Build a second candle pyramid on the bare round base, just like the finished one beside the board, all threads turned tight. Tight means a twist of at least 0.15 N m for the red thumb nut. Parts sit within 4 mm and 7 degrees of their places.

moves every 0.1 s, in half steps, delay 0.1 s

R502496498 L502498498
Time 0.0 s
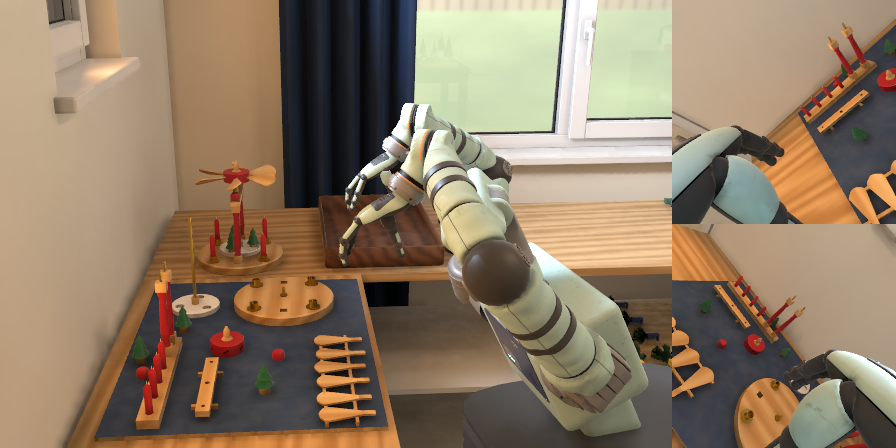C518 R517623655500600500402500478081t513490603i518589604m503590605e591618697 L513616559500600500598500522080t513510603i518411604m503410605e553598497

hold
Li501500500
L504496498m501500500
Li502500500m502500500
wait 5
B502498496
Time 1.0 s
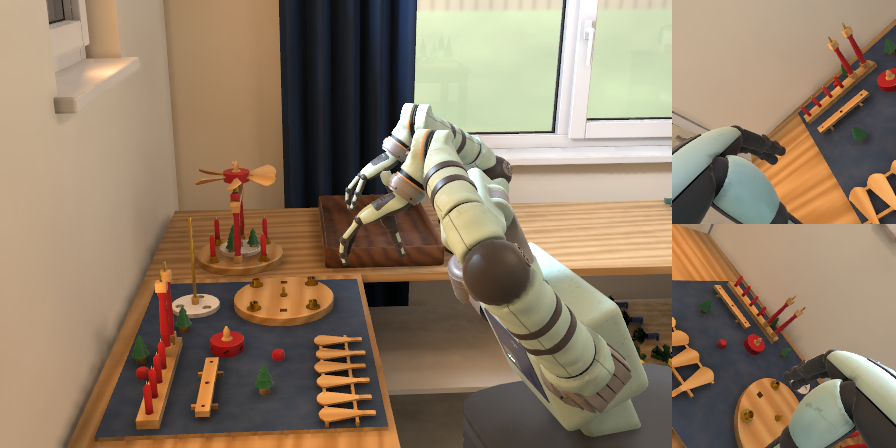C518 R517623655500600500402500478081t513490603i518589604m503590605e591618697 L513616559500600500598500522080t513510603i520411604m505410605e553598497

B506494486
B511489473
B517484460
B522479448
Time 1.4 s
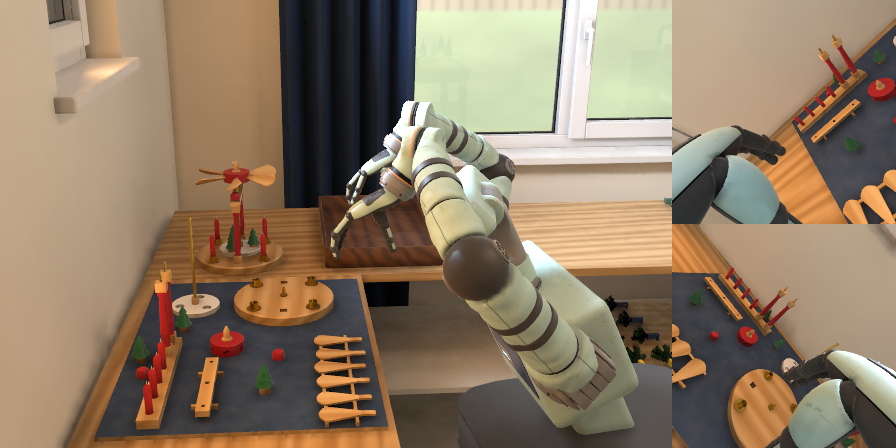C518 R518623666500600500401500486081t513490603i518589604m503590605e594618703 L506616571500600500599500514080t513510603i520411604m505410605e541598506

B525475439
B528472433
B529470429
B529469428
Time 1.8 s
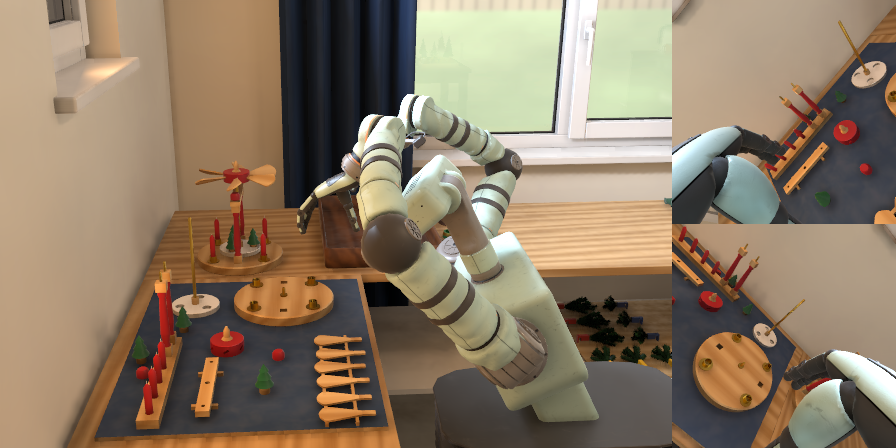C518 R521623697500600500400500506081t513490603i518589604m503590605e605618717 L491616606500600500600500494080t513510603i520411604m505410605e512598535

B529470429
B527472433
B524475441
B521480450
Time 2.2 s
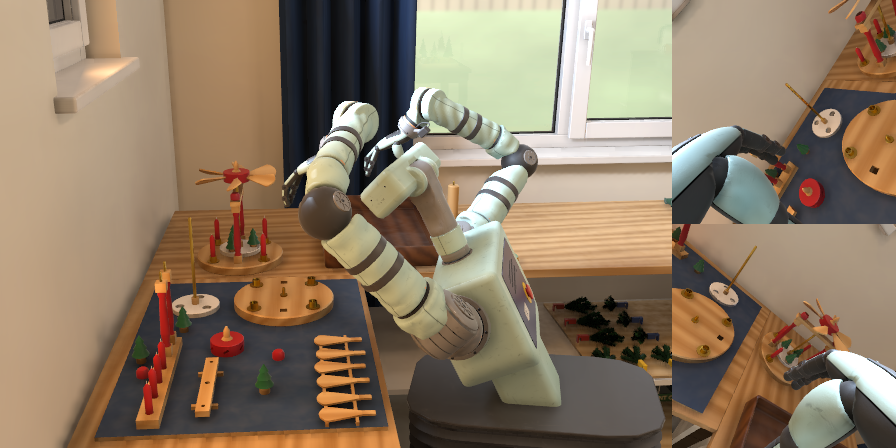C518 R532624727500600500404500527081t513490603i518589604m503590605e618618729 L483616645500600499596500474080t513510603i520411604m505410605e490598570

B516484461
B511489473
B505495487
R502496494
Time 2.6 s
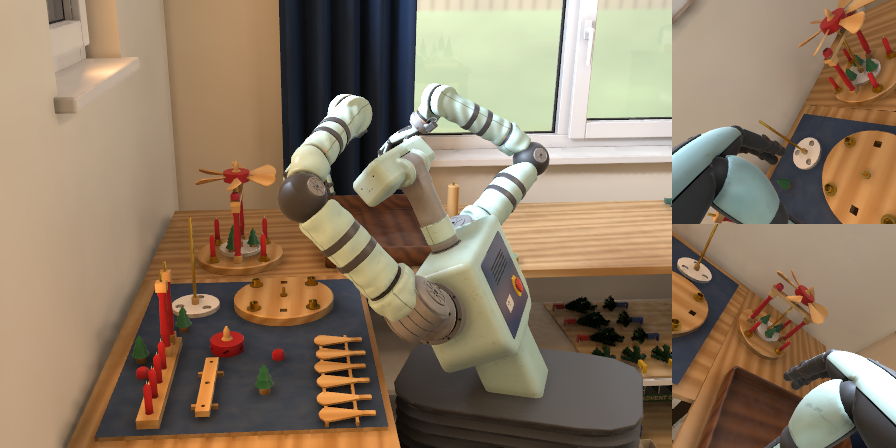C518 R538624738500600500406500535081t513490603i518589604m503590605e624618733 L483616661500600499594500465080t513510603i520411604m505410605e483598585

hold
hold
hold
hold
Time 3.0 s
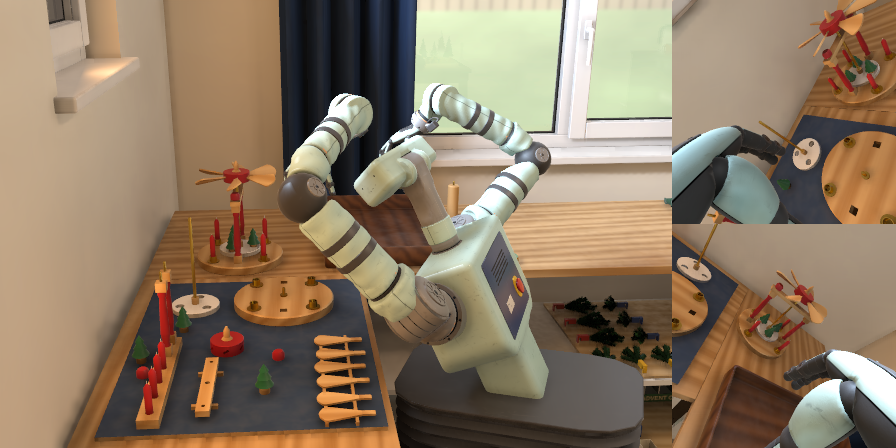C518 R538623737500600500406500535081t513490603i518589604m503590605e624618733 L483616660500600500594500465080t513510603i520411604m505410605e483598585

hold
hold
hold
hold
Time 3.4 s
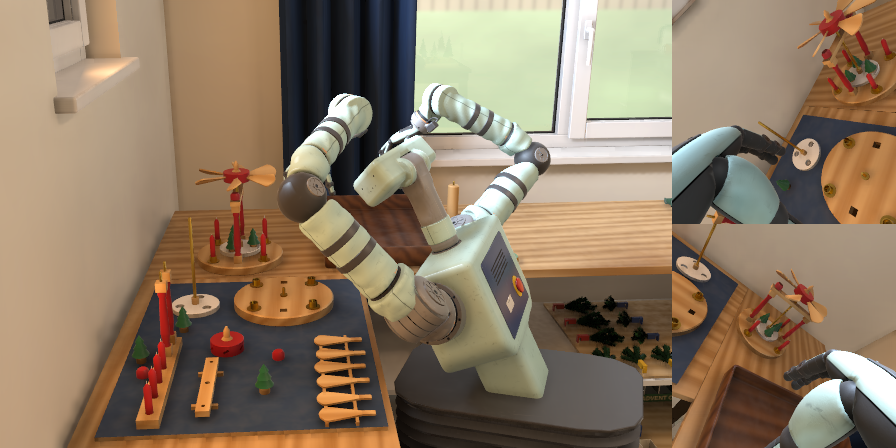C518 R538623737500600500406500535081t513490603i518589604m503590605e624618733 L483616660500600500594500465080t513510603i520411604m505410605e483598585

L492504499502496500500t500499500i500503501m500501500
L480514498504492498500t500494501i500509501m500507500
L462528499506484498500t500489501i500514501m500512500
L446542500510476497500t500485501i500512500m500512500
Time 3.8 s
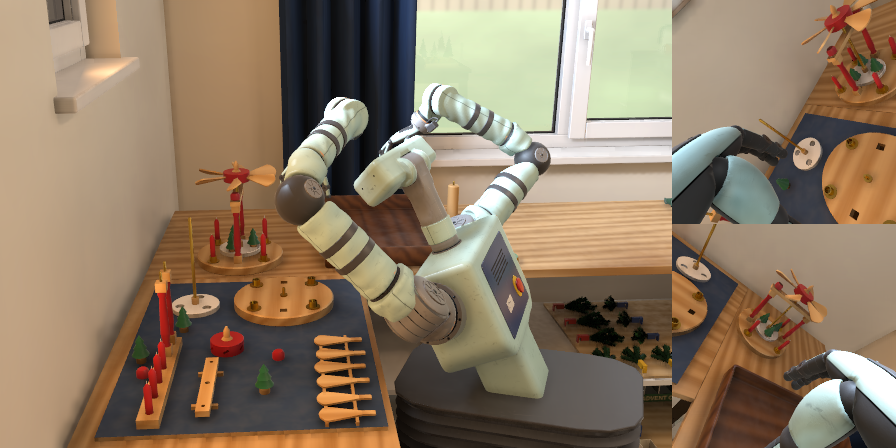C518 R538623737500600500406500535081t513490603i518589604m503590605e624618733 L478620660501600502596500472073t513504604i520421606m505417605e480600585

L432552501512472497500t500487500i500510500m500512500
L426556502514470499500t500489500i500511500m500512500e460548499
L425558504514470499500t500494500i500509500m500512500
L424560502514468501500t500490499i500503499m500503499
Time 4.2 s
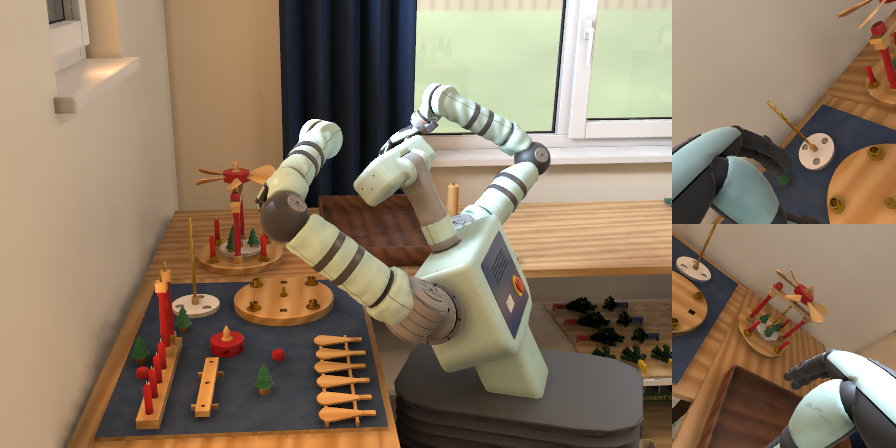C518 R538623737500600500406500535081t513490603i518589604m503590605e624618733 L462633662501599513600499494044t513490605i520434606m505432605e473609584

L424560502516468501500t500499500i500502500m500501500
L426558502516468501500t500499500i500501500m500501500
L426560502514468503500t501489498i499508499m500508499
L425560504514468505500t500498500i500501500m500502500
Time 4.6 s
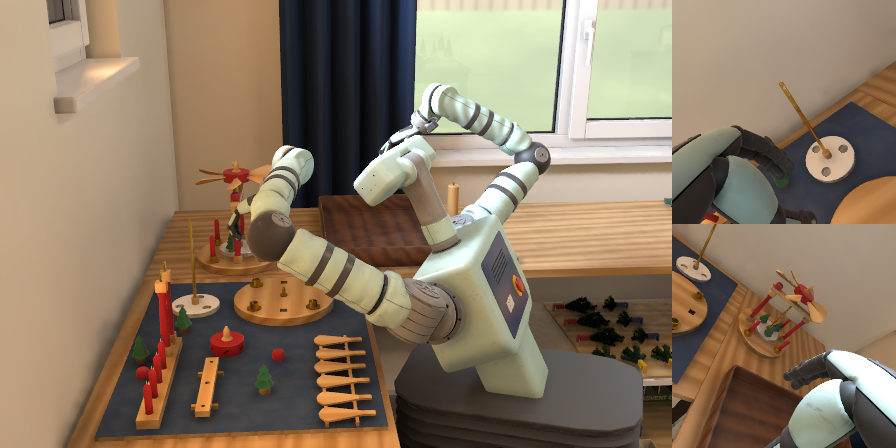C518 R538623737500600500406500535081t513490603i518589604m503590605e624618733 L444647663496597523598499519035t513485604i520438605m505436605e467618584

L425560504514468505500t500493499i500503499m500503499
L427558505514468507500t499504501i501497501m500498501e479550518
L427558505514468507500e480554523
L427558505514470507500
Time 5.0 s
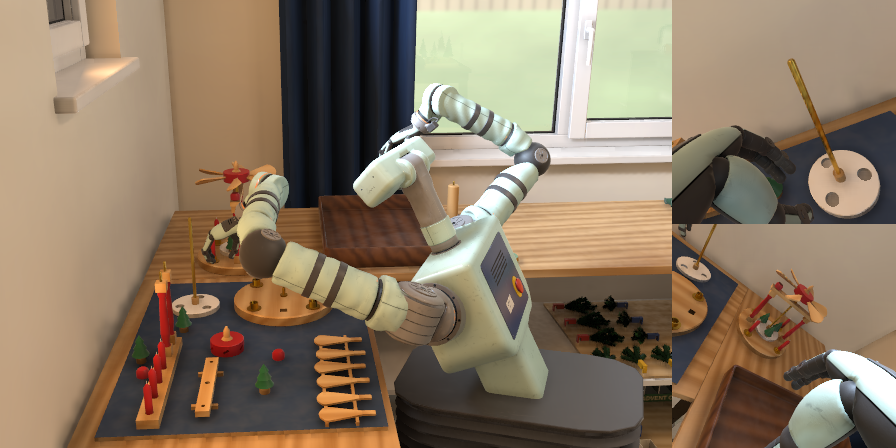C518 R538624738500600500406500535081t513490603i518589604m503590605e624618733 L427661665486594530591500543034t513483604i520437606m505437605e463628588

L441552506512474507500i500499500
L455550507508482507500
L471538508504490504500
L487526509
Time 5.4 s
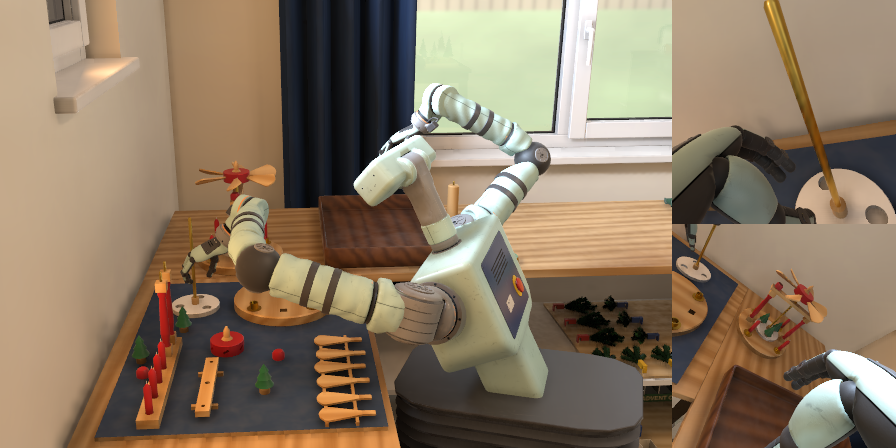C518 R538623737500600500406500535081t513490603i518589604m503590605e624618733 L416672667478592533583500555036t512485605i520436606m505436605e461636592

L498512504
L502500500502500502500
hold
hold
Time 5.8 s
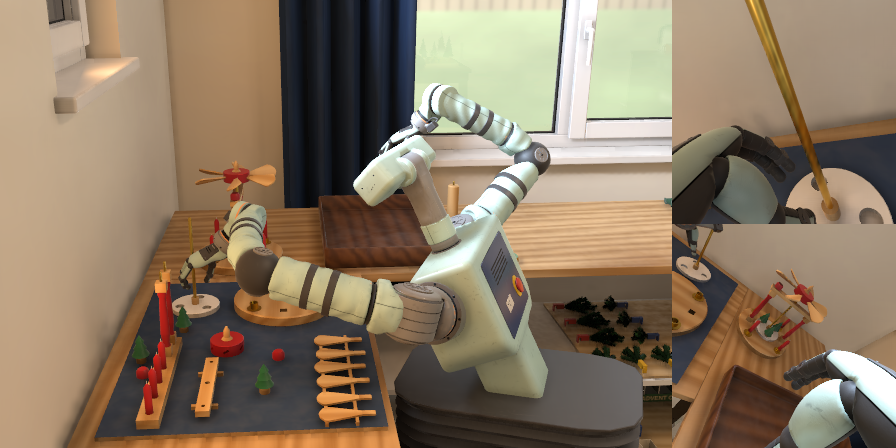C518 R538623737500600500406500535081t513490603i518589604m503590605e624618733 L415674668477591534583500556036t512485605i520436606m505436605e461637593

hold
hold
L502496496
L504494494
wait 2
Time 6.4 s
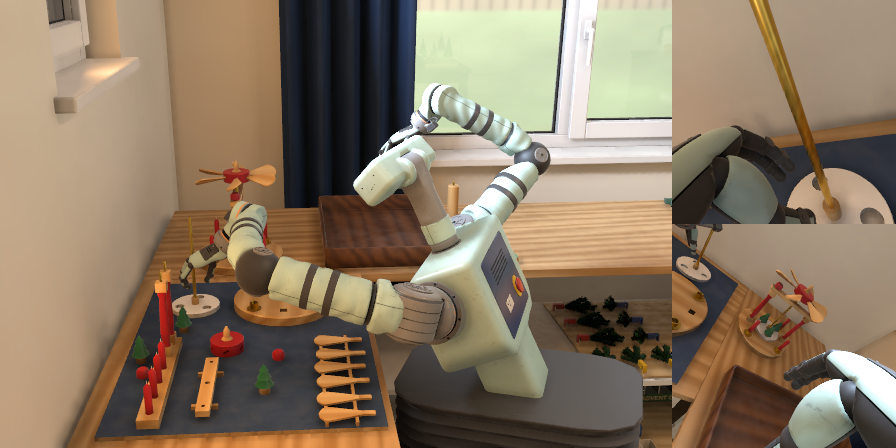C518 R538623737500600500406500535081t513490603i518589604m503590605e624618733 L416674668477591534583500555036t512485605i520436606m505436605e461637593

hold
L500506504
L497516508
L497528512
L495534514
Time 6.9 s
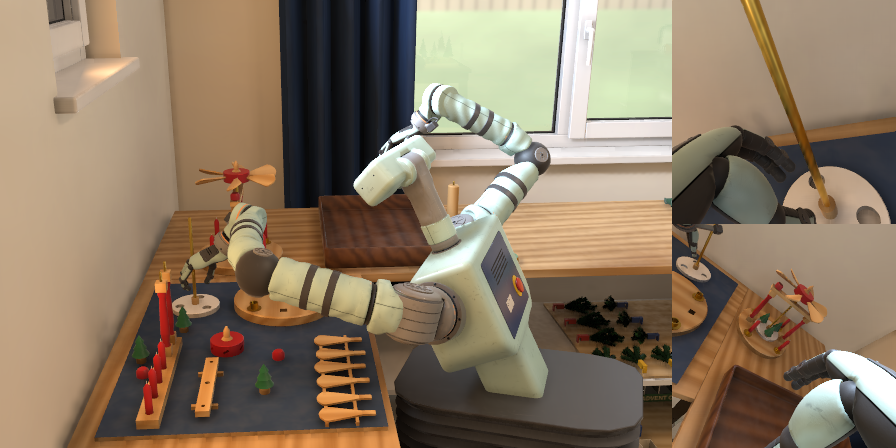C518 R538623737500600500406500535081t513490603i518589604m503590605e624618733 L415677669477591534583500555036t512485605i520436606m505436605e461639595

L493536514
L493534512
L495528510
L496518506
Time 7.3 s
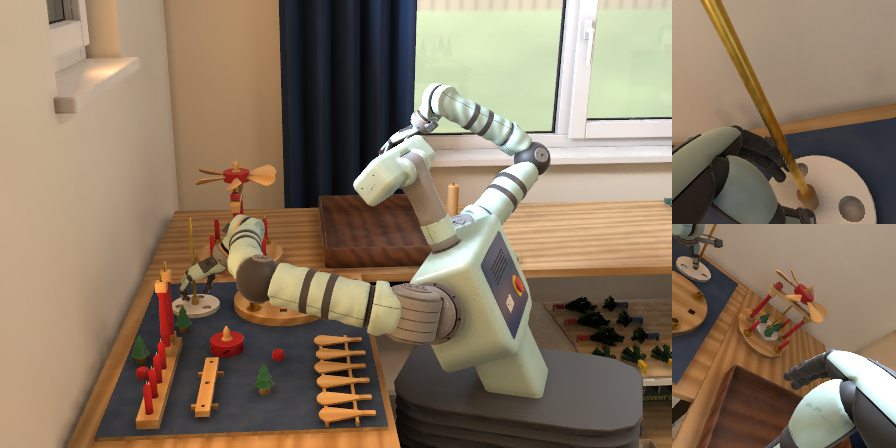C518 R538623737500600500406500535081t513490603i518589604m503590605e624618733 L413685673477591534583500555036t512485605i520436606m505436605e460644598

L500508502
L500500498
hold
hold
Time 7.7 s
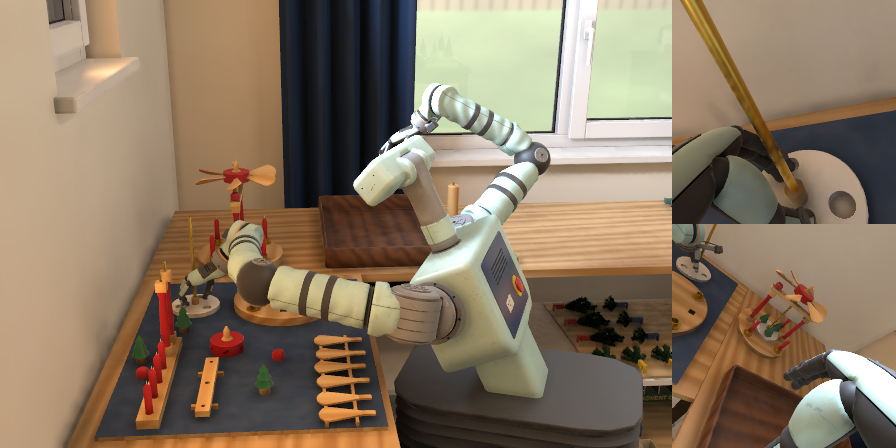C518 R538623737500600500406500535081t513490603i518589604m503590605e624618733 L412687673477591534583500555036t512485605i520436606m505436605e460645599

Lt500496500i500504500m500503500
Lt500494500i500506500m500506500
Li500506500
Lt500495500i500506500m500506500
Lt500495500i500506500m500506500
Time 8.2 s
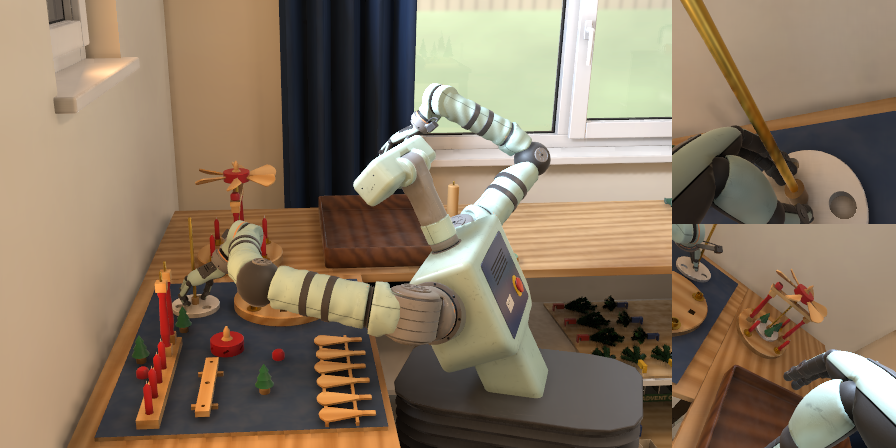C518 R538623737500600500406500535081t513490603i518589604m503590605e624618733 L412687673477591534583500555025t513480605i520442606m505442606e460645599

Lt500495500i500506500m500506500
Lt500495500i500506500m500506500
Lt500495500i500506500m500506500
Lt500500499i500502500m500506500
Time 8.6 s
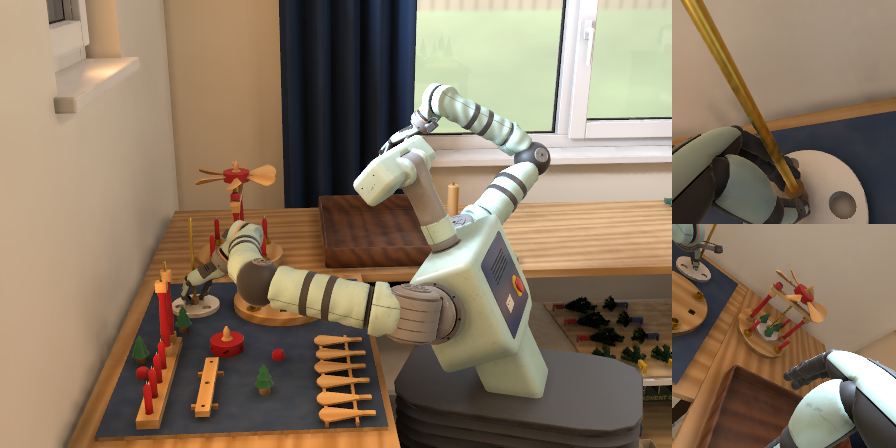C518 R538623737500600500406500535081t513490603i518589604m503590605e624618733 L412687673477591534583500555014t513475605i520449606m505449606e460645599

Lt500496499i499504499m500502499
Lt501490497i499505498m500503498
Lt501485496i499507497m500504497
hold
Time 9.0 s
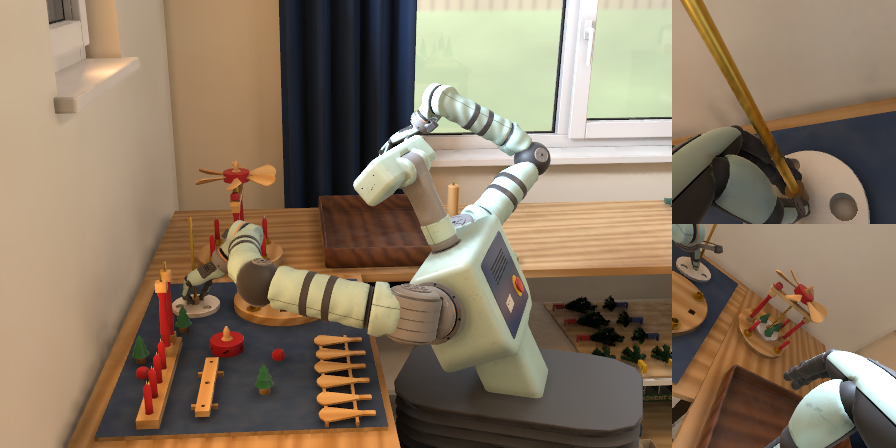C518 R538623737500600500406500535081t513490603i518589604m503590605e624618733 L412687673477591534583500555011t513475605i520450606m505451606e460645599

Li498507498m499505497
Lm499506497
Lt502487496
Lt503486496i499508497
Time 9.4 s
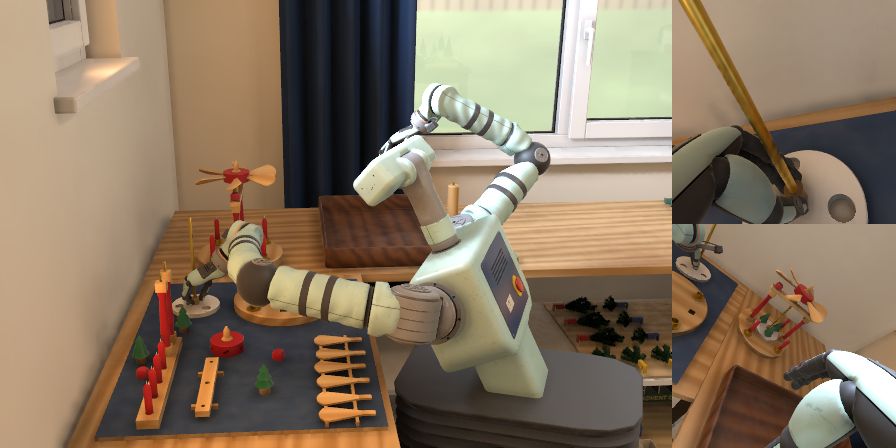C518 R538623737500600500406500535081t513490603i518589604m503590605e624618733 L412687673477591534583500555011t512474604i520450606m505450605e460645599

L502494498m500507497
L504482496
L507466492500504500500
L521460482500516498500
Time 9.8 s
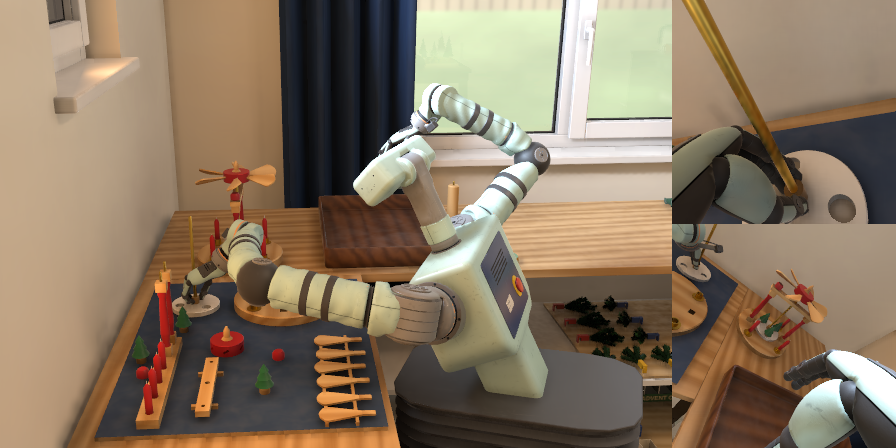C518 R538623738500600500406500535081t513490603i518589604m503590605e624618733 L413685673477591534583500555010t512474605i521451606m505450605e460643598

L536460469498526498500
L545464459498532500500
L549470456498536498500
L551474456498538498500
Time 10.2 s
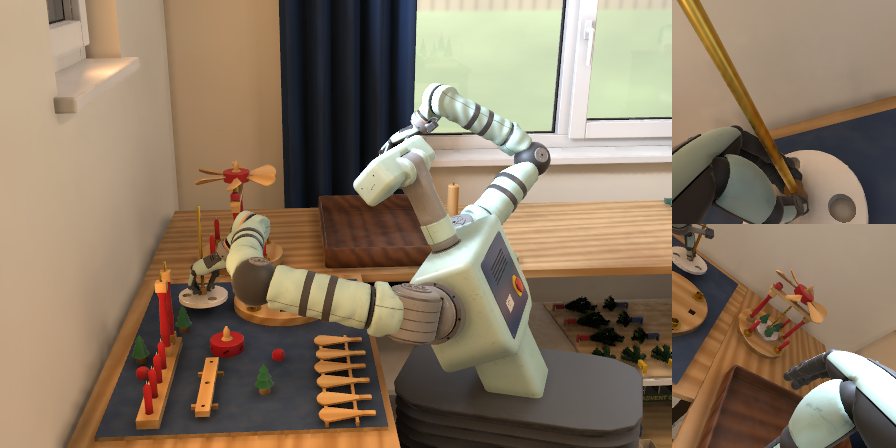C518 R538623737500600500406500535081t513490603i518589604m503590605e624618733 L421678667485592537593500537010t512474605i521451606m505450605e459640583

L551476458498538498500
L551476464498538498500
L550478472496538500500
L550480482496538500500
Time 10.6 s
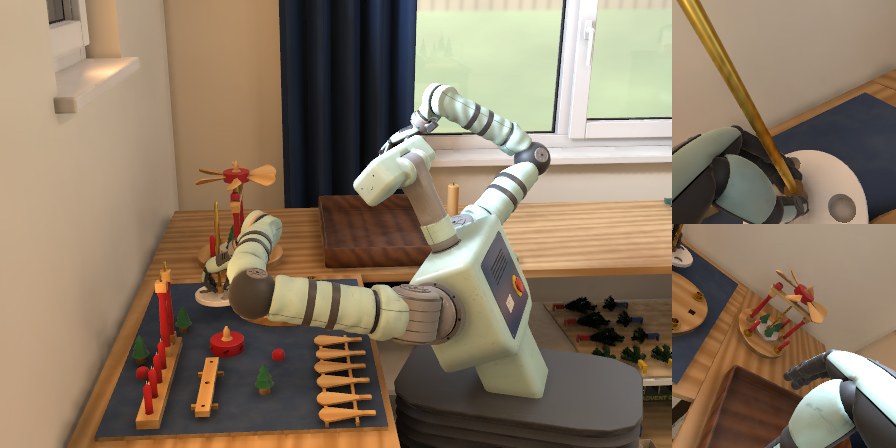C518 R538623737500600500406500535081t513490603i518589604m503590605e624618733 L432673659496592538600500509010t512474605i521451606m505450605e461639568

L549480492498538498500
L548482500498538498500
L547486510498538500500
L547488522498538500500
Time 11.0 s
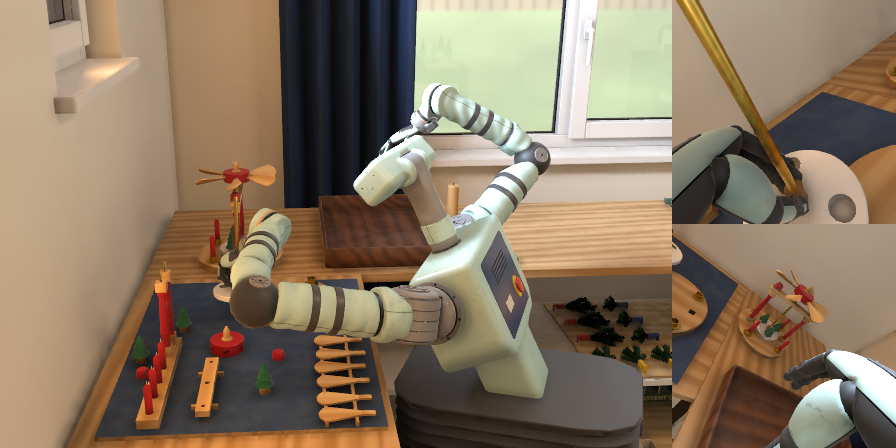C518 R538623737500600500406500535081t513490603i518589604m503590605e624618733 L443670658507593535598500480010t512474605i521451606m505450605e462640563

L546488530498538500500
L543490537498538500500
L543490543498536500500
L545492548498536500500
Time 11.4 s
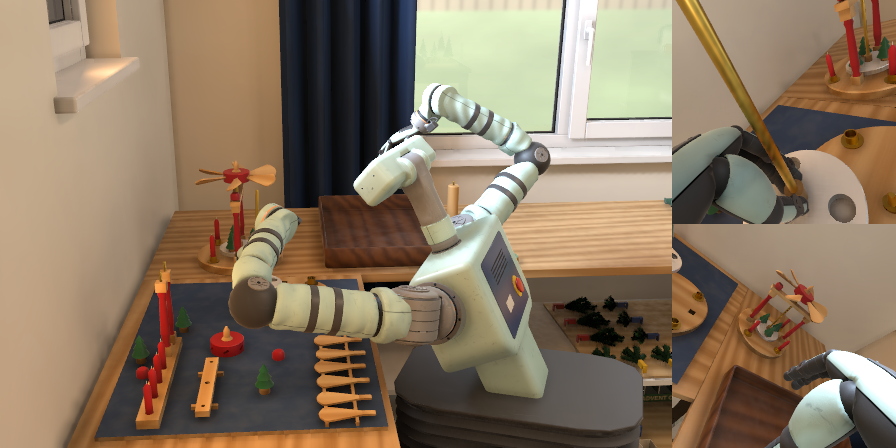C518 R538623737500600500406500535081t513490603i518589604m503590605e624618733 L453668665516594530588500453010t512474605i521451606m505450605e461641568

L545492548500536502500
L543498545500534502500
L535506539500530500500
L522514522500518500500
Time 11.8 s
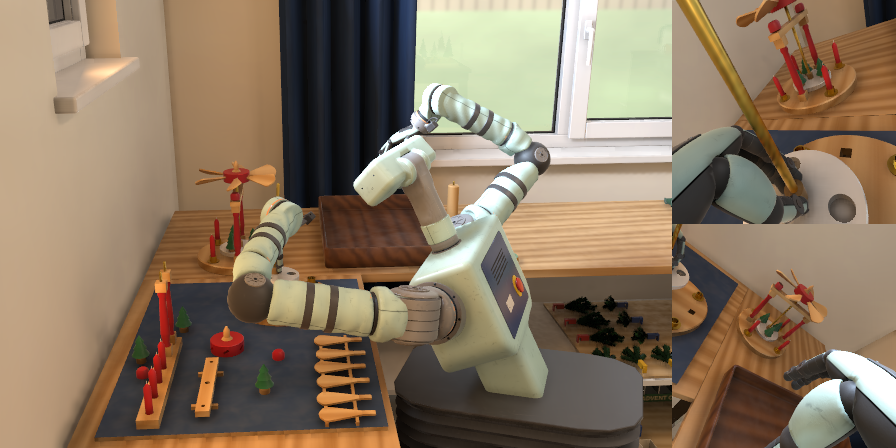C518 R538623737500600500406500535081t513490603i518589604m503590605e624618733 L463668676523595523573500431010t512474605i521451606m505450605e459644578

L510522507500508500500
L504514500t503485495
hold
hold
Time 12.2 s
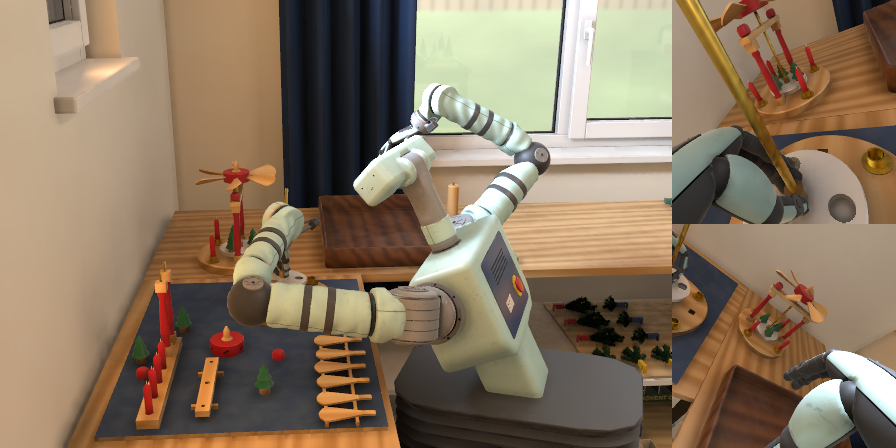C518 R538623737500600500406500535081t513490603i518589604m503590605e624618733 L464672678524595522568499427010t513474605i521451606m505450605e458646579

L500502496504496496500
L500506496507492492500
L502508496507492492500
L502508498507494492500
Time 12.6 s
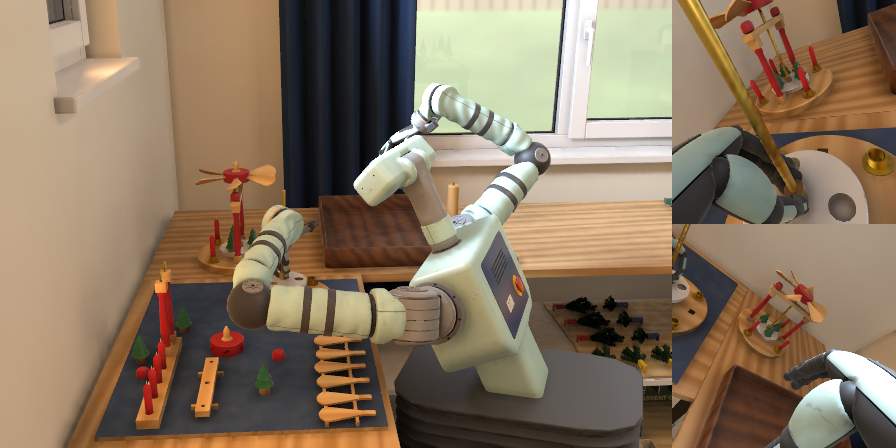C518 R538623737500600500406500535081t513490603i518589604m503590605e624618733 L464673678527593525571499429010t513473604i521450606m505450605e458648577

L502504498504496496500
hold
hold
hold
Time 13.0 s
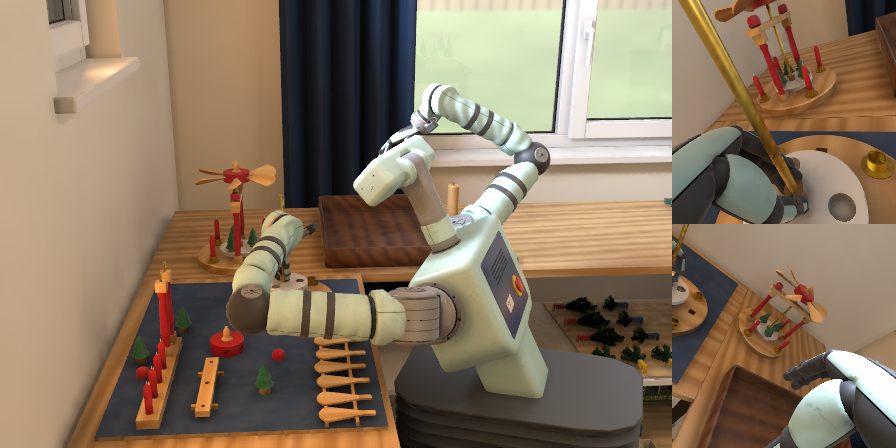C518 R538623737500600500406500535081t513490603i518589604m503590605e624618733 L465675678528592528572499431010t513473604i521450606m505450605e458649577

L500496498502500500500
L500498496502502502500
L500500496502502502500
L502502498
L502506498
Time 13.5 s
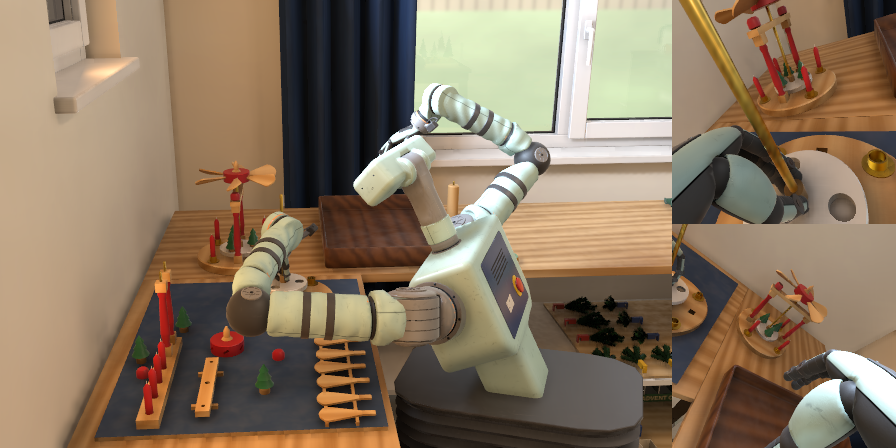C518 R538623737500600500406500535081t513490603i518589604m503590605e624618733 L464675678528592529572501430010t513473604i521450606m505450605e458650576

L502506498
L502502498
hold
Li497509497
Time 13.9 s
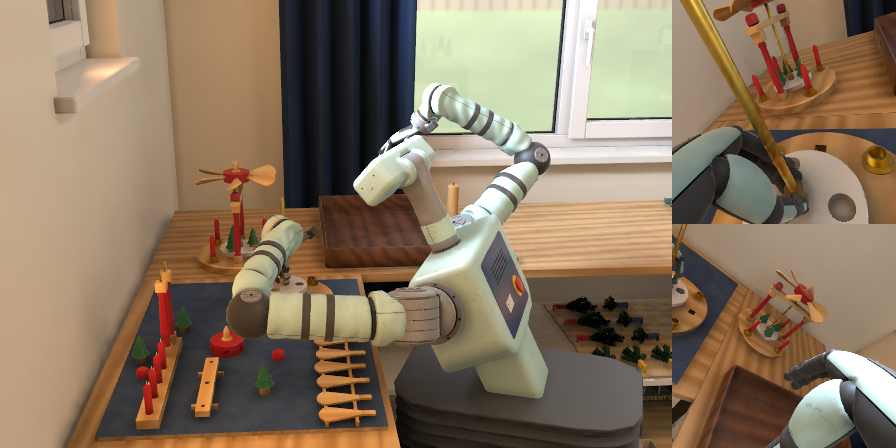C518 R538623737500600500406500535081t513490603i518589604m503590605e624618733 L465677678528592529572501430010t513473604i521450606m505450605e458651576

hold
hold
L502502498
L502506498
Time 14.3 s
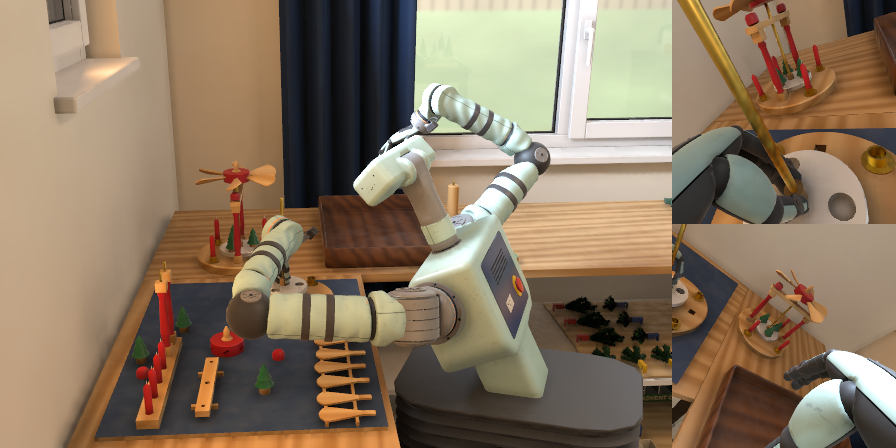C518 R538623737500600500406500535081t513490603i518589604m503590605e624618733 L465677678528592529572501430011t513473604i520450606m505450605e458652576

L502508496
L502508496e500502498
L502506498
L502504498
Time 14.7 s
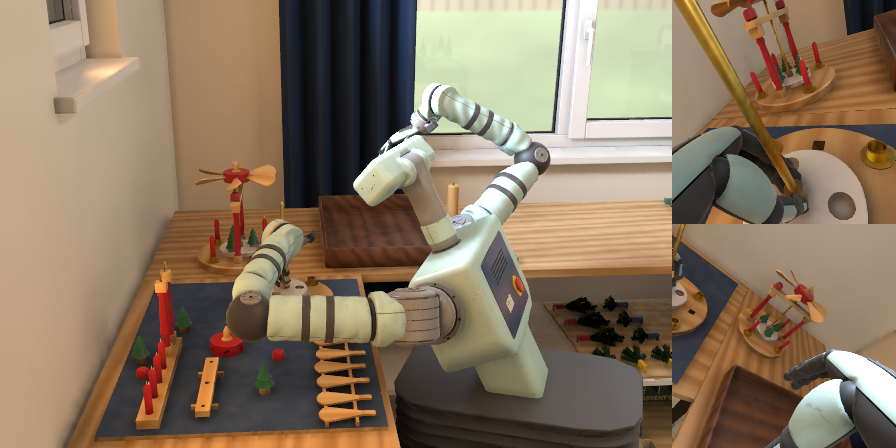C518 R538623737500600500406500535081t513490603i518589604m503590605e624618733 L465680678528592529572501430011t513473604i520450606m505450605e458652576

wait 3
L502498498t501493498i499505498m500504498
Lt500499500i500501500m500501500
Lt500501500i500499500m500499500
Lt500501500i500498500m500498500
Lt500502500i500498500m500497500
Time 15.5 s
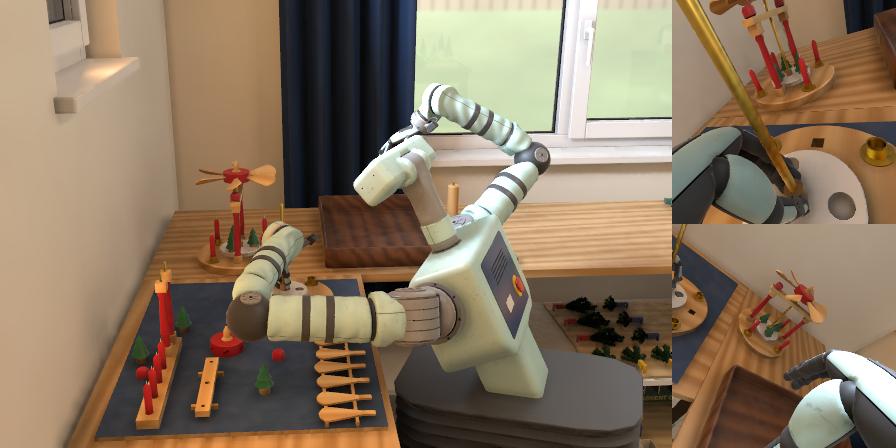C518 R538623737500600500406500535081t513490603i518589604m503590605e624618733 L465680678528592529572501430015t512475605i520447606m505448605e458652576

Lt500503500i500497500m500497500
Lt500508500i500491500m500490500
Lt500505500i500493500m500489500
Lm500491500
Lm500495500
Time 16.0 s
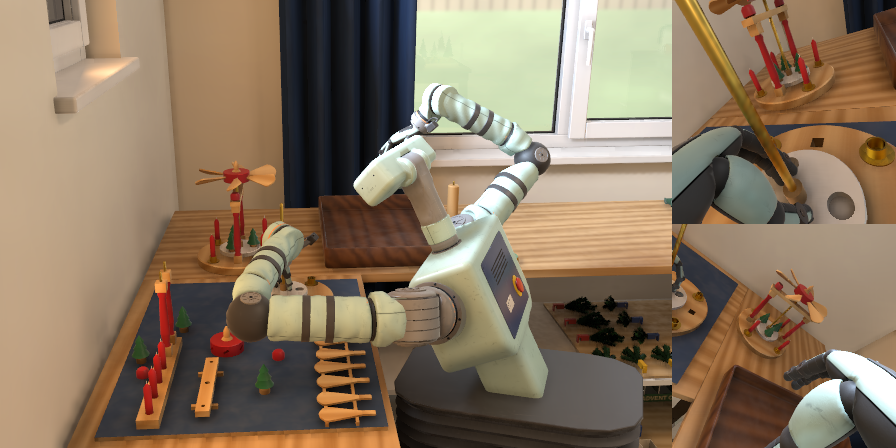C518 R538623737500600500406500535081t513490603i518589604m503590605e624618733 L465680678528592529572501430030t512481605i520440606m505438605e458652576

Li500500499
Lm500501500
Lm500503500
hold
Lm500502500
hold
Lm500501500
Le500488498
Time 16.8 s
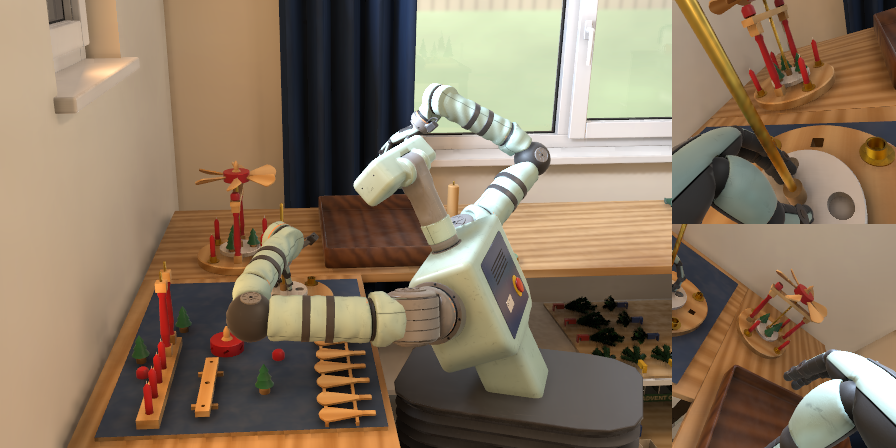C518 R538623737500600500406500535081t513490603i518589604m503590605e624618733 L465680678528592529572501430029t512481605i520440605m505439605e458652576

Le502460494
Le506442494
Le510438497
Le512438497
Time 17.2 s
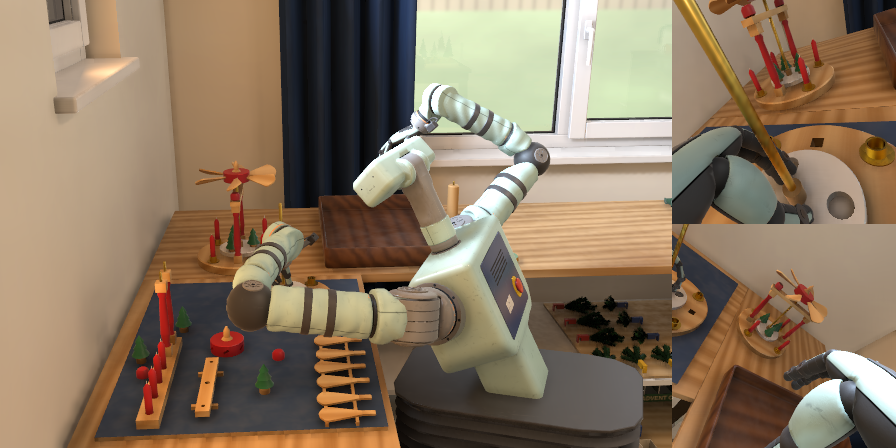C518 R538623737500600500406500535081t513490603i518589604m503590605e624618733 L465680678528592529572501430029t512481605i520440605m505440605e460641574

L500496496e512448501
Le508470503
hold
hold
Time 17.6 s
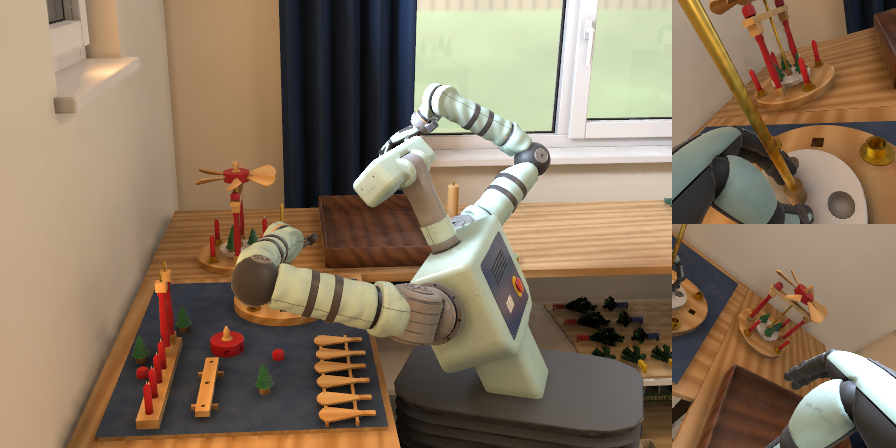C518 R538623738500600500406500535081t513490603i518589604m503590605e624618733 L465680678528592529572500430029t512481605i520440605m505440605e462633574

hold
L496484494t500505500i500495500m500495500
L491470489t500508500i500492500m500493500
L483458485
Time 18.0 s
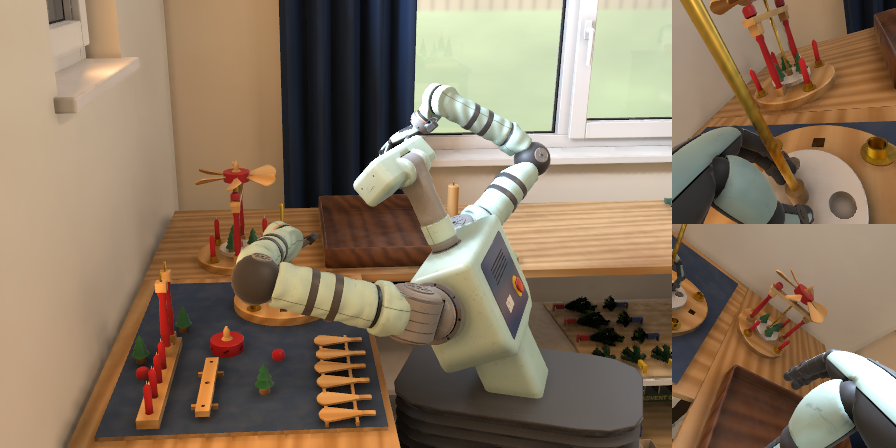C518 R538623737500600500406500535081t513490603i518589604m503590605e624618733 L464678677528592529572500430034t512484605i520437605m505437605e462632573

L471452480498504502500
L446462478492512501500i500499500
L421476478490518503500m500499500
L407486477488520503500
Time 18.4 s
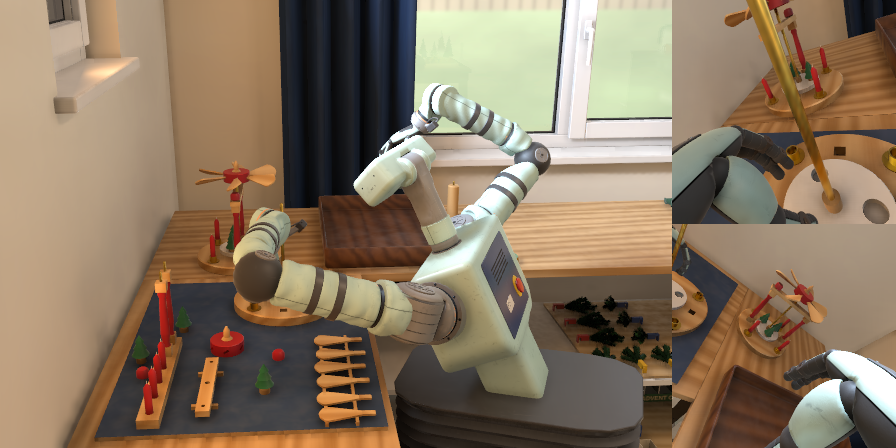C518 R539623737500600500406500535081t513490603i518589604m503590605e624618733 L454670673529593524567498426044t512489605i520432605m505433605e463631571

L402486474486522505500
L404486473487524507500
L406488469487524507500
L409490459485524507500
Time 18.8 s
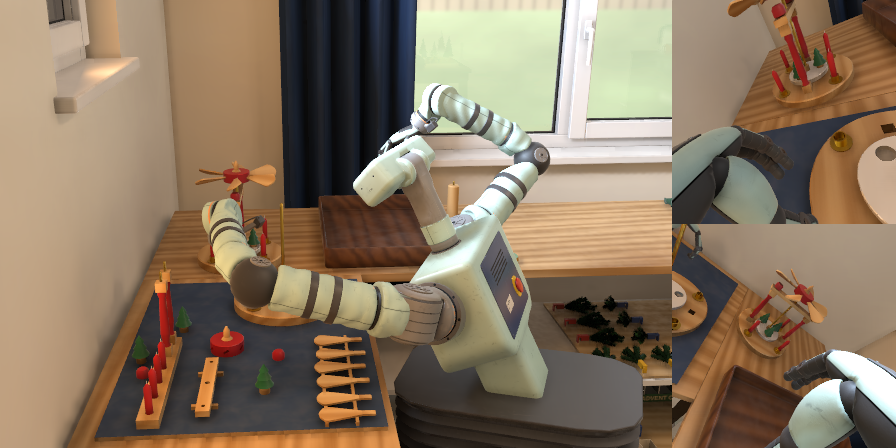C518 R538623737500600500406500535081t513490603i518589604m503590605e624618733 L432668667529595509553492416044t512489605i520432605m505432605e461636577

L413490451485524509500
L422494440485524511500
L431498429485524511500
L442500419487524511500
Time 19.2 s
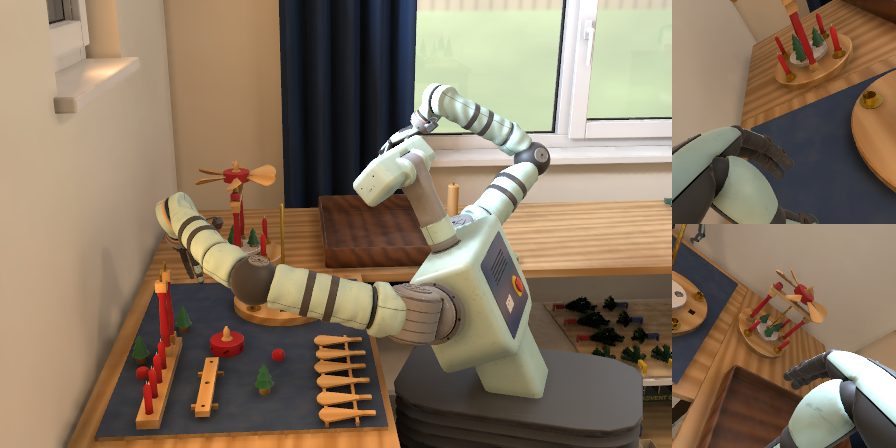C518 R538623737500600500406500535081t513490603i518589604m503590605e624618733 L413667655524597494537485408044t512489605i520432605m505432605e460638585

L451502410487524511500
L459504405487524513500
L467506403487524513500
L469506403487522511500
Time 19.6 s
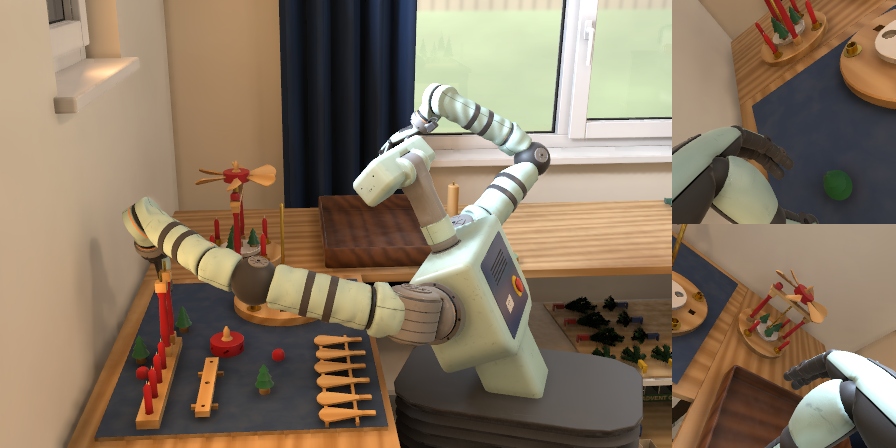C518 R538623737500600500406500535081t513490603i518589604m503590605e624618733 L402668635514598483521480404044t512489605i520432605m505432605e460639584

L471506404487520511500
L478512416489518509500
L485518435493514508500
L495524460496508504500
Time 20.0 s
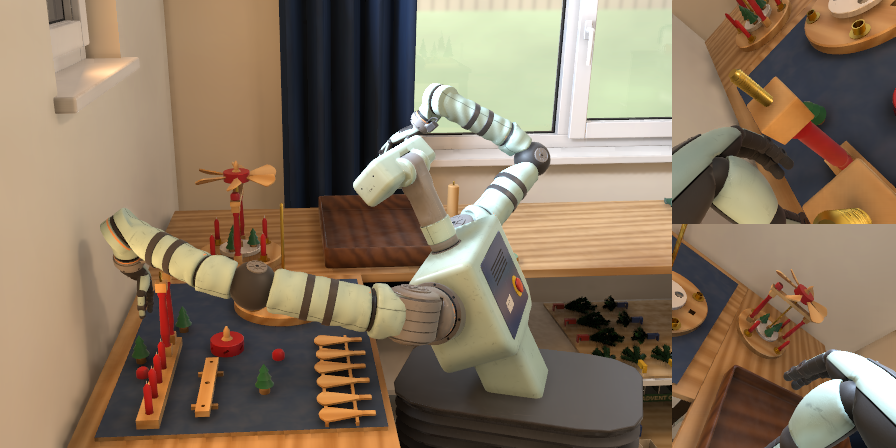C518 R538623737500600500406500535081t513490603i518589604m503590605e624618733 L395671615503597474508474404044t512489605i520432605m505432605e459640580

L502524480
L505514492
hold
hold
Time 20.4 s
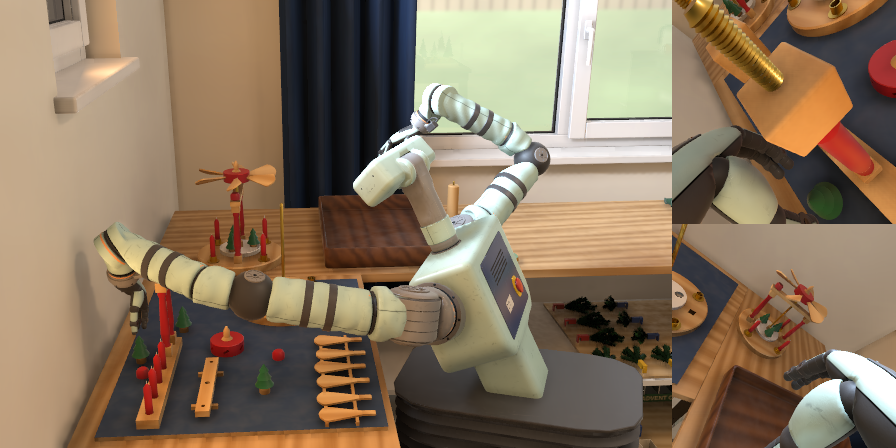C518 R538623737500600500406500535081t513490603i518589604m503590605e624618733 L394676611502596473506473404044t512489605i520432605m505432605e459642577

L504496498
hold
hold
hold
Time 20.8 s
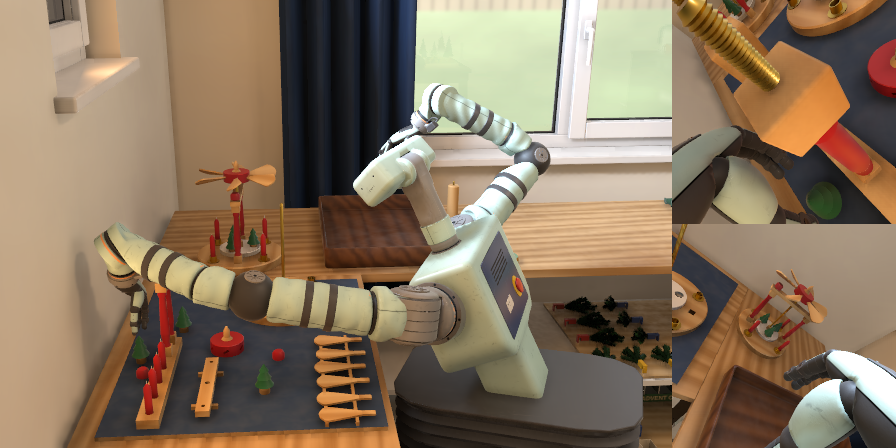C518 R538623737500600500406500535081t513490603i518589604m503590605e624618733 L394675611502596473506472404044t512489605i520432605m505432605e459642577

hold
L506498498
hold
L506498500
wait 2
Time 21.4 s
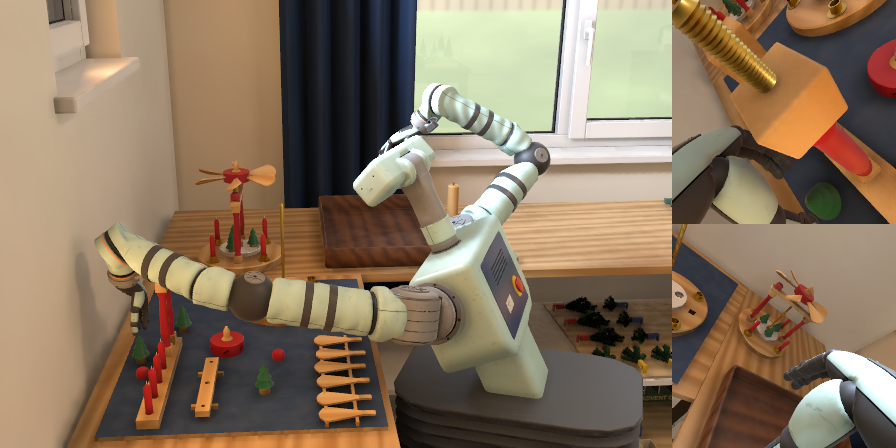C518 R538623737500600500406500535081t513490603i518589604m503590605e624618733 L395676612502596473506472404044t512489605i520432605m505432605e459642577

hold
L504506496
L504516494
L505528492
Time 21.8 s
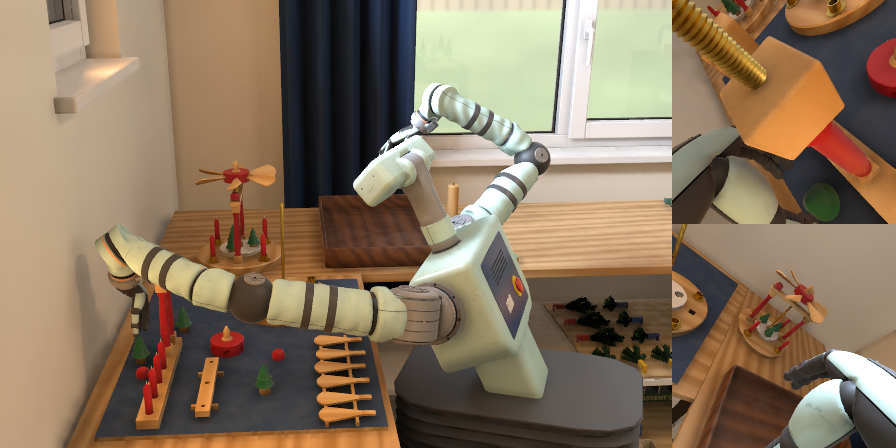C518 R538623737500600500406500535081t513490603i518589604m503590605e624618733 L395678611502596473506472404044t512489605i520432605m505432605e459644575

L507536490
L505536488
L505532488
L505526492
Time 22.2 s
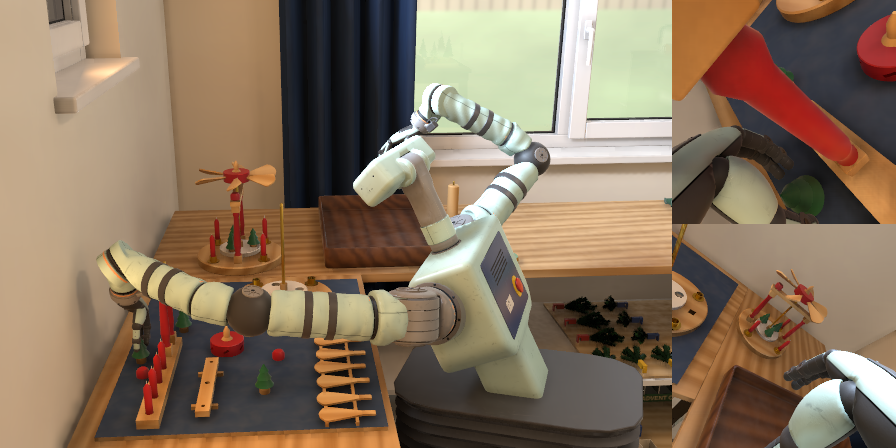C518 R538623737500600500406500535081t513490603i518589604m503590605e624618733 L395686609502596472506472404044t512489605i520432605m505432605e459648570

L505518492
L504508494
L502500498
hold
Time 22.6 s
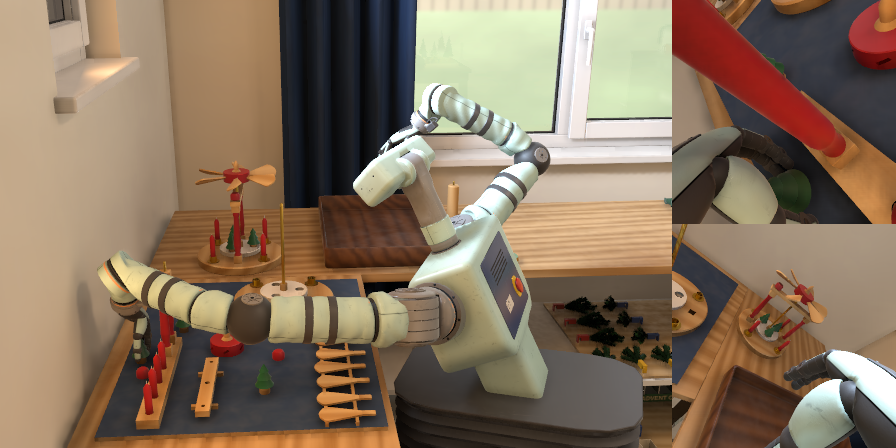C518 R538623737500600500406500535081t513490603i518589604m503590605e624618733 L395689608502596473506473404044t512489605i520432605m505432605e459650569

hold
Lt500497500i500503500m500503500
Lt500495500i500505500m500505500
Lt500495500i500505500m500505500
Lt500495500i500505500m500505500
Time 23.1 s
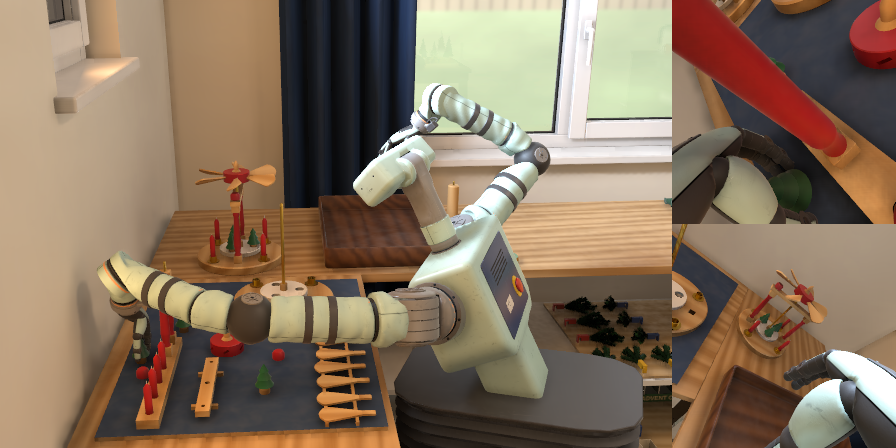C518 R538623737500600500406500535081t513490603i518589604m503590605e624618733 L395689608502596473506472404038t512486605i520436605m505436605e459650569

Lt500495500i500505500m500505500
Lt500495500i500505500m500505500
Lt500495500i500505500m500505500
Lt500495500i500505500m500505500
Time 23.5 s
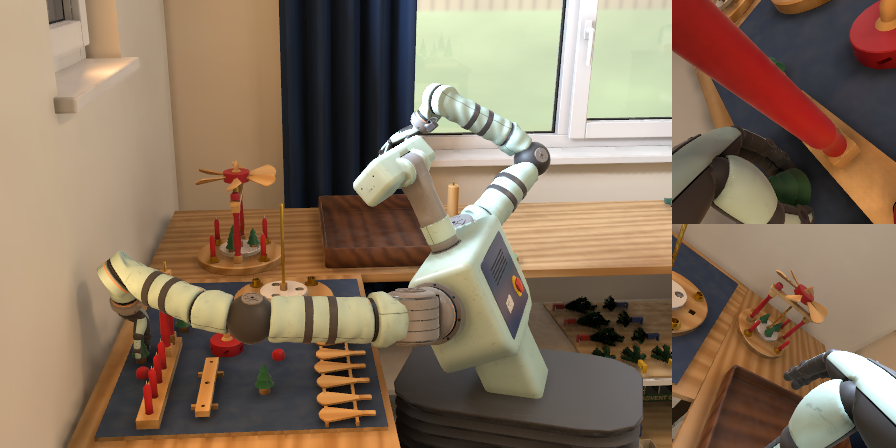C518 R538623737500600500406500535081t513490603i518589604m503590605e624618733 L395689608502596473506472404026t512481605i520442605m505442605e459650569

Lt500499500i500501500m500505500
Lt501496499i500501500m500501500
Lt501492498i499502499m500501499
Lt501494499i499501500m500500499
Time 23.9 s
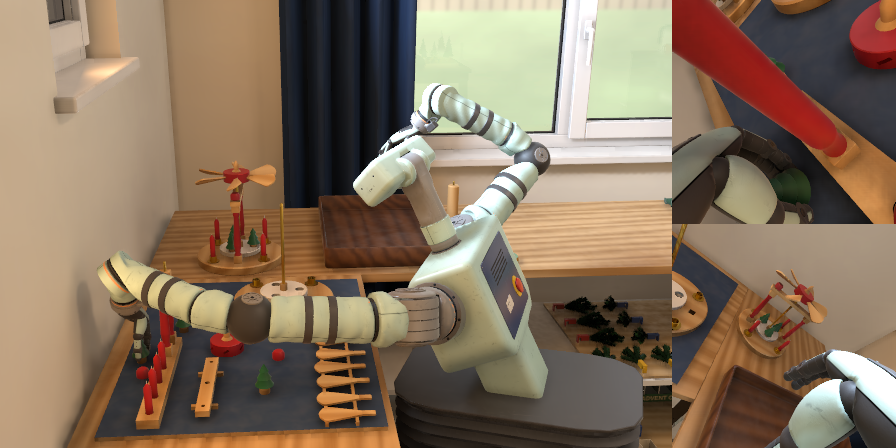C518 R538623737500600500406500535081t513490603i518589604m503590605e624618733 L395689608502596473506472404024t513480605i520443605m505444606e459650569

Lt500494499i499503500m500503499
Li500504499
hold
L504496498
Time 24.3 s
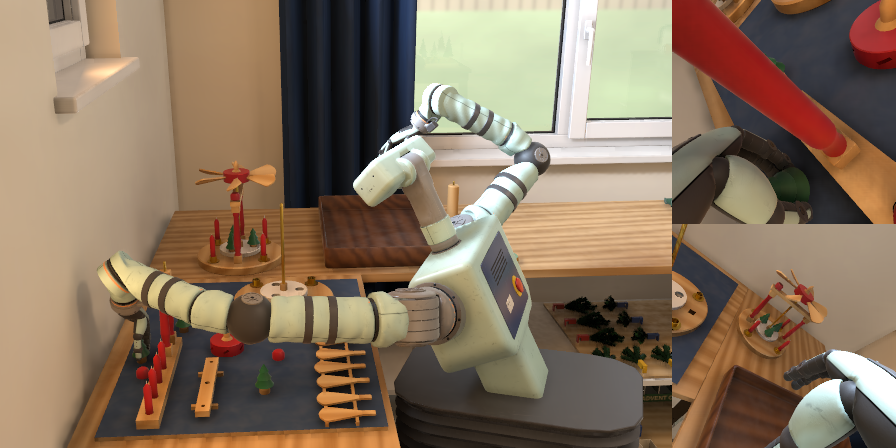C518 R538623737500600500406500535081t513490603i518589604m503590605e624618733 L395689608502596473506472404023t513479605i520443605m505443605e459650569

L504482498
L502464498
L504438500
L506416504
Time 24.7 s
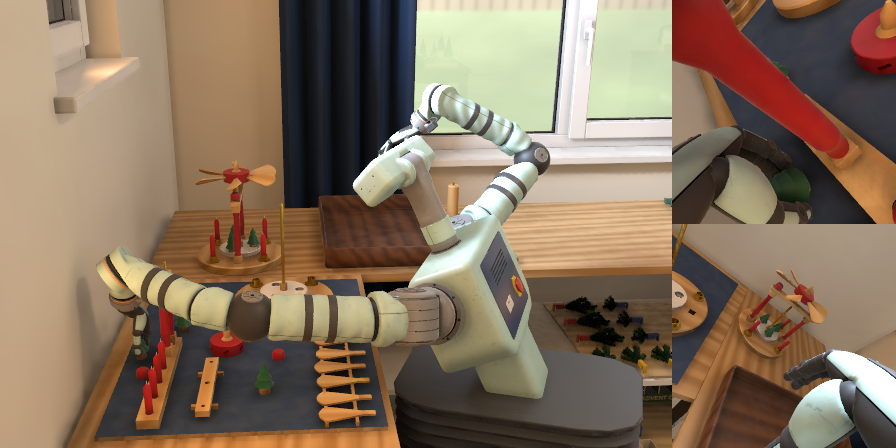C518 R538623737500600500406500535081t513490603i518589604m503590605e624618733 L395684608502596473506473404023t512480605i520444605m505444605e459646571

L508416525500496502500t500493499
L510432551498490502500
L512456577498484500500t501493499
L515478595498482500500m500503499
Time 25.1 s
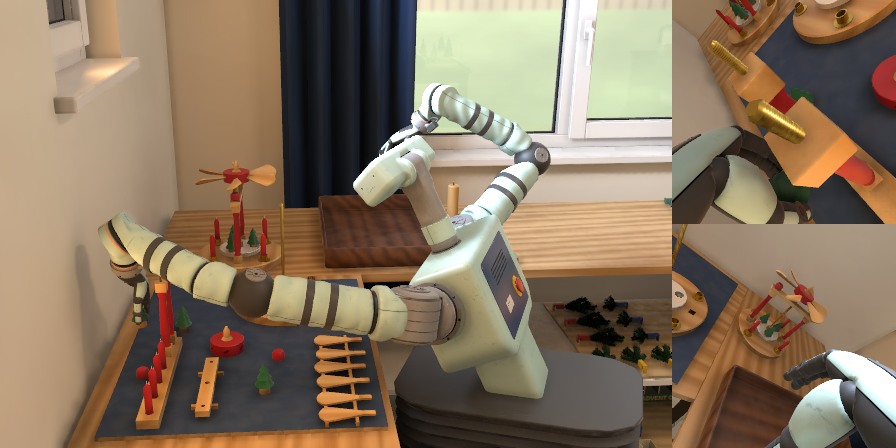C518 R538623737500600500406500535081t513490603i518589604m503590605e624618733 L396668616503596472511472405023t512479605i520444605m505444606e460638582

L516494602498480500500
L518500602500478500500
L524504600500478500500
L533506599498478502500e513494563
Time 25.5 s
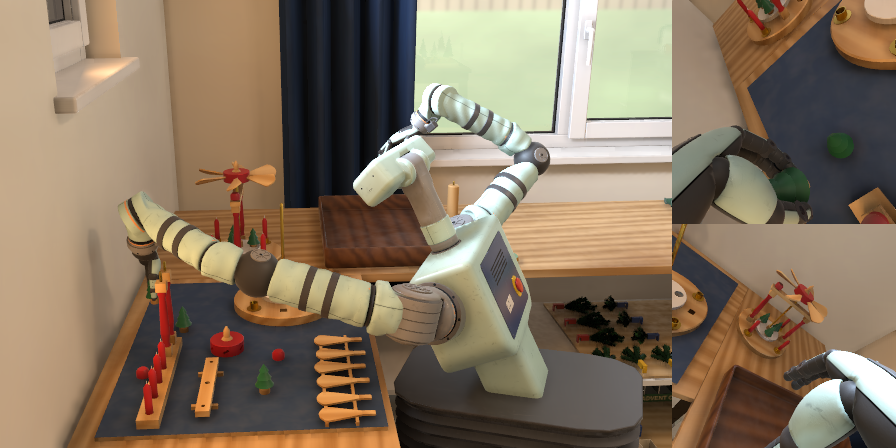C518 R538623737500600500406500535081t513490603i518589604m503590605e624618733 L399667639508596472526471408023t513479605i520444605m505444606e462637598

L545506592498478500500
L558504583500476500500
L573504568500474500500
L586502553500474500500
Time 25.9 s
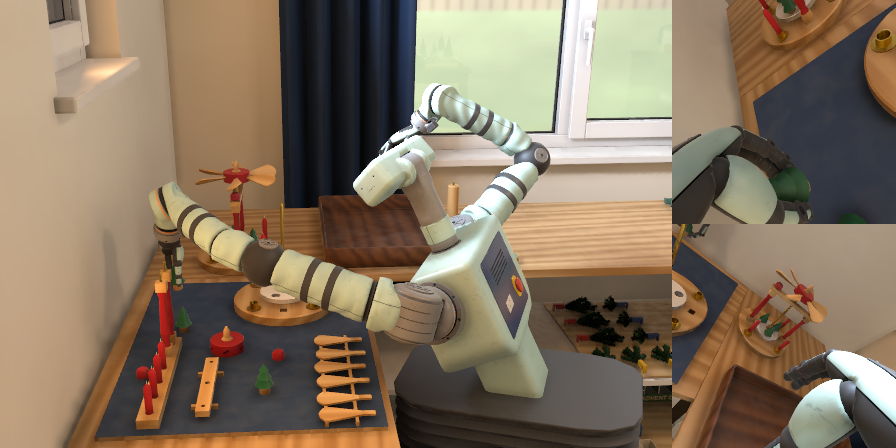C518 R538623738500600500406500535081t513490603i518589604m503590605e624618733 L410669660513595472542469415023t513479605i520444605m505444606e463635600

L597500537500476498500e500478468
L602500524500478498500
L606500510500478498500
L606498502500478496500
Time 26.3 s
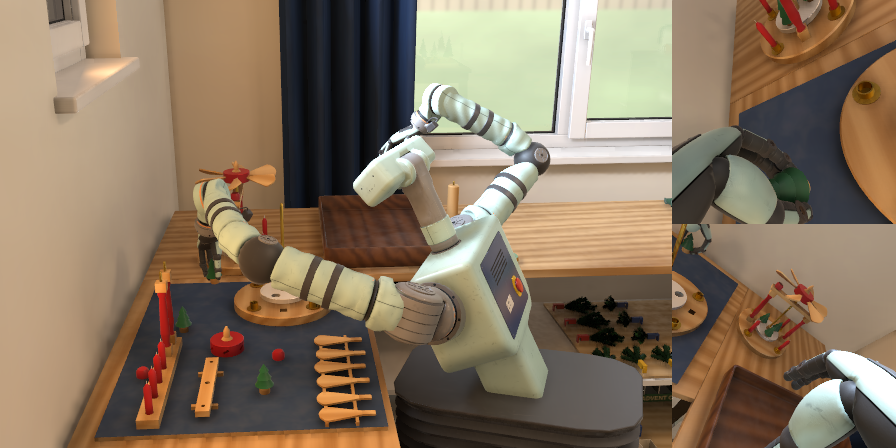C518 R539623737500600500406500535081t513490603i518589604m503590605e624618733 L432670668518595474557468425023t513479605i520444605m505444606e463629592

L606498500500480496500
L602498502498482496500
L588504501498484498500
L568510499500486498500
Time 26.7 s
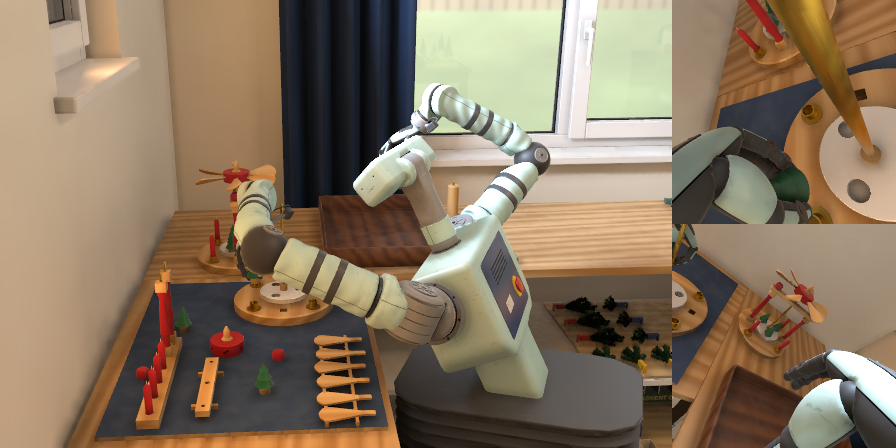C518 R538623737500600500406500535081t513490603i518589604m503590605e624618733 L454671669523594476568467434023t513479605i520444605m505444606e466622589

L540518497
L514522497500498498500
L502514496
hold
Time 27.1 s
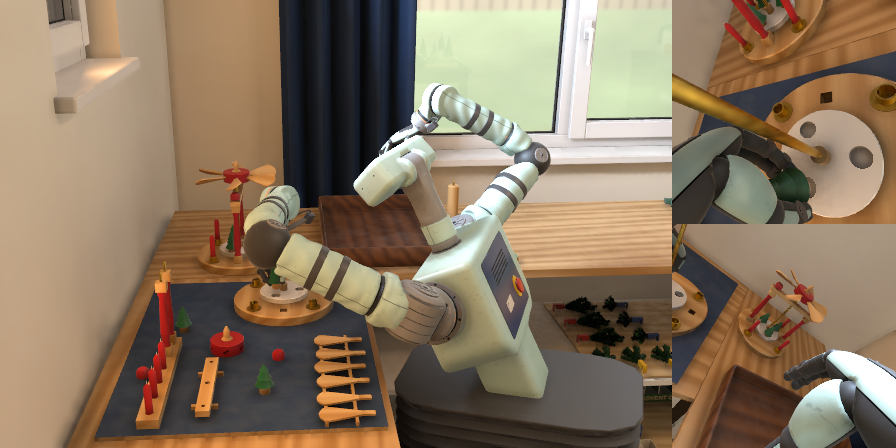C518 R538623737500600500406500535081t513490603i518589604m503590605e624618733 L461675669525594478571466438023t513479605i520444605m505444606e465622590

hold
hold
hold
hold
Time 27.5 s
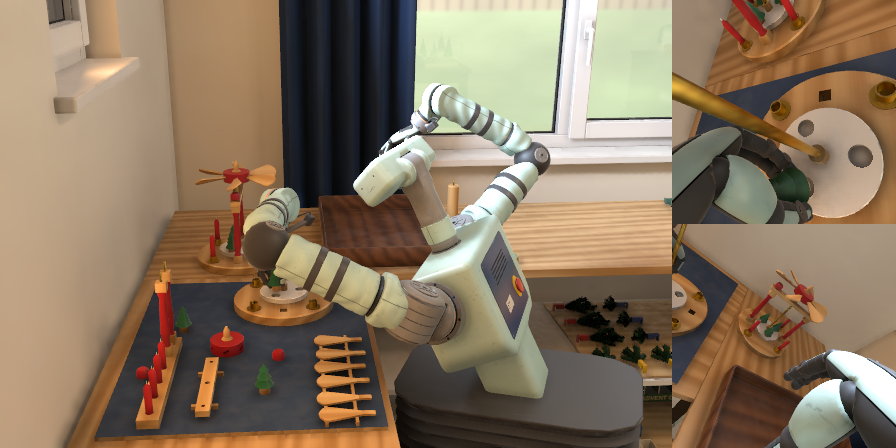C518 R538623737500600500406500535081t513490603i518589604m503590605e624618733 L461675669525594478571466438023t513479605i520444605m505444606e465622589

hold
L498496498
hold
L500498496
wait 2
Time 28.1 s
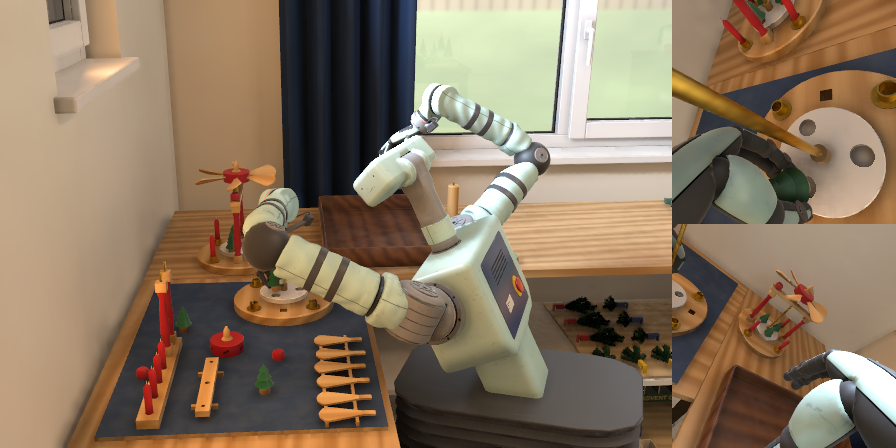C518 R538623737500600500406500535081t513490603i518589604m503590605e624618733 L461676669525594478571466438023t513479605i520444605m505444606e465622589

L502502498498500502500
L502508498498502504500
L502510498498502506500
L502508498498502506500
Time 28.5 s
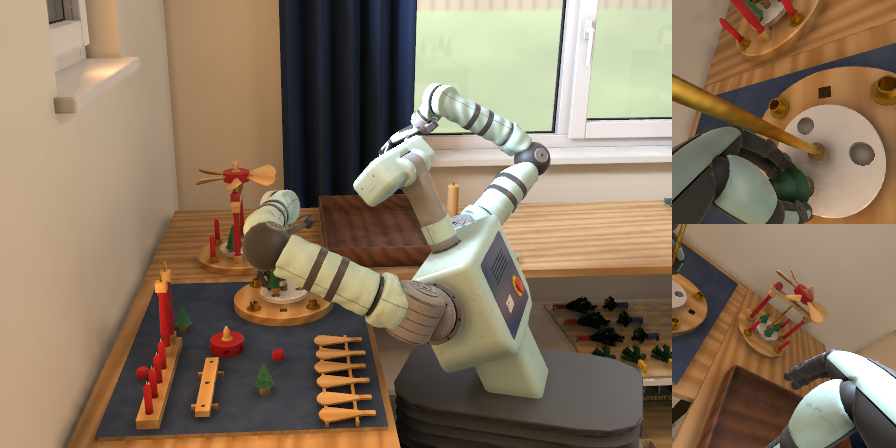C518 R538623737500600500406500535081t513490603i518589604m503590605e624618733 L461678669523594476571467438023t513479605i520444605m505444606e465623590

L502506498
L500506498
L500504496
L502504496
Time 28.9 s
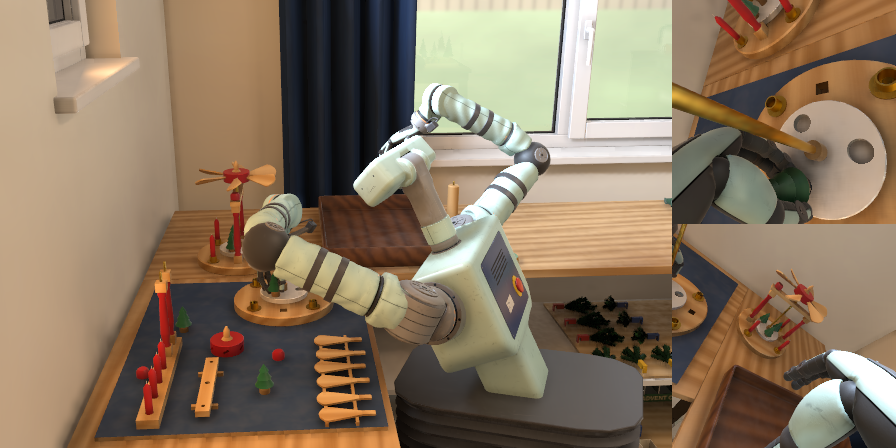C518 R538623737500600500406500535081t513490603i518589604m503590605e624618733 L461679669521594475571468437023t513479605i520443605m506444606e465623590

L502502498
hold
hold
L500498496500498500500t500495499i499502500
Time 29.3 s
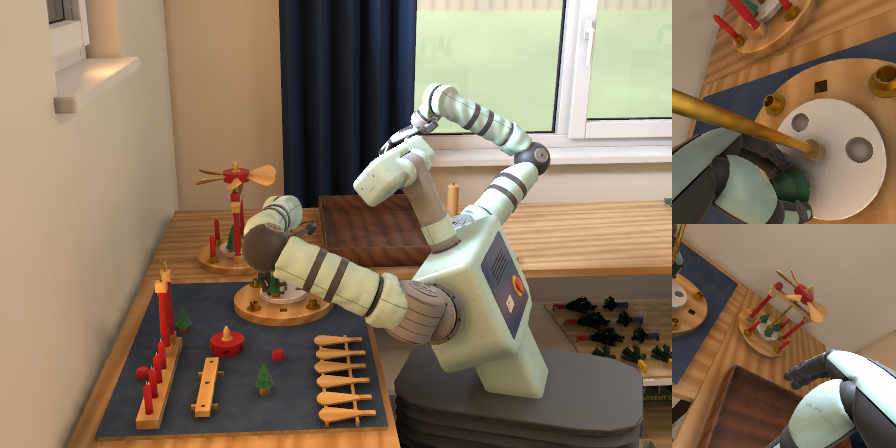C518 R538623737500600500406500535081t513490603i518589604m503590605e624618733 L461680669521594475571468437023t513479605i520444605m506444605e465624591

Lt500498500i500501500m500501500
L500496498t500501500i500499500m500499500
L500494500t500501500m500498500
L498494502t500502500i500498500m500498500
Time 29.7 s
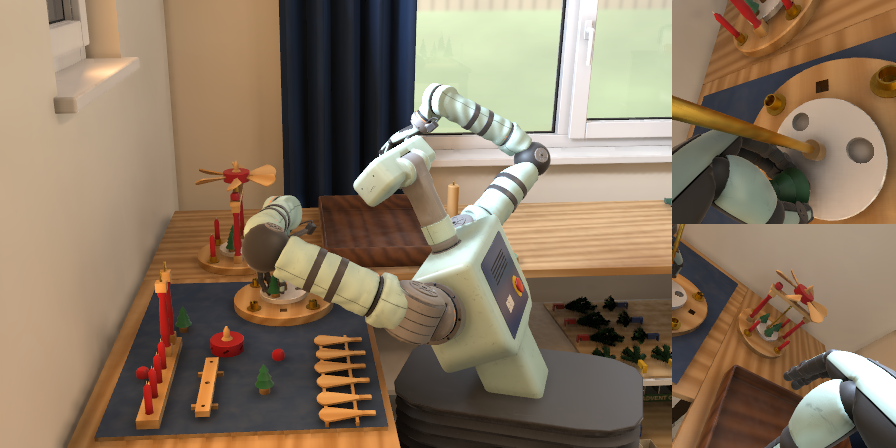C518 R538623737500600500406500535081t513490603i518589604m503590605e624618733 L461680669522594475571467438025t512481605i520443605m506443606e465624591

L498494502t500502500i500497500m500497500
L498494500t500505500i500494500m500494500
L498494500t500505500m500494500
L498494500i500496500
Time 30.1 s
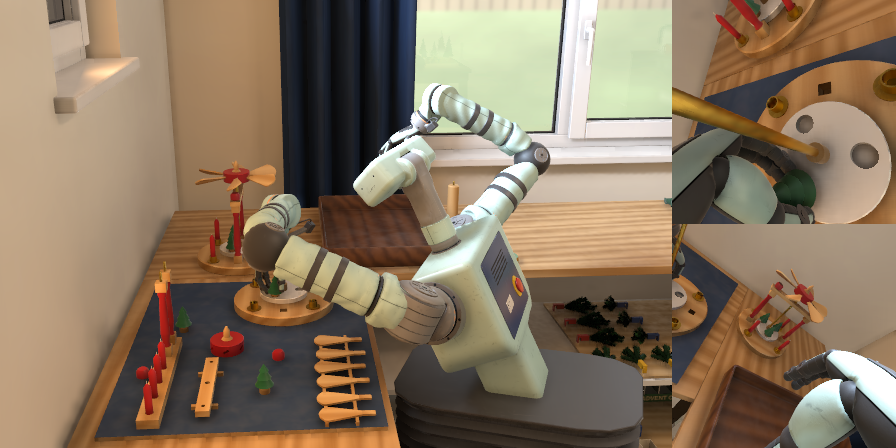C518 R538623737500600500406500535081t513490603i518589604m503590605e624618733 L460679670522594475571467438035t512485605i521437605m506437606e465624591

hold
Lt500500499
hold
L502496498t500501500i499499500m500499500
L502486498t500503500i499497500m500497500
L500472498i500497500
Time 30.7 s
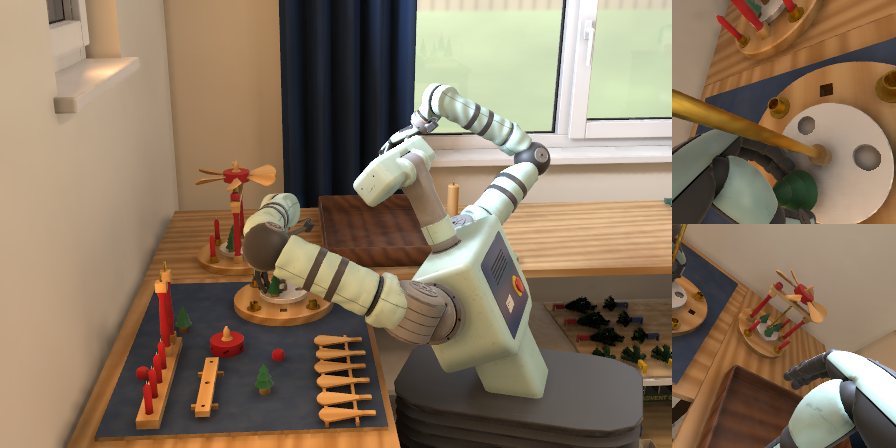C518 R538623737500600500406500535081t513490603i518589604m503590605e624618733 L460679670522594475571467438039t512487605i520435605m506435606e465623592

L500456498
L502442496
L502430496
L502420498
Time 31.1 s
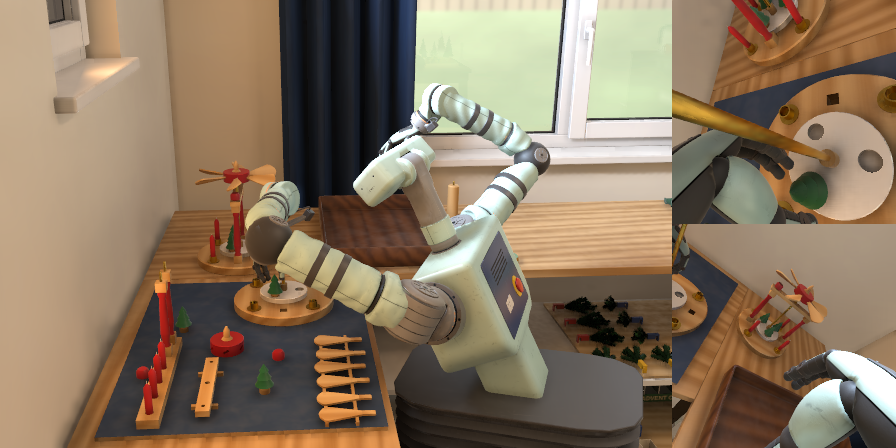C518 R538623737500600500406500535081t513490603i518589604m503590605e624618733 L460668670522594475571468438044t512489604i520433605m506432606e468618591

L502410498
L500406498
L500410498
L502420498
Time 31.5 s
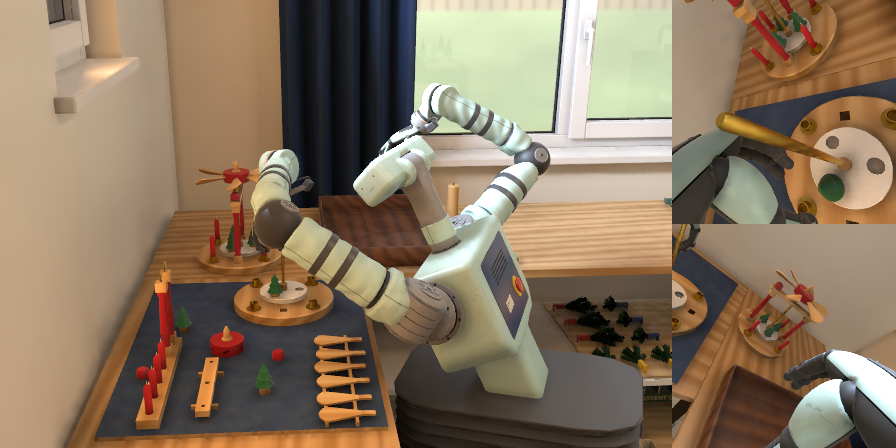C518 R538623737500600500406500535081t513490603i518589604m503590605e624618733 L460649670522594475571468438044t512489604i520432605m506432606e473610593

L502442498
L502464496
L502482496
hold
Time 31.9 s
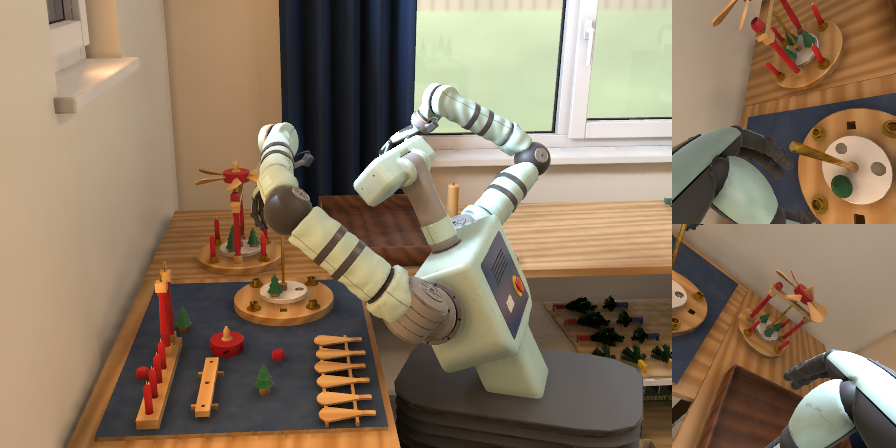C518 R538623738500600500406500535081t513490603i518589604m503590605e624618733 L460638670522594475571467438044t512489604i520432605m506432606e476606594

hold
R502494496 L502496498
R506484496e502486500 L504484496502502502500e500496502
R508470495502500502500e508466497 L506466494e506478500
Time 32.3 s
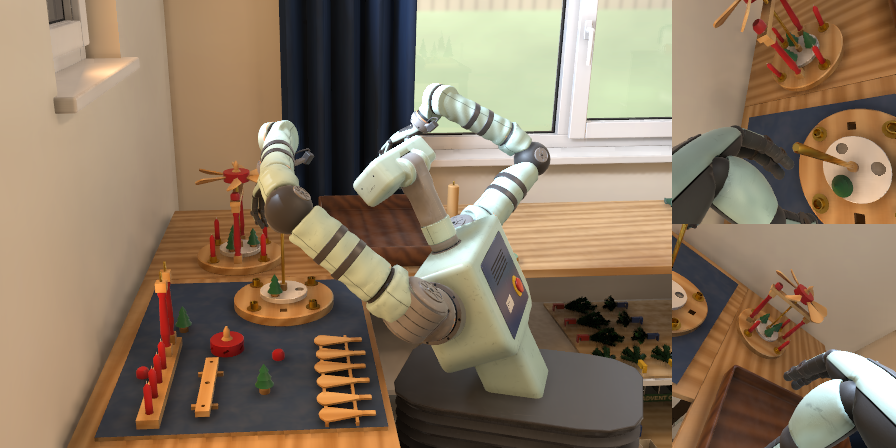C518 R539622737500600500406500535081t513490603i518589604m503590605e624617732 L460637670521595475571468437044t512489604i520432605m506432606e476606594

R508454495e515442491 L508450495502500502500e514462503
R508444495e513428487 L506442494e516456507
R504446496e509428489 L502446496e515458509
R498456498e506436496 L498458498e511464509
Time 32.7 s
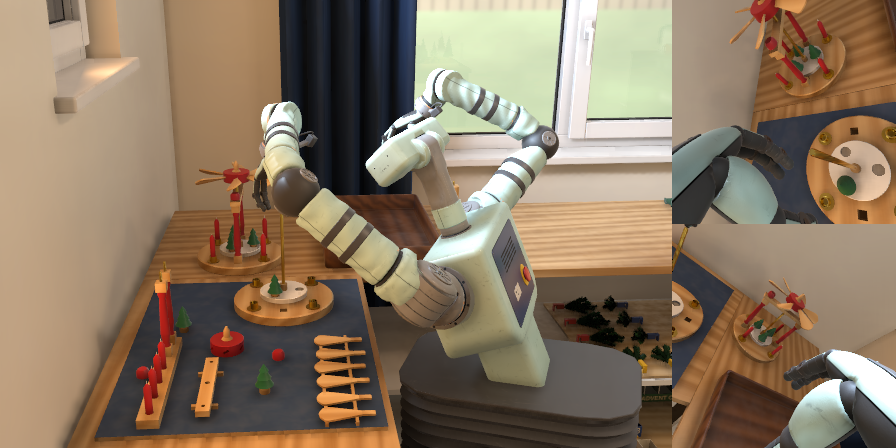C518 R540611737499600501406499535081t513490603i518589604m503590605e628603729 L462625670520595476571469437044t512489604i520432605m506432606e480595594

R496462500500500502500e508442501 L498464500e510466507
R498460500e508440501 L498462498e512466507
R502458498500500500500e506438500 L500460496e512464507
R500460496e502438502 L502462496e511468509
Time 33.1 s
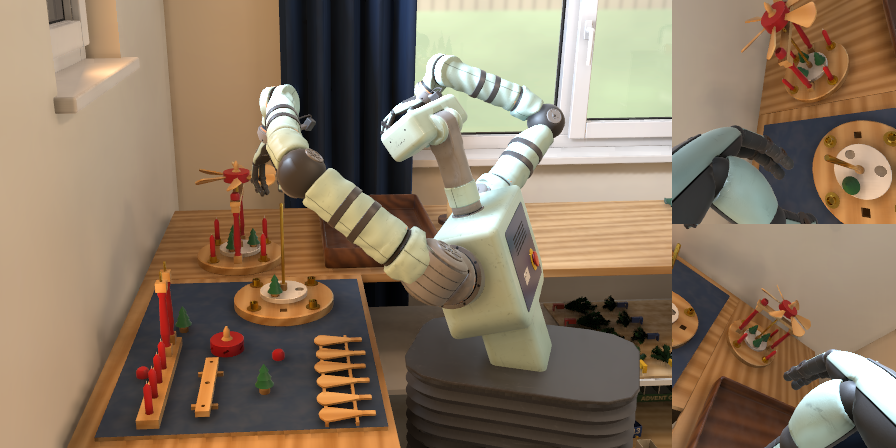C518 R540602737499600500406499535081t513490603i518589604m503590605e630589728 L461617670520595476571469437044t512489604i520432605m506432606e483587595

R498462498e500440502 L498464498500500500500e509472511
R496468500500500500500e500442504 L494474500e507476511
R494482500e500452506 L494488500500500498500e503484508
R496496500500500498500e496474504 L498498498e498500506
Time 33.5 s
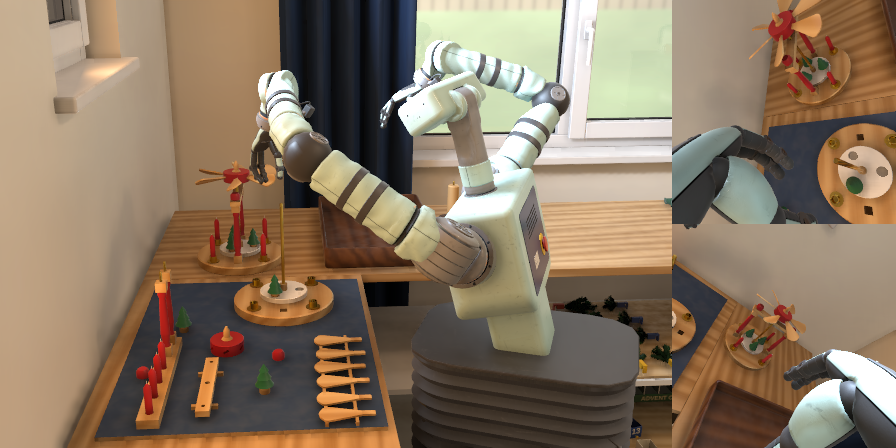C518 R539596737499600500406499535081t513490603i518589604m503590605e631577728 L460611670521595476571468437044t512489604i520432605m506432606e485581596

L500502498
hold
R500492496
hold
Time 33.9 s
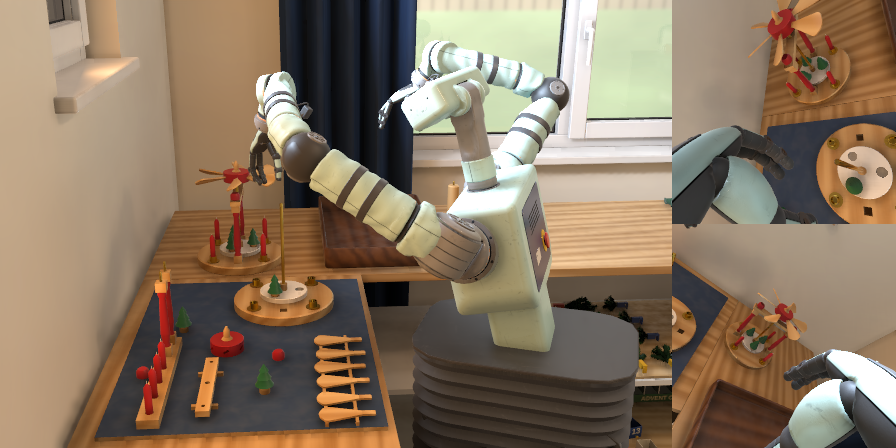C518 R538597738501600500406500535081t513490603i518589604m503590605e630576728 L460612670521595476571468437044t512489604i520432605m506432606e484582596

L500496494
L491508489500498500500
L475524484500496500500
L454544476502494502500
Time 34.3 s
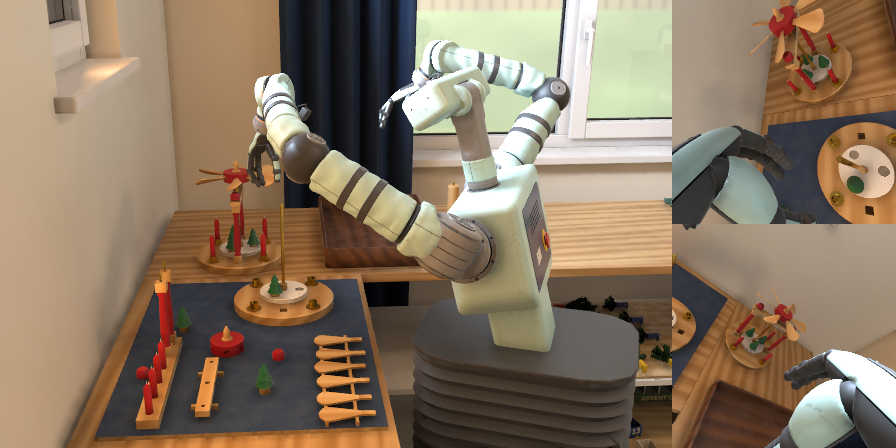C518 R538597737500600500406500535081t513490603i518589604m503590605e631576728 L457615669522595476572468438044t512489604i520432605m506432606e483583595

L440560469502490502500
L434566465502490500500
L433570463502490500500
L433570463504490502500
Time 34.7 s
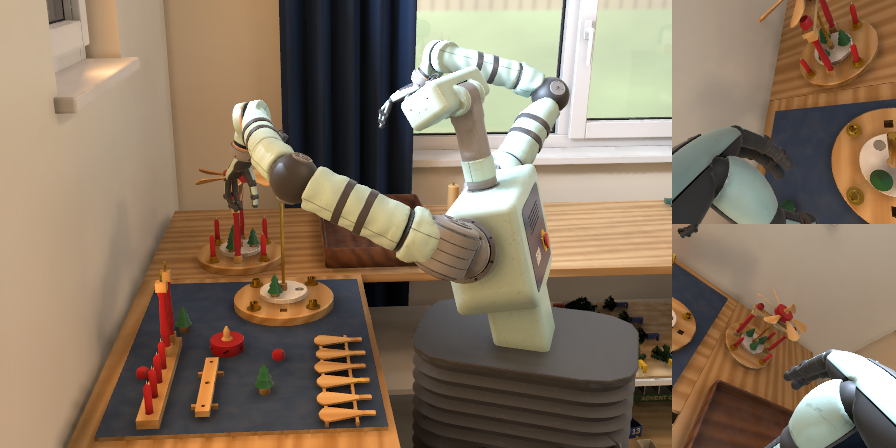C518 R538597737500600500406500535081t513490603i518589604m503590605e631576728 L442630662523595479576469444044t512489604i520432605m506432606e477593590

L432570465504490502500
L433572463502490502500
L432572465502490502500
L432570465504490502500
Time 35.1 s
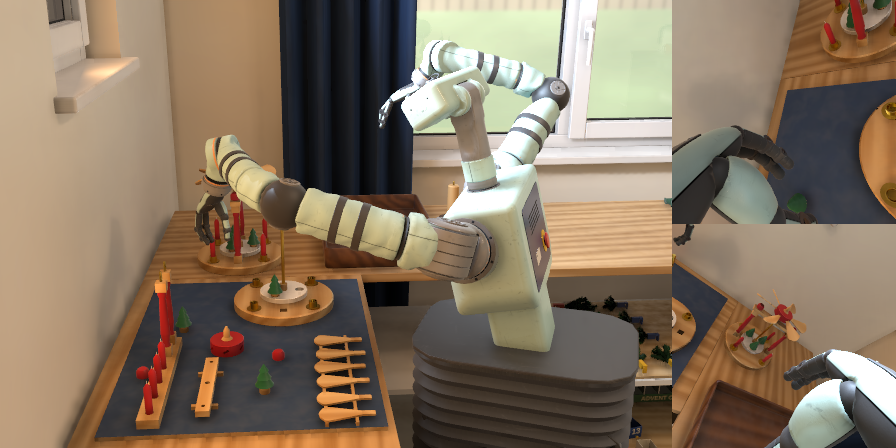C518 R538597737500600500406500535081t513490603i518589604m503590605e631576728 L427647655524595482581470449044t512489604i520432605m506432606e474604587

L432570465504490502500
L432570465502490502500
L436570465502490502500
L448566470502492502500
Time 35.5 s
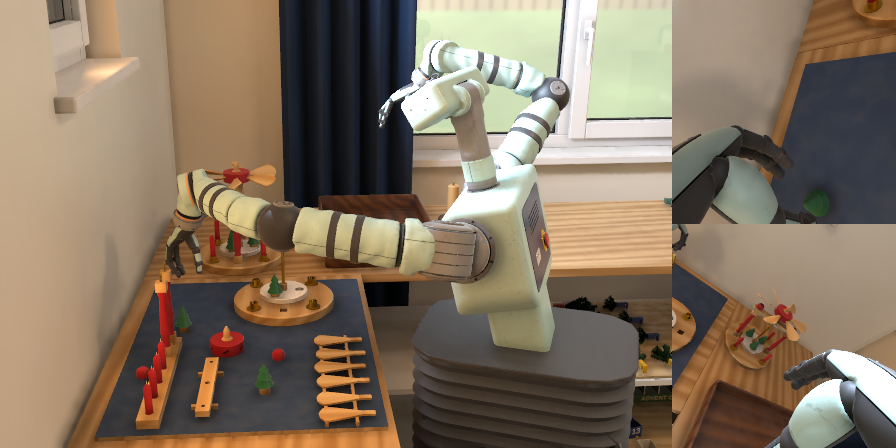C518 R538597737500600500406500535081t513490603i518589604m503590605e631576728 L411664648525596486585471455044t512489604i520432605m506432606e473615590

L466558475502494502500
L489542485
L503526492
L506510496500498502500
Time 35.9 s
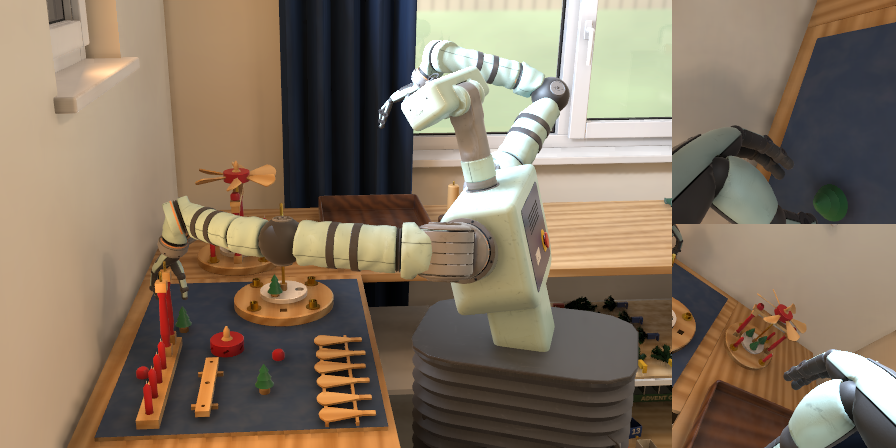C518 R538597737500600500406500535081t513490603i518589604m503590605e631576728 L407675644525596487586472457044t512489604i520432605m506432606e473622592

hold
hold
L502496498
hold
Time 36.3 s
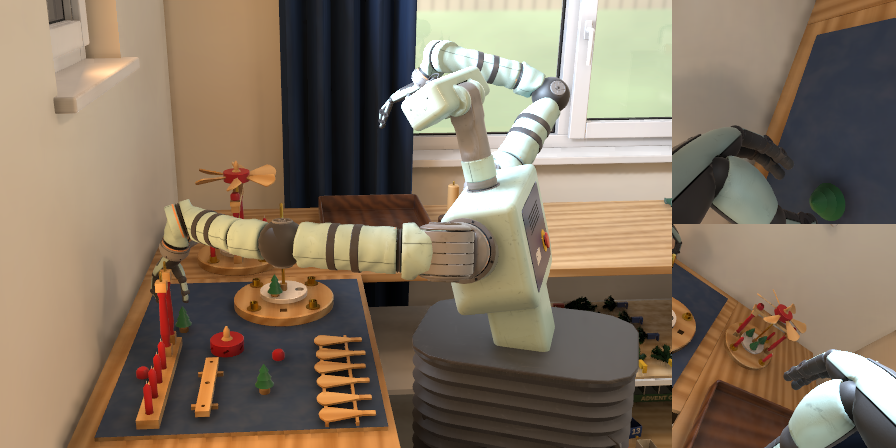C518 R538597737500600500406500535081t513490603i518589604m503590605e631576728 L407675644525596487586472458044t512489604i520432605m506432606e473622592

hold
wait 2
L506496496
hold
hold
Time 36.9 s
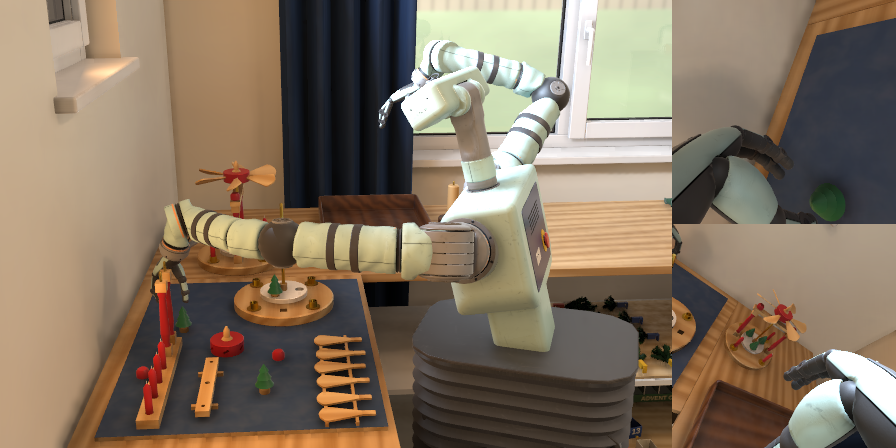C518 R538597737500600500406500535081t513490603i518589604m503590605e631576728 L407675644524596487586473458044t512489604i520432605m506432606e472622591

L506506498
L508516499500502500500
L512528497e500510496
L514536495
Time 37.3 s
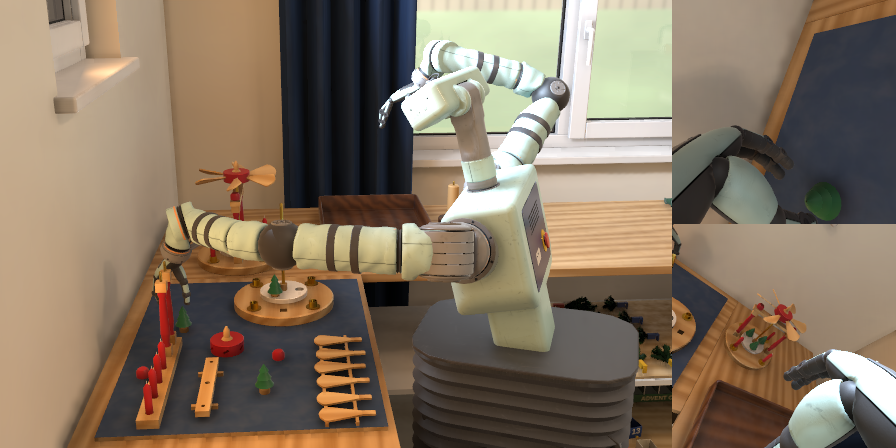C518 R538597737500600500406500535081t513490603i518589604m503590605e631576728 L408678644524596487586472457044t512489604i520432605m506432606e472623590

L513538493
L513534493
L511528493502500500500
L508520495
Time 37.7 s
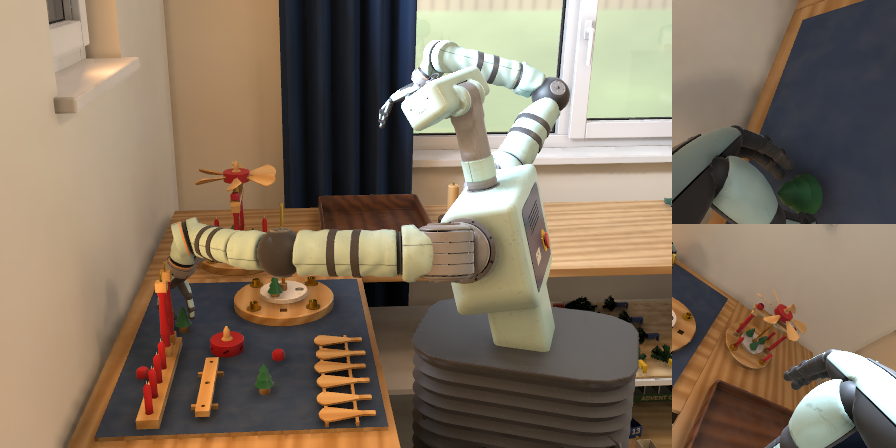C518 R538597737500600500406500535081t513490603i518589604m503590605e631576728 L411686644524596487586472457044t512489604i520432605m506432606e472626587

L506508496
hold
hold
Lt501496500i500503500m500504499
Lt501494500i500505500m500506499
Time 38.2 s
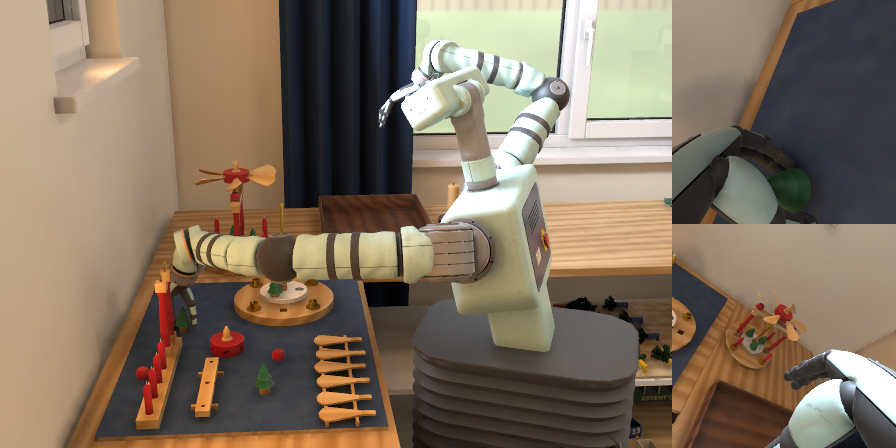C518 R538597737500600500406500535081t513490603i518589604m503590605e631576728 L411689643524596488586473457043t512489604i520433605m506432606e472627586

L502498498i500505500
Lt500496500i500505500m500505500
Lt500496500i500505500m500504500
Lt500496500i500505500m500504500
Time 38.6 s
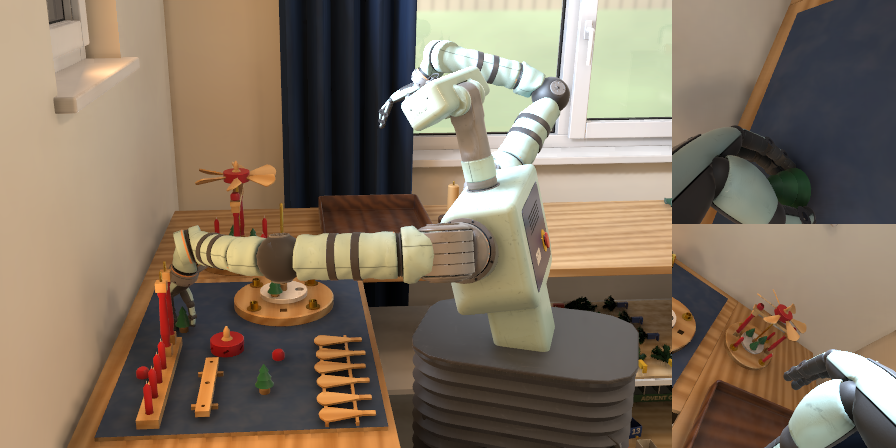C518 R538597737500600500406500535081t513490603i518589604m503590605e631576728 L411689643524596488586473457031t513483605i520439605m506439605e472627586

Lt500496500i500505500m500504500
Lt500496500i500505500m500504500
Lt499500500i500505500m500502500
Lt500496499i499501499
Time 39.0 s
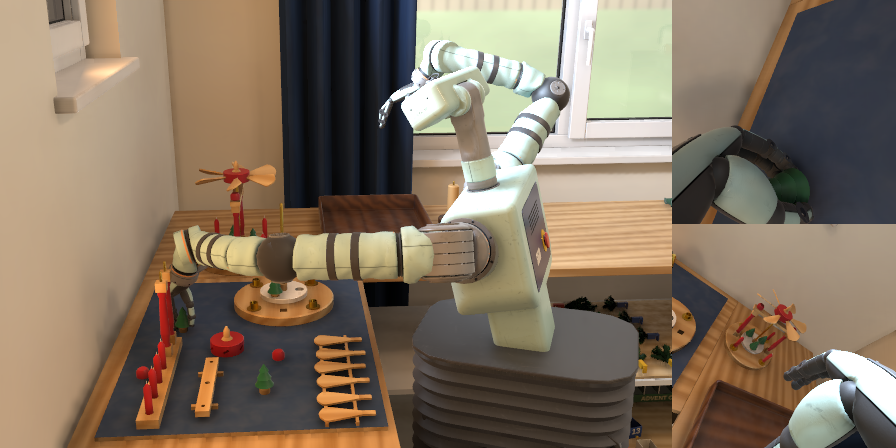C518 R538597737500600500406500535081t513490603i518589604m503590605e631576728 L411689643524596488586473457024t513480605i520444606m506443605e472627586

Lt500493498i499501499
hold
Lt501493499i500503500m500503499
Lt501494499
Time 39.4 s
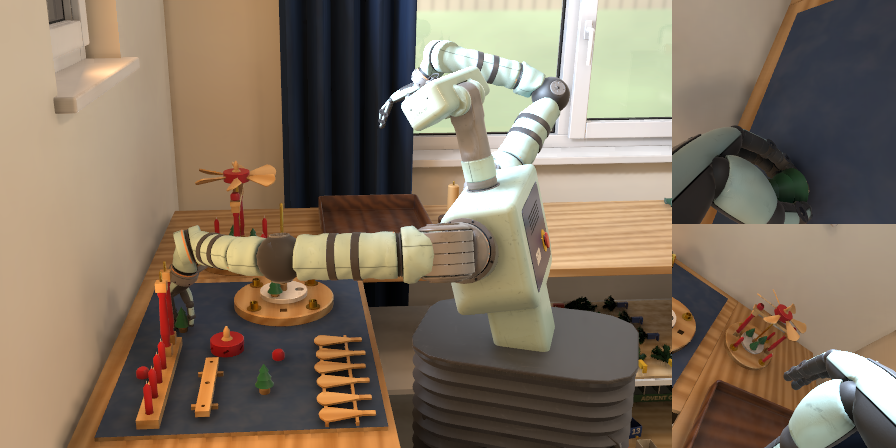C518 R538597737500600500406500535081t513490603i518589604m503590605e631576728 L411689643524596488586473457023t513479604i520443605m506442605e472627586

Li500504499
L502494498
L502484498
L508472499500502500500
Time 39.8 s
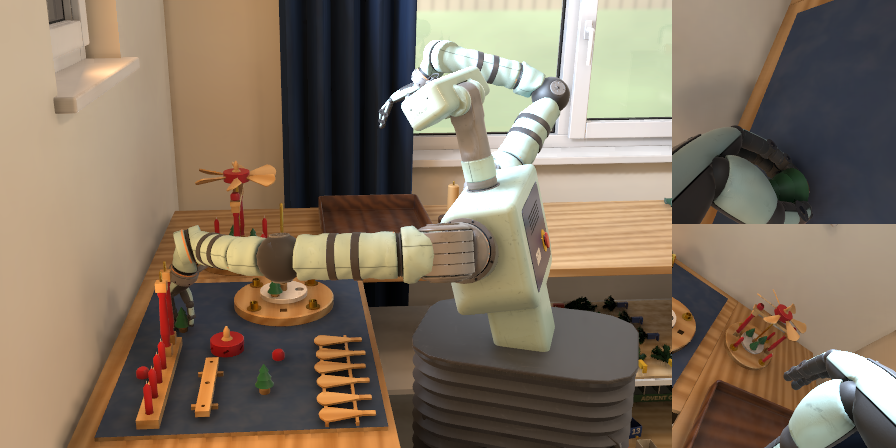C518 R538597737500600500406500535081t513490603i518589604m503590605e631576728 L411688643524596488586473457023t513479604i521444605m506443605e472627586

L528466500500506500500
L550468504500512500500
L574474508500520500500
L591482511498526500500e499474458
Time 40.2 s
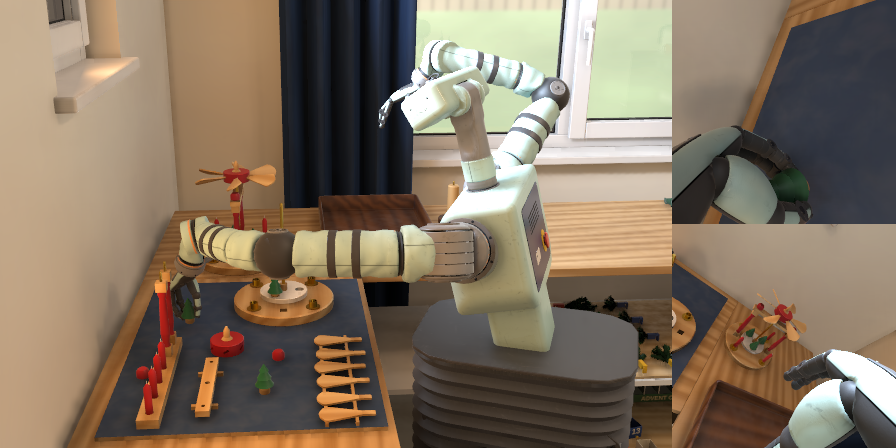C518 R538597737500600500406500535081t513490603i518589604m503590605e631576728 L419682644523596486583473451023t513479604i521444605m506443605e471622578

L599486512498528500500
L603486512500528498500
L603484512500528498500
L603486512498528498500
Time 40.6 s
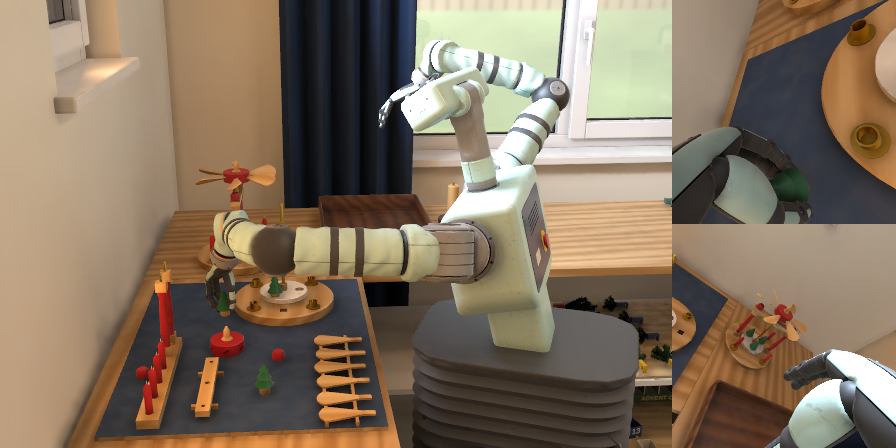C518 R538597737500600500406500535081t513490603i518589604m503590605e631576728 L440679647518596481571473435023t513479604i521444605m506443605e472617570

L603486516498530498500
L601484520500530498500
L598484526500528498500
L596484533498528500500
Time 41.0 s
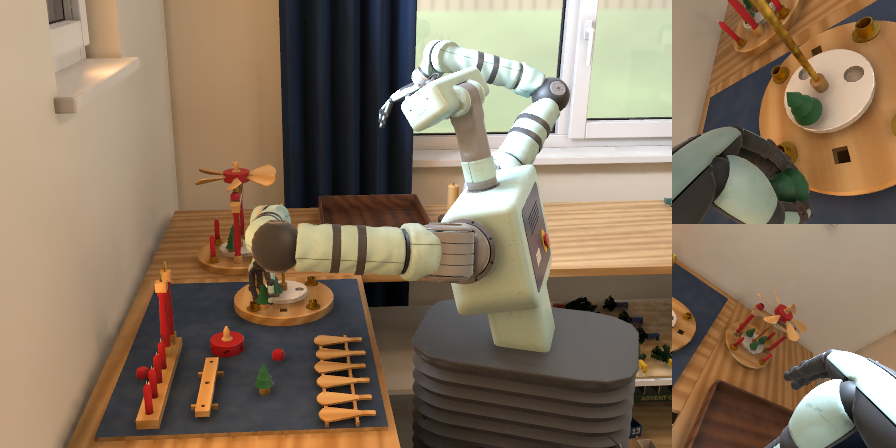C518 R538597737500600500406500535081t513490603i518589604m503590605e631576728 L462677651514596476555473421023t513479604i521444605m506443605e472614570

L581480548498528500500
L559478563500526498500
L528480576500518498500
L500482582500510500500
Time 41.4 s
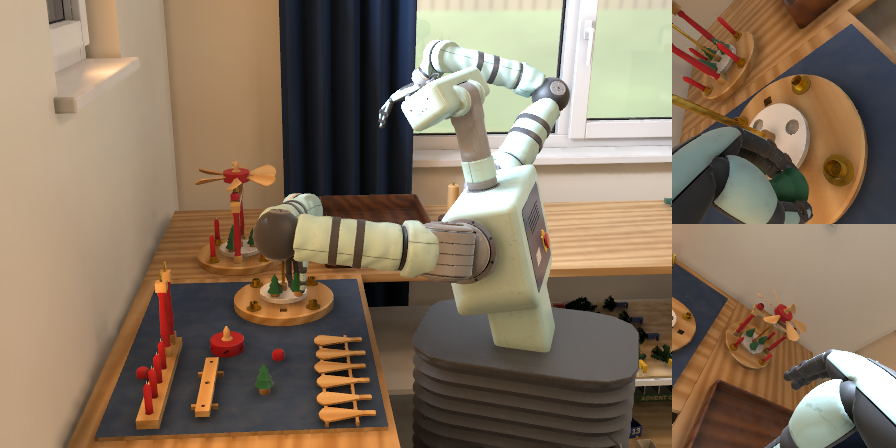C518 R538597737500600500406500535081t513490603i518589604m503590605e630576728 L477673663509596473538472412023t513479604i521444605m506443605e472613584

L491490569502508500500
L490500551
L494512528502502500500
L497520508
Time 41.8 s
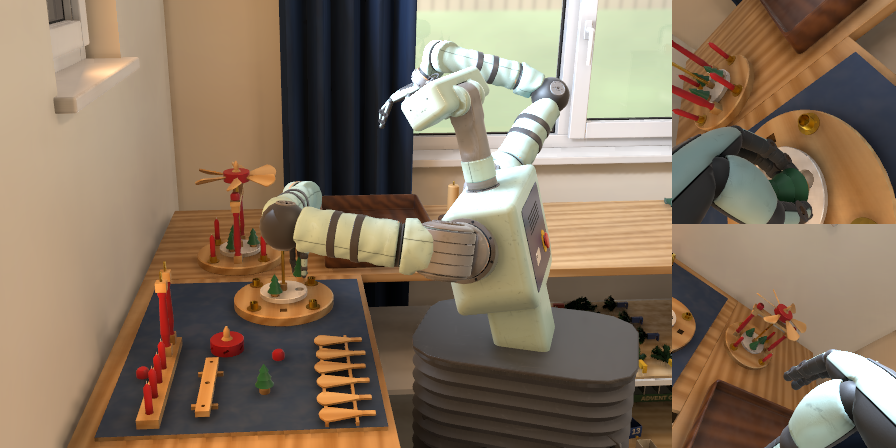C518 R538597738500600500406500535081t513490603i518589604m503590605e631576728 L475672678508596473534472410023t513479604i521444605m506443605e474615595

L500512500
L500502498
hold
hold
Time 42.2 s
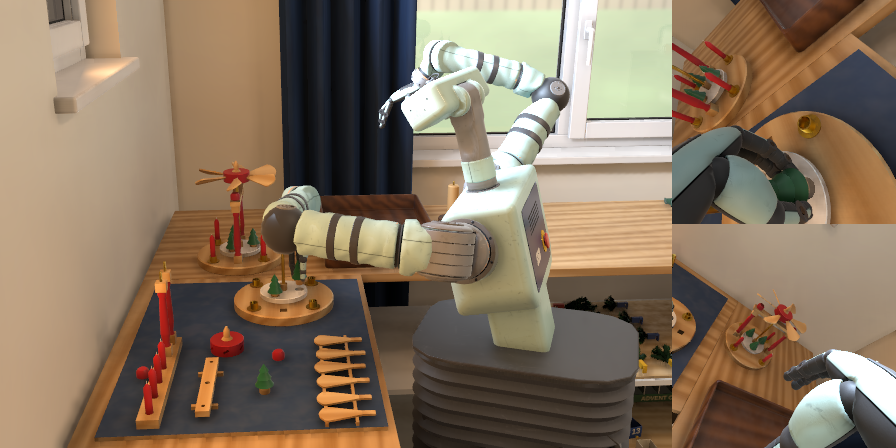C518 R538597737500600500406500535081t513490603i518589604m503590605e631576728 L475675678507596473534472410023t513479604i521444605m506443605e474617596

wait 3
L500496498
hold
L500498498
L500498496
hold
L502498498498500504500
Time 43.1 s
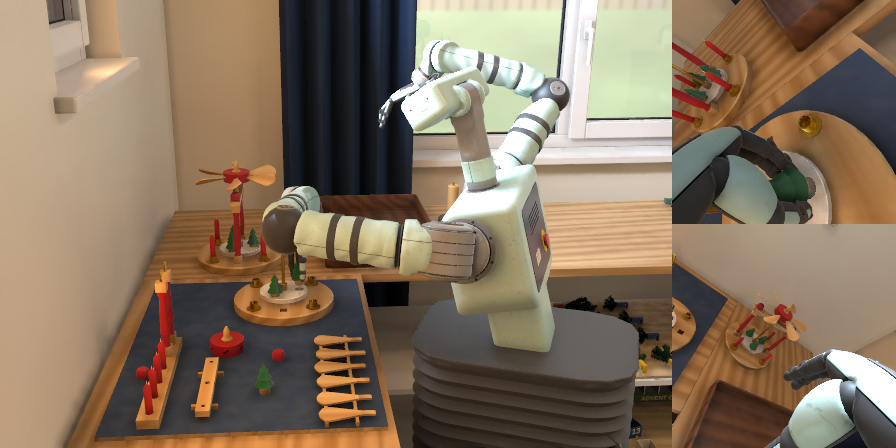C518 R538597737500600500406500535081t513490603i518589604m503590605e631576728 L475675678507596473534472410023t513479604i521444605m506443605e473617595

L502504500497500508500
L504506500495502510500
L504506500495502510500
L504504500497500508500
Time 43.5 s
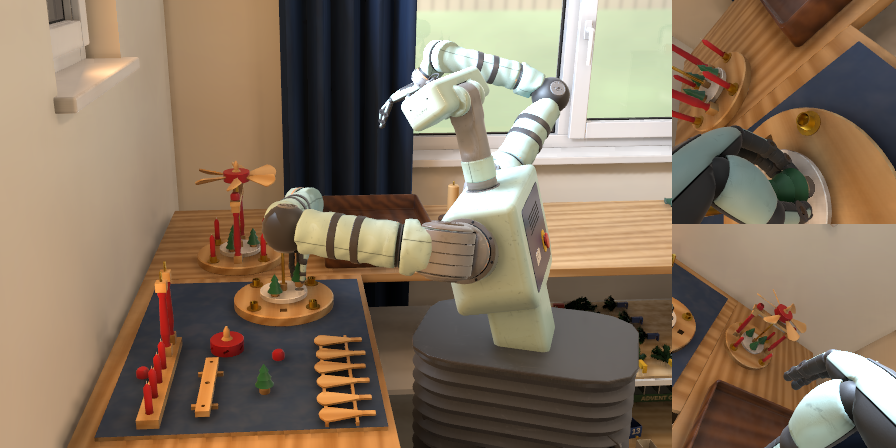C518 R538597737500600500406500535081t513490603i518589604m503590605e631576728 L475677678502595470534471411023t513479604i521444605m506443605e474616598

L502502498498500504500
Lm500504498
hold
hold
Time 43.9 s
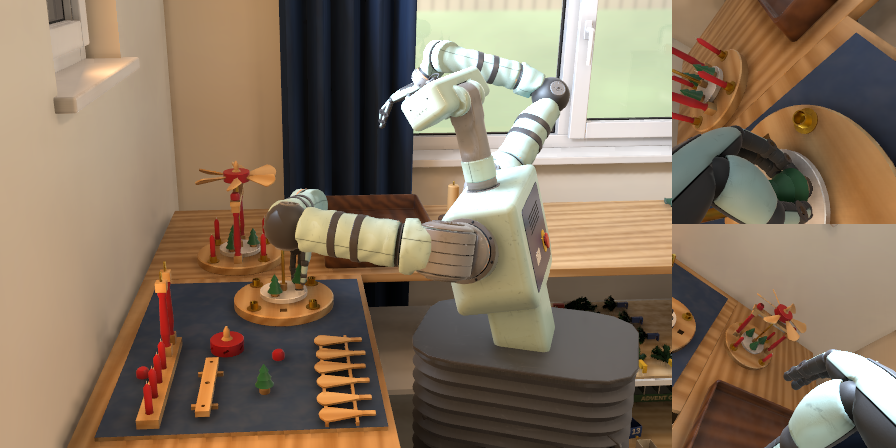C518 R538597737500600500406500535081t513490603i518589604m503590605e631576728 L475678678499595469535471411023t513479604i521444605m506443605e474616599

hold
L502498496
L502502496
L502504498
L500504498
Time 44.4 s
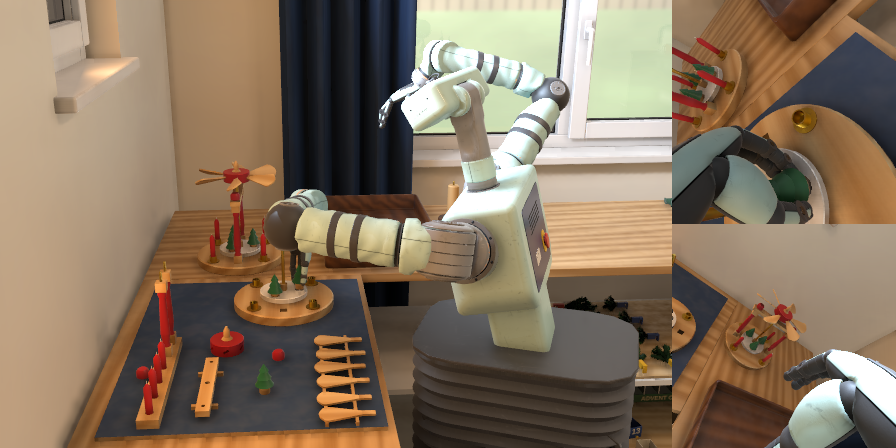C518 R538597737500600500406500535081t513490603i518589604m503590605e631576728 L475679678499595469535471411023t513479604i521444605m506443605e474616599

L500504498
L502502498
hold
hold
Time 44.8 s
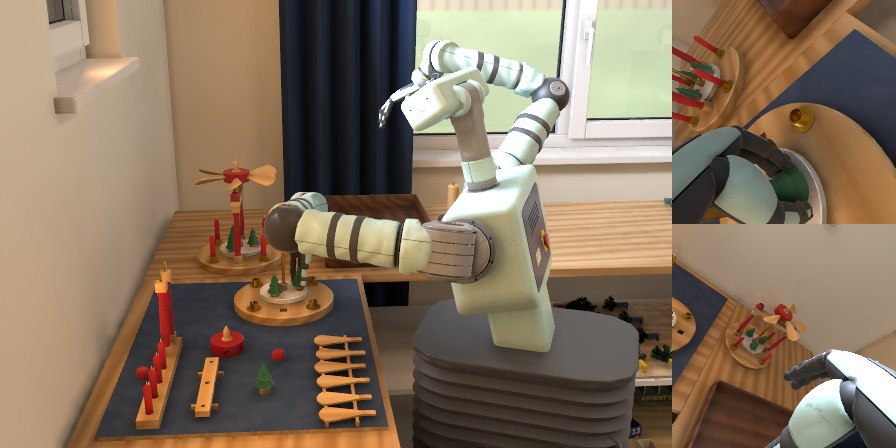C518 R538597737500600500406500535081t513490603i518589604m503590605e631576728 L475680678500595469535471411023t513479604i521444605m506443605e474617599

L500496496502498500500t500496499i499502500m500503499
Lt500499500i500501500m500501500
L500496500t500501500i500499500m500499500
Lt500501500i500499500m500498500
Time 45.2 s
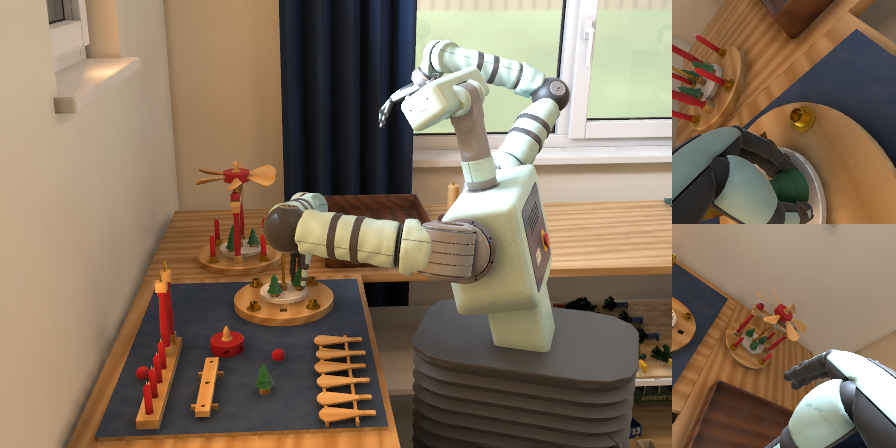C518 R538597737500600500406500535081t513490603i518589604m503590605e631576728 L475680678500595469536471411024t513480605i521444605m506443605e474617599

L500494502t500502500i500498500m500498500
L500494504t500502500i500497500m500497500
L500494504t500505500i500493500m500495500
L500494504m500495500
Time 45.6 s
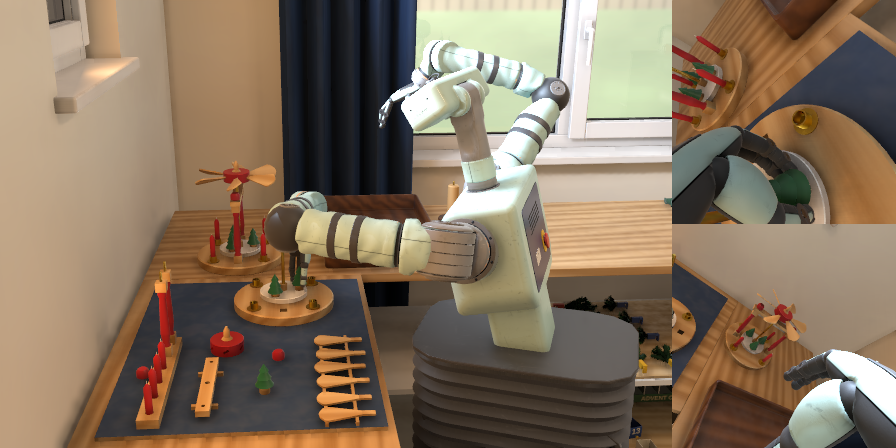C518 R538597737500600500406500535081t513490603i518589604m503590605e631576728 L475679680500595469536471411031t513483605i521440605m506439605e475617600

hold
hold
hold
hold
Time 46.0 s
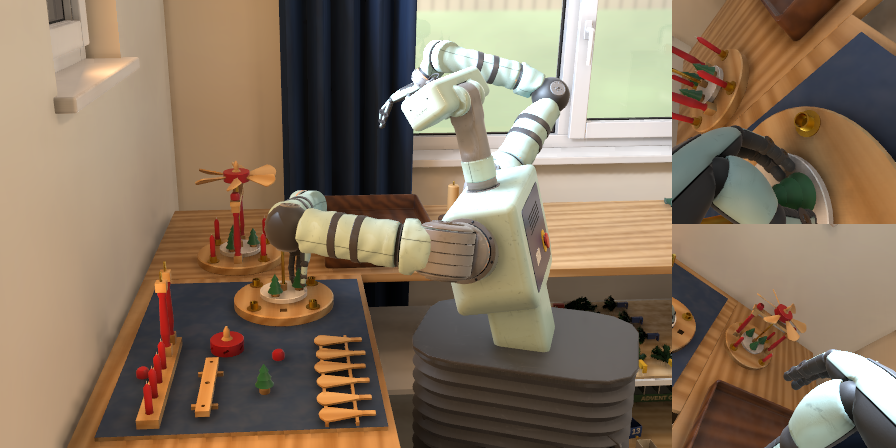C518 R538597737500600500406500535081t513490603i518589604m503590605e631576728 L475679680500595469536471411037t513486605i521436605m506436605e475617600

hold
hold
hold
hold
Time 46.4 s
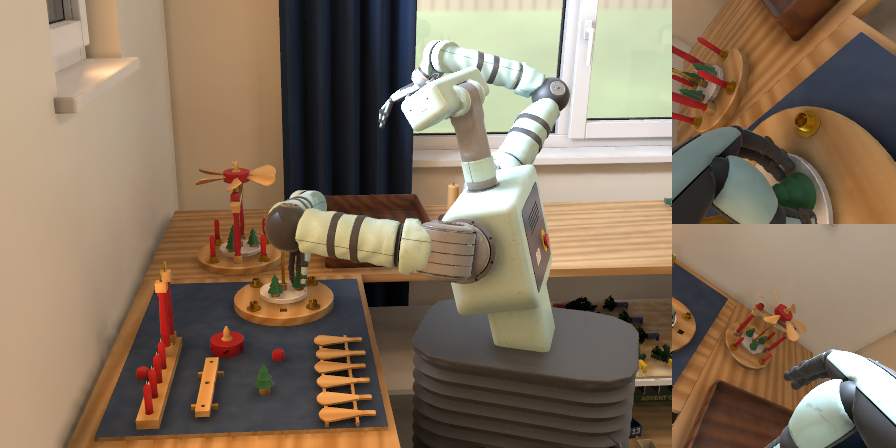C518 R538597737500600500406500535081t513490603i518589604m503590605e631576728 L475679680500595469536471411037t513486605i521436605m506436605e475617600

L500482498
L500464498
L502448496
L505438492
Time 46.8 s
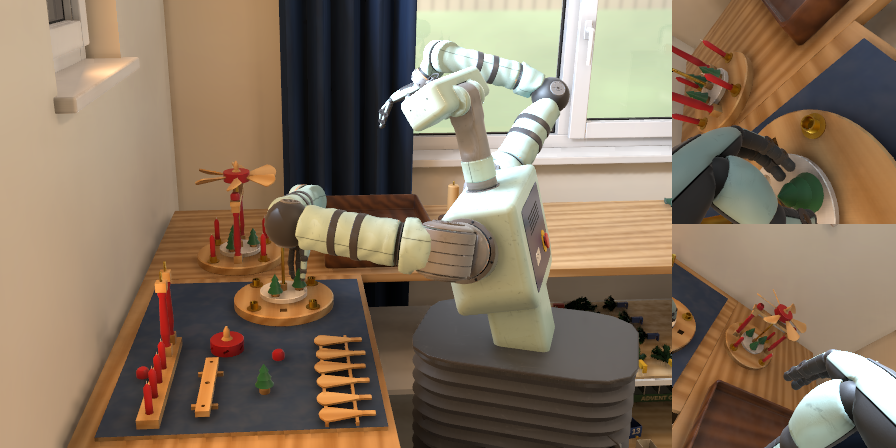C518 R538597737500600500406500535081t513490603i518589604m503590605e631576728 L474672680500595469536472411038t513486605i521436605m506436605e475613599

L514438473
L526442452502496500500
L533446430504494500500
L541450415504492498500
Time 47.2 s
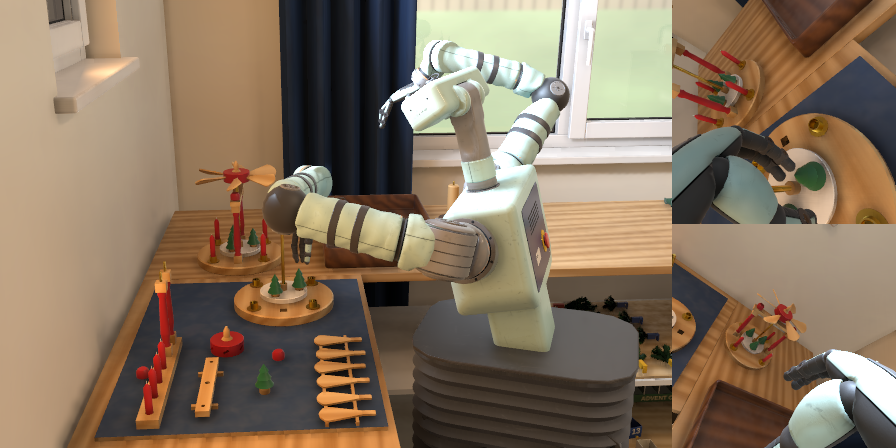C518 R538597738500600500406500535081t513490603i518589604m503590605e631576728 L479660671500596471538474411038t513486605i521436605m506435605e474604590

L545452409504492498500
L545452407504492498500
L537454405504490498500
L526454402504490500500
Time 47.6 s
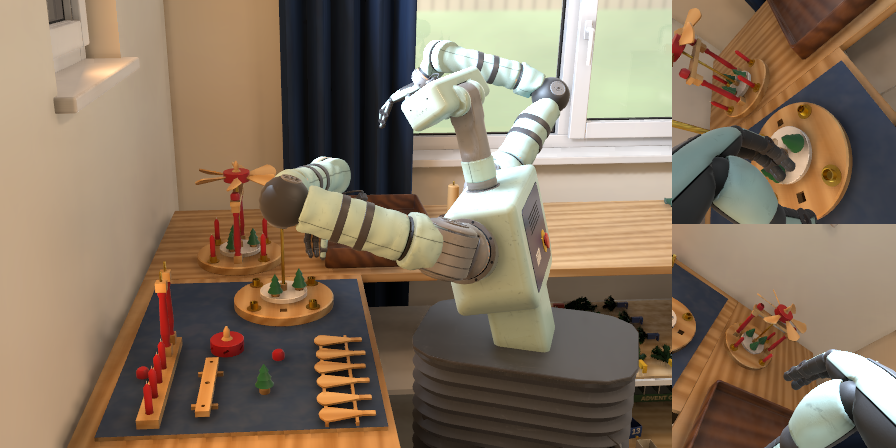C518 R538597737500600500406500535081t513490603i518589604m503590605e631576728 L488650651502597476544478413038t513486605i521436605m506435605e476594570

L506458398506488500500
L486464399506486498500
L461470403508486499500
L441478409508486501500
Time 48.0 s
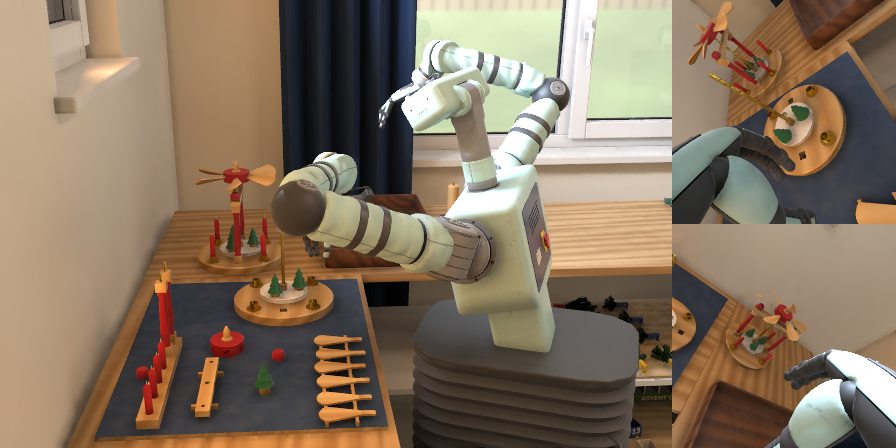C518 R538597737500600500406500535081t513490603i518589604m503590605e630576728 L485643630503598482552483416038t513486605i521436605m506435605e485593544

L426486420506486502500
L417492432506486502500
L412496437508488503500
L410498439508488503500
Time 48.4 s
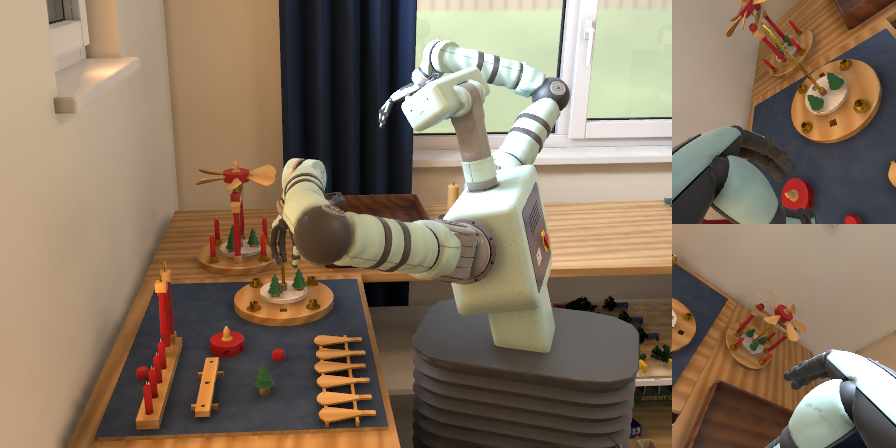C518 R538597737500600500406500535081t513490603i518589604m503590605e630576728 L467641614504599489561489421038t513486605i521436605m506435605e495597528

L410498441506486504500e522508474
L410498441506486504500e515504483
L410498441508486505500
L410498441508488505500
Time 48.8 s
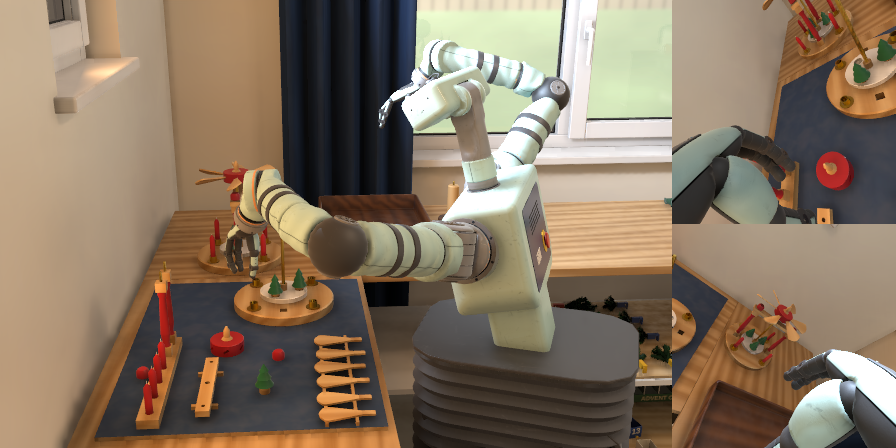C518 R538597737500600500406500535081t513490603i518589604m503590605e631576728 L447641601503600495569495427038t513486605i521436605m506435605e499599523

L414498443506488504500
L424498450506488504500
L444498466504492504500
L465498479502494504500
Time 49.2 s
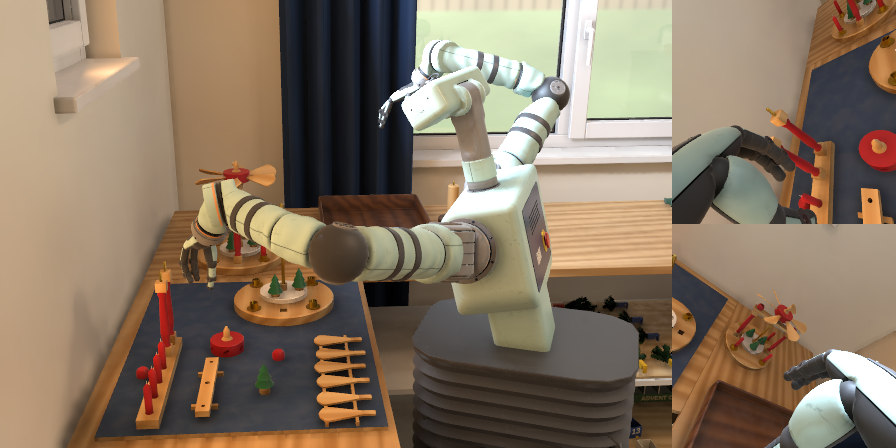C518 R538597737500600500406500535081t513490603i518589604m503590605e631576728 L430641590501600500574499433038t513486605i521436605m506435605e498601523

L485496491
L498496498
L504496500500500500500
hold
L502498500
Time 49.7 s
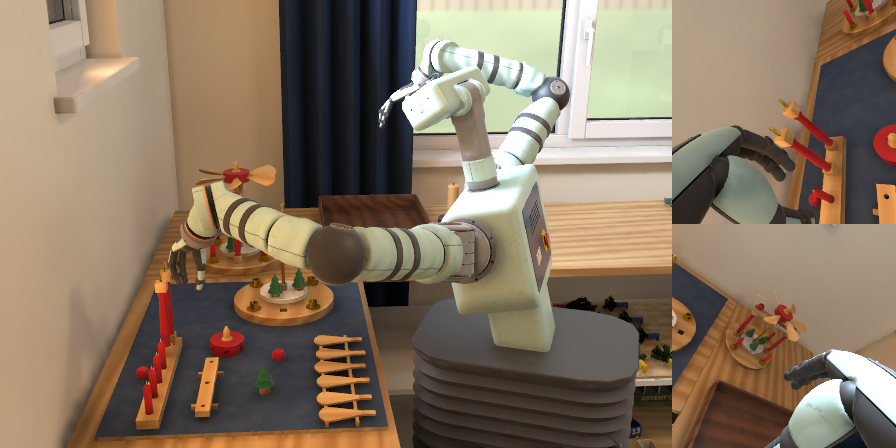C518 R538597737500600500406500535081t513490603i518589604m503590605e631576728 L428641589500600500575500434038t513486605i521436605m506435605e498601523

hold
hold
L504496502
hold
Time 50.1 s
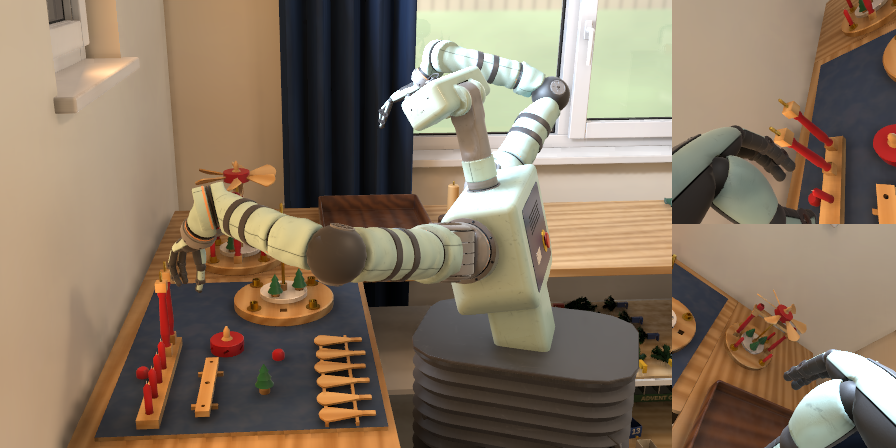C518 R538597737500600500406500535081t513490603i518589604m503590605e631576728 L428641589500600500575500434038t513486605i521436605m506435605e498601523

hold
hold
R502498500498500502500 L502498500
R500498504496500504500e497510514
R495502508490502505500e492520529
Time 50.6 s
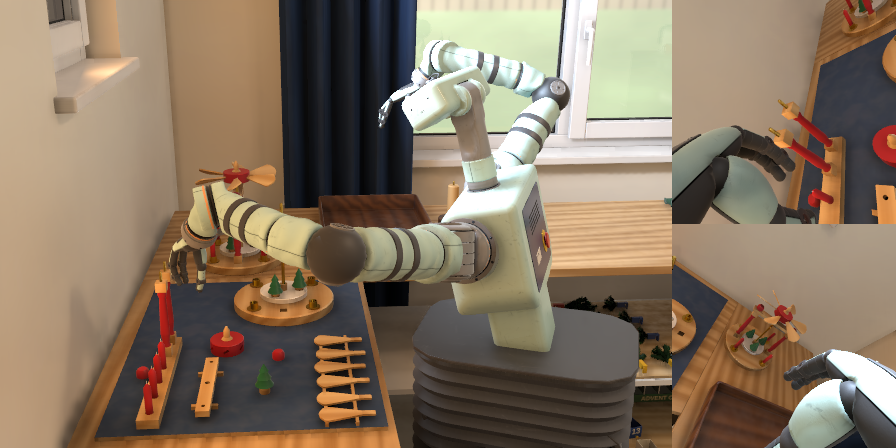C518 R538597737499600499406499535081t513490603i518589604m503590605e631577729 L428641589500600500575500434038t513486605i521436605m506435605e498601523

R489506513481504507500e484532547
R477508514477502508500e473544562
R463512509471500510500e456554573
R446516500469500508500e436558579
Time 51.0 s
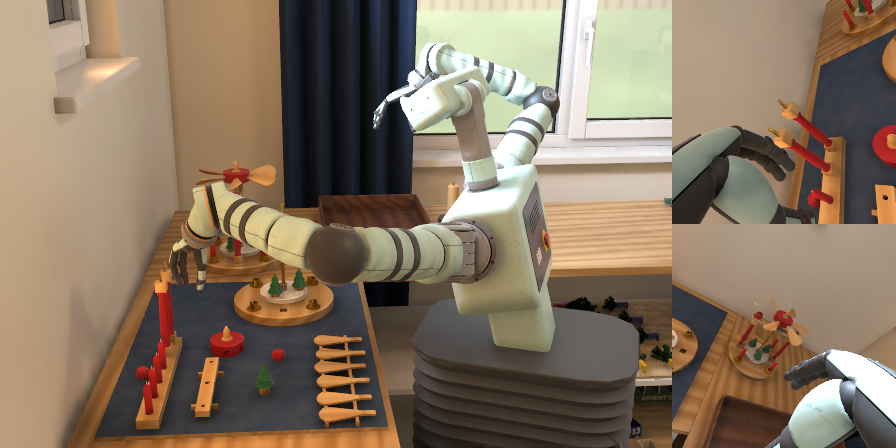C518 R532599739493598481407500536081t513490603i518589604m503590605e625586742 L428641589500600500575500434038t513486605i521436605m506435605e498601523

R429518485470498504500e410556579
R413514463474494498500
R401508436481490493500e364528552
R396504412489490489500e351506529
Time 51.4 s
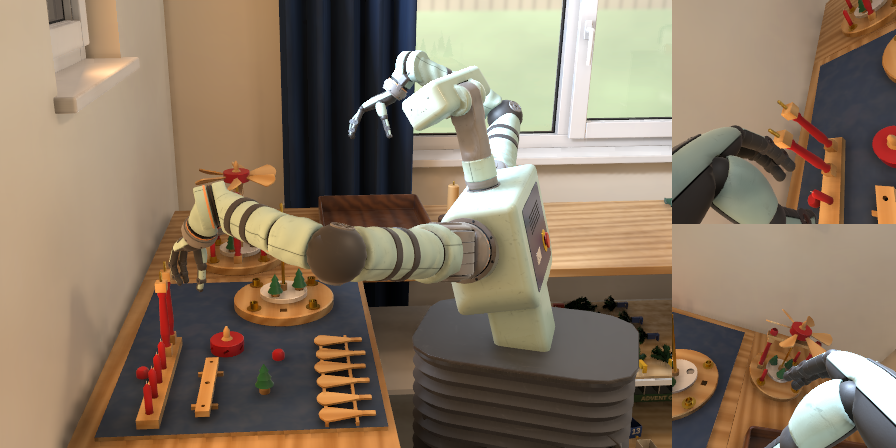C518 R513602731496592461406509532081t513490603i518589604m503590605e601596756 L428641590500600500575500434038t513486605i521436605m506435605e498601523

R398494388499490490500e345482502
R409488375511492491500e351458475
R424484368521496492500e365442452
R440482367526500496500e383434433
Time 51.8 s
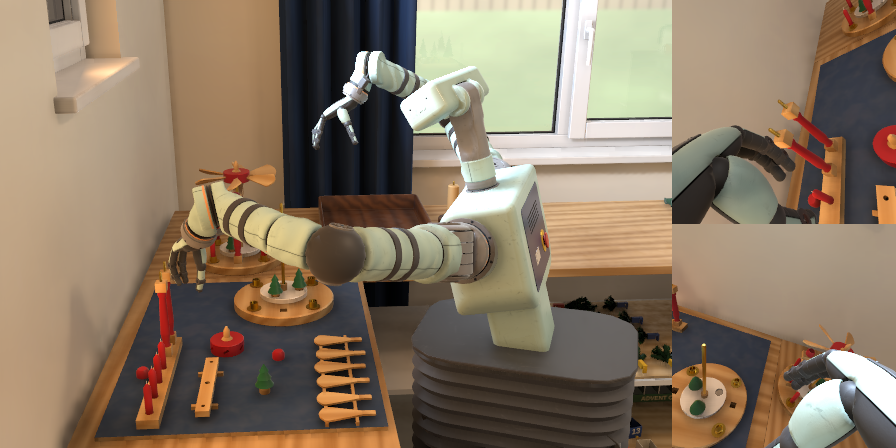C518 R492601705507594468405516527081t513490603i518589604m503590605e568587752 L428641589500600500575500434038t513486605i521436605m506435605e498601523

R455482378530502500500e404432420
R468484395532504504500e428434416
R478486414529506508500e448444422
R487486435525506510500e465456433
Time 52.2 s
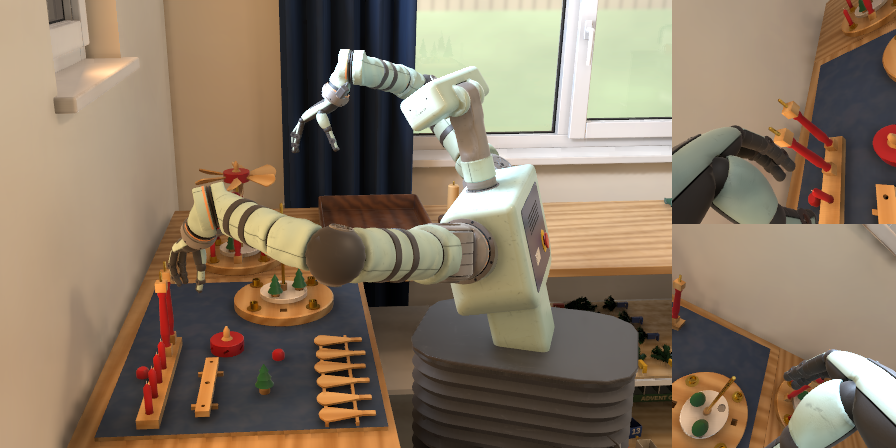C518 R484598682504599491406507533081t513490603i518589604m503590605e552572734 L428641589500600500575500434038t513486605i521436605m506435605e498601523

R493488457517504509500e480470450
R498494478510502505500
R501496492504500502500
hold
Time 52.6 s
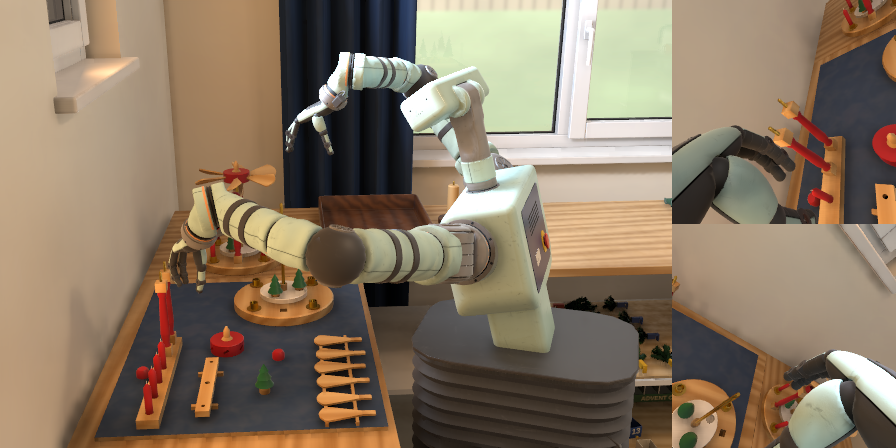C518 R482597676500600500406500535081t513490603i518589604m503590605e549568726 L428641589500600500575500434038t513486605i521436605m506435605e498601523

hold
hold
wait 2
R504496502
R506494504
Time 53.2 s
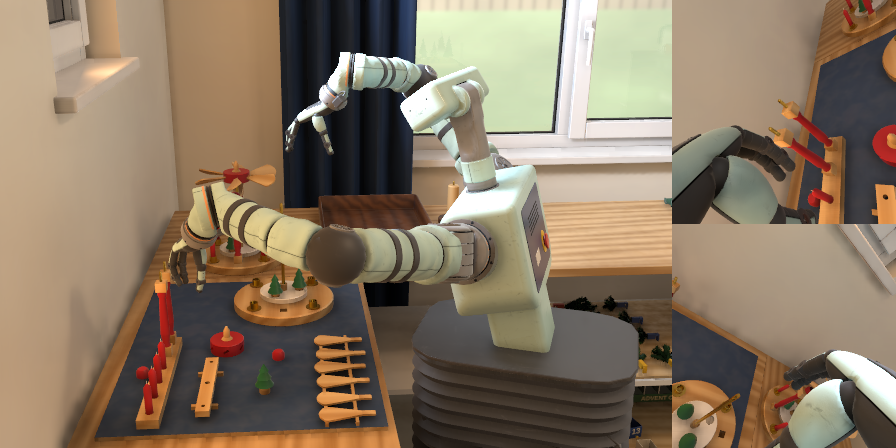C518 R482597676500600500406500535081t513490603i518589604m503590605e549568726 L428641589500600500575500434038t513486605i521436605m506435605e498601523

hold
hold
R504498500
hold
hold
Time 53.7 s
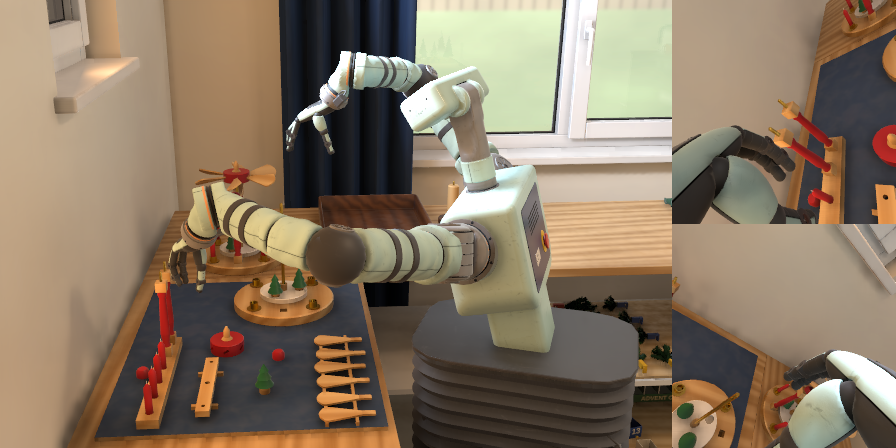C518 R482597676500600500406500535081t513490603i519589604m504590605e550567726 L428641589500600500575500434038t513486605i521436605m506435605e498601523

hold
Ri501500500m501500500
Ri502500500
Rm502500500
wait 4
B500501502
B500503512
L502496500 B499507527
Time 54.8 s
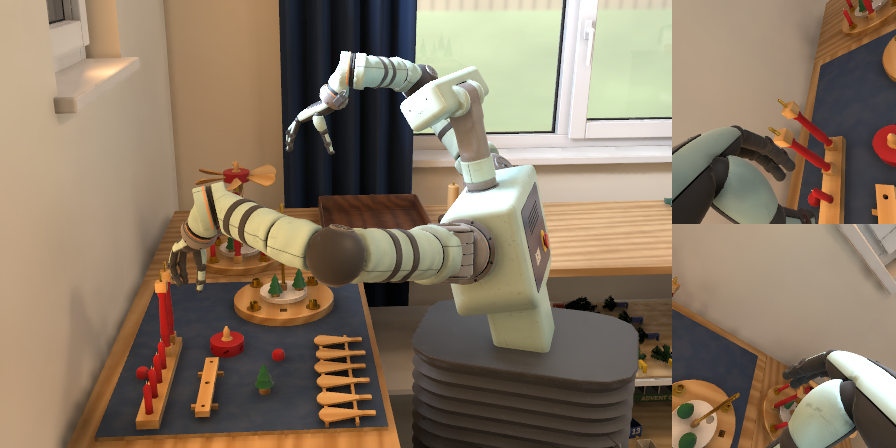C518 R482597675500600500406500534081t513490603i520589604m506590605e548567725 L428641588500600500575500434038t513486605i521436605m506435605e499601521

B499511542
B498514554
B498516563
B498517567
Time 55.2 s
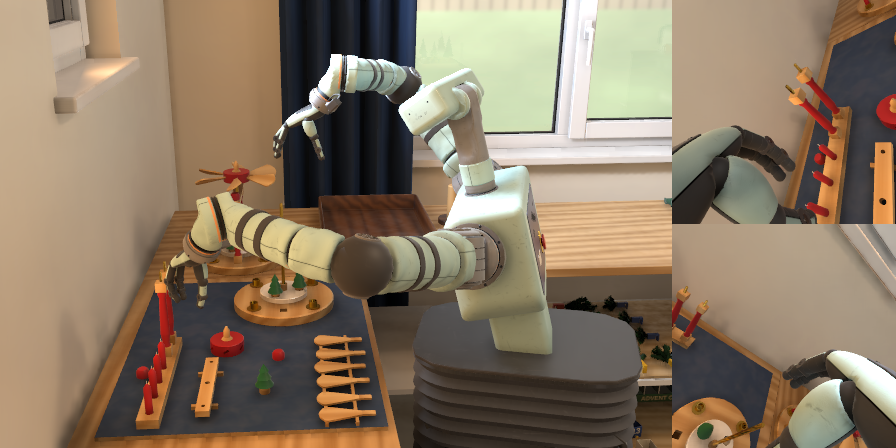C518 R474597654500600500402500521081t513490603i520589604m506590605e531567711 L433641560500600500584500446038t513486605i521436605m506435605e516601501

B498517567
B498516563
B498514555
B498511543
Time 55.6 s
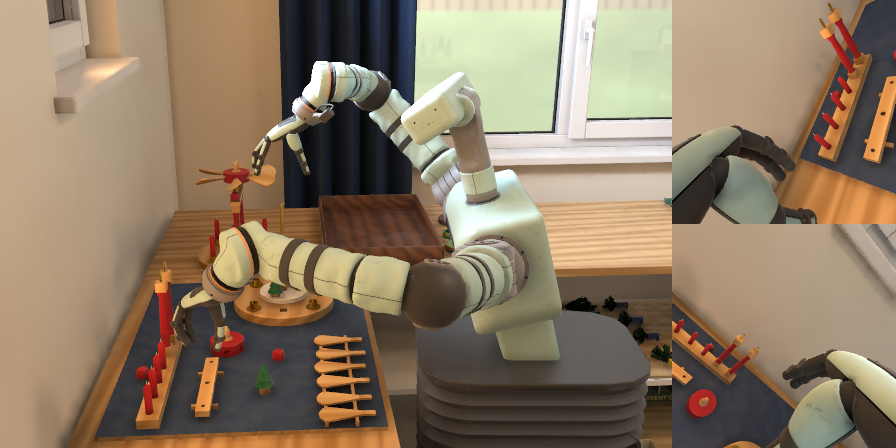C518 R469597622500600500400500501081t513490603i520589604m506590605e514567691 L447641522500600500593500463038t513486605i521436605m506435605e539601482

B499508530
B500504514
hold
hold
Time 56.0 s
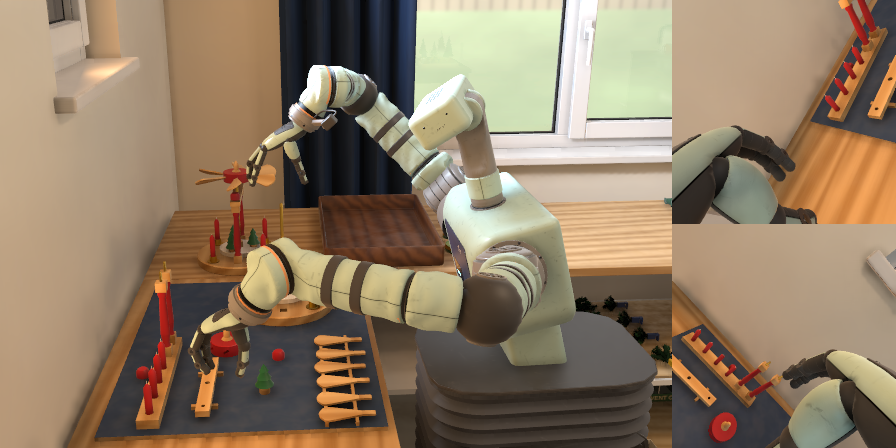C518 R469597610500600500400500493081t513490603i520589604m506590605e510568684 L455641508500600500596500470038t513486605i521436605m506435605e546601477

hold
hold
hold
hold
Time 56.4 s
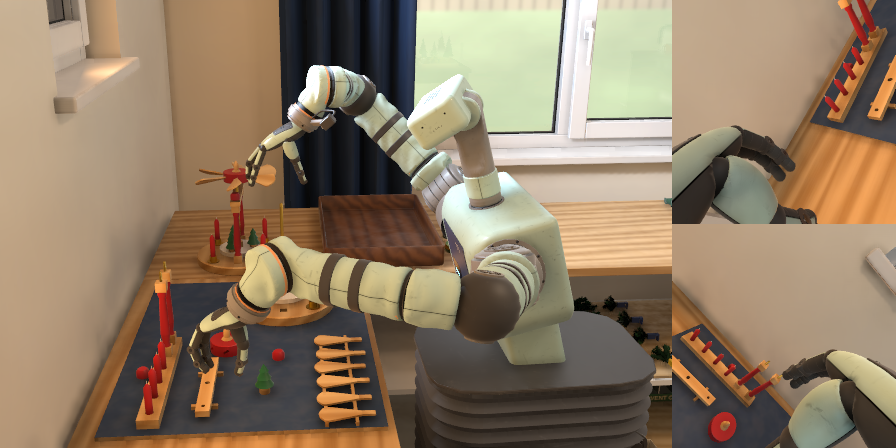C518 R469597610500600500400500494081t513490603i520589604m506590605e510567684 L455641509500600500595500470038t513486605i521436605m506435605e546601477

hold
hold
R500510498500500498500t500504501i500493501m500496500
R497526488t500509501i500487501m500490500
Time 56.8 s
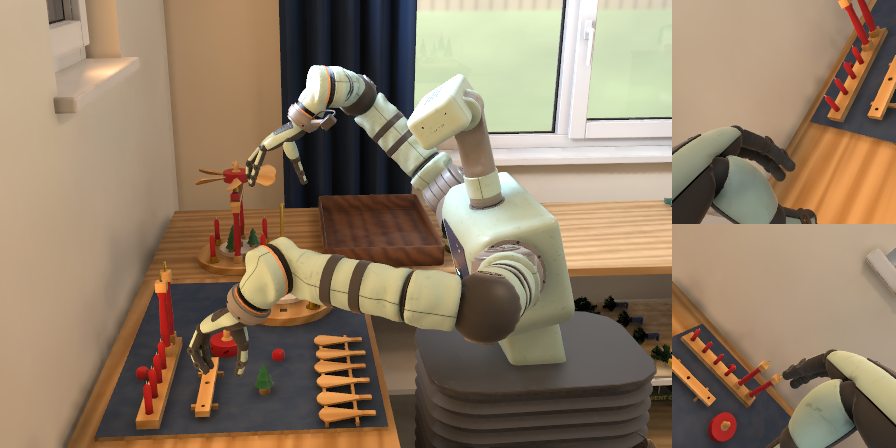C518 R469597610500600500400500494081t513490603i520589604m506589605e509568683 L454641509500600500595500470038t513486605i521436605m506435605e546601477

R492552477500500494500t500512501i500486501m500488500
R488574469501500492500t500513500i500489500m500488500
R487586463499500490500t500511500i500491500m500488500
R485592461499500490500t500505500i500497500m500495500
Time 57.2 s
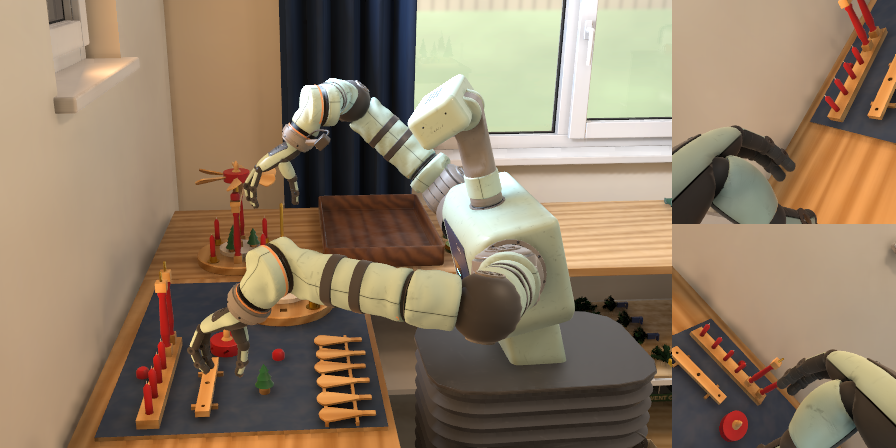C518 R466611604505600501400506494057t513504605i520572606m505575605e503573678 L454641509500600500596500470038t513486605i521436605m506435605e546601477

R485594461501500490500t500505500i500497500m500495500
R487592461501500490500t500504500m500498500
R485592461499500490500t501515498i500493499m500493498
R485592461499500492500t500501500i500499500m500499500
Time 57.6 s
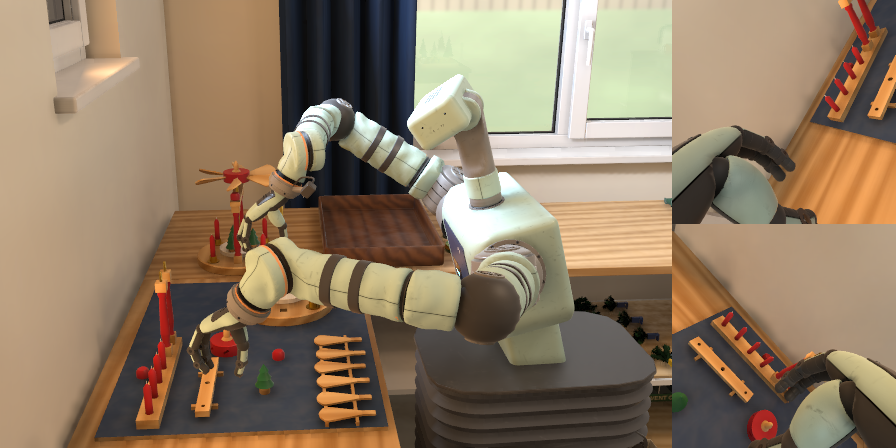C518 R463632595514599502401514494046t513511605i520568606m505569605e495583668 L454641509500600500595500470038t513486605i521436605m506435605e546601477

R485594461499500492500t500498500m500500501
R485594461499500490500m500501501
R485592461499500490500
R485590463499500492500
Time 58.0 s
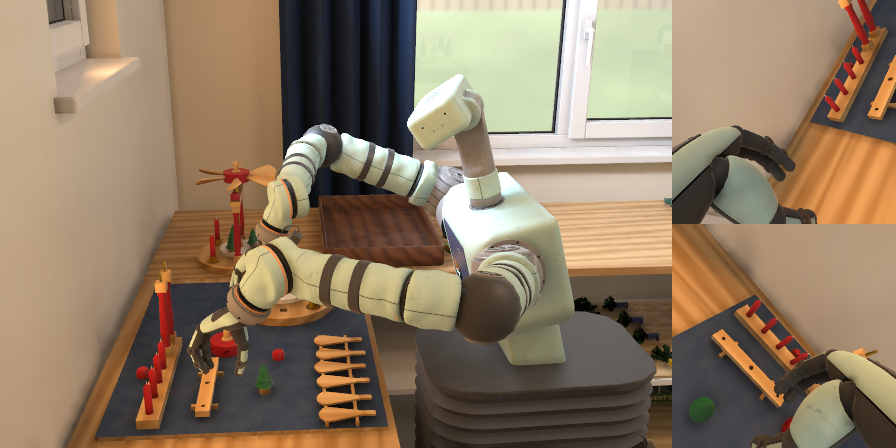C518 R459654585522597502403522494043t513512604i520567606m505568606e489597658 L454641509500600500596500470038t513486605i521436605m506435605e546601477

R488584469500500494500
R496574476500500494500
R503554486
R506534498
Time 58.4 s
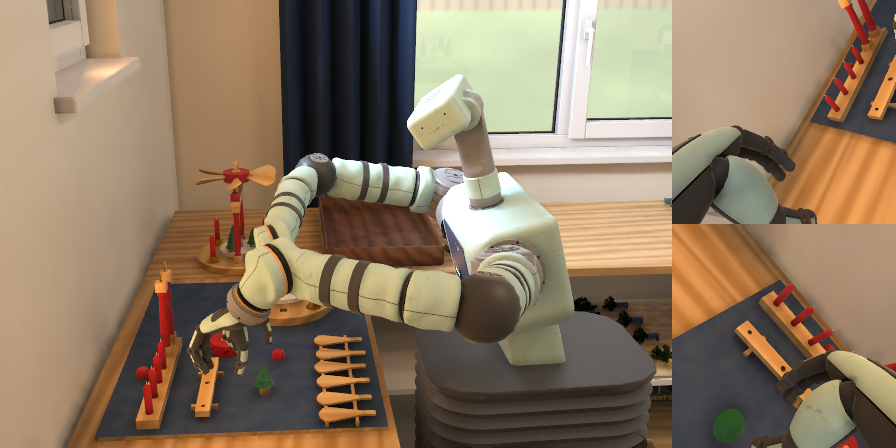C518 R457672578528596502404528494044t513511604i520567606m505568605e487608650 L454641509500600500596500470038t513486605i521436605m506435605e546601477

R506514504
hold
R502496502
hold
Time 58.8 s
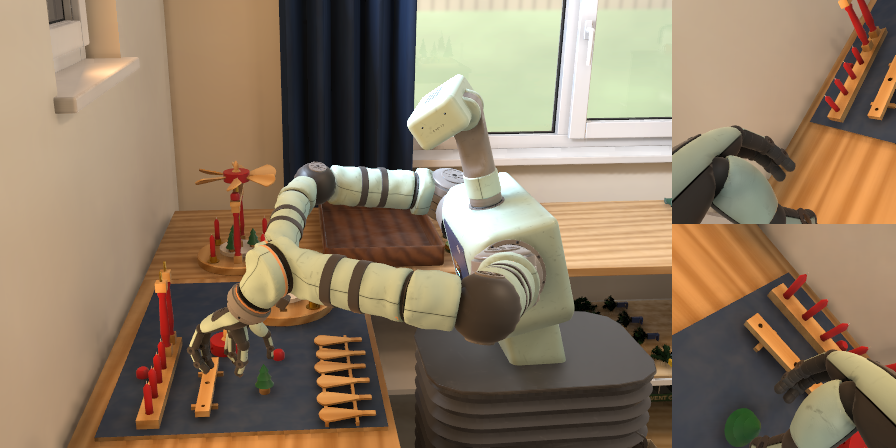C518 R458676578528596502404528494044t513511604i520567606m505568605e487609650 L454641509500600500595500470038t513486605i521436605m506435605e546601477

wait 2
R504506502
R508516503
R510528501
R512536501
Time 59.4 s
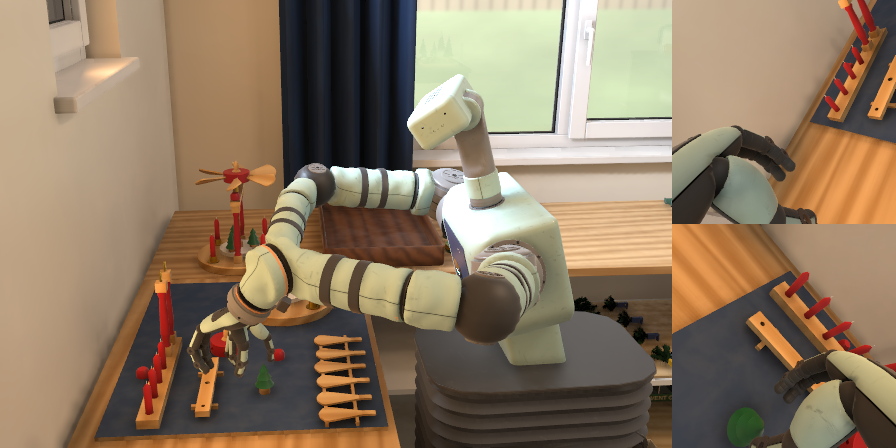C518 R459679578527596502404528494044t513511604i520567606m505568605e486612650 L454641509500600500595500470038t513486605i521436605m506435605e546601477

R514536503
R514532503
R510526503
R508518503
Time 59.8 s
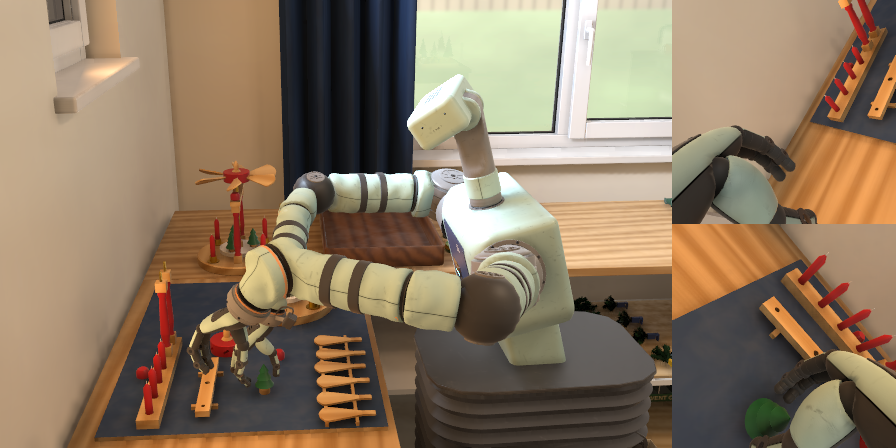C518 R461687578528596502404528494044t513511604i520567606m505568605e486616650 L454641509500600500595500470038t513486605i521436605m506435605e546601477

R506508502
hold
hold
Rt500503500i500497500m500497500
R502498502t500506500i500495500m500495500
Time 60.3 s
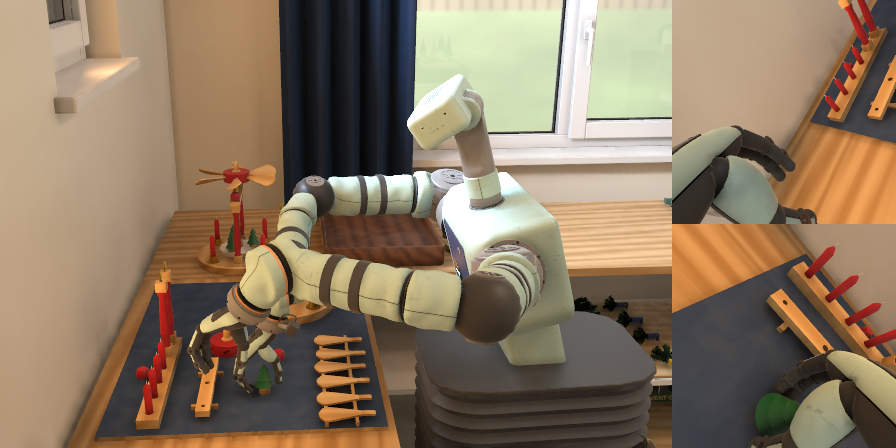C518 R462689578528596502404528494043t513512604i520567606m505567605e486617650 L454641509500600500595500470038t513486605i521436605m506435605e546601477

Ri500495500m500495500
Rt500505500i500494500m500495500
Rt500504500i500494500m500495500
Rt500504500i500494500m500495500
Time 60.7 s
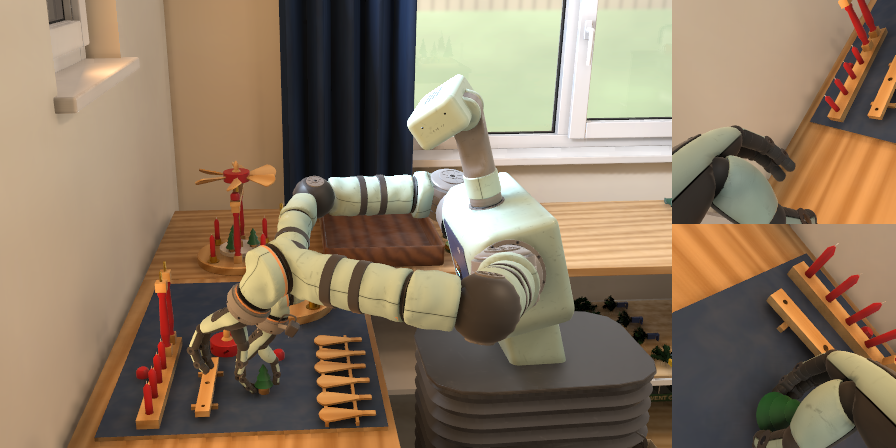C518 R462689578528596502404528494030t513518604i520559606m505560605e486617650 L454641509500600500595500470038t513486605i521436605m506435605e546601477

Rt500504500i500494500m500495500
Rt500499500i500499500m500495500
Rm500495500
Rm500494500
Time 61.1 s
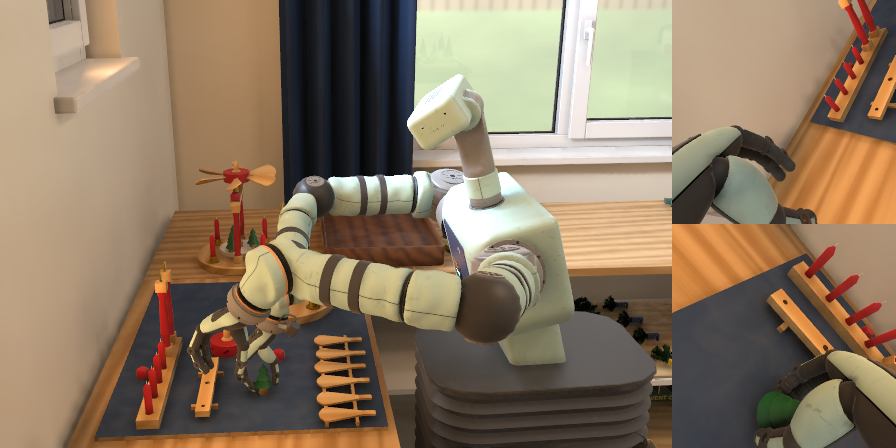C518 R462689578528596502404528494026t513517605i520557606m505555606e486617650 L454641509500600500595500470038t513486605i521436605m506435605e546601477

Rt500506499i500496499m500499499
Rt500507499i500495499m500500499
hold
hold
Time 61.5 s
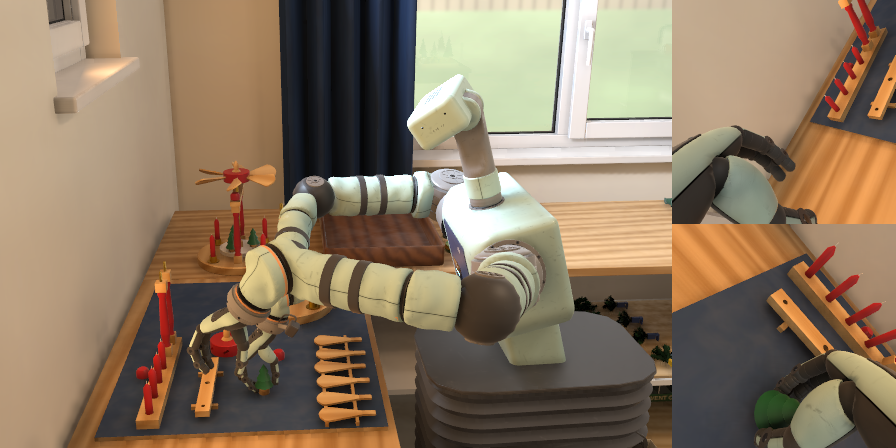C518 R462689578528596502404528494023t512519604i520556606m505553605e486617650 L454641509500600500595500470038t513486605i521436605m506435605e546601477

R502482504
R501466508
R496460532498496500500
R490460557498492500500
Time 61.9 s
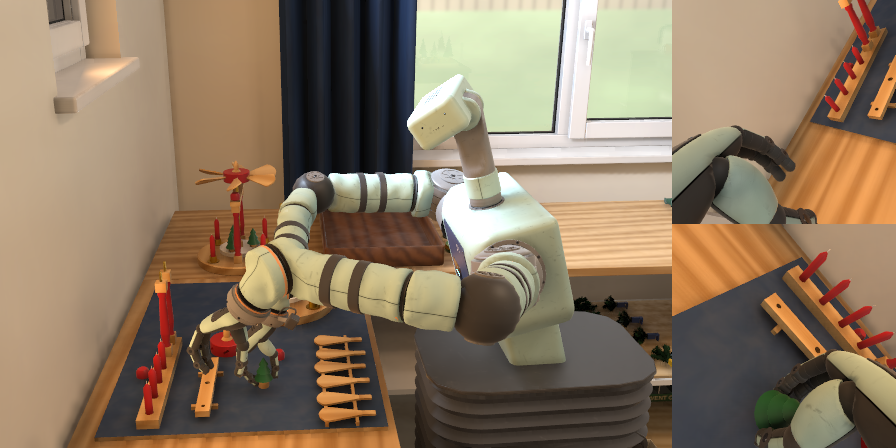C518 R461684581527596502404527493023t512519604i520556606m505554605e486613654 L454641509500600500595500470038t513486605i521436605m506435605e546601477

R486462579500490500500
R483466595500488498500
R480468601500486498500t502506499i499495499m500499499
R480470603500486498500
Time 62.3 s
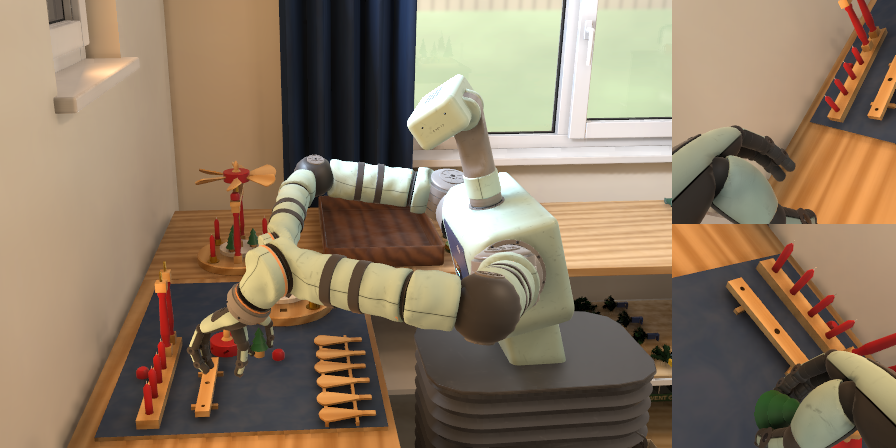C518 R457677601527596504405528484023t512519604i520556606m505553605e486609674 L454641509500600500595500470038t513486605i521436605m506435605e546601477

R480470603502486498500m500499500
R482468601502486498500
R482470601500486498500
R480470601500488500500
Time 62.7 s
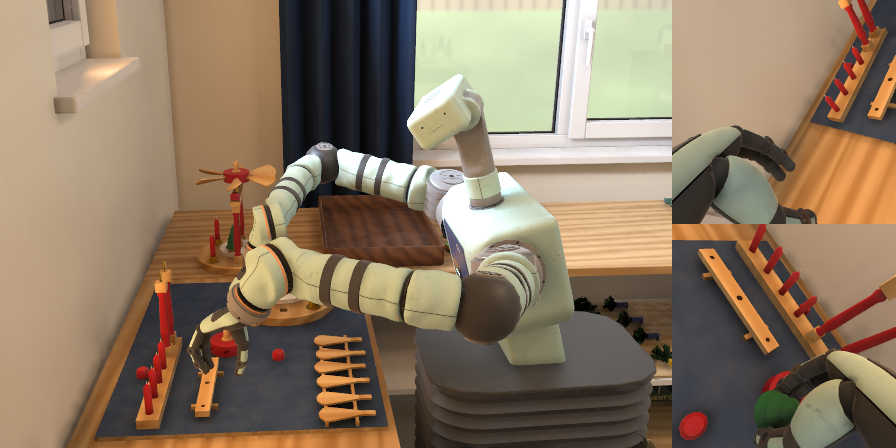C518 R452670623528596507408529473023t513519604i520556606m505553605e493608694 L454641509500600500595500470038t513486605i521436605m506435605e546601477

R480470601500488500500
R480468601500486498500
R482470601502486498500
R486468601502486498500
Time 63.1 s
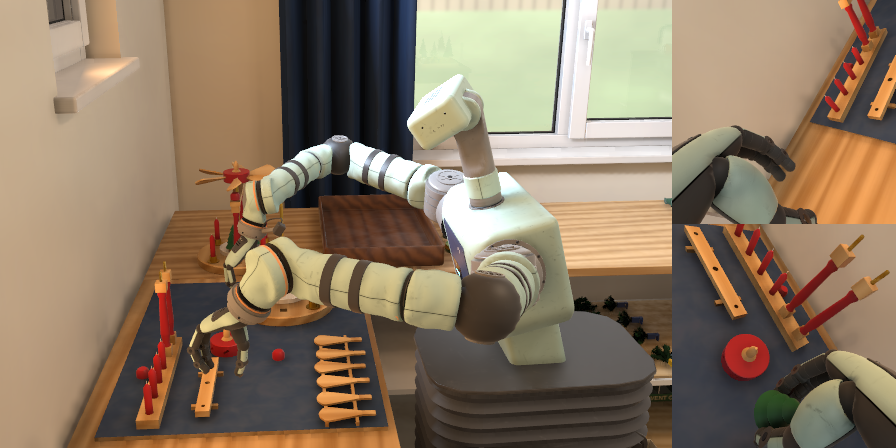C518 R448664646527596510411529464023t513519604i520556606m505553605e502607709 L454641509500600500595500470038t513486605i521436605m506435605e546601477

R490468602502486498500
R496468600500486500500
R508468601500486500500
R523470598502486500500
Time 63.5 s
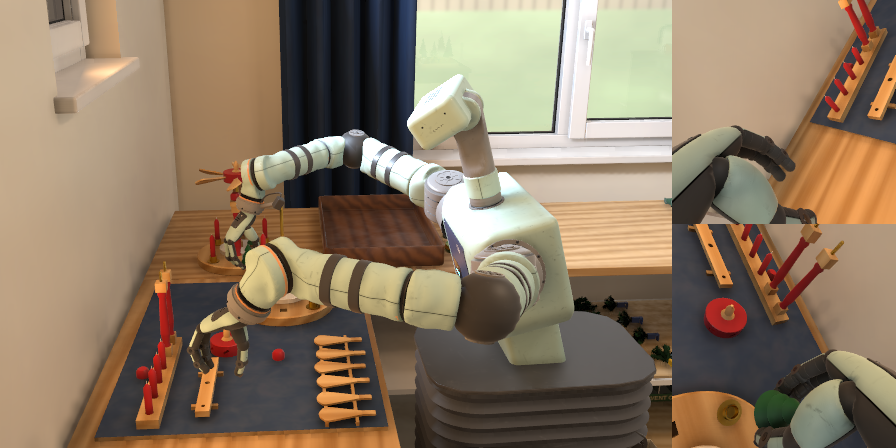C518 R447657668526596513416529455023t513519604i520556606m505553605e513606720 L454641509500600500595500470038t513486605i521436605m506435605e546601477

R544476588502488498500
R559486575500490498500
R554518556500492498500
R539550537
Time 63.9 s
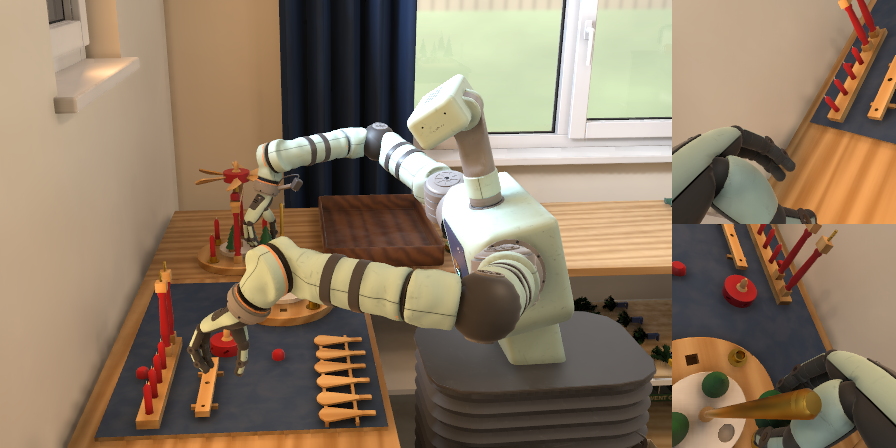C518 R457657685526595515420530448023t513519604i520556606m505553605e527604729 L455641509500600500595500470038t513486605i521436605m506435605e546601477

R519574517500498500500
R506584504
R502566500
R504540498
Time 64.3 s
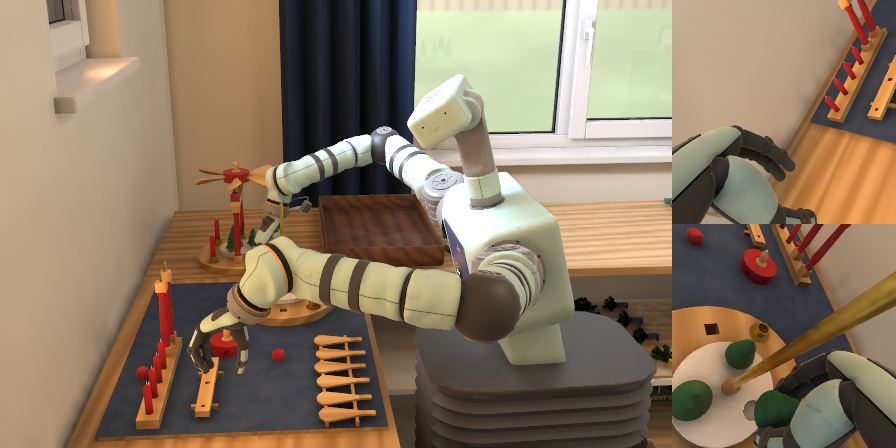C518 R459673688526595515420530448023t513519604i520556606m505553605e528608730 L454641509500600500595500470038t513486605i521436605m506435605e546601477

R504516498
hold
hold
hold
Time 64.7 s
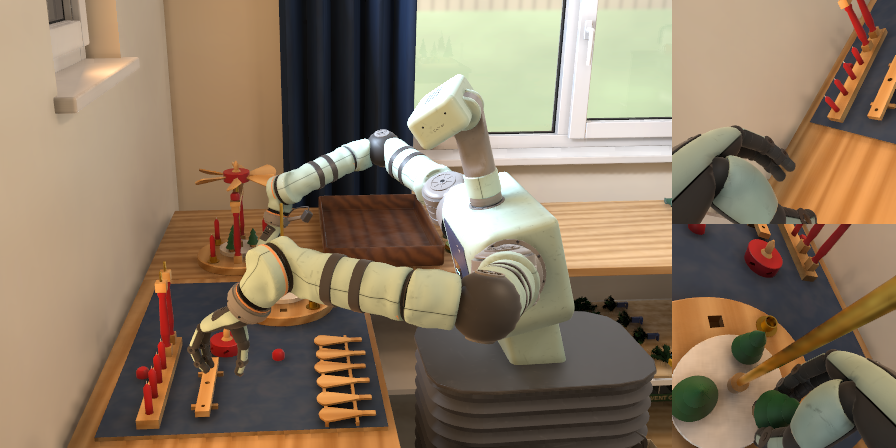C518 R460676687526595515420530448023t513519604i520556606m505553605e528609730 L454641509500600500595500470038t513486605i521436605m506435605e546601477

hold
hold
R502496498
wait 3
R500502498502500500500
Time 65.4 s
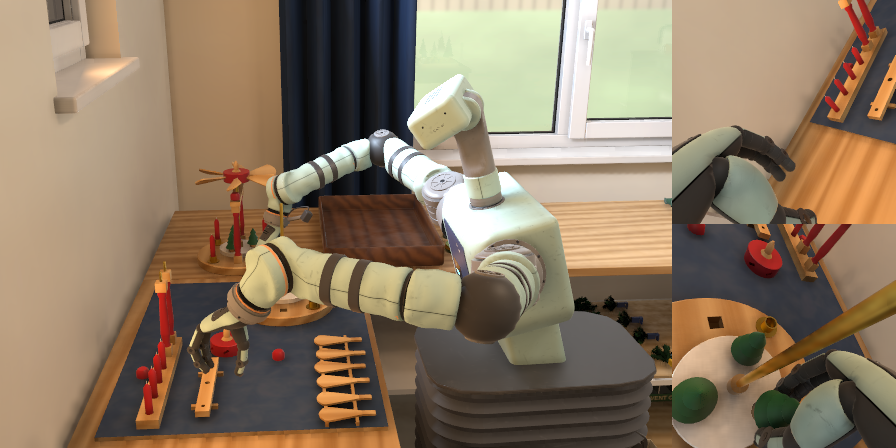C518 R460676687526595515420530448023t513519604i520556606m505553605e528609730 L454641509500600500595500470038t513486605i521436605m506435605e546601477

R500506498
R500508500502500502500
R500508500
R500506500500500502500
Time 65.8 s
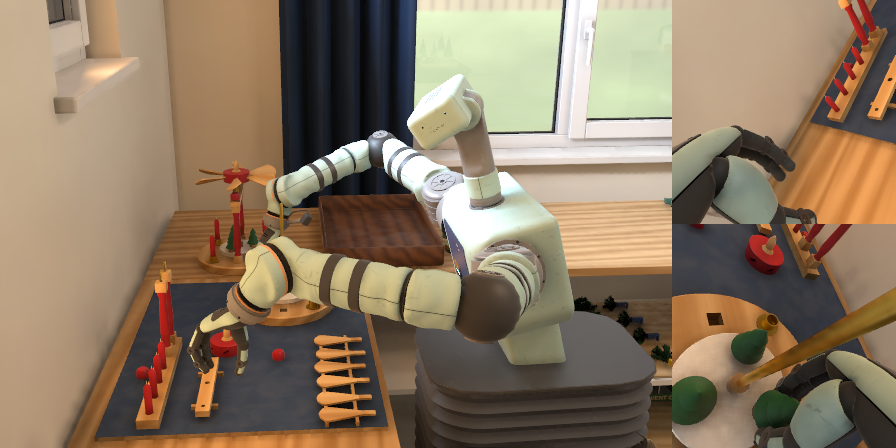C518 R459678687525595517420530448023t513519604i520556606m505553605e527610730 L454641509500600500595500470038t513486605i521436605m506435605e546601477

R502504500
R502504500e494500496
R502504500e492500497
R502502500e494502500
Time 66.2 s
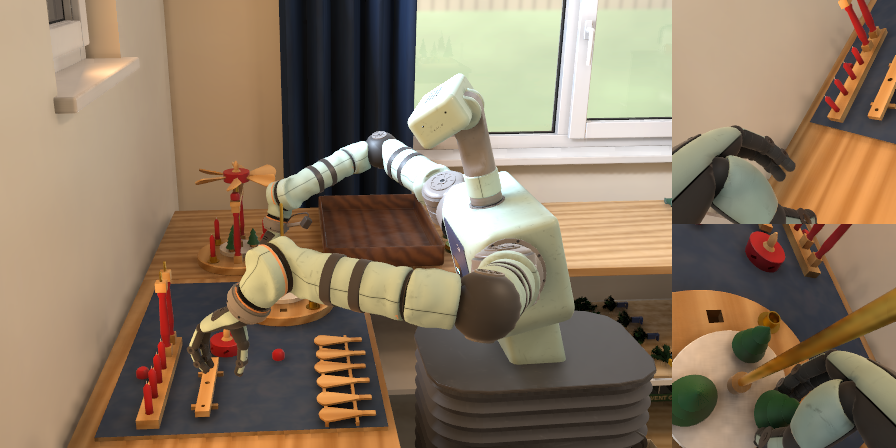C518 R459679687524596517420529448023t513519604i520556606m505553605e527610730 L454641509500600500596500470038t513486605i521436605m506435605e546601477

Re494504500
hold
hold
Rt500505499i499496499
R504496500500498500500t500502500i500499500
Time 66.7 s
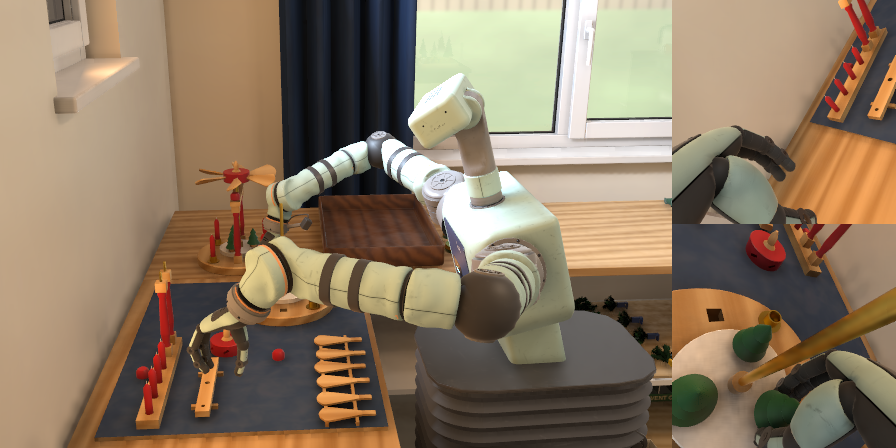C518 R459680687524596517420530448023t513519604i520556606m505553605e527610730 L454641509500600500595500470038t513486605i521436605m506435605e546601477

R502496498t500499500i500501500m500501500
R500494498500500500500t500499500i500501500m500502500
R498494498t500498500i500502500m500503500
R498494498t500497500i500503500m500503500
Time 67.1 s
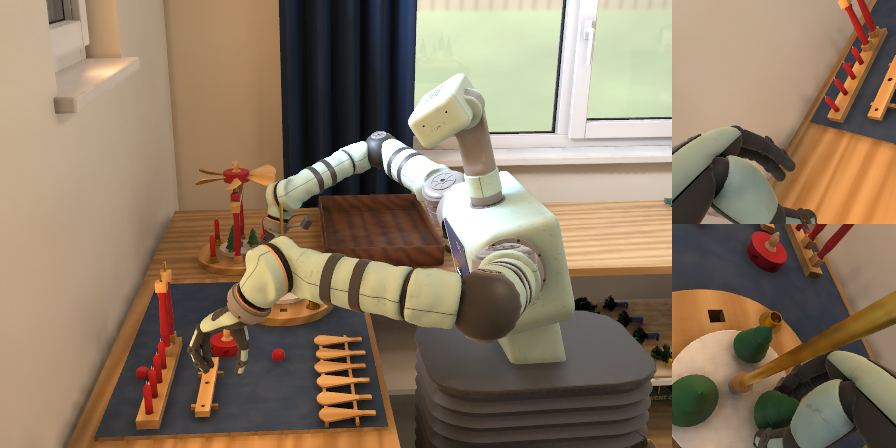C518 R459679687525595517420530447026t513517605i520557606m505554605e526610730 L454641509500600500595500470038t513486605i521436605m506435605e546601477

R498494498t500495500i500507500m500507500
R498494498t500495500i500507500m500509500
Rt500497500
Rt500501500i500501499
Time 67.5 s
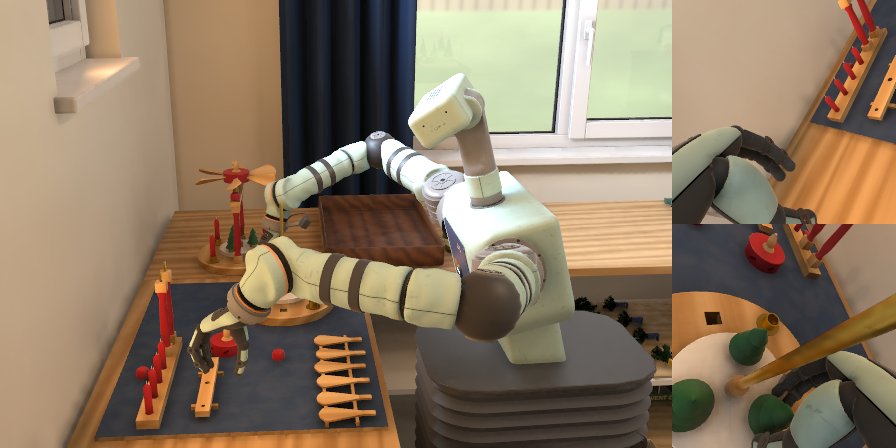C518 R458679686525595517420530447038t513513605i520564606m506562605e526610729 L454641509500600500595500470038t513486605i521436605m506435605e546601477

hold
hold
hold
hold
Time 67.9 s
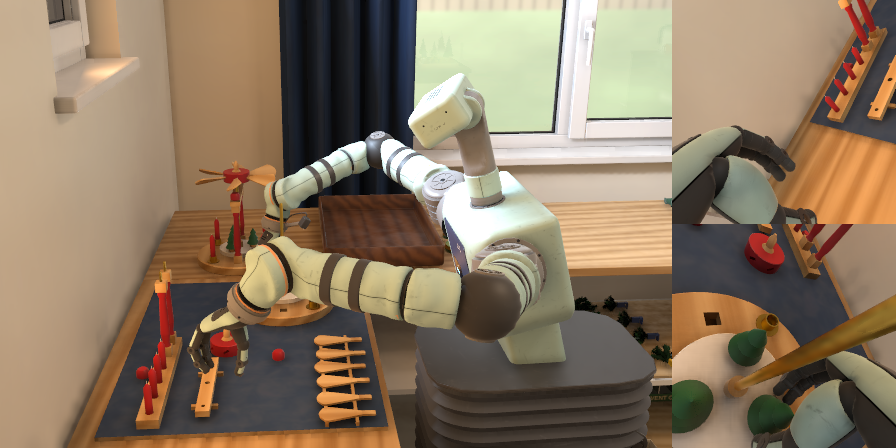C518 R458679686524595517420530447038t513514605i520564605m506565605e526610729 L454641509500600500595500470038t513486605i521436605m506435605e546601477

hold
hold
hold
hold
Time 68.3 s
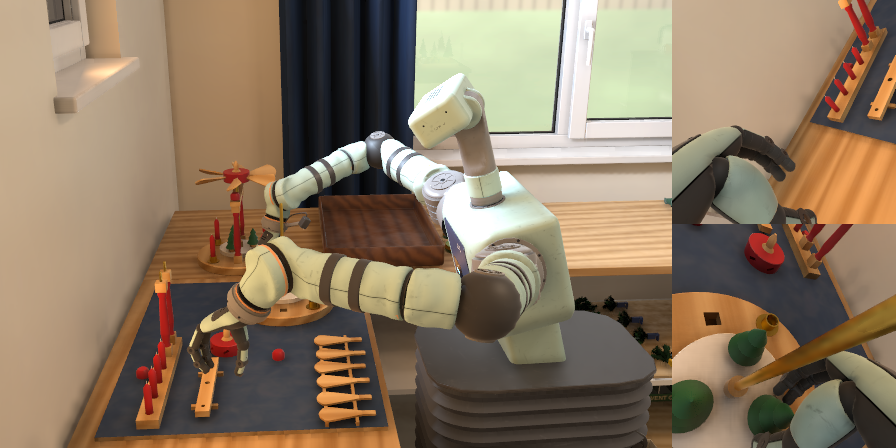C518 R458679686524595517420530447038t513514605i520564605m506565605e526610729 L454641509500600500595500470038t513486605i521436605m506435605e546601477

hold
R502482500
R502466500
R502450500
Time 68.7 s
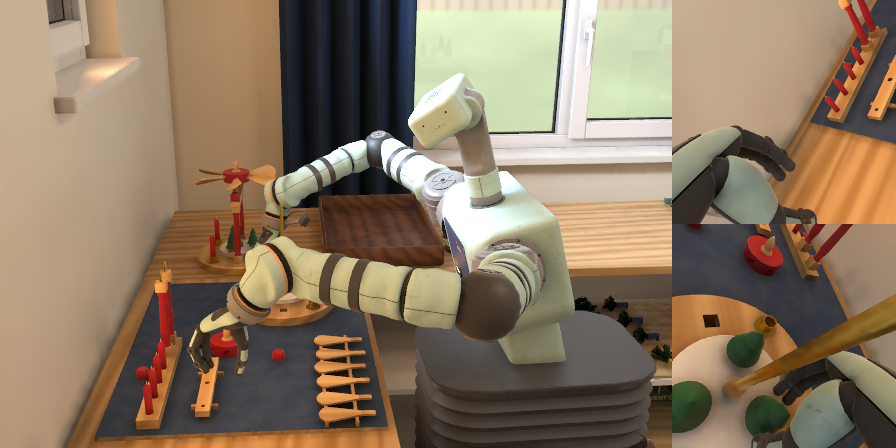C518 R458676686524596517420530447038t513514605i520564605m506565605e526609729 L454641509500600500595500470038t513486605i521436605m506435605e546601477

R500438502500502500500
R486432505498502502500
R467430510498502506500
R449430516495506508500
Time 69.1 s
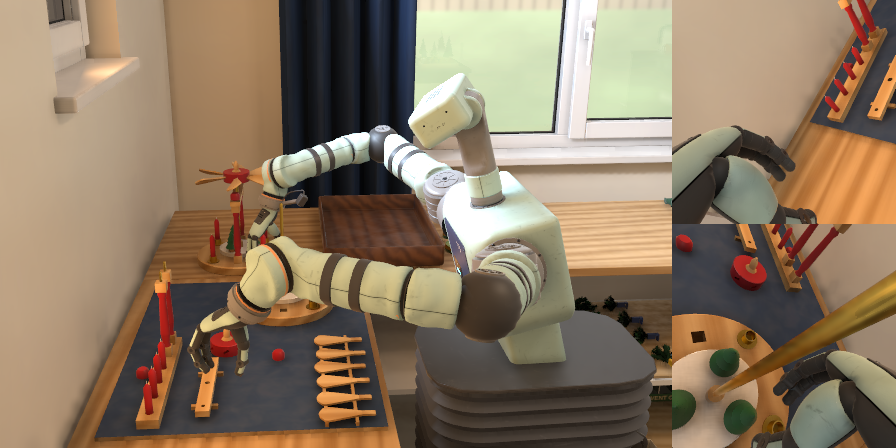C518 R454661688523596515419527448038t513514605i520564605m506565605e527606729 L455641509500600500596500470038t513486605i521436605m506435605e546601477

R438426521493508510500
R444418528493506512500
R460410529493508514500
R488402529493508516500
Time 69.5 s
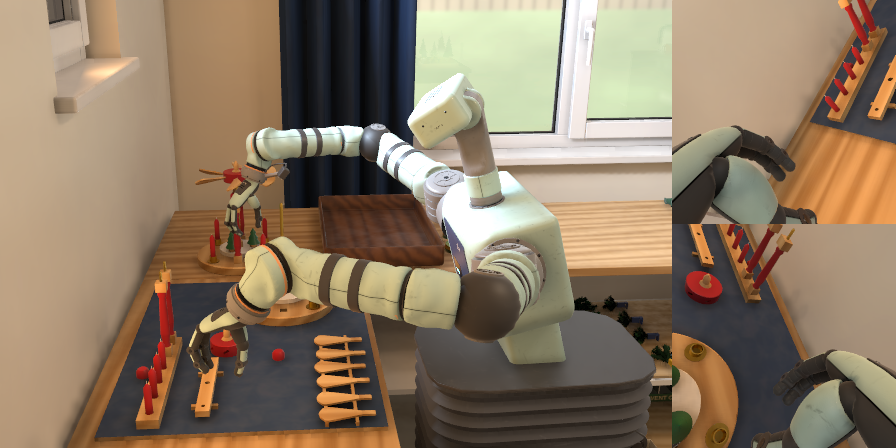C518 R441644693516598508414518452038t513514605i520564605m506565605e523604726 L454641509500600500595500470038t513486605i521436605m506435605e546601477

R518400531493508516500
R540404531493508514500
R552410528495508512500
R558418524495506510500
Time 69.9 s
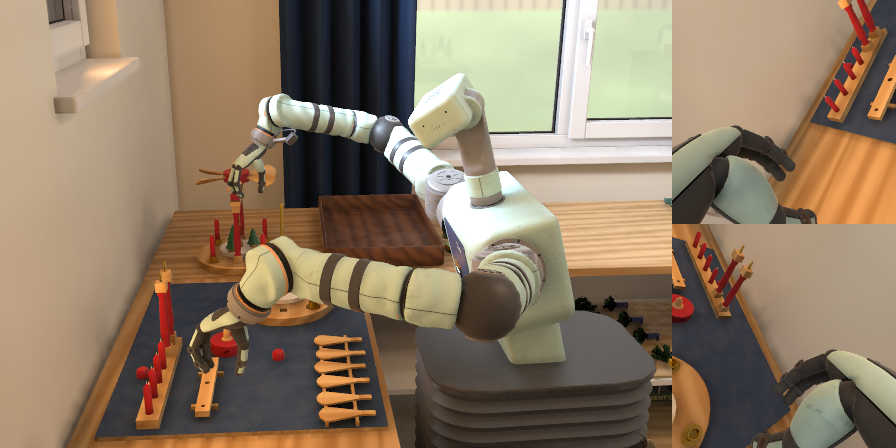C518 R448623699505600503410506457038t513514605i520564605m506565605e533599730 L455641509500600500595500470038t513486605i521436605m506435605e546601477

R559428520495506508500
R545446515496504506500
R527466510498502504500
R514484505
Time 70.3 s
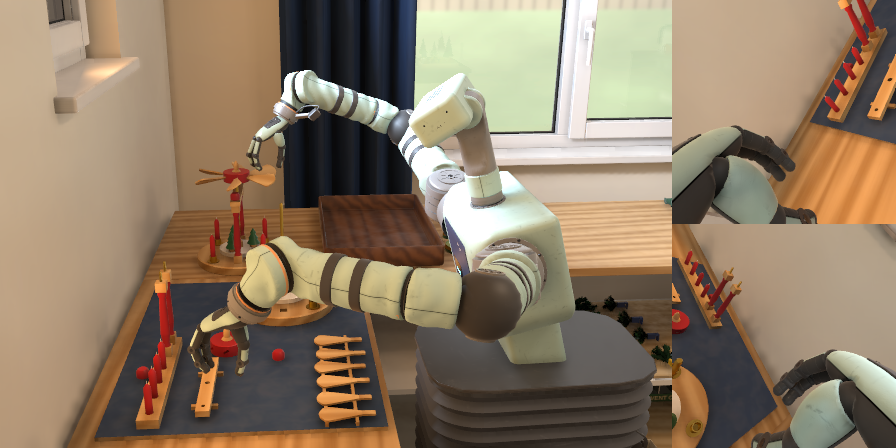C518 R457611703500600500409500459038t513514605i520564605m506565605e543596732 L455641509500600500596500470038t513486605i521436605m506435605e546601477

hold
hold
hold
B500500499
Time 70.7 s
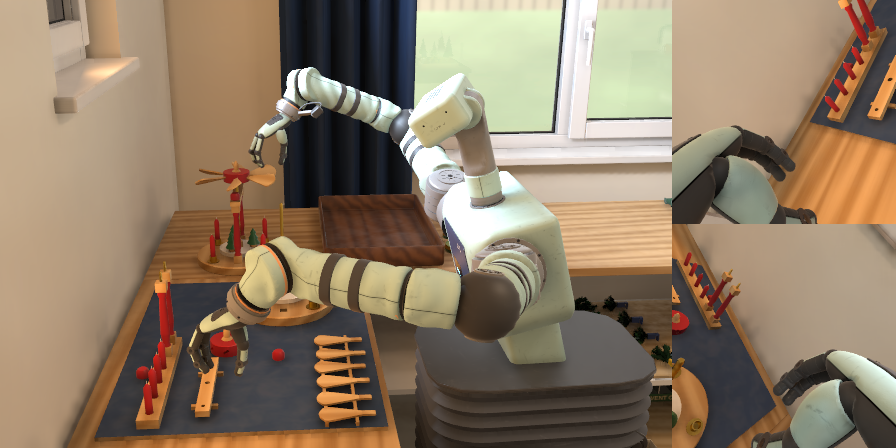C518 R458611703500600500409500459038t513514605i520564605m506565605e543596732 L454641509500600500595500470038t513486605i521436605m506435605e546601477

B500498492
B500494478
B500489462
B500485449
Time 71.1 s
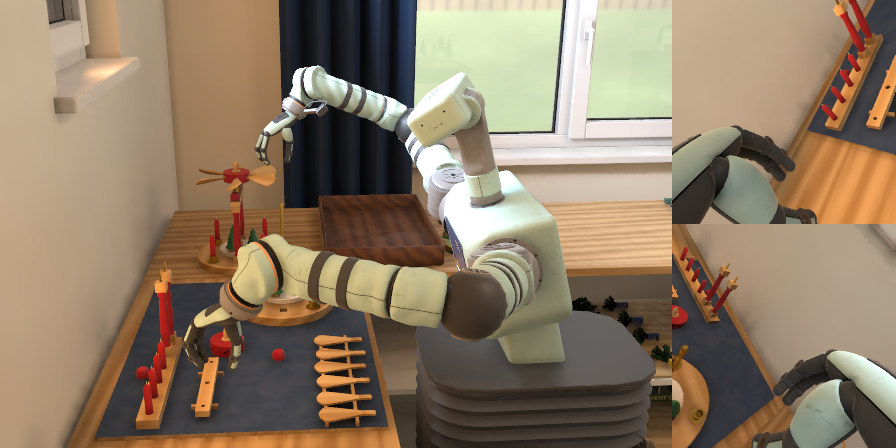C518 R464611713500600501406500466038t513514605i520564605m506565605e551596738 L448642520500600501593500464038t513486605i521436605m506435605e537601483

B501483440
R504498504 B500482434
B500481433
B500482435
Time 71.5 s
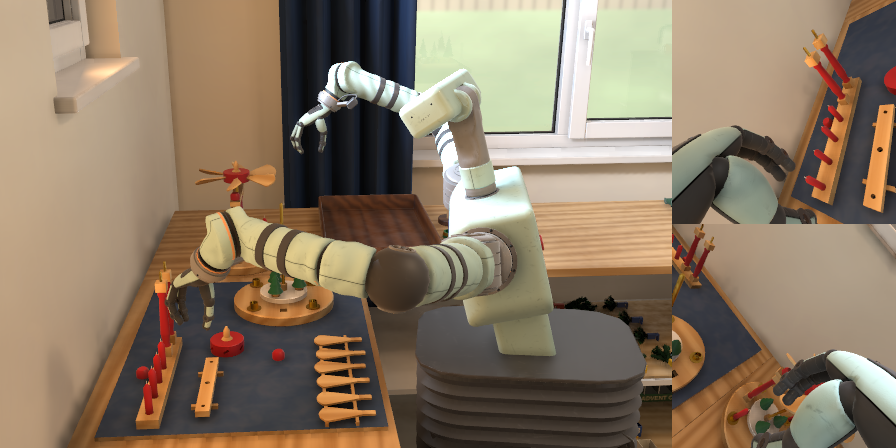C518 R487611745500600500401500485038t513514605i520564605m506565605e577596751 L434641559500600500584500446038t513486605i521436605m506435605e514601504

B500483441
B500486450
B500490463
B500494479
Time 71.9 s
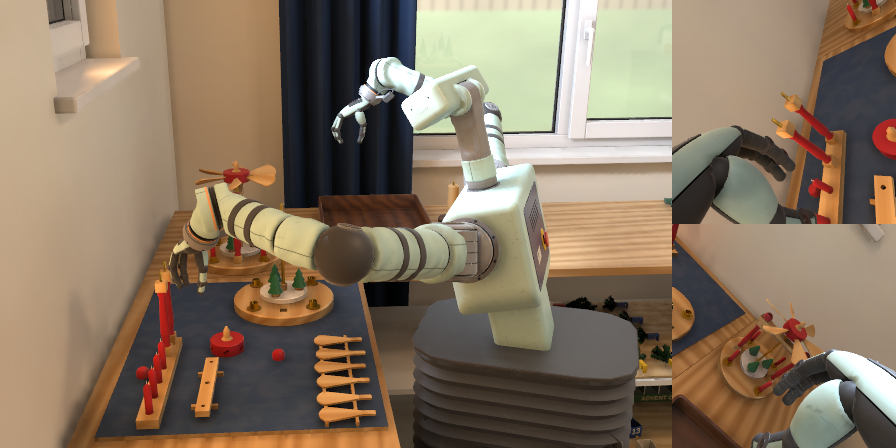C518 R510611767500600499400500500038t513514605i520564605m506565605e600596758 L428641591500600500575500434038t513486605i521436605m506435605e499601524

hold
hold
hold
hold
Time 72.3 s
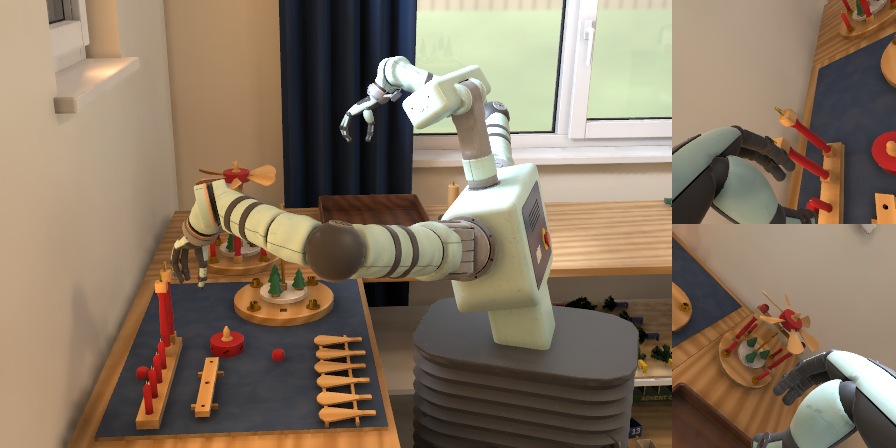C518 R512611767500600500400500501038t513514605i520564605m506565605e602596759 L428641592500600500574500433038t513486605i521436605m506435605e498601525

hold
L496506502t500497500i499502500m500501500
L484520501t500495500i499505500m500504500
L468538502
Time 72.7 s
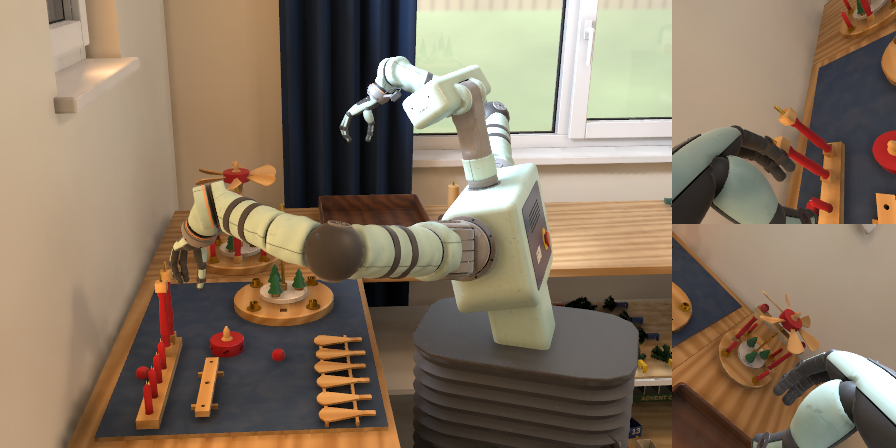C518 R512611768500600500400500501038t513514605i520564605m506565605e601596759 L426644593500600500574500433034t513484605i520438605m506437605e496602526

L454556503500498500500t500495500i500502500m500501500
L448568504t501486497i500506499m499506499
L446570504t500498500i500502500m500501500
L454566503t499504500i500499500
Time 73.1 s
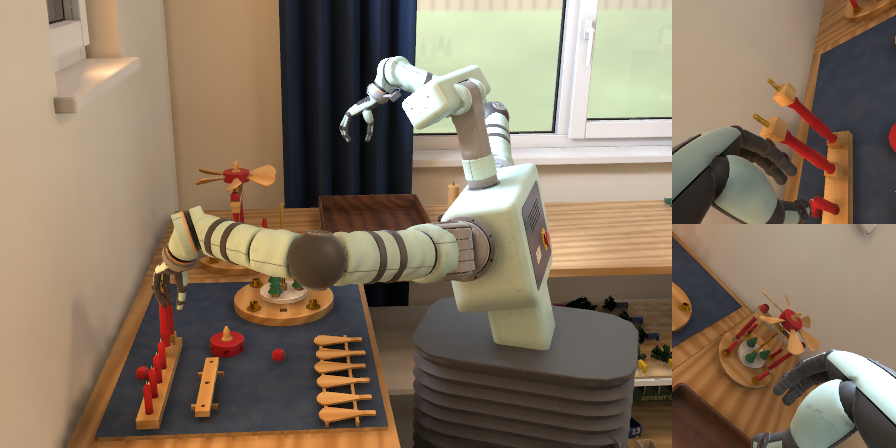C518 R512611768500600500400500501038t513514605i520564605m506565605e601596759 L415658594501600500575499434019t514474603i520443605m505442604e489609532

L468558502500498502500t499507501m500499501
L484544501
L496528500
L502512500
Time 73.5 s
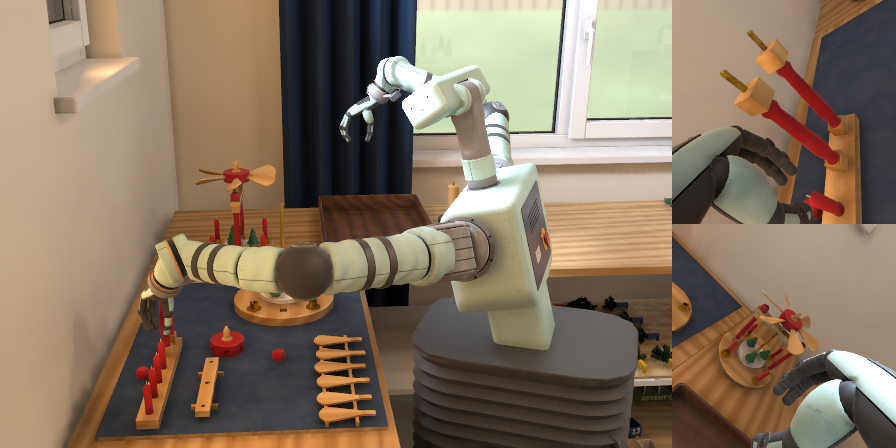C518 R512611767500600500400500501038t513514605i520564605m506565605e602596758 L410669594501600500575500434027t513481604i520440605m505440605e485614536

L504502498500500502500
L502498498
hold
L502498500
L502506500
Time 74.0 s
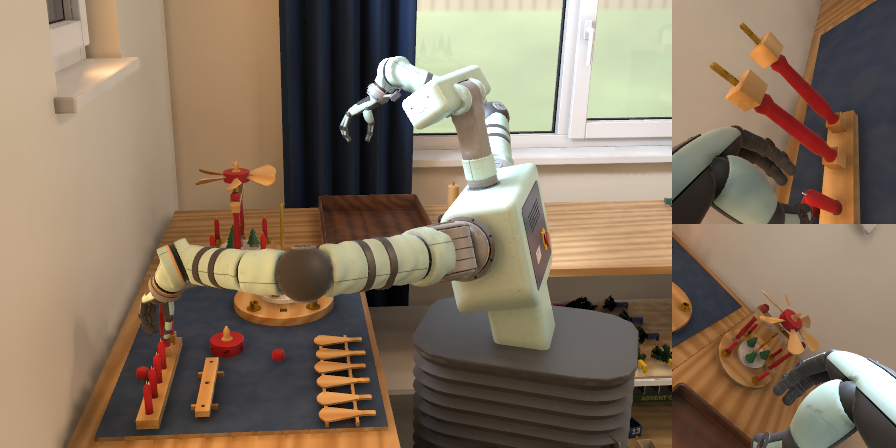C518 R512611767500600500400500501038t513514605i520564605m506565605e602596758 L410670594500600500575500434028t513481604i520440605m505441605e485614536

L502516500
L504526500
L504534500500502500500
L502538498e493512510
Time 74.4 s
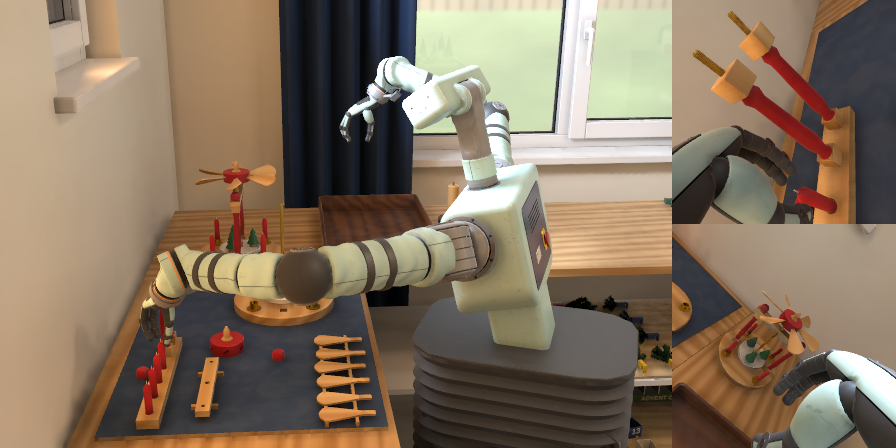C518 R512611767500600500400500501038t513514605i520564605m506565605e602596758 L410675594500600500575500434028t513481604i520440605m505441605e485617536

L502534498e493512510
L502526500
L502520500
L502510498
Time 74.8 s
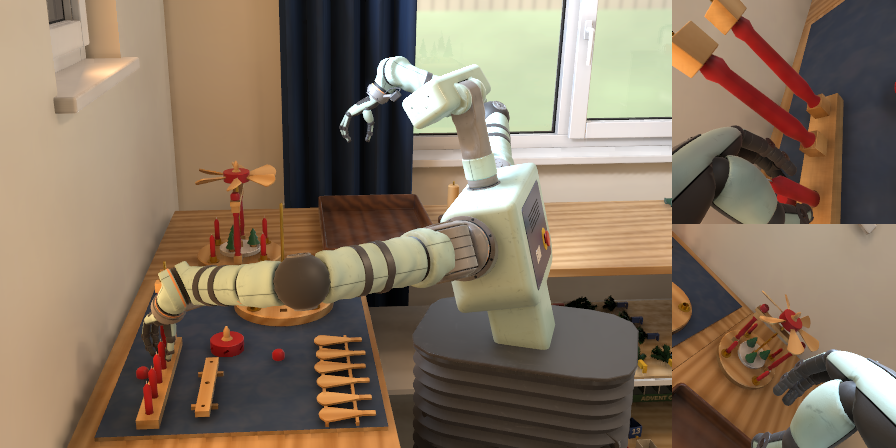C518 R512611767500600500400500501038t513514605i520564605m506565605e602596758 L410682594500600500575500434028t513481604i520440605m505441605e484619537

hold
hold
hold
Lt500495500i500505500m500505500
hold
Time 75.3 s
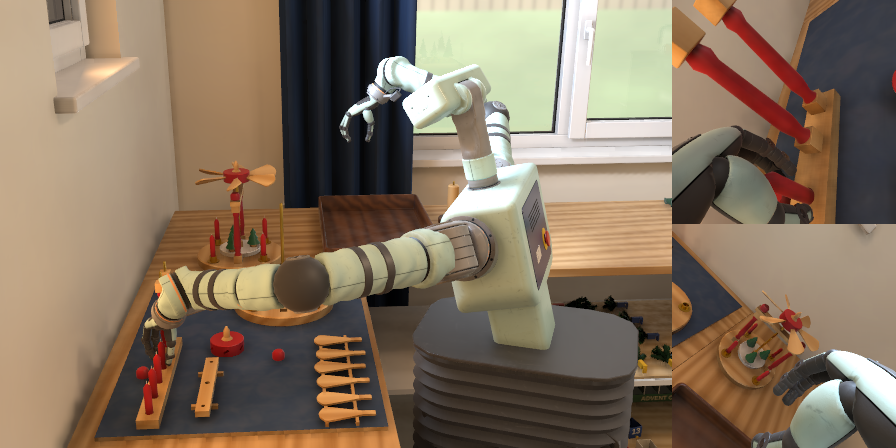C518 R512611767500600500400500501038t513514605i520564605m506565605e602596758 L410683594500600500575500434026t513480604i520441605m505442605e484619537

Lt500495500i500505500m500505500
Lt500496500i500505500m500506500
Lt500496500i500505500m500505500
Lt500496500i500505500m500506500
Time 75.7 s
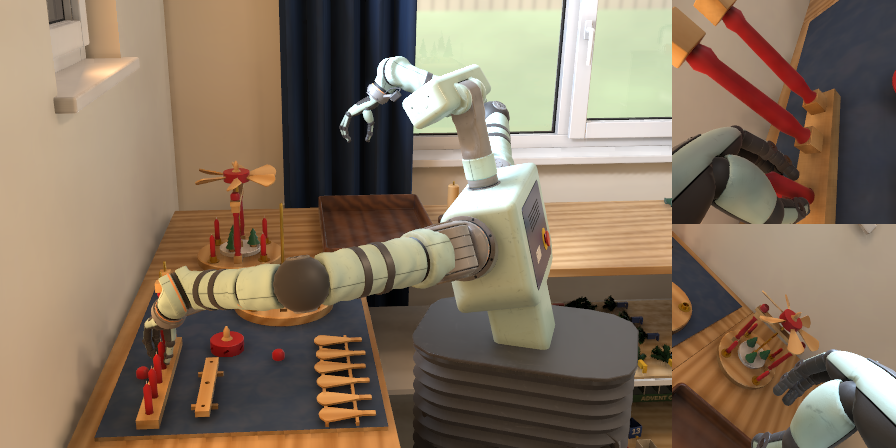C518 R512611767500600500400500501038t513514605i520564605m506565605e602596758 L410683594500600500575500434013t513474604i520448605m505449606e484619537

Lt500496500i500505500m500506500
Lt500498500i500505500m500506500
Lt500498499i500501499m500502499
Lt501492497i499502498m500503497
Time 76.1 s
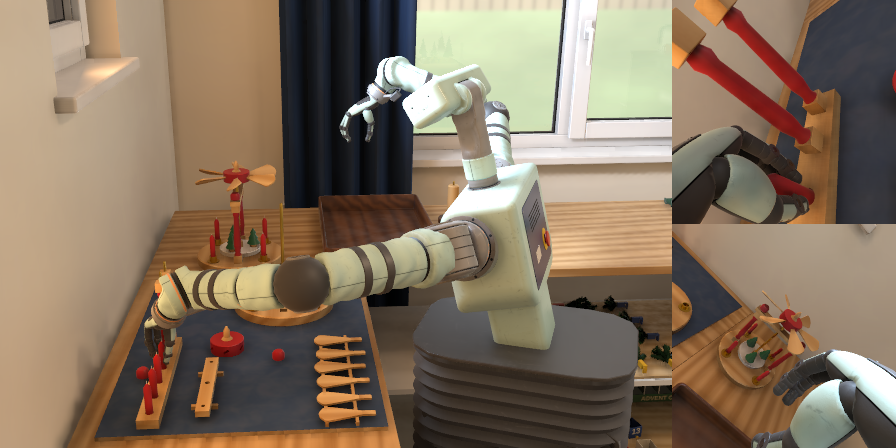C518 R512611768500600500400500501038t513514605i520564605m506565605e602596758 L410683594500600500575500434008t513474605i520452606m505453606e484619537

Lt501486496i499504498m500504497
Lt501486495i499506498m499505497
Lt501487496m499506497
hold
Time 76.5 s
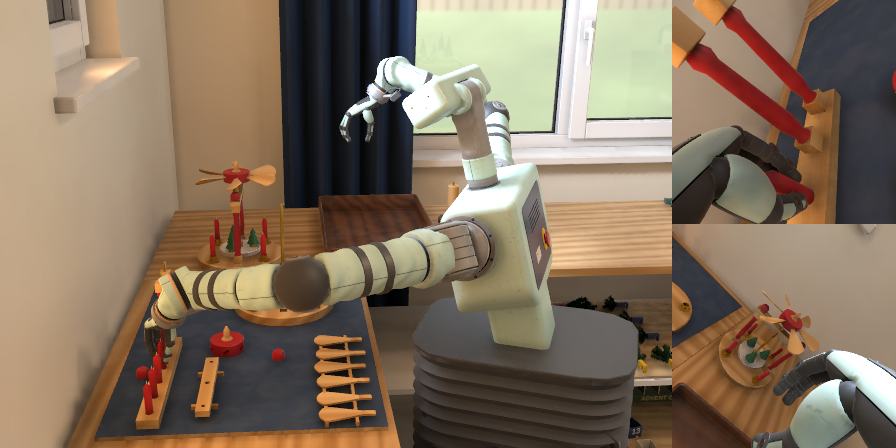C518 R512611767500600500400500501038t513514605i520564605m506565605e602596758 L410683594500600500575500434006t513470604i520451605m505453605e484619537

hold
L502482500t501489496
L502464500
L502440500
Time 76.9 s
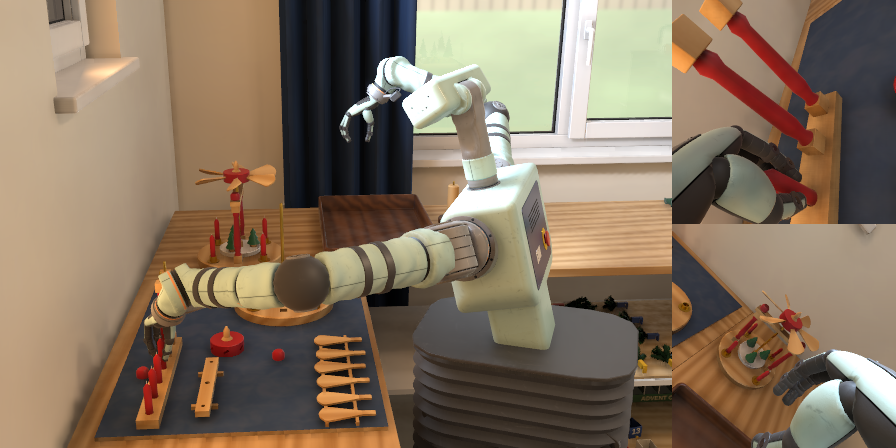C518 R512611767500600500400500501038t513514605i520564605m506565605e602596758 L410680594500600500575500434006t513470604i520451605m505453605e484618537

L502418500
L502402498
L502394500
L502390500
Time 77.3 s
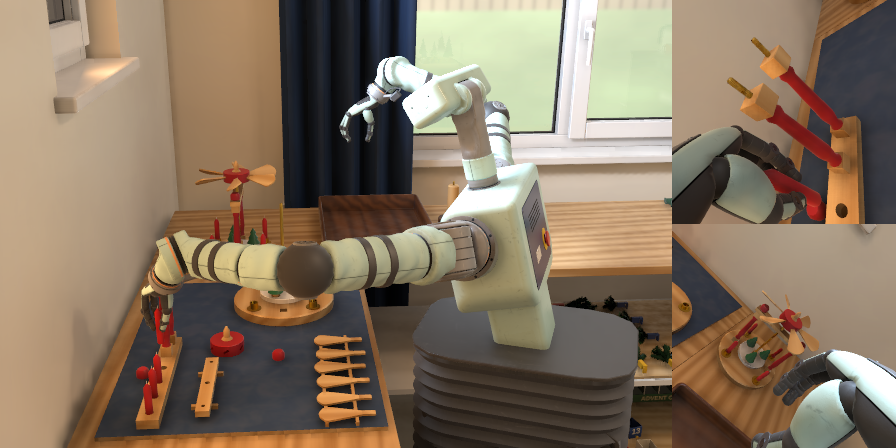C518 R512611767500600500400500501038t513514605i520564605m506565605e602596758 L410660594500600500575500434006t513470604i520451605m505453605e486611535

L504392500
Re494500500 L506392506502502500500e497464516
L507398517500504500500i498508497e494464524
L517418539500512500500
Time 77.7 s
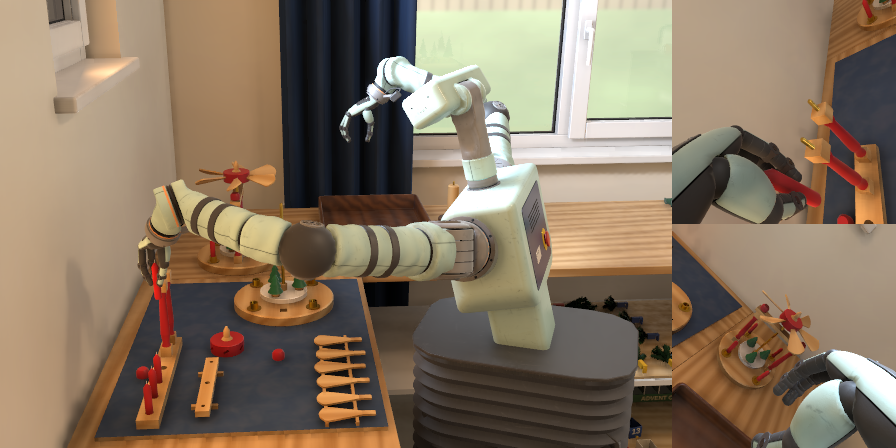C518 R512611767500600500400500501038t513514605i520564605m506565605e602596758 L411637596500600500574500432006t513470604i520451605m505453605e486603538

L525442564500520500500
L532480581500524500500
L535510591500526498500
L537526593500528498500
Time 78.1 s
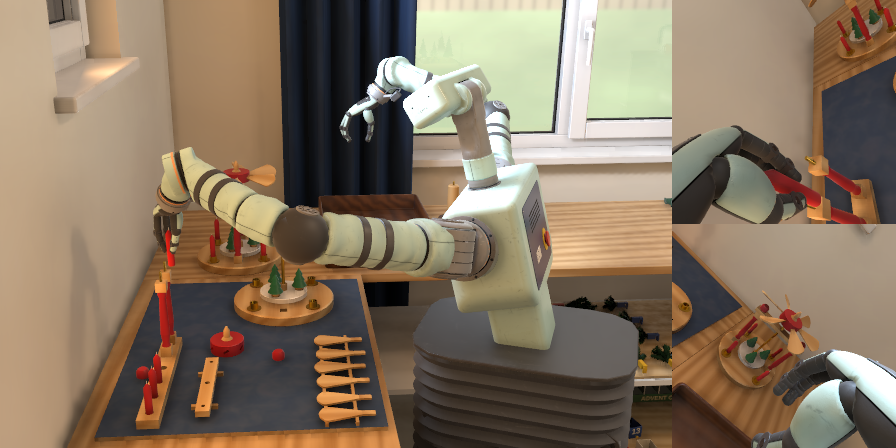C518 R512611768500600500400500501038t513514605i520564605m506565605e602596758 L417631613500600500561500421006t513470604i520451605m505453605e482601545

L535534591502528500500
L535538591502528500500e476518546
L537536591500528500500e476516554
L537534591500528500500e475522560
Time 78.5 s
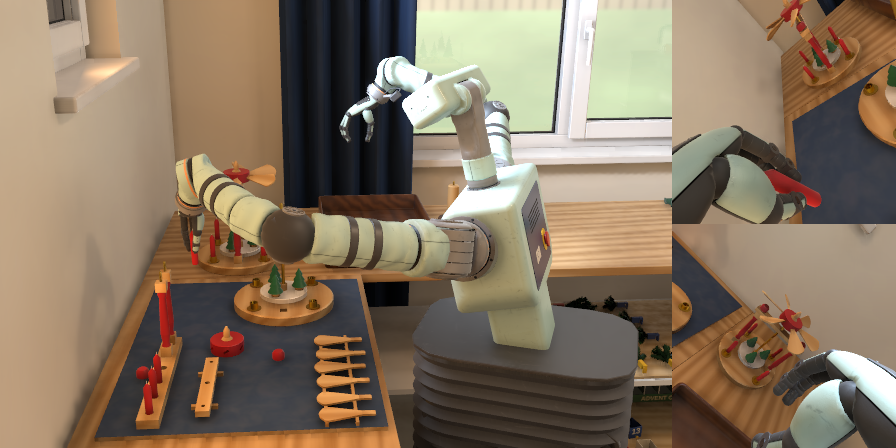C518 R512611767500600500400500501038t513514605i520564605m506565605e602596758 L424640634500600500542499409006t513470604i520451605m505453605e477605555

L537536591502528500500e477528562
L535536589502528500500e481530565
L535536589500528500500e482528577
L535536589500528500500e488530577
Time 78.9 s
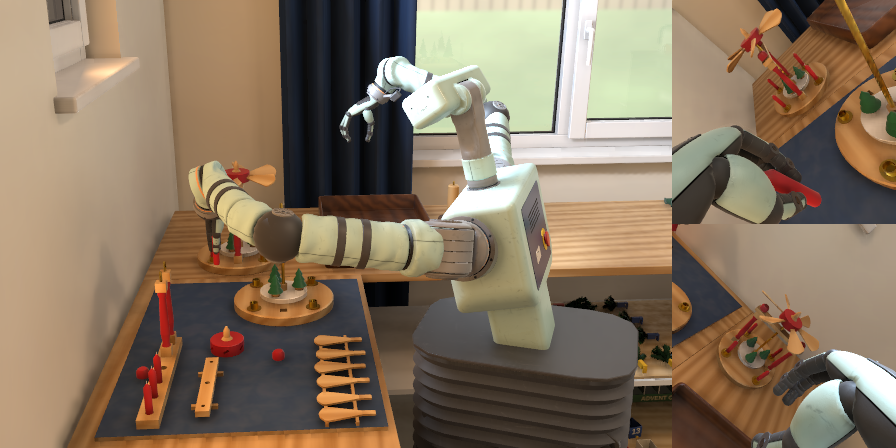C518 R512611768500600500400500501038t513514605i520564605m506565605e602596758 L432649655501600499521499402006t513470604i520451605m505453605e473610570

L535536589502528500500e492532584
L535536589502528500500
L537534589502526500500
L537536589500526500500
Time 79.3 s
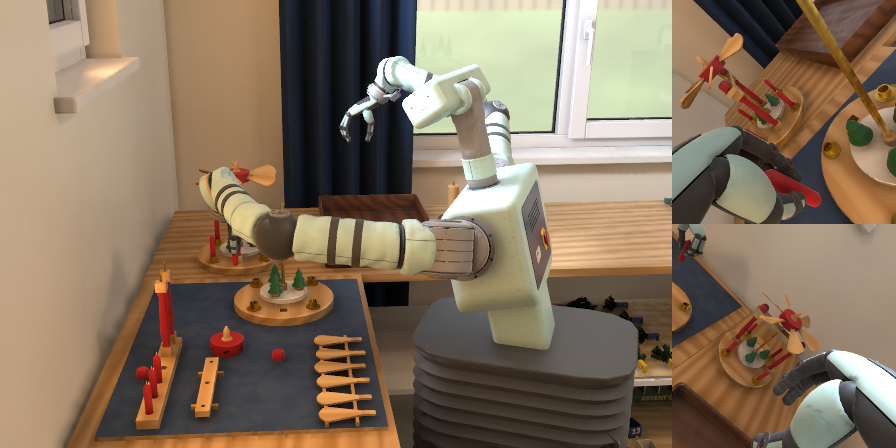C518 R512611768500600500400500501038t513514605i520564605m506565605e602596758 L440657676501600500500500400006t513470604i520451605m505453605e472617589

L536536587500526502500
L530536577502524502500
L526534560502518500500
L516532533502510500500
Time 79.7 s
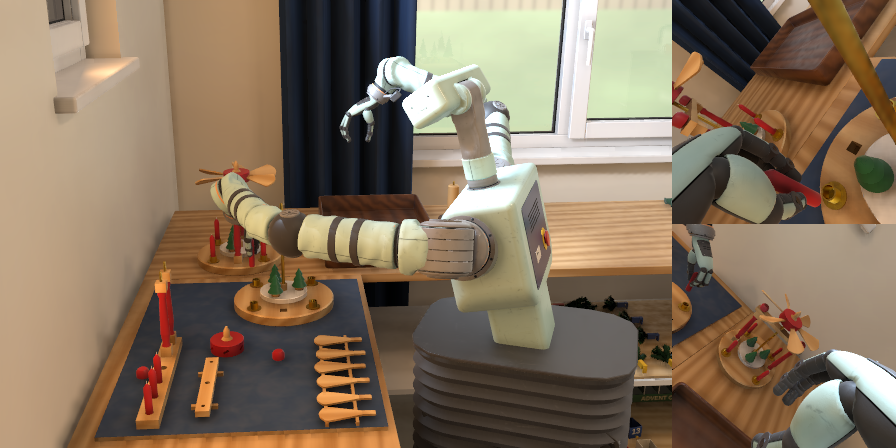C518 R512611768500600500400500501038t513514605i520564605m506565605e602596758 L446666693502600499482500402006t513470604i520451605m505453605e478623609

L507528509t500489496m500505498
L502516496
L500502494500500502500
L502496496
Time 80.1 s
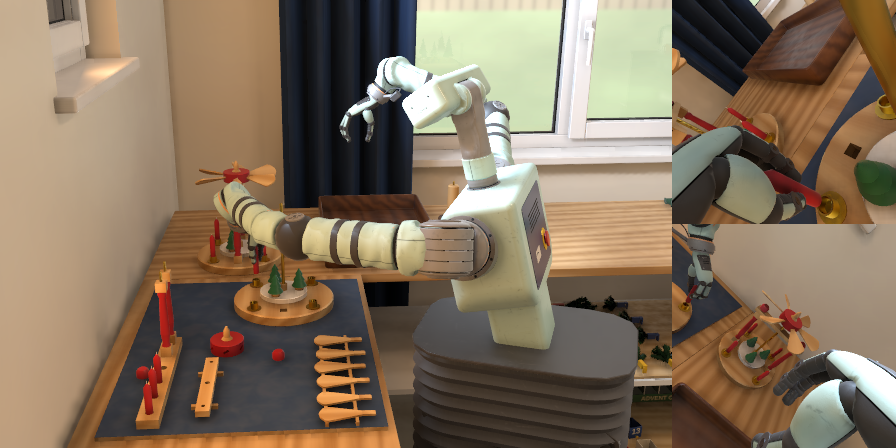C518 R512611768500600500400500501038t513514605i520564605m506565605e602596758 L447671695501600500480500402006t512471604i520451605m505453605e479626611

hold
hold
hold
L502496494
L503496492
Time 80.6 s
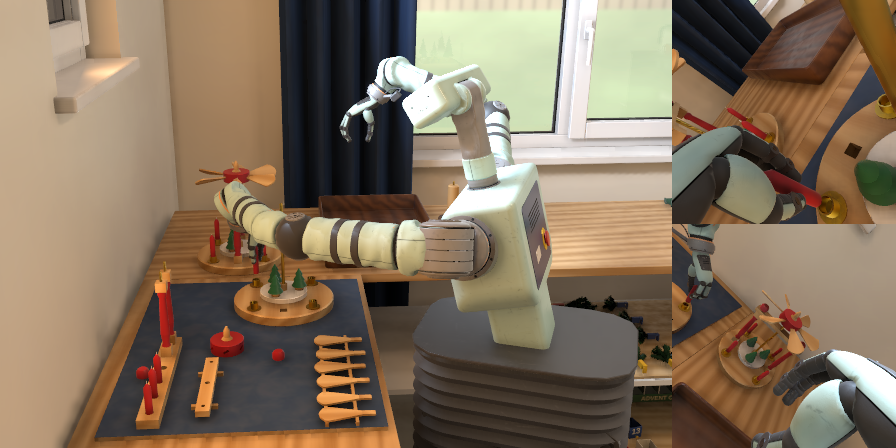C518 R512611768500600500400500501038t513514605i520564605m506565605e602596758 L447670695501600500480500402006t512471604i520451605m505453605e479626611

hold
hold
hold
L504500496
L504506496
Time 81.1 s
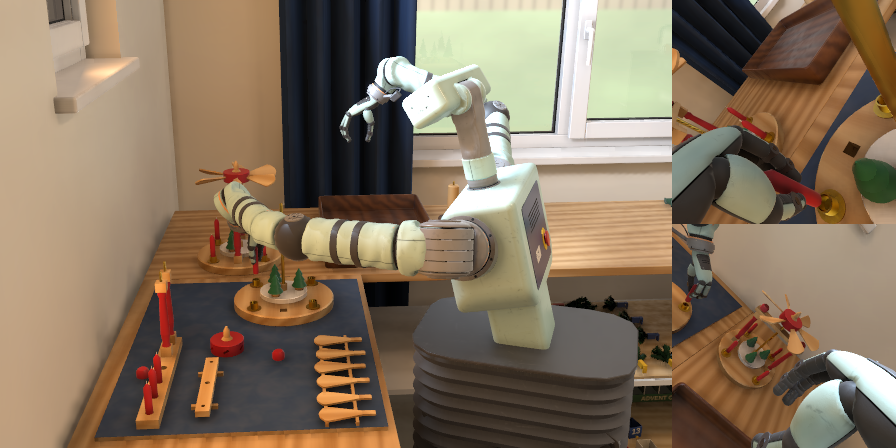C518 R512611768500600500400500501038t513514605i520564605m506565605e602596758 L447671695501600500480500402006t512471604i520451605m505453605e479626611

L502510496
L502510496
L502506496
L502504496
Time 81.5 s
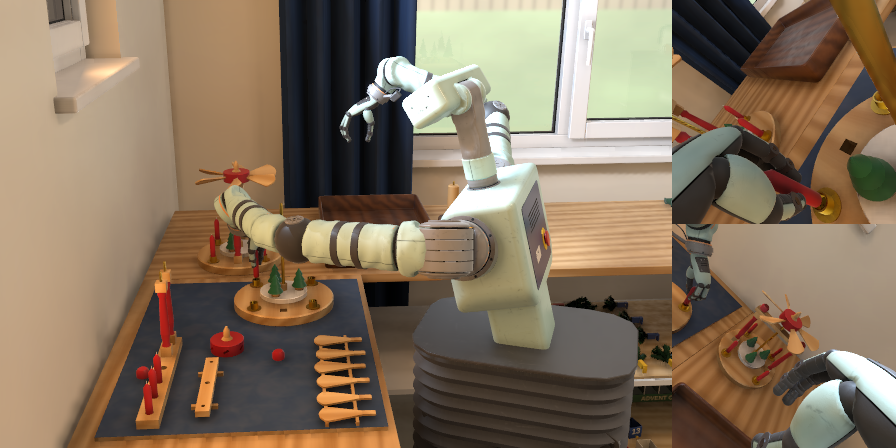C518 R512611768500600500400500501038t513514605i520564605m506565605e602596758 L447673694501600500480500402006t512471604i520451605m505453605e479628611

L502506496
L502508496
hold
hold
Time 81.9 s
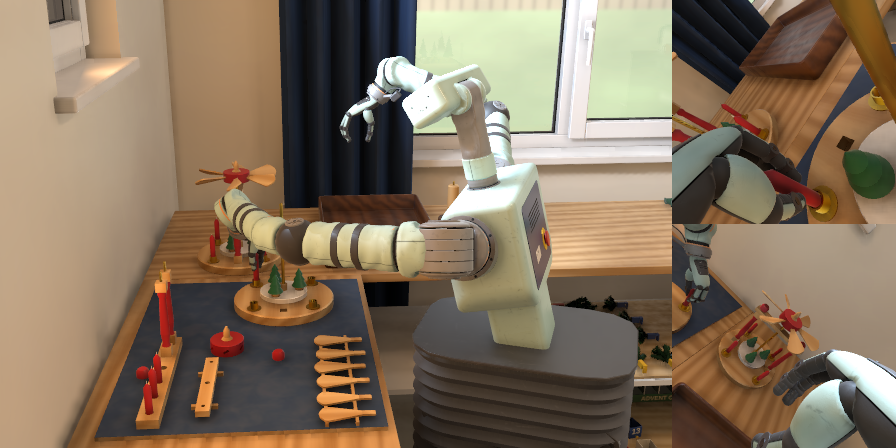C518 R512611768500600500400500501038t513514605i520564605m506565605e602596758 L447675695501600500480500402006t512471604i520451605m505453605e479629611

hold
L502502496
L502504496
hold
hold
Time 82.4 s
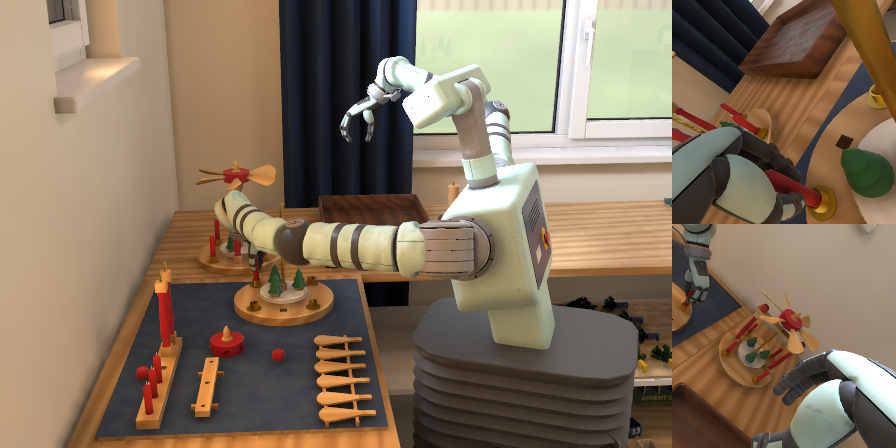C518 R512611768500600500400500501038t513514605i520564605m506565605e602596758 L447676695501600500480500402006t512471604i520451605m505453605e479629611

L502502496
L502506494
L502512494
L502514496t502489497i498508497m500505498
L502510496
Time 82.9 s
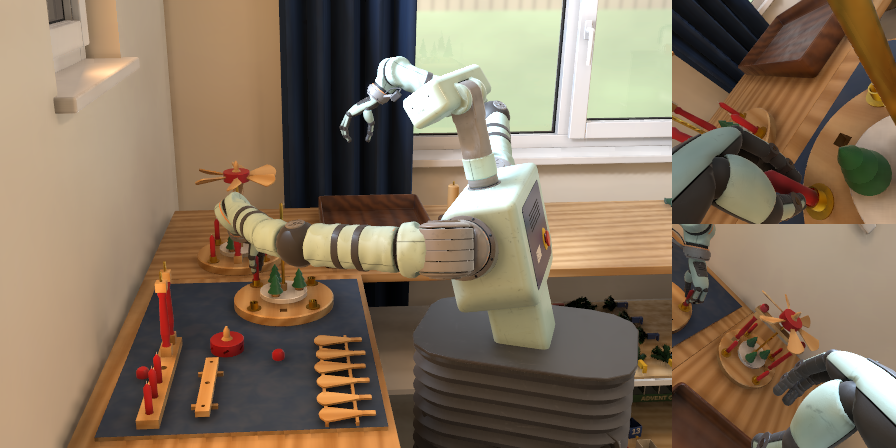C518 R512611768500600500400500501038t513514605i520564605m506565605e602596758 L447677694501600500480500402006t512471604i520452605m505453605e479630611

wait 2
Lt501491498i499506498m500503499
Lt500497499i500502499m500501499
Lt500501500i500499500m500499500
Lt500501500i500499500m500499500
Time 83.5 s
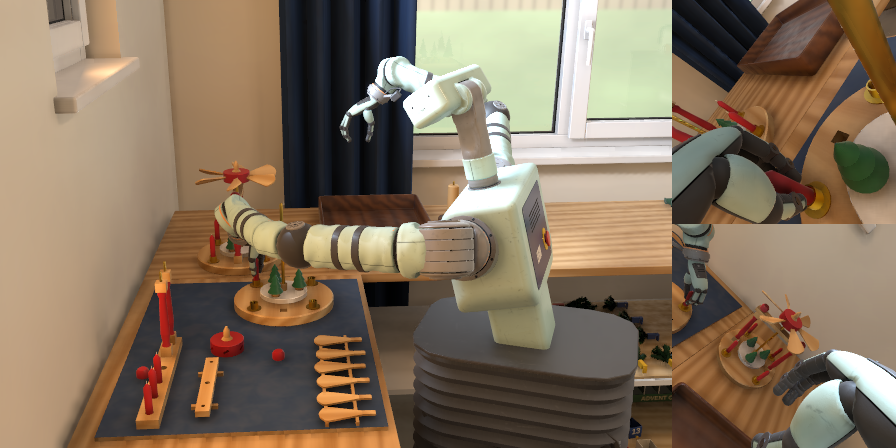C518 R512611768500600500400500501038t513514605i520564605m506565605e602596758 L447678694501600500480500402008t512472604i520451605m505452605e479630611

Lt500502500i500498500m500498500
Lt500502500i500498500m500497500
Lt500506500i500494500m500492500
Li500494500m500492500
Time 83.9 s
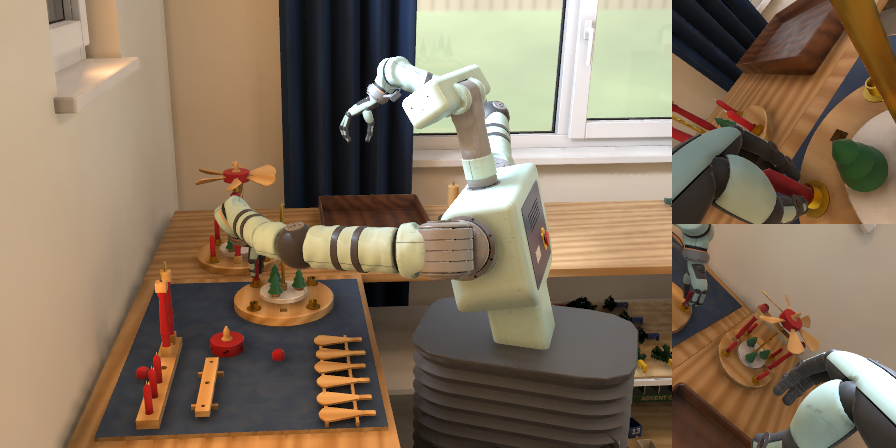C518 R512611768500600500400500501038t513514605i520564605m506565605e602596758 L447679694501600500480500402014t512475604i520447605m505448605e479631611

hold
hold
hold
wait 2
L504482496t501503500i500498500m500498500e500486506
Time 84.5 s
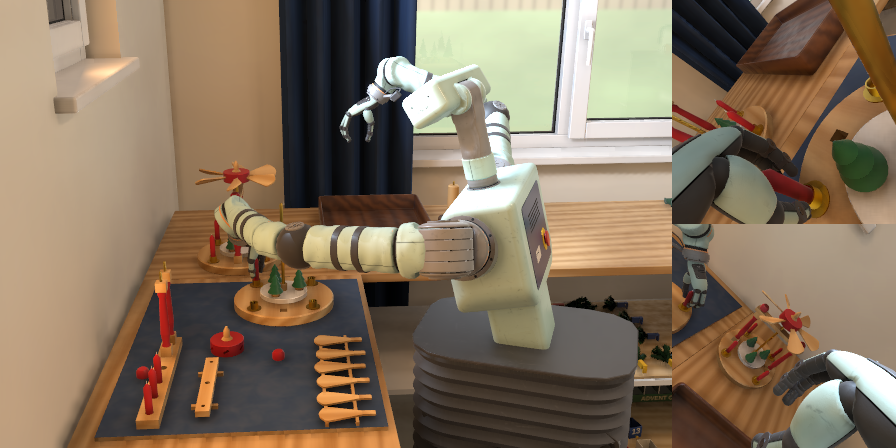C518 R512611768500600500400500501038t513514605i520564605m506565605e602596758 L447679694501600500480500402023t512478604i520443605m505443605e479631611

L502466496
L502448496
L502434496t500501500
L501434488500498500500
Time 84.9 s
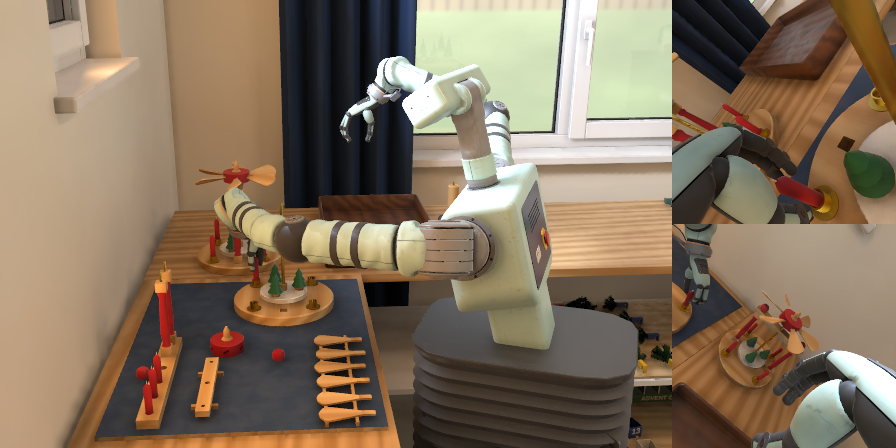C518 R512611768500600500400500501038t513514605i520564605m506565605e602596758 L447670694501600500480500402027t513481604i520441605m505441605e478624610

L500442472500496500500
L496462442500490500500
L491484413500484500500
L488498397500482498500e476494392
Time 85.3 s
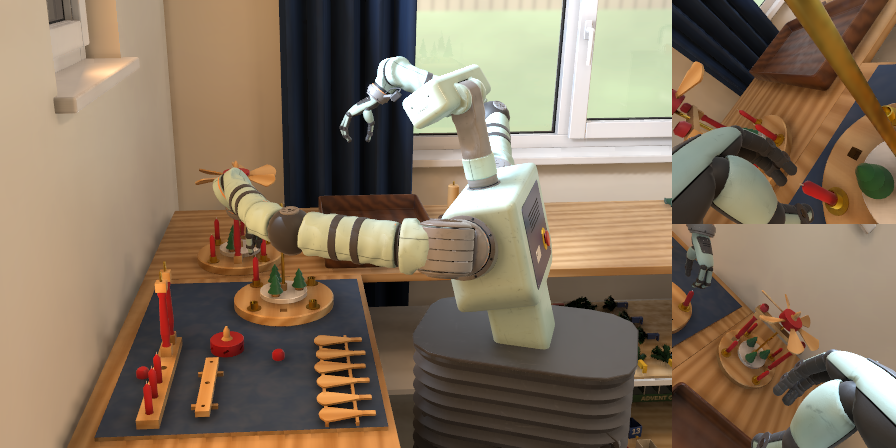C518 R512611768500600500400500501038t513514605i520564605m506565605e602596758 L446660686500600500486499401028t513481604i520441605m505441605e473620595

L486504393500482498500e486492393
L486506393500480500500
L488504393500480500500
L488504393500482498500
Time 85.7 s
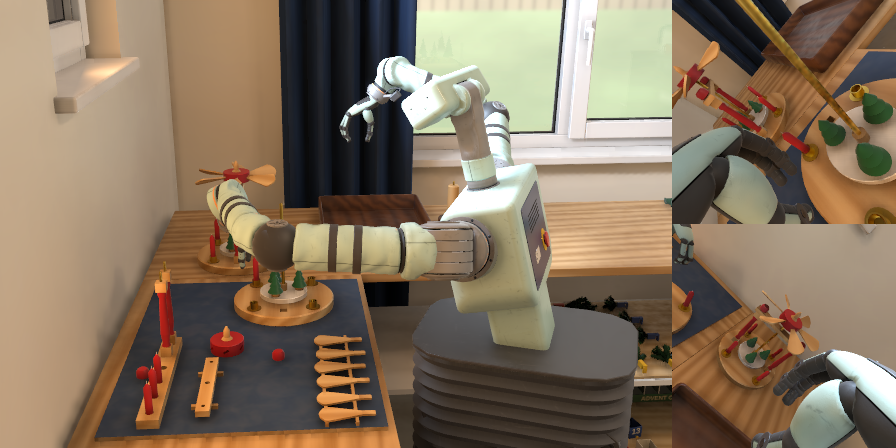C518 R512611768500600500400500501038t513514605i520564605m506565605e602596758 L442662663499600500501500400028t513481604i520441605m505441605e472618570

L486506393500480498500
L486506391500480498500
L486506391500480498500
L486506393498480500500e534488424
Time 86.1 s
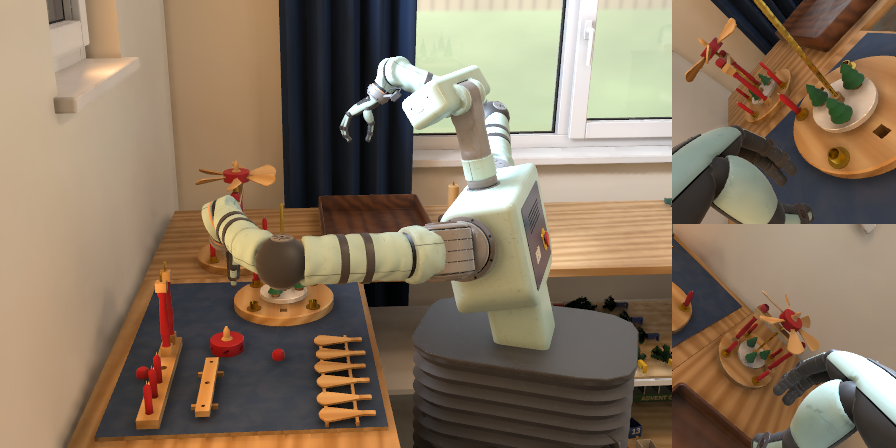C518 R512611768500600500400500501038t513514605i520564605m506565605e602596758 L439663639500600501516501401028t513481604i520441605m505441605e478617549

L486504395498482500500e537484431
L486504395500482498500
L484504394500480500500
L478502396500480500500
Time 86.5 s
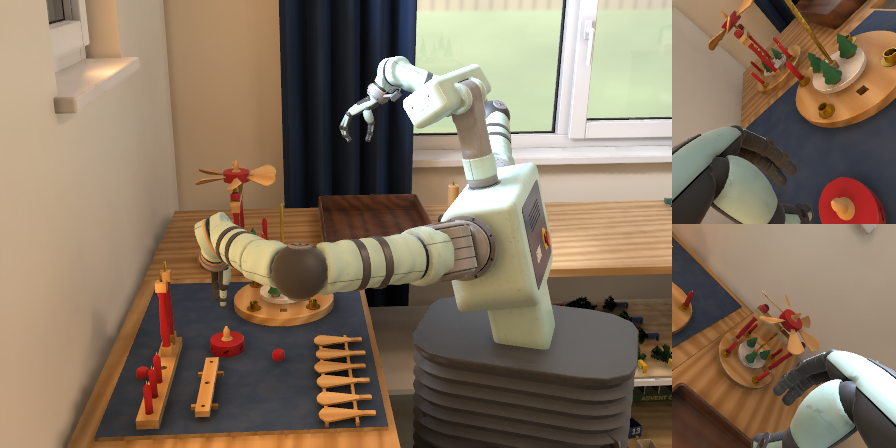C518 R512611768500600500400500501038t513514605i520564605m506565605e602596758 L436665616500600501531501405028t513481604i520441605m505441605e487614533

L472502398498480500500
L461500403498480500500
L451498408500482500500
L436494423500484500500
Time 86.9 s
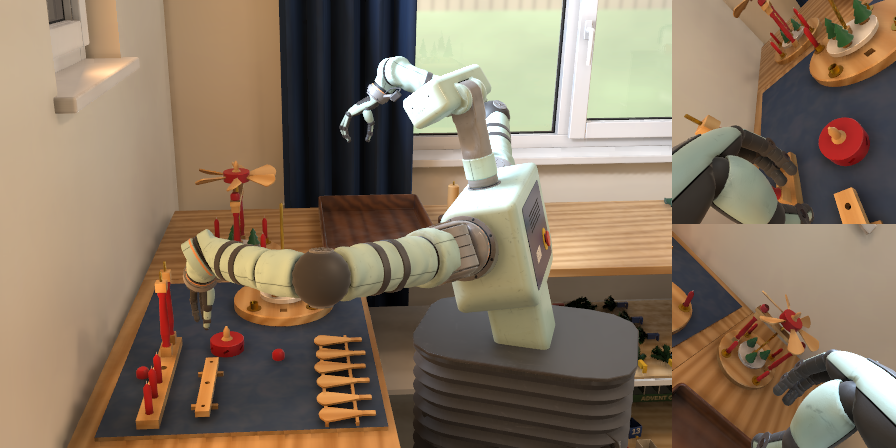C518 R512611767500600500400500501038t513514605i520564605m506565605e602596758 L428665594500600500545500411028t513481604i520441605m505441605e494613526

L424492440500484500500
L433498457498488500500e474514528
L450508472498492502500e474512528
L471516486
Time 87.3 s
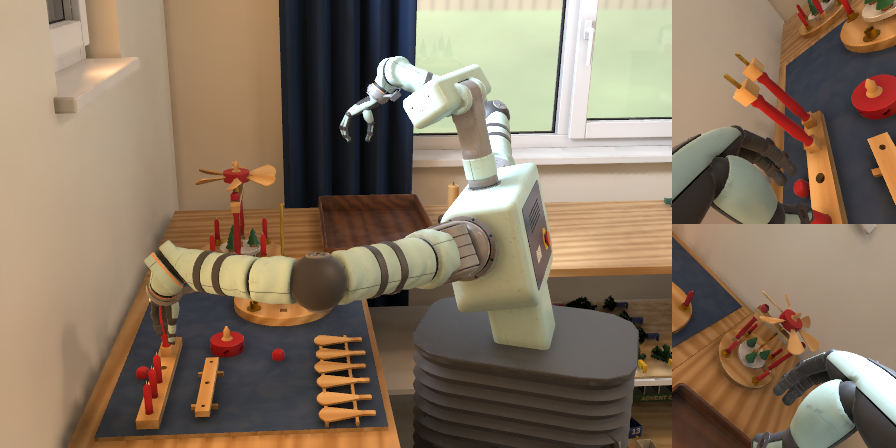C518 R512611767500600500400500501038t513514605i520564605m506565605e602596758 L413665581501600501554500416028t513481604i520441605m505441605e489615530

L490522495500498502500
L502514500
hold
hold
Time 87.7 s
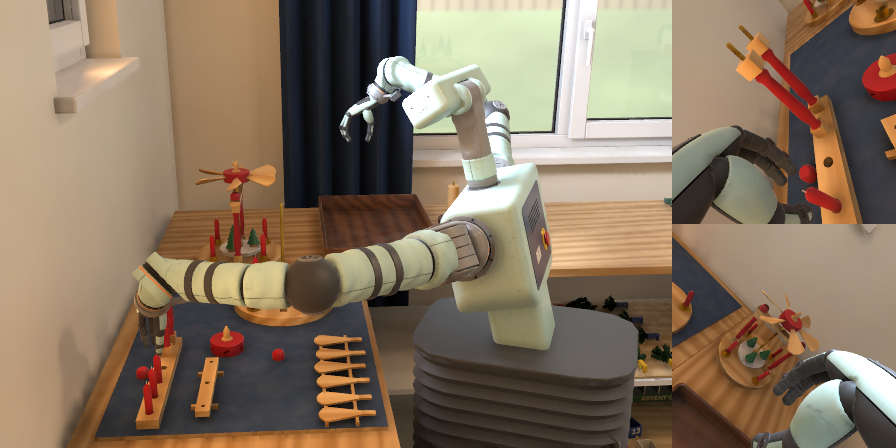C518 R512611767500600500400500501038t513514605i520564605m506565605e602596758 L411669580500600501555501416028t513481604i520441605m505441605e489617531

L502498500
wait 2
L502498500
L502498502
hold
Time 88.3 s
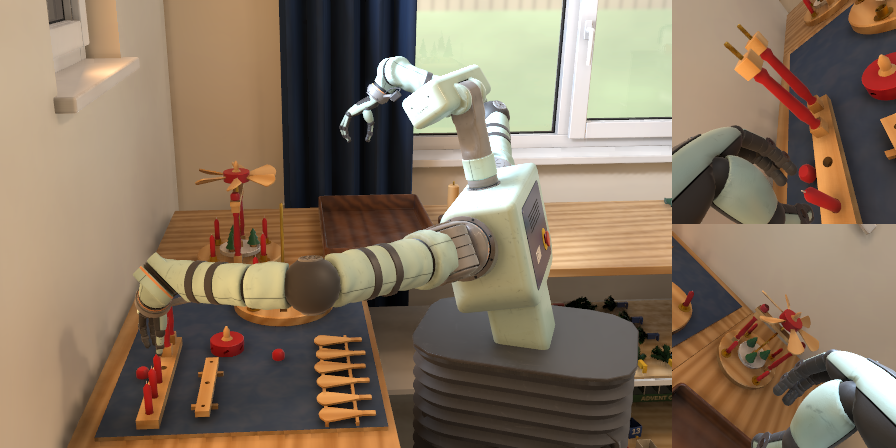C518 R512611767500600500400500501038t513514605i520564605m506565605e602596758 L411670580500600501555500416028t513481604i520441605m505441605e488617531

hold
L502496500
hold
L502502500
L502510500
L504522502
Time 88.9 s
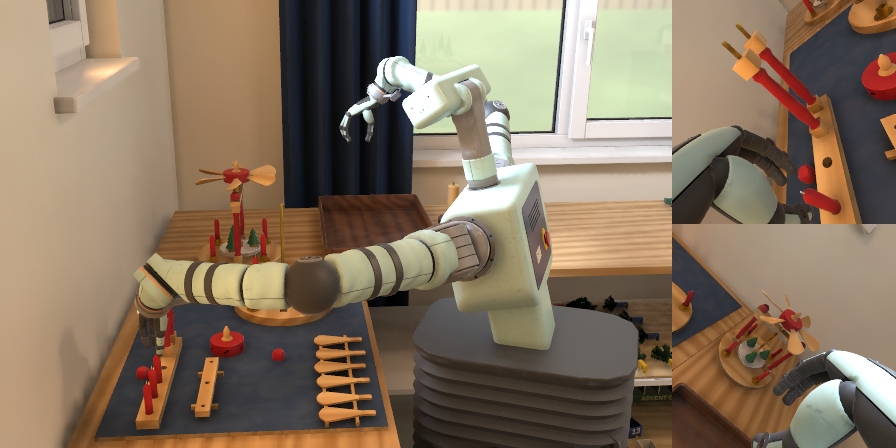C518 R512611767500600500400500501038t513514605i520564605m506565605e602596758 L411671580500600500555500416028t513481604i520441605m505441605e488618531

L504532502
L502536502498498500500
L502536500
L502532498500500500500
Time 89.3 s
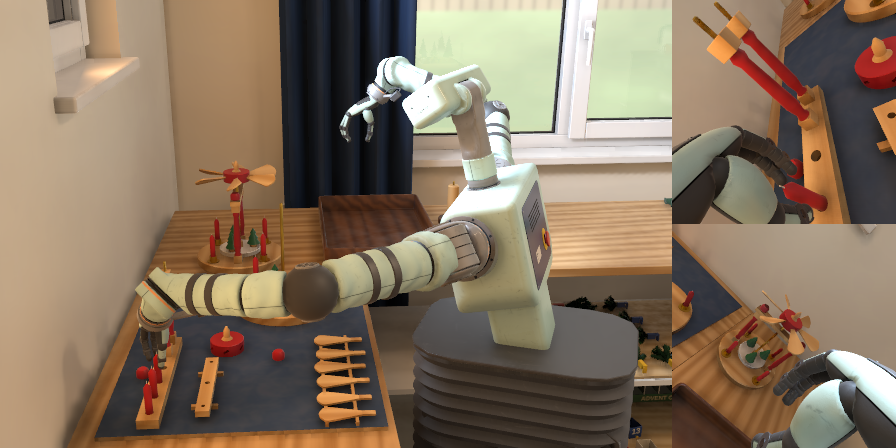C518 R512611767500600500400500501038t513514605i520564605m506565605e602596758 L411679581500600500556500417028t513481604i520441605m505441605e488621532

L502524498
L502514500
hold
hold
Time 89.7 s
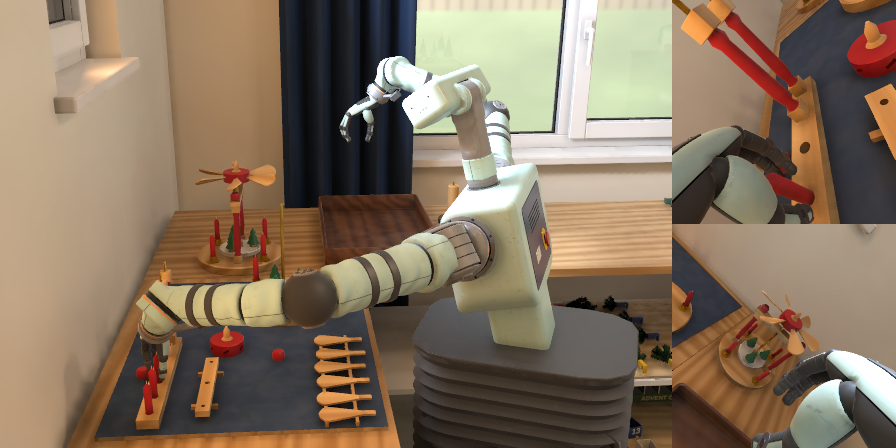C518 R512611767500600500400500501038t513514605i520564605m506565605e602596758 L411683581500600500555500417028t513481604i520441605m505441605e487624532

hold
Lt500495500i500504500m500504500
hold
Li500504500m500504500
Lt500496500i500504500m500504500
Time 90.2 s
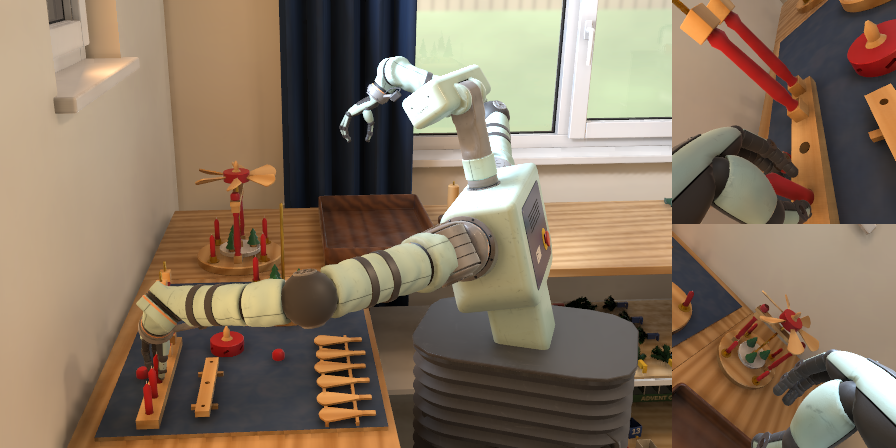C518 R512611767500600500400500501038t513514605i520564605m506565605e602596758 L411683581500600500555500417020t513477604i520445605m505444605e487624532

Li500504500m500504500
Lt500497500i500504500m500504500
Lt500496500i500505500m500505500
Li500505500m500505500
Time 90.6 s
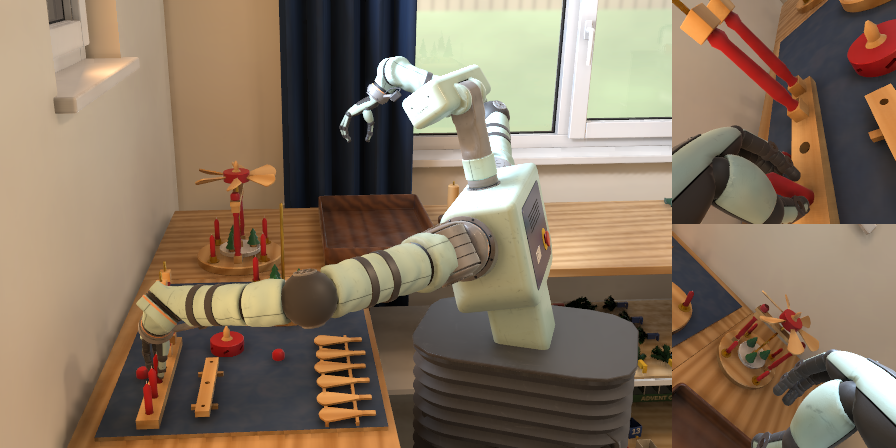C518 R512611767500600500400500501038t513514605i520564605m506565605e602596758 L411683581500600500555500417011t513473604i520450605m505450605e487624532

Lt500496500i500505500m500505500
Lt500499500i499501500m501500500
Lt500494498i499502499m500502499
Lt501489496i499504498m500504497
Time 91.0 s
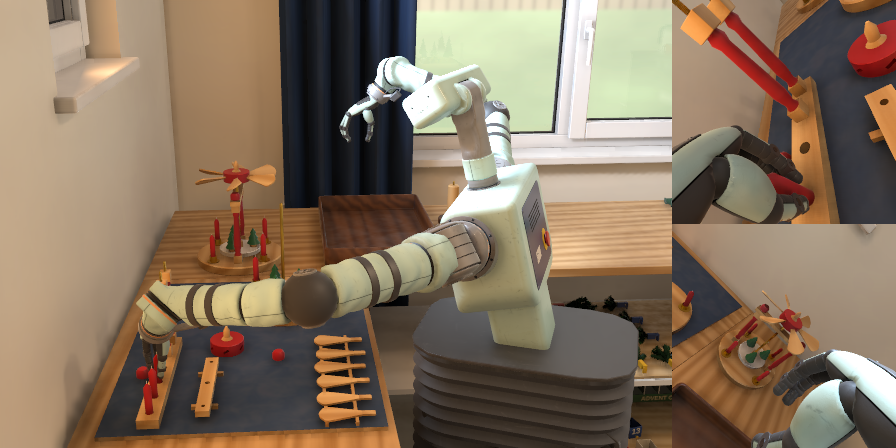C518 R512611767500600500400500501038t513514605i520564605m506565605e602596758 L411683581500600500555500417008t513472605i520452606m505451606e487624532

Lt501486495i499506498m499506497
hold
Li498507497m500506497
hold
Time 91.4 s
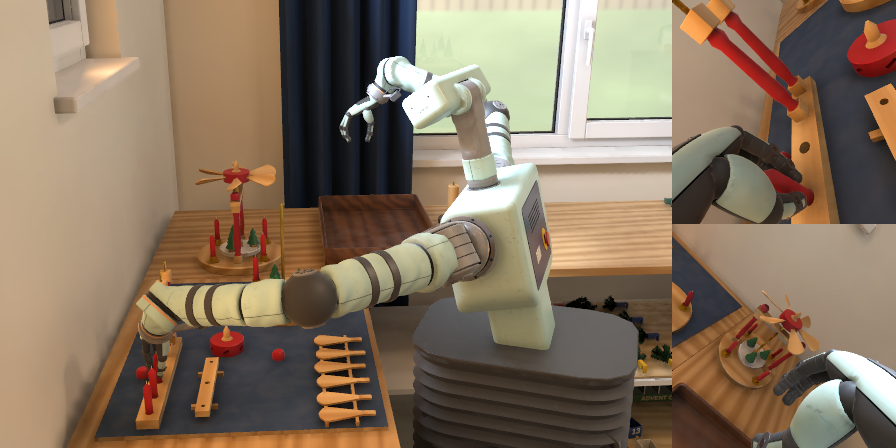C518 R512611767500600500400500501038t513514605i520564605m506565605e602596758 L411683581500600500555500417006t513470604i520452605m505452605e487624532

hold
L502482500
L504464500
L512452507
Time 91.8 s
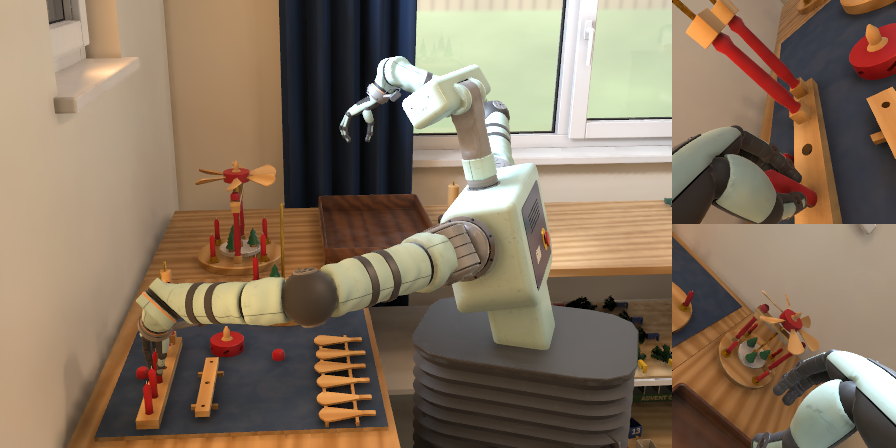C518 R512611767500600500400500501038t513514605i520564605m506565605e602596758 L411680581500600500556500417006t513470604i520452605m505452605e488622532

L523446520
L545454540
L566466561e515464487
L575472570
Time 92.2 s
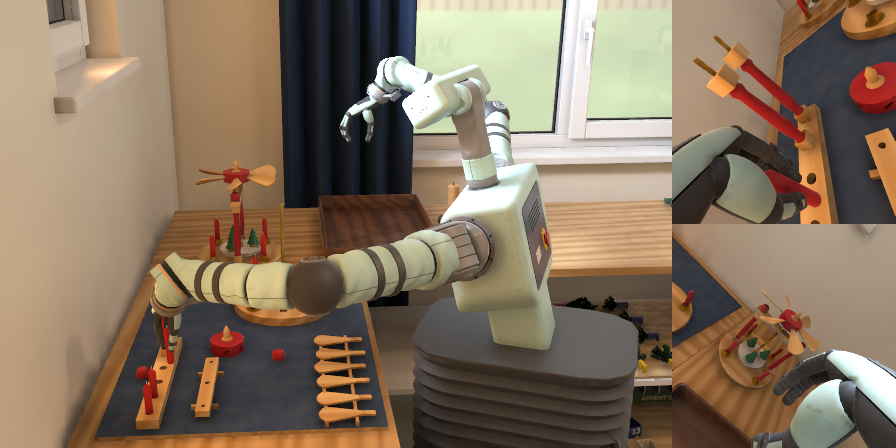C518 R512611767500600500400500501038t513514605i520564605m506565605e602596758 L420671590500600500556500417006t513470604i520452605m505452605e491615529

L579472574
L581474574
L579474574
L579474574
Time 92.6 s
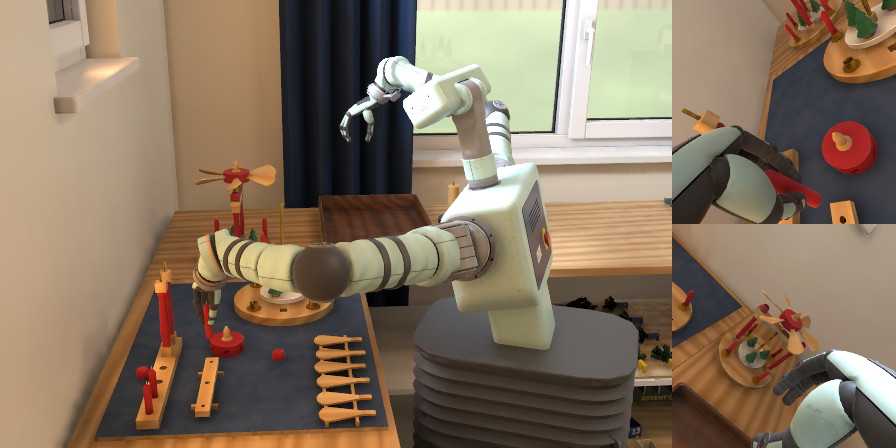C518 R512611767500600500400500501038t513514605i520564605m506565605e602596758 L437665606500600499556500417006t513470604i520452605m505452605e492610528

L579474574
L579472572
L579472572
L579474574
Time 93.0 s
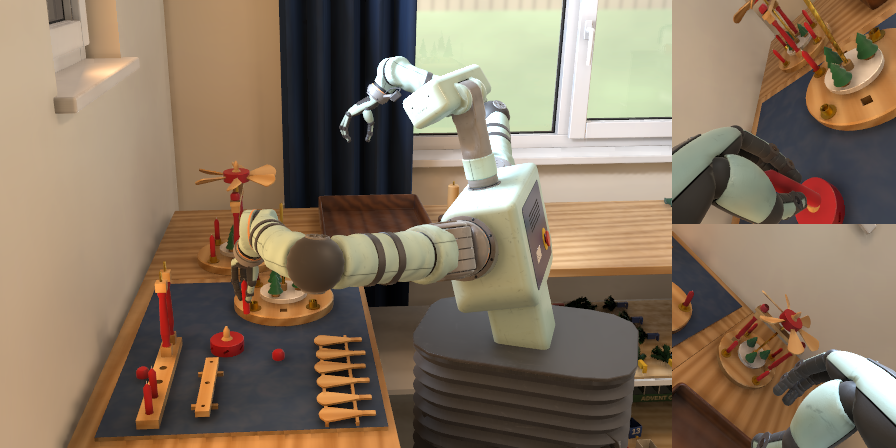C518 R512611768500600500400500501038t513514605i520564605m506565605e602596758 L454660623500600499556500417006t513470604i520452605m505452605e489608533

L578474576
L574478578e461490563
L570482582e460486579
L562488587
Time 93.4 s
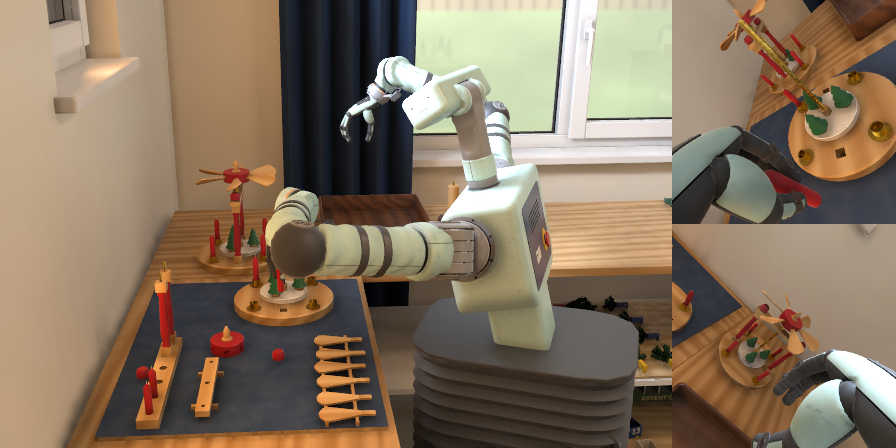C518 R512611768500600500400500501038t513514605i520564605m506565605e601596758 L470656640500600499556500417006t513470604i520452605m505452605e480606547

L555492592
L545502598
L532506601
L520514602
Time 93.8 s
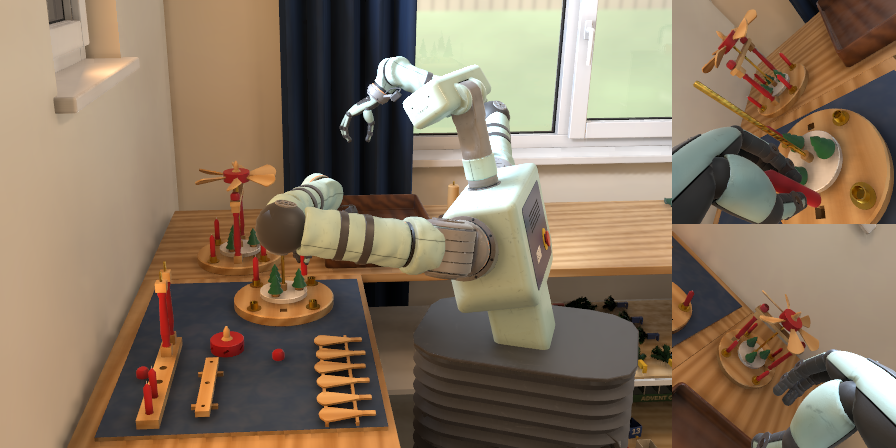C518 R512611768500600500400500501038t513514605i520564605m506565605e602596758 L480656663500600499556499417006t513470604i520452605m505452605e473605571

L510522601
L504526603
L502528600
L499530588
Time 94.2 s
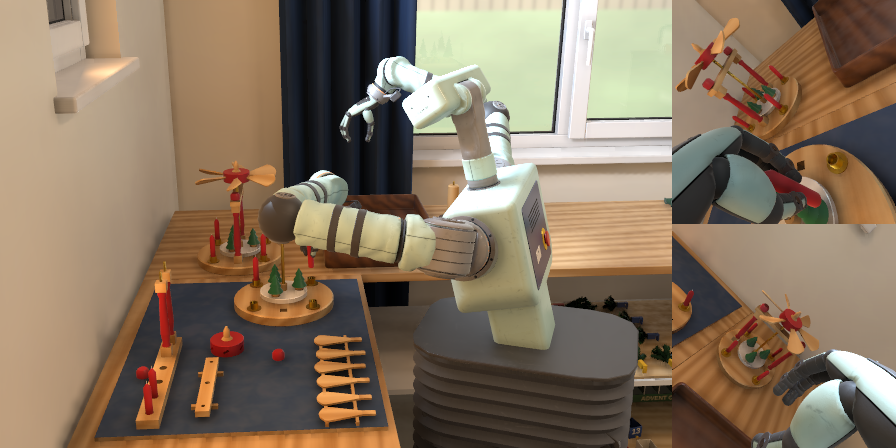C518 R512611768500600500400500501038t513514605i520564605m506565605e602596758 L482662686501600499556499417006t513470604i520452605m505452605e474610595

L499530572
L499530540
L497528512
L498518498
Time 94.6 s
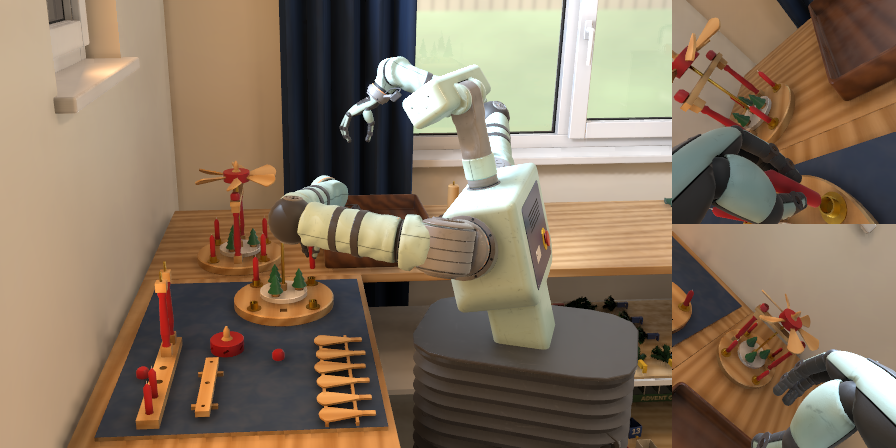C518 R512611768500600500400500501038t513514605i520564605m506565605e602596758 L481669697500600499556499417006t513470604i520452605m505452605e476616605

hold
hold
L500496498
hold
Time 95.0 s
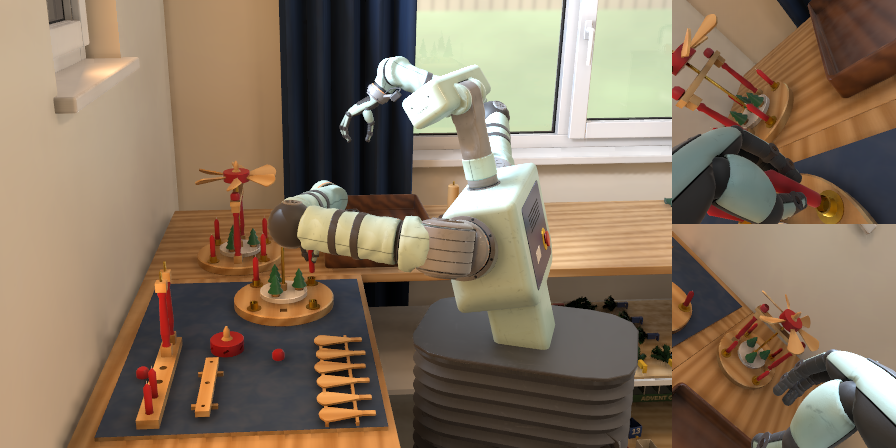C518 R512611768500600500400500501038t513514605i520564605m506565605e602596758 L481670697500600500556500417006t513470604i520452605m505452605e476617605

hold
L500496496
L500496496
L500496496
hold
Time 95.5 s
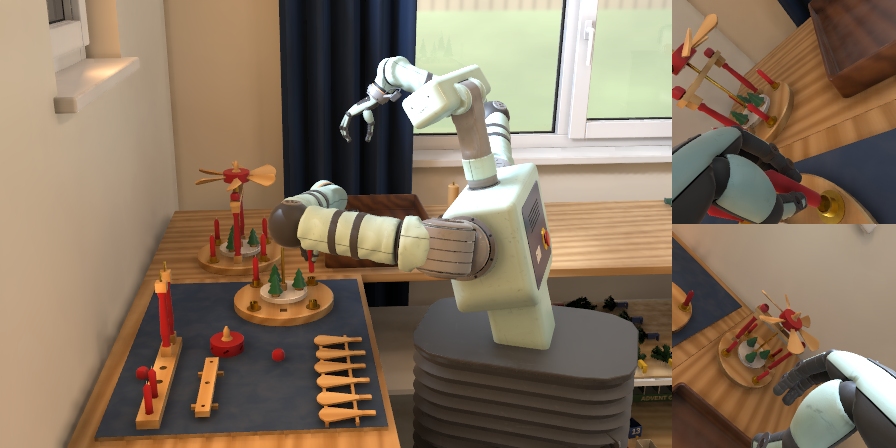C518 R512611768500600500400500501038t513514605i520564605m506565605e602596758 L481670696500600500556500417006t513470604i520452605m505452605e476617605

hold
L500502498
L500508498
L500510496
L500508496
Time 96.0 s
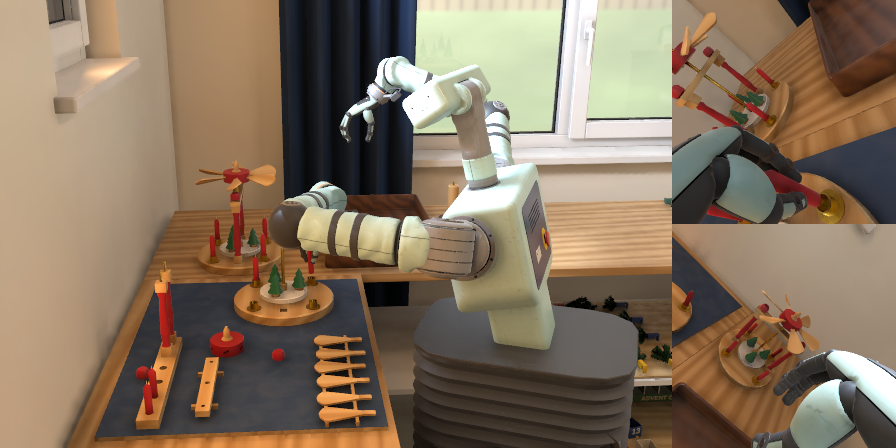C518 R512611768500600500400500501038t513514605i520564605m506565605e602596758 L481672696500600500556500417006t513470604i520452605m505452605e476618605

L502506496
L502506498
L500506498
L500508496
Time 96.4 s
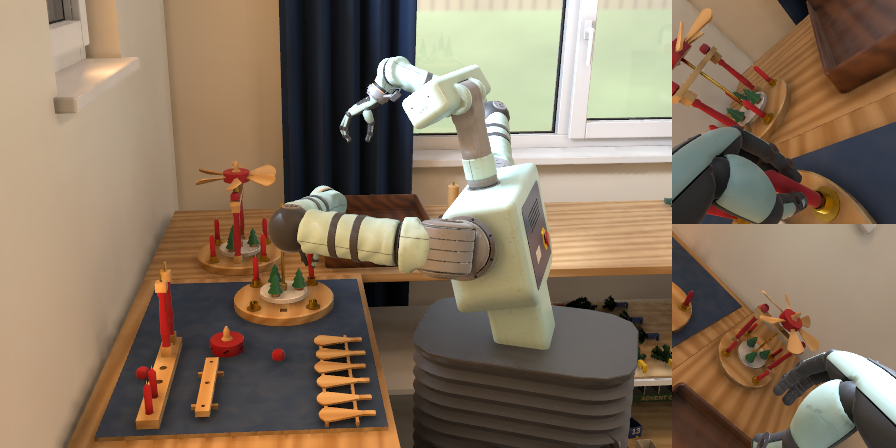C518 R512611768500600500400500501038t513514605i520564605m506565605e602596758 L481674696500600500556500417006t513470604i520452605m505452605e476620605

hold
hold
L502498498
hold
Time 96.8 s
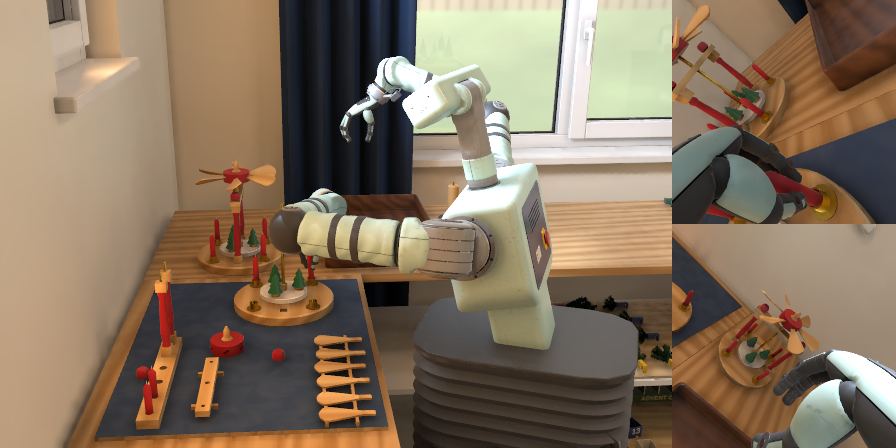C518 R512611768500600500400500501038t513514605i520564605m506565605e602596758 L481675696500600500556500417006t513470604i520452605m505452605e476620605

hold
hold
L500502496
L502508496
L502512496
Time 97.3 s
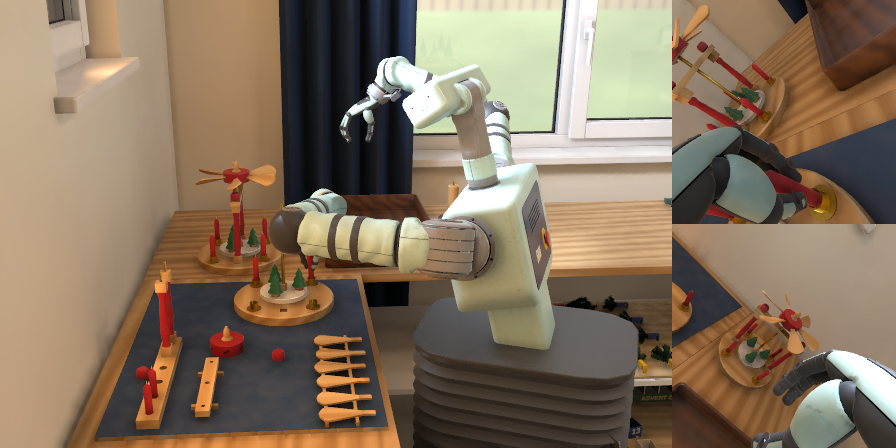C518 R512611768500600500400500501038t513514605i520564605m506565605e602596758 L481676696500600500556500417006t513470604i520452605m505452605e476621605

L502514496
hold
L500502498
hold
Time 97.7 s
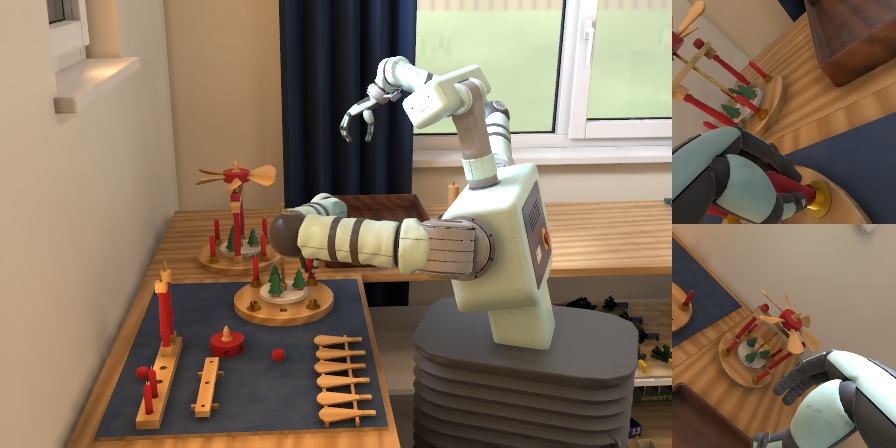C518 R512611768500600500400500501038t513514605i520564605m506565605e602596758 L481678696500600500556500417006t513470604i520452605m505452605e476622605

hold
Lt500491497i499505498m499505498
Lt500497499i500502499m500502499
Lt500501500i500499500m500499500
Lt500501500i500499500m501498500
Lt500502500i500498500m500497500
Lt500502500i500498500m500497500
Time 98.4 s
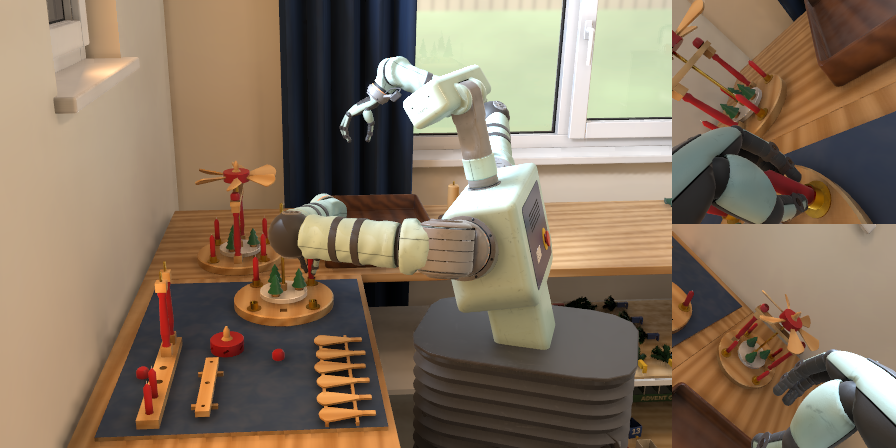C518 R512611768500600500400500501038t513514605i520564605m506565605e602596758 L481678696500600500556500417010t513472604i520450605m505451605e476622605

Lt500506500i500494500m500493500
Li500494500
hold
hold
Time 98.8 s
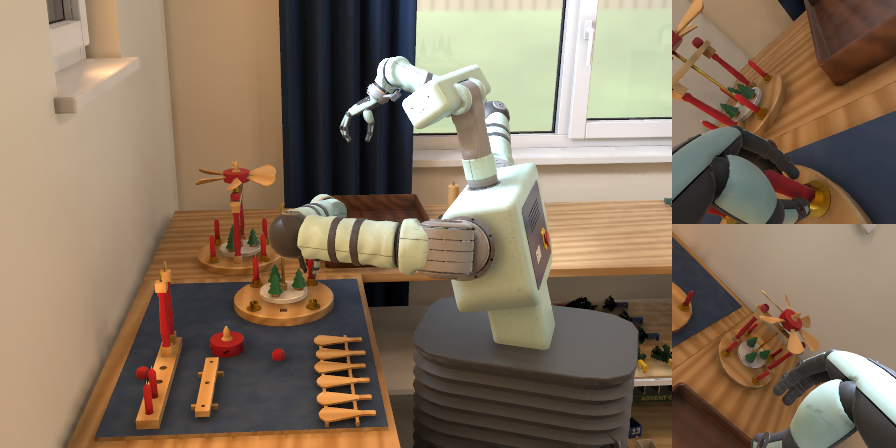C518 R512611768500600500400500501038t513514605i520564605m506565605e602596758 L481678696500600500556500417021t513478604i520444605m505444604e476622605

Lm500499500
hold
Lm500499501
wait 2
L502482498t500502500i499497500m500498500
L502466498
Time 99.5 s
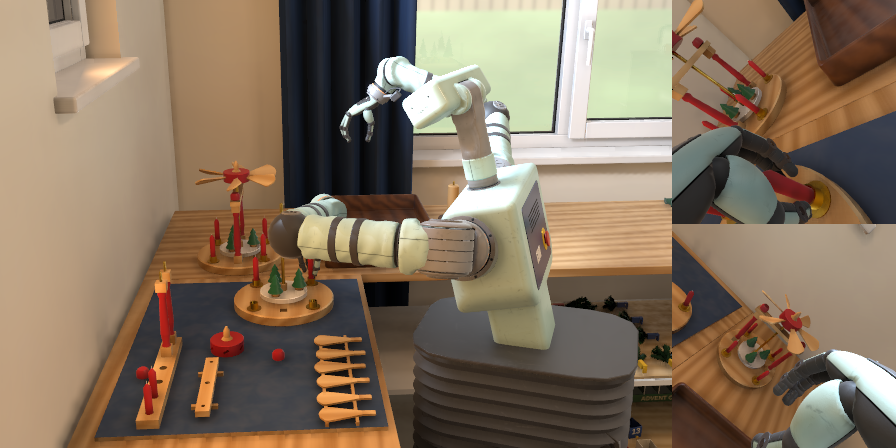C518 R512611768500600500400500501038t513514605i520564605m506565605e602596758 L481677696500600500556500417024t513479604i520442605m506442605e476622605

L502450496
L500438494
L501434488
L502440474500498500500e497456482
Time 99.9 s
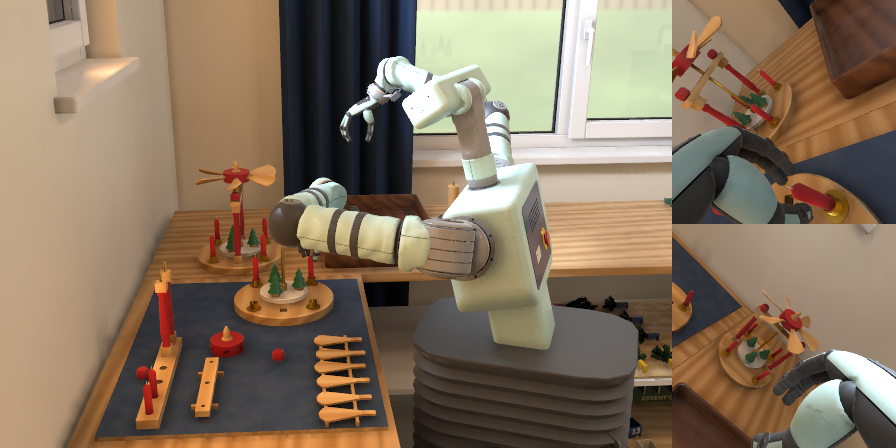C518 R512611768500600500400500501038t513514605i520564605m506565605e602596758 L481665695500600500556500417028t513480604i520440605m506440605e476614603

L500460444500494500500
L499482414500492500500
L498496398500492500500
L498502392498492500500
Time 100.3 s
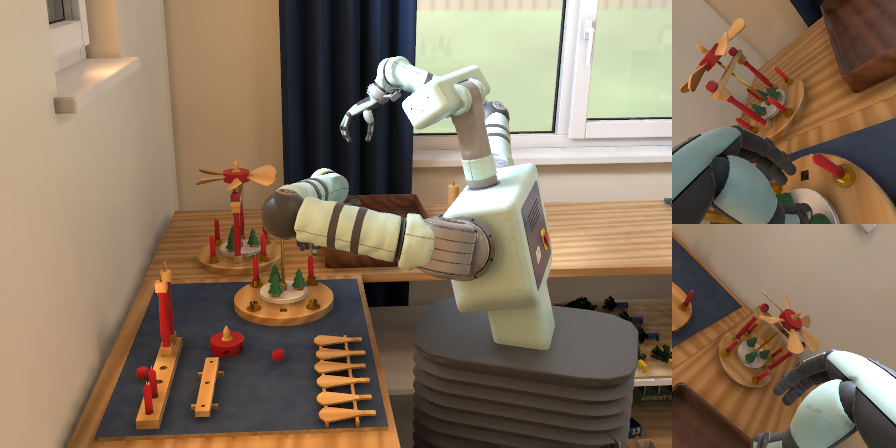C518 R512611768500600500400500501038t513514605i520564605m506565605e602596758 L480660679500600501560501420028t513480604i520440605m506440605e473608588

L498504392498490500500
L500504394498490500500
L500504394498490498500
L498504392498490498500
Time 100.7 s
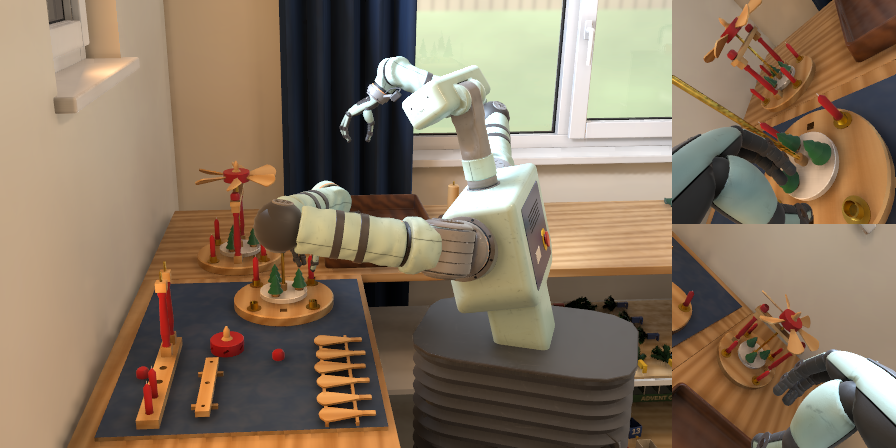C518 R512611768500600500400500501038t513514605i520564605m506565605e602596758 L480661656500600501566501424028t513480604i520440605m506440605e474607567

L496504391498490500500
L494504391498490500500
L486504393498490500500
L478502394500490498500
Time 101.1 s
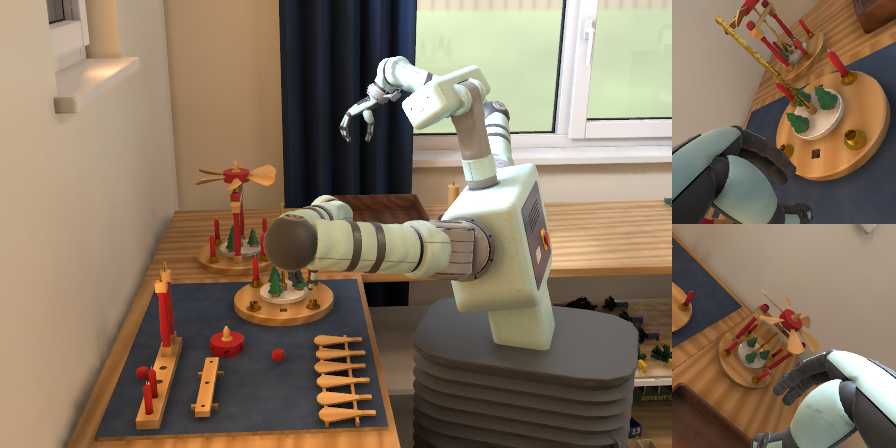C518 R512611768500600500400500501038t513514605i520564605m506565605e602596758 L478662632499600500571501430028t513480604i520440605m506440605e483606543

L468502397500490498500
L459502403498488500500
L449502410498488500500
L438500415498490500500
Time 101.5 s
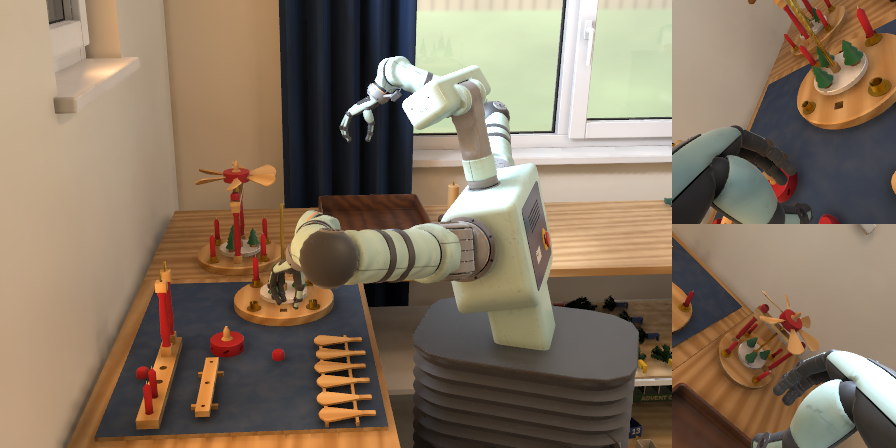C518 R512611767500600500400500501038t513514605i520564605m506565605e602596758 L469663611500600500577500436028t513480604i520440605m506440605e499604523

L430500422500490500500
L423500428500490502500
L419498434498490502500
L416498438498490500500
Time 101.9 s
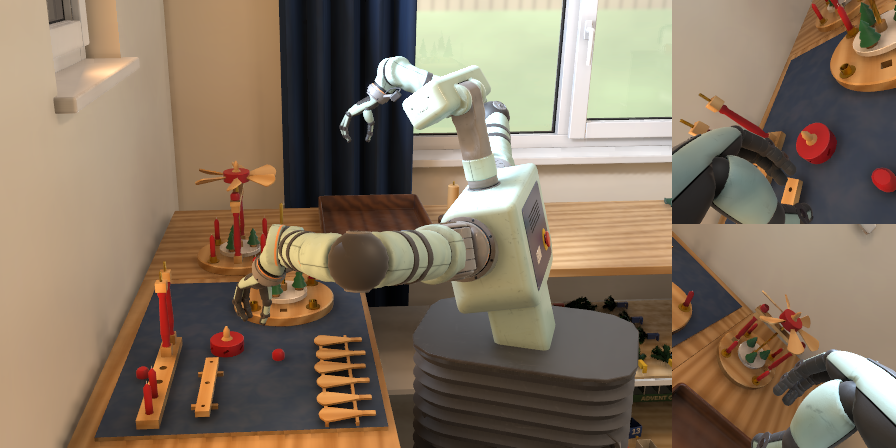C518 R512611767500600500400500501038t513514605i520564605m506565605e601596758 L452664595500600500581500442028t513480604i520440605m506440605e507602518

L414498439500490502500
L414498439500490502500
L416498439500490502500
L416498441500490502500e475506516
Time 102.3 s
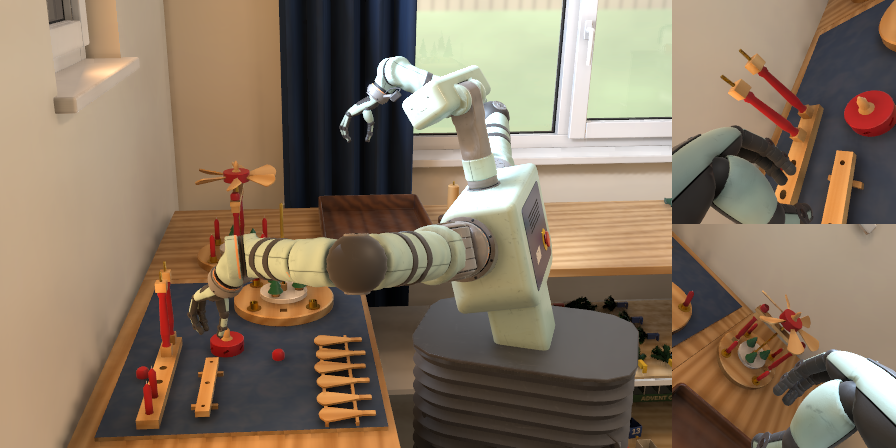C518 R512611767500600500400500501038t513514605i520564605m506565605e601596758 L433664581500600501585500448028t513480604i520440605m506440605e505604519

L416498441498490502500
L418498444498490502500
L433508453498492500500
L450514466500494500500
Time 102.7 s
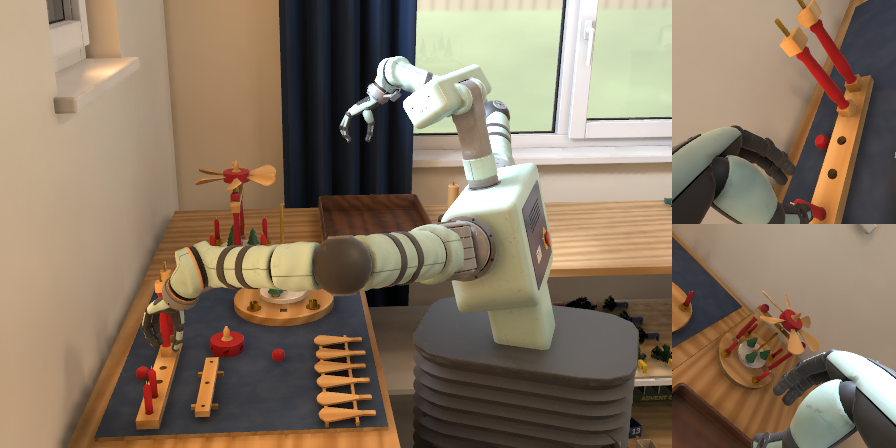C518 R512611767500600500400500501038t513514605i520564605m506565605e602596758 L415665569501600500589500454028t513480604i520440605m506440605e499606523

L473520482500496502500
L492524495
L502514500
hold
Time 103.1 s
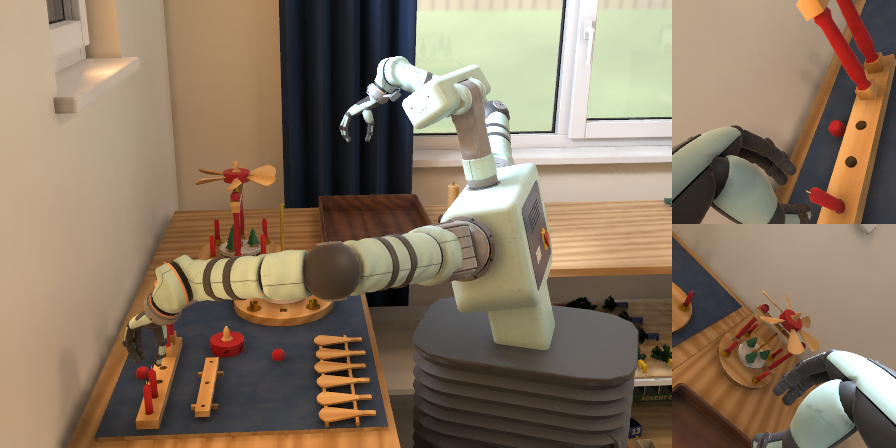C518 R512611767500600500400500501038t513514605i520564605m506565605e602596758 L411669566500600500590500456028t513480604i520440605m506440605e496609524

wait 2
L502498500
hold
L504498502
L504498504
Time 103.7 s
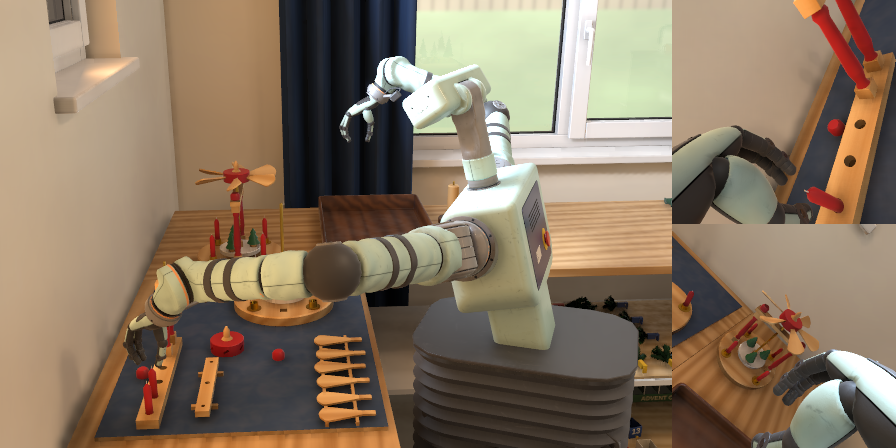C518 R512611767500600500400500501038t513514605i520564605m506565605e602596758 L411670567500600500590500456028t513480604i520440605m506440605e496609524

hold
hold
hold
L502506500
L502518500
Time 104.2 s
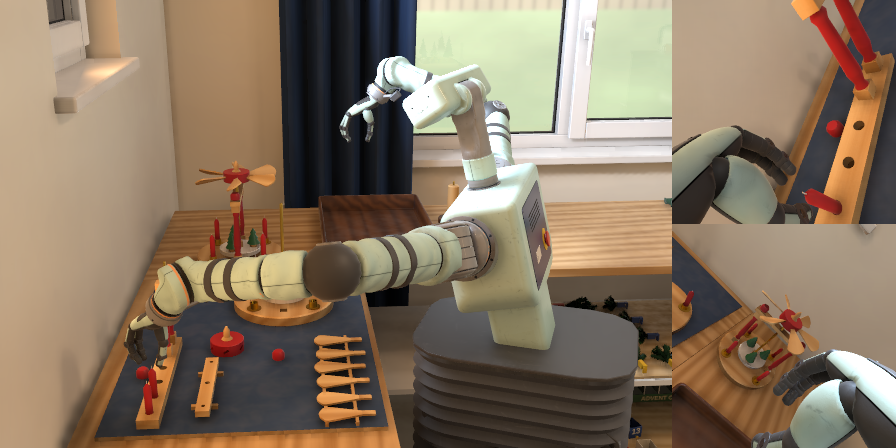C518 R512611767500600500400500501038t513514605i520564605m506565605e602596758 L411670567500600500590500456028t513480604i520440605m506440605e496609524

L502528502
L502534502
L504538500
L504534500
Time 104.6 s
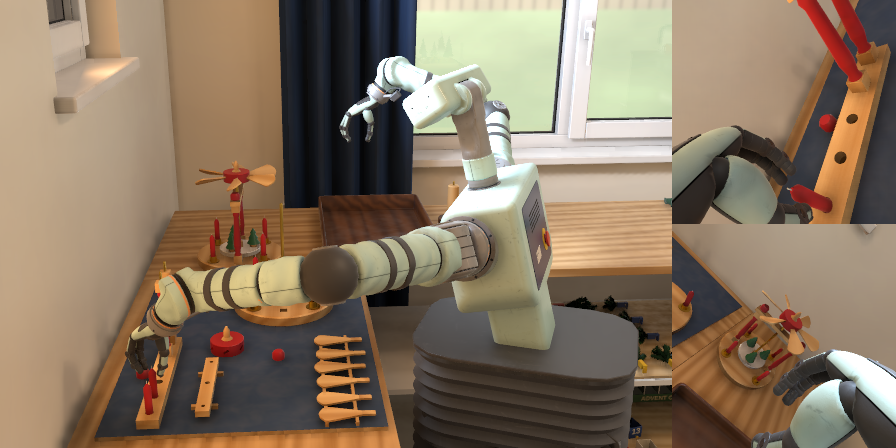C518 R512611767500600500400500501038t513514605i520564605m506565605e602596758 L411677567500600500590500456028t513480604i520440605m506440605e495612525

L502528500
L502520500
hold
hold
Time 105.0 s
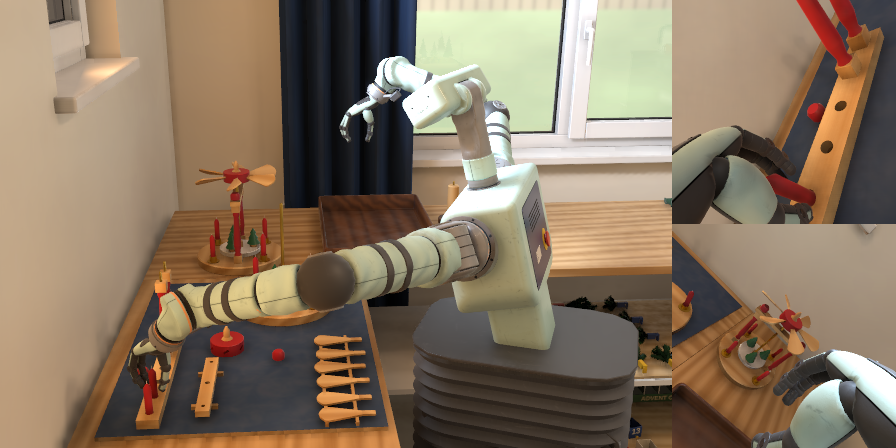C518 R512611767500600500400500501038t513514605i520564605m506565605e602596758 L412684567500600500590500456028t513480604i520440605m506440605e494614526

hold
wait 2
L500496498
hold
hold
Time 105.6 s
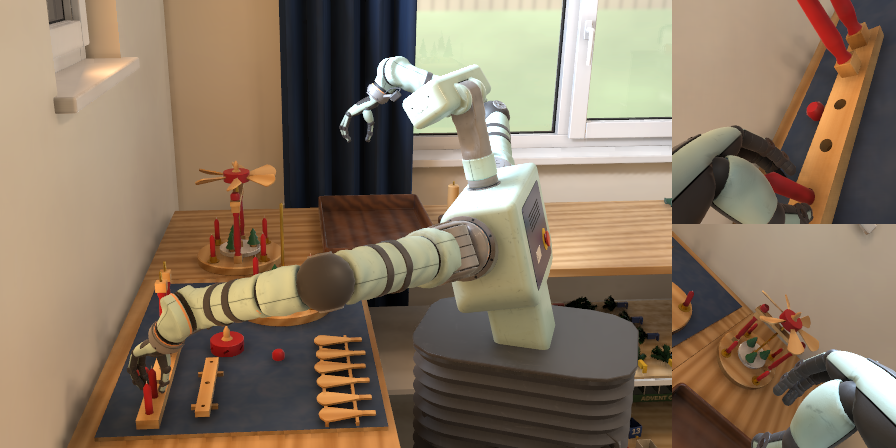C518 R512611767500600500400500501038t513514605i520564605m506565605e602596758 L411683567500600500590500456028t513480604i520440605m506440605e494614526

hold
Lt500496500i500504500m500505500
hold
Lt500496500i500504500m500505500
Lt500497500i500504500m500505500
Lt500497500i500504500m500505500
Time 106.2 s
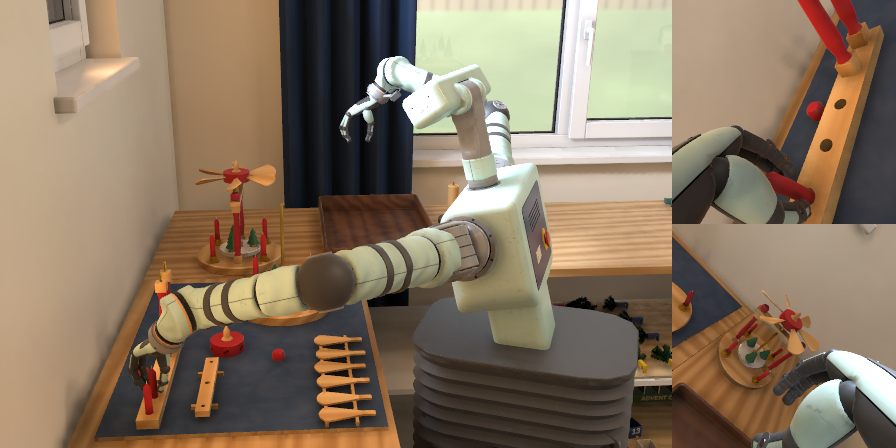C518 R512611767500600500400500501038t513514605i520564605m506565605e602596758 L411683567500600500590500456019t513477604i520444605m506446605e494614526

Li500504501m500505500
Lt500497500i500504500m500506499
Lt500497500i500505500m500506500
Lt500497500i500506500m500505500
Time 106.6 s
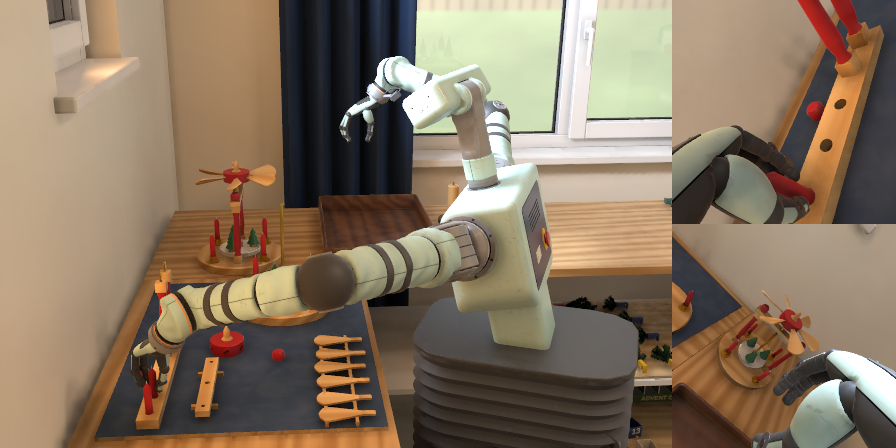C518 R512611767500600500400500501038t513514605i520564605m506565605e602596758 L411683567500600500590500456010t513474604i520449605m506452605e494614526

Lt500501500i500505500m500499500
Lt500497499i500501499m500502499
Lt500491498i499502498m499504498
Lt501489497i499503498m499506498
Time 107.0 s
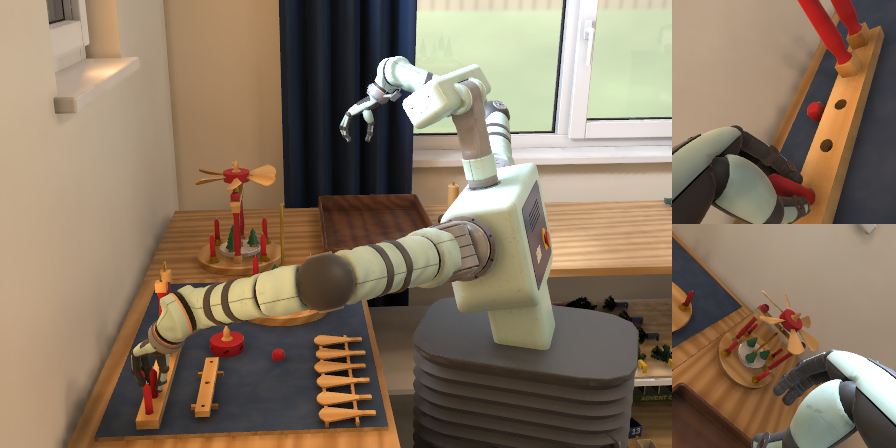C518 R512611767500600500400500501038t513514605i520564605m506565605e602596758 L411683567500600500590500456009t513474604i520452606m506454605e494614526

hold
Li499505498
Li499506498
hold
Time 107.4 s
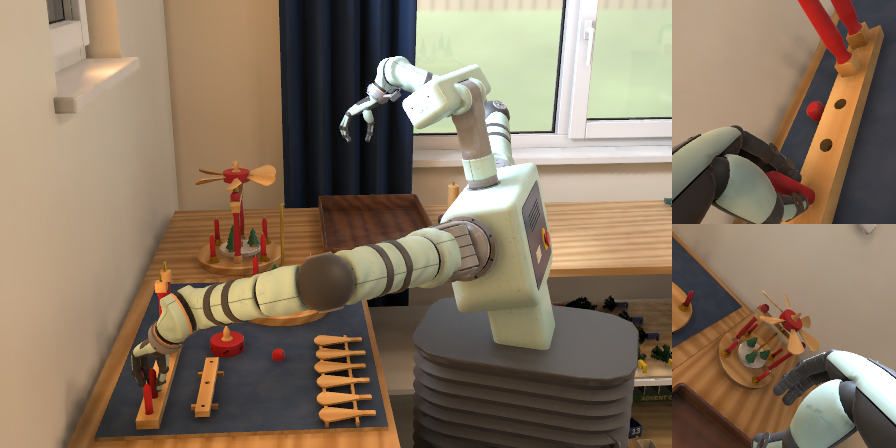C518 R512611767500600500400500501038t513514605i520564605m506565605e602596758 L411683567500600500590500456006t513472604i520451605m505455605e494614526

hold
L502482500t500490497
L504466502
L510454507
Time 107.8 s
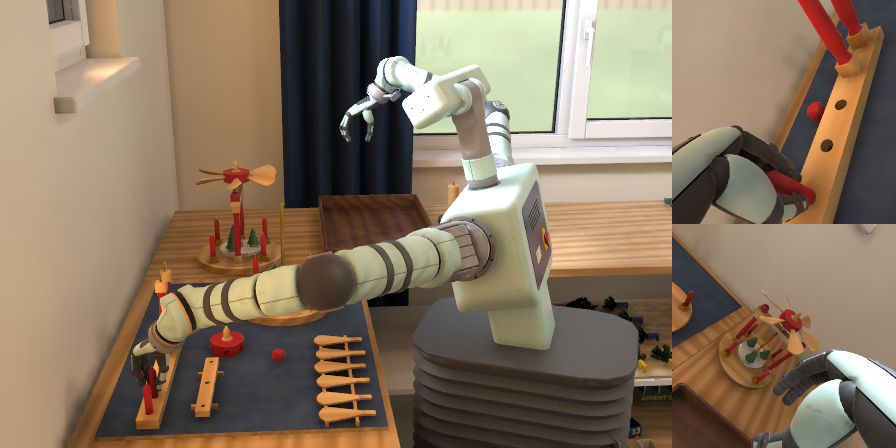C518 R512611767500600500400500501038t513514605i520564605m506565605e602596758 L411681567500600500590500456006t513472604i520451605m505455605e495612525

L517448519m500504498
L533458543
L549470566t501489497i499507498e504480502
L558478579t501488496m500505497e500480506
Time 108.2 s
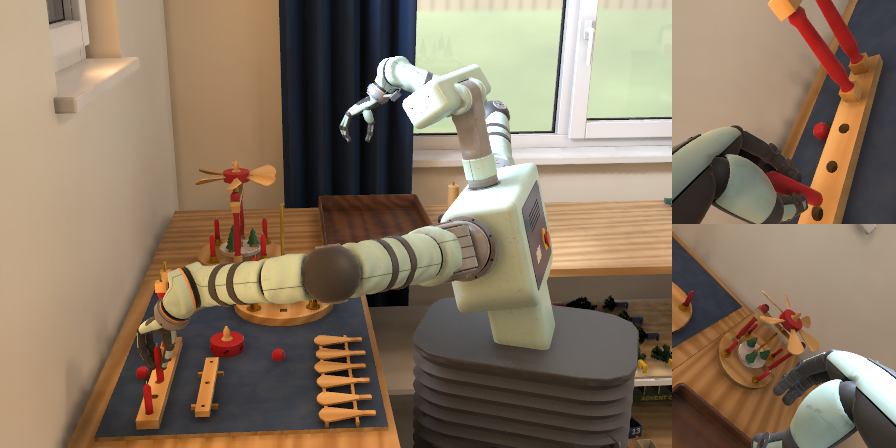C518 R512611767500600500400500501038t513514605i520564605m506565605e602596758 L417672574500600500590500456006t513472604i520451605m505455605e497608524

L562480583i498508497
L562480583
L560480585
L553482588
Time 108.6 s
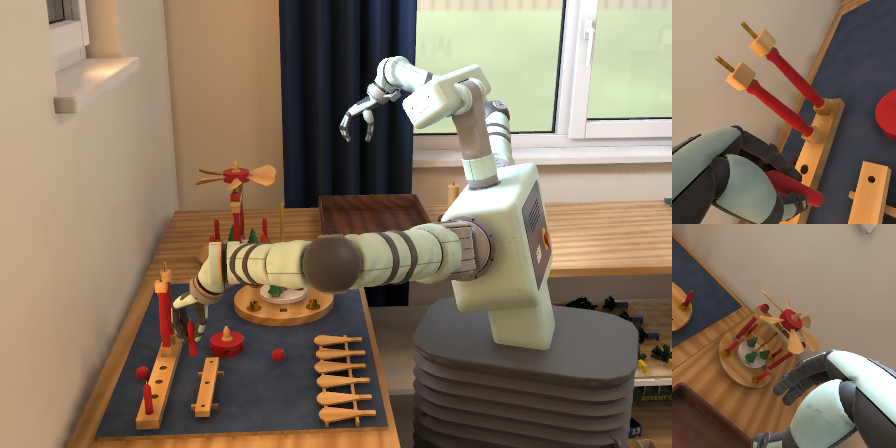C518 R512611768500600500400500501038t513514605i520564605m506565605e602596758 L430668593499600500590501456005t513472604i520452605m505456605e495606526

L549486592
L545488596
L541488597502502498500
L535492597e453500571
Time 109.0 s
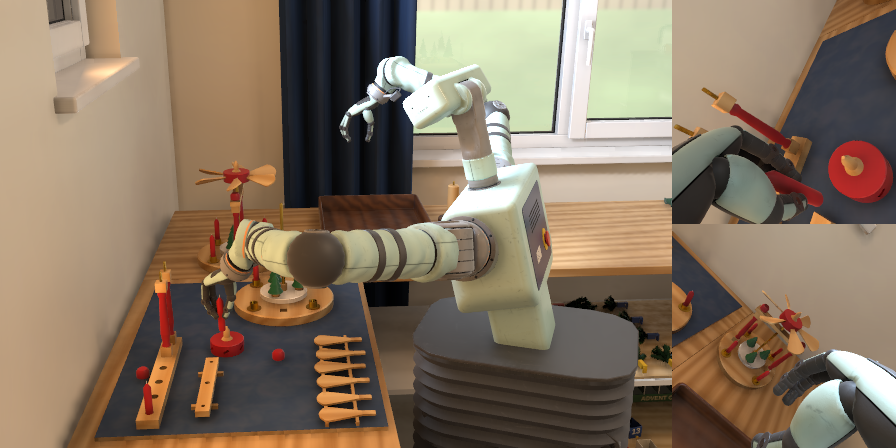C518 R512611768500600500400500501038t513514605i520564605m506565605e602596758 L440666614499600500590500456005t513472604i520452605m505456605e486607536

L529494598500500498500
L523494600
L518498602
L516498602
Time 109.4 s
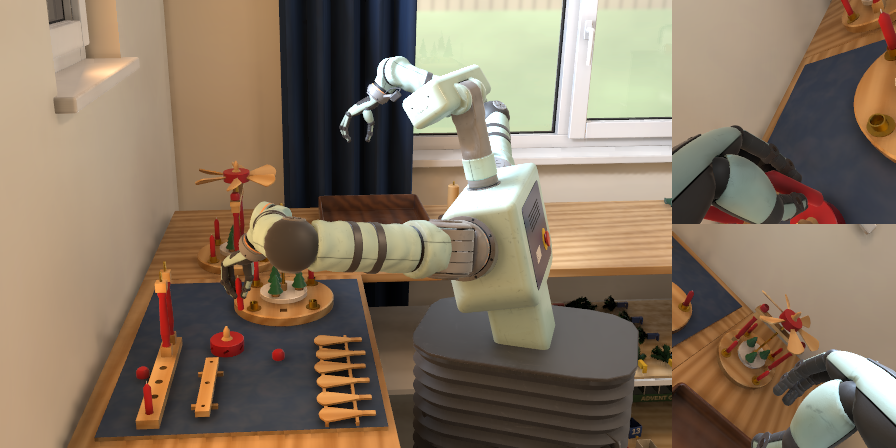C518 R512611768500600500400500501038t513514605i520564605m506565605e602596758 L446665636501600500590499455005t513472604i520452605m505456605e476607555

L517500598
L516504583
L511510563
L505518535
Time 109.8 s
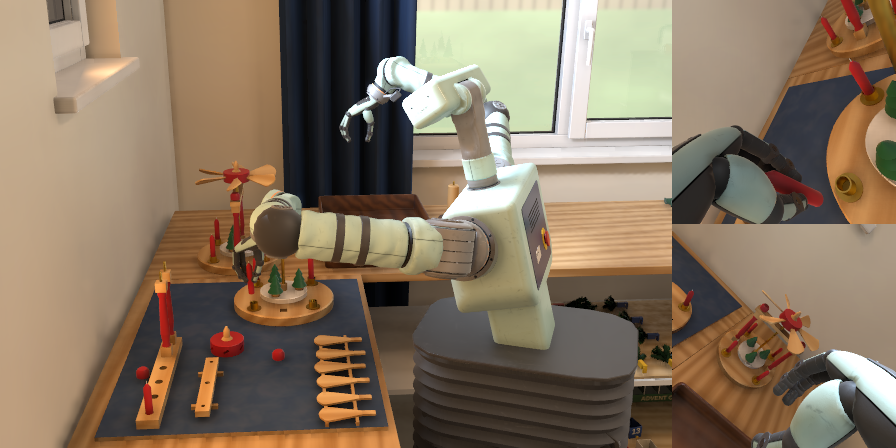C518 R512611768500600500400500501038t513514605i520564605m506565605e602596758 L449666657501600500589499455005t513472604i520452605m505456605e473609574

L503522510
L502514500
hold
hold
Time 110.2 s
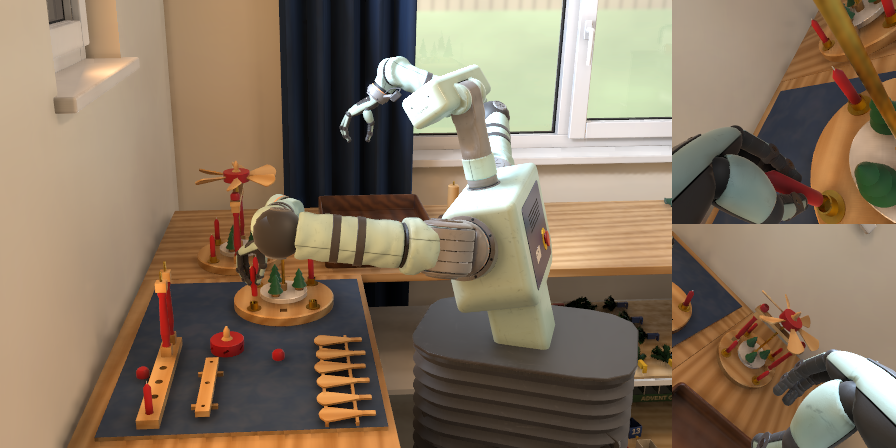C518 R512611768500600500400500501038t513514605i520564605m506565605e602596758 L449670660501600500589499455005t513472604i520452605m505456605e472611576

hold
hold
hold
L500498494
Lt500488496m500504498
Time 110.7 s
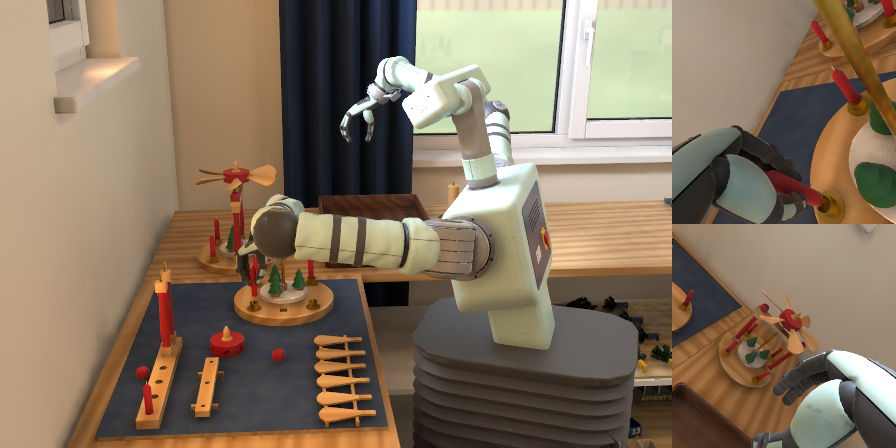C518 R512611768500600500400500501038t513514605i520564605m506565605e602596758 L449670660501600500589499455005t513472604i520452605m505456605e472612575

hold
hold
L500502496
L500508496
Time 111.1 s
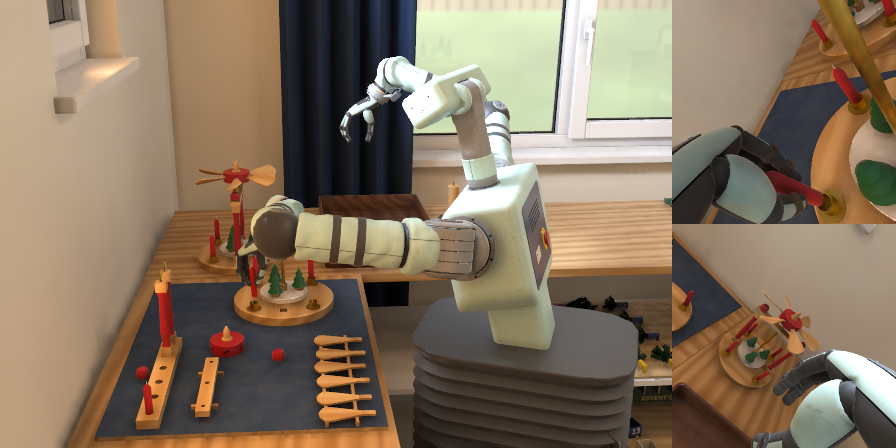C518 R512611768500600500400500501038t513514605i520564605m506565605e602596758 L449671660501600500589499455005t513472604i520451605m506455605e472612575

L498512496
L498512496
L500508496
L500506496
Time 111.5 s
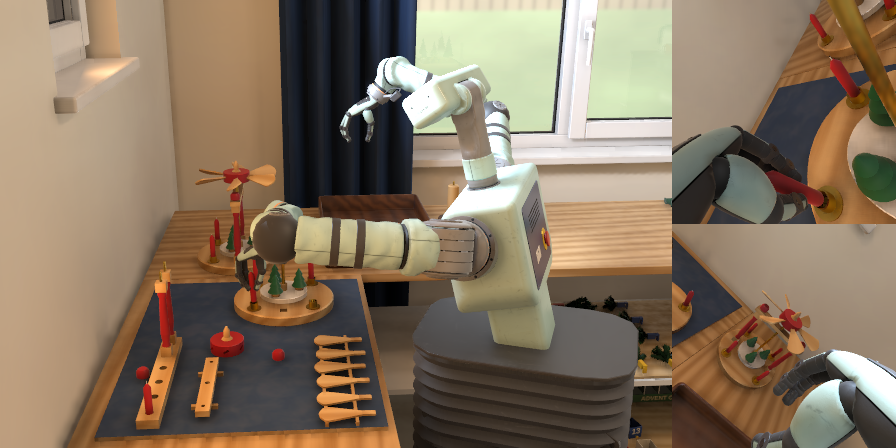C518 R512611768500600500400500501038t513514605i520564605m506565605e602596758 L448674659501600500589499455005t513472604i520451605m506455605e472614575

L502506498
L502508498
hold
hold
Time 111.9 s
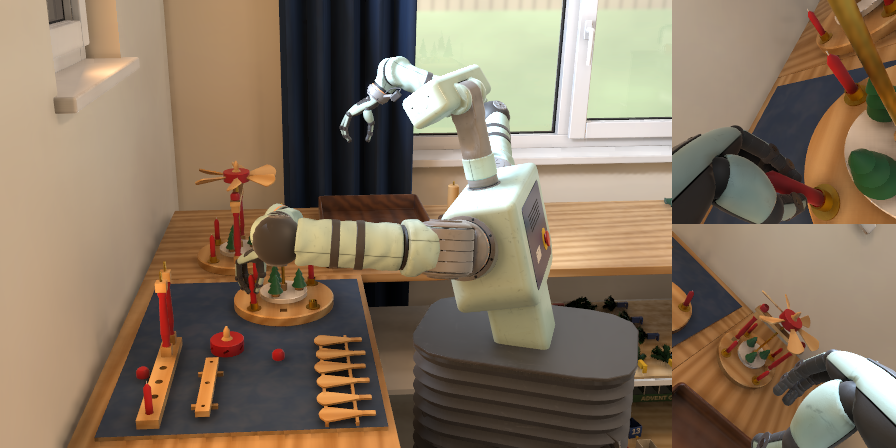C518 R512611768500600500400500501038t513514605i520564605m506565605e602596758 L448675659501600500589500455005t513472604i520452605m506455605e472615575

hold
L502506498e499500508
L504512498
L502514498
L502516498
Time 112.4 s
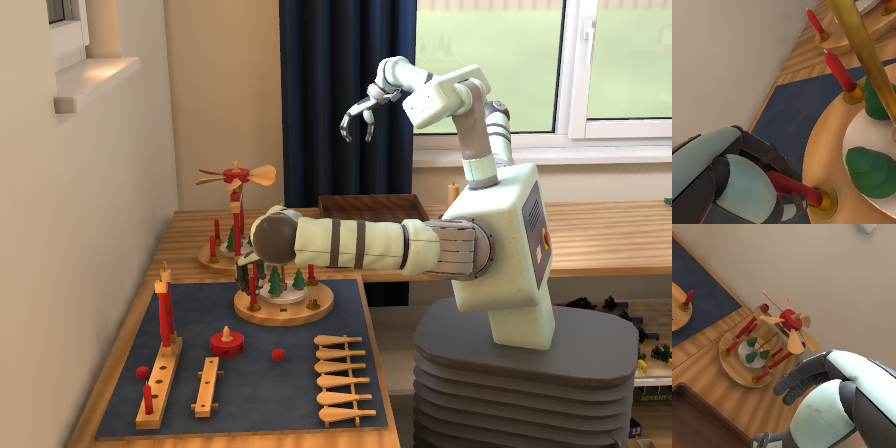C518 R512611768500600500400500501038t513514605i520564605m506565605e602596758 L448677660501600500589500455005t513472604i520452605m506455605e472615576

L502512498
hold
hold
Lt500494498i499504498m500502499
Lt501500500i500501500m500501500
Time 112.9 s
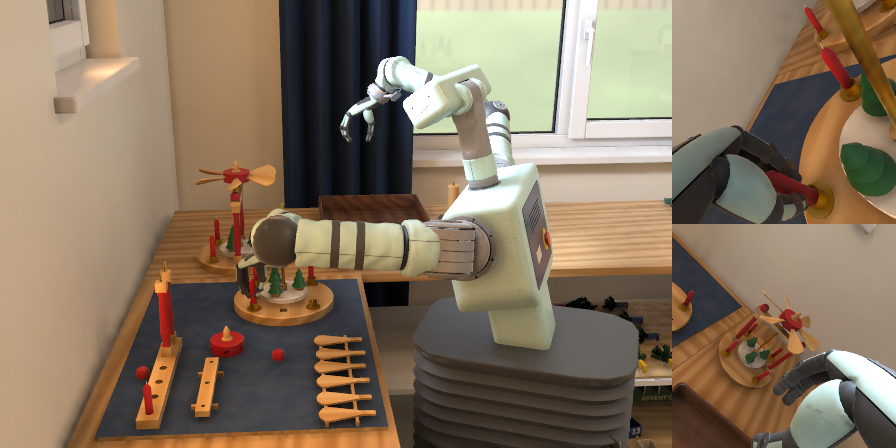C518 R512611768500600500400500501038t513514605i520564605m506565605e602596758 L448678660500600500589500455006t513472604i520452605m506456605e472615576

Lt500501500i500499500m500499500
Lt500501500i500498500m500498500
Lt500502500i500498500m500497500
Lt500502500i500497500m500496500
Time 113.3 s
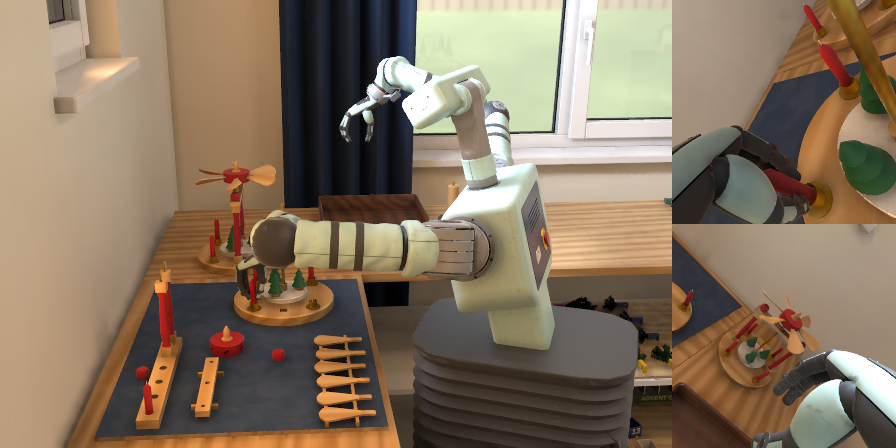C518 R512611768500600500400500501038t513514605i520564605m506565605e602596758 L448679660501600500589499455010t513474604i520449605m506454605e472616576

Lt500507500i500493500m500487500
Lt500505500m500489501
Lt500502500m500493501
hold
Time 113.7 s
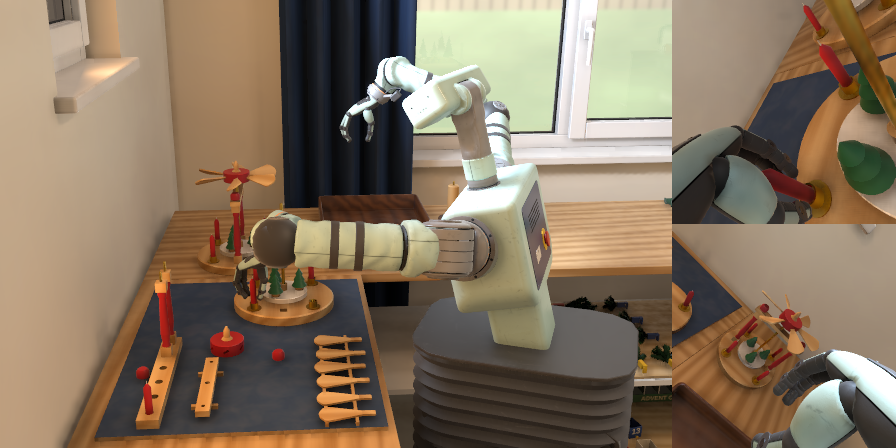C518 R512611768500600500400500501038t513514605i520564605m506565605e602596758 L448679660501600500589499455024t513479604i520443605m506443605e472616576

hold
hold
L502482498t500502500i500498500m500498500
L502466496
L500450496
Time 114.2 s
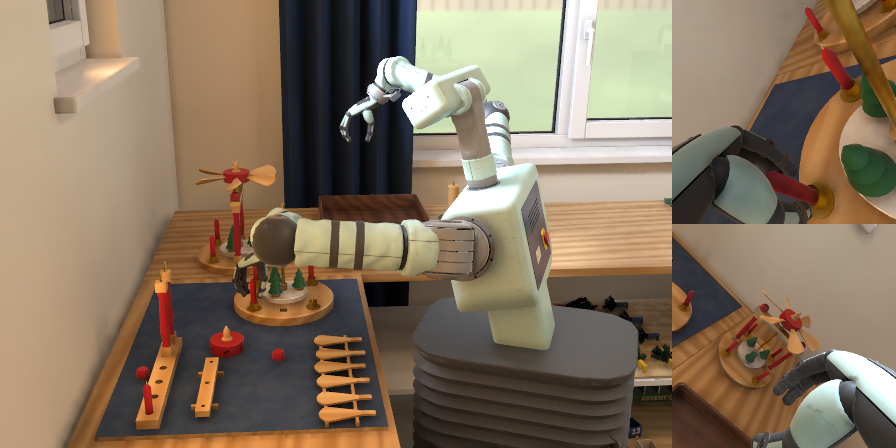C518 R512611768500600500400500501038t513514605i520564605m506565605e602596758 L449676660501600500589499455026t513480604i520441605m506441605e472614575

L499438490
L490450467
L482470442
L474486418
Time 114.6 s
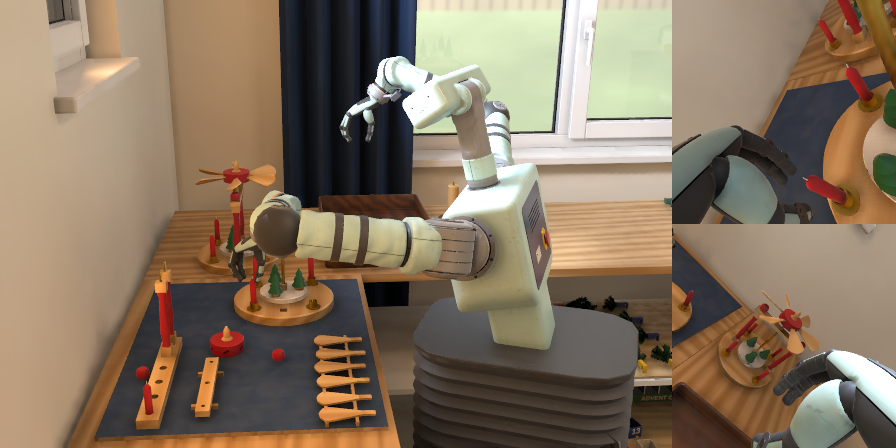C518 R512611768500600500400500501038t513514605i520564605m506565605e602596758 L446666653501600500589500455027t513480604i520440605m506440605e473609568

L467494401
L466496395
L466496395
L466496395e536490424
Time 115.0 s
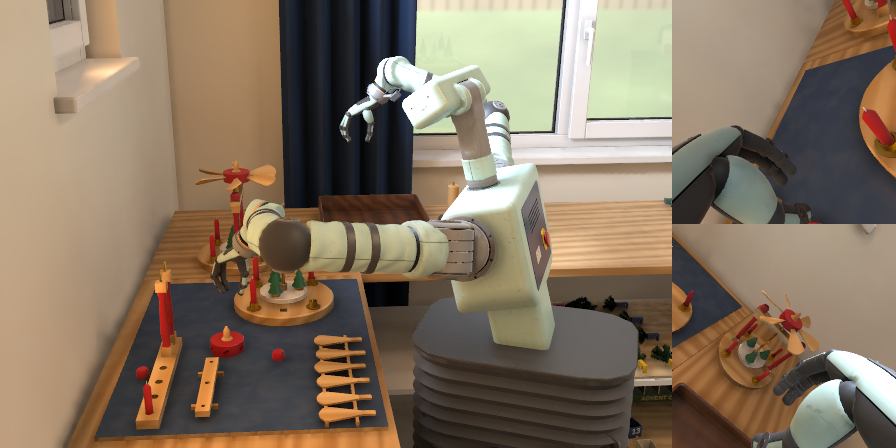C518 R512611768500600500400500501038t513514605i520564605m506565605e602596758 L439665631501600501589500455027t513480604i520440605m506440605e479608548

L466496395e537488435
L466496395e539494439
L466496395e540500445
L468494397
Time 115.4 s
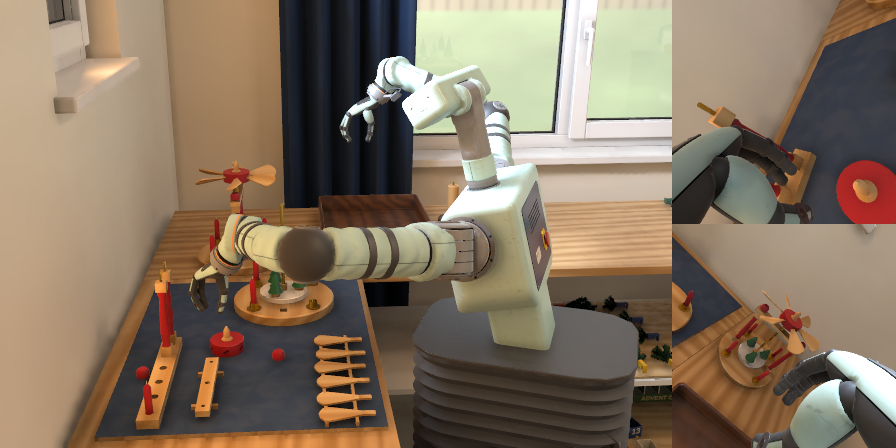C518 R512611768500600500400500501038t513514605i520564605m506565605e602596758 L431665608501600500589500455027t513480604i520440605m506440605e489606533

L468496397
L466496395
L466496395
L468496397
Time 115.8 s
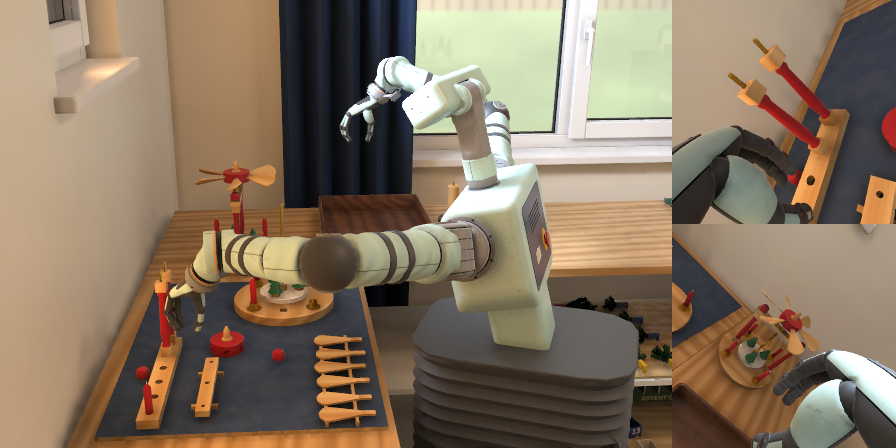C518 R512611767500600500400500501038t513514605i520564605m506565605e602596758 L423664585501600501589499455027t513480604i520440605m506440605e497606524

L468496397
L466496397498500502500
L468498399
L474504414
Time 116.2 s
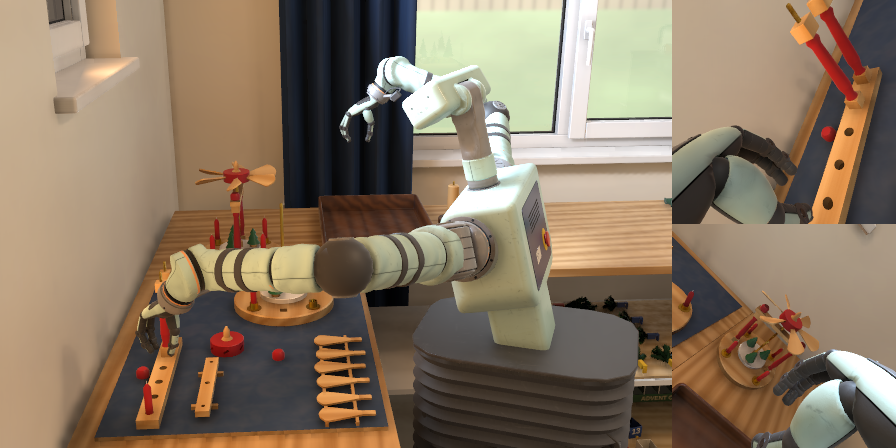C518 R512611767500600500400500501038t513514605i520564605m506565605e602596758 L415664562501600500589500455027t513480604i520440605m506440605e501606521

L481510436
L489518465
L497524488
L502516498
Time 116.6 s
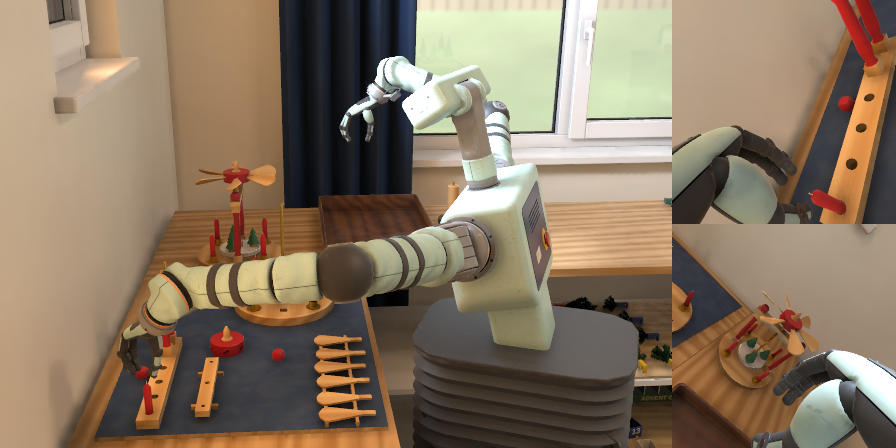C518 R512611767500600500400500501038t513514605i520564605m506565605e602596758 L412669553501600500589500455027t513480604i520440605m506440605e501608521

hold
L504498500
hold
L502498500
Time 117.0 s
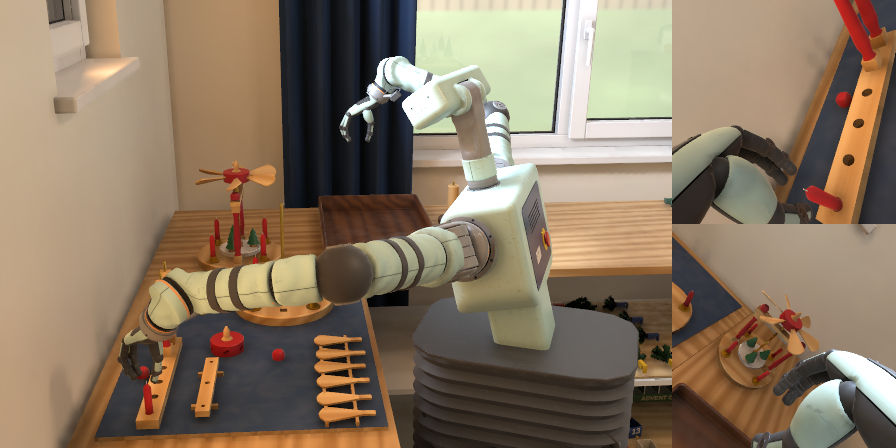C518 R512611767500600500400500501038t513514605i520564605m506565605e602596758 L412670553500600500589500455027t513480604i520440605m506440605e501608521

L502506502
L502516502
L502528504e491506507
L502536504e485508511
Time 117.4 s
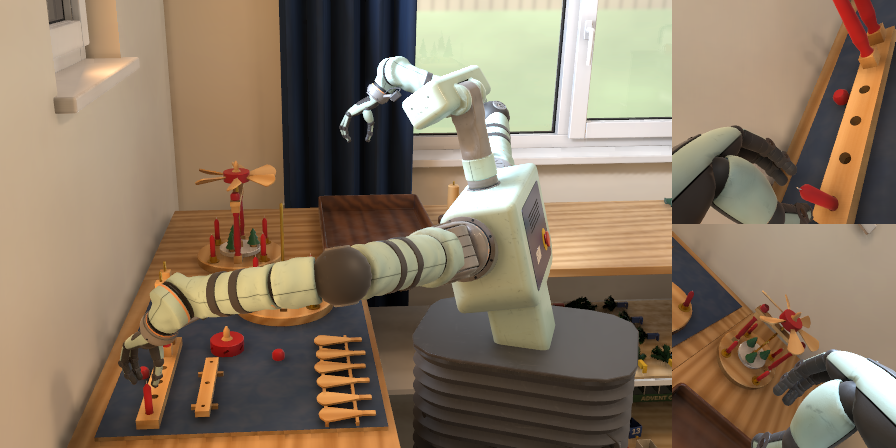C518 R512611767500600500400500501038t513514605i520564605m506565605e602596758 L412674553500600500589500455027t513480604i520440605m506440605e500609521

L502536502
L502534500
L502526500
L504520500
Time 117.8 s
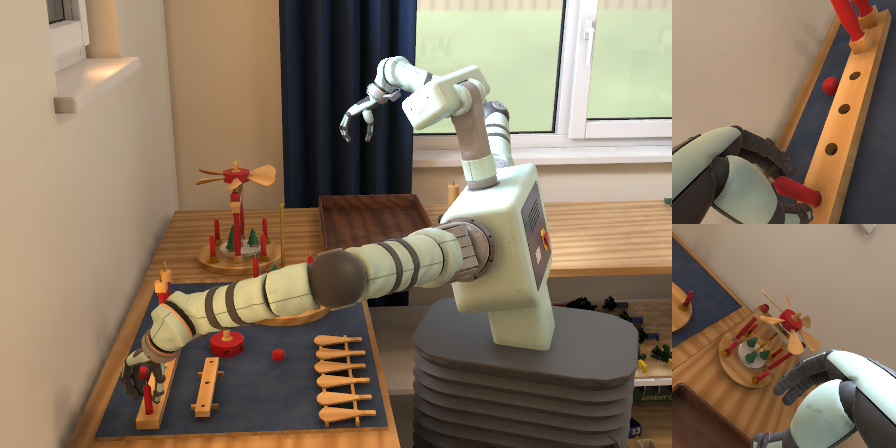C518 R512611767500600500400500501038t513514605i520564605m506565605e602596758 L412682554500600500589500455027t513480604i520440605m506440605e498612522

hold
L502500500
hold
hold
hold
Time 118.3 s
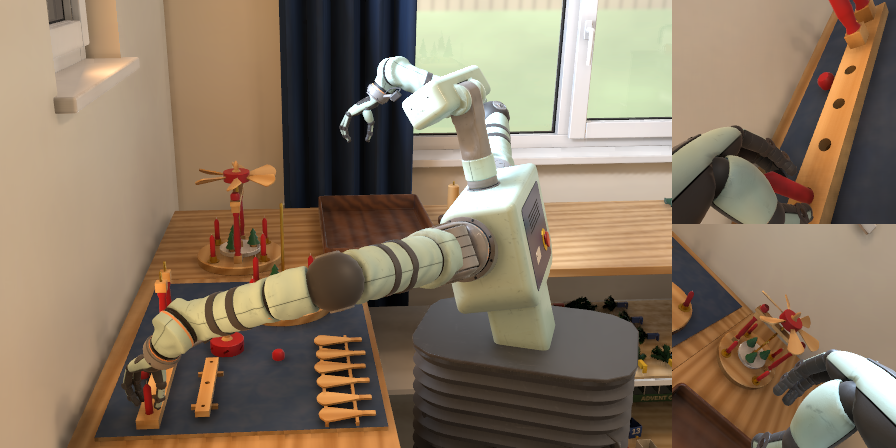C518 R512611767500600500400500501038t513514605i520564605m506565605e602596758 L412683554500600500589500455027t513480604i520440605m506440605e497612522

L502496498
Lt500495500i500505500m500506500
hold
Li500505500m500506500
Lt500496500i500505500m500506500
Li500505500m500506500
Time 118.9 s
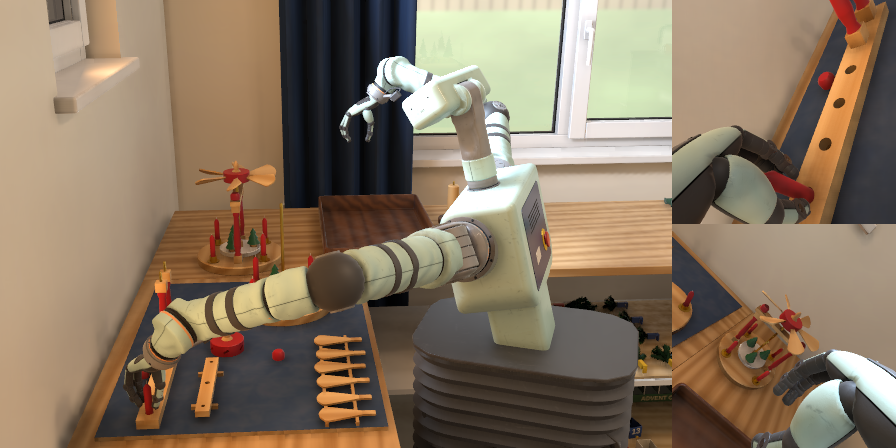C518 R512611767500600500400500501038t513514605i520564605m506565605e602596758 L412683554500600500589500455015t513475604i520446605m506448606e498612522

Lt500497500i500505500m500506500
Lt500496500i500506500m500506499
Lt500496500i500506500m500506499
Lt500498499i500502499m500502499
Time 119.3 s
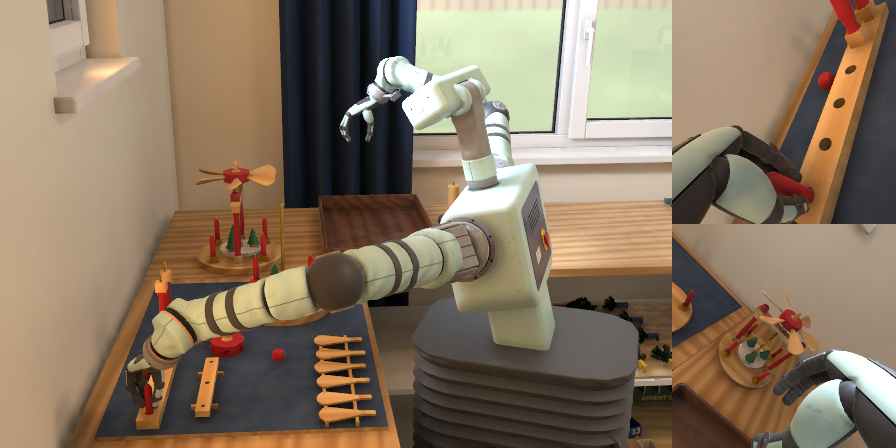C518 R512611767500600500400500501038t513514605i520564605m506565605e602596758 L412683554500600500589500455008t513473605i521452606m506454606e498612522

Lt501493497i499503498m499503498
Lt501487496i498504498m499505497
Lt501486496i498506498m499506497
hold
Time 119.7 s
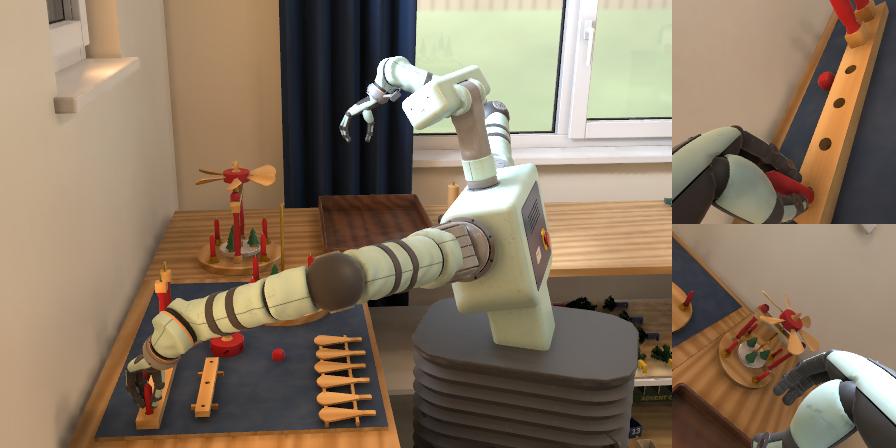C518 R512611767500600500400500501038t513514605i520564605m506565605e602596758 L412684554500600500589500455006t513471604i520451606m505454605e498612522

Li499508497
Li499509497
Li498509497
hold
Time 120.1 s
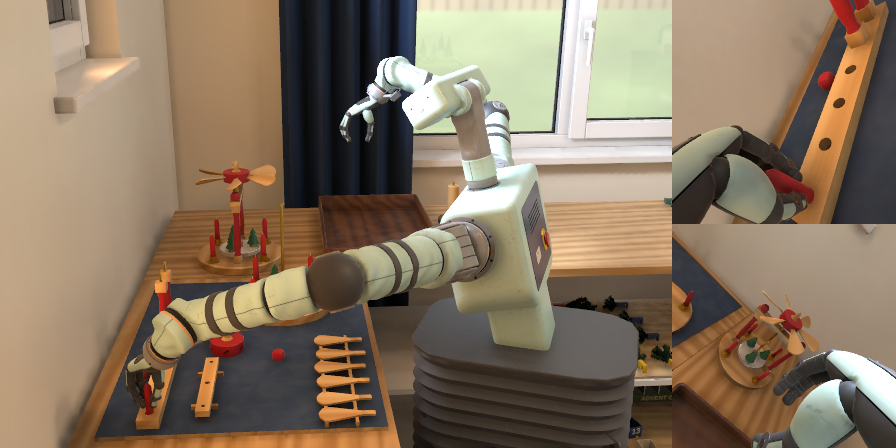C518 R512611767500600500400500501038t513514605i520564605m506565605e602596758 L412683554500600500589500455005t513471604i521451606m505455605e498612522

hold
hold
L502496502
hold
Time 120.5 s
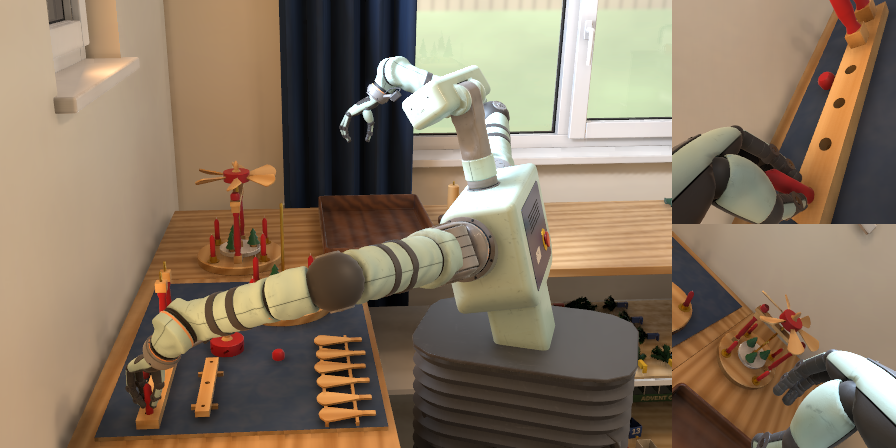C518 R512611767500600500400500501038t513514605i520564605m506565605e602596758 L412683554500600500589500455005t513471604i520451606m505455605e497612522

hold
L502482502
L504466502
L509454509
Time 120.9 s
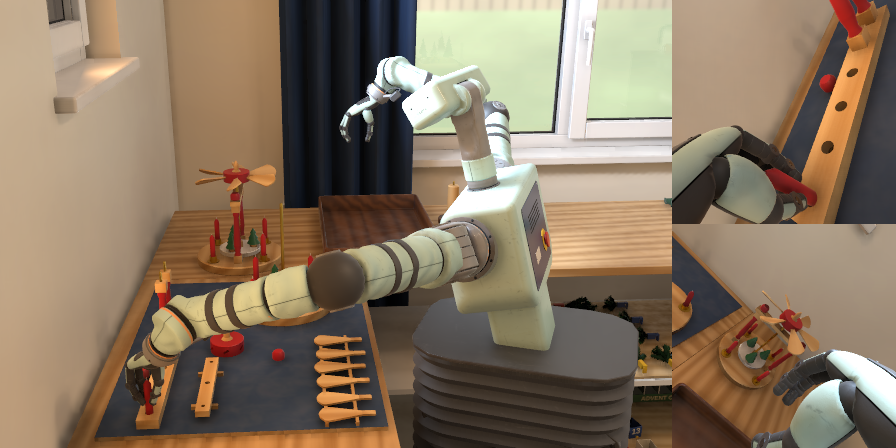C518 R512611767500600500400500501038t513514605i520564605m506565605e602596758 L412680554500600500589500455005t513471604i520451606m505455605e498611522

L516450523
L533462547
L549480572t500488496m500504499
L556488584502500500500
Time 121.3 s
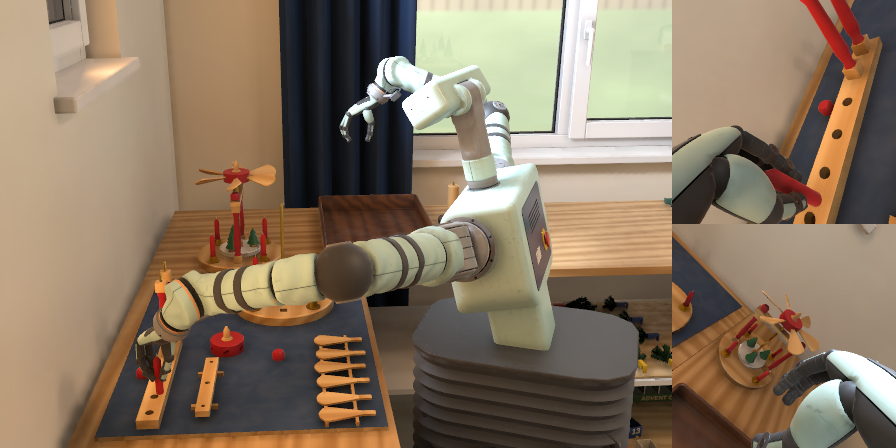C518 R512611767500600500400500501038t513514605i520564605m506565605e602596758 L419673564500600499589500455005t513471604i520451606m505455605e501607520

L559490589
L561490589
L561490589
L561490589
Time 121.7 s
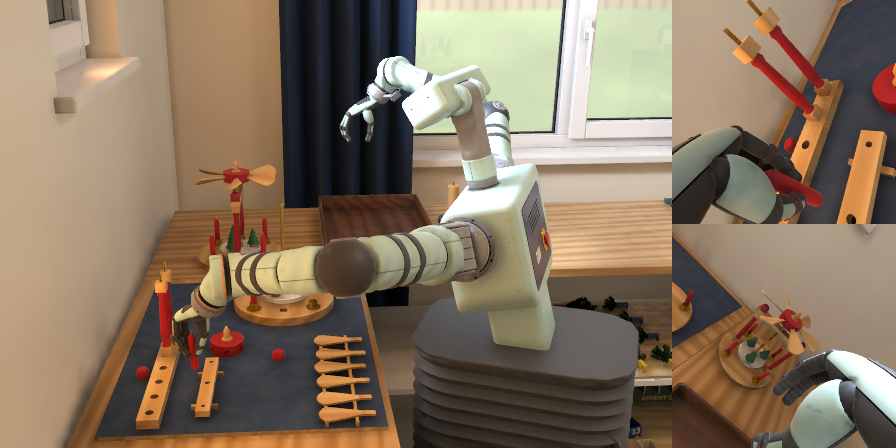C518 R512611767500600500400500501038t513514605i520564605m506565605e601596758 L432671584499600500589500455005t513471604i520451606m505455605e501606521

L559490589
L559492589e466504529
L561492591e459502539
L561490589e454506547
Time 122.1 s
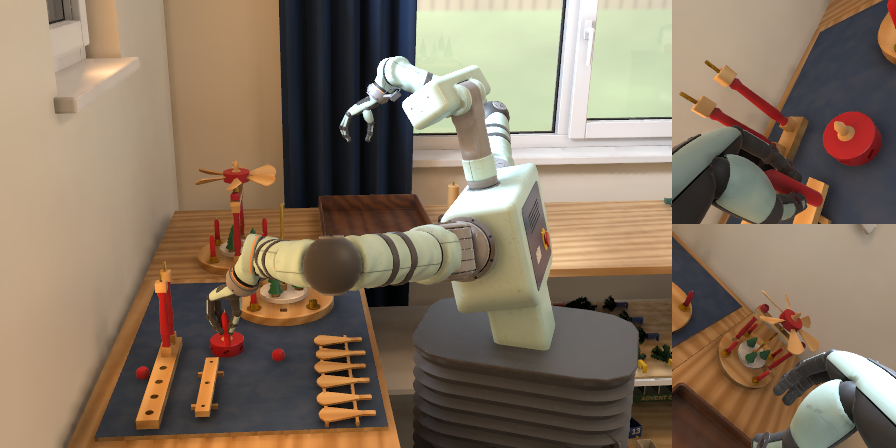C518 R512611767500600500400500501038t513514605i520564605m506565605e602596758 L445670604499600500589500455005t513471604i520451606m505455605e494606527

L559490589e450506556
L559490589
L560490587
L560490587
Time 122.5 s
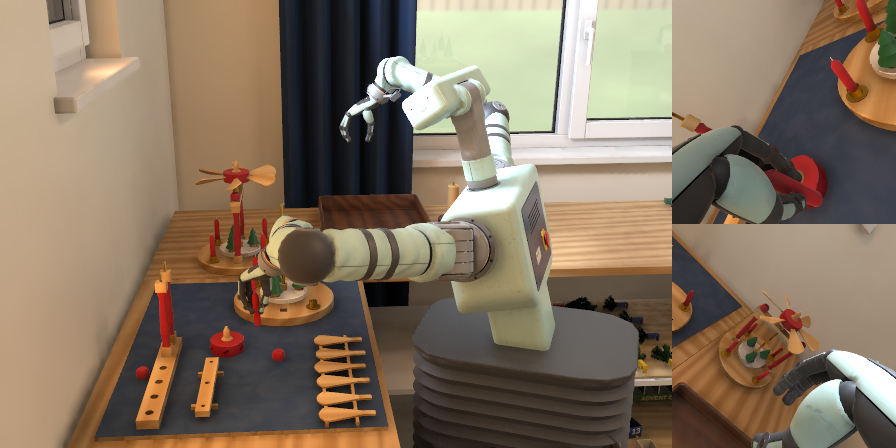C518 R512611768500600500400500501038t513514605i520564605m506565605e601596758 L458668624500600500590500455005t513471604i520451606m505455605e483607540

L561490589502500498500
L561490589
L562490587
L560492587
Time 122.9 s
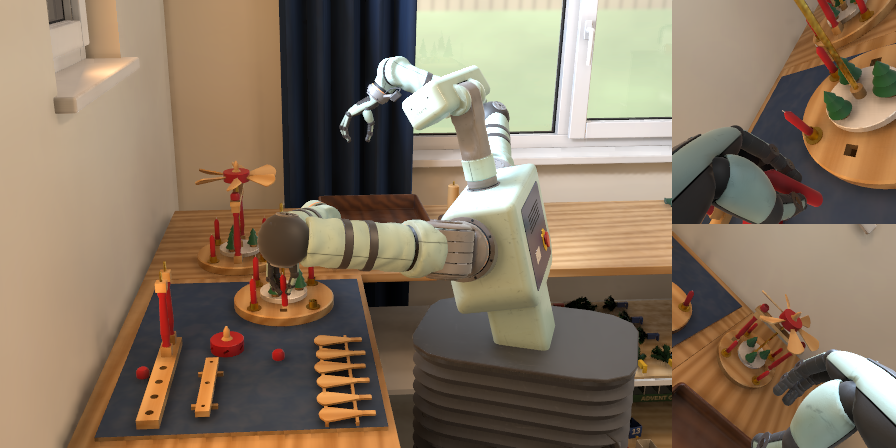C518 R512611768500600500400500501038t513514605i520564605m506565605e601596758 L471666644500600501590500456005t513471604i520451606m505455605e475607562

L558492585
L551496572i498510496
L540504555
L524516530
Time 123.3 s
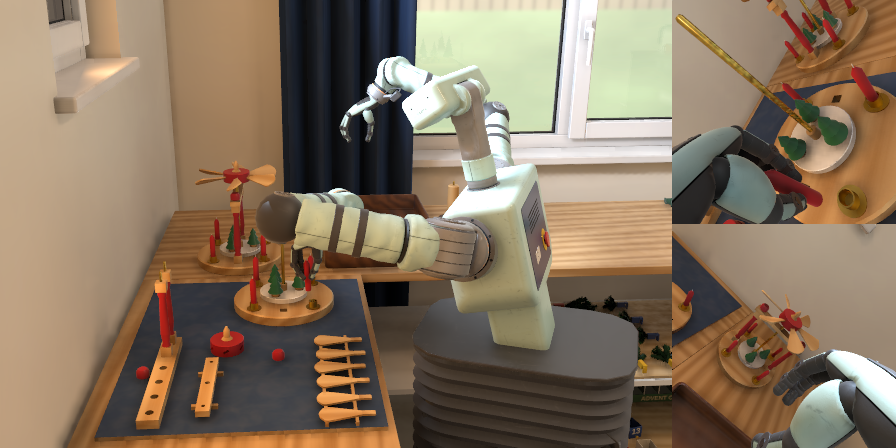C518 R512611768500600500400500501038t513514605i520564605m506565605e601596758 L482667661500600500590500456005t512471604i520452606m505455605e473606584

L509522509
L502514498
hold
hold
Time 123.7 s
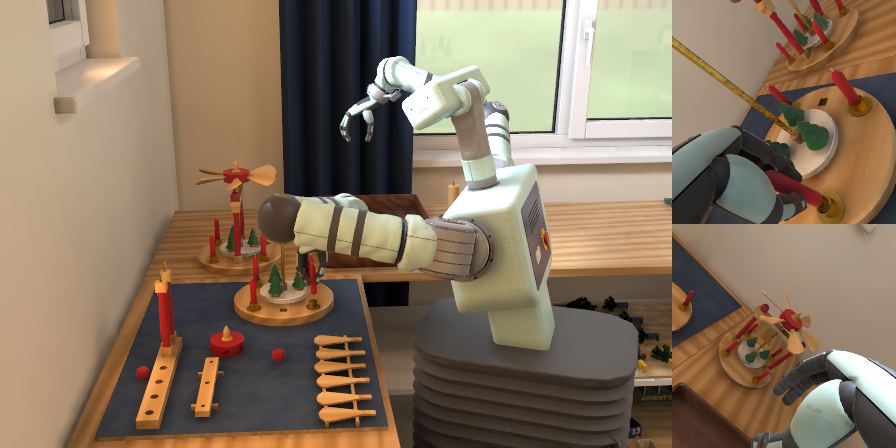C518 R512611768500600500400500501038t513514605i520564605m506565605e601596758 L483670662501600501590500456005t512471604i520452606m505455605e473608586

L502498498
hold
L500502496
L498508496
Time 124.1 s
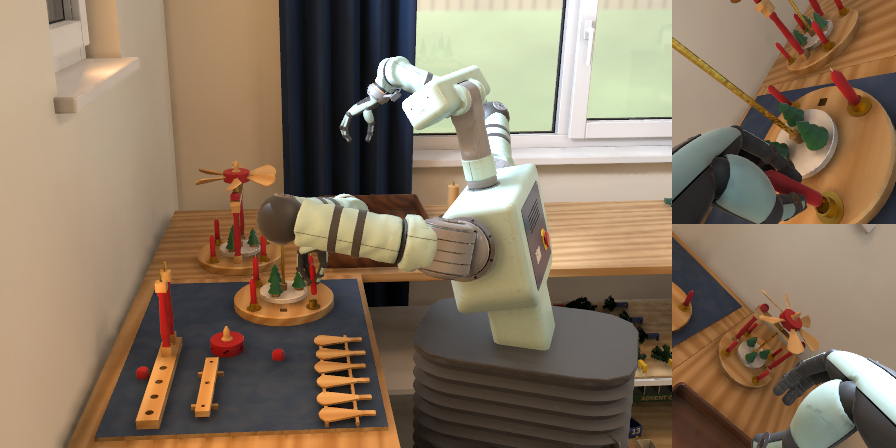C518 R512611768500600500400500501038t513514605i520564605m506565605e602596758 L483671662500600501590500455005t512471604i520452606m505455605e473608586

L498510496
L498510496
hold
hold
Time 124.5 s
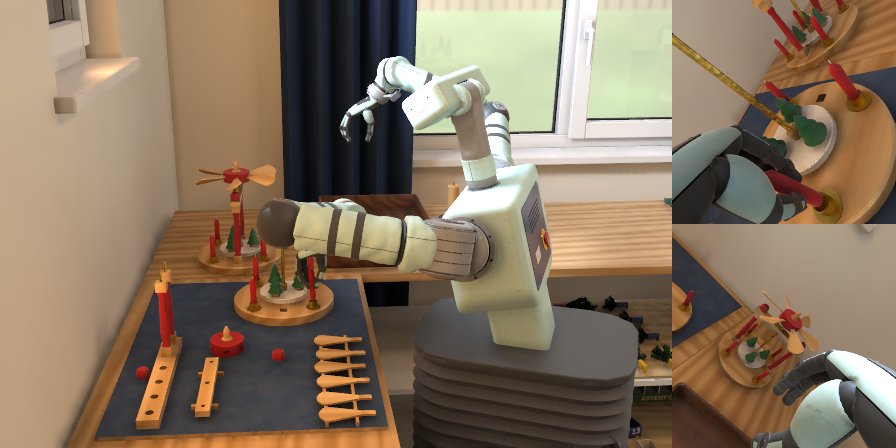C518 R512611768500600500400500501038t513514605i520564605m506565605e601596758 L483673662501600501590500455005t512471604i520452606m505455605e472610586

hold
hold
L502498496
L500498494
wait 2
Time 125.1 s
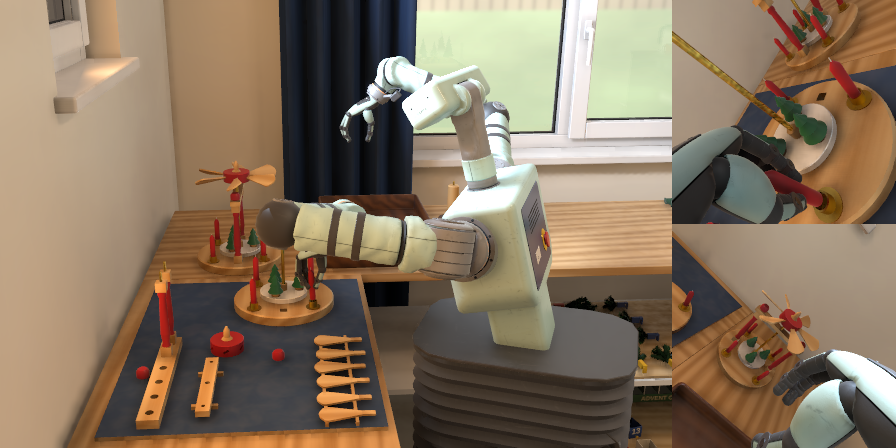C518 R512611768500600500400500501038t513514605i520564605m506565605e602596758 L482673662501600501590500455005t512471604i520452606m505455605e472610585

hold
L502498498
L502500496500500502500
L500502496
L500504498
L500508498
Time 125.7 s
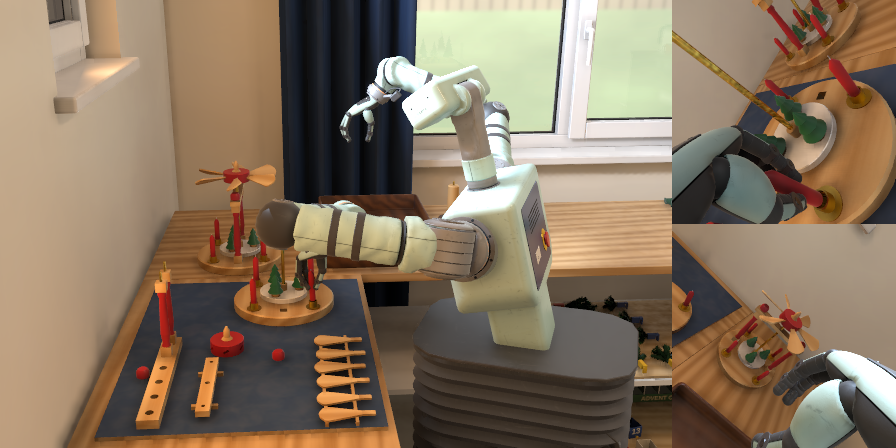C518 R512611768500600500400500501038t513514605i520564605m506565605e602596758 L482674662500600501590501455005t512471604i520452606m505455605e472611585

L502508498
L502504496
hold
hold
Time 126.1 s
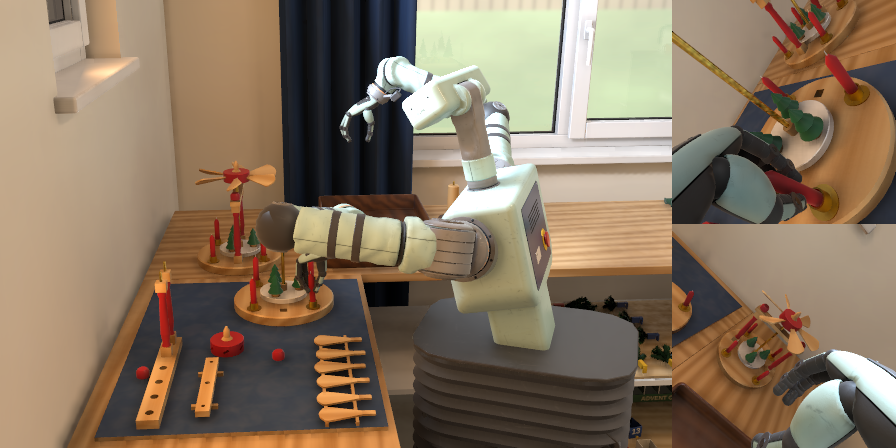C518 R512611768500600500400500501038t513514605i520564605m506565605e601596758 L482676661500600501590501455005t512471604i520452605m505455605e472612585

hold
L502504498
L502510500
L502514500
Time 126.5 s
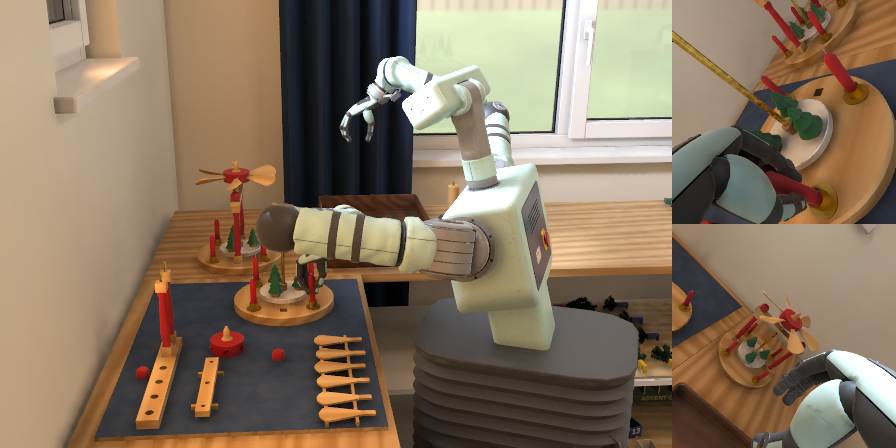C518 R512611768500600500400500501038t513514605i520564605m506565605e601596758 L483677662500600501590501455005t512471604i520452605m505455605e472613586

L500514498
hold
L502506496m500502499
hold
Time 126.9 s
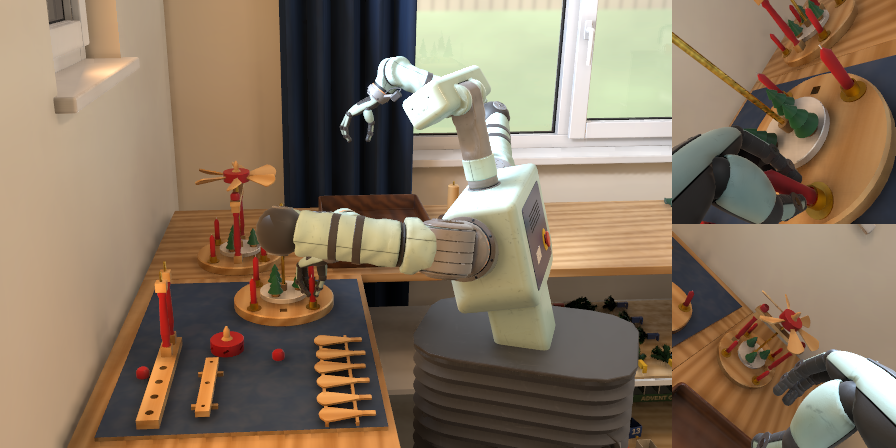C518 R512611768500600500400500501038t513514605i520564605m506565605e601596758 L483678662499600501590501455005t512471604i520452605m505456605e472614586

L500504498
Lt500491497i498507497
Lt500497499i499502499m500501500
Lt500501500i500499500m500499500
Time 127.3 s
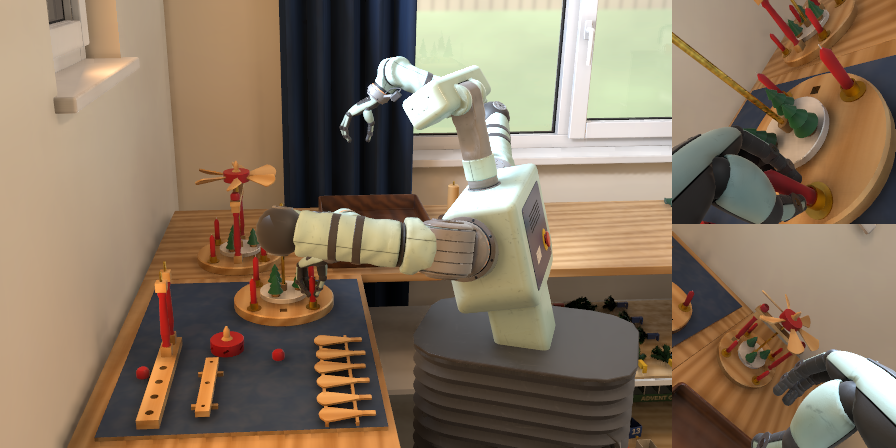C518 R512611768500600500400500501038t513514605i520564605m506565605e601596758 L483678662500600501590501455005t512472604i520452605m505456605e472614586

Li500499500m500498500
Lt501501500i500498500m500497500
Lt501502500i500498500m500497500
Lt501506500i500494500m500493500
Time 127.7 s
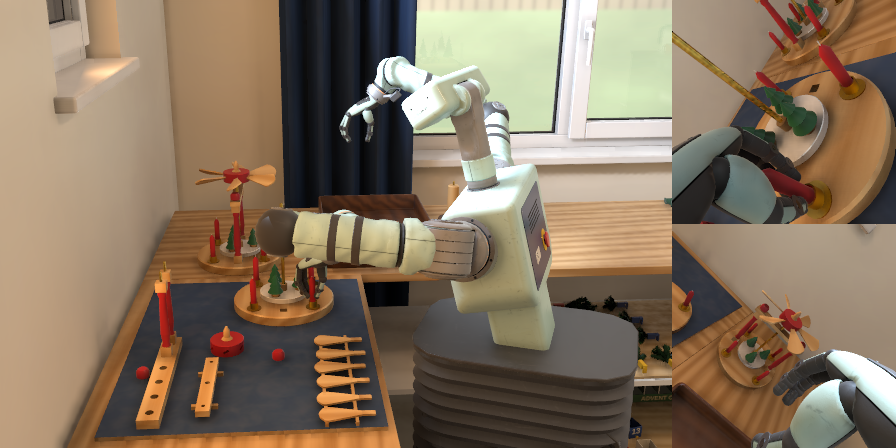C518 R512611768500600500400500501038t513514605i520564605m506565605e601596758 L483679662500600501590501455010t512474604i520449605m505453605e472614586

Lt501507500i500493500m500490500
Lt500504500m500491500
Lt500501500
hold
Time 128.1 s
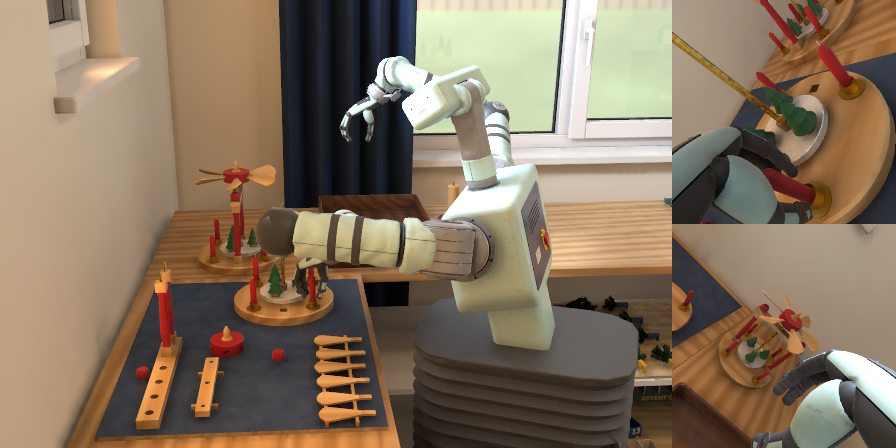C518 R512611768500600500400500501038t513514605i520564605m506565605e602596758 L483679662500600501590501455024t512480604i520442605m505443605e472614586

hold
hold
L502484498t500503500i500497500m501497500
L500468496t500507500i500493500m501493500
L500452496
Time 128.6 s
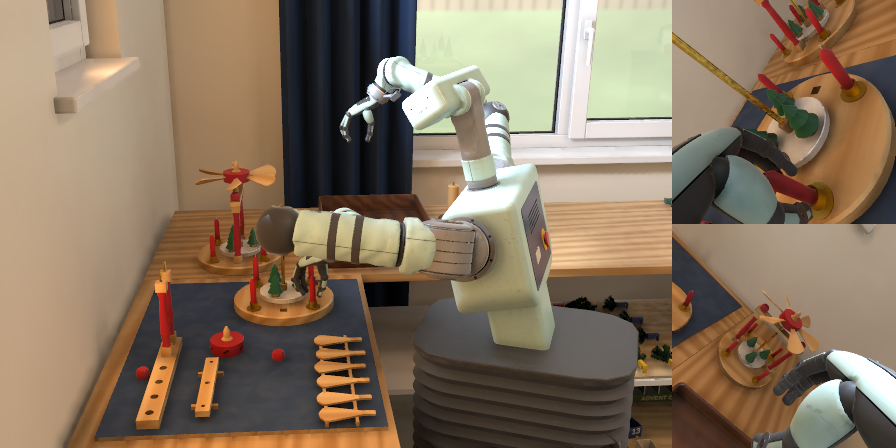C518 R512611768500600500400500501038t513514605i520564605m506565605e602596758 L483676662500600501590501455030t512482604i520439605m506439605e472612586

L498440496m500496500
L481442487500496500500
L460448475500492500500
L441454463500488500500
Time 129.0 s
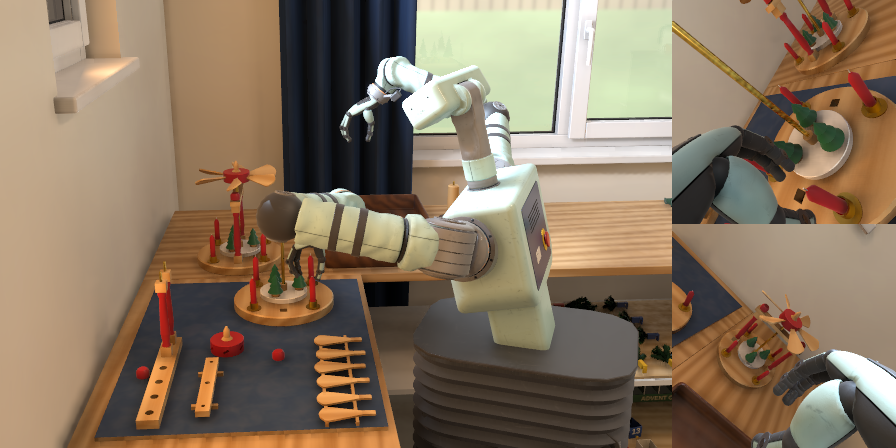C518 R512611768500600500400500501038t513514605i520564605m506565605e602596758 L478664659500600501591501458038t512486604i520435605m506435605e473604580

L425458456500484500500
L417458454500482500500
L417458454500482500500
L417458454500482500500
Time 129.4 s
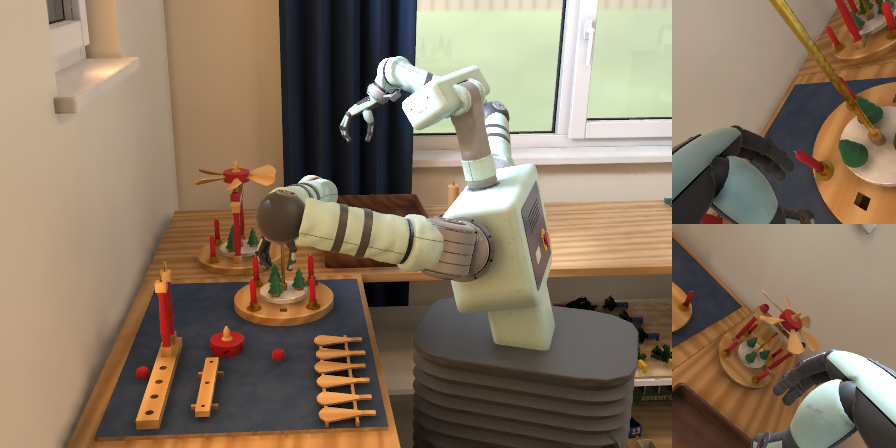C518 R512611768500600500400500501038t513514605i520564605m506565605e602596758 L460655649500600501595500470038t512486604i520435605m506435605e475601568

L417460452498484502500
L417460452498484502500
L417458452500482502500
L417458452500482502500
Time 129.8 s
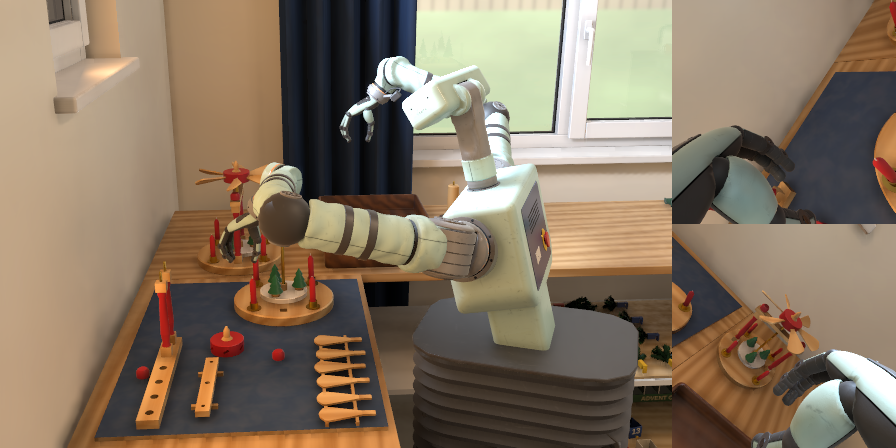C518 R512611768500600500400500501038t513514605i520564605m506565605e602596758 L441647639500600500599500483038t512486604i520435605m506435605e477600560

L419460454500484502500
L419460454500484502500
L419460452500482502500
L421460454500482502500e499490514
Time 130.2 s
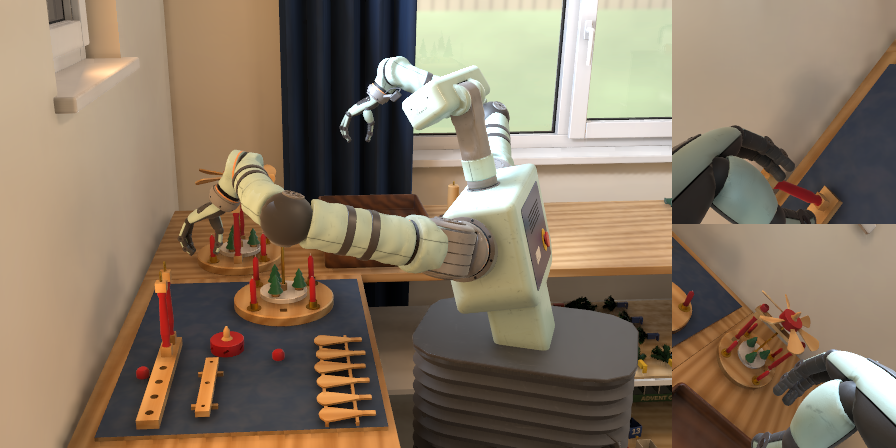C518 R512611768500600500400500501038t513514605i520564605m506565605e602596758 L423638629500600500600500496038t512486604i520435605m506435605e477599559

L425464458500484502500e496496520
L442478466500488502500e495504518
L460496475500492502500
L479510486
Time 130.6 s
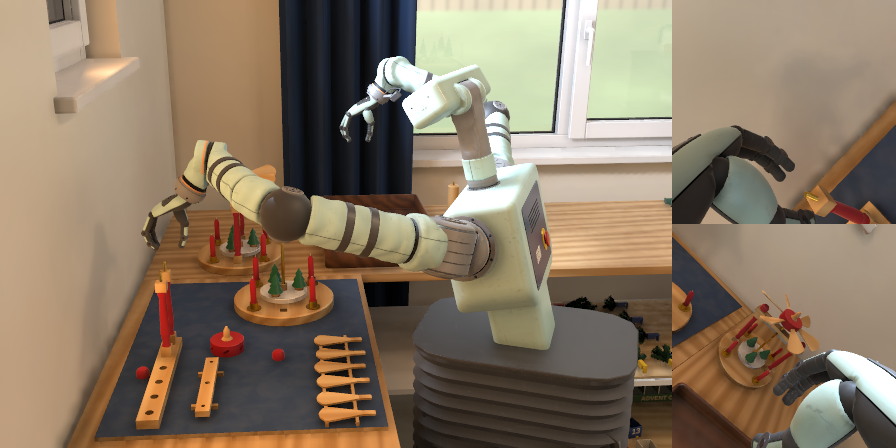C518 R512611768500600500400500501038t513514605i520564605m506565605e602596758 L409634622500600500600500505038t512486604i520435605m506435605e477598562

L494522496
L500514498
hold
hold
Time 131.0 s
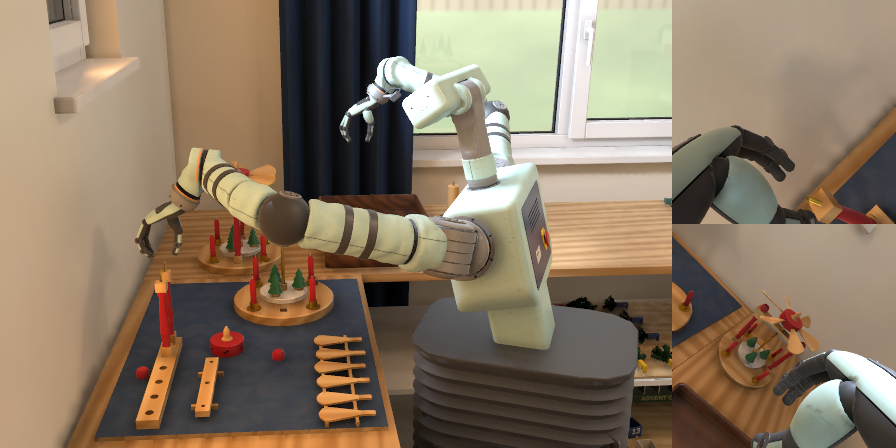C518 R512611768500600500400500501038t513514605i520564605m506565605e602596758 L408637621499600500600501506038t512486604i520435605m506435605e476600562

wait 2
L502512498500498500500
L504528498
L504538496
L502542496
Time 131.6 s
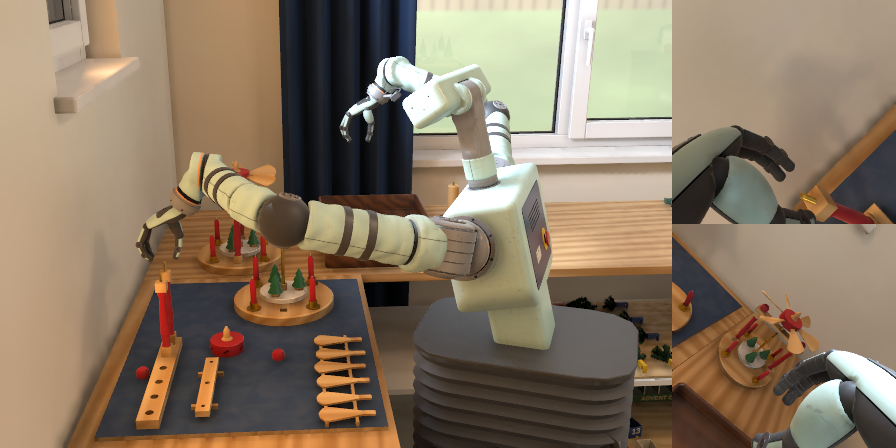C518 R512611768500600500400500501038t513514605i520564605m506565605e602596758 L408642621500600500600501506038t512486604i520435605m506435605e476602561

L502538498
L502528498
L502514498
hold
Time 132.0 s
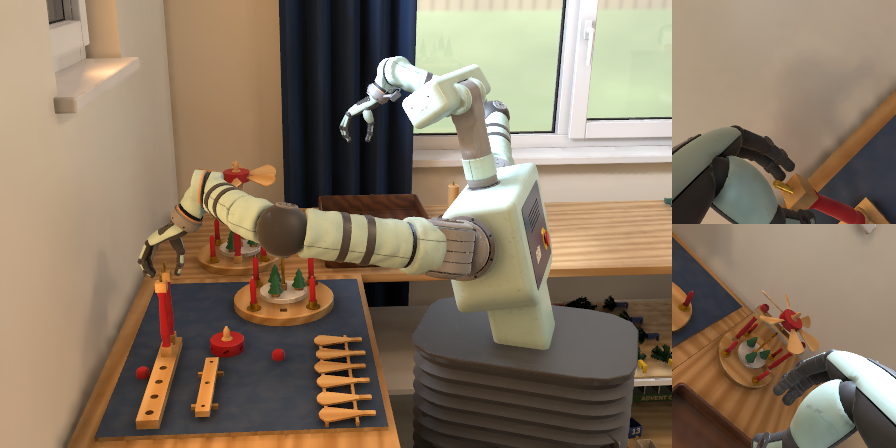C518 R512611768500600500400500501038t513514605i520564605m506565605e602596758 L408650621500600500600500506038t512486604i520435605m506435605e475605561

hold
Lt500497500i500503500m500503500
Lt500495500i500505500m500505500
Li500505500
Lt500496500i500505500m500505500
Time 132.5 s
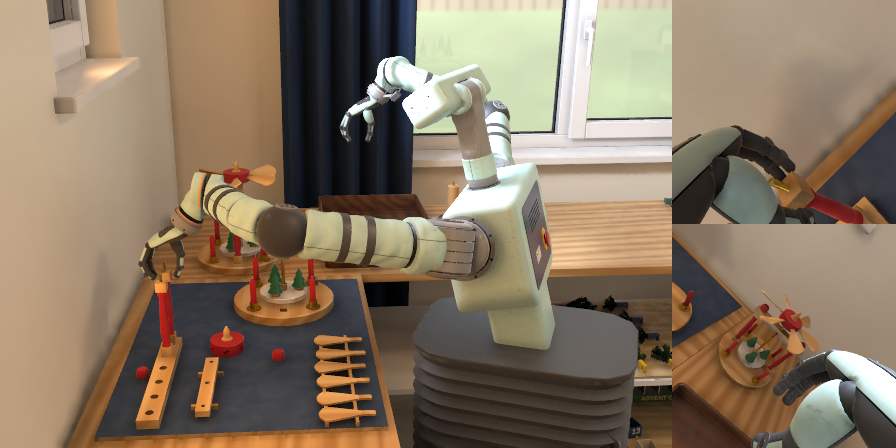C518 R512611768500600500400500501038t513514605i520564605m506565605e602596758 L408650621500600500600500506031t513483604i520439605m506439605e475605561

Lt500496500i500505500m500505500
Li500505500m500505500
Lt500496500i500505500m500505500
Lt500496500i500505500m500505500
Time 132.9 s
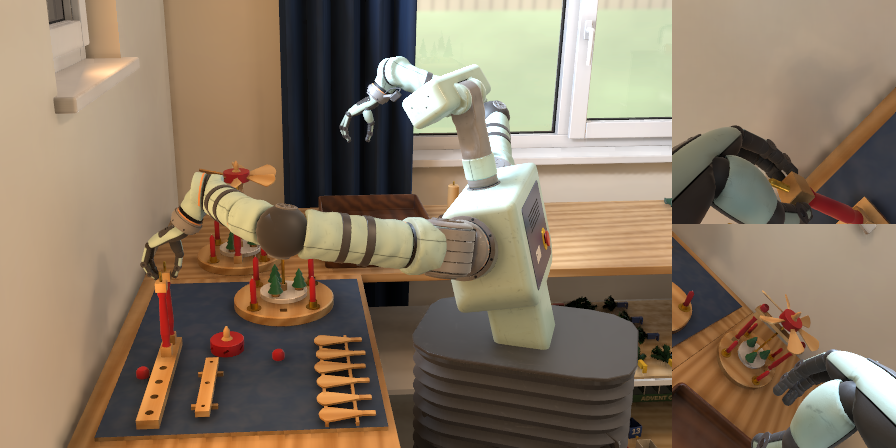C518 R512611768500600500400500501038t513514605i520564605m506565605e602596758 L408650621500600500600500506021t513479604i520445605m506445605e475605561

Lt500501500i500506500m500505500
Lt500497499i500502499m500501499
Lt501492498i499502499m500501499
Lt501486496i499502498m500502498
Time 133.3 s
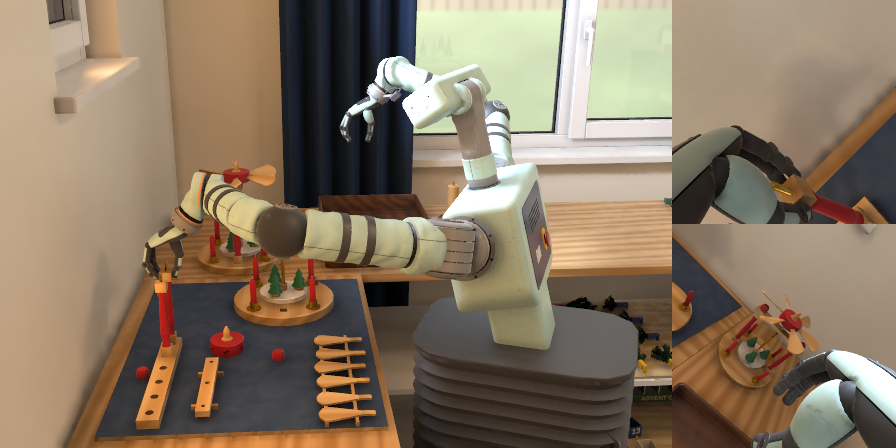C518 R512611768500600500400500501038t513514605i520564605m506565605e602596758 L408649621500600500600501506019t512480604i520448605m506447605e475605561

Lt501488497i499504498m499504498
Li499506498m499505498
Lt501490498
hold
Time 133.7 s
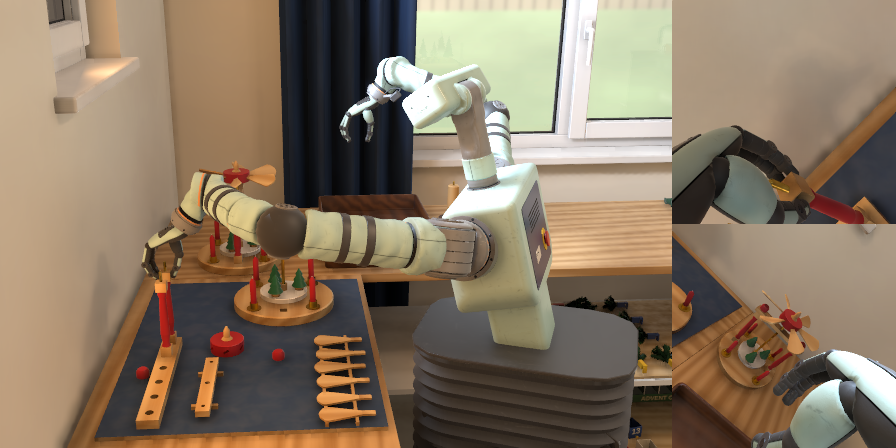C518 R512611768500600500400500501038t513514605i520564605m506565605e602596758 L408650621500600500600500506018t513477604i520447605m505447605e475605561

hold
L502482498
L502466498
L510454503
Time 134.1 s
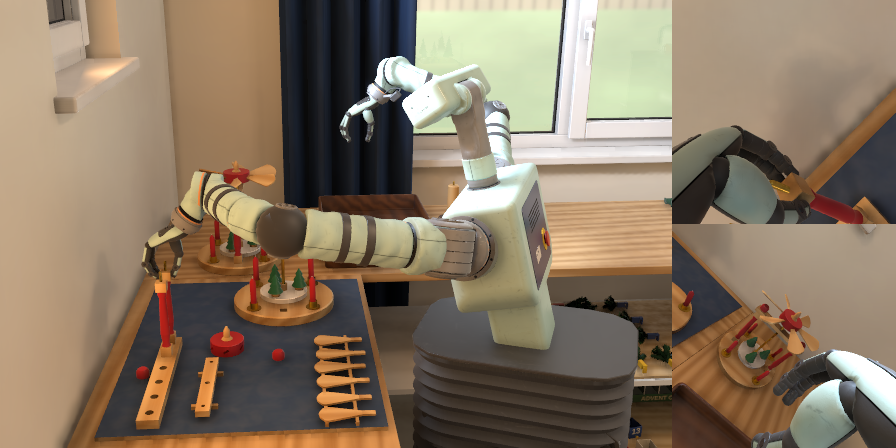C518 R512611768500600500400500501038t513514605i520564605m506565605e602596758 L408647621499600500600501506018t513477604i520447605m505447605e476604561

L521448510
L546460526
L569478541
L584488551500500498500
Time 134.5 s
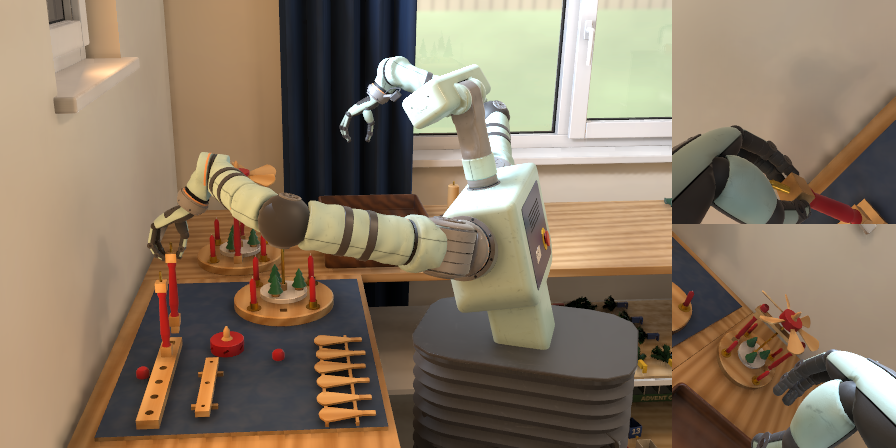C518 R512611768500600500400500501038t513514605i520564605m506565605e602596758 L415639626499600500600501506018t513477604i520447605m505447605e477599562

L590490555
Re494502502 L592490555e504470532
L594492557e505466540
L594490557
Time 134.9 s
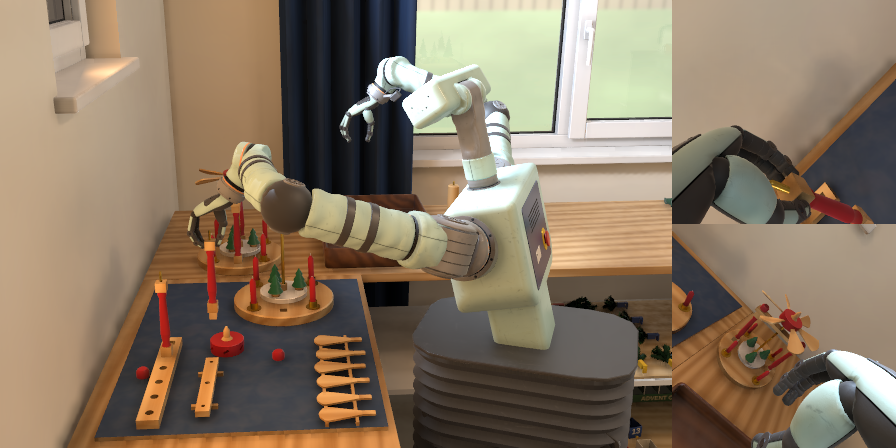C518 R512611768500600500400500501038t513514605i520564605m506565605e602596758 L435637638499600500600501506018t513477604i520447605m505447605e478592567

L592490555
L592492555
L590492553
L577496544
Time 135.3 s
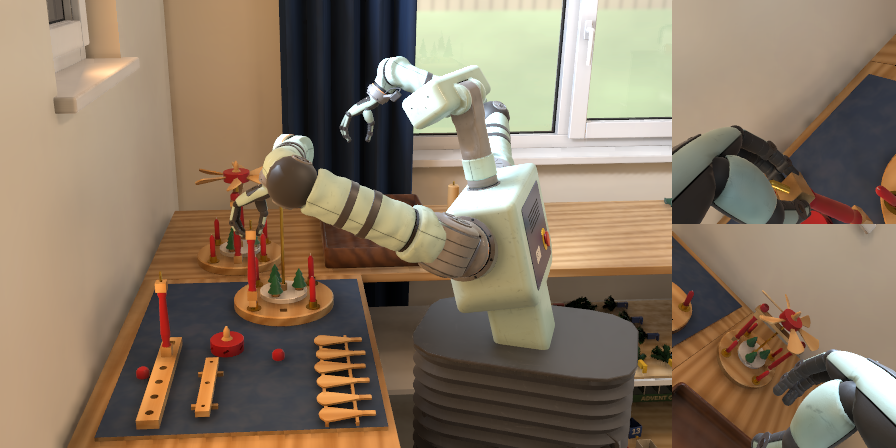C518 R512611768500600500400500501038t513514605i520564605m506565605e602596758 L455636651500600500600500506018t513477604i520447605m505447605e480584579

L560504535
L535516519
L514522505
L502514498
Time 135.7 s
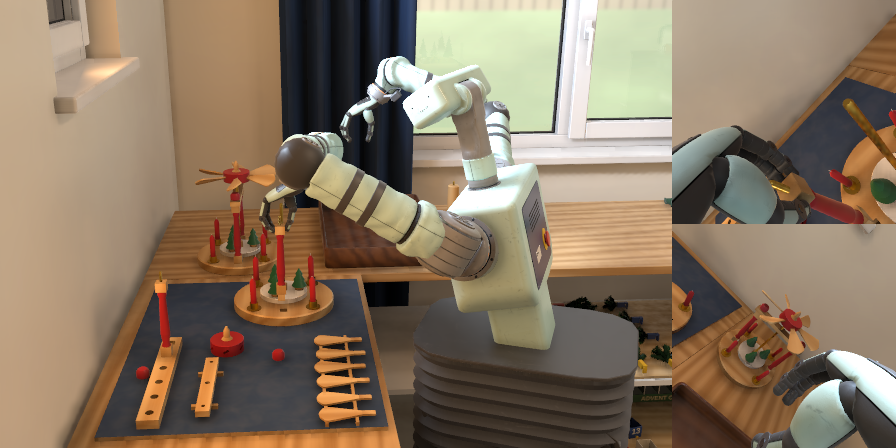C518 R512611768500600500400500501038t513514605i520564605m506565605e602596758 L466638658500600500600500506018t513477604i520447605m505447605e481583585

hold
Lt500490498
hold
L502498498
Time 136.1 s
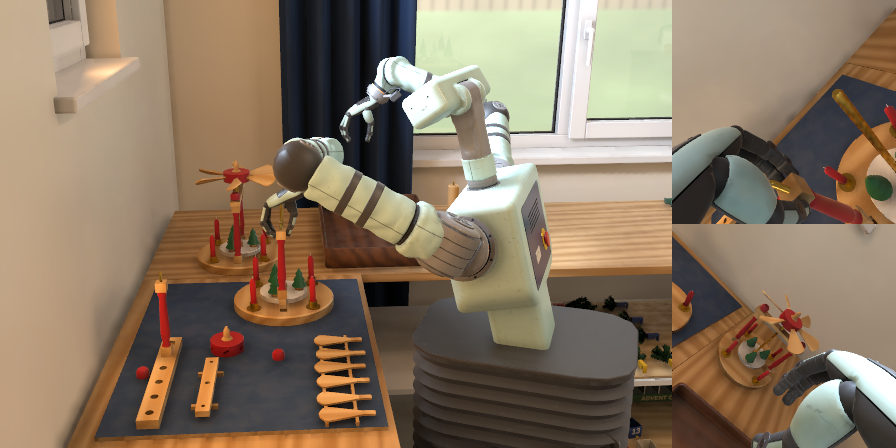C518 R512611768500600500400500501038t513514605i520564605m506565605e602596758 L466640658500600500600500506018t512477604i520447605m505447605e481583585

L502502496500502500500
L502506496
L502508496502502498500
L502508496502504498500
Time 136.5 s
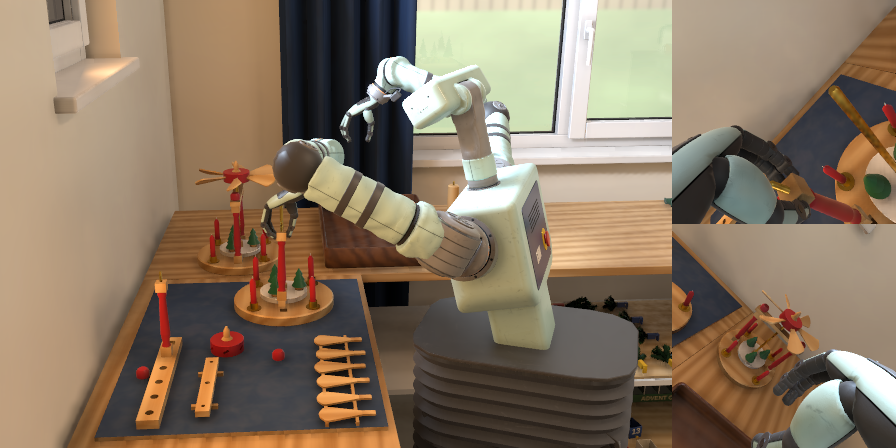C518 R512611768500600500400500501038t513514605i520564605m506565605e602596758 L466641658500600500600500505018t512477604i520447605m505447605e481584585

L502504496
hold
hold
L500500496500496498500
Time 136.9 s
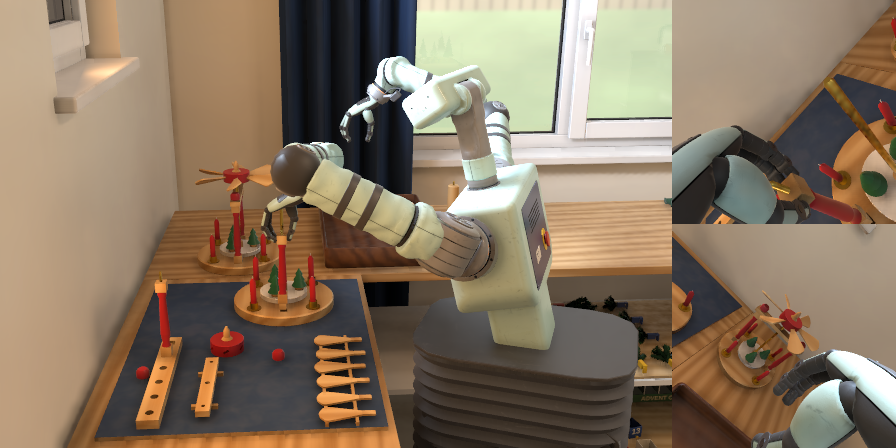C518 R512611768500600500400500501038t513514605i520564605m506565605e602596758 L466643657501600501600499504018t512477604i520447605m505447605e480585585

L500502496
L500504498502498498500
L500504498502498500500
L500506496
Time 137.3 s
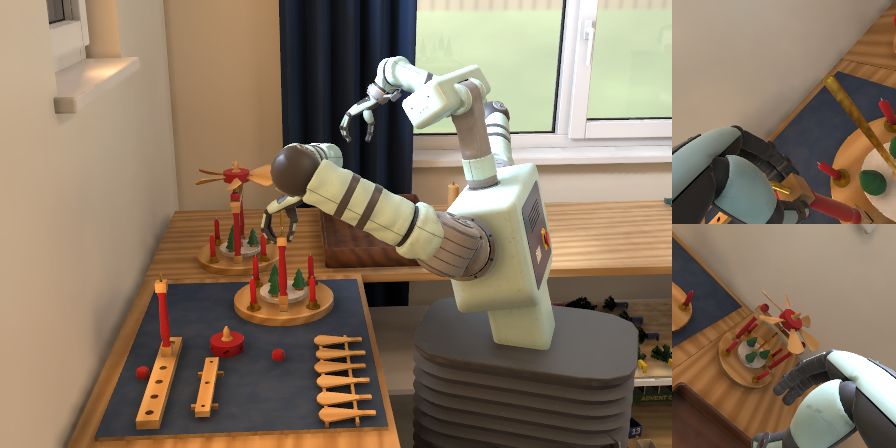C518 R512611768500600500400500501038t513514605i520564605m506565605e602596758 L466644657502600501600497506018t512477604i520447605m505447605e480585585

L502506496
L502504498
hold
hold
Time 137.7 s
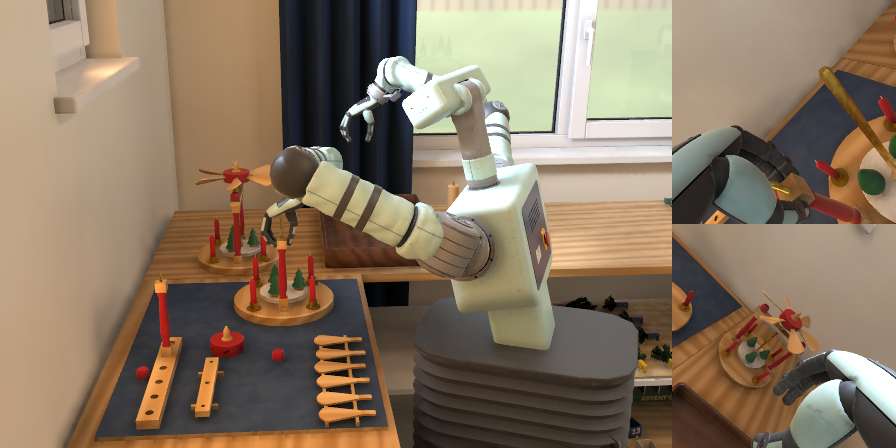C518 R512611768500600500400500501038t513514605i520564605m506565605e602596758 L466646657502600501600498506018t512477604i520447605m505447605e480586585

hold
L502500496
L502506496
L500508496
L500508498
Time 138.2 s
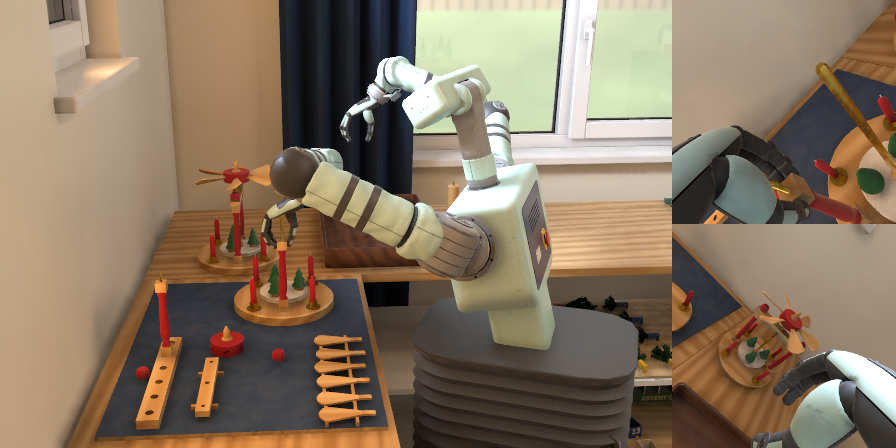C518 R512611768500600500400500501038t513514605i520564605m506565605e602596758 L466647657502600501600498506018t512477604i520447605m505447605e479587585

L502508498
L502506498t501489497i500505499
L502504496
hold
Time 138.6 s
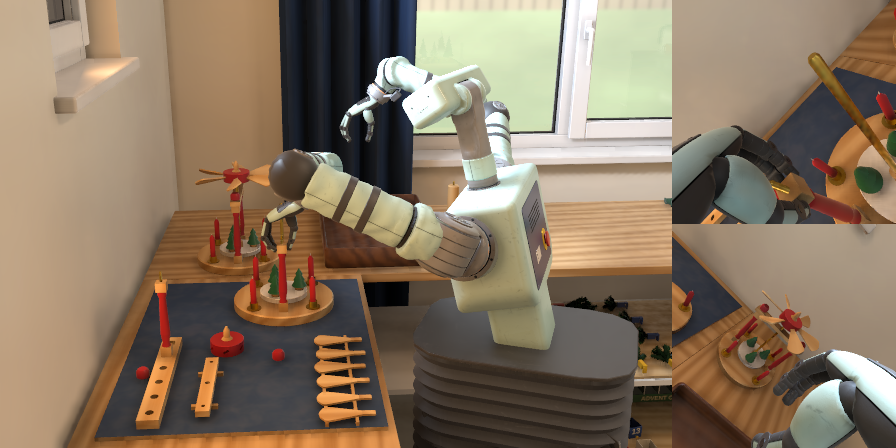C518 R512611768500600500400500501038t513514605i520564605m506565605e602596758 L466648657502600501600498506017t512477604i520447605m505447605e479588585

hold
hold
Lt500495499i499503500m500502500
Lt500499500i499500500m500501500
Lt500501500i500499500m500499500
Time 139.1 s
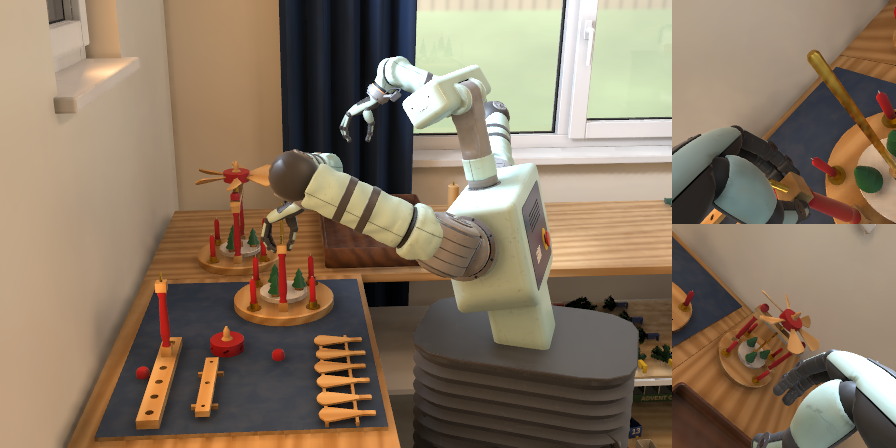C518 R512611768500600500400500501038t513514605i520564605m506565605e602596758 L466649657502600501600498506019t512478604i520446606m505446605e479588585

Lt500501500i500498500m500498500
Lt500502500i501498500m500498500
Lt500503500i500497500m500497500
Lt500505500i500493500m500494500
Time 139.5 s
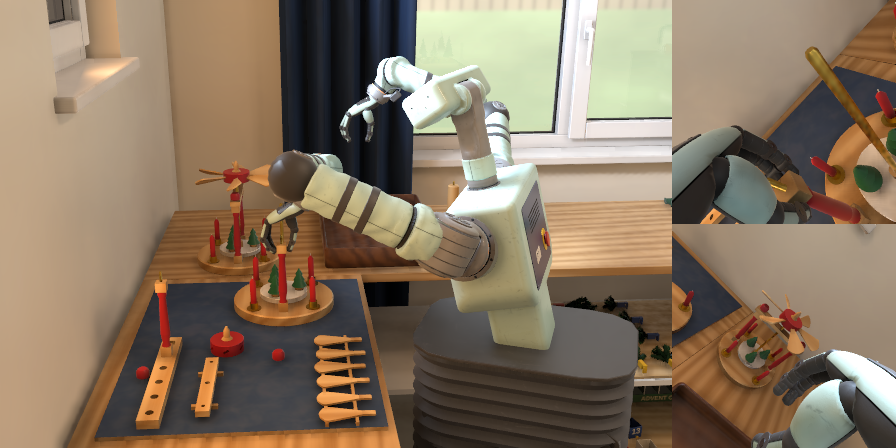C518 R512611768500600500400500501038t513514605i520564605m506565605e602596758 L466649657502600501600498506023t512480604i520444606m505444605e479588585

Lt501504500
Lt501502500m500496500
hold
hold
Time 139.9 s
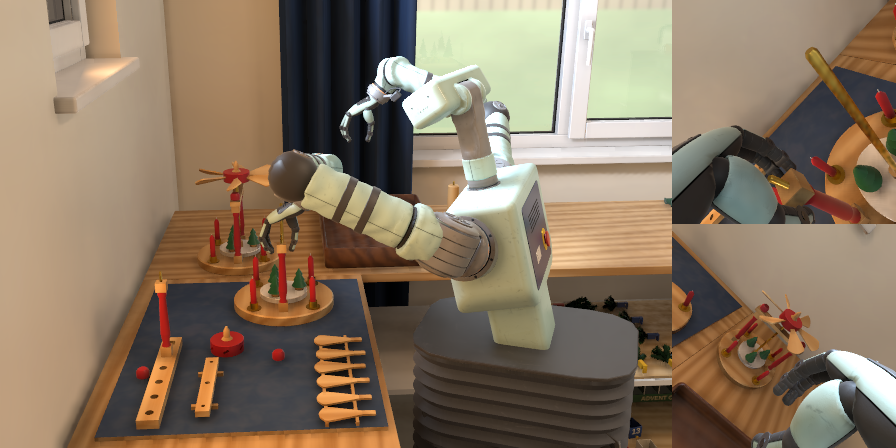C518 R512611768500600500400500501038t513514605i520564605m506565605e602596758 L466649657502600501600498506033t513483604i520438606m505438605e479588585

hold
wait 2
L500482498t500503500i500498500m500497500
L500466498
L498450494
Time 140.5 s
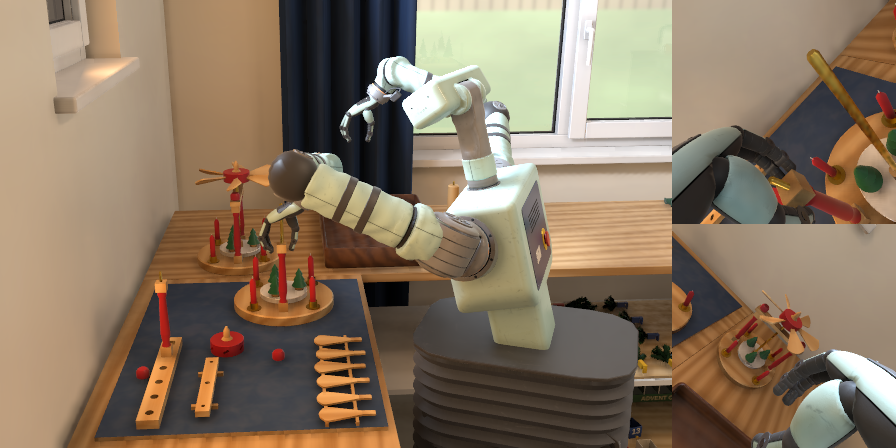C518 R512611768500600500400500501038t513514605i520564605m506565605e602596758 L466647657502600501600498506035t513485604i520437606m505437605e480586585

L493442489
L474454474e500498472
L453470454e492516453
L434484439
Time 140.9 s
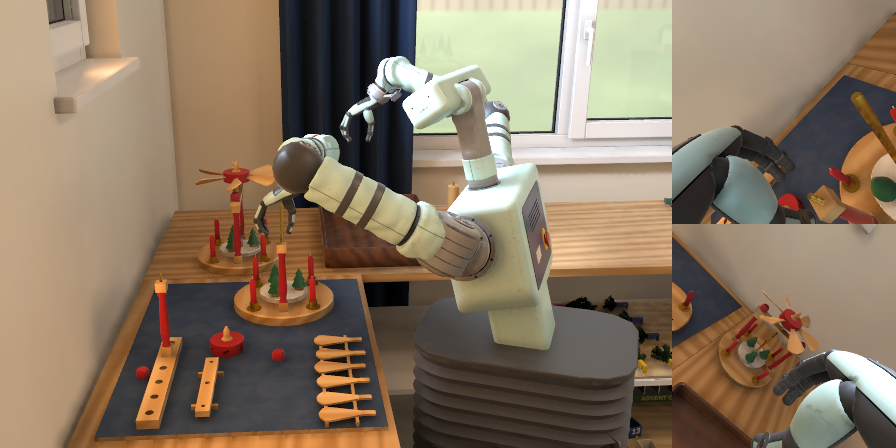C518 R512611768500600500400500501038t513514605i520564605m506565605e601596758 L462637654502600501600498506038t512486604i520436606m505435605e480584578

L423488430
L421490428498500502500
L423490428
L423490428
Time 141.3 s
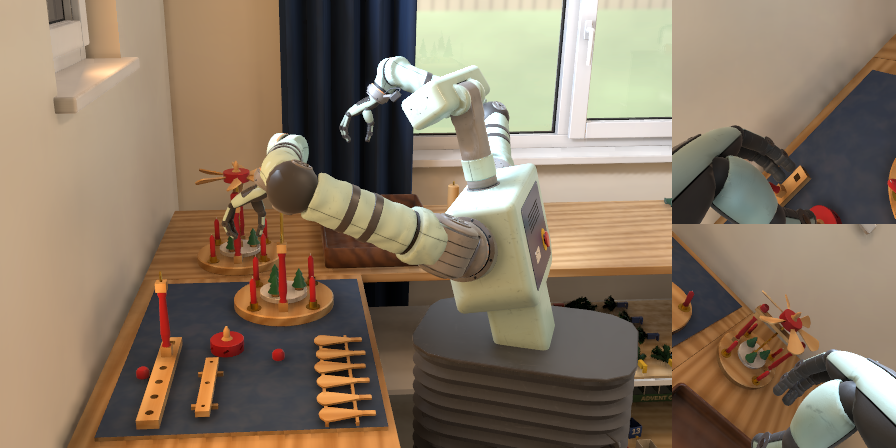C518 R512611768500600500400500501038t513514605i520564605m506565605e602596758 L444635639502600501600498506038t512486604i520436606m505435605e479590564

L421490428
L421490428
L421492428500498504500
L421492428
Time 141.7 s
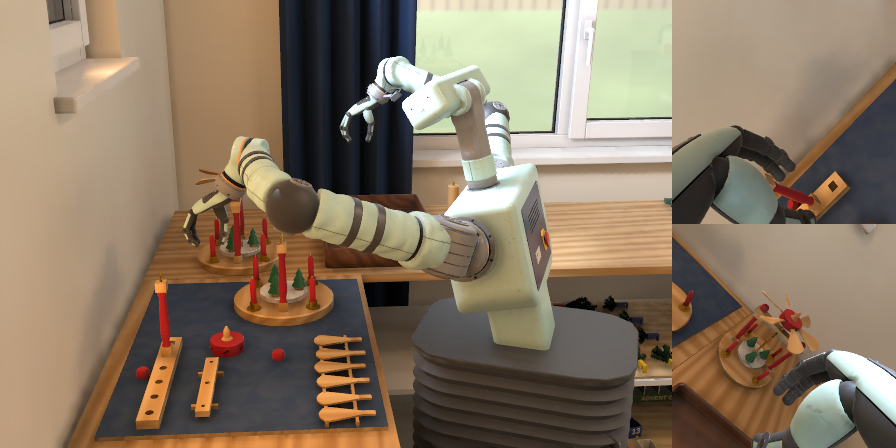C518 R512611768500600500400500501038t513514605i520564605m506565605e602596758 L426633623502600500600498506038t512486604i520436606m505435605e480595555

L425492430
L438498441
L455506456
L478518476
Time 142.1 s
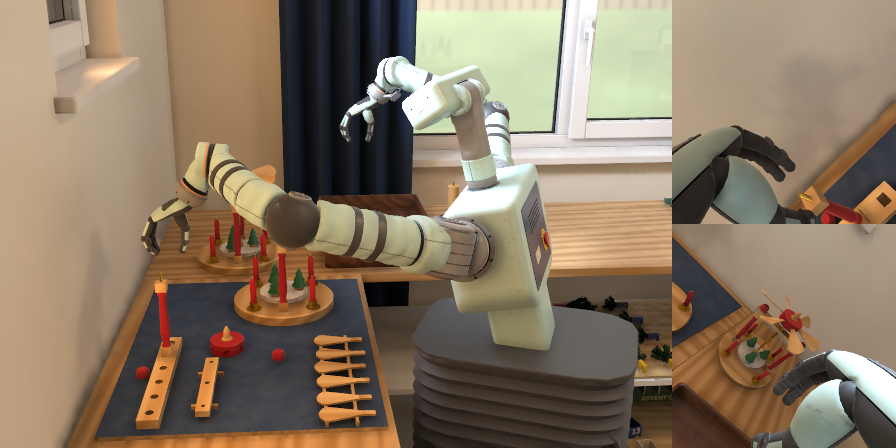C518 R512611768500600500400500501038t513514605i520564605m506565605e602596758 L411633609501600500600499507038t512486604i520436606m505435605e480599551

L495524492
L500516498
hold
hold
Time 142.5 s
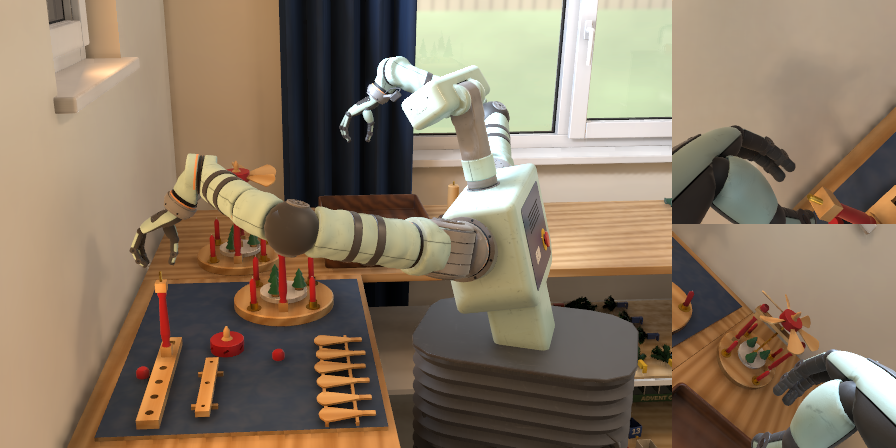C518 R512611768500600500400500501038t513514605i520564605m506565605e602596758 L409637607500600500600500507038t512486604i520436606m505435605e480600551

hold
hold
hold
L504498500
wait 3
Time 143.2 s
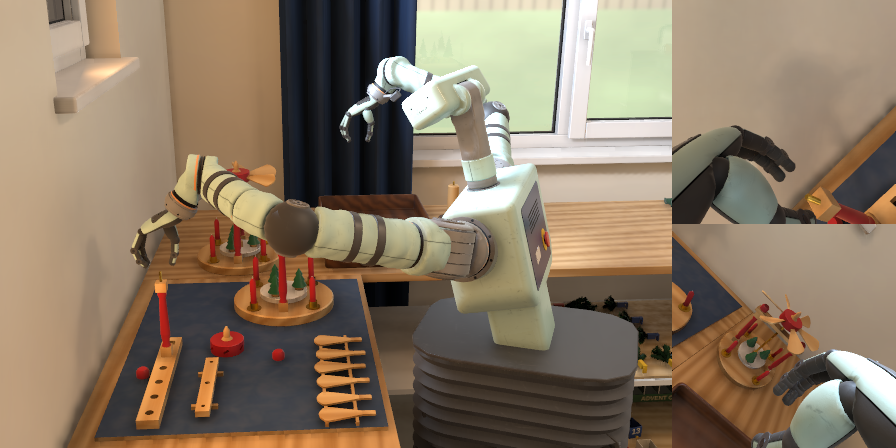C518 R512611768500600500400500501038t513514605i520564605m506565605e602596758 L409637608500600500600500507038t512486604i520436606m505435605e480600551

L502510498
L502526498500502502500
L502538498
L502542498
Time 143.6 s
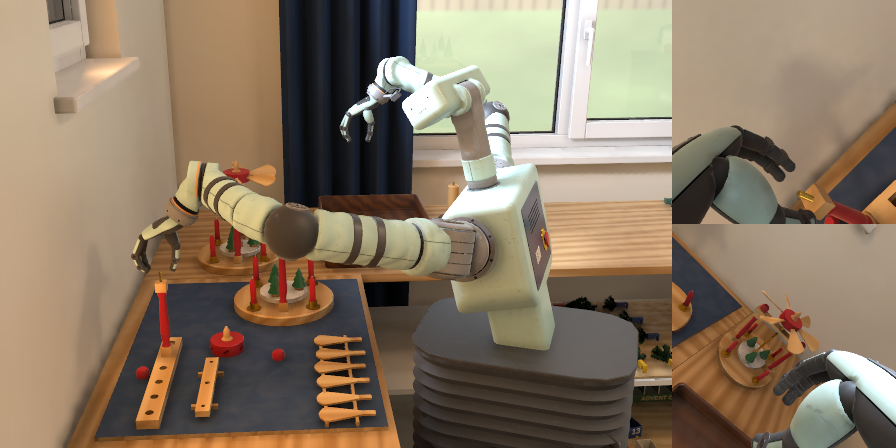C518 R512611768500600500400500501038t513514605i520564605m506565605e602596758 L409643608500600500600500506038t512486604i520436606m505435605e480603550

L502538498
L502528498
L502512500
L502502498
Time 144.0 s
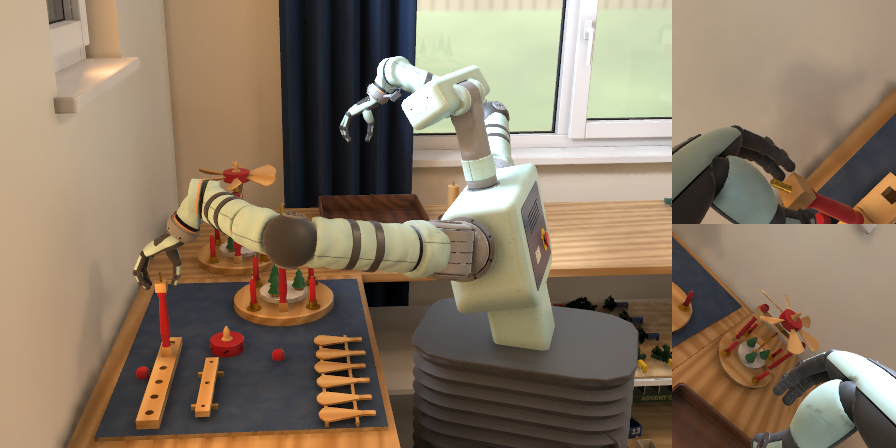C518 R512611768500600500400500501038t513514605i520564605m506565605e602596758 L409649608499600500600500506038t512486604i520436606m505435605e479605549

hold
hold
Lt500496500i500504500m500503500
Lt500494500i500506500m500505500
Li500506500m500505500
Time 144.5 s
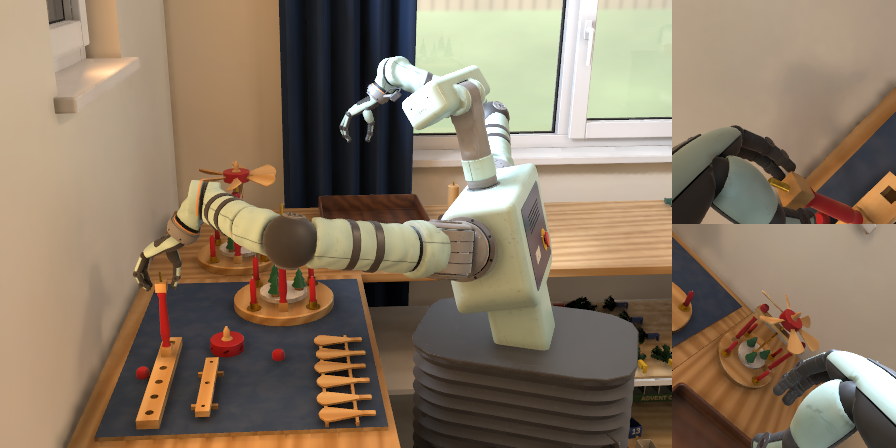C518 R512611768500600500400500501038t513514605i520564605m506565605e602596758 L409650608499600500600500506032t513483604i520439606m505438605e479605549

Lt500495500i500507500m500505500
Lt500496500i500507500m500505500
Lt500496500i500507500m500505500
Lt500496500i500507499m500505500
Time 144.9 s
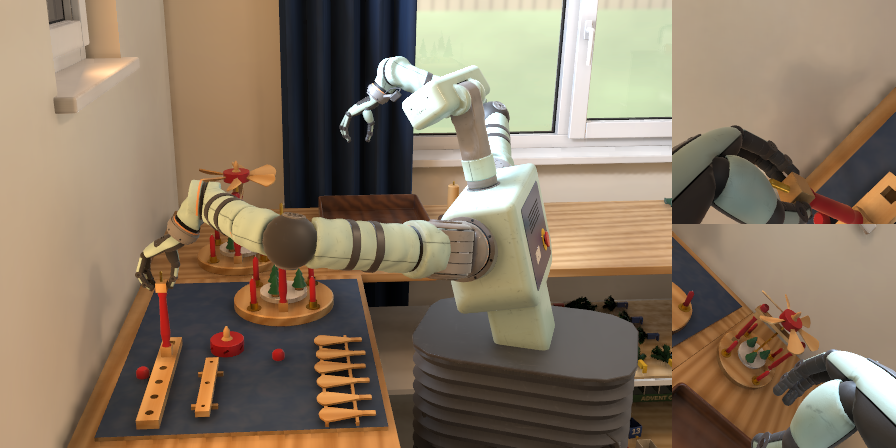C518 R512611768500600500400500501038t513514605i520564605m506565605e602596758 L409650608499600500600501506021t513479605i520446606m505444605e479605549

Lt500501500i500502499m500505500
Lm500505500
Lt501495499i499504499m500501499
Lt501489498i499505499m500501499
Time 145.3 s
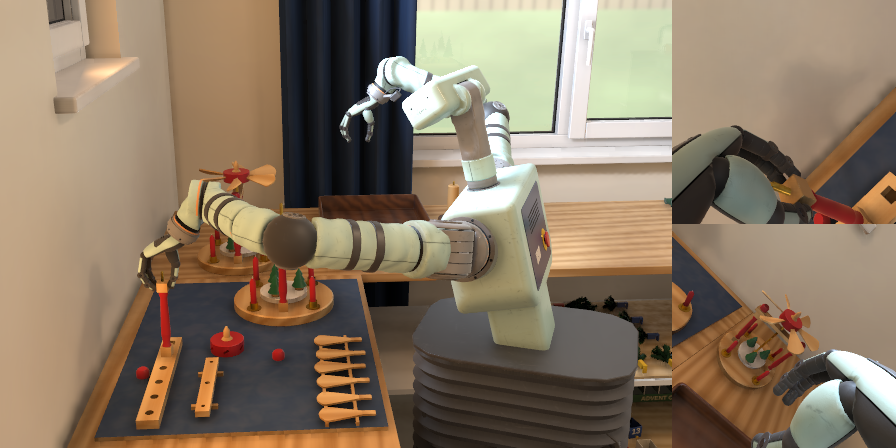C518 R512611768500600500400500501038t513514605i520564605m506565605e602596758 L409650608499600500600501506019t512480605i520449605m505448606e479605549

Lt501485496i499507498m500502498
Lm500504498
Lt501488497i498508498m500505498
hold
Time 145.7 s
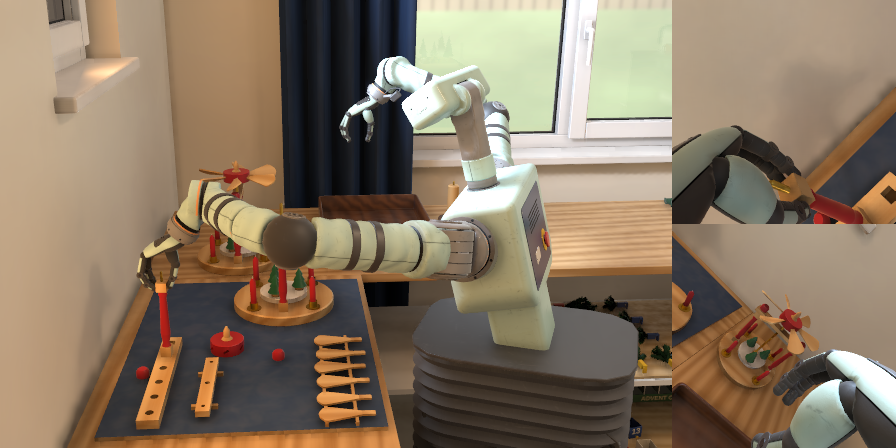C518 R512611768500600500400500501038t513514605i520564605m506565605e602596758 L409650608499600500600501506017t512478604i521448606m505446605e479605549

hold
L502484498
L502468500
L506452504
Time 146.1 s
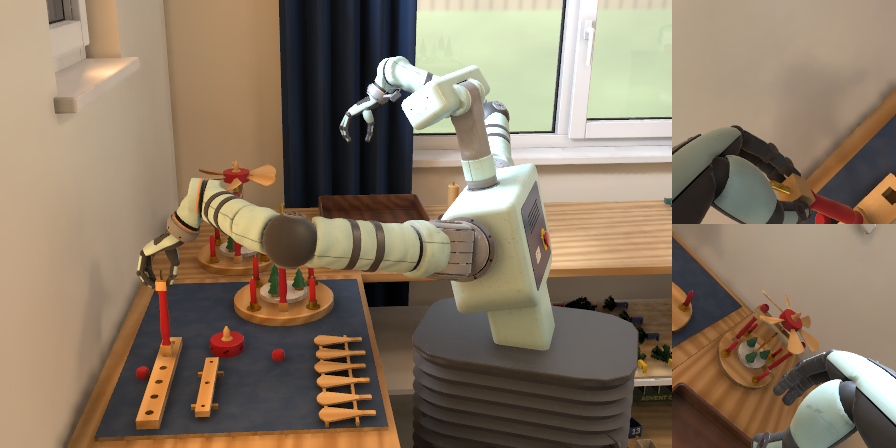C518 R512611768500600500400500501038t513514605i520564605m506565605e602596758 L409647608499600500600501506017t512478604i520449606m505447605e479604550

L511444513
L525452536
L539466561e491474539
L548472578
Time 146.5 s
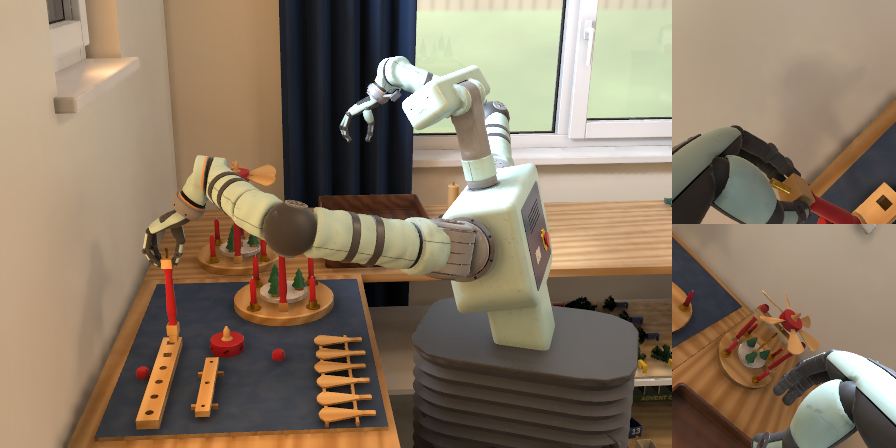C518 R512611767500600500400500501038t513514605i520564605m506565605e602596758 L414637616499600500600501506017t512478604i520449606m505447605e479599554

L554474584
L554476584
L554476584
L554474582
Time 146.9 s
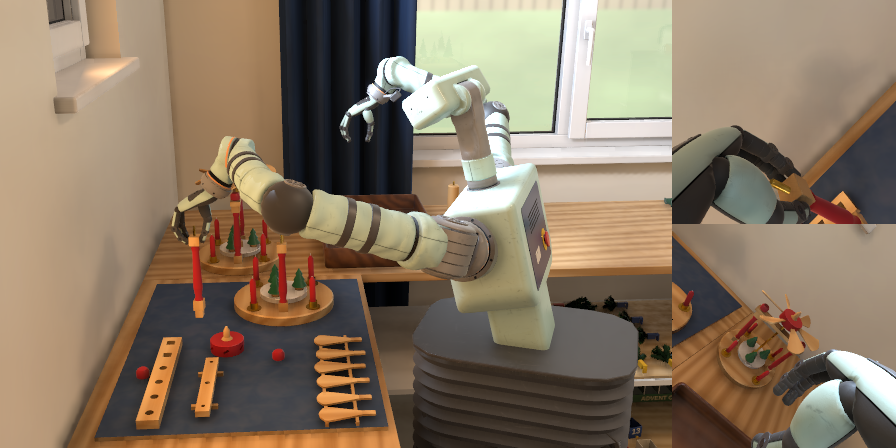C518 R512611768500600500400500501038t513514605i520564605m506565605e602596758 L425632635499600500600501506017t512478604i520449606m505447605e477594566

L554474582500500498500
L554476584
L554474584
L552474582
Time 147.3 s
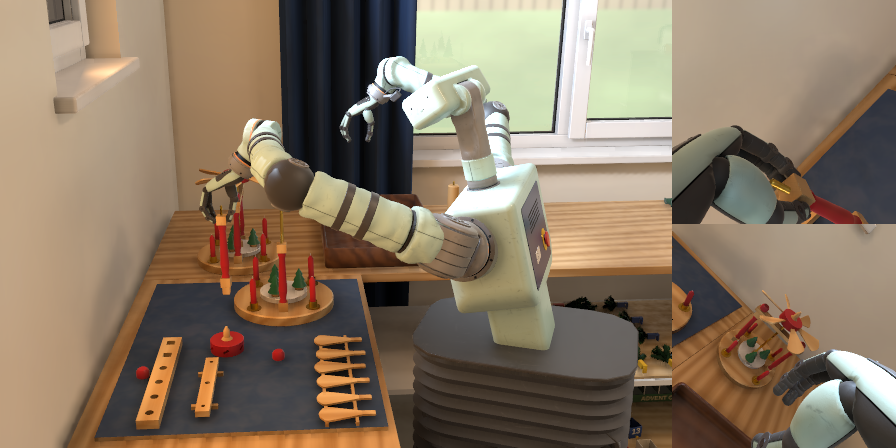C518 R512611768500600500400500501038t513514605i520564605m506565605e602596758 L437627654500600500600500506017t512478604i520449606m505447605e478588583

L552476580t503488497i499508497
L554476580
L554474582
L554474582
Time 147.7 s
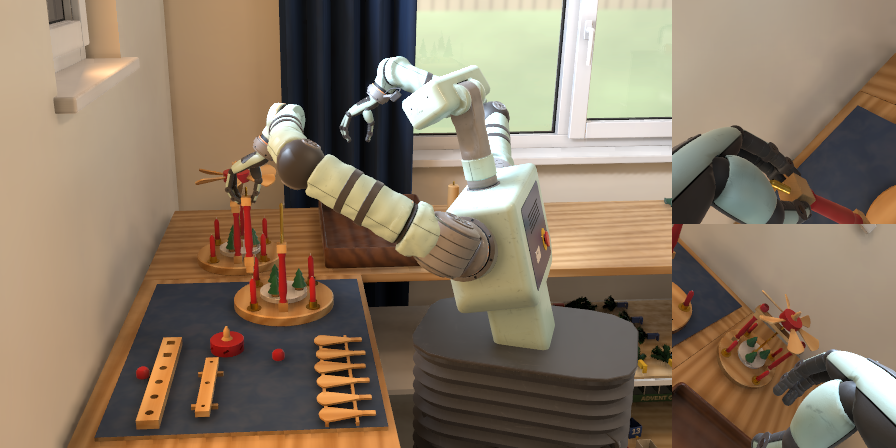C518 R512611768500600500400500501038t513514605i520564605m506565605e602596758 L448622674500600500600500506017t513478604i520449606m505447605e484584601

L554478582
L554486582
L550498578
L541524563
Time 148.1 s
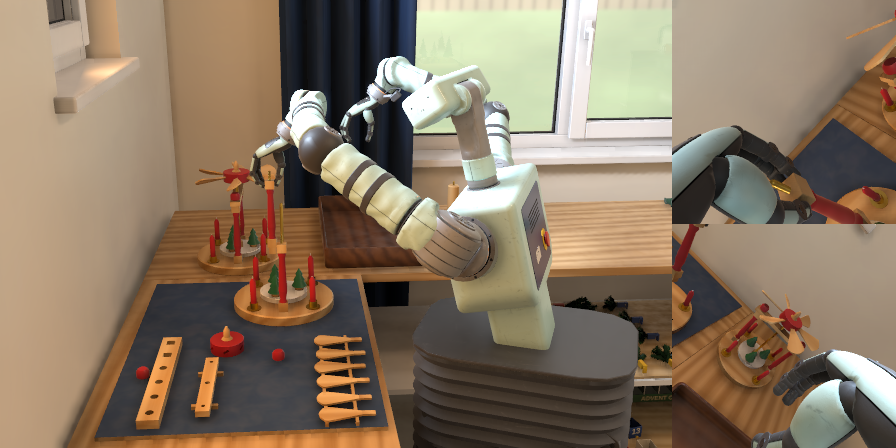C518 R512611768500600500400500501038t513514605i520564605m506565605e602596758 L460620693501600499600499506017t513478604i520449606m505447605e494584619

L529548542
L515568519
L504576502502502500500
L502560496
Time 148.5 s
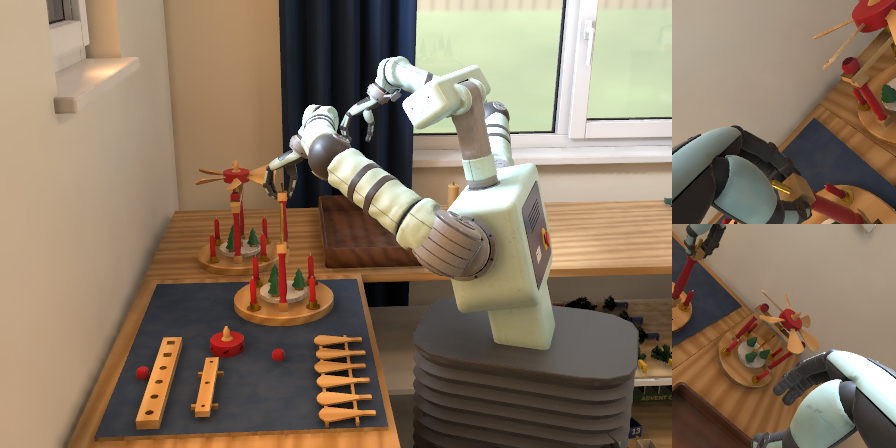C518 R512611768500600500400500501038t513514605i520564605m506565605e601596758 L464635699500600500600500506017t513478604i520449606m505447605e494591625

L502536494
L502514496
hold
hold
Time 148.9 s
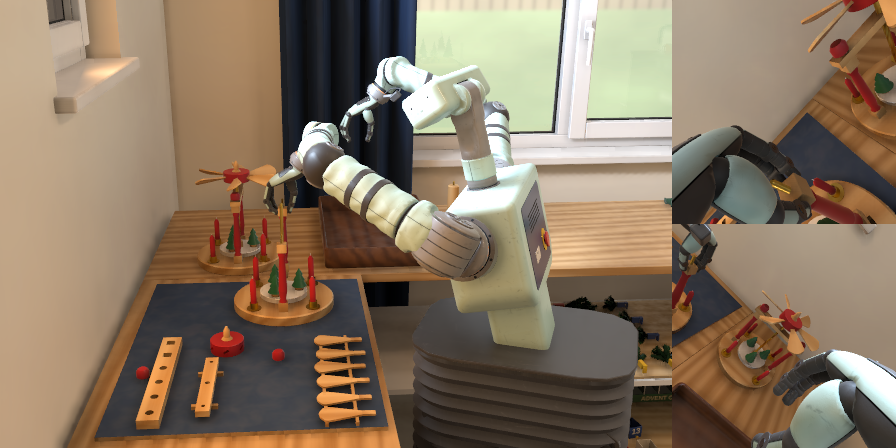C518 R512611768500600500400500501038t513514605i520564605m506565605e602596758 L464640699500600500600500505017t513478604i520449606m505447605e493593624

hold
Lt501488497m499503499
hold
L502496494
hold
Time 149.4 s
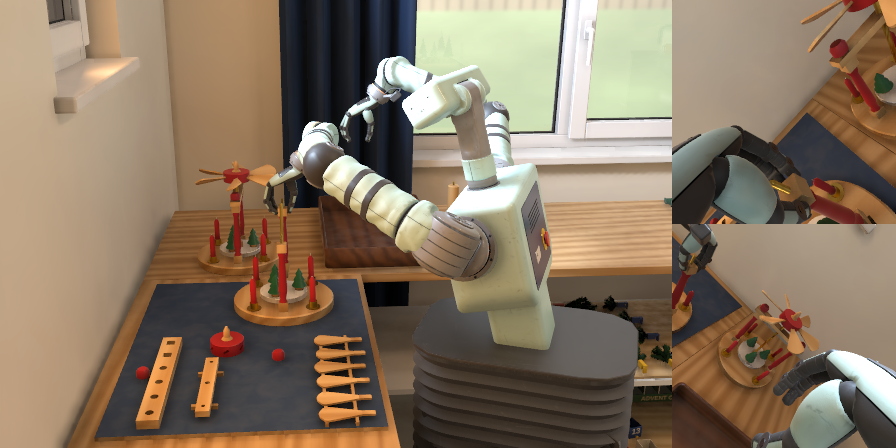C518 R512611768500600500400500501038t513514605i520564605m506565605e602596758 L464640699500600500600500505017t512478604i520449606m505447605e492593624

hold
L500496496
hold
hold
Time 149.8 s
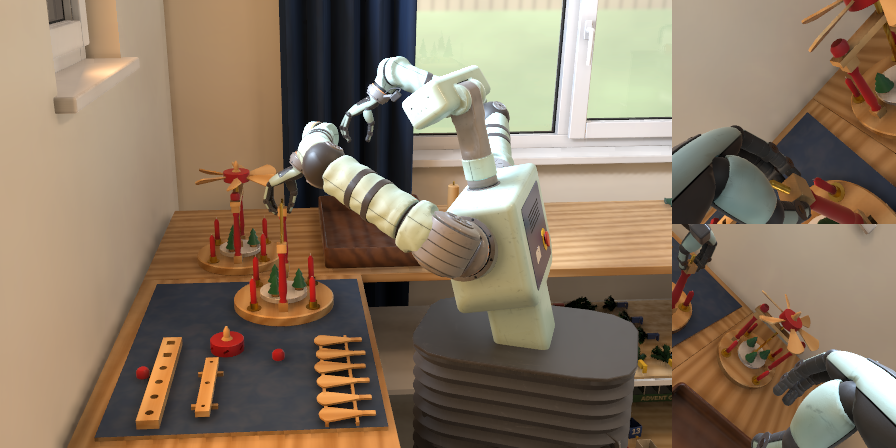C518 R512611768500600500400500501038t513514605i520564605m506565605e602596758 L463640699500600500600500505017t512478604i520449606m505447605e492593624

L502502496500496502500
L502506496502492502500
L502506496502492502500
L502506496502492502500
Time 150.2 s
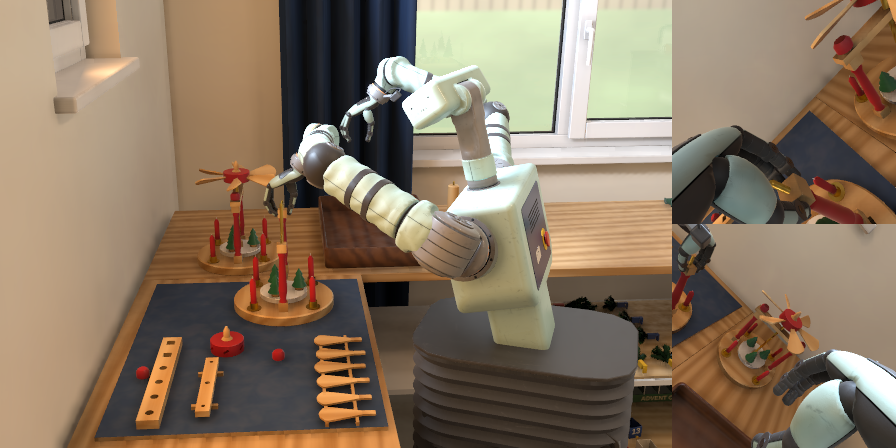C518 R512611768500600500400500501038t513514605i520564605m506565605e602596758 L464641698499600501600501510017t512478604i520449606m505447605e493593625

hold
hold
hold
L502498496502498502500
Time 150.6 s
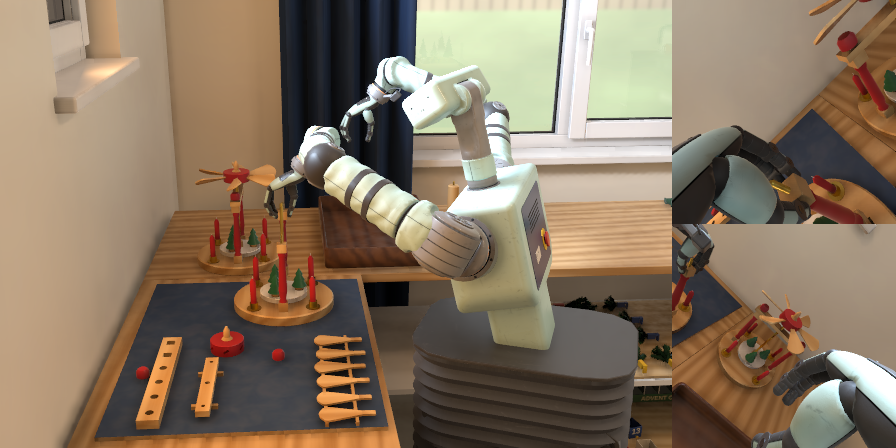C518 R512611768500600500400500501038t513514605i520564605m506565605e602596758 L464642698499600501599501512017t512478604i520449606m505447605e493593625

L502500496
L502502496
L502504496
L500506496
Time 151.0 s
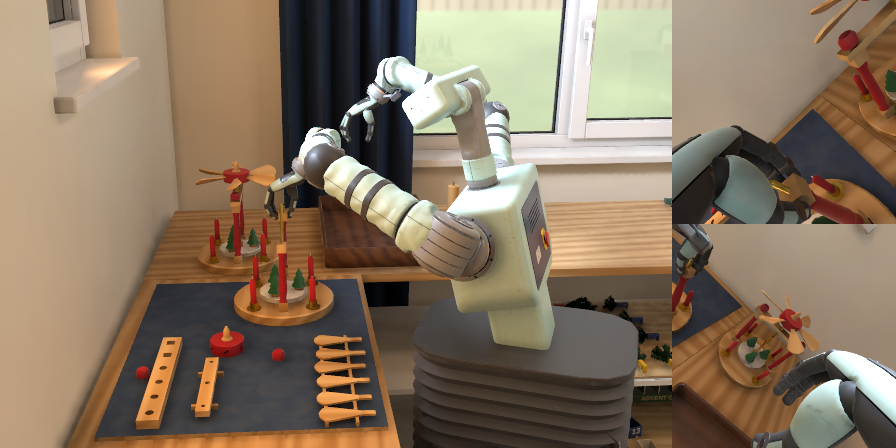C518 R512611768500600500400500501038t513514605i520564605m506565605e602596758 L464643698498600502599502513017t512478604i520449606m505447605e493594625

L500506498
L502504498
hold
hold
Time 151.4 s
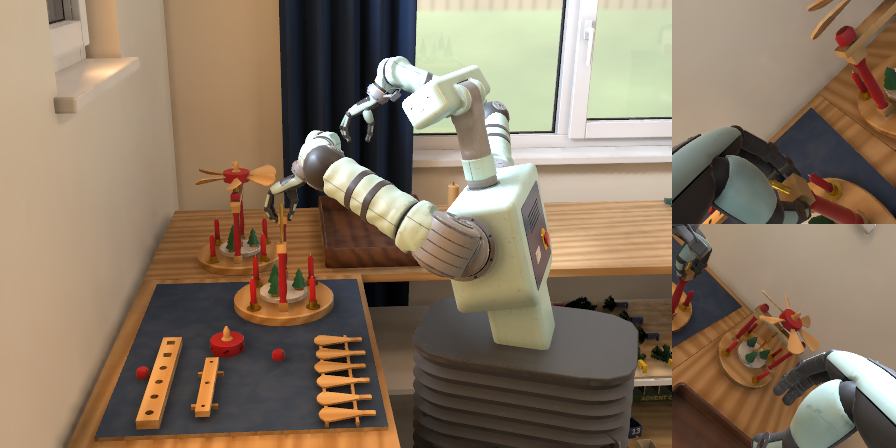C518 R512611768500600500400500501038t513514605i520564605m506565605e602596758 L464645699498600502599502513017t512478604i520449606m505447605e493594625

hold
L500500496
L500504496
L502508496
L502508496
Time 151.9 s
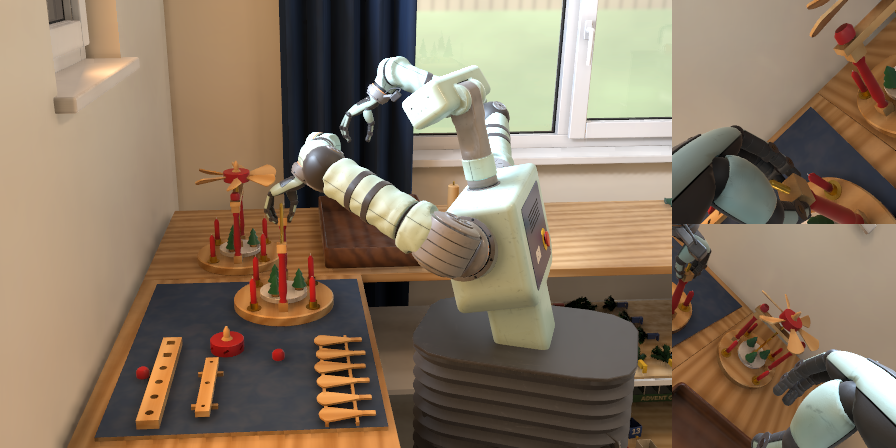C518 R512611768500600500400500501038t513514605i520564605m506565605e602596758 L464646698498600502599502513017t512478604i520449606m505447605e492595625

L502506496
L502506496
hold
hold
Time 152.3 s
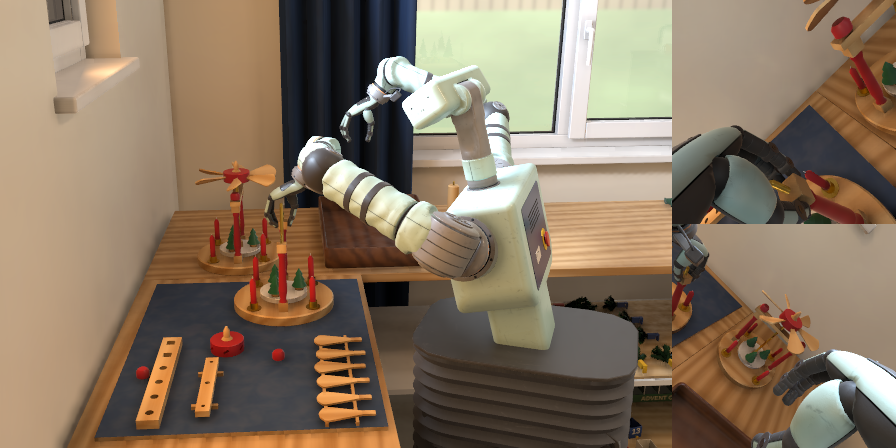C518 R512611768500600500400500501038t513514605i520564605m506565605e602596758 L464648698498600502599502513017t512478604i520449606m505447605e492596625

L502498498t501491498i499507498m500502499
Lt500497500i500502500m500501500
Lt500501500i500499500m500499500
Lt500501500i500499500m500499500
L502498496t500502500i500498500m500498500
L504498496t500502500i500498500m500497500
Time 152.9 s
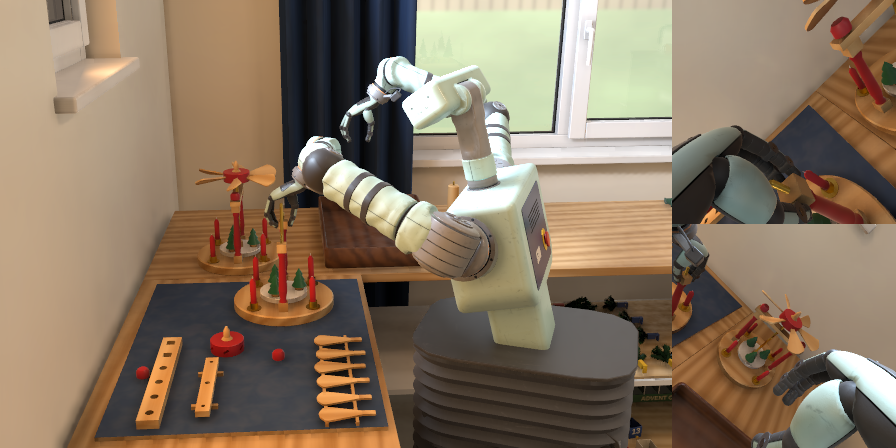C518 R512611768500600500400500501038t513514605i520564605m506565605e601596758 L464648698498600502599502513021t512480605i521447606m505445605e492596625

Lt500505500i500493500m500494500
L504496496t501504500i499491500m500494500
Lt501502500i499493499
hold
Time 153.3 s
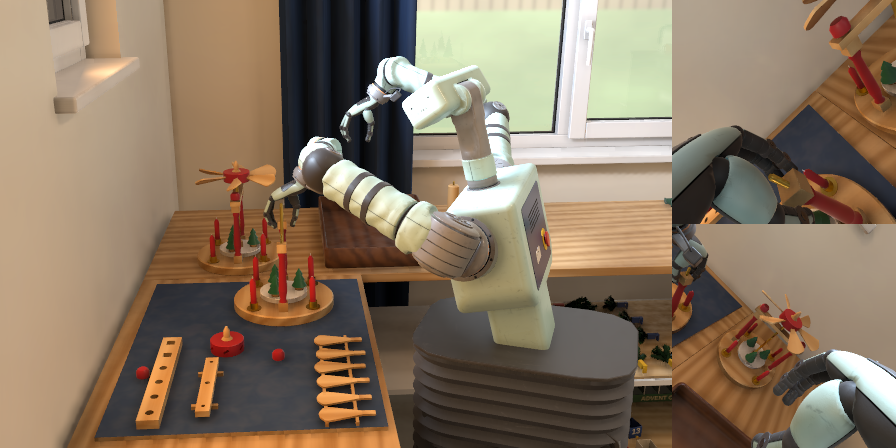C518 R512611768500600500400500501038t513514605i520564605m506565605e602596758 L464648698498600502599502513032t512484605i520439606m505439605e492596625

Lm501499500
hold
hold
hold
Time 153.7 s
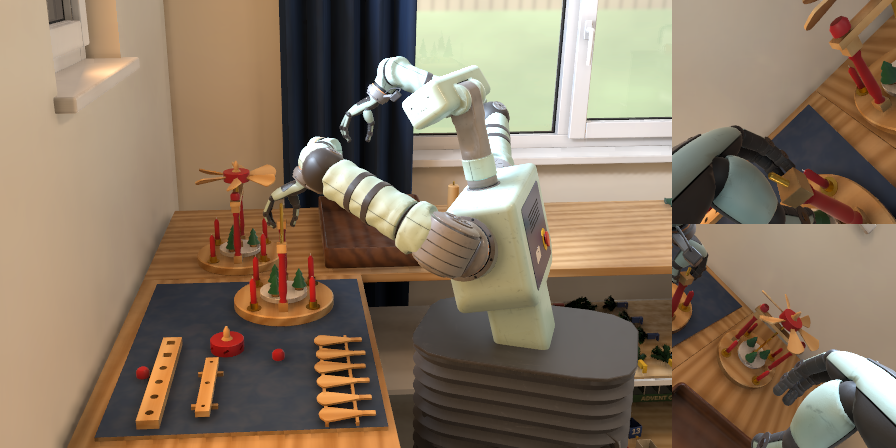C518 R512611768500600500400500501038t513514605i520564605m506565605e602596758 L464648698498600502599502513033t512484605i520438605m506438605e492596625

hold
hold
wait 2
L502494498
L502482498t500504500i500496500m500495500
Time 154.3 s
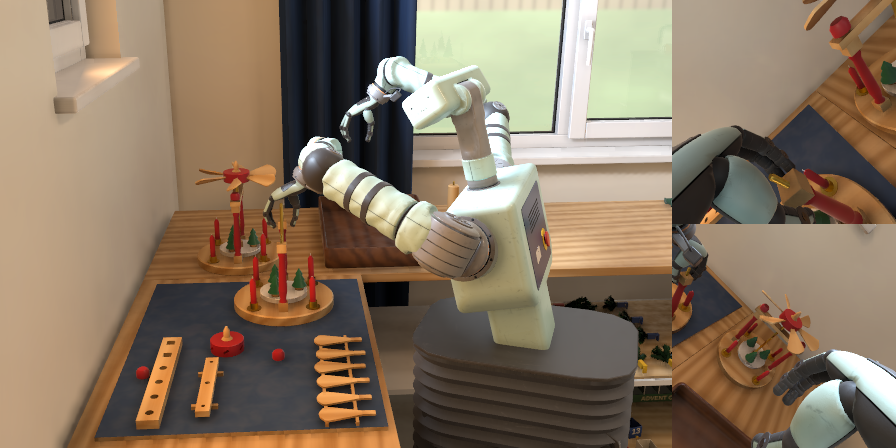C518 R512611768500600500400500501038t513514605i520564605m506565605e602596758 L464648698498600502599502513033t512484605i520438605m506438605e492596626

L502466496
L503450492
L503440482
L505450456
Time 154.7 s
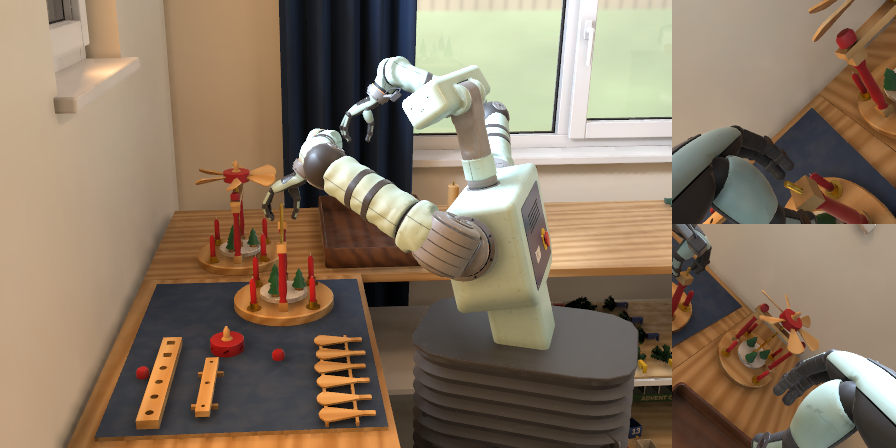C518 R512611768500600500400500501038t513514605i520564605m506565605e602596758 L464640698498600502599502513041t512487605i520434605m506433605e493591624

L508468426
L507478404500502498500
L508484392
L506490388
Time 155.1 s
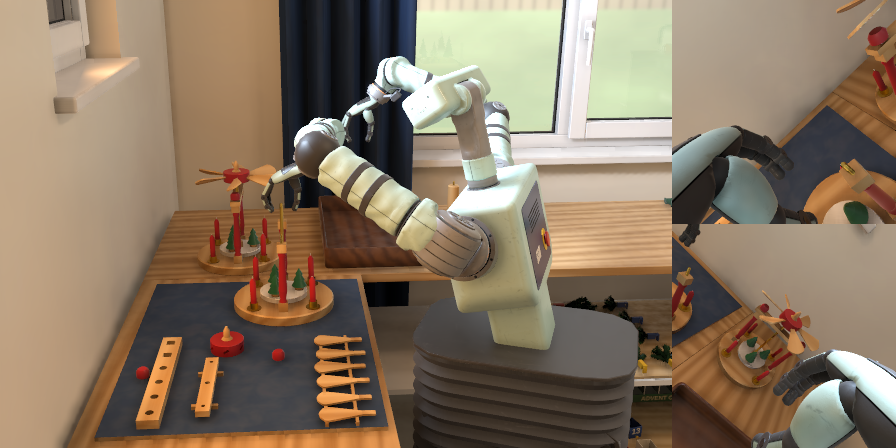C518 R512611768500600500400500501038t513514605i520564605m506565605e602596758 L466634681498600503599502512042t512488605i520434605m506433605e487582605

L500498388496500498500
L492508389
L486516391
L480524392498502498500
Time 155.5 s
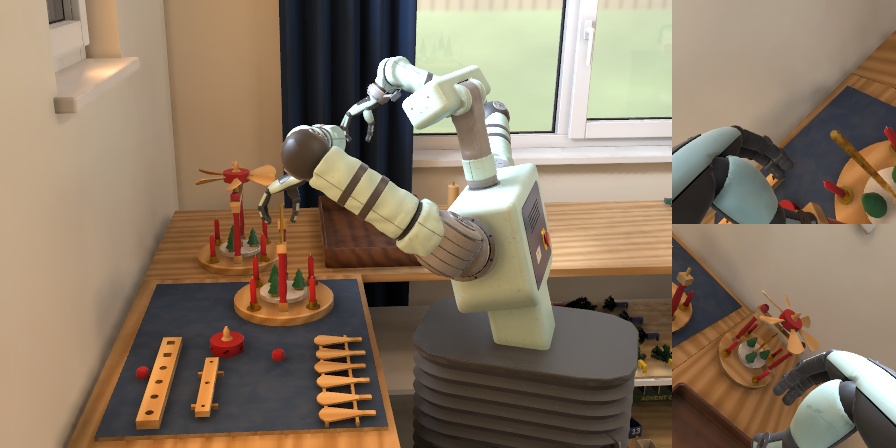C518 R512611768500600500400500501038t513514605i520564605m506565605e602596758 L465635657498600502599502511042t512488605i520434605m506433605e483579582

L476530394e485536401
L472534398
L467538401498500500500
L467542405
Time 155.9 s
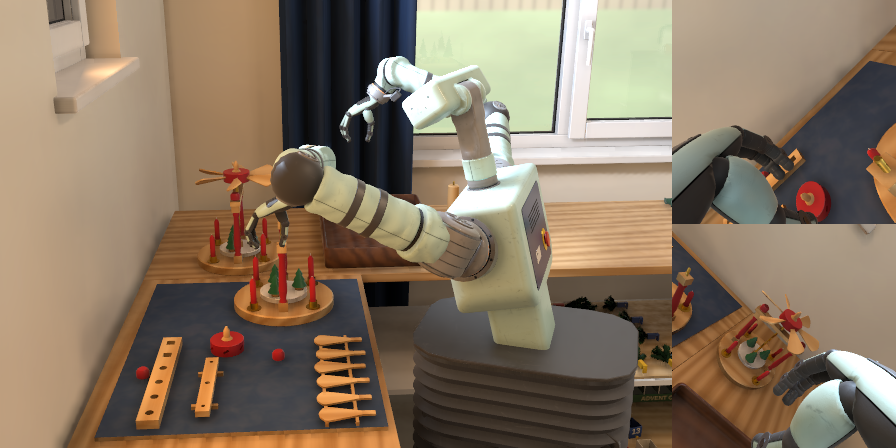C518 R512611768500600500400500501038t513514605i520564605m506565605e602596758 L459642635499600502599501510042t512488605i520434605m506433605e482587559

L467542405498502500500
L467542405
L467542405
L465542405
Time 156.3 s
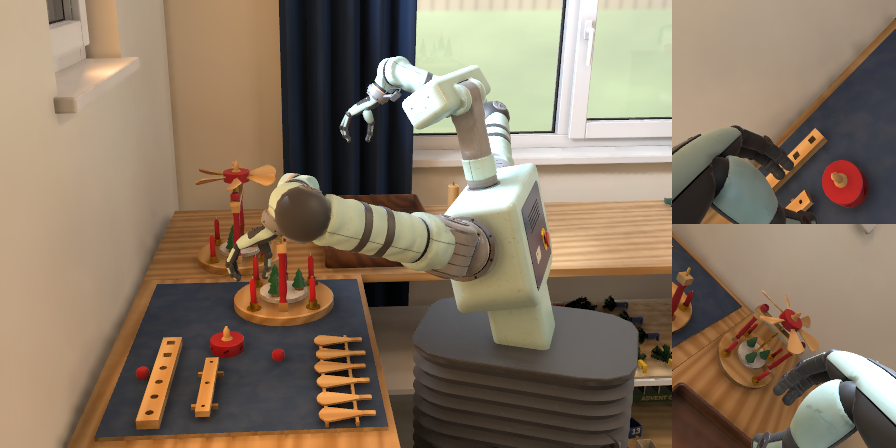C518 R512611768500600500400500501038t513514605i520564605m506565605e602596758 L451652614499600501600501509042t512488605i520434605m506433605e487596540

L465542405500502500500
L467542405
L467540405
L465540405498500500500
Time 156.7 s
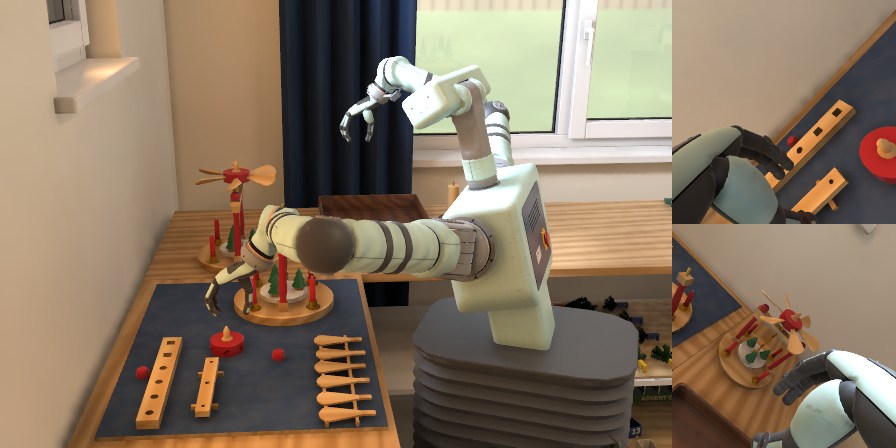C518 R512611767500600500400500501038t513514605i520564605m506565605e602596758 L444662593499600501600501508042t512488605i520434605m506433605e498601525

L467542409
L472544420500502500500
L477542434
L487536461
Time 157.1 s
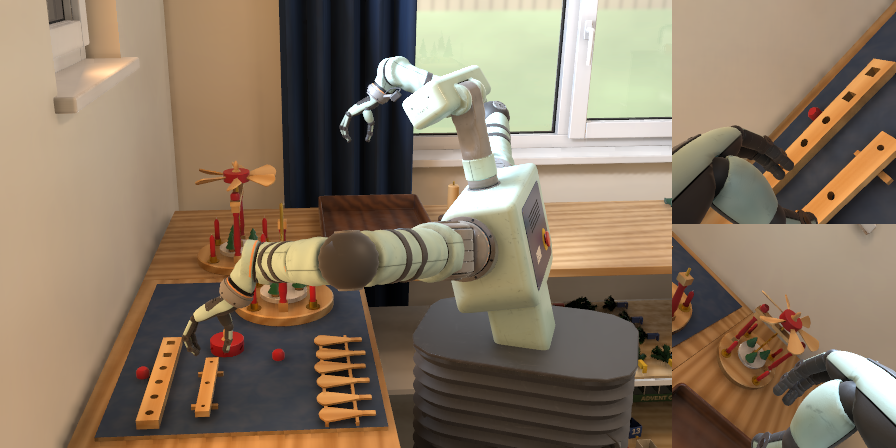C518 R512611767500600500400500501038t513514605i520564605m506565605e602596758 L436672574500600500600500507042t512488605i520434605m506433605e504603519

L497530486
L502518498
hold
hold
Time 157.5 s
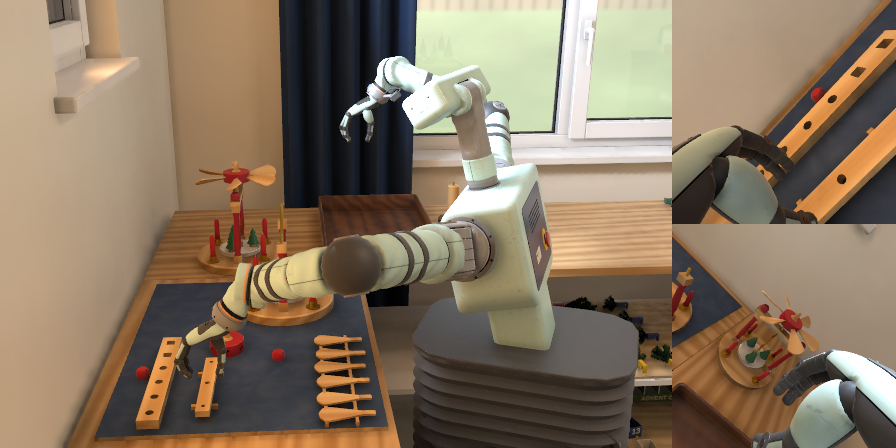C518 R512611767500600500400500501038t513514605i520564605m506565605e601596758 L435678571500600500600500507042t512488605i520434605m506433605e504605519

hold
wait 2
L500498502
hold
L502496500
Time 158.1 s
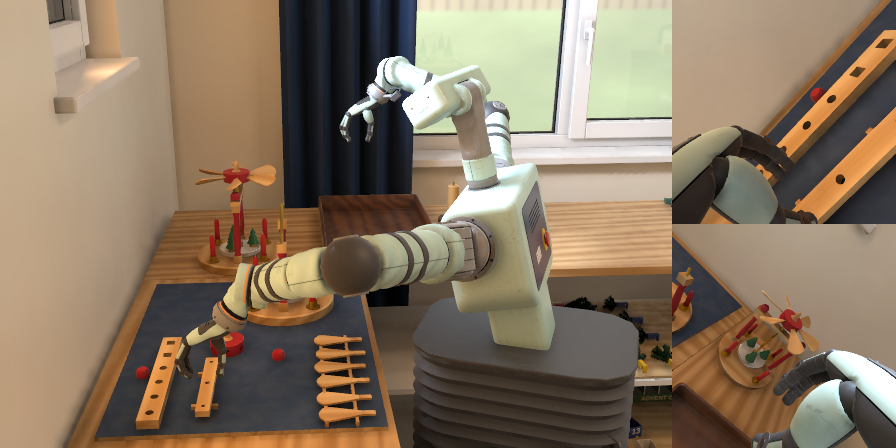C518 R512611767500600500400500501038t513514605i520564605m506565605e601596758 L435678571500600500600500507042t512488605i520434605m506433605e503605520

hold
hold
L502510500
L500524502
L500534500
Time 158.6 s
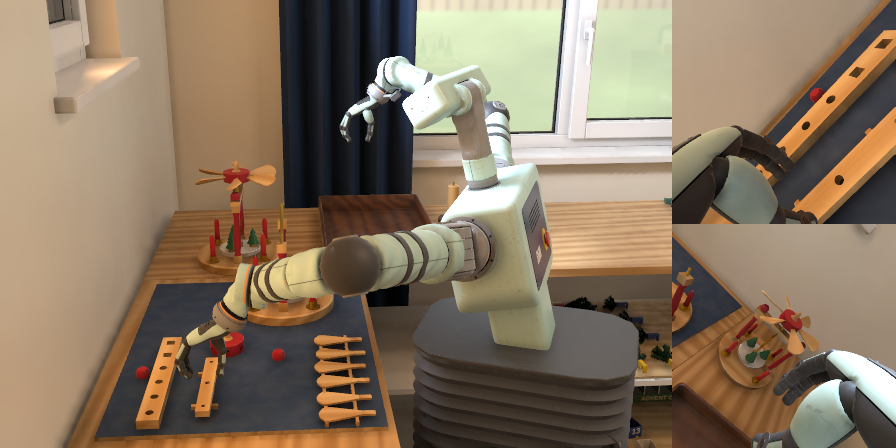C518 R512611767500600500400500501038t513514605i520564605m506565605e602596758 L435680571500600500600500507042t512488605i520434605m506433605e502606520

L502538500
L502534500e481508515
L502524500
L502510498
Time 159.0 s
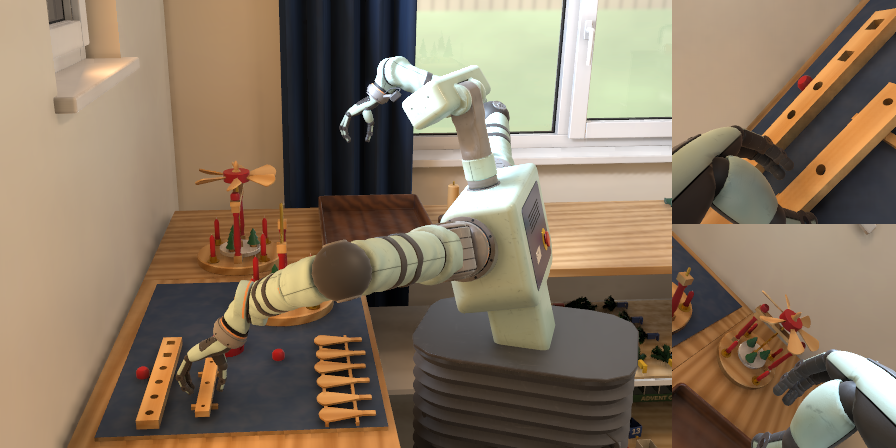C518 R512611767500600500400500501038t513514605i520564605m506565605e602596758 L435688571500600500600500507042t512488605i520434605m506433605e499607522

hold
L502498500
hold
Lt500496500i500502500m500503500
Lt500493500i500505500m500505500
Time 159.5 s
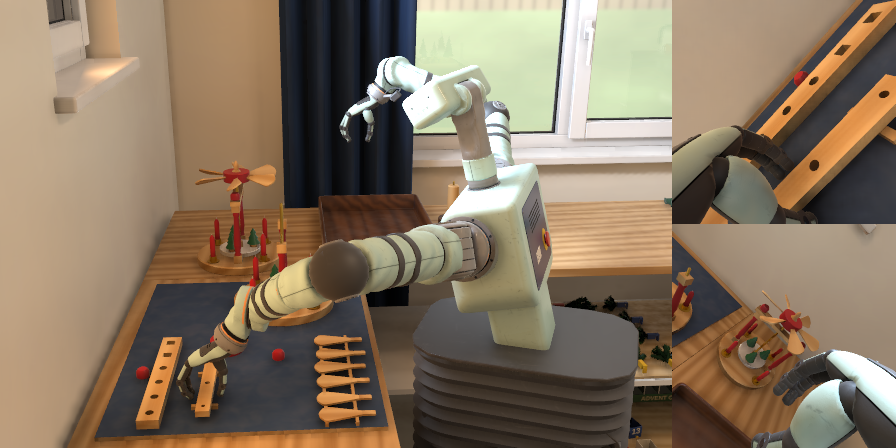C518 R512611767500600500400500501038t513514605i520564605m506565605e602596758 L435689571500600500600500507040t512487605i520434605m506434605e499608522

Lm500505500
Lt500495500i500504500m500505500
Lt500495500i500504500m500505500
Lt500495500i500504500m500505500
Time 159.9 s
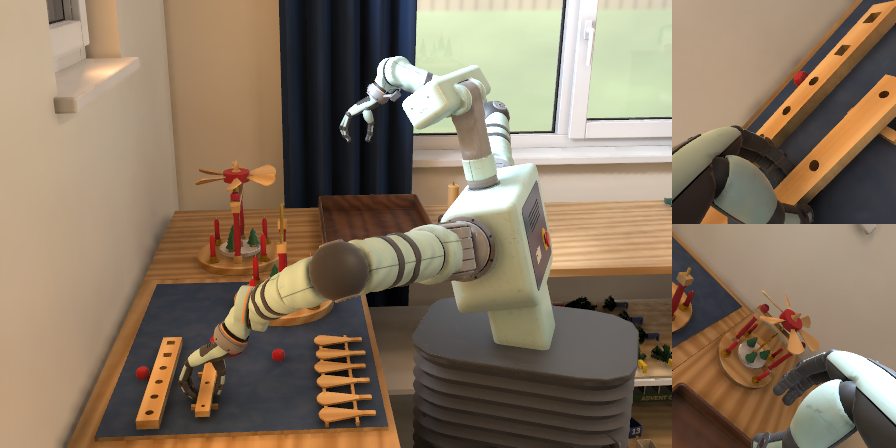C518 R512611767500600500400500501038t513514605i520564605m506565605e602596758 L435689571500600500600500507027t513480605i520440605m506440605e499608522

Lt500495500i500504500m500506500
Lt500500499i500504501m500501500
Lt500498499i500499500m500502499
Lt501492498i500501499m500503498
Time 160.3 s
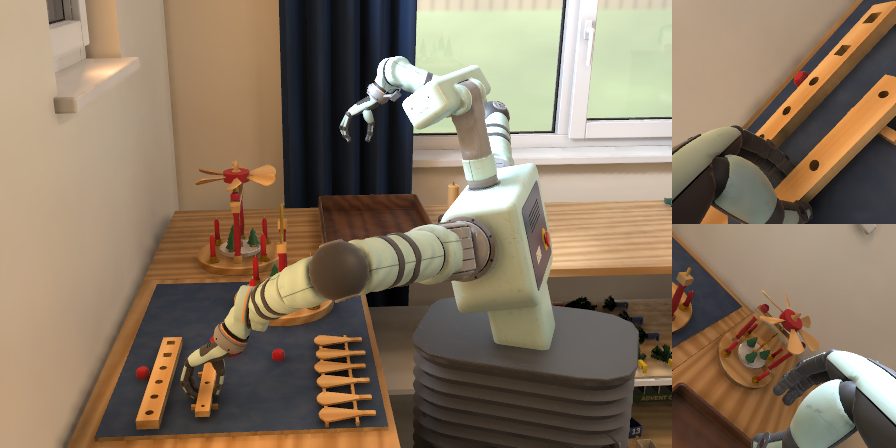C518 R512611767500600500400500501038t513514605i520564605m506565605e602596758 L435689571500600500600500507024t512479605i520443606m506443606e499608522

Lt501487497i500504498m499506498
Lt501485496i499506498m499507497
hold
hold
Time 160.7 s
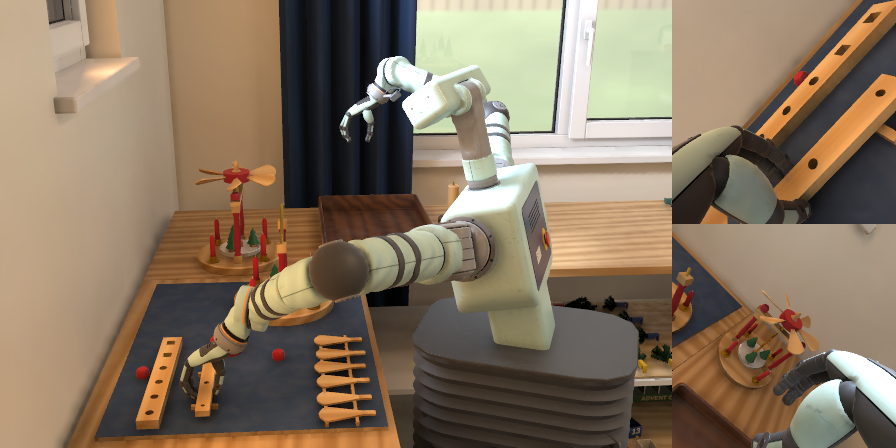C518 R512611767500600500400500501038t513514605i520564605m506565605e602596758 L435689571500600500600500507021t513477604i519443605m505443605e499608522

L502480500m500507498
L502464506
L504450526
L508440549
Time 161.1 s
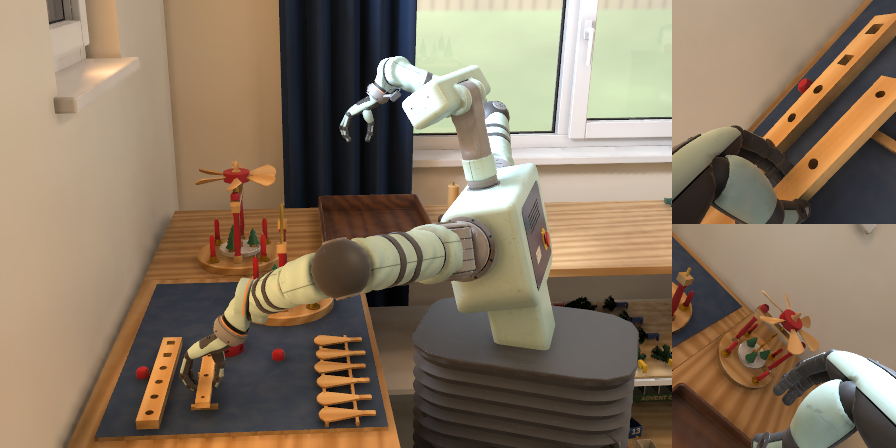C518 R512611767500600500400500501038t513514605i520564605m506565605e602596758 L435683574499600500600501507021t513477604i519443605m505443605e500606522

L513436571
L514436585
L511436589
L511436587
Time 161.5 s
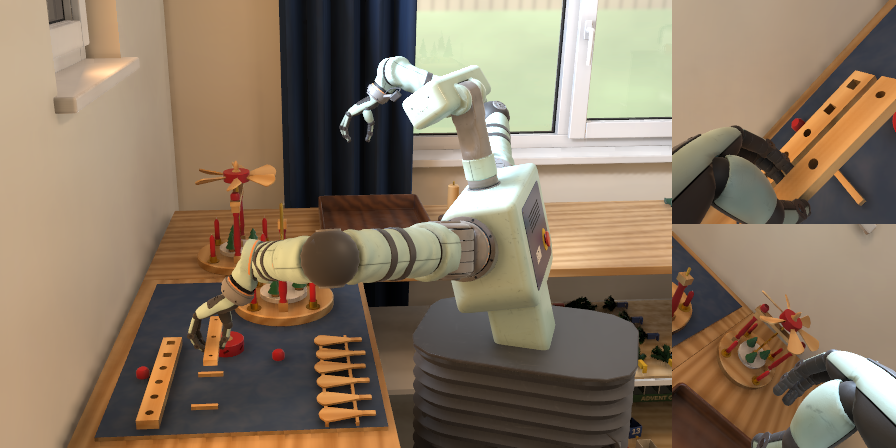C518 R512611768500600500400500501038t513514605i520564605m506565605e601596758 L437669592499600500600500507021t513477604i519443605m505443605e493603529

L513434587
L515434589e461472563
L513436589
L513436587
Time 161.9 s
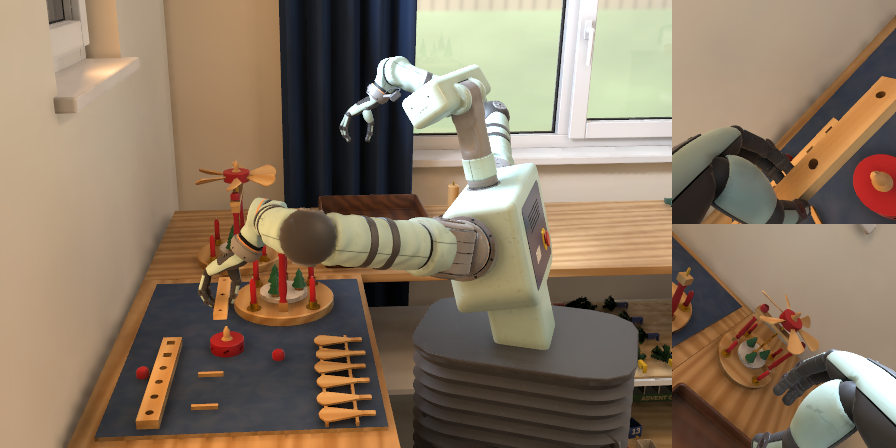C518 R512611767500600500400500501038t513514605i520564605m506565605e602596758 L440655612500600500600500507021t513477604i519443605m505443605e485598542

L513436587500502500500
L515436587
L520438586
L524438586
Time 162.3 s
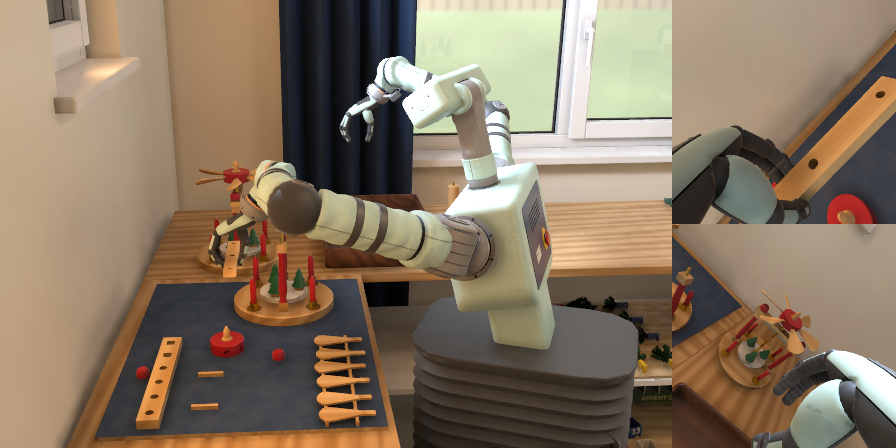C518 R512611768500600500400500501038t513514605i520564605m506565605e602596758 L443642632500600500600500506021t513477604i519443605m505443605e480591559

L530438586
L534440585
L542444581
L550448580t500487497
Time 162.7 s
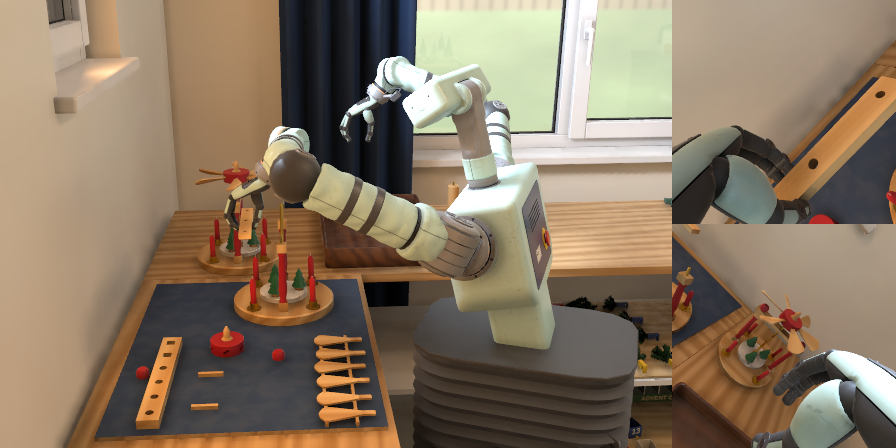C518 R512611768500600500400500501038t513514605i520564605m506565605e602596758 L451629651500600499600500506021t513477604i519443605m505443605e481582578

L556450576
L559456571
L552468558
L539482543
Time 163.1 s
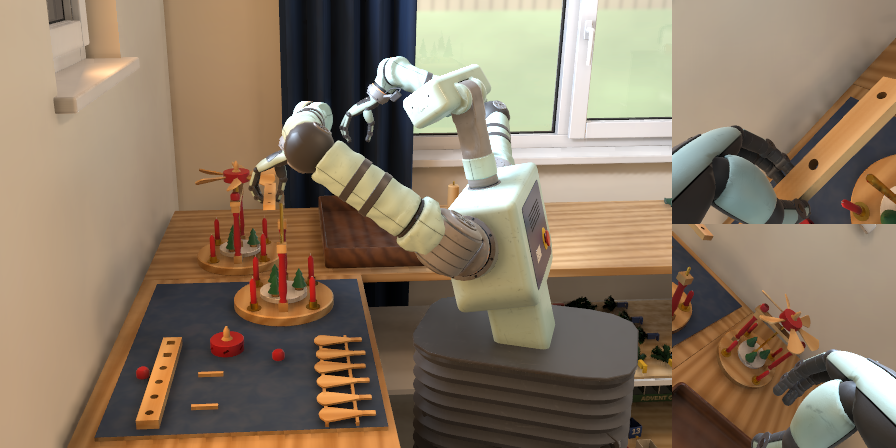C518 R512611768500600500400500501038t513514605i520564605m506565605e602596758 L463621668500600499600500506021t512477605i519443605m505443605e487575593

L522502524
L510518507
L502514498
L500504496
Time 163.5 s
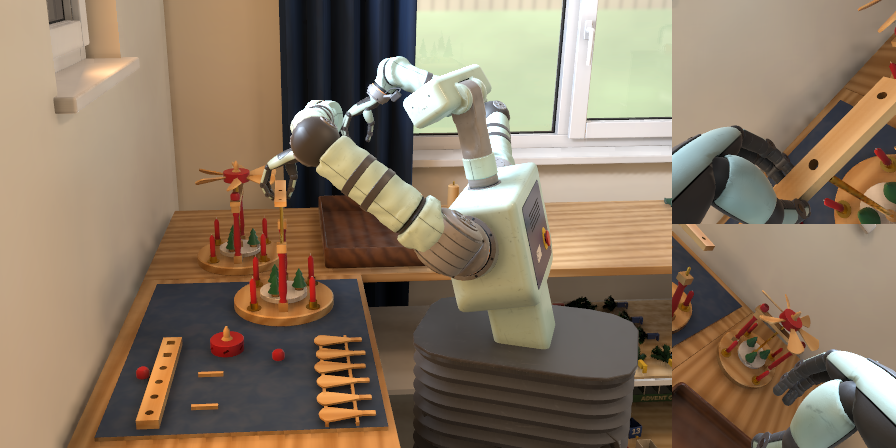C518 R512611768500600500400500501038t513514605i520564605m506565605e602596758 L465623671500600500600500506021t512477605i519443605m505443605e488575597

hold
L502496496
hold
hold
hold
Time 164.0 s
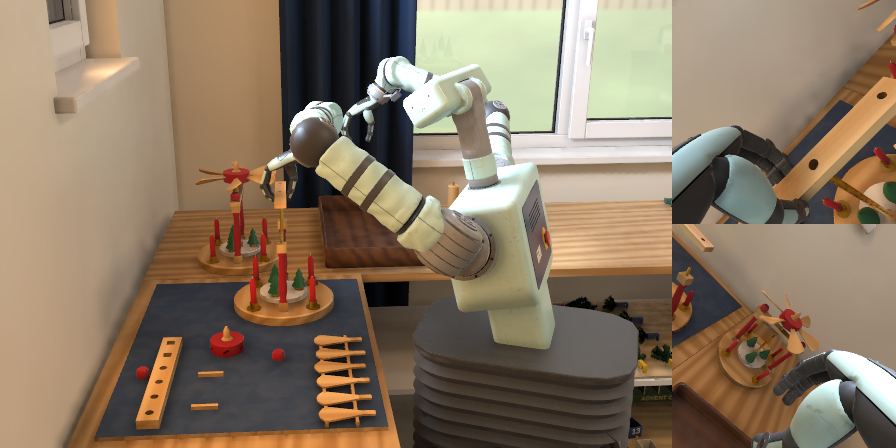C518 R512611768500600500400500501038t513514605i520564605m506565605e602596758 L465623671500600500600500506021t512477605i519443605m505443605e488575597

L500498494
hold
L502496496
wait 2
L502504496502500500500
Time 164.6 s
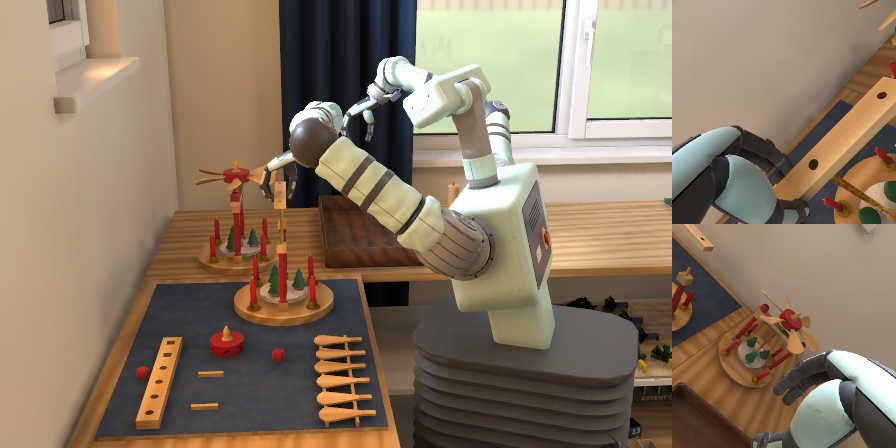C518 R512611768500600500400500501038t513514605i520564605m506565605e602596758 L465623671500600500600500506021t512477605i519443605m505443605e488575597

L502508496
L502510496504502498500
L504510498
L502508498
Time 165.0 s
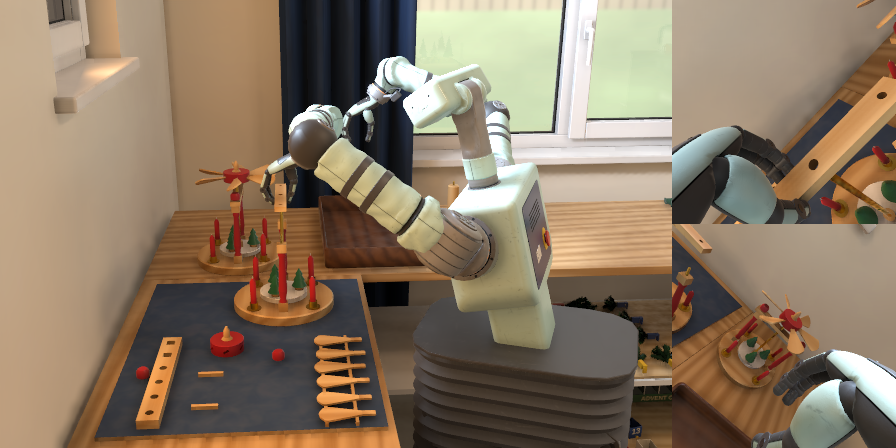C518 R512611768500600500400500501038t513514605i520564605m506565605e602596758 L466626671500600502600500505021t512477605i519443605m505443605e487576596

L502506498502500500500
L502506496
L500506496
hold
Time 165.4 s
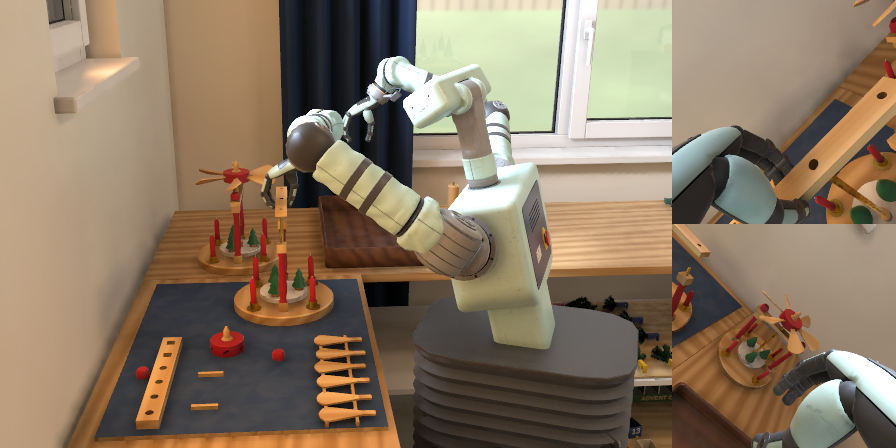C518 R512611768500600500400500501038t513514605i520564605m506565605e602596758 L466628671500600503600500505021t512477605i519443605m505443605e486577595

Lt499487496i500505499
hold
hold
L502506496
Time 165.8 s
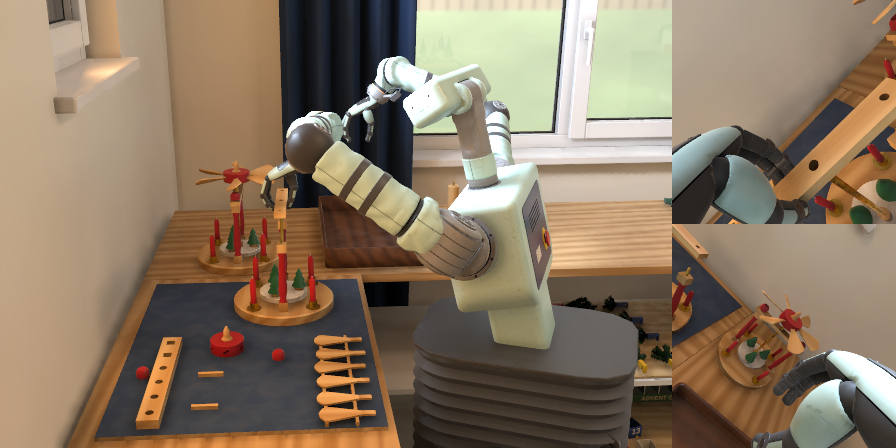C518 R512611768500600500400500501038t513514605i520564605m506565605e602596758 L466628671500600503600499505021t511477604i520443605m505443605e486577596

L502518496
L502528498
L502532498
L502530496t502487496
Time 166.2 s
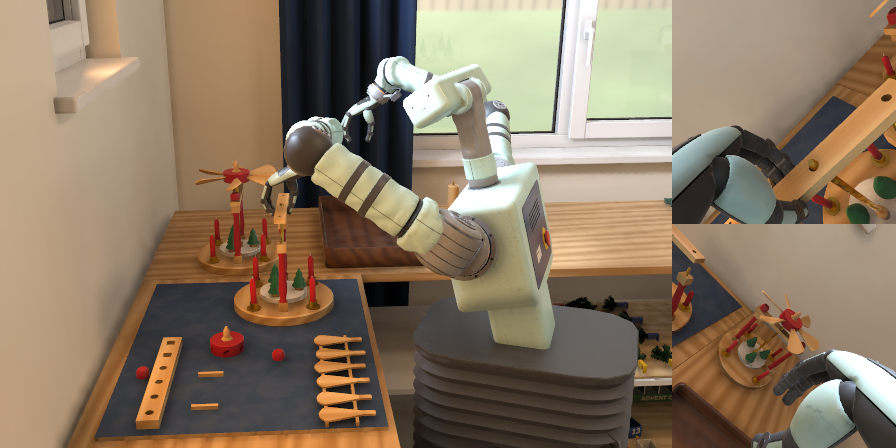C518 R512611768500600500400500501038t513514605i520564605m506565605e602596758 L466633671500600503600499505021t511477604i520443605m505443605e485580596

L502522496
L502514496
L502508498
L502506498
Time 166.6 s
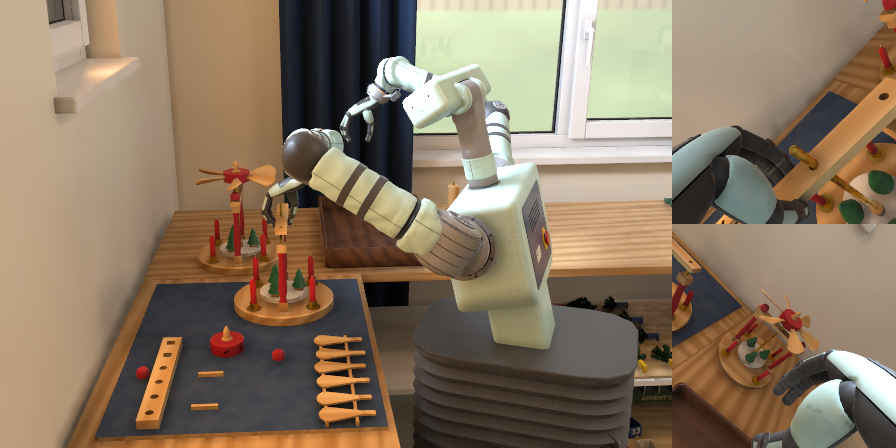C518 R512611768500600500400500501038t513514605i520564605m506565605e602596758 L466638671500600503600500505021t512477604i520443605m505443605e484582597

L500506496
L500502496
hold
hold
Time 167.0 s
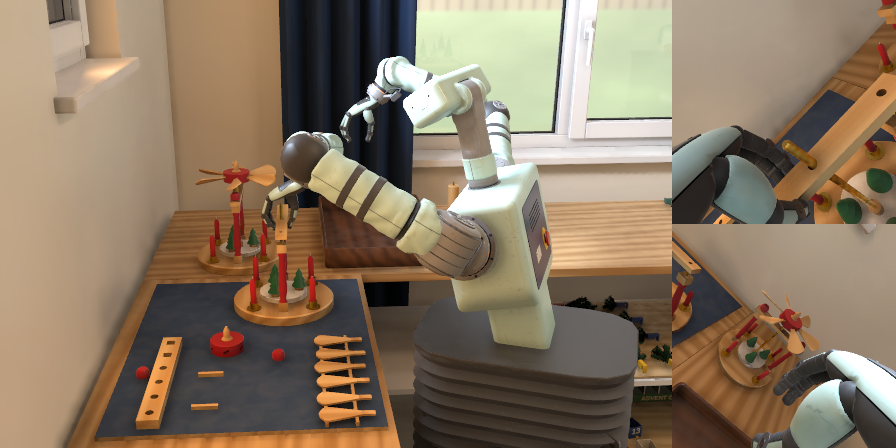C518 R512611768500600500400500501038t513514605i520564605m506565605e602596758 L466640671500600503600499505021t512477604i520443605m505443605e484582597

L502500498
L502502498
hold
hold
hold
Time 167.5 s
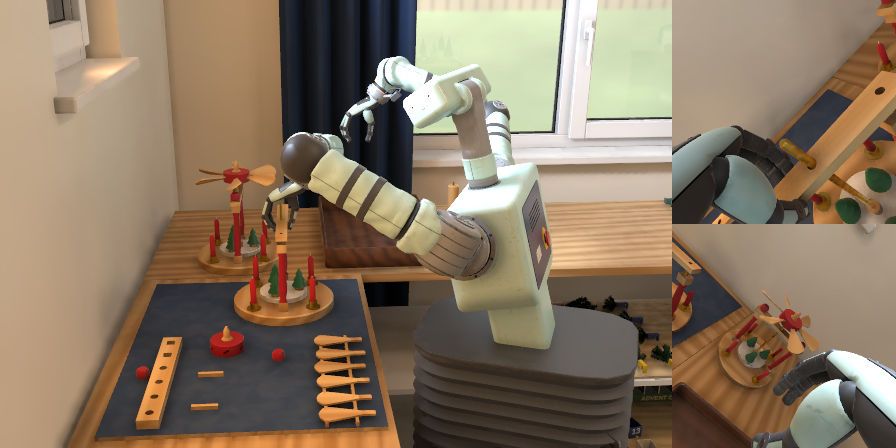C518 R512611768500600500400500501038t513514605i520564605m506565605e602596758 L466641671500600503600499505021t512477604i520443605m505443605e483583597

L500490496
L500482496
L502478498
L502480498
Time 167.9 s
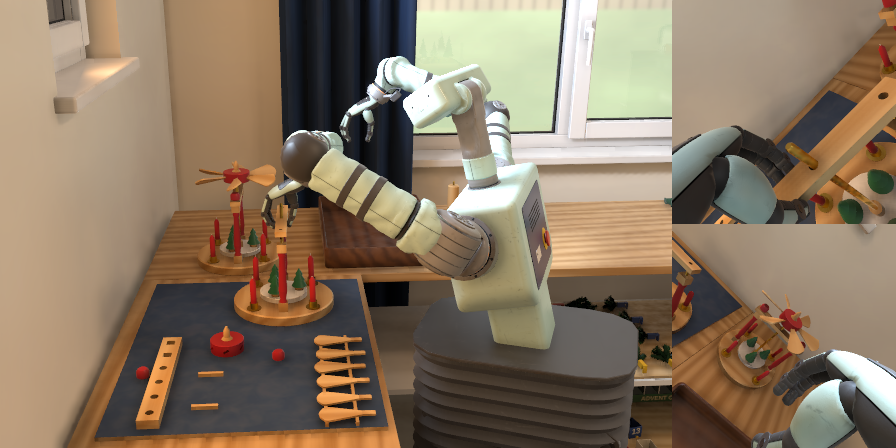C518 R512611768500600500400500501038t513514605i520564605m506565605e602596758 L466638671500600503600499505021t512477604i520443605m505443605e484581596

hold
L502494496
hold
hold
L502500498502498504500
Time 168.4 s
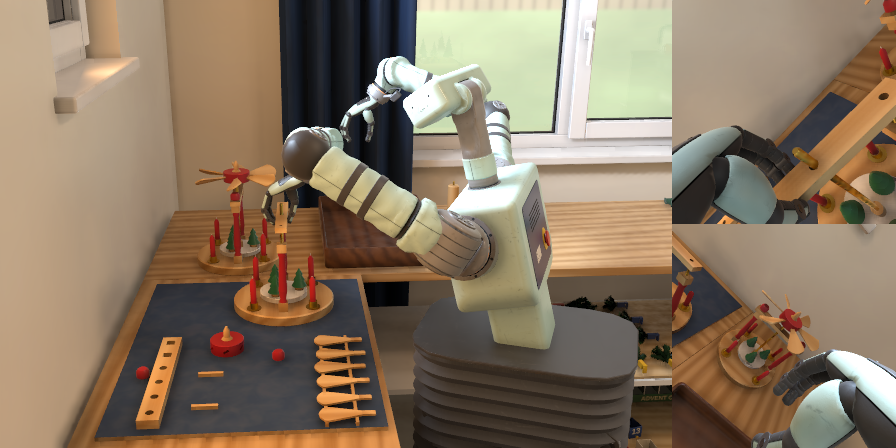C518 R512611768500600500400500501038t513514605i520564605m506565605e602596758 L466637671500600503600499505021t512477604i520443605m505443605e484581596

L502506498502498506500
L502506498
L502504496
L500506496
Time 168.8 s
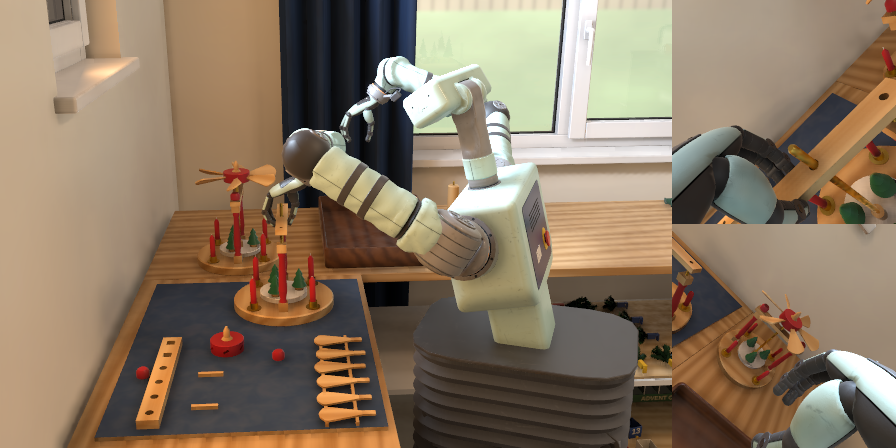C518 R512611768500600500400500501038t513514605i520564605m506565605e602596758 L466638671498600503600502506021t512477604i520443605m505443605e484581597

L500506498
L502502498
hold
hold
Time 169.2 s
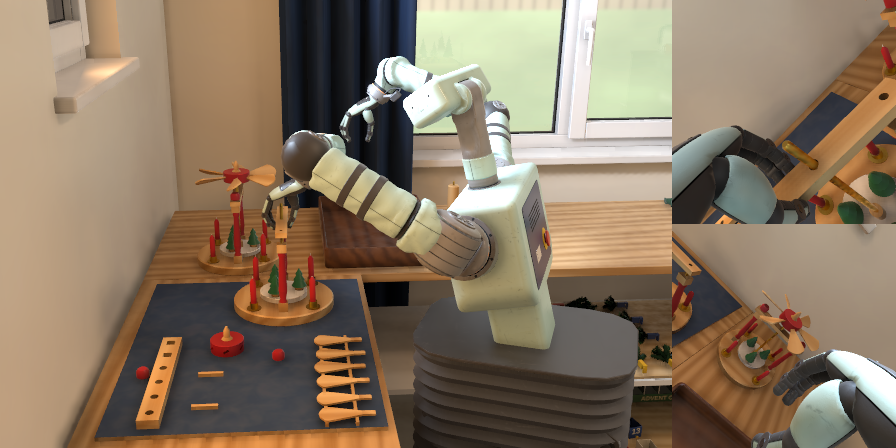C518 R512611768500600500400500501038t513514605i520564605m506565605e602596758 L466640671498600503600502506021t512477604i520443605m505443605e484582597

L500504496
L500512496
L502514496
L502512498
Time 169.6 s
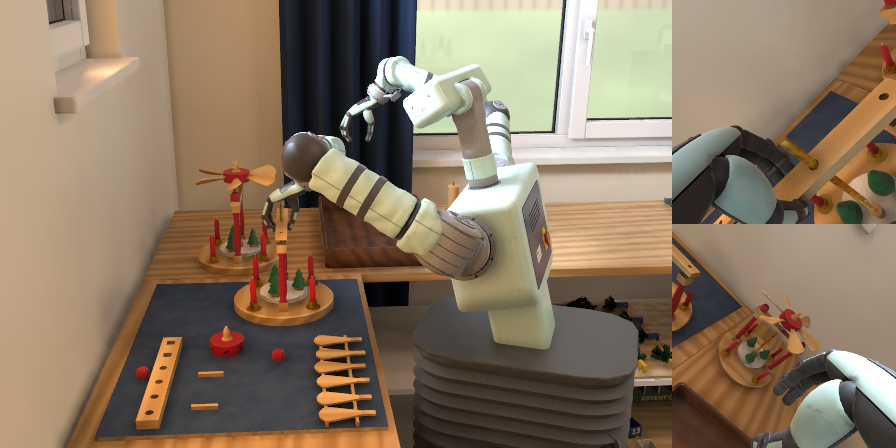C518 R512611768500600500400500501038t513514605i520564605m506565605e602596758 L466642671498600503600502506021t512477604i520443605m505443605e483583597

L502510498
L502506498
hold
L500498496
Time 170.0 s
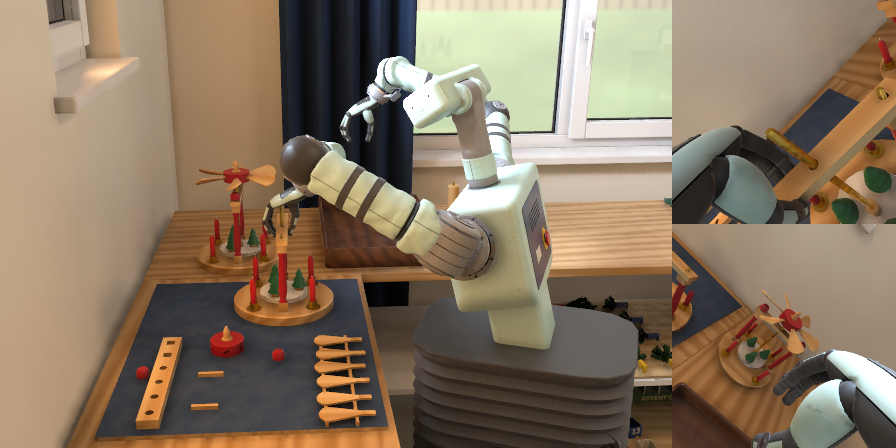C518 R512611768500600500400500501038t513514605i520564605m506565605e602596758 L466644671498600503600502506021t512477604i520443605m505443605e483584598

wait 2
Lt502490498i499504499m500506498
Lt501497500i500501500m500502500
Lt500501500i500499500m500499500
hold
Lt500501500i500498500m500498500
Lt500502500i500497500m500497500
Lt500507500i500494500m500494500
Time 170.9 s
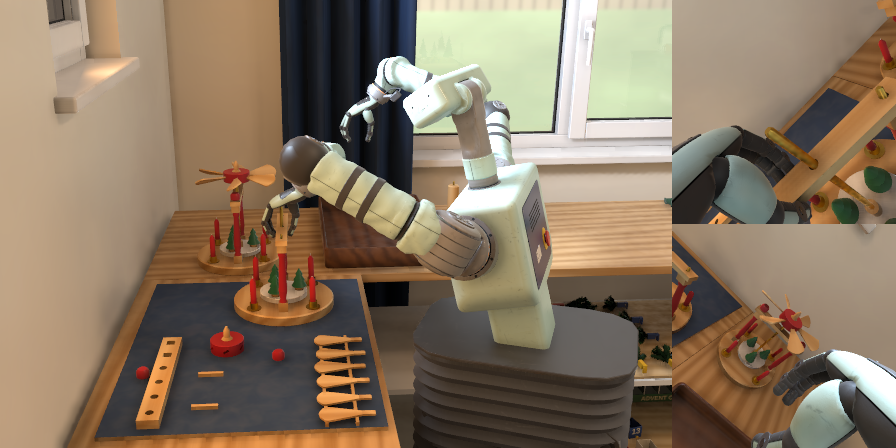C518 R512611768500600500400500501038t513514605i520564605m506565605e602596758 L466645671498600503600502506026t512479605i520440605m506440606e483584598

Li500496500m500496500
hold
hold
hold
hold
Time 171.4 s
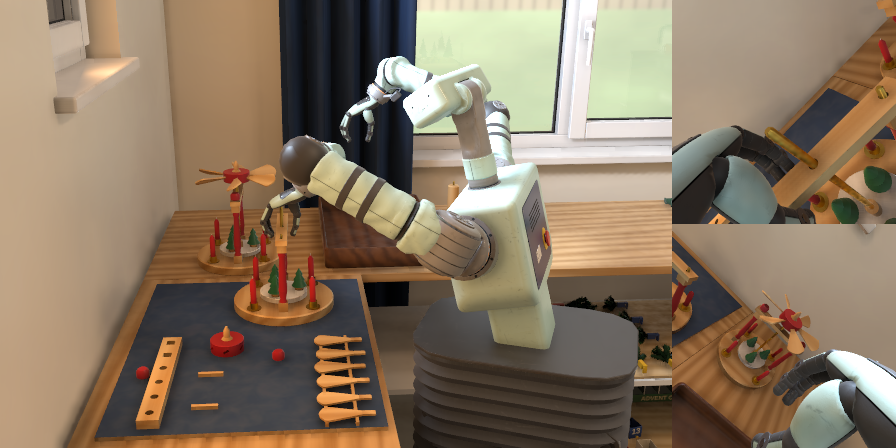C518 R512611768500600500400500501038t513514605i520564605m506565605e602596758 L466645671498600503600502506036t512485604i520436605m506436606e483584598

L502484496t501501500i500499500m500499499
L500470494500498500500
L489462481500492500500t500501500m500499500
L476460466500484500500
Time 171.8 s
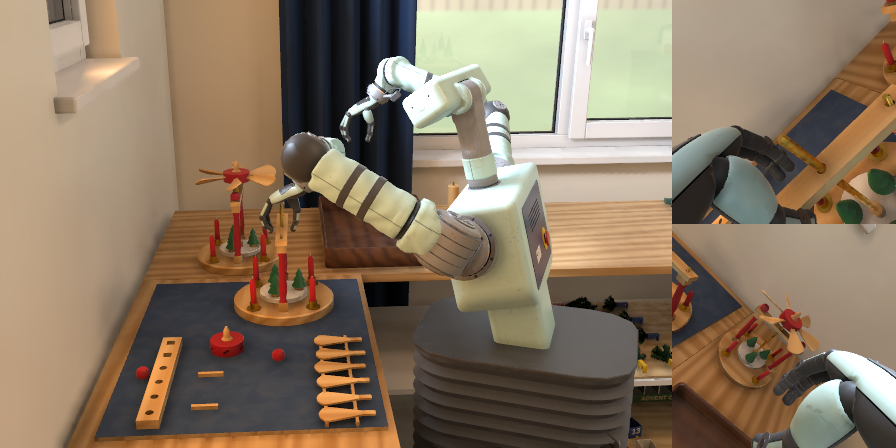C518 R512611768500600500400500501038t513514605i520564605m506565605e602596758 L465640669498600503600502509038t513486604i520435605m506435605e484581596

L460470447500476500500
L447480432500470500500
L441490427500466500500
L439498425498464500500e490510469
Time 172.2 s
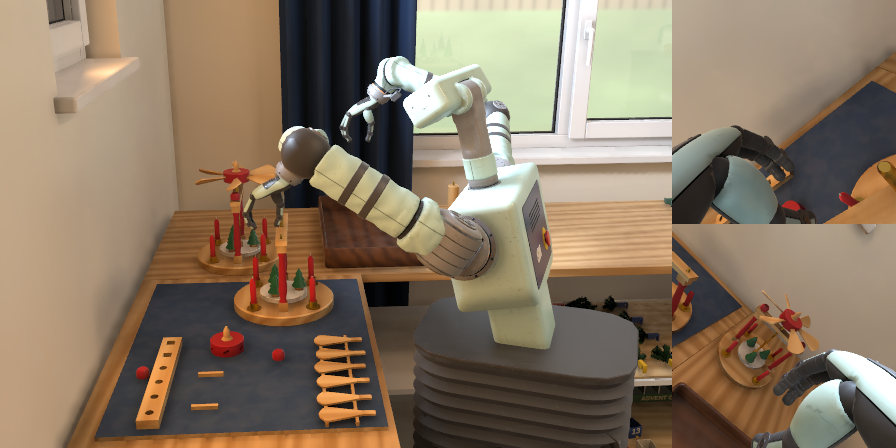C518 R512611768500600500400500501038t513514605i520564605m506565605e602596758 L454635656498600503595501530038t513486604i520435605m506435605e484578588

L439508425498464500500
L439518425498466500500
L441528425498466500500
L441536425500466500500
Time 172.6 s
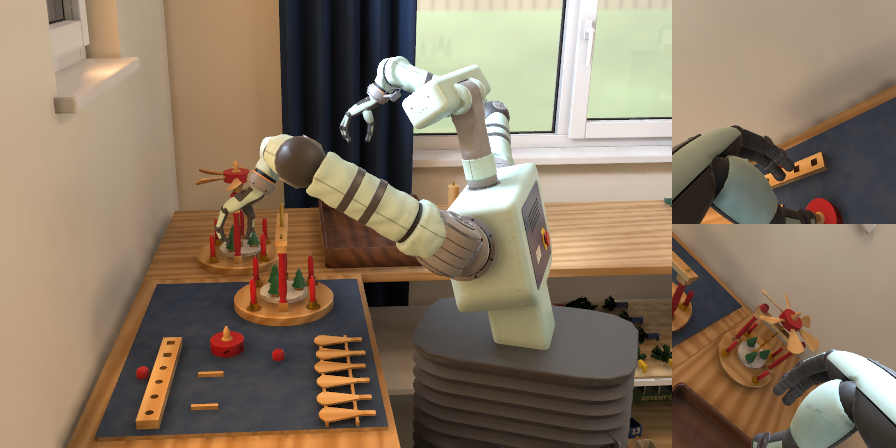C518 R512611768500600500400500501038t513514605i520564605m506565605e602596758 L440640640498600501584501554038t513486604i520435605m506435605e482581581

L443540428500466500500
L443544429498466500500
L443548429498468500500
L445548430500468500500
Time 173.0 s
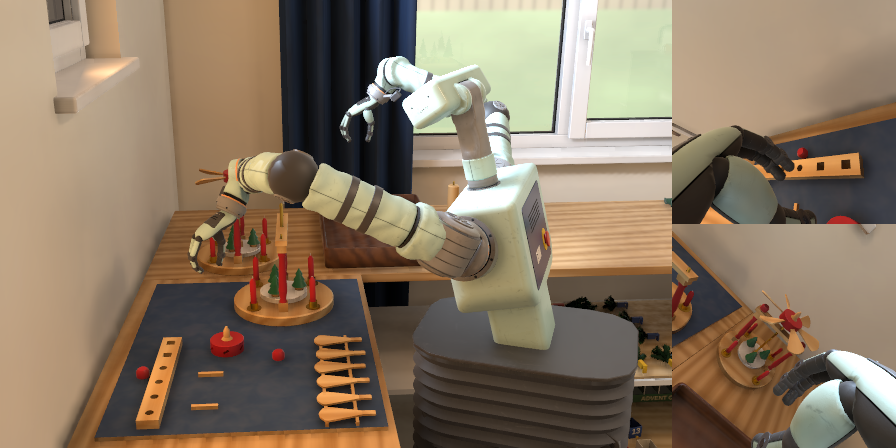C518 R512611768500600500400500501038t513514605i520564605m506565605e602596758 L427650624499600500567501574038t513486604i520435605m506435605e479588578

L445548430500468500500
L445548430500468500500
L445548430500468500500
L445548432500468502500
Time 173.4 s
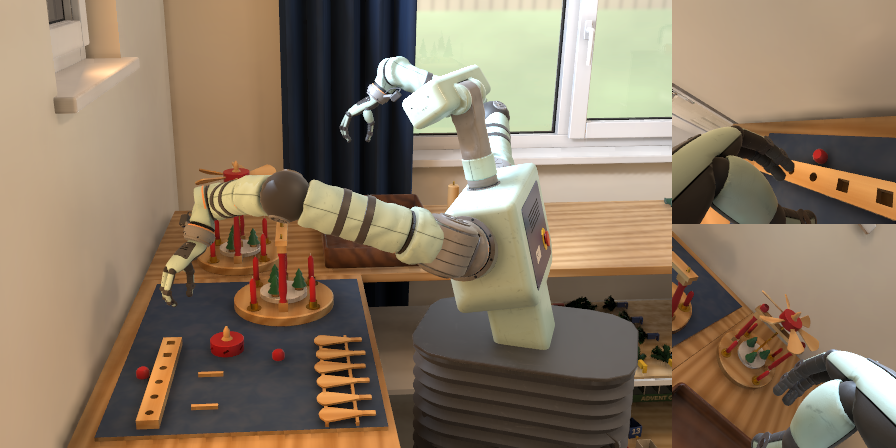C518 R512611768500600500400500501038t513514605i520564605m506565605e602596758 L414662609500600500546500589038t513486604i520435605m506435605e475597577

L445548432500468502500
L449548434500470500500
L458546445500476500500
L467544457500480502500
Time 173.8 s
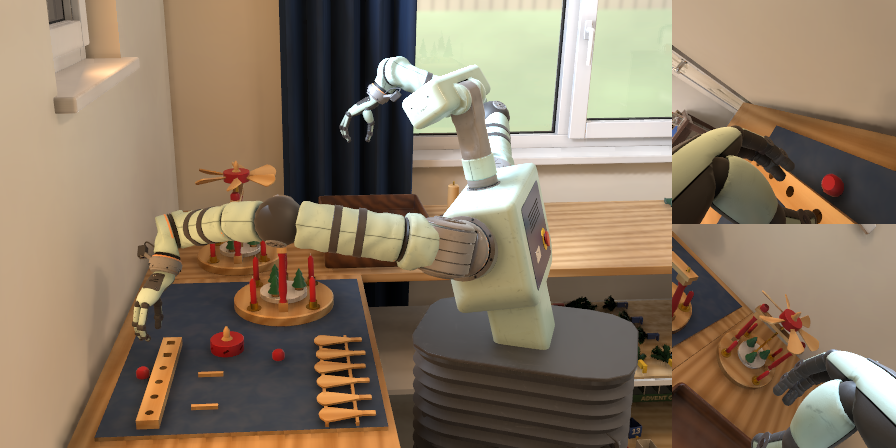C518 R512611768500600500400500501038t513514605i520564605m506565605e602596758 L403673595501600500525500597038t513486604i520435605m506435605e472611581

L482538477
L497530492500498502500
L504514498
hold
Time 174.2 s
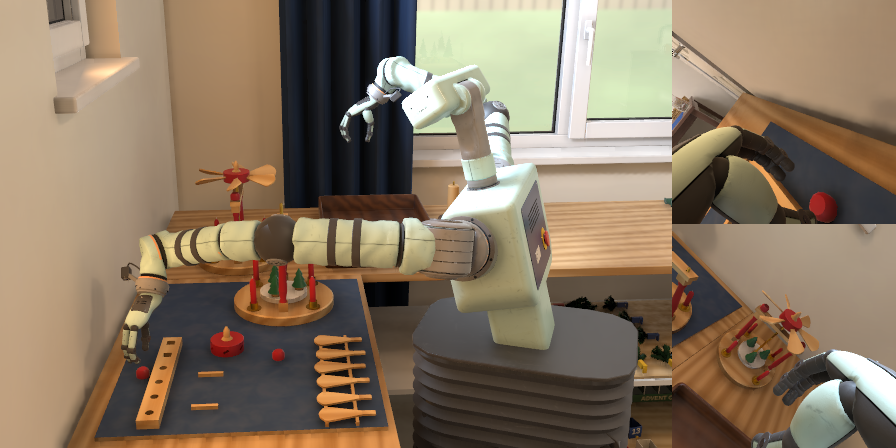C518 R512611768500600500400500501038t513514605i520564605m506565605e602596758 L400680592500600500520500598038t513486604i520435605m506435605e472618585

hold
hold
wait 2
L504498500
L506498500
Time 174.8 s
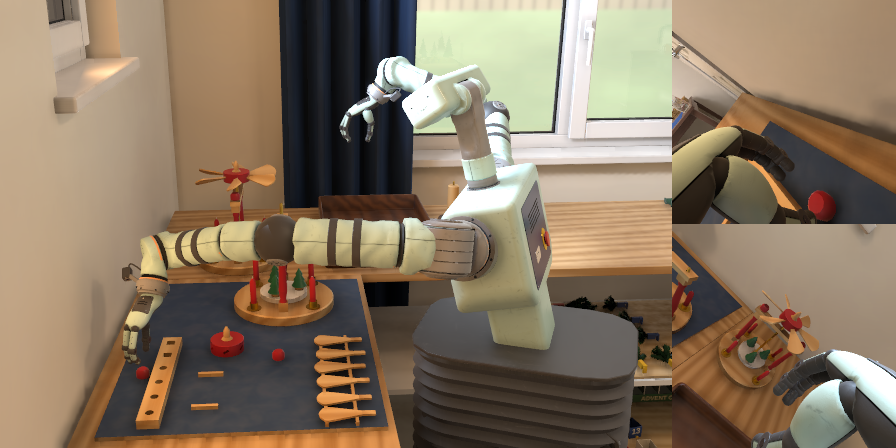C518 R512611768500600500400500501038t513514605i520564605m506565605e602596758 L400680592500600500520500598038t513486604i520435605m506435605e472618585

hold
hold
L504508498
L504520498
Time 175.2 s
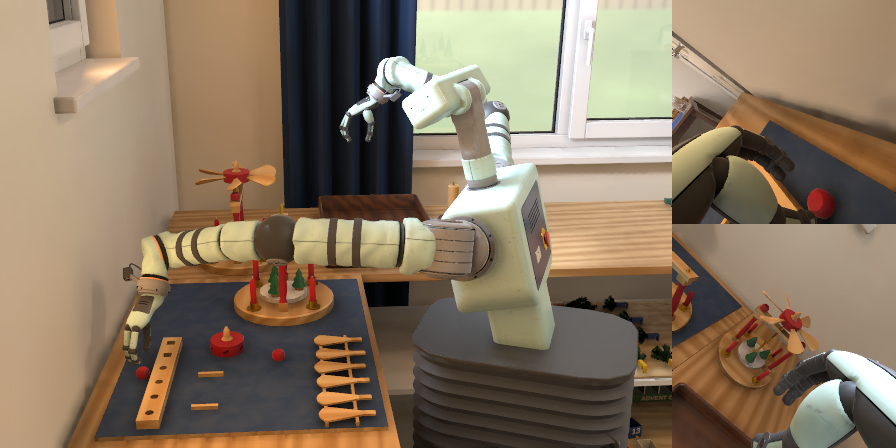C518 R512611768500600500400500501038t513514605i520564605m506565605e602596758 L400680592500600500520500598038t513486604i520435605m506435605e472618585

L504530498
L504536498
L504532498
L504522498
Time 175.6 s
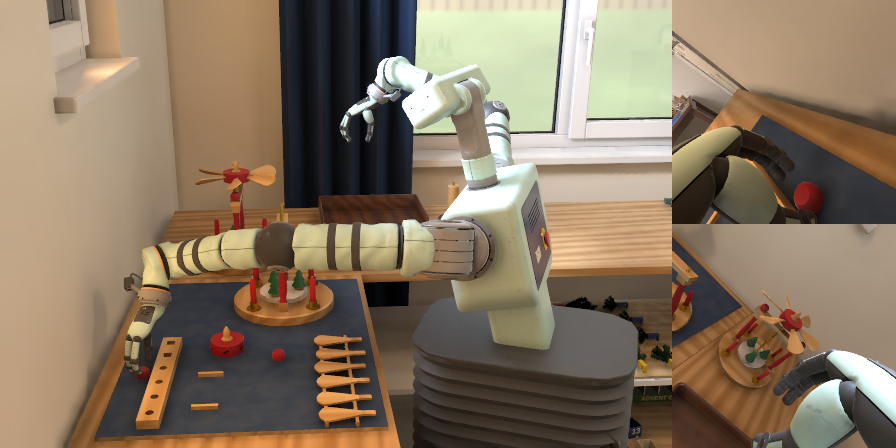C518 R512611768500600500400500501038t513514605i520564605m506565605e602596758 L400688593500600500520500598038t513486604i520435605m506435605e472624587

L504510498
hold
hold
hold
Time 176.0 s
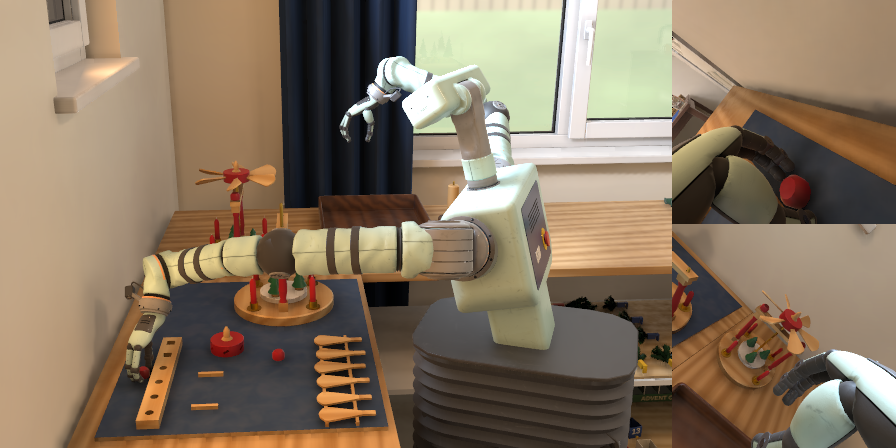C518 R512611768500600500400500501038t513514605i520564605m506565605e602596758 L400691593500600500520500598038t513486604i520435605m506435605e472625588

Lt500495500i500504500m500505500
hold
Lt500495500i500504500m500505500
Lt500495500i500504500m500505500
Lt500496500i500504500m500505500
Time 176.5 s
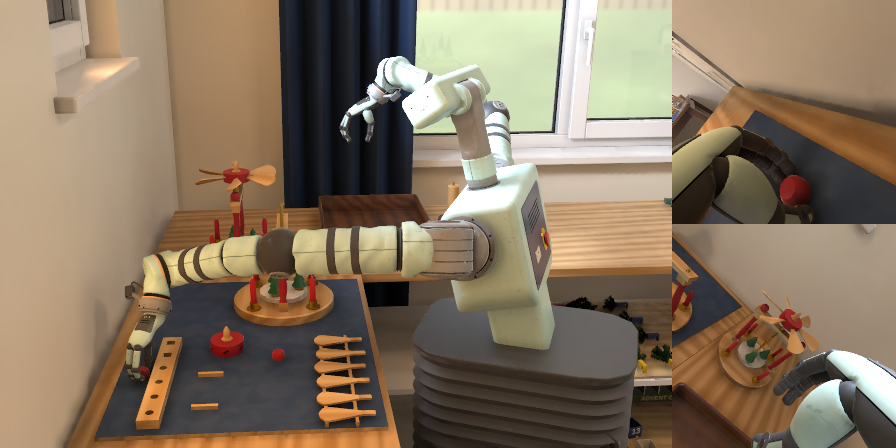C518 R512611768500600500400500501038t513514605i520564605m506565605e602596758 L400691593500600500520500598027t513481605i520440605m506441605e472625588

Lt500496500i500504500m500505500
Lt500495500i500504500m500505500
Lt500500499i500504500m500501500
Li500502500
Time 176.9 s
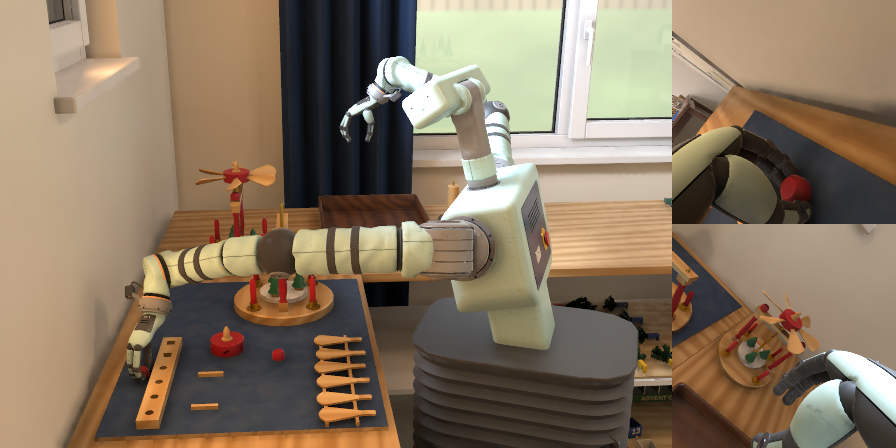C518 R512611768500600500400500501038t513514605i520564605m506565605e602596758 L400691593500600500520500598021t513479605i520444605m506445606e472625588

Lt500495499m500503499
Lt501489498i500502499m500505498
Lt501487498i499503499m499506498
Li499504499
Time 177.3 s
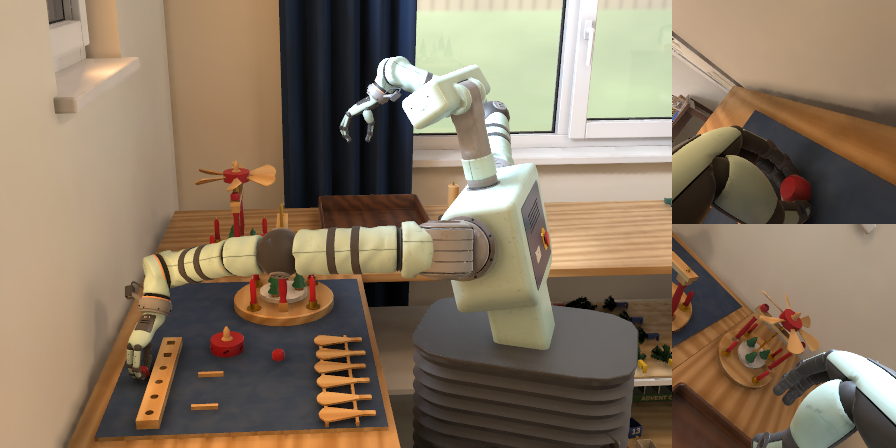C518 R512611768500600500400500501038t513514605i520564605m506565605e602596758 L400691593500600500520500598019t513477604i520444605m506445606e472625588

Lm499506498
hold
hold
L504484496
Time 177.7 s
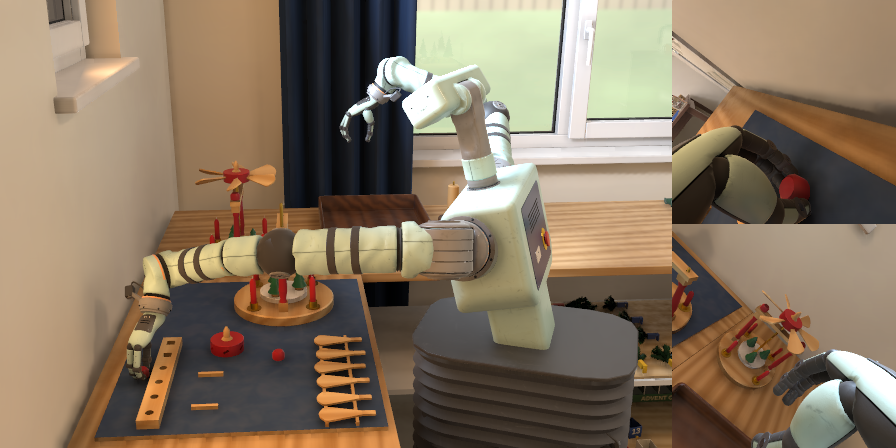C518 R512611768500600500400500501038t513514605i520564605m506565605e602596758 L400691593500600500520500598019t513476605i520444605m505445606e472625588

L504470496
L506452496
L506438496
L504446498
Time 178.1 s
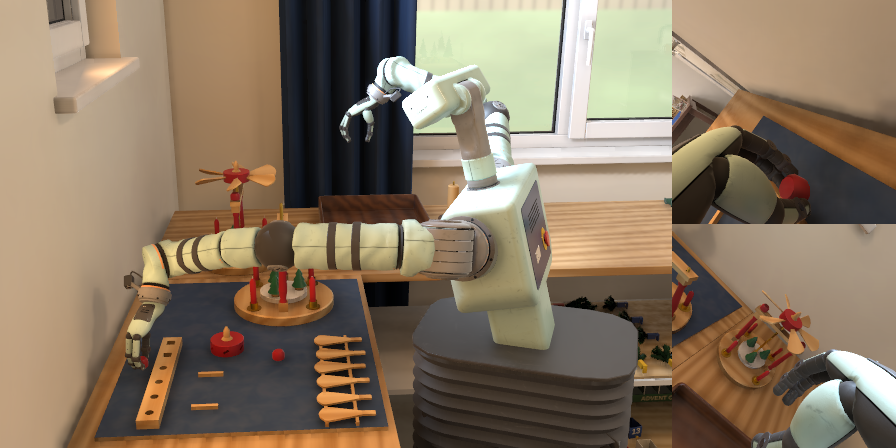C518 R512611768500600500400500501038t513514605i520564605m506565605e602596758 L400681593499600500520500598019t513476605i520444605m505445606e472618584

L504462498
L504480496
hold
Lt499490497
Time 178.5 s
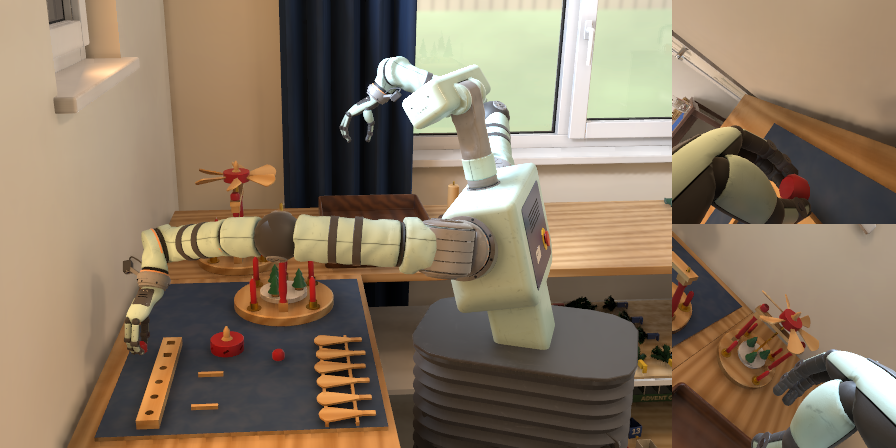C518 R512611768500600500400500501038t513514605i520564605m506565605e602596758 L400676593500600500520500598019t513476605i520444605m505445606e472616583

hold
R502494496 L504494498
R504482496e496492502 L504480498e505496518
R506464496500500502500e498472500 L504464498e514486527
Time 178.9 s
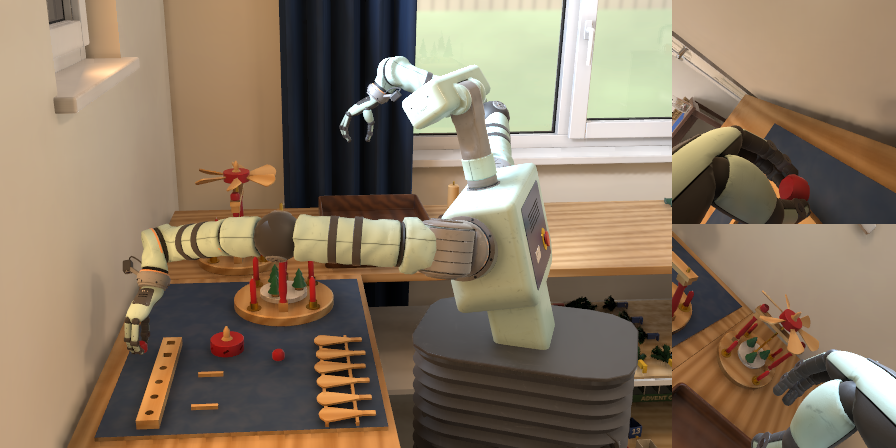C518 R512610768500600500400500501038t513514605i520564605m506565605e602595758 L400675593500600500520500598019t512476604i520445605m505445606e472614584

R506458496e500458498 L506456496e519490538
R502466496e494462500 L506468496e520508548
R496486500500500498500e490478501 Le516526547
R494502502 L504506498
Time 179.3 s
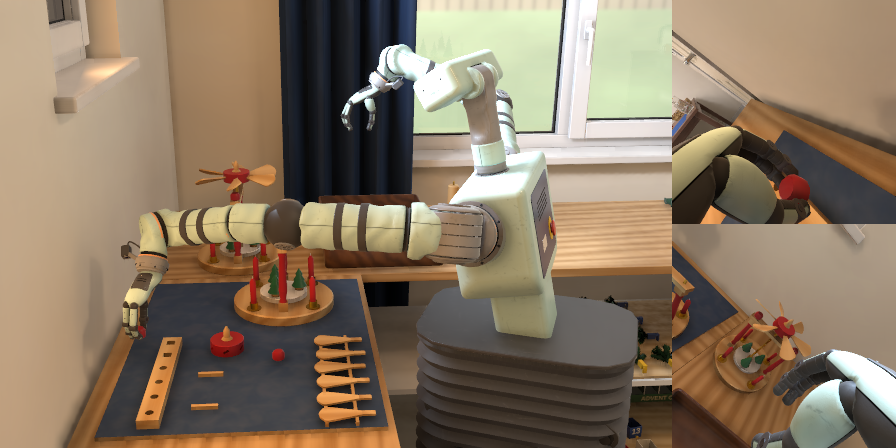C518 R513603767500600500400500501038t513514605i520564605m506565605e602588758 L400668593500600500520500598019t512476604i520445605m505445606e476614592

L502506498
hold
hold
L508492497
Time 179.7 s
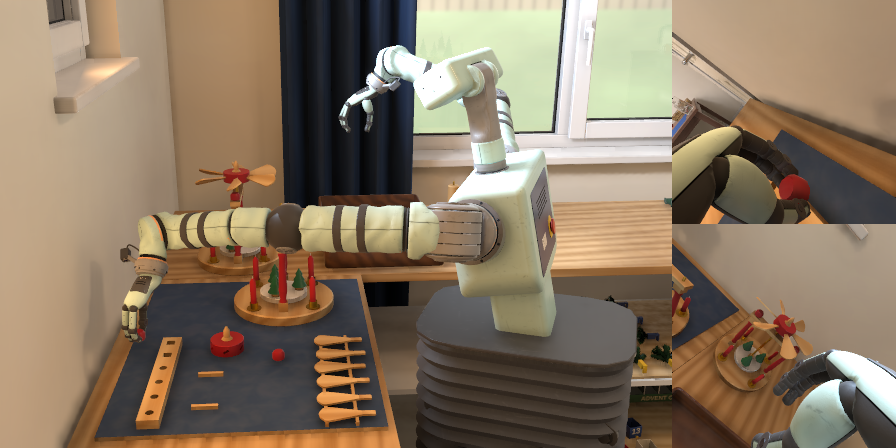C518 R512604768500600500400500501038t513514605i520564605m506565605e602588758 L400670593500600500520500598019t512476604i520445605m505445606e476614592

L516488505500504500500
L525484516500508500500
R500496496 L540474531500516500500
L555464544500522500500
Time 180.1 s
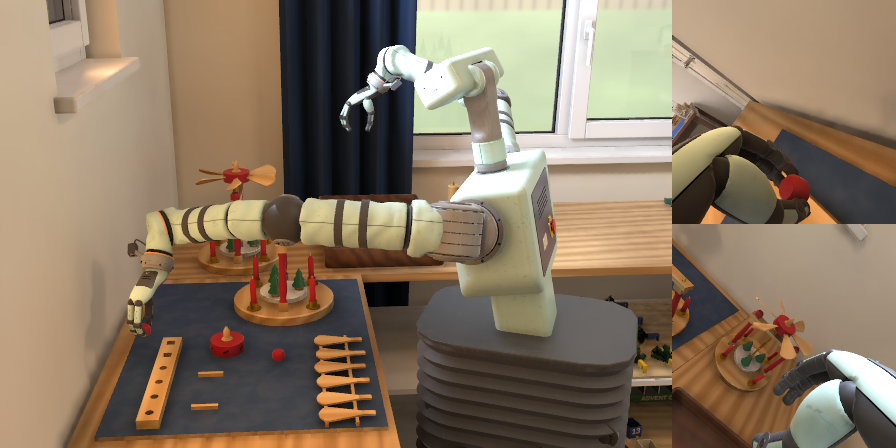C518 R512604768500600500400500501038t513514605i520564605m506565605e602588758 L404667597499600499527501596019t512476604i520445605m505445606e475605584

L566458555502528498500e508430469
L571454564502530498500
L573452566500530498500
L571452566500532498500
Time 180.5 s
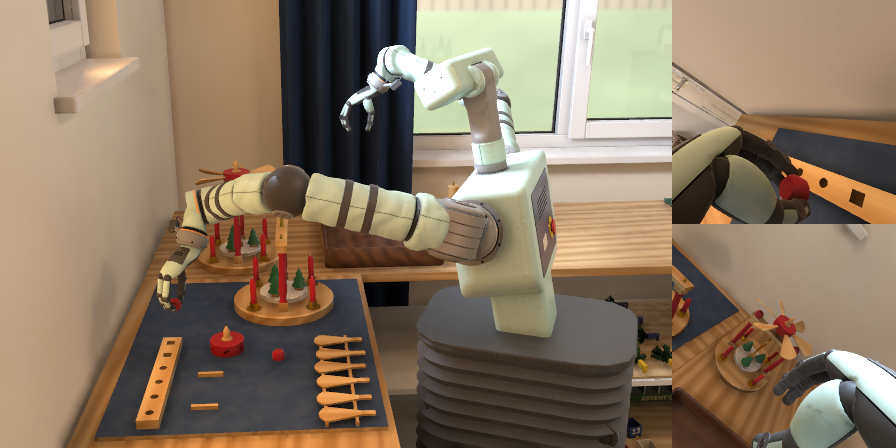C518 R512604768500600500400500501038t513514605i520564605m506565605e602588758 L419657611499600500548501588019t512476604i520445605m505445606e478590578

L571452568500532498500
L571452568500530498500
L571452566500530498500
L571452566500532498500
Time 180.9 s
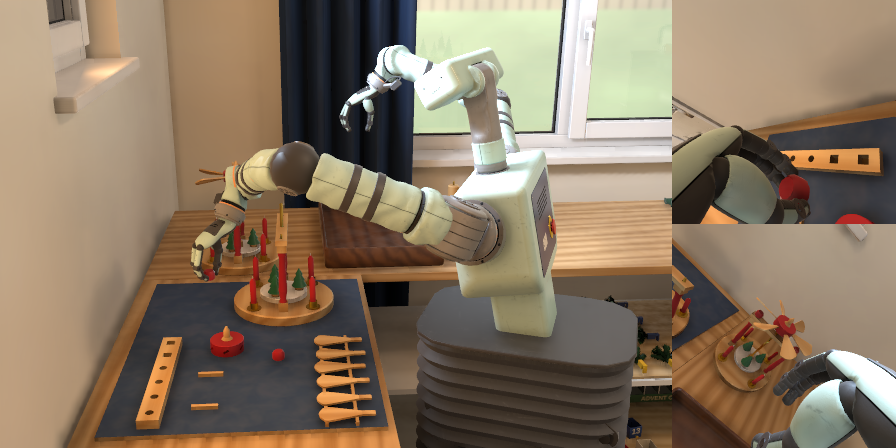C518 R512604768500600500400500501038t513514605i520564605m506565605e602588758 L435647626499600500567501574019t512476604i520445605m505445606e481580579

L569452567500532498500
L569454567500532498500
L569454565502530498500
L569454563502530498500
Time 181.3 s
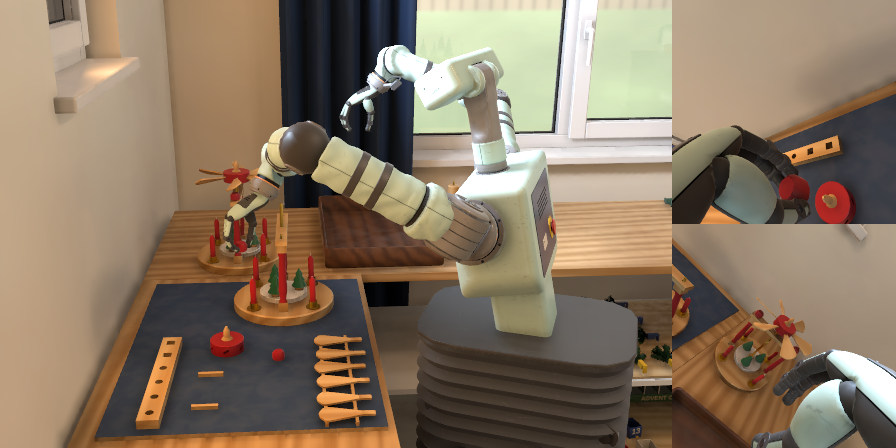C518 R512604768500600500400500501038t513514605i520564605m506565605e602588758 L450638641500600500583500555019t512476604i520445605m505445606e486572584

L569454563500530500500
L566458559500530500500
L555470548500524498500i499505498m501507497
L539484535500518498500e502502520
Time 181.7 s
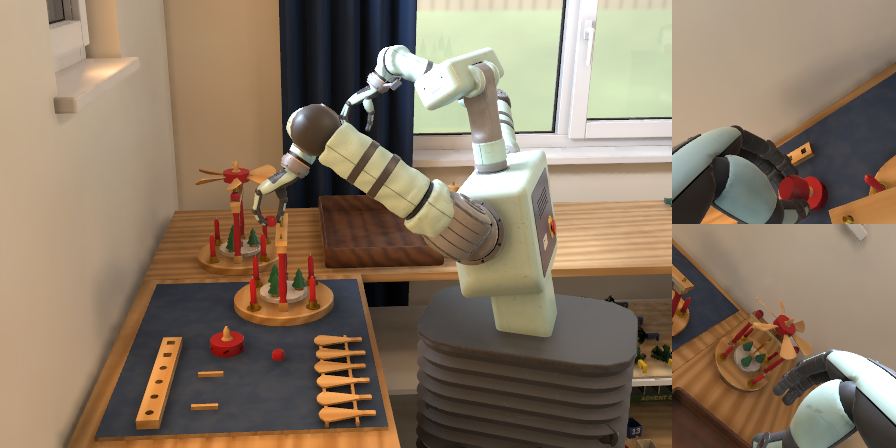C518 R512604768500600500400500501038t513514605i520564605m506565605e602588758 L464629655500600499593500536019t512477604i519445605m505445606e490567590

L521504518
L508520505502504500500
L502514498
hold
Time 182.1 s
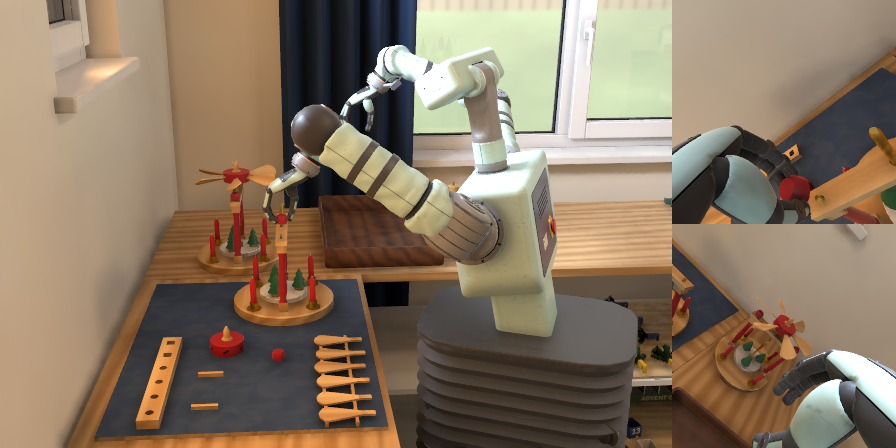C518 R512604768500600500400500501038t513514605i520564605m506565605e602588758 L467632658500600500595500532019t512477604i519446604m506446605e489569592

L502498496
hold
hold
hold
hold
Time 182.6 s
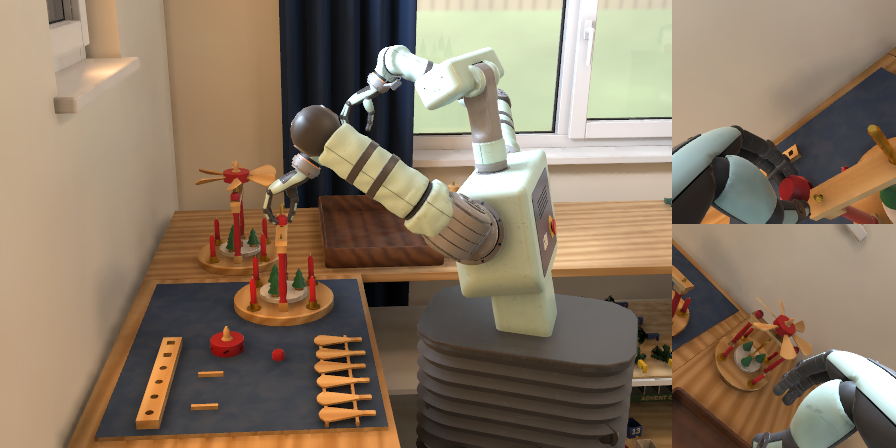C518 R512604768500600500400500501038t513514605i520564605m506565605e602588758 L467632657500600500595500532019t512477604i519446604m506446605e489569592

L498496496
hold
hold
hold
L500506498496500498500
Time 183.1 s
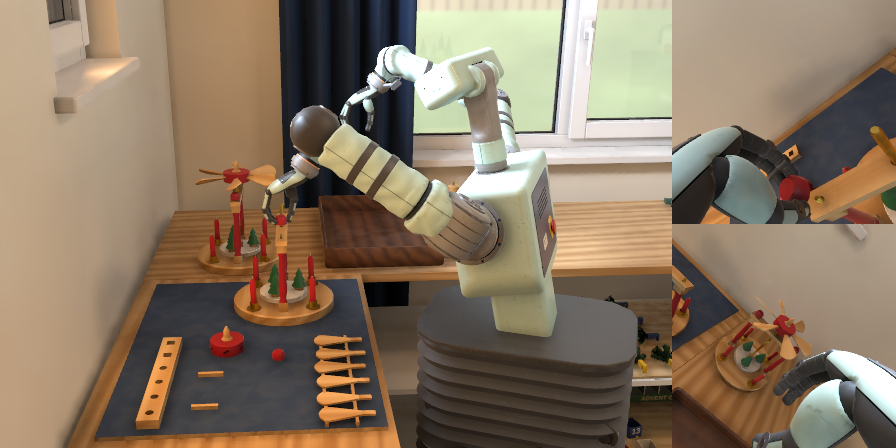C518 R512604768500600500400500501038t513514605i520564605m506565605e602588758 L466632657500600500595500532019t512477604i519446604m506446605e489569592

L500516500492500497500i500503500m499506498
L500518502490500497500
L500516502490500497500
L500508500
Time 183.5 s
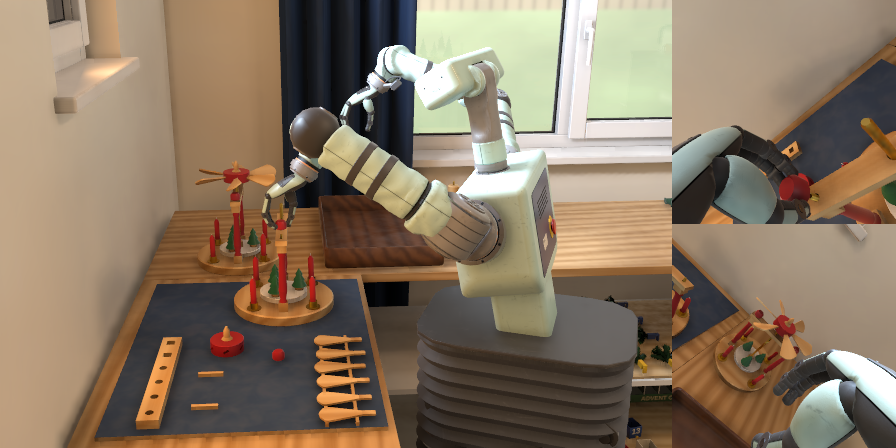C518 R512604768500600500400500501038t513514605i520564605m506565605e602588758 L466636658502600494595500532019t512477604i520445605m505446605e489571596

hold
L502498496
hold
hold
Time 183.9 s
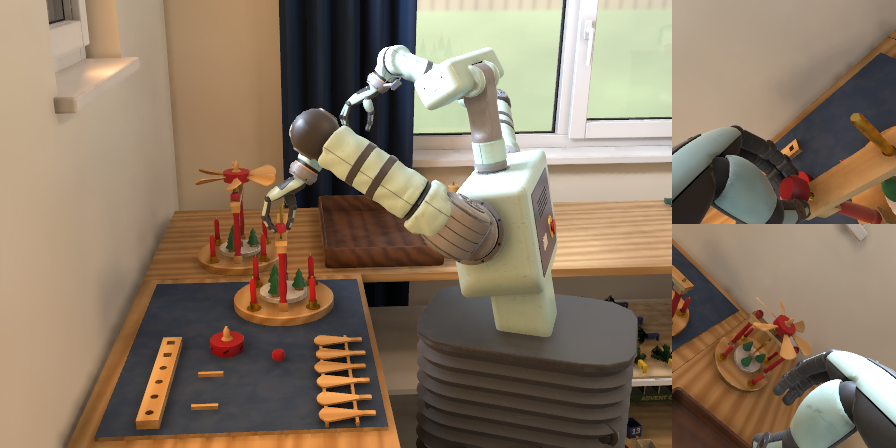C518 R512604768500600500400500501038t513514605i520564605m506565605e602588758 L466637658502600493595500532019t512477604i520445605m505446605e489571596

L502498498502500502500
L502498496502500504500
L504498496504500504500
hold
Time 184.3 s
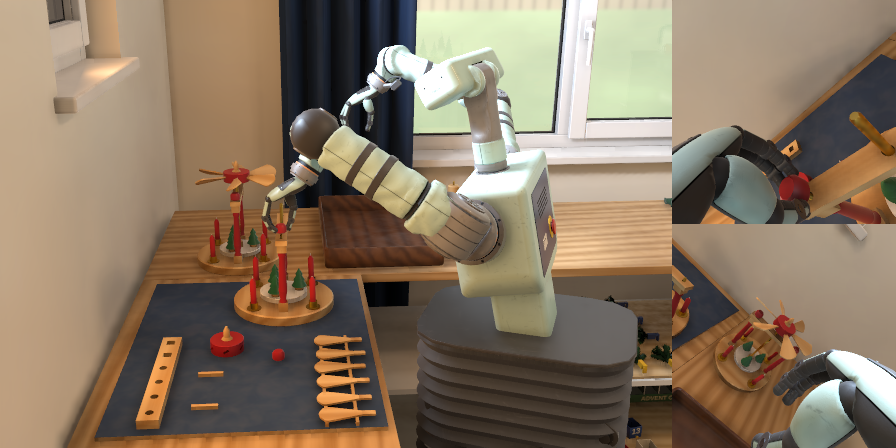C518 R512604768500600500400500501038t513514605i520564605m506565605e602588758 L466637658501600493595502532019t512477604i520445605m505446605e489571596

L502500496502500502500
L502504496
L500506498
L500506498
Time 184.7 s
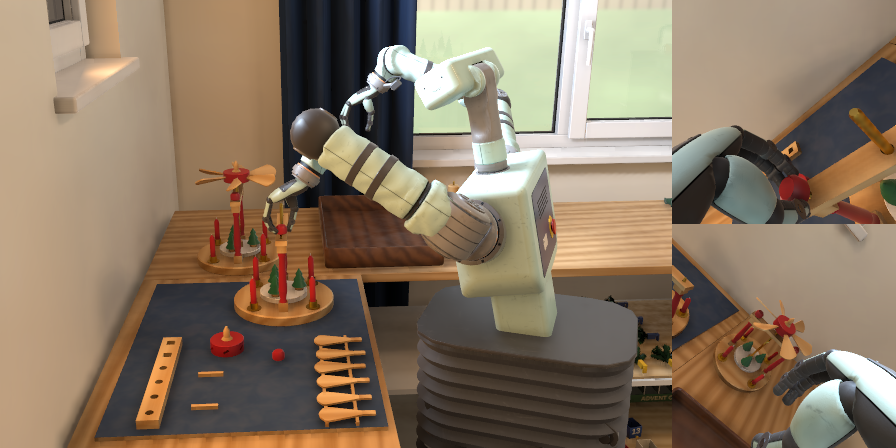C518 R512604768500600500400500501038t513514605i520564605m506565605e602588758 L466638658499600495595502532019t512477604i520445605m505446605e488571596

hold
hold
Lt501490498i499504499
hold
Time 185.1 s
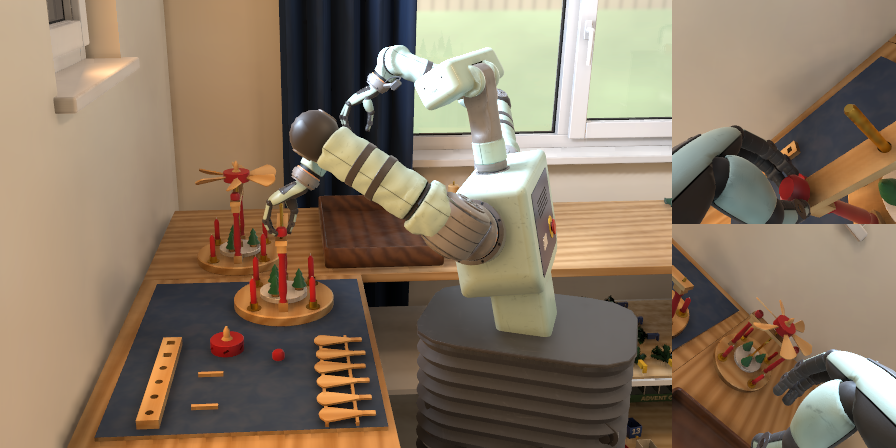C518 R512604768500600500400500501038t513514605i520564605m506565605e602588758 L466639658499600495595502532019t512477604i520445605m505446605e488571596

hold
L502500496
L502502496
L500502498
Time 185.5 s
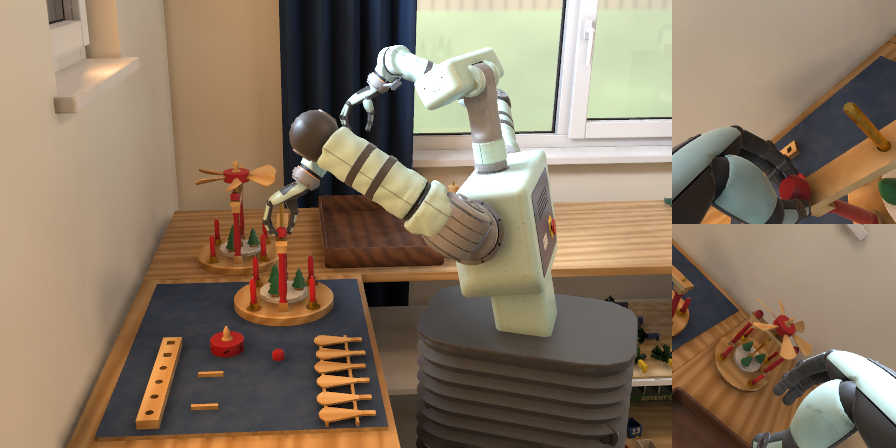C518 R512604768500600500400500501038t513514605i520564605m506565605e602588758 L466639658499600495595502532019t513477605i519445605m505446605e488572596

hold
hold
L502500496500544498500
L502500496500588494500
L500500494500602494500
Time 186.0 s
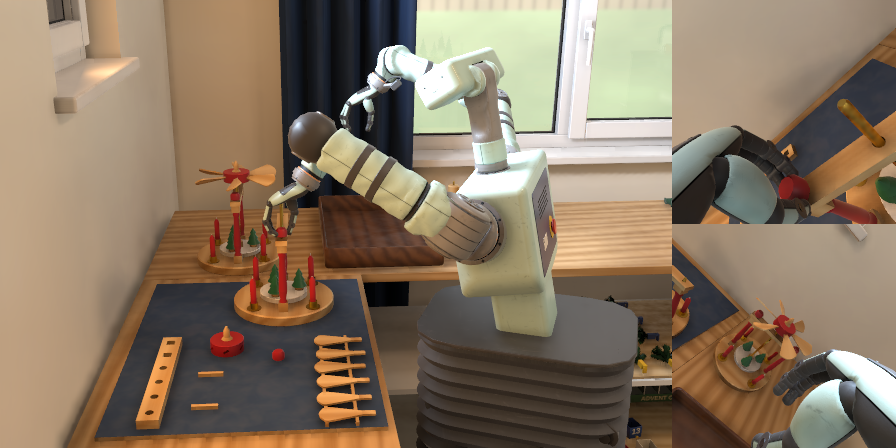C518 R512604768500600500400500501038t513514605i520564605m506565605e602588758 L467640658499600495600501509019t513477605i519445605m505446605e484577587

L500500496500604494500
L500500498500606494500
L500498498500606496500
L502498498500606496500t498490497
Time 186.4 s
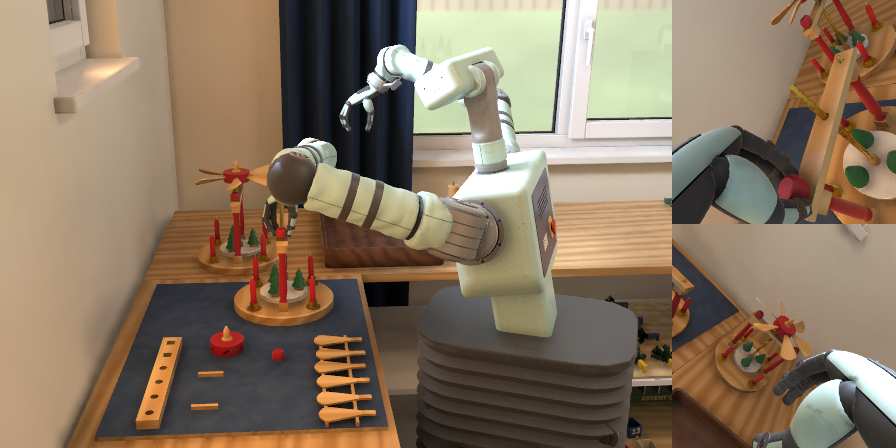C518 R512604767500600500400500501038t513514605i520564605m506565605e602588758 L467640658500600494577496436019t514477605i519445605m505446605e478591569

L500500496500606494500
L498500496502604494500
L500498496502604494500
L500498498500604494500
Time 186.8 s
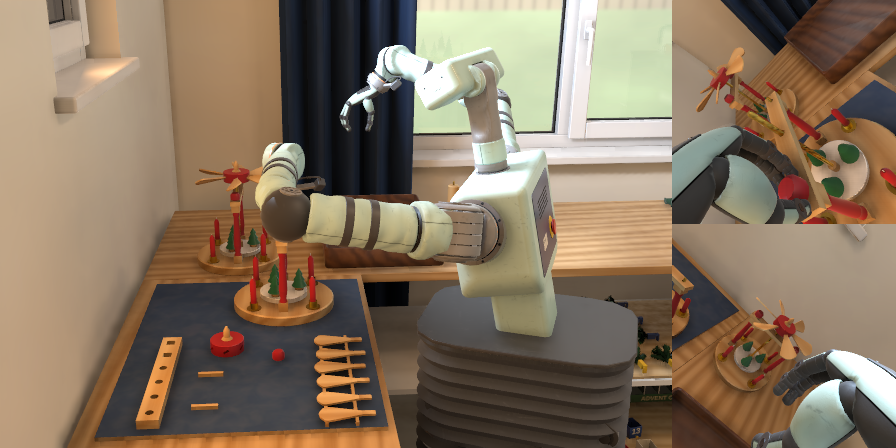C518 R512604768500600500400500501038t513514605i520564605m506565605e602588758 L466640658499600494508495400019t513477604i519445605m505446605e476603565

L500498498500604494500
L502498498500604494500
L504498498500596496500
L502498498500560498500
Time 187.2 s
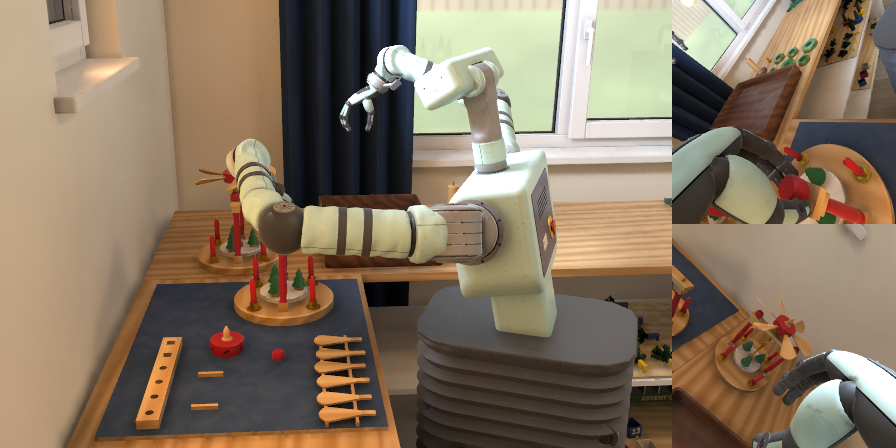C518 R512604768500600500400500501038t513514605i520564605m506565605e602588758 L466640658499600496434496425019t513477604i519445605m505446605e475609579

hold
L502498496498504500500
hold
hold
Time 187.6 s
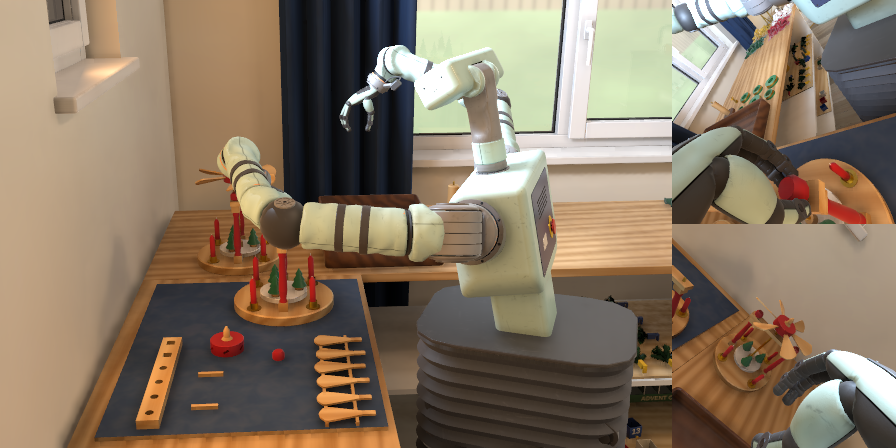C518 R512604768500600500400500501038t513514605i520564605m506565605e602588758 L466640658500600496422497438019t513477604i519445605m505446605e475609582

L502498498500498502500t499492498i500503499m500504499
Lt500497500i500501500m500501500
Lt500501500i500499500m500499500
L500498496500492500500t500501500i500498500m500499500
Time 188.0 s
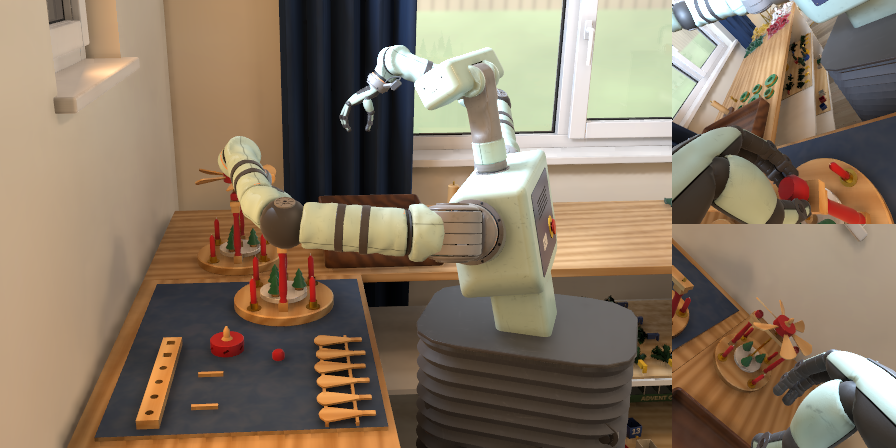C518 R512604768500600500400500501038t513514605i520564605m506565605e602588758 L466640658499600495422496437020t513478605i520445605m505445605e475609582

L500498496500460502500t500502500i500498500m500498500
L500498496500424504500t500502500i500497500m500498500
L502496496502408504500t500504500i500496500m500495500
L502496496504406504500t500503500
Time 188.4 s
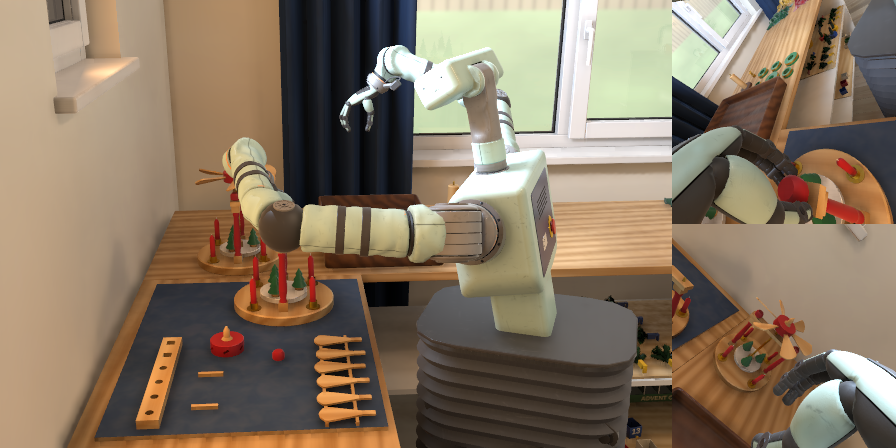C518 R512604768500600500400500501038t513514605i520564605m506565605e602588758 L466640658499600494453494412025t513480605i520442605m505443605e475607571

L502496498504406504500
L502496498502406504500i500499500
L502496498502406504500
L502496498502406504500
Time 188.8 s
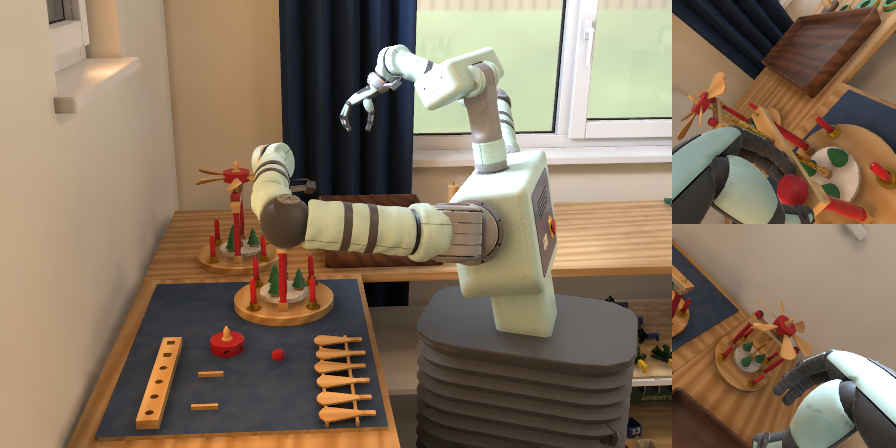C518 R512604768500600500400500501038t513514605i520564605m506565605e602588758 L466640658499600494523495403030t513482605i520440605m505439606e477598564

L500496498502404504500
L500496498502404504500
L502496498502404504500
L502496500500404506500
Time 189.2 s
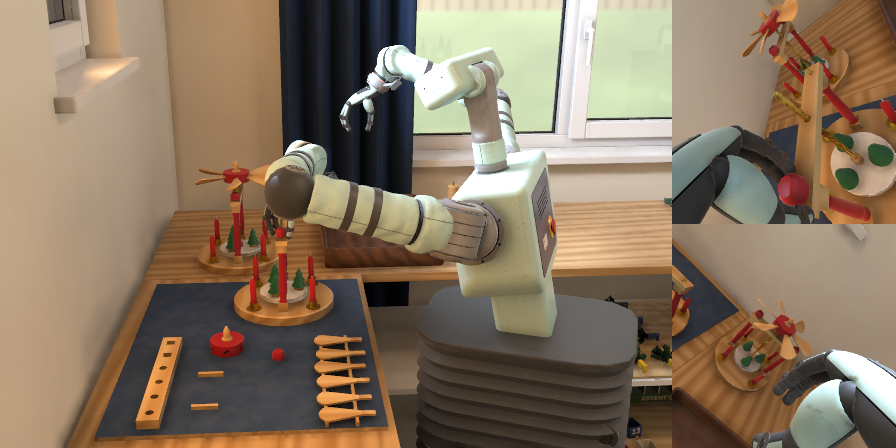C518 R512604768500600500400500501038t513514605i520564605m506565605e602588758 L466640658500600495582497443031t513483605i520439605m505439606e479586574

L500496498500404506500
L500496498500404506500
L502496498500404504500
L502496498500410504500
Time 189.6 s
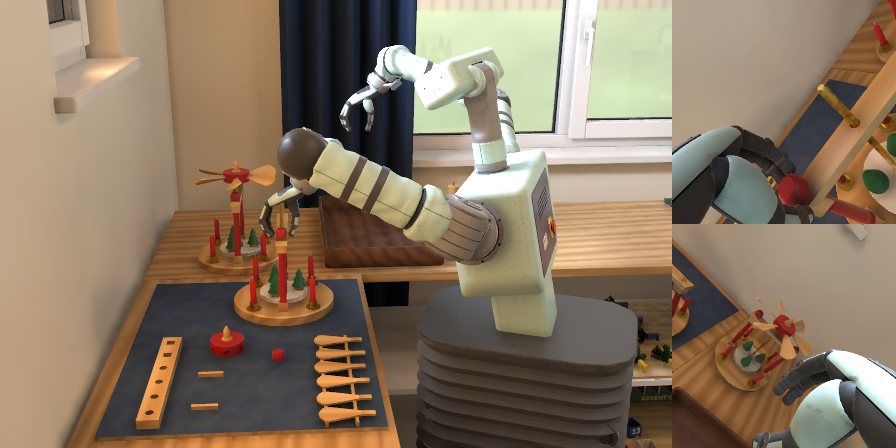C518 R512604768500600500400500501038t513514605i520564605m506565605e602588758 L466640658499600495599501512031t513483605i520439605m505439606e486573593

L502496498500444504500
hold
hold
hold
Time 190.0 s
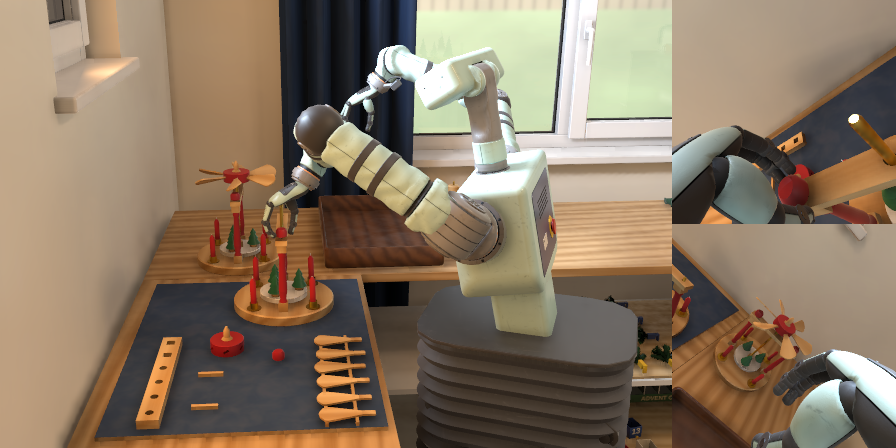C518 R512604768500600500400500501038t513514605i520564605m506565605e602588758 L466640658499600495589503545031t513483605i520439605m505439606e490570600

L502496494506500498500t500496500i500502500m500503500
L502494496510498499500t500494500i500504500m500506500
Lt500494500i500504500
L500496496502500498500t500494500i500505500m500506500
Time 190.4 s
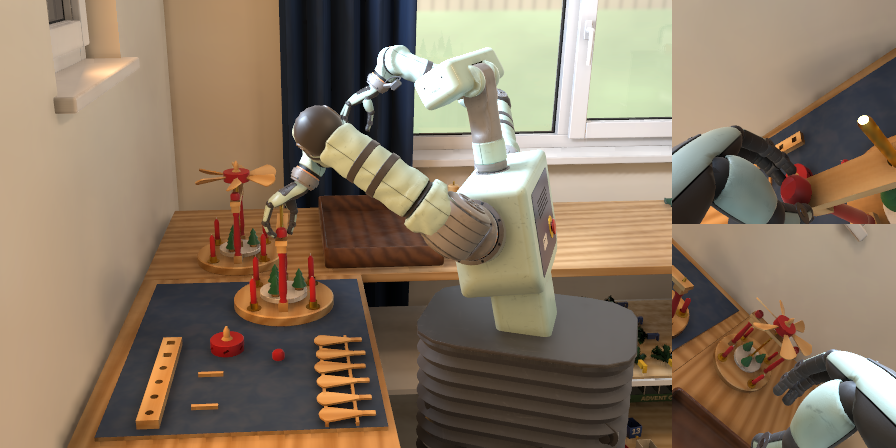C518 R512604768500600500400500501038t513514605i520564605m506565605e602588758 L466639658499600499589501545023t513479605i520442605m505443606e490570598

Lt500500499i500505500m500506500
L502498498500502500500t500497499i500501500m500502499
L502498498500510500500t501492498i500502499m500502498
L502498498500526500500t501486497i500503499m500503498
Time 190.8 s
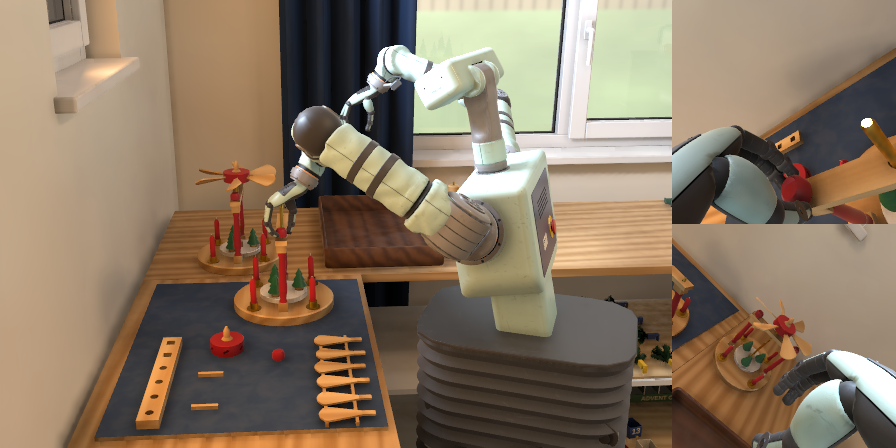C518 R512604768500600500400500501038t513514605i520564605m506565605e602588758 L466639658500600500590500544020t513478605i520444606m505446606e489570597

L500498496500558500500t501486496i499505498m500505498
L500498496502590500500i499506498m500506498
L502498496502604500500t500488497
L502498496500606500500
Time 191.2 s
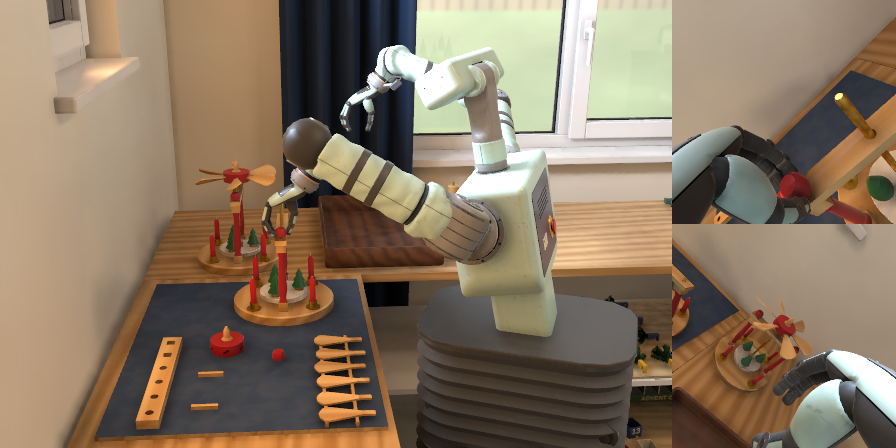C518 R512604768500600500400500501038t513514605i520564605m506565605e602588758 L466640658500600500600500493018t514475604i520444605m505446605e482579581

L500498496500606498500
L500498498500606498500
L502498498502606500500
L502498498502606500500
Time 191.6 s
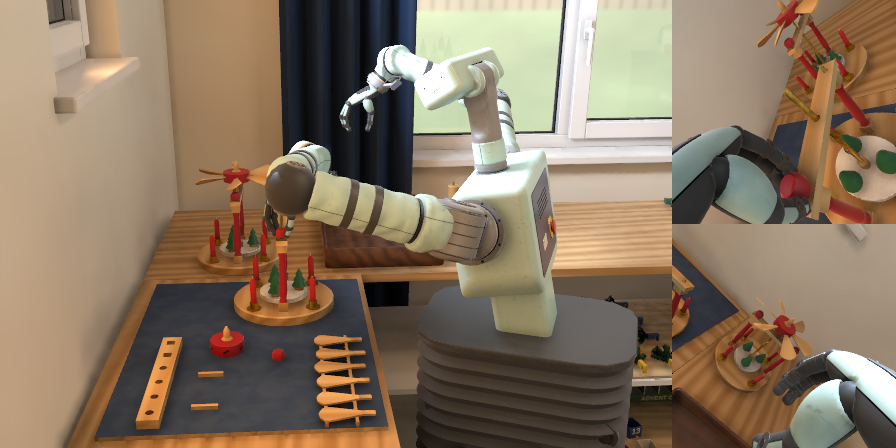C518 R512604768500600500400500501038t513514605i520564605m506565605e602588758 L466640658500600499564499423018t514476605i520444605m505446605e478593564

L500498498502606498500
L500498498500606498500
L500498498500604498500
L502498500502606498500
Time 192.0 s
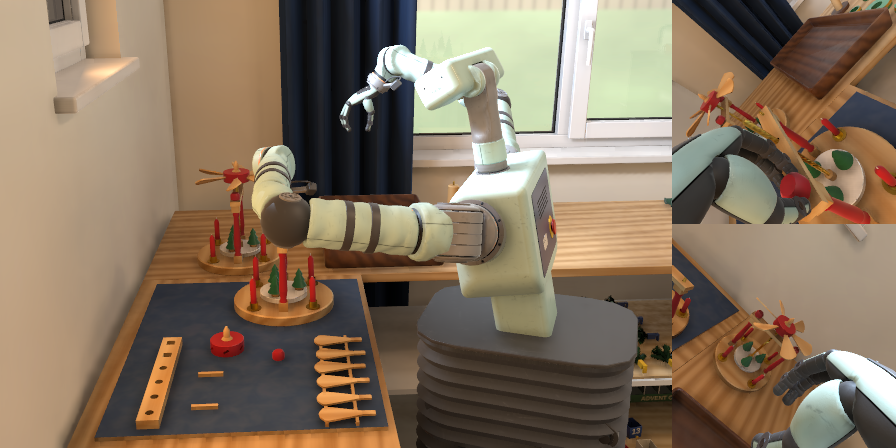C518 R512604768500600500400500501038t513514605i520564605m506565605e602588758 L466640657500600499489499401018t514476605i520444605m505446605e476605565

L502498500502606500500
L502496498500598500500
L504496498500562500500
hold
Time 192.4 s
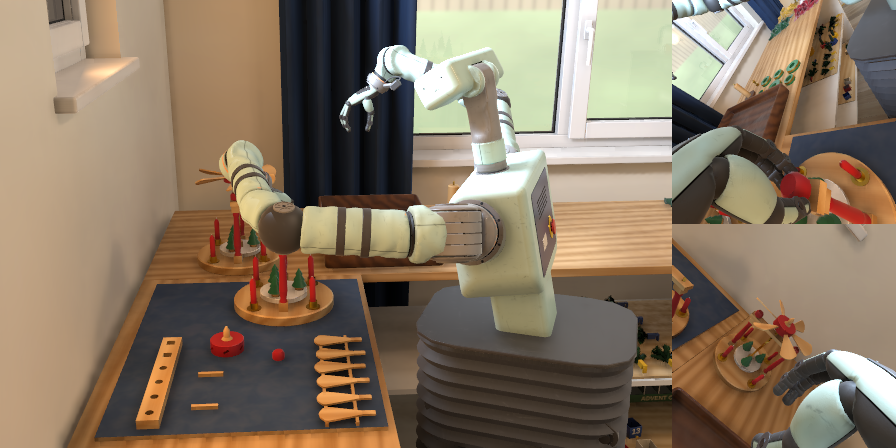C518 R512604768500600500400500501038t513514605i520564605m506565605e602588758 L466640658501600500425501434017t514475605i520444605m505447605e475609579

Lt499490497m500504499
Lt498492498i500505499m500503499
hold
Lt499492498
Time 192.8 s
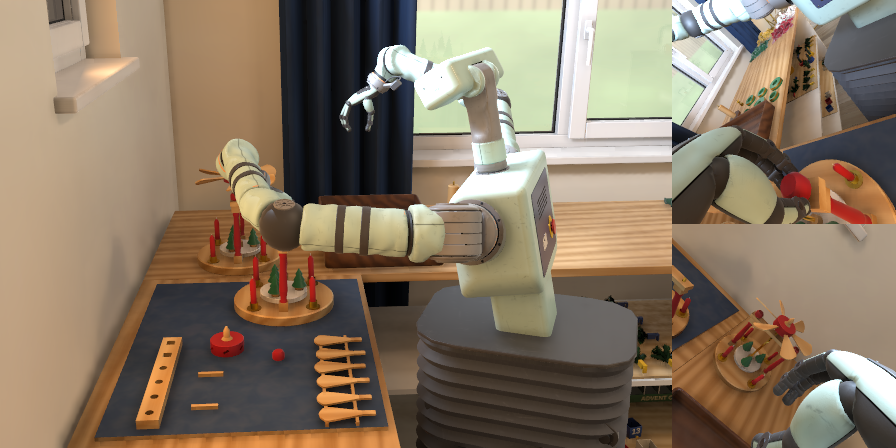C518 R512604767500600500400500501038t513514605i520564605m506565605e602588758 L466640658500600500422500437018t513476605i520444605m505447605e475609580

hold
L502496498
hold
hold
Lt501494498i499503499m500502499
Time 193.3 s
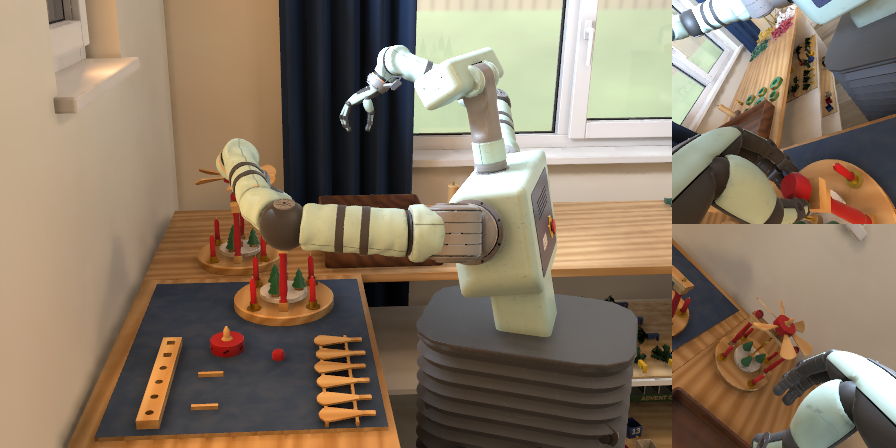C518 R512604768500600500400500501038t513514605i520564605m506565605e602588758 L466640658500600500422500437018t512476605i520444605m505446605e475609580

Lt500498500i500501500m500501500
Lt500501500i500499500m500499500
L502496496500494500500t500501500i500499500
L502498496500460500500t500501500i500498500m500498500
L500498496500424500500t500502500i500497500m500497500
L500496496500408500500t500505500i500495500m500494500
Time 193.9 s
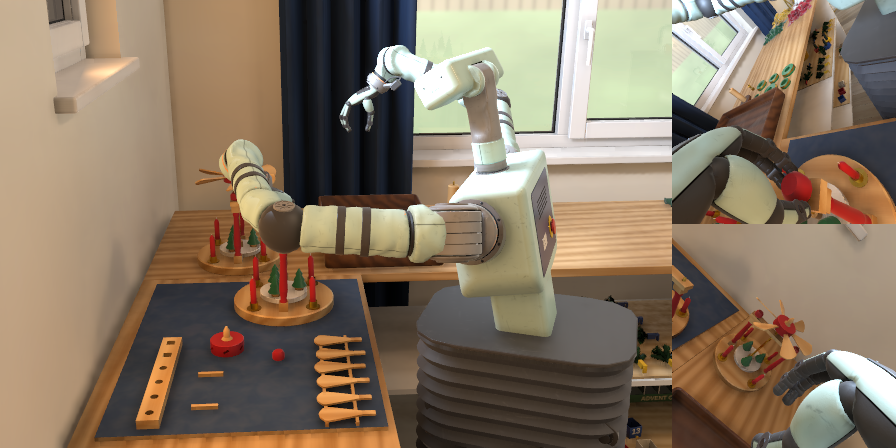C518 R512604768500600500400500501038t513514605i520564605m506565605e602588758 L466640658500600499445500417023t512478605i520441605m505444605e475608573

L502496496500406500500i500497500
L502496498502406500500i500499500
L502496498502406502500
L502496498500404500500
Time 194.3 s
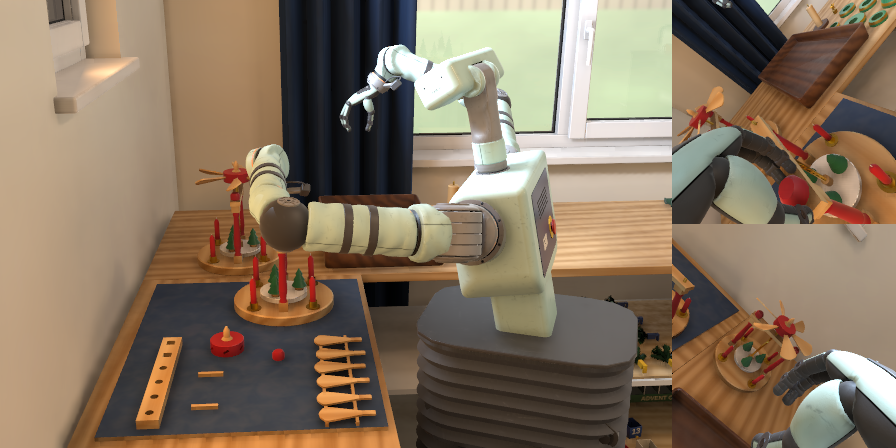C518 R512604768500600500400500501038t513514605i520564605m506565605e602588758 L466640658500600499514499401031t512482605i520439605m505439605e477600562

L502496498500404500500t501500500
L500496498502404500500
L500496498502404500500
L500496498500404500500
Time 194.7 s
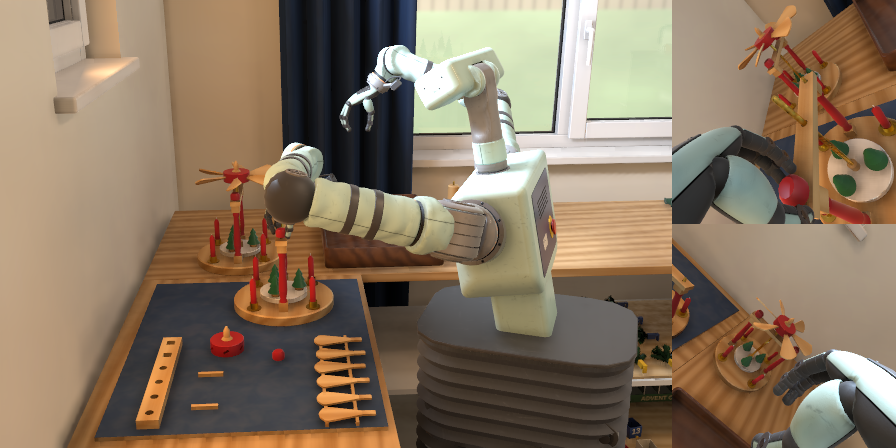C518 R512604768500600500400500501038t513514605i520564605m506565605e602588758 L466640658500600500577500436031t513482605i520439605m505439605e479588568

L502496498500404500500
L502496498500404500500
L500496498498404502500
L500496498498404502500
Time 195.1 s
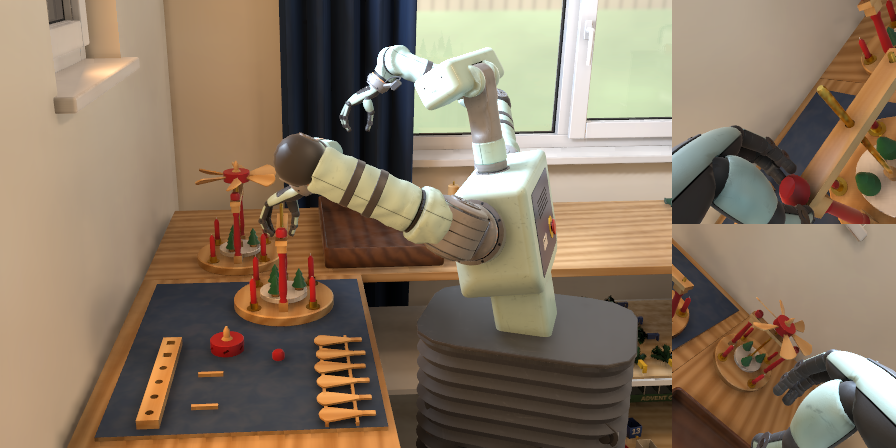C518 R512604768500600500400500501038t513514605i520564605m506565605e602588758 L466640658500600500600500503031t513482605i520439605m505439605e484576586

L502496498498410500500
L504496498500444500500
hold
hold
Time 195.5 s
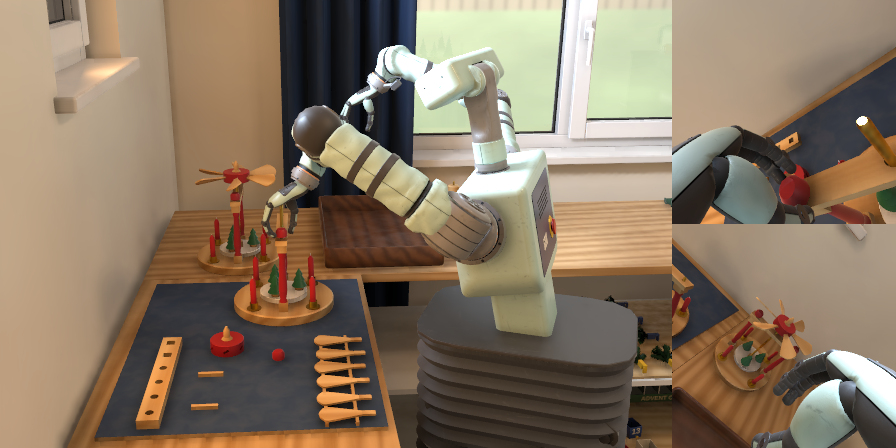C518 R512604768500600500400500501038t513514605i520564605m506565605e602588758 L466639658500600500589500545031t513482605i520439605m505439605e490570598

hold
hold
hold
L502496498500498500500t500494500i500505500m500505500
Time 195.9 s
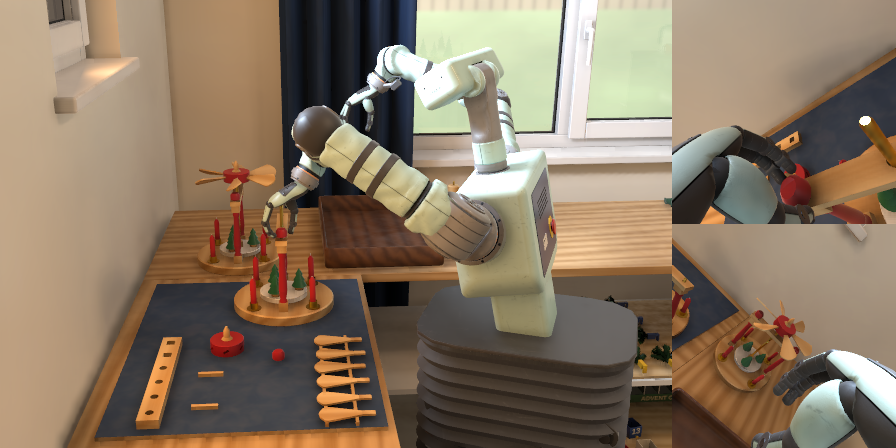C518 R512604768500600500400500501038t513514605i520564605m506565605e602588758 L466639658500600500590500545031t513482605i520439605m505439605e490570598

hold
Lt500494500i499505500m500505500
Lt500495500i499505500m500505500
Lt500500499i500503500m500500499
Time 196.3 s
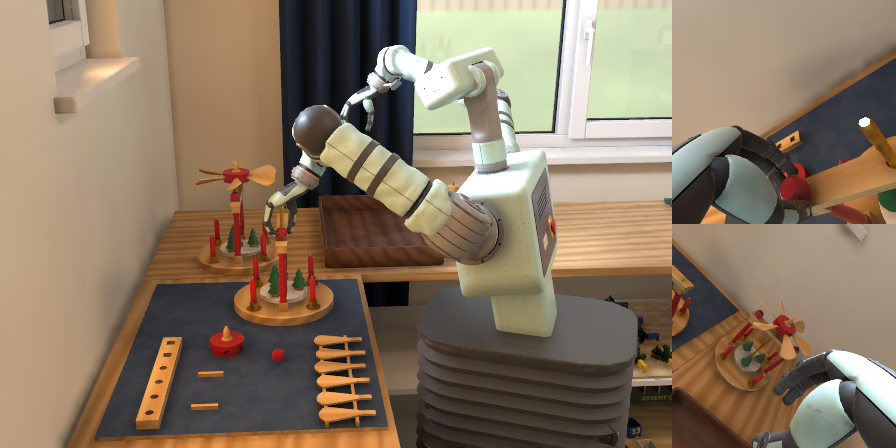C518 R512604768500600500400500501038t513514605i520564605m506565605e602588758 L466639658500600500589500545021t513478605i520444606m505444606e490570598

Lt500495499i500501500m500502499
L500498496500510500500t501489497i499503499m500504498
L500498496500526500500t501486496i499505498m500506498
L502498496500558500500
L502498496500590500500i499506498m500507498
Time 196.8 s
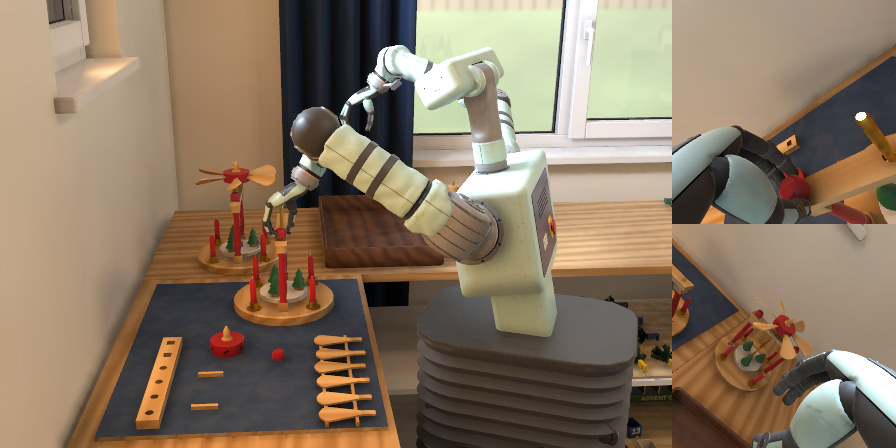C518 R512604768500600500400500501038t513514605i520564605m506565605e602588758 L466639658500600500595500531019t513476604i520445605m505444605e487572592

L502498496500604498500
L500498496500606498500t499489497
L500498496502606500500
L502498498502606500500
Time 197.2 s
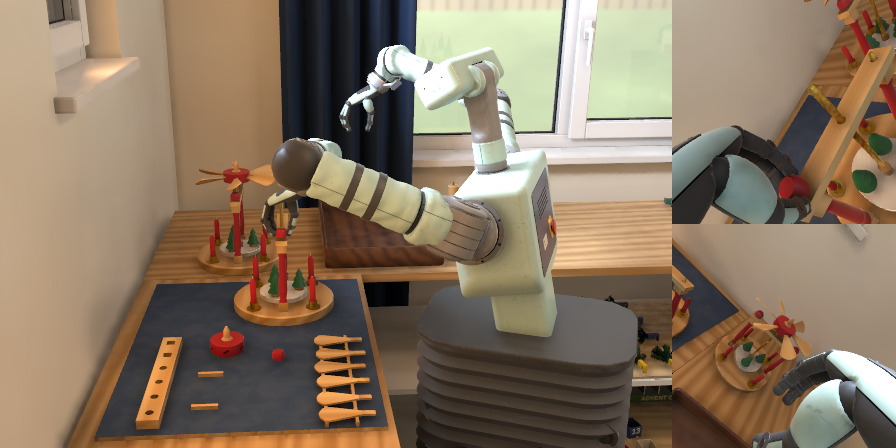C518 R512604767500600500400500501038t513514605i520564605m506565605e602588758 L466640658500600499589499455018t514476604i520445605m505445605e479587571

L502498498500606498500
L500498498500606498500
L500498498502606498500
L500496498502606498500
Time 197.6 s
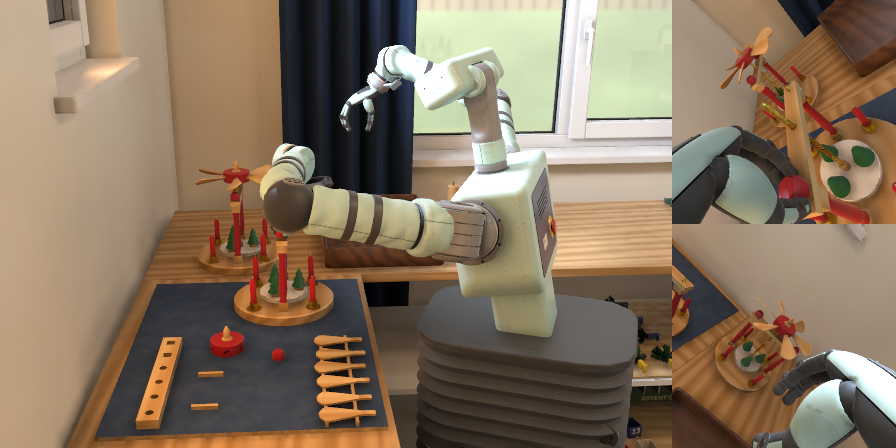C518 R512604768500600500400500501038t513514605i520564605m506565605e602588758 L466640657499600498529498404018t514476604i520445605m505445605e477599562

L500496498502606498500
L502498500502606498500
L504498500500606500500
L504496498500598500500
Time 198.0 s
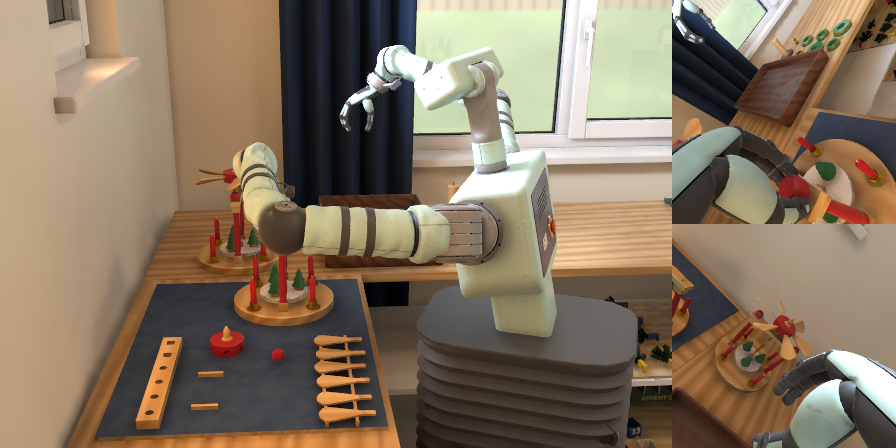C518 R512604768500600500400500501038t513514605i520564605m506565605e602588758 L466640657500600500450500413018t514476604i520445605m505445605e475608573

L502496498500562500500
hold
Lt498488497i500505499
hold
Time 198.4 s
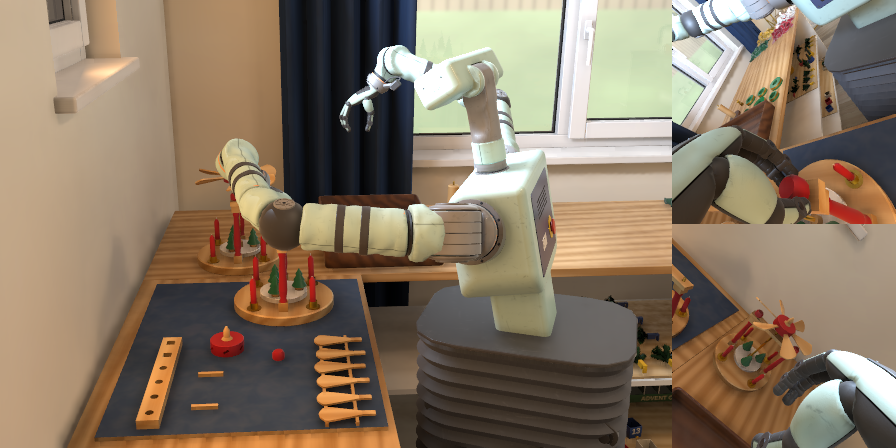C518 R512604768500600500400500501038t513514605i520564605m506565605e602588758 L466640658500600500422500437018t514476604i520445605m505445605e475609580

hold
hold
Lt499494499i500502500m500503499
Lt501500500i500499500m500501500
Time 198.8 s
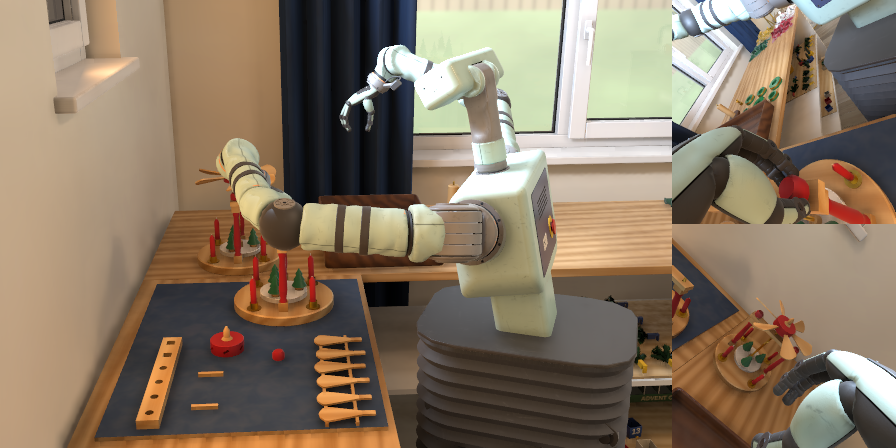C518 R512604768500600500400500501038t513514605i520564605m506565605e602588758 L466639658500600500422500437018t513476605i520445605m505445605e475609580

Lt500501500m500499500
L502498496500492500500t500501500i500498500m500498500
L502498498500460500500t500502500i500498500m500498500
L502498498500424500500t500502500i500497500m500497500
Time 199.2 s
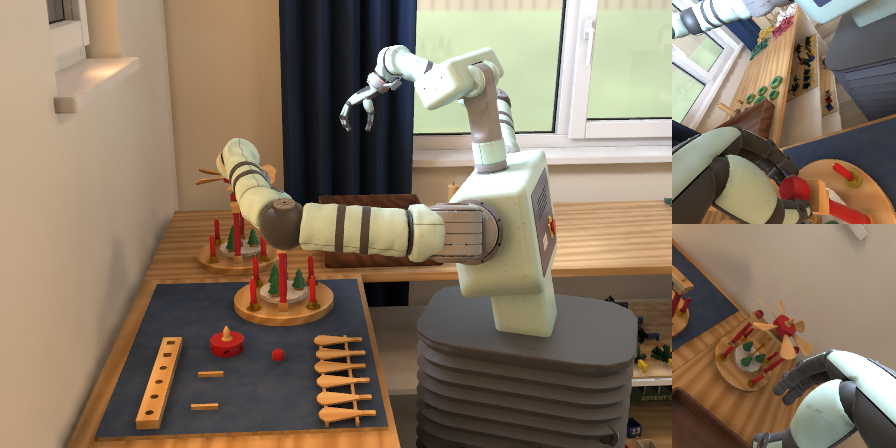C518 R512604768500600500400500501038t513514605i520564605m506565605e602588758 L466640658500600499427500432022t513478605i521444605m505443606e475609577

L500496496502408500500t500505500i500496500m500496500
L500496494502406502500t500504500m500497500
L502496496500404500500
L502496498502404500500i499499500
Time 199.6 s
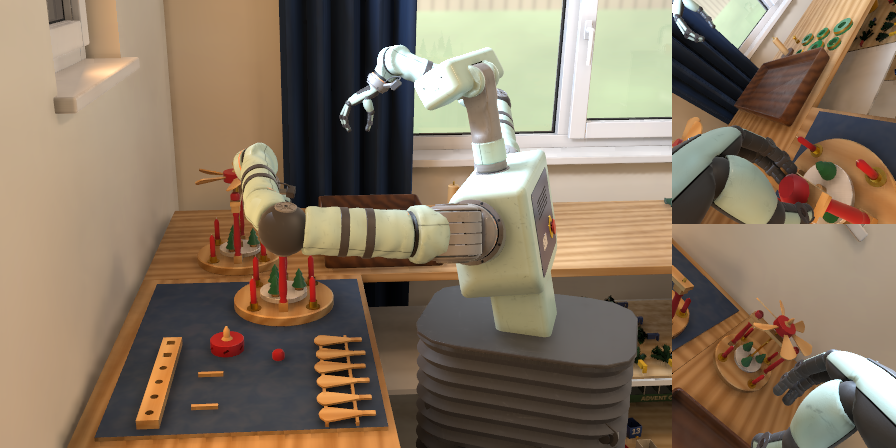C518 R512604767500600500400500501038t513514605i520564605m506565605e602588758 L466640657500600499487499401030t513482605i521440605m505439606e477603563

L502496498502406500500
L502496498502406500500
L502496498500404500500
L502496500500404500500
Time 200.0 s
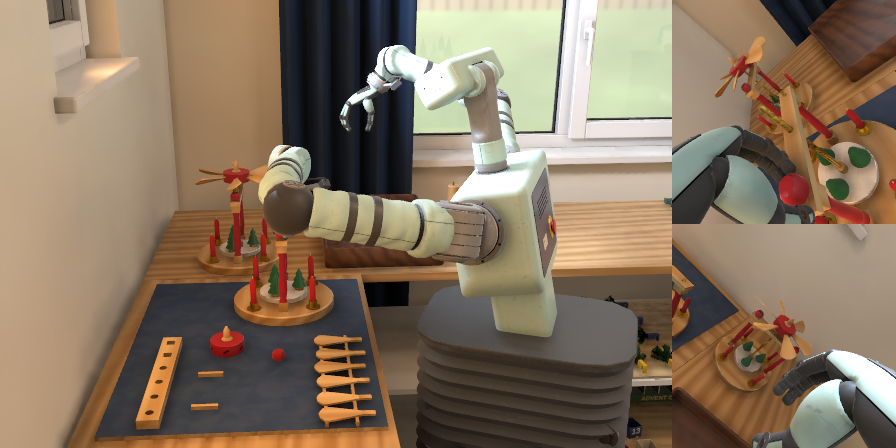C518 R512604768500600500400500501038t513514605i520564605m506565605e602588758 L467640657500600499557499418031t513483605i520439605m505439606e479591565

L500496500500404500500
L500496498500402500500e518438582
L500496498500402502500
L500496498500404502500
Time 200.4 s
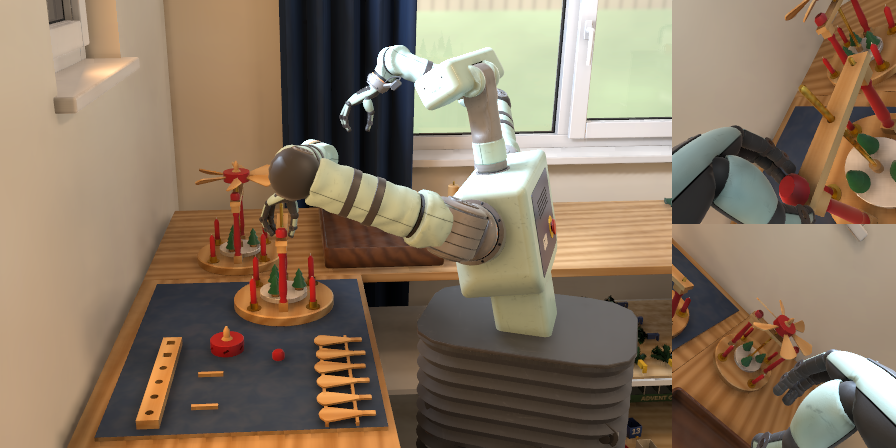C518 R512604768500600500400500501038t513514605i520564605m506565605e602588758 L466640658501600500597499477031t513483605i520439605m505439606e482578581

L502496496498404500500
L502496496498408500500
L502496498500444500500
L502496498500480500500
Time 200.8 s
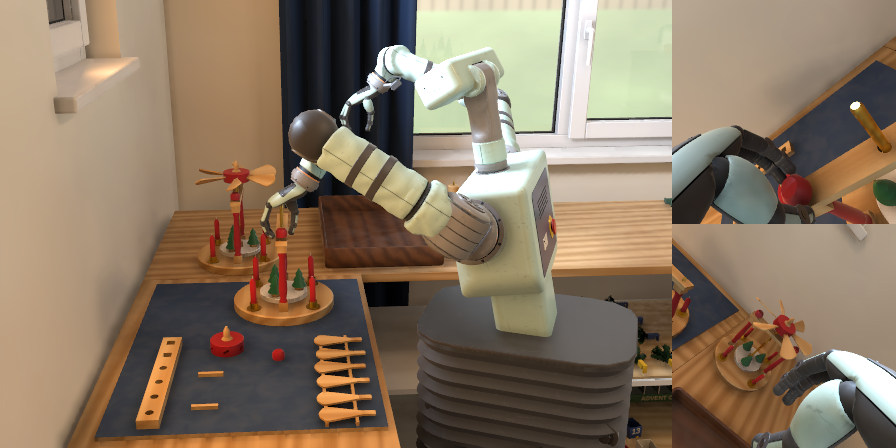C518 R512604768500600500400500501038t513514605i520564605m506565605e602588758 L466640658500600500590500543031t513483605i520439605m505439606e490569598

hold
L502496496
Lt500496500i500503500m500504500
Lt500494500i500505500m500506500
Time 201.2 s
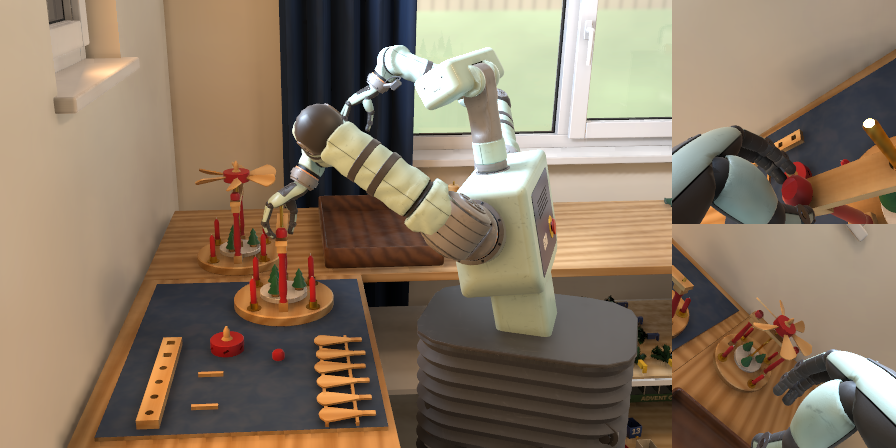C518 R512604767500600500400500501038t513514605i520564605m506565605e602588758 L466639657500600500588500547031t513483605i520439605m505439606e490569598

Lt500494500m500506500
Lt500494500i500505500m500506500
L500498498t499500500i500503500m500506500
Lt500496499i500501500m500502499
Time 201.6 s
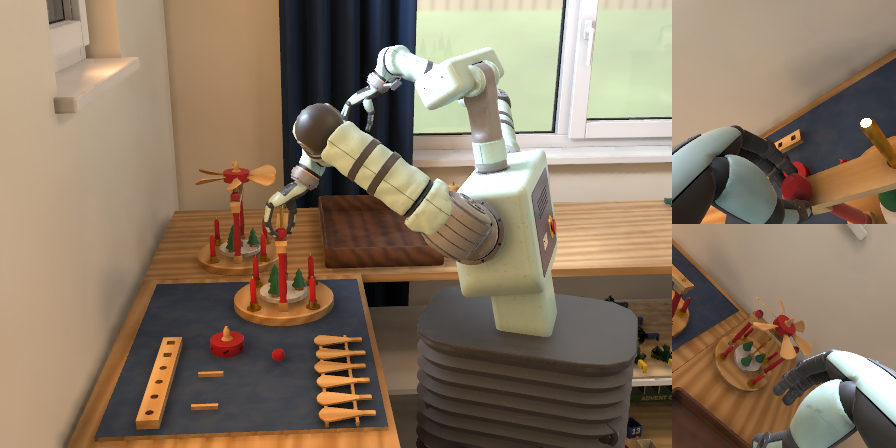C518 R512604768500600500400500501038t513514605i520564605m506565605e602588758 L466639658500600500588500547021t513478605i520444606m505445606e490569598

Lt501490497i500503499m500503498
L502498498500510500500t501485495i499505498m500504497
L502498496500526500500t501487496
L500498496500558500500i499507498m500506498
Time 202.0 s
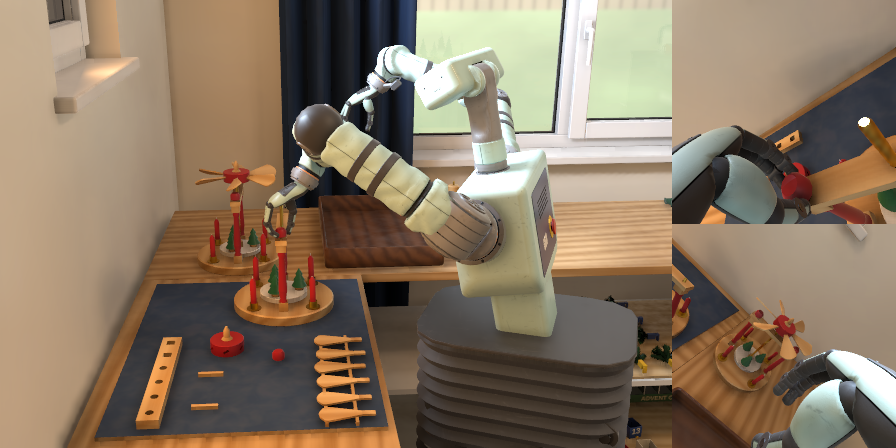C518 R512604768500600500400500501038t513514605i520564605m506565605e602588758 L467640658500600500591500541018t513475604i520444605m506446605e489570596

L502498496500590500500
L500498496500604500500
L500498496502606500500
L500496496502606498500
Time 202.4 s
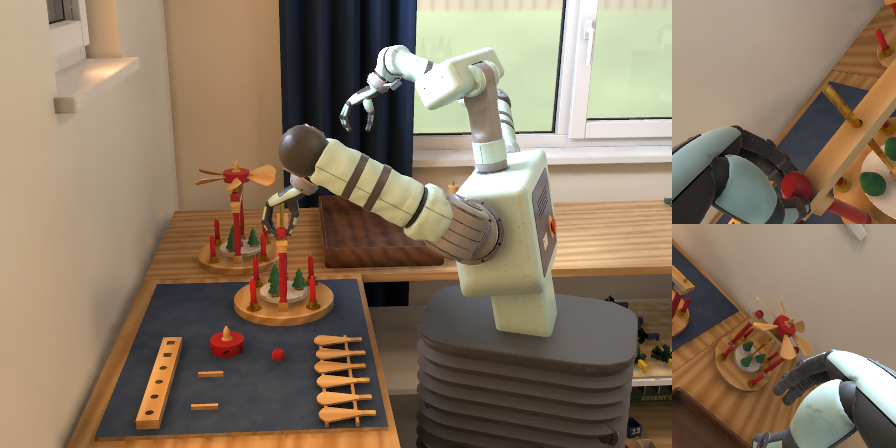C518 R512604767500600500400500501038t513514605i520564605m506565605e602588758 L466640658500600499597500475017t514475604i520444605m506447605e481582576

L502496498500608498500
L502498498500608500500
L500498498502606500500
L500496498502606498500
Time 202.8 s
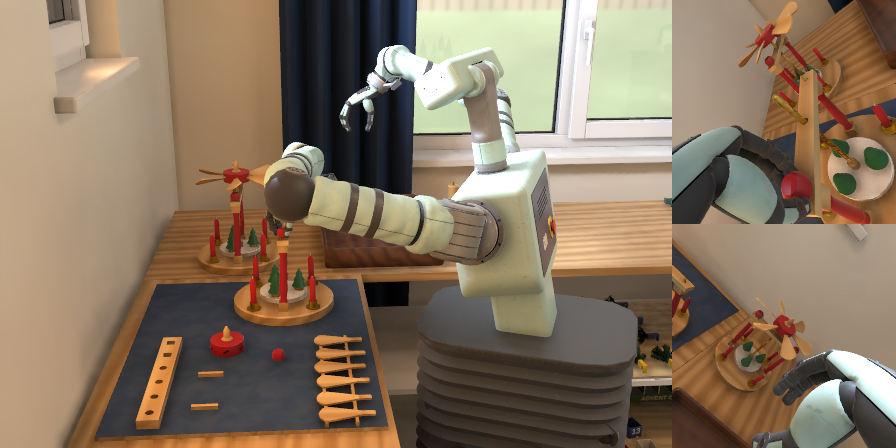C518 R512604768500600500400500501038t513514605i520564605m506565605e602588758 L467640658500600498548499412017t514476604i520444605m506447605e478595563

L500496498502608498500
L500498498502606498500
L502498498500606498500
L502496498500608500500
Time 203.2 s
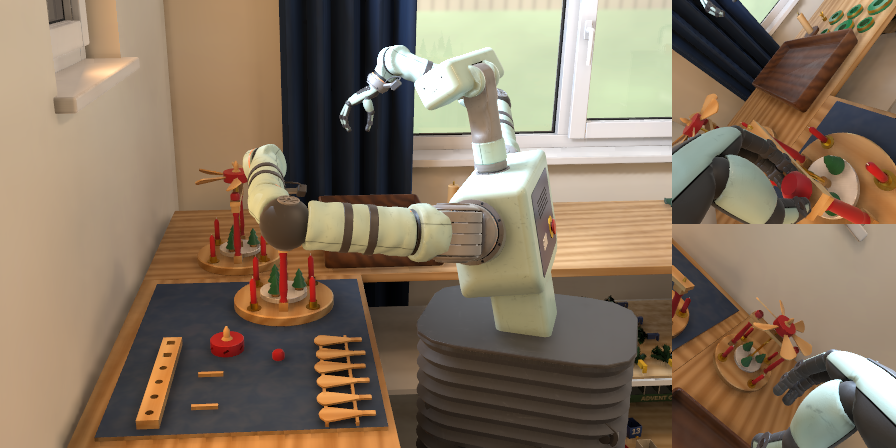C518 R512604768500600500400500501038t513514605i520564605m506565605e602588758 L466640657500600499470500405017t514476604i520444605m506447605e475606569

L502496498502600500500
L502496500500562500500
L502496498500522502500
hold
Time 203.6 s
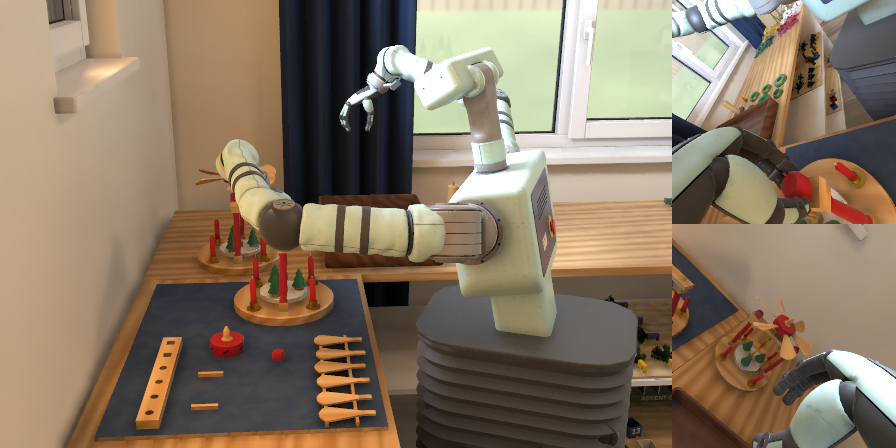C518 R512604768500600500400500501038t513514605i520564605m506565605e602588758 L466640658501600500422501437017t514476604i520444605m506447605e475608580

hold
hold
L502498498
Lt499494499i500504499m500502499
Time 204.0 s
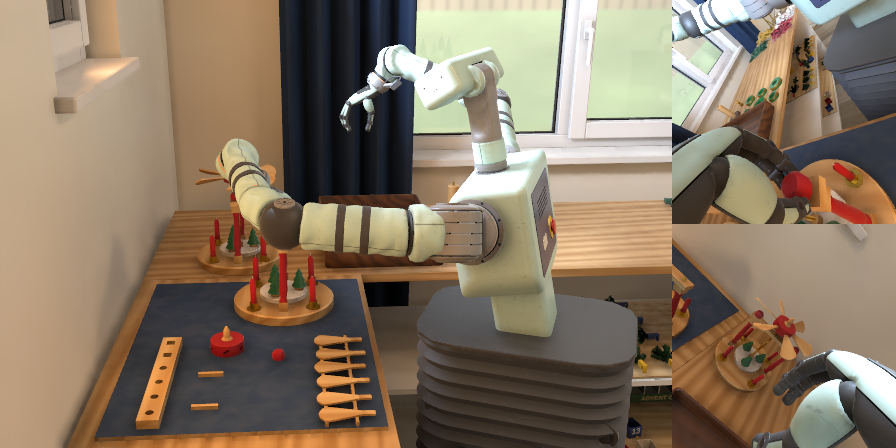C518 R512604768500600500400500501038t513514605i520564605m506565605e602588758 L466640658500600501422500438017t514476604i520444605m506447605e475608580

L502498498498498500500t500501500i500500501m500501500
Li500499500m500499500
Lt500501500i500498500m500498500
L502496496500478500500t500501500i500498500m500497500
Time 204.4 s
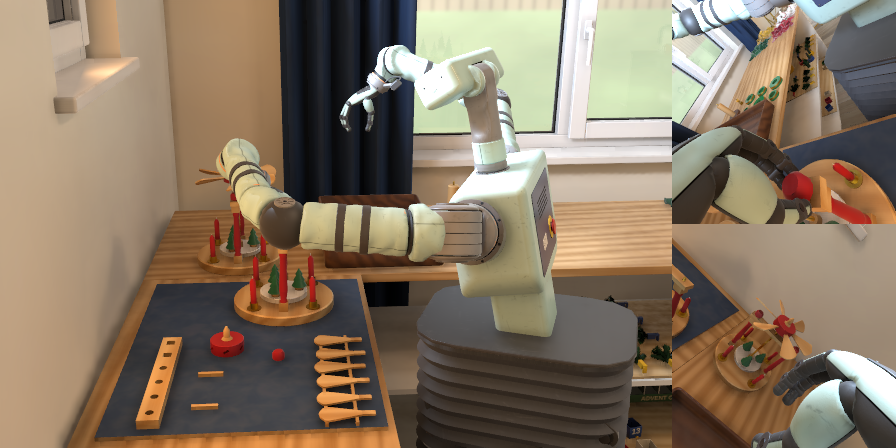C518 R512604768500600500400500501038t513514605i520564605m506565605e602588758 L466640658500600500422500437020t514478604i520443606m506446605e475608580

L502496496500440500500t500502500i500497500m500497500
L500496496502414502500t500504500i500496500m500496500
L500496496502406502500i500498500
L502496496502404500500m500496500
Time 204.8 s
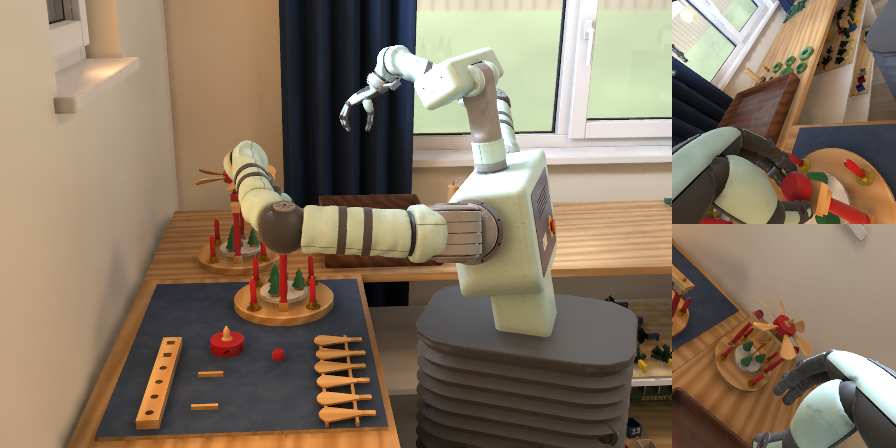C518 R512604768500600500400500501038t513514605i520564605m506565605e602588758 L466640658499600499461499408027t514480604i520439605m506442605e476606567

L502496498502404500500
L502496498502404500500t499501500
L502498498500404500500
L502498498500404498500
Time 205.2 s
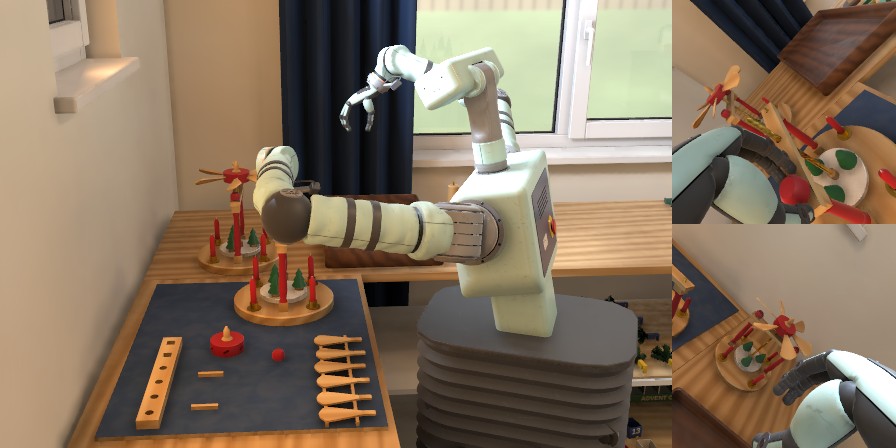C518 R512604768500600500400500501038t513514605i520564605m506565605e602588758 L466640658500600499533499406030t513482604i520439606m506439605e478594563

L500496498502404500500
Re494502502 L500494498502402500500e511440561
L502496498500402500500
L502496498498402502500
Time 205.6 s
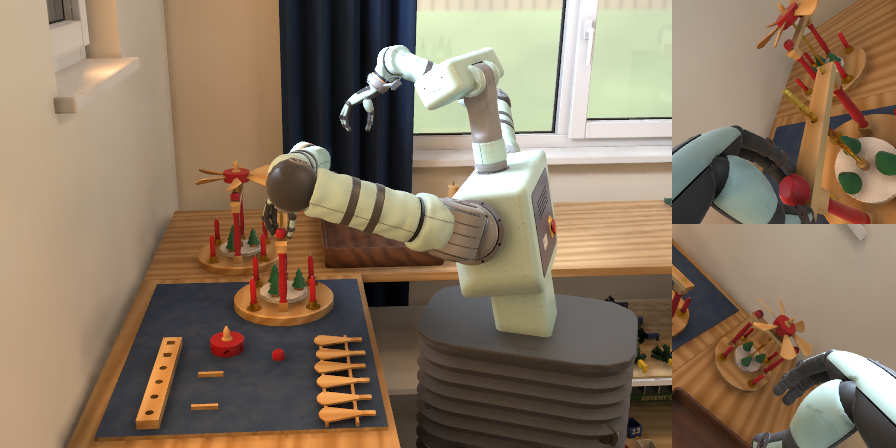C518 R512604768500600500400500501038t513514605i520564605m506565605e602588758 L466640658501600500588499453030t513482604i520439606m506439605e481582575

L500496498498402502500
L500496498500402500500
L502496498500402500500
L502494498500426500500
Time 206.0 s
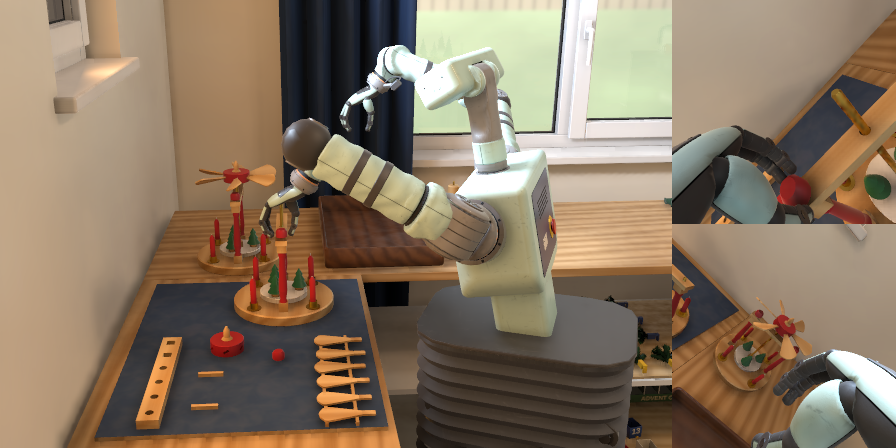C518 R512604768500600500400500501038t513514605i520564605m506565605e602588758 L466640658500600501597499525030t513482604i520439606m506439605e489570595

L502494498500464500500
hold
hold
hold
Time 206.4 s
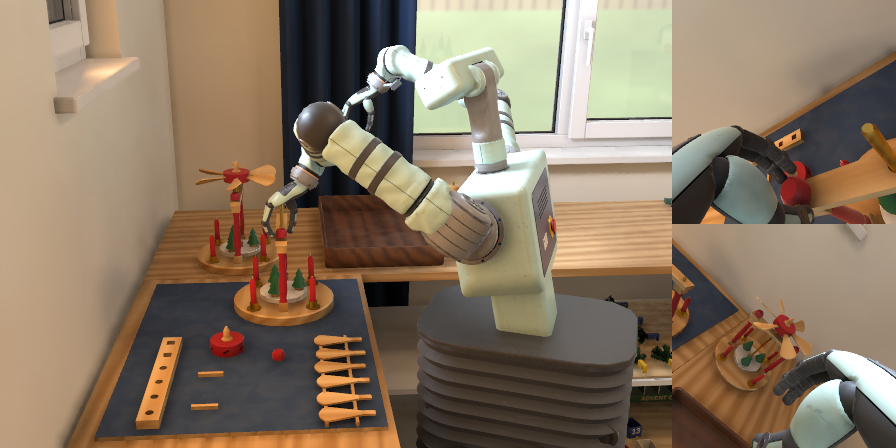C518 R512604768500600500400500501038t513514605i520564605m506565605e602588758 L466639658500600501588500548030t513482604i520439606m506439605e491568599

hold
L504498498t500497500i500504500m500503500
Lt500495500i500506500m500505500
Lt500495500i500506500m500505500
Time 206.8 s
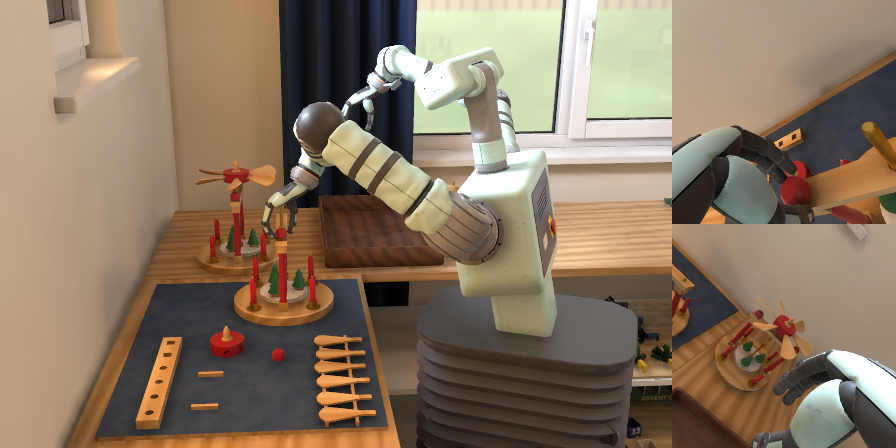C518 R512604768500600500400500501038t513514605i520564605m506565605e602588758 L467640658500600500588500548027t513481604i520441606m506440605e491568599

L500498496500498500500t500496500i500506500m500505500
Lt500501500i500501500m500505500
L502498498500502500500m500503500
L502498498500512500500t500494499i499504499m499501499
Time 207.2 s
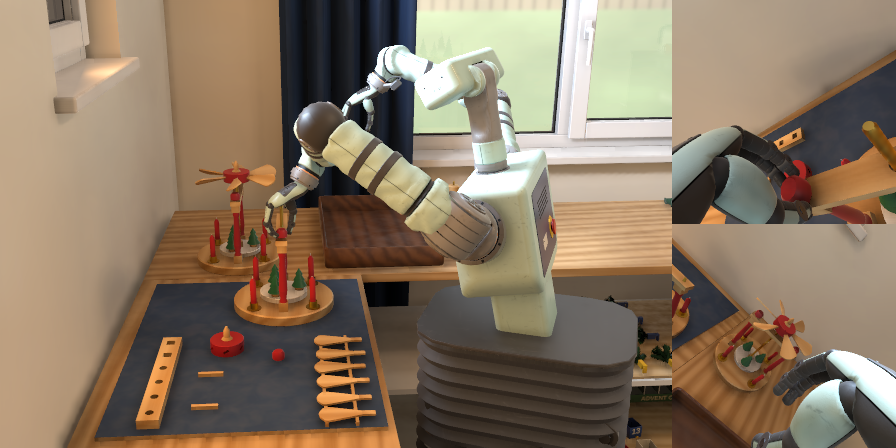C518 R512604768500600500400500501038t513514605i520564605m506565605e602588758 L466640658500600500587500549022t513480605i521445606m506446606e491568599

L502498498500526500500t501488497i499506498m499502498
L502498496500558500500t500492498i499504499m500500499
L500498496500590500500i499505499m500502500
L500498496500604500500t500492498m500503499
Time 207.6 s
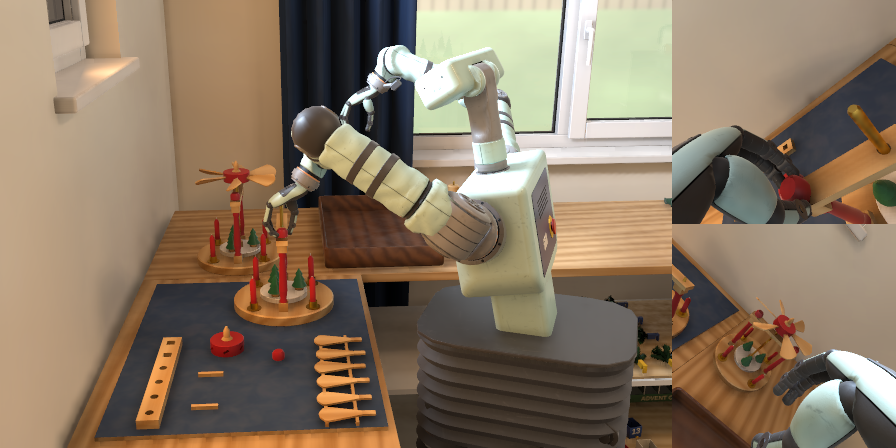C518 R512604768500600500400500501038t513514605i520564605m506565605e602588758 L467640658500600499599500517020t513477604i520445606m505445605e485573588

L502498496502608498500t500491498i499507498
L502498496502608498500t500490498i499507498m500504499
L500498498500608500500t500488497i499508498m500504499
L500498498500608500500
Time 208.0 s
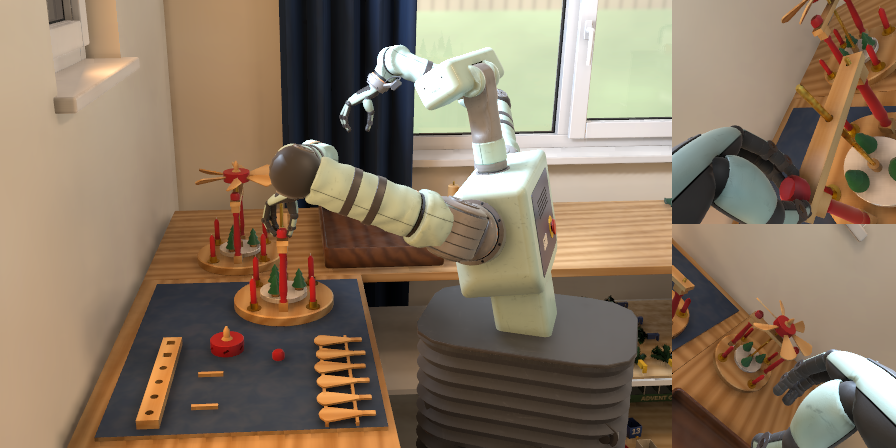C518 R512604767500600500400500501038t513514605i520564605m506565605e602588758 L467640658500600499580499440019t513477604i520446606m505446605e479588568

L502498498502606498500
L500498498502606498500
L500498498502608498500
L500498498500608498500
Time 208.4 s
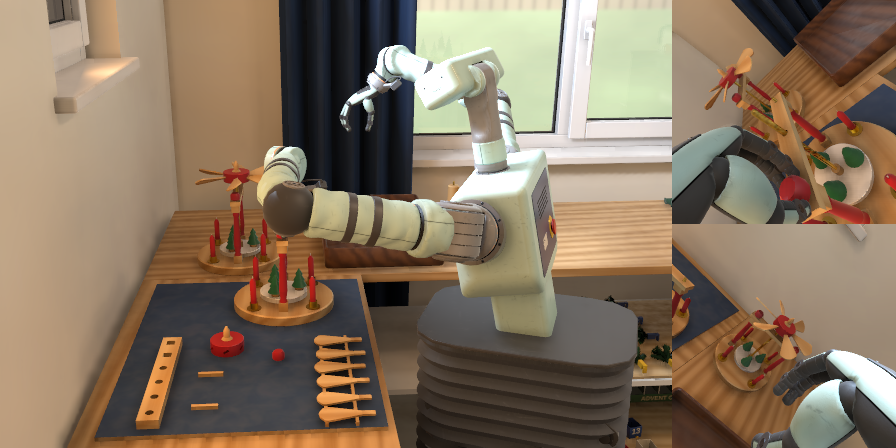C518 R512604768500600500400500501038t513514605i520564605m506565605e602588758 L466640658499600499510499401018t513477604i520446606m505446605e477600563

L500498498500608498500
L502498498500608498500
L504496498502600500500
L504496500502562500500
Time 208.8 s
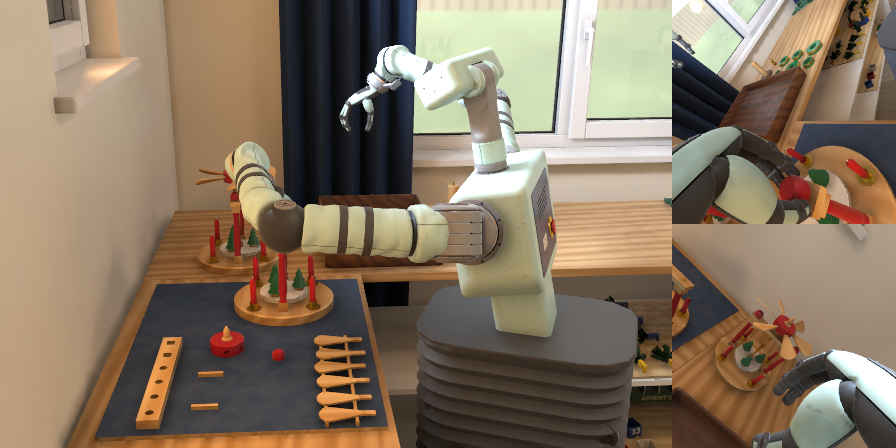C518 R512604768500600500400500501038t513514605i520564605m506565605e602588758 L466640658501600500434500424018t513477604i520446606m505446605e475608577

hold
hold
hold
L502496496500500502500
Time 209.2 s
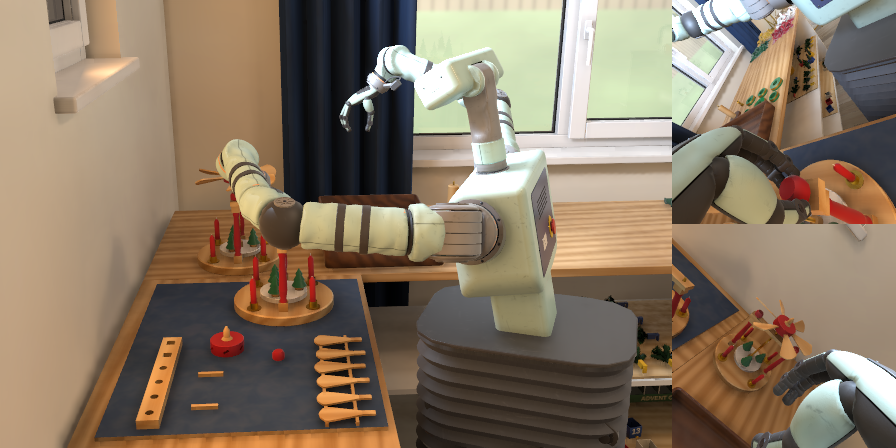C518 R512604768500600500400500501038t513514605i520564605m506565605e602588758 L466640658501600500422501437018t513477604i521446606m505446605e475608580

hold
Lt500494499i499504499m500502499
Lt500499500i500501500m500501500
L500496496500498500500t500501500i500499500m500499500
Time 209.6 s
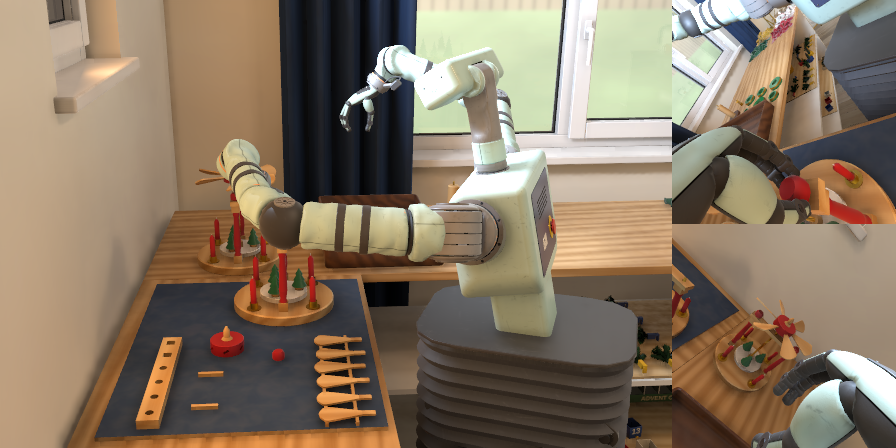C518 R512604768500600500400500501038t513514605i520564605m506565605e602588758 L467640658500600500422500437019t513478604i520446606m505446605e475608580

Lt500501500i500498500m500498500
L502498498500476500500t500502500i500498500m500497500
L502498498498436500500t500502500i500497500m500497500
L500498496500408500500t500504500i500494500m500495500
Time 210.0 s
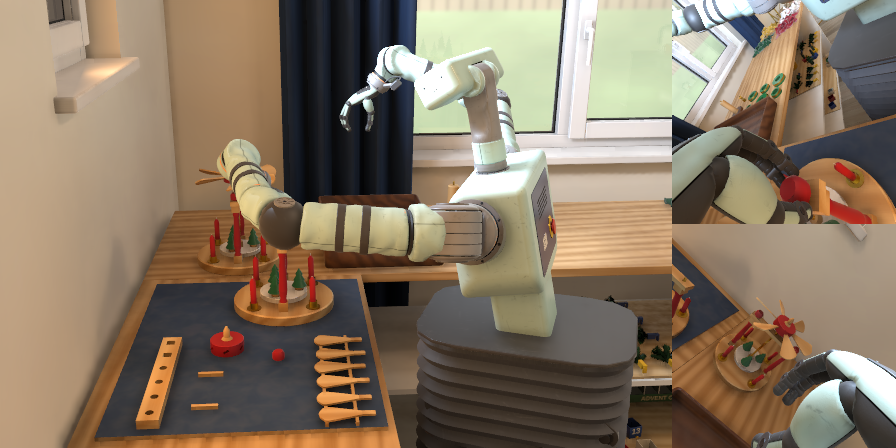C518 R512604768500600500400500501038t513514605i520564605m506565605e602588758 L466640658500600500433500426024t513480605i521443606m505443605e475607574

L500496494502398500500t500502500e511466429
L502496496502394500500i499498499
L502496498500396500500
L502498498500396500500
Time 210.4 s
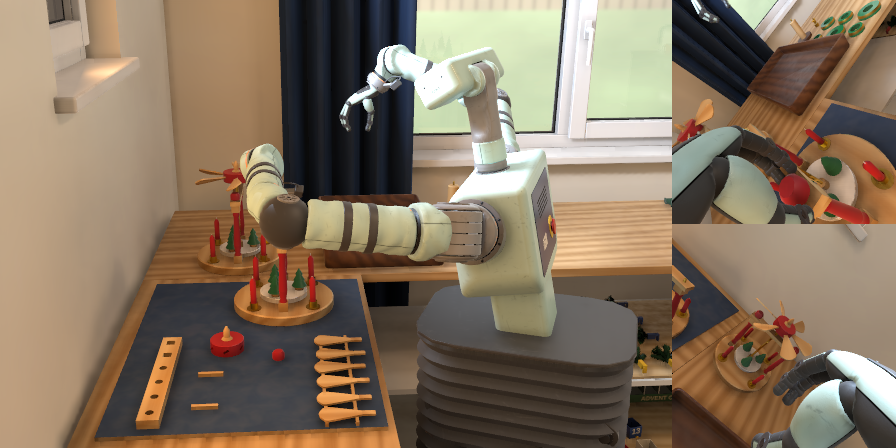C518 R512604767500600500400500501038t513514605i520564605m506565605e602588758 L466640658500600499504499400030t513482605i520439605m505439605e478597562

L502498498502396500500
L502496498502396500500
L502496498500396500500
L500496498500394502500
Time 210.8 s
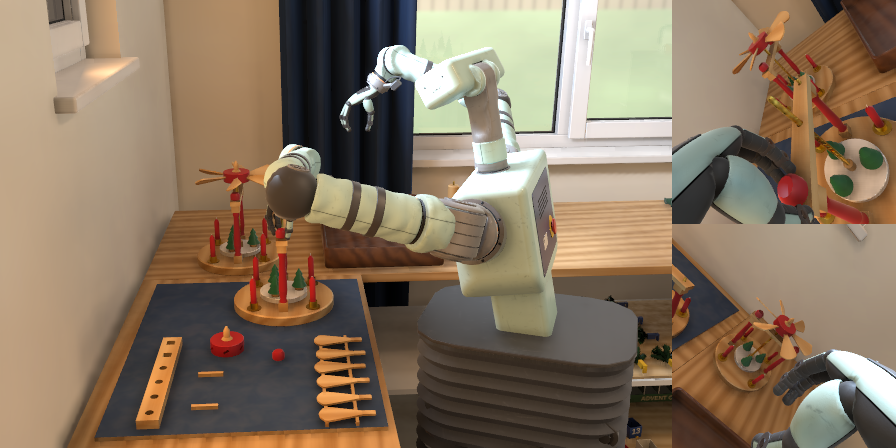C518 R512604768500600500400500501038t513514605i520564605m506565605e602588758 L467640658501600500574499433030t513482605i520439605m505439605e480584569

L500496498500394502500
L500494498500418502500
L502494498498462502500
hold
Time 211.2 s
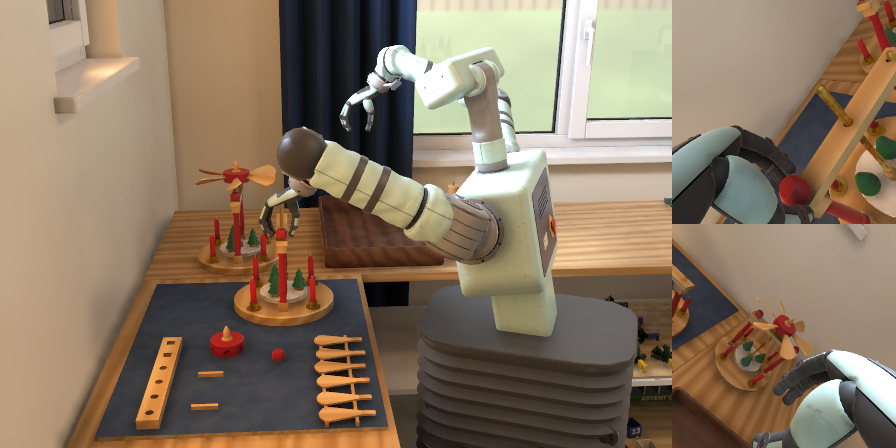C518 R512604768500600500400500501038t513514605i520564605m506565605e602588758 L466640658500600501600500492030t513482605i520439605m505439605e484575584

L500498494500498500500
hold
hold
L502496500t500494500i500504500m500505500
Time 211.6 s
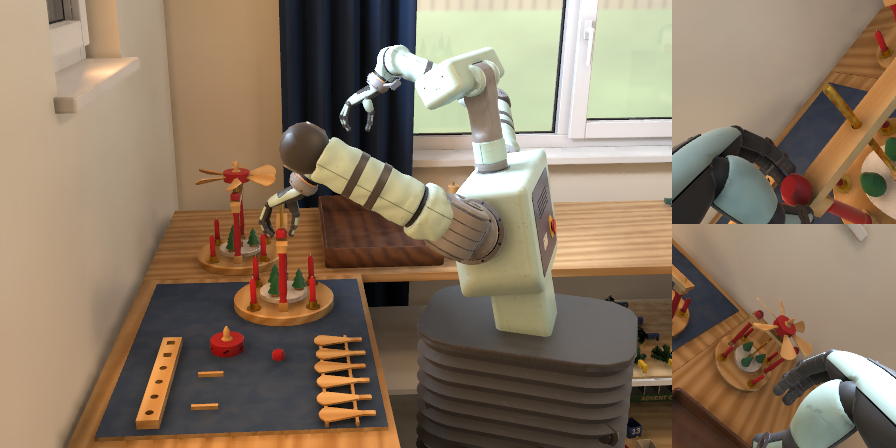C518 R512604767500600500400500501038t513514605i520564605m506565605e602588758 L466640657500600500600500494030t513482605i520439605m505439605e484575584

L500496498
Lt500494500i500504500m500505500
Lt500495500i500504500m500505500
Lt500501500i500499500m500505500
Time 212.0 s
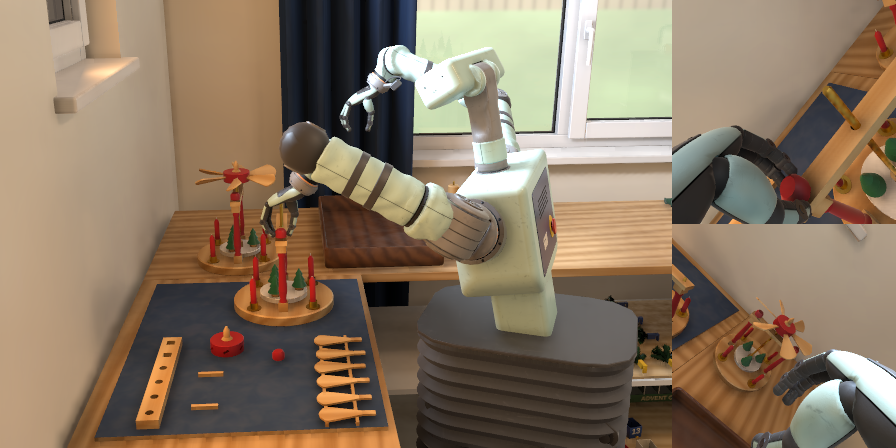C518 R512604768500600500400500501038t513514605i520564605m506565605e602588758 L466640658500600500600500494021t513477605i520443605m505444605e484575584

Lt500496499i500501500m500501499
L502498498500510500500t501490497i500503499m500502498
L502498498500526500500t501488497i499505499m500503498
L502498496500556500500t500492498i499504499m500503499
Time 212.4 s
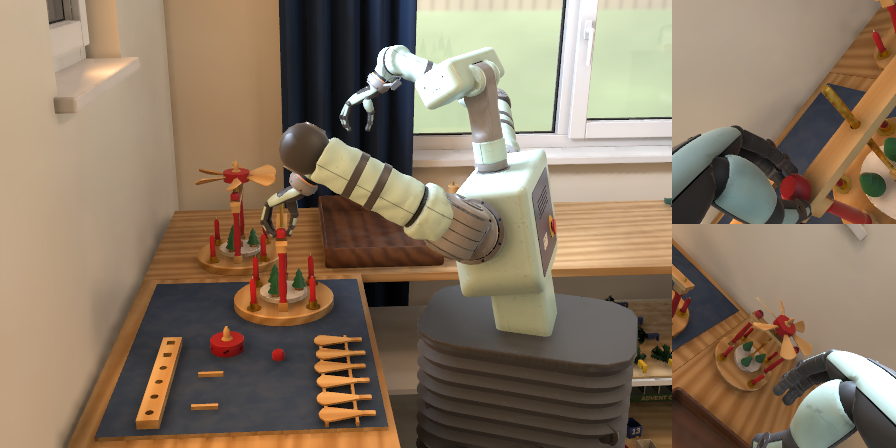C518 R512604768500600500400500501038t513514605i520564605m506565605e602588758 L466640658500600500599500488019t513476604i520443605m505445605e483576581

L502498496500584498500t500492498i499505499m500504499
L500498496500598498500t500491498
L500498496502602500500t500490497i500506498m500505498
L500498496502602500500t500488496
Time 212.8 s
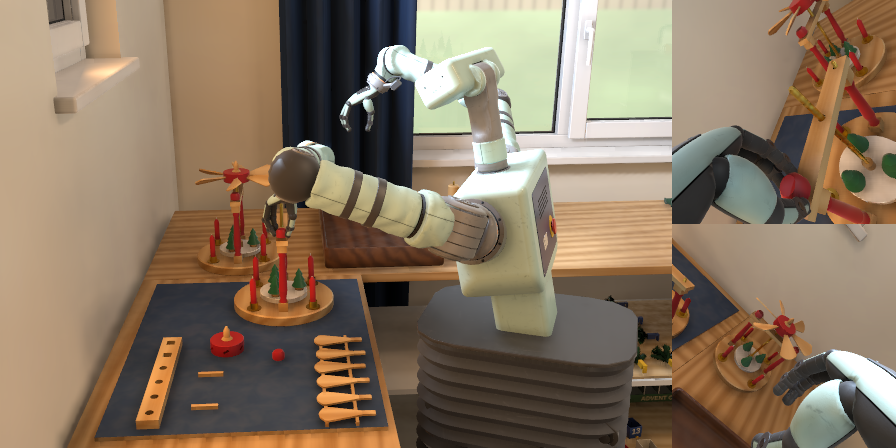C518 R512604767500600500400500501038t513514605i520564605m506565605e602588758 L466640658501600499573499432019t513476604i520443605m505445605e479589566

L500496498500602500500
L500496498502600500500t500489497i499506499
L502496498502600498500
L502498498500602498500
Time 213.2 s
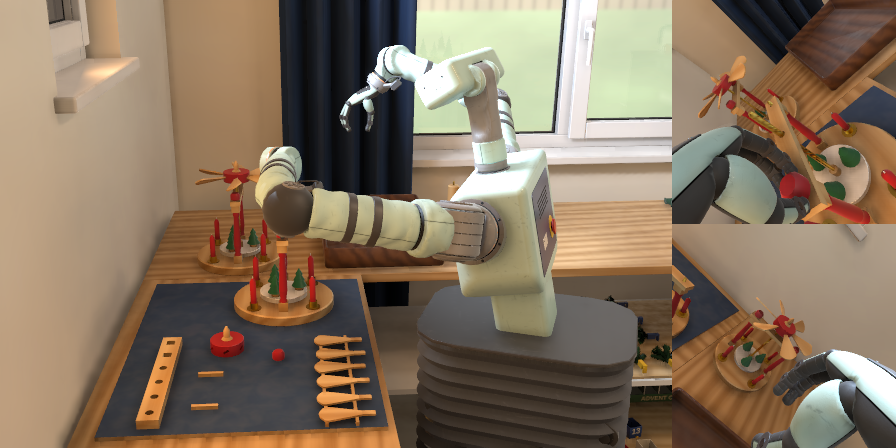C518 R512604768500600500400500501038t513514605i520564605m506565605e602588758 L466640657500600499505499400018t513475604i520443605m505446605e477600563

L502498498500602500500
L502498500502602500500
L502496500502594500500
L504496498500558500500
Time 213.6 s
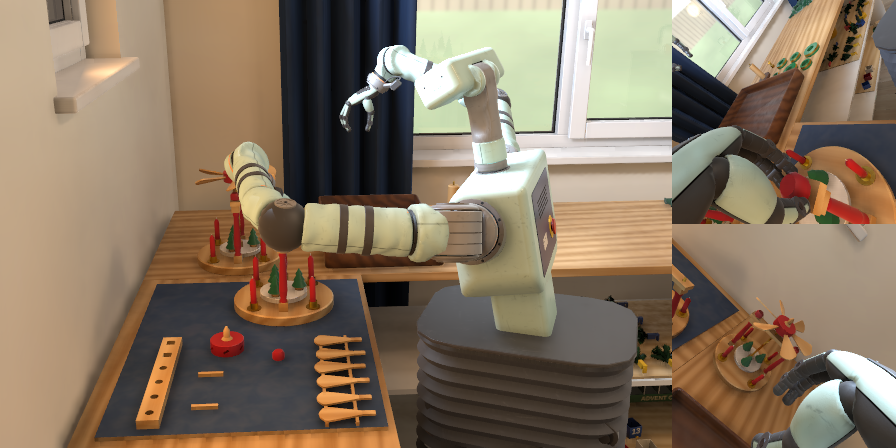C518 R512604768500600500400500501038t513514605i520564605m506565605e602588758 L466640658501600500434501425018t513475604i520443605m505446605e475607577

hold
hold
L502496496500500502500
Lt499491498i499505499m500504499
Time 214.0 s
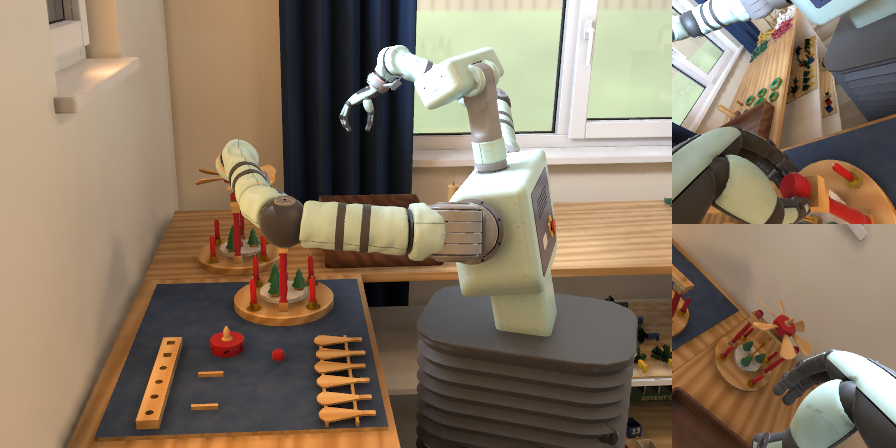C518 R512604768500600500400500501038t513514605i520564605m506565605e602588758 L466640658501600500422501437018t513475604i520443605m505446605e475607580

Lt500497500i500502500m500501500
L502498498500498500500t500501500i500499500m500499500
L502498496i500499500
L500496496500494500500t500501500i500498500m500498500
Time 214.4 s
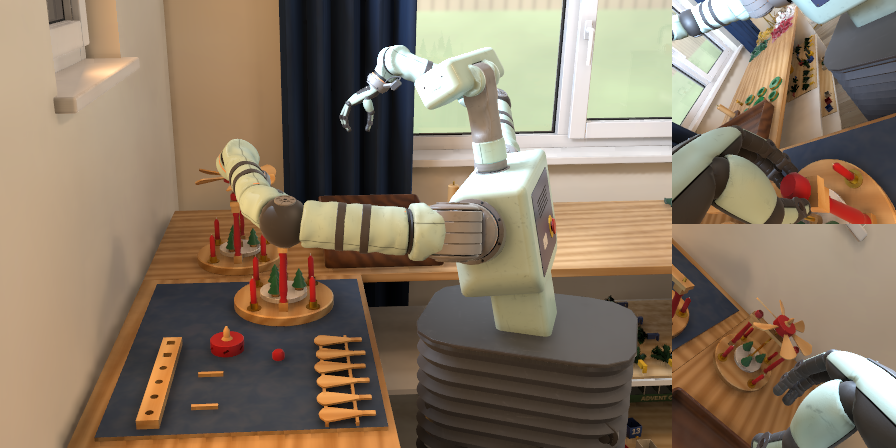C518 R512604768500600500400500501038t513514605i520564605m506565605e602588758 L466640658500600500422500437021t513477605i520442605m505445605e475607579

L500496496500460500500t500502500i500497500m500497500
L500498496500420502500t500504500i500496500m500496500
L502498496500400500500i500498500e507474428
L502496496502396500500t500503500i500501500m500498500
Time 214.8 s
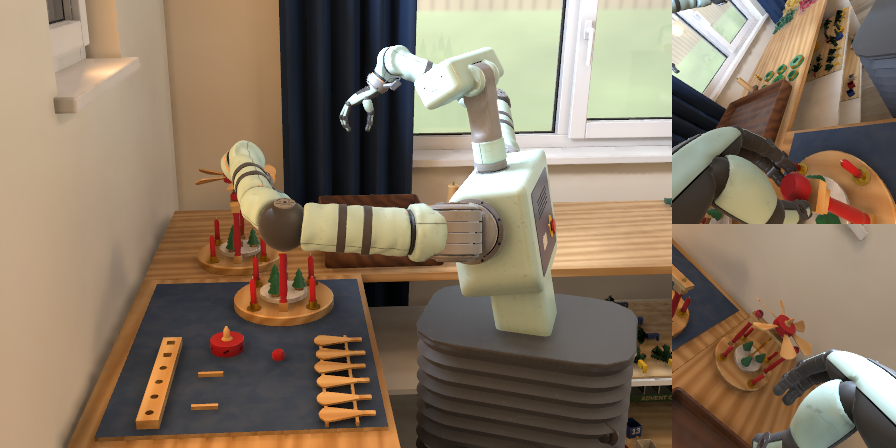C518 R512604768500600500400500501038t513514605i520564605m506565605e602588758 L466640658500600499454499411027t513480605i520438605m505441605e476604568

L502496496502396500500t500502500i500501500
L502496498502396500500m500499500
L502496498500396500500
L502496498500396500500
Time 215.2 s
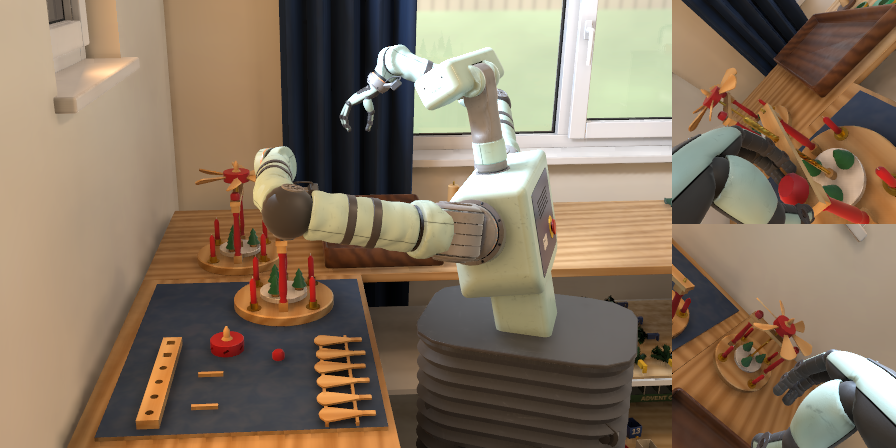C518 R512604768500600500400500501038t513514605i520564605m506565605e602588758 L466640657500600499532499405030t513482605i520439605m505439605e479592563

L500496500502394500500
L500496500502394500500
L502496498500394502500
L502496498498400502500
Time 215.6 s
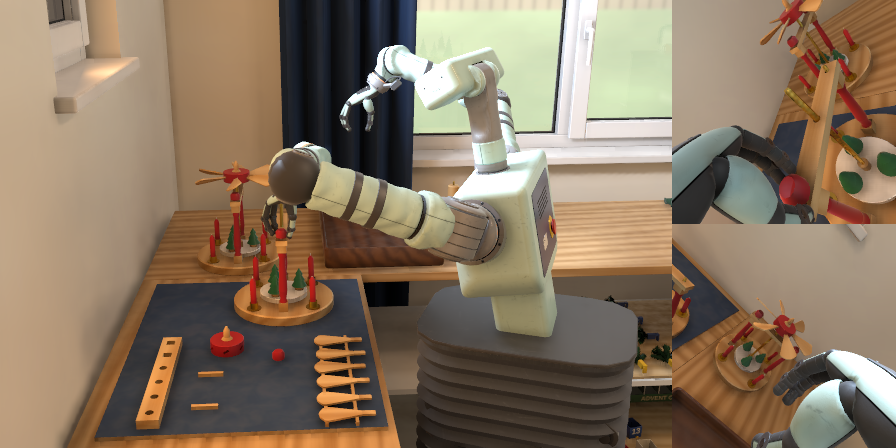C518 R512604768500600500400500501038t513514605i520564605m506565605e602588758 L466640658501600501590499457030t513482605i520439605m505439605e482579576

L500496498498434502500
L500496496
L500496494500496500500
hold
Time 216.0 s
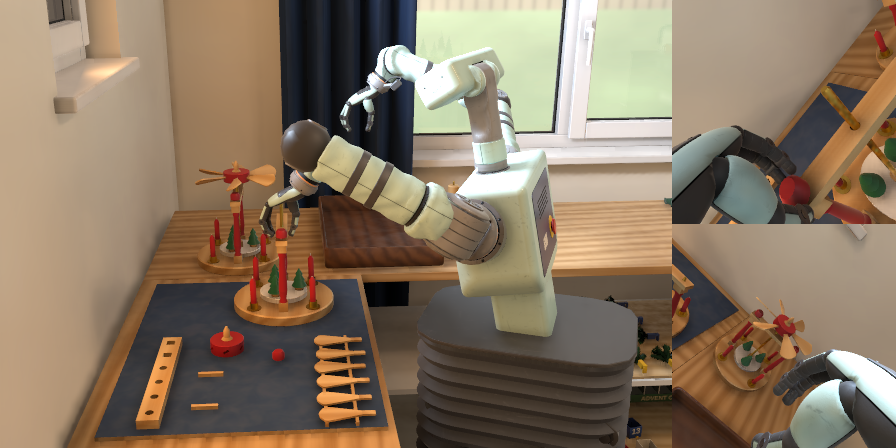C518 R512604768500600500400500501038t513514605i520564605m506565605e602588758 L466640658500600500600500495030t513482605i520439605m505439605e485574584

hold
hold
L504498500
hold
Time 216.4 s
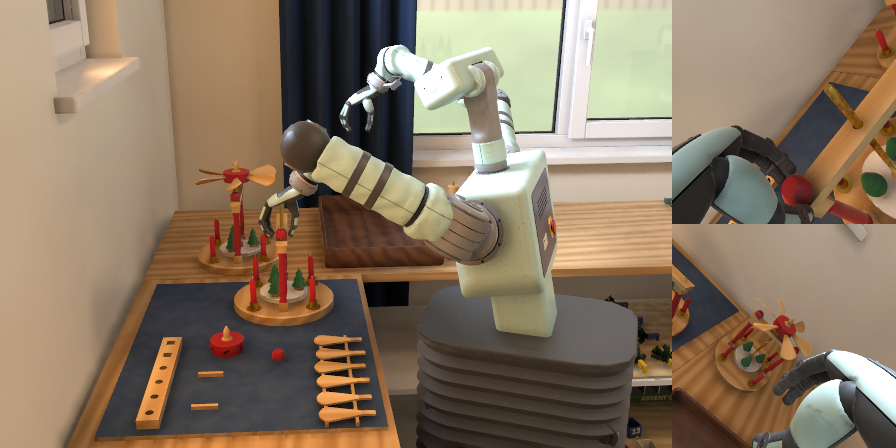C518 R512604768500600500400500501038t513514605i520564605m506565605e602588758 L466640658500600500600500495030t513482605i520439605m505439605e485574584

hold
hold
L502498498500498500500t500495500i500505500m500505500
L502498500
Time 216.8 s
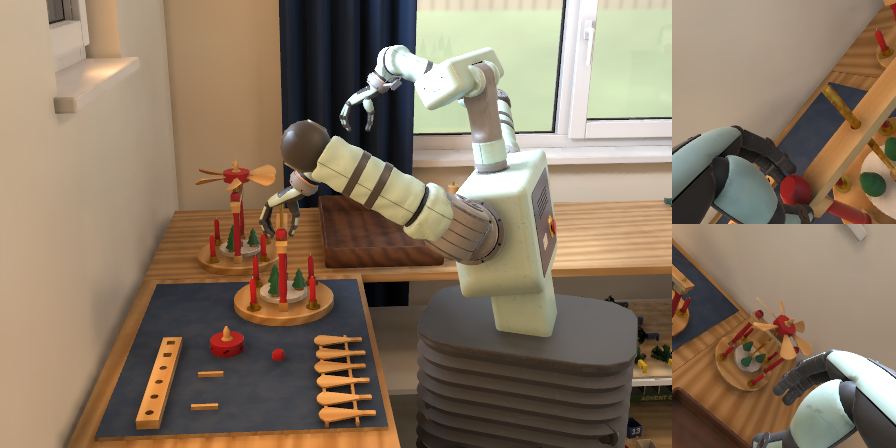C518 R512604768500600500400500501038t513514605i520564605m506565605e602588758 L467640658500600500600500495028t513481605i520440605m505440605e485574585

L502496500t500495500i500505500m500505500
Lt500495500i500505500m500505500
Lt499500500i500501500m501503500
L502498498500502500500t500495499i500502499m500501499
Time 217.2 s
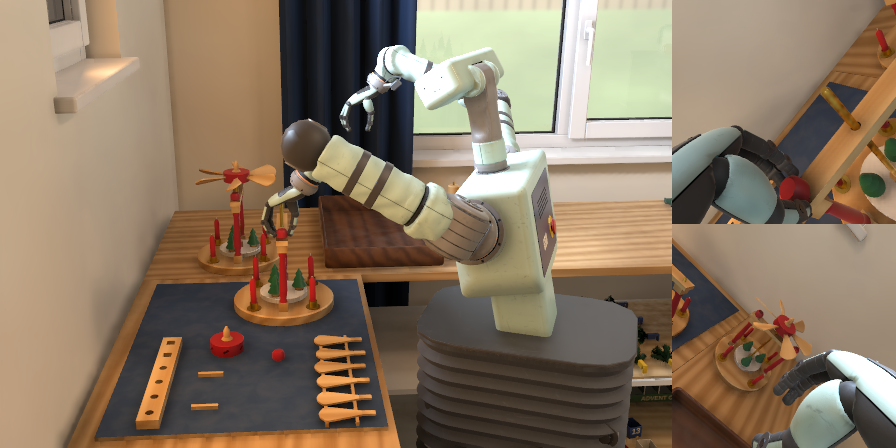C518 R512604768500600500400500501038t513514605i520564605m506565605e602588758 L467640658500600500600500495021t513478605i520445606m505445606e485574585

L502498498500510500500t501490497i499504498m500503498
L502498496500524500500
L502498496500556500500i499505499m500504499
L500498496500586500500
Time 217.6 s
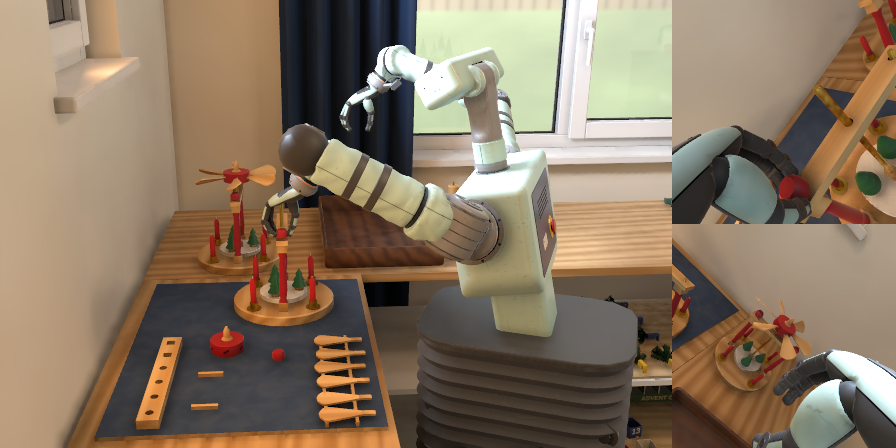C518 R512604768500600500400500501038t513514605i520564605m506565605e602588758 L467640658500600499596500473019t514476604i520444605m505445605e482578579

L500498496502600498500t500490498i499506499m500505499
L500498496502602498500t500489497i499507498m500505498
L500498498502602500500t500488497m500505498
L500498498502602500500
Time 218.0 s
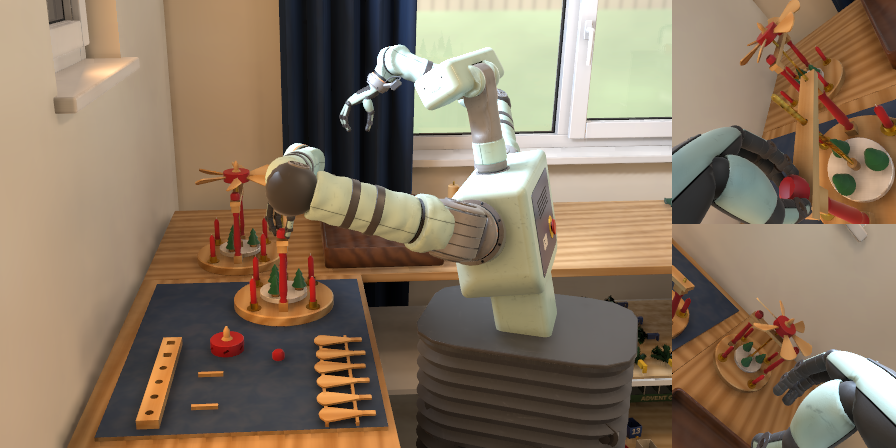C518 R512604767500600500400500501038t513514605i520564605m506565605e602588758 L467640658500600499550499414018t514476604i520445605m505446605e479591564

L500498498500602500500
L500498498500600498500
L502498498502600498500
L502498498502602500500
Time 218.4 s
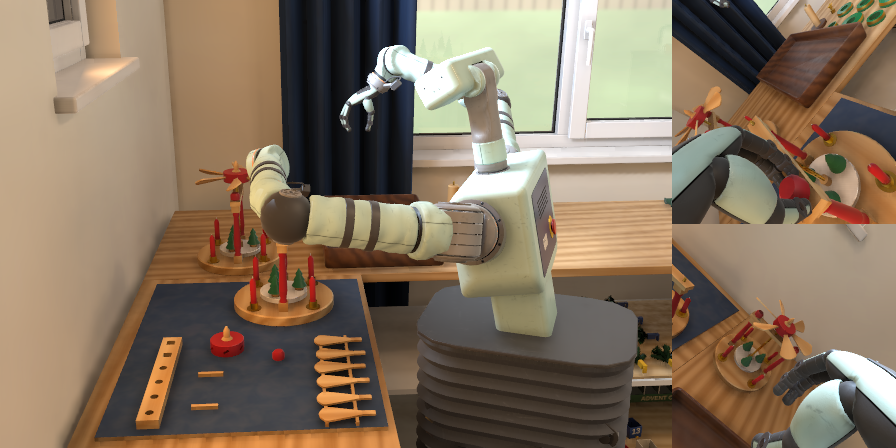C518 R512604768500600500400500501038t513514605i520564605m506565605e602588758 L467640658500600499476499403018t514477604i520445605m505446605e476603566

L502498498500602500500
L502496500500594500500
L502496500500558500500
L504496498500520500500
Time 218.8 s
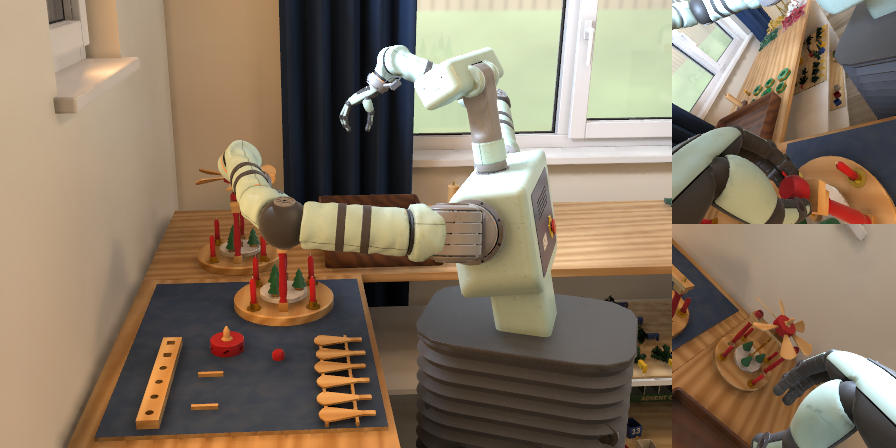C518 R512604768500600500400500501038t513514605i520564605m506565605e602588758 L466640658501600500423501436018t514476604i520445605m505446605e475607579

L504496496500504502500
L502498496t499488497
hold
hold
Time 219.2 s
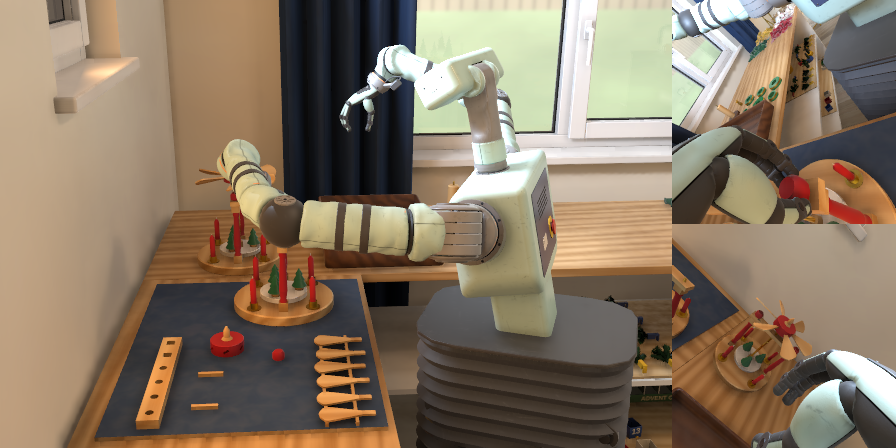C518 R512604767500600500400500501038t513514605i520564605m506565605e602588758 L467640658500600500422500438018t513476604i520445605m505446605e475607580

hold
Lt500494498i500503499m500502499
L502496496500498500500t501500500i500501500m500501500
Lt500501500i500499500m500499500
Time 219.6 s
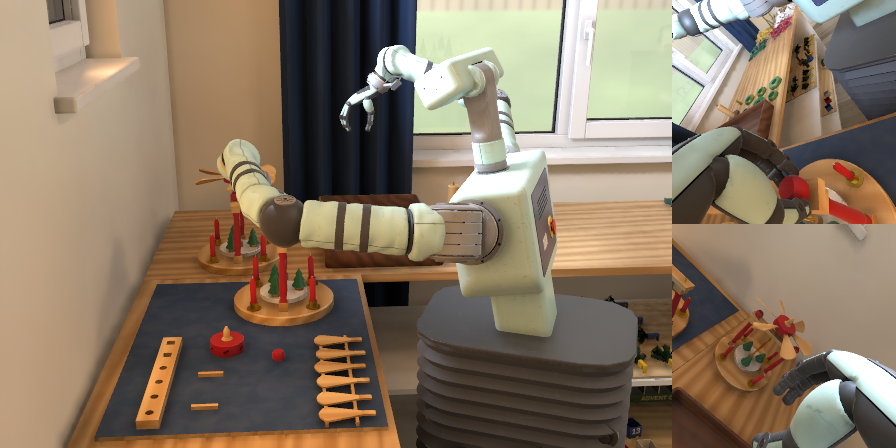C518 R512604768500600500400500501038t513514605i520564605m506565605e602588758 L467640658500600500422500437020t513477604i520445605m505445605e475607580

L502498496500492500500t500501500i500498500m500498500
L500498496500456500500t500502500i500498500m500497500e501492466
L500498496500418500500t500502500i500497500m500497500
L500496496500400500500t500504500i500496500m500496500
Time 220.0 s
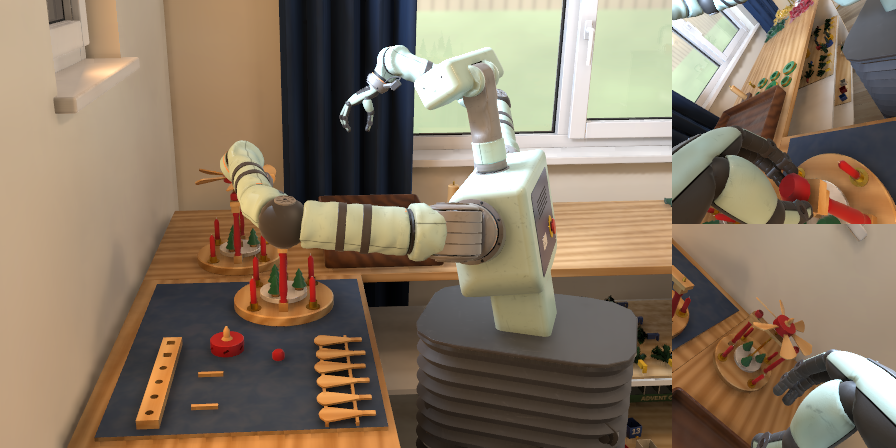C518 R512604768500600500400500501038t513514605i520564605m506565605e602588758 L467640658500600499447499415025t513480605i520442605m505442605e475605572

L502496496502396500500t499503500
L502496498502396500500
L502496498502396500500
L502496498502394500500
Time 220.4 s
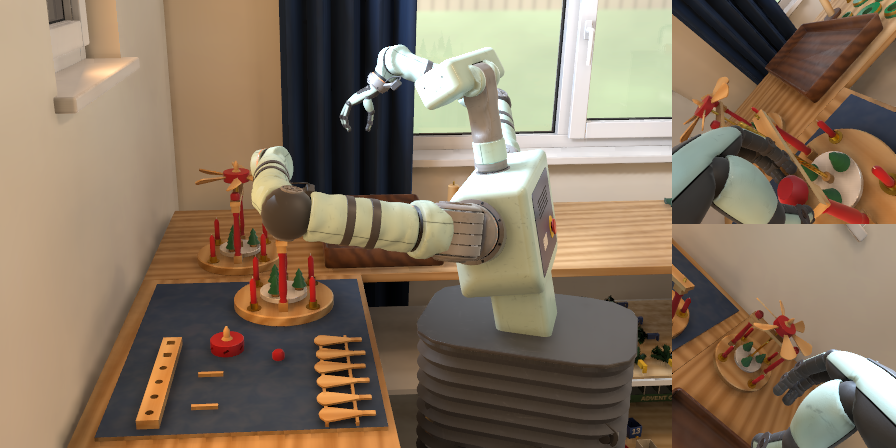C518 R512604767500600500400500501038t513514605i520564605m506565605e602588758 L467640658500600499524499403030t513482605i521439605m505439605e478594562

L502496498502394500500
L502496498500396500500
L500496500500394502500e516434577
L500496500500394502500
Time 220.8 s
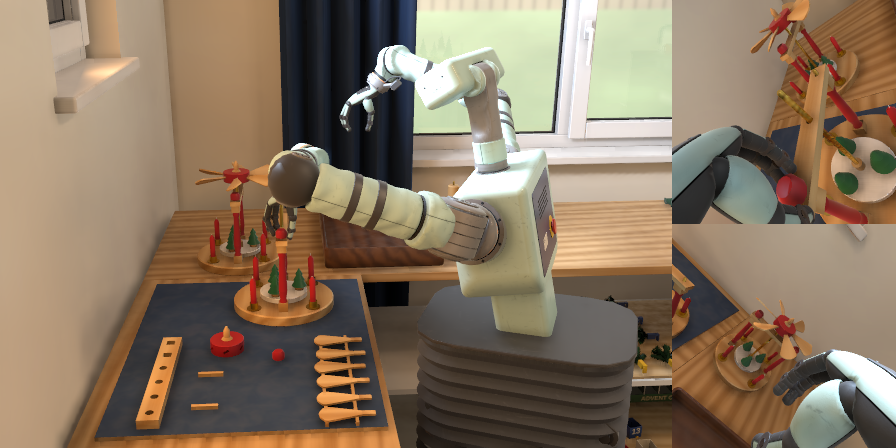C518 R512604768500600500400500501038t513514605i520564605m506565605e602588758 L467641658501600500587499450030t513482605i521439605m505439605e481581573

L500494498500402502500
L500494496498438502500
hold
hold
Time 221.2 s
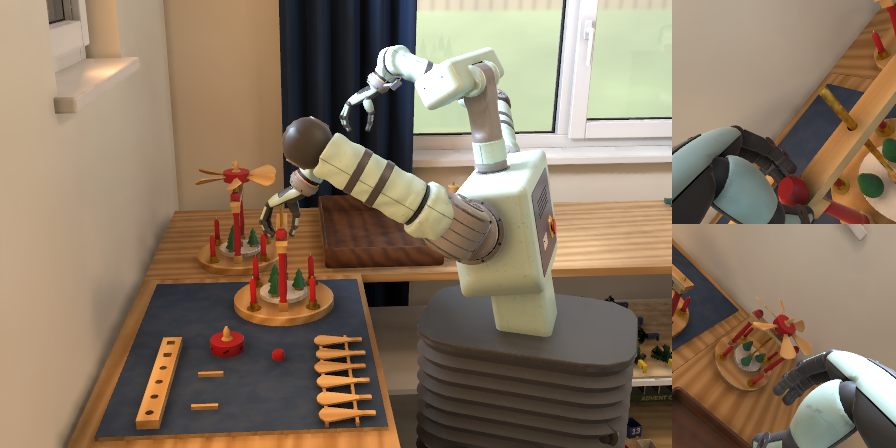C518 R512604768500600500400500501038t513514605i520564605m506565605e602588758 L467640658500600500600500495030t513482605i521439605m505439605e486572585

L500496496500500500500
L502496498
hold
Lt500494500i499505500m500505500
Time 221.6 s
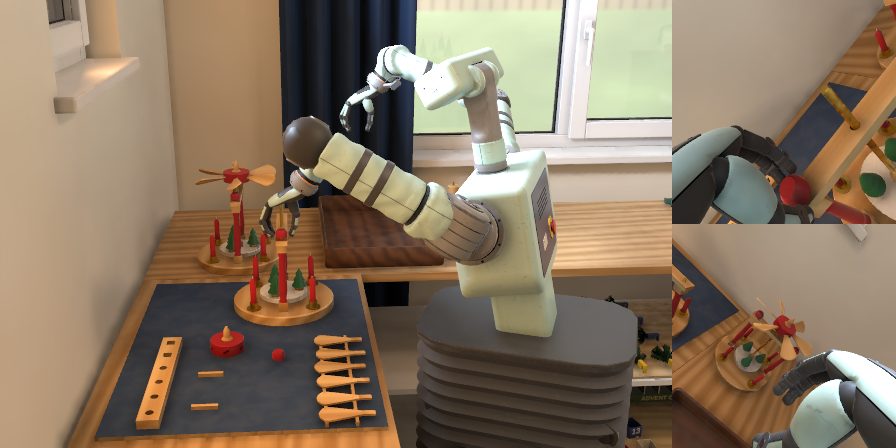C518 R512604768500600500400500501038t513514605i520564605m506565605e602588758 L467640658500600500600500495030t513482605i521439605m505439605e486572585

L500496498500498500500
Lt500494500i500505500m500505500
Lt500495500i500505500m500505500
Lt500498500i500501500m500501500
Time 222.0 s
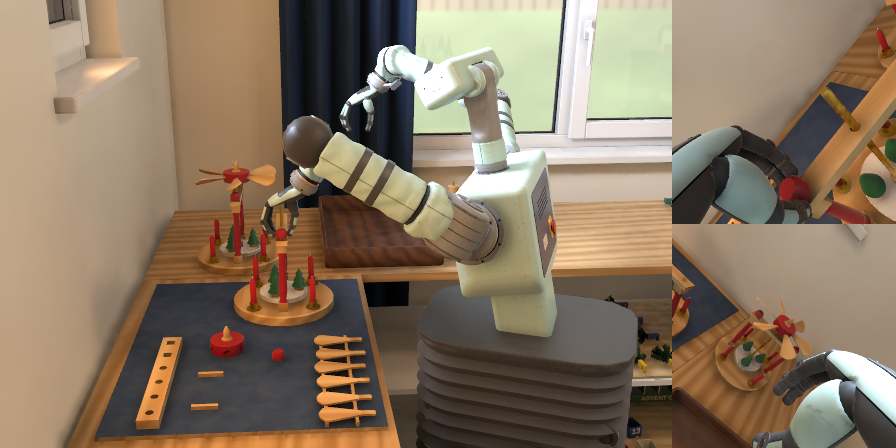C518 R512604768500600500400500501038t513514605i520564605m506565605e602588758 L466640658500600500600500496021t513478605i520444606m505444606e486572586

Lt500493498i499502499m500502499
L502498496500506500500t501488496i499504498m500504498
L500498496500516500500t501487496i499506498m500505498
L500498496500540500500i499507499m500506498
L502498498500572498500
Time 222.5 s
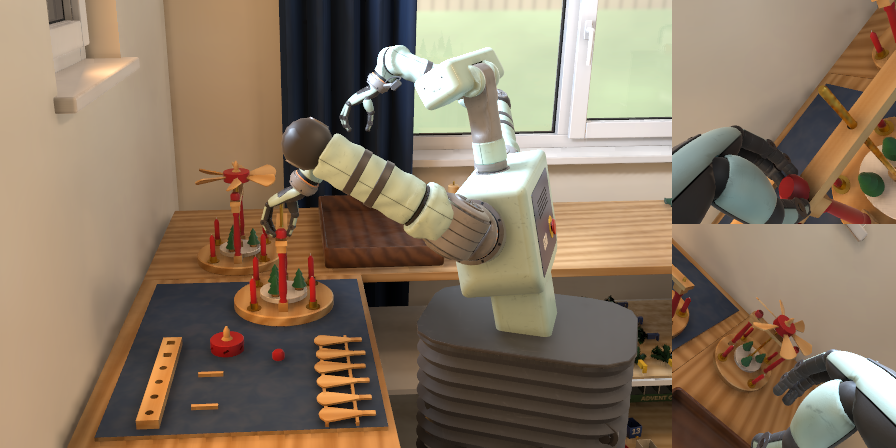C518 R512604768500600500400500501038t513514605i520564605m506565605e602588758 L466640658500600499599500486019t513476604i520444605m505444605e484575581

L502498496500594498500i499507498
L500498496502600500500
L500498496502602500500
L502496498500602498500
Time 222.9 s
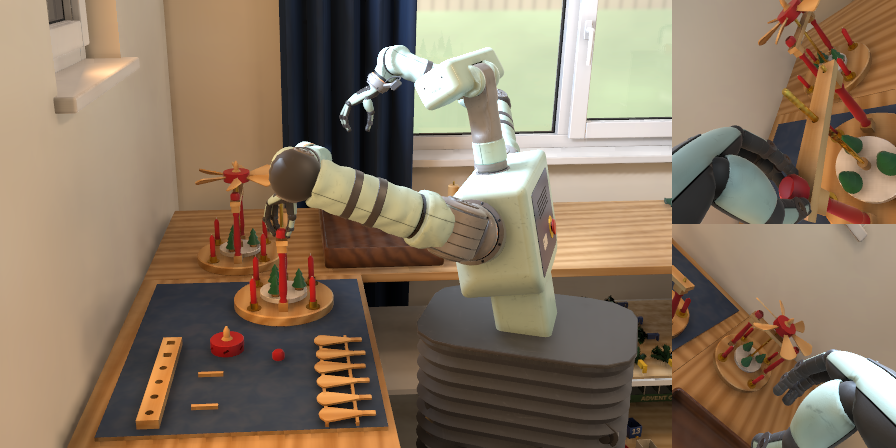C518 R512604767500600500400500501038t513514605i520564605m506565605e602588758 L466640658500600499566499425019t514476604i520444605m505445605e480588565

L500496498500602498500
L500498498502602498500
L502498500502600498500
L502496498502602500500
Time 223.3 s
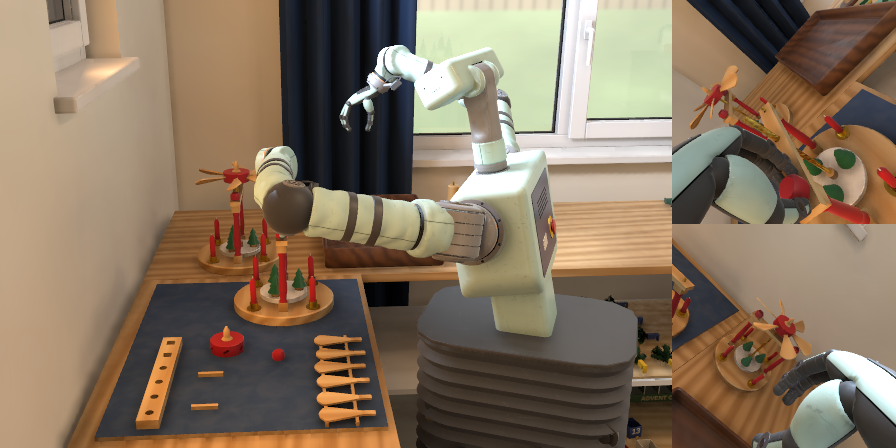C518 R512604768500600500400500501038t513514605i520564605m506565605e602588758 L466640658500600499495499400019t514476604i520444605m505445605e477600565

L502496498500602500500
L502496498500602500500
L504498498500578500500
L504498498500538500500
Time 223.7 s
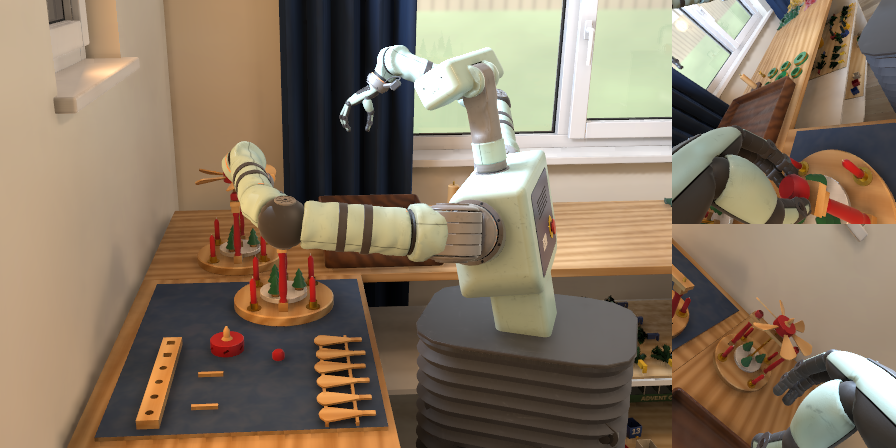C518 R512604768500600500400500501038t513514605i520564605m506565605e602588758 L466640658500600500428501431019t514476604i520444605m505445605e475607578

L502496498t499488497
hold
hold
hold
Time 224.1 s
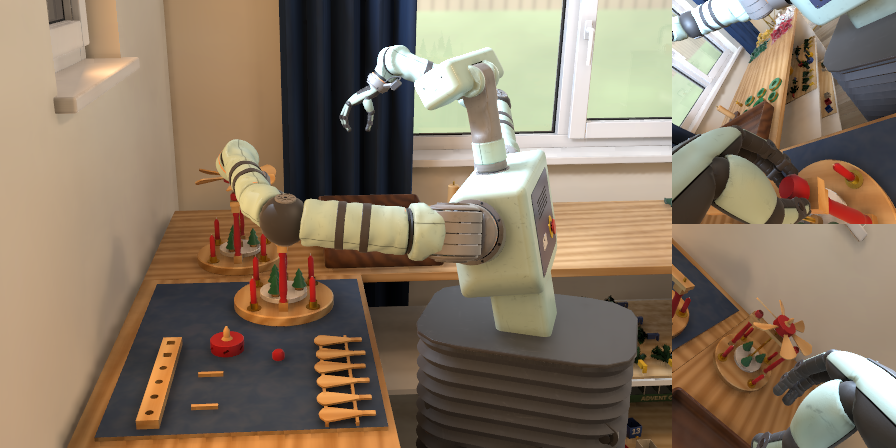C518 R512604768500600500400500501038t513514605i520564605m506565605e602588758 L466640658501600500422501438019t513476604i520444605m505445605e475607580

hold
L502496496
hold
hold
L500496496
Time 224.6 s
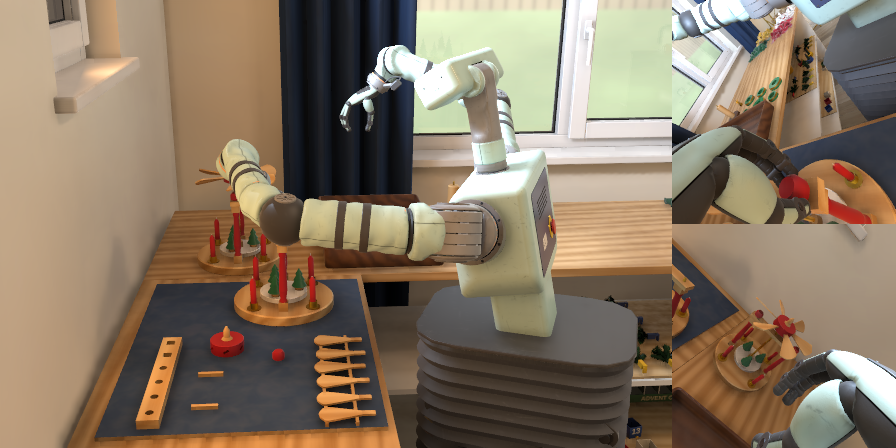C518 R512604768500600500400500501038t513514605i520564605m506565605e602588758 L466640658500600500422500438019t513476604i520444605m505445605e475606580

hold
Lt499491498i500505499m500504499
Lt500497500i500502500m500501500
L502496498500498500500t500501500i500499500m500499500
Lt500501500i499499500m500499500
L502498496500492502500t500501500i499498500m500498500
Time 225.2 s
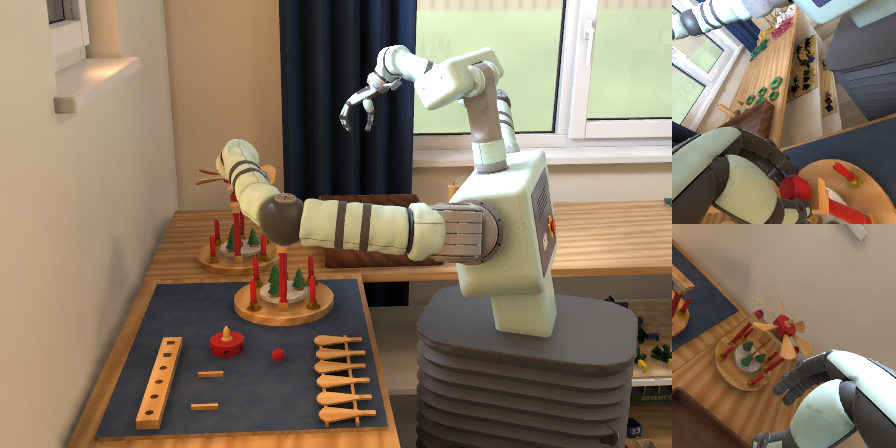C518 R512604768500600500400500501038t513514605i520564605m506565605e602588758 L466640658501600500422500437022t513478605i520443605m505444605e475606580

L502498496500456502500t500502500i500497500m500497500e501490462
L500496496500418500500t500504500i500496500m500496500
L500496494502400500500
L502496496502394500500i500499500
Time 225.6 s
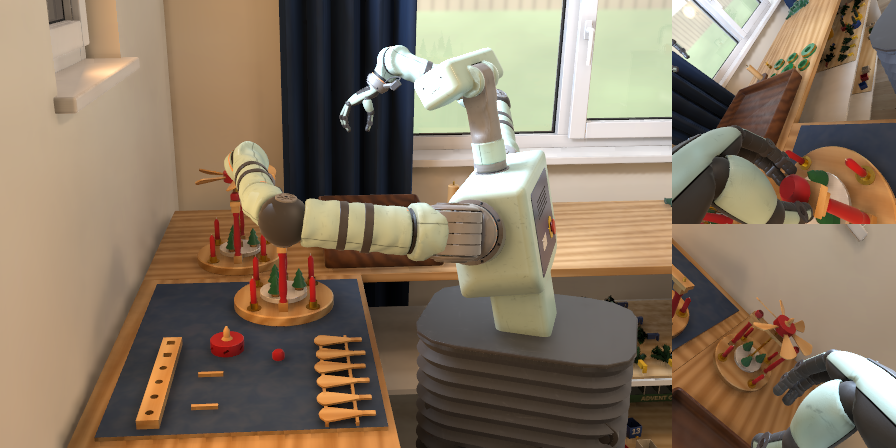C518 R512604768500600500400500501038t513514605i520564605m506565605e602588758 L466640658500600499465499406029t513481605i520439605m505440605e476602568

L502496498502394500500
L502496498502396500500
L502496498502396500500
L502496500502396500500
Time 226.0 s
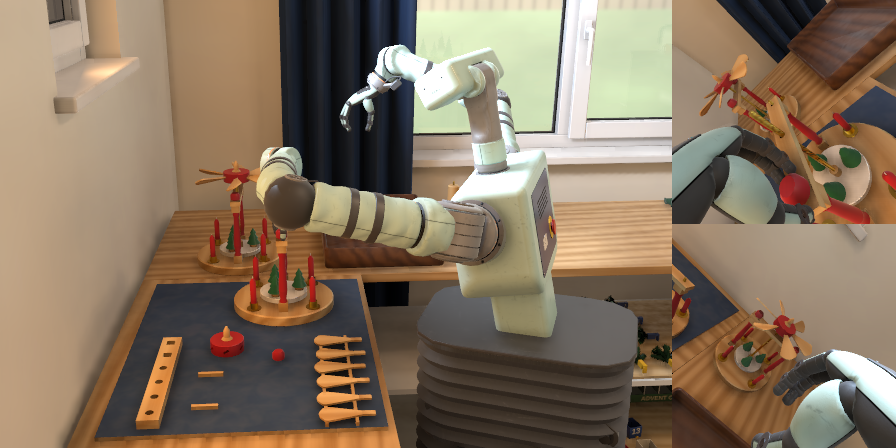C518 R512604768500600500400500501038t513514605i520564605m506565605e602588758 L466640658500600499543499410030t513482605i520439605m505439605e480589563

L502496500500396500500
L502496498500394500500
L500496498500392502500
L500494498500400502500e531440597
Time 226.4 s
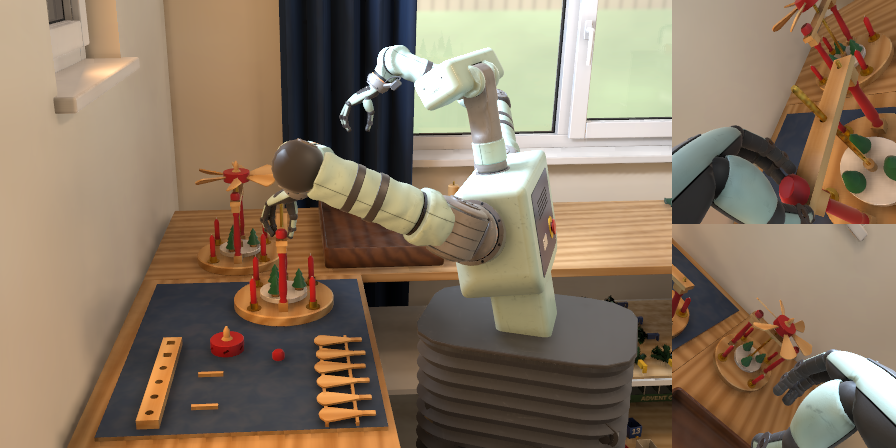C518 R512604768500600500400500501038t513514605i520564605m506565605e602588758 L466640658501600500595499469030t513482605i520439605m505439605e483576578

L502494498500438502500
hold
hold
hold
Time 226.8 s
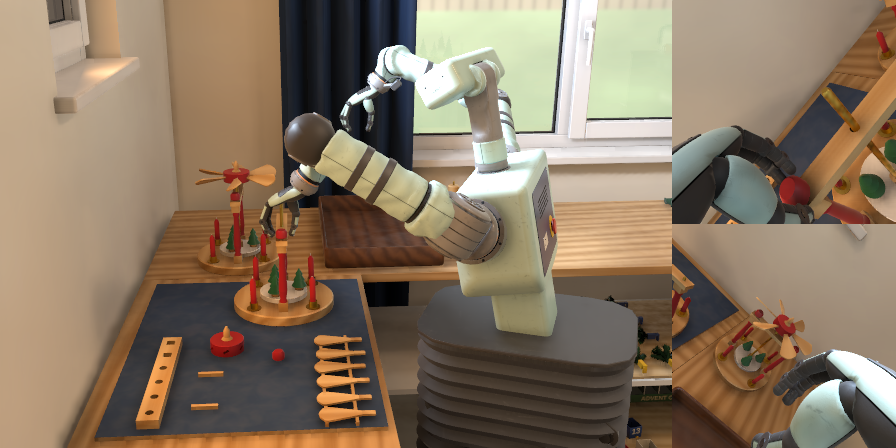C518 R512604768500600500400500501038t513514605i520564605m506565605e602588758 L466640658500600500600500495030t513482605i520439605m505439605e486571585

hold
hold
hold
L502498498
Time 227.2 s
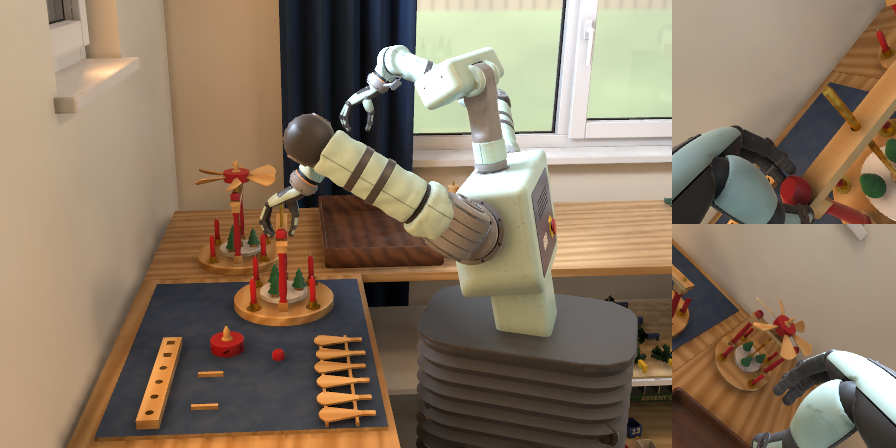C518 R512604768500600500400500501038t513514605i520564605m506565605e602588758 L466640658500600500600500495030t513482605i520439605m505439605e486571585

hold
hold
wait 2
L502496498500498500500t500493500i500505500m500505500
hold
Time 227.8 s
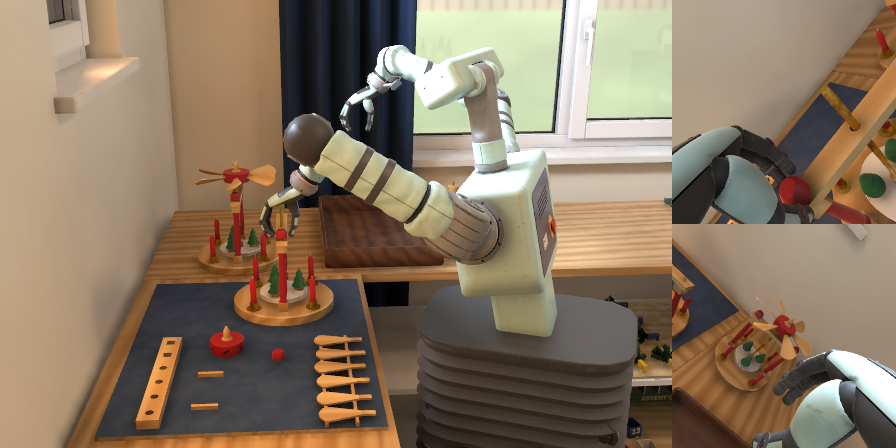C518 R512604768500600500400500501038t513514605i520564605m506565605e602588758 L466640658500600500600500496028t513481605i520440605m505440605e486571586

Lt500493500i500505500m500505500
Lt500498500i500505500m500506500
Lt500495498i500502499m500502499
L502498496500502500500t501490497i500503499m500503498
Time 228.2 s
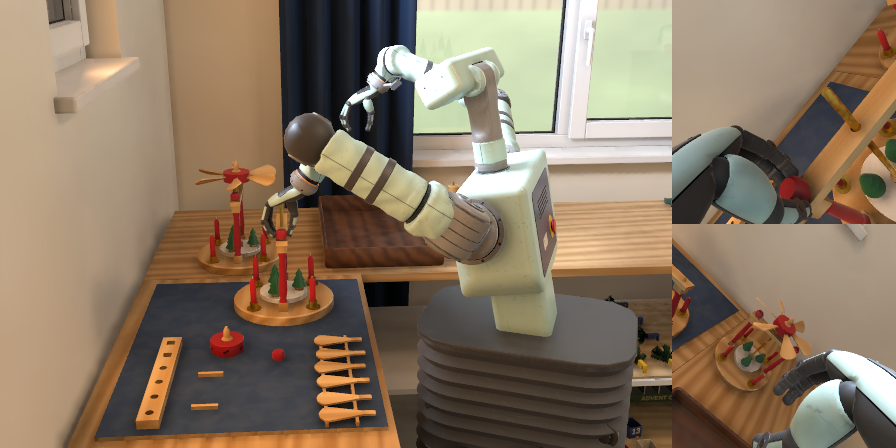C518 R512604768500600500400500501038t513514605i520564605m506565605e602588758 L466640658500600500600500496020t513478605i520445606m505445606e486571586

L502498498500510500500t501485495i499504498m500504497
L500498498500524500500i499506499m500505498
L500498496500556500500i499506498
L502498496500588500500t500489497i499507498m500506498
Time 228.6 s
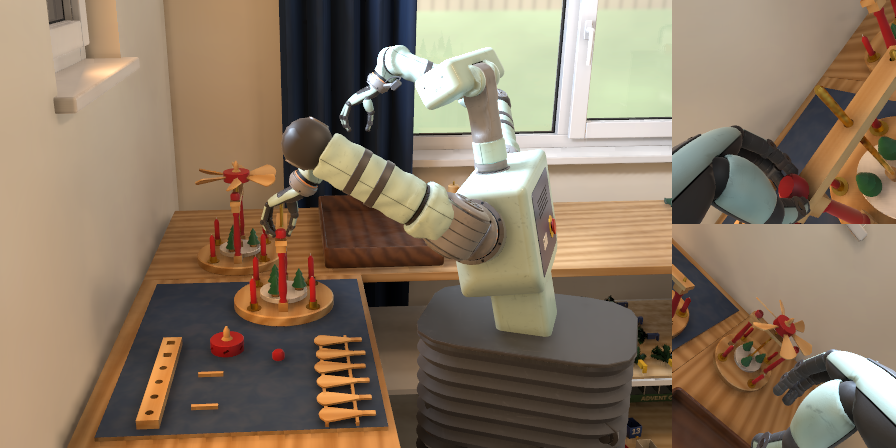C518 R512604768500600500400500501038t513514605i520564605m506565605e602588758 L467640658500600499596500474018t513475604i520444605m505444605e484575580

L502498496500600498500
L500498496500602498500
L500498498502602500500
L500498498502602500500
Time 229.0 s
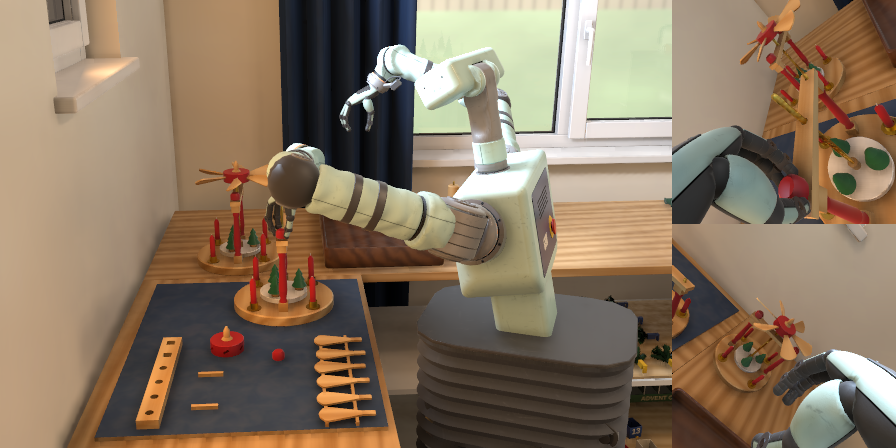C518 R512604767500600500400500501038t513514605i520564605m506565605e602588758 L467640658500600499551499414018t513475604i520444605m505445605e480588564

L500498498502602498500
L500498498502602498500
L502498498502600498500
L502498498500602500500
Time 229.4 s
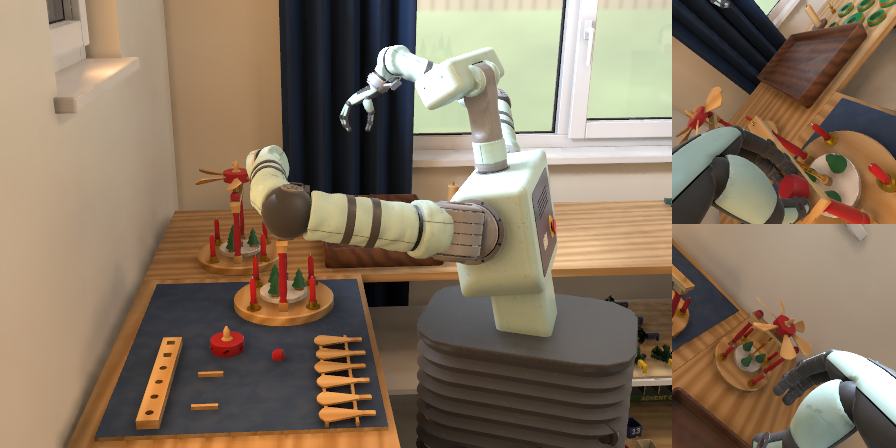C518 R512604768500600500400500501038t513514605i520564605m506565605e602588758 L466640658500600500476500403018t513475604i520444605m505445605e476601565

L502496500500602500500
L504496500500594500500
L504498498500558500500
L502498498500522500500
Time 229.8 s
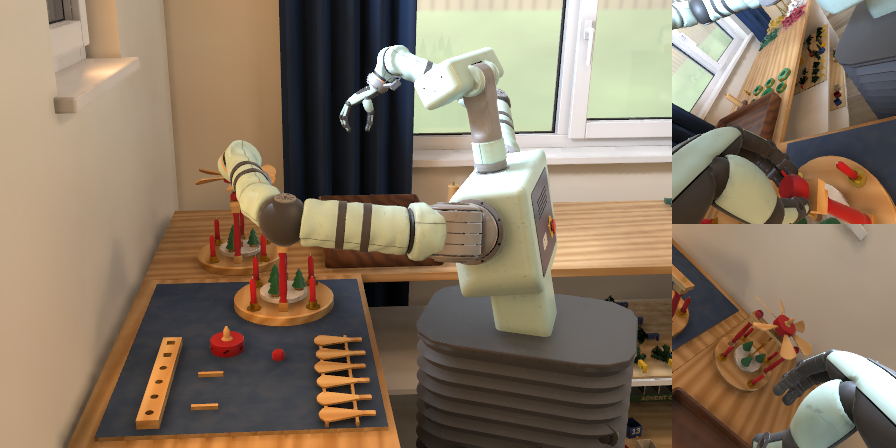C518 R512604768500600500400500501038t513514605i520564605m506565605e602588758 L466640658501600500423501436018t513475604i520444605m505445605e475606579

L502496496
hold
hold
hold
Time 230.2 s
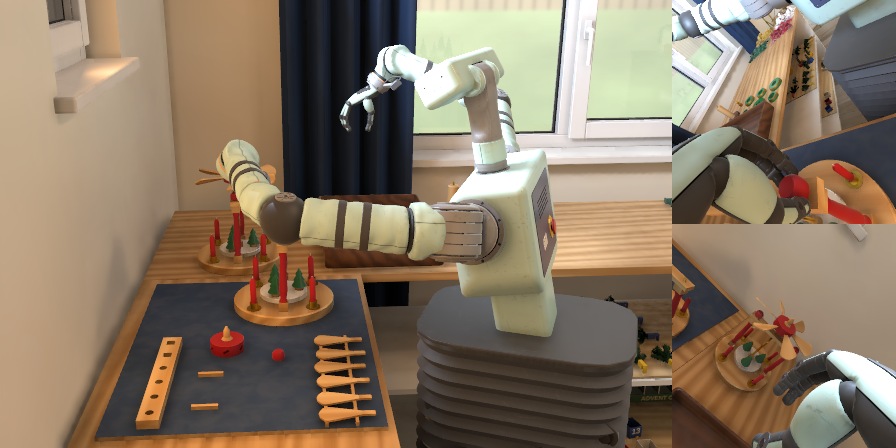C518 R512604768500600500400500501038t513514605i520564605m506565605e602588758 L467640658501600500422501438018t513475604i520444605m505445605e475606580

hold
L500496496
hold
hold
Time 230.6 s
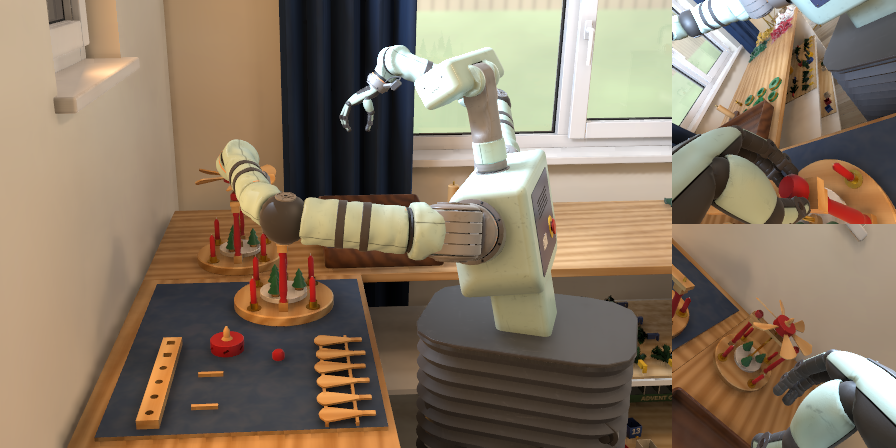C518 R512604768500600500400500501038t513514605i520564605m506565605e602588758 L466640658500600500422500438018t513475604i520444605m505445605e475606580

hold
L502498498500498502500t500494498i499503499m500503499
Lt501500500i500501500m500501500
Lt500501500i500499500m500499500
L500496496500492500500t500501500i500498500m500498500
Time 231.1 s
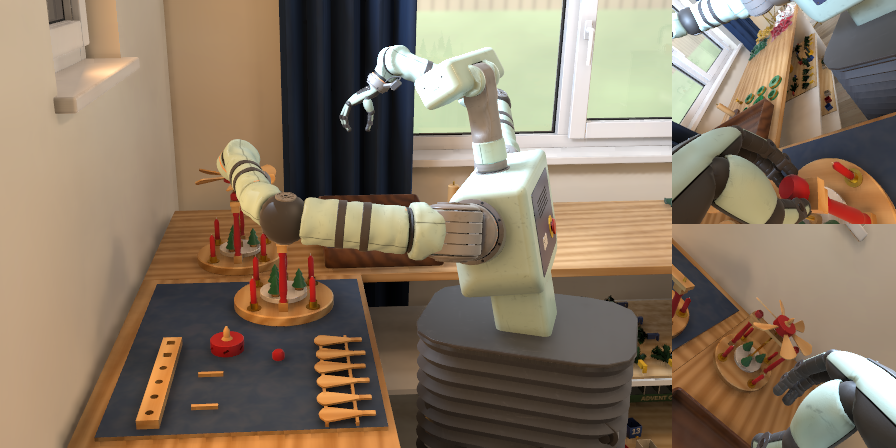C518 R512604768500600500400500501038t513514605i520564605m506565605e602588758 L466640658500600500422500437021t514477605i520443605m505444605e475606580

L500498496500456500500t500501500i500497500m500497500e501490464
L502498496500416500500t500502500i500497500m500497500
L502496496502398500500t500504500i500497500m500497500
L502496496502394500500i500499500
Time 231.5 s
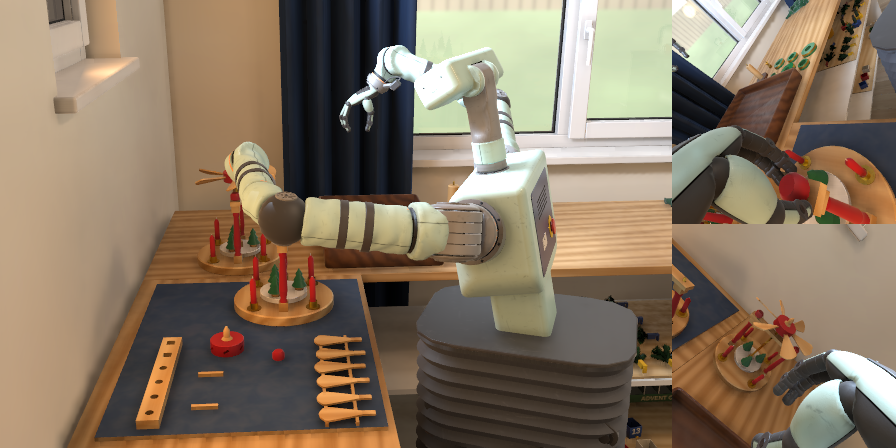C518 R512604768500600500400500501038t513514605i520564605m506565605e602588758 L466640658500600499465499406026t513479605i520440605m505441605e476601568

L502496496502394500500t499503500
L502496498502394500500
L502496500502394500500m501499500
L502496500500394500500i500499500
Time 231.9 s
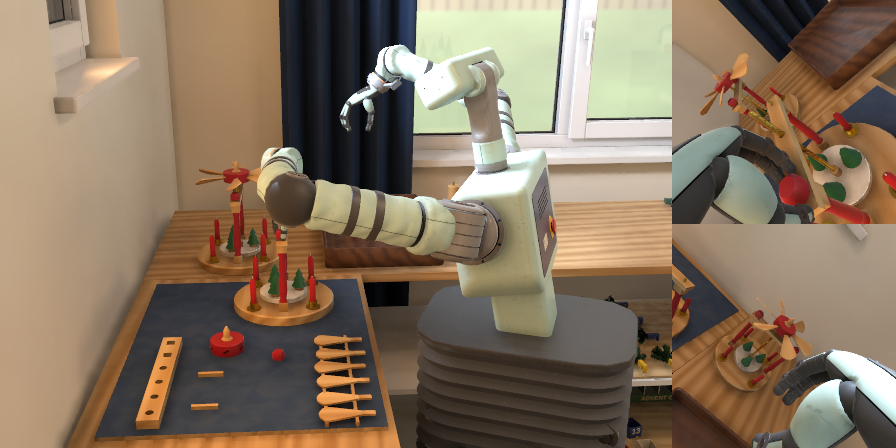C518 R512604768500600500400500501038t513514605i520564605m506565605e602588758 L466640658500600499545499410030t513482605i520440605m505439605e480588563

L502496498500394500500
L500496498500394502500e518438578
L500496498500394502500
L500496498500400502500
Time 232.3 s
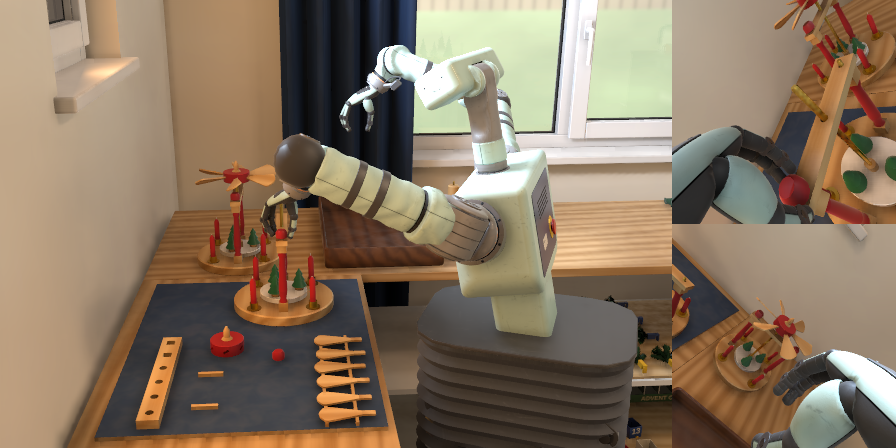C518 R512604768500600500400500501038t513514605i520564605m506565605e602588758 L466640658501600500595499470031t513482605i520439605m506439605e484574579

L500496498500438502500
L502496496498478502500
hold
L500496496500500500500
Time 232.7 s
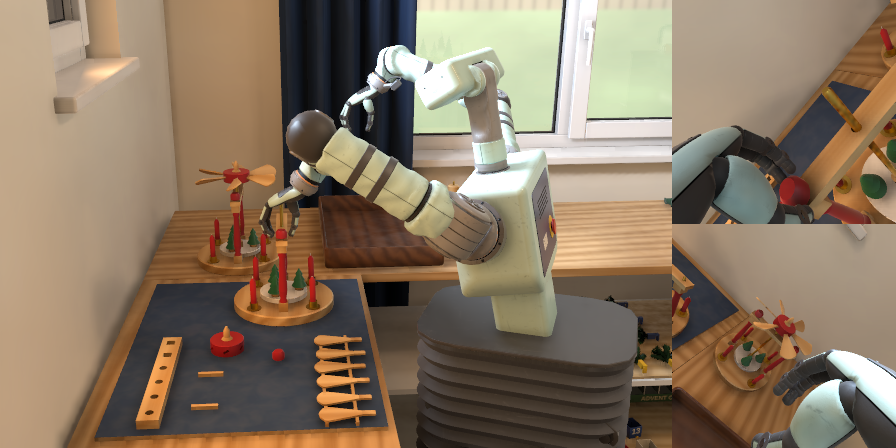C518 R512604768500600500400500501038t513514605i520564605m506565605e602588758 L466640658500600500600500498031t513482605i520439605m506439605e487570586

L502496498t500497500i500502500m500503500
Lt500495500i500504500m500505500
L502498496500498500500t500495500i500504500
Lt500495500i500504500m500505500
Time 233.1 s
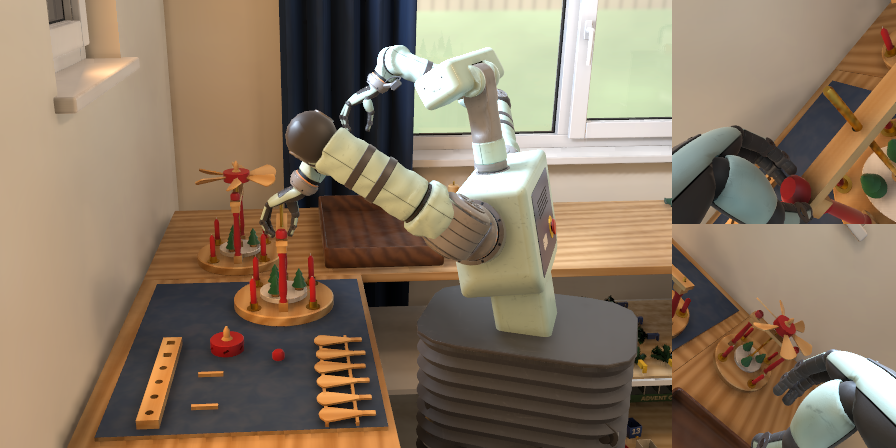C518 R512604768500600500400500501038t513514605i520564605m506565605e602588758 L466640658500600500600500498023t513478605i520442605m506443605e487570587

Lt500496500i500504500m500505500
Lt500501500i500504500m499500500
L502496498500502500500t500496499i500501500m499501499
L502496498500510500500t501490497i499502499m500503498
L502498496500526500500t501486496i499504499m500506498
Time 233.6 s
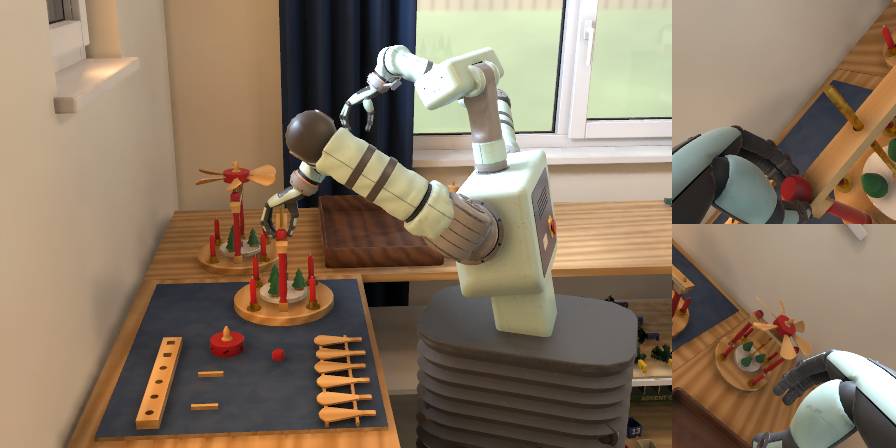C518 R512604768500600500400500501038t513514605i520564605m506565605e602588758 L466640658500600500600500497021t513478605i520444605m505444605e487570586

L502498496500558498500
L502498496500586498500i499506498
L500498496500600500500i499507498
L500498496502604500500e484556425
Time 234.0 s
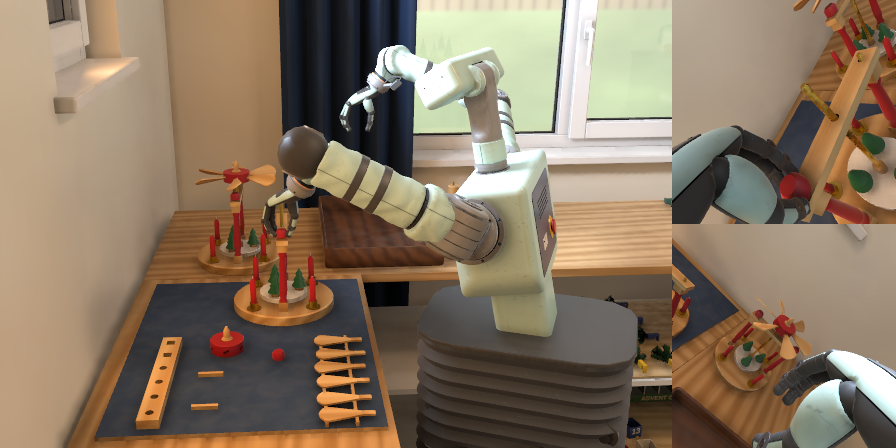C518 R512604768500600500400500501038t513514605i520564605m506565605e602588758 L467640658501600499586499450018t513475604i520444605m505446605e482580571

L500498496502604500500
L502496498500602500500
L500496500500602498500
L500496500502602498500
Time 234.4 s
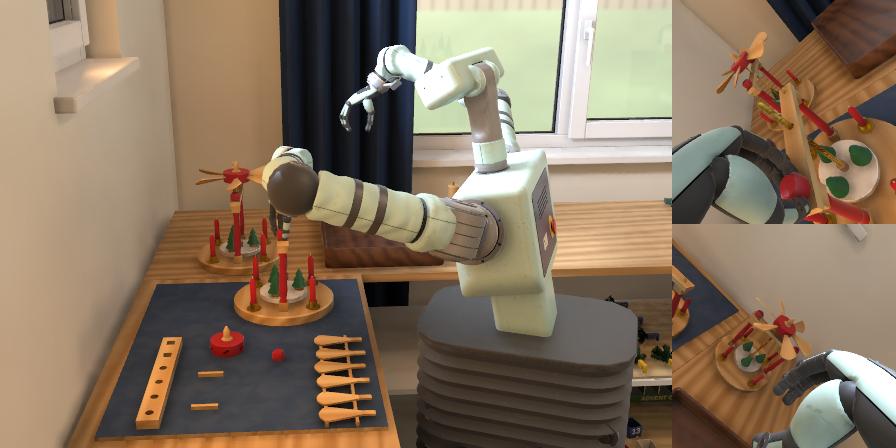C518 R512604768500600500400500501038t513514605i520564605m506565605e602588758 L467640657499600498525498403018t513476604i520444605m505446605e479592562

L500496498502602498500
L502496496502604500500
L504496498502604500500
L504496500500596500500
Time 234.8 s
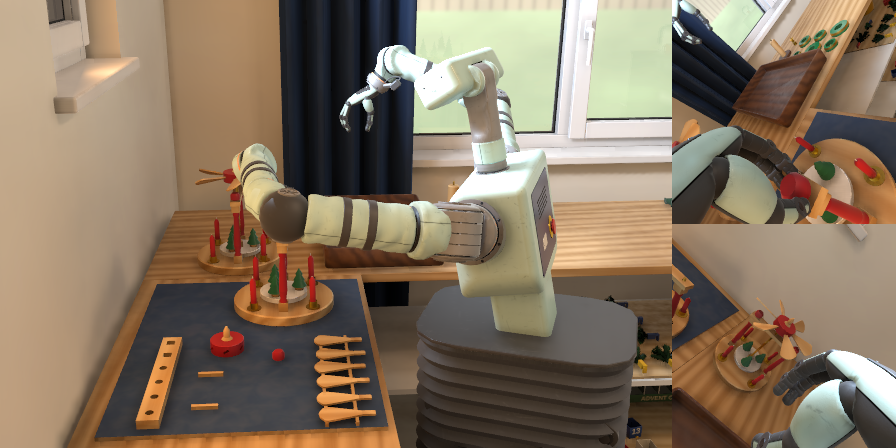C518 R512604768500600500400500501038t513514605i520564605m506565605e602588758 L466640657500600500449500414018t514476604i520444605m505446605e475603572

L504496500500560500500
L502496498t498489497
hold
hold
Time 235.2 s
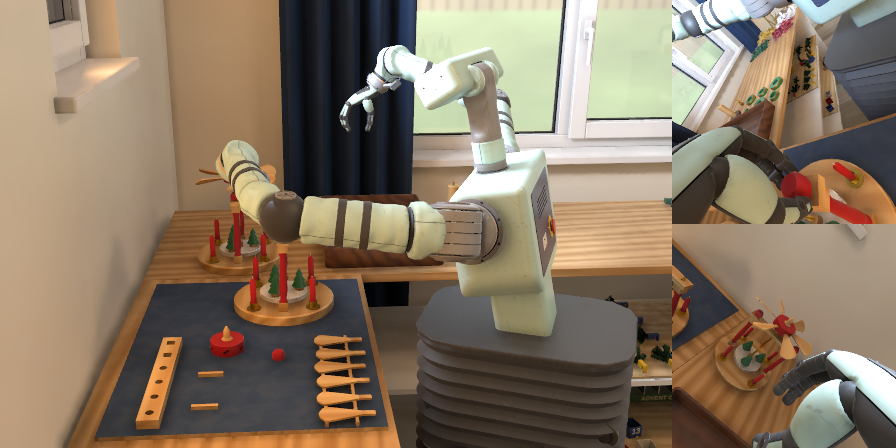C518 R512604768500600500400500501038t513514605i520564605m506565605e602588758 L466640658501600501422501437018t515476604i520443605m505447605e475605579

hold
Lt496489497m500503499
Lt498494498i500503499m500501499
Lt501500500i500500501m500501500
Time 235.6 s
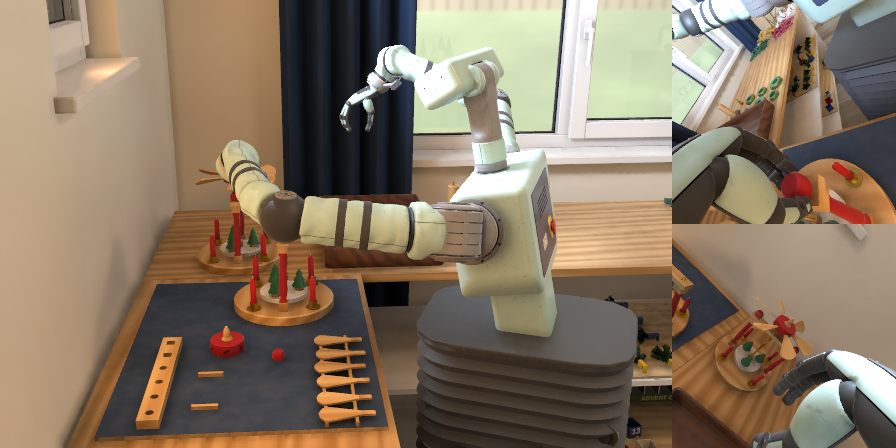C518 R512604768500600500400500501038t513514605i520564605m506565605e602588758 L466640658500600500422500437018t515476604i520443605m505447605e475605579

Lt501501500i500499500m500499500
Lt500502500i500499500m500498500
L502498496500478500500t500502500i500498499m500497500
L502498496500440500500t500503500i500497500m500497500
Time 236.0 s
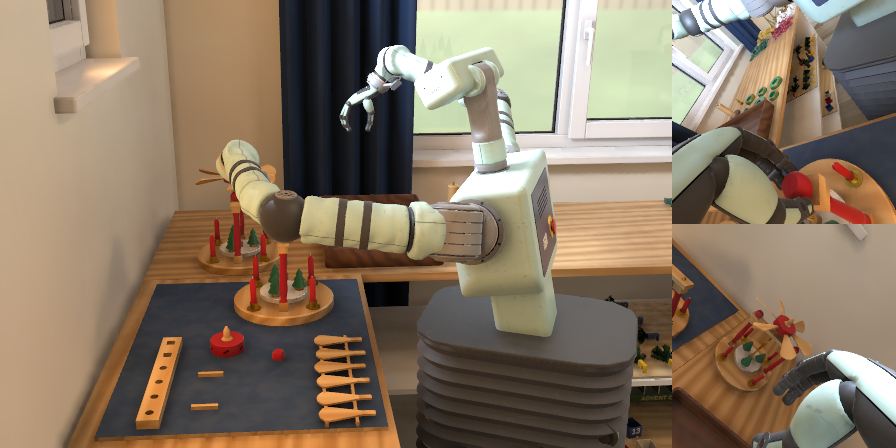C518 R512604768500600500400500501038t513514605i520564605m506565605e602588758 L466640658500600500424500435022t515478604i520441606m505445605e475605577

L502496496500414500500t500503500m500497500
L500496496500404500500i500499500
L500496496500404502500t499502500m500497500
L502496498502404502500t498501500m500497500
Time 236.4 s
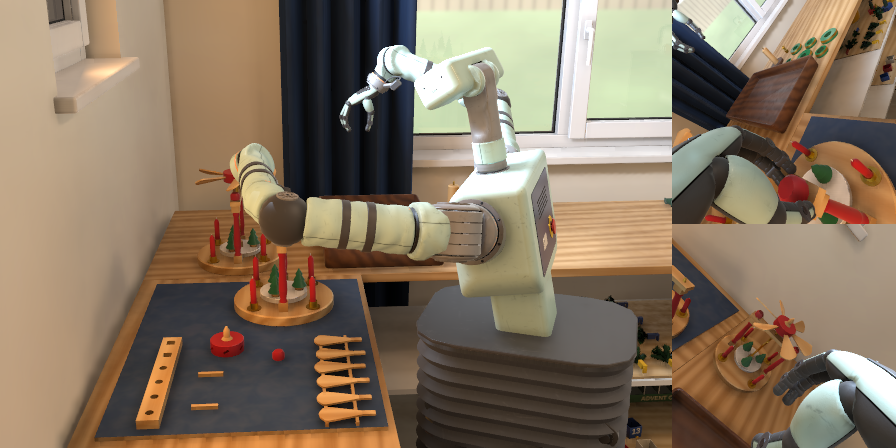C518 R512604767500600500400500501038t513514605i520564605m506565605e602588758 L466640657500600499479499402028t515481604i520439605m505442605e477598564

L502496498502404500500t498501500
L502496498502404498500
L502496498502404500500t499501500
L502496498500402500500
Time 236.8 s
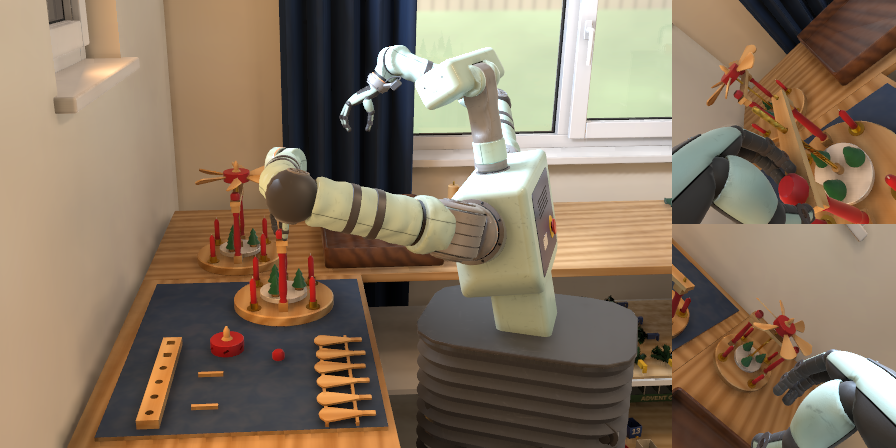C518 R512604768500600500400500501038t513514605i520564605m506565605e602588758 L467640657501600499550499413030t513482604i520439605m505439605e481586564

L500496500500402500500
L500496500500404502500
L502496498500404502500
L502496496500402500500
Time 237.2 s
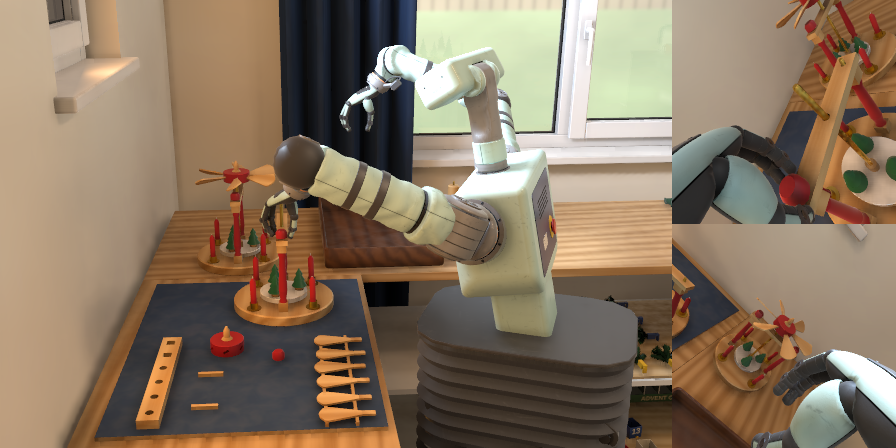C518 R512604768500600500400500501038t513514605i520564605m506565605e602588758 L467640658501600500595500469030t513482604i520439605m505439605e484574580

L500496496498402500500
L500496498498402500500
L502496500498424502500
L504496498500464502500
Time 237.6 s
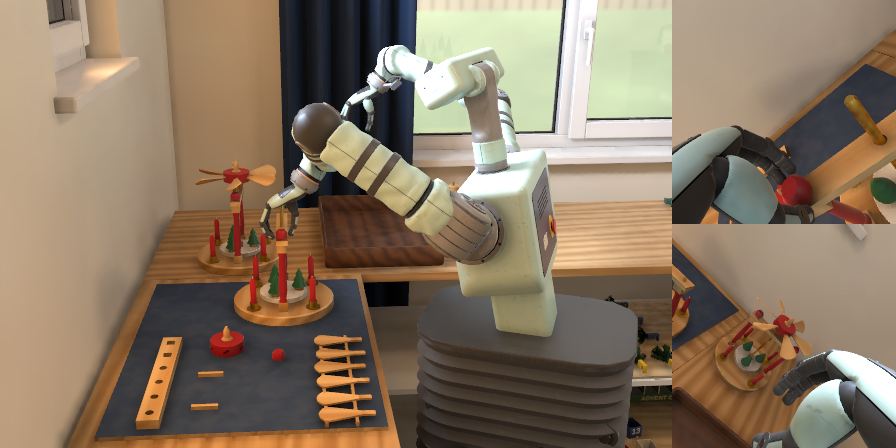C518 R512604768500600500400500501038t513514605i520564605m506565605e602588758 L466640658500600500592500540030t513482604i520439605m505439605e493566599

hold
hold
hold
hold
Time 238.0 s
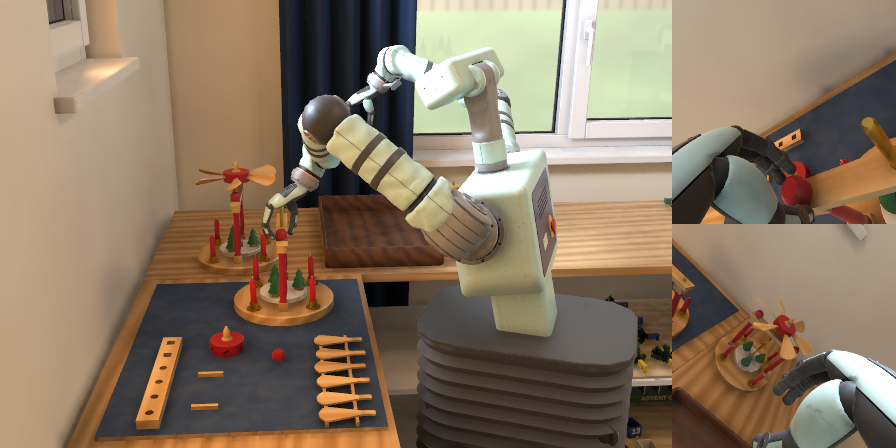C518 R512604767500600500400500501038t513514605i520564605m506565605e602588758 L466640657499600500588500548030t513482604i520439605m505439605e494565600

L502498500
L502498500
L502498498500500498500
hold
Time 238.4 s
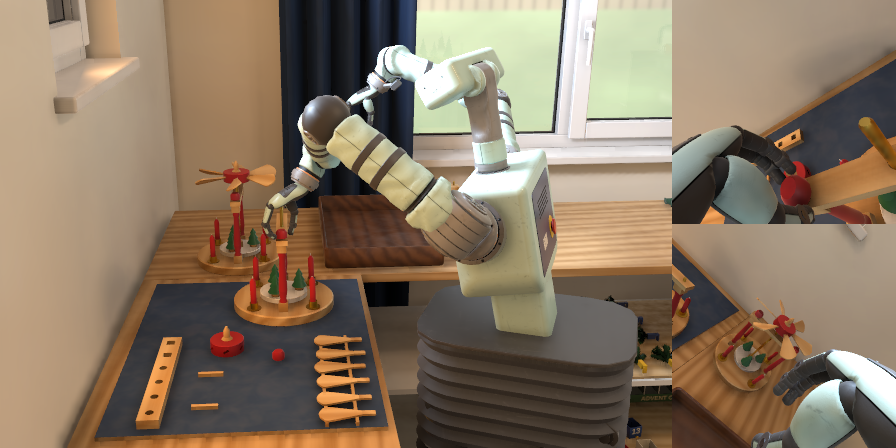C518 R512604768500600500400500501038t513514605i520564605m506565605e602588758 L466640658500600500588500548030t513482604i520439605m505439605e494566601

hold
hold
L502498498t500497500i500502500m500502500
L502500498t500495500i500505500m500504500
hold
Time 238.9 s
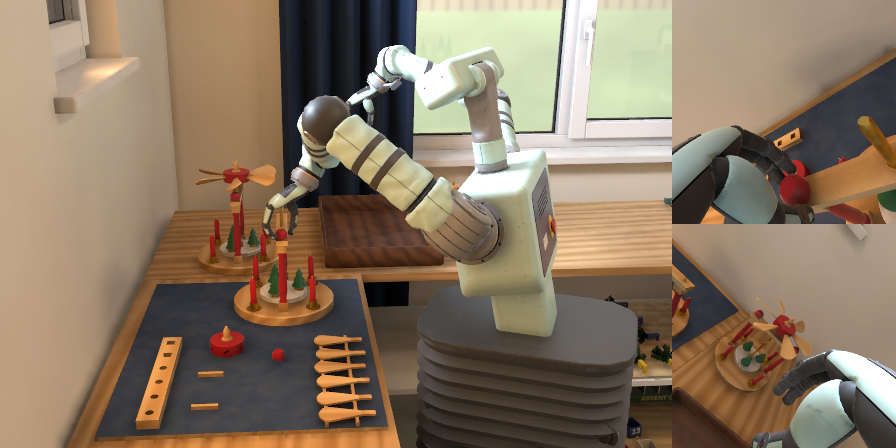C518 R512604768500600500400500501038t513514605i520564605m506565605e602588758 L467641658500600500588500548026t513480604i520441605m505441605e494566601

L502498498t500496500i500505500m500504500
Lt500496500i500505500m500504500
L500498498500502500500t500501500i499500500m500504500
L500498498500516500500t500497499i500502499m500501499
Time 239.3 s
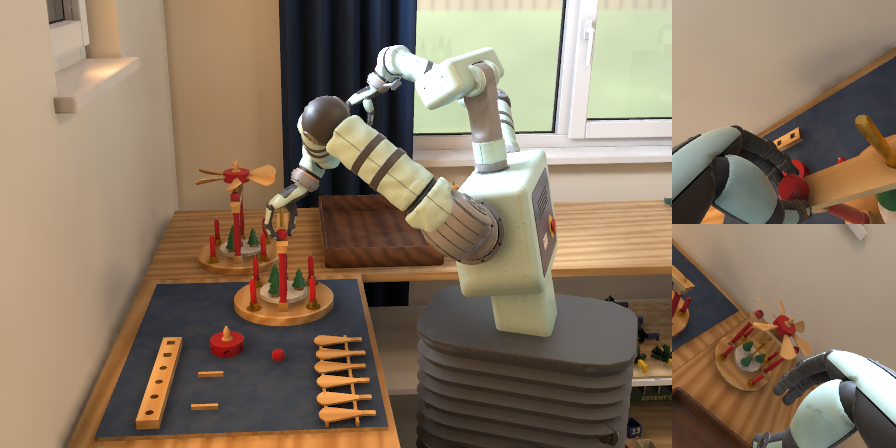C518 R512604768500600500400500501038t513514605i520564605m506565605e602588758 L467641658500600500588500547021t513478605i520445606m505445605e493566601

L502498496500530500500t501487496i499506498m500504498
L502498496500536500500t501481494i499509497m500506497
L502498496500538500500t501483495
L502498496500538500500t499485496m500507498
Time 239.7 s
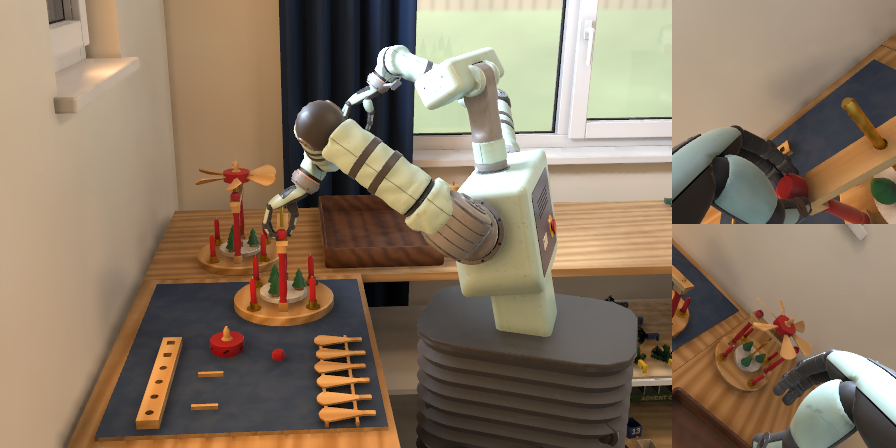C518 R512604768500600500400500501038t513514605i520564605m506565605e602588758 L467641658500600500597500523018t515476604i520445605m505445604e490568594

L500498498500538500500t499483494i499511497
L500496498502538500500t499485495i499510497m500505498
L502498498502538500500t499483494i499511497m500505498
L502498500500538500500t499481493i498513496m500506497
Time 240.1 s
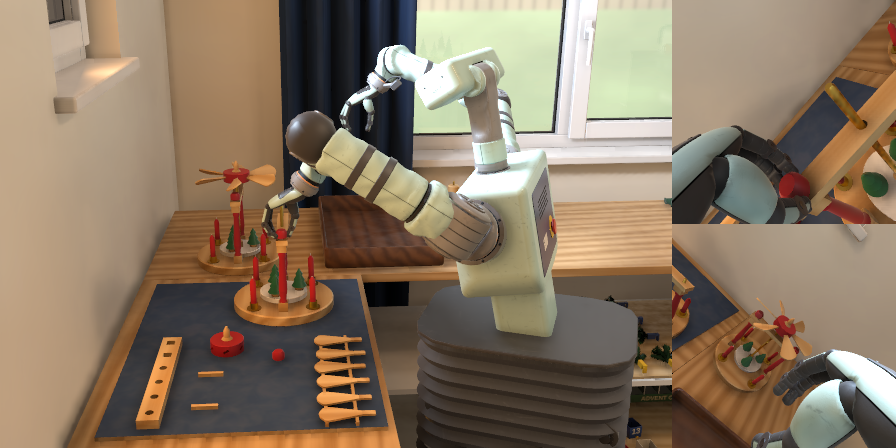C518 R512604767500600500400500501038t513514605i520564605m506565605e602588758 L467641658500600500600500494017t515475604i520444605m505447604e486571586

L502498500500536500500t498479492i498514496m500507497
L502498500500524500500
hold
hold
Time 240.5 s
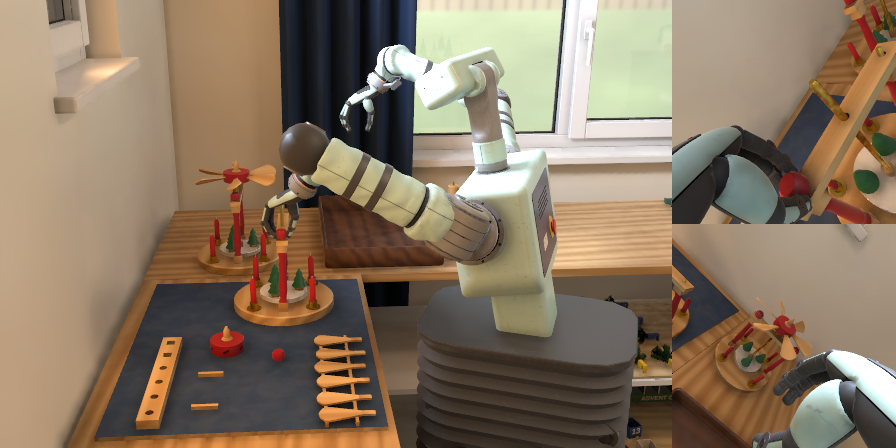C518 R512604767500600500400500501038t513514605i520564605m506565605e602588758 L466641658499600500597500477016t516475604i520444605m504447604e484574581

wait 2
Lt497484495i499511497m500505498
L502498500500498498500t499495498i500504499m500502499
Lt500501500i500499500m500499500
L502498500502494500500t500501500i500499500m500498500
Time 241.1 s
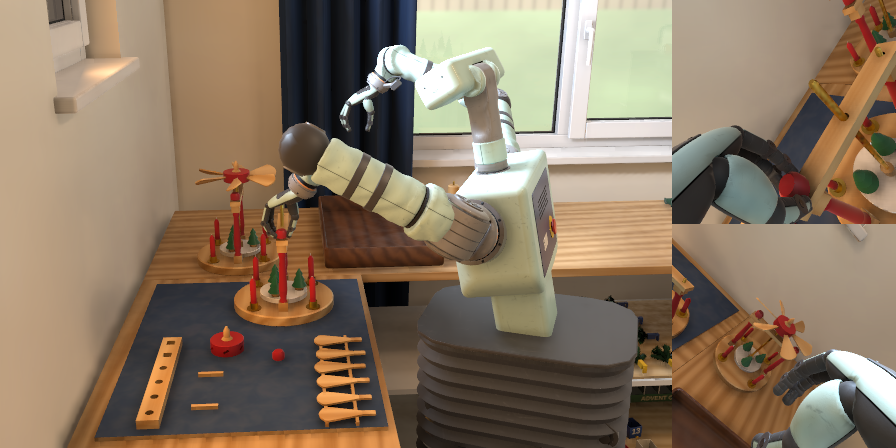C518 R512604768500600500400500501038t513514605i520564605m506565605e602588758 L467641658500600499597500478018t516476604i520444606m504448604e484574581

L502498498502460500500t500501500i500498500m500498500
L502498498500424500500t500501500i500497500m500498500
L502496500498408500500t500504500i500496500m500495500
L502494498500410500500t498505500m501494501
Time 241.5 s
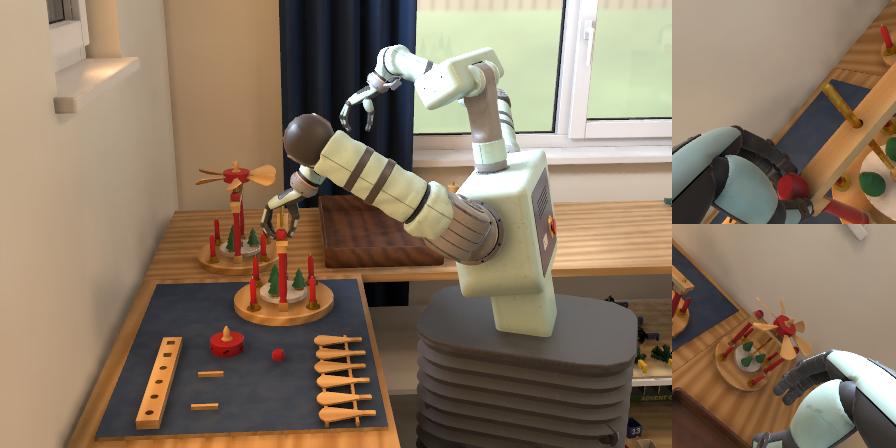C518 R512604768500600500400500501038t513514605i520564605m506565605e602588758 L467641658501600500599499516023t515478604i520441606m504444604e490568594

L502494496500444502500t498504500m501496501
L500496496500480502500
hold
Lt499500500
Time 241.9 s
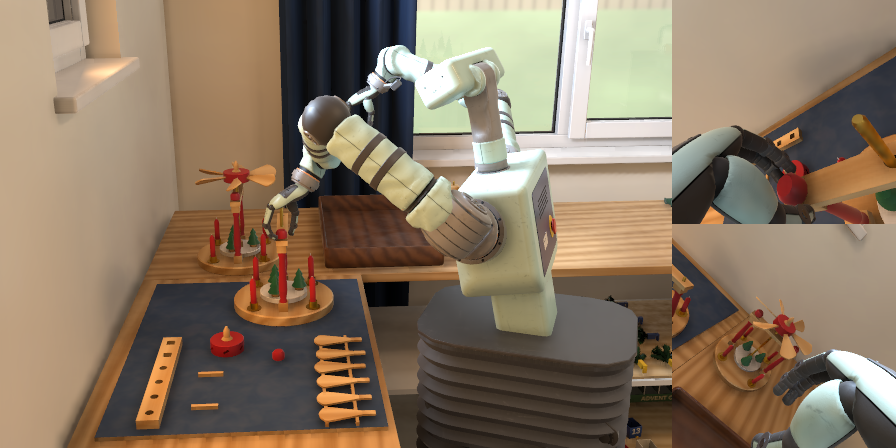C518 R512604768500600500400500501038t513514605i520564605m506565605e602588758 L467641658500600500588500548031t514483604i520438606m505439605e494566601

hold
hold
L502496498t500496500i500506500m500505500
L500496496
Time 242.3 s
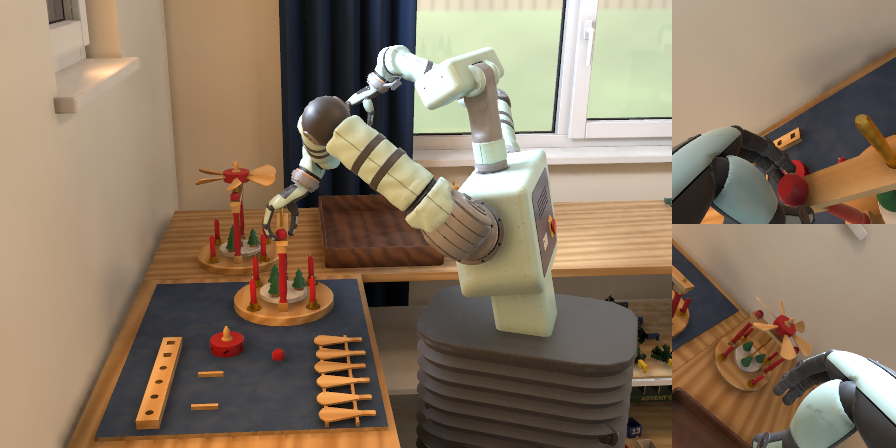C518 R512604768500600500400500501038t513514605i520564605m506565605e602588758 L467641658500600500588500548031t513482604i520439606m505439605e494566601

Lt500496500i500506499m500505500
Lt499497500i500506499m500505500
Lt499497500i500505500m500505500
Lt499500500i500499500m501500500
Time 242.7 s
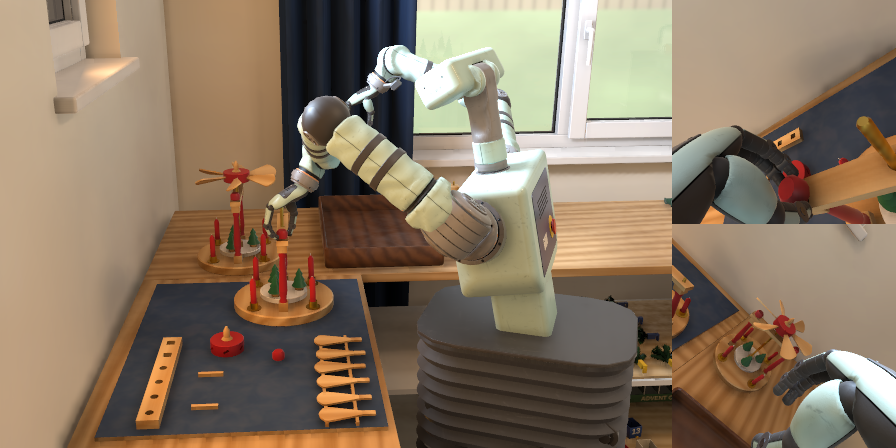C518 R512604768500600500400500501038t513514605i520564605m506565605e602588758 L466641658500600500588500548021t513479604i520446605m505445605e494566601

Lt501490498i499502499m500503498
Lt502481494i499507497m500508496
Lt503477492i498511497m499511495
hold
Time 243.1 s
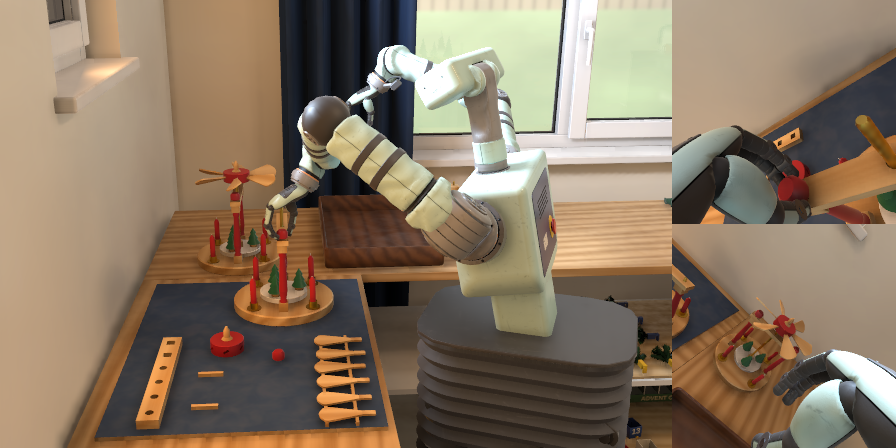C518 R512604768500600500400500501038t513514605i520564605m506565605e602588758 L467641658500600500588500548018t513476604i520447605m505446605e494566601

Lt502478493i498511497m499513495
Lt502478492
Li499511496
hold
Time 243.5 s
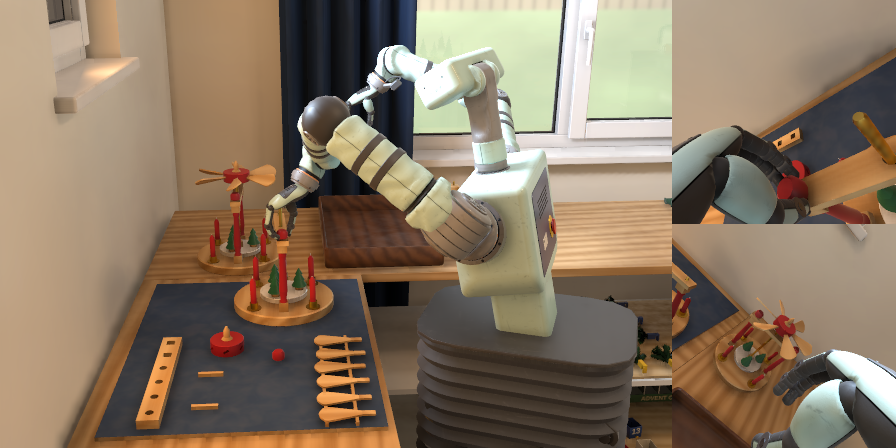C518 R512604768500600500400500501038t513514605i520564605m506565605e602588758 L467641658500600500588500548017t513476604i520447605m504446605e494566601

L502498496500508500500
L502498496500522500500
L500498496500532500500
L500498496500534500500
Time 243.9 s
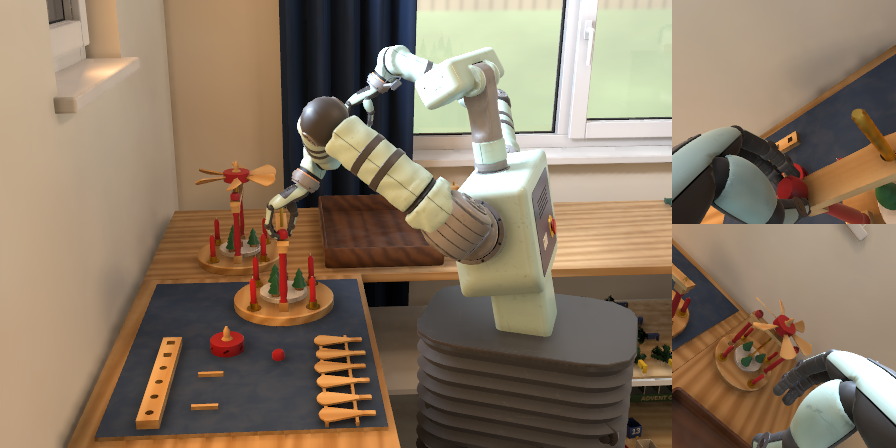C518 R512604768500600500400500501038t513514605i520564605m506565605e602588758 L467641658500600500593500538016t514476604i520448605m504446605e492567597

L500498496500534500500
L502498498500536500500
L502498498500536500500t498478492m501510495
L502498498500536500500
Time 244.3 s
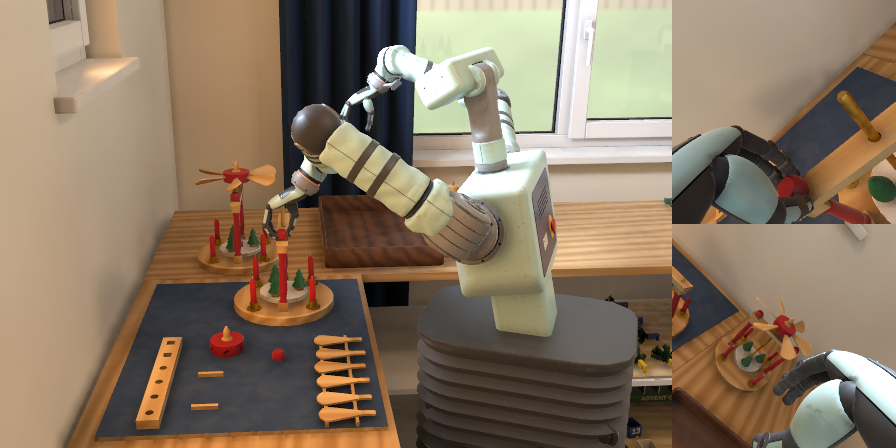C518 R512604768500600500400500501038t513514605i520564605m506565605e602588758 L467641658500600499599501512015t518476604i520447605m504448605e488569590

L502496498502526500500t495479492
L502498498502512498500
L502498498t493479492
hold
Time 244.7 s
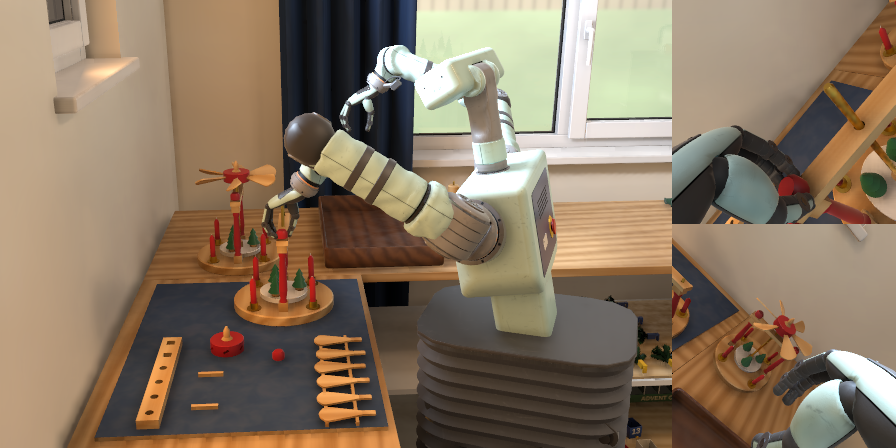C518 R512604767500600500400500501038t513514605i520564605m506565605e602588758 L466641658500600500600500496016t519476604i520447605m505448605e486571586

hold
Lt492479492m500510496
hold
hold
Lt495489497i499506498m500505498
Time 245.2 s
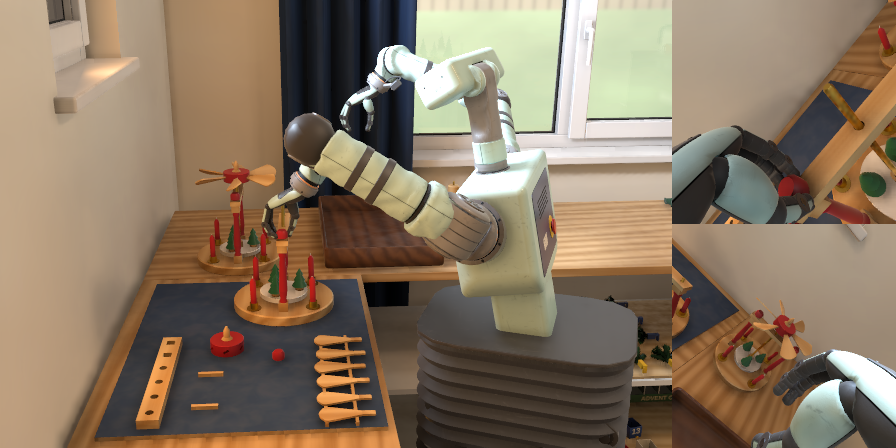C518 R512604768500600500400500501038t513514605i520564605m506565605e602588758 L466641658500600500600500497016t518476604i520447605m505447605e486571586

Lt501500500i500501500m500501500
Lt501501500i500499500m500499500
Lt500501500i500498500m500498500
Lt499501500i500498500m500498500
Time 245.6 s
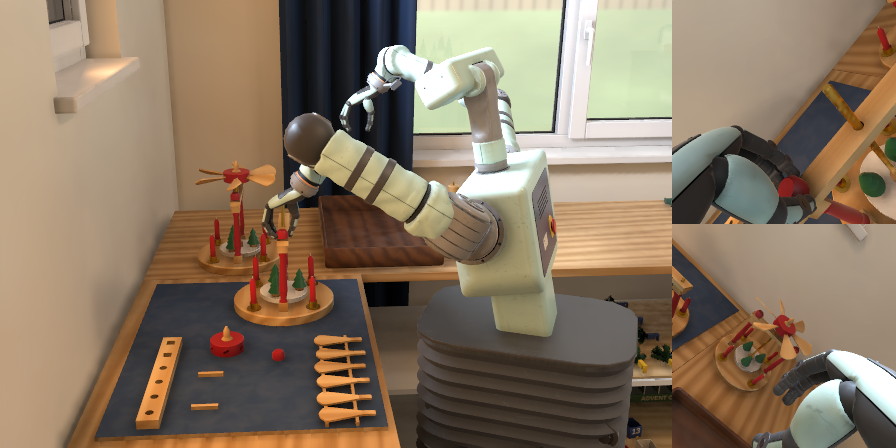C518 R512604768500600500400500501038t513514605i520564605m506565605e602588758 L467641658500600500600500496019t519478604i521446605m505446605e486571586

Lt499502500i500497500m500497500
Lt497506500i500495500m500493500
Lt496504500m500495500
Lt496502500i500497500
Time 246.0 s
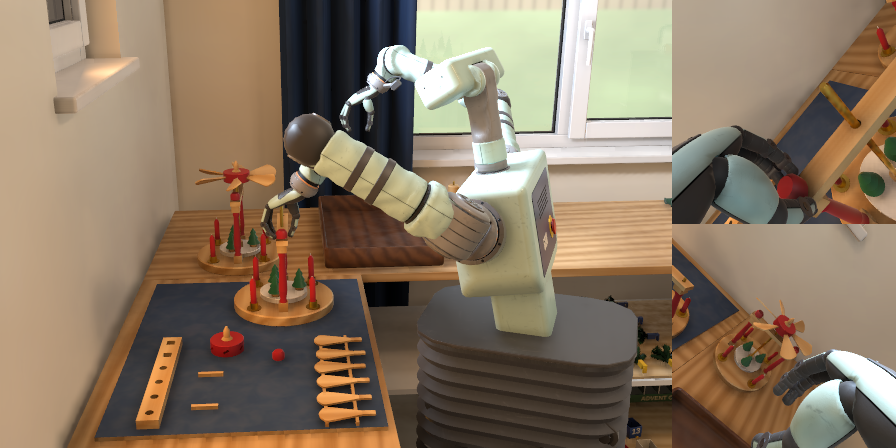C518 R512604768500600500400500501038t513514605i520564605m506565605e602588758 L467641658500600500600500496027t517481604i521441605m505441605e486571586

hold
Lt498500500
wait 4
L500496496
hold
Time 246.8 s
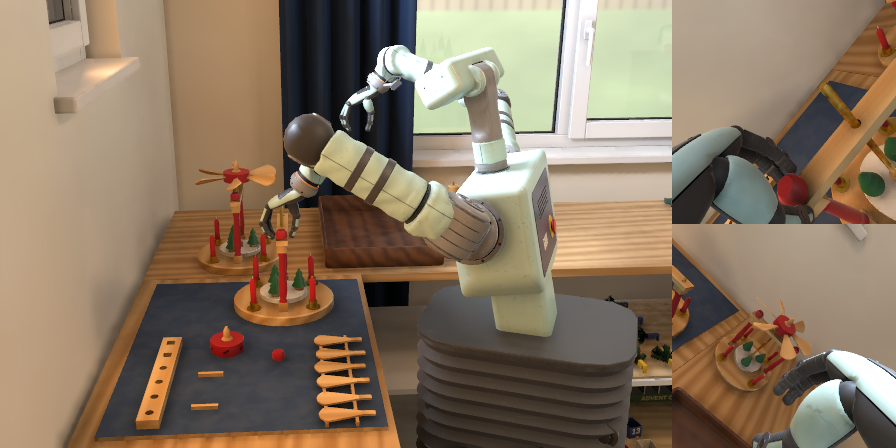C518 R512604768500600500400500501038t513514605i520564605m506565605e602588758 L466641658500600500600500496030t513482604i521440605m505439605e486571586

hold
L500498496500470500500
L500498496500440500500
L504496500500430500500
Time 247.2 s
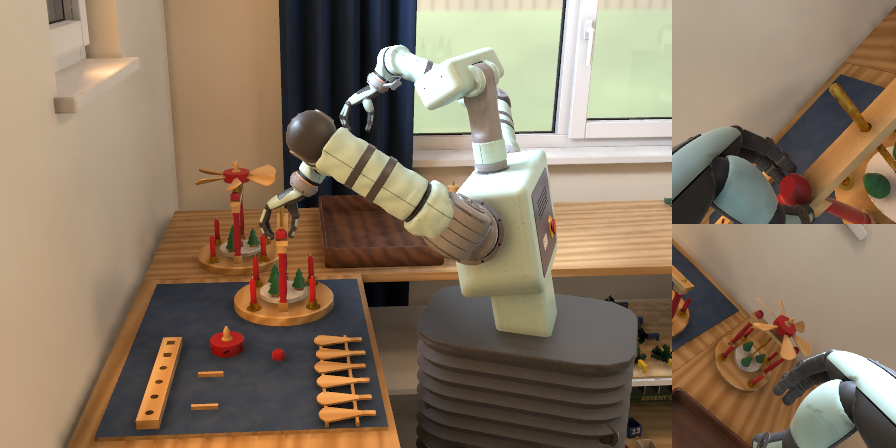C518 R512604767500600500400500501038t513514605i520564605m506565605e602588758 L466641657501600500598499519030t513482604i521440605m505439605e489568592

L504496500500436502500
L502496498500460502500
hold
hold
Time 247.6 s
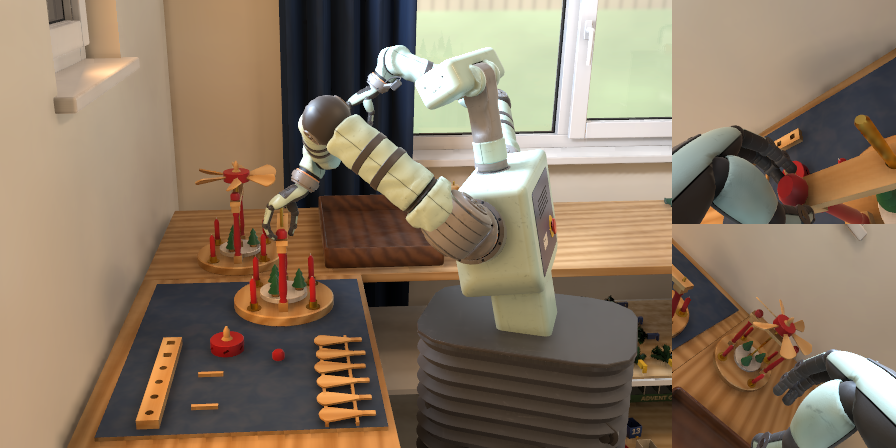C518 R512604768500600500400500501038t513514605i520564605m506565605e602588758 L467641658500600500588500548030t513482604i521439605m505439605e494566601

hold
L500496496t499498500i499503500m501503500
Lt499495500i499505500m501505500
L500496498
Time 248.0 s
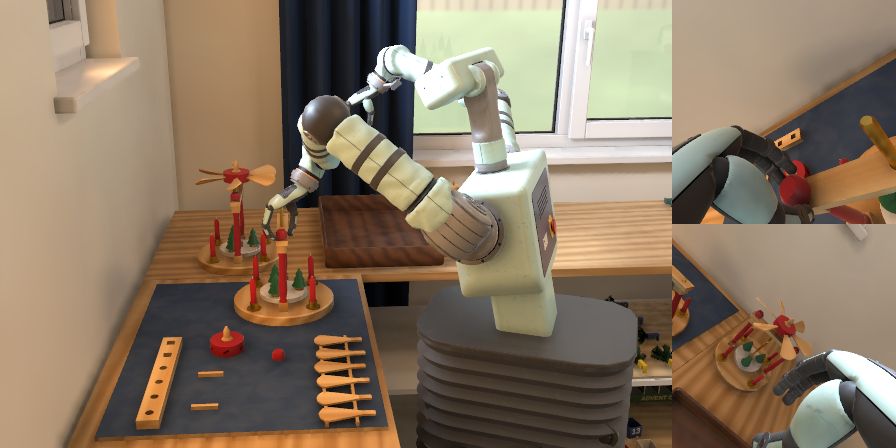C518 R512604768500600500400500501038t513514605i520564605m506565605e602588758 L466641658500600500588500548026t513480604i520442605m506442605e494566601

Lt500496500i500505500m500505500
Lt500499500i500505500m500505500
L502498496500502500500i500501500m500501500
L502498498500514500500t501487497i499505498m499504498
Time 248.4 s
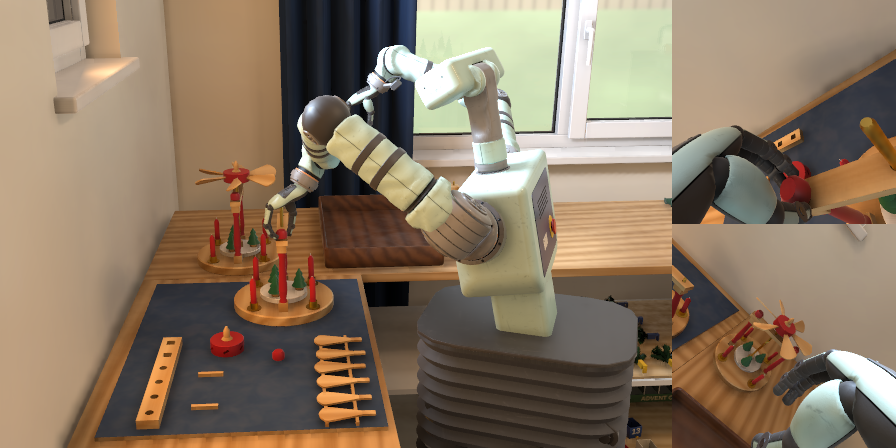C518 R512604768500600500400500501038t513514605i520564605m506565605e602588758 L466641658500600500588500547021t512480605i520446606m506446606e494566601

L502498498500526500500t503475491i499510496m499509495
L500498496500532500500t504468486i498515494m499514493
L500498496500534500500t503471487
L502496498500534500500i497516495m500514494
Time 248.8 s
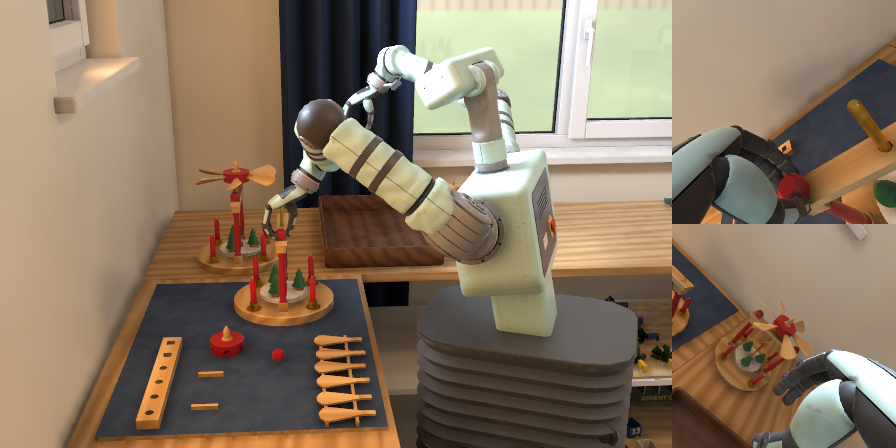C518 R512604768500600500400500501038t513514605i520564605m506565605e602588758 L466641658500600500596500526016t515475604i520445605m505447605e491567595

L502496498500530500500t500472488i497516494
L502496496500518500500
hold
Lt497471487
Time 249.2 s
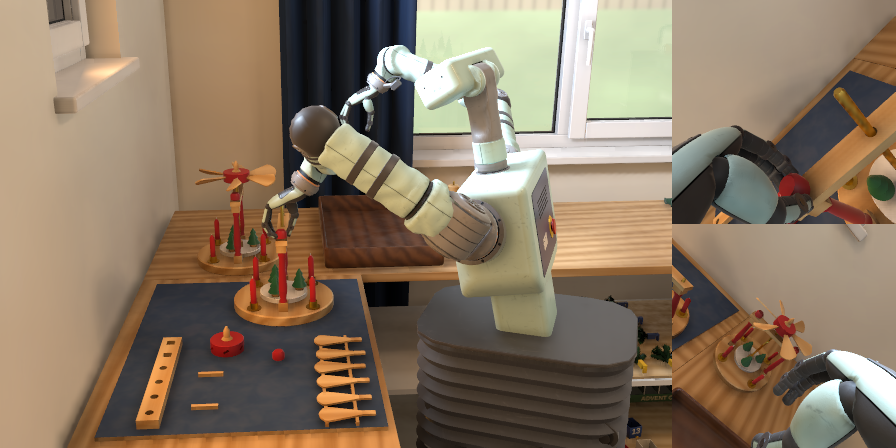C518 R512604768500600500400500501038t513514605i520564605m506565605e602588758 L466641658499600499599501512016t517475604i519446605m505447605e489569591

hold
hold
L500498498t496471487
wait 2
Lt498478492i499512496m500510496
Lt498492498i500504499m500504499
Lt500501500i500499500m500499500
Lt500501500m500499500
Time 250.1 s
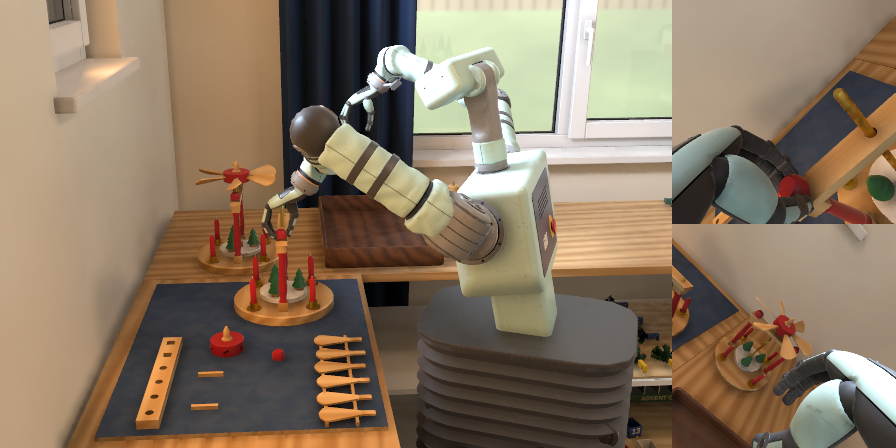C518 R512604768500600500400500501038t513514605i520564605m506565605e602588758 L466641658500600500599500512019t517477604i519445605m505446605e489569591

Lt500501500i499498500m500498500
Lt500502500i500498500m500498500
Lt499505500i500494500m500494500
L502496496t497505500
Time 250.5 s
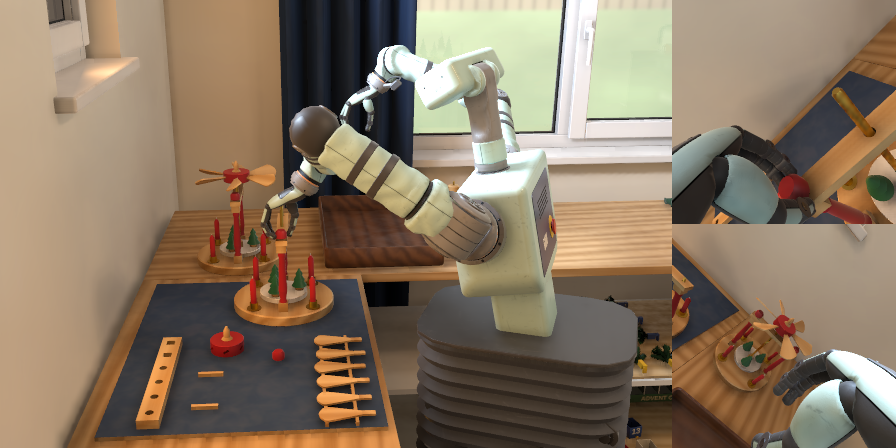C518 R512604768500600500400500501038t513514605i520564605m506565605e602588758 L466641658500600500599500512025t517480604i519442605m505443605e489569591

Lt497503500i501497500
Lt497501500
hold
hold
L500498498500458498500
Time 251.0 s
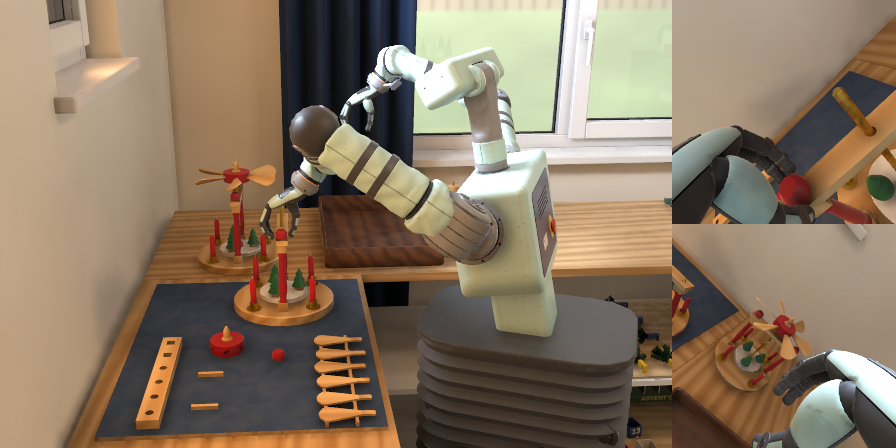C518 R512604768500600500400500501038t513514605i520564605m506565605e602588758 L466641658500600500599500512031t513483604i520439605m505439605e489569591

L500498498502422500500
L502494500500444502500
hold
L502498496500498500500
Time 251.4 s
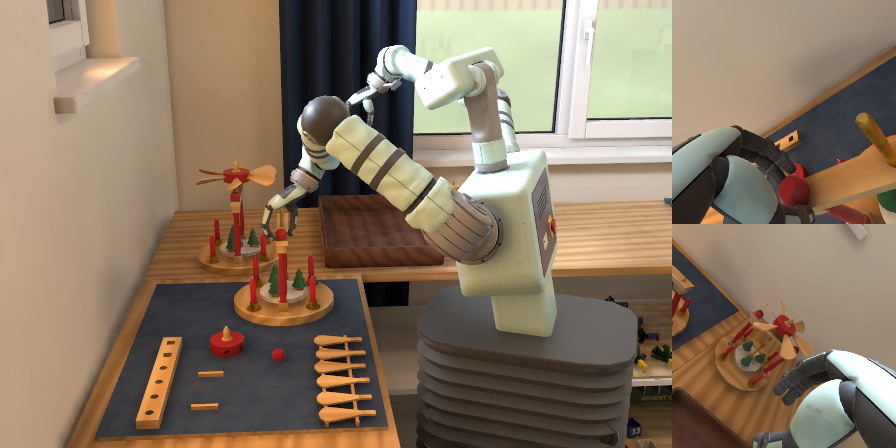C518 R512604768500600500400500501038t513514605i520564605m506565605e602588758 L466641658500600500588500548031t513483604i520439605m505439605e494565601

L500498494
hold
hold
Lt500495500i500505500m500505500
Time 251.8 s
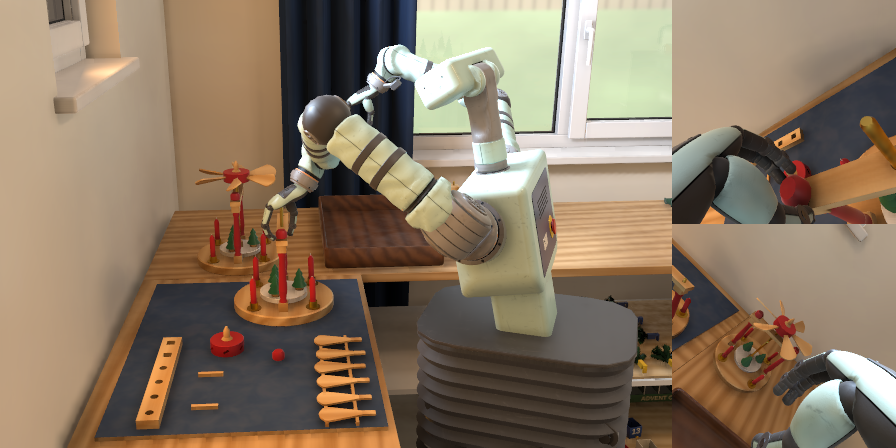C518 R512604767500600500400500501038t513514605i520564605m506565605e602588758 L466641658500600500588500548031t513483604i520439605m505439605e494565601

L504496498
Lt500495500i500505500m500505500
Lt500496500i500505500m500505500
L500498498t500501500i500505500m500505500
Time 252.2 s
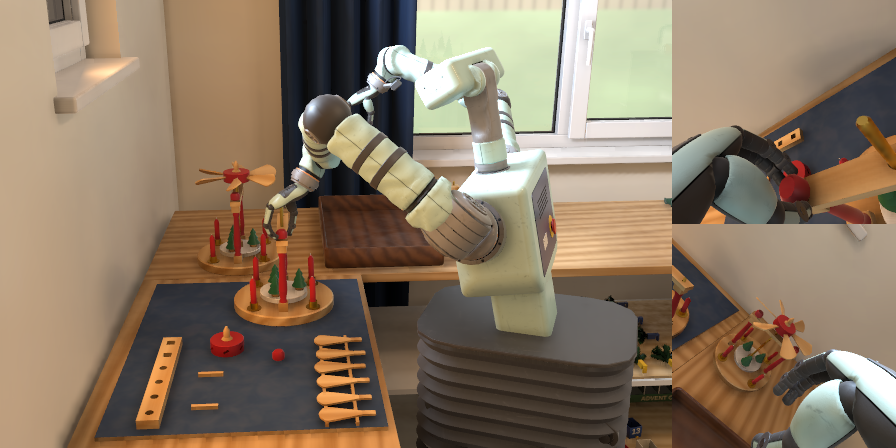C518 R512604768500600500400500501038t513514605i520564605m506565605e602588758 L467641658500600500588500548022t513478604i520443605m505444605e494565601

L500500498500502500500t500496499i499502499m500502499
L502498498500514500500t501482495i499507498m500506497
L502498498500526500500t503471489i498511496m499511495e480514472
L502498496502532500500t503469487i498515495m499513494
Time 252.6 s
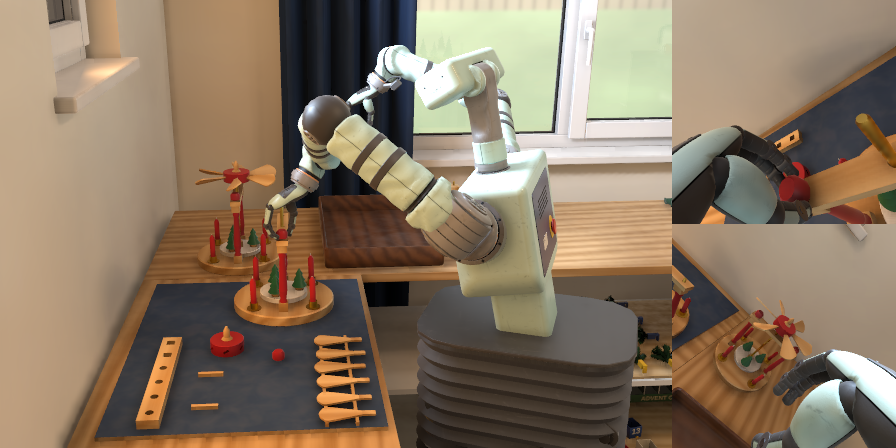C518 R512604768500600500400500501038t513514605i520564605m506565605e602588758 L467641658500600499591500541018t514476604i520445605m505446605e492567598

L500498496502534500500i497517494m500515493
L500496498500534500500
L502498498500530500500t500472487
L502498498500518500500t498474489i499515495m499513494
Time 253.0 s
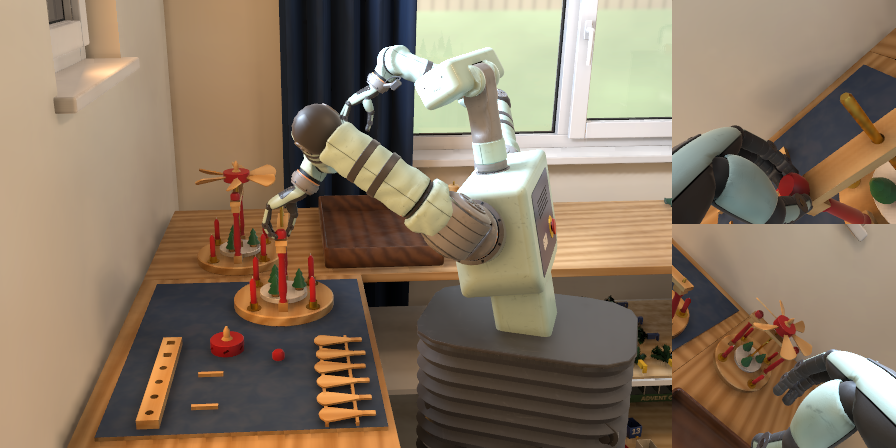C518 R512604767500600500400500501038t513514605i520564605m506565605e602588758 L466641658500600500599500517016t517475604i519446605m506446605e489569591

Lt497473488m499514494
Lt497471487i498516494
Li497515494m500515493
hold
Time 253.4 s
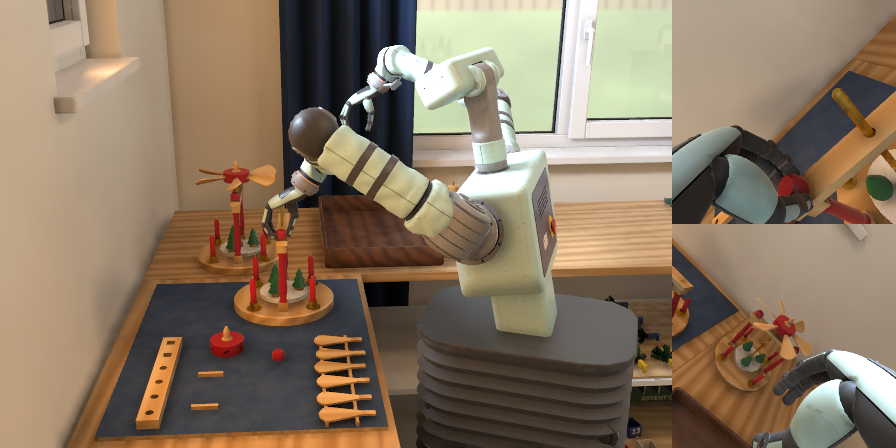C518 R512604768500600500400500501038t513514605i520564605m506565605e602588758 L466641658500600500599500512016t517475604i520447605m506446605e488569591

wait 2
Lt497485495i499507498m499508497
Lt500499500i500500501m500501500
Lt500501500i500499500m500499500
Lt500501500i500499500m500498500
Lt500501499i500498499m500498499
Lt500502500i500497500m500498500
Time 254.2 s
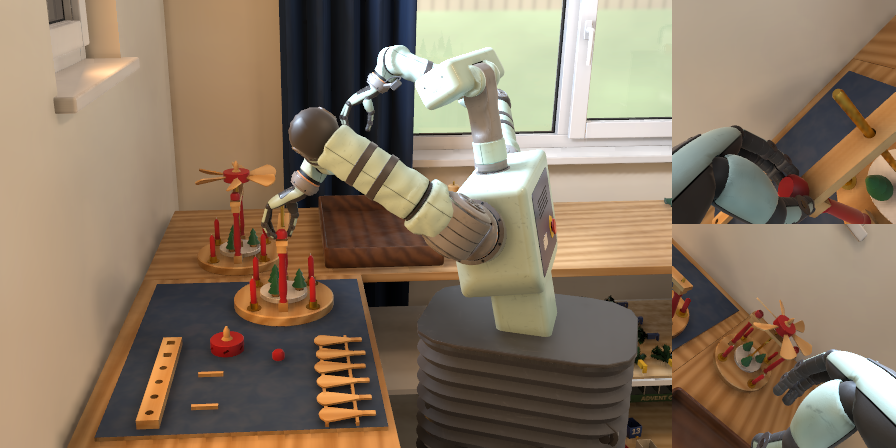C518 R512604768500600500400500501038t513514605i520564605m506565605e602588758 L466641658500600500599500512020t517477604i520445605m506444605e488569591

Lt498506500i500494500m500495500
Lt497505500
Lt497503500i500498500
Lt497501500
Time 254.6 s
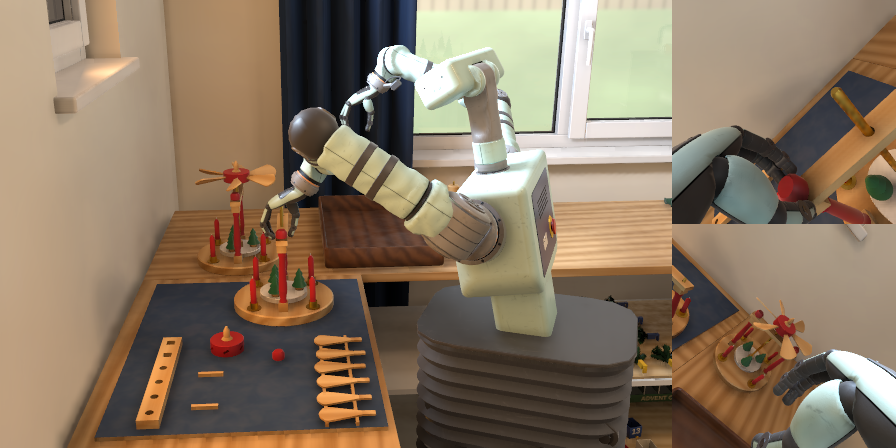C518 R512604768500600500400500501038t513514605i520564605m506565605e602588758 L466641658500600500599500512030t515482604i520439605m506440605e488569591

hold
hold
L502488496t500504500i500496500m500496500
L502478496t500504500
L502464498
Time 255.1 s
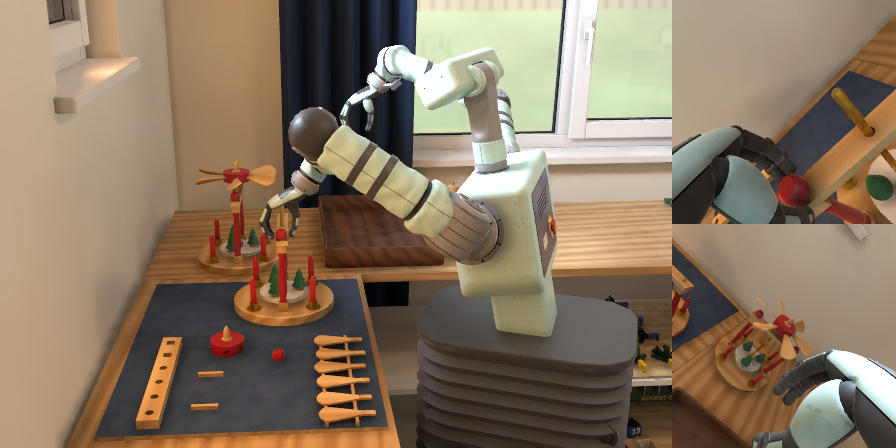C518 R512604768500600500400500501038t513514605i520564605m506565605e602588758 L466639658500600500599500512034t513484604i520437605m506437605e489568590

L502456498
L502462498i500499500
L500474496
L500486496
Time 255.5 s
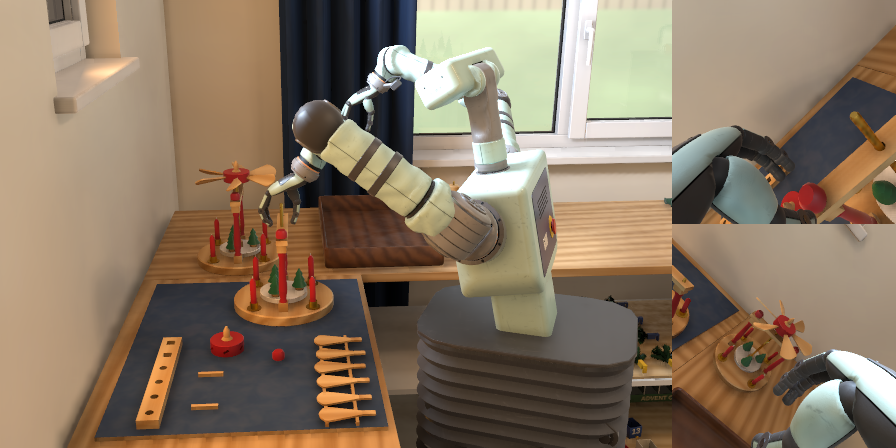C518 R512604768500600500400500501038t513514605i520564605m506565605e602588758 L467632658500600500599500512039t513486604i520435605m506435605e491565589

hold
hold
R502490496 L502492498
R506476496e498488500 L504476496e510478503
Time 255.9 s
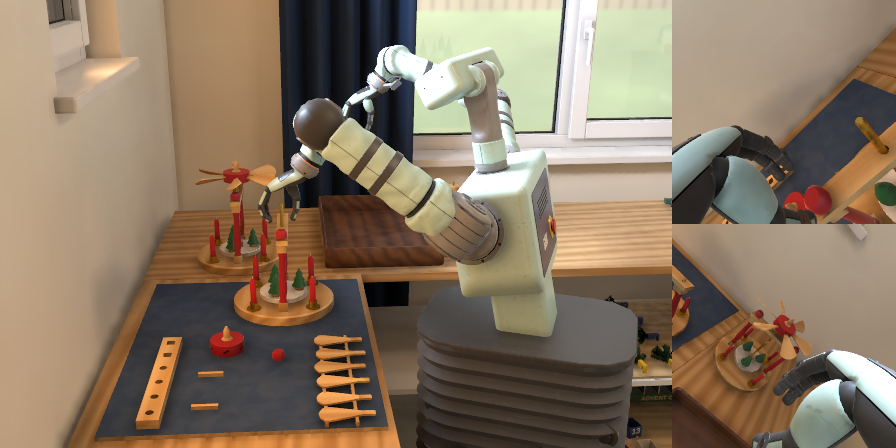C518 R512604768500600500400500501038t513514605i520564605m506565605e602588758 L466631658500600500599500512039t513487604i520435605m506435605e491565588

R506458496502500502500e498472500 L504458496e520456504
R506446494e494466502 L504446496502502502500e522448504
R504442494e486468501 L504444496e520450504
R500452496e488468501 L500452496500500500500e516456505
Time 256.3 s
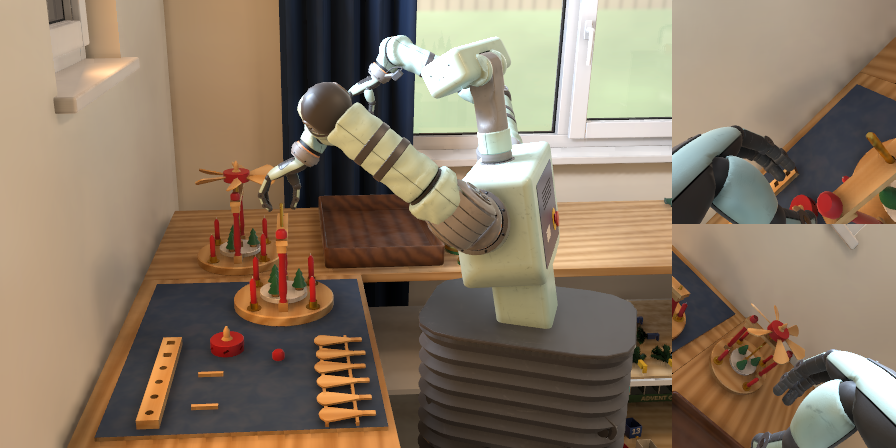C518 R513594767499600500400499501038t513514605i520564605m506565605e601581758 L467621658499600500599501511039t513487604i520435605m506435605e496553588

R498460498e490468499 L498460498e512462507
R496462500e490468499 L498462500e512464505
R498464498e490472499 L500466498e510466505
R500466498500500500500e490474499 L500468496e508468505
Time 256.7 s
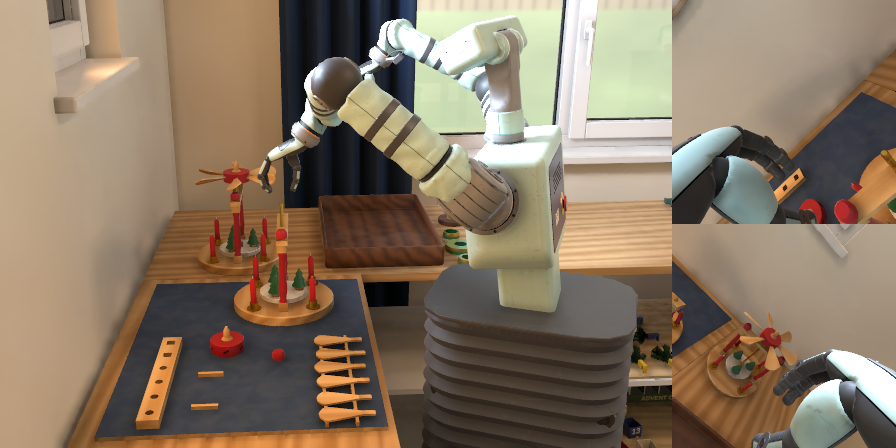C518 R512585768499600500400499501038t513514605i520564605m506565605e600574758 L467612658499600500599501512039t513487604i520435605m506435605e499544589

R500474498e492476499 L500472498e506472506
R498488496e492488501 L500488498500500498500e501484508
hold
R498500498500500498500 L498500498
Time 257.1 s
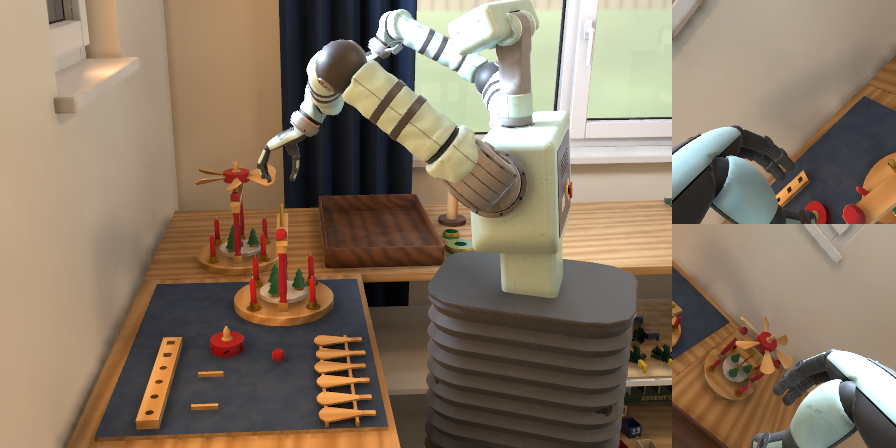C518 R512581768500600500400500501038t513514605i520564605m506565605e599570758 L467608658500600500599500512039t513487604i520435605m506435605e500540590

hold
hold
hold
B502494504
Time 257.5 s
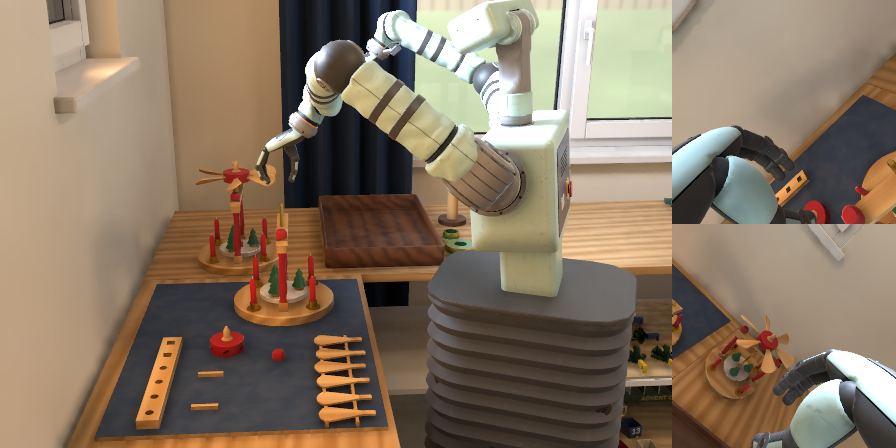C518 R512582768501600500400501501038t513514605i520564605m506565605e599570758 L466609658500600500599500512039t513487604i520435605m506435605e500540590

R504494496 B507483512
B512471521
B517460530
B520451536
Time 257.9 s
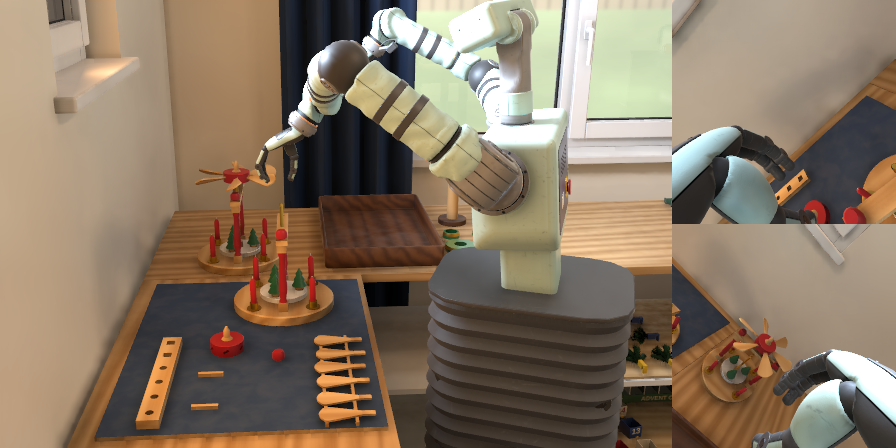C518 R505580772500600501400500496038t513514605i520564605m506565605e590571770 L465608660500600501599500516039t513487604i520435605m506435605e502540598

L501498508 B522447538
B522448538
B521452535
B517460529
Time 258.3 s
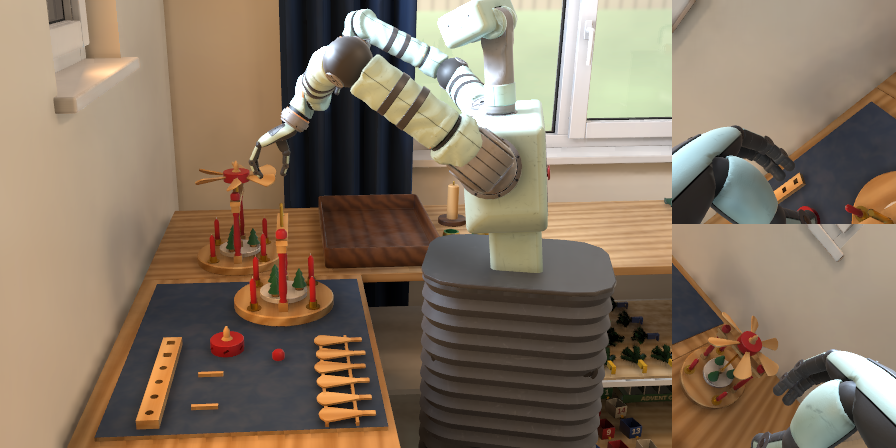C518 R487582789500600499401500485038t513514605i520564605m506565605e572570794 L460609673500600499596500528039t513487604i520435605m506435605e504540611

B512471522
B507484513
hold
hold
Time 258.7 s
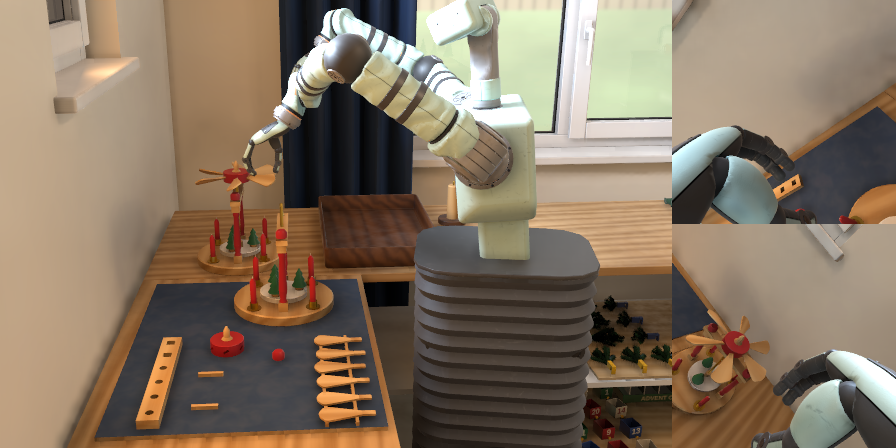C518 R476582793501600500402501479038t513514605i520564605m506565605e564570802 L456609676500600500594500533039t513487604i520435605m506435605e505540615

hold
hold
hold
hold
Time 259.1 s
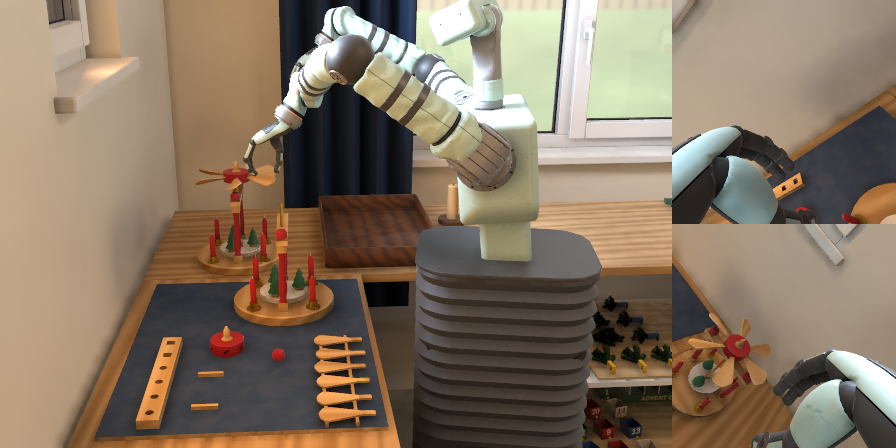C518 R477581792500600500402500479038t513514605i520564605m506565605e564570802 L457609675500600500594500533039t513487604i520435605m506435605e504540616

hold
hold
hold
hold
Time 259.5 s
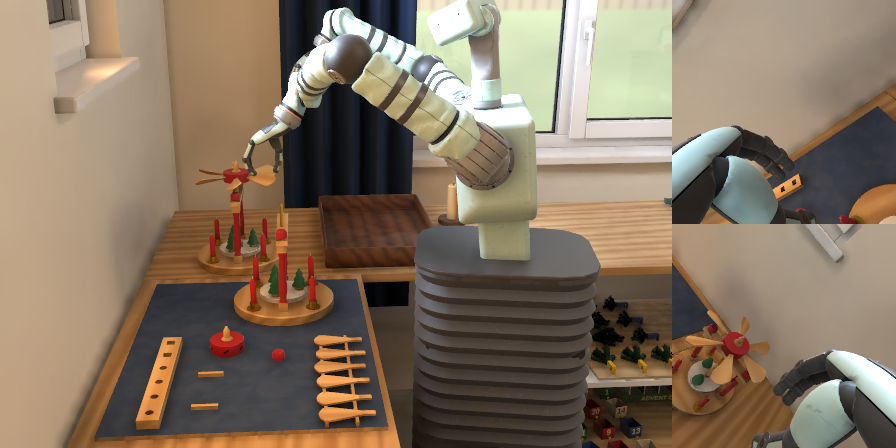C518 R477582793500600500402500479038t513514605i520564605m506565605e564570802 L457609675500600500594500533039t513487604i520435605m506435605e504540616

L503508490500504500500
L506520478500508500500
L509538459500514500500
L511554439500520500500
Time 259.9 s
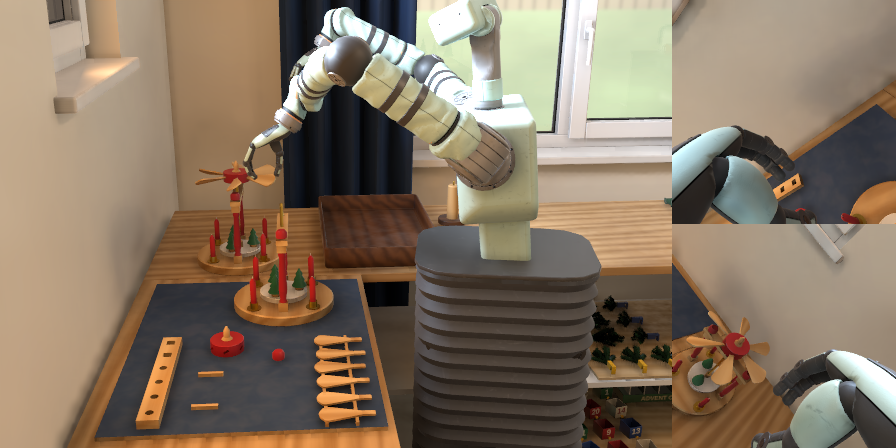C518 R477582793500600500402500479038t513514605i520564605m506565605e564570802 L457612672500600500596500529039t513487604i520435605m506435605e503542610

L512564427500522500500
L514570423500524500500
L514574423500526500500
L514574425500528500500
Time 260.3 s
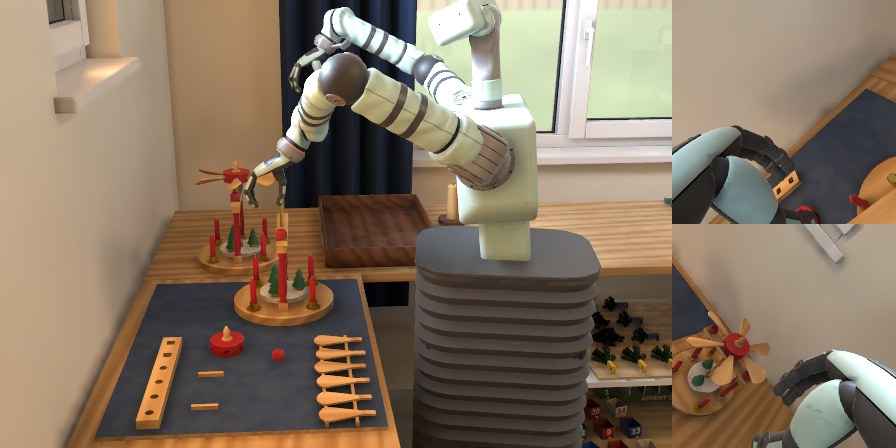C518 R477581792500600500402500479038t513514605i520564605m506565605e564570802 L460628656500600500599500511039t513487604i520435605m506435605e501551592

L514572425500526498500
L514572423500526500500
L514572423500526500500
L514572423500526500500
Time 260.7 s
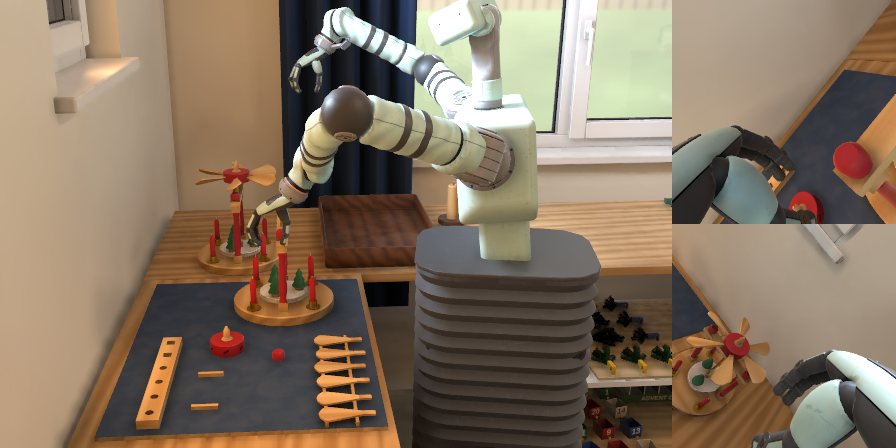C518 R477581792500600500402500479038t513514605i520564605m506565605e564570802 L462645640500600500600500490039t513487604i520435605m506435605e505563574

L514572423500526500500
L514574423500526500500e532538446
L514574425502526500500
L514570427500526500500
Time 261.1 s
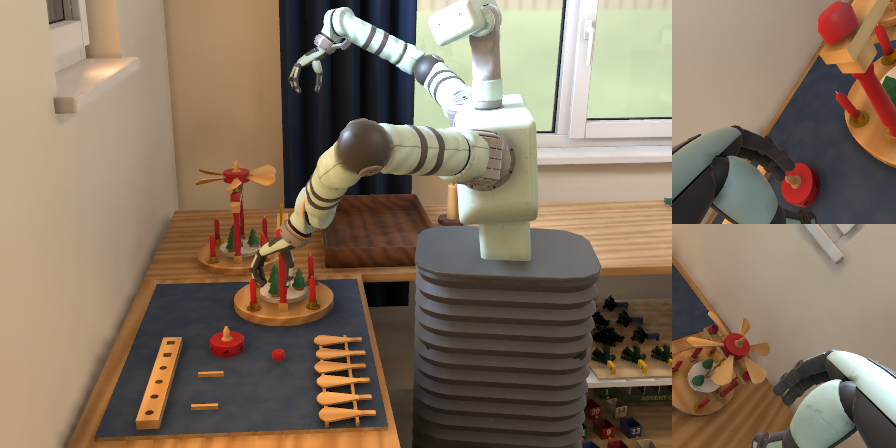C518 R477581792500600500402500479038t513514605i520564605m506565605e564571802 L465661623500600500596500470039t513487604i520435605m506435605e512573561

L513566437500522500500
L510560451500516500500
L506548472500508500500
L503534492
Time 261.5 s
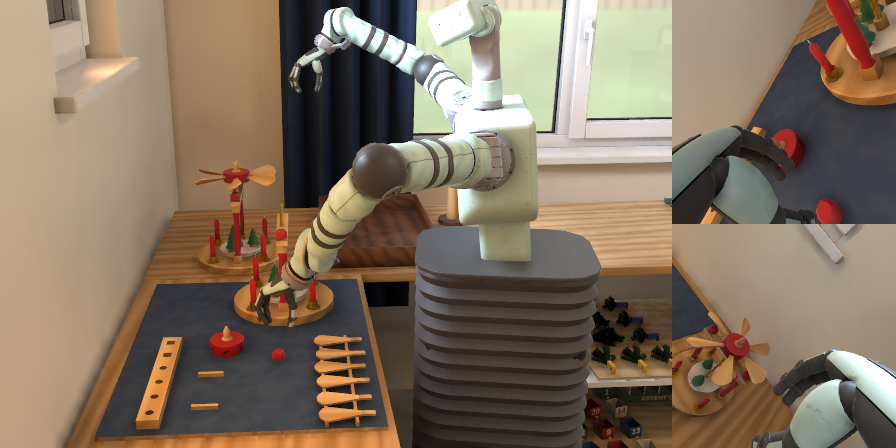C518 R477581792500600500402500479038t513514605i520564605m506565605e564571802 L467676611500600500590500457039t513487604i520435605m506435605e516581556

L500516500
hold
hold
hold
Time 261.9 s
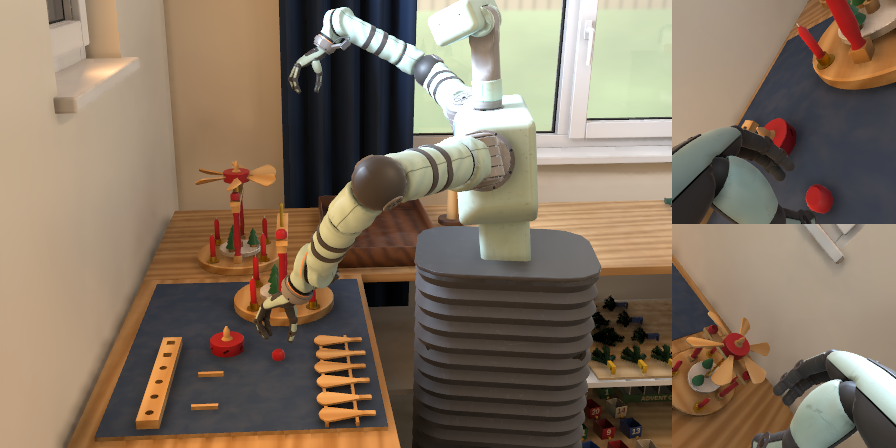C518 R477581792500600500402500479038t513514605i520564605m506565605e564571802 L467680610500600500590500456039t513487604i520435605m506435605e516583556

hold
hold
hold
L500498500
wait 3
L502508502500502500500
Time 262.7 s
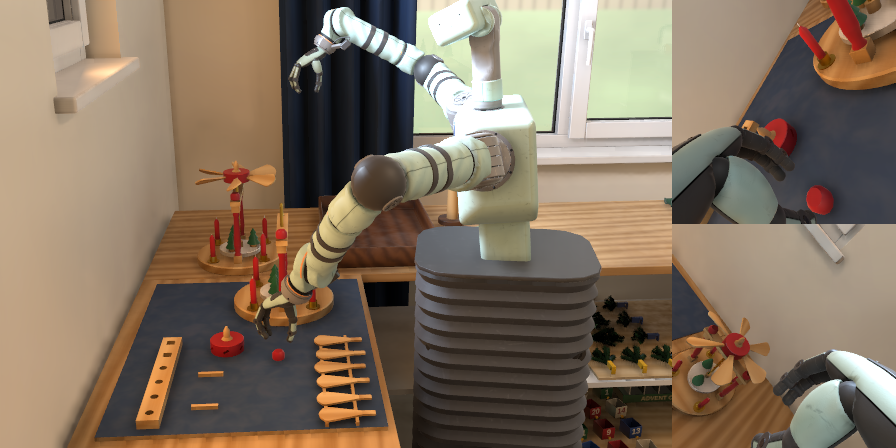C518 R477581792500600500402500479038t513514605i520564605m506565605e564571802 L467680610500600500590500456039t513487604i520435605m506435605e515583557

L500520502
L498530502
L498536500
L502534500
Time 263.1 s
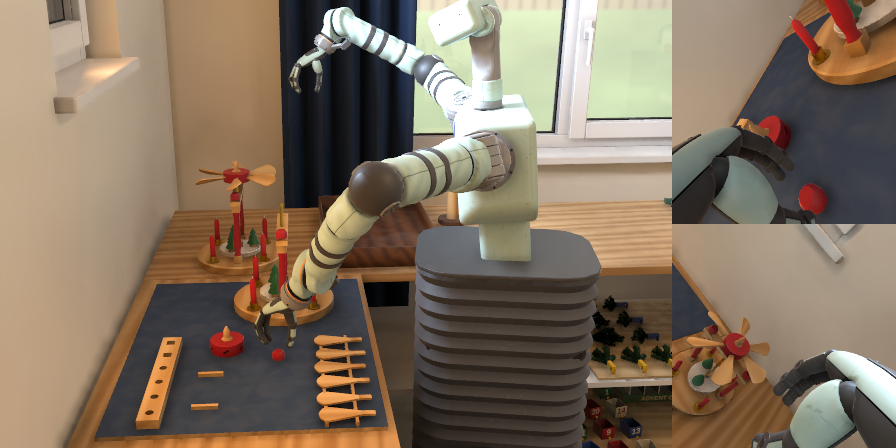C518 R477581792500600500402500479038t513514605i520564605m506565605e564571802 L466685611501600500590499456039t513487604i520435605m506435605e514588558

L502524498e493522508
L502512500e496508504
Le498504502
hold
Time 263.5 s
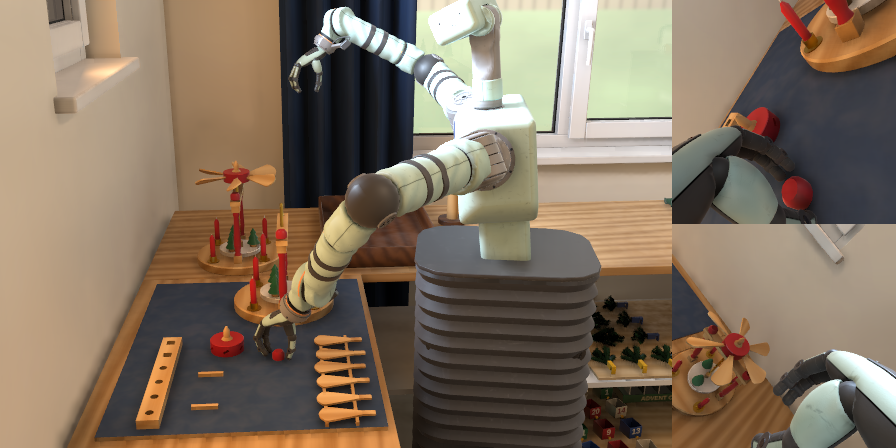C518 R477581792500600500402500479038t513514605i520564605m506565605e564571802 L466690611500600500590500456039t513487604i520435605m506435605e513592559

L502496498
Lt500497500i500503500m500503500
Lt500495500i500505500m500505500
Li500505500
Lt500496500i500505500m500505500
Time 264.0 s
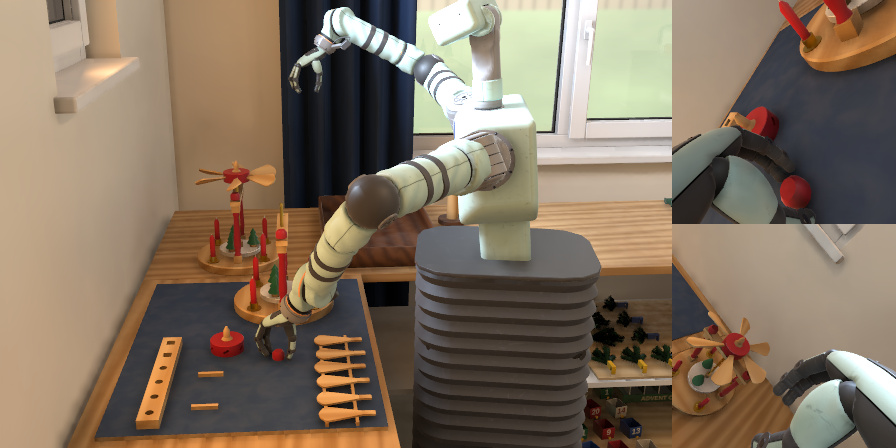C518 R477581792500600500402500479038t513514605i520564605m506565605e564570802 L466690611500600500590500456032t513484604i520438605m506439605e513591558

Lt500496500i500505500m500505500
Lt500496500i500505500m500505500
Lt500496500i500505500m500505500
Lt500496500i500505500m500505500
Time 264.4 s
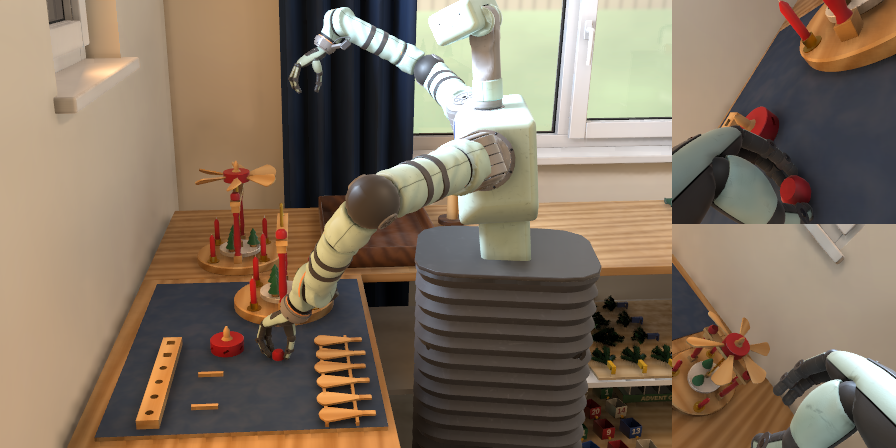C518 R477581792500600500402500479038t513514605i520564605m506565605e564570802 L466690611500600500590500456023t513479604i520444605m506444605e513591558

Lt500499500i500501500m500501500
Lt500495499i499502499m500501499
Lt500490497i499503498m500503498
Lt501489497i499505498m500505498
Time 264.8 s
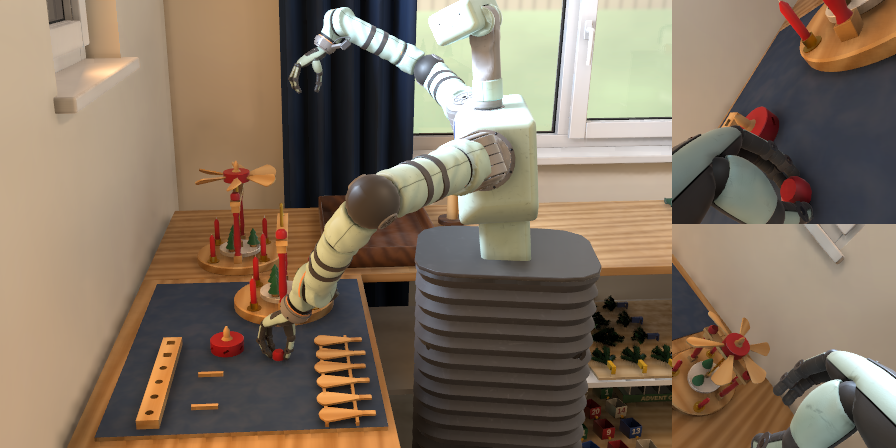C518 R477581792500600500402500479038t513514605i520564605m506565605e564570802 L466690611500600500590500456021t513479605i520446605m506445605e513591558

hold
Lt500494499i500504500m499504499
hold
hold
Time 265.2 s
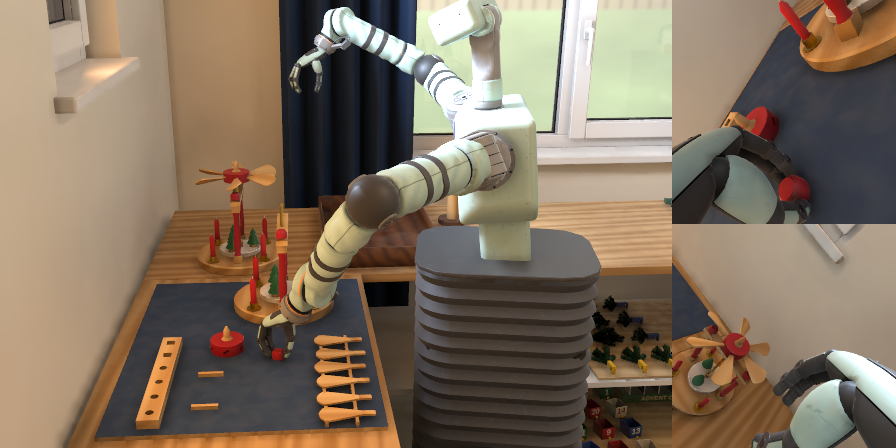C518 R477581792500600500402500479038t513514605i520564605m506565605e564570802 L466690611500600500590500456019t513478604i520446605m505446605e513591558

hold
L500482500
L498466506
L490452527
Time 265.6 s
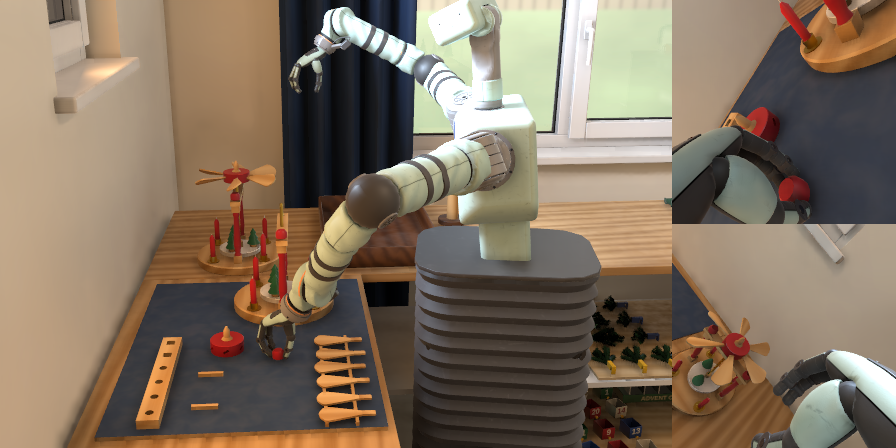C518 R477581792500600500402500479038t513514605i520564605m506565605e564570802 L466688611500600500590500456019t513478604i520447606m505446605e513589558

L478444552500498502500e470462532
L468442572500496502500e458464547
L466444584500494500500e453470559
L463444587500494500500e453468567
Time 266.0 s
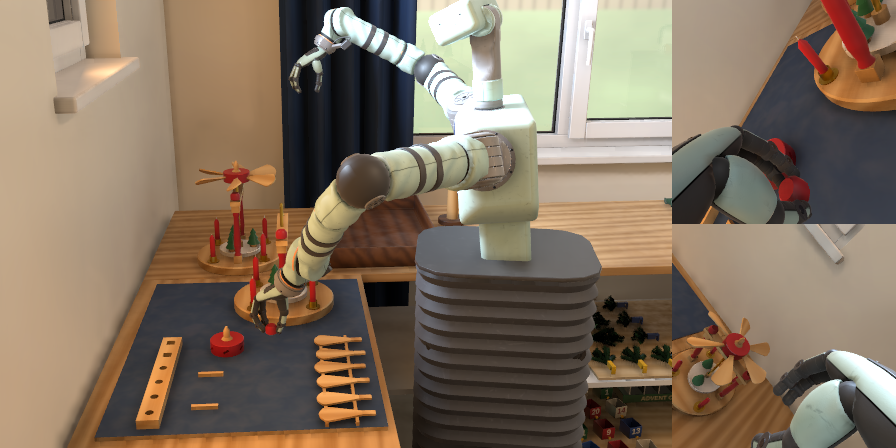C518 R477581792500600500402500479038t513514605i520564605m506565605e564570802 L461677624500600500591500458019t513478604i520447606m505446605e505581567

L463444587500494500500e457464571
L463444587500494500500e460466577
L465444588502494500500e466470578
L467444588502494502500e472470578
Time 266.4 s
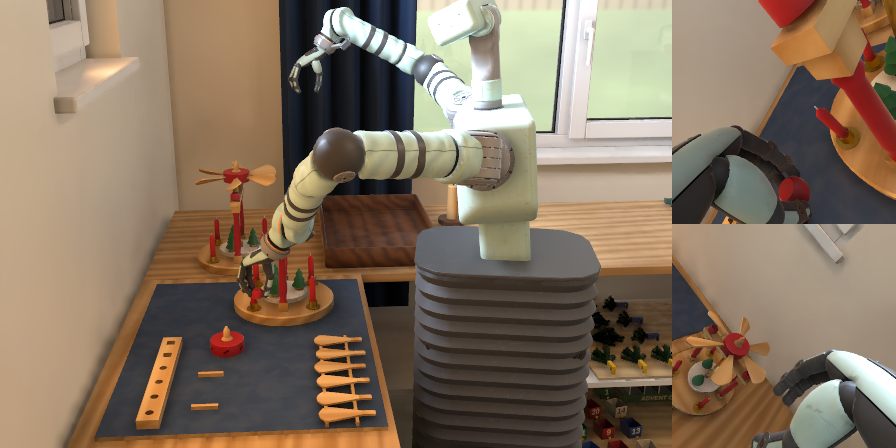C518 R477581792500600500402500479038t513514605i520564605m506565605e564570802 L452665644500600500593500462019t513478604i520447606m505446605e497573584

L471442588500494502500
L479442589500490500500
L489440589500488500500
L501438588500484502500
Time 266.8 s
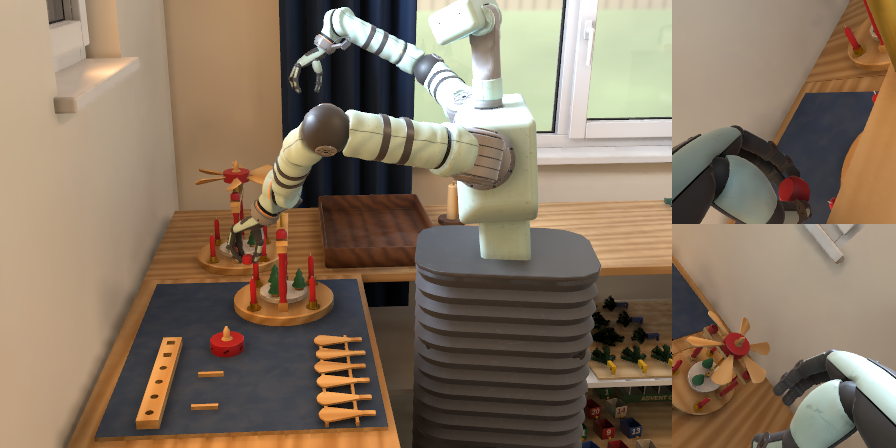C518 R477581792501600500402501479038t513514605i520564605m506565605e564570802 L446653664500600500595500468019t513478604i520447606m505446605e493566602

L516436585502480502500e503460587
L534436581502476502500t500492498i499504498e511456587
L550438576500474500500t500493499i499503499
L559442571500472500500i499503499
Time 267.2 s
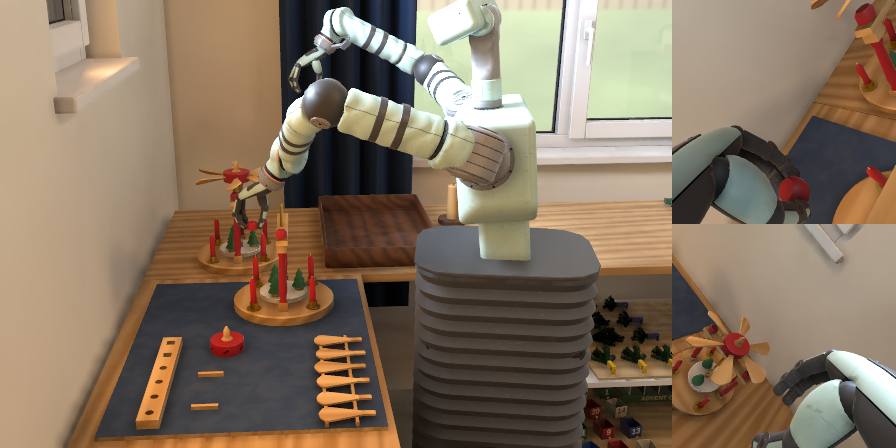C518 R477582792501600500402501479038t513514605i520564605m506565605e564571802 L451640683500600500599500484019t513478604i520447605m505446605e495556620

L559446565500472500500t501491498i499504499
L552462550500478500500t501490497m501505498
L539478537500484500500i499505498
L521500520500492500500t500492498i499504499m500504499
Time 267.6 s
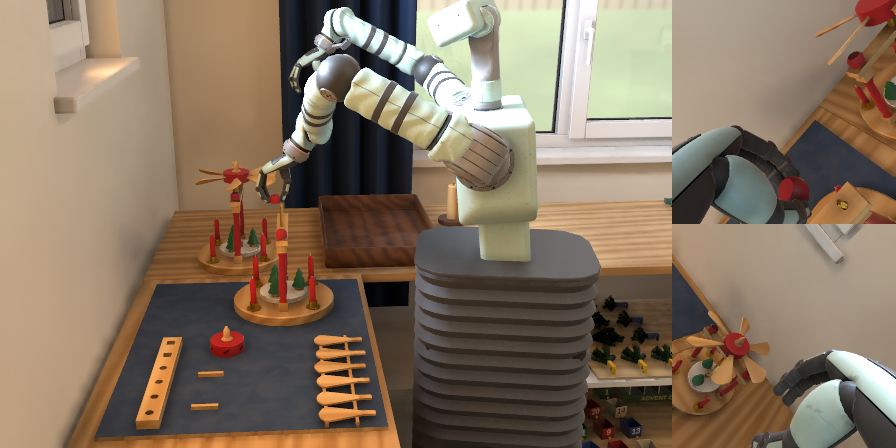C518 R477581793500600500402500479038t513514605i520564605m506565605e564571802 L462630697499600500600501503018t513477604i520447605m505446605e501549634

L508518505t500494499i499503499m500503499
L502514498
L502502498502498500500
hold
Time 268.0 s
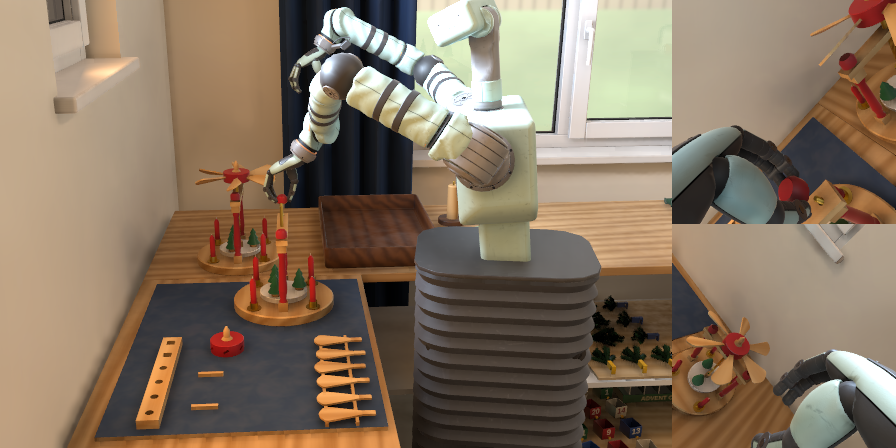C518 R477581792501600500402501479038t513514605i520564605m506565605e564571802 L464633699500600500600500506019t513478604i520447605m506446605e501551636

L502496498500500500500
hold
hold
hold
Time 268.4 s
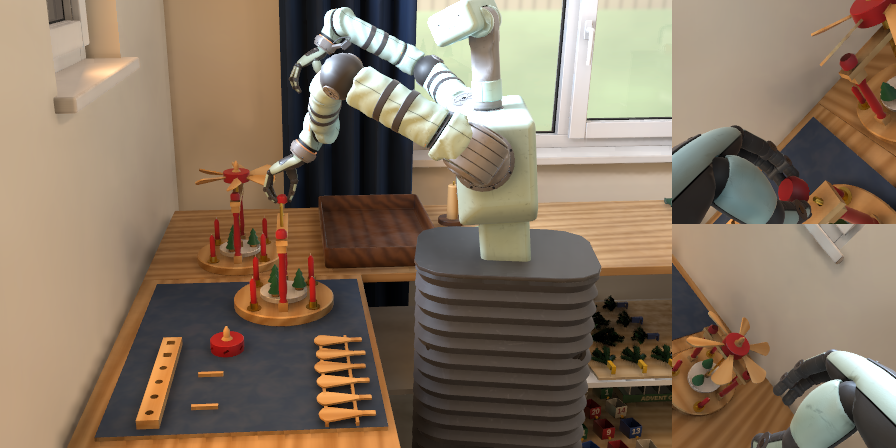C518 R477581793500600500402500479038t513514605i520564605m506565605e564571802 L464633699500600500600500506019t513478604i520447605m506446605e501551636

hold
L502498496
L502498494
hold
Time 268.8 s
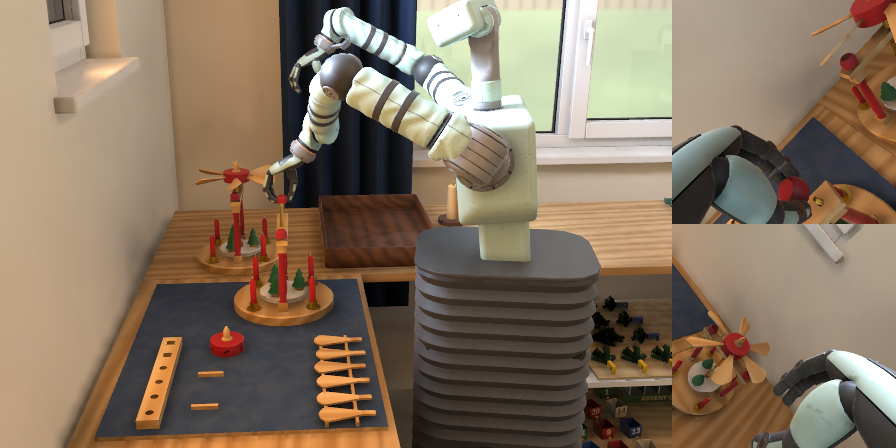C518 R477581792500600500402500479038t513514605i520564605m506565605e564571802 L464633698500600500600500506019t513478604i520447605m506446605e501551636

hold
hold
L502506500496500502500
L504514502494500504500
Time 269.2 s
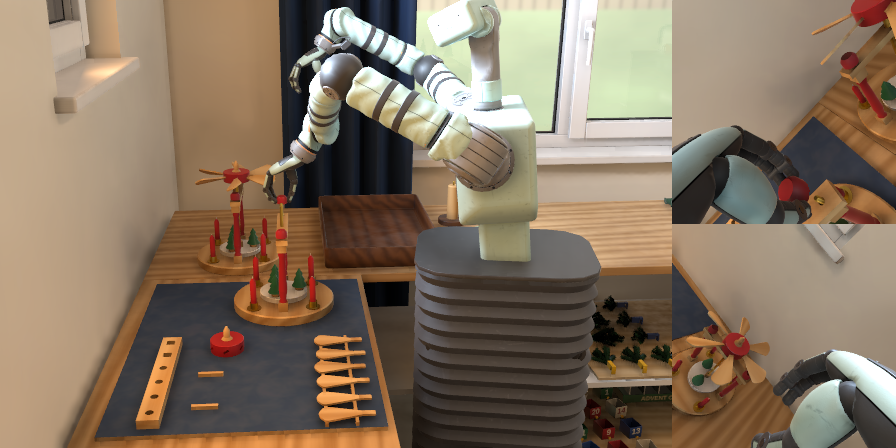C518 R477581792500600500402500479038t513514605i520564605m506565605e564571802 L464634698499600499600501506019t513478604i520447605m506446605e501551637

L504516502494500506500
L502516502494500506500
L502512500
L502508498498500500500
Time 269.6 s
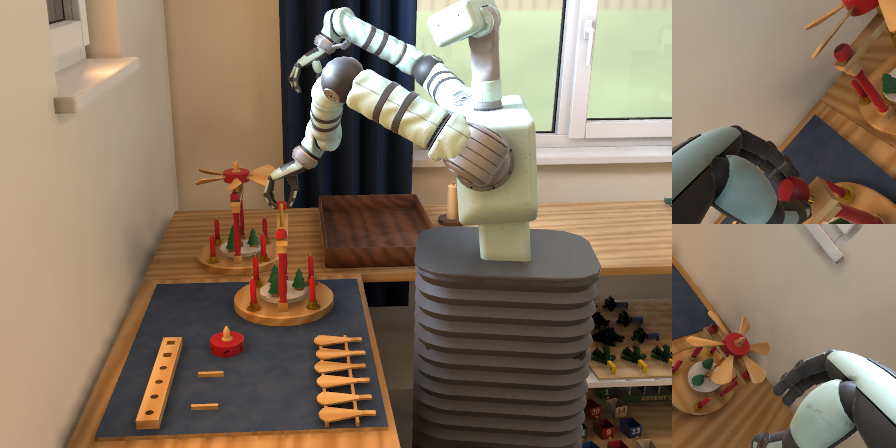C518 R477581793500600500402500479038t513514605i520564605m506565605e564571802 L464637699496600494600504506019t513478604i520447605m506446605e502553641

L502506496
L502504496
L502502498
hold
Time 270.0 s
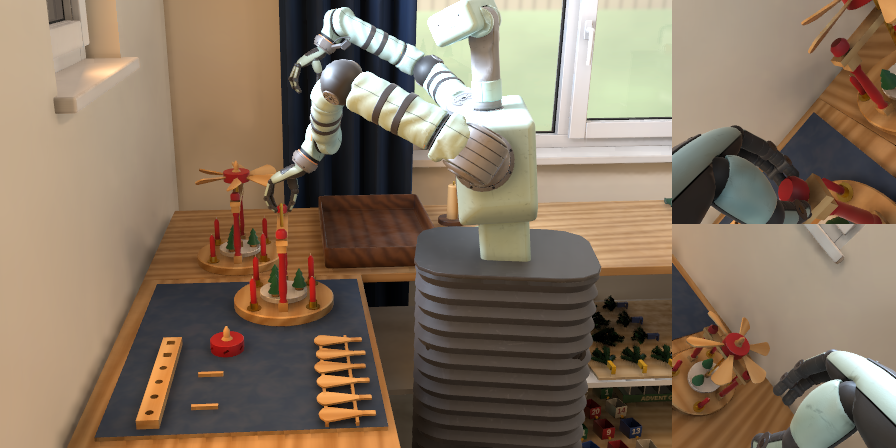C518 R477581792500600500402500479038t513514605i520564605m506565605e564571802 L464639699497600494600504506019t513478604i520447605m506446605e501555642

hold
hold
L502500496
L502502496
hold
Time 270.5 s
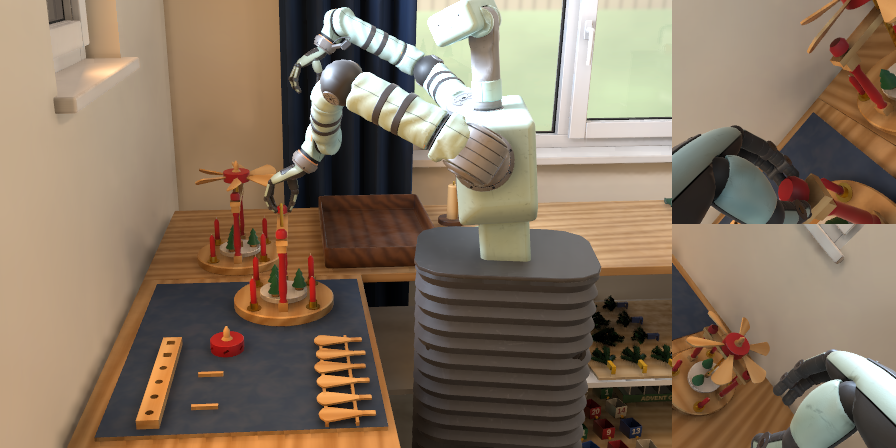C518 R477581792500600500402500479038t513514605i520564605m506565605e564571802 L464640699497600494600504506019t513478604i520447605m506446605e501555642

hold
L502500498498540498500
L502500498498580496500e468514425
L500498494498592494500t501492498m499504498
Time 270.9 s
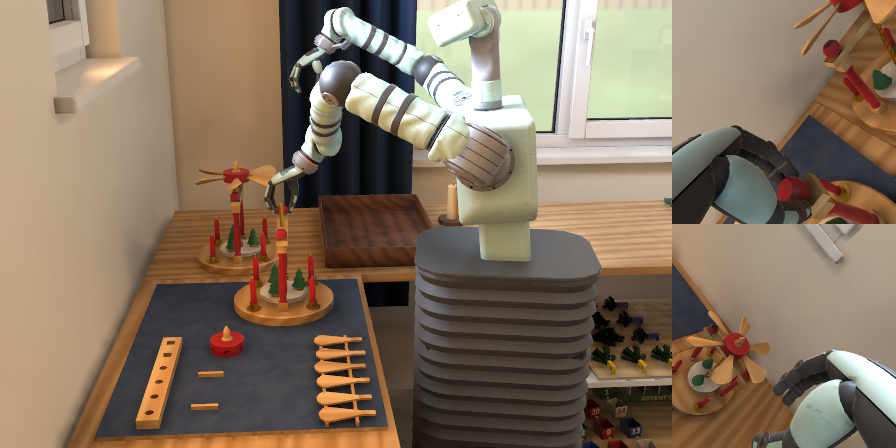C518 R477582793500600500402500479038t513514605i520564605m506565605e564571802 L464640700497600493599502485019t513478604i519447605m506446605e498556634

L500498494496596494500t500491498m499505498
L502498496496596494500t500490497i500504499
L502498498498594494500
L500498500498592494500e480562446
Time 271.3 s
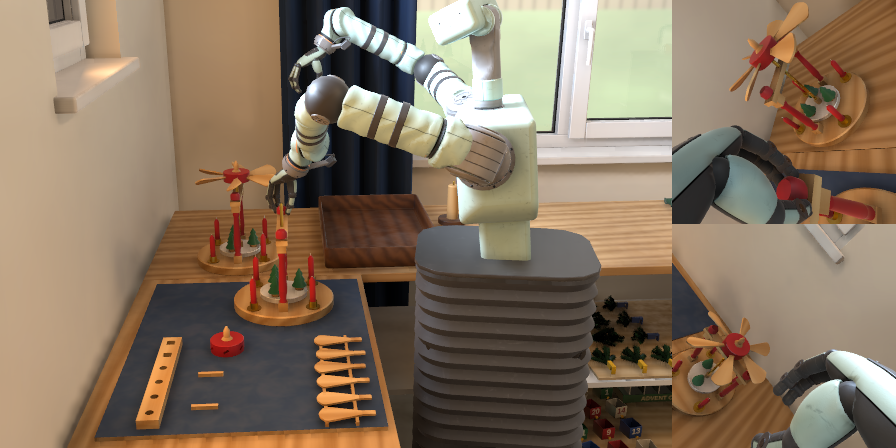C518 R477581792500600500402500479038t513514605i520564605m506565605e564570802 L464640699497600493565496424018t514477604i520447605m505446605e493563618

L500498498498592494500
L498498496498592494500
L500498496498594494500
L502498496498594494500
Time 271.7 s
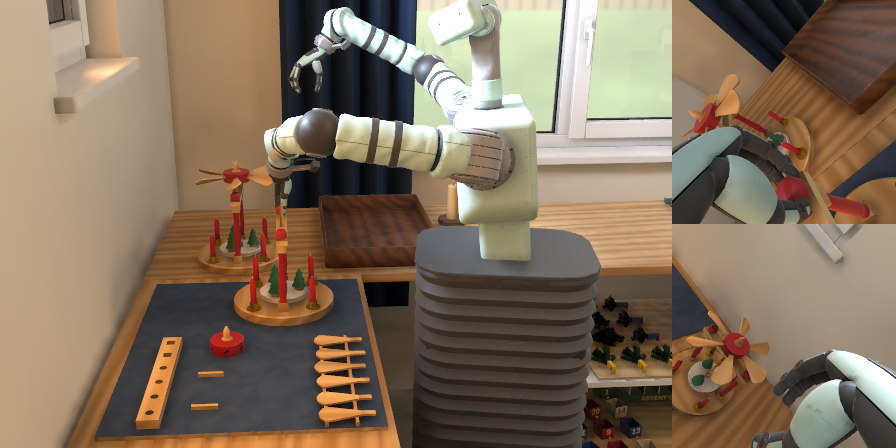C518 R477581792500600500402500479038t513514605i520564605m506565605e564570802 L464640699496600493500493400018t514477604i520447605m505446605e489581613

L502496498498594494500
L504496500496594494500t498490497e509548593
L504496500496590496500e520544610
L504498496498558498500
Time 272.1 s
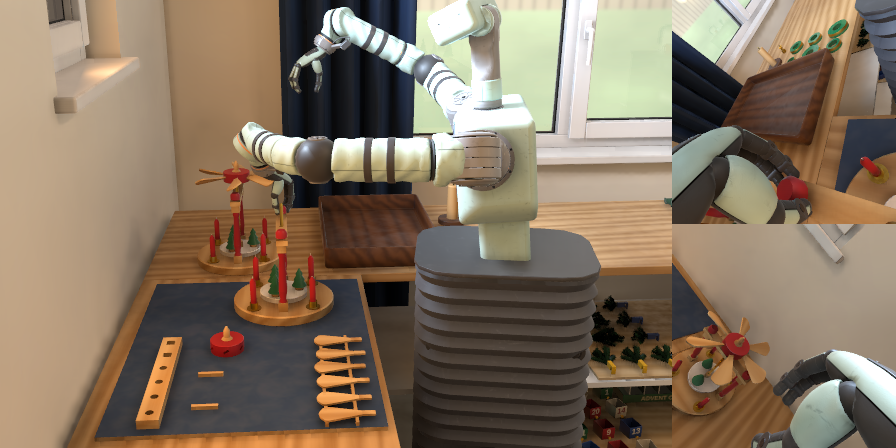C518 R477581792500600500402500479038t513514605i520564605m506565605e564570802 L464640699497600495434494425018t514477604i520447605m505446605e491593630

L504498496498522500500
hold
hold
Lt498491498i500503499
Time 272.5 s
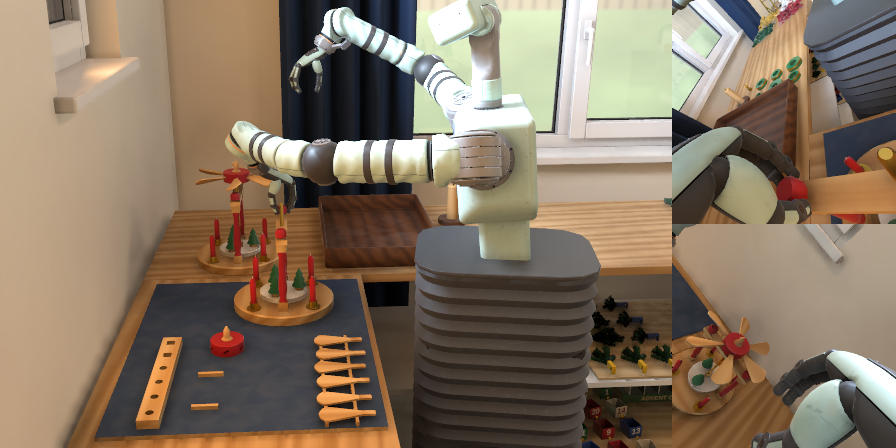C518 R477581792500600500402500479038t513514605i520564605m506565605e564570802 L464640699497600495422495438018t513477604i520447605m505446605e492594634

L502496498498498500500t499496499i500501499m500502499e506510506
Lt500501500i500499500m500499500
L504498498500492502500
L502496496502460504500t500501500i500498500m500498500
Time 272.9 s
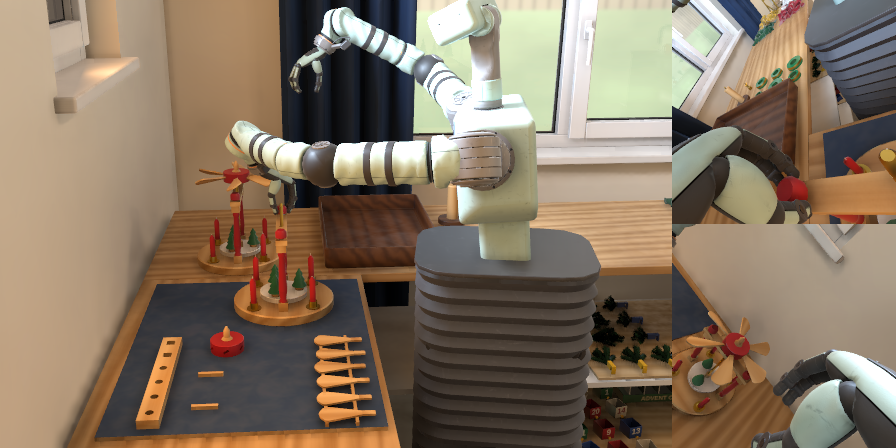C518 R477581793500600500402500479038t513514605i520564605m506565605e564570802 L464640699497600494423494437020t513479604i520446605m505445605e492595633

L502496496502424504500t500502500i500497500m500498500
L502498494504408506500t500504500i500496500m500496500e491512409
L502498496506404506500t500503500
L502496498506404506500t500501500i500496500m500497500
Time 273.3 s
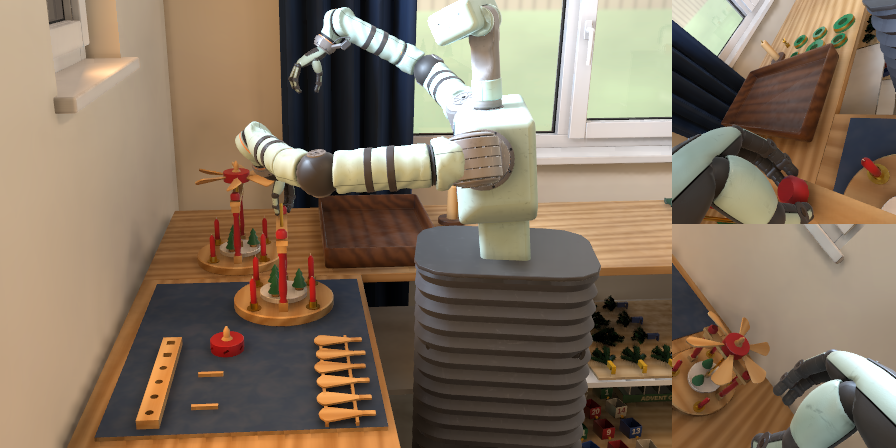C518 R477581792500600500402500479038t513514605i520564605m506565605e564570802 L464640699496600493470492405027t513482604i520443605m505442605e489596614

L502496498506404506500m500498500
L502496498506404506500
L504496498506404504500t499500500
L502496498504404504500
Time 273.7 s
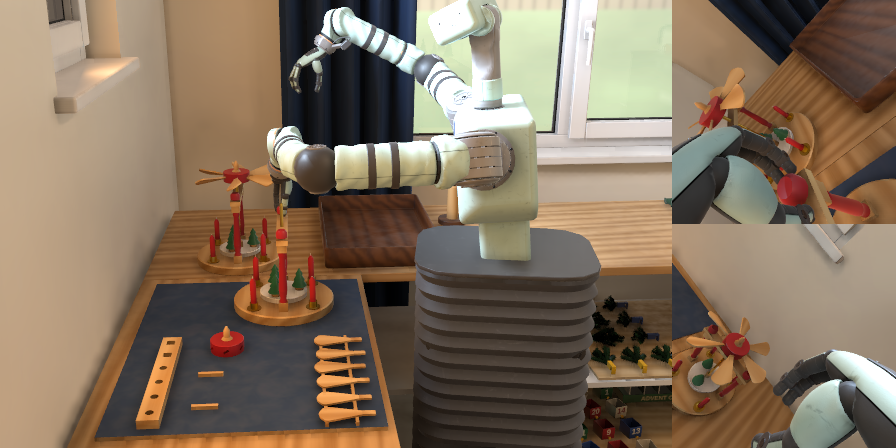C518 R477581793500600500402500479038t513514605i520564605m506565605e564570802 L464640699496600493542495409030t513482604i520440605m505440605e489587609

L502498498504404506500m501499500
L500496498504404506500
L500496500504404506500
L502496498503402508500
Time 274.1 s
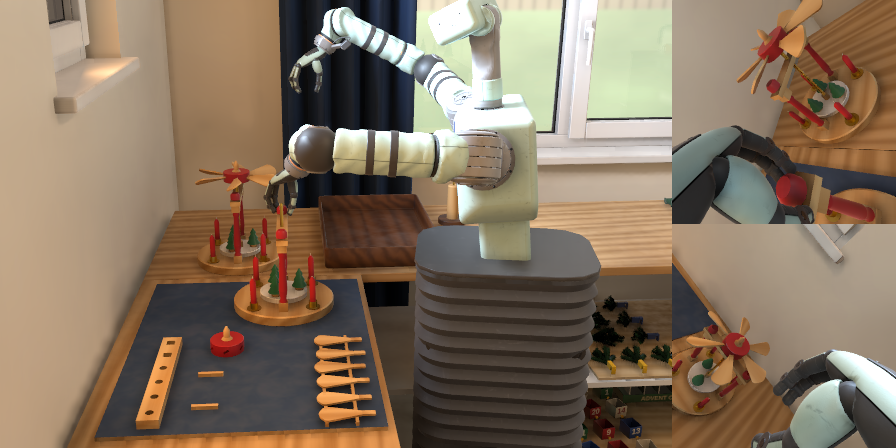C518 R477581792500600500402500479038t513514605i520564605m506565605e564570802 L464640699497600494592500460030t512482604i520440605m506439605e489580621

L502496498501402508500e521462596
L502496498502402506500
L502494498502410506500
L502494498502444504500
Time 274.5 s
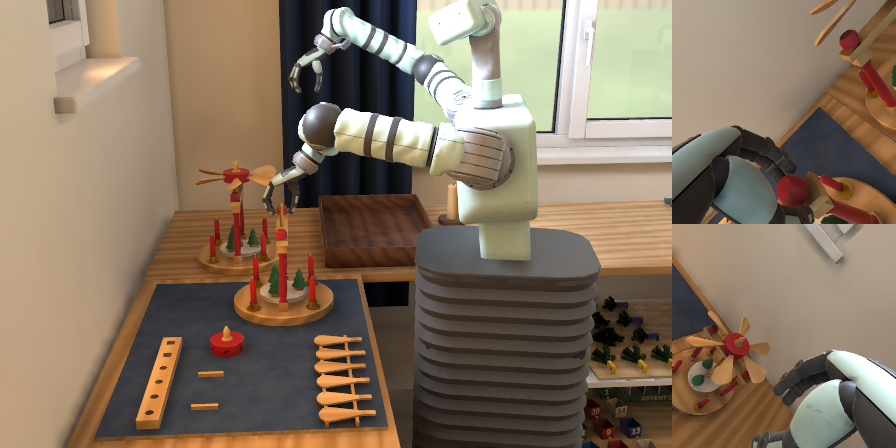C518 R477581793500600500402500479038t513514605i520564605m506565605e564570802 L464640699496600494595505532030t512482604i520440605m506439605e495573640

hold
hold
hold
hold
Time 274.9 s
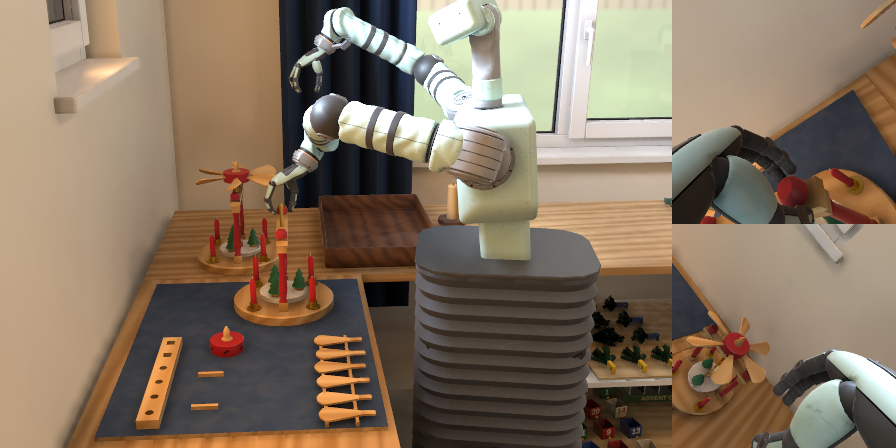C518 R477581792500600500402500479038t513514605i520564605m506565605e564570802 L464640699496600494588506547030t512482604i520440605m506439605e496572642

hold
L504498500
hold
hold
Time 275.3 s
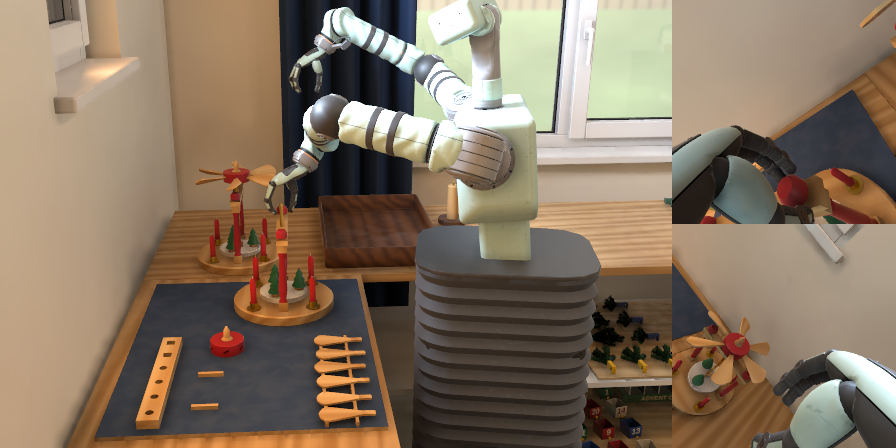C518 R477581793500600500402500479038t513514605i520564605m506565605e564570802 L464640700496600494588506547030t512482604i520440605m506439605e496572643

hold
L502494496506498496500t500496500i500504500m500504500
L502492496513498493500
Lt500496500m500504500
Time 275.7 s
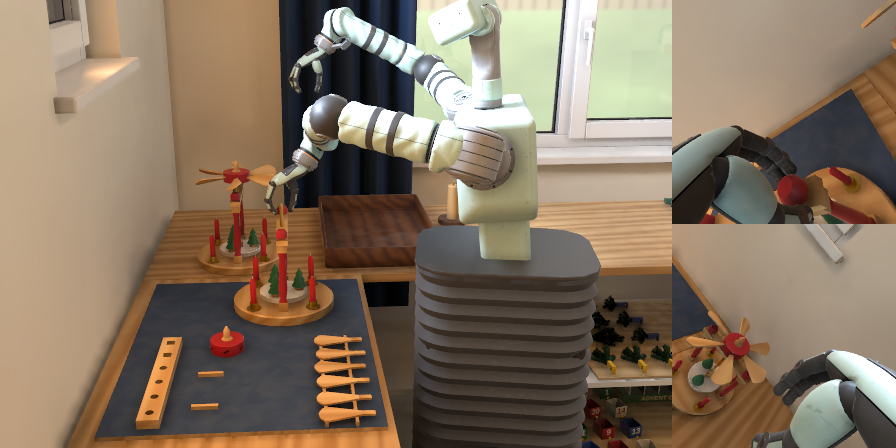C518 R477581792500600500402500479038t513514605i520564605m506565605e564570802 L464640699499600498588502548025t513480604i520442605m506441605e495572641

L502496496t500496500i500504500m500504500
Lm500504500
Lt500501500i500504500m500499500
L502496498502510500500t500497500i499500500m499501500
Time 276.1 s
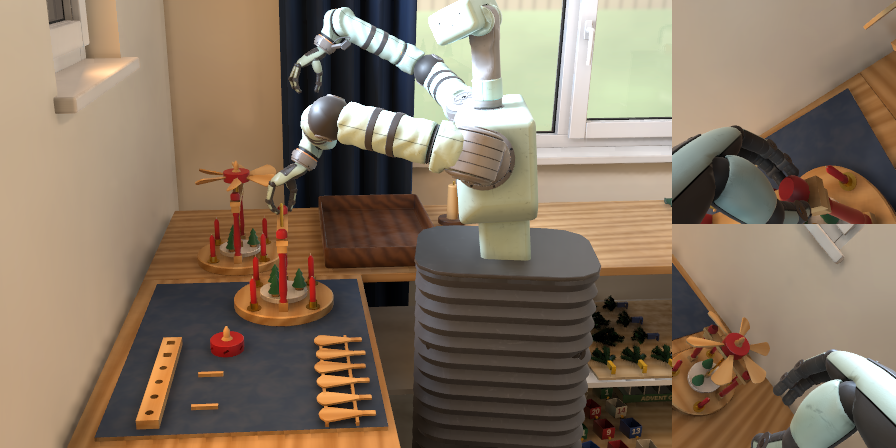C518 R477581792500600500402500479038t513514605i520564605m506565605e564570802 L464639699499600499588501548021t513479605i521445605m506444605e495572640

L502498496502526500500t501492498i499501499m499503499
L502498496500560498500t501488497i499503499m500505498
L502498496500590498500t501492498m500503499
L500498496500604500500t500493498m500504499e479536408
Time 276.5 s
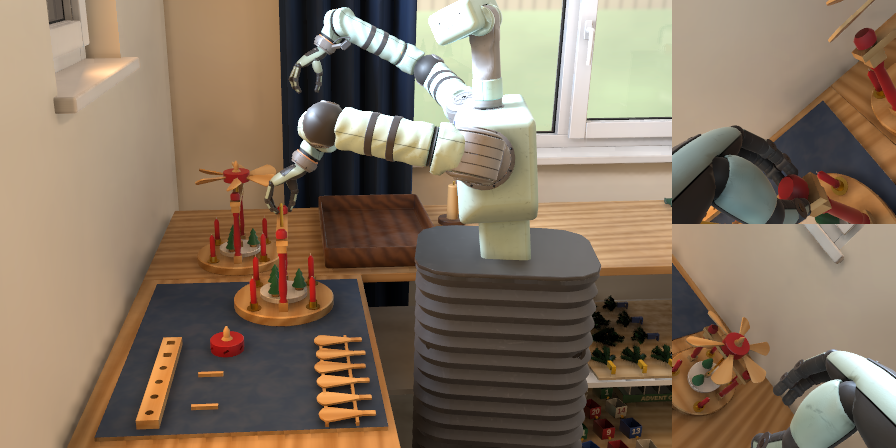C518 R477581793500600500402500479038t513514605i520564605m506565605e564570802 L464640699500600500600500507019t513476604i520444605m505444605e491576628

L500498496500608500500t500491498i499505499
L502498498502608500500t499490497i499506498m500505498
L502498498502608500500
L502498498500608500500t499489497m500505498
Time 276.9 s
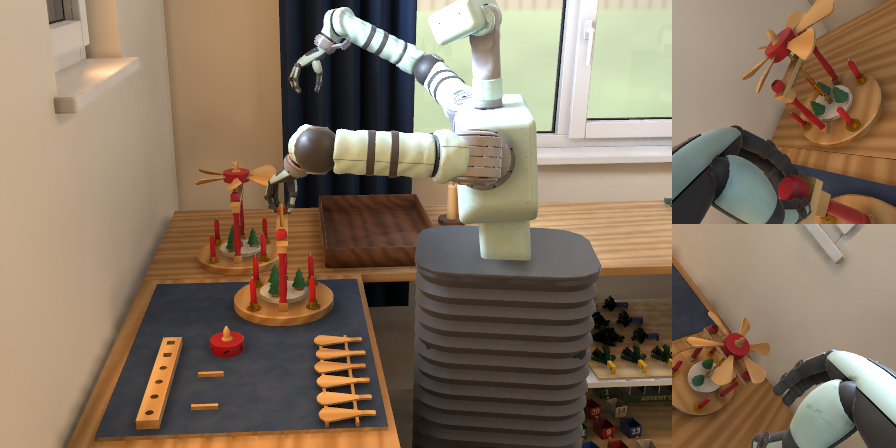C518 R477581792500600500402500479038t513514605i520564605m506565605e564570802 L464640699500600499573500431019t513476604i520445605m505445605e489584610

L500498498502606498500t500489497i500506499
L498496498502606498500
L500496498502606498500
L502496498502606498500
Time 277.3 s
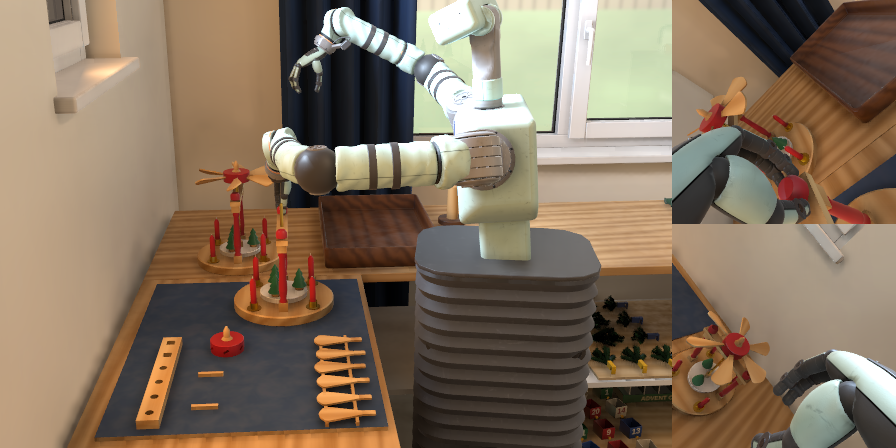C518 R477581792500600500402500479038t513514605i520564605m506565605e564570802 L464640699500600499500499400019t513476604i520445605m505445605e489594609

L502496498502608500500
L504498500500608500500
L504496500500600502500
L504496498500564502500
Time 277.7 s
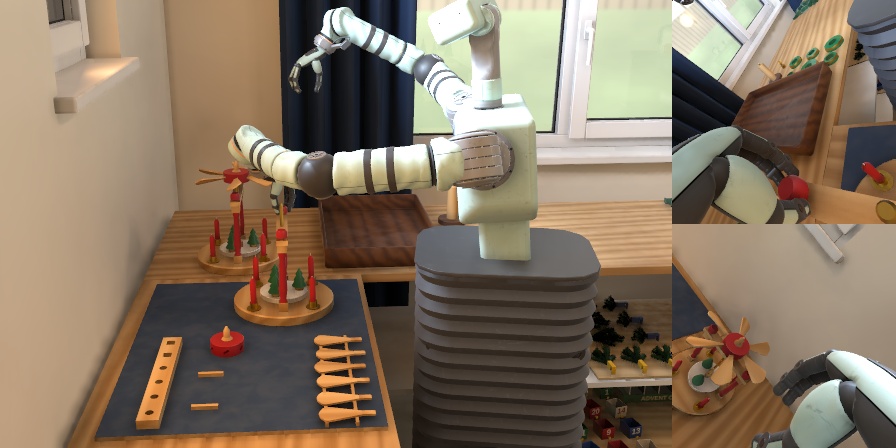C518 R477581792500600500402500479038t513514605i520564605m506565605e565570802 L464640699501600501428501430019t513476604i520445605m505445605e491597629

hold
hold
hold
L502496496500500500500
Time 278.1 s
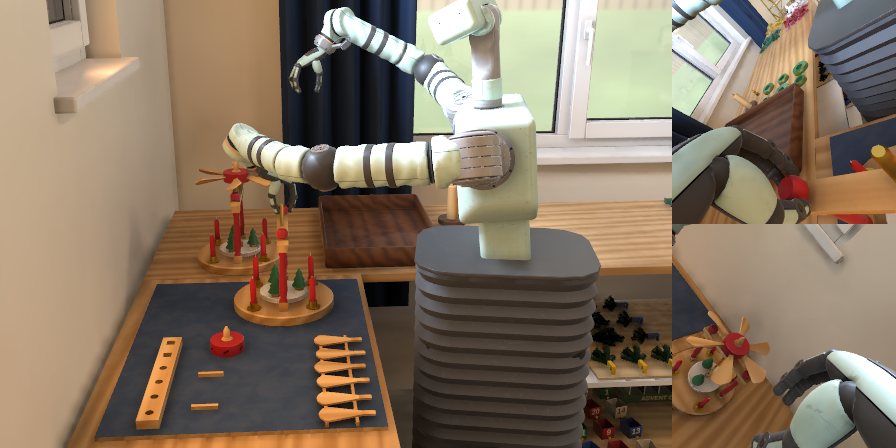C518 R477581792500600500402500479038t513514605i520564605m506565605e564570802 L464640699500600500422500438019t513476604i520445605m505445605e492596632

Lt500492498i499504499m500504499
Lt500497500i500501500m500501500e502508506
L504496498t500501500i500499500m500499500
L504496498500498502500t500501500i500499500m500499500
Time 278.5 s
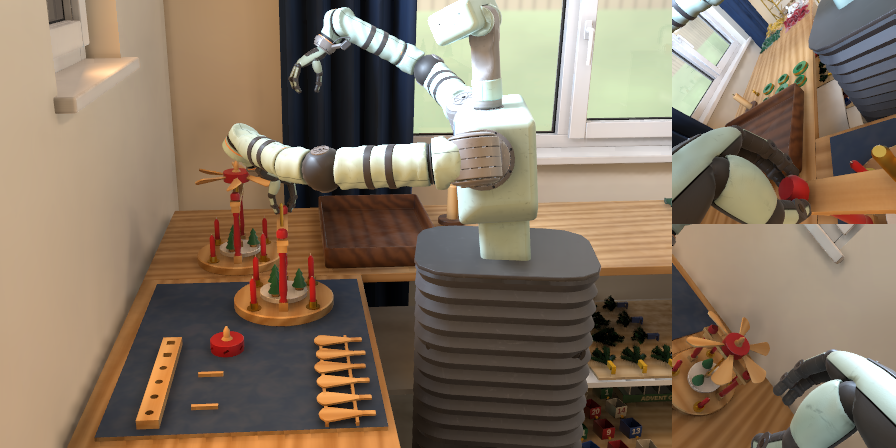C518 R477582792500600500402500479038t513514605i520564605m506565605e564571802 L464640699501600500422501438021t513478604i521444605m505444605e492597633

L502496496500492502500t500501500i500498500m500498500
L502498496500460500500t500502500i500497500m500497500e495522460
L502498496500424500500t500503500i500497500m500497500
L502496496500406500500
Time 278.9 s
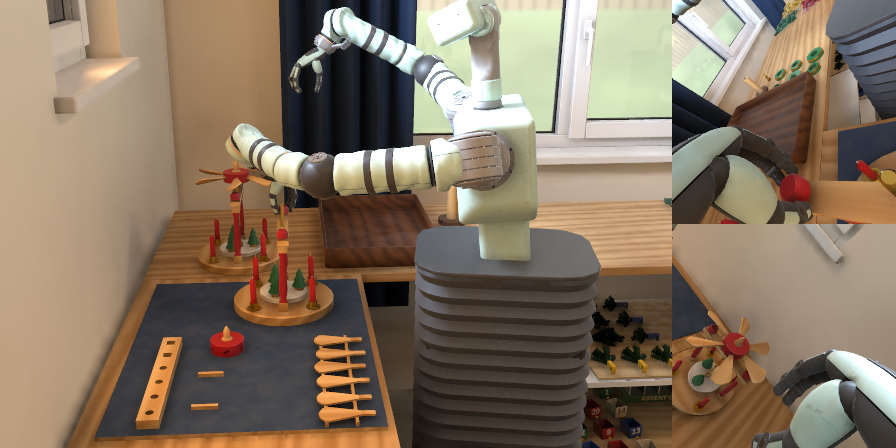C518 R477581793500600500402500479038t513514605i520564605m506565605e564570802 L464640699500600499444499417026t513480604i521441605m505441605e490601622

L502498496502402500500i500498500
L502498496502404500500m500499500
L502498498502404500500t500501500m500499500
L502496500502404500500m500499500
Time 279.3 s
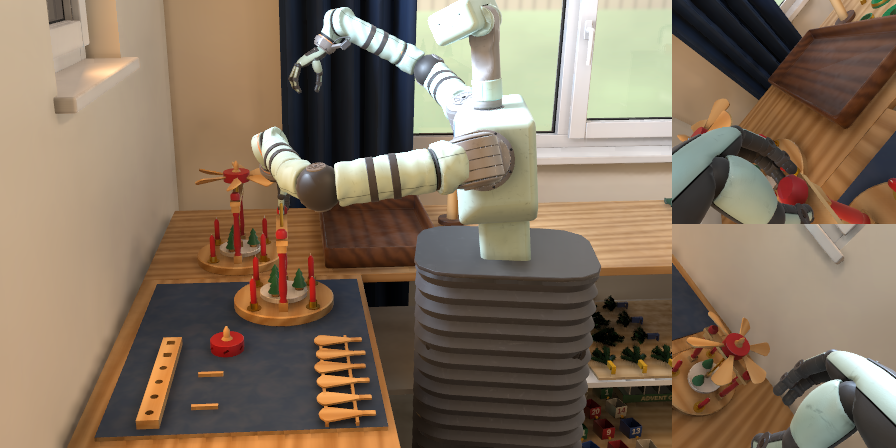C518 R477581792500600500402500479038t513514605i520564605m506565605e564570802 L464640699500600499516499401029t513482604i521440605m505440605e490598607

L502496498502404500500m500499500
L502496496500404500500
L502496498502402500500
L502496498502402500500
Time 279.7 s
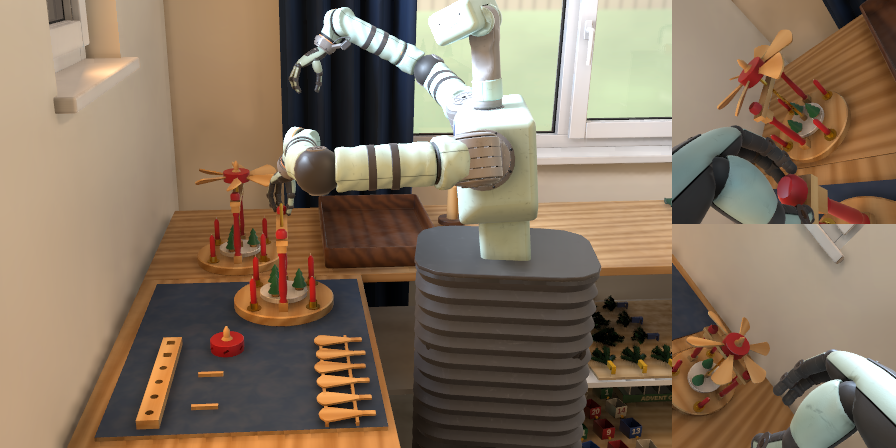C518 R477581792500600500402500479038t513514605i520564605m506565605e564570802 L464640699500600500578500437030t513482604i521440605m505439605e489590610

L500496498500402500500
L500496498498402500500
L502496498498402500500
L502496498498402502500e521454596
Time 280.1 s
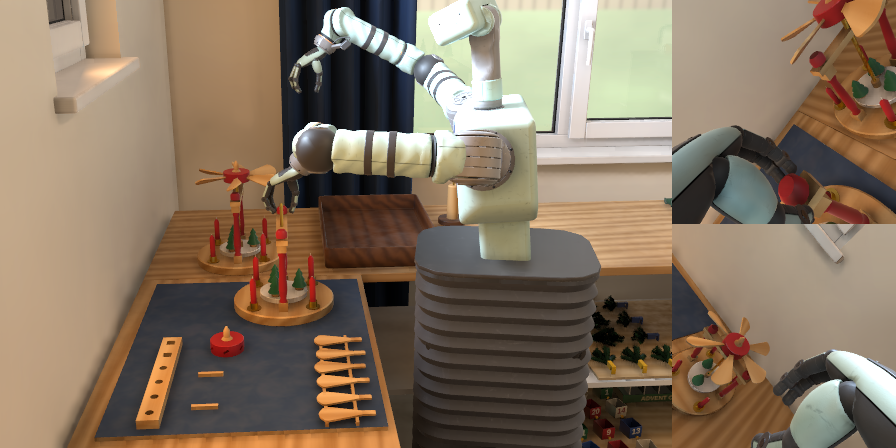C518 R477581793500600500402500479038t513514605i520564605m506565605e564570802 L464640699501600501600499507030t513482604i521440605m505439605e490582626

L502496498498408502500
L502494498500442500500
hold
hold
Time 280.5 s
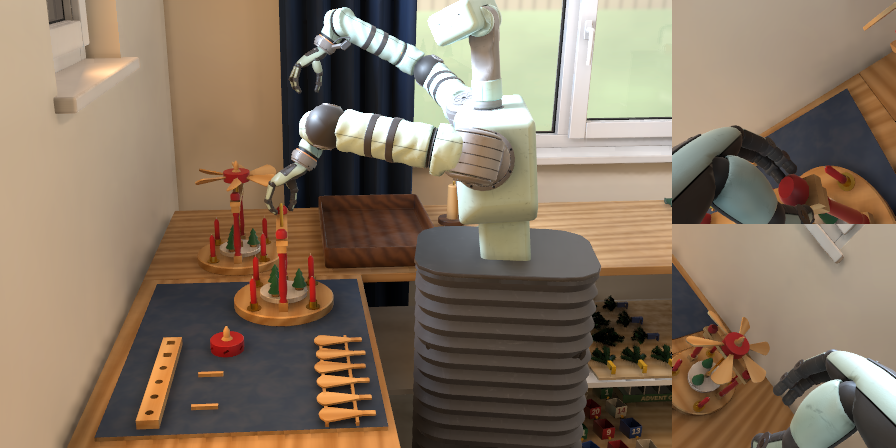C518 R477582793500600500402500479038t513514605i520564605m506565605e564571802 L464639700500600500587500549030t513482604i521440605m505439605e494576638

hold
hold
hold
Lt500495500i499505500m500505500
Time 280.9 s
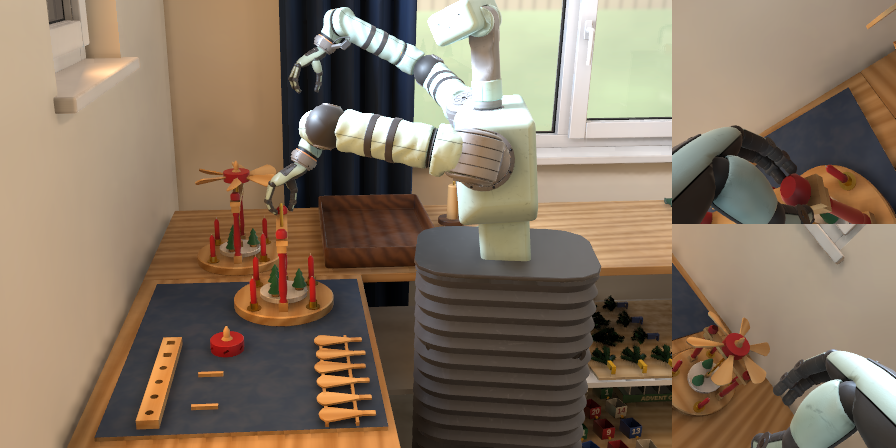C518 R477581792500600500402500479038t513514605i520564605m506565605e564571802 L464639699500600500587500549030t513482604i521440605m505439605e494576639

L502496496500498500500
Lt500495500i500505500m500505500
Lt500496500i500506500m500505500
Lt500500499i500501500m500501500
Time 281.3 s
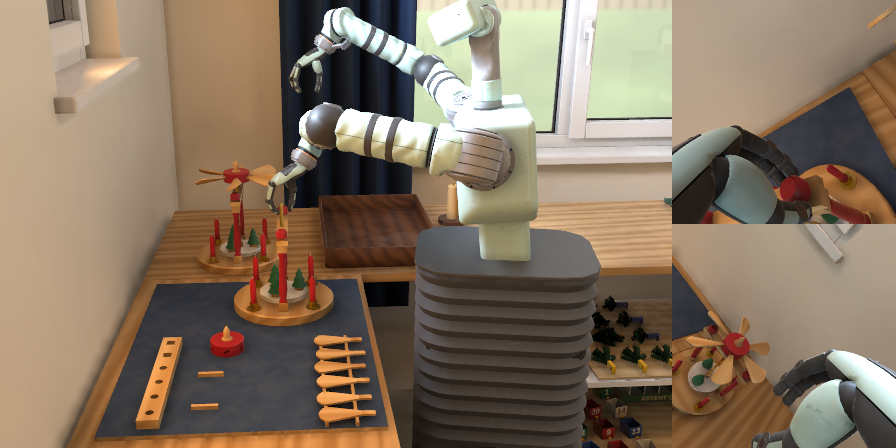C518 R477581792500600500402500479038t513514605i520564605m506565605e564571802 L464639699500600500587500549021t513478605i520445606m505444605e494576639

L502496498500502500500t500495499i499502499m500501499
L502498498500510500500t501490497i499504498m500503498
L502498498500526500500t501487497i499506498m500505498
L502498496500560500500
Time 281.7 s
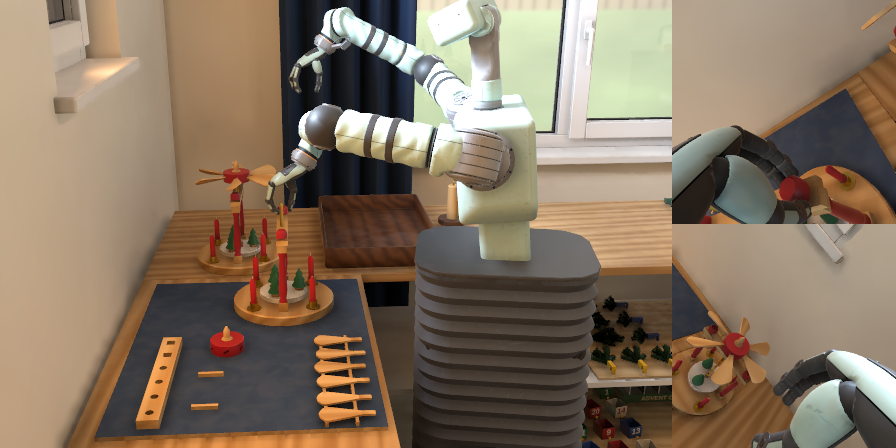C518 R477581793500600500402500479038t513514605i520564605m506565605e564571802 L464639699500600500591500541019t513477604i520445605m505444605e493577636

L502498496500590500500m500505498
L502498496500604500500m500506498
L502498496502608500500
L502496498502608500500t499490497
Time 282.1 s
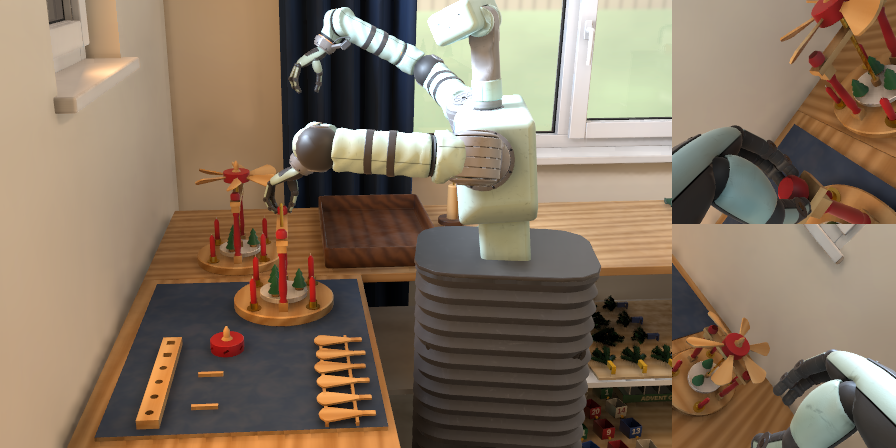C518 R477581792500600500402500479038t513514605i520564605m506565605e564571802 L464640699500600500595500468018t514476604i520446605m505445605e489587617

L502496498500608500500
L500498498500608498500
L500496498502608498500
L500496498502608498500
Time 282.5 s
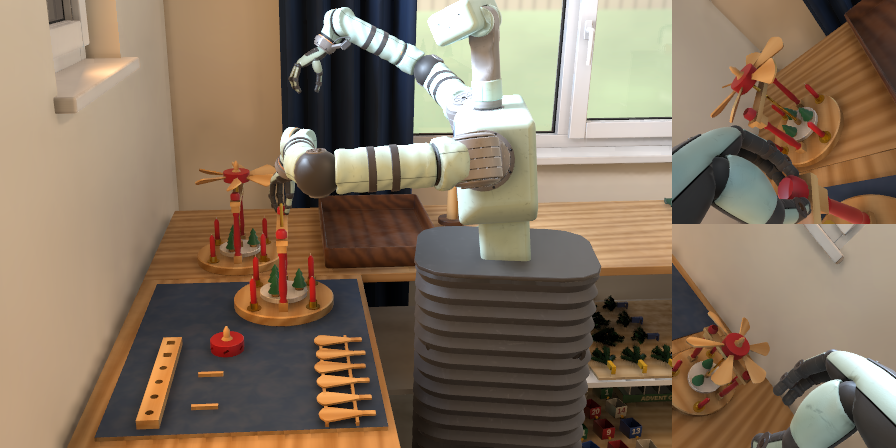C518 R477581792500600500402500479038t513514605i520564605m506565605e564571802 L464640699500600499540499408018t514476604i520446605m505445605e489594606

L500496498502608498500
L502496500502608498500
L502496500502608500500
L504496500502608500500
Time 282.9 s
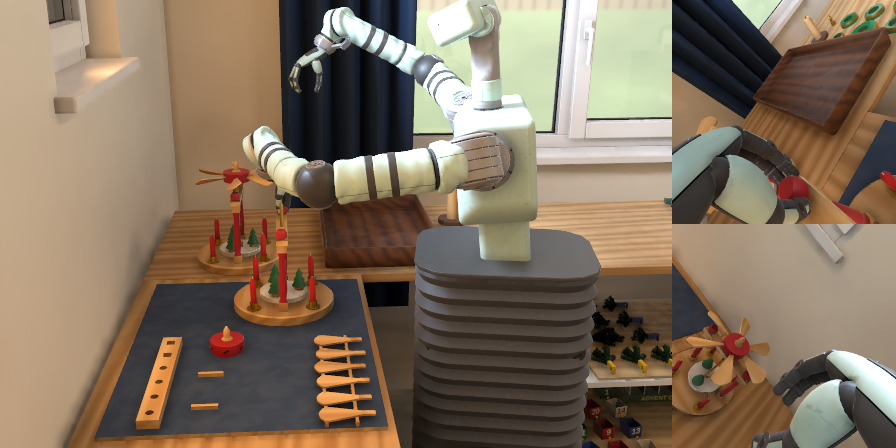C518 R477581792500600500402500479038t513514605i520564605m506565605e564571802 L464640699500600500460500408018t514476604i520446605m505445605e490600617

L504496498500600500500
L504496498500564502500
hold
hold
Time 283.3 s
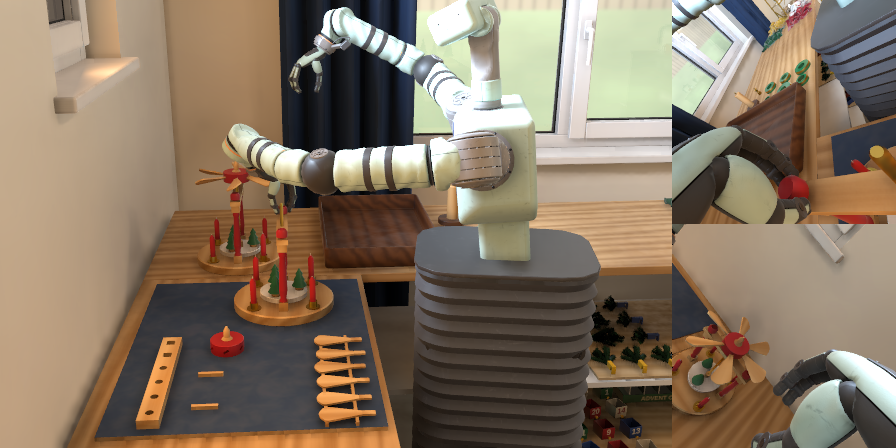C518 R477582793500600500402500479038t513514605i520564605m506565605e564571802 L464640699501600501422501438018t514476604i520446605m505445605e492598632

hold
hold
hold
hold
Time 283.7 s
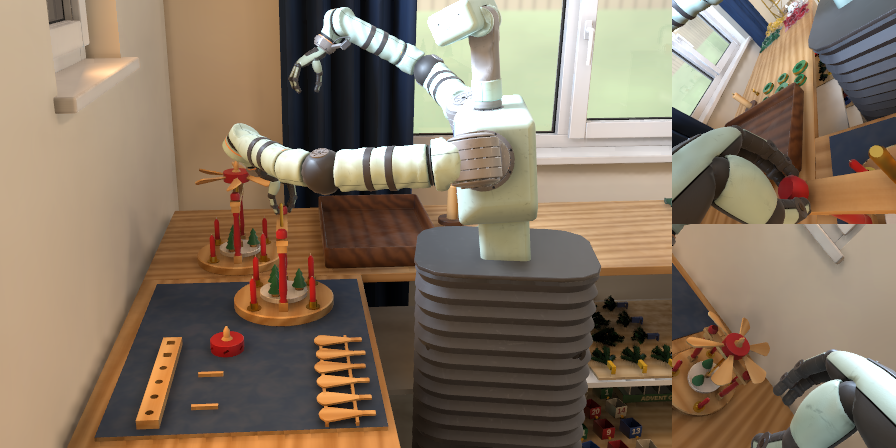C518 R477581792500600500402500479038t513514605i520564605m506565605e564571802 L464640699500600500422500438018t514476604i520446605m505445605e492598632

L502494498
Lt498490497
hold
hold
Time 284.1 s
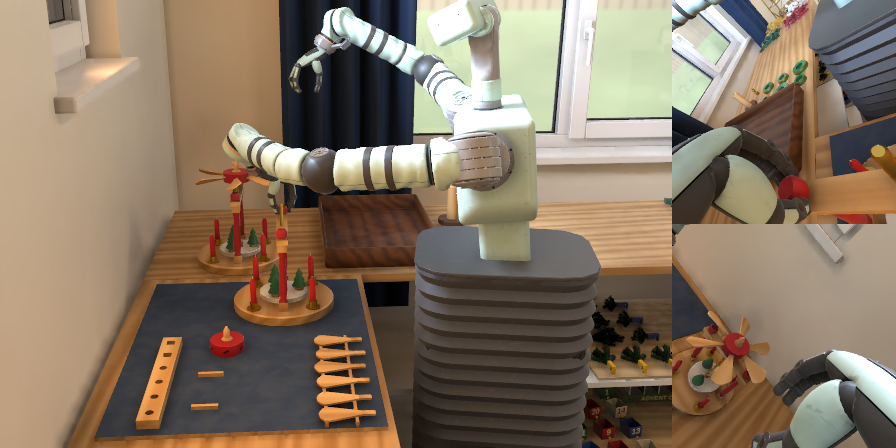C518 R477581792500600500402500479038t513514605i520564605m506565605e564571802 L464640699500600500422500438018t513476604i520446605m505445605e492598633

Lt499495499i500502500m500503499
Lt501500500i500499500m500501500
Lt500501500m500499500
L504496496500492500500t500501500i500498500m500498500
L502496496500458500500t500501500i500498500m500497500
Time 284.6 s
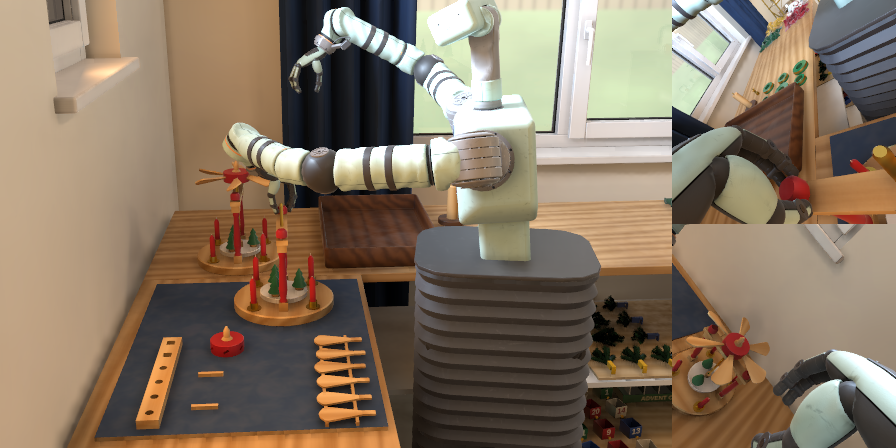C518 R477581793500600500402500479038t513514605i520564605m506565605e564571802 L464639699500600500424500435022t514478604i520444605m505443605e492598631

L502496496500424500500t500502500i500497500m500497500
L502498494500408500500t500503500i500497500m500497500e493506407
L502498496502402500500i500497500
L502498498502402500500
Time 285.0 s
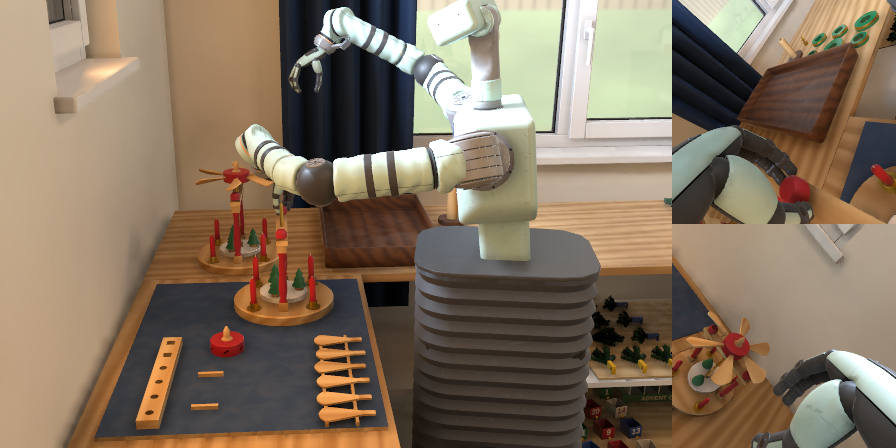C518 R477581792500600500402500479038t513514605i520564605m506565605e564570802 L464639699500600499479499402028t514481604i520441605m506440605e490599612

L504498498502404500500t499501500m500499500
L504496498502404500500i500499500
L502496498502402500500
L502496498502402500500
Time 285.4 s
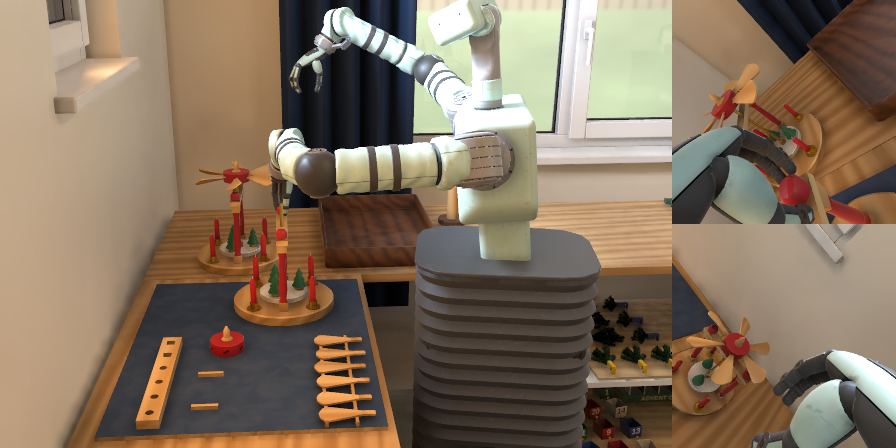C518 R477581793500600500402500479038t513514605i520564605m506565605e564570802 L464639699500600499551499414030t513482604i520439605m506439605e489590606

L502496498502402500500t500501500
L500496498500402500500
L500496498500402500500
L502496498500402500500
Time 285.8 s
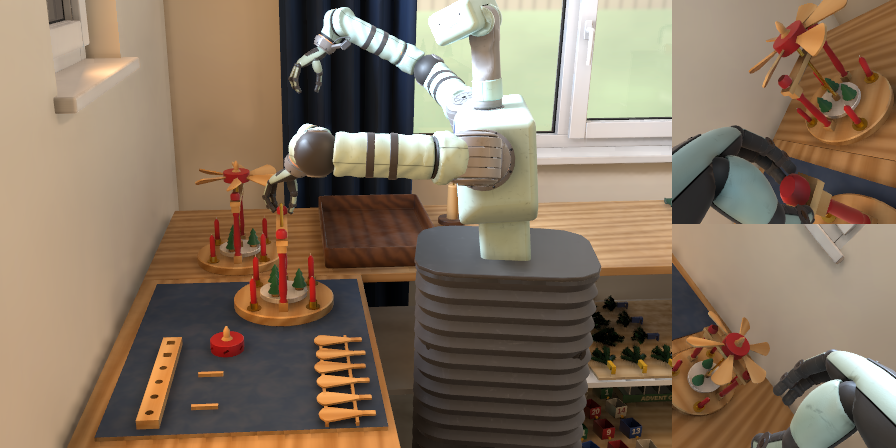C518 R477581792500600500402500479038t513514605i520564605m506565605e564570802 L464639699500600501596500471031t513482604i520439605m506439605e489582618

L502498498498402500500
L502496498498402502500
L502496498498408502500
L504494498498444500500
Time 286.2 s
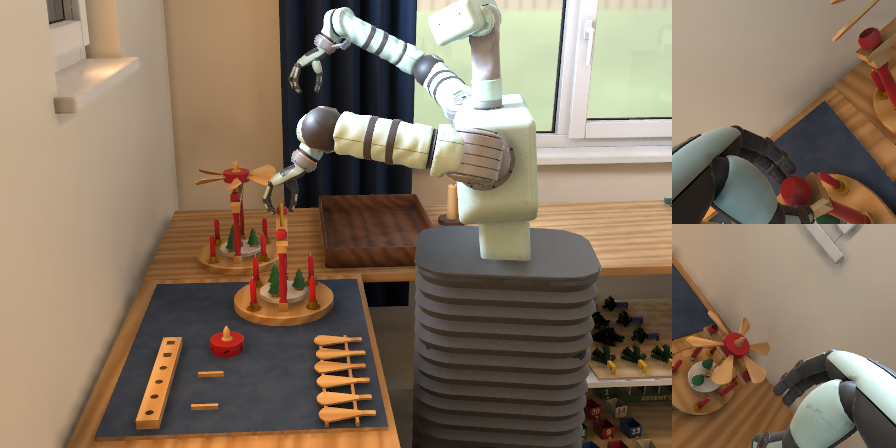C518 R477581793500600500402500479038t513514605i520564605m506565605e564570802 L464639699500600500591500542031t513482604i520439605m506439605e493575637

L504494498500480500500
L502496496
hold
hold
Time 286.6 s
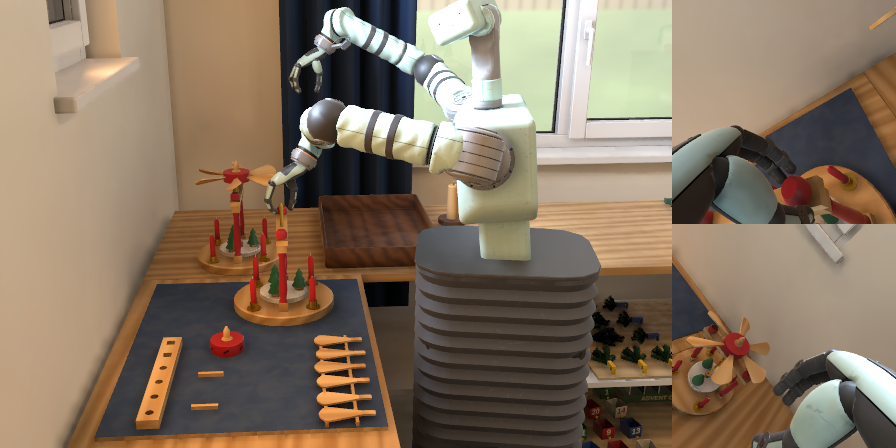C518 R477581792500600500402500479038t513514605i520564605m506565605e564570802 L464639699499600500587500550031t513483604i520439605m506439605e494574639

hold
L502498498
L502500498
hold
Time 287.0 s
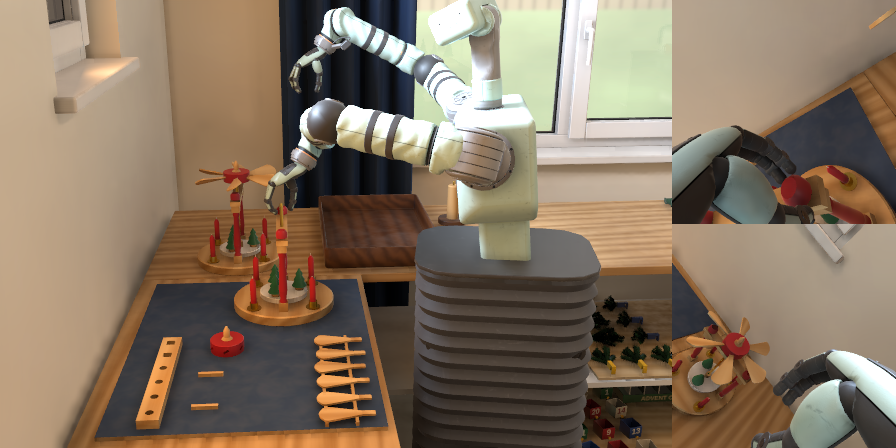C518 R477581793500600500402500479038t513514605i520564605m506565605e564570802 L464639699500600500587500550031t513483604i520439605m506439605e494574640

hold
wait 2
Lt500495500i500505500m500505500
L502496498
L502496498500498500500i500505500m500505500
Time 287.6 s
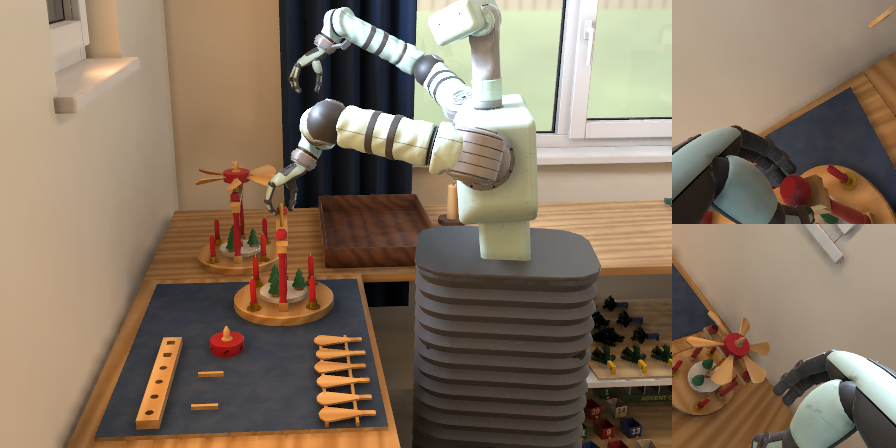C518 R477581792500600500402500479038t513514605i520564605m506565605e564570802 L464640699500600500587500550026t513480604i520441605m506441605e494574640

Lt500496500i500505500m500505500
Lt500501500i500505500m500503500
L502496498500502500500t500499500i500501500m500501500
L502498498500512500500t500493498i499502499m500502498
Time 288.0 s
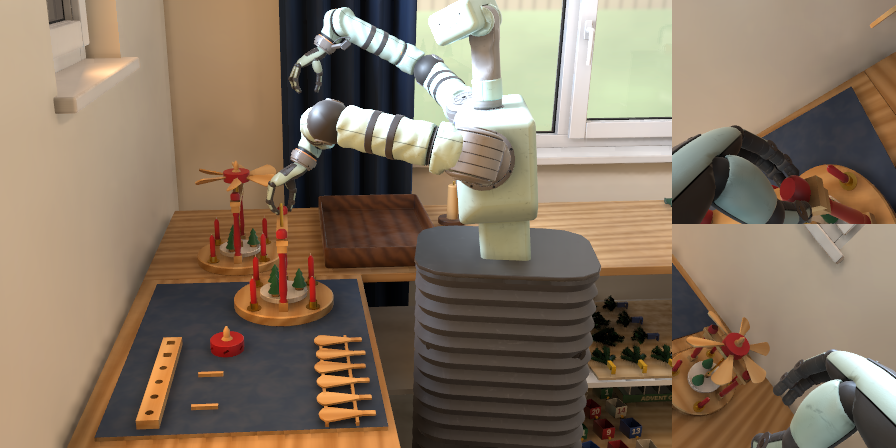C518 R477581792500600500402500479038t513514605i520564605m506565605e564570802 L464639699500600500586500551021t513480605i520446606m506445606e494574640

L502498498500526500500t501487497i499503499m500504498
L502498498500558500500t501487497i499505499m500505498
L502498496500592500500i499506498m499506498
L502498496502606500500i499507498
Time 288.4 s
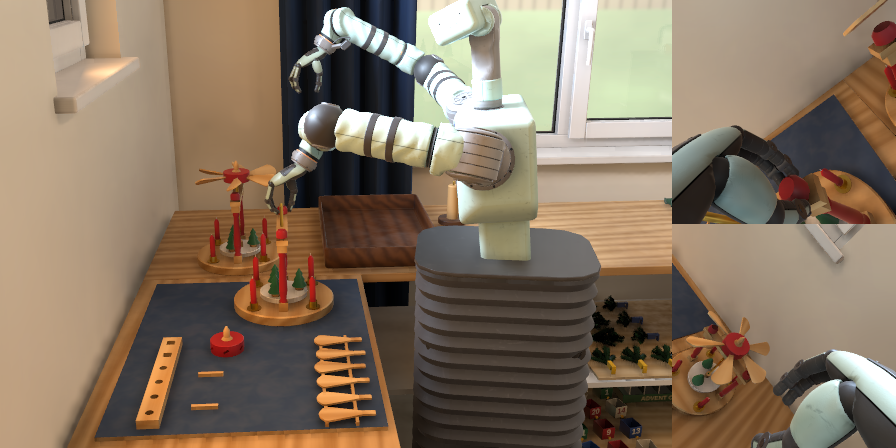C518 R477581793500600500402500479038t513514605i520564605m506565605e564570802 L464640700500600499598500519019t513476604i520445606m506445605e491579628

L502498496502608500500m500507498
L502498496500608500500
L502498498500608498500
L500498498502608498500
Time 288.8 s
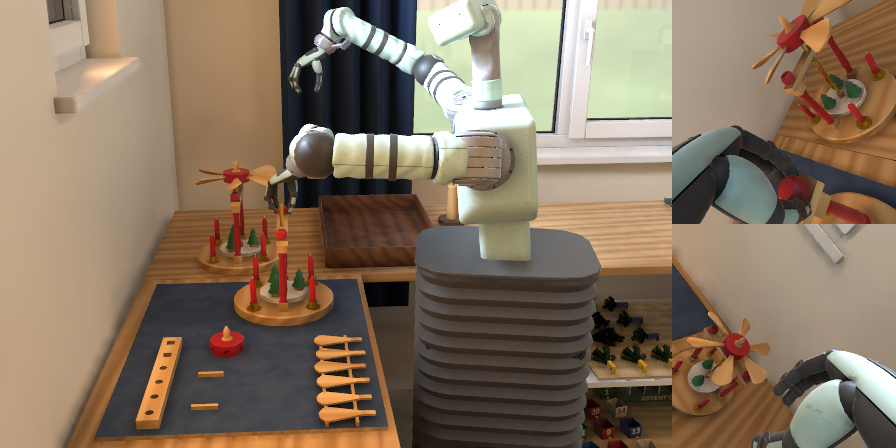C518 R477581792500600500402500479038t513514605i520564605m506565605e564570802 L464640699500600499580499441018t513477604i520446605m505446605e489588610

L500498498502608500500
L500498498502608500500
L500498498502608498500
L500496500502608498500
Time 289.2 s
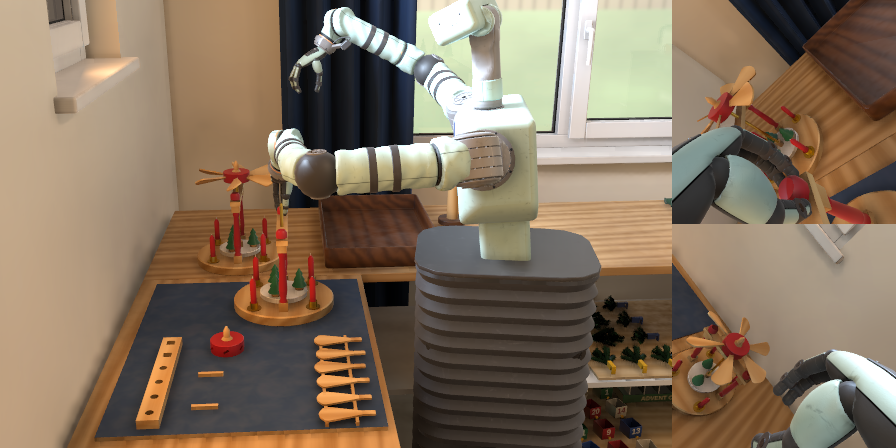C518 R477581792500600500402500479038t513514605i520564605m506565605e564570802 L464640699500600499511499401018t514477604i520446605m506446605e490596609

L502496500500608500500
L504498500500610500500t499488497i499505499
L504496498500602500500
L506496498500562502500
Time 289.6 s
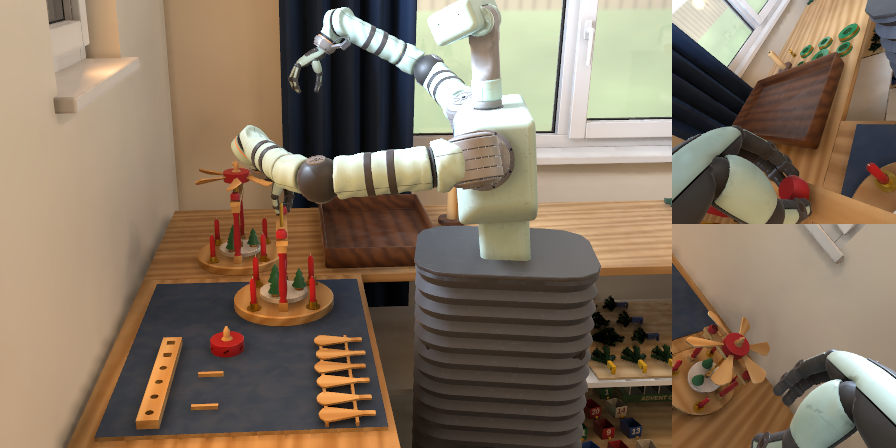C518 R477581792500600500402500479038t513514605i520564605m506565605e564570802 L464640699501600500434501425018t514477604i520446605m506446605e491598629

L504496498500522502500
hold
Lt499490497i500505498m499505498
Lt499492498i500504499m500504498
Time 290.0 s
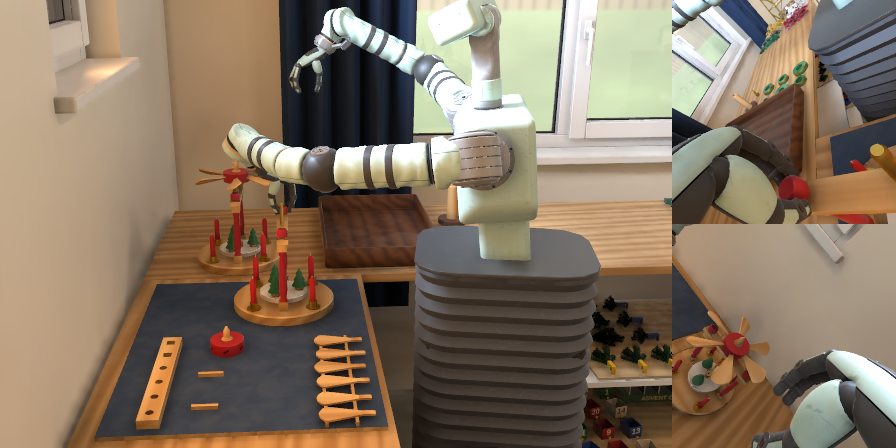C518 R477581792500600500402500479038t513514605i520564605m506565605e564570802 L464640699501600501422501438018t513477604i520446606m506445605e492597633

hold
Lt499496499i500502499m500502499
L504496498500498500500t500499500i499500500m499500500
Lt500501500i499499500m500499500
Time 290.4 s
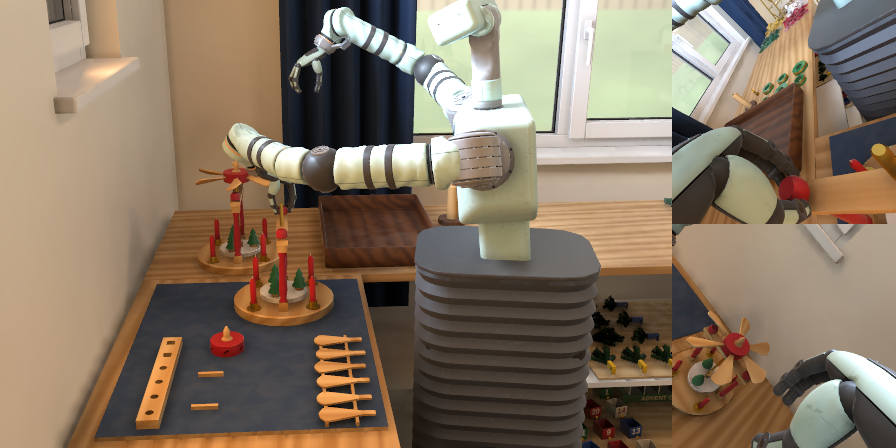C518 R477581793500600500402500479038t513514605i520564605m506565605e564570802 L464640699500600500422500438020t513478604i520446605m506445605e492597633

Lt500501500i500498500m500498500
L502498496500478500500t500502500i500498500m500498500
L502498496500438500500t500502500i500497500m500497500
L502498496500412500500t500505500i500495500m500495500
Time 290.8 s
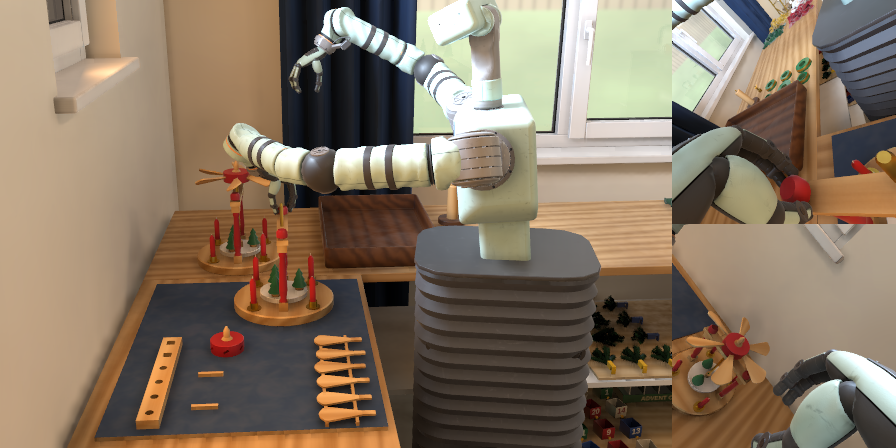C518 R477582793500600500402500479038t513514605i520564605m506565605e564570802 L464640700500600499432500427024t513480605i520443605m505443605e490599625

L502496496502404500500t500503500m500496500
L502496496502402500500t500501500m500498500
L502498498502400500500
L504498498502402500500e499464466
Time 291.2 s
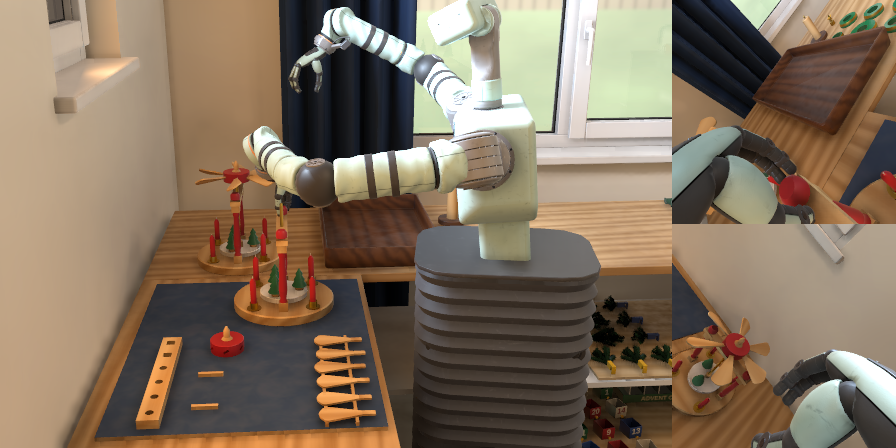C518 R477581792500600500402500479038t513514605i520564605m506565605e564570802 L464640699500600499499499400031t513483605i520439605m505439606e489596608

L504496498502404500500
L502496498500402500500
L500496498500400500500
L500496498502400502500
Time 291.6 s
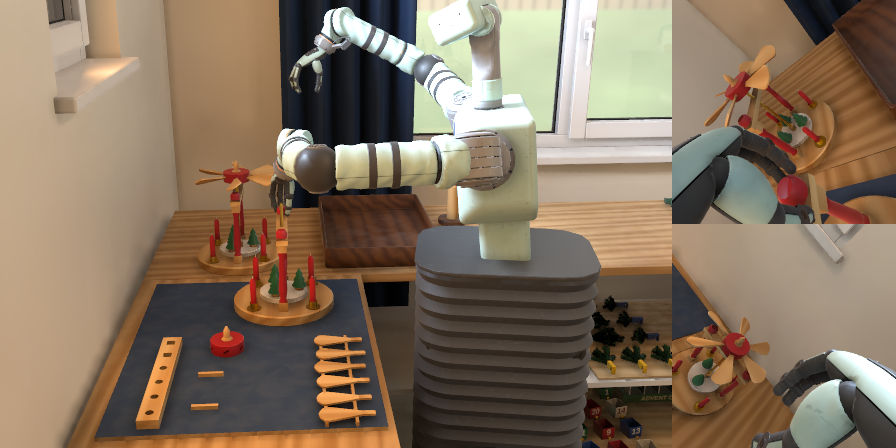C518 R477581792500600500402500479038t513514605i520564605m506565605e564570802 L464640699501600499567499426031t513482605i520439605m505439606e489587610

L502496498500402502500
L502496498500402500500
L500496498500400500500
L500496498498400500500
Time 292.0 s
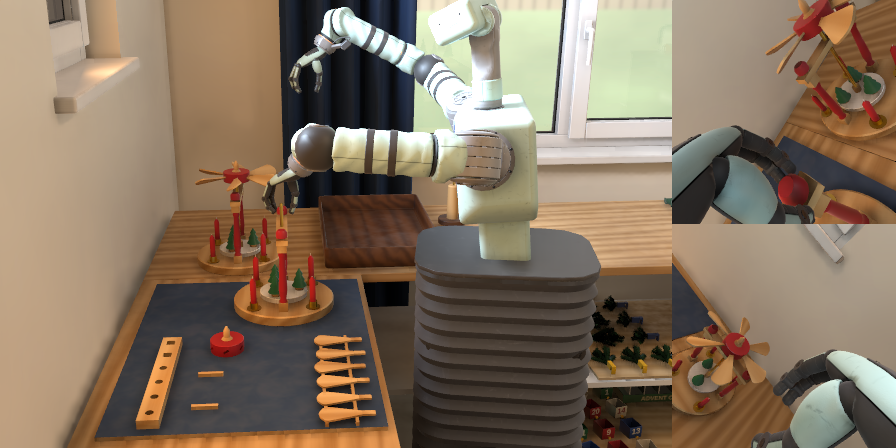C518 R477581792500600500402500479038t513514605i520564605m506565605e564570802 L464640699501600501600500492031t513482605i520439605m505439606e490580625

L502496498498402500500
L504494498498424502500
L504494498498462502500
L502496496
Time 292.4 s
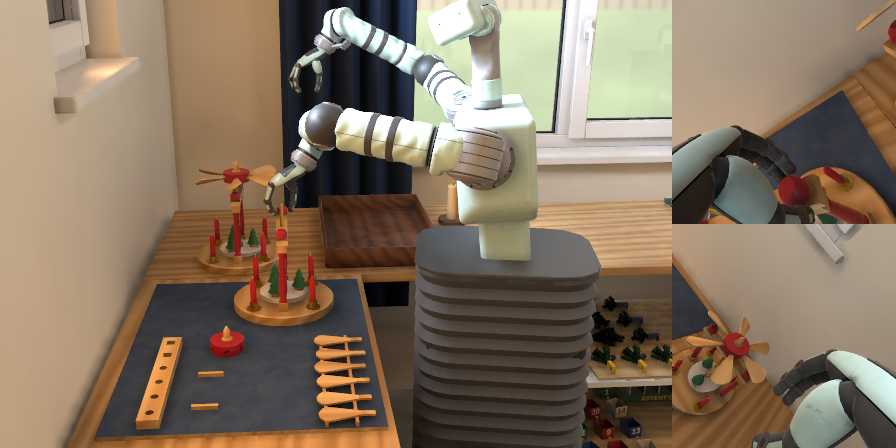C518 R477582793500600500402500479038t513514605i520564605m506565605e564570802 L464640700499600500586501551031t513482605i520439605m505439606e495575640

hold
hold
hold
Lt500496500i500503500m500503500
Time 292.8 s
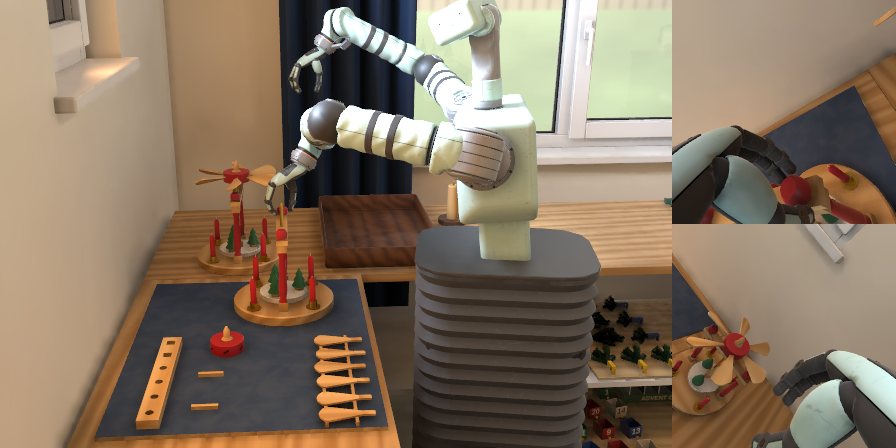C518 R477581792500600500402500479038t513514605i520564605m506565605e564570802 L464640699499600500585501552031t513482605i520439605m505439606e495575641

L502496498t500494500i500505500m500506500
L502496496i500505500
Lt500495500i500506500m500506500
Lt500501500i500506500m500506500
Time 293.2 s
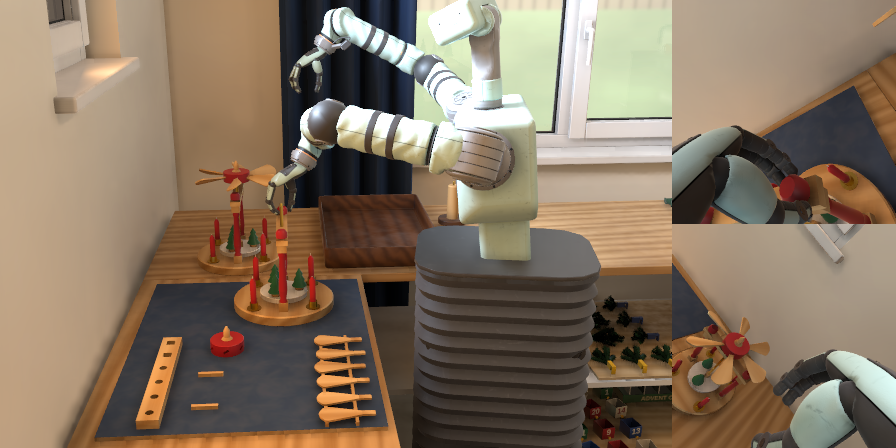C518 R477581793500600500402500479038t513514605i520564605m506565605e564570802 L464640699500600500585501552022t513478605i520443606m505444606e495574640

Lt500497499i500502499m500502499
L502498498500510500500t501491498i499502499m500502498
L502498498500524500500t501485496i499503499m500503498
L502498498500554500500i499505498m500505498
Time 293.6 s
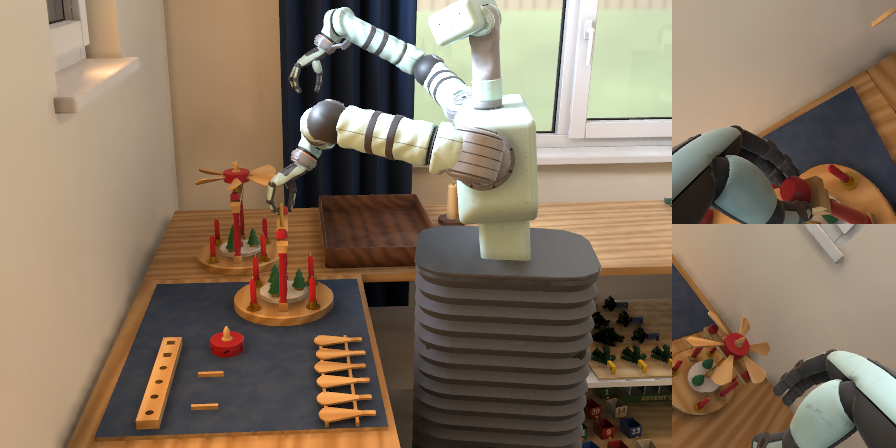C518 R477581793500600500402500479038t513514605i520564605m506565605e564570802 L464640699500600500588501547019t513477604i520445605m505445605e494575638

L502498496500582498500i499507498m500506498
L502496496500592498500
L502498496502594500500
L502498498502596500500
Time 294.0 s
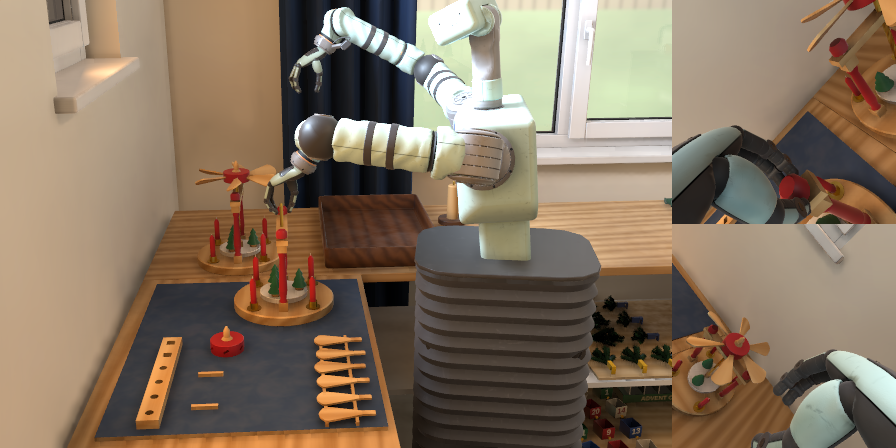C518 R477581792500600500402500479038t513514605i520564605m506565605e564570802 L464640699500600499599500489018t514476604i520445605m505445605e489583620

L502496498500596500500
L502498498500596500500
L502498498502596498500
L500498498502596498500
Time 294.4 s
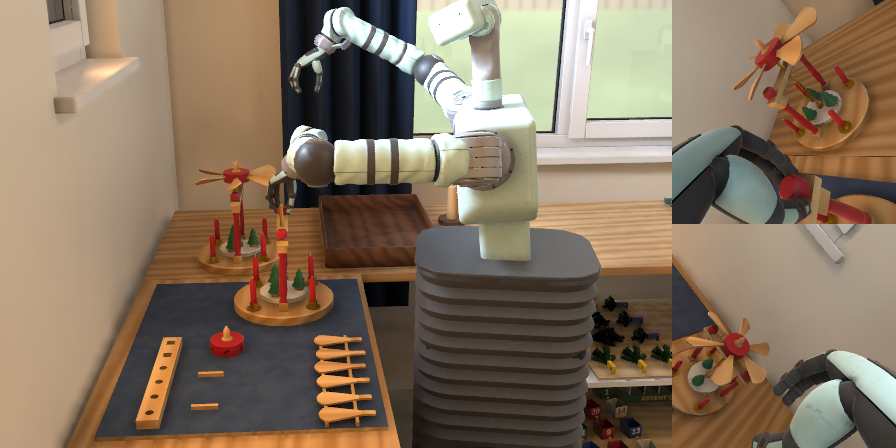C518 R477581792500600500402500479038t513514605i520564605m506565605e564570802 L464640699500600499566499425018t513476604i520445605m505446605e489590607

L500498498502594498500
L500496498500594498500
L502496500500596500500
L502496498502596500500
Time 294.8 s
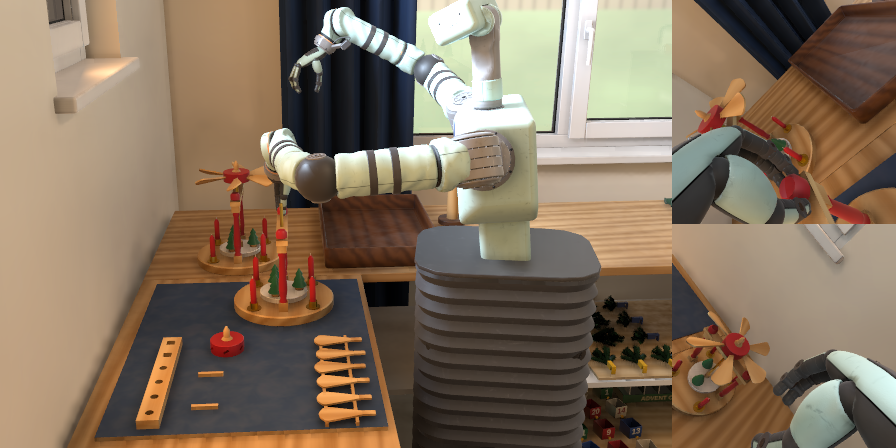C518 R477581792500600500402500479038t513514605i520564605m506565605e564570802 L464640699500600499500499400018t514476604i520445605m505446605e490597610

L504496498502596500500
L504496498500596500500
L504496498500590502500
L504496498500556502500
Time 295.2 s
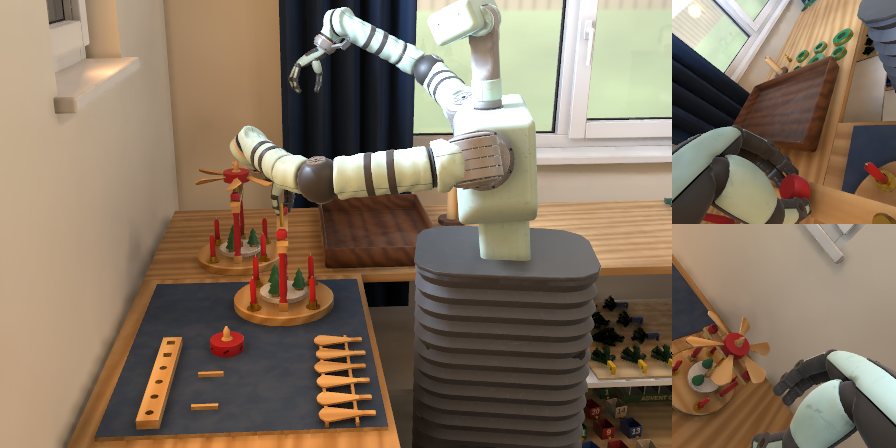C518 R477581792500600500402500479038t513514605i520564605m506565605e564570802 L464640699501600501433501426018t514476604i520445605m505446605e491598629

L504496498498520502500
hold
hold
Lt499488497
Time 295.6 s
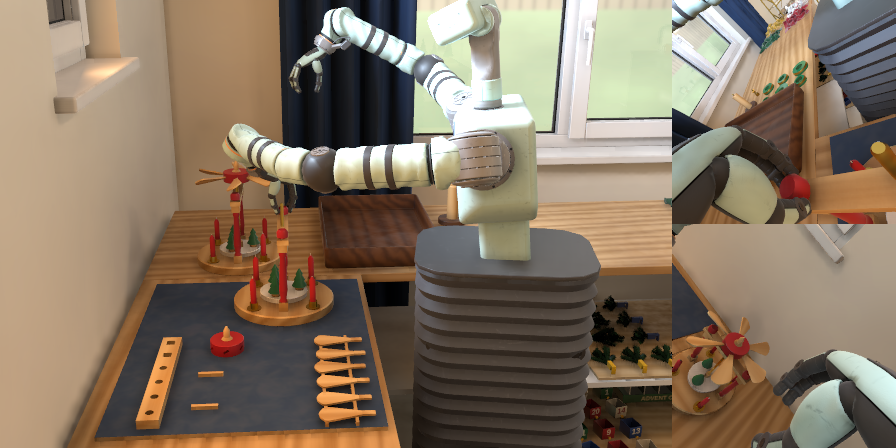C518 R477581792500600500402500479038t513514605i520564605m506565605e564570802 L464640699500600500422500438018t514476604i520445605m505446605e492597633

hold
hold
L502494496
hold
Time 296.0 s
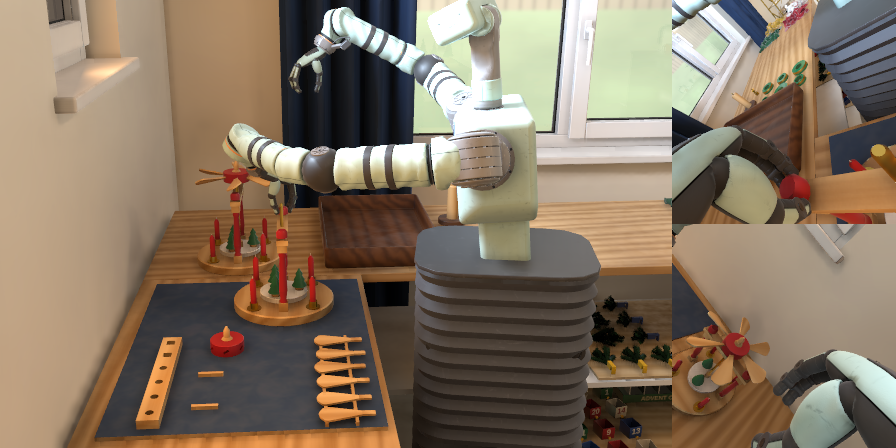C518 R477581792500600500402500479038t513514605i520564605m506565605e564570802 L464640699500600500422500438018t513476604i520445605m505446605e492597633

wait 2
Lt499494498i500503499m500503499
L504496498500498500500t501500500i500501500m500501500
Lt500501500i500499500m500499500
L502496496500492500500t500501500i500498500m500498500
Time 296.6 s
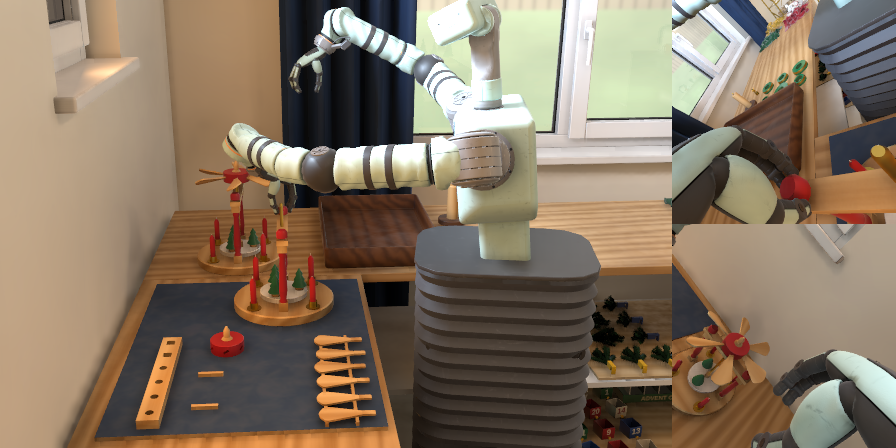C518 R477581792500600500402500479038t513514605i520564605m506565605e564570802 L464640699500600500422500437020t514478605i520445605m505446605e492597632

L502496496500460500500t500501500i500497500m500497500
L502498496500424500500t500502500i500497500m500497500
L502498494502406500500t500504500i500496500m500495500
L502496496502400500500
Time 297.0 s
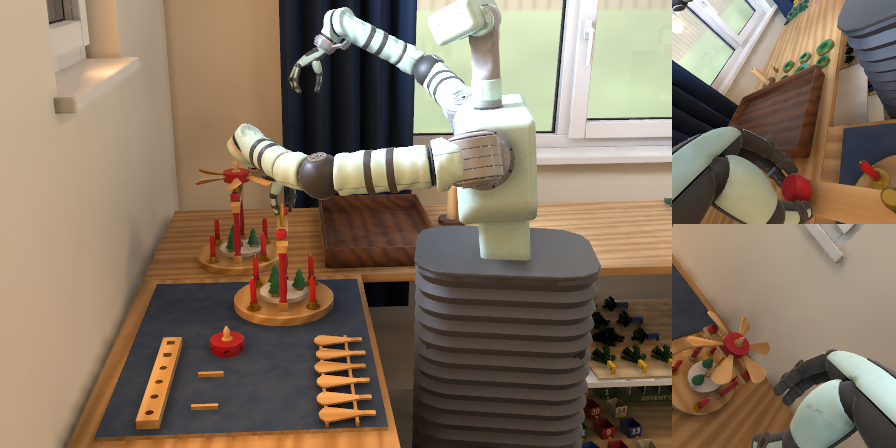C518 R477582793500600500402500479038t513514605i520564605m506565605e564570802 L464640699500600499453499412025t513480605i520441605m506442605e490599617

L502496498502400500500t499502500
L504498498502402500500e499472454
L504498498502404500500
L502496498502404500500
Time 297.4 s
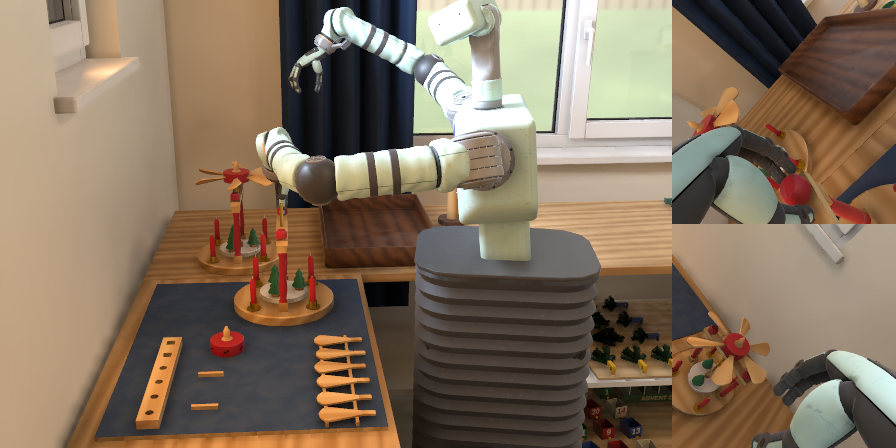C518 R477581792500600500402500479038t513514605i520564605m506565605e564570802 L464640699500600499527499404031t513482605i520439605m506439605e489593606

L502496498502402500500
L502496498500400500500
L502496498500400500500
L500496498500400502500
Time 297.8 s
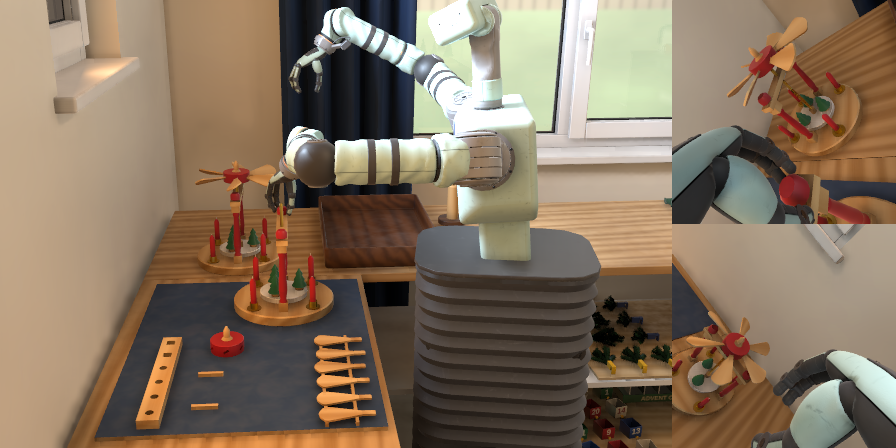C518 R477581792500600500402500479038t513514605i520564605m506565605e564570802 L464640699501600500585499448031t513482605i520439605m506439605e489585614

L500496498500402502500
L502496498500402500500
L502496498498400500500
L502496498498408500500
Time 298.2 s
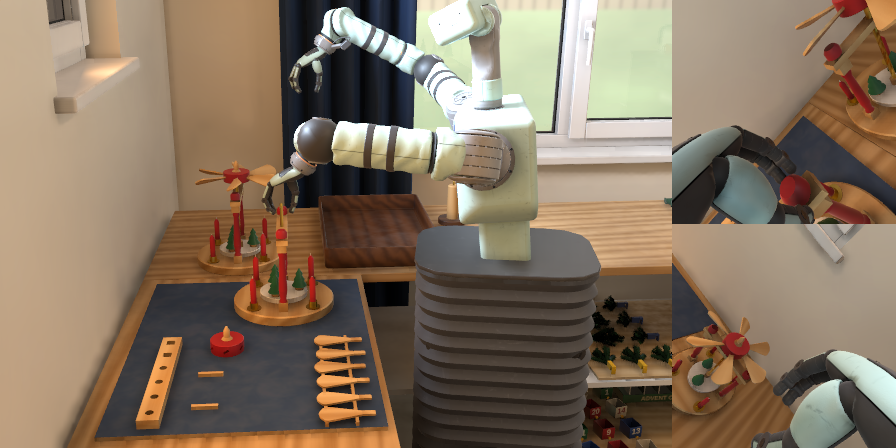C518 R477581793500600500402500479038t513514605i520564605m506565605e564570802 L464640699500600501598500520031t513482605i520439605m506439605e492578633

L502494498498442500500
hold
L504496496500496500500
hold
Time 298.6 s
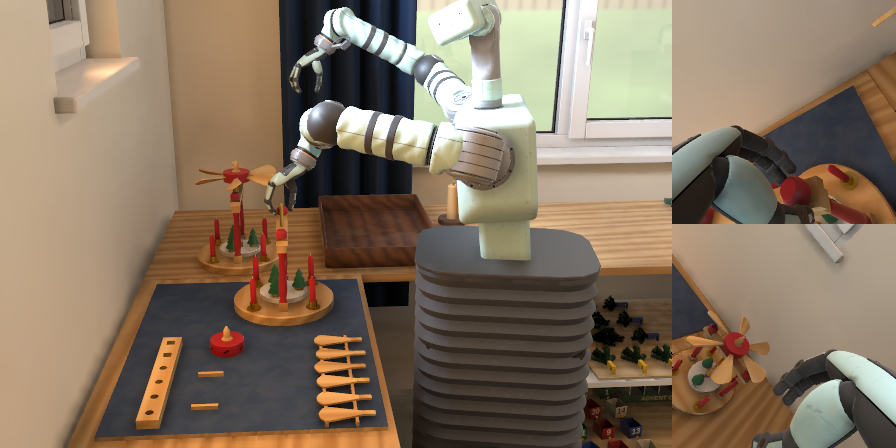C518 R477582793500600500402500479038t513514605i520564605m506565605e564570802 L464639699500600500585500552031t513482605i520439605m506439605e494575640

hold
L502498498t500496500i500503500m500503500
Lt500494500i500505500m500505500
Lt500494500i500505500m500505500
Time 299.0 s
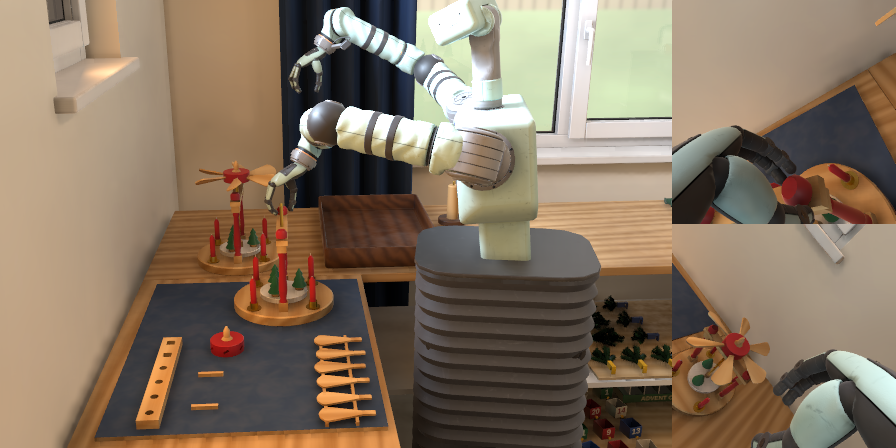C518 R477581792500600500402500479038t513514605i520564605m506565605e564570802 L464640699500600500585500553028t513481605i520440605m506440605e494575640

L502496496t500495500i500506500m500506500
Lt500501500i500504500m500506500
Lt500497499i500502499m500501499
L502498498500510500500t501491497i499503498m500502498
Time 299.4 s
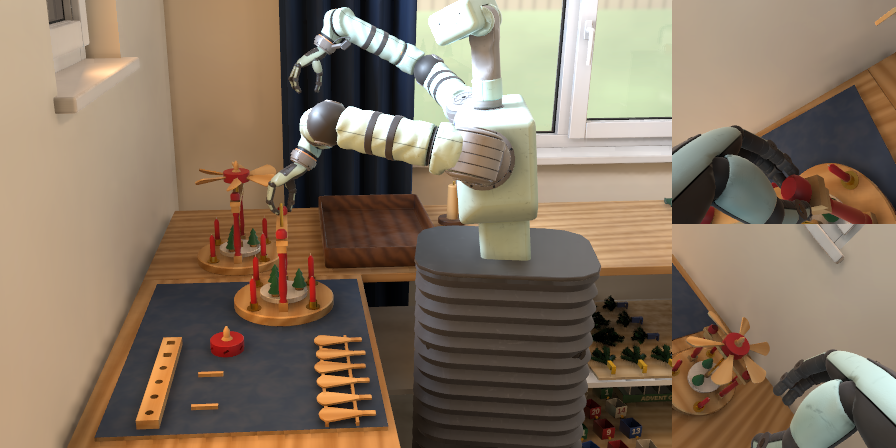C518 R477581792500600500402500479038t513514605i520564605m506565605e564570802 L464639699500600500585500553021t512479605i520445606m506446606e494575640

L502498498500526500500t501485496i499504499m500503498
L504498496500554500500i499505499
L502498496500580500500t501488497i499507499m500505498
L502498496502592500500i499507498
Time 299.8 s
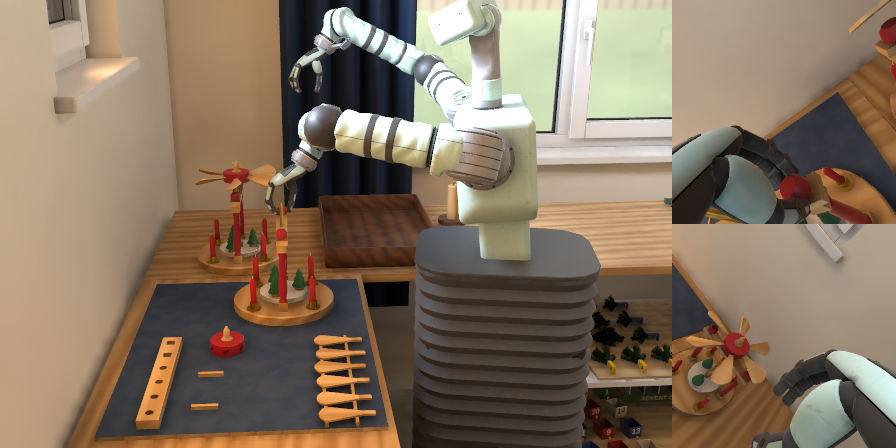C518 R477582793500600500402500479038t513514605i520564605m506565605e564570802 L464640699500600499597500524019t513476604i520444605m506445605e491579629

L502498496502596498500
L502498498500596498500
L502498498500596500500
L502498498502594500500
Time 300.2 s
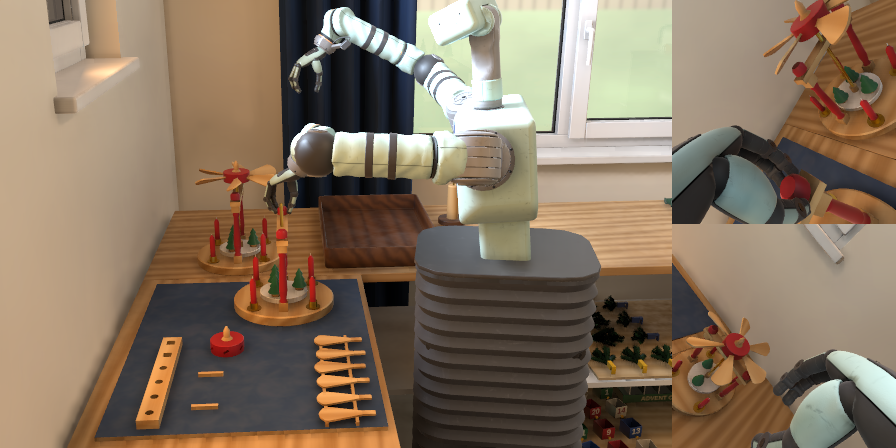C518 R477581792500600500402500479038t513514605i520564605m506565605e564570802 L464640699500600499588500453019t513476604i520444605m506445605e489588612

L502496498502594498500
L500496498500596498500
L500496498500596500500
L500496498502594498500
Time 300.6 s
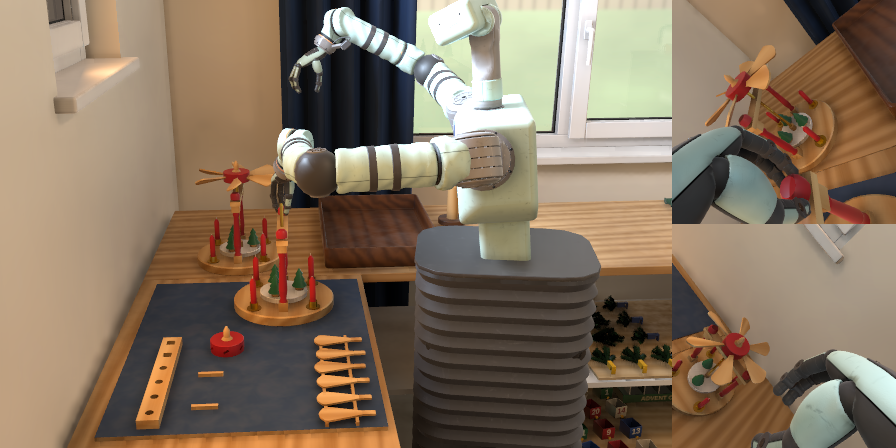C518 R477581792500600500402500479038t513514605i520564605m506565605e564570802 L464640699500600499535499406019t513476604i520444605m506445605e490594606

L502498498502596498500
L502498498500596500500
L502496498500596500500
L504496500500596500500
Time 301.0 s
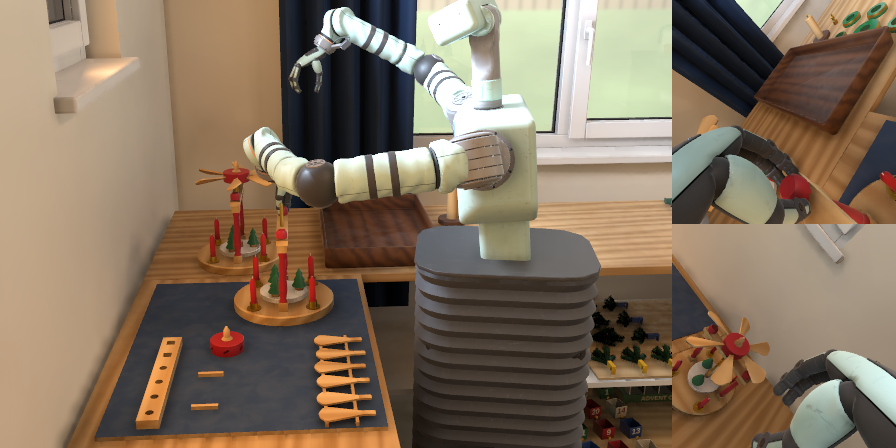C518 R477581792500600500402500479038t513514605i520564605m506565605e564570802 L464640699501600500464500407019t513476604i520444605m506445605e490600618

L504496500500590502500
L504496498500556502500
hold
hold
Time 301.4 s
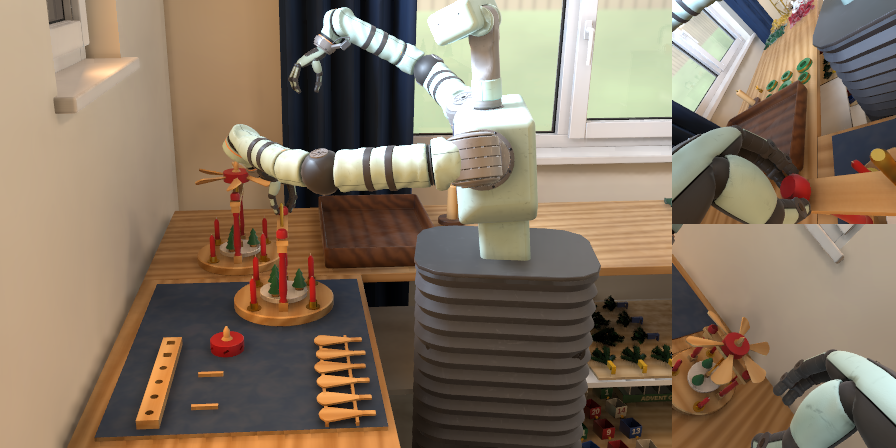C518 R477582793500600500402500479038t513514605i520564605m506565605e564570802 L464640699501600501422501437019t513476604i520444605m506445605e492598632

hold
hold
Lt499489497
Lt500494498i499503499m500502499
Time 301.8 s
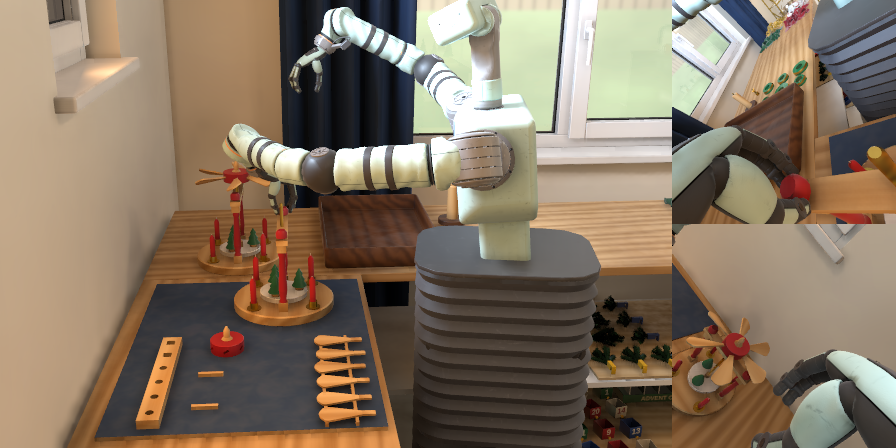C518 R477581792500600500402500479038t513514605i520564605m506565605e564570802 L464640699500600500422500437019t513476604i520444605m506445605e492598632

Lt501500500i500500501m500500501
Lt500501500i500499500m500499500
Lt500501500i500498500m500498500
L502496496500476500500t500502500i500498500m500498500e498518478
L502496496500436500500t500502500i500497500m500497500
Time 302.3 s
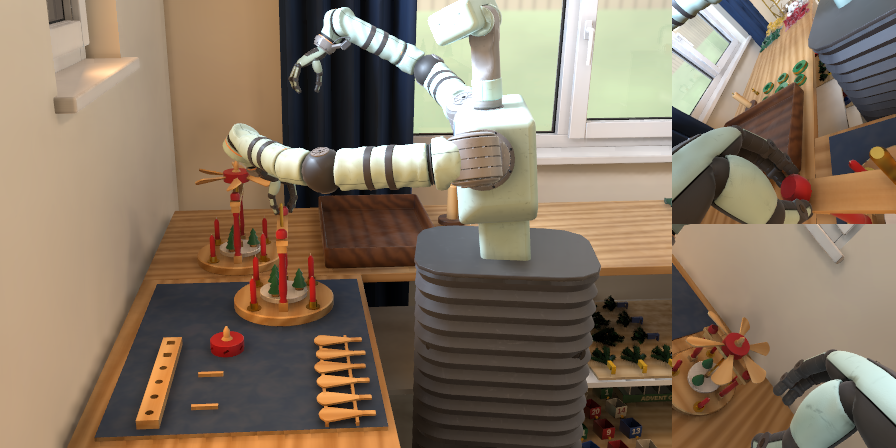C518 R477581793500600500402500479038t513514605i520564605m506565605e564570802 L464640699500600500424500435023t514479604i520442605m506443605e491599630

L502498496500412500500t500503500m500497500
L502498496502402500500m500497500
L502496496502400502500i500499500
L504496498502400500500t499501500
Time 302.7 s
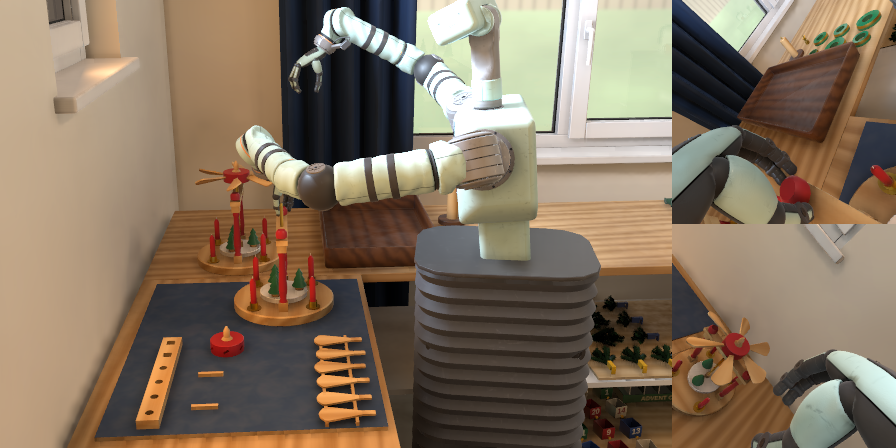C518 R477581792500600500402500479038t513514605i520564605m506565605e564570802 L464640699500600499481499402028t513481604i520440605m506440605e490601610

L504496500502402500500
L502496498502402500500
L502496498502402500500t500501500
L502498498502400500500
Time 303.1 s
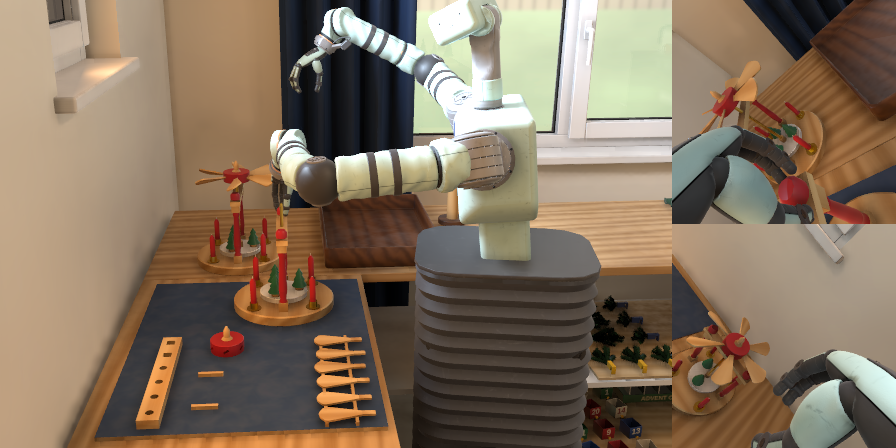C518 R477581793500600500402500479038t513514605i520564605m506565605e564570802 L464640699500600499553500415030t513482604i520439605m506439605e489593607

L500498498500400500500
L500496498500400500500
L502496498500400500500
L502496498498400502500
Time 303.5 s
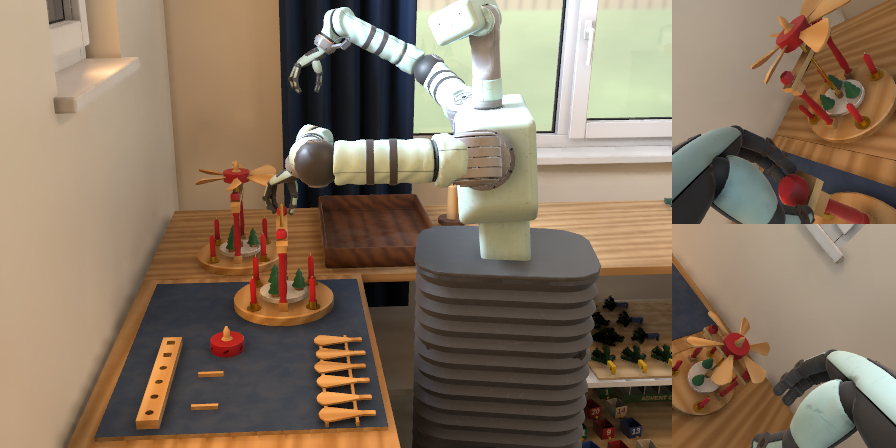C518 R477581792500600500402500479038t513514605i520564605m506565605e564570802 L464640699501600501597500475030t513482604i520439605m506439605e489586620

L502496498498398502500e519450600
L500496496498398500500
L500494496498422500500
L504492498500464500500
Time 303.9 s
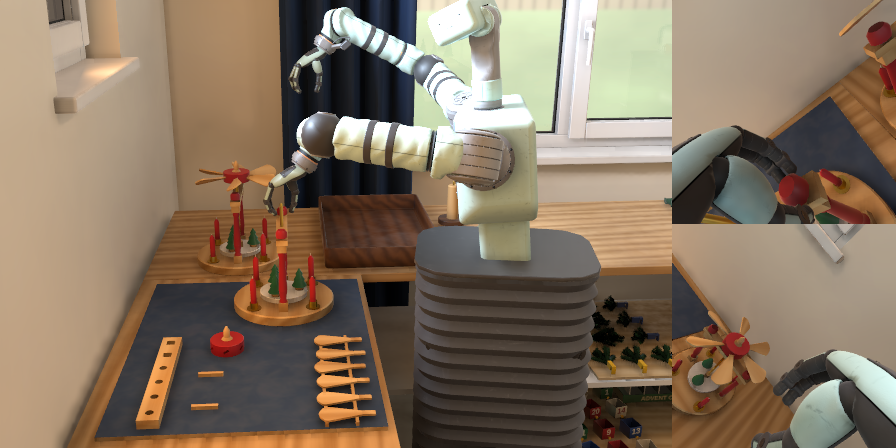C518 R477581793500600500402500479038t513514605i520564605m506565605e564571802 L464640699500600500588500548030t513482604i520439605m506439605e494577639

hold
hold
L502498496
hold
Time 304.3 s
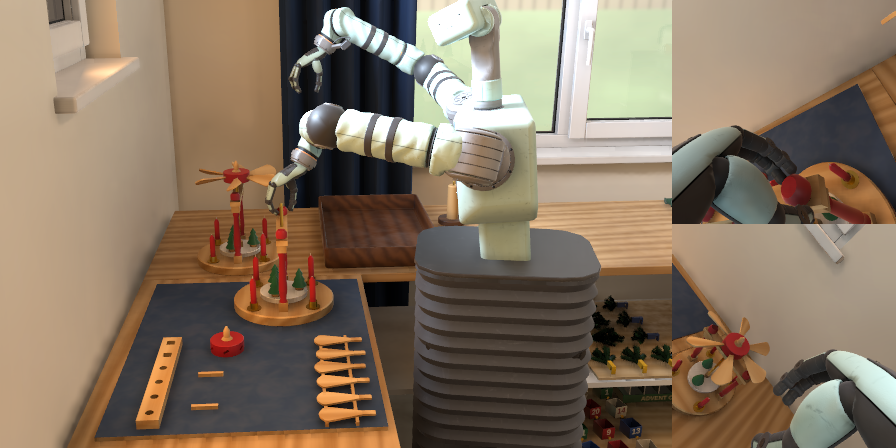C518 R477581792500600500402500479038t513514605i520564605m506565605e564570802 L464639699500600500583500555030t513482604i520439605m506439605e494576640

hold
L502500498
hold
hold
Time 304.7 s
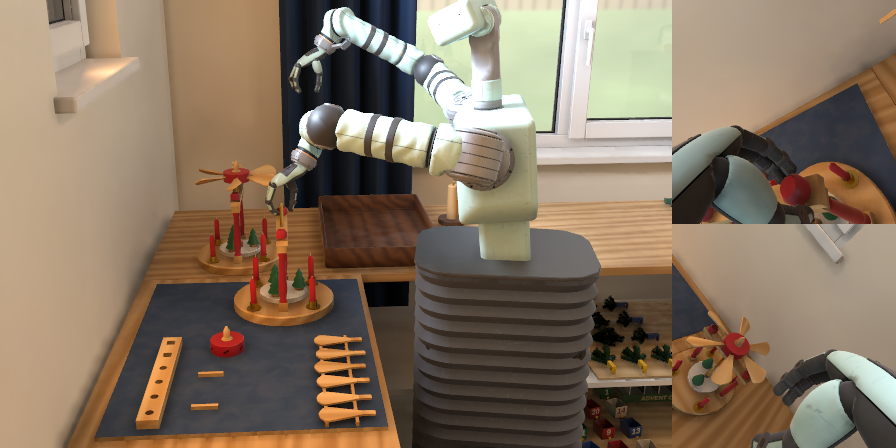C518 R477581793500600500402500479038t513514605i520564605m506565605e564571802 L464640699500600500584500555030t513482604i520439605m506439605e494577640

hold
L502496498500498500500t500495500i500506500m500505500
hold
Lt500495500i500506500m500505500
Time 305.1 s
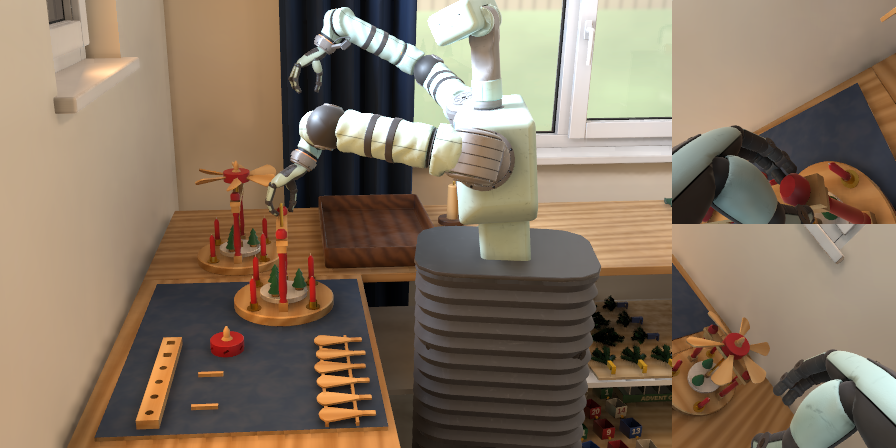C518 R477581792500600500402500479038t513514605i520564605m506565605e564571802 L464640699500600500583500556025t513480604i520442606m506442605e494577640

Lt500496500i500506500m500505500
Lt500499500i499502500m500501500
L500498498500502500500t500494499i499503499m499502499
L500498498500510500500t501488497i499504498m499504498
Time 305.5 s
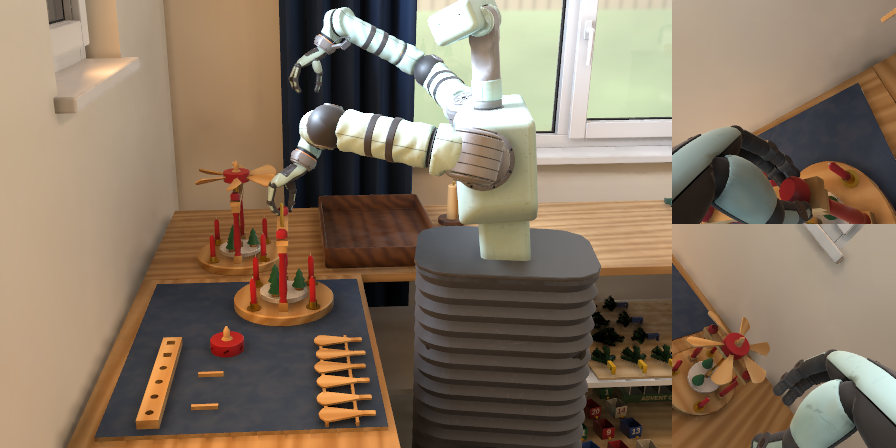C518 R477581792500600500402500479038t513514605i520564605m506565605e564571802 L464640699500600500583500556021t513479605i520446606m506444606e494577640

L502498498500524500500t501487496i499505498m500505498
L502498496500554500500t501487496i499507498m500507498
L502498496500582500500
L502498496502594500500t500489497
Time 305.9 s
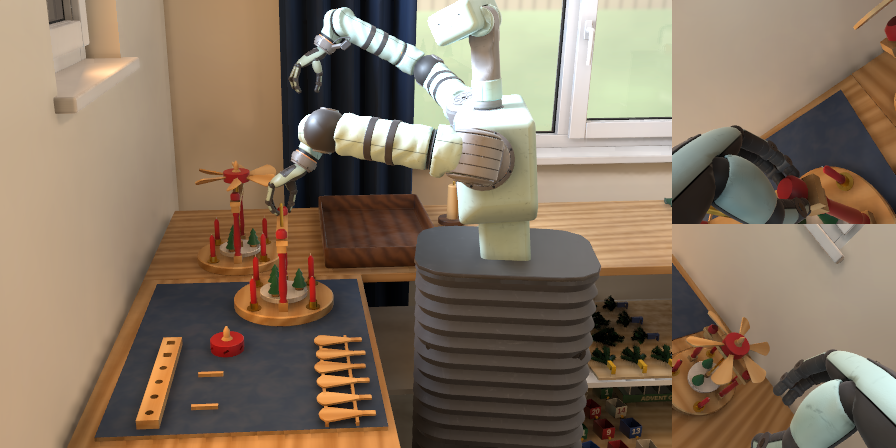C518 R477582793500600500402500479038t513514605i520564605m506565605e564571802 L464640699500600500596500528017t514476604i520447605m505445605e491581630

L502498496502596500500
L502496496500598500500
L502498498500598500500
L502498498502596498500
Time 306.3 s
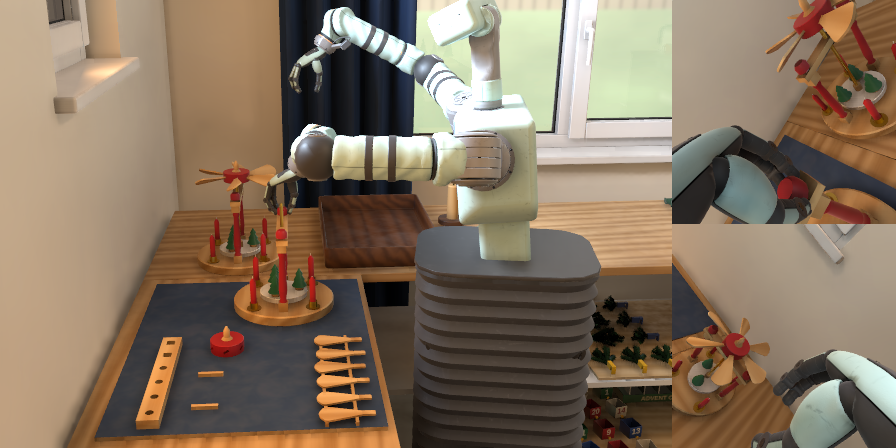C518 R477581792500600500402500479038t513514605i520564605m506565605e564571802 L464640699500600499590500456017t514476604i520447605m505445605e489590612

L502498498502596498500
L502498498502598500500
L500496498500596500500t498488497
L500496498500596498500
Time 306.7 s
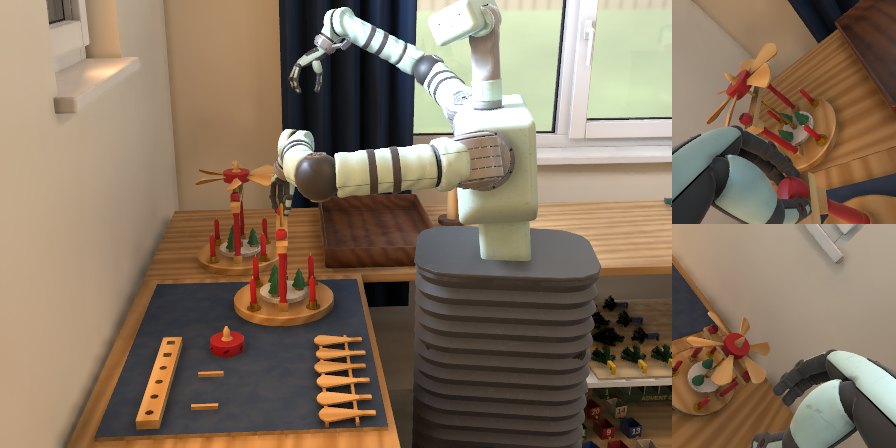C518 R477581792500600500402500479038t513514605i520564605m506565605e564571802 L464640699499600499536500407017t514476604i520447605m505445605e490596606

L502498498500596498500
L502498498502596500500
L502496498502598500500
L502496498500598500500
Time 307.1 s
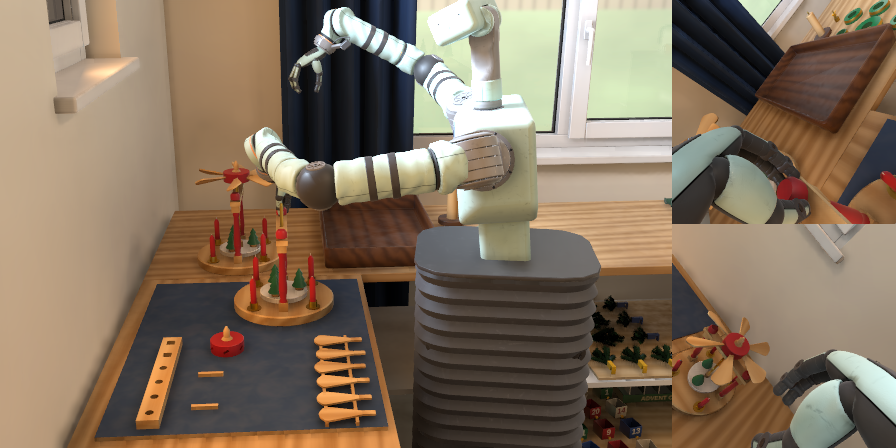C518 R477581792500600500402500479038t513514605i520564605m506565605e564571802 L464640699500600500464500407017t513477604i520448605m505445605e490601618

L504496500500590500500
L504496500500556500500
L504496498498520502500
Li499505499
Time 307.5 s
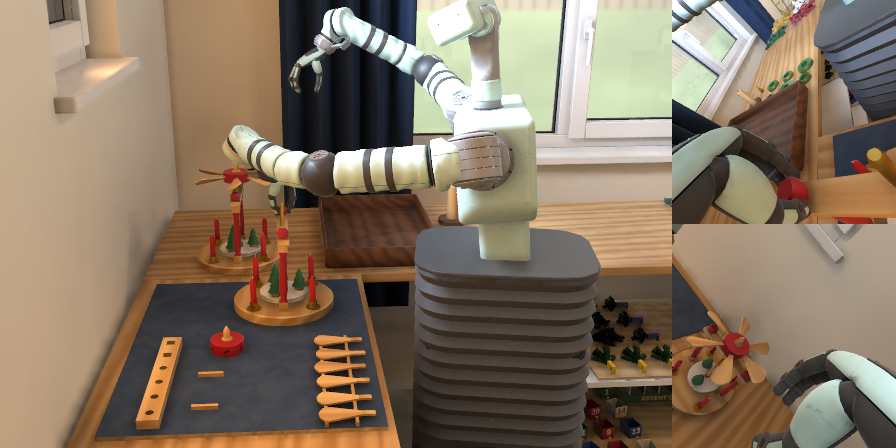C518 R477582793500600500402500479038t513514605i520564605m506565605e564570802 L464640699501600501422502437017t513477604i520448605m505445605e492598632

hold
hold
hold
L502496498
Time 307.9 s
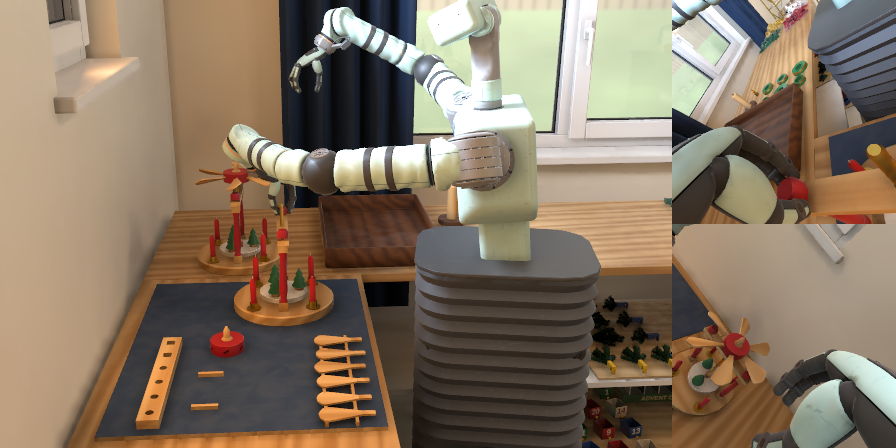C518 R477581792500600500402500479038t513514605i520564605m506565605e564570802 L464640699500600500422501438017t512477604i520448606m505445605e492598633

hold
hold
L502494496500498500500t500491498i500504499m500505498
Lt500497499i500501499m500502499
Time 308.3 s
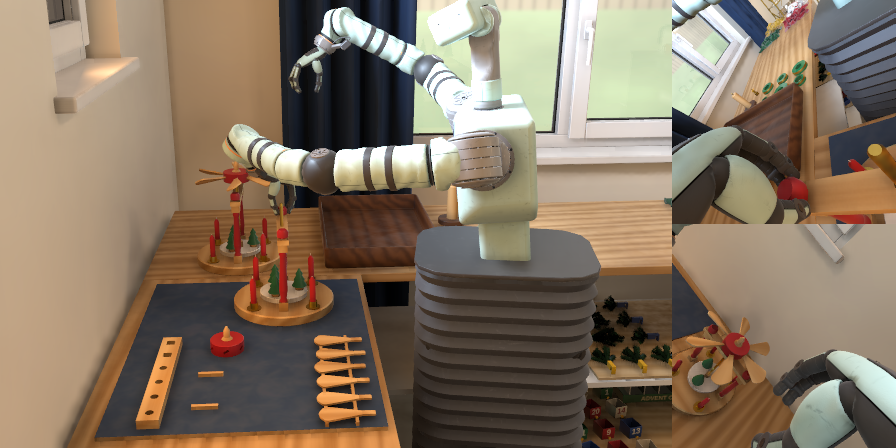C518 R477581792500600500402500479038t513514605i520564605m506565605e564570802 L464640699501600500422500437018t512477604i520448606m505445605e492598632

Lt500501500i500499500m500499500
L504496498500492500500t500501500i500498500m500499500
L504496498500458502500t500501500i500498500m500498500
L502498496500422502500t500502500i500497500m500497500
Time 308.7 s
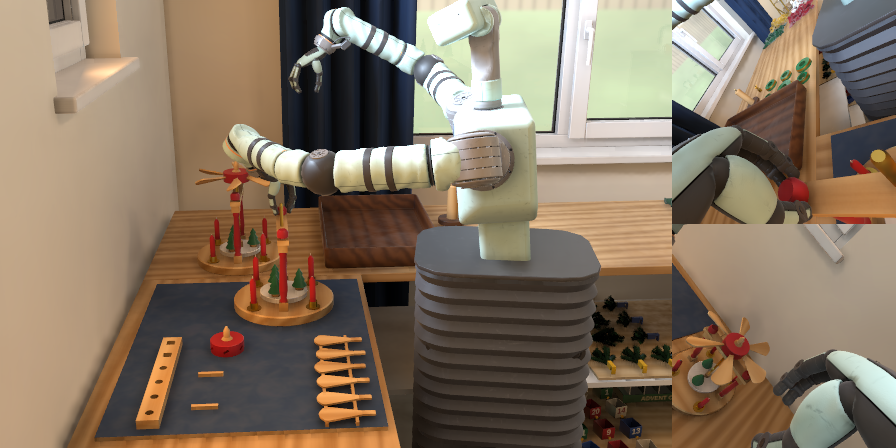C518 R477582793500600500402500479038t513514605i520564605m506565605e564570802 L464640699500600499432499427022t513479605i520446605m505444606e491599627

L502496494502406500500t500505500i500493500m500495500
L502496494502402500500i499493500
L502498498502402500500t500502500i500496500
L502498500502402500500i500499500
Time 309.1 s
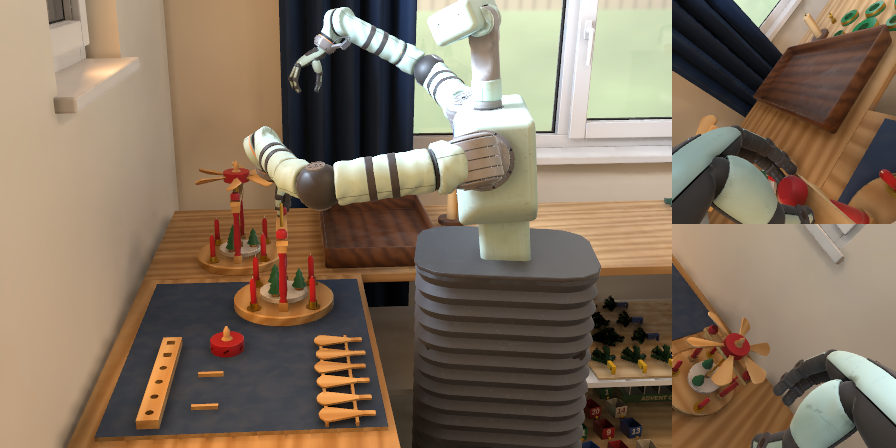C518 R477581792500600500402500479038t513514605i520564605m506565605e564571802 L464640699500600499499499400032t512483605i520439606m505439606e490599609

L504496500502402500500
L504496498502402500500
L502496496502402500500
L500496496502400500500
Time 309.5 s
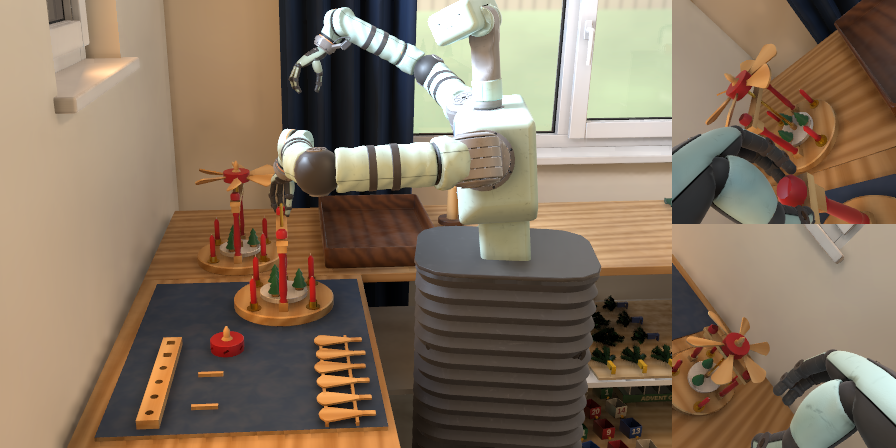C518 R477581793500600500402500479038t513514605i520564605m506565605e564571802 L464640699500600500568500426032t512483605i520439606m505439606e489590608

L500498498500400500500
L500498498500400500500
L502496500500400500500e509458591
L502496500498400500500
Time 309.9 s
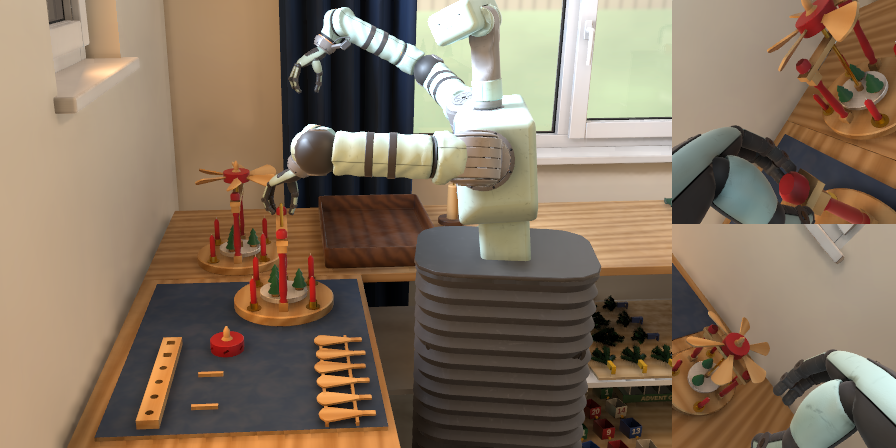C518 R477581792500600500402500479038t513514605i520564605m506565605e564570802 L464640699501600501600500493032t512483605i520439606m505439606e490582623

L502494496498400502500
L502496496498406502500
L502494498500442500500
L504494498500480500500
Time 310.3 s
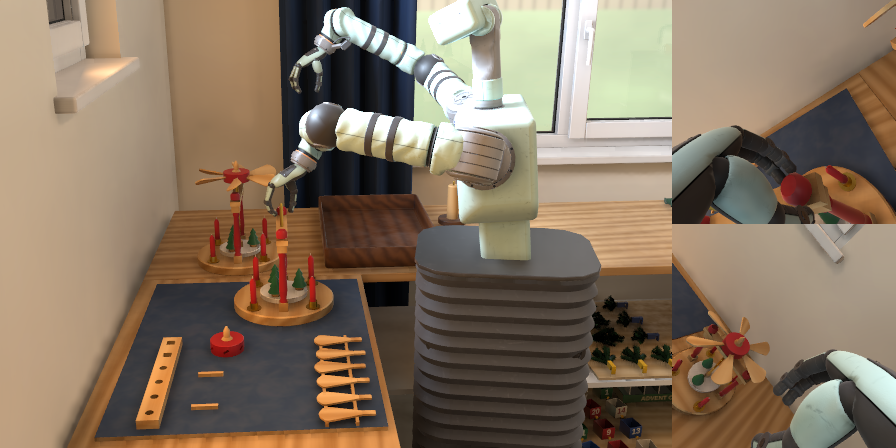C518 R477582793500600500402500479038t513514605i520564605m506565605e564570802 L464640699499600500585500553032t512483605i520439606m505439606e494575640

hold
hold
hold
hold
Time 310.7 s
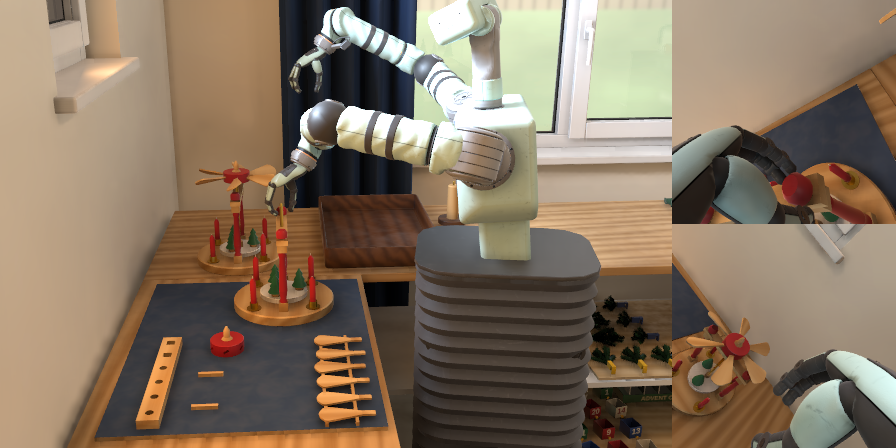C518 R477581792500600500402500479038t513514605i520564605m506565605e564570802 L464640699499600500584500554032t512483605i520439606m505439606e495575640

L500498500t500494500i500506500m500506500
L498496498
Lt500494500i500506500m500506500
Lt500495500i500506500m500506500
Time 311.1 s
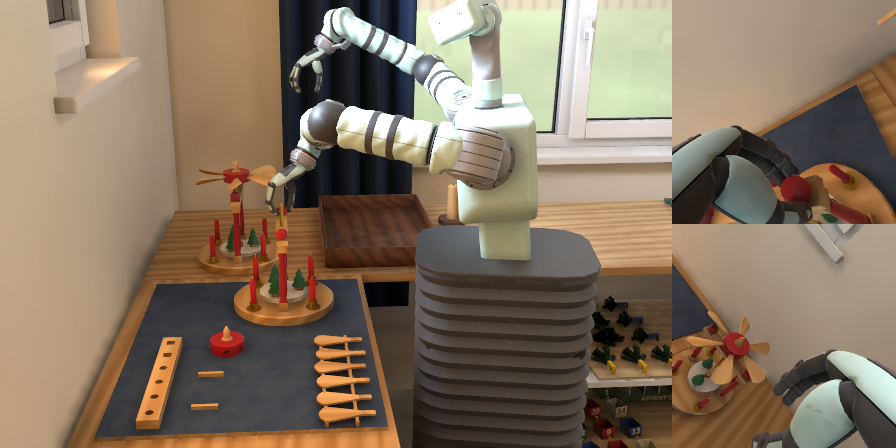C518 R477581793500600500402500479038t513514605i520564605m506565605e564570802 L464640699500600500584500554022t513478605i520444606m505444606e495575640

Lt500500499i500501500m500506500
L502498498t500496499i499503499m500502499
L502498498500510500500t501490497i499504498m500503497
L502498498500524500500t501486496i499505498m500503497
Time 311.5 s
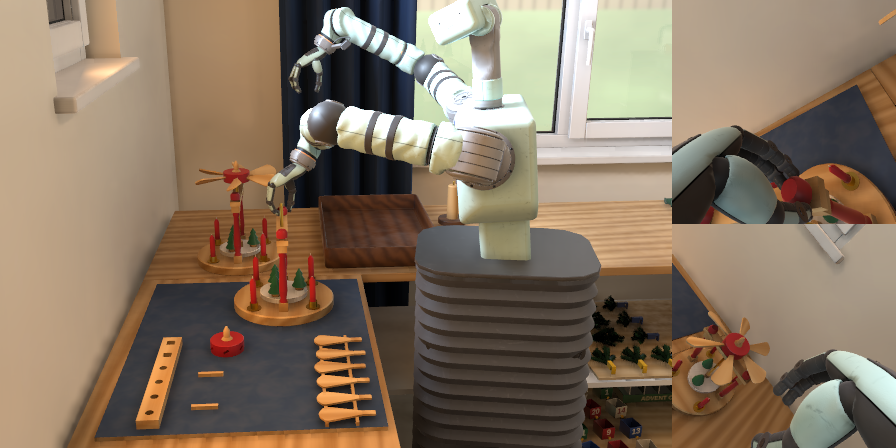C518 R477581792500600500402500479038t513514605i520564605m506565605e564570802 L464640699500600500586500552020t513479605i520446605m505446605e494575640

L502498498500554500500t501487497m500504498
L502498496500582498500m500505498
L502498496502594498500i499506498m500506498
L502498496502596500500t500488497i499507498
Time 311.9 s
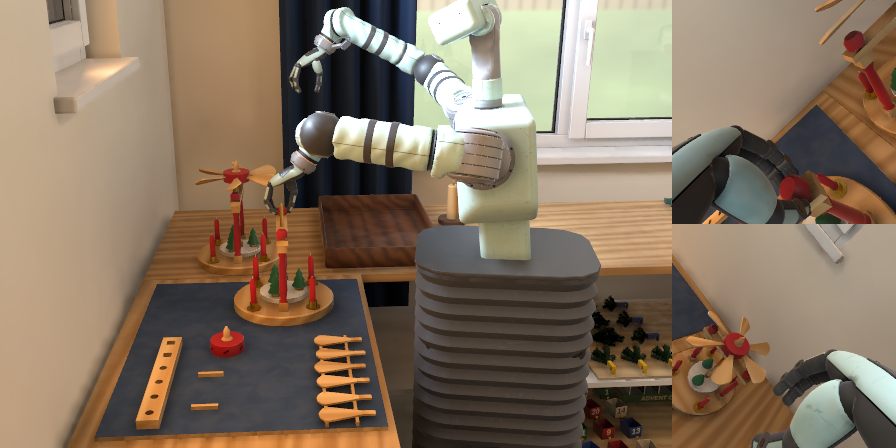C518 R477581792500600500402500479038t513514605i520564605m506565605e564570802 L464640699500600500600500499019t513477604i520445605m505446605e490581625

L502498498500596500500
L502496498500596500500
L502498498502596500500
L502498498502596500500
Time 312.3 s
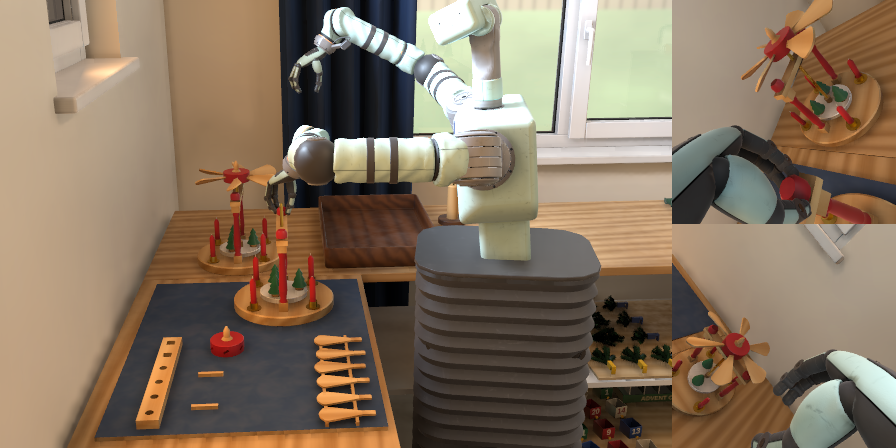C518 R477581792500600500402500479038t513514605i520564605m506565605e564570802 L464640699500600499573500432018t513477604i520446605m505446605e489589609

L500496498502596498500
L500496498502596498500
L500496498502596498500
L502496500500596500500
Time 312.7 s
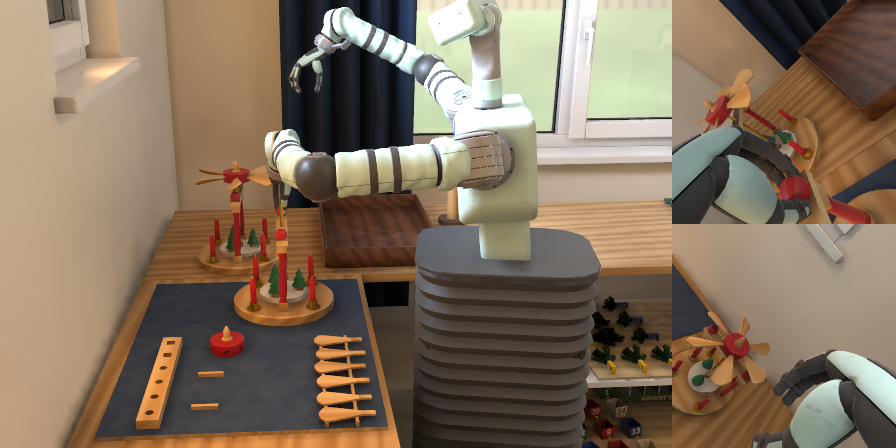C518 R477581792500600500402500479038t513514605i520564605m506565605e564570802 L464640699500600499509499400018t513477604i520446605m505446605e490596608

L502496500500596500500
L504496498502596500500
L504496498502596500500
L504496498500590500500
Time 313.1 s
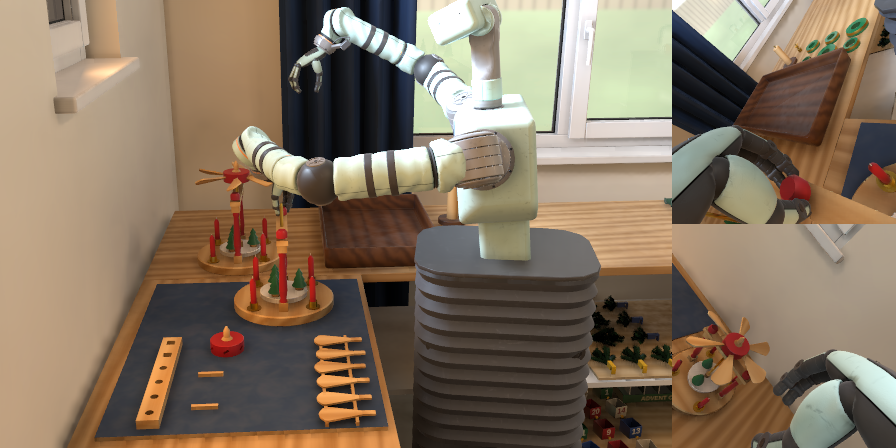C518 R477581792500600500402500479038t513514605i520564605m506565605e564570802 L464640699501600501440501420018t513477604i520446605m505446605e490599624

L504496498500556502500
L504496498498520502500
hold
hold
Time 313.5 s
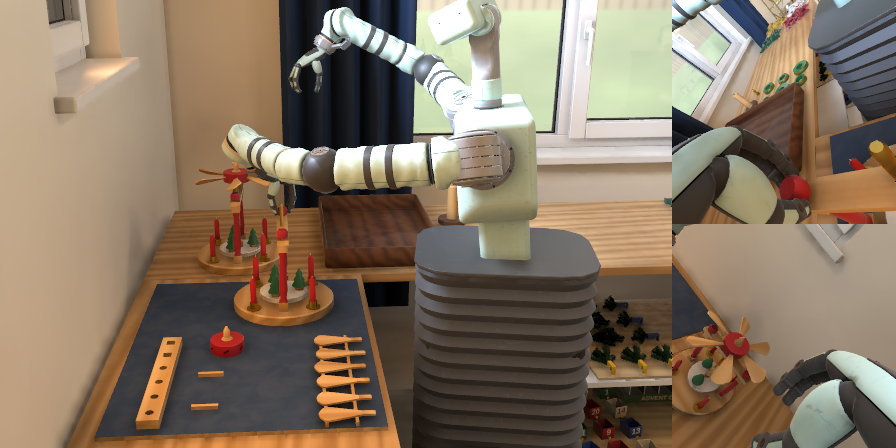C518 R477581793500600500402500479038t513514605i520564605m506565605e564570802 L464640699501600500422501438018t513477604i520446605m505446605e492598633

hold
hold
Lt500494498i500503499m500503499
L502496498500498500500t500499500i500500501m500501500
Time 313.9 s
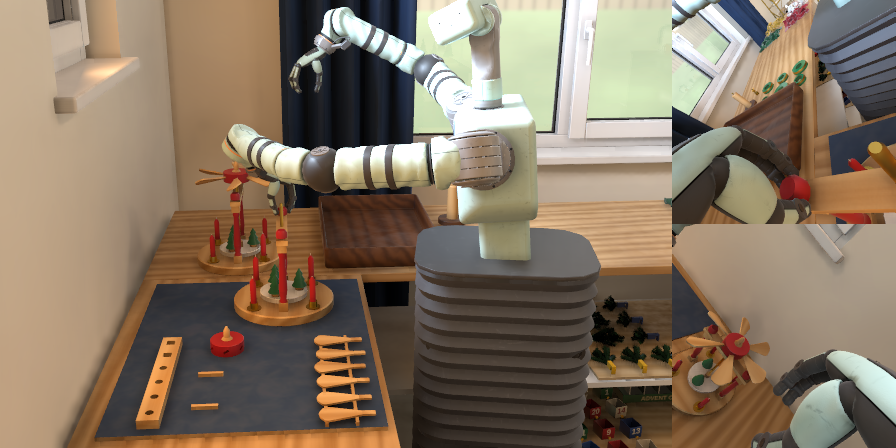C518 R477581792500600500402500479038t513514605i520564605m506565605e564570802 L464640699500600500422500438019t513477604i520446605m505446605e492597633

Lt500501500i500499500m500499500
L502496496500492500500t500501500i500498500m500498500
L502496496500458500500t500502500i500498500m500497500
L502498496500420502500t500502500i500497500m500497500
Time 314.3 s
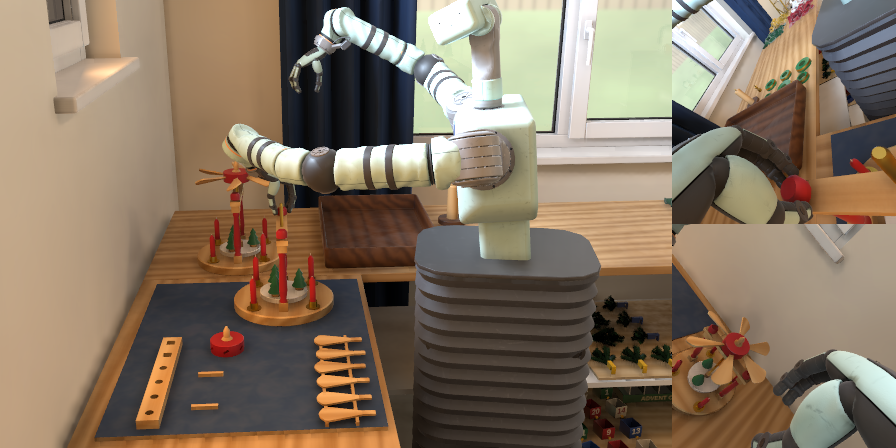C518 R477582793500600500402500479038t513514605i520564605m506565605e564570802 L464640699500600499432500427023t513480605i521443605m505444605e491598628

L502498494502404502500t500503500i500496500m500496500
L502496496502400500500e498506416
L504498498502400500500m500498500
L504498498502400500500
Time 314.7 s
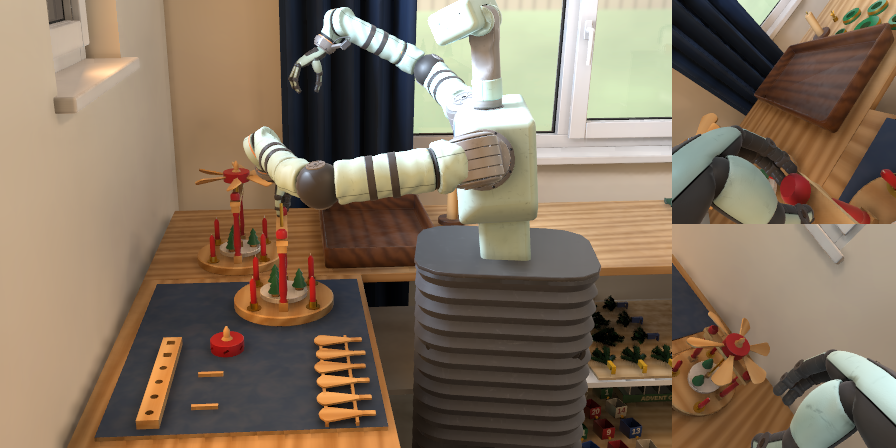C518 R477581792500600500402500479038t513514605i520564605m506565605e564570802 L464640699500600499501499400030t513482605i521440606m505440605e490598609

L502496498502400500500m500499500
L502496498502400500500
L502496498502400500500
L502496498502398500500
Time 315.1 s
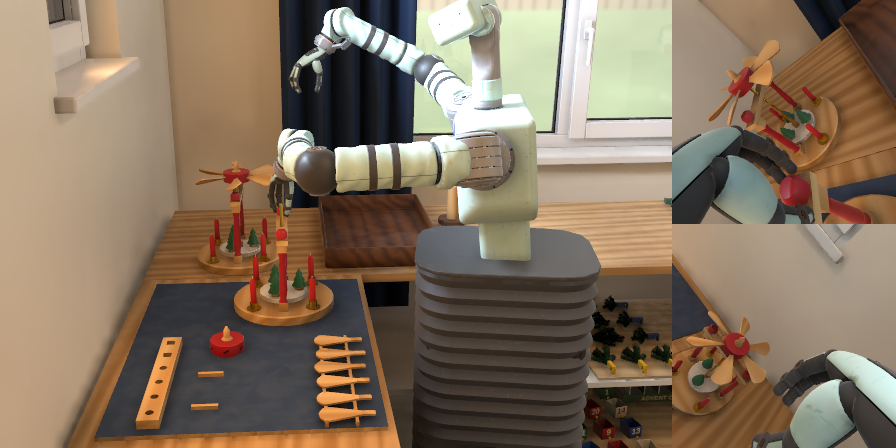C518 R477581792500600500402500479038t513514605i520564605m506565605e564570802 L464640699500600499570500428030t513482605i521439606m505439605e489589608

L502496498502398500500
L500496498500398500500
L500496500498398500500
L502496498498398502500
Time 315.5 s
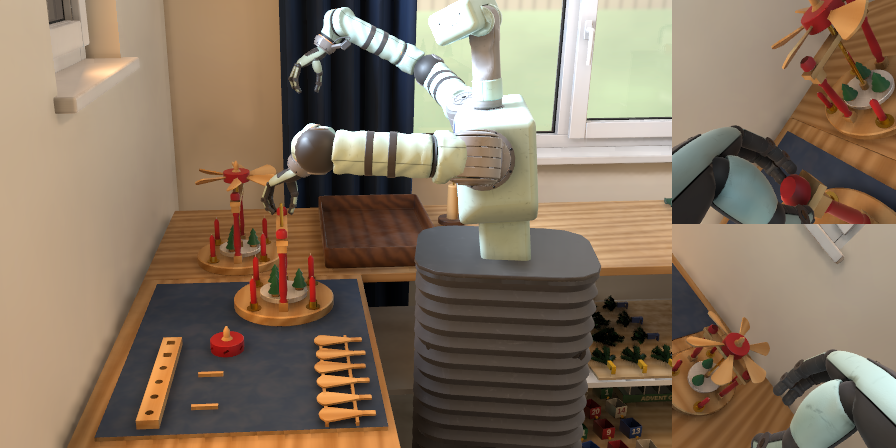C518 R477581792500600500402500479038t513514605i520564605m506565605e564570802 L464640699501600501600499498031t513482605i521439606m505439605e490582624

L502496498498398502500
L502496498500406500500
L504494498500442500500
L504494496500480500500
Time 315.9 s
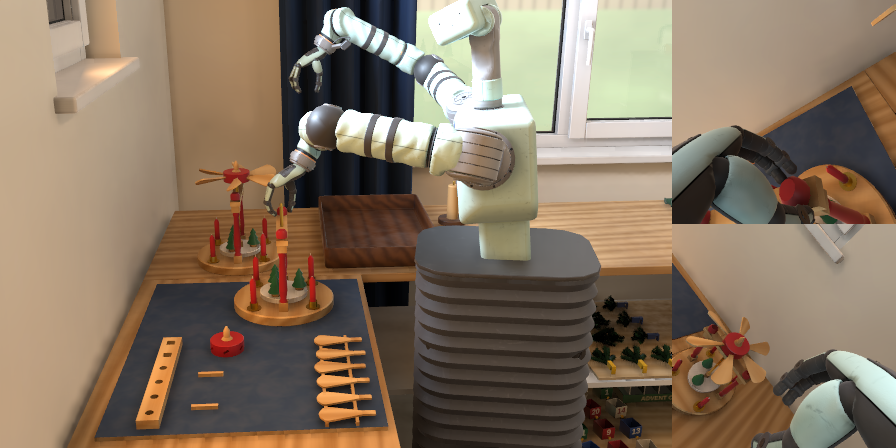C518 R477582793500600500402500479038t513514605i520564605m506565605e564570802 L464640699500600500582500557031t513482605i521439606m505439605e495576641

L502496494500496500500
hold
L502498498t500497500i499504500m500503500
L504498500t500495500i499506500m500505500
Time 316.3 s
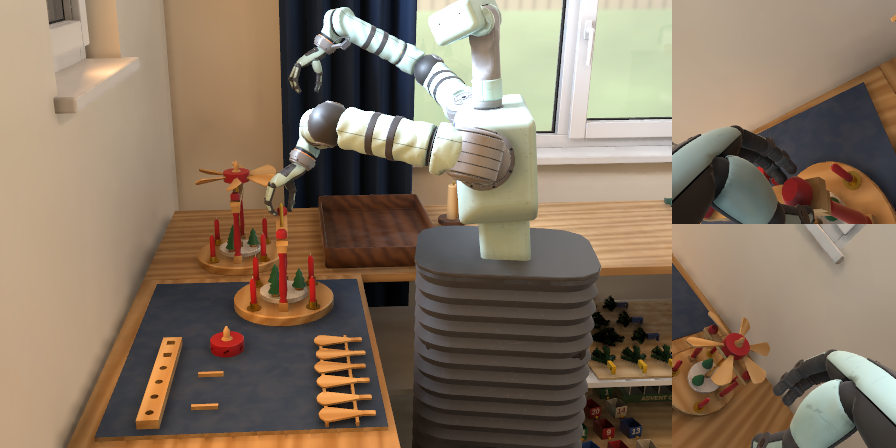C518 R477581792500600500402500479038t513514605i520564605m506565605e564570802 L464640699500600500581500559029t513482605i520440606m505439605e495576641

L506496498500498500500t500495500i500506500m500505500
L504496496t500495500i500506500m500505500
Lt500501500i500501500m500505500
Lt500501500m500503500
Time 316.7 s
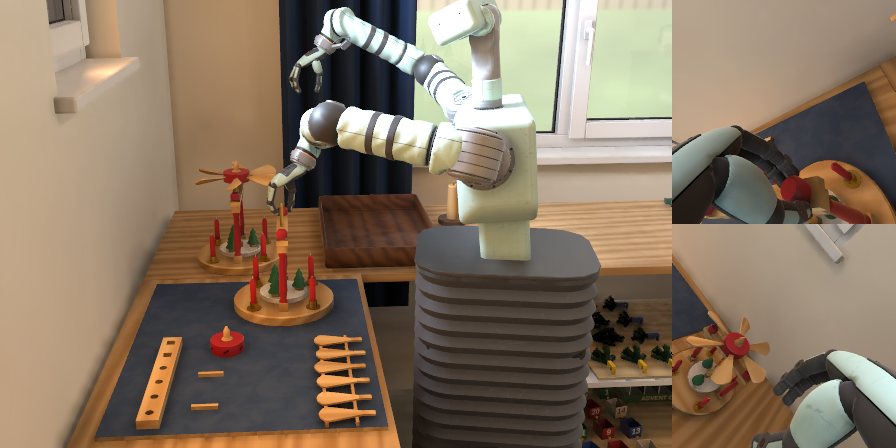C518 R477581793500600500402500479038t513514605i520564605m506565605e564570802 L464640699500600500580500560021t513479605i520445606m505445606e495575642

L502498496500502500500t500494499i499504499m500502499
L502498498500512500500t501488497i499506498m500502498
L502498498500526500500
L502498496500554500500i500506499m500504499
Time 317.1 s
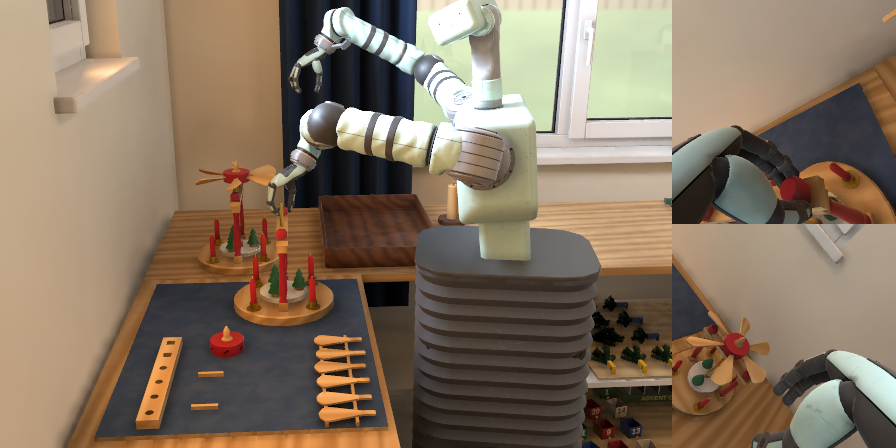C518 R477581793500600500402500479038t513514605i520564605m506565605e564570802 L464640699500600500586500551019t513477604i520446605m505445605e494576639

L502498496500582500500t500491498
L502498496500596500500t500491498i499507498m500505498
L502498496500598500500t500489498i498507498m500506498
L502498498500598500500t500488497i498507498
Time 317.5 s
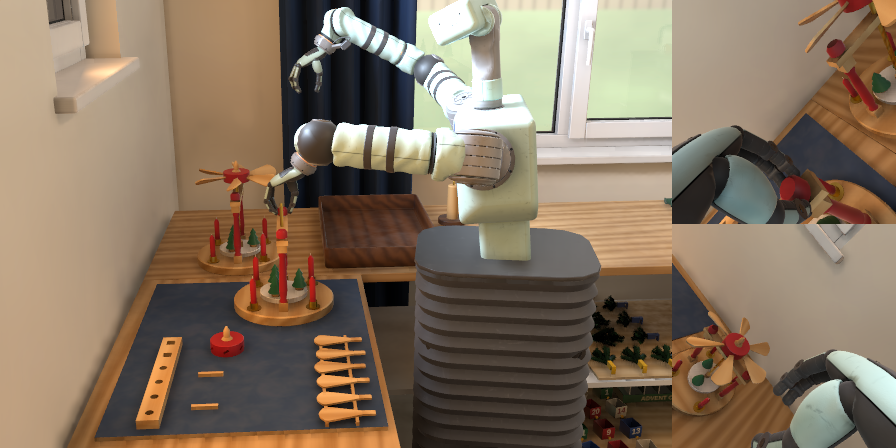C518 R477581792500600500402500479038t513514605i520564605m506565605e564570802 L464640699500600500599500485019t513478605i520447606m506446605e489584621

L502498498500598498500t500487497i499507498
L502498498502598498500
L500498498502598500500
L500498496502596500500
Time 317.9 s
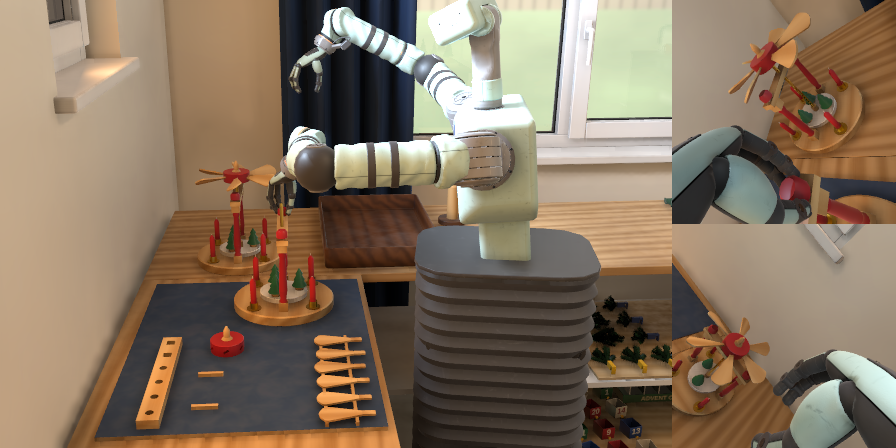C518 R477581792500600500402500479038t513514605i520564605m506565605e564570802 L464640699500600499562500422018t513477605i520447606m506446605e489592607

L500498496502596498500
L500498498500598498500
L502498500500598498500
L502498498502598498500
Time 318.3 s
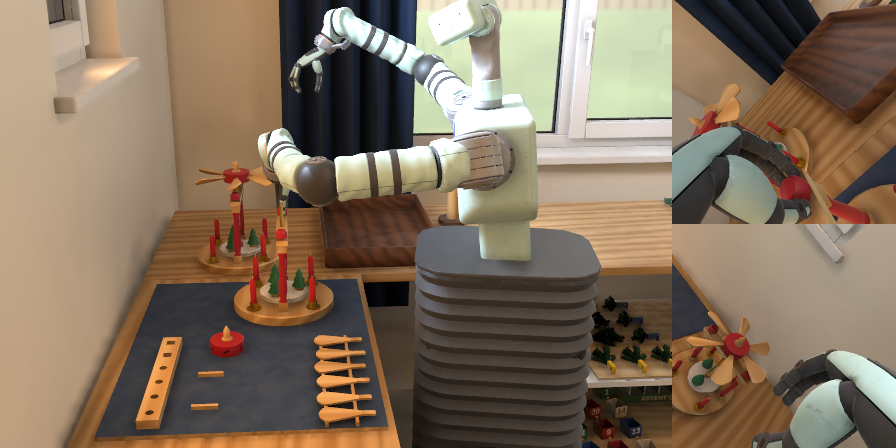C518 R477581792500600500402500479038t513514605i520564605m506565605e564570802 L464640699500600499493499400018t513477605i521446606m506446605e490598610

L502496498502598500500
L502496498500598500500
L504496498500592500500
L504496498500556502500
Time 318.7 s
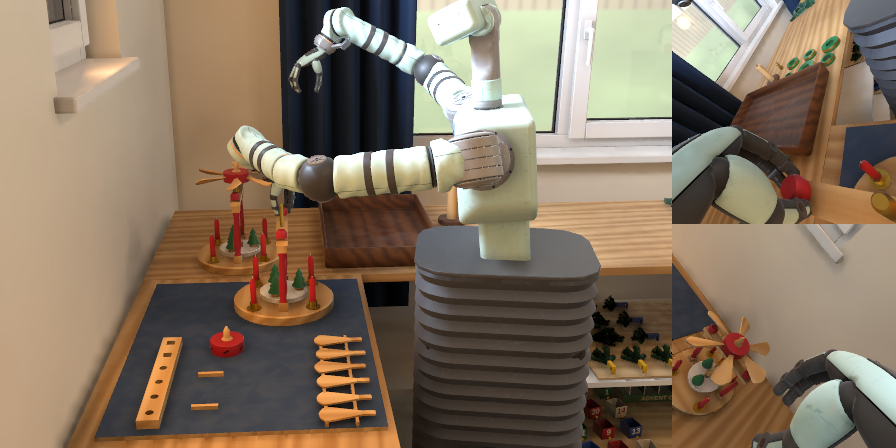C518 R477581793500600500402500479038t513514605i520564605m506565605e564570802 L464640699501600500428501431018t514477605i520446606m506447605e491599629

L504496496500518502500
hold
hold
Lt498490497i499507498m500503499
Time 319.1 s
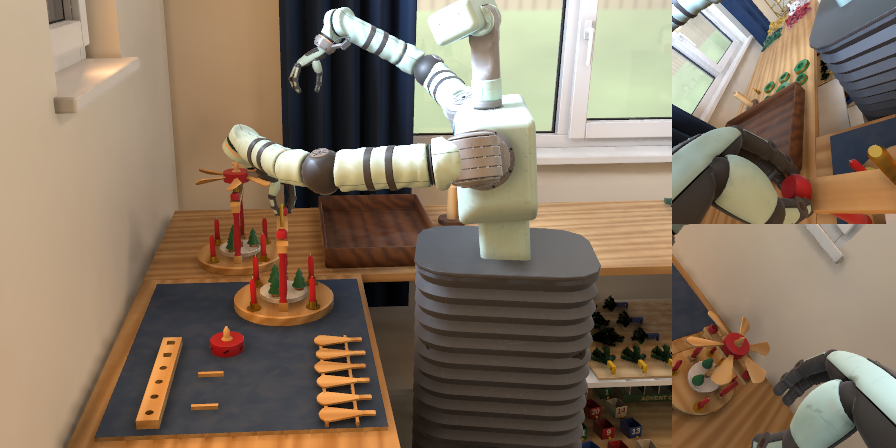C518 R477581792500600500402500479038t513514605i520564605m506565605e564570802 L464640699501600501423501437018t515477605i520446606m506447605e492598632

Lt499496499i500503499m500501499
Lt500501500i500499500m500499500
L502496496500492500500t500501500i500499500m500499500
L502498496500458500500t500502500i500498500m500498500
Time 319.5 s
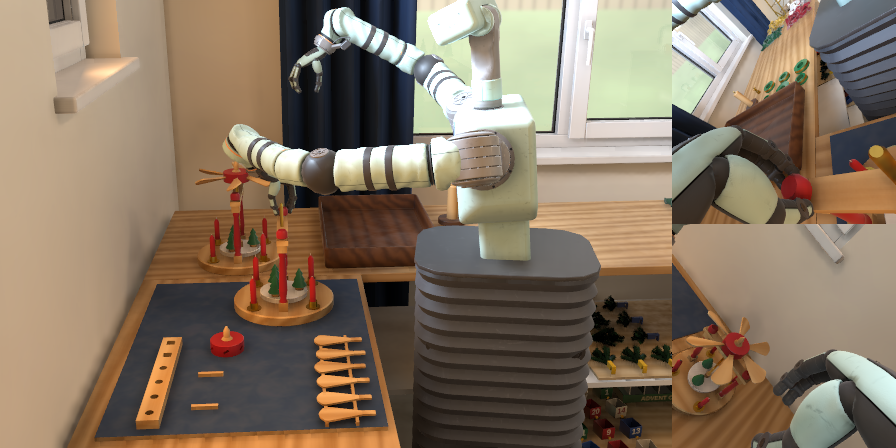C518 R477581793500600500402500479038t513514605i520564605m506565605e564570802 L464640699500600500424500435021t515479605i521444606m506446605e492598631

L502498496500422500500t500502500i500498500m500498500
L502496494500404500500t500505500i500494500m500494500
L502496496502400500500t499504500m500494500
L502496498502398500500t499502500
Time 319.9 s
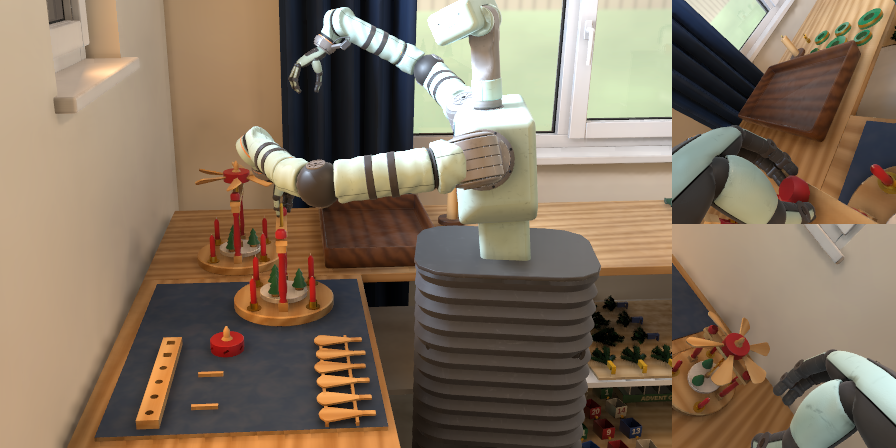C518 R477581792500600500402500479038t513514605i520564605m506565605e564570802 L464640699500600499482499402030t514483605i521439606m506441605e490600612

L504496498502400500500t499500500i499499500
L504496498502402500500t499499500
L502496498502400500500
L502496498500400500500
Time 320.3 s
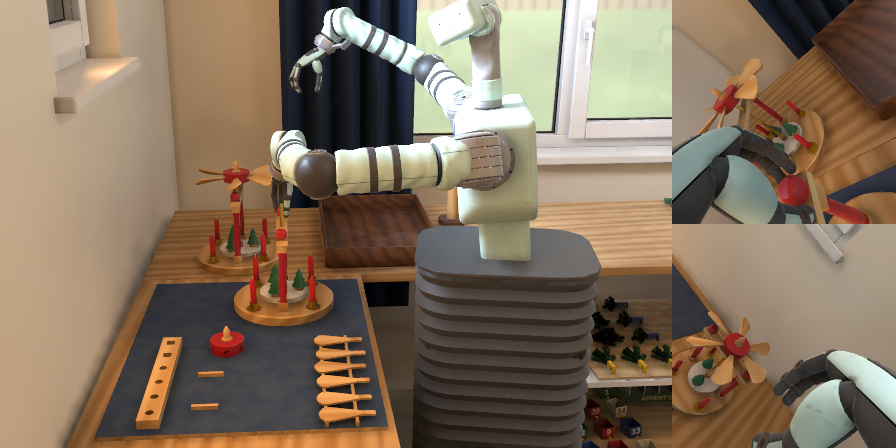C518 R477581793500600500402500479038t513514605i520564605m506565605e564570802 L464640699500600500555499416031t513483605i520438606m506439605e489590606

L502496498500400500500
L500496500500398502500
L500496498500398502500
L502496498500400502500e509460587
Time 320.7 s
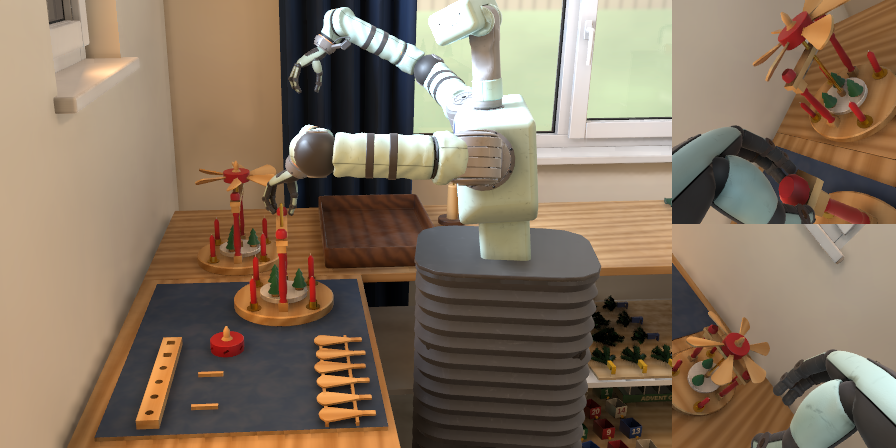C518 R477581792500600500402500479038t513514605i520564605m506565605e564570802 L464640699500600500598500478031t513482605i520438606m506439605e489583619

L502496498500400500500
L500496498498398500500
L502494498498406500500
L504494498500442500500
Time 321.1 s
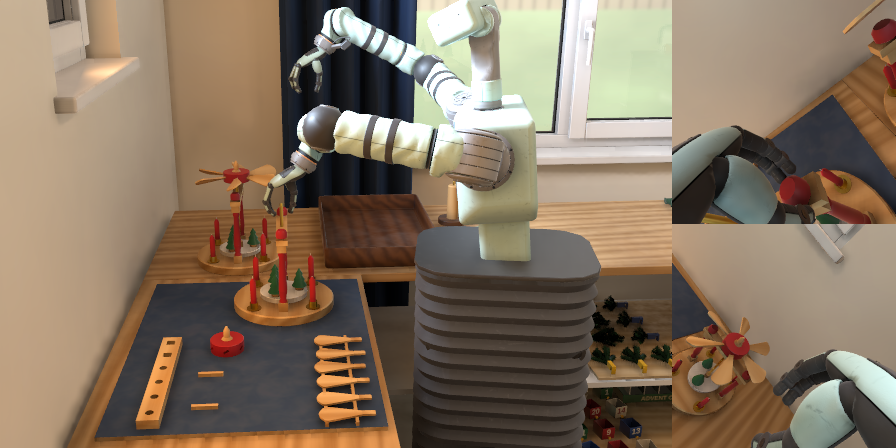C518 R477581793500600500402500479038t513514605i520564605m506565605e564571802 L464640699500600500587500550031t513482605i520438606m506439605e494575639

L504494498500480500500
hold
hold
L502498496t499496500i500505500m500503500
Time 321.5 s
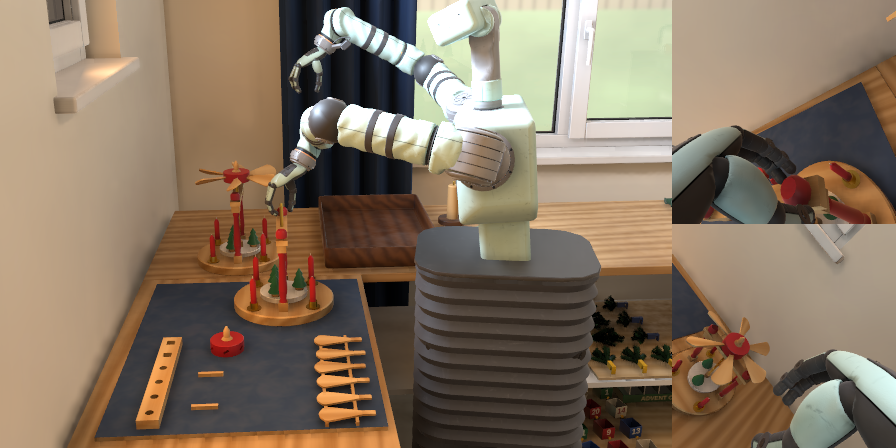C518 R477581792500600500402500479038t513514605i520564605m506565605e564571802 L464640699500600500582500558031t513482605i520438606m506439605e495574642

L502500498t499494500i500507500m500505500
Lt500494500i500507500m500505500
L504498498t500494500i500508500m500505500
Lt500500499i500502499m500505500
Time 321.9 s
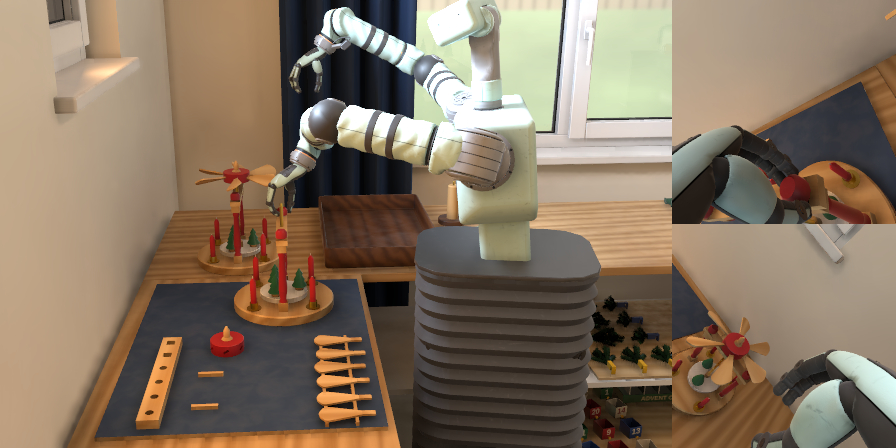C518 R477581793500600500402500479038t513514605i520564605m506565605e564571802 L464640699500600500582500557021t512478605i520444606m506444605e495574642

L502498496500502500500t500497499i500504499m500501500
L502500498500516500500t501487496i499508497m500503498
L502498498500530500500t502479494i499511497m499506497
L502496496500536500500m499507497
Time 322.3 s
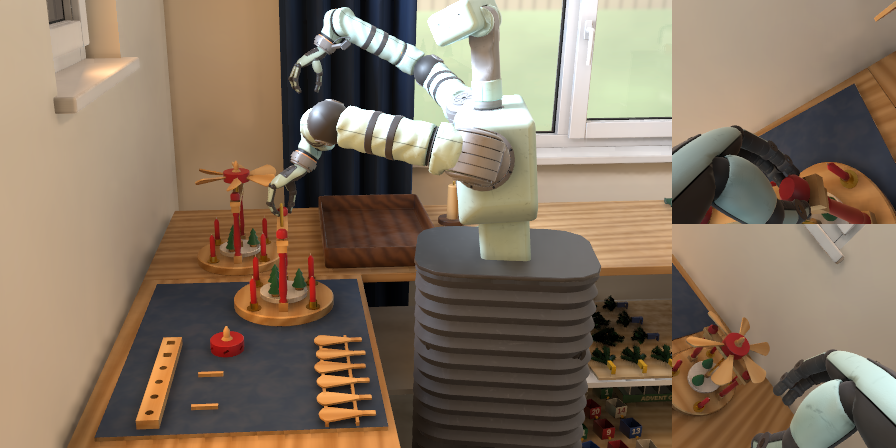C518 R477581793500600500402500479038t513514605i520564605m506565605e564571802 L464641699500600500588500547018t513476604i521446606m505445605e494575639

L502496496500538500500i498511496
L502498498500538500500i497512496m500508497
L502498498500538500500t499480493i497513496m501509496
L502496496502538500500t499478492i497513496m501510496
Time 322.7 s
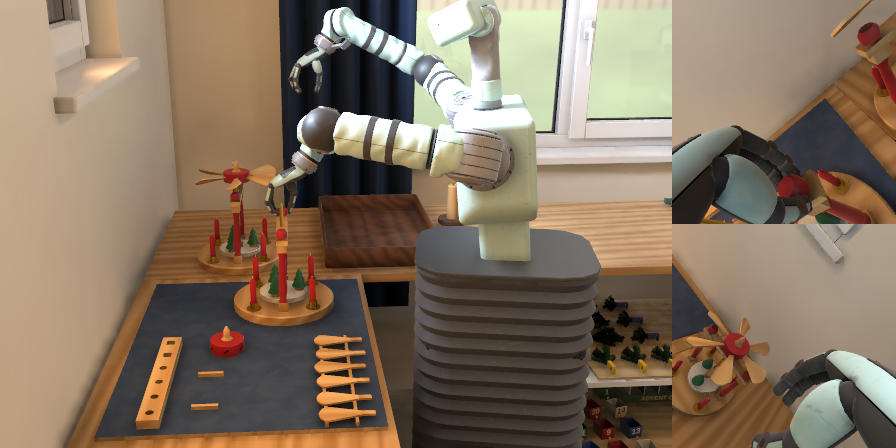C518 R477581792500600500402500479038t513514605i520564605m506565605e564571802 L464641699500600499598500520016t516475604i520447606m505446605e491578631

L502496496502538500500t498477491i498514496m500510496
L502498496500538500500
L502498496500536500500t497477491
L502498496500522500500t496477491i497514495
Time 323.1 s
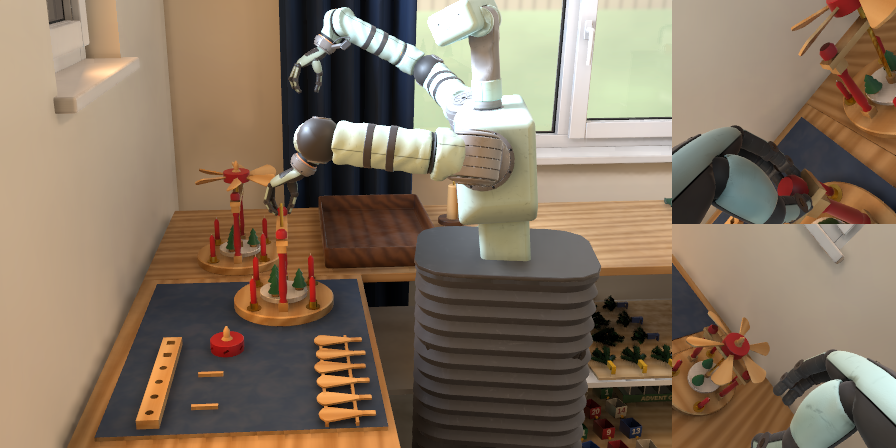C518 R477581792500600500402500479038t513514605i520564605m506565605e564571802 L464640699499600500600500492015t517474604i521447606m505446605e490581623

L502498498500508500500
L502498498
hold
Lt494478491
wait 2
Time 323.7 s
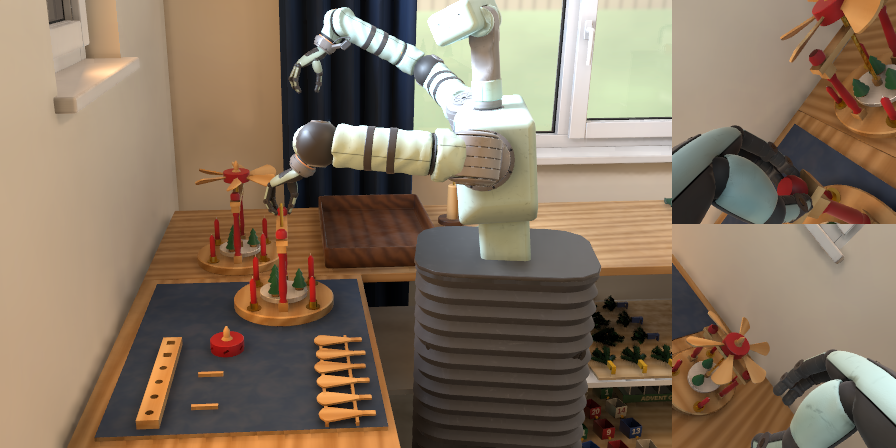C518 R477581793500600500402500479038t513514605i520564605m506565605e564571802 L464641699499600500599501489016t516475604i520447606m504446605e489581622

Lt496488496i499507498m500505498
L502498496500500500500t501500500i500501500m500501500
Lt500501500i500499500m500499500
L502498496500494500500t500501500i500498500m500498500
L502498496500460500500t499501500i500498500m500497500
L502496498500424500500t499502500i500498500m500497500
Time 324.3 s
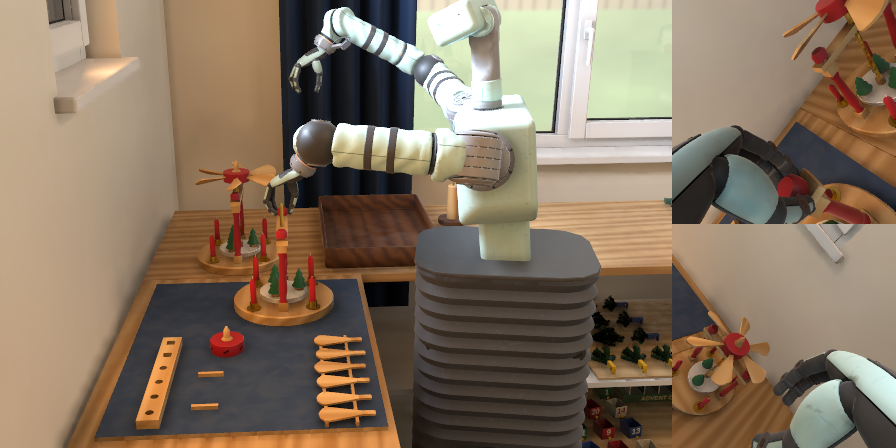C518 R477581792500600500402500479038t513514605i520564605m506565605e564571802 L464641699500600500600500502021t517477605i520444606m504444605e490580626

L502496500500408500500t497506500i499493499m500494500
L502496500500412502500t497505500i499493499m501496500
L502494498500446502500t497503500i500496499m501498500
Li501500500
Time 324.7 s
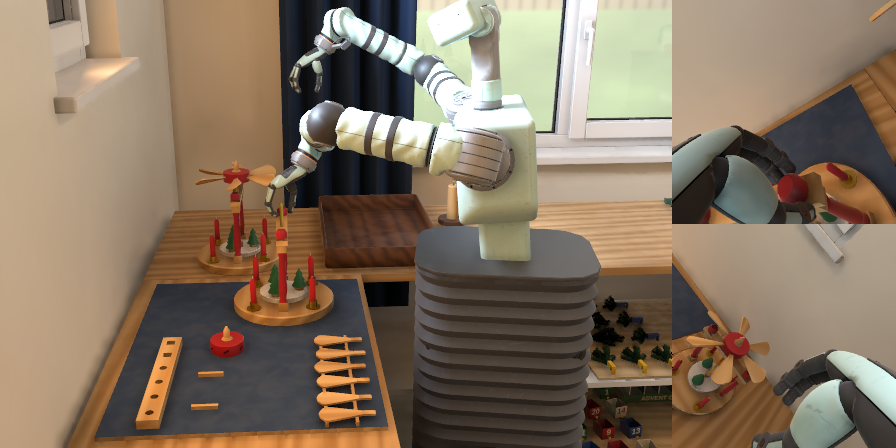C518 R477582793500600500402500479038t513514605i520564605m506565605e564571802 L464641699500600500582500557031t514482605i519437605m505439605e495575641

hold
hold
Lt499500500i500501500
hold
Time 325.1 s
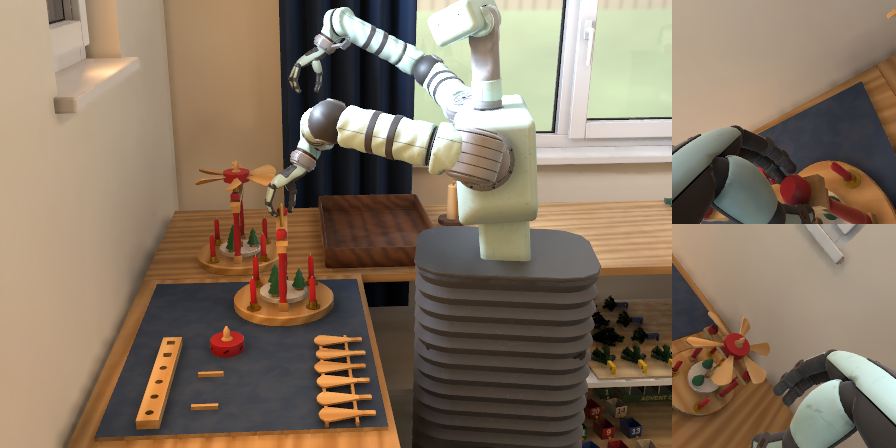C518 R477581792500600500402500479038t513514605i520564605m506565605e564571802 L464641699500600500582500558031t513482605i520438606m505439605e495575642

hold
L502498498
hold
hold
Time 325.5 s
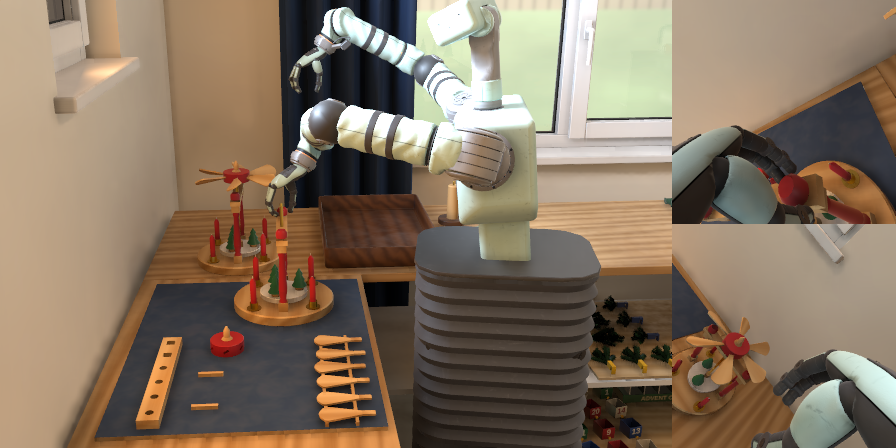C518 R477581793500600500402500479038t513514605i520564605m506565605e564571802 L464641699500600500582500557031t513482605i520439606m505439605e495575642

hold
hold
Lt500495500i500506500m500504500
hold
L502496498t500495500i500506500m500504500
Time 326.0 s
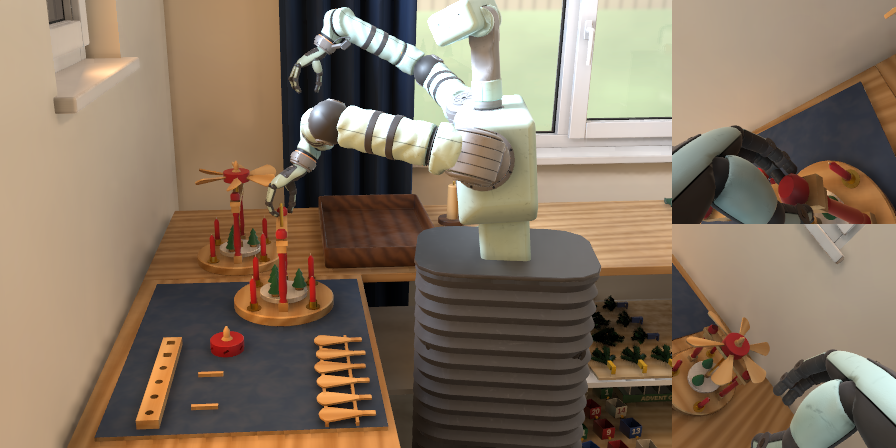C518 R477581793500600500402500479038t513514605i520564605m506565605e564571802 L464641699500600500582500557024t513479605i520443606m505442605e495575642

Lt500495500i500506500m500504500
Lt500501500i500502500m500504501
Lm500505500
Lt501493498i499505498m500501499
Lt502482495i498509497m500504497
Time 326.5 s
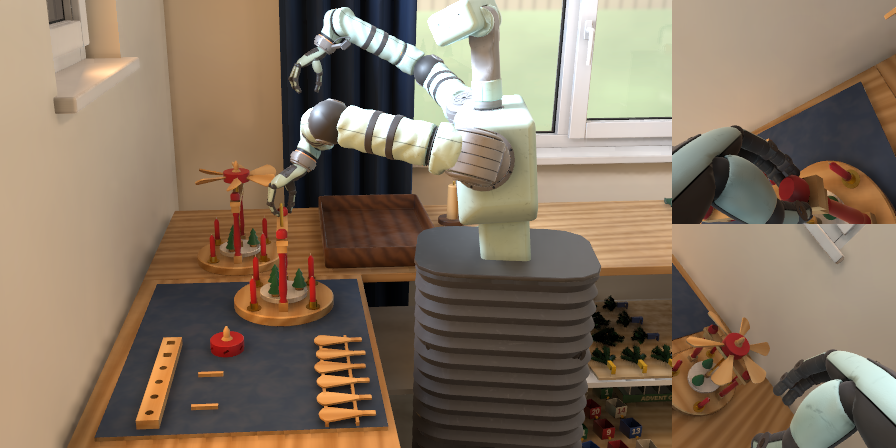C518 R477581792500600500402500479038t513514605i520564605m506565605e564571802 L464641699500600500582500557021t512480605i521446606m505446606e495575642

Lt502479494i498510497m500506497
hold
Li498511497
Lm499507497
Li498512496m499508497
Lt503481494
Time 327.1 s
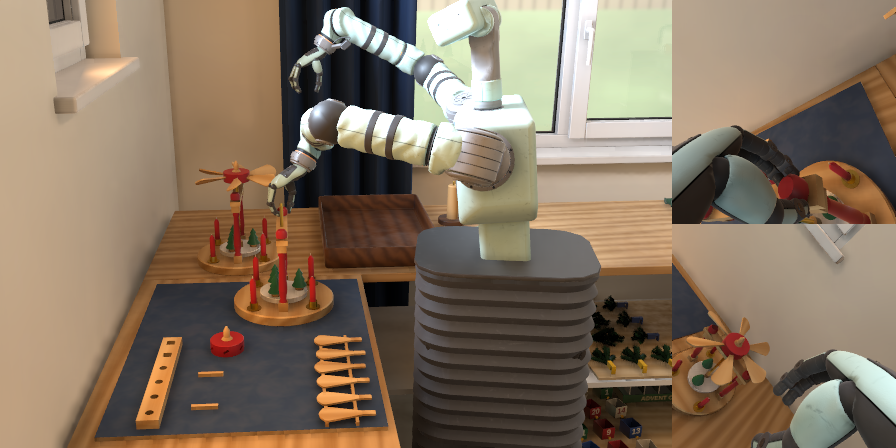C518 R477581792500600500402500479038t513514605i520564605m506565605e564571802 L464641699500600500582500557018t512476604i520446606m505446605e495575642

L502498498500508500500t503480493
L502498498500522500500i498512496
L502498496500532500500t503479493i498513496
L502498496500534500500
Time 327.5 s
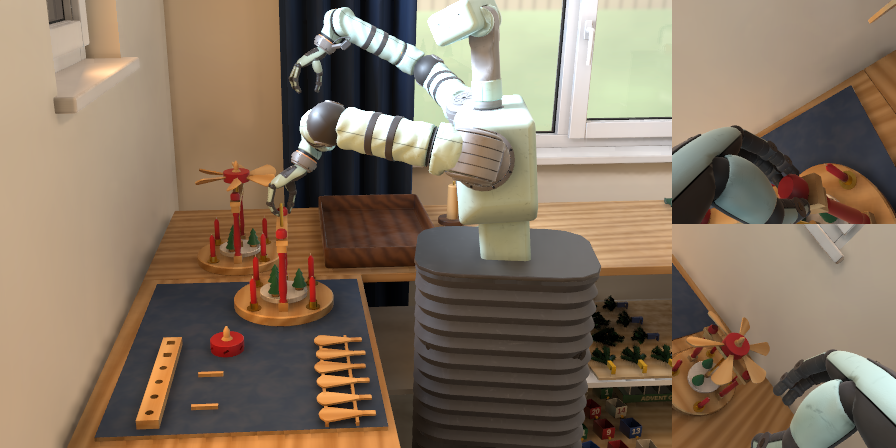C518 R477581792500600500402500479038t513514605i520564605m506565605e564571802 L464641699500600499589501545017t514476604i520445606m504447605e494576638

L502498498502534500500t501478492i498515496m500508497
L502498498500536500500t499476491i498516494m500508496
L502498498500536500500
L502498498500536500500t497477491
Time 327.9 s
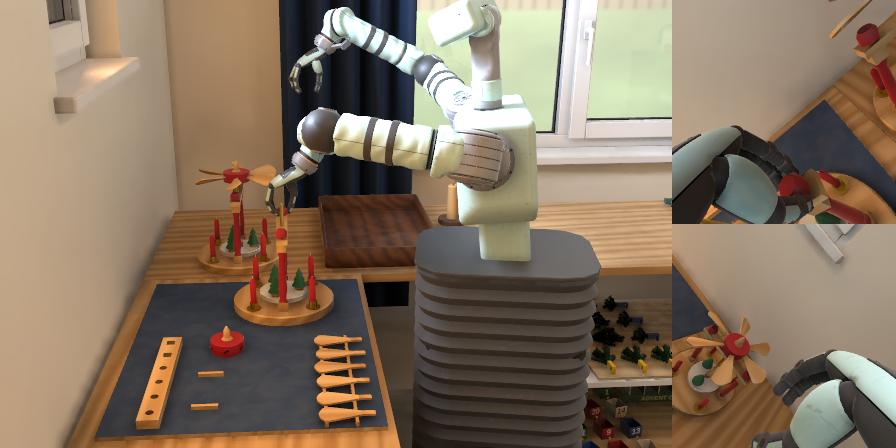C518 R477581792500600500402500479038t513514605i520564605m506565605e564571802 L464641699499600500598501520016t517475604i520445606m504448604e491578631

L502496498500528500500t496477491m501507497
hold
hold
Lt495478491
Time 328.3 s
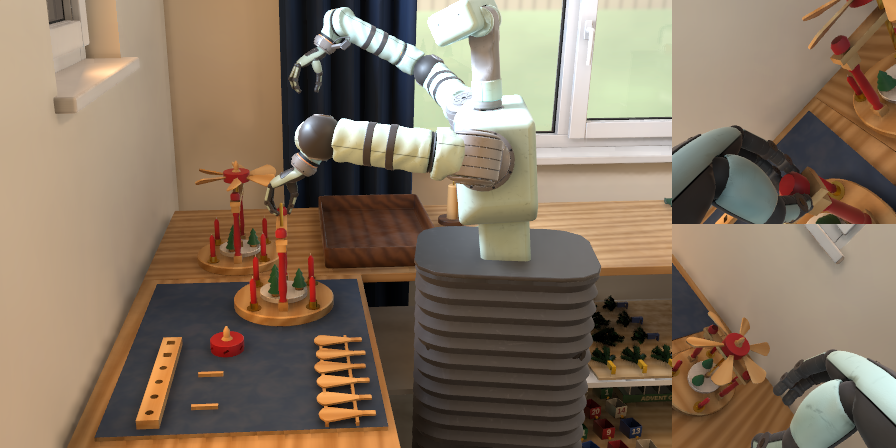C518 R477581792500600500402500479038t513514605i520564605m506565605e564571802 L464641699499600499600501508016t517475604i521445606m504448604e490579628

hold
Lt494478491
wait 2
Lt496489497i499508498m501504499
Lt501500500i500501500m500501500
Lt501501500i500499500m500499500
Lt501501500i499498500m500498500
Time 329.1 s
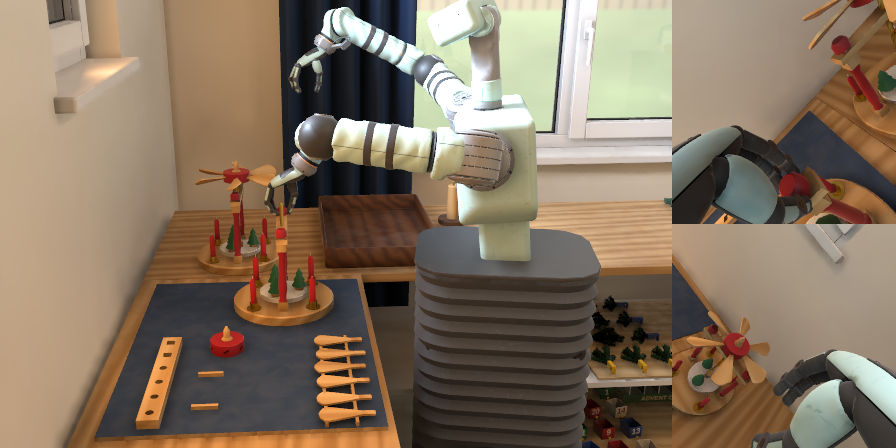C518 R477581792500600500402500479038t513514605i520564605m506565605e564571802 L464641699499600500600501508018t516476605i521444606m504447605e490579628

Lt500501500i499498500m500497500
Lt500502500i500498500m500497500
L502498498t498506499i500495499m500493500
Lt497505500i500497499m501492500
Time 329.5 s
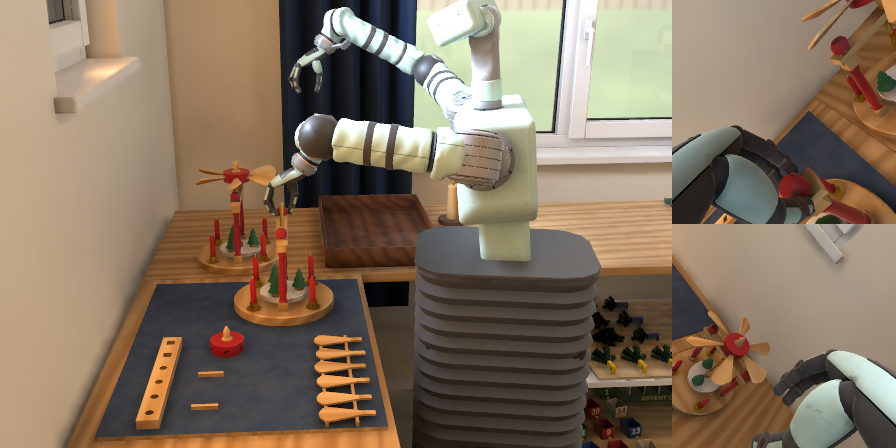C518 R477581792500600500402500479038t513514605i520564605m506565605e564571802 L464641699499600500600501508023t516478605i520441606m504443605e490579628

Lm502496500
Lt498501500
Lm501501500
hold
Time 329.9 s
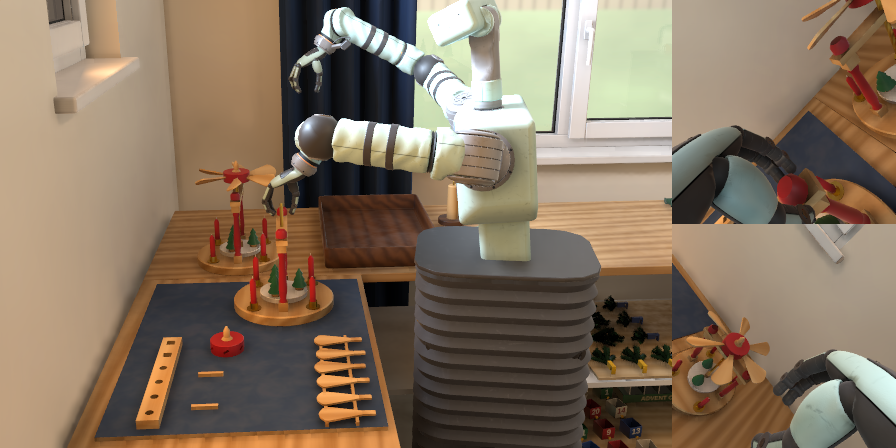C518 R477581792500600500402500479038t513514605i520564605m506565605e564571802 L464641699499600500600501508031t513482604i520439605m505439605e490579628

hold
hold
hold
L502496496
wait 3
L500498496500470500500
L500498496500440500500
L502496500500432500500
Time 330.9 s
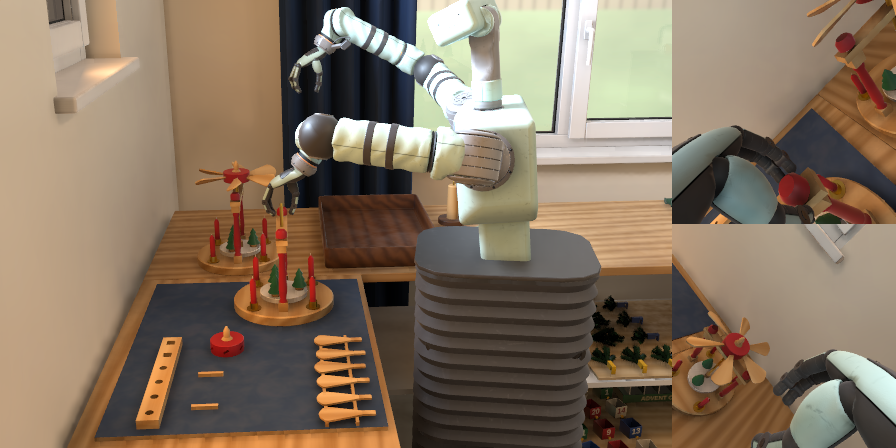C518 R477581792500600500402500479038t513514605i520564605m506565605e564571802 L464641698500600500597500523031t513482604i520439605m505439605e492577633

L504494500500436500500
L504494498500460500500
L502496496
hold
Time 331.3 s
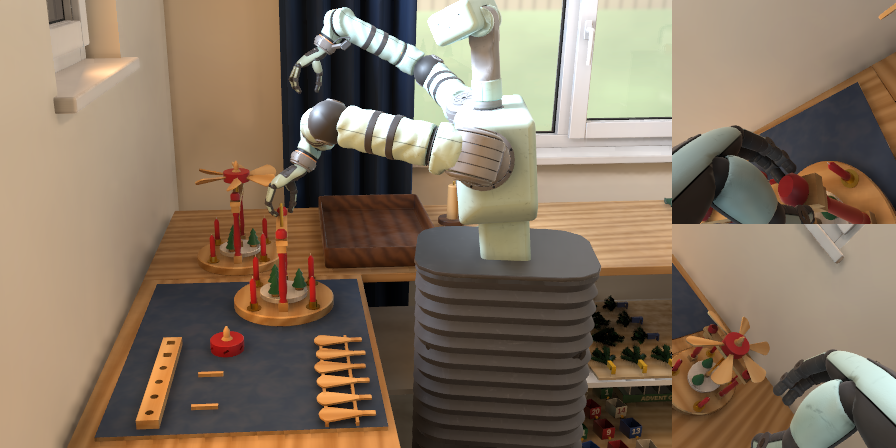C518 R477582793500600500402500479038t513514605i520564605m506565605e564571802 L464641699500600500582500558031t513482604i520439605m505439605e495575642

hold
L502496498t500498500i500503500m500502500
Lt500496500i500505500m500504500
hold
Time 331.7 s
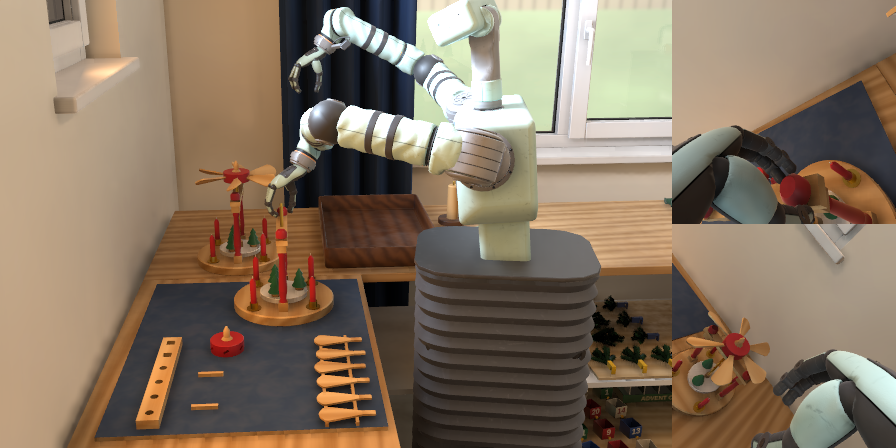C518 R477581792500600500402500479038t513514605i520564605m506565605e564571802 L464641699500600500582500557029t513482604i520440605m505440605e495575642

Lt500496500i500505500m500504500
Lt499496500i500505500m500504500
Li500505500m500504500
L502498496500514500500t500501500i499500500m500504501
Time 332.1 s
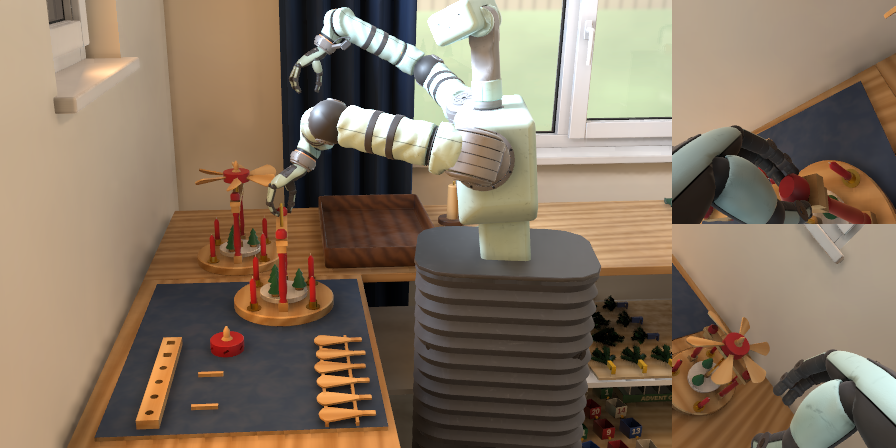C518 R477581792500600500402500479038t513514605i520564605m506565605e564571802 L464641699500600499582500557021t513478605i521445606m505444605e495575642

L502498498500528500500t500495499i499504499m500501500
L500498498502532500500t502482495i498509497m500506497
L502498496502532500500t503471489i498515495m499511494
L502496496500532500500t502478492i498512496m499509496
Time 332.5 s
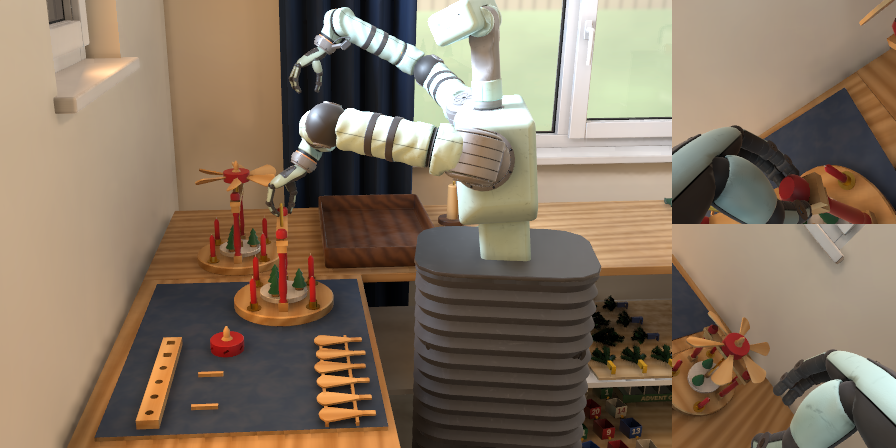C518 R477581792500600500402500479038t513514605i520564605m506565605e564571802 L464641699500600500592500540018t514476604i520446606m505447605e493576635

L502496498500532500500t501478492i498514495
L502496500500520500500t500476491i498516495m500509496
L502496498t499473489i498518494m500510496
Lt499470487i498519493m500511495
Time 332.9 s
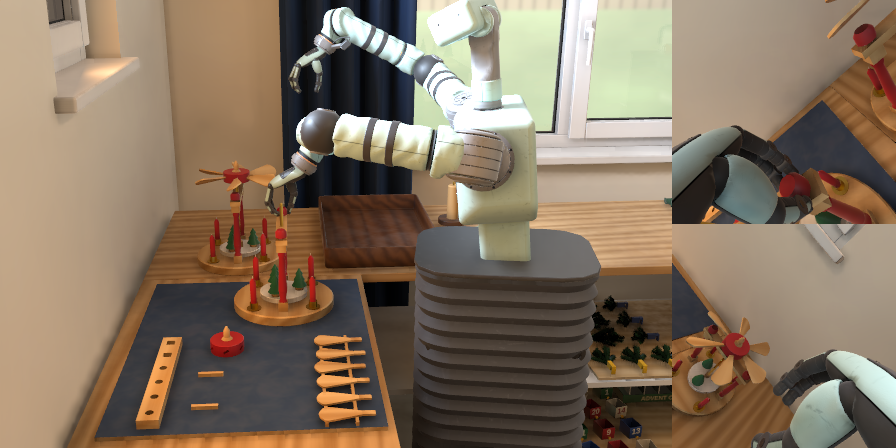C518 R477581792500600500402500479038t513514605i520564605m506565605e564571802 L464641699500600500597500523016t516476604i520445606m504448604e491578632

hold
hold
Lt498471487
hold
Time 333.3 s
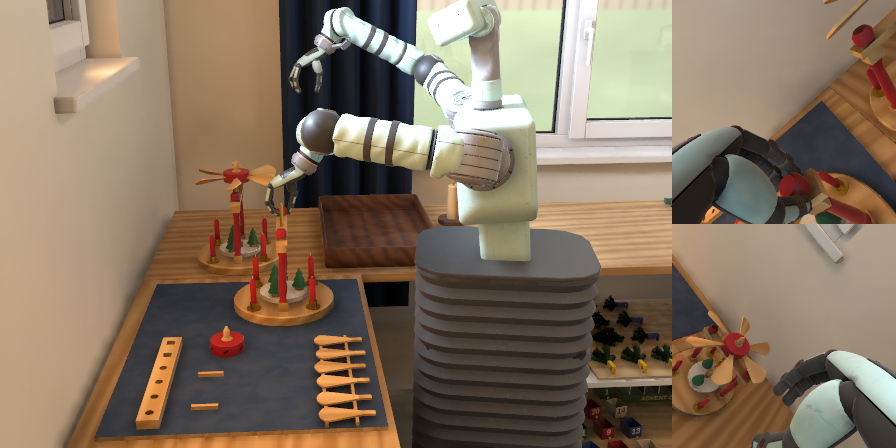C518 R477581792500600500402500479038t513514605i520564605m506565605e564571802 L464641699500600499597500523015t515475604i523446606m504447605e491578632

hold
Lt499485495i497509497m501507497
Lt501500500i499500500m500501500
Lt500501500i500499500m500499500
Lt500501500i500499500m500498500
Lt499501500i500498500m500498500
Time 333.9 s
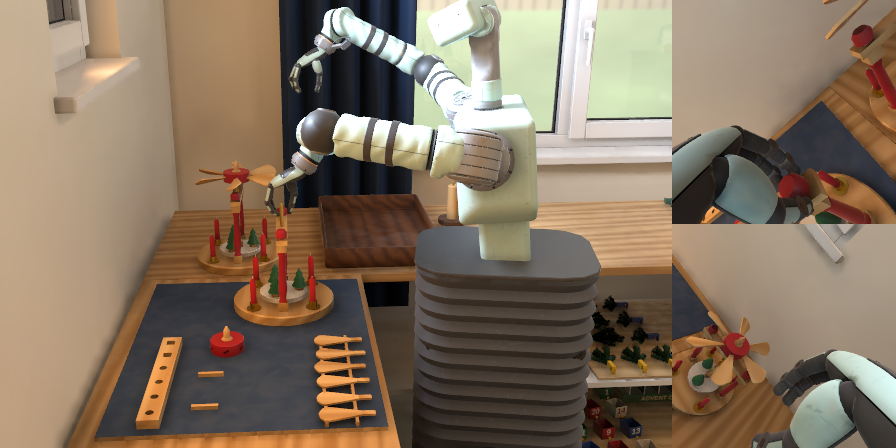C518 R477581792500600500402500479038t513514605i520564605m506565605e564571802 L464641699500600500597500523021t515477605i523444606m504445605e491578632

Lt500502500i500498500m500498500
Lt499506500i499494500m500493500
Lt498505500m501493500
Li498497499m501496500
hold
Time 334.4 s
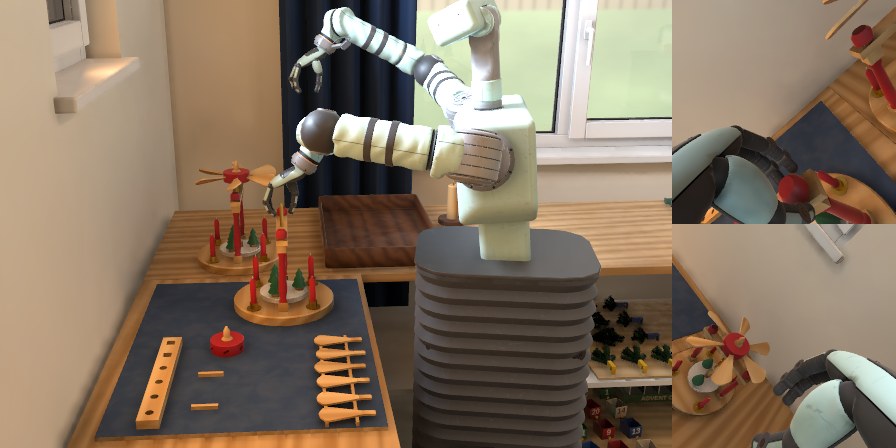C518 R477581792500600500402500479038t513514605i520564605m506565605e564571802 L464641699500600500597500523031t514482605i521438605m505438605e491578632

Lm501501500
Lt499500500
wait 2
L502498498500458500500
L502498498502422500500
L502494500500444502500
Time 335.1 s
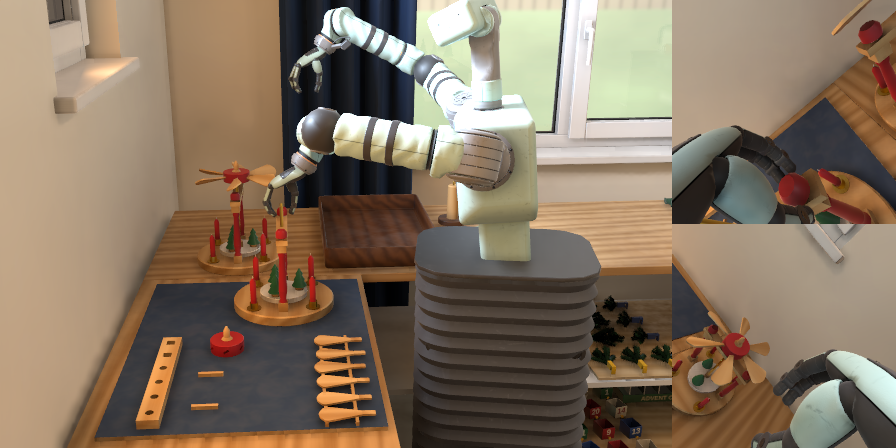C518 R477581792500600500402500479038t513514605i520564605m506565605e564571802 L464641699501600500590500543031t513483605i520438605m505439605e494575639

L502494498500480502500i500501500
hold
hold
hold
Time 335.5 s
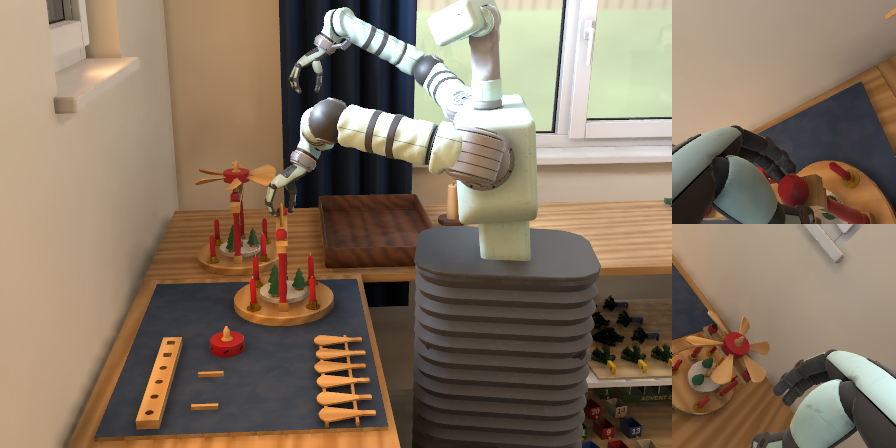C518 R477581793500600500402500479038t513514605i520564605m506565605e564571802 L464641699500600500581500558031t513483605i520439605m505439605e495574641

hold
Lt500495500i500504500m500504500
hold
L502496498t500495500i500504500m500505500
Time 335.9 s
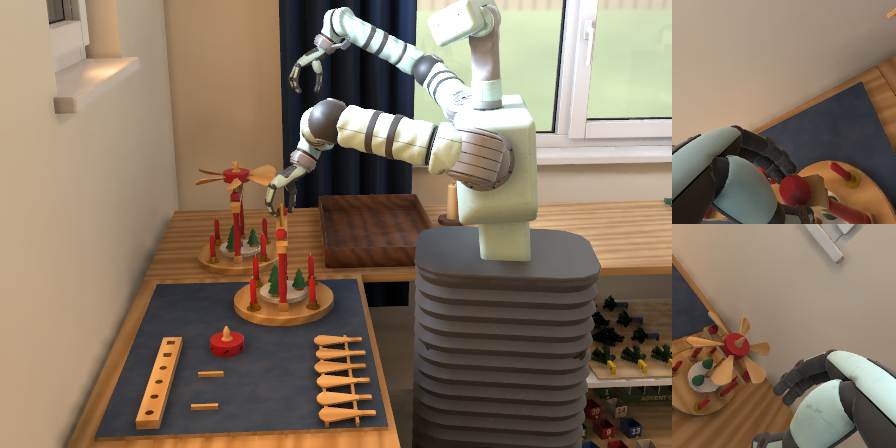C518 R477581793500600500402500479038t513514605i520564605m506565605e564571802 L464641699500600500582500558026t513480605i520441605m505441605e495574642

Lt500495500i500504500m500505500
Li500504500m500505500
Lt500499500i499500500m500501500
Lt501487496i499504499m500505498
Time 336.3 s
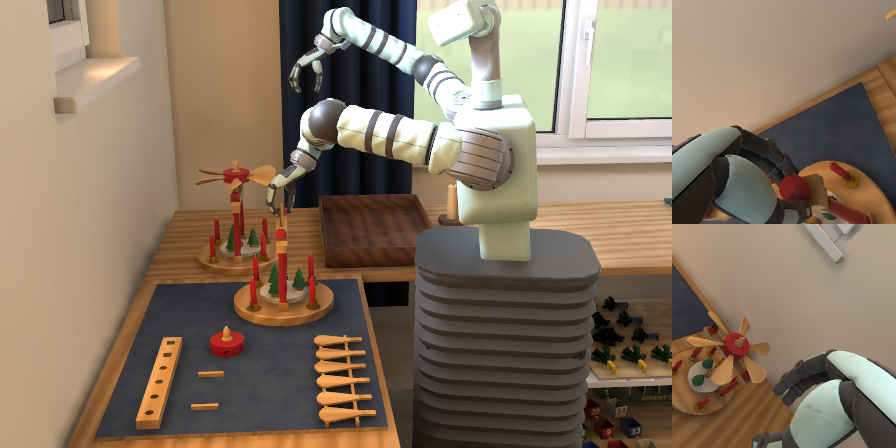C518 R477581792500600500402500479038t513514605i520564605m506565605e564571802 L464641699500600500582500558021t513478605i520444605m505445606e495574642

Lt502475491i498510497m499510496
Lt504469486i498515495m499514493
Lt504471487
Lt505471487i498516494m500516493
hold
Li497516494
hold
L502498498500508500500
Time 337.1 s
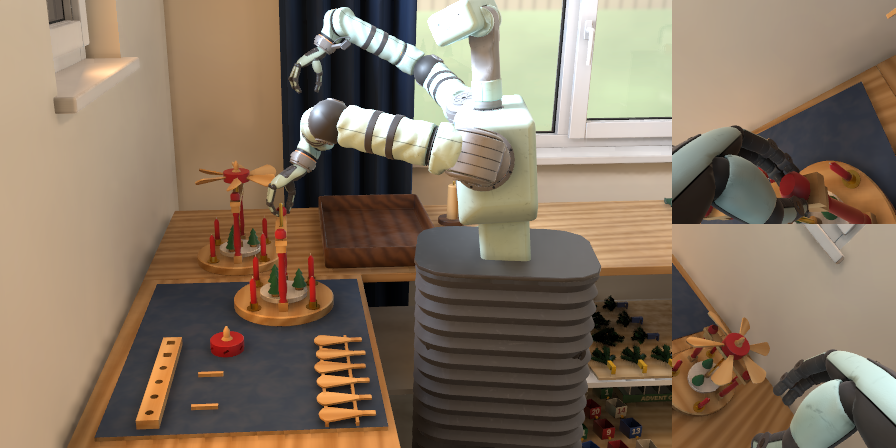C518 R477581792500600500402500479038t513514605i520564605m506565605e564571802 L464641699500600500582500558016t512475604i521445605m507446605e495574642

L502498498500522500500
L502496498500530500500e488518473
L502496498500532500500
L502498498500534500500
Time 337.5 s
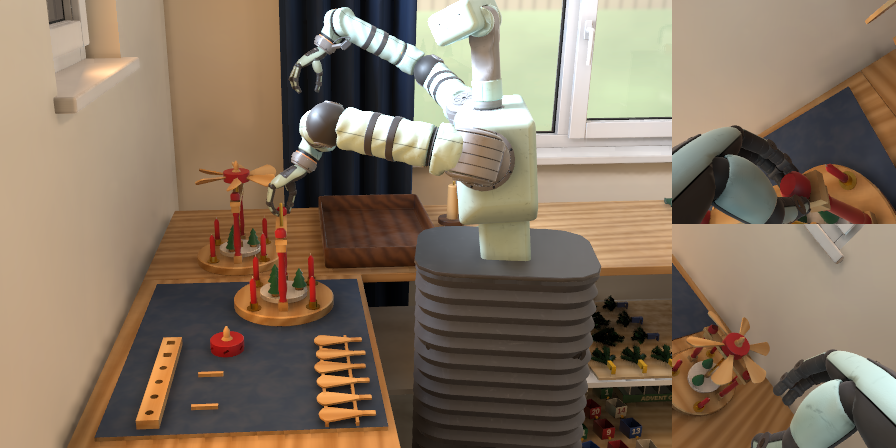C518 R477581792500600500402500479038t513514605i520564605m506565605e564570802 L464641699500600499590501543016t515475604i520445605m506447605e493577636

L502498498500534500500
L502496498502524500500t500473488i498515495m498511494
L504496498502512498500t500471487i498516495
Lt499470486i498517494m499512494
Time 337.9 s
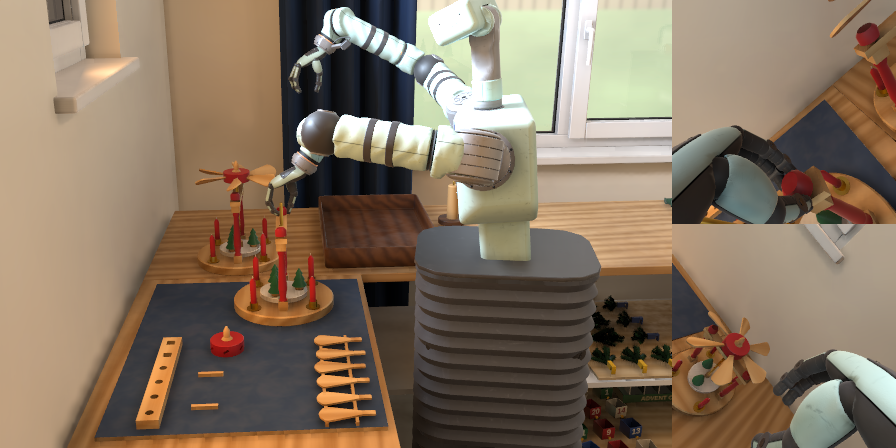C518 R477581792500600500402500479038t513514605i520564605m506565605e564570802 L464641699499600500597501524015t516475604i520444605m505449604e491579631

L502496498500500500500m500511495
hold
hold
hold
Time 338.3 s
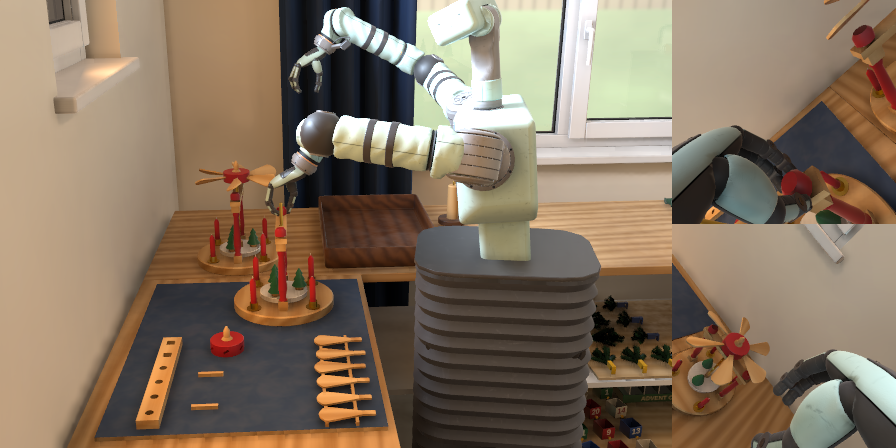C518 R477581792500600500402500479038t513514605i520564605m506565605e564570802 L464641699500600500597501523015t515474604i520444605m505449604e491578631

Lt498471487
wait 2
Lt498485495i499509498m500505498
Lt501500500i500501500m500501500
Lt501501500i500499500m500499500
L502498498t501501500i500499500m500498500
Lt500501500i500498500m500497500
Lt500502500i500497500m500497500
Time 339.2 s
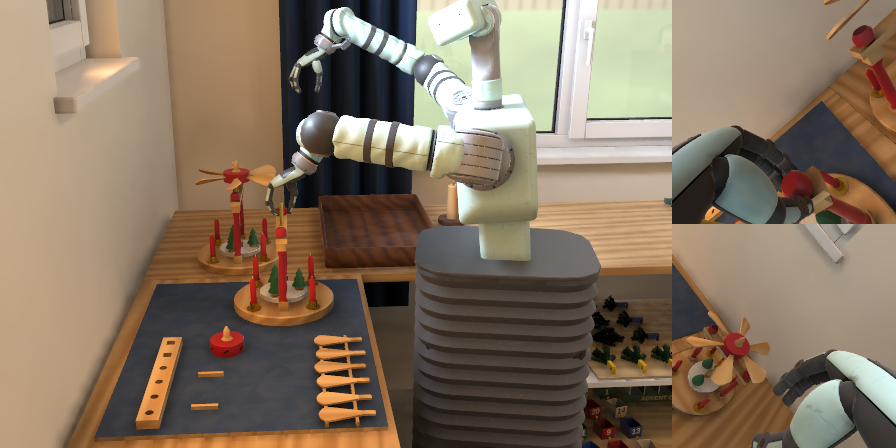C518 R477581792500600500402500479038t513514605i520564605m506565605e564570802 L464641699500600500597500523020t516477605i520442606m504447605e491579631

Lt499507499i500494499m500493500
Lt498505500i500496500m501493501
Lt498503500i500499500
Lt498501500i500502500
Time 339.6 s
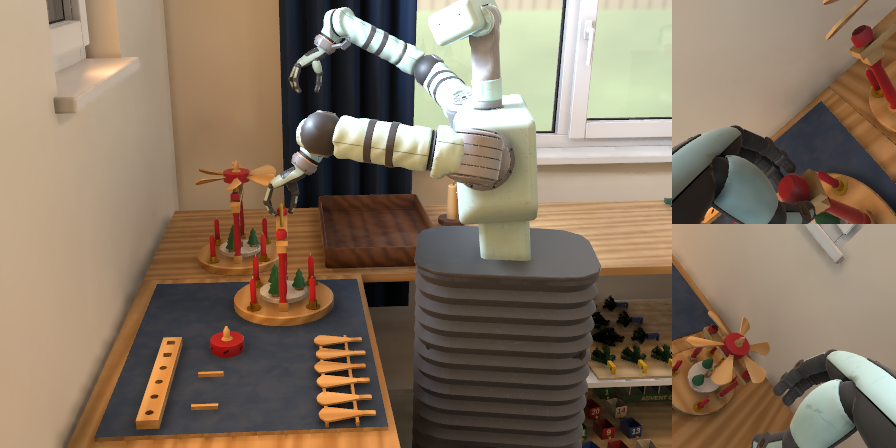C518 R477581792500600500402500479038t513514605i520564605m506565605e564570802 L464641699500600500597500523031t515482604i520437605m505440605e491579631

Li500502500
Lt499500500
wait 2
L502482498m500501500
L500466496500502500500
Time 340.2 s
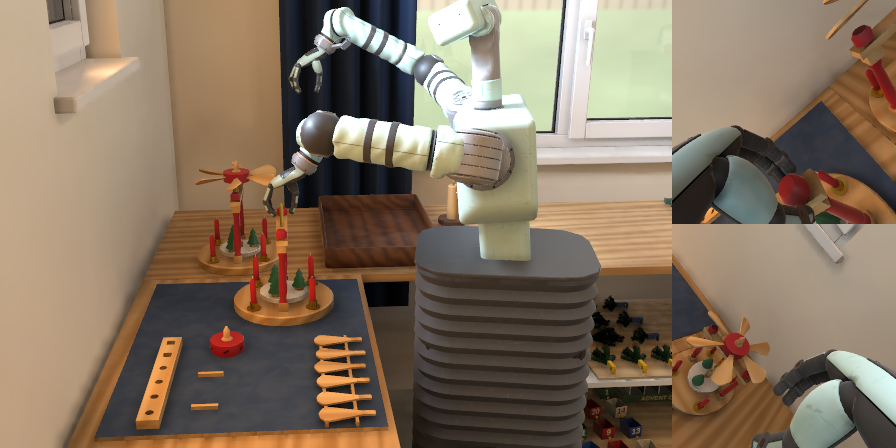C518 R477581792500600500402500479038t513514605i520564605m506565605e564570802 L464640699500600500597500523031t513483604i520439605m505439606e491578631

L493462483500508500500
L482464469500518500500
L470476452500528500500
L461492439500534500500
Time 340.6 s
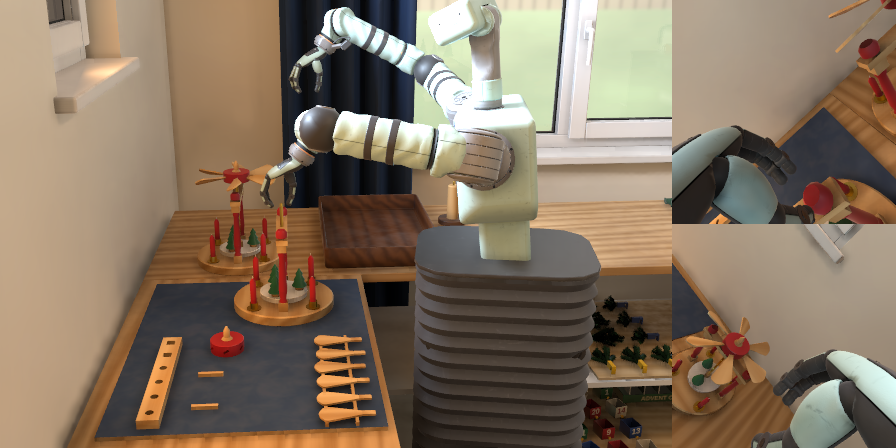C518 R477581793500600500402500479038t513514605i520564605m506565605e564570802 L461633695500600500599500513031t513483604i520439605m505440605e490576621

L459500437500536500500
L459500437500536500500
L461500437500536500500
L465504437502538500500
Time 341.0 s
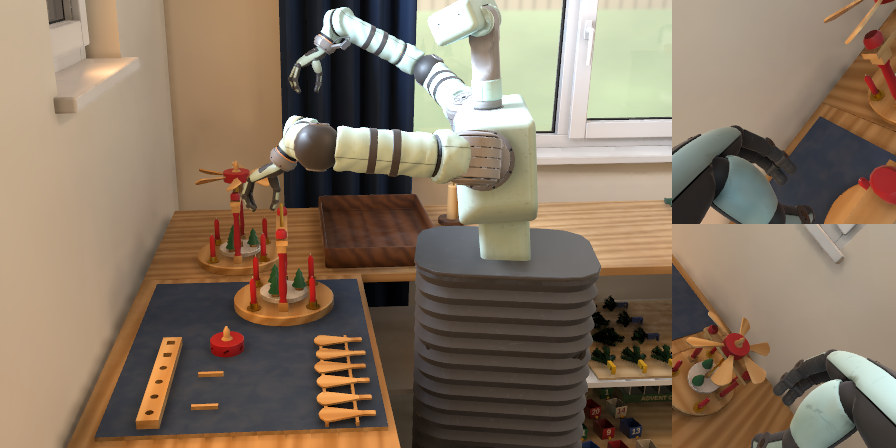C518 R477581792500600500402500479038t513514605i520564605m506565605e564570802 L451633681500600500599500486030t513483604i520439605m505440605e490582602

L467510435500538500500
L469514433500538500500
L475520432500538500500
L479526430500536500500
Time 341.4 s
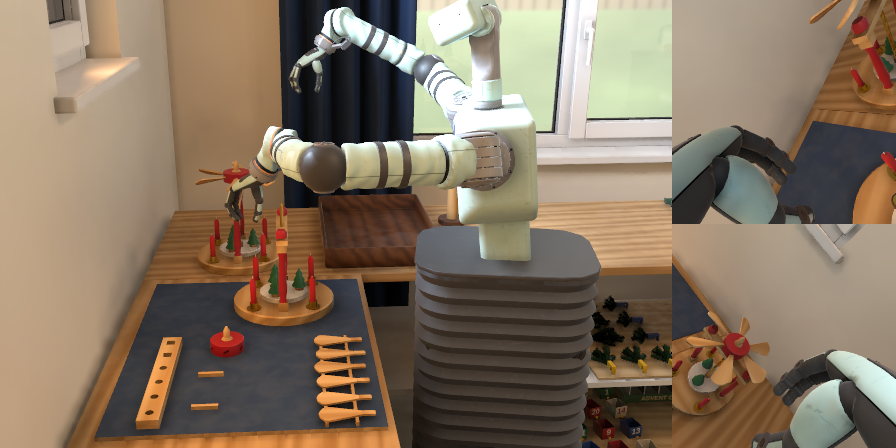C518 R477581792500600500402500479038t513514605i520564605m506565605e564570802 L444636667500600500591500458030t513483604i520439605m505440605e494587586

L483532429500536500500
L485536429500538502500
L489540427500538502500
L494546425500538500500
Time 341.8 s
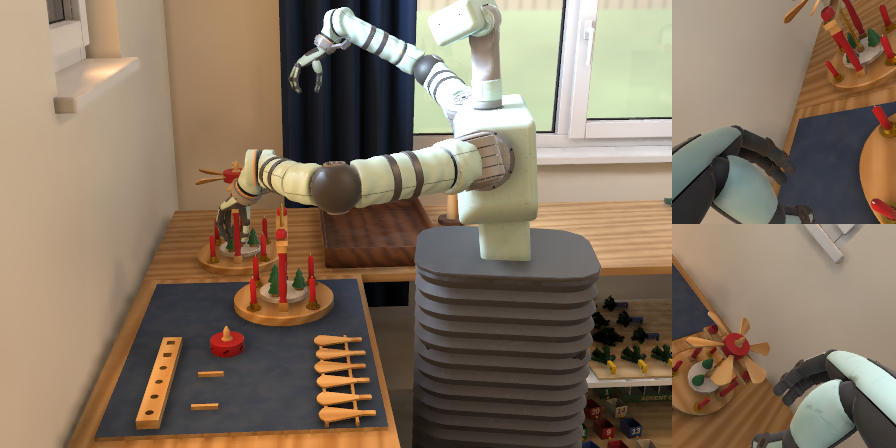C518 R477581792500600500402500479038t513514605i520564605m506565605e564570802 L440644651500600500575500434030t513483604i520439605m505440605e500593574

L498552426500538500500
L500554426500536500500
L500554424500536500500
L502554426498538500500
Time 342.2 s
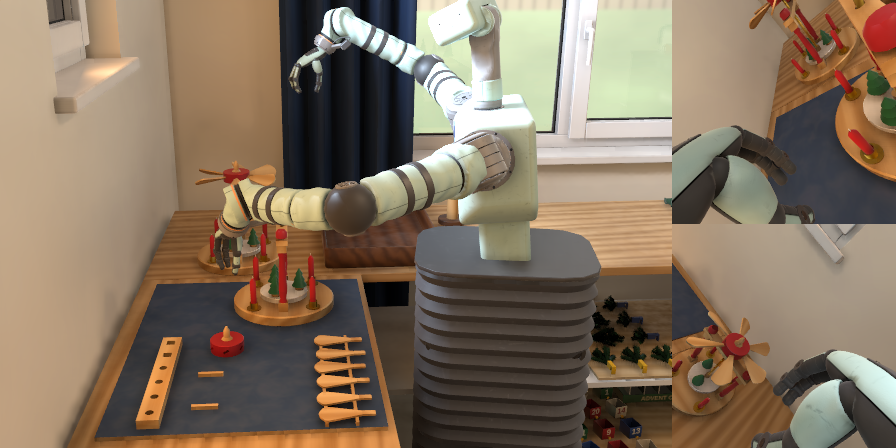C518 R477581792500600500402500479038t513514605i520564605m506565605e564570802 L439656635500600501554500416030t513483604i520439605m505440605e506601568

L503556436498534502500
L502552448500528502500
L500544468500516500500
L501534490
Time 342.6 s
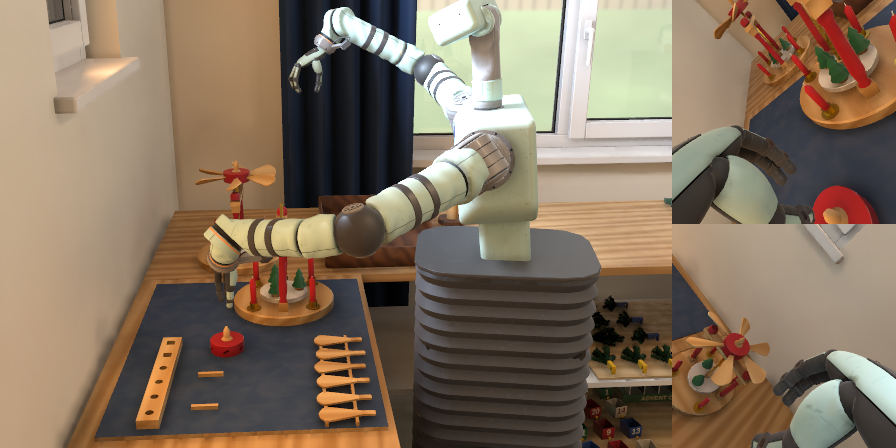C518 R477581792500600500402500479038t513514605i520564605m506565605e564570802 L439669622500600501533501406030t513483604i520439605m505440605e508610568

L502516498
hold
hold
L502498500
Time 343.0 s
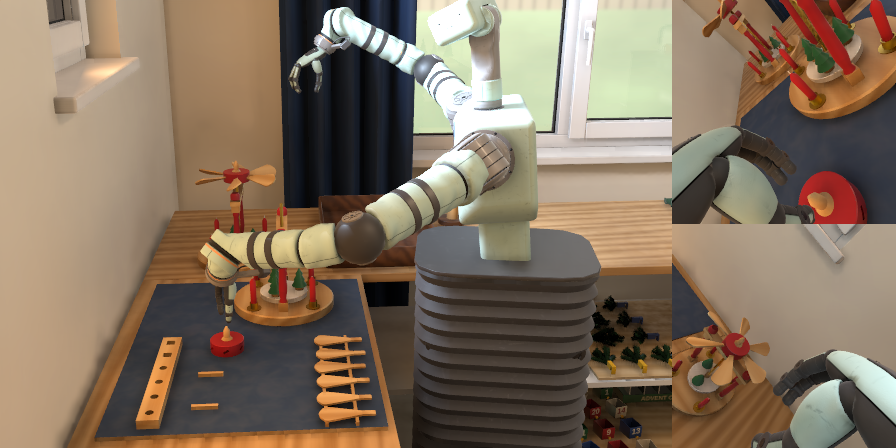C518 R477581792500600500402500479038t513514605i520564605m506565605e564570802 L439672621500600500532500405030t513483604i520439605m505440605e508611568

hold
L502502500
L500512502500502500500
L500526502
L500534502
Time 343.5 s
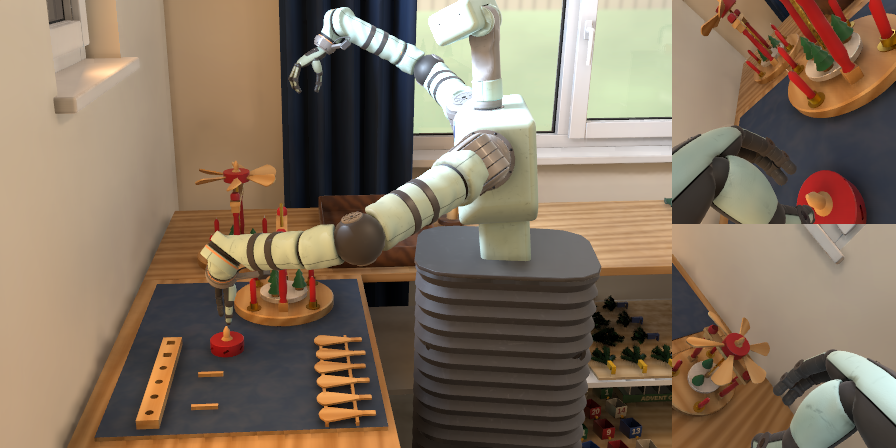C518 R477581792500600500402500479038t513514605i520564605m506565605e564570802 L439675622500600500532500405030t513483604i520439605m505440605e508613570

L500534500
L502528500500500502500
L504518498
hold
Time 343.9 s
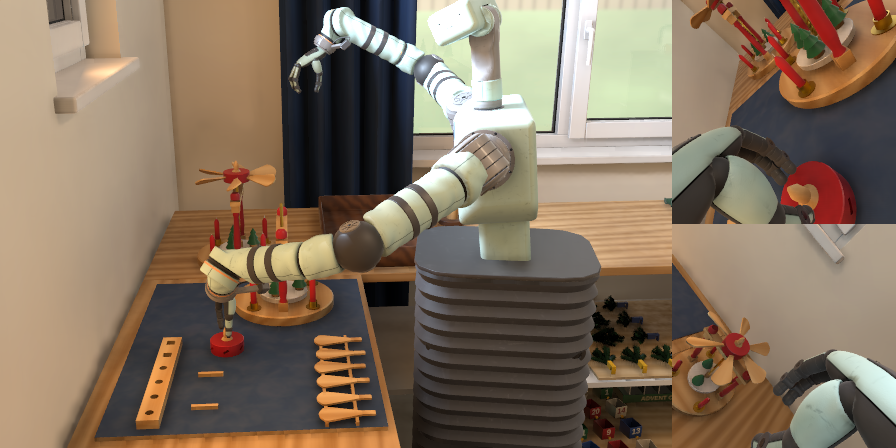C518 R477581792500600500402500479038t513514605i520564605m506565605e564570802 L439682622500600500531500405030t513483604i520439605m505440605e508617572

hold
hold
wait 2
L500496500
hold
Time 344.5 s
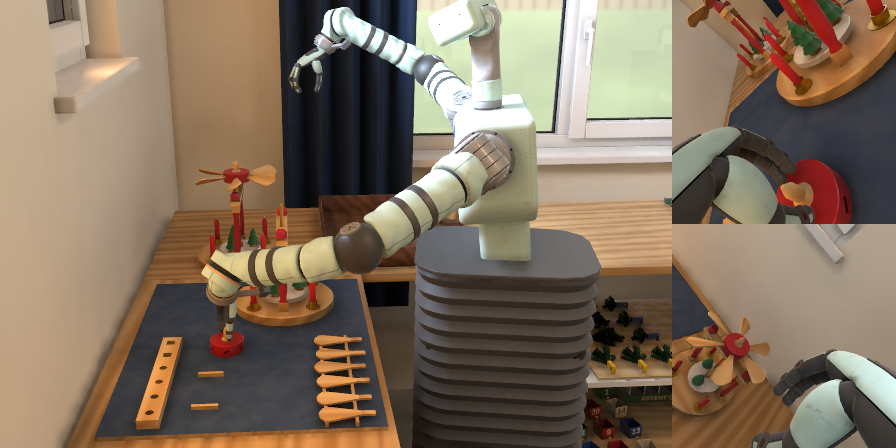C518 R477581792500600500402500479038t513514605i520564605m506565605e564570802 L438683622500600500532500405030t513483604i520439605m505440605e508618573

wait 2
Lt500495500i500505500m500506500
hold
Li500506500m500506500
Lt500496500i500506500m500506500
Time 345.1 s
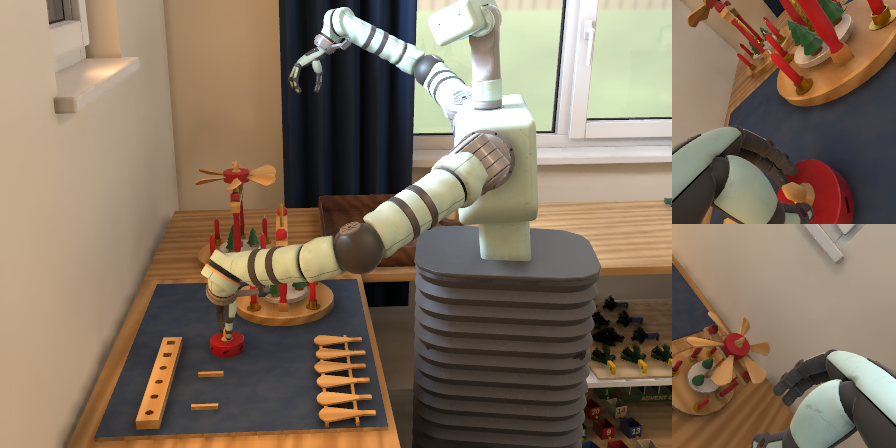C518 R477581792500600500402500479038t513514605i520564605m506565605e564570802 L438683622500600500532500405022t513479604i520443605m505445606e508618573

Li500506500m500506500
Lt499496500i500506500m500506500
Lt499496500i500506500m500506500
Lt500496500i500506500m500506500
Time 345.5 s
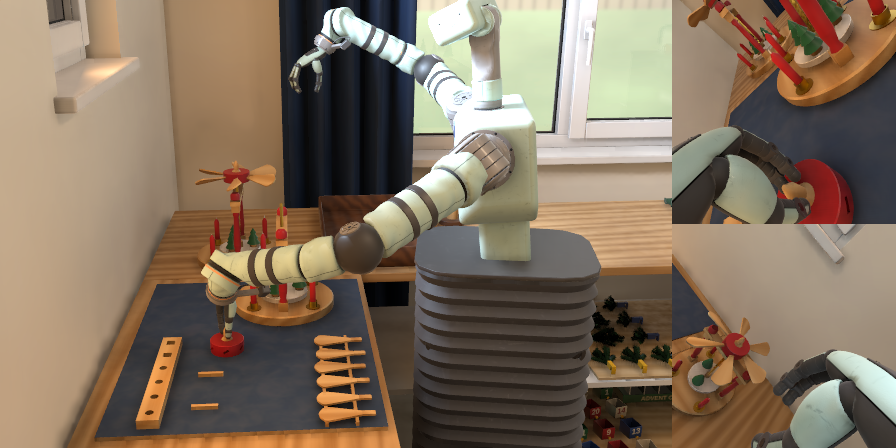C518 R477581792500600500402500479038t513514605i520564605m506565605e564570802 L438683622500600500532500405011t513475604i520450606m505452606e508618573

Lt500501500i500506500m500501499
Lt500497499i499502499m500503498
Lt501492498i499502498m500504498
Lt501491497
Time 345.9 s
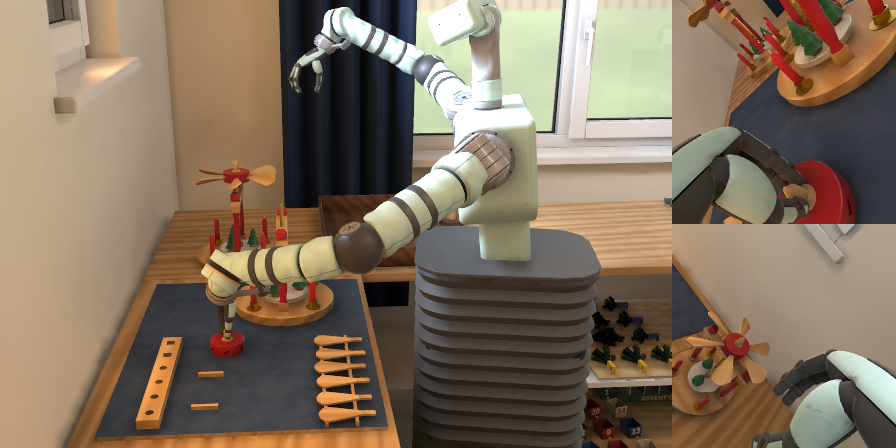C518 R477581792500600500402500479038t513514605i520564605m506565605e564570802 L438683622500600500532500405008t513475605i520454606m506454605e508618573

Lt501492498i499502499
L502496500i499503499m499504498
hold
Lt500493498
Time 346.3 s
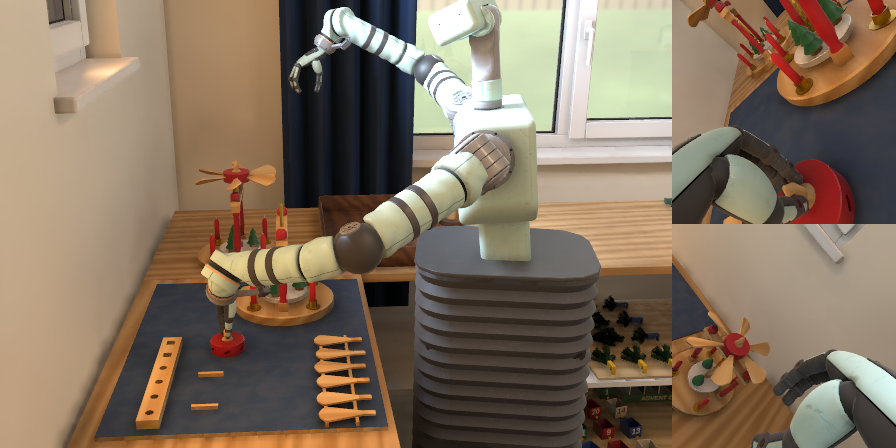C518 R477581792500600500402500479038t513514605i520564605m506565605e564570802 L438683622500600500532500405007t513474604i520453605m505454606e508618573

hold
L502490500
L502476500
L503456508
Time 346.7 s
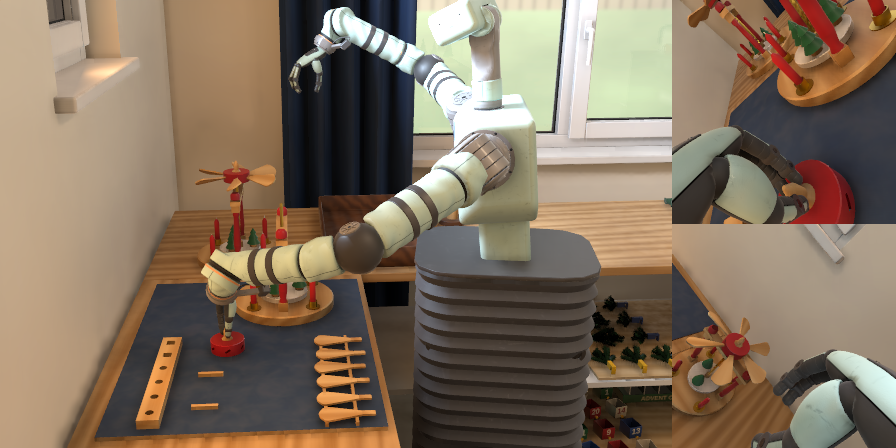C518 R477581792500600500402500479038t513514605i520564605m506565605e564570802 L438682622500600500532500405007t513474604i520453605m505454606e508616572

L506436525e491462491
L509422539t499492498i499504499
L512414553t499491498m500504498
L514412559500498498500t500490497i499505498m500505498
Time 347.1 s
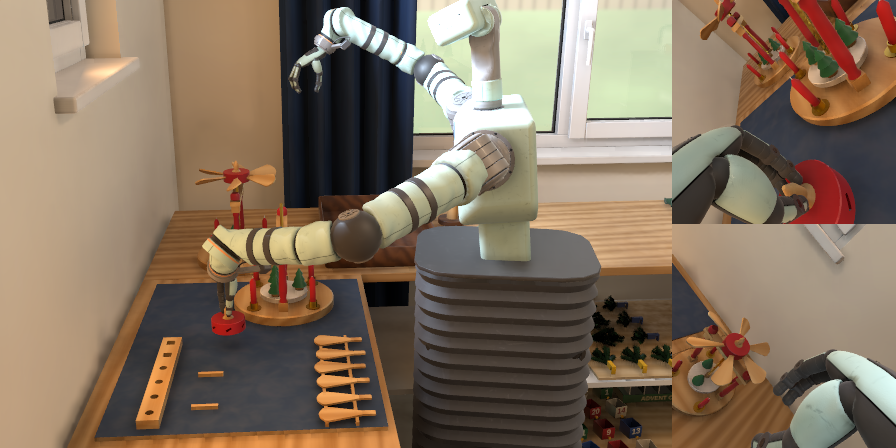C518 R477581792500600500402500479038t513514605i520564605m506565605e564570802 L439667629500600500532500405007t513473604i520453606m505454606e506607570

L511410561
L511410561
L513410561
L513410561
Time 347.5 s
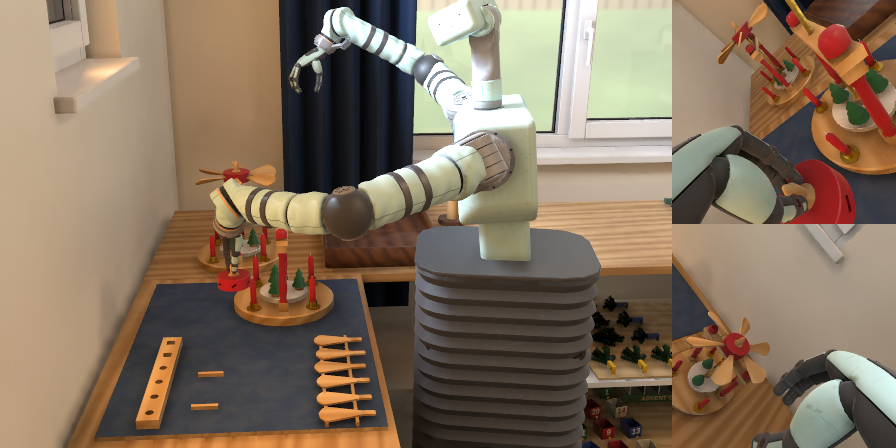C518 R477581792500600500402500479038t513514605i520564605m506565605e564570802 L442648643500600500533500405007t513473604i520453605m506454606e501597573

L513410561
L515412561e479450533
L519414562500498500500
L525416562
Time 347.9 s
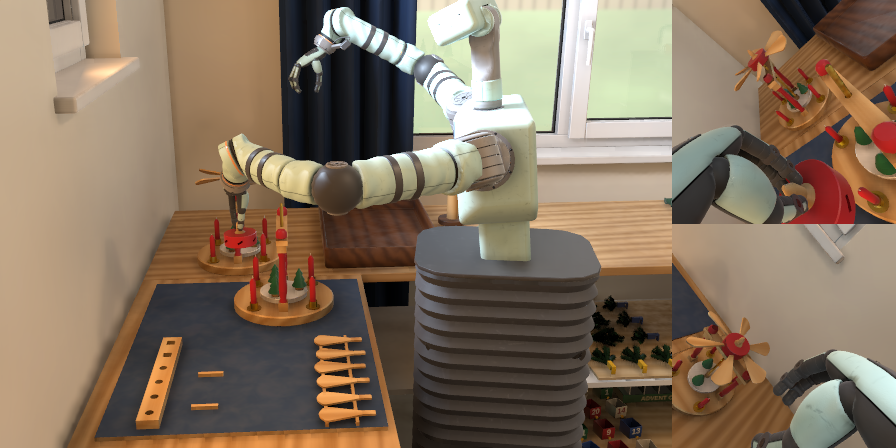C518 R477581792500600500402500479038t513514605i520564605m506565605e564571802 L444629657500600500533500406007t513473604i520453605m506454606e497586580

L533420563
L549432562502500500500
L566448559
L570468549
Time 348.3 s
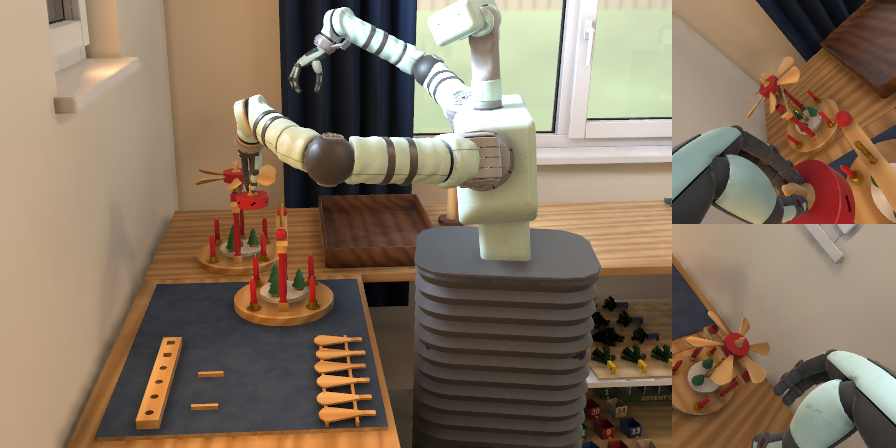C518 R477581792500600500402500479038t513514605i520564605m506565605e564571802 L453613671500600500534500406007t513473604i520453605m506454606e495577586

L563486537502498500500
L544504523
L521518510
L508520501
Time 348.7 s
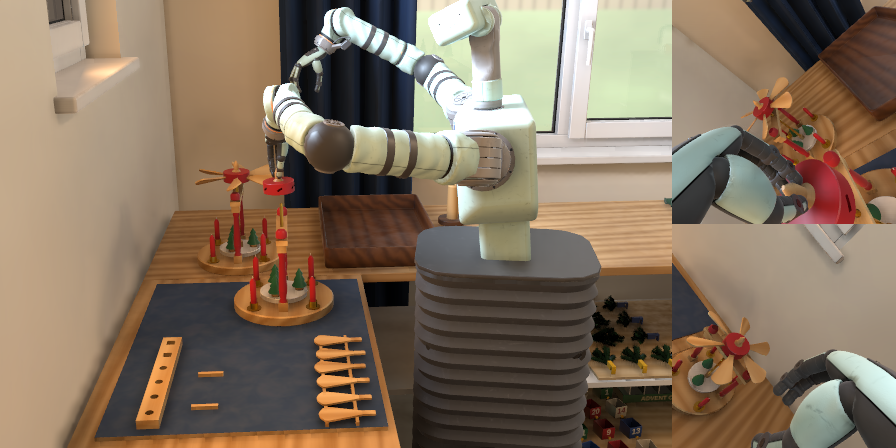C518 R477581792500600500402500479038t513514605i520564605m506565605e564571802 L465612679499600500535501406007t513473604i520453605m506454606e495575587

hold
hold
hold
hold
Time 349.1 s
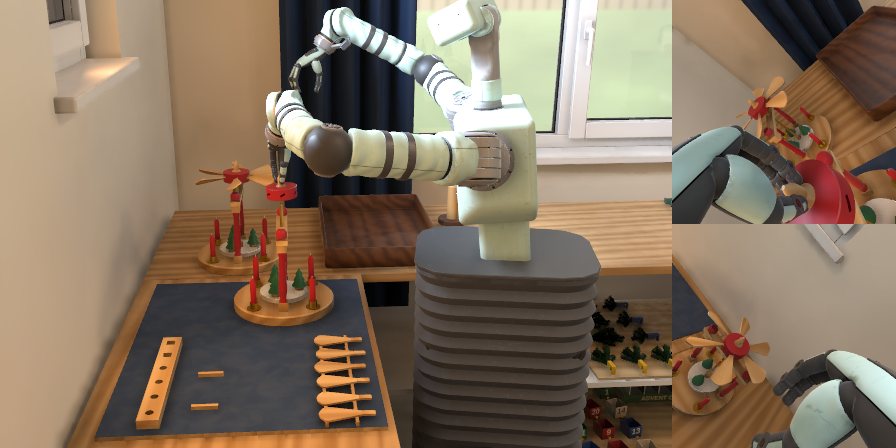C518 R477581792500600500402500479038t513514605i520564605m506565605e564571802 L465615679500600501535501406007t513473604i520453605m506454606e495576587

hold
L500498496
hold
hold
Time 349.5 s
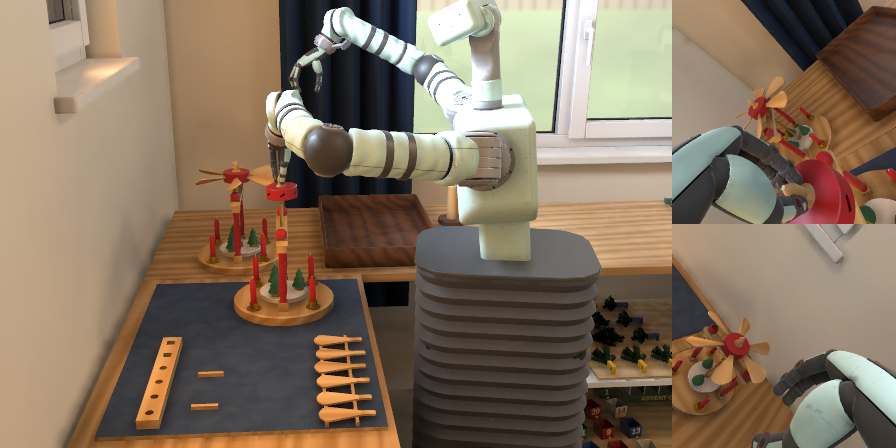C518 R477581792500600500402500479038t513514605i520564605m506565605e564571802 L465615679500600501535501406007t513473604i520453605m506454606e495576587

hold
L504500496500504502500
L504506496502508506500
L504508496504508506500
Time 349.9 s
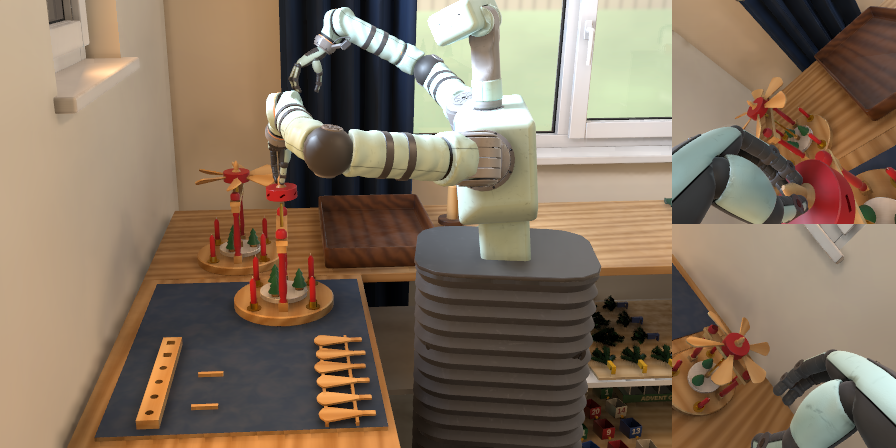C518 R477581792500600500402500479038t513514605i520564605m506565605e564571802 L465616679498600501532502405007t513473604i520453605m506454606e495577586

L504508494504508506500
hold
hold
L502498498
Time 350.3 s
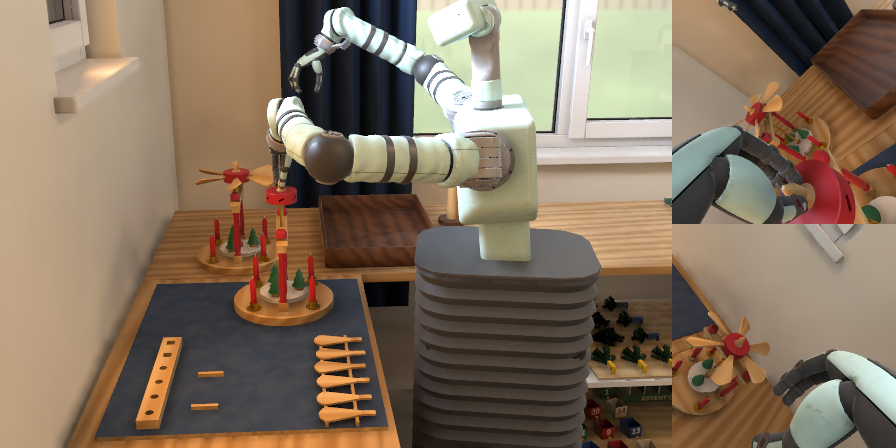C518 R477581792500600500402500479038t513514605i520564605m506565605e564571802 L465617678495600503528504404007t513473604i520453605m506454606e495579585

Lt499491498
hold
hold
L502498498500502500500
L502500498500504502500
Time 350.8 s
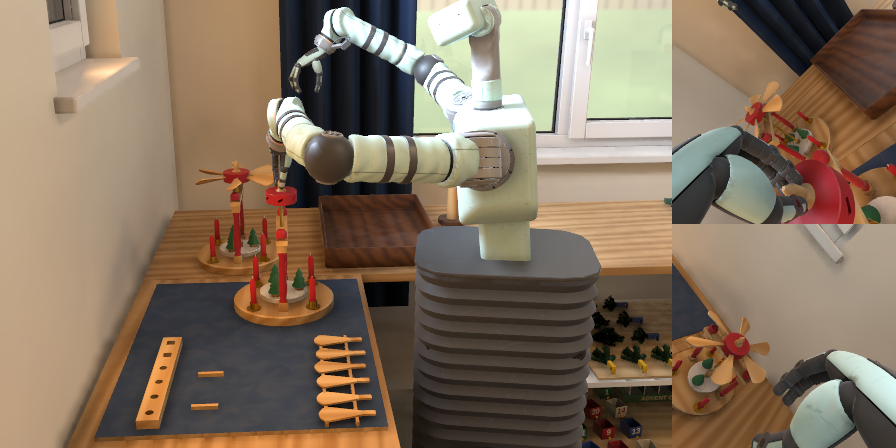C518 R477581792500600500402500479038t513514605i520564605m506565605e564571802 L465617679495600502528504404007t512473605i520454605m506454606e495579585

L502502498
L504504496t501490497i500504499
L502506496
L502506498
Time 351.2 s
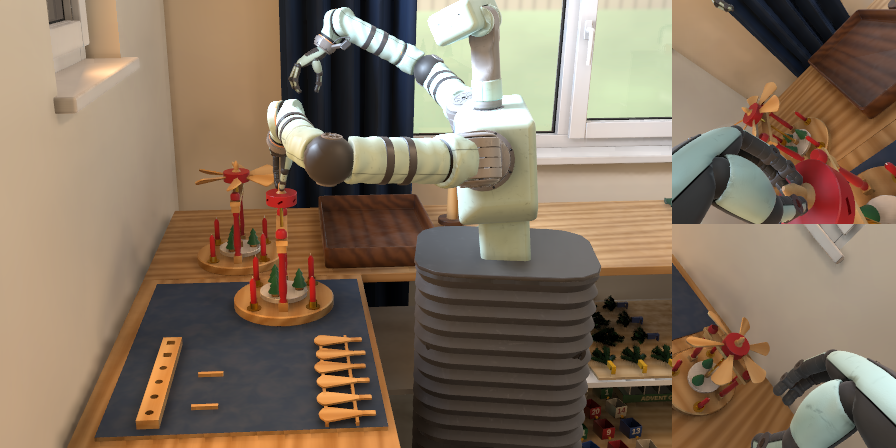C518 R477581792500600500402500479038t513514605i520564605m506565605e564571802 L465619678495600502527504404006t512473604i521454605m506454606e495580585

L502504498
hold
hold
hold
L502504498
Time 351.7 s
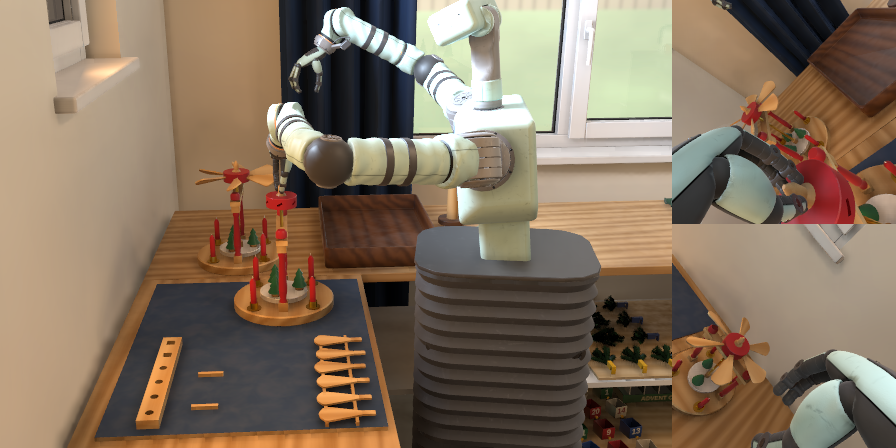C518 R477581792500600500402500479038t513514605i520564605m506565605e564571802 L465620679494600502527504404006t512473604i521454606m506454606e495581585

L502514498
L502518496
L502516496
L502510498
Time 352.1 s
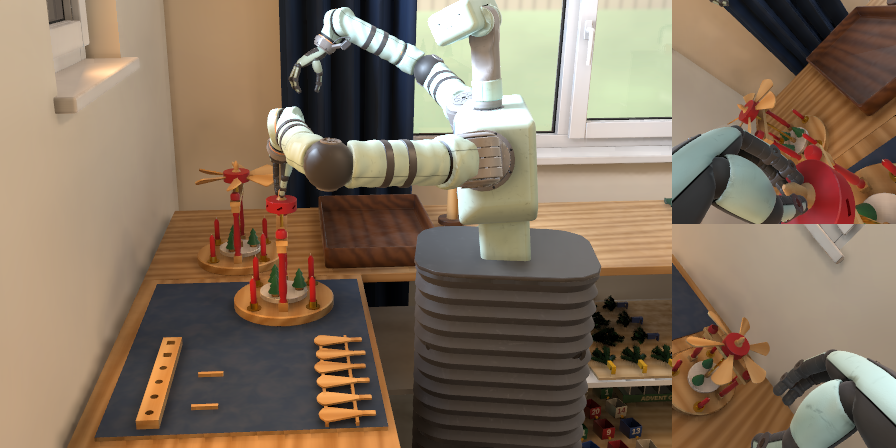C518 R477581792500600500402500479038t513514605i520564605m506565605e564571802 L465623678494600502527504404006t512473604i521454606m506454606e495583585

L502506498
hold
hold
L502498498t501493498i499503499m500504498
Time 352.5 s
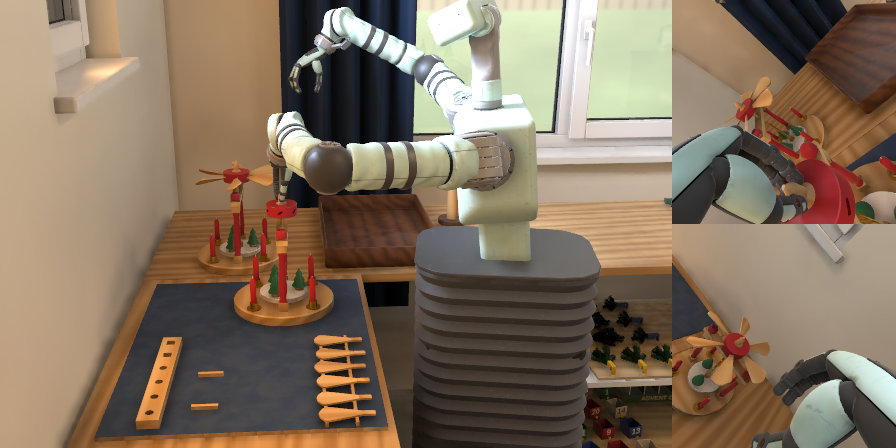C518 R477581792500600500402500479038t513514605i520564605m506565605e564571802 L465625679494600502527504404006t512473604i521454606m506454606e495584585

Lt500498499i500501499m500502499
Lt500501500i500499500m500499500
Lt500501500i500498500
Lt500501500i500498500m500498500
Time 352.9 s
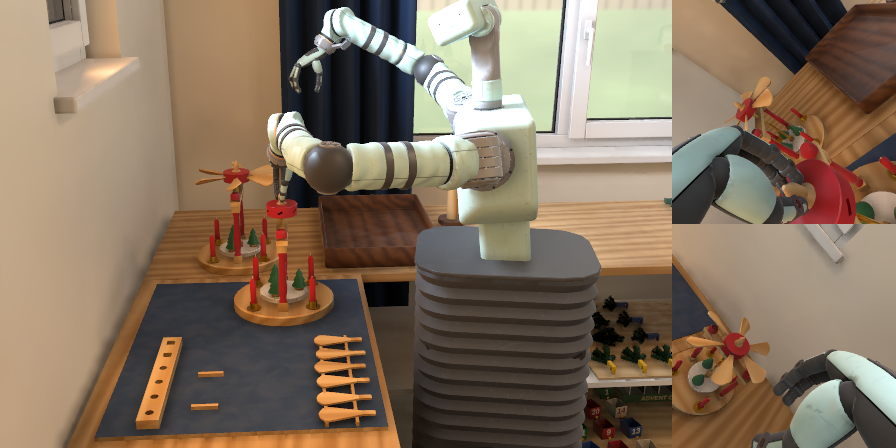C518 R477581792500600500402500479038t513514605i520564605m506565605e564571802 L465625679494600502527504404010t512474604i521452605m506452606e495584585

Lt500502500i500497500m500497500
Lt500505500i500493500m500492500
Lt500506500i499491500m500490500
Lt501503500m500493499
hold
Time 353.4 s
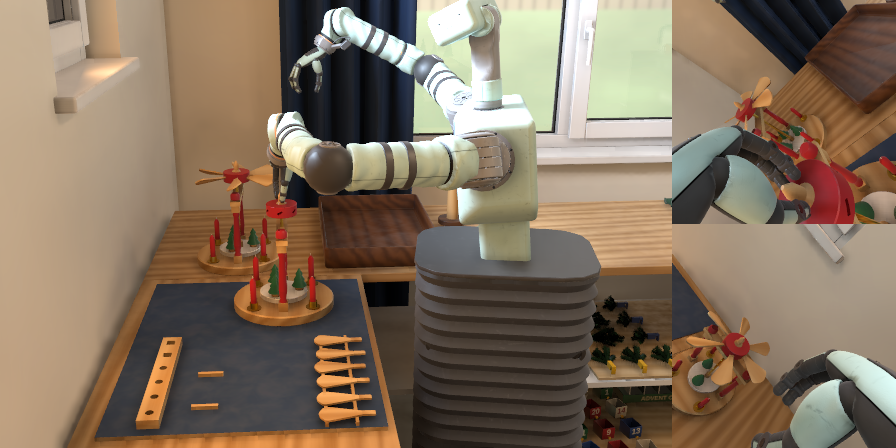C518 R477581792500600500402500479038t513514605i520564605m506565605e564571802 L465625679494600502527504404023t512479604i521444605m506444606e495584585

hold
hold
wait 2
L504486496
L504476496
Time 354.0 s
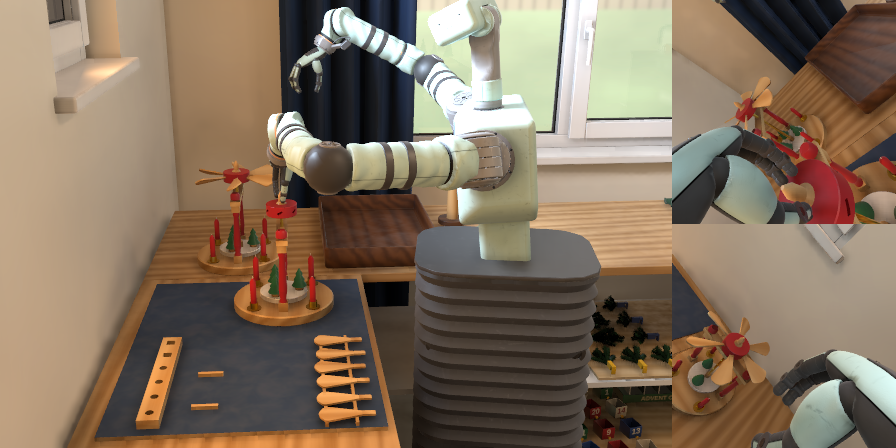C518 R477581792500600500402500479038t513514605i520564605m506565605e564571802 L465624679495600502527504404025t513480604i520442605m506442605e495583585

L504470496
L502470496
L502488498
L502508498
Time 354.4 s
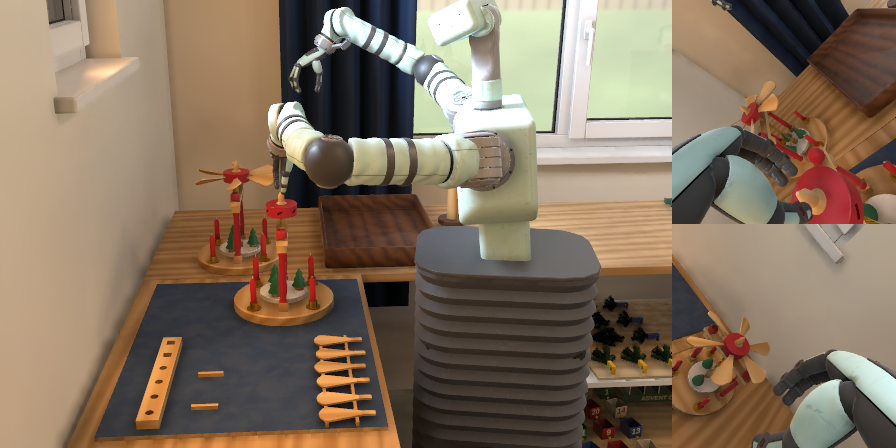C518 R477581792500600500402500479038t513514605i520564605m506565605e564571802 L466620678494600502527504404025t513480604i520442605m506442605e495581585

hold
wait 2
L502498498
hold
hold
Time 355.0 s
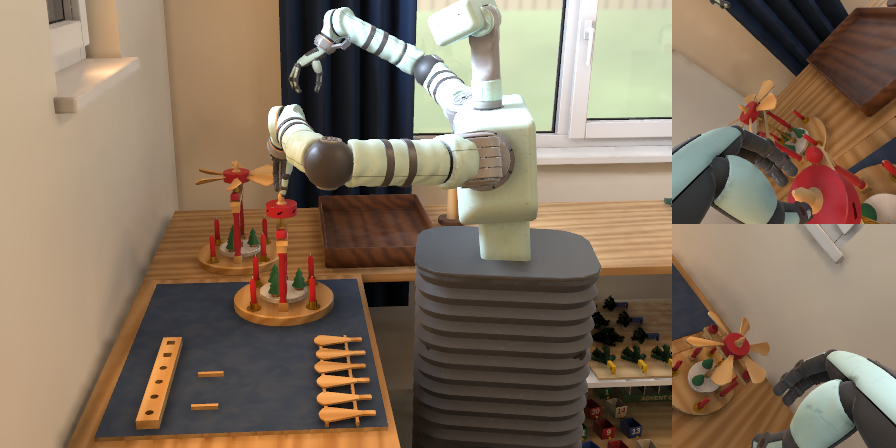C518 R477581792500600500402500479038t513514605i520564605m506565605e564571802 L466621678494600502527504404025t513480604i520442605m506442605e495582585

Li500499500m500501500
Lt500507502i499491502m499507497
Lt500518501i497480501m498516482
Lt500526499i496476499m499520467
Lt500524497i495479497m501512465
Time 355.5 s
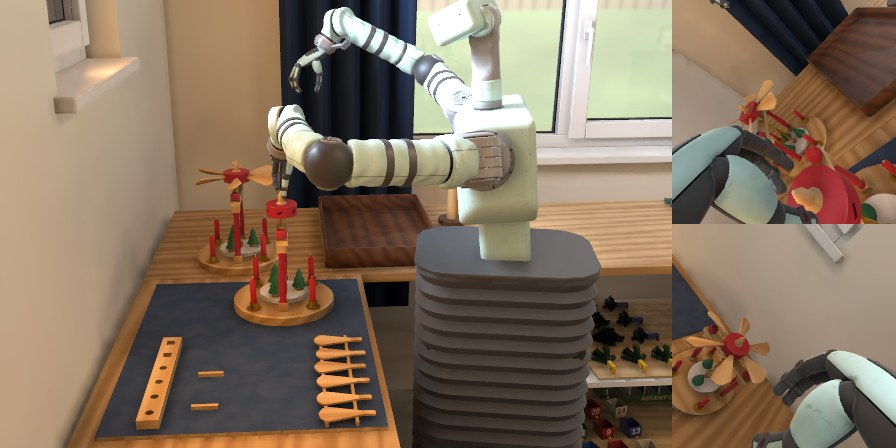C518 R477581792500600500402500479038t513514605i520564605m506565605e564571802 L466621678494600502527504404041t513495606i518423607m504459586e495582585

Li495488497m501504477
hold
Lm500500496
hold
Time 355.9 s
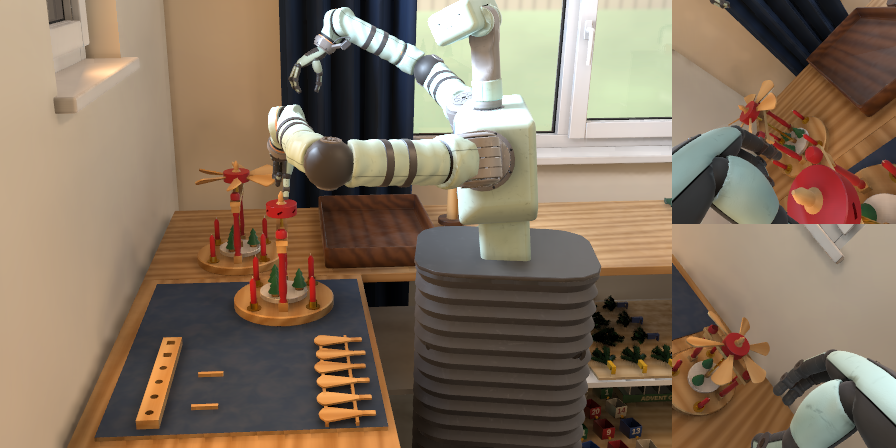C518 R477581792500600500402500479038t513514605i520564605m506565605e564571802 L466621678494600502527504404061t513511603i513411604m505463562e495582585

hold
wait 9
L511500489502500498500t500496501i500503501
L526502478t500488501i500512501
L545506461500502496500t500484501i500516501
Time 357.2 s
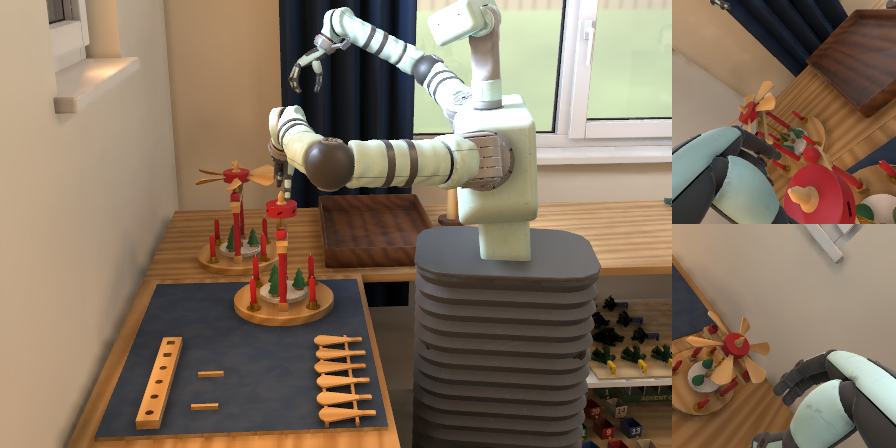C518 R477582793500600500402500479038t513514605i520564605m506565605e564571802 L468622677495600503527504404054t513506604i513416605m505463562e496582582

L560512446501504492500t500486500i500514500
L571516435501504490500t500488500i500512500
L575518432501504490500t500487500i500513500
L572520427501504488500t500494500i500506500
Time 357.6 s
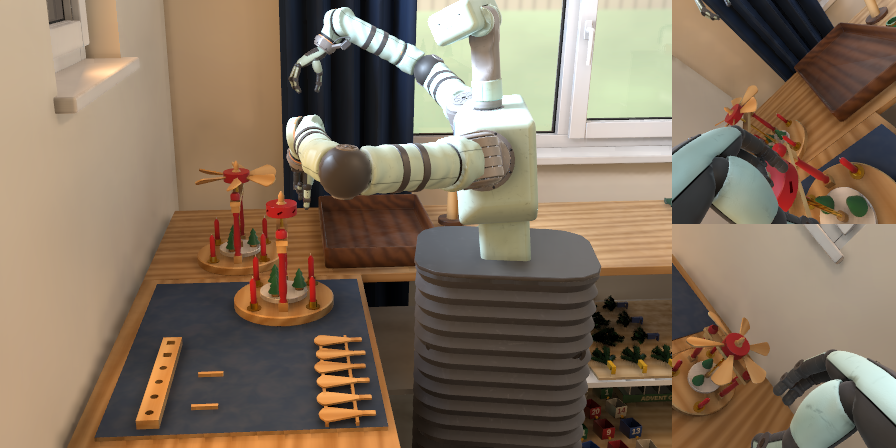C518 R477581792500600500402500479038t513514605i520564605m506565605e564571802 L483626664501600504524504403027t513489604i513434605m505463562e505582568

L566524423501506488500t501491499i501508499m500500499
L556528418501506488500t500501500i500502500m500500501
L549532413501504488500t500497500i500503500m500500501
L541536409501504488500t499497501
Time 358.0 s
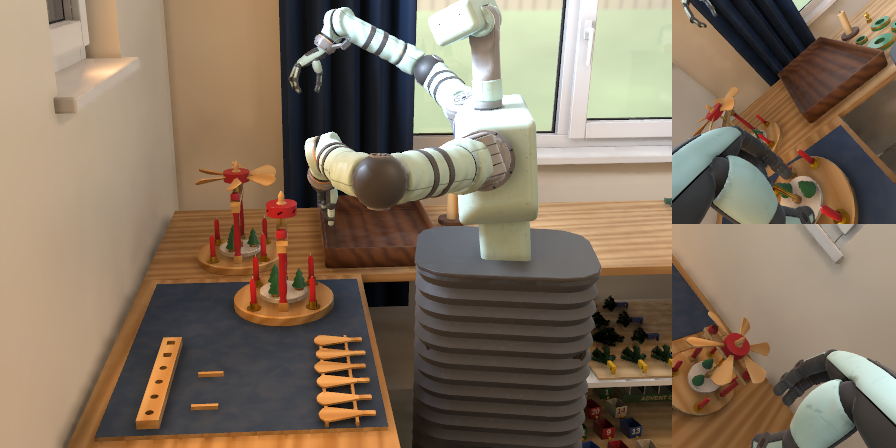C518 R477581792500600500402500479038t513514605i520564605m506565605e564571802 L496632646509599505521503402020t513484604i513440605m505463562e520582553

L533536406501506488500t500496500
L523540405501506488500t501489498i501511498m500500499
L515542407501504488500t500499500i499501500m501500500
L507542404499504490500t500492499i500506499m500500499
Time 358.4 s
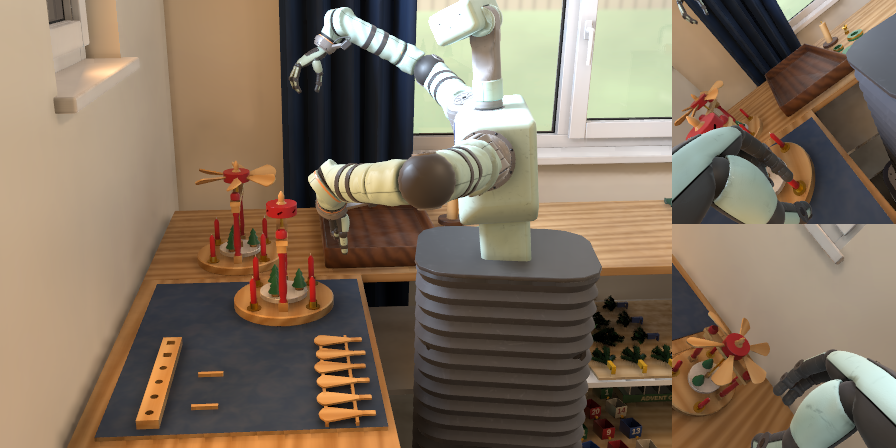C518 R477581792500600500402500479038t513514605i520564605m506565605e564571802 L501641626518598506518503402009t513477604i514446604m505463562e537578544

L503544404499504490500t499503501i499495501m500500501
L501544406499504490500
L501544406499504490500
L503544406499504490500
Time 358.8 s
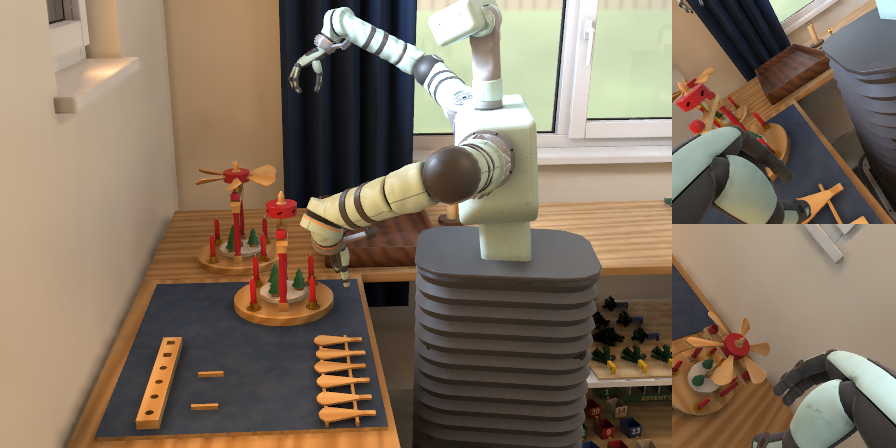C518 R477581792500600500402500479038t513514605i520564605m506565605e564571802 L502651605525597506515502401013t512479605i513442605m505463563e544576542

L503542406499504492500
L503540410499504492500
L503540414499506490500
L500540418499506492500e503546492
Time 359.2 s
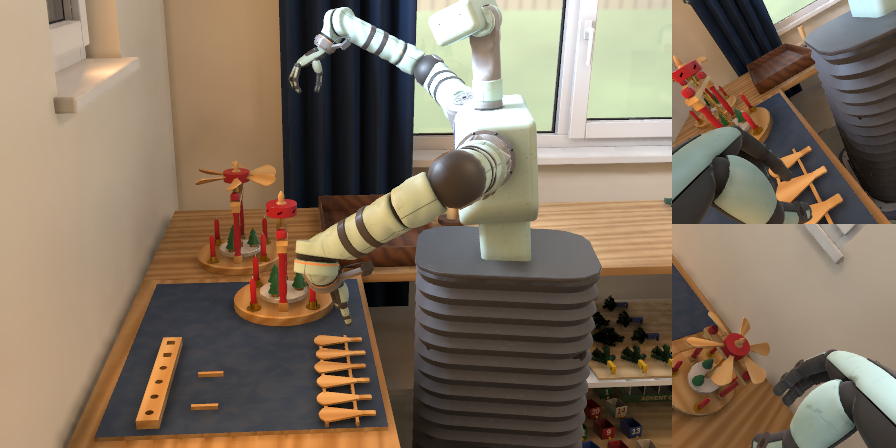C518 R477581792500600500402500479038t513514605i520564605m506565605e564571802 L502661585532594506512502401014t512479605i513441605m505463563e544579541

L502540418499504492500e511566489
L505542412499504490500e511572493
L503544408499504490500e502576498
L504546418497504492500e502578502
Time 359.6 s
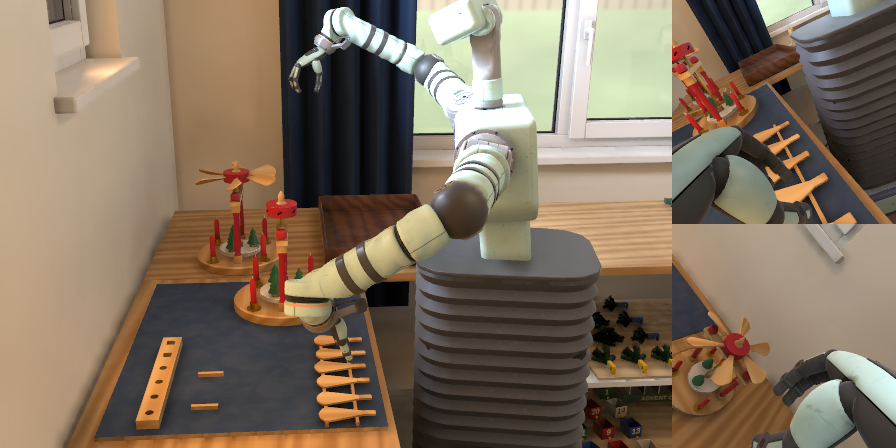C518 R477581792500600500402500479038t513514605i520564605m506565605e564570802 L502670565539592505509502400014t512479605i513441605m505463563e546593540

L509546434496504494500
L509538457498502496500
L511530483
L512520499
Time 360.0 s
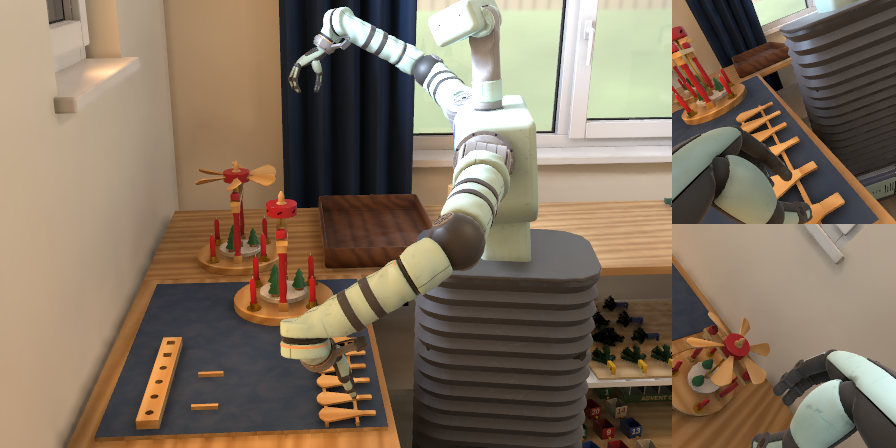C518 R477581792500600500402500479038t513514605i520564605m506565605e564571802 L504679555542591504508501400014t512479605i513441605m505463563e546604541

hold
hold
hold
hold
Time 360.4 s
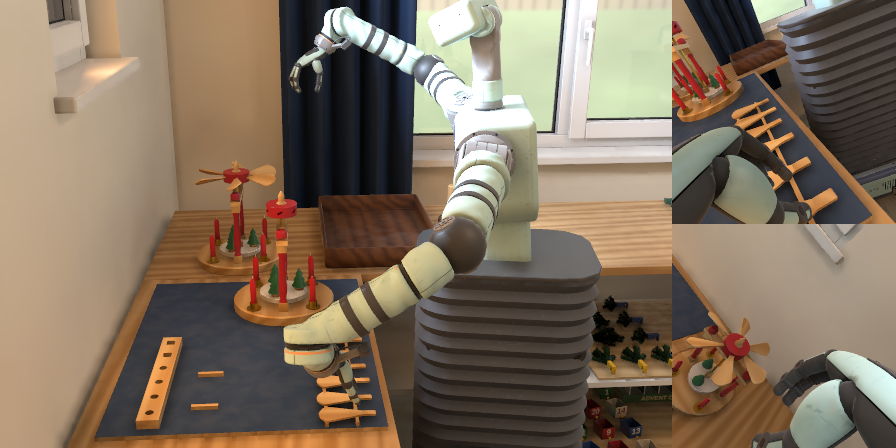C518 R477581792500600500402500479038t513514605i520564605m506565605e564571802 L505680555542591504508501400014t512479605i513441605m505463563e546604541

R502498500
hold
L502498502
hold
hold
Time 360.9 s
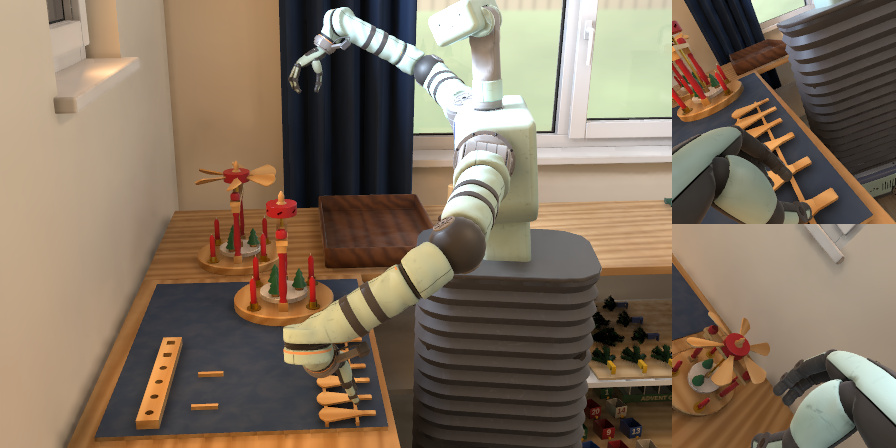C518 R477581792500600500402500479038t513514605i520564605m506565605e564571802 L505681556542591504507500400014t512479605i513441605m505463563e546604541

hold
L506508502500502500500
L510520503
L514528501498502500500
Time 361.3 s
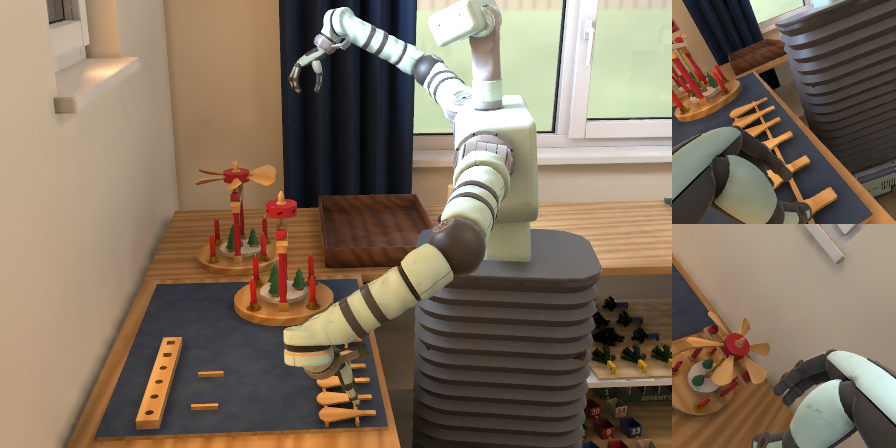C518 R477581792500600500402500479038t513514605i520564605m506565605e564571802 L506683556542591503507501400014t512479605i513441605m505463563e546606541

L518534499
L516530501
L514522501
L508510501
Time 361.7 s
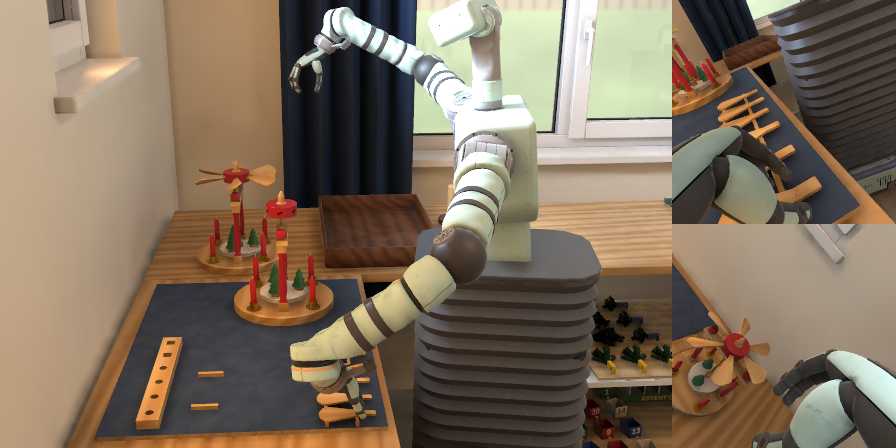C518 R477581792500600500402500479038t513514605i520564605m506565605e564571802 L509690556542591502506500400014t512479605i513441605m505463563e547610542

hold
hold
Lt500496500i500502500
L502498500t500494500i500505500
Lt500494500
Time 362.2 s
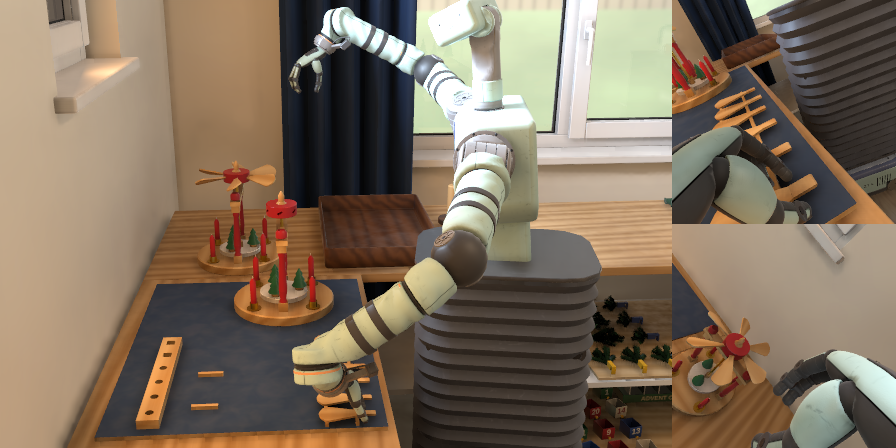C518 R477581792500600500402500479038t513514605i520564605m506565605e564571802 L509691556542591502506500400010t512476605i513443605m505463563e547610542

Lt500495500i500505500
Lt500495500i500505500
Lt500495500i500505500
Lt500495500i500505500
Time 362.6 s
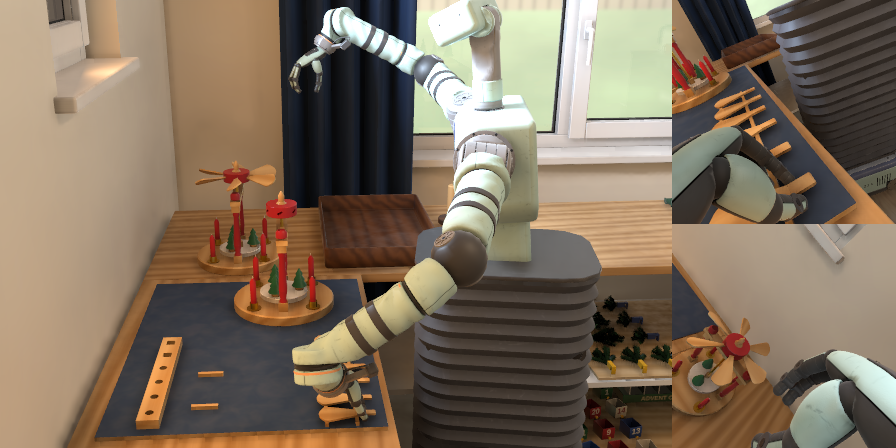C518 R477581792500600500402500479038t513514605i520564605m506565605e564571802 L509691556542591502506500400002t512471605i513448606m505463563e547611542

Lt501496499i501504499m500500499
Lt502490496i502510496m500500497
Lt502484493i503516493
Lt502482493i503516493m500500497
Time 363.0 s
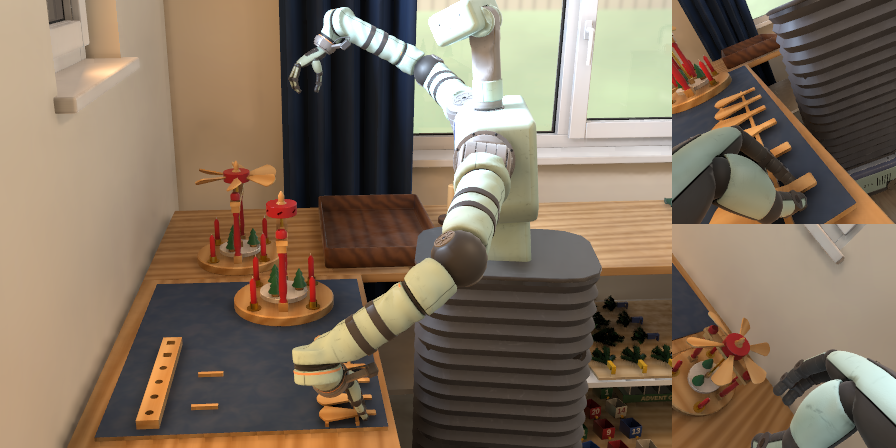C518 R477581792500600500402500479038t513514605i520564605m506565605e564571802 L509691556542591502506500400000t513470604i514450605m505463561e547611542

Li503516494m500500497
hold
Lm500500497
Li500517493
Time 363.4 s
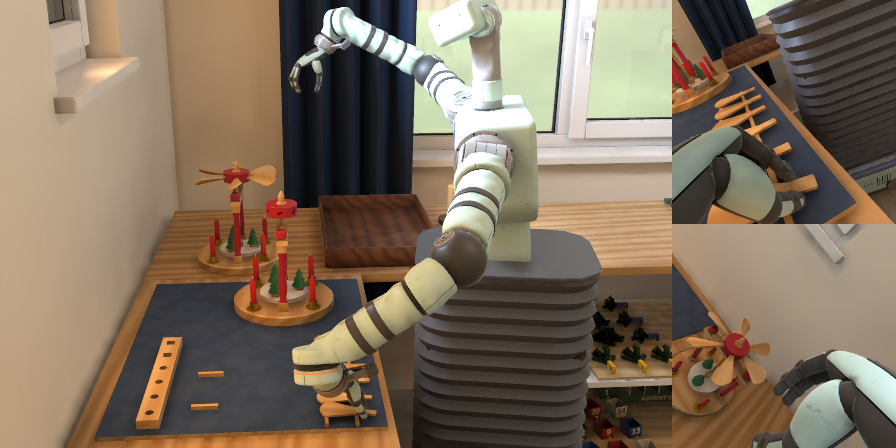C518 R477581792500600500402500479038t513514605i520564605m506565605e564571802 L509691556542591502506500400000t511468604i516450606m505463557e547611542

hold
L502494500t505484494m500500498
L502482502
L497470508
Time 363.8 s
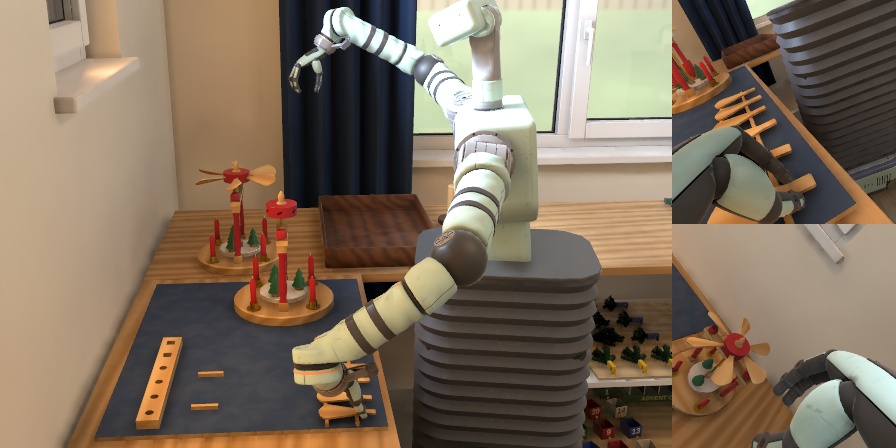C518 R477581792500600500402500479038t513514605i520564605m506565605e564571802 L509689556542591502506500400000t513469604i513450605m505463555e547609541

L488458523498498502500t503483493m500499498
L475452544494496502500
L463454565492494501500
L454458577490490501500
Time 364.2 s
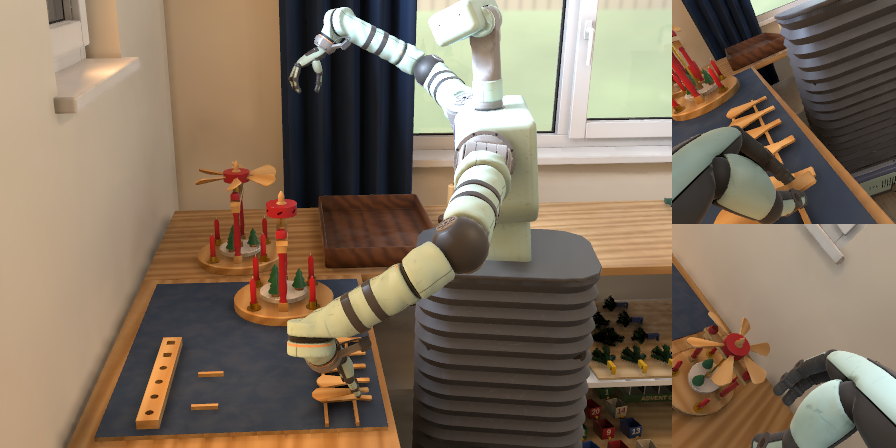C518 R477581792500600500402500479038t513514605i520564605m506565605e564571802 L503680565541591499508495400000t514469604i513450605m505462553e546603540

L452458581490490501500
L452458583490492501500
L452458583490492503500
L452458583490490503500
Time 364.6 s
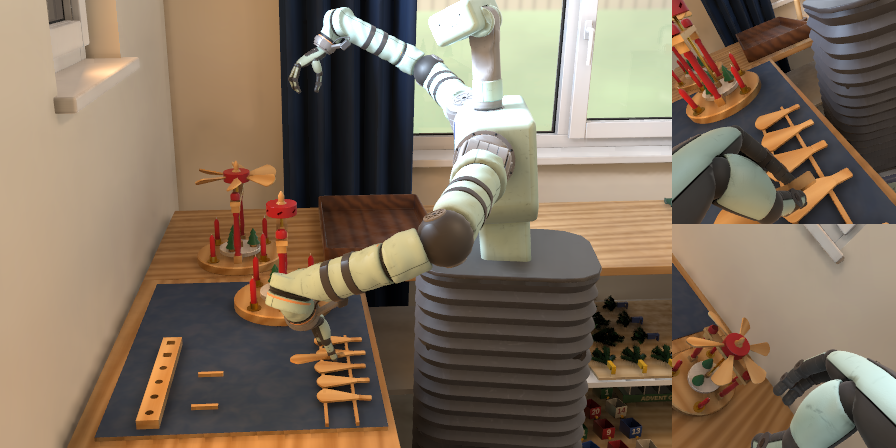C518 R477581792500600500402501479038t513514605i520564605m506565605e564571802 L492672583541591493515486402000t514469604i513450605m505462553e539602543

L454458583492490501500
L454460583492492501500
L452458581490492501500
L452458581490490501500
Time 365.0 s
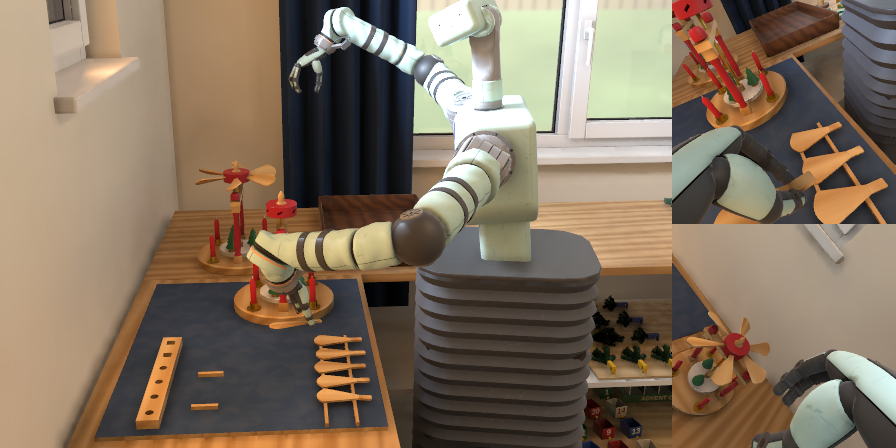C518 R477581792500600500402500479038t513514605i520564605m506565605e564571802 L481663601541591489522478405000t514469604i513450605m505462553e528604549

L452460581490490501500
L454458581488492499500
L454458583490492499500t501483493
L452458581490490501500
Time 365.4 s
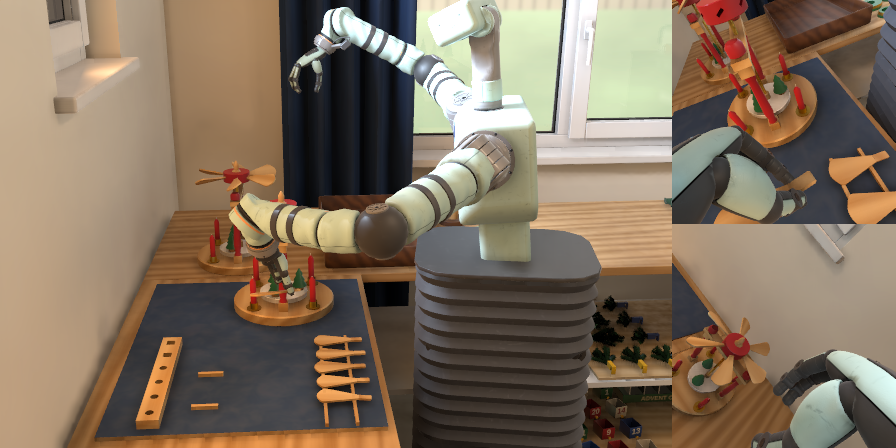C518 R477581792500600500402500479038t513514605i520564605m506565605e564571802 L470654620542589484528470409000t514469604i513450605m505462553e513604560

L452458581490490501500
L454460581490492499500
L454460581490492499500
L452458581488492499500
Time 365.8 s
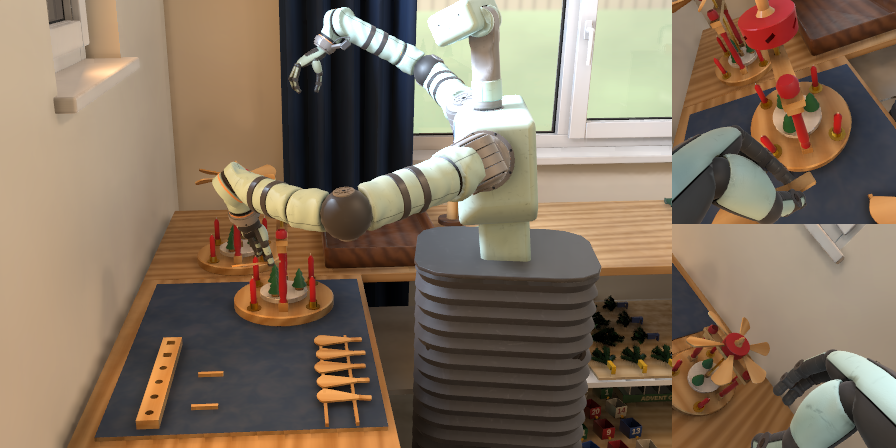C518 R477581792500600500402500479038t513514605i520564605m506565605e564571802 L459646638545587479533462414000t513469604i513450605m505462553e499600577

L452458579488492499500
L454460579490492499500
L454460579490490499500
L456462575490492499500
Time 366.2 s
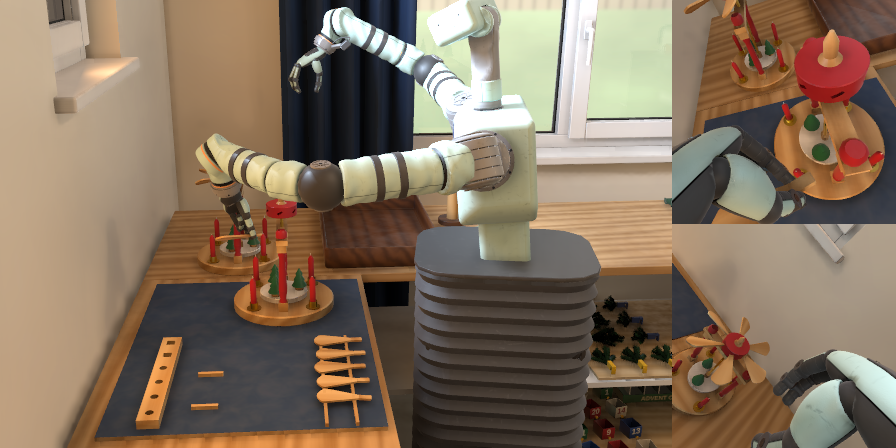C518 R477581792500600500402500479038t513514605i520564605m506565605e564571802 L448637656548584474538454420000t513469604i513450605m505462553e490593601

L469468564492494499500
L486476551494494502500
L508486533
L521494516
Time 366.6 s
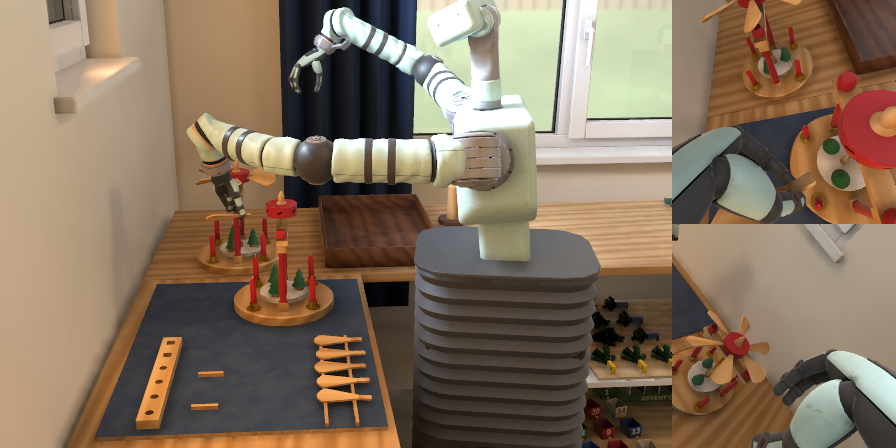C518 R477582793500600500402500479038t513514605i520564605m506565605e564571802 L444632668550582472541450424000t513469604i513450605m505462553e489588618

hold
L506498496
hold
hold
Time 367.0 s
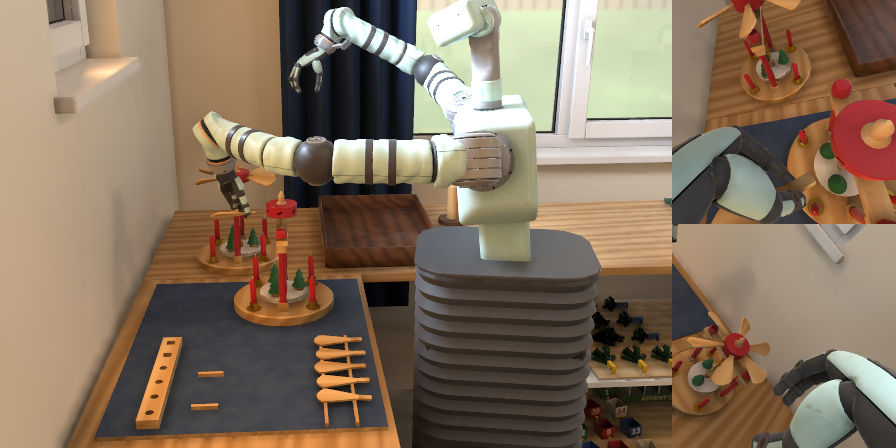C518 R477581792500600500402500479038t513514605i520564605m506565605e564571802 L445632669549583472541450424000t513469604i513450605m505462553e489589617

hold
hold
L504496494
L505496492
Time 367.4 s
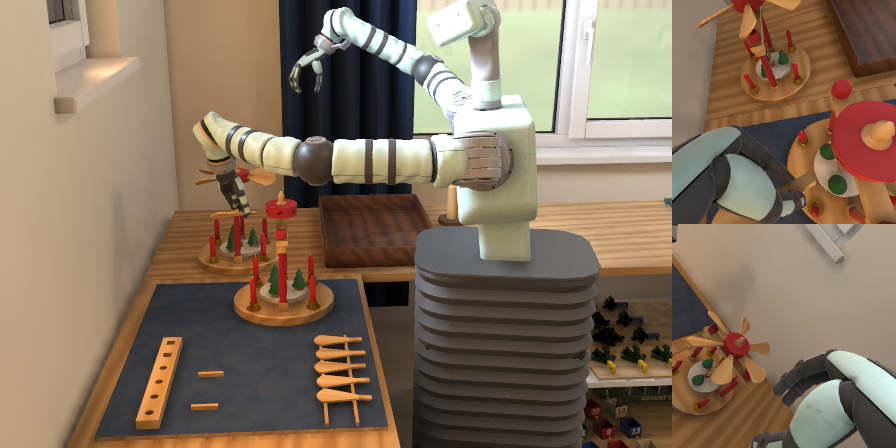C518 R477581792500600500402500479038t513514605i520564605m506565605e564571802 L445632669549583472541450424000t513469604i513450605m505462553e489589616

hold
hold
L504498498500500498500
L514498503504498498500
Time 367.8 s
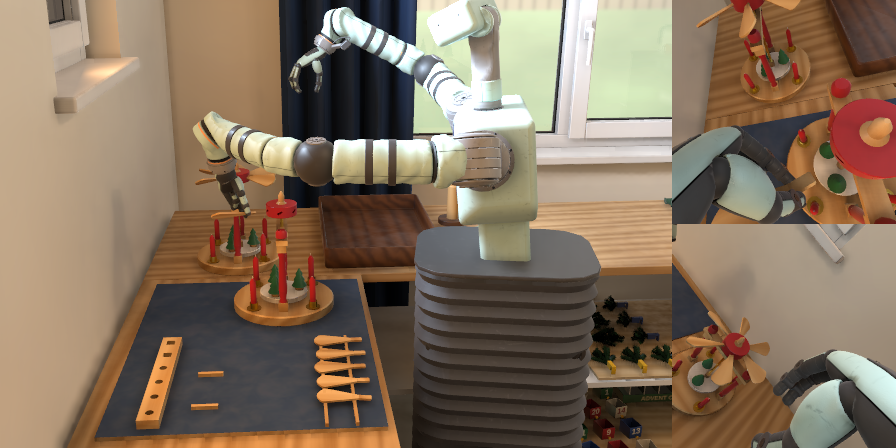C518 R477581792500600500402500479038t513514605i520564605m506565605e564571802 L446632668550582472541450424000t513469604i513450605m505462553e489589616

L524498506506494496500
L528498506506494494500
L526498506506494496500
L518498503504496498500
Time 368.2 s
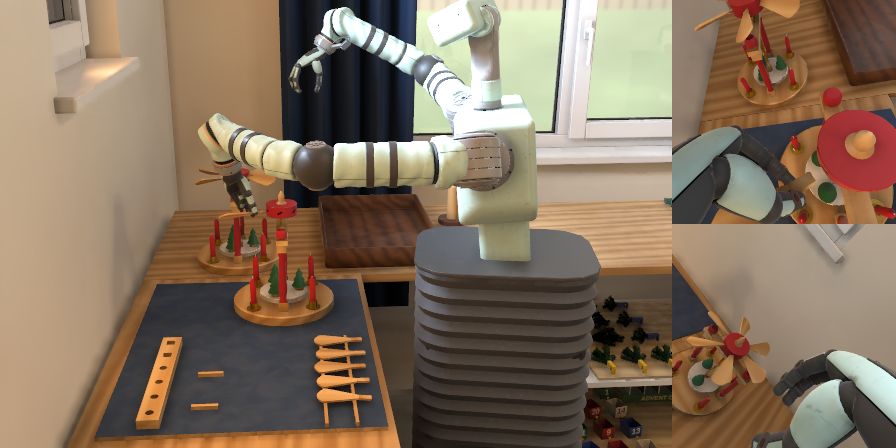C518 R477581792500600500402500479038t513514605i520564605m506565605e564571802 L451632671553582478543452423000t513469604i513450605m505462553e489590611

hold
hold
hold
L504496498
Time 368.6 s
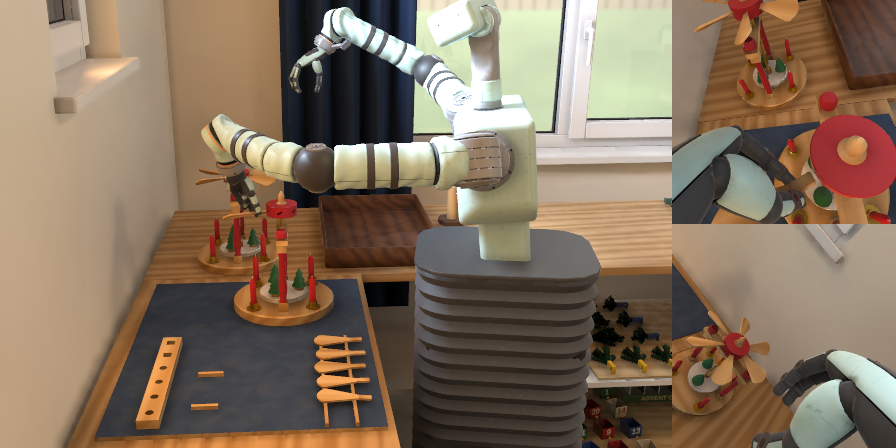C518 R477582793500600500402500479038t513514605i520564605m506565605e564571802 L451632671553582479543452423000t513469604i513450605m505462553e489590610

L506494500
L506496500
L506498500
L508498501
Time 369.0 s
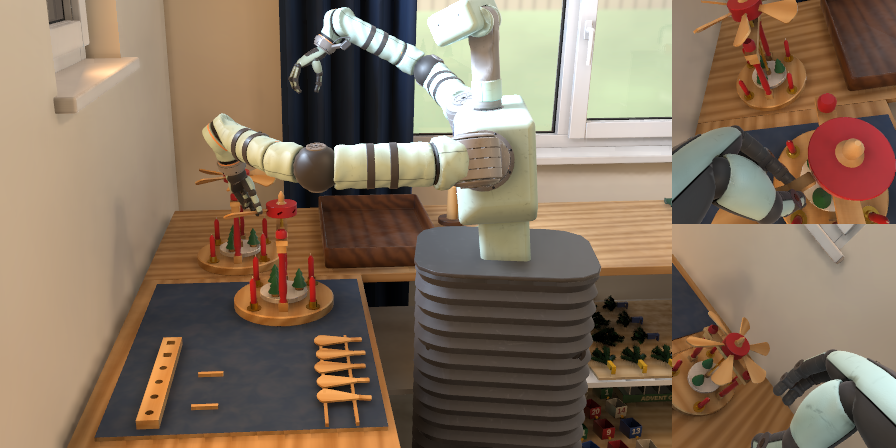C518 R477581792500600500402500479038t513514605i520564605m506565605e564571802 L452632672553582479543452423000t513469604i513450605m505462553e489590610

L510496501
hold
hold
hold
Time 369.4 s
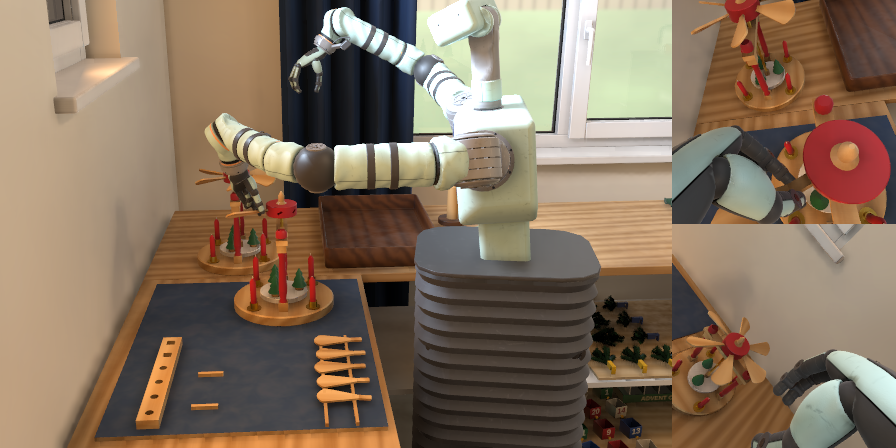C518 R477581792500600500402500479038t513514605i520564605m506565605e564571802 L453632672553582479543452423000t513469604i513450605m505462553e489590609

L506498500
L510498503
L512496501
L512496501
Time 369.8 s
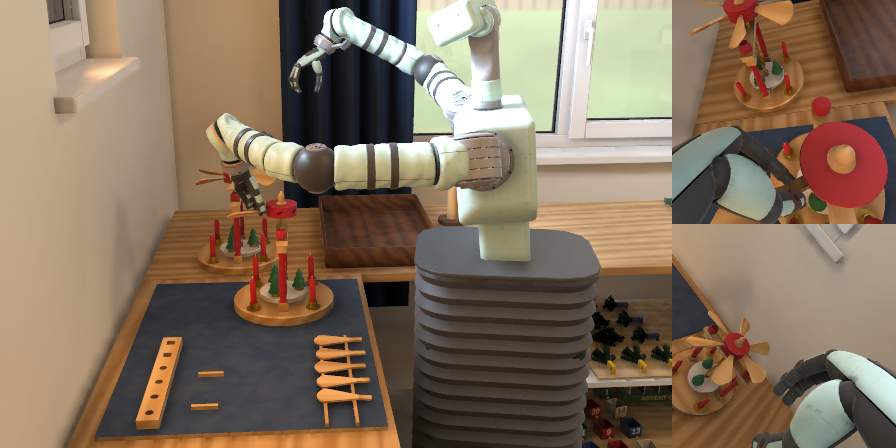C518 R477582792500600500402500479038t513514605i520564605m506565605e564571802 L454632673553582479543452423000t513469604i513450605m505462553e489590609

hold
hold
hold
L504498498
L506498500
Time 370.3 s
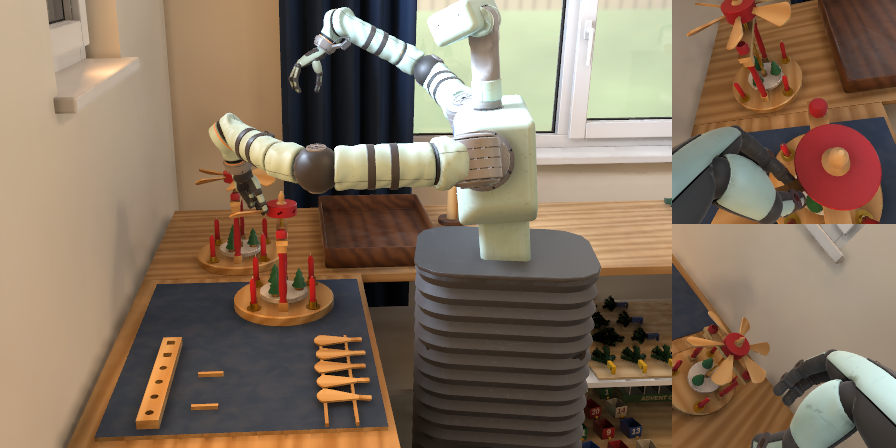C518 R477581792500600500402500479038t513514605i520564605m506565605e564571802 L455632673553582479543452423000t513469604i513450605m505462553e489591609

L508496501
hold
L504496498
hold
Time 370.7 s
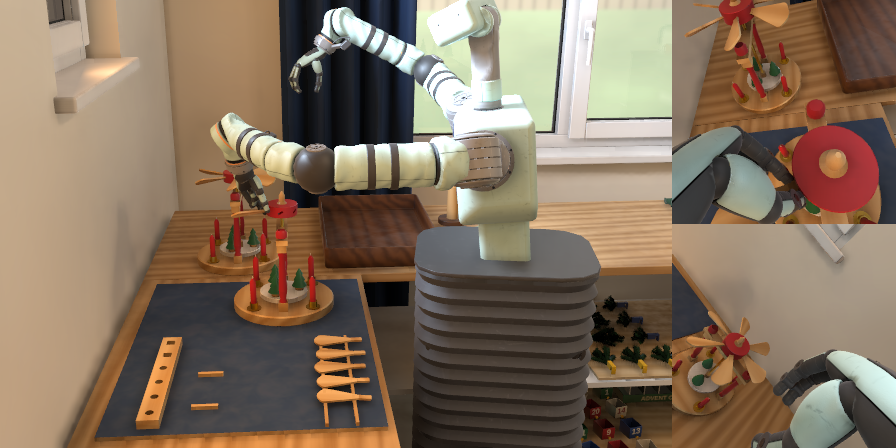C518 R477581792500600500402500479038t513514605i520564605m506565605e564571802 L456632674553582479543452423000t513469604i513450605m505462553e489590608

hold
Lt501488496i502513495
Lt501496499i501505499
Lt500501500i500499500
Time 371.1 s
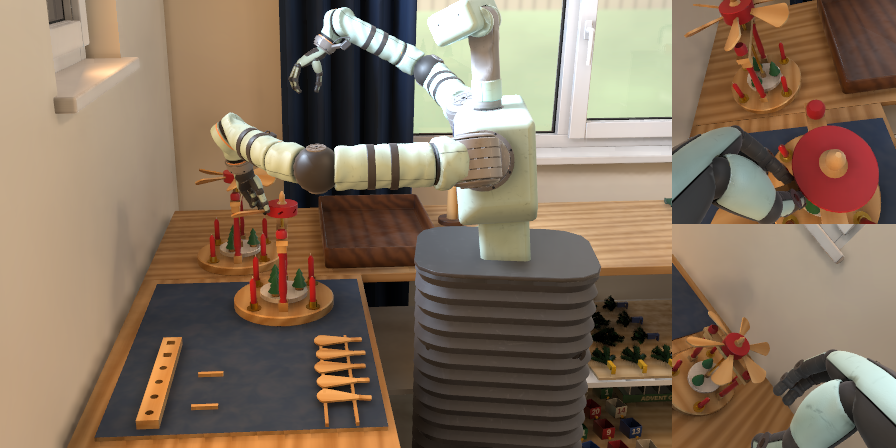C518 R477581792500600500402500479038t513514605i520564605m506565605e564571802 L456632674553582479543452423001t513469604i513450605m505462553e489590608

Lt500501500i500499500
Lt500501500i500498500
Lt500502500i500498500
Lt500506500i500495500m500500501
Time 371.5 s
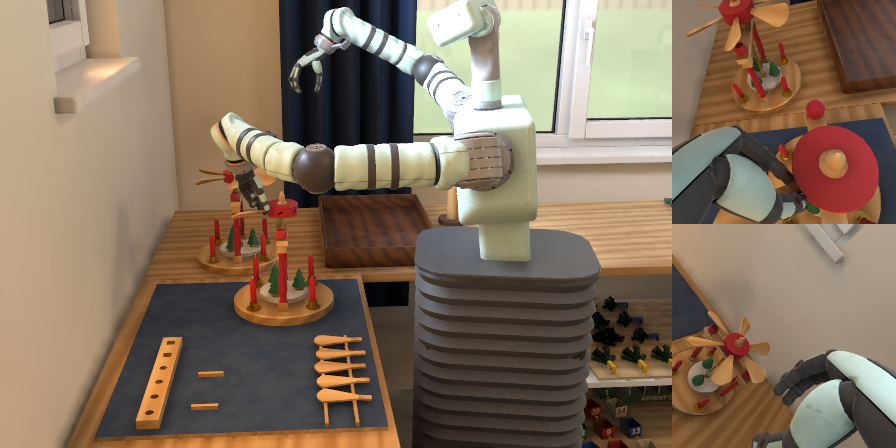C518 R477581792500600500402500479038t513514605i520564605m506565605e564571802 L456632674553582479543452423004t513471605i513447606m505462553e489590608

Lm500499503
Lm500500504
Lm500500505
Lm500502506
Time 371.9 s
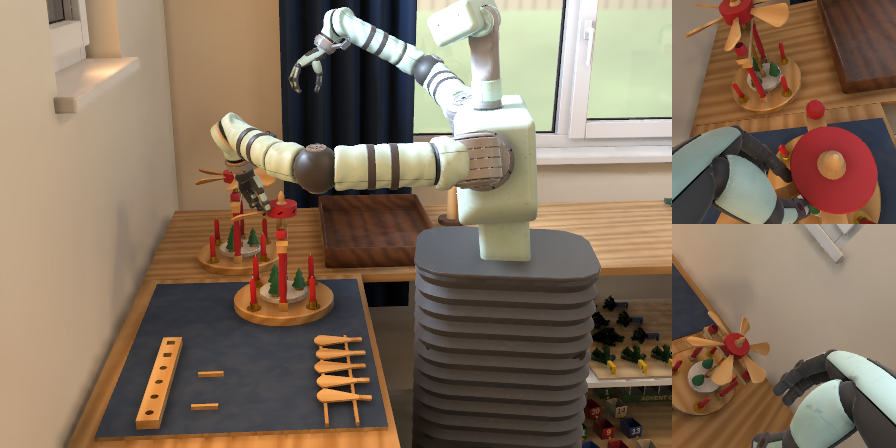C518 R477581792500600500402500479038t513514605i520564605m506565605e564571802 L456632674553582479543452423012t512477605i513443606m505462556e489590608

Li499501500m500502504
L502498496m500501503
L496498496
L492500493
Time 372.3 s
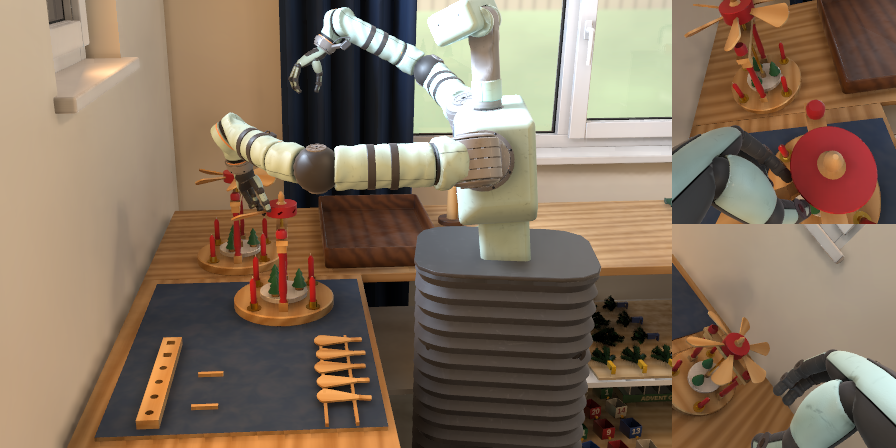C518 R477581792500600500402500479038t513514605i520564605m506565605e564571802 L456632673553582479543452423011t512477605i512443606m505464561e489591609

hold
L500498496
hold
L502496498
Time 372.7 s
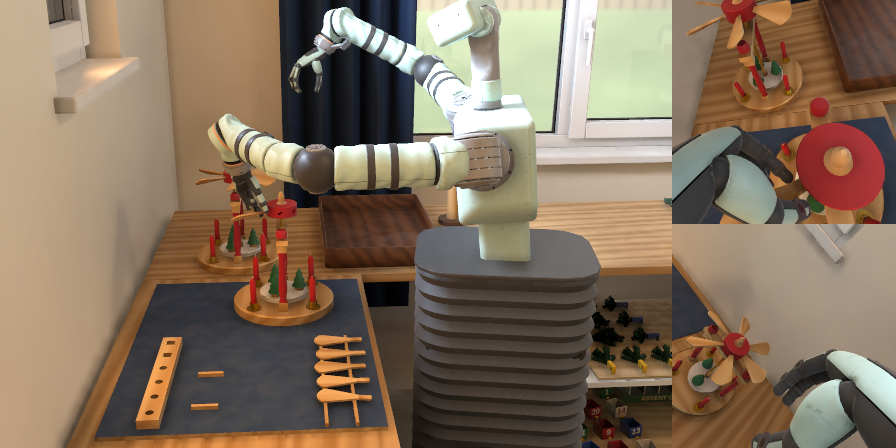C518 R477581792500600500402500479038t513514605i520564605m506565605e564571802 L455632673553582479543452423011t512477605i512443606m505464562e489591609

Lt500497500i500505500
Lt500494500i501507500
Li501507500
Lt500495500i501507500
Lt500498499i500503499
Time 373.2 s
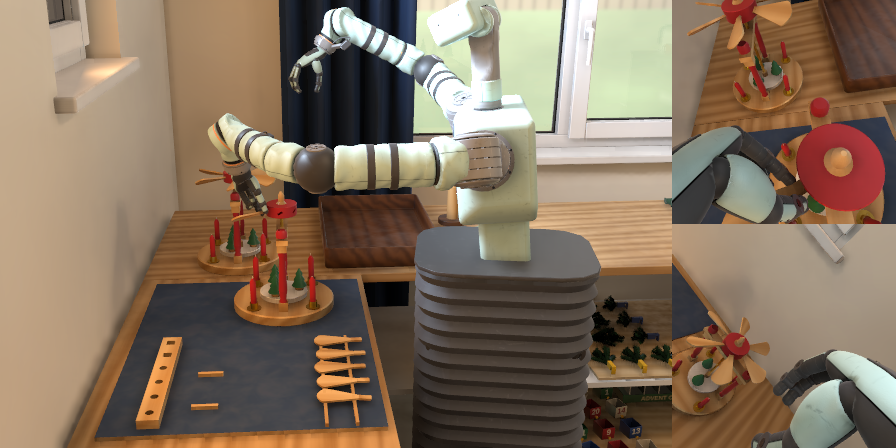C518 R477581792500600500402500479038t513514605i520564605m506565605e564571802 L454632673553582479543452423003t512473605i513450606m505464562e489591609

Lt501493498i501508497m500500499
Lt501487495i502513494m500500497
Lt502483494i503516494
Li503515494m500500497
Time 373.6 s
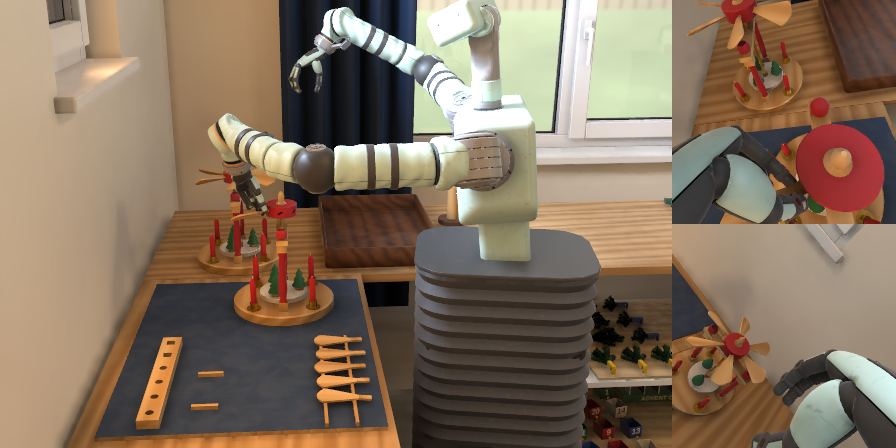C518 R477581792500600500402500479038t513514605i520564605m506565605e564571802 L455632673553582479543452423001t513471604i513452605m506463560e489591609

Lm500500497
Lt501487496i501513495
Lm500500497
Lt500493498i500508497
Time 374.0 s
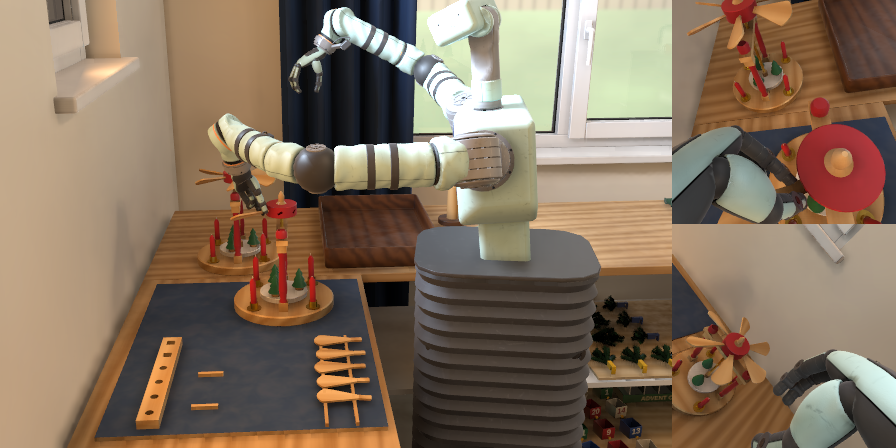C518 R477581792500600500402500479038t513514605i520564605m506565605e564571802 L455632673553582479543452423001t513471604i513452605m506463556e489591609

Lt501493498m500500498
L504496498495498508500m500500498
L506494498493496514500
L506494498495498510500
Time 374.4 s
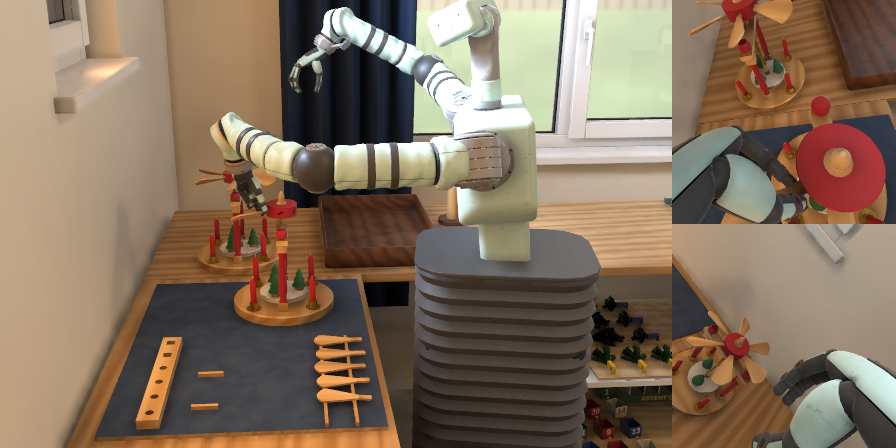C518 R477582792500600500402500479038t513514605i520564605m506565605e564571802 L455632673549584477547452425001t513472604i513452605m506463554e489590608

L508496501i501507498m500499499e500490504
hold
L506496500
hold
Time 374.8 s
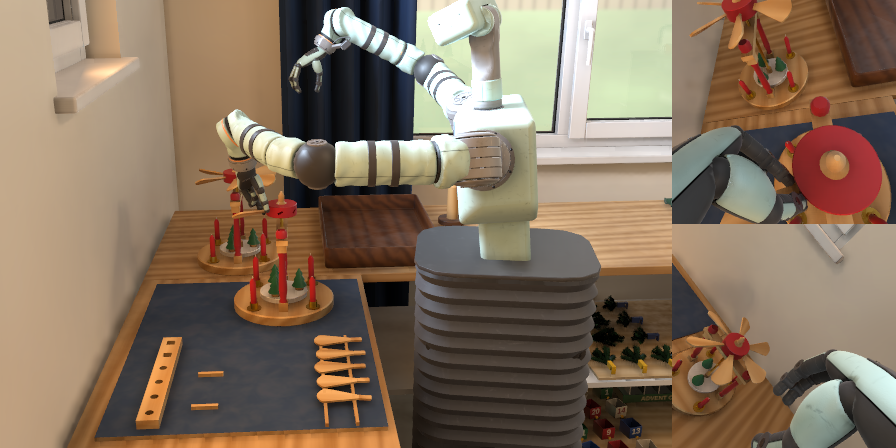C518 R477582792500600500402500479038t513514605i520564605m506565605e564570802 L456632674548584477547452426002t513471604i513451606m506462553e489588608

hold
hold
Lt501496499i501504499
Lt500501500i500501500
Li500499500
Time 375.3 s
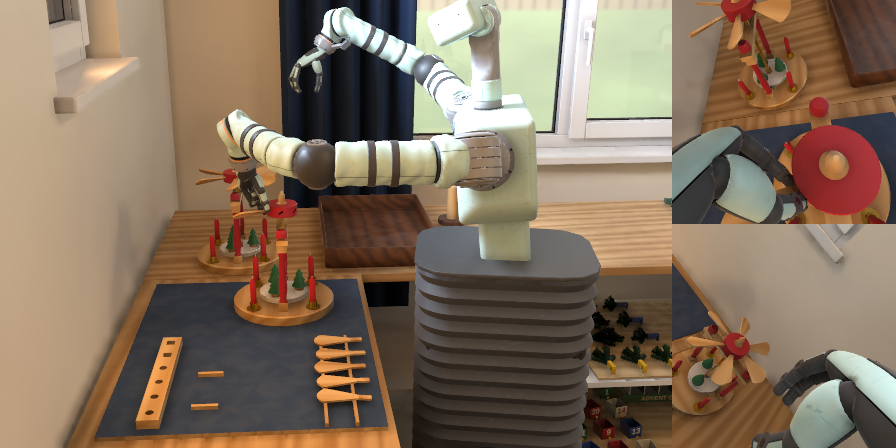C518 R477581792500600500402500479038t513514605i520564605m506565605e564570802 L456632674548584477547452426003t513472605i513450606m506462553e489588608

Lt500502500i500498500
Lt500502500i500498500
Lt500503500i499497500
Lt500505500i499495500m500501503
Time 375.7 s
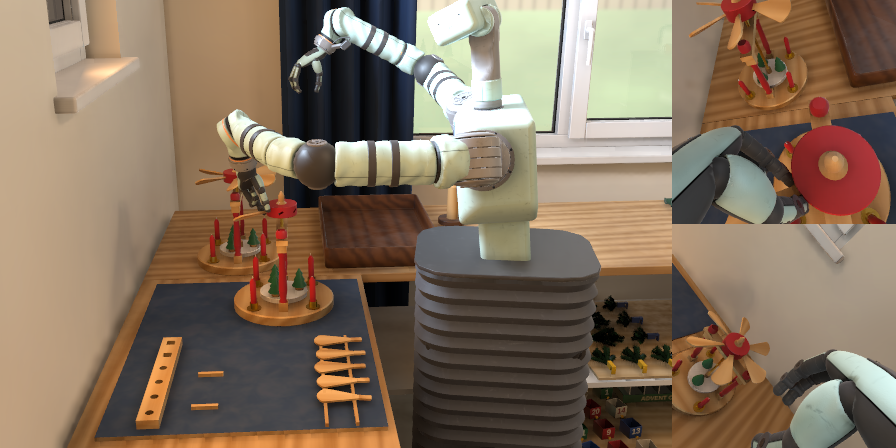C518 R477581792500600500402500479038t513514605i520564605m506565605e564570802 L456632674548584477547452426007t512475605i513448606m506462553e489588608

Lm500502504
Lt500502500m500501506
hold
hold
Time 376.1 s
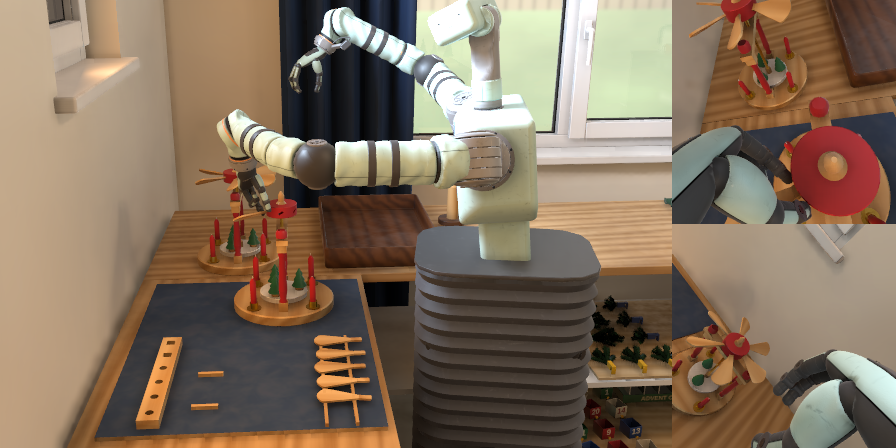C518 R477581792500600500402500479038t513514605i520564605m506565605e564570802 L456632674548584477547452426012t512478605i512444606m506464559e489588608

L496486500i500499500m500500502
L492472501t500502500i500498500
L496456502m500500502
L502446494i500499499
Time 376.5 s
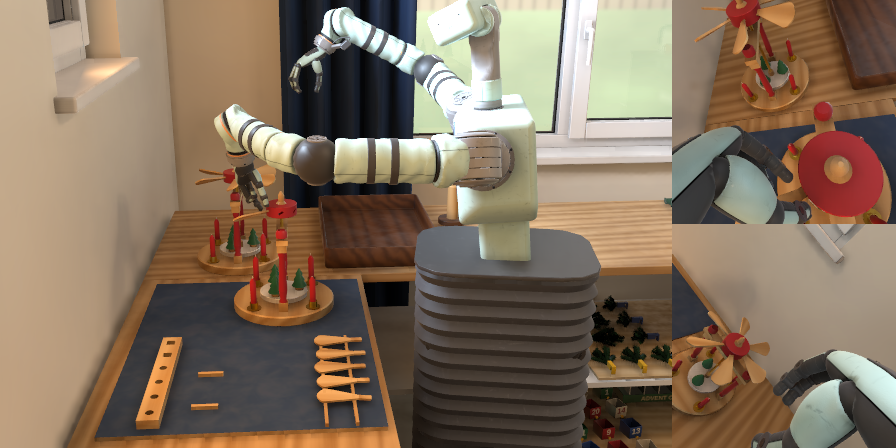C518 R477582792500600500402500479038t513514605i520564605m506565605e564571802 L454627674549584477547452426014t512479605i512442606m506464561e489585610

L512460475504502502500
L522488453506506502500m499499501
L529514432510508503500
L534532418512510501500
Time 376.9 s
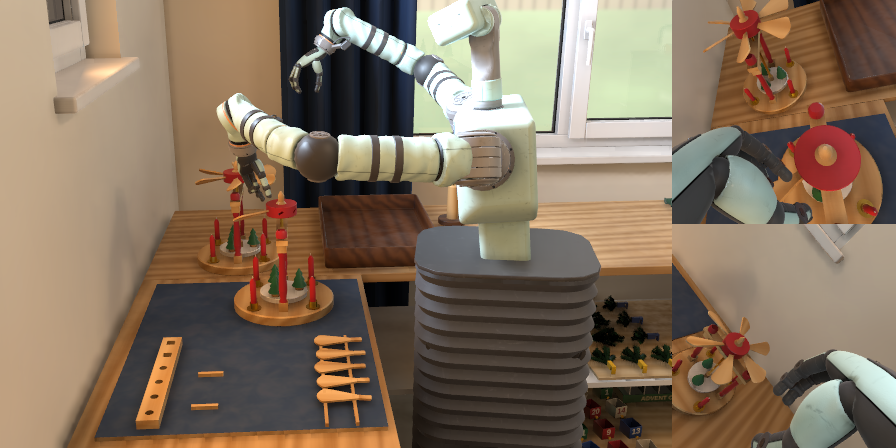C518 R477582793500600500402500479038t513514605i520564605m506565605e564570802 L458624666546586479545457422015t512480605i513442605m505463562e491585597

L537540413512512501500
L539544411510512501500
L539544413510510501500
L539544413512510501500
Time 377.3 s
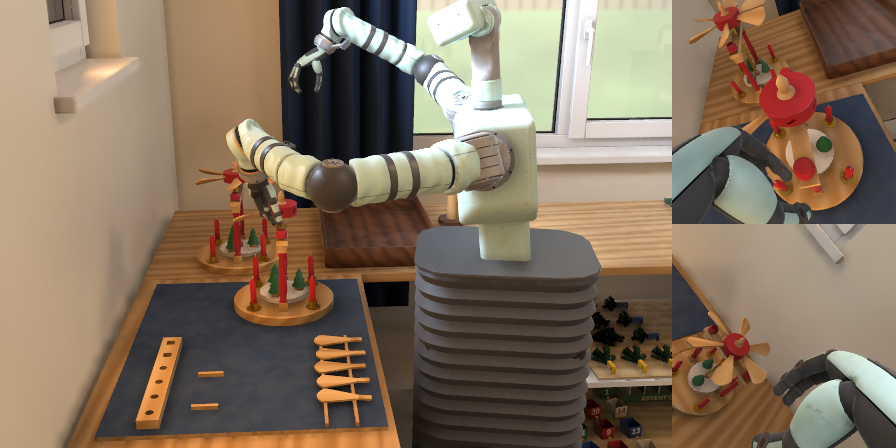C518 R477581792500600500402500479038t513514605i520564605m506565605e564571802 L466633647543589483539465415015t512480605i513442605m505463562e499593576

L539544413512512501500
L539544413512512501500
L537544411512512499500
L537542413510512499500
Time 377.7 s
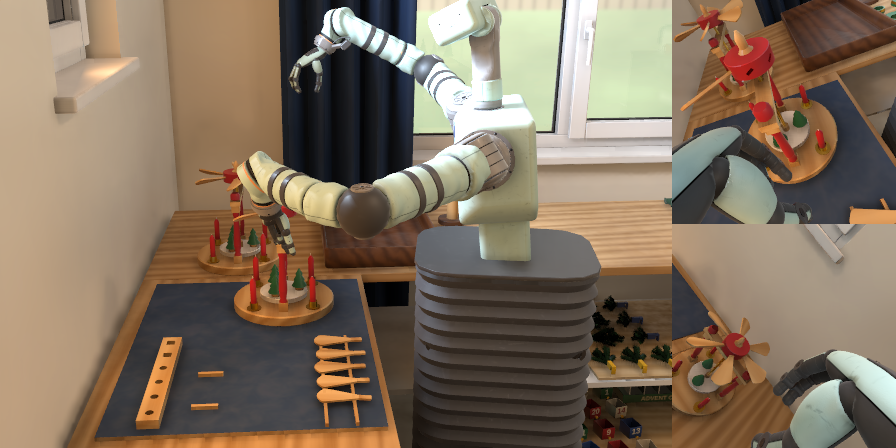C518 R477581792500600500402500479038t513514605i520564605m506565605e564571802 L474644628540591488532473409015t512480605i513442605m505463562e513598559

L539542413510510499500
L539544413512510499500
L537544415512512499500
L537542415510512499500
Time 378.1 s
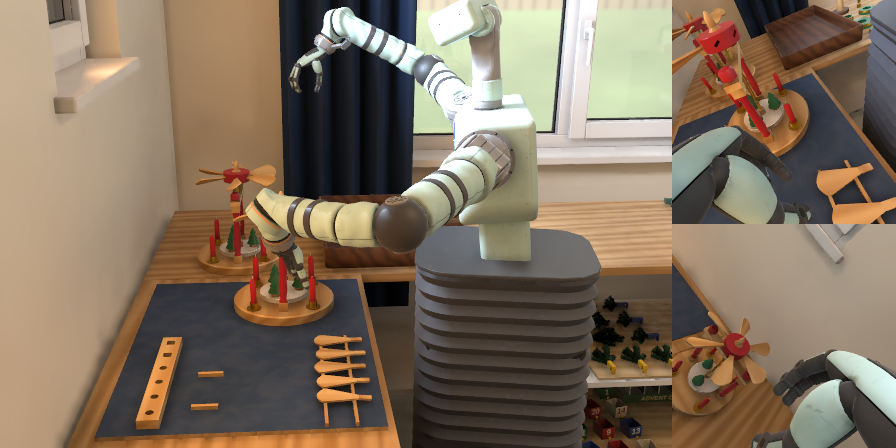C518 R477581792500600500402500479038t513514605i520564605m506565605e564571802 L482654609540592493524482405015t512480605i513442605m505463562e527599548

L539542415510512499500
L539544415510512499500
L537544415510510499500
L537542415510510497500
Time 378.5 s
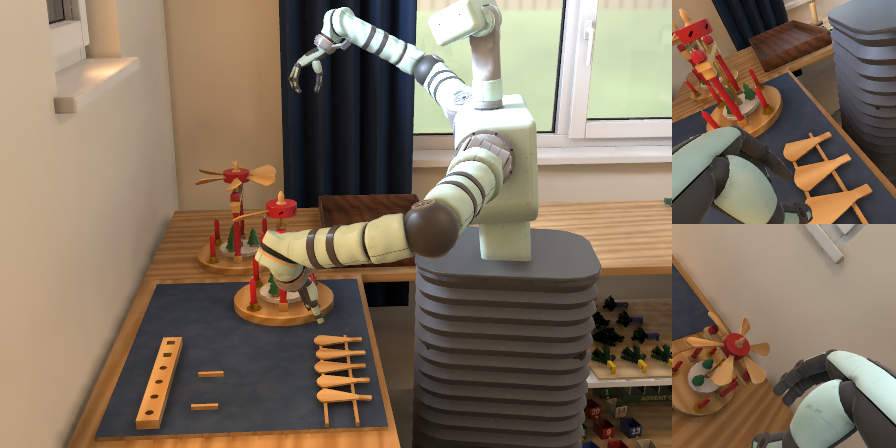C518 R477581792500600500402500479038t513514605i520564605m506565605e564571802 L490664590540592498516490402015t512480605i513442605m505463562e538599543

L539542415510512497500
L538542417510512497500
L535542430508510499500
L530542448506508498500
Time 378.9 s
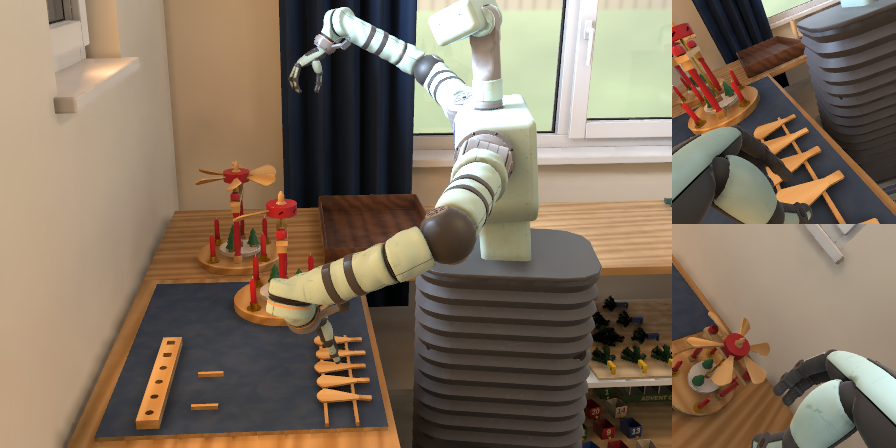C518 R477581792500600500402500479038t513514605i520564605m506565605e564571802 L498674572542591502508499400015t512480605i513442605m505463562e543602541

L524536472
L517526491
L510512501
hold
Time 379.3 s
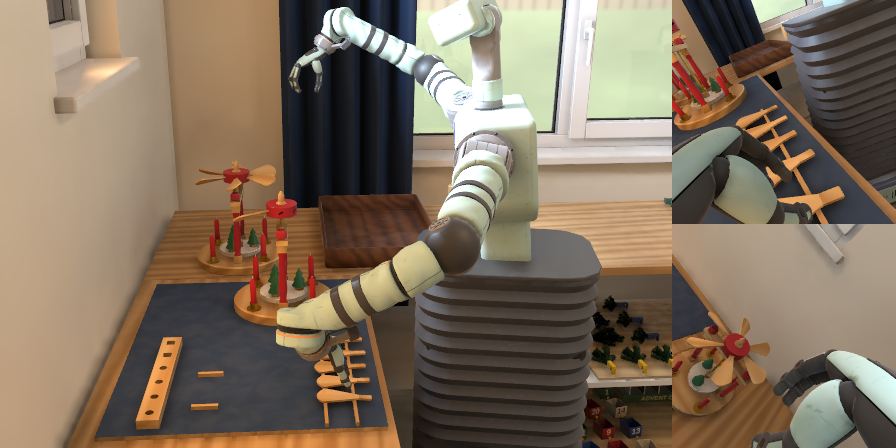C518 R477581792500600500402500479038t513514605i520564605m506565605e564571802 L502680568542590503506500400015t512480605i513442605m505463562e544605542

hold
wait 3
L500498502
L500498504
hold
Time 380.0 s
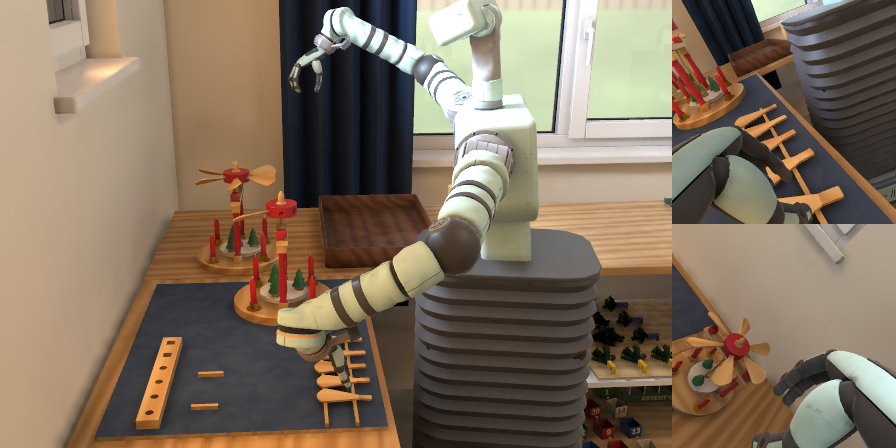C518 R477581792500600500402500479038t513514605i520564605m506565605e564571802 L502680569542591502506500400015t512480605i513442605m505463562e544605542

hold
hold
L504500500500506500500
L508506503500512500500
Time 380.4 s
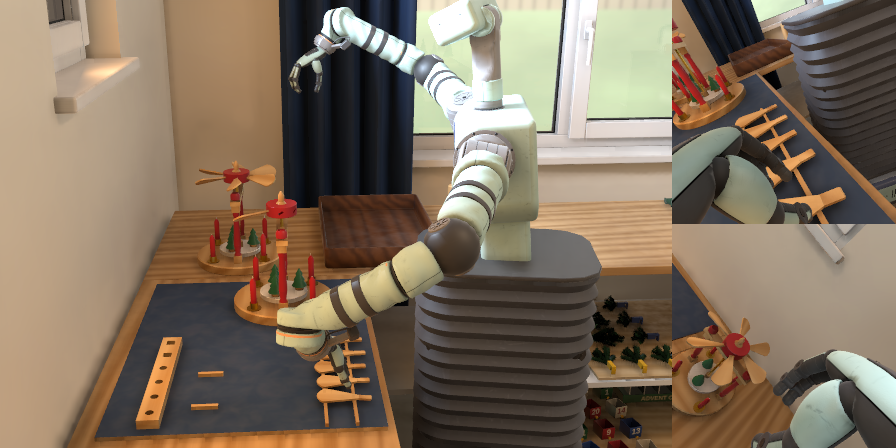C518 R477581792500600500402500479038t513514605i520564605m506565605e564571802 L502681569543591501504500400015t512480605i513442605m505463562e544606542

L514514505502518500500
L518522505500522500500
L518528503500516500500
L518528501500508500500
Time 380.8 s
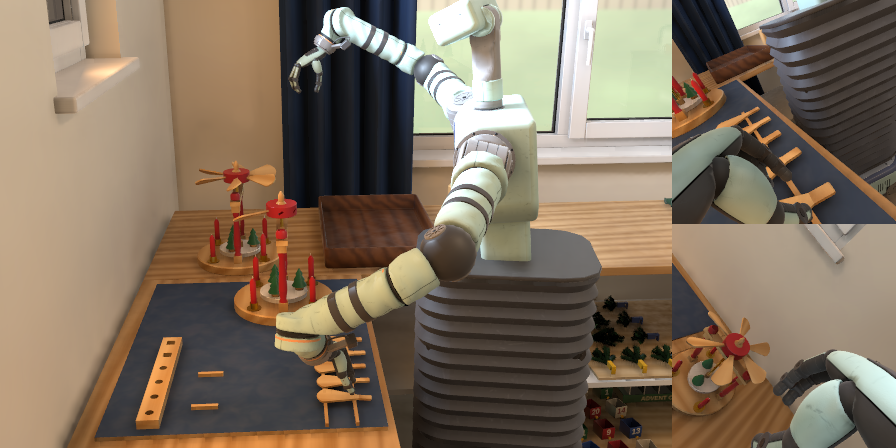C518 R477581792500600500402500479038t513514605i520564605m506565605e564571802 L505686570542590496491500400015t512480605i513442605m505463562e543610543

L516524499
L512518499
L508510501
hold
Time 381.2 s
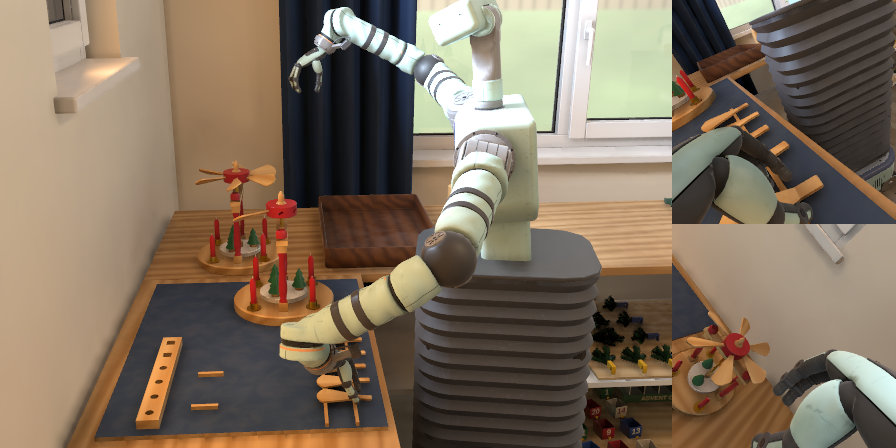C518 R477581792500600500402500479038t513514605i520564605m506565605e564571802 L507689570542591495490499401015t512481604i513442605m505463562e543612543

Lt500499500
hold
Lt500497500i500502500
Lt500495500i500504500
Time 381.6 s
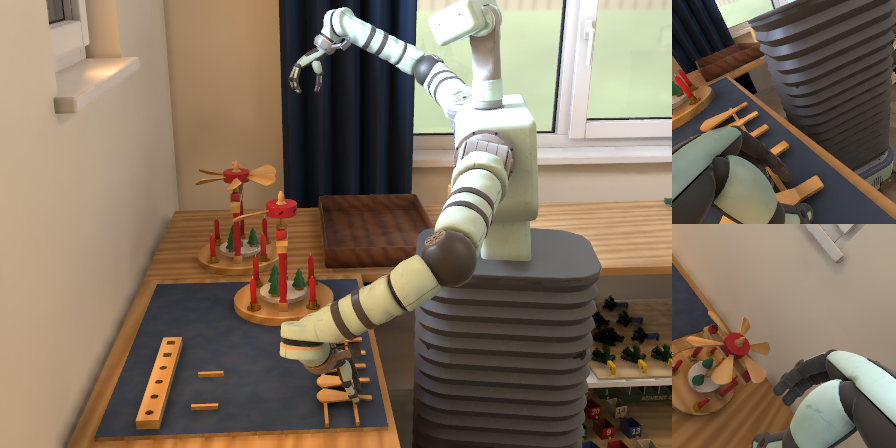C518 R477582792500600500402500479038t513514605i520564605m506565605e564571802 L506689570542591495489499401015t513481604i513442605m505463562e543611543

hold
Li500504500
Lt500495500i500504500
Li500504500
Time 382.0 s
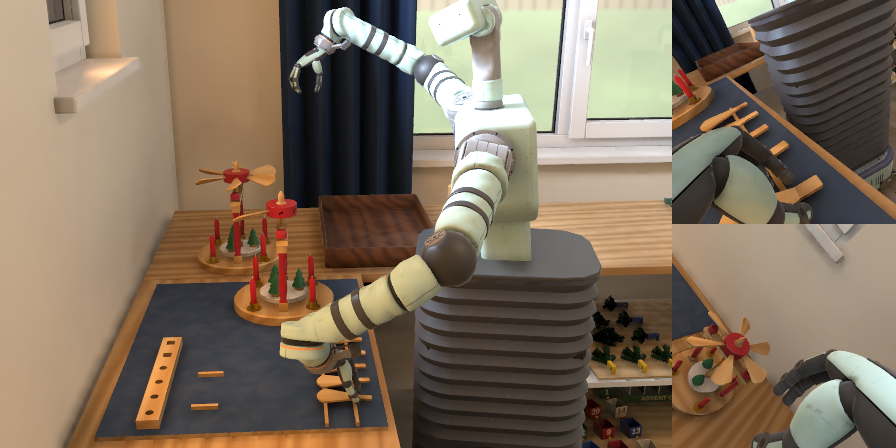C518 R477582792500600500402500479038t513514605i520564605m506565605e564571802 L506689569542591494489499401012t513480605i513447605m505463562e543611543

Lt500494500i500504500
Li500504500
Lt500493499i500504500
Lt500492499i500505500
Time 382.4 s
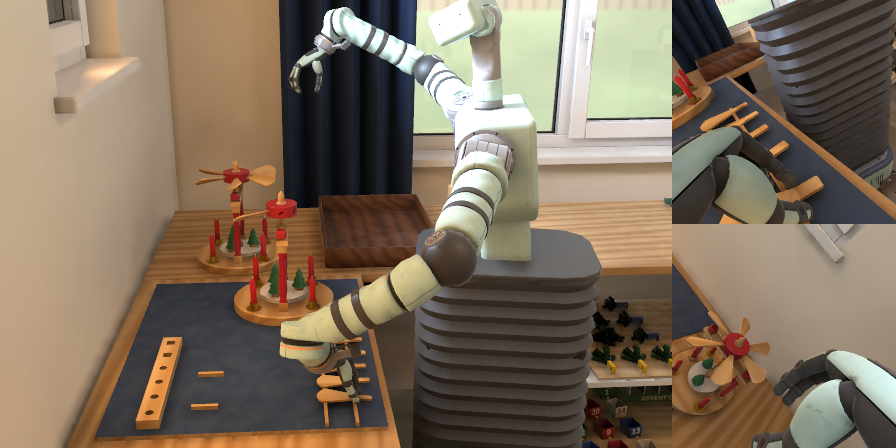C518 R477582792500600500402500479038t513514605i520564605m506565605e564571802 L506689569542591494489499401009t513479605i513451605m505463562e543611543

Li500505500
Li501505500
Lt500492499i501504499
hold
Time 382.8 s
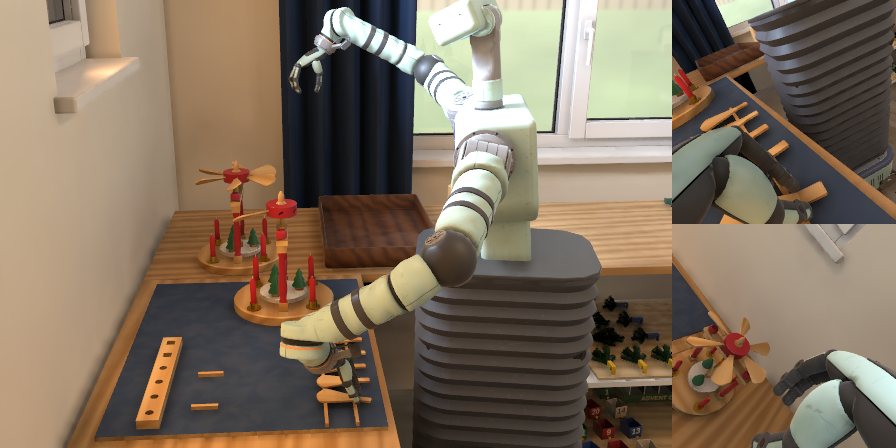C518 R477581792500600500402500479038t513514605i520564605m506565605e564571802 L506689569542591494489499401006t513479605i514457605m505463562e543611543

Lt500491500i500501500
Lt500491499
Lt500489499
Lt500487499
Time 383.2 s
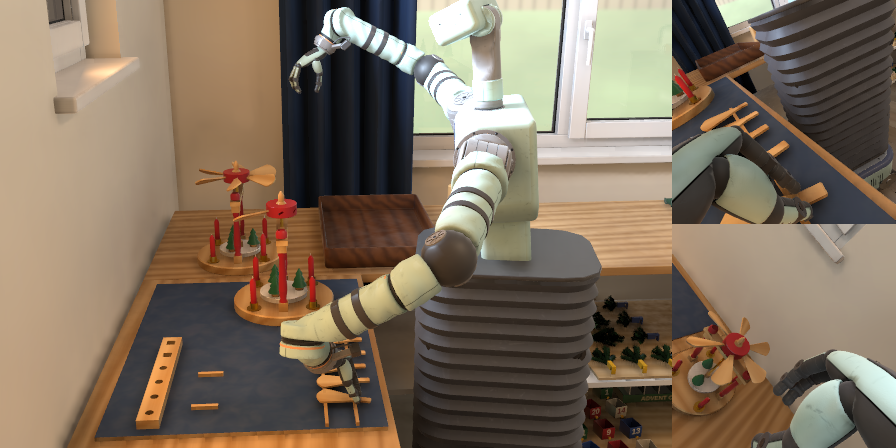C518 R477581792500600500402500479038t513514605i520564605m506565605e564571802 L506689569542591494489499401005t513478606i514457605m505463562e543611543

hold
Lt500487498
Lt500485496i501507498m500500499
Lt500488495i501508497m500500498
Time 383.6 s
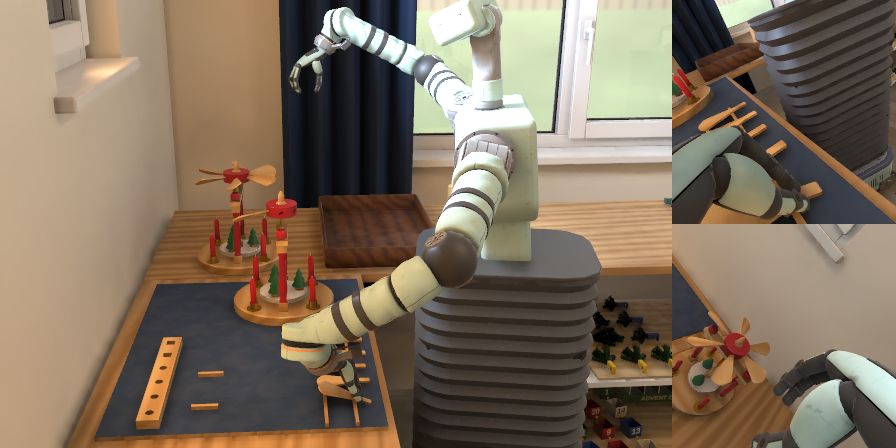C518 R477581792500600500402500479038t513514605i520564605m506565605e564571802 L507690569542591495490499401000t513471606i514458605m505463562e544612543

Lt500487495i501509496m501500497
Li502510496
Lt499489496i502510496m500500497
Lt499488496i502511496
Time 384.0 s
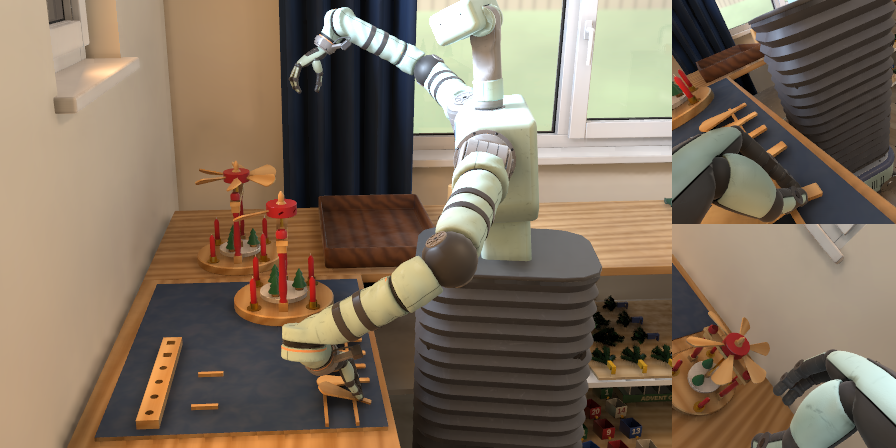C518 R477581792500600500402500479038t513514605i520564605m506565605e564571802 L507690570542590495490500401000t516468604i515459605m506463559e544612543

Lt499487496i502512495m500500497
Lt498487495
L500496500t498493497i501505498m500501500
L496490500t497504499i499491501m500501504
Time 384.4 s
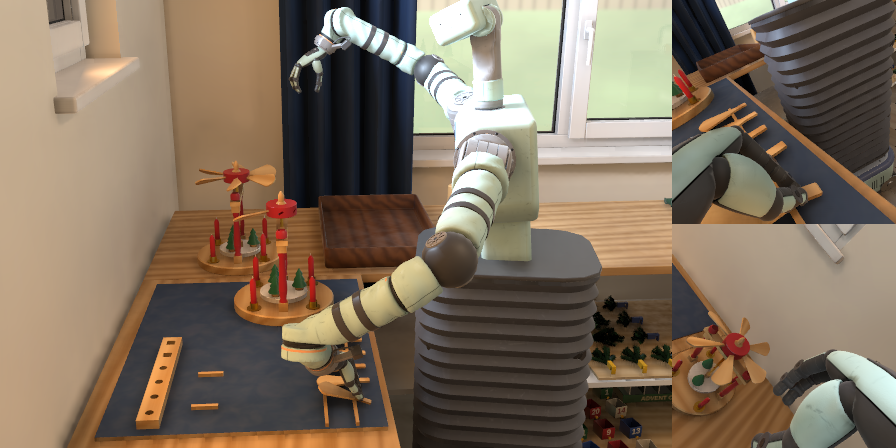C518 R477581792500600500402500479038t513514605i520564605m506565605e564571802 L507689570542590495490500401000t515468605i514460605m505463556e543612543

L494488500t497511500i498483502m500500505
L496488500t498511500i498482501m500500505
L500490502
Lm500500501
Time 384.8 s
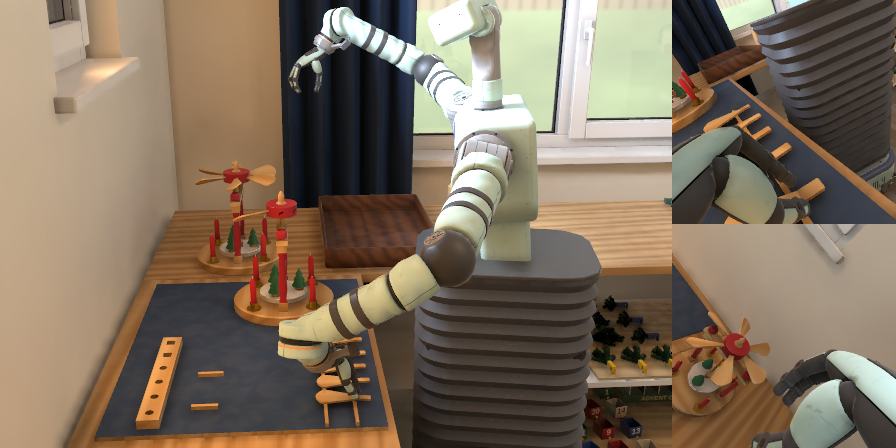C518 R477581792500600500402500479038t513514605i520564605m506565605e564571802 L506687570542590496490500401011t512478604i513445606m505464562e543611543

hold
L500498498
hold
L502498500
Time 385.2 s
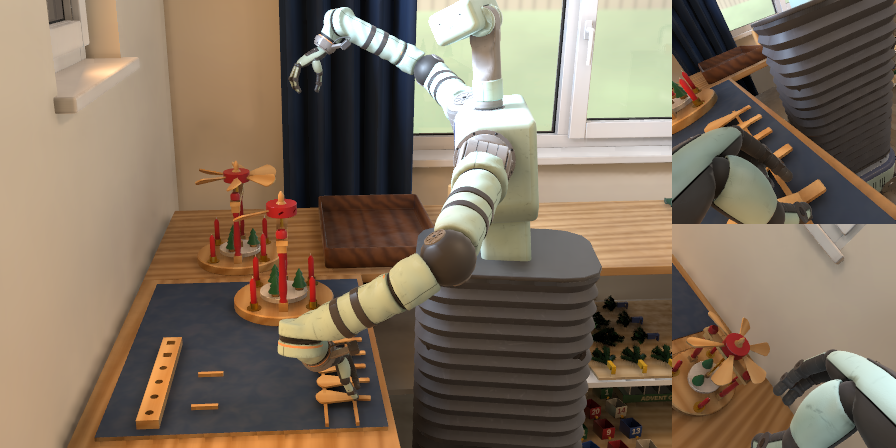C518 R477581792500600500402500479038t513514605i520564605m506565605e564571802 L506687570542590496490500401014t512480604i512442606m505464562e543611543

hold
hold
L506502498500498502500
L508508495500496502500
L508510495500496500500
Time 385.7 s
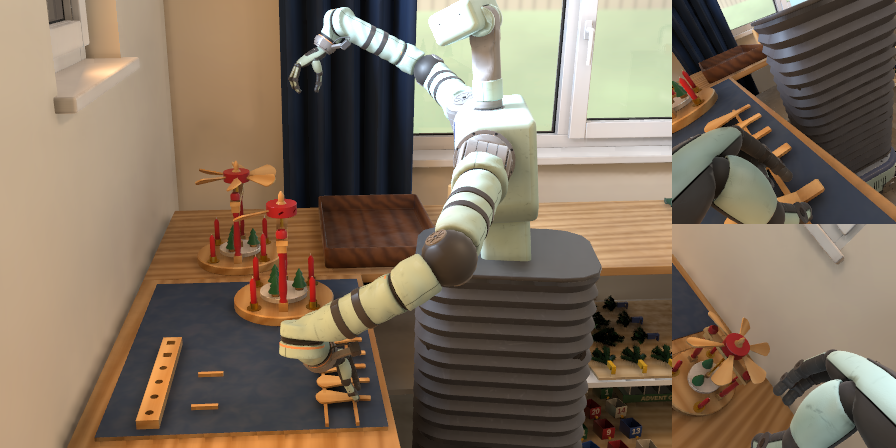C518 R477581792500600500402500479038t513514605i520564605m506565605e564571802 L507689569542591496491500400014t512480604i512441606m505464562e544611543

L508512499500496500500
L508508501
hold
hold
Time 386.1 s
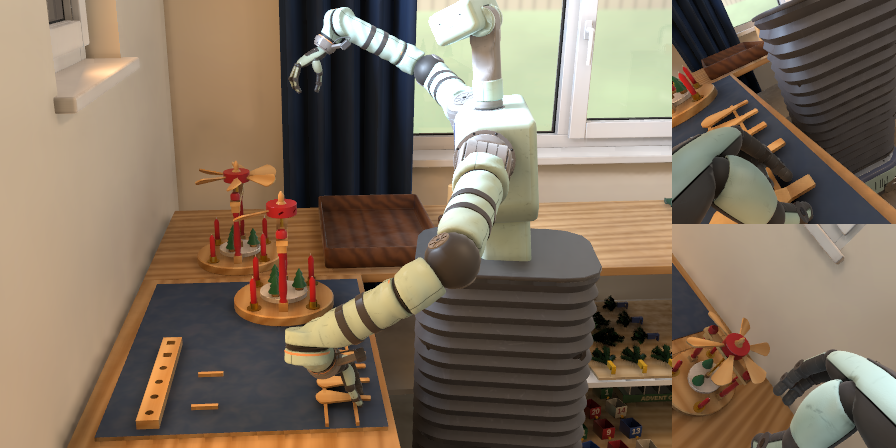C518 R477581792500600500402500479038t513514605i520564605m506565605e564571802 L508691569542591497493500400014t513480604i512441606m505464562e545612543

hold
Lt500495500i501507499
hold
Li500506500
Lt500497500i500504500
Lt500497500i500504500
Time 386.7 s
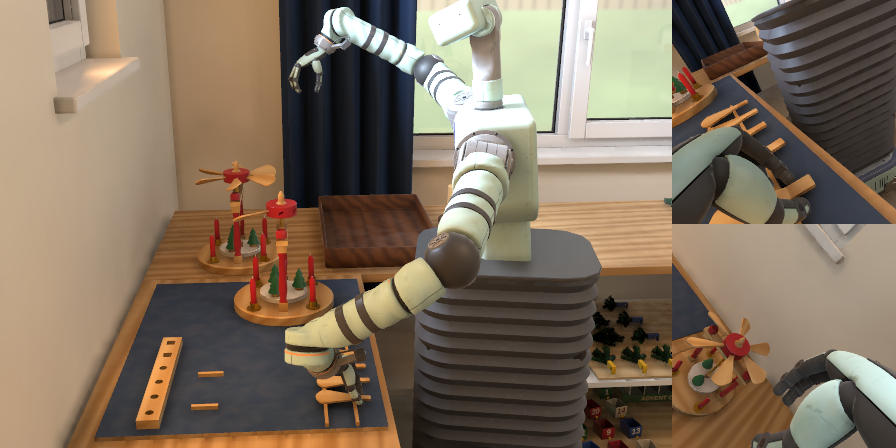C518 R477581792500600500402500479038t513514605i520564605m506565605e564571802 L508691569542591497493500400006t513475604i513448605m505464562e545612543

Lt500497500i501505500
Lt499496500i500504500
Lt500498499
Lt501491497i502509496m500500498
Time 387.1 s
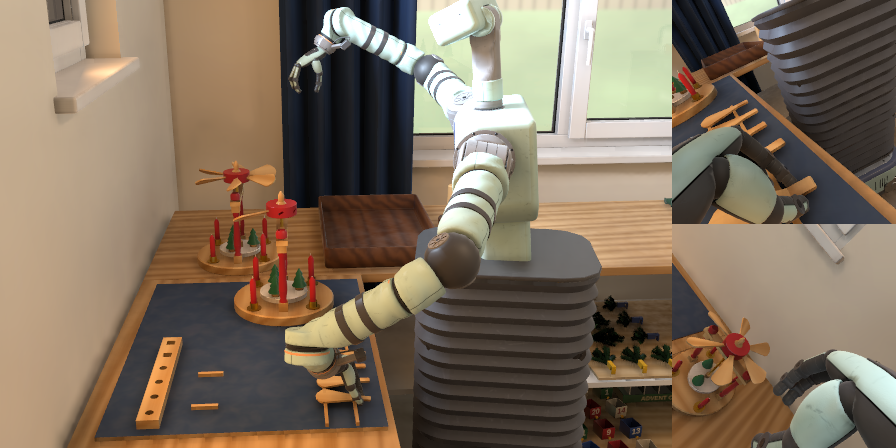C518 R477581792500600500402500479038t513514605i520564605m506565605e564571802 L508691569542591497493500400003t513473605i513451606m505464562e545612543

Lt502485494i503515493m500500497
Lt502483494i503515493
Li502515493m500500497
hold
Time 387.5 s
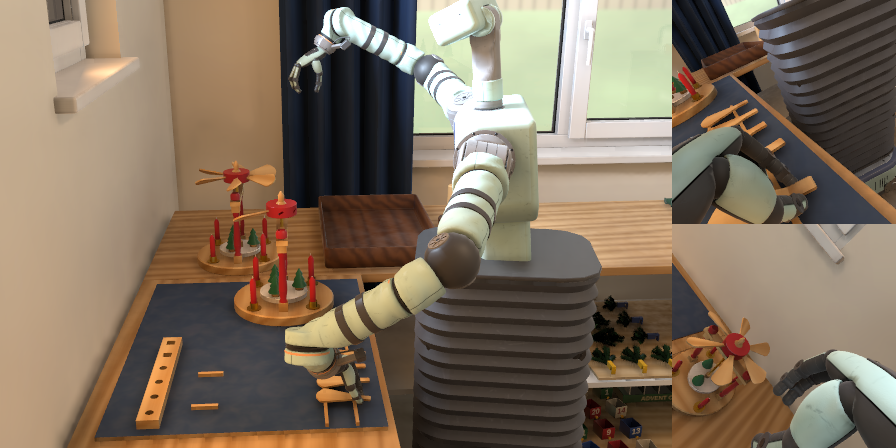C518 R477581792500600500402500479038t513514605i520564605m506565605e564571802 L508691569542591497493500400001t513472604i515453605m505464560e545612543

Lm500500497
Li503515494
L502496500500496500500
L506496500500490500500m500500497
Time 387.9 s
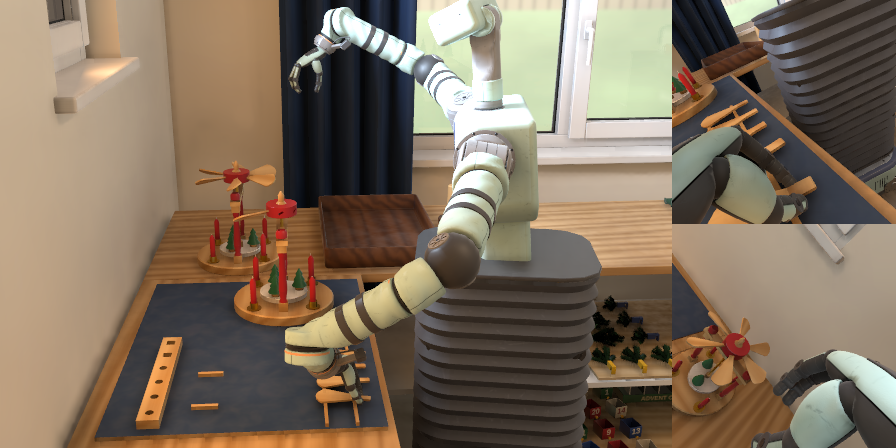C518 R477581792500600500402500479038t513514605i520564605m506565605e564571802 L508691569542591497493500400001t513472604i515453605m505463556e545612543

L508498501500484500500
L508498499500484500500
L506496498500488500500t505484495i500516493m500499499
hold
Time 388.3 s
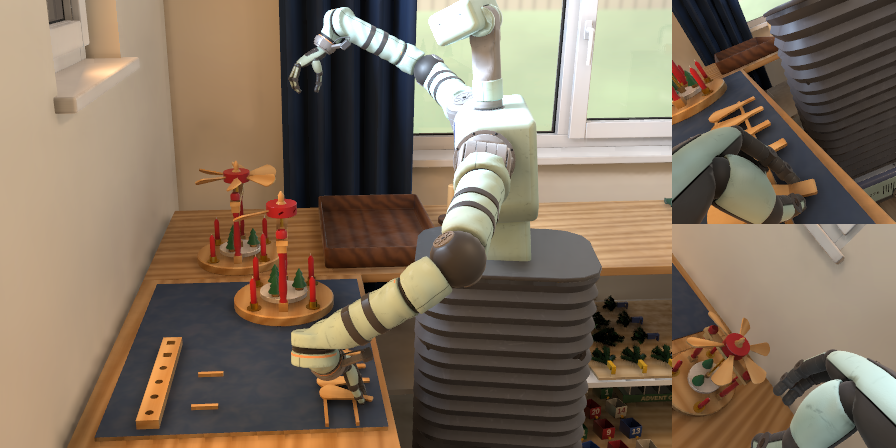C518 R477581792500600500402500479038t513514605i520564605m506565605e564571802 L509690569542591502504500400000t511471604i517453605m505463554e548610542

hold
Lt506485494i495516492m500499499
Lt508486494i494517491
Lt504493498i496509496
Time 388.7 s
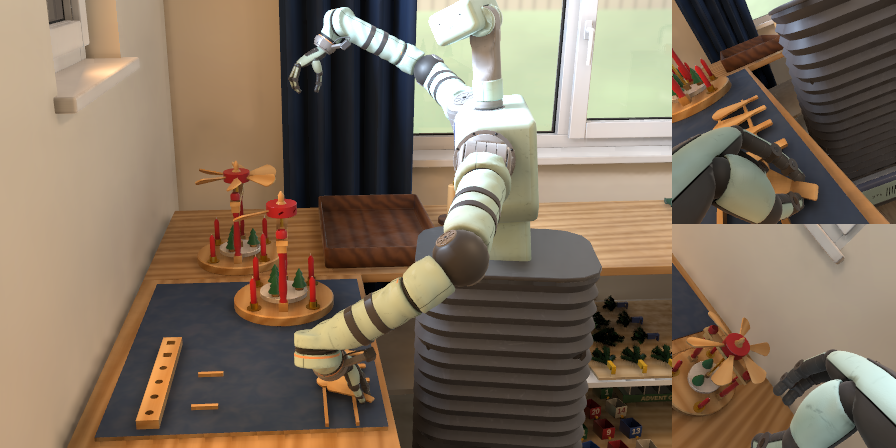C518 R477581792500600500402500479038t513514605i520564605m506565605e564571802 L509690569542591502505500400000t510470604i518453605m505462553e548610542

L504498500500498500500t500498500i507502500m500501501
Lt497498499i508500500
Lt498499499
L498498500t500501499i502499499
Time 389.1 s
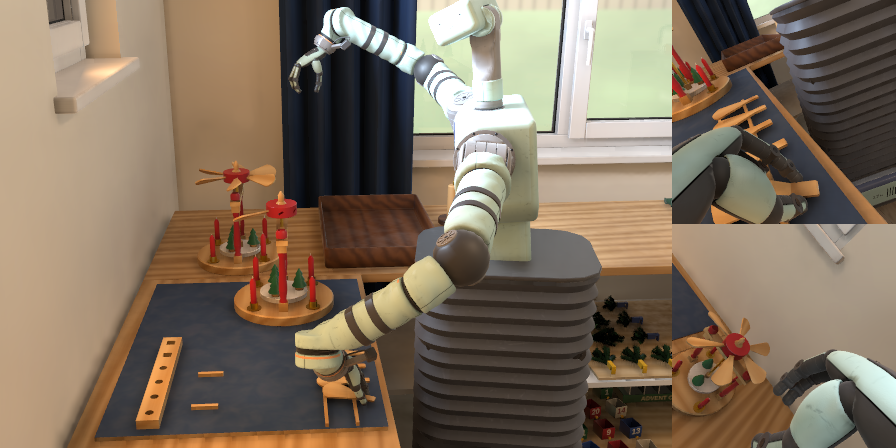C518 R477581792500600500402500479038t513514605i520564605m506565605e564571802 L509690569542591503506500400001t511472604i523453605m505463553e548610541

L494498500t500502500i501497500
L494496502t501506500i497491500m500501504
L496496500t501505501i493492501m500500505
Li492495501m500500505
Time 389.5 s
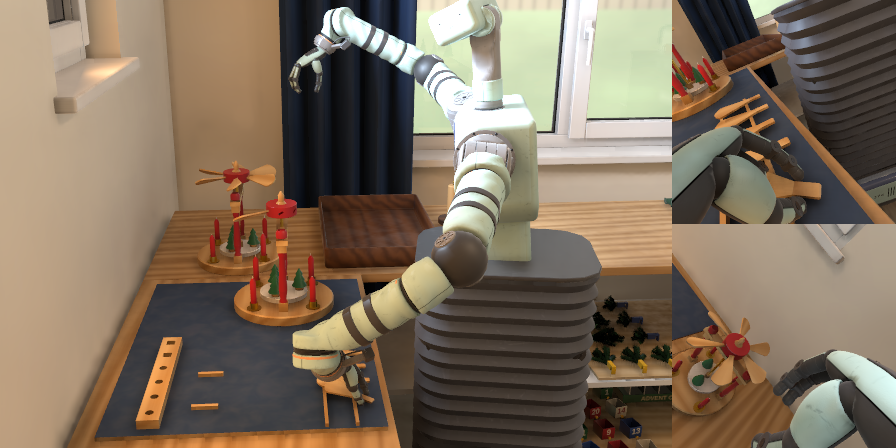C518 R477581792500600500402500479038t513514605i520564605m506565605e564571802 L508690569542590503506500400008t511476604i522447605m505464556e547611542

Lt501501501i493498500m500500505
hold
Lt501500500i497500499
Lm500500501
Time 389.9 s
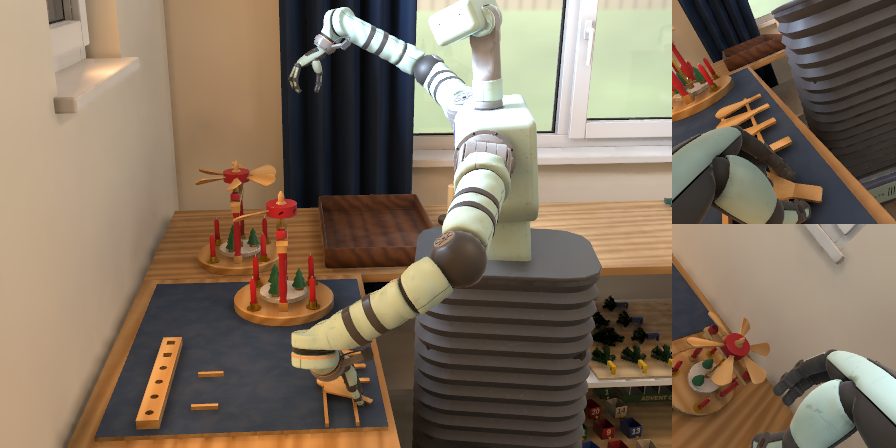C518 R477581792500600500402500479038t513514605i520564605m506565605e564571802 L508690569542591503506500400011t512478605i514444605m505464561e547611542

L502494500t500502500i499498500
L502484500500502502500t500502500
L502478500500506502500
L504482502500514500500
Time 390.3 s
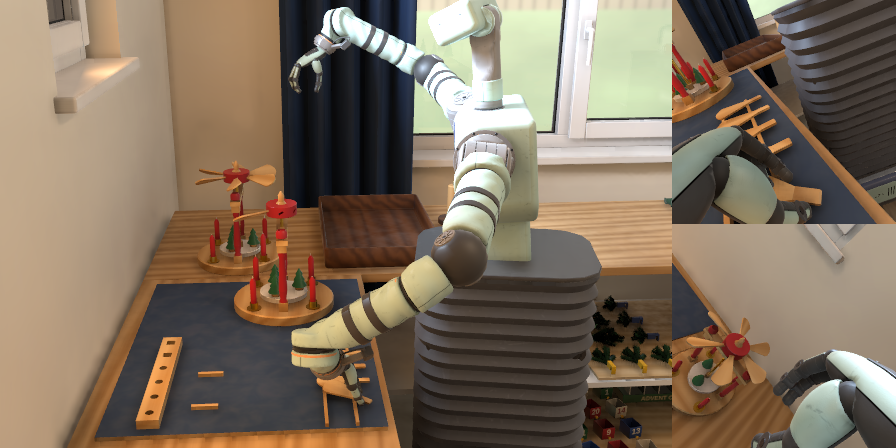C518 R477581792500600500402500479038t513514605i520564605m506565605e564571802 L508689569542591502505500400013t512479605i513442605m505464562e547609541

L504488502500524500500
L502492500500530500500
L502494500500532500500
L504494502500532500500
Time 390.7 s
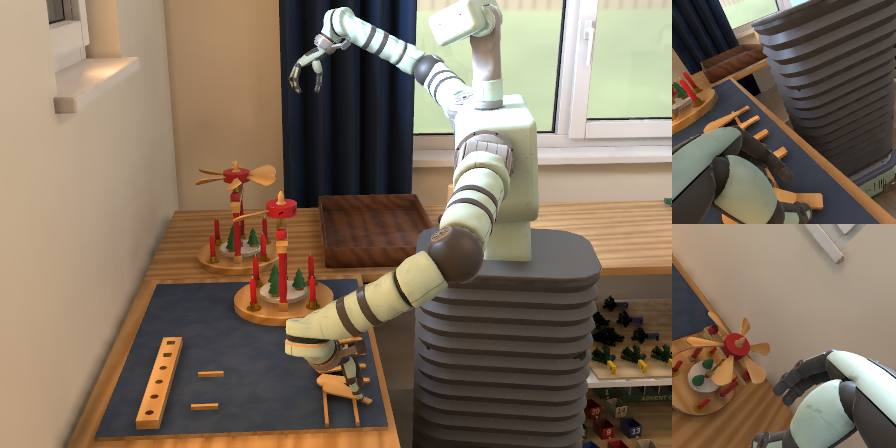C518 R477581792500600500402500479038t513514605i520564605m506565605e564571802 L508687569541591494486500401014t512480605i513442605m505464562e544610543

L506494502500534498500
L504494502500534500500
L504494502500532500500
L504494500500532500500
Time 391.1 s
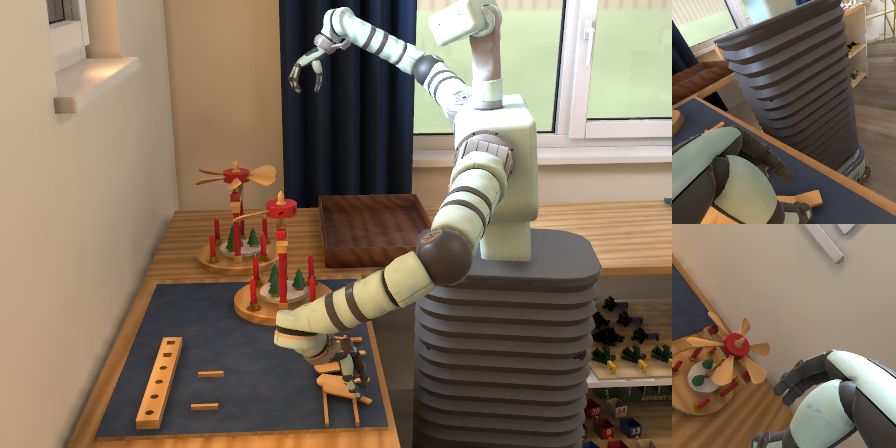C518 R477581792500600500402500479038t513514605i520564605m506565605e564571802 L508686569539591484461500408014t512480605i513442605m505464562e540611544

L504494500500530500500
L504496502500524500500
L504496500500514500500
L502496500500506500500
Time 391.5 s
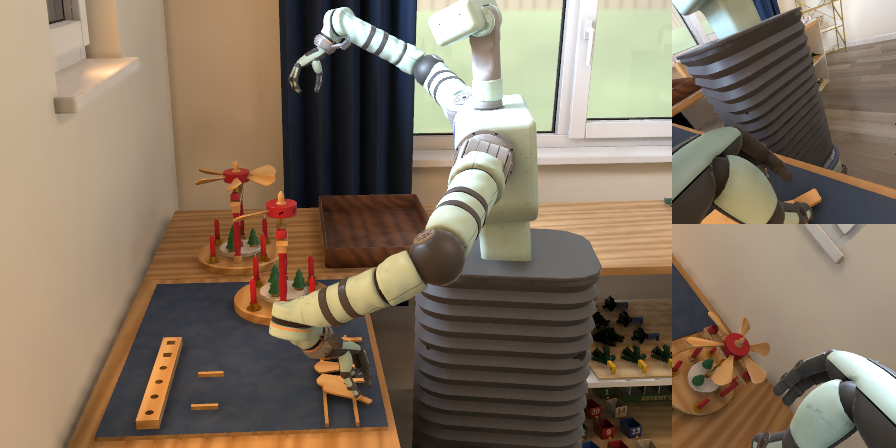C518 R477581792500600500402500479038t513514605i520564605m506565605e564571802 L509686569535591476443500418014t512480605i513442605m505464562e539611545

hold
hold
L504508496500498500500
L507518492
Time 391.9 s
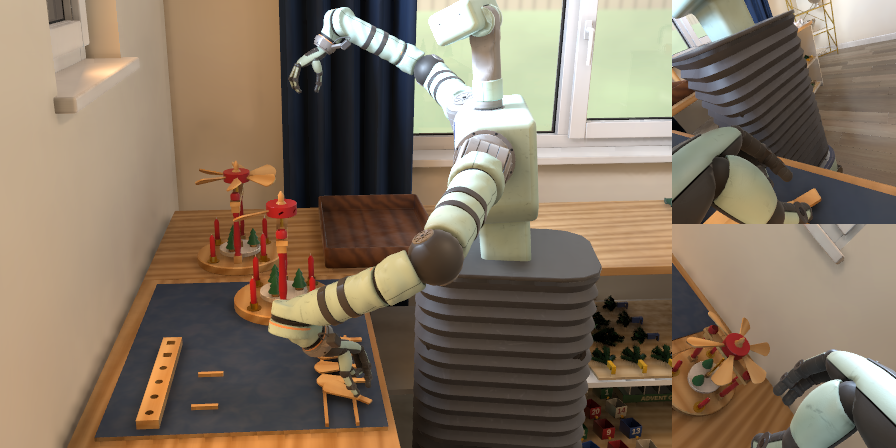C518 R477581792500600500402500479038t513514605i520564605m506565605e564571802 L509686569534591476442500418014t512480605i513442605m505464562e538612545

L509520493
L509518493
L506510494
hold
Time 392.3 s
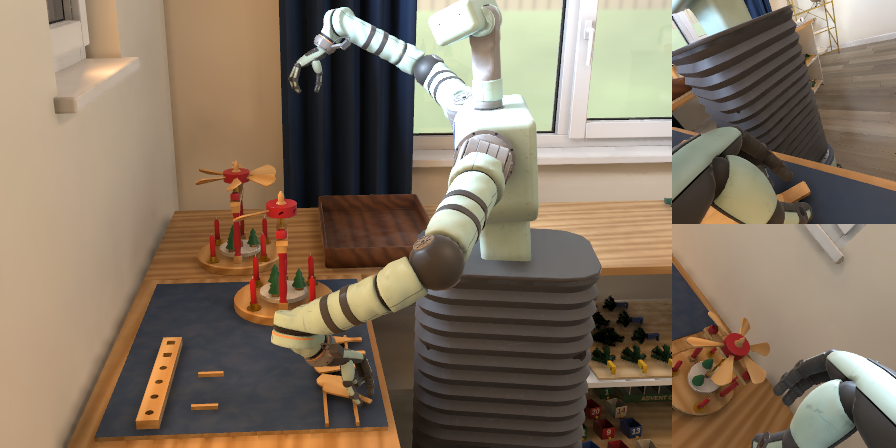C518 R477581792500600500402500479038t513514605i520564605m506565605e564571802 L510690567535591476443500418013t513479604i513442605m505464562e539614546

hold
hold
Lt500495500i500505500
hold
Lt500495500i500505500
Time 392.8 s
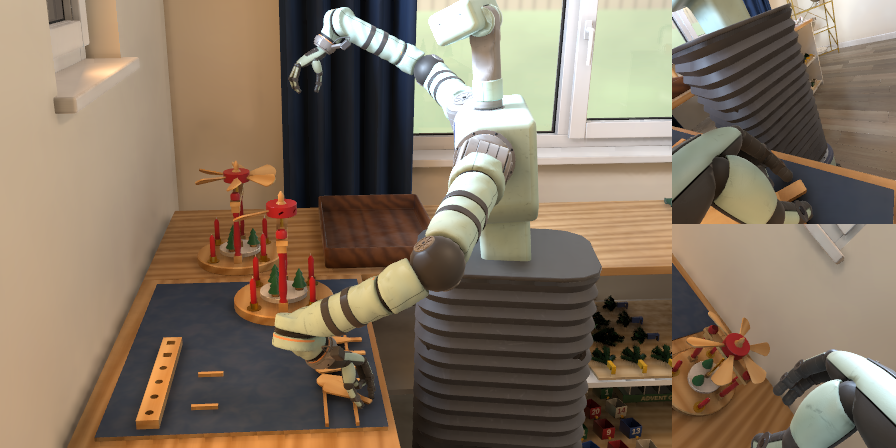C518 R477581792500600500402500479038t513514605i520564605m506565605e564571802 L510690567535591476443500418010t513477605i513444605m505464562e539614546

Lt500495500i501505500
Lt500496500i501505500
Lt500496500i501505500
L502498500t500499500i500502500
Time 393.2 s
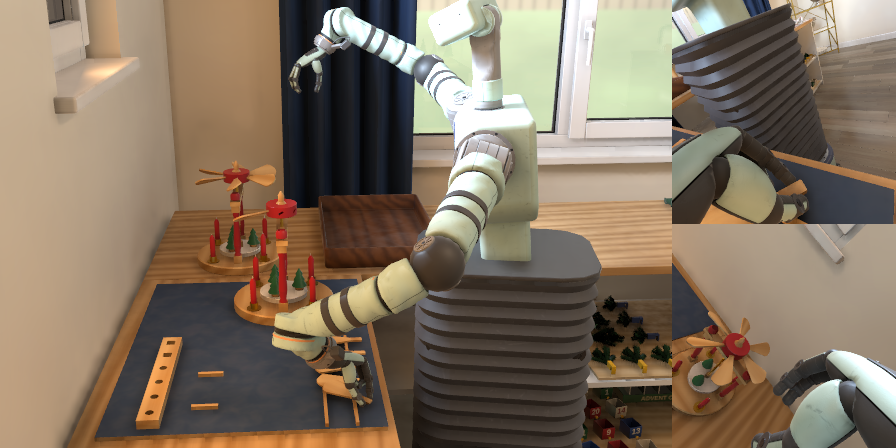C518 R477581792500600500402500479038t513514605i520564605m506565605e564571802 L510690567535591476443500418003t513472605i514449606m505464562e539614546

Lt500495498i500505498
Lt501490496i501509496m500500498
Lt501487495i502512495m500500497
Lt501488496i502511496
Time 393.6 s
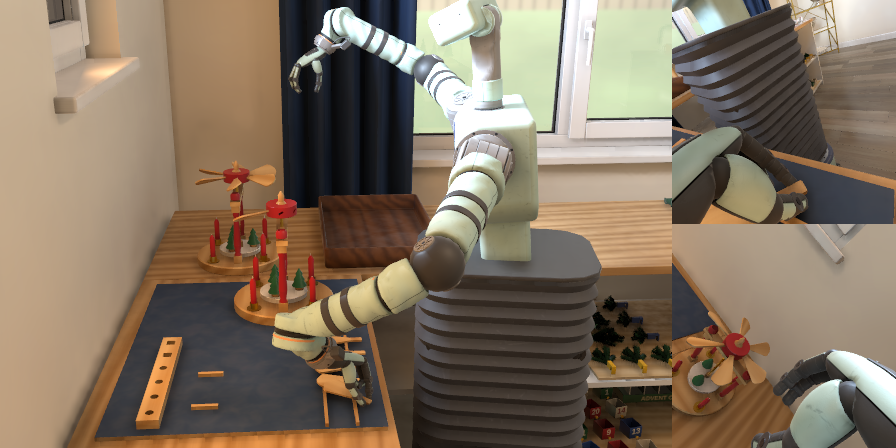C518 R477581792500600500402500479038t513514605i520564605m506565605e564571802 L510691567535591476443500418001t513471604i513451605m506463561e539614546

Lm500500497
hold
Lm500500497
hold
L502496500498494500500
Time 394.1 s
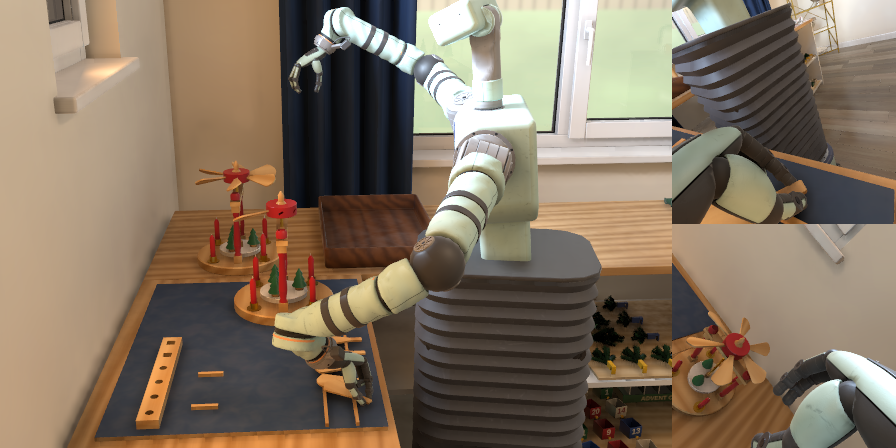C518 R477581792500600500402500479038t513514605i520564605m506565605e564571802 L510691567535591476443500418001t513471604i514451605m506463557e539614546

L502496500498488500500m500500498
L502496500498480500500
L504496498498472498500
L504496496498466498500m500499498
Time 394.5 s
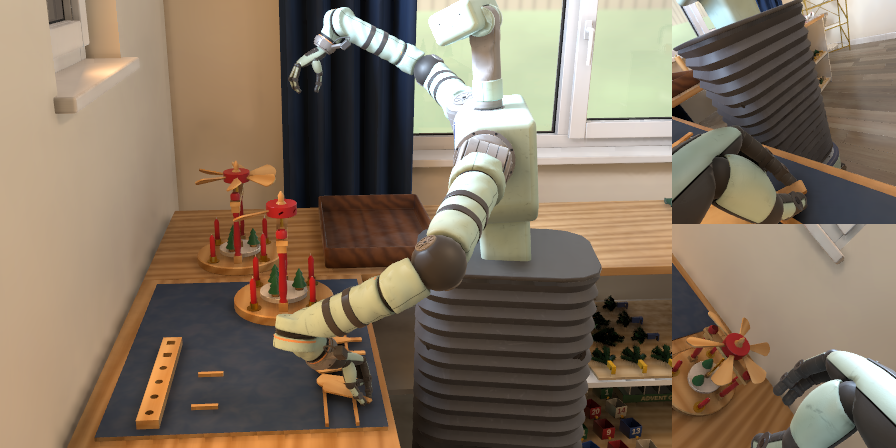C518 R477581792500600500402500479038t513514605i520564605m506565605e564571802 L510690567538590479453499412001t513471604i514451605m506463555e541613545

L504496498498466500500
L504498498496466500500
L504498498496466498500
L504500498498466498500
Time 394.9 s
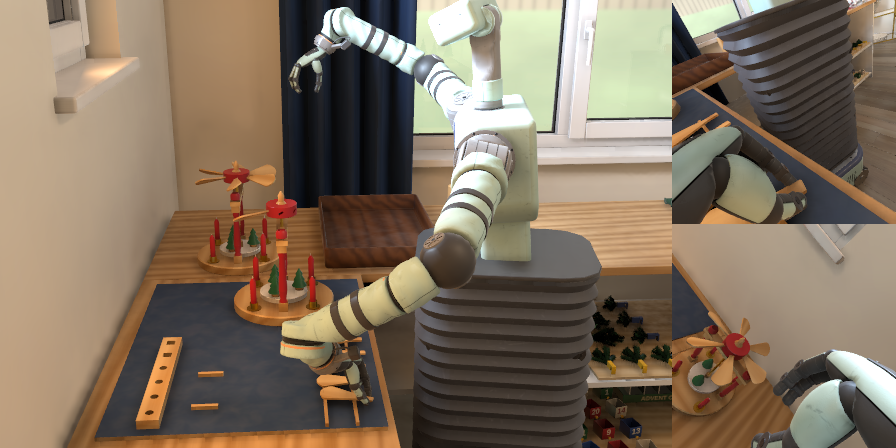C518 R477581792500600500402500479038t513514605i520564605m506565605e564571802 L511690567543589488478497403001t513471604i514451605m506462553e544611543

L504500498498466500500
L504498498498470500500
L504498498498478500500
L504498498498486500500
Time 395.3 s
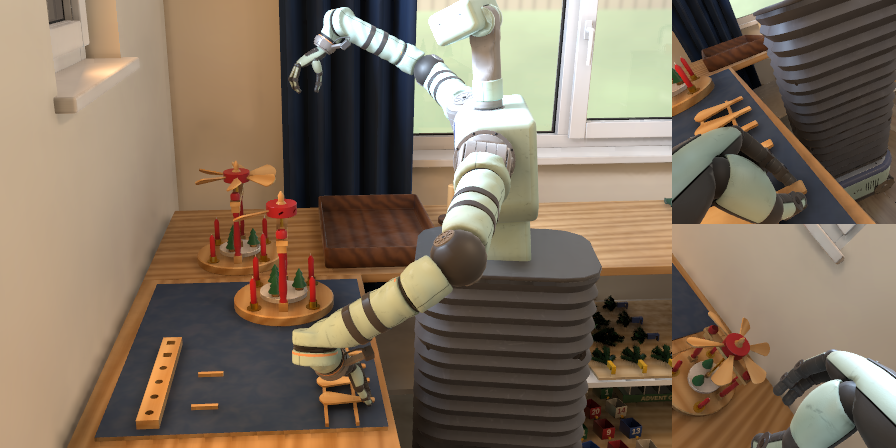C518 R477581792500600500402500479038t513514605i520564605m506565605e564571802 L512690567546589497501496400001t513471604i514451605m506462553e548610541

L502498500500494500500
hold
L502498500500500500500
hold
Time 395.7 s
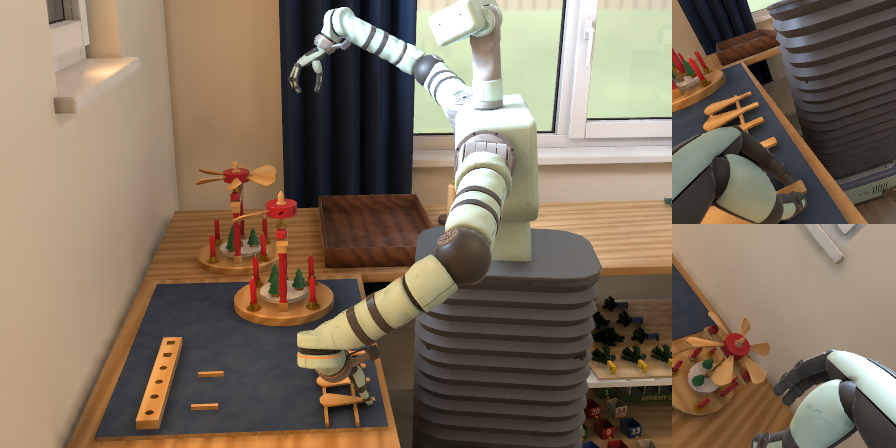C518 R477581792500600500402500479038t513514605i520564605m506565605e564571802 L512690567546589499506495400001t513471604i514451605m506462553e549609541

hold
Lt501492497i501508497
Lt500497499i500503499
Lt500501500i500499500
L502496500500498500500t500501500i500499500
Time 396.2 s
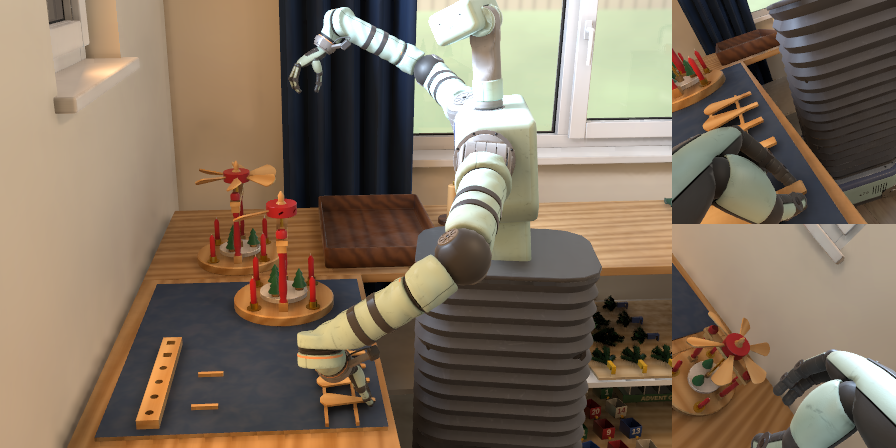C518 R477581792500600500402500479038t513514605i520564605m506565605e564571802 L512691567547589499506495400003t513471604i513450605m506462553e549609541

Lt500502500i500498500
L500498500t500502500i500498500
L494498500502504502500t500505500i500495500m500500501
L488498499504506506500t500505500i500495500m500500503
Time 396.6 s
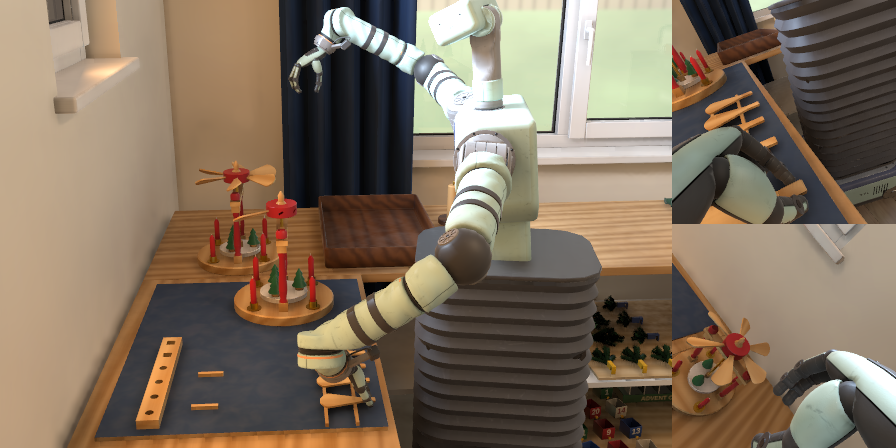C518 R477581792500600500402500479038t513514605i520564605m506565605e564571802 L511690567546589499506496400007t513474604i513447605m506462553e548610541

L486498499506504506500t500504500m500501505
L486496499506504506500m500500505
Lm500500505
Lt500501500i499499500m500500504
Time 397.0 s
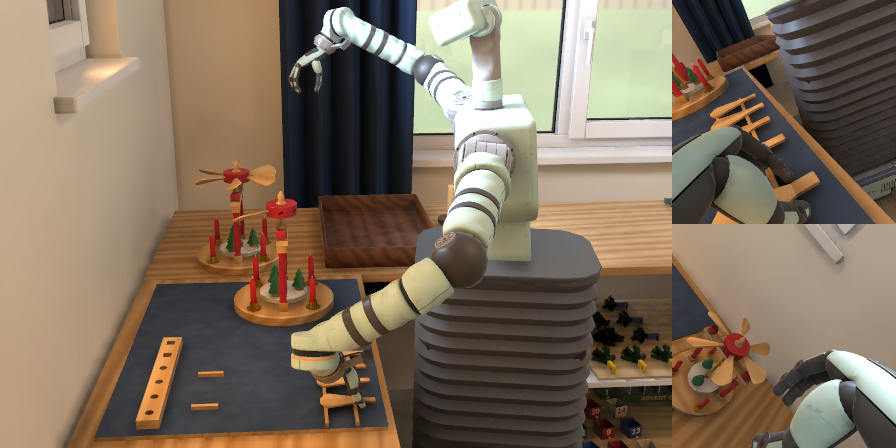C518 R477581792500600500402500479038t513514605i520564605m506565605e564571802 L508690567542591501503499400012t512478604i513443605m506463559e547611542

L502498500
hold
Lt500498500i500502500m499500501
Lt500496500i500505500
Lm500500501
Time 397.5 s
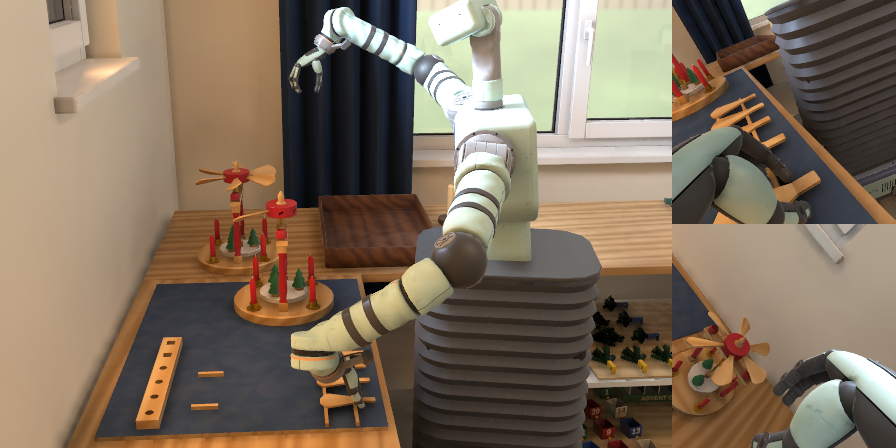C518 R477581792500600500402500479038t513514605i520564605m506565605e564571802 L508691567542591501503499400010t512477604i513444605m505463562e547611542

Lt500497500i500505500
Lt500497500i500505500
Li501505500
Lt500497500i501505500
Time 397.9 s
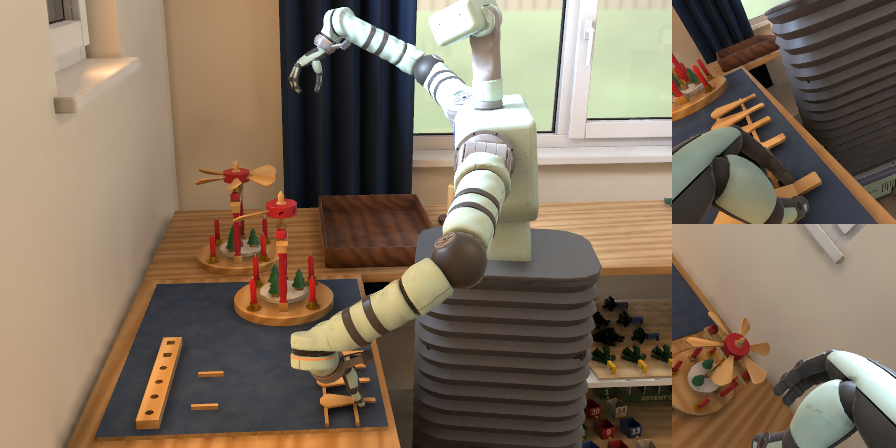C518 R477581792500600500402500479038t513514605i520564605m506565605e564571802 L508691567542591501503499400005t513474604i513450606m505463562e547611542

Lt500499500i500503499
Lt501494498i501506497m500500498
Lt501492498i501507497m500500497
Lt501491498i501508498
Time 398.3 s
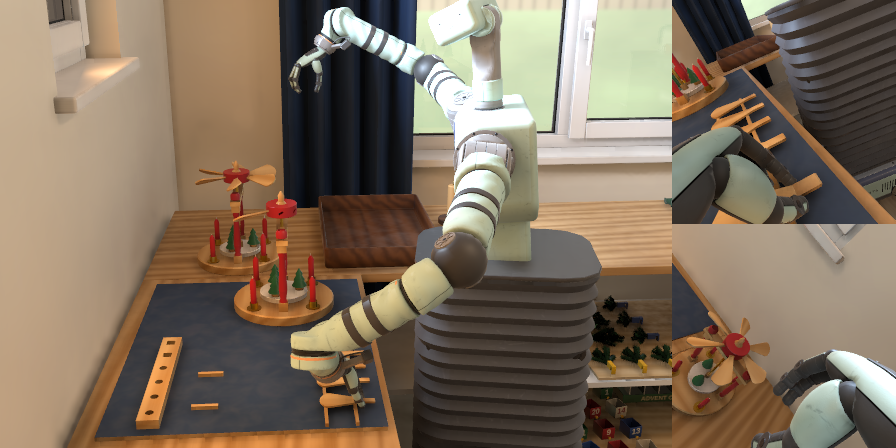C518 R477581792500600500402500479038t513514605i520564605m506565605e564571802 L508691567542591501503499400003t513473604i513452605m506463561e547611542

Lm500500497
hold
Lt501491497i502510496m500500497
Lt501490497
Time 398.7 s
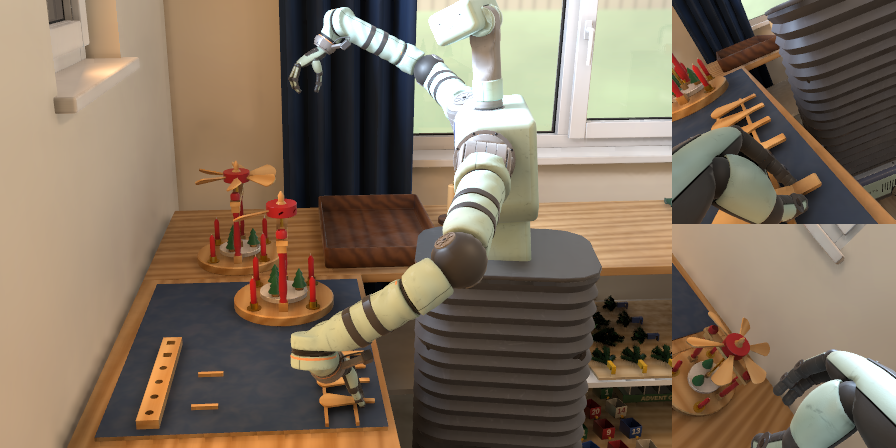C518 R477581792500600500402500479038t513514605i520564605m506565605e564571802 L508691567542591501503499400002t513472604i513452605m506463558e547611542

L502494500t501489497i502511497m500500497
L500482502i501510497
L498468506500498500500i501511496m500500498
L490454521498490502500m500500498
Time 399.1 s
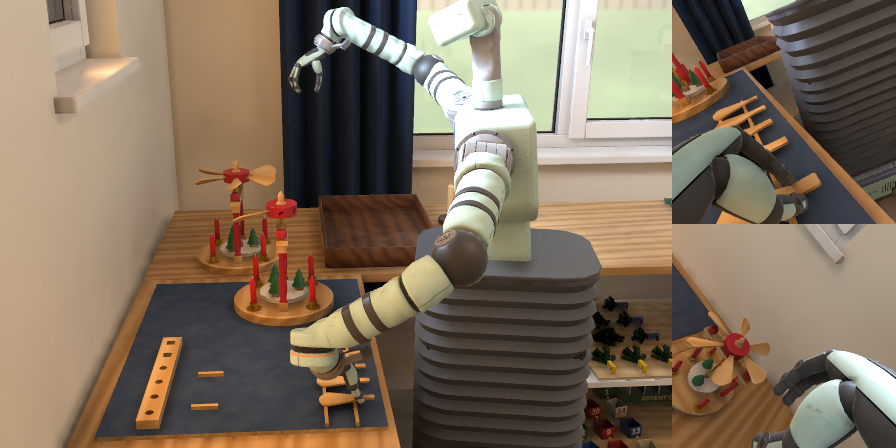C518 R477581792500600500402500479038t513514605i520564605m506565605e564571802 L508687567542591501503499400002t513472604i513452606m506463555e548609541

L483446541494480502500e503452490
L476446556490472501500t501488496i502511496m500499498e496454494
L469448564490468501500t501486495i502513495e492460497
L467448566490468501500t502484494i503515494
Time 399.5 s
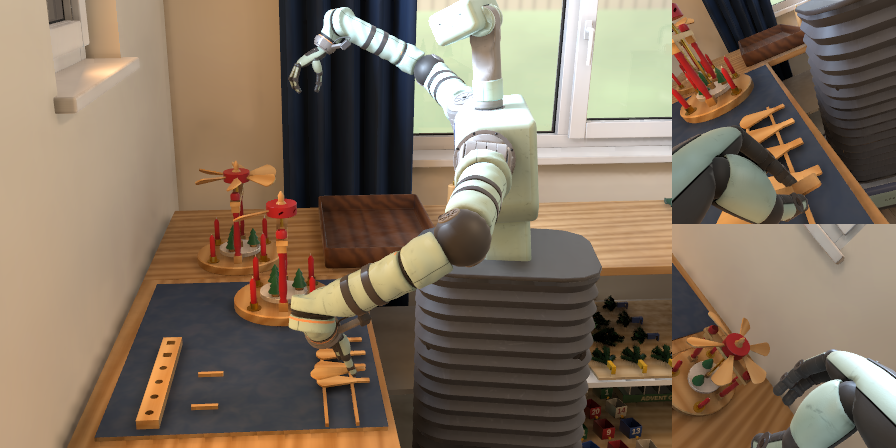C518 R477581792500600500402500479038t513514605i520564605m506565605e564570802 L502676579541591502522492403002t513472604i513452605m506462553e547598540

L467450568488466499500t502483494i503516493
L467450568490466499500i503517493
L467450568490466497500
L467450568490466497500
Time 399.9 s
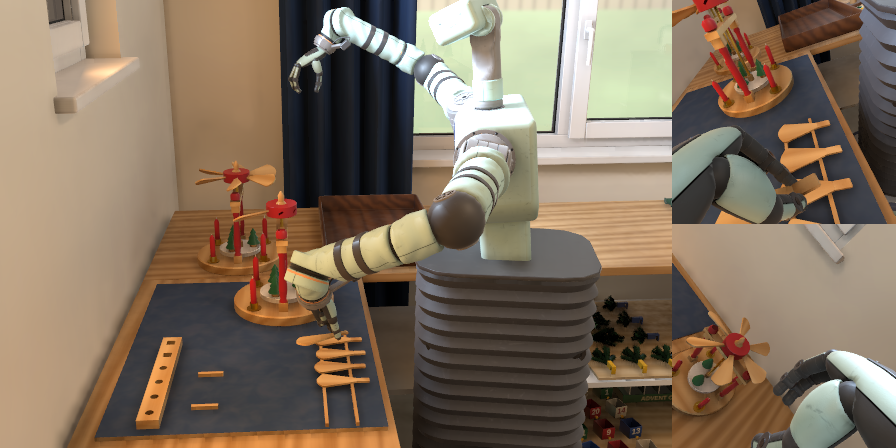C518 R477581792500600500402501479038t513514605i520564605m506565605e564570802 L494666594542591504546483413001t512471604i513452605m506462552e544593540

L467448568490468497500
L467450568490468495500
L467450566490466495500
L467450566490466495500
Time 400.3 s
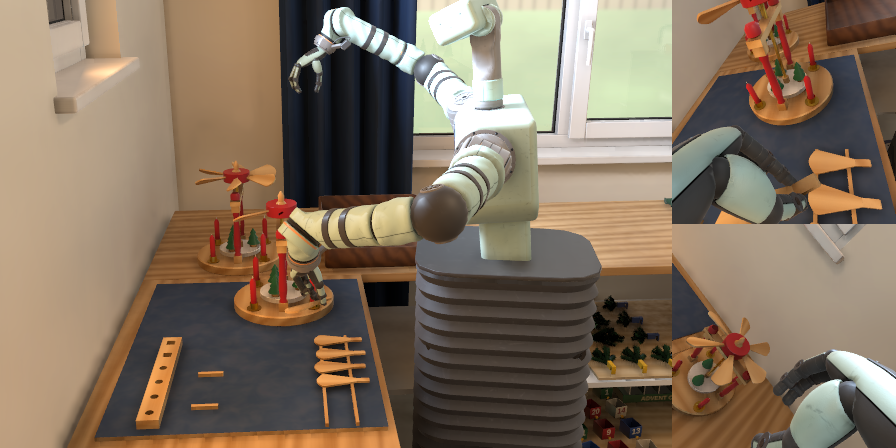C518 R477581792500600500402500479038t513514605i520564605m506565605e564570802 L487655609543590507565474429001t512471604i514452606m506462552e536592543

L467450566490466493500
L467450568493468491500
L467450566493468491500
L469450564493466491500
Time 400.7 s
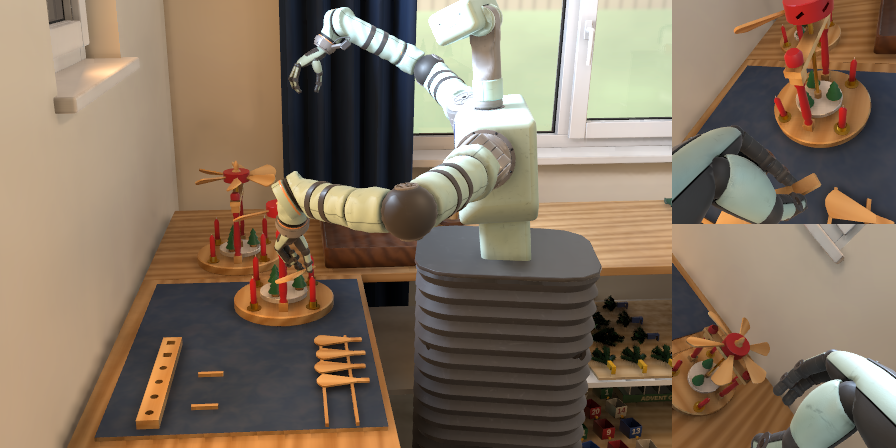C518 R477581792500600500402500479038t513514605i520564605m506565605e564570802 L479644624546588511578465449001t512471604i514452606m506462552e524593550

L469452566493466491500
L467454564493466491500t503483494
L467456562495466492500
L469462560497468490500
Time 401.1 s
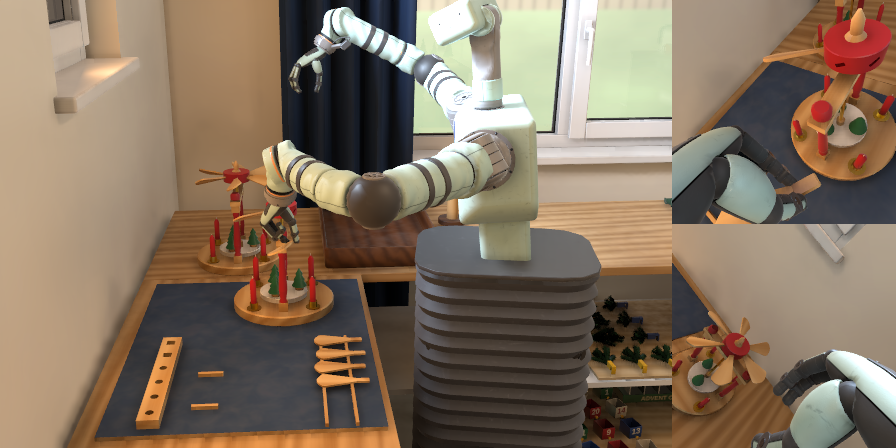C518 R477581792500600500402500479038t513514605i520564605m506565605e564570802 L471634638549585519586457472001t513471604i514452606m506462552e511590561

L470470558497468490500
L470486552497470490500
L474500546497474492500
L487504541498482496500
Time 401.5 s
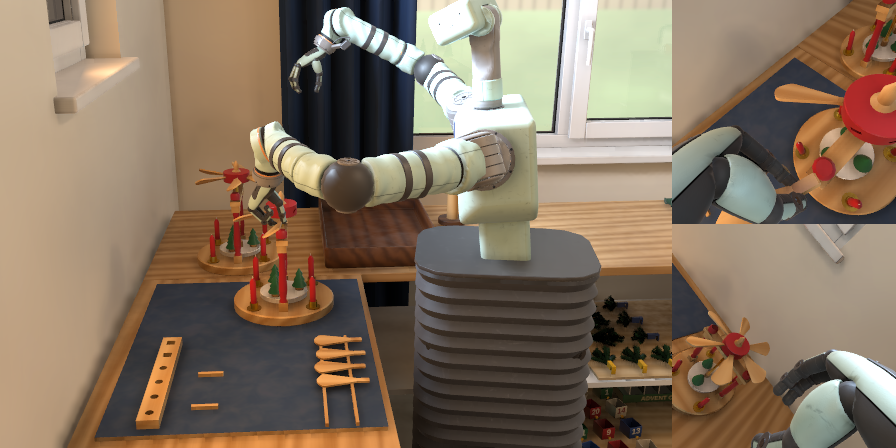C518 R477581792500600500402500479038t513514605i520564605m506565605e564570802 L464631651551582527586449493001t513471604i514452606m506462552e501588573

L498502532
L501498516t502488496i502512495
Lt502493498i501508498
hold
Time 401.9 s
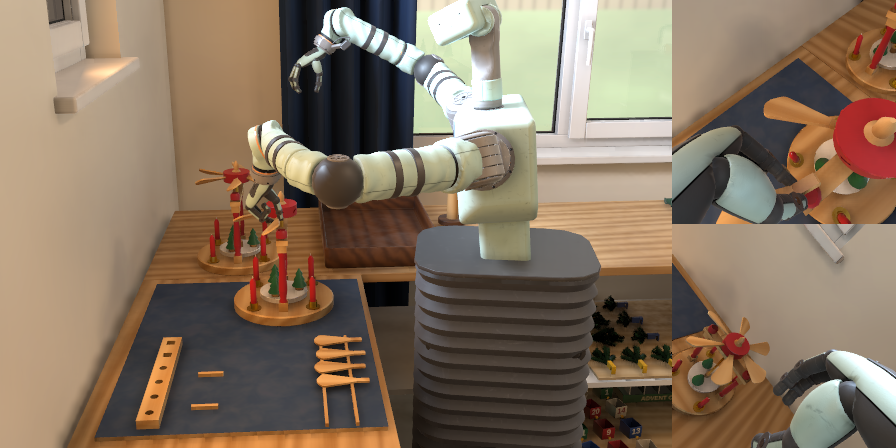C518 R477581792500600500402500479038t513514605i520564605m506565605e564570802 L463632656550582529586449496002t513471604i513452606m506462552e499588577

L502498498i501508497
L504498498500498500500
L506498498500492502500
L510498499502486502500
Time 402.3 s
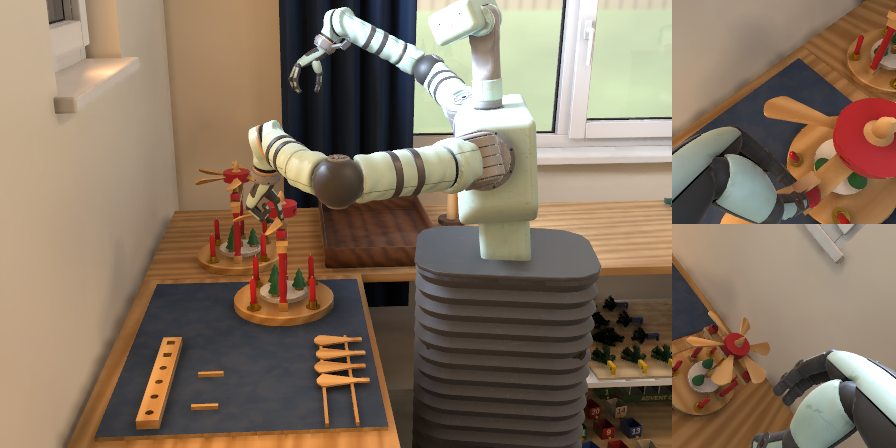C518 R477582792500600500402500479038t513514605i520564605m506565605e564570802 L464632656549582530586449498002t514472604i513452606m506462552e499588576

L510498499502482502500
L510500497502482504500
hold
L504498498500496500500
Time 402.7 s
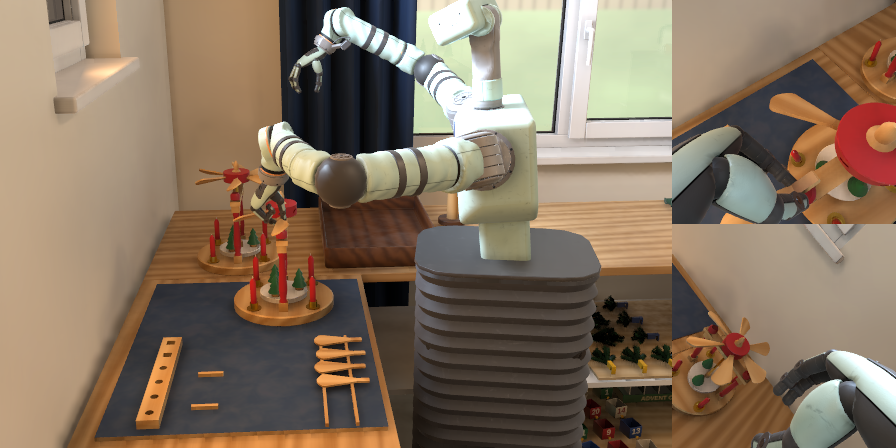C518 R477581792500600500402500479038t513514605i520564605m506565605e564570802 L465632656543583536587451507002t514472604i513452606m506462552e500587574

hold
hold
Lt499492497
hold
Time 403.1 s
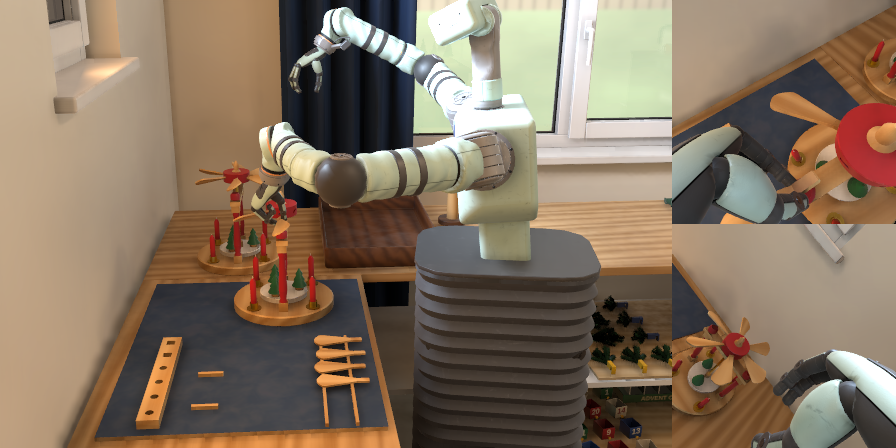C518 R477581792500600500402500479038t513514605i520564605m506565605e564570802 L465632656543582536587451508002t514472604i513452606m506462552e500587574

L502496496
hold
L502498496
hold
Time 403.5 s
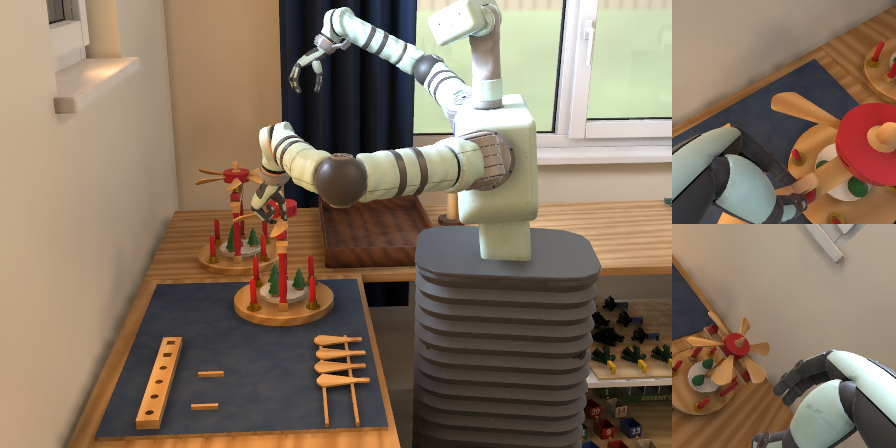C518 R477581792500600500402500479038t513514605i520564605m506565605e564570802 L465632656543582536587451508002t512472604i513452606m506462552e500587574

hold
L501496510498502502500
L502496522
L502498526498500502500
L502498524498500502500
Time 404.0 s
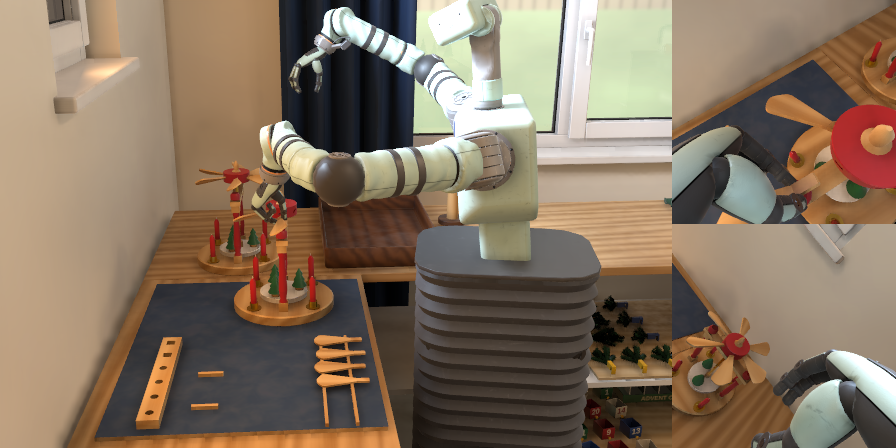C518 R477581792500600500402500479038t513514605i520564605m506565605e564570802 L465632659543583535587452508002t512472604i513452606m506462552e498587578

L503496514
L502496502500500502500t502492498
hold
hold
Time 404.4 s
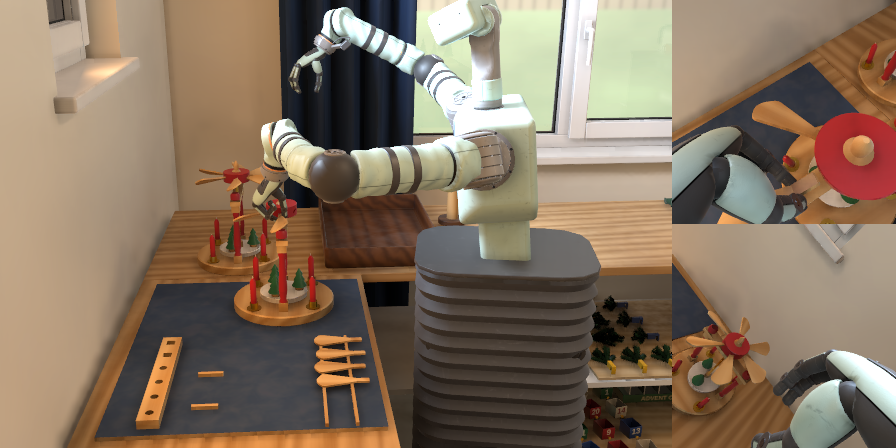C518 R477582792500600500402500479038t513514605i520564605m506565605e564570802 L465632662542584534588453509002t513472604i513452606m506462552e497586579

L500496500
L500496504
L502496504
L502498504
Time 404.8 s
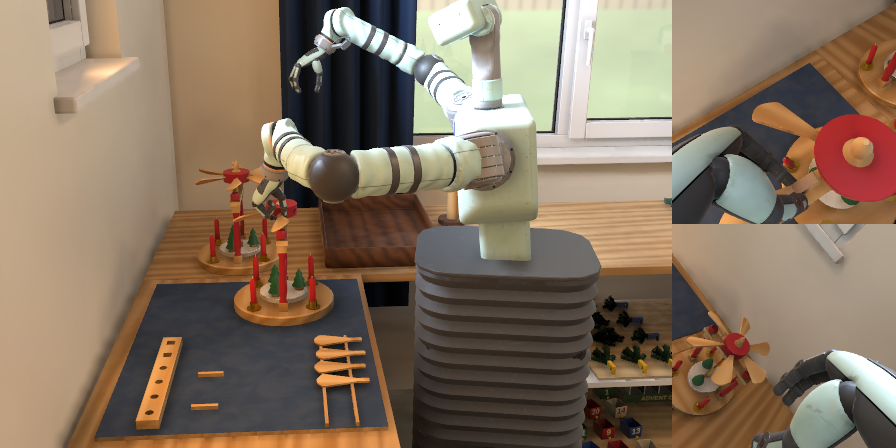C518 R477581792500600500402500479038t513514605i520564605m506565605e564570802 L465632663542584534588453509002t513472604i513452606m506462552e497586580

L502498504
L502496504
hold
hold
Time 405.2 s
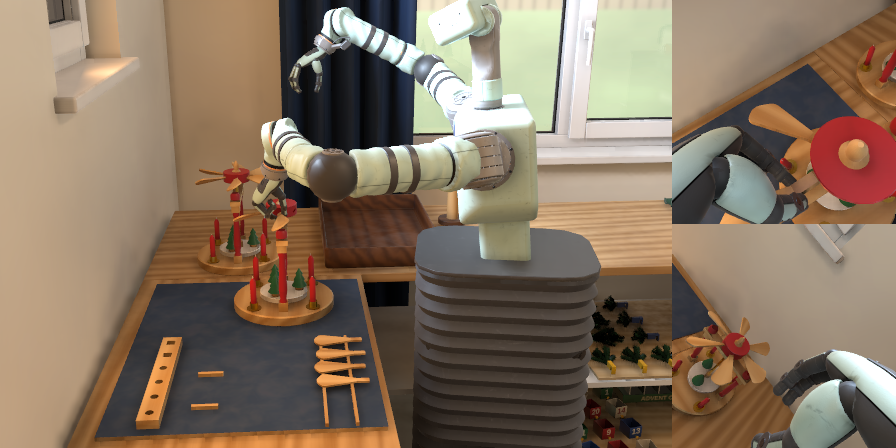C518 R477581792500600500402500479038t513514605i520564605m506565605e564570802 L465632664542584534588453508002t513472604i513452606m506462552e496586581

L502498498
hold
hold
L502498502
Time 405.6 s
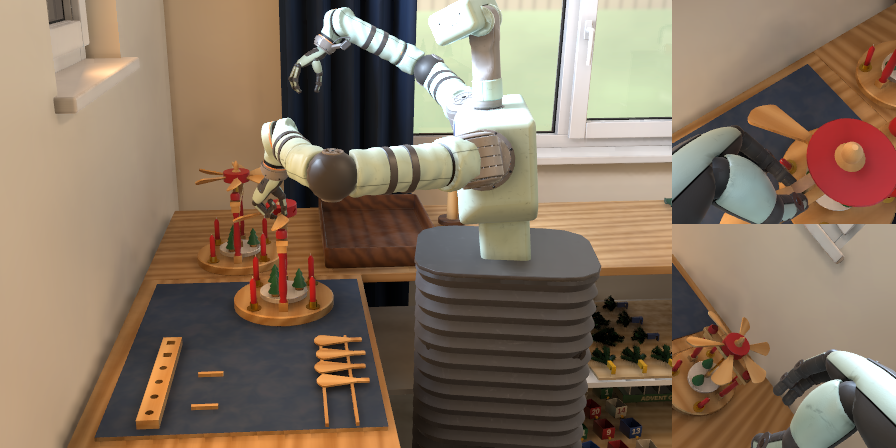C518 R477581792500600500402500479038t513514605i520564605m506565605e564570802 L465632664542584534588453508002t513472604i513452606m506462552e496586581

L501498508
L501496510
L503496510
L502496506
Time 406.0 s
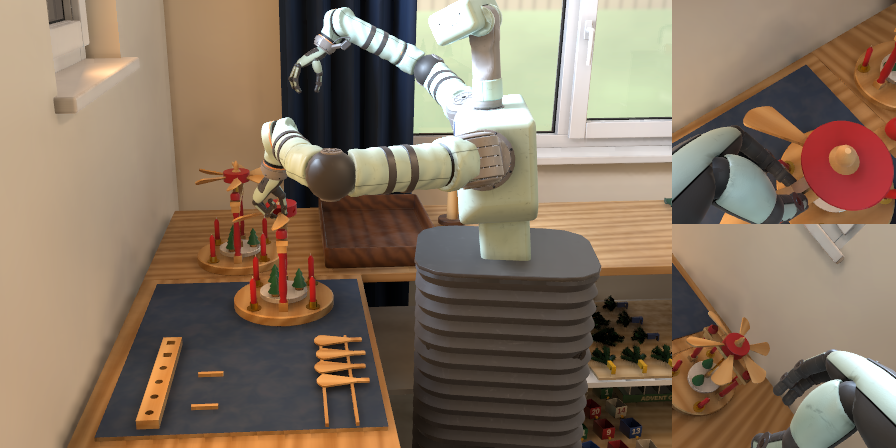C518 R477581792500600500402500479038t513514605i520564605m506565605e564570802 L465632666542584534588453508002t513472604i513452606m506462552e495586583

hold
L502498498
Lt500492498
hold
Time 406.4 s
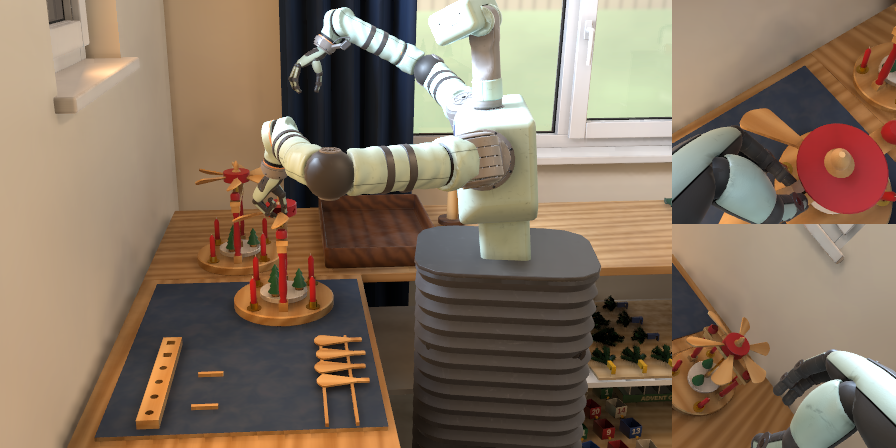C518 R477581792500600500402500479038t513514605i520564605m506565605e564570802 L465632667542584534588453509002t513472604i513452606m506462552e495586584

hold
L500496498498506500500
L496496498498516500500
L490496499500526502500
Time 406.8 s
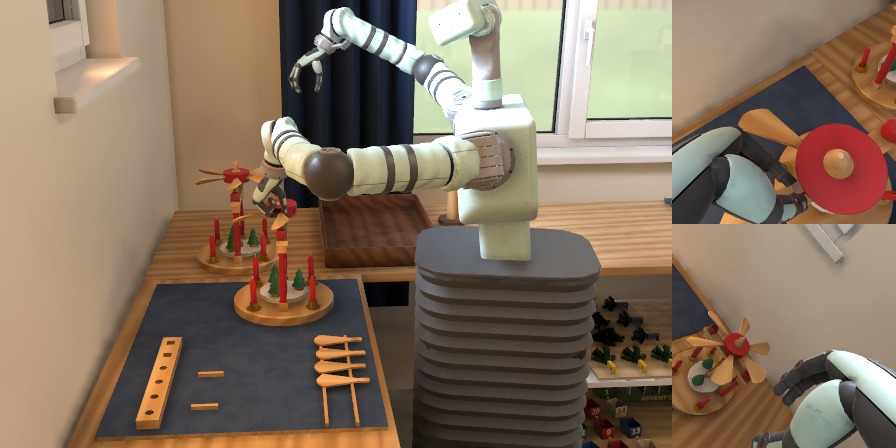C518 R477581792500600500402500479038t513514605i520564605m506565605e564570802 L464632667543584532588453506002t513472604i513452605m506462552e495587584

L488498501502532500500
L486498503502536500500
L486498505500538500500
L488498505500536500500
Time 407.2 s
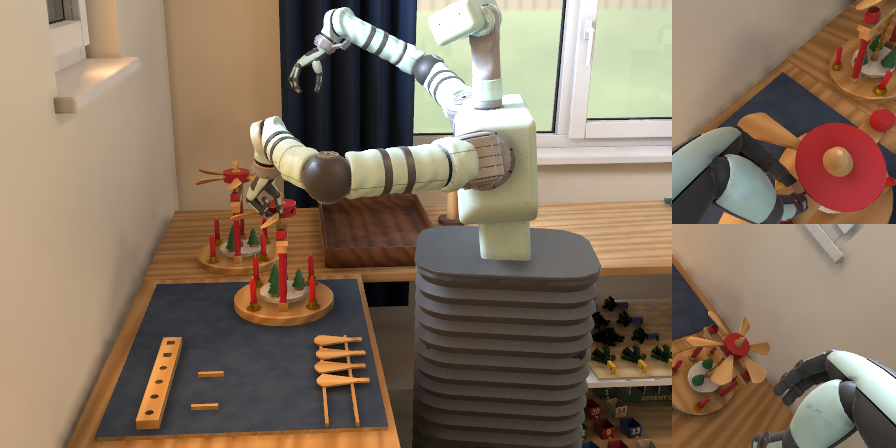C518 R477581792500600500402500479038t513514605i520564605m506565605e564570802 L461632667550584520587453483002t513472604i513452605m506462552e493590588

L489496507500536502500t501491497i502509497
L489496507500536502500
L489498509500536500500t501489497i502511496
L491498509502538500500t501490497
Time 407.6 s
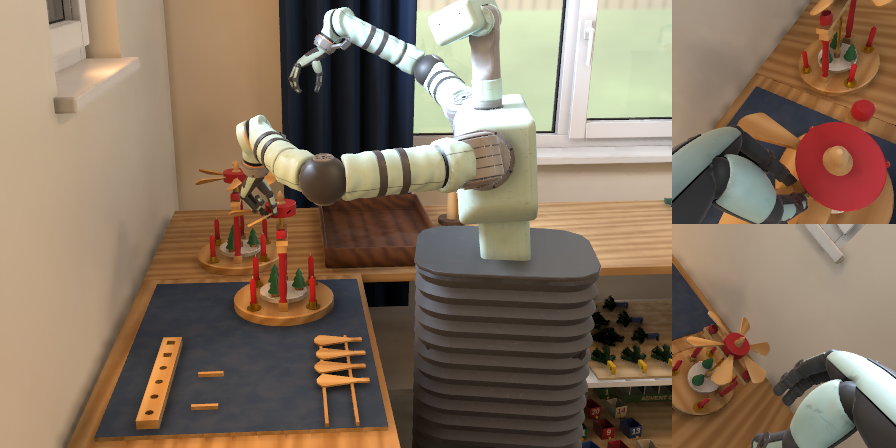C518 R477581792500600500402500479038t513514605i520564605m506565605e564570802 L458632669553584505578453460002t513472604i514452606m506462552e492592594

L491498509500538502500t501488496i501513495
L493496512500536502500t501490497i501511496
L495496512500536500500t501488496i502513495
L495498508500530500500t501490497i502511496
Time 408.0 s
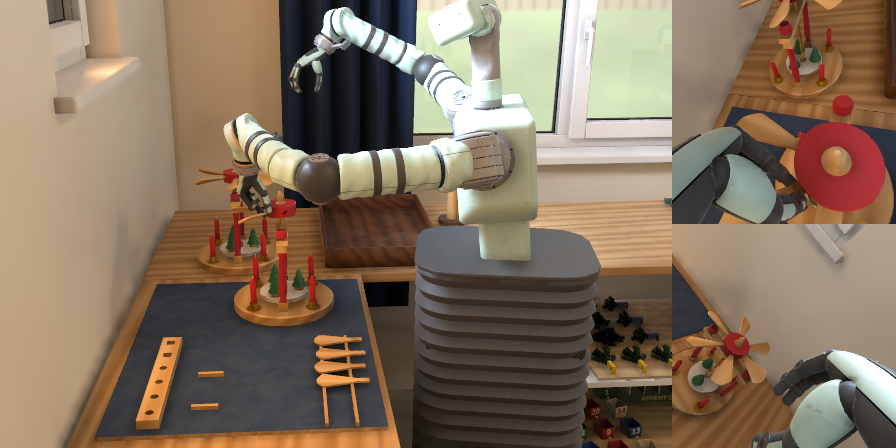C518 R477581792500600500402500479038t513514605i520564605m506565605e564570802 L456632671553584490564453439002t513471604i513452605m506462552e490593602

L498498506500520500500t501488496i502513495
L504496504500510500500t501493498i501508497
L506496502500504502500
L508498501
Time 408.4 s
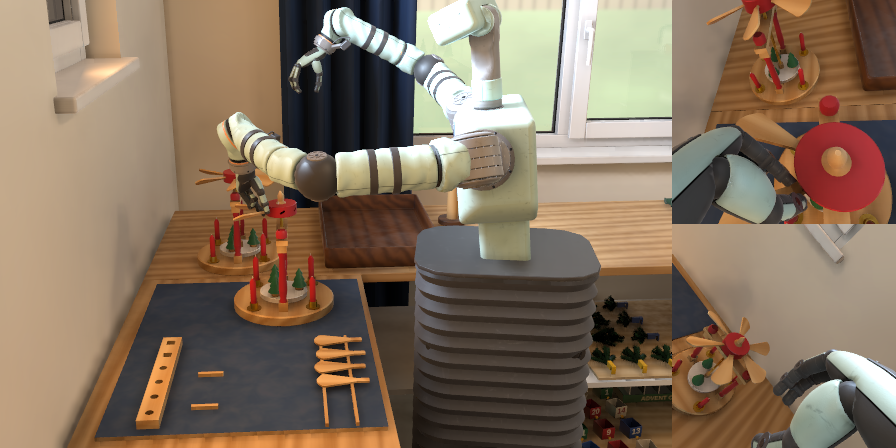C518 R477582792500600500402500479038t513514605i520564605m506565605e564570802 L456632673551584483555453431002t513472604i513452605m506462552e490593605

hold
L504496498
hold
hold
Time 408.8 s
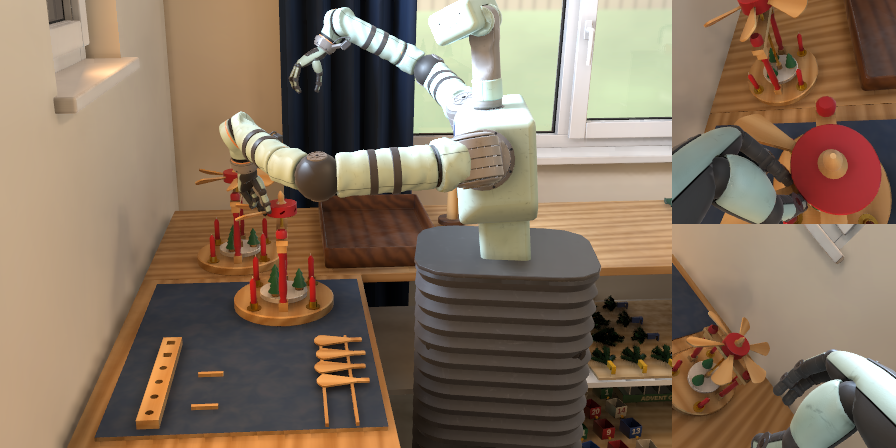C518 R477581792500600500402500479038t513514605i520564605m506565605e564570802 L456632673550585483555453431002t513472604i513452605m506462552e490593605

Lt501494498i501507498
Lt500498499i500503499
Lt500501500i500499500
Lt500501500i500499500
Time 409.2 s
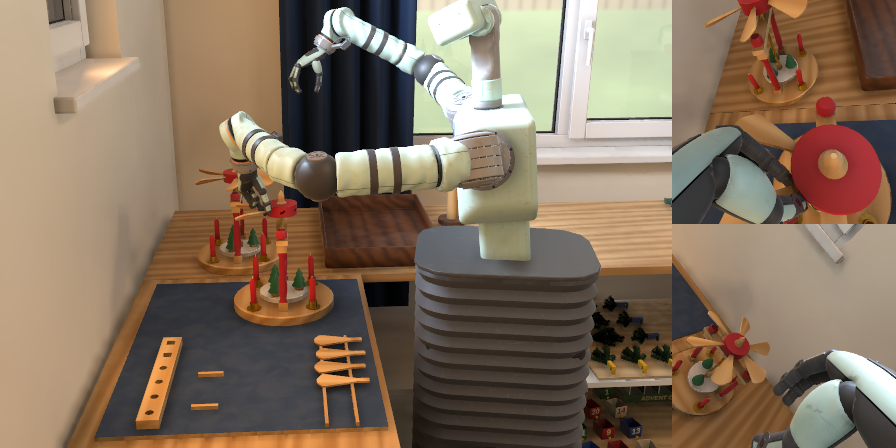C518 R477581792500600500402500479038t513514605i520564605m506565605e564570802 L456632673550585483555453431003t512473604i513451605m506462552e490593605

Lt500501500i500498500
Lt500502500i500498500
Lt500505500i499494500m500500501
Lm500501504
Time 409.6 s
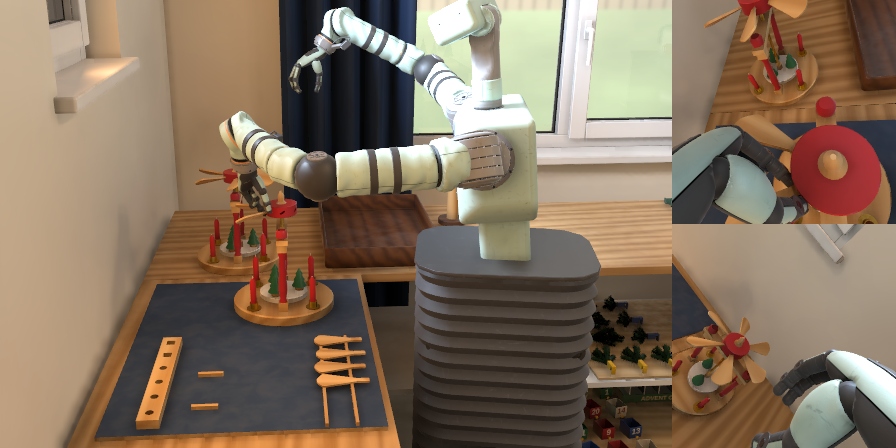C518 R477581792500600500402500479038t513514605i520564605m506565605e564570802 L456632673550585483555453431007t512475604i513449606m506462552e490593605

Lm500503505
Lm500501504
hold
Lm500500502
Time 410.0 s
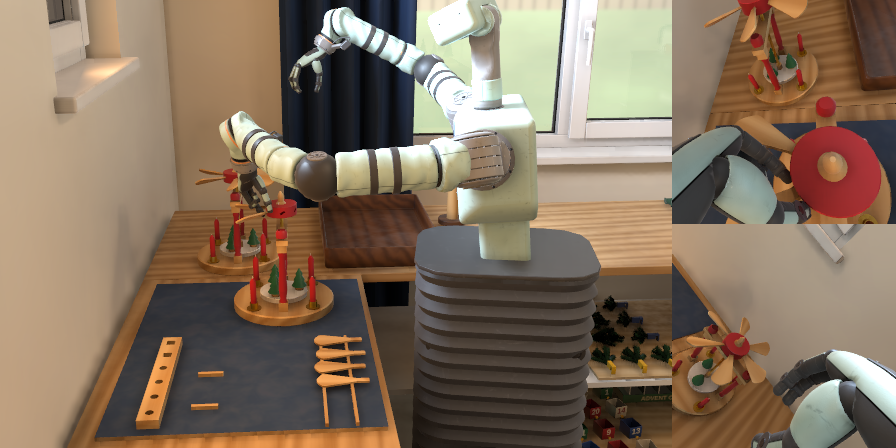C518 R477581792500600500402500479038t513514605i520564605m506565605e564570802 L456632673550585483555453431012t512478604i512444606m506464557e490593605

L502496498t500503500i500498499
L496486500m500500502
L490474501t500501500i500498500
L490466493502502500500m500500502
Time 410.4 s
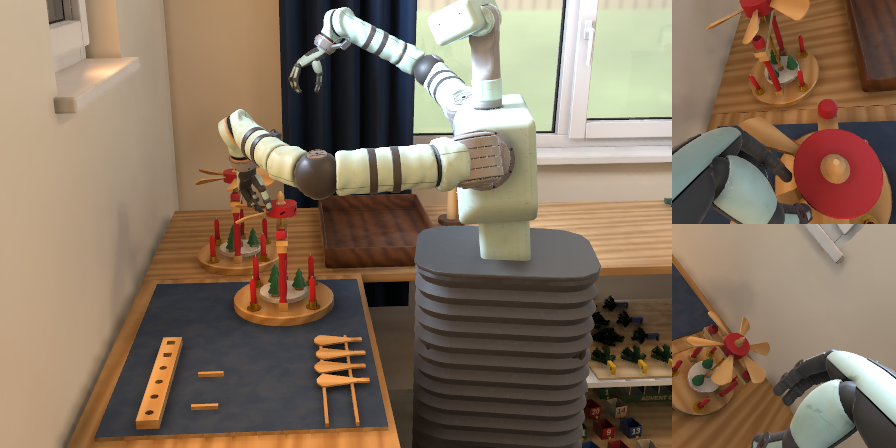C518 R477581792500600500402500479038t513514605i520564605m506565605e564570802 L455630673550585483555453431015t512481604i512442605m506464559e489592607

L500462480504506500500
L518470451508508503500m499500502
L536480426512512505500e516516415
L549484413514516505500
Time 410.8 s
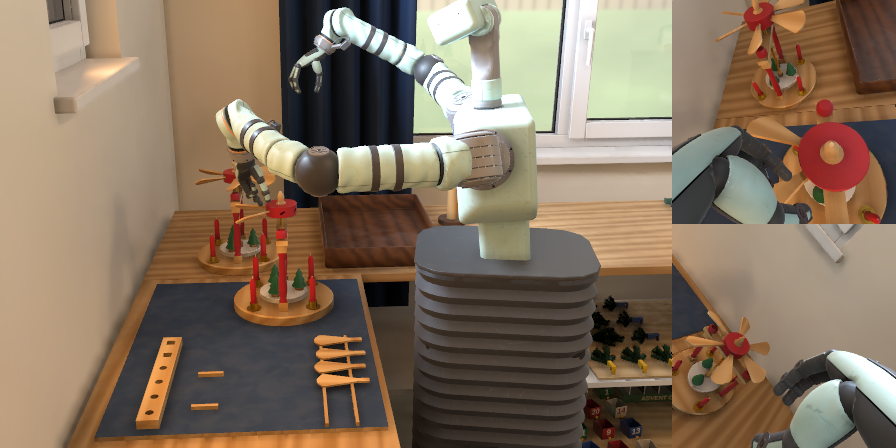C518 R477582793500600500402500479038t513514605i520564605m506565605e564570802 L458624664547587484551458425015t512480604i512441605m505464561e491591595

L553484408514516503500m500499501
L553488406514516501500
L553494408514516501500
L551504408512518501500
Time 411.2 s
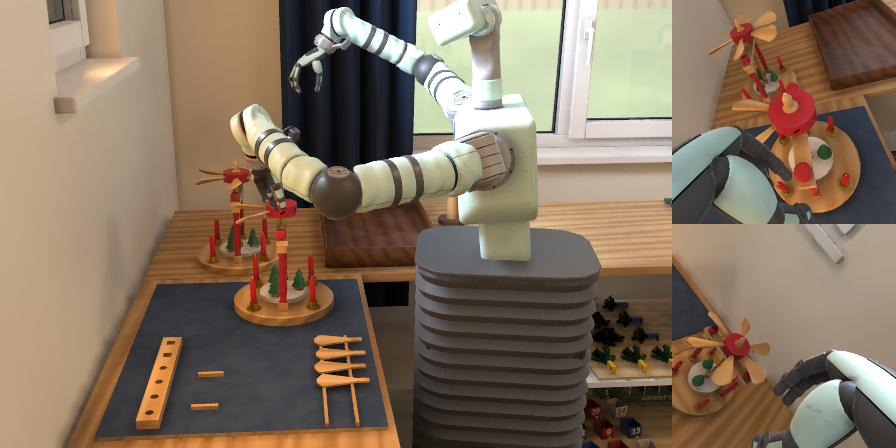C518 R477581792500600500402500479038t513514605i520564605m506565605e564570802 L469622644543590489543469415015t512480604i512441605m505463562e501594573

L549516407512518501500
L549528409514516499500
L547540413514516499500
L542550417512514499500e570528445
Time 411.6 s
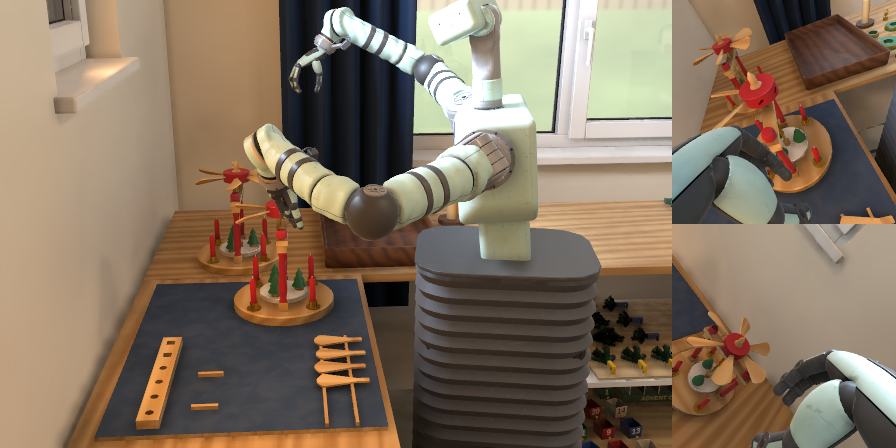C518 R477581792500600500402500479038t513514605i520564605m506565605e564570802 L479628625540591493532479408015t512480604i512441605m505463562e517598555

L540560423510514499500
L538568429510514499500
L535572432510512499500
L533574436510512499500
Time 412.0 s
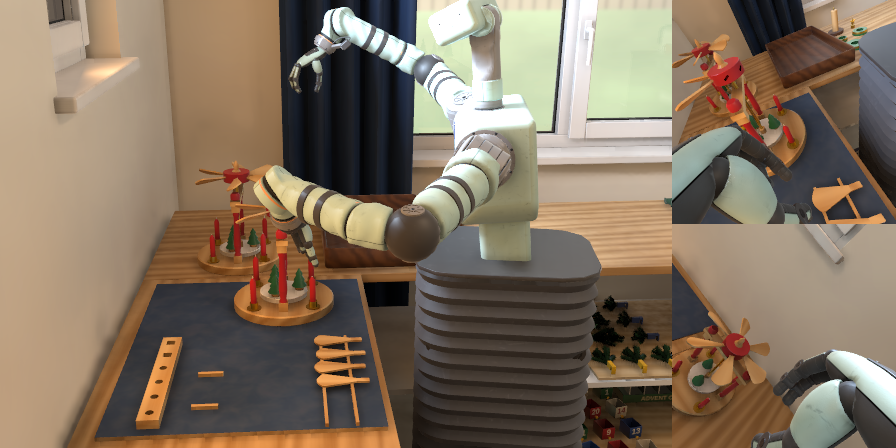C518 R477581792500600500402500479038t513514605i520564605m506565605e564571802 L487643609540592497522487403015t512480604i512441605m505463562e532603546

L531576436508512499500
L531576436508512499500
L533574438508512499500
L533574438508512499500
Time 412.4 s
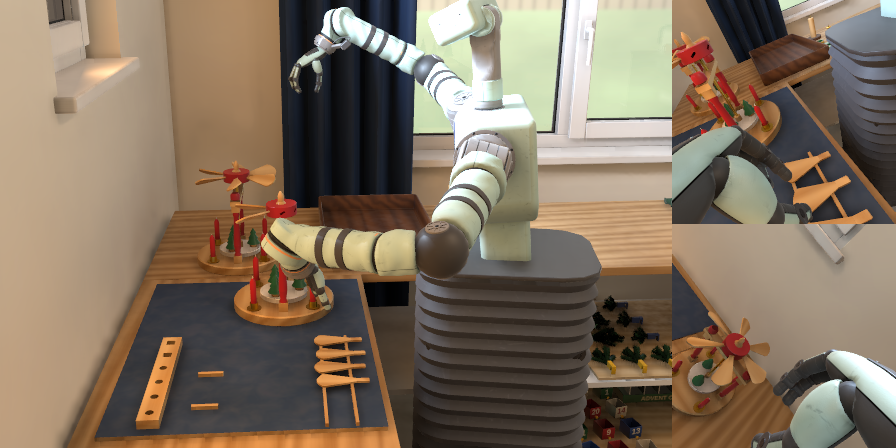C518 R477581792500600500402500479038t513514605i520564605m506565605e564571802 L494660595541591500514494401015t512480604i512441605m505463562e542609543

L531574440508512499500
L528568450506510498500
L527560462504506498500
L522544480
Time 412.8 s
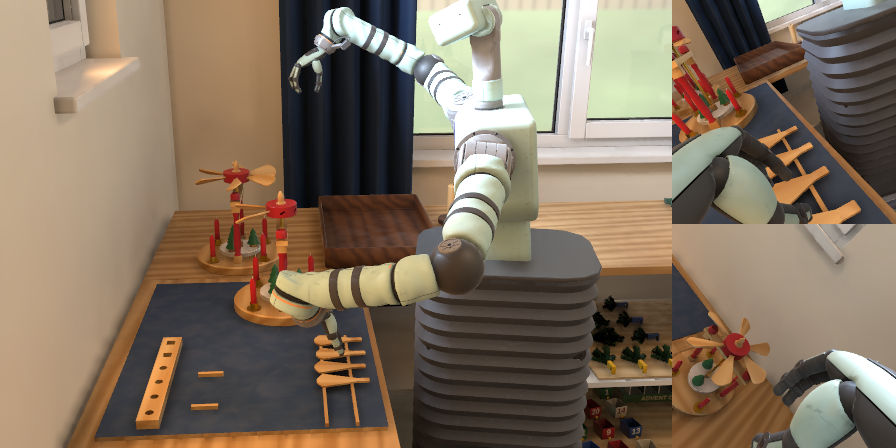C518 R477581792500600500402500479038t513514605i520564605m506565605e564571802 L500676584542591503507500400015t512480604i512441605m505463562e548616544

L517528493500502500500
L510514501
hold
hold
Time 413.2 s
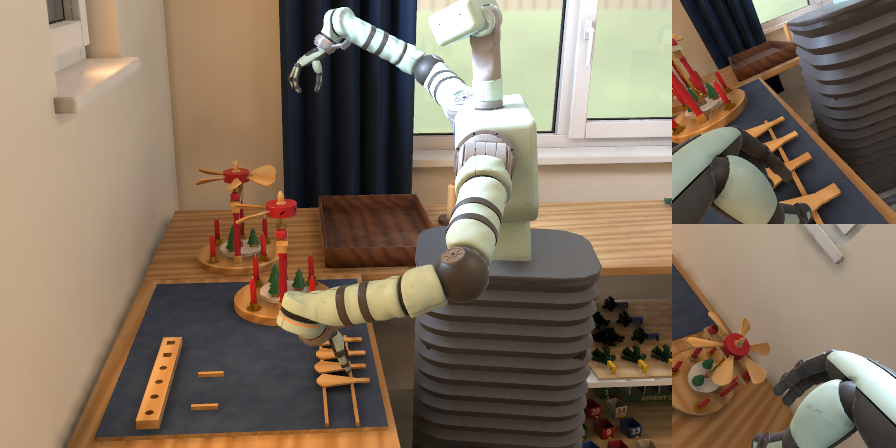C518 R477581792500600500402500479038t513514605i520564605m506565605e564571802 L502681583542591503506500400015t512480604i512441605m505463562e549619544

hold
hold
hold
L502496502
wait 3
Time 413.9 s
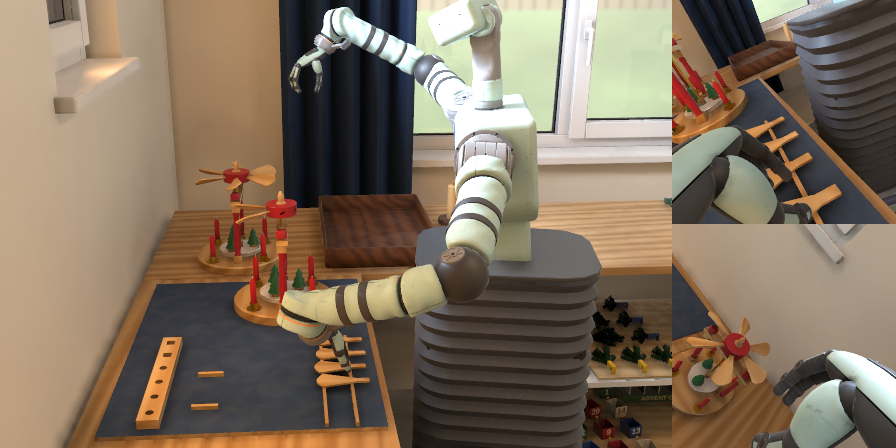C518 R477581792500600500402500479038t513514605i520564605m506565605e564571802 L502680584542591503506500400015t512480604i512441605m505463562e549618544

L506508502500504500500
L512520505500506500500
L516528505500506500500
L520534504
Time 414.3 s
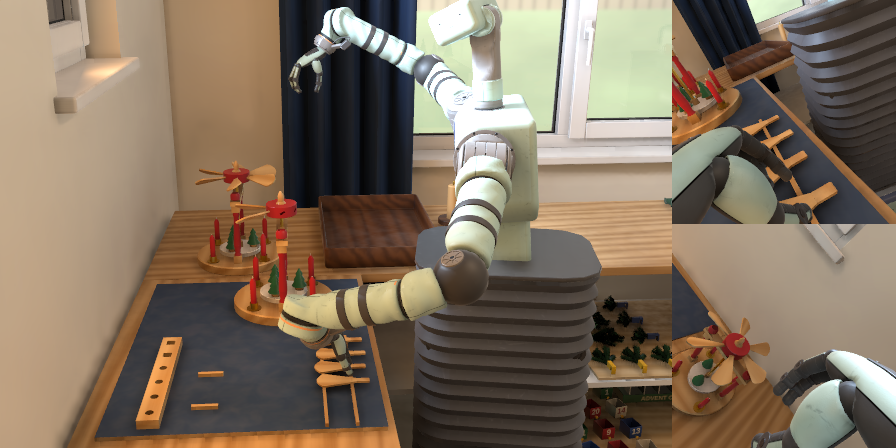C518 R477581792500600500402500479038t513514605i520564605m506565605e564571802 L504685585543590501502500400015t512480604i512441605m505463562e549621545

L518532501
L514524499e509522509
L508510501
L504502500
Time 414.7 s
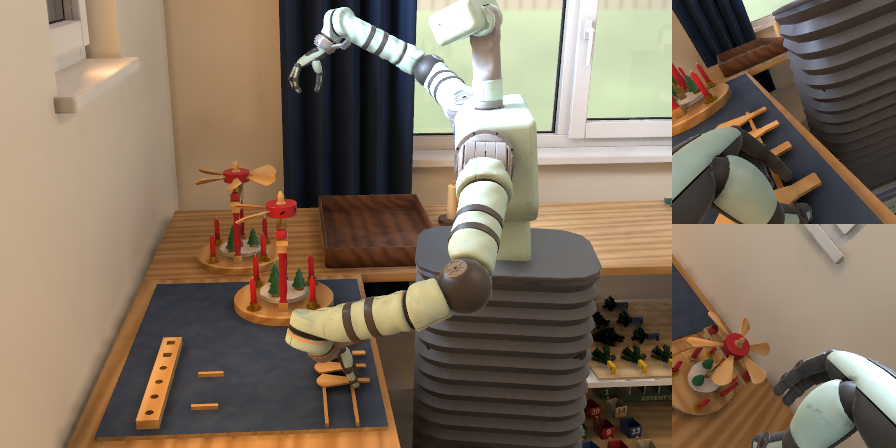C518 R477581792500600500402500479038t513514605i520564605m506565605e564570802 L507690585543590501502500400015t512480604i512441605m505463562e551625546

hold
hold
L502496500t500498500i500503500
Lt500496500i500505500
Li500506500
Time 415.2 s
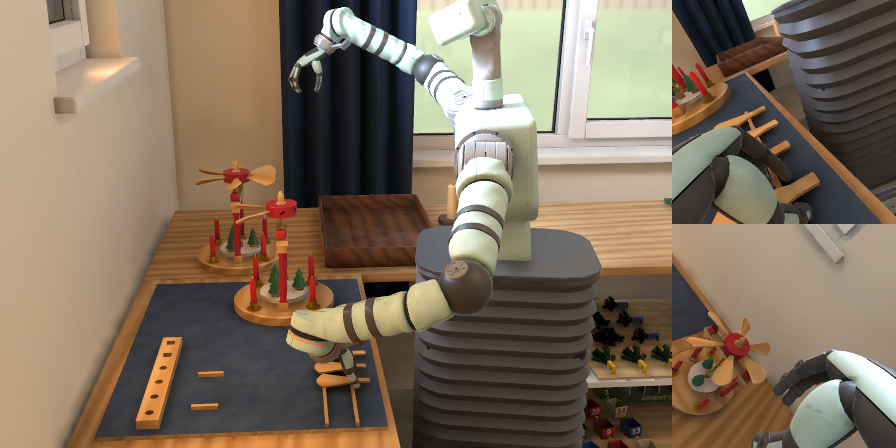C518 R477581792500600500402500479038t513514605i520564605m506565605e564570802 L507690585542591501502500400012t512478604i513443605m505463562e551625546

L502498500500502500500t500496500i500506500
Lt501497500i501506500
Lt501497500i501506500
Lt500497500i501506500
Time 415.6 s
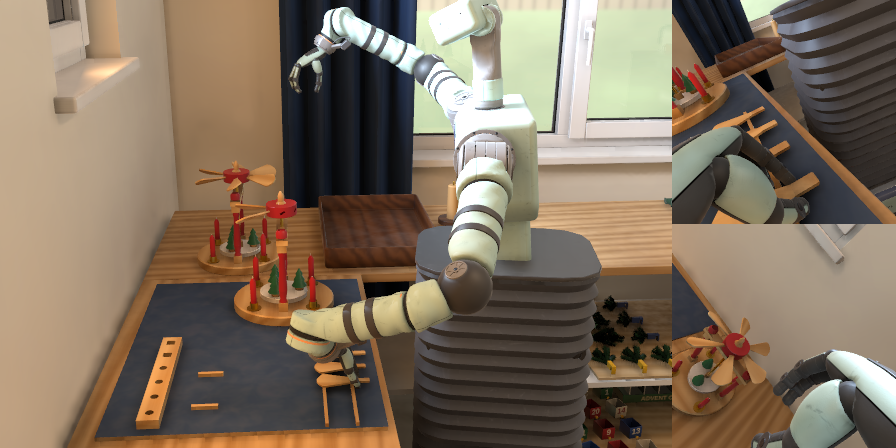C518 R477581792500600500402500479038t513514605i520564605m506565605e564570802 L507691585543590501501500400005t513474604i513450606m505463562e551625546

Lt500496500i501506500
Lt500498499i500504498
Lt501492497i501510495m500500498
Lt502485495i503514493m500500497
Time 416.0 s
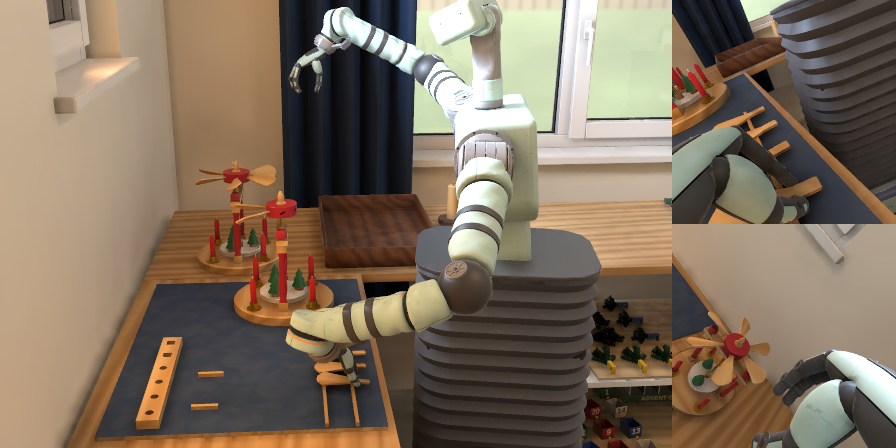C518 R477581792500600500402500479038t513514605i520564605m506565605e564570802 L507691585543590501501500400003t513474604i514454605m505463562e551625546

Lt502483495i503514494
Lt502484495m500500497
hold
Lt503488496i499512495m500500497
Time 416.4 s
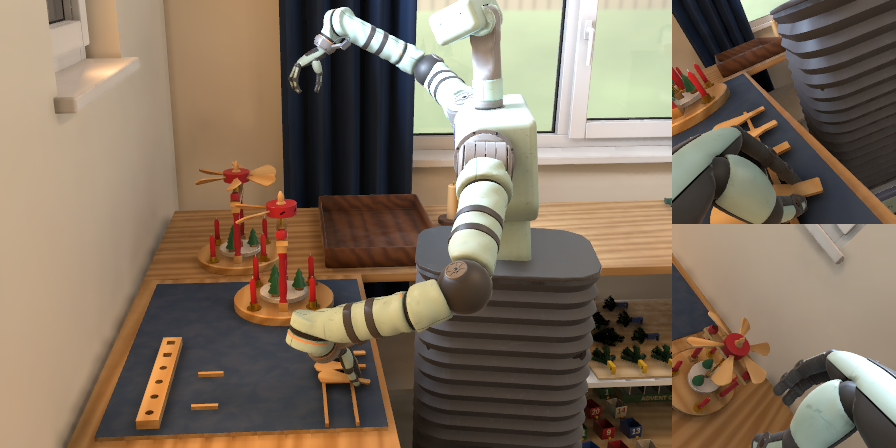C518 R477581792500600500402500479038t513514605i520564605m506565605e564570802 L507691585543590501501500400001t512472604i517454605m505463558e551625546

Lt503493498i498508497
Lt504495499i498506498m500500497
hold
L502496498500494502500t502494498m500500498
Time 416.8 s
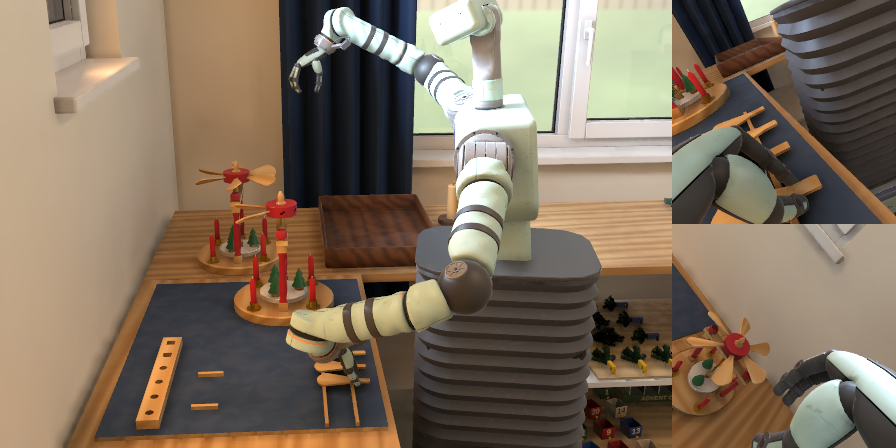C518 R477581792500600500402500479038t513514605i520564605m506565605e564570802 L507691585543590501501500400003t514473604i514453605m505463555e551625546

L502496498500488502500m500499498
L502498496500480500500
L504498494500474500500
L504498496500472500500
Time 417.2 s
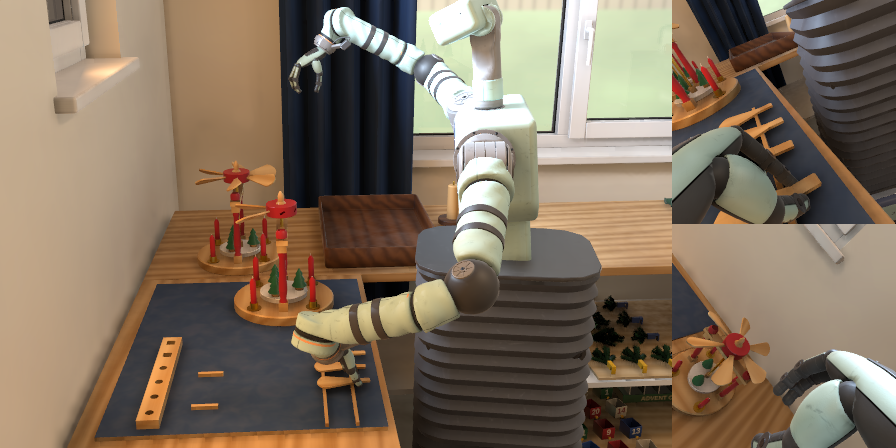C518 R477581792500600500402500479038t513514605i520564605m506565605e564570802 L507690584542591507515500401003t515473604i514453605m505462553e555624545

L504498496500474500500
L504498496500480500500
L504498498500486500500t499494499
L502498498500492500500
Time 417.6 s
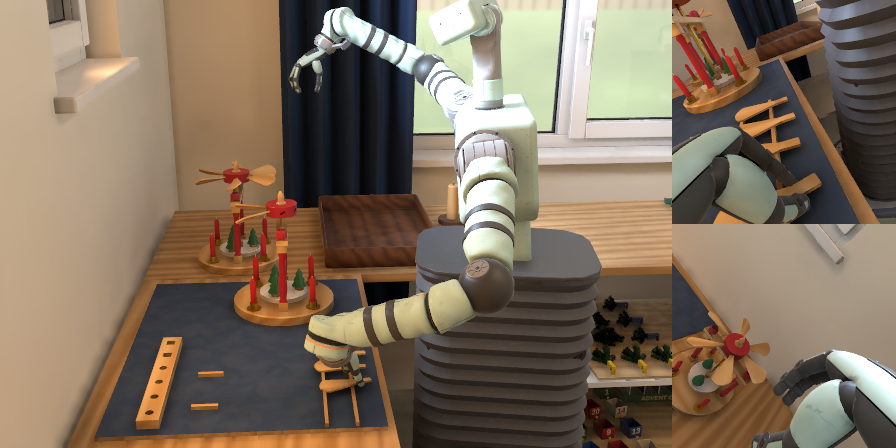C518 R477581792500600500402500479038t513514605i520564605m506565605e564570802 L507691584540591513531500405003t514473604i514453605m505462553e560623544

hold
hold
hold
L502482502
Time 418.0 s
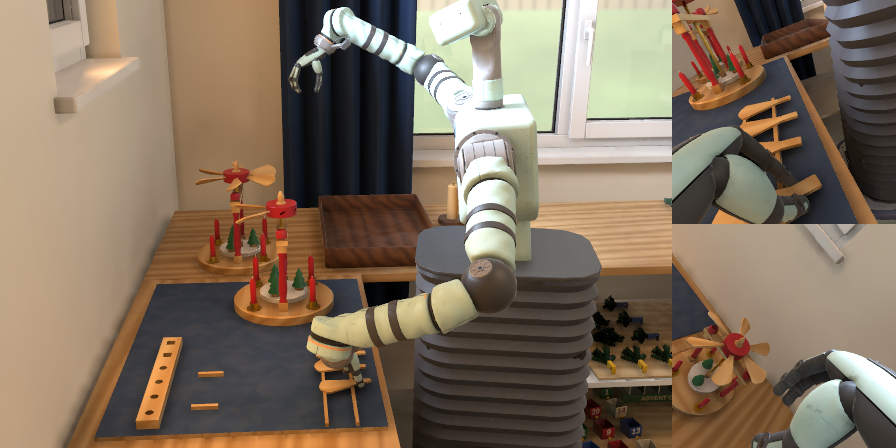C518 R477581792500600500402500479038t513514605i520564605m506565605e564570802 L507691584540591513532500405003t513473604i514453605m505462553e560623544

L500464506498498500500
L491452519496488500500
L479444537492480499500
L472442550488474499500t501492498
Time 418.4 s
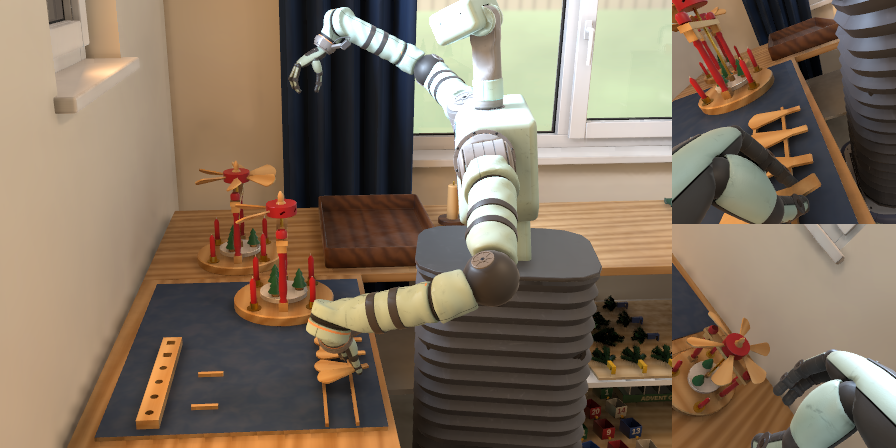C518 R477581792500600500402500479038t513514605i520564605m506565605e564570802 L505681588539591513540496408003t513473604i514453605m505462553e560617541

L468444558488470499500t501491497i501509497
L465444560488468497500t501489496i501510496
L465444560488468497500t501488496i502512495
L465446560488468497500t501487495i502514494
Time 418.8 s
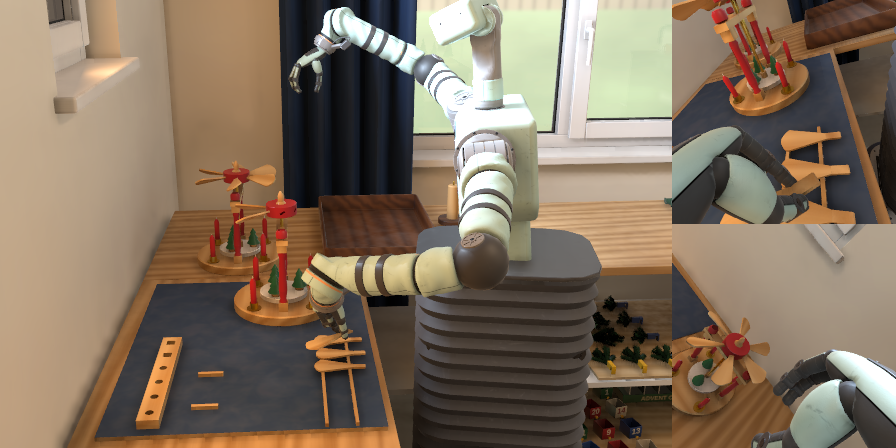C518 R477581792500600500402500479038t513514605i520564605m506565605e564570802 L497669601538592512560486421002t514473604i514453605m505462553e553609540

L468446558488468495500t502485495i503515494
L467444560490468493500t501485495
L465444560490468493500
L465446560491468491500
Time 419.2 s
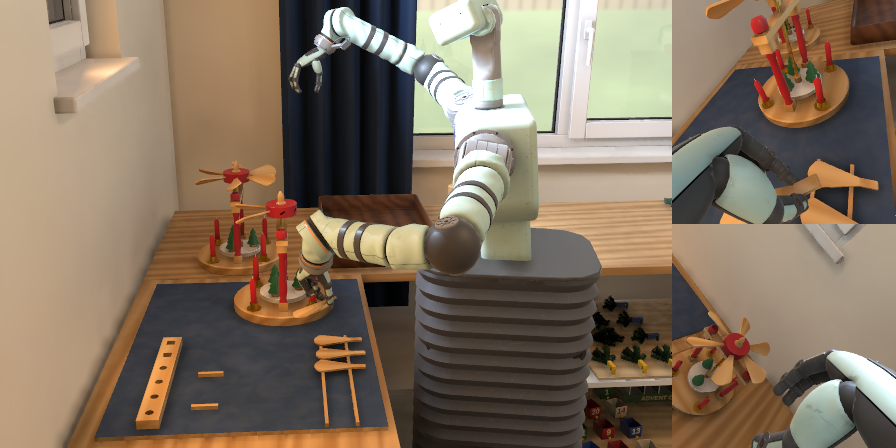C518 R477581792500600500402500479038t513514605i520564605m506565605e564570802 L489658615539591513576476439002t512472604i517454606m505462553e541604543

L465446560491468491500
L465444560491468491500t505486495i499515493
L467446560493468489500
L468446558493468489500
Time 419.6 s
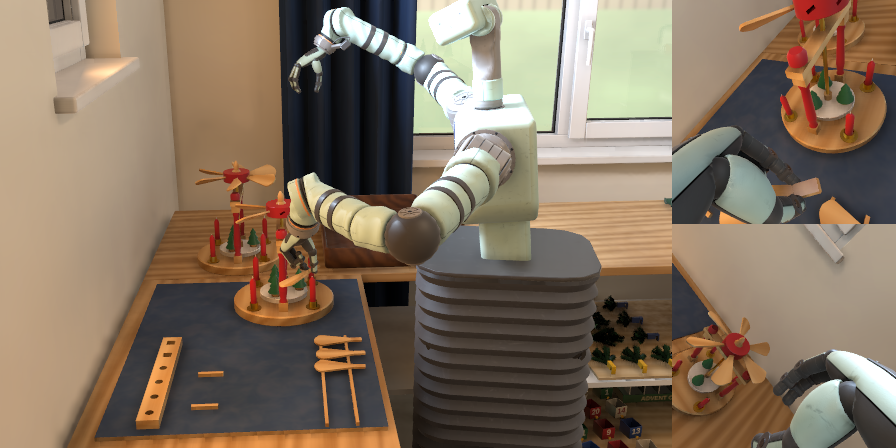C518 R477581792500600500402501479038t513514605i520564605m506565605e564570802 L481646628542589517586466461002t512472604i515454605m505462553e525603550

L466446558493468489500
L466448558495468490500i502514494
L466452556495468490500
L466456554495468488500e441480560
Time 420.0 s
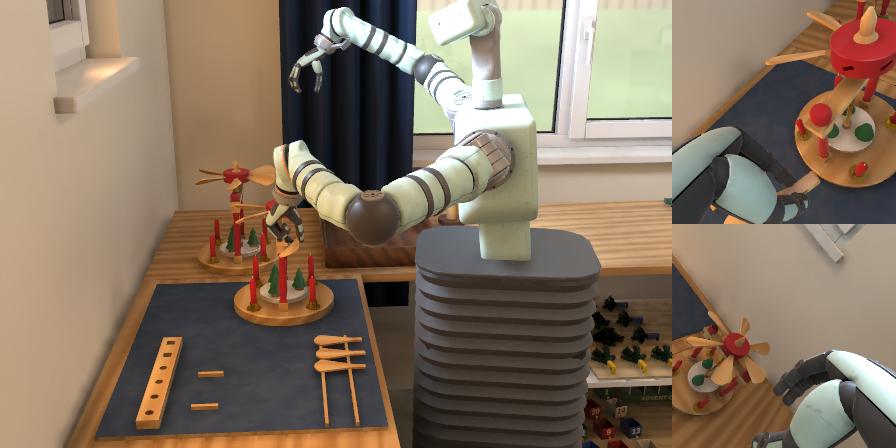C518 R477581792500600500402500479038t513514605i520564605m506565605e564570802 L473635641545586523589457485002t515473604i514454605m505462553e510597562

L468464550497468488500
L471482544497470490500
L475498540499474490500
L485504535500484494500
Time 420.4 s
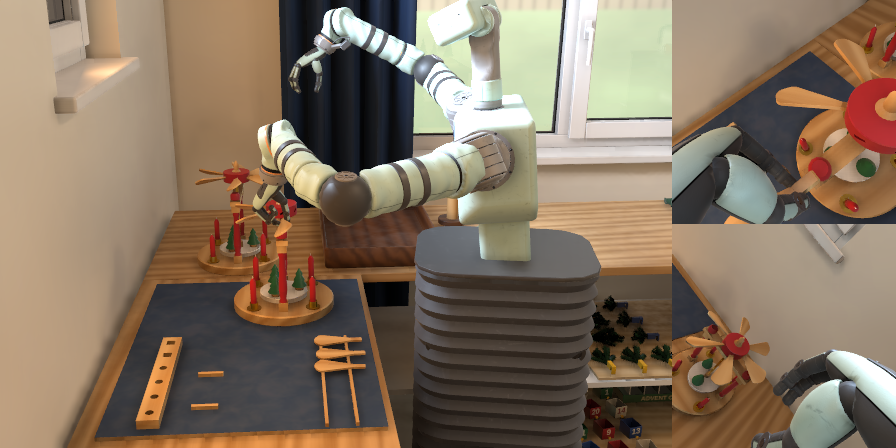C518 R477581792500600500402500479038t513514605i520564605m506565605e564571802 L466632652548582531585448506002t515473604i514454605m505462553e500594574

L494502530500494498500
L501498516t499490497i501509496
Lt499494498i501505498
L502498498i501506498
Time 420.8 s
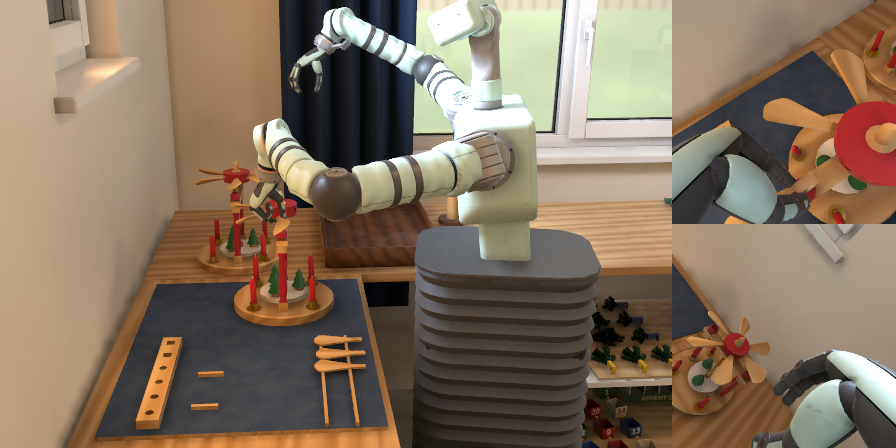C518 R477581792500600500402500479038t513514605i520564605m506565605e564571802 L465632657548582532585447509002t514472604i513453605m505462553e498594578

hold
Lt500495499
hold
hold
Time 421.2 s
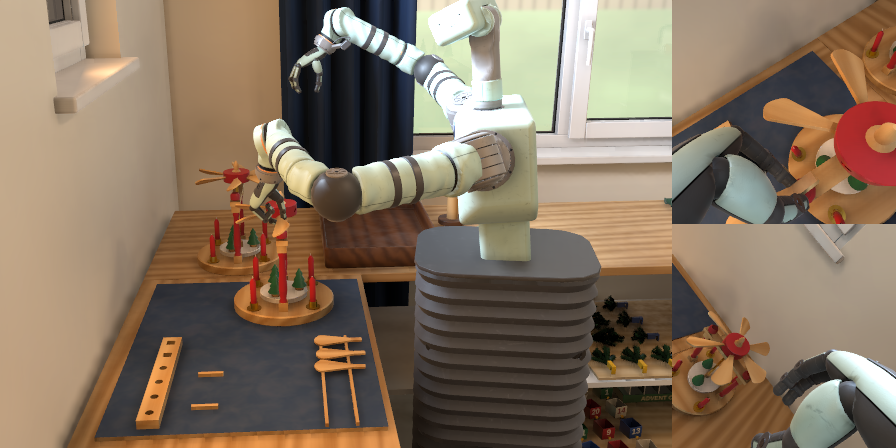C518 R477581792500600500402500479038t513514605i520564605m506565605e564571802 L465632656548582532585447508003t514473604i513453605m505462553e498594578

L502496496
hold
hold
hold
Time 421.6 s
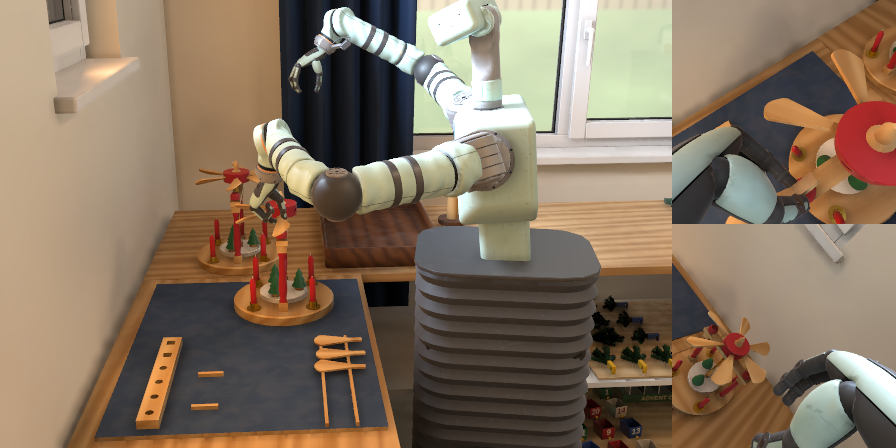C518 R477581792500600500402500479038t513514605i520564605m506565605e564571802 L465632656548582532585448508003t514473604i513453605m505462553e498594578

L505498510496500500500
L508496523492498501500
L508496529492498501500t499493498
L508496527494500502500
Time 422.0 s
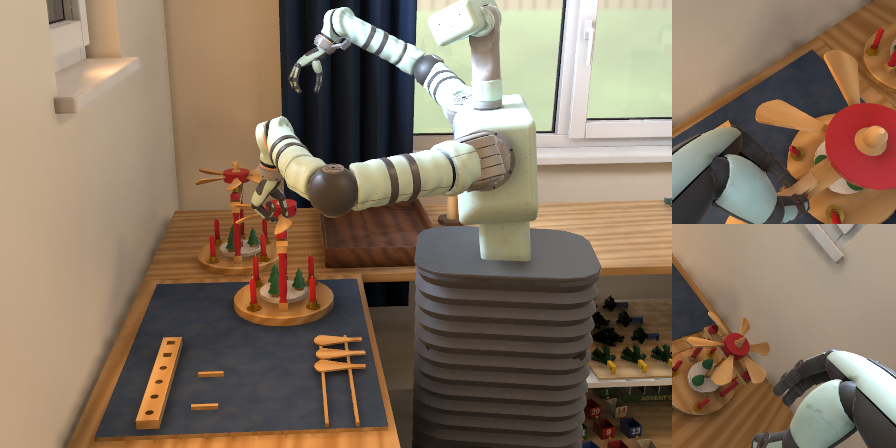C518 R477581792500600500402500479038t513514605i520564605m506565605e564571802 L466632660547583529585448512003t514473604i513453605m505462553e496592582

L507496515496500500500
hold
hold
hold
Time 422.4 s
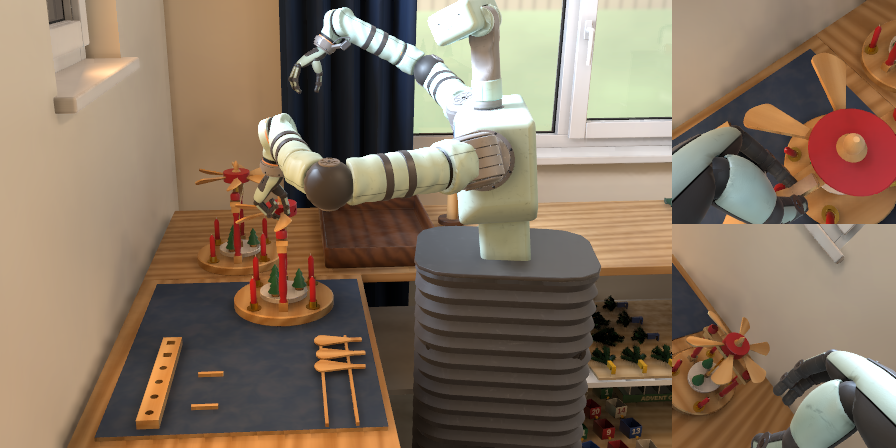C518 R477581792500600500402500479038t513514605i520564605m506565605e564571802 L466632662547584527585448513003t512473604i513453605m505462553e495592584

L502498498
L502498500498496500500
L502500498496488502500
L502498498498486502500
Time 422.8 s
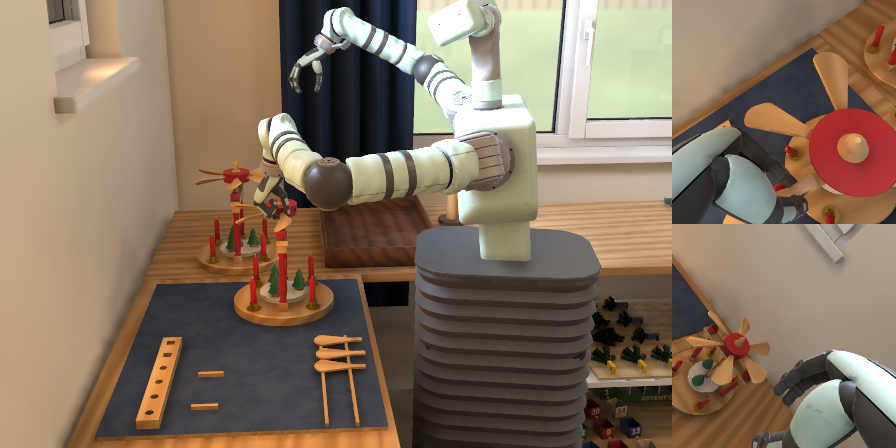C518 R477581792500600500402500479038t513514605i520564605m506565605e564571802 L466632663546585528584449517003t512473604i513453605m505462553e495591585

L502496500
L502498502
L502498506
hold
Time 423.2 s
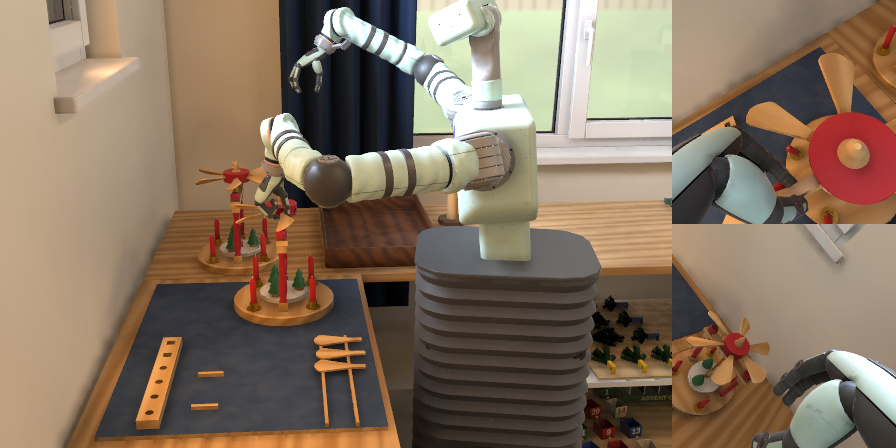C518 R477581792500600500402500479038t513514605i520564605m506565605e564571802 L466632664545585529584449520003t512473604i513453605m505462553e494590586

L500496500
hold
L502498498
hold
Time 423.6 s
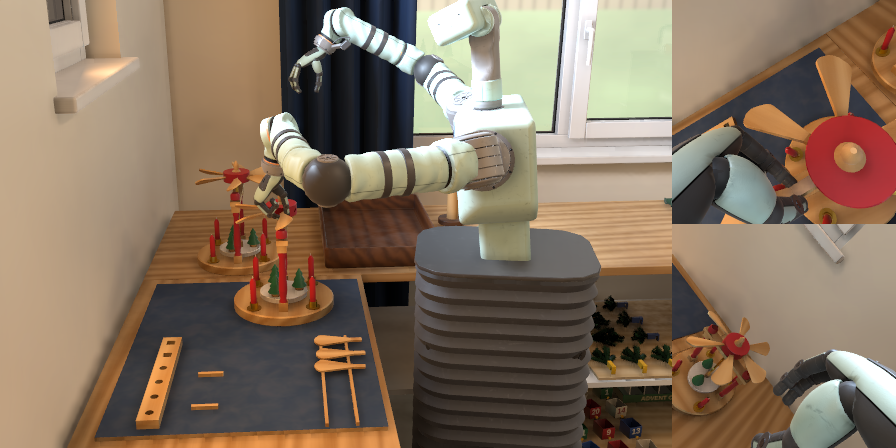C518 R477581792500600500402500479038t513514605i520564605m506565605e564571802 L466632664545585529584449520003t512473604i513453605m505462553e494590586

L502498500
L502496506t502493498
L501496510
L499498510
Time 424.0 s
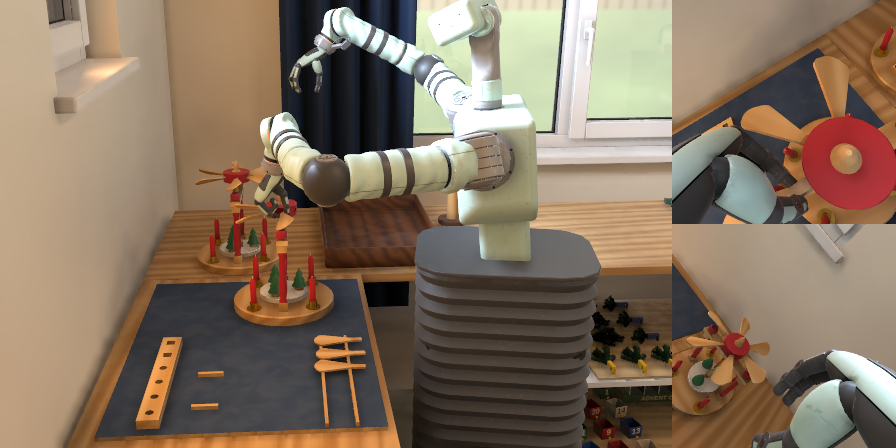C518 R477581792500600500402500479038t513514605i520564605m506565605e564571802 L466632666545585529584449520003t513473604i513453605m505462553e494590588

L499498508
hold
L502496498
hold
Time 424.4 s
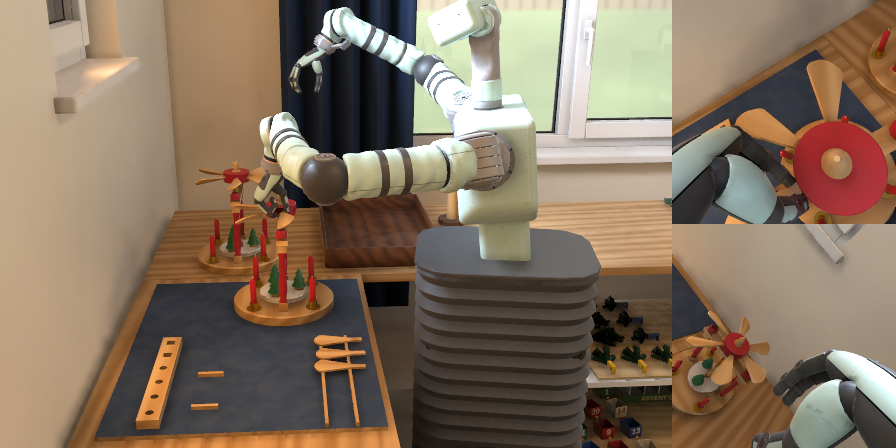C518 R477582792500600500402500479038t513514605i520564605m506565605e564571802 L466632667545585529584449520003t513473604i513453605m505462553e493590589

hold
hold
hold
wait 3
L498498498500508500500
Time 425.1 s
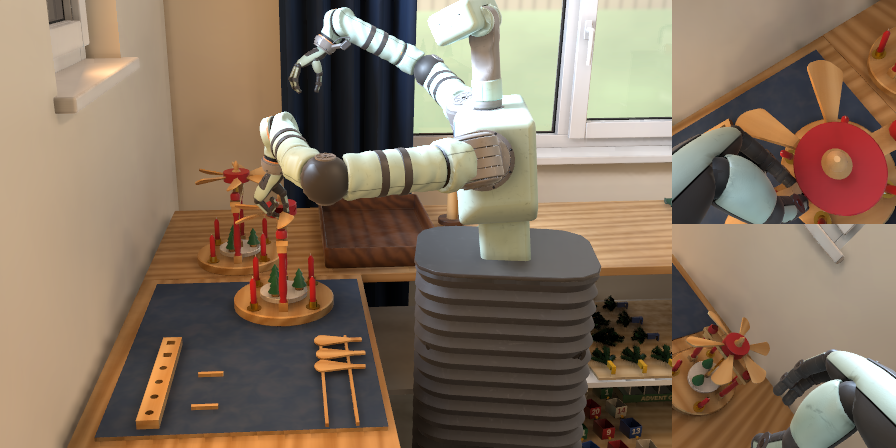C518 R477581792500600500402500479038t513514605i520564605m506565605e564571802 L466632667545585529584449520003t513473604i513453605m505462553e493590589

L494498500500516500500
L492496499500526500500e497518514
L490496501500532500500
L488498503500536502500
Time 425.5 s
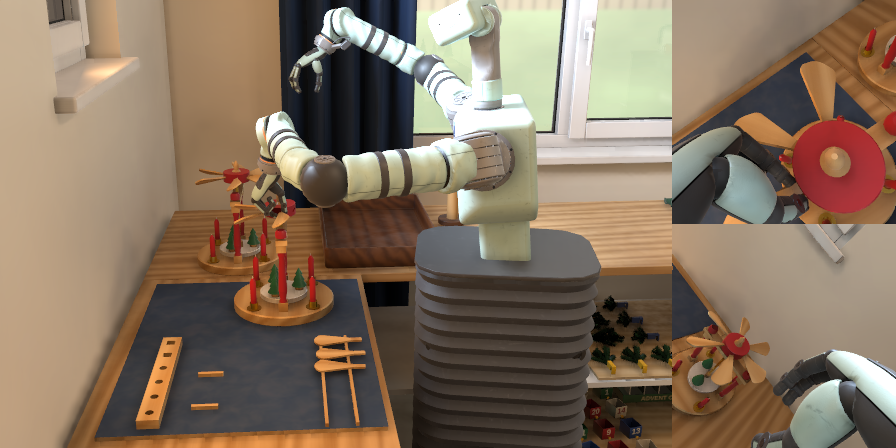C518 R477581792500600500402500479038t513514605i520564605m506565605e564570802 L464632667549585522586449507003t514473604i513453605m505462553e493593591

L488498503500536502500t500494498
L488498503500536500500
L490498505500536500500
L489496507500536500500t500493498
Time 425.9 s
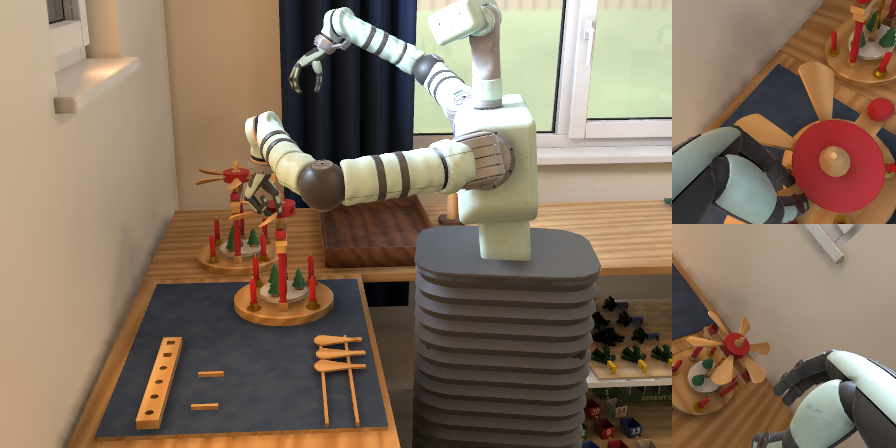C518 R477582792500600500402500479038t513514605i520564605m506565605e564570802 L461632668553585507584449483003t513473604i513453605m505462553e492595595

L489496507500536500500t500492498i501508497
L491498507502536502500t500493498i501507497
L491498509502536502500
L493498510500536500500i501506498
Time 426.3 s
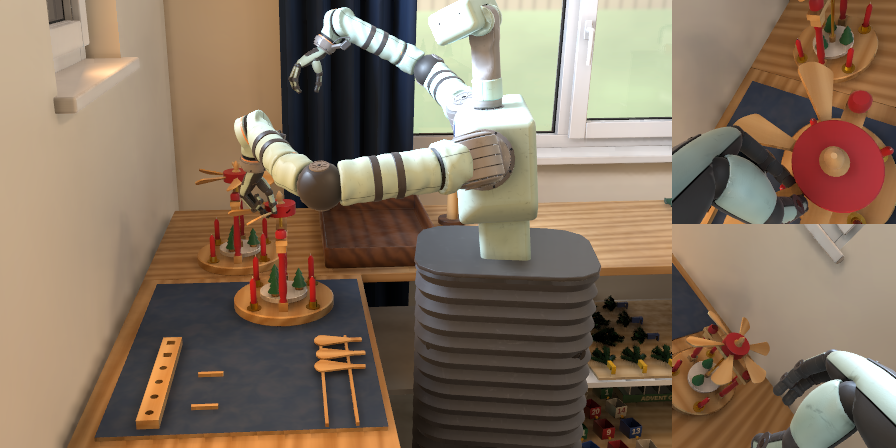C518 R477582792500600500402500479038t513514605i520564605m506565605e564570802 L458632670552585493576450460003t513473604i514453605m505462553e491597601

L493496510500536500500i501507498
L493496510500536502500t501491497i501508497e495508538
L495496512500534502500t501490497i502511496e497510538
L499498510500528500500t501488497i502512496
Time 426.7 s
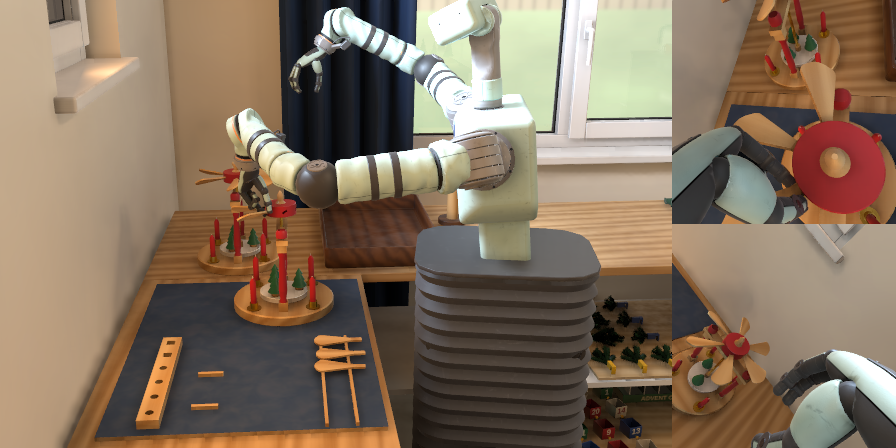C518 R477582792500600500402500479038t513514605i520564605m506565605e564570802 L456632672548585478562449440003t513473604i513453605m505462553e490598609

L502498506500520500500t501487496i502513495
L504496502500510500500t501492498i501508497
L506496500t501494499i501506498
L506498500
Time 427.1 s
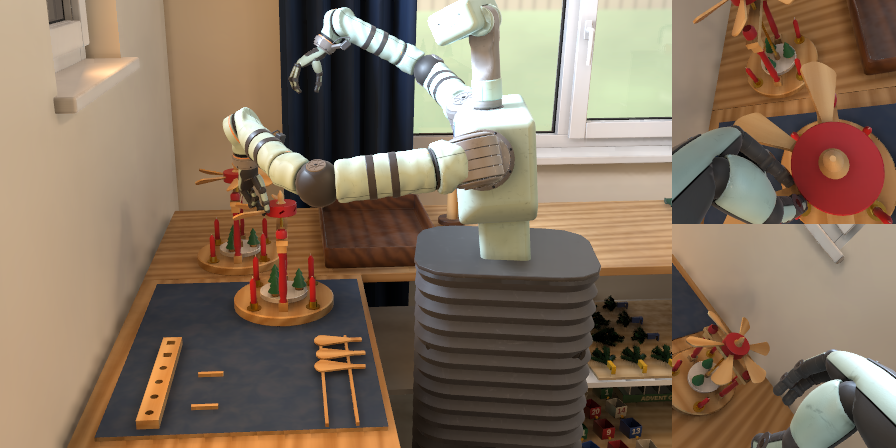C518 R477581792500600500402500479038t513514605i520564605m506565605e564570802 L456632674545585472554449433002t512473604i513453605m505462553e490598611

Lt501494498
L504496498
L504496498
hold
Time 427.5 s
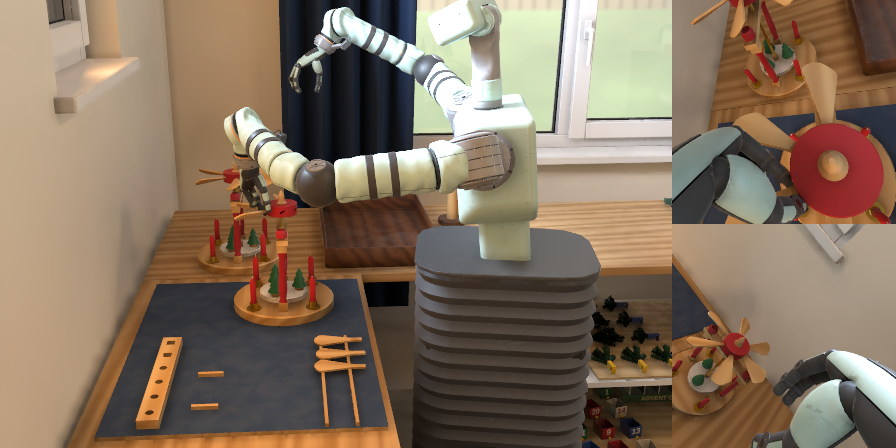C518 R477581792500600500402500479038t513514605i520564605m506565605e564570802 L456632674545585472554449433003t512473604i513453605m505462553e490598611

hold
hold
Lt501497499i501503499
Lt500500501i500501500
Lt500501500i500499500
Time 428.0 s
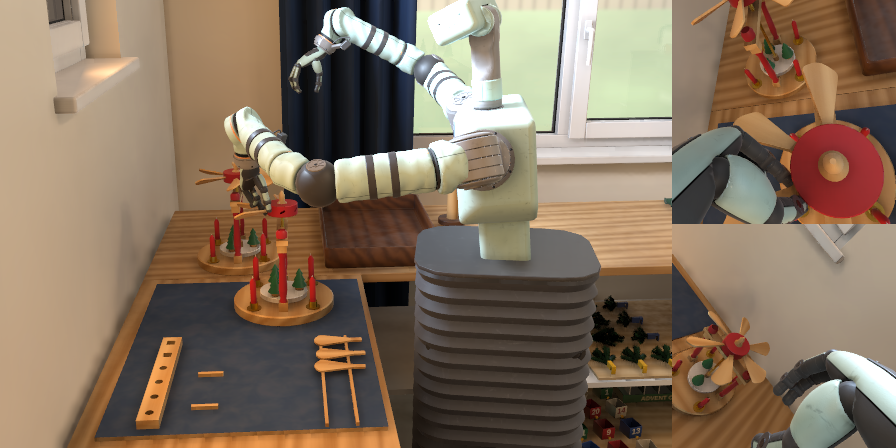C518 R477581792500600500402500479038t513514605i520564605m506565605e564570802 L456632674545585472554449433004t512474604i514452606m505462553e490598611

Lt500501500i499498500
Lt500502500i499498500
Lt500503500i499497500
Lt500504500i499496500
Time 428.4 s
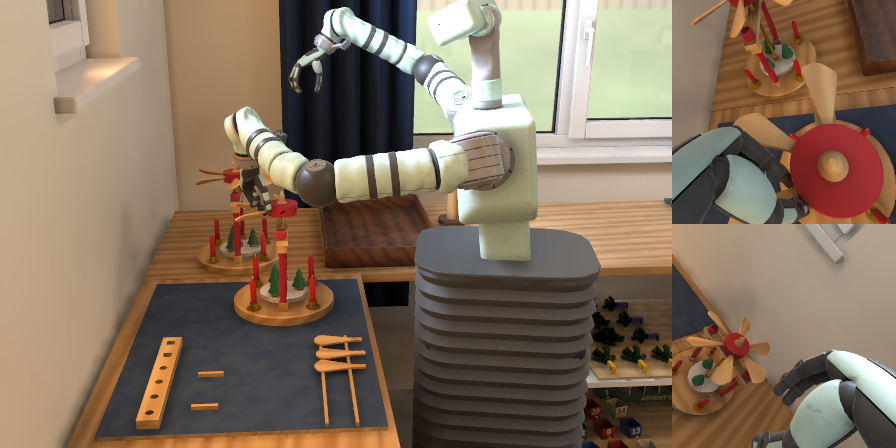C518 R477581792500600500402500479038t513514605i520564605m506565605e564570802 L456632674545585472554449433007t512476604i513450606m505462553e490598611

Li500497500
hold
hold
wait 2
L496486502t501503500i500494500m500500502
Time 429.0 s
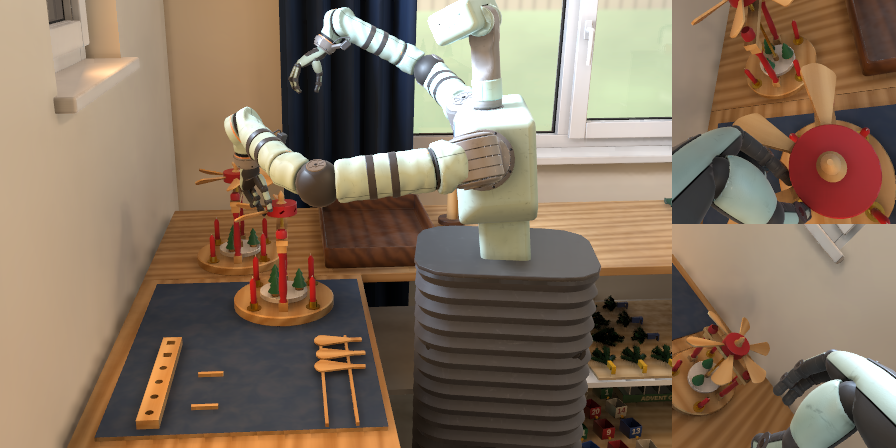C518 R477581792500600500402500479038t513514605i520564605m506565605e564570802 L456632674545585472554449433012t512479604i513447606m505462553e490598611

L490472503500502500500m500501505
L490464493502504500500m500501503
L496462478506506502500m500501505
L510468449512510503500t500498500m500500505
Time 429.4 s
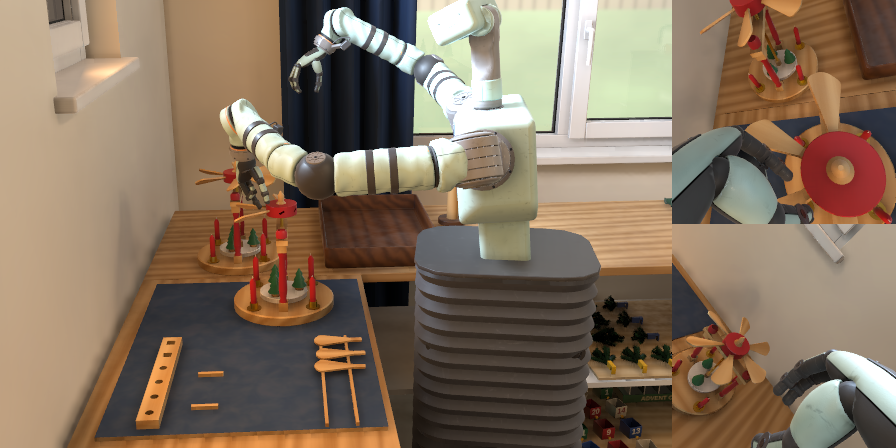C518 R477582793500600500402500479038t513514605i520564605m506565605e564570802 L454626673544585473553451431017t513482604i513441606m505463557e489595611

L524478420516516503500
L530484402516518503500m500500502
L534486396518520501500m500500501
L538492397518522499500m500500501e537530405
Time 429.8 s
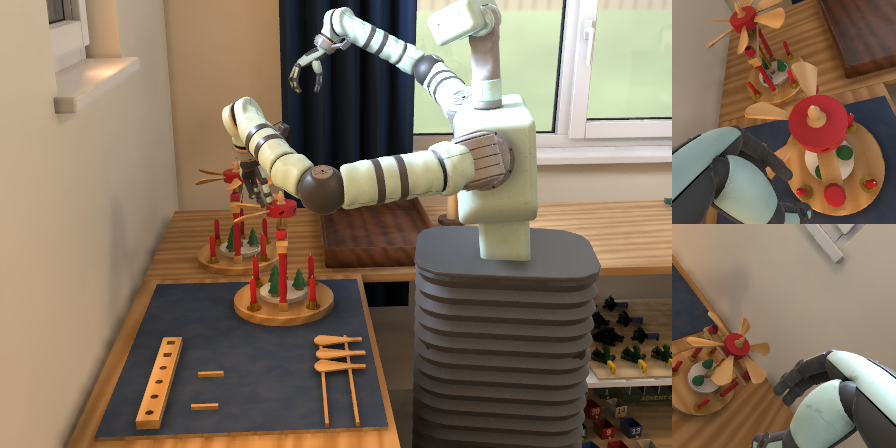C518 R477581792500600500402500479038t513514605i520564605m506565605e564570802 L459622653538590478544462419015t513480604i513441606m505463562e494598589

L540502399518520497500e545534411
L541516403518520497500e553538416
L545530407518520497500e560540422
L549546415516520495500e563546433
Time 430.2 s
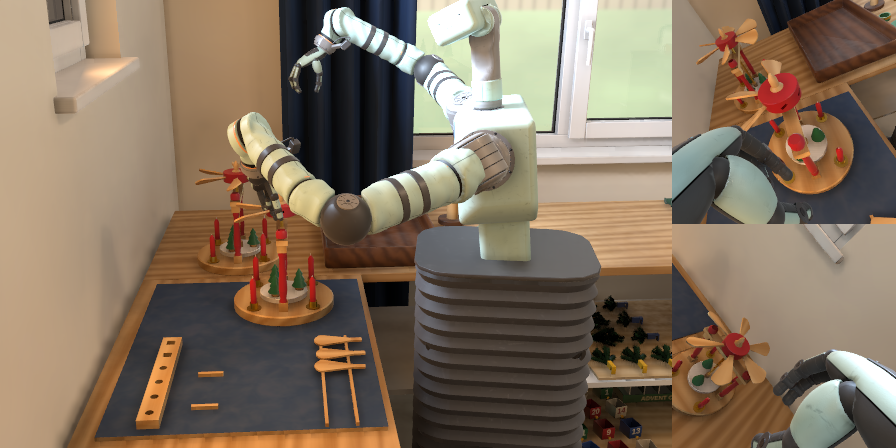C518 R477581792500600500402500479038t513514605i520564605m506565605e564571802 L468626633536592486530474408015t513480604i513441606m505463562e506607569

L550558424514518495500e566550445
L549570434514516495500
L551576442512516495500
L550580448512516495500
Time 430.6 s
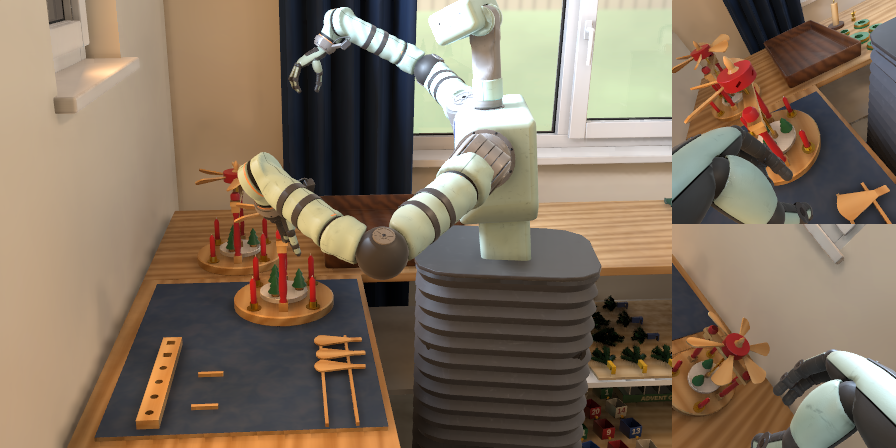C518 R477581792500600500402500479038t513514605i520564605m506565605e564570802 L479641618537593492518484403015t513480604i513441606m505463562e521618558

L548580451510514497500
L548580451510514497500e561552487
L548580451510514495500e559550494
L548580453510514495500
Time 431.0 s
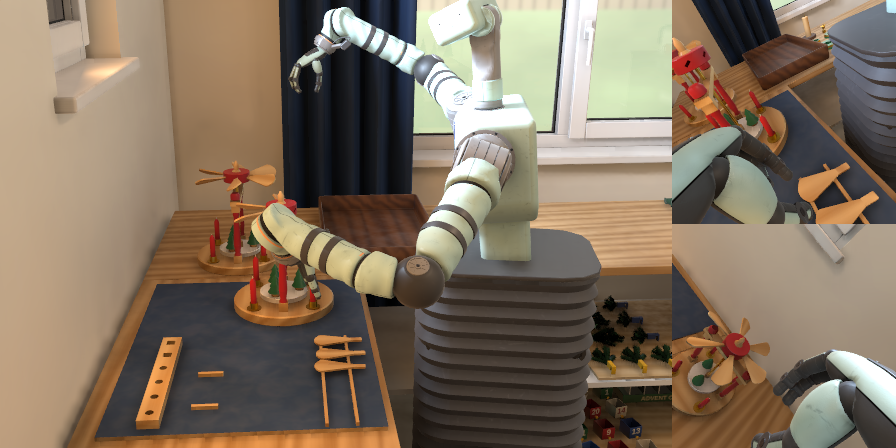C518 R477581792500600500402500479038t513514605i520564605m506565605e564571802 L489659608539592496507493400015t513480604i513441606m505463562e536629555

L548578455510514495500
L545572463508510495500
L536562471504508496500
L527548482
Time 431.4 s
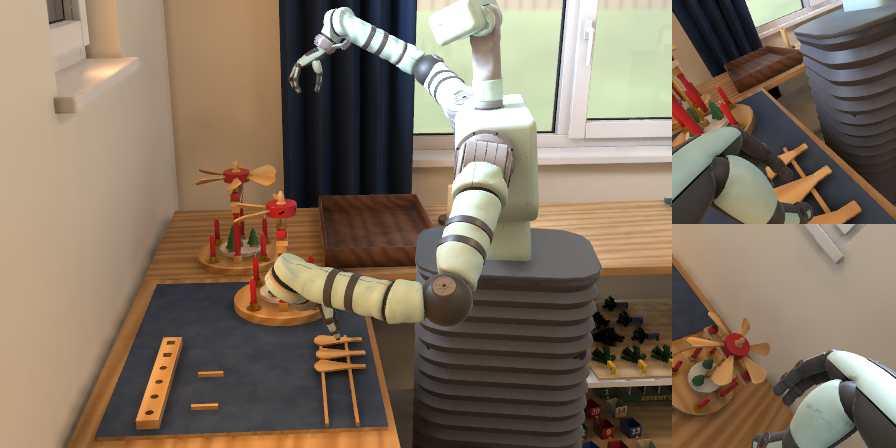C518 R477581792500600500402500479038t513514605i520564605m506565605e564570802 L499676599542591499498500400015t513480604i513441606m505463562e546636555

L519532493500502500500e515522511
L508514501
hold
L502496500
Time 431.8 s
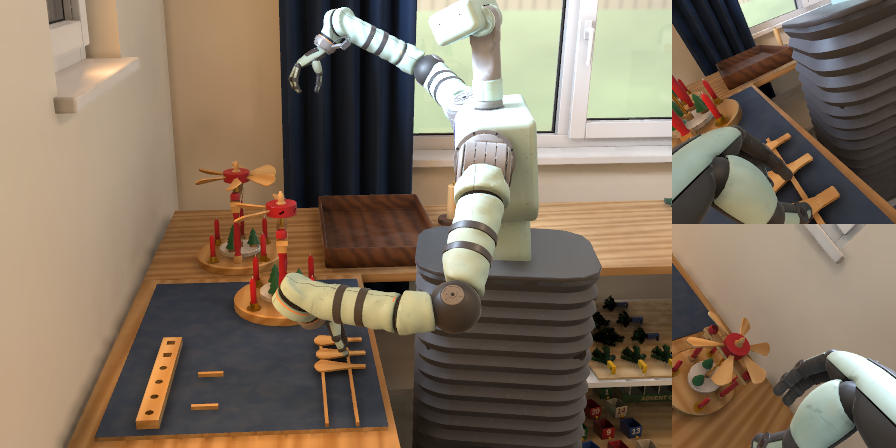C518 R477581792500600500402500479038t513514605i520564605m506565605e564571802 L501681599542591499498500400015t513480604i513441606m505463562e549639556

hold
L502500500
L508508499500498500500
L514518499500496500500
L520528500500494500500
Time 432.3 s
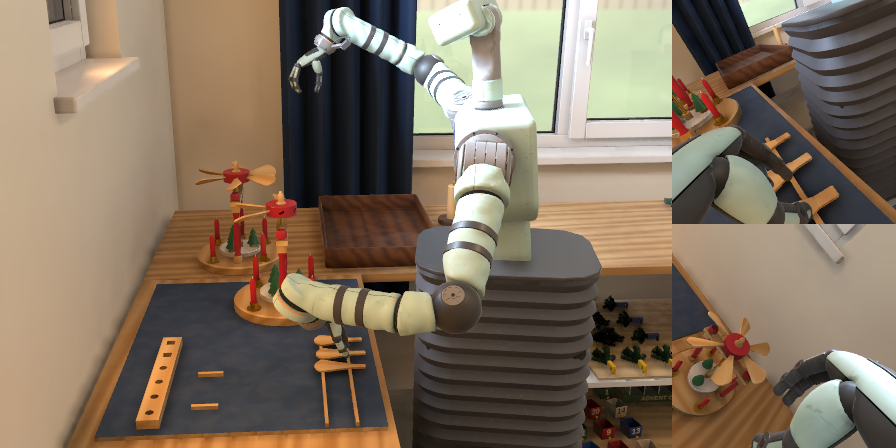C518 R477581792500600500402500479038t513514605i520564605m506565605e564571802 L502682598542591499499500400015t513480604i513441606m505463562e551640556

L522534500
L520530500
L514524499
L508512501
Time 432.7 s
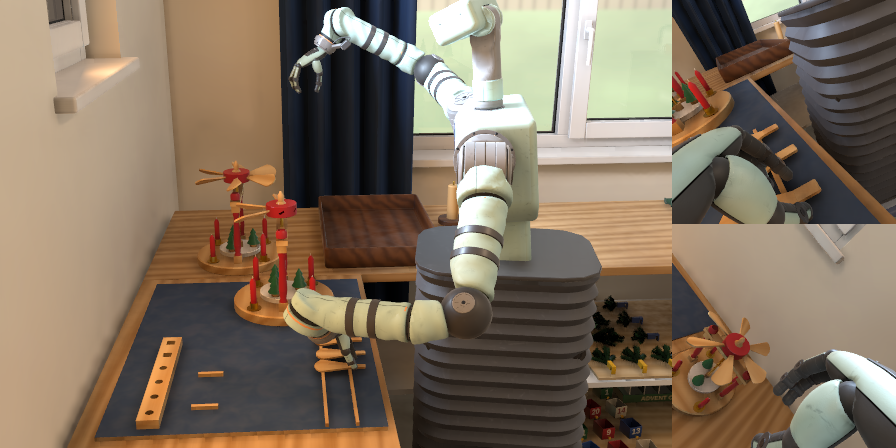C518 R477581792500600500402500479038t513514605i520564605m506565605e564571802 L506689598542591501501500400015t513480604i513441606m505463562e555643558

hold
hold
Lt500498500i500504499
Lt500496500i500506499
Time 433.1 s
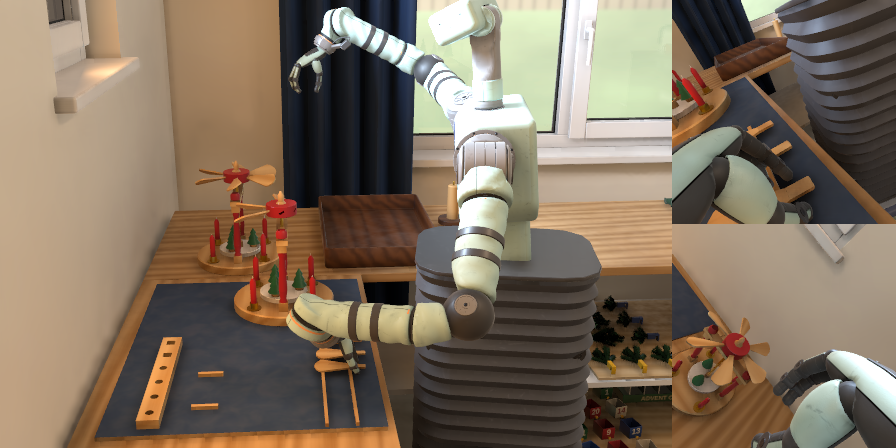C518 R477581792500600500402500479038t513514605i520564605m506565605e564571802 L507690599542591500501500400014t513479604i513442605m505463562e555644558

Lt500496500i500505500
Lt500496500i500504500
Lt500497500i500504500
Lt500497500i500505500
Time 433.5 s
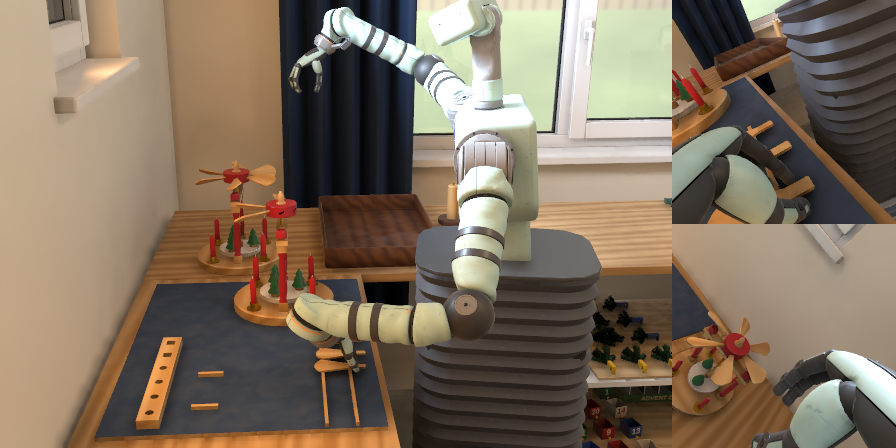C518 R477581792500600500402500479038t513514605i520564605m506565605e564571802 L507690599542591500501500400006t513475604i513448605m505463562e555644558

Lt500496500i500504500
Li500505500
Lt499500500i500501500
Lt500496499i501506498m500500499
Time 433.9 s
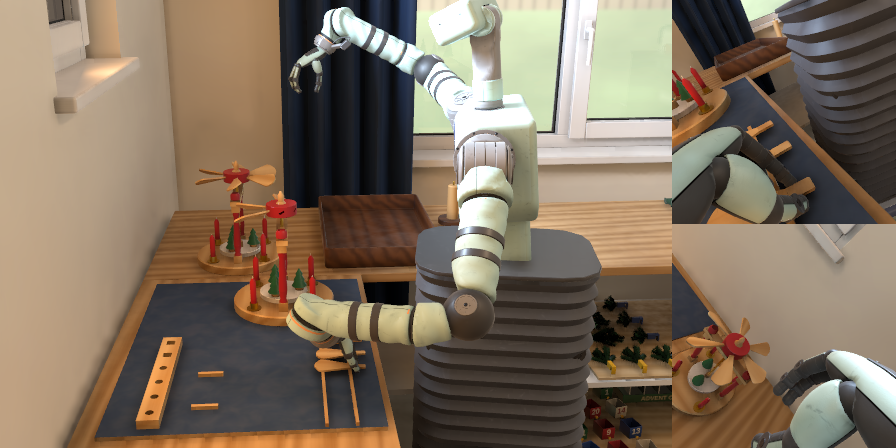C518 R477581792500600500402500479038t513514605i520564605m506565605e564571802 L507690599542591500501500400003t513473605i513451606m505463562e555644558

Lt501490497i502510496m500500497
Lt501488496i502511496
Lm500500497
Lt501487496i501511496m500500497
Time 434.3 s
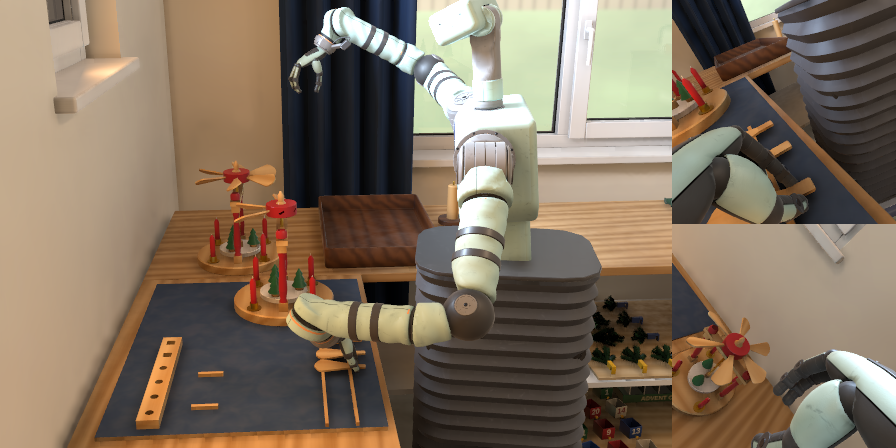C518 R477581792500600500402500479038t513514605i520564605m506565605e564571802 L507690599542591500501500400001t513472604i514452605m505463559e555644558

Li502511496
Lm500500497
hold
L502498500500498500500
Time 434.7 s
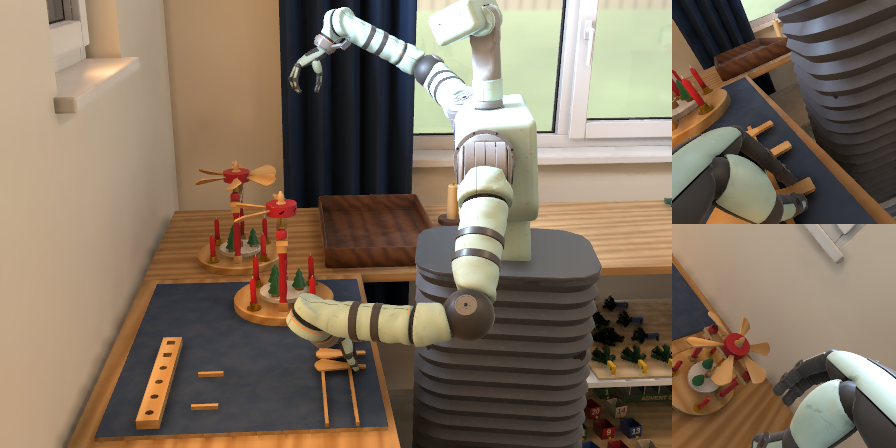C518 R477581792500600500402500479038t513514605i520564605m506565605e564571802 L507690599542591500501500400001t513471604i514452605m505463556e555644558

L504498498500494500500t502489496m500500498
L508498499500492500500
L508498499500490500500e518508503
L508498499500490500500m500499498
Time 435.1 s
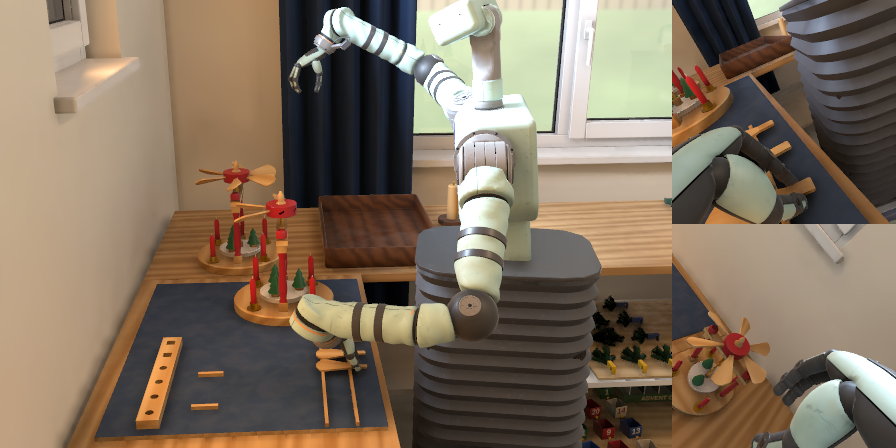C518 R477581792500600500402500479038t513514605i520564605m506565605e564571802 L508691598542591503507500400001t513471604i514452605m505463554e558644558

L506498500500494500500
hold
hold
hold
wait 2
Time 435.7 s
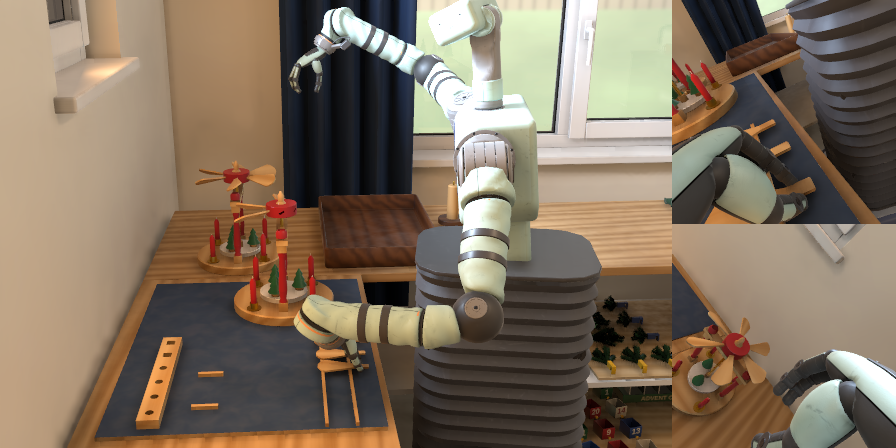C518 R477581792500600500402500479038t513514605i520564605m506565605e564571802 L508691599542591504509500400002t513471604i514452605m505462552e559645559

L502498500
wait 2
Lt502491498i501509497
Lt501497499i500503499
Lt500501500i500499500
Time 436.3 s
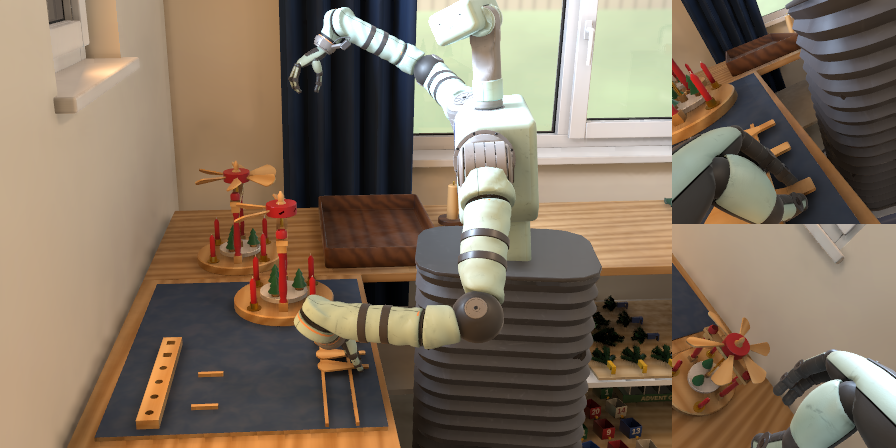C518 R477581792500600500402500479038t513514605i520564605m506565605e564571802 L508691599542591504509500400002t513472604i514452605m505462552e559645559

Li500499500
Lt500502500i500498500
Lt500502500i500498500
L498498500500504500500t500505500i500494500m500500501
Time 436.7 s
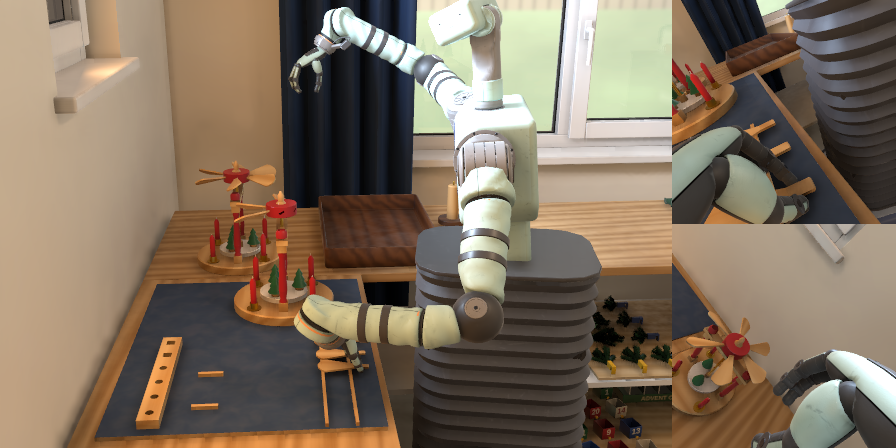C518 R477581792500600500402500479038t513514605i520564605m506565605e564571802 L508691599542591504509500400005t513474604i514450606m505462552e559645559

L496496500500508500500t500504500i499494500m500501505
L494496500500510500500t500502500
L492498499500510500500m500500505
Lm500499503
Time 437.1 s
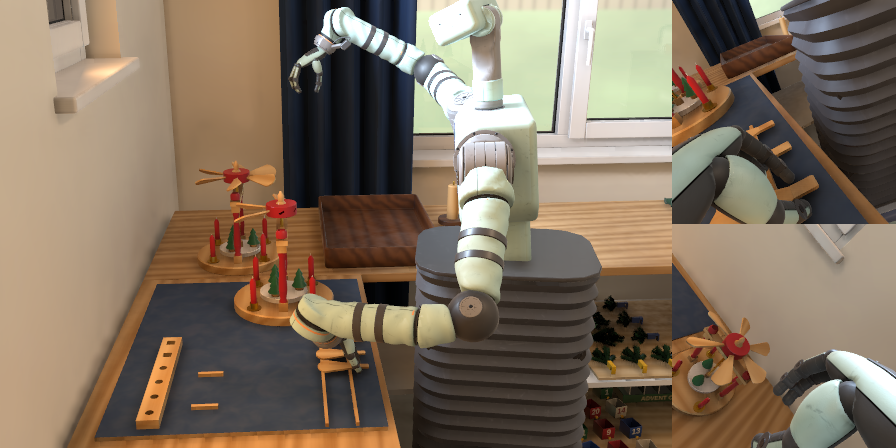C518 R477581792500600500402500479038t513514605i520564605m506565605e564571802 L507691599543590501503500400012t513478604i513444606m505463557e556644559

Lm500499503
Lm500500502
hold
Lt500498500i500503500m500501502
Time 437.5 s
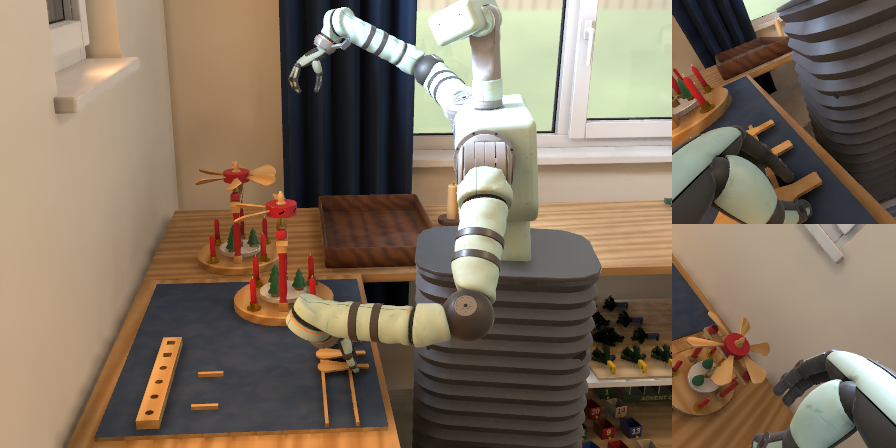C518 R477581792500600500402500479038t513514605i520564605m506565605e564571802 L506691599543590501502500400012t513478604i513443606m505462560e555644559

Lt500496500i500506500m500501502
Lt500496500
Lt500496500i500506500
Lt499496500i500506500
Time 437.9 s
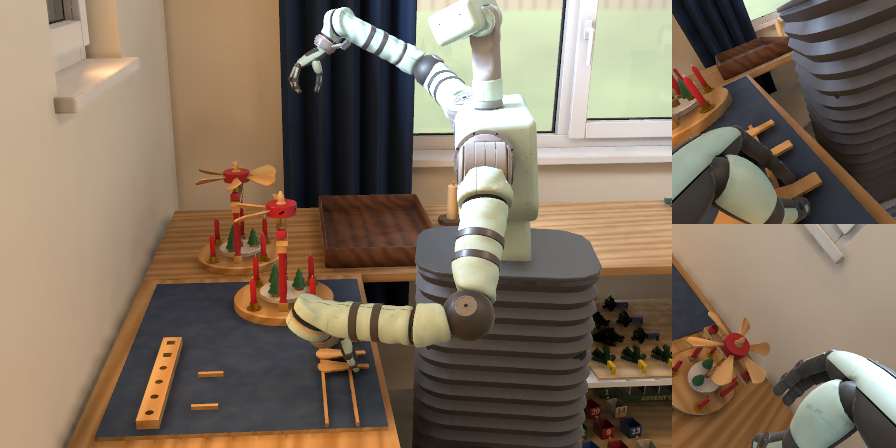C518 R477581792500600500402500479038t513514605i520564605m506565605e564571802 L506691599543590501502500400005t513474604i513449606m505464562e555644559

Li500506500
Lt500497499i501505498
Lt502491497i502510496m500500498
Lt502485494i503514493m500500497
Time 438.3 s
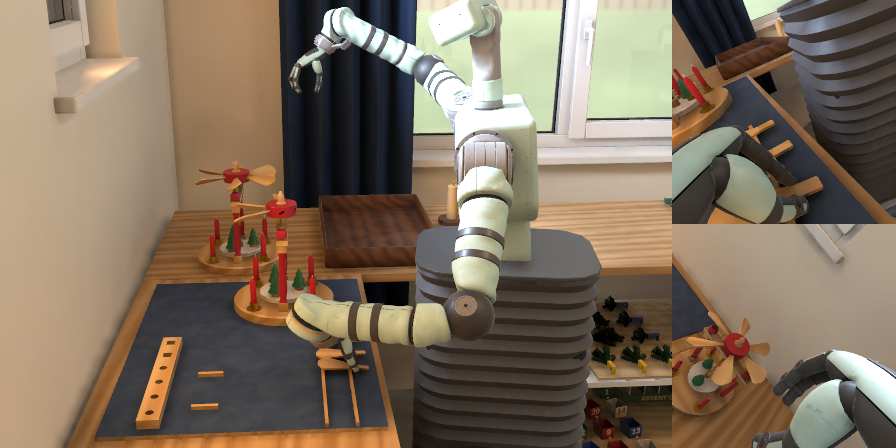C518 R477581792500600500402500479038t513514605i520564605m506565605e564571802 L506691599543590501502500400003t512473605i513452606m505464562e555644559

Lt502484494i502514493
Lt502484494i502515493m500500497
hold
Lt502485495i503516494m500500497
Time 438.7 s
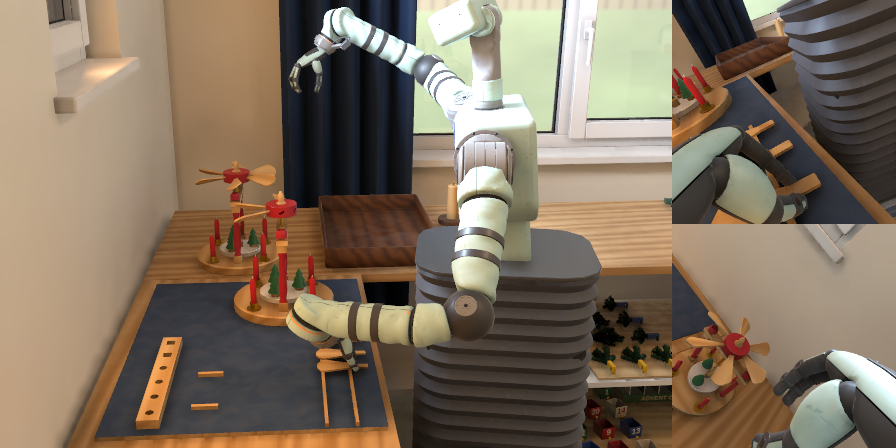C518 R477581792500600500402500479038t513514605i520564605m506565605e564571802 L506691599543590501502500400001t513472604i513452605m506463558e555644559

hold
Lt501490497i502511497m500500497
L502494500t501493498i500507497
L502482502m500500498
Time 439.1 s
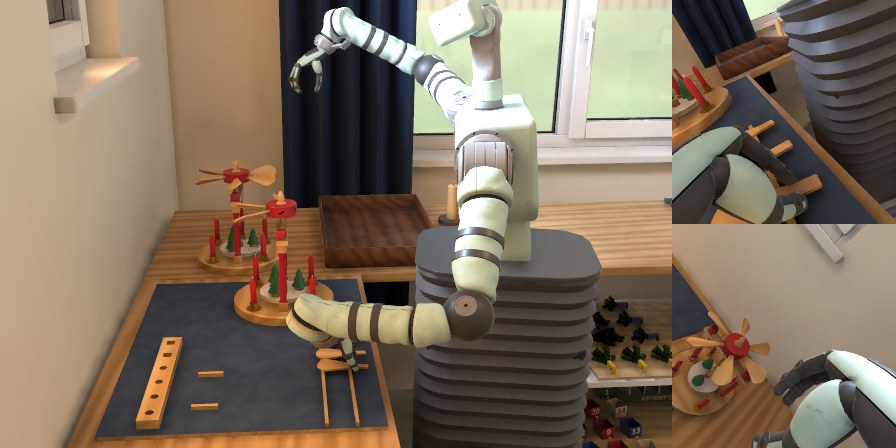C518 R477581792500600500402500479038t513514605i520564605m506565605e564571802 L506690599543590501502500400002t513472604i514452606m506463555e555644559

L500468504500498502500i501508497m500499498
L491454513496488502500
L482446525492478501500
L477448532492472503500t501492498e492496497
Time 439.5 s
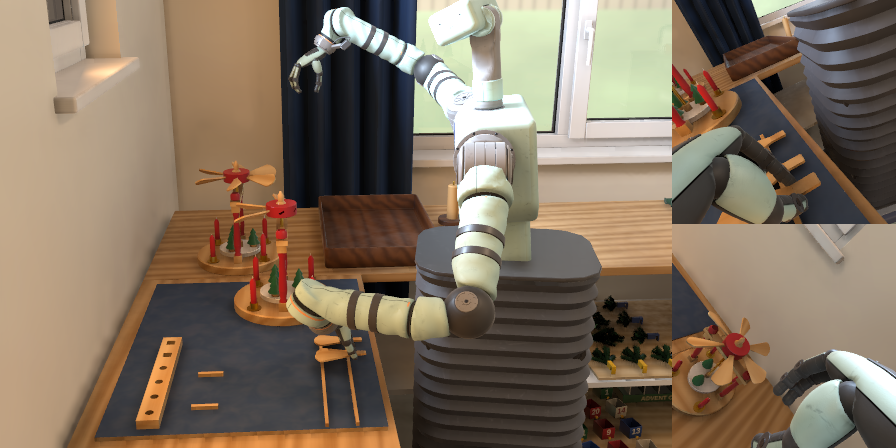C518 R477581792500600500402500479038t513514605i520564605m506565605e564571802 L504681602541591501511496401002t513472604i513452605m506462553e554640556

L475452538492468503500t502491498i502510497e492500503
L473454538490466501500t502489497i502511496e484496503
L473454538490466501500t502488496i502512495
L473454538490466501500
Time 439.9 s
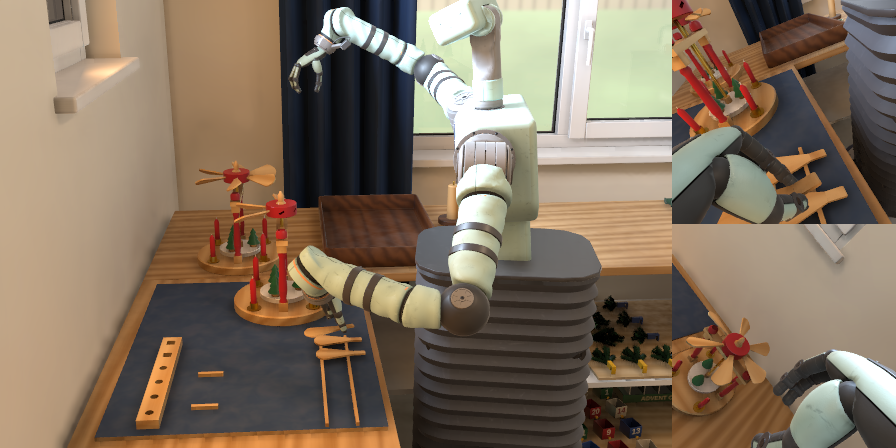C518 R477581792500600500402500479038t513514605i520564605m506565605e564571802 L498671611539592504535489407002t513472604i514452605m506462553e551639556

L473454538490468499500t502487495i502512495
L473454538490468497500t502485495i502514495
L473454538490466497500t502484494i502516493
L473454538490466497500t502484494i502517493e453480506
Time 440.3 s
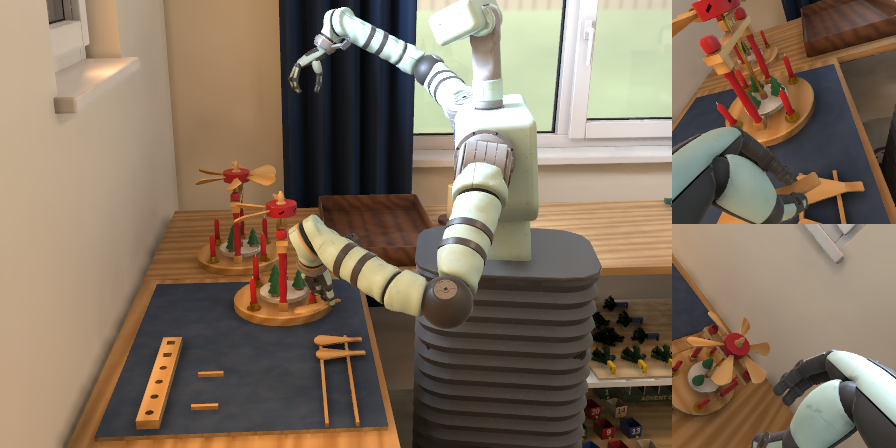C518 R477581792500600500402500479038t513514605i520564605m506565605e564571802 L491662620539592506557480420001t514471604i513452605m506462553e543635555

L473454538490468497500e449478510
L475454538490468495500e443472510
L475454538490466495500e441466512
L473454538490466495500e441464516
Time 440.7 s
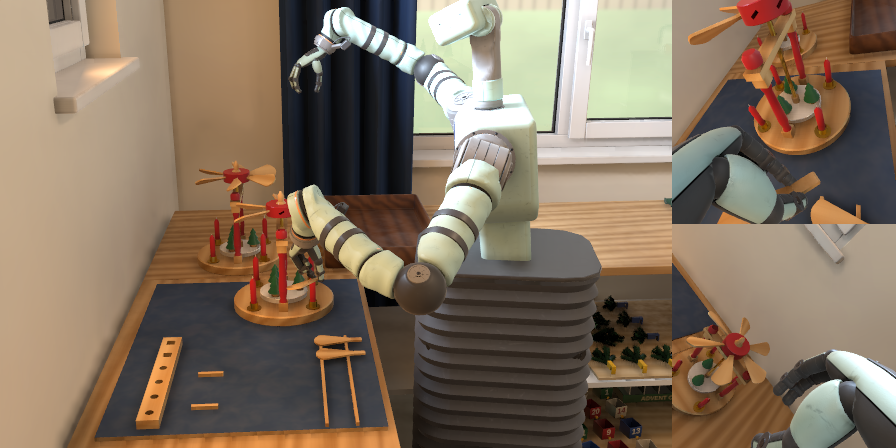C518 R477582792500600500402500479038t513514605i520564605m506565605e564571802 L485652628541591508574472439001t514471604i514452605m506462553e530628557

L473452538492466493500e440460522
L473454536492466493500e440458524
L473456536492468493500e440456528
L473456536493468491500e443456532
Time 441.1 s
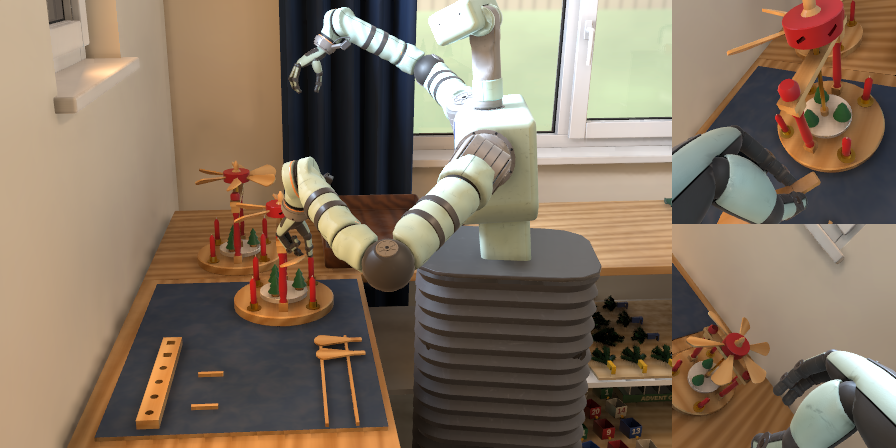C518 R477581792500600500402500479038t513514605i520564605m506565605e564571802 L478642637543590513585465462001t514471604i514452605m506462553e517619562

L473456536495466492500
L473458536495466492500
L473462534495466490500
L473464532497466490500
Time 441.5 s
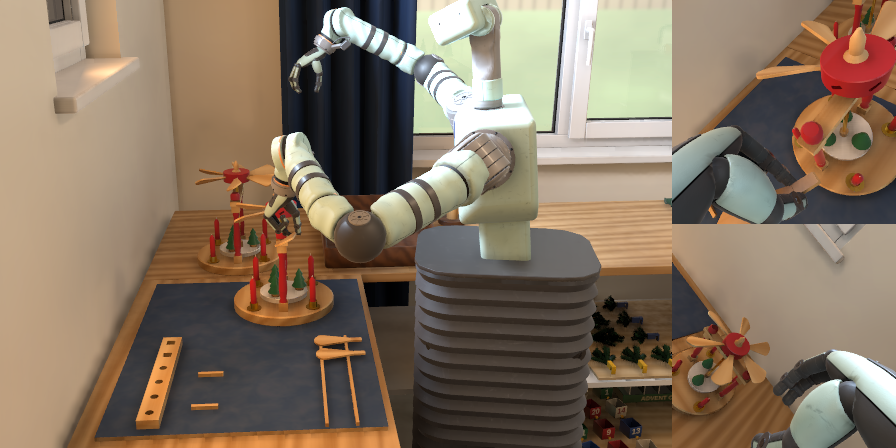C518 R477581792500600500402500479038t513514605i520564605m506565605e564570802 L472634646545587520589456487001t514471604i514452605m506462553e506608570

L476470530497468492500
L476486528497470492500
L478502526499472492500
L488504527500482494500
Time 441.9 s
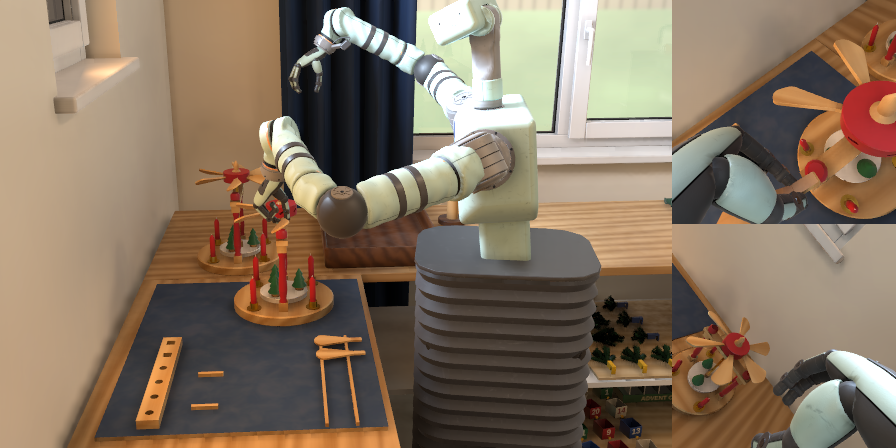C518 R477581792500600500402500479038t513514605i520564605m506565605e564570802 L466631653546584529586450509001t514471604i514452605m506462553e499601578

L496500528t501487495i502515494e486508531
L499500516500498500500t501492498i502510497
Lt500494498i501508497
L504498498500500502500
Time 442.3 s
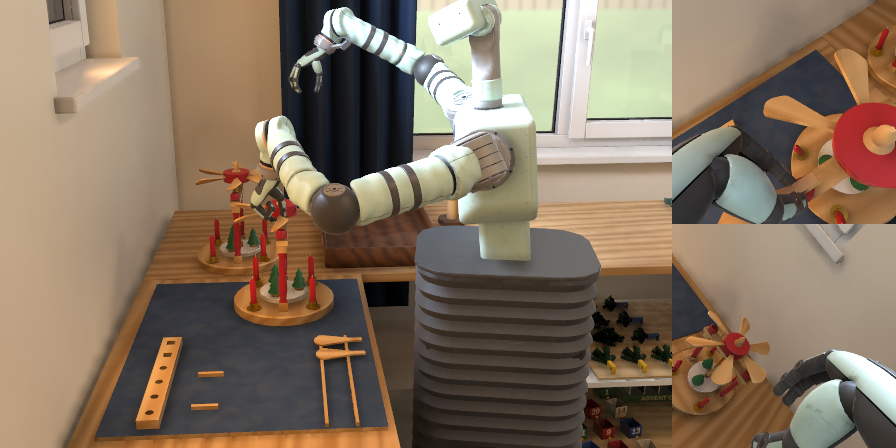C518 R477582793500600500402500479038t513514605i520564605m506565605e564570802 L465631657546583530585449512002t513472604i513452606m506462553e498602582

Lt501493498i501508497
L502496496t501492498
L502496498
L503498508502498500500
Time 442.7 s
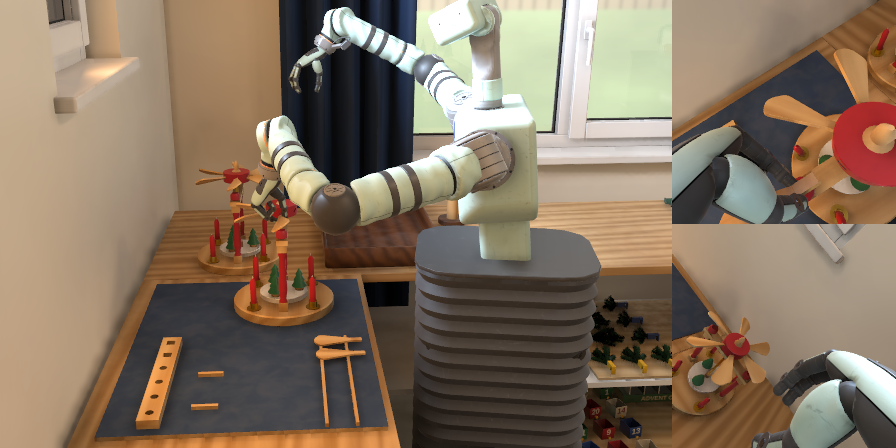C518 R477581792500600500402500479038t513514605i520564605m506565605e564570802 L465631657546584530585449512002t513472604i513452605m506462553e498602581

L505498518504496502500
L504498522506496502500
L504498520506498502500
L503498512504498500500
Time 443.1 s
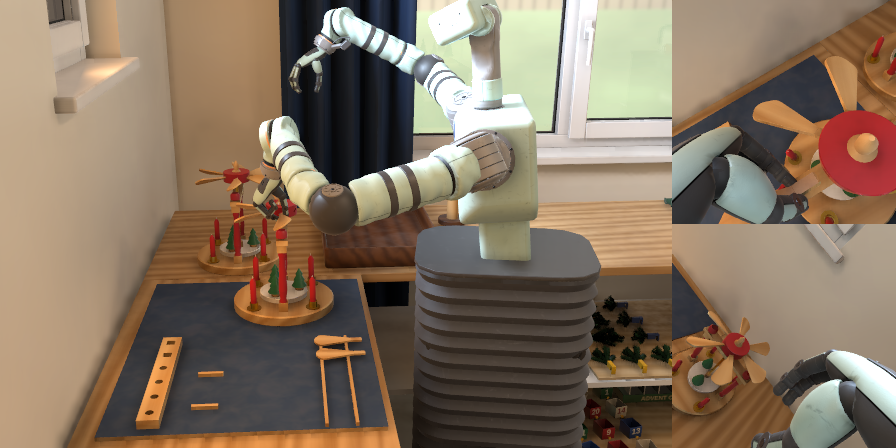C518 R477581792500600500402500479038t513514605i520564605m506565605e564570802 L466632662544583534586450512002t513472604i513452605m506462553e497603584

hold
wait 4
L502496496
hold
hold
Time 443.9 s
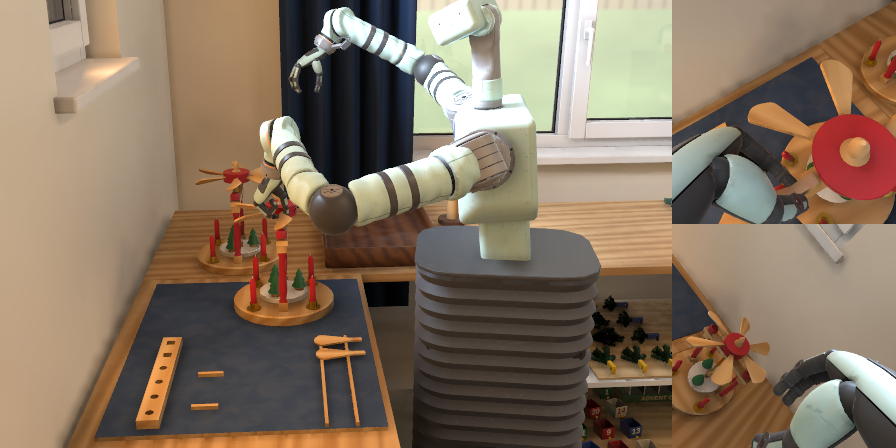C518 R477581792500600500402500479038t513514605i520564605m506565605e564570802 L466631662544583535585450512002t513472604i513452605m506462553e497603584

hold
L502498496
L502498496502500502500
L500498498
L500498502
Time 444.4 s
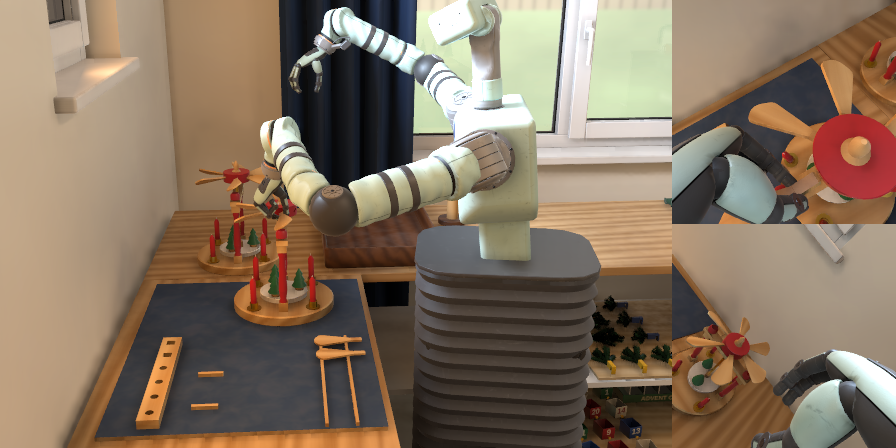C518 R477581792500600500402500479038t513514605i520564605m506565605e564570802 L466632662543583535586450512002t513472604i513452605m506462553e497604584

L502498504
L502498506
hold
hold
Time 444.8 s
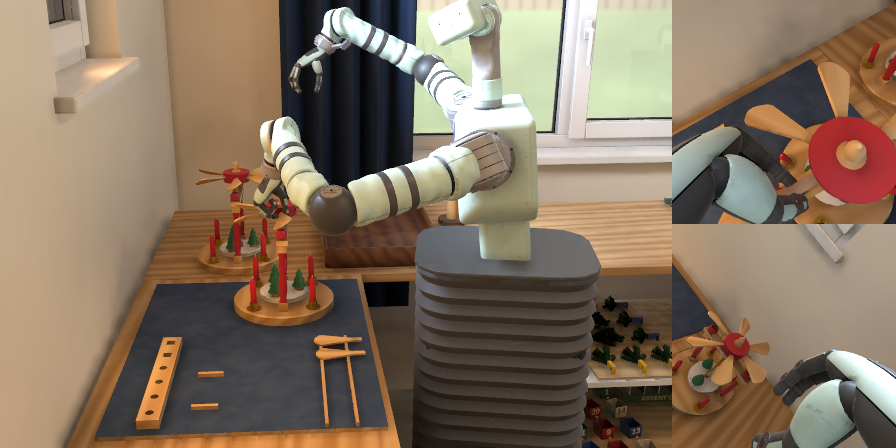C518 R477582792500600500402500479038t513514605i520564605m506565605e564570802 L465632664543583535586450512002t513472604i513452605m506462553e496604585

hold
hold
L502496504
L501498510
L501498512
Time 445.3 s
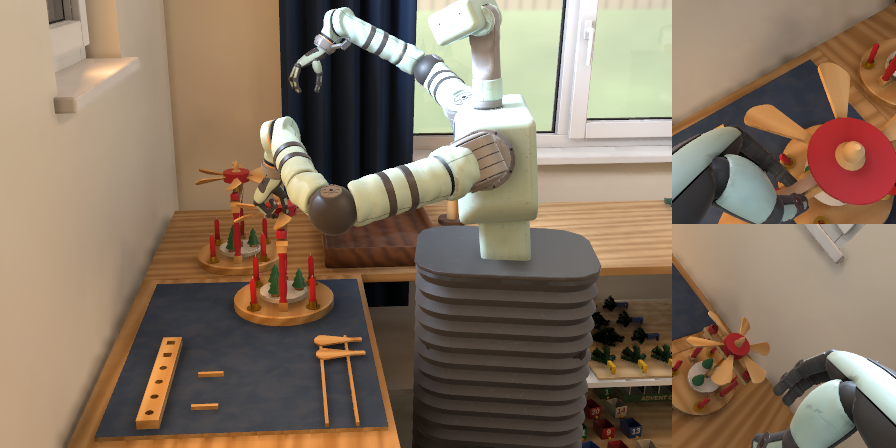C518 R477581792500600500402500479038t513514605i520564605m506565605e564570802 L465632665543583535586450512002t513472604i513452605m506462553e496604586

L501498510
L502498506
hold
hold
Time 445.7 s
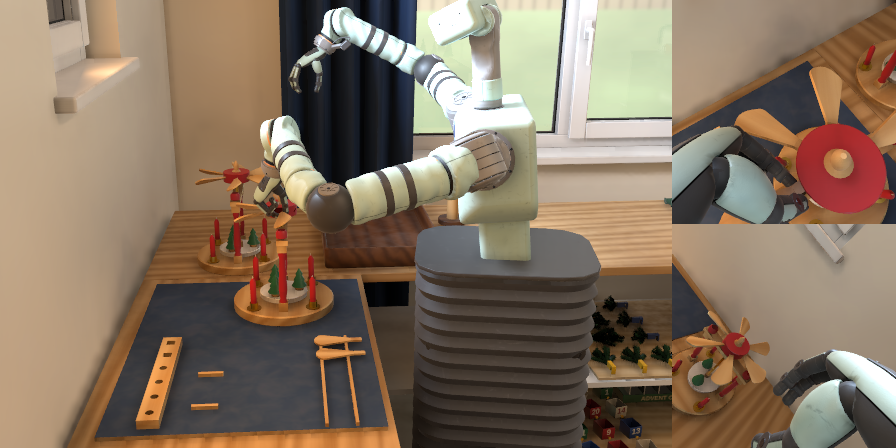C518 R477582792500600500402500479038t513514605i520564605m506565605e564570802 L465632667543583535586450512002t513472604i513452605m506462553e495604587

hold
L498496496500508500500
L494496498500516500500
L492498501500526500500
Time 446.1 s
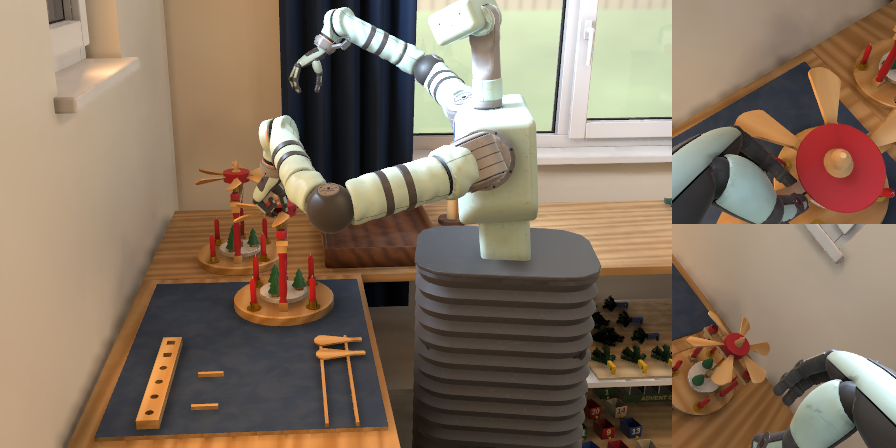C518 R477581792500600500402500479038t513514605i520564605m506565605e564570802 L465632667545583532586450507002t513472604i513452605m506462553e495604588

L490498501500532500500e496518522
L488498503500534500500
L488498503500534500500
L488496505500534502500
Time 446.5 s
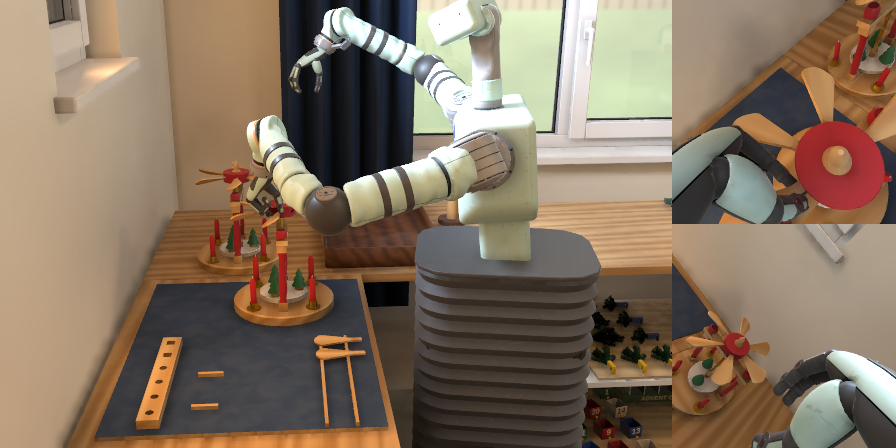C518 R477581792500600500402500479038t513514605i520564605m506565605e564570802 L462632667553583520585450485002t513472604i513452605m506462553e494606593

L490496505502534502500
L492496505502534500500t501490497
L491498507500534500500
L489498507500536502500i501509497
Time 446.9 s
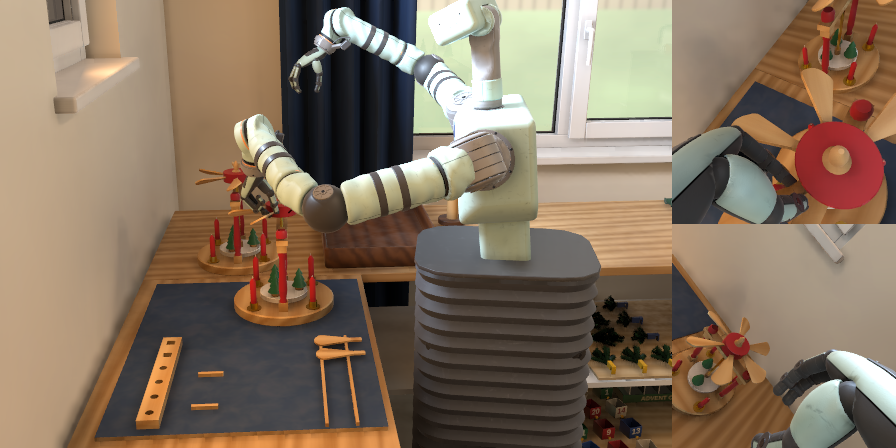C518 R477581792500600500402500479038t513514605i520564605m506565605e564570802 L459632669556583505578450462002t513472604i513452605m506462553e493607599

L491496507500536502500t501488496i502511496
L493496510500534500500t501487496i502513496
L493496510500534500500t502485495i503514495e495500542
L493498510500534502500t502484494i503516493
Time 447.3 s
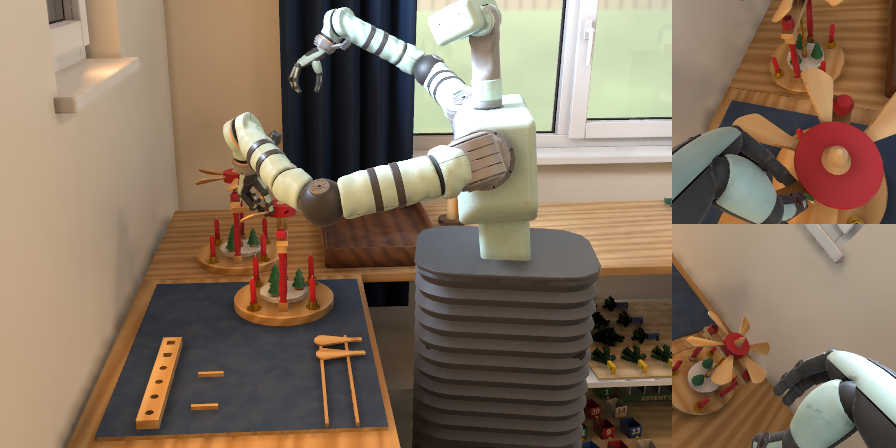C518 R477581792500600500402500479038t513514605i520564605m506565605e564570802 L457632671555583490565450442001t513471604i514452606m506462553e491606606

L495498510500532502500t502484494i503517493
L497496508500526500500
L500496506500520500500t501486495i499515494
L504496502t500488496i494514494
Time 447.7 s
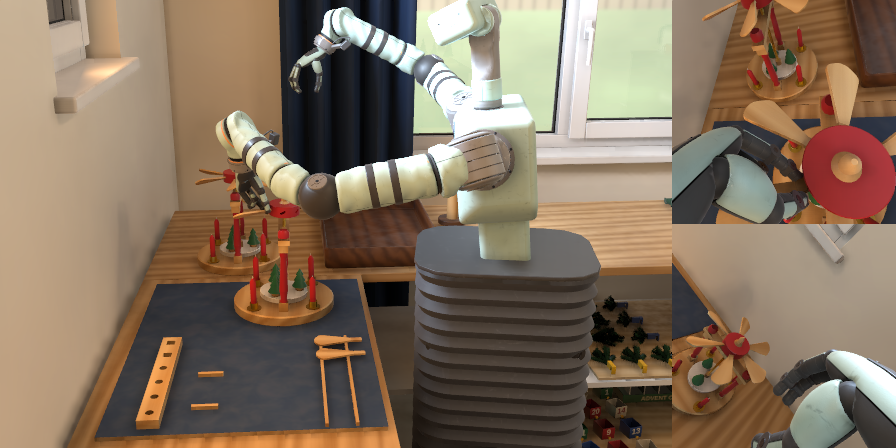C518 R477582793500600500402500479038t513514605i520564605m506565605e564570802 L455632673552583479552450431001t514471604i520452606m506462553e491605613

L506496500t502487495i496516493
L506496498t503492497i501510496
L506498498500502500500t503493498i501507497
L504498500i501507498
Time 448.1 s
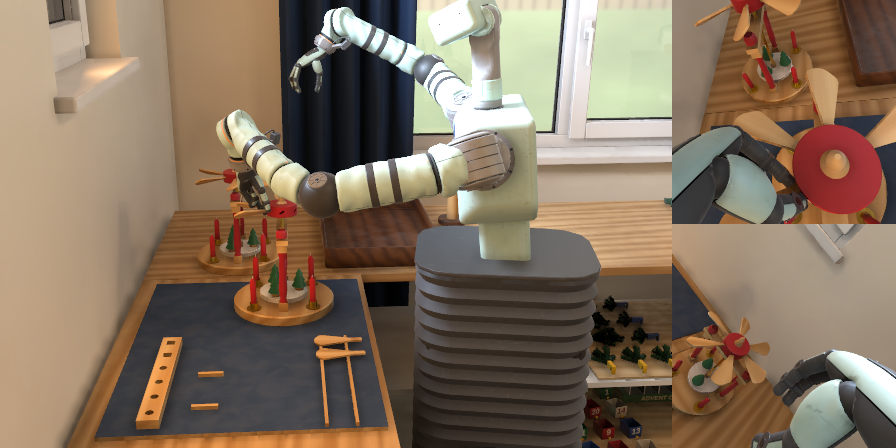C518 R477581792500600500402500479038t513514605i520564605m506565605e564570802 L456632673551583478551450430002t514472604i513452605m506462553e491605613

hold
Lt501492498
hold
Lt501494498i501506498
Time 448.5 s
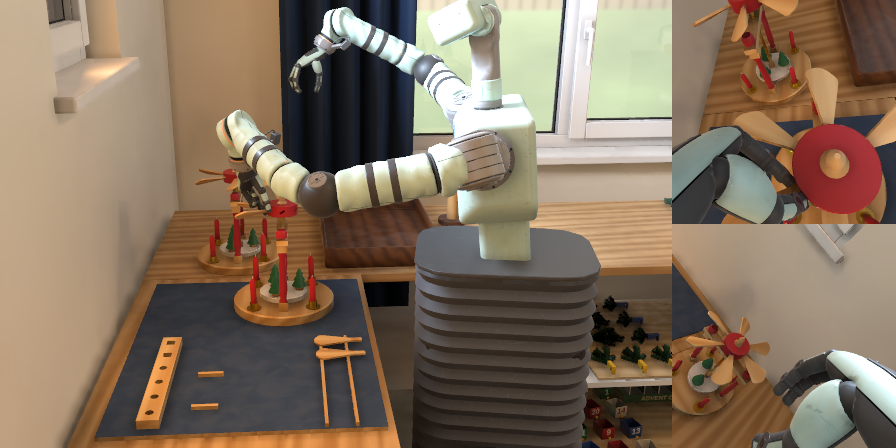C518 R477582792500600500402500479038t513514605i520564605m506565605e564570802 L456632673551583478550450430002t514472604i513452606m506462553e491605613

L502496496500498500500t500498499i500502499
Lt500501500i500499500
Li500499500
Lt501502500i500498500
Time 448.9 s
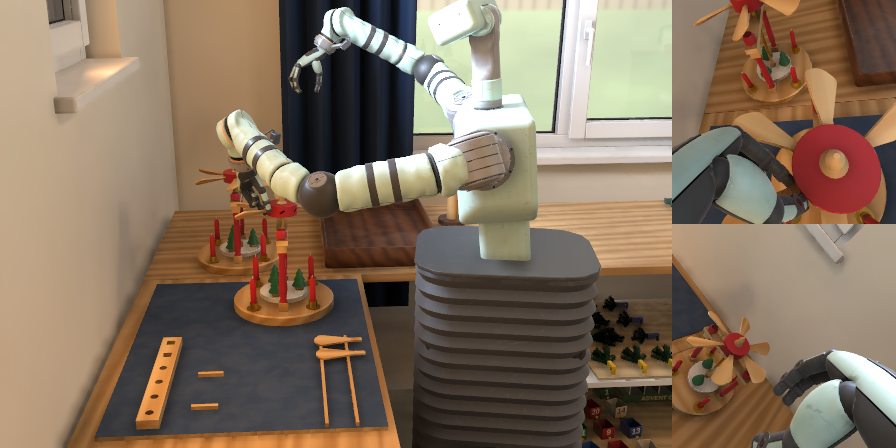C518 R477581792500600500402500479038t513514605i520564605m506565605e564570802 L456632673552583478551450430004t513473604i513450606m506462553e491605613

Lt501503500i500498500
Lt500506500i499493500m500500501
Lm500500503
Lt499503500i500496499m500500504
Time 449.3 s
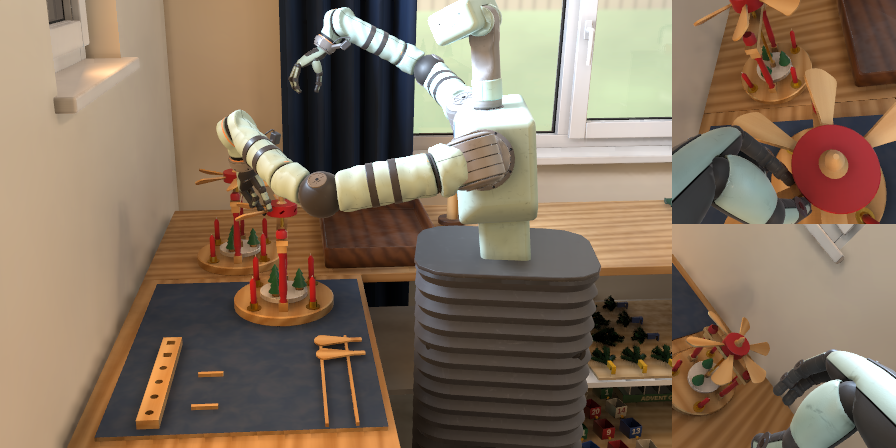C518 R477581792500600500402500479038t513514605i520564605m506565605e564570802 L456632673552583478551450430012t514478604i513445606m506462554e491605613

L502498496m500501506
Lt499501500
Lt499500500m500499503
Lt500498500m500500502
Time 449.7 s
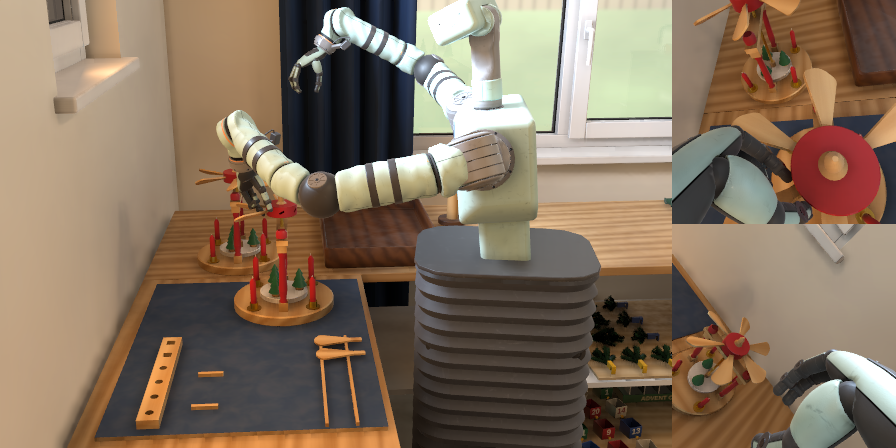C518 R477581792500600500402500479038t513514605i520564605m506565605e564570802 L456632673552583478551450430013t513479604i513443605m506463560e491605613

Lt500498500
L498498494
L497498490m500500501
L499498490
hold
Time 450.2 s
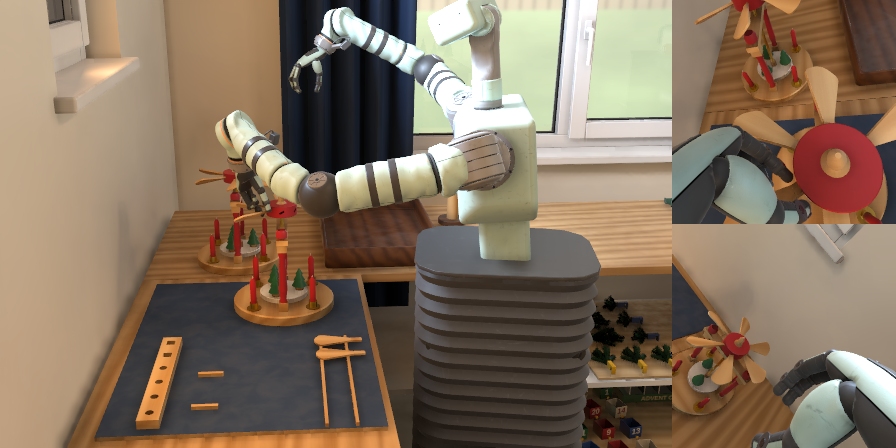C518 R477581792500600500402500479038t513514605i520564605m506565605e564570802 L455632672552583478551450430011t513477604i513443605m506463561e491605612

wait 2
Lt500496500i500503500
hold
Lt500496500i500503500
Lt500496500i500503500
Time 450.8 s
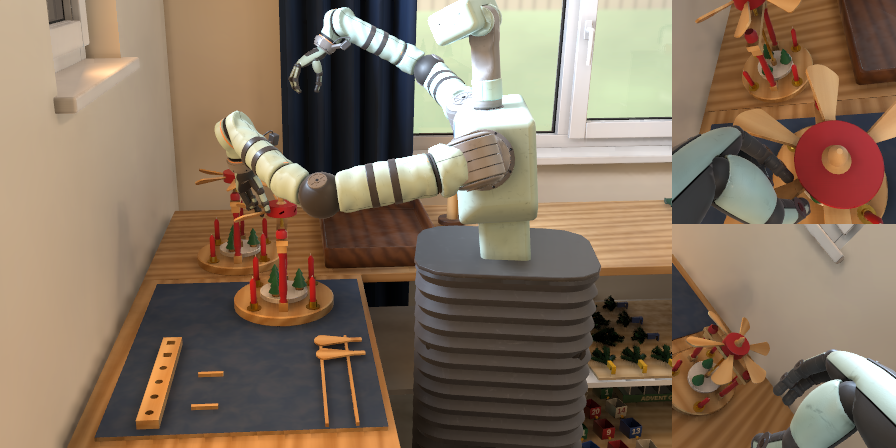C518 R477581792500600500402500479038t513514605i520564605m506565605e564570802 L455632672552583478551450430007t513474604i513446605m506463562e491605612

Li500503500
Lt500497500i500504500
Lt499500500i499500500
Lt500495499i501504499
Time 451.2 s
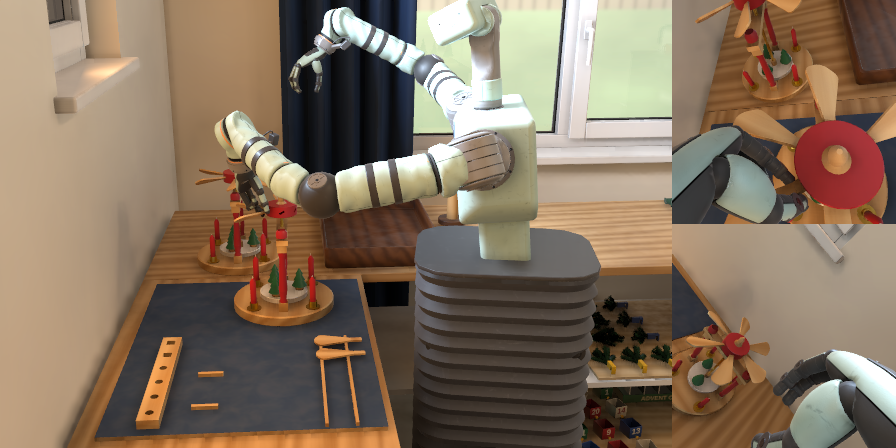C518 R477581792500600500402500479038t513514605i520564605m506565605e564570802 L455632672552583478551450430004t513472605i513448605m506463562e491605612

Lt501490497i502509497m500500497
Lt501488496i502512496
hold
Lt501488496i502512496m500500497
Li502513496
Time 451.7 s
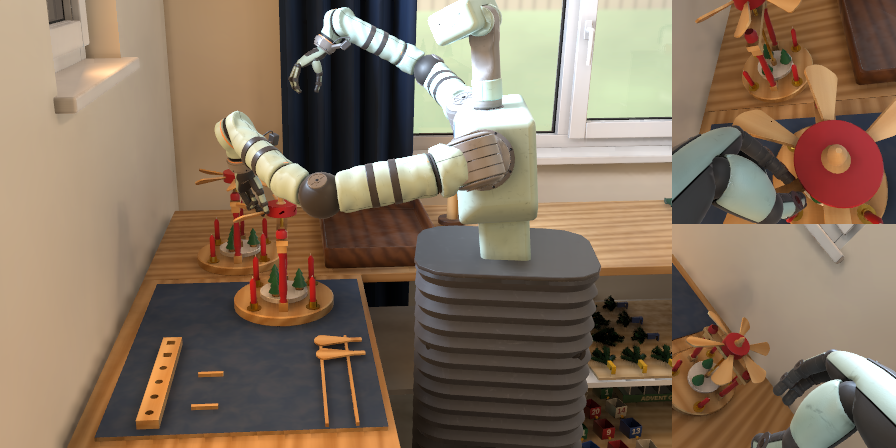C518 R477581792500600500402500479038t513514605i520564605m506565605e564570802 L455632672552583478551450430001t513470604i513449605m506463559e491605612

Lt502488496m500500497
Lt502487495
L502496498500500504500t502486495i502513495m500500498
L504494498495498510500m500500498
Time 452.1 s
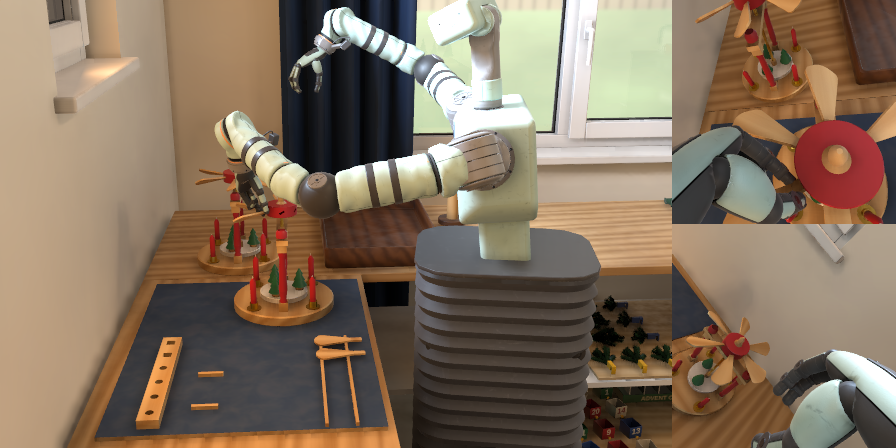C518 R477581792500600500402500479038t513514605i520564605m506565605e564570802 L455632672551583478551450430000t513469604i514450605m506463556e491605612

L506494498493498512500m500500498
L506496498t502489496i501511496m500499498
L506496500498500502500t502494498i500506498
L506496500
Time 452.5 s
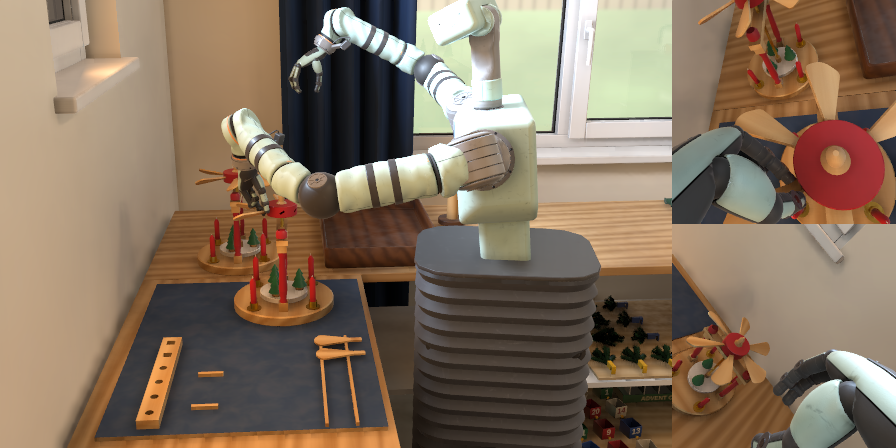C518 R477581792500600500402500479038t513514605i520564605m506565605e564570802 L456632672546585475555451432001t513470604i514450605m506462553e491605612

L506496498
Lt501493498
hold
L502498498
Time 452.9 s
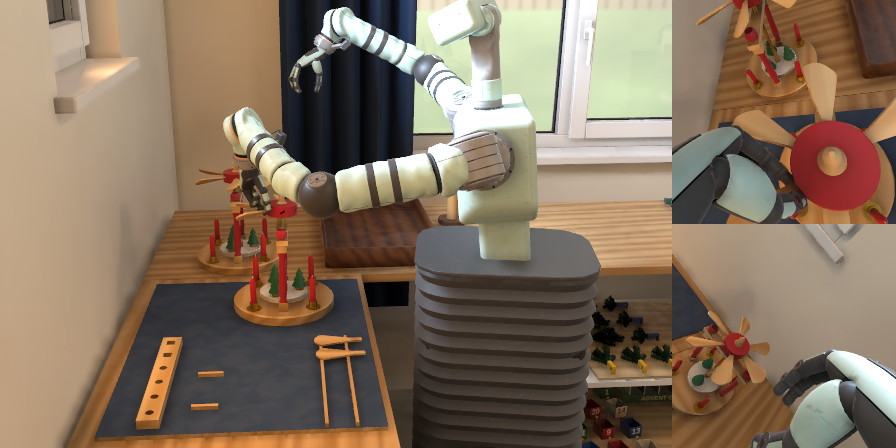C518 R477581792500600500402500479038t513514605i520564605m506565605e564570802 L456632672546585475555450433002t514470604i513450605m506462553e491605611

hold
Lt500496499i500503499
Lt500499500i500501500
Lt500501500i500499500
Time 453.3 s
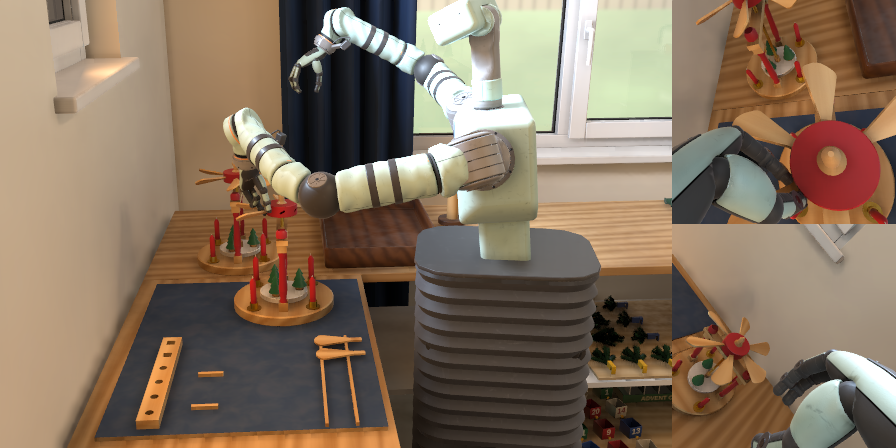C518 R477581792500600500402500479038t513514605i520564605m506565605e564570802 L456632673546585475555450433002t513471604i513449605m506462553e491605612

Lt500501500i500498500
Lt500502500i500498500
Lt500503500i500497500
Lt501503500i500497500
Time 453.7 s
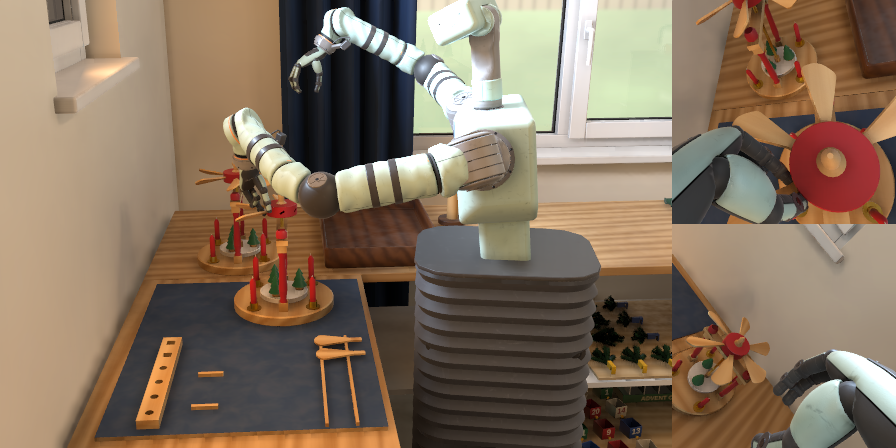C518 R477581792500600500402500479038t513514605i520564605m506565605e564570802 L456632673546585475555450433005t513473604i513447605m506462553e491605612

Li500498500
hold
Lt500501500
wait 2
L496484502t500504500i500497500m500501503
L490470501m500500505
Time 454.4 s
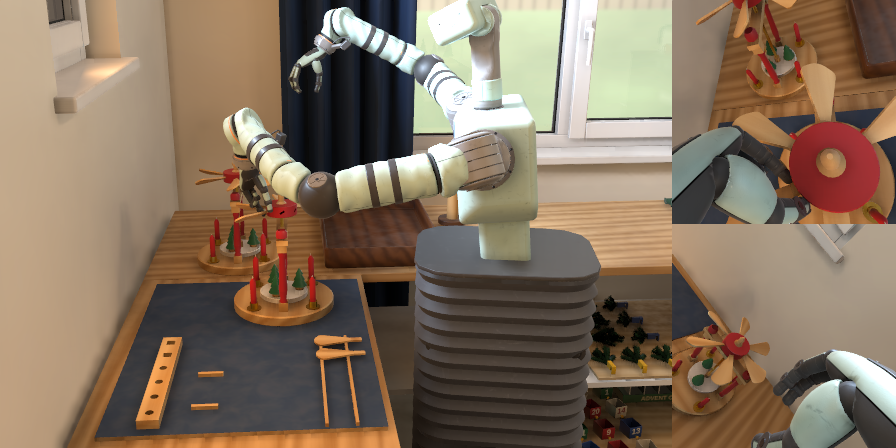C518 R477581792500600500402500479038t513514605i520564605m506565605e564570802 L456632673546585475555450433010t514476604i513445605m506462553e491604612

L491464491504502500500t499503500m500500505
L498462476508506503500t499502500m499500505
L512468447512512503500m499501504e504508450
L528478420516516503500m500500502e512526421
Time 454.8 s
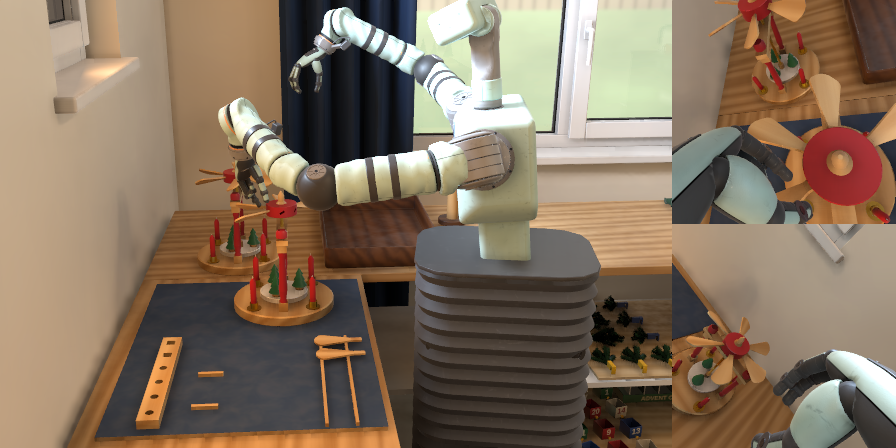C518 R477582793500600500402500479038t513514605i520564605m506565605e564570802 L455624670545586477553454429014t513479604i513442605m505463559e490601607

L537484403518520503500m500500502e523530403
L542488397520522502500e533530402
L546500399520522500500e543538407
L549518405520520500500
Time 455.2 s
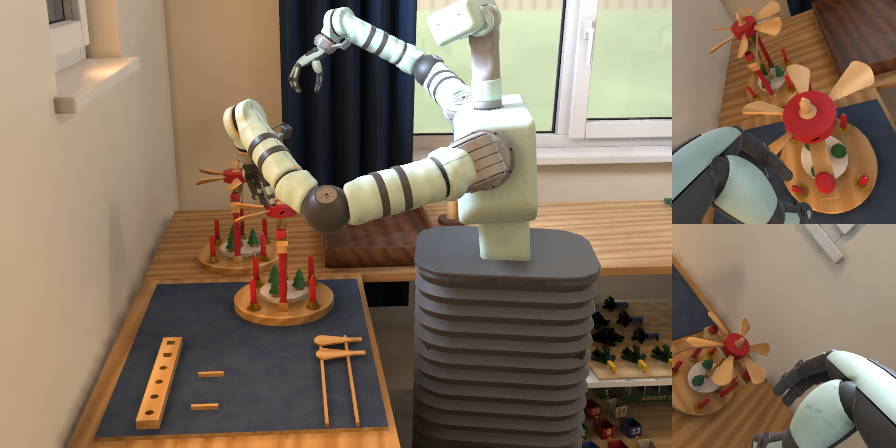C518 R477581792500600500402500479038t513514605i520564605m506565605e564570802 L462622649539591483542467416015t513480604i513442605m505463562e498609585

L551538416520520498500
L552554424518520497500
L553568434516518497500e570570453
L554576444514516495500e571574467
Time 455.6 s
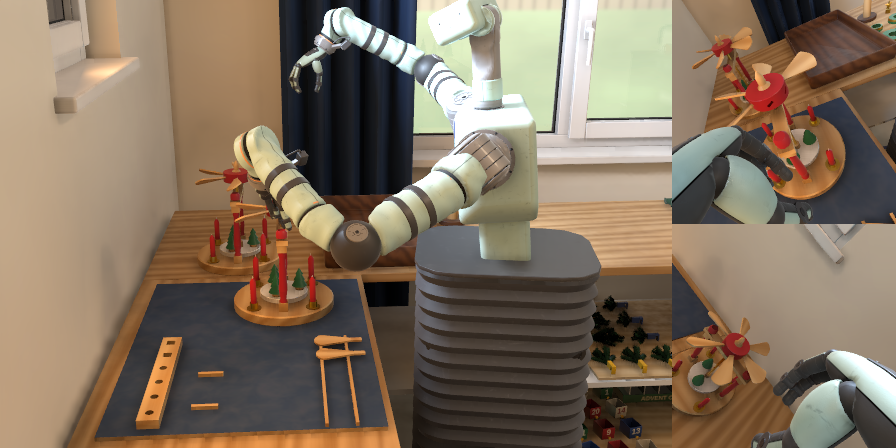C518 R477581792500600500402500479038t513514605i520564605m506565605e564570802 L473632631537593491529480407015t513480604i513442605m505463562e513623570

L554582454512514495500e570570479
L551586460512514497500e573568487
L549586462512514497500e573562493
L551588462510514495500e570556497
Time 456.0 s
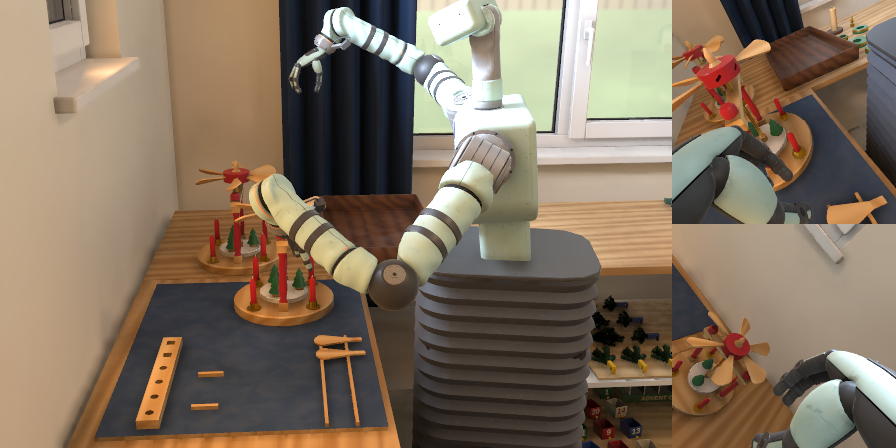C518 R477581792500600500402500479038t513514605i520564605m506565605e564570802 L484650622538592497518490402015t513480604i513442605m505463562e529638566

L551588462510514495500e570550503
L549584464510512495500e566544507
L542576469508510497500e557536512
L538568477506508498500e545530513
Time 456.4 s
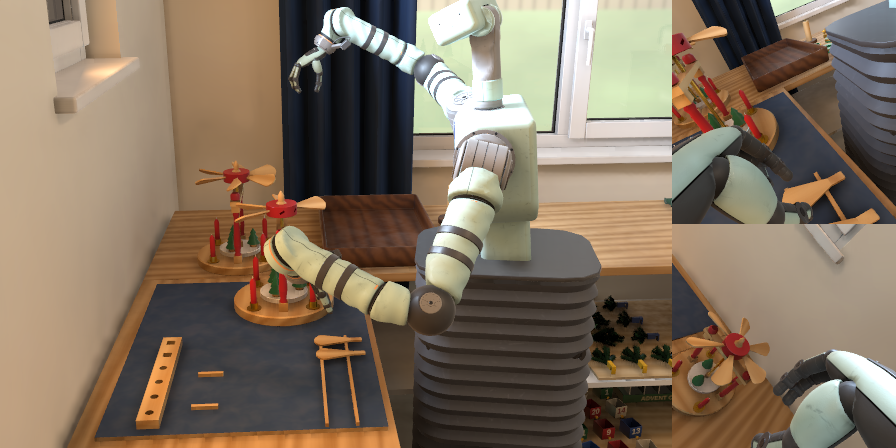C518 R477581792500600500402500479038t513514605i520564605m506565605e564571802 L495670614541591502509498400015t513480604i513442605m505463562e545648568

L529550486504506498500e531522514
L518532495
L508514501
hold
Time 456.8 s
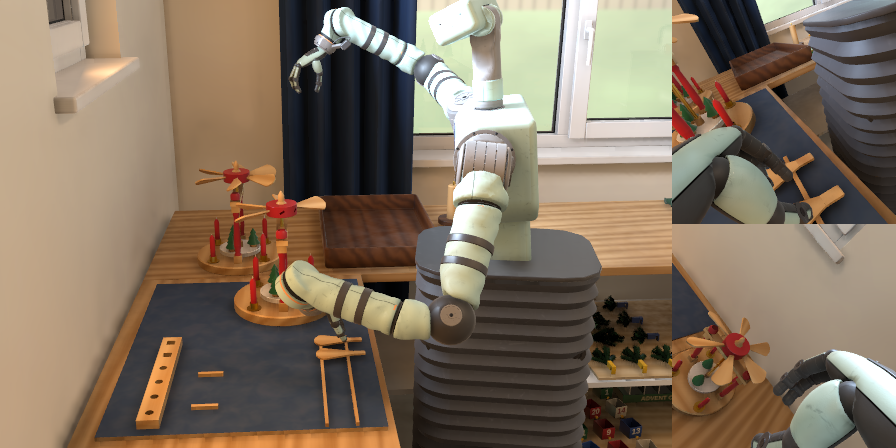C518 R477581792500600500402500479038t513514605i520564605m506565605e564571802 L500680611542590503505501400015t513480604i513442605m505463562e550652570

hold
hold
hold
L506508498500496500500
L512520501500494500500
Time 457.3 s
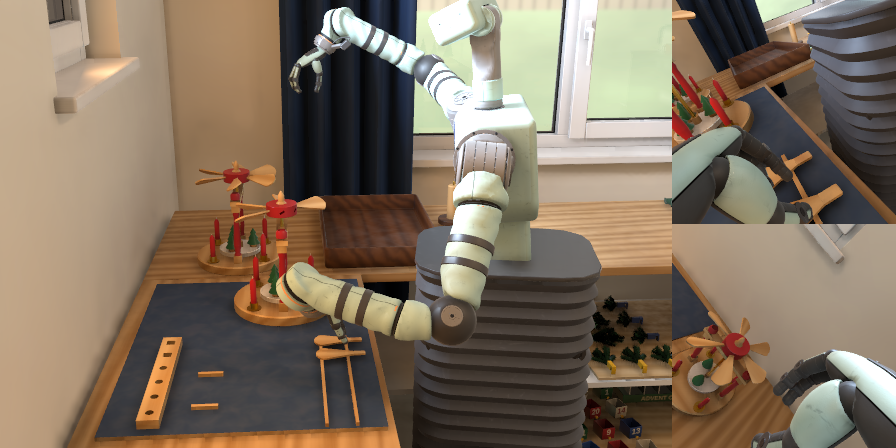C518 R477581792500600500402500479038t513514605i520564605m506565605e564571802 L500681611542591503506500400015t513480604i513442605m505463562e551653571

L518530501
L520534502500498502500
L518532501
L514524501500498500500e514516521
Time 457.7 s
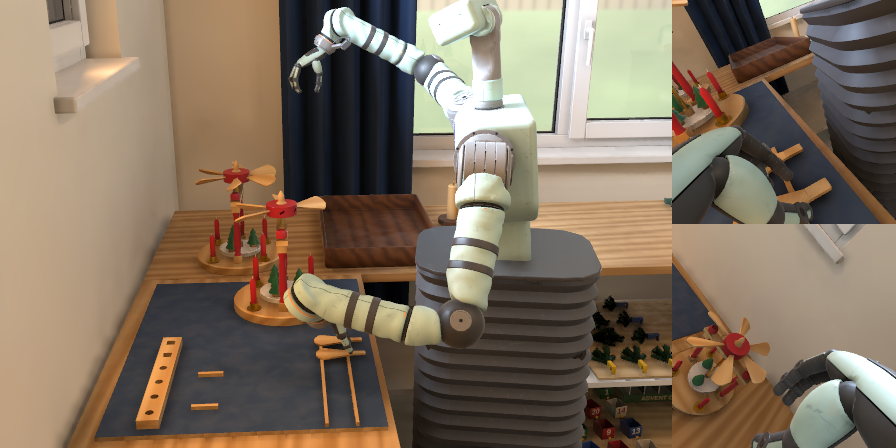C518 R477581792500600500402500479038t513514605i520564605m506565605e564571802 L504688612542591504509500400015t513480604i513442605m505463562e556656574

L508512501
hold
hold
hold
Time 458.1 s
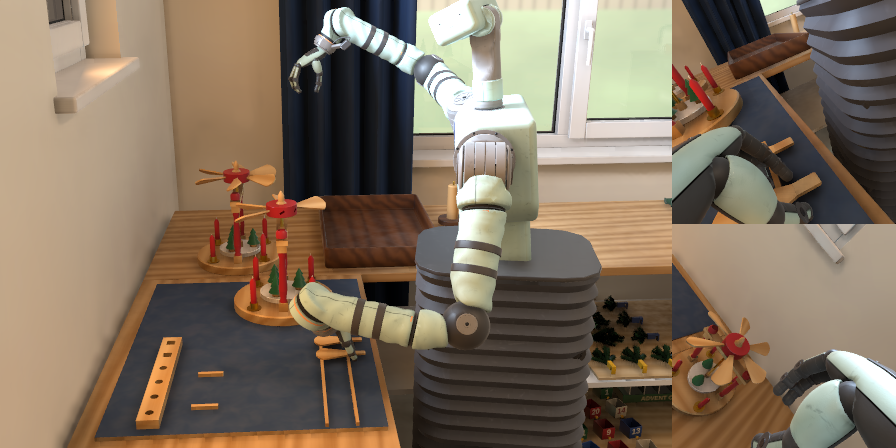C518 R477581792500600500402500479038t513514605i520564605m506565605e564571802 L505691612542591504509500400015t513480604i513442605m505463562e557658576

hold
Lt500495500i500505500
hold
Lt500495500i500505500
Lt500496500i500505500
Lt500496500i500505500
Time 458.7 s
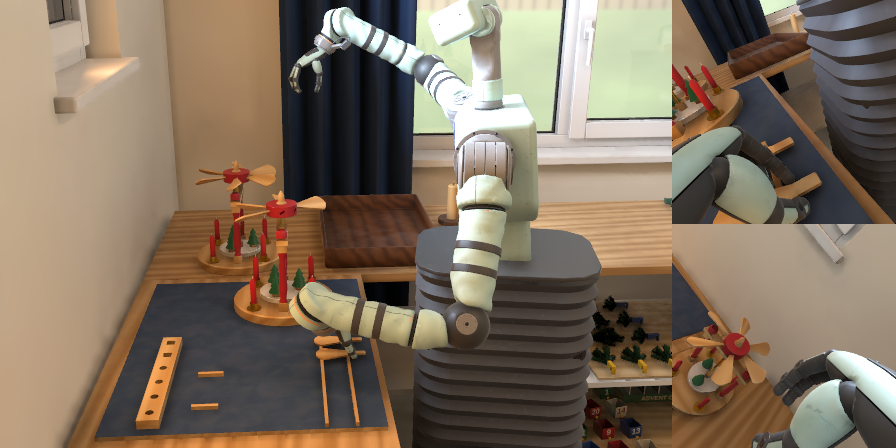C518 R477581792500600500402500479038t513514605i520564605m506565605e564571802 L505691612542591504509500400006t513474604i513447606m505463562e557658576

Lt500496500i500506500
Lt500496500i501506500
Lt500496499i501505498
Lt501491497i502509496m500500498
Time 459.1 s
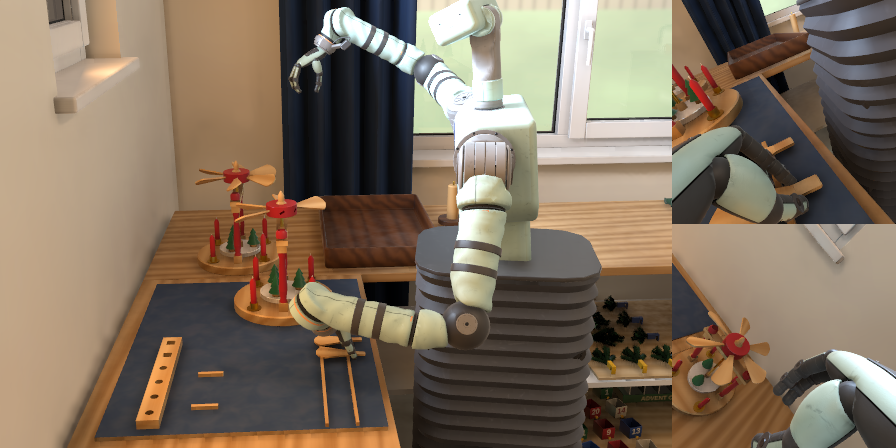C518 R477581792500600500402500479038t513514605i520564605m506565605e564571802 L505691612542591504509500400003t513473605i513451606m505463562e557658576

Lt501487495i502512494m500500497
hold
Lt501486495i502513495m500500497
hold
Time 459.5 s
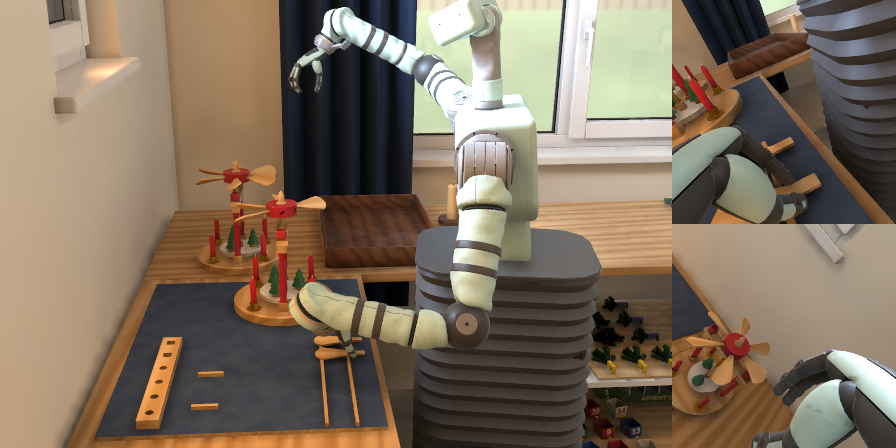C518 R477581792500600500402500479038t513514605i520564605m506565605e564571802 L505691612542591504509500400001t513471604i514452605m505463559e557658576

Lt501492498i501507498m500500497
hold
L500490498m500500498
L500476498m500500498
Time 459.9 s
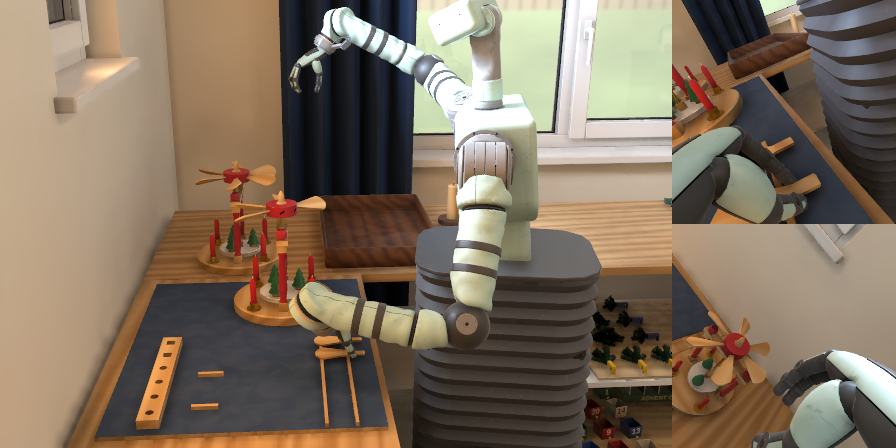C518 R477581792500600500402500479038t513514605i520564605m506565605e564571802 L505690612542591504509500400002t513471604i514451605m505463556e557657576

L496458504498494502500
L489442513494484502500m500500498
L482434521492476501500i501509497e485488489
L478434526492470501500t502490497i502511497e480492494
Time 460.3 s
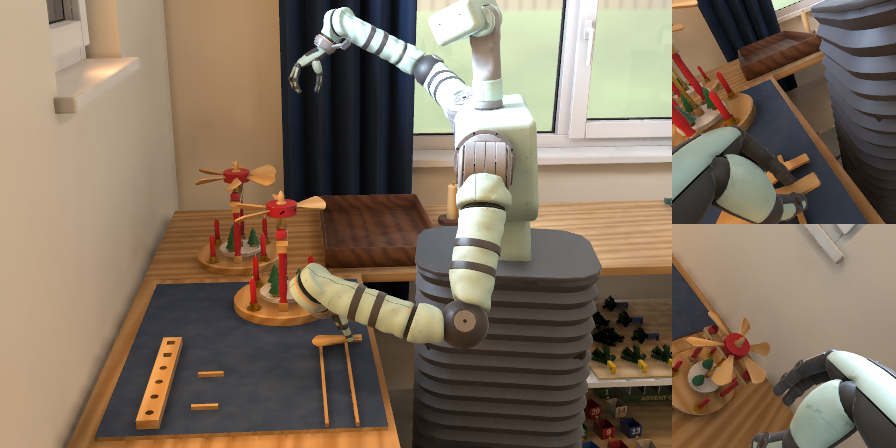C518 R477581792500600500402500479038t513514605i520564605m506565605e564571802 L502679615540591505520496402002t513471604i513451605m505463554e555654572

L476436528490468501500t502488496i502512496e477490492
L476436528490468499500t502486495i502514495e469486492
L476436526490466499500t502484494i502515493m500499499e465482489
L476438528490466499500t502483494i503517493e459478489
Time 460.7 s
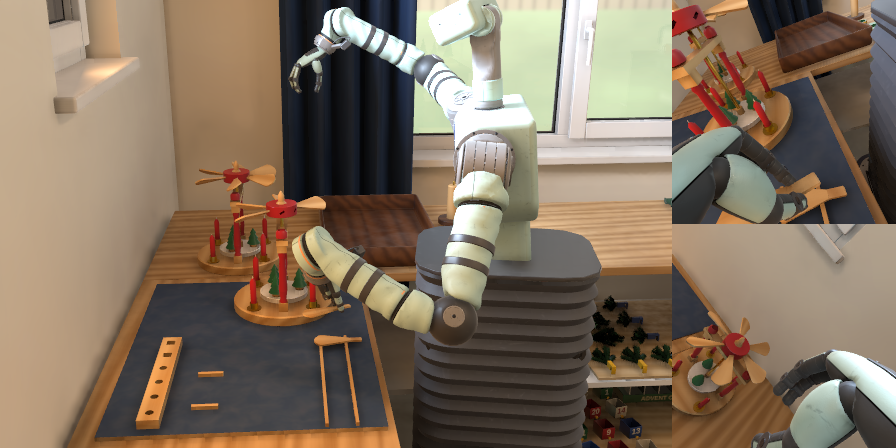C518 R477581792500600500402500479038t513514605i520564605m506565605e564571802 L496665622539592507544488411001t513471604i513452605m505462553e548651569

L474438528490468497500e453472488
L474440526490468497500e449468490
L476446526490466497500
L476450526490466495500
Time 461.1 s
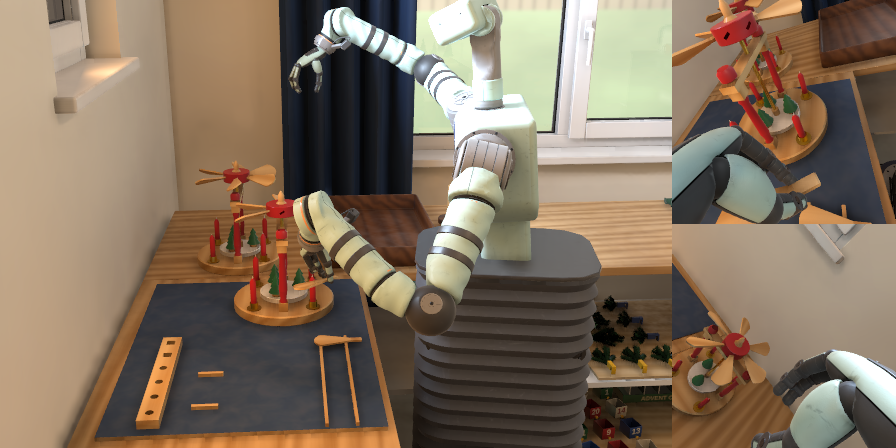C518 R477582792500600500402500479038t513514605i520564605m506565605e564571802 L490652628539592509565480426001t513471604i515452606m505462552e537644567

L476452526490468495500
L476458526492468495500
L476462524492466495500e449462506
L474464524492466493500e449460510
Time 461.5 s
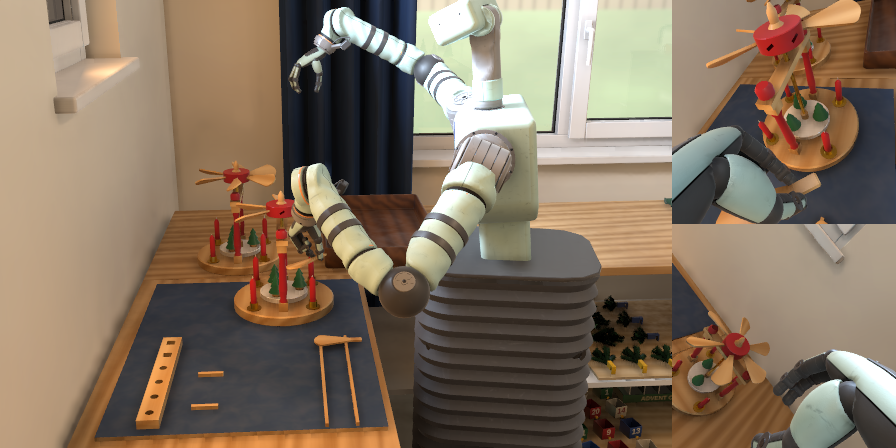C518 R477581792500600500402500479038t513514605i520564605m506565605e564571802 L485643634540591512580472447001t513471604i515452606m505462552e525634566

L474468524492468493500e451456510
L474472522492468493500e455456513
L476476522493466491500e457460515
L476478522495466492500t504483494
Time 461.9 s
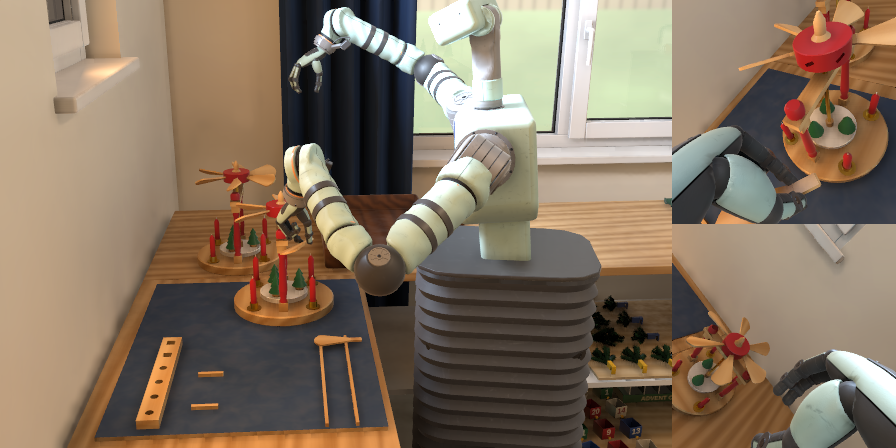C518 R477581792500600500402500479038t513514605i520564605m506565605e564570802 L478637640542589517588464470001t513471604i515452606m505462552e514624568

L476482522495468492500
L476484522495468492500
L476484522497466490500
L476486522497466490500
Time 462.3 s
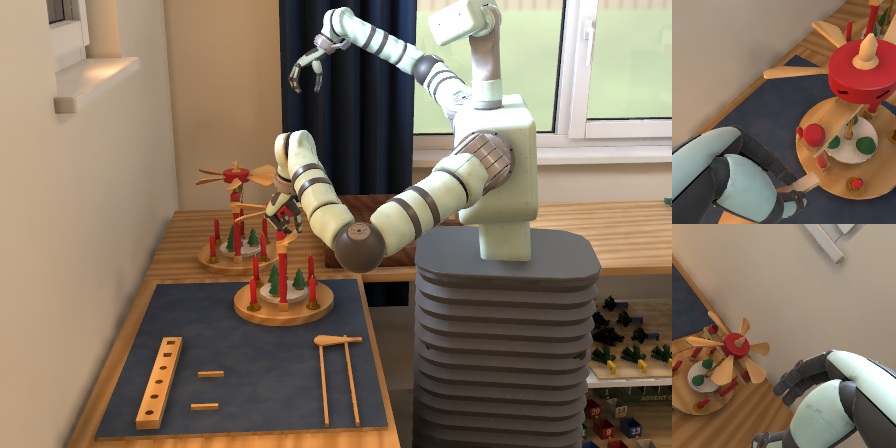C518 R477581792500600500402500479038t513514605i520564605m506565605e564571802 L473634646544587524590456495001t515471604i515452606m505462552e506615572

L476486524497468492500
L476486528499470492500e471478534
L482488531501476492500e475488536
L490492531500488496500
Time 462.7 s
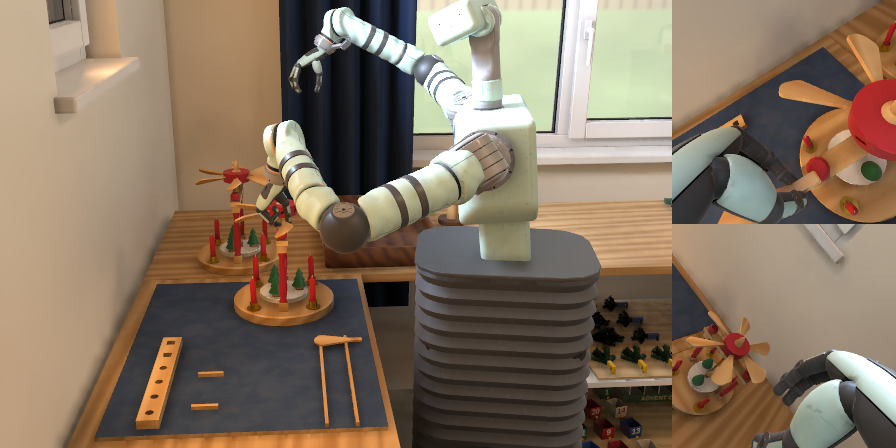C518 R477582792500600500402500479038t513514605i520564605m506565605e564571802 L467632652543584532585450516001t515471604i515452606m505462552e500609579

L498496526500496500500t501486495i501515494
Lt500492497i500510496
Lt501493498i501508497
hold
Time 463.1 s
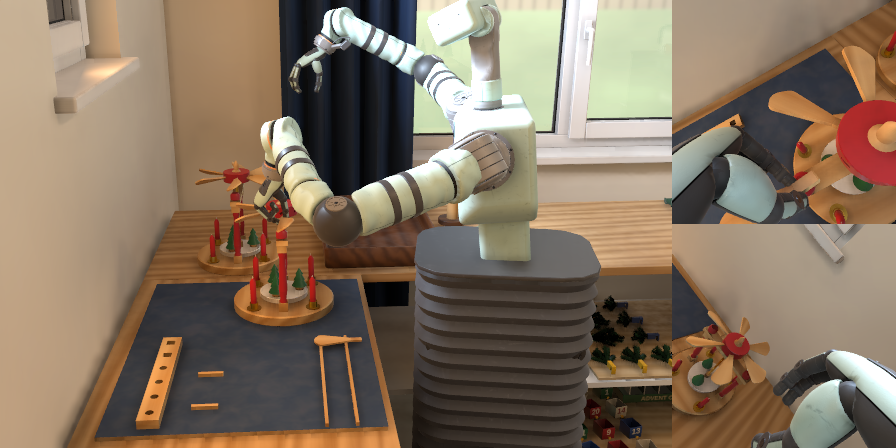C518 R477581792500600500402500479038t513514605i520564605m506565605e564571802 L467632656543584533585450517002t514472604i513452605m505462552e499608582

Lt500492498i501507498
L500496500
L502496506504502502500
L503498514506506504500
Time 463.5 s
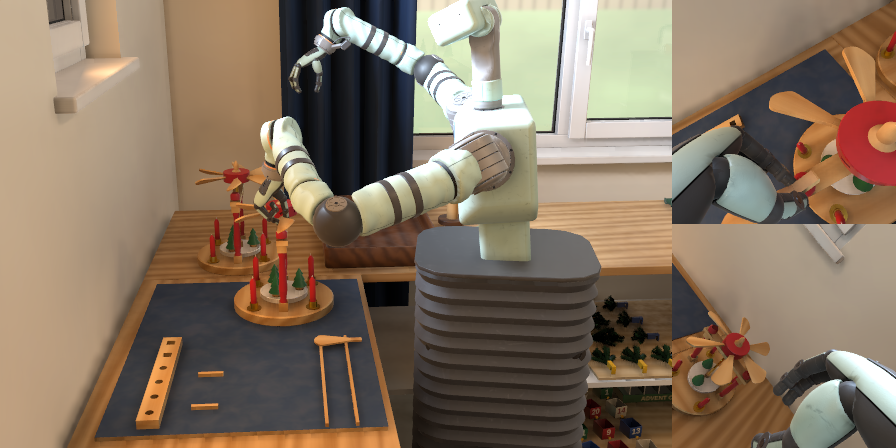C518 R477581792500600500402500479038t513514605i520564605m506565605e564571802 L466631657543584533585450516002t514471604i513451606m505462552e499609582

L502498520508508507500
L500498520509508509500
L501498516508506507500
L501498508504504502500
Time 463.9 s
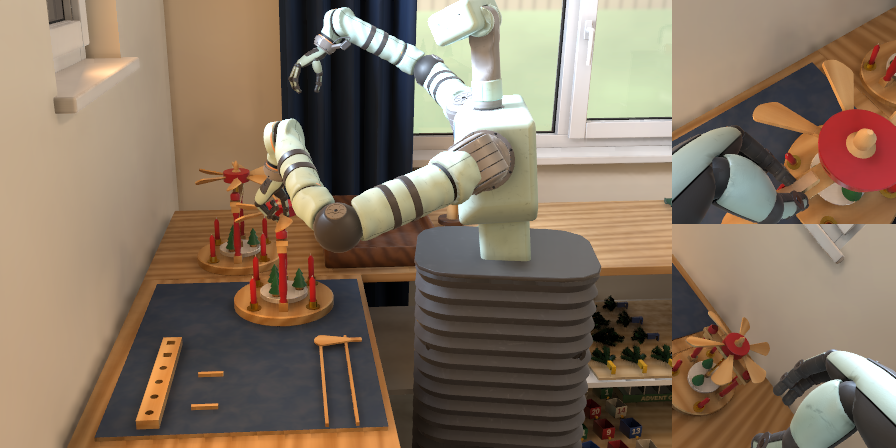C518 R477581792500600500402500479038t513514605i520564605m506565605e564571802 L466632661540584536588454509002t514471604i513451606m505462552e499613585

hold
hold
hold
L504496500498500500500
L502496502494500500500
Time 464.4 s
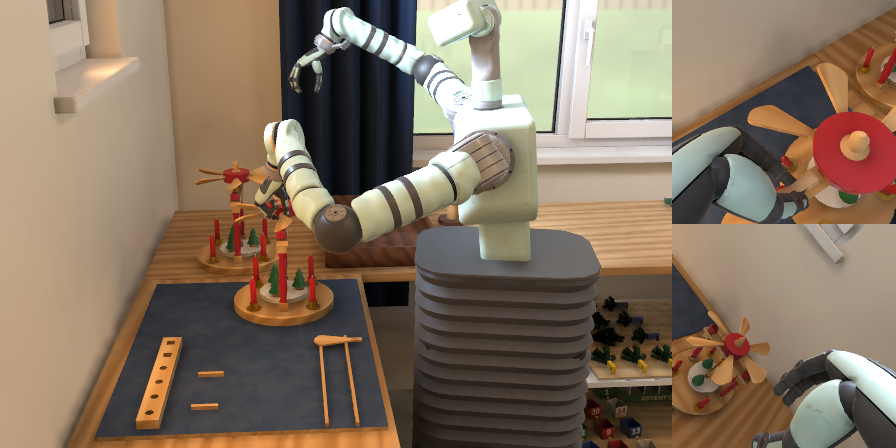C518 R477581792500600500402500479038t513514605i520564605m506565605e564571802 L466632662541584535588454508002t514471604i513451606m505462552e499612585

L502496504
L502496504t500493498i502509497
L500496504
L500498504
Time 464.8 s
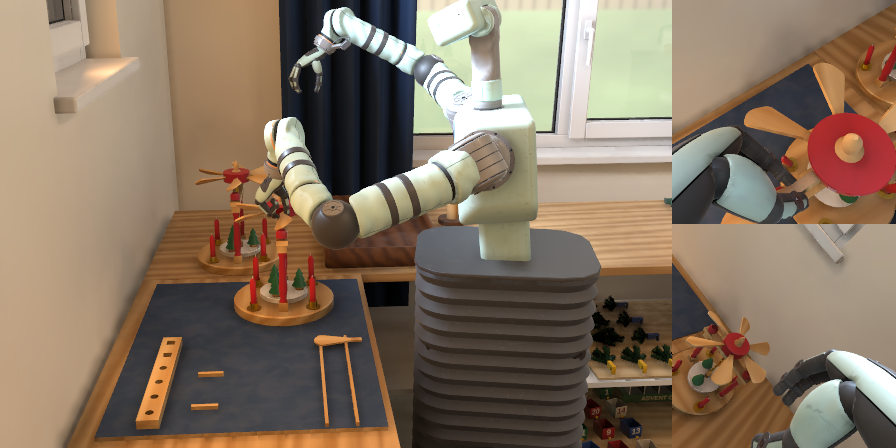C518 R477582792500600500402500479038t513514605i520564605m506565605e564571802 L466631663541585534588454509002t514471605i514451606m505462552e497611587

L502498502
hold
hold
L502498504
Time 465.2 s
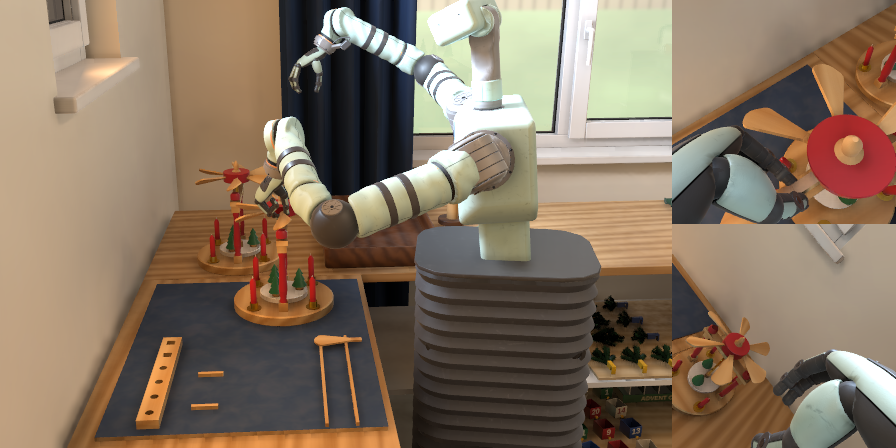C518 R477581792500600500402500479038t513514605i520564605m506565605e564571802 L466632664541585534588454509002t514471605i514451606m505462552e497611587

L501498512e497506518
L501498514e496506520
L501498512e497504516
L502498506
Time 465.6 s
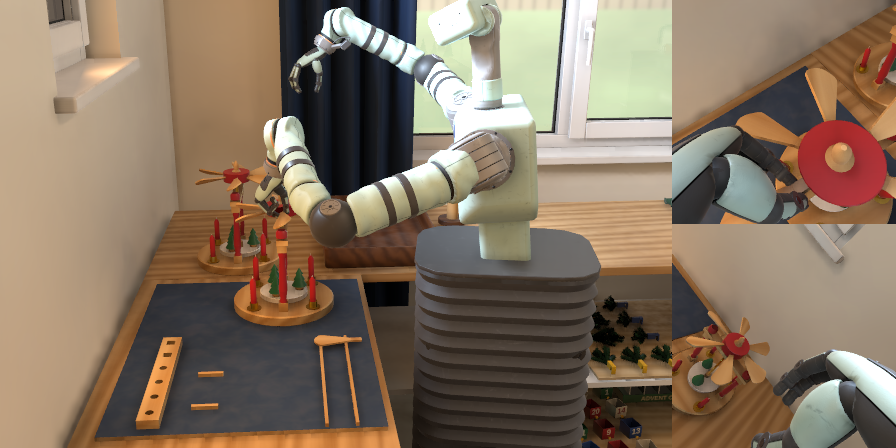C518 R477582793500600500402500479038t513514605i520564605m506565605e564570802 L466632667541585534588454509002t514471605i514451606m505462552e497612591

hold
hold
L498496498500508500500
L496496498500516500500
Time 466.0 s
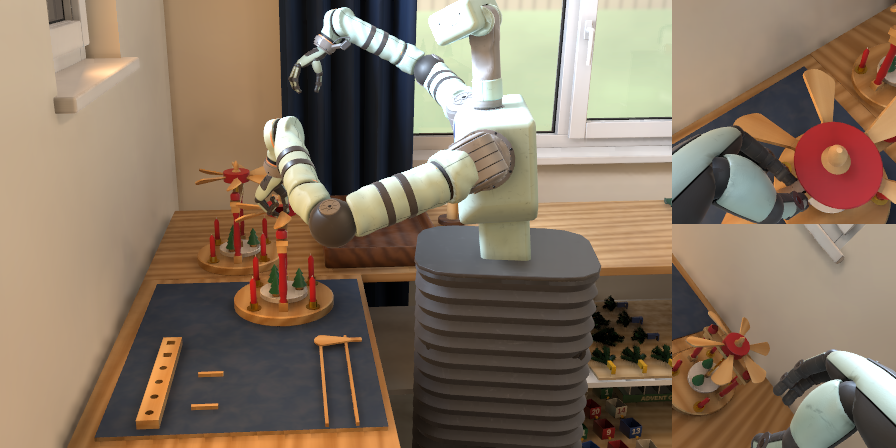C518 R477581792500600500402500479038t513514605i520564605m506565605e564570802 L465632667542585532588454507002t514471605i514451606m505462552e496612591

L492496499500526500500
L488498501500532500500
L488498503500536500500
L488498503500536500500e496512528
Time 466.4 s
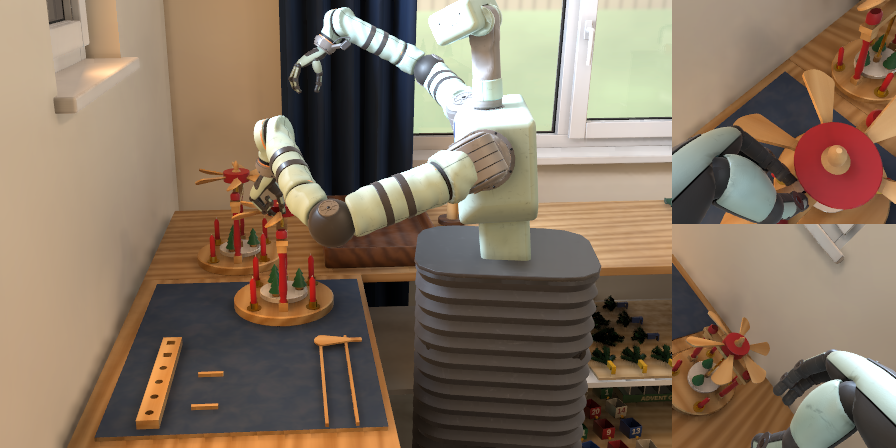C518 R477581792500600500402500479038t513514605i520564605m506565605e564570802 L463632668549585522587453486002t514471605i514451606m505462552e496613595

L490496503502536500500e496512530
L490496505502536502500
L490496505500534502500
L492498505500534500500
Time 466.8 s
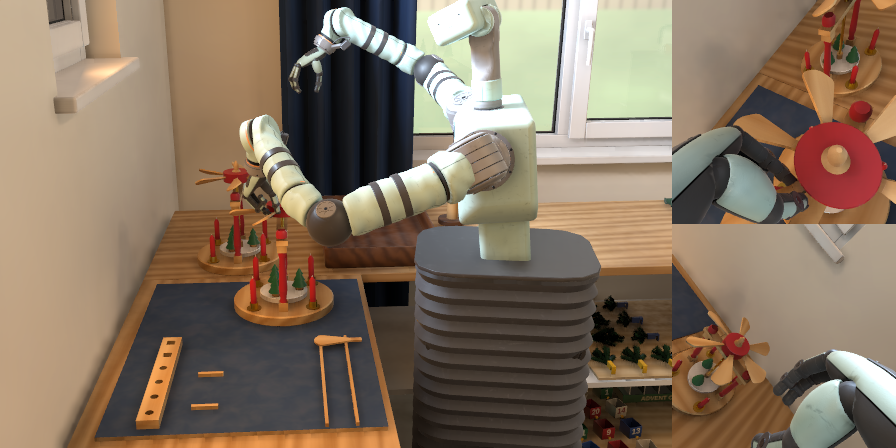C518 R477581792500600500402500479038t513514605i520564605m506565605e564571802 L460632669553585508580454463002t514471605i514451606m505462552e495614600

L491498507500536500500
L491496507500536502500t500492497
L493496510500534502500t500490497i501511496
L493498510500534500500t501488496i502513495e497496540
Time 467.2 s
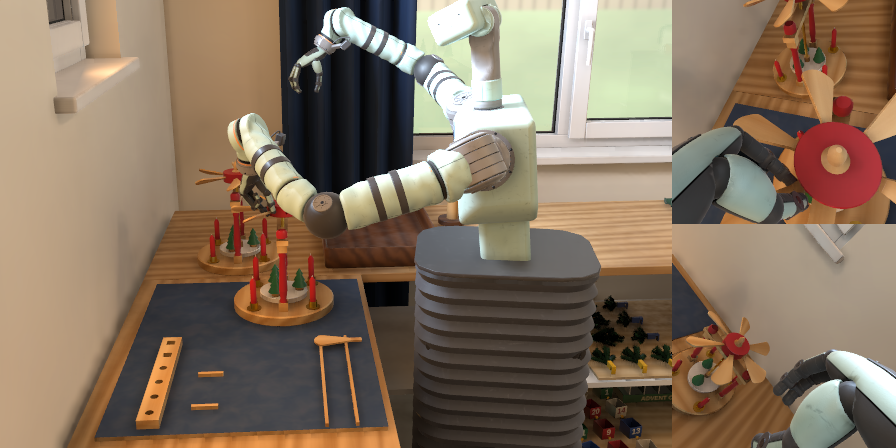C518 R477581792500600500402500479038t513514605i520564605m506565605e564571802 L458632670553585493567454442002t514471604i514451606m505462552e493612607

L495496510500536500500t501490497i501511496e497496542
L497496510500534500500t501488496i501512495
L497496508500528500500t501490497i501511496
L498496504500520502500t501488496i502512496
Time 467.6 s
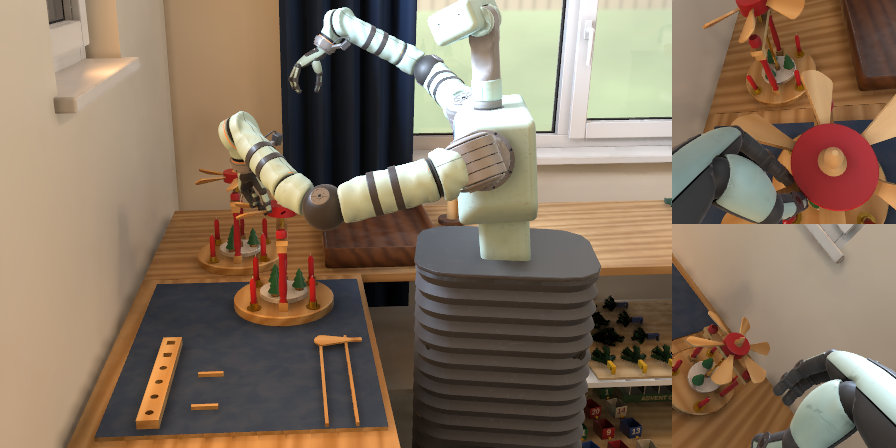C518 R477582793500600500402500479038t513514605i520564605m506565605e564571802 L456632673550584480550453427002t514471604i513452605m505462552e492611615

L502498502502510502500t500493498i501508498
L506496500
L508496501500500500500
hold
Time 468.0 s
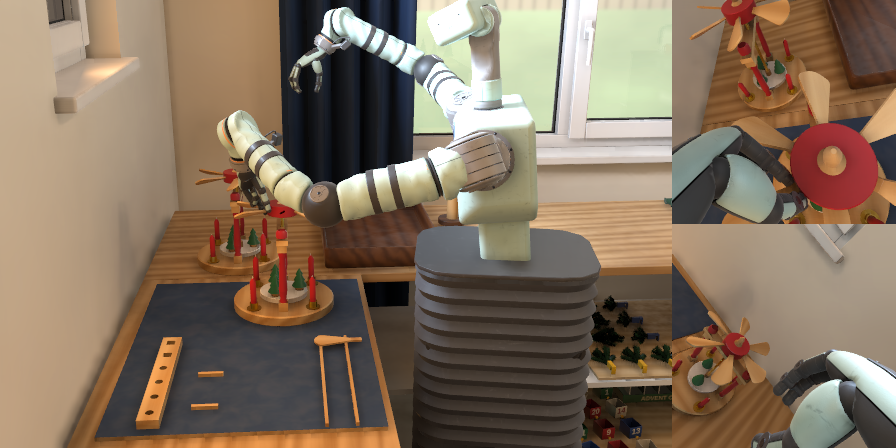C518 R477581792500600500402500479038t513514605i520564605m506565605e564570802 L456632673548585478547454425002t513471604i513451606m505462552e492611616

hold
hold
hold
hold
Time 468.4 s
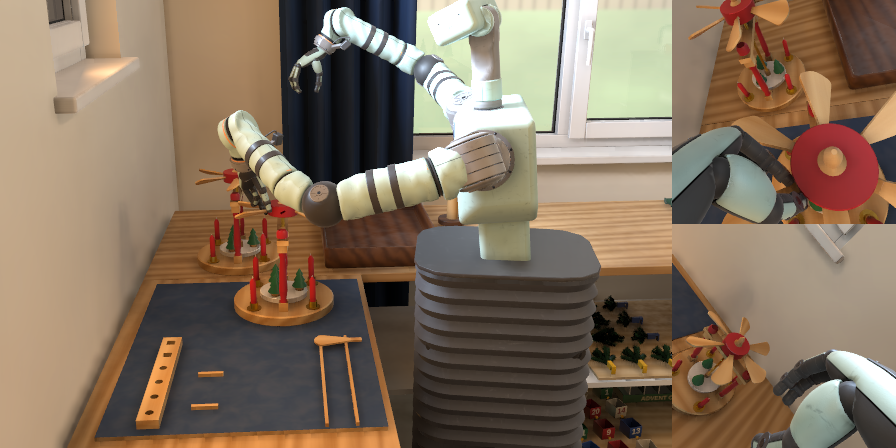C518 R477582792500600500402500479038t513514605i520564605m506565605e564571802 L456632674548585478547454425002t513471604i513451606m505462552e492611616

Lt500496499i501505498
Lt500499500i500501500
Lt500501500i500499500
Lt500501500i500498500
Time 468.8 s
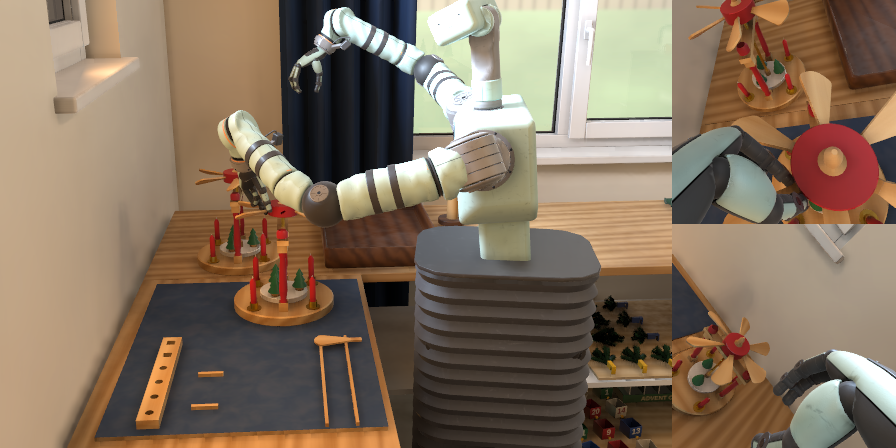C518 R477581792500600500402500479038t513514605i520564605m506565605e564571802 L456632674548585478547454425004t513472605i513450606m505462552e492611616

Lt500502500i500498500
Lt500503500i499497500
Lt500506500i499493500m500500502
Lt500503500i500495499m500502504
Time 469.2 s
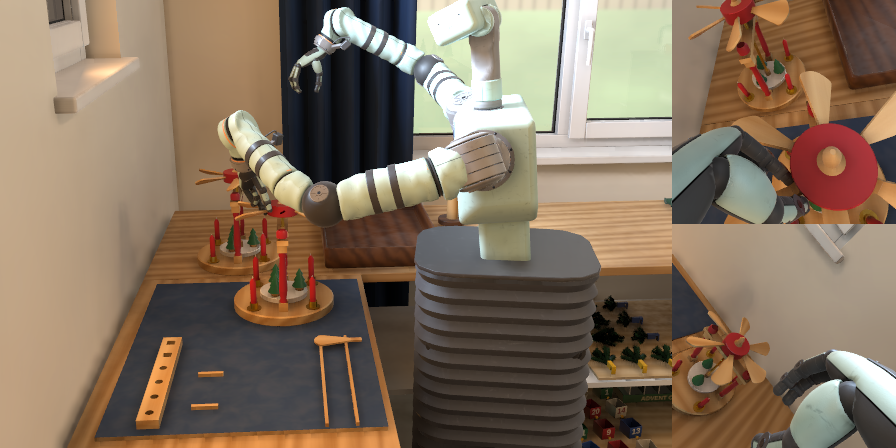C518 R477581792500600500402500479038t513514605i520564605m506565605e564571802 L456632674548585478547454425009t513476605i513446606m505462553e492611616

Lt500502500m500501507
Lm500500503
Li500501500m500500502
Li500501500m500500502
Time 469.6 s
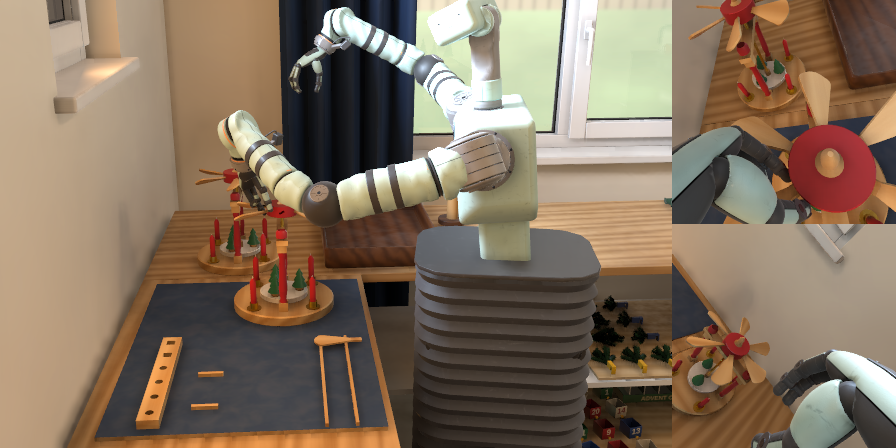C518 R477581792500600500402500479038t513514605i520564605m506565605e564571802 L456632674548585478547454425012t513477605i513443605m505463558e492611616

L502496498t500503500i500498500
L496484500m500500502
L490472501t500502500m500500502
L493464491504502500500
L500460474508506503500m500500502
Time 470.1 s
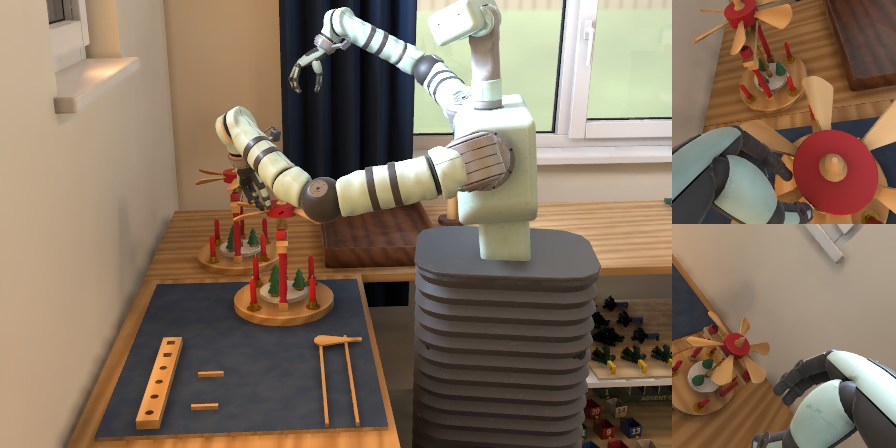C518 R477581792500600500402500479038t513514605i520564605m506565605e564571802 L455628674548585478547454425015t513480605i513441605m505463561e491607616

L516468443512512505500
L534478416516518503500
L545486403520520504500e523538405
L552496400522520502500e535546408
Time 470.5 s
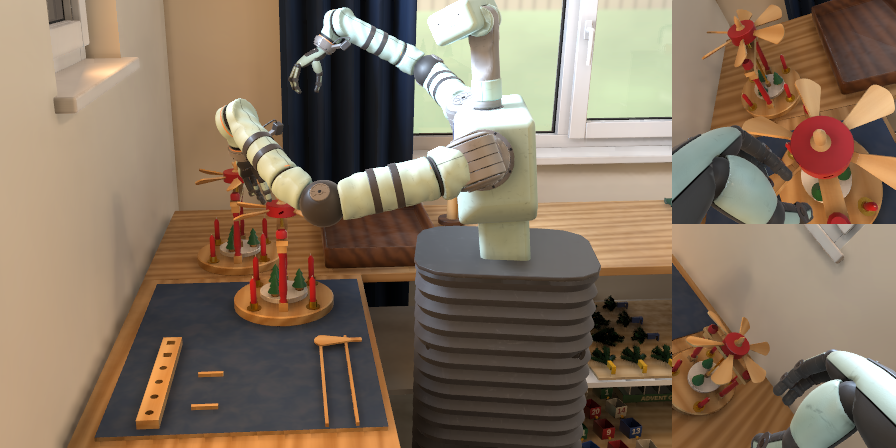C518 R477581792500600500402500479038t513514605i520564605m506565605e564570802 L459622661543588482540464416015t513480605i513441605m505463562e494611599

L555520408522520500500
L558542422520520500500
L559564436518518499500
L556578446516516497500
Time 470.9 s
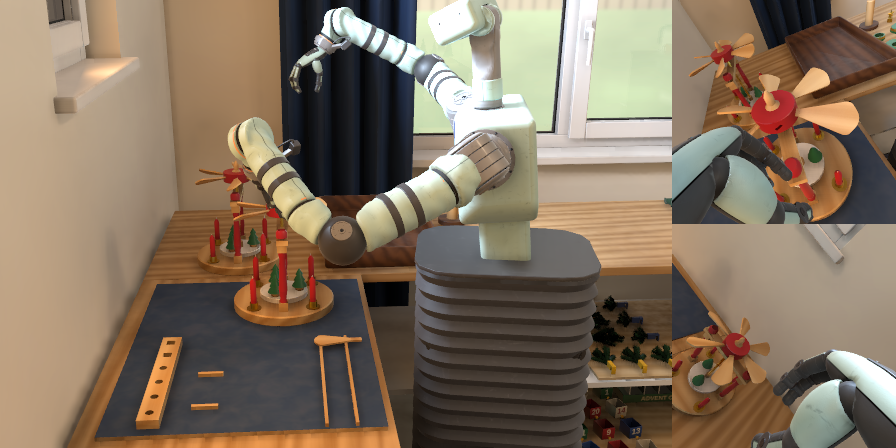C518 R477581792500600500402500479038t513514605i520564605m506565605e564570802 L471629642539592491527479406015t513480605i513441605m505463562e506625582

L553586458514514497500
L553590466512514497500
L552592470510512497500
L550592472510510497500
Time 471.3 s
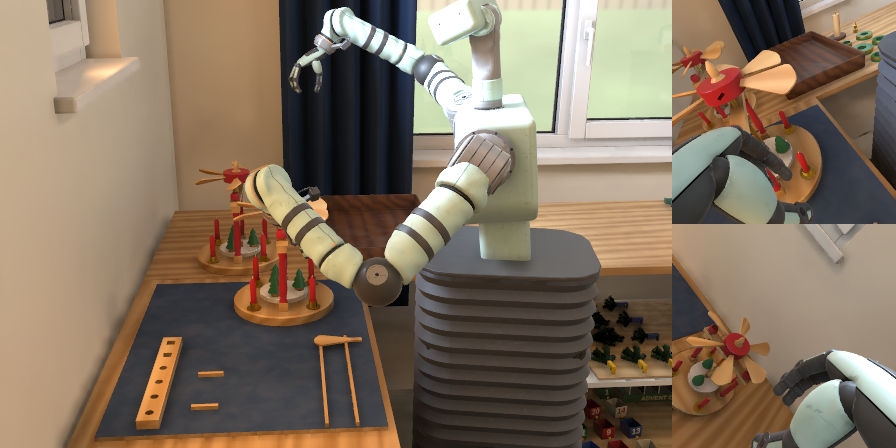C518 R477581792500600500402500479038t513514605i520564605m506565605e564570802 L483648634540592497517489402015t513480605i513441605m505463562e523642577

L550592474512512497500e577562510
L550590474512512497500e575556518
L546582477508510499500e567546517
L539572483506508498500e555534518
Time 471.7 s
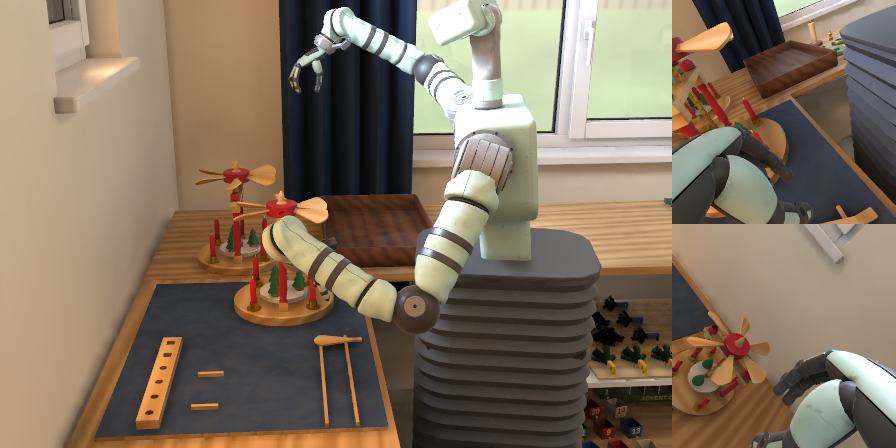C518 R477581792500600500402500479038t513514605i520564605m506565605e564570802 L493669628542591502509498400015t513480605i513441605m505463562e540654580

L529554490e539524519
L518534497e523516518
L510516499
hold
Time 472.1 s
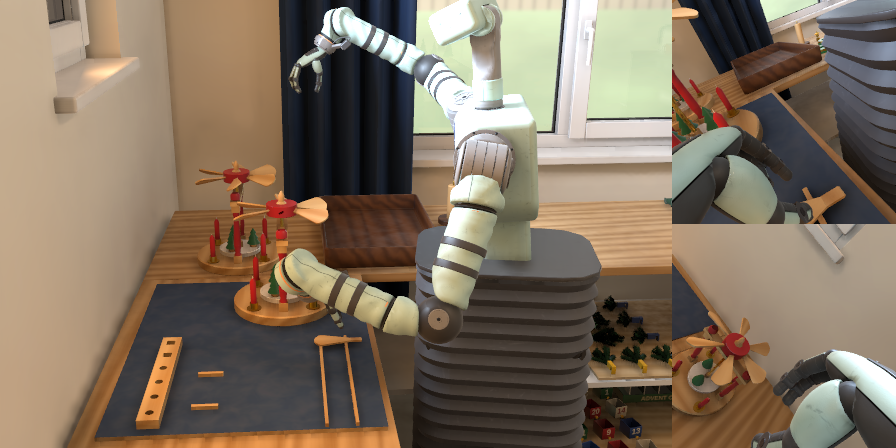C518 R477581792500600500402500479038t513514605i520564605m506565605e564571802 L499680627543590503506500400015t513480605i513441605m505463562e547658583

hold
L506508498500498500500
L512520499500496500500
L518530501500496500500
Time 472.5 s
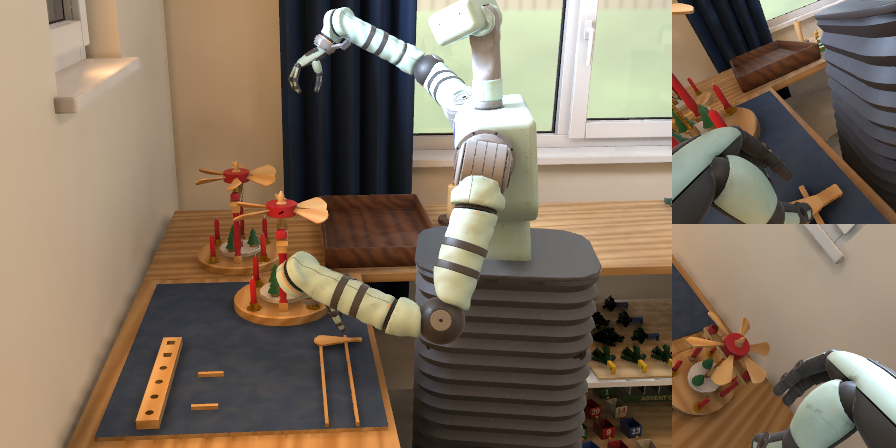C518 R477581792500600500402500479038t513514605i520564605m506565605e564571802 L500682627543590503507500400015t513480605i513441605m505463562e549659584

L518534501
L518532501500498500500e523510512
L514524499e516506503
L508512499e508502501
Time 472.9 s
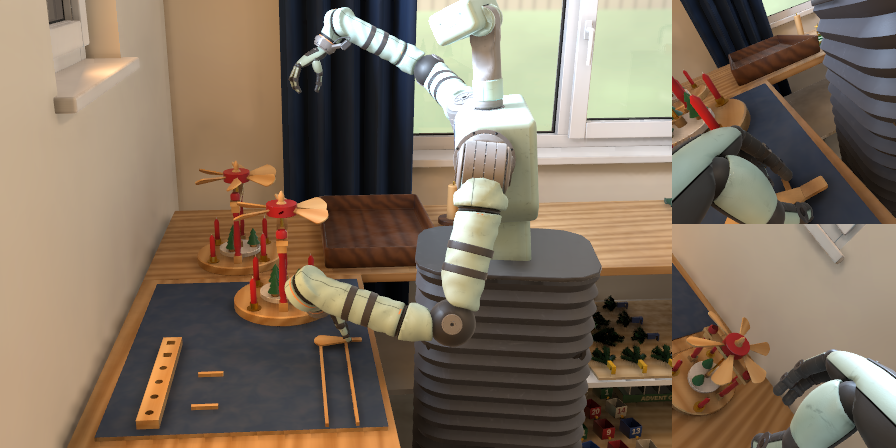C518 R477581792500600500402500479038t513514605i520564605m506565605e564571802 L503690627543590504509500400015t513480605i513441605m505463562e554662587

hold
hold
hold
Lt500494500i500505500
hold
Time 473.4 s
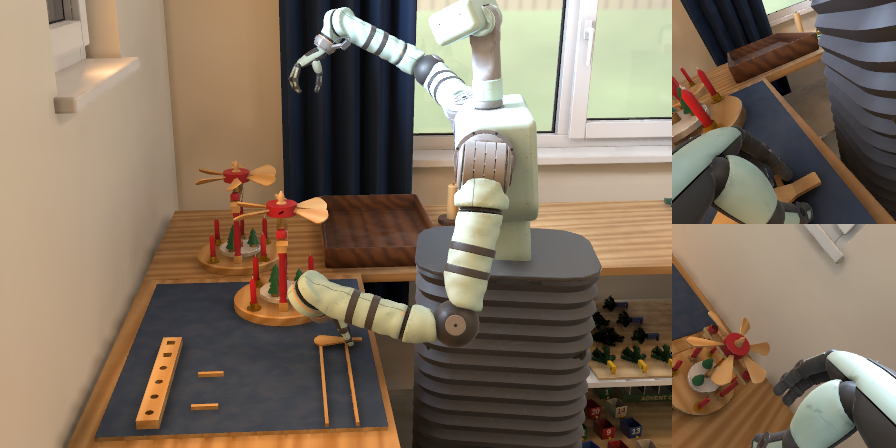C518 R477581792500600500402500479038t513514605i520564605m506565605e564571802 L504691627543590504509500400015t513480605i513441605m505463562e555662587

Li500505500
Lt500495500i500505500
Lt500495500i500505500
Lt500495500i500505500
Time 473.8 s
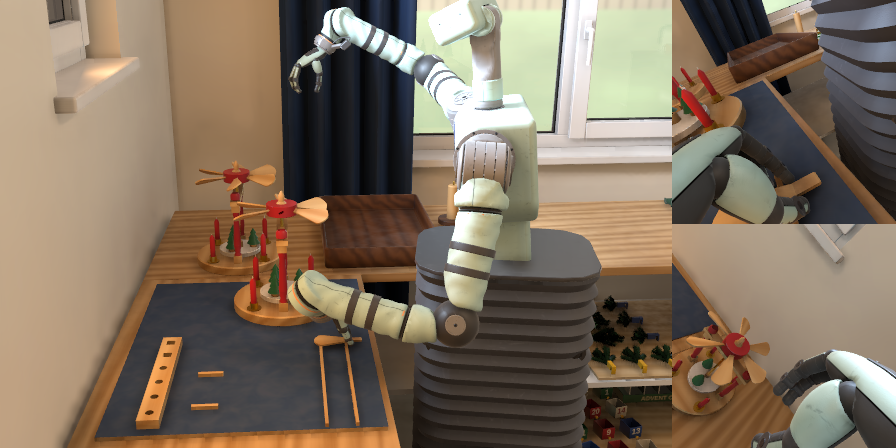C518 R477581792500600500402500479038t513514605i520564605m506565605e564571802 L504691627543590504509500400005t513473605i513448605m505463562e555662587

Lt500498500i500503500
Lt500494498i501506498m500500499
Lt501488496i502512496m500500497
Lt502484494i503515494
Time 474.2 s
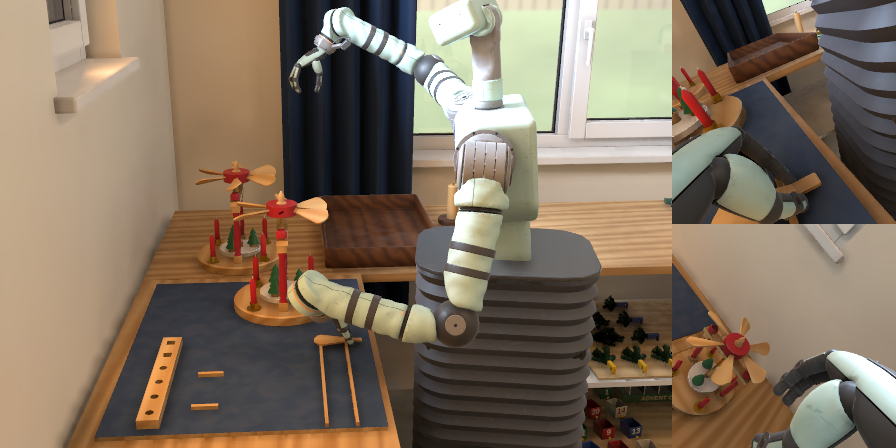C518 R477581792500600500402500479038t513514605i520564605m506565605e564571802 L504691627543590504509500400002t513471605i513450606m505463562e555662587

Li503515494m500500497
Lt502483494i503516494m500500497
Lt501486495i501514495
Lt501492497i500509497m500500497
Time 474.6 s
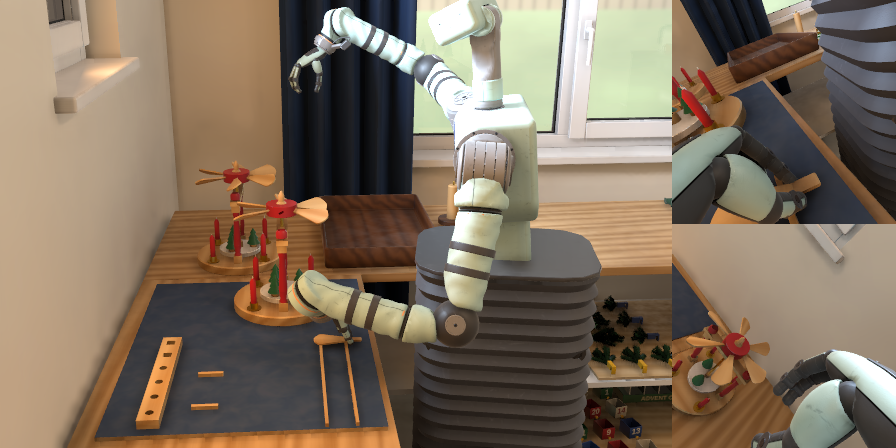C518 R477581792500600500402500479038t513514605i520564605m506565605e564571802 L504691627543590504509500400000t513470604i515451606m506463558e555662587

Li500509497
L502490498t502492498m500500498
L500476498i501508497m500500498
L496460502498494502500
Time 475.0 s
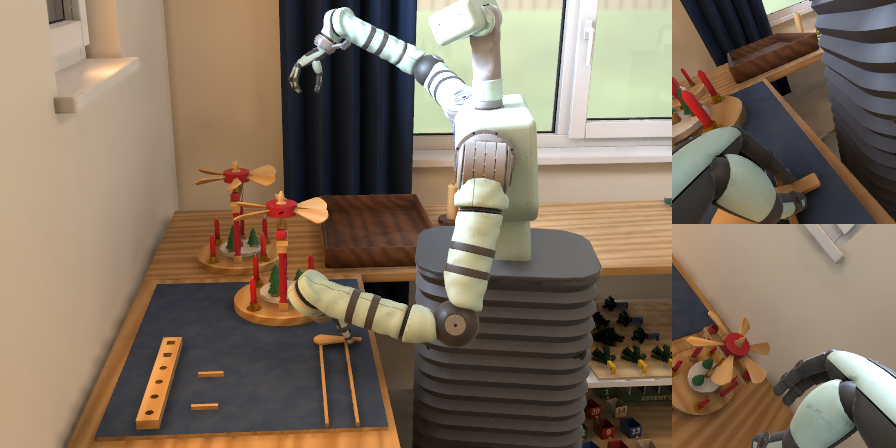C518 R477581792500600500402500479038t513514605i520564605m506565605e564571802 L504689627543590504509500400001t513470604i514450606m506463555e554661585

L489444507496484502500
L483434513494476502500t501490497i501509497m500499498e481490487
L479434516492472501500t501489496i501511496e477490492
L477436516490468501500t501487496i502513496e471488490
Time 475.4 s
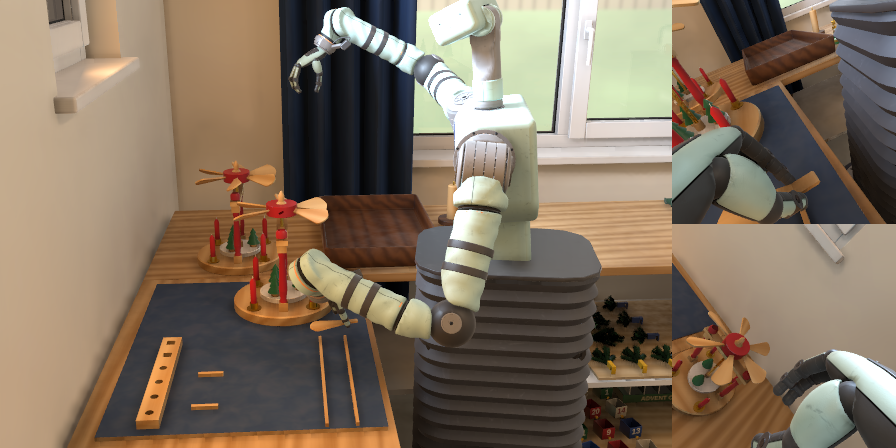C518 R477581792500600500402500479038t513514605i520564605m506565605e564571802 L500677629541591505523496403001t513470605i513450605m506462553e550659582

L475434516490468501500t501485495i502514495e465484487
L475436518490468499500t502484494i503516494e461480487
L477436516490468499500t502483493i503518493e457474487
L477438516490468499500e453470484
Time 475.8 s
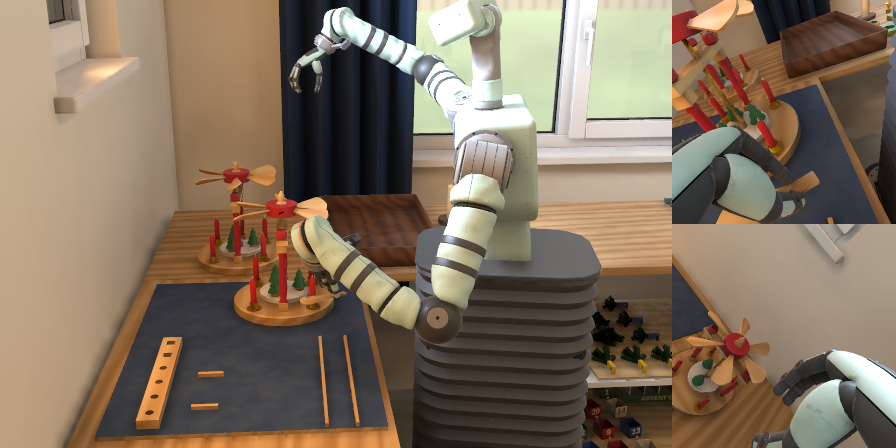C518 R477581792500600500402500479038t513514605i520564605m506565605e564570802 L494663634539592507546488412001t513470604i513451606m506462552e541654578

L475442516490466497500e449468486
L475446516490466497500e447464488
L475448516490468497500e447460488
L477452516490468495500e446456492
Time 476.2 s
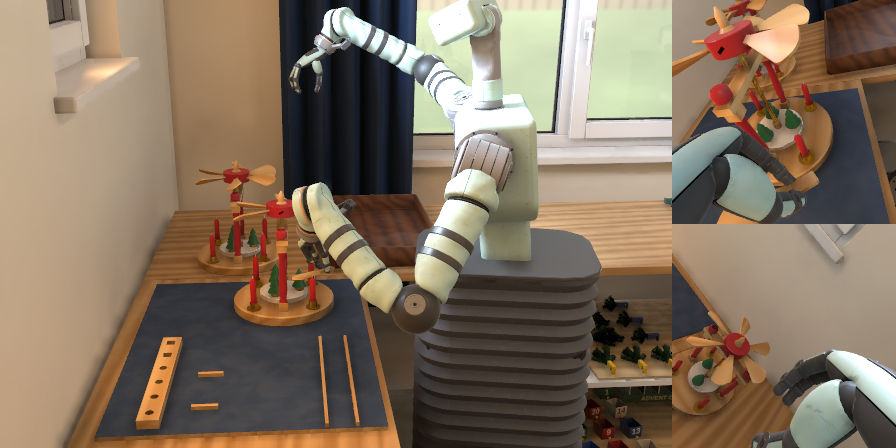C518 R477581792500600500402500479038t513514605i520564605m506565605e564571802 L488651638538592509566480428000t513469604i513451606m506462552e529645575

L477456514492468495500
L475460514492468495500
L475464514490468493500
L475468512492466493500
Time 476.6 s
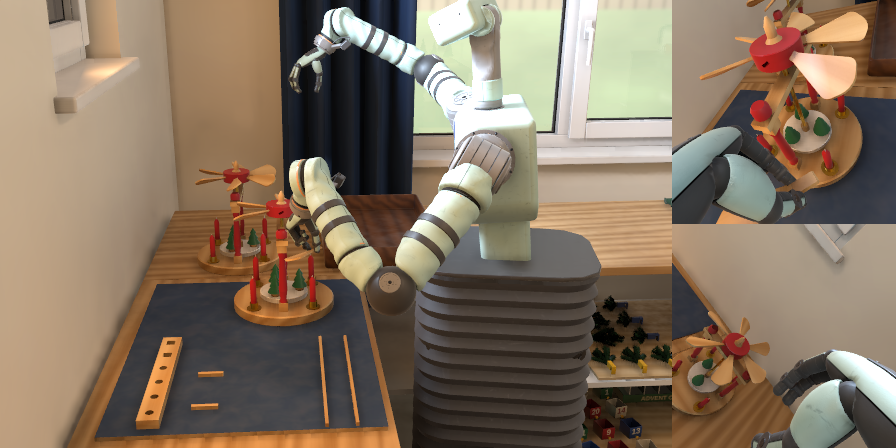C518 R477581792500600500402500479038t513514605i520564605m506565605e564570802 L483642642539591512581472448000t513469604i513451606m506462552e518634573

L475472512492466493500e461460507
L477476512493468491500
L477478512495468492500t501489496i502513495
L475482512494468494500t501487495i502515494
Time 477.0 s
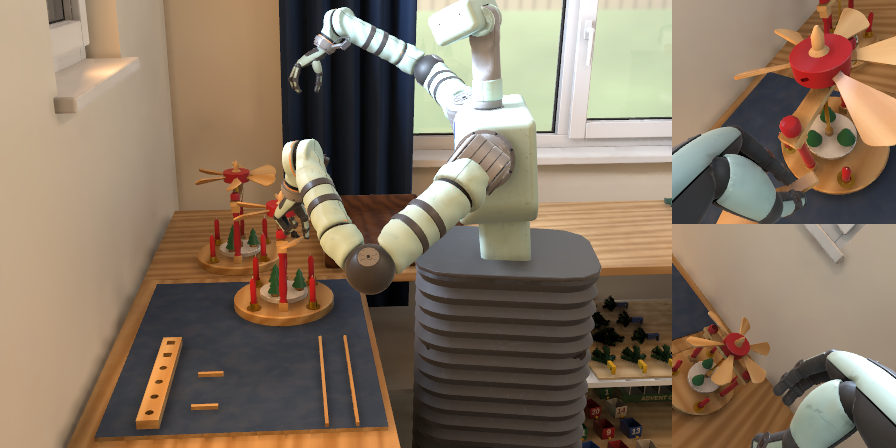C518 R477581792500600500402500479038t513514605i520564605m506565605e564571802 L477636645541589517589464472001t513469604i513451606m506462552e510624574

L475484512495468492500t501488496i502513495
L475484510495468492500t502486495i503514494
L477484510497468492500t502484494i503516493e475470518
L477484514497468490500t502482493i503517493e476474522
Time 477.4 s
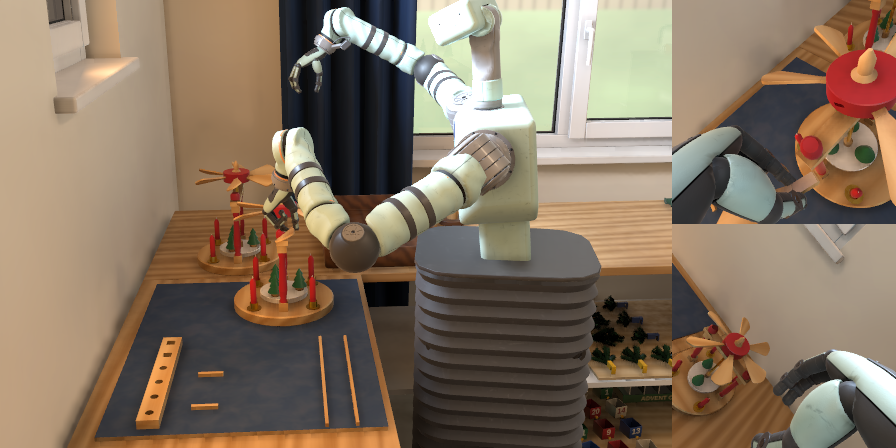C518 R477581792500600500402500479038t513514605i520564605m506565605e564571802 L471633648542588523590457496001t513470604i514451605m506462552e504616577

L476486520499470490500t502485494i502514494
L482488525498476494500t502487495i502513495
L492494527498488498500t502485495i501515494
L498496522500496500500t502483494i501517493
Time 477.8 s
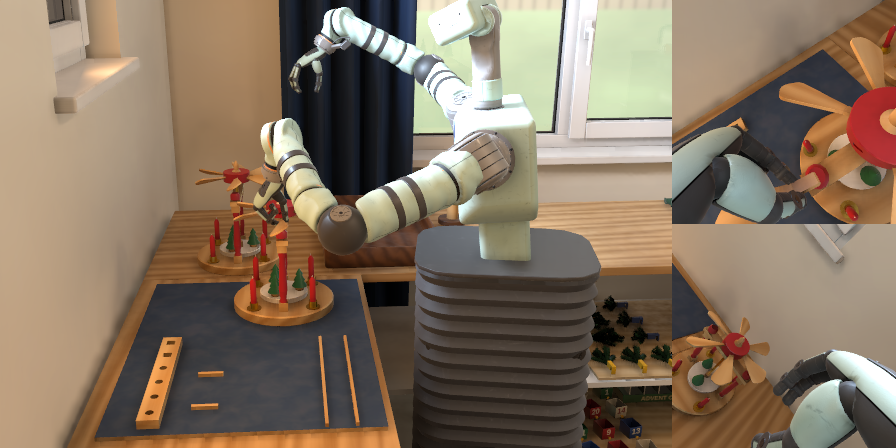C518 R477582792500600500402500479038t513514605i520564605m506565605e564570802 L466631653543585530586451515001t513470604i515451605m506462552e499610582

Lt502489497i501511496
L504498500t502492498i502508498
Li501508498
Li501508497
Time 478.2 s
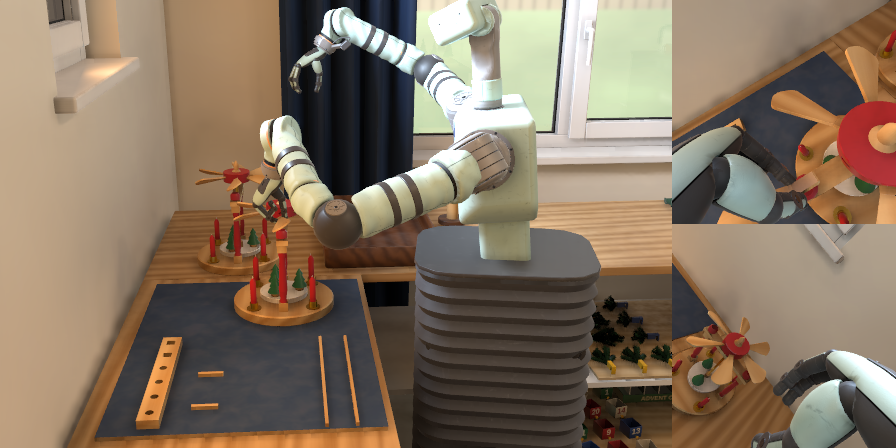C518 R477581792500600500402500479038t513514605i520564605m506565605e564570802 L466631656542585531586452515001t514470605i514450606m506462552e499610584

L502498504502502500500
L501498516506502502500
L500500524508502503500
L502500526508504503500
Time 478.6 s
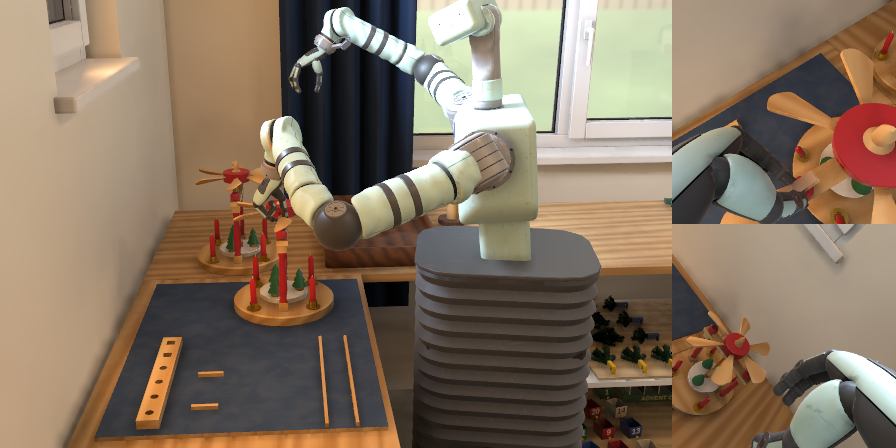C518 R477581792500600500402500479038t513514605i520564605m506565605e564570802 L466631659542585533587452513002t514471605i513451605m506462552e498612586

L503498518506504502500
hold
L502498498502500500500
hold
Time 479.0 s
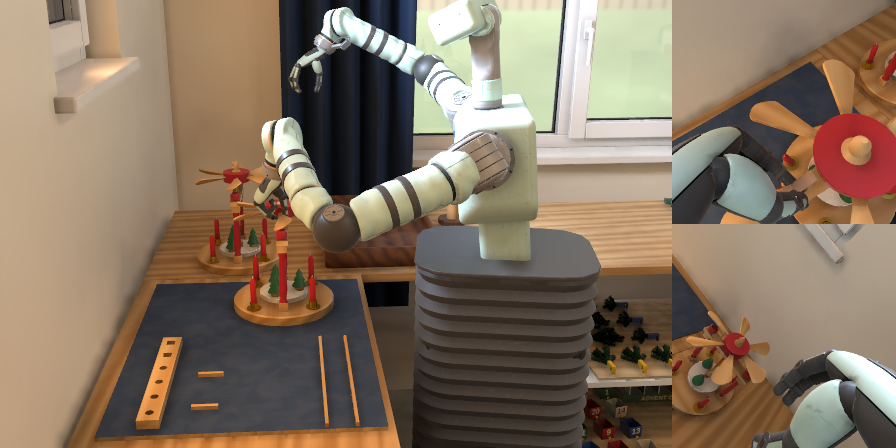C518 R477581792500600500402500479038t513514605i520564605m506565605e564570802 L466632662542584535587452510002t514471605i513451605m506462552e498614587

L502496498
L502496500500504500500
L500496500500512500500e499510512
L500496500500512500500t499491497
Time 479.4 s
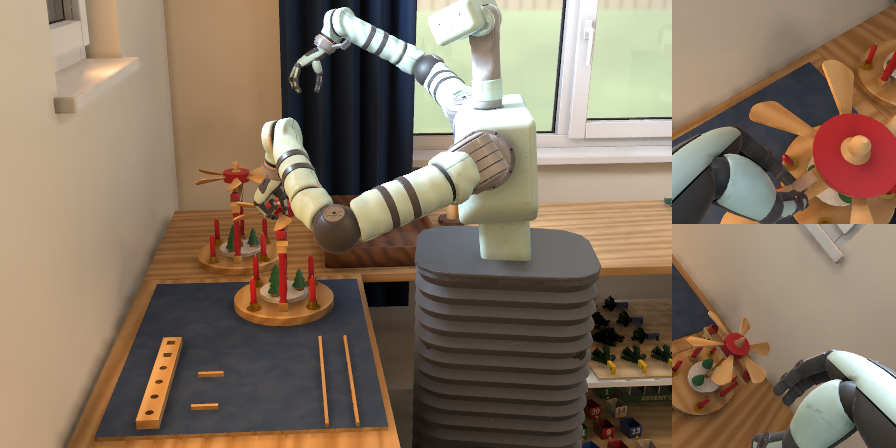C518 R477581792500600500402500479038t513514605i520564605m506565605e564570802 L466632662543584534587452508002t514471605i513451605m506462552e498614588

L500498502
L502498502500502500500
L502496504
L502496504
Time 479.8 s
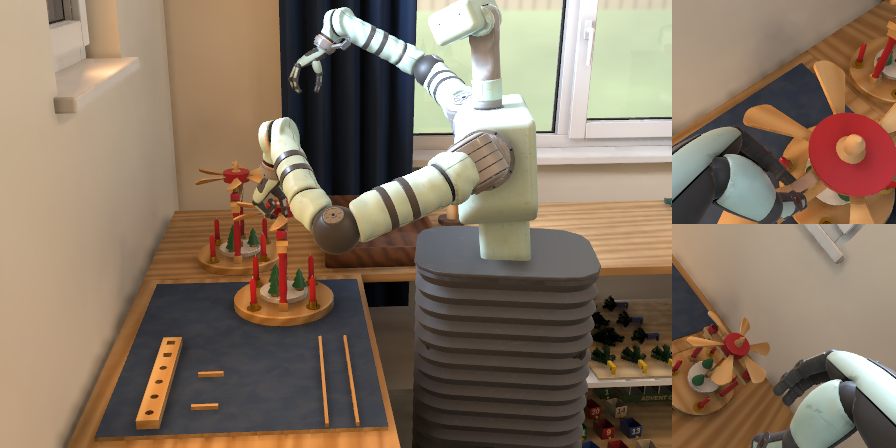C518 R477581792500600500402500479038t513514605i520564605m506565605e564570802 L465632663545584532588452504001t512470605i513450605m506462552e498615590

hold
Lt502492498
hold
hold
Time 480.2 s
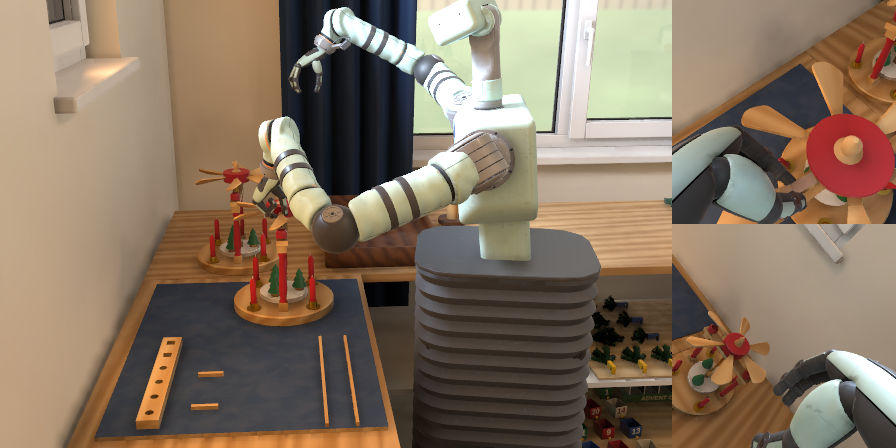C518 R477581792500600500402500479038t513514605i520564605m506565605e564570802 L465632664545584532588452504002t513470605i513450605m506462552e498615590

hold
L502498504
L501498512
L501498514
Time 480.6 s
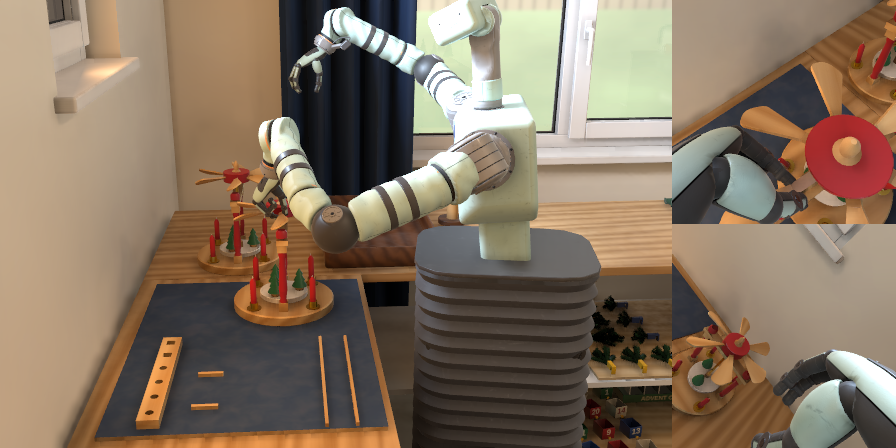C518 R477581792500600500402500479038t513514605i520564605m506565605e564570802 L465632665545584532588452504002t513471605i513450605m506462552e497614591

L501498512
L502496506
L502496500
hold
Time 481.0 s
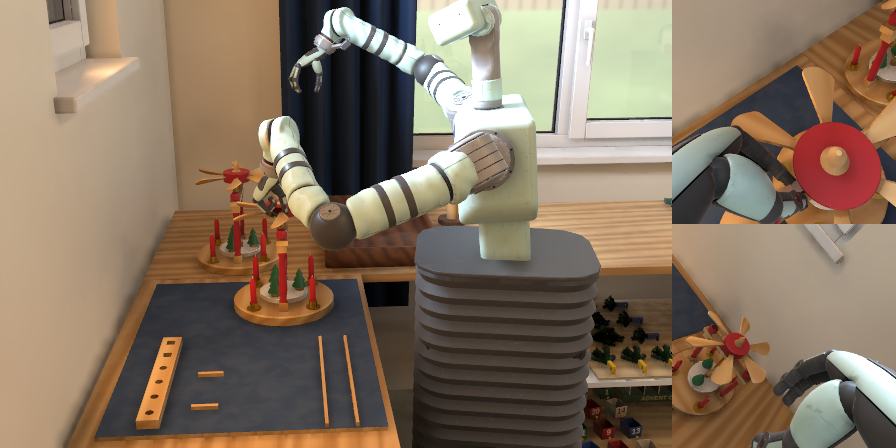C518 R477582793500600500402500479038t513514605i520564605m506565605e564570802 L465632667545584532588452504002t513471605i513450605m506462552e497614593

hold
L502498500
L502498502
hold
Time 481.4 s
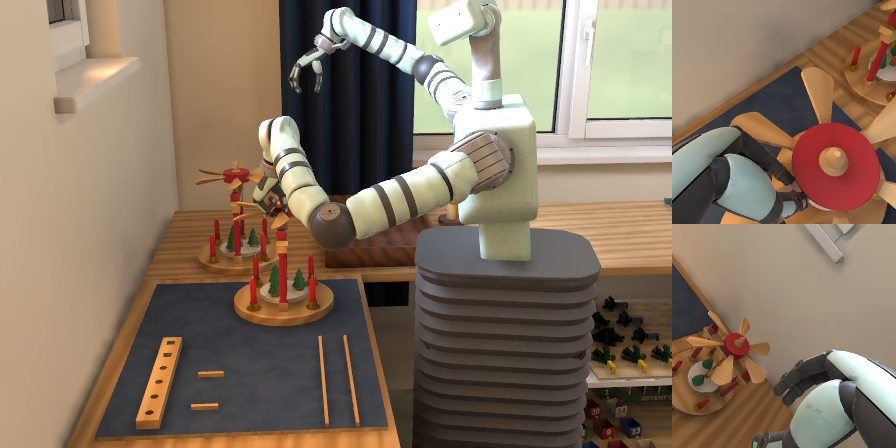C518 R477581792500600500402500479038t513514605i520564605m506565605e564570802 L465632668545584532588452504002t513471605i513450605m506462552e496614593

L502496500
hold
hold
hold
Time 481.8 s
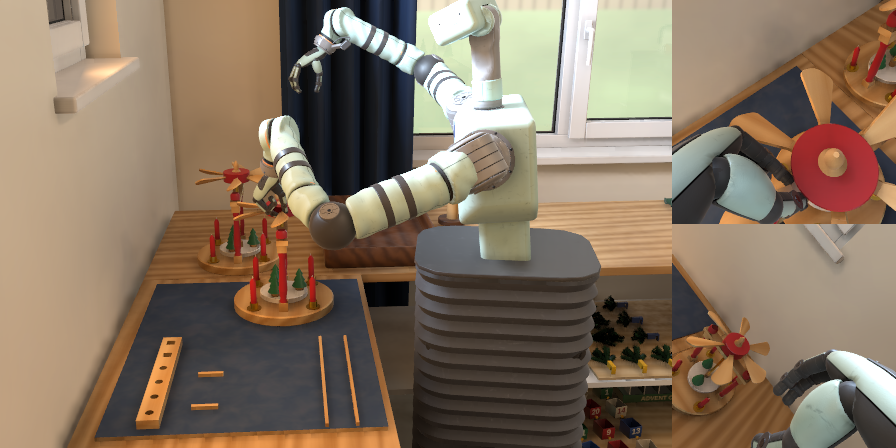C518 R477581792500600500402500479038t513514605i520564605m506565605e564570802 L465632668545584532588452504002t513471605i513450605m506462552e496614593

Lt500496499i500504499
Lt499500500i500501500
Lt500501500i500499500
Lt500502500i500499500
Lt501502500i500498500
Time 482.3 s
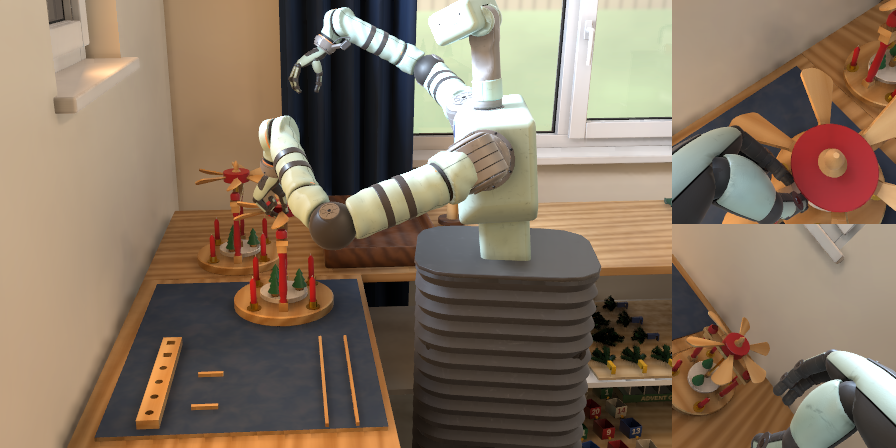C518 R477581792500600500402500479038t513514605i520564605m506565605e564570802 L465632668545584532588452504004t513472605i513449606m506462552e496614593

Lt501503500i500497500
Lt500505500i500495500m500501504
Li500497500
Lm500501506
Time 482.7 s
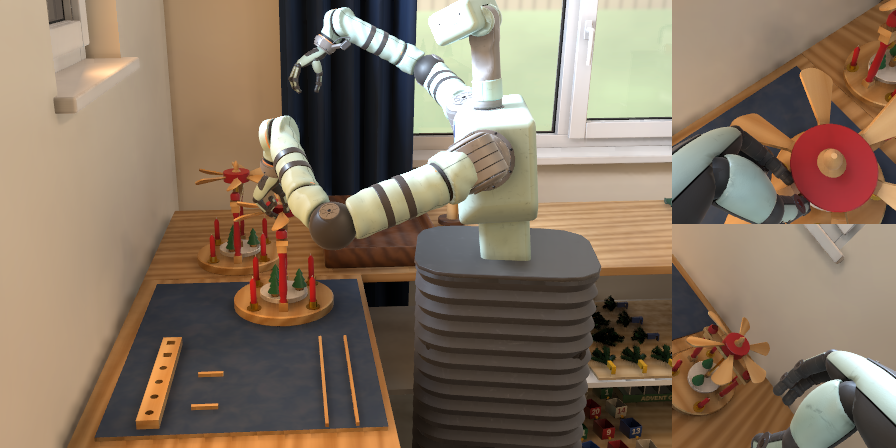C518 R477581792500600500402500479038t513514605i520564605m506565605e564570802 L465632668545584532588452504009t513476605i513445606m506463554e496614593

Lm500500504
Lm500499503
Lm500499503
hold
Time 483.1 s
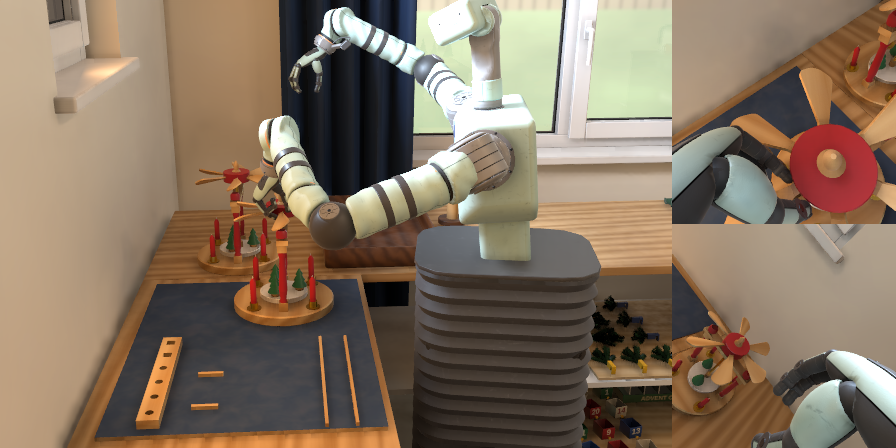C518 R477581792500600500402500479038t513514605i520564605m506565605e564570802 L465632668545584532588452504011t513478605i513444606m506463559e496614593

L496486494
L491474487
L488464475498500504500m500501501
L489458459493500508500e497472482
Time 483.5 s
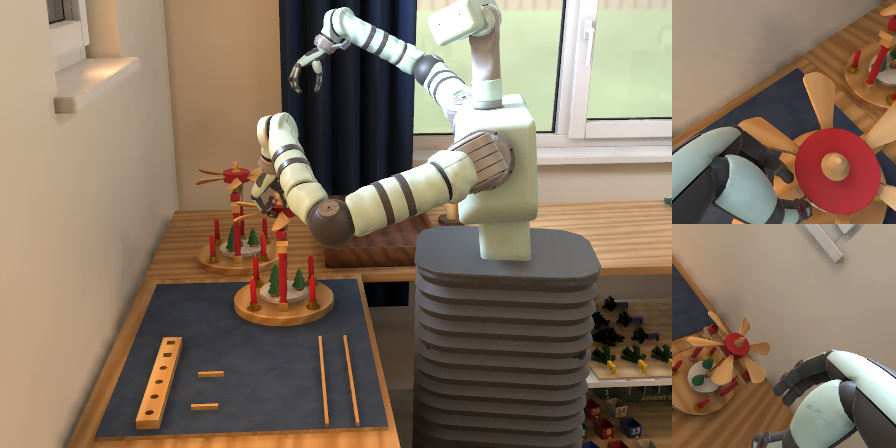C518 R477582792500600500402500479038t513514605i520564605m506565605e564570802 L463628666544584531588452504012t513478605i513444606m506463561e496610592

L501460438489500515500e507474460
L510466421484500523500e517474441
L517470413480500527500e523474434
L517472409480500529500e529474432
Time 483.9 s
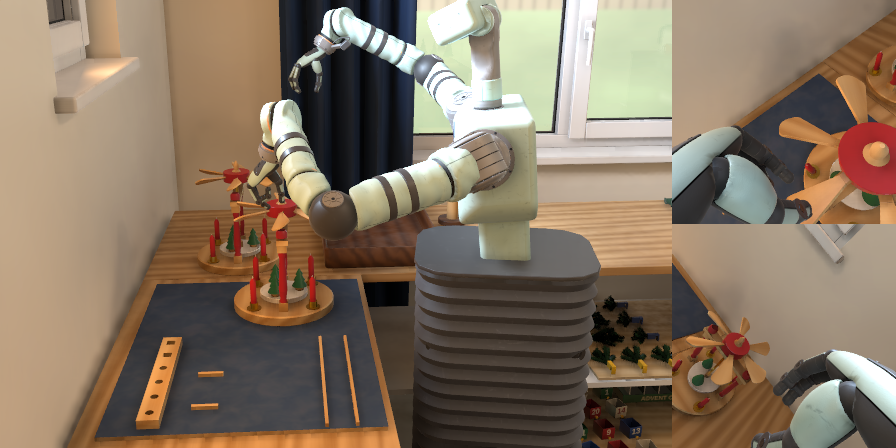C518 R477582792500600500402500479038t513514605i520564605m506565605e564570802 L463621652532592523594466508011t513478605i513444606m506463562e499604580

L517470409480500529500e535476432
L517472411480500527500e539480437
L516474419480500525500e538484445
L514476427482500523500e538490453
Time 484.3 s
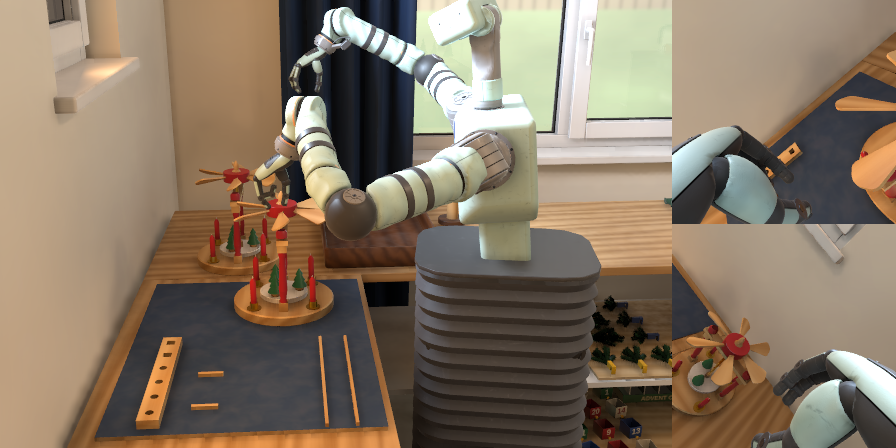C518 R477581792500600500402500479038t513514605i520564605m506565605e564571802 L466615632511599509599488512011t513478605i513444606m506463562e508600565

L510482447487500515500
L508490469491500509500
L505494484
hold
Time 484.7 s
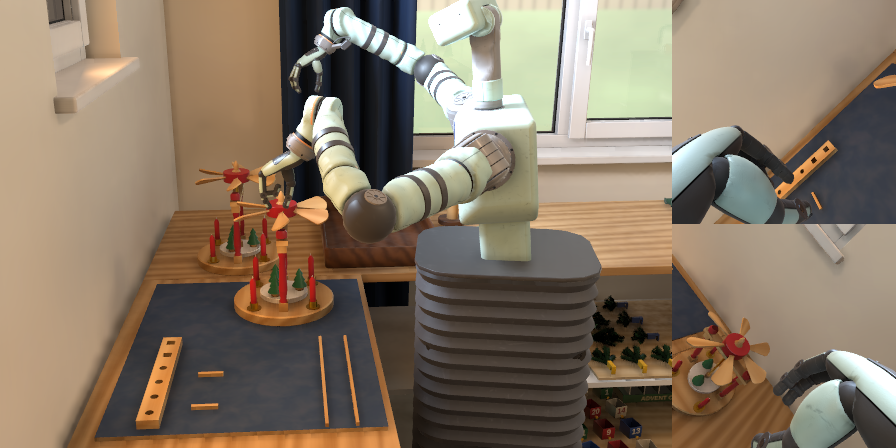C518 R477581792500600500402500479038t513514605i520564605m506565605e564571802 L467612622500600500599500512011t513478605i513444606m506463562e513598560

hold
hold
hold
hold
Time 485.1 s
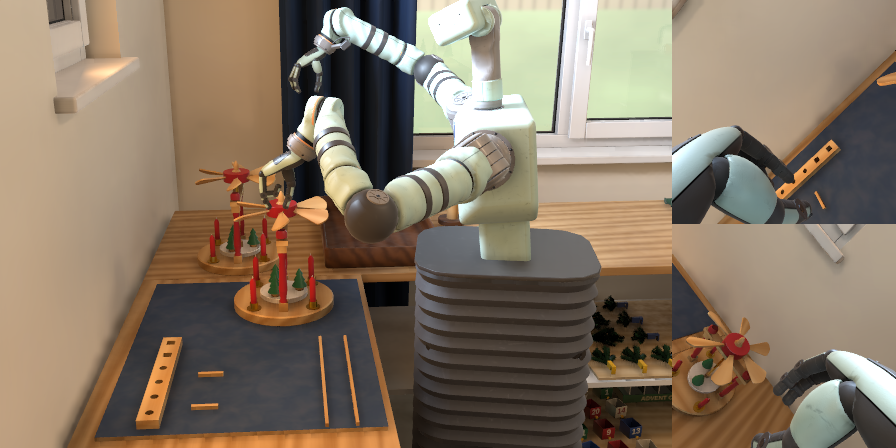C518 R477581792500600500402500479038t513514605i520564605m506565605e564571802 L467612622500600500599500512011t513478605i513444606m506463562e513598559

hold
hold
hold
hold
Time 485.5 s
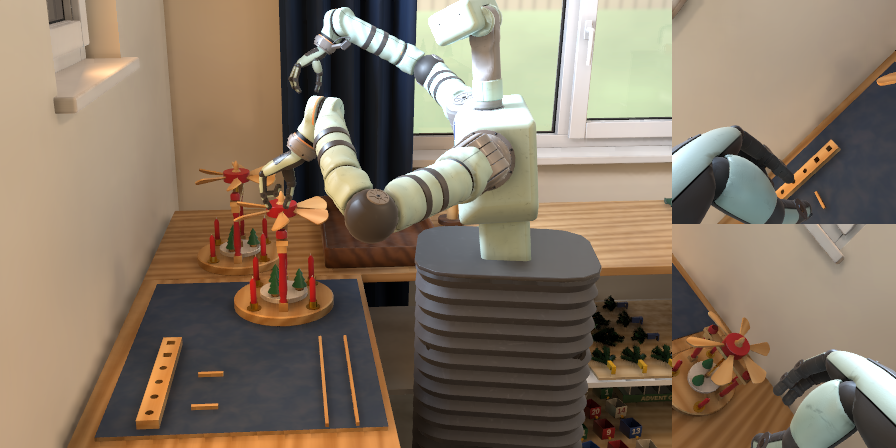C518 R477581792500600500402500479038t513514605i520564605m506565605e564571802 L467612622500600500599500512011t513478605i513444606m506463562e513598560

done
